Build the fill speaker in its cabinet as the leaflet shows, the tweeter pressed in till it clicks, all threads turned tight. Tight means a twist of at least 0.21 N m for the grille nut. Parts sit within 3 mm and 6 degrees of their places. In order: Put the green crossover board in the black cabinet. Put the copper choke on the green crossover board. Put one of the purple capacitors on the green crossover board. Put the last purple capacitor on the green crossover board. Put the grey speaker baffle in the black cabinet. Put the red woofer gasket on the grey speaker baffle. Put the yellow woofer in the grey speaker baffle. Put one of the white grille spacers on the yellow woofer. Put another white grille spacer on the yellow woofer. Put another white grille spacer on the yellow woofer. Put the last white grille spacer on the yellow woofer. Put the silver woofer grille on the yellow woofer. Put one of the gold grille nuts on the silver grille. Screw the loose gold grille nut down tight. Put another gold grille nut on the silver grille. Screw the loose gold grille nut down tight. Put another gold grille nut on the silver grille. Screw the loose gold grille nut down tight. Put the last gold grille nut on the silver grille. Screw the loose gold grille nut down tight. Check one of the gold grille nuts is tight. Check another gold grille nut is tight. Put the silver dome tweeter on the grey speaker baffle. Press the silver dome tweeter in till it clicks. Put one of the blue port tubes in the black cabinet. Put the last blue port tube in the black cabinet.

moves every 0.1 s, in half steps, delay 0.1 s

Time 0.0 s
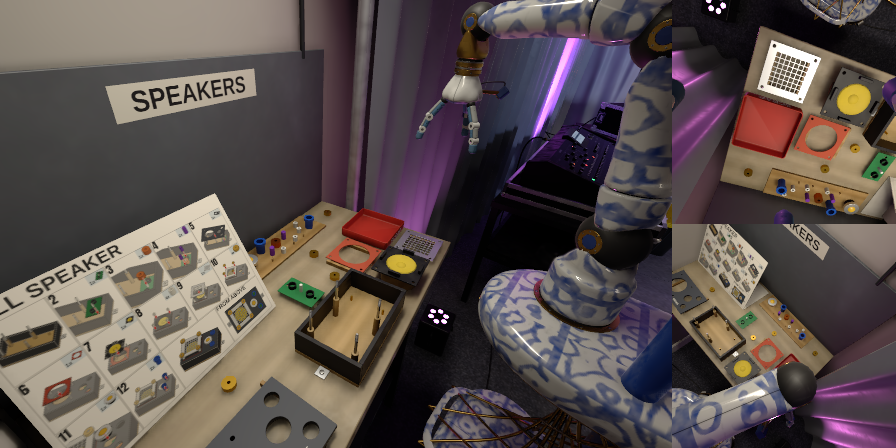C532 R576560452500600500433500425142t500418647i571541647m429541647e627500389

hold
B503502504
B511506513
B522511525
B531517535
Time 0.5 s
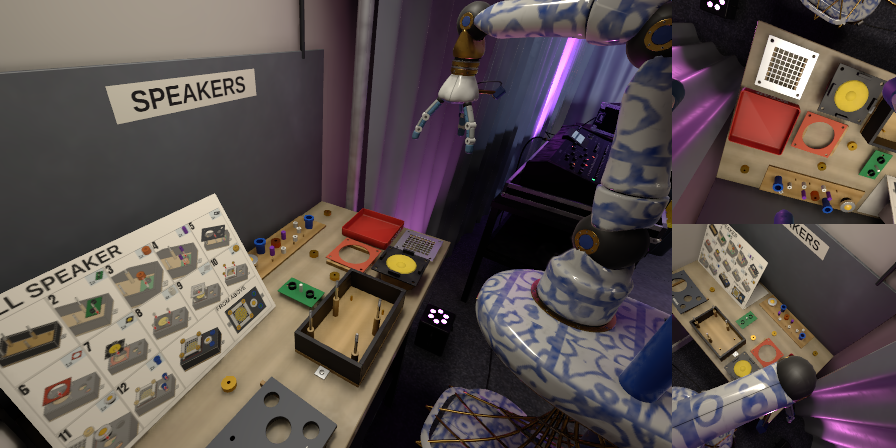C532 R572560451500600500435500424142t500418647i571541647m429541647e625500390

B536520542
B538521544
B536520541
B530517534
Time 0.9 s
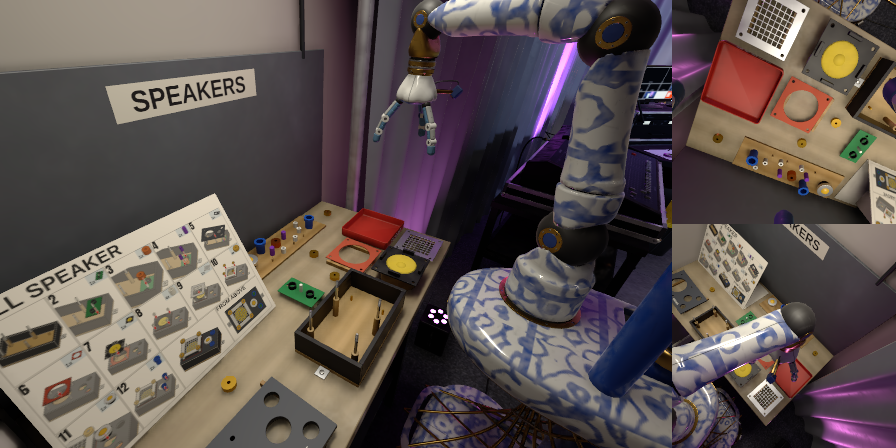C532 R544560446500600500445500417142t500418647i571541647m429541647e606500391

B521511525
B510505513
hold
hold
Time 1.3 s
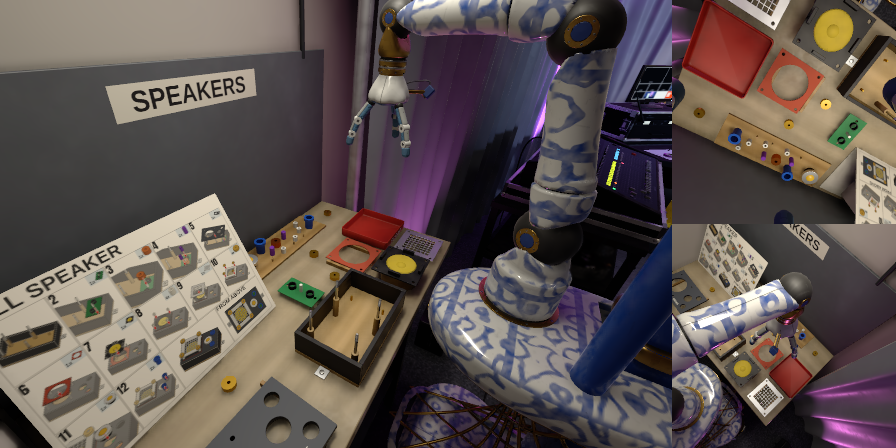C532 R531560441501600500450501413142t500418647i571541647m429541647e594500390

hold
hold
hold
hold
R474526487500496500500t500504500i496498500m504498500
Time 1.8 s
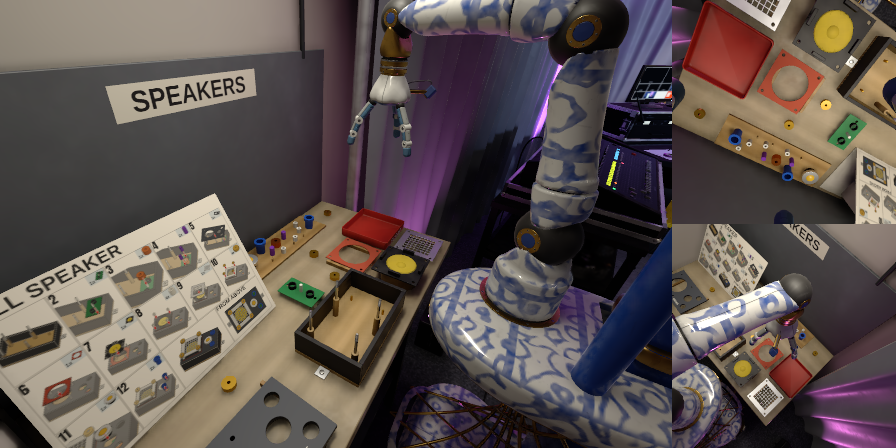C532 R532560441500600500450500413142t500418647i571541647m429541647e594500390

R446554473500490500500t500510500i492495500m508495500
R430572464500484500500t500512500i490494500m510494500
R428574454500480500500t500510500i491495500m509495500
R433580446500476500500t500507500i491495500m509495500
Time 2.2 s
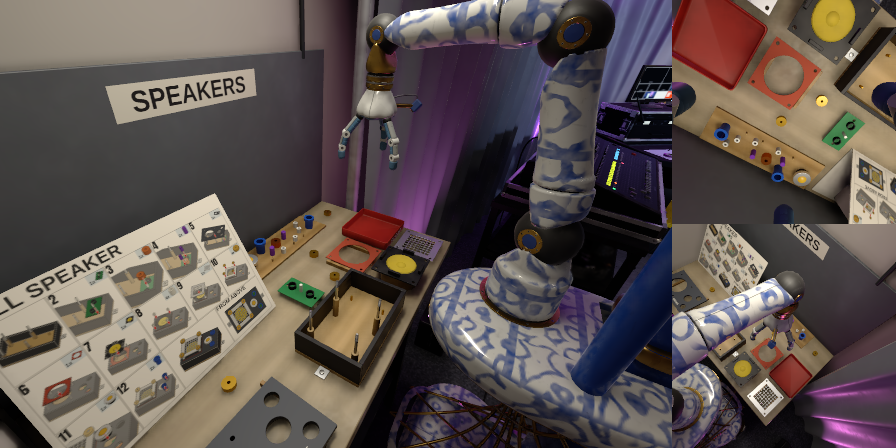C532 R521571436501600500457501410126t500429647i561535647m439535647e589501395

R439582440500474500500t500505500i491495500m509495500
R444584437499472501500t500505500i491495500m509495500
R445584435500470503500t500506500i491495500m509495500
R444584437500470503500t500507500i491495500m509495500
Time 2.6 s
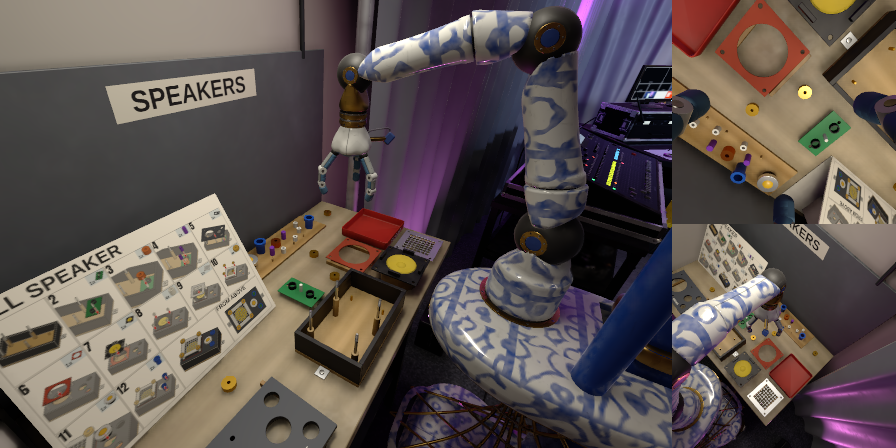C532 R508588423501600500476500403105t500437647i551529647m449529647e581504400

R443584438500470500500t500508500i491495500m509495500
R443584441500472500500t500508500i490494500m510494500
R440584441500472503500t500508500i490494500m510494500
R439584442500476503500t500508500i490494500m510494500
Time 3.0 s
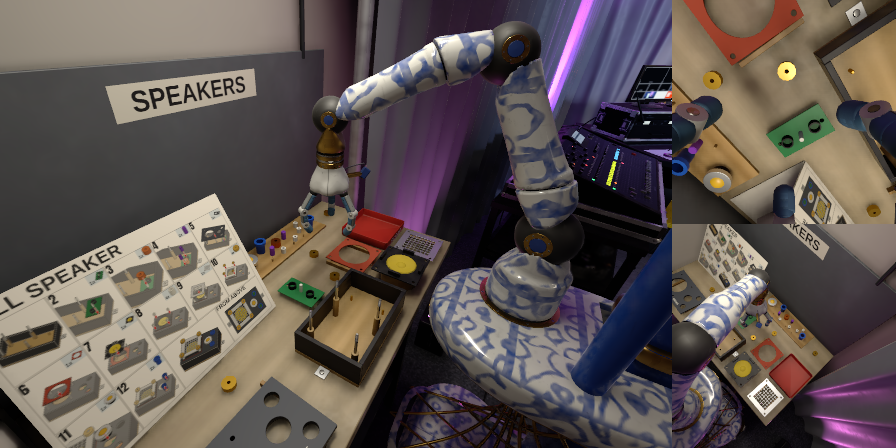C532 R498604411501600500494501400084t500445647i541524647m459524647e571509404

R439584445499478501500t500508500i489494500m511494500
R448580453500484500500t500511500i489494500m511494500
R460570464501490501500t500512499i489493499m511493499
R478542480500494503500t500513499i489493499m511493499
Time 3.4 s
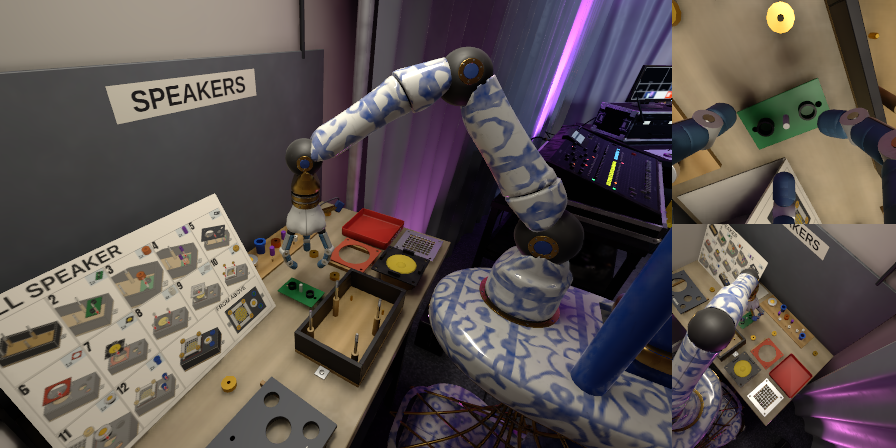C532 R485623399501600500511500401054t500458647i527516647m473516647e553522406

R491516495500498503500t500513500i490494500m510494500
Rt500512500i496498500m504498500
Rt500512500i496498500m504498500
Rt500504499i494497498m506497498
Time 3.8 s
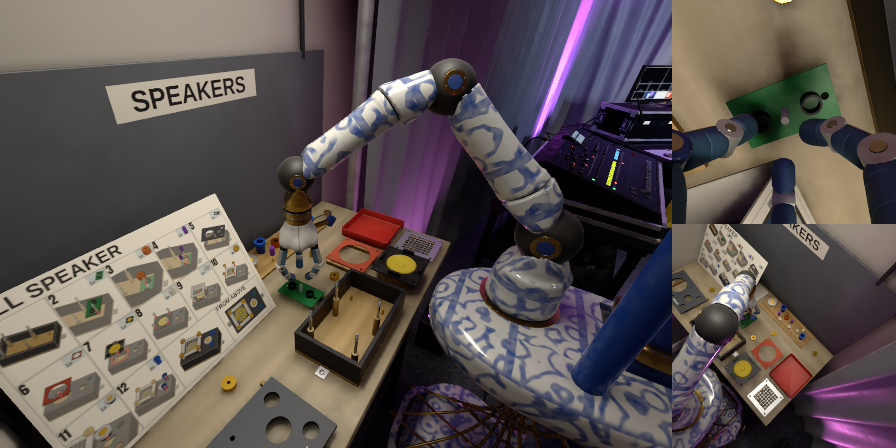C532 R482627397500600500513500401030t500472647i518510647m482510647e552523406

Rt500516492i476486486m524486486
R501498501t500503500i499500500m501500500
hold
Rt500497504
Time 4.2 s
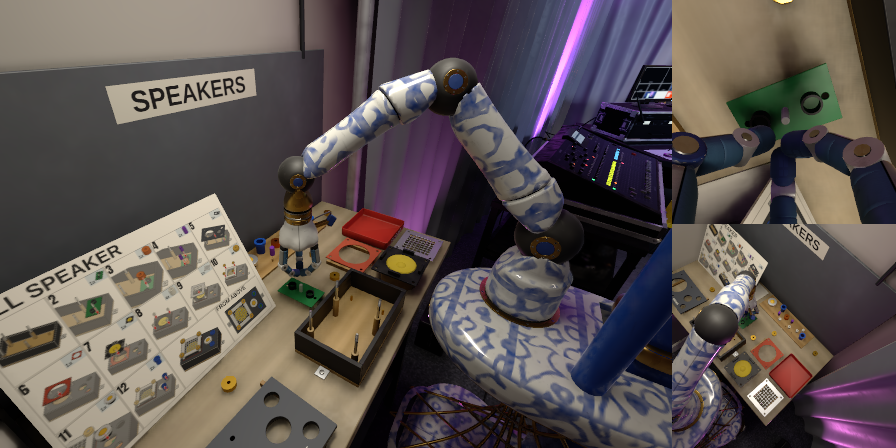C532 R483627397500600500513500401007t500484644i508504643m492504643e552523406

R500498500t500510495i487492492m513492492
Rt500501501i502501501m498501501
hold
R500508500
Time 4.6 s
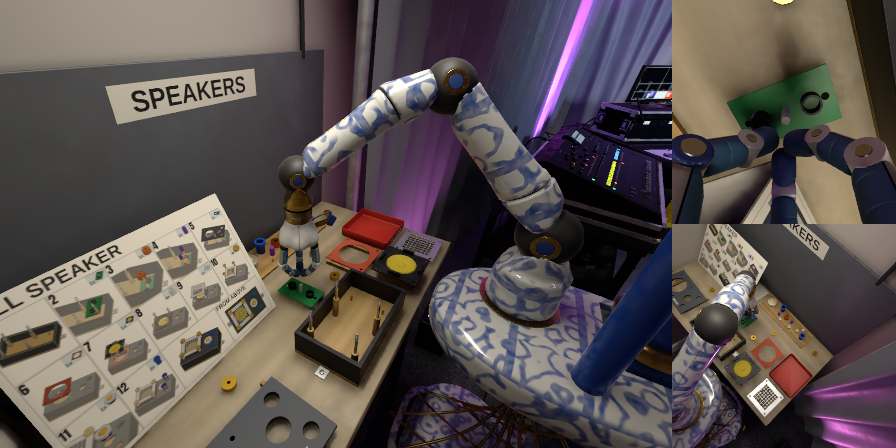C532 R483627397500600500513500401007t500486645i509505644m491505644e552523406

R501526499
R501536499499498499500t500499500
R501538499
R500530500
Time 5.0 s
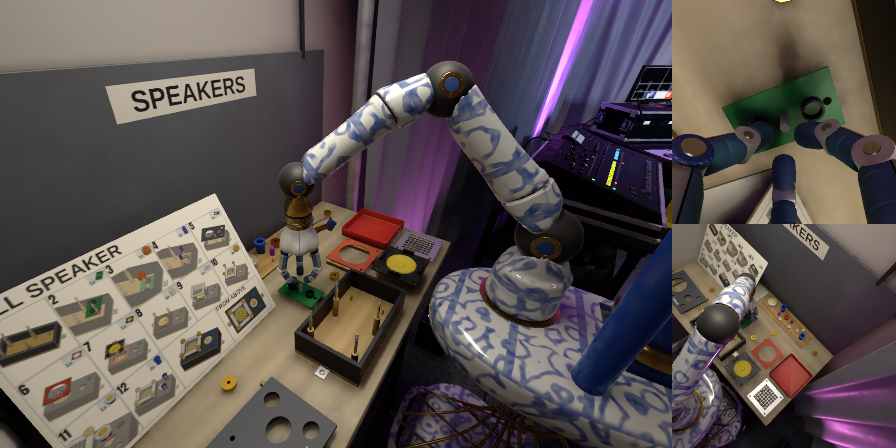C532 R483631397500600500513500401019t500483647i515509647m485509647e550525406

R500524500
R500516500
R500510500
hold
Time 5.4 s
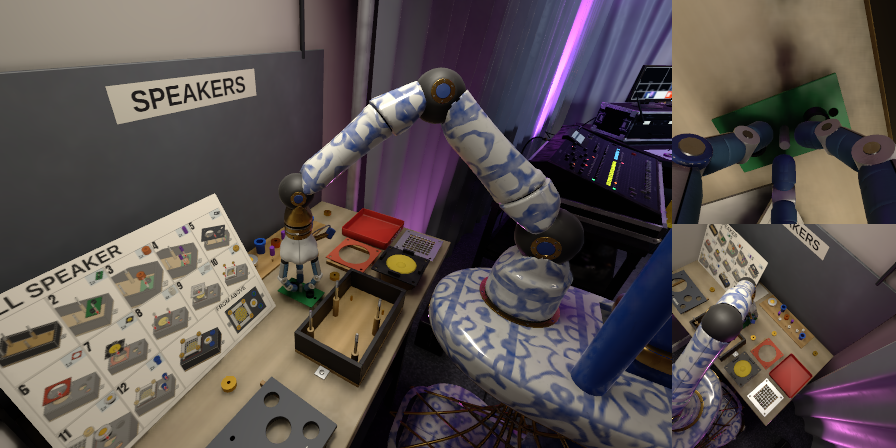C532 R483636397501600500513500401019t500482647i515509647m485509647e548527407

hold
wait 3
R501500499
hold
hold
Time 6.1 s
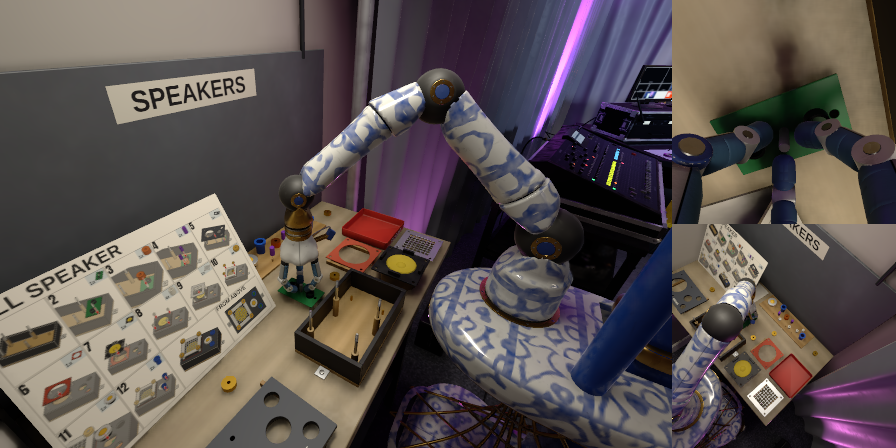C532 R483637397500600500513500401019t500482647i515509647m485509647e548527407

hold
Rt500506500i496498500m504498500
R500500500
Rt500506500i495497500m505497500
Rt500506500i495497500m505497500
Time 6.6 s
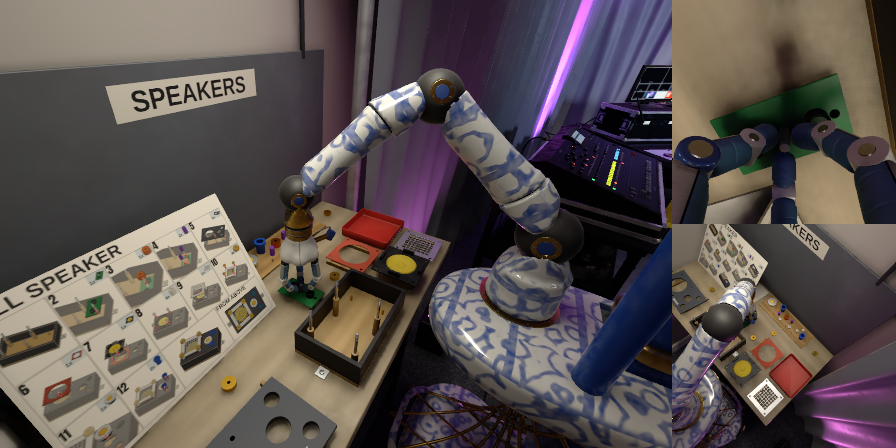C532 R483637397500600500513500401010t500488647i512507647m488507647e548527407

Rt500505500i495497500m505497500
Rt500501500i499499500m505497500
Rt500502499i498498499m502499499
Rt500507496i491495495m507496495
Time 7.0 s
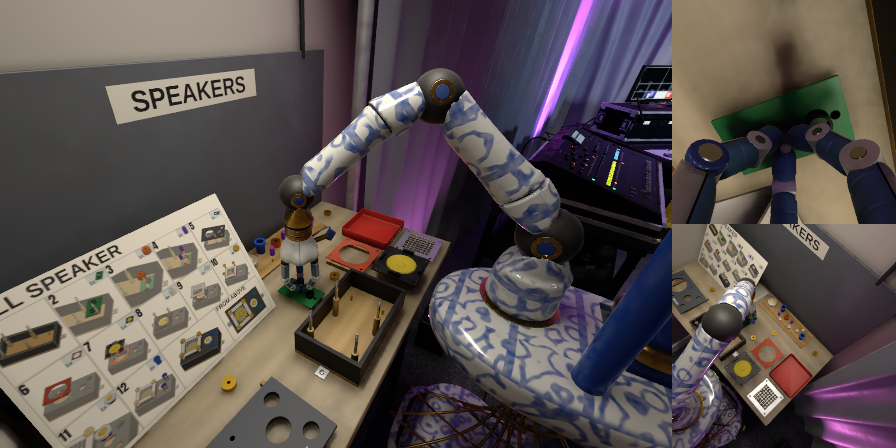C532 R483637397500600500513500401005t500490648i510506648m492505648e548527407

Rt500512494i485492491m512493492
Ri487492492
R500490500t500510495
R500474500
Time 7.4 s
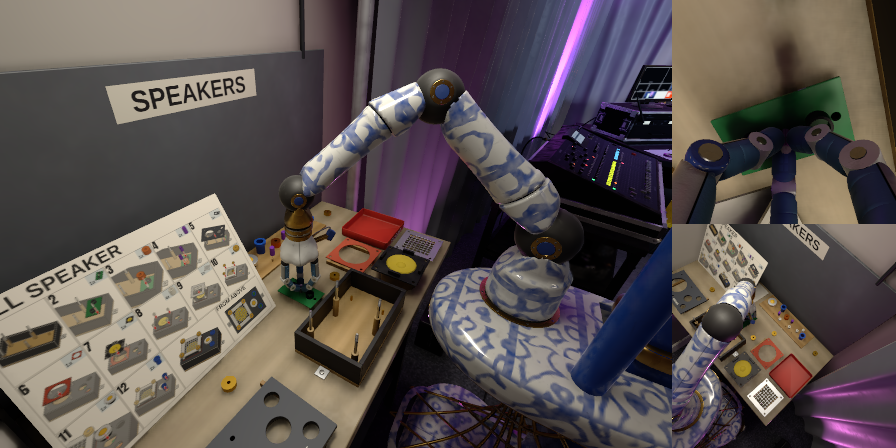C532 R483637397501600500513500401003t500492647i509506647m492505646e548527407

R503448500
R506422500m511494493
R517404496
R532400491t500511494i486491491m513493492
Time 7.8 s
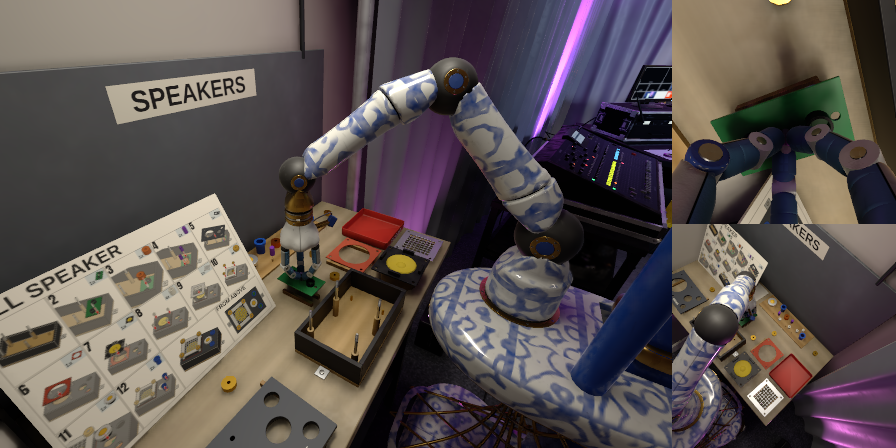C532 R483625397500600500513500401003t500492647i509506647m492505646e552523406

R554414484499500501500t500512494i484490490m514492491
R577436480t500513493i483489489m516491490
R594462476
R603484472
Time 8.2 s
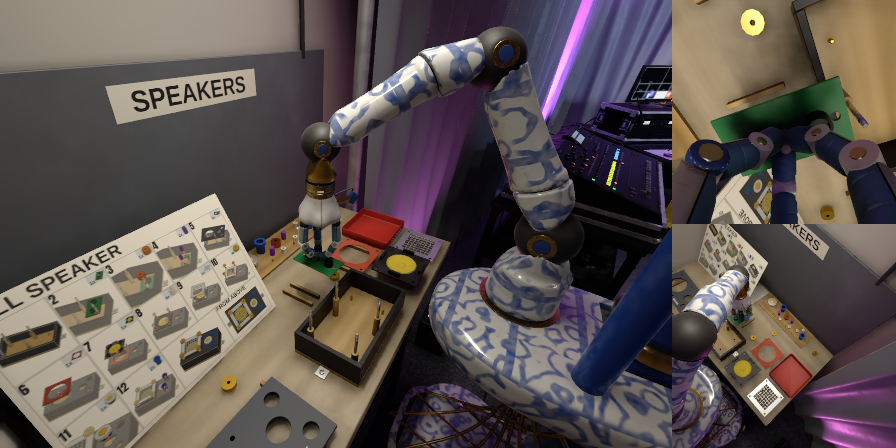C532 R496609393499600500513500401002t500492647i509506647m492504646e567511401

R602510470
R596534473
R580560480
R557584487
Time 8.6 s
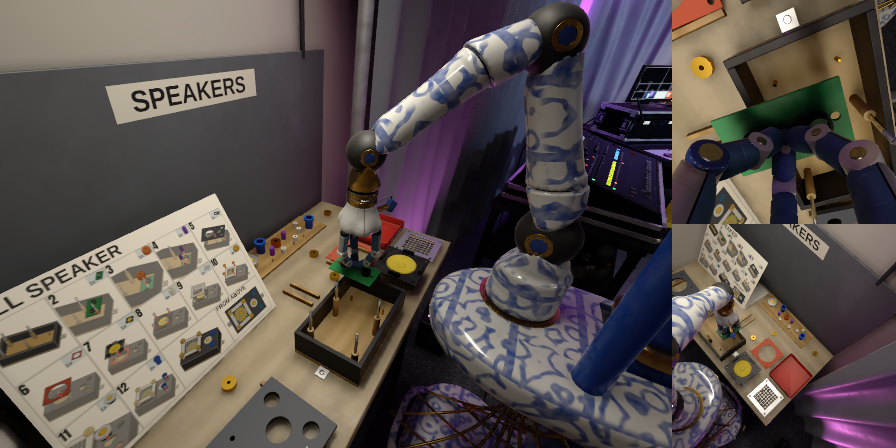C532 R517613388499600500514500401002t500492647i509506647m493504646e582502391

R534594492
R517594496
R507568498501500499500
R501532499
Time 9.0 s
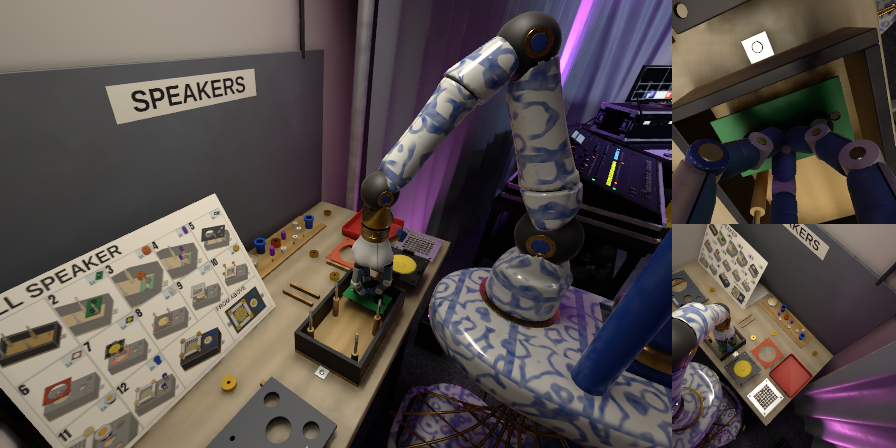C532 R523633387500600500514500401002t500492647i509506647m493504646e573507396

hold
Rt500511494i485490490m513493492
Rt500509495i488491492m511495494
hold
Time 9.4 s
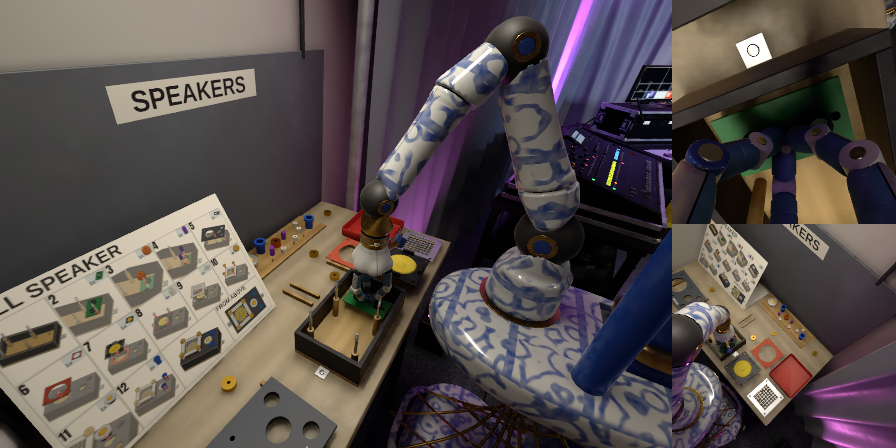C532 R523634387500600500514500401002t500492647i509505647m492504646e572507397

R501500501
R500502503499498499500
R499504504
R499506504500498497500
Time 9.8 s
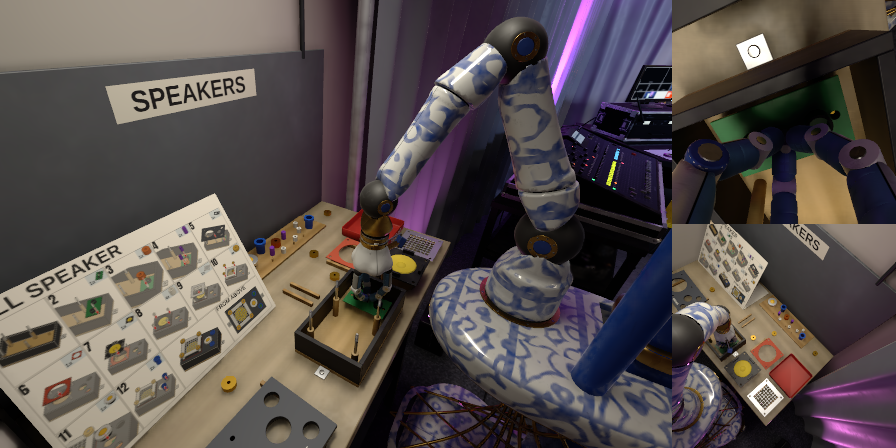C532 R523634387501600500514500401003t500491647i509505647m492505646e572507397

R501508501
R500508500
R500508500
R500508500
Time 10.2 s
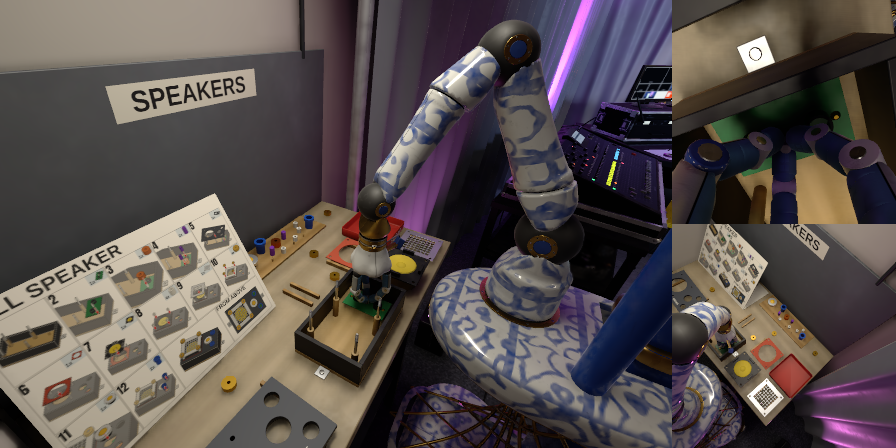C532 R523636387502600500515500401003t500491647i509505647m492505646e569508398

R501508499
R500508500
R500508500
R500506500
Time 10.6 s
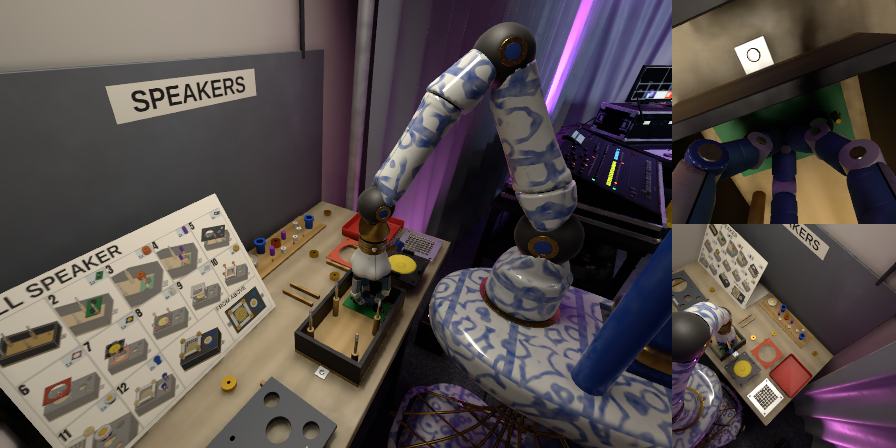C532 R523638387502600500515499401003t500491647i509505647m492505646e568509398

hold
Rt501510495i487491491m511494493
Ri487491492
Rt500507496i490493494m508495495
Rt500502499i497498499m503499499
Rt500499500i501500500m500501500
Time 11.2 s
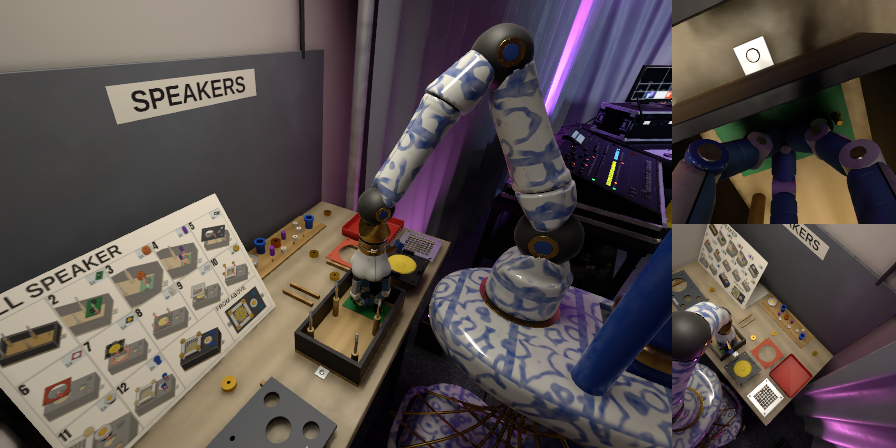C532 R523638387502600500515500401005t500490647i510506647m492505647e568509399

Rt500499500i501501500m499501500
Rt500498500i501501500m498501500
Rt500498500i502501500m498501500
Rt500494500i505503500m495503500
Rt500493500m494503500
Ri504502500
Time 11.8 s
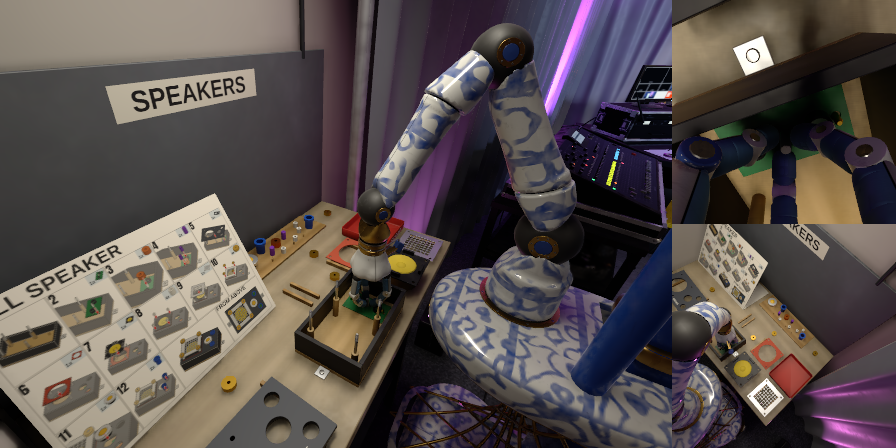C532 R523638387502600500515499401013t500486647i513508647m488507647e568509399

Ri503501500
R500496500
R500482500i502501500
R497464503
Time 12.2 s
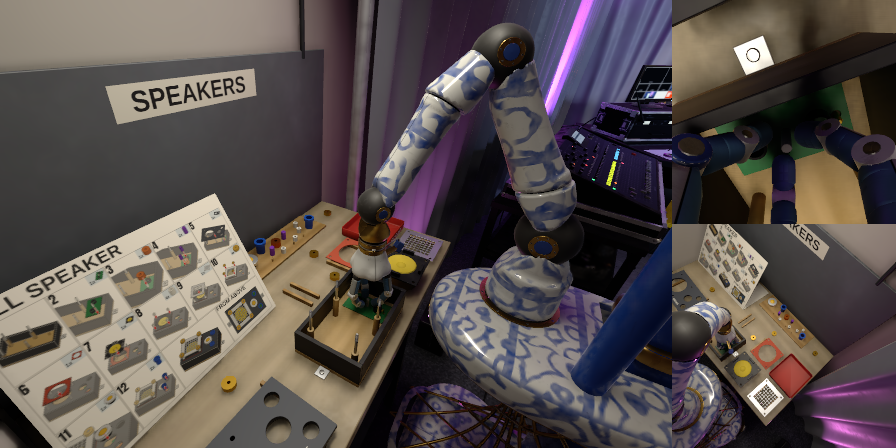C532 R523638387502600500515499401020t500482647i516509647m484509647e568509398

R483444517499496504500
R464432535497490506500i499500500
R442446558499486507500
R425472575499484507500
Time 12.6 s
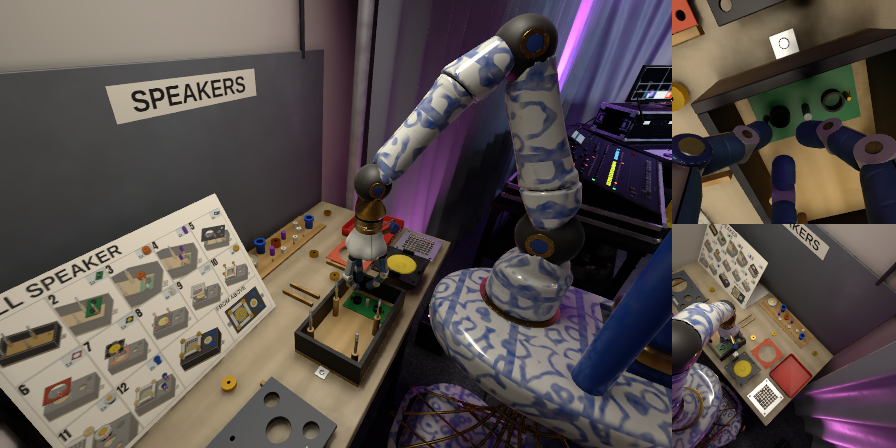C532 R516625394498600499521500402020t500482647i516509647m484509647e576506399

R415490583500480508500
R415498585501478511500
R417500584501478511500
R417502584501478511500
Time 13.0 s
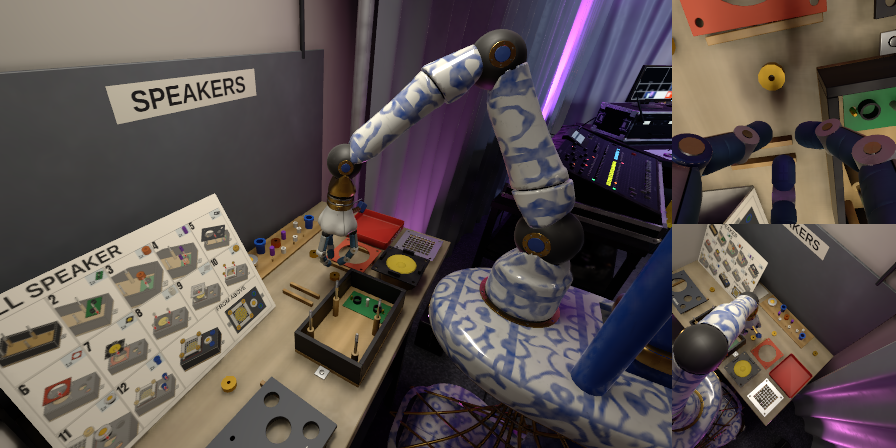C532 R500623409493600498533500406020t500482647i515509647m484509647e571511408

R414502584502478513500
R414502584504478514500
R415502583504478514500
R415502583504478514500
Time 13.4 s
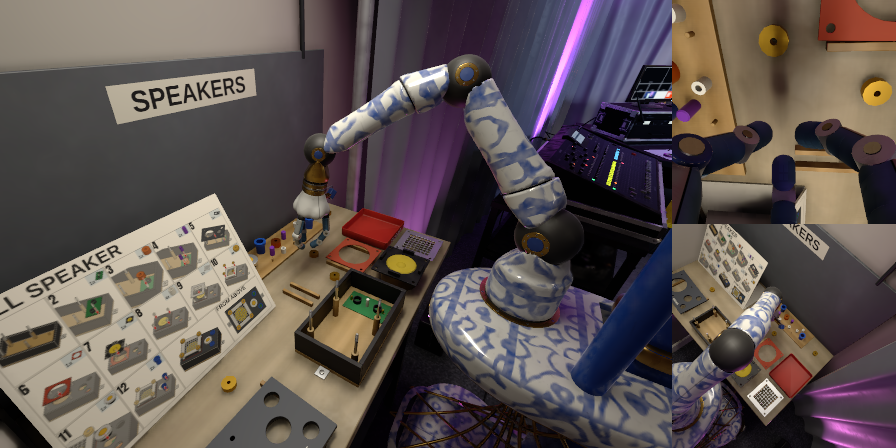C532 R482623426485599497548504412020t500482647i515509647m484509647e564522420

R415502583503482511500
R415506580505484510500
R427522566503488508500
R446534551503492505500
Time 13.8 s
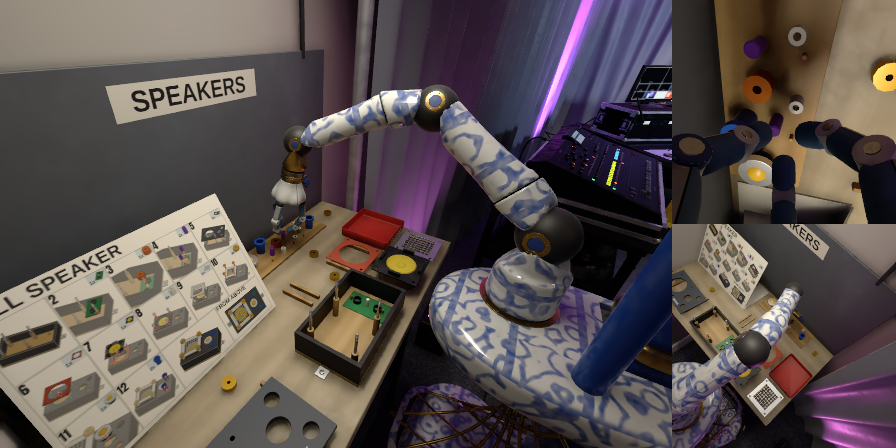C532 R464624442479598495558508419020t500482647i515509647m484509647e555537428

R470526527
R488510508503498503500
hold
R500500500
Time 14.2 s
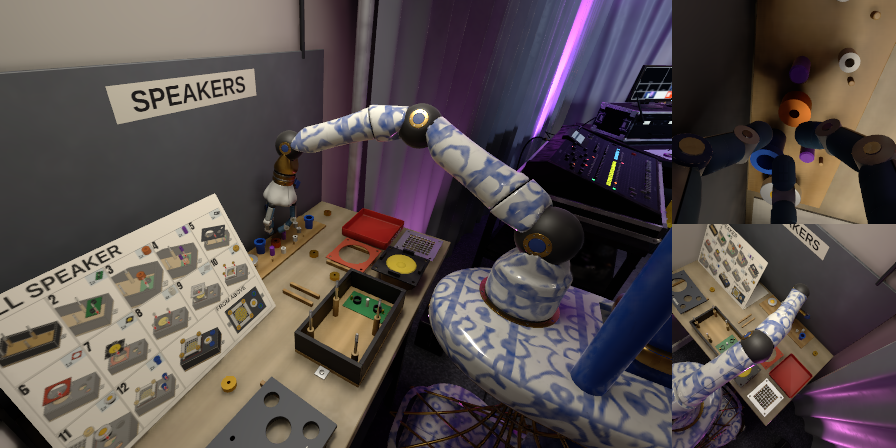C532 R459628447478597496560510421020t500482647i515509647m484509647e549547430

hold
hold
R501508499t500495500i505503500m496503500
R500514500t500493500i506504500m494504500
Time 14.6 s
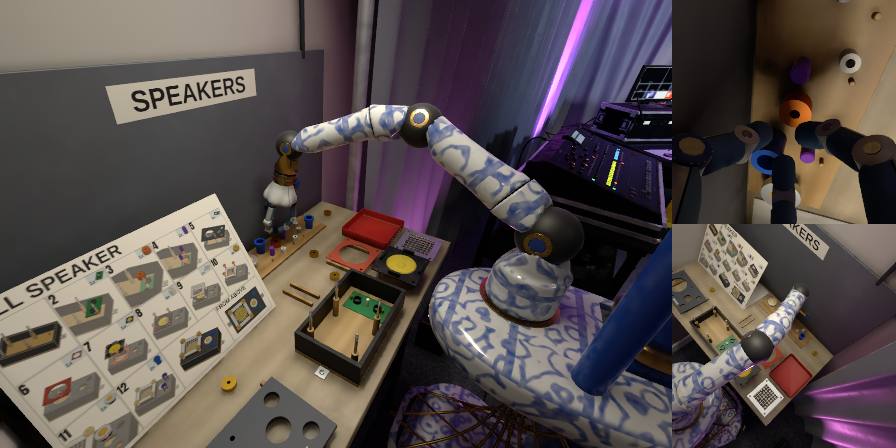C532 R459628447477597496560511421020t500482647i515509647m484509647e549547430

R500518500i506503500
R500518500
R499518501
R499516501t500498500
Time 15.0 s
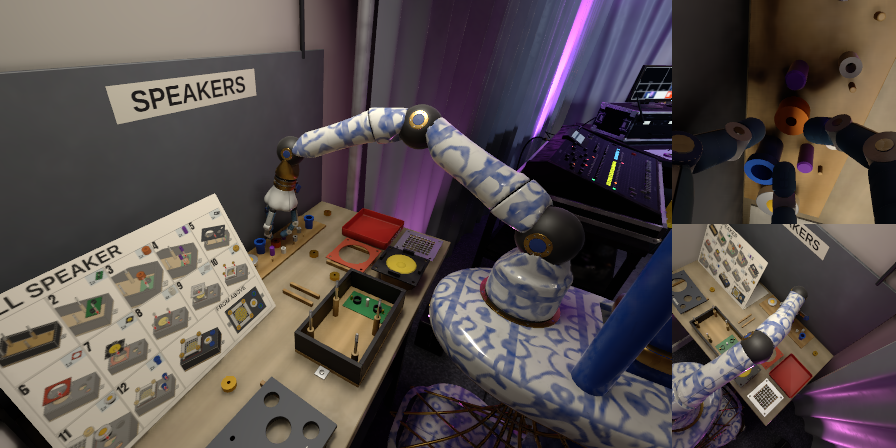C532 R459632447477597496560511421033t500476647i521512647m479512647e549548430

R499522501
R499530501t500498500
R499528501
R499522501499500499500t500497500
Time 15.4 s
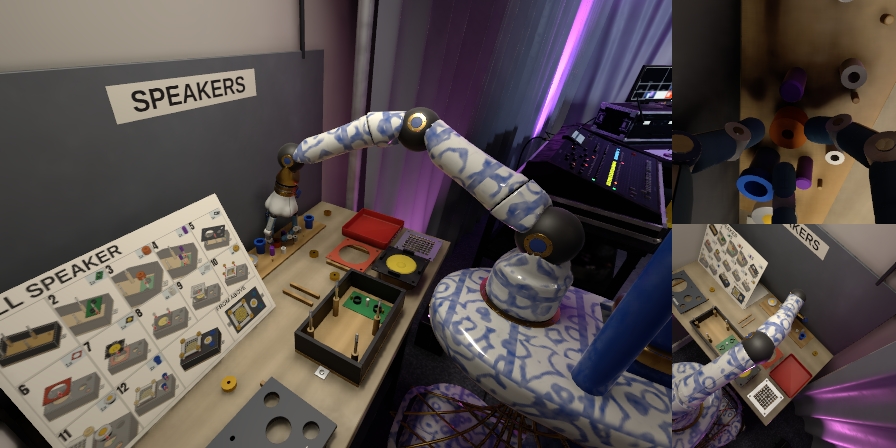C532 R459637447477597497560512421034t500476647i522512647m478513647e548550431

R497514500
R497510500
hold
hold
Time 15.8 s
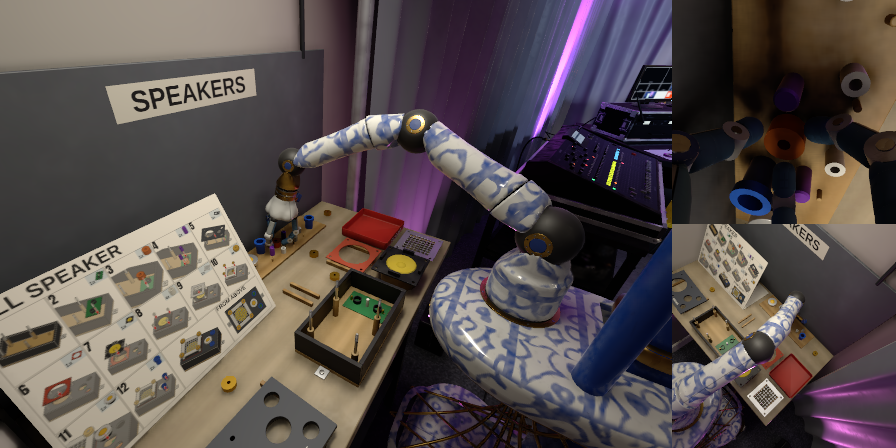C532 R459639447477597497560512421034t500475646i522512647m478513647e548550431

hold
Rt500501500i497499500m503498500
Rt500504500i495498500m505497500
Rt500504500i496497500
Rt500504500i495497500m505497500
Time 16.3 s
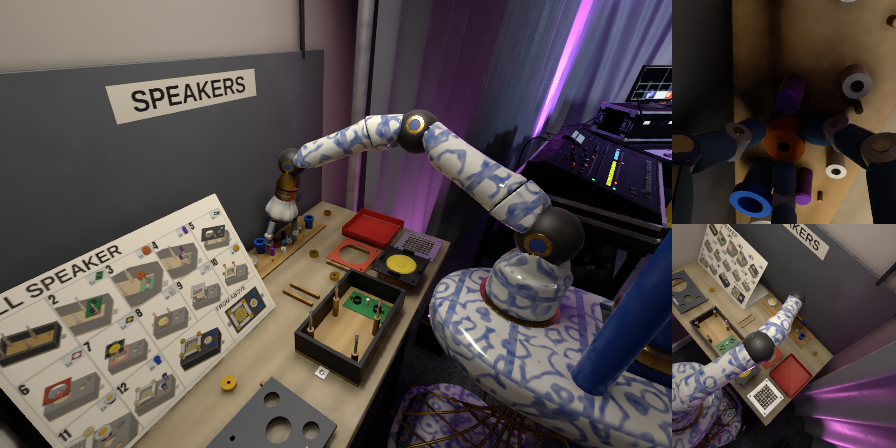C532 R459639447477597497560512421028t500477646i519512647m481511647e548551431

Rt500499500i499499499m501499499
Rt500505498i493496497m507496497
Rt500510496i488493493m513493493
Rt500513494i484491491m516491491
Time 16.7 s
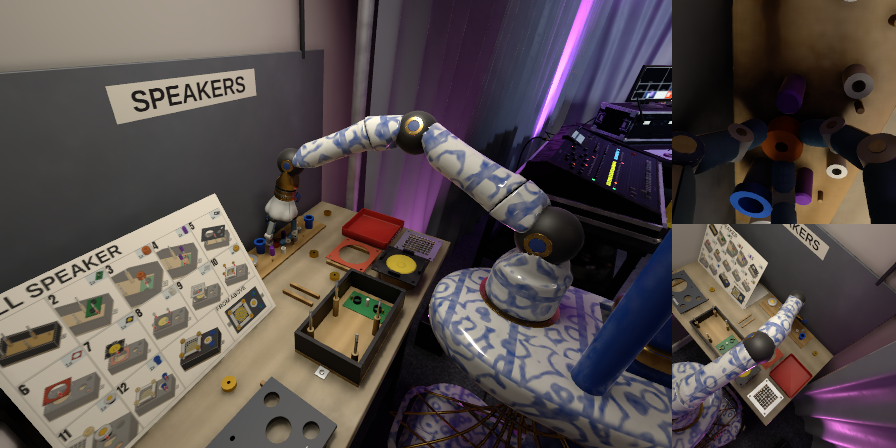C532 R459639447477597496560511421025t500478646i518510647m483510647e548551431

R500496500t500509496i489494494m511494494
R500482500i490494495
R501462499500504500500t500508497m510493495
R512436489499516499500
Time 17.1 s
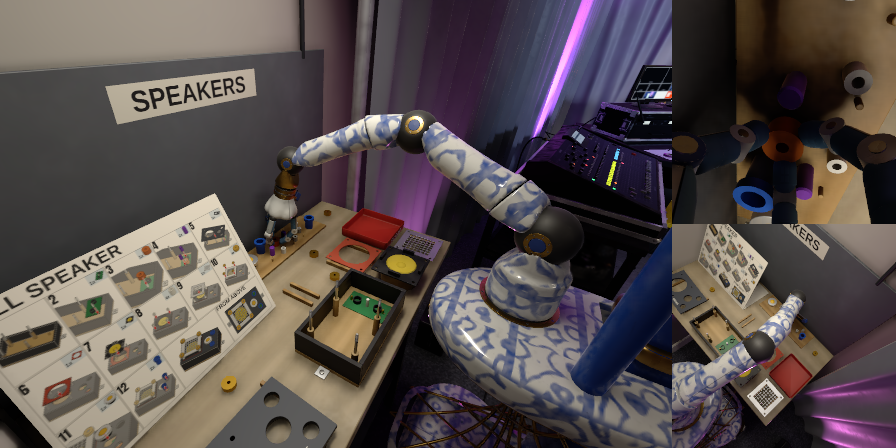C532 R459636447477597496559511420024t500479646i517510646m484510646e548549431

R527422476497528495500
R546432455495540493500t500509496i489493494
R563454438495548493500t500510496i487492494m512492494
R575476428497554492500t500512495i486491493m514491493e543416455
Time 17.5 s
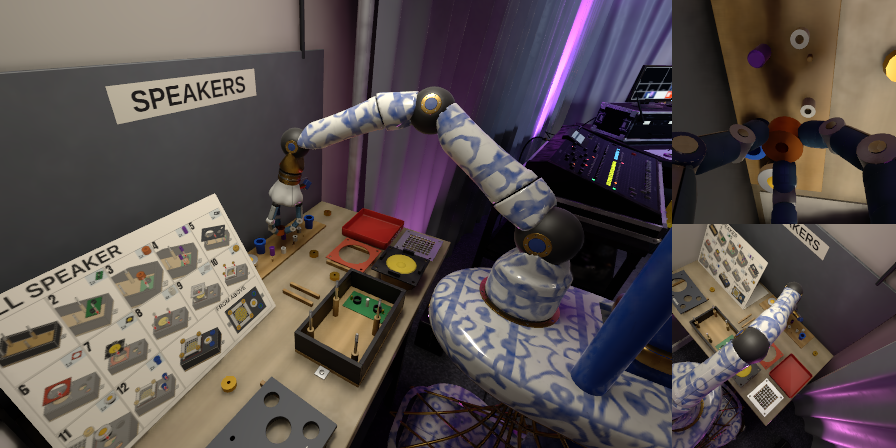C532 R466624441480598499541508409024t500479646i517510646m484510646e553538427

R579490423497558492500i485491492m515490492
R579498421497564492500t500512494
R579498421498566493500
R581498422500568494500
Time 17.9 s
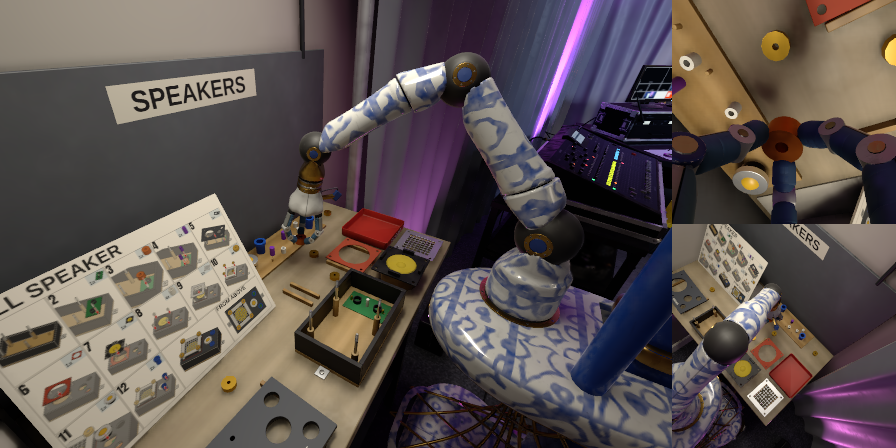C532 R483622425485599505499505400023t500479646i517510646m484509646e561521415

R581500422500568494500
R579500421501568496500
R579500421501566496500
R579498421503562497500
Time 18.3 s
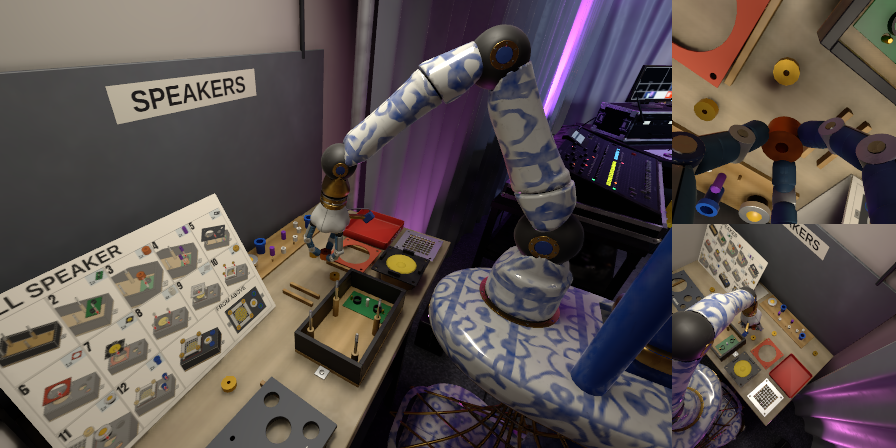C532 R500622409491599512452506412023t500479646i517510646m484509646e567510399

R578500422504558498500
R578506422504552498500
R575516425504546498500
R558538442503534500500
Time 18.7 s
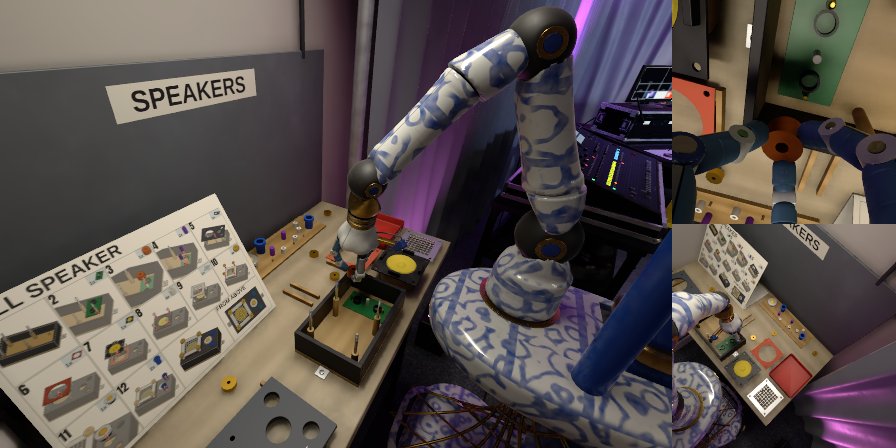C532 R518623392498598518419509441023t500479646i517510646m484509646e576503384

R536554465501522499500
R517542483
R505516494500504500500
hold
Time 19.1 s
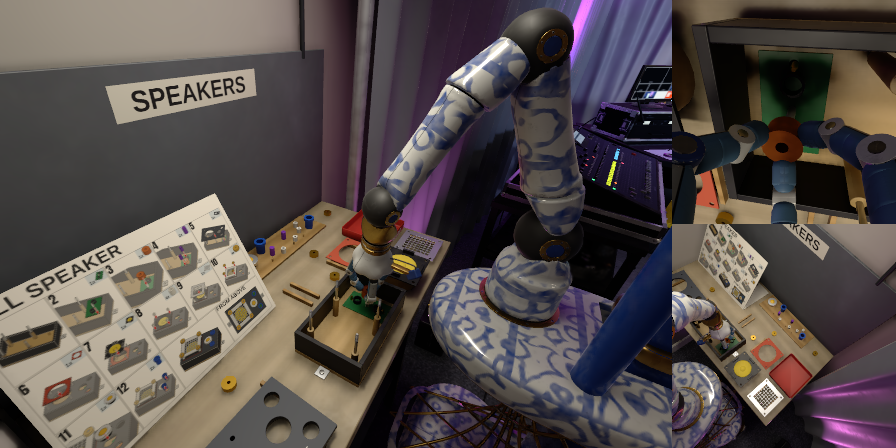C532 R523631387500598519414509450023t500479646i517510646m484509646e572505383

Rt500508497i491493495m509492495
hold
R501500499
R503502497m509493495
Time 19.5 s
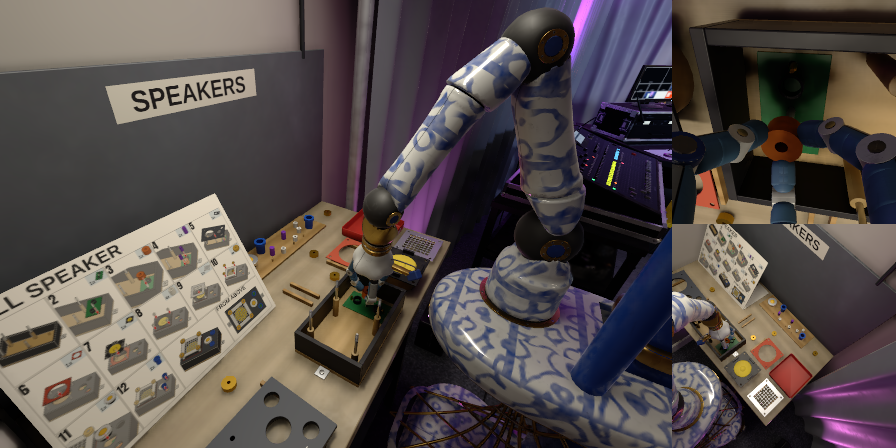C532 R523631387499598519414509450024t500479646i517509646m484509646e572505383

R501506499
R501510501
R500512500
R500510500
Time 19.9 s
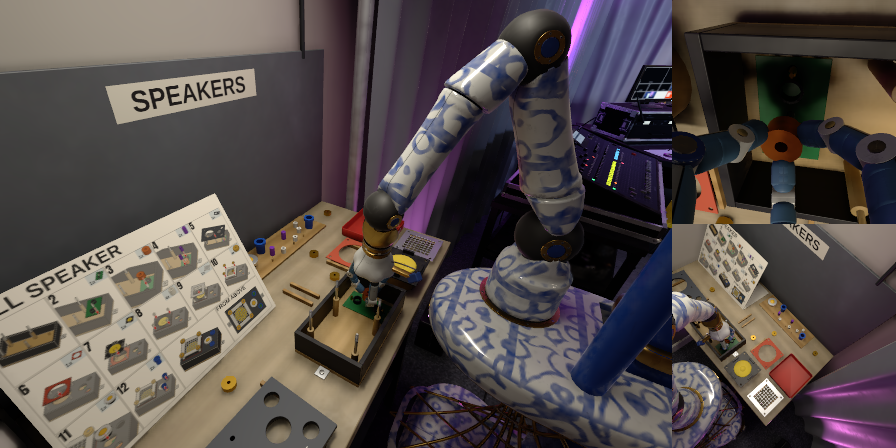C532 R524633387500598519414509450024t500479646i517509646m484509646e571505383

R500510500t500511495i489493494m511492494
R500510500t500512494i487492493m512491493
R500510500t500513494i486491492m514490492
R500510500
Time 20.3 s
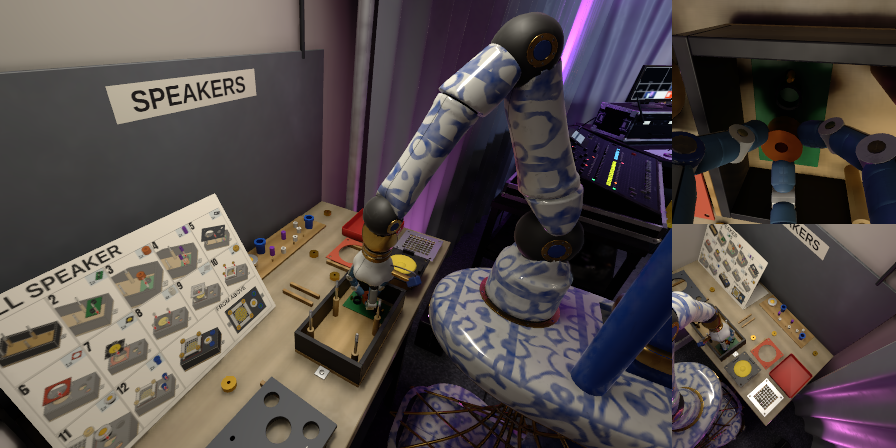C532 R524635387499598519414509450023t500479646i517510646m484509646e569506383

R500510500
R500510500
R500512500
R500510500
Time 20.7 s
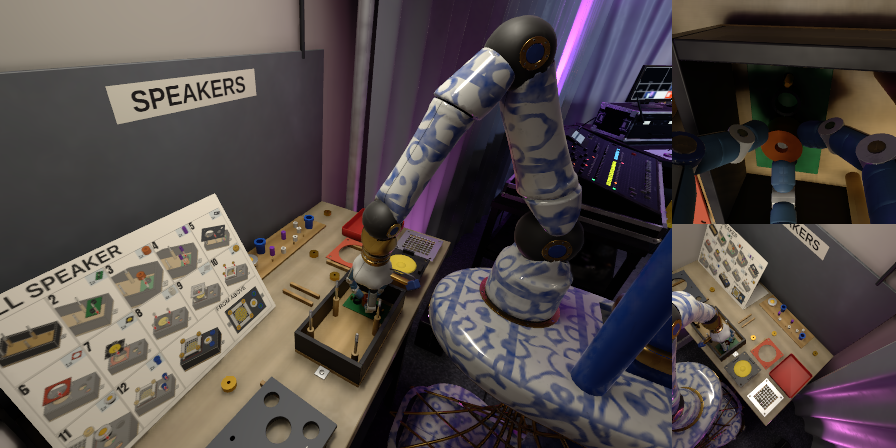C532 R524637387499598519414509450023t500479646i517510646m484509646e567507383

R500506500
hold
hold
R500500500
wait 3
Ri487490493
hold
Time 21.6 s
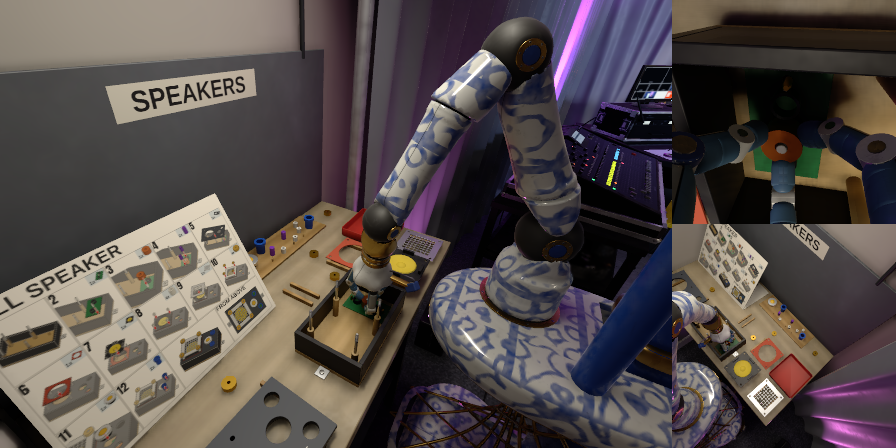C532 R524638387499598519414509450023t500479646i517510646m484509646e565508383

hold
hold
Rt500509496i490493495m509493495
Rt500503499i497498499m503498499
Rt500499500i501500500m499500500
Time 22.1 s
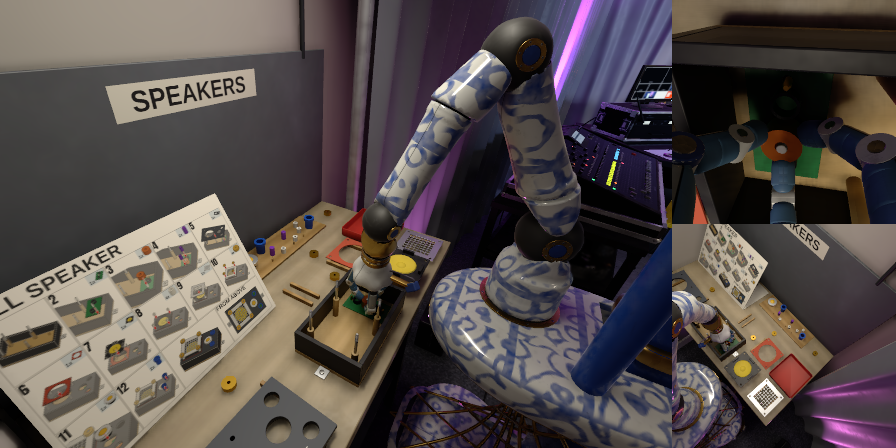C532 R524638387499598519414509450023t500479646i517509646m484509646e565508383

Rt500499500i501501500m499501500
Rt500499500i501501500m498501500
Rt500498500i502501500m498501500
Rt500494500i506503500m493504500
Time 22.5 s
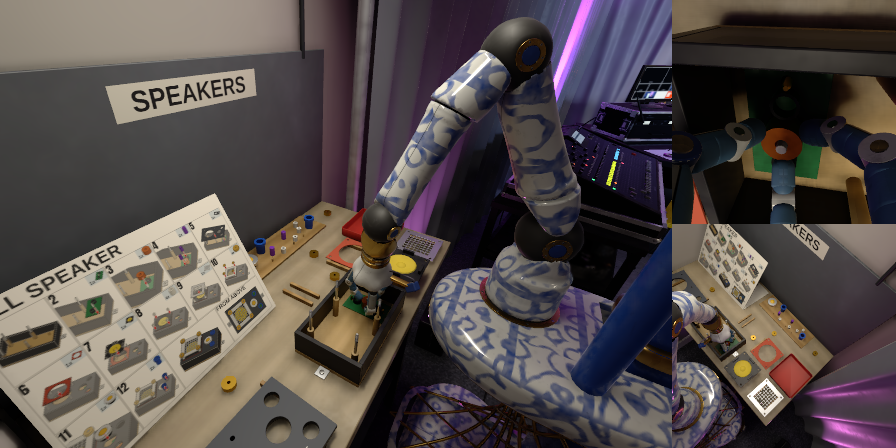C532 R524639387499598519414509450028t500476646i519511646m482510646e565508383

Rt500494500i506503500
Rt500497500
Ri502502500
R500496500i501501500m499501500
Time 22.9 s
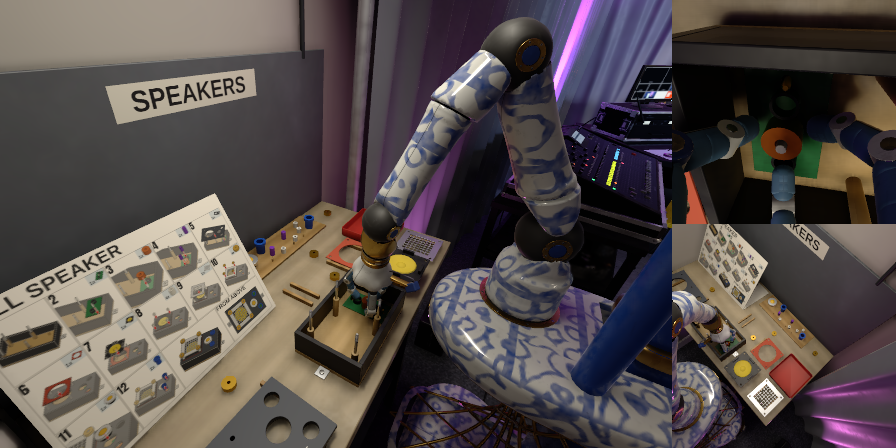C532 R524639387499598519414509450040t500472646i524514646m475514646e565508383

R500484500
R499466501499498501500
R488440511499488499500
R470426524496478496500
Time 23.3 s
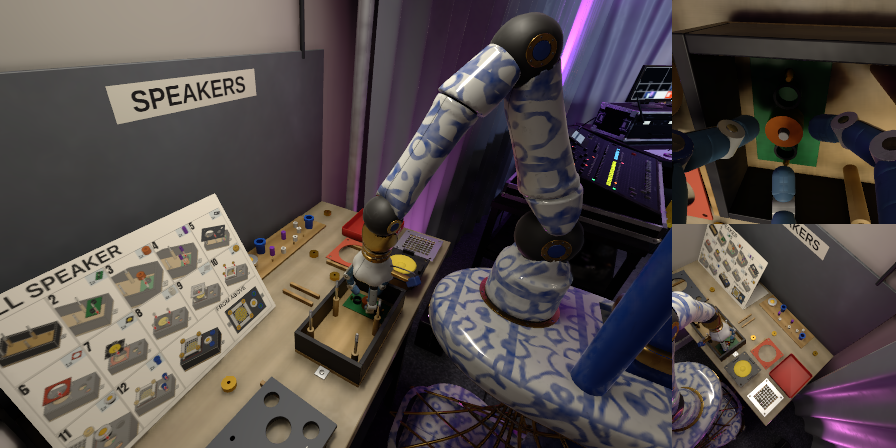C532 R523634387499598518414508449041t500472646i525514647m475514646e569506383

R446438543495466493500
R425462559494458492500
R413484570494452492500
R411496573493448493500
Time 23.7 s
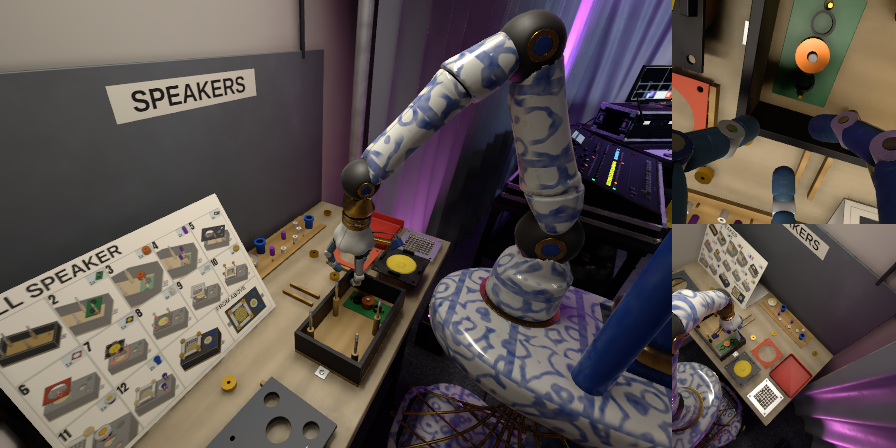C532 R511622396500599514431510428041t500472646i525514647m475514646e572505388

R411500573493442493500
R411502573491440495500
R409502572493440496500
R410502570494442497500
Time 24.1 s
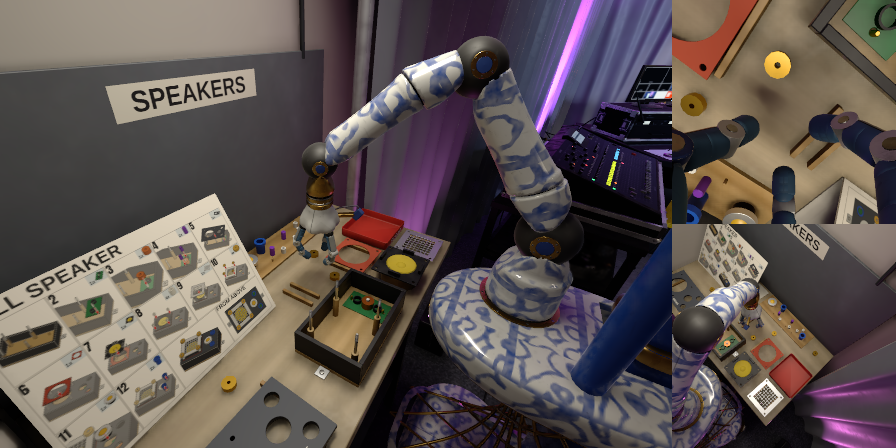C532 R492622411500600508466507406041t500472646i525514647m475514646e561514401

R410502570493444499500
R409502569493446499500
R408502570494450500500
R412506566496458502500
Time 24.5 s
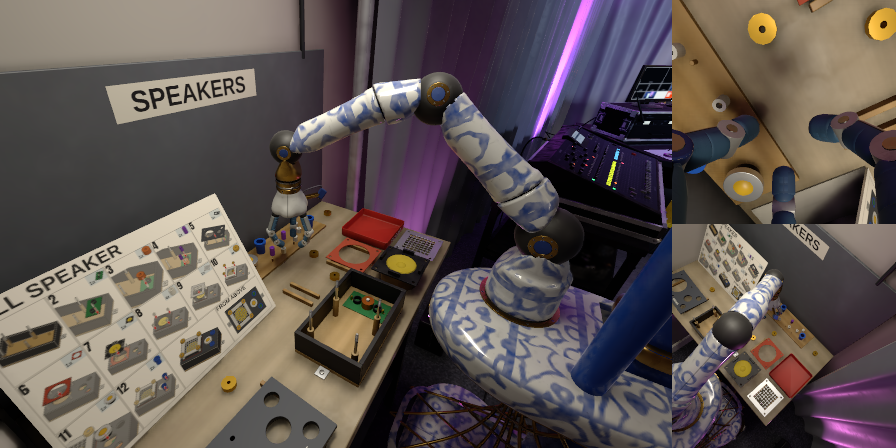C532 R472622425501600502505502400041t500472646i525514647m475514646e550530414

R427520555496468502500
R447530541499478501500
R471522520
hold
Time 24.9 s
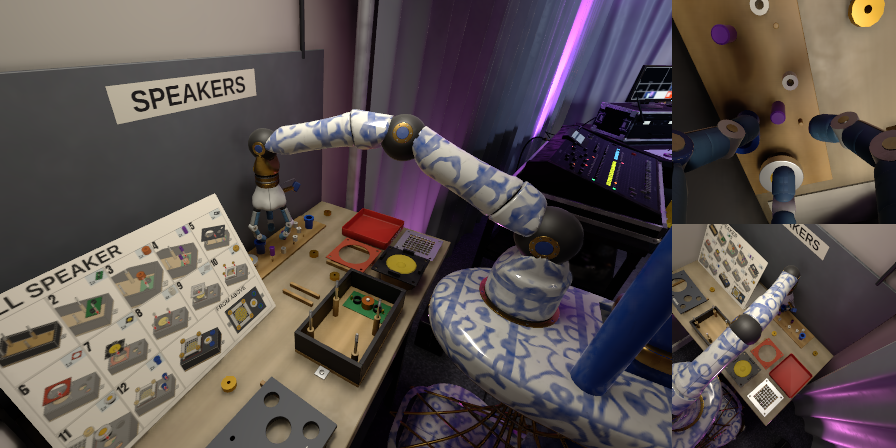C532 R458626436500600499526499403041t500472646i525514647m475514646e537552418

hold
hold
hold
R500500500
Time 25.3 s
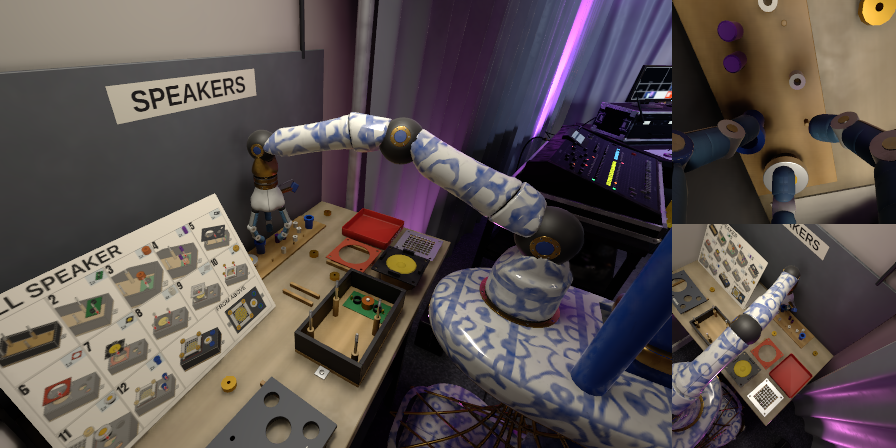C532 R458626436500600499526500403041t500472646i525514647m475514646e537552417

R501498511501500501500t500503500i497498500m503499500
R505494542505500510500t500504500i496498500m504498500
R508492569509500516500t500504500i496498500
R510498576511500518500t500504500i496498500m504498500
R508506560509500514500t500504500i496498500m504498500
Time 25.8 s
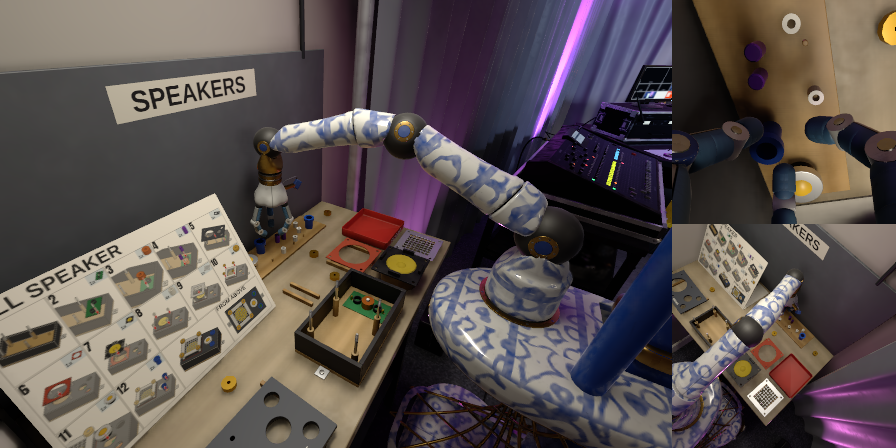C532 R459625444494600503525504403034t500475646i522513647m478513646e540549421

R505506534t500504500
Ri497498499m503498499
Rt500500501i499500500m500500501
R499498499t500501499i497498499m502499499
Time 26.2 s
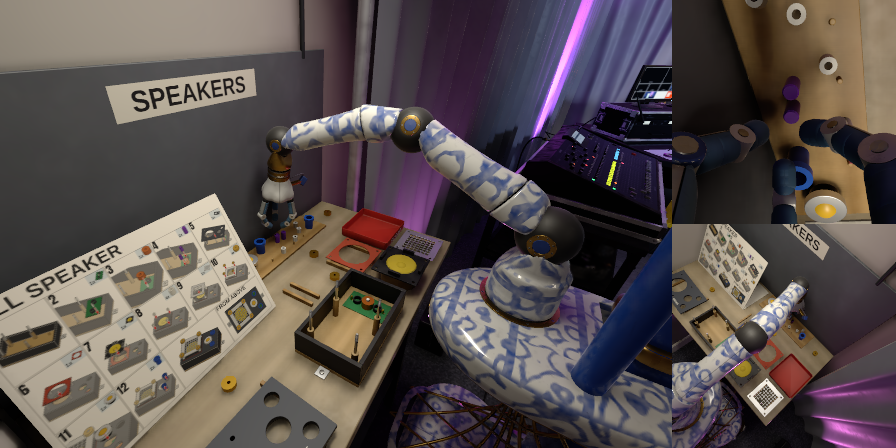C532 R460626452488599507525510404025t500480646i518510646m482510646e543548424

Rt500507497i491495496m508495496
Rt500501500i500500501m501499500
R500506500
R501522501
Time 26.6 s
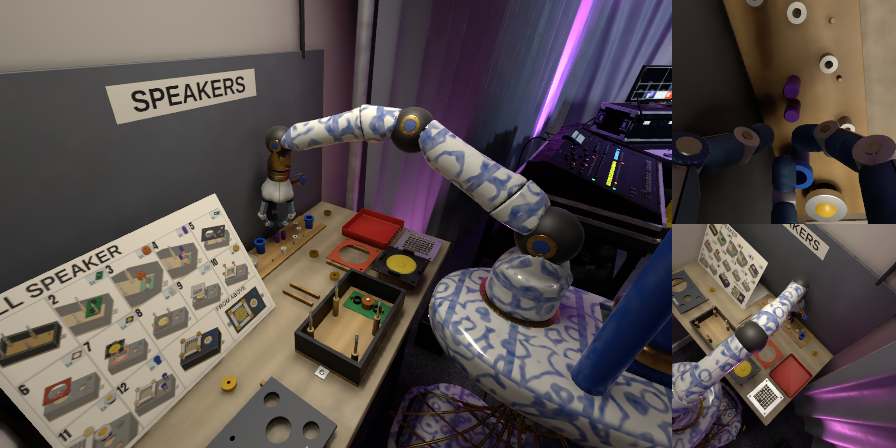C532 R459626452488599507525510404017t500483645i514508645m486508645e543548424

R504536501t500498501m498501501
R503538500i501500500
R500534500
R500526500
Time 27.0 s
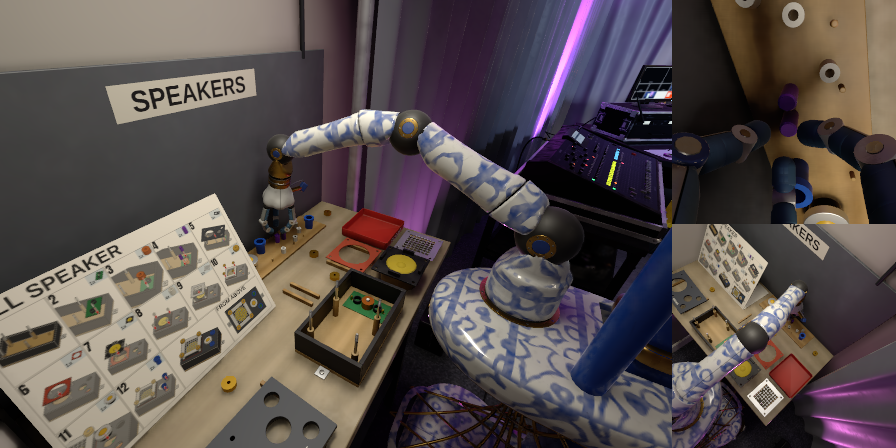C532 R460632452488599507525510404023t500480647i517510647m483510646e543550425

R500518500
R501510501
R500506500
hold
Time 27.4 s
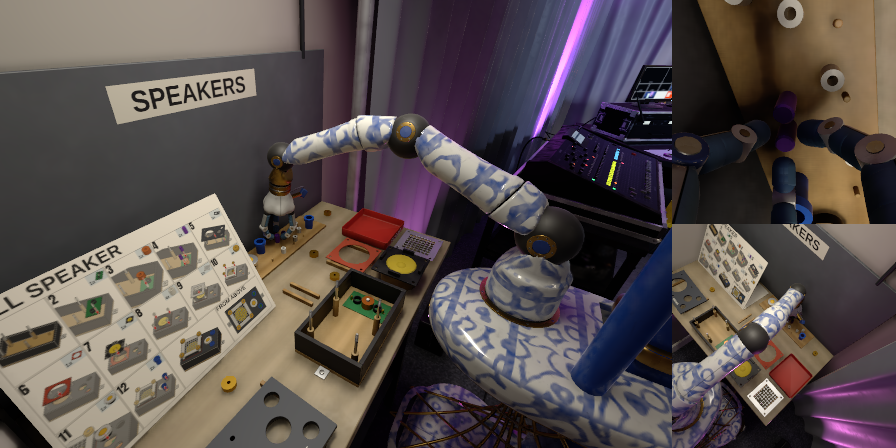C532 R460636452488599507525510404023t500480647i517510647m483510646e542552425

hold
Rt500502500i498499500m501500500
Rt500506500i495497500m504498500
hold
Rt500506500i495497500m504498500
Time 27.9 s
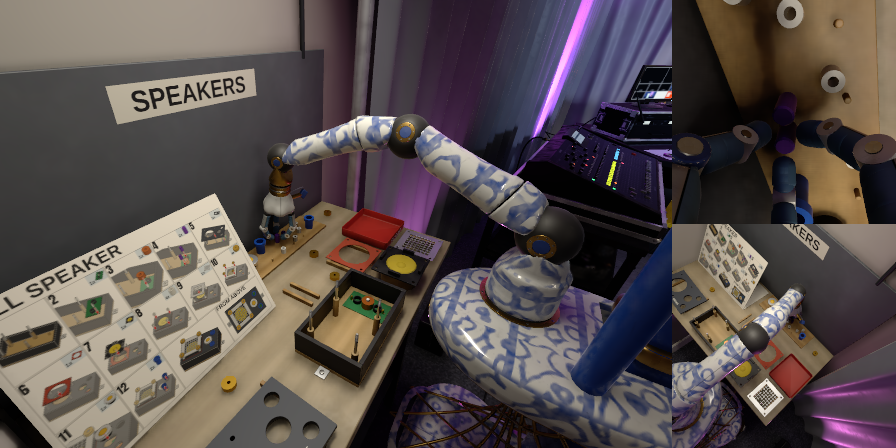C532 R460637452488599507525510404020t500482647i516509647m484509646e542552425

Rt500506500i495497500m504498500
Rt500501500i499499500m504497500
Rt500503498i495497497m504497498
Rt500507495i490494493m509494494
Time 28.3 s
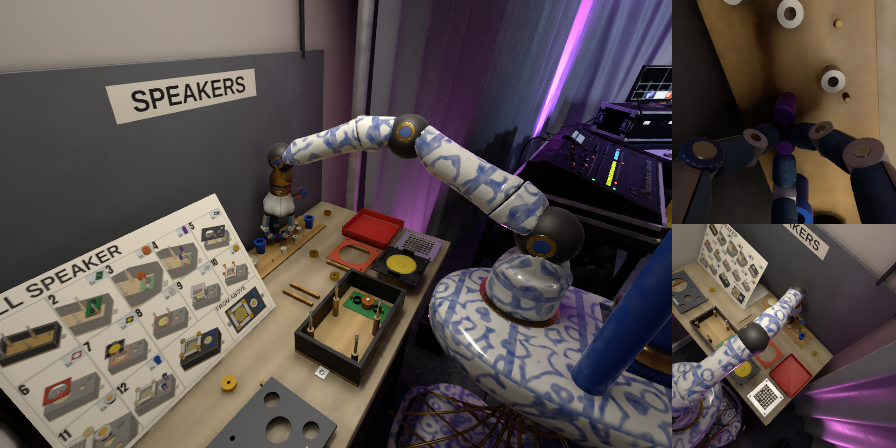C532 R460636452488599507525510404012t500487648i512507648m487508647e542552425

Rt500510494i487493492m510494493
R500488500t500508496i490495495m509495495
R500470500
R509444492500496500500
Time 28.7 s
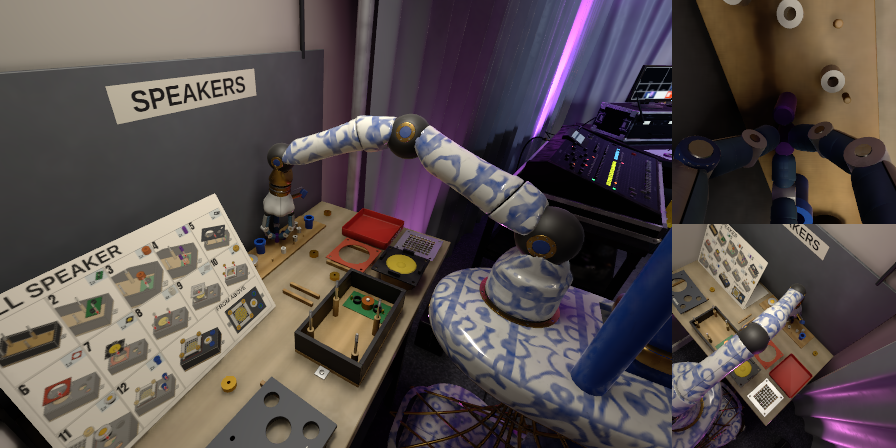C532 R460636452488599507525510404010t500488646i511506646m488507646e542551425

R520424480500492500500
R539428460499488499500
R556448440499486499500i489494494m510494495
R568472427500484497500t500509496i488493493m511494494
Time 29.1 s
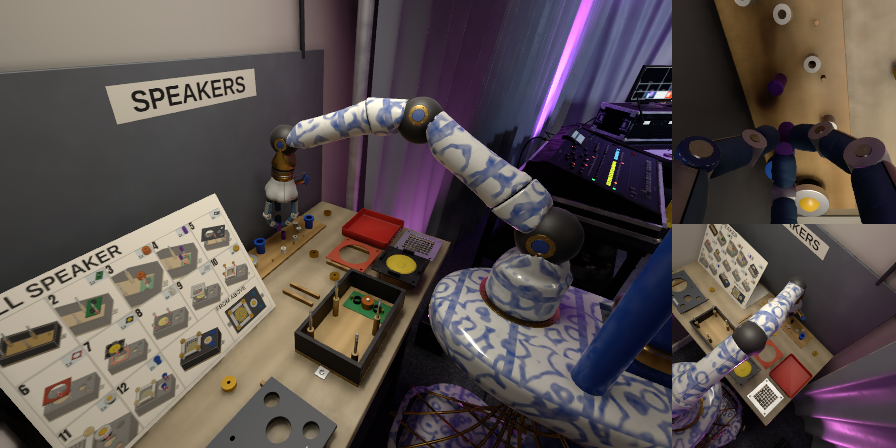C532 R464623448487599506530510405010t500487646i511506647m488507646e548540423

R574488421500482497500t500510495i486492492m513493493
R574498421498480496500t500511495
R575500419497480497500
R575500419497480497500
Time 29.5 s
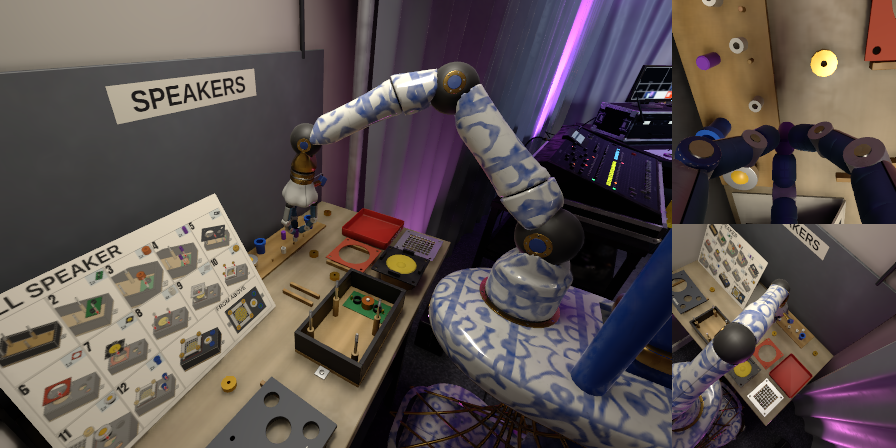C532 R479619432487599505542510410010t500488646i511506646m488507646e560524418

R575500417498480496500t500510495
R573502418498478496500
R573502418497478497500
R575500419497480497500
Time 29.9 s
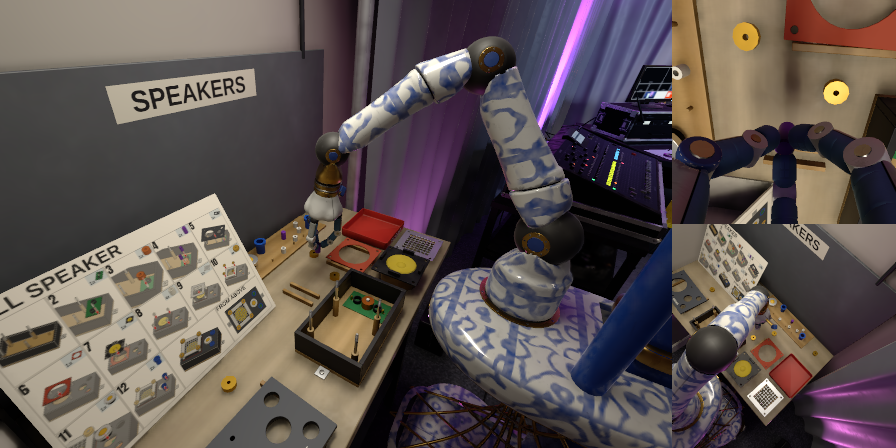C532 R494619415488599504555510417010t500488646i511506647m488507646e570513411

R575502419497482497500
R572512420498484496500
R568526424497486497500
R551548441499488499500
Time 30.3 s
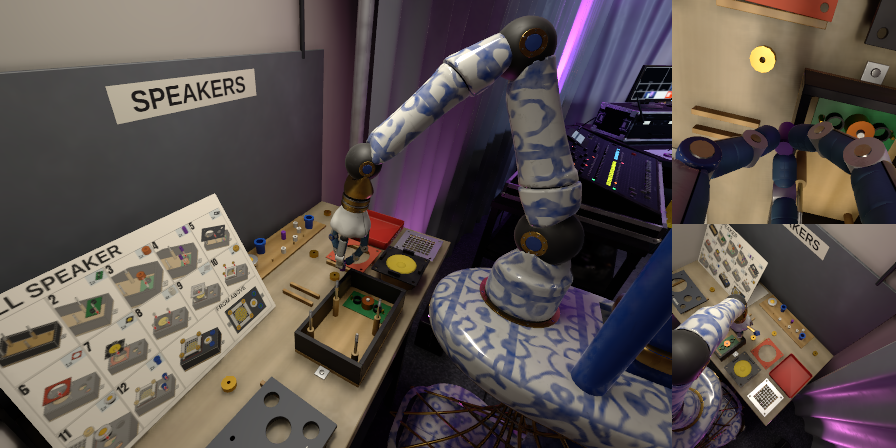C532 R510621399489599502566509425010t500488646i511506647m488507646e579506402

R531566466499492499500
R513556485499494499500
R504526496
Ri486493492m512492492
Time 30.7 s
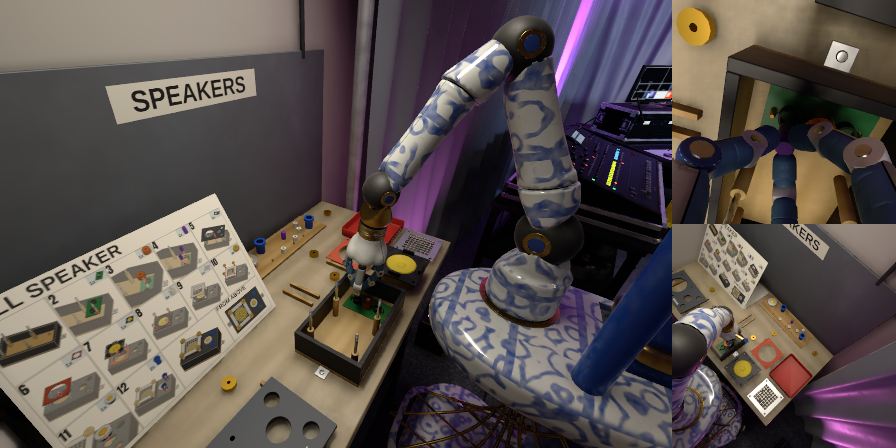C532 R518632390490599500571508430010t500488646i511506647m488507646e575507401

hold
hold
hold
R500500500501500499500
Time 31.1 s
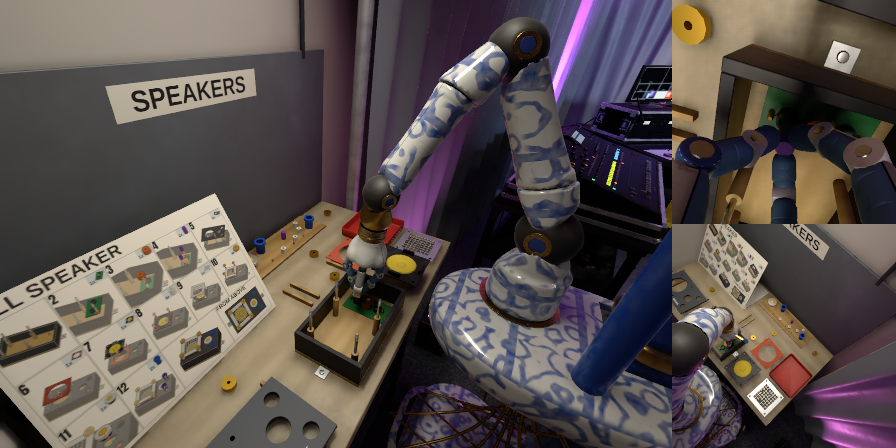C532 R518632390490599500571507430010t500488646i511506646m488507646e575507401

R499500501503500497500
R499502501504500498500
R500502503504500498500
R501502501504500498500
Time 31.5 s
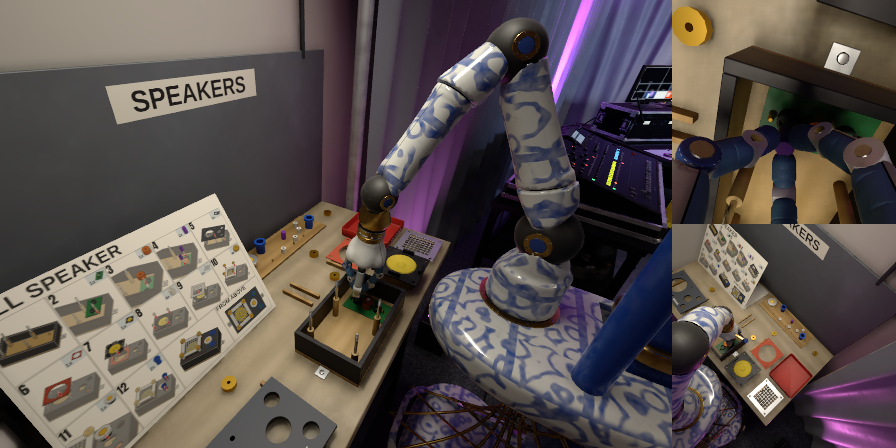C532 R518633390491600502571508430010t500488646i511506646m488507646e574507400

R500504500
R500506500
R499508501
R500508500
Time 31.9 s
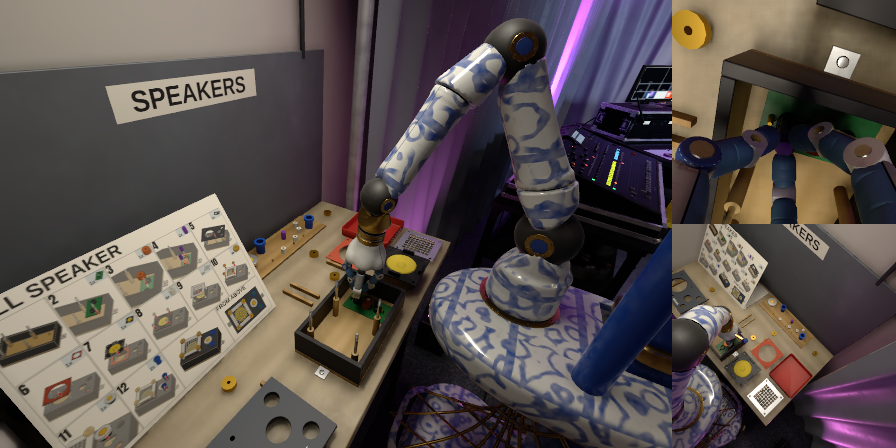C532 R518634391491600504571509430010t500488646i511506646m488507646e572508400

R500508500
R500506500
hold
hold
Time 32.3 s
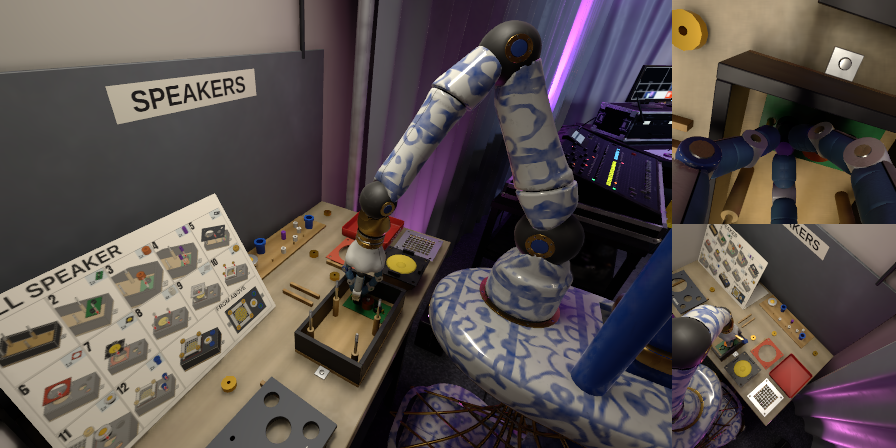C532 R518635391492600504571509430010t500488646i511506646m488507646e571508400

Rt500509496i488493493m511493494
Rt500504498i494497497m505497497
Rt500499500i500501500m499500500
Ri501501500
Rt500498500i501501500m499501500
Rt500498500i502501500m499501500
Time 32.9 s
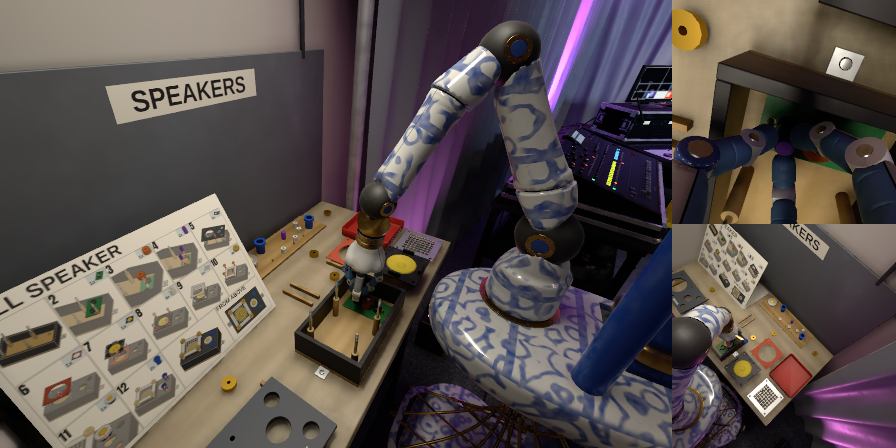C532 R518635391491600504571509430013t500486647i512507647m486508646e571508400

Rt500496500i503502500m497502500
Rt500494500i506503500m495503500
hold
Rm498501501
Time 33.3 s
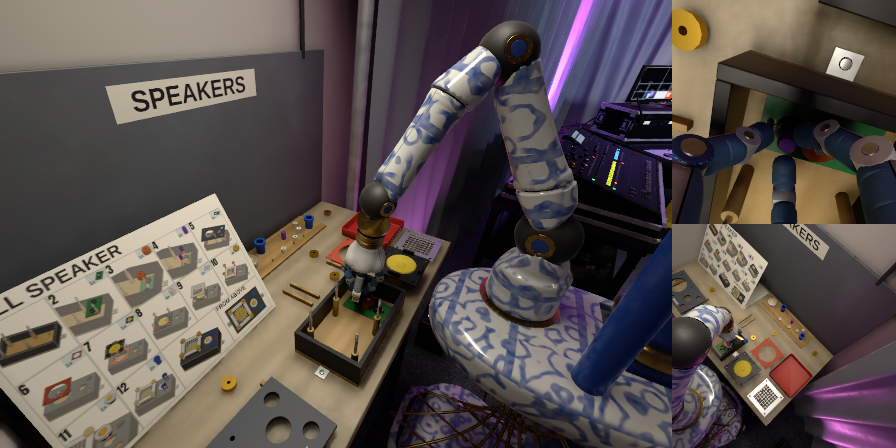C532 R518635391491600504571509430020t500482647i515509647m484509646e571508400

hold
R500488500t500499500
R500472500
R489454515499506499500
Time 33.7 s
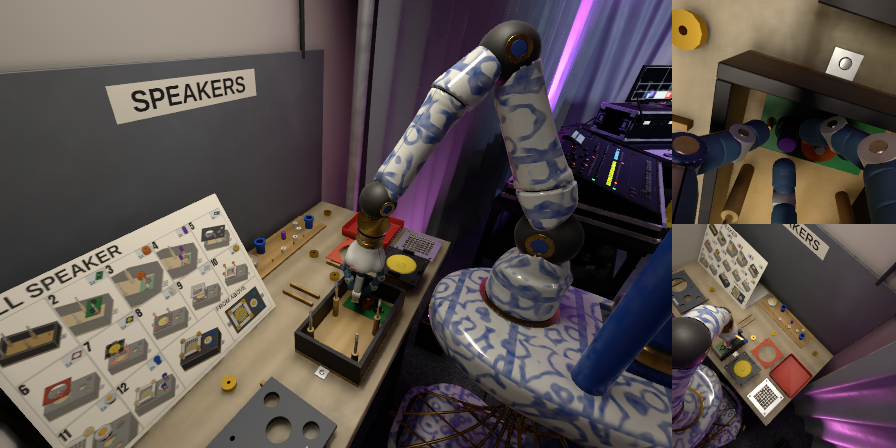C532 R518634391491600504571509430026t500479647i519511647m482511647e573507400

R473442533497516500500
R454450558497524500500
R440472576497532500500
R431490589497538500500
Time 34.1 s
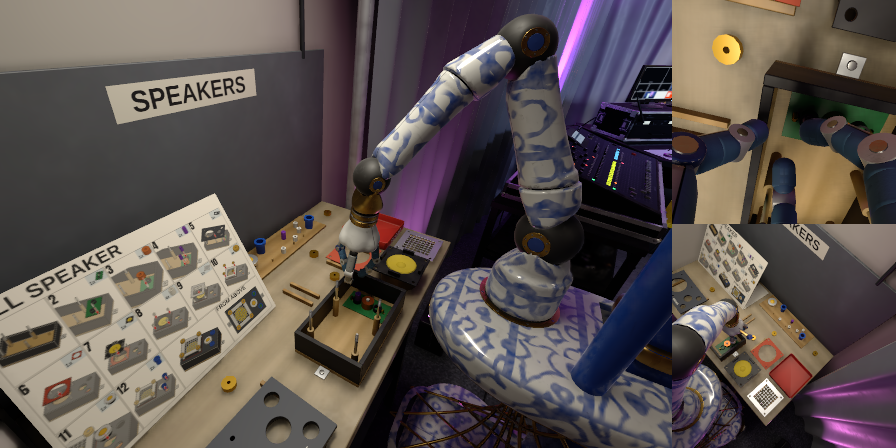C532 R513624397492600503564508423027t500479647i519511647m482511647e577506401

R430498590497542500500
R430500590499546501500
R430502590499548501500
R428502589499548501500
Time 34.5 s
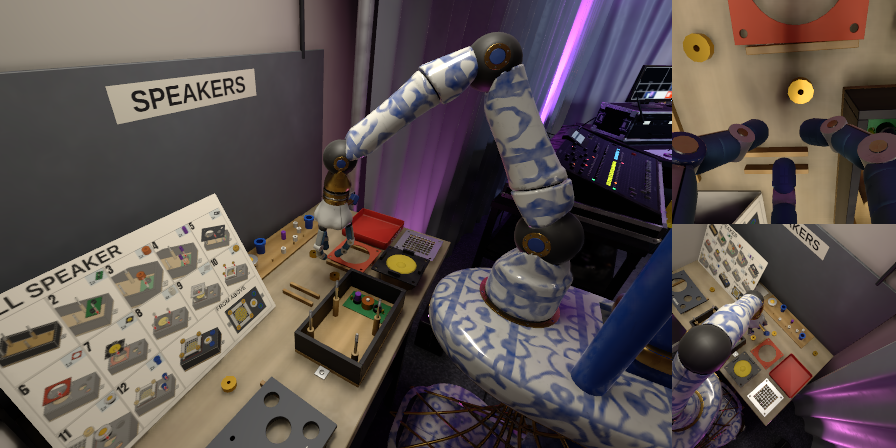C532 R498622415493600503538505408027t500479647i519511647m482511647e569514410

R428502589499548501500
R428502589499546501500
R428502589499544501500
R428502589500540503500
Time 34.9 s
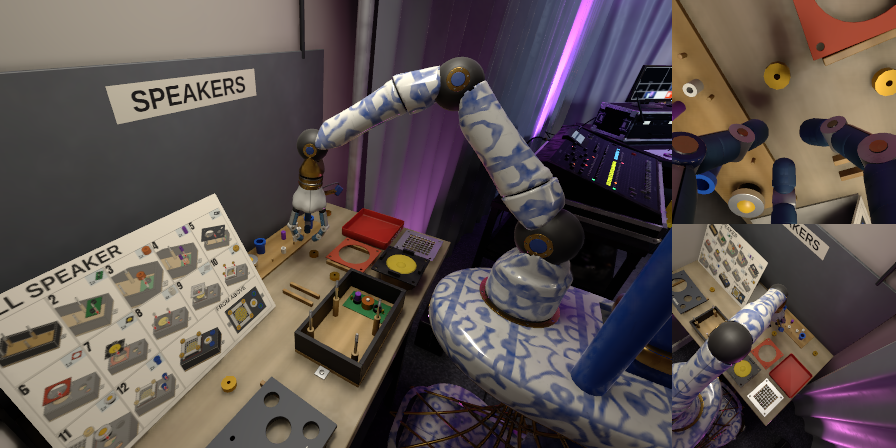C532 R483623434494600502505503400027t500479647i519511647m482511647e558525418

R427502588500536503500
R436510577501528501500
R450522562501520501500
R467520537501512501500
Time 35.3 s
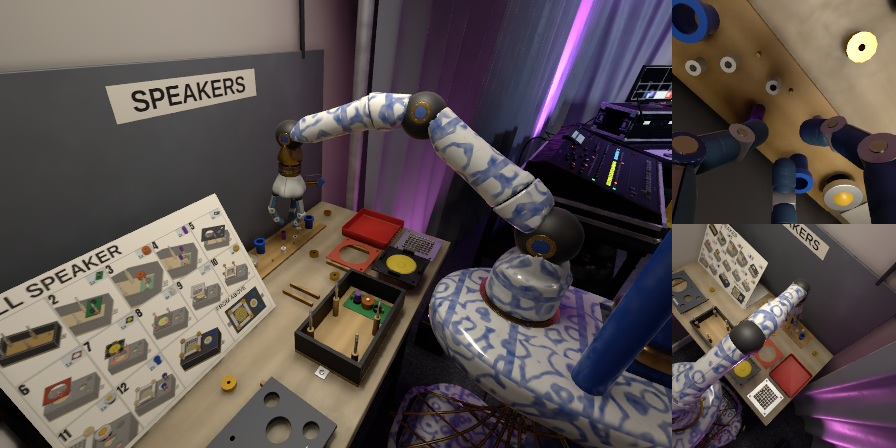C532 R468623452494600502479501402027t500479647i519511647m482511647e546542423

R485510516
hold
hold
R499520499501500501500
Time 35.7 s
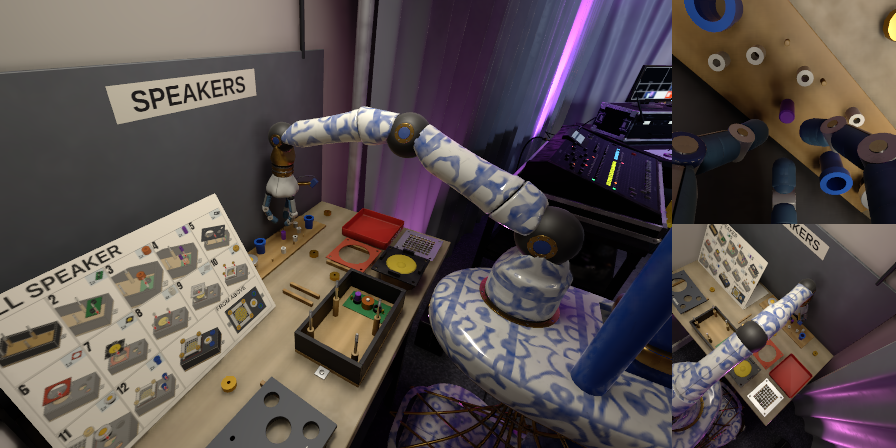C532 R464626457494600503473501404027t500479647i519511647m482511647e542550424

R500540497
R500544497501498501500
R500534500
R500526500
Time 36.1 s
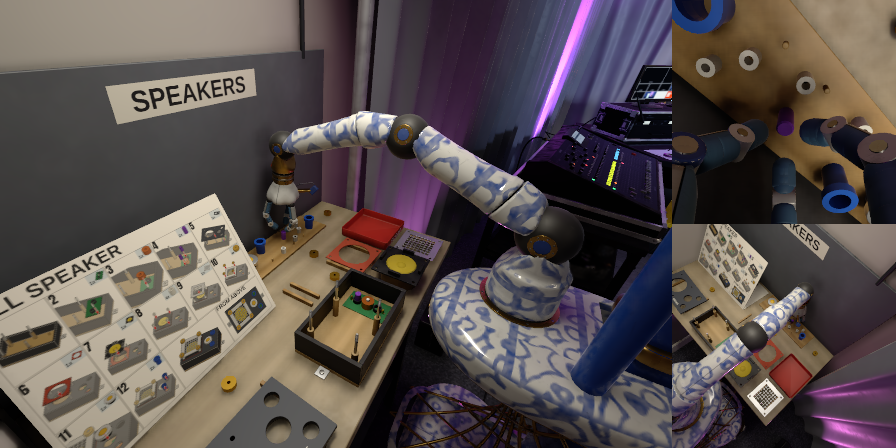C532 R464632456494600503474502403027t500479647i519511647m482511647e541552424

R500520500
R500512500
R500506500
hold
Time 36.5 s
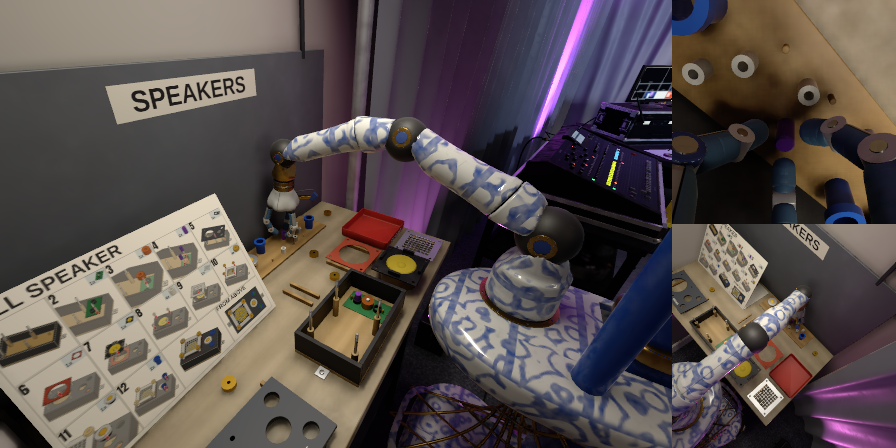C532 R464637457493600504474502403027t500479647i519511647m482511647e541553425

hold
R500500500
hold
Rt500503500i497498500m503498500
Rt500505500i495497500m505497500
Rt500505500i495497500m505497500
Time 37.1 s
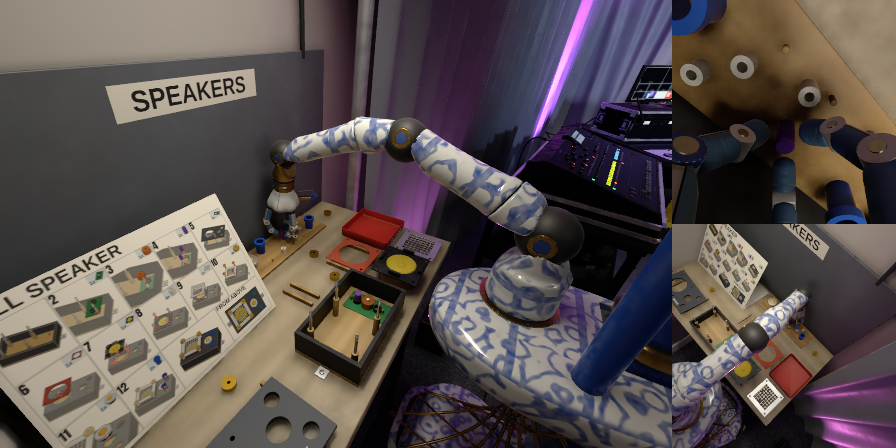C532 R464637457493600504474502403024t500480647i518510647m483510647e541554425

Rt500505500i495497500m505497500
Rt500505500i495497500m506497500
Rt500505500i495497500m506497500
Rt500501499i497499498m503498498
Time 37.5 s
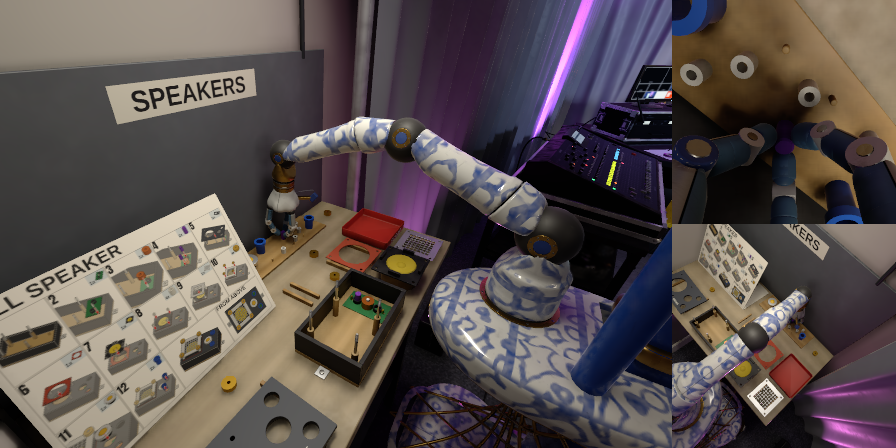C532 R464637457493600504474502403012t500486647i513507648m488507648e541554425

Rt500505497i492496495m507495495
Rt500509495i487493492m512493492
Rt500511494i486492491m515492491
R501496499i486492492
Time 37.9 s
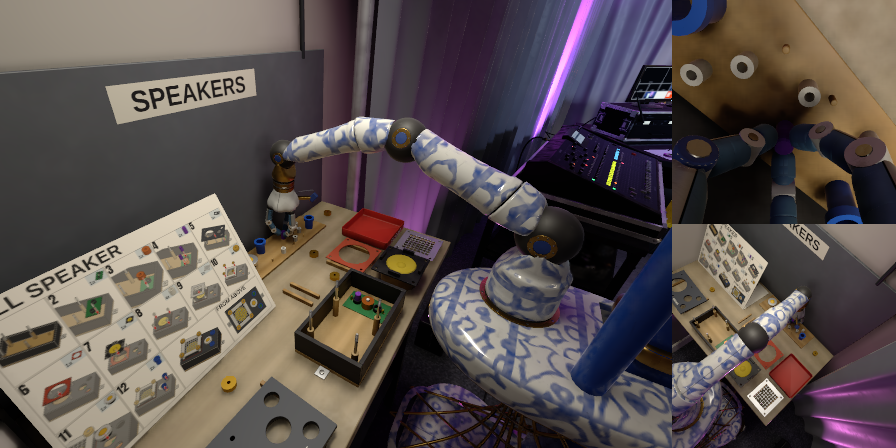C532 R464637457493600504474502403010t500486646i511506647m489506647e541554425

R500482500500502500500
R501464499500504500500t500510495
R512438487500510500500
R524422473499518499500
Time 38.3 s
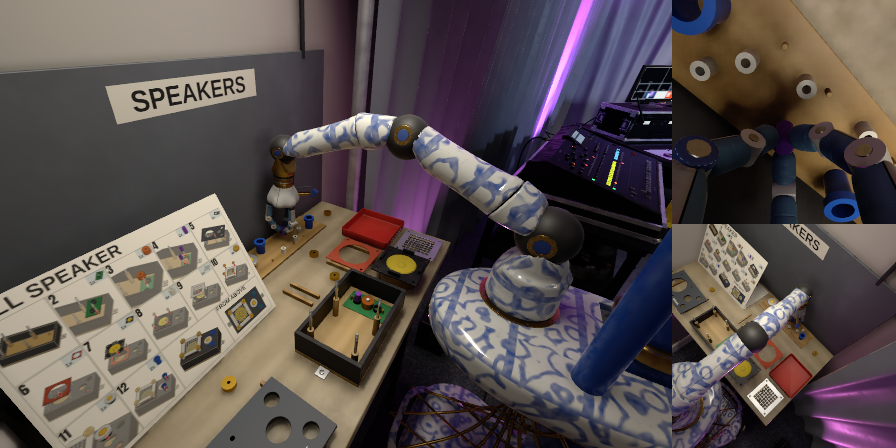C532 R464632456493600504472502404010t500487646i511506646m489506647e541552424

R544432451499526499500
R560456433499532499500e554404473
R571478421497536500500
R573492418496540499500
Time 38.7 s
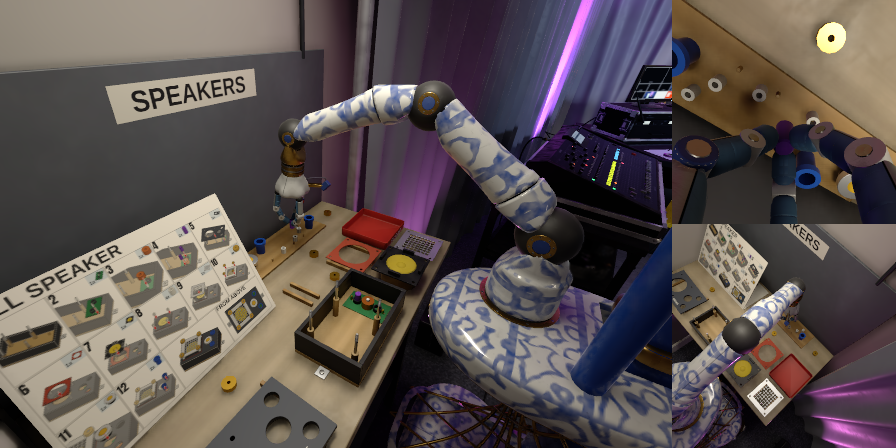C532 R476620443494600505451501413010t500487646i511506646m489506647e553529418

R572498417497544497500
R572500417497544497500
R573500415497546497500
R573500415497546497500
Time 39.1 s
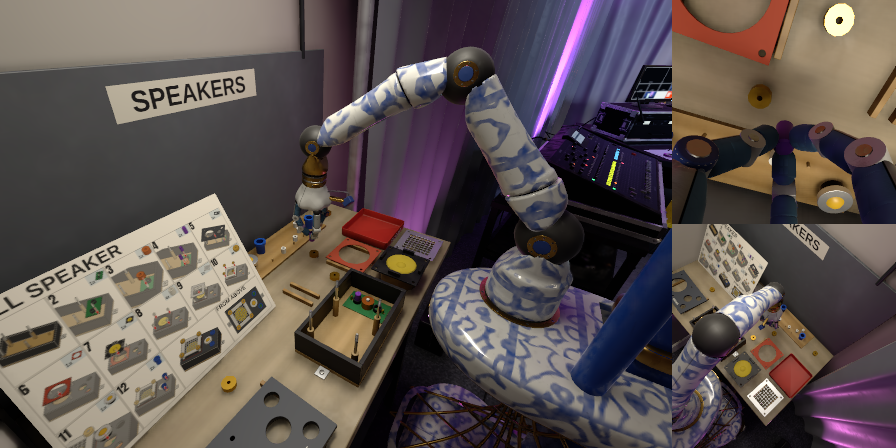C532 R490620428496600505429500429010t500487646i511506646m489506647e560519409

R573500415497546497500
R573500415499546499500
R572500417499546499500
R570500415499544499500
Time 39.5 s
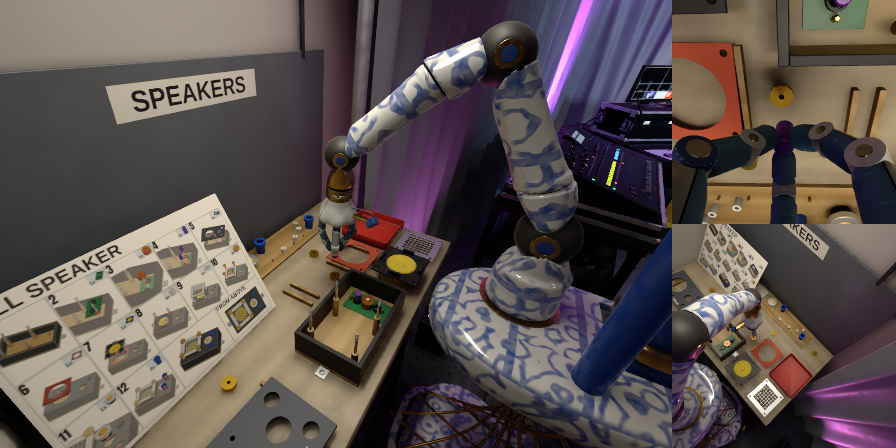C532 R505620410498600506410500457010t500487646i511506646m489506647e569509397

R570500415499542499500
R573502415497538497500
R572514417497534497500
R565530424500530497500
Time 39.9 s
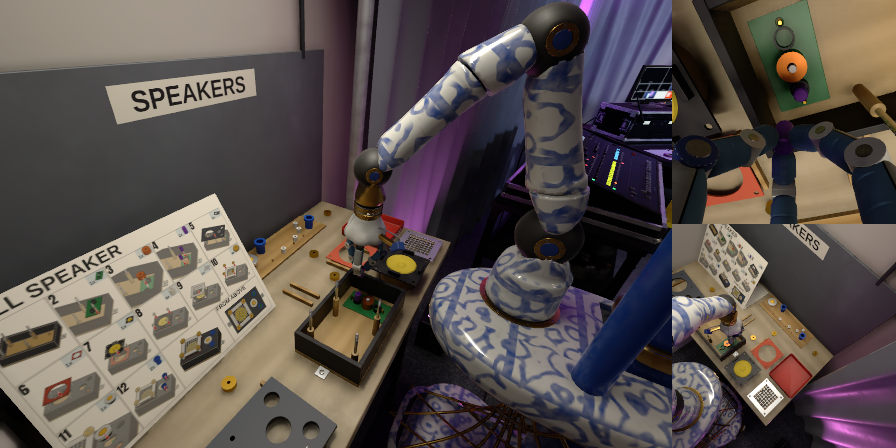C532 R521621393500600505401500484010t500487646i511506646m489506647e579502387

R545554447500522497500i487491492
R525566469499514499500
R511548488499508499500
hold
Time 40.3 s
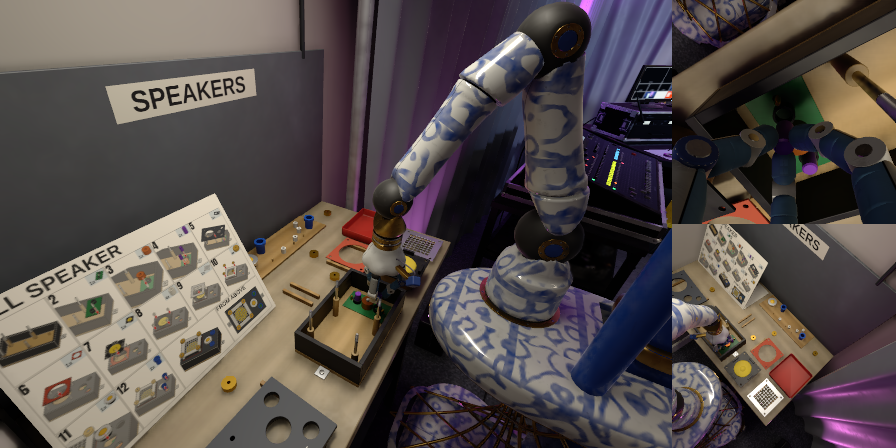C532 R529632383501600505400501499010t500487646i511506646m490506647e577503383

hold
hold
hold
hold
R499500501
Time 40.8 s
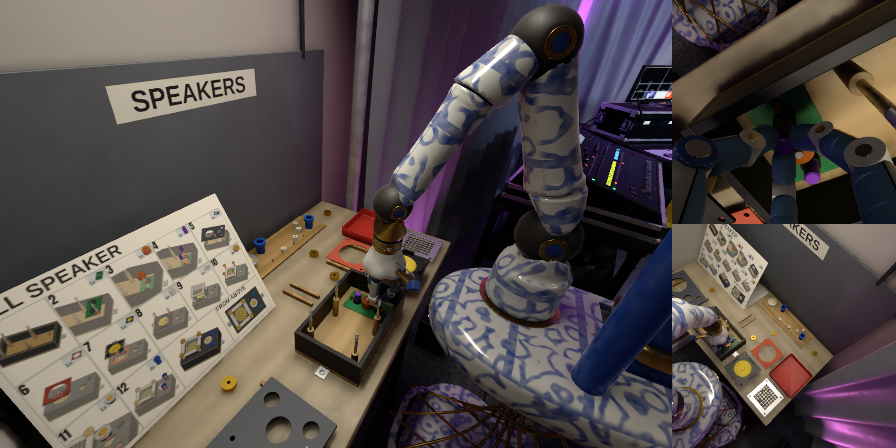C532 R530632383501600505400502500010t500487646i511506646m490506647e575503384

R499502504499500499500
R499506504
R500508503
R500510500
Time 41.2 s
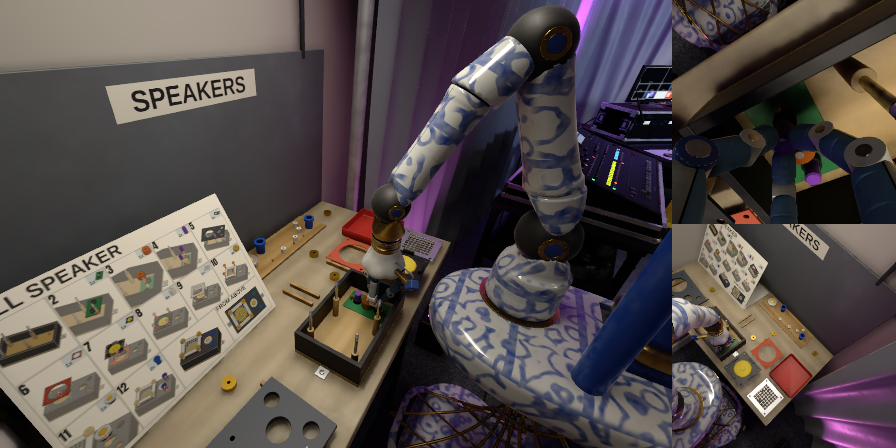C532 R529633384502600504400502500010t500487646i511506646m490506647e574504384

R500510500
R500510500
R500508500
R500506500
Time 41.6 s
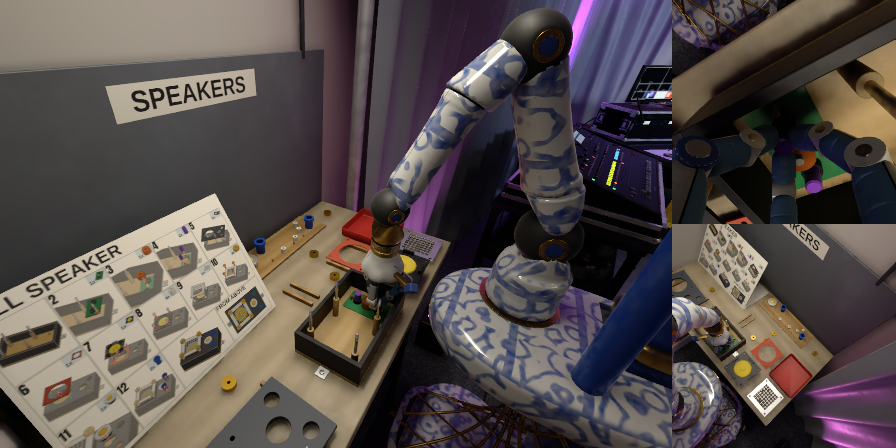C532 R529635384502600504400502500010t500487646i511506646m490506647e572505385

hold
hold
hold
Rt500505498i493496497m507496496
Rt500501500i499500500m501500500
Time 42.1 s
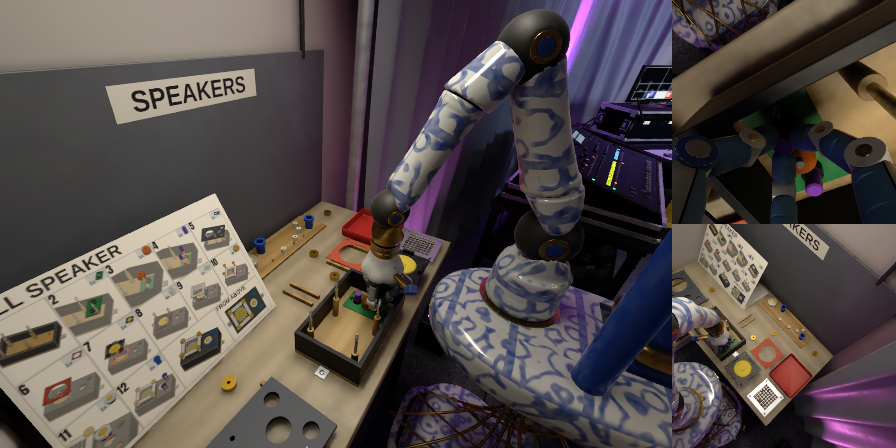C532 R529636384502600504400502500010t500487646i511506646m490506647e571505385

Rt500499500i501500500m499500500
Rt500498500i501501500m499501500
Rt500498499i501501499m498501499
Rt500498499i502501499m498501499
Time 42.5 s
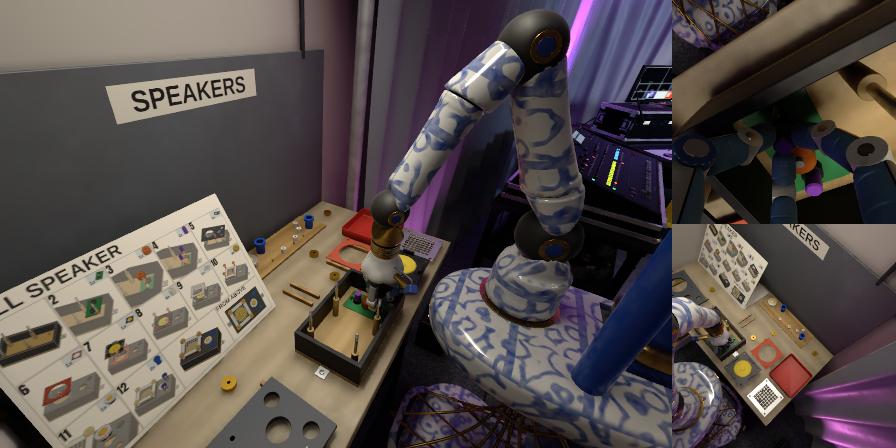C532 R529636384502600504400502499014t500484646i513507647m488507647e572505385

Rt500494500i505503500m493504500
Rt500496500i505503500m494503500
hold
Rt500499500
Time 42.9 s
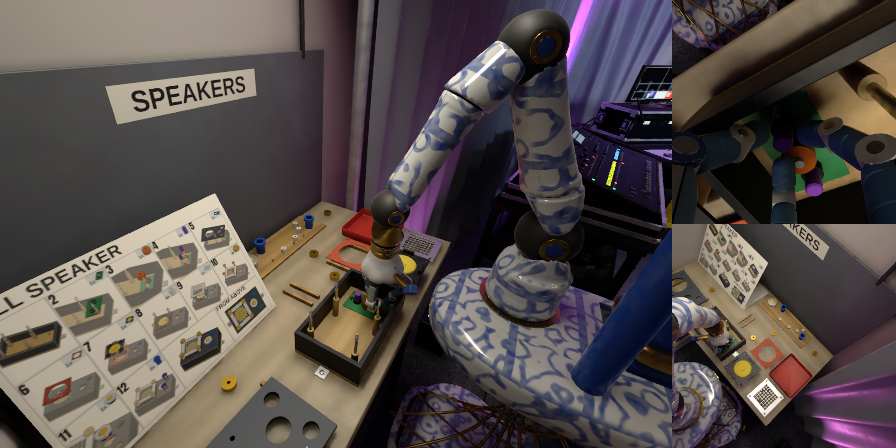C532 R529636384502600504400502500025t500480646i518510646m482510646e572505385

R500494500
R501486499
R501474499
R500462500
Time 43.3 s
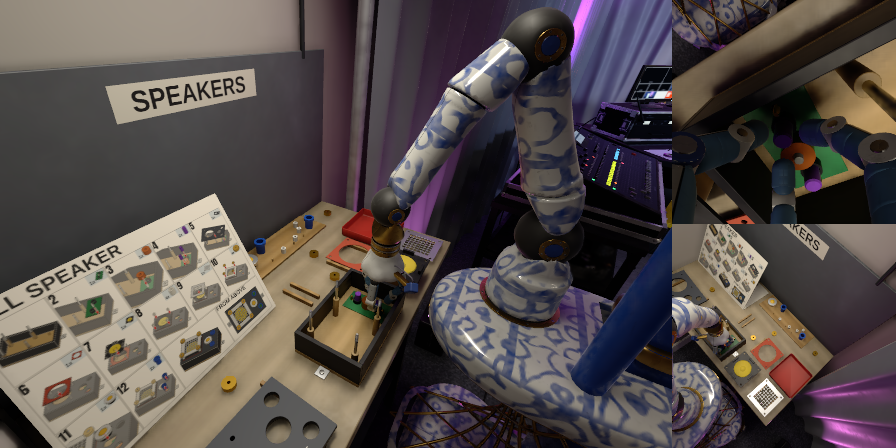C532 R530634384502600504400502499027t500479646i519510646m481510646e573504385

R500464500
hold
R499496501
R499500501
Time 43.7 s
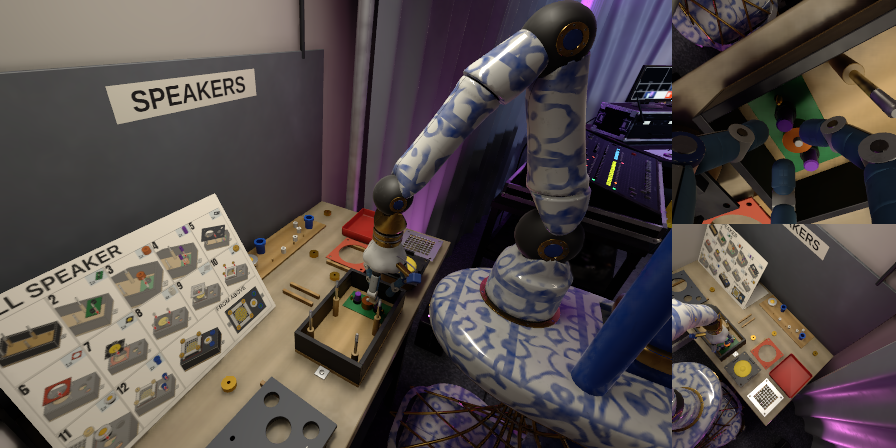C532 R530629384502600505400502499027t500479646i519511646m481510646e578502383

hold
R494480495500490500500t500494500i505503500m495503500
R481448488499474499500t500488500i510506500m490506500
R463426472499456499500t500484500i514508500m486509500
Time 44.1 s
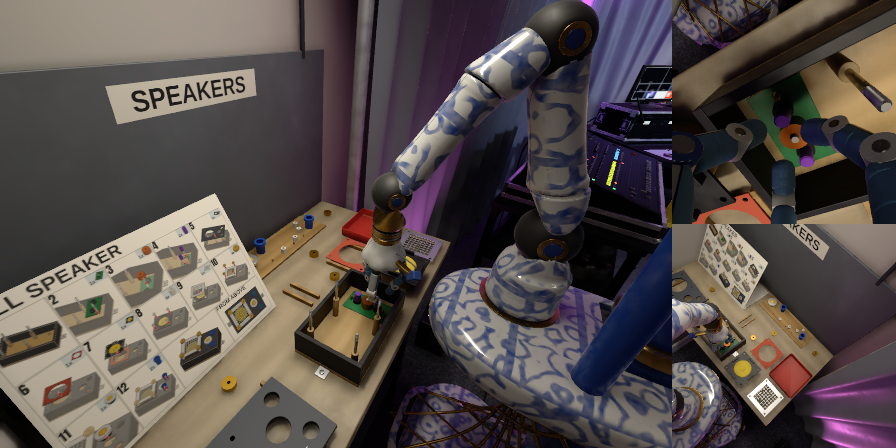C532 R528626383502600505400502494032t500476646i521512646m479512646e579502383

R445426451496438499500t500482500i516509500m484510500
R434436430496422499500t500483500i516509500m484509500
R430448419496410499500m489506500
R430456413496404499500i506504500
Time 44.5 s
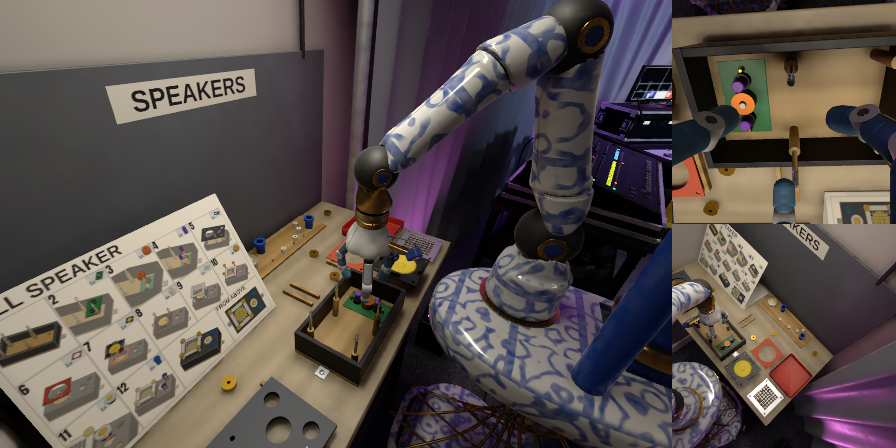C532 R517611372501600503414503449074t500454646i539522647m461522647e582501381

R430460413496402499500
R430462413496406499500
R430462413496412502500
R435470420496428502500
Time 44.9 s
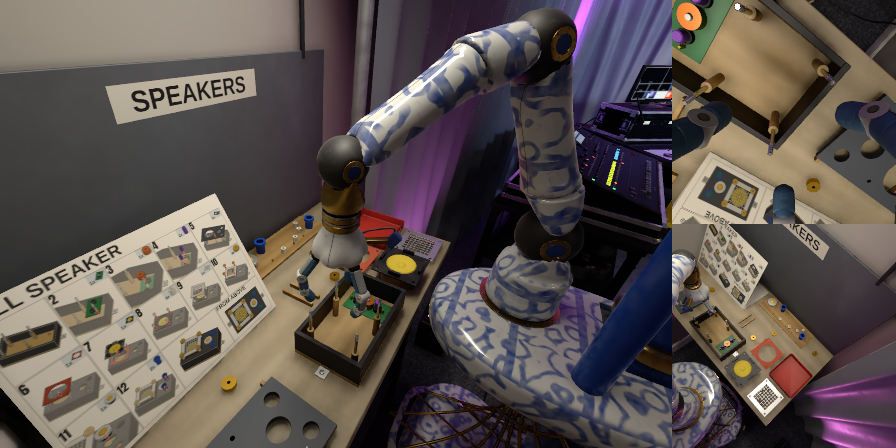C532 R503602353501600502467502406082t500451646i542524647m458524646e571505381

R447486436499450501500
R465498458499470501500
R483500480
hold
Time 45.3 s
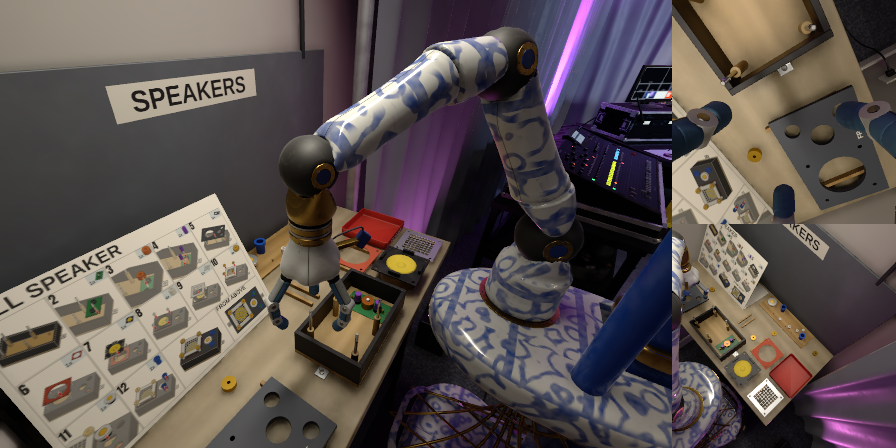C532 R493600341500600501499501400082t500451646i542524647m458524646e560511380

hold
R501500501
hold
R501502496
R494518473500498500500
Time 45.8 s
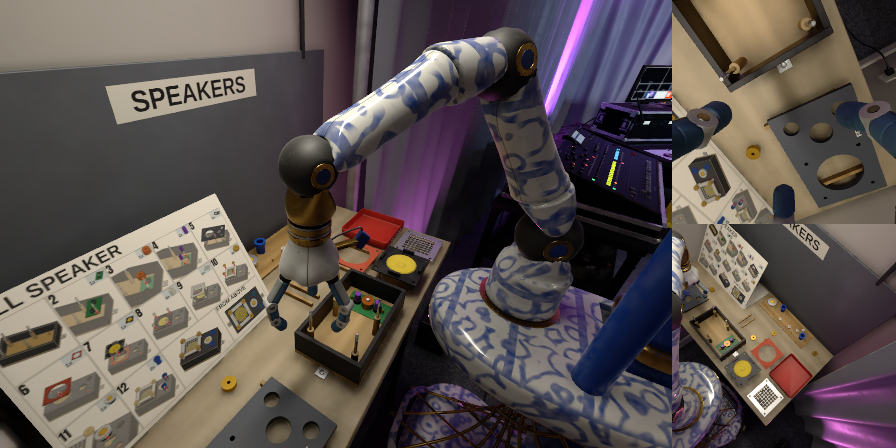C532 R493600341500600500499500400082t500451646i542524647m458524646e559511379

R487538448500496500500
R482554427500492500500
R481558419500490500500
R481560416499490501500
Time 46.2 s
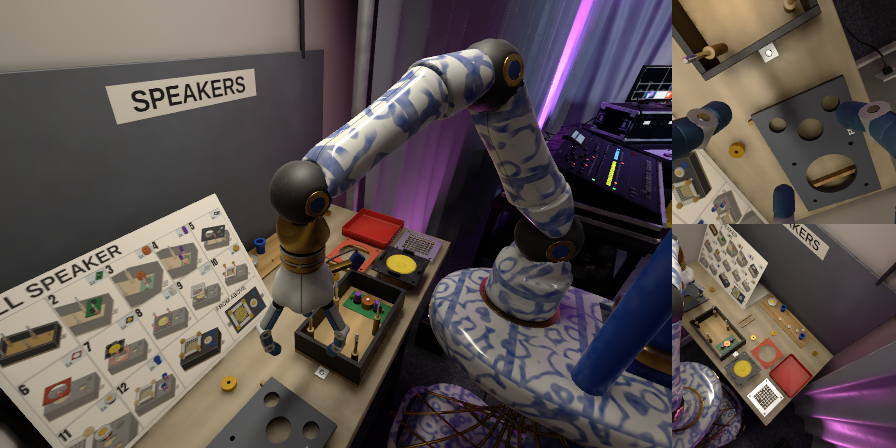C532 R491606332500600500502500400082t500451646i542524647m458524646e553515376

R480560415499490501500
R480560415499490501500
R481560419499490501500
R483560432
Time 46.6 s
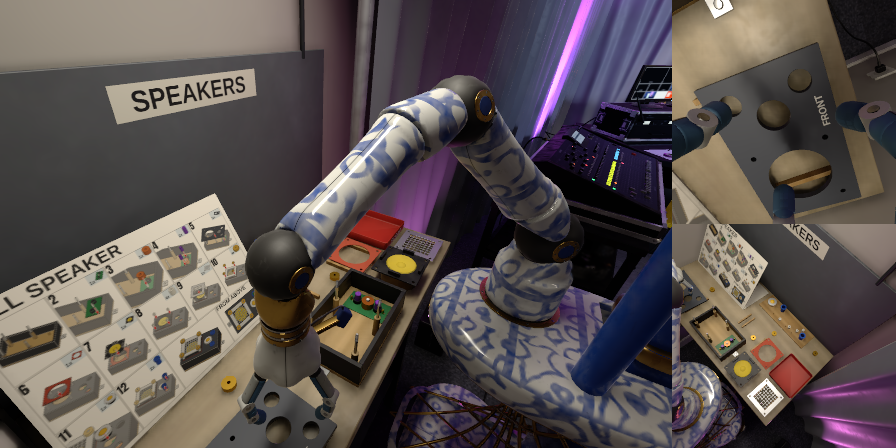C532 R487619314501600500509500400082t500451646i542524647m458524646e542527365

R487554448499496501500
R493532472
R498510490
hold
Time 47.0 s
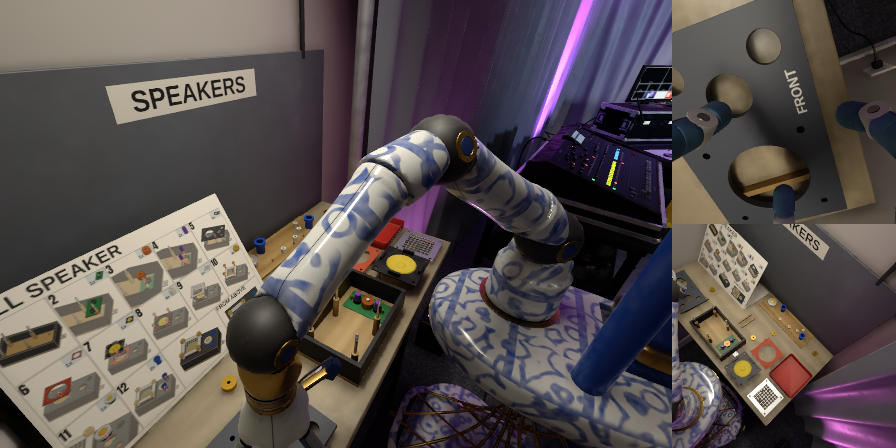C532 R484630302500600500513500401082t500451646i542524647m458524646e536536357

R501500501
R500504500
R500520500
R500536500
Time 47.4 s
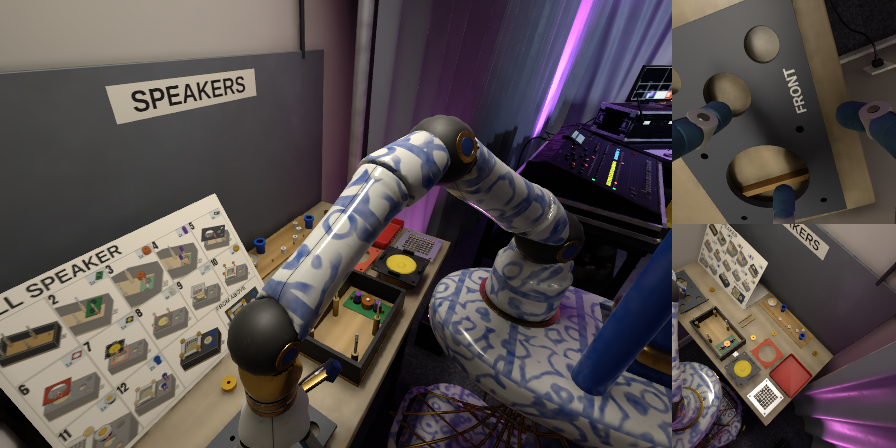C532 R484630302500600499513499401082t500451646i542524647m458524646e536537357

R501542501501500501500
R501536501
R501526501
R499518501
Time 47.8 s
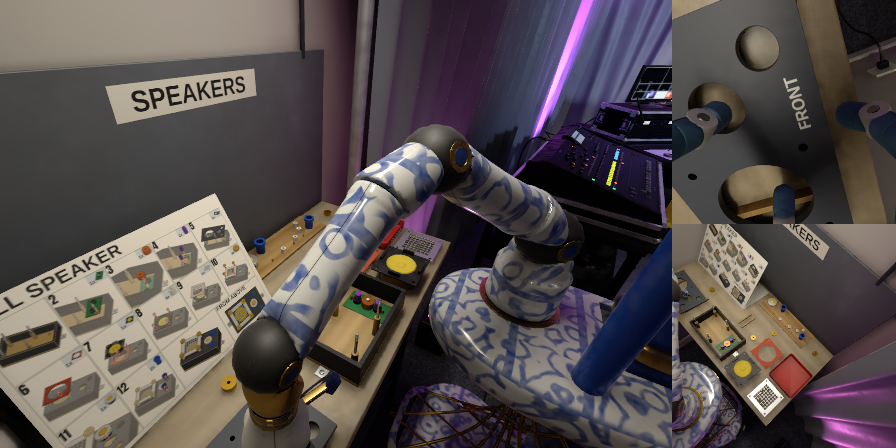C532 R484638302500600500513500401082t500451646i542524647m458524646e534539356

R500512500
R500508500
hold
hold
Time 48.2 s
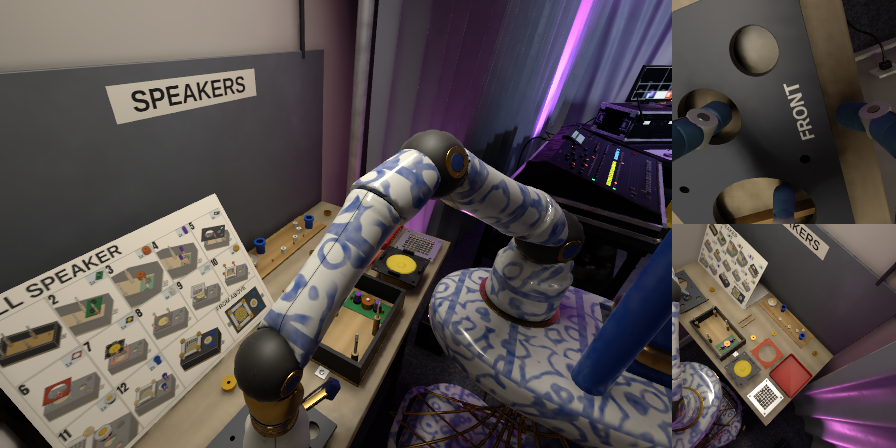C532 R484641302500600500513500401082t500451646i542524647m458524646e534541355

hold
Rt500505500i496497500m504498500
hold
Rt500505500i496497500m504498500
Rt500505500i496498500m504498500
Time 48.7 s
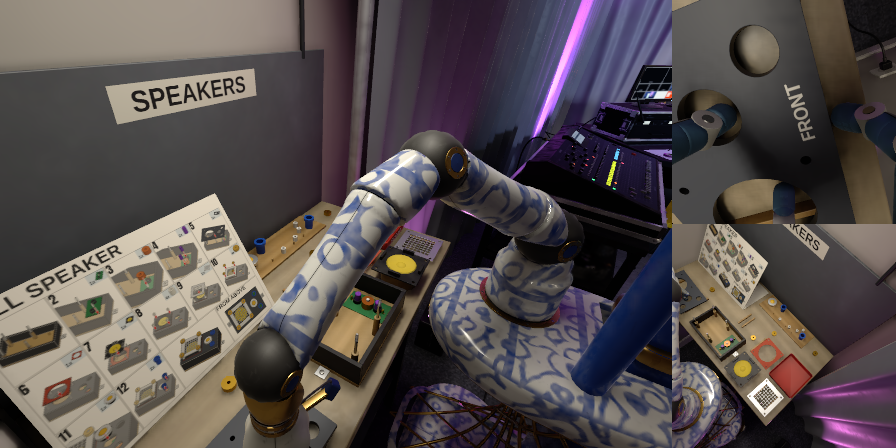C532 R484641303499600500513500401074t500455646i539522647m460523646e534541355

Rt500505500i495498500m504497500
Rt500505500i499500500m504497500
Rt500504500i501501500m504497500
Rt500501500i499499500m501500500
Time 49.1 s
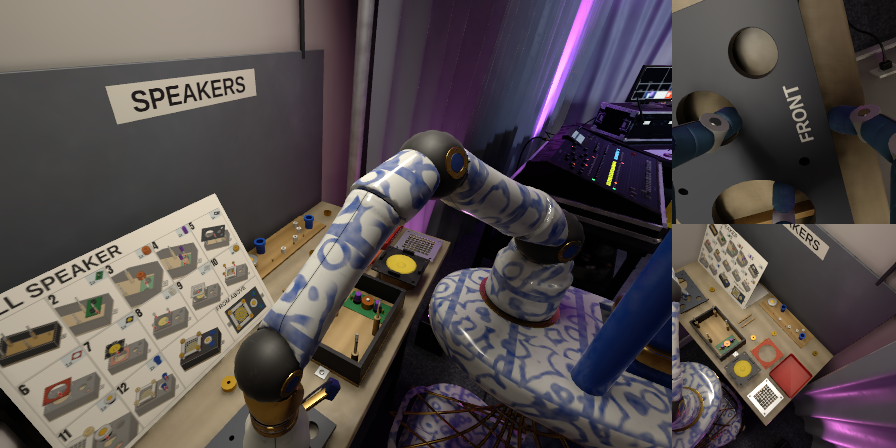C532 R484641303499600500513500401067t500461646i538522647m465520647e534541356

Rt500508498i487492497m511495497
Rt500516495i476485492m521489493
Rt500522493i470482488m528485489
hold
R500488500m526487490
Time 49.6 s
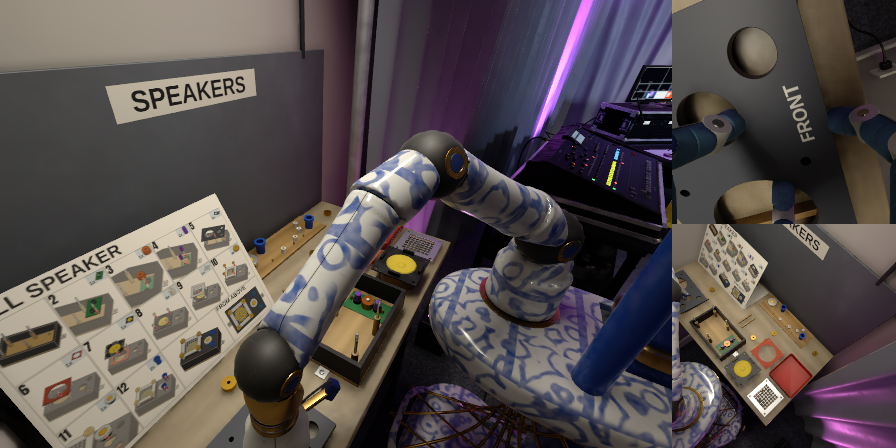C532 R484641303500600500513500401062t500462646i536521646m467518646e534541355

R500472500
R503446503
R505416507500498500500
R509400516
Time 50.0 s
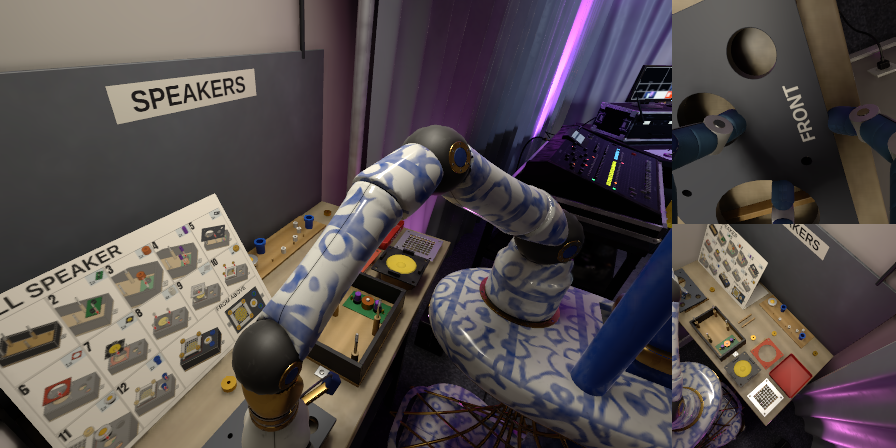C532 R484635303500600500513500401061t500463646i536521646m467518646e535538356

R519398530500498500500
R531414549500498500500e541438550
R542438570
R550464585500498500500m526489491
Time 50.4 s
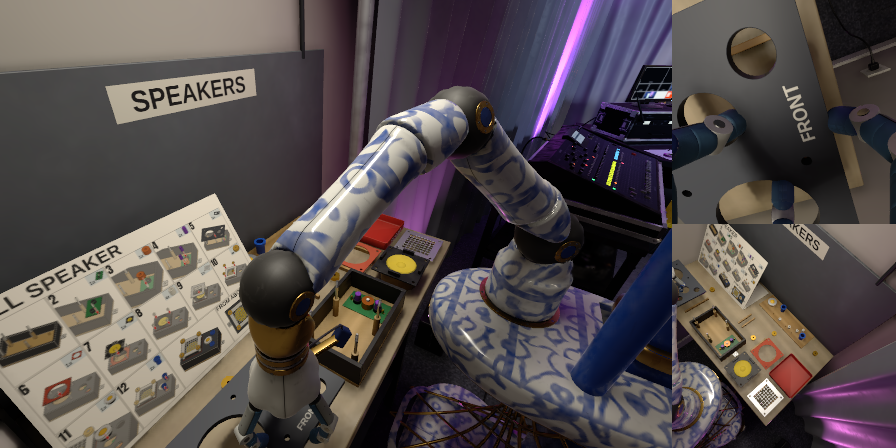C532 R488616309499600500515500401061t500463646i536521646m467518646e542526364

R557484592
R559494593501498499500
R559498596501498499500
R558498595500496497500
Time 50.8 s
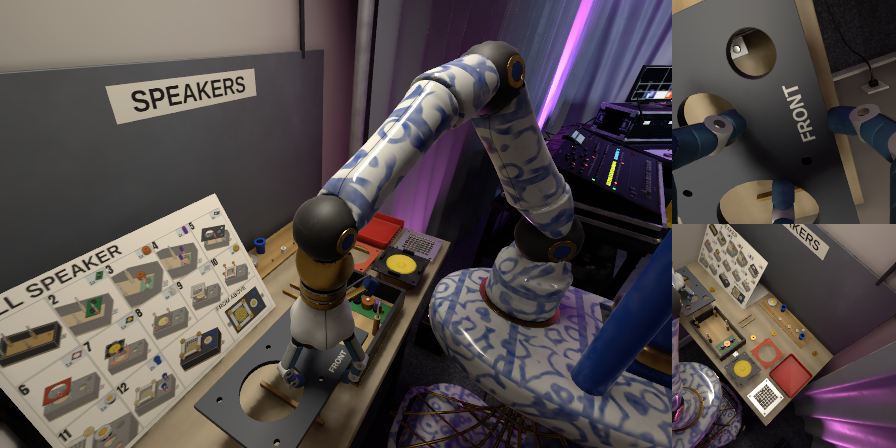C532 R500611330499600500516500401061t500463646i536520646m468518646e559511378

R558498595
R558498595501498499500
R560498594i472483489m526490490
R560498594501498499500
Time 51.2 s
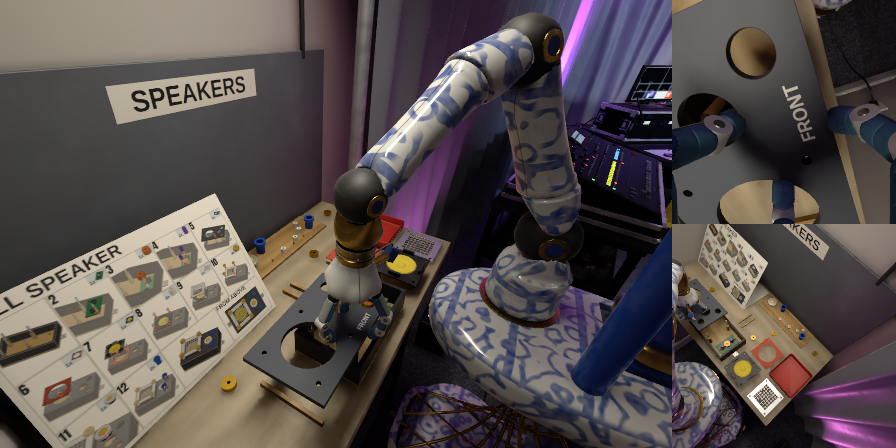C532 R511611347499600500518500402061t500463646i536520646m468518646e570505382

R558498595
R552504586
R543516568501498501500
R528518544
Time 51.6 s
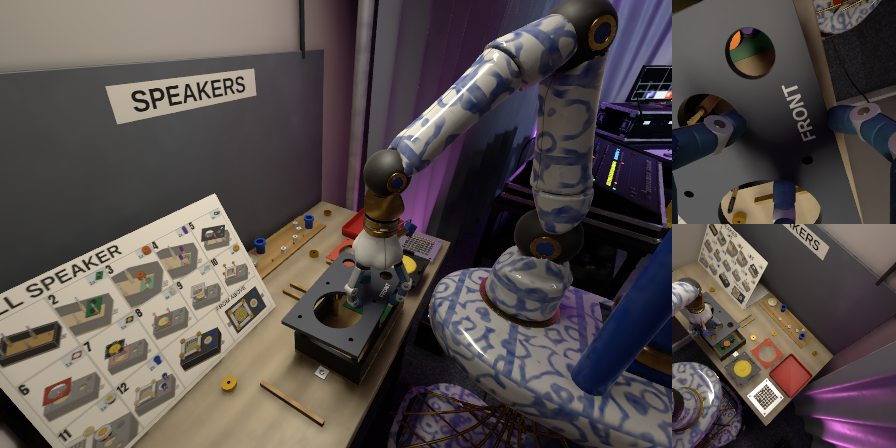C532 R523612366500600500519500402061t500463646i537520646m468519646e586500382

R511510521
hold
R500498500
hold
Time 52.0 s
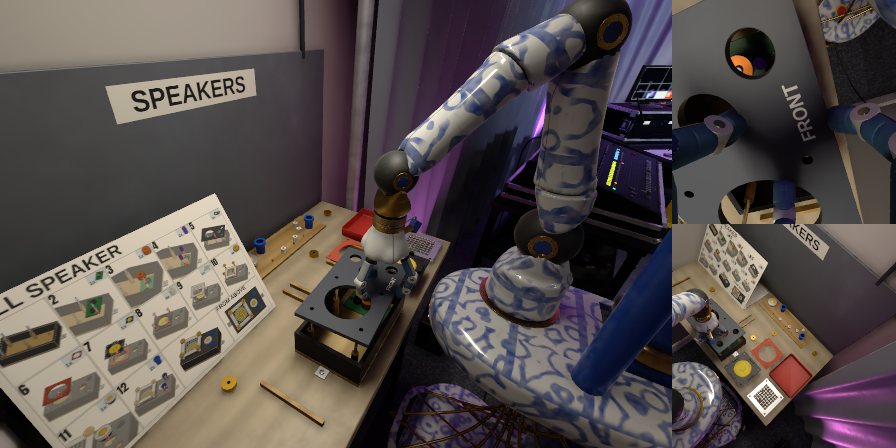C532 R526614372499600500520500402061t500463646i537520646m468519646e588500381

R501500499500504500500
R503502500501510501500
R501502501501510501500
hold
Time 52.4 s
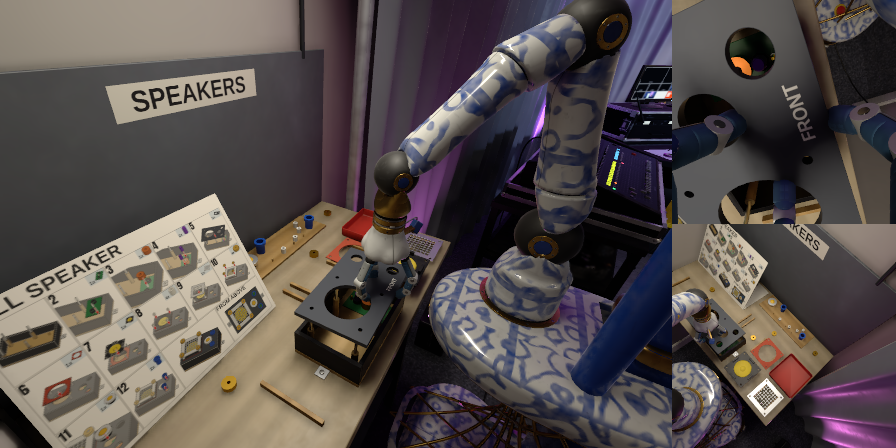C532 R526615372499600501516501401061t500463646i537520646m468519646e588500381

hold
Ri470484489
hold
R500500500
hold
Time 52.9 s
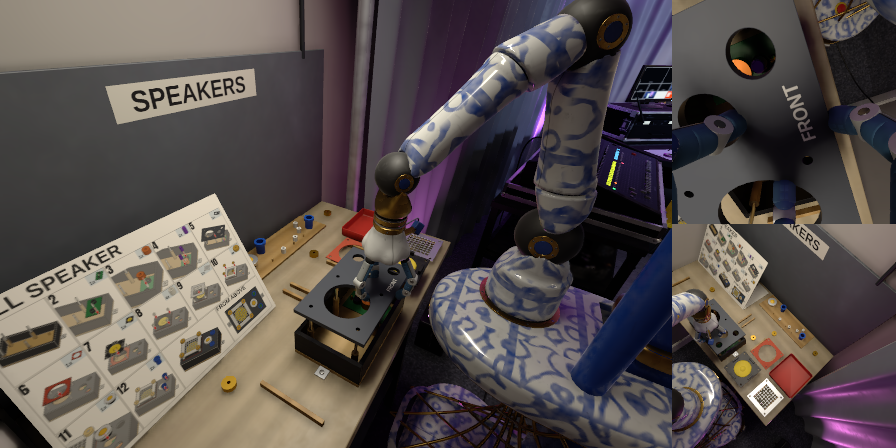C532 R526615372499600501514501401061t500463646i536521646m468519646e588500381

R500502500
R500506500500500503500
R500510500
R500510500
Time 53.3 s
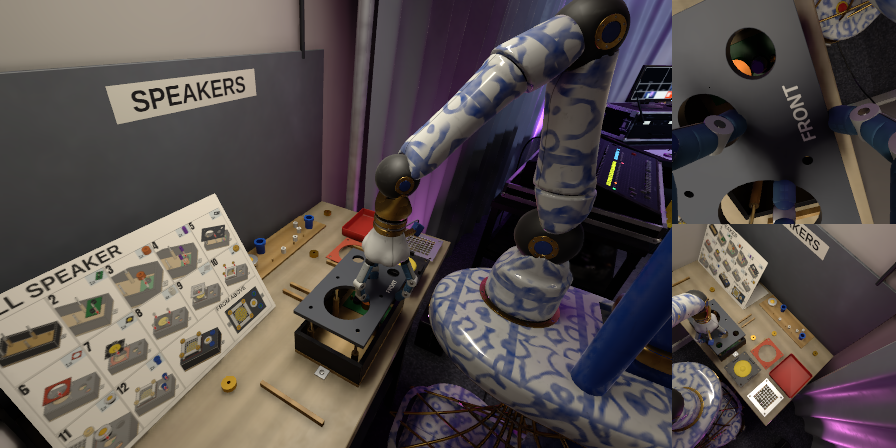C532 R526616372498600501514501401061t500463646i536521646m468519646e588500382

R500510500
R500508500
R500508500
R500510500t501519494m525490491
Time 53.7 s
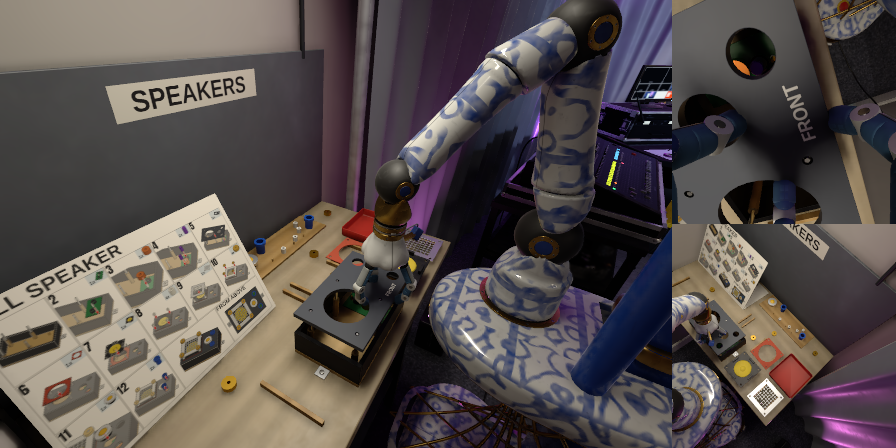C532 R526618372498600501514501401061t500463646i536521646m468519646e586500383

R500510500
R500510500
R500510500
R500510500
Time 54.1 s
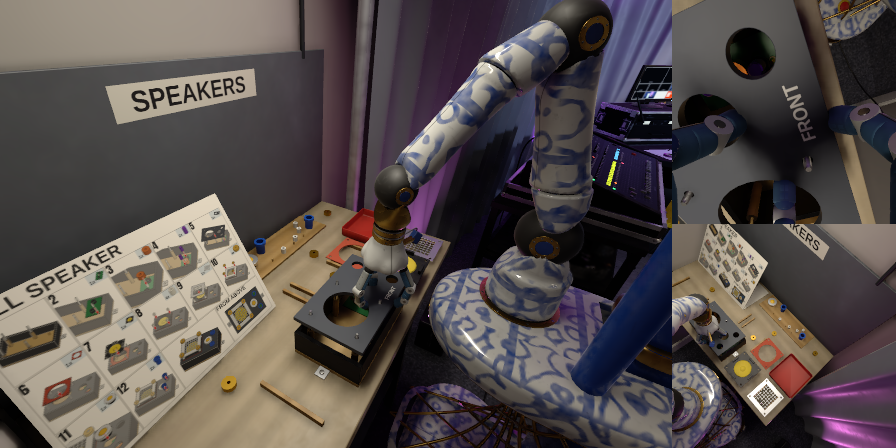C532 R526621372498600501514501401061t500463646i536521646m468519646e583501384

R501510501
R501508501
R500508500
R500510500
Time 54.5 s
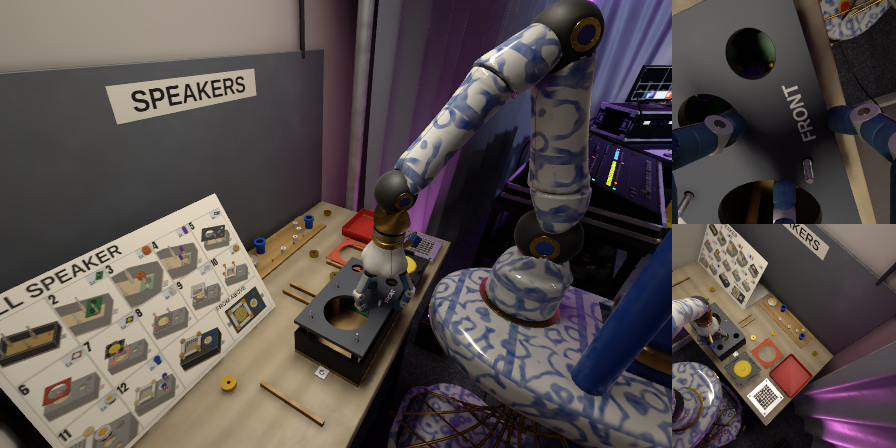C532 R526623372498600501514501401061t500463646i536520646m468519646e582501385

R500510500
R500510500t501519494i470485489m524490491
R501510499
R500510500
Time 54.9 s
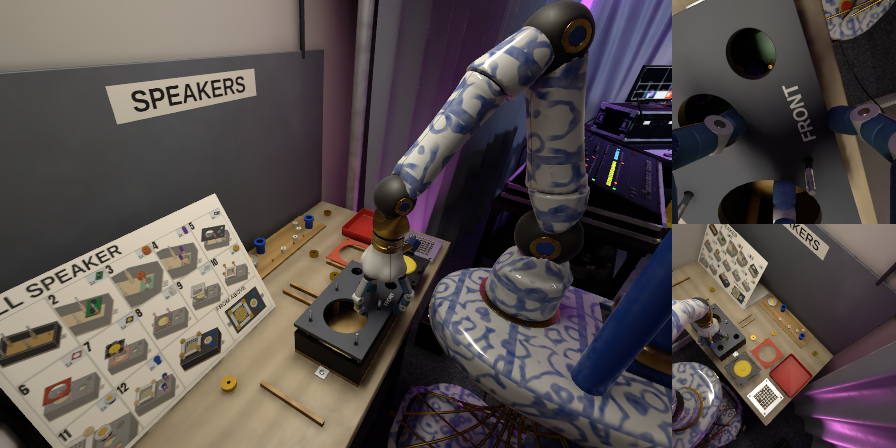C532 R526625372498600501514501401061t500463646i536521646m468519646e580502386

R500508500
R500508500
R500510500
R500510500500500500500
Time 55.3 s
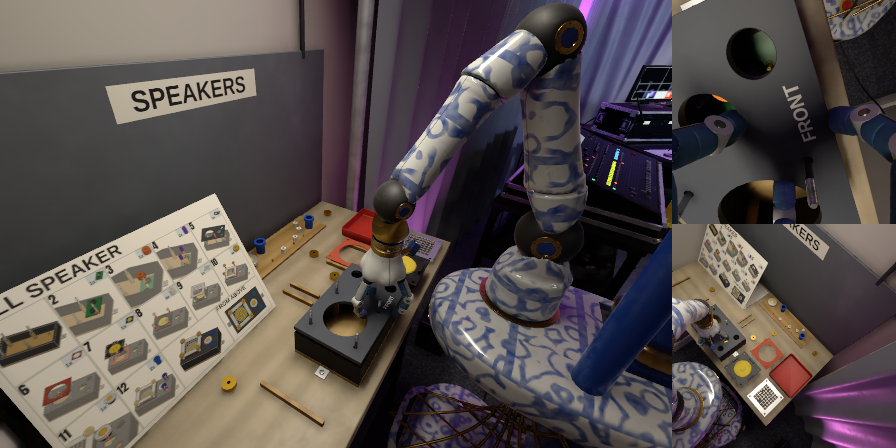C532 R526628372498600501514501401061t500463646i536521646m468519646e578503387

R500506500
Rt501519494m523491492
R501500501
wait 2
R500500500t501509498i484491496m512495497
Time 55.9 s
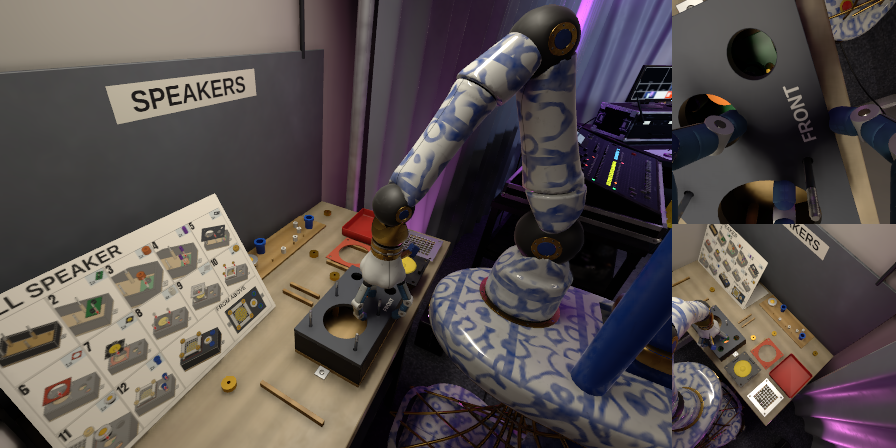C532 R526629372498600501514501401064t500462646i537522647m467520646e576503387

Rt500499500i500500501m501500500
Ri501500500m499500500
Rt500499500i501501500m499501500
Rt500498500i501501500m499501500
Rt500498500i501501500m498501500
Rt500492500i505503500m493504500
Ri504502500m494503500
Ri502501500
Ri499499500
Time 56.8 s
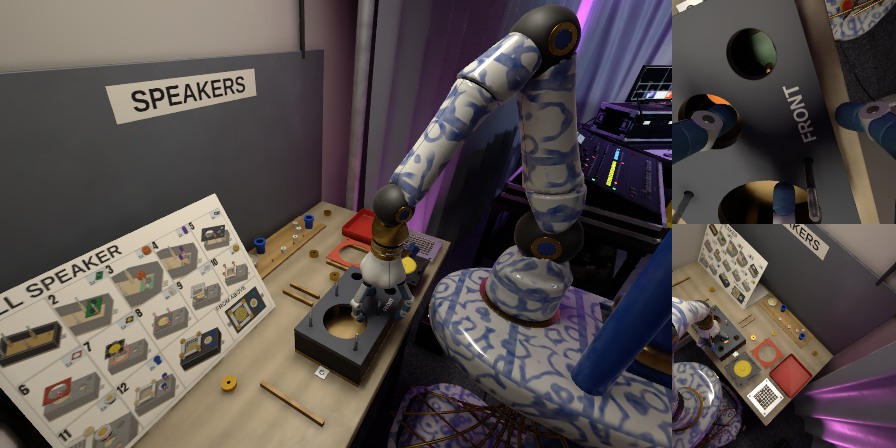C532 R526629372498600501514501401078t500454646i542525647m460523646e576503387

R500494500
R500484500
R500472500
R500462500
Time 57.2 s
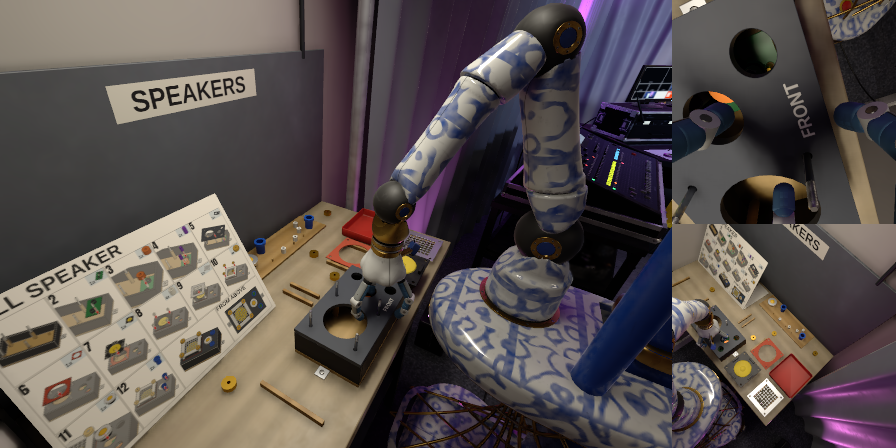C532 R526627372498600501514501401078t500453646i541524647m460523646e578503387

R501466499
R501482499
hold
R499500501
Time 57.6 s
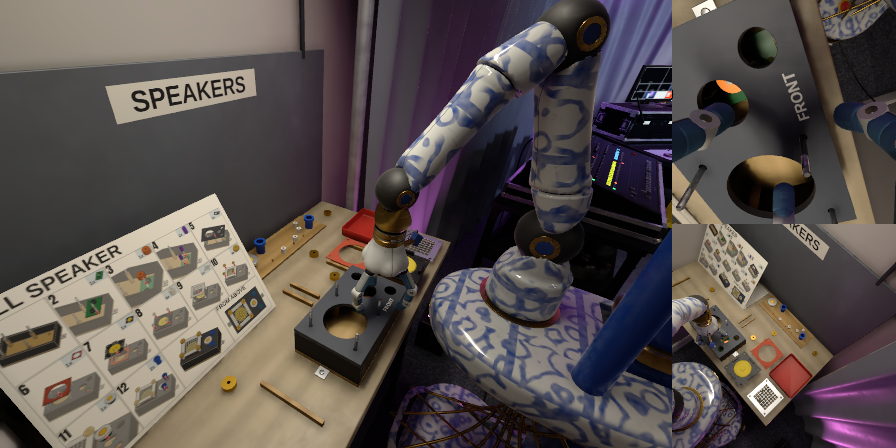C532 R526622372498600501514501401078t500453646i541524647m460523646e583501384

hold
hold
R508500536500530500500t500503501i498498500m502499501
R512500570499562499500t500508501i493496500m507496501
R508500585497586500500t500502500i497498500m503498500
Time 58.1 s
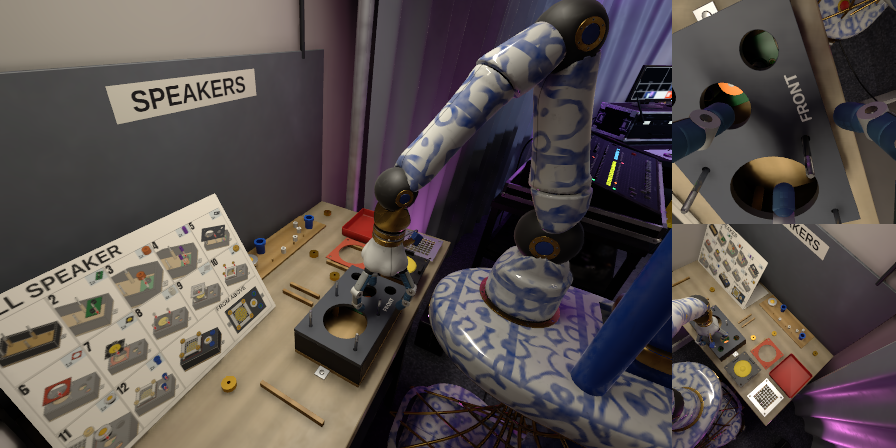C532 R527622375498600501507501400077t500453646i541523647m460523646e584501384

R497500581499600499500t500509498i488493497m513493497
R487502572500606500500t500504500i497498500m503498500
R481502563500606500500t500504500i496498500m503498500
R475500558500606500500t500503500i495497500m505497500
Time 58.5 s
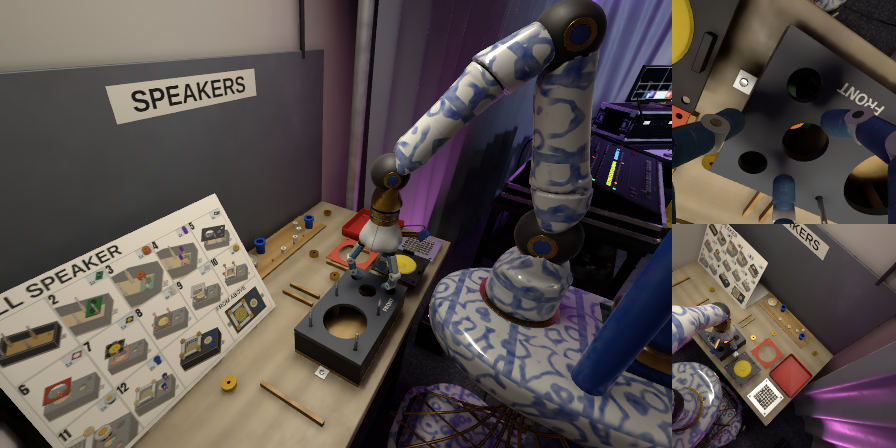C532 R526622391499600500442499419057t500462646i532518645m469518646e584501388

R470500554500606500500t500513497i483491495m517490495
R467502549500604500500t500503500i497498500m504498500
R467500549500606500500t500497501i505503501m495503501
R467500549500606500500i509505503
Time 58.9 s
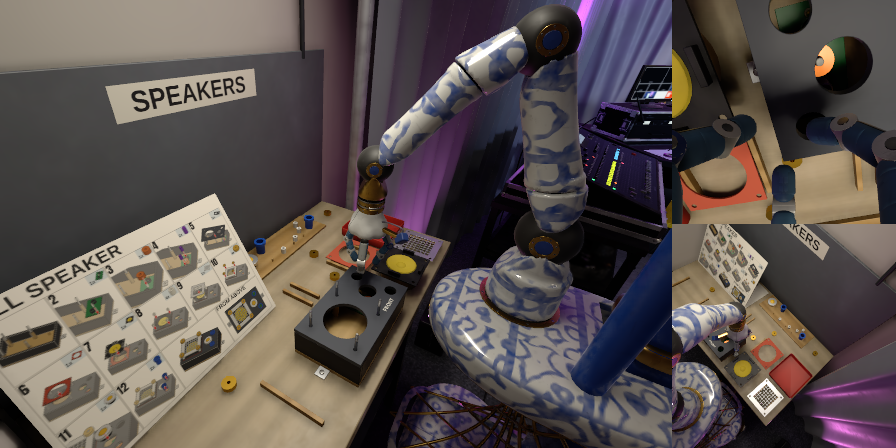C532 R520622403499600500402499482037t500470645i522513644m479512644e578503391

R467500549500606500500
R467502549500606500500
R466500550500606500500
R468500554500606500500
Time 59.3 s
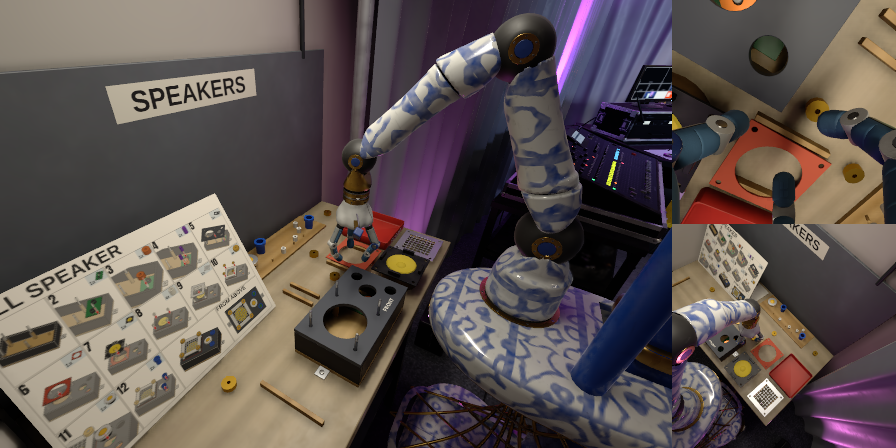C532 R513622413500600500417500556055t500464646i531518647m470517646e572506394

R468502557500606500500
R468508563501606501500
R467516564503602500500
R473534557501588499500
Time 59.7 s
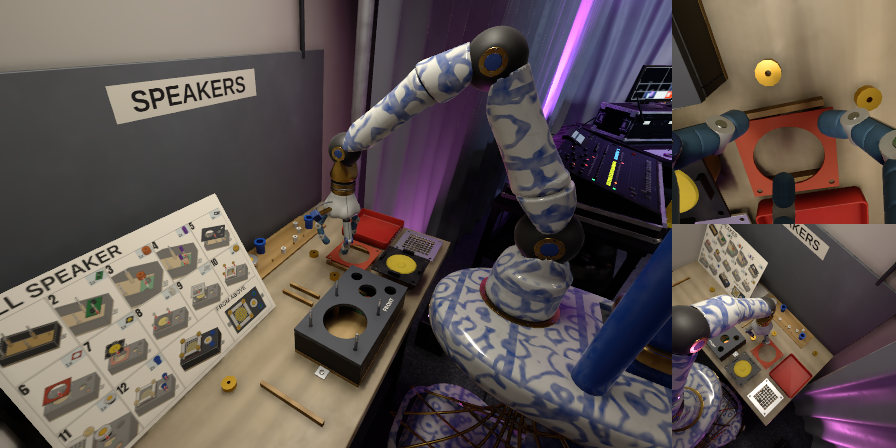C532 R506623425500600499480501598055t500464646i531518647m469517646e564511397

R481550542501566501500
R493538523501538501500
R499514507
hold
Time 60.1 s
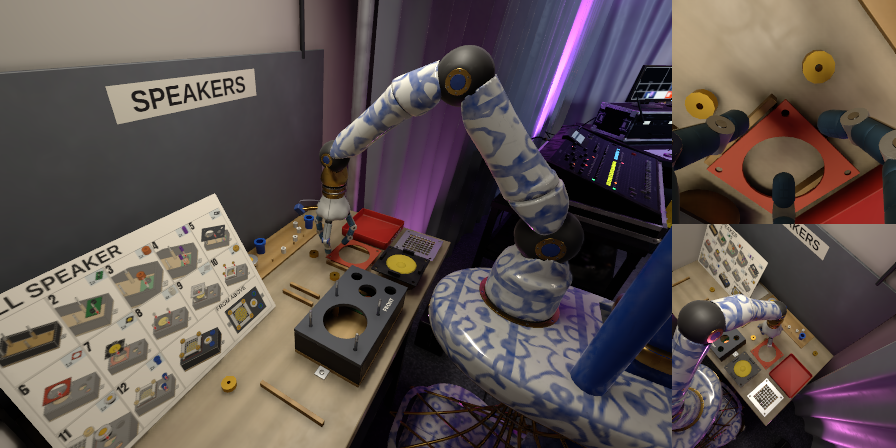C532 R502631434501600499529500596055t500464646i531518647m469517646e555518400

hold
R499520499501498501500
R500540497
R500544497
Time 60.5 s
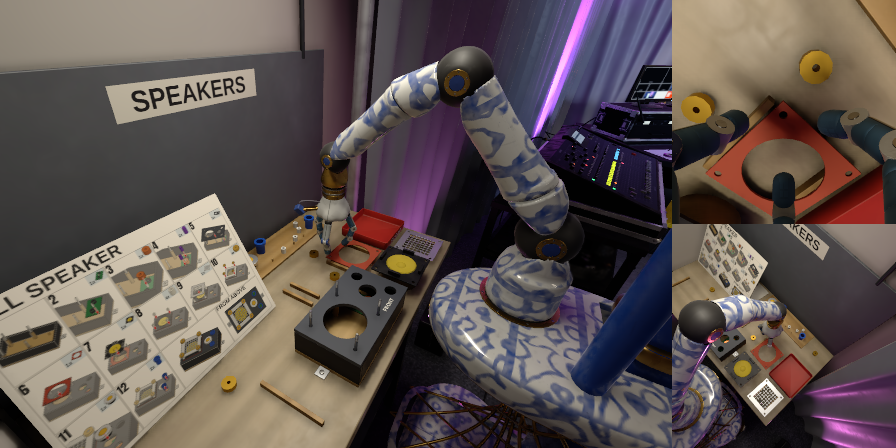C532 R502634434500600500529500596055t500464646i531518647m469517646e553519400

R500536500
R500526500
R500520500
R500512500
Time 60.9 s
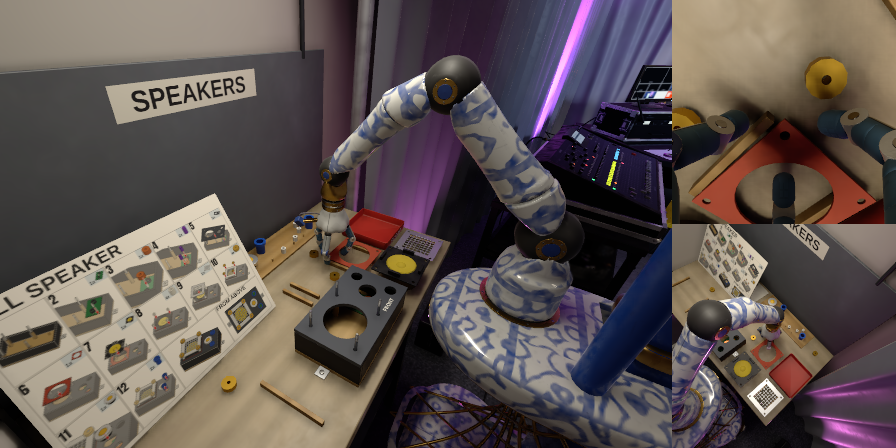C532 R501641433500600500529500596055t500464646i531518647m469517646e550522402

R501506501
hold
hold
hold
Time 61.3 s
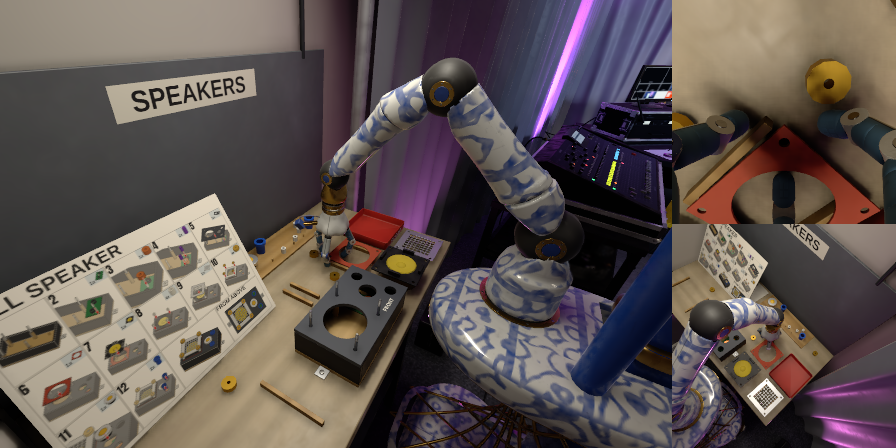C532 R502642434500600500529500596055t500464646i531518647m469517646e550523402

Rt500505500i495497500m504498500
hold
Rt500505500i495497500
Rt500505500i495497500m503498500
Rt500505500i495497500m503498500
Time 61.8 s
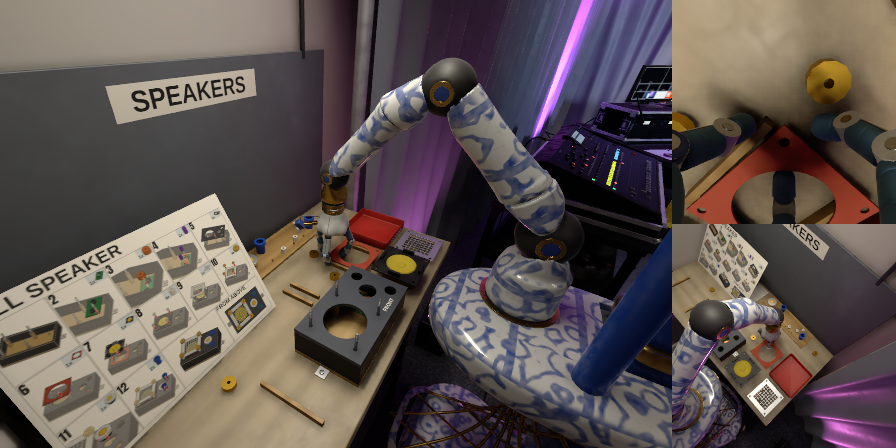C532 R502642434500600500529500596044t500470646i525515647m473515646e550523402

Rt500505500i495497500m503498501
R500500500t500499500i495497500m503498501
Ri495497500m504498500
Ri495497500m505497500
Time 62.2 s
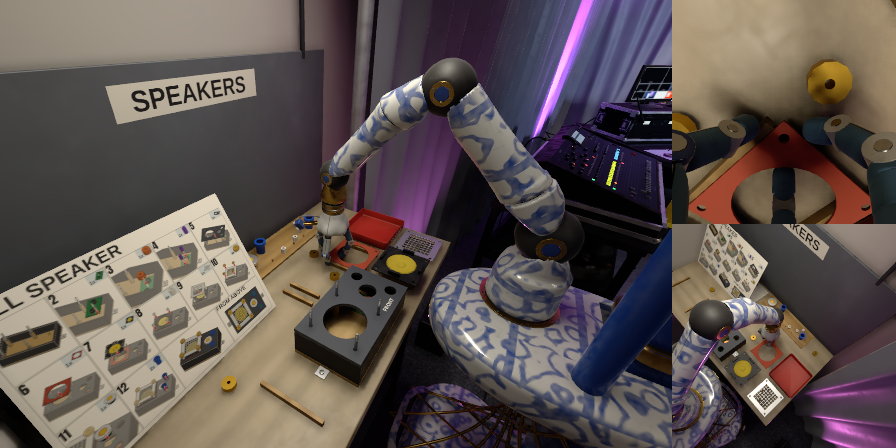C532 R501642433500600500529500596037t500471647i520512647m476514647e550523402

Ri497499500m503499500
Rt500505499i495497498m505497498
Rt500511496i488494493m512494494
Rt500516494i482490489m519490490
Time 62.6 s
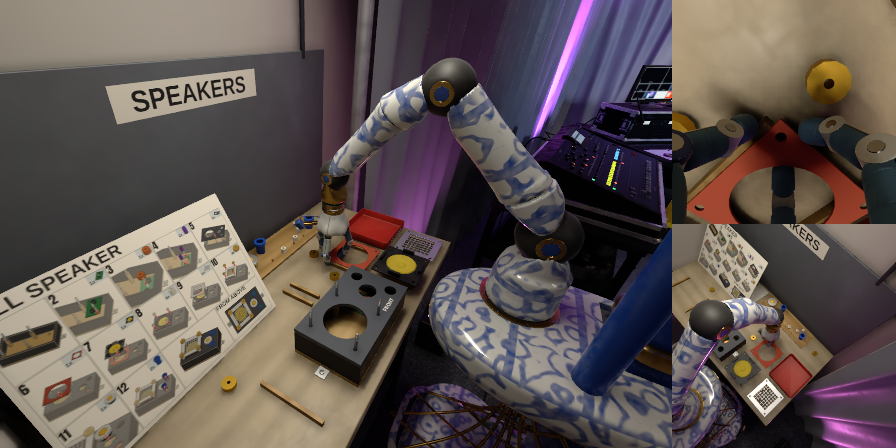C532 R501642433500600500529500596031t500472646i517508646m479511646e550523402

Rt500515494i481492489m519491490
R501500501t500513495i483494491
Ri483495492
R501492501i483496492
R501474501
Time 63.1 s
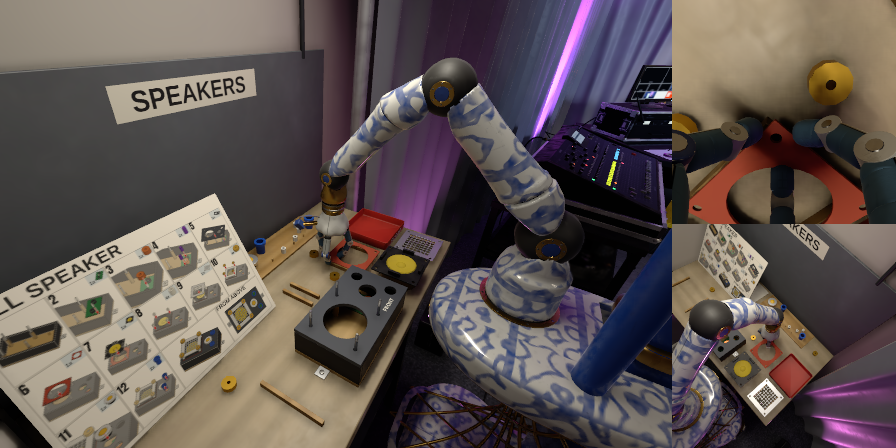C532 R501642433500600500529500596028t500475645i516506645m479510646e550522402

R501448499e528474496
R500420494e539464487
R499404486499498501500
R496400472
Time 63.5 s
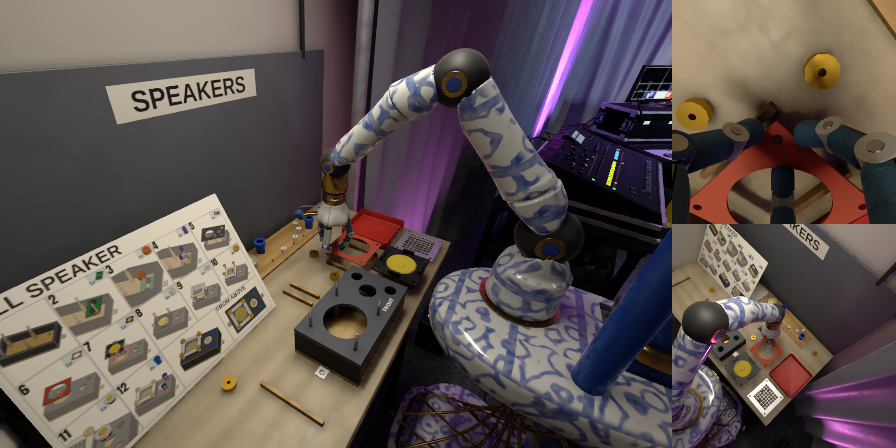C532 R502632433499600500529500596028t500475645i516507645m479511646e555518400

R493410454t500511496i482496492m519491491
R491428433
R488452414
R486476402
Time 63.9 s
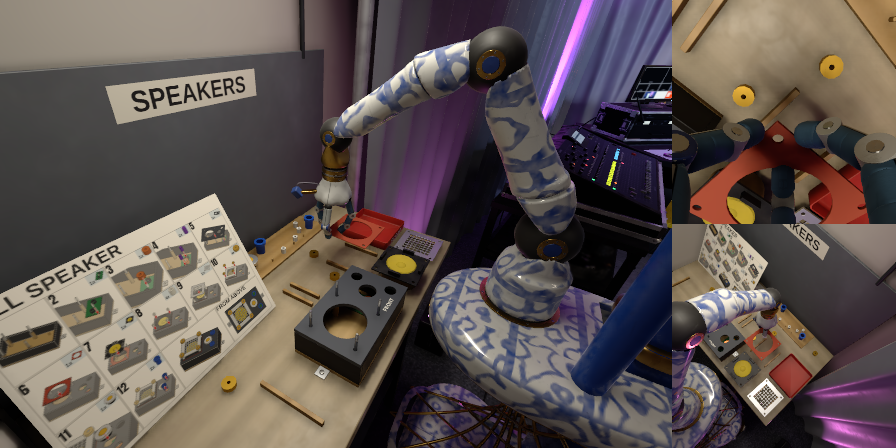C532 R501614424499600500528500596028t500476645i516508645m479511646e564510393

R486494396
R484500395499498499500
R486500396
R487500394i482496491m520492490
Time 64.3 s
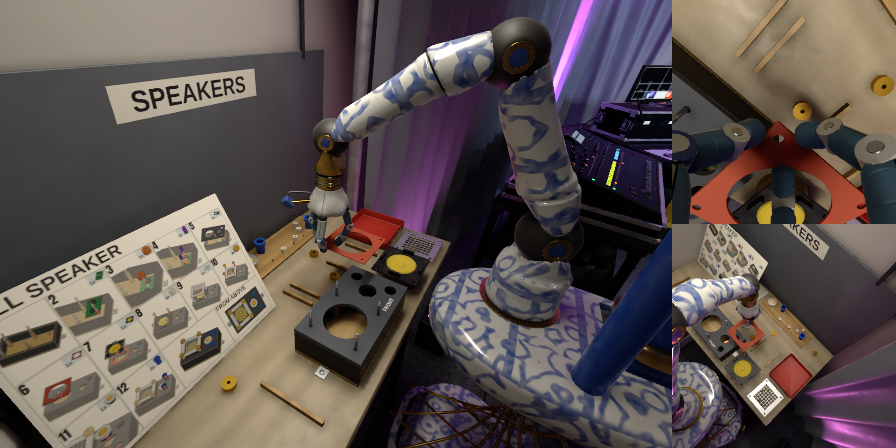C532 R498611402499600500528500596028t500476645i516509645m479512646e566507385

R487500394
R487500394500498500500
R486500396
R484502395
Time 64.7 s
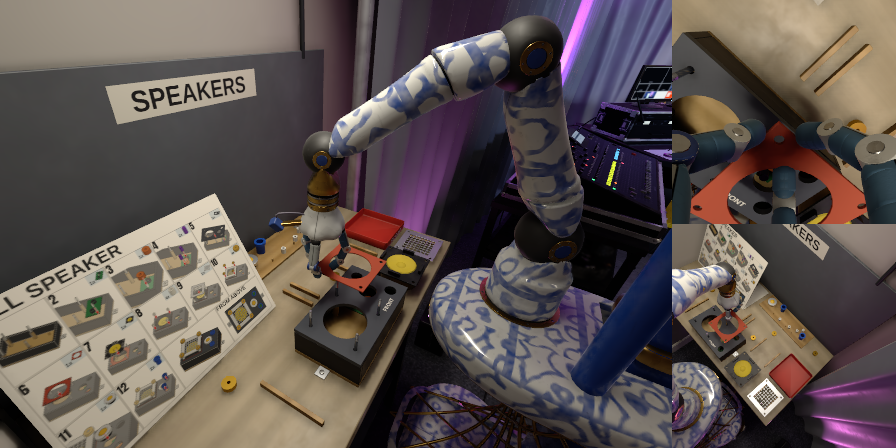C532 R496611380499600500527500596028t500477645i516509645m479512646e566507378

R488510406
R492524425
R495526452
Rt500509496i481496491
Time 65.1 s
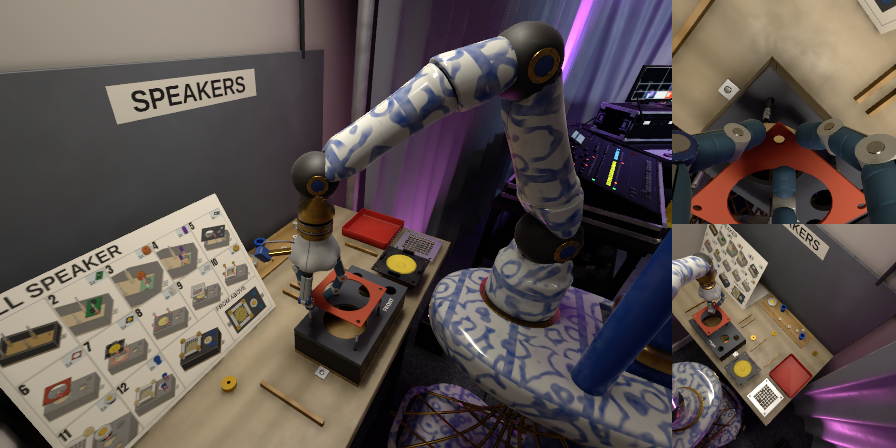C532 R493614360500600501527500596028t500477645i515509645m479512646e562510370

R500502497
hold
R500500500
R500502500500500497500
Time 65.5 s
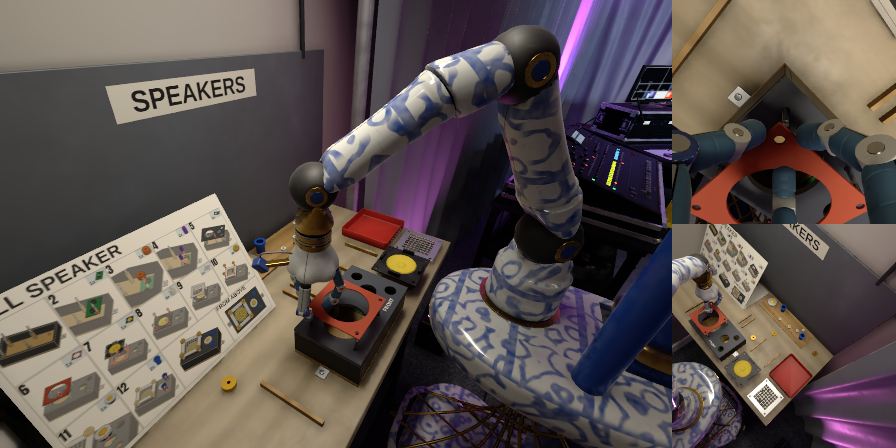C532 R493615358499600500527500596028t500477645i515510645m478513646e561510370

R500504506503500494500
R499506507503500494500t500508497m521492490
R500504506503500494500
R502506504
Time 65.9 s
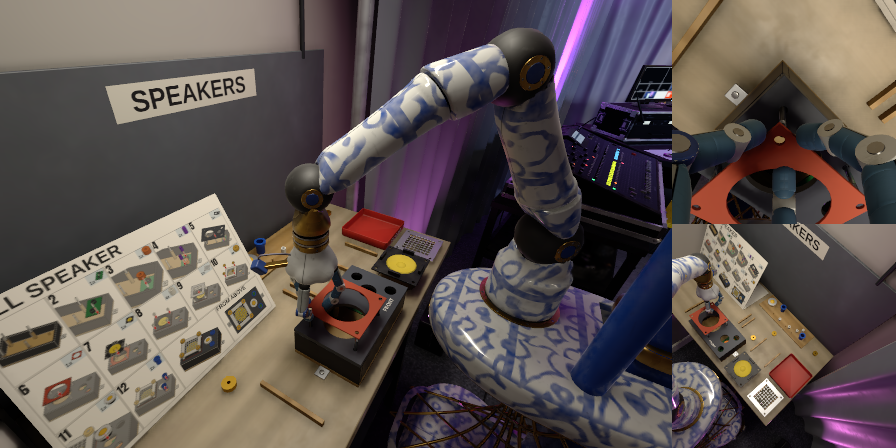C532 R493616359502600501527498596028t500477645i515510645m478513646e560511370

R501508501
R500510500
R500510500
R500510500
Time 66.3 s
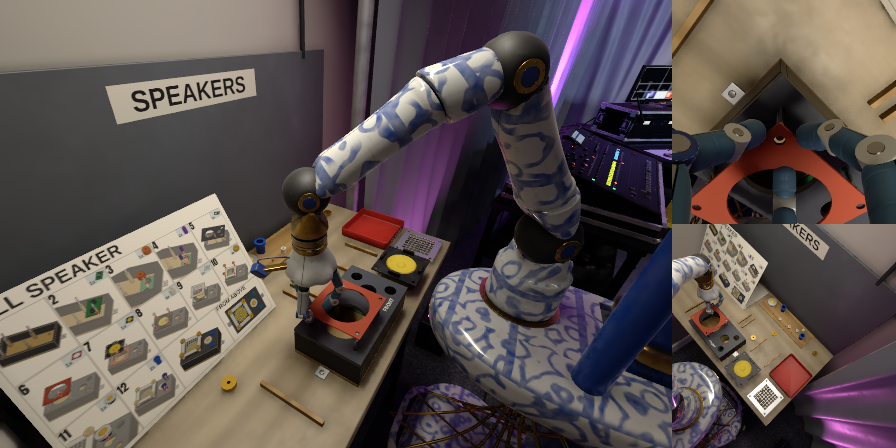C532 R493618359504600502527497596028t500477645i515510645m479513646e558512370

R500510500
R500510500
R500510500
R500510500t500507497i482496491m522492489
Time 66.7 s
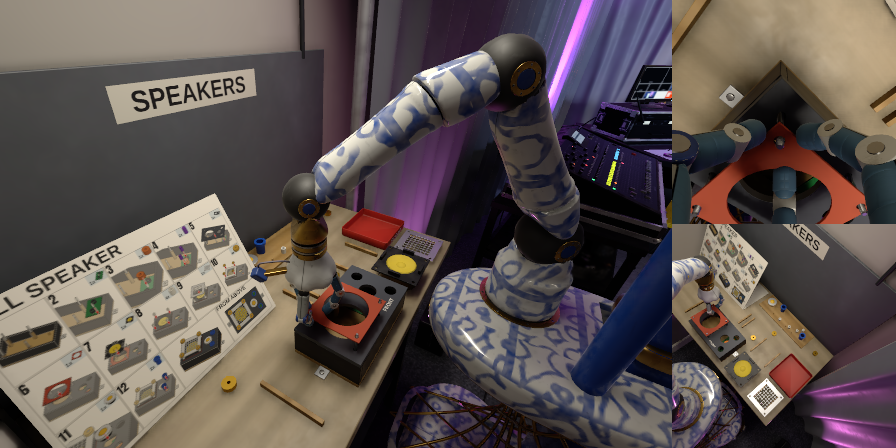C532 R493620359504600502527497596028t500477645i515510645m479513646e557513370

R500510500
R500510500
R501510501
R501510501
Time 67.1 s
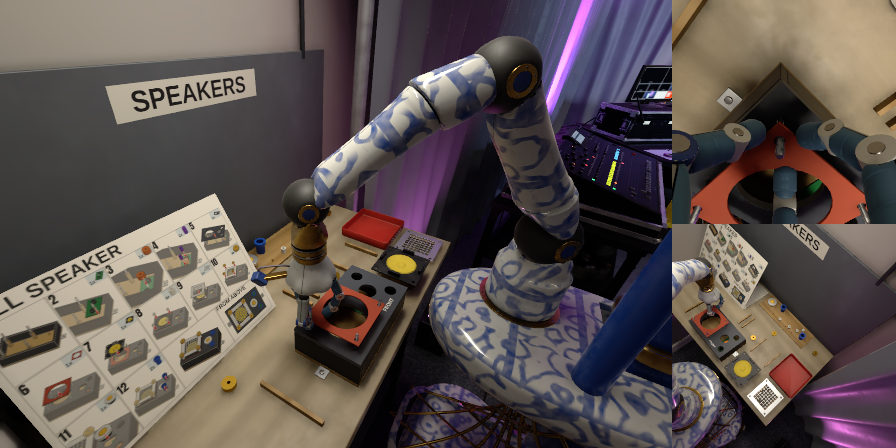C532 R493622359504600502527497596028t500477645i515510645m479513646e556513369

R500510500
R500510500
R500512500
R500512500
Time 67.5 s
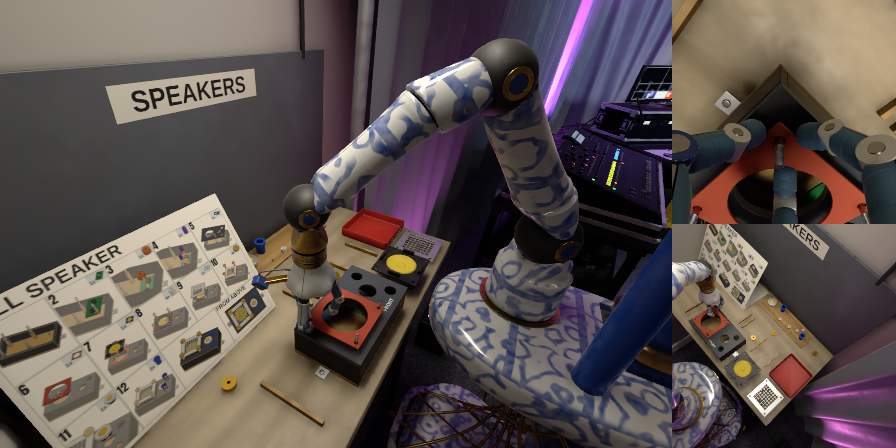C532 R493624359504600502527497596028t500477645i515510645m479513646e555514369

R500510500
R500506500
R501504501i482497492m522492489
hold
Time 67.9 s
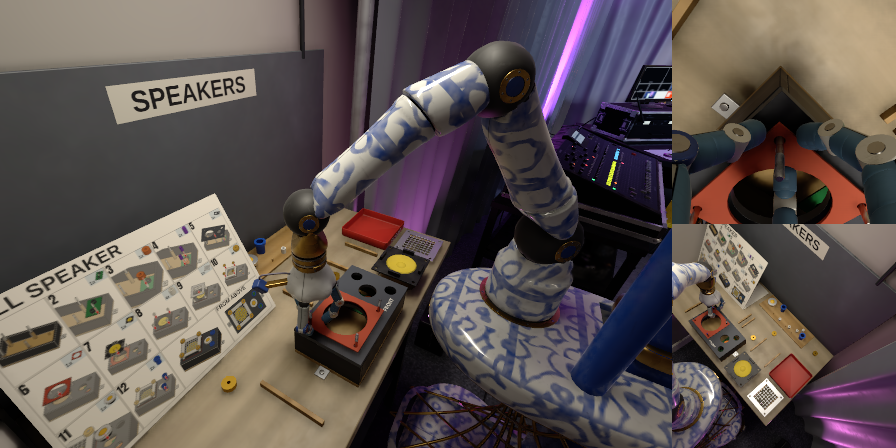C532 R493626359504600502527497596028t500477645i515510645m479513646e554515369

hold
R500500500
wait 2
Rt499506498m523492489
Rt500504499i489497496m514495494
Rt500501500i498500500m503499500
Rt500499500i501500500m499500500
Rt500498500i501501500m499501500
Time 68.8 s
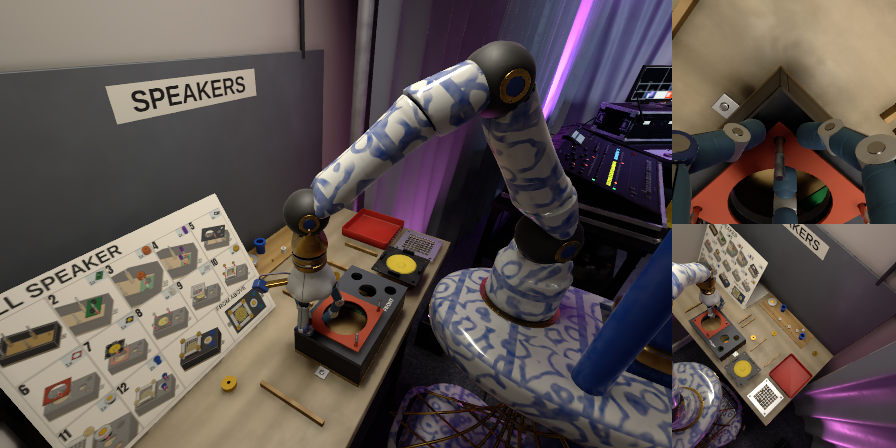C532 R493626359504600502527497596029t500476645i516510646m478514646e554515369

Rt500498500i502501500m500501499
Rt500497500i502502500m499501499
Rt500496500i503503500m499501499
Rt500496500i504503500
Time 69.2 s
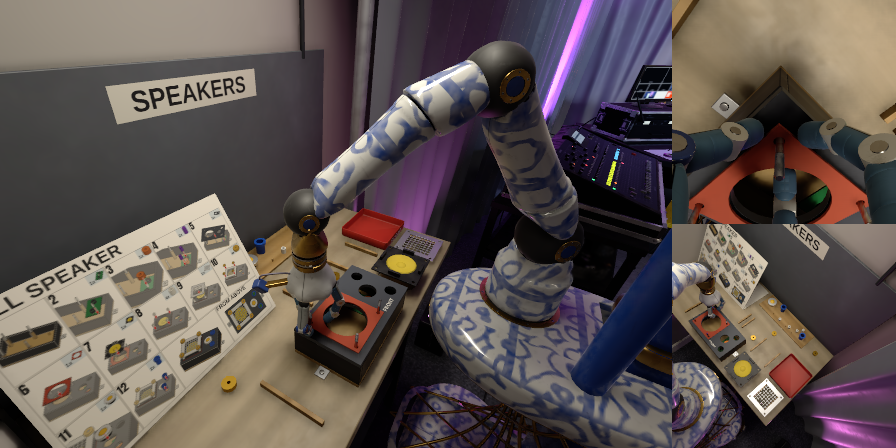C532 R493626359504600502527497596033t500474645i517511645m476515646e554515369

hold
Rt500497500
R500496500i502501501
R500490500
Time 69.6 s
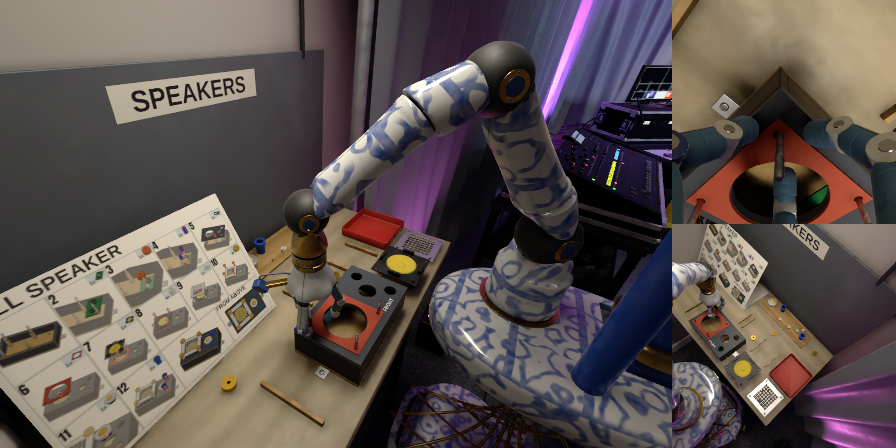C532 R493626359504600502527497596039t500471644i520513645m475515646e554515369

R500478500t500501501i503501501
R501466501i504502501m499500501
R501464501t500500502i504501501
R500478500i503501500
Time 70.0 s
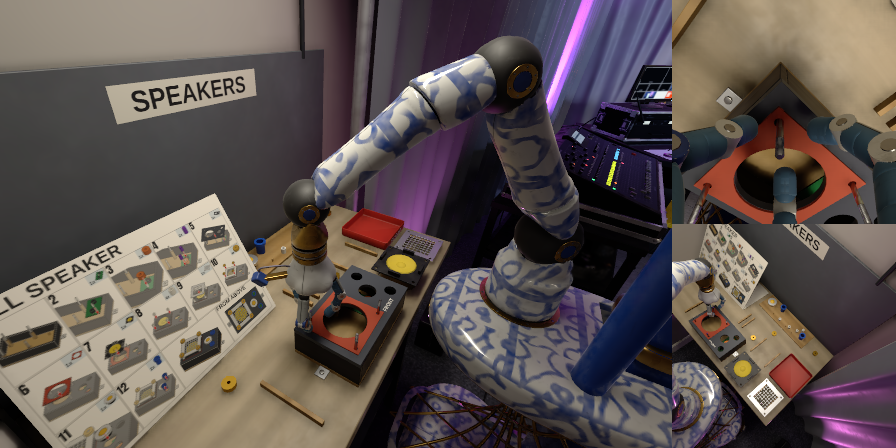C532 R493621359504600502527497596042t500471645i523515646m475515646e556513369

hold
hold
Ri501500500
R502488504500492500500t500496500i504502500m496502500
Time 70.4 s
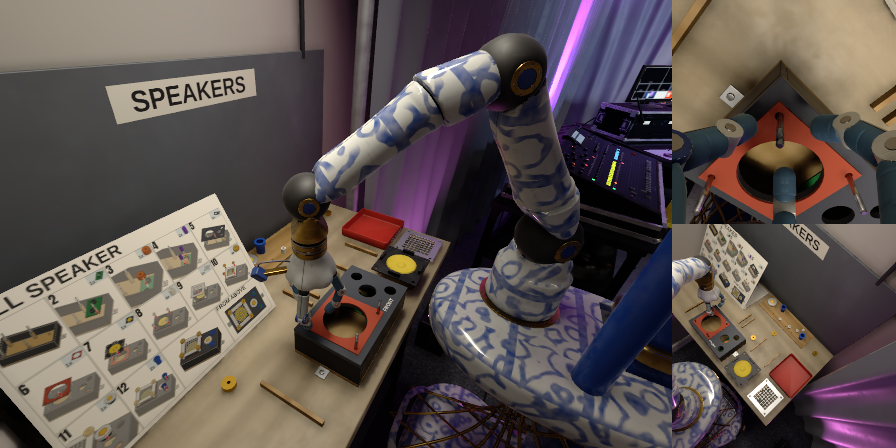C532 R493619359504600502527497596044t500470647i526515646m474515647e558512370

R509458514500474500500t500490500i509505500m491505500
R524440530499454499500t500485500i513507500m487507500
R544448556496432499500t500483500i515509500m485508500
R555468573496416499500t500483500i516509500m484509500
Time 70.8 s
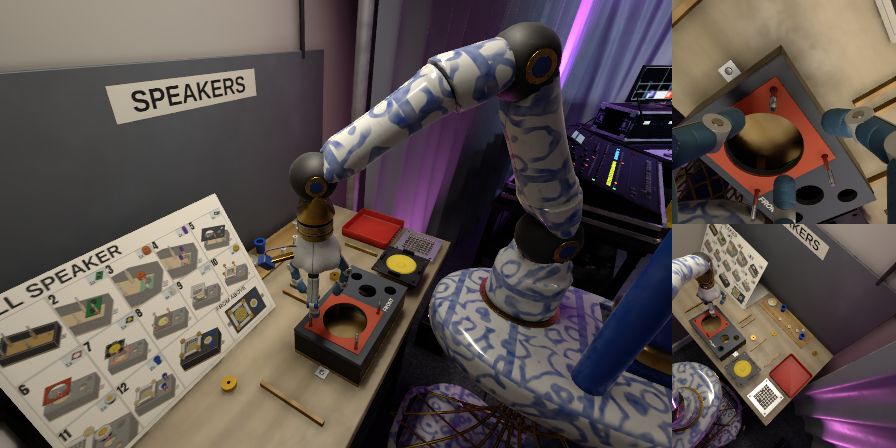C532 R496611364503600502503498600067t500458647i535520646m465521647e562509372

R555484579496406499500t500482500i516509500m484509500
R550494579497400497500t500482500i517509500m484509500
R543500581497398497500t500482500i516509500m484509500
R538500580499400499500t500485500i516510500m484509499
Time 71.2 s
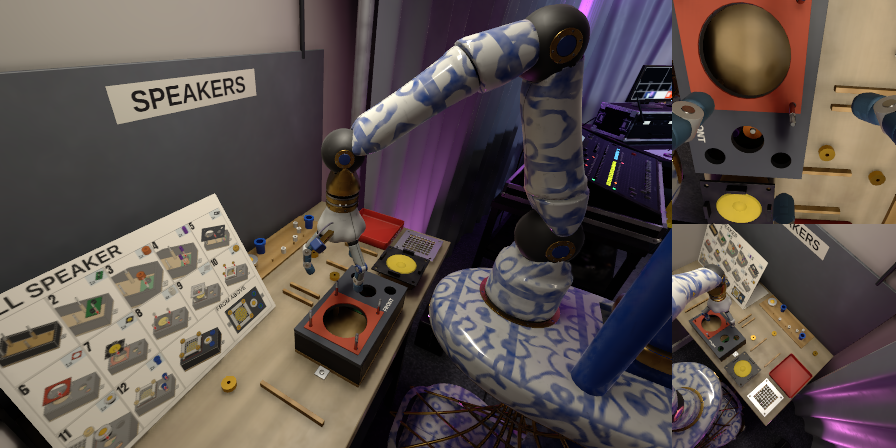C532 R508608383502600501432501573118t500432647i558533647m443533648e576503381

R534500582499400499500t500489500i513508499m486508499
R529500585499398499500t500491499
R528500592497398500500
R531500597497402500500t500497500i501501500
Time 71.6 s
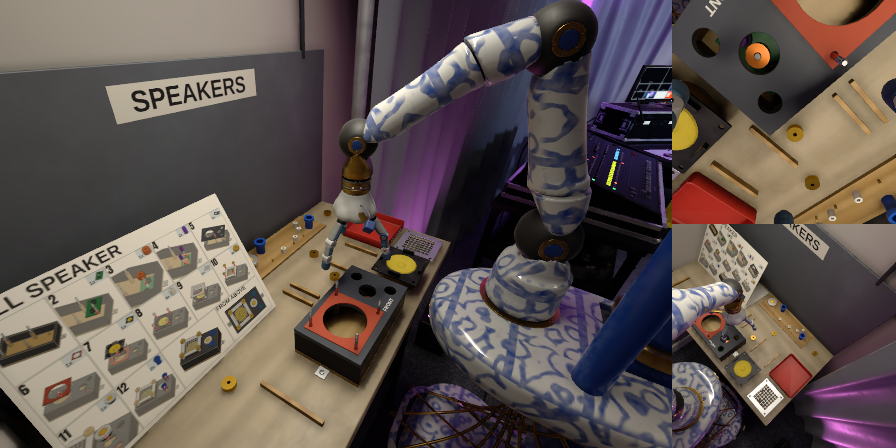C532 R513608398502600501402501518142t500420647i570541646m429541646e579502384

R537498600500406500500
R544502598500410500500
R552506592500420500500
R565514574500430500500
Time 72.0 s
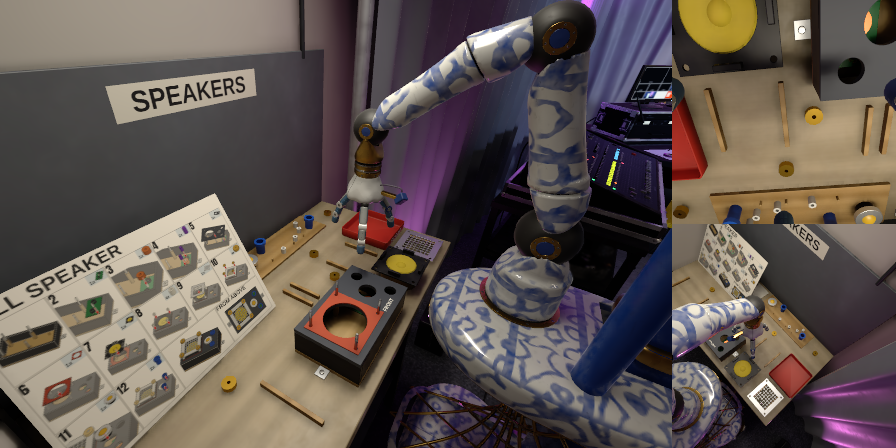C532 R521608419501600500412501453142t500418647i571541646m429541646e583502389

R584520538500444500500
R596528503501458499500
R596536476503466500500
R583544467500470500500
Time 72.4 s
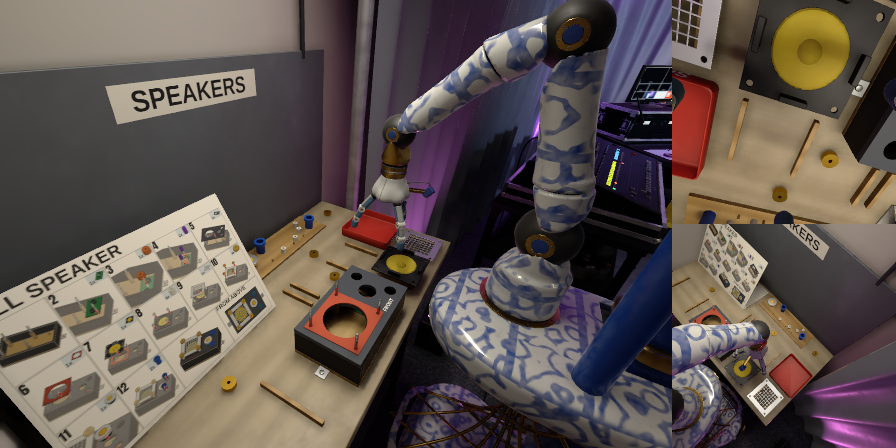C532 R539613425500600500435500424142t500418647i571541646m429541646e589500389

R561556471500474500500
R536554481501480499500
R515532492
R503508497499496499500
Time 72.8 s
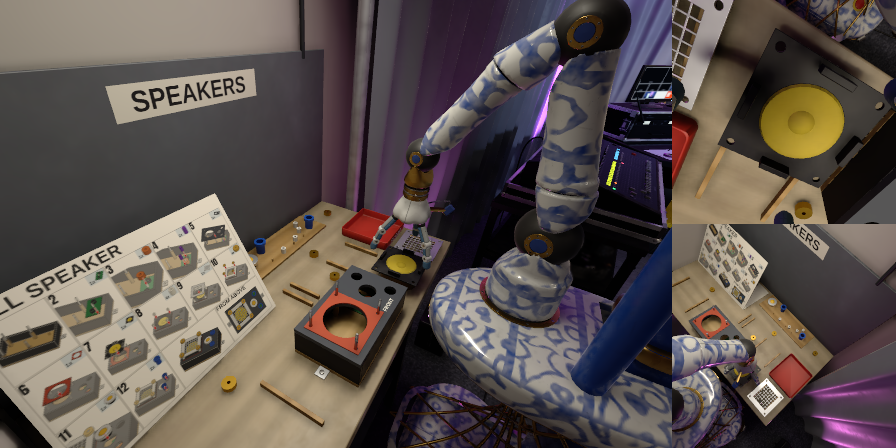C532 R550624420500600501449501414142t500418647i571541646m429541646e593499387

hold
R500500500500500500500
hold
hold
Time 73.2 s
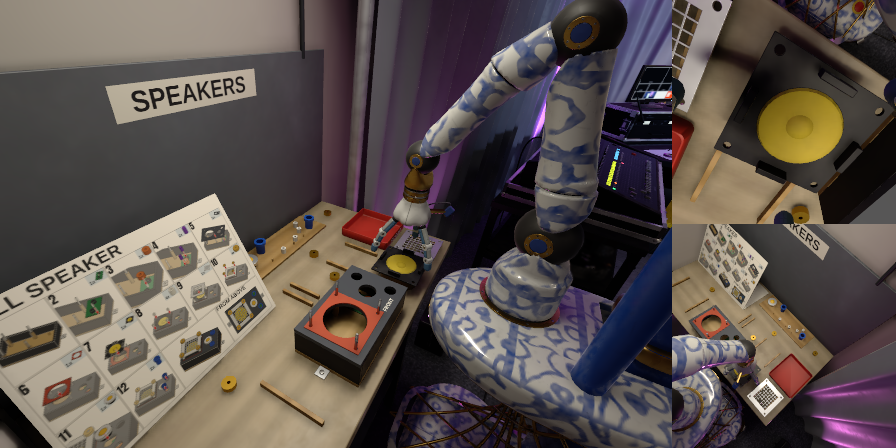C532 R550624420500600500450500413142t500418647i571541646m429541646e592500388

R500518500
R500538500500502500500
R500544500
R500536500
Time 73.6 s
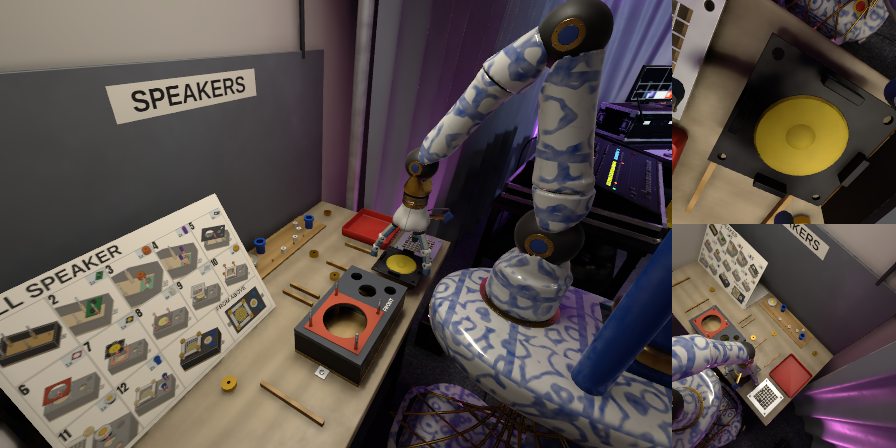C532 R550629420500600500449500414142t500418647i571541646m429541646e589500391

R500526500
R500518500
R500512500
R500508500
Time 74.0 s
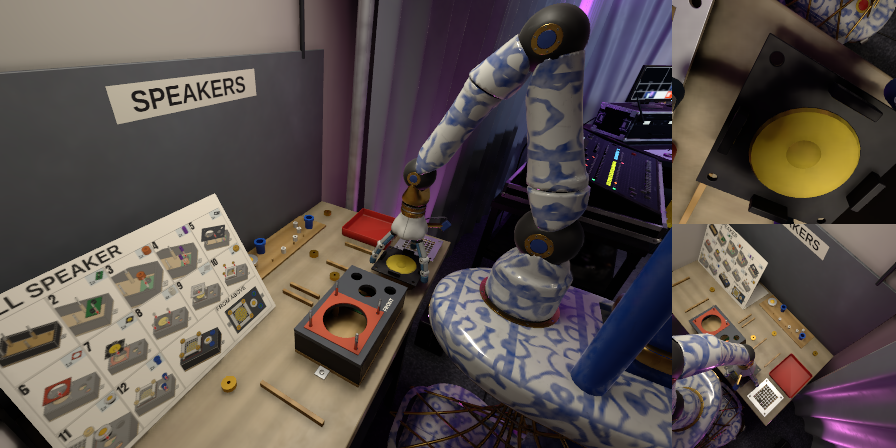C532 R550635420500600500449500414142t500418647i571541646m429541646e585502395

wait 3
Rt500505500i495497500m505497500
hold
Rt500504500i496497500m504498500
Rt500503499i501500500m499501500
Rt500503500
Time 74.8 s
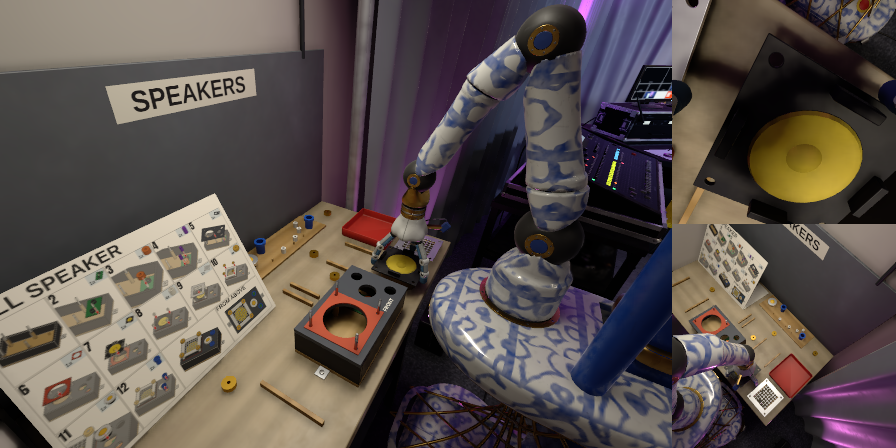C532 R550635420500600500449500414140t500424647i569539646m431539646e584503396

Rt500503500
Rt500503500
Rt500503500
hold
Rt500501500
hold
Rt500501500
Rt500497500i497499501m502499501
Rt500505502i486492504m513493504
Rt500518503i470483505m529484505
Rt500532501i455475501m544475502
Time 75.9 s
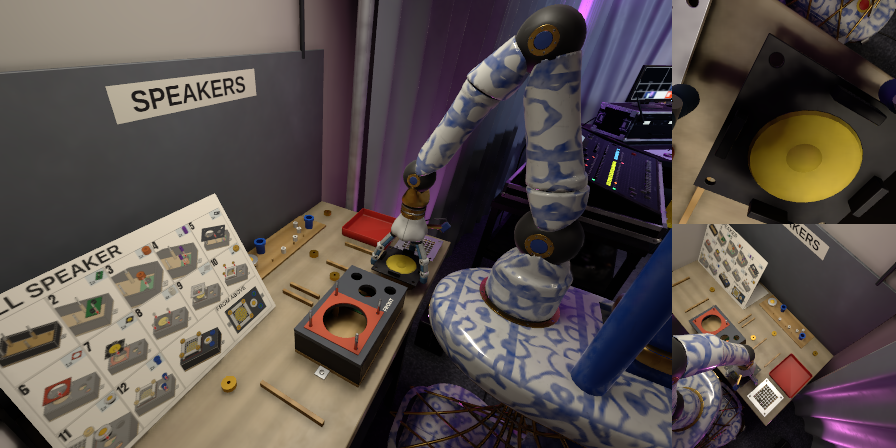C532 R550635420500600500449500414135t500428647i567538647m432539647e584503396

Rt500528499i452475499m547475500
hold
Rt500513499i452483499m547483499
Rm548485499
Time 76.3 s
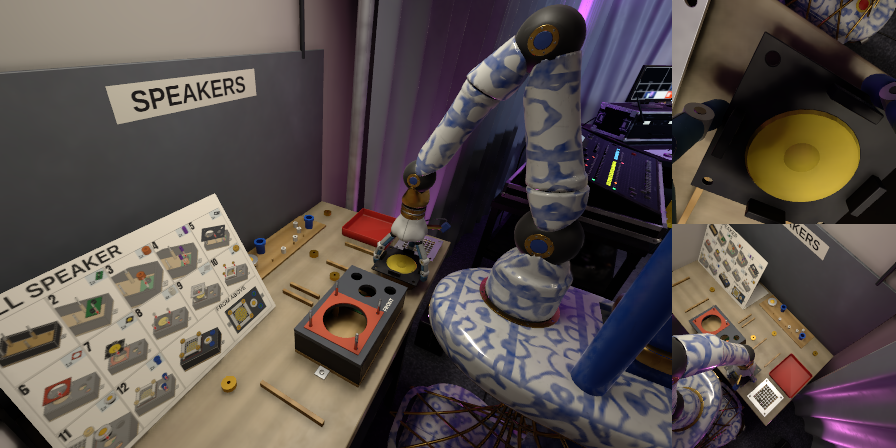C532 R550635420500600500449500414111t500451649i565528648m435528648e584503396

Ri451485498m548486499
hold
Ri451486498m548486499
Rm548487499
Rm549487499
R500488500
R500470500i450487498
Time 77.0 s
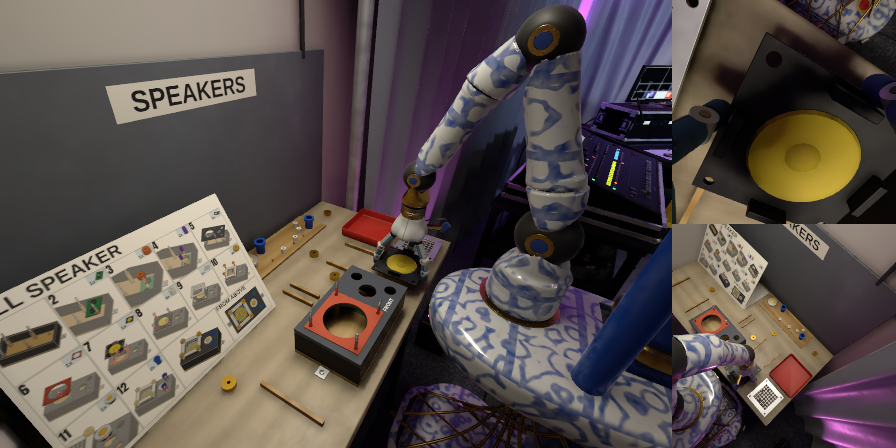C532 R550635420500600500449500414111t500451650i565528648m435528648e584502395

R496442504i451487499m549487499
R486412509t500512499
R466408523m549488499
R440424540t500511499m550487499
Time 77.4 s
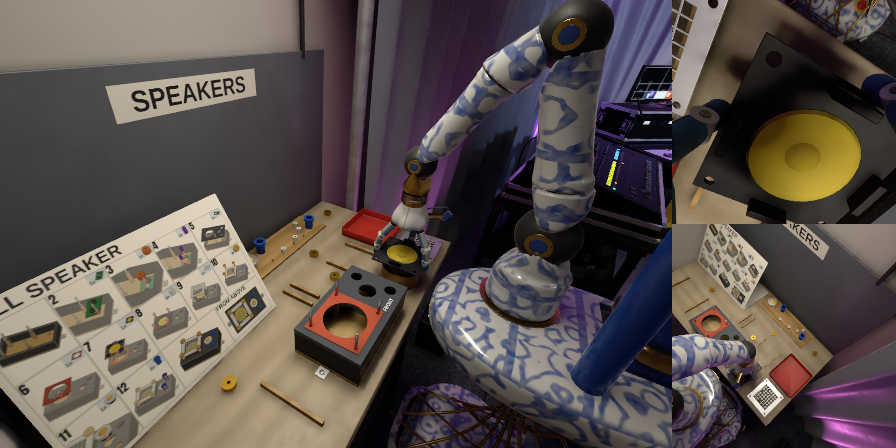C532 R549625421500600501449501414112t500451650i565528648m435529648e591500389

R419444551i450488499
R409452548m549488499
R412452518
R419450476t500510499
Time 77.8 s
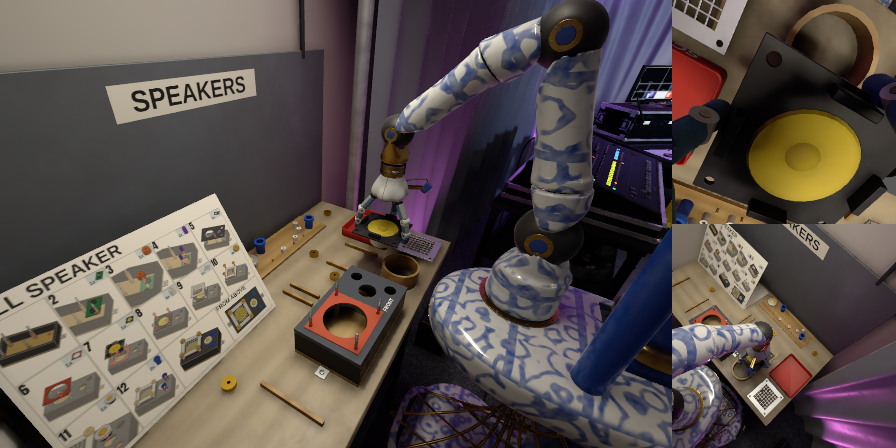C532 R532610430501600500449501414112t500451650i565528648m435529648e585502393

R433458437
R444472412m549489499
R455486401i450488498
R460494395
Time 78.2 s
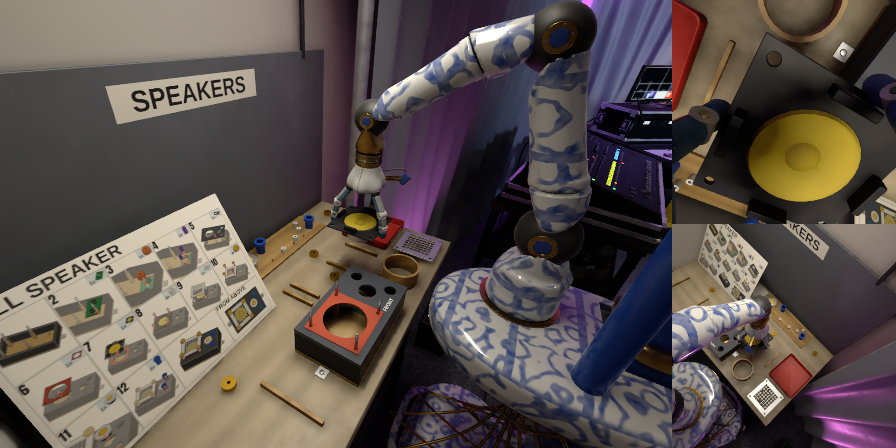C532 R519604419501600501449501414112t500451650i565528648m435529648e584502390

R467498390t500509499i449489498
R470498390
R473498390
R475498389m550490499
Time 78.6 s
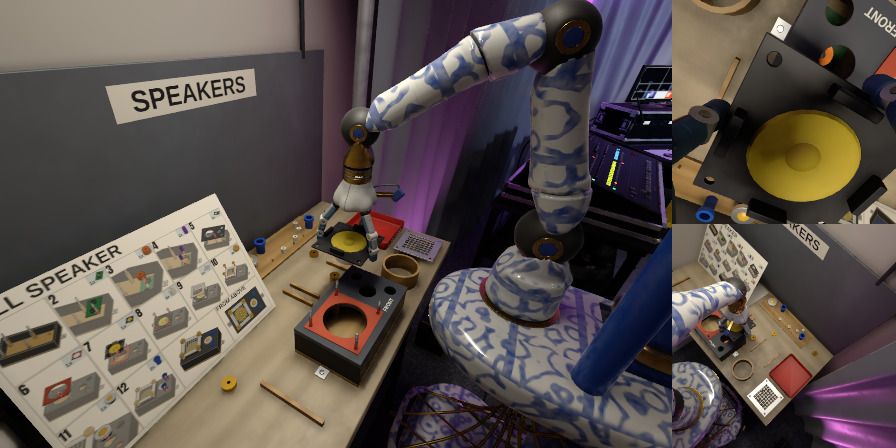C532 R512604396500600501449501414112t500450650i565529648m435529648e582501385

R484504392
R500514395t500508499
R511536416i449489498
R514562448i449490498
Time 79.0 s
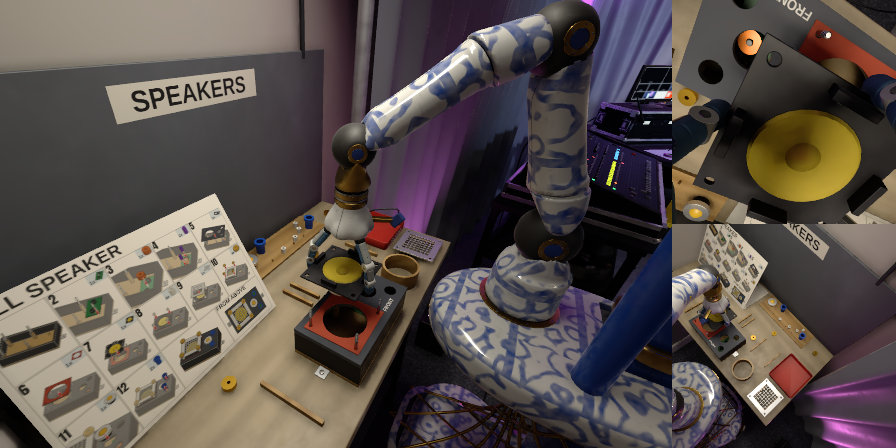C532 R509605374500600501449501414112t500451649i565529648m435529648e579502381

R509560478
R505532494m550490499
Rt500507500
hold
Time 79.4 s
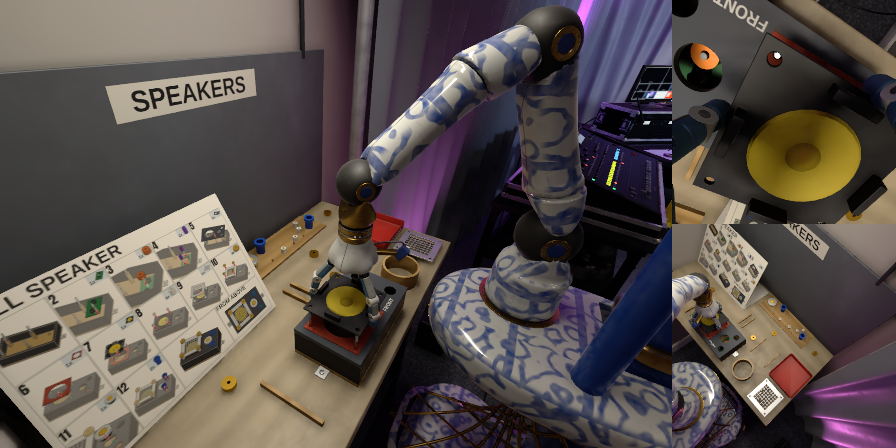C532 R511616366500600501449501414112t500451649i565529648m435529648e573504381

Rm550491499
hold
Ri448491498
R500498500t500507499
R499500499t500506499
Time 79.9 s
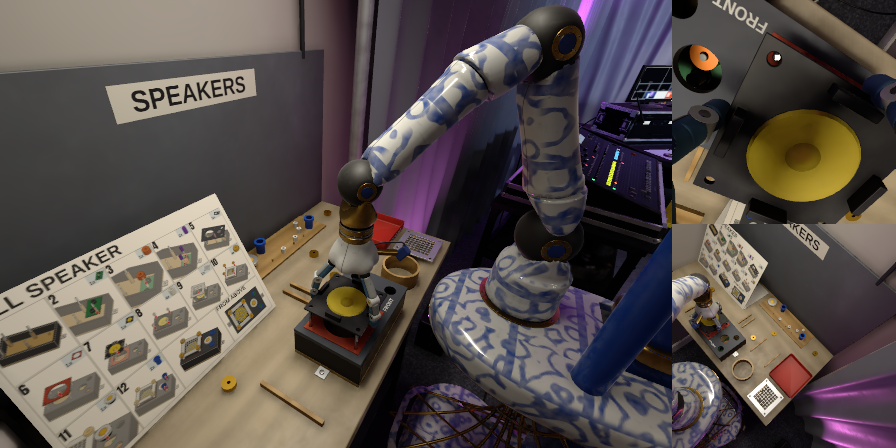C532 R511616366500600501449501414112t500450650i565529648m435529648e574504381

R499504499500502500500
R499506499
R500508500m551492499
R500508500i448491498
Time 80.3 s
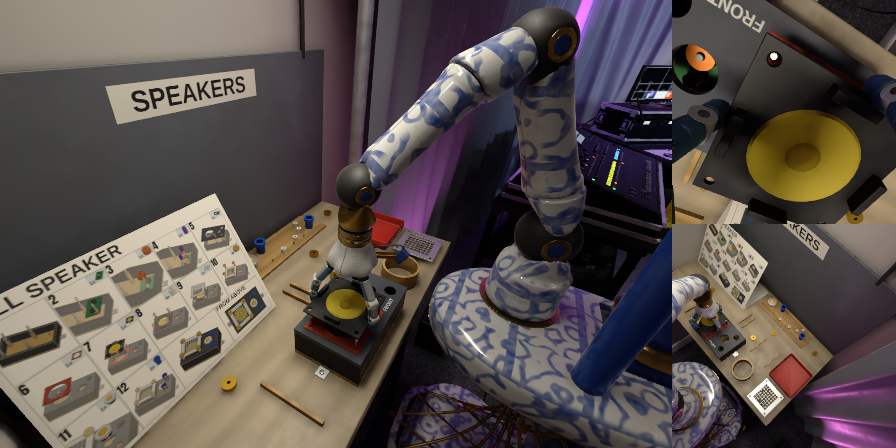C532 R511618366500600501448501414112t500450649i565529648m435529648e572504381

R501508501t500505500
R501508501
R500506500i448492498
R500506500
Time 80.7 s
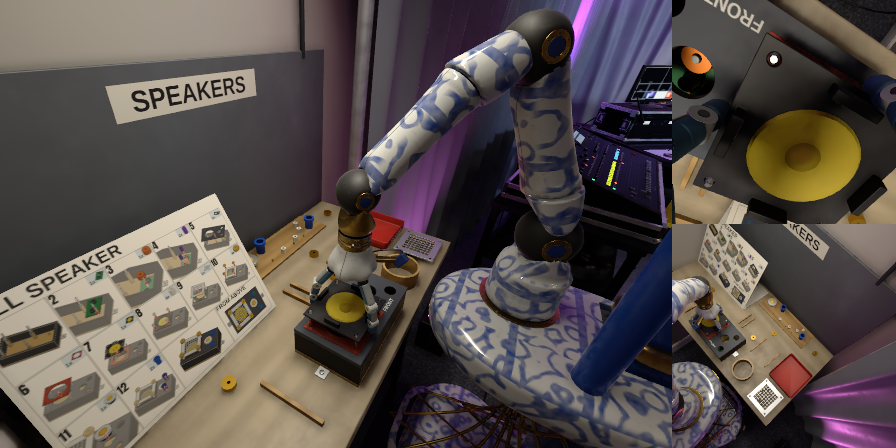C532 R511620366500600501448501414112t500450649i565529648m435529648e571505381

R500508500
R500508500m551492499
R500508500t500504500
R500508500
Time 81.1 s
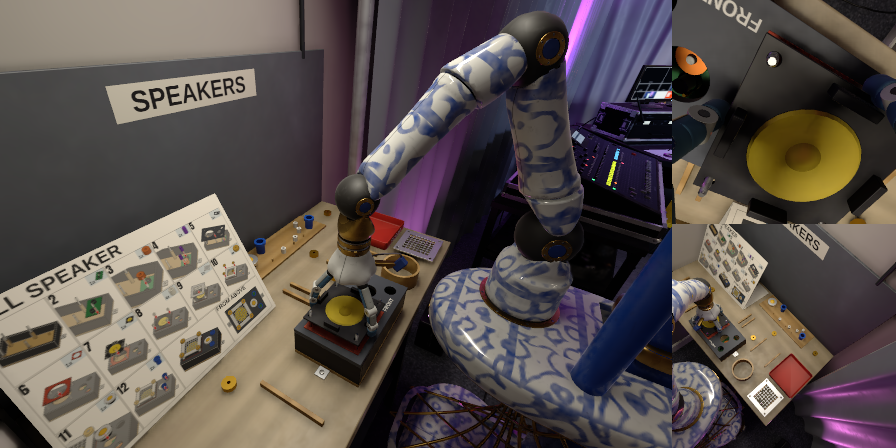C532 R511623366500600501448501414112t500450649i565529648m435530648e569506381

R501510501m551493499
R500496500
Ri447493498
hold
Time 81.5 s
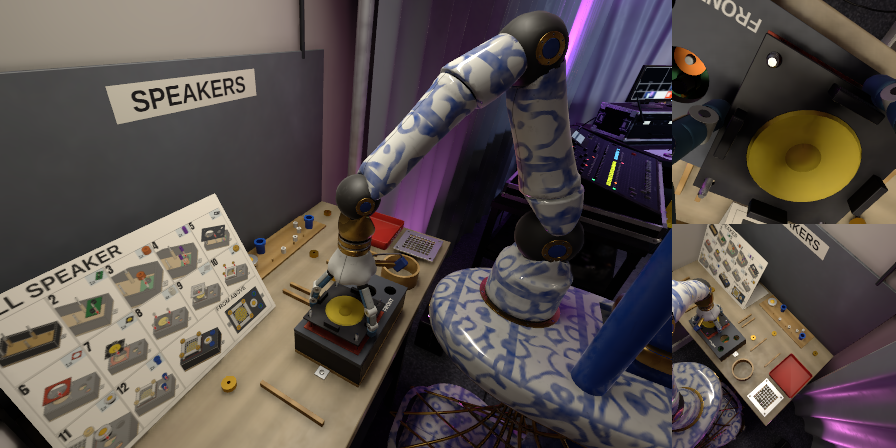C532 R511623366500600500448500414112t500450650i565529648m435530648e569506381

R500498500500500500500t500503500
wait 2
R501498501
hold
Ri447493498
R503502500t500502500m552493499
R503506500i447494498
R501510501
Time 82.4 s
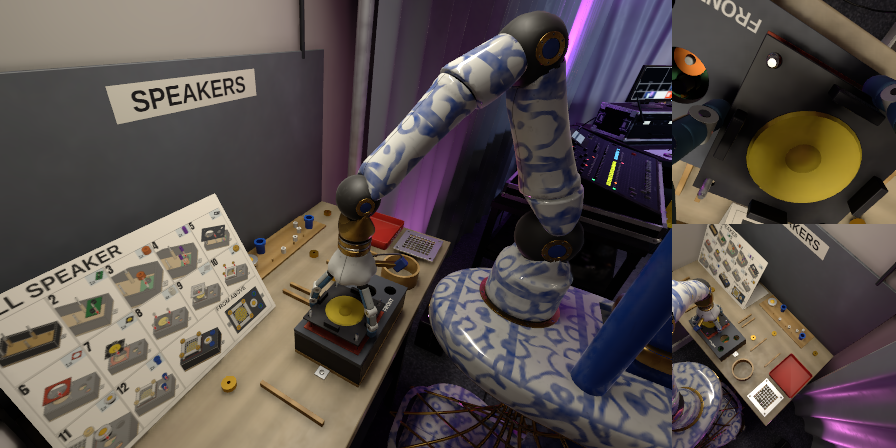C532 R511623366500600500448500414112t500450650i565530648m435530648e569506381

R500514500m552494499
R500496500500500500500
hold
Rt500501500
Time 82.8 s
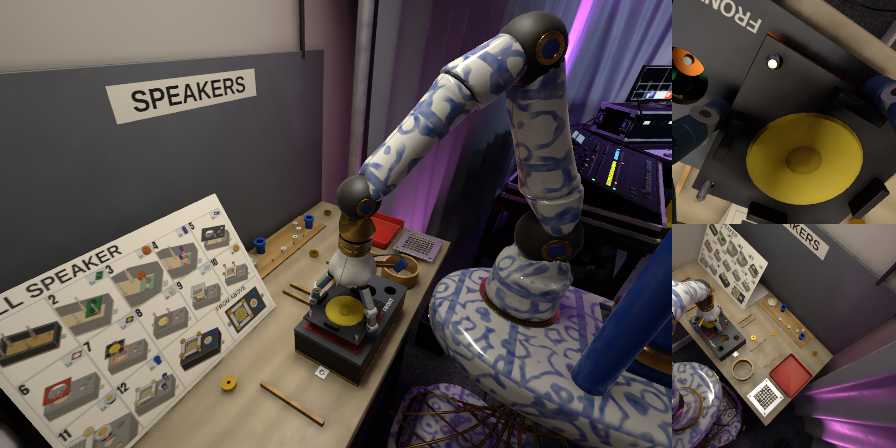C532 R511623366499600500449499414112t500451650i565530648m435530648e569506382

hold
hold
hold
R501492499i447494498
R501488499
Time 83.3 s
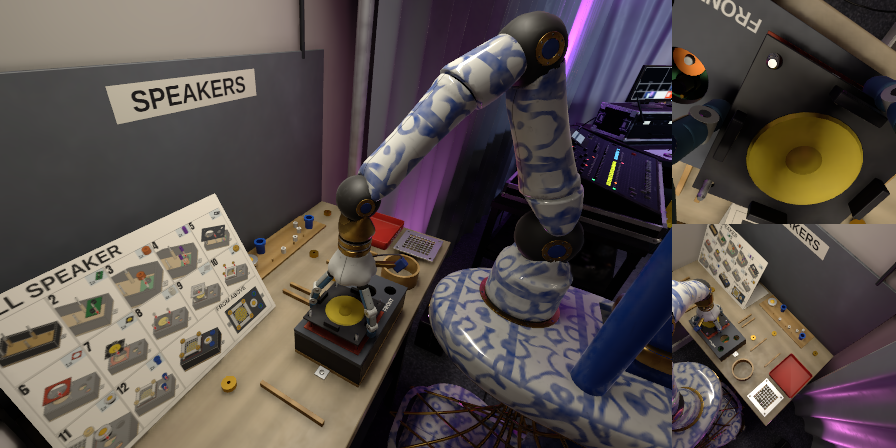C532 R511623366500600500449500414112t500451650i565530648m435530648e569506381

Rt500501500
R500494500t500501500
Rm553495499
Rm553495498
hold
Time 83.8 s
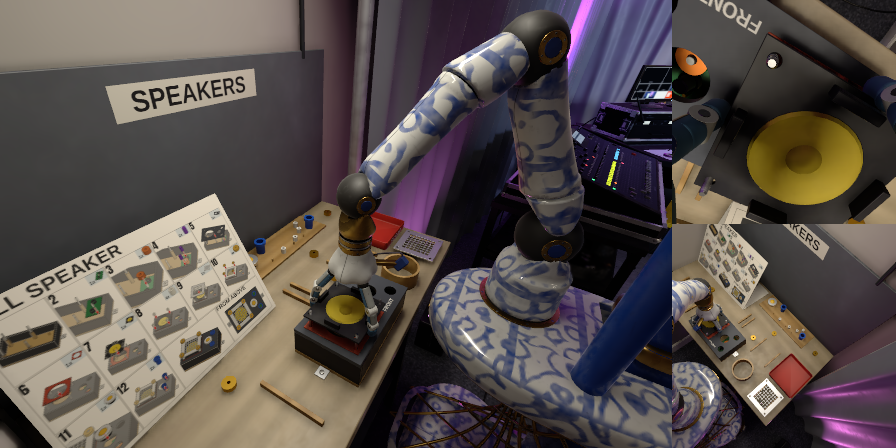C532 R511622366500600500449500414113t500450650i565530648m435530648e570505381

R500496500501500499500
R500494500505500497500i446494497
hold
R501496499504500498500
R501500499
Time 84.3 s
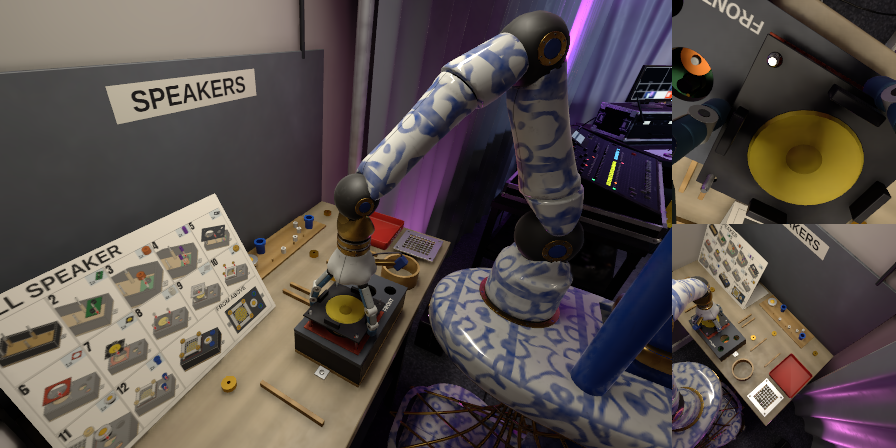C532 R511622366501600503448503414113t500450650i565530648m435531648e569506381

R501504499
R500506500
R500508500
R500508500
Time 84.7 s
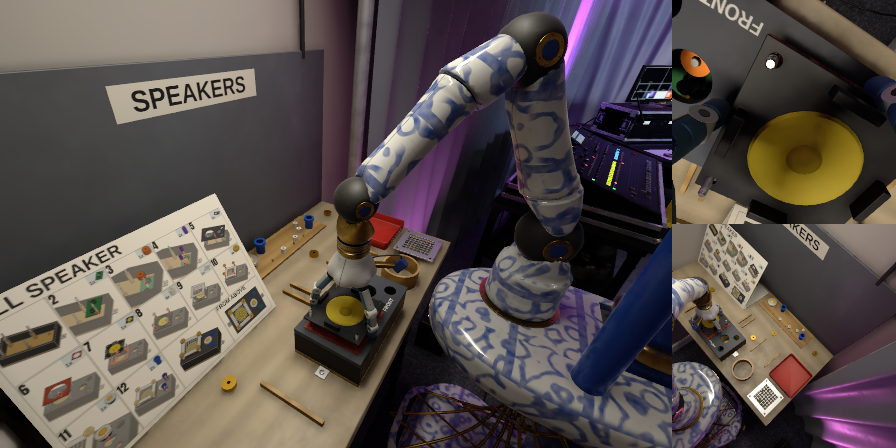C532 R511623366502600504448504414113t500450650i565530648m435531648e568506380

R500508500
R500508500
R500496500
hold
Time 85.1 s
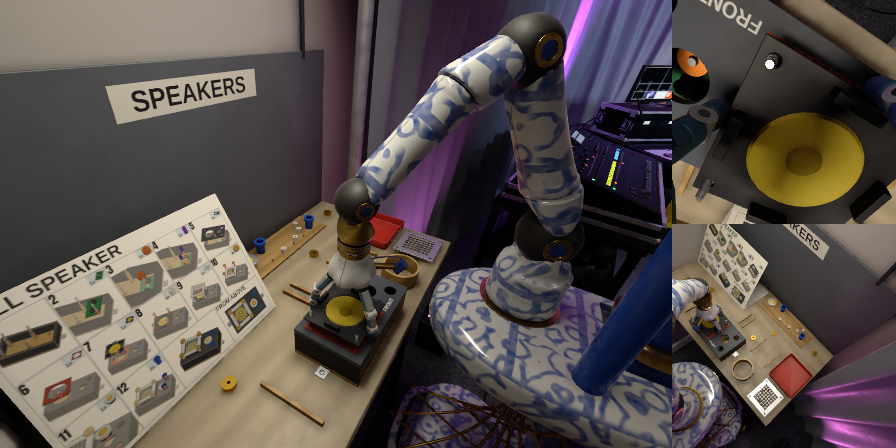C532 R511623366501600503449503414112t500450650i564530648m435530648e568506381

Rt500500499
hold
hold
Rt500501500
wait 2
R501500499
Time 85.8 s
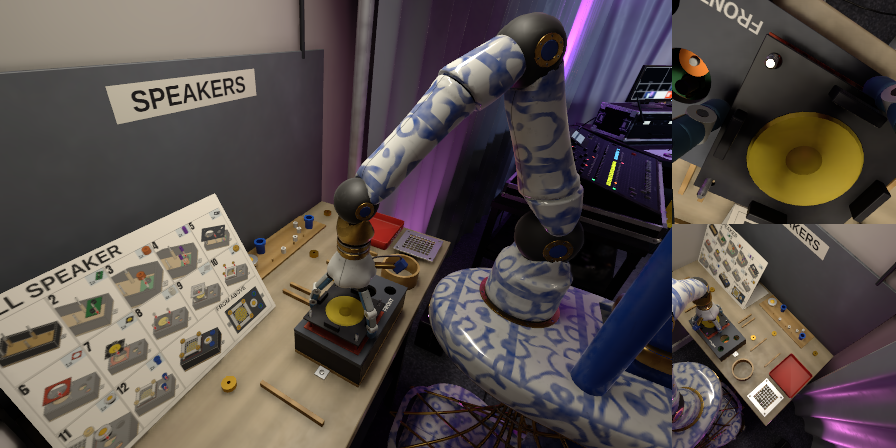C532 R511623366501600504448504414113t500450649i564530648m435531648e568506380

R501504499
R501508499
R501510499
R500512500500500500500
R500496500500500500500
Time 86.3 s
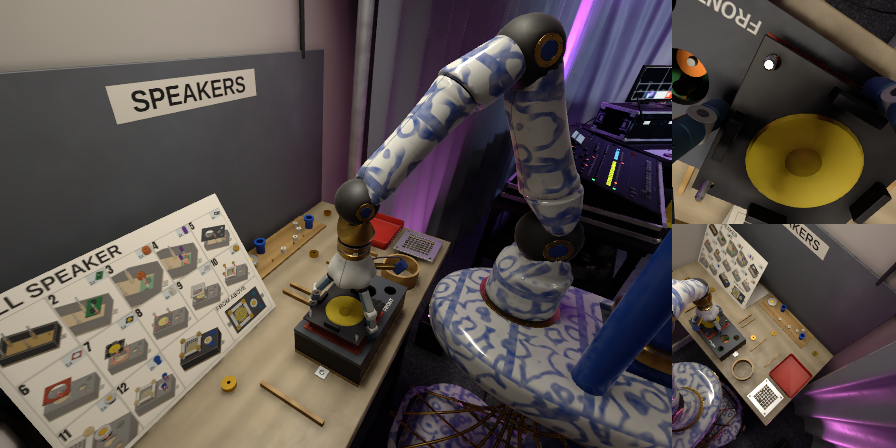C532 R511624366501600503448503414112t500450649i564530648m435531648e568506381

Rt500513499i455481499m546480500
hold
Ri454482499m546482500
Ri453485499
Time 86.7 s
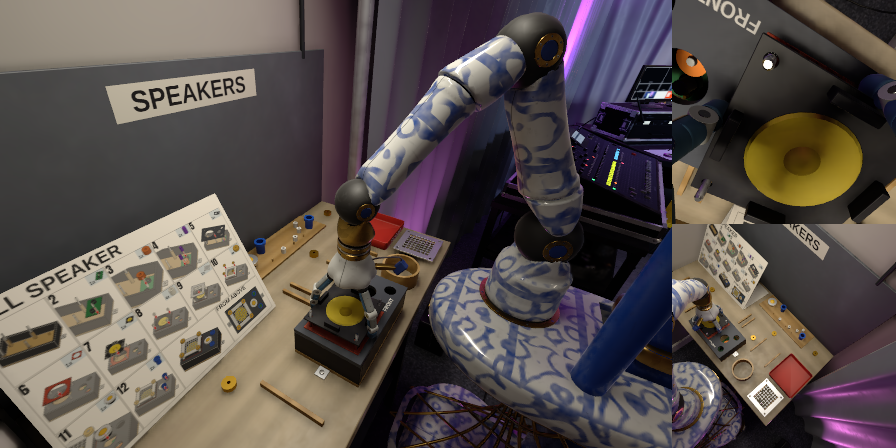C532 R511624366501600504448504414110t500450649i564526648m435527648e568506380

Ri453486499m547486500
hold
R501494501
R501490501i453487499
R501490499
R501492499m548487500
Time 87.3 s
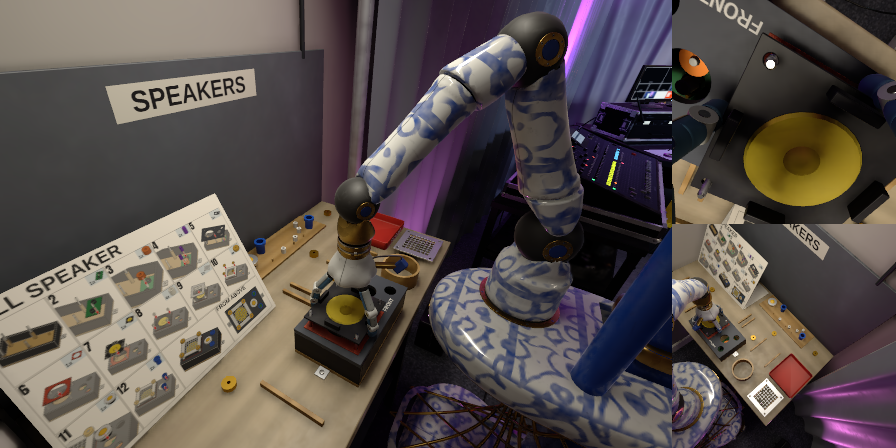C532 R511623366501600504448504414111t500450649i564527648m435527648e569506380

hold
Rm548487499
hold
Ri453488498m548488499
hold
R500500503500502503500
R500504503i452488498
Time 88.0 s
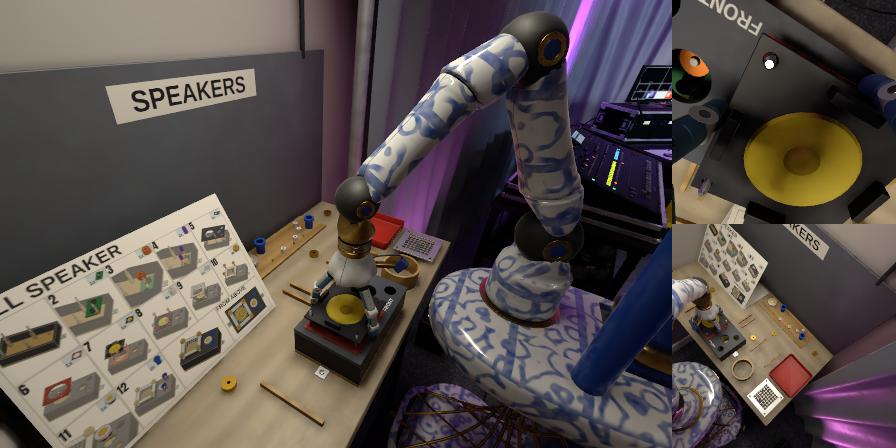C532 R511622366501600504448504414111t500450649i564527648m435528648e569506380

R501506501
R500508500
hold
hold
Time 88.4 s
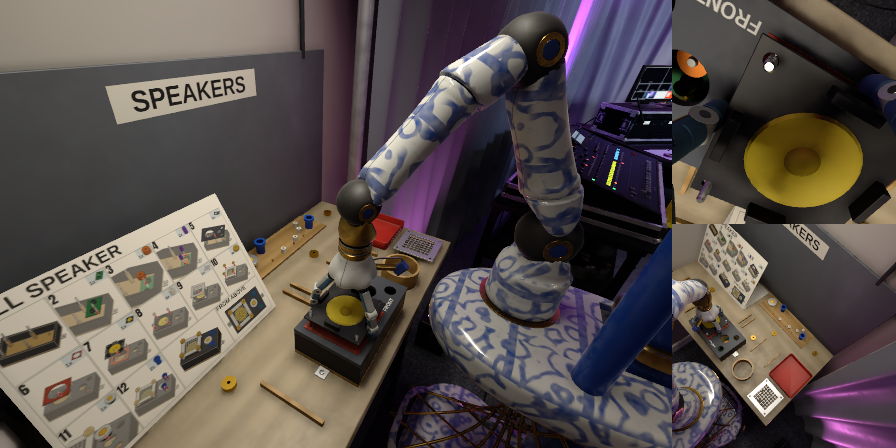C532 R511624366499600504448503415110t500451649i564527648m435528648e568506380

hold
R501500499i452489499
R501496499t500511499m548488499
R503496497
hold
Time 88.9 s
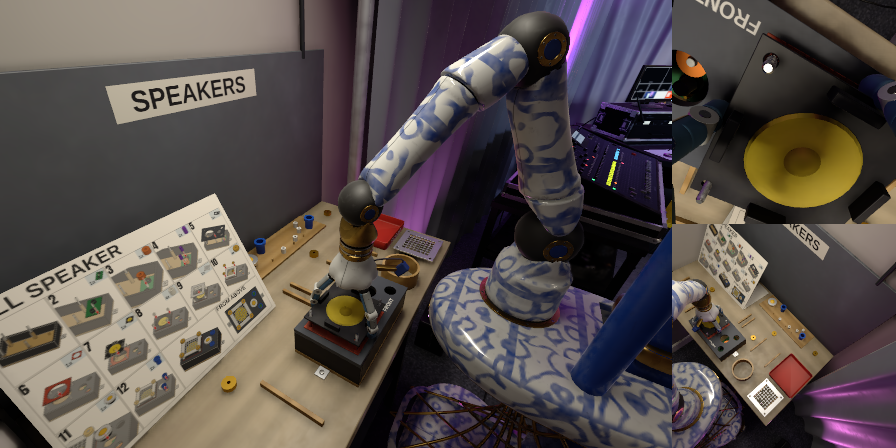C532 R511624366499600504448503415110t500451649i564527648m435528648e569506380

hold
R501498499i451489498
R501500499
R501502499
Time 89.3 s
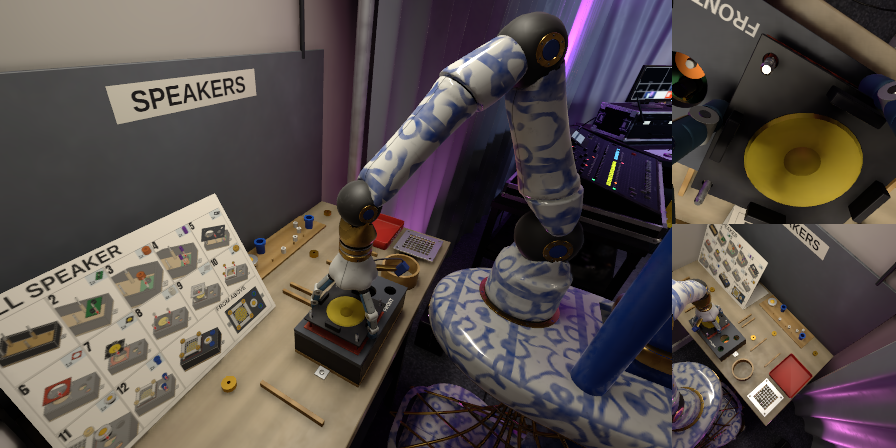C532 R512624366500600504448503415110t500451649i564527648m435528648e568506380

Rm549489499
Rt500510499
hold
Ri451490498
R501500499500500500500t500508500i458491500m542490501
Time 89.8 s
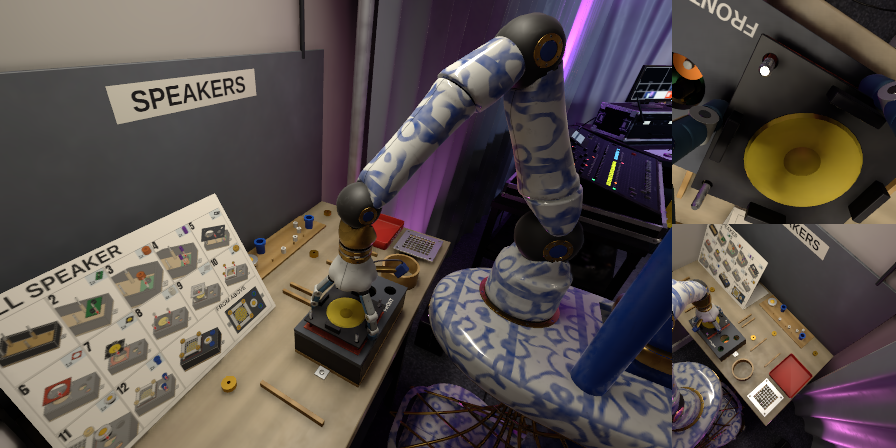C532 R511625366500600504448503415110t500451649i564527648m435528648e568506380

Rt500504500i484494503m517494503
Rt500499500i500500501m500500501
Ri501501501m500501501
Rt500499500i501501500m500501500
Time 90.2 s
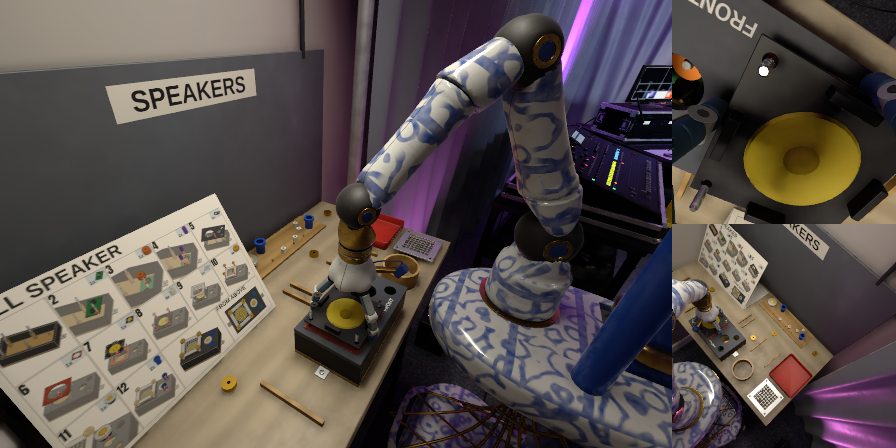C532 R512625366501600504448503415115t500449649i566527648m432529648e567506380

Rt500499500i501501500m501501501
R500498500t500495501i503503501m499502501
Rt500479500i504508500m497506500
Rt500475498i503509499m498509499
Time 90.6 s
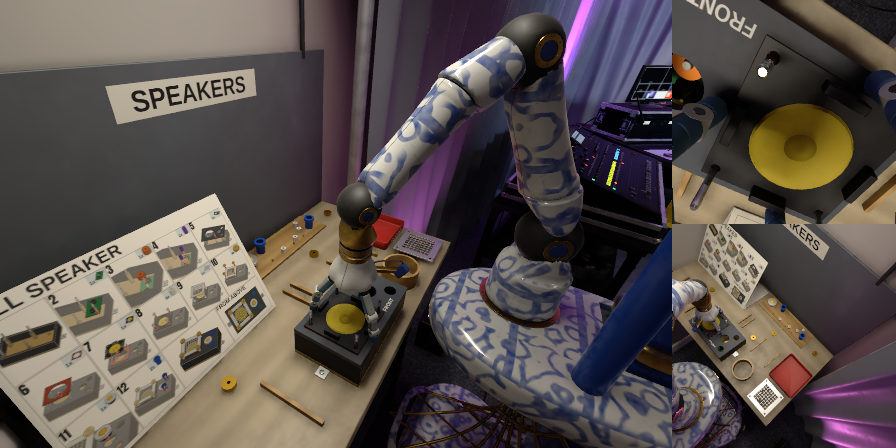C532 R512625366500600504448503415122t500445650i569530649m431531649e568506380

Rt500479497i501508498
Rt500489497i501506498m500505498
Rm500503499
Rt500498499
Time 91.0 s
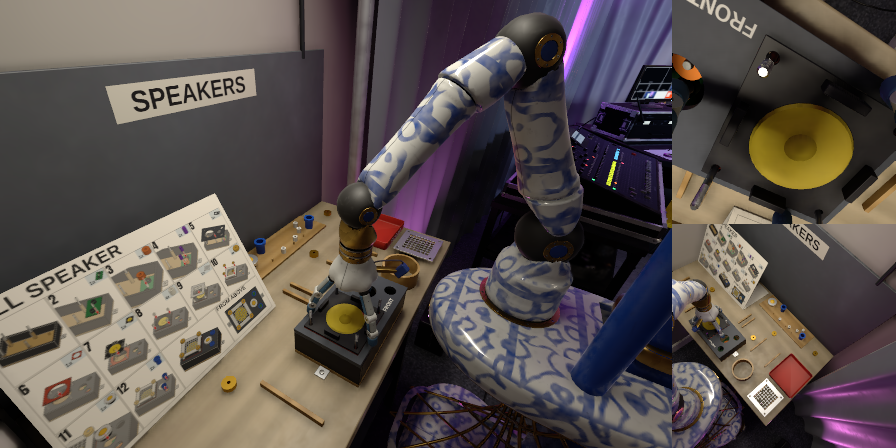C532 R512625366500600504448503415142t500420647i571539647m430539647e568506380

Ri500501500
Rt500499500
R500492500
R500480500
R500468500
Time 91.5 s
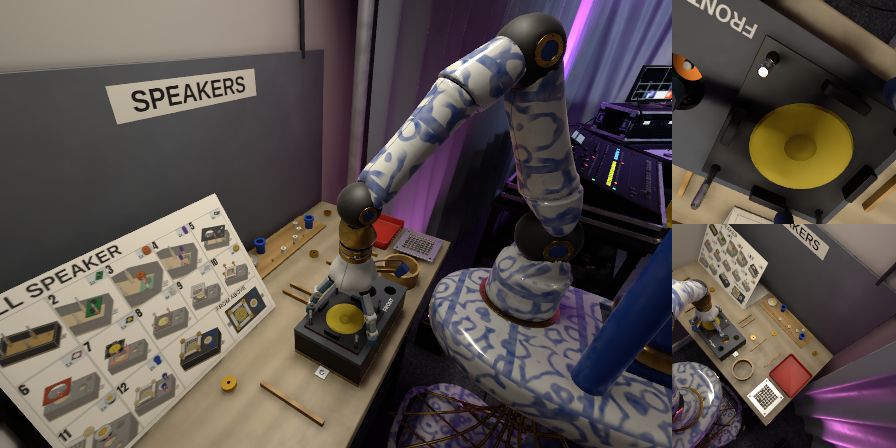C532 R512624366500600504448503415142t500418647i571541647m429541647e568506380

R500462500
R500470500
hold
hold
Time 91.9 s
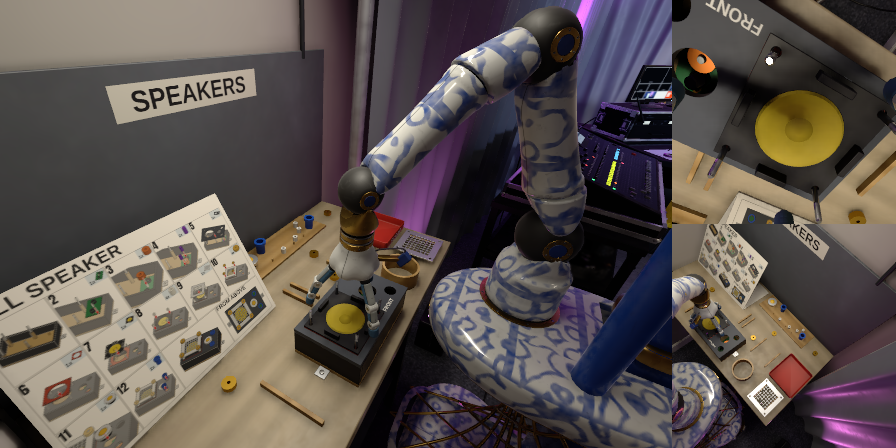C532 R512617366500600504448503415142t500418647i571541647m429541647e573504380

hold
R487478523500504500500t500502500i498499500m501499500
R472462550500508500500t500507500i494496500m506497500
R457468575499514501500t500511500i490494500m510494500
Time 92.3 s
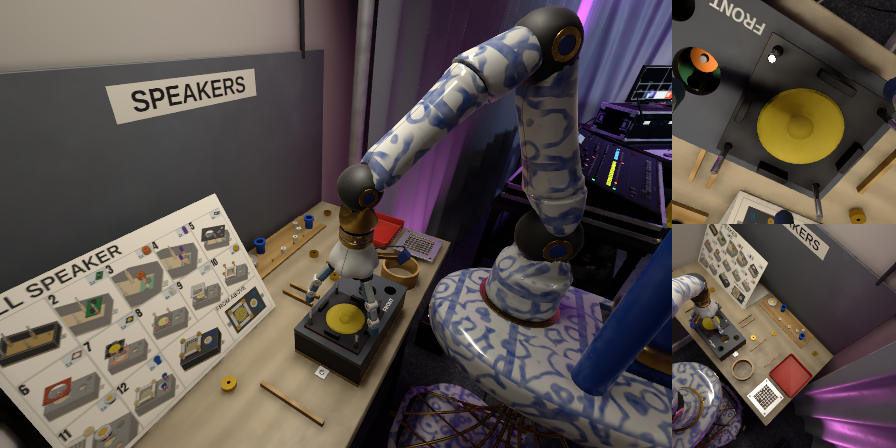C532 R511616367500600504447504415142t500419647i570540647m430541647e573504380

R447486589499518501500t500511500i490495500m510495500
R443496597500520500500t500509499i490495499m509495499
R442498598500522500500t500506500i490495500m509495500
R443500597499522501500t500505500i490494500m509494500
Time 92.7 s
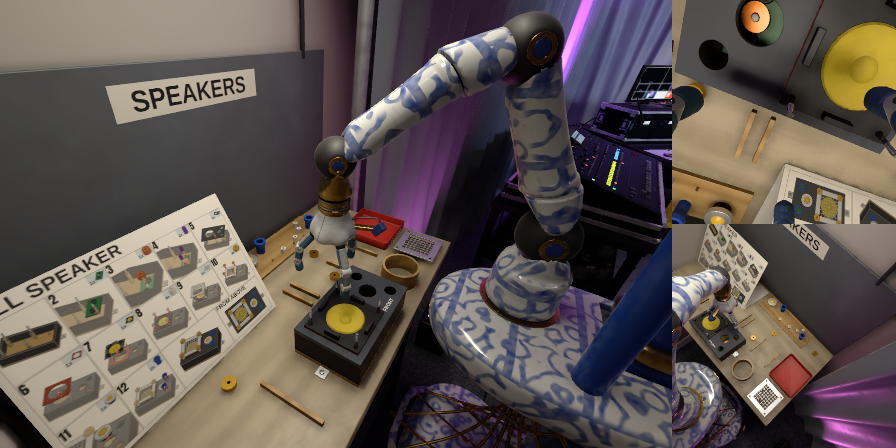C532 R498611387501600503436503424116t500433647i557533647m443533647e566508388

R443500597499524501500t500505500i490494500m510494500
R443502597499526501500t500507500i490494500m510494500
R443502597499526501500t500508500i490494500m510495500
R444500595500524503500t500509500i490494500m510494500
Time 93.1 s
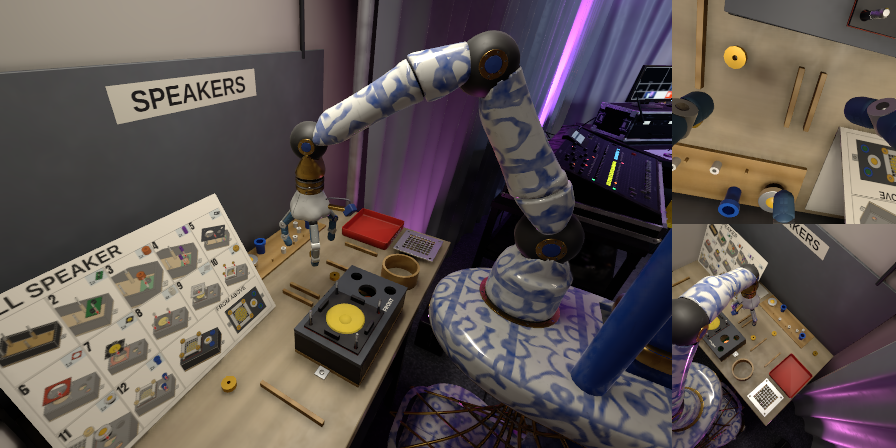C532 R488611404501600501425501434096t500439647i546527647m453527647e559513394

R444500595501524501500t500508500i490494500m510494500
R444506595501524501500t500508500i490494500m510494500
R444516592499522501500t500508500i490494500m511494500
R451538582499520501500t500511500i489494500m511494500
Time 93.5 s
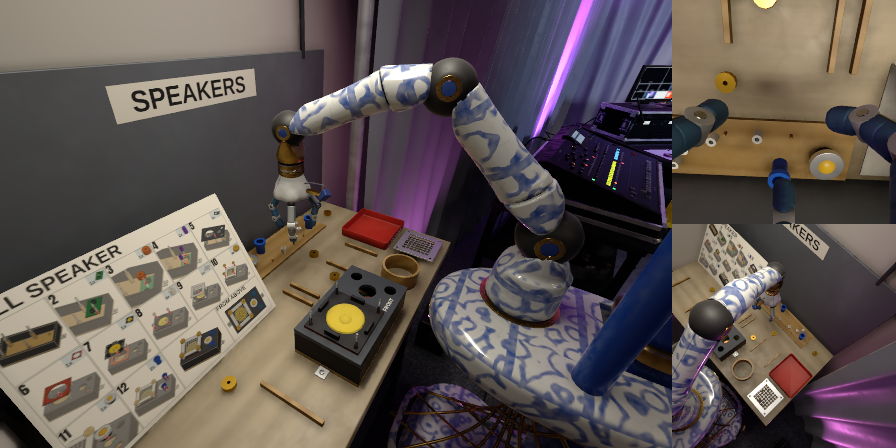C532 R475612425501600500414501449072t500449647i535520647m464520647e549524403

R458564567501518501500t500512500i489494500m511494500
R474580541501512501500t500512500i490494500m510494500
R488580519501508501500t500513500i495497500m505497500
R497552503t500513500i496498500m504497500
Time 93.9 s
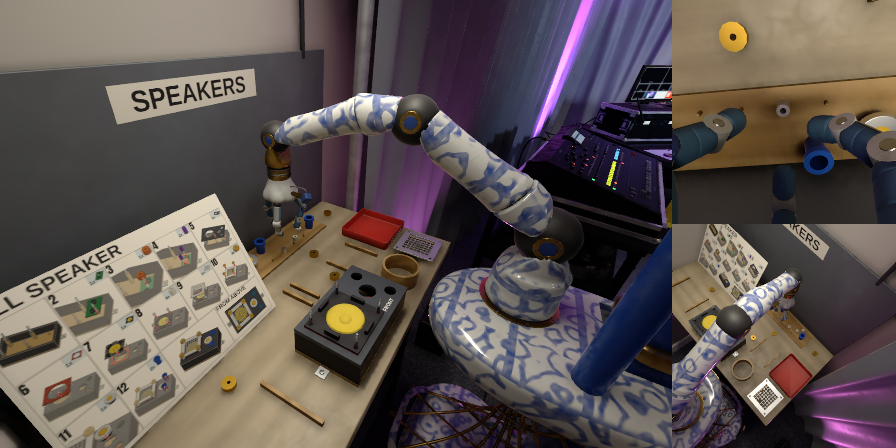C532 R467623439501600499408501460043t500463647i522513647m477513647e539540411

Rt500505499i498499499m503498499
Rt500507497i488493495m512493495
R500498500t500503500i500499500m501500500
R500502500t500506499i494497498m506497498
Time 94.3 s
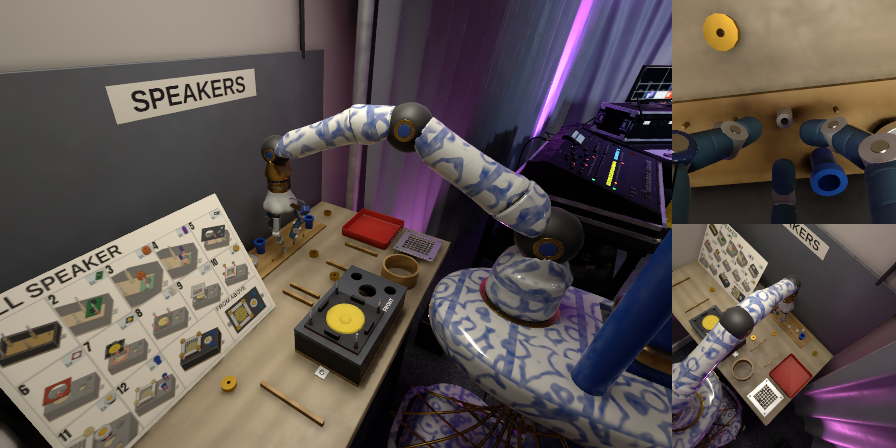C532 R466630439501600500408501462027t500474646i517510646m483510646e538543411

R500516500500500503500t500513495i487492492m514492492
R500532500t500501500i504502501m496502501
R500538500t500497502
R499536499
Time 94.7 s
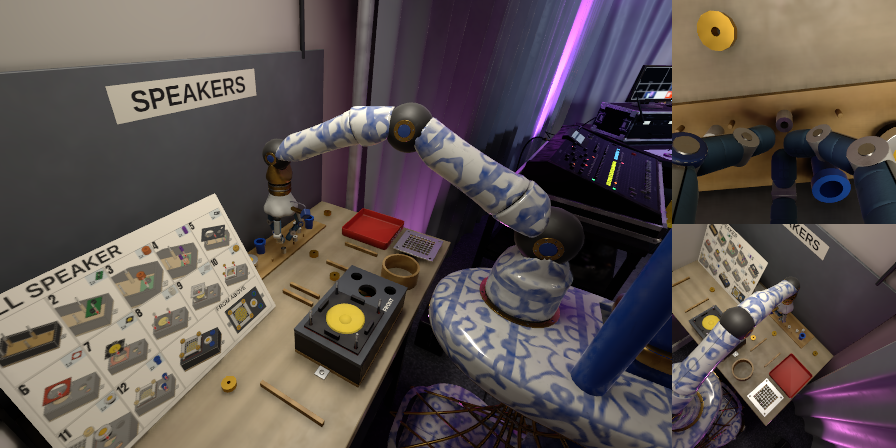C532 R466633439500600500408499462006t500485643i508504641m492504642e538544412

R499528499i505503502m495503502
R500518500
R501512501
R501508501
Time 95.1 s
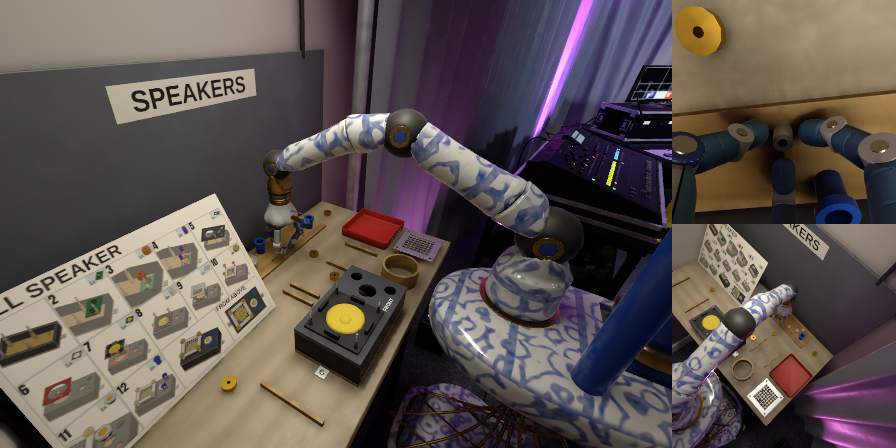C532 R466639439500600500408499462026t500479646i518510646m482510646e536546412

hold
hold
hold
Rt500505500i496498500m504498500
hold
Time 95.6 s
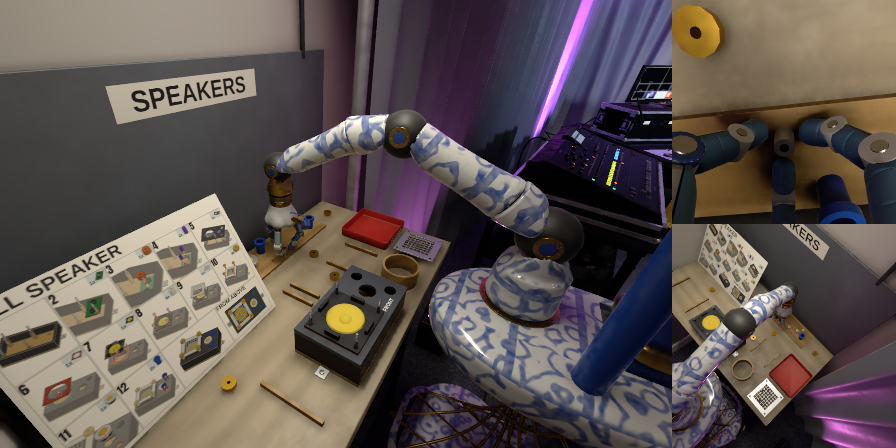C532 R466641439499600500408499462026t500479646i518510646m482510646e536547413

Rt500505500m504498500
Rt500505500i496498500m504498500
Rt500505500i496498500m504498500
Rt500505500i496498500m504497500
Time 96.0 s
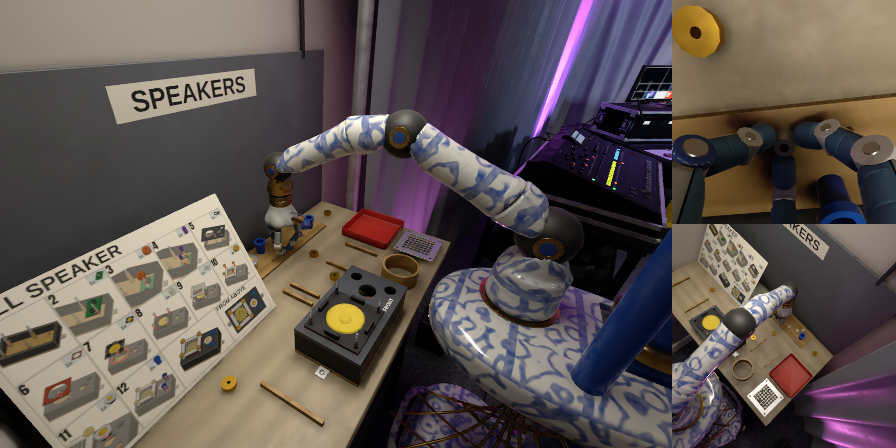C532 R466641439499600500408499462015t500485646i514508646m486508647e536547413

Rt500503500i496498500m504497500
Rt500502499i497498499m503498499
Rt500506496i492495495m508496495
Rt500510494i487493492m513493492
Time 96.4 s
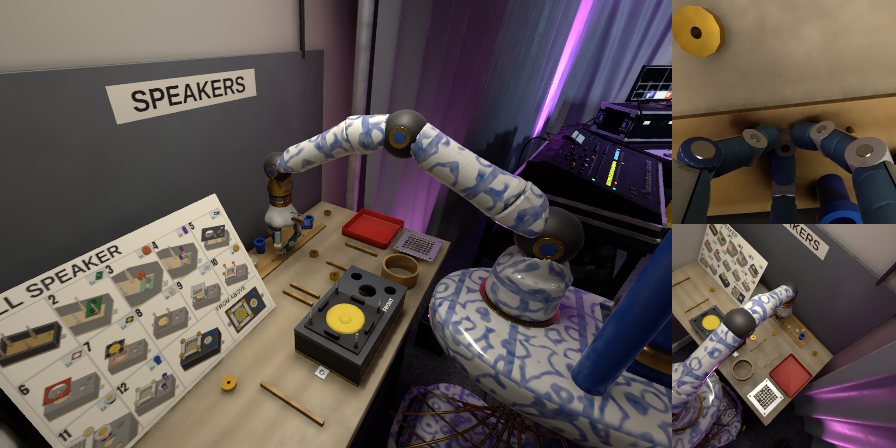C532 R466640439499600500408499462011t500487647i512507647m488507647e536547413

R501490499t500511494i486492491m513493491
R501474496t500510495m512494492
R513462479500498500500m512494493
R530456452500494500500i487492492
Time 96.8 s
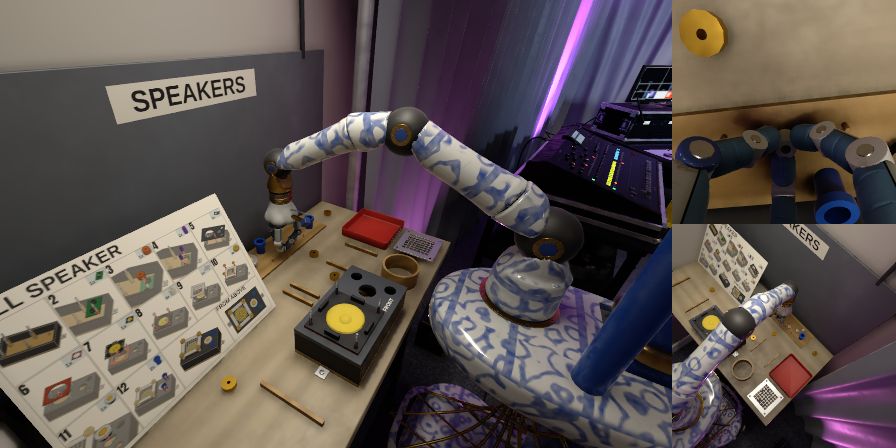C532 R466637439499600500408499462009t500488646i512507646m489506645e537545412

R546454428500488500500
R553456416500484500500
R555460415499484499500
R556462413499482499500
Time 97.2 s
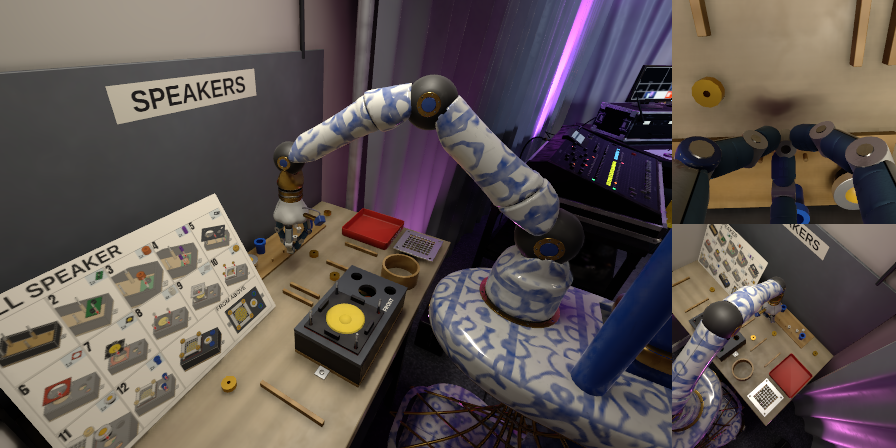C532 R476628424499600500411499454009t500488646i512507646m489506646e545530406

R557462412499480499500
R557462412500480497500
R556460411500480497500
R555462412499480499500
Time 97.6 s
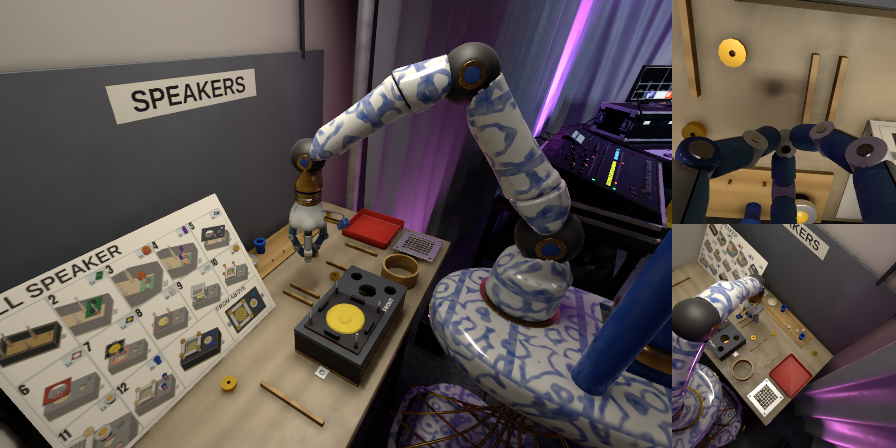C532 R490619403499600501420499440009t500488646i512507646m489506646e558514394

R556462411499480499500
R556462411499482499500
R549470421499486499500
R540488437500492497500
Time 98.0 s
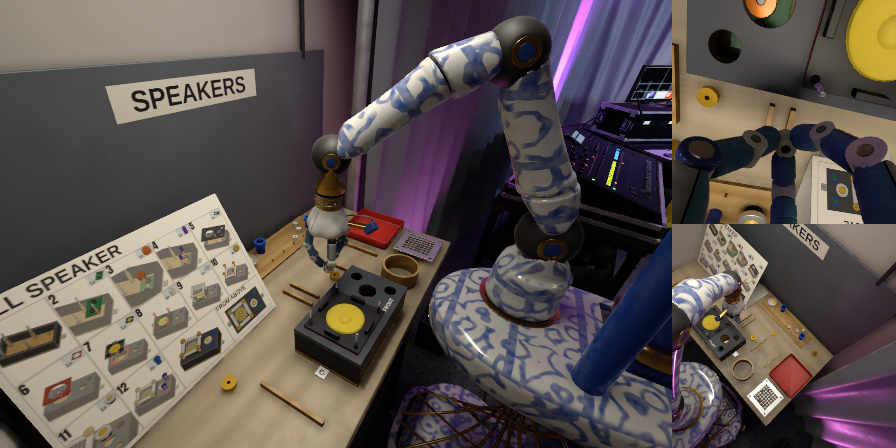C532 R500613387498600500427499431009t500488646i512507646m489506646e568507388

R525502460500496497500
R509504481499498499500m512495494
hold
R500500500
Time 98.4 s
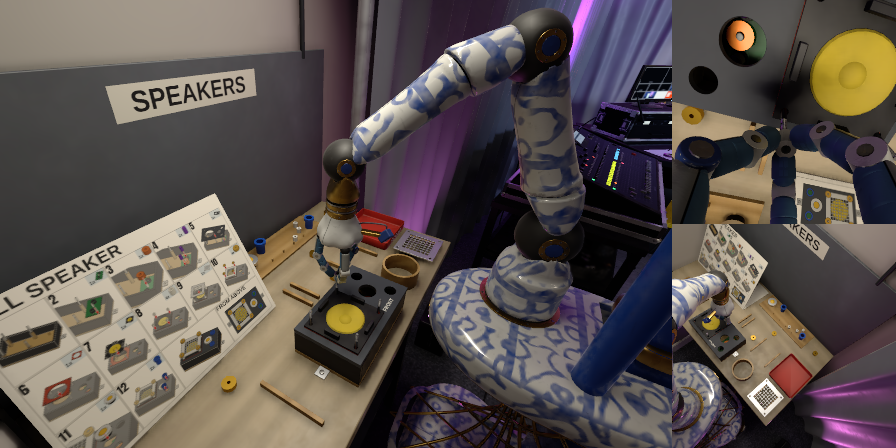C532 R505613380499600500429500429009t500488646i512507646m489506646e572505384

hold
hold
R500502503499500499500
R500506503
R501508501
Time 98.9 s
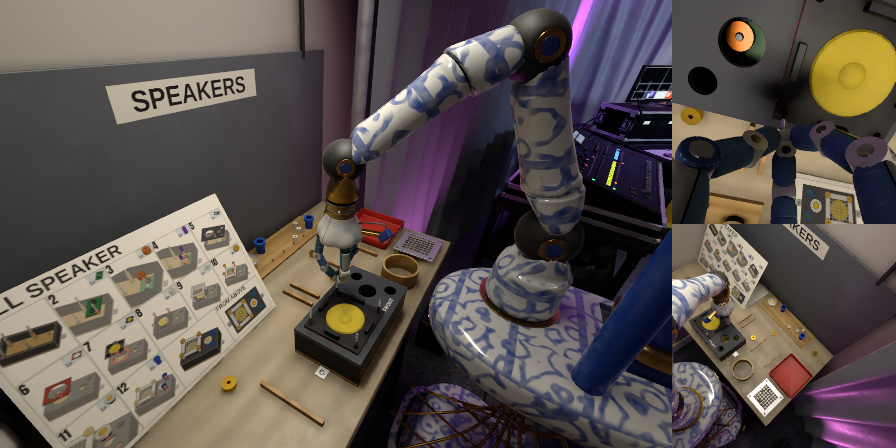C532 R505613380500600500429500429009t500489646i512507646m489506646e572505385

R501510501
R500510500
R500510500
R500510500
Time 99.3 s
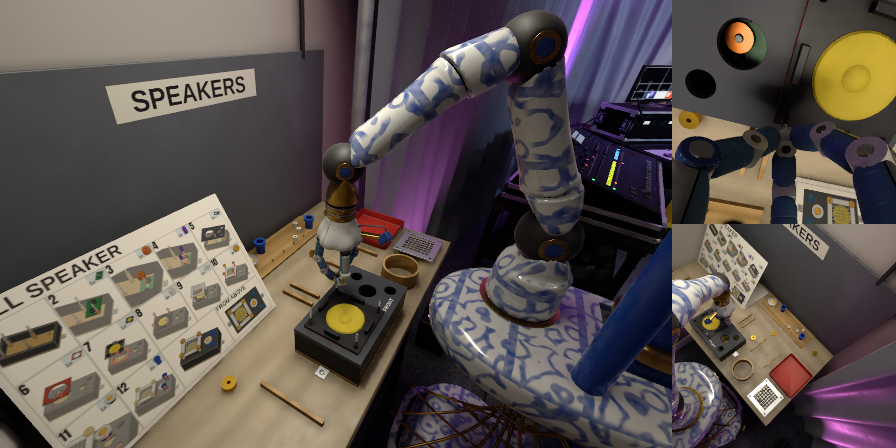C532 R505615380500600499429500429009t500489646i512507646m489506646e570505385

R500510500t500509496i486491492m512495494
R500512500
R500512500
R500510500
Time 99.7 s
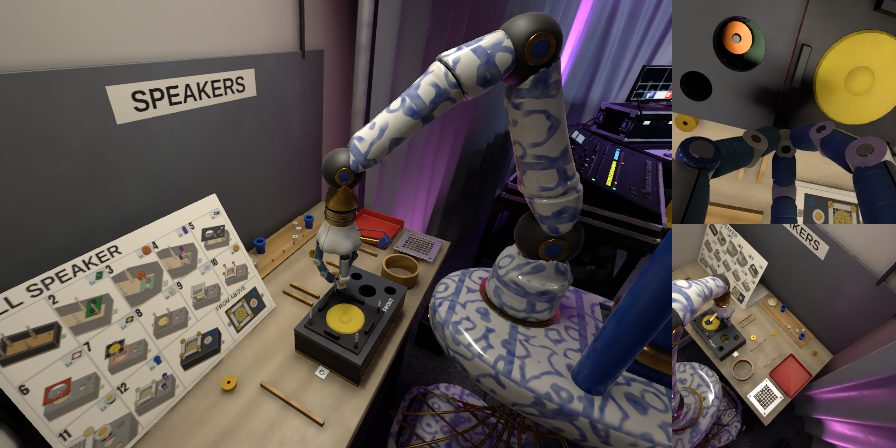C532 R505617380500600499429500429009t500488646i512507646m489506646e569506385

R501510501
R501510501
R500510500
R500510500
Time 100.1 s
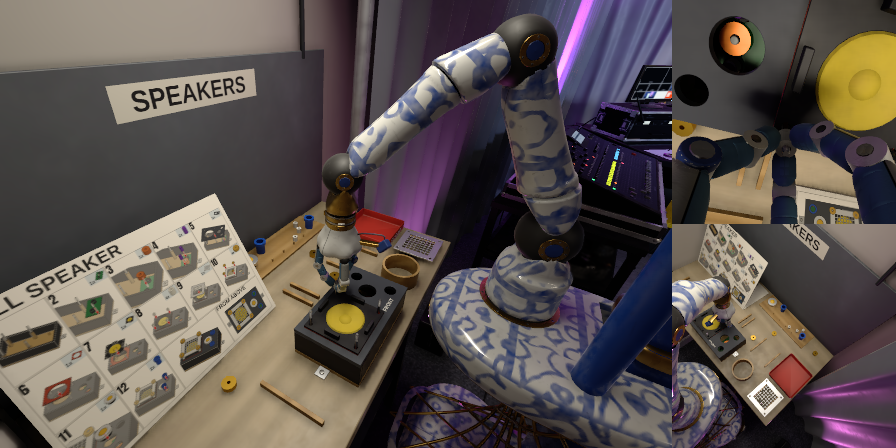C532 R505620380500600499429500429009t500488646i512506646m489506646e568507386

R500510500
R500512500
R500512500
R500510500
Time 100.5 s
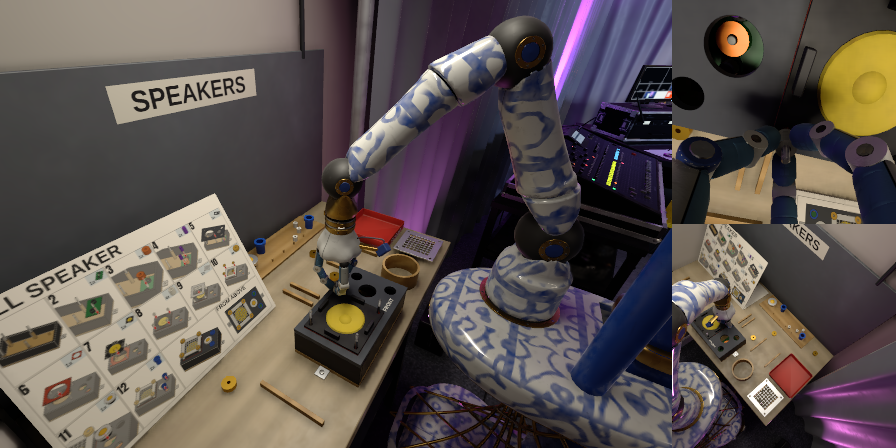C532 R505622380500600499429500429009t500488646i512506646m489506646e567507386

R500506500
hold
hold
hold
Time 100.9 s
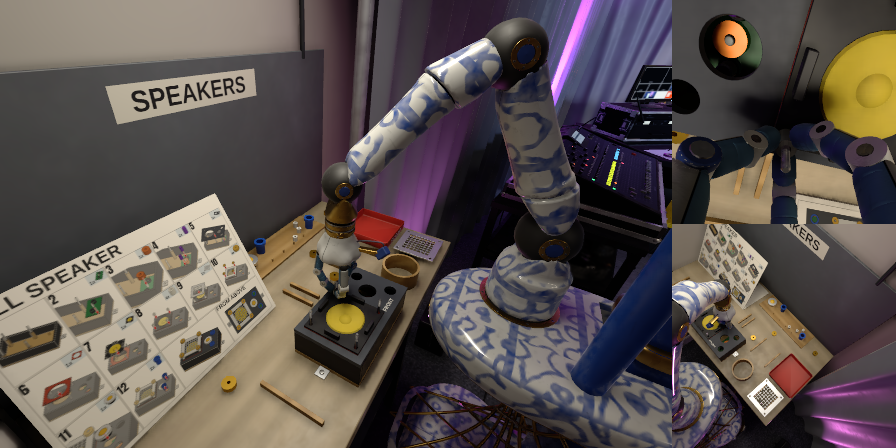C532 R505623380500600499429500429009t500488646i512506646m489506646e566508386

Rt500505498i493495496m506498497
Rt500501500i499500500m501500500
Rt500499500i501500500m499500500
Rt500498500i501501500m499501500
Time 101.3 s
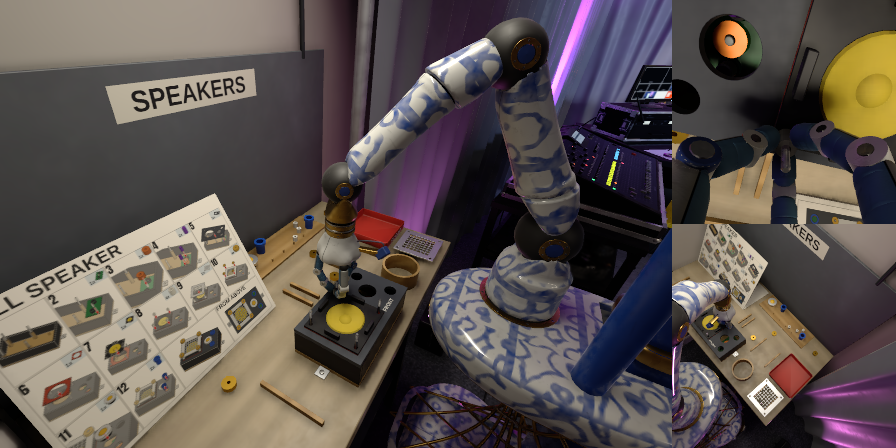C532 R505623380500600499429500429010t500488646i513507647m489507646e566508386

R500502500t500498499i502501499m498501499
Rt500497500m498502500
Rt500493500i505503500m494503500
hold
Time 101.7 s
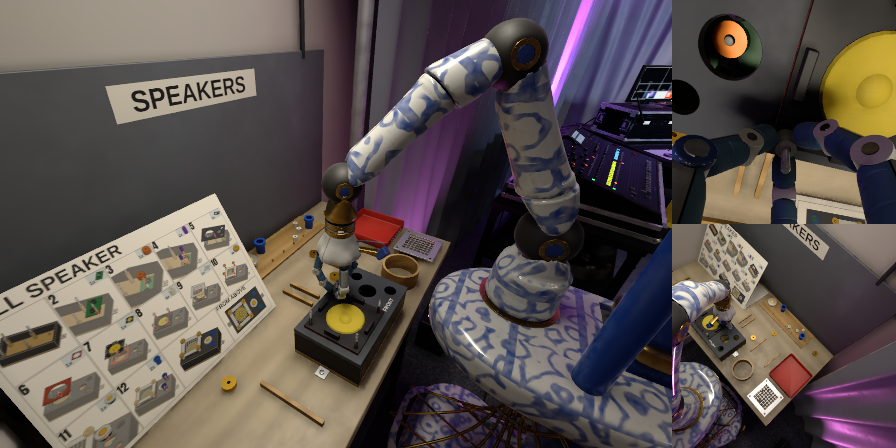C532 R505624380500600499429500429015t500485646i514508646m487508646e566508386

hold
Ri501501500
R500490500t500499500
R500476500
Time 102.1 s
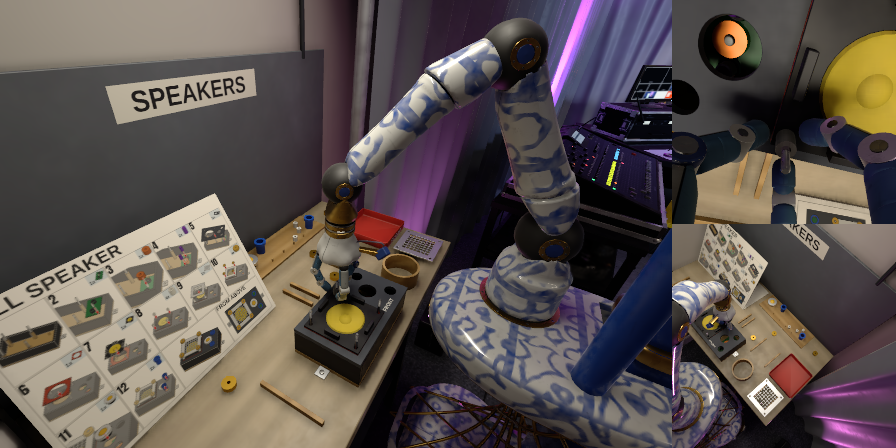C532 R505624380500600499429500429026t500479646i519510647m482510646e566508386

R497456506500502500500
R492434517500506500500
R483434543500516500500
R470456575500526500500
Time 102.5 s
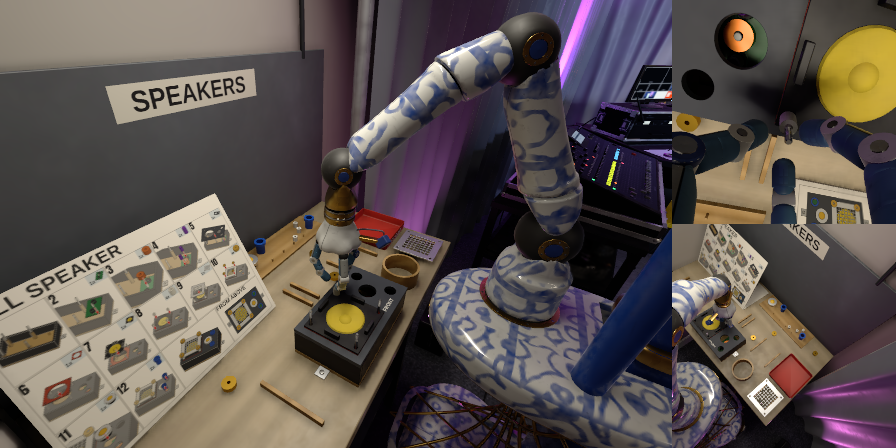C532 R504615382500600499428500431026t500479646i518511646m482510646e570506386

R461480597500532500500
R458494604500538500500
R458500604501542499500
R458502604501546499500
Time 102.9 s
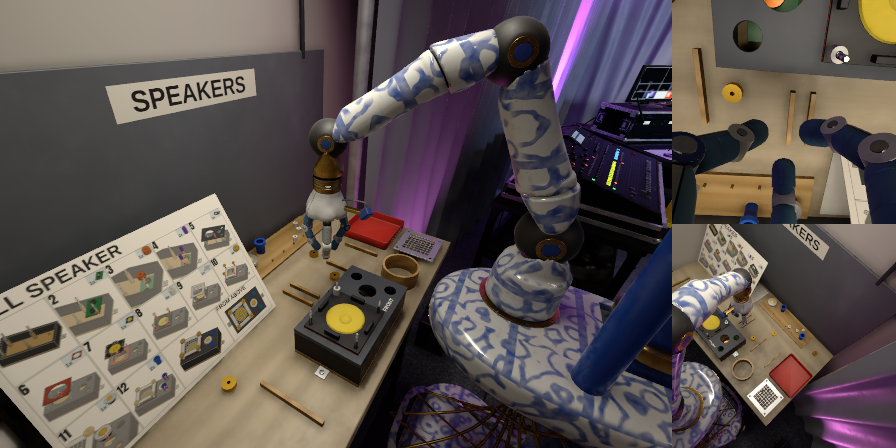C532 R496609400500600499414499448026t500479646i518511646m482510646e567508391

R459500603501548501500
R459500603501550501500
R459500603501548501500
R457500602501548501500
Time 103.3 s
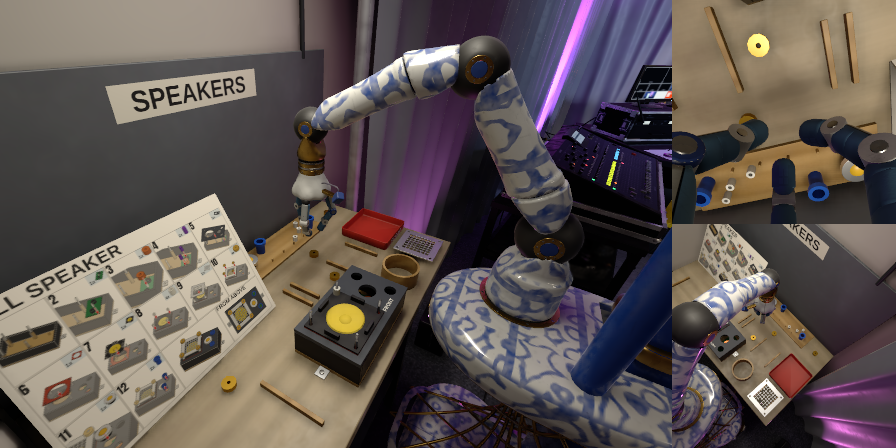C532 R487609422500600499402500481026t500479646i518511646m482510646e558515399

R457504602501546501500
R459512600503544500500
R461534591503540500500
R469562574501536501500
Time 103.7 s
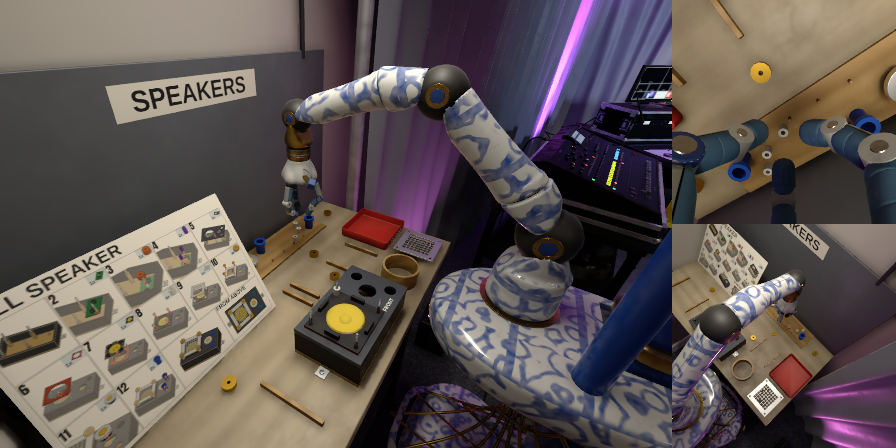C532 R477610445501600499402501518026t500479646i518511646m482510646e545532411

R480582552501530501500
R489588528503522503500
R495570509503512503500
R500534500
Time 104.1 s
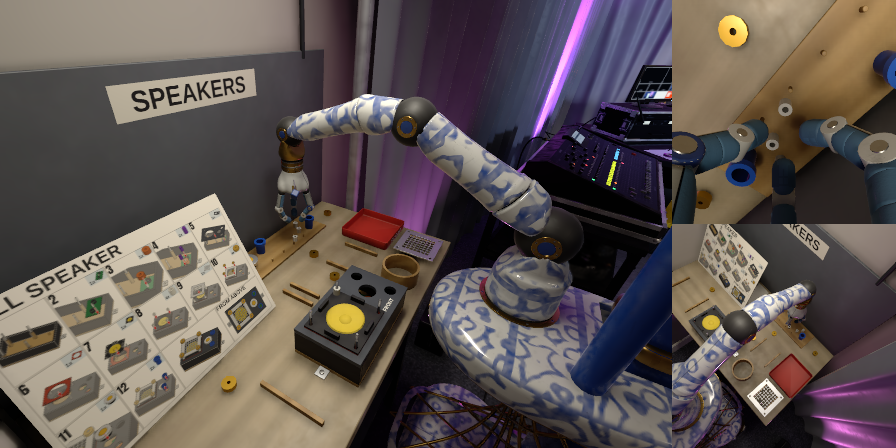C532 R473625455501600499407501537026t500479646i518511646m482510646e541542415

hold
R499498499500500500500
R499500499
hold
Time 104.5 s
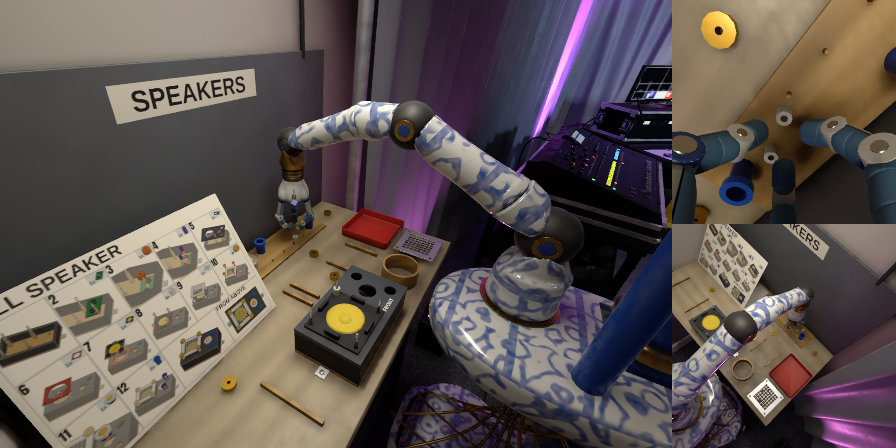C532 R473629455500600500408500538026t500479646i518511646m482510646e540544415

R500510500
R500530500
R500542500
R500540500499502501500
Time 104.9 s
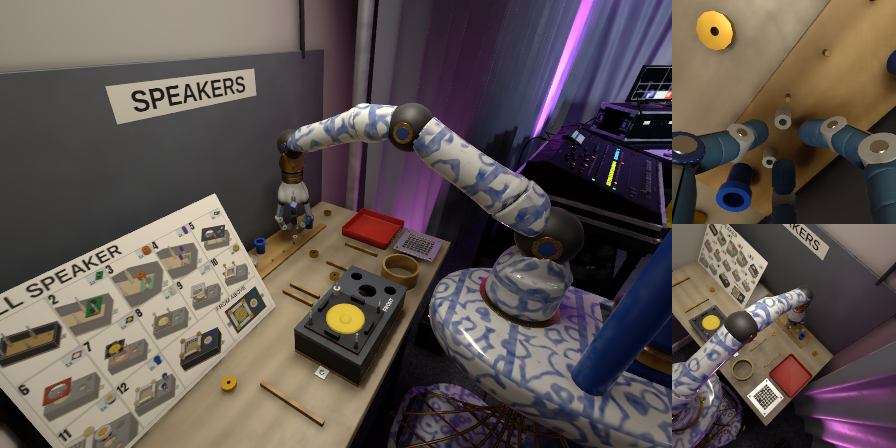C532 R473634455500600500408500538026t500479646i518511646m482510646e539546416

R500530500
R503524500500500500500
R501516501
R500508500
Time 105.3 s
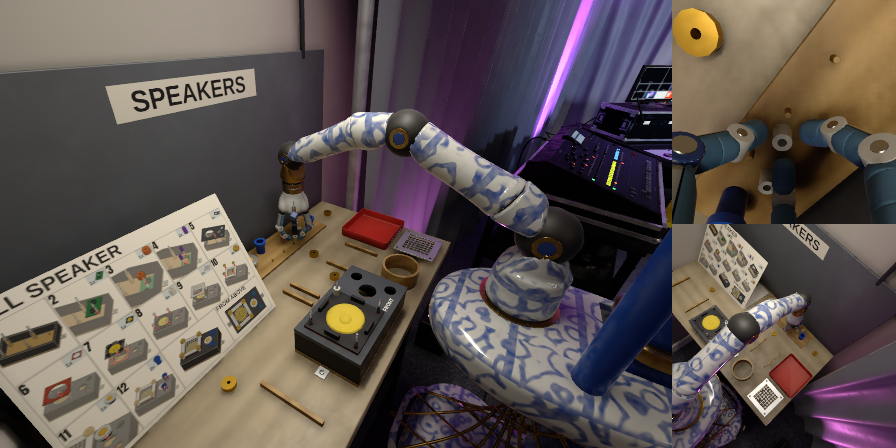C532 R473640455500600499408500539026t500479646i518511646m482510646e538548417

R500504500
hold
hold
hold
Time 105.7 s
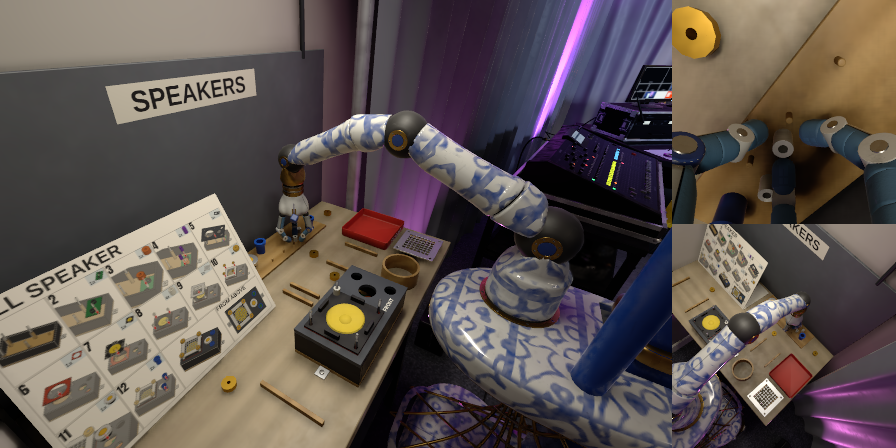C532 R473641455500600499408500539026t500479646i518511646m482510646e538548417

Rt500504500i496498500m504498500
hold
Rt500504500i496498500
Rt500504500i496497500m504498500
Rt500504500i496497500
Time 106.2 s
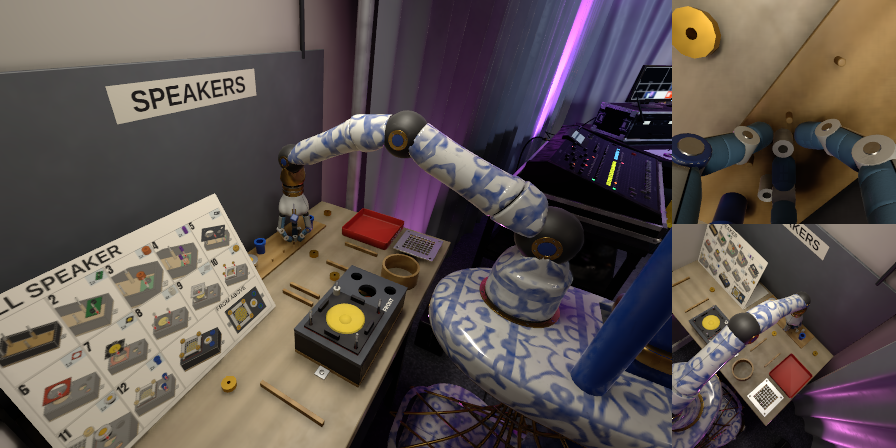C532 R473641455500600499408500539018t500483646i515509647m485508646e538548417

Rt500504500i496497500m504498500
Rt500504500i495498500m504498500
Rt500501499i498499499m501499499
Rt500504498i493496496m506497497
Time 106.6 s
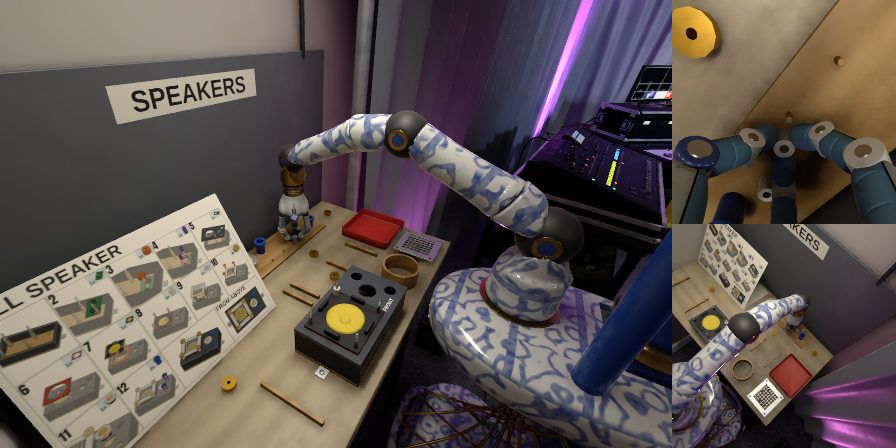C532 R473640455500600499408500539012t500486647i512507648m488507647e538548417

Rt500508495i488493492m511494493
Rt500511495i486492492m513493492
Rt500510495i487493492
R501490499
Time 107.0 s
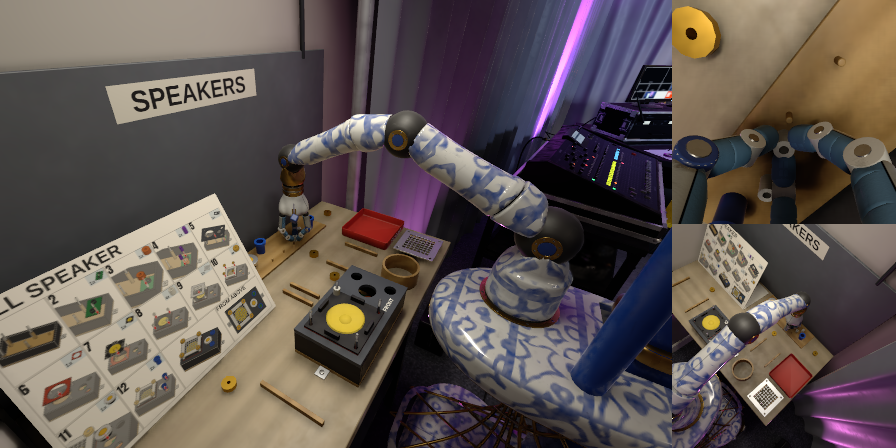C532 R473641455500600499408500539009t500487646i511506646m489506646e538548417

R501474496
R504462474500496500500
R511460437500492500500
R516462407500486500500
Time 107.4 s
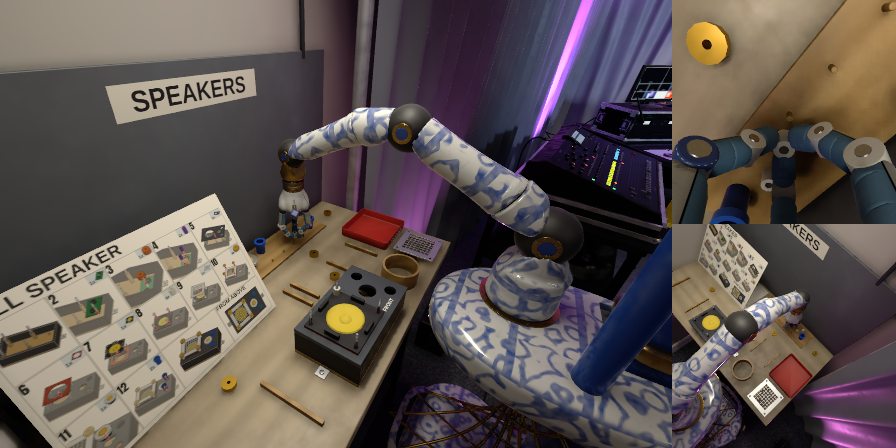C532 R474634449500600499407500536009t500487646i511506646m489506646e540541413

R520466397500482500500
R520470394500480500500
R519470391499478499500
R519470391499478499500
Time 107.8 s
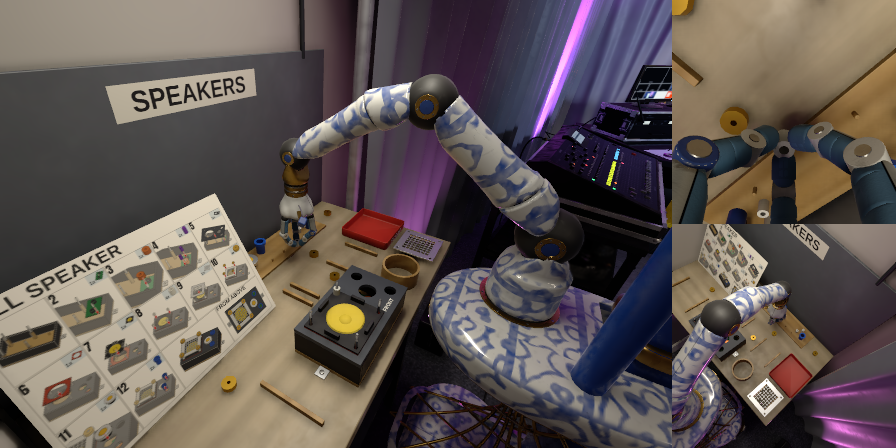C532 R478628429499600500403499524009t500487646i511506646m489506646e544529404

R518470393499476499500
R519472391499474499500
R519472391499474499500
R519470391499474499500
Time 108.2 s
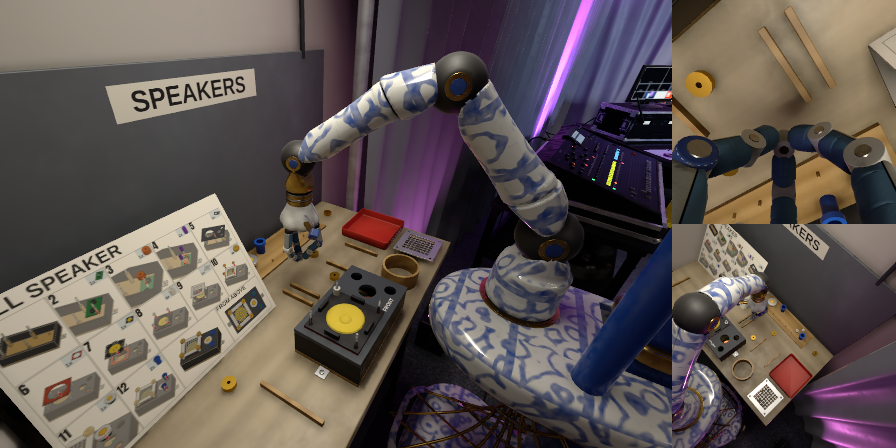C532 R483622404499600500400499504009t500487646i511506646m489506646e552518392

R518470393499476499500
R518470393500476500500
R518472393500476500500
R519472391499478499500
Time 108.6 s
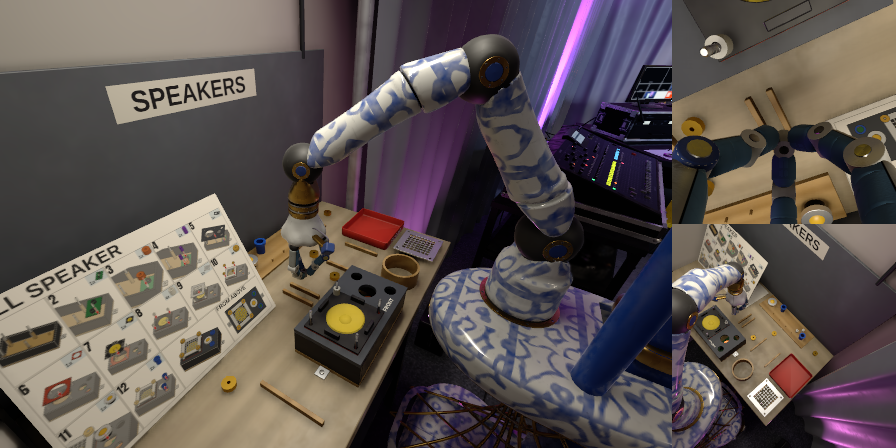C532 R487616384499600500401499488009t500487646i511506646m489506646e557513385

R519472391500482497500
R516480401499486499500
R514496421499490499500
R509506451499494499500
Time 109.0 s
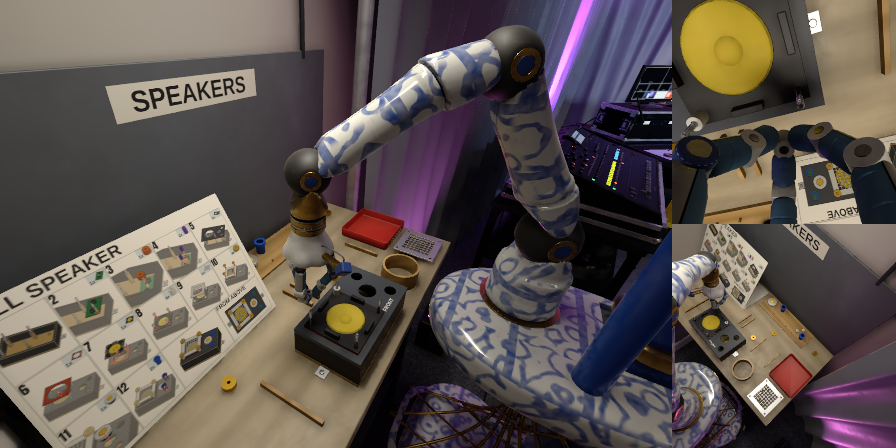C532 R491612361500600500403500476009t500487646i511506646m489506646e561510376

R503506479
hold
hold
hold
hold
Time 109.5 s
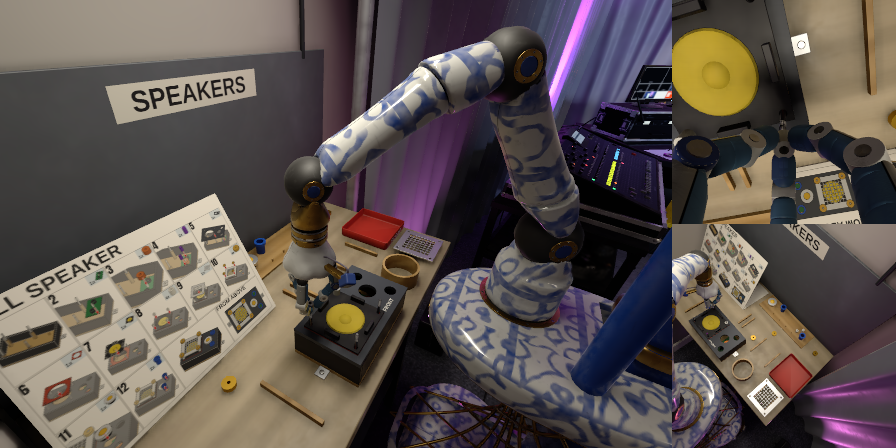C532 R492613358500600500403500474009t500487646i511506646m489506646e560510376

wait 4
R501502501
R501506501
R501508501
R501510501
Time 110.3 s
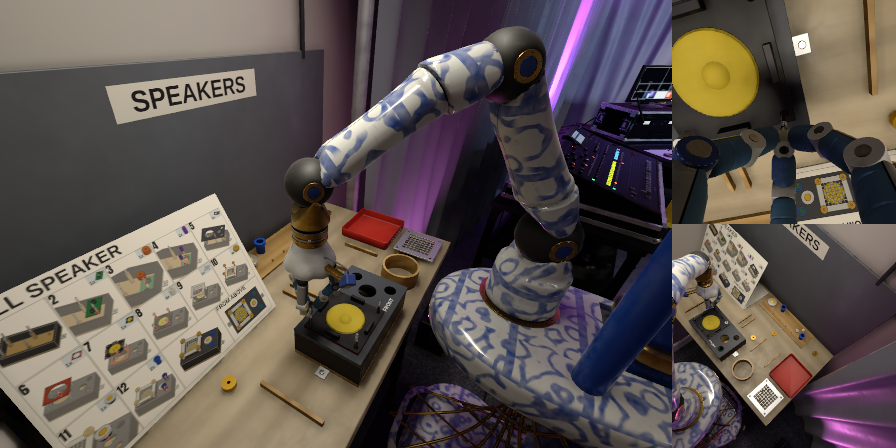C532 R492614358500600500403500475009t500487646i511506646m489506646e560511376

R501510501
R500510500
R500510500
R500512500
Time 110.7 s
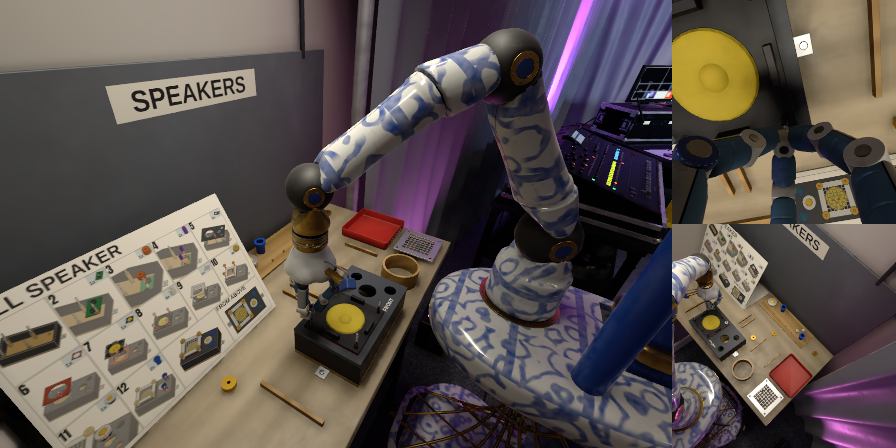C532 R492616358500600500403500475009t500487646i511506646m489506646e559511376

R500512500
R500510500
R500510500
R500510500
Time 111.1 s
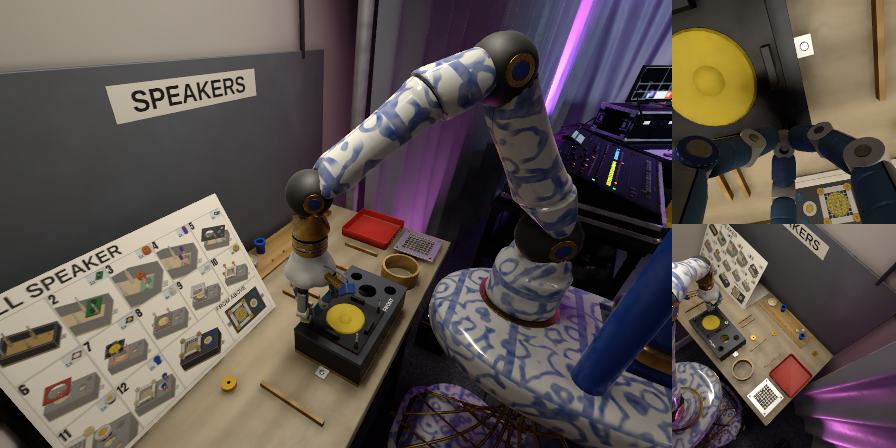C532 R492618358500600500403500475009t500487646i511506646m489506646e558512376

R500510500
R500510500
R500510500
R500510500
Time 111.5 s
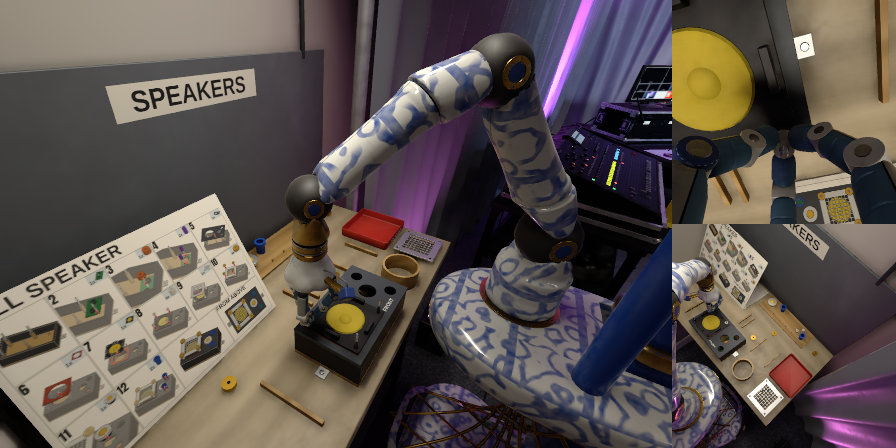C532 R492621358500600500403500475009t500487646i511506646m489506646e557513375

R500510500
R500510500
R500510500
R500508500
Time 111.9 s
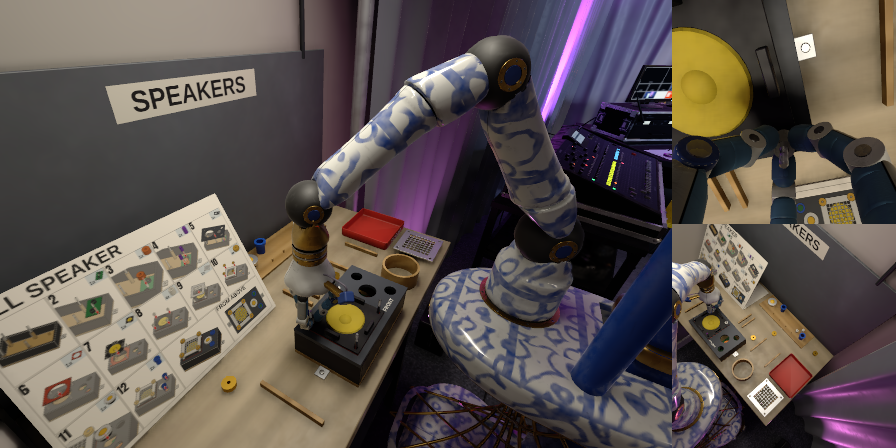C532 R492623358500600500403500475009t500487646i511506646m489506646e556513375

hold
hold
hold
Rt500505498i493496497m506497497
Rt500501500i499500500m501500500
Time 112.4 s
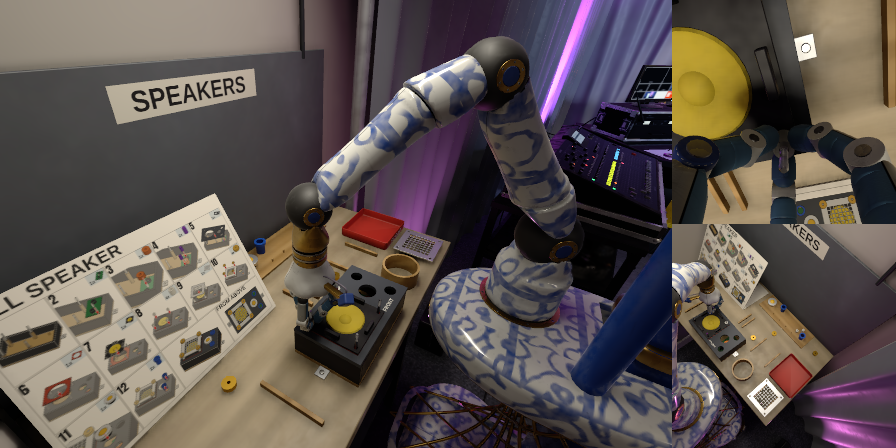C532 R492623358500600500403500475010t500487646i511506647m488507646e555514375

Rt500499500i501500500m499500500
Rt500498500i501501500m499501500
Rt500498499i502501499m498501499
Rt500497500m498501500
Rt500494500i506504500m495503500
R501500501
Rm497502501
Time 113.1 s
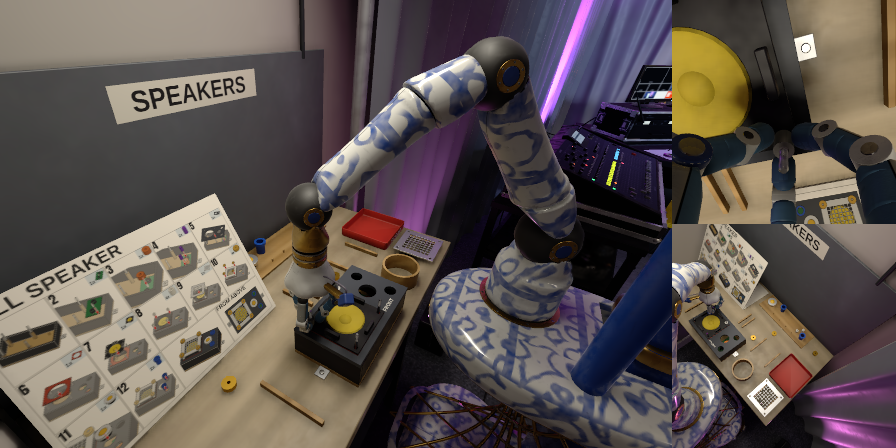C532 R492623358500600500403500475018t500482646i514508646m485508646e555514375

Rm498501501
R500490500
R500476500
R498454509500496500500
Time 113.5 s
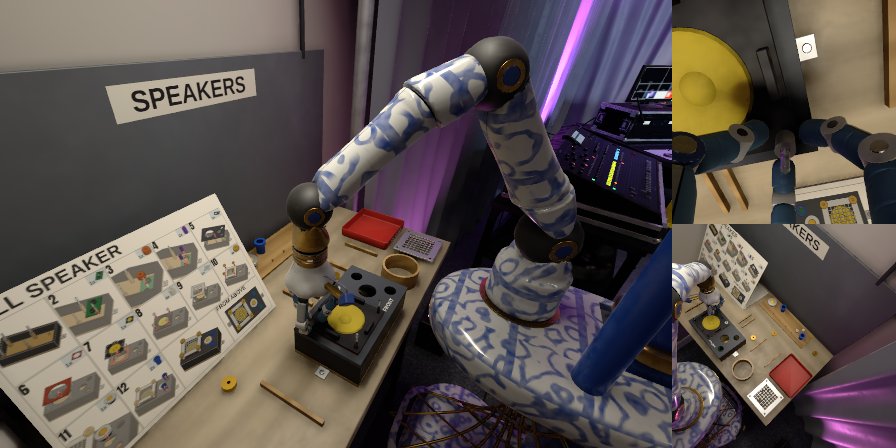C532 R492623358500600500403500475026t500479646i518511646m482510647e556513375

R497432524500492500500
R493434553499486499500
R488458586500480500500
R483482609500474500500
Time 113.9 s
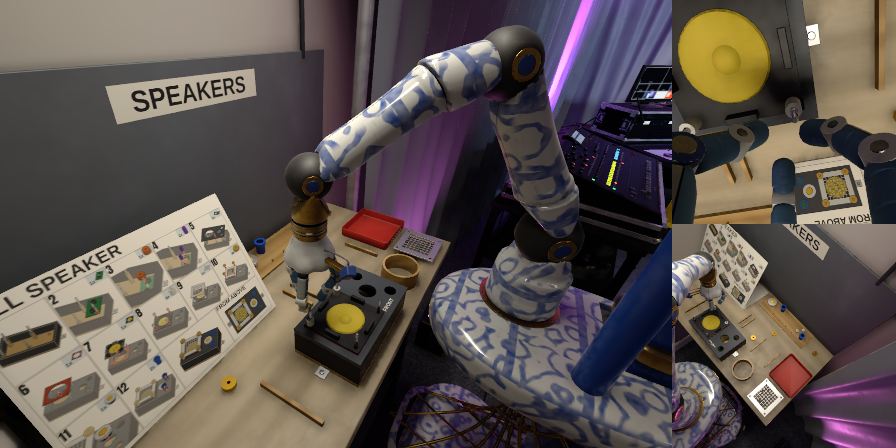C532 R491611364500600499405500469026t500479646i519511646m482510647e561510378

R484494614500468500500
R485500616500464500500
R485500616501462501500
R482500616501460501500
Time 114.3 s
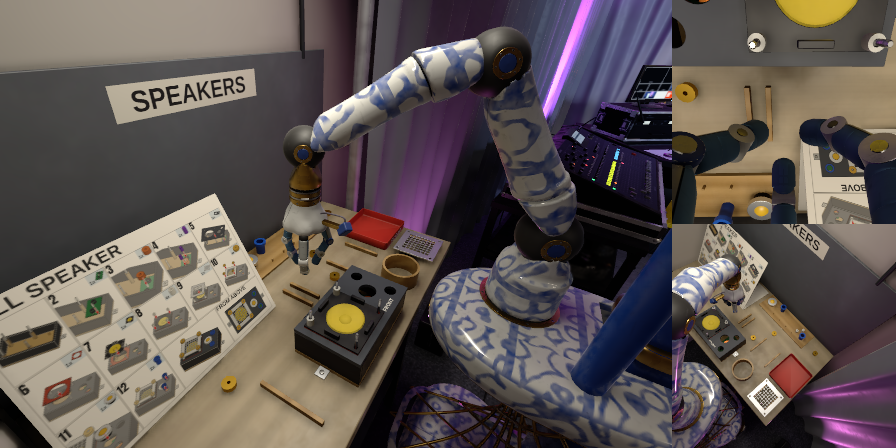C532 R487609387500600499414500449026t500479646i519511646m482510647e560511387

R484500614501458501500
R484502614500458500500
R485500616500456500500
R484500614501456501500
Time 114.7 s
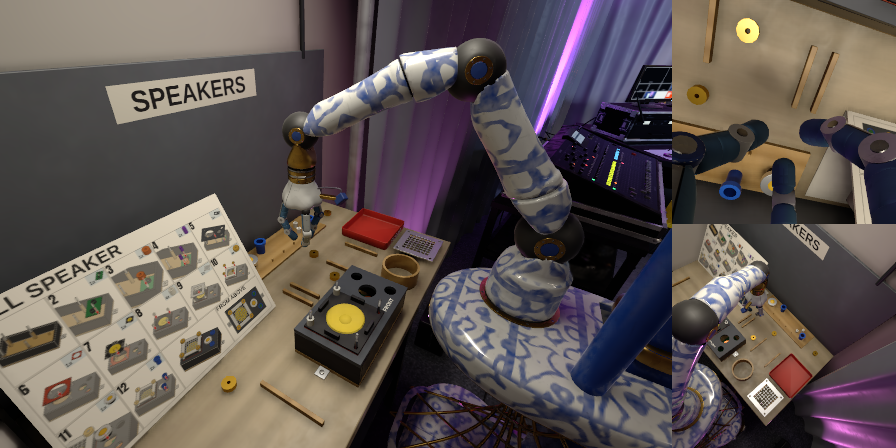C532 R483609414500600499436499423026t500479646i519511646m482510647e556517402

R484500614501456501500
R484500614501458501500
R485502613501458501500
R485504613501460501500
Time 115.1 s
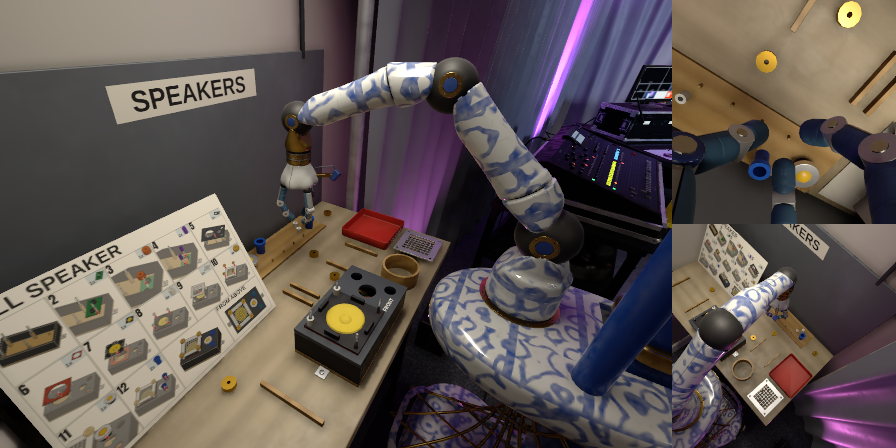C532 R479609435500600499459499409026t500479646i519511646m482510647e553524411

R484510611501462501500
R484530601501466501500
R488560586501470501500
R492582560503476500500
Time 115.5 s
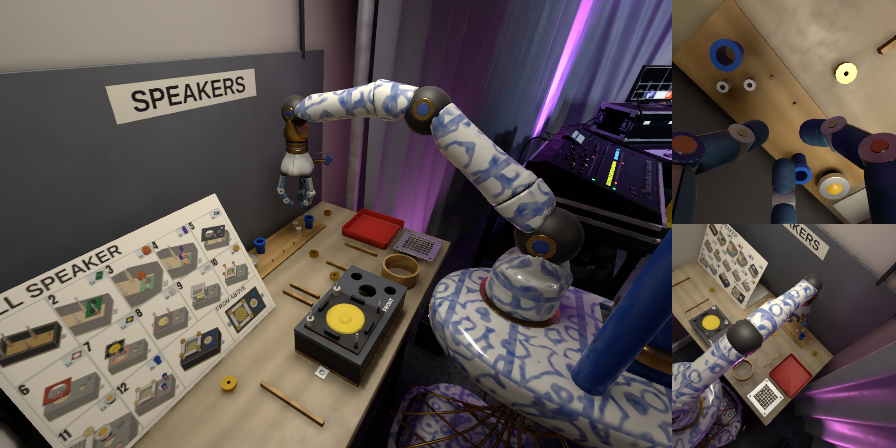C532 R476611458500600498486498401026t500479646i519511646m482510647e548539423

R493592532504482501500
R496572510503488503500
R499534501
hold
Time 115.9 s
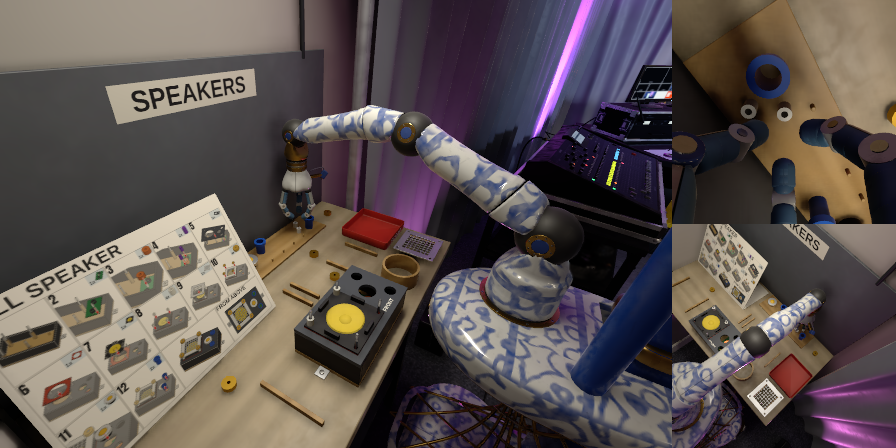C532 R475628467500600499500499400026t500479646i519511646m482510647e545551428

R499500499
hold
R501510499i499500500m501500500
R501528499t500503499i495497498m505497498
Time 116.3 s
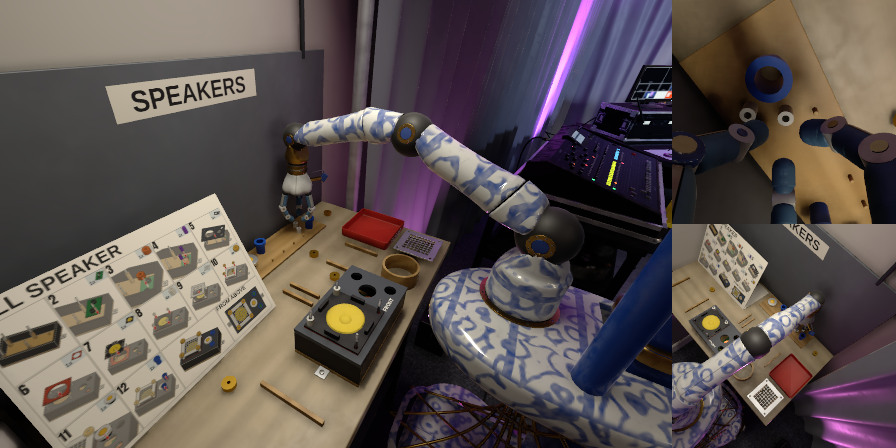C532 R474629467499600500500500400026t500479646i519511646m482510647e545551428

R501540499t500501501i498499500m502499500
R499540499t500501500i498499499m503499499
R501530499t500505498i494496497m507496497
R501524499t500501500i499499500m501499500
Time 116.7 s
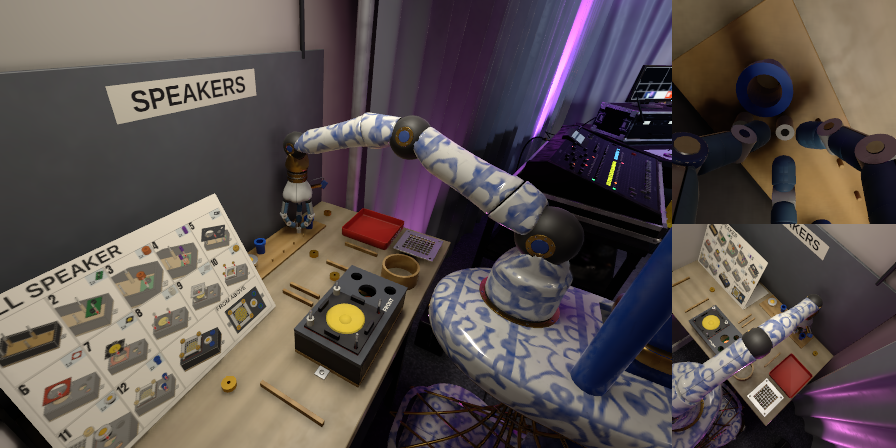C532 R475637467499600499500499400021t500480646i516509646m485509646e544554429

R500516500t500504498i496497498m505497498
R500510500t500498501i503502502m496502502
Rt500499501i503502502
hold
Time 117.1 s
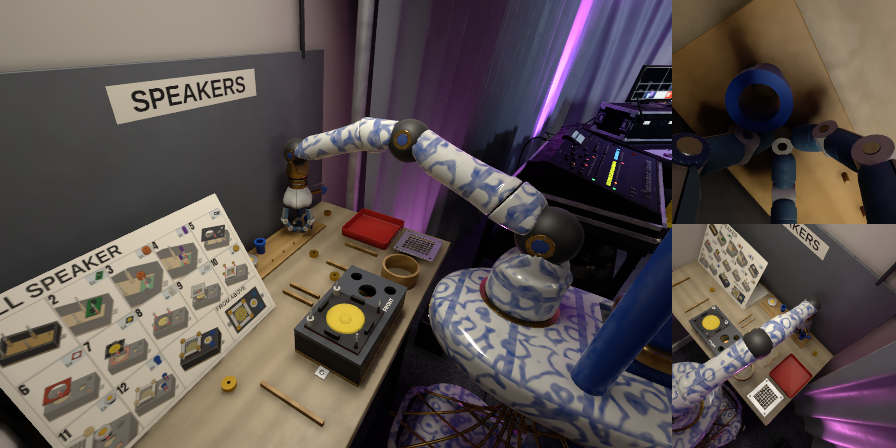C532 R475640467499600500500500400014t500483645i513507644m488507645e544555429

hold
hold
Rt500504500i496498500m504498500
hold
Rt500504500i496497500m504498500
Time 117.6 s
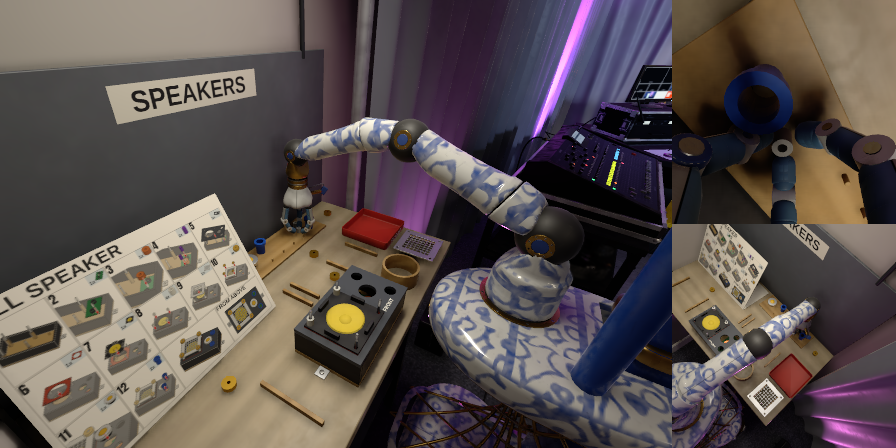C532 R475640467499600500500500400015t500485646i514508647m487508647e544555429

Rt500504500i496497500m504498500
Rt500502500i498499500m502499500
Rt500503498i495497497m505497497
Rt500507496i489494494m510494494
Rt500510494i486492491m514492491
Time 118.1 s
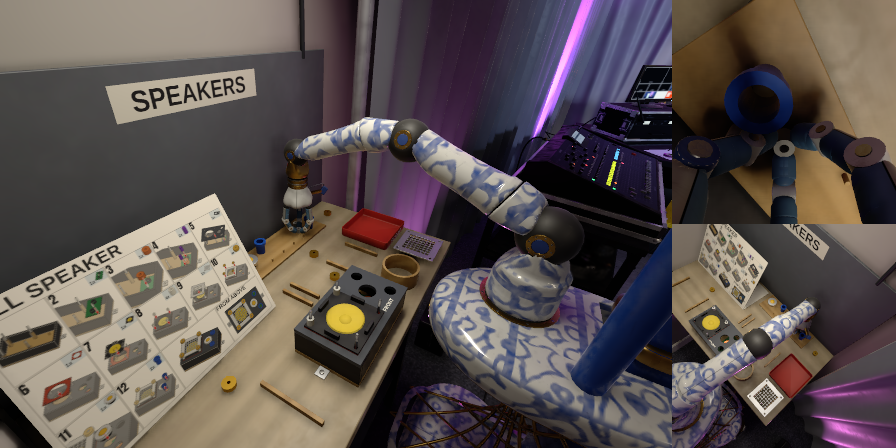C532 R475640467499600500500500400011t500486647i512507647m488507647e544555429

R500490500t500510495i487493492m513493492
R500470500
R501442496501498499500t500509496
R504414490500492497500
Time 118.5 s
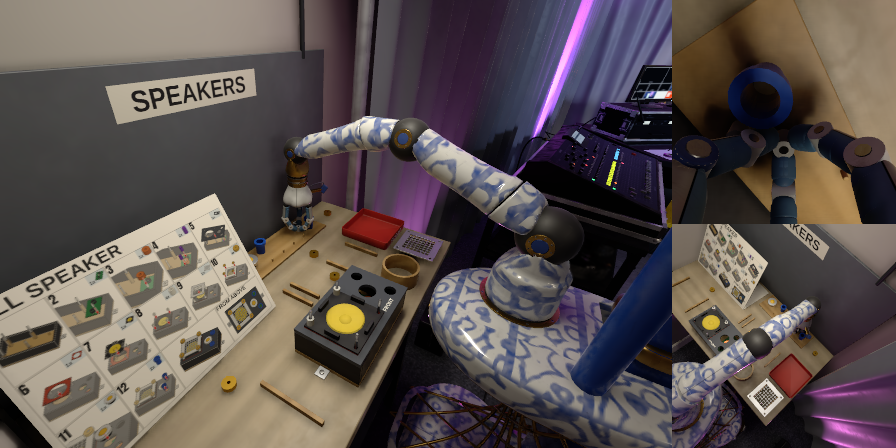C532 R475638467499600500500500400009t500487646i511506646m489506646e544554429

R508400473499486499500i488494493
R516402452500484500500
R522422428500482500500
R527452406499480499500
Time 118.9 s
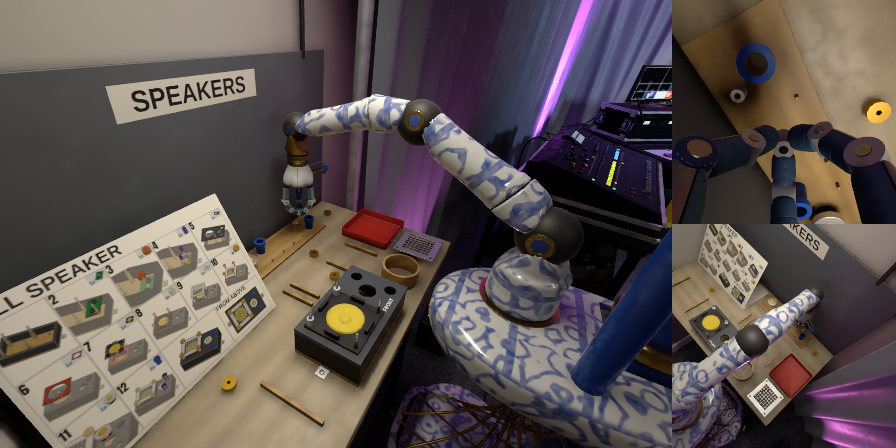C532 R476619461499600500508500400009t500487646i511506646m489506646e548541425

R531478393499478499500
R533490388499476499500
R535494386499474499500
R535496386497474500500
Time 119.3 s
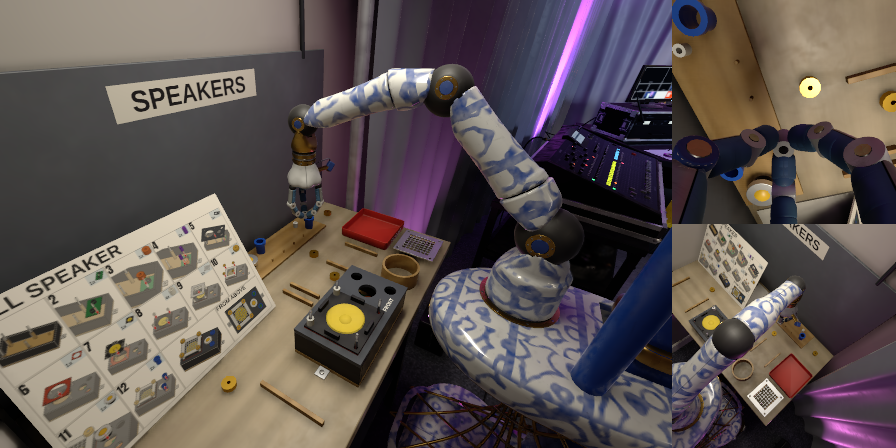C532 R483612440499600501524501403009t500487646i511506646m489506646e557525416

R535496386497474500500
R535496386499474499500
R533498388499472499500i487495493
R533498388499472499500
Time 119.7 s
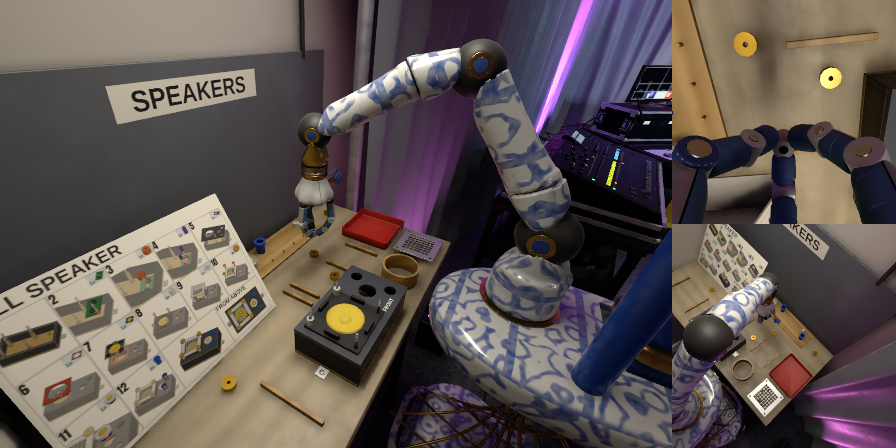C532 R492611413499600501544501410009t500487646i511506646m489506646e565513404

R533496388499474499500
R533494388499474499500
R533496388499476499500
R533496388499476499500
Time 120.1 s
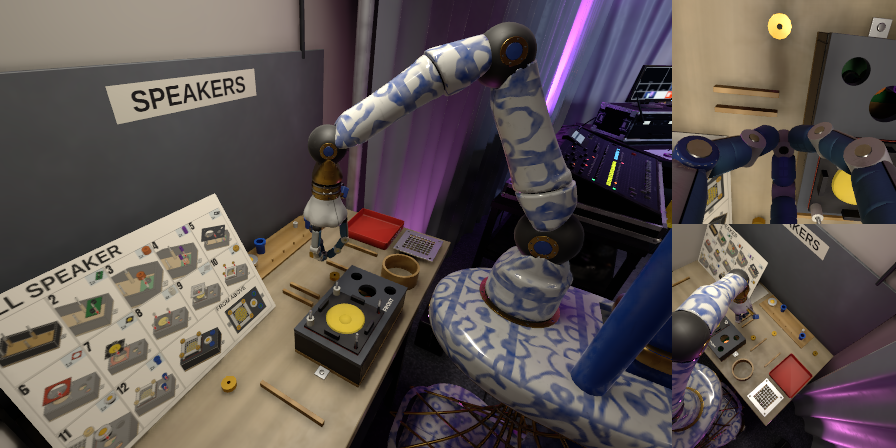C532 R498611393499600501559501419009t500487646i511506646m489506646e569508397

R533496388499478499500
R533496388499478499500
R535496386499480499500
R535496386499482499500
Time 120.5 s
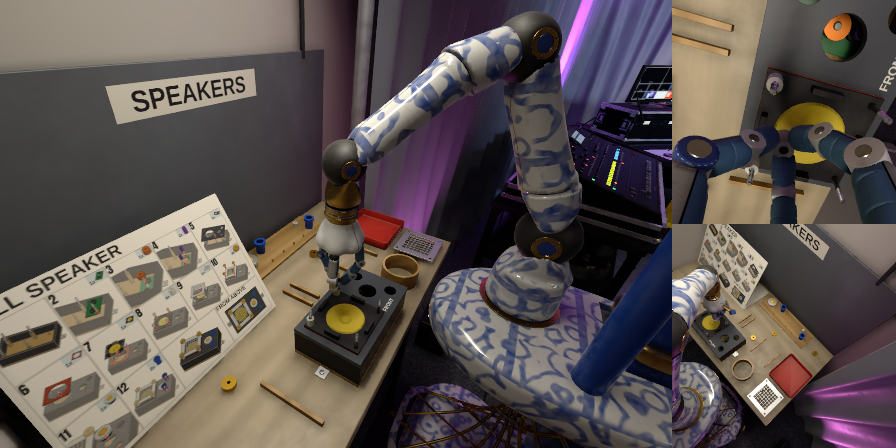C532 R506610369500600501572501430009t500487646i511506646m489506646e572505389

R530502398499486499500
R524514419499490499500
R515518447499494499500
R509510475
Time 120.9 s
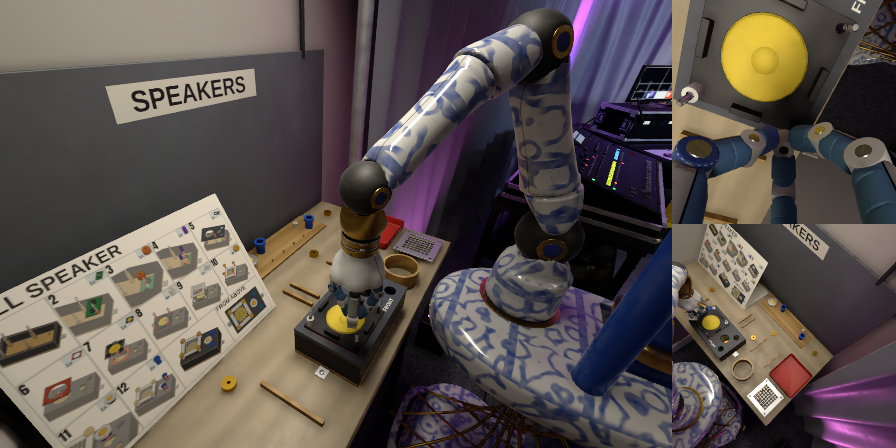C532 R512611348500600501579500438009t500487646i511506646m489506646e571505383

R501502496499500501500
R499500501
hold
hold
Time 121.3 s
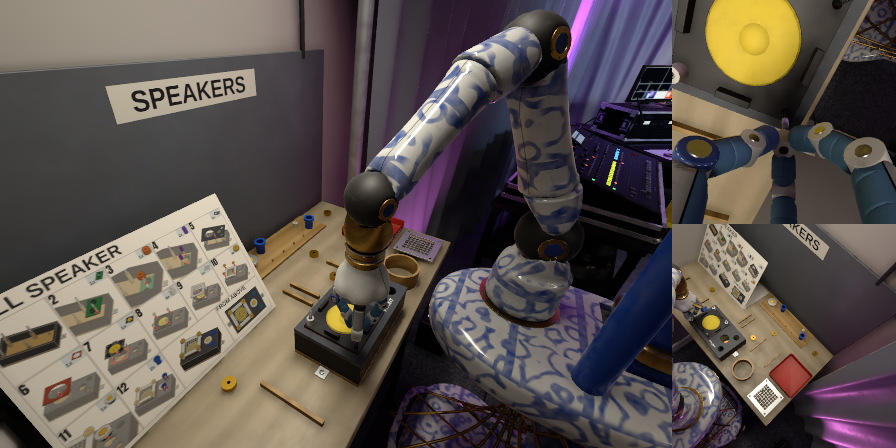C532 R513612345500600500579500439009t500487646i511506646m489506646e570505382

R501500501
R502502504499500499500
R502506504496500499500
R501508501
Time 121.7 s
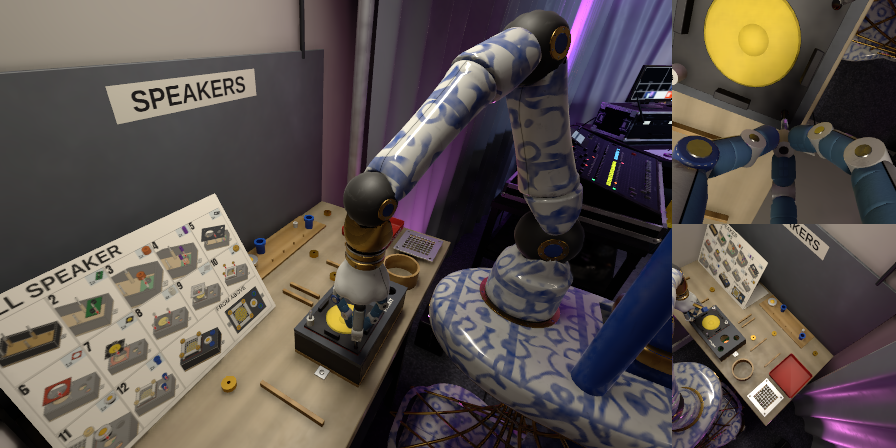C532 R513613346500600499579499439009t500487646i511506646m489506646e570505383

R501510501500500500500
R500510500
R500510500
R500510500
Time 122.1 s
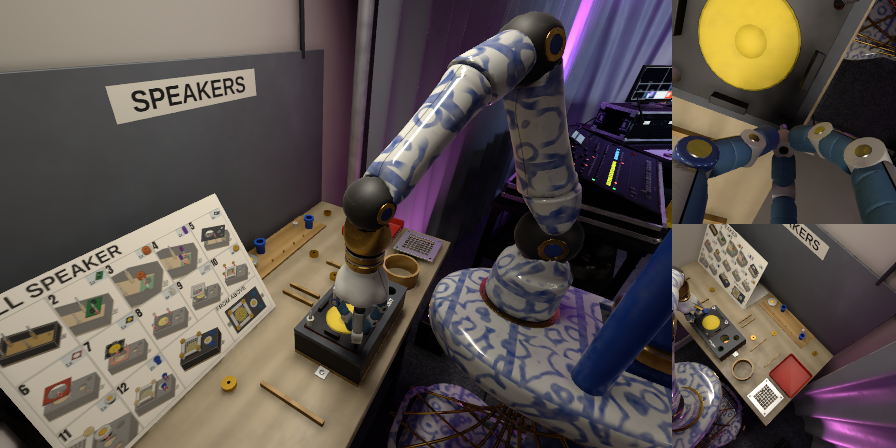C532 R514615346500600499579499439009t500487646i511506646m489506646e569506383

R500512500
R500512500
R500510500
R500510500
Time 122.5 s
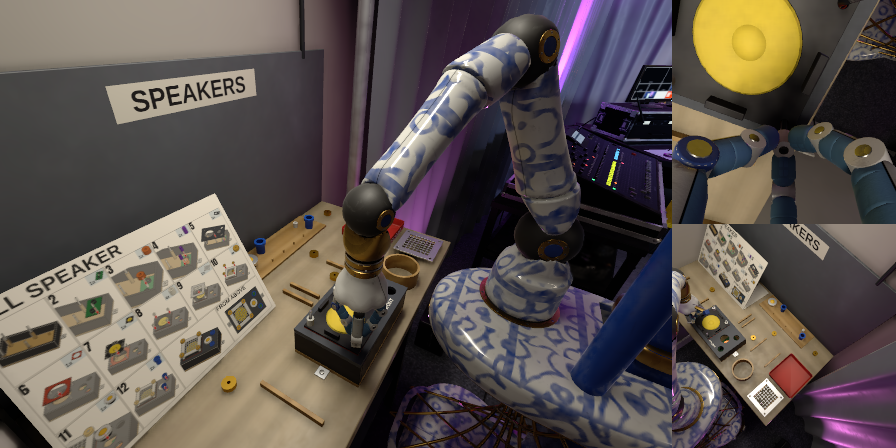C532 R514618346500600499579499439009t500487646i511506646m489506646e568507383

R500510500
R500510500
R501510501
R501512501
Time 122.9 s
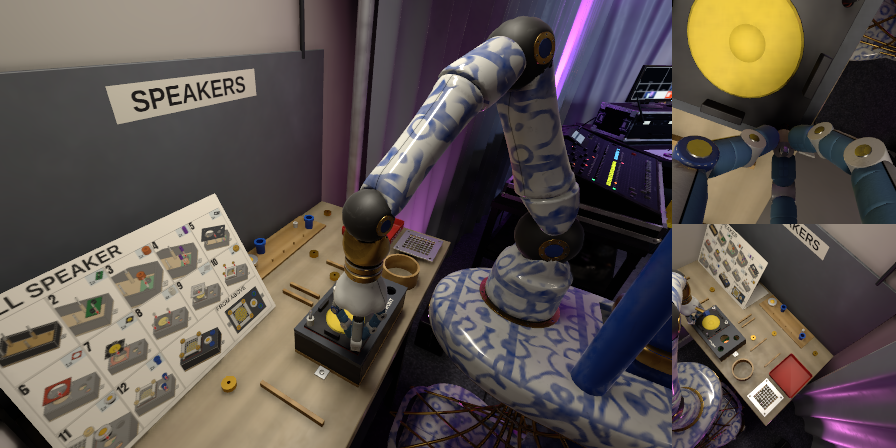C532 R514620345500600499579499439009t500487646i511506646m489506646e566507383

R500512500
R500510500
R500510500
R500510500
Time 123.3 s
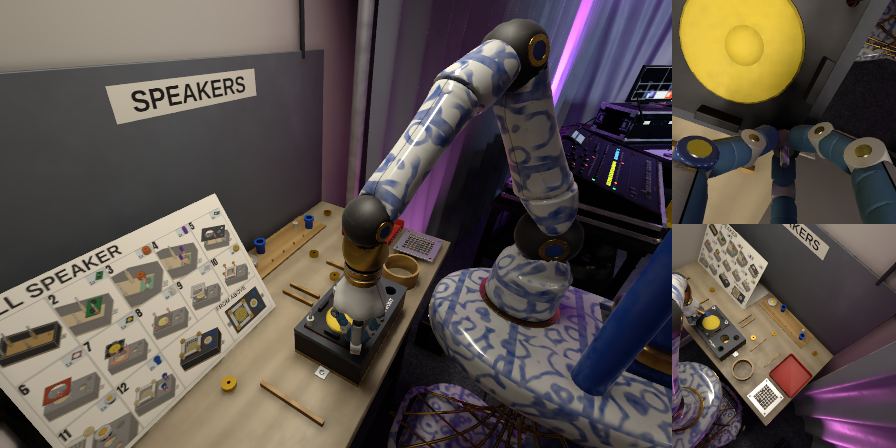C532 R514622346500600499579499439009t500487646i511506646m489506646e565508383

R500508500
hold
hold
Rt500507497i491496495m510494494
Rt500502499i497499498m504498498
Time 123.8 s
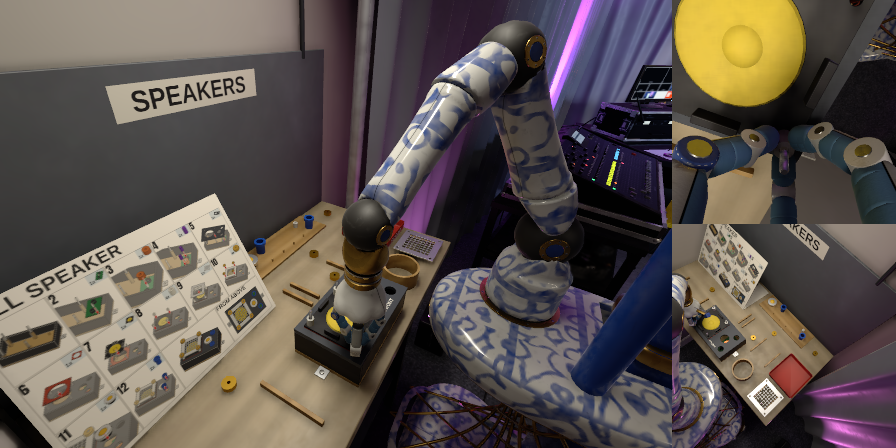C532 R514623346500600499579499439009t500487646i511506646m489506646e564509383

Rt500499500i501500500m499500500
Rt500499500i501500500m499501500
Rt500498500i501501500m499501500
Rt500498500i502501500m498501500
Rt500494500i506504500m495503500
Rm495503500
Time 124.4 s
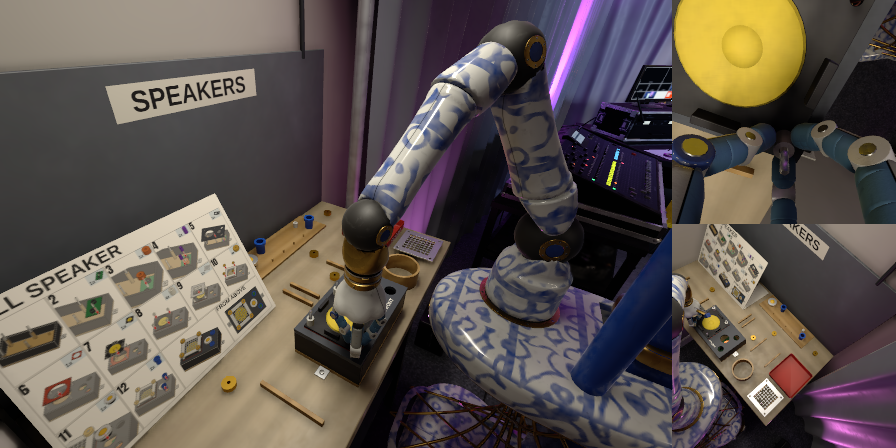C532 R514624346500600499579499439017t500483646i514508646m485508646e564509383

hold
Rt500498500
R500498500
R500484500
R499466501
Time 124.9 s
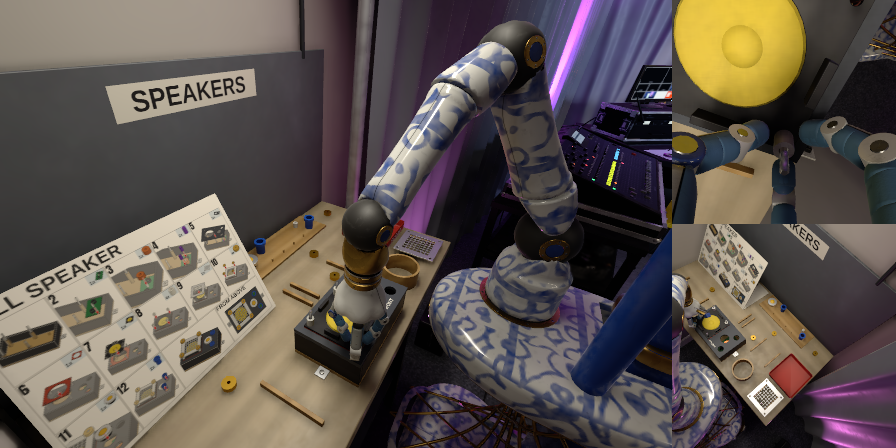C532 R514623346500600499579499439026t500479646i518511646m482510646e564509383

R495446517500504500500
R488436540500508500500
R478452572501512501500
R470476597500516503500
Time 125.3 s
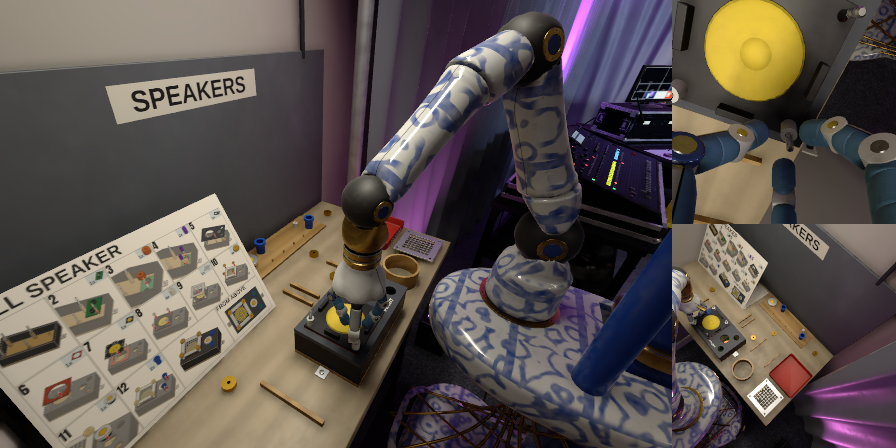C532 R512614349500600499578499437026t500479646i518511646m482510646e570505384

R466492610502520504500
R465498611503524503500
R466500610504526504500
R466500610503528505500
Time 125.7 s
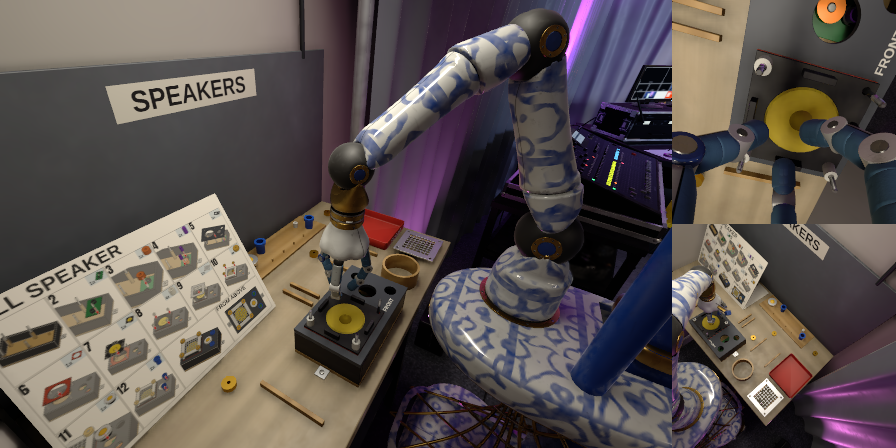C532 R505610371498600499568501427026t500479646i518511646m482510646e573505389

R468500611503530505500
R468500611503530505500
R466500610503532505500
R466500610502532507500
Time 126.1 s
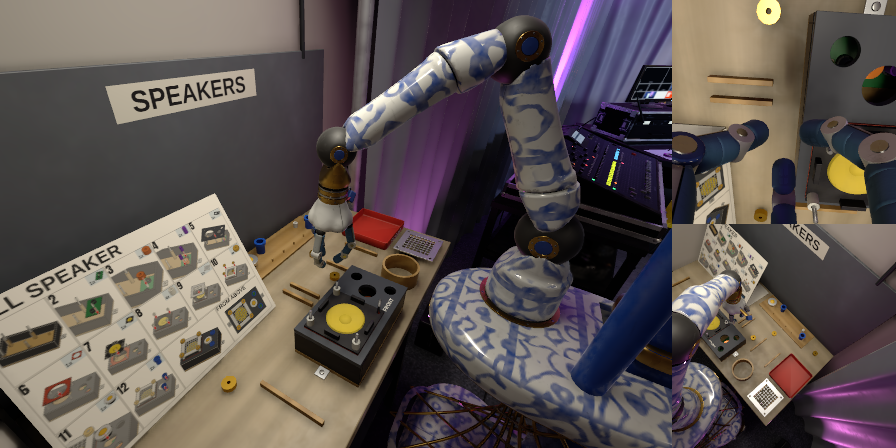C532 R498610394495600502551504414026t500479646i518511646m482510646e571507396

R466500610502532507500
R466500610503532508500
R466500610503534508500
R468500608502534507500
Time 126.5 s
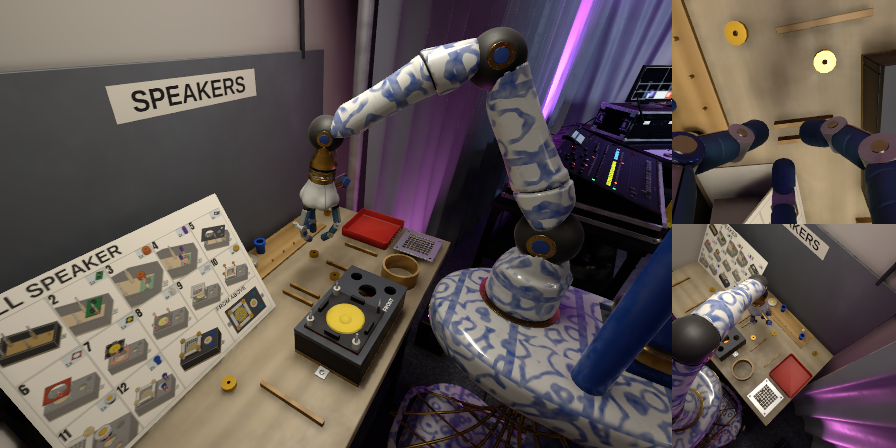C532 R490610417491599504529506405026t500479646i518511646m482510646e568511404

R468500608502532507500
R466500610500530508500
R466500610500530508500
R466502610500528508500
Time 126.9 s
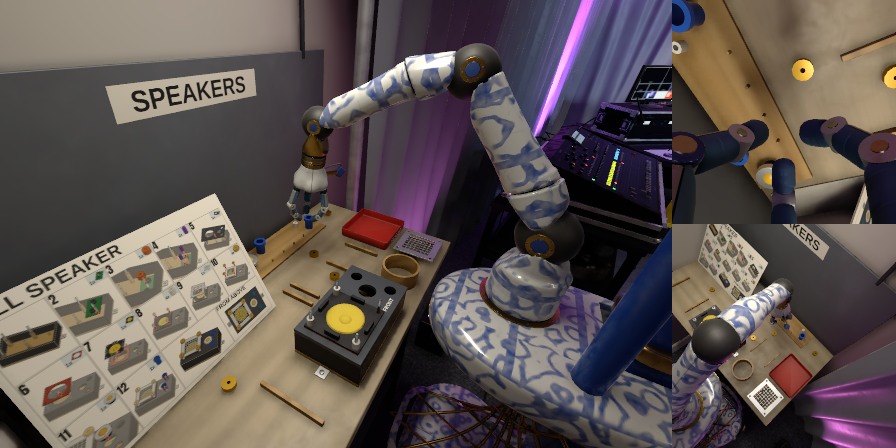C532 R483610440487599506506507400026t500479646i518511646m482510646e562518412

R466504607502526507500
R466512604500524506500
R470536594499522507500
R473562578499520507500
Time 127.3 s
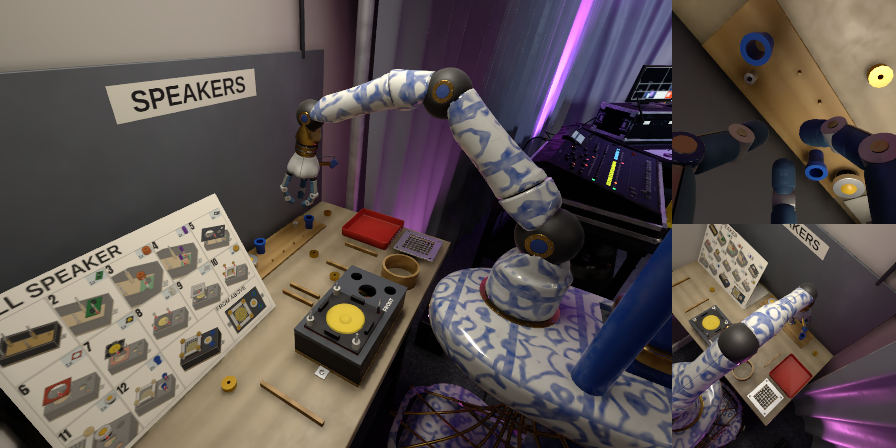C532 R475611463485598508486506401026t500479646i518511646m482510646e555530422

R483580549500516506500
R491582522502510504500
R497554506
R500520500501502501500
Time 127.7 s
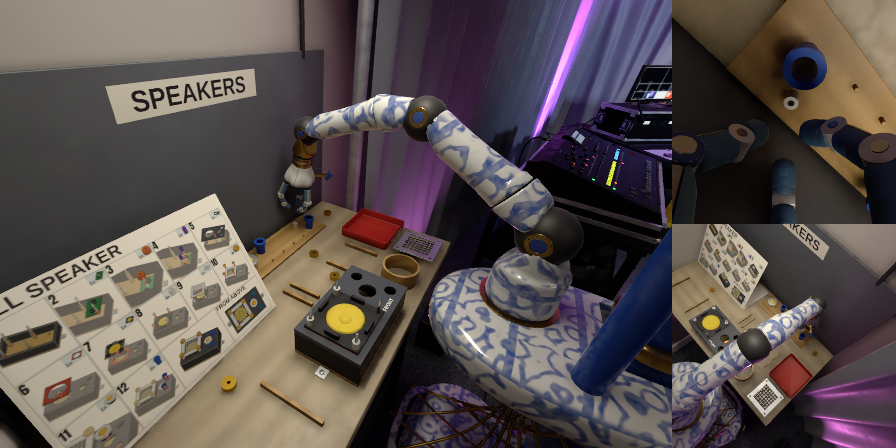C532 R471626474482598509474504403026t500479646i518511646m482510646e550543429

hold
hold
hold
hold
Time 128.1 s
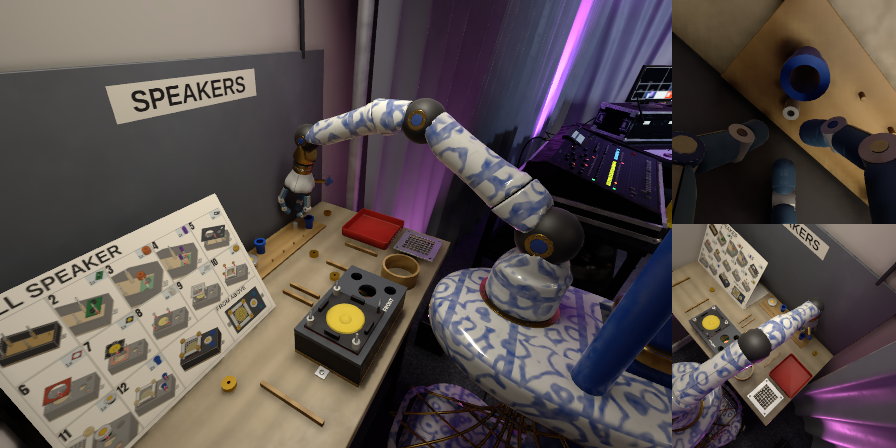C532 R471629474482598510473505404026t500479646i518511646m482510646e550544429

R499518499m501500500
R499538499t500503499i495497498m505497498
R500544500t500501500i499499500m502499500
R500536500501500501500t500501500i498499499m502499499
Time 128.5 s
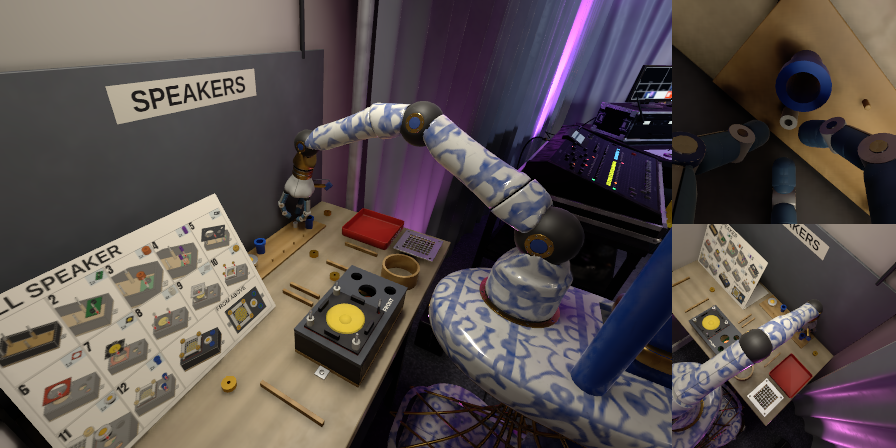C532 R471634474482598510473505404022t500480646i516510646m484509646e549546429

R500526500t500505498i494497497m506497497
R500518500t500499500i501500500m499500500
R500512500t500502499i497498499m503498499
R500508500t500505498i493496497m507496497
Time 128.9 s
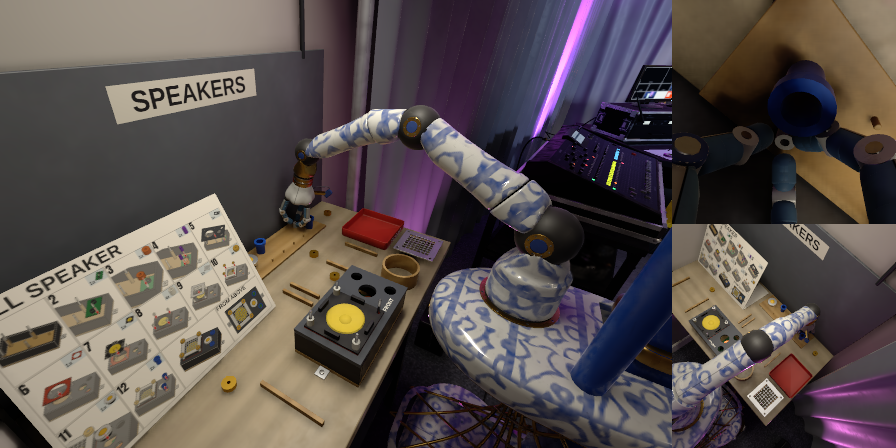C532 R471639474481598510473505404018t500482645i514508644m486508645e548548430

Rt500508497i490494495m511494495
hold
Rt500506498i492496497
hold
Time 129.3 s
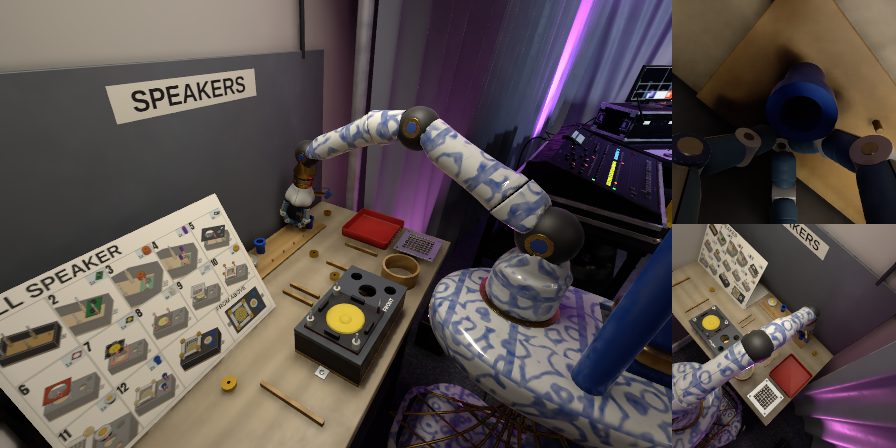C532 R471640474481598511473505404010t500485644i511506643m490505643e548548430

hold
Ri492496496
R500498500
R501482499
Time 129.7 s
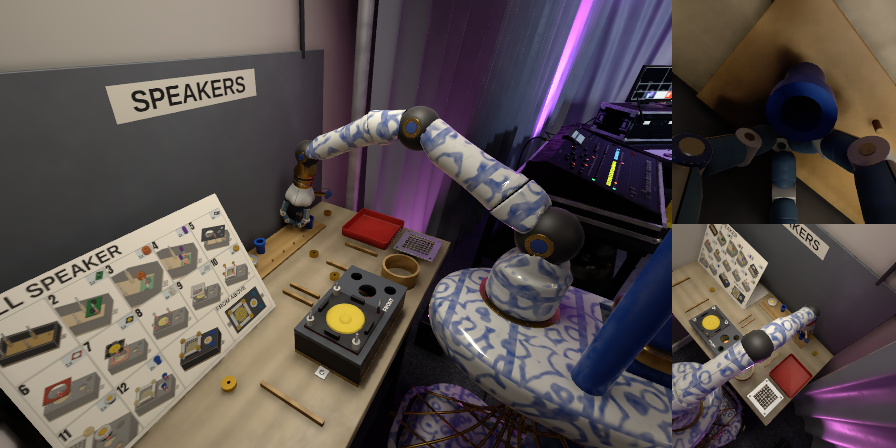C532 R471640474481598511473505404009t500485645i510506644m490506643e548548430

R504464493500498500500t500504498i494497497m505497498
R515450468499494499500t500505498i495497497m505497498
R529446440500490497500i496496497
R544456418500486497500t500506498i495496497m507496497
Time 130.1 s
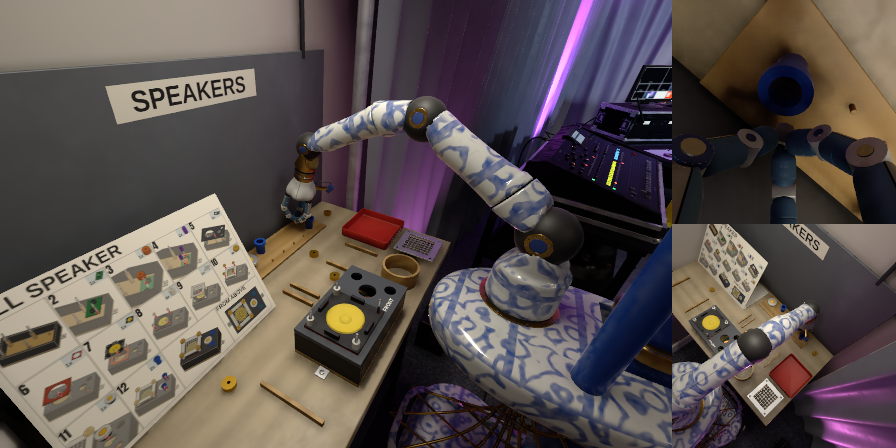C532 R473632470481598510476505403006t500487644i508505643m491505644e550543428

R549468407500484497500i494495497m508495496
R551476404498482496500t500506497m508495495e538424451
R551478401498478496500t500506497i493495496
R551480401498476496500
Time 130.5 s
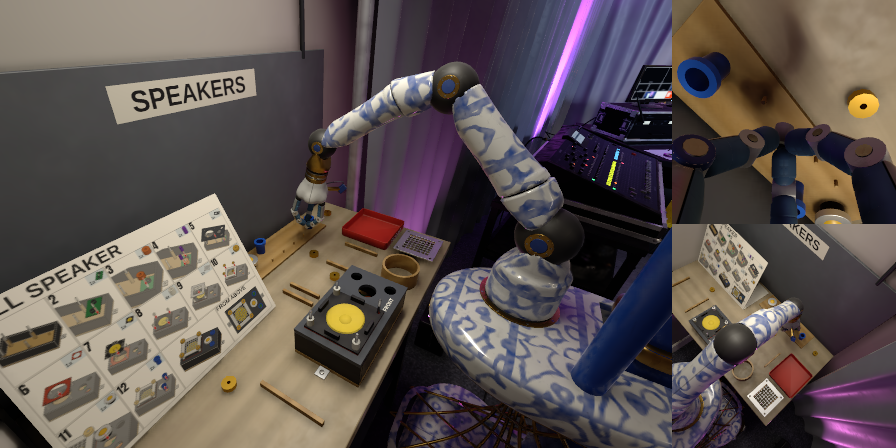C532 R484626451482598508488506401005t500488644i508505643m492505644e559525419

R550480400498476496500
R551480398498476496500m509494494
R551480398498476496500
R550480400498474496500
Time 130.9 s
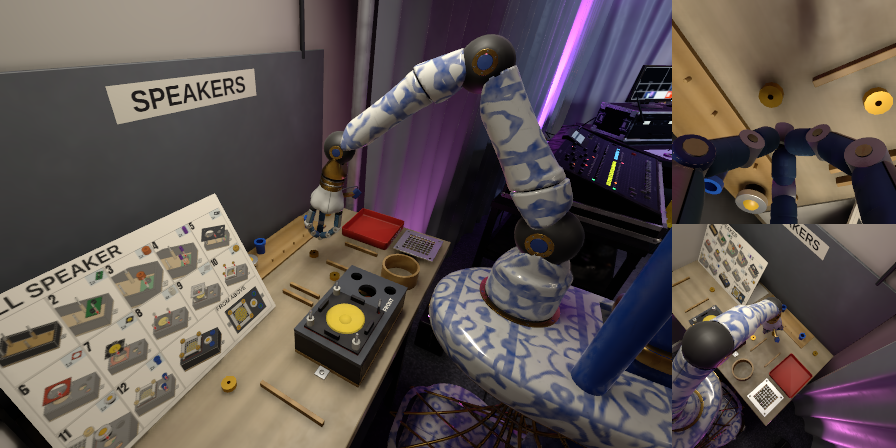C532 R495622430483598506506507400005t500488644i508505643m492505644e567514409

R550480400497474497500
R550478400497474497500
R551478401497474497500
R550480400498476496500
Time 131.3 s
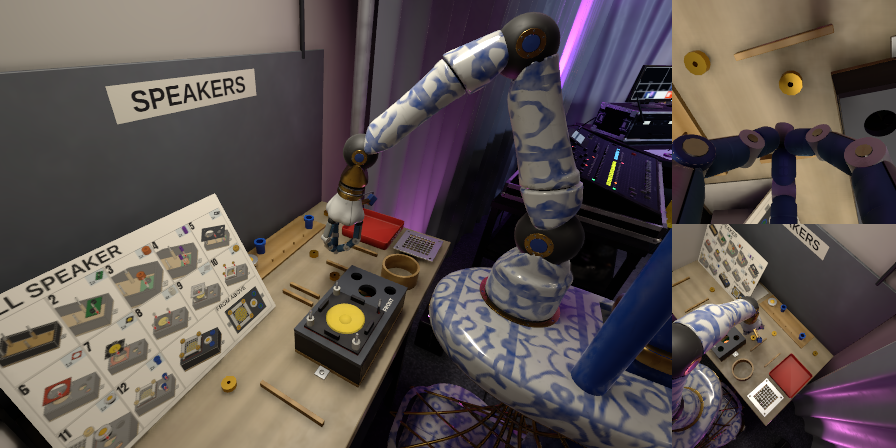C532 R505617409483599502524506403005t500488644i508505643m492505644e577505399

R550480400497476497500
R550480397497478497500
R551480398497480497500
R550478397497480497500
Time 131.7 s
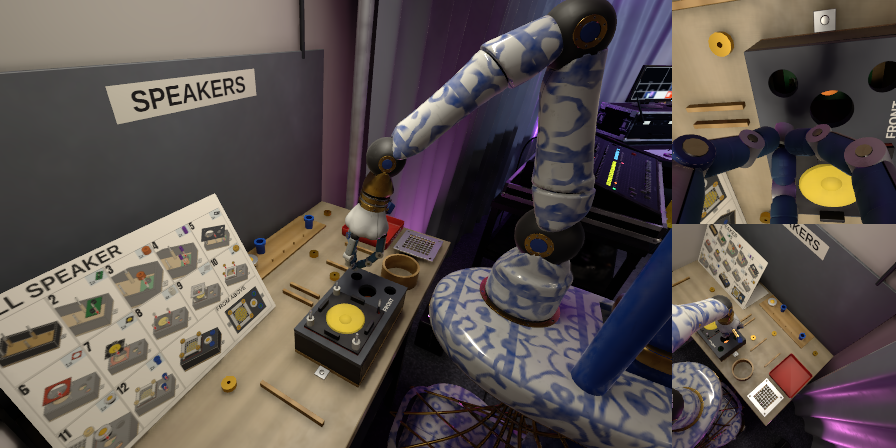C532 R517614388485599500539506408005t500488644i508505643m492505644e587500387

R548480401497482497500
R541494416499488499500
R529508437497492500500
R515510465
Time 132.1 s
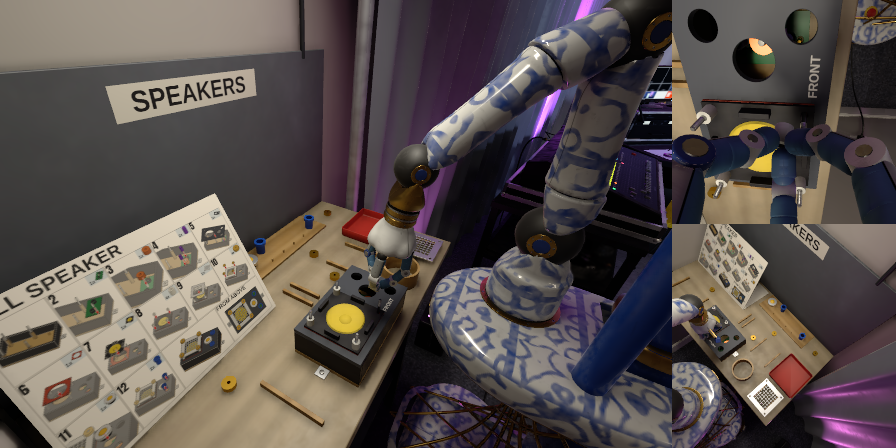C532 R526611370485599498549506413005t500488644i508505643m492505644e598498374

hold
hold
hold
hold
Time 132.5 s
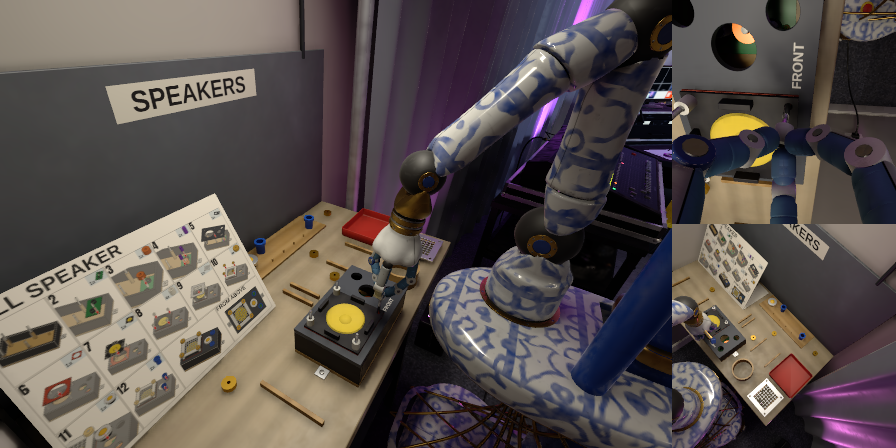C532 R527612367486599497550504413005t500488644i508505643m492505644e598498373

hold
Re499502510
Rt500506498i494495497
R500500500501498499500
hold
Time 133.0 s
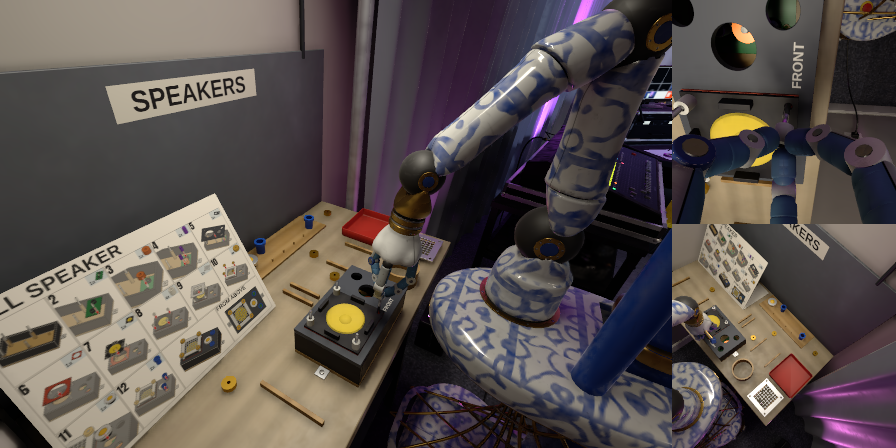C532 R527612367486599496550504413005t500488644i508505643m492505644e598498374

R500500500e498500509
Re499500510
hold
Ri494496496m509493493
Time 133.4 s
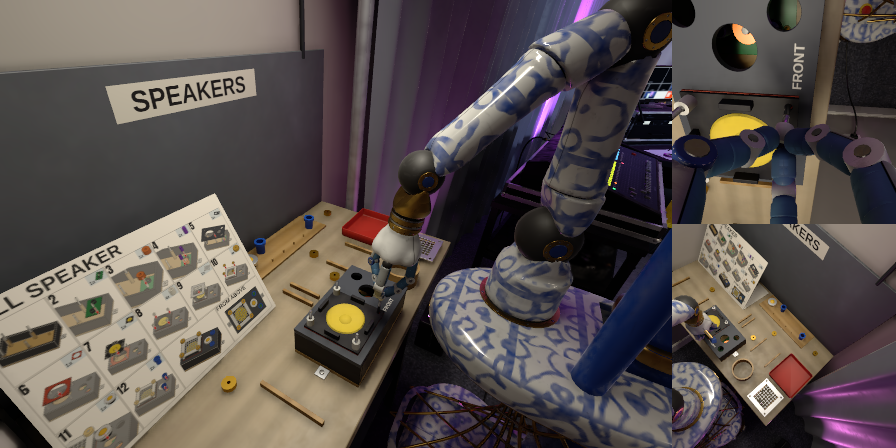C532 R527612367486599497550504414005t500487645i508504644m492505644e598498376

hold
Re500500508
hold
hold
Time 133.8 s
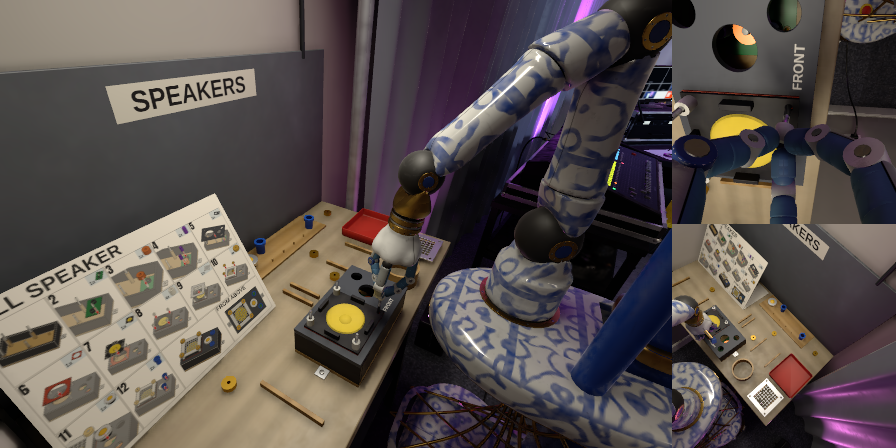C532 R527612367486599497550504414005t500487645i508504644m492504644e598498376

Re499500510
hold
R500500500
Re499500510
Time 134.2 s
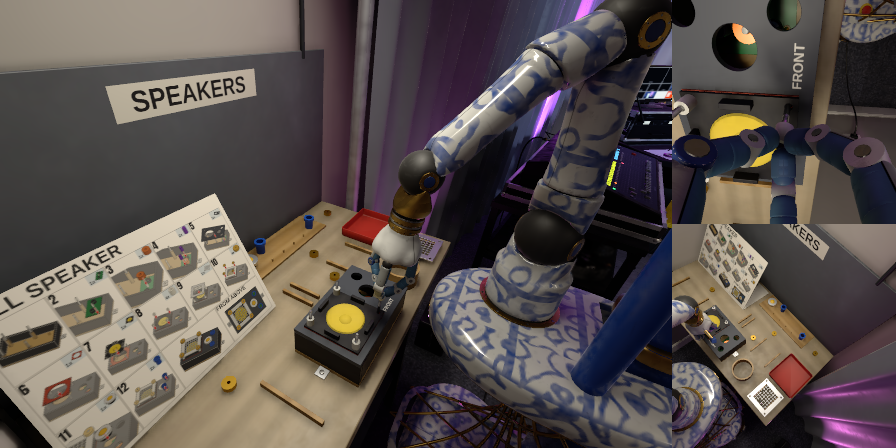C532 R527612367486599496550504414005t500487645i508504644m491504644e598498378

hold
R500500500501500501500e498500514
Re500500518
Re497500521
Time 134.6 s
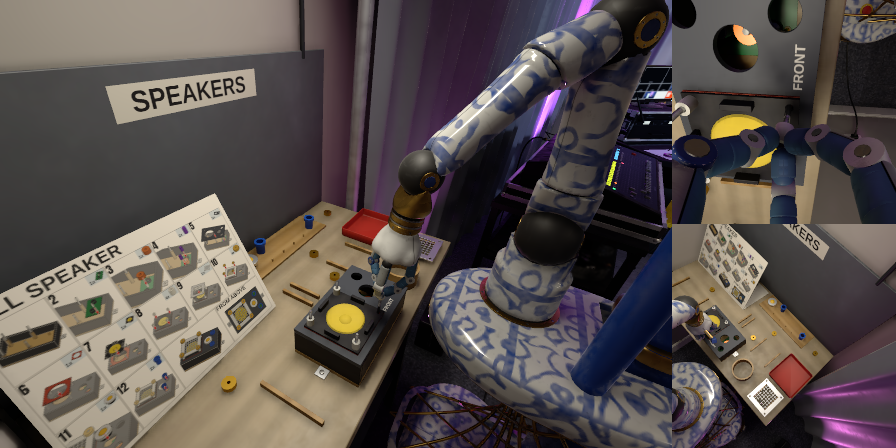C532 R527612367486599497550504414005t500487645i508504644m491504644e598498381

R501500501497498500500e499502531
R501500501490488505500e504506552
R502502504482478508500
R502502507478474510500
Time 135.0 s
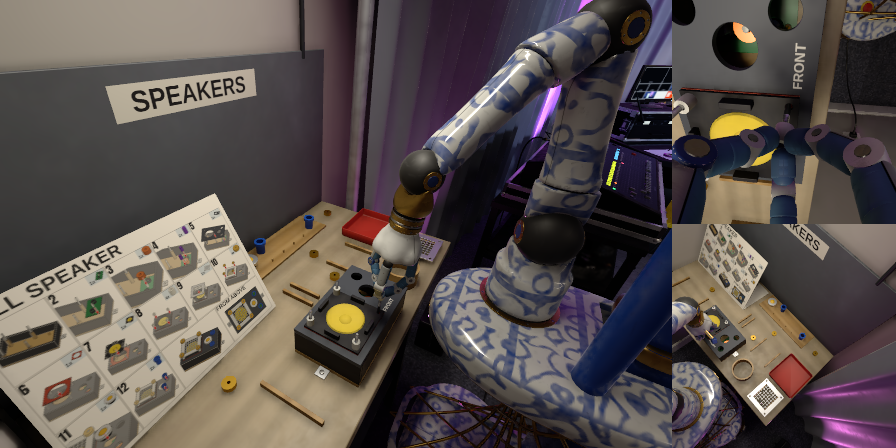C532 R527612367485599493553502415005t500487645i508504644m491504644e598499387

R502502504477474511500i495497497m510493493
R502502504479476511500
R502502504481478510500
R500502503482482508500
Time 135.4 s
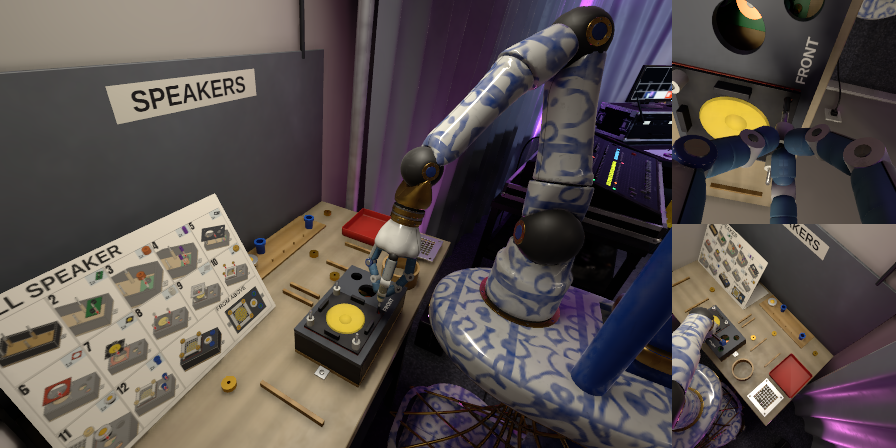C532 R528613368480594472569493428005t500487645i508505644m492504644e600505409

R500502503486484506500
R500500503489486506500
R499500501490488505500
R500500503493492502500
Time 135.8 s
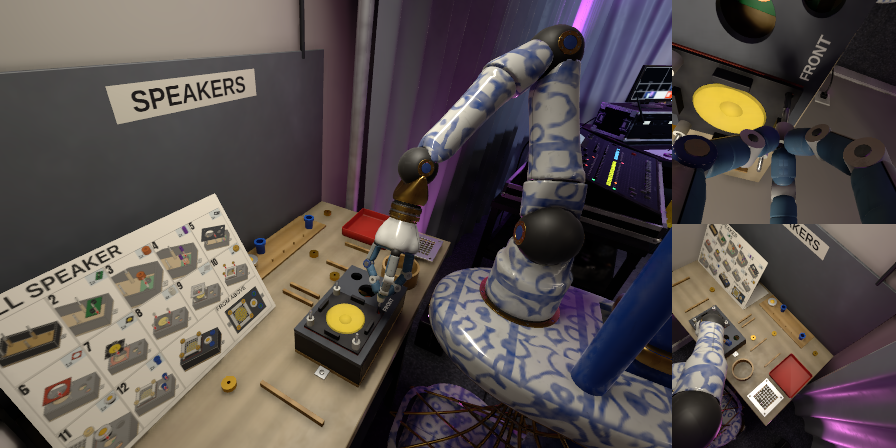C532 R528613367480590461577490437005t500487645i508505644m492504644e601509419

R500500500496496502500
hold
R500500500
hold
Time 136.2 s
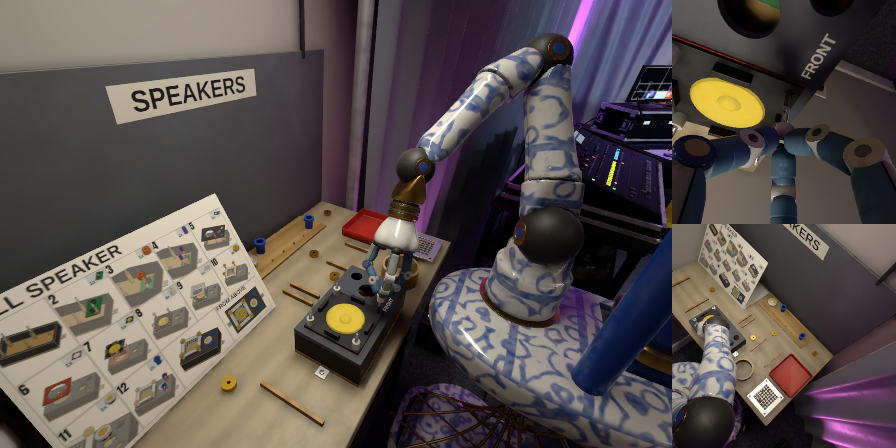C532 R528613367480588457579489440005t500487645i508505644m492504644e601512423

hold
hold
R500500500503500503500
R500500497506500505500
R500504497
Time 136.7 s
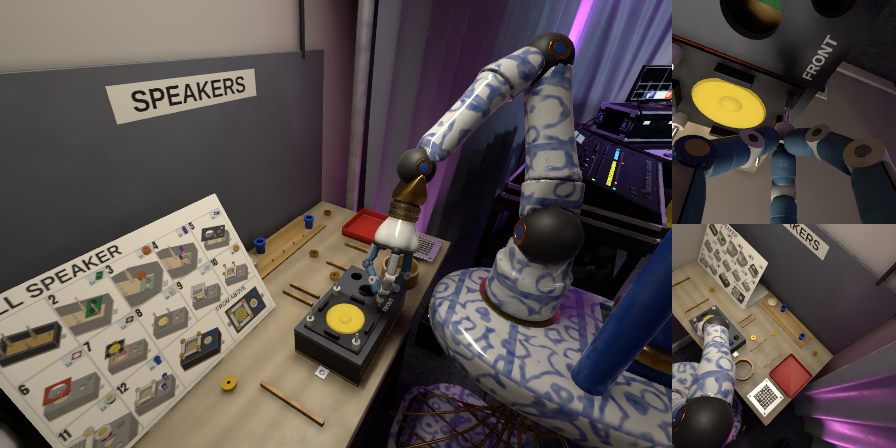C532 R527613368479588458579491440005t500487645i508505644m492504644e601512423

R501508499
R499512501
R499498501t500506497i493495496m509495494
R499492499
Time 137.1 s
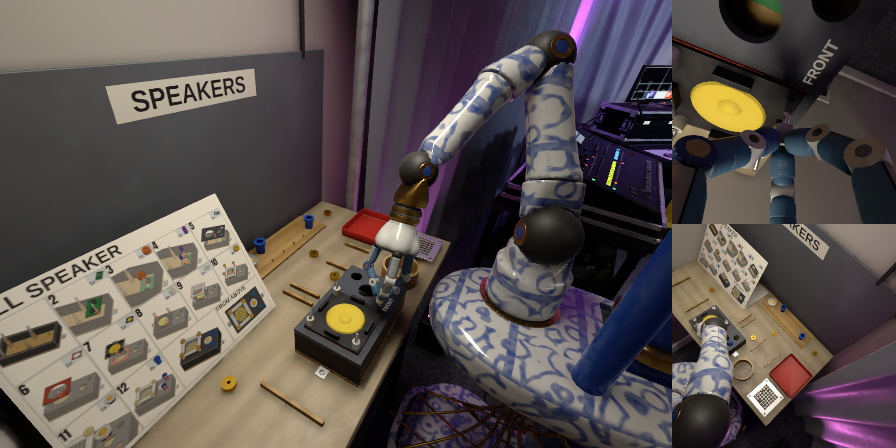C532 R528615367478589460580492440005t500488644i508505644m491504645e601511421

hold
hold
hold
hold
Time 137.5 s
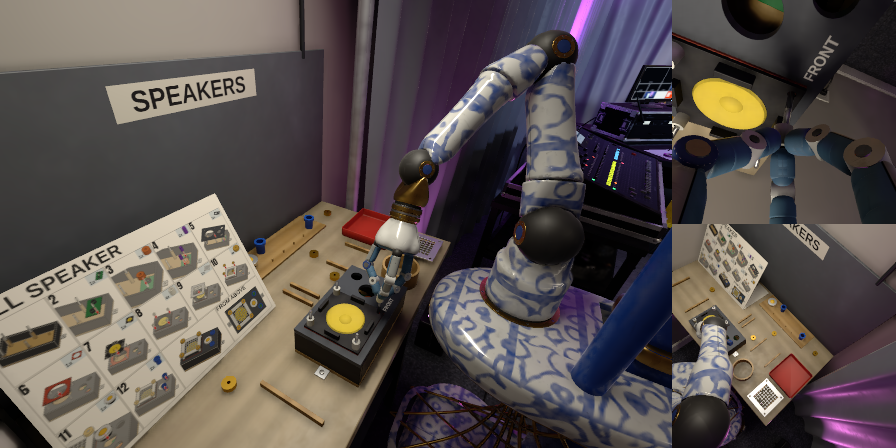C532 R527613367478589460579492440005t500489644i508505644m491504645e601511421

R500498500
Rt500502499i497498498m506498497
R500498500
R500496500
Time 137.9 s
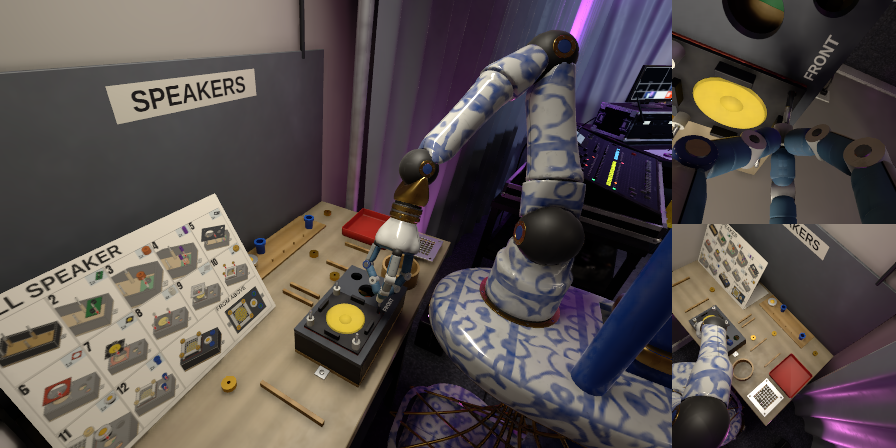C532 R527613367478589460579493440005t500489644i508505644m491505645e602511421

hold
Rm505497497
hold
hold
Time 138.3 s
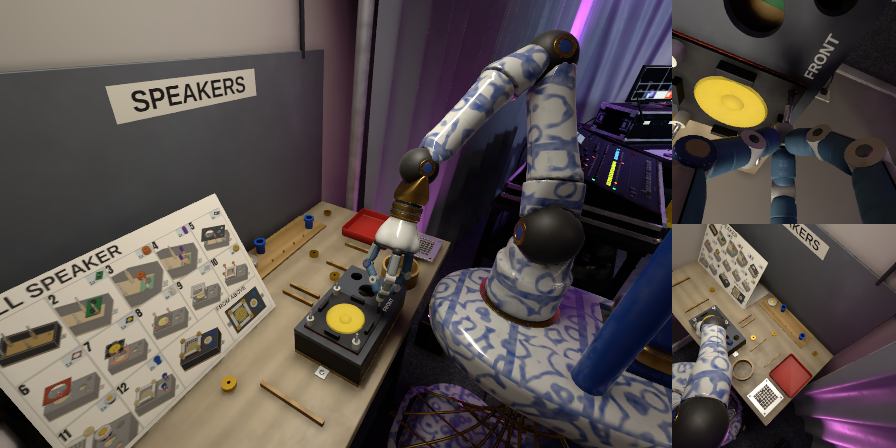C532 R527613367478589460579493440005t500489644i508505644m491505645e602511421

R499500501494500497500
R499502504483500492500
R497502506477500490500
R499500504480500493500
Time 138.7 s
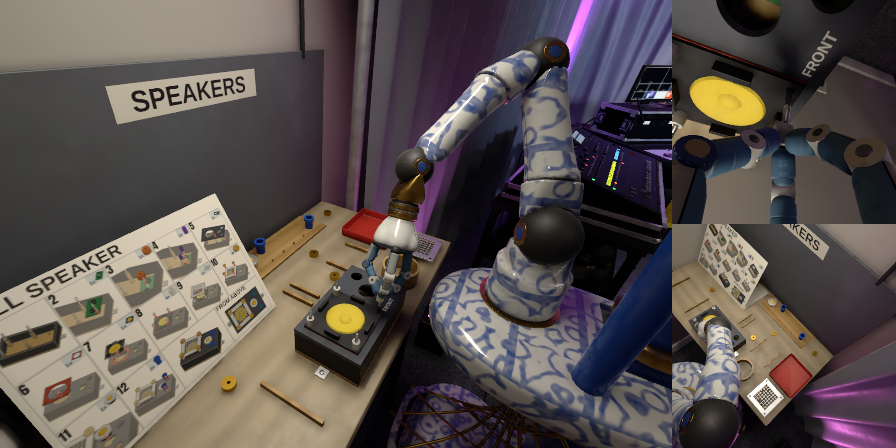C532 R527613368481586453579485441005t500489644i508505643m491505645e601514426

R500502500487500494500
R500508500
R499512501
R500512500
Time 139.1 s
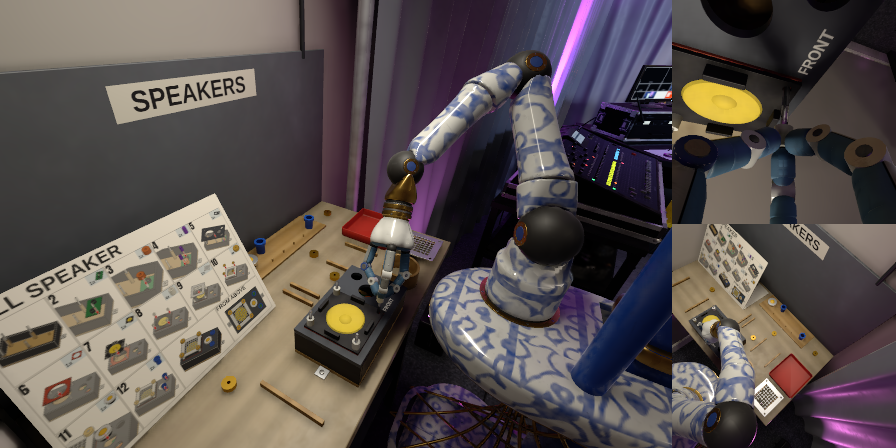C532 R527614368484583446578477442005t500489644i508505643m490505645e600520433

R500512500t500502499i496497498m508496496
R500500500500500500500t500503498i494496497m511495494
Rt500504498m512494493
Rt500500501i498499499m503499498
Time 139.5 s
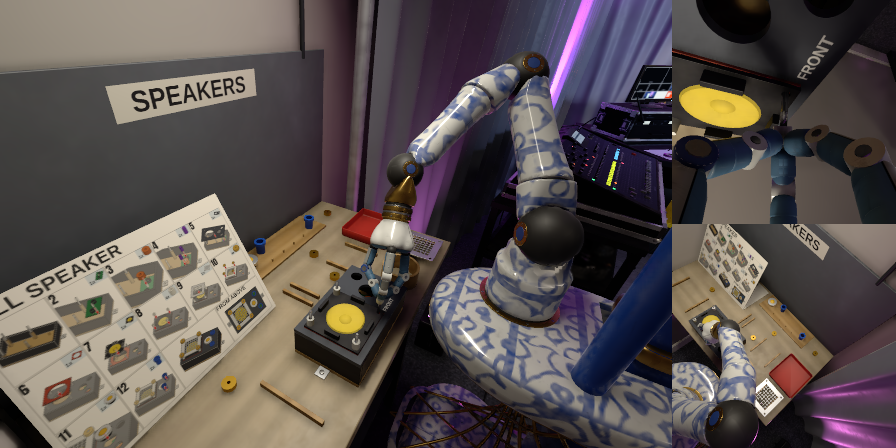C532 R527614368484582446578477442000t500491643i507504643m494503643e599520434

Rt500497502i501500501m499501501
hold
hold
R500500500
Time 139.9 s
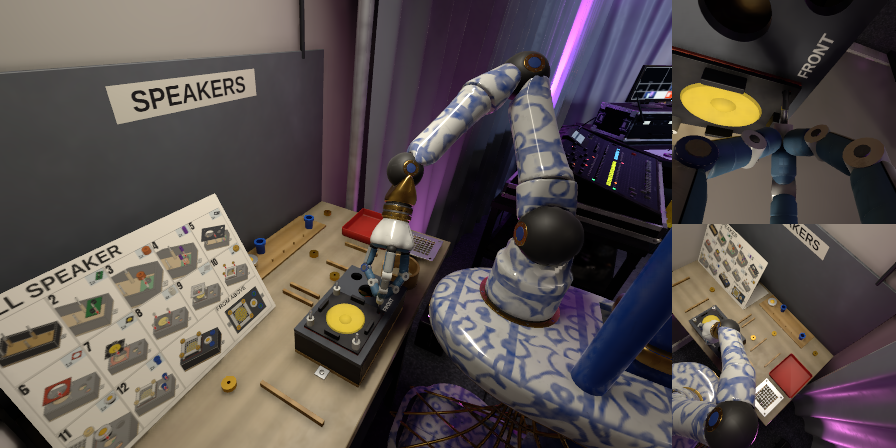C532 R527614368484582446578477442002t500489644i508504644m494503643e599520434

hold
R500502503t500501500i499499500
R502504504
R502504504m501500500
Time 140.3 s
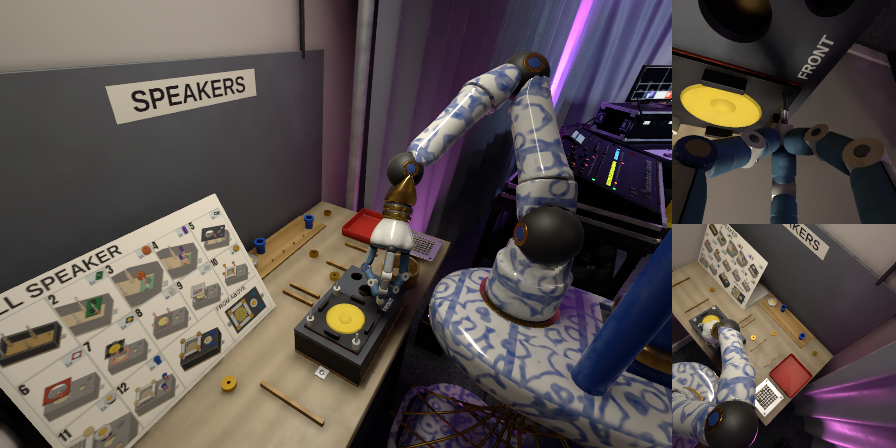C532 R527615368484582446578477442002t500489645i508504644m493504643e599520434

R502504504t500501500i498499499
R500504506
R500504506m501499500
R500504503t500501499i498499499m502499499
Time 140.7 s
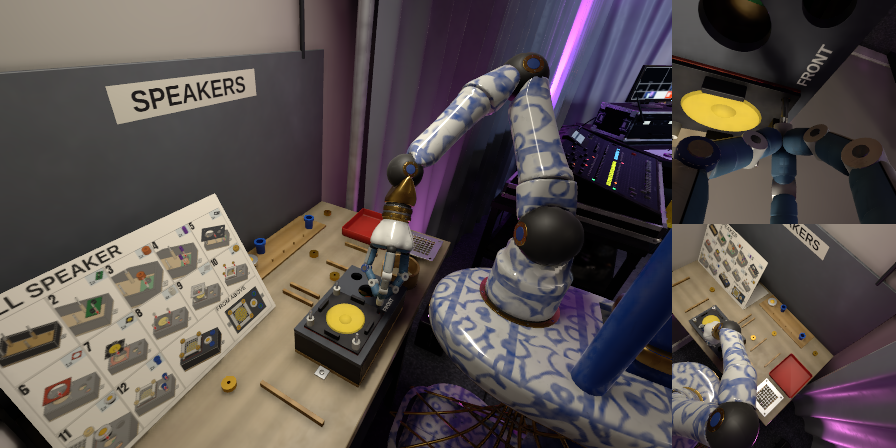C532 R527615369484582446578477442002t500490645i508504644m493504644e600521434

Rt500497502i504503503m496503503
R500502500t500501502i500501503m500500503
Rt500501502i499500502
Rt500504501i496498501m503498501
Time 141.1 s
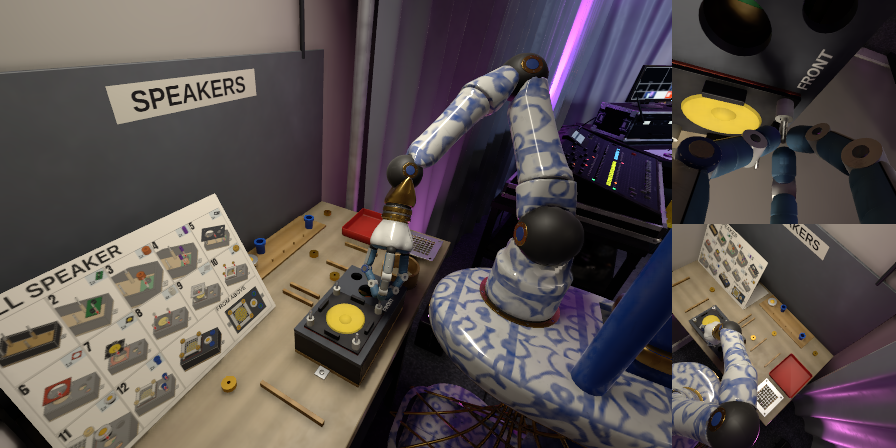C532 R528616369484582446578477442005t500489646i509505647m492505647e599521435

R500498503t500498500i502501500m497502500
R505488518500508494500t500491500i508505500m491505500
R508480539501518487500t500486499i513507499m487508499
R505486569502532477500t500483500i516509500m484509500
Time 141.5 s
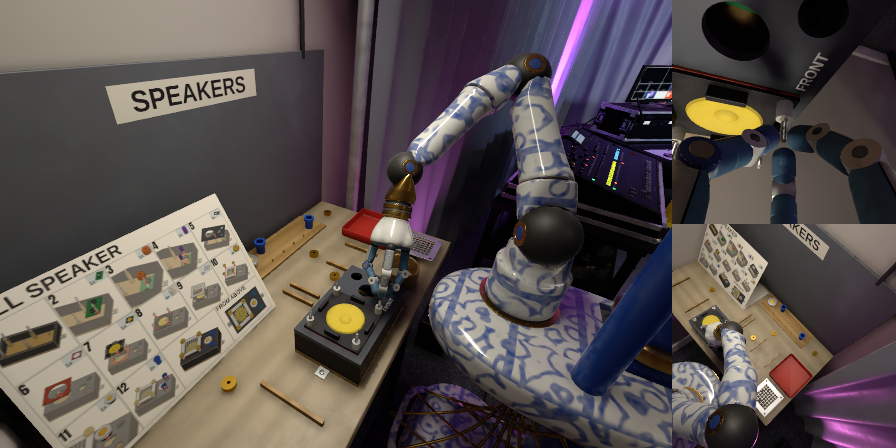C532 R528615372484583446575475439012t500485647i512507647m488507647e601521434

R501502592501546469500t500483500i517510500m484510500
R516512603502562462500t500482500i517510500m483510500
R538512598505574456500t500482500i516510500m483510500e516454440
R553512591506584454500t500482500i516509500m483509500e511446421
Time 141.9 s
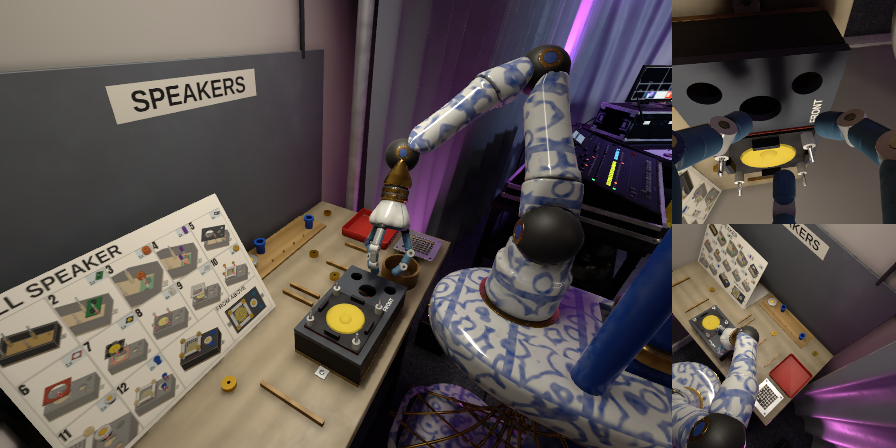C532 R530615391486587453541462417056t500463647i531518647m469518647e606517430

R556512585507588453500t500482500i516509500m484509500e501450418
R558512582507592456500t500482500i517509500m484509500e490456418
R558510579509594457500t500483500i517510500m484509500e482462425
R558512576511596461500t500483500i516510500m484510500e478470435
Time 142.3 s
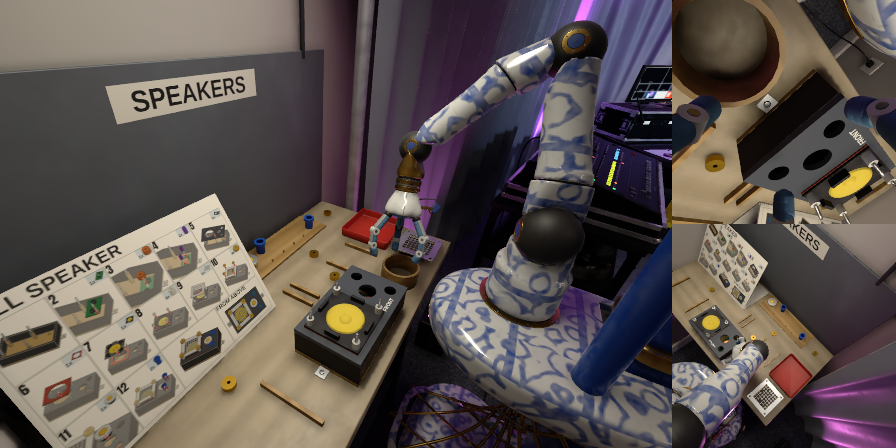C532 R542618409489593465471464412102t500440647i551529647m449529647e608507414

R557512575511598464500t500482499i516509499m484509499e479480449
R559512575512598468500t500486499i512507499m487508499e482486460
R561510573513598471500t500492500e491492474
R564512573514598475500i503502500m497502500e507496490
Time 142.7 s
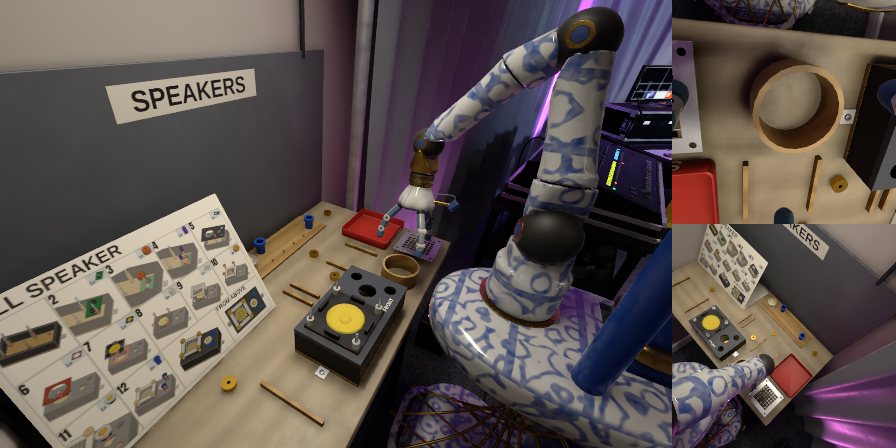C532 R554621425493597479414483453142t500419646i569540646m430540646e604502404

R569514573517600478500e517500502
R580518566517598481500e521500500
R585524558516594485500e524502503
R572538546514576491500e527512524
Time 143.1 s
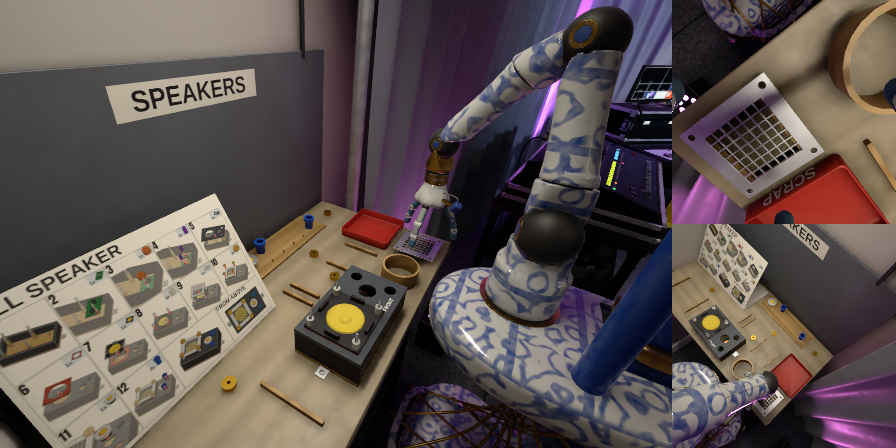C532 R569624440497600493402499520142t500418647i571541647m429541647e608502403

R550550534511552494500e525518544
R525538517507526495500e515516535
R509516505503510497500e504506514
hold
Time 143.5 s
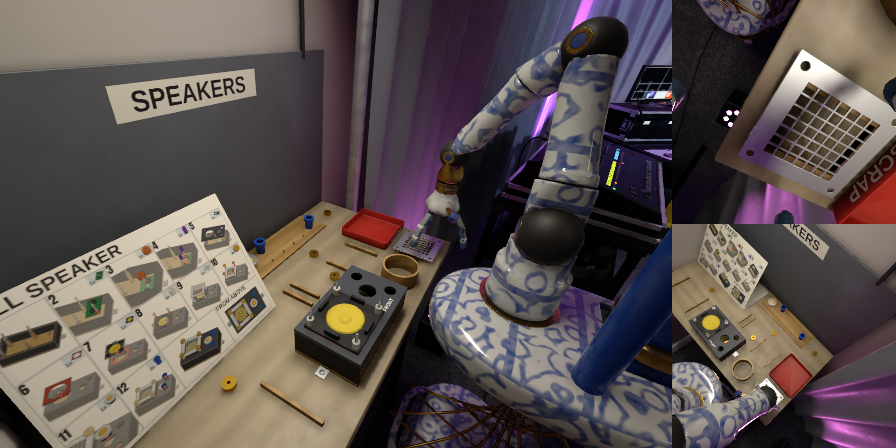C532 R578632446500600499414500550142t500418647i571541647m429541647e613505410

hold
R499522501
R496542502501498501500e510522546
R496546502e514526550
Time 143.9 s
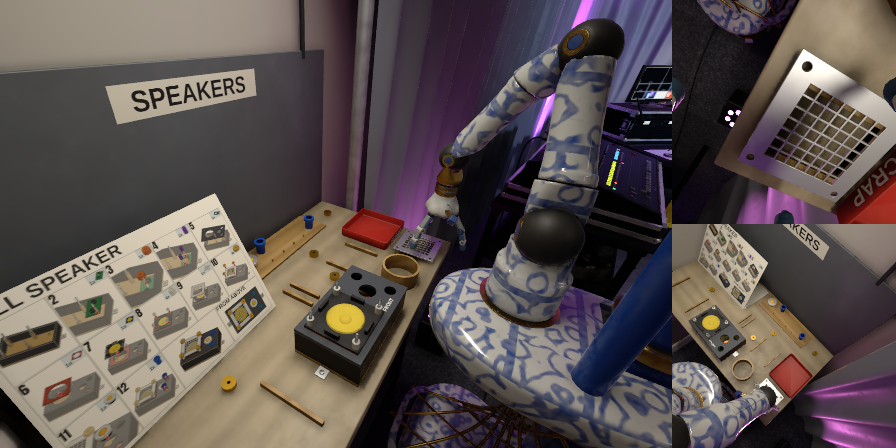C532 R578635446500600499414500551142t500418647i571541647m429541647e613506411

R500536500e512522540
R500526497e507518528
R500518500e505514521
R500512500e506510514
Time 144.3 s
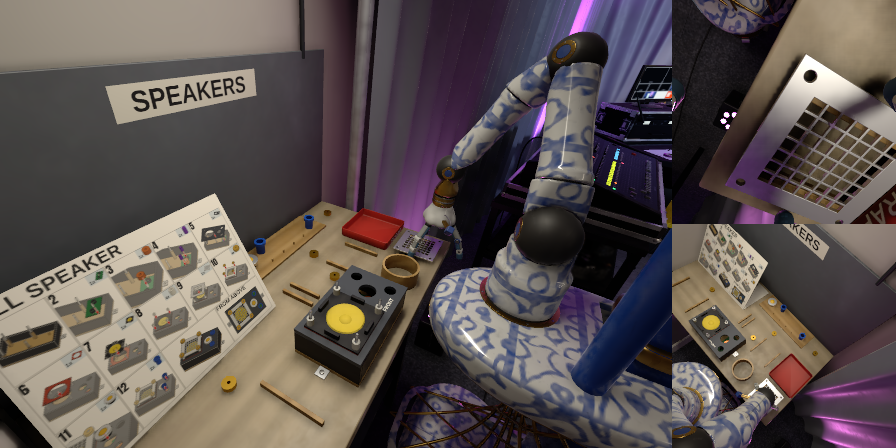C532 R577643446499600499413500550142t500418647i571541647m429541647e615512421

R500508500e505508510
Re504504504
hold
hold
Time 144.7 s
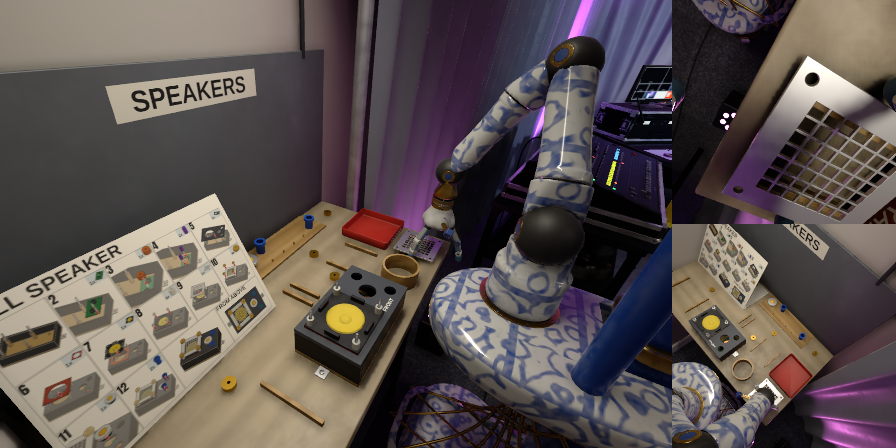C532 R577644446499600500413499550142t500418647i571541647m429541647e616513423

hold
Ri497498500m502499500
Ri489493503m510494503
Ri483490505m517490505
Ri478488505m522488505
Ri477490504m523489505
Ri477493504m523493504
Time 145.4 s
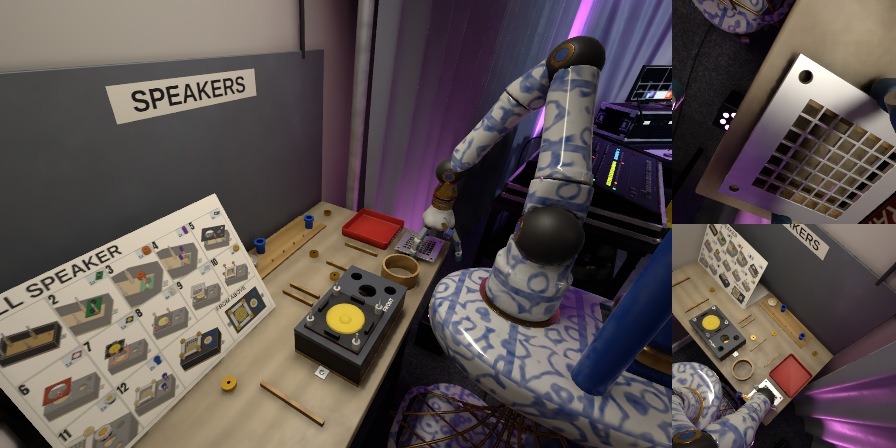C532 R577643446499600500413499550139t500418647i566534648m433535648e616513423

Ri478496504m522496504
Rm522497504
hold
hold
R500480500
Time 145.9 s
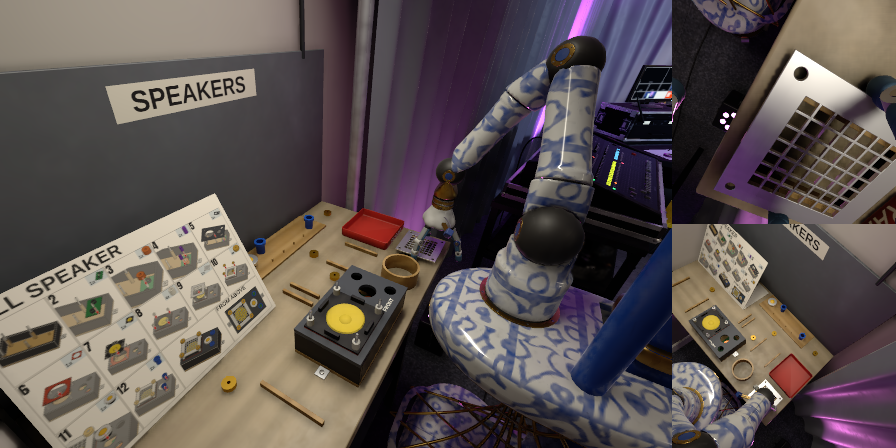C532 R577643446499600500413499550137t500418647i566532649m433532649e616513422

R497458503
R488436522
R478420542
R467412549
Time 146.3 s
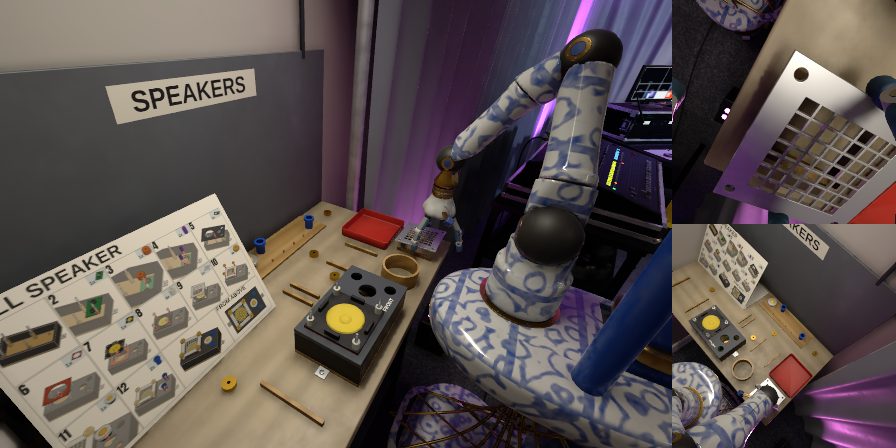C532 R576634449499600500413500550137t500418647i566532649m433532649e618510417

R456410541
R438418515
R424432486
R413458460501500501500e458484478
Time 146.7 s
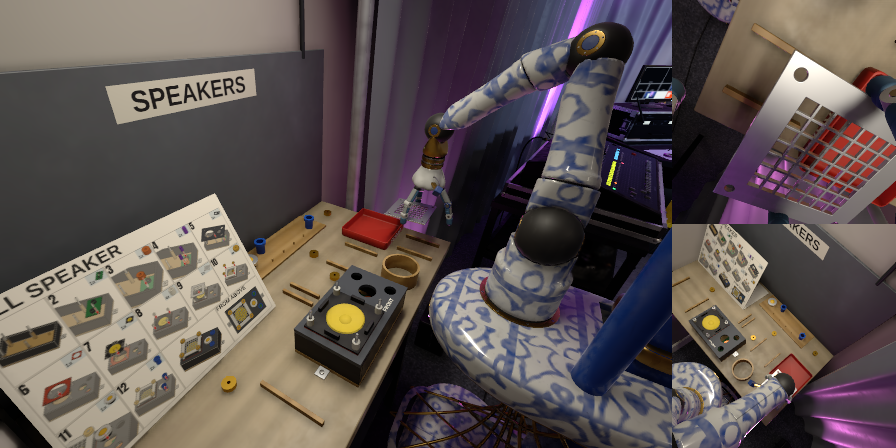C532 R566616455500600500413500550137t500418647i566532649m433532649e618507412

R408480444e454488488
R409494434500500503500e456494495
R412500427e459496498
R418500421e457498497
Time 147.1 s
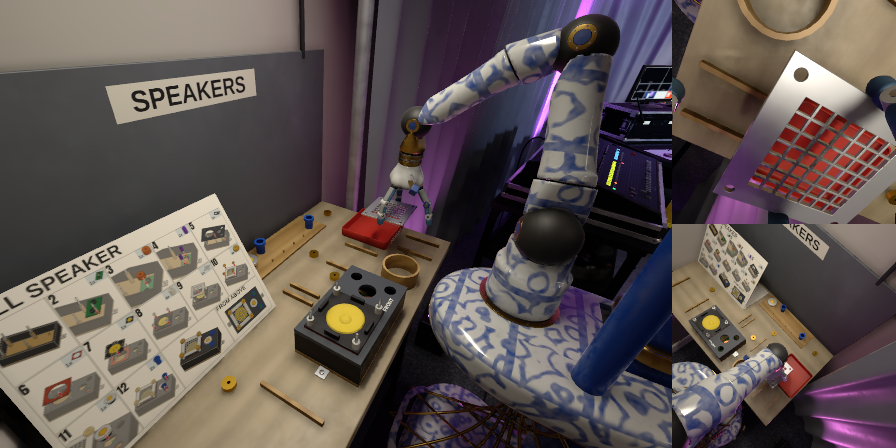C532 R547612443499600501414499550137t500418647i566532649m433532649e608504409

R422500419
R429500415500500503500
R433500410
R438500404
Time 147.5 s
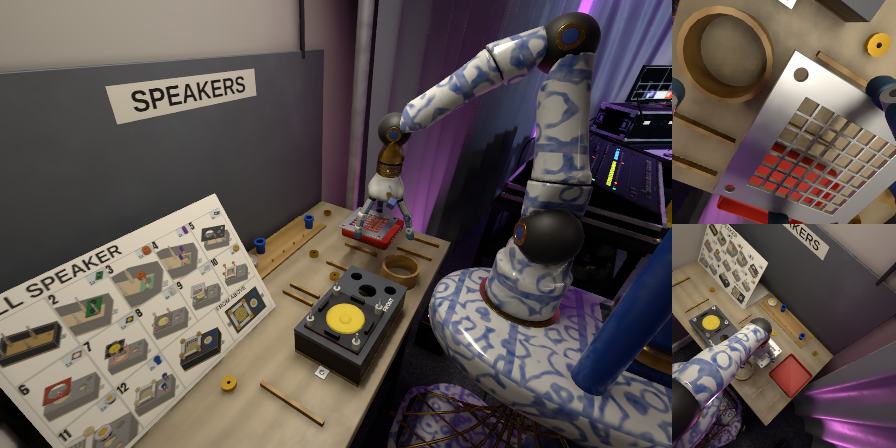C532 R532612425499600501414498550137t500418647i566532649m433532649e599504408

R442500403e458500487
R448500399e458500481
R455500398
R460500395500500503500
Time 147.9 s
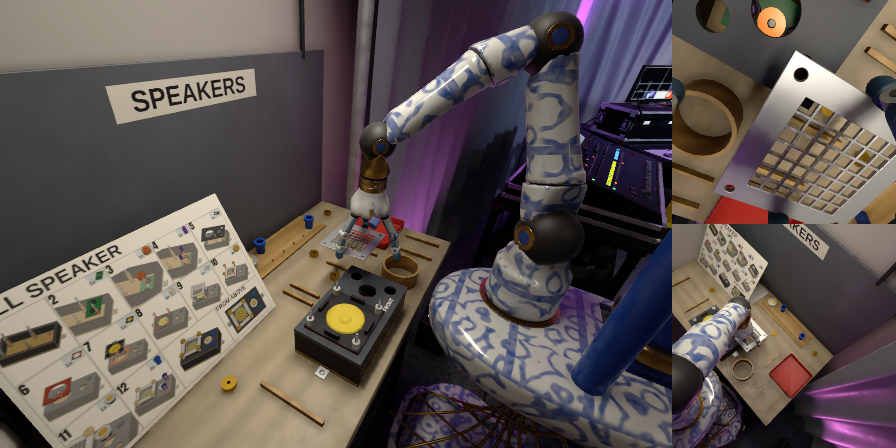C532 R519612401499600501414498550137t500418647i566532649m433532649e588504405

R467498393
R471498391
R478500392e457510494
R497502393e467506489
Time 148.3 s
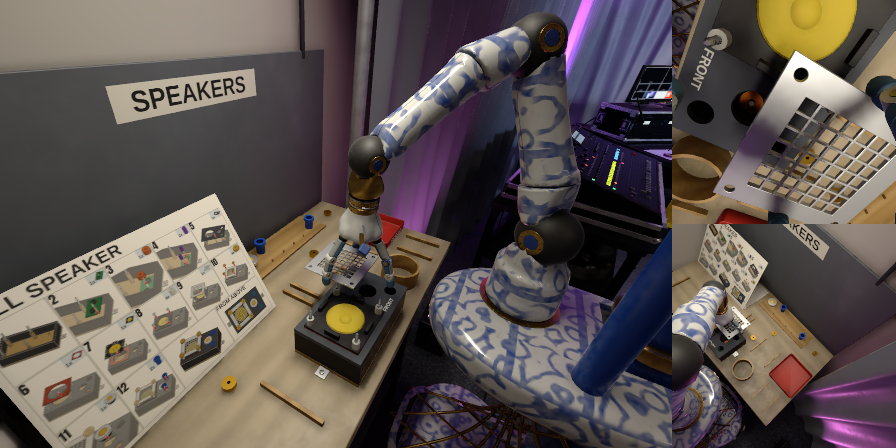C532 R514612378498600502414497551137t500418647i566532649m433532649e579506401

R514504397e474506490
R515518414e467512498
R505530437e454522510
R500524467e467518510
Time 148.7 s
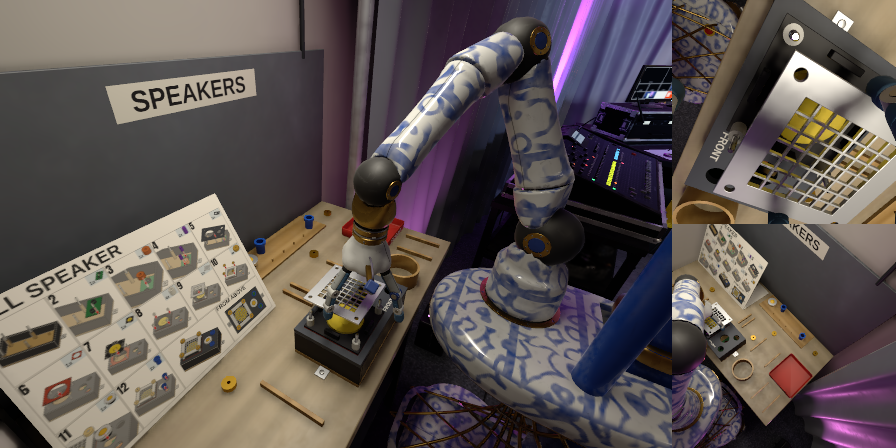C532 R516615362498600502414497550137t500418647i566532649m433532649e574507400

R501508487e489506506
Re500500503
hold
hold
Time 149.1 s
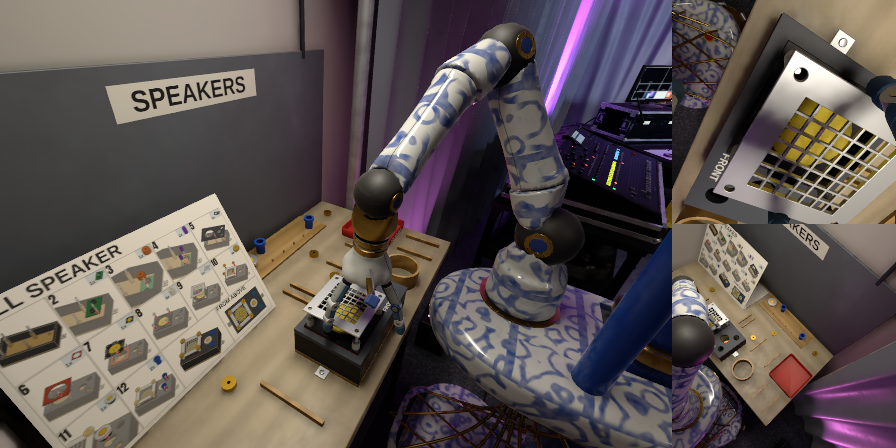C532 R516617359498600502414497550137t500418647i566532649m433532649e570509401

R501500501500500503500e503500503
R503502500502500504500e502502507
R503506500e496506510
R501510499e491508510
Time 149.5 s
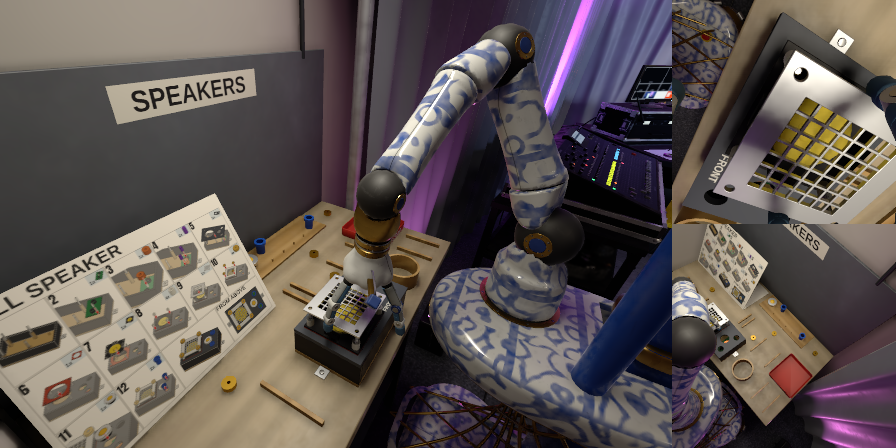C532 R516617359496600502414495550137t500418647i566532649m433532649e570509402

R500510500
R500510500
R500510500
R500510500
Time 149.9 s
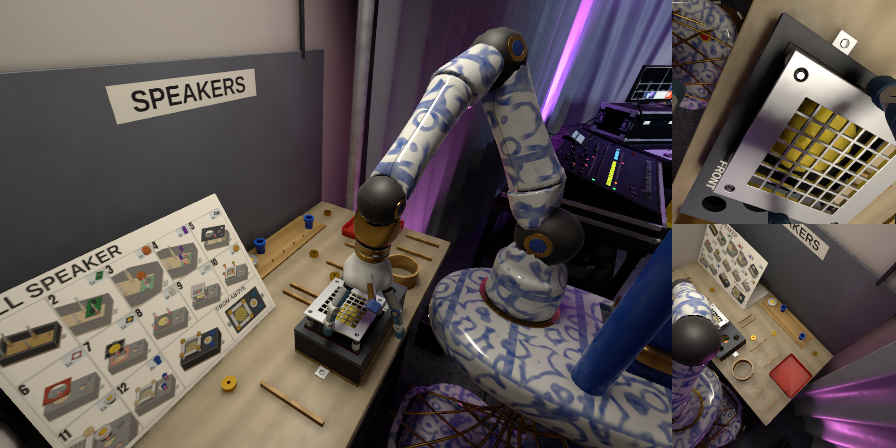C532 R516620358496600502414495550137t500418647i566532649m433532649e568511403

R500510500
R500510500e491508510
R500512500e489512515
R501510501e489512515
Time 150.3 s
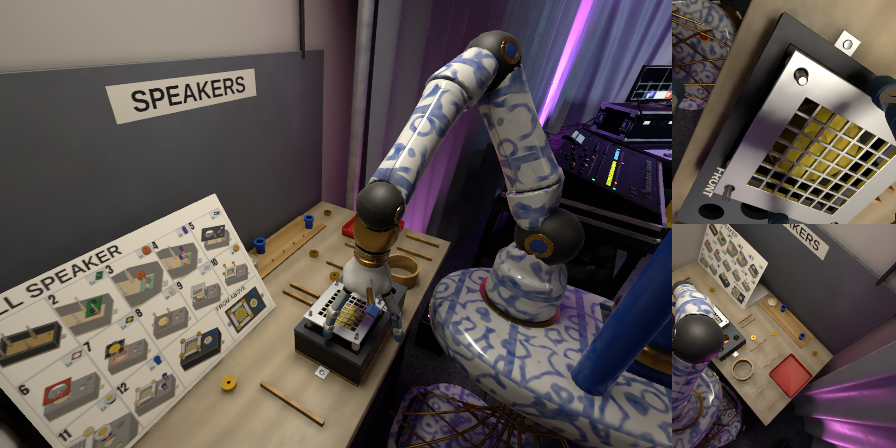C532 R516622358496600502414495550137t500418647i566532649m433532649e566512404

R500506500
hold
hold
hold
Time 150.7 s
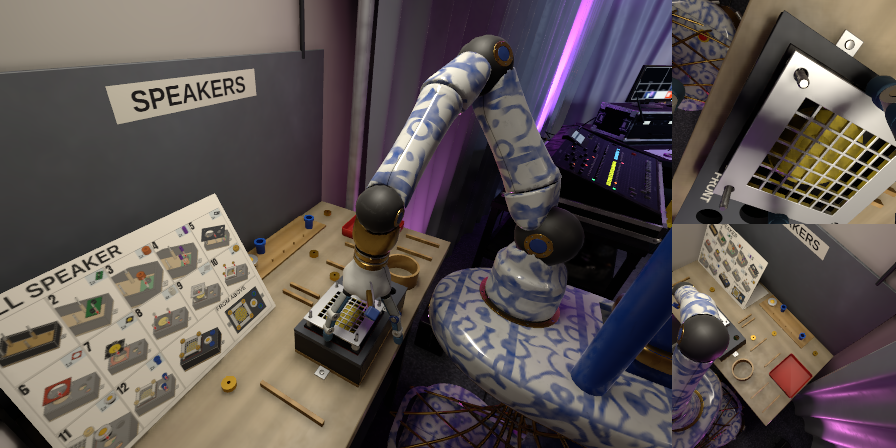C532 R516623358496600502414495550137t500418647i566532649m433532649e565514406

hold
hold
hold
hold
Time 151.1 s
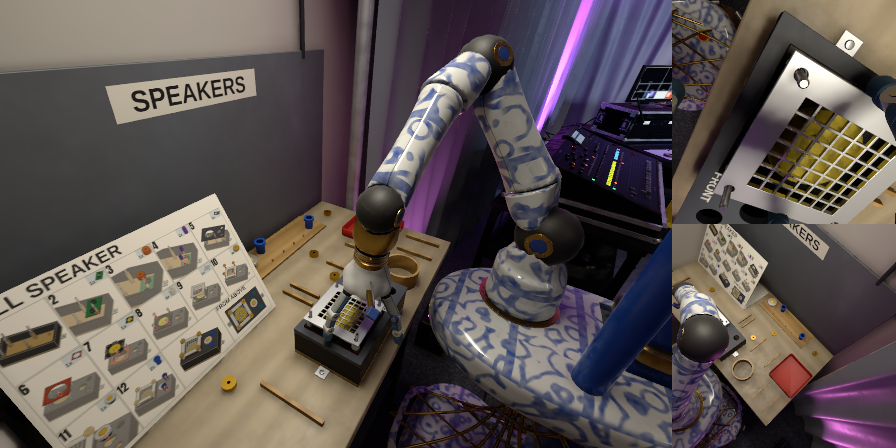C532 R516623358496600502414495550137t500418647i566532649m433532649e565514406

hold
hold
hold
hold
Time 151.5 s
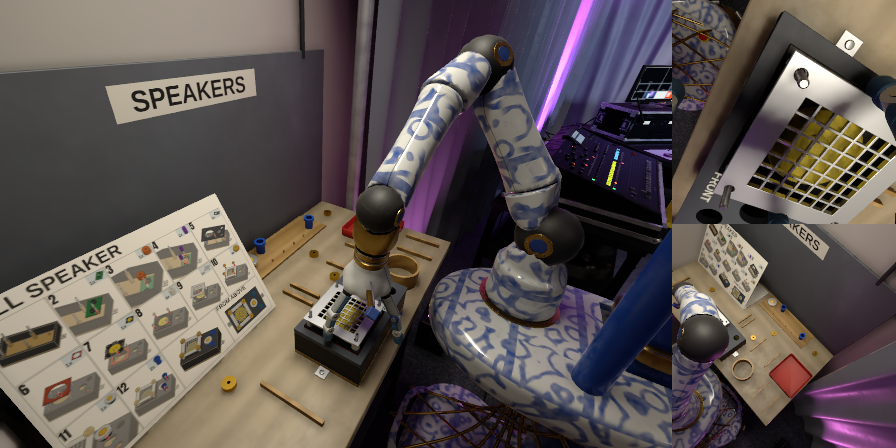C532 R516623358496600502414495550137t500418647i566532649m433532649e565514406

Ri482496504m518496504
Ri492499502m508499502
R500492500i500501500m500501500
R503480500t500499500i501501500m499501500
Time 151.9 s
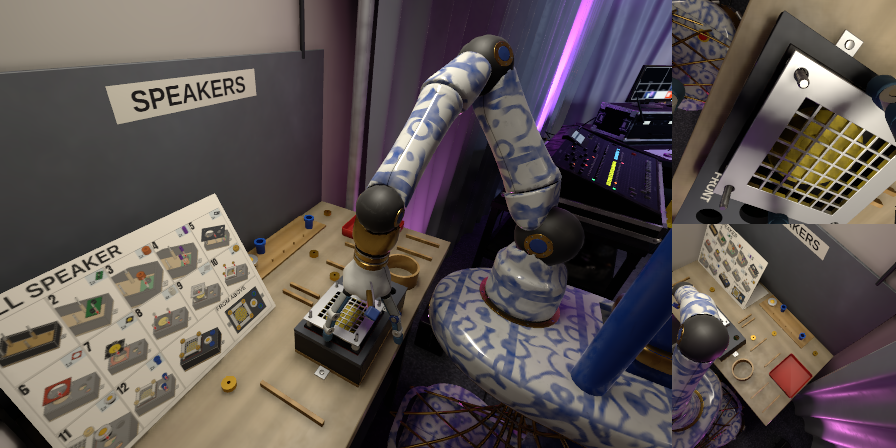C532 R516623358496600502414495550138t500418647i567532649m433533649e565514406

R503466500
R500454500
R499442501i500501500m500501500
R500438500i502504499m499504499
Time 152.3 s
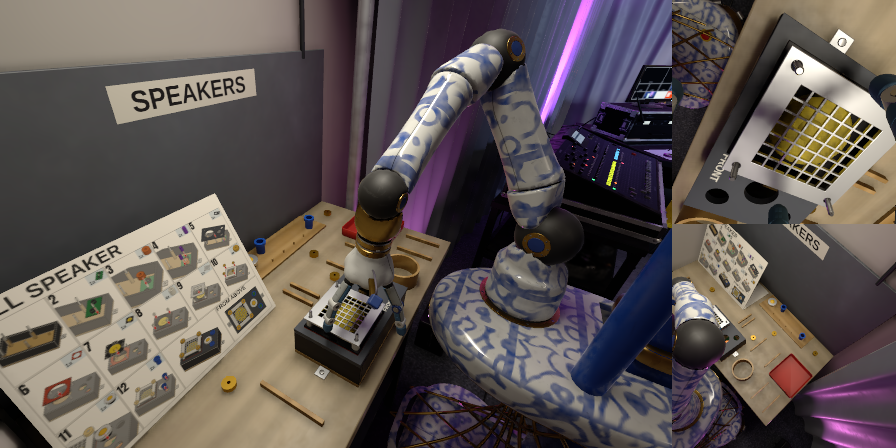C532 R516615358495600502414495550140t500417647i568533649m432533648e569511406

R501460499t500501500i503506499m498505499
R500486500i503506499m498505499
Ri502504499m498504499
hold
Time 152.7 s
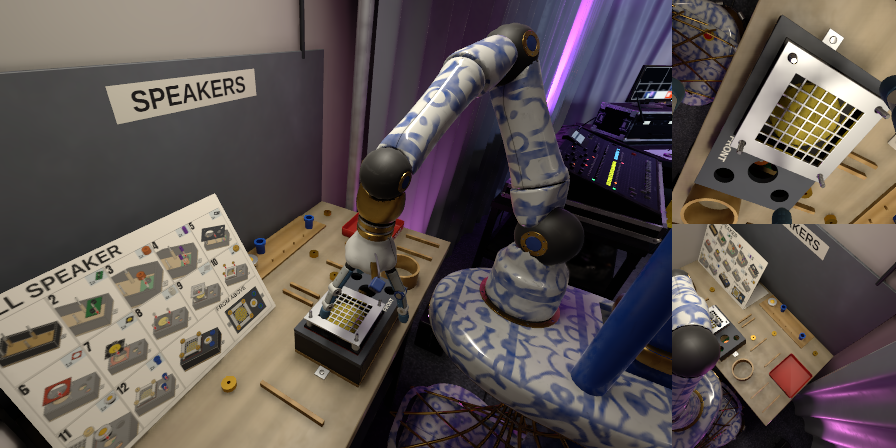C532 R516608359495600502414495550142t500418647i571539648m430539647e574509405

Ri500501499
R499498501
R497492503499498501500
R495486509499498504500
R491480513500496506500
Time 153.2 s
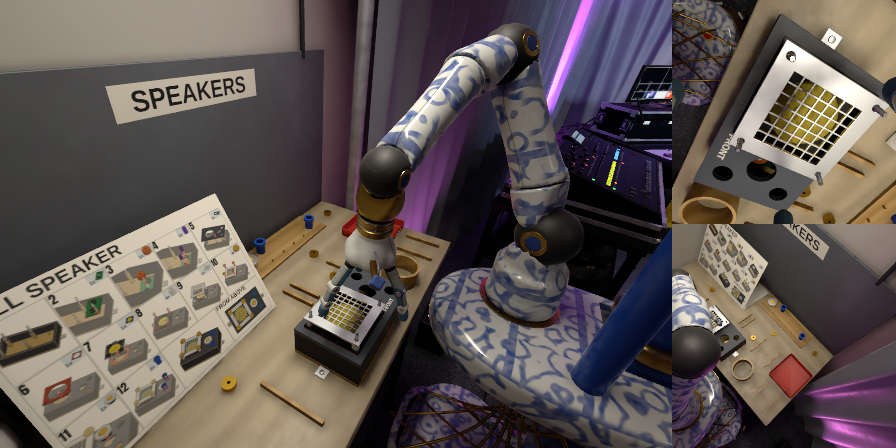C532 R516607359495600502413495550142t500418647i571540647m429540647e574509406

R490472518499496507500e528490498
R488466522500494508500e537486495
R487462526502494510500e541484493
R485458529503492511500e543484491
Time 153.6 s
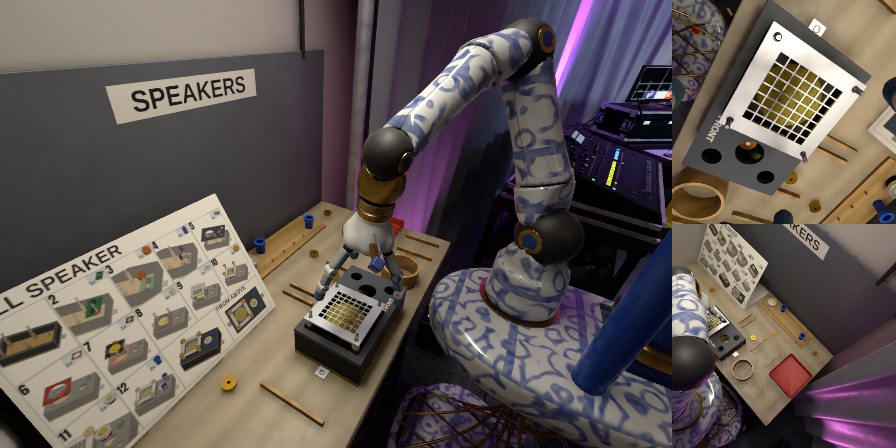C532 R513601363489599501412490546142t500418647i571540647m429540647e580507406

R485454532503490511500e547482486
R488452535505488512500e550482480
R489452536508486512500e548482473
R489454539512486511500e545482465
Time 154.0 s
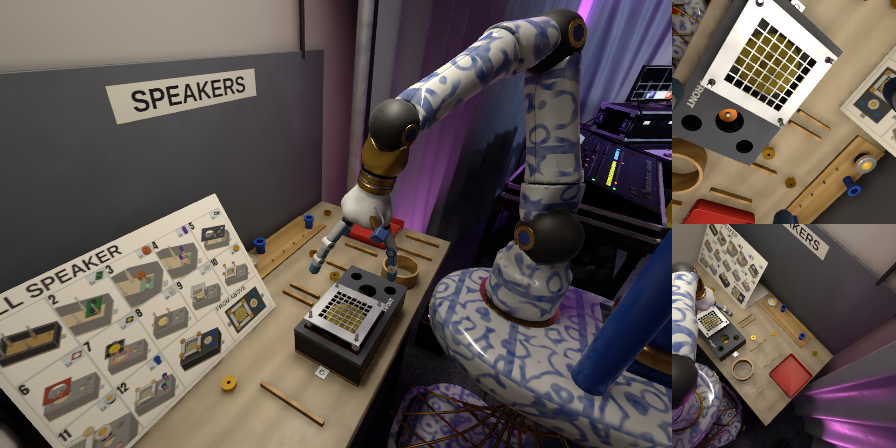C532 R510590371479598504410479538142t500418647i571540647m429540647e592503402

R491458537513484509500e540484455
R491464537516484506500e534486450
R491470537519482503500e525488445
R491476537518482500500e514488443
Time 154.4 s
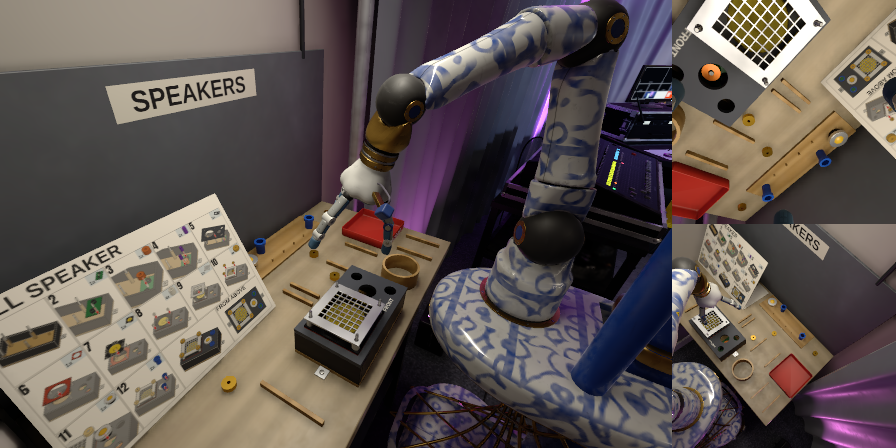C532 R508583378474596510408472526142t500418647i571540647m429540647e598500395

R491486537518480498500e504490442
R491498537517480493500e491494444
R488508537516480491500e480498447
R487516539515480486500
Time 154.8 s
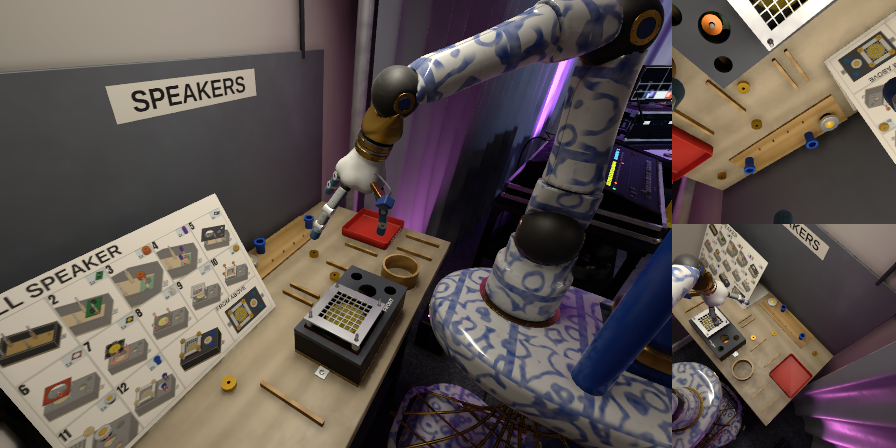C532 R506581386474595518404472508142t500418647i571540647m429540647e600498383

R490526542512480484500
R490534542509478484500e456506474
R491540543505478483500e453508487
R494548546502480480500e447510496
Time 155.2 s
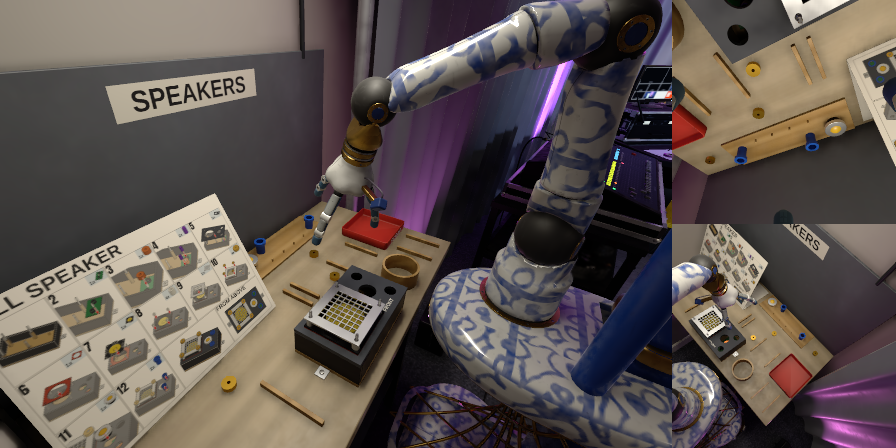C532 R503587394482596522402483492142t500418647i571541647m429540647e592499375

R495552544498482482500e448512504
R498552541495482485500e450512514
R501550541492484485500e453512522
R504548538489484488500e458514529
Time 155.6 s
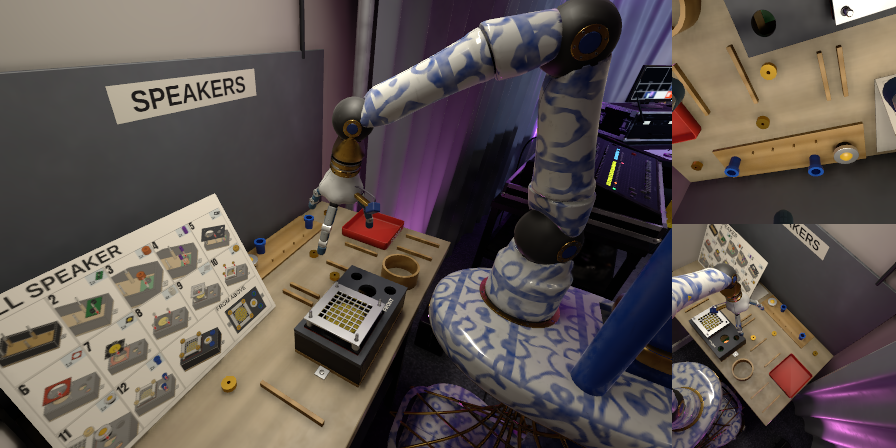C532 R503598403492598519403496478142t500418647i571541647m429540647e581501375

R503546535488486489500e464514532
R505544531488488492500e469514534
R504540528487490494500e474514535
R506534524487490496500e481512534
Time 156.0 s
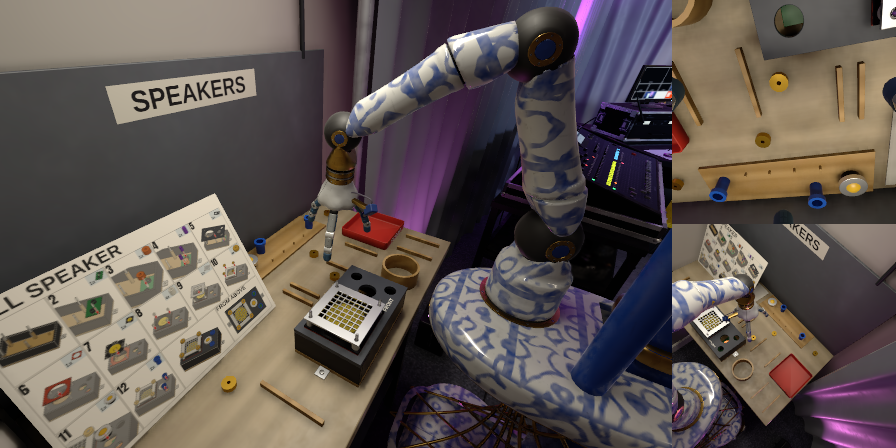C532 R503607410498599510405501469142t500418647i571541647m429540647e572504382

R504526520489492498500e485510529
R502520515491494498500e487508526
R502518513493494499500e491508522
R503512508494496500500e495504517
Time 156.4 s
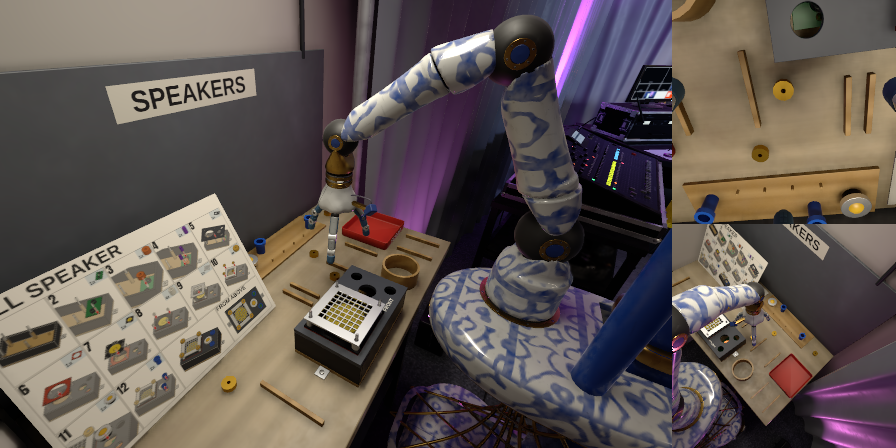C532 R504613413500600502407501463142t500418647i571541647m429540647e569507388

R503506505
hold
R500502500
hold
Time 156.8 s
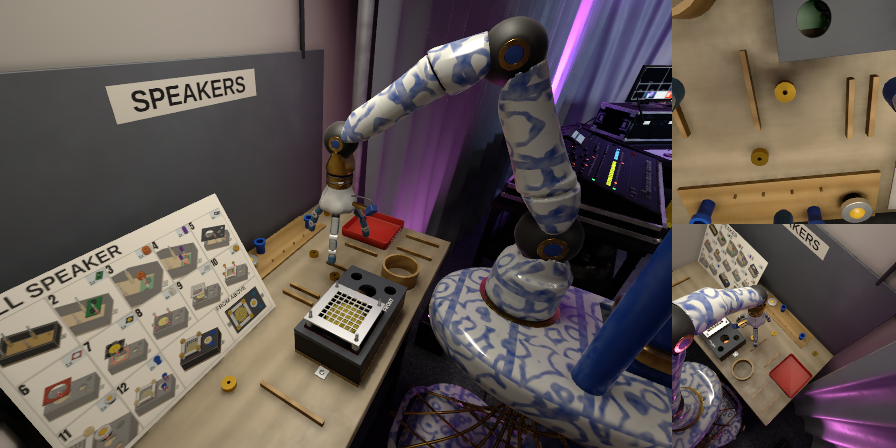C532 R504614414500600500408500462142t500418647i571541647m429540647e568507391

hold
R500512500t500502500i498499500m501500500
R500526500t500507500i493497500m506497500
R500536500t500512500i489494500m510495500
R500540500t500511500i490494500m509495500
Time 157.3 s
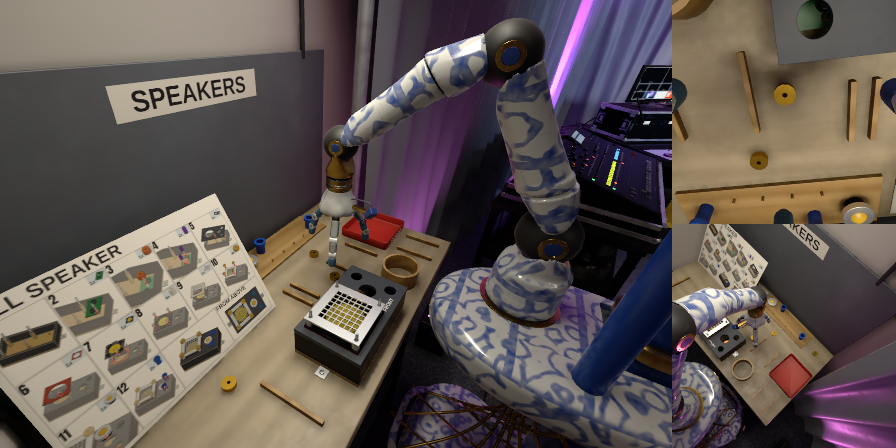C532 R504617414500600500407500462142t500421647i568539647m431539647e567508391

R501542499t500509499i491494499m509495499
R501540499499500499500t500506500i490494500m509495500
R500538500t500505500i490494500m509495500
R500532500t500505500i489494500m509495500
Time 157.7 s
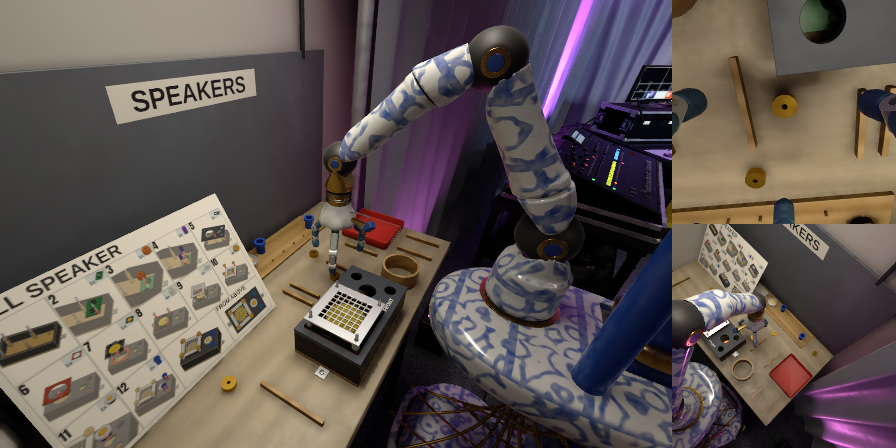C532 R504626414500600500407500462113t500434647i555531646m444532647e562511393

R501526499t500507500i490494500m509495500
R499518499t500508500i490494500m509495500
R499510499t500509500i489494500m510494500
R500502500t500508500i489494500m510494500
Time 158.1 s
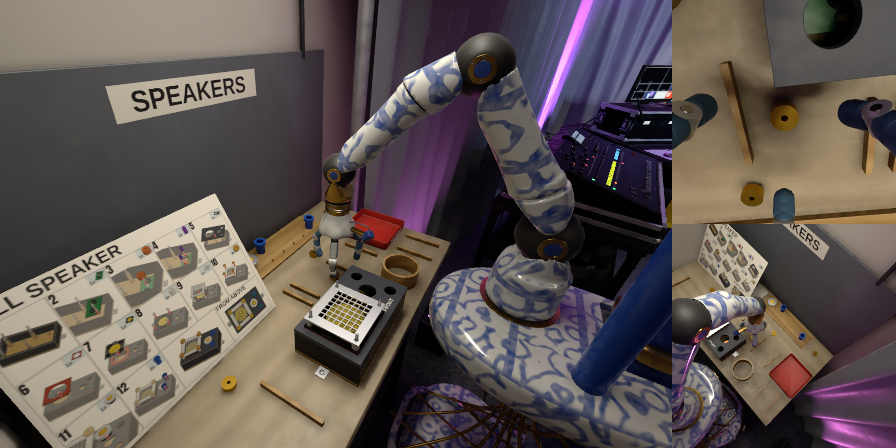C532 R504631414501600499407500462091t500442647i543524647m454526647e559513394

Rt500508500i489494500m510494500
Rt500508500i489494500m511494500
Rt500511500i491495500m511494500
Rt500512500i495497500m510494500
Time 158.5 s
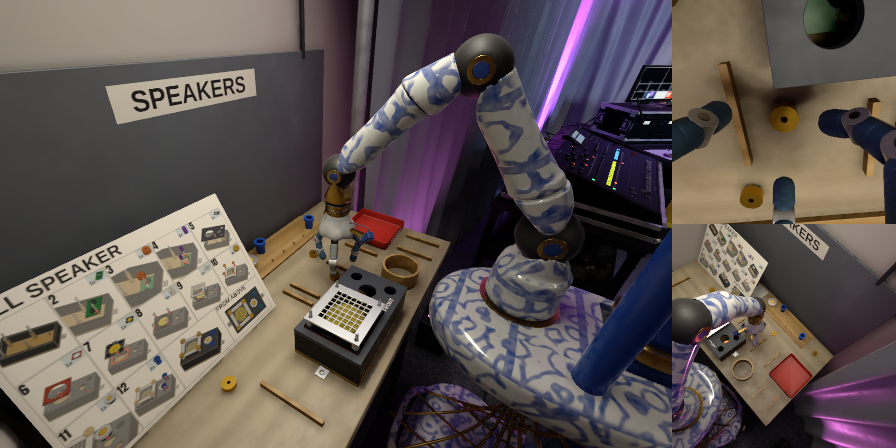C532 R504632414500600499407500462065t500452647i530517647m466520647e559513394

Rt500512500i497498500m506497500
Rt500513500m504498500
Rt500505499i493496498m508495497
Rt500515494i480488490m521488489
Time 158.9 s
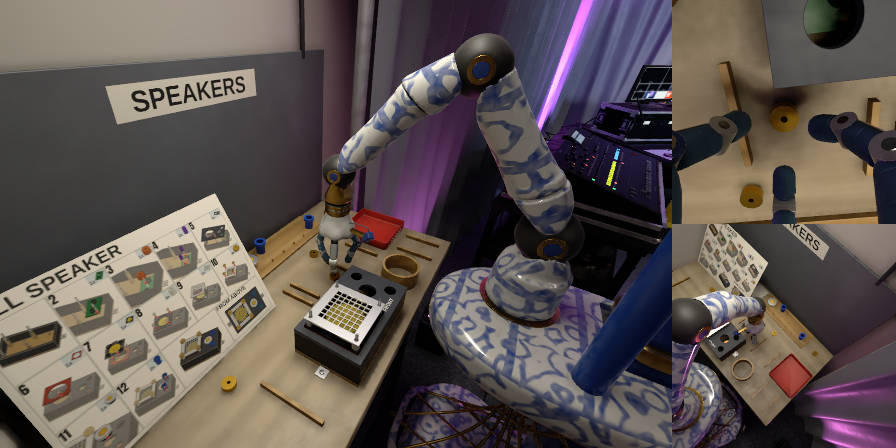C532 R504632414500600499407500462044t500467647i524514647m475515647e559513394

R500510500t500503499i498499499m502499499
R500530500t500500502i507504503m493504503
R499542501501498501500i512507505
R500540500t500498501
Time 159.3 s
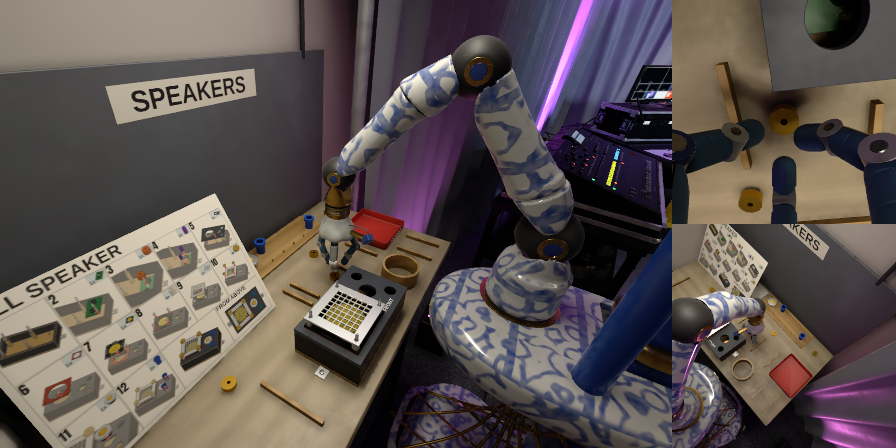C532 R504634414500600499407500462028t500474645i518510644m483510644e558514395

R501532499
R500524500
R500516500
R500508500
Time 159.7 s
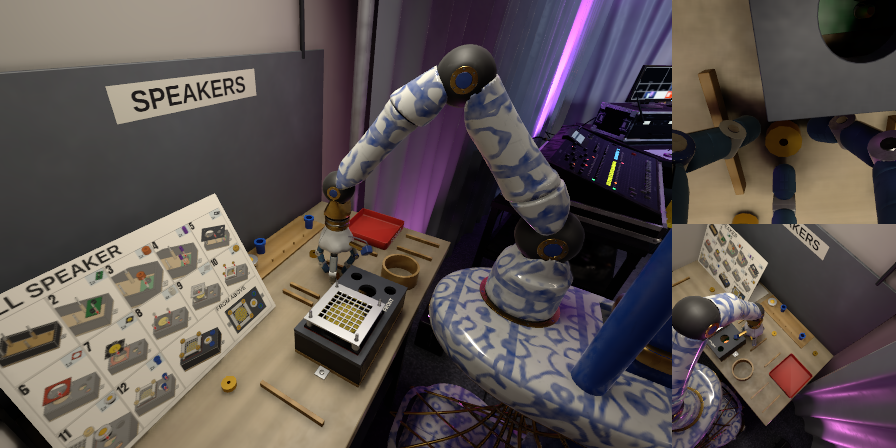C532 R504642414500600500408500461039t500472646i524514647m477514647e554517396

R500504500
hold
hold
hold
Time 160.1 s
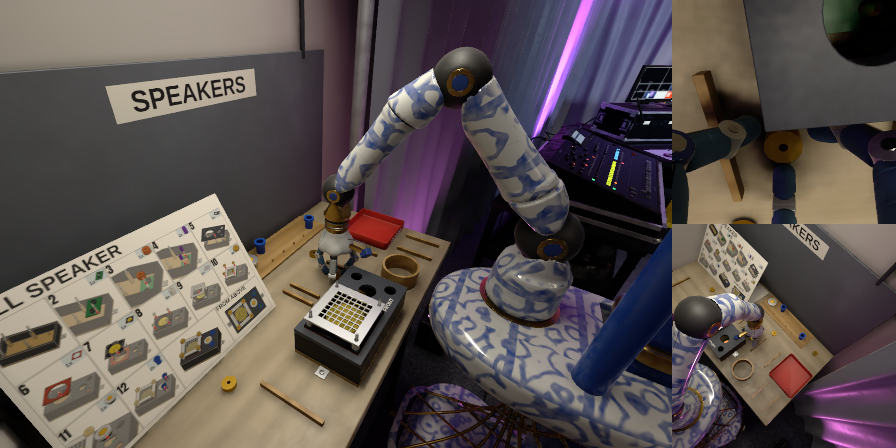C532 R504643414500600500408500461039t500472646i524514647m477514647e553518396

Rt500504500i496498500m505497500
hold
Rt500504500i496498500m505497500
Rt500504500i496498500m505497500
Rt500504500i496498500m505497500
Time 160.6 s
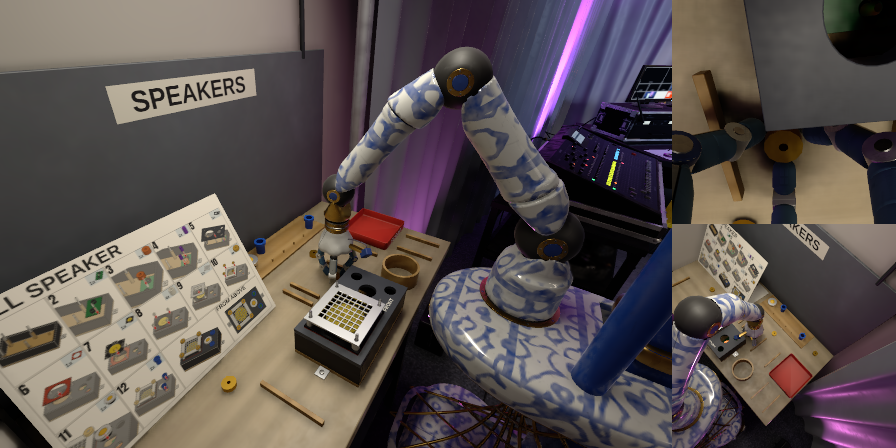C532 R504643414500600500408500461030t500477646i520512647m481511647e553518396

Rt500504500i496498500m505497500
Rt500504500i495497500m503498499
Rt500502499i496498498m505497497
Rt500506497i491495495m510494494
Rt500509496i488493493m513493493
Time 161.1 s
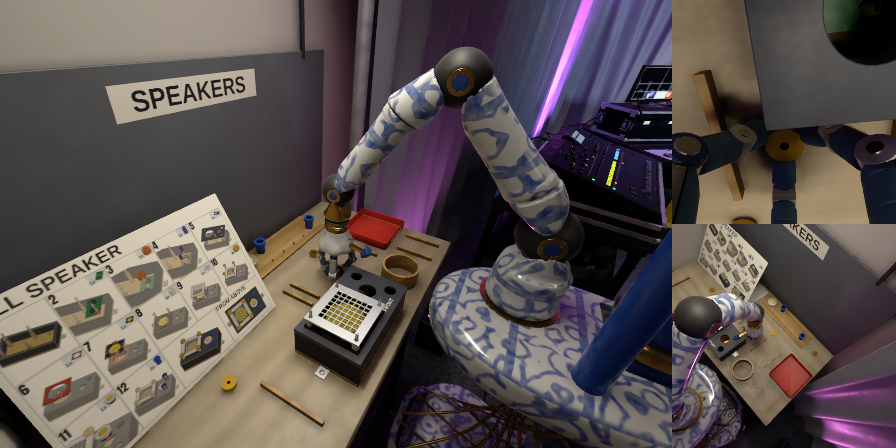C532 R504643414500600500408500461023t500480647i518510647m484509647e553518396

R500490500t500507497i491495495m510495495
R500474500499498501500
R501448499499482501500
R503422497500456500500
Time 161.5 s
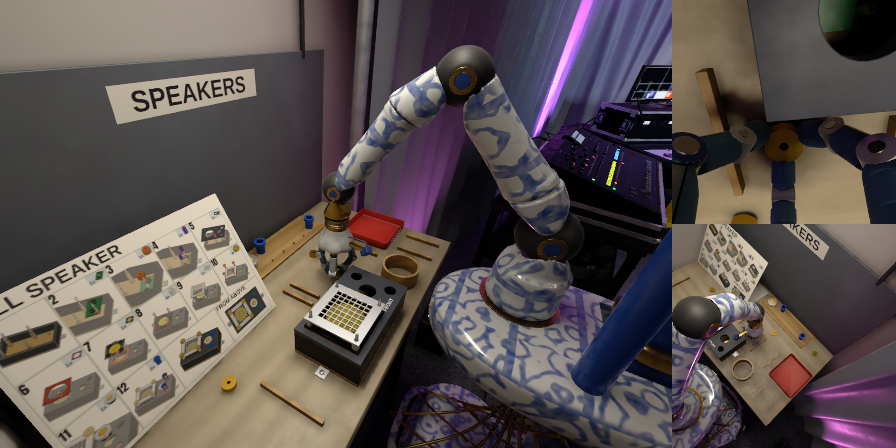C532 R504641414499600500408499461022t500480646i517510646m485508646e554517396

R501406496500432500500
R501402490500414500500t500508497i490494495m511495495
R501404484501404499500t500509496i488493494m512494494
R500410476501400499500t500510495i487492493m514493493
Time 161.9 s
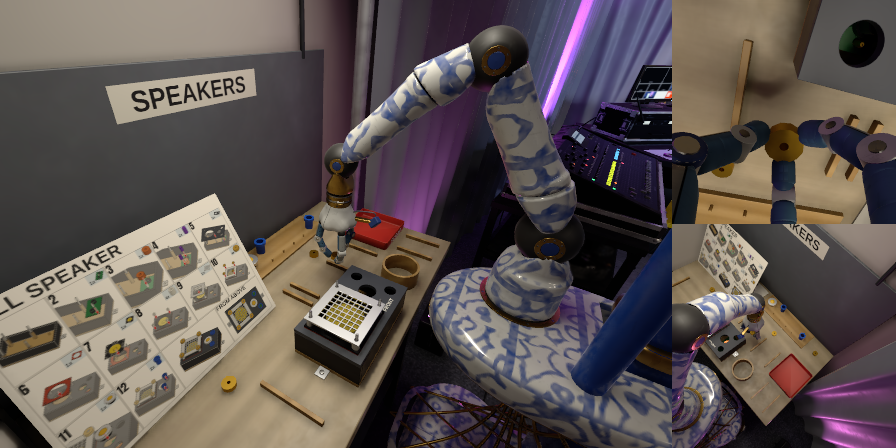C532 R504623413499600500434499425022t500480646i517510646m485508646e566509395

R499420465499400499500
R499432453499400499500
R499450438500400500500t500509496
R500470422500400500500
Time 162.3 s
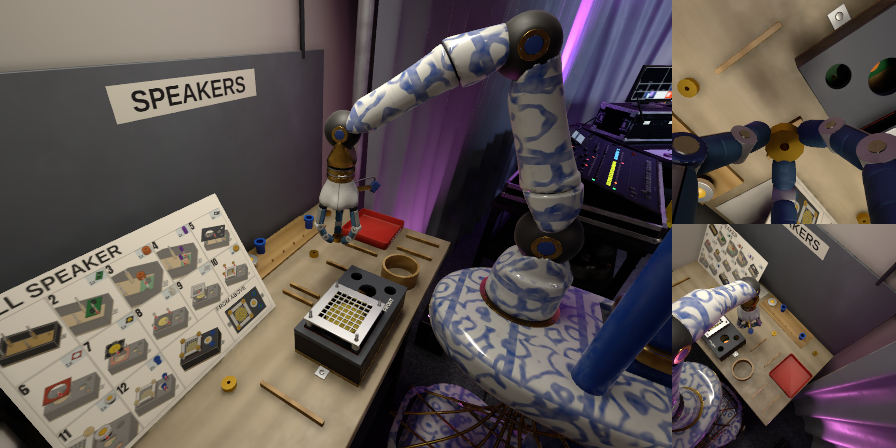C532 R504605406499600500501500400021t500481646i517510646m485508646e575505392

R499492411500402500500
R500514404499404499500
R500536416499420499500
R500558446499444501500
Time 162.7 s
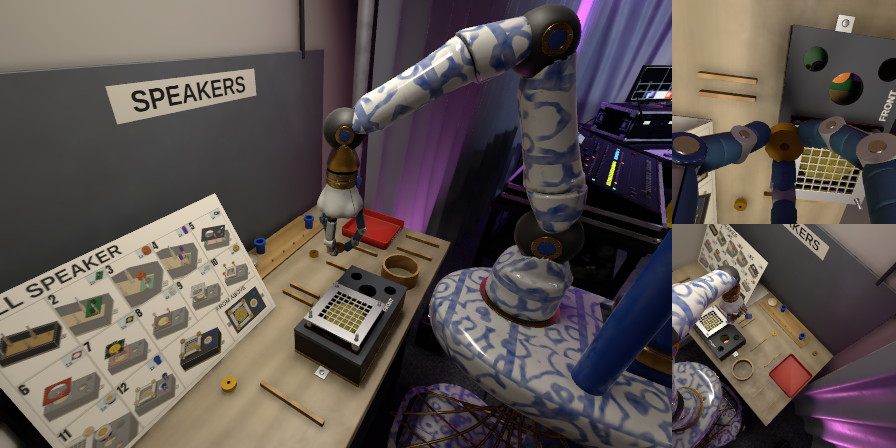C532 R505603388500600500566500425021t500481646i517510646m486508646e577503388

R501556474499468501500
R502530491499486501500
hold
Rt500506498i490495496m509496496
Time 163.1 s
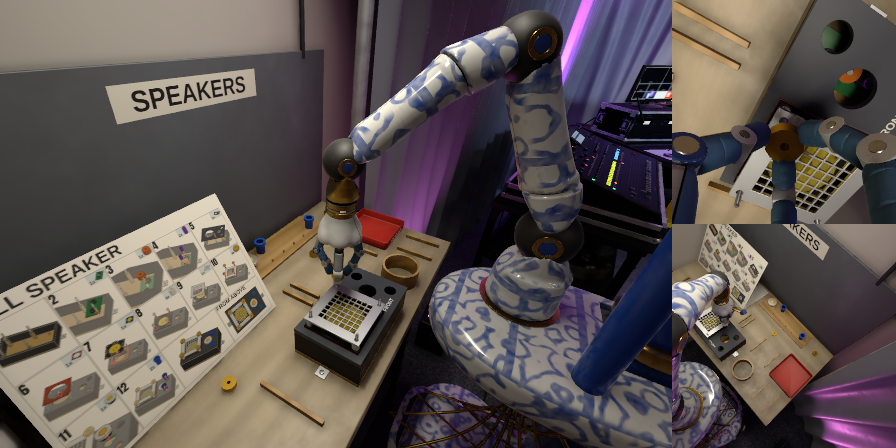C532 R505613380500600500585500447021t500481646i517510646m486508646e572505389

hold
R497502500
R499506499
R499510499
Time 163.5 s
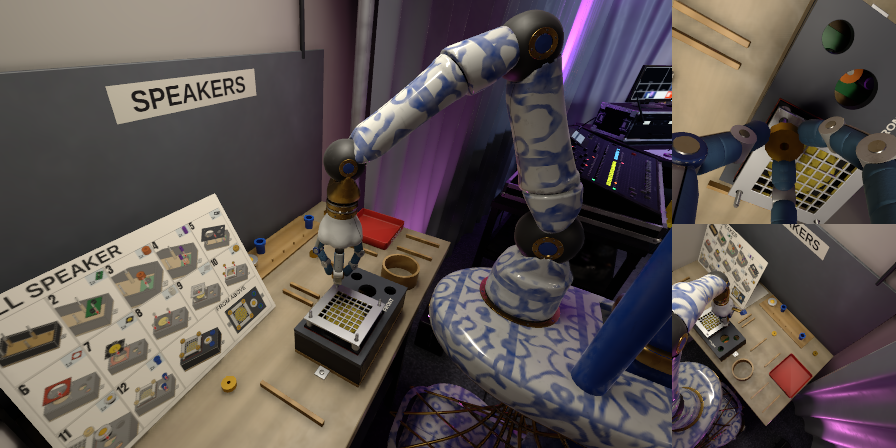C532 R505613380499600500585500447022t500480646i517510646m485508646e572505389

R499510499
R500510500
R500510500
R500510500e495502493
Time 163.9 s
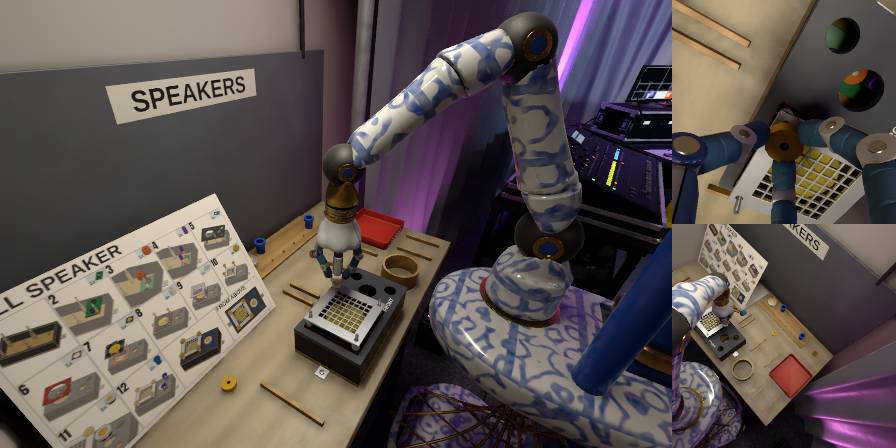C532 R505615380499600500585500447022t500480646i517510646m485508646e570506390

R500510500
R500510500
R501510501
R500506500
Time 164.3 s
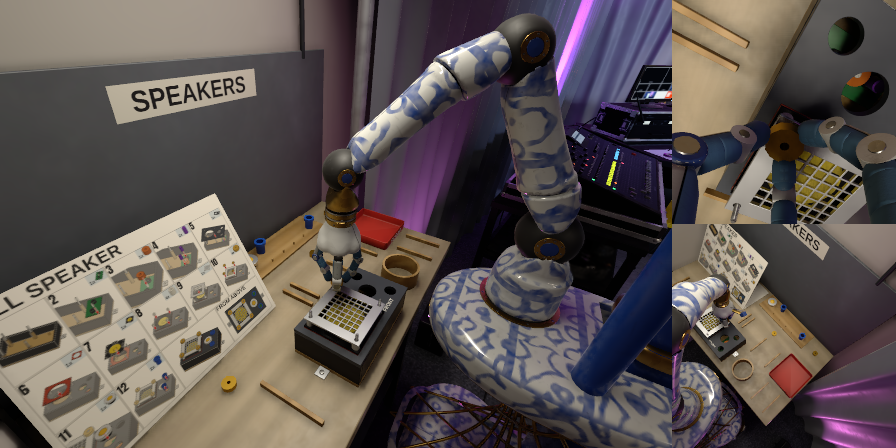C532 R504617380499600500585500447022t500480646i518510646m485508646e570506389

hold
R500500500t500508497i488493494m511495495
hold
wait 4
R499500501500534500500t500506497i489493495m510496496
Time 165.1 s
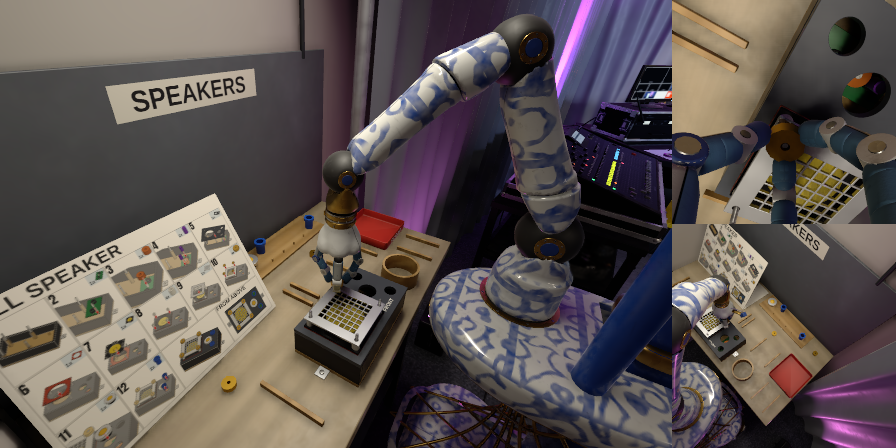C532 R505618380499600500585501447021t500481646i517510646m485509646e569506389

R499500501500572500500
R499500501500598500500m510495495
R499500501500612500500t500508496i487493493m511494494
R499500501501618501500t500509496i486492493m513493494
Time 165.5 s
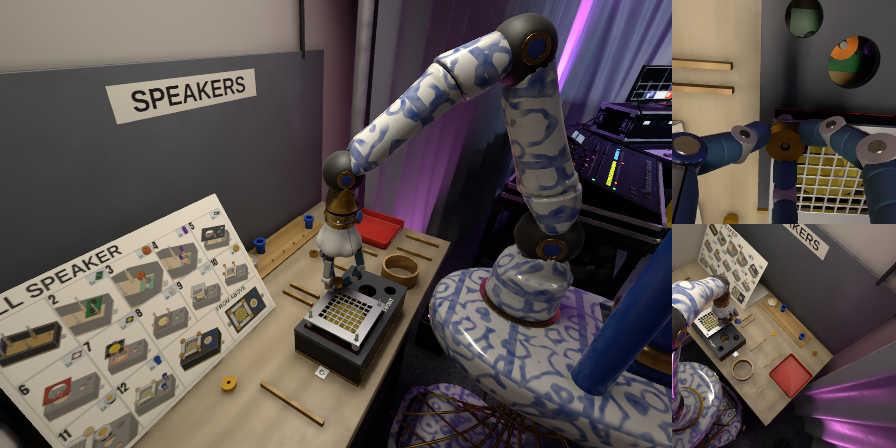C532 R504618380499600500546500411022t500481646i518510646m486509647e569506387

R500500503501620501500t500510496i484491492m514493493
R501500501500618500500
R501500501500618500500i484492492
R501500501500618500500
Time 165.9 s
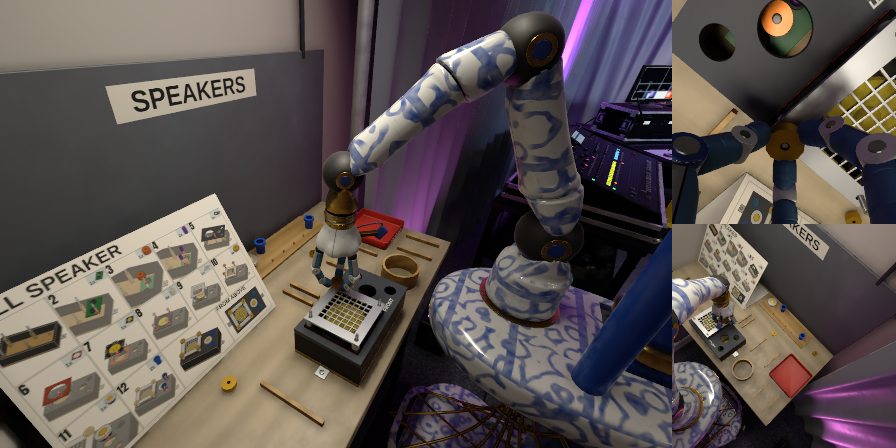C532 R504618380499600501453501412021t500481646i518510646m486509646e569506382

R501500501500620500500
R501500501500620500500
R501500501500618500500
R501500499500618500500
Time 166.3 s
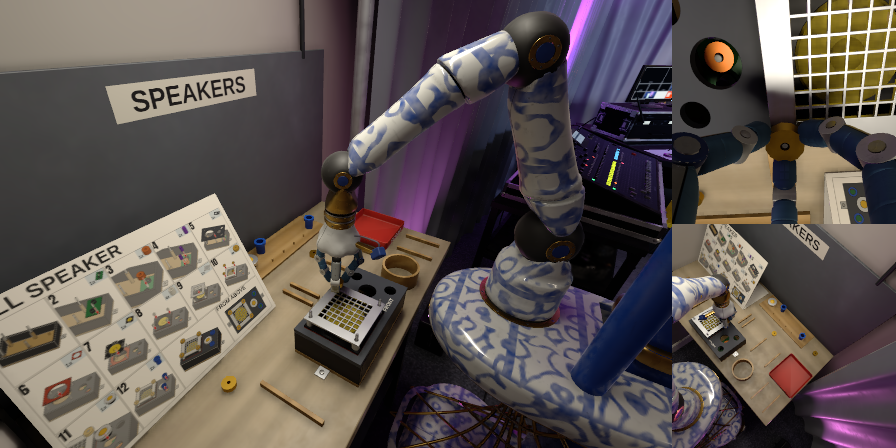C532 R505618381500600501405500468021t500481646i518510646m486509646e569506380

R501500499500620500500
R501500499501620501500
R501500499501618501500
R501500499500618500500
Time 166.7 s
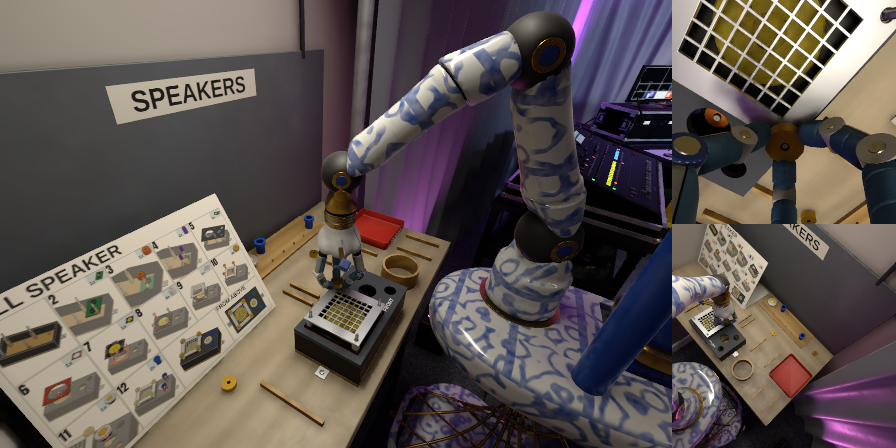C532 R505618381501600501414500551021t500481646i517510646m486509647e568506377

R501500499500620500500
R499500499500620500500
R499500499500618500500
R499500499501618501500
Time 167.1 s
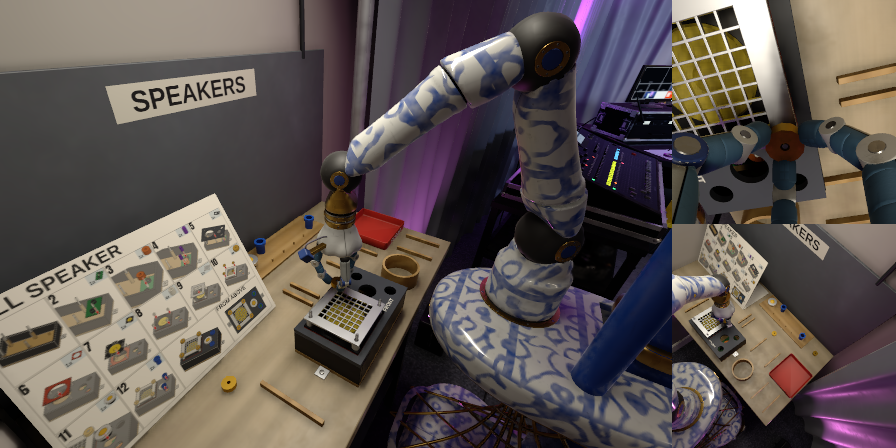C532 R505618380502600500484500599021t500481646i517510646m486509647e568506373

R499500499501618501500
R499500499501618501500
R499500499500620500500e499504475
R497500500500620500500
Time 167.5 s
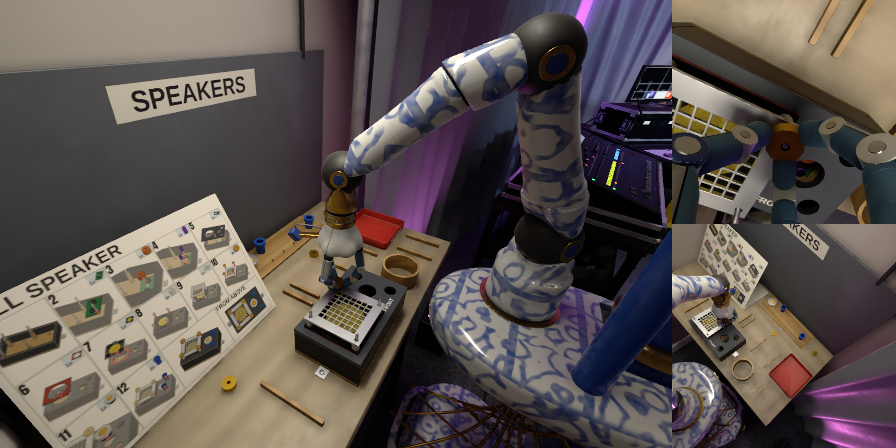C532 R505618380501600499572500570021t500481646i517510646m486509647e568507368

R497500500501610501500
R497500500501570501500
R499500501500528500500
hold
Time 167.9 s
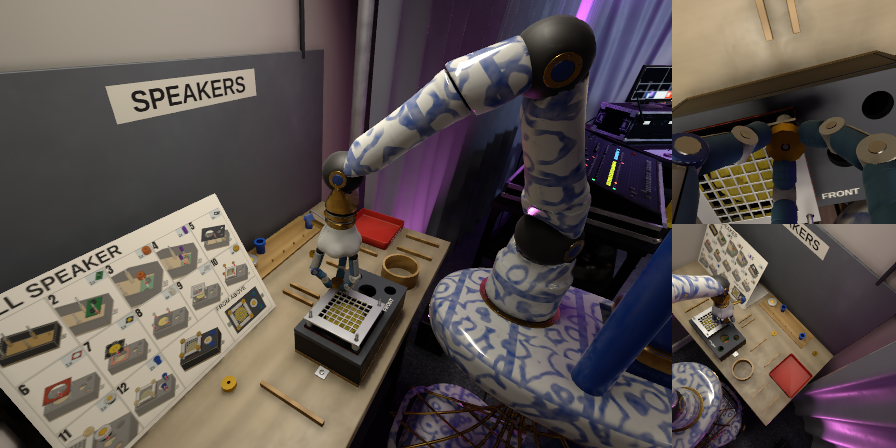C532 R505618380500600499597500524021t500481646i517510646m486509647e568507365

hold
R500500500500482500500t500507496i488493494m511495494
R500500500500462500500t500502499i496498498m504498498
R500500503500428500500t500499500i501500500m500501500
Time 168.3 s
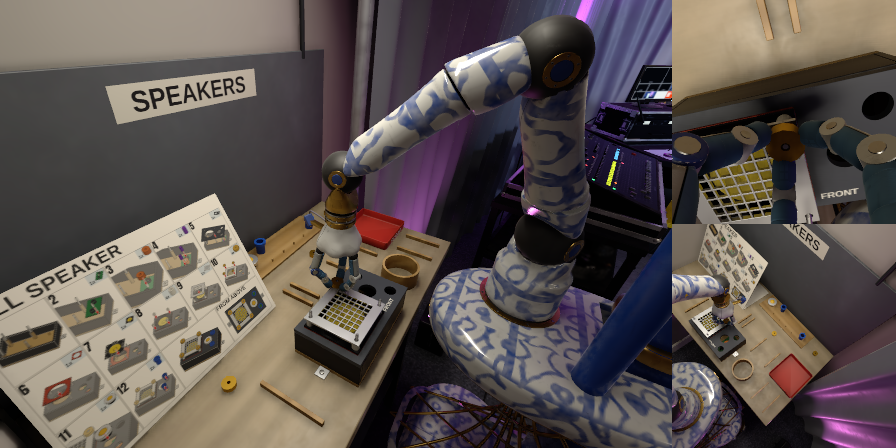C532 R505618380501600499595500530021t500481646i517511646m485508647e568507365

R500500503500396500500t500499500m499501500
R500500503500380500500t500498500i502500500
R499500501501378501500t500498500i502501500m499502500
R499500501499378501500t500495500i505502500m496503499
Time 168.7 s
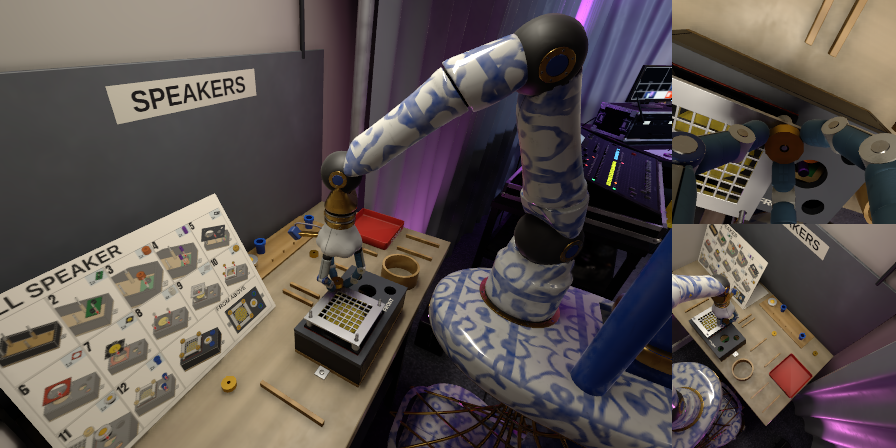C532 R505618380501600500550500587026t500479646i519512646m483510647e568507369

R500500500500378500500t500495500i503501500m494504499
R500500500500378500500t500497500
R500500500500378500500t500499501m497501500
R500500500500378500500
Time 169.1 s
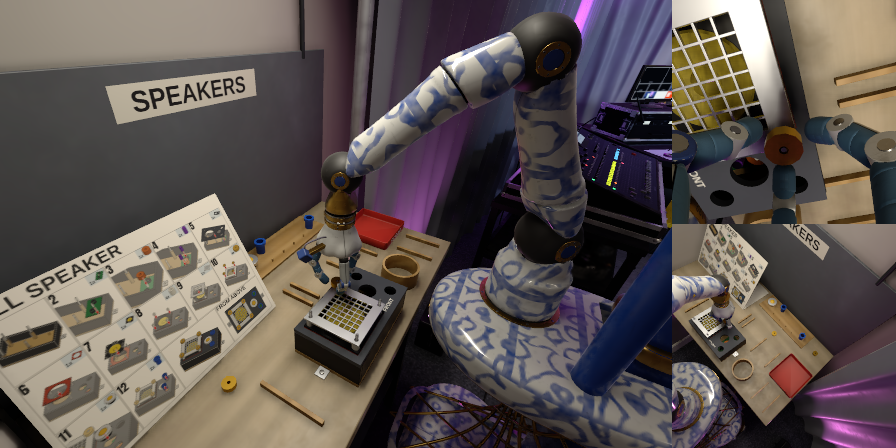C532 R505618380500600501455500589036t500474646i522513646m477513646e568506374

R500500500499378499500m501500500
R500500500499378499500m501500500
R500500500499378499500
R500498500500378500500
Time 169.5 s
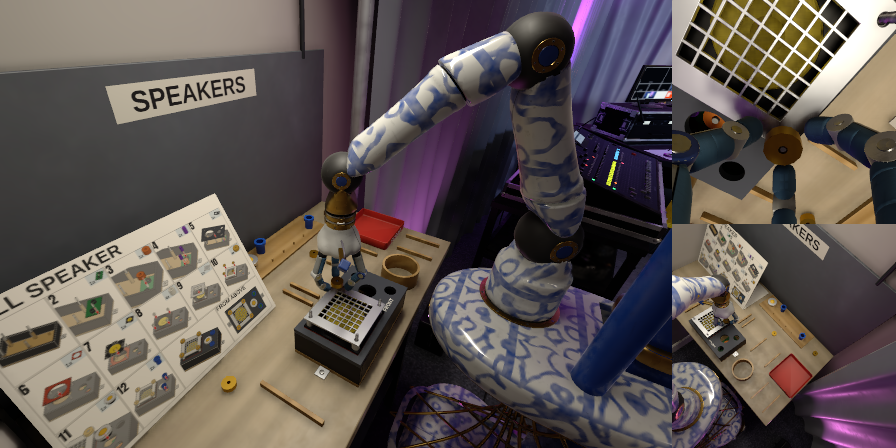C532 R505618380500600500405500532035t500474647i522513646m478513646e568506377

R500498500500378500500
R501500501500378500500
R501500501499378499500
R500500500499378499500
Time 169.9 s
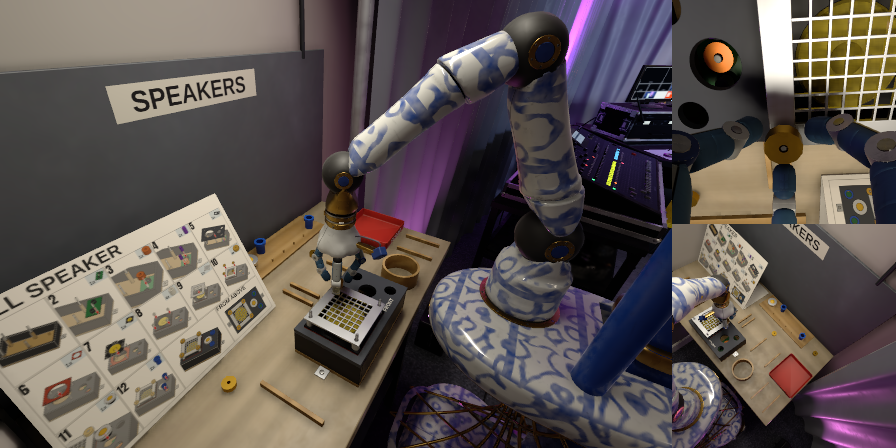C532 R505618380500600500416500446035t500474647i522513646m478513646e569506381

R500500500500378500500
R500500500500378500500e499500510
R500500500500378500500
R500500500500378500500
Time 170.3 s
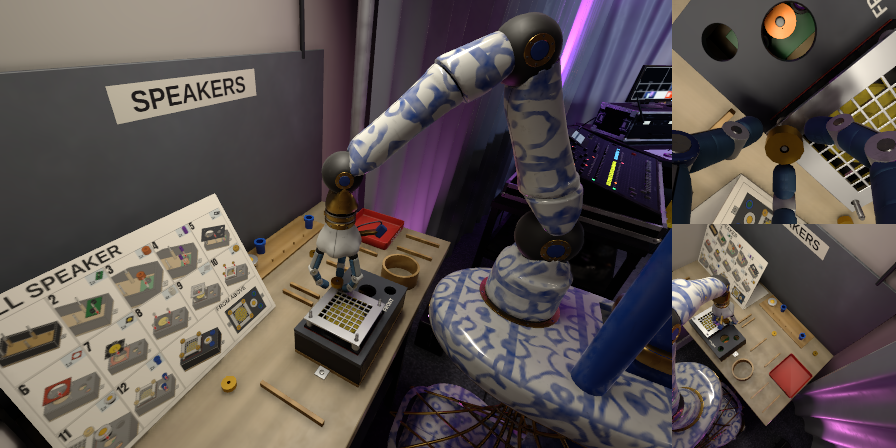C532 R505618380500600500499500400035t500474647i522513646m478513646e569506385

R501500501500378500500
R500498500500378500500
R500498500500378500500
R500500500500378500500
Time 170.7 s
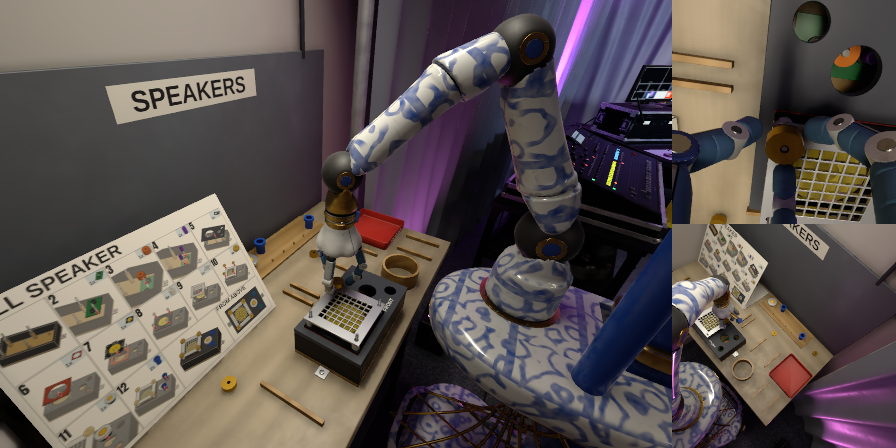C532 R505618380500600500569500428035t500474647i522513646m478513646e569506388

R500500500500386500500
R500500500500428500500
R500500500500472500500
hold
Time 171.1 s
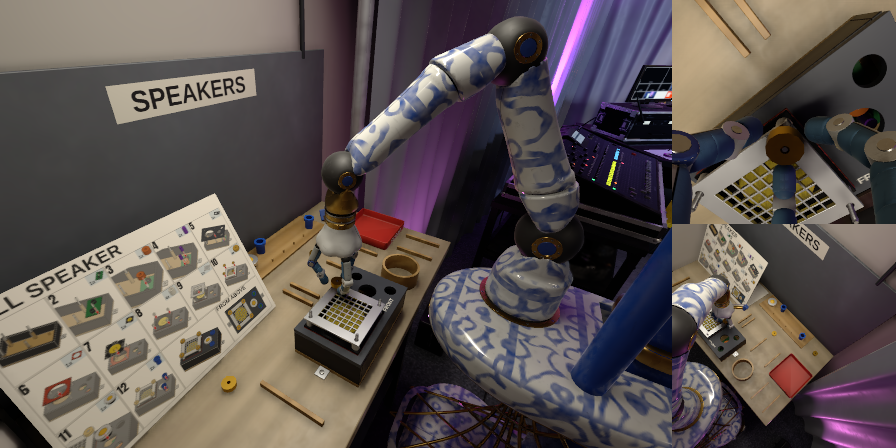C532 R505618380500600501599500486035t500474647i522513646m478513646e569507392

hold
Rt500503500i498499500m502499500
Rt500506500i496498500m504498500
hold
Rt500506500i496498500m504498500
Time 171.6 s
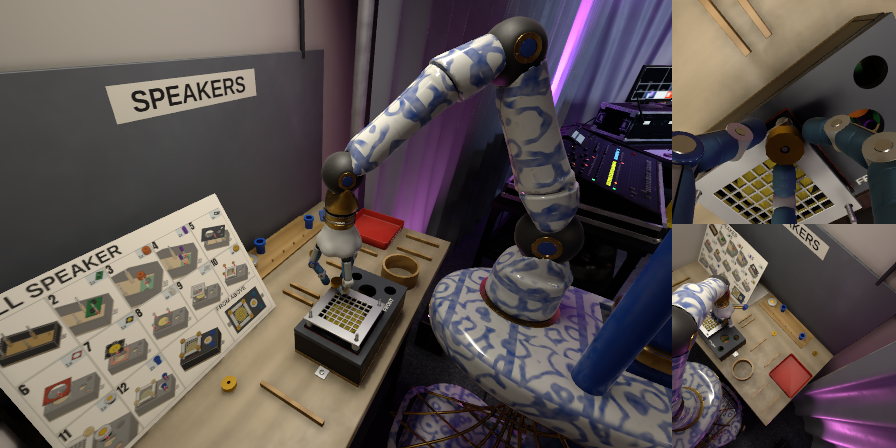C532 R505618380500600501599500486029t500478647i520512647m480512646e569507392

Rt500506500i496497500m504498500
Rt500501500i496497500m504498500
Rt500503498i497498498m503498498
Rt500508496i491495495m508495496
Rt500513494i486492492m513492493
Rt500513494i485492492m514492493
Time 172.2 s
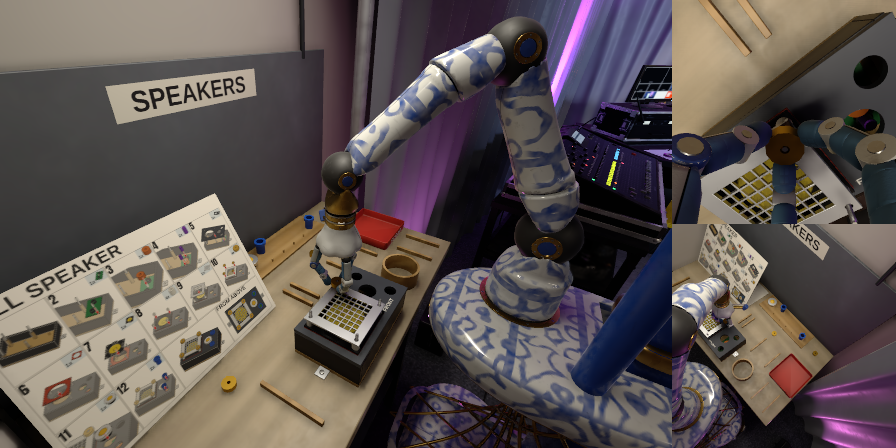C532 R505618380500600501599500485022t500482647i517510646m483510646e569507392

R500498500500508500500
R501498501500546500500
R501498501500588500500
R501498501500612500500
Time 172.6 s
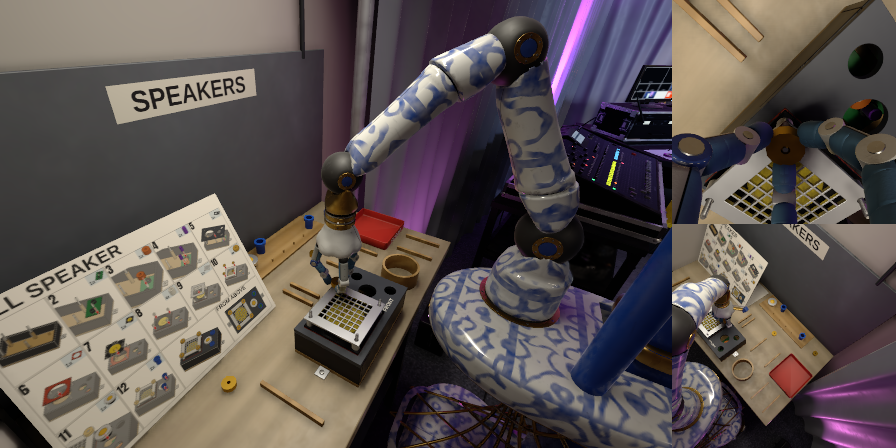C532 R504618380500600500593500464021t500482646i517510646m484510646e569507391

R503498500500616500500
R503498500500616500500
R503498500500616500500
R501498499500616500500
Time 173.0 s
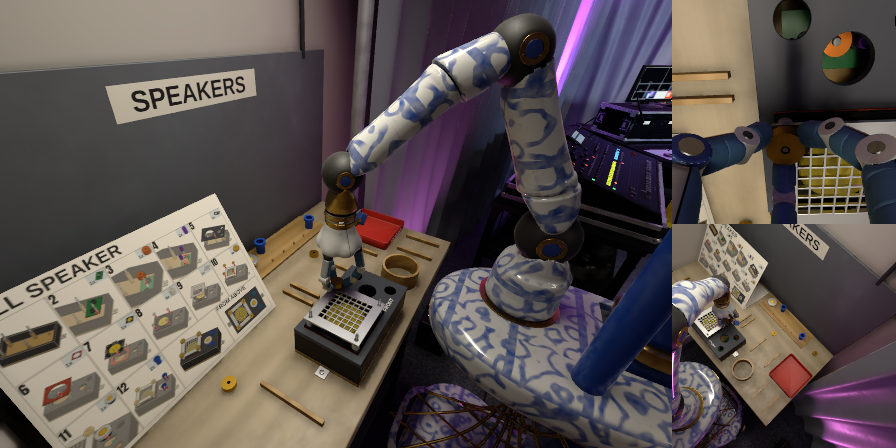C532 R505618380500600500536500407021t500482646i517510646m483510646e569506387

R501498499500616500500
R501498499500616500500
R501498499500616500500
R501498499500616500500
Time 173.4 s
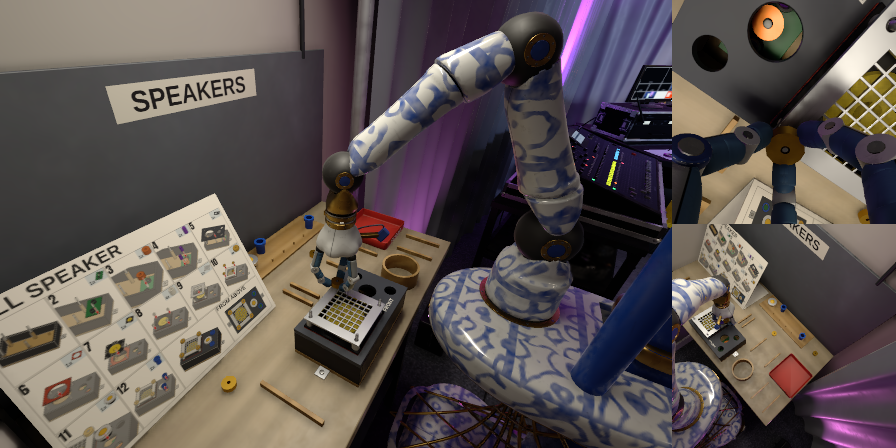C532 R505618380500600500454500411021t500482646i517510646m483510646e569506384

R501498499500616500500
R500498497500616500500
R500498497500616500500
R500498497500616500500
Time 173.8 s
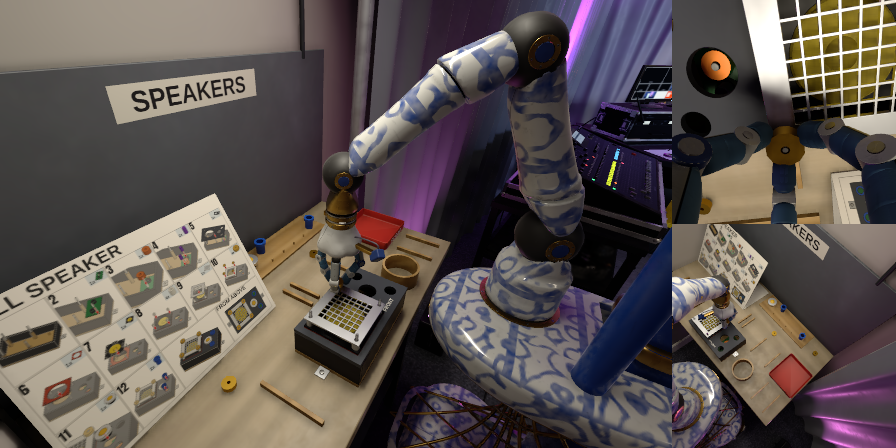C532 R505618380500600500403500475021t500482646i516510646m483510646e569506380

R499498499499616501500
R499498499499616501500i486491493m514493493
R499498499500616500500
R499498499500616500500
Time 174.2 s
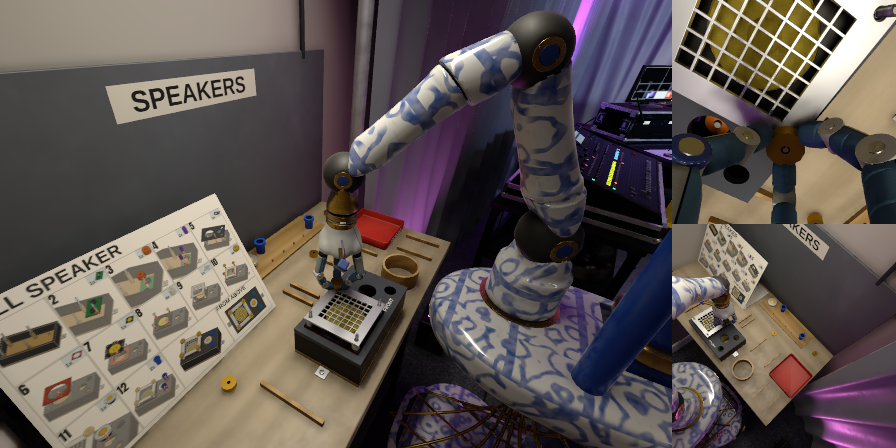C532 R505618380500600500417500556021t500482646i517510646m484510646e569506377

R499498499500616500500
R497498500500616500500e499502475
R497498500500616500500
R497498500501616501500
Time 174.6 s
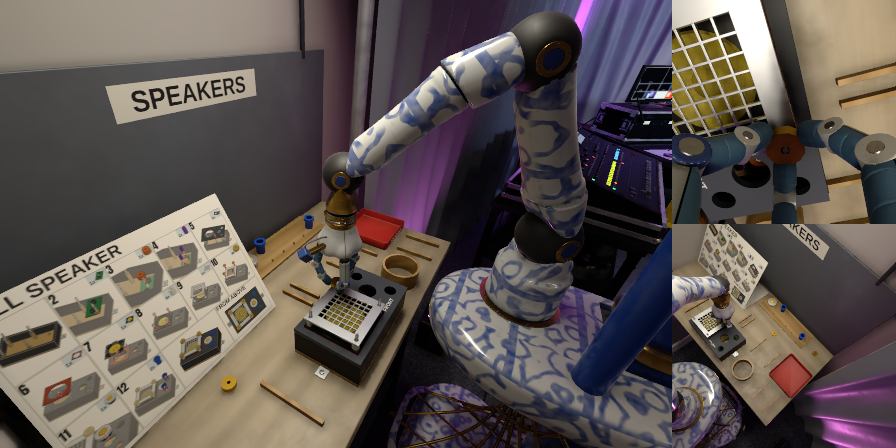C532 R505619380500600499486501599021t500482646i517509646m484510646e568506373

R499498501501616501500
R499498501500616500500
R499498501500616500500
R499498501500616500500
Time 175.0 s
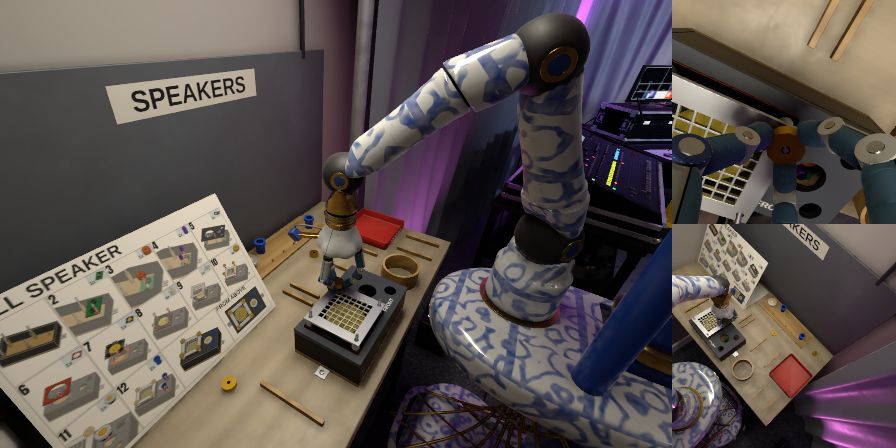C532 R505619380500600500565500576021t500483646i517509646m484510646e568506369

R499498501500608500500
R500498503500570500500
R501498501
hold
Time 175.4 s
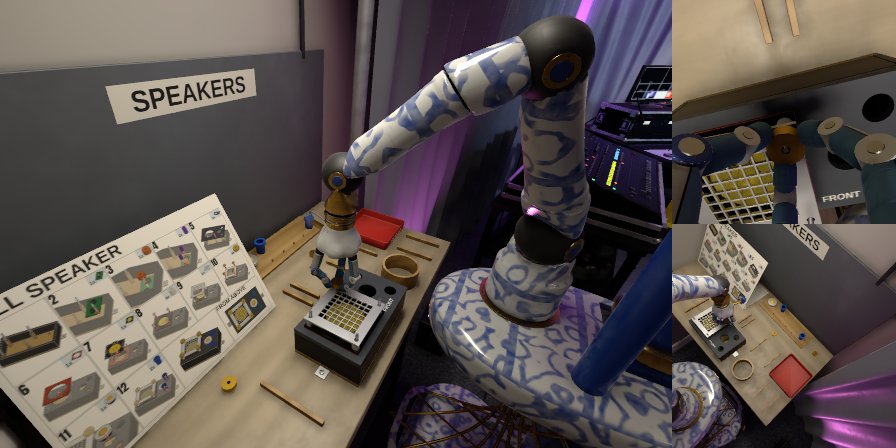C532 R505619380500600500597500523021t500483646i517509646m484510646e568507365

hold
R500498500500484500500t500506498i492496497m507496497
R501498501500464500500t500501500i499500500m501500500
R501498501500428500500t500499500i501500500m499501500
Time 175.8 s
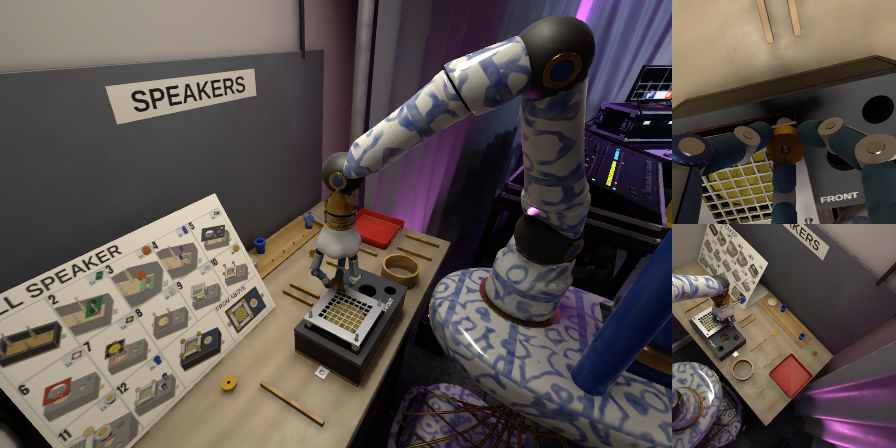C532 R505619380500600500594500535023t500482647i517510647m483510646e568507366

R500498500500396500500t500499500i502500500
R500500500500382500500t500498499i502500499m499502499
R500500500500378500500t500497499i502501499m498502499
R501500501500378500500t500493499i504502500m495503500
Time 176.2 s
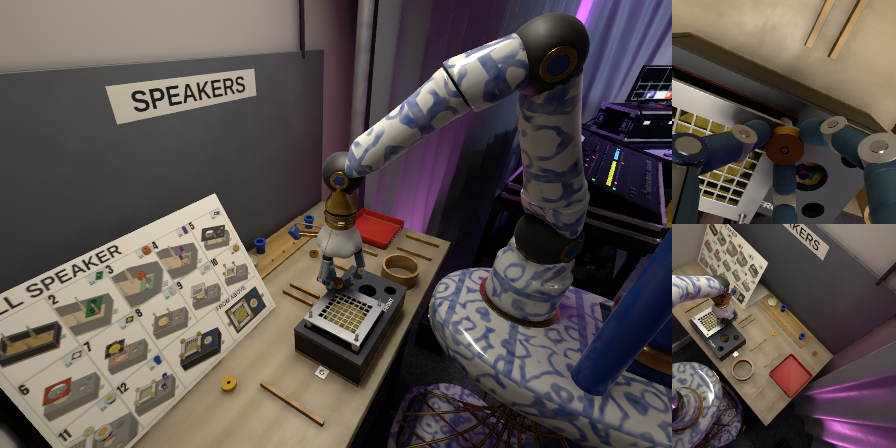C532 R505619380500600500550500587027t500479647i519511646m481511646e568506369

R501498501500378500500
R500500500500378500500t500497501m498501501
R500500500500378500500
R500500500500378500500m500499500
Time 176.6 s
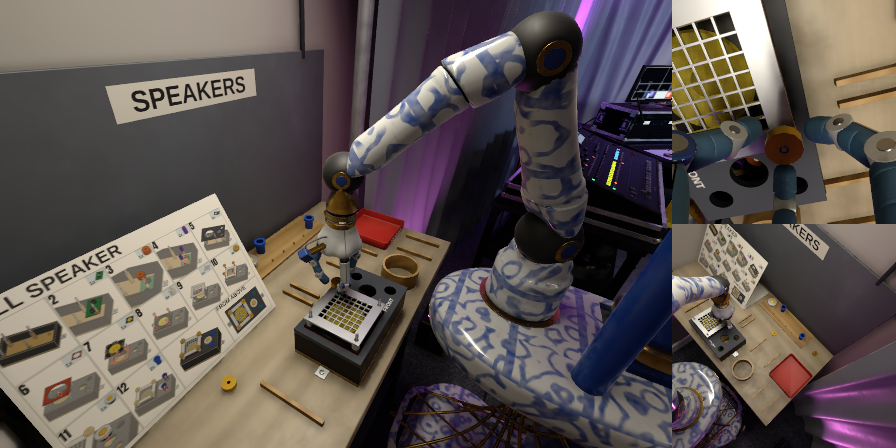C532 R505618380500600500464500593036t500474647i522512647m477514646e569506373

R500500500500378500500m500499500
R500500500500378500500
R500498500501378499500
R500498500501378499500
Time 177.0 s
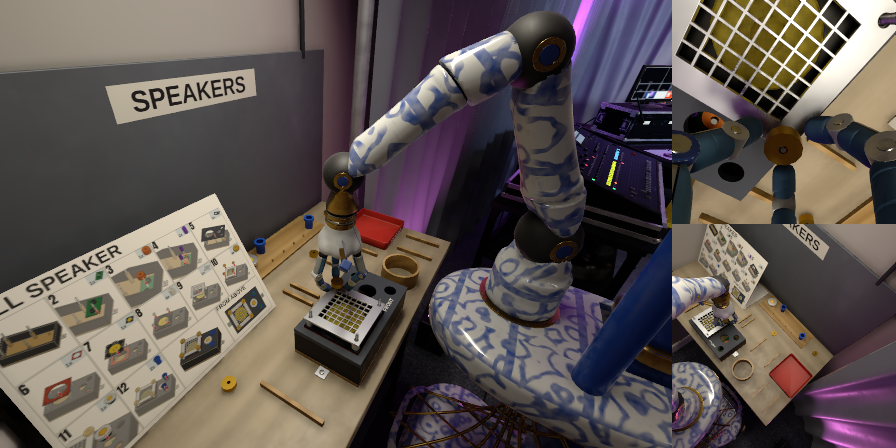C532 R505618380499600500405499531036t500474647i522513647m477513647e569506377

R500500500499378499500
R500500500499378499500
R500500500500380500500
R500500500500378500500
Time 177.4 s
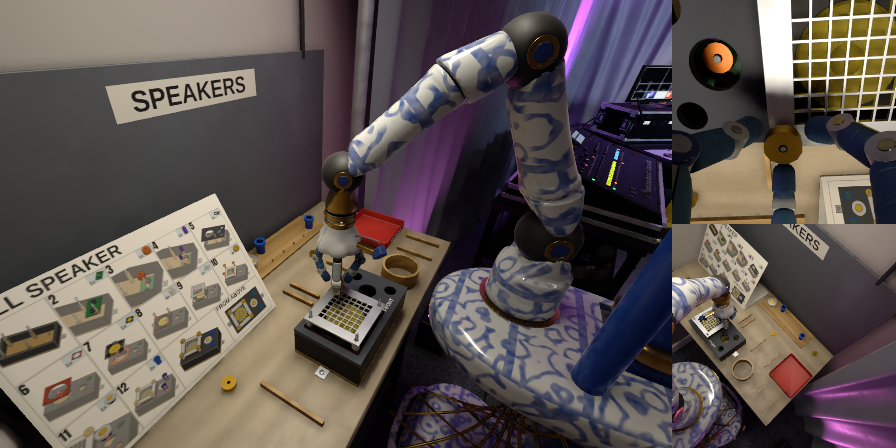C532 R505618380500600500416500446036t500474647i522513647m477513647e569506381

R501500501500378500500
R501500501500378500500e501500511
R500500500500378500500
R500500500500378500500
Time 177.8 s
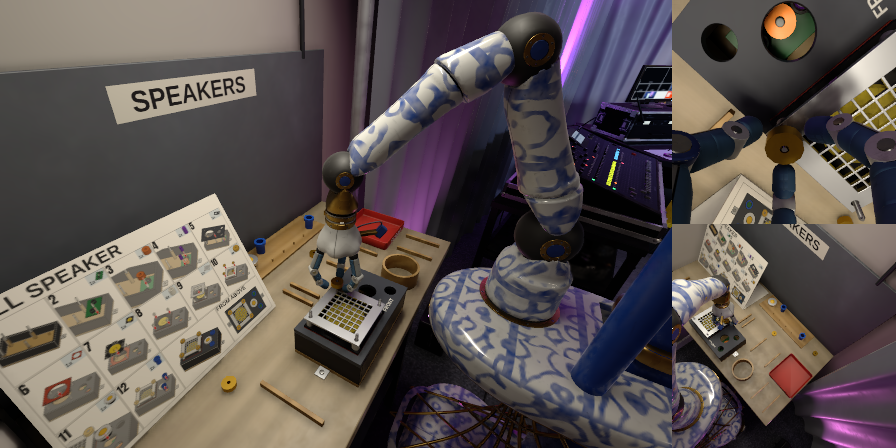C532 R505618380500600500489500401036t500474647i522513647m477513647e569506384

R500498500500378500500
R501498499500378500500
R500500500500378500500
R500500500500378500500
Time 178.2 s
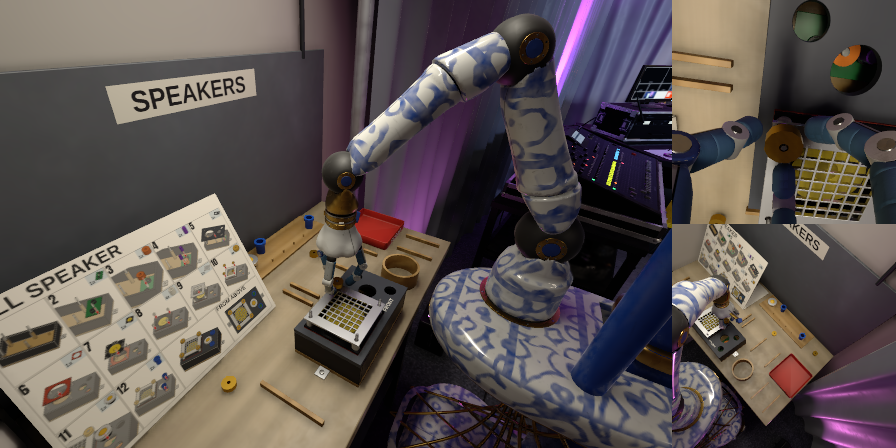C532 R505618380500600500570500428036t500474647i522513647m477513647e569506388

R500500500500386500500
R500500500500428500500
R501500501500472500500
hold
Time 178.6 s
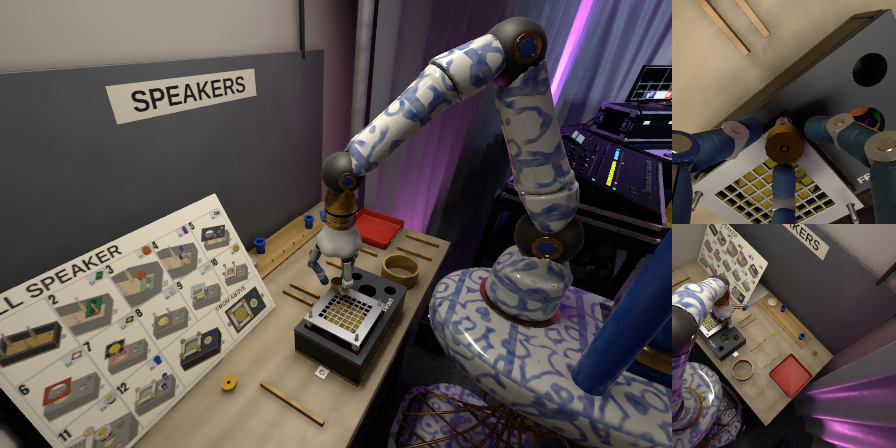C532 R505618380500600500599500485036t500474647i522513647m477513647e569507392

R500498500
Rt500504500i497499500m502499500
Rt500506500i496498500m504498500
Rt500506500i495498500m504498500
Rt500506500i496497500m504498500
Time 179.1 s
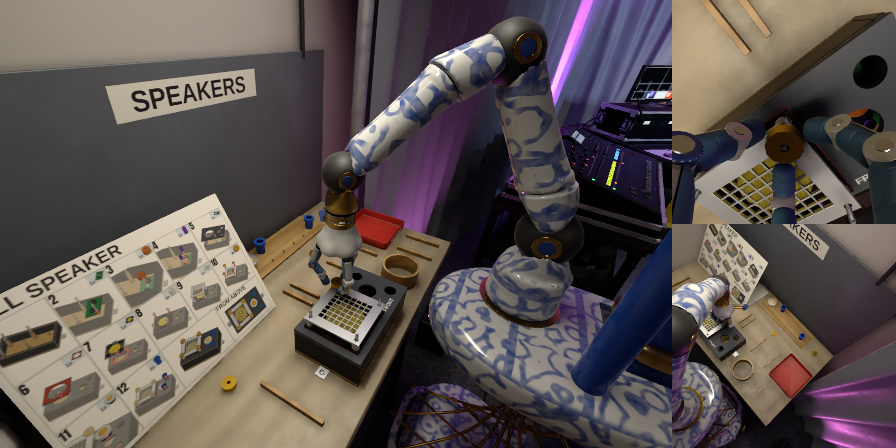C532 R505618380500600500599500486031t500477647i520512647m479512647e569507392

Rt500506500i496497500m504497500
Rt500501499i500499500m504497500
Rt500503498i498499499m501499499
Rt500508496i492495496m506496496
Rt500513495i487492493m511494494
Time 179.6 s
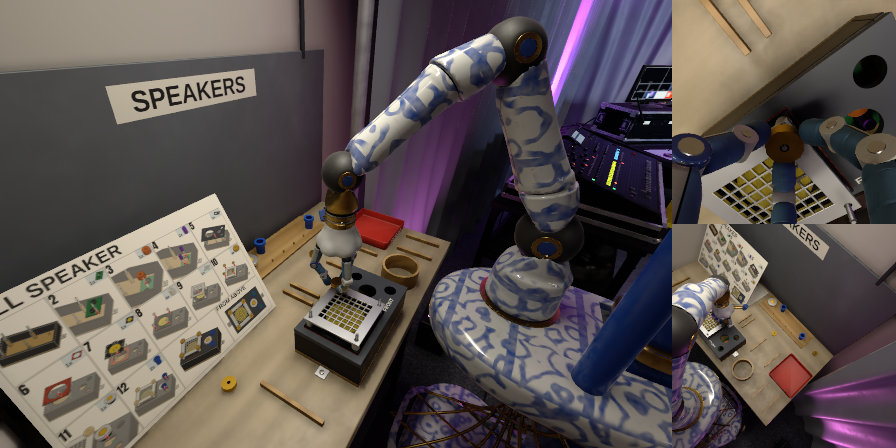C532 R505618380500600500599500486024t500481647i518510647m483510647e569507392

Rt500511496i488493494
R500500500500508500500
R500500500500546500500
R501500499500588500500
R501500499500612500500t500511495i488492494m510492495
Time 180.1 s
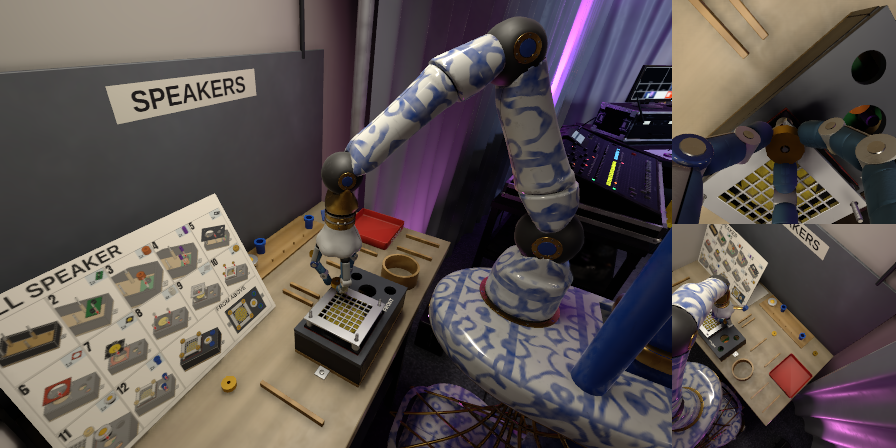C532 R505618380500600500596500473022t500482647i517510646m484511646e569507392

R501500499500616500500t500512494i487492493m511492494
R501500499500616500500t500513494i485491492m512491493
R501500499500616500500t500514494i484491492m513490493
R501498499500616500500
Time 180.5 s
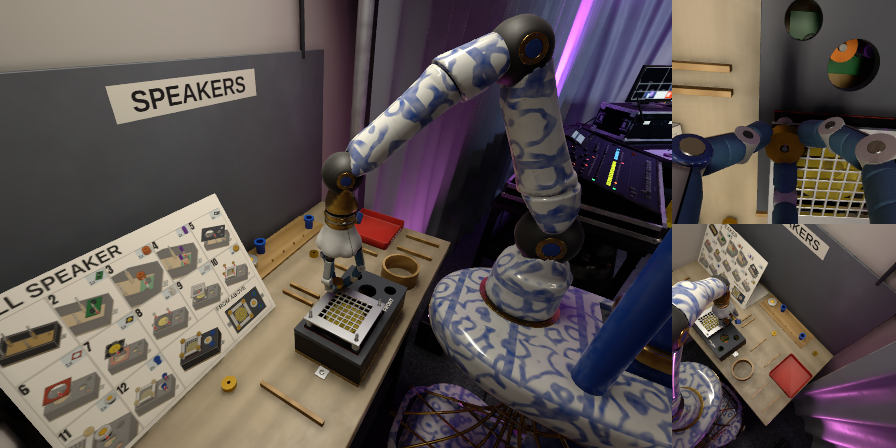C532 R505618380500600500546500411021t500482647i517510646m484510646e569506387

R501498499499618499500i485491492
R500500500497616500500
R500500500500616500500
R501500499500616500500
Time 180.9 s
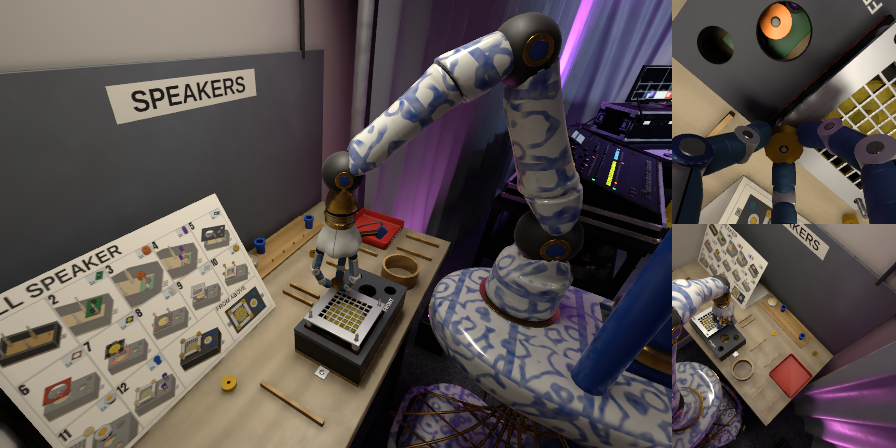C532 R505618380500600499464499407021t500482647i516510646m484509646e569506384

R499500499500618500500
R499500499500616500500
R499500499500616500500
R499500499500616500500
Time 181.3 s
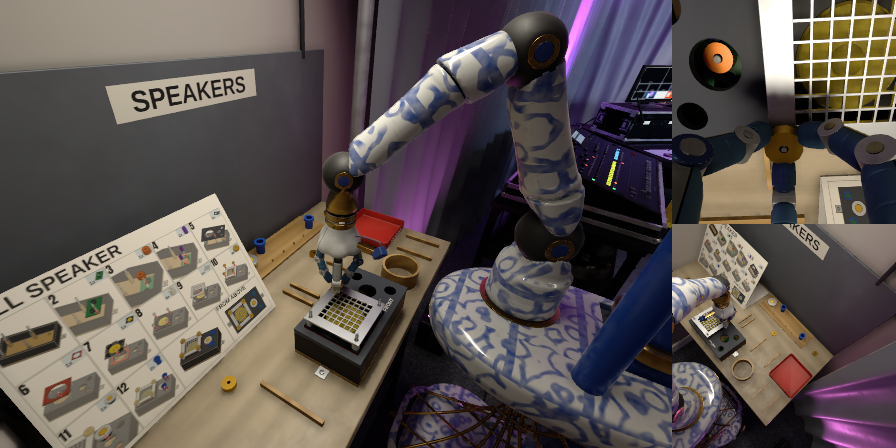C532 R505618380500600500403500475021t500482647i516510646m484509646e569506379

R499500499500616500500
R499500499499616501500
R500500500499616501500i487490493
R500500500500616500500
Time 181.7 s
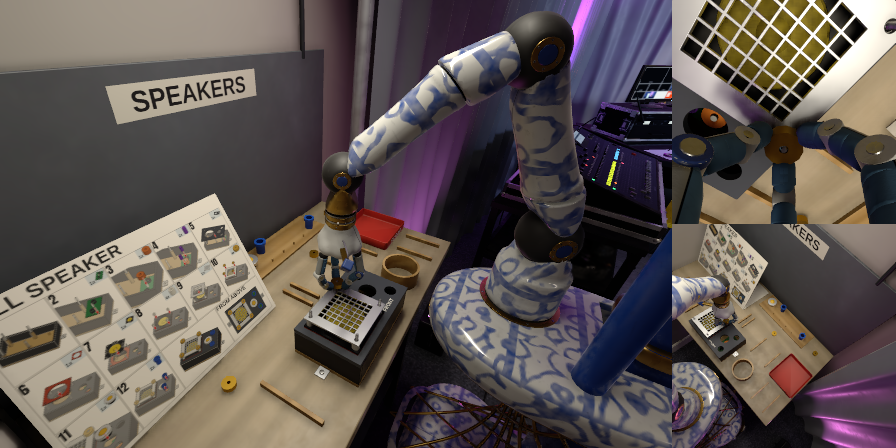C532 R505618380500600500417500555021t500482647i516510646m483510646e569506376

R499500499500616500500
R499500499500616500500e499502475
R500500500500616500500
R500500500500616500500
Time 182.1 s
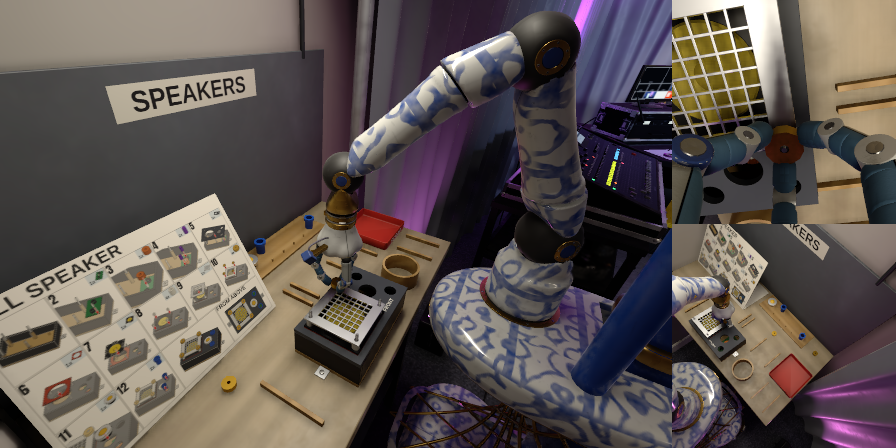C532 R505619380500600499476501597021t500482647i516510646m484510646e568506373

R500500500500616500500
R500500500500618500500
R500500500500616500500
R500500500501616499500
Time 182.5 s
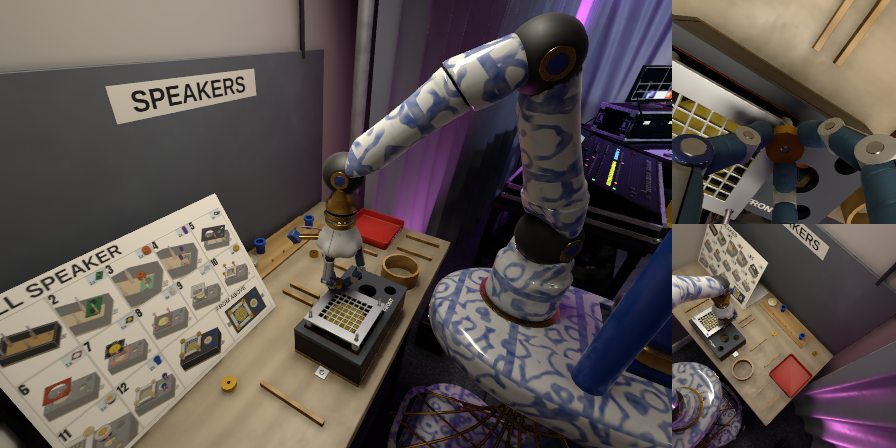C532 R505619380500600499557501582021t500483647i517510647m484510646e568506369

R500500500501608499500
R500500500500570500500i486489492m512489493
hold
R500498500500504500500
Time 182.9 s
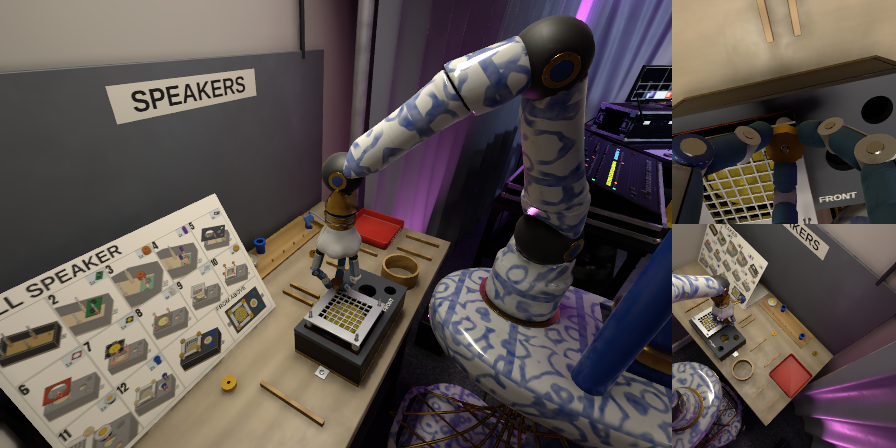C532 R505619380500600500597500525021t500482647i517510647m484510646e568507365

hold
R500500500
R500500500500498500500t500511495i489492494m509492494
R500500500500484500500t500504498i496497498m503497498
R500500500500464500500t500499500i501500500m499500500
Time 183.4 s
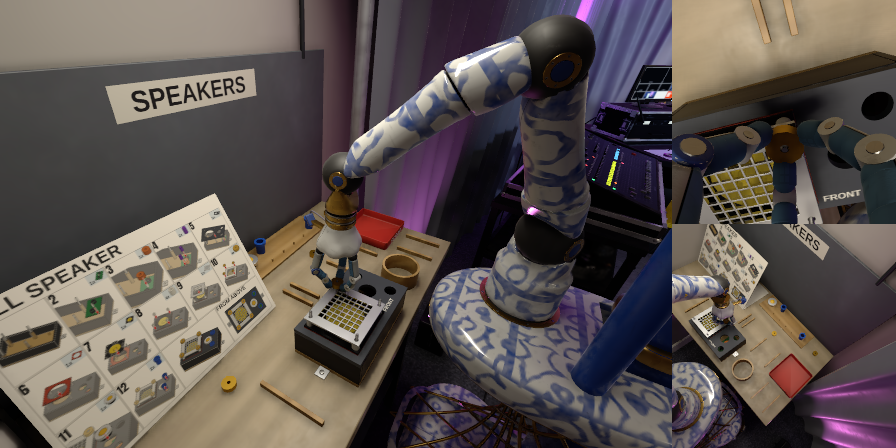C532 R505619380500600500597500525022t500482647i517510647m484510646e568507365

R500500500500430500500t500499500i501500500m499501500
R500500500500398500500t500498500i502500500m499501500
R500500500500380500500t500498500i502500500m498502500
R501498501500378500500t500493500i505502500m495503500
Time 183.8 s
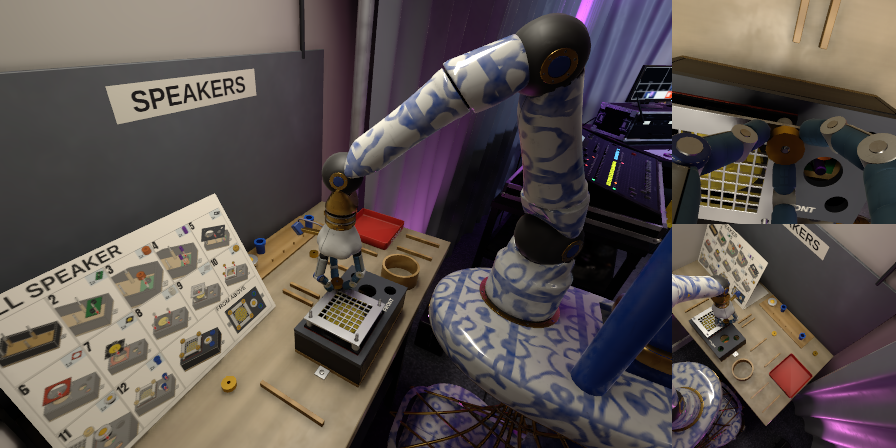C532 R505619380500600500568500573026t500480647i519511647m482511646e568507368

R500498500500378500500t500494499i504502500m495503500
R500500500500378500500m497502500
R500500500500378500500m499500500
R500500500500378500500
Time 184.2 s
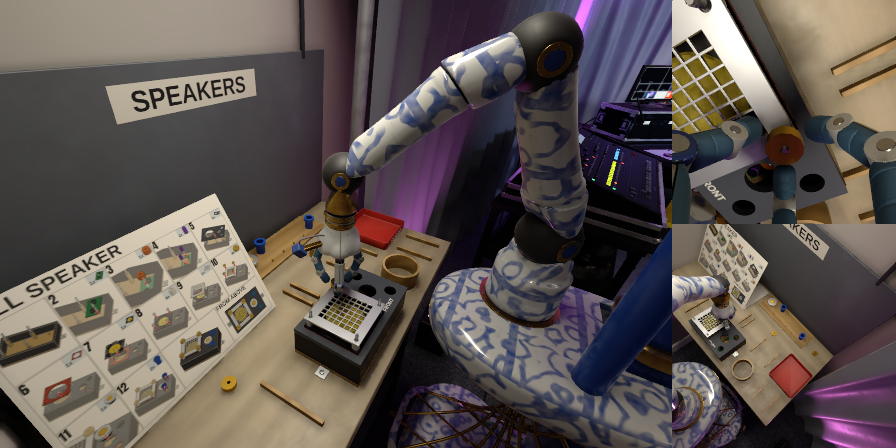C532 R505619380500600500486500599037t500474647i523513647m477514646e568506372

R500500500500378500500t500501500
R500500500500378500500
R500498500500378500500
R500498500500378500500
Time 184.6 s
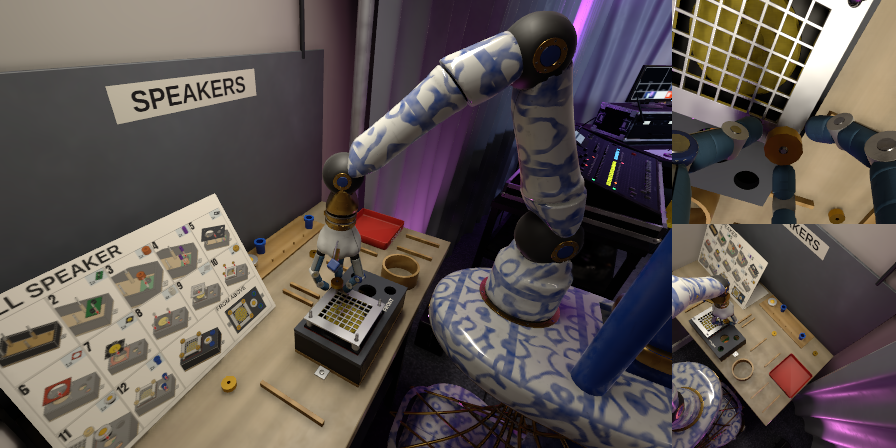C532 R505618380499600500409499541036t500474646i523513647m477513646e569506377

R500500500500380500500
R500500500500378500500
R501500501500378500500
R501500501500378500500
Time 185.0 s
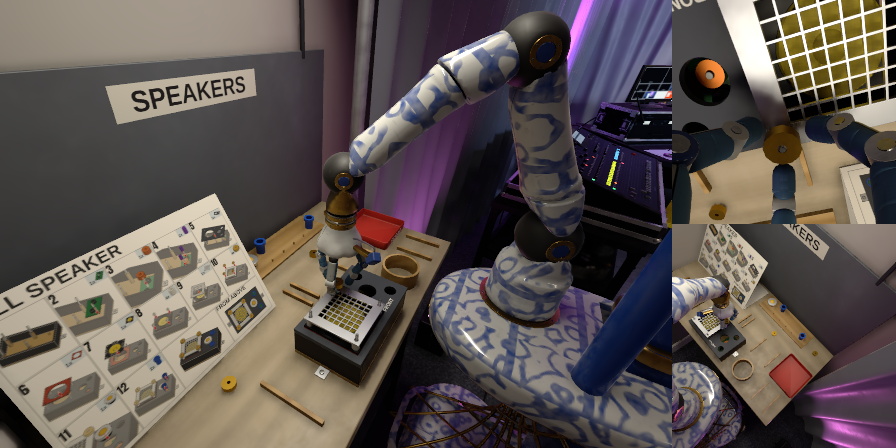C532 R505618380499600500406499466036t500474646i523513647m477513646e569506380

R500500500501378499500e499502510
R500500500501378499500
R500500500500378500500
R500500500500378500500
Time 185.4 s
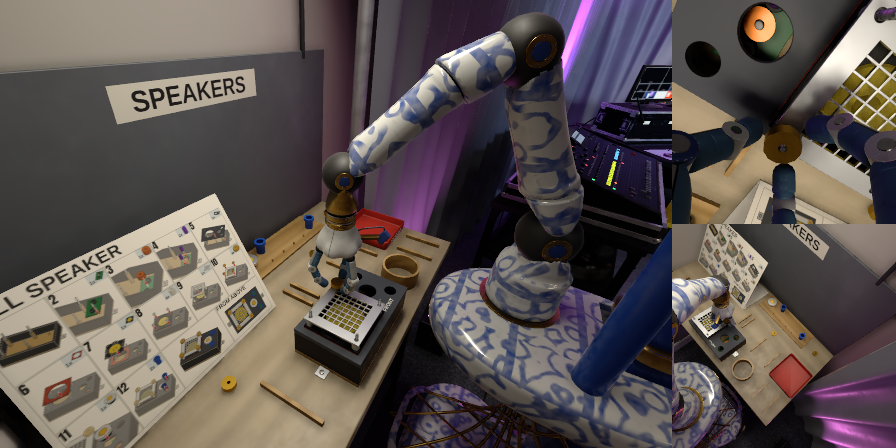C532 R505618380500600500477500403036t500474646i523513647m477513646e569506384

R500500500500378500500
R500498500500378500500
R501498501500378500500
R500500500500378500500
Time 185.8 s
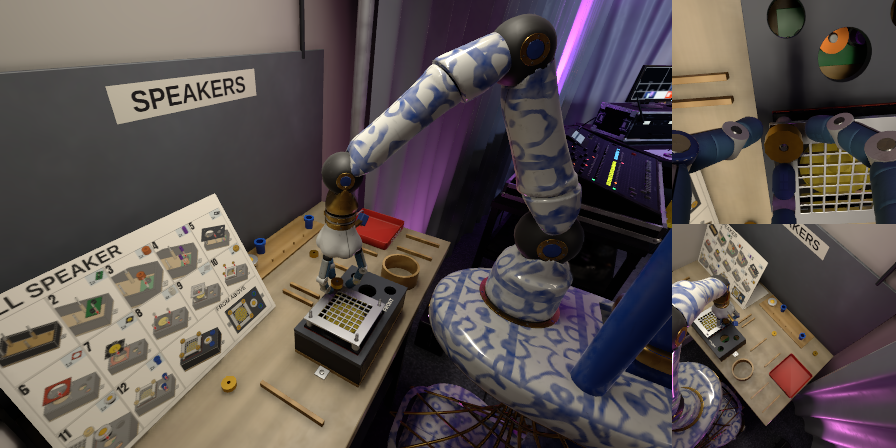C532 R505618380500600500561500421036t500474646i523513647m477513646e569507388

R500500500500378500500
R500500500500386500500
R500500500499428501500
R500500500499472501500
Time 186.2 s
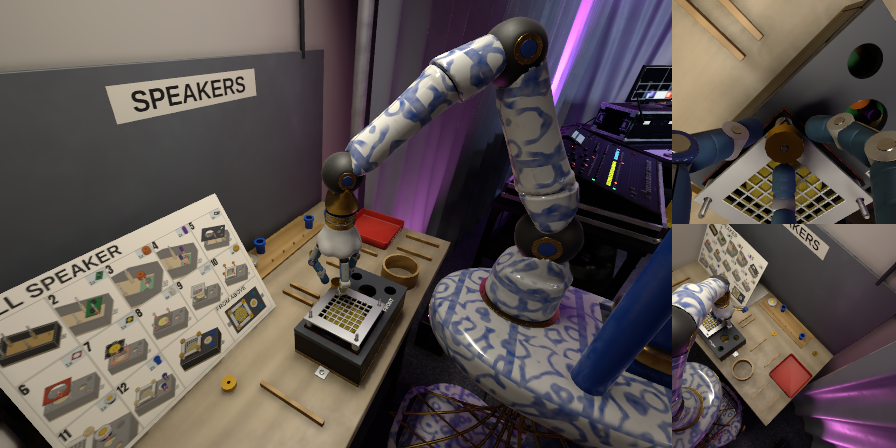C532 R505618380500600500598500480036t500474646i523513647m477513646e569507392

hold
hold
Rt500502500i497498499m502499500
Rt500505500i495497499m504498500
Ri495498500
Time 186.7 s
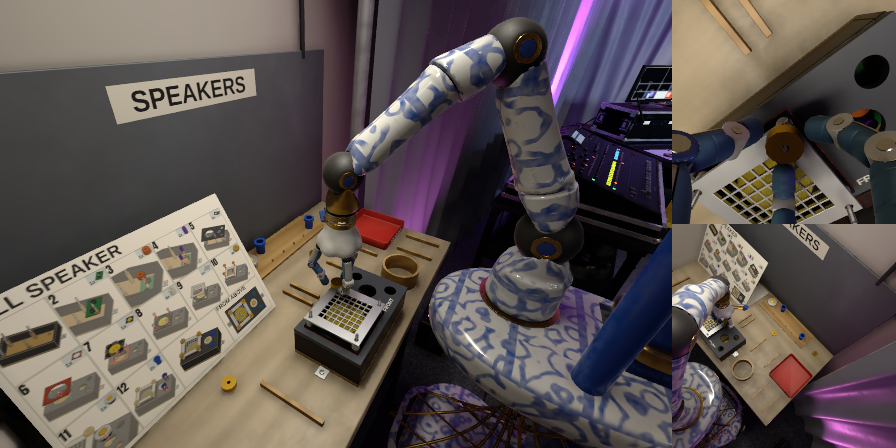C532 R505618380499600500599501485034t500476646i522512647m478513646e569507393

Rt500505500i496498500m504498500
Rt500505500i496498500m504498500
Rt500499500i500500499m504498500
Rt500499500m504498500
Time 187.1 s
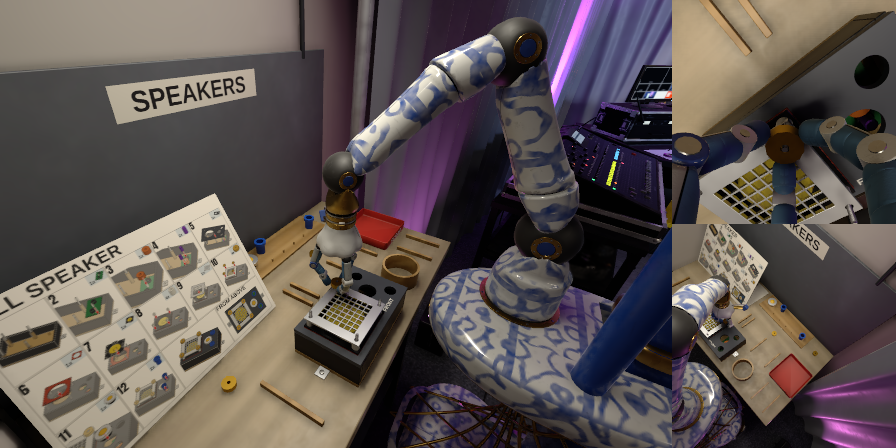C532 R505618380499600500599501485025t500479647i518511647m483510647e569507393

Rt500503499i497498499m502499499
Rt500509497i491495497m507496496
Rt500509497i490494496m508495496
R500500500500508500500t500509496i489494495m509494495
R500498500500546500500t500509496i489494495m510494495
R500498500500588500500
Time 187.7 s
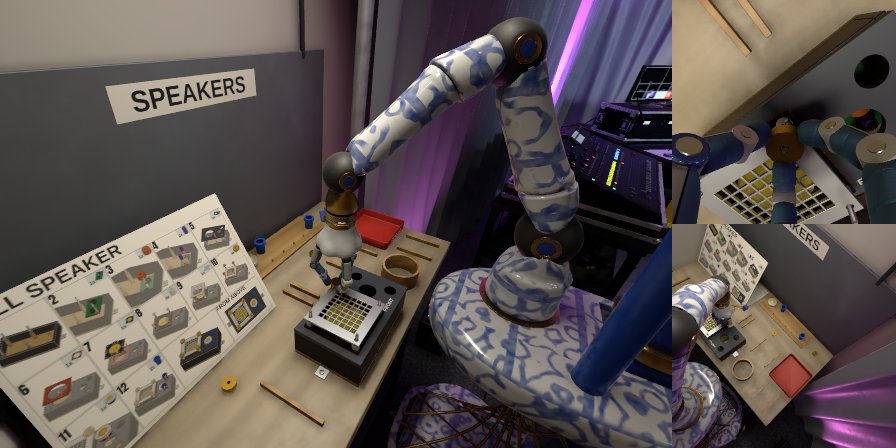C532 R505618380499600500599501483022t500481647i517509646m484510646e569507393

R501498499500612500500t500509496i487494494
R501498499500616500500t500510496i486494494m512492494
R500500500500616500500t500512495i484493492m513491493
R500498500500616500500i484493492
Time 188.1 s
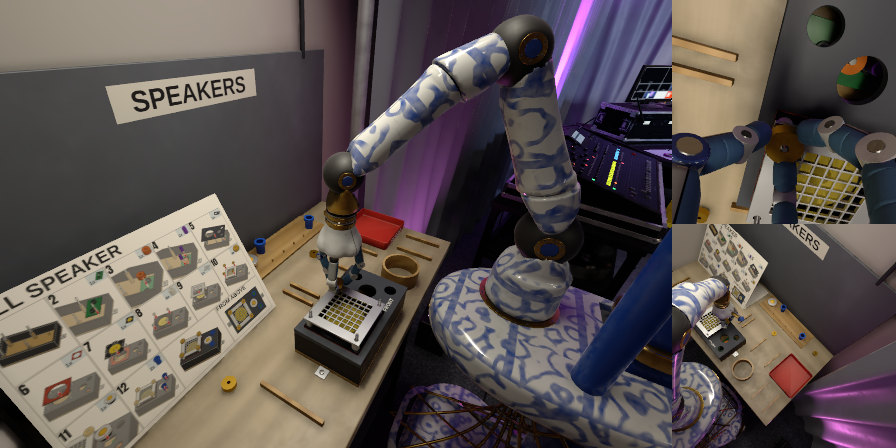C532 R505618380499600500563501422022t500481646i517509646m484510646e569507389

R501498499500616500500
R501500499500616500500i484494492
R501498499500616500500
R500498500500616500500
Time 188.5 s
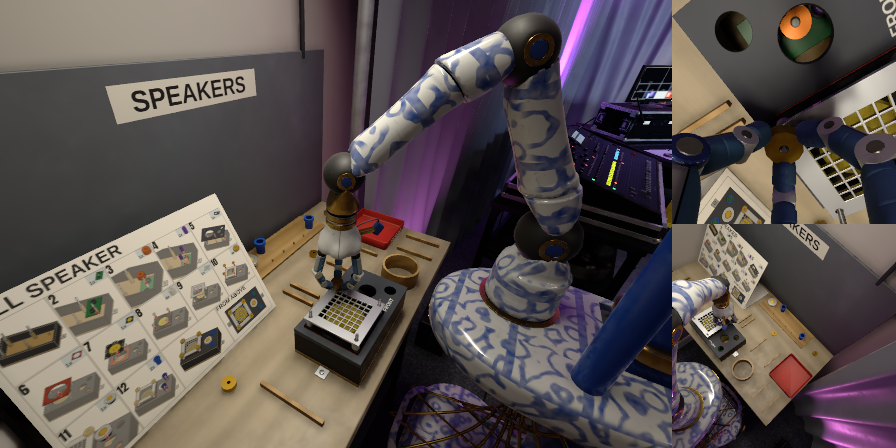C532 R505619380499600501484500401021t500481647i517509646m484509646e569506384

R500500500500616500500
R500498500500616500500
R501498499500616500500
R501500499500616500500
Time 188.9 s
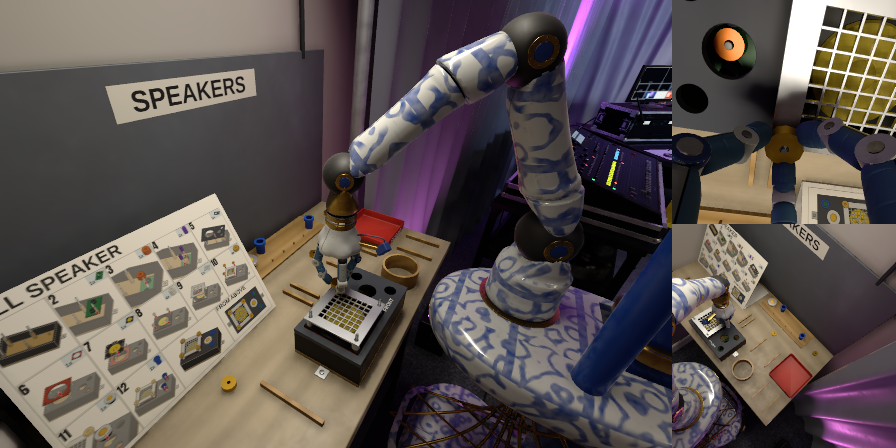C532 R505619380500600501416500446021t500482647i516509646m484509646e569506381

R500498500500616500500
R500498500500616500500e499500477
R500500500500616500500
R500498500500616500500
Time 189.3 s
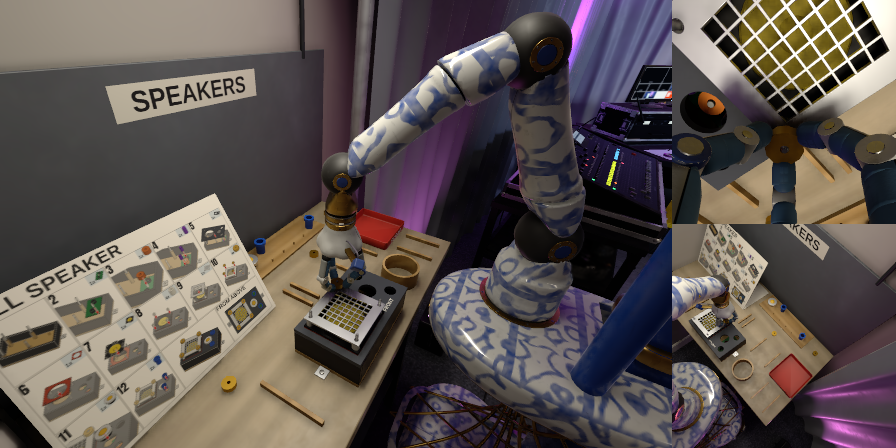C532 R505619380501600501404501527021t500482646i516510646m484509646e568506377

R500498500501616501500
R500500500501616501500
R500498500500616500500
R500498500500616500500
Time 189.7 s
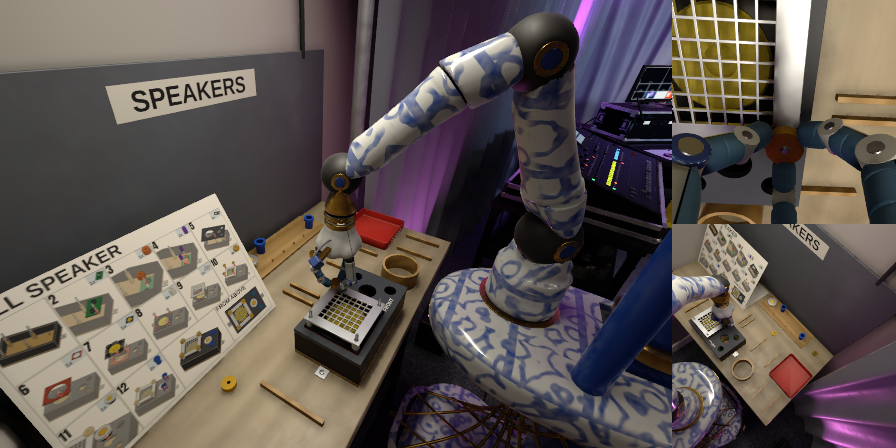C532 R505619380501600500456500590021t500482646i516510646m484510646e568506373

R500498500501616501500
R500498500501618501500i484494492m514492492
R500498500500618500500
R500498500500616500500
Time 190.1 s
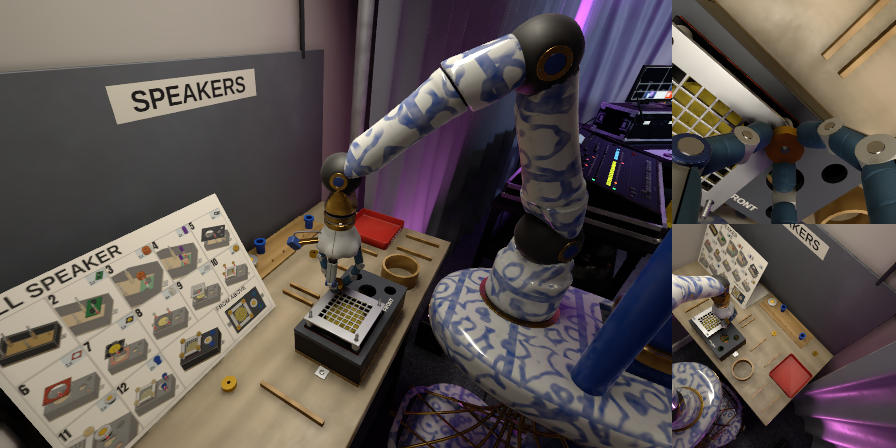C532 R505619380501600500548500588021t500482646i516510646m484510646e567507369

R503498500501616501500
R503498500501608501500
R501498499500568500500
R501498499500526500500
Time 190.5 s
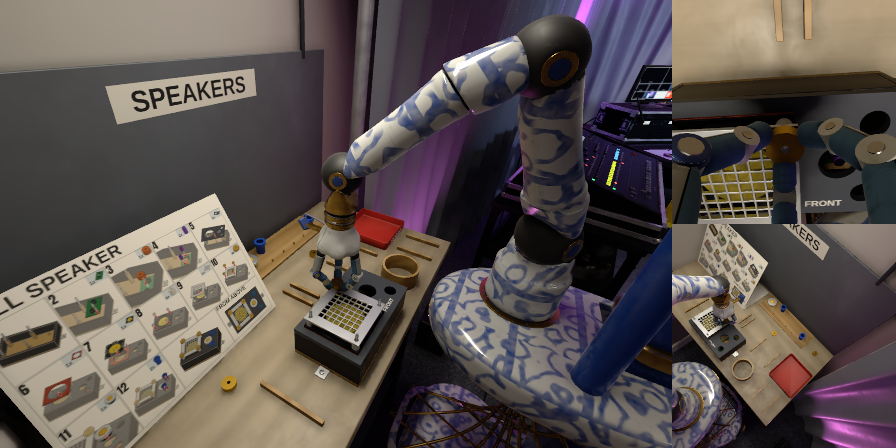C532 R505619380500600500594500535021t500482646i516510646m484510646e568507366

R501498499500504500500
hold
R501498499500496500500t499508496i487495494m511493494
R501498499500484500500t500503499i495498498m504498498
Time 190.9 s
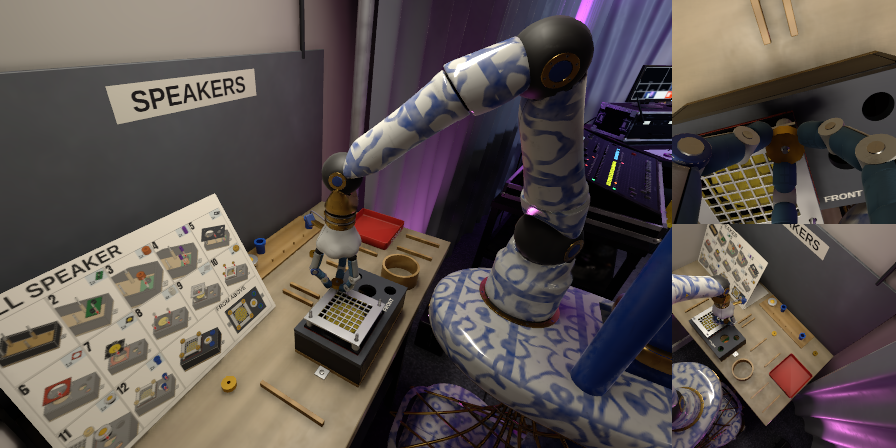C532 R505619380500600499597500523021t500482646i516510646m484510646e568507365

R501498499500464500500t500499500i501500500m499500500
R501498499500428500500t500499500i501500500m499501500
R501500499500396500500t500498500i501500500m499501500
R501500501500380500500t500498500i502501500m498502500
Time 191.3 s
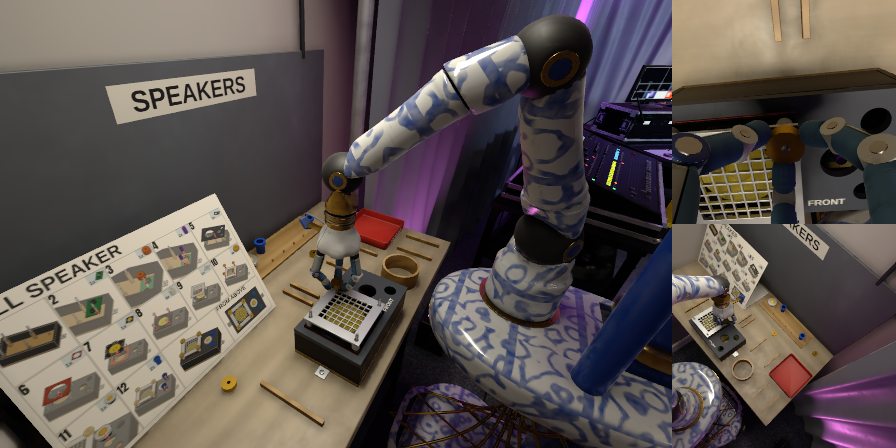C532 R505619380500600499588500548025t500480647i518511647m482510646e568507367

R501500501500378500500t500494500i504502500m496503500
R500498500500378500500i505502500
R500498500500378500500i503501500m497501500
R500500500500378500500i501500500
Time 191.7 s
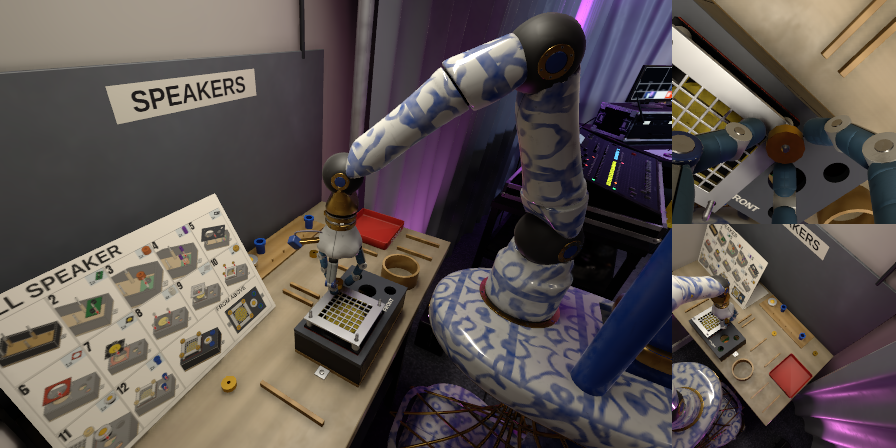C532 R505619380500600500519500598033t500475647i521513647m479513646e568506371

R500500500500378500500
R500500500500378500500
R501500501500378500500
R500500500500378500500
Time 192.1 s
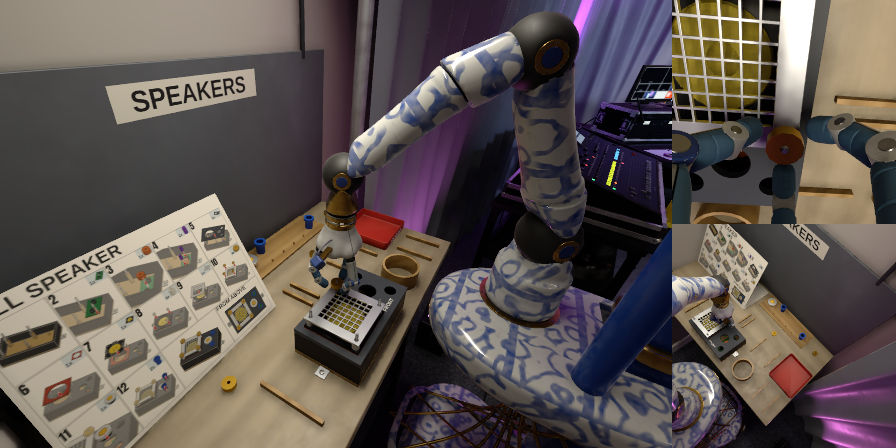C532 R505619380500600500436500577036t500474647i523513647m478513646e569506375

R499498501500378500500
R499498501500378500500
R500500500501378499500e499500510
R500500500501378499500
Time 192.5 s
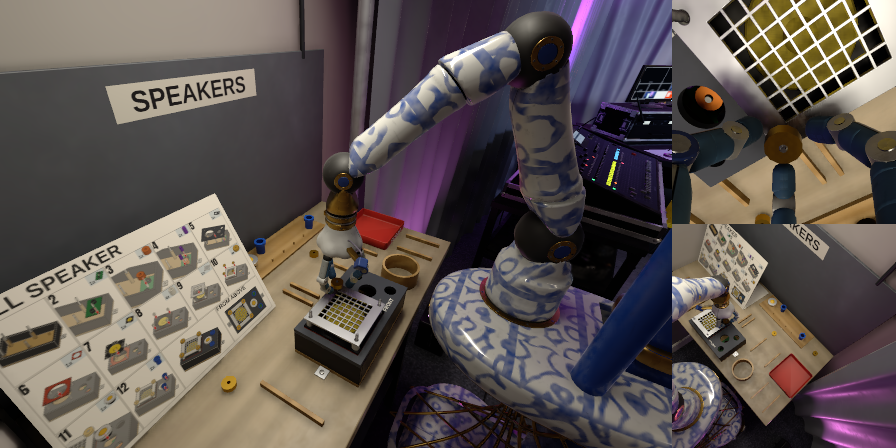C532 R505618380499600500400499499036t500474647i523513647m478513646e569506379

R501500499499378499500
R501500501499378499500
R501500501500378500500
R500500500500378500500
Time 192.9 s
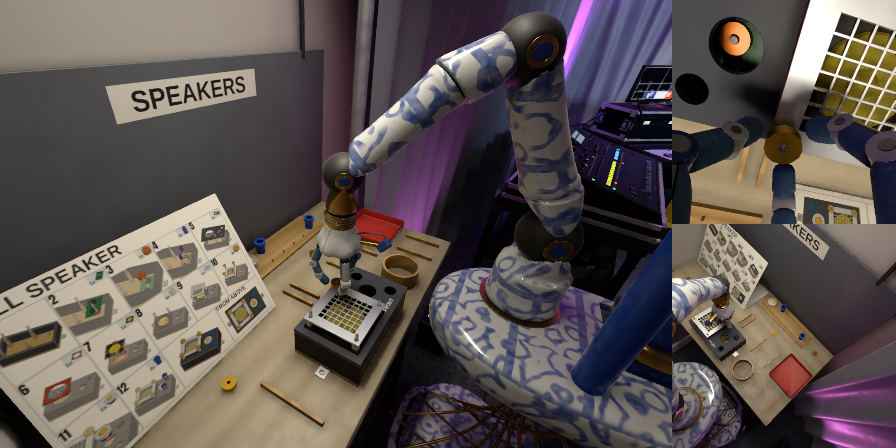C532 R505618380500600500438500422036t500474647i523513647m478513646e569506382

R500500500500378500500
R500500500500378500500
R500498500500378500500
R500498500500378500500
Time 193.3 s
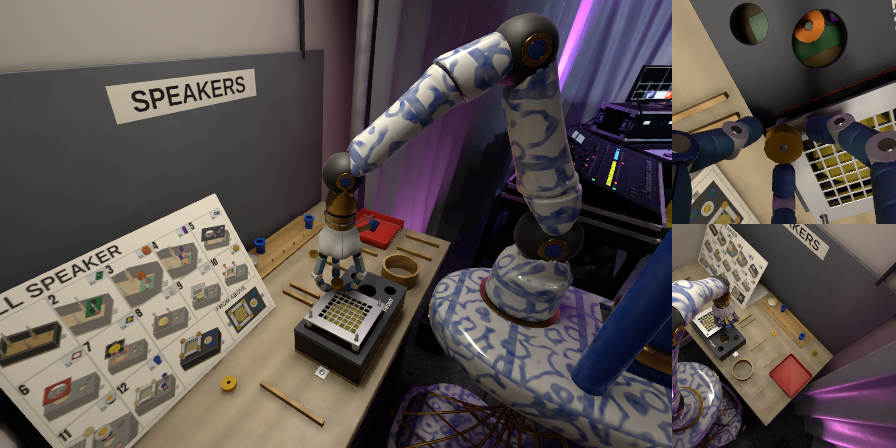C532 R505619380500600500532500405036t500474647i523513647m478513646e569506387

R500500500500378500500
R500500500500378500500
R500500500500386500500e499502516
R500500500500428500500
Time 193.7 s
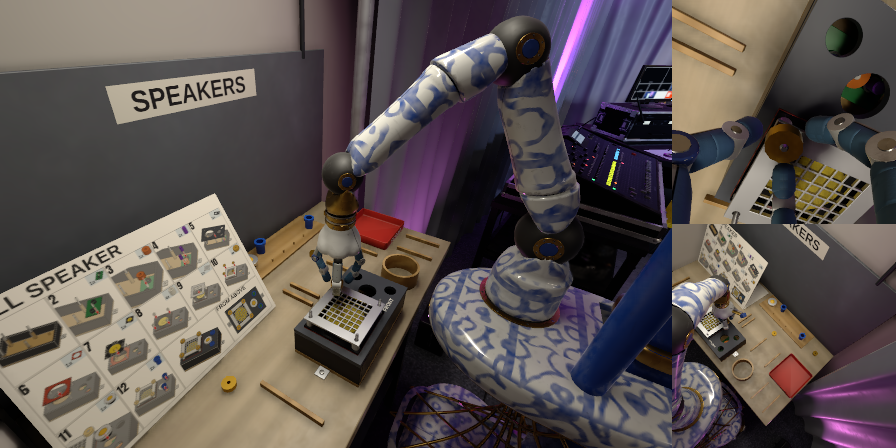C532 R505618380500600500589500455036t500474647i523513647m478513646e569507391

R500500500500472500500
hold
hold
Rt500503500i497498500m502499500
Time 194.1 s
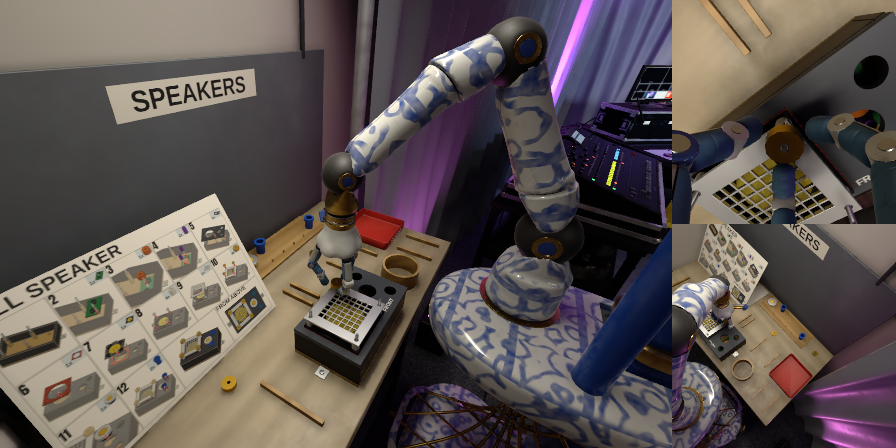C532 R505618380500600500599500486036t500474647i523513647m478513646e569507392

Rt500505500i495497500m504498500
Rt500505500
Rt500505500i495497500m504498500
Rt500505500i495497500m504498500
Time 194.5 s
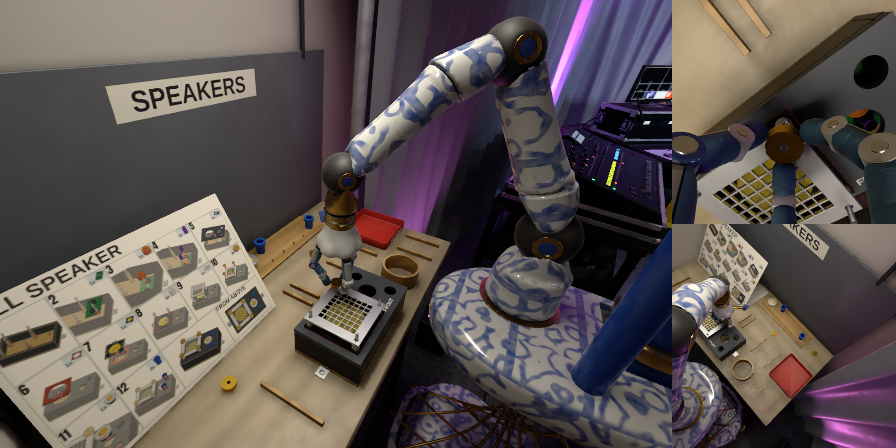C532 R505618380500600500599500485027t500479647i518511647m481511646e569507392

Rt500503500i498499500m504498500
Rt500504498i495497497m504498498
Rt500511494i486492492m513493493
Rt500515493i481489489m517490490
hold
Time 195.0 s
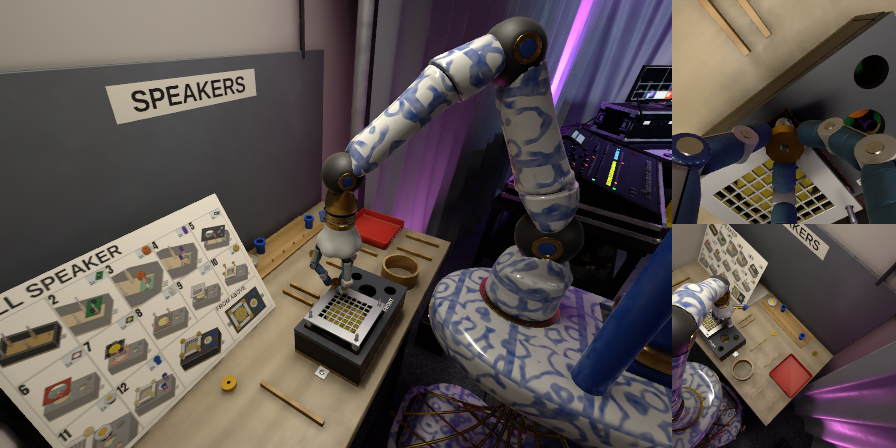C532 R505619380500600500599500485021t500482646i516510646m483509646e569507392

R501498499500508500500t500513494
R501498499500548500500
R501498499500590500500m515492492
R501498501500614500500t500514493i481489489m516491491
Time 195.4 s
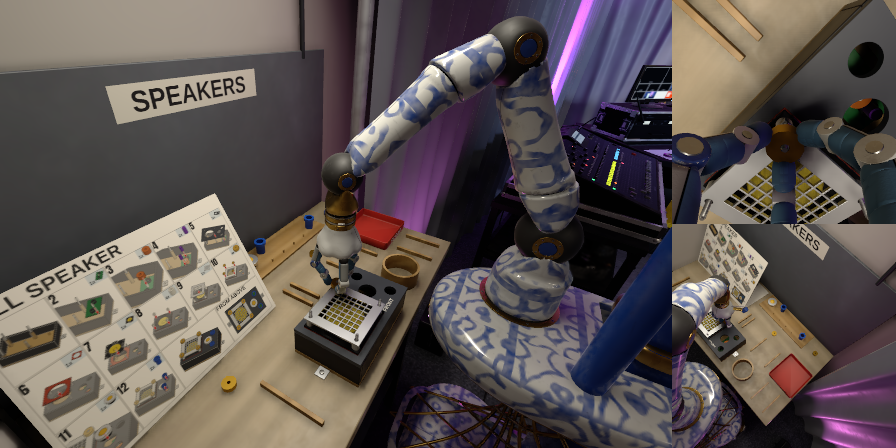C532 R505619380500600500593500463021t500482646i517509646m484509646e569507391

R501498501500620500500t500516492i478488487m518490489
R503498500500620500500t500518490i476487485m521489487
R503498500500620500500t500519490m522488486
R501498499500620500500
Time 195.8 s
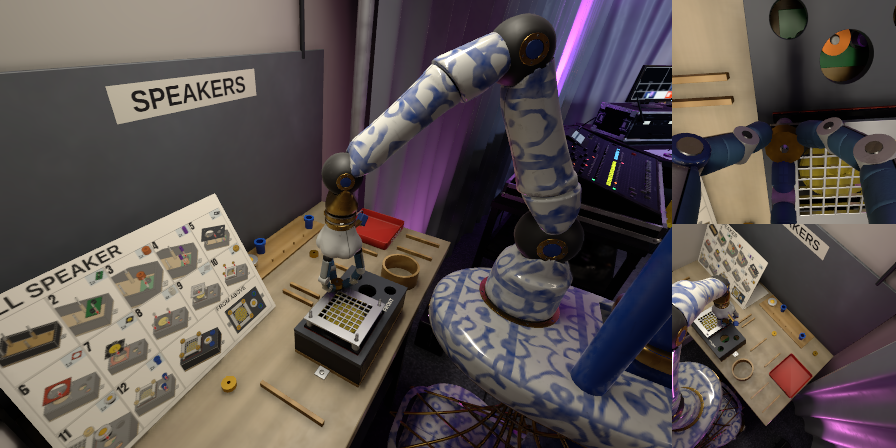C532 R505619380500600500533500406021t500482646i516509646m484509646e569506387

R501498499500620500500i476486485
R501498499500620500500
R501498499500620500500
R501498499500618500500
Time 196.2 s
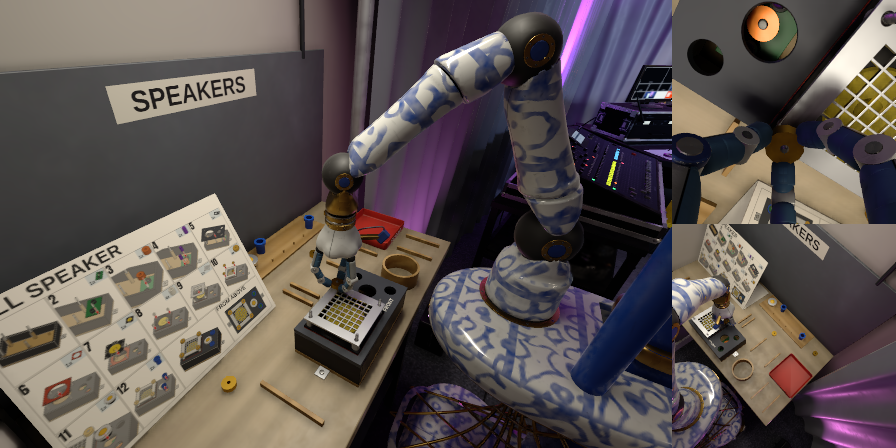C532 R505619380500600500449500414020t500482646i516509646m484509646e569506383

R501498499500616500500
R501498499500602500500
R501498499499586501500
R501498499499578501500
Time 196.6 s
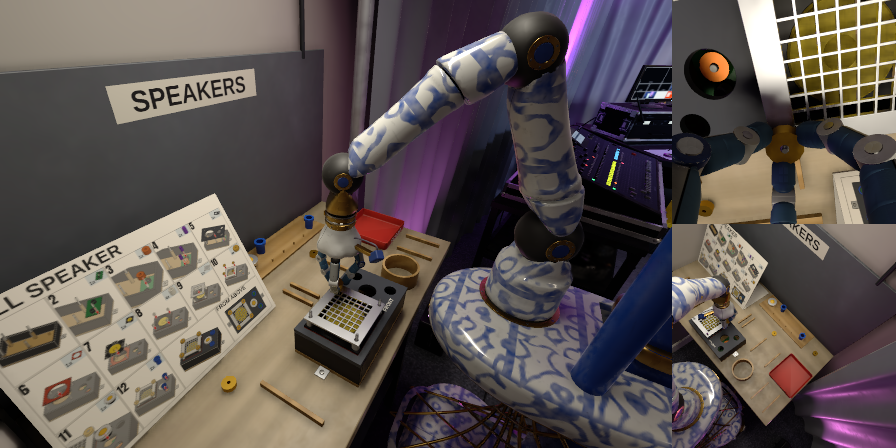C532 R505619380500600500402500481020t500482646i516509646m484509646e569506379

R501498499500576500500
R500498497500576500500
R500498497500574500500
R500498497500576500500
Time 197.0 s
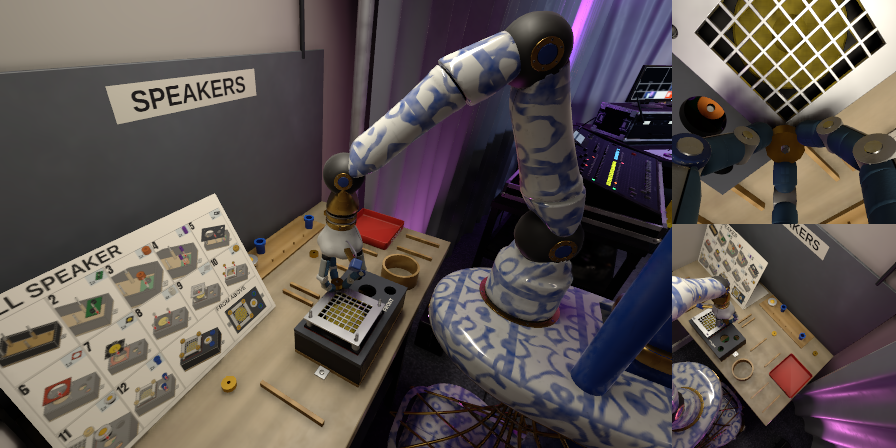C532 R505619380500600500404500529020t500482646i517509646m485510646e569506378

R500498497500576500500
R499498499500576500500
R499498499500576500500i474489484m519484487
R500498500500576500500i474492485m518482487
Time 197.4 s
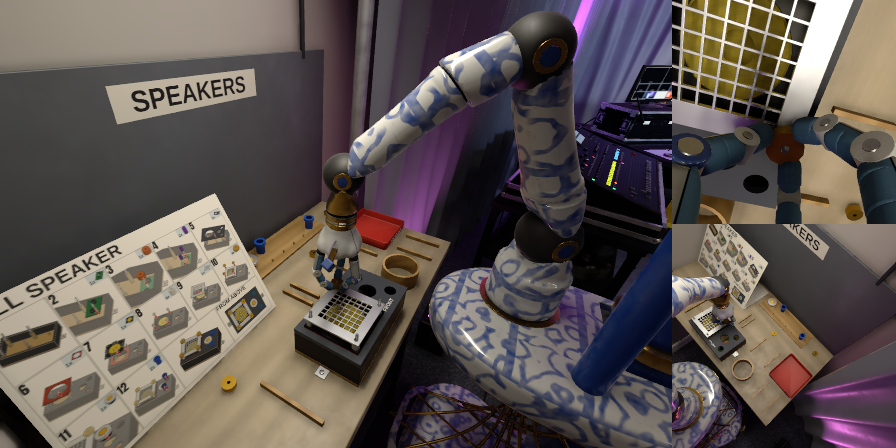C532 R505619380500600500439500579020t500483646i517503646m487514645e568506375

R501498501500576500500i474496485m517479486
R501498501500576500500i473498486m515477486
R501498501500576500500i472500486m514475486
R501496501501576501500t501517491i472501486m513473486
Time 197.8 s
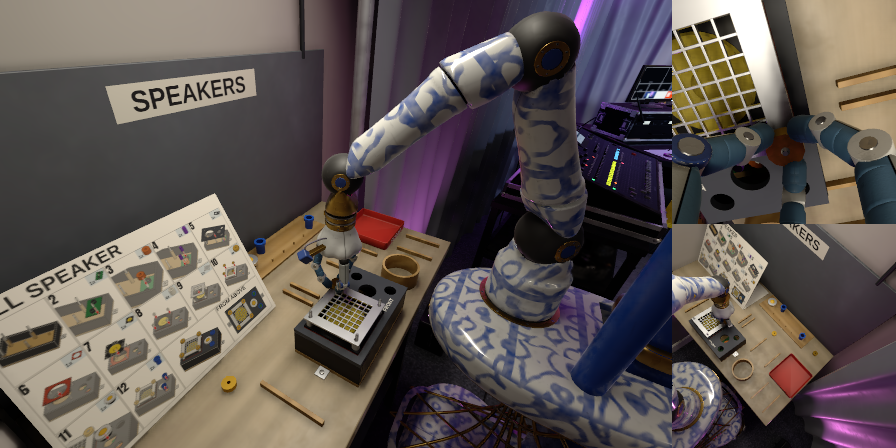C532 R505619380500600500482500598020t500483646i517501645m489516645e568506373

R501496501501572501500t501517491i471502486
R501498501500556500500t501517491i471503486m512471486
R501498501500540500500t501517491i470505486m512470486
R501500501500496500500t501517491i470506486m511469485
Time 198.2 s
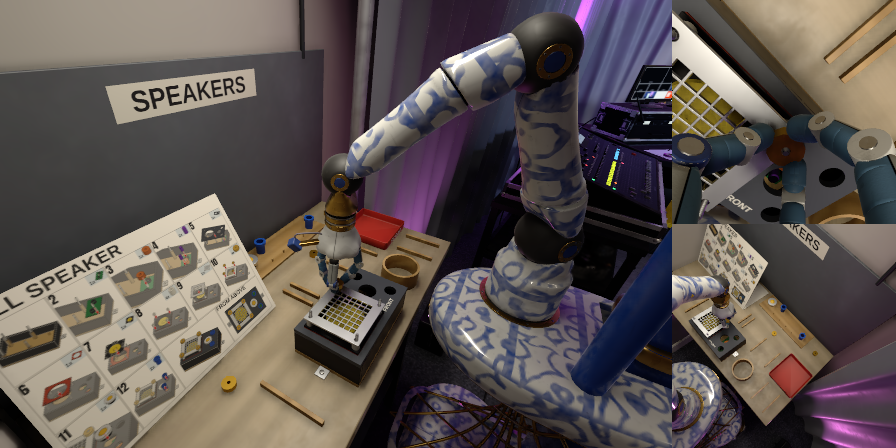C532 R505619380500600500529500596020t500483646i517501645m488516645e568506371

hold
hold
R503498500t501517491i470506486
hold
R500500500500500500500t501517491
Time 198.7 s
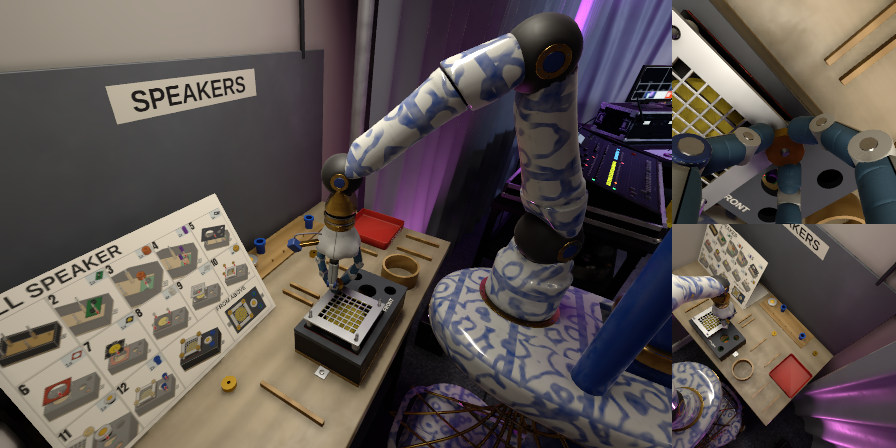C532 R504619380500600500521500598020t500483646i516503645m485514646e568506371

Rt501517491m515471484
Rt501517491
Rt501517491
Rt501515492i473502487m517475485
Rt501507497i488500495m509490495
Rt500499500i500501500m500500501
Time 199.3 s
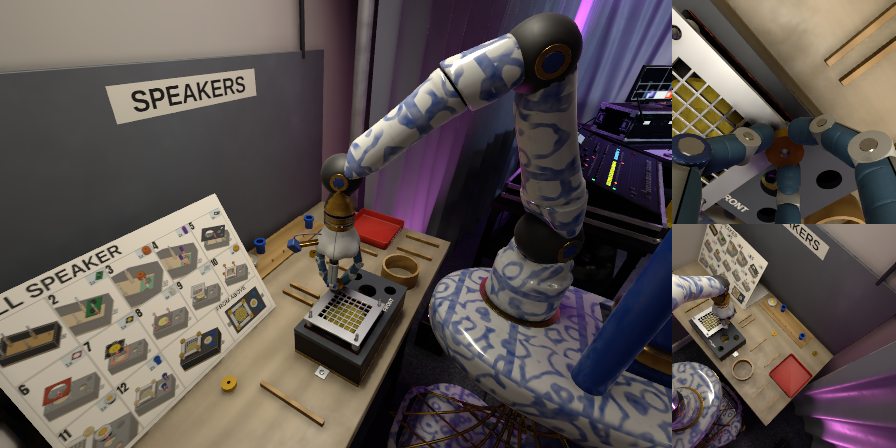C532 R504619380500600500520500598020t500484645i516503645m484514646e568506371

Rt500499500i501501500m499500500
Rt500498500i501502500m498500500
Rt500498500i501502500m497500500
Rt500496500i502503500m496501500
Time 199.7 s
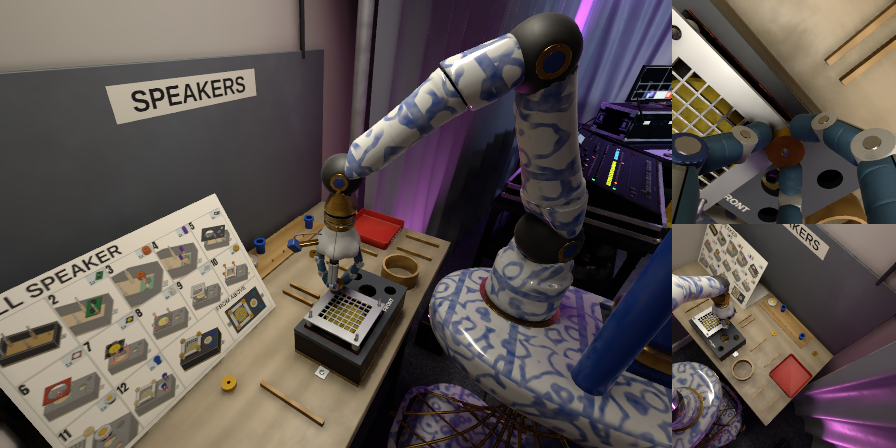C532 R504619380500600500521500598025t500481646i519503646m483516647e568506371

Rt500495500i505507500m494500500
Rt500495501i504509501m496499500
Ri502507501m498497500
R501498501
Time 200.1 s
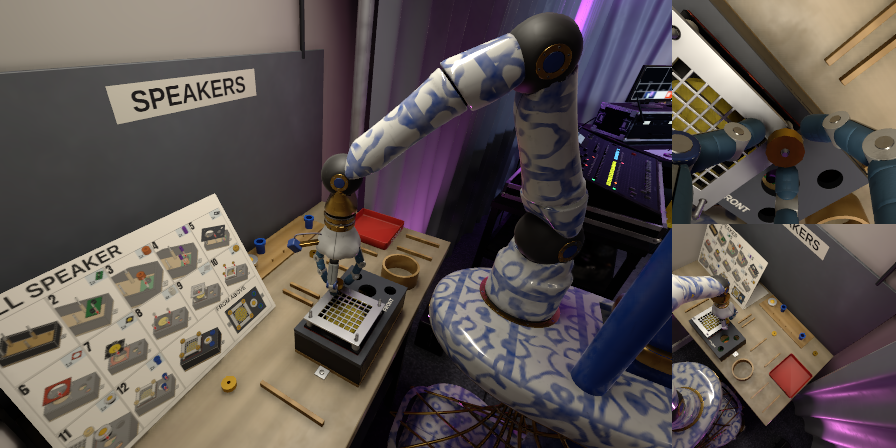C532 R504619380500600500521500598035t500476646i523511646m478515647e568506371

R501488501t500499500
R501474501
R497466519500486500500
R490464547500466500500
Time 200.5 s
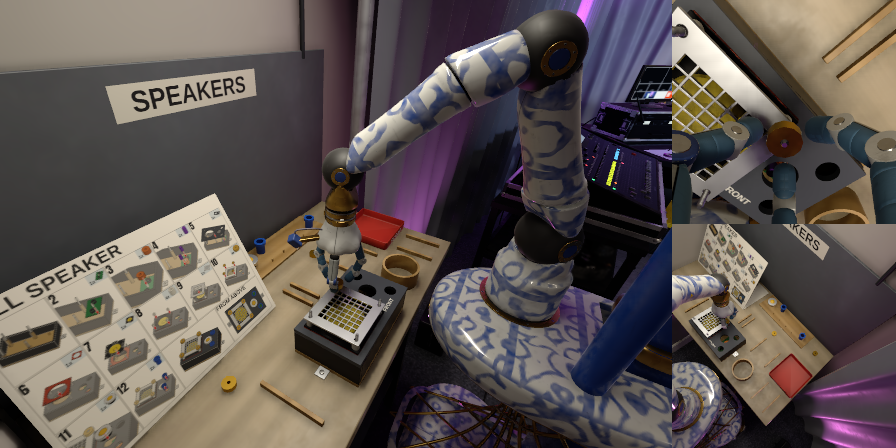C532 R505616380500600500520500598036t500474647i523513647m478513647e569506371

R481474575500440500500
R478486590500420500500
R475496593500408500500
R478500590501402499500
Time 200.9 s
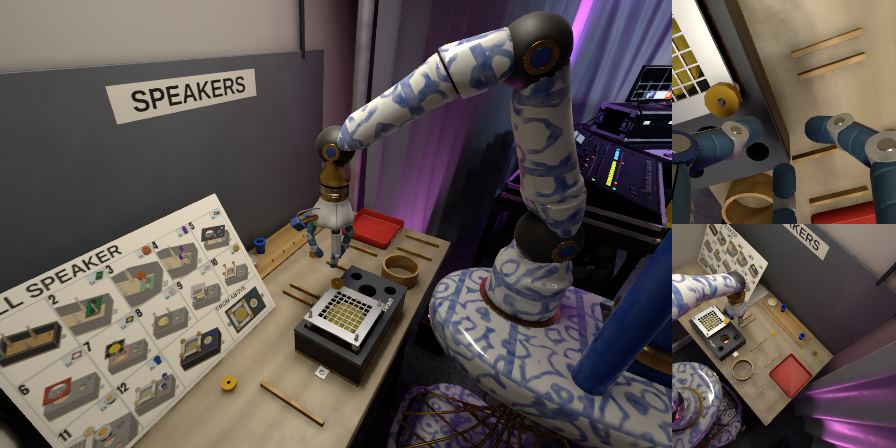C532 R500611396500600499474500597036t500474647i522513647m478513647e568506377

R479500586501400501500
R480500582501400501500
R482500580501400501500
R480500579500400500500
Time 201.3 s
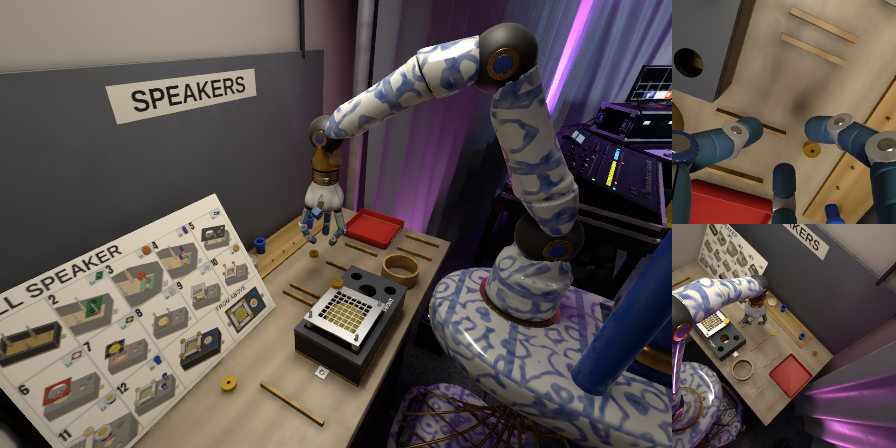C532 R496611414500600500417500555036t500474647i522513647m478513647e563509387

R480508582500400500500
R480518582501402501500
R483542573501404501500
R485566562501406501500
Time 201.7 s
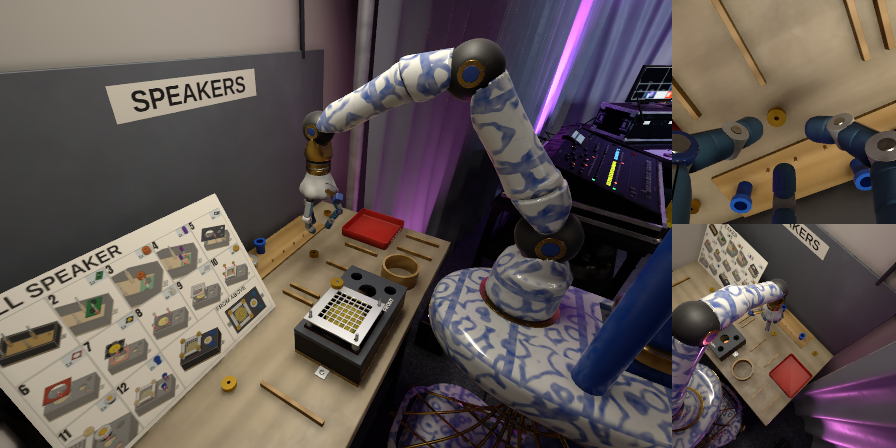C532 R491615432500600499402500478036t500474647i522513647m478513647e557517401

R490582542501422501500
R495584520501446501500
R499558504501470501500
R500524500
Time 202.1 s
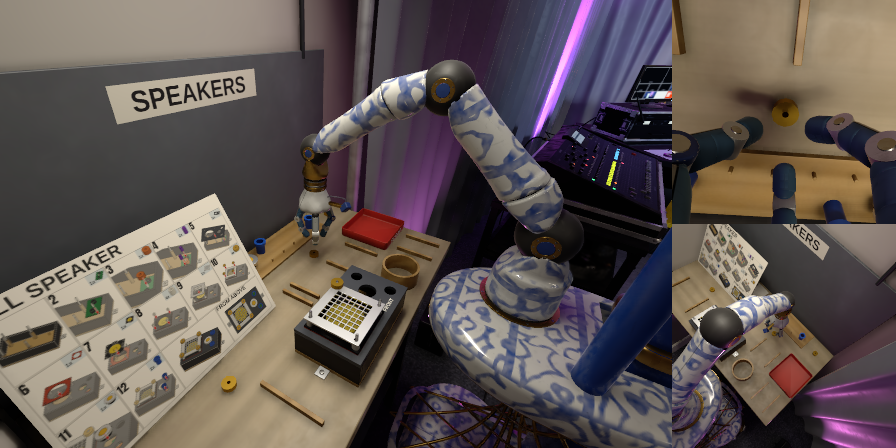C532 R489630438500600499419499442036t500474647i522513647m478513647e552524409

hold
R500500500500500500500
hold
Rt500499500i501501500m499500500
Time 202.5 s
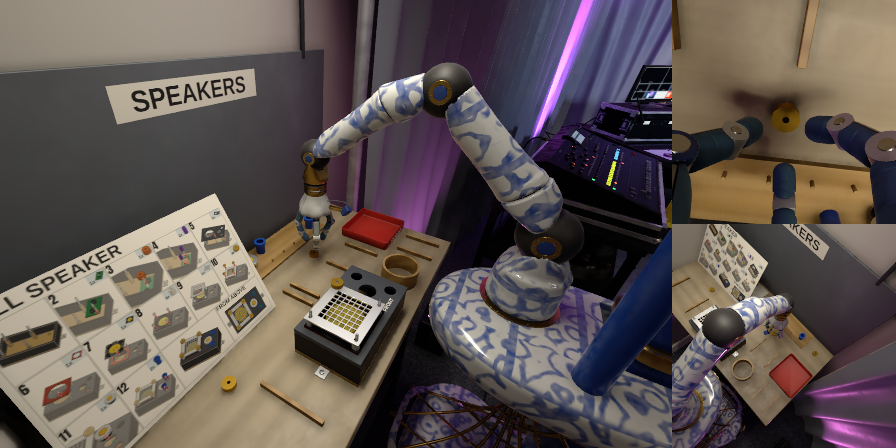C532 R489632438500600499420499439036t500474647i522513647m478513647e551525410

R499514499t500498500m498501500
R496534499
R496544499
R499540499
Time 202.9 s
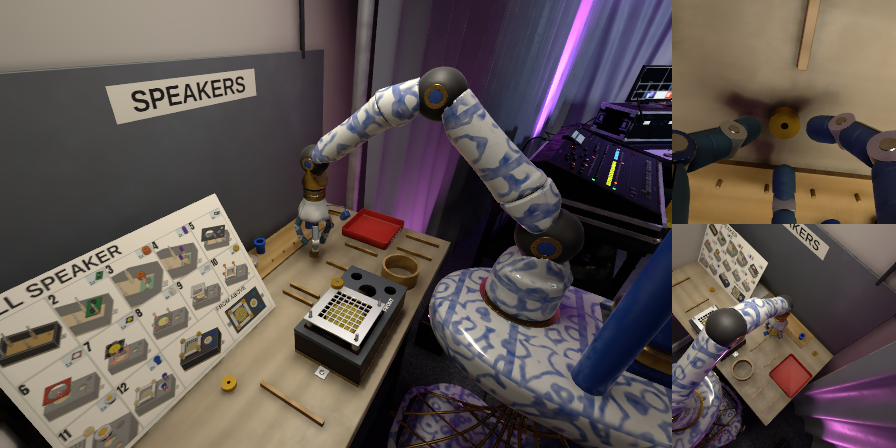C532 R489637438500600499420499439039t500473647i523514647m476514647e549528411

R500530497
R500522500
R500514500
R500508500
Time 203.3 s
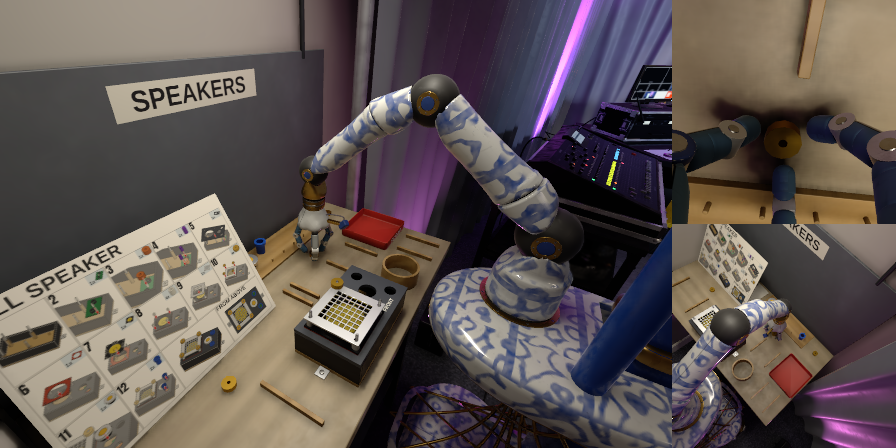C532 R488642438500600499420499439039t500472647i523514647m476514647e548530412

R501504499
hold
hold
Rt500501500i499499500m501499500
Rt500505500i496497500m504497500
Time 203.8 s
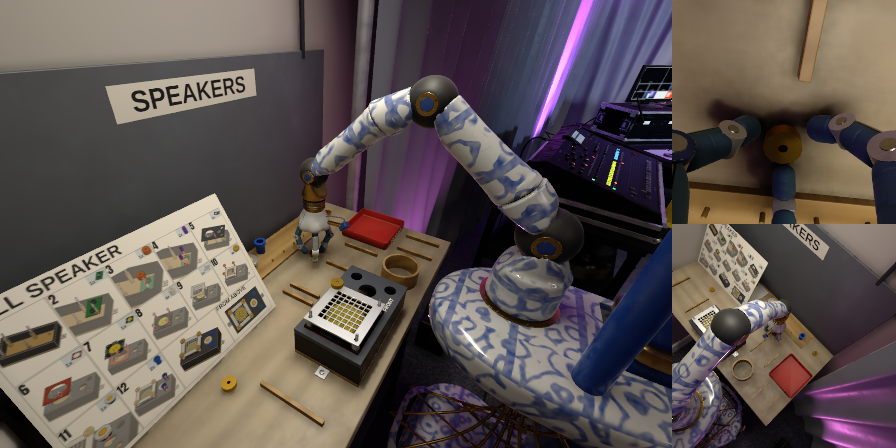C532 R489643438499600499420499439039t500472647i523514647m476514647e547531412

hold
Rt500505500i495498500m505498500
Rt500505500i495498500m505498500
Rt500505500i495498500m505498500
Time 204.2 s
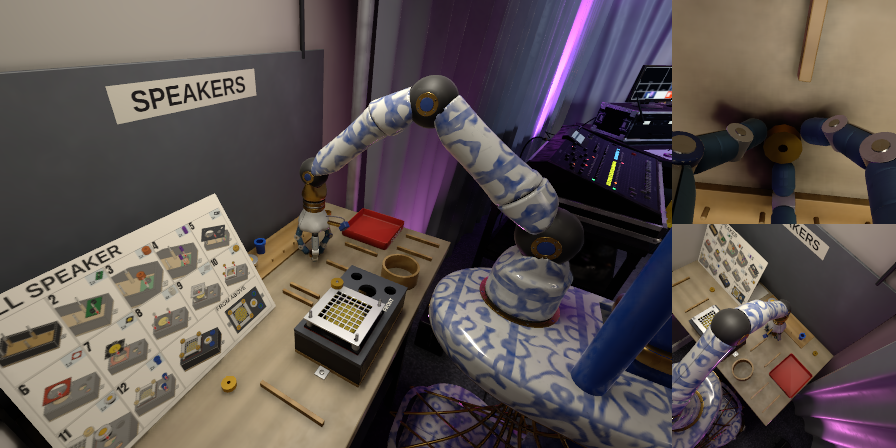C532 R489643438499600499420499439028t500478647i519511647m480511647e547531412

Rt500505500i495497500m504497500
Rt500501499i498499499m502499499
Rt500505497i493496496m507496496
Rt500509495i488493493m512493493
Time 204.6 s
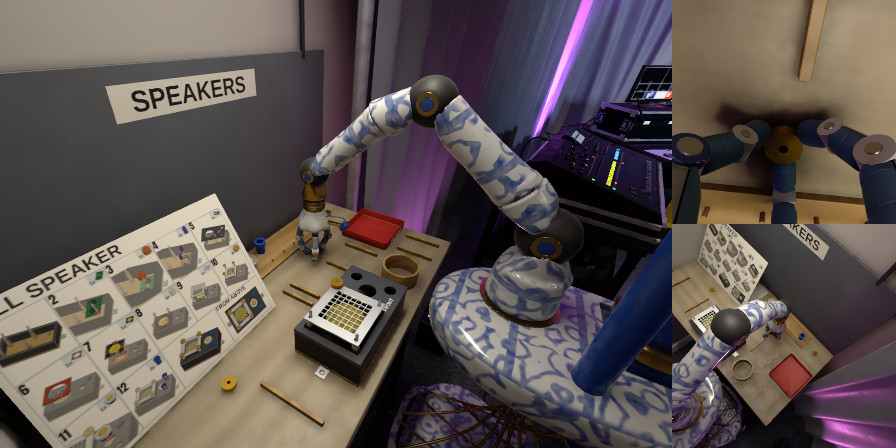C532 R489643438499600499420499439023t500480647i517510647m483510647e547531412

Rt500511495i486492492m514492492
R500486500500498500500m513492493
R500468500
R500438497500486500500i487493494
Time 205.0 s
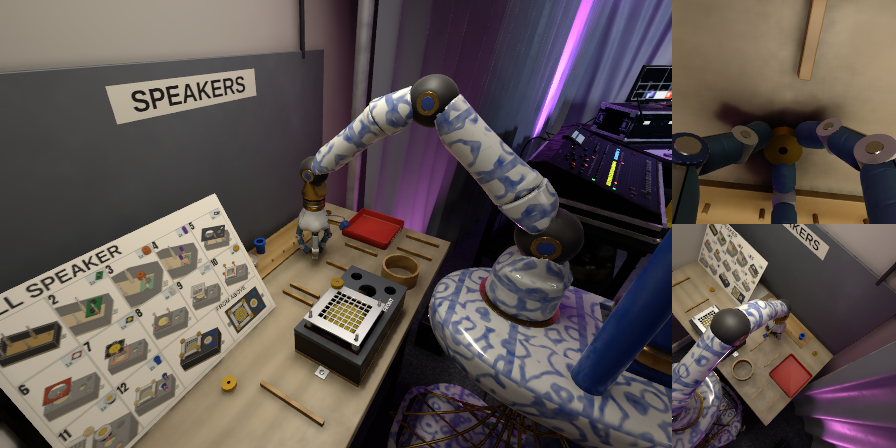C532 R488641438499600499421499439021t500481646i516509646m483510646e548530412

R501410493500470500500
R506396481501456499500
R511394464501448499500
R516412440499440499500
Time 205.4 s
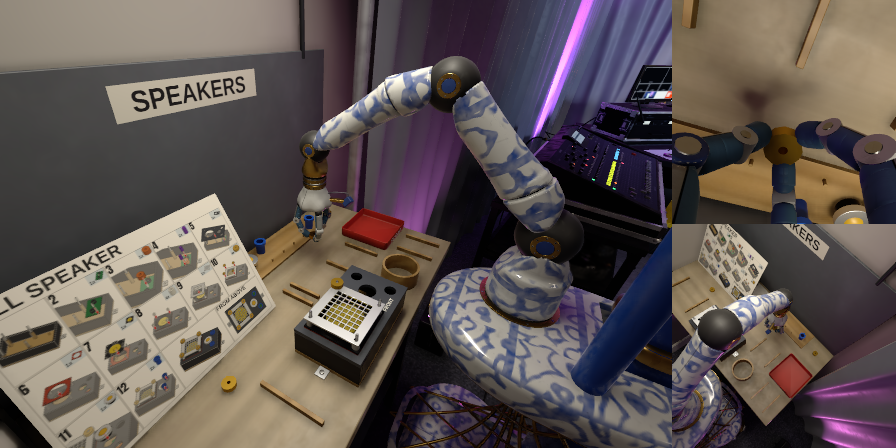C532 R489623435500600500437500422021t500481646i516509646m483509646e554522409

R521436417499434499500
R524464401499428499500
R527484392499424499500
R528496391499422499500
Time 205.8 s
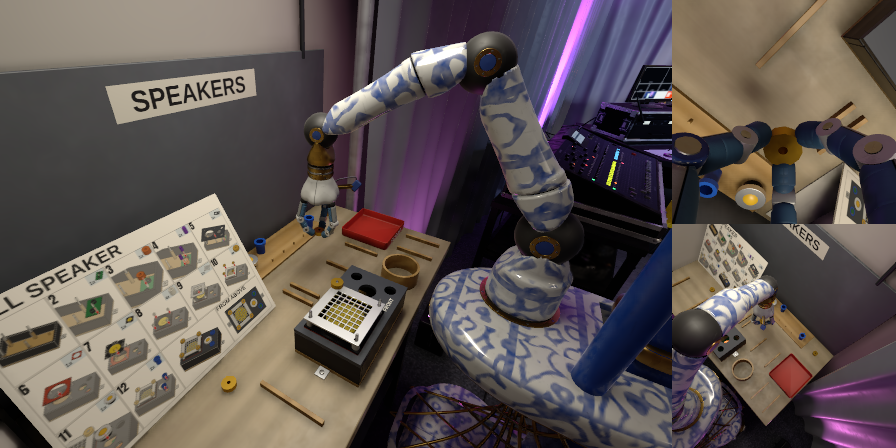C532 R494611417500600500482500402021t500481646i516509646m483509646e564512402

R528498388499420499500
R528498388499420499500
R528498388499420499500
R529498389499424499500
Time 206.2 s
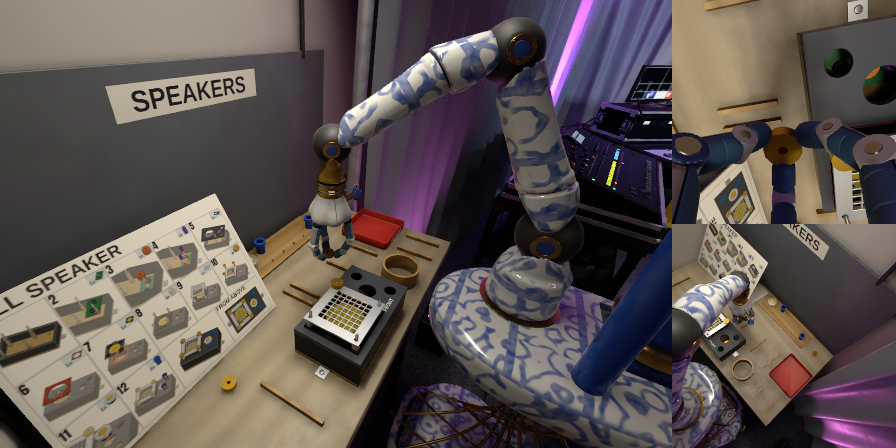C532 R501611391500600501546501411021t500481646i516509646m483509646e571506393

R528496388497426500500
R528496388497428500500e512490465
R528498391500432500500e507492468
R528498391500440500500e503496473
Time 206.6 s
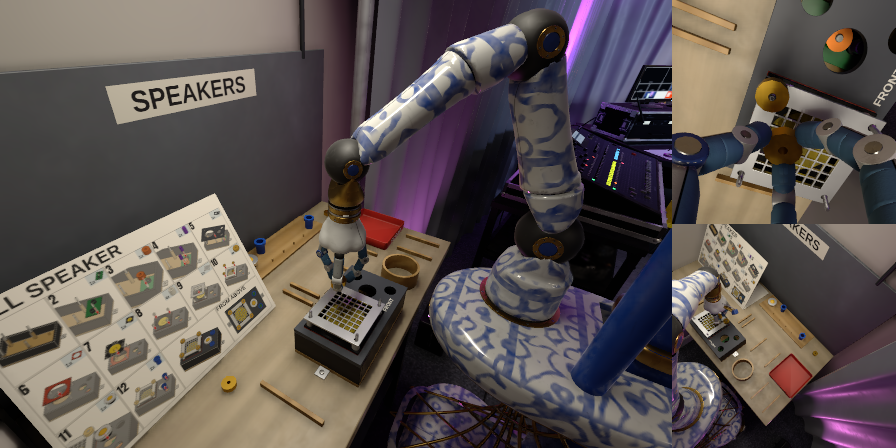C532 R507610371500600501581500441021t500481646i516509646m483509646e573505388

R529498389499446499500
R524506404499458499500
R518518422499470499500
R512518454499484499500
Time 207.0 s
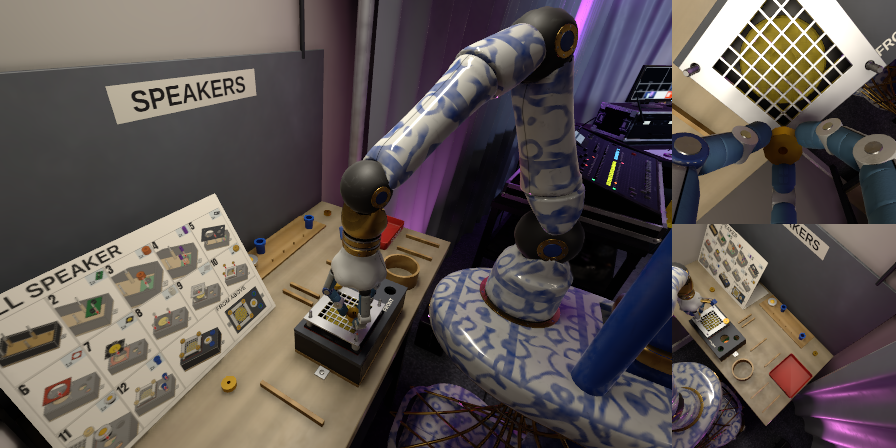C532 R513612348500600501597500476021t500481646i516509646m483509646e571505382

hold
R501500499
hold
hold
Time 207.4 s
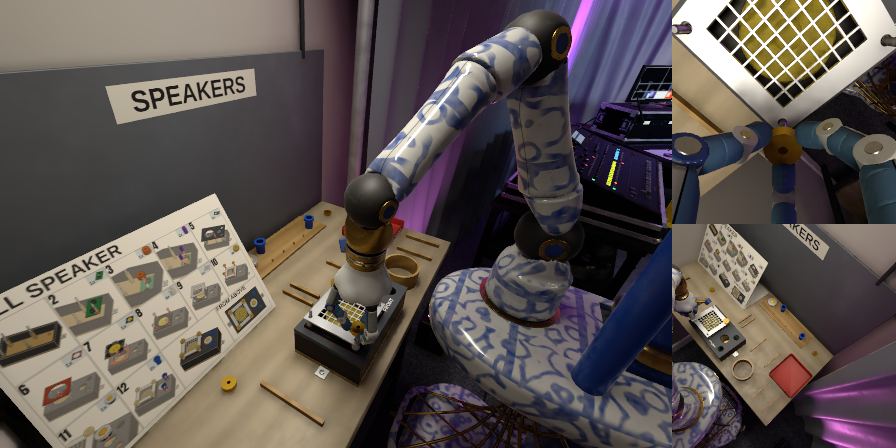C532 R514613345500600501598500478021t500481646i516509646m483509646e570505382

R499502501
R499508501
R499510501
R500510503
R501510501
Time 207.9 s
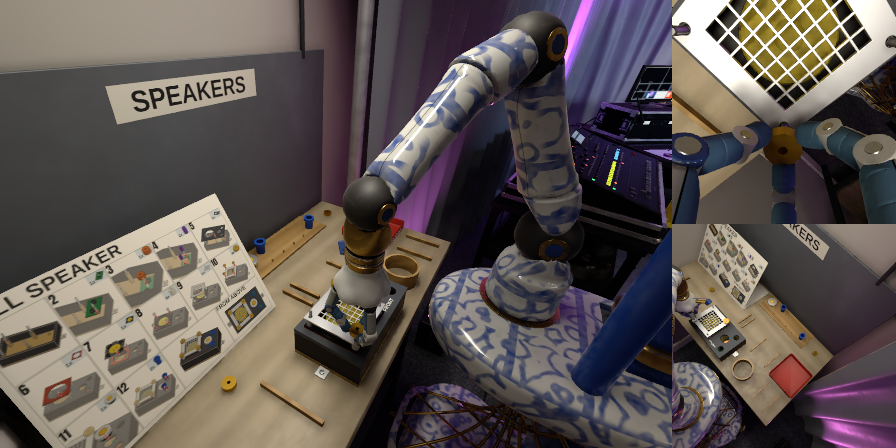C532 R513614345500600501598500478021t500481646i516509646m483509646e569506382

R500512500
R500512500
R500510500
R500508500
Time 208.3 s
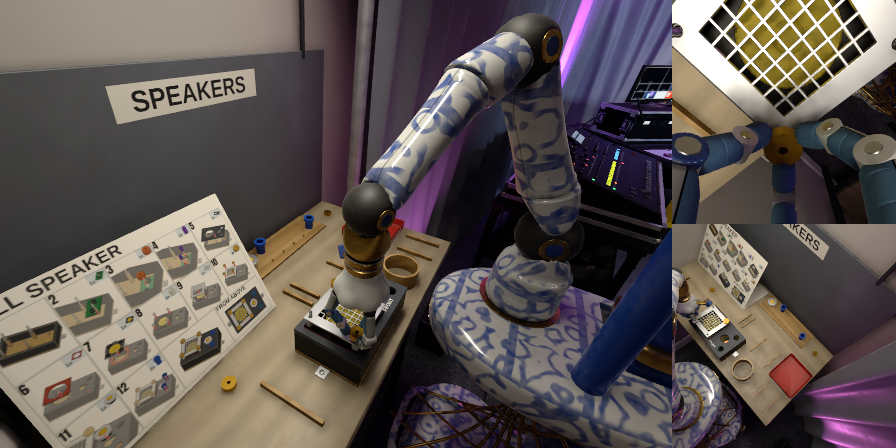C532 R514617346500600500598500478021t500481646i516509646m483510646e567507382

R500508500
R499506499
R500500500
R500498500
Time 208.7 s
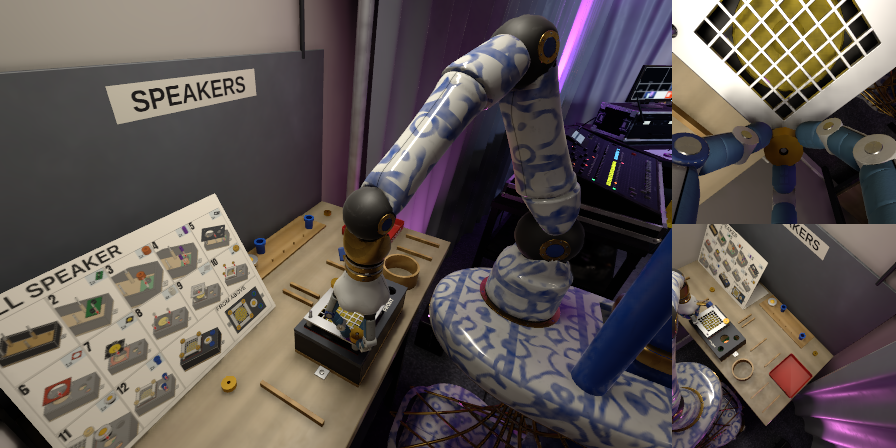C532 R514618346500600501598500478021t500482646i516509646m483510646e567507382

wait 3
Ri486494493
R500500500500506500500
R500500500500534500500t500511496i485493492m514491493
R500500500500568500500
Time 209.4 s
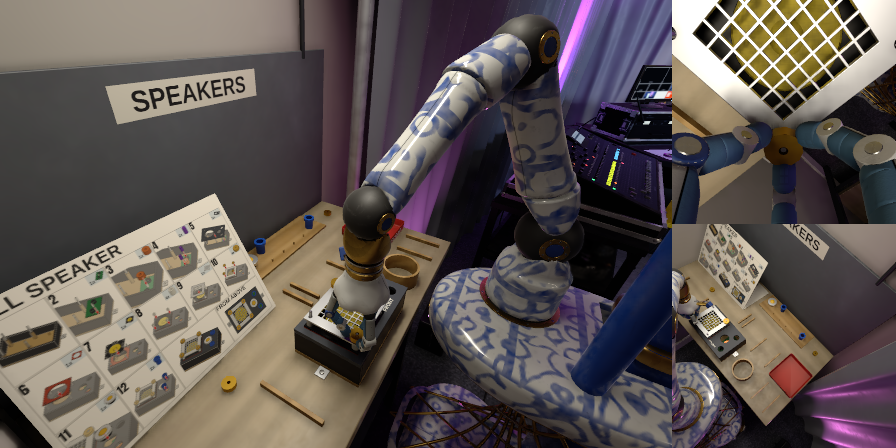C532 R514618346500600500597500474021t500482646i516509646m483510646e567507382

R500500500500596500500
R501500499500610500500
R501500499500616500500
R500500497500618500500
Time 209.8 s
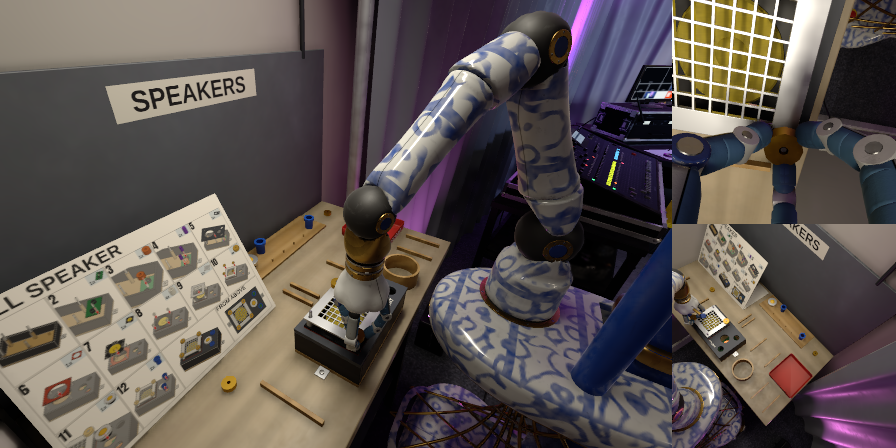C532 R514618346500600500557500418021t500482646i516509646m483510646e569506379

R500500497500618500500
R500500497499618499500
R500500497499618499500
R500500497500618500500
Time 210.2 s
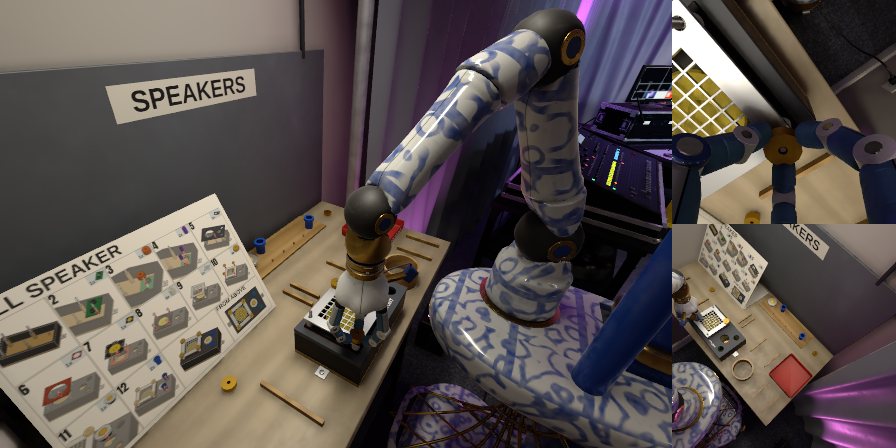C532 R514618345500600499475499403021t500482646i516509646m483510646e570505375

R500500497500620500500
R498502496500620500500
R497502497500618500500
R499500499500616500500
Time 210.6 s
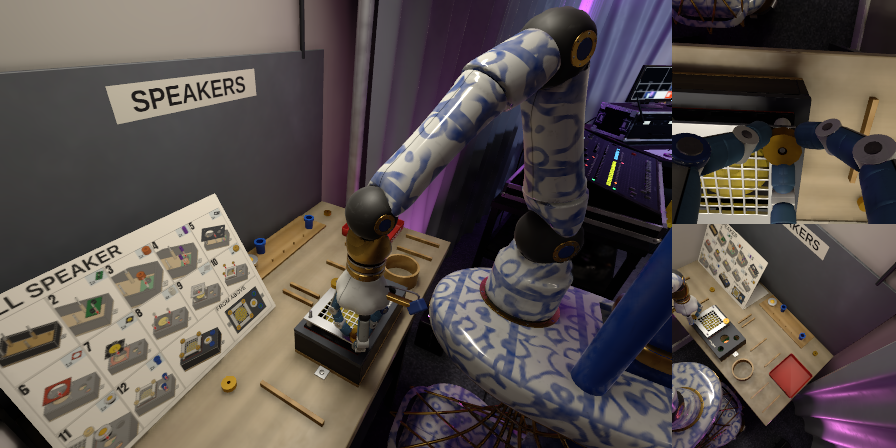C532 R514618345499600499410499456021t500481647i515509646m483509646e572505372

R499500499500618500500
R499502499500618500500
R499500499499618501500
R497500500499618501500
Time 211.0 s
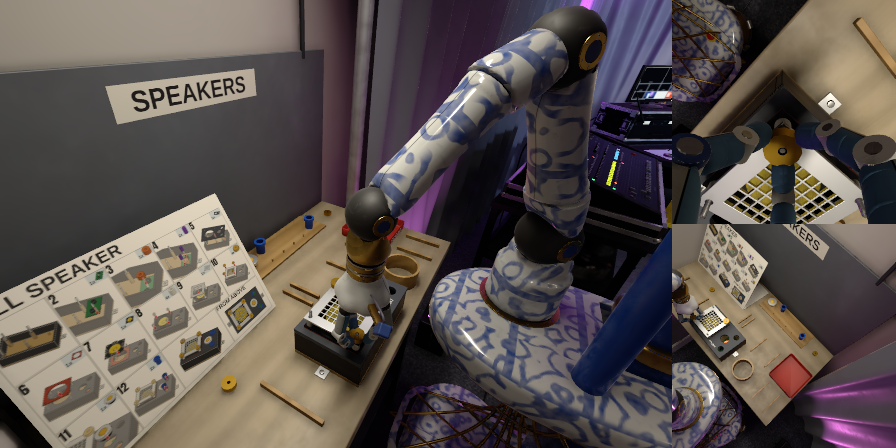C532 R514618345499600500408499538021t500482646i515509646m482509646e572504369

R497500500500618500500
R497500500500618500500
R497502500500618500500
R499502499500620500500t499511494i487494493
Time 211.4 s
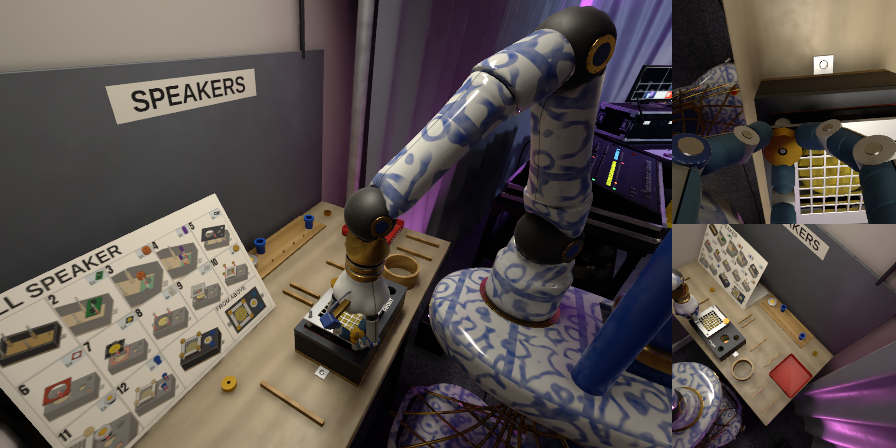C532 R513618345499600500469499595021t500482646i515509646m482510646e573505366

R499500501500618500500
R499500501500618500500
R499500501500618500500t499510495i486492493m515491492
R500500500500610500500
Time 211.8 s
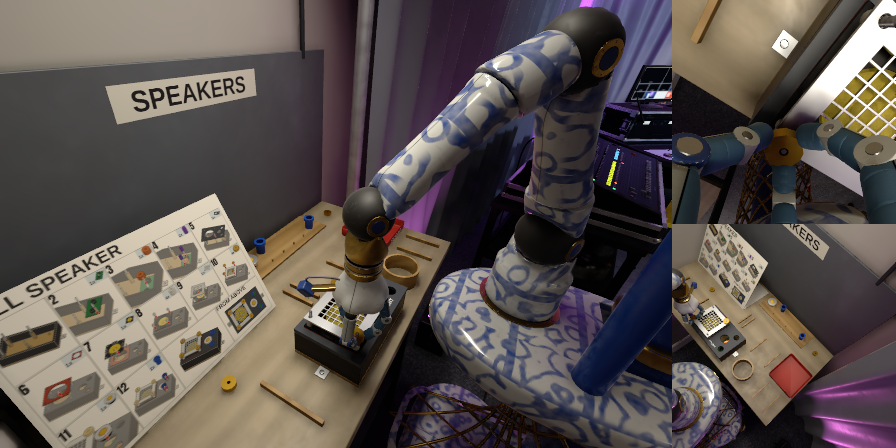C532 R513618345500600500560500580021t500483646i515510646m483510646e574505362

R500500500501570501500t499510496
R500500500501528501500t499510496
hold
hold
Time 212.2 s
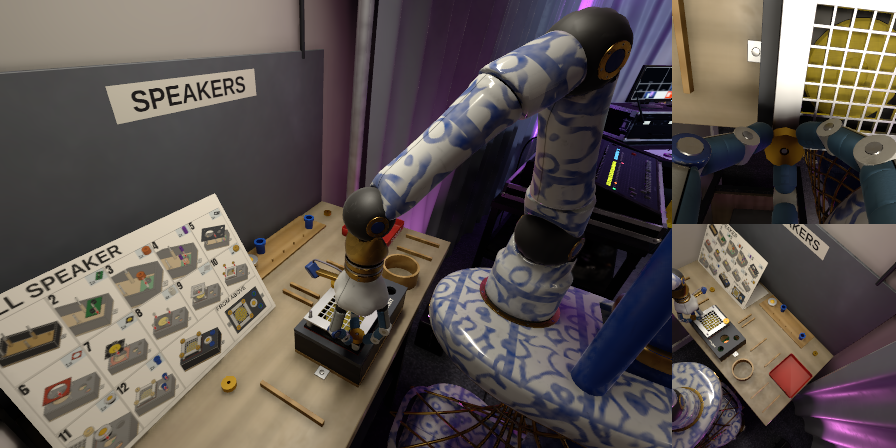C532 R513618346500600501582499557021t500483646i515510646m483511646e574505361

R499502499500484500500t499508496i489495494m512492494
R499502499500462500500t500503499i496498498m504497498
R499500499500428500500t500499500i501500500m500501500
R501500499500398500500t500498500m499501500
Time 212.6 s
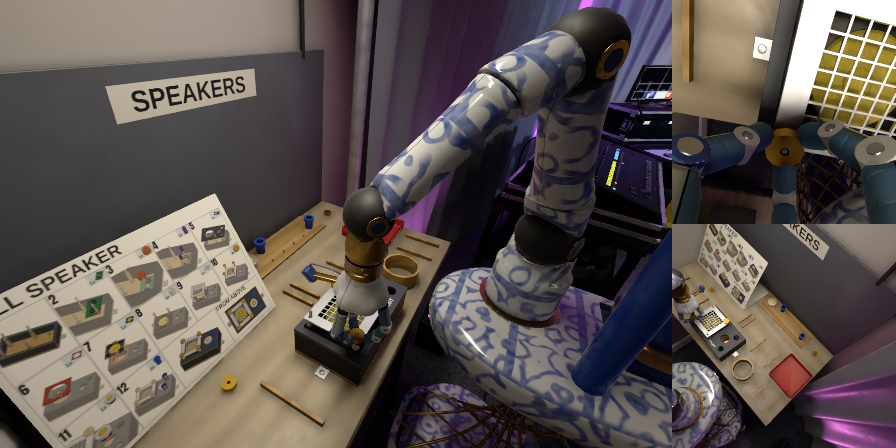C532 R513618345500600501564499577023t500482646i516511646m482511647e574505362

R501502499500380500500t500498500i502500500m499501500
R500500500499378499500t500498500i502501500m499501500
R500500500499378499500t500495500i505502500m497502500
R501500501499378499500t500495500i505502500
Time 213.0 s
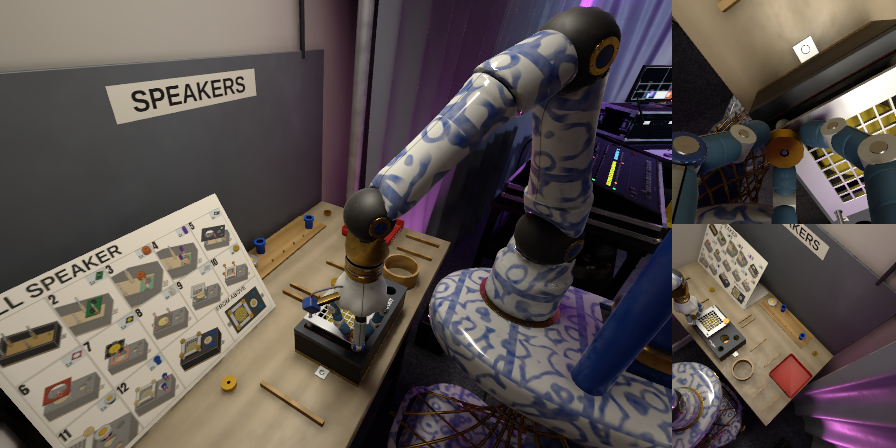C532 R513618345500600500482500598029t500479646i519512646m480512647e573505365

R501500501500376500500t500496500
R501500501500378500500m499500500
R500500500500378500500
R500500500500378500500
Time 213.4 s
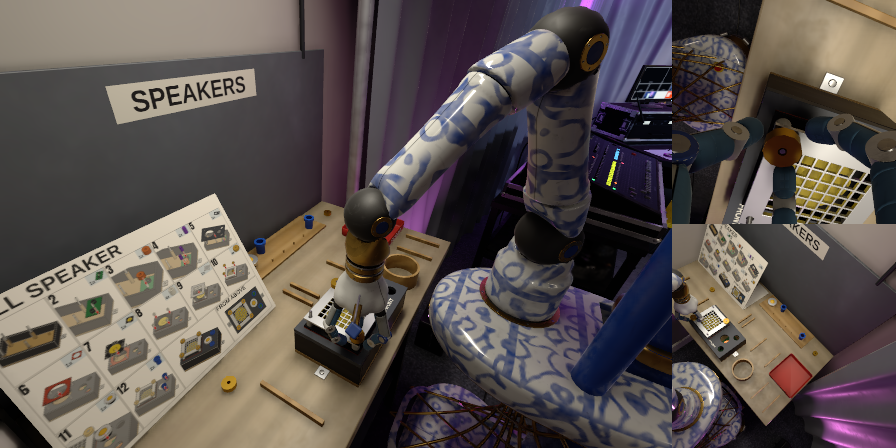C532 R513618345500600500418500558036t500475646i522513647m477513647e572505367

R500500500500378500500
R501500501500378500500
R501500501500378500500
R500500500500378500500
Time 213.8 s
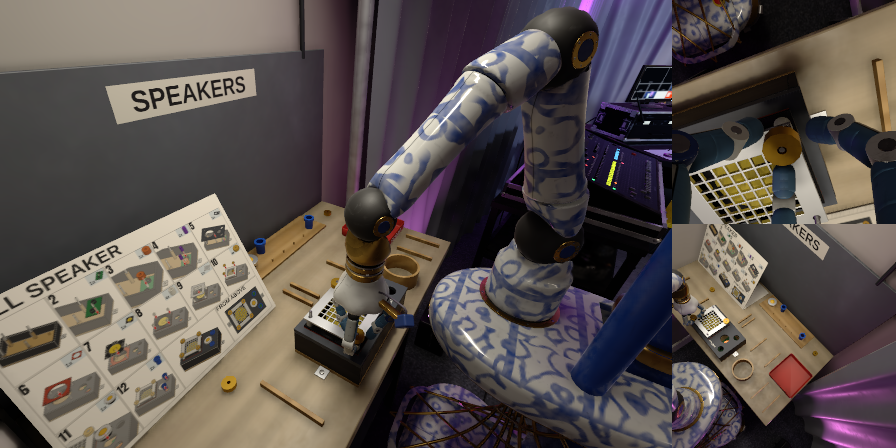C532 R513618345499600500404499473036t500475646i523513647m477513647e572505371

R500500500501378499500e495502509
R500498500501380499500
R500498500500378500500
R500500500500378500500
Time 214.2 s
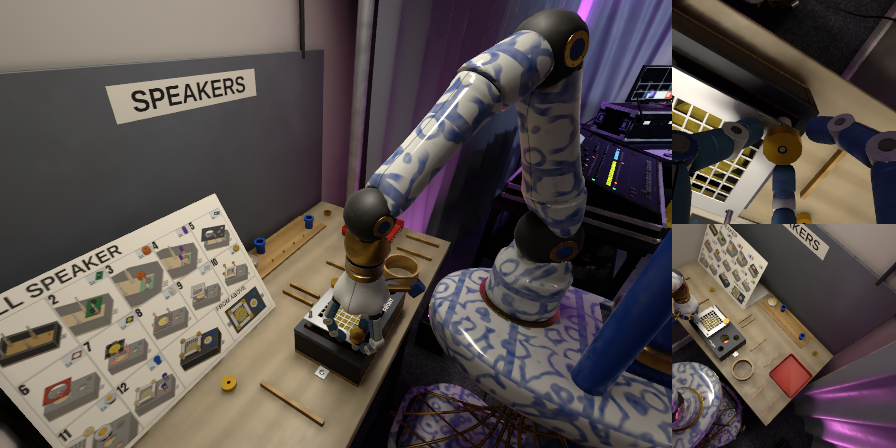C532 R514618345500600500460500409036t500475646i523513647m477513647e570505373

R500500500500378500500
R500500500500378500500
R500500500500378500500
R500500500500378500500
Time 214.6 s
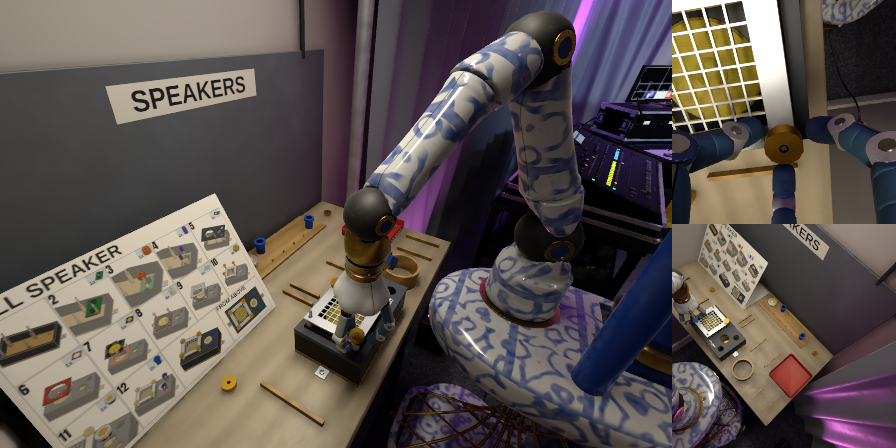C532 R513618345500600500546500411036t500475646i523513647m477513647e569506377

R500498500500378500500
R501498501500378500500
R500500500500378500500
R500500500499386501500
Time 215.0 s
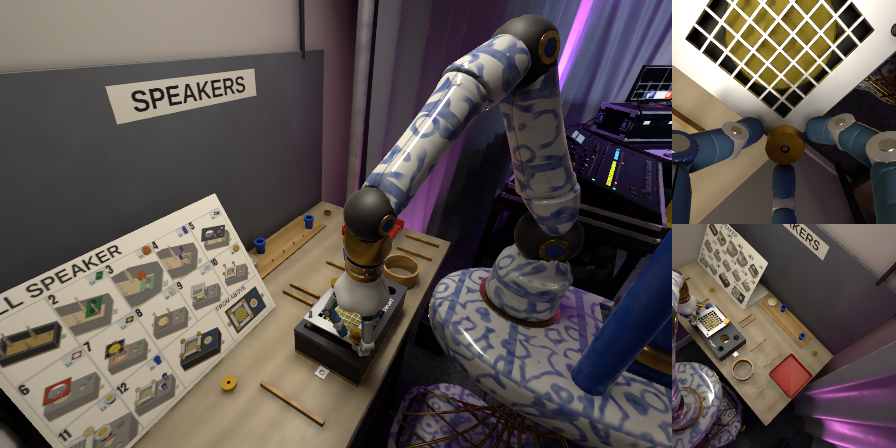C532 R514618345500600500598500479036t500475646i523513647m477513647e567507382

R500500500499428501500
R500500500500472500500
hold
R500500500
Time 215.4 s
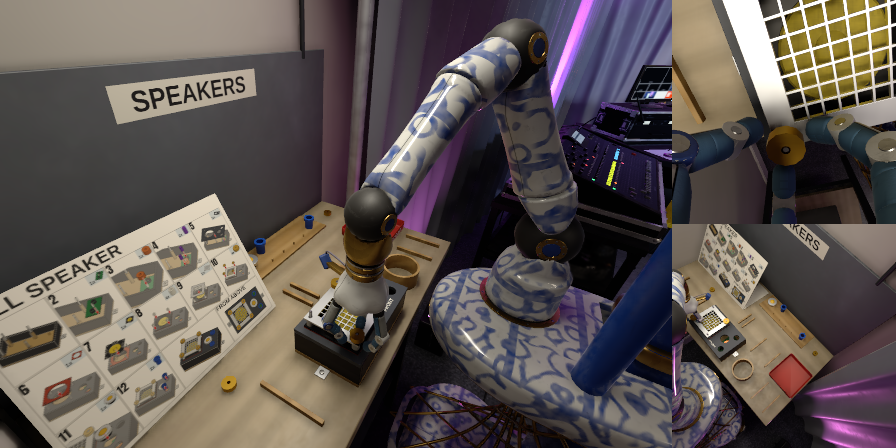C532 R513618345499600500597501523036t500475646i523513647m477513647e565508386

Rt500502501i498498500m503498500
Rt500504501i496497500m505497500
Rt500505500
Rt500506500i496498500m505497500
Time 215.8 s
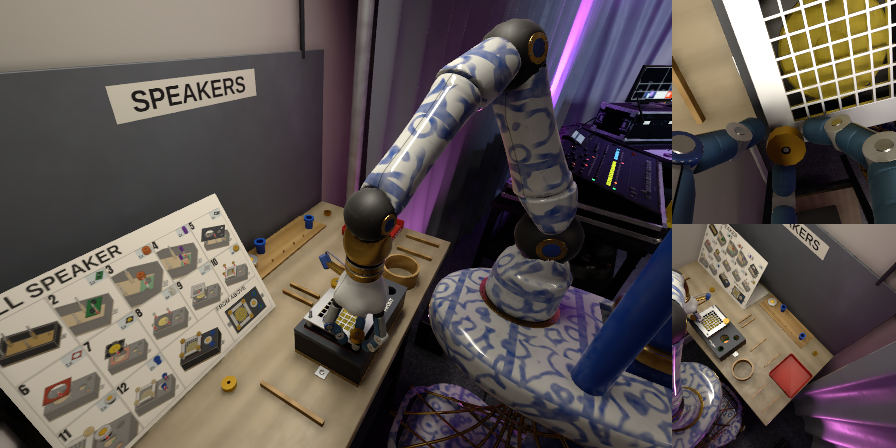C532 R513618345499600500597501522028t500478647i520511647m481511647e565508386

Rt500506500i495498500m505497500
Rt500505500i495498500m505497500
Rt500503498i496498498m504498498
Rt500507496i491494495m510494494
Rt500512494i486491492m515491491
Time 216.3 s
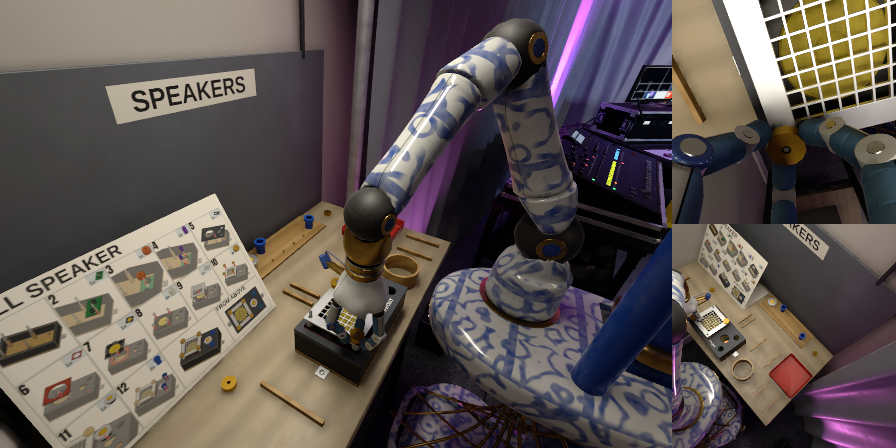C532 R513618345499600500597501522023t500481648i518510648m483510648e565508386

Rt500513494i485491492m516491491
R500498500500508500500m515492492
R500498500500546500500i485492492
R501498501500588500500
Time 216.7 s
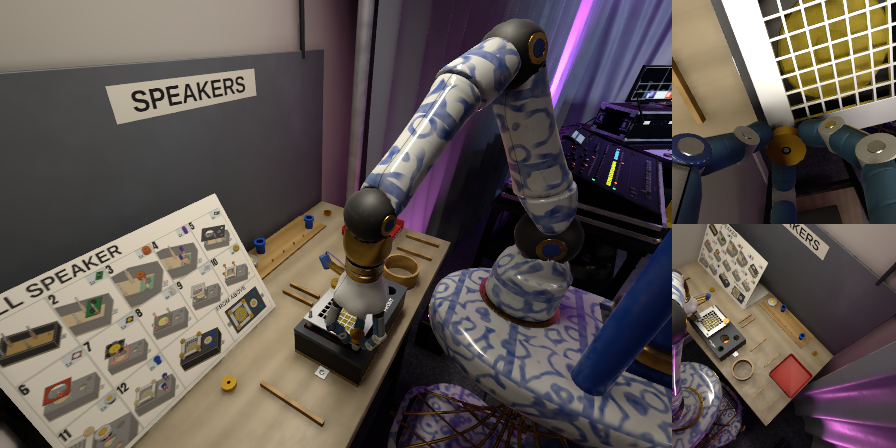C532 R513618345499600500598500520021t500482646i518509647m484509647e565508386

R501498501500612500500
R501498501500616500500
R501498501500616500500
R501498501500616500500
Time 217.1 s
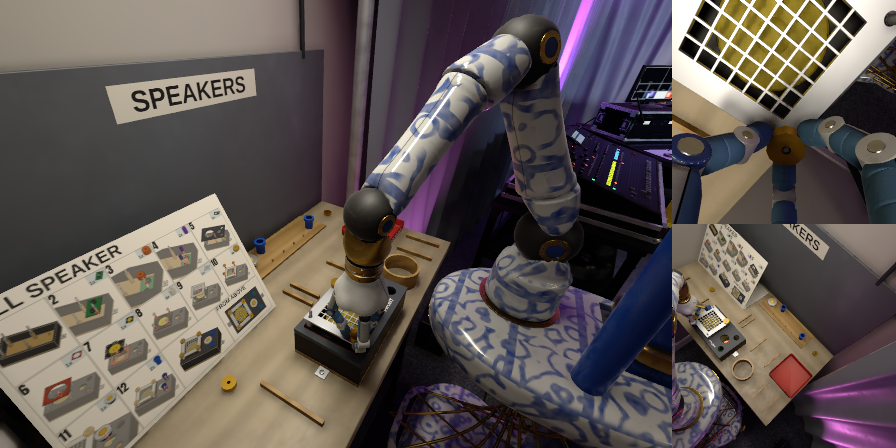C532 R513618345499600500587501451021t500482646i518509646m484509647e567506381

R501498501500616500500
R501498501500616500500
R501498501500616500500
R503498500500618500500
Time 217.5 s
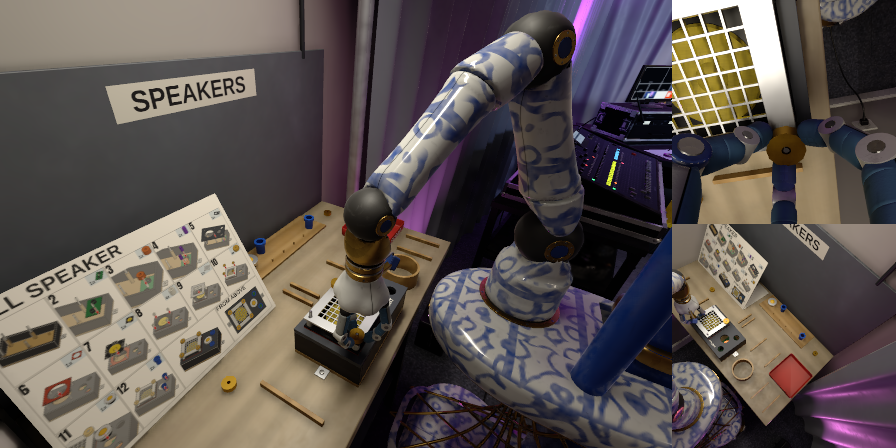C532 R513619346499600500521500402021t500482646i517509646m484509647e569506377

R501498499500618500500
R501498499500616500500
R501498499500616500500
R501498499500616500500
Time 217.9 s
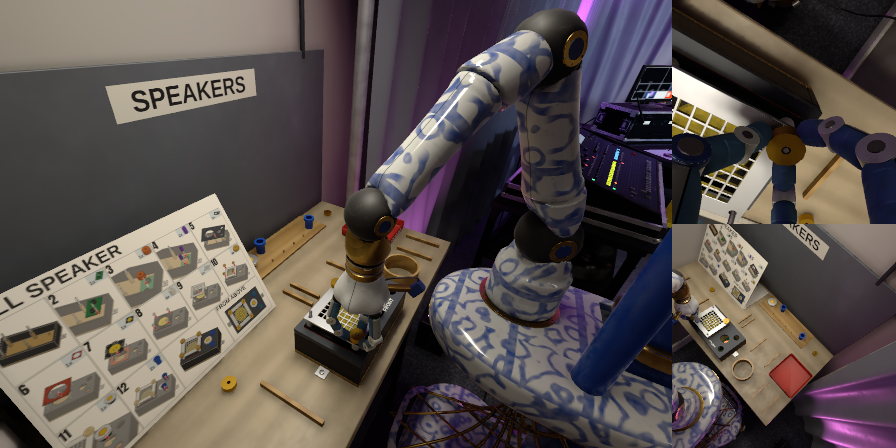C532 R514619346500600500432500426021t500482647i517509646m484509647e571505372

R501498499500616500500
R501498499500616500500
R501498499500616500500
R500498497500616500500
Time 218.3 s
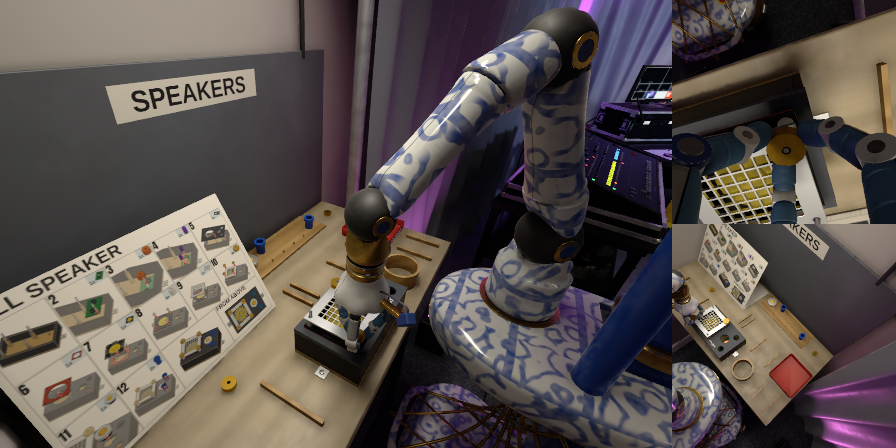C532 R514619346500600500400500490021t500482646i517509646m484509647e572505370

R499498499500616500500
R499498499500616500500
R499498499500616500500
R499498499500616500500
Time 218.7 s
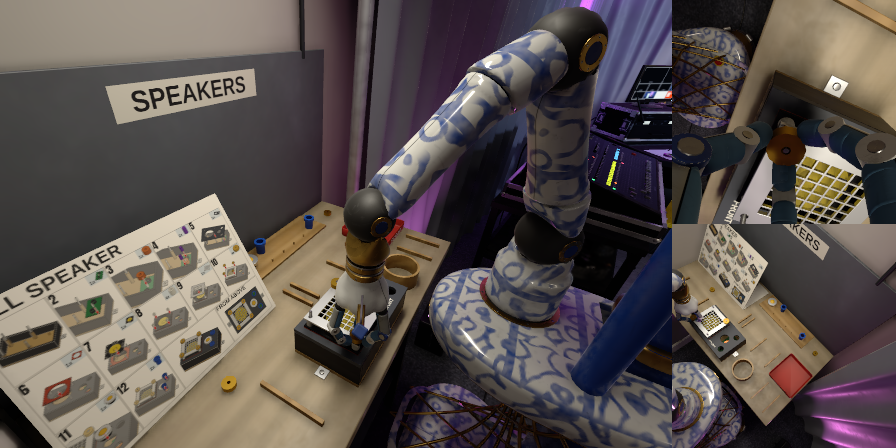C532 R514619345501600500427501568021t500482646i517509646m484509647e572505367

R499498499501616501500
R499498499501616501500
R499498499500616500500
R499498501500616500500
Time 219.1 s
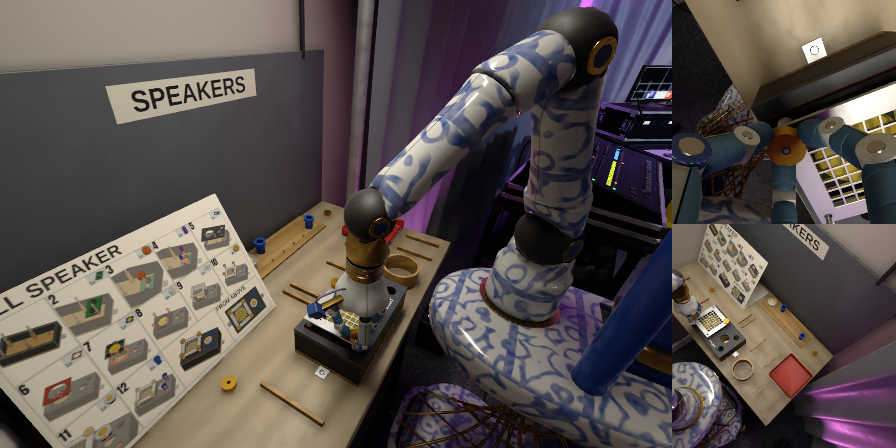C532 R514619345500600500512500599021t500482646i517510646m484509647e573505364

R499498501500616500500t500511495i484493492m514490492
R499498501501608501500
R500498500500570500500
R500498500500528500500
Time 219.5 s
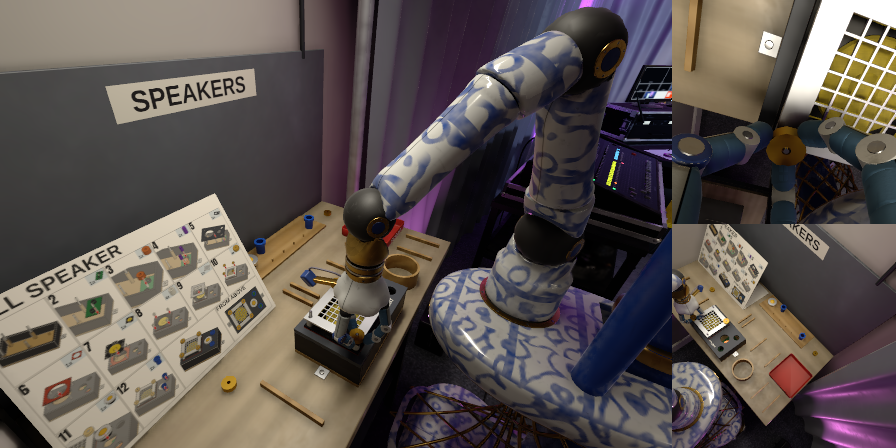C532 R514619345500600499574500567021t500482646i517510646m484509647e574505362

hold
hold
Ri485491492m515493492
hold
hold
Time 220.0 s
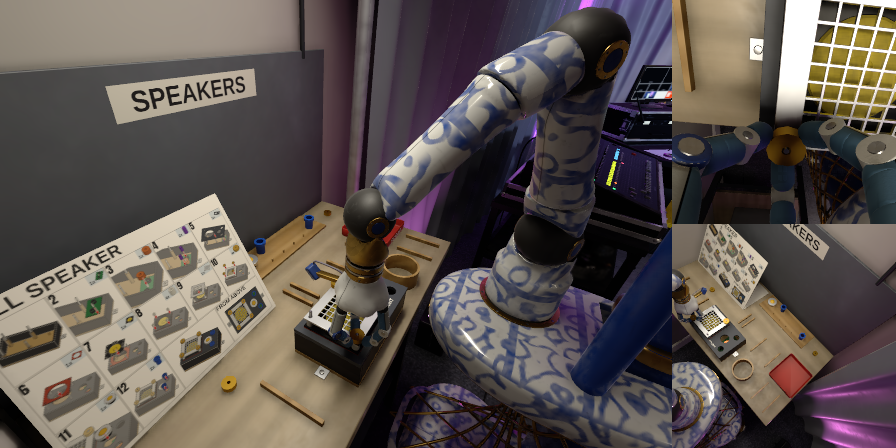C532 R514619345500600499582500557021t500482646i517510646m484508647e574505361

R501496499
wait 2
R500496500500484500500t500508496i489493494m512495494
R500496500500464500500t500503499i496498498m504498498
R501496501500428500500t500499500i501500500m500501500
R501498501500398500500t500498500i501500500m499501500
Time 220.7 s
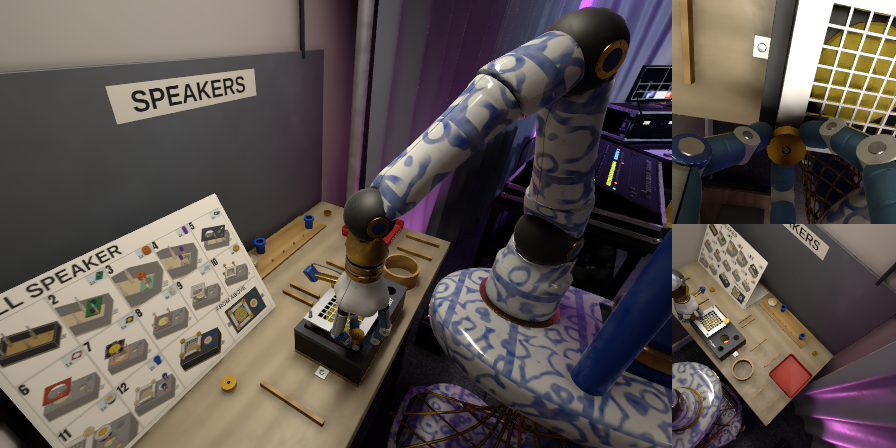C532 R514619345500600500575500567022t500482646i517511647m484508647e574505362

R501498501500382500500t500498500i502500500m499502500
R500500500500378500500t500497500i502500500m499502500
R500500500500378500500t500494500i505502500m495503500
R501500501500378500500i504501500m496503500
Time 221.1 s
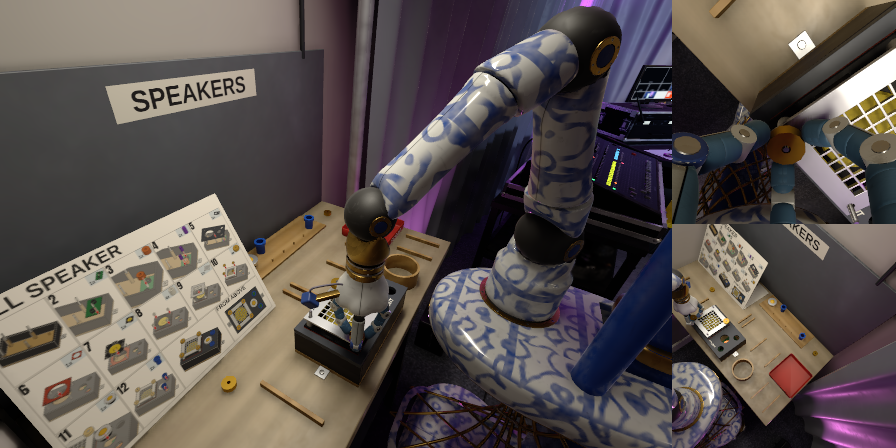C532 R514618345500600500504500600027t500480647i519512647m481510647e574505365

R501500501500376500500i502501500
R500500500500376500500
R499498501500378500500
R499498501499380499500e496500507
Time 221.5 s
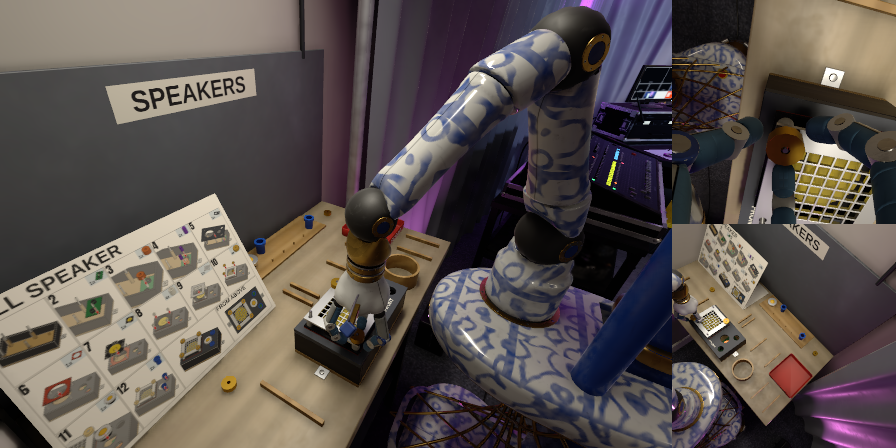C532 R514618345500600500425500566036t500474647i523513647m478513647e573505368

R500500500499378499500
R501500499500378500500
R500500500500378500500
R499500501500378500500
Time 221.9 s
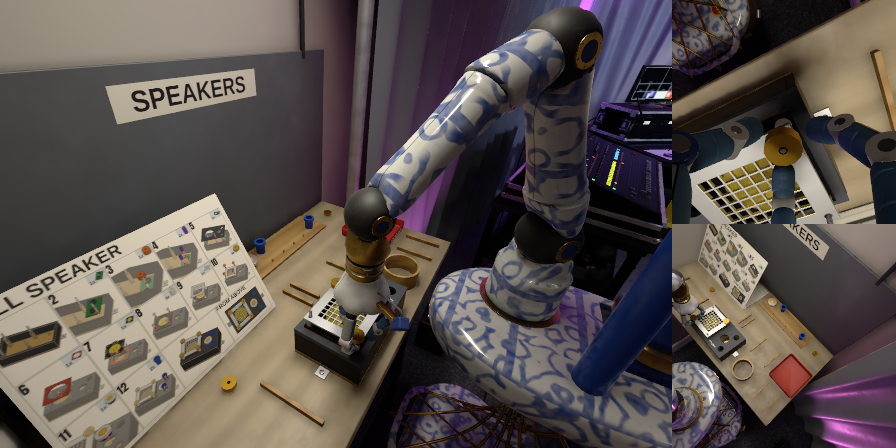C532 R514618345500600500401500484036t500474647i523514647m477513647e572505370

R500500500500378500500
R500500500500378500500
R501498501500378500500
R500498500500378500500
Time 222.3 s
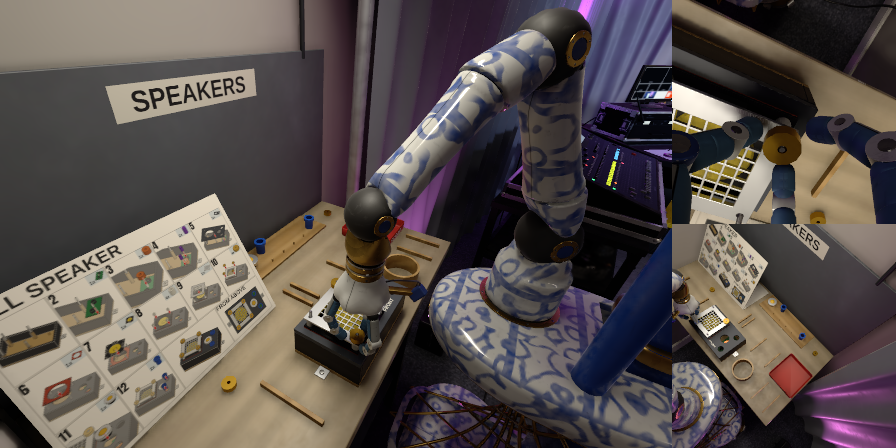C532 R514618345500600500450500413036t500474647i523514647m477513647e571505373

R500500500500378500500
R500500500500378500500
R500500500500378500500
R500500500500378500500
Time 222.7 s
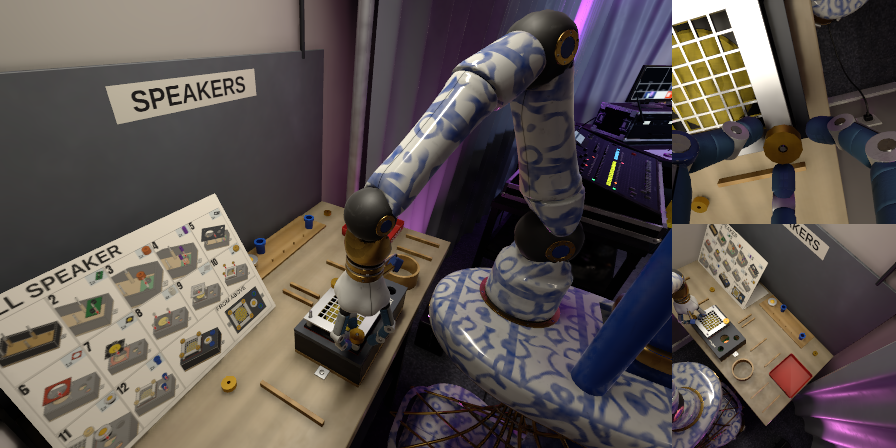C532 R514618345500600500536500407036t500474647i523514647m477513647e569505377

R500500500500378500500
R500498500500378500500
R501498501500378500500
R500500500500386500500
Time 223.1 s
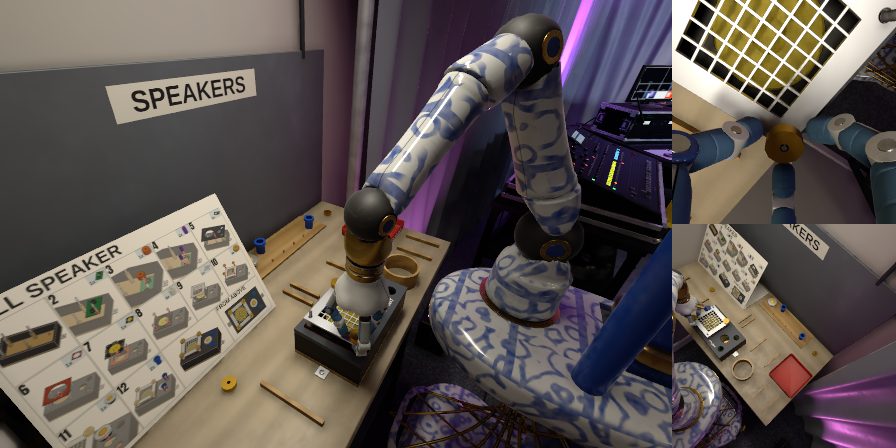C532 R514618345500600501595500469036t500474647i523514647m477513647e567507382

R500500500500428500500
R500500500499472499500
hold
hold
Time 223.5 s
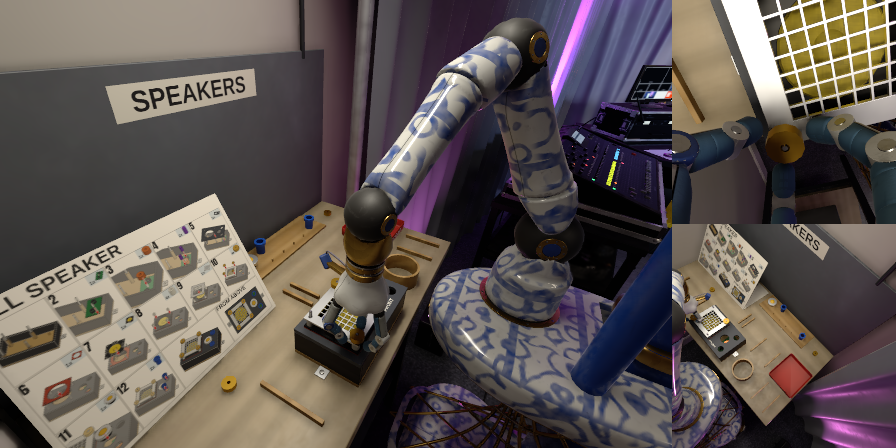C532 R514618345500600500597500523036t500474647i523514647m477513647e566508385

hold
hold
Rt500505500i495497500m505497500
hold
Rt500505500i495497500m505497500
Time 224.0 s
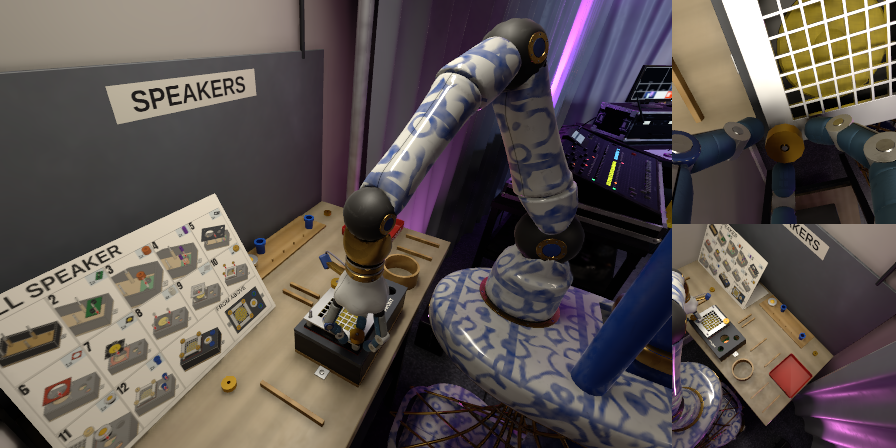C532 R514618345500600500597500523031t500477647i521512647m479512647e565508386

Rt500505500i495497500m506497500
Rt500505500i495497500m506497500
Rt500502499i497498498m504498498
Rt500506497i491494495m509495495
Rt500510494i485491491m514492491
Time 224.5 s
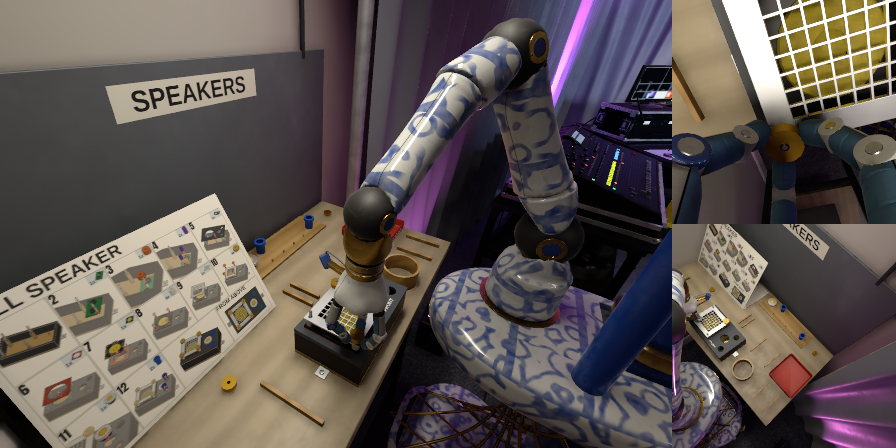C532 R514618345500600500597500523023t500481647i517511648m483509648e566508386

R500500500500526500500t500512494i484490491m516491491
R500500500500570500500
R499498501501604501500i484491492m514492492
R499498501501614501500
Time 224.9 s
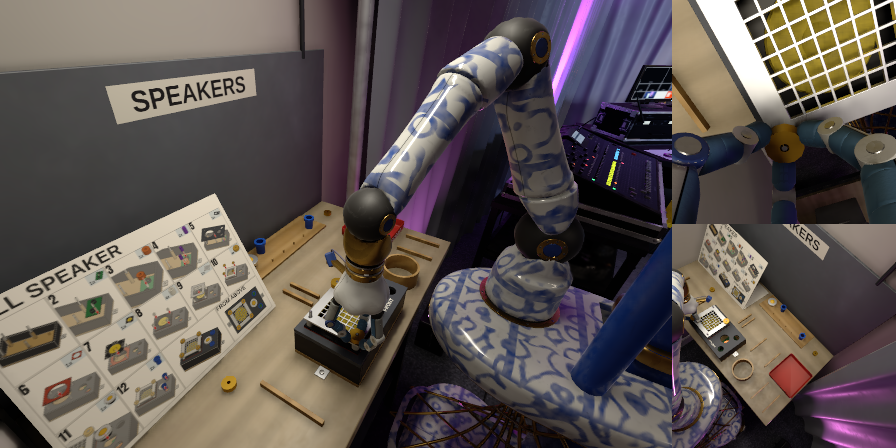C532 R514618345500600500600500500021t500481646i517509647m485509646e566507384

R499498501499616501500
R500498503499616501500
R501498501500616500500
R500498500500616500500
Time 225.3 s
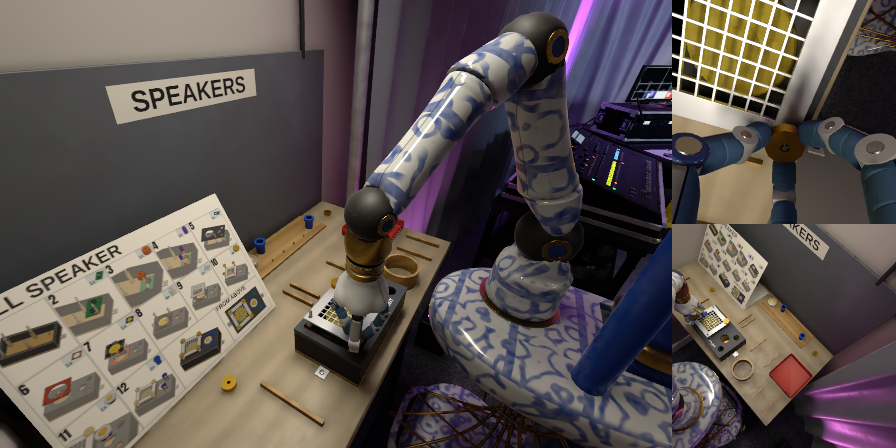C532 R513618345499600500567500426021t500482646i517510647m484509647e569506379

R500498500500616500500
R501498501500616500500
R501500501500616500500
R501498501500616500500
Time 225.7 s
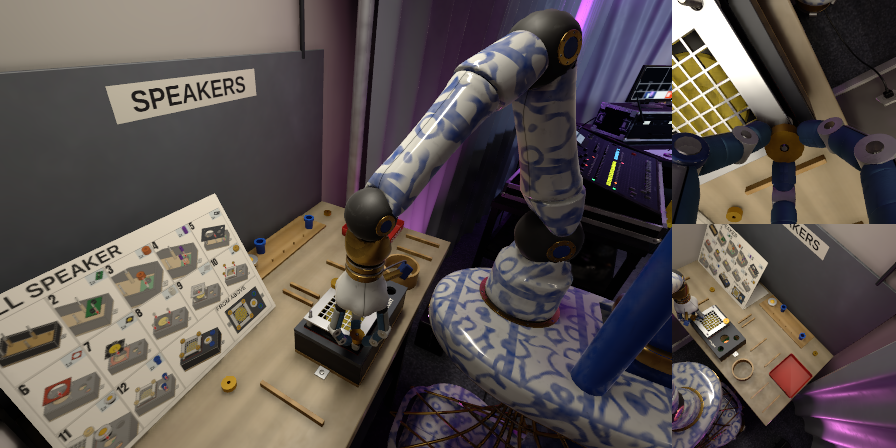C532 R513618345499600500489500401021t500481646i517509647m484509646e570505375

R503498500500616500500
R501500499500616500500
R501500499499616501500
R501498499499616501500
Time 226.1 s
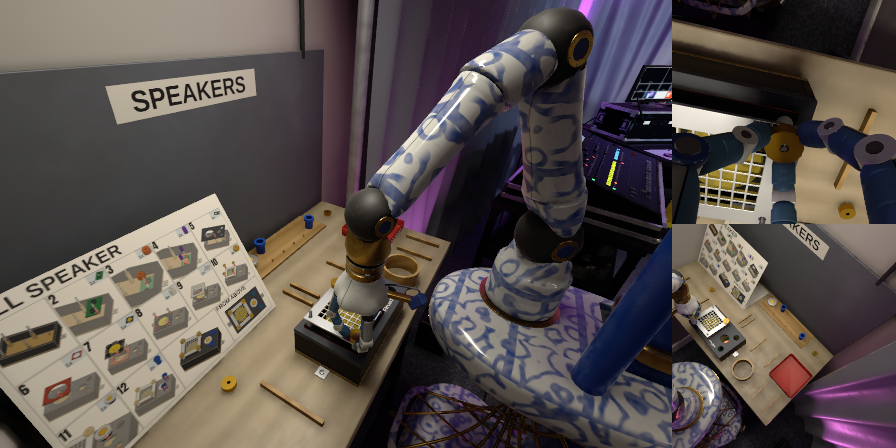C532 R513619346499600501419500442021t500481646i516510647m484509646e571505372

R501498499500616500500
R501500499500618500500
R501500499500616500500
R501498499499616501500
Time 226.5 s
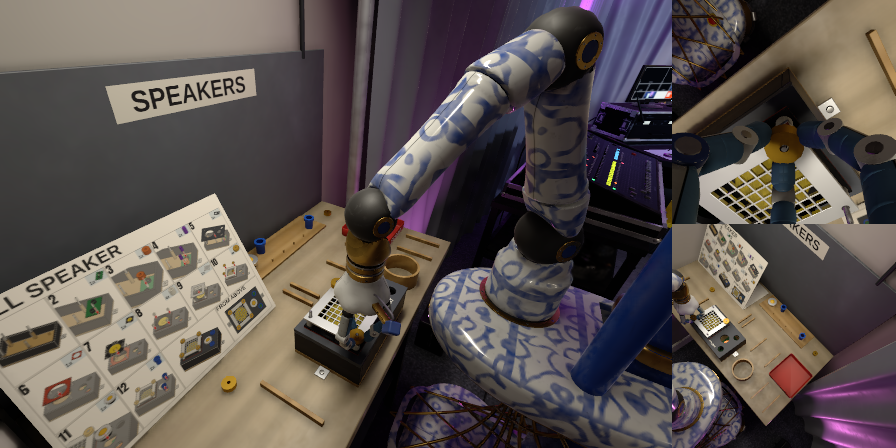C532 R514619346499600501403499522021t500481646i516510647m484509647e572505369

R501498499499616501500
R501498499500616500500
R499500499500616500500
R499500499500616500500
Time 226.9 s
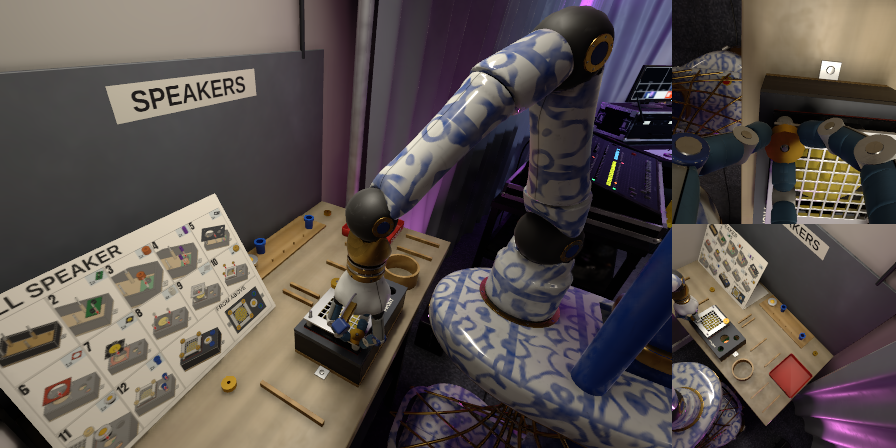C532 R514619346500600501451499587021t500482646i516510647m484509647e573505366

R499498499500616500500
R499500499500618500500
R499500499499618501500
R500500500499616501500
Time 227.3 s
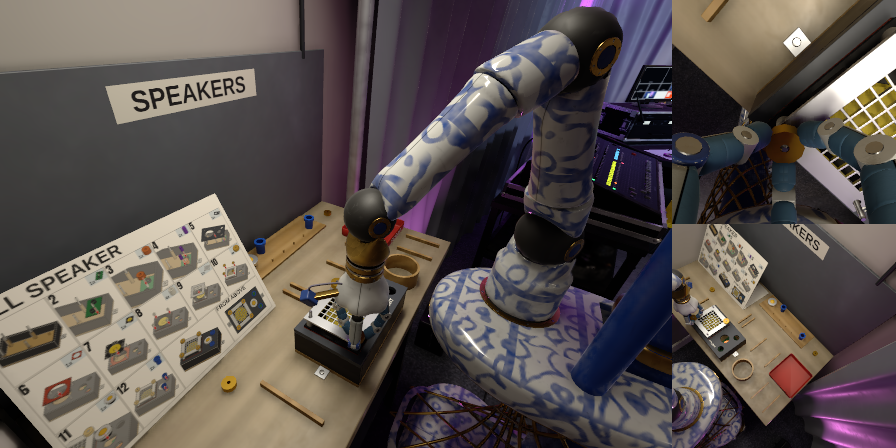C532 R514619345501600500543500590021t500482646i516510647m484509646e574505363

R500500500500590500500
R500500500500546500500
hold
R499498501500502500500
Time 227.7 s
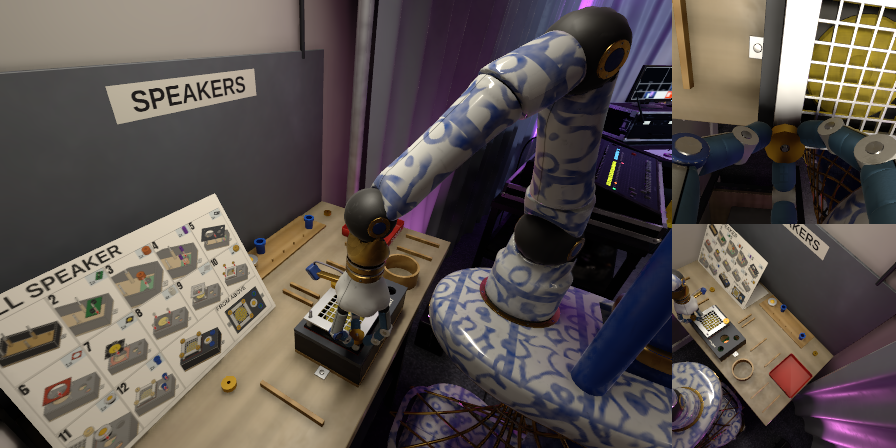C532 R514619345500600500582500558021t500482646i517510647m484509646e575505361

hold
hold
R500500500500484500500t500505498i492496496m507495496
R500500500500462500500t500501500i500499500m501500500
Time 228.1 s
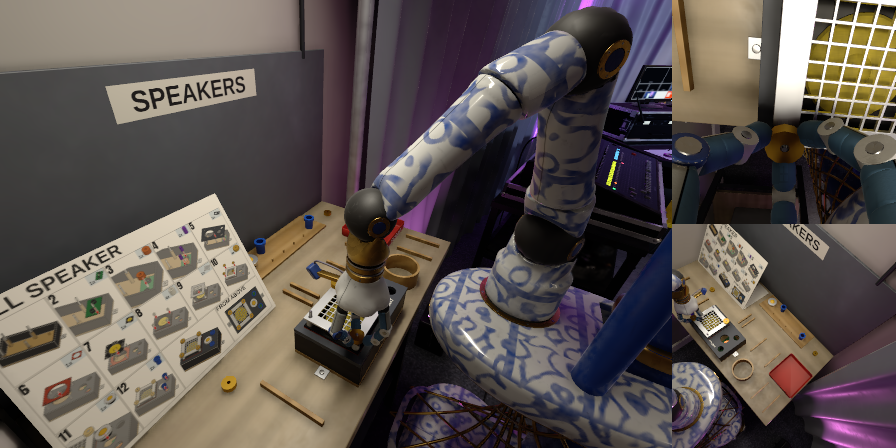C532 R514619345500600500582500558021t500482646i516510647m484509646e574505361

R500498500500428500500t500499500i501500500m500501500
R500500500500398500500t500498500i502500500m500501500
R499500501500382500500t500498500i502500500m499501500
R500500500500378500500t500497500i502500500m498501500
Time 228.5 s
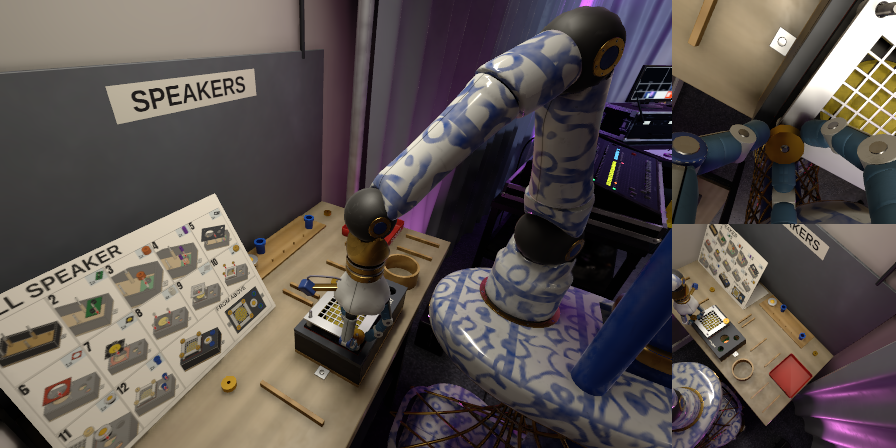C532 R514619345500600500537500593026t500479646i518512647m482510647e574505363

R500498500500378500500t500495500i504502500m495503500
R500500500500378500500t500496500m495504499
R500500500500378500500m497502499
R500500500500378500500m499501500
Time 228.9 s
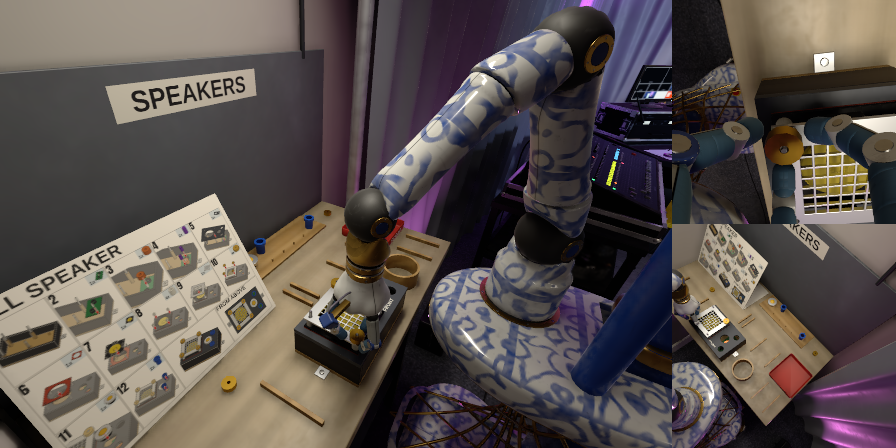C532 R514619345500600500451500587035t500475646i522513647m478513646e573505366

R500498500500378500500
R500500500500378500500e498500509
R500500500500378500500
R500500500500378500500
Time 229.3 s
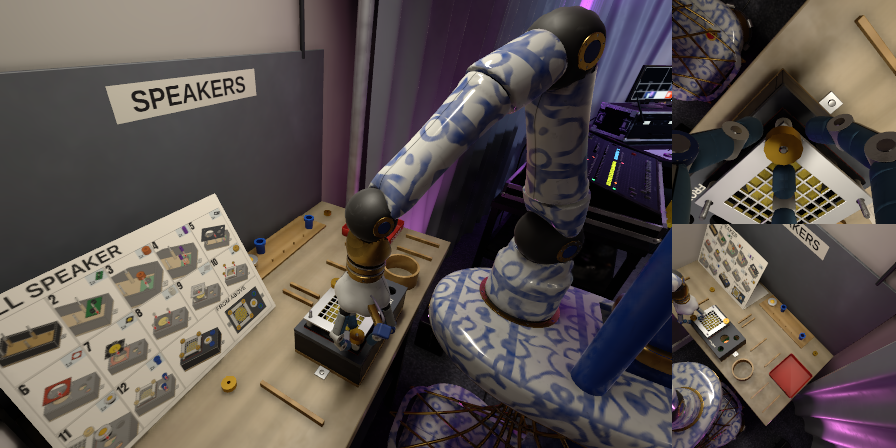C532 R514619345499600500402499517036t500474646i522513647m477513647e572505369

R500500503501378499500
R500500503501378499500
R500498500500378500500
R501498499500378500500
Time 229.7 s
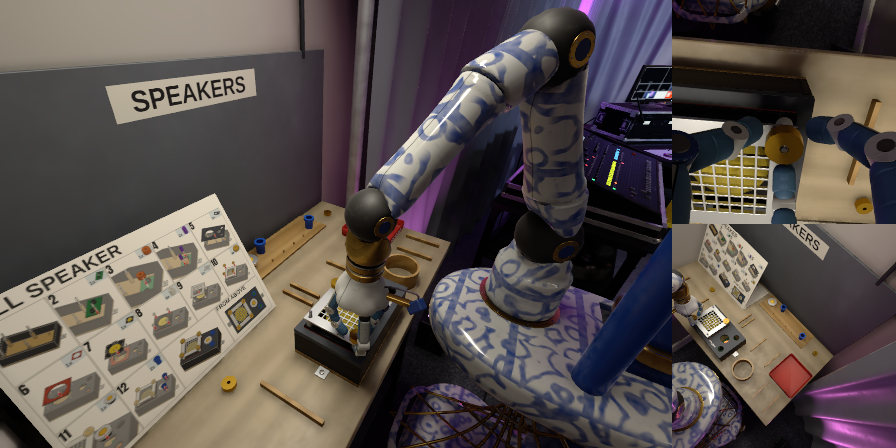C532 R514619345499600500424500435036t500474646i522513647m477513647e571505372

R500500500501378499500
R500500500501378499500
R500500500500378500500
R500500500500378500500
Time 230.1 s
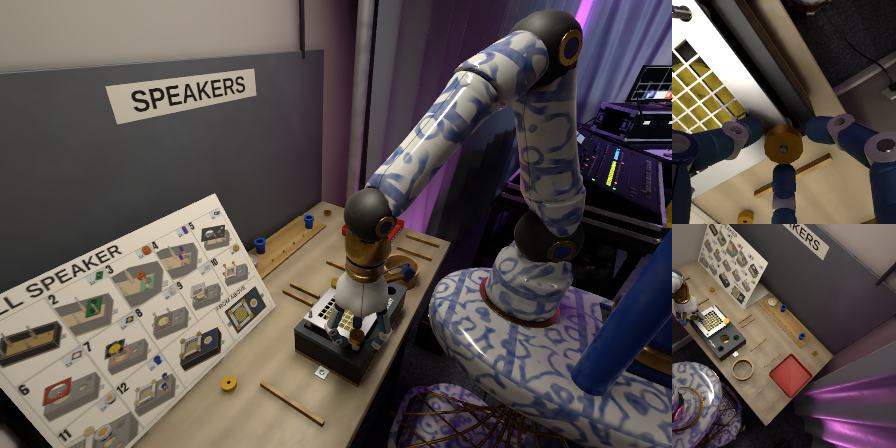C532 R514618345500600500503500400036t500474646i522513647m477513647e570505375

R500500500500378500500
R500500500500378500500
R501498501500378500500
R500498500500378500500e492504517
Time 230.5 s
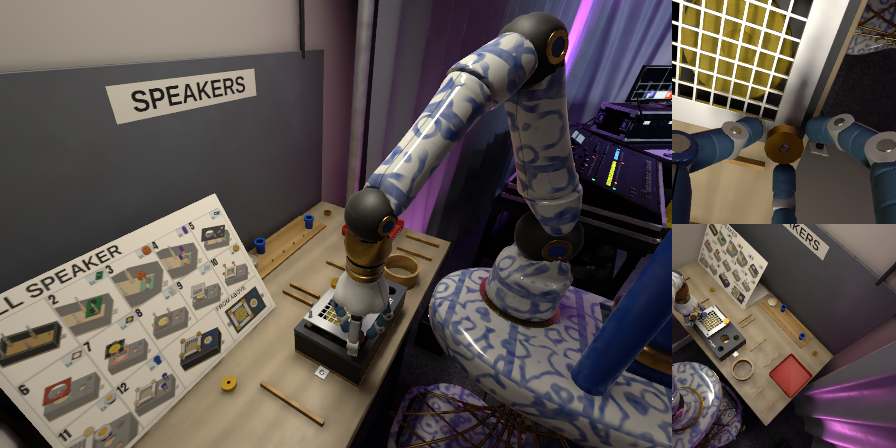C532 R514618345499600500579501439036t500474646i522513647m477513647e568506379

R500500500500378500500
R500500500500386500500
R501500501500428500500
R500500500500472500500
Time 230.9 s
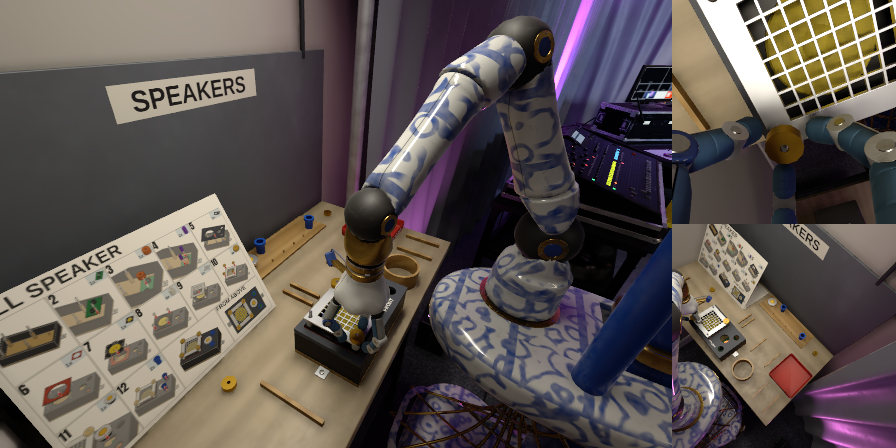C532 R514618345499600500599501517036t500474646i522513647m477513647e566507384

hold
hold
Rt500502500i497498499m503498500
Rt500505500i495496499m504497500
Ri495497500m505497500
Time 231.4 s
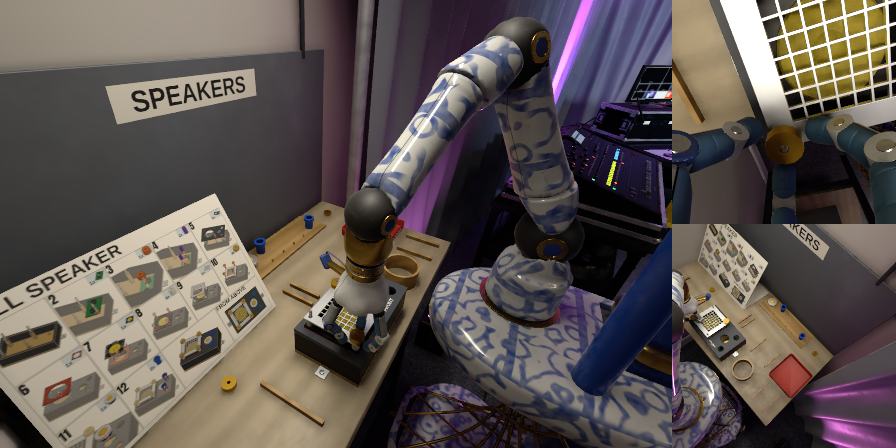C532 R514618345499600500598501522033t500475646i521513647m479512647e566507385

Rt500505500i496497500m505497500
Rt500505500i501500500m505497500
Rt500505500i501500500m505497500
Rt500502499i495497498m504498498
Rt500506497i488493495m509495495
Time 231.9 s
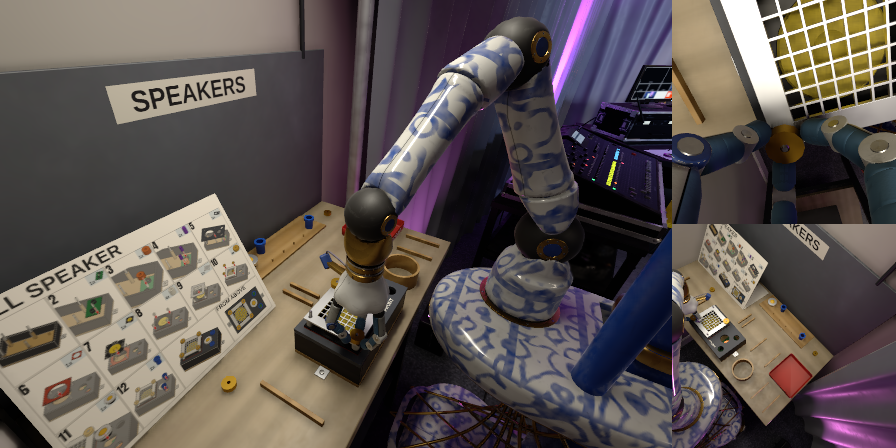C532 R514618345499600500598501522024t500481647i519511647m483510648e566507385

R501500501500508500500
R500500500500546500500t500507497i489494495m510494495
R500500500500588500500t500508496i489494495m511494494
R500500500500610500500i488494494m511493494
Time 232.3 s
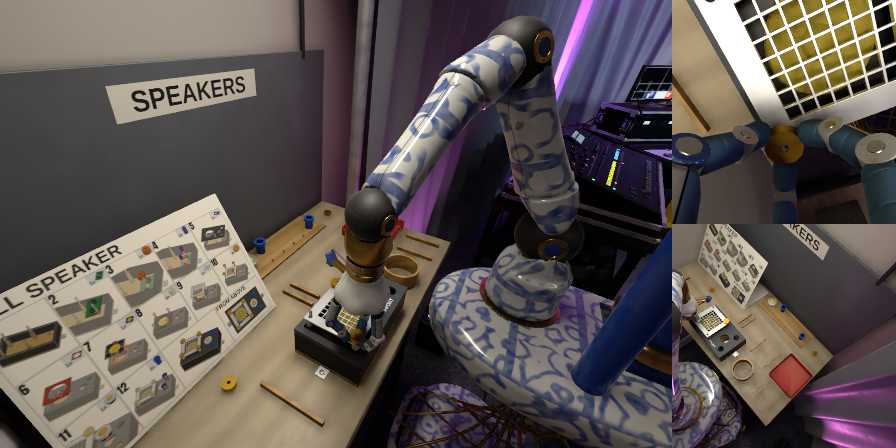C532 R514618345499600500600501490022t500481646i517509646m484510647e567507383

R500500500500616500500t500509495i486493493m512492493
R500498500500616500500t500511495i484493492m513491492
R500498500500618500500m513490492
R500498500500618500500
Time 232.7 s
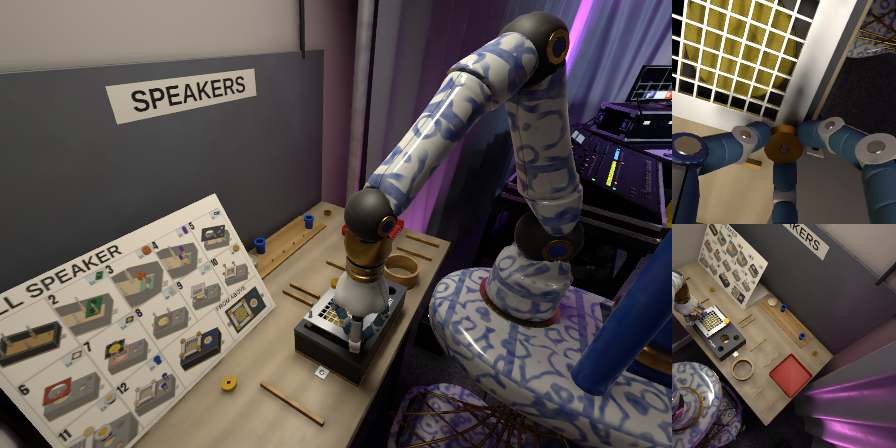C532 R514619345500600500567500426021t500481646i517509646m485510646e568506379

R500498500500616500500i485492493
R500498500500616500500
R500498500500616500500
R500498500500616500500
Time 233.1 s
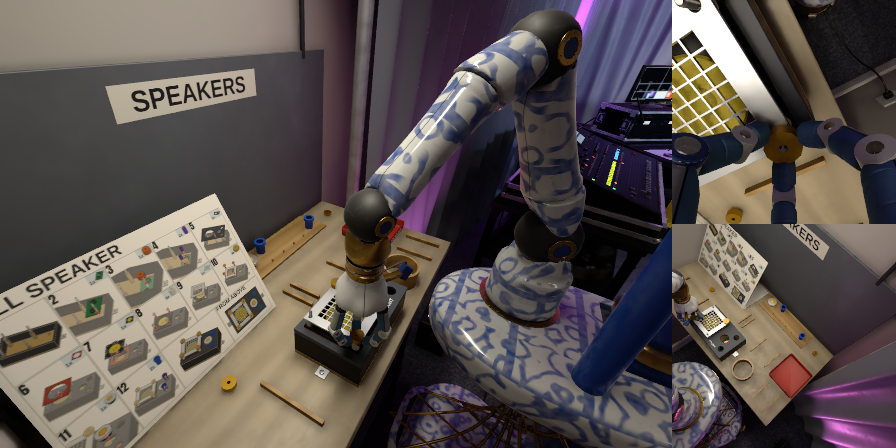C532 R514619345500600500479500402021t500481646i516509646m484509646e570505374

R500498500500616500500
R501498501500616500500
R501498501500616500500
R500500500500616500500
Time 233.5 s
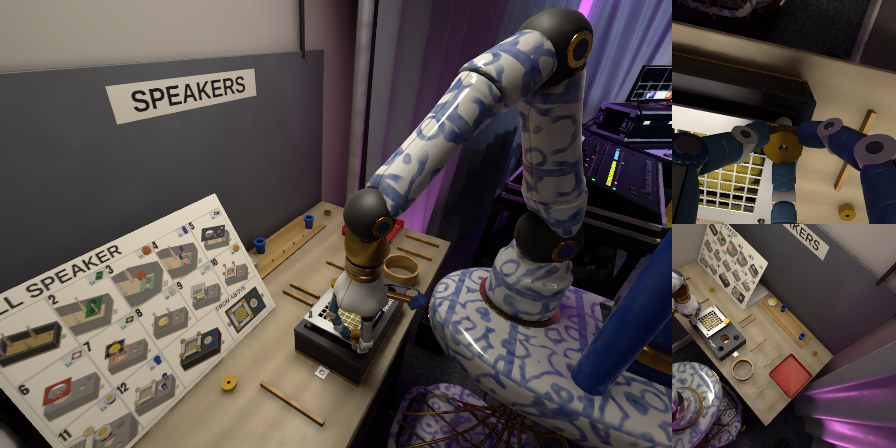C532 R514619345500600500419500442021t500481646i516509646m484509646e571505372

R500500500500616500500
R501498499500616500500
R501498499500616500500
R501498499500616500500
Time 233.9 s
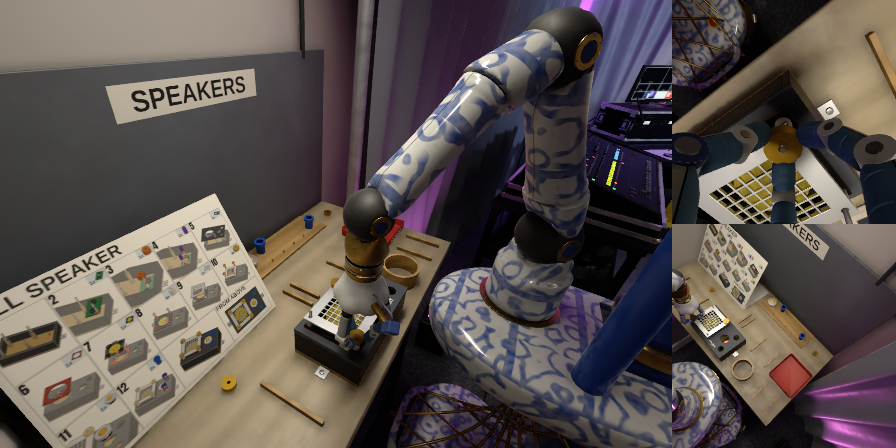C532 R514619345500600500402500522021t500481646i516510646m484509646e572505369

R501498499501616501500i487491493
R501500499501616501500
R501500499499616501500
R500498500499616501500
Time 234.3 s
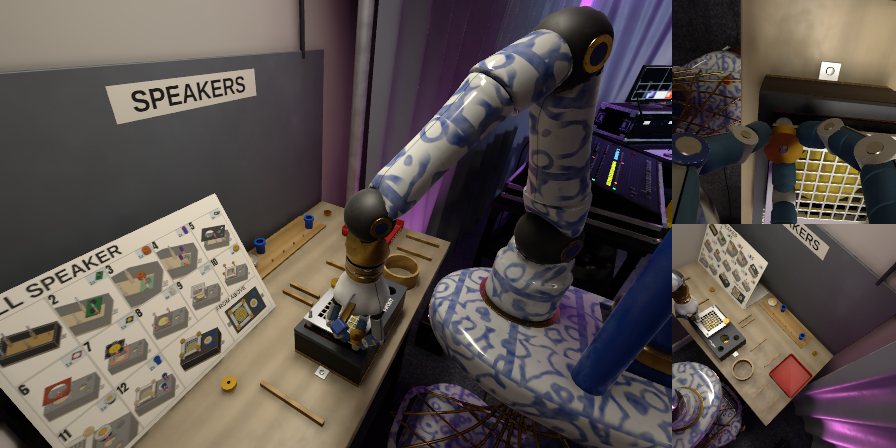C532 R514619345500600500461500592021t500481646i516510646m484509646e573505365

R500498500500616500500
R500500497500616500500
R499498499500616500500
R499498499500616500500
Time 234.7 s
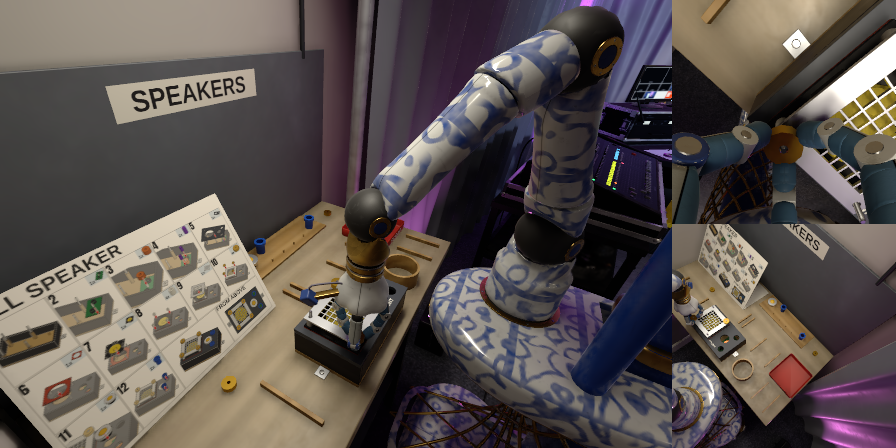C532 R514619345500600500533500594021t500481646i516510646m484510646e574505363

R499500499500608500500
R499498499500570500500
R500498500500528500500m513489492
hold
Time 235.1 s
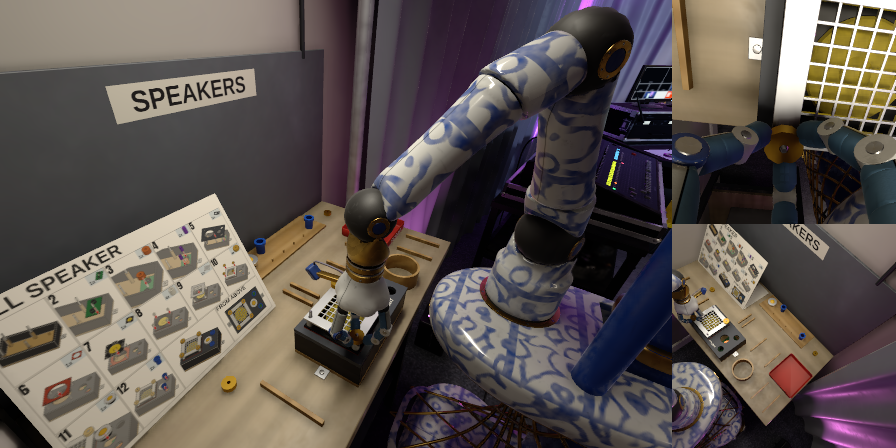C532 R514619345500600500582500557021t500481646i516510647m484510646e574505361

hold
R499498499500484500500t500509496i490493495m510492495
R499498499500462500500t500503499i496497499m503497499
R499500499500428500500t500499500i501500500m500501500
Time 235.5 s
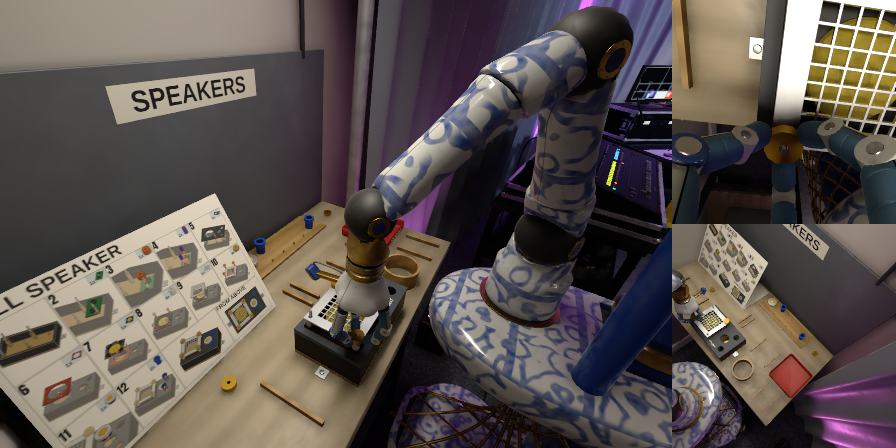C532 R514619345500600500578500562022t500481646i516510647m484509647e574505361

R500500500500398500500t500498500i501500500m500501500
R500500500500382500500i502500499m499501499
R500500500500378500500t500498500i502500499m499501499
R500500500500378500500t500495500i505502500m496503499
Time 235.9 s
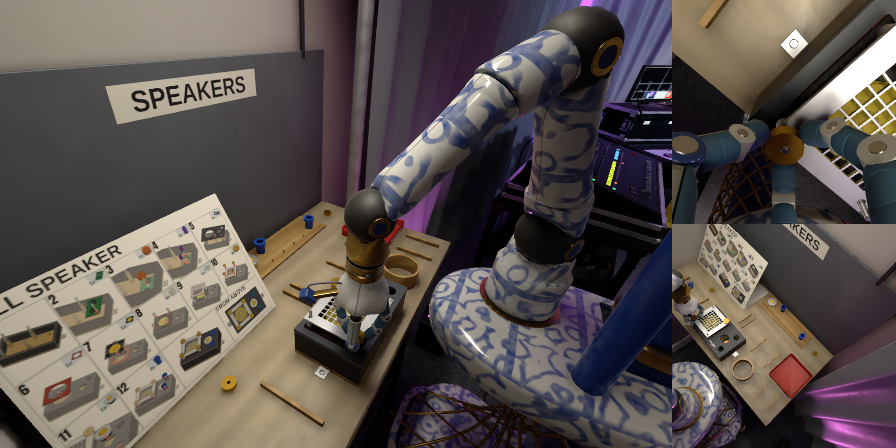C532 R514619345500600500517500599026t500479646i518511647m481510647e574505363

R500500500500378500500i504502500m496503500
R500498500500380500500
R501498501500380500500
R500500500500380500500
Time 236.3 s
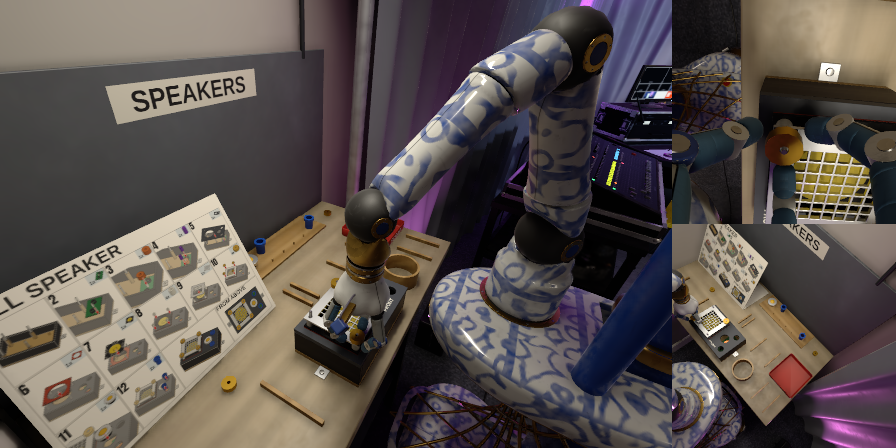C532 R514619345499600500427499568036t500474646i522513646m478513646e573504367

R500500500500380500500
R499500501501380499500
R501500501501380499500
R500500500500378500500
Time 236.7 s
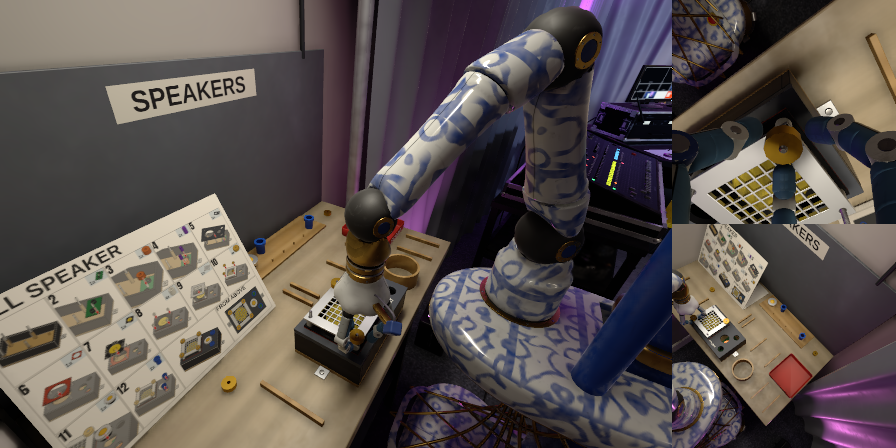C532 R514619345499600500400499498036t500474646i522513646m477513646e572505369

R500500500500380500500e498502509
R500500500500380500500
R500498500501380499500
R501498501501380499500
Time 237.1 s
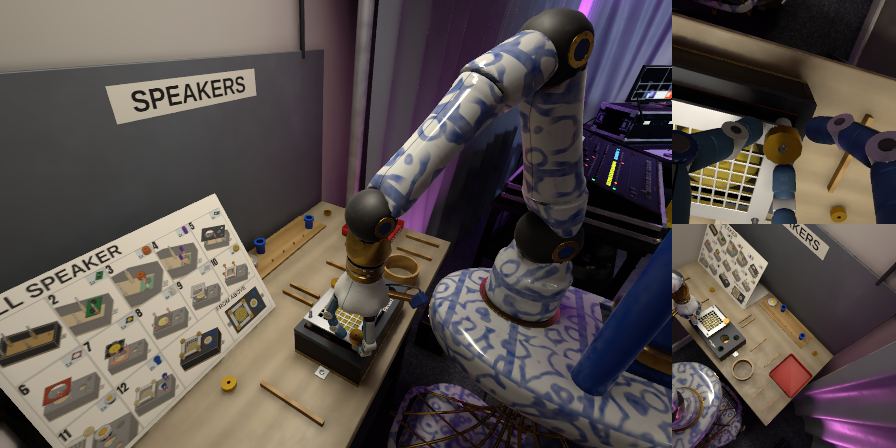C532 R514619345499600500437500422036t500474646i522513646m477513646e571505372

R500500500500380500500
R500500500500380500500
R500500500500380500500
R500500500500378500500
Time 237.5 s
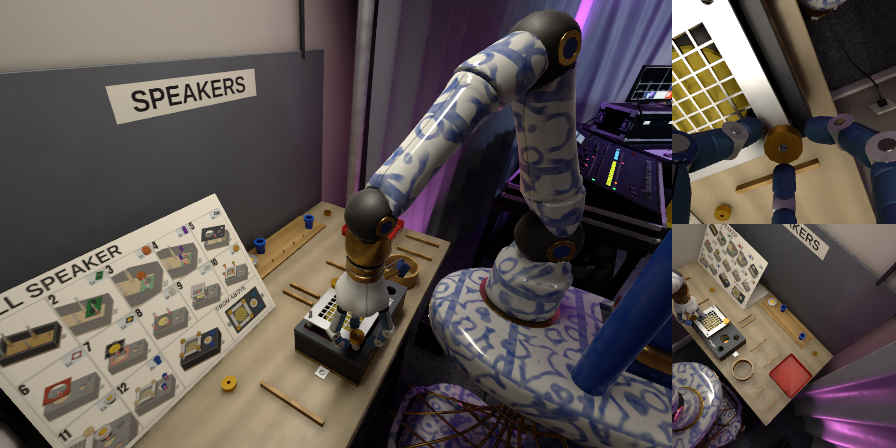C532 R514619345499600500519500402036t500474646i522513646m477513646e570505376

R500500500500378500500
R500498500500380500500
R500498500500380500500
R500500500500380500500
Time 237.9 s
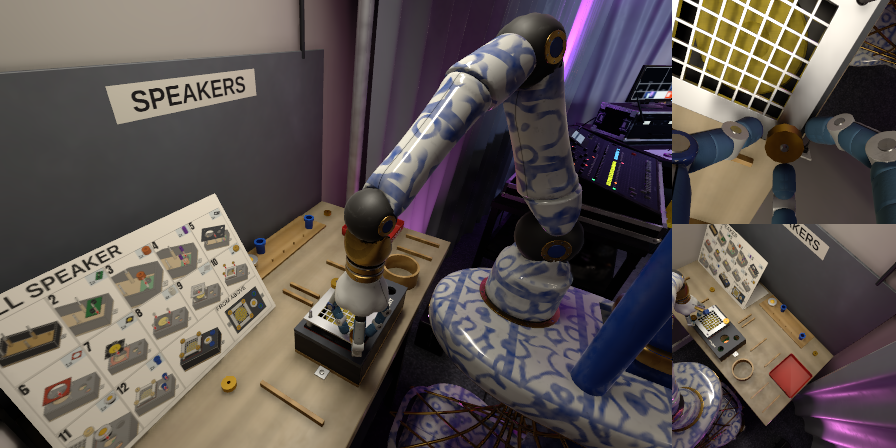C532 R514618345499600500588501452036t500474646i522513646m477513646e568506380

R501500501500388500500
R501500501500428500500
R500500500500472500500
hold
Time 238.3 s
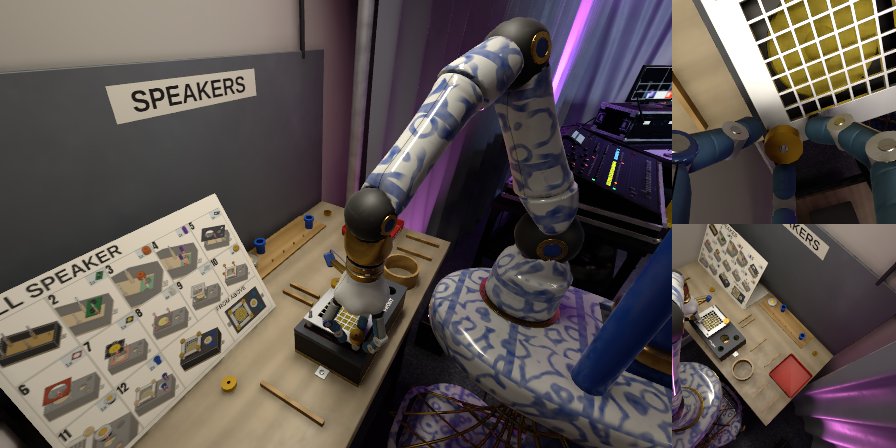C532 R514619345500600500599500515036t500474646i522513646m477513646e566508385

hold
Rt500502500i498499500m502499500
Rt500504500i496498500m504498500
Rt500504500
Rt500504500i496497500m504497500
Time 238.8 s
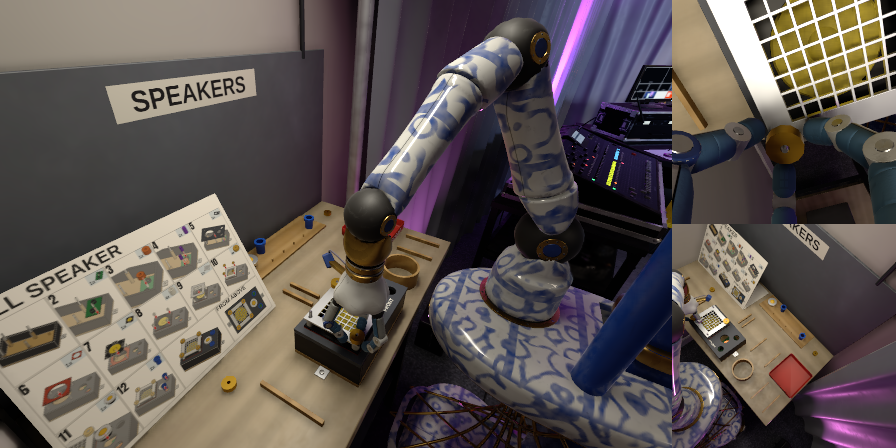C532 R513619345500600500599500515031t500477646i520512647m479512647e566508385

Rt500504500i496497500m504497500
Rt500504500i498499500m504497500
Rt500504500i500500499m504498500
Rt500506498i490494496m508495496
Rt500511494i483490491m515491491
Rt500513493i481489490m517490490
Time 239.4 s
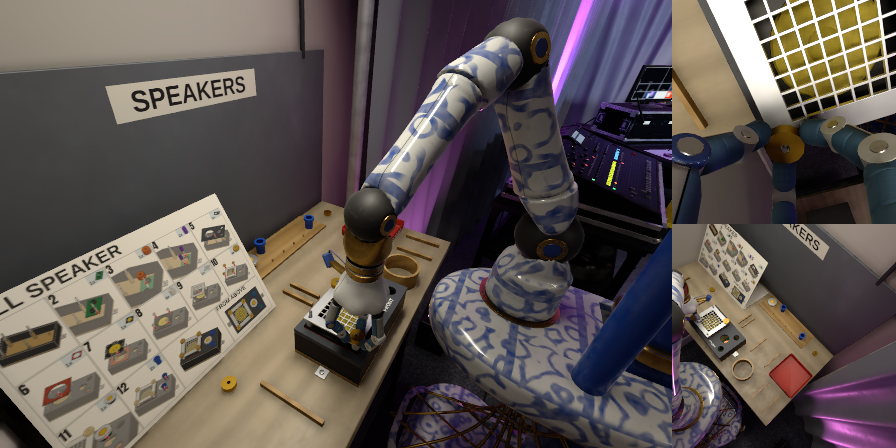C532 R513619345500600500599500515023t500481647i518510647m484510647e566508385

R500500500500508500500
R500498500500546500500
R500498500500590500500
R500500500500612500500i481490490m517490490
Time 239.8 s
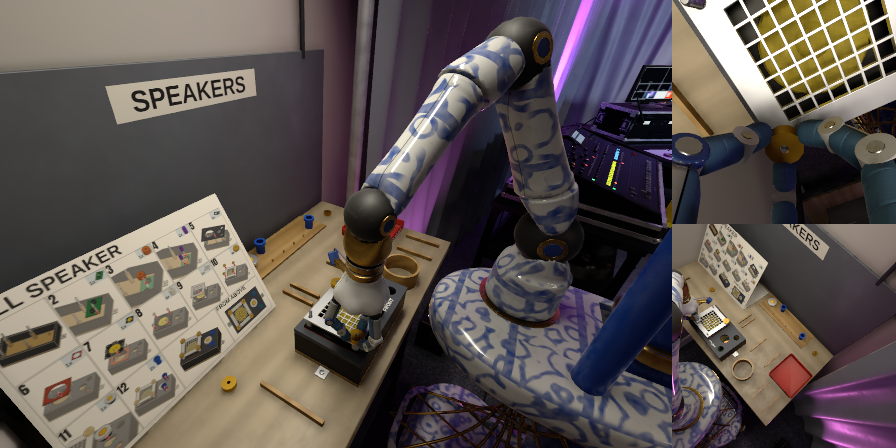C532 R514619345500600500600500493021t500482646i517509646m484510646e566507384

R500498500500616500500t500515493i479489488m519488488
R500498500500618500500t500516491i477488486m521487486
R500500500500618500500t500517491i476488485m522486485
R500498500500618500500
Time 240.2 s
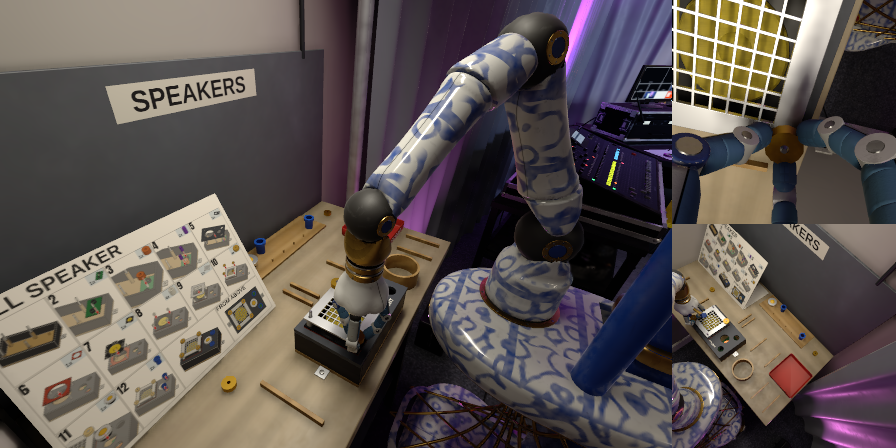C532 R514619345500600500552500415021t500482646i517509646m485509646e568506378

R500498500500618500500
R500498500500618500500
R500498500500614500500
R500498500500602500500
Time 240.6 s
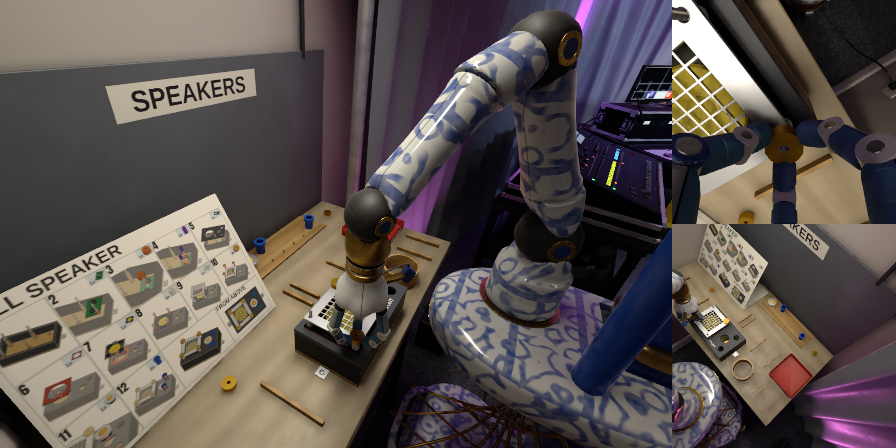C532 R514619345500600500480500402021t500482646i517509646m485509646e570505375

R500498500500586500500
R501498499500580500500t500515492i479490488m518488488
R501498499500578500500t500512494i482493491m514489491
R501498499500578500500
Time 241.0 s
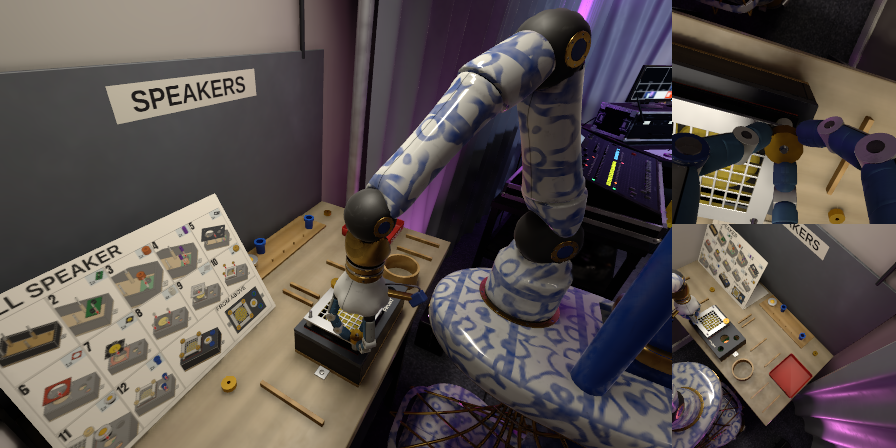C532 R514619345500600500421500438021t500482646i517509646m485510646e571505372

R500498500500578500500t500514493i480491489m516488489
R500498500500578500500t500513494i482492491m516488490
R501498499500578500500
R501498499500580500500t500515493i480491489m516485489
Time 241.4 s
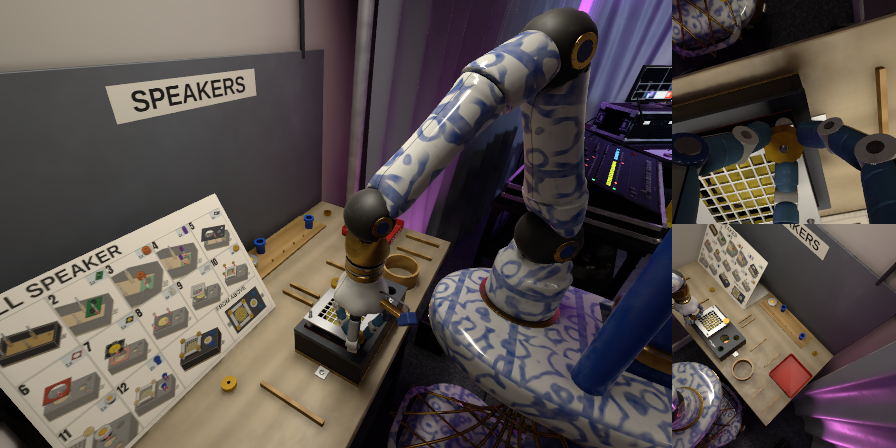C532 R514619345500600500401500483021t500482646i516509646m486511646e571505370

R501498499501580501500t500517491i478490487m518483487
R500498500501578501500t500518491i476490486m519482486
R500498500499578501500m518481486
R499498499499580501500
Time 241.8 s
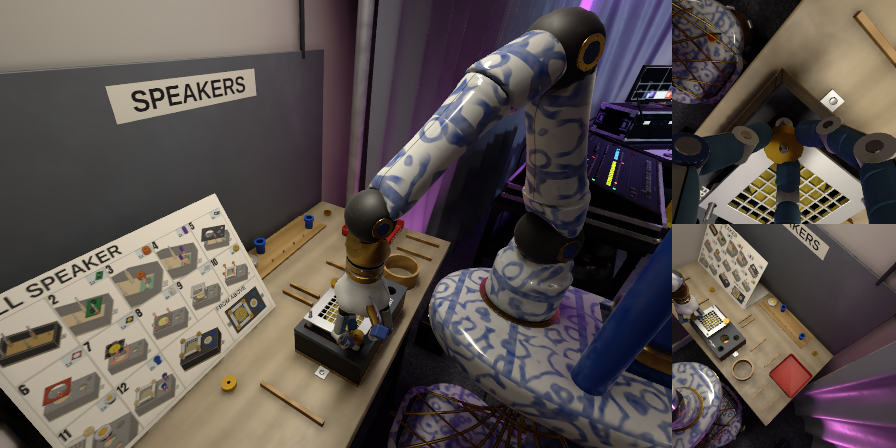C532 R514619345500600501408499539020t500482646i516508646m487512646e572505368

R500498497500576500500
R500498497500558500500i476492487m516479486
R499498499500540500500i476493487m515477486
R500500500500496500500
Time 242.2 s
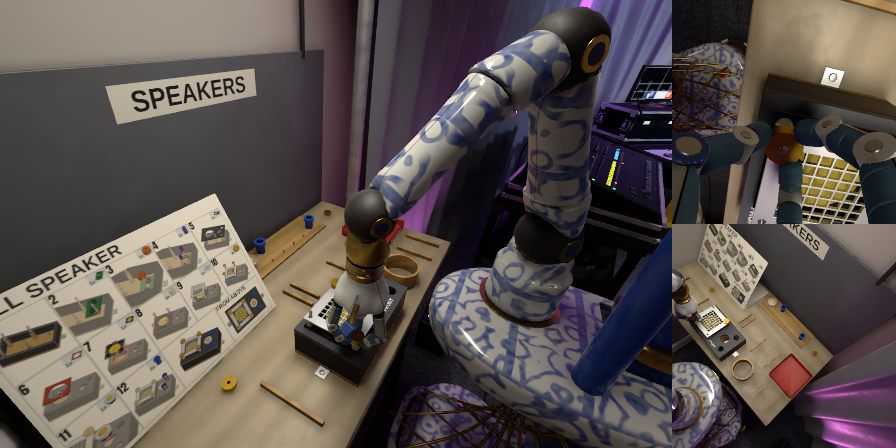C532 R514619345500600500435500576021t500481646i517507646m487513645e573505367

Ri475494487m514475486
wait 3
Rt501516492i481492490m513479488
Rt500507497i491497496m507492496
Rt500499500i501500500m500501500
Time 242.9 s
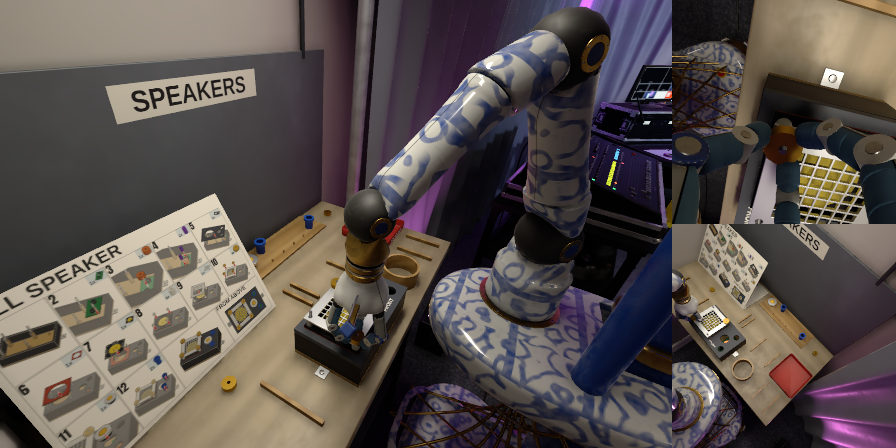C532 R514619345500600500431500573021t500481646i515509646m486512646e572505367

Rt500499500m499500500
Rt500498500i501501500m498500500
Rt500498500i501501500m498500500
Rt500496500i504503500m496501500
Rt500496500i505503500m494500500
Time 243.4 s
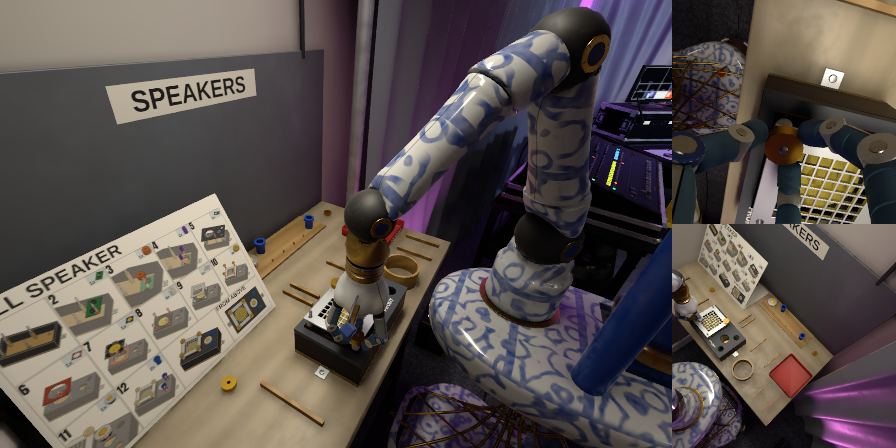C532 R514619345500600500432500573028t500477646i518511646m483514646e572505367

Rm495499500
hold
R500498500
R500486500
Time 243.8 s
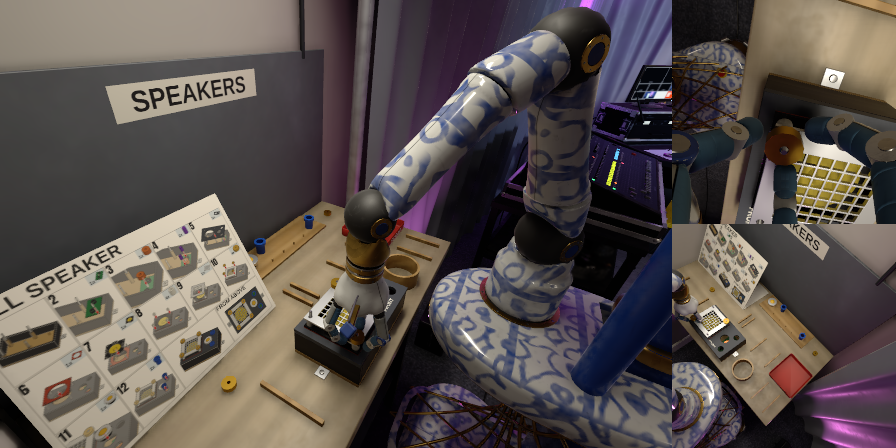C532 R514619345500600500432500573035t500475646i522513646m478513646e572505367

R499472499m499500500
R476464497500480500500
R442464493500454500500
R416476489500426500500
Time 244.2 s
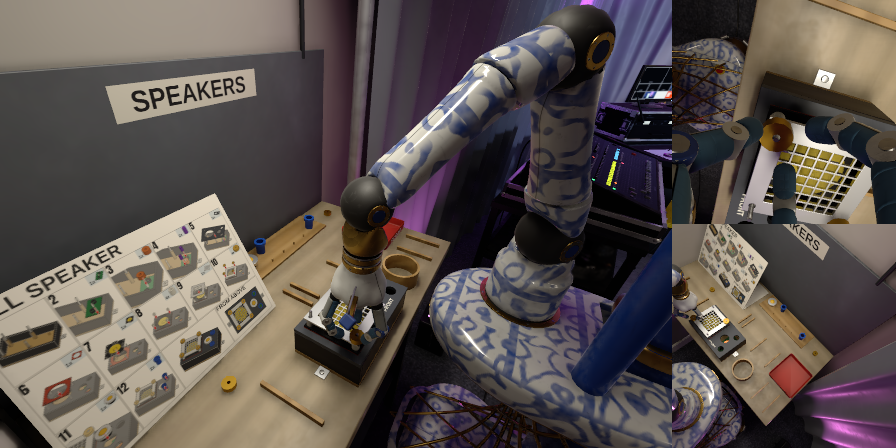C532 R510613345500600500425500566036t500475646i522513646m478513646e574504367

R406490488500408500500
R407498490500398500500
R413500489500396500500
R420500490499396501500
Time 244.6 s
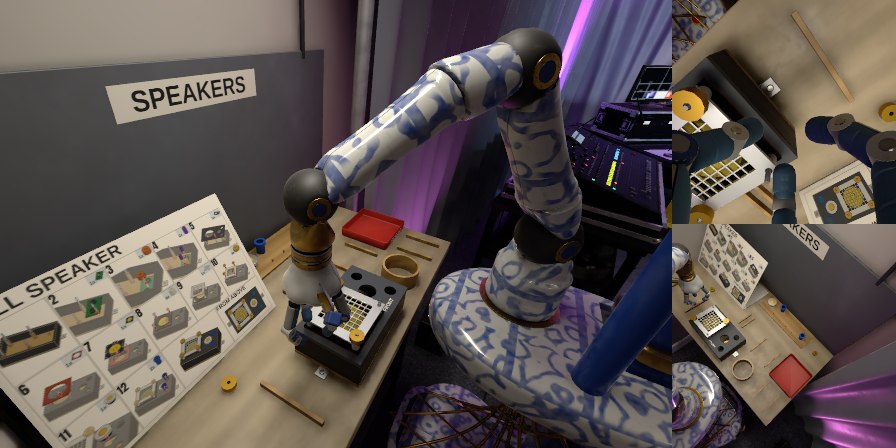C532 R491611342500600500400500505036t500475646i522513646m477513646e561511368

R423500490499396501500
R423500490499398501500
R421502489499396501500
R421510489499396501500
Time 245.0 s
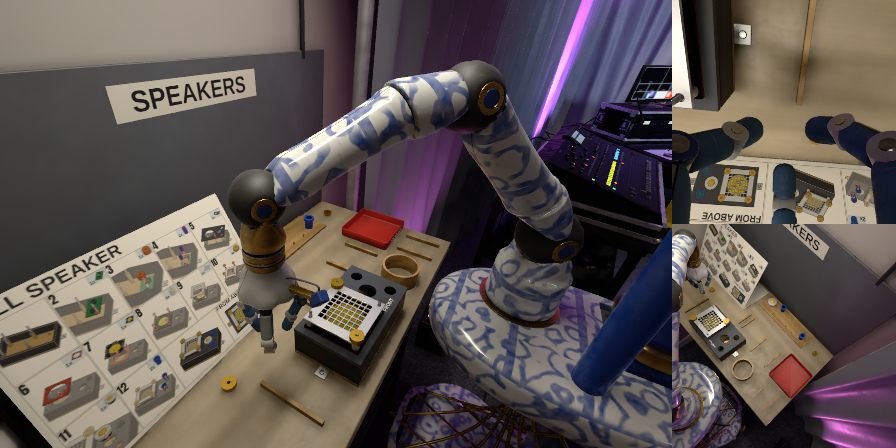C532 R475611340501600500423500436036t500475646i522513646m477513646e547521370

R423520490500396503500
R429542490500398503500
R439566491500400503500
R459582495499418501500
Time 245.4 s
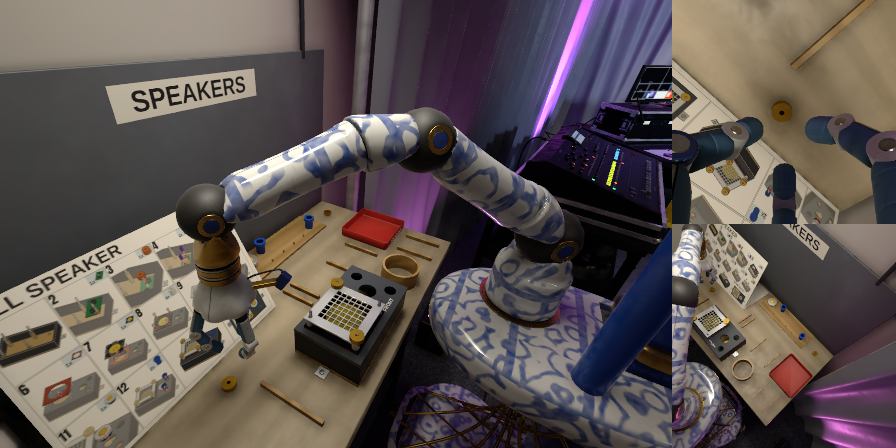C532 R459617338500600500487500401036t500475646i522513646m477513646e533537370

R480584498499440501500
R494558497500466503500
R500524497
hold
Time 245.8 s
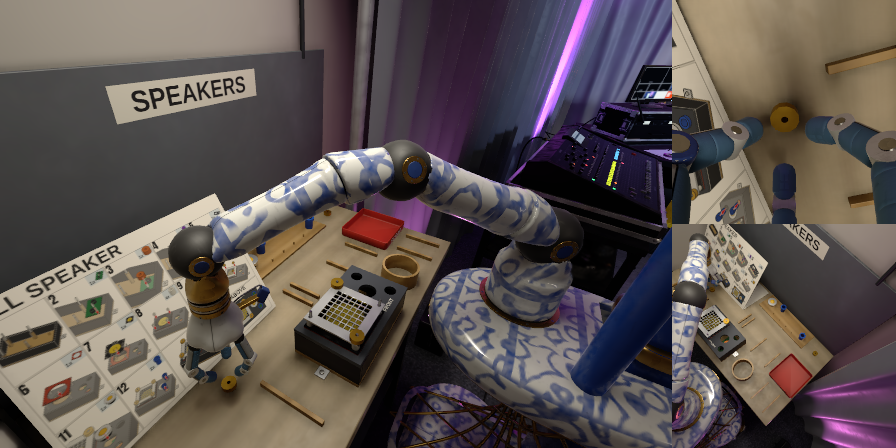C532 R455631337500600499525499403036t500475646i522513646m477513646e527549370

hold
R500520500500500500500t500498500i501501500m499500500
R499540499
R499544499
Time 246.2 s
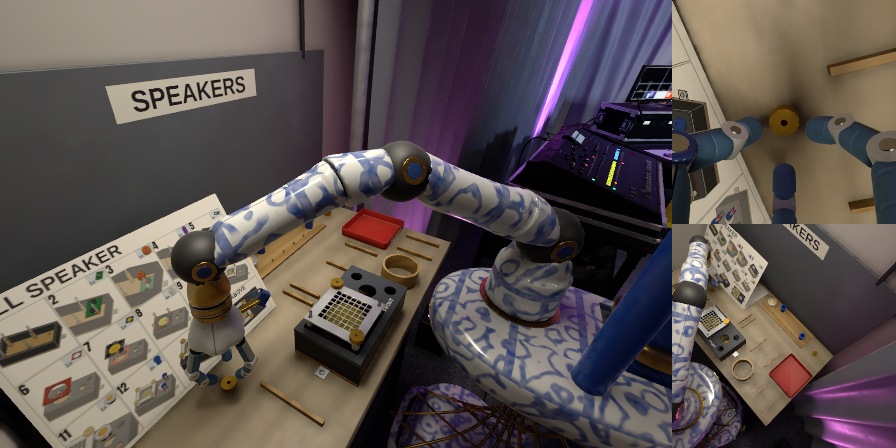C532 R455634337500600499525499403037t500474646i523513646m477513646e527549370

R500536500
R500526500
R500520500
R500512500
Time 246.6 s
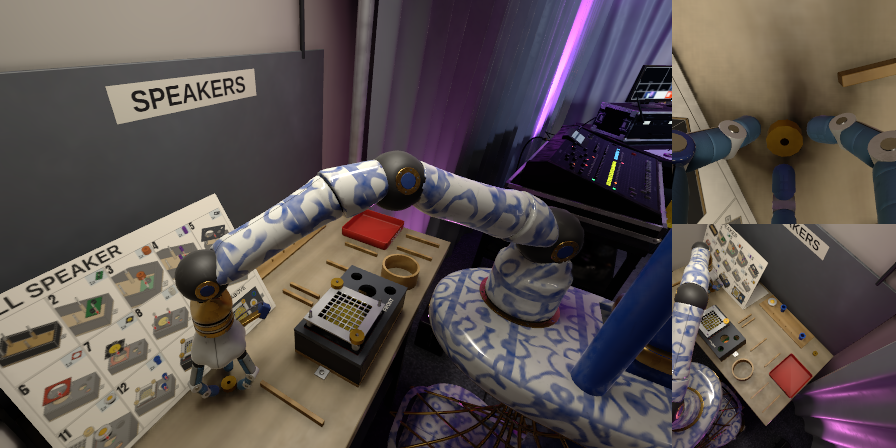C532 R454641337500600499525499403038t500473646i523514646m477513646e525554369

R500508500
hold
hold
hold
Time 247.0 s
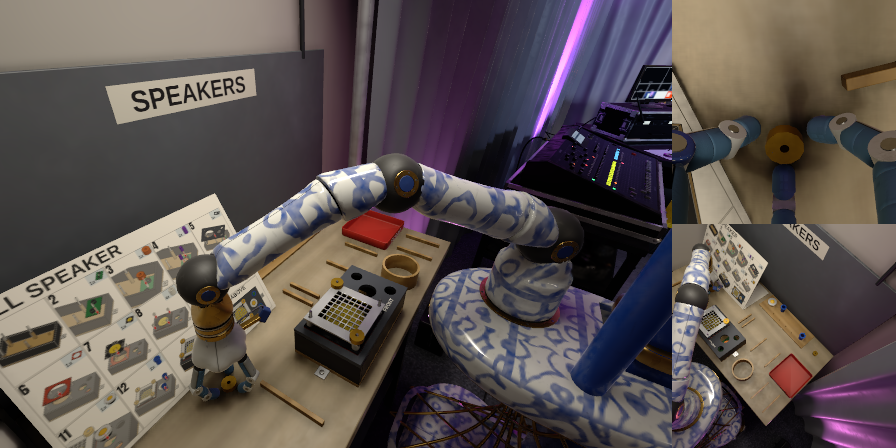C532 R454643337500600499525499403038t500473646i523514646m477513646e525554369

Rt500504500i496498500m504498500
hold
Rt500504500i496498500m504498500
Rt500504500i496498500m504498500
Rt500504500i496497500m504498500
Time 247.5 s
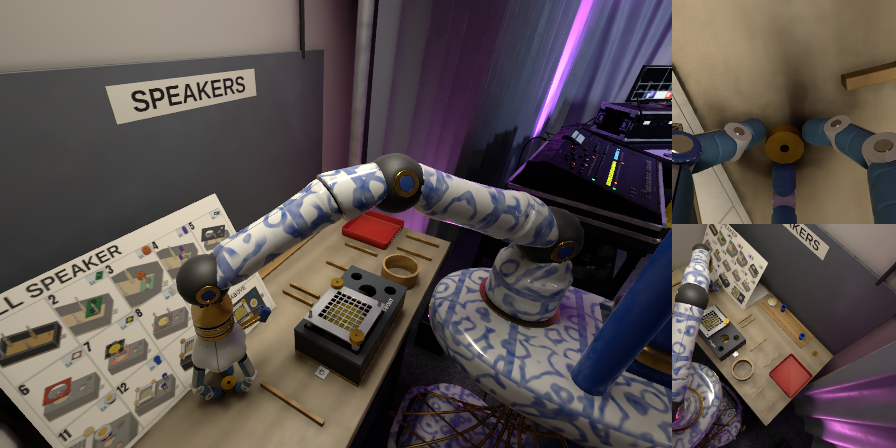C532 R454643337500600499525499403030t500477646i520512646m480511646e525554369

Rt500504500m504498500
Rt500504500i496497500m504497500
Rt500502499i497498498m503498498
Rt500506497i492495495m508495495
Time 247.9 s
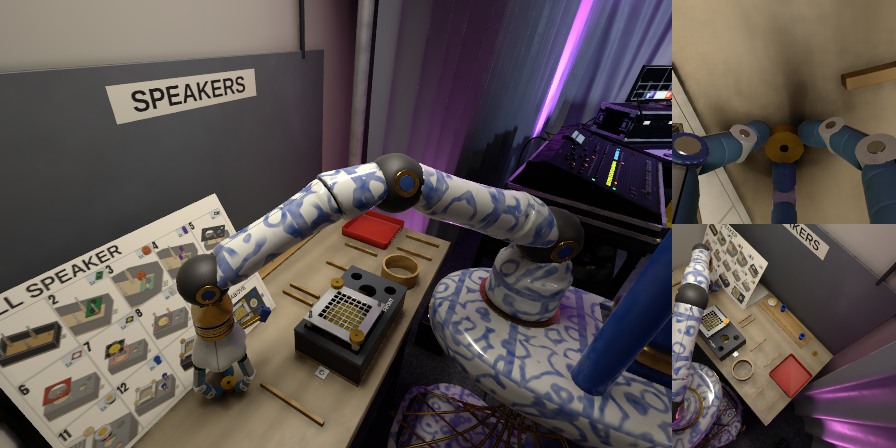C532 R454642337500600499525499403024t500480647i517510647m483510647e525554369

Rt500510495i487493493m513493493
R500490500m513493493
R500474500
R503448500500496500500
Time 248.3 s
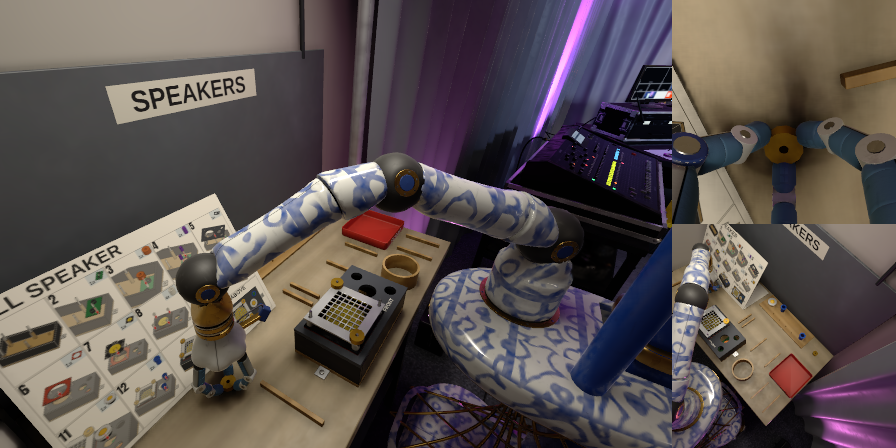C532 R454640337500600499525499403022t500481646i516509646m484509646e525553369

R506422503501488499500
R516406506501482499500
R529402513500478500500
R548414521500474500500
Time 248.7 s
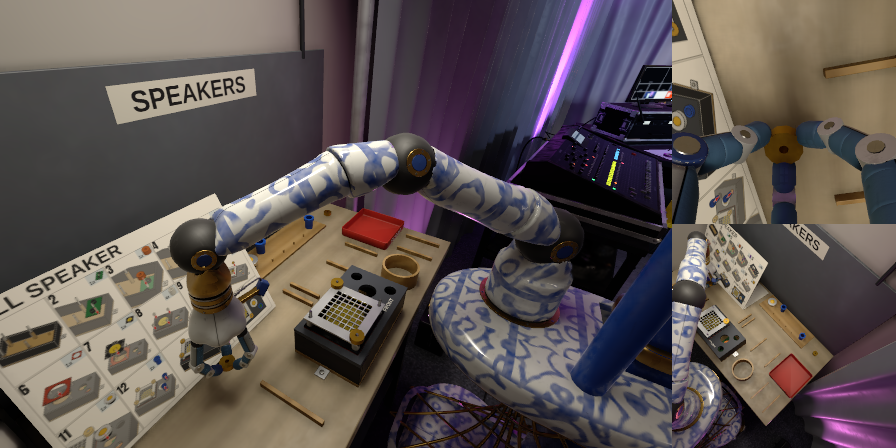C532 R457625337500600500534500406022t500481646i516509646m484509646e528546370

R568432529500470500500
R584454535500468497500
R596474540500468497500
R600490541500466497500
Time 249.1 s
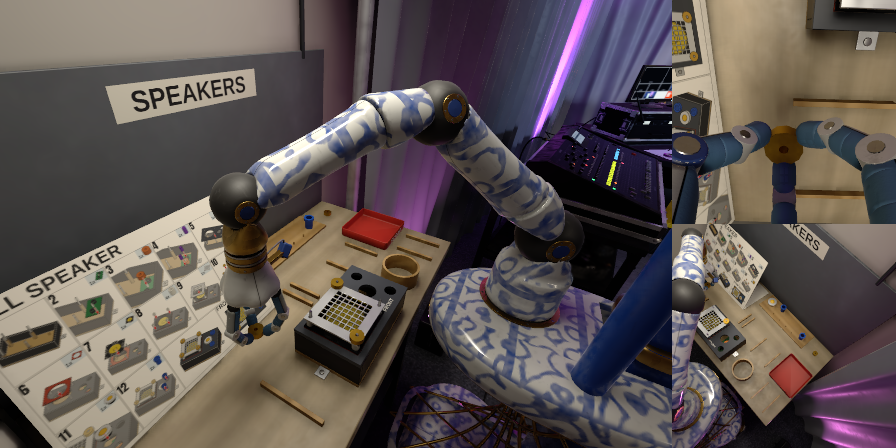C532 R471612344499600500554500416022t500481646i516509646m484509646e539528378

R603496541500464497500
R603496541500464497500
R602494543500466497500
R602494543500468497500
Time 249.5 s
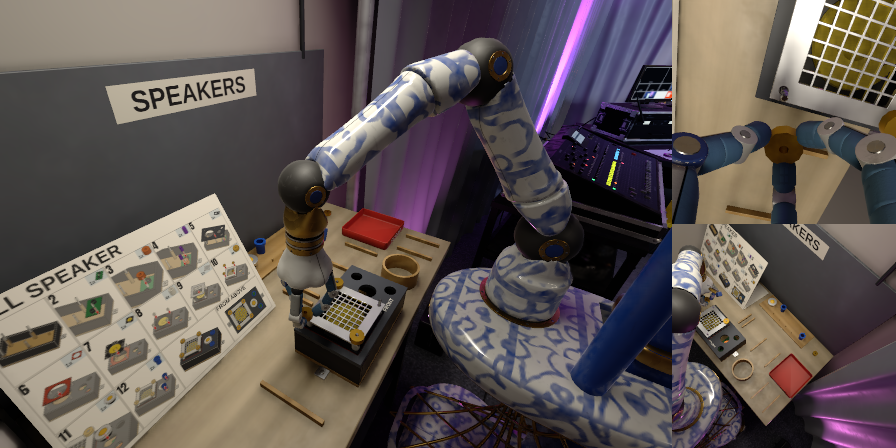C532 R492611353499600500573501432022t500481646i516509646m484509646e555514386

R602494543500470497500
R601494540500472497500
R601494540501474499500i487495494m512492494
R591500536501478499500
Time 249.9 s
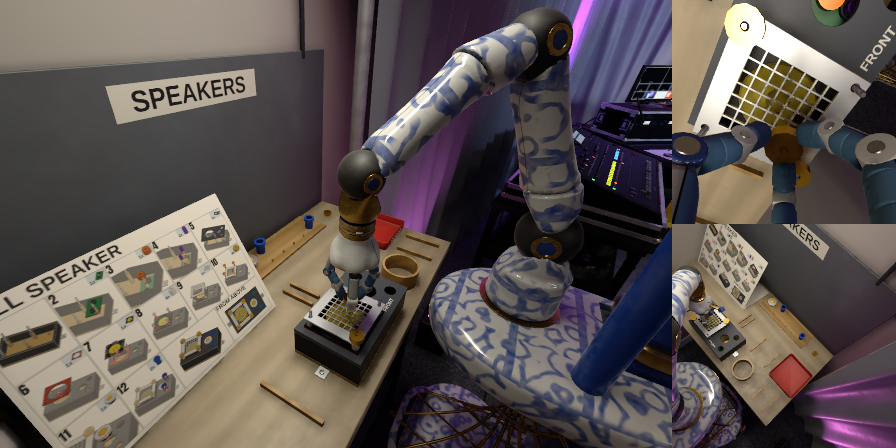C532 R513610362499600501586501449022t500481646i516509646m484509646e574504388

R572514530499486499500
R545518519499492499500
R519510509
hold
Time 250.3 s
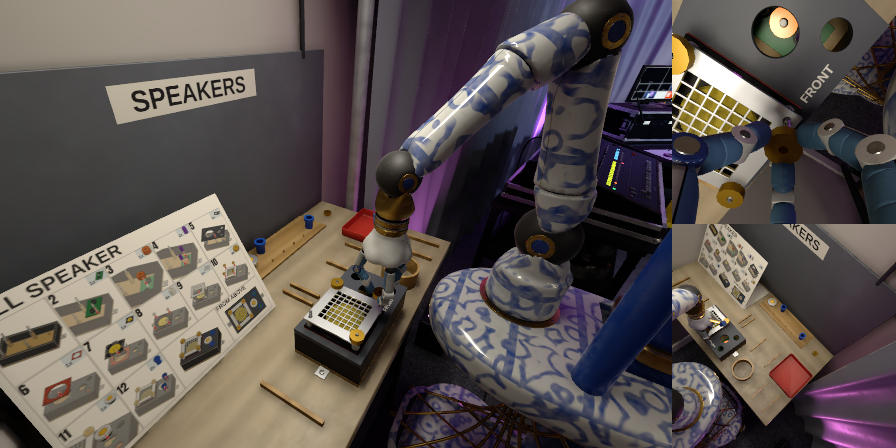C532 R527613367499600501590501457022t500481646i516510646m483509646e589500381

hold
R501500501
R501504501
R501508501497500503500
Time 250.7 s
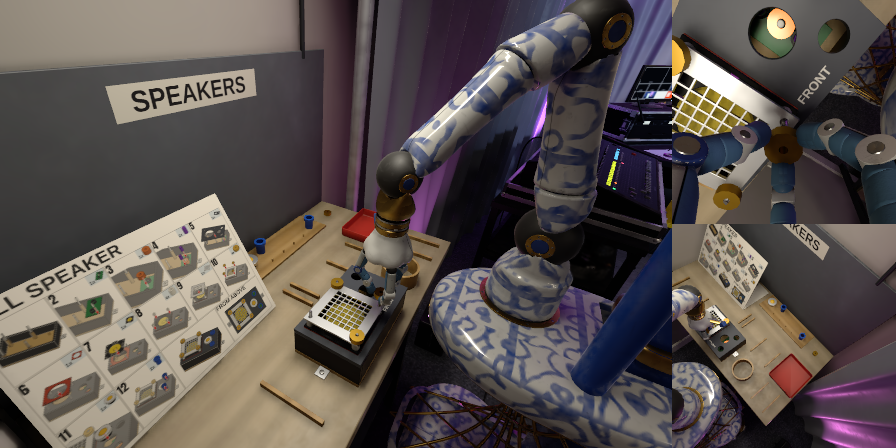C532 R527613367500600501590501457022t500481646i516510646m483509646e589500381

R501510501
R501510501
R500510500499500501500i489494495m514493493
R500510500
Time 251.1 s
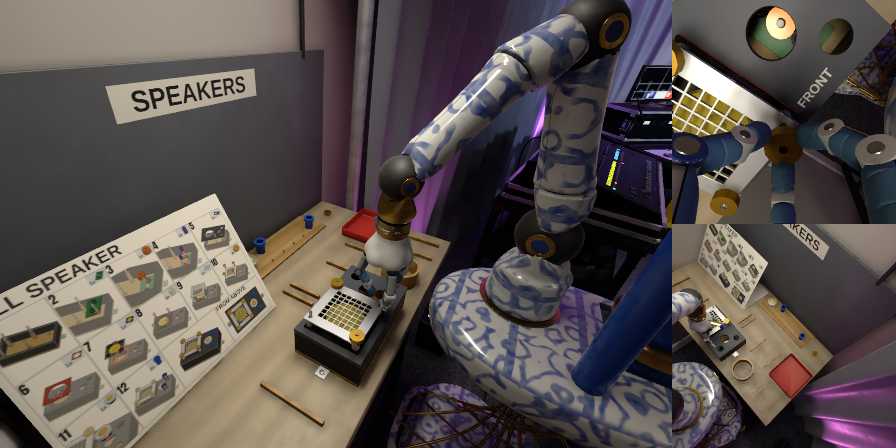C532 R527615368498600499590501457022t500481646i516510646m483509646e588500382

R500510500
R500510500
R500510500
R500510500
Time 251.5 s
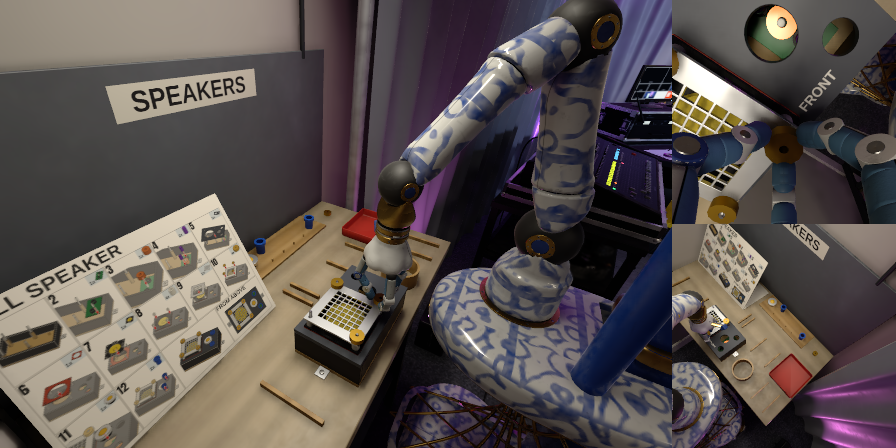C532 R527617368498600499590501457022t500481646i516509646m484509646e587500383

R500506500
R500498500
hold
R500500500
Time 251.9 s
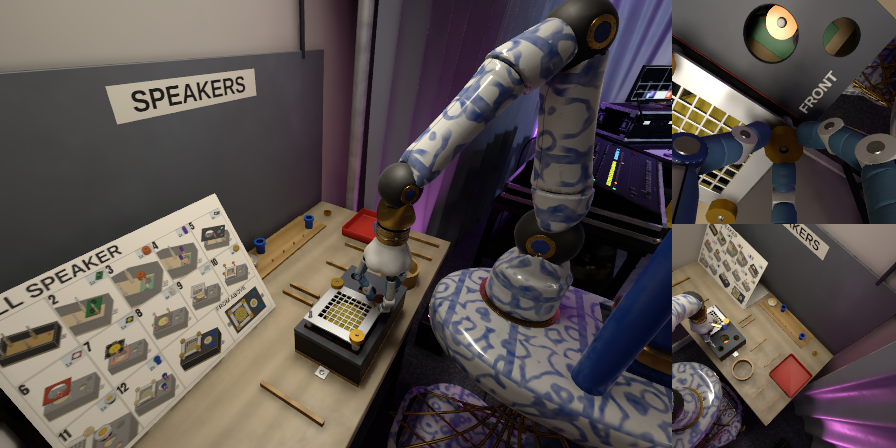C532 R527618368498600499590501457022t500481646i516509646m484509646e586500384

hold
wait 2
R500500500500534500500
R501500499500572500500t500510496i487494494
R501500499501598501500
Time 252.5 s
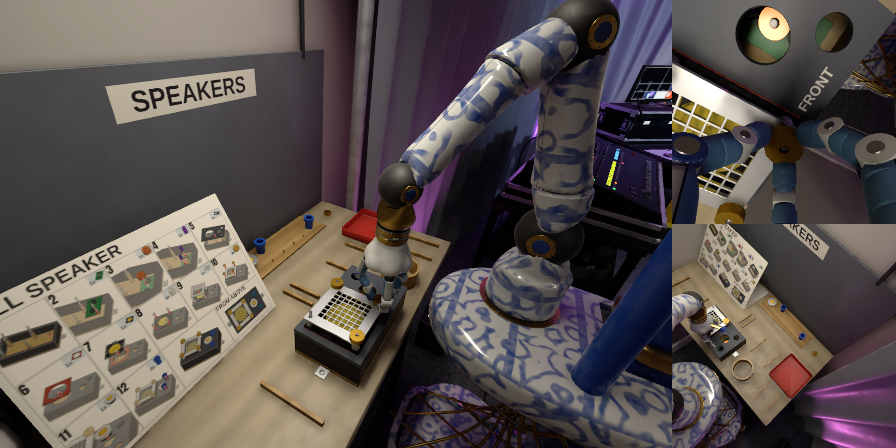C532 R527618367498600499582502443021t500481646i516509646m484510646e586500384

R501500499500610500500
R501500499500618500500t500511495i486495494m514491493
R501500499500620500500
R501500499501618499500
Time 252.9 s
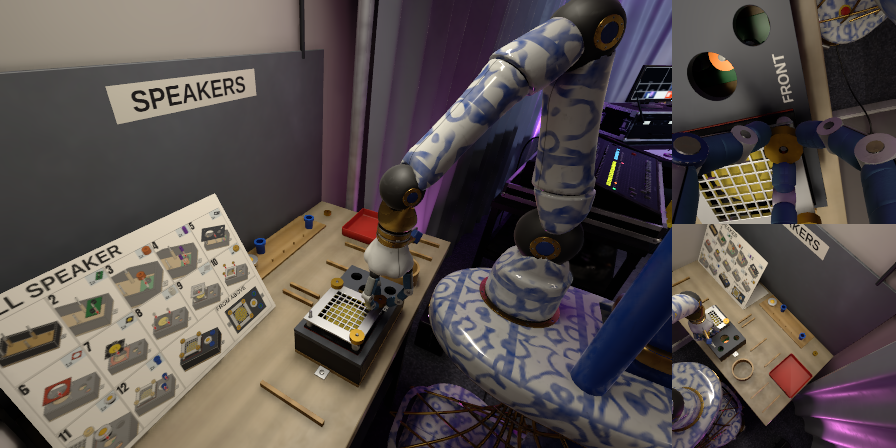C532 R527618367497600502517502401021t500481646i516509646m484509646e586500381

R500500497501618499500
R500500497501618501500
R500500497501618501500
R499500499500618500500
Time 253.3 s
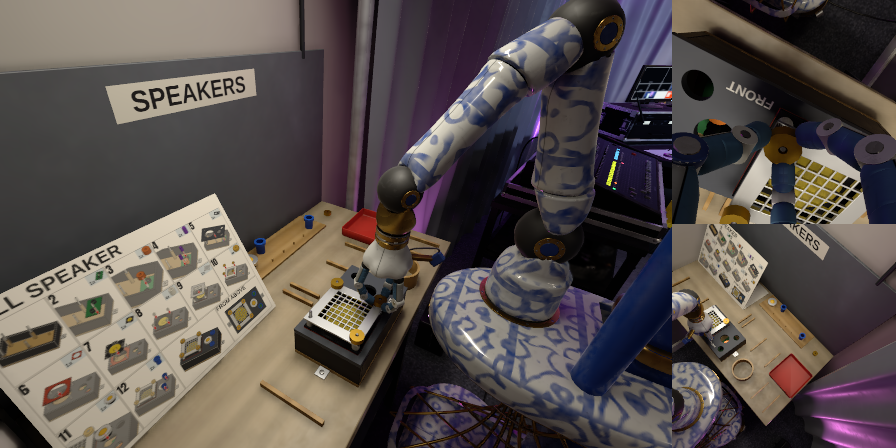C532 R527618367499600504437503423021t500481646i515509646m483509646e585500380

R499502499500618500500
R500502500500618500500
R500500500500620500500
R500500500500620500500
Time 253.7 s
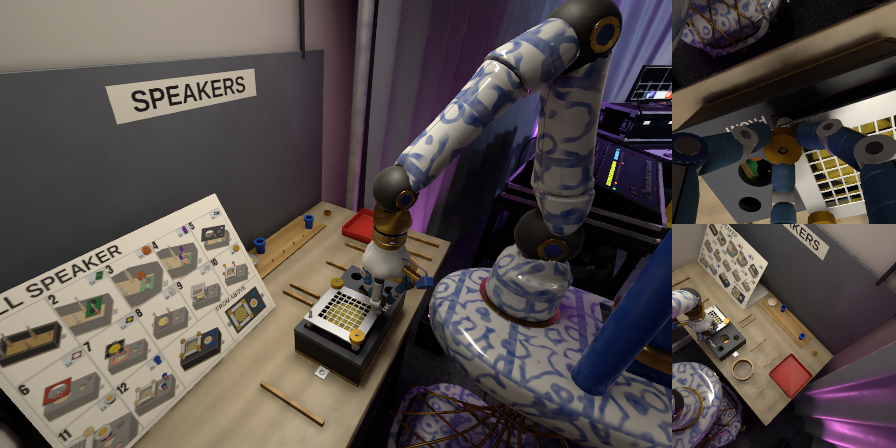C532 R527618367502600503400502498021t500481646i515509646m483509646e584501379

R500500500501618501500
R500500500501618501500
R499500501500618500500
R499502501500618500500
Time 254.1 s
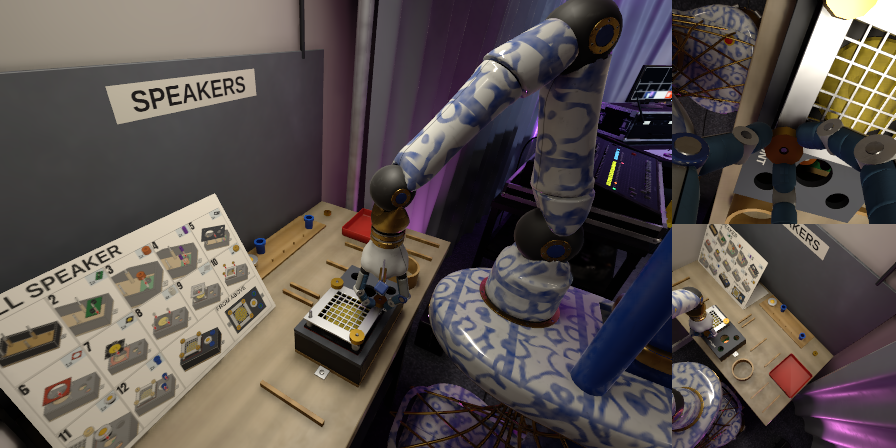C532 R527618367503600501433501574021t500482646i515509646m483510646e583501379

R500502500500618500500
R500500500500618500500
R501500501500618500500
R501502501501620501500
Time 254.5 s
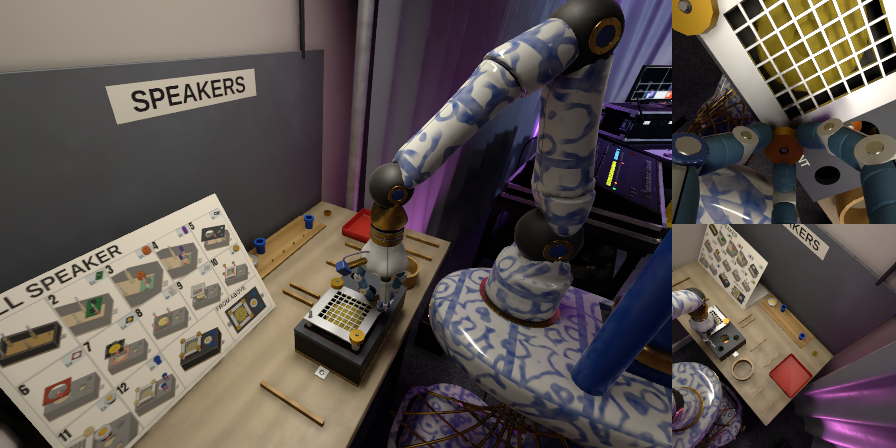C532 R526618367503600498512501599021t500482646i516509646m483510646e583501378

R501502501501620501500t500509495i486495493m515490491
R501500501500618500500
R501500501500610500500t500509496i486496494
R500500500500570500500m515491492
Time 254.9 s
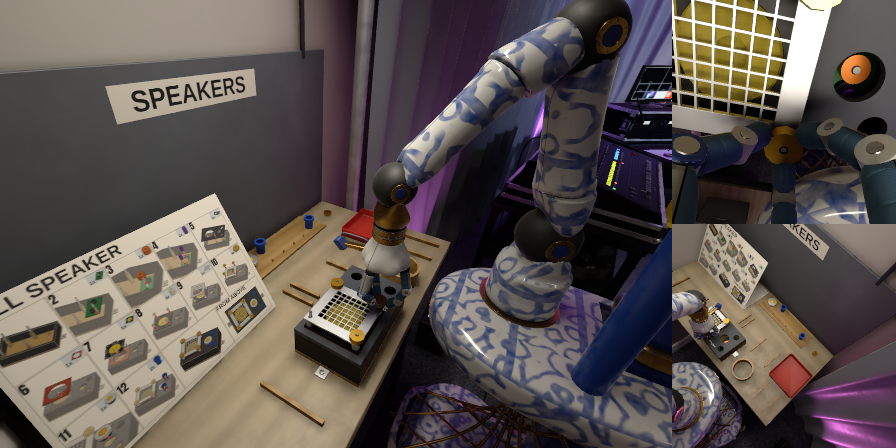C532 R527618368500600497588501548021t500481645i516509646m483509646e585500377

R500500500500526500500
hold
R500500500500500500500
R500500500500498500500t500507497i490497496m511493494
R500500500500484500500t500503499i496499499m504498498
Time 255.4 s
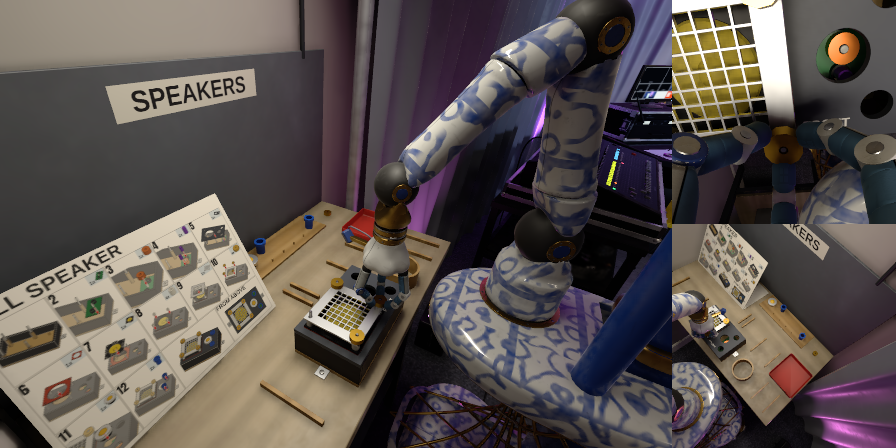C532 R527618368500600497593501538021t500481646i516509646m484509646e585500377

R499500499500464500500t500499500i501500500m499500500
R500502497500430500500t500499500i501500500m499501500
R500502497503398500500t500498500i502500500m499501500
R501500499501382501500t500498500i502501500m499501500
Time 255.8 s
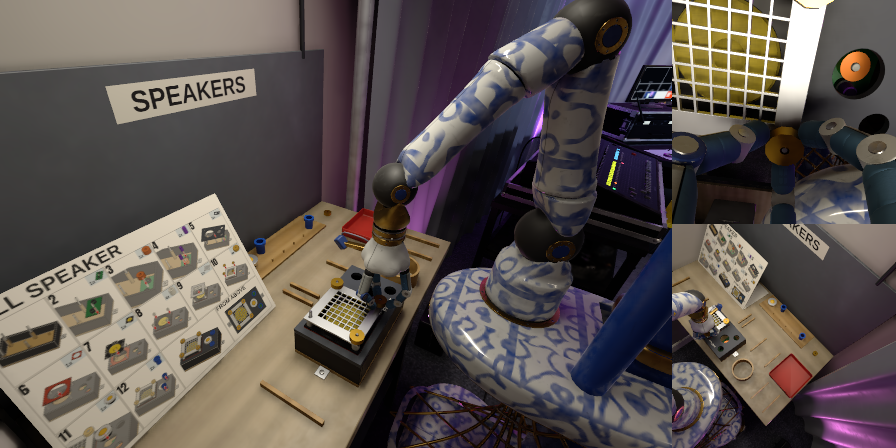C532 R527618367501600498565500576026t500480646i518511647m481510647e584500377

R500498500500378500500t500497500i503501500m498502500
R500498500500376500500i503501499
R500500500501378501500t500498500m498502500
R503500500500378503500t500498500i502501500m498501500
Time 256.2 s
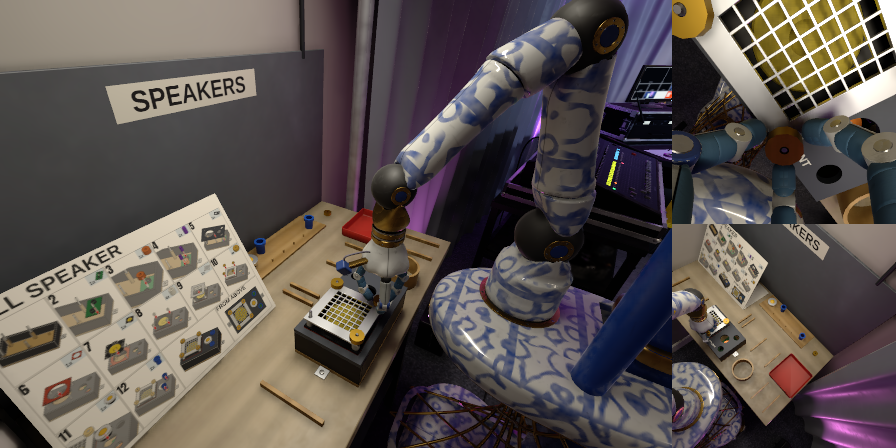C532 R527618367502600500493500600031t500477646i520512646m479512647e584500377

R503500500499378501500
R500500500499378501500t500498501
R500500500499378499500
R500500500499378499500i501500500
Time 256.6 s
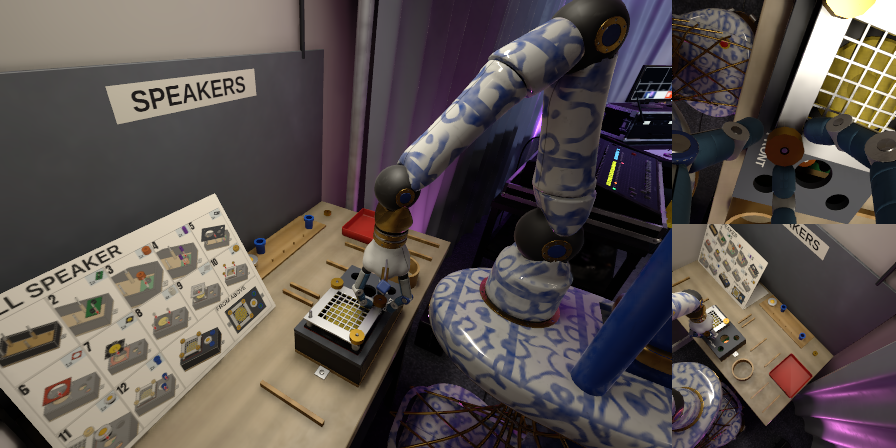C532 R527618367500600501418500558035t500475646i521513646m478513647e585500378

R500500500500378500500
R500500500500378500500
R500498500500378500500
R500498500499378499500
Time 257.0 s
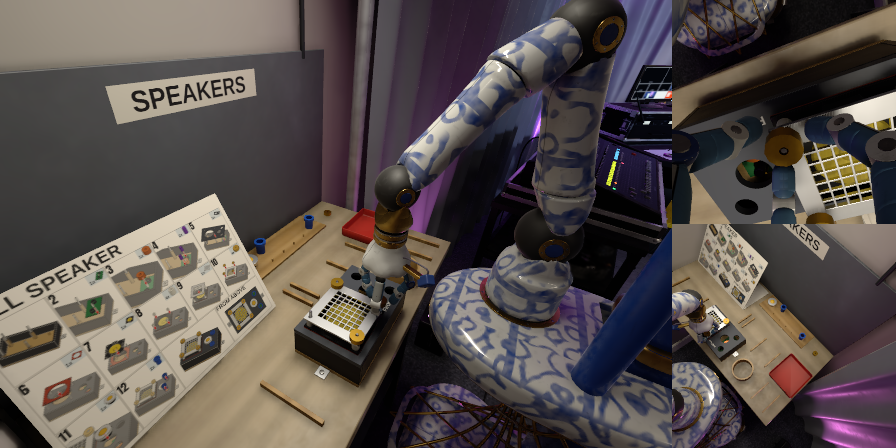C532 R527618367500600501407501463035t500474647i522513646m478513647e585500379

R500500500499378499500e498502514
R500500500499378499500
R499500501500378500500
R500500500500378500500
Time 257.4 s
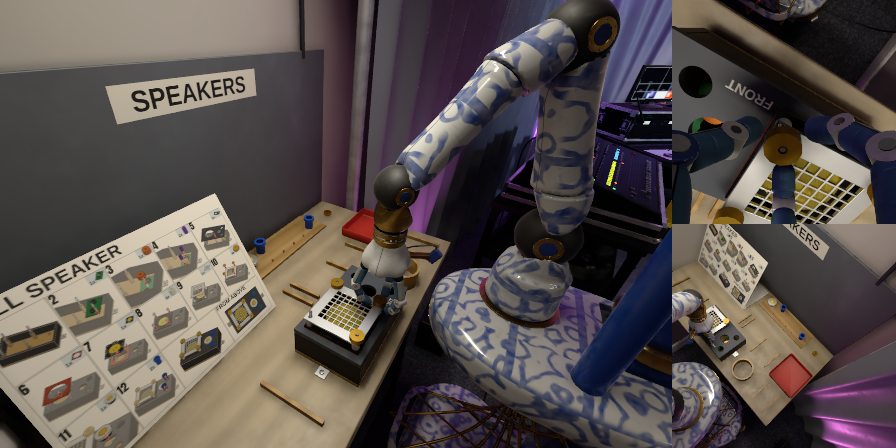C532 R527618367501600501470501405036t500474647i522513646m478513647e584501381

R500500500500378500500
R500500500499378499500
R500500500499378499500
R500498500499378501500
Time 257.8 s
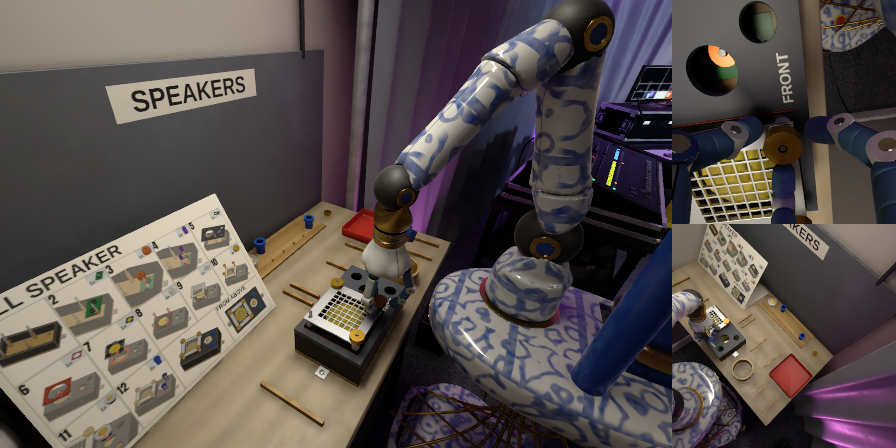C532 R527618367501600501545500411036t500474647i522513646m478513647e584501383

R501498501499378501500
R501500501500378500500
R500500500500386500500
R500500500500426500500
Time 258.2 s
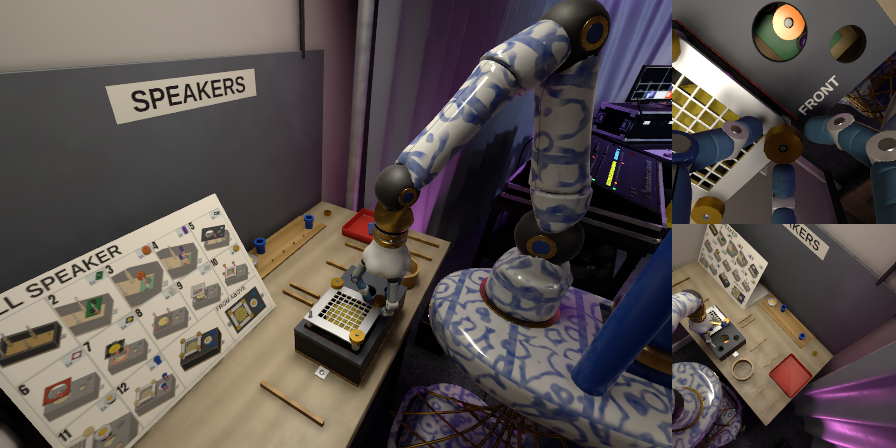C532 R527618367500600501598500478036t500474647i522513646m478513647e584501385

hold
hold
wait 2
Rt500504500i498499501m503499500
Rt500506500i496498501m504498500
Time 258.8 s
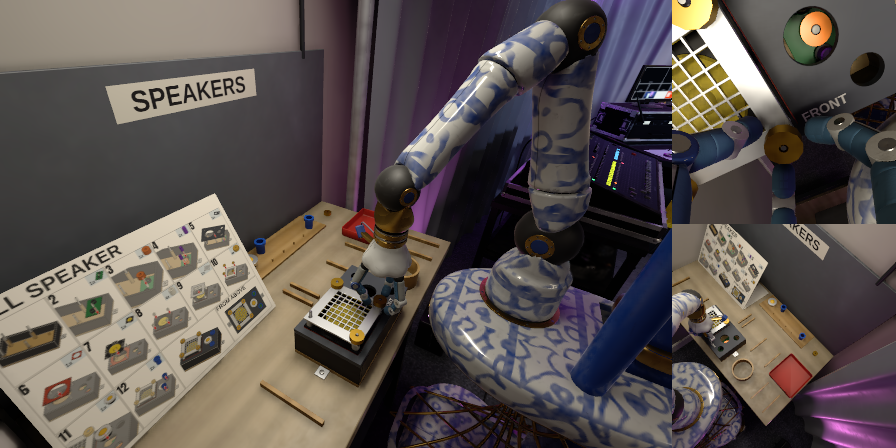C532 R527618367500600501600500500036t500474647i522513646m478513647e584501386

Rt500506500i496498500m504498500
Rt500506500i495497500m504497500
Rt500501500i495497500m504497500
Ri495497500m504497500
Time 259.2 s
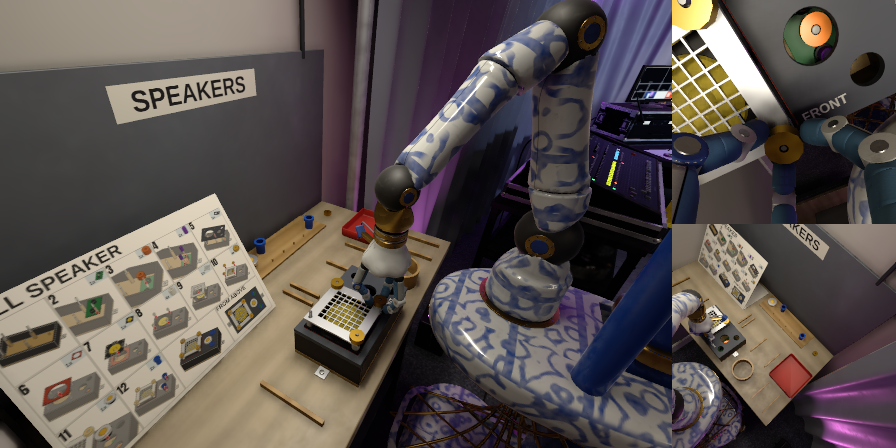C532 R527618367500600501600500500026t500480647i519510647m482510647e584501386

R500500500t500504498i496498498m503499498
Rt500510496i491495495m508496495
Rt500514494i486492492m514493492
Rt500514494i485491491m515491492
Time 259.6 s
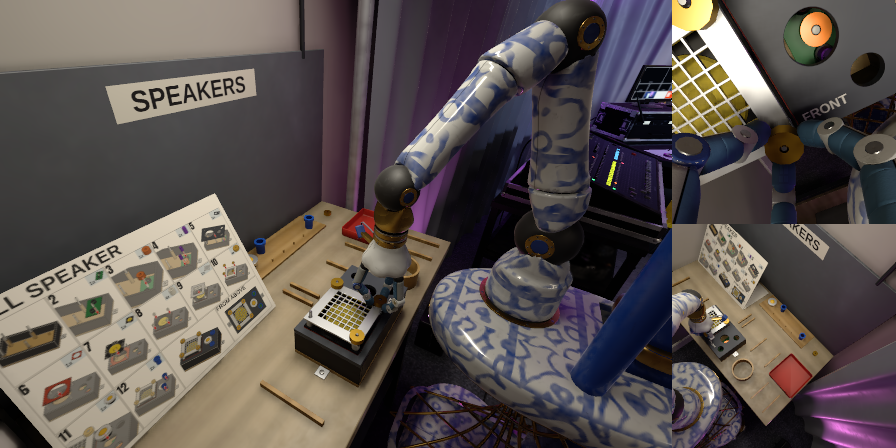C532 R527618367500600501600500500022t500481647i517510647m483509646e584501386

R500498500500506500500
R500498500500546500500m514492493
R500498500500590500500
R500498500500612500500
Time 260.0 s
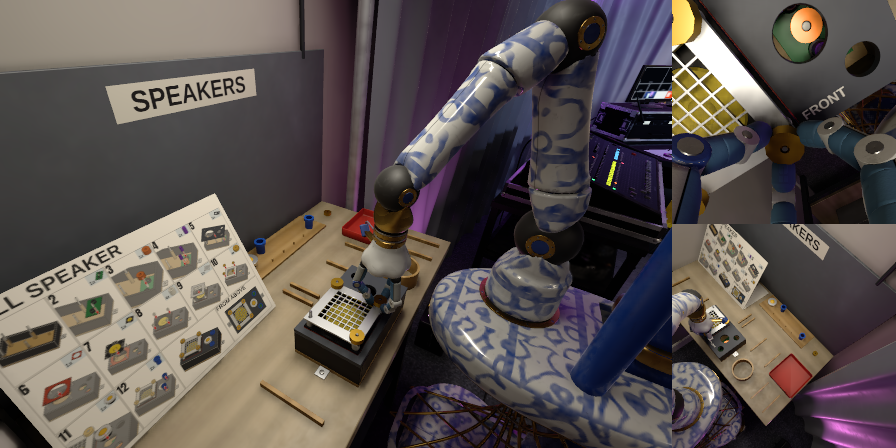C532 R527619367500600501598500478021t500482647i517509647m484509646e584501386

R500498500500614500500
R500498500500614500500
R500498500500616500500
R500498500500616500500
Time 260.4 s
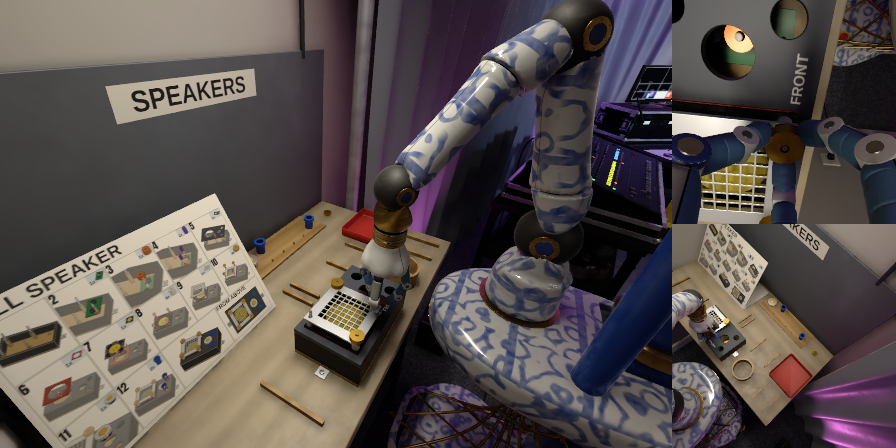C532 R526619367500600500549500413021t500482647i517509647m484509646e584501383

R500498500500616500500
R500498500499616499500
R500498500500616500500
R500498500500616500500
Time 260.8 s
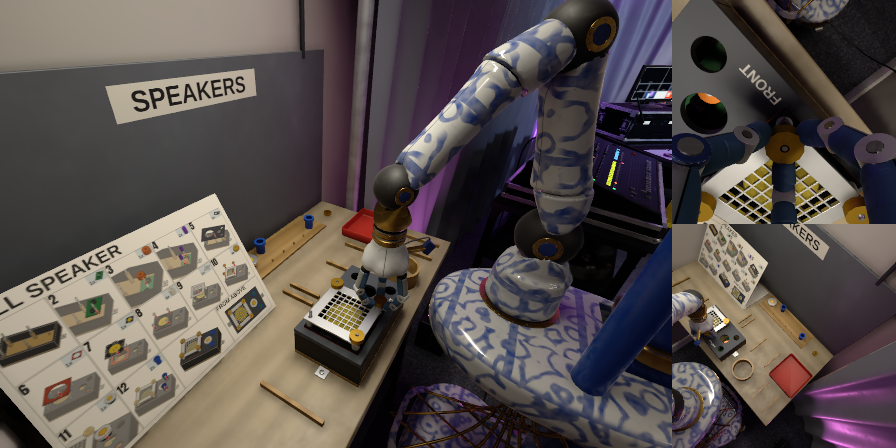C532 R526619367500600500459500409021t500482647i517509647m484509646e584501381

R500498500500616500500
R499498499500616500500
R499498499500616500500
R499498499500616500500
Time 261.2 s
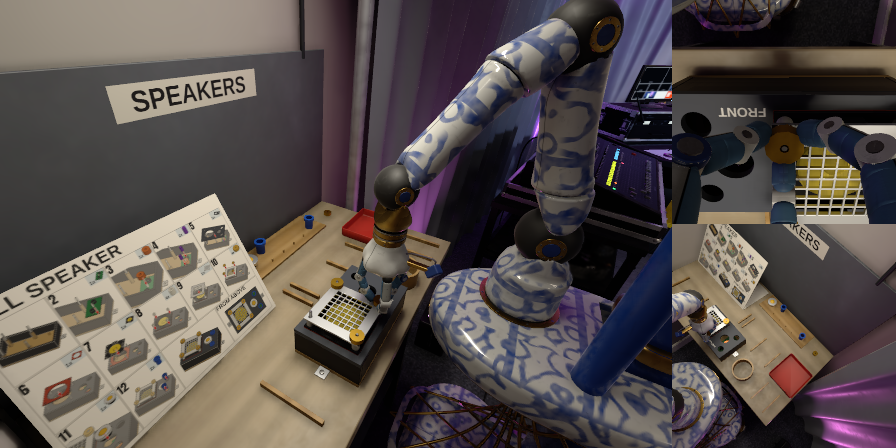C532 R527619368500600500405500470021t500481647i517509646m484509646e585500380

R499498499500616500500
R499498499500616500500
R499498499500616500500
R499498499501616501500
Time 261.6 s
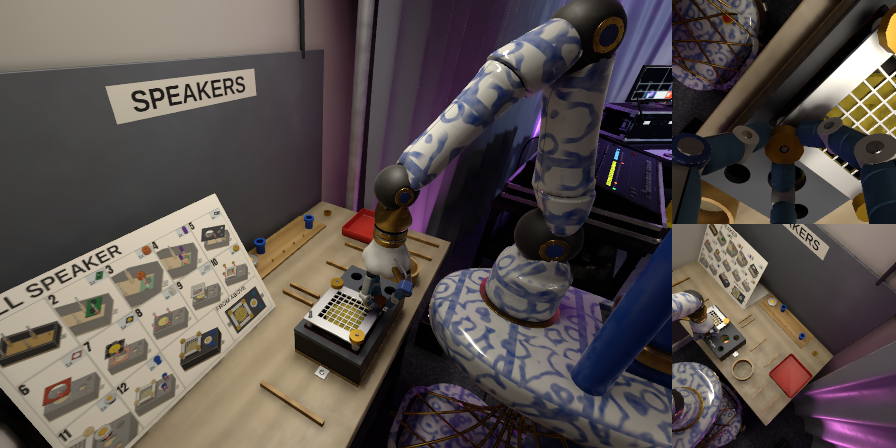C532 R527619368500600500409500542021t500482647i517509646m484509646e585500379

R499498499501616501500
R500498500500616500500
R499498501499616501500
R499498501501616501500
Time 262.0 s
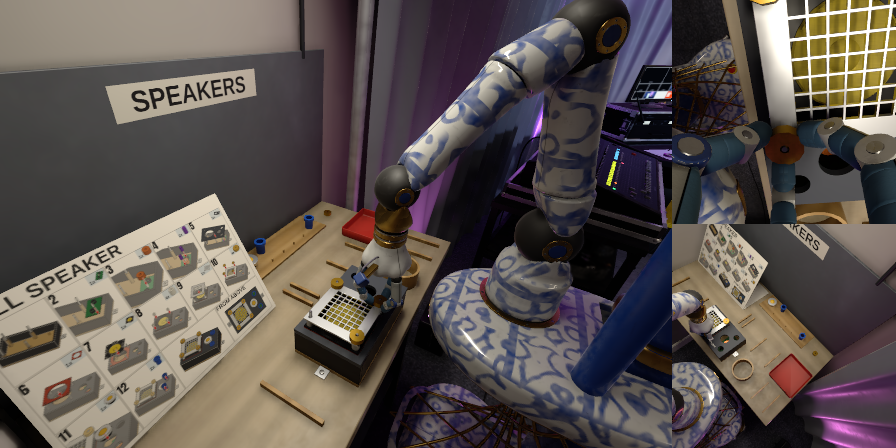C532 R527619367500600500471500596021t500482647i517509646m484509646e585500378

R500498500501616501500
R499498499500616500500
R500498500500616500500
R500498500500616500500
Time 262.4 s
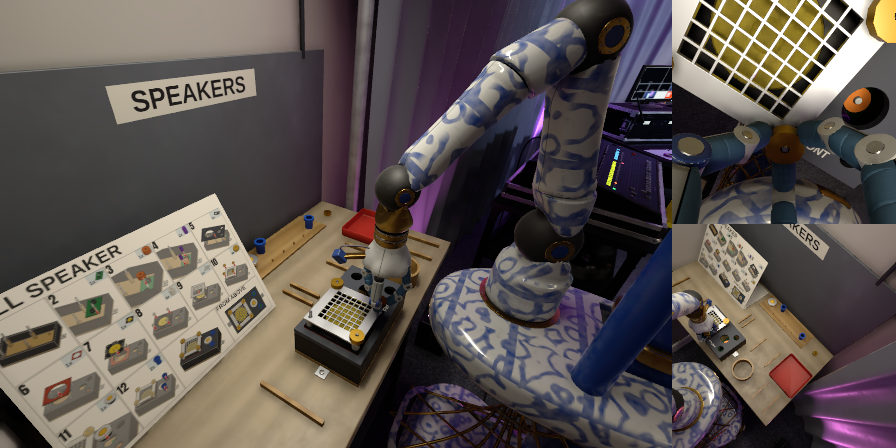C532 R527619367500600500552500586021t500482647i517509646m484509646e585500377

R500498500500608500500
R500498500500570500500
hold
R500498500501504499500
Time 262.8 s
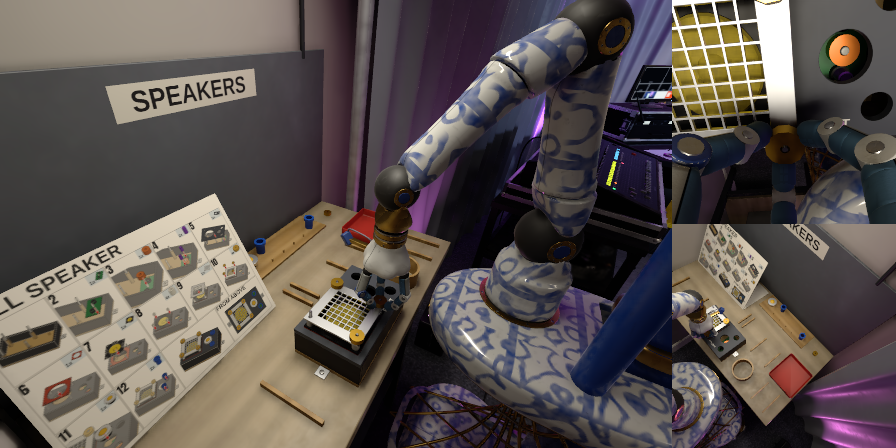C532 R527619367500600500592500539021t500482647i517509646m484509646e585500376

hold
hold
R501498501500484500500t500509496i488492494m510494495
R500498503500464500500t500503499i496497499m504498499
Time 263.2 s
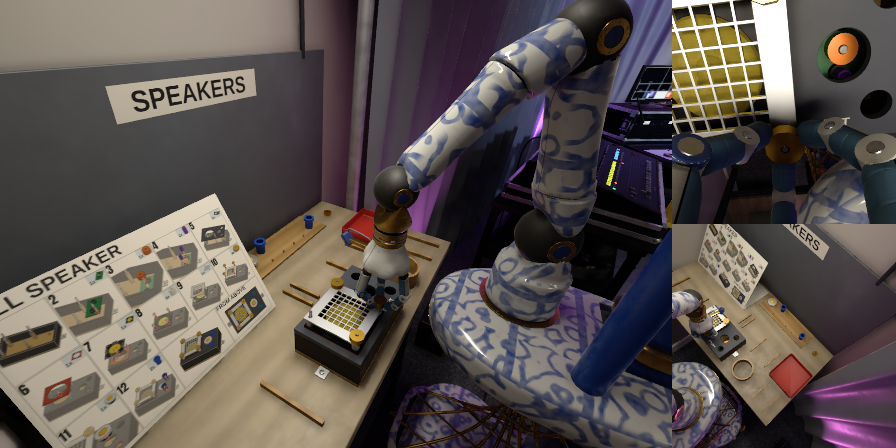C532 R527619367501600500592499540021t500482647i517510646m484509646e585500376

R500498503500428500500t500499500i501500500m500501500
R499498501499398501500t500499500m500501500
R499500501499382501500t500498499i502500499m499501499
R500500500500378500500i502501499m499501499
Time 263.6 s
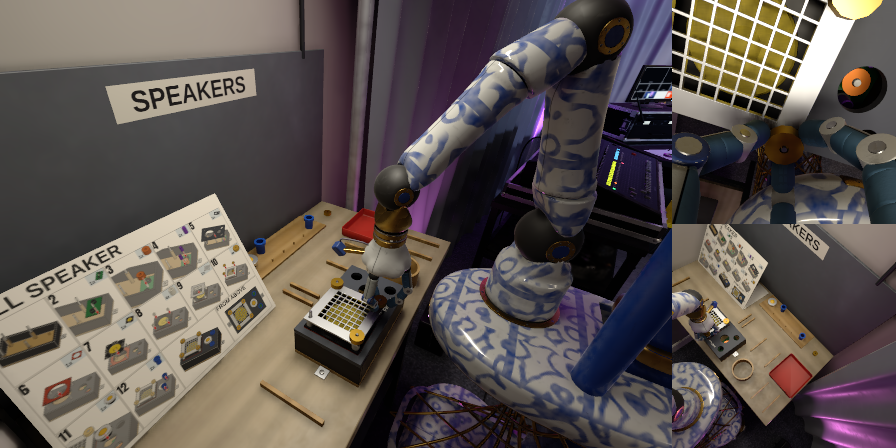C532 R527618367500600500555500583025t500480647i518511647m482510647e585500377

R500500500500376500500t500494500i505503500m496503500
R500500500500378500500t500494500i504502500m496503500
R500500500499378499500t500496500
R500498500499378499500t500499500
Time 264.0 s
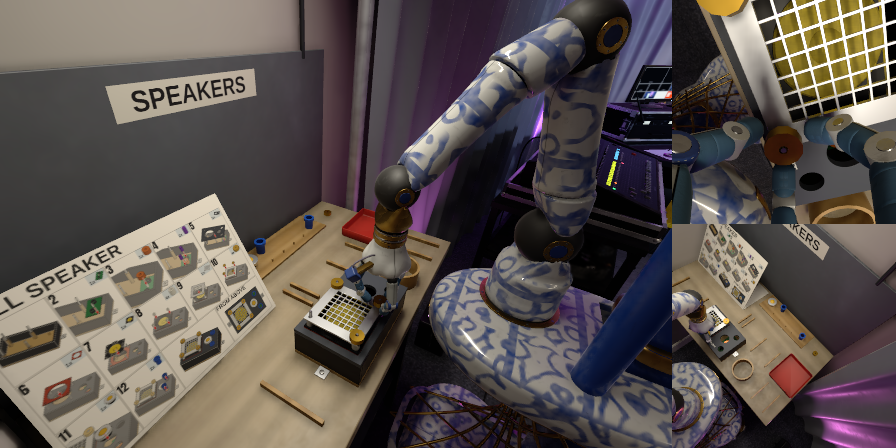C532 R527619367500600500460500592035t500473647i522512646m478513646e585500378

R500498500500378500500
R500500500500378500500
R500500500500378500500
R500500500499378499500
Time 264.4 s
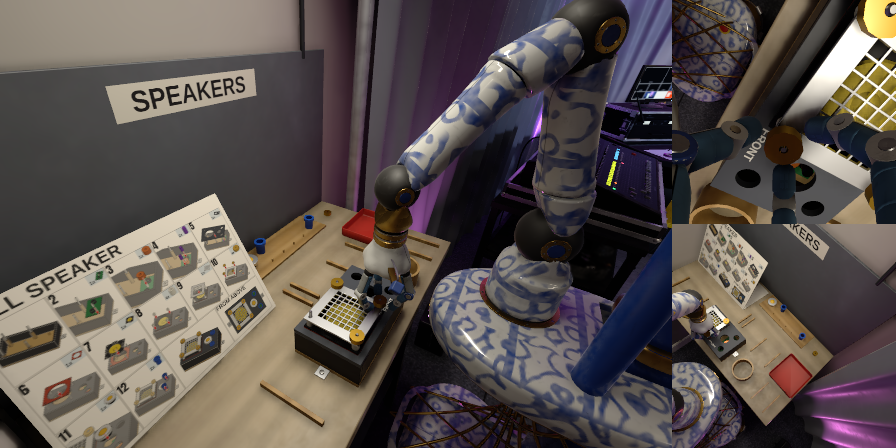C532 R527618367500600501407500537036t500474647i522512646m478513646e585500378

R500500500500378500500
R500500500500378500500
R500498500500378500500
R500498500499378499500e498500514
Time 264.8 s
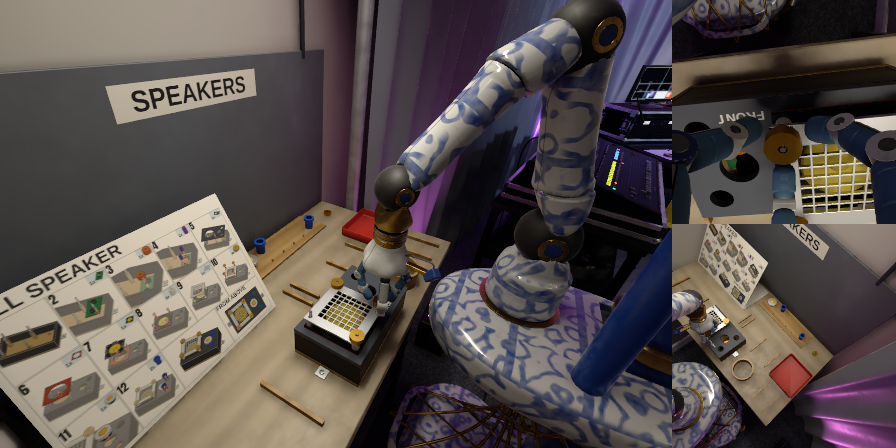C532 R527619367500600501412500452036t500474647i522512646m478513646e585500379

R500500500500378500500
R500500503500378500500
R500500500500378500500
R500500500500378500500
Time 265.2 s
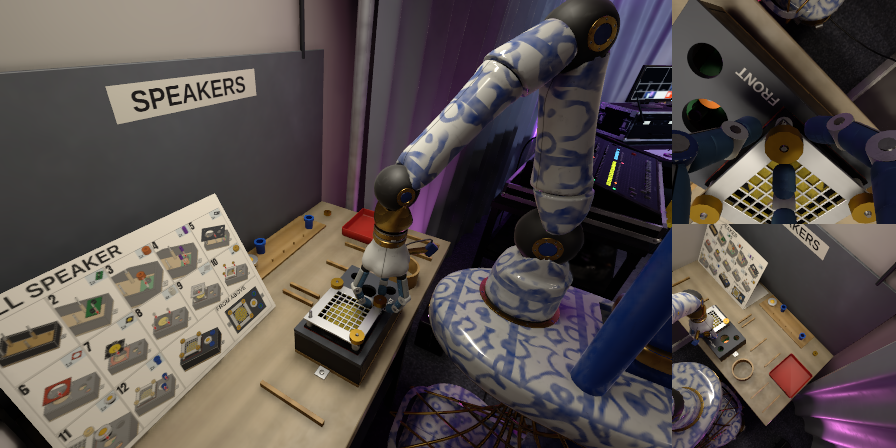C532 R527618367500600500482501402036t500474647i522512646m478513646e584501381

R500500500500378500500
R500498500500378500500
R500498500500378500500
R500500500500378500500
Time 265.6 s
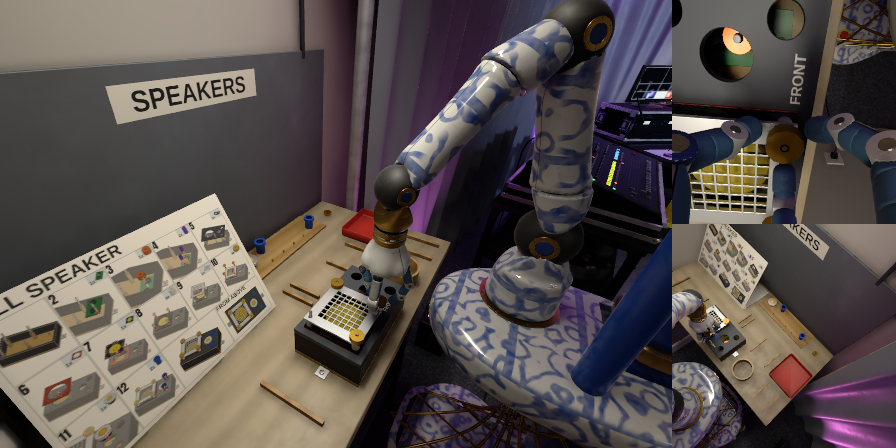C532 R527618367500600501565500424036t500474647i522512646m478513646e584501383

R500500500499378499500
R500500500499386499500
R501500501499426501500
hold
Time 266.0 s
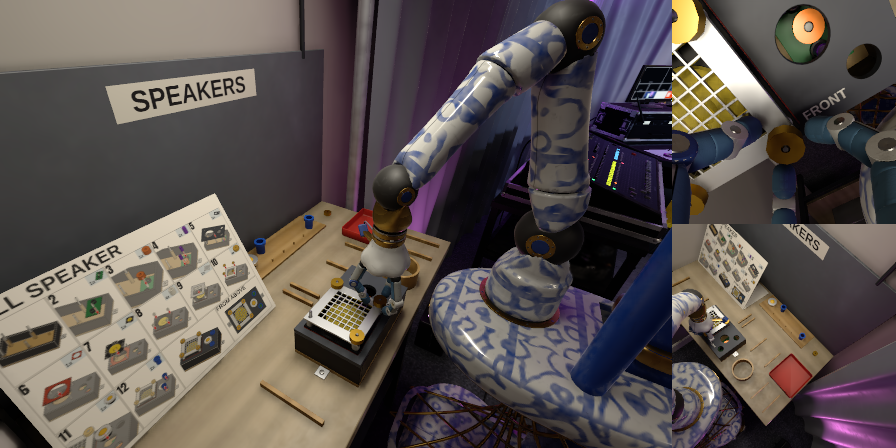C532 R527618367500600500600500500036t500474647i522512646m478513646e584501386

hold
hold
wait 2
Rt500505500i496498500m504498500
hold
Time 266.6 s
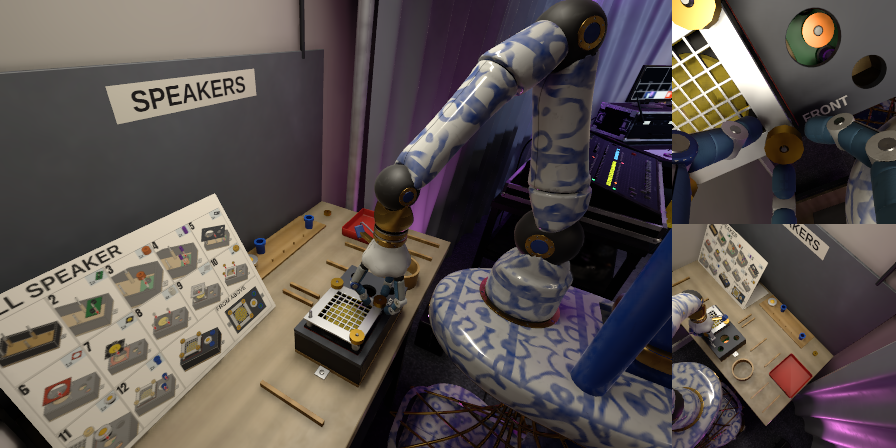C532 R527618367500600500600500502036t500474647i522512646m478513646e584501386

Rt500505500m504498500
Rt500505500i496498500m504498500
Rt500505500i496498500m504498500
Rt500503500m504497500
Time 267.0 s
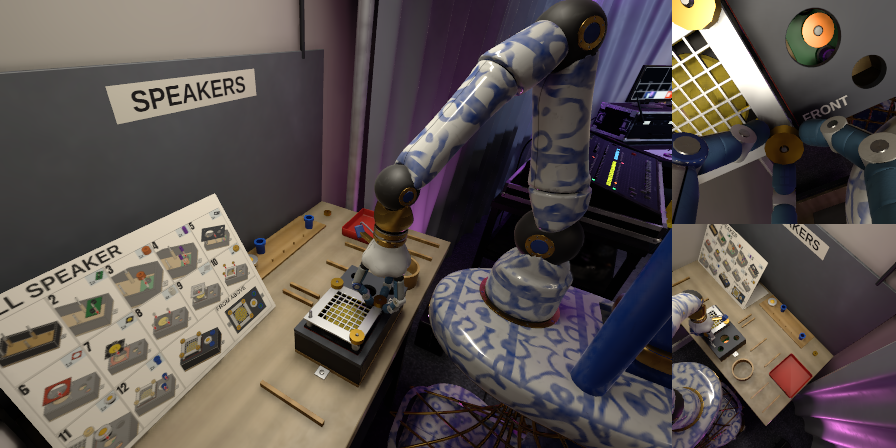C532 R527618367500600500600500502025t500480647i518510646m482511647e584501386

Rt500503498i497498498m503498498
R500500500t500507496i491495495m509494495
Rt500512494i486492492m514492492
Rm514491492
R500498500500524500500
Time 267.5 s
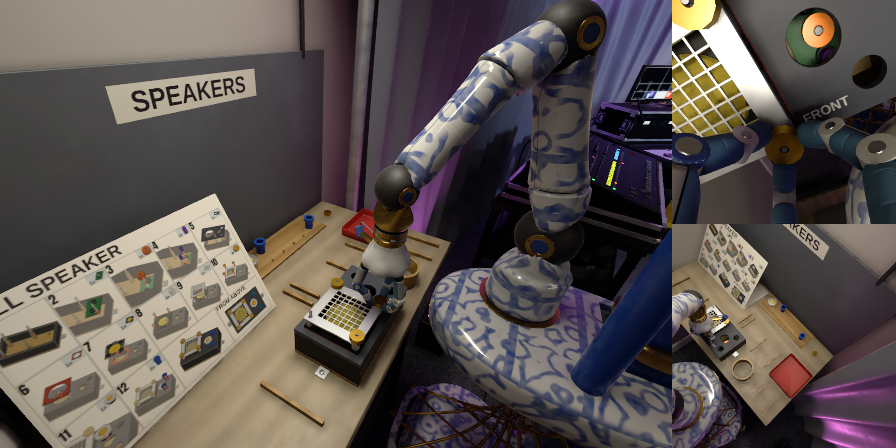C532 R527619367500600500600500502022t500482646i516510646m484510646e584501386

R500498500500568500500
R500498500500602500500
R500498500500616500500
R500498500500616500500
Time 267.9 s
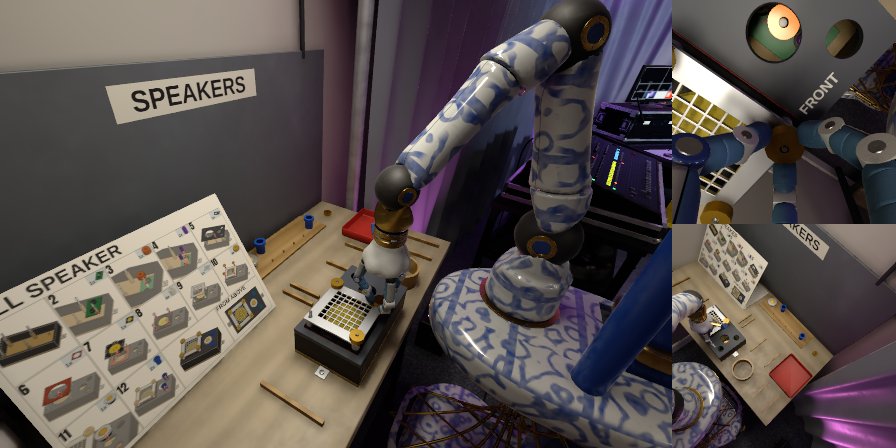C532 R527619367500600500587500451022t500482646i517509646m484510646e584501385

R500498500500616500500
R500498500500616500500
R500498500500616500500
R500498500500616500500
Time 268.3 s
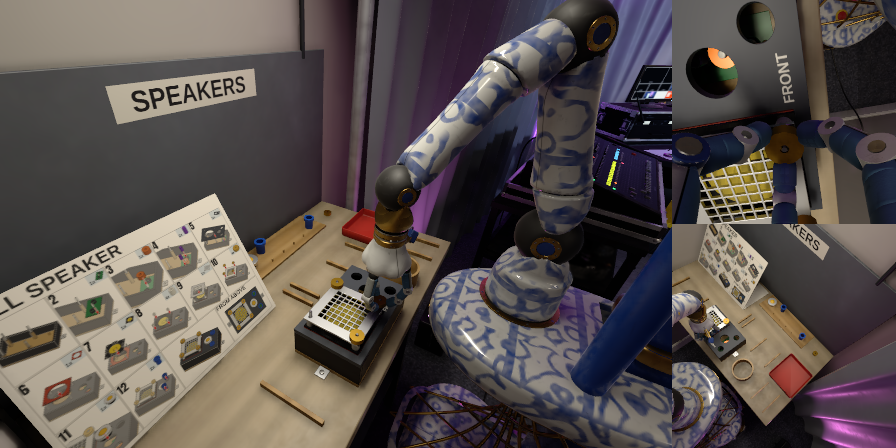C532 R527619367499600500511500401022t500482646i517509646m484510646e585501382

R500498500500616500500
R500498500500616500500
R501498499500616500500
R500498497500616500500
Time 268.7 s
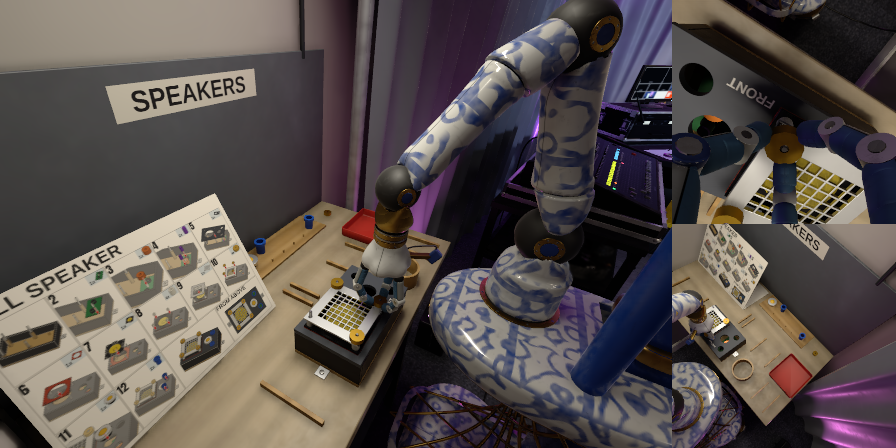C532 R527619367499600501442500419022t500482646i517509646m484510646e585500381

R499498499500616500500
R499498499500616500500
R499498499500616500500
R500498500500616500500
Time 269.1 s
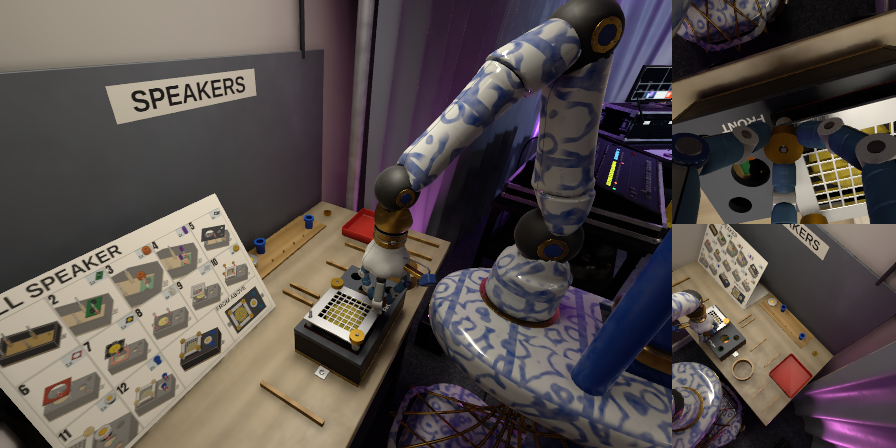C532 R527619367500600501401500489021t500481646i516509646m484510646e584500379

R500498500500616500500
R499498499501616501500
R499498499501616501500
R499498499500616503500
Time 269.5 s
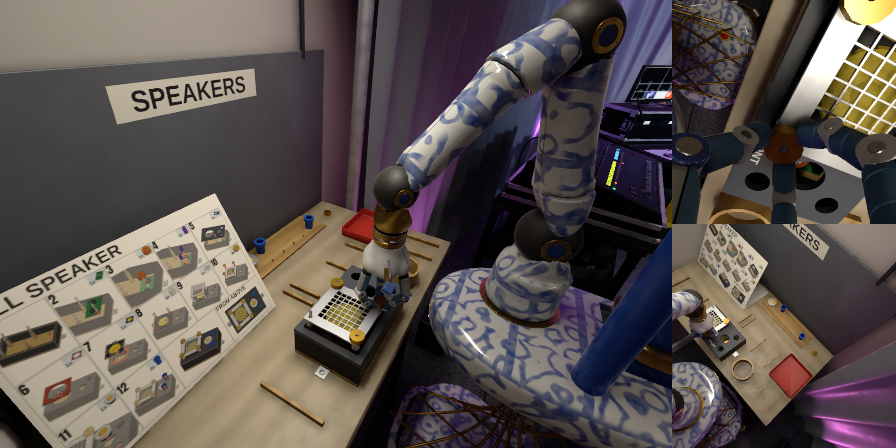C532 R527619367501600501425500566021t500481646i516509646m484510646e584501378

R499498499499618501500
R499498499500616500500
R499498499500616500500
R500498500501616501500
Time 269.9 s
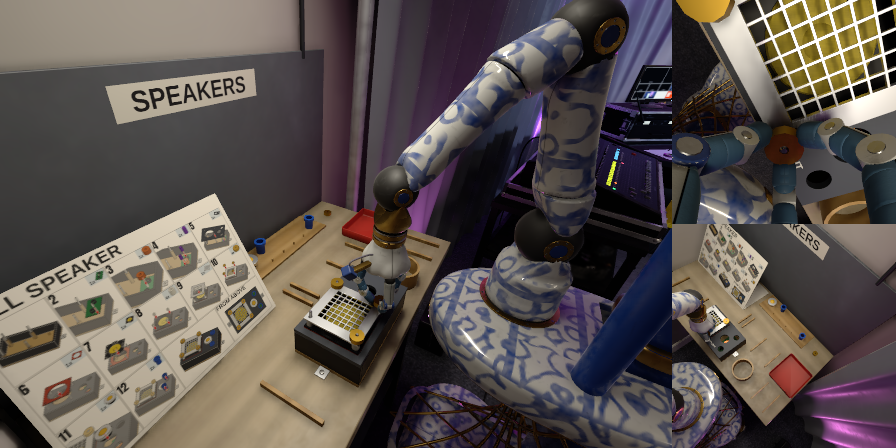C532 R527619367501600501500499600022t500482646i516510646m483510646e584500377

R500498500501616501500
R500498500500616500500
R499498501500616500500
R500498500500590500500
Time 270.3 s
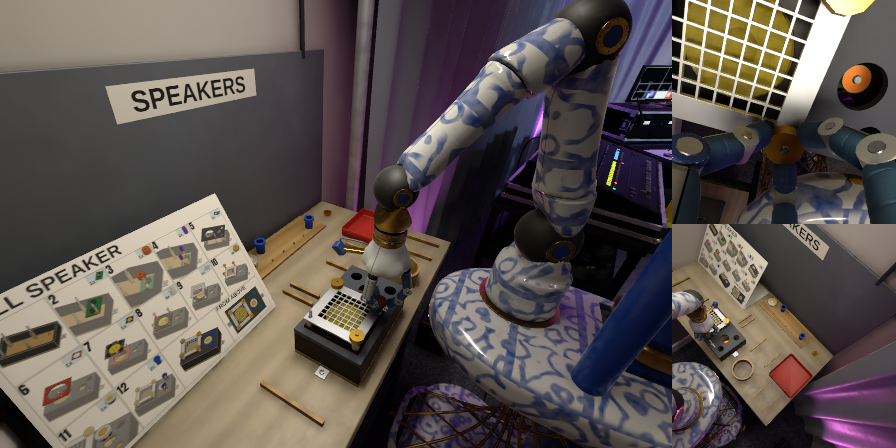C532 R527619367501600500574500567022t500482646i516509646m484510646e585500377

R500498500501546501500
R500498500500514500500
R500498500500502500500
hold
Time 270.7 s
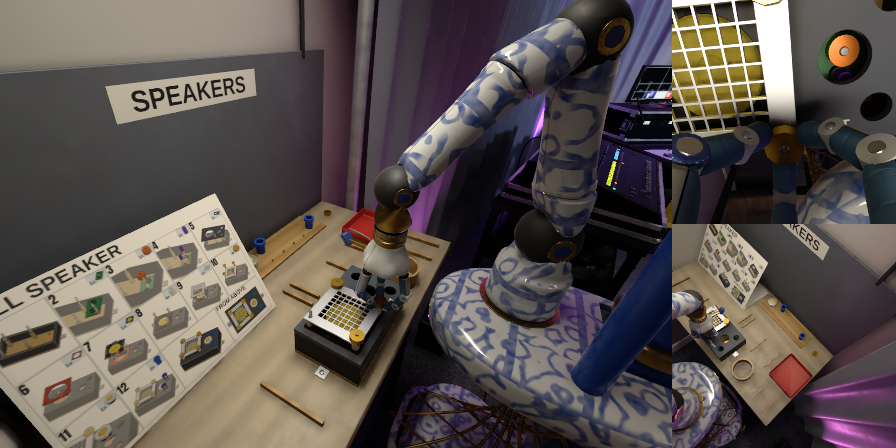C532 R527619367500600500591500540022t500482646i516509646m484510646e585500376

hold
R500498500500484500500t500506498i493496497m507495497
R500498500500464500500t500501500i499500500m500500501
R500498500500428500500t500499500i501500500m499501500
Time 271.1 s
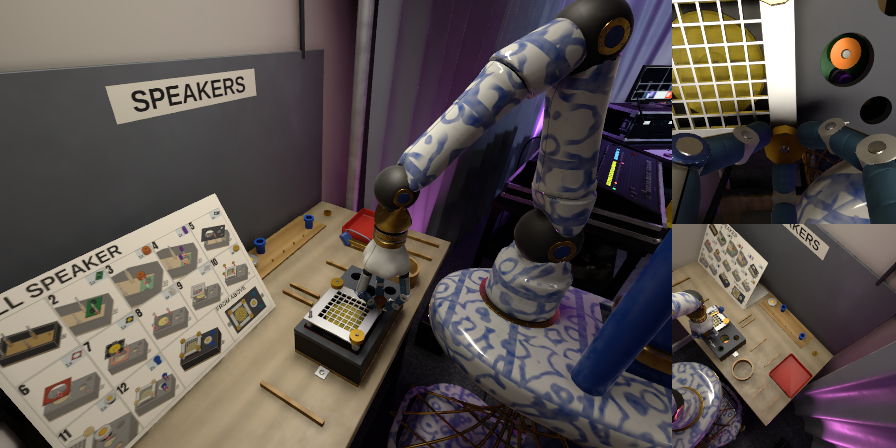C532 R527619367500600500588500548022t500481646i516510646m483510646e585500376

R500500500500396500500t500498500i502500500
R500500500500380500500t500498499i502500499m499501499
R500500500500378500500t500498499i502500499m498502499
R500498500500378500500t500497500i502501500m496503500
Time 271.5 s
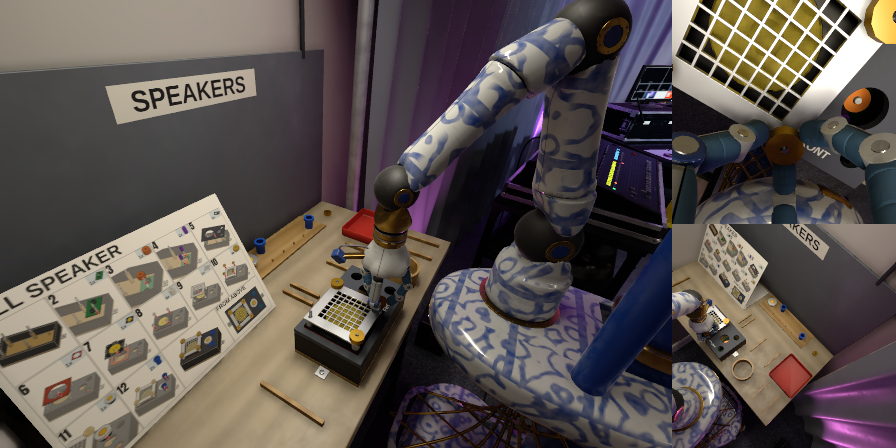C532 R527619367500600500533499594027t500479646i518511646m481511646e585500377

R500500500500378500500i502501500m497502500
R500500500500378500500t500497501i502501501
R500500500499378499500
R500498500499378499500t500498500i502501501
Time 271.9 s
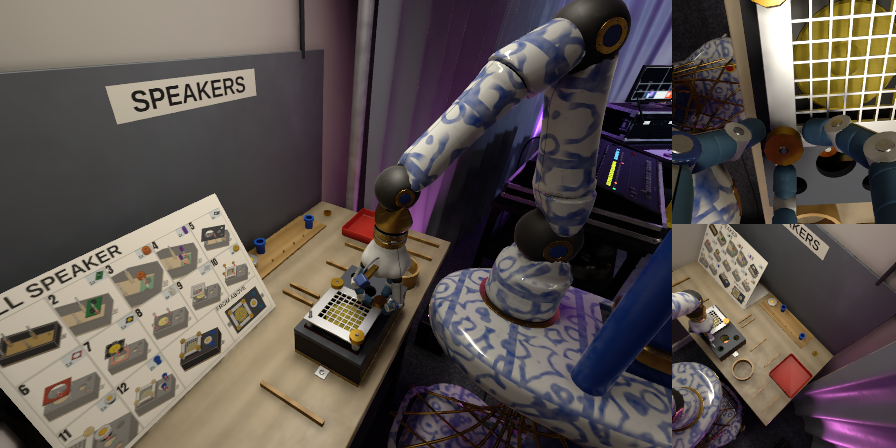C532 R527619367500600501448499585033t500476647i521512646m478513646e585500377

R500500500500378500500
R500500500500378500500
R500500500500378500500
R500498503500378500500
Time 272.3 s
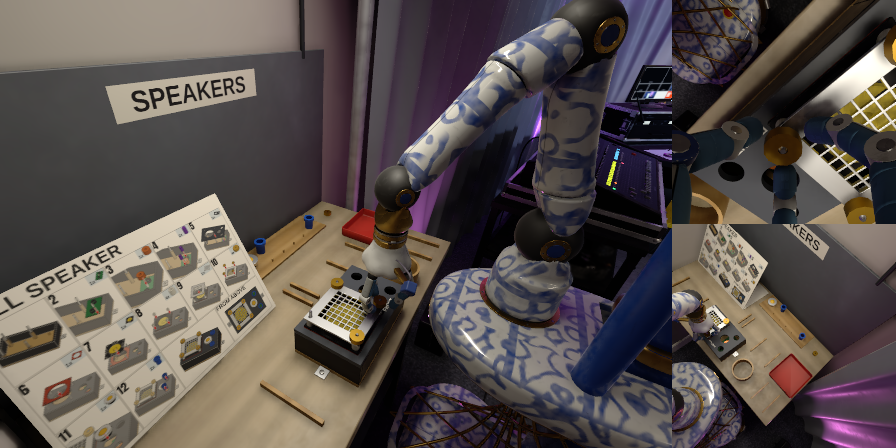C532 R527619367500600501400500503035t500474647i522513647m478513646e585500379

R501498501500378500500
R500500500500378500500e496500513
R500500500500378500500
R500500500501378499500m499500501
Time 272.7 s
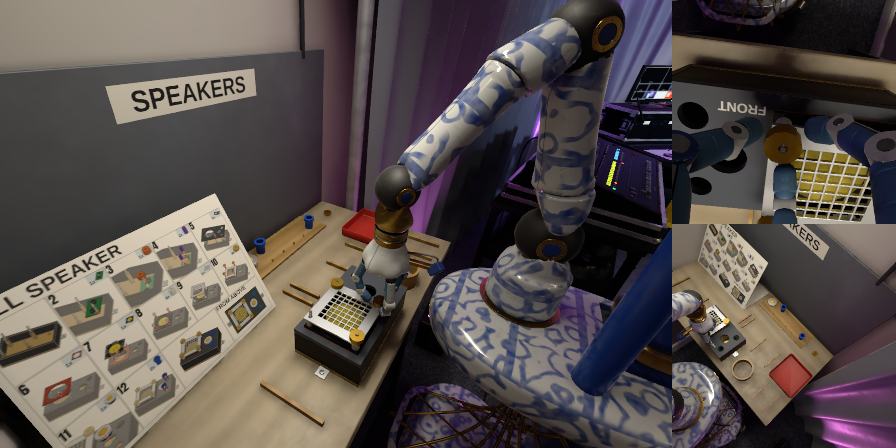C532 R527619367500600501427500432035t500474647i522513647m478513646e585500380

R501500499501378499500
R500500500500378500500
R499500501499378499500
R500500500500378500500
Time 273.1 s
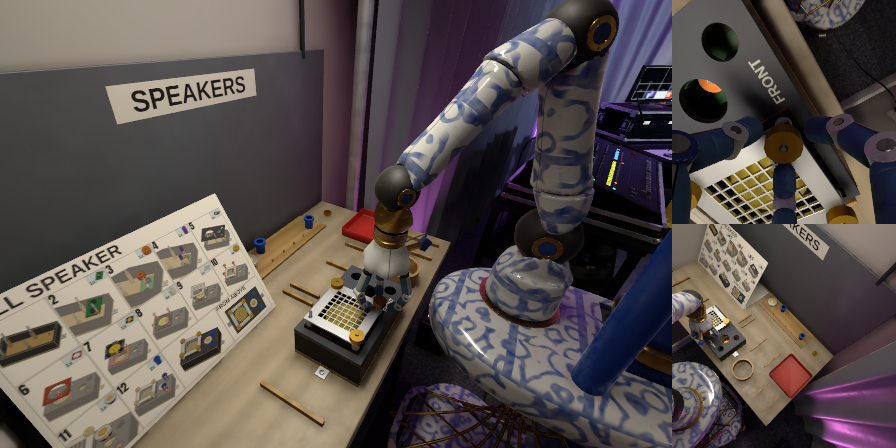C532 R527619367500600501517501402036t500474647i522513647m477514647e584501382

R500500500500378500500
R501498501500378500500
R500498500500378500500
R500500500500378500500
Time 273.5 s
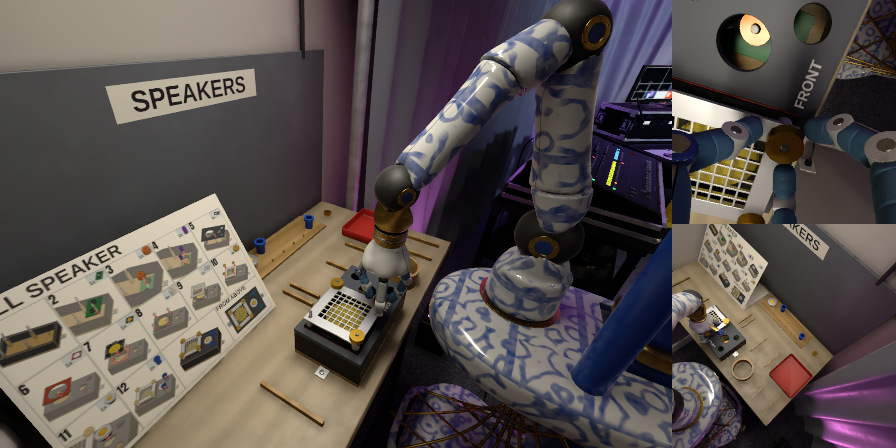C532 R527618367500600501581500442036t500474647i522513647m477514647e584501384

R500500500500386500500
R500500500500428500500
R500498500500472500500
hold
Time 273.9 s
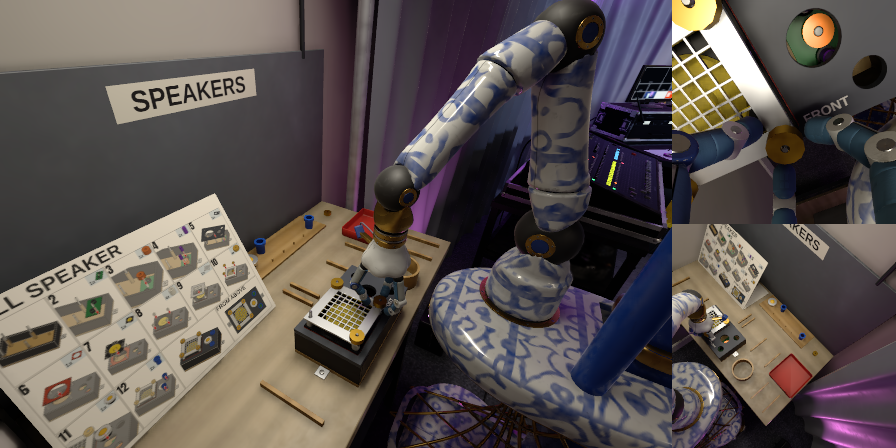C532 R527619367500600501600500503036t500474647i522513647m477514647e583501386

hold
Rt500503500i498499500m503498500
Rt500505500i496498500m505497500
Rt500505500
Rt500505500i496497500m505497500
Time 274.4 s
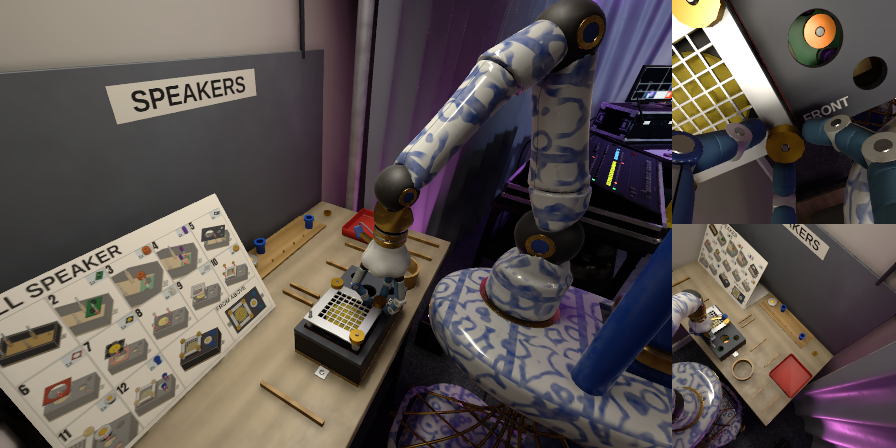C532 R527618367500600501600500503029t500478647i520511647m480512647e583501386

Rt500505500i495497500m505497500
R500500500t500505500i499500500m505497500
Rt500502499i497498498m503498498
Rt500506497i491494495m509495495
Rt500510495i485491492m514492492
Rt500508496i488493494m511493494
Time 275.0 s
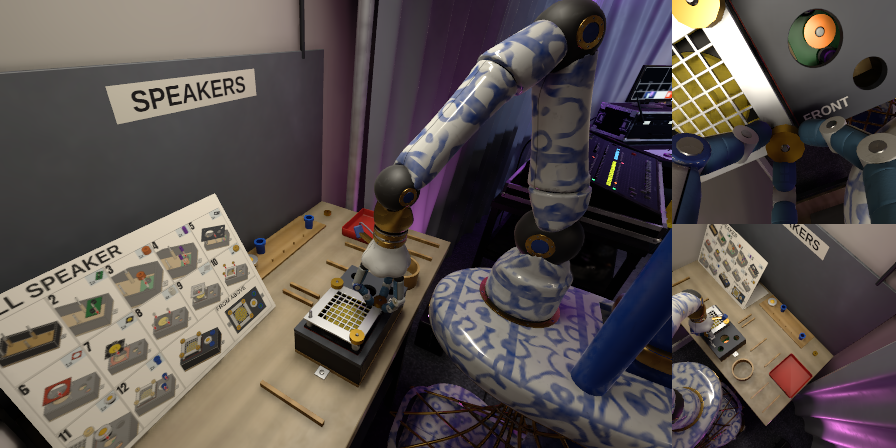C532 R527619367500600501600500503022t500482647i518510646m484510647e583501386

R500500500500506500500
R500500500500546500500i489495495
R500500500500590500500
R500500500500612500500t500509496i488495494m511493494
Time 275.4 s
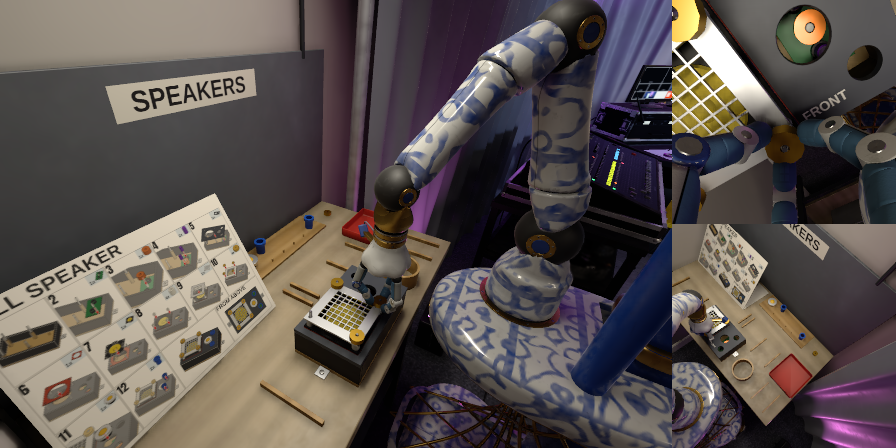C532 R527619367500600501598500481022t500482646i518509646m484510647e583501386

R500500500500614500500t500510496i486494494m513492494
R500500500500616500500t500511495i485493493m514491492
R500500500500616500500t500512495i484492492
R500500500500616500500
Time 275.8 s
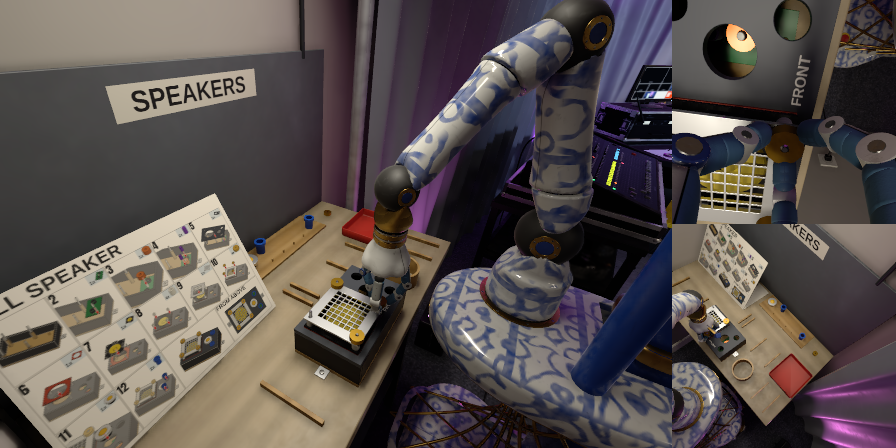C532 R527619367500600500552500415022t500482646i518509646m485509646e584501383

R500498500500616500500i484493492
R500500500500616500500
R500500500500616500500
R500500500500616500500
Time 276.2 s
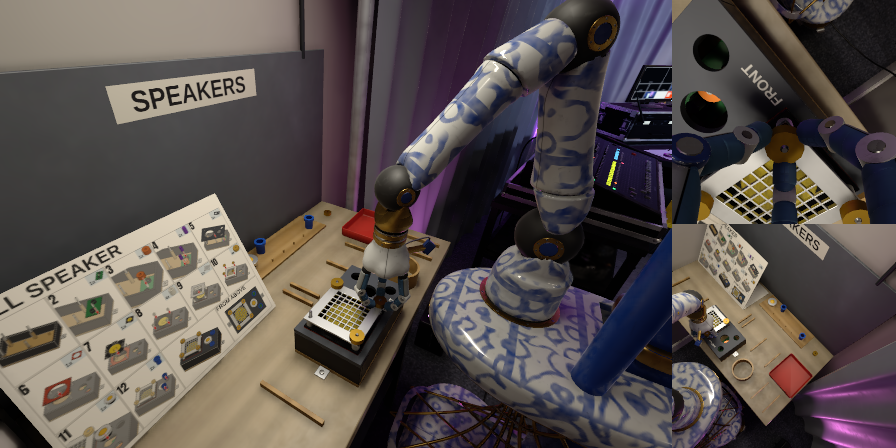C532 R527619367500600500472500404021t500482646i517509646m485509646e584500381

R500500500500616500500
R500500500500616500500
R500500500500616500500
R500500500500616500500
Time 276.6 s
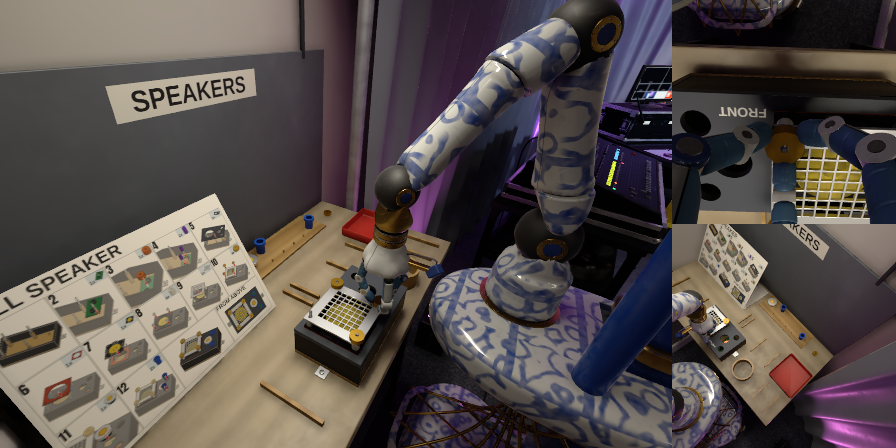C532 R527619367500600501409500458021t500482646i517509646m484509646e584500380

R500500500499616501500
R500500500499616501500
R500500500500616500500
R499500499500616500500
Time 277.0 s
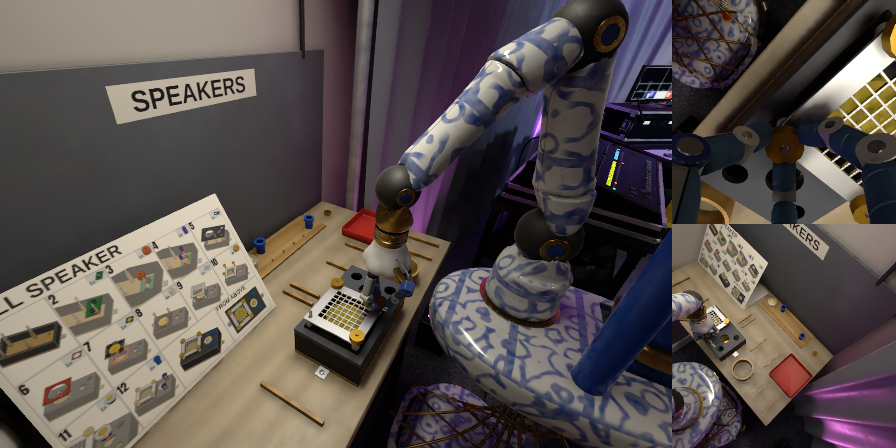C532 R527619367500600500408500539021t500482646i517509646m484509646e585500379

R500500500500616500500
R500500500500614500500i484494493m515490492
R500500500500616500500
R500500500500616500500
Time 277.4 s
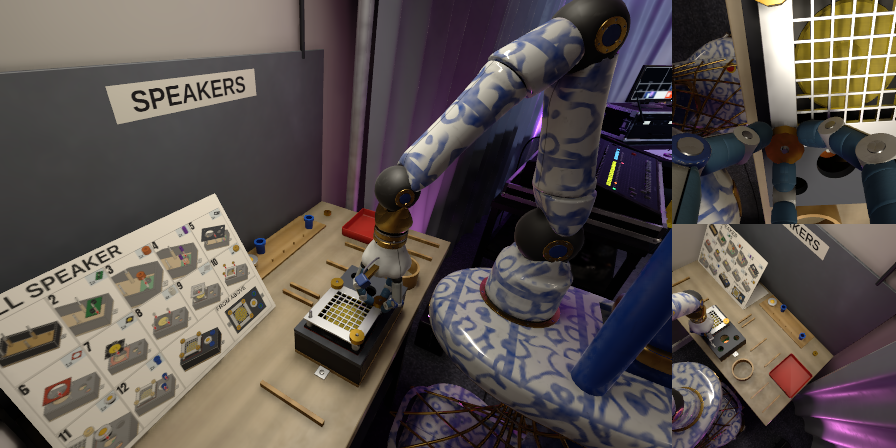C532 R527619367500600500478500597021t500482646i517510646m484509647e585500377

R500500500500616500500
R500500500500616500500
R500500500501616501500
R500500500501616501500
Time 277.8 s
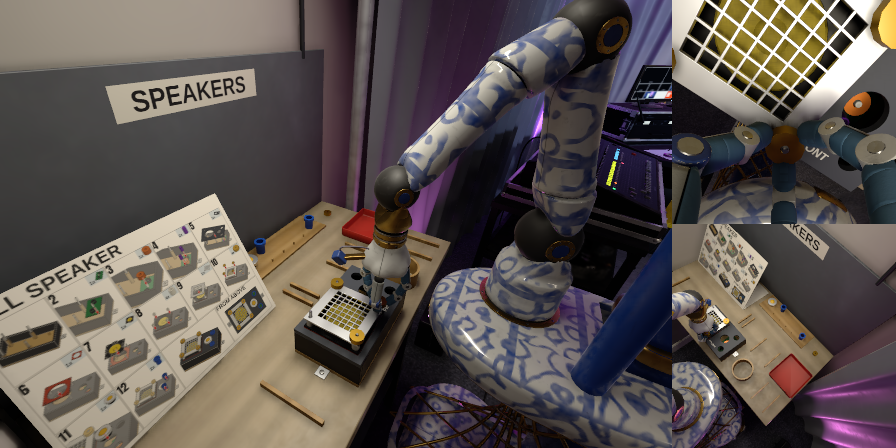C532 R527619367500600500557500582021t500482646i517510646m484509647e585500377

R500500500500608500500
R500500500500570500500
R500500500500528500500
Rt500510495i487494494m513492493
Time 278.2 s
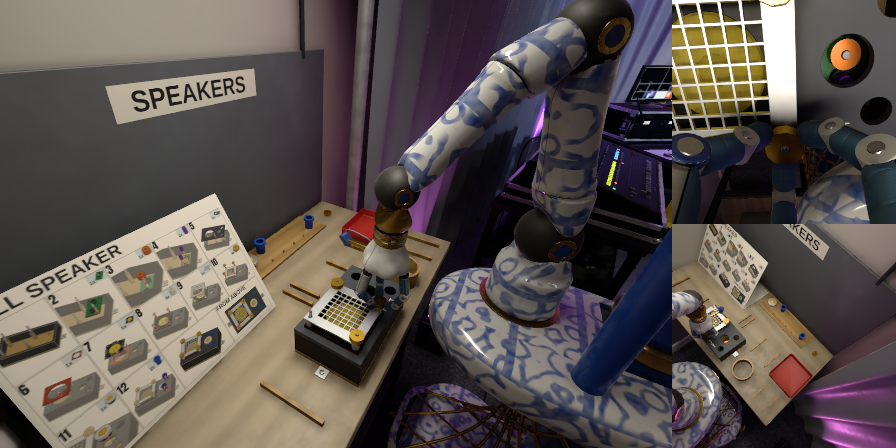C532 R527619367500600501590500543021t500482646i517510646m484509647e585500376

Rt500508496i489496495m511493494
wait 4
R500502500
hold
Ri489494495m512493494
Rt500510496i487494494m513492493
R500500500500492500500t500505498i493497497m507496497
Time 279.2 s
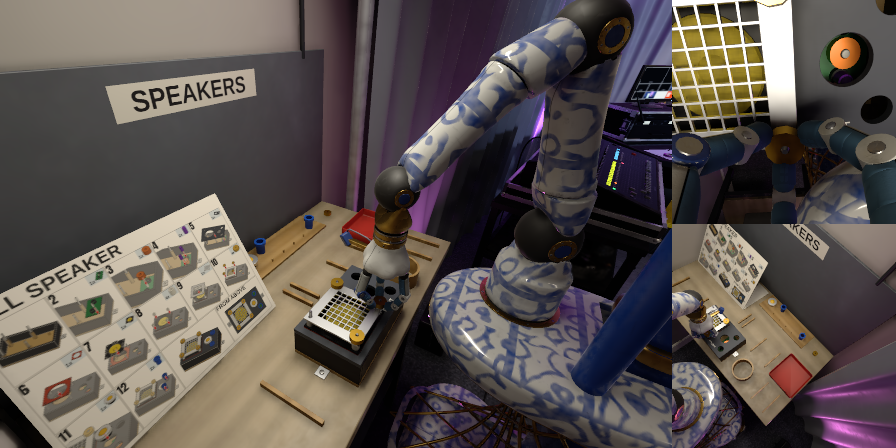C532 R527619367500600500591500542022t500482646i517510646m484509646e585500376

R500500500500478500500t500499500i500501500m500499500
R500500500500448500500i501501500m499501500
R501502499500412500500t500498500i502500500m499501500
R501502501500388500500t500498500i502500500m499502500
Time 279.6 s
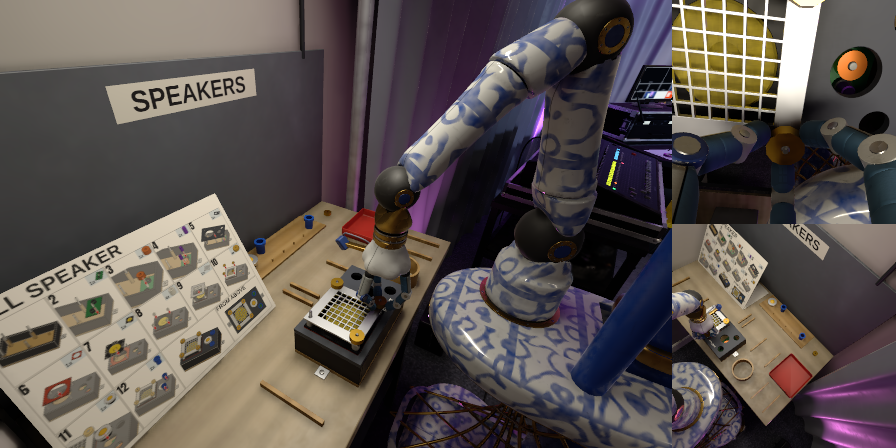C532 R527619367500600500569500572025t500480646i518511647m482510647e585500376

R501500501500380500500t500497500i503501500m498502500
R500498500500378500500t500496500i505502500m496503500
R500498500500378500500t500496500i503502500
R500500500500380500500i502501500
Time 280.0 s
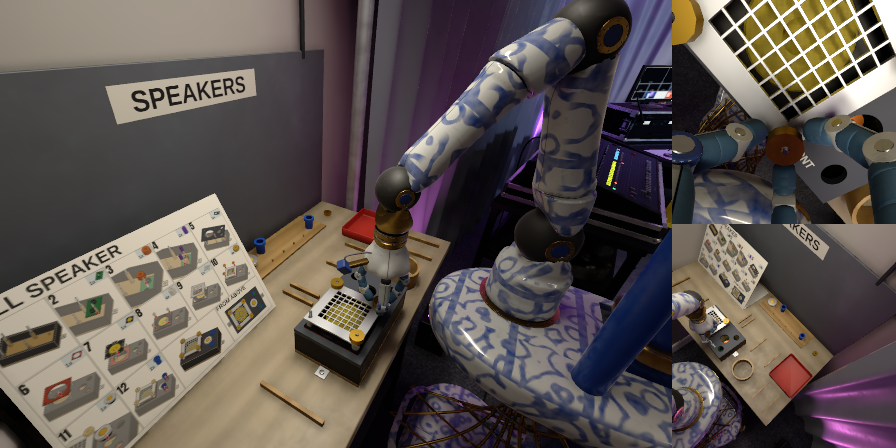C532 R527619367500600500500500600032t500477646i522513647m479512647e585500377

R499500501500380500500
R500500500501378499500
R500500500501378499500
R500500500500378500500
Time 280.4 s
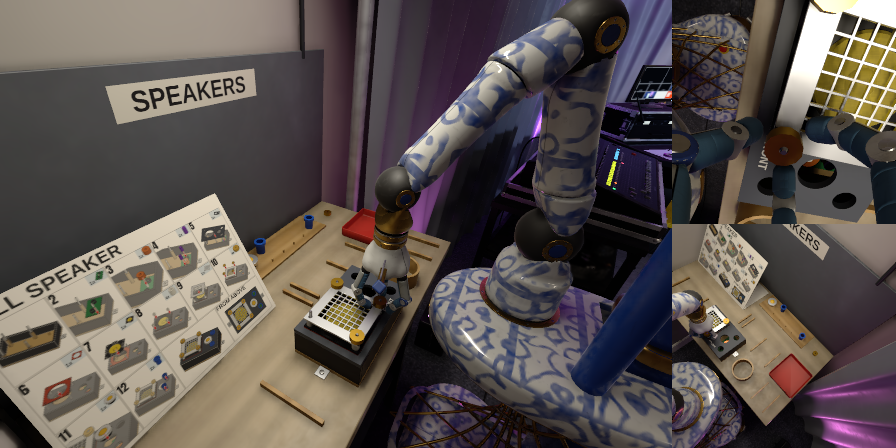C532 R527619367500600501416499555036t500475646i523513647m477513647e584500378

R500500500499378499500
R500500500499378499500
R500500500500380500500
R499500499500380500500e499502513
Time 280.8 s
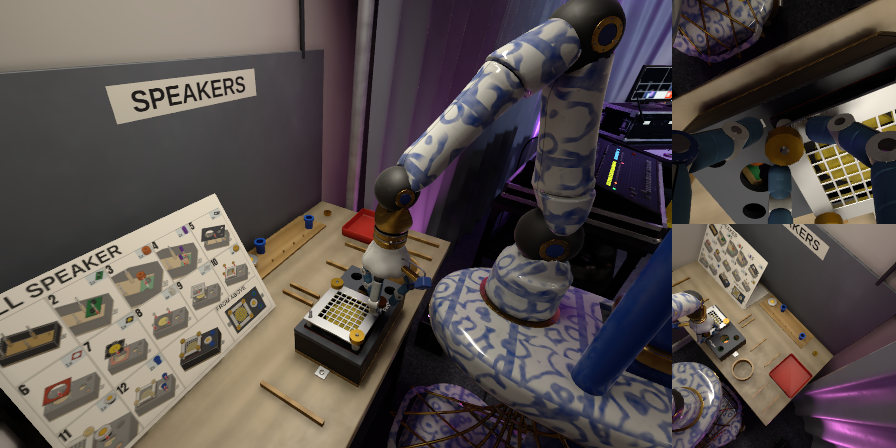C532 R527619367500600500402500481037t500475646i523513647m474509647e584500379

R497498497500378500500m504506500
R499500501500378500500
R500500500500378500500
R500500500500378500500
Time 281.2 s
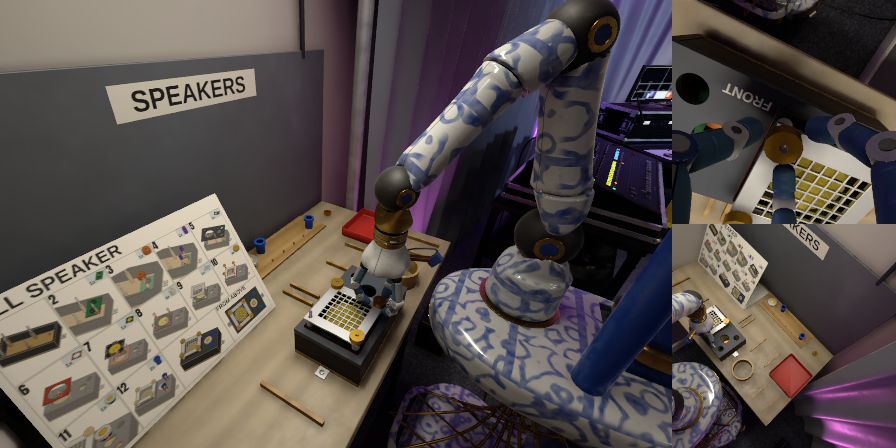C532 R527619367500600500452500412036t500475646i523513647m477513647e584501381

R500498500500378500500
R501498501500380500500
R500500500500380500500
R500500500500380500500
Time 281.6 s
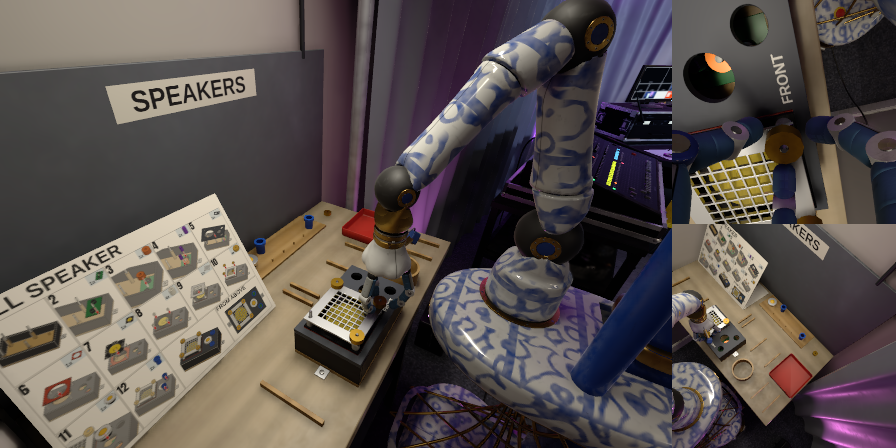C532 R527619367500600500537500407036t500475646i523513647m477513647e584501383

R500500500500378500500
R500500500500380500500
R500500500500380500500
R500500500500406500500
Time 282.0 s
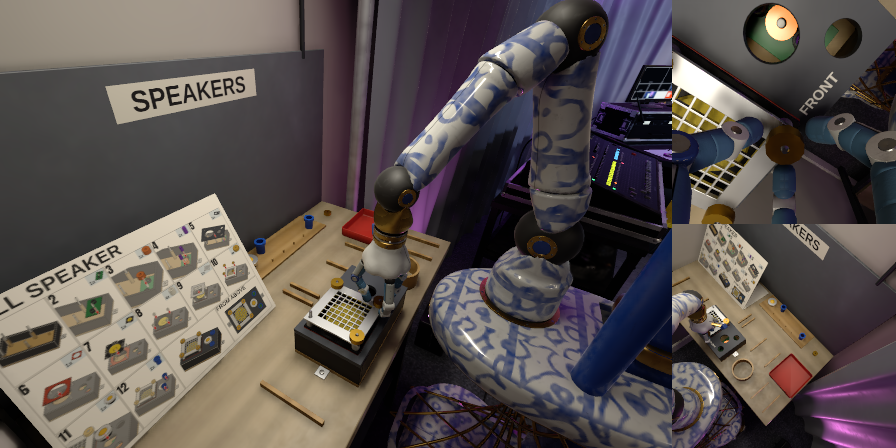C532 R527619367500600501595500469036t500475646i523513647m477513647e583501385

R500500500500452500500
R500500500500486500500
hold
hold
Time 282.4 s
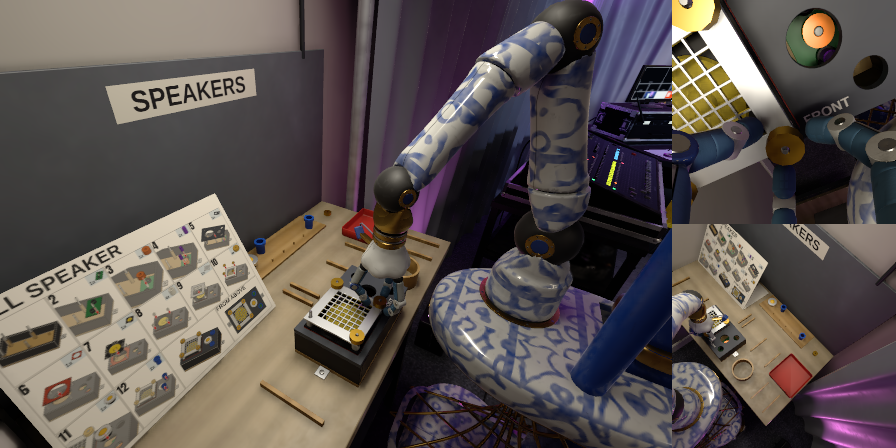C532 R527619367500600501600500501036t500475646i523513647m477513647e583501387

Rt500504500i496497500m505497500
hold
Rt500504500i496498500m505497500
Rt500504500i495498500m505497500
Rt500504500i496498500m505497500
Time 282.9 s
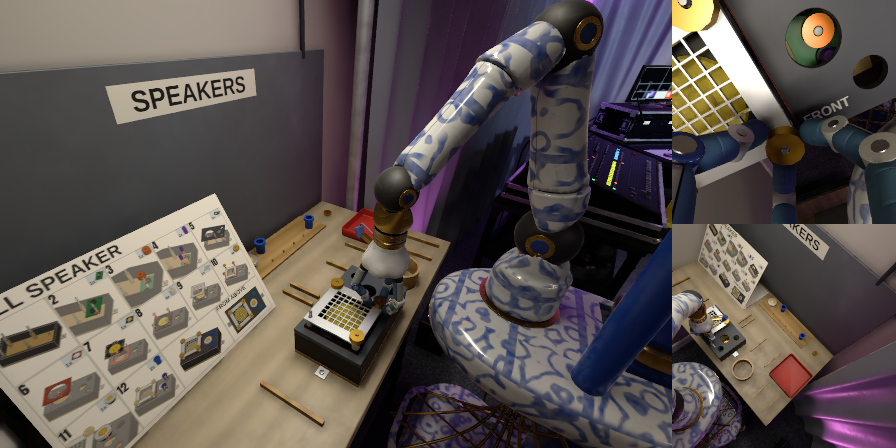C532 R527619367500600501600500501026t500479646i518511647m482510647e583501387

Rt500504500i496497500m501499499
Rt500503498i495497497m506496496
Rt500510495i485492492m516491491
Rt500516492i479488487m523487487
R500498500t500512494i483490490m518490490
R500498500500526500500
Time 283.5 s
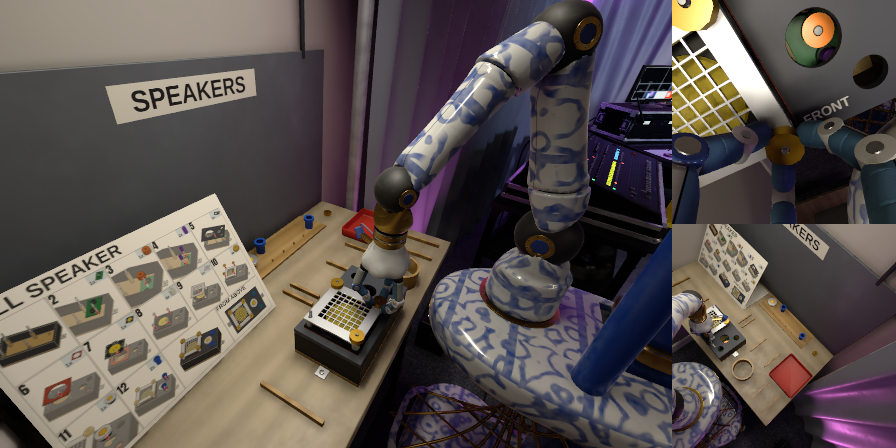C532 R527619367500600501600500501021t500482646i516509646m484509646e583501387

R501498501500572500500m517492491
R501498501500604500500
R501498501500616500500t500513494i481491490m518491490
R501498501500618500500t500515493i479490488m520489488
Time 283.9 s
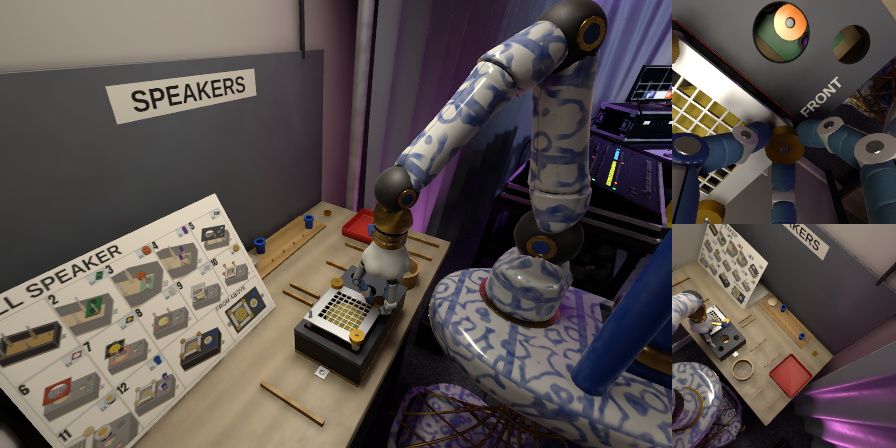C532 R527619367500600500591500458021t500481646i517509646m484509646e583501385

R501498501500620500500t500517491i477488486m523488486
R501498501500620500500t500518491i476487485m524488485
R501498501500618500500
R503496500500618500500t500517491
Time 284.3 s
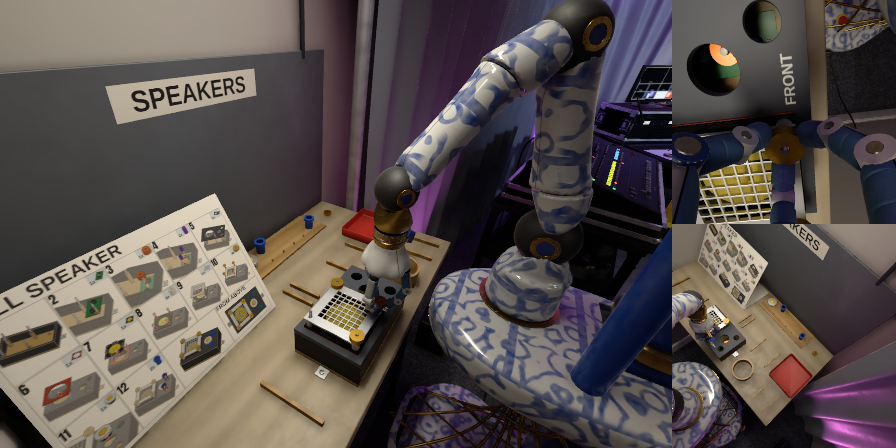C532 R527619367500600500527500404020t500482646i516509646m484508646e584501382

R503496500500618500500
R501498499500610500500
R501498499500596500500
R501496499500584500500
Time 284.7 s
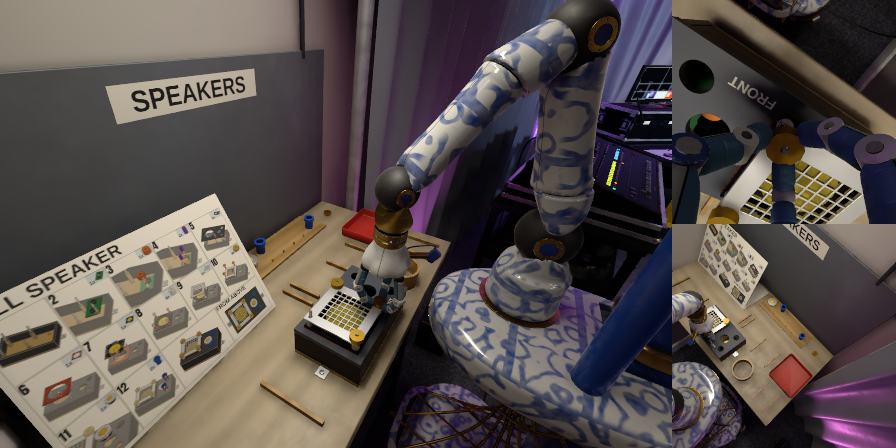C532 R527619368500600500447500415020t500482646i516509646m484509646e584501381

R501496499500580500500
R501496499500578500500
R501496499500578500500
R501496499500578500500
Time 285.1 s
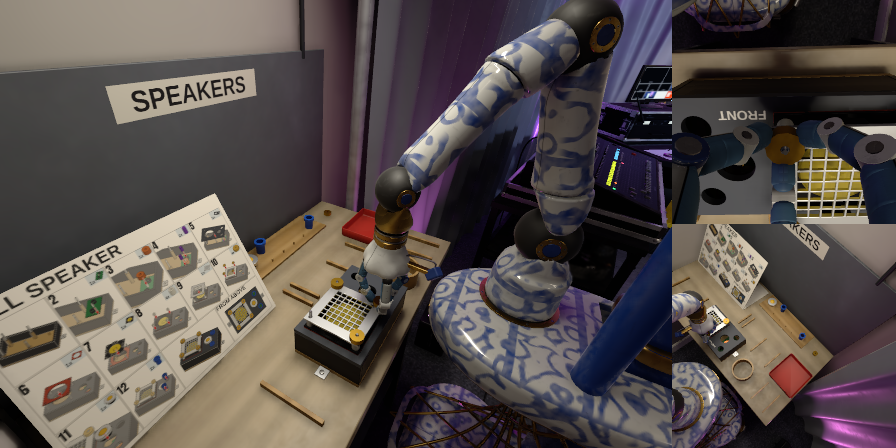C532 R527619368500600501406500466020t500482646i516509646m484509646e585501379

R501496499499578501500
R500496497499578501500
R500496497500580500500t500515493i478489487m522490488
R500496497500580500500t500517492i476487485m524488486
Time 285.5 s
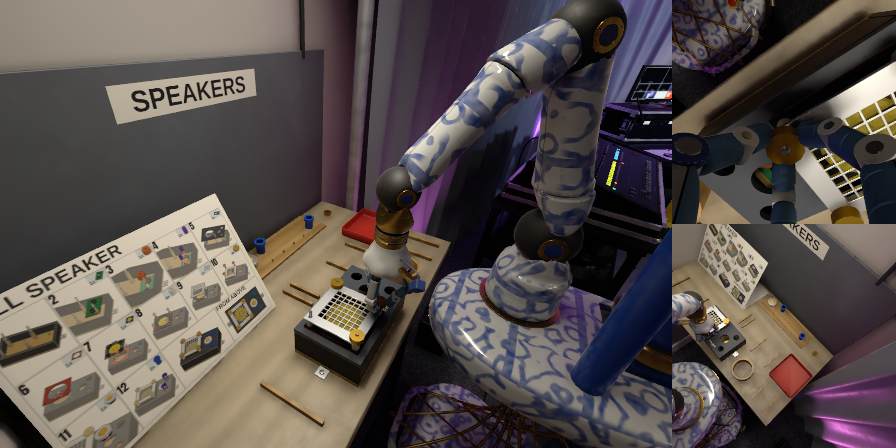C532 R527619367499600500401499515020t500482646i516509646m484509646e585500379

R499496499500580500500t500517491
R499496499500578500500
R499496499500578500500i475488484
R499496499499580501500
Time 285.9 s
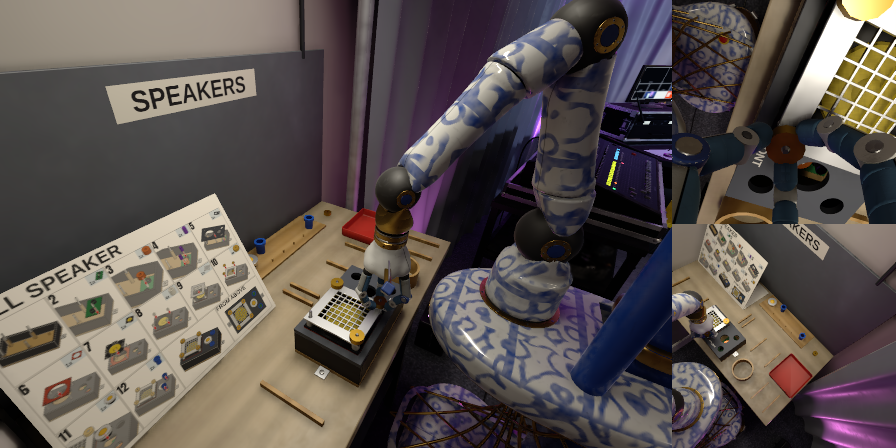C532 R527619367500600501430500572021t500482646i518507646m486511646e585500378

R499496499499580501500t500514493i476493487m518485488
R500496500500578500500t500512494i478498489m515483489
R500496500500580500500t500510495i479501491m512481490
R500496500500580500500t500512494i476503489m512477488
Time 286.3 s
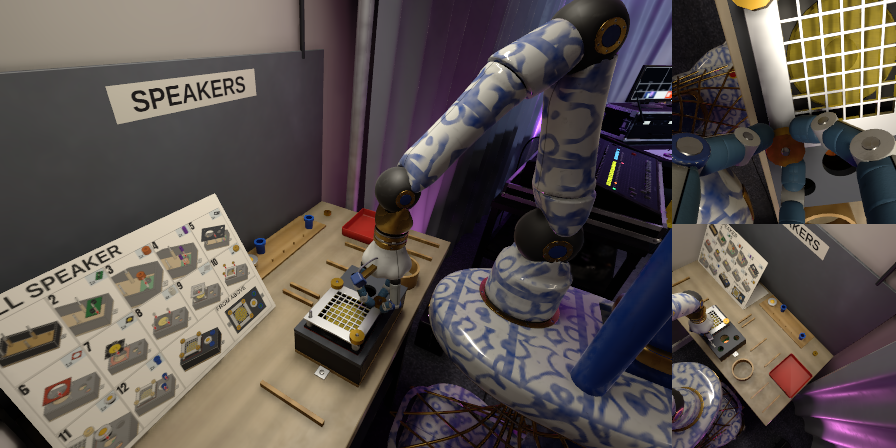C532 R527619367500600500473500596020t500483645i518502645m489516646e585500378

R501496501500580500500t500514493i473503488m513473486
R503498503500568500500t500516492i472504487m514470485
R507498498500548500500i475502488m513469484
R508498497500534500500m511468484
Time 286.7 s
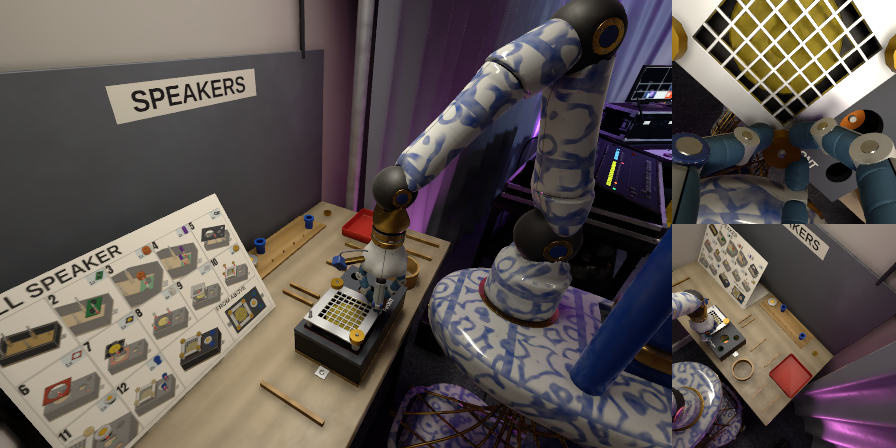C532 R526619368500600500527500596018t500483645i513505644m491517646e584500377

R501498499500500500500t501517491i477501489m510466485
hold
Rt501518490i478503489m510466484
hold
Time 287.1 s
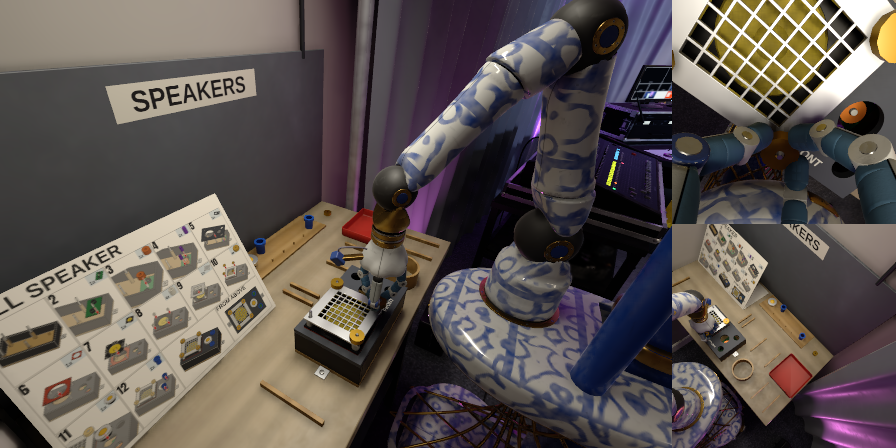C532 R526619368499600500534500594017t500482645i512506644m490517646e584501377

hold
R501500499t501518490i479503490
hold
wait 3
R500500500
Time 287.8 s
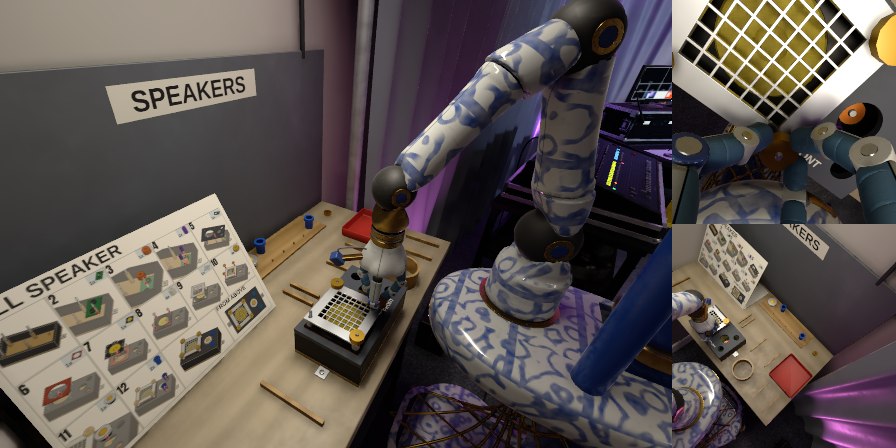C532 R525619368499600500533500594018t500482645i511507644m489517646e584501377

hold
Rt501519490i491493494
Rt501519490i496491497m513468483
Rt500513494i497495498m513481489
Rt500503499i499499500m502495499
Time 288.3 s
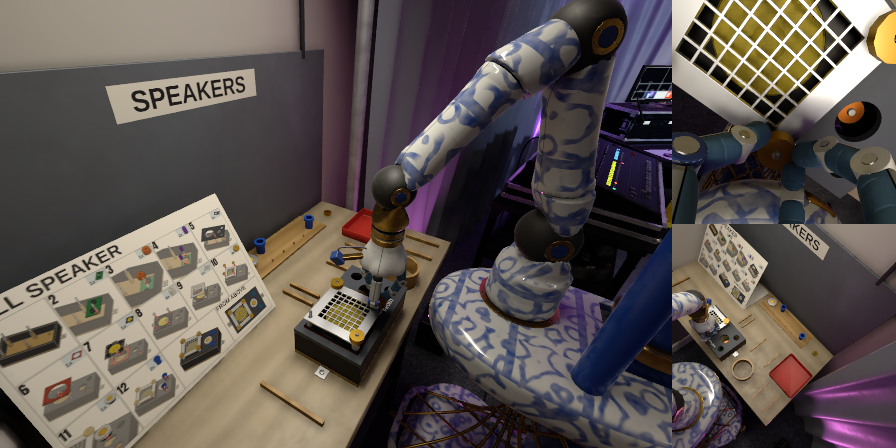C532 R526619368499600500534500594019t500480646i503514642m489515646e584501377

Rt500499500i499501499m499500500
Ri500501499m498500500
R500500497t500498500i501501500m498500500
Rt500498500i502501500m497499500
Rt500495500i510502502m492500500
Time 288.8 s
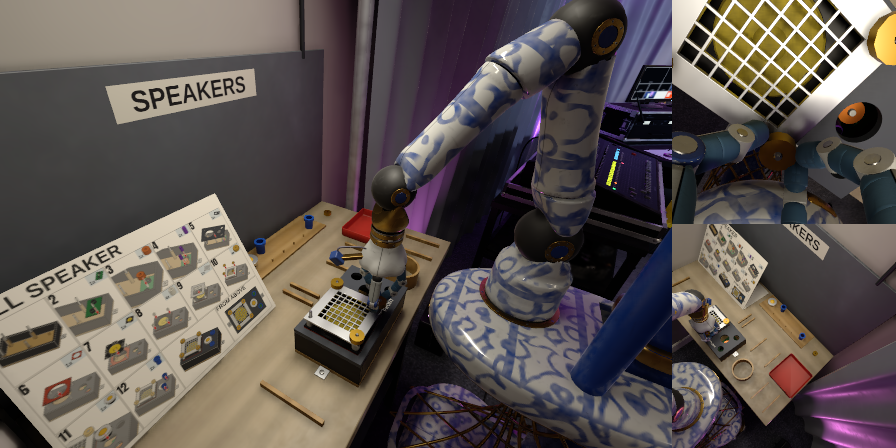C532 R525619368499600500534500594024t500479646i503517642m488518646e584501377

Rt500496500i514503503m491500500
Ri515497503m491498499
Ri510496503m494495500
R500496500m498495500
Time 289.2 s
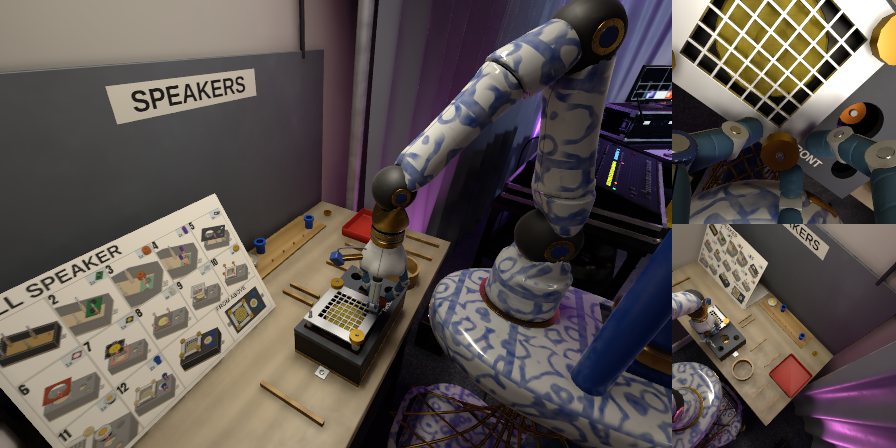C532 R525619368499600500534500594035t500474646i516518645m479518646e584501377

R503482500i503498501
R500470508500498500500
R486470536500488500500
R471480568500478500500
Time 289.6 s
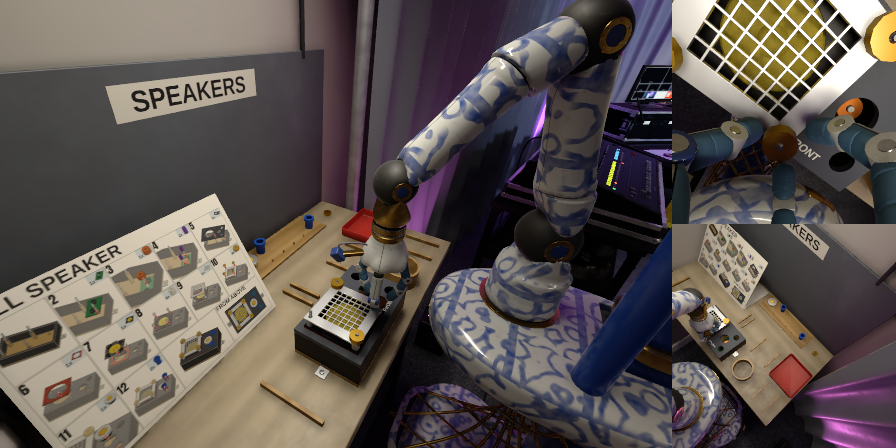C532 R525615369499600500532500595036t500474646i522513647m477513646e587500377

R462490590500470500500
R466498601500462500500
R475500609501454501500
R486500611501448501500
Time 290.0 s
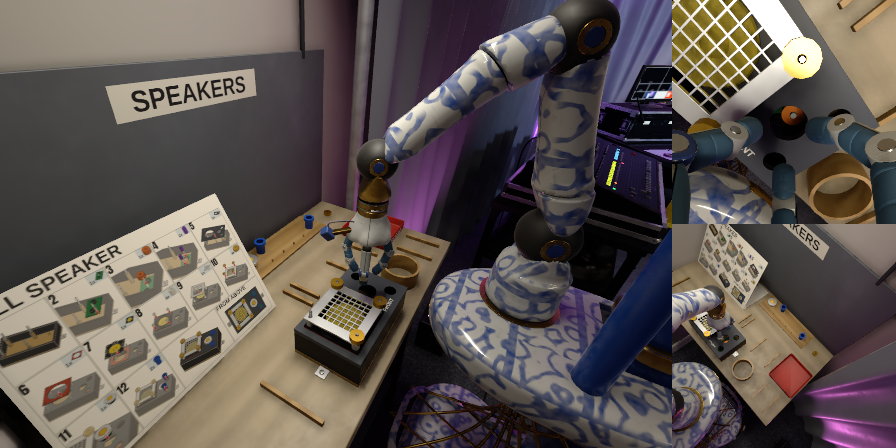C532 R519613385500600499513501599036t500474646i522513647m477513646e583501381

R492498611503442500500
R492500611503438500500
R489500611501434501500
R489500611501432501500
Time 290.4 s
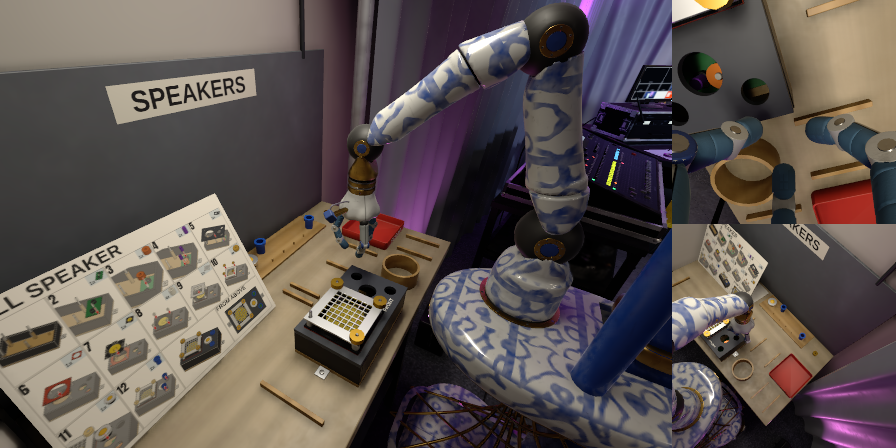C532 R516613408500600500473500596036t500474646i522513647m477513646e579503389

R486500611503428500500
R482500610503428500500
R481500609501428501500
R481500609501428501500
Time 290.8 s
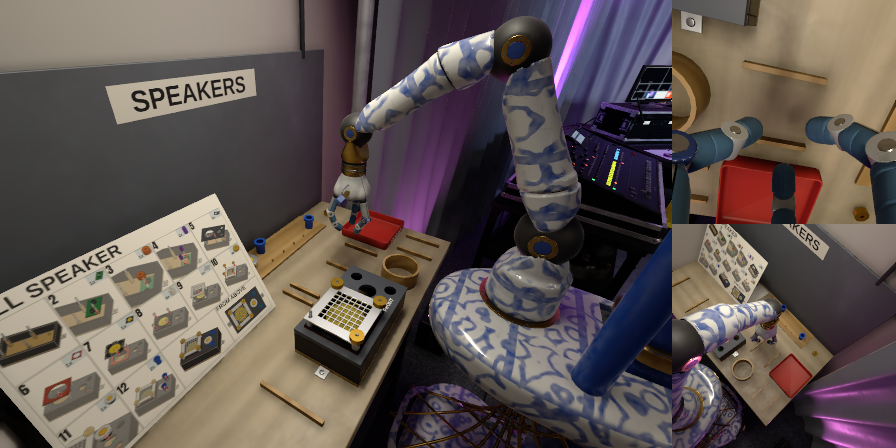C532 R512613432500600500429500571036t500474646i522513647m477513646e573507400

R481500609503428500500
R479500607503428500500
R478500609501430501500
R478500609501434501500
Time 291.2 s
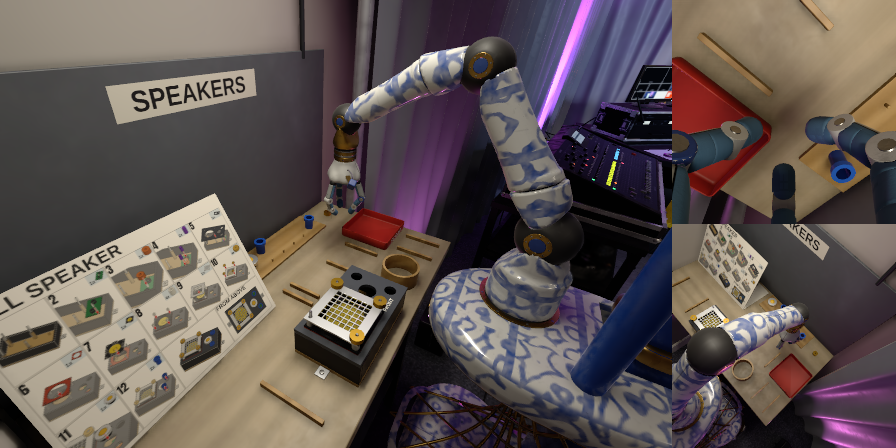C532 R507613457500600500402500520036t500474646i522513647m477513646e568519418

R478500609501436501500
R478502606501438501500
R478506606501442501500
R479520602503448500500
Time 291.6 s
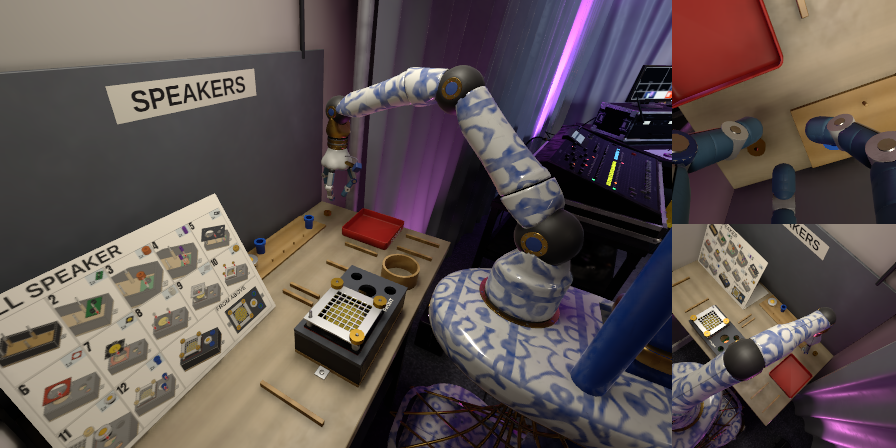C532 R503613477499600499402499480036t500474646i522513647m477513646e564530429

R479544589503452500500
R483568570503458500500
R490582542501468501500
R494576516501480501500
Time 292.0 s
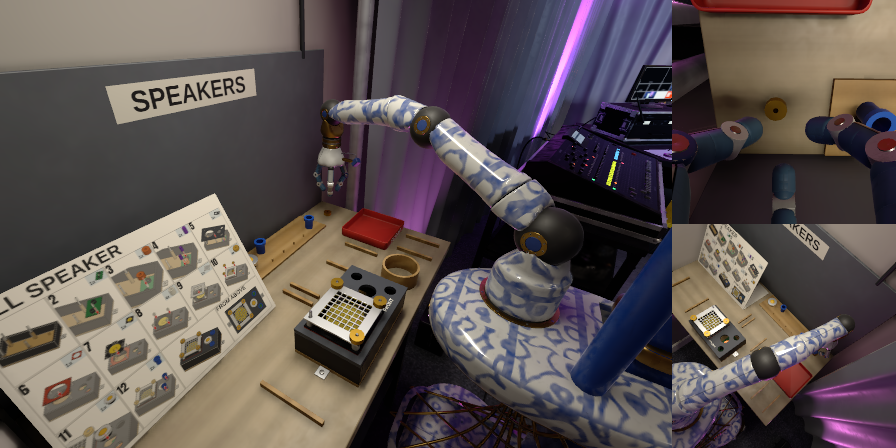C532 R499621497500600499415499448036t500474646i522513647m477513646e557553440

R496542504503490500500
R497514500
R499500499501500501500
hold
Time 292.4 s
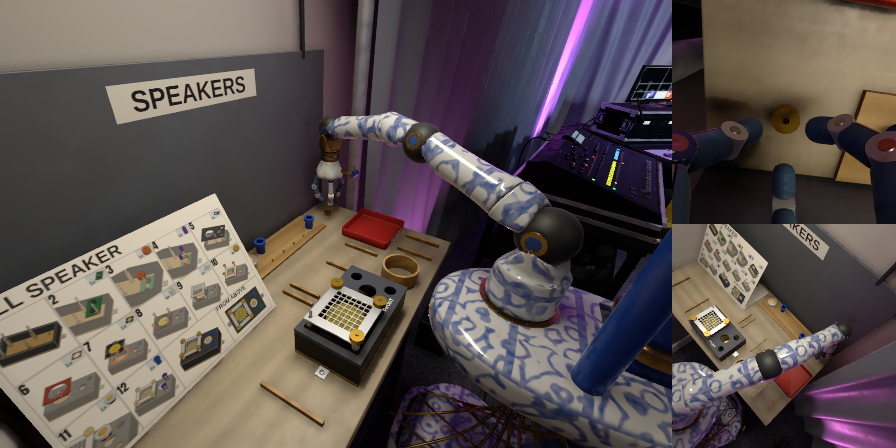C532 R498631499500600500420500439036t500474646i522513647m477513646e555560442

hold
R496520499t500498500i502501500m499501500
R493540499
R494544500
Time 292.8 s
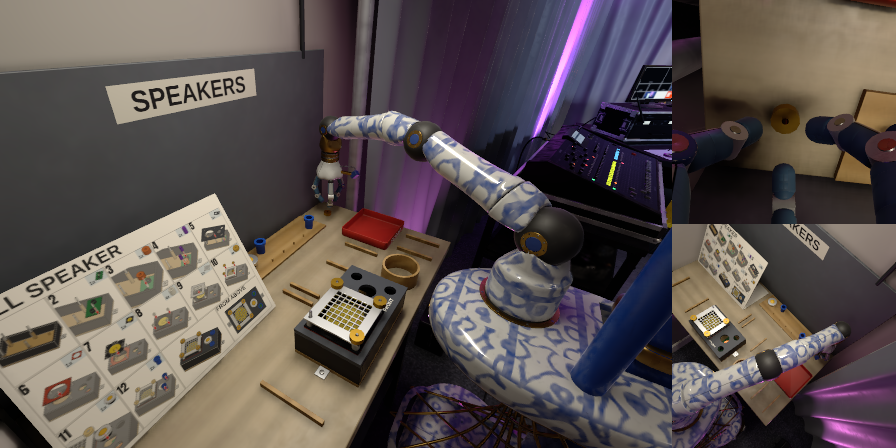C532 R498633499499600500420499440036t500474646i523513647m477513646e556560442

R497536500
R500526500
R500520500
R500512500
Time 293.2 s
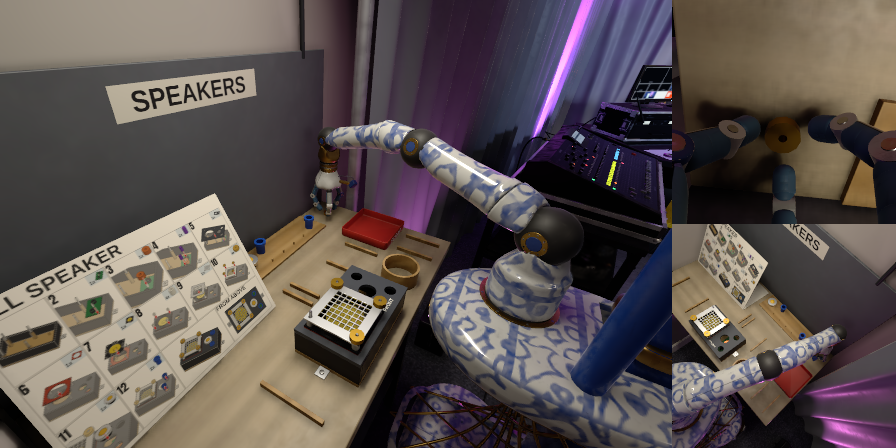C532 R497641499499600500420499440039t500472646i524514647m476514646e554564443

R500506500
hold
hold
R501500501
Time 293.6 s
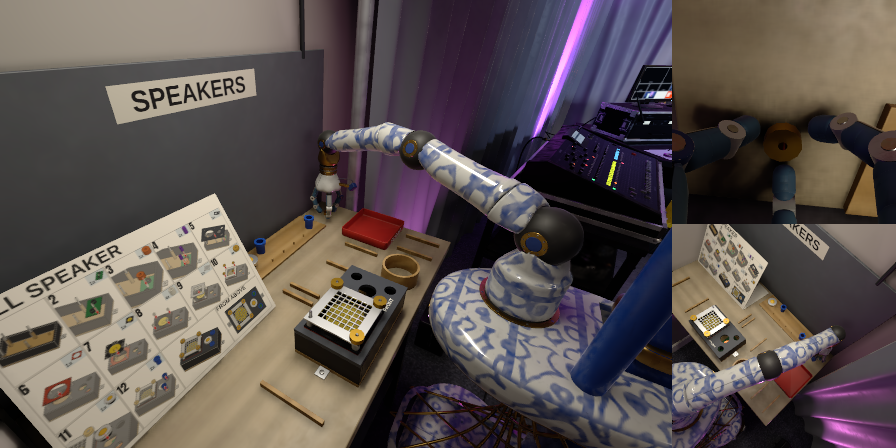C532 R497642499499600500420499440039t500472646i524514647m476514646e554565443

hold
R500500500
hold
Rt500504500i496497500m504498500
hold
Rt500504500i496497500m504498500
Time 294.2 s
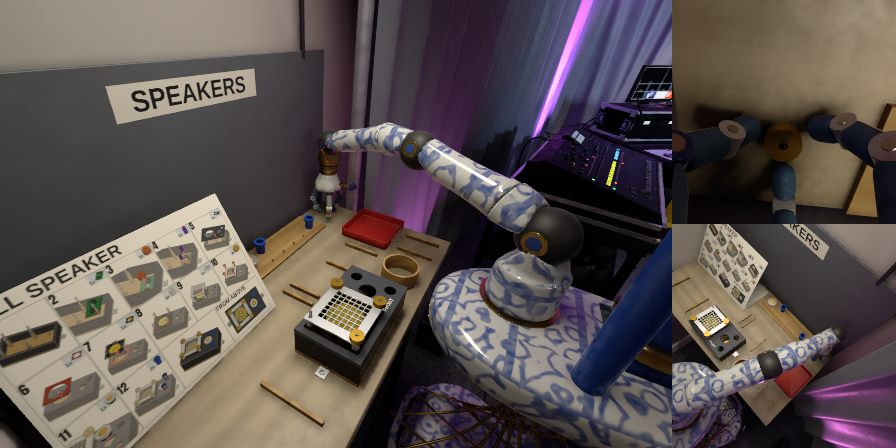C532 R497643499499600500420499440038t500473646i524514647m477513646e554565443

Rt500504500i495497500m504498500
Rt500504500i495497500m504498500
Rt500504500i495497500m504498500
Rt500504500i495497499m504497500
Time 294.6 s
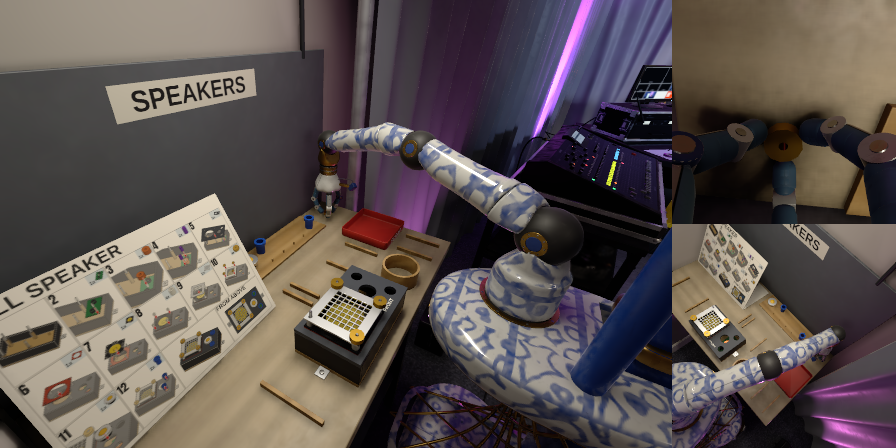C532 R497643499499600500420499440026t500478646i518510647m482511646e554565443

Rt500500501i498499499m500499500
Rt500504498i493496496m505497497
Rt500508496i488493494m511494494
Rt500511495i486492493m514493493
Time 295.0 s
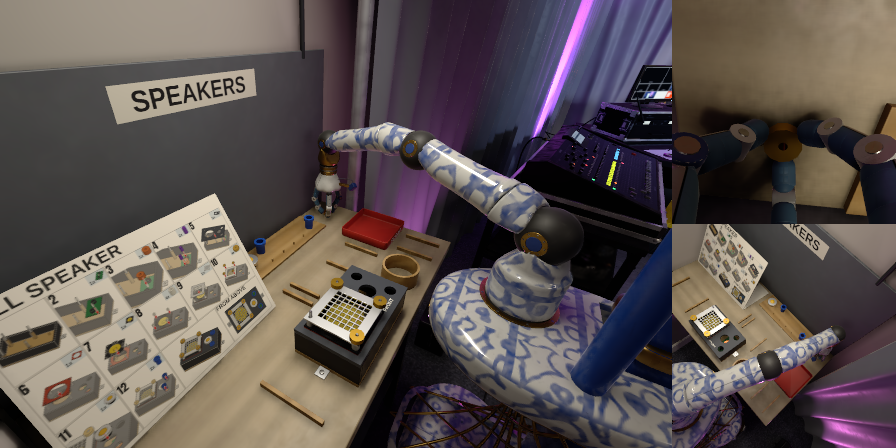C532 R497642499499600500420499440024t500479647i516510647m483510647e554565443

hold
R501490499t500507497i491494495m509496496
R501472499500498500500m508496496
R499450486500492500500
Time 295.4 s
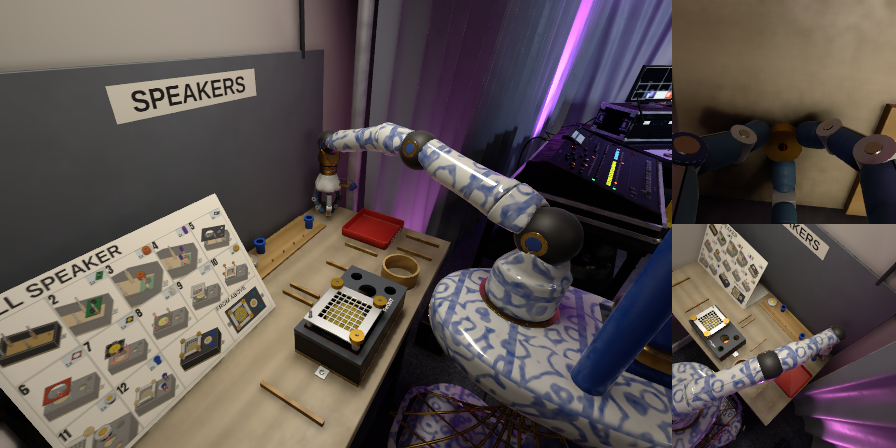C532 R497642499499600500420499440022t500480646i516509646m484509646e554565443

R498434463500482500500
R498434436500474500500
R496448411499468499500
R494466396499462499500t500509496i489493494m511495495
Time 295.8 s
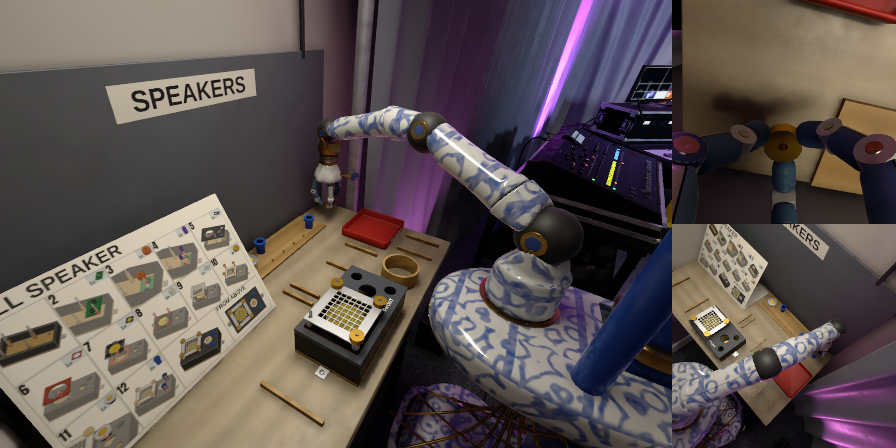C532 R497630492499600500428500431022t500480646i516509646m484509646e558551440

R494478390499458499500i488492493m512494494e526424465
R494482387497454500500t500510495i487491493
R494484390497452500500m512493494
R494484390500450500500
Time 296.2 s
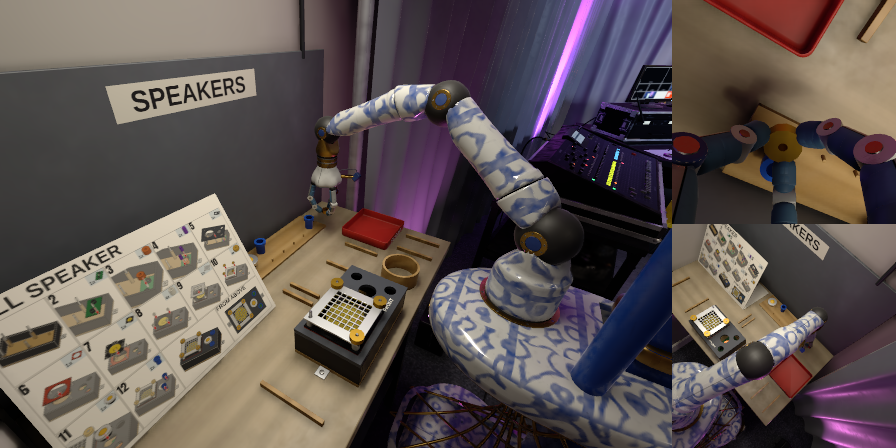C532 R496625469500600500451500413022t500480646i516509646m484509646e563534432

R492484389500448500500t500510496
R492482389497446500500
R494484390497444500500
R494484390499444499500
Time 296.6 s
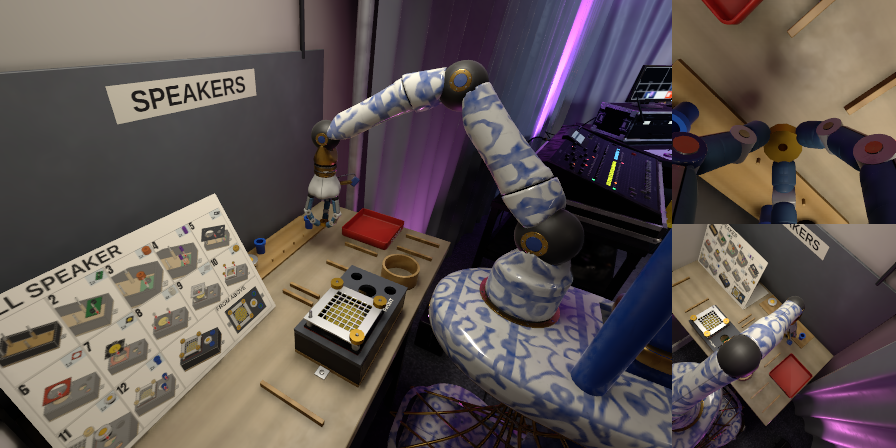C532 R495622446499600501487500401022t500480646i516509646m484509646e565524424

R494484387499442499500
R492484389499442499500
R494484390499444499500t500509496i489492494m511495495
R494482390497446500500t500508497i490493496m509496496
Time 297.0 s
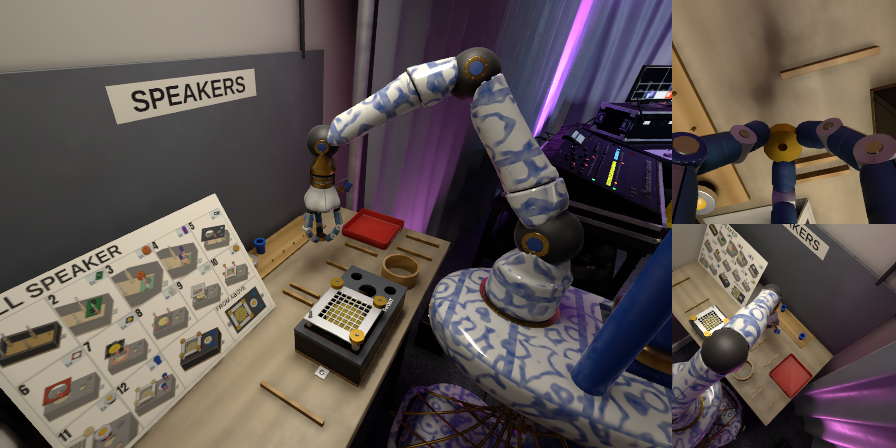C532 R494619422500600501529501404022t500480646i516509646m484509646e566518416

R494484390497448500500i491494496
R494484390500448500500
R494484390500450500500t500507497m508496497
R495484388499454499500
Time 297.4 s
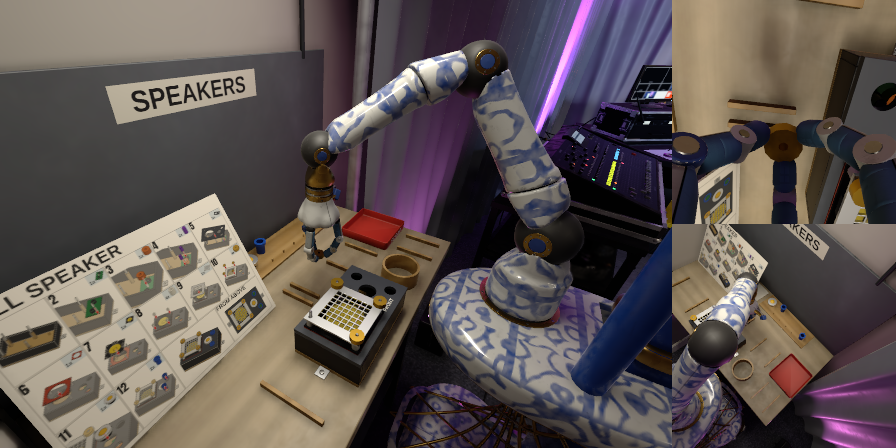C532 R493615399500600501563501423022t500480646i517509647m484510646e565515410

R494484390499458499500
R492484389497460500500
R494484390499464501500
R495492401500470500500
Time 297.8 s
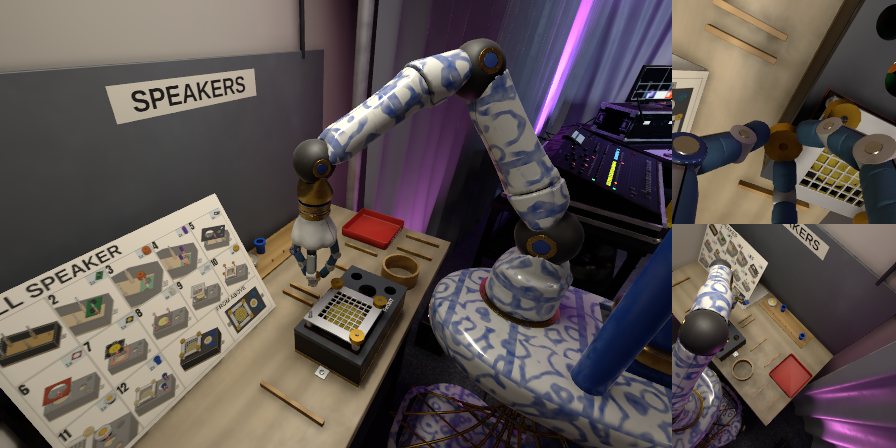C532 R492611373500600500586500450022t500480646i516509647m484510646e559515402

R496506421500480500500
R497512449499488499500
R502506477
R501502496
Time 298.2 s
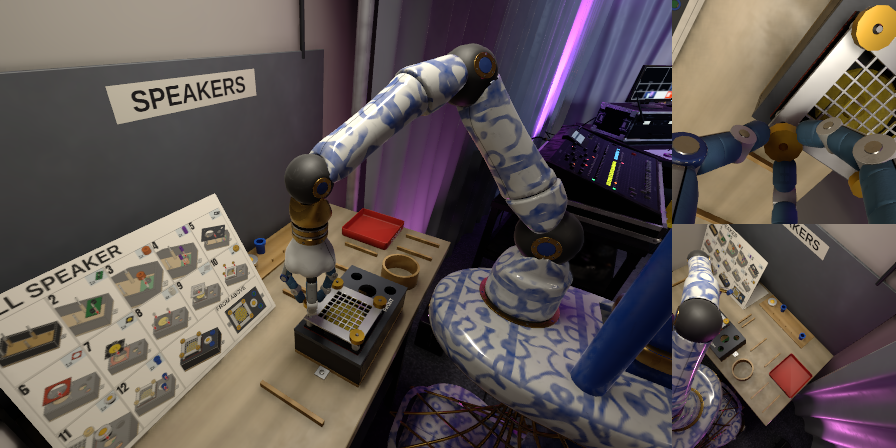C532 R492612359500600501592500461022t500480646i516509647m484510646e555517398

R500500500499500501500
hold
hold
hold
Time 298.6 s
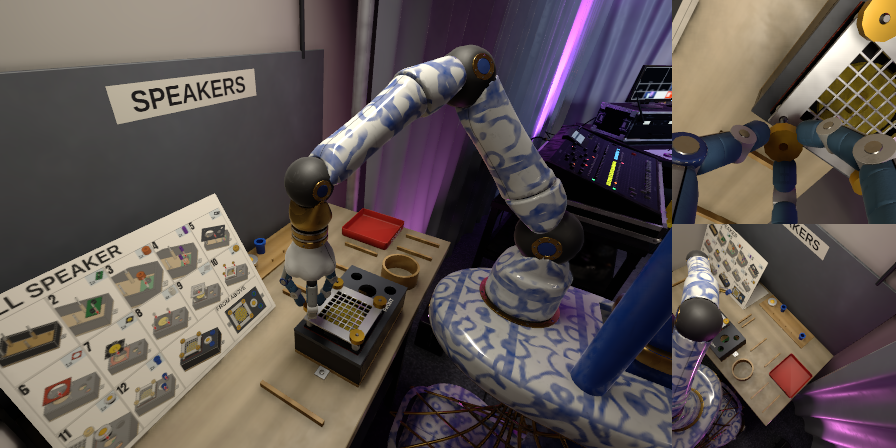C532 R492613358500600500592500462022t500480646i516509647m484510646e555517398

R500504503500500497500
R500508503501500496500
R499510501m508495496
R500510500
R500510500
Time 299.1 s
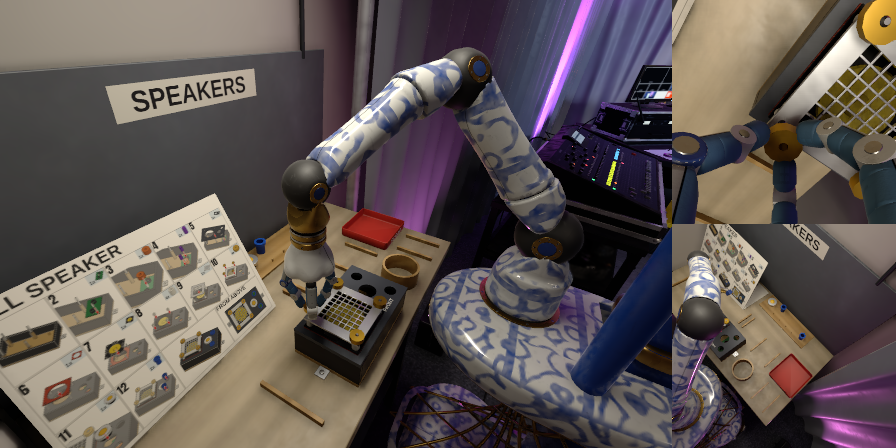C532 R492614358502600500592499462022t500480646i516509647m484510646e553519398

R500510500
R500510500
R501510501
R500508500
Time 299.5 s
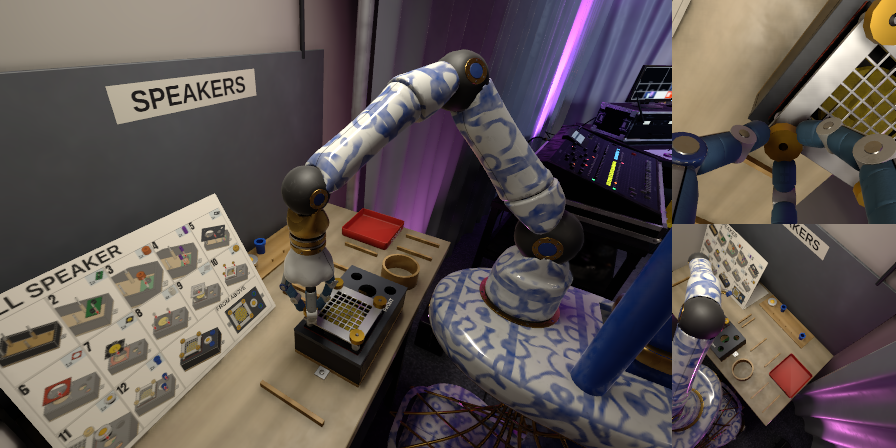C532 R492616358502600500592499462022t500480646i516509647m484509646e552519398

R500506500
hold
Rt500508496i489493494m509494495
R500500500t500509496i488492493m510493494
hold
Ri488492494
Rm510494495
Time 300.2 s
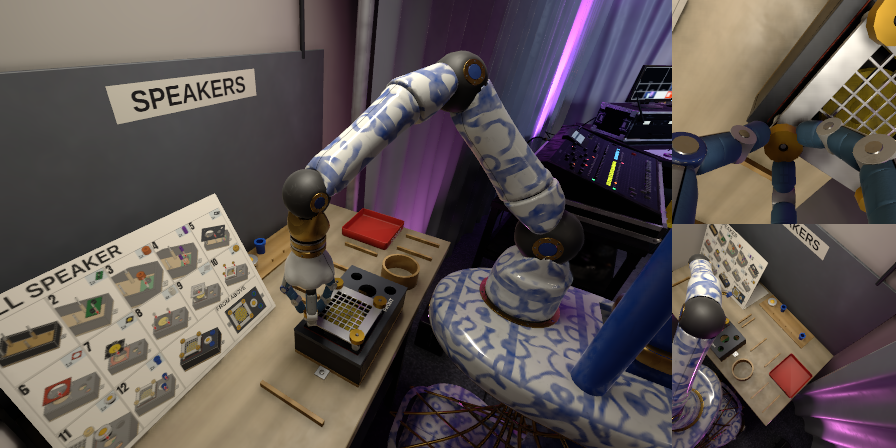C532 R492617358502600500592499462022t500480646i516509647m484509646e552520398

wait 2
R499500501500534500500t500507497i490493495m508496496
R499500501500572500500m509495496
R499500501500598500500
R499500501500610500500t500509497i488492494m510493496
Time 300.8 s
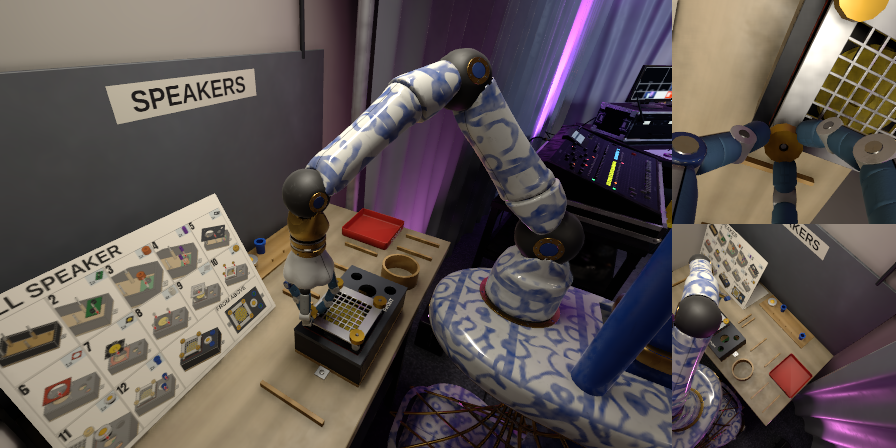C532 R492617358502600500575499434022t500480646i516509647m484510646e553518396

R500500500500616500500t500510496i486492493m511493494
R501500501500618500500t500511495i485491492m513492493
R501500501500618500500
R501500501500618500500
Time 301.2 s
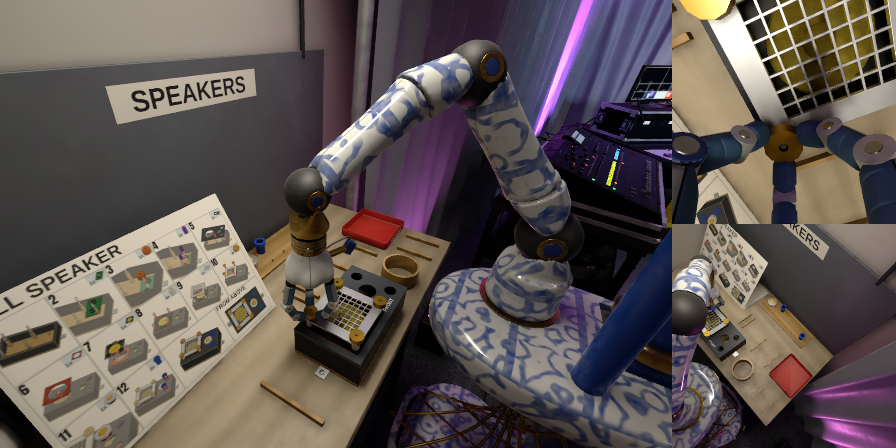C532 R491618358500600498490498401021t500481646i516509647m484510646e555514388

R501500501500618500500
R501500501500618500500
R501500501500618500500
R501500501500618500500
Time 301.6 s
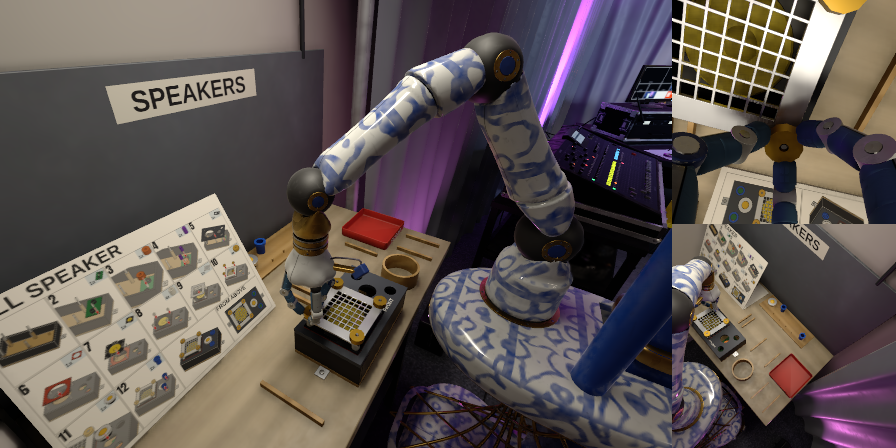C532 R491618358499600498425498434021t500481646i516509647m485510646e557513384

R500500500500618500500
R501500499500618500500
R501500499500618500500
R501500499500618500500
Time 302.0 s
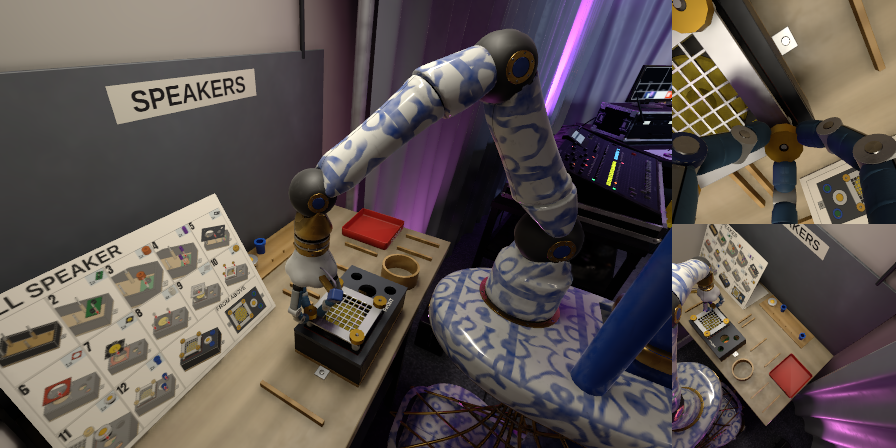C532 R492618359498600499401498514021t500481646i516509647m485510646e559511378

R501500499500618500500
R501500499500616500500
R500500500500618500500
R500500500500618500500
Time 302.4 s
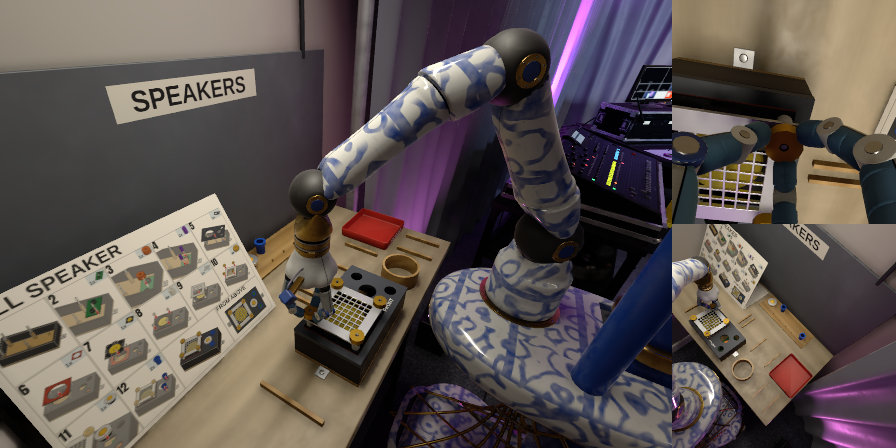C532 R492618359498600501445498584021t500481646i516509647m485510646e560511372

R501500499501618501500
R500500500501618501500
R499500499500618500500
R499500499500618500500
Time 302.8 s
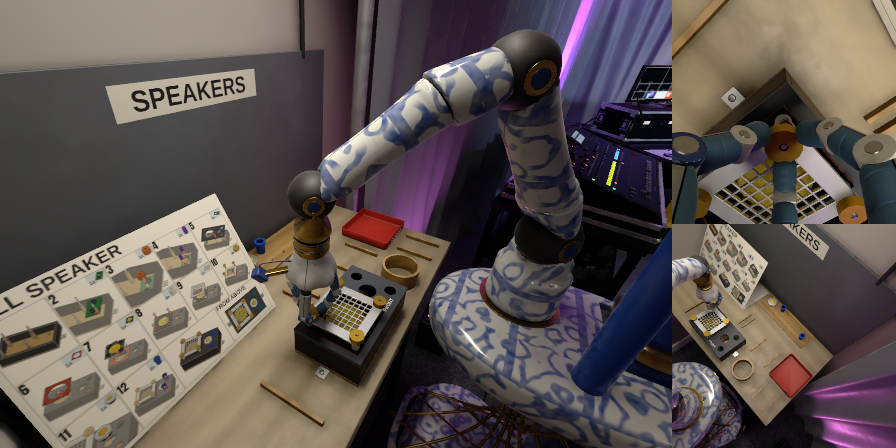C532 R492618358499600502528498596021t500481646i516509647m485510646e560511366

R499500499500618500500
R500500500500610500500
R500500500500570500500
hold
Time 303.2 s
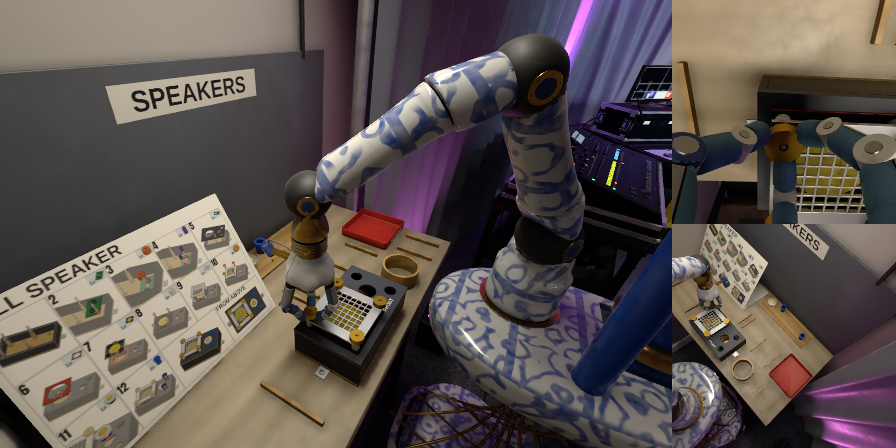C532 R492618358501600501588498547021t500481646i516509647m485510646e560512361

R500500500501504501500t500509497i486493493m510493495
Rt500507497i489494494m508494496
hold
R499500501499498499500t500505498i491495496m506496497
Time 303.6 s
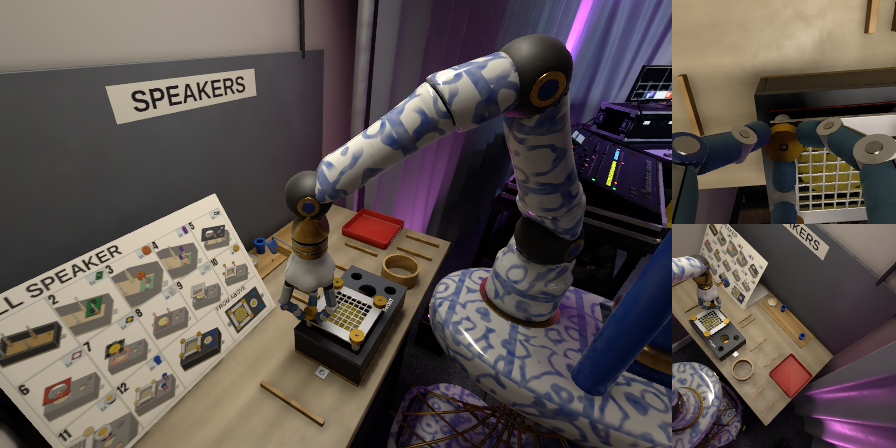C532 R492618358501600502590498543022t500481646i516509647m484509646e560512360

R499500501499484499500t500502499i497498499m502499499
R500500500500464500500t500499500i501500500m500501500
R500500500499430501500i501500500m500501500
R500500500499398501500t500498500i502500500m499501500
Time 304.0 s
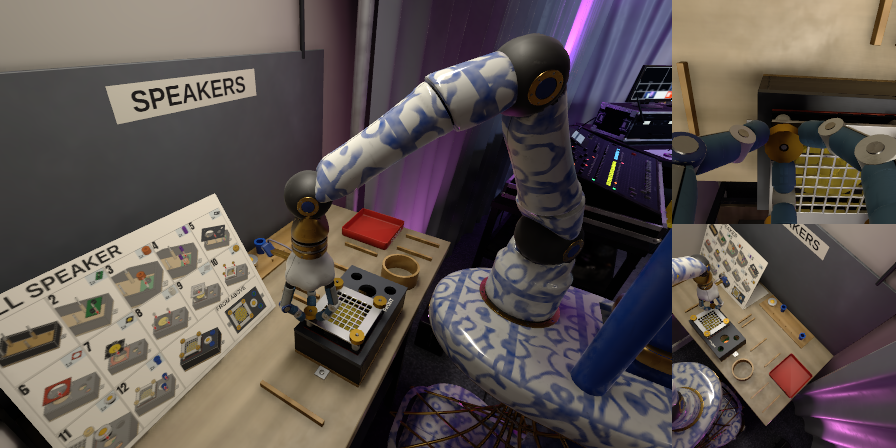C532 R492618358501600502581498559024t500479646i517511647m483510646e560512361

R500500500500382500500t500497500i502500500m498501500
R500500500500378500500t500496500i503501500m497502500
R500500503499376499500
R500500503499378499500t500499500m498501500
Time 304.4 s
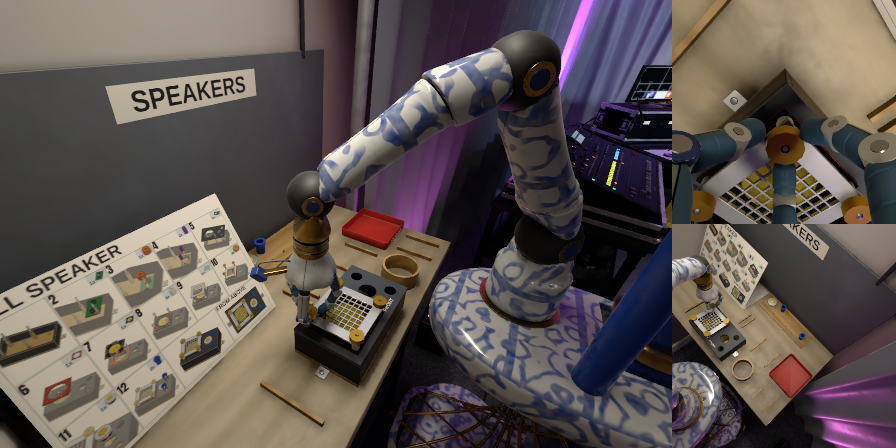C532 R492618358499600501510499600030t500476646i520511647m481512646e560511366

R500500500499378499500i502501499m498501500
R500500500499378499500t500499500
R500500500499378499500m498500500
R500500500500378500500i501501500m499500500
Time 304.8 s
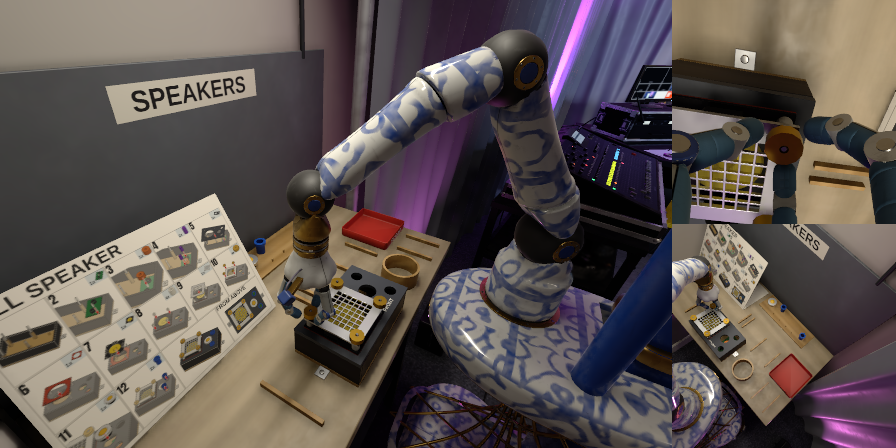C532 R492618358499600500429500570034t500475646i522512646m479513646e559511372

R500498500500378500500m499500500
R500498500501378499500
R500500500501378499500
R500500500500380500500
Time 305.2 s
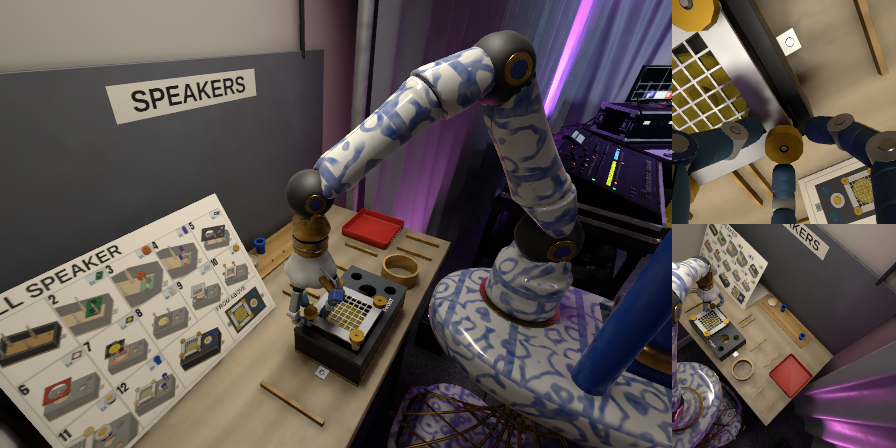C532 R492618358500600500401500489035t500474646i522513646m478513646e558512377

R501500501500380500500e493506534
R501500501500378500500
R500500500500378500500
R500500500500378500500
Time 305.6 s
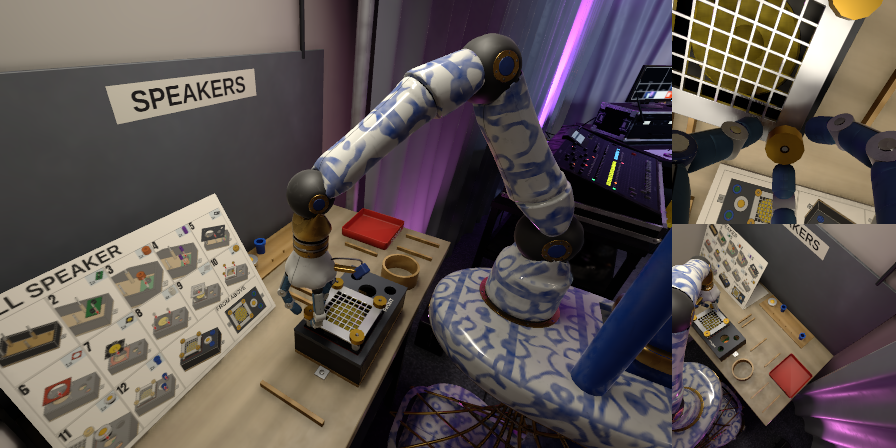C532 R492618358499600500445500416036t500474646i522513646m478513646e557513384

R500500500500378500500
R500500500500378500500
R500500500500378500500
R500500500501378499500
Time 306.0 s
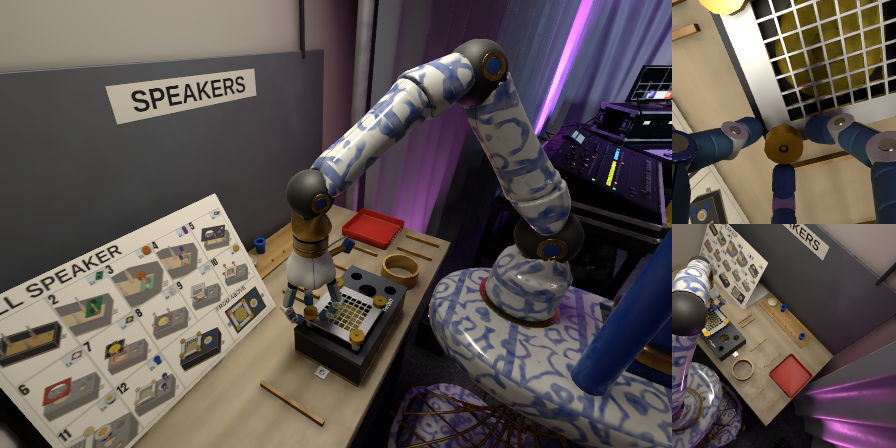C532 R492618358499600500530500405036t500474646i522513646m478513646e555515390

R500500500500378500500
R500500500500378500500
R500500500500378500500
R500500500500386500500
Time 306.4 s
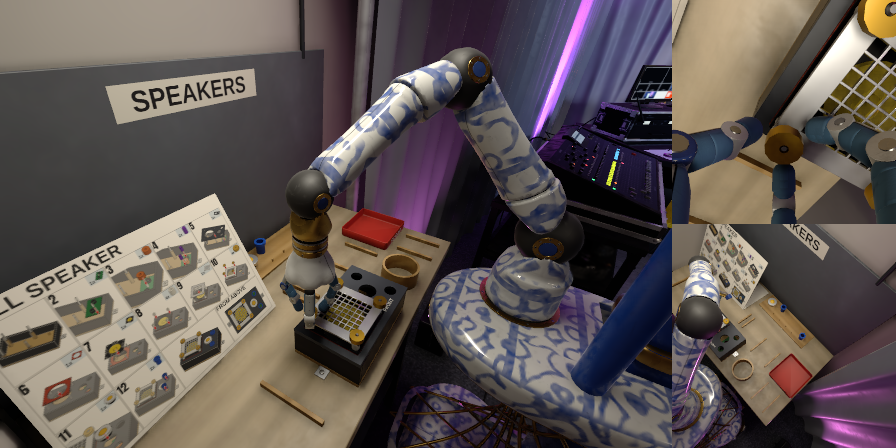C532 R492618358499600500593501463036t500474646i522513646m478513646e553518397

R500500500500428500500
R501500501500472500500
hold
hold
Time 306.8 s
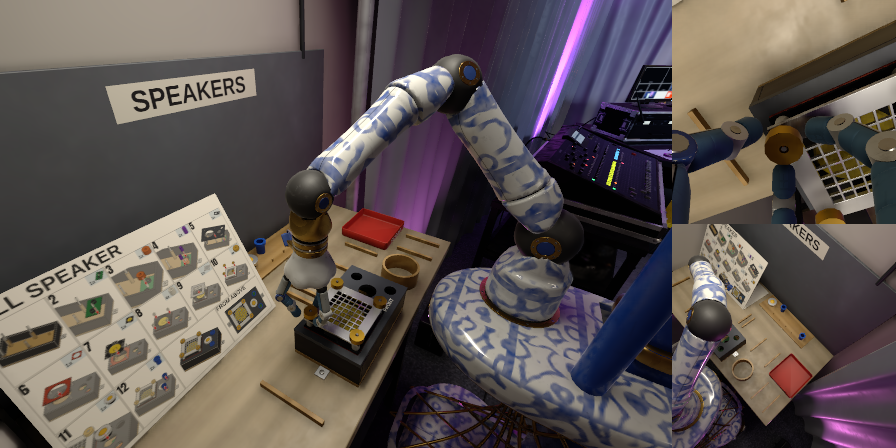C532 R492618358499600500600501506036t500474646i522513646m478513646e552521402

Rt500501500i498499500m502499500
Rt500504500i496498500m504498500
hold
Rt500504500i496498500m504498500
Rt500504500i496498500m504498500
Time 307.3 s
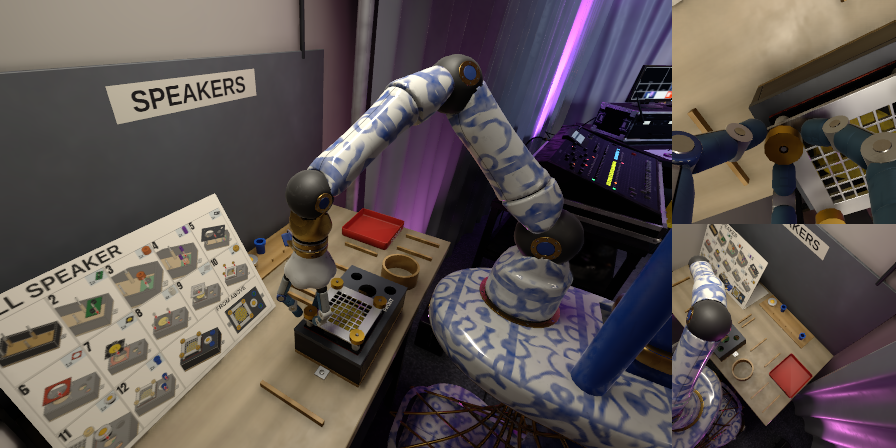C532 R492618358499600500600501506028t500478646i519511646m481511646e552521402

Ri496498500m504498500
Rt500504500i501500500m504497500
Rt500503499i495497498m505497498
Rt500507496i489493494m510494494
Rm510494494
R500500500500508500500t500507497
R500498500500546500500i490495495
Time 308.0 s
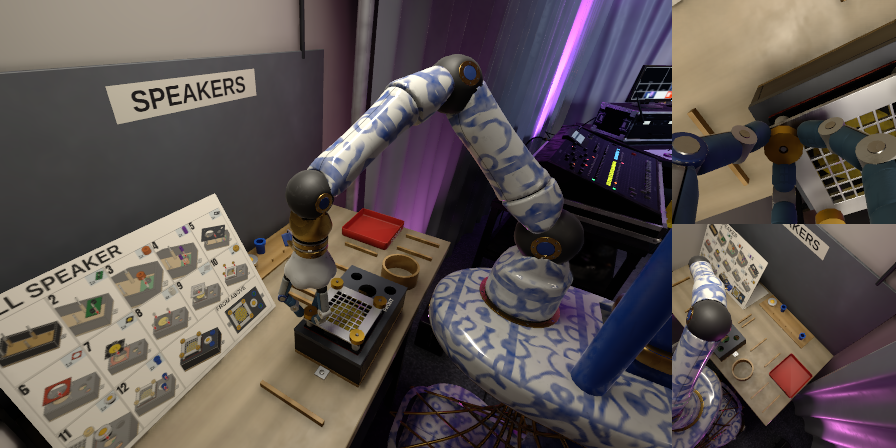C532 R492618358499600500600501506022t500481646i517510646m484509646e552521402

R500498500500588500500
R500498500500612500500i489495495m510493495
R500498500500616500500t500508496i488494494m511493494
R500498500500616500500t500510496i486493493m513492493
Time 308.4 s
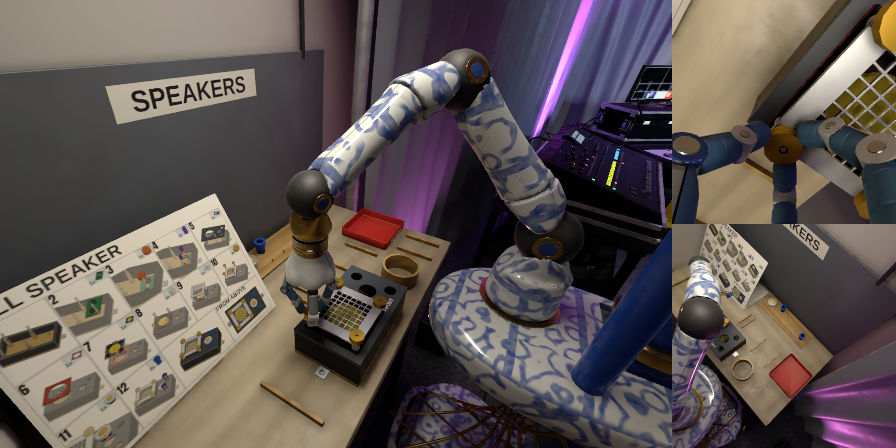C532 R492618358500600500589500454022t500481646i517509646m484510646e553518397

R500498500500616500500m513491493
R500498500500616500500t500510496
R500498500500616500500
R500498500500616500500
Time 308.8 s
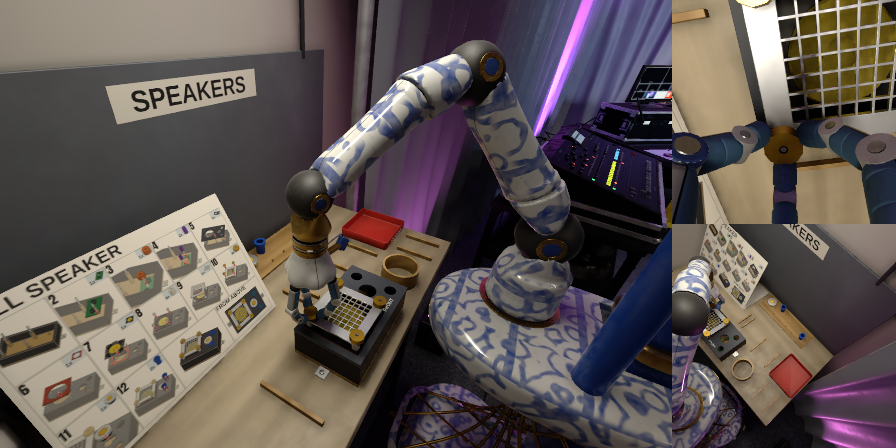C532 R492618358500600500525500403022t500481646i517509646m485510646e555515390

R500498500500616500500
R501498499500616500500
R501498499500616500500
R500498500500616500500
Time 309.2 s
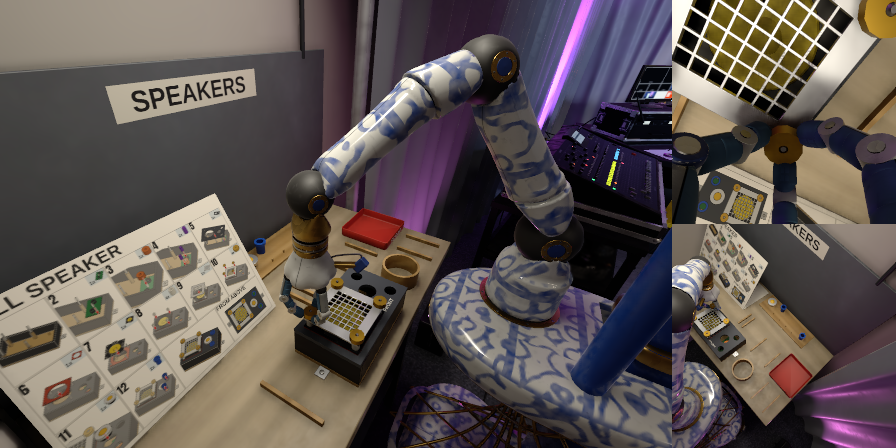C532 R492618358499600500444500417021t500481646i517509646m484510646e556513384

R500498500500616500500
R500498500500616500500
R500498500500618500500
R501498499500616500500
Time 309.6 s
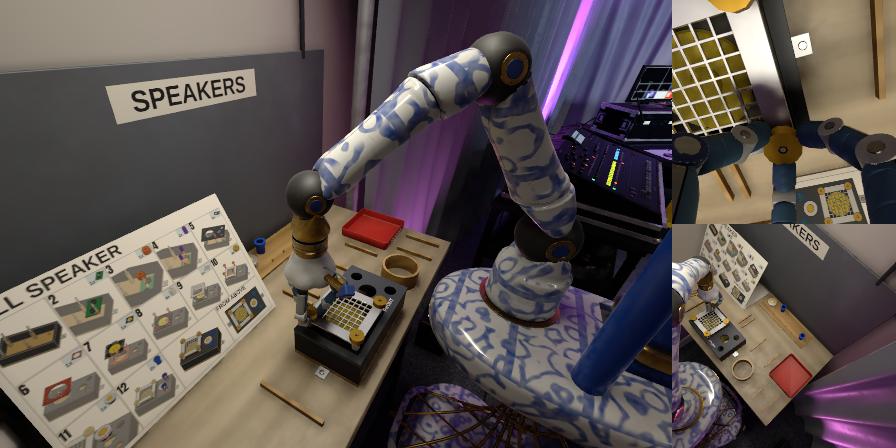C532 R492618358500600500400500497021t500481646i516509646m484509646e558512377

R501498499499616501500
R500498500499616501500
R500498500500616500500
R500498500500616500500
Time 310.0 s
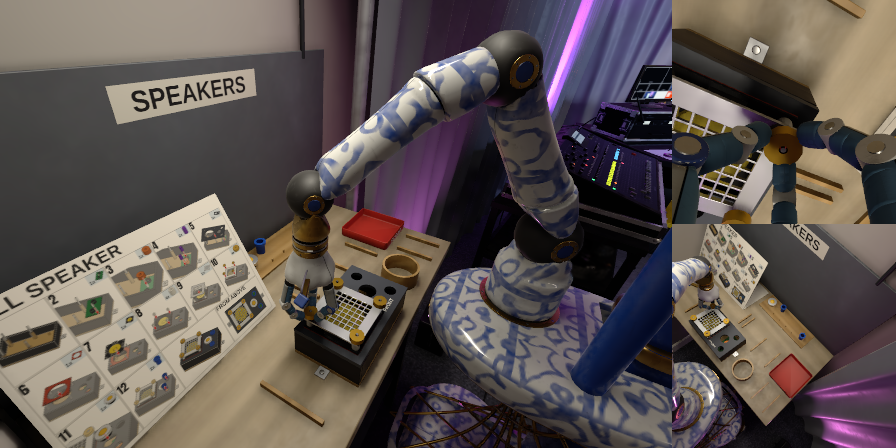C532 R492618358499600500424500565021t500481646i516510646m484510646e558511373

R501498499500616500500
R501498499500616500500
R500498500500616500500
R500498500500616500500m513490492
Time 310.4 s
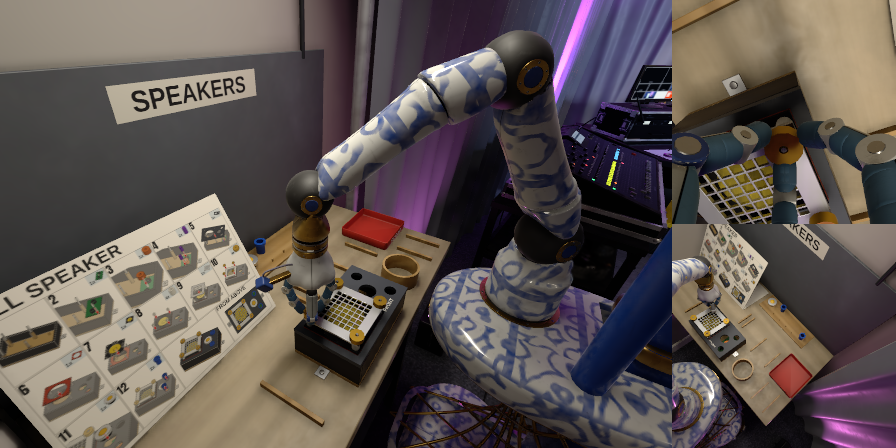C532 R492618358500600500498500600021t500481646i516510646m484510646e559511368

R500500500500616500500
R500498500500616500500
R500498500500608500500e503502484
R500498500500570500500
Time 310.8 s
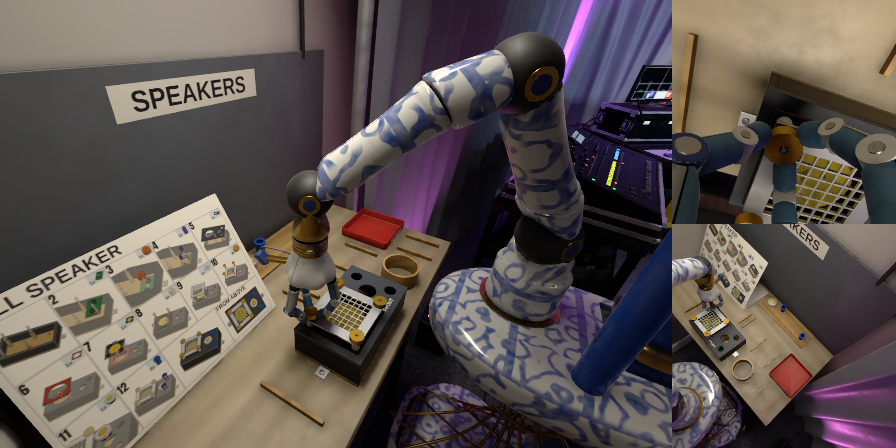C532 R492619358500600499574500568021t500481646i516510646m484510646e560512363

R500498500
Rt500508496i488494495m511491494
Rt500506497i491495496m508492495
R500498500500498500500t500505498i493496497m506494497
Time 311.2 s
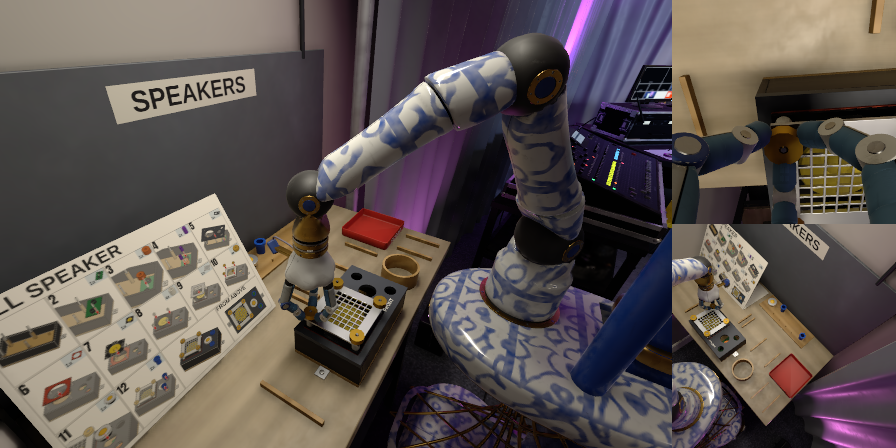C532 R492619358500600499591500542022t500481646i517510646m484509646e560512362

R500498500500486500500t500502499i497499499m502498499
R499498499501464501500t500499500i500500499m500501500
R499500499501428501500i501500500m499501500
R501500499500398500500t500498500i502500500
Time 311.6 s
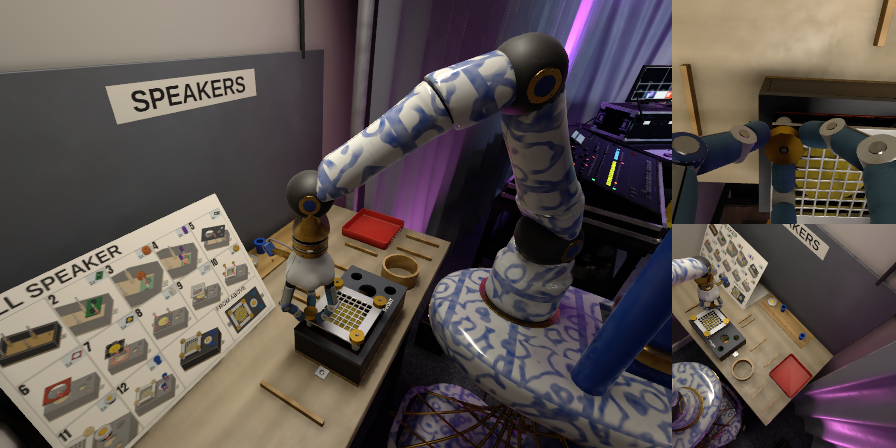C532 R492618358499600500581500558025t500480646i517511646m482510647e560512363

R501500501501382499500t500498500i502501500m499501500
R501498501500378500500t500496500i504502500m497502499
R500498500500378500500i503501500m497502499
R500500500500378500500i502501500m497502500
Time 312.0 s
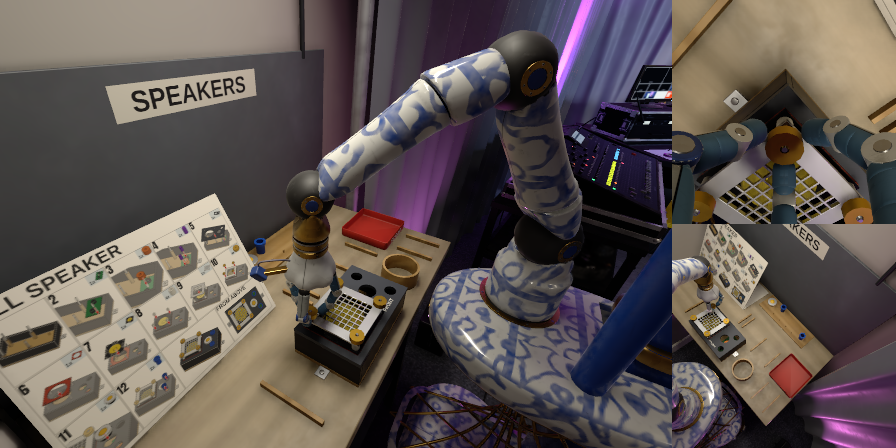C532 R492618358499600500499500600032t500476646i521512646m480512646e559511368

R500500500500378500500t500498500
R500500500501378499500i501501500
R501500501501378499500
R500500500500378500500i501500500m499500500
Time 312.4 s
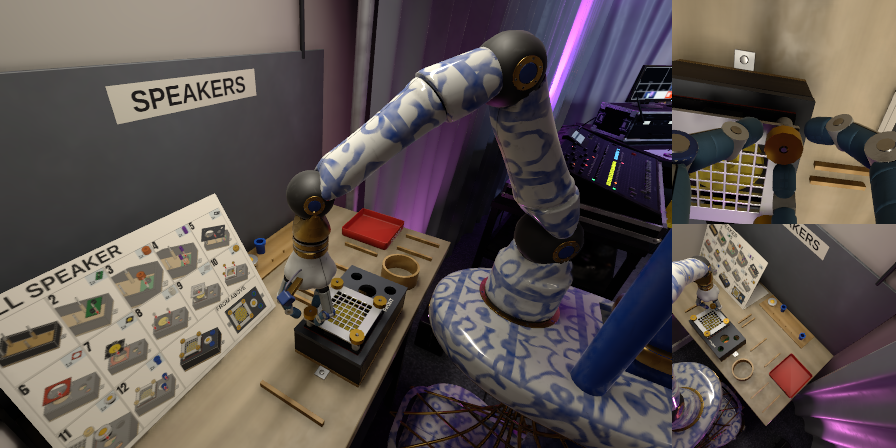C532 R492618358499600500429499571035t500474646i522513646m478513646e559511372

R500500500499378499500
R500500500500378500500
R500500500500378500500
R501500501500378500500
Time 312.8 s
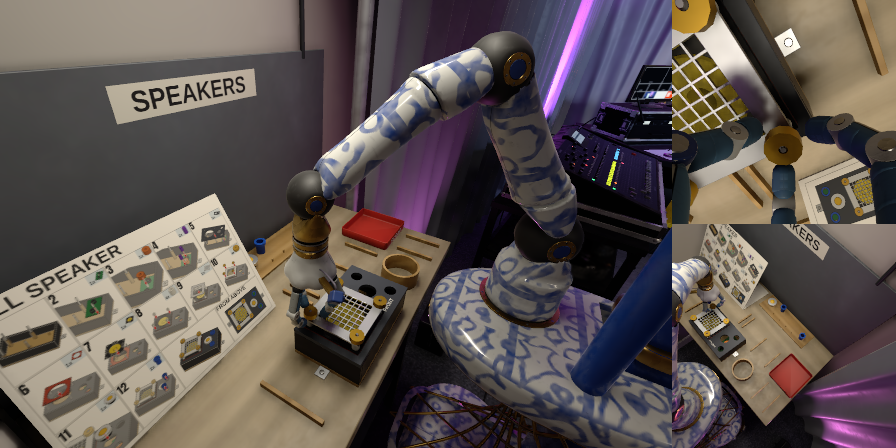C532 R492618358499600500402499479036t500474646i522513646m478513647e558512379

R500498500501378499500
R500500500501380499500
R500500500500380500500
R500500500500378500500
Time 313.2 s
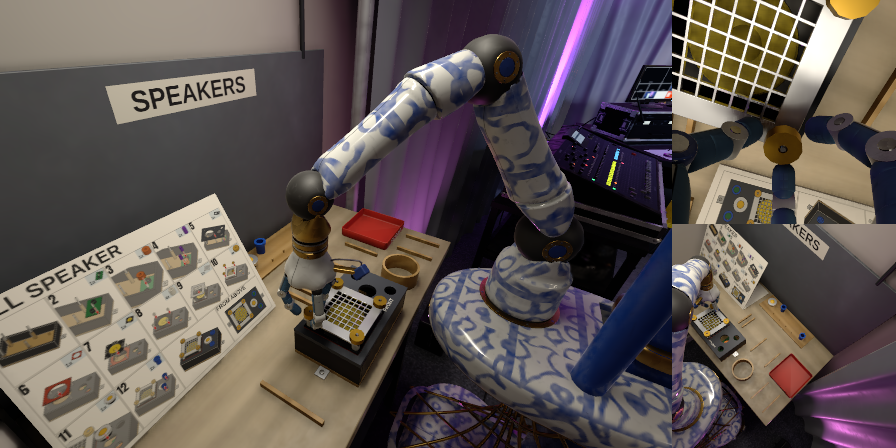C532 R492618358500600500445500417036t500474646i523513646m478513647e556513383

R500500500500378500500
R500500500500378500500
R501498501500378500500
R503500500500378500500
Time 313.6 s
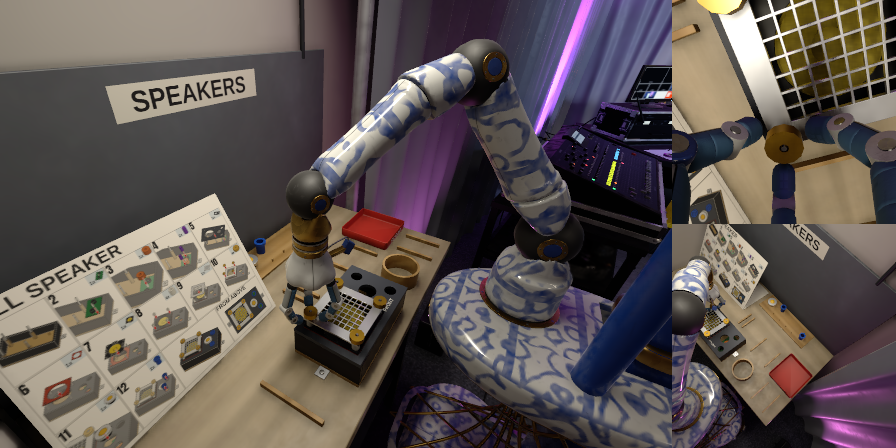C532 R492618358499600500530500404036t500474646i523513646m478513647e555515389

R500500500500378500500e488518540
R500500500500378500500
R499500501500378500500
R500500500500386500500
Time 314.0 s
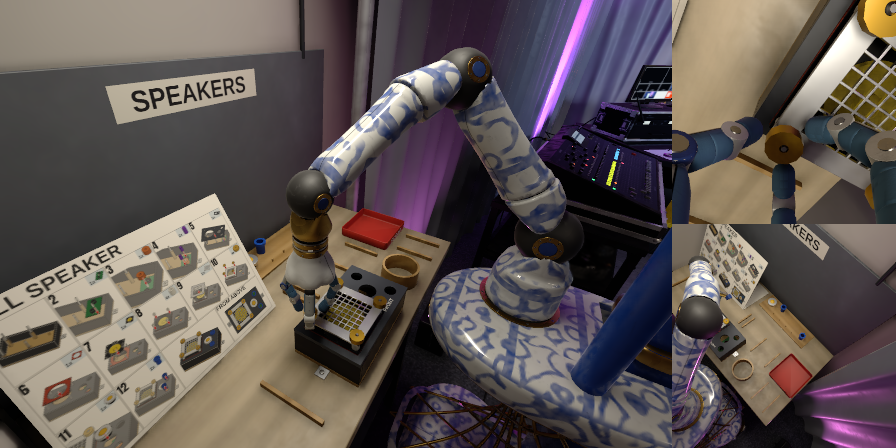C532 R492618358499600500593501463036t500474646i523513646m478513647e553518397

R500500500500428500500
R500500500500472500500
hold
hold
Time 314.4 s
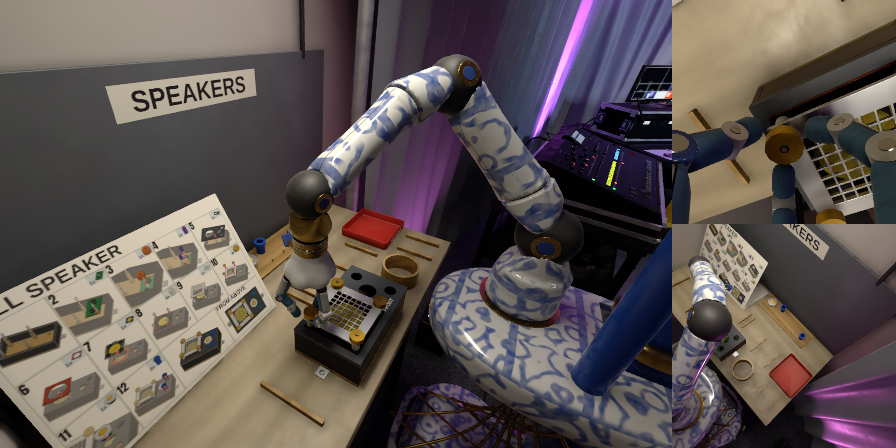C532 R491618358499600500600501506036t500474646i523513646m478513647e552521402

Rt500502500i498499500m502499500
Rt500504500i496498500m504498500
Ri496498500m504498500
Rt500504500i496498500m504498500
Rt500504501i496498500m504498500
Ri496498500m504498500
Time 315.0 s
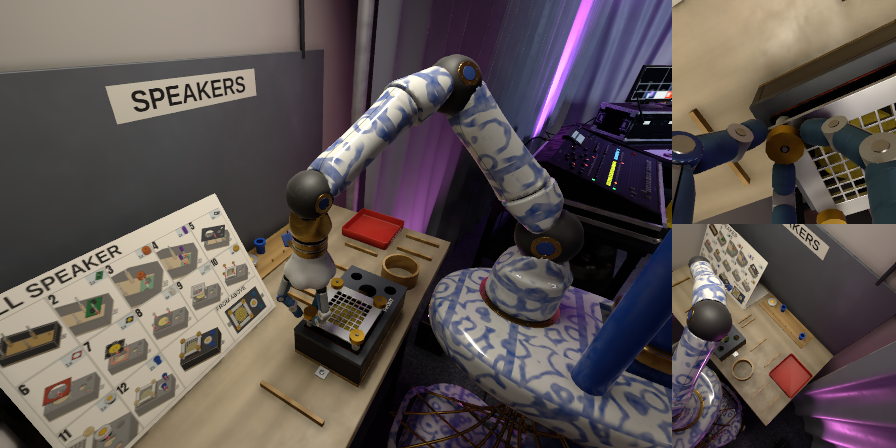C532 R491618358499600500600501505027t500478646i519511647m481511647e552521402

Rt500499500i499500500m502499500
Rt500504498i494497497m506497497
Rt500509496i489493494m511494494
Rt500512494i485491491m515491491
R501498501500508500500t500511495m514492492
R501498501500548500500
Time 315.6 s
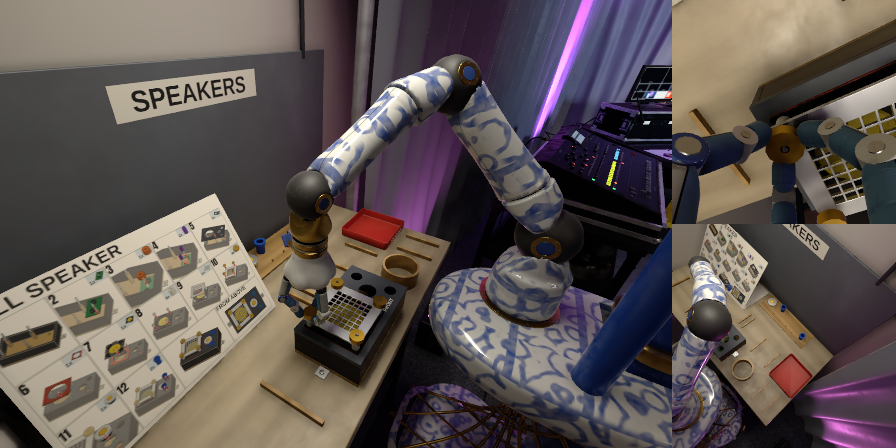C532 R491618358499600500600501505021t500481646i517509646m484509646e552521402

R501498501500590500500i486492493
R500498500500612500500
R501498501500614500500m514493493
R501498501500616500500
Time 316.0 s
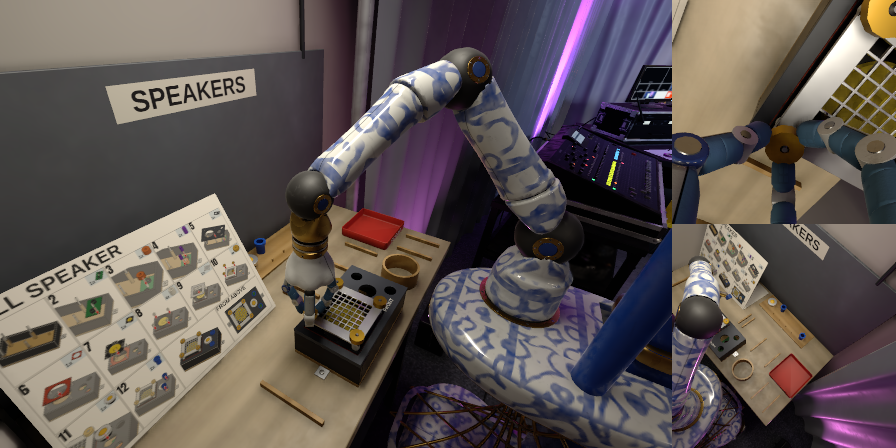C532 R491618358499600500583500445021t500481646i517509646m484509646e553518397

R503498500500616500500
R503498500500616500500
R503498500500616500500
R501498499500616500500
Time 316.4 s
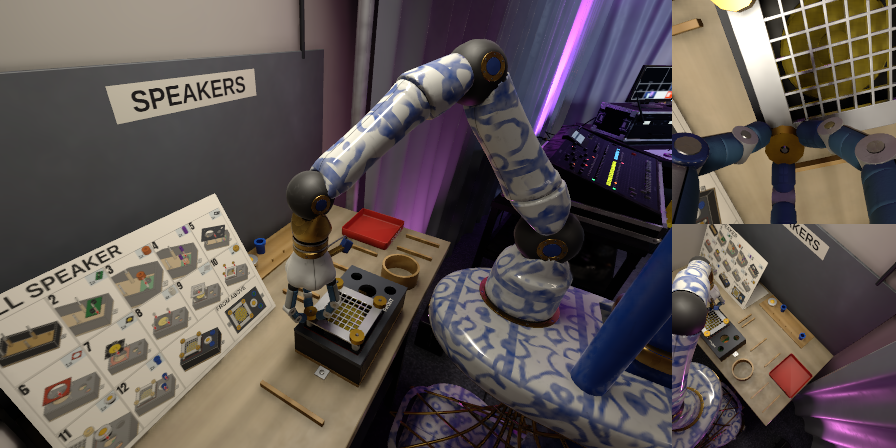C532 R492618358499600500514500401021t500481646i516509646m484509646e555515390

R501498499500616500500
R501498499500616500500
R501498499500616500500
R501498499500616500500
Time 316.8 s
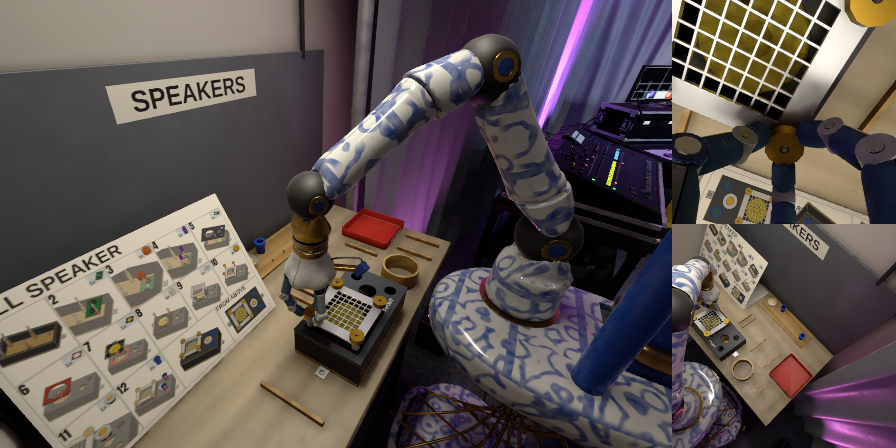C532 R492618358499600500435500424021t500481646i517509646m484509646e556513383

R501498499499616501500
R501498499499616501500
R501498499500616500500
R500498497500616500500
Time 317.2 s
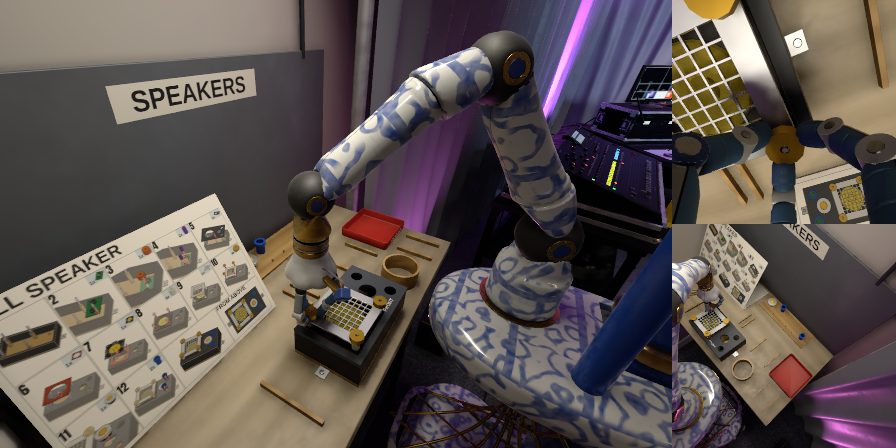C532 R492618358499600500400499497021t500481646i517509646m484509646e558512378

R500498497500616500500
R500498497499616501500
R499498499499616501500
R499498499500616500500
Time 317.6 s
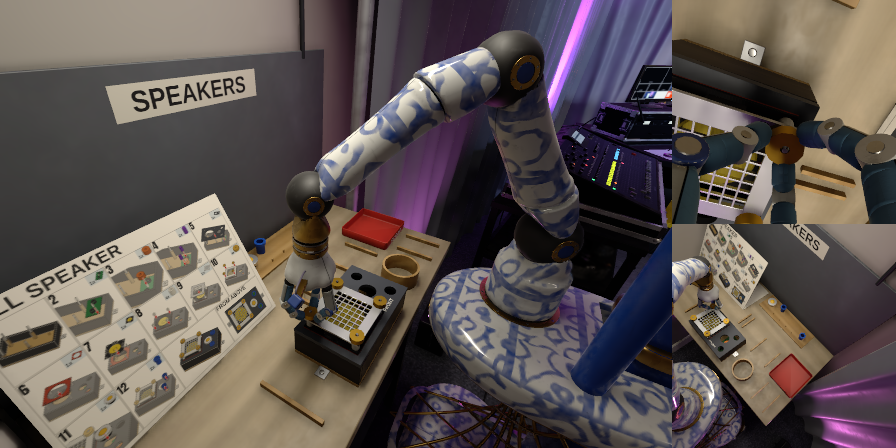C532 R492619358500600500432500573021t500481646i516509646m484509646e558512373

R499498499500616500500
R499498499501616501500
R500498500501616501500
R500498500500616500500
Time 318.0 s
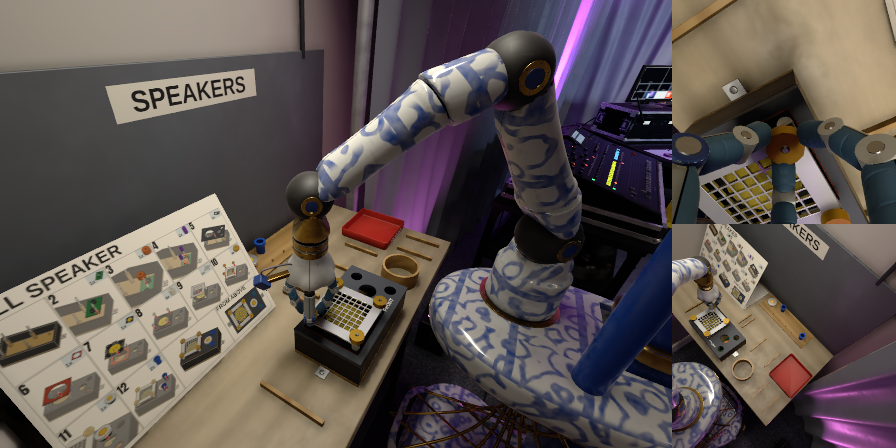C532 R492619358500600500509500600021t500482646i517509646m484509646e559512368

R500498500499616501500
R499498501499616501500
R500498500500610500500
R500498500500570500500
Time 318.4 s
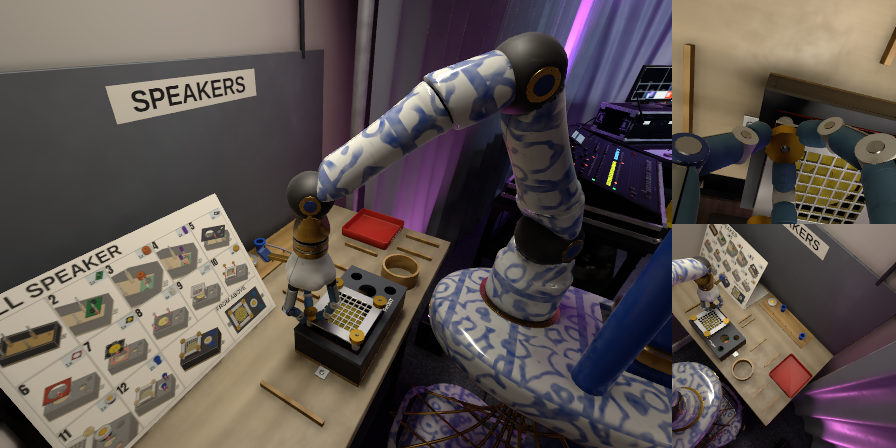C532 R492619358500600499585500552021t500482646i517509646m484509646e560512362

R500498500500526500500
hold
hold
hold
hold
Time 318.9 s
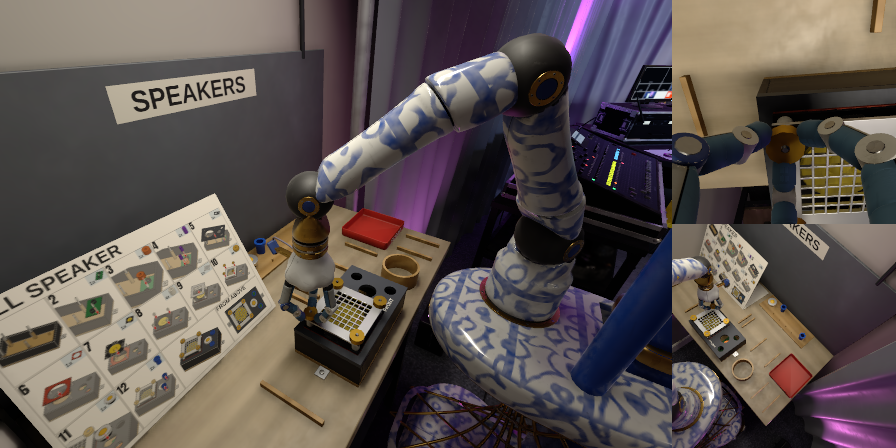C532 R492619358500600499591500542021t500482646i517509646m484509646e560512361

hold
R500496503
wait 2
R500496500501486501500t500508496i489494494m510495495
R500496500501464501500t500503499i496498499m504498499
R500496500500428500500t500499500i501500500m500501500
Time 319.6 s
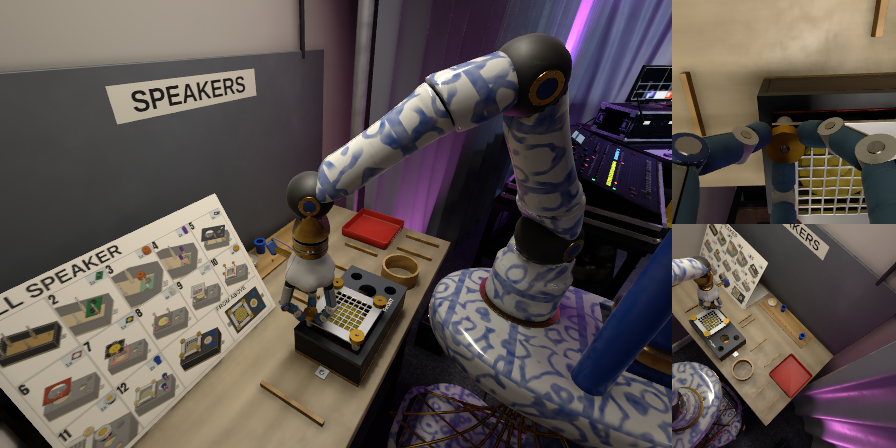C532 R492619358500600500588500548022t500482646i517510646m484509646e560512361

R501498501501396499500t500498500m499501500
R501498501501382499500t500498500i502500500
R500498500500378500500t500498500i502500500m499501499
R500500500499378499500t500496500i504502500m496503500
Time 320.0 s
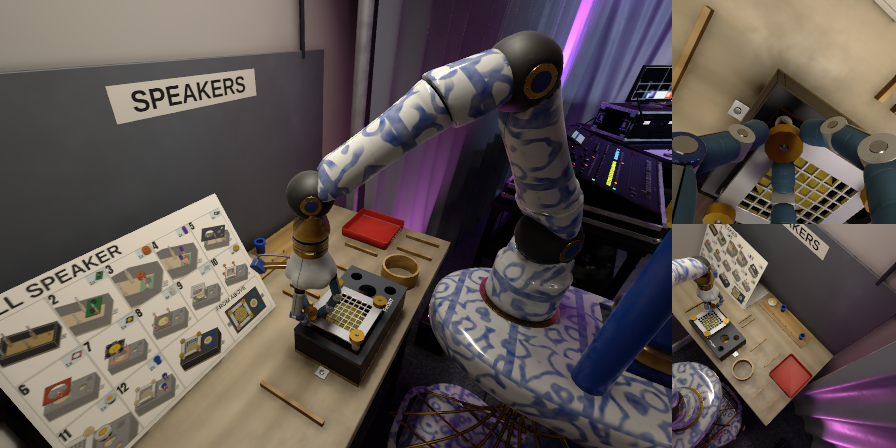C532 R492618358500600501532500595026t500479646i519511647m482510647e560512365

R500500500500378500500t500496500
R500500500500378500500
R501500501500378500500
R501500501501378499500t500499500
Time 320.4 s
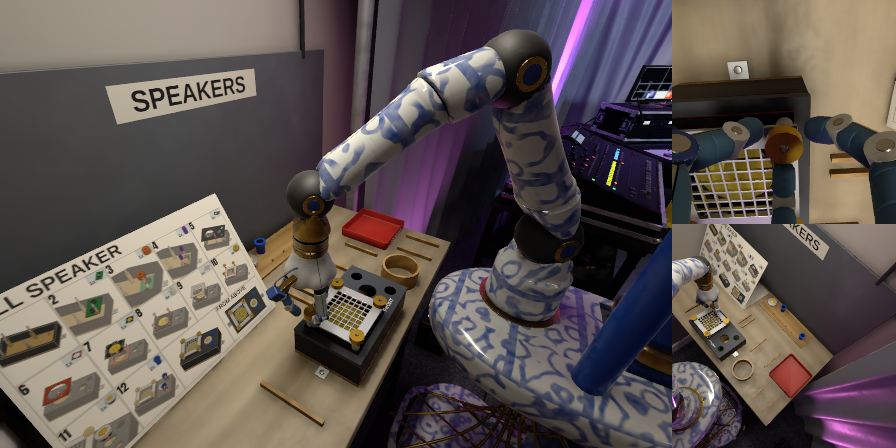C532 R492618358499600500447499585034t500475646i522513647m478513647e559511370

R500500500501378499500
R500498500500378500500e495504533
R500498500499378499500
R500500500500378500500
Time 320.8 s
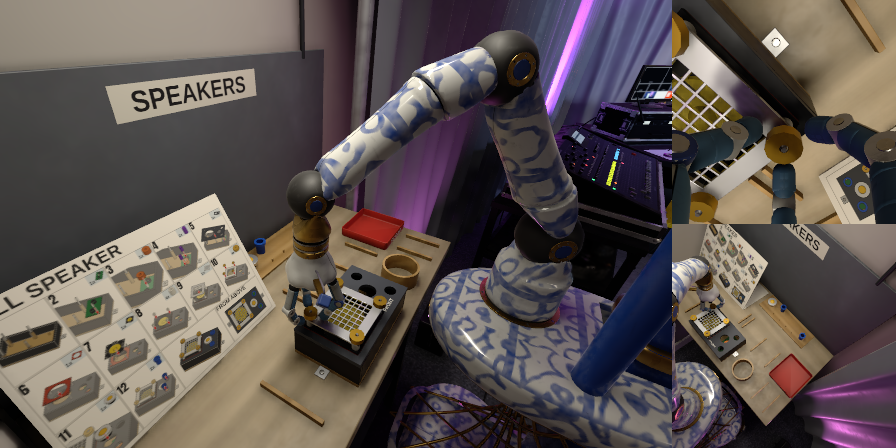C532 R492618358499600500401499512035t500474646i522513647m478513647e558512376

R500500500500378500500
R500500500501378499500
R499500501501378499500
R500500500500378500500
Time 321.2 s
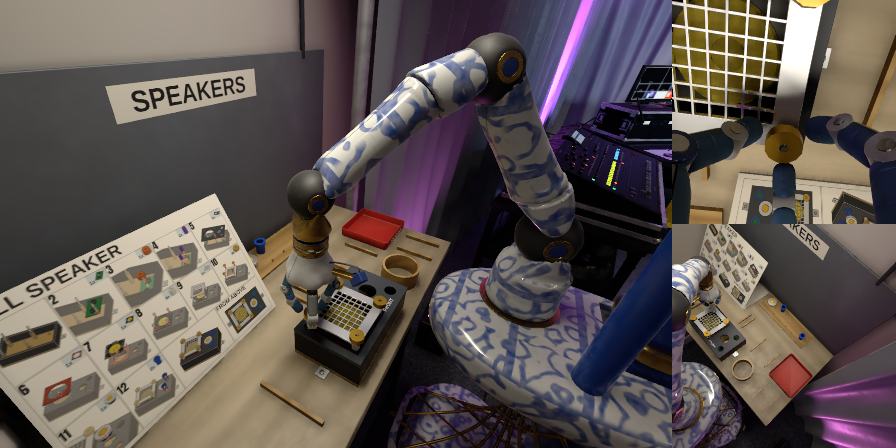C532 R492618358499600500436500423035t500474646i522513647m478513647e557513383

R501500501500378500500
R501500501500378500500
R500500500501378499500
R500498500501380499500
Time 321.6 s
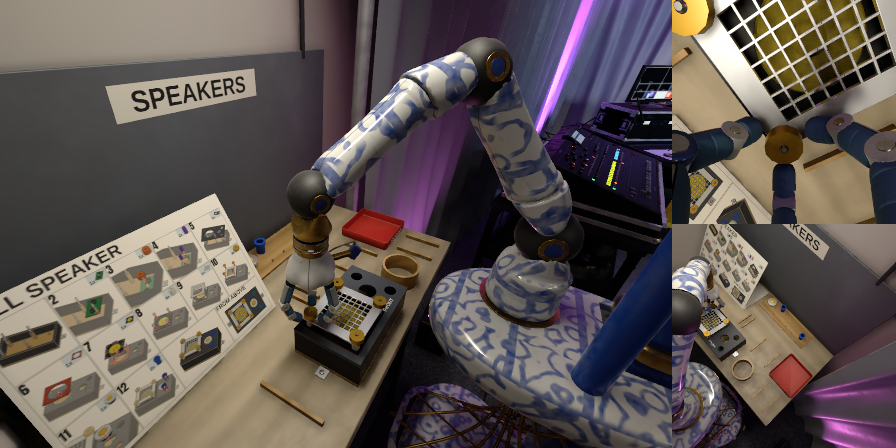C532 R492618358499600500508500400035t500474646i522513647m478513647e556514388

R501500499500378500500
R500500500500378500500
R500500500500378500500
R500500500500378500500
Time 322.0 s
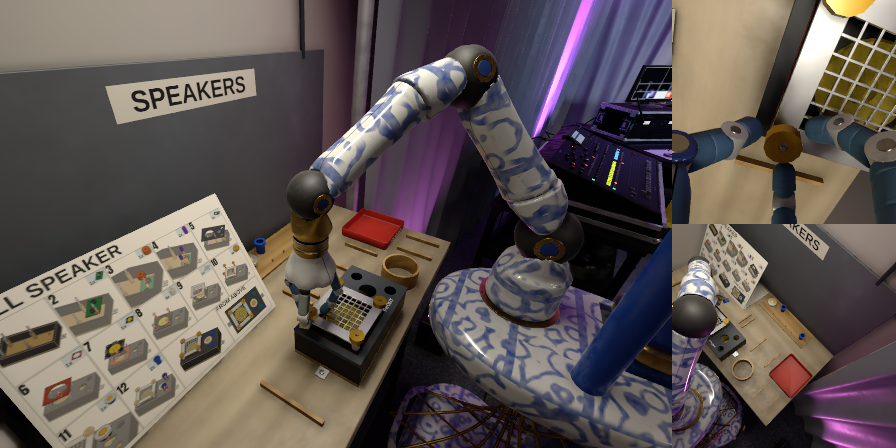C532 R492618358499600500582501443035t500474646i522513647m478513647e554517394

R500500500500386500500
R501500501500428500500
R500500500500472500500
hold
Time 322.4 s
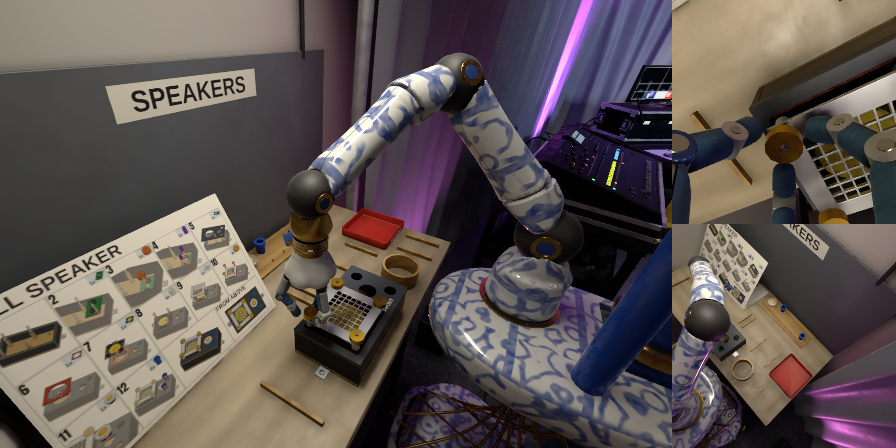C532 R492618358499600500600501505035t500474646i522513647m478513647e552521401

hold
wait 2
Rt500504500i495497500m504497500
hold
Rt500504500i495497500m504497500
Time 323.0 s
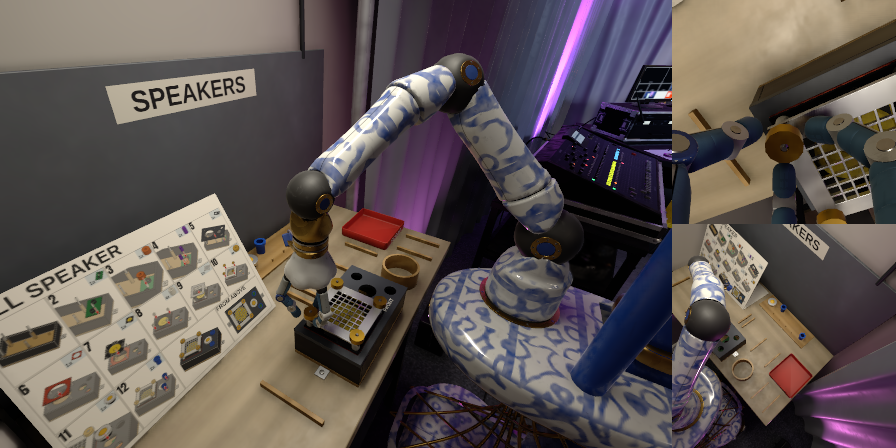C532 R492618358499600500600501505034t500475646i522512647m479512647e552521401

Rt500504501i495497500m505498500
Rt500504501i495497500m505498500
Rt500505500i499500499m501500500
Rt500503498i495497497m505498497
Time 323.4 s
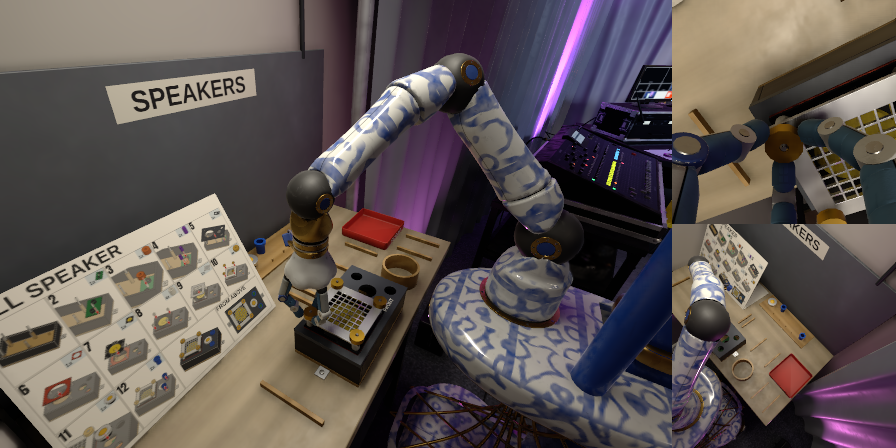C532 R492618358499600500600501505024t500480647i517510648m483510647e552521401

Rt500507496i489494494m510494494
Rt500511494i483490491m516491491
Rt500512495i483490491m516491492
R500498500500526500500
R500498500500570500500
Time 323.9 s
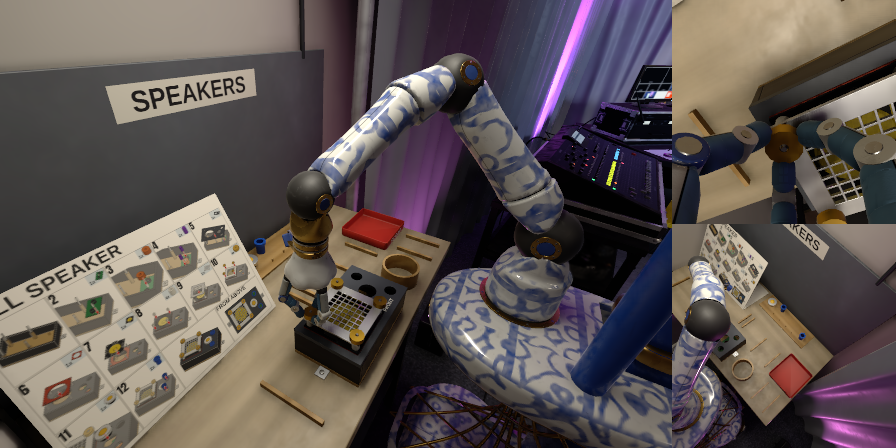C532 R492618358499600500600501505021t500481646i516509647m484509646e552521401

R500498500500602500500t500511495
R500498500500614500500
R500498503500616500500
R501498501500616500500
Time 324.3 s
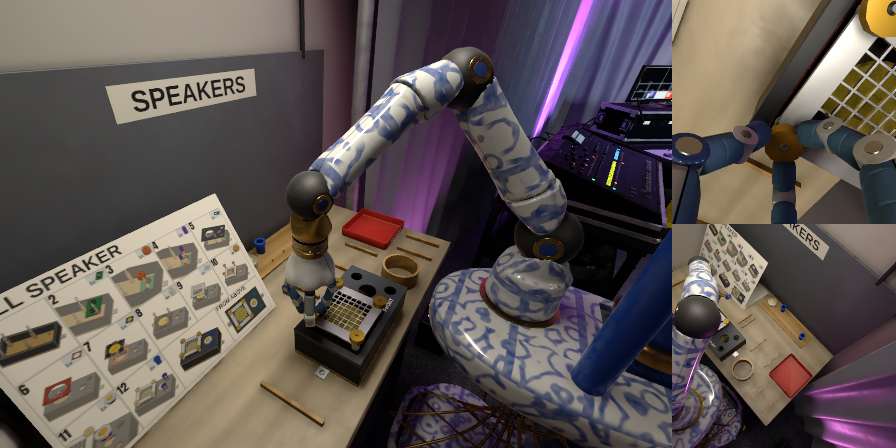C532 R492618358499600500583501445021t500481646i516509647m484509646e553518395

R501498501500616500500
R501498501500616500500
R501498501500616500500
R501498501500616500500
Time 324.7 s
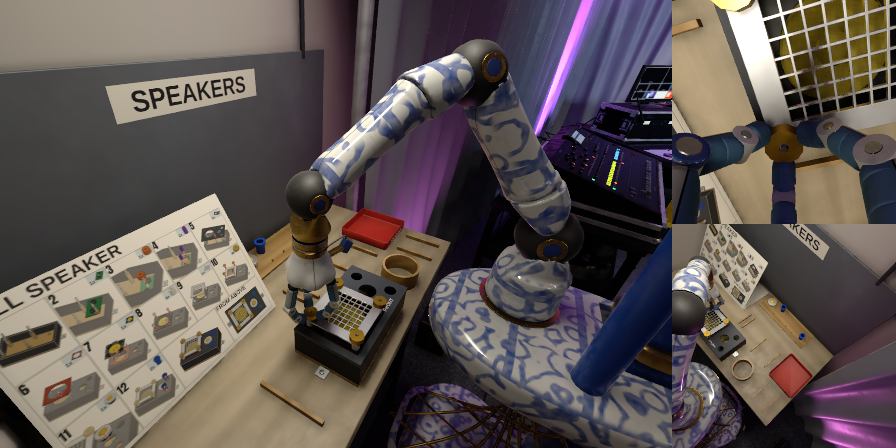C532 R492618358499600500504500400021t500481646i516509647m484509647e556514387

R501498501500616500500
R501498501500616500500
R501498499500616500500
R501498499500616500500
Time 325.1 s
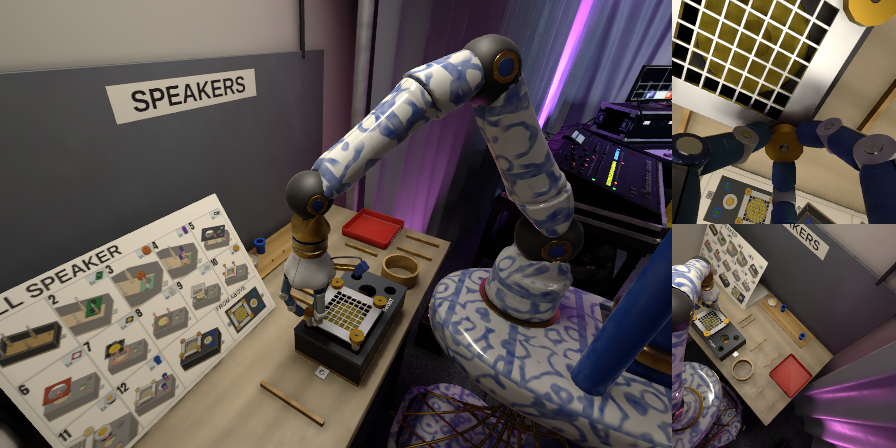C532 R492618358500600500435500424021t500481646i516509647m484509647e557513382

R501498499500616500500
R501498499500616500500
R501498499500616500500
R501498499500616500500
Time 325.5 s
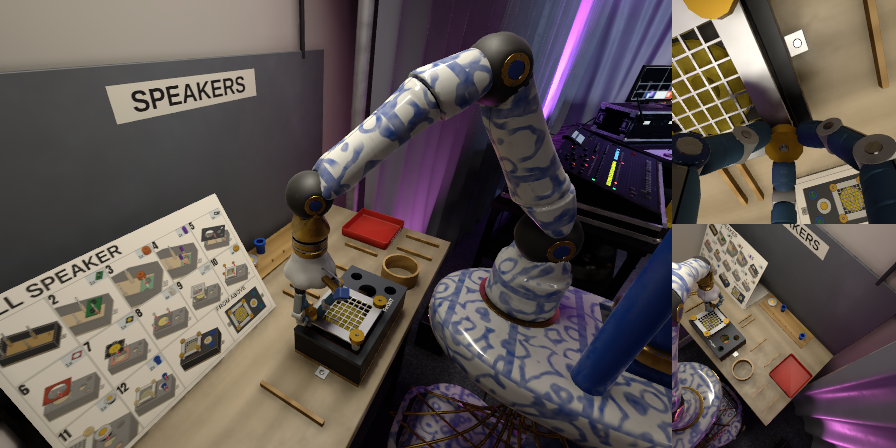C532 R492618358500600500400500498021t500481646i516509647m484509647e558512377

R501498499500616500500
R500498500500616500500
R500498500501616501500
R500498500501616501500i483492492
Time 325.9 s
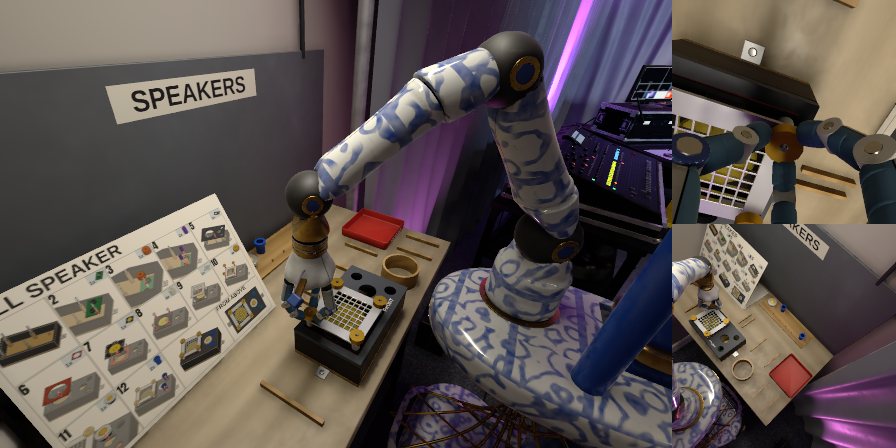C532 R492618358500600500432500573021t500481646i516509647m484509647e558512372

R500498500499616501500
R500498500499616501500
R500500500500616500500
R499500499500616500500
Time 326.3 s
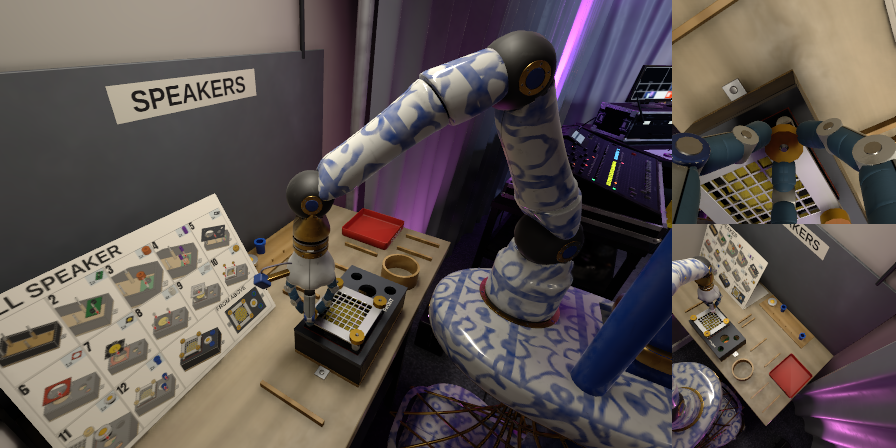C532 R492619358500600499509501600021t500481646i516509647m484509647e559512367

R500498500500616500500e502500483
R500498500500616500500
R500500500500590500500
R500498500501546501500
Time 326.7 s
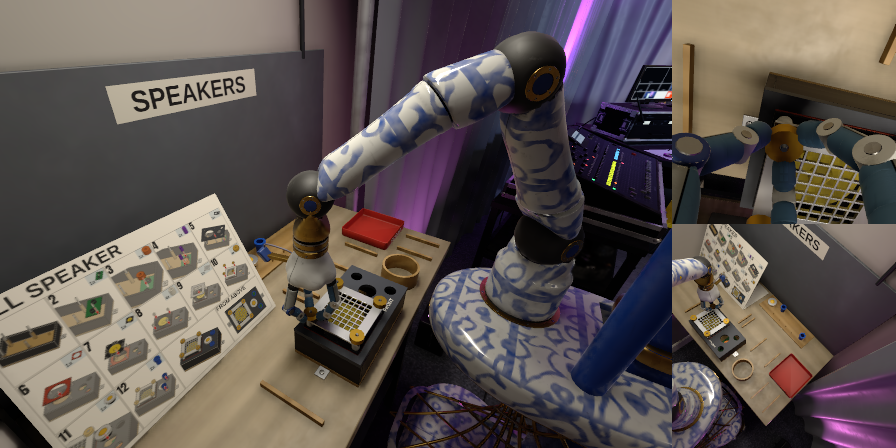C532 R492619358500600499580500559021t500481646i516510647m484509647e560512363

hold
hold
hold
R500498500500484500500t500506497i491495496m508495496
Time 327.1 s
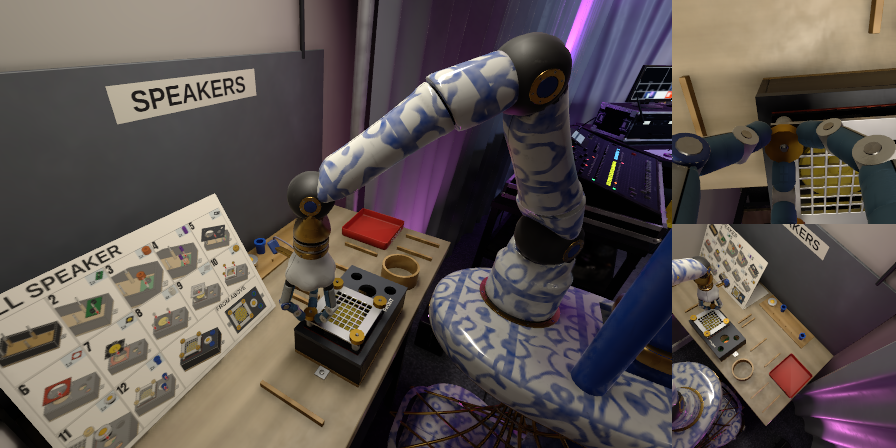C532 R492619358499600500591500542021t500481646i516510647m484509647e560512362

R500498500500464500500t500501500i499500500m501500500
R500500500500430500500t500499500i501500500m499501500
R500500500500398500500t500498500i502500500
R500500500501382499500t500498500i502500500m499501500
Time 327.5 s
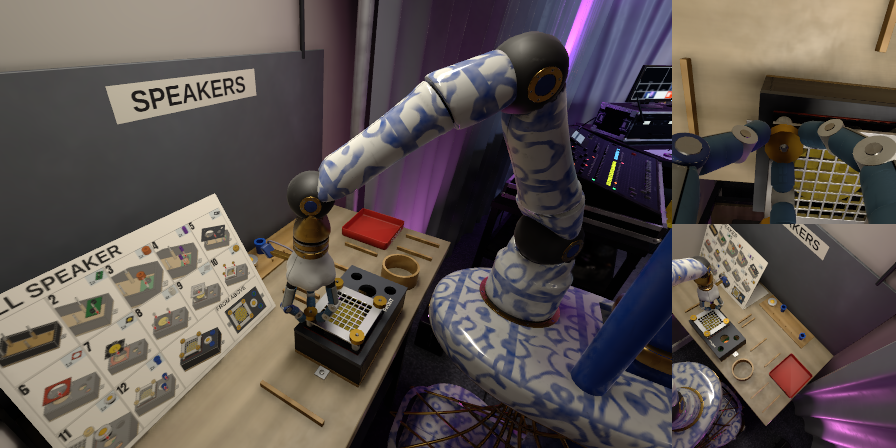C532 R492619358499600500570500572025t500480647i517512648m482510647e560512364

R500500500501380499500t500497500i502500500m498502500
R500500500500380500500t500495499i505502499m495503499
R501498501499380499500t500496500
R501498501500380497500m497502500
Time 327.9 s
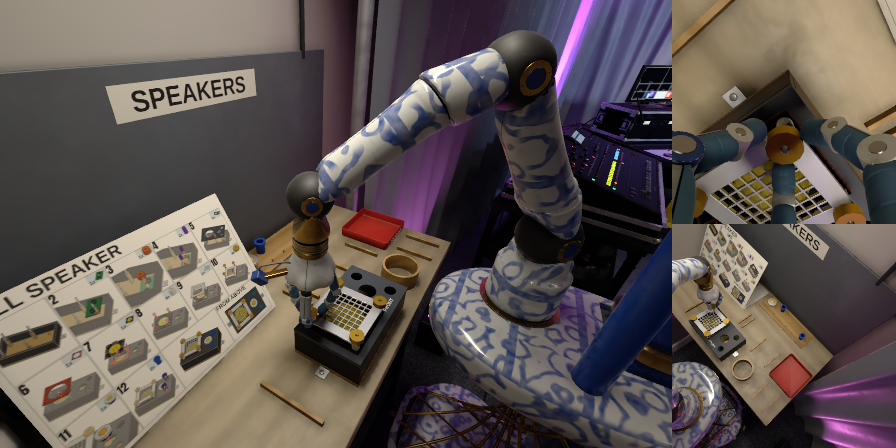C532 R492619358499600500501500600030t500476647i519512647m480511647e559511368

R500500500500380500500
R500500500500380500500
R500500500500380500500
R500500500500380500500
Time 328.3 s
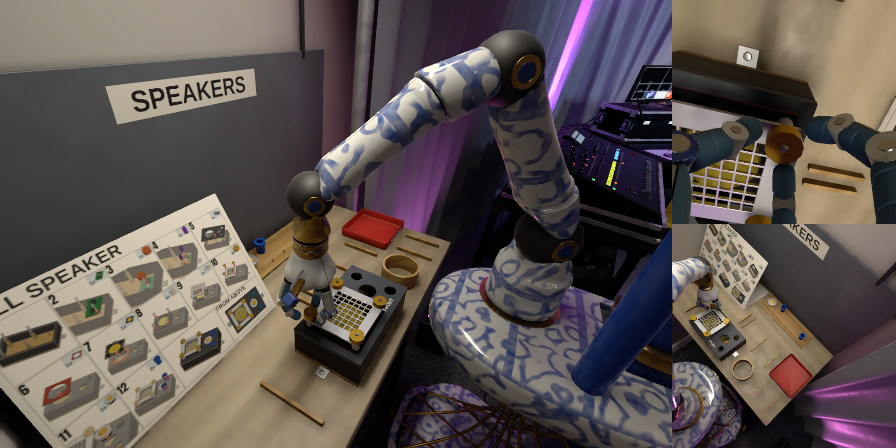C532 R492618358499600500424499565036t500474647i523513647m477513647e558511373

R500500500500380500500
R500498500501382499500
R500500500501382499500
R500500500499380499500
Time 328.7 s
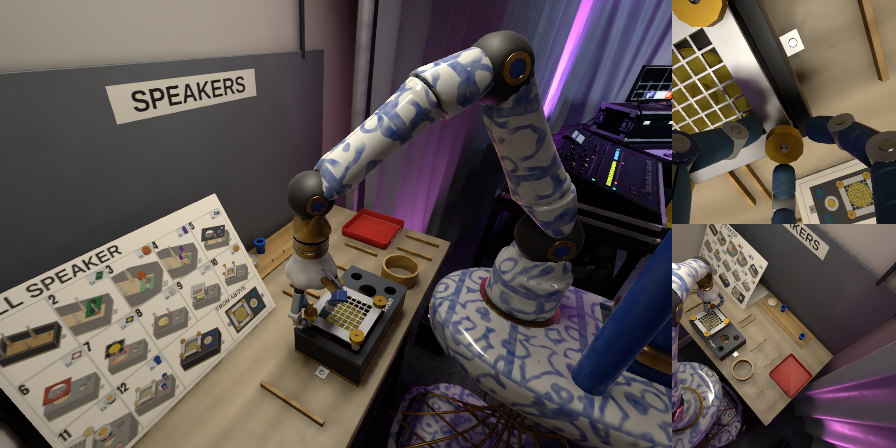C532 R492618358499600500401499484037t500474647i523513647m477513647e557512378

R501500501499380499500
R500500500500380500500
R500500500500380500500
R500500500501380499500
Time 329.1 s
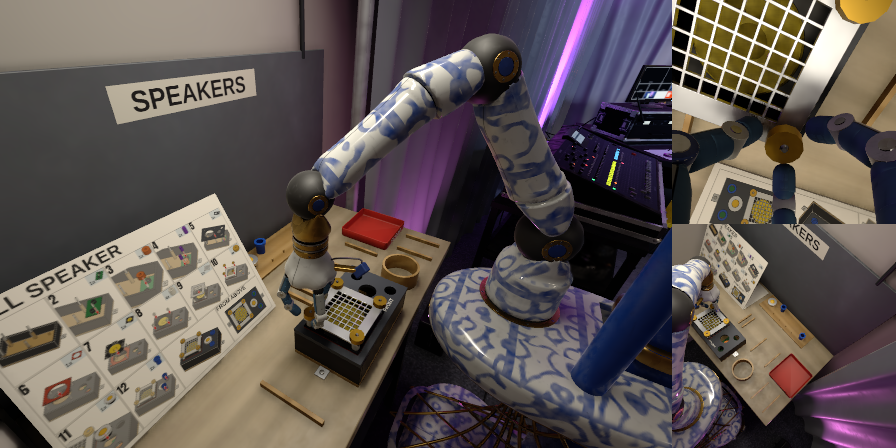C532 R492618358499600500449500414037t500474647i523513647m477513647e556513384

R500500500500380500500
R500500500500380500500
R501500501500380500500
R500498500500380500500
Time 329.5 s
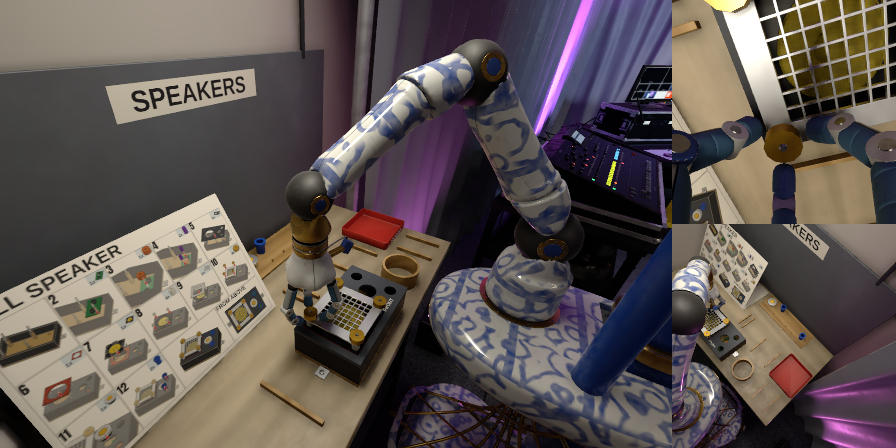C532 R492618358500600500533500406037t500474647i523513647m477513647e555515390

R500500500500380500500
R500500500500380500500e490522542
R500500500500388500500
R501500501500430500500
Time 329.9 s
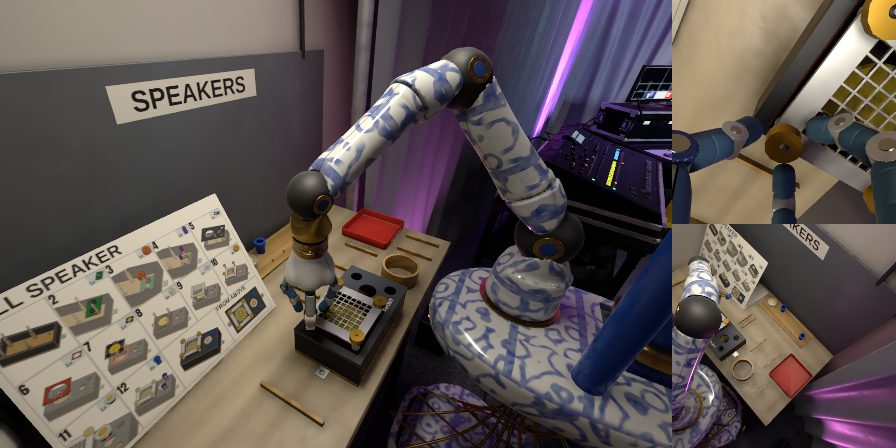C532 R492618358499600500594501465037t500474647i523513647m477513647e553519398

R500500500500472500500
hold
hold
hold
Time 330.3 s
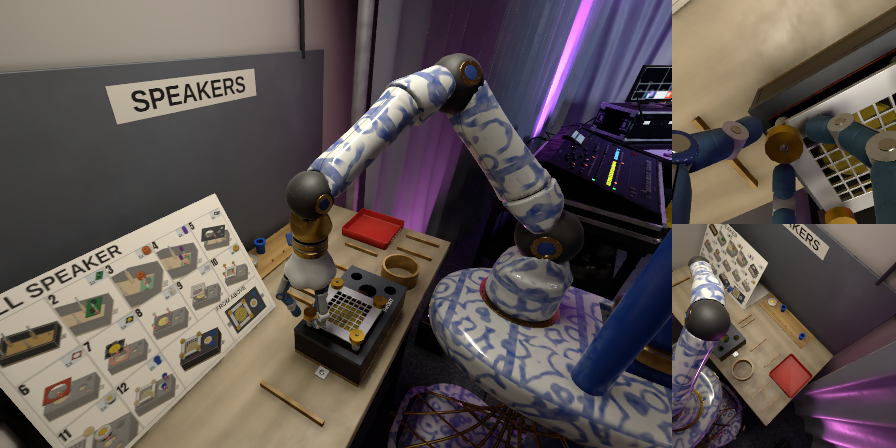C532 R491618358499600500600501497037t500474647i523513647m477513647e552521401

hold
hold
hold
R501500499
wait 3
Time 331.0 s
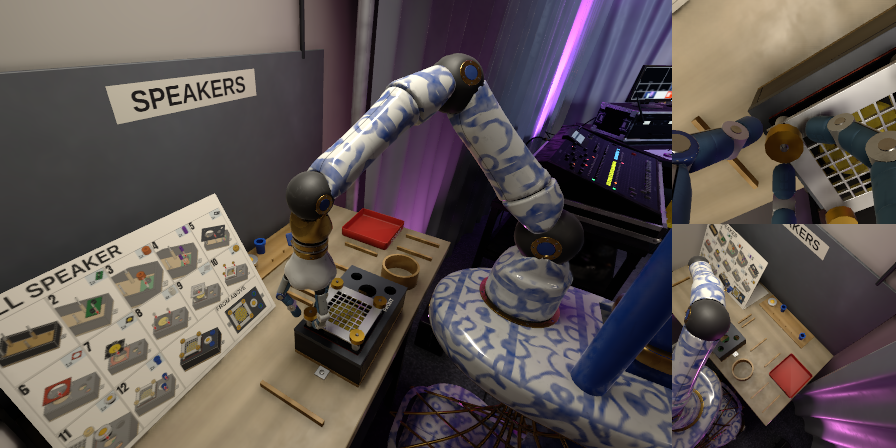C532 R492618358499600500600501496037t500474647i523513647m477513647e552521401

Rt500505500i496497500m505497500
hold
Rt500505500i496497500m505497500
Rt500505500i495498500m505497500
Rt500505500i495498500m505497500
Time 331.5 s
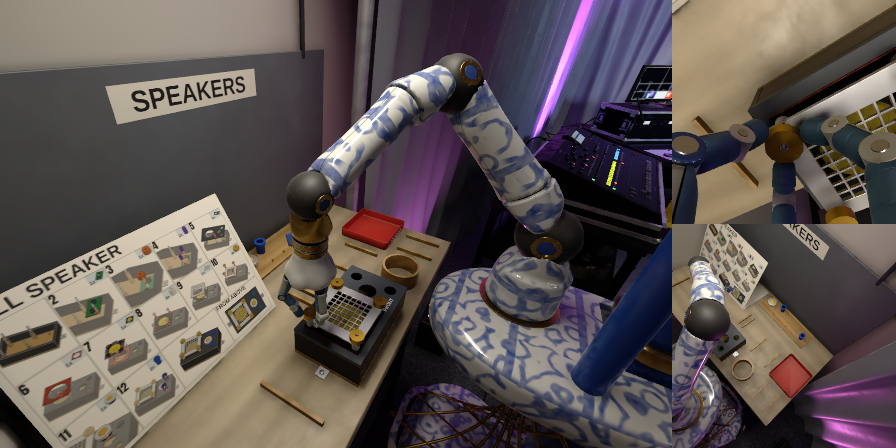C532 R492618358499600500600501496026t500479647i519511647m482511647e552521401

Rt500500499i499500500m505497500
Rt500505498i494496497m506497497
Rt500512494i485491491m514492491
Rt500516493i481489489m517490489
Ri482489490
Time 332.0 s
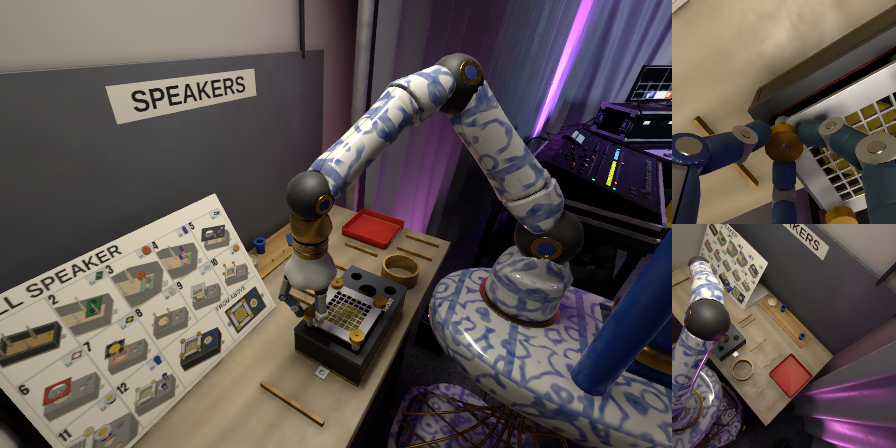C532 R492618358499600500600501496022t500481646i517510646m485509646e552521401

R500498500500526500500i484489491
R500498500500570500500
R500498500500604500500
R501498501500614500500t500515493i482489490m516488490
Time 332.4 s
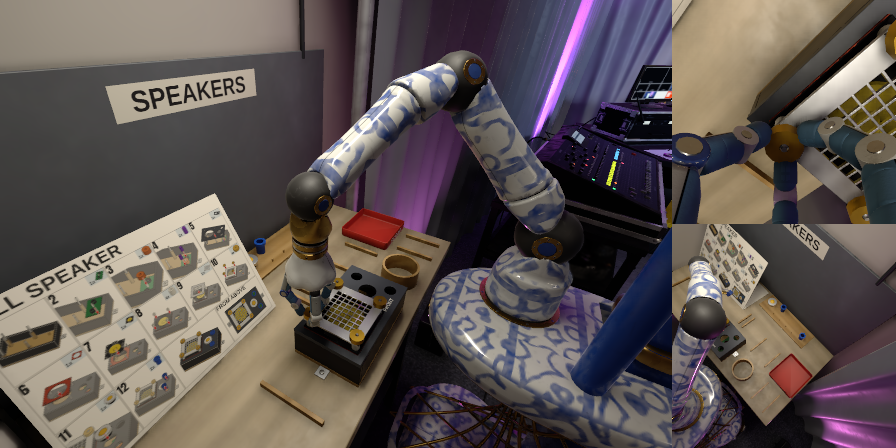C532 R492618358499600500594501465021t500481646i517509646m486510646e552520399

R500498503500616500500t500517492i479488488m518487488
R501498501500616500500t500519490i478487486m520486486
R501498501500616500500i477486485m521485485
R501498501500616500500t500519490
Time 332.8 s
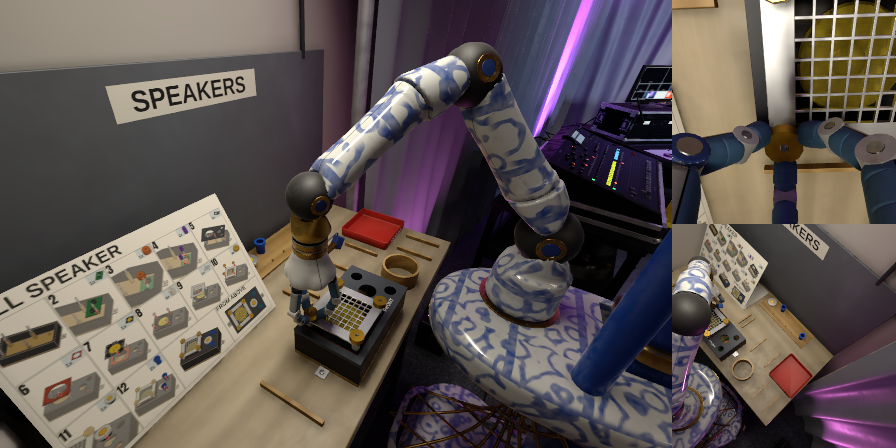C532 R491619358499600500536500407020t500482646i516509646m485509646e554516392

R501498501500616500500
R501498501500616500500
R501498501500608500500
R501498501500594500500
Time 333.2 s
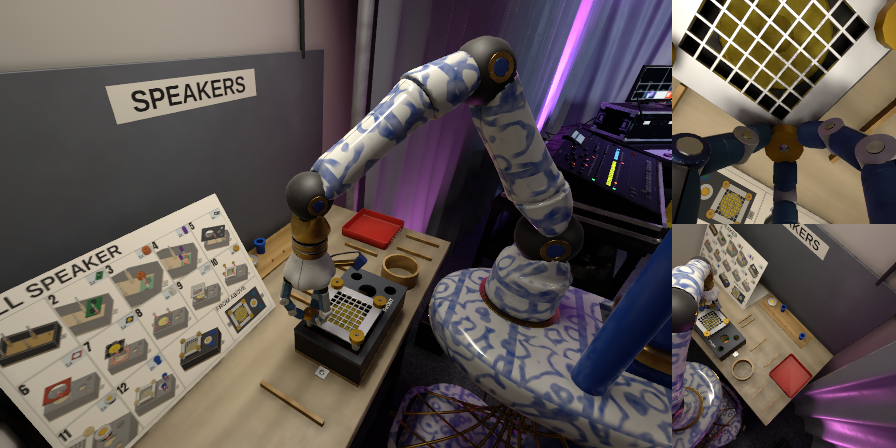C532 R491619358499600500455500411020t500482646i516510646m485509646e556514385

R501498501500584500500
R503498500500578500500
R503498500500578500500
R503498500500578500500
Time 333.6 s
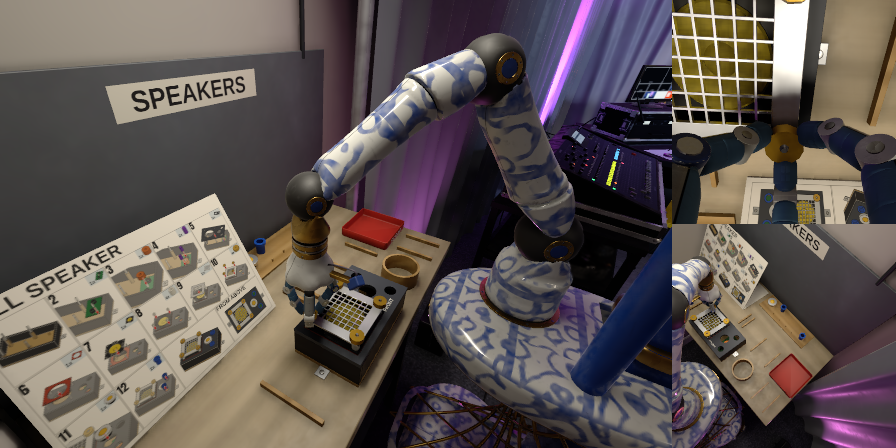C532 R492619358500600500412500453020t500482646i516510646m485510646e557513381

R501498499500578500500
R500498500500578500500m521483485
R501498499500578500500
R501498499500578500500
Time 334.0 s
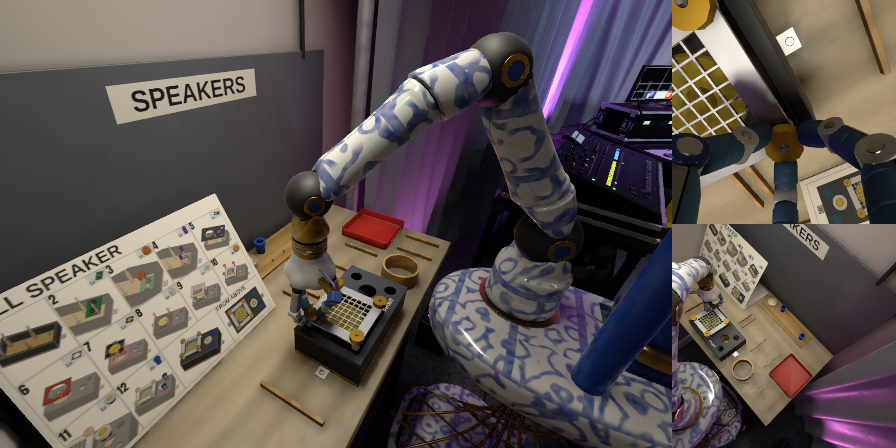C532 R492619359500600500400500508020t500482646i517509646m486510646e557512377

R501498499500578500500t500517492i479488488m517484488
R501498499500578500500t500519490i476488485m519481485
R501498499501578501500m518480485
R501498499501580501500i475491486m517478486
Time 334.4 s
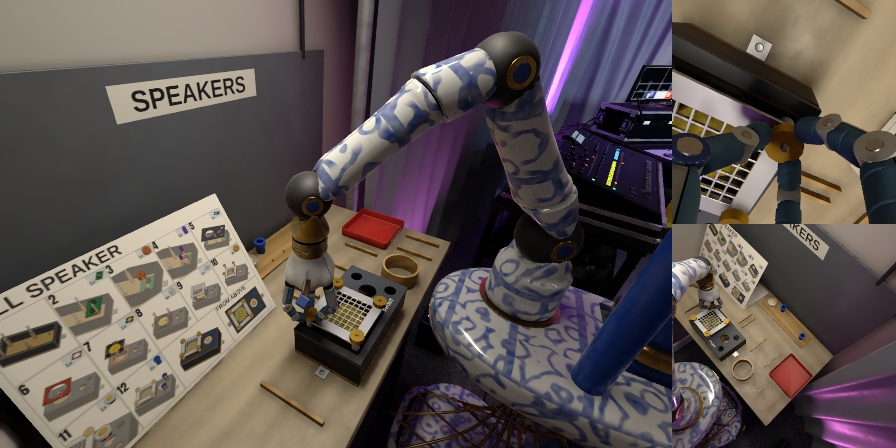C532 R492619359501600500420501560021t500482646i518506646m488512646e558512374

R500498497499568501500i474492486m516477486
R499498499499548501500i472494486m515476486
R497498500500532500500i471495485m519484486
R497498500500528500500
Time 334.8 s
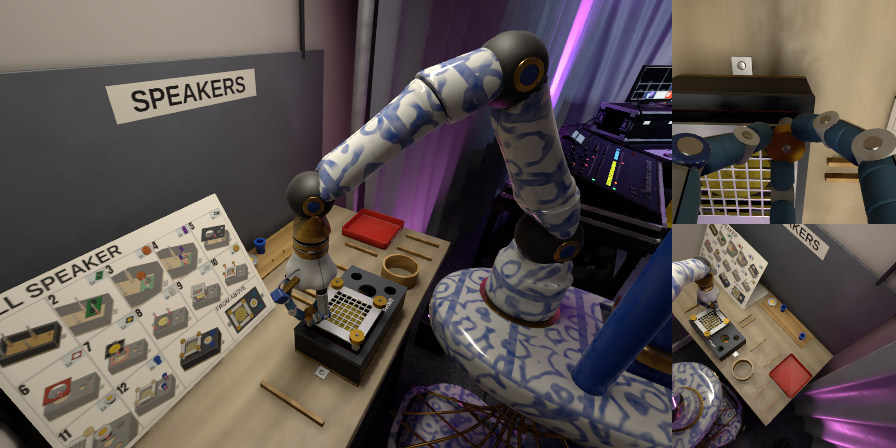C532 R492619358500600500452500588020t500482646i518503646m484508646e559512371

R500498500501526501500i473498487m521482485
R501498501501526501500i473499487
R500498503500526500500i472501487m520479484
R500498503500528500500
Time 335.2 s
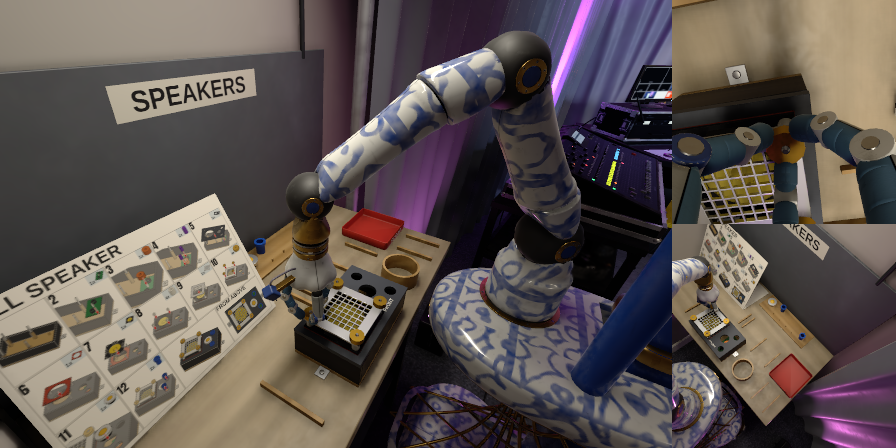C532 R492619358500600500469500595020t500483645i518502645m485511646e559512370

R500500503499528501500i471503486m519477484
R501500501500494500500
Rt501517491i470505486m518476484
hold
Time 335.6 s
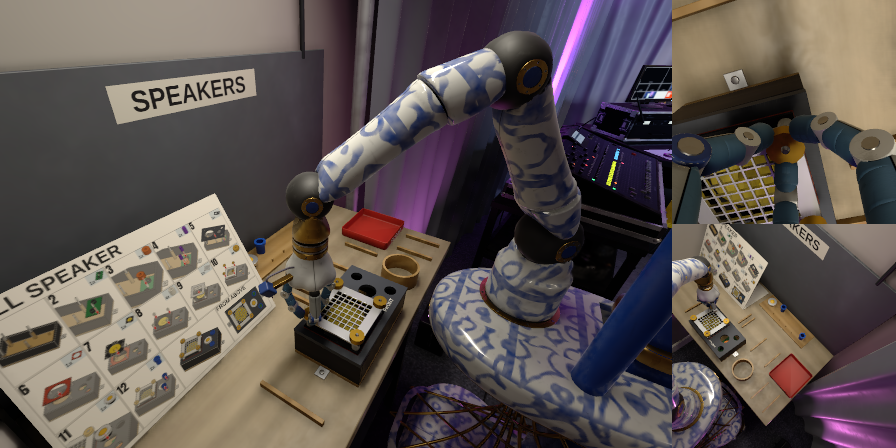C532 R492619358500600500473500596020t500483646i517504645m484510646e559512369

hold
hold
R501500501500500500500t501517491i471504486m520476483
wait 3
R500500500500500500500
hold
hold
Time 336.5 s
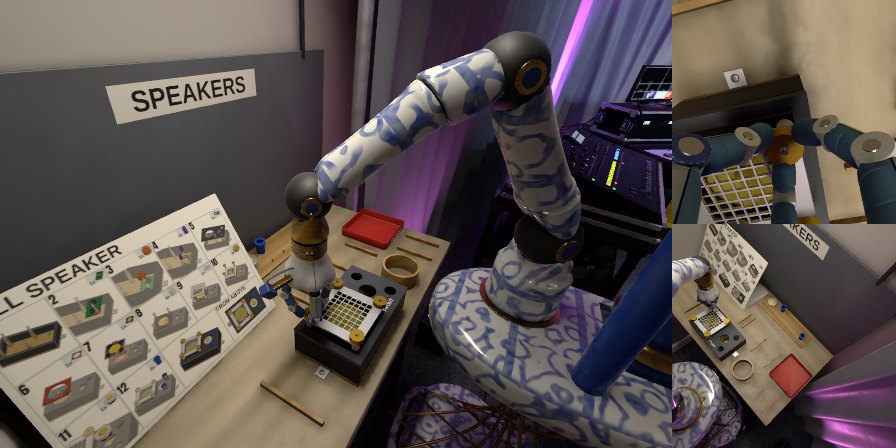C532 R492619358500600501472499596020t500483646i516506646m483510647e558512369

hold
Rt501514493i477498488m519479485
Rt500506497i490501496m509491495
Rt500499500i500501500m500500501
Rt500499500i501501500m499500500
Rt500498500m498500500
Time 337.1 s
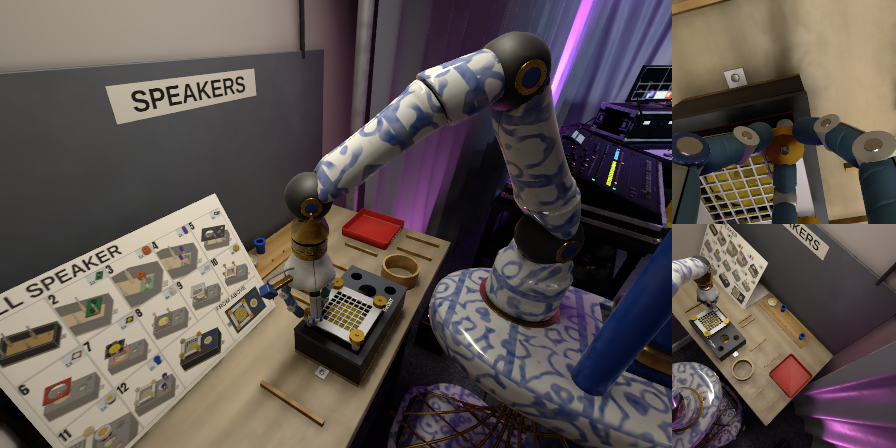C532 R492619358500600501472499596023t500482646i518506646m482511647e558512369

Rt500498500i501502500m498500499
Rt500496500i503504500m496501499
Rt500495500i504506500m496502499
Rt500495500m497501500
Rm499501500
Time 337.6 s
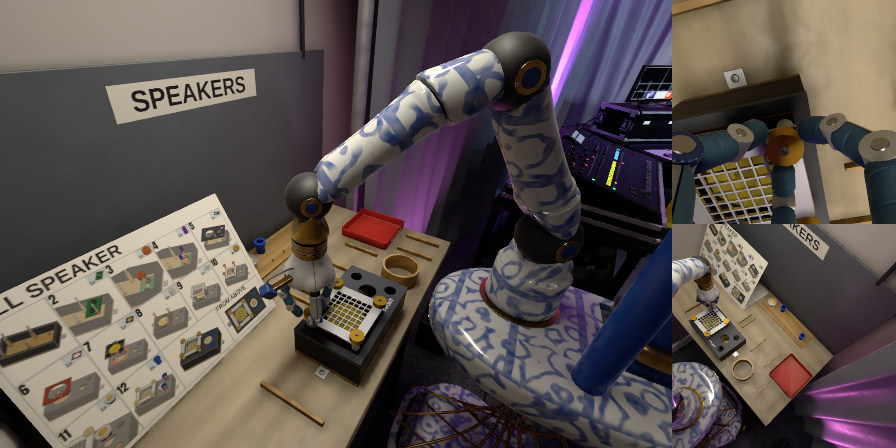C532 R492619358500600501472500596031t500477646i521509646m478512646e558512369

R501498501t500498501
R501486501
R503472500
R518460492499474499500i500501501
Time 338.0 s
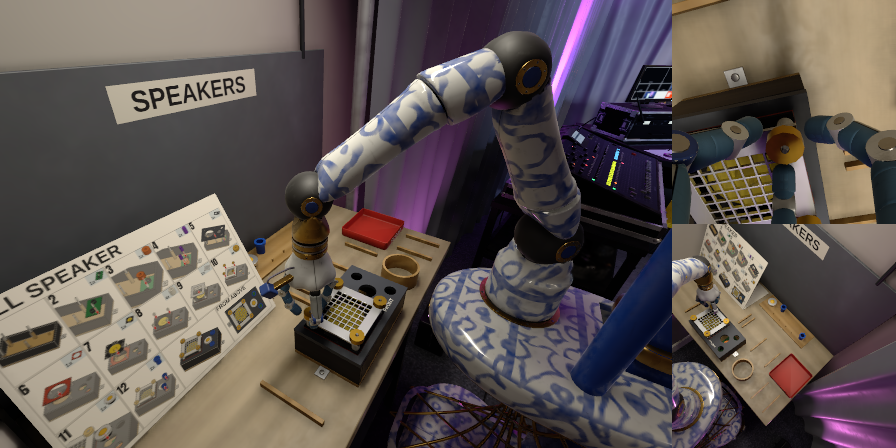C532 R492618358500600501472500596036t500474647i523512646m477513646e559511369

R537458480499442499500
R549468472500416500500
R555484469500402500500
R555498469499398499500
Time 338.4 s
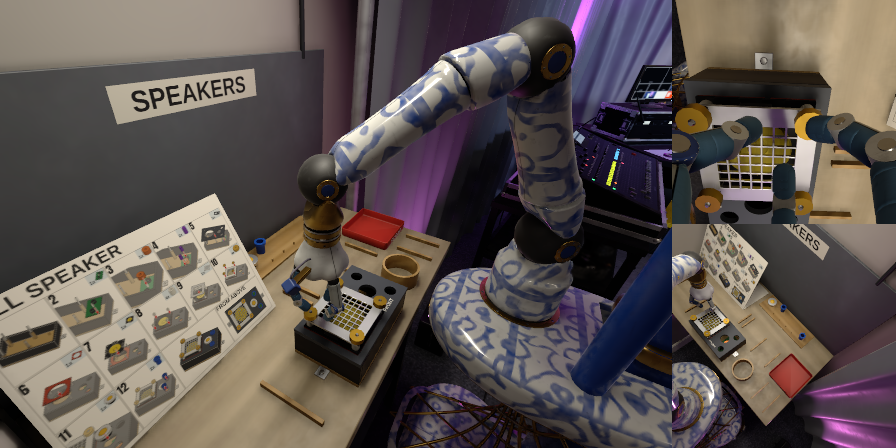C532 R498610355500600500440500580037t500474647i523513647m477513646e567507371

R554502470499398499500
R552514469500404500500
R551530470500414500500
R534540480499444499500
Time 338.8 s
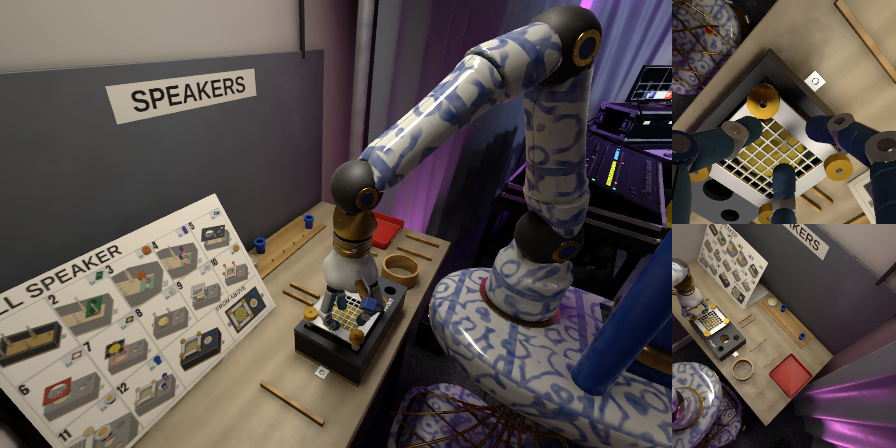C532 R510611348499600500402499520036t500474647i523513647m477513646e574504372

R514538494499476499500
R503526500
R500510500
hold
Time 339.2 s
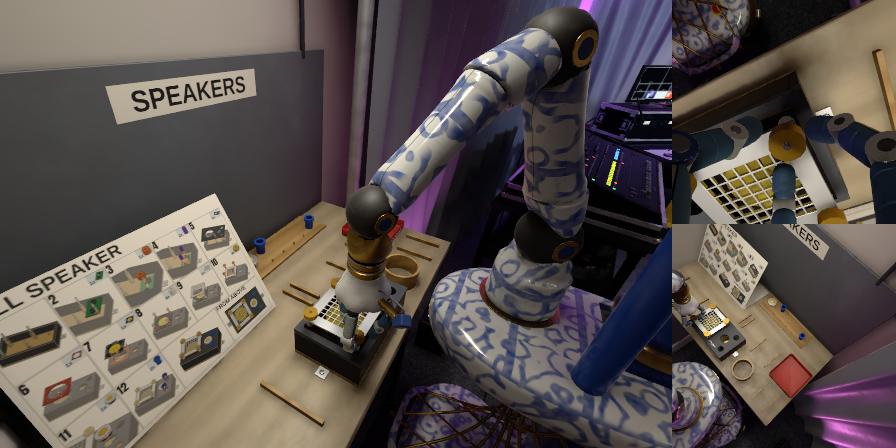C532 R514619346500600499400500494036t500474647i523513647m477513646e572505372

hold
Rt500502500i498499500m501499500
Rt500506500i495497500m504498500
hold
Rt500506500i495497500m504498500
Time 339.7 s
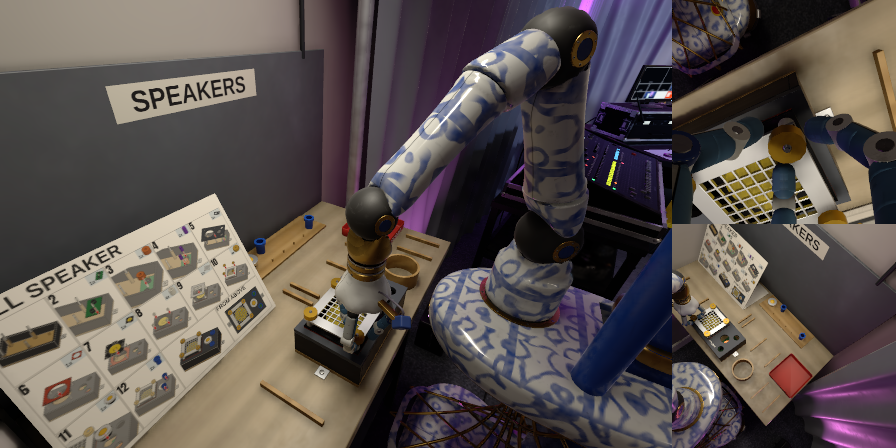C532 R514618346500600499400500494031t500477647i520512647m479512646e572505372

Rt500506500i495497500m504498500
Rt500506500i499500499m504498500
Rt500501500i497498499m501500500
Rt500506497i489493495m508495496
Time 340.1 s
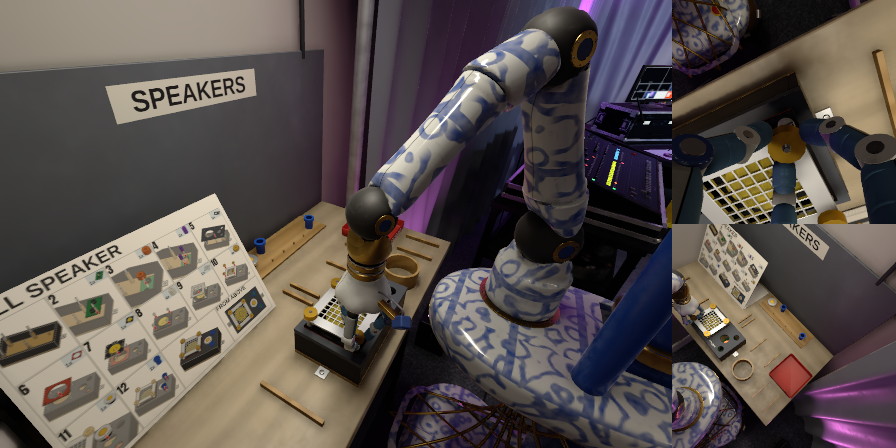C532 R514618346500600499400500494024t500483648i519511648m482511647e572505372

Rt500512493i481489490m516491491
Rt500514492i480488488m517490490
Rt500513493i481489489
R500498500500508500500m516492492
R500498500500518500500
R500498500500526500500
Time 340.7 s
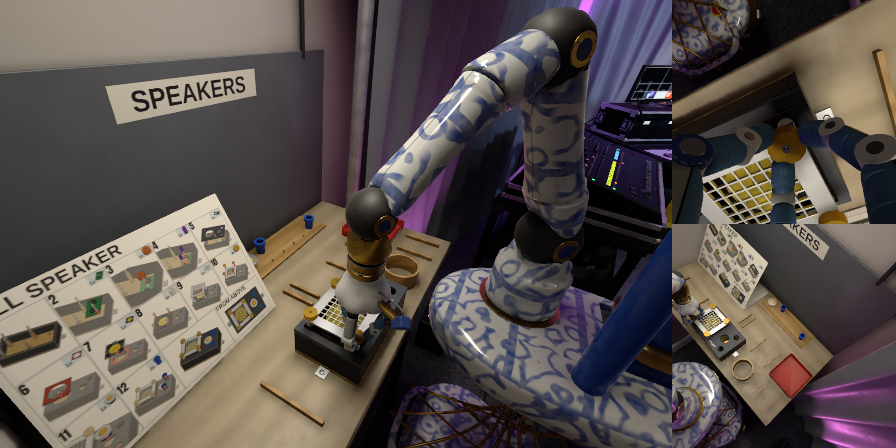C532 R514619346500600499400500496021t500484646i517510647m483509646e572505372

R500498500500530500500
R500498500500532500500t500514493i479490488m516490491
R500498500500534500500t500516492i476490486m517488489
R500498497500534500500t500518491i472489484m518486488
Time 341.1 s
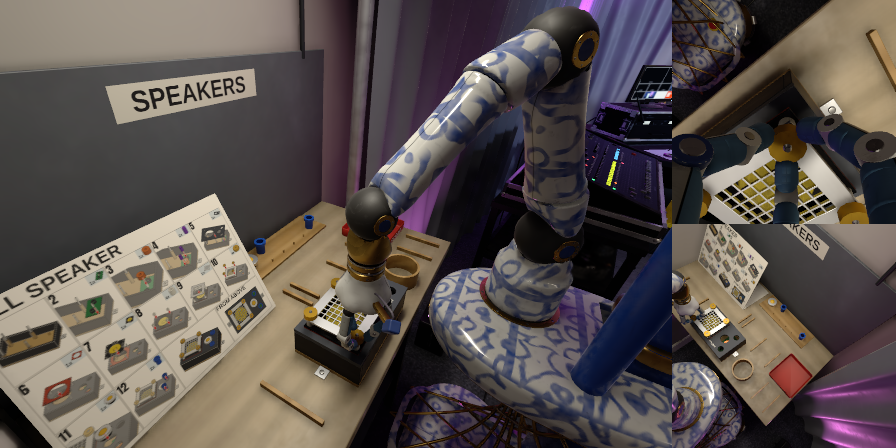C532 R514619346500600499401500517021t500484646i519508647m486511645e572505371

R500498497501534501500t500518490i470490483
R499498499501526501500i470491483m517484488
R499498499500518500500
R499498501500514500500i472494484m519481486
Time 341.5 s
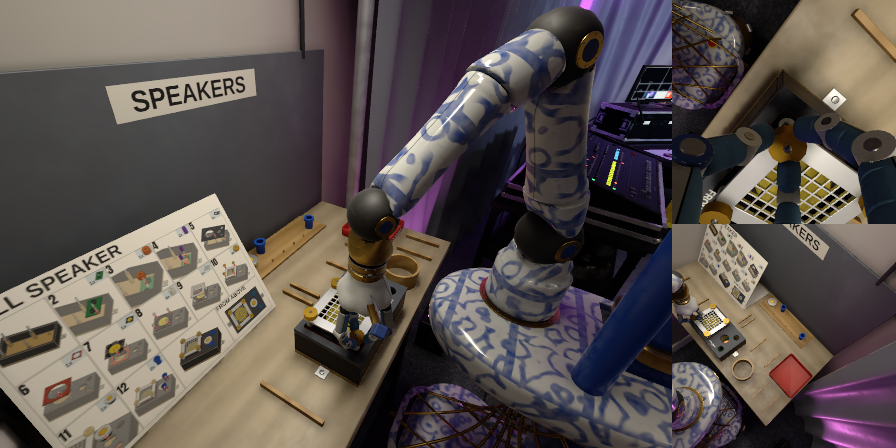C532 R514619345499600500408499538020t500484646i518505646m486513646e572504370

R500498503500512500500
R500498503500510500500i472496485m518480486
R500498503500512500500
R499498501500520500500i471498485m518478486
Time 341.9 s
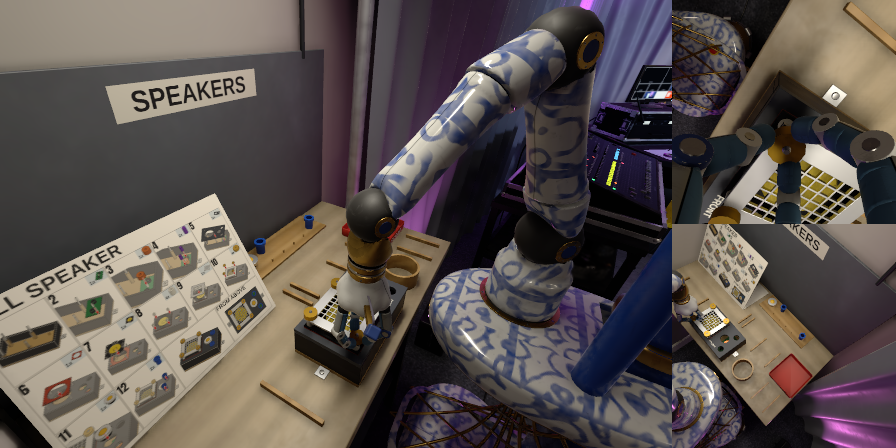C532 R514619345500600500411500546019t500484646i517504646m486513646e572505370

R499498501500526500500
R500498503500524500500t501518491i471500486m517477486
R500500503500518500500
R500500503500514500500t501518491i471501486m516476485
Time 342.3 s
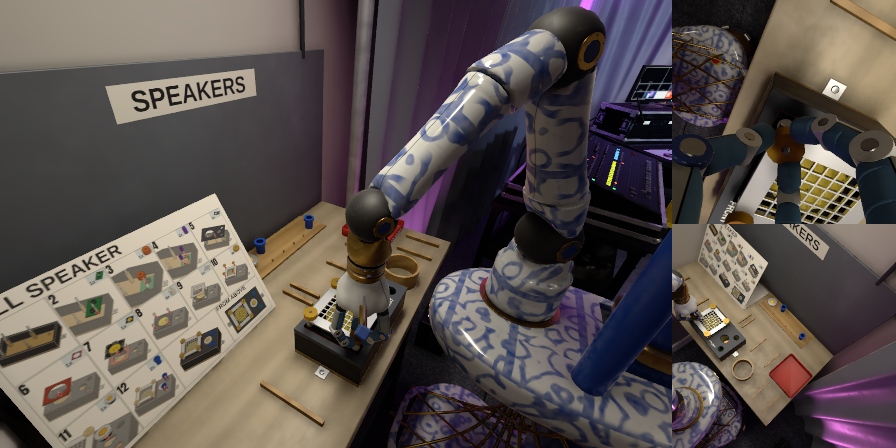C532 R514619345500600500419500559019t500484646i517504646m485513646e572505369

R500498503500514500500
R500500503500514500500t501518491i470502486m516475485
R500500503500512500500
R503500503500512500500t501518490i470504485m516474484
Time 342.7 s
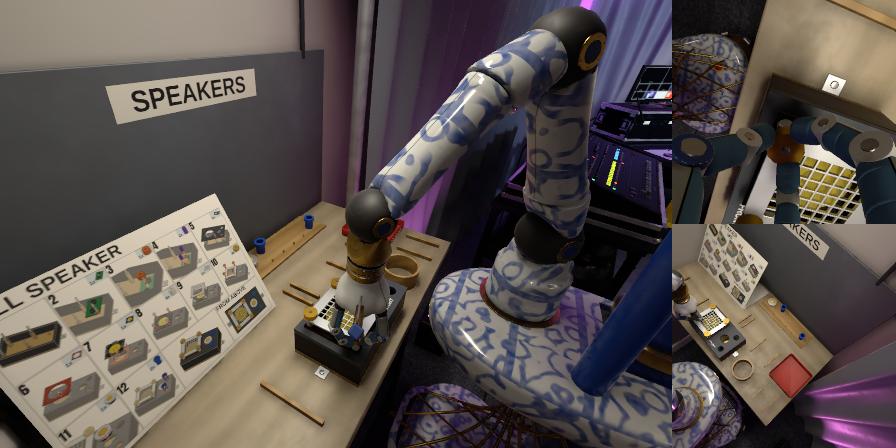C532 R514619345500600500425500566019t500484646i517504646m484512646e572505369

R500500500500498500500
hold
hold
R502500504
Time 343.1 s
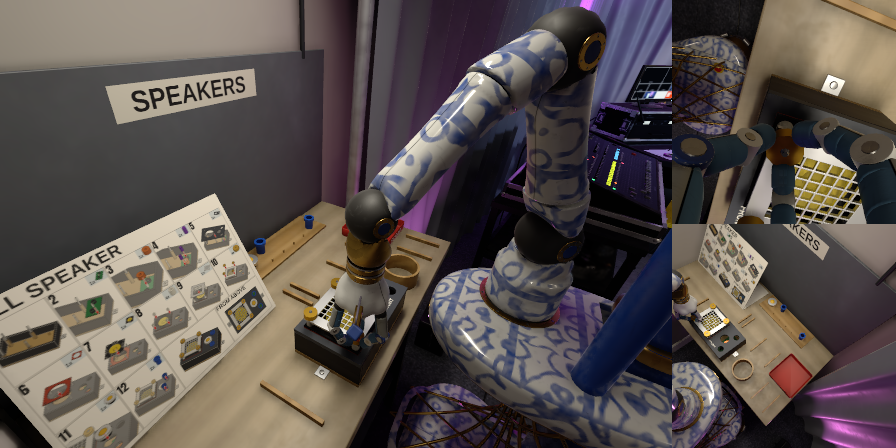C532 R514619345499600500425499566020t500485646i515507646m481510646e572505368

Rt501517491i473501486m521478484
Rt500511495i482498492m516488491
Rt500503499i495500499m504496499
Rt500499500i500501500m499500500
Rt500499500i500501500m498500500
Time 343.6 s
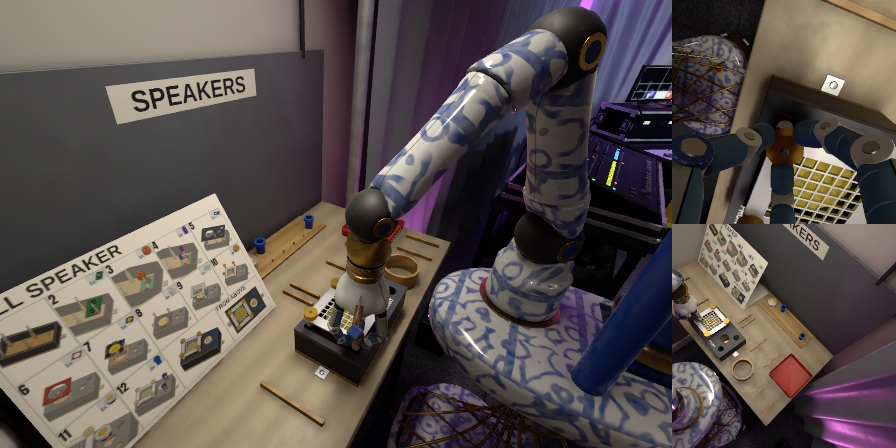C532 R514618345499600500425499566022t500483646i516507647m480510647e572505369

Rt500499499i500502499
Rt500498499i501502499m498501499
Rt500493500i505505500m496503500
Rt500492500i505505500m497503500
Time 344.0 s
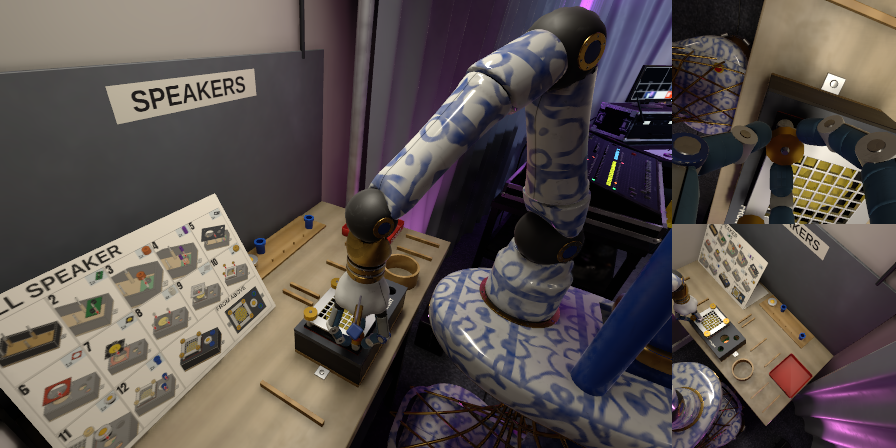C532 R514619345499600500425500567027t500481646i518509646m478510646e572505369

Rt500495501i504504500m500502500
hold
R500494500
R500482500
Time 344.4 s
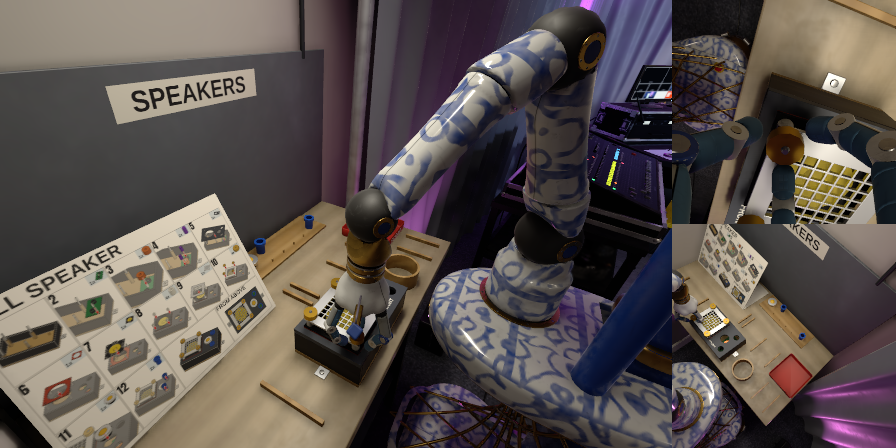C532 R514619345500600500425500567037t500474647i523513646m477513646e572505369

R493468505500494500500
R473458519500480500500
R448460534500460500500
R426476549500440500500
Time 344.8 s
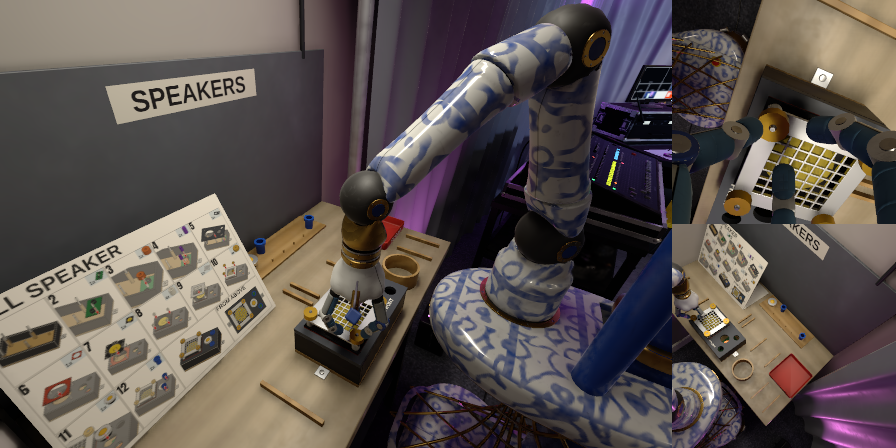C532 R510612347499600500419499559036t500474647i523513646m477513646e574504370

R418498556501432499500
R428522551501440499500
R444538539500456500500i499499500
R471542520499476501500
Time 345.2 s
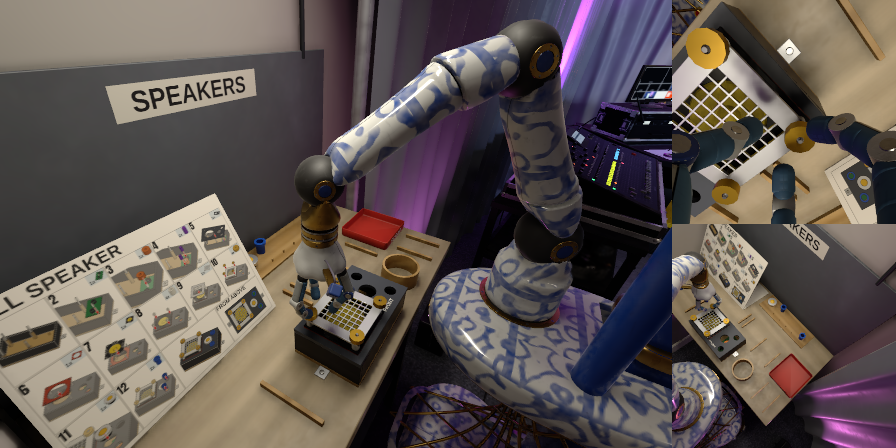C532 R495613358501600500402501519036t500474647i523513646m477513646e564508374

R492534506
R500518500
hold
hold
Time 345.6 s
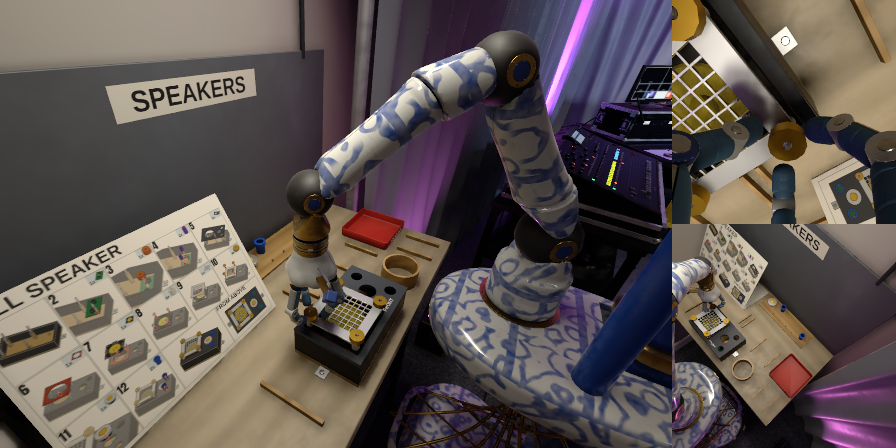C532 R492619359500600499401500512036t500474647i522513646m477513646e558512375

hold
Rt500504500i497498500m503498500
Rt500505500i496498500m504498500
Rt500505500i496498500m504498500
Rt500505500i500501500m504498500
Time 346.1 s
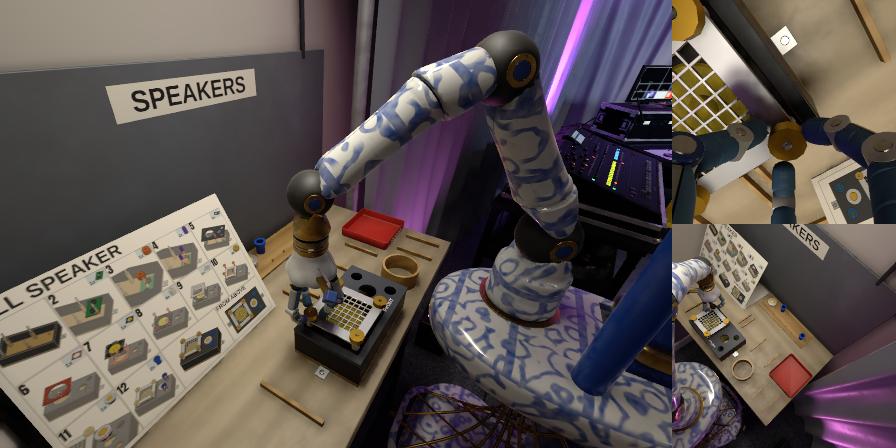C532 R492618359500600499401500512030t500478647i520512647m480512646e558512375

Rt500505500i501500500m504498500
Rt500503500m504498500
Rt500500499m504498500
Rm504498500
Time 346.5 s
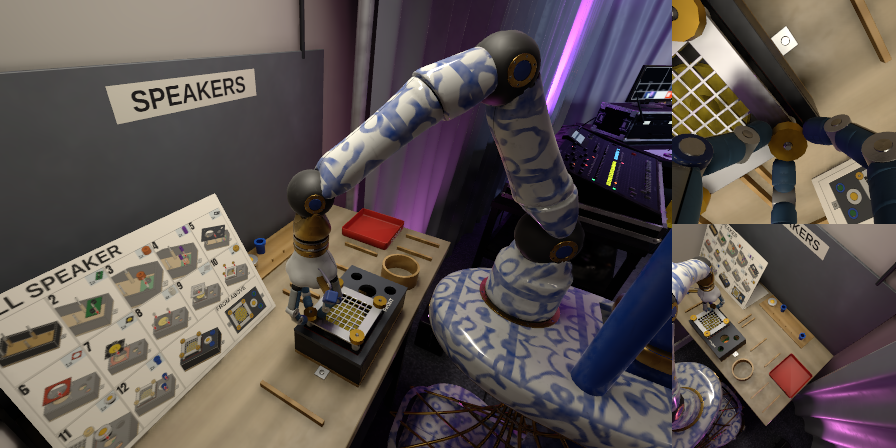C532 R492618359500600499401500513025t500481647i521512647m485509647e558512375

Rm504497500
Rt500507498i493497497m505497497
Rt500512496i487493494m511494493
Rt500515494i482490491m516491490
R500498500500504500500
R500498500500512500500t500515493i481489490m517490489
R501498499501520501500t500516491i479488488m519489487
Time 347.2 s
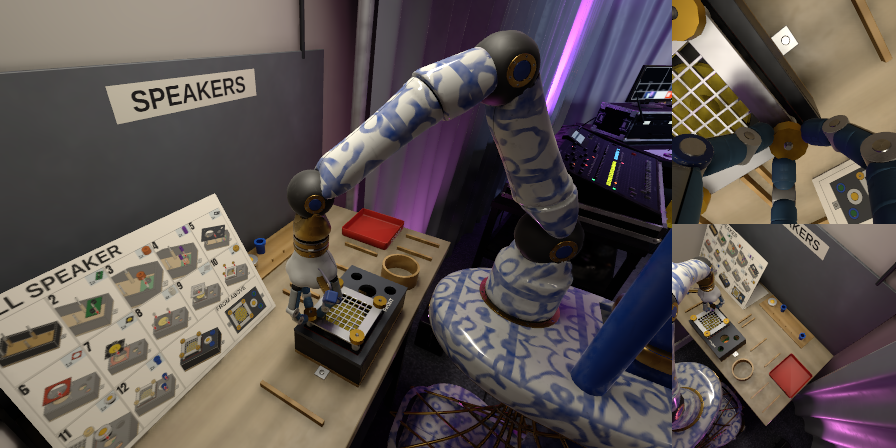C532 R492619359500600499401500513020t500483646i520511646m487508646e558512375

R501498499501528501500t500518490i476487486m521487485
R500498497500532500500
R500498497500534500500i475489486
R500498497500532500500m519485486
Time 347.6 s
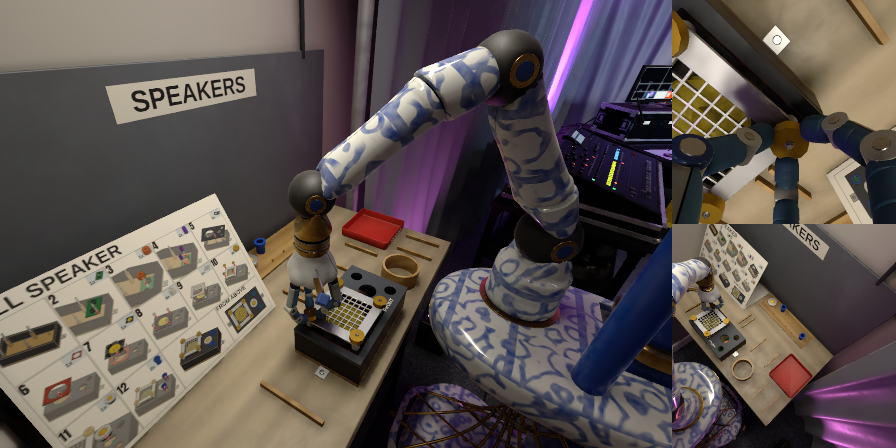C532 R492619359500600500405500531020t500484646i521509646m488509645e559511374

R500498497500524500500i473492486m517483486
R497498497500516500500
R497498497500514500500i471494486m516481486
R499498499499514501500
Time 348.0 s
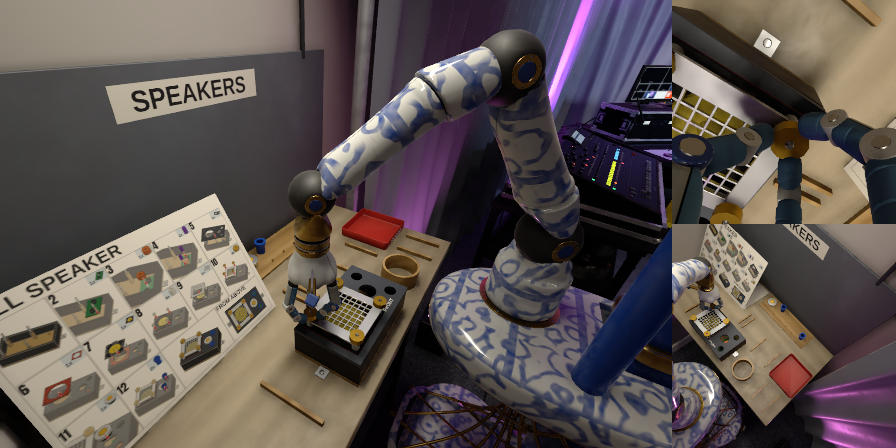C532 R493619359500600500412500547021t500484646i521507646m489512645e559511373

R500498500499512501500i473496487m518479485
R501498501500514500500
R501498501500522500500i473498487m517477485
R501498501500528500500
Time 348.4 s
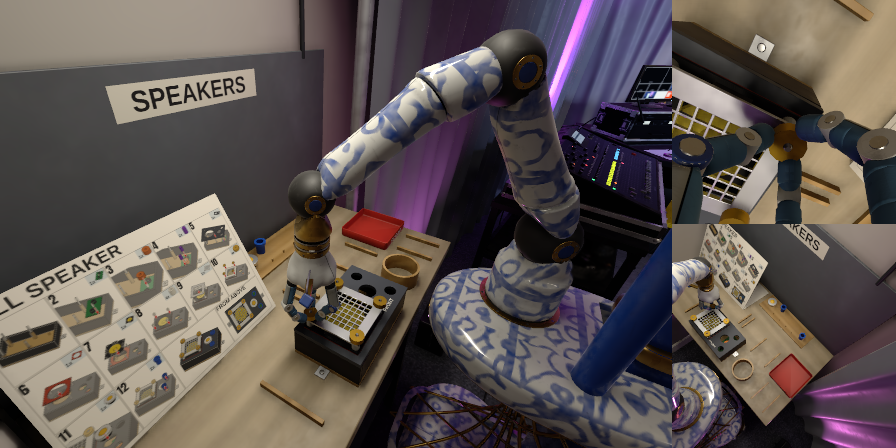C532 R492619359500600499417500556020t500484646i521506645m488512646e559511372

R501498501500524500500t501518491i471500487m516476485
R500500500500498500500
Rt501518491i471501487m516474485
Rt501518491i471502487m516474484
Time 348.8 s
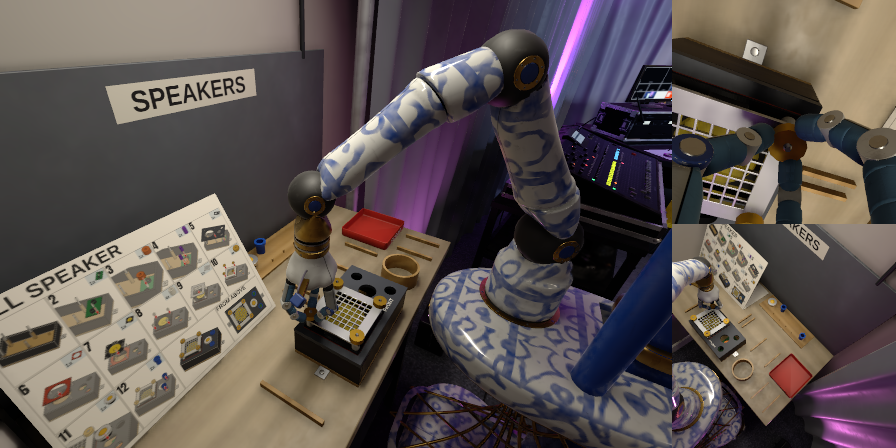C532 R492619359500600499421500561020t500484646i520506645m488512646e559511372

hold
Rt501518491i471502487m516473484
Rt501516492i474499488m517477485
Rt500508497i489498496m509491495
Rt500499500i500500501m500501500
Ri501501500m499500500
R501500501t500498500i500502500m498500500
R501500501500502500500i500502499m498500499
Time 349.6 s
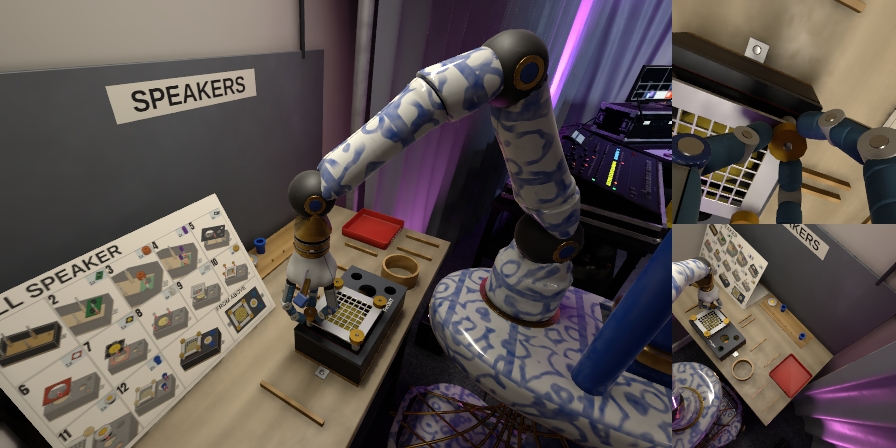C532 R492619359500600499421500561025t500482646i523506646m486513646e559511372

Rt500496500i502503500m496501500
Rt500494500i503506500m493501500
Rt500494500i503507500
Ri501505500m495500500
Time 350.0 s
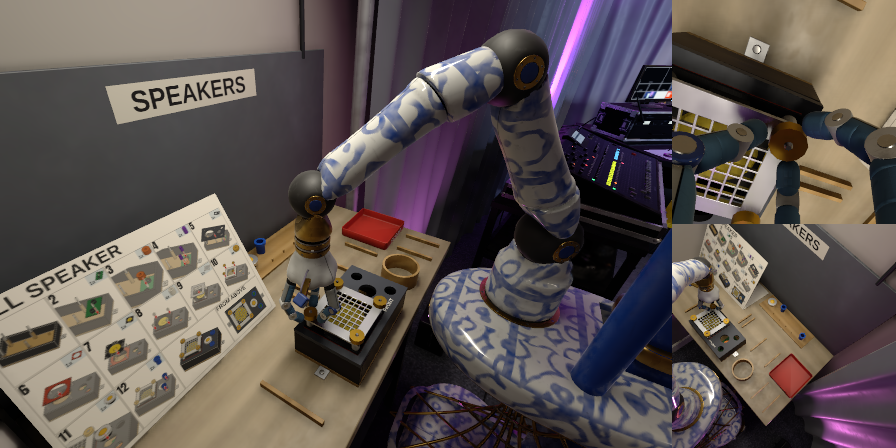C532 R493619359500600499421500561033t500477646i525510646m481514646e559511372

Ri499502500
R500492500i497500500m499499500
R500480500
R500468500
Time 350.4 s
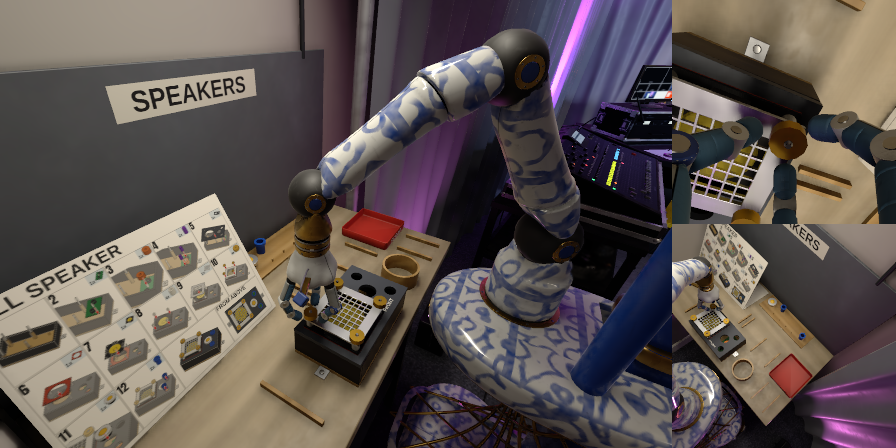C532 R493618359500600499421500561037t500474646i524514646m478514646e559511372

R500458500
R500466500
R500484500
hold
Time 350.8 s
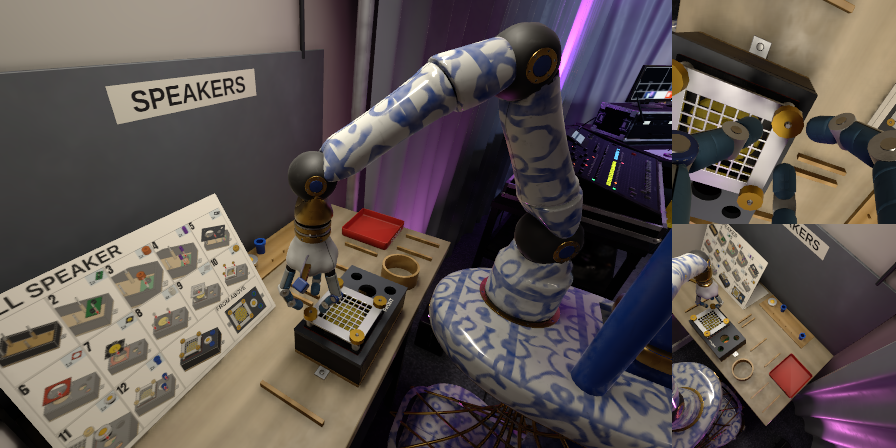C532 R493611359500600499421500561036t500474646i523513646m478513646e563509372

hold
R482484527500482500500t500498500i501501500m498501500
R461472556500462500500t500492500i506503500m493504500
R445478580501444501500t500487500i511506500m489506500
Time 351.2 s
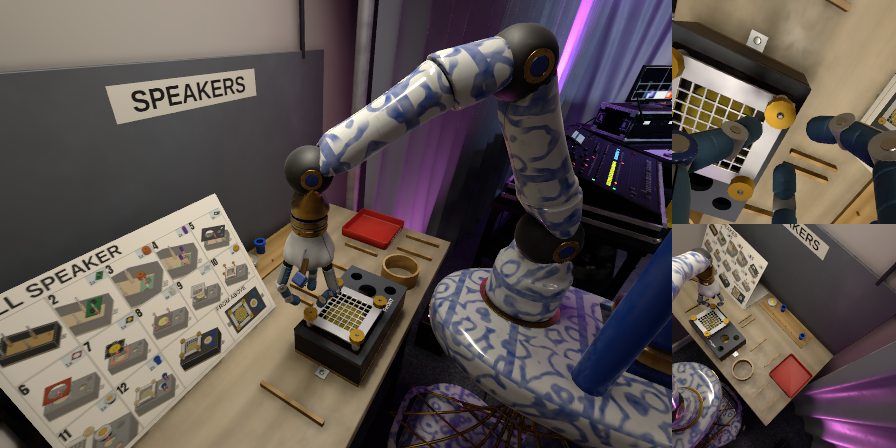C532 R490608362500600500416500554038t500473647i524514646m477514646e562509373

R437490591501432501500t500488500m490506500
R433496596501418501500t500493500
R432500597503410503500
R432500597503404503500
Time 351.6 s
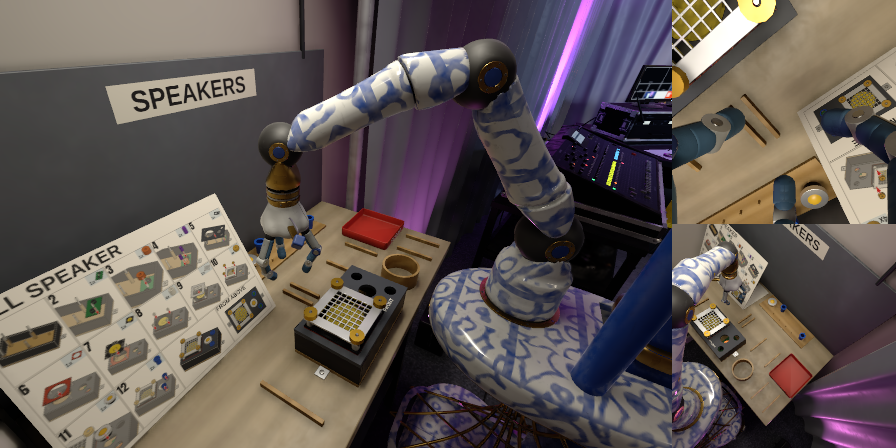C532 R476606381499600500400499505062t500460647i534519646m467520646e554515382

R433500596503400503500
R433502596504398504500
R433502596504398504500
R433506593506402503500
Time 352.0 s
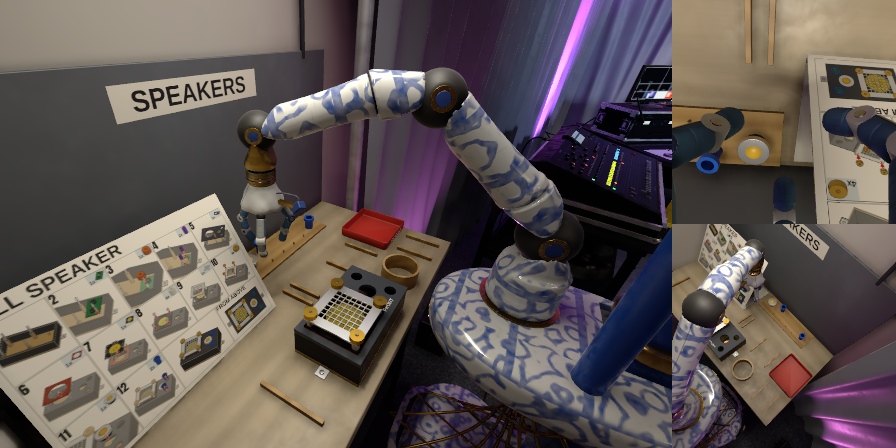C532 R462606401497600500422498438063t500460647i534519646m466520646e544526394

R433518590506408503500
R442546580504416501500
R455572562504426501500
R471588536504444501500
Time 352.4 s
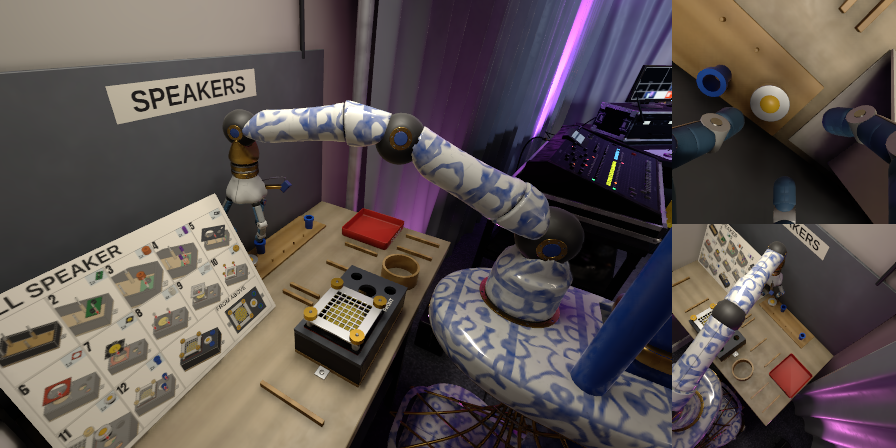C532 R449613419496600501474500403063t500460647i534519646m466520646e532546403

R484586515504462501500
R495554503503480503500
R499520499
hold
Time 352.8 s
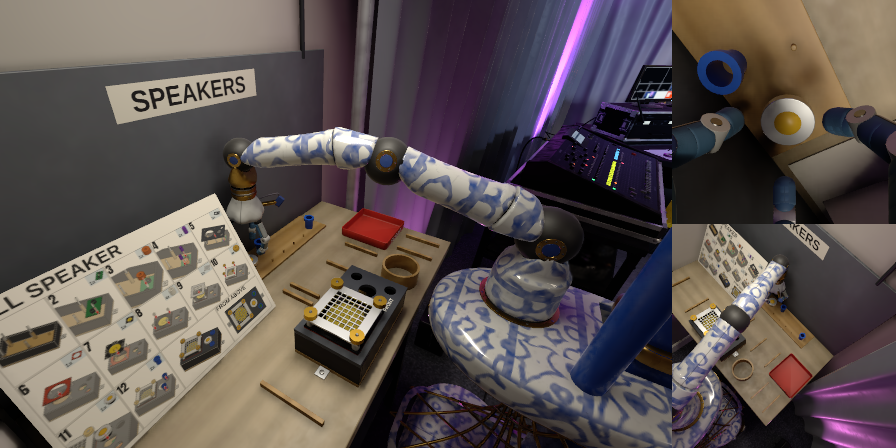C532 R446627423495600501498501400063t500460647i534519646m466520646e528559405

hold
hold
hold
R499508499500498500500
R496516496
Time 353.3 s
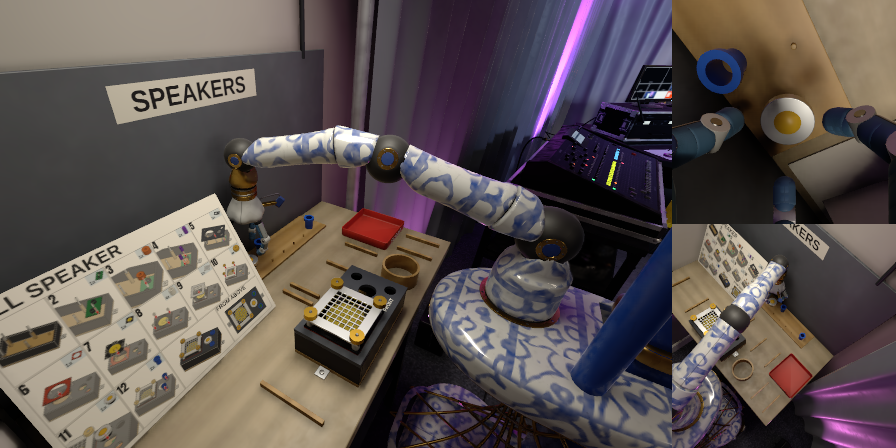C532 R446627423495600502498502400063t500460647i534519646m466520646e529558405

R496520496501498499500
R496518496
R497514497
R497516497
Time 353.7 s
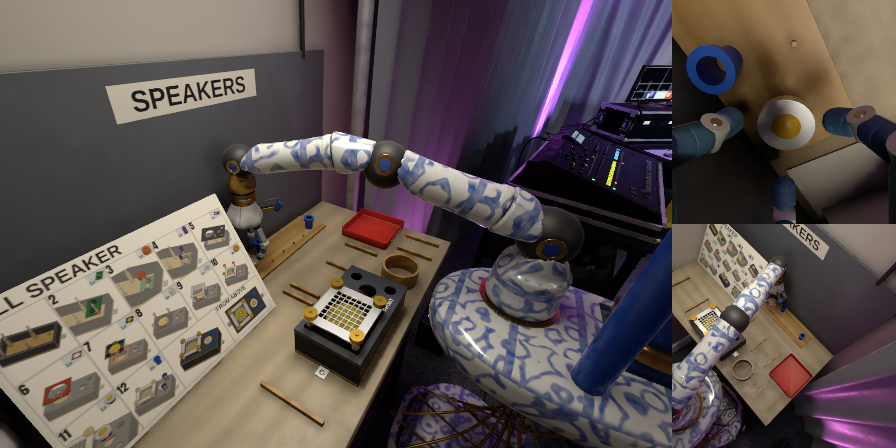C532 R445630422496600502499502400063t500460647i534519646m466520646e527561404

R499522499
R500528500
R501524501
R500518500
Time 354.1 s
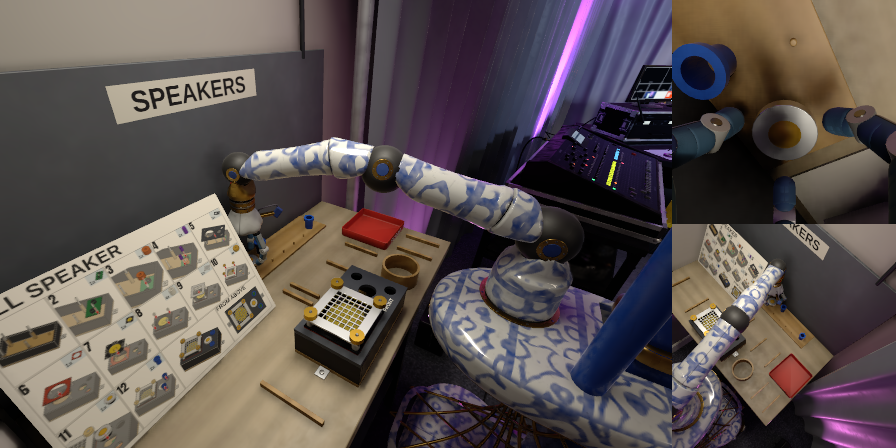C532 R445635422496600502499502400063t500460647i534519646m466520646e527563404

R500512500
R500508500
hold
hold
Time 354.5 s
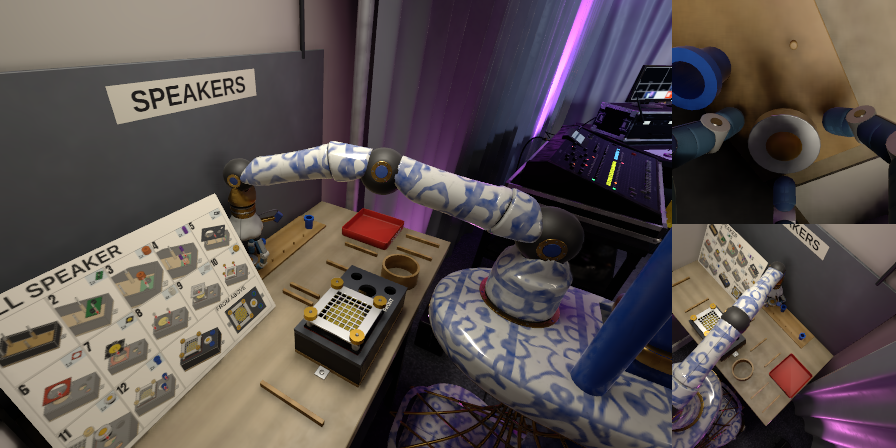C532 R445638422496600502499502400063t500460647i534519646m466520646e526564405

hold
Rt500505500i496498500m504497500
hold
Rt500505500
Rt500505500i497498500m504498500
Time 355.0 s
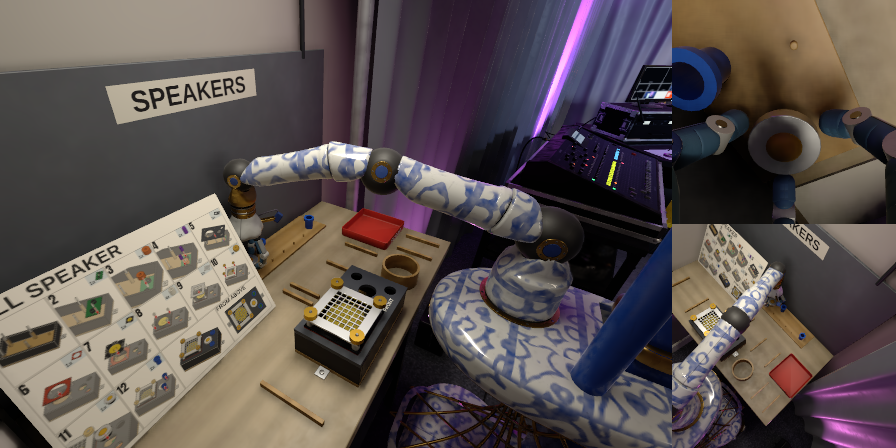C532 R445638422495600502499502400056t500464647i531518646m469518646e526564405

Rt500505500i497498500m504498500
Rt500505500i497498501
Rt500500499i497498501m503498501
Rt500501500i499500500m501499500
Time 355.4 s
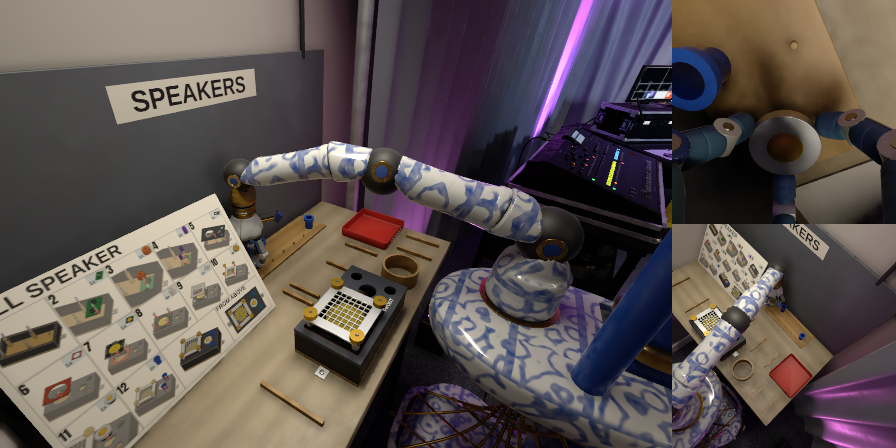C532 R445638422495600502499502400049t500469647i529517647m472516646e526564405

Rt500508498i492495497m508495497
Rt500515495i484491493m516491493
Rt500518494i479488491m520488491
hold
R500490500t500516494
R500474500500502500500m520488491
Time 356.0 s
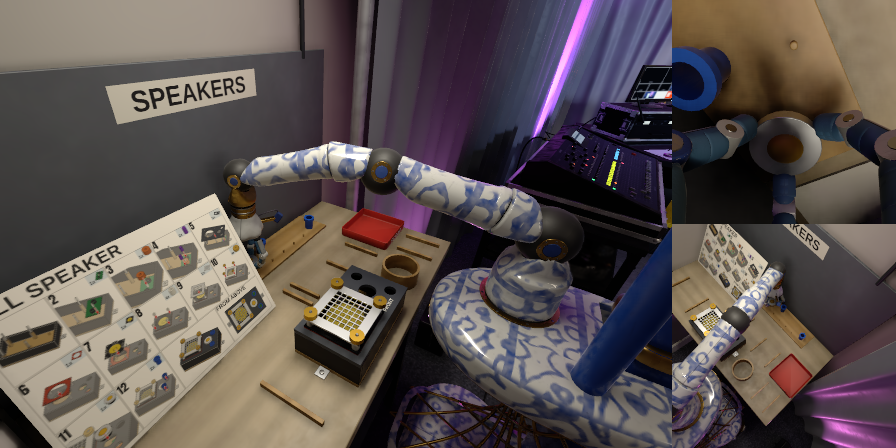C532 R445638422495600502499502400045t500471646i527516646m473516646e526564405

R510450495500516500500
R525426490499538501500
R547422483497560500500
R575438473496576499500
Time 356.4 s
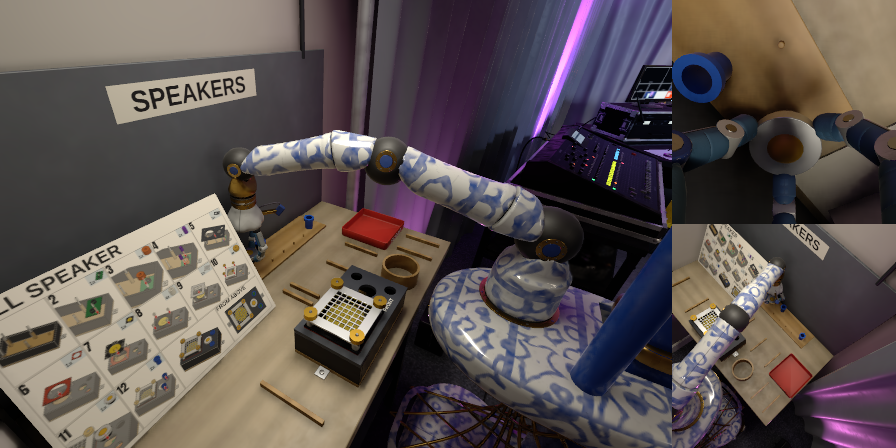C532 R447629421495600503486502401045t500471646i527516646m473516646e529555405

R593462465496588499500
R601480465496598499500
R602492467494602497500
R600496469494604497500
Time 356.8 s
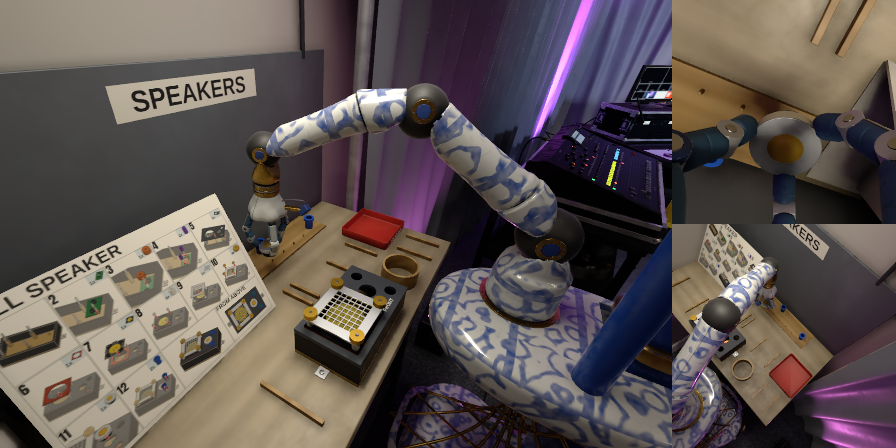C532 R464620414496600503432499426045t500471646i527516646m473516646e542531402

R598496472496602496500
R598496472497602495500
R598496472498604496500
R597496469498604496500
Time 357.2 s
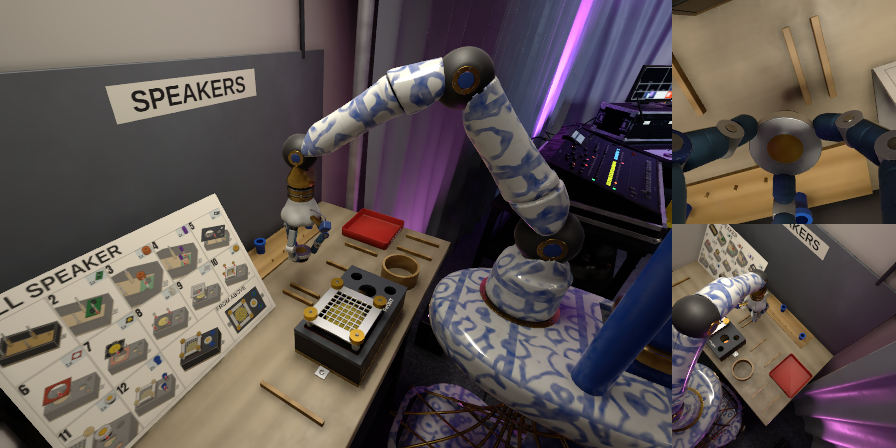C532 R485619408499600501400499492045t500471646i527516646m473516646e555516394

R597494461498602496500
R596496452500598494500
R593496441501590496500
R584496430501580496500
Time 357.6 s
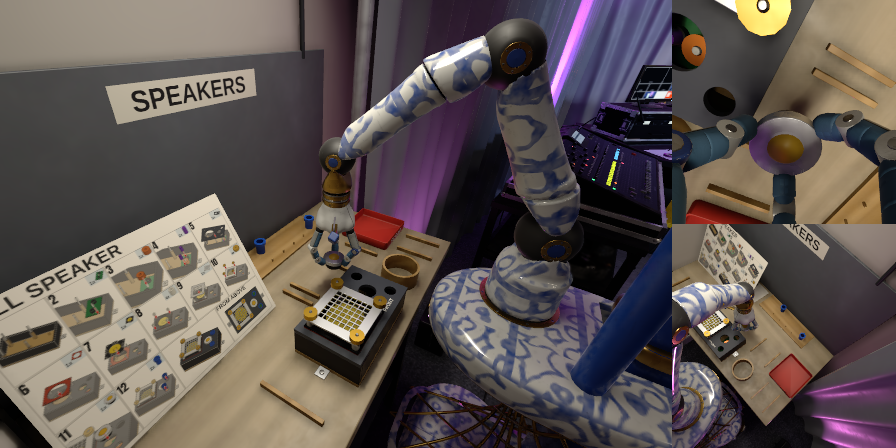C532 R506619401502600500421501561045t500471646i527516646m473516646e567507385

R571502429500564497500
R552516439500544497500
R530518460500526497500
R513510482
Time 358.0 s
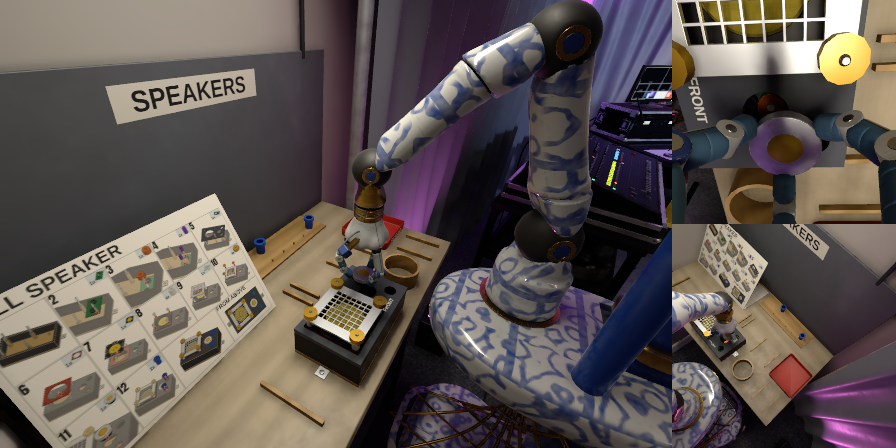C532 R521620387503600500457501590045t500471646i527516646m473516646e578502379

R504502496
hold
hold
hold
hold
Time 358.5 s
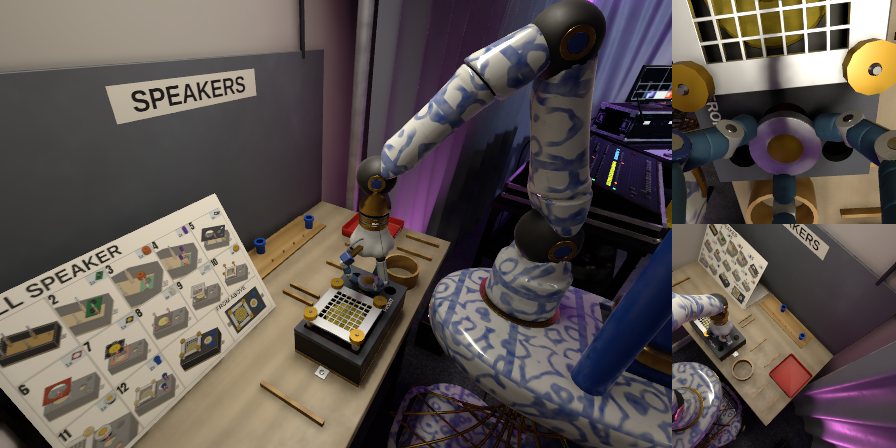C532 R523621385504600500462502592045t500471646i527516646m473516646e578502378

R499500499499500499500
R499504499497500500500
R499506499
R500508500
R500508500
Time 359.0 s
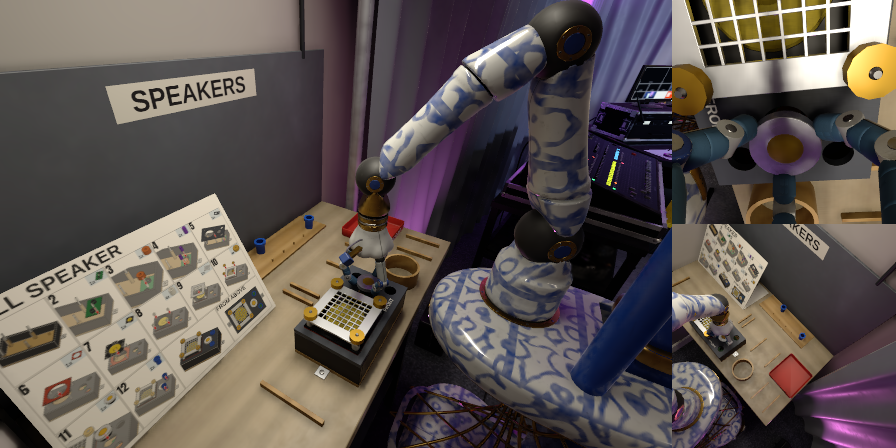C532 R523622385504600498462503592045t500471646i527516646m473516646e577502379

R500508500t500515494m521489491
R500508500
R500508500
R500508500
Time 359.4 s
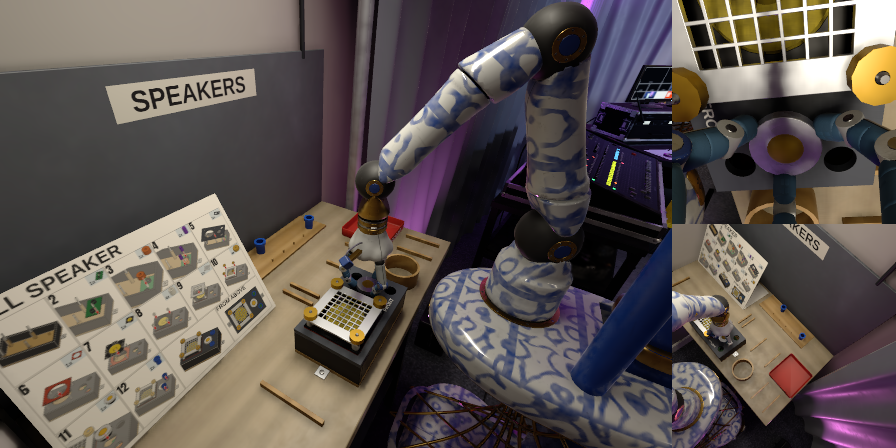C532 R523624384504600498462503592045t500471646i527516646m474516646e576503379

R500508500
hold
hold
hold
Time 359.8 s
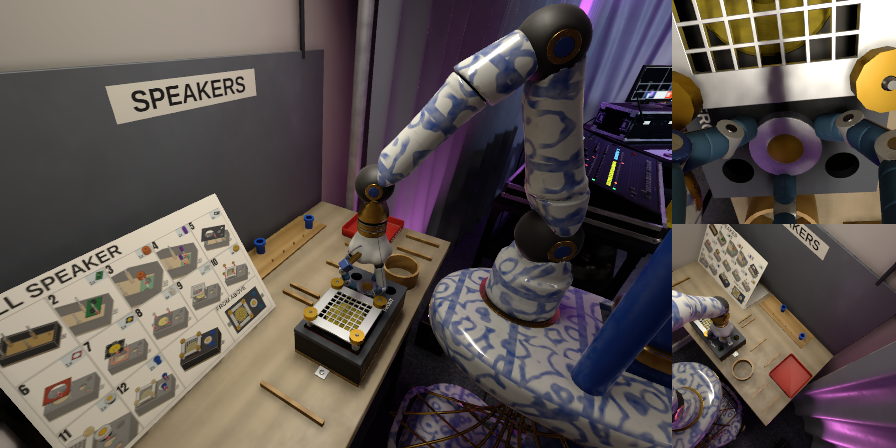C532 R523626384504600498462503592045t500471646i527516646m474516646e575503379

R500500500t500511496i485491494m516491494
Rt500504499i495497498m505497498
Rt500499500i501500500m499500500
Rt500499500i501501500m499501500
Rt500499500i502501500m499501500
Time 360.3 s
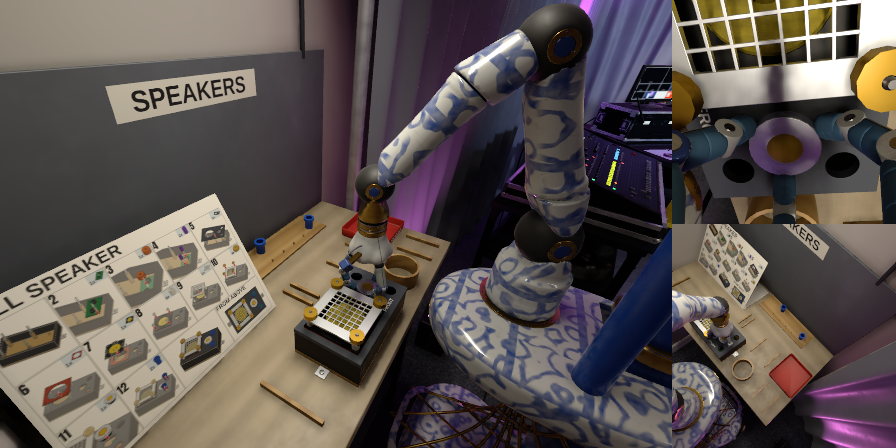C532 R523626384504600498462503592048t500469646i528516646m472516646e575503379

Rt500498500i502501500m499501500
Ri502501500m499501500
Ri502501501
Ri502501501
R500494500i503501501
R500488500
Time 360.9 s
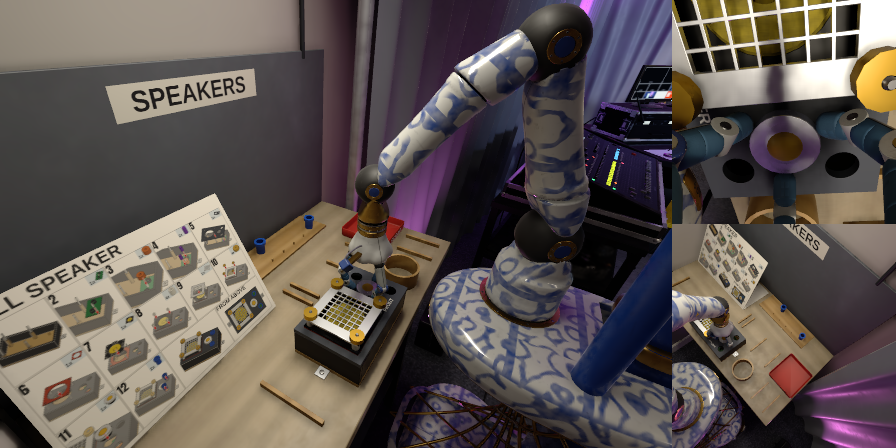C532 R523626384504600498462503592052t500467646i529517646m471518646e575503379

R501482501502500504500t500499500i501500500
R503480503502500507500t500498500i499500500m499500500
R503486500503500505500
hold
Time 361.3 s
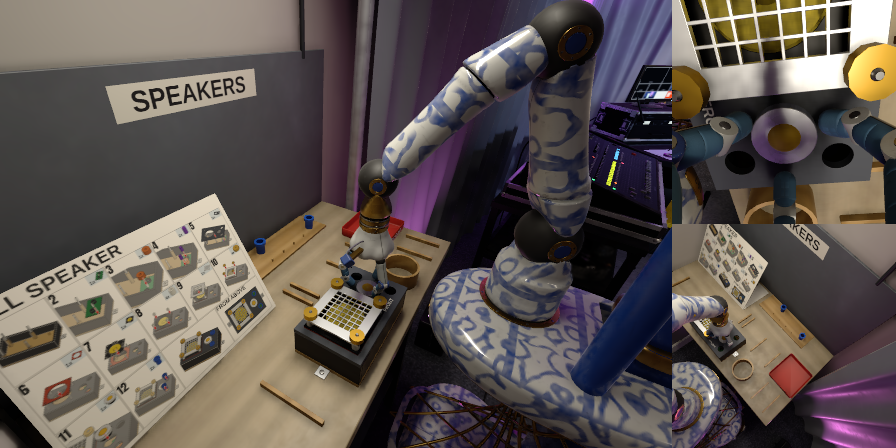C532 R523622385500600499462501592054t500465647i531518647m470518646e579502378

R500500500500500500500
hold
hold
Rt500503500i497498500m502499500
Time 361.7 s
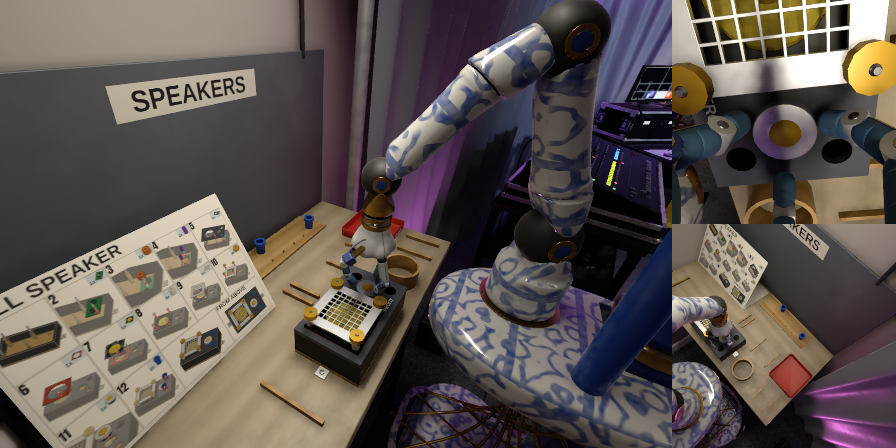C532 R523622385500600500462500592055t500465647i531518647m470518646e580502378

Rt500508500i493496500m507496500
Rt500512500i490494500m510494500
Rt500502499i496498499m503498499
Rt500508497i489494496m510494496
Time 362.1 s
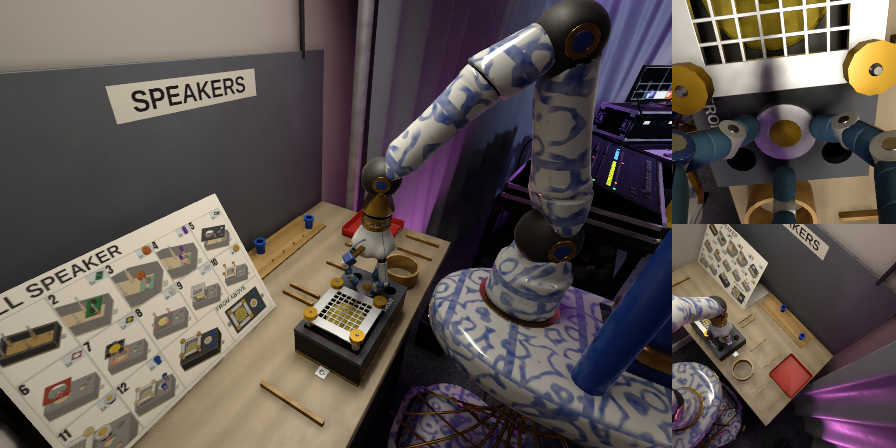C532 R523622385500600500462500592038t500474647i524514647m477514647e580502378

Rt500503500i497498500m503498500
Rt500504500i496497499m504497499
Rt500507498i491494496m509494497
Rt500499501i500500501m499501501
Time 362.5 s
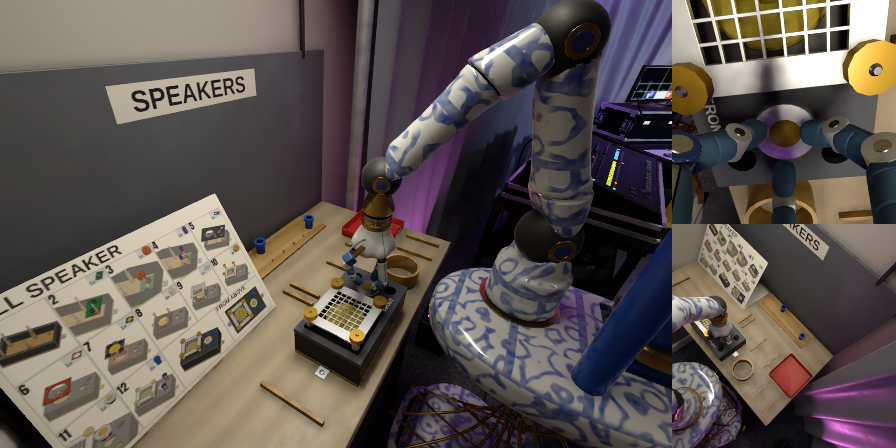C532 R523622385500600500462500592027t500478646i518510645m481511645e580502378

Rt500504499i495497499m505497499
Rt500496502i506504503m495503503
R499504501
R499508501
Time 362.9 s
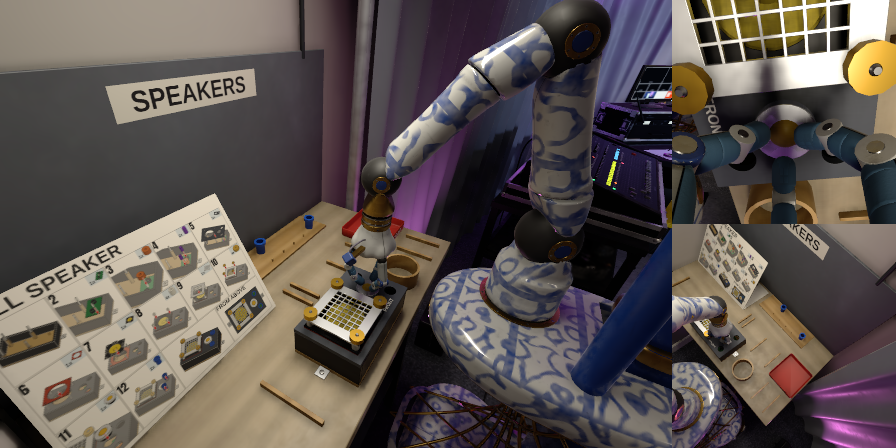C532 R523622385500600500461500592023t500479646i516509645m483510645e580502378

R500510500
R501510499
R500510500
R500512500
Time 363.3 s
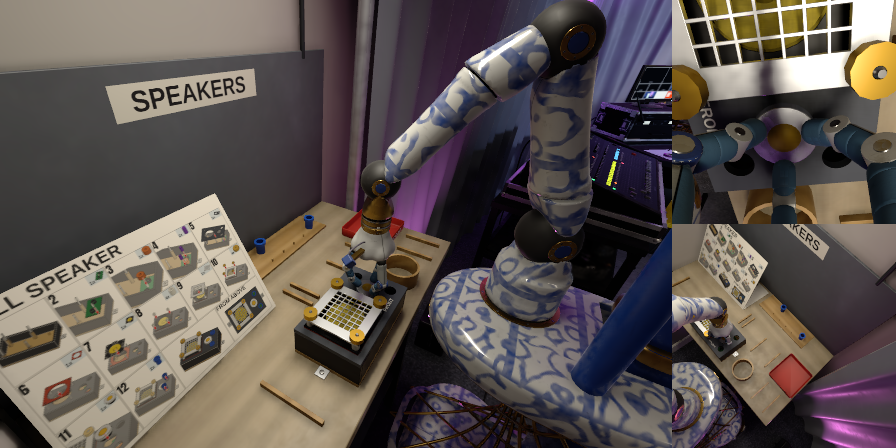C532 R523623385500600500462500592029t500477646i520512646m481511646e578502379

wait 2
R500514500i501500501m499501501
R500516500t500501500i499499500m501500500
R500518500t500507498i491495497m509495497
R500520500t500513495i484491492m516491492
Rt500516493i482489490m519489490
Rt500497502i506503503m493504503
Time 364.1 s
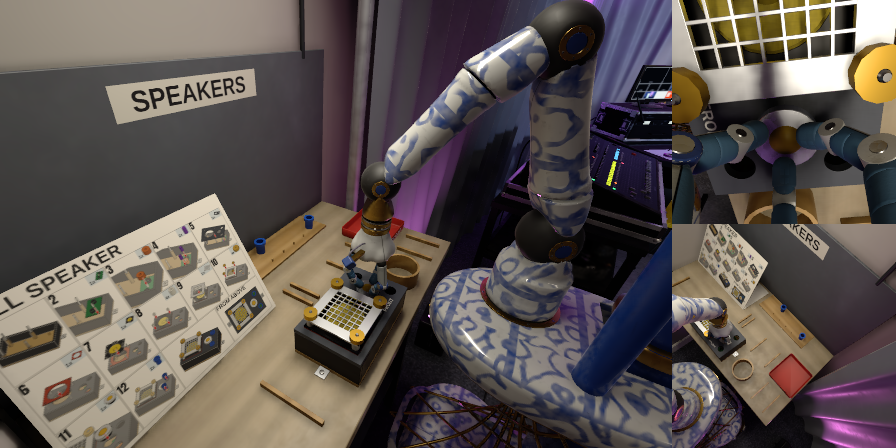C532 R523624384500600499461501592019t500480645i514508644m487508644e577502379

Rt500489505i508507505m492507505
Rt500487506i509508506m491509506
R500510500t500484505i512510505m488510505
R500496500t500476505i519514505m481514505
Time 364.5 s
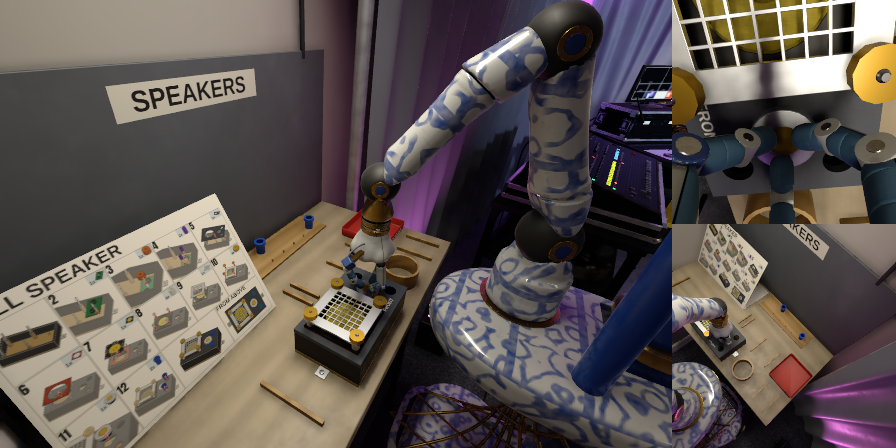C532 R523624385500600500461500592015t500485643i514507643m486507643e577502379

R497480503t500472504i522516504m478516504
R473470521501494501500t500482502i519513502m481513502
R444464544501490501500t500500499i504501499m497502499
R421476561501484501500t500508499i495496499m505496499
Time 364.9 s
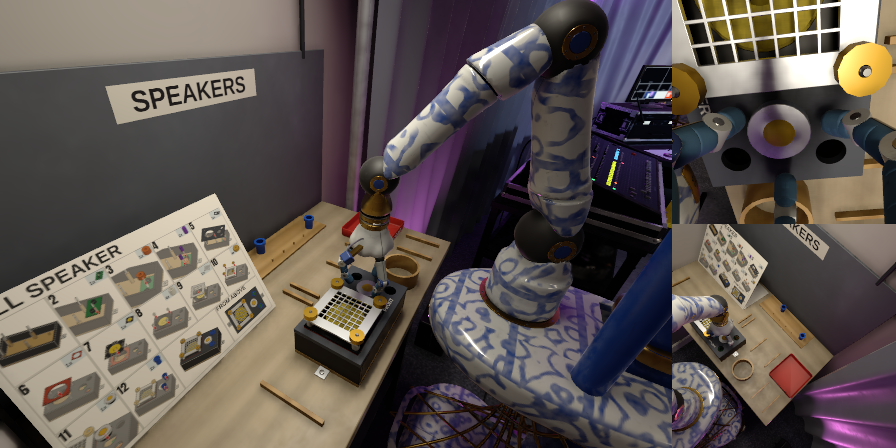C532 R520621386500600500460500592066t500458648i534522648m466521648e579502379

R412490569502480504500t500509499i492494499m508494499
R409498572503476505500
R408500573505474507500
R406500572506472505500
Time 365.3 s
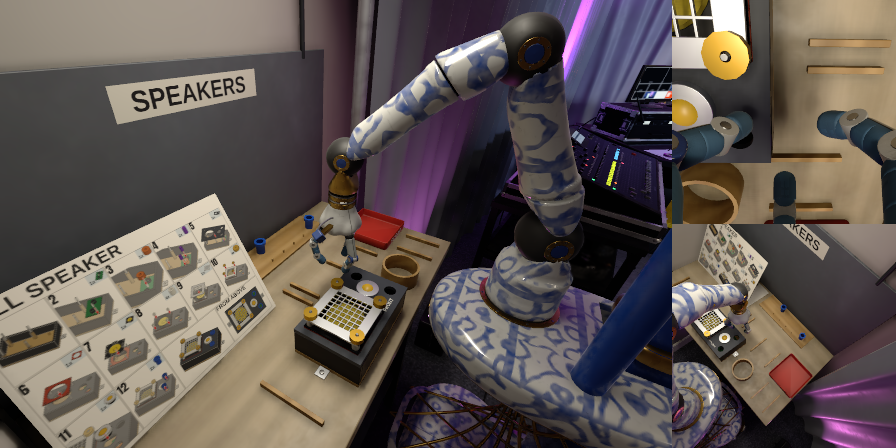C532 R503617400498600501448498585052t500467647i529517647m471518647e567507384

R405500573507470507500
R406500572507470507500
R406500572505470507500
R405500570505470507500
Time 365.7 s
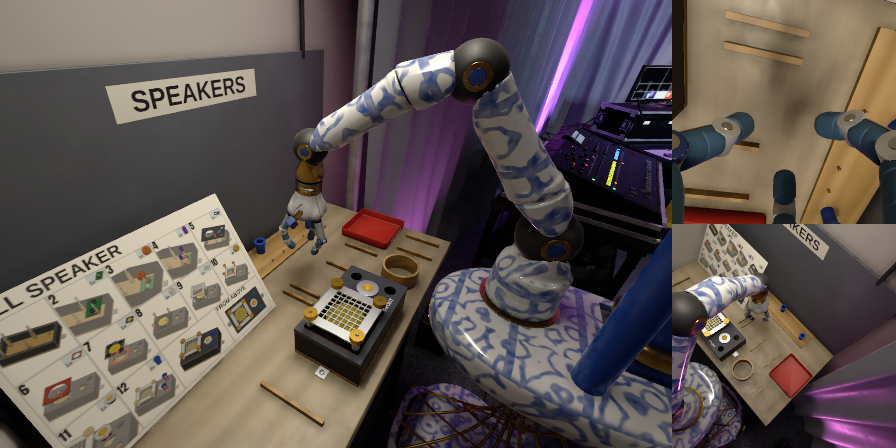C532 R483617415494600504432493573050t500468647i528517647m472517647e554516391

R406502572506472505500
R405504570506476505500
R407510567506478505500
R424528558506484505500
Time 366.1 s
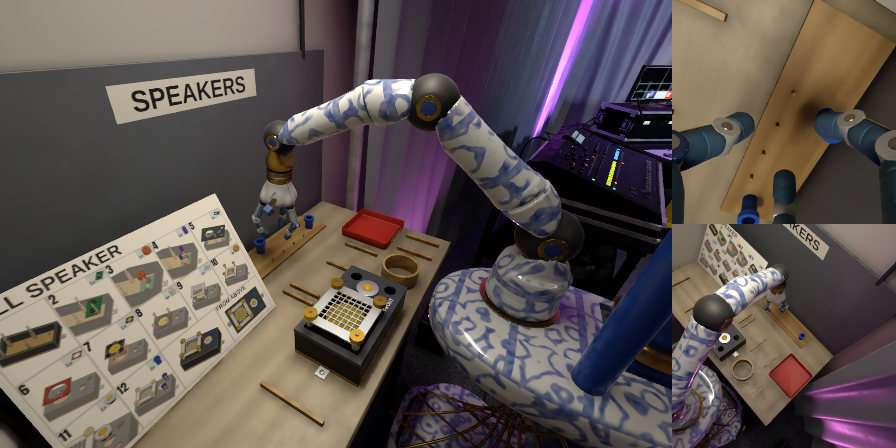C532 R460618431490599505418489556050t500468647i528517647m472517647e538536402

R446542540504488504500
R470532519
R489512506
hold
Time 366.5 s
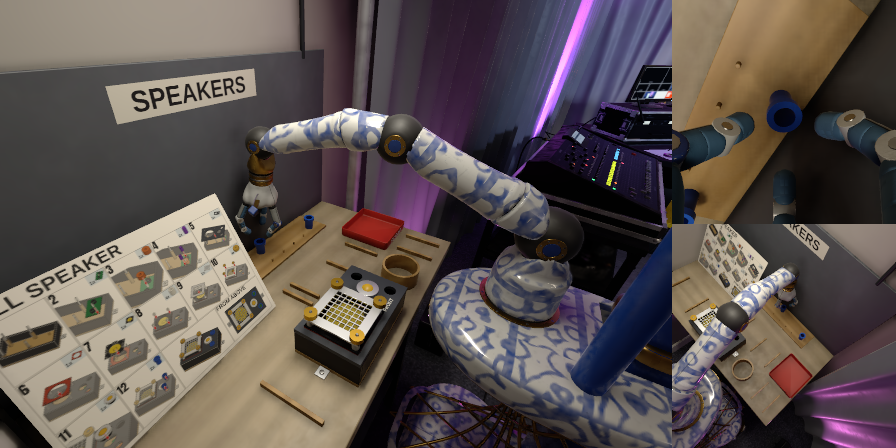C532 R451624439489599506414487550050t500468647i528517647m472517647e533548406

hold
hold
hold
R499500499
hold
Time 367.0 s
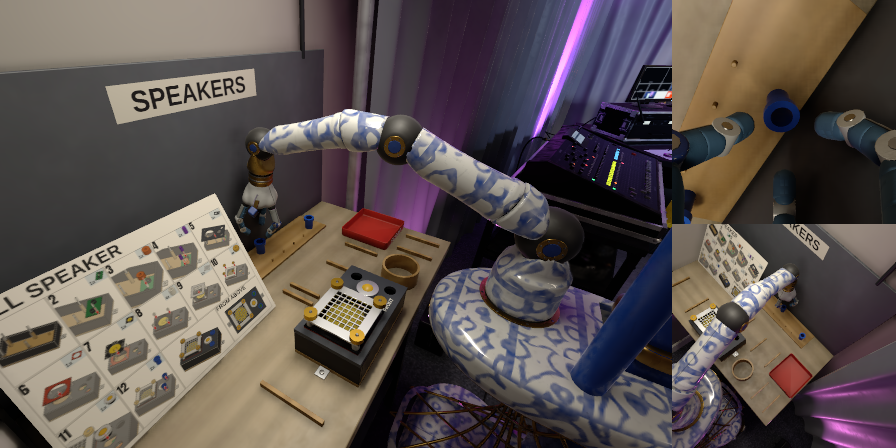C532 R451624439488599506415486550050t500468647i528517647m472517647e533548406

R499500499
hold
hold
R501518501
R501538501
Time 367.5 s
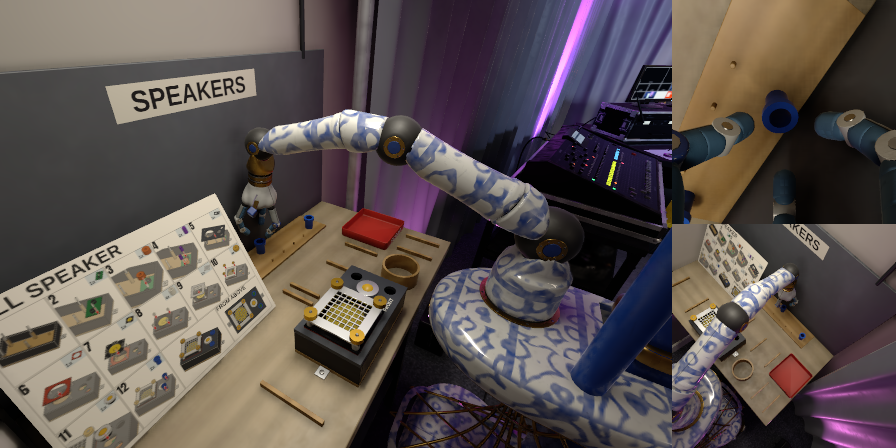C532 R450624439488599506415486550050t500468647i528517647m472517647e533548406

R501544501
R501538499
R500526500
R500518500
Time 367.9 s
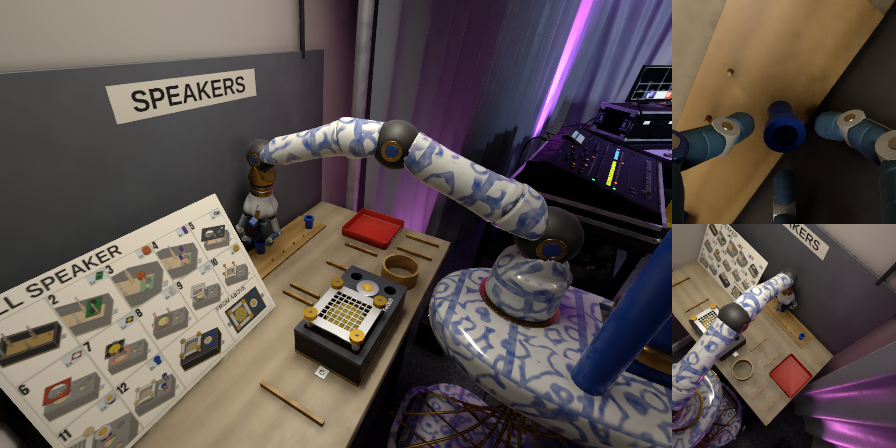C532 R450632439488599506415486550050t500468647i528517647m472517647e532551406

R500512500
R500508500
hold
hold
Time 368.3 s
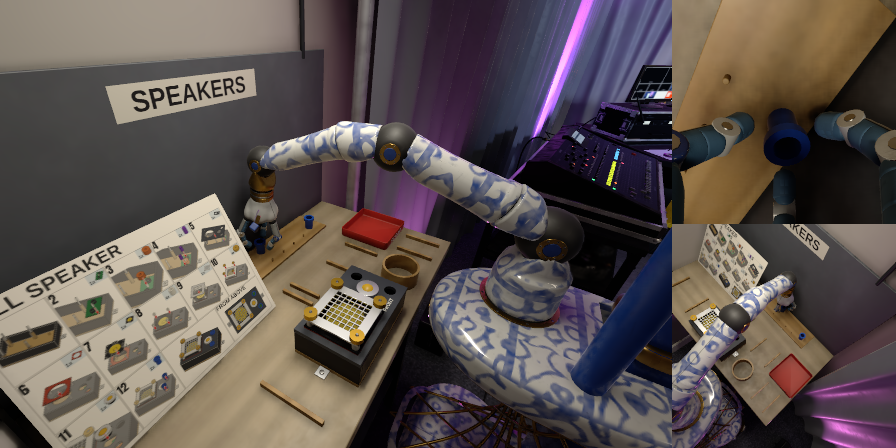C532 R450635439488599506415486550050t500468647i528517647m472517647e531552407

hold
Rt500506500i495497500m505497500
hold
Rt500506500i495497500m505497500
Rt500506500i495497500m505497500
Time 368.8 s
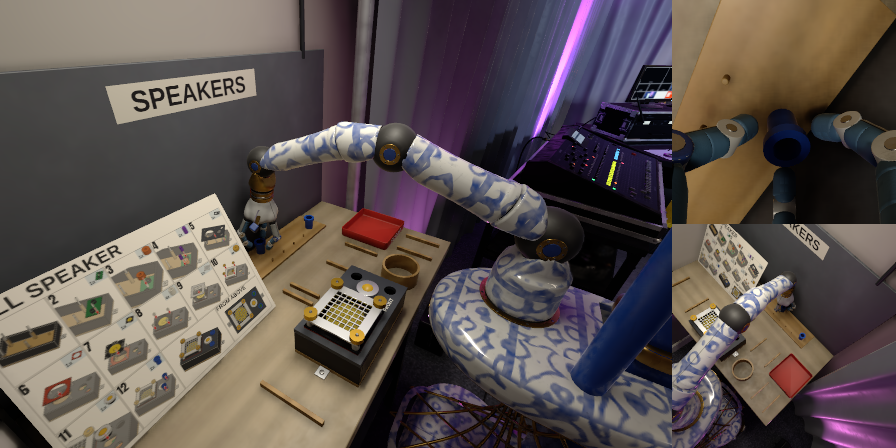C532 R450635439488599506415486550040t500473647i524515647m476515647e531552406

Rt500506500i495497500m505497500
Rt500506500i495497500m505497500
Rt500506500i495497500m505497500
Rt500503499i495497498m505497498
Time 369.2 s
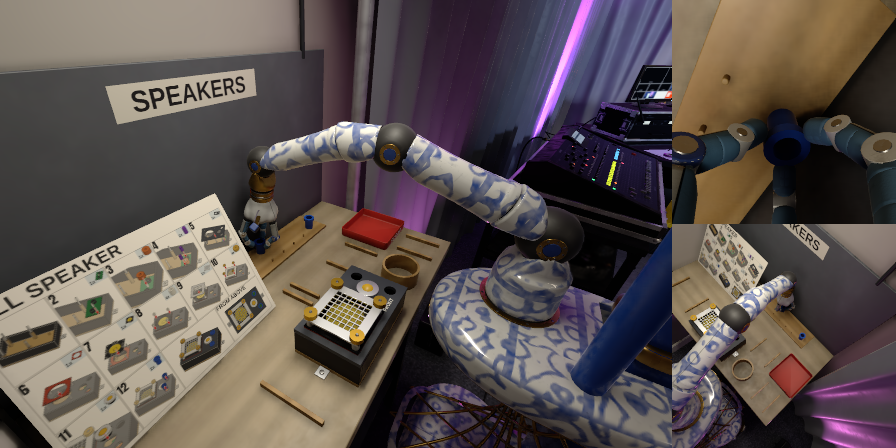C532 R450635439488599506415486550030t500478647i520512647m480512647e531552406

Rt500508496i489493494m511493494
Rt500512493i483490490m517490490
R501492499t500513493
R501476499
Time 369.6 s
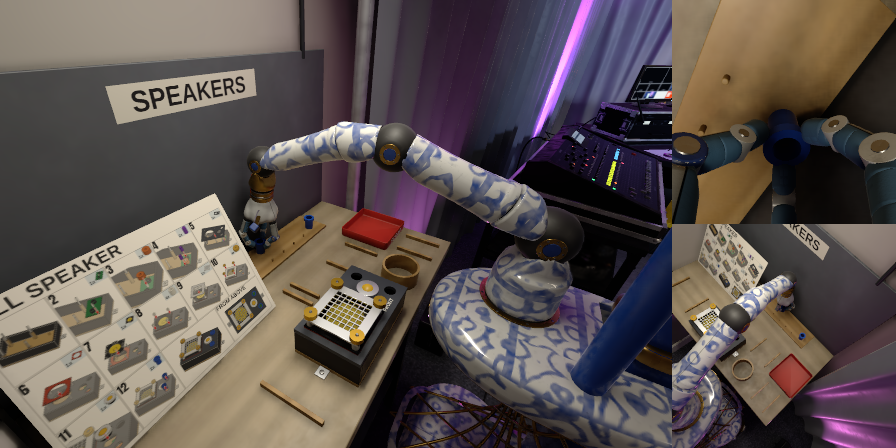C532 R450635439488599506415486550027t500480646i519511646m481511646e531552406

R512456492
R533442481500498500500
R558444466
R575460452500496500500
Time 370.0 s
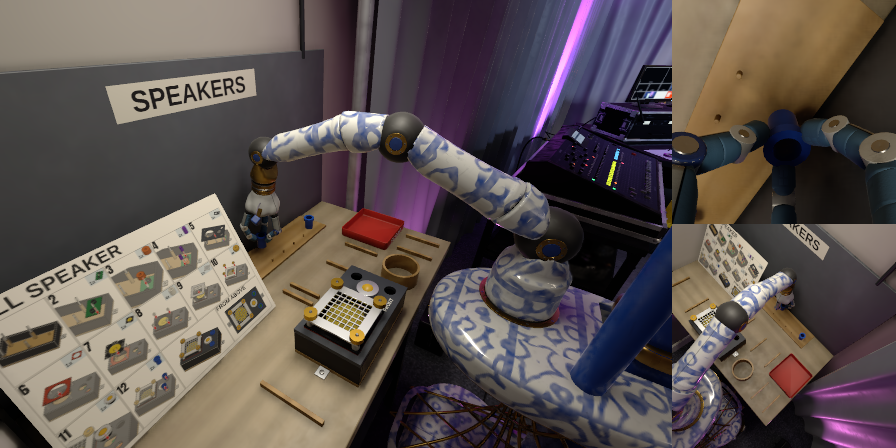C532 R453627437488599507414486550027t500480646i519511646m481511646e534544405

R586474446499496499500
R589482443499494499500
R590486441500494497500
R590488441500494497500
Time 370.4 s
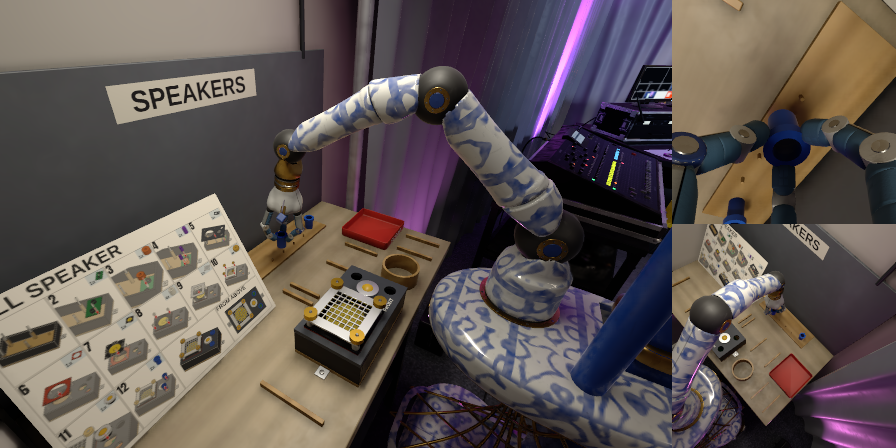C532 R470621426487599506413485547027t500480646i519511646m481511646e548523398

R590488444498494496500
R590488444498494496500
R589488443499494499500
R590488441499494499500
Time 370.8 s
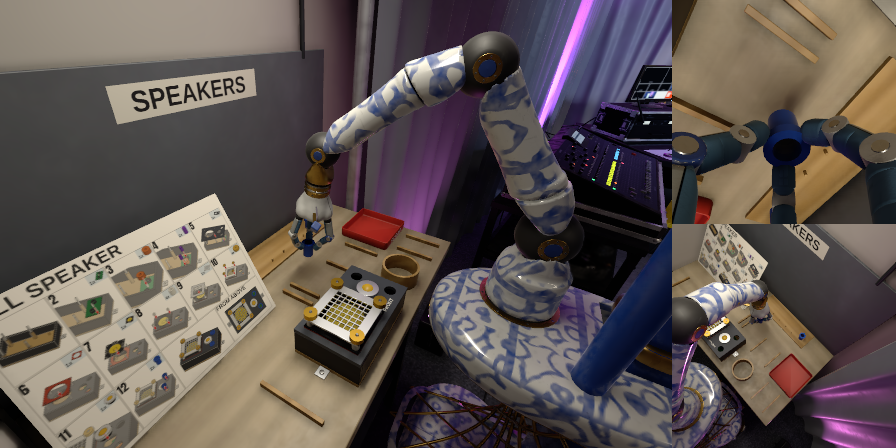C532 R489618414487599506411486543027t500480646i519511646m481511646e562511392

R589488443
R587488441500496497500
R579494447500496497500
R563508460
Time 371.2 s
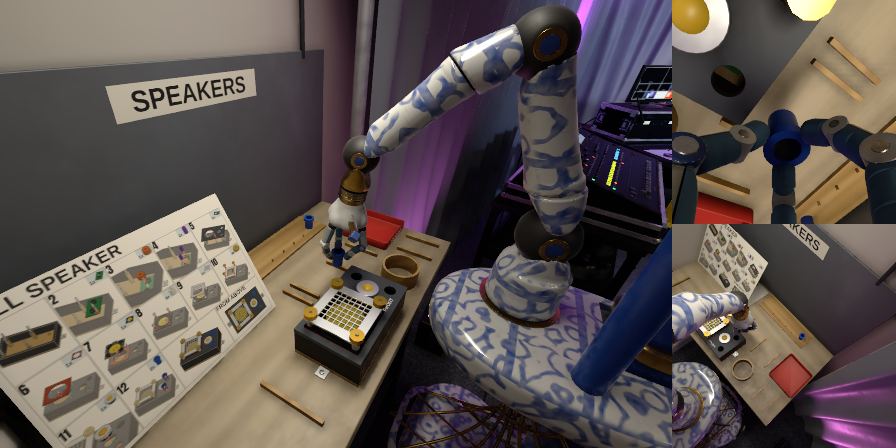C532 R508616402487599506409486539027t500480646i519511646m481511646e578503384

R538514475t500512495m517493492
R516508488
hold
R500500500499498499500
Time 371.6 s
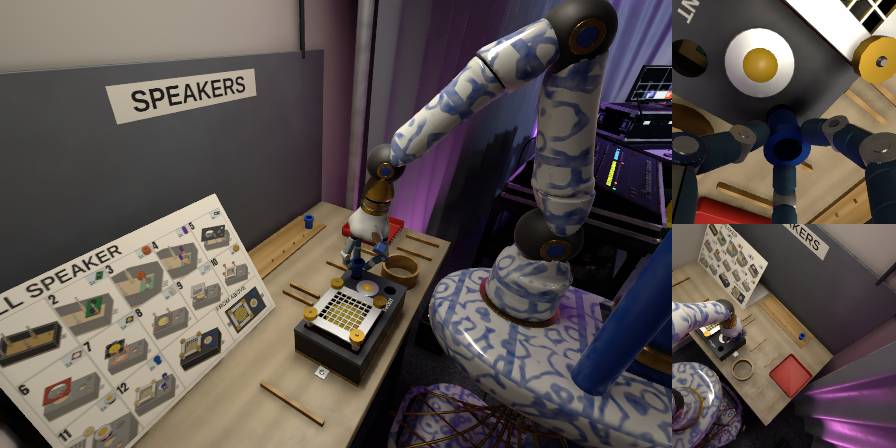C532 R518618396488599506409486538027t500480646i519511646m482511646e584501382

hold
hold
hold
R499500501499500499500
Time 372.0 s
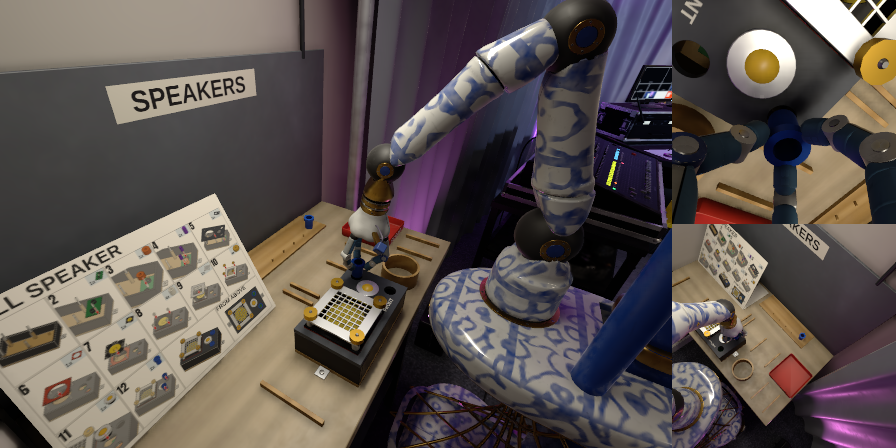C532 R518618396488599505408487538027t500480646i520511646m482512646e584501382

R499502501i482492491m516491492
R499506501499500499500
R499508501
R499510501
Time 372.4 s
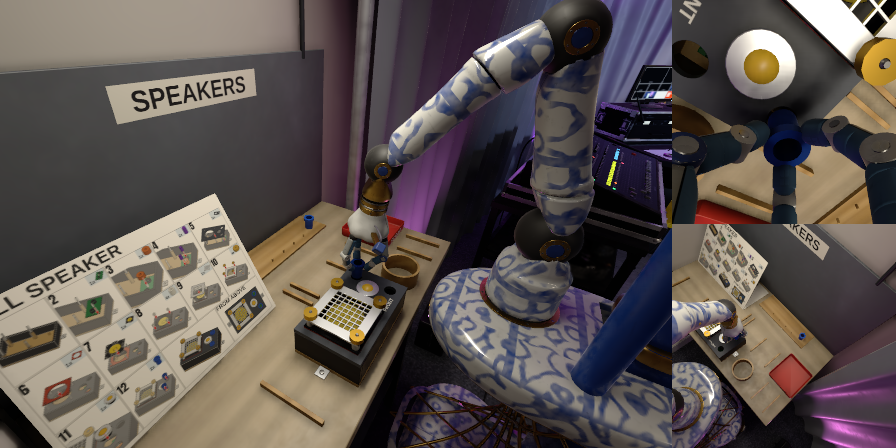C532 R518619396489599504408488538027t500480646i519511646m481511646e583501382

R500512500
R500512500
R500510500
R500510500
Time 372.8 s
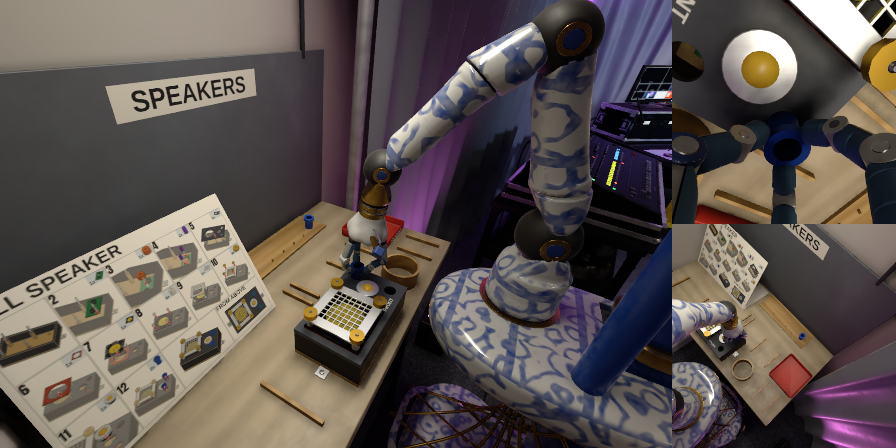C532 R518621397489599504408488538027t500480646i519511646m481511646e581502383

R501510501
R500512500
R500512500
R500510500
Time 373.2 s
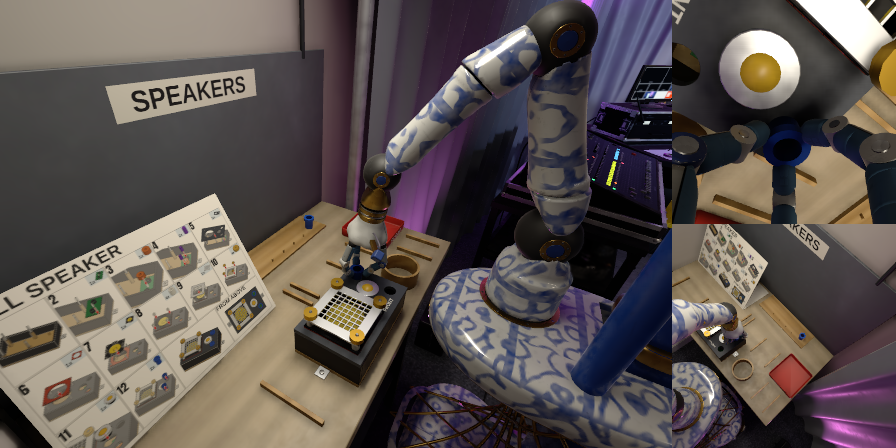C532 R518624397489599504408488538027t500480646i519511646m481511646e579502383

R500510500
R500508500
R500504500
hold
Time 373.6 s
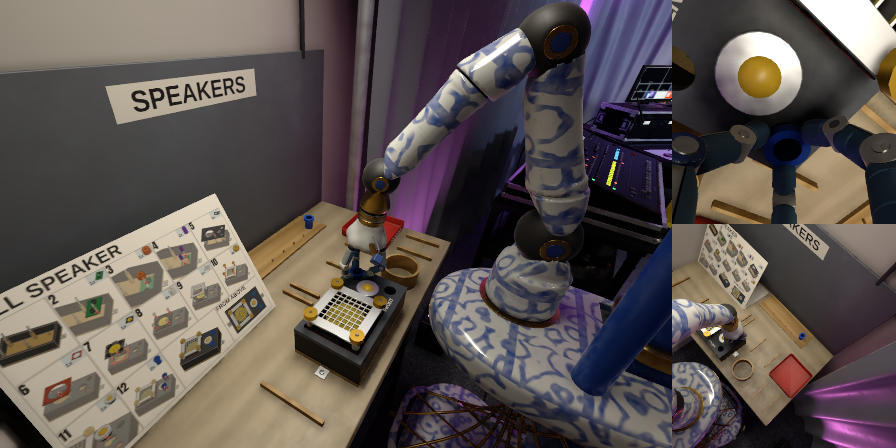C532 R518625397489599504408488538027t500480646i519511646m481511646e577503384

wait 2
Rt500509496i487493494m513494494
Rt500503499i496497498m504498498
Rt500499500i501500500m499500500
Rt500498500i501501500m499500500
Rt500498500i501501500m499500500
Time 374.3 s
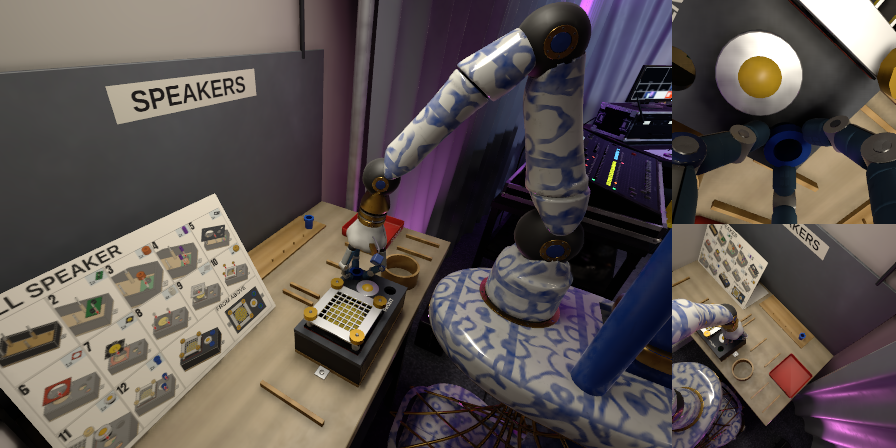C532 R518625397489599504408488538029t500480646i520512647m480512647e577503384

Rt500497500i501501500m499501500
Rt500493501i505502500m496502500
Rt500489501i506503500m494503500
Rt500488501
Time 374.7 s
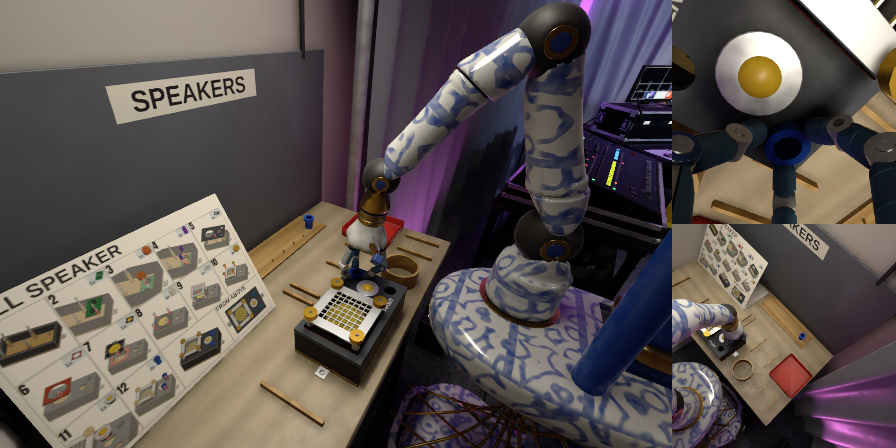C532 R518625397489599504408488538034t500477646i522514647m478513647e577503384

Rt500489501i502501500
R501500499
R501488499t500493501
R499474504
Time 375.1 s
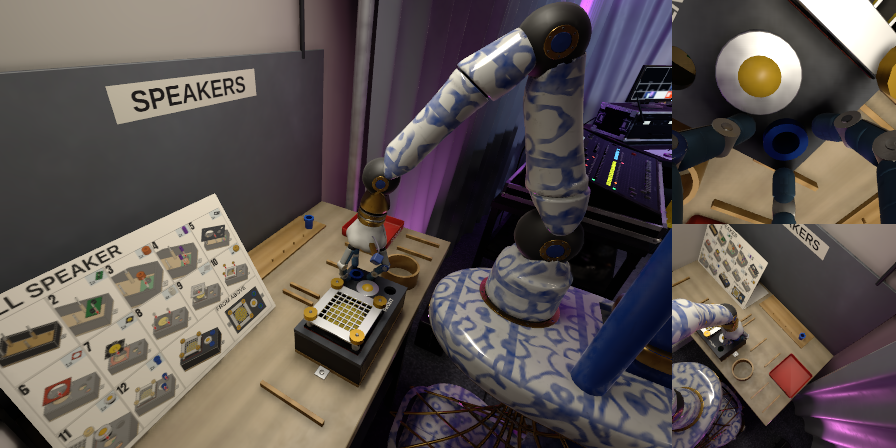C532 R518625397489599504408489538047t500468646i527516647m473515647e578503384

R486468533499504499500t500501501
R473476567499508499500t500505500
R462488590497510497500
R457494599497512497500
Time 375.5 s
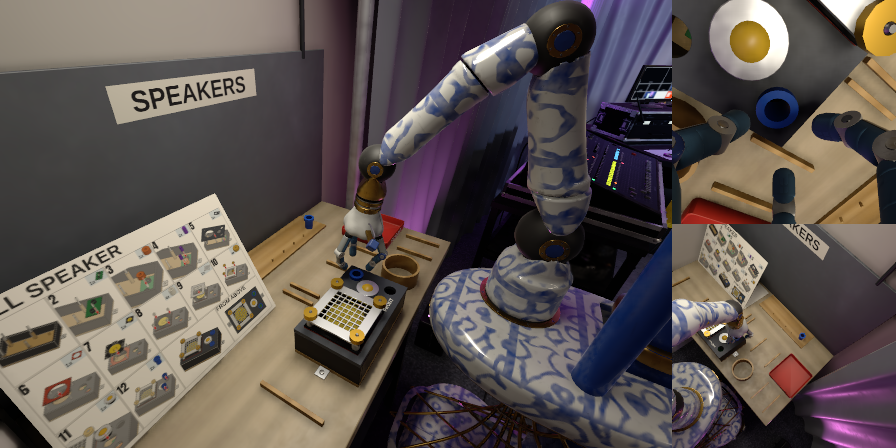C532 R515620403490599503409489540048t500465647i527516647m473515647e578502385

R456498603498514496500t500502500
R455500604500516497500
R456500603500518497500
R456500603498518496500
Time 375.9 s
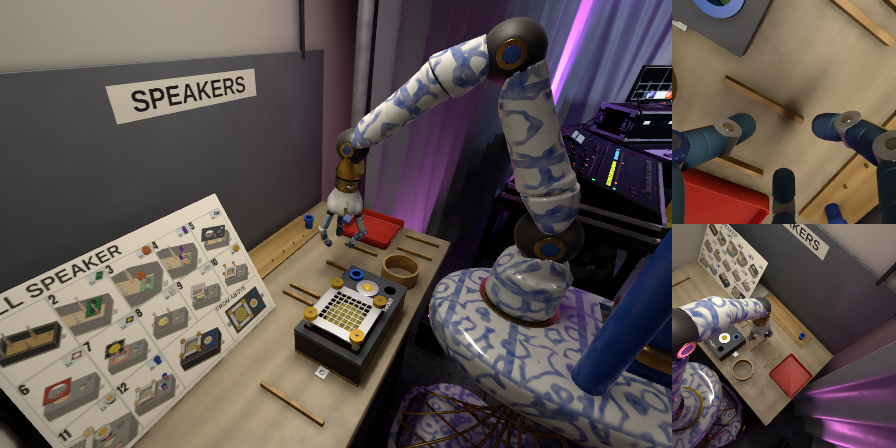C532 R505619424493600502413493549046t500469647i527516647m473515647e568508395

R456500603498518496500
R456500603500518497500
R457500602500518497500
R456500600500516497500
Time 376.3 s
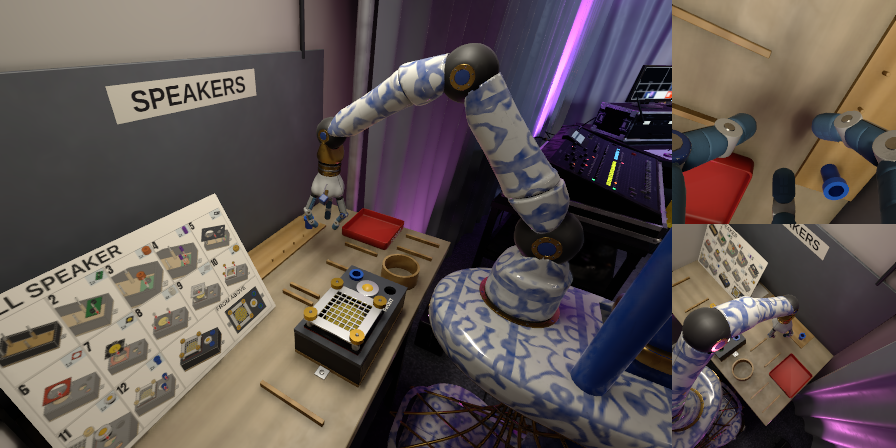C532 R496619445497600501421497561046t500469647i527516647m473515647e558518406

R455502602499514499500
R457506599499514499500
R464518583501510499500
R472528561503506500500
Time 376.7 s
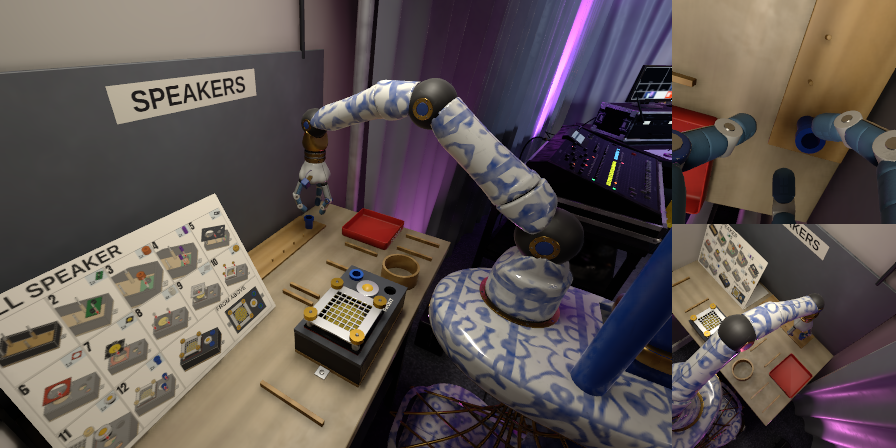C532 R487620467500600499428501569046t500469647i527516647m473515647e548535418

R485522532
hold
hold
hold
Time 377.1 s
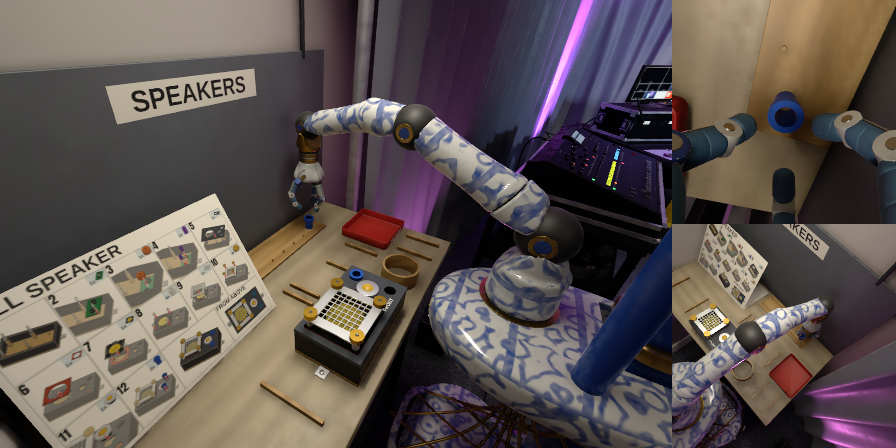C532 R483624475500600499430500571046t500469647i527516647m473515647e544546424

R496520499
R496538499
R496542499
R499534501
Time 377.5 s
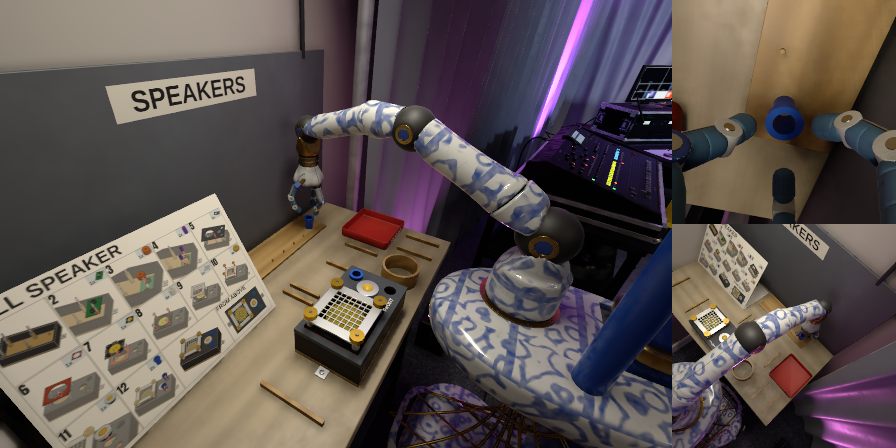C532 R483628475500600500430500571046t500469647i527516647m473515647e543547424

R500526500
R501520499
R500512500
R500506500
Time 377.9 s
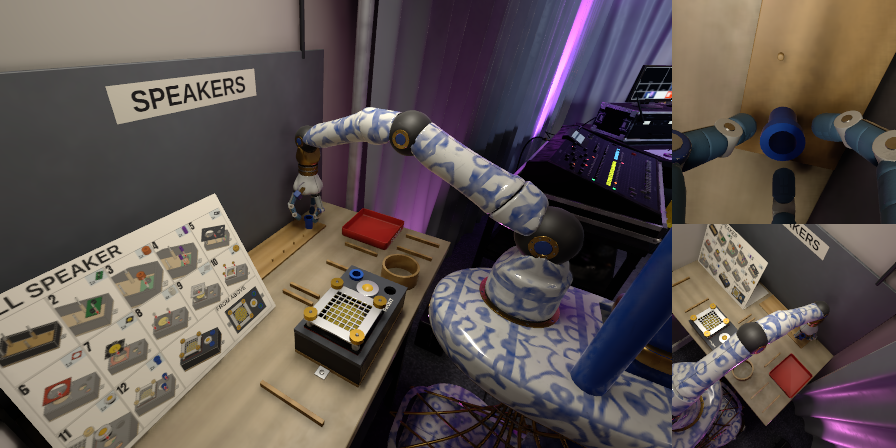C532 R482634475500600500430500571046t500469647i527516647m473515647e543550425

hold
hold
R500500500
hold
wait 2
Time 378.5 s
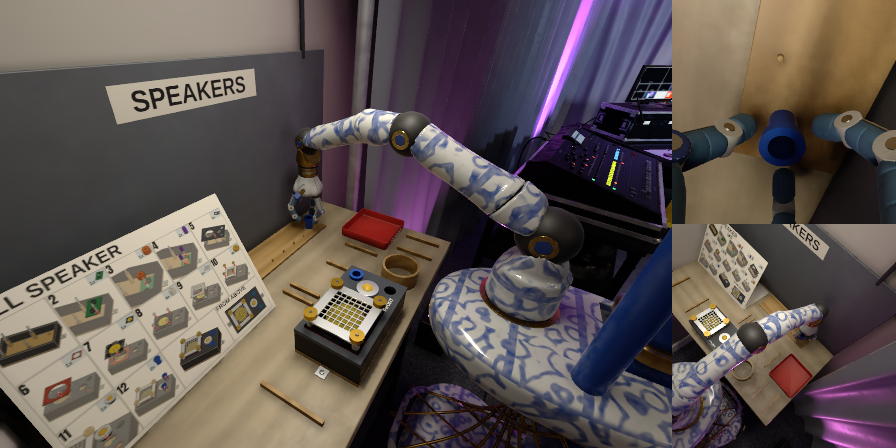C532 R482635475500600500430500571046t500469647i527516647m473515647e542550425

Rt500505500i495497500m505497500
hold
Rt500505500i495497500m505497500
Rt500505500i495497500m505497500
Rt500505500i495497500m505497500
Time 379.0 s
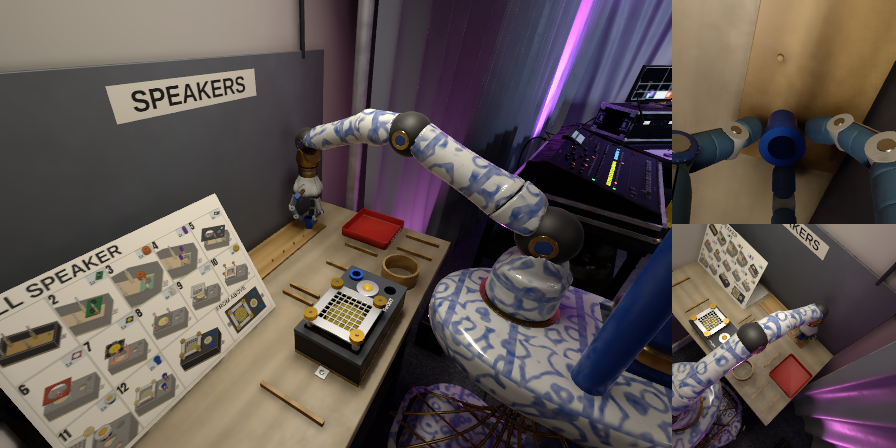C532 R482635475500600500430500571035t500475647i522513647m478513647e542550425

Rt500505500i495497500m505497500
Rt500501499i498499499m502499499
Rt500506497i492495496m508496496
Rt500511495i486492493m514492493
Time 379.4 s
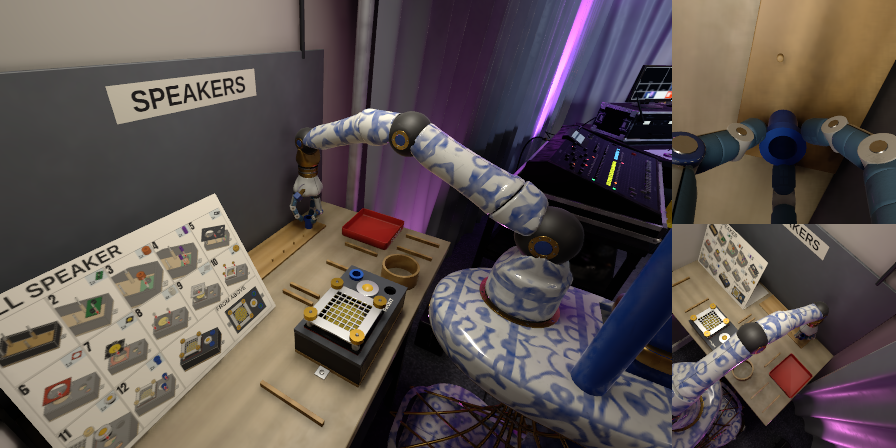C532 R482635475500600500430500571030t500477647i519511647m480511647e542550425

Rt500514494i483490491m517490491
R500490500
R501472499
R505448494500498500500
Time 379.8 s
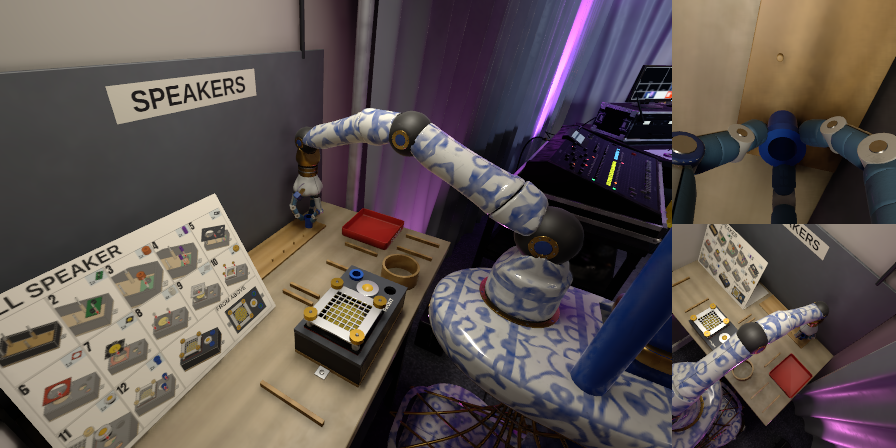C532 R482632475500600500430500571027t500478646i518511646m481511646e543549424

R513422482500494500500
R523418462500490500500
R539434436500488500500
R549458415499486499500
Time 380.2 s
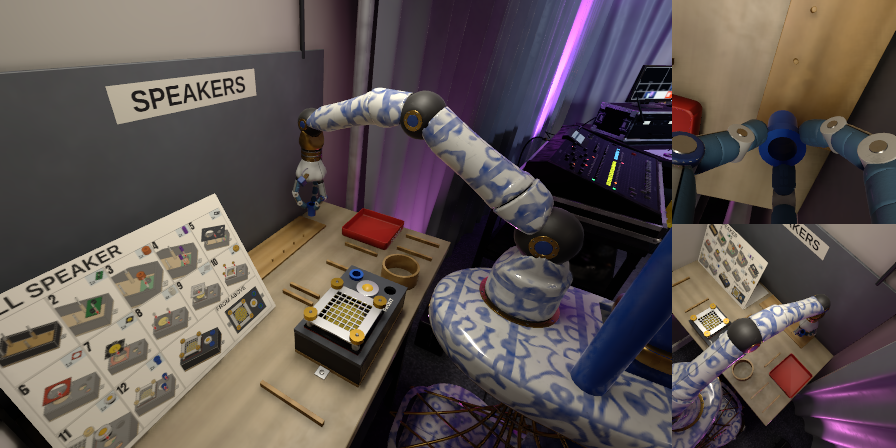C532 R487618467499600500426499567027t500478646i518511646m481511646e549534418

R556480405499484499500
R557494403499484499500
R557498401499484499500
R557498401499482499500
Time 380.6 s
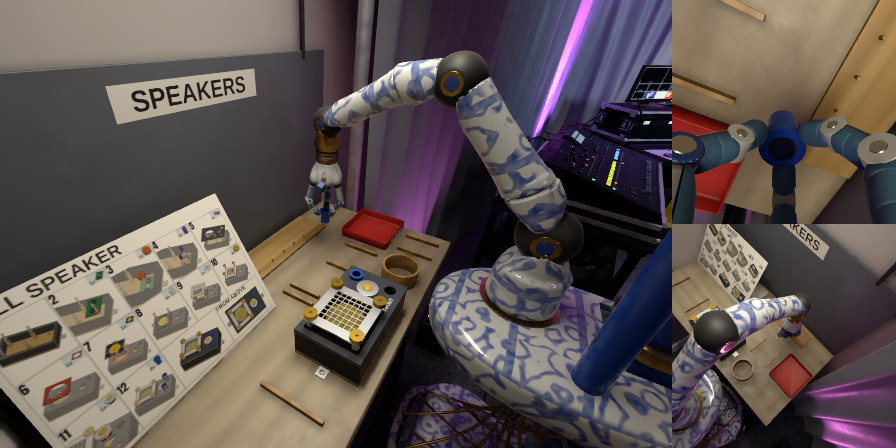C532 R497615450499600500419499559027t500478646i518511646m481511646e557520408

R557500401499482499500
R557500403499482499500
R555498402499482499500
R555498402499482499500
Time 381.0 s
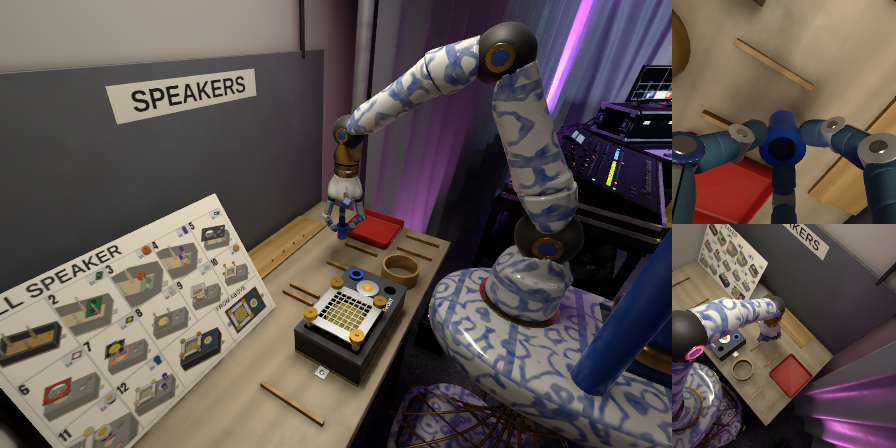C532 R510615429499600501412499548027t500478646i518511646m481511646e568509397

R557500401499482499500
R557500401499482499500
R557498401500484497500
R555498402499486499500
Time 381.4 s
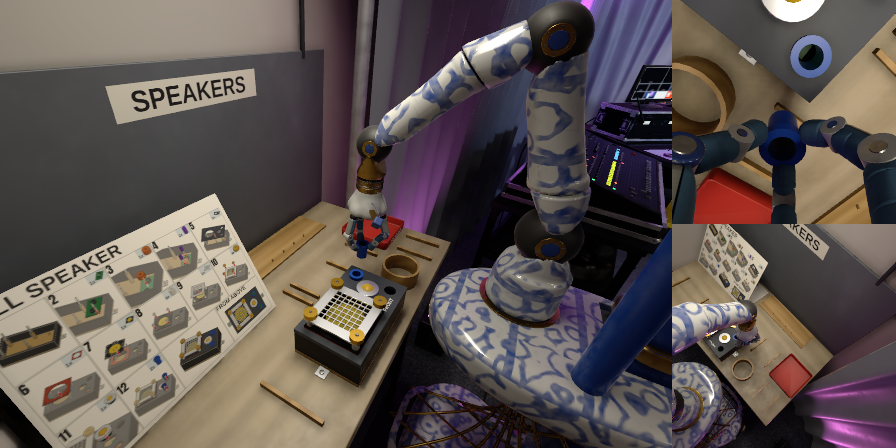C532 R522615409499600501407498536027t500478646i518510646m481511646e581502387

R555498402499486499500
R550504411497488497500
R540516428497492497500
R526520453499496499500
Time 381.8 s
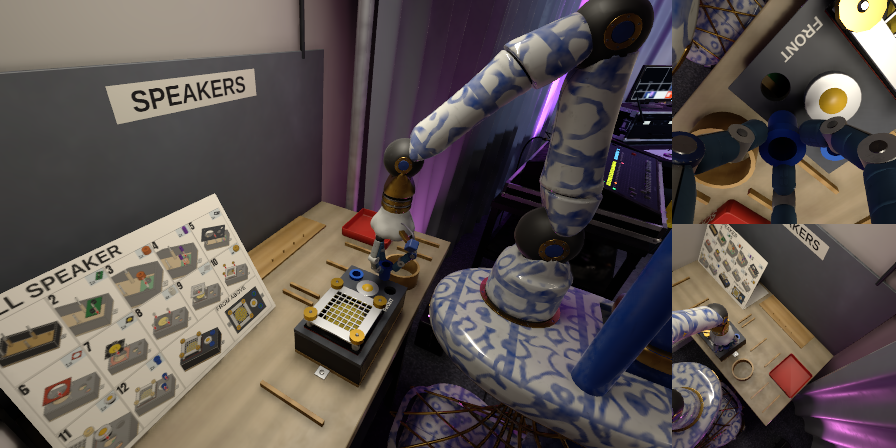C532 R534616388499600501404499527027t500478646i518511646m481511646e594499379

R512512478
hold
hold
hold
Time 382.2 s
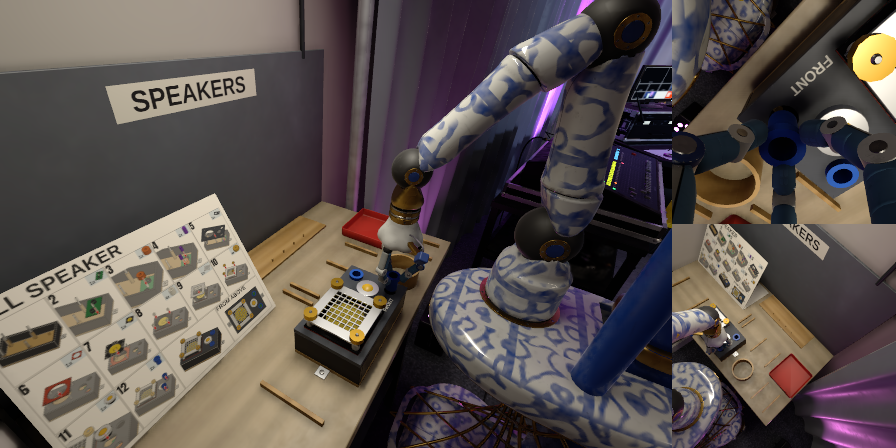C532 R536618385500600501403499526027t500478646i518511646m481511646e594499378

hold
R497502500
R497506500i484492492m516489492
R499508499
R500510500
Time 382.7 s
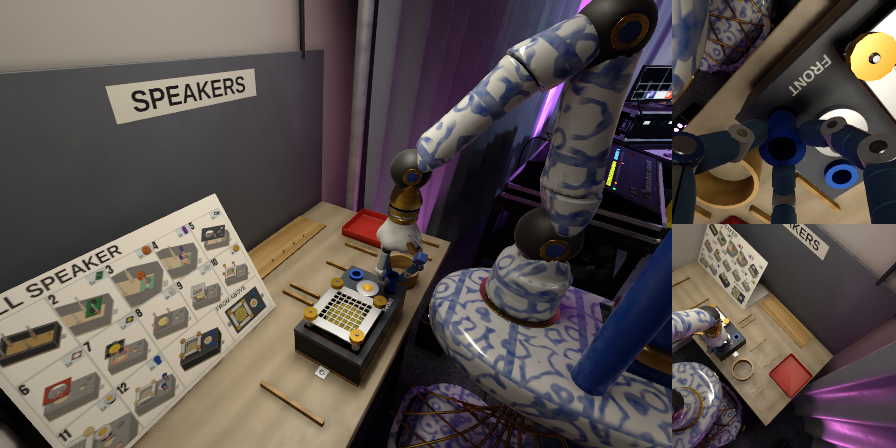C532 R535618385500600500403500526027t500478646i518511646m481511646e593499378

R500510500
R500510500
R500510500
R500510500
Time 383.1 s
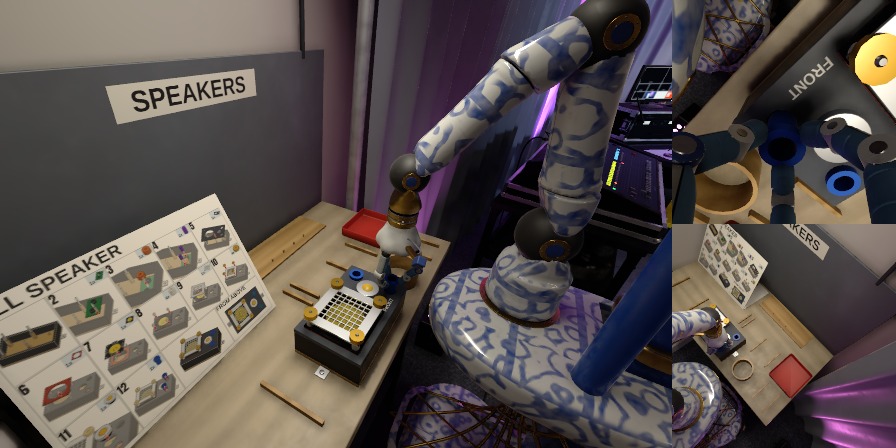C532 R535620385500600500403500526027t500478646i517511646m480510647e591499379

R500510500
R500510500
R500510500i485490492m517490491
R500510500
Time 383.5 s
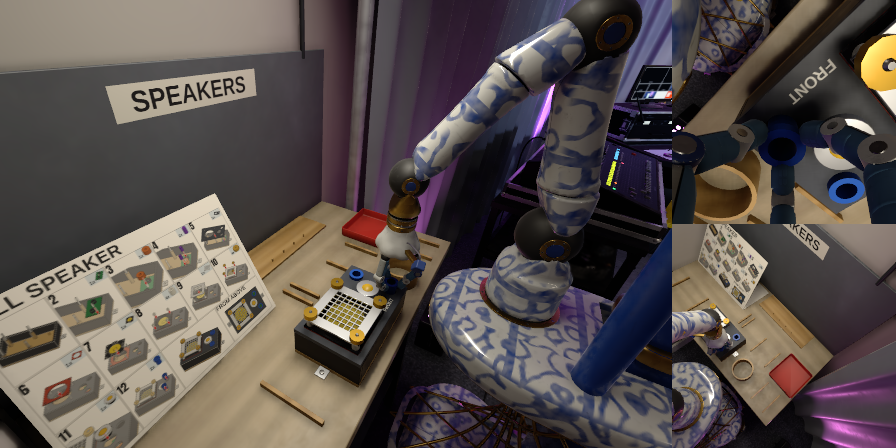C532 R535622385500600500403500526027t500478646i517511646m480510647e589499380

R500510500
R500510500
R500510500
R500508500
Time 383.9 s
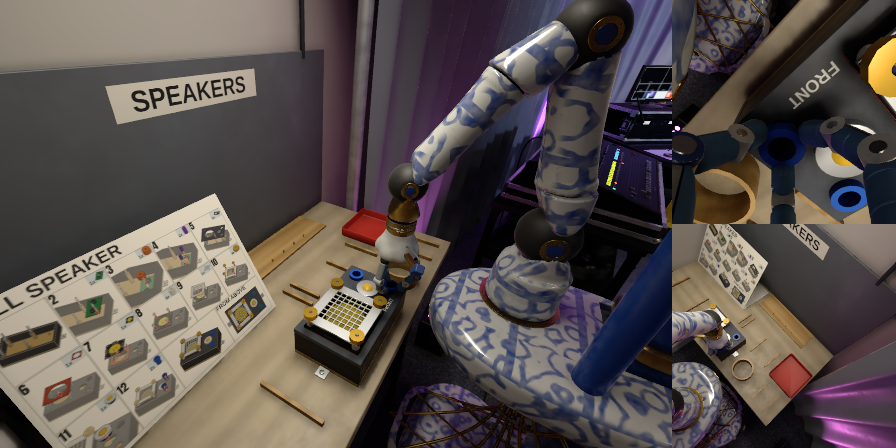C532 R535625385500600500403500526027t500478646i518510646m481510646e587500380

hold
hold
hold
Rt500506497i492495496m509495496
Rt500499500i499500500m501500500
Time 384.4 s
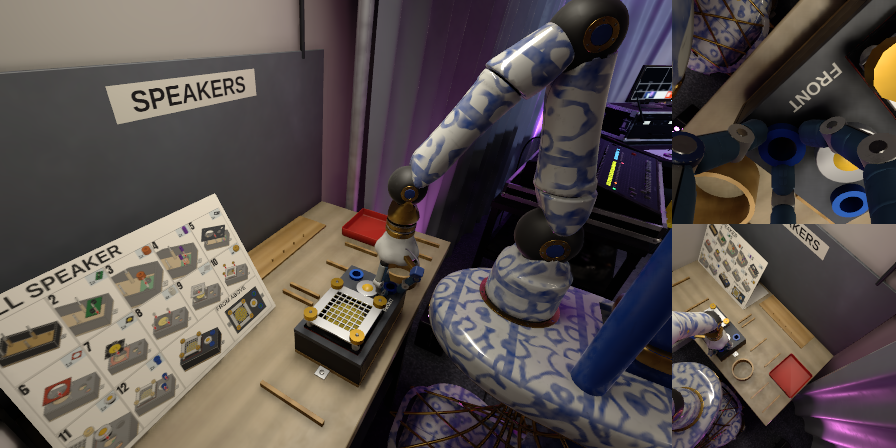C532 R535626385500600500403500526027t500478646i518510646m481510646e586500380

Ri501500500m499500500
Rt500499500i501501500m499501500
Rt500499500i502501500m498501500
Rt500498500i502501500m498501500
Rt500492500i508505500m493504500
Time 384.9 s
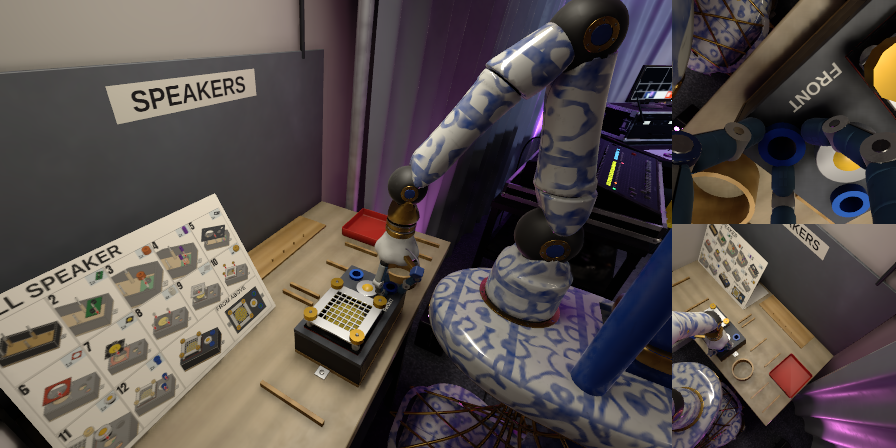C532 R535626385500600500403500526032t500476647i520512647m479512647e586500380

Rt500491500i508505500m493505500
Ri507504500
hold
hold
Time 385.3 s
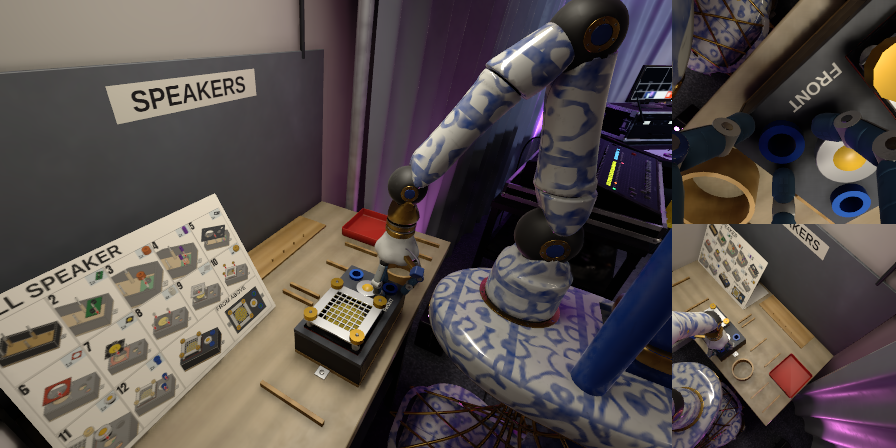C532 R535626385500600500403500526048t500467647i527516647m472516647e586500380

hold
R500482500
R500452500
R501424499
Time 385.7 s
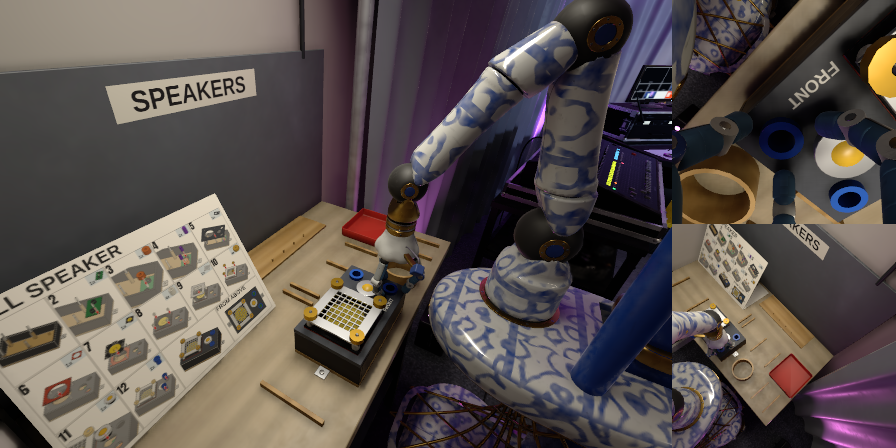C532 R535623385500600500403500526051t500466647i529517647m471517647e588500380

R501410501
R500404500499500499500
R499400501
R499404501
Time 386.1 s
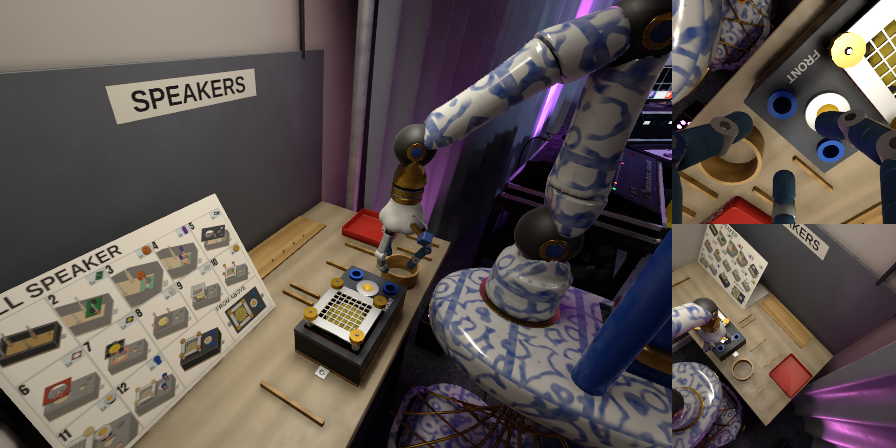C532 R536602385499600500403499526051t500466647i529517647m471517647e605498375

R500412500
R500438500
R501470501
hold
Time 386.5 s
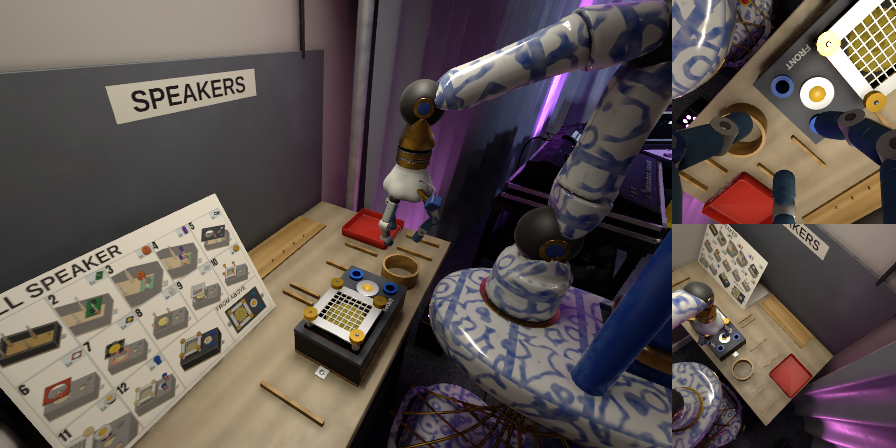C532 R536589385500600500403500526051t500466647i529517647m471517647e611498373

R499500501
hold
hold
hold
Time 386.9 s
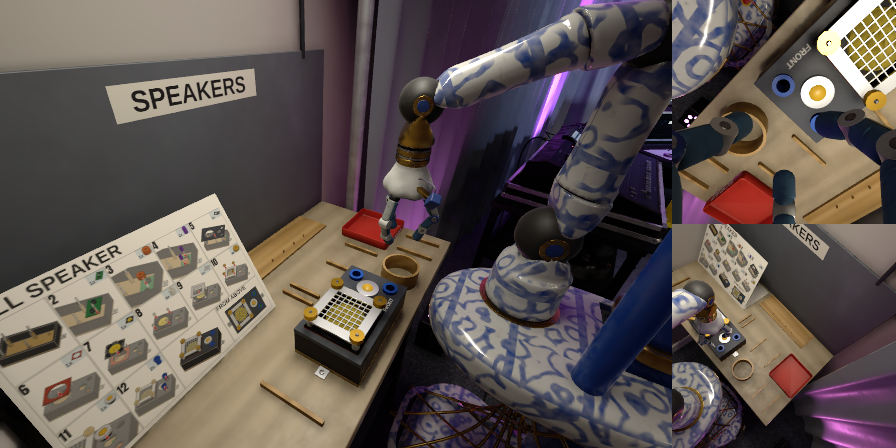C532 R536589385500600500403500526051t500466647i529517647m471517647e611498373

hold
hold
hold
hold
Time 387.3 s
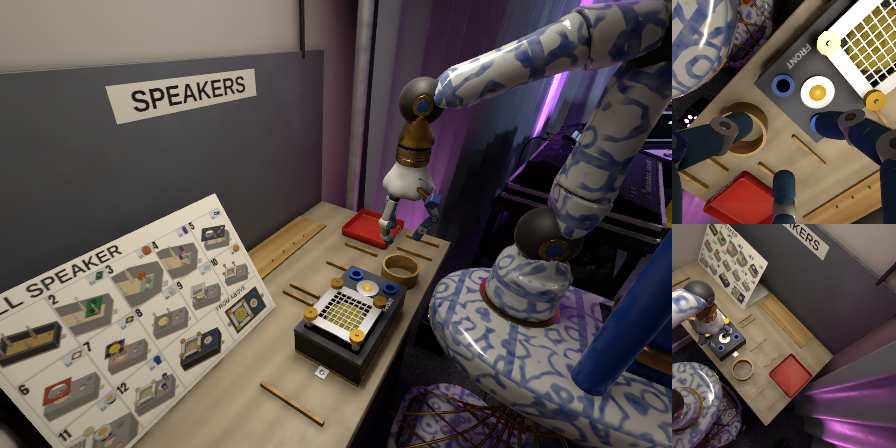C532 R536589385500600500403500526051t500466647i529517647m471517647e611498373

hold
hold
hold
hold
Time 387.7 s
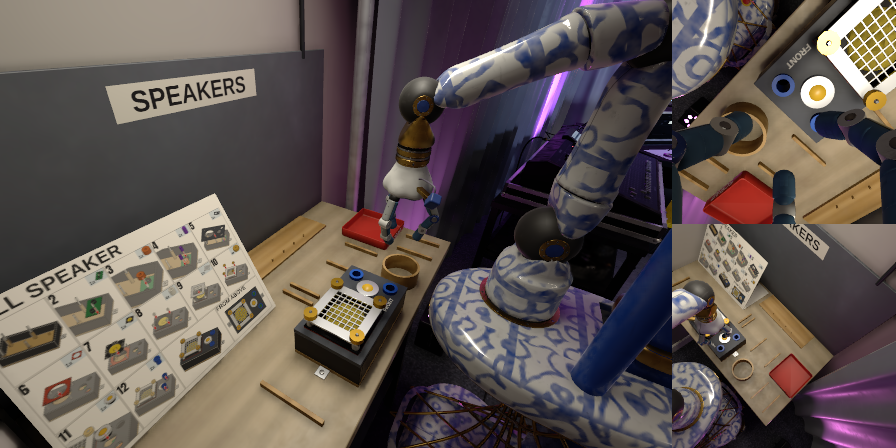C532 R536589385500600500403500526051t500466647i529517647m471517647e611498373

done
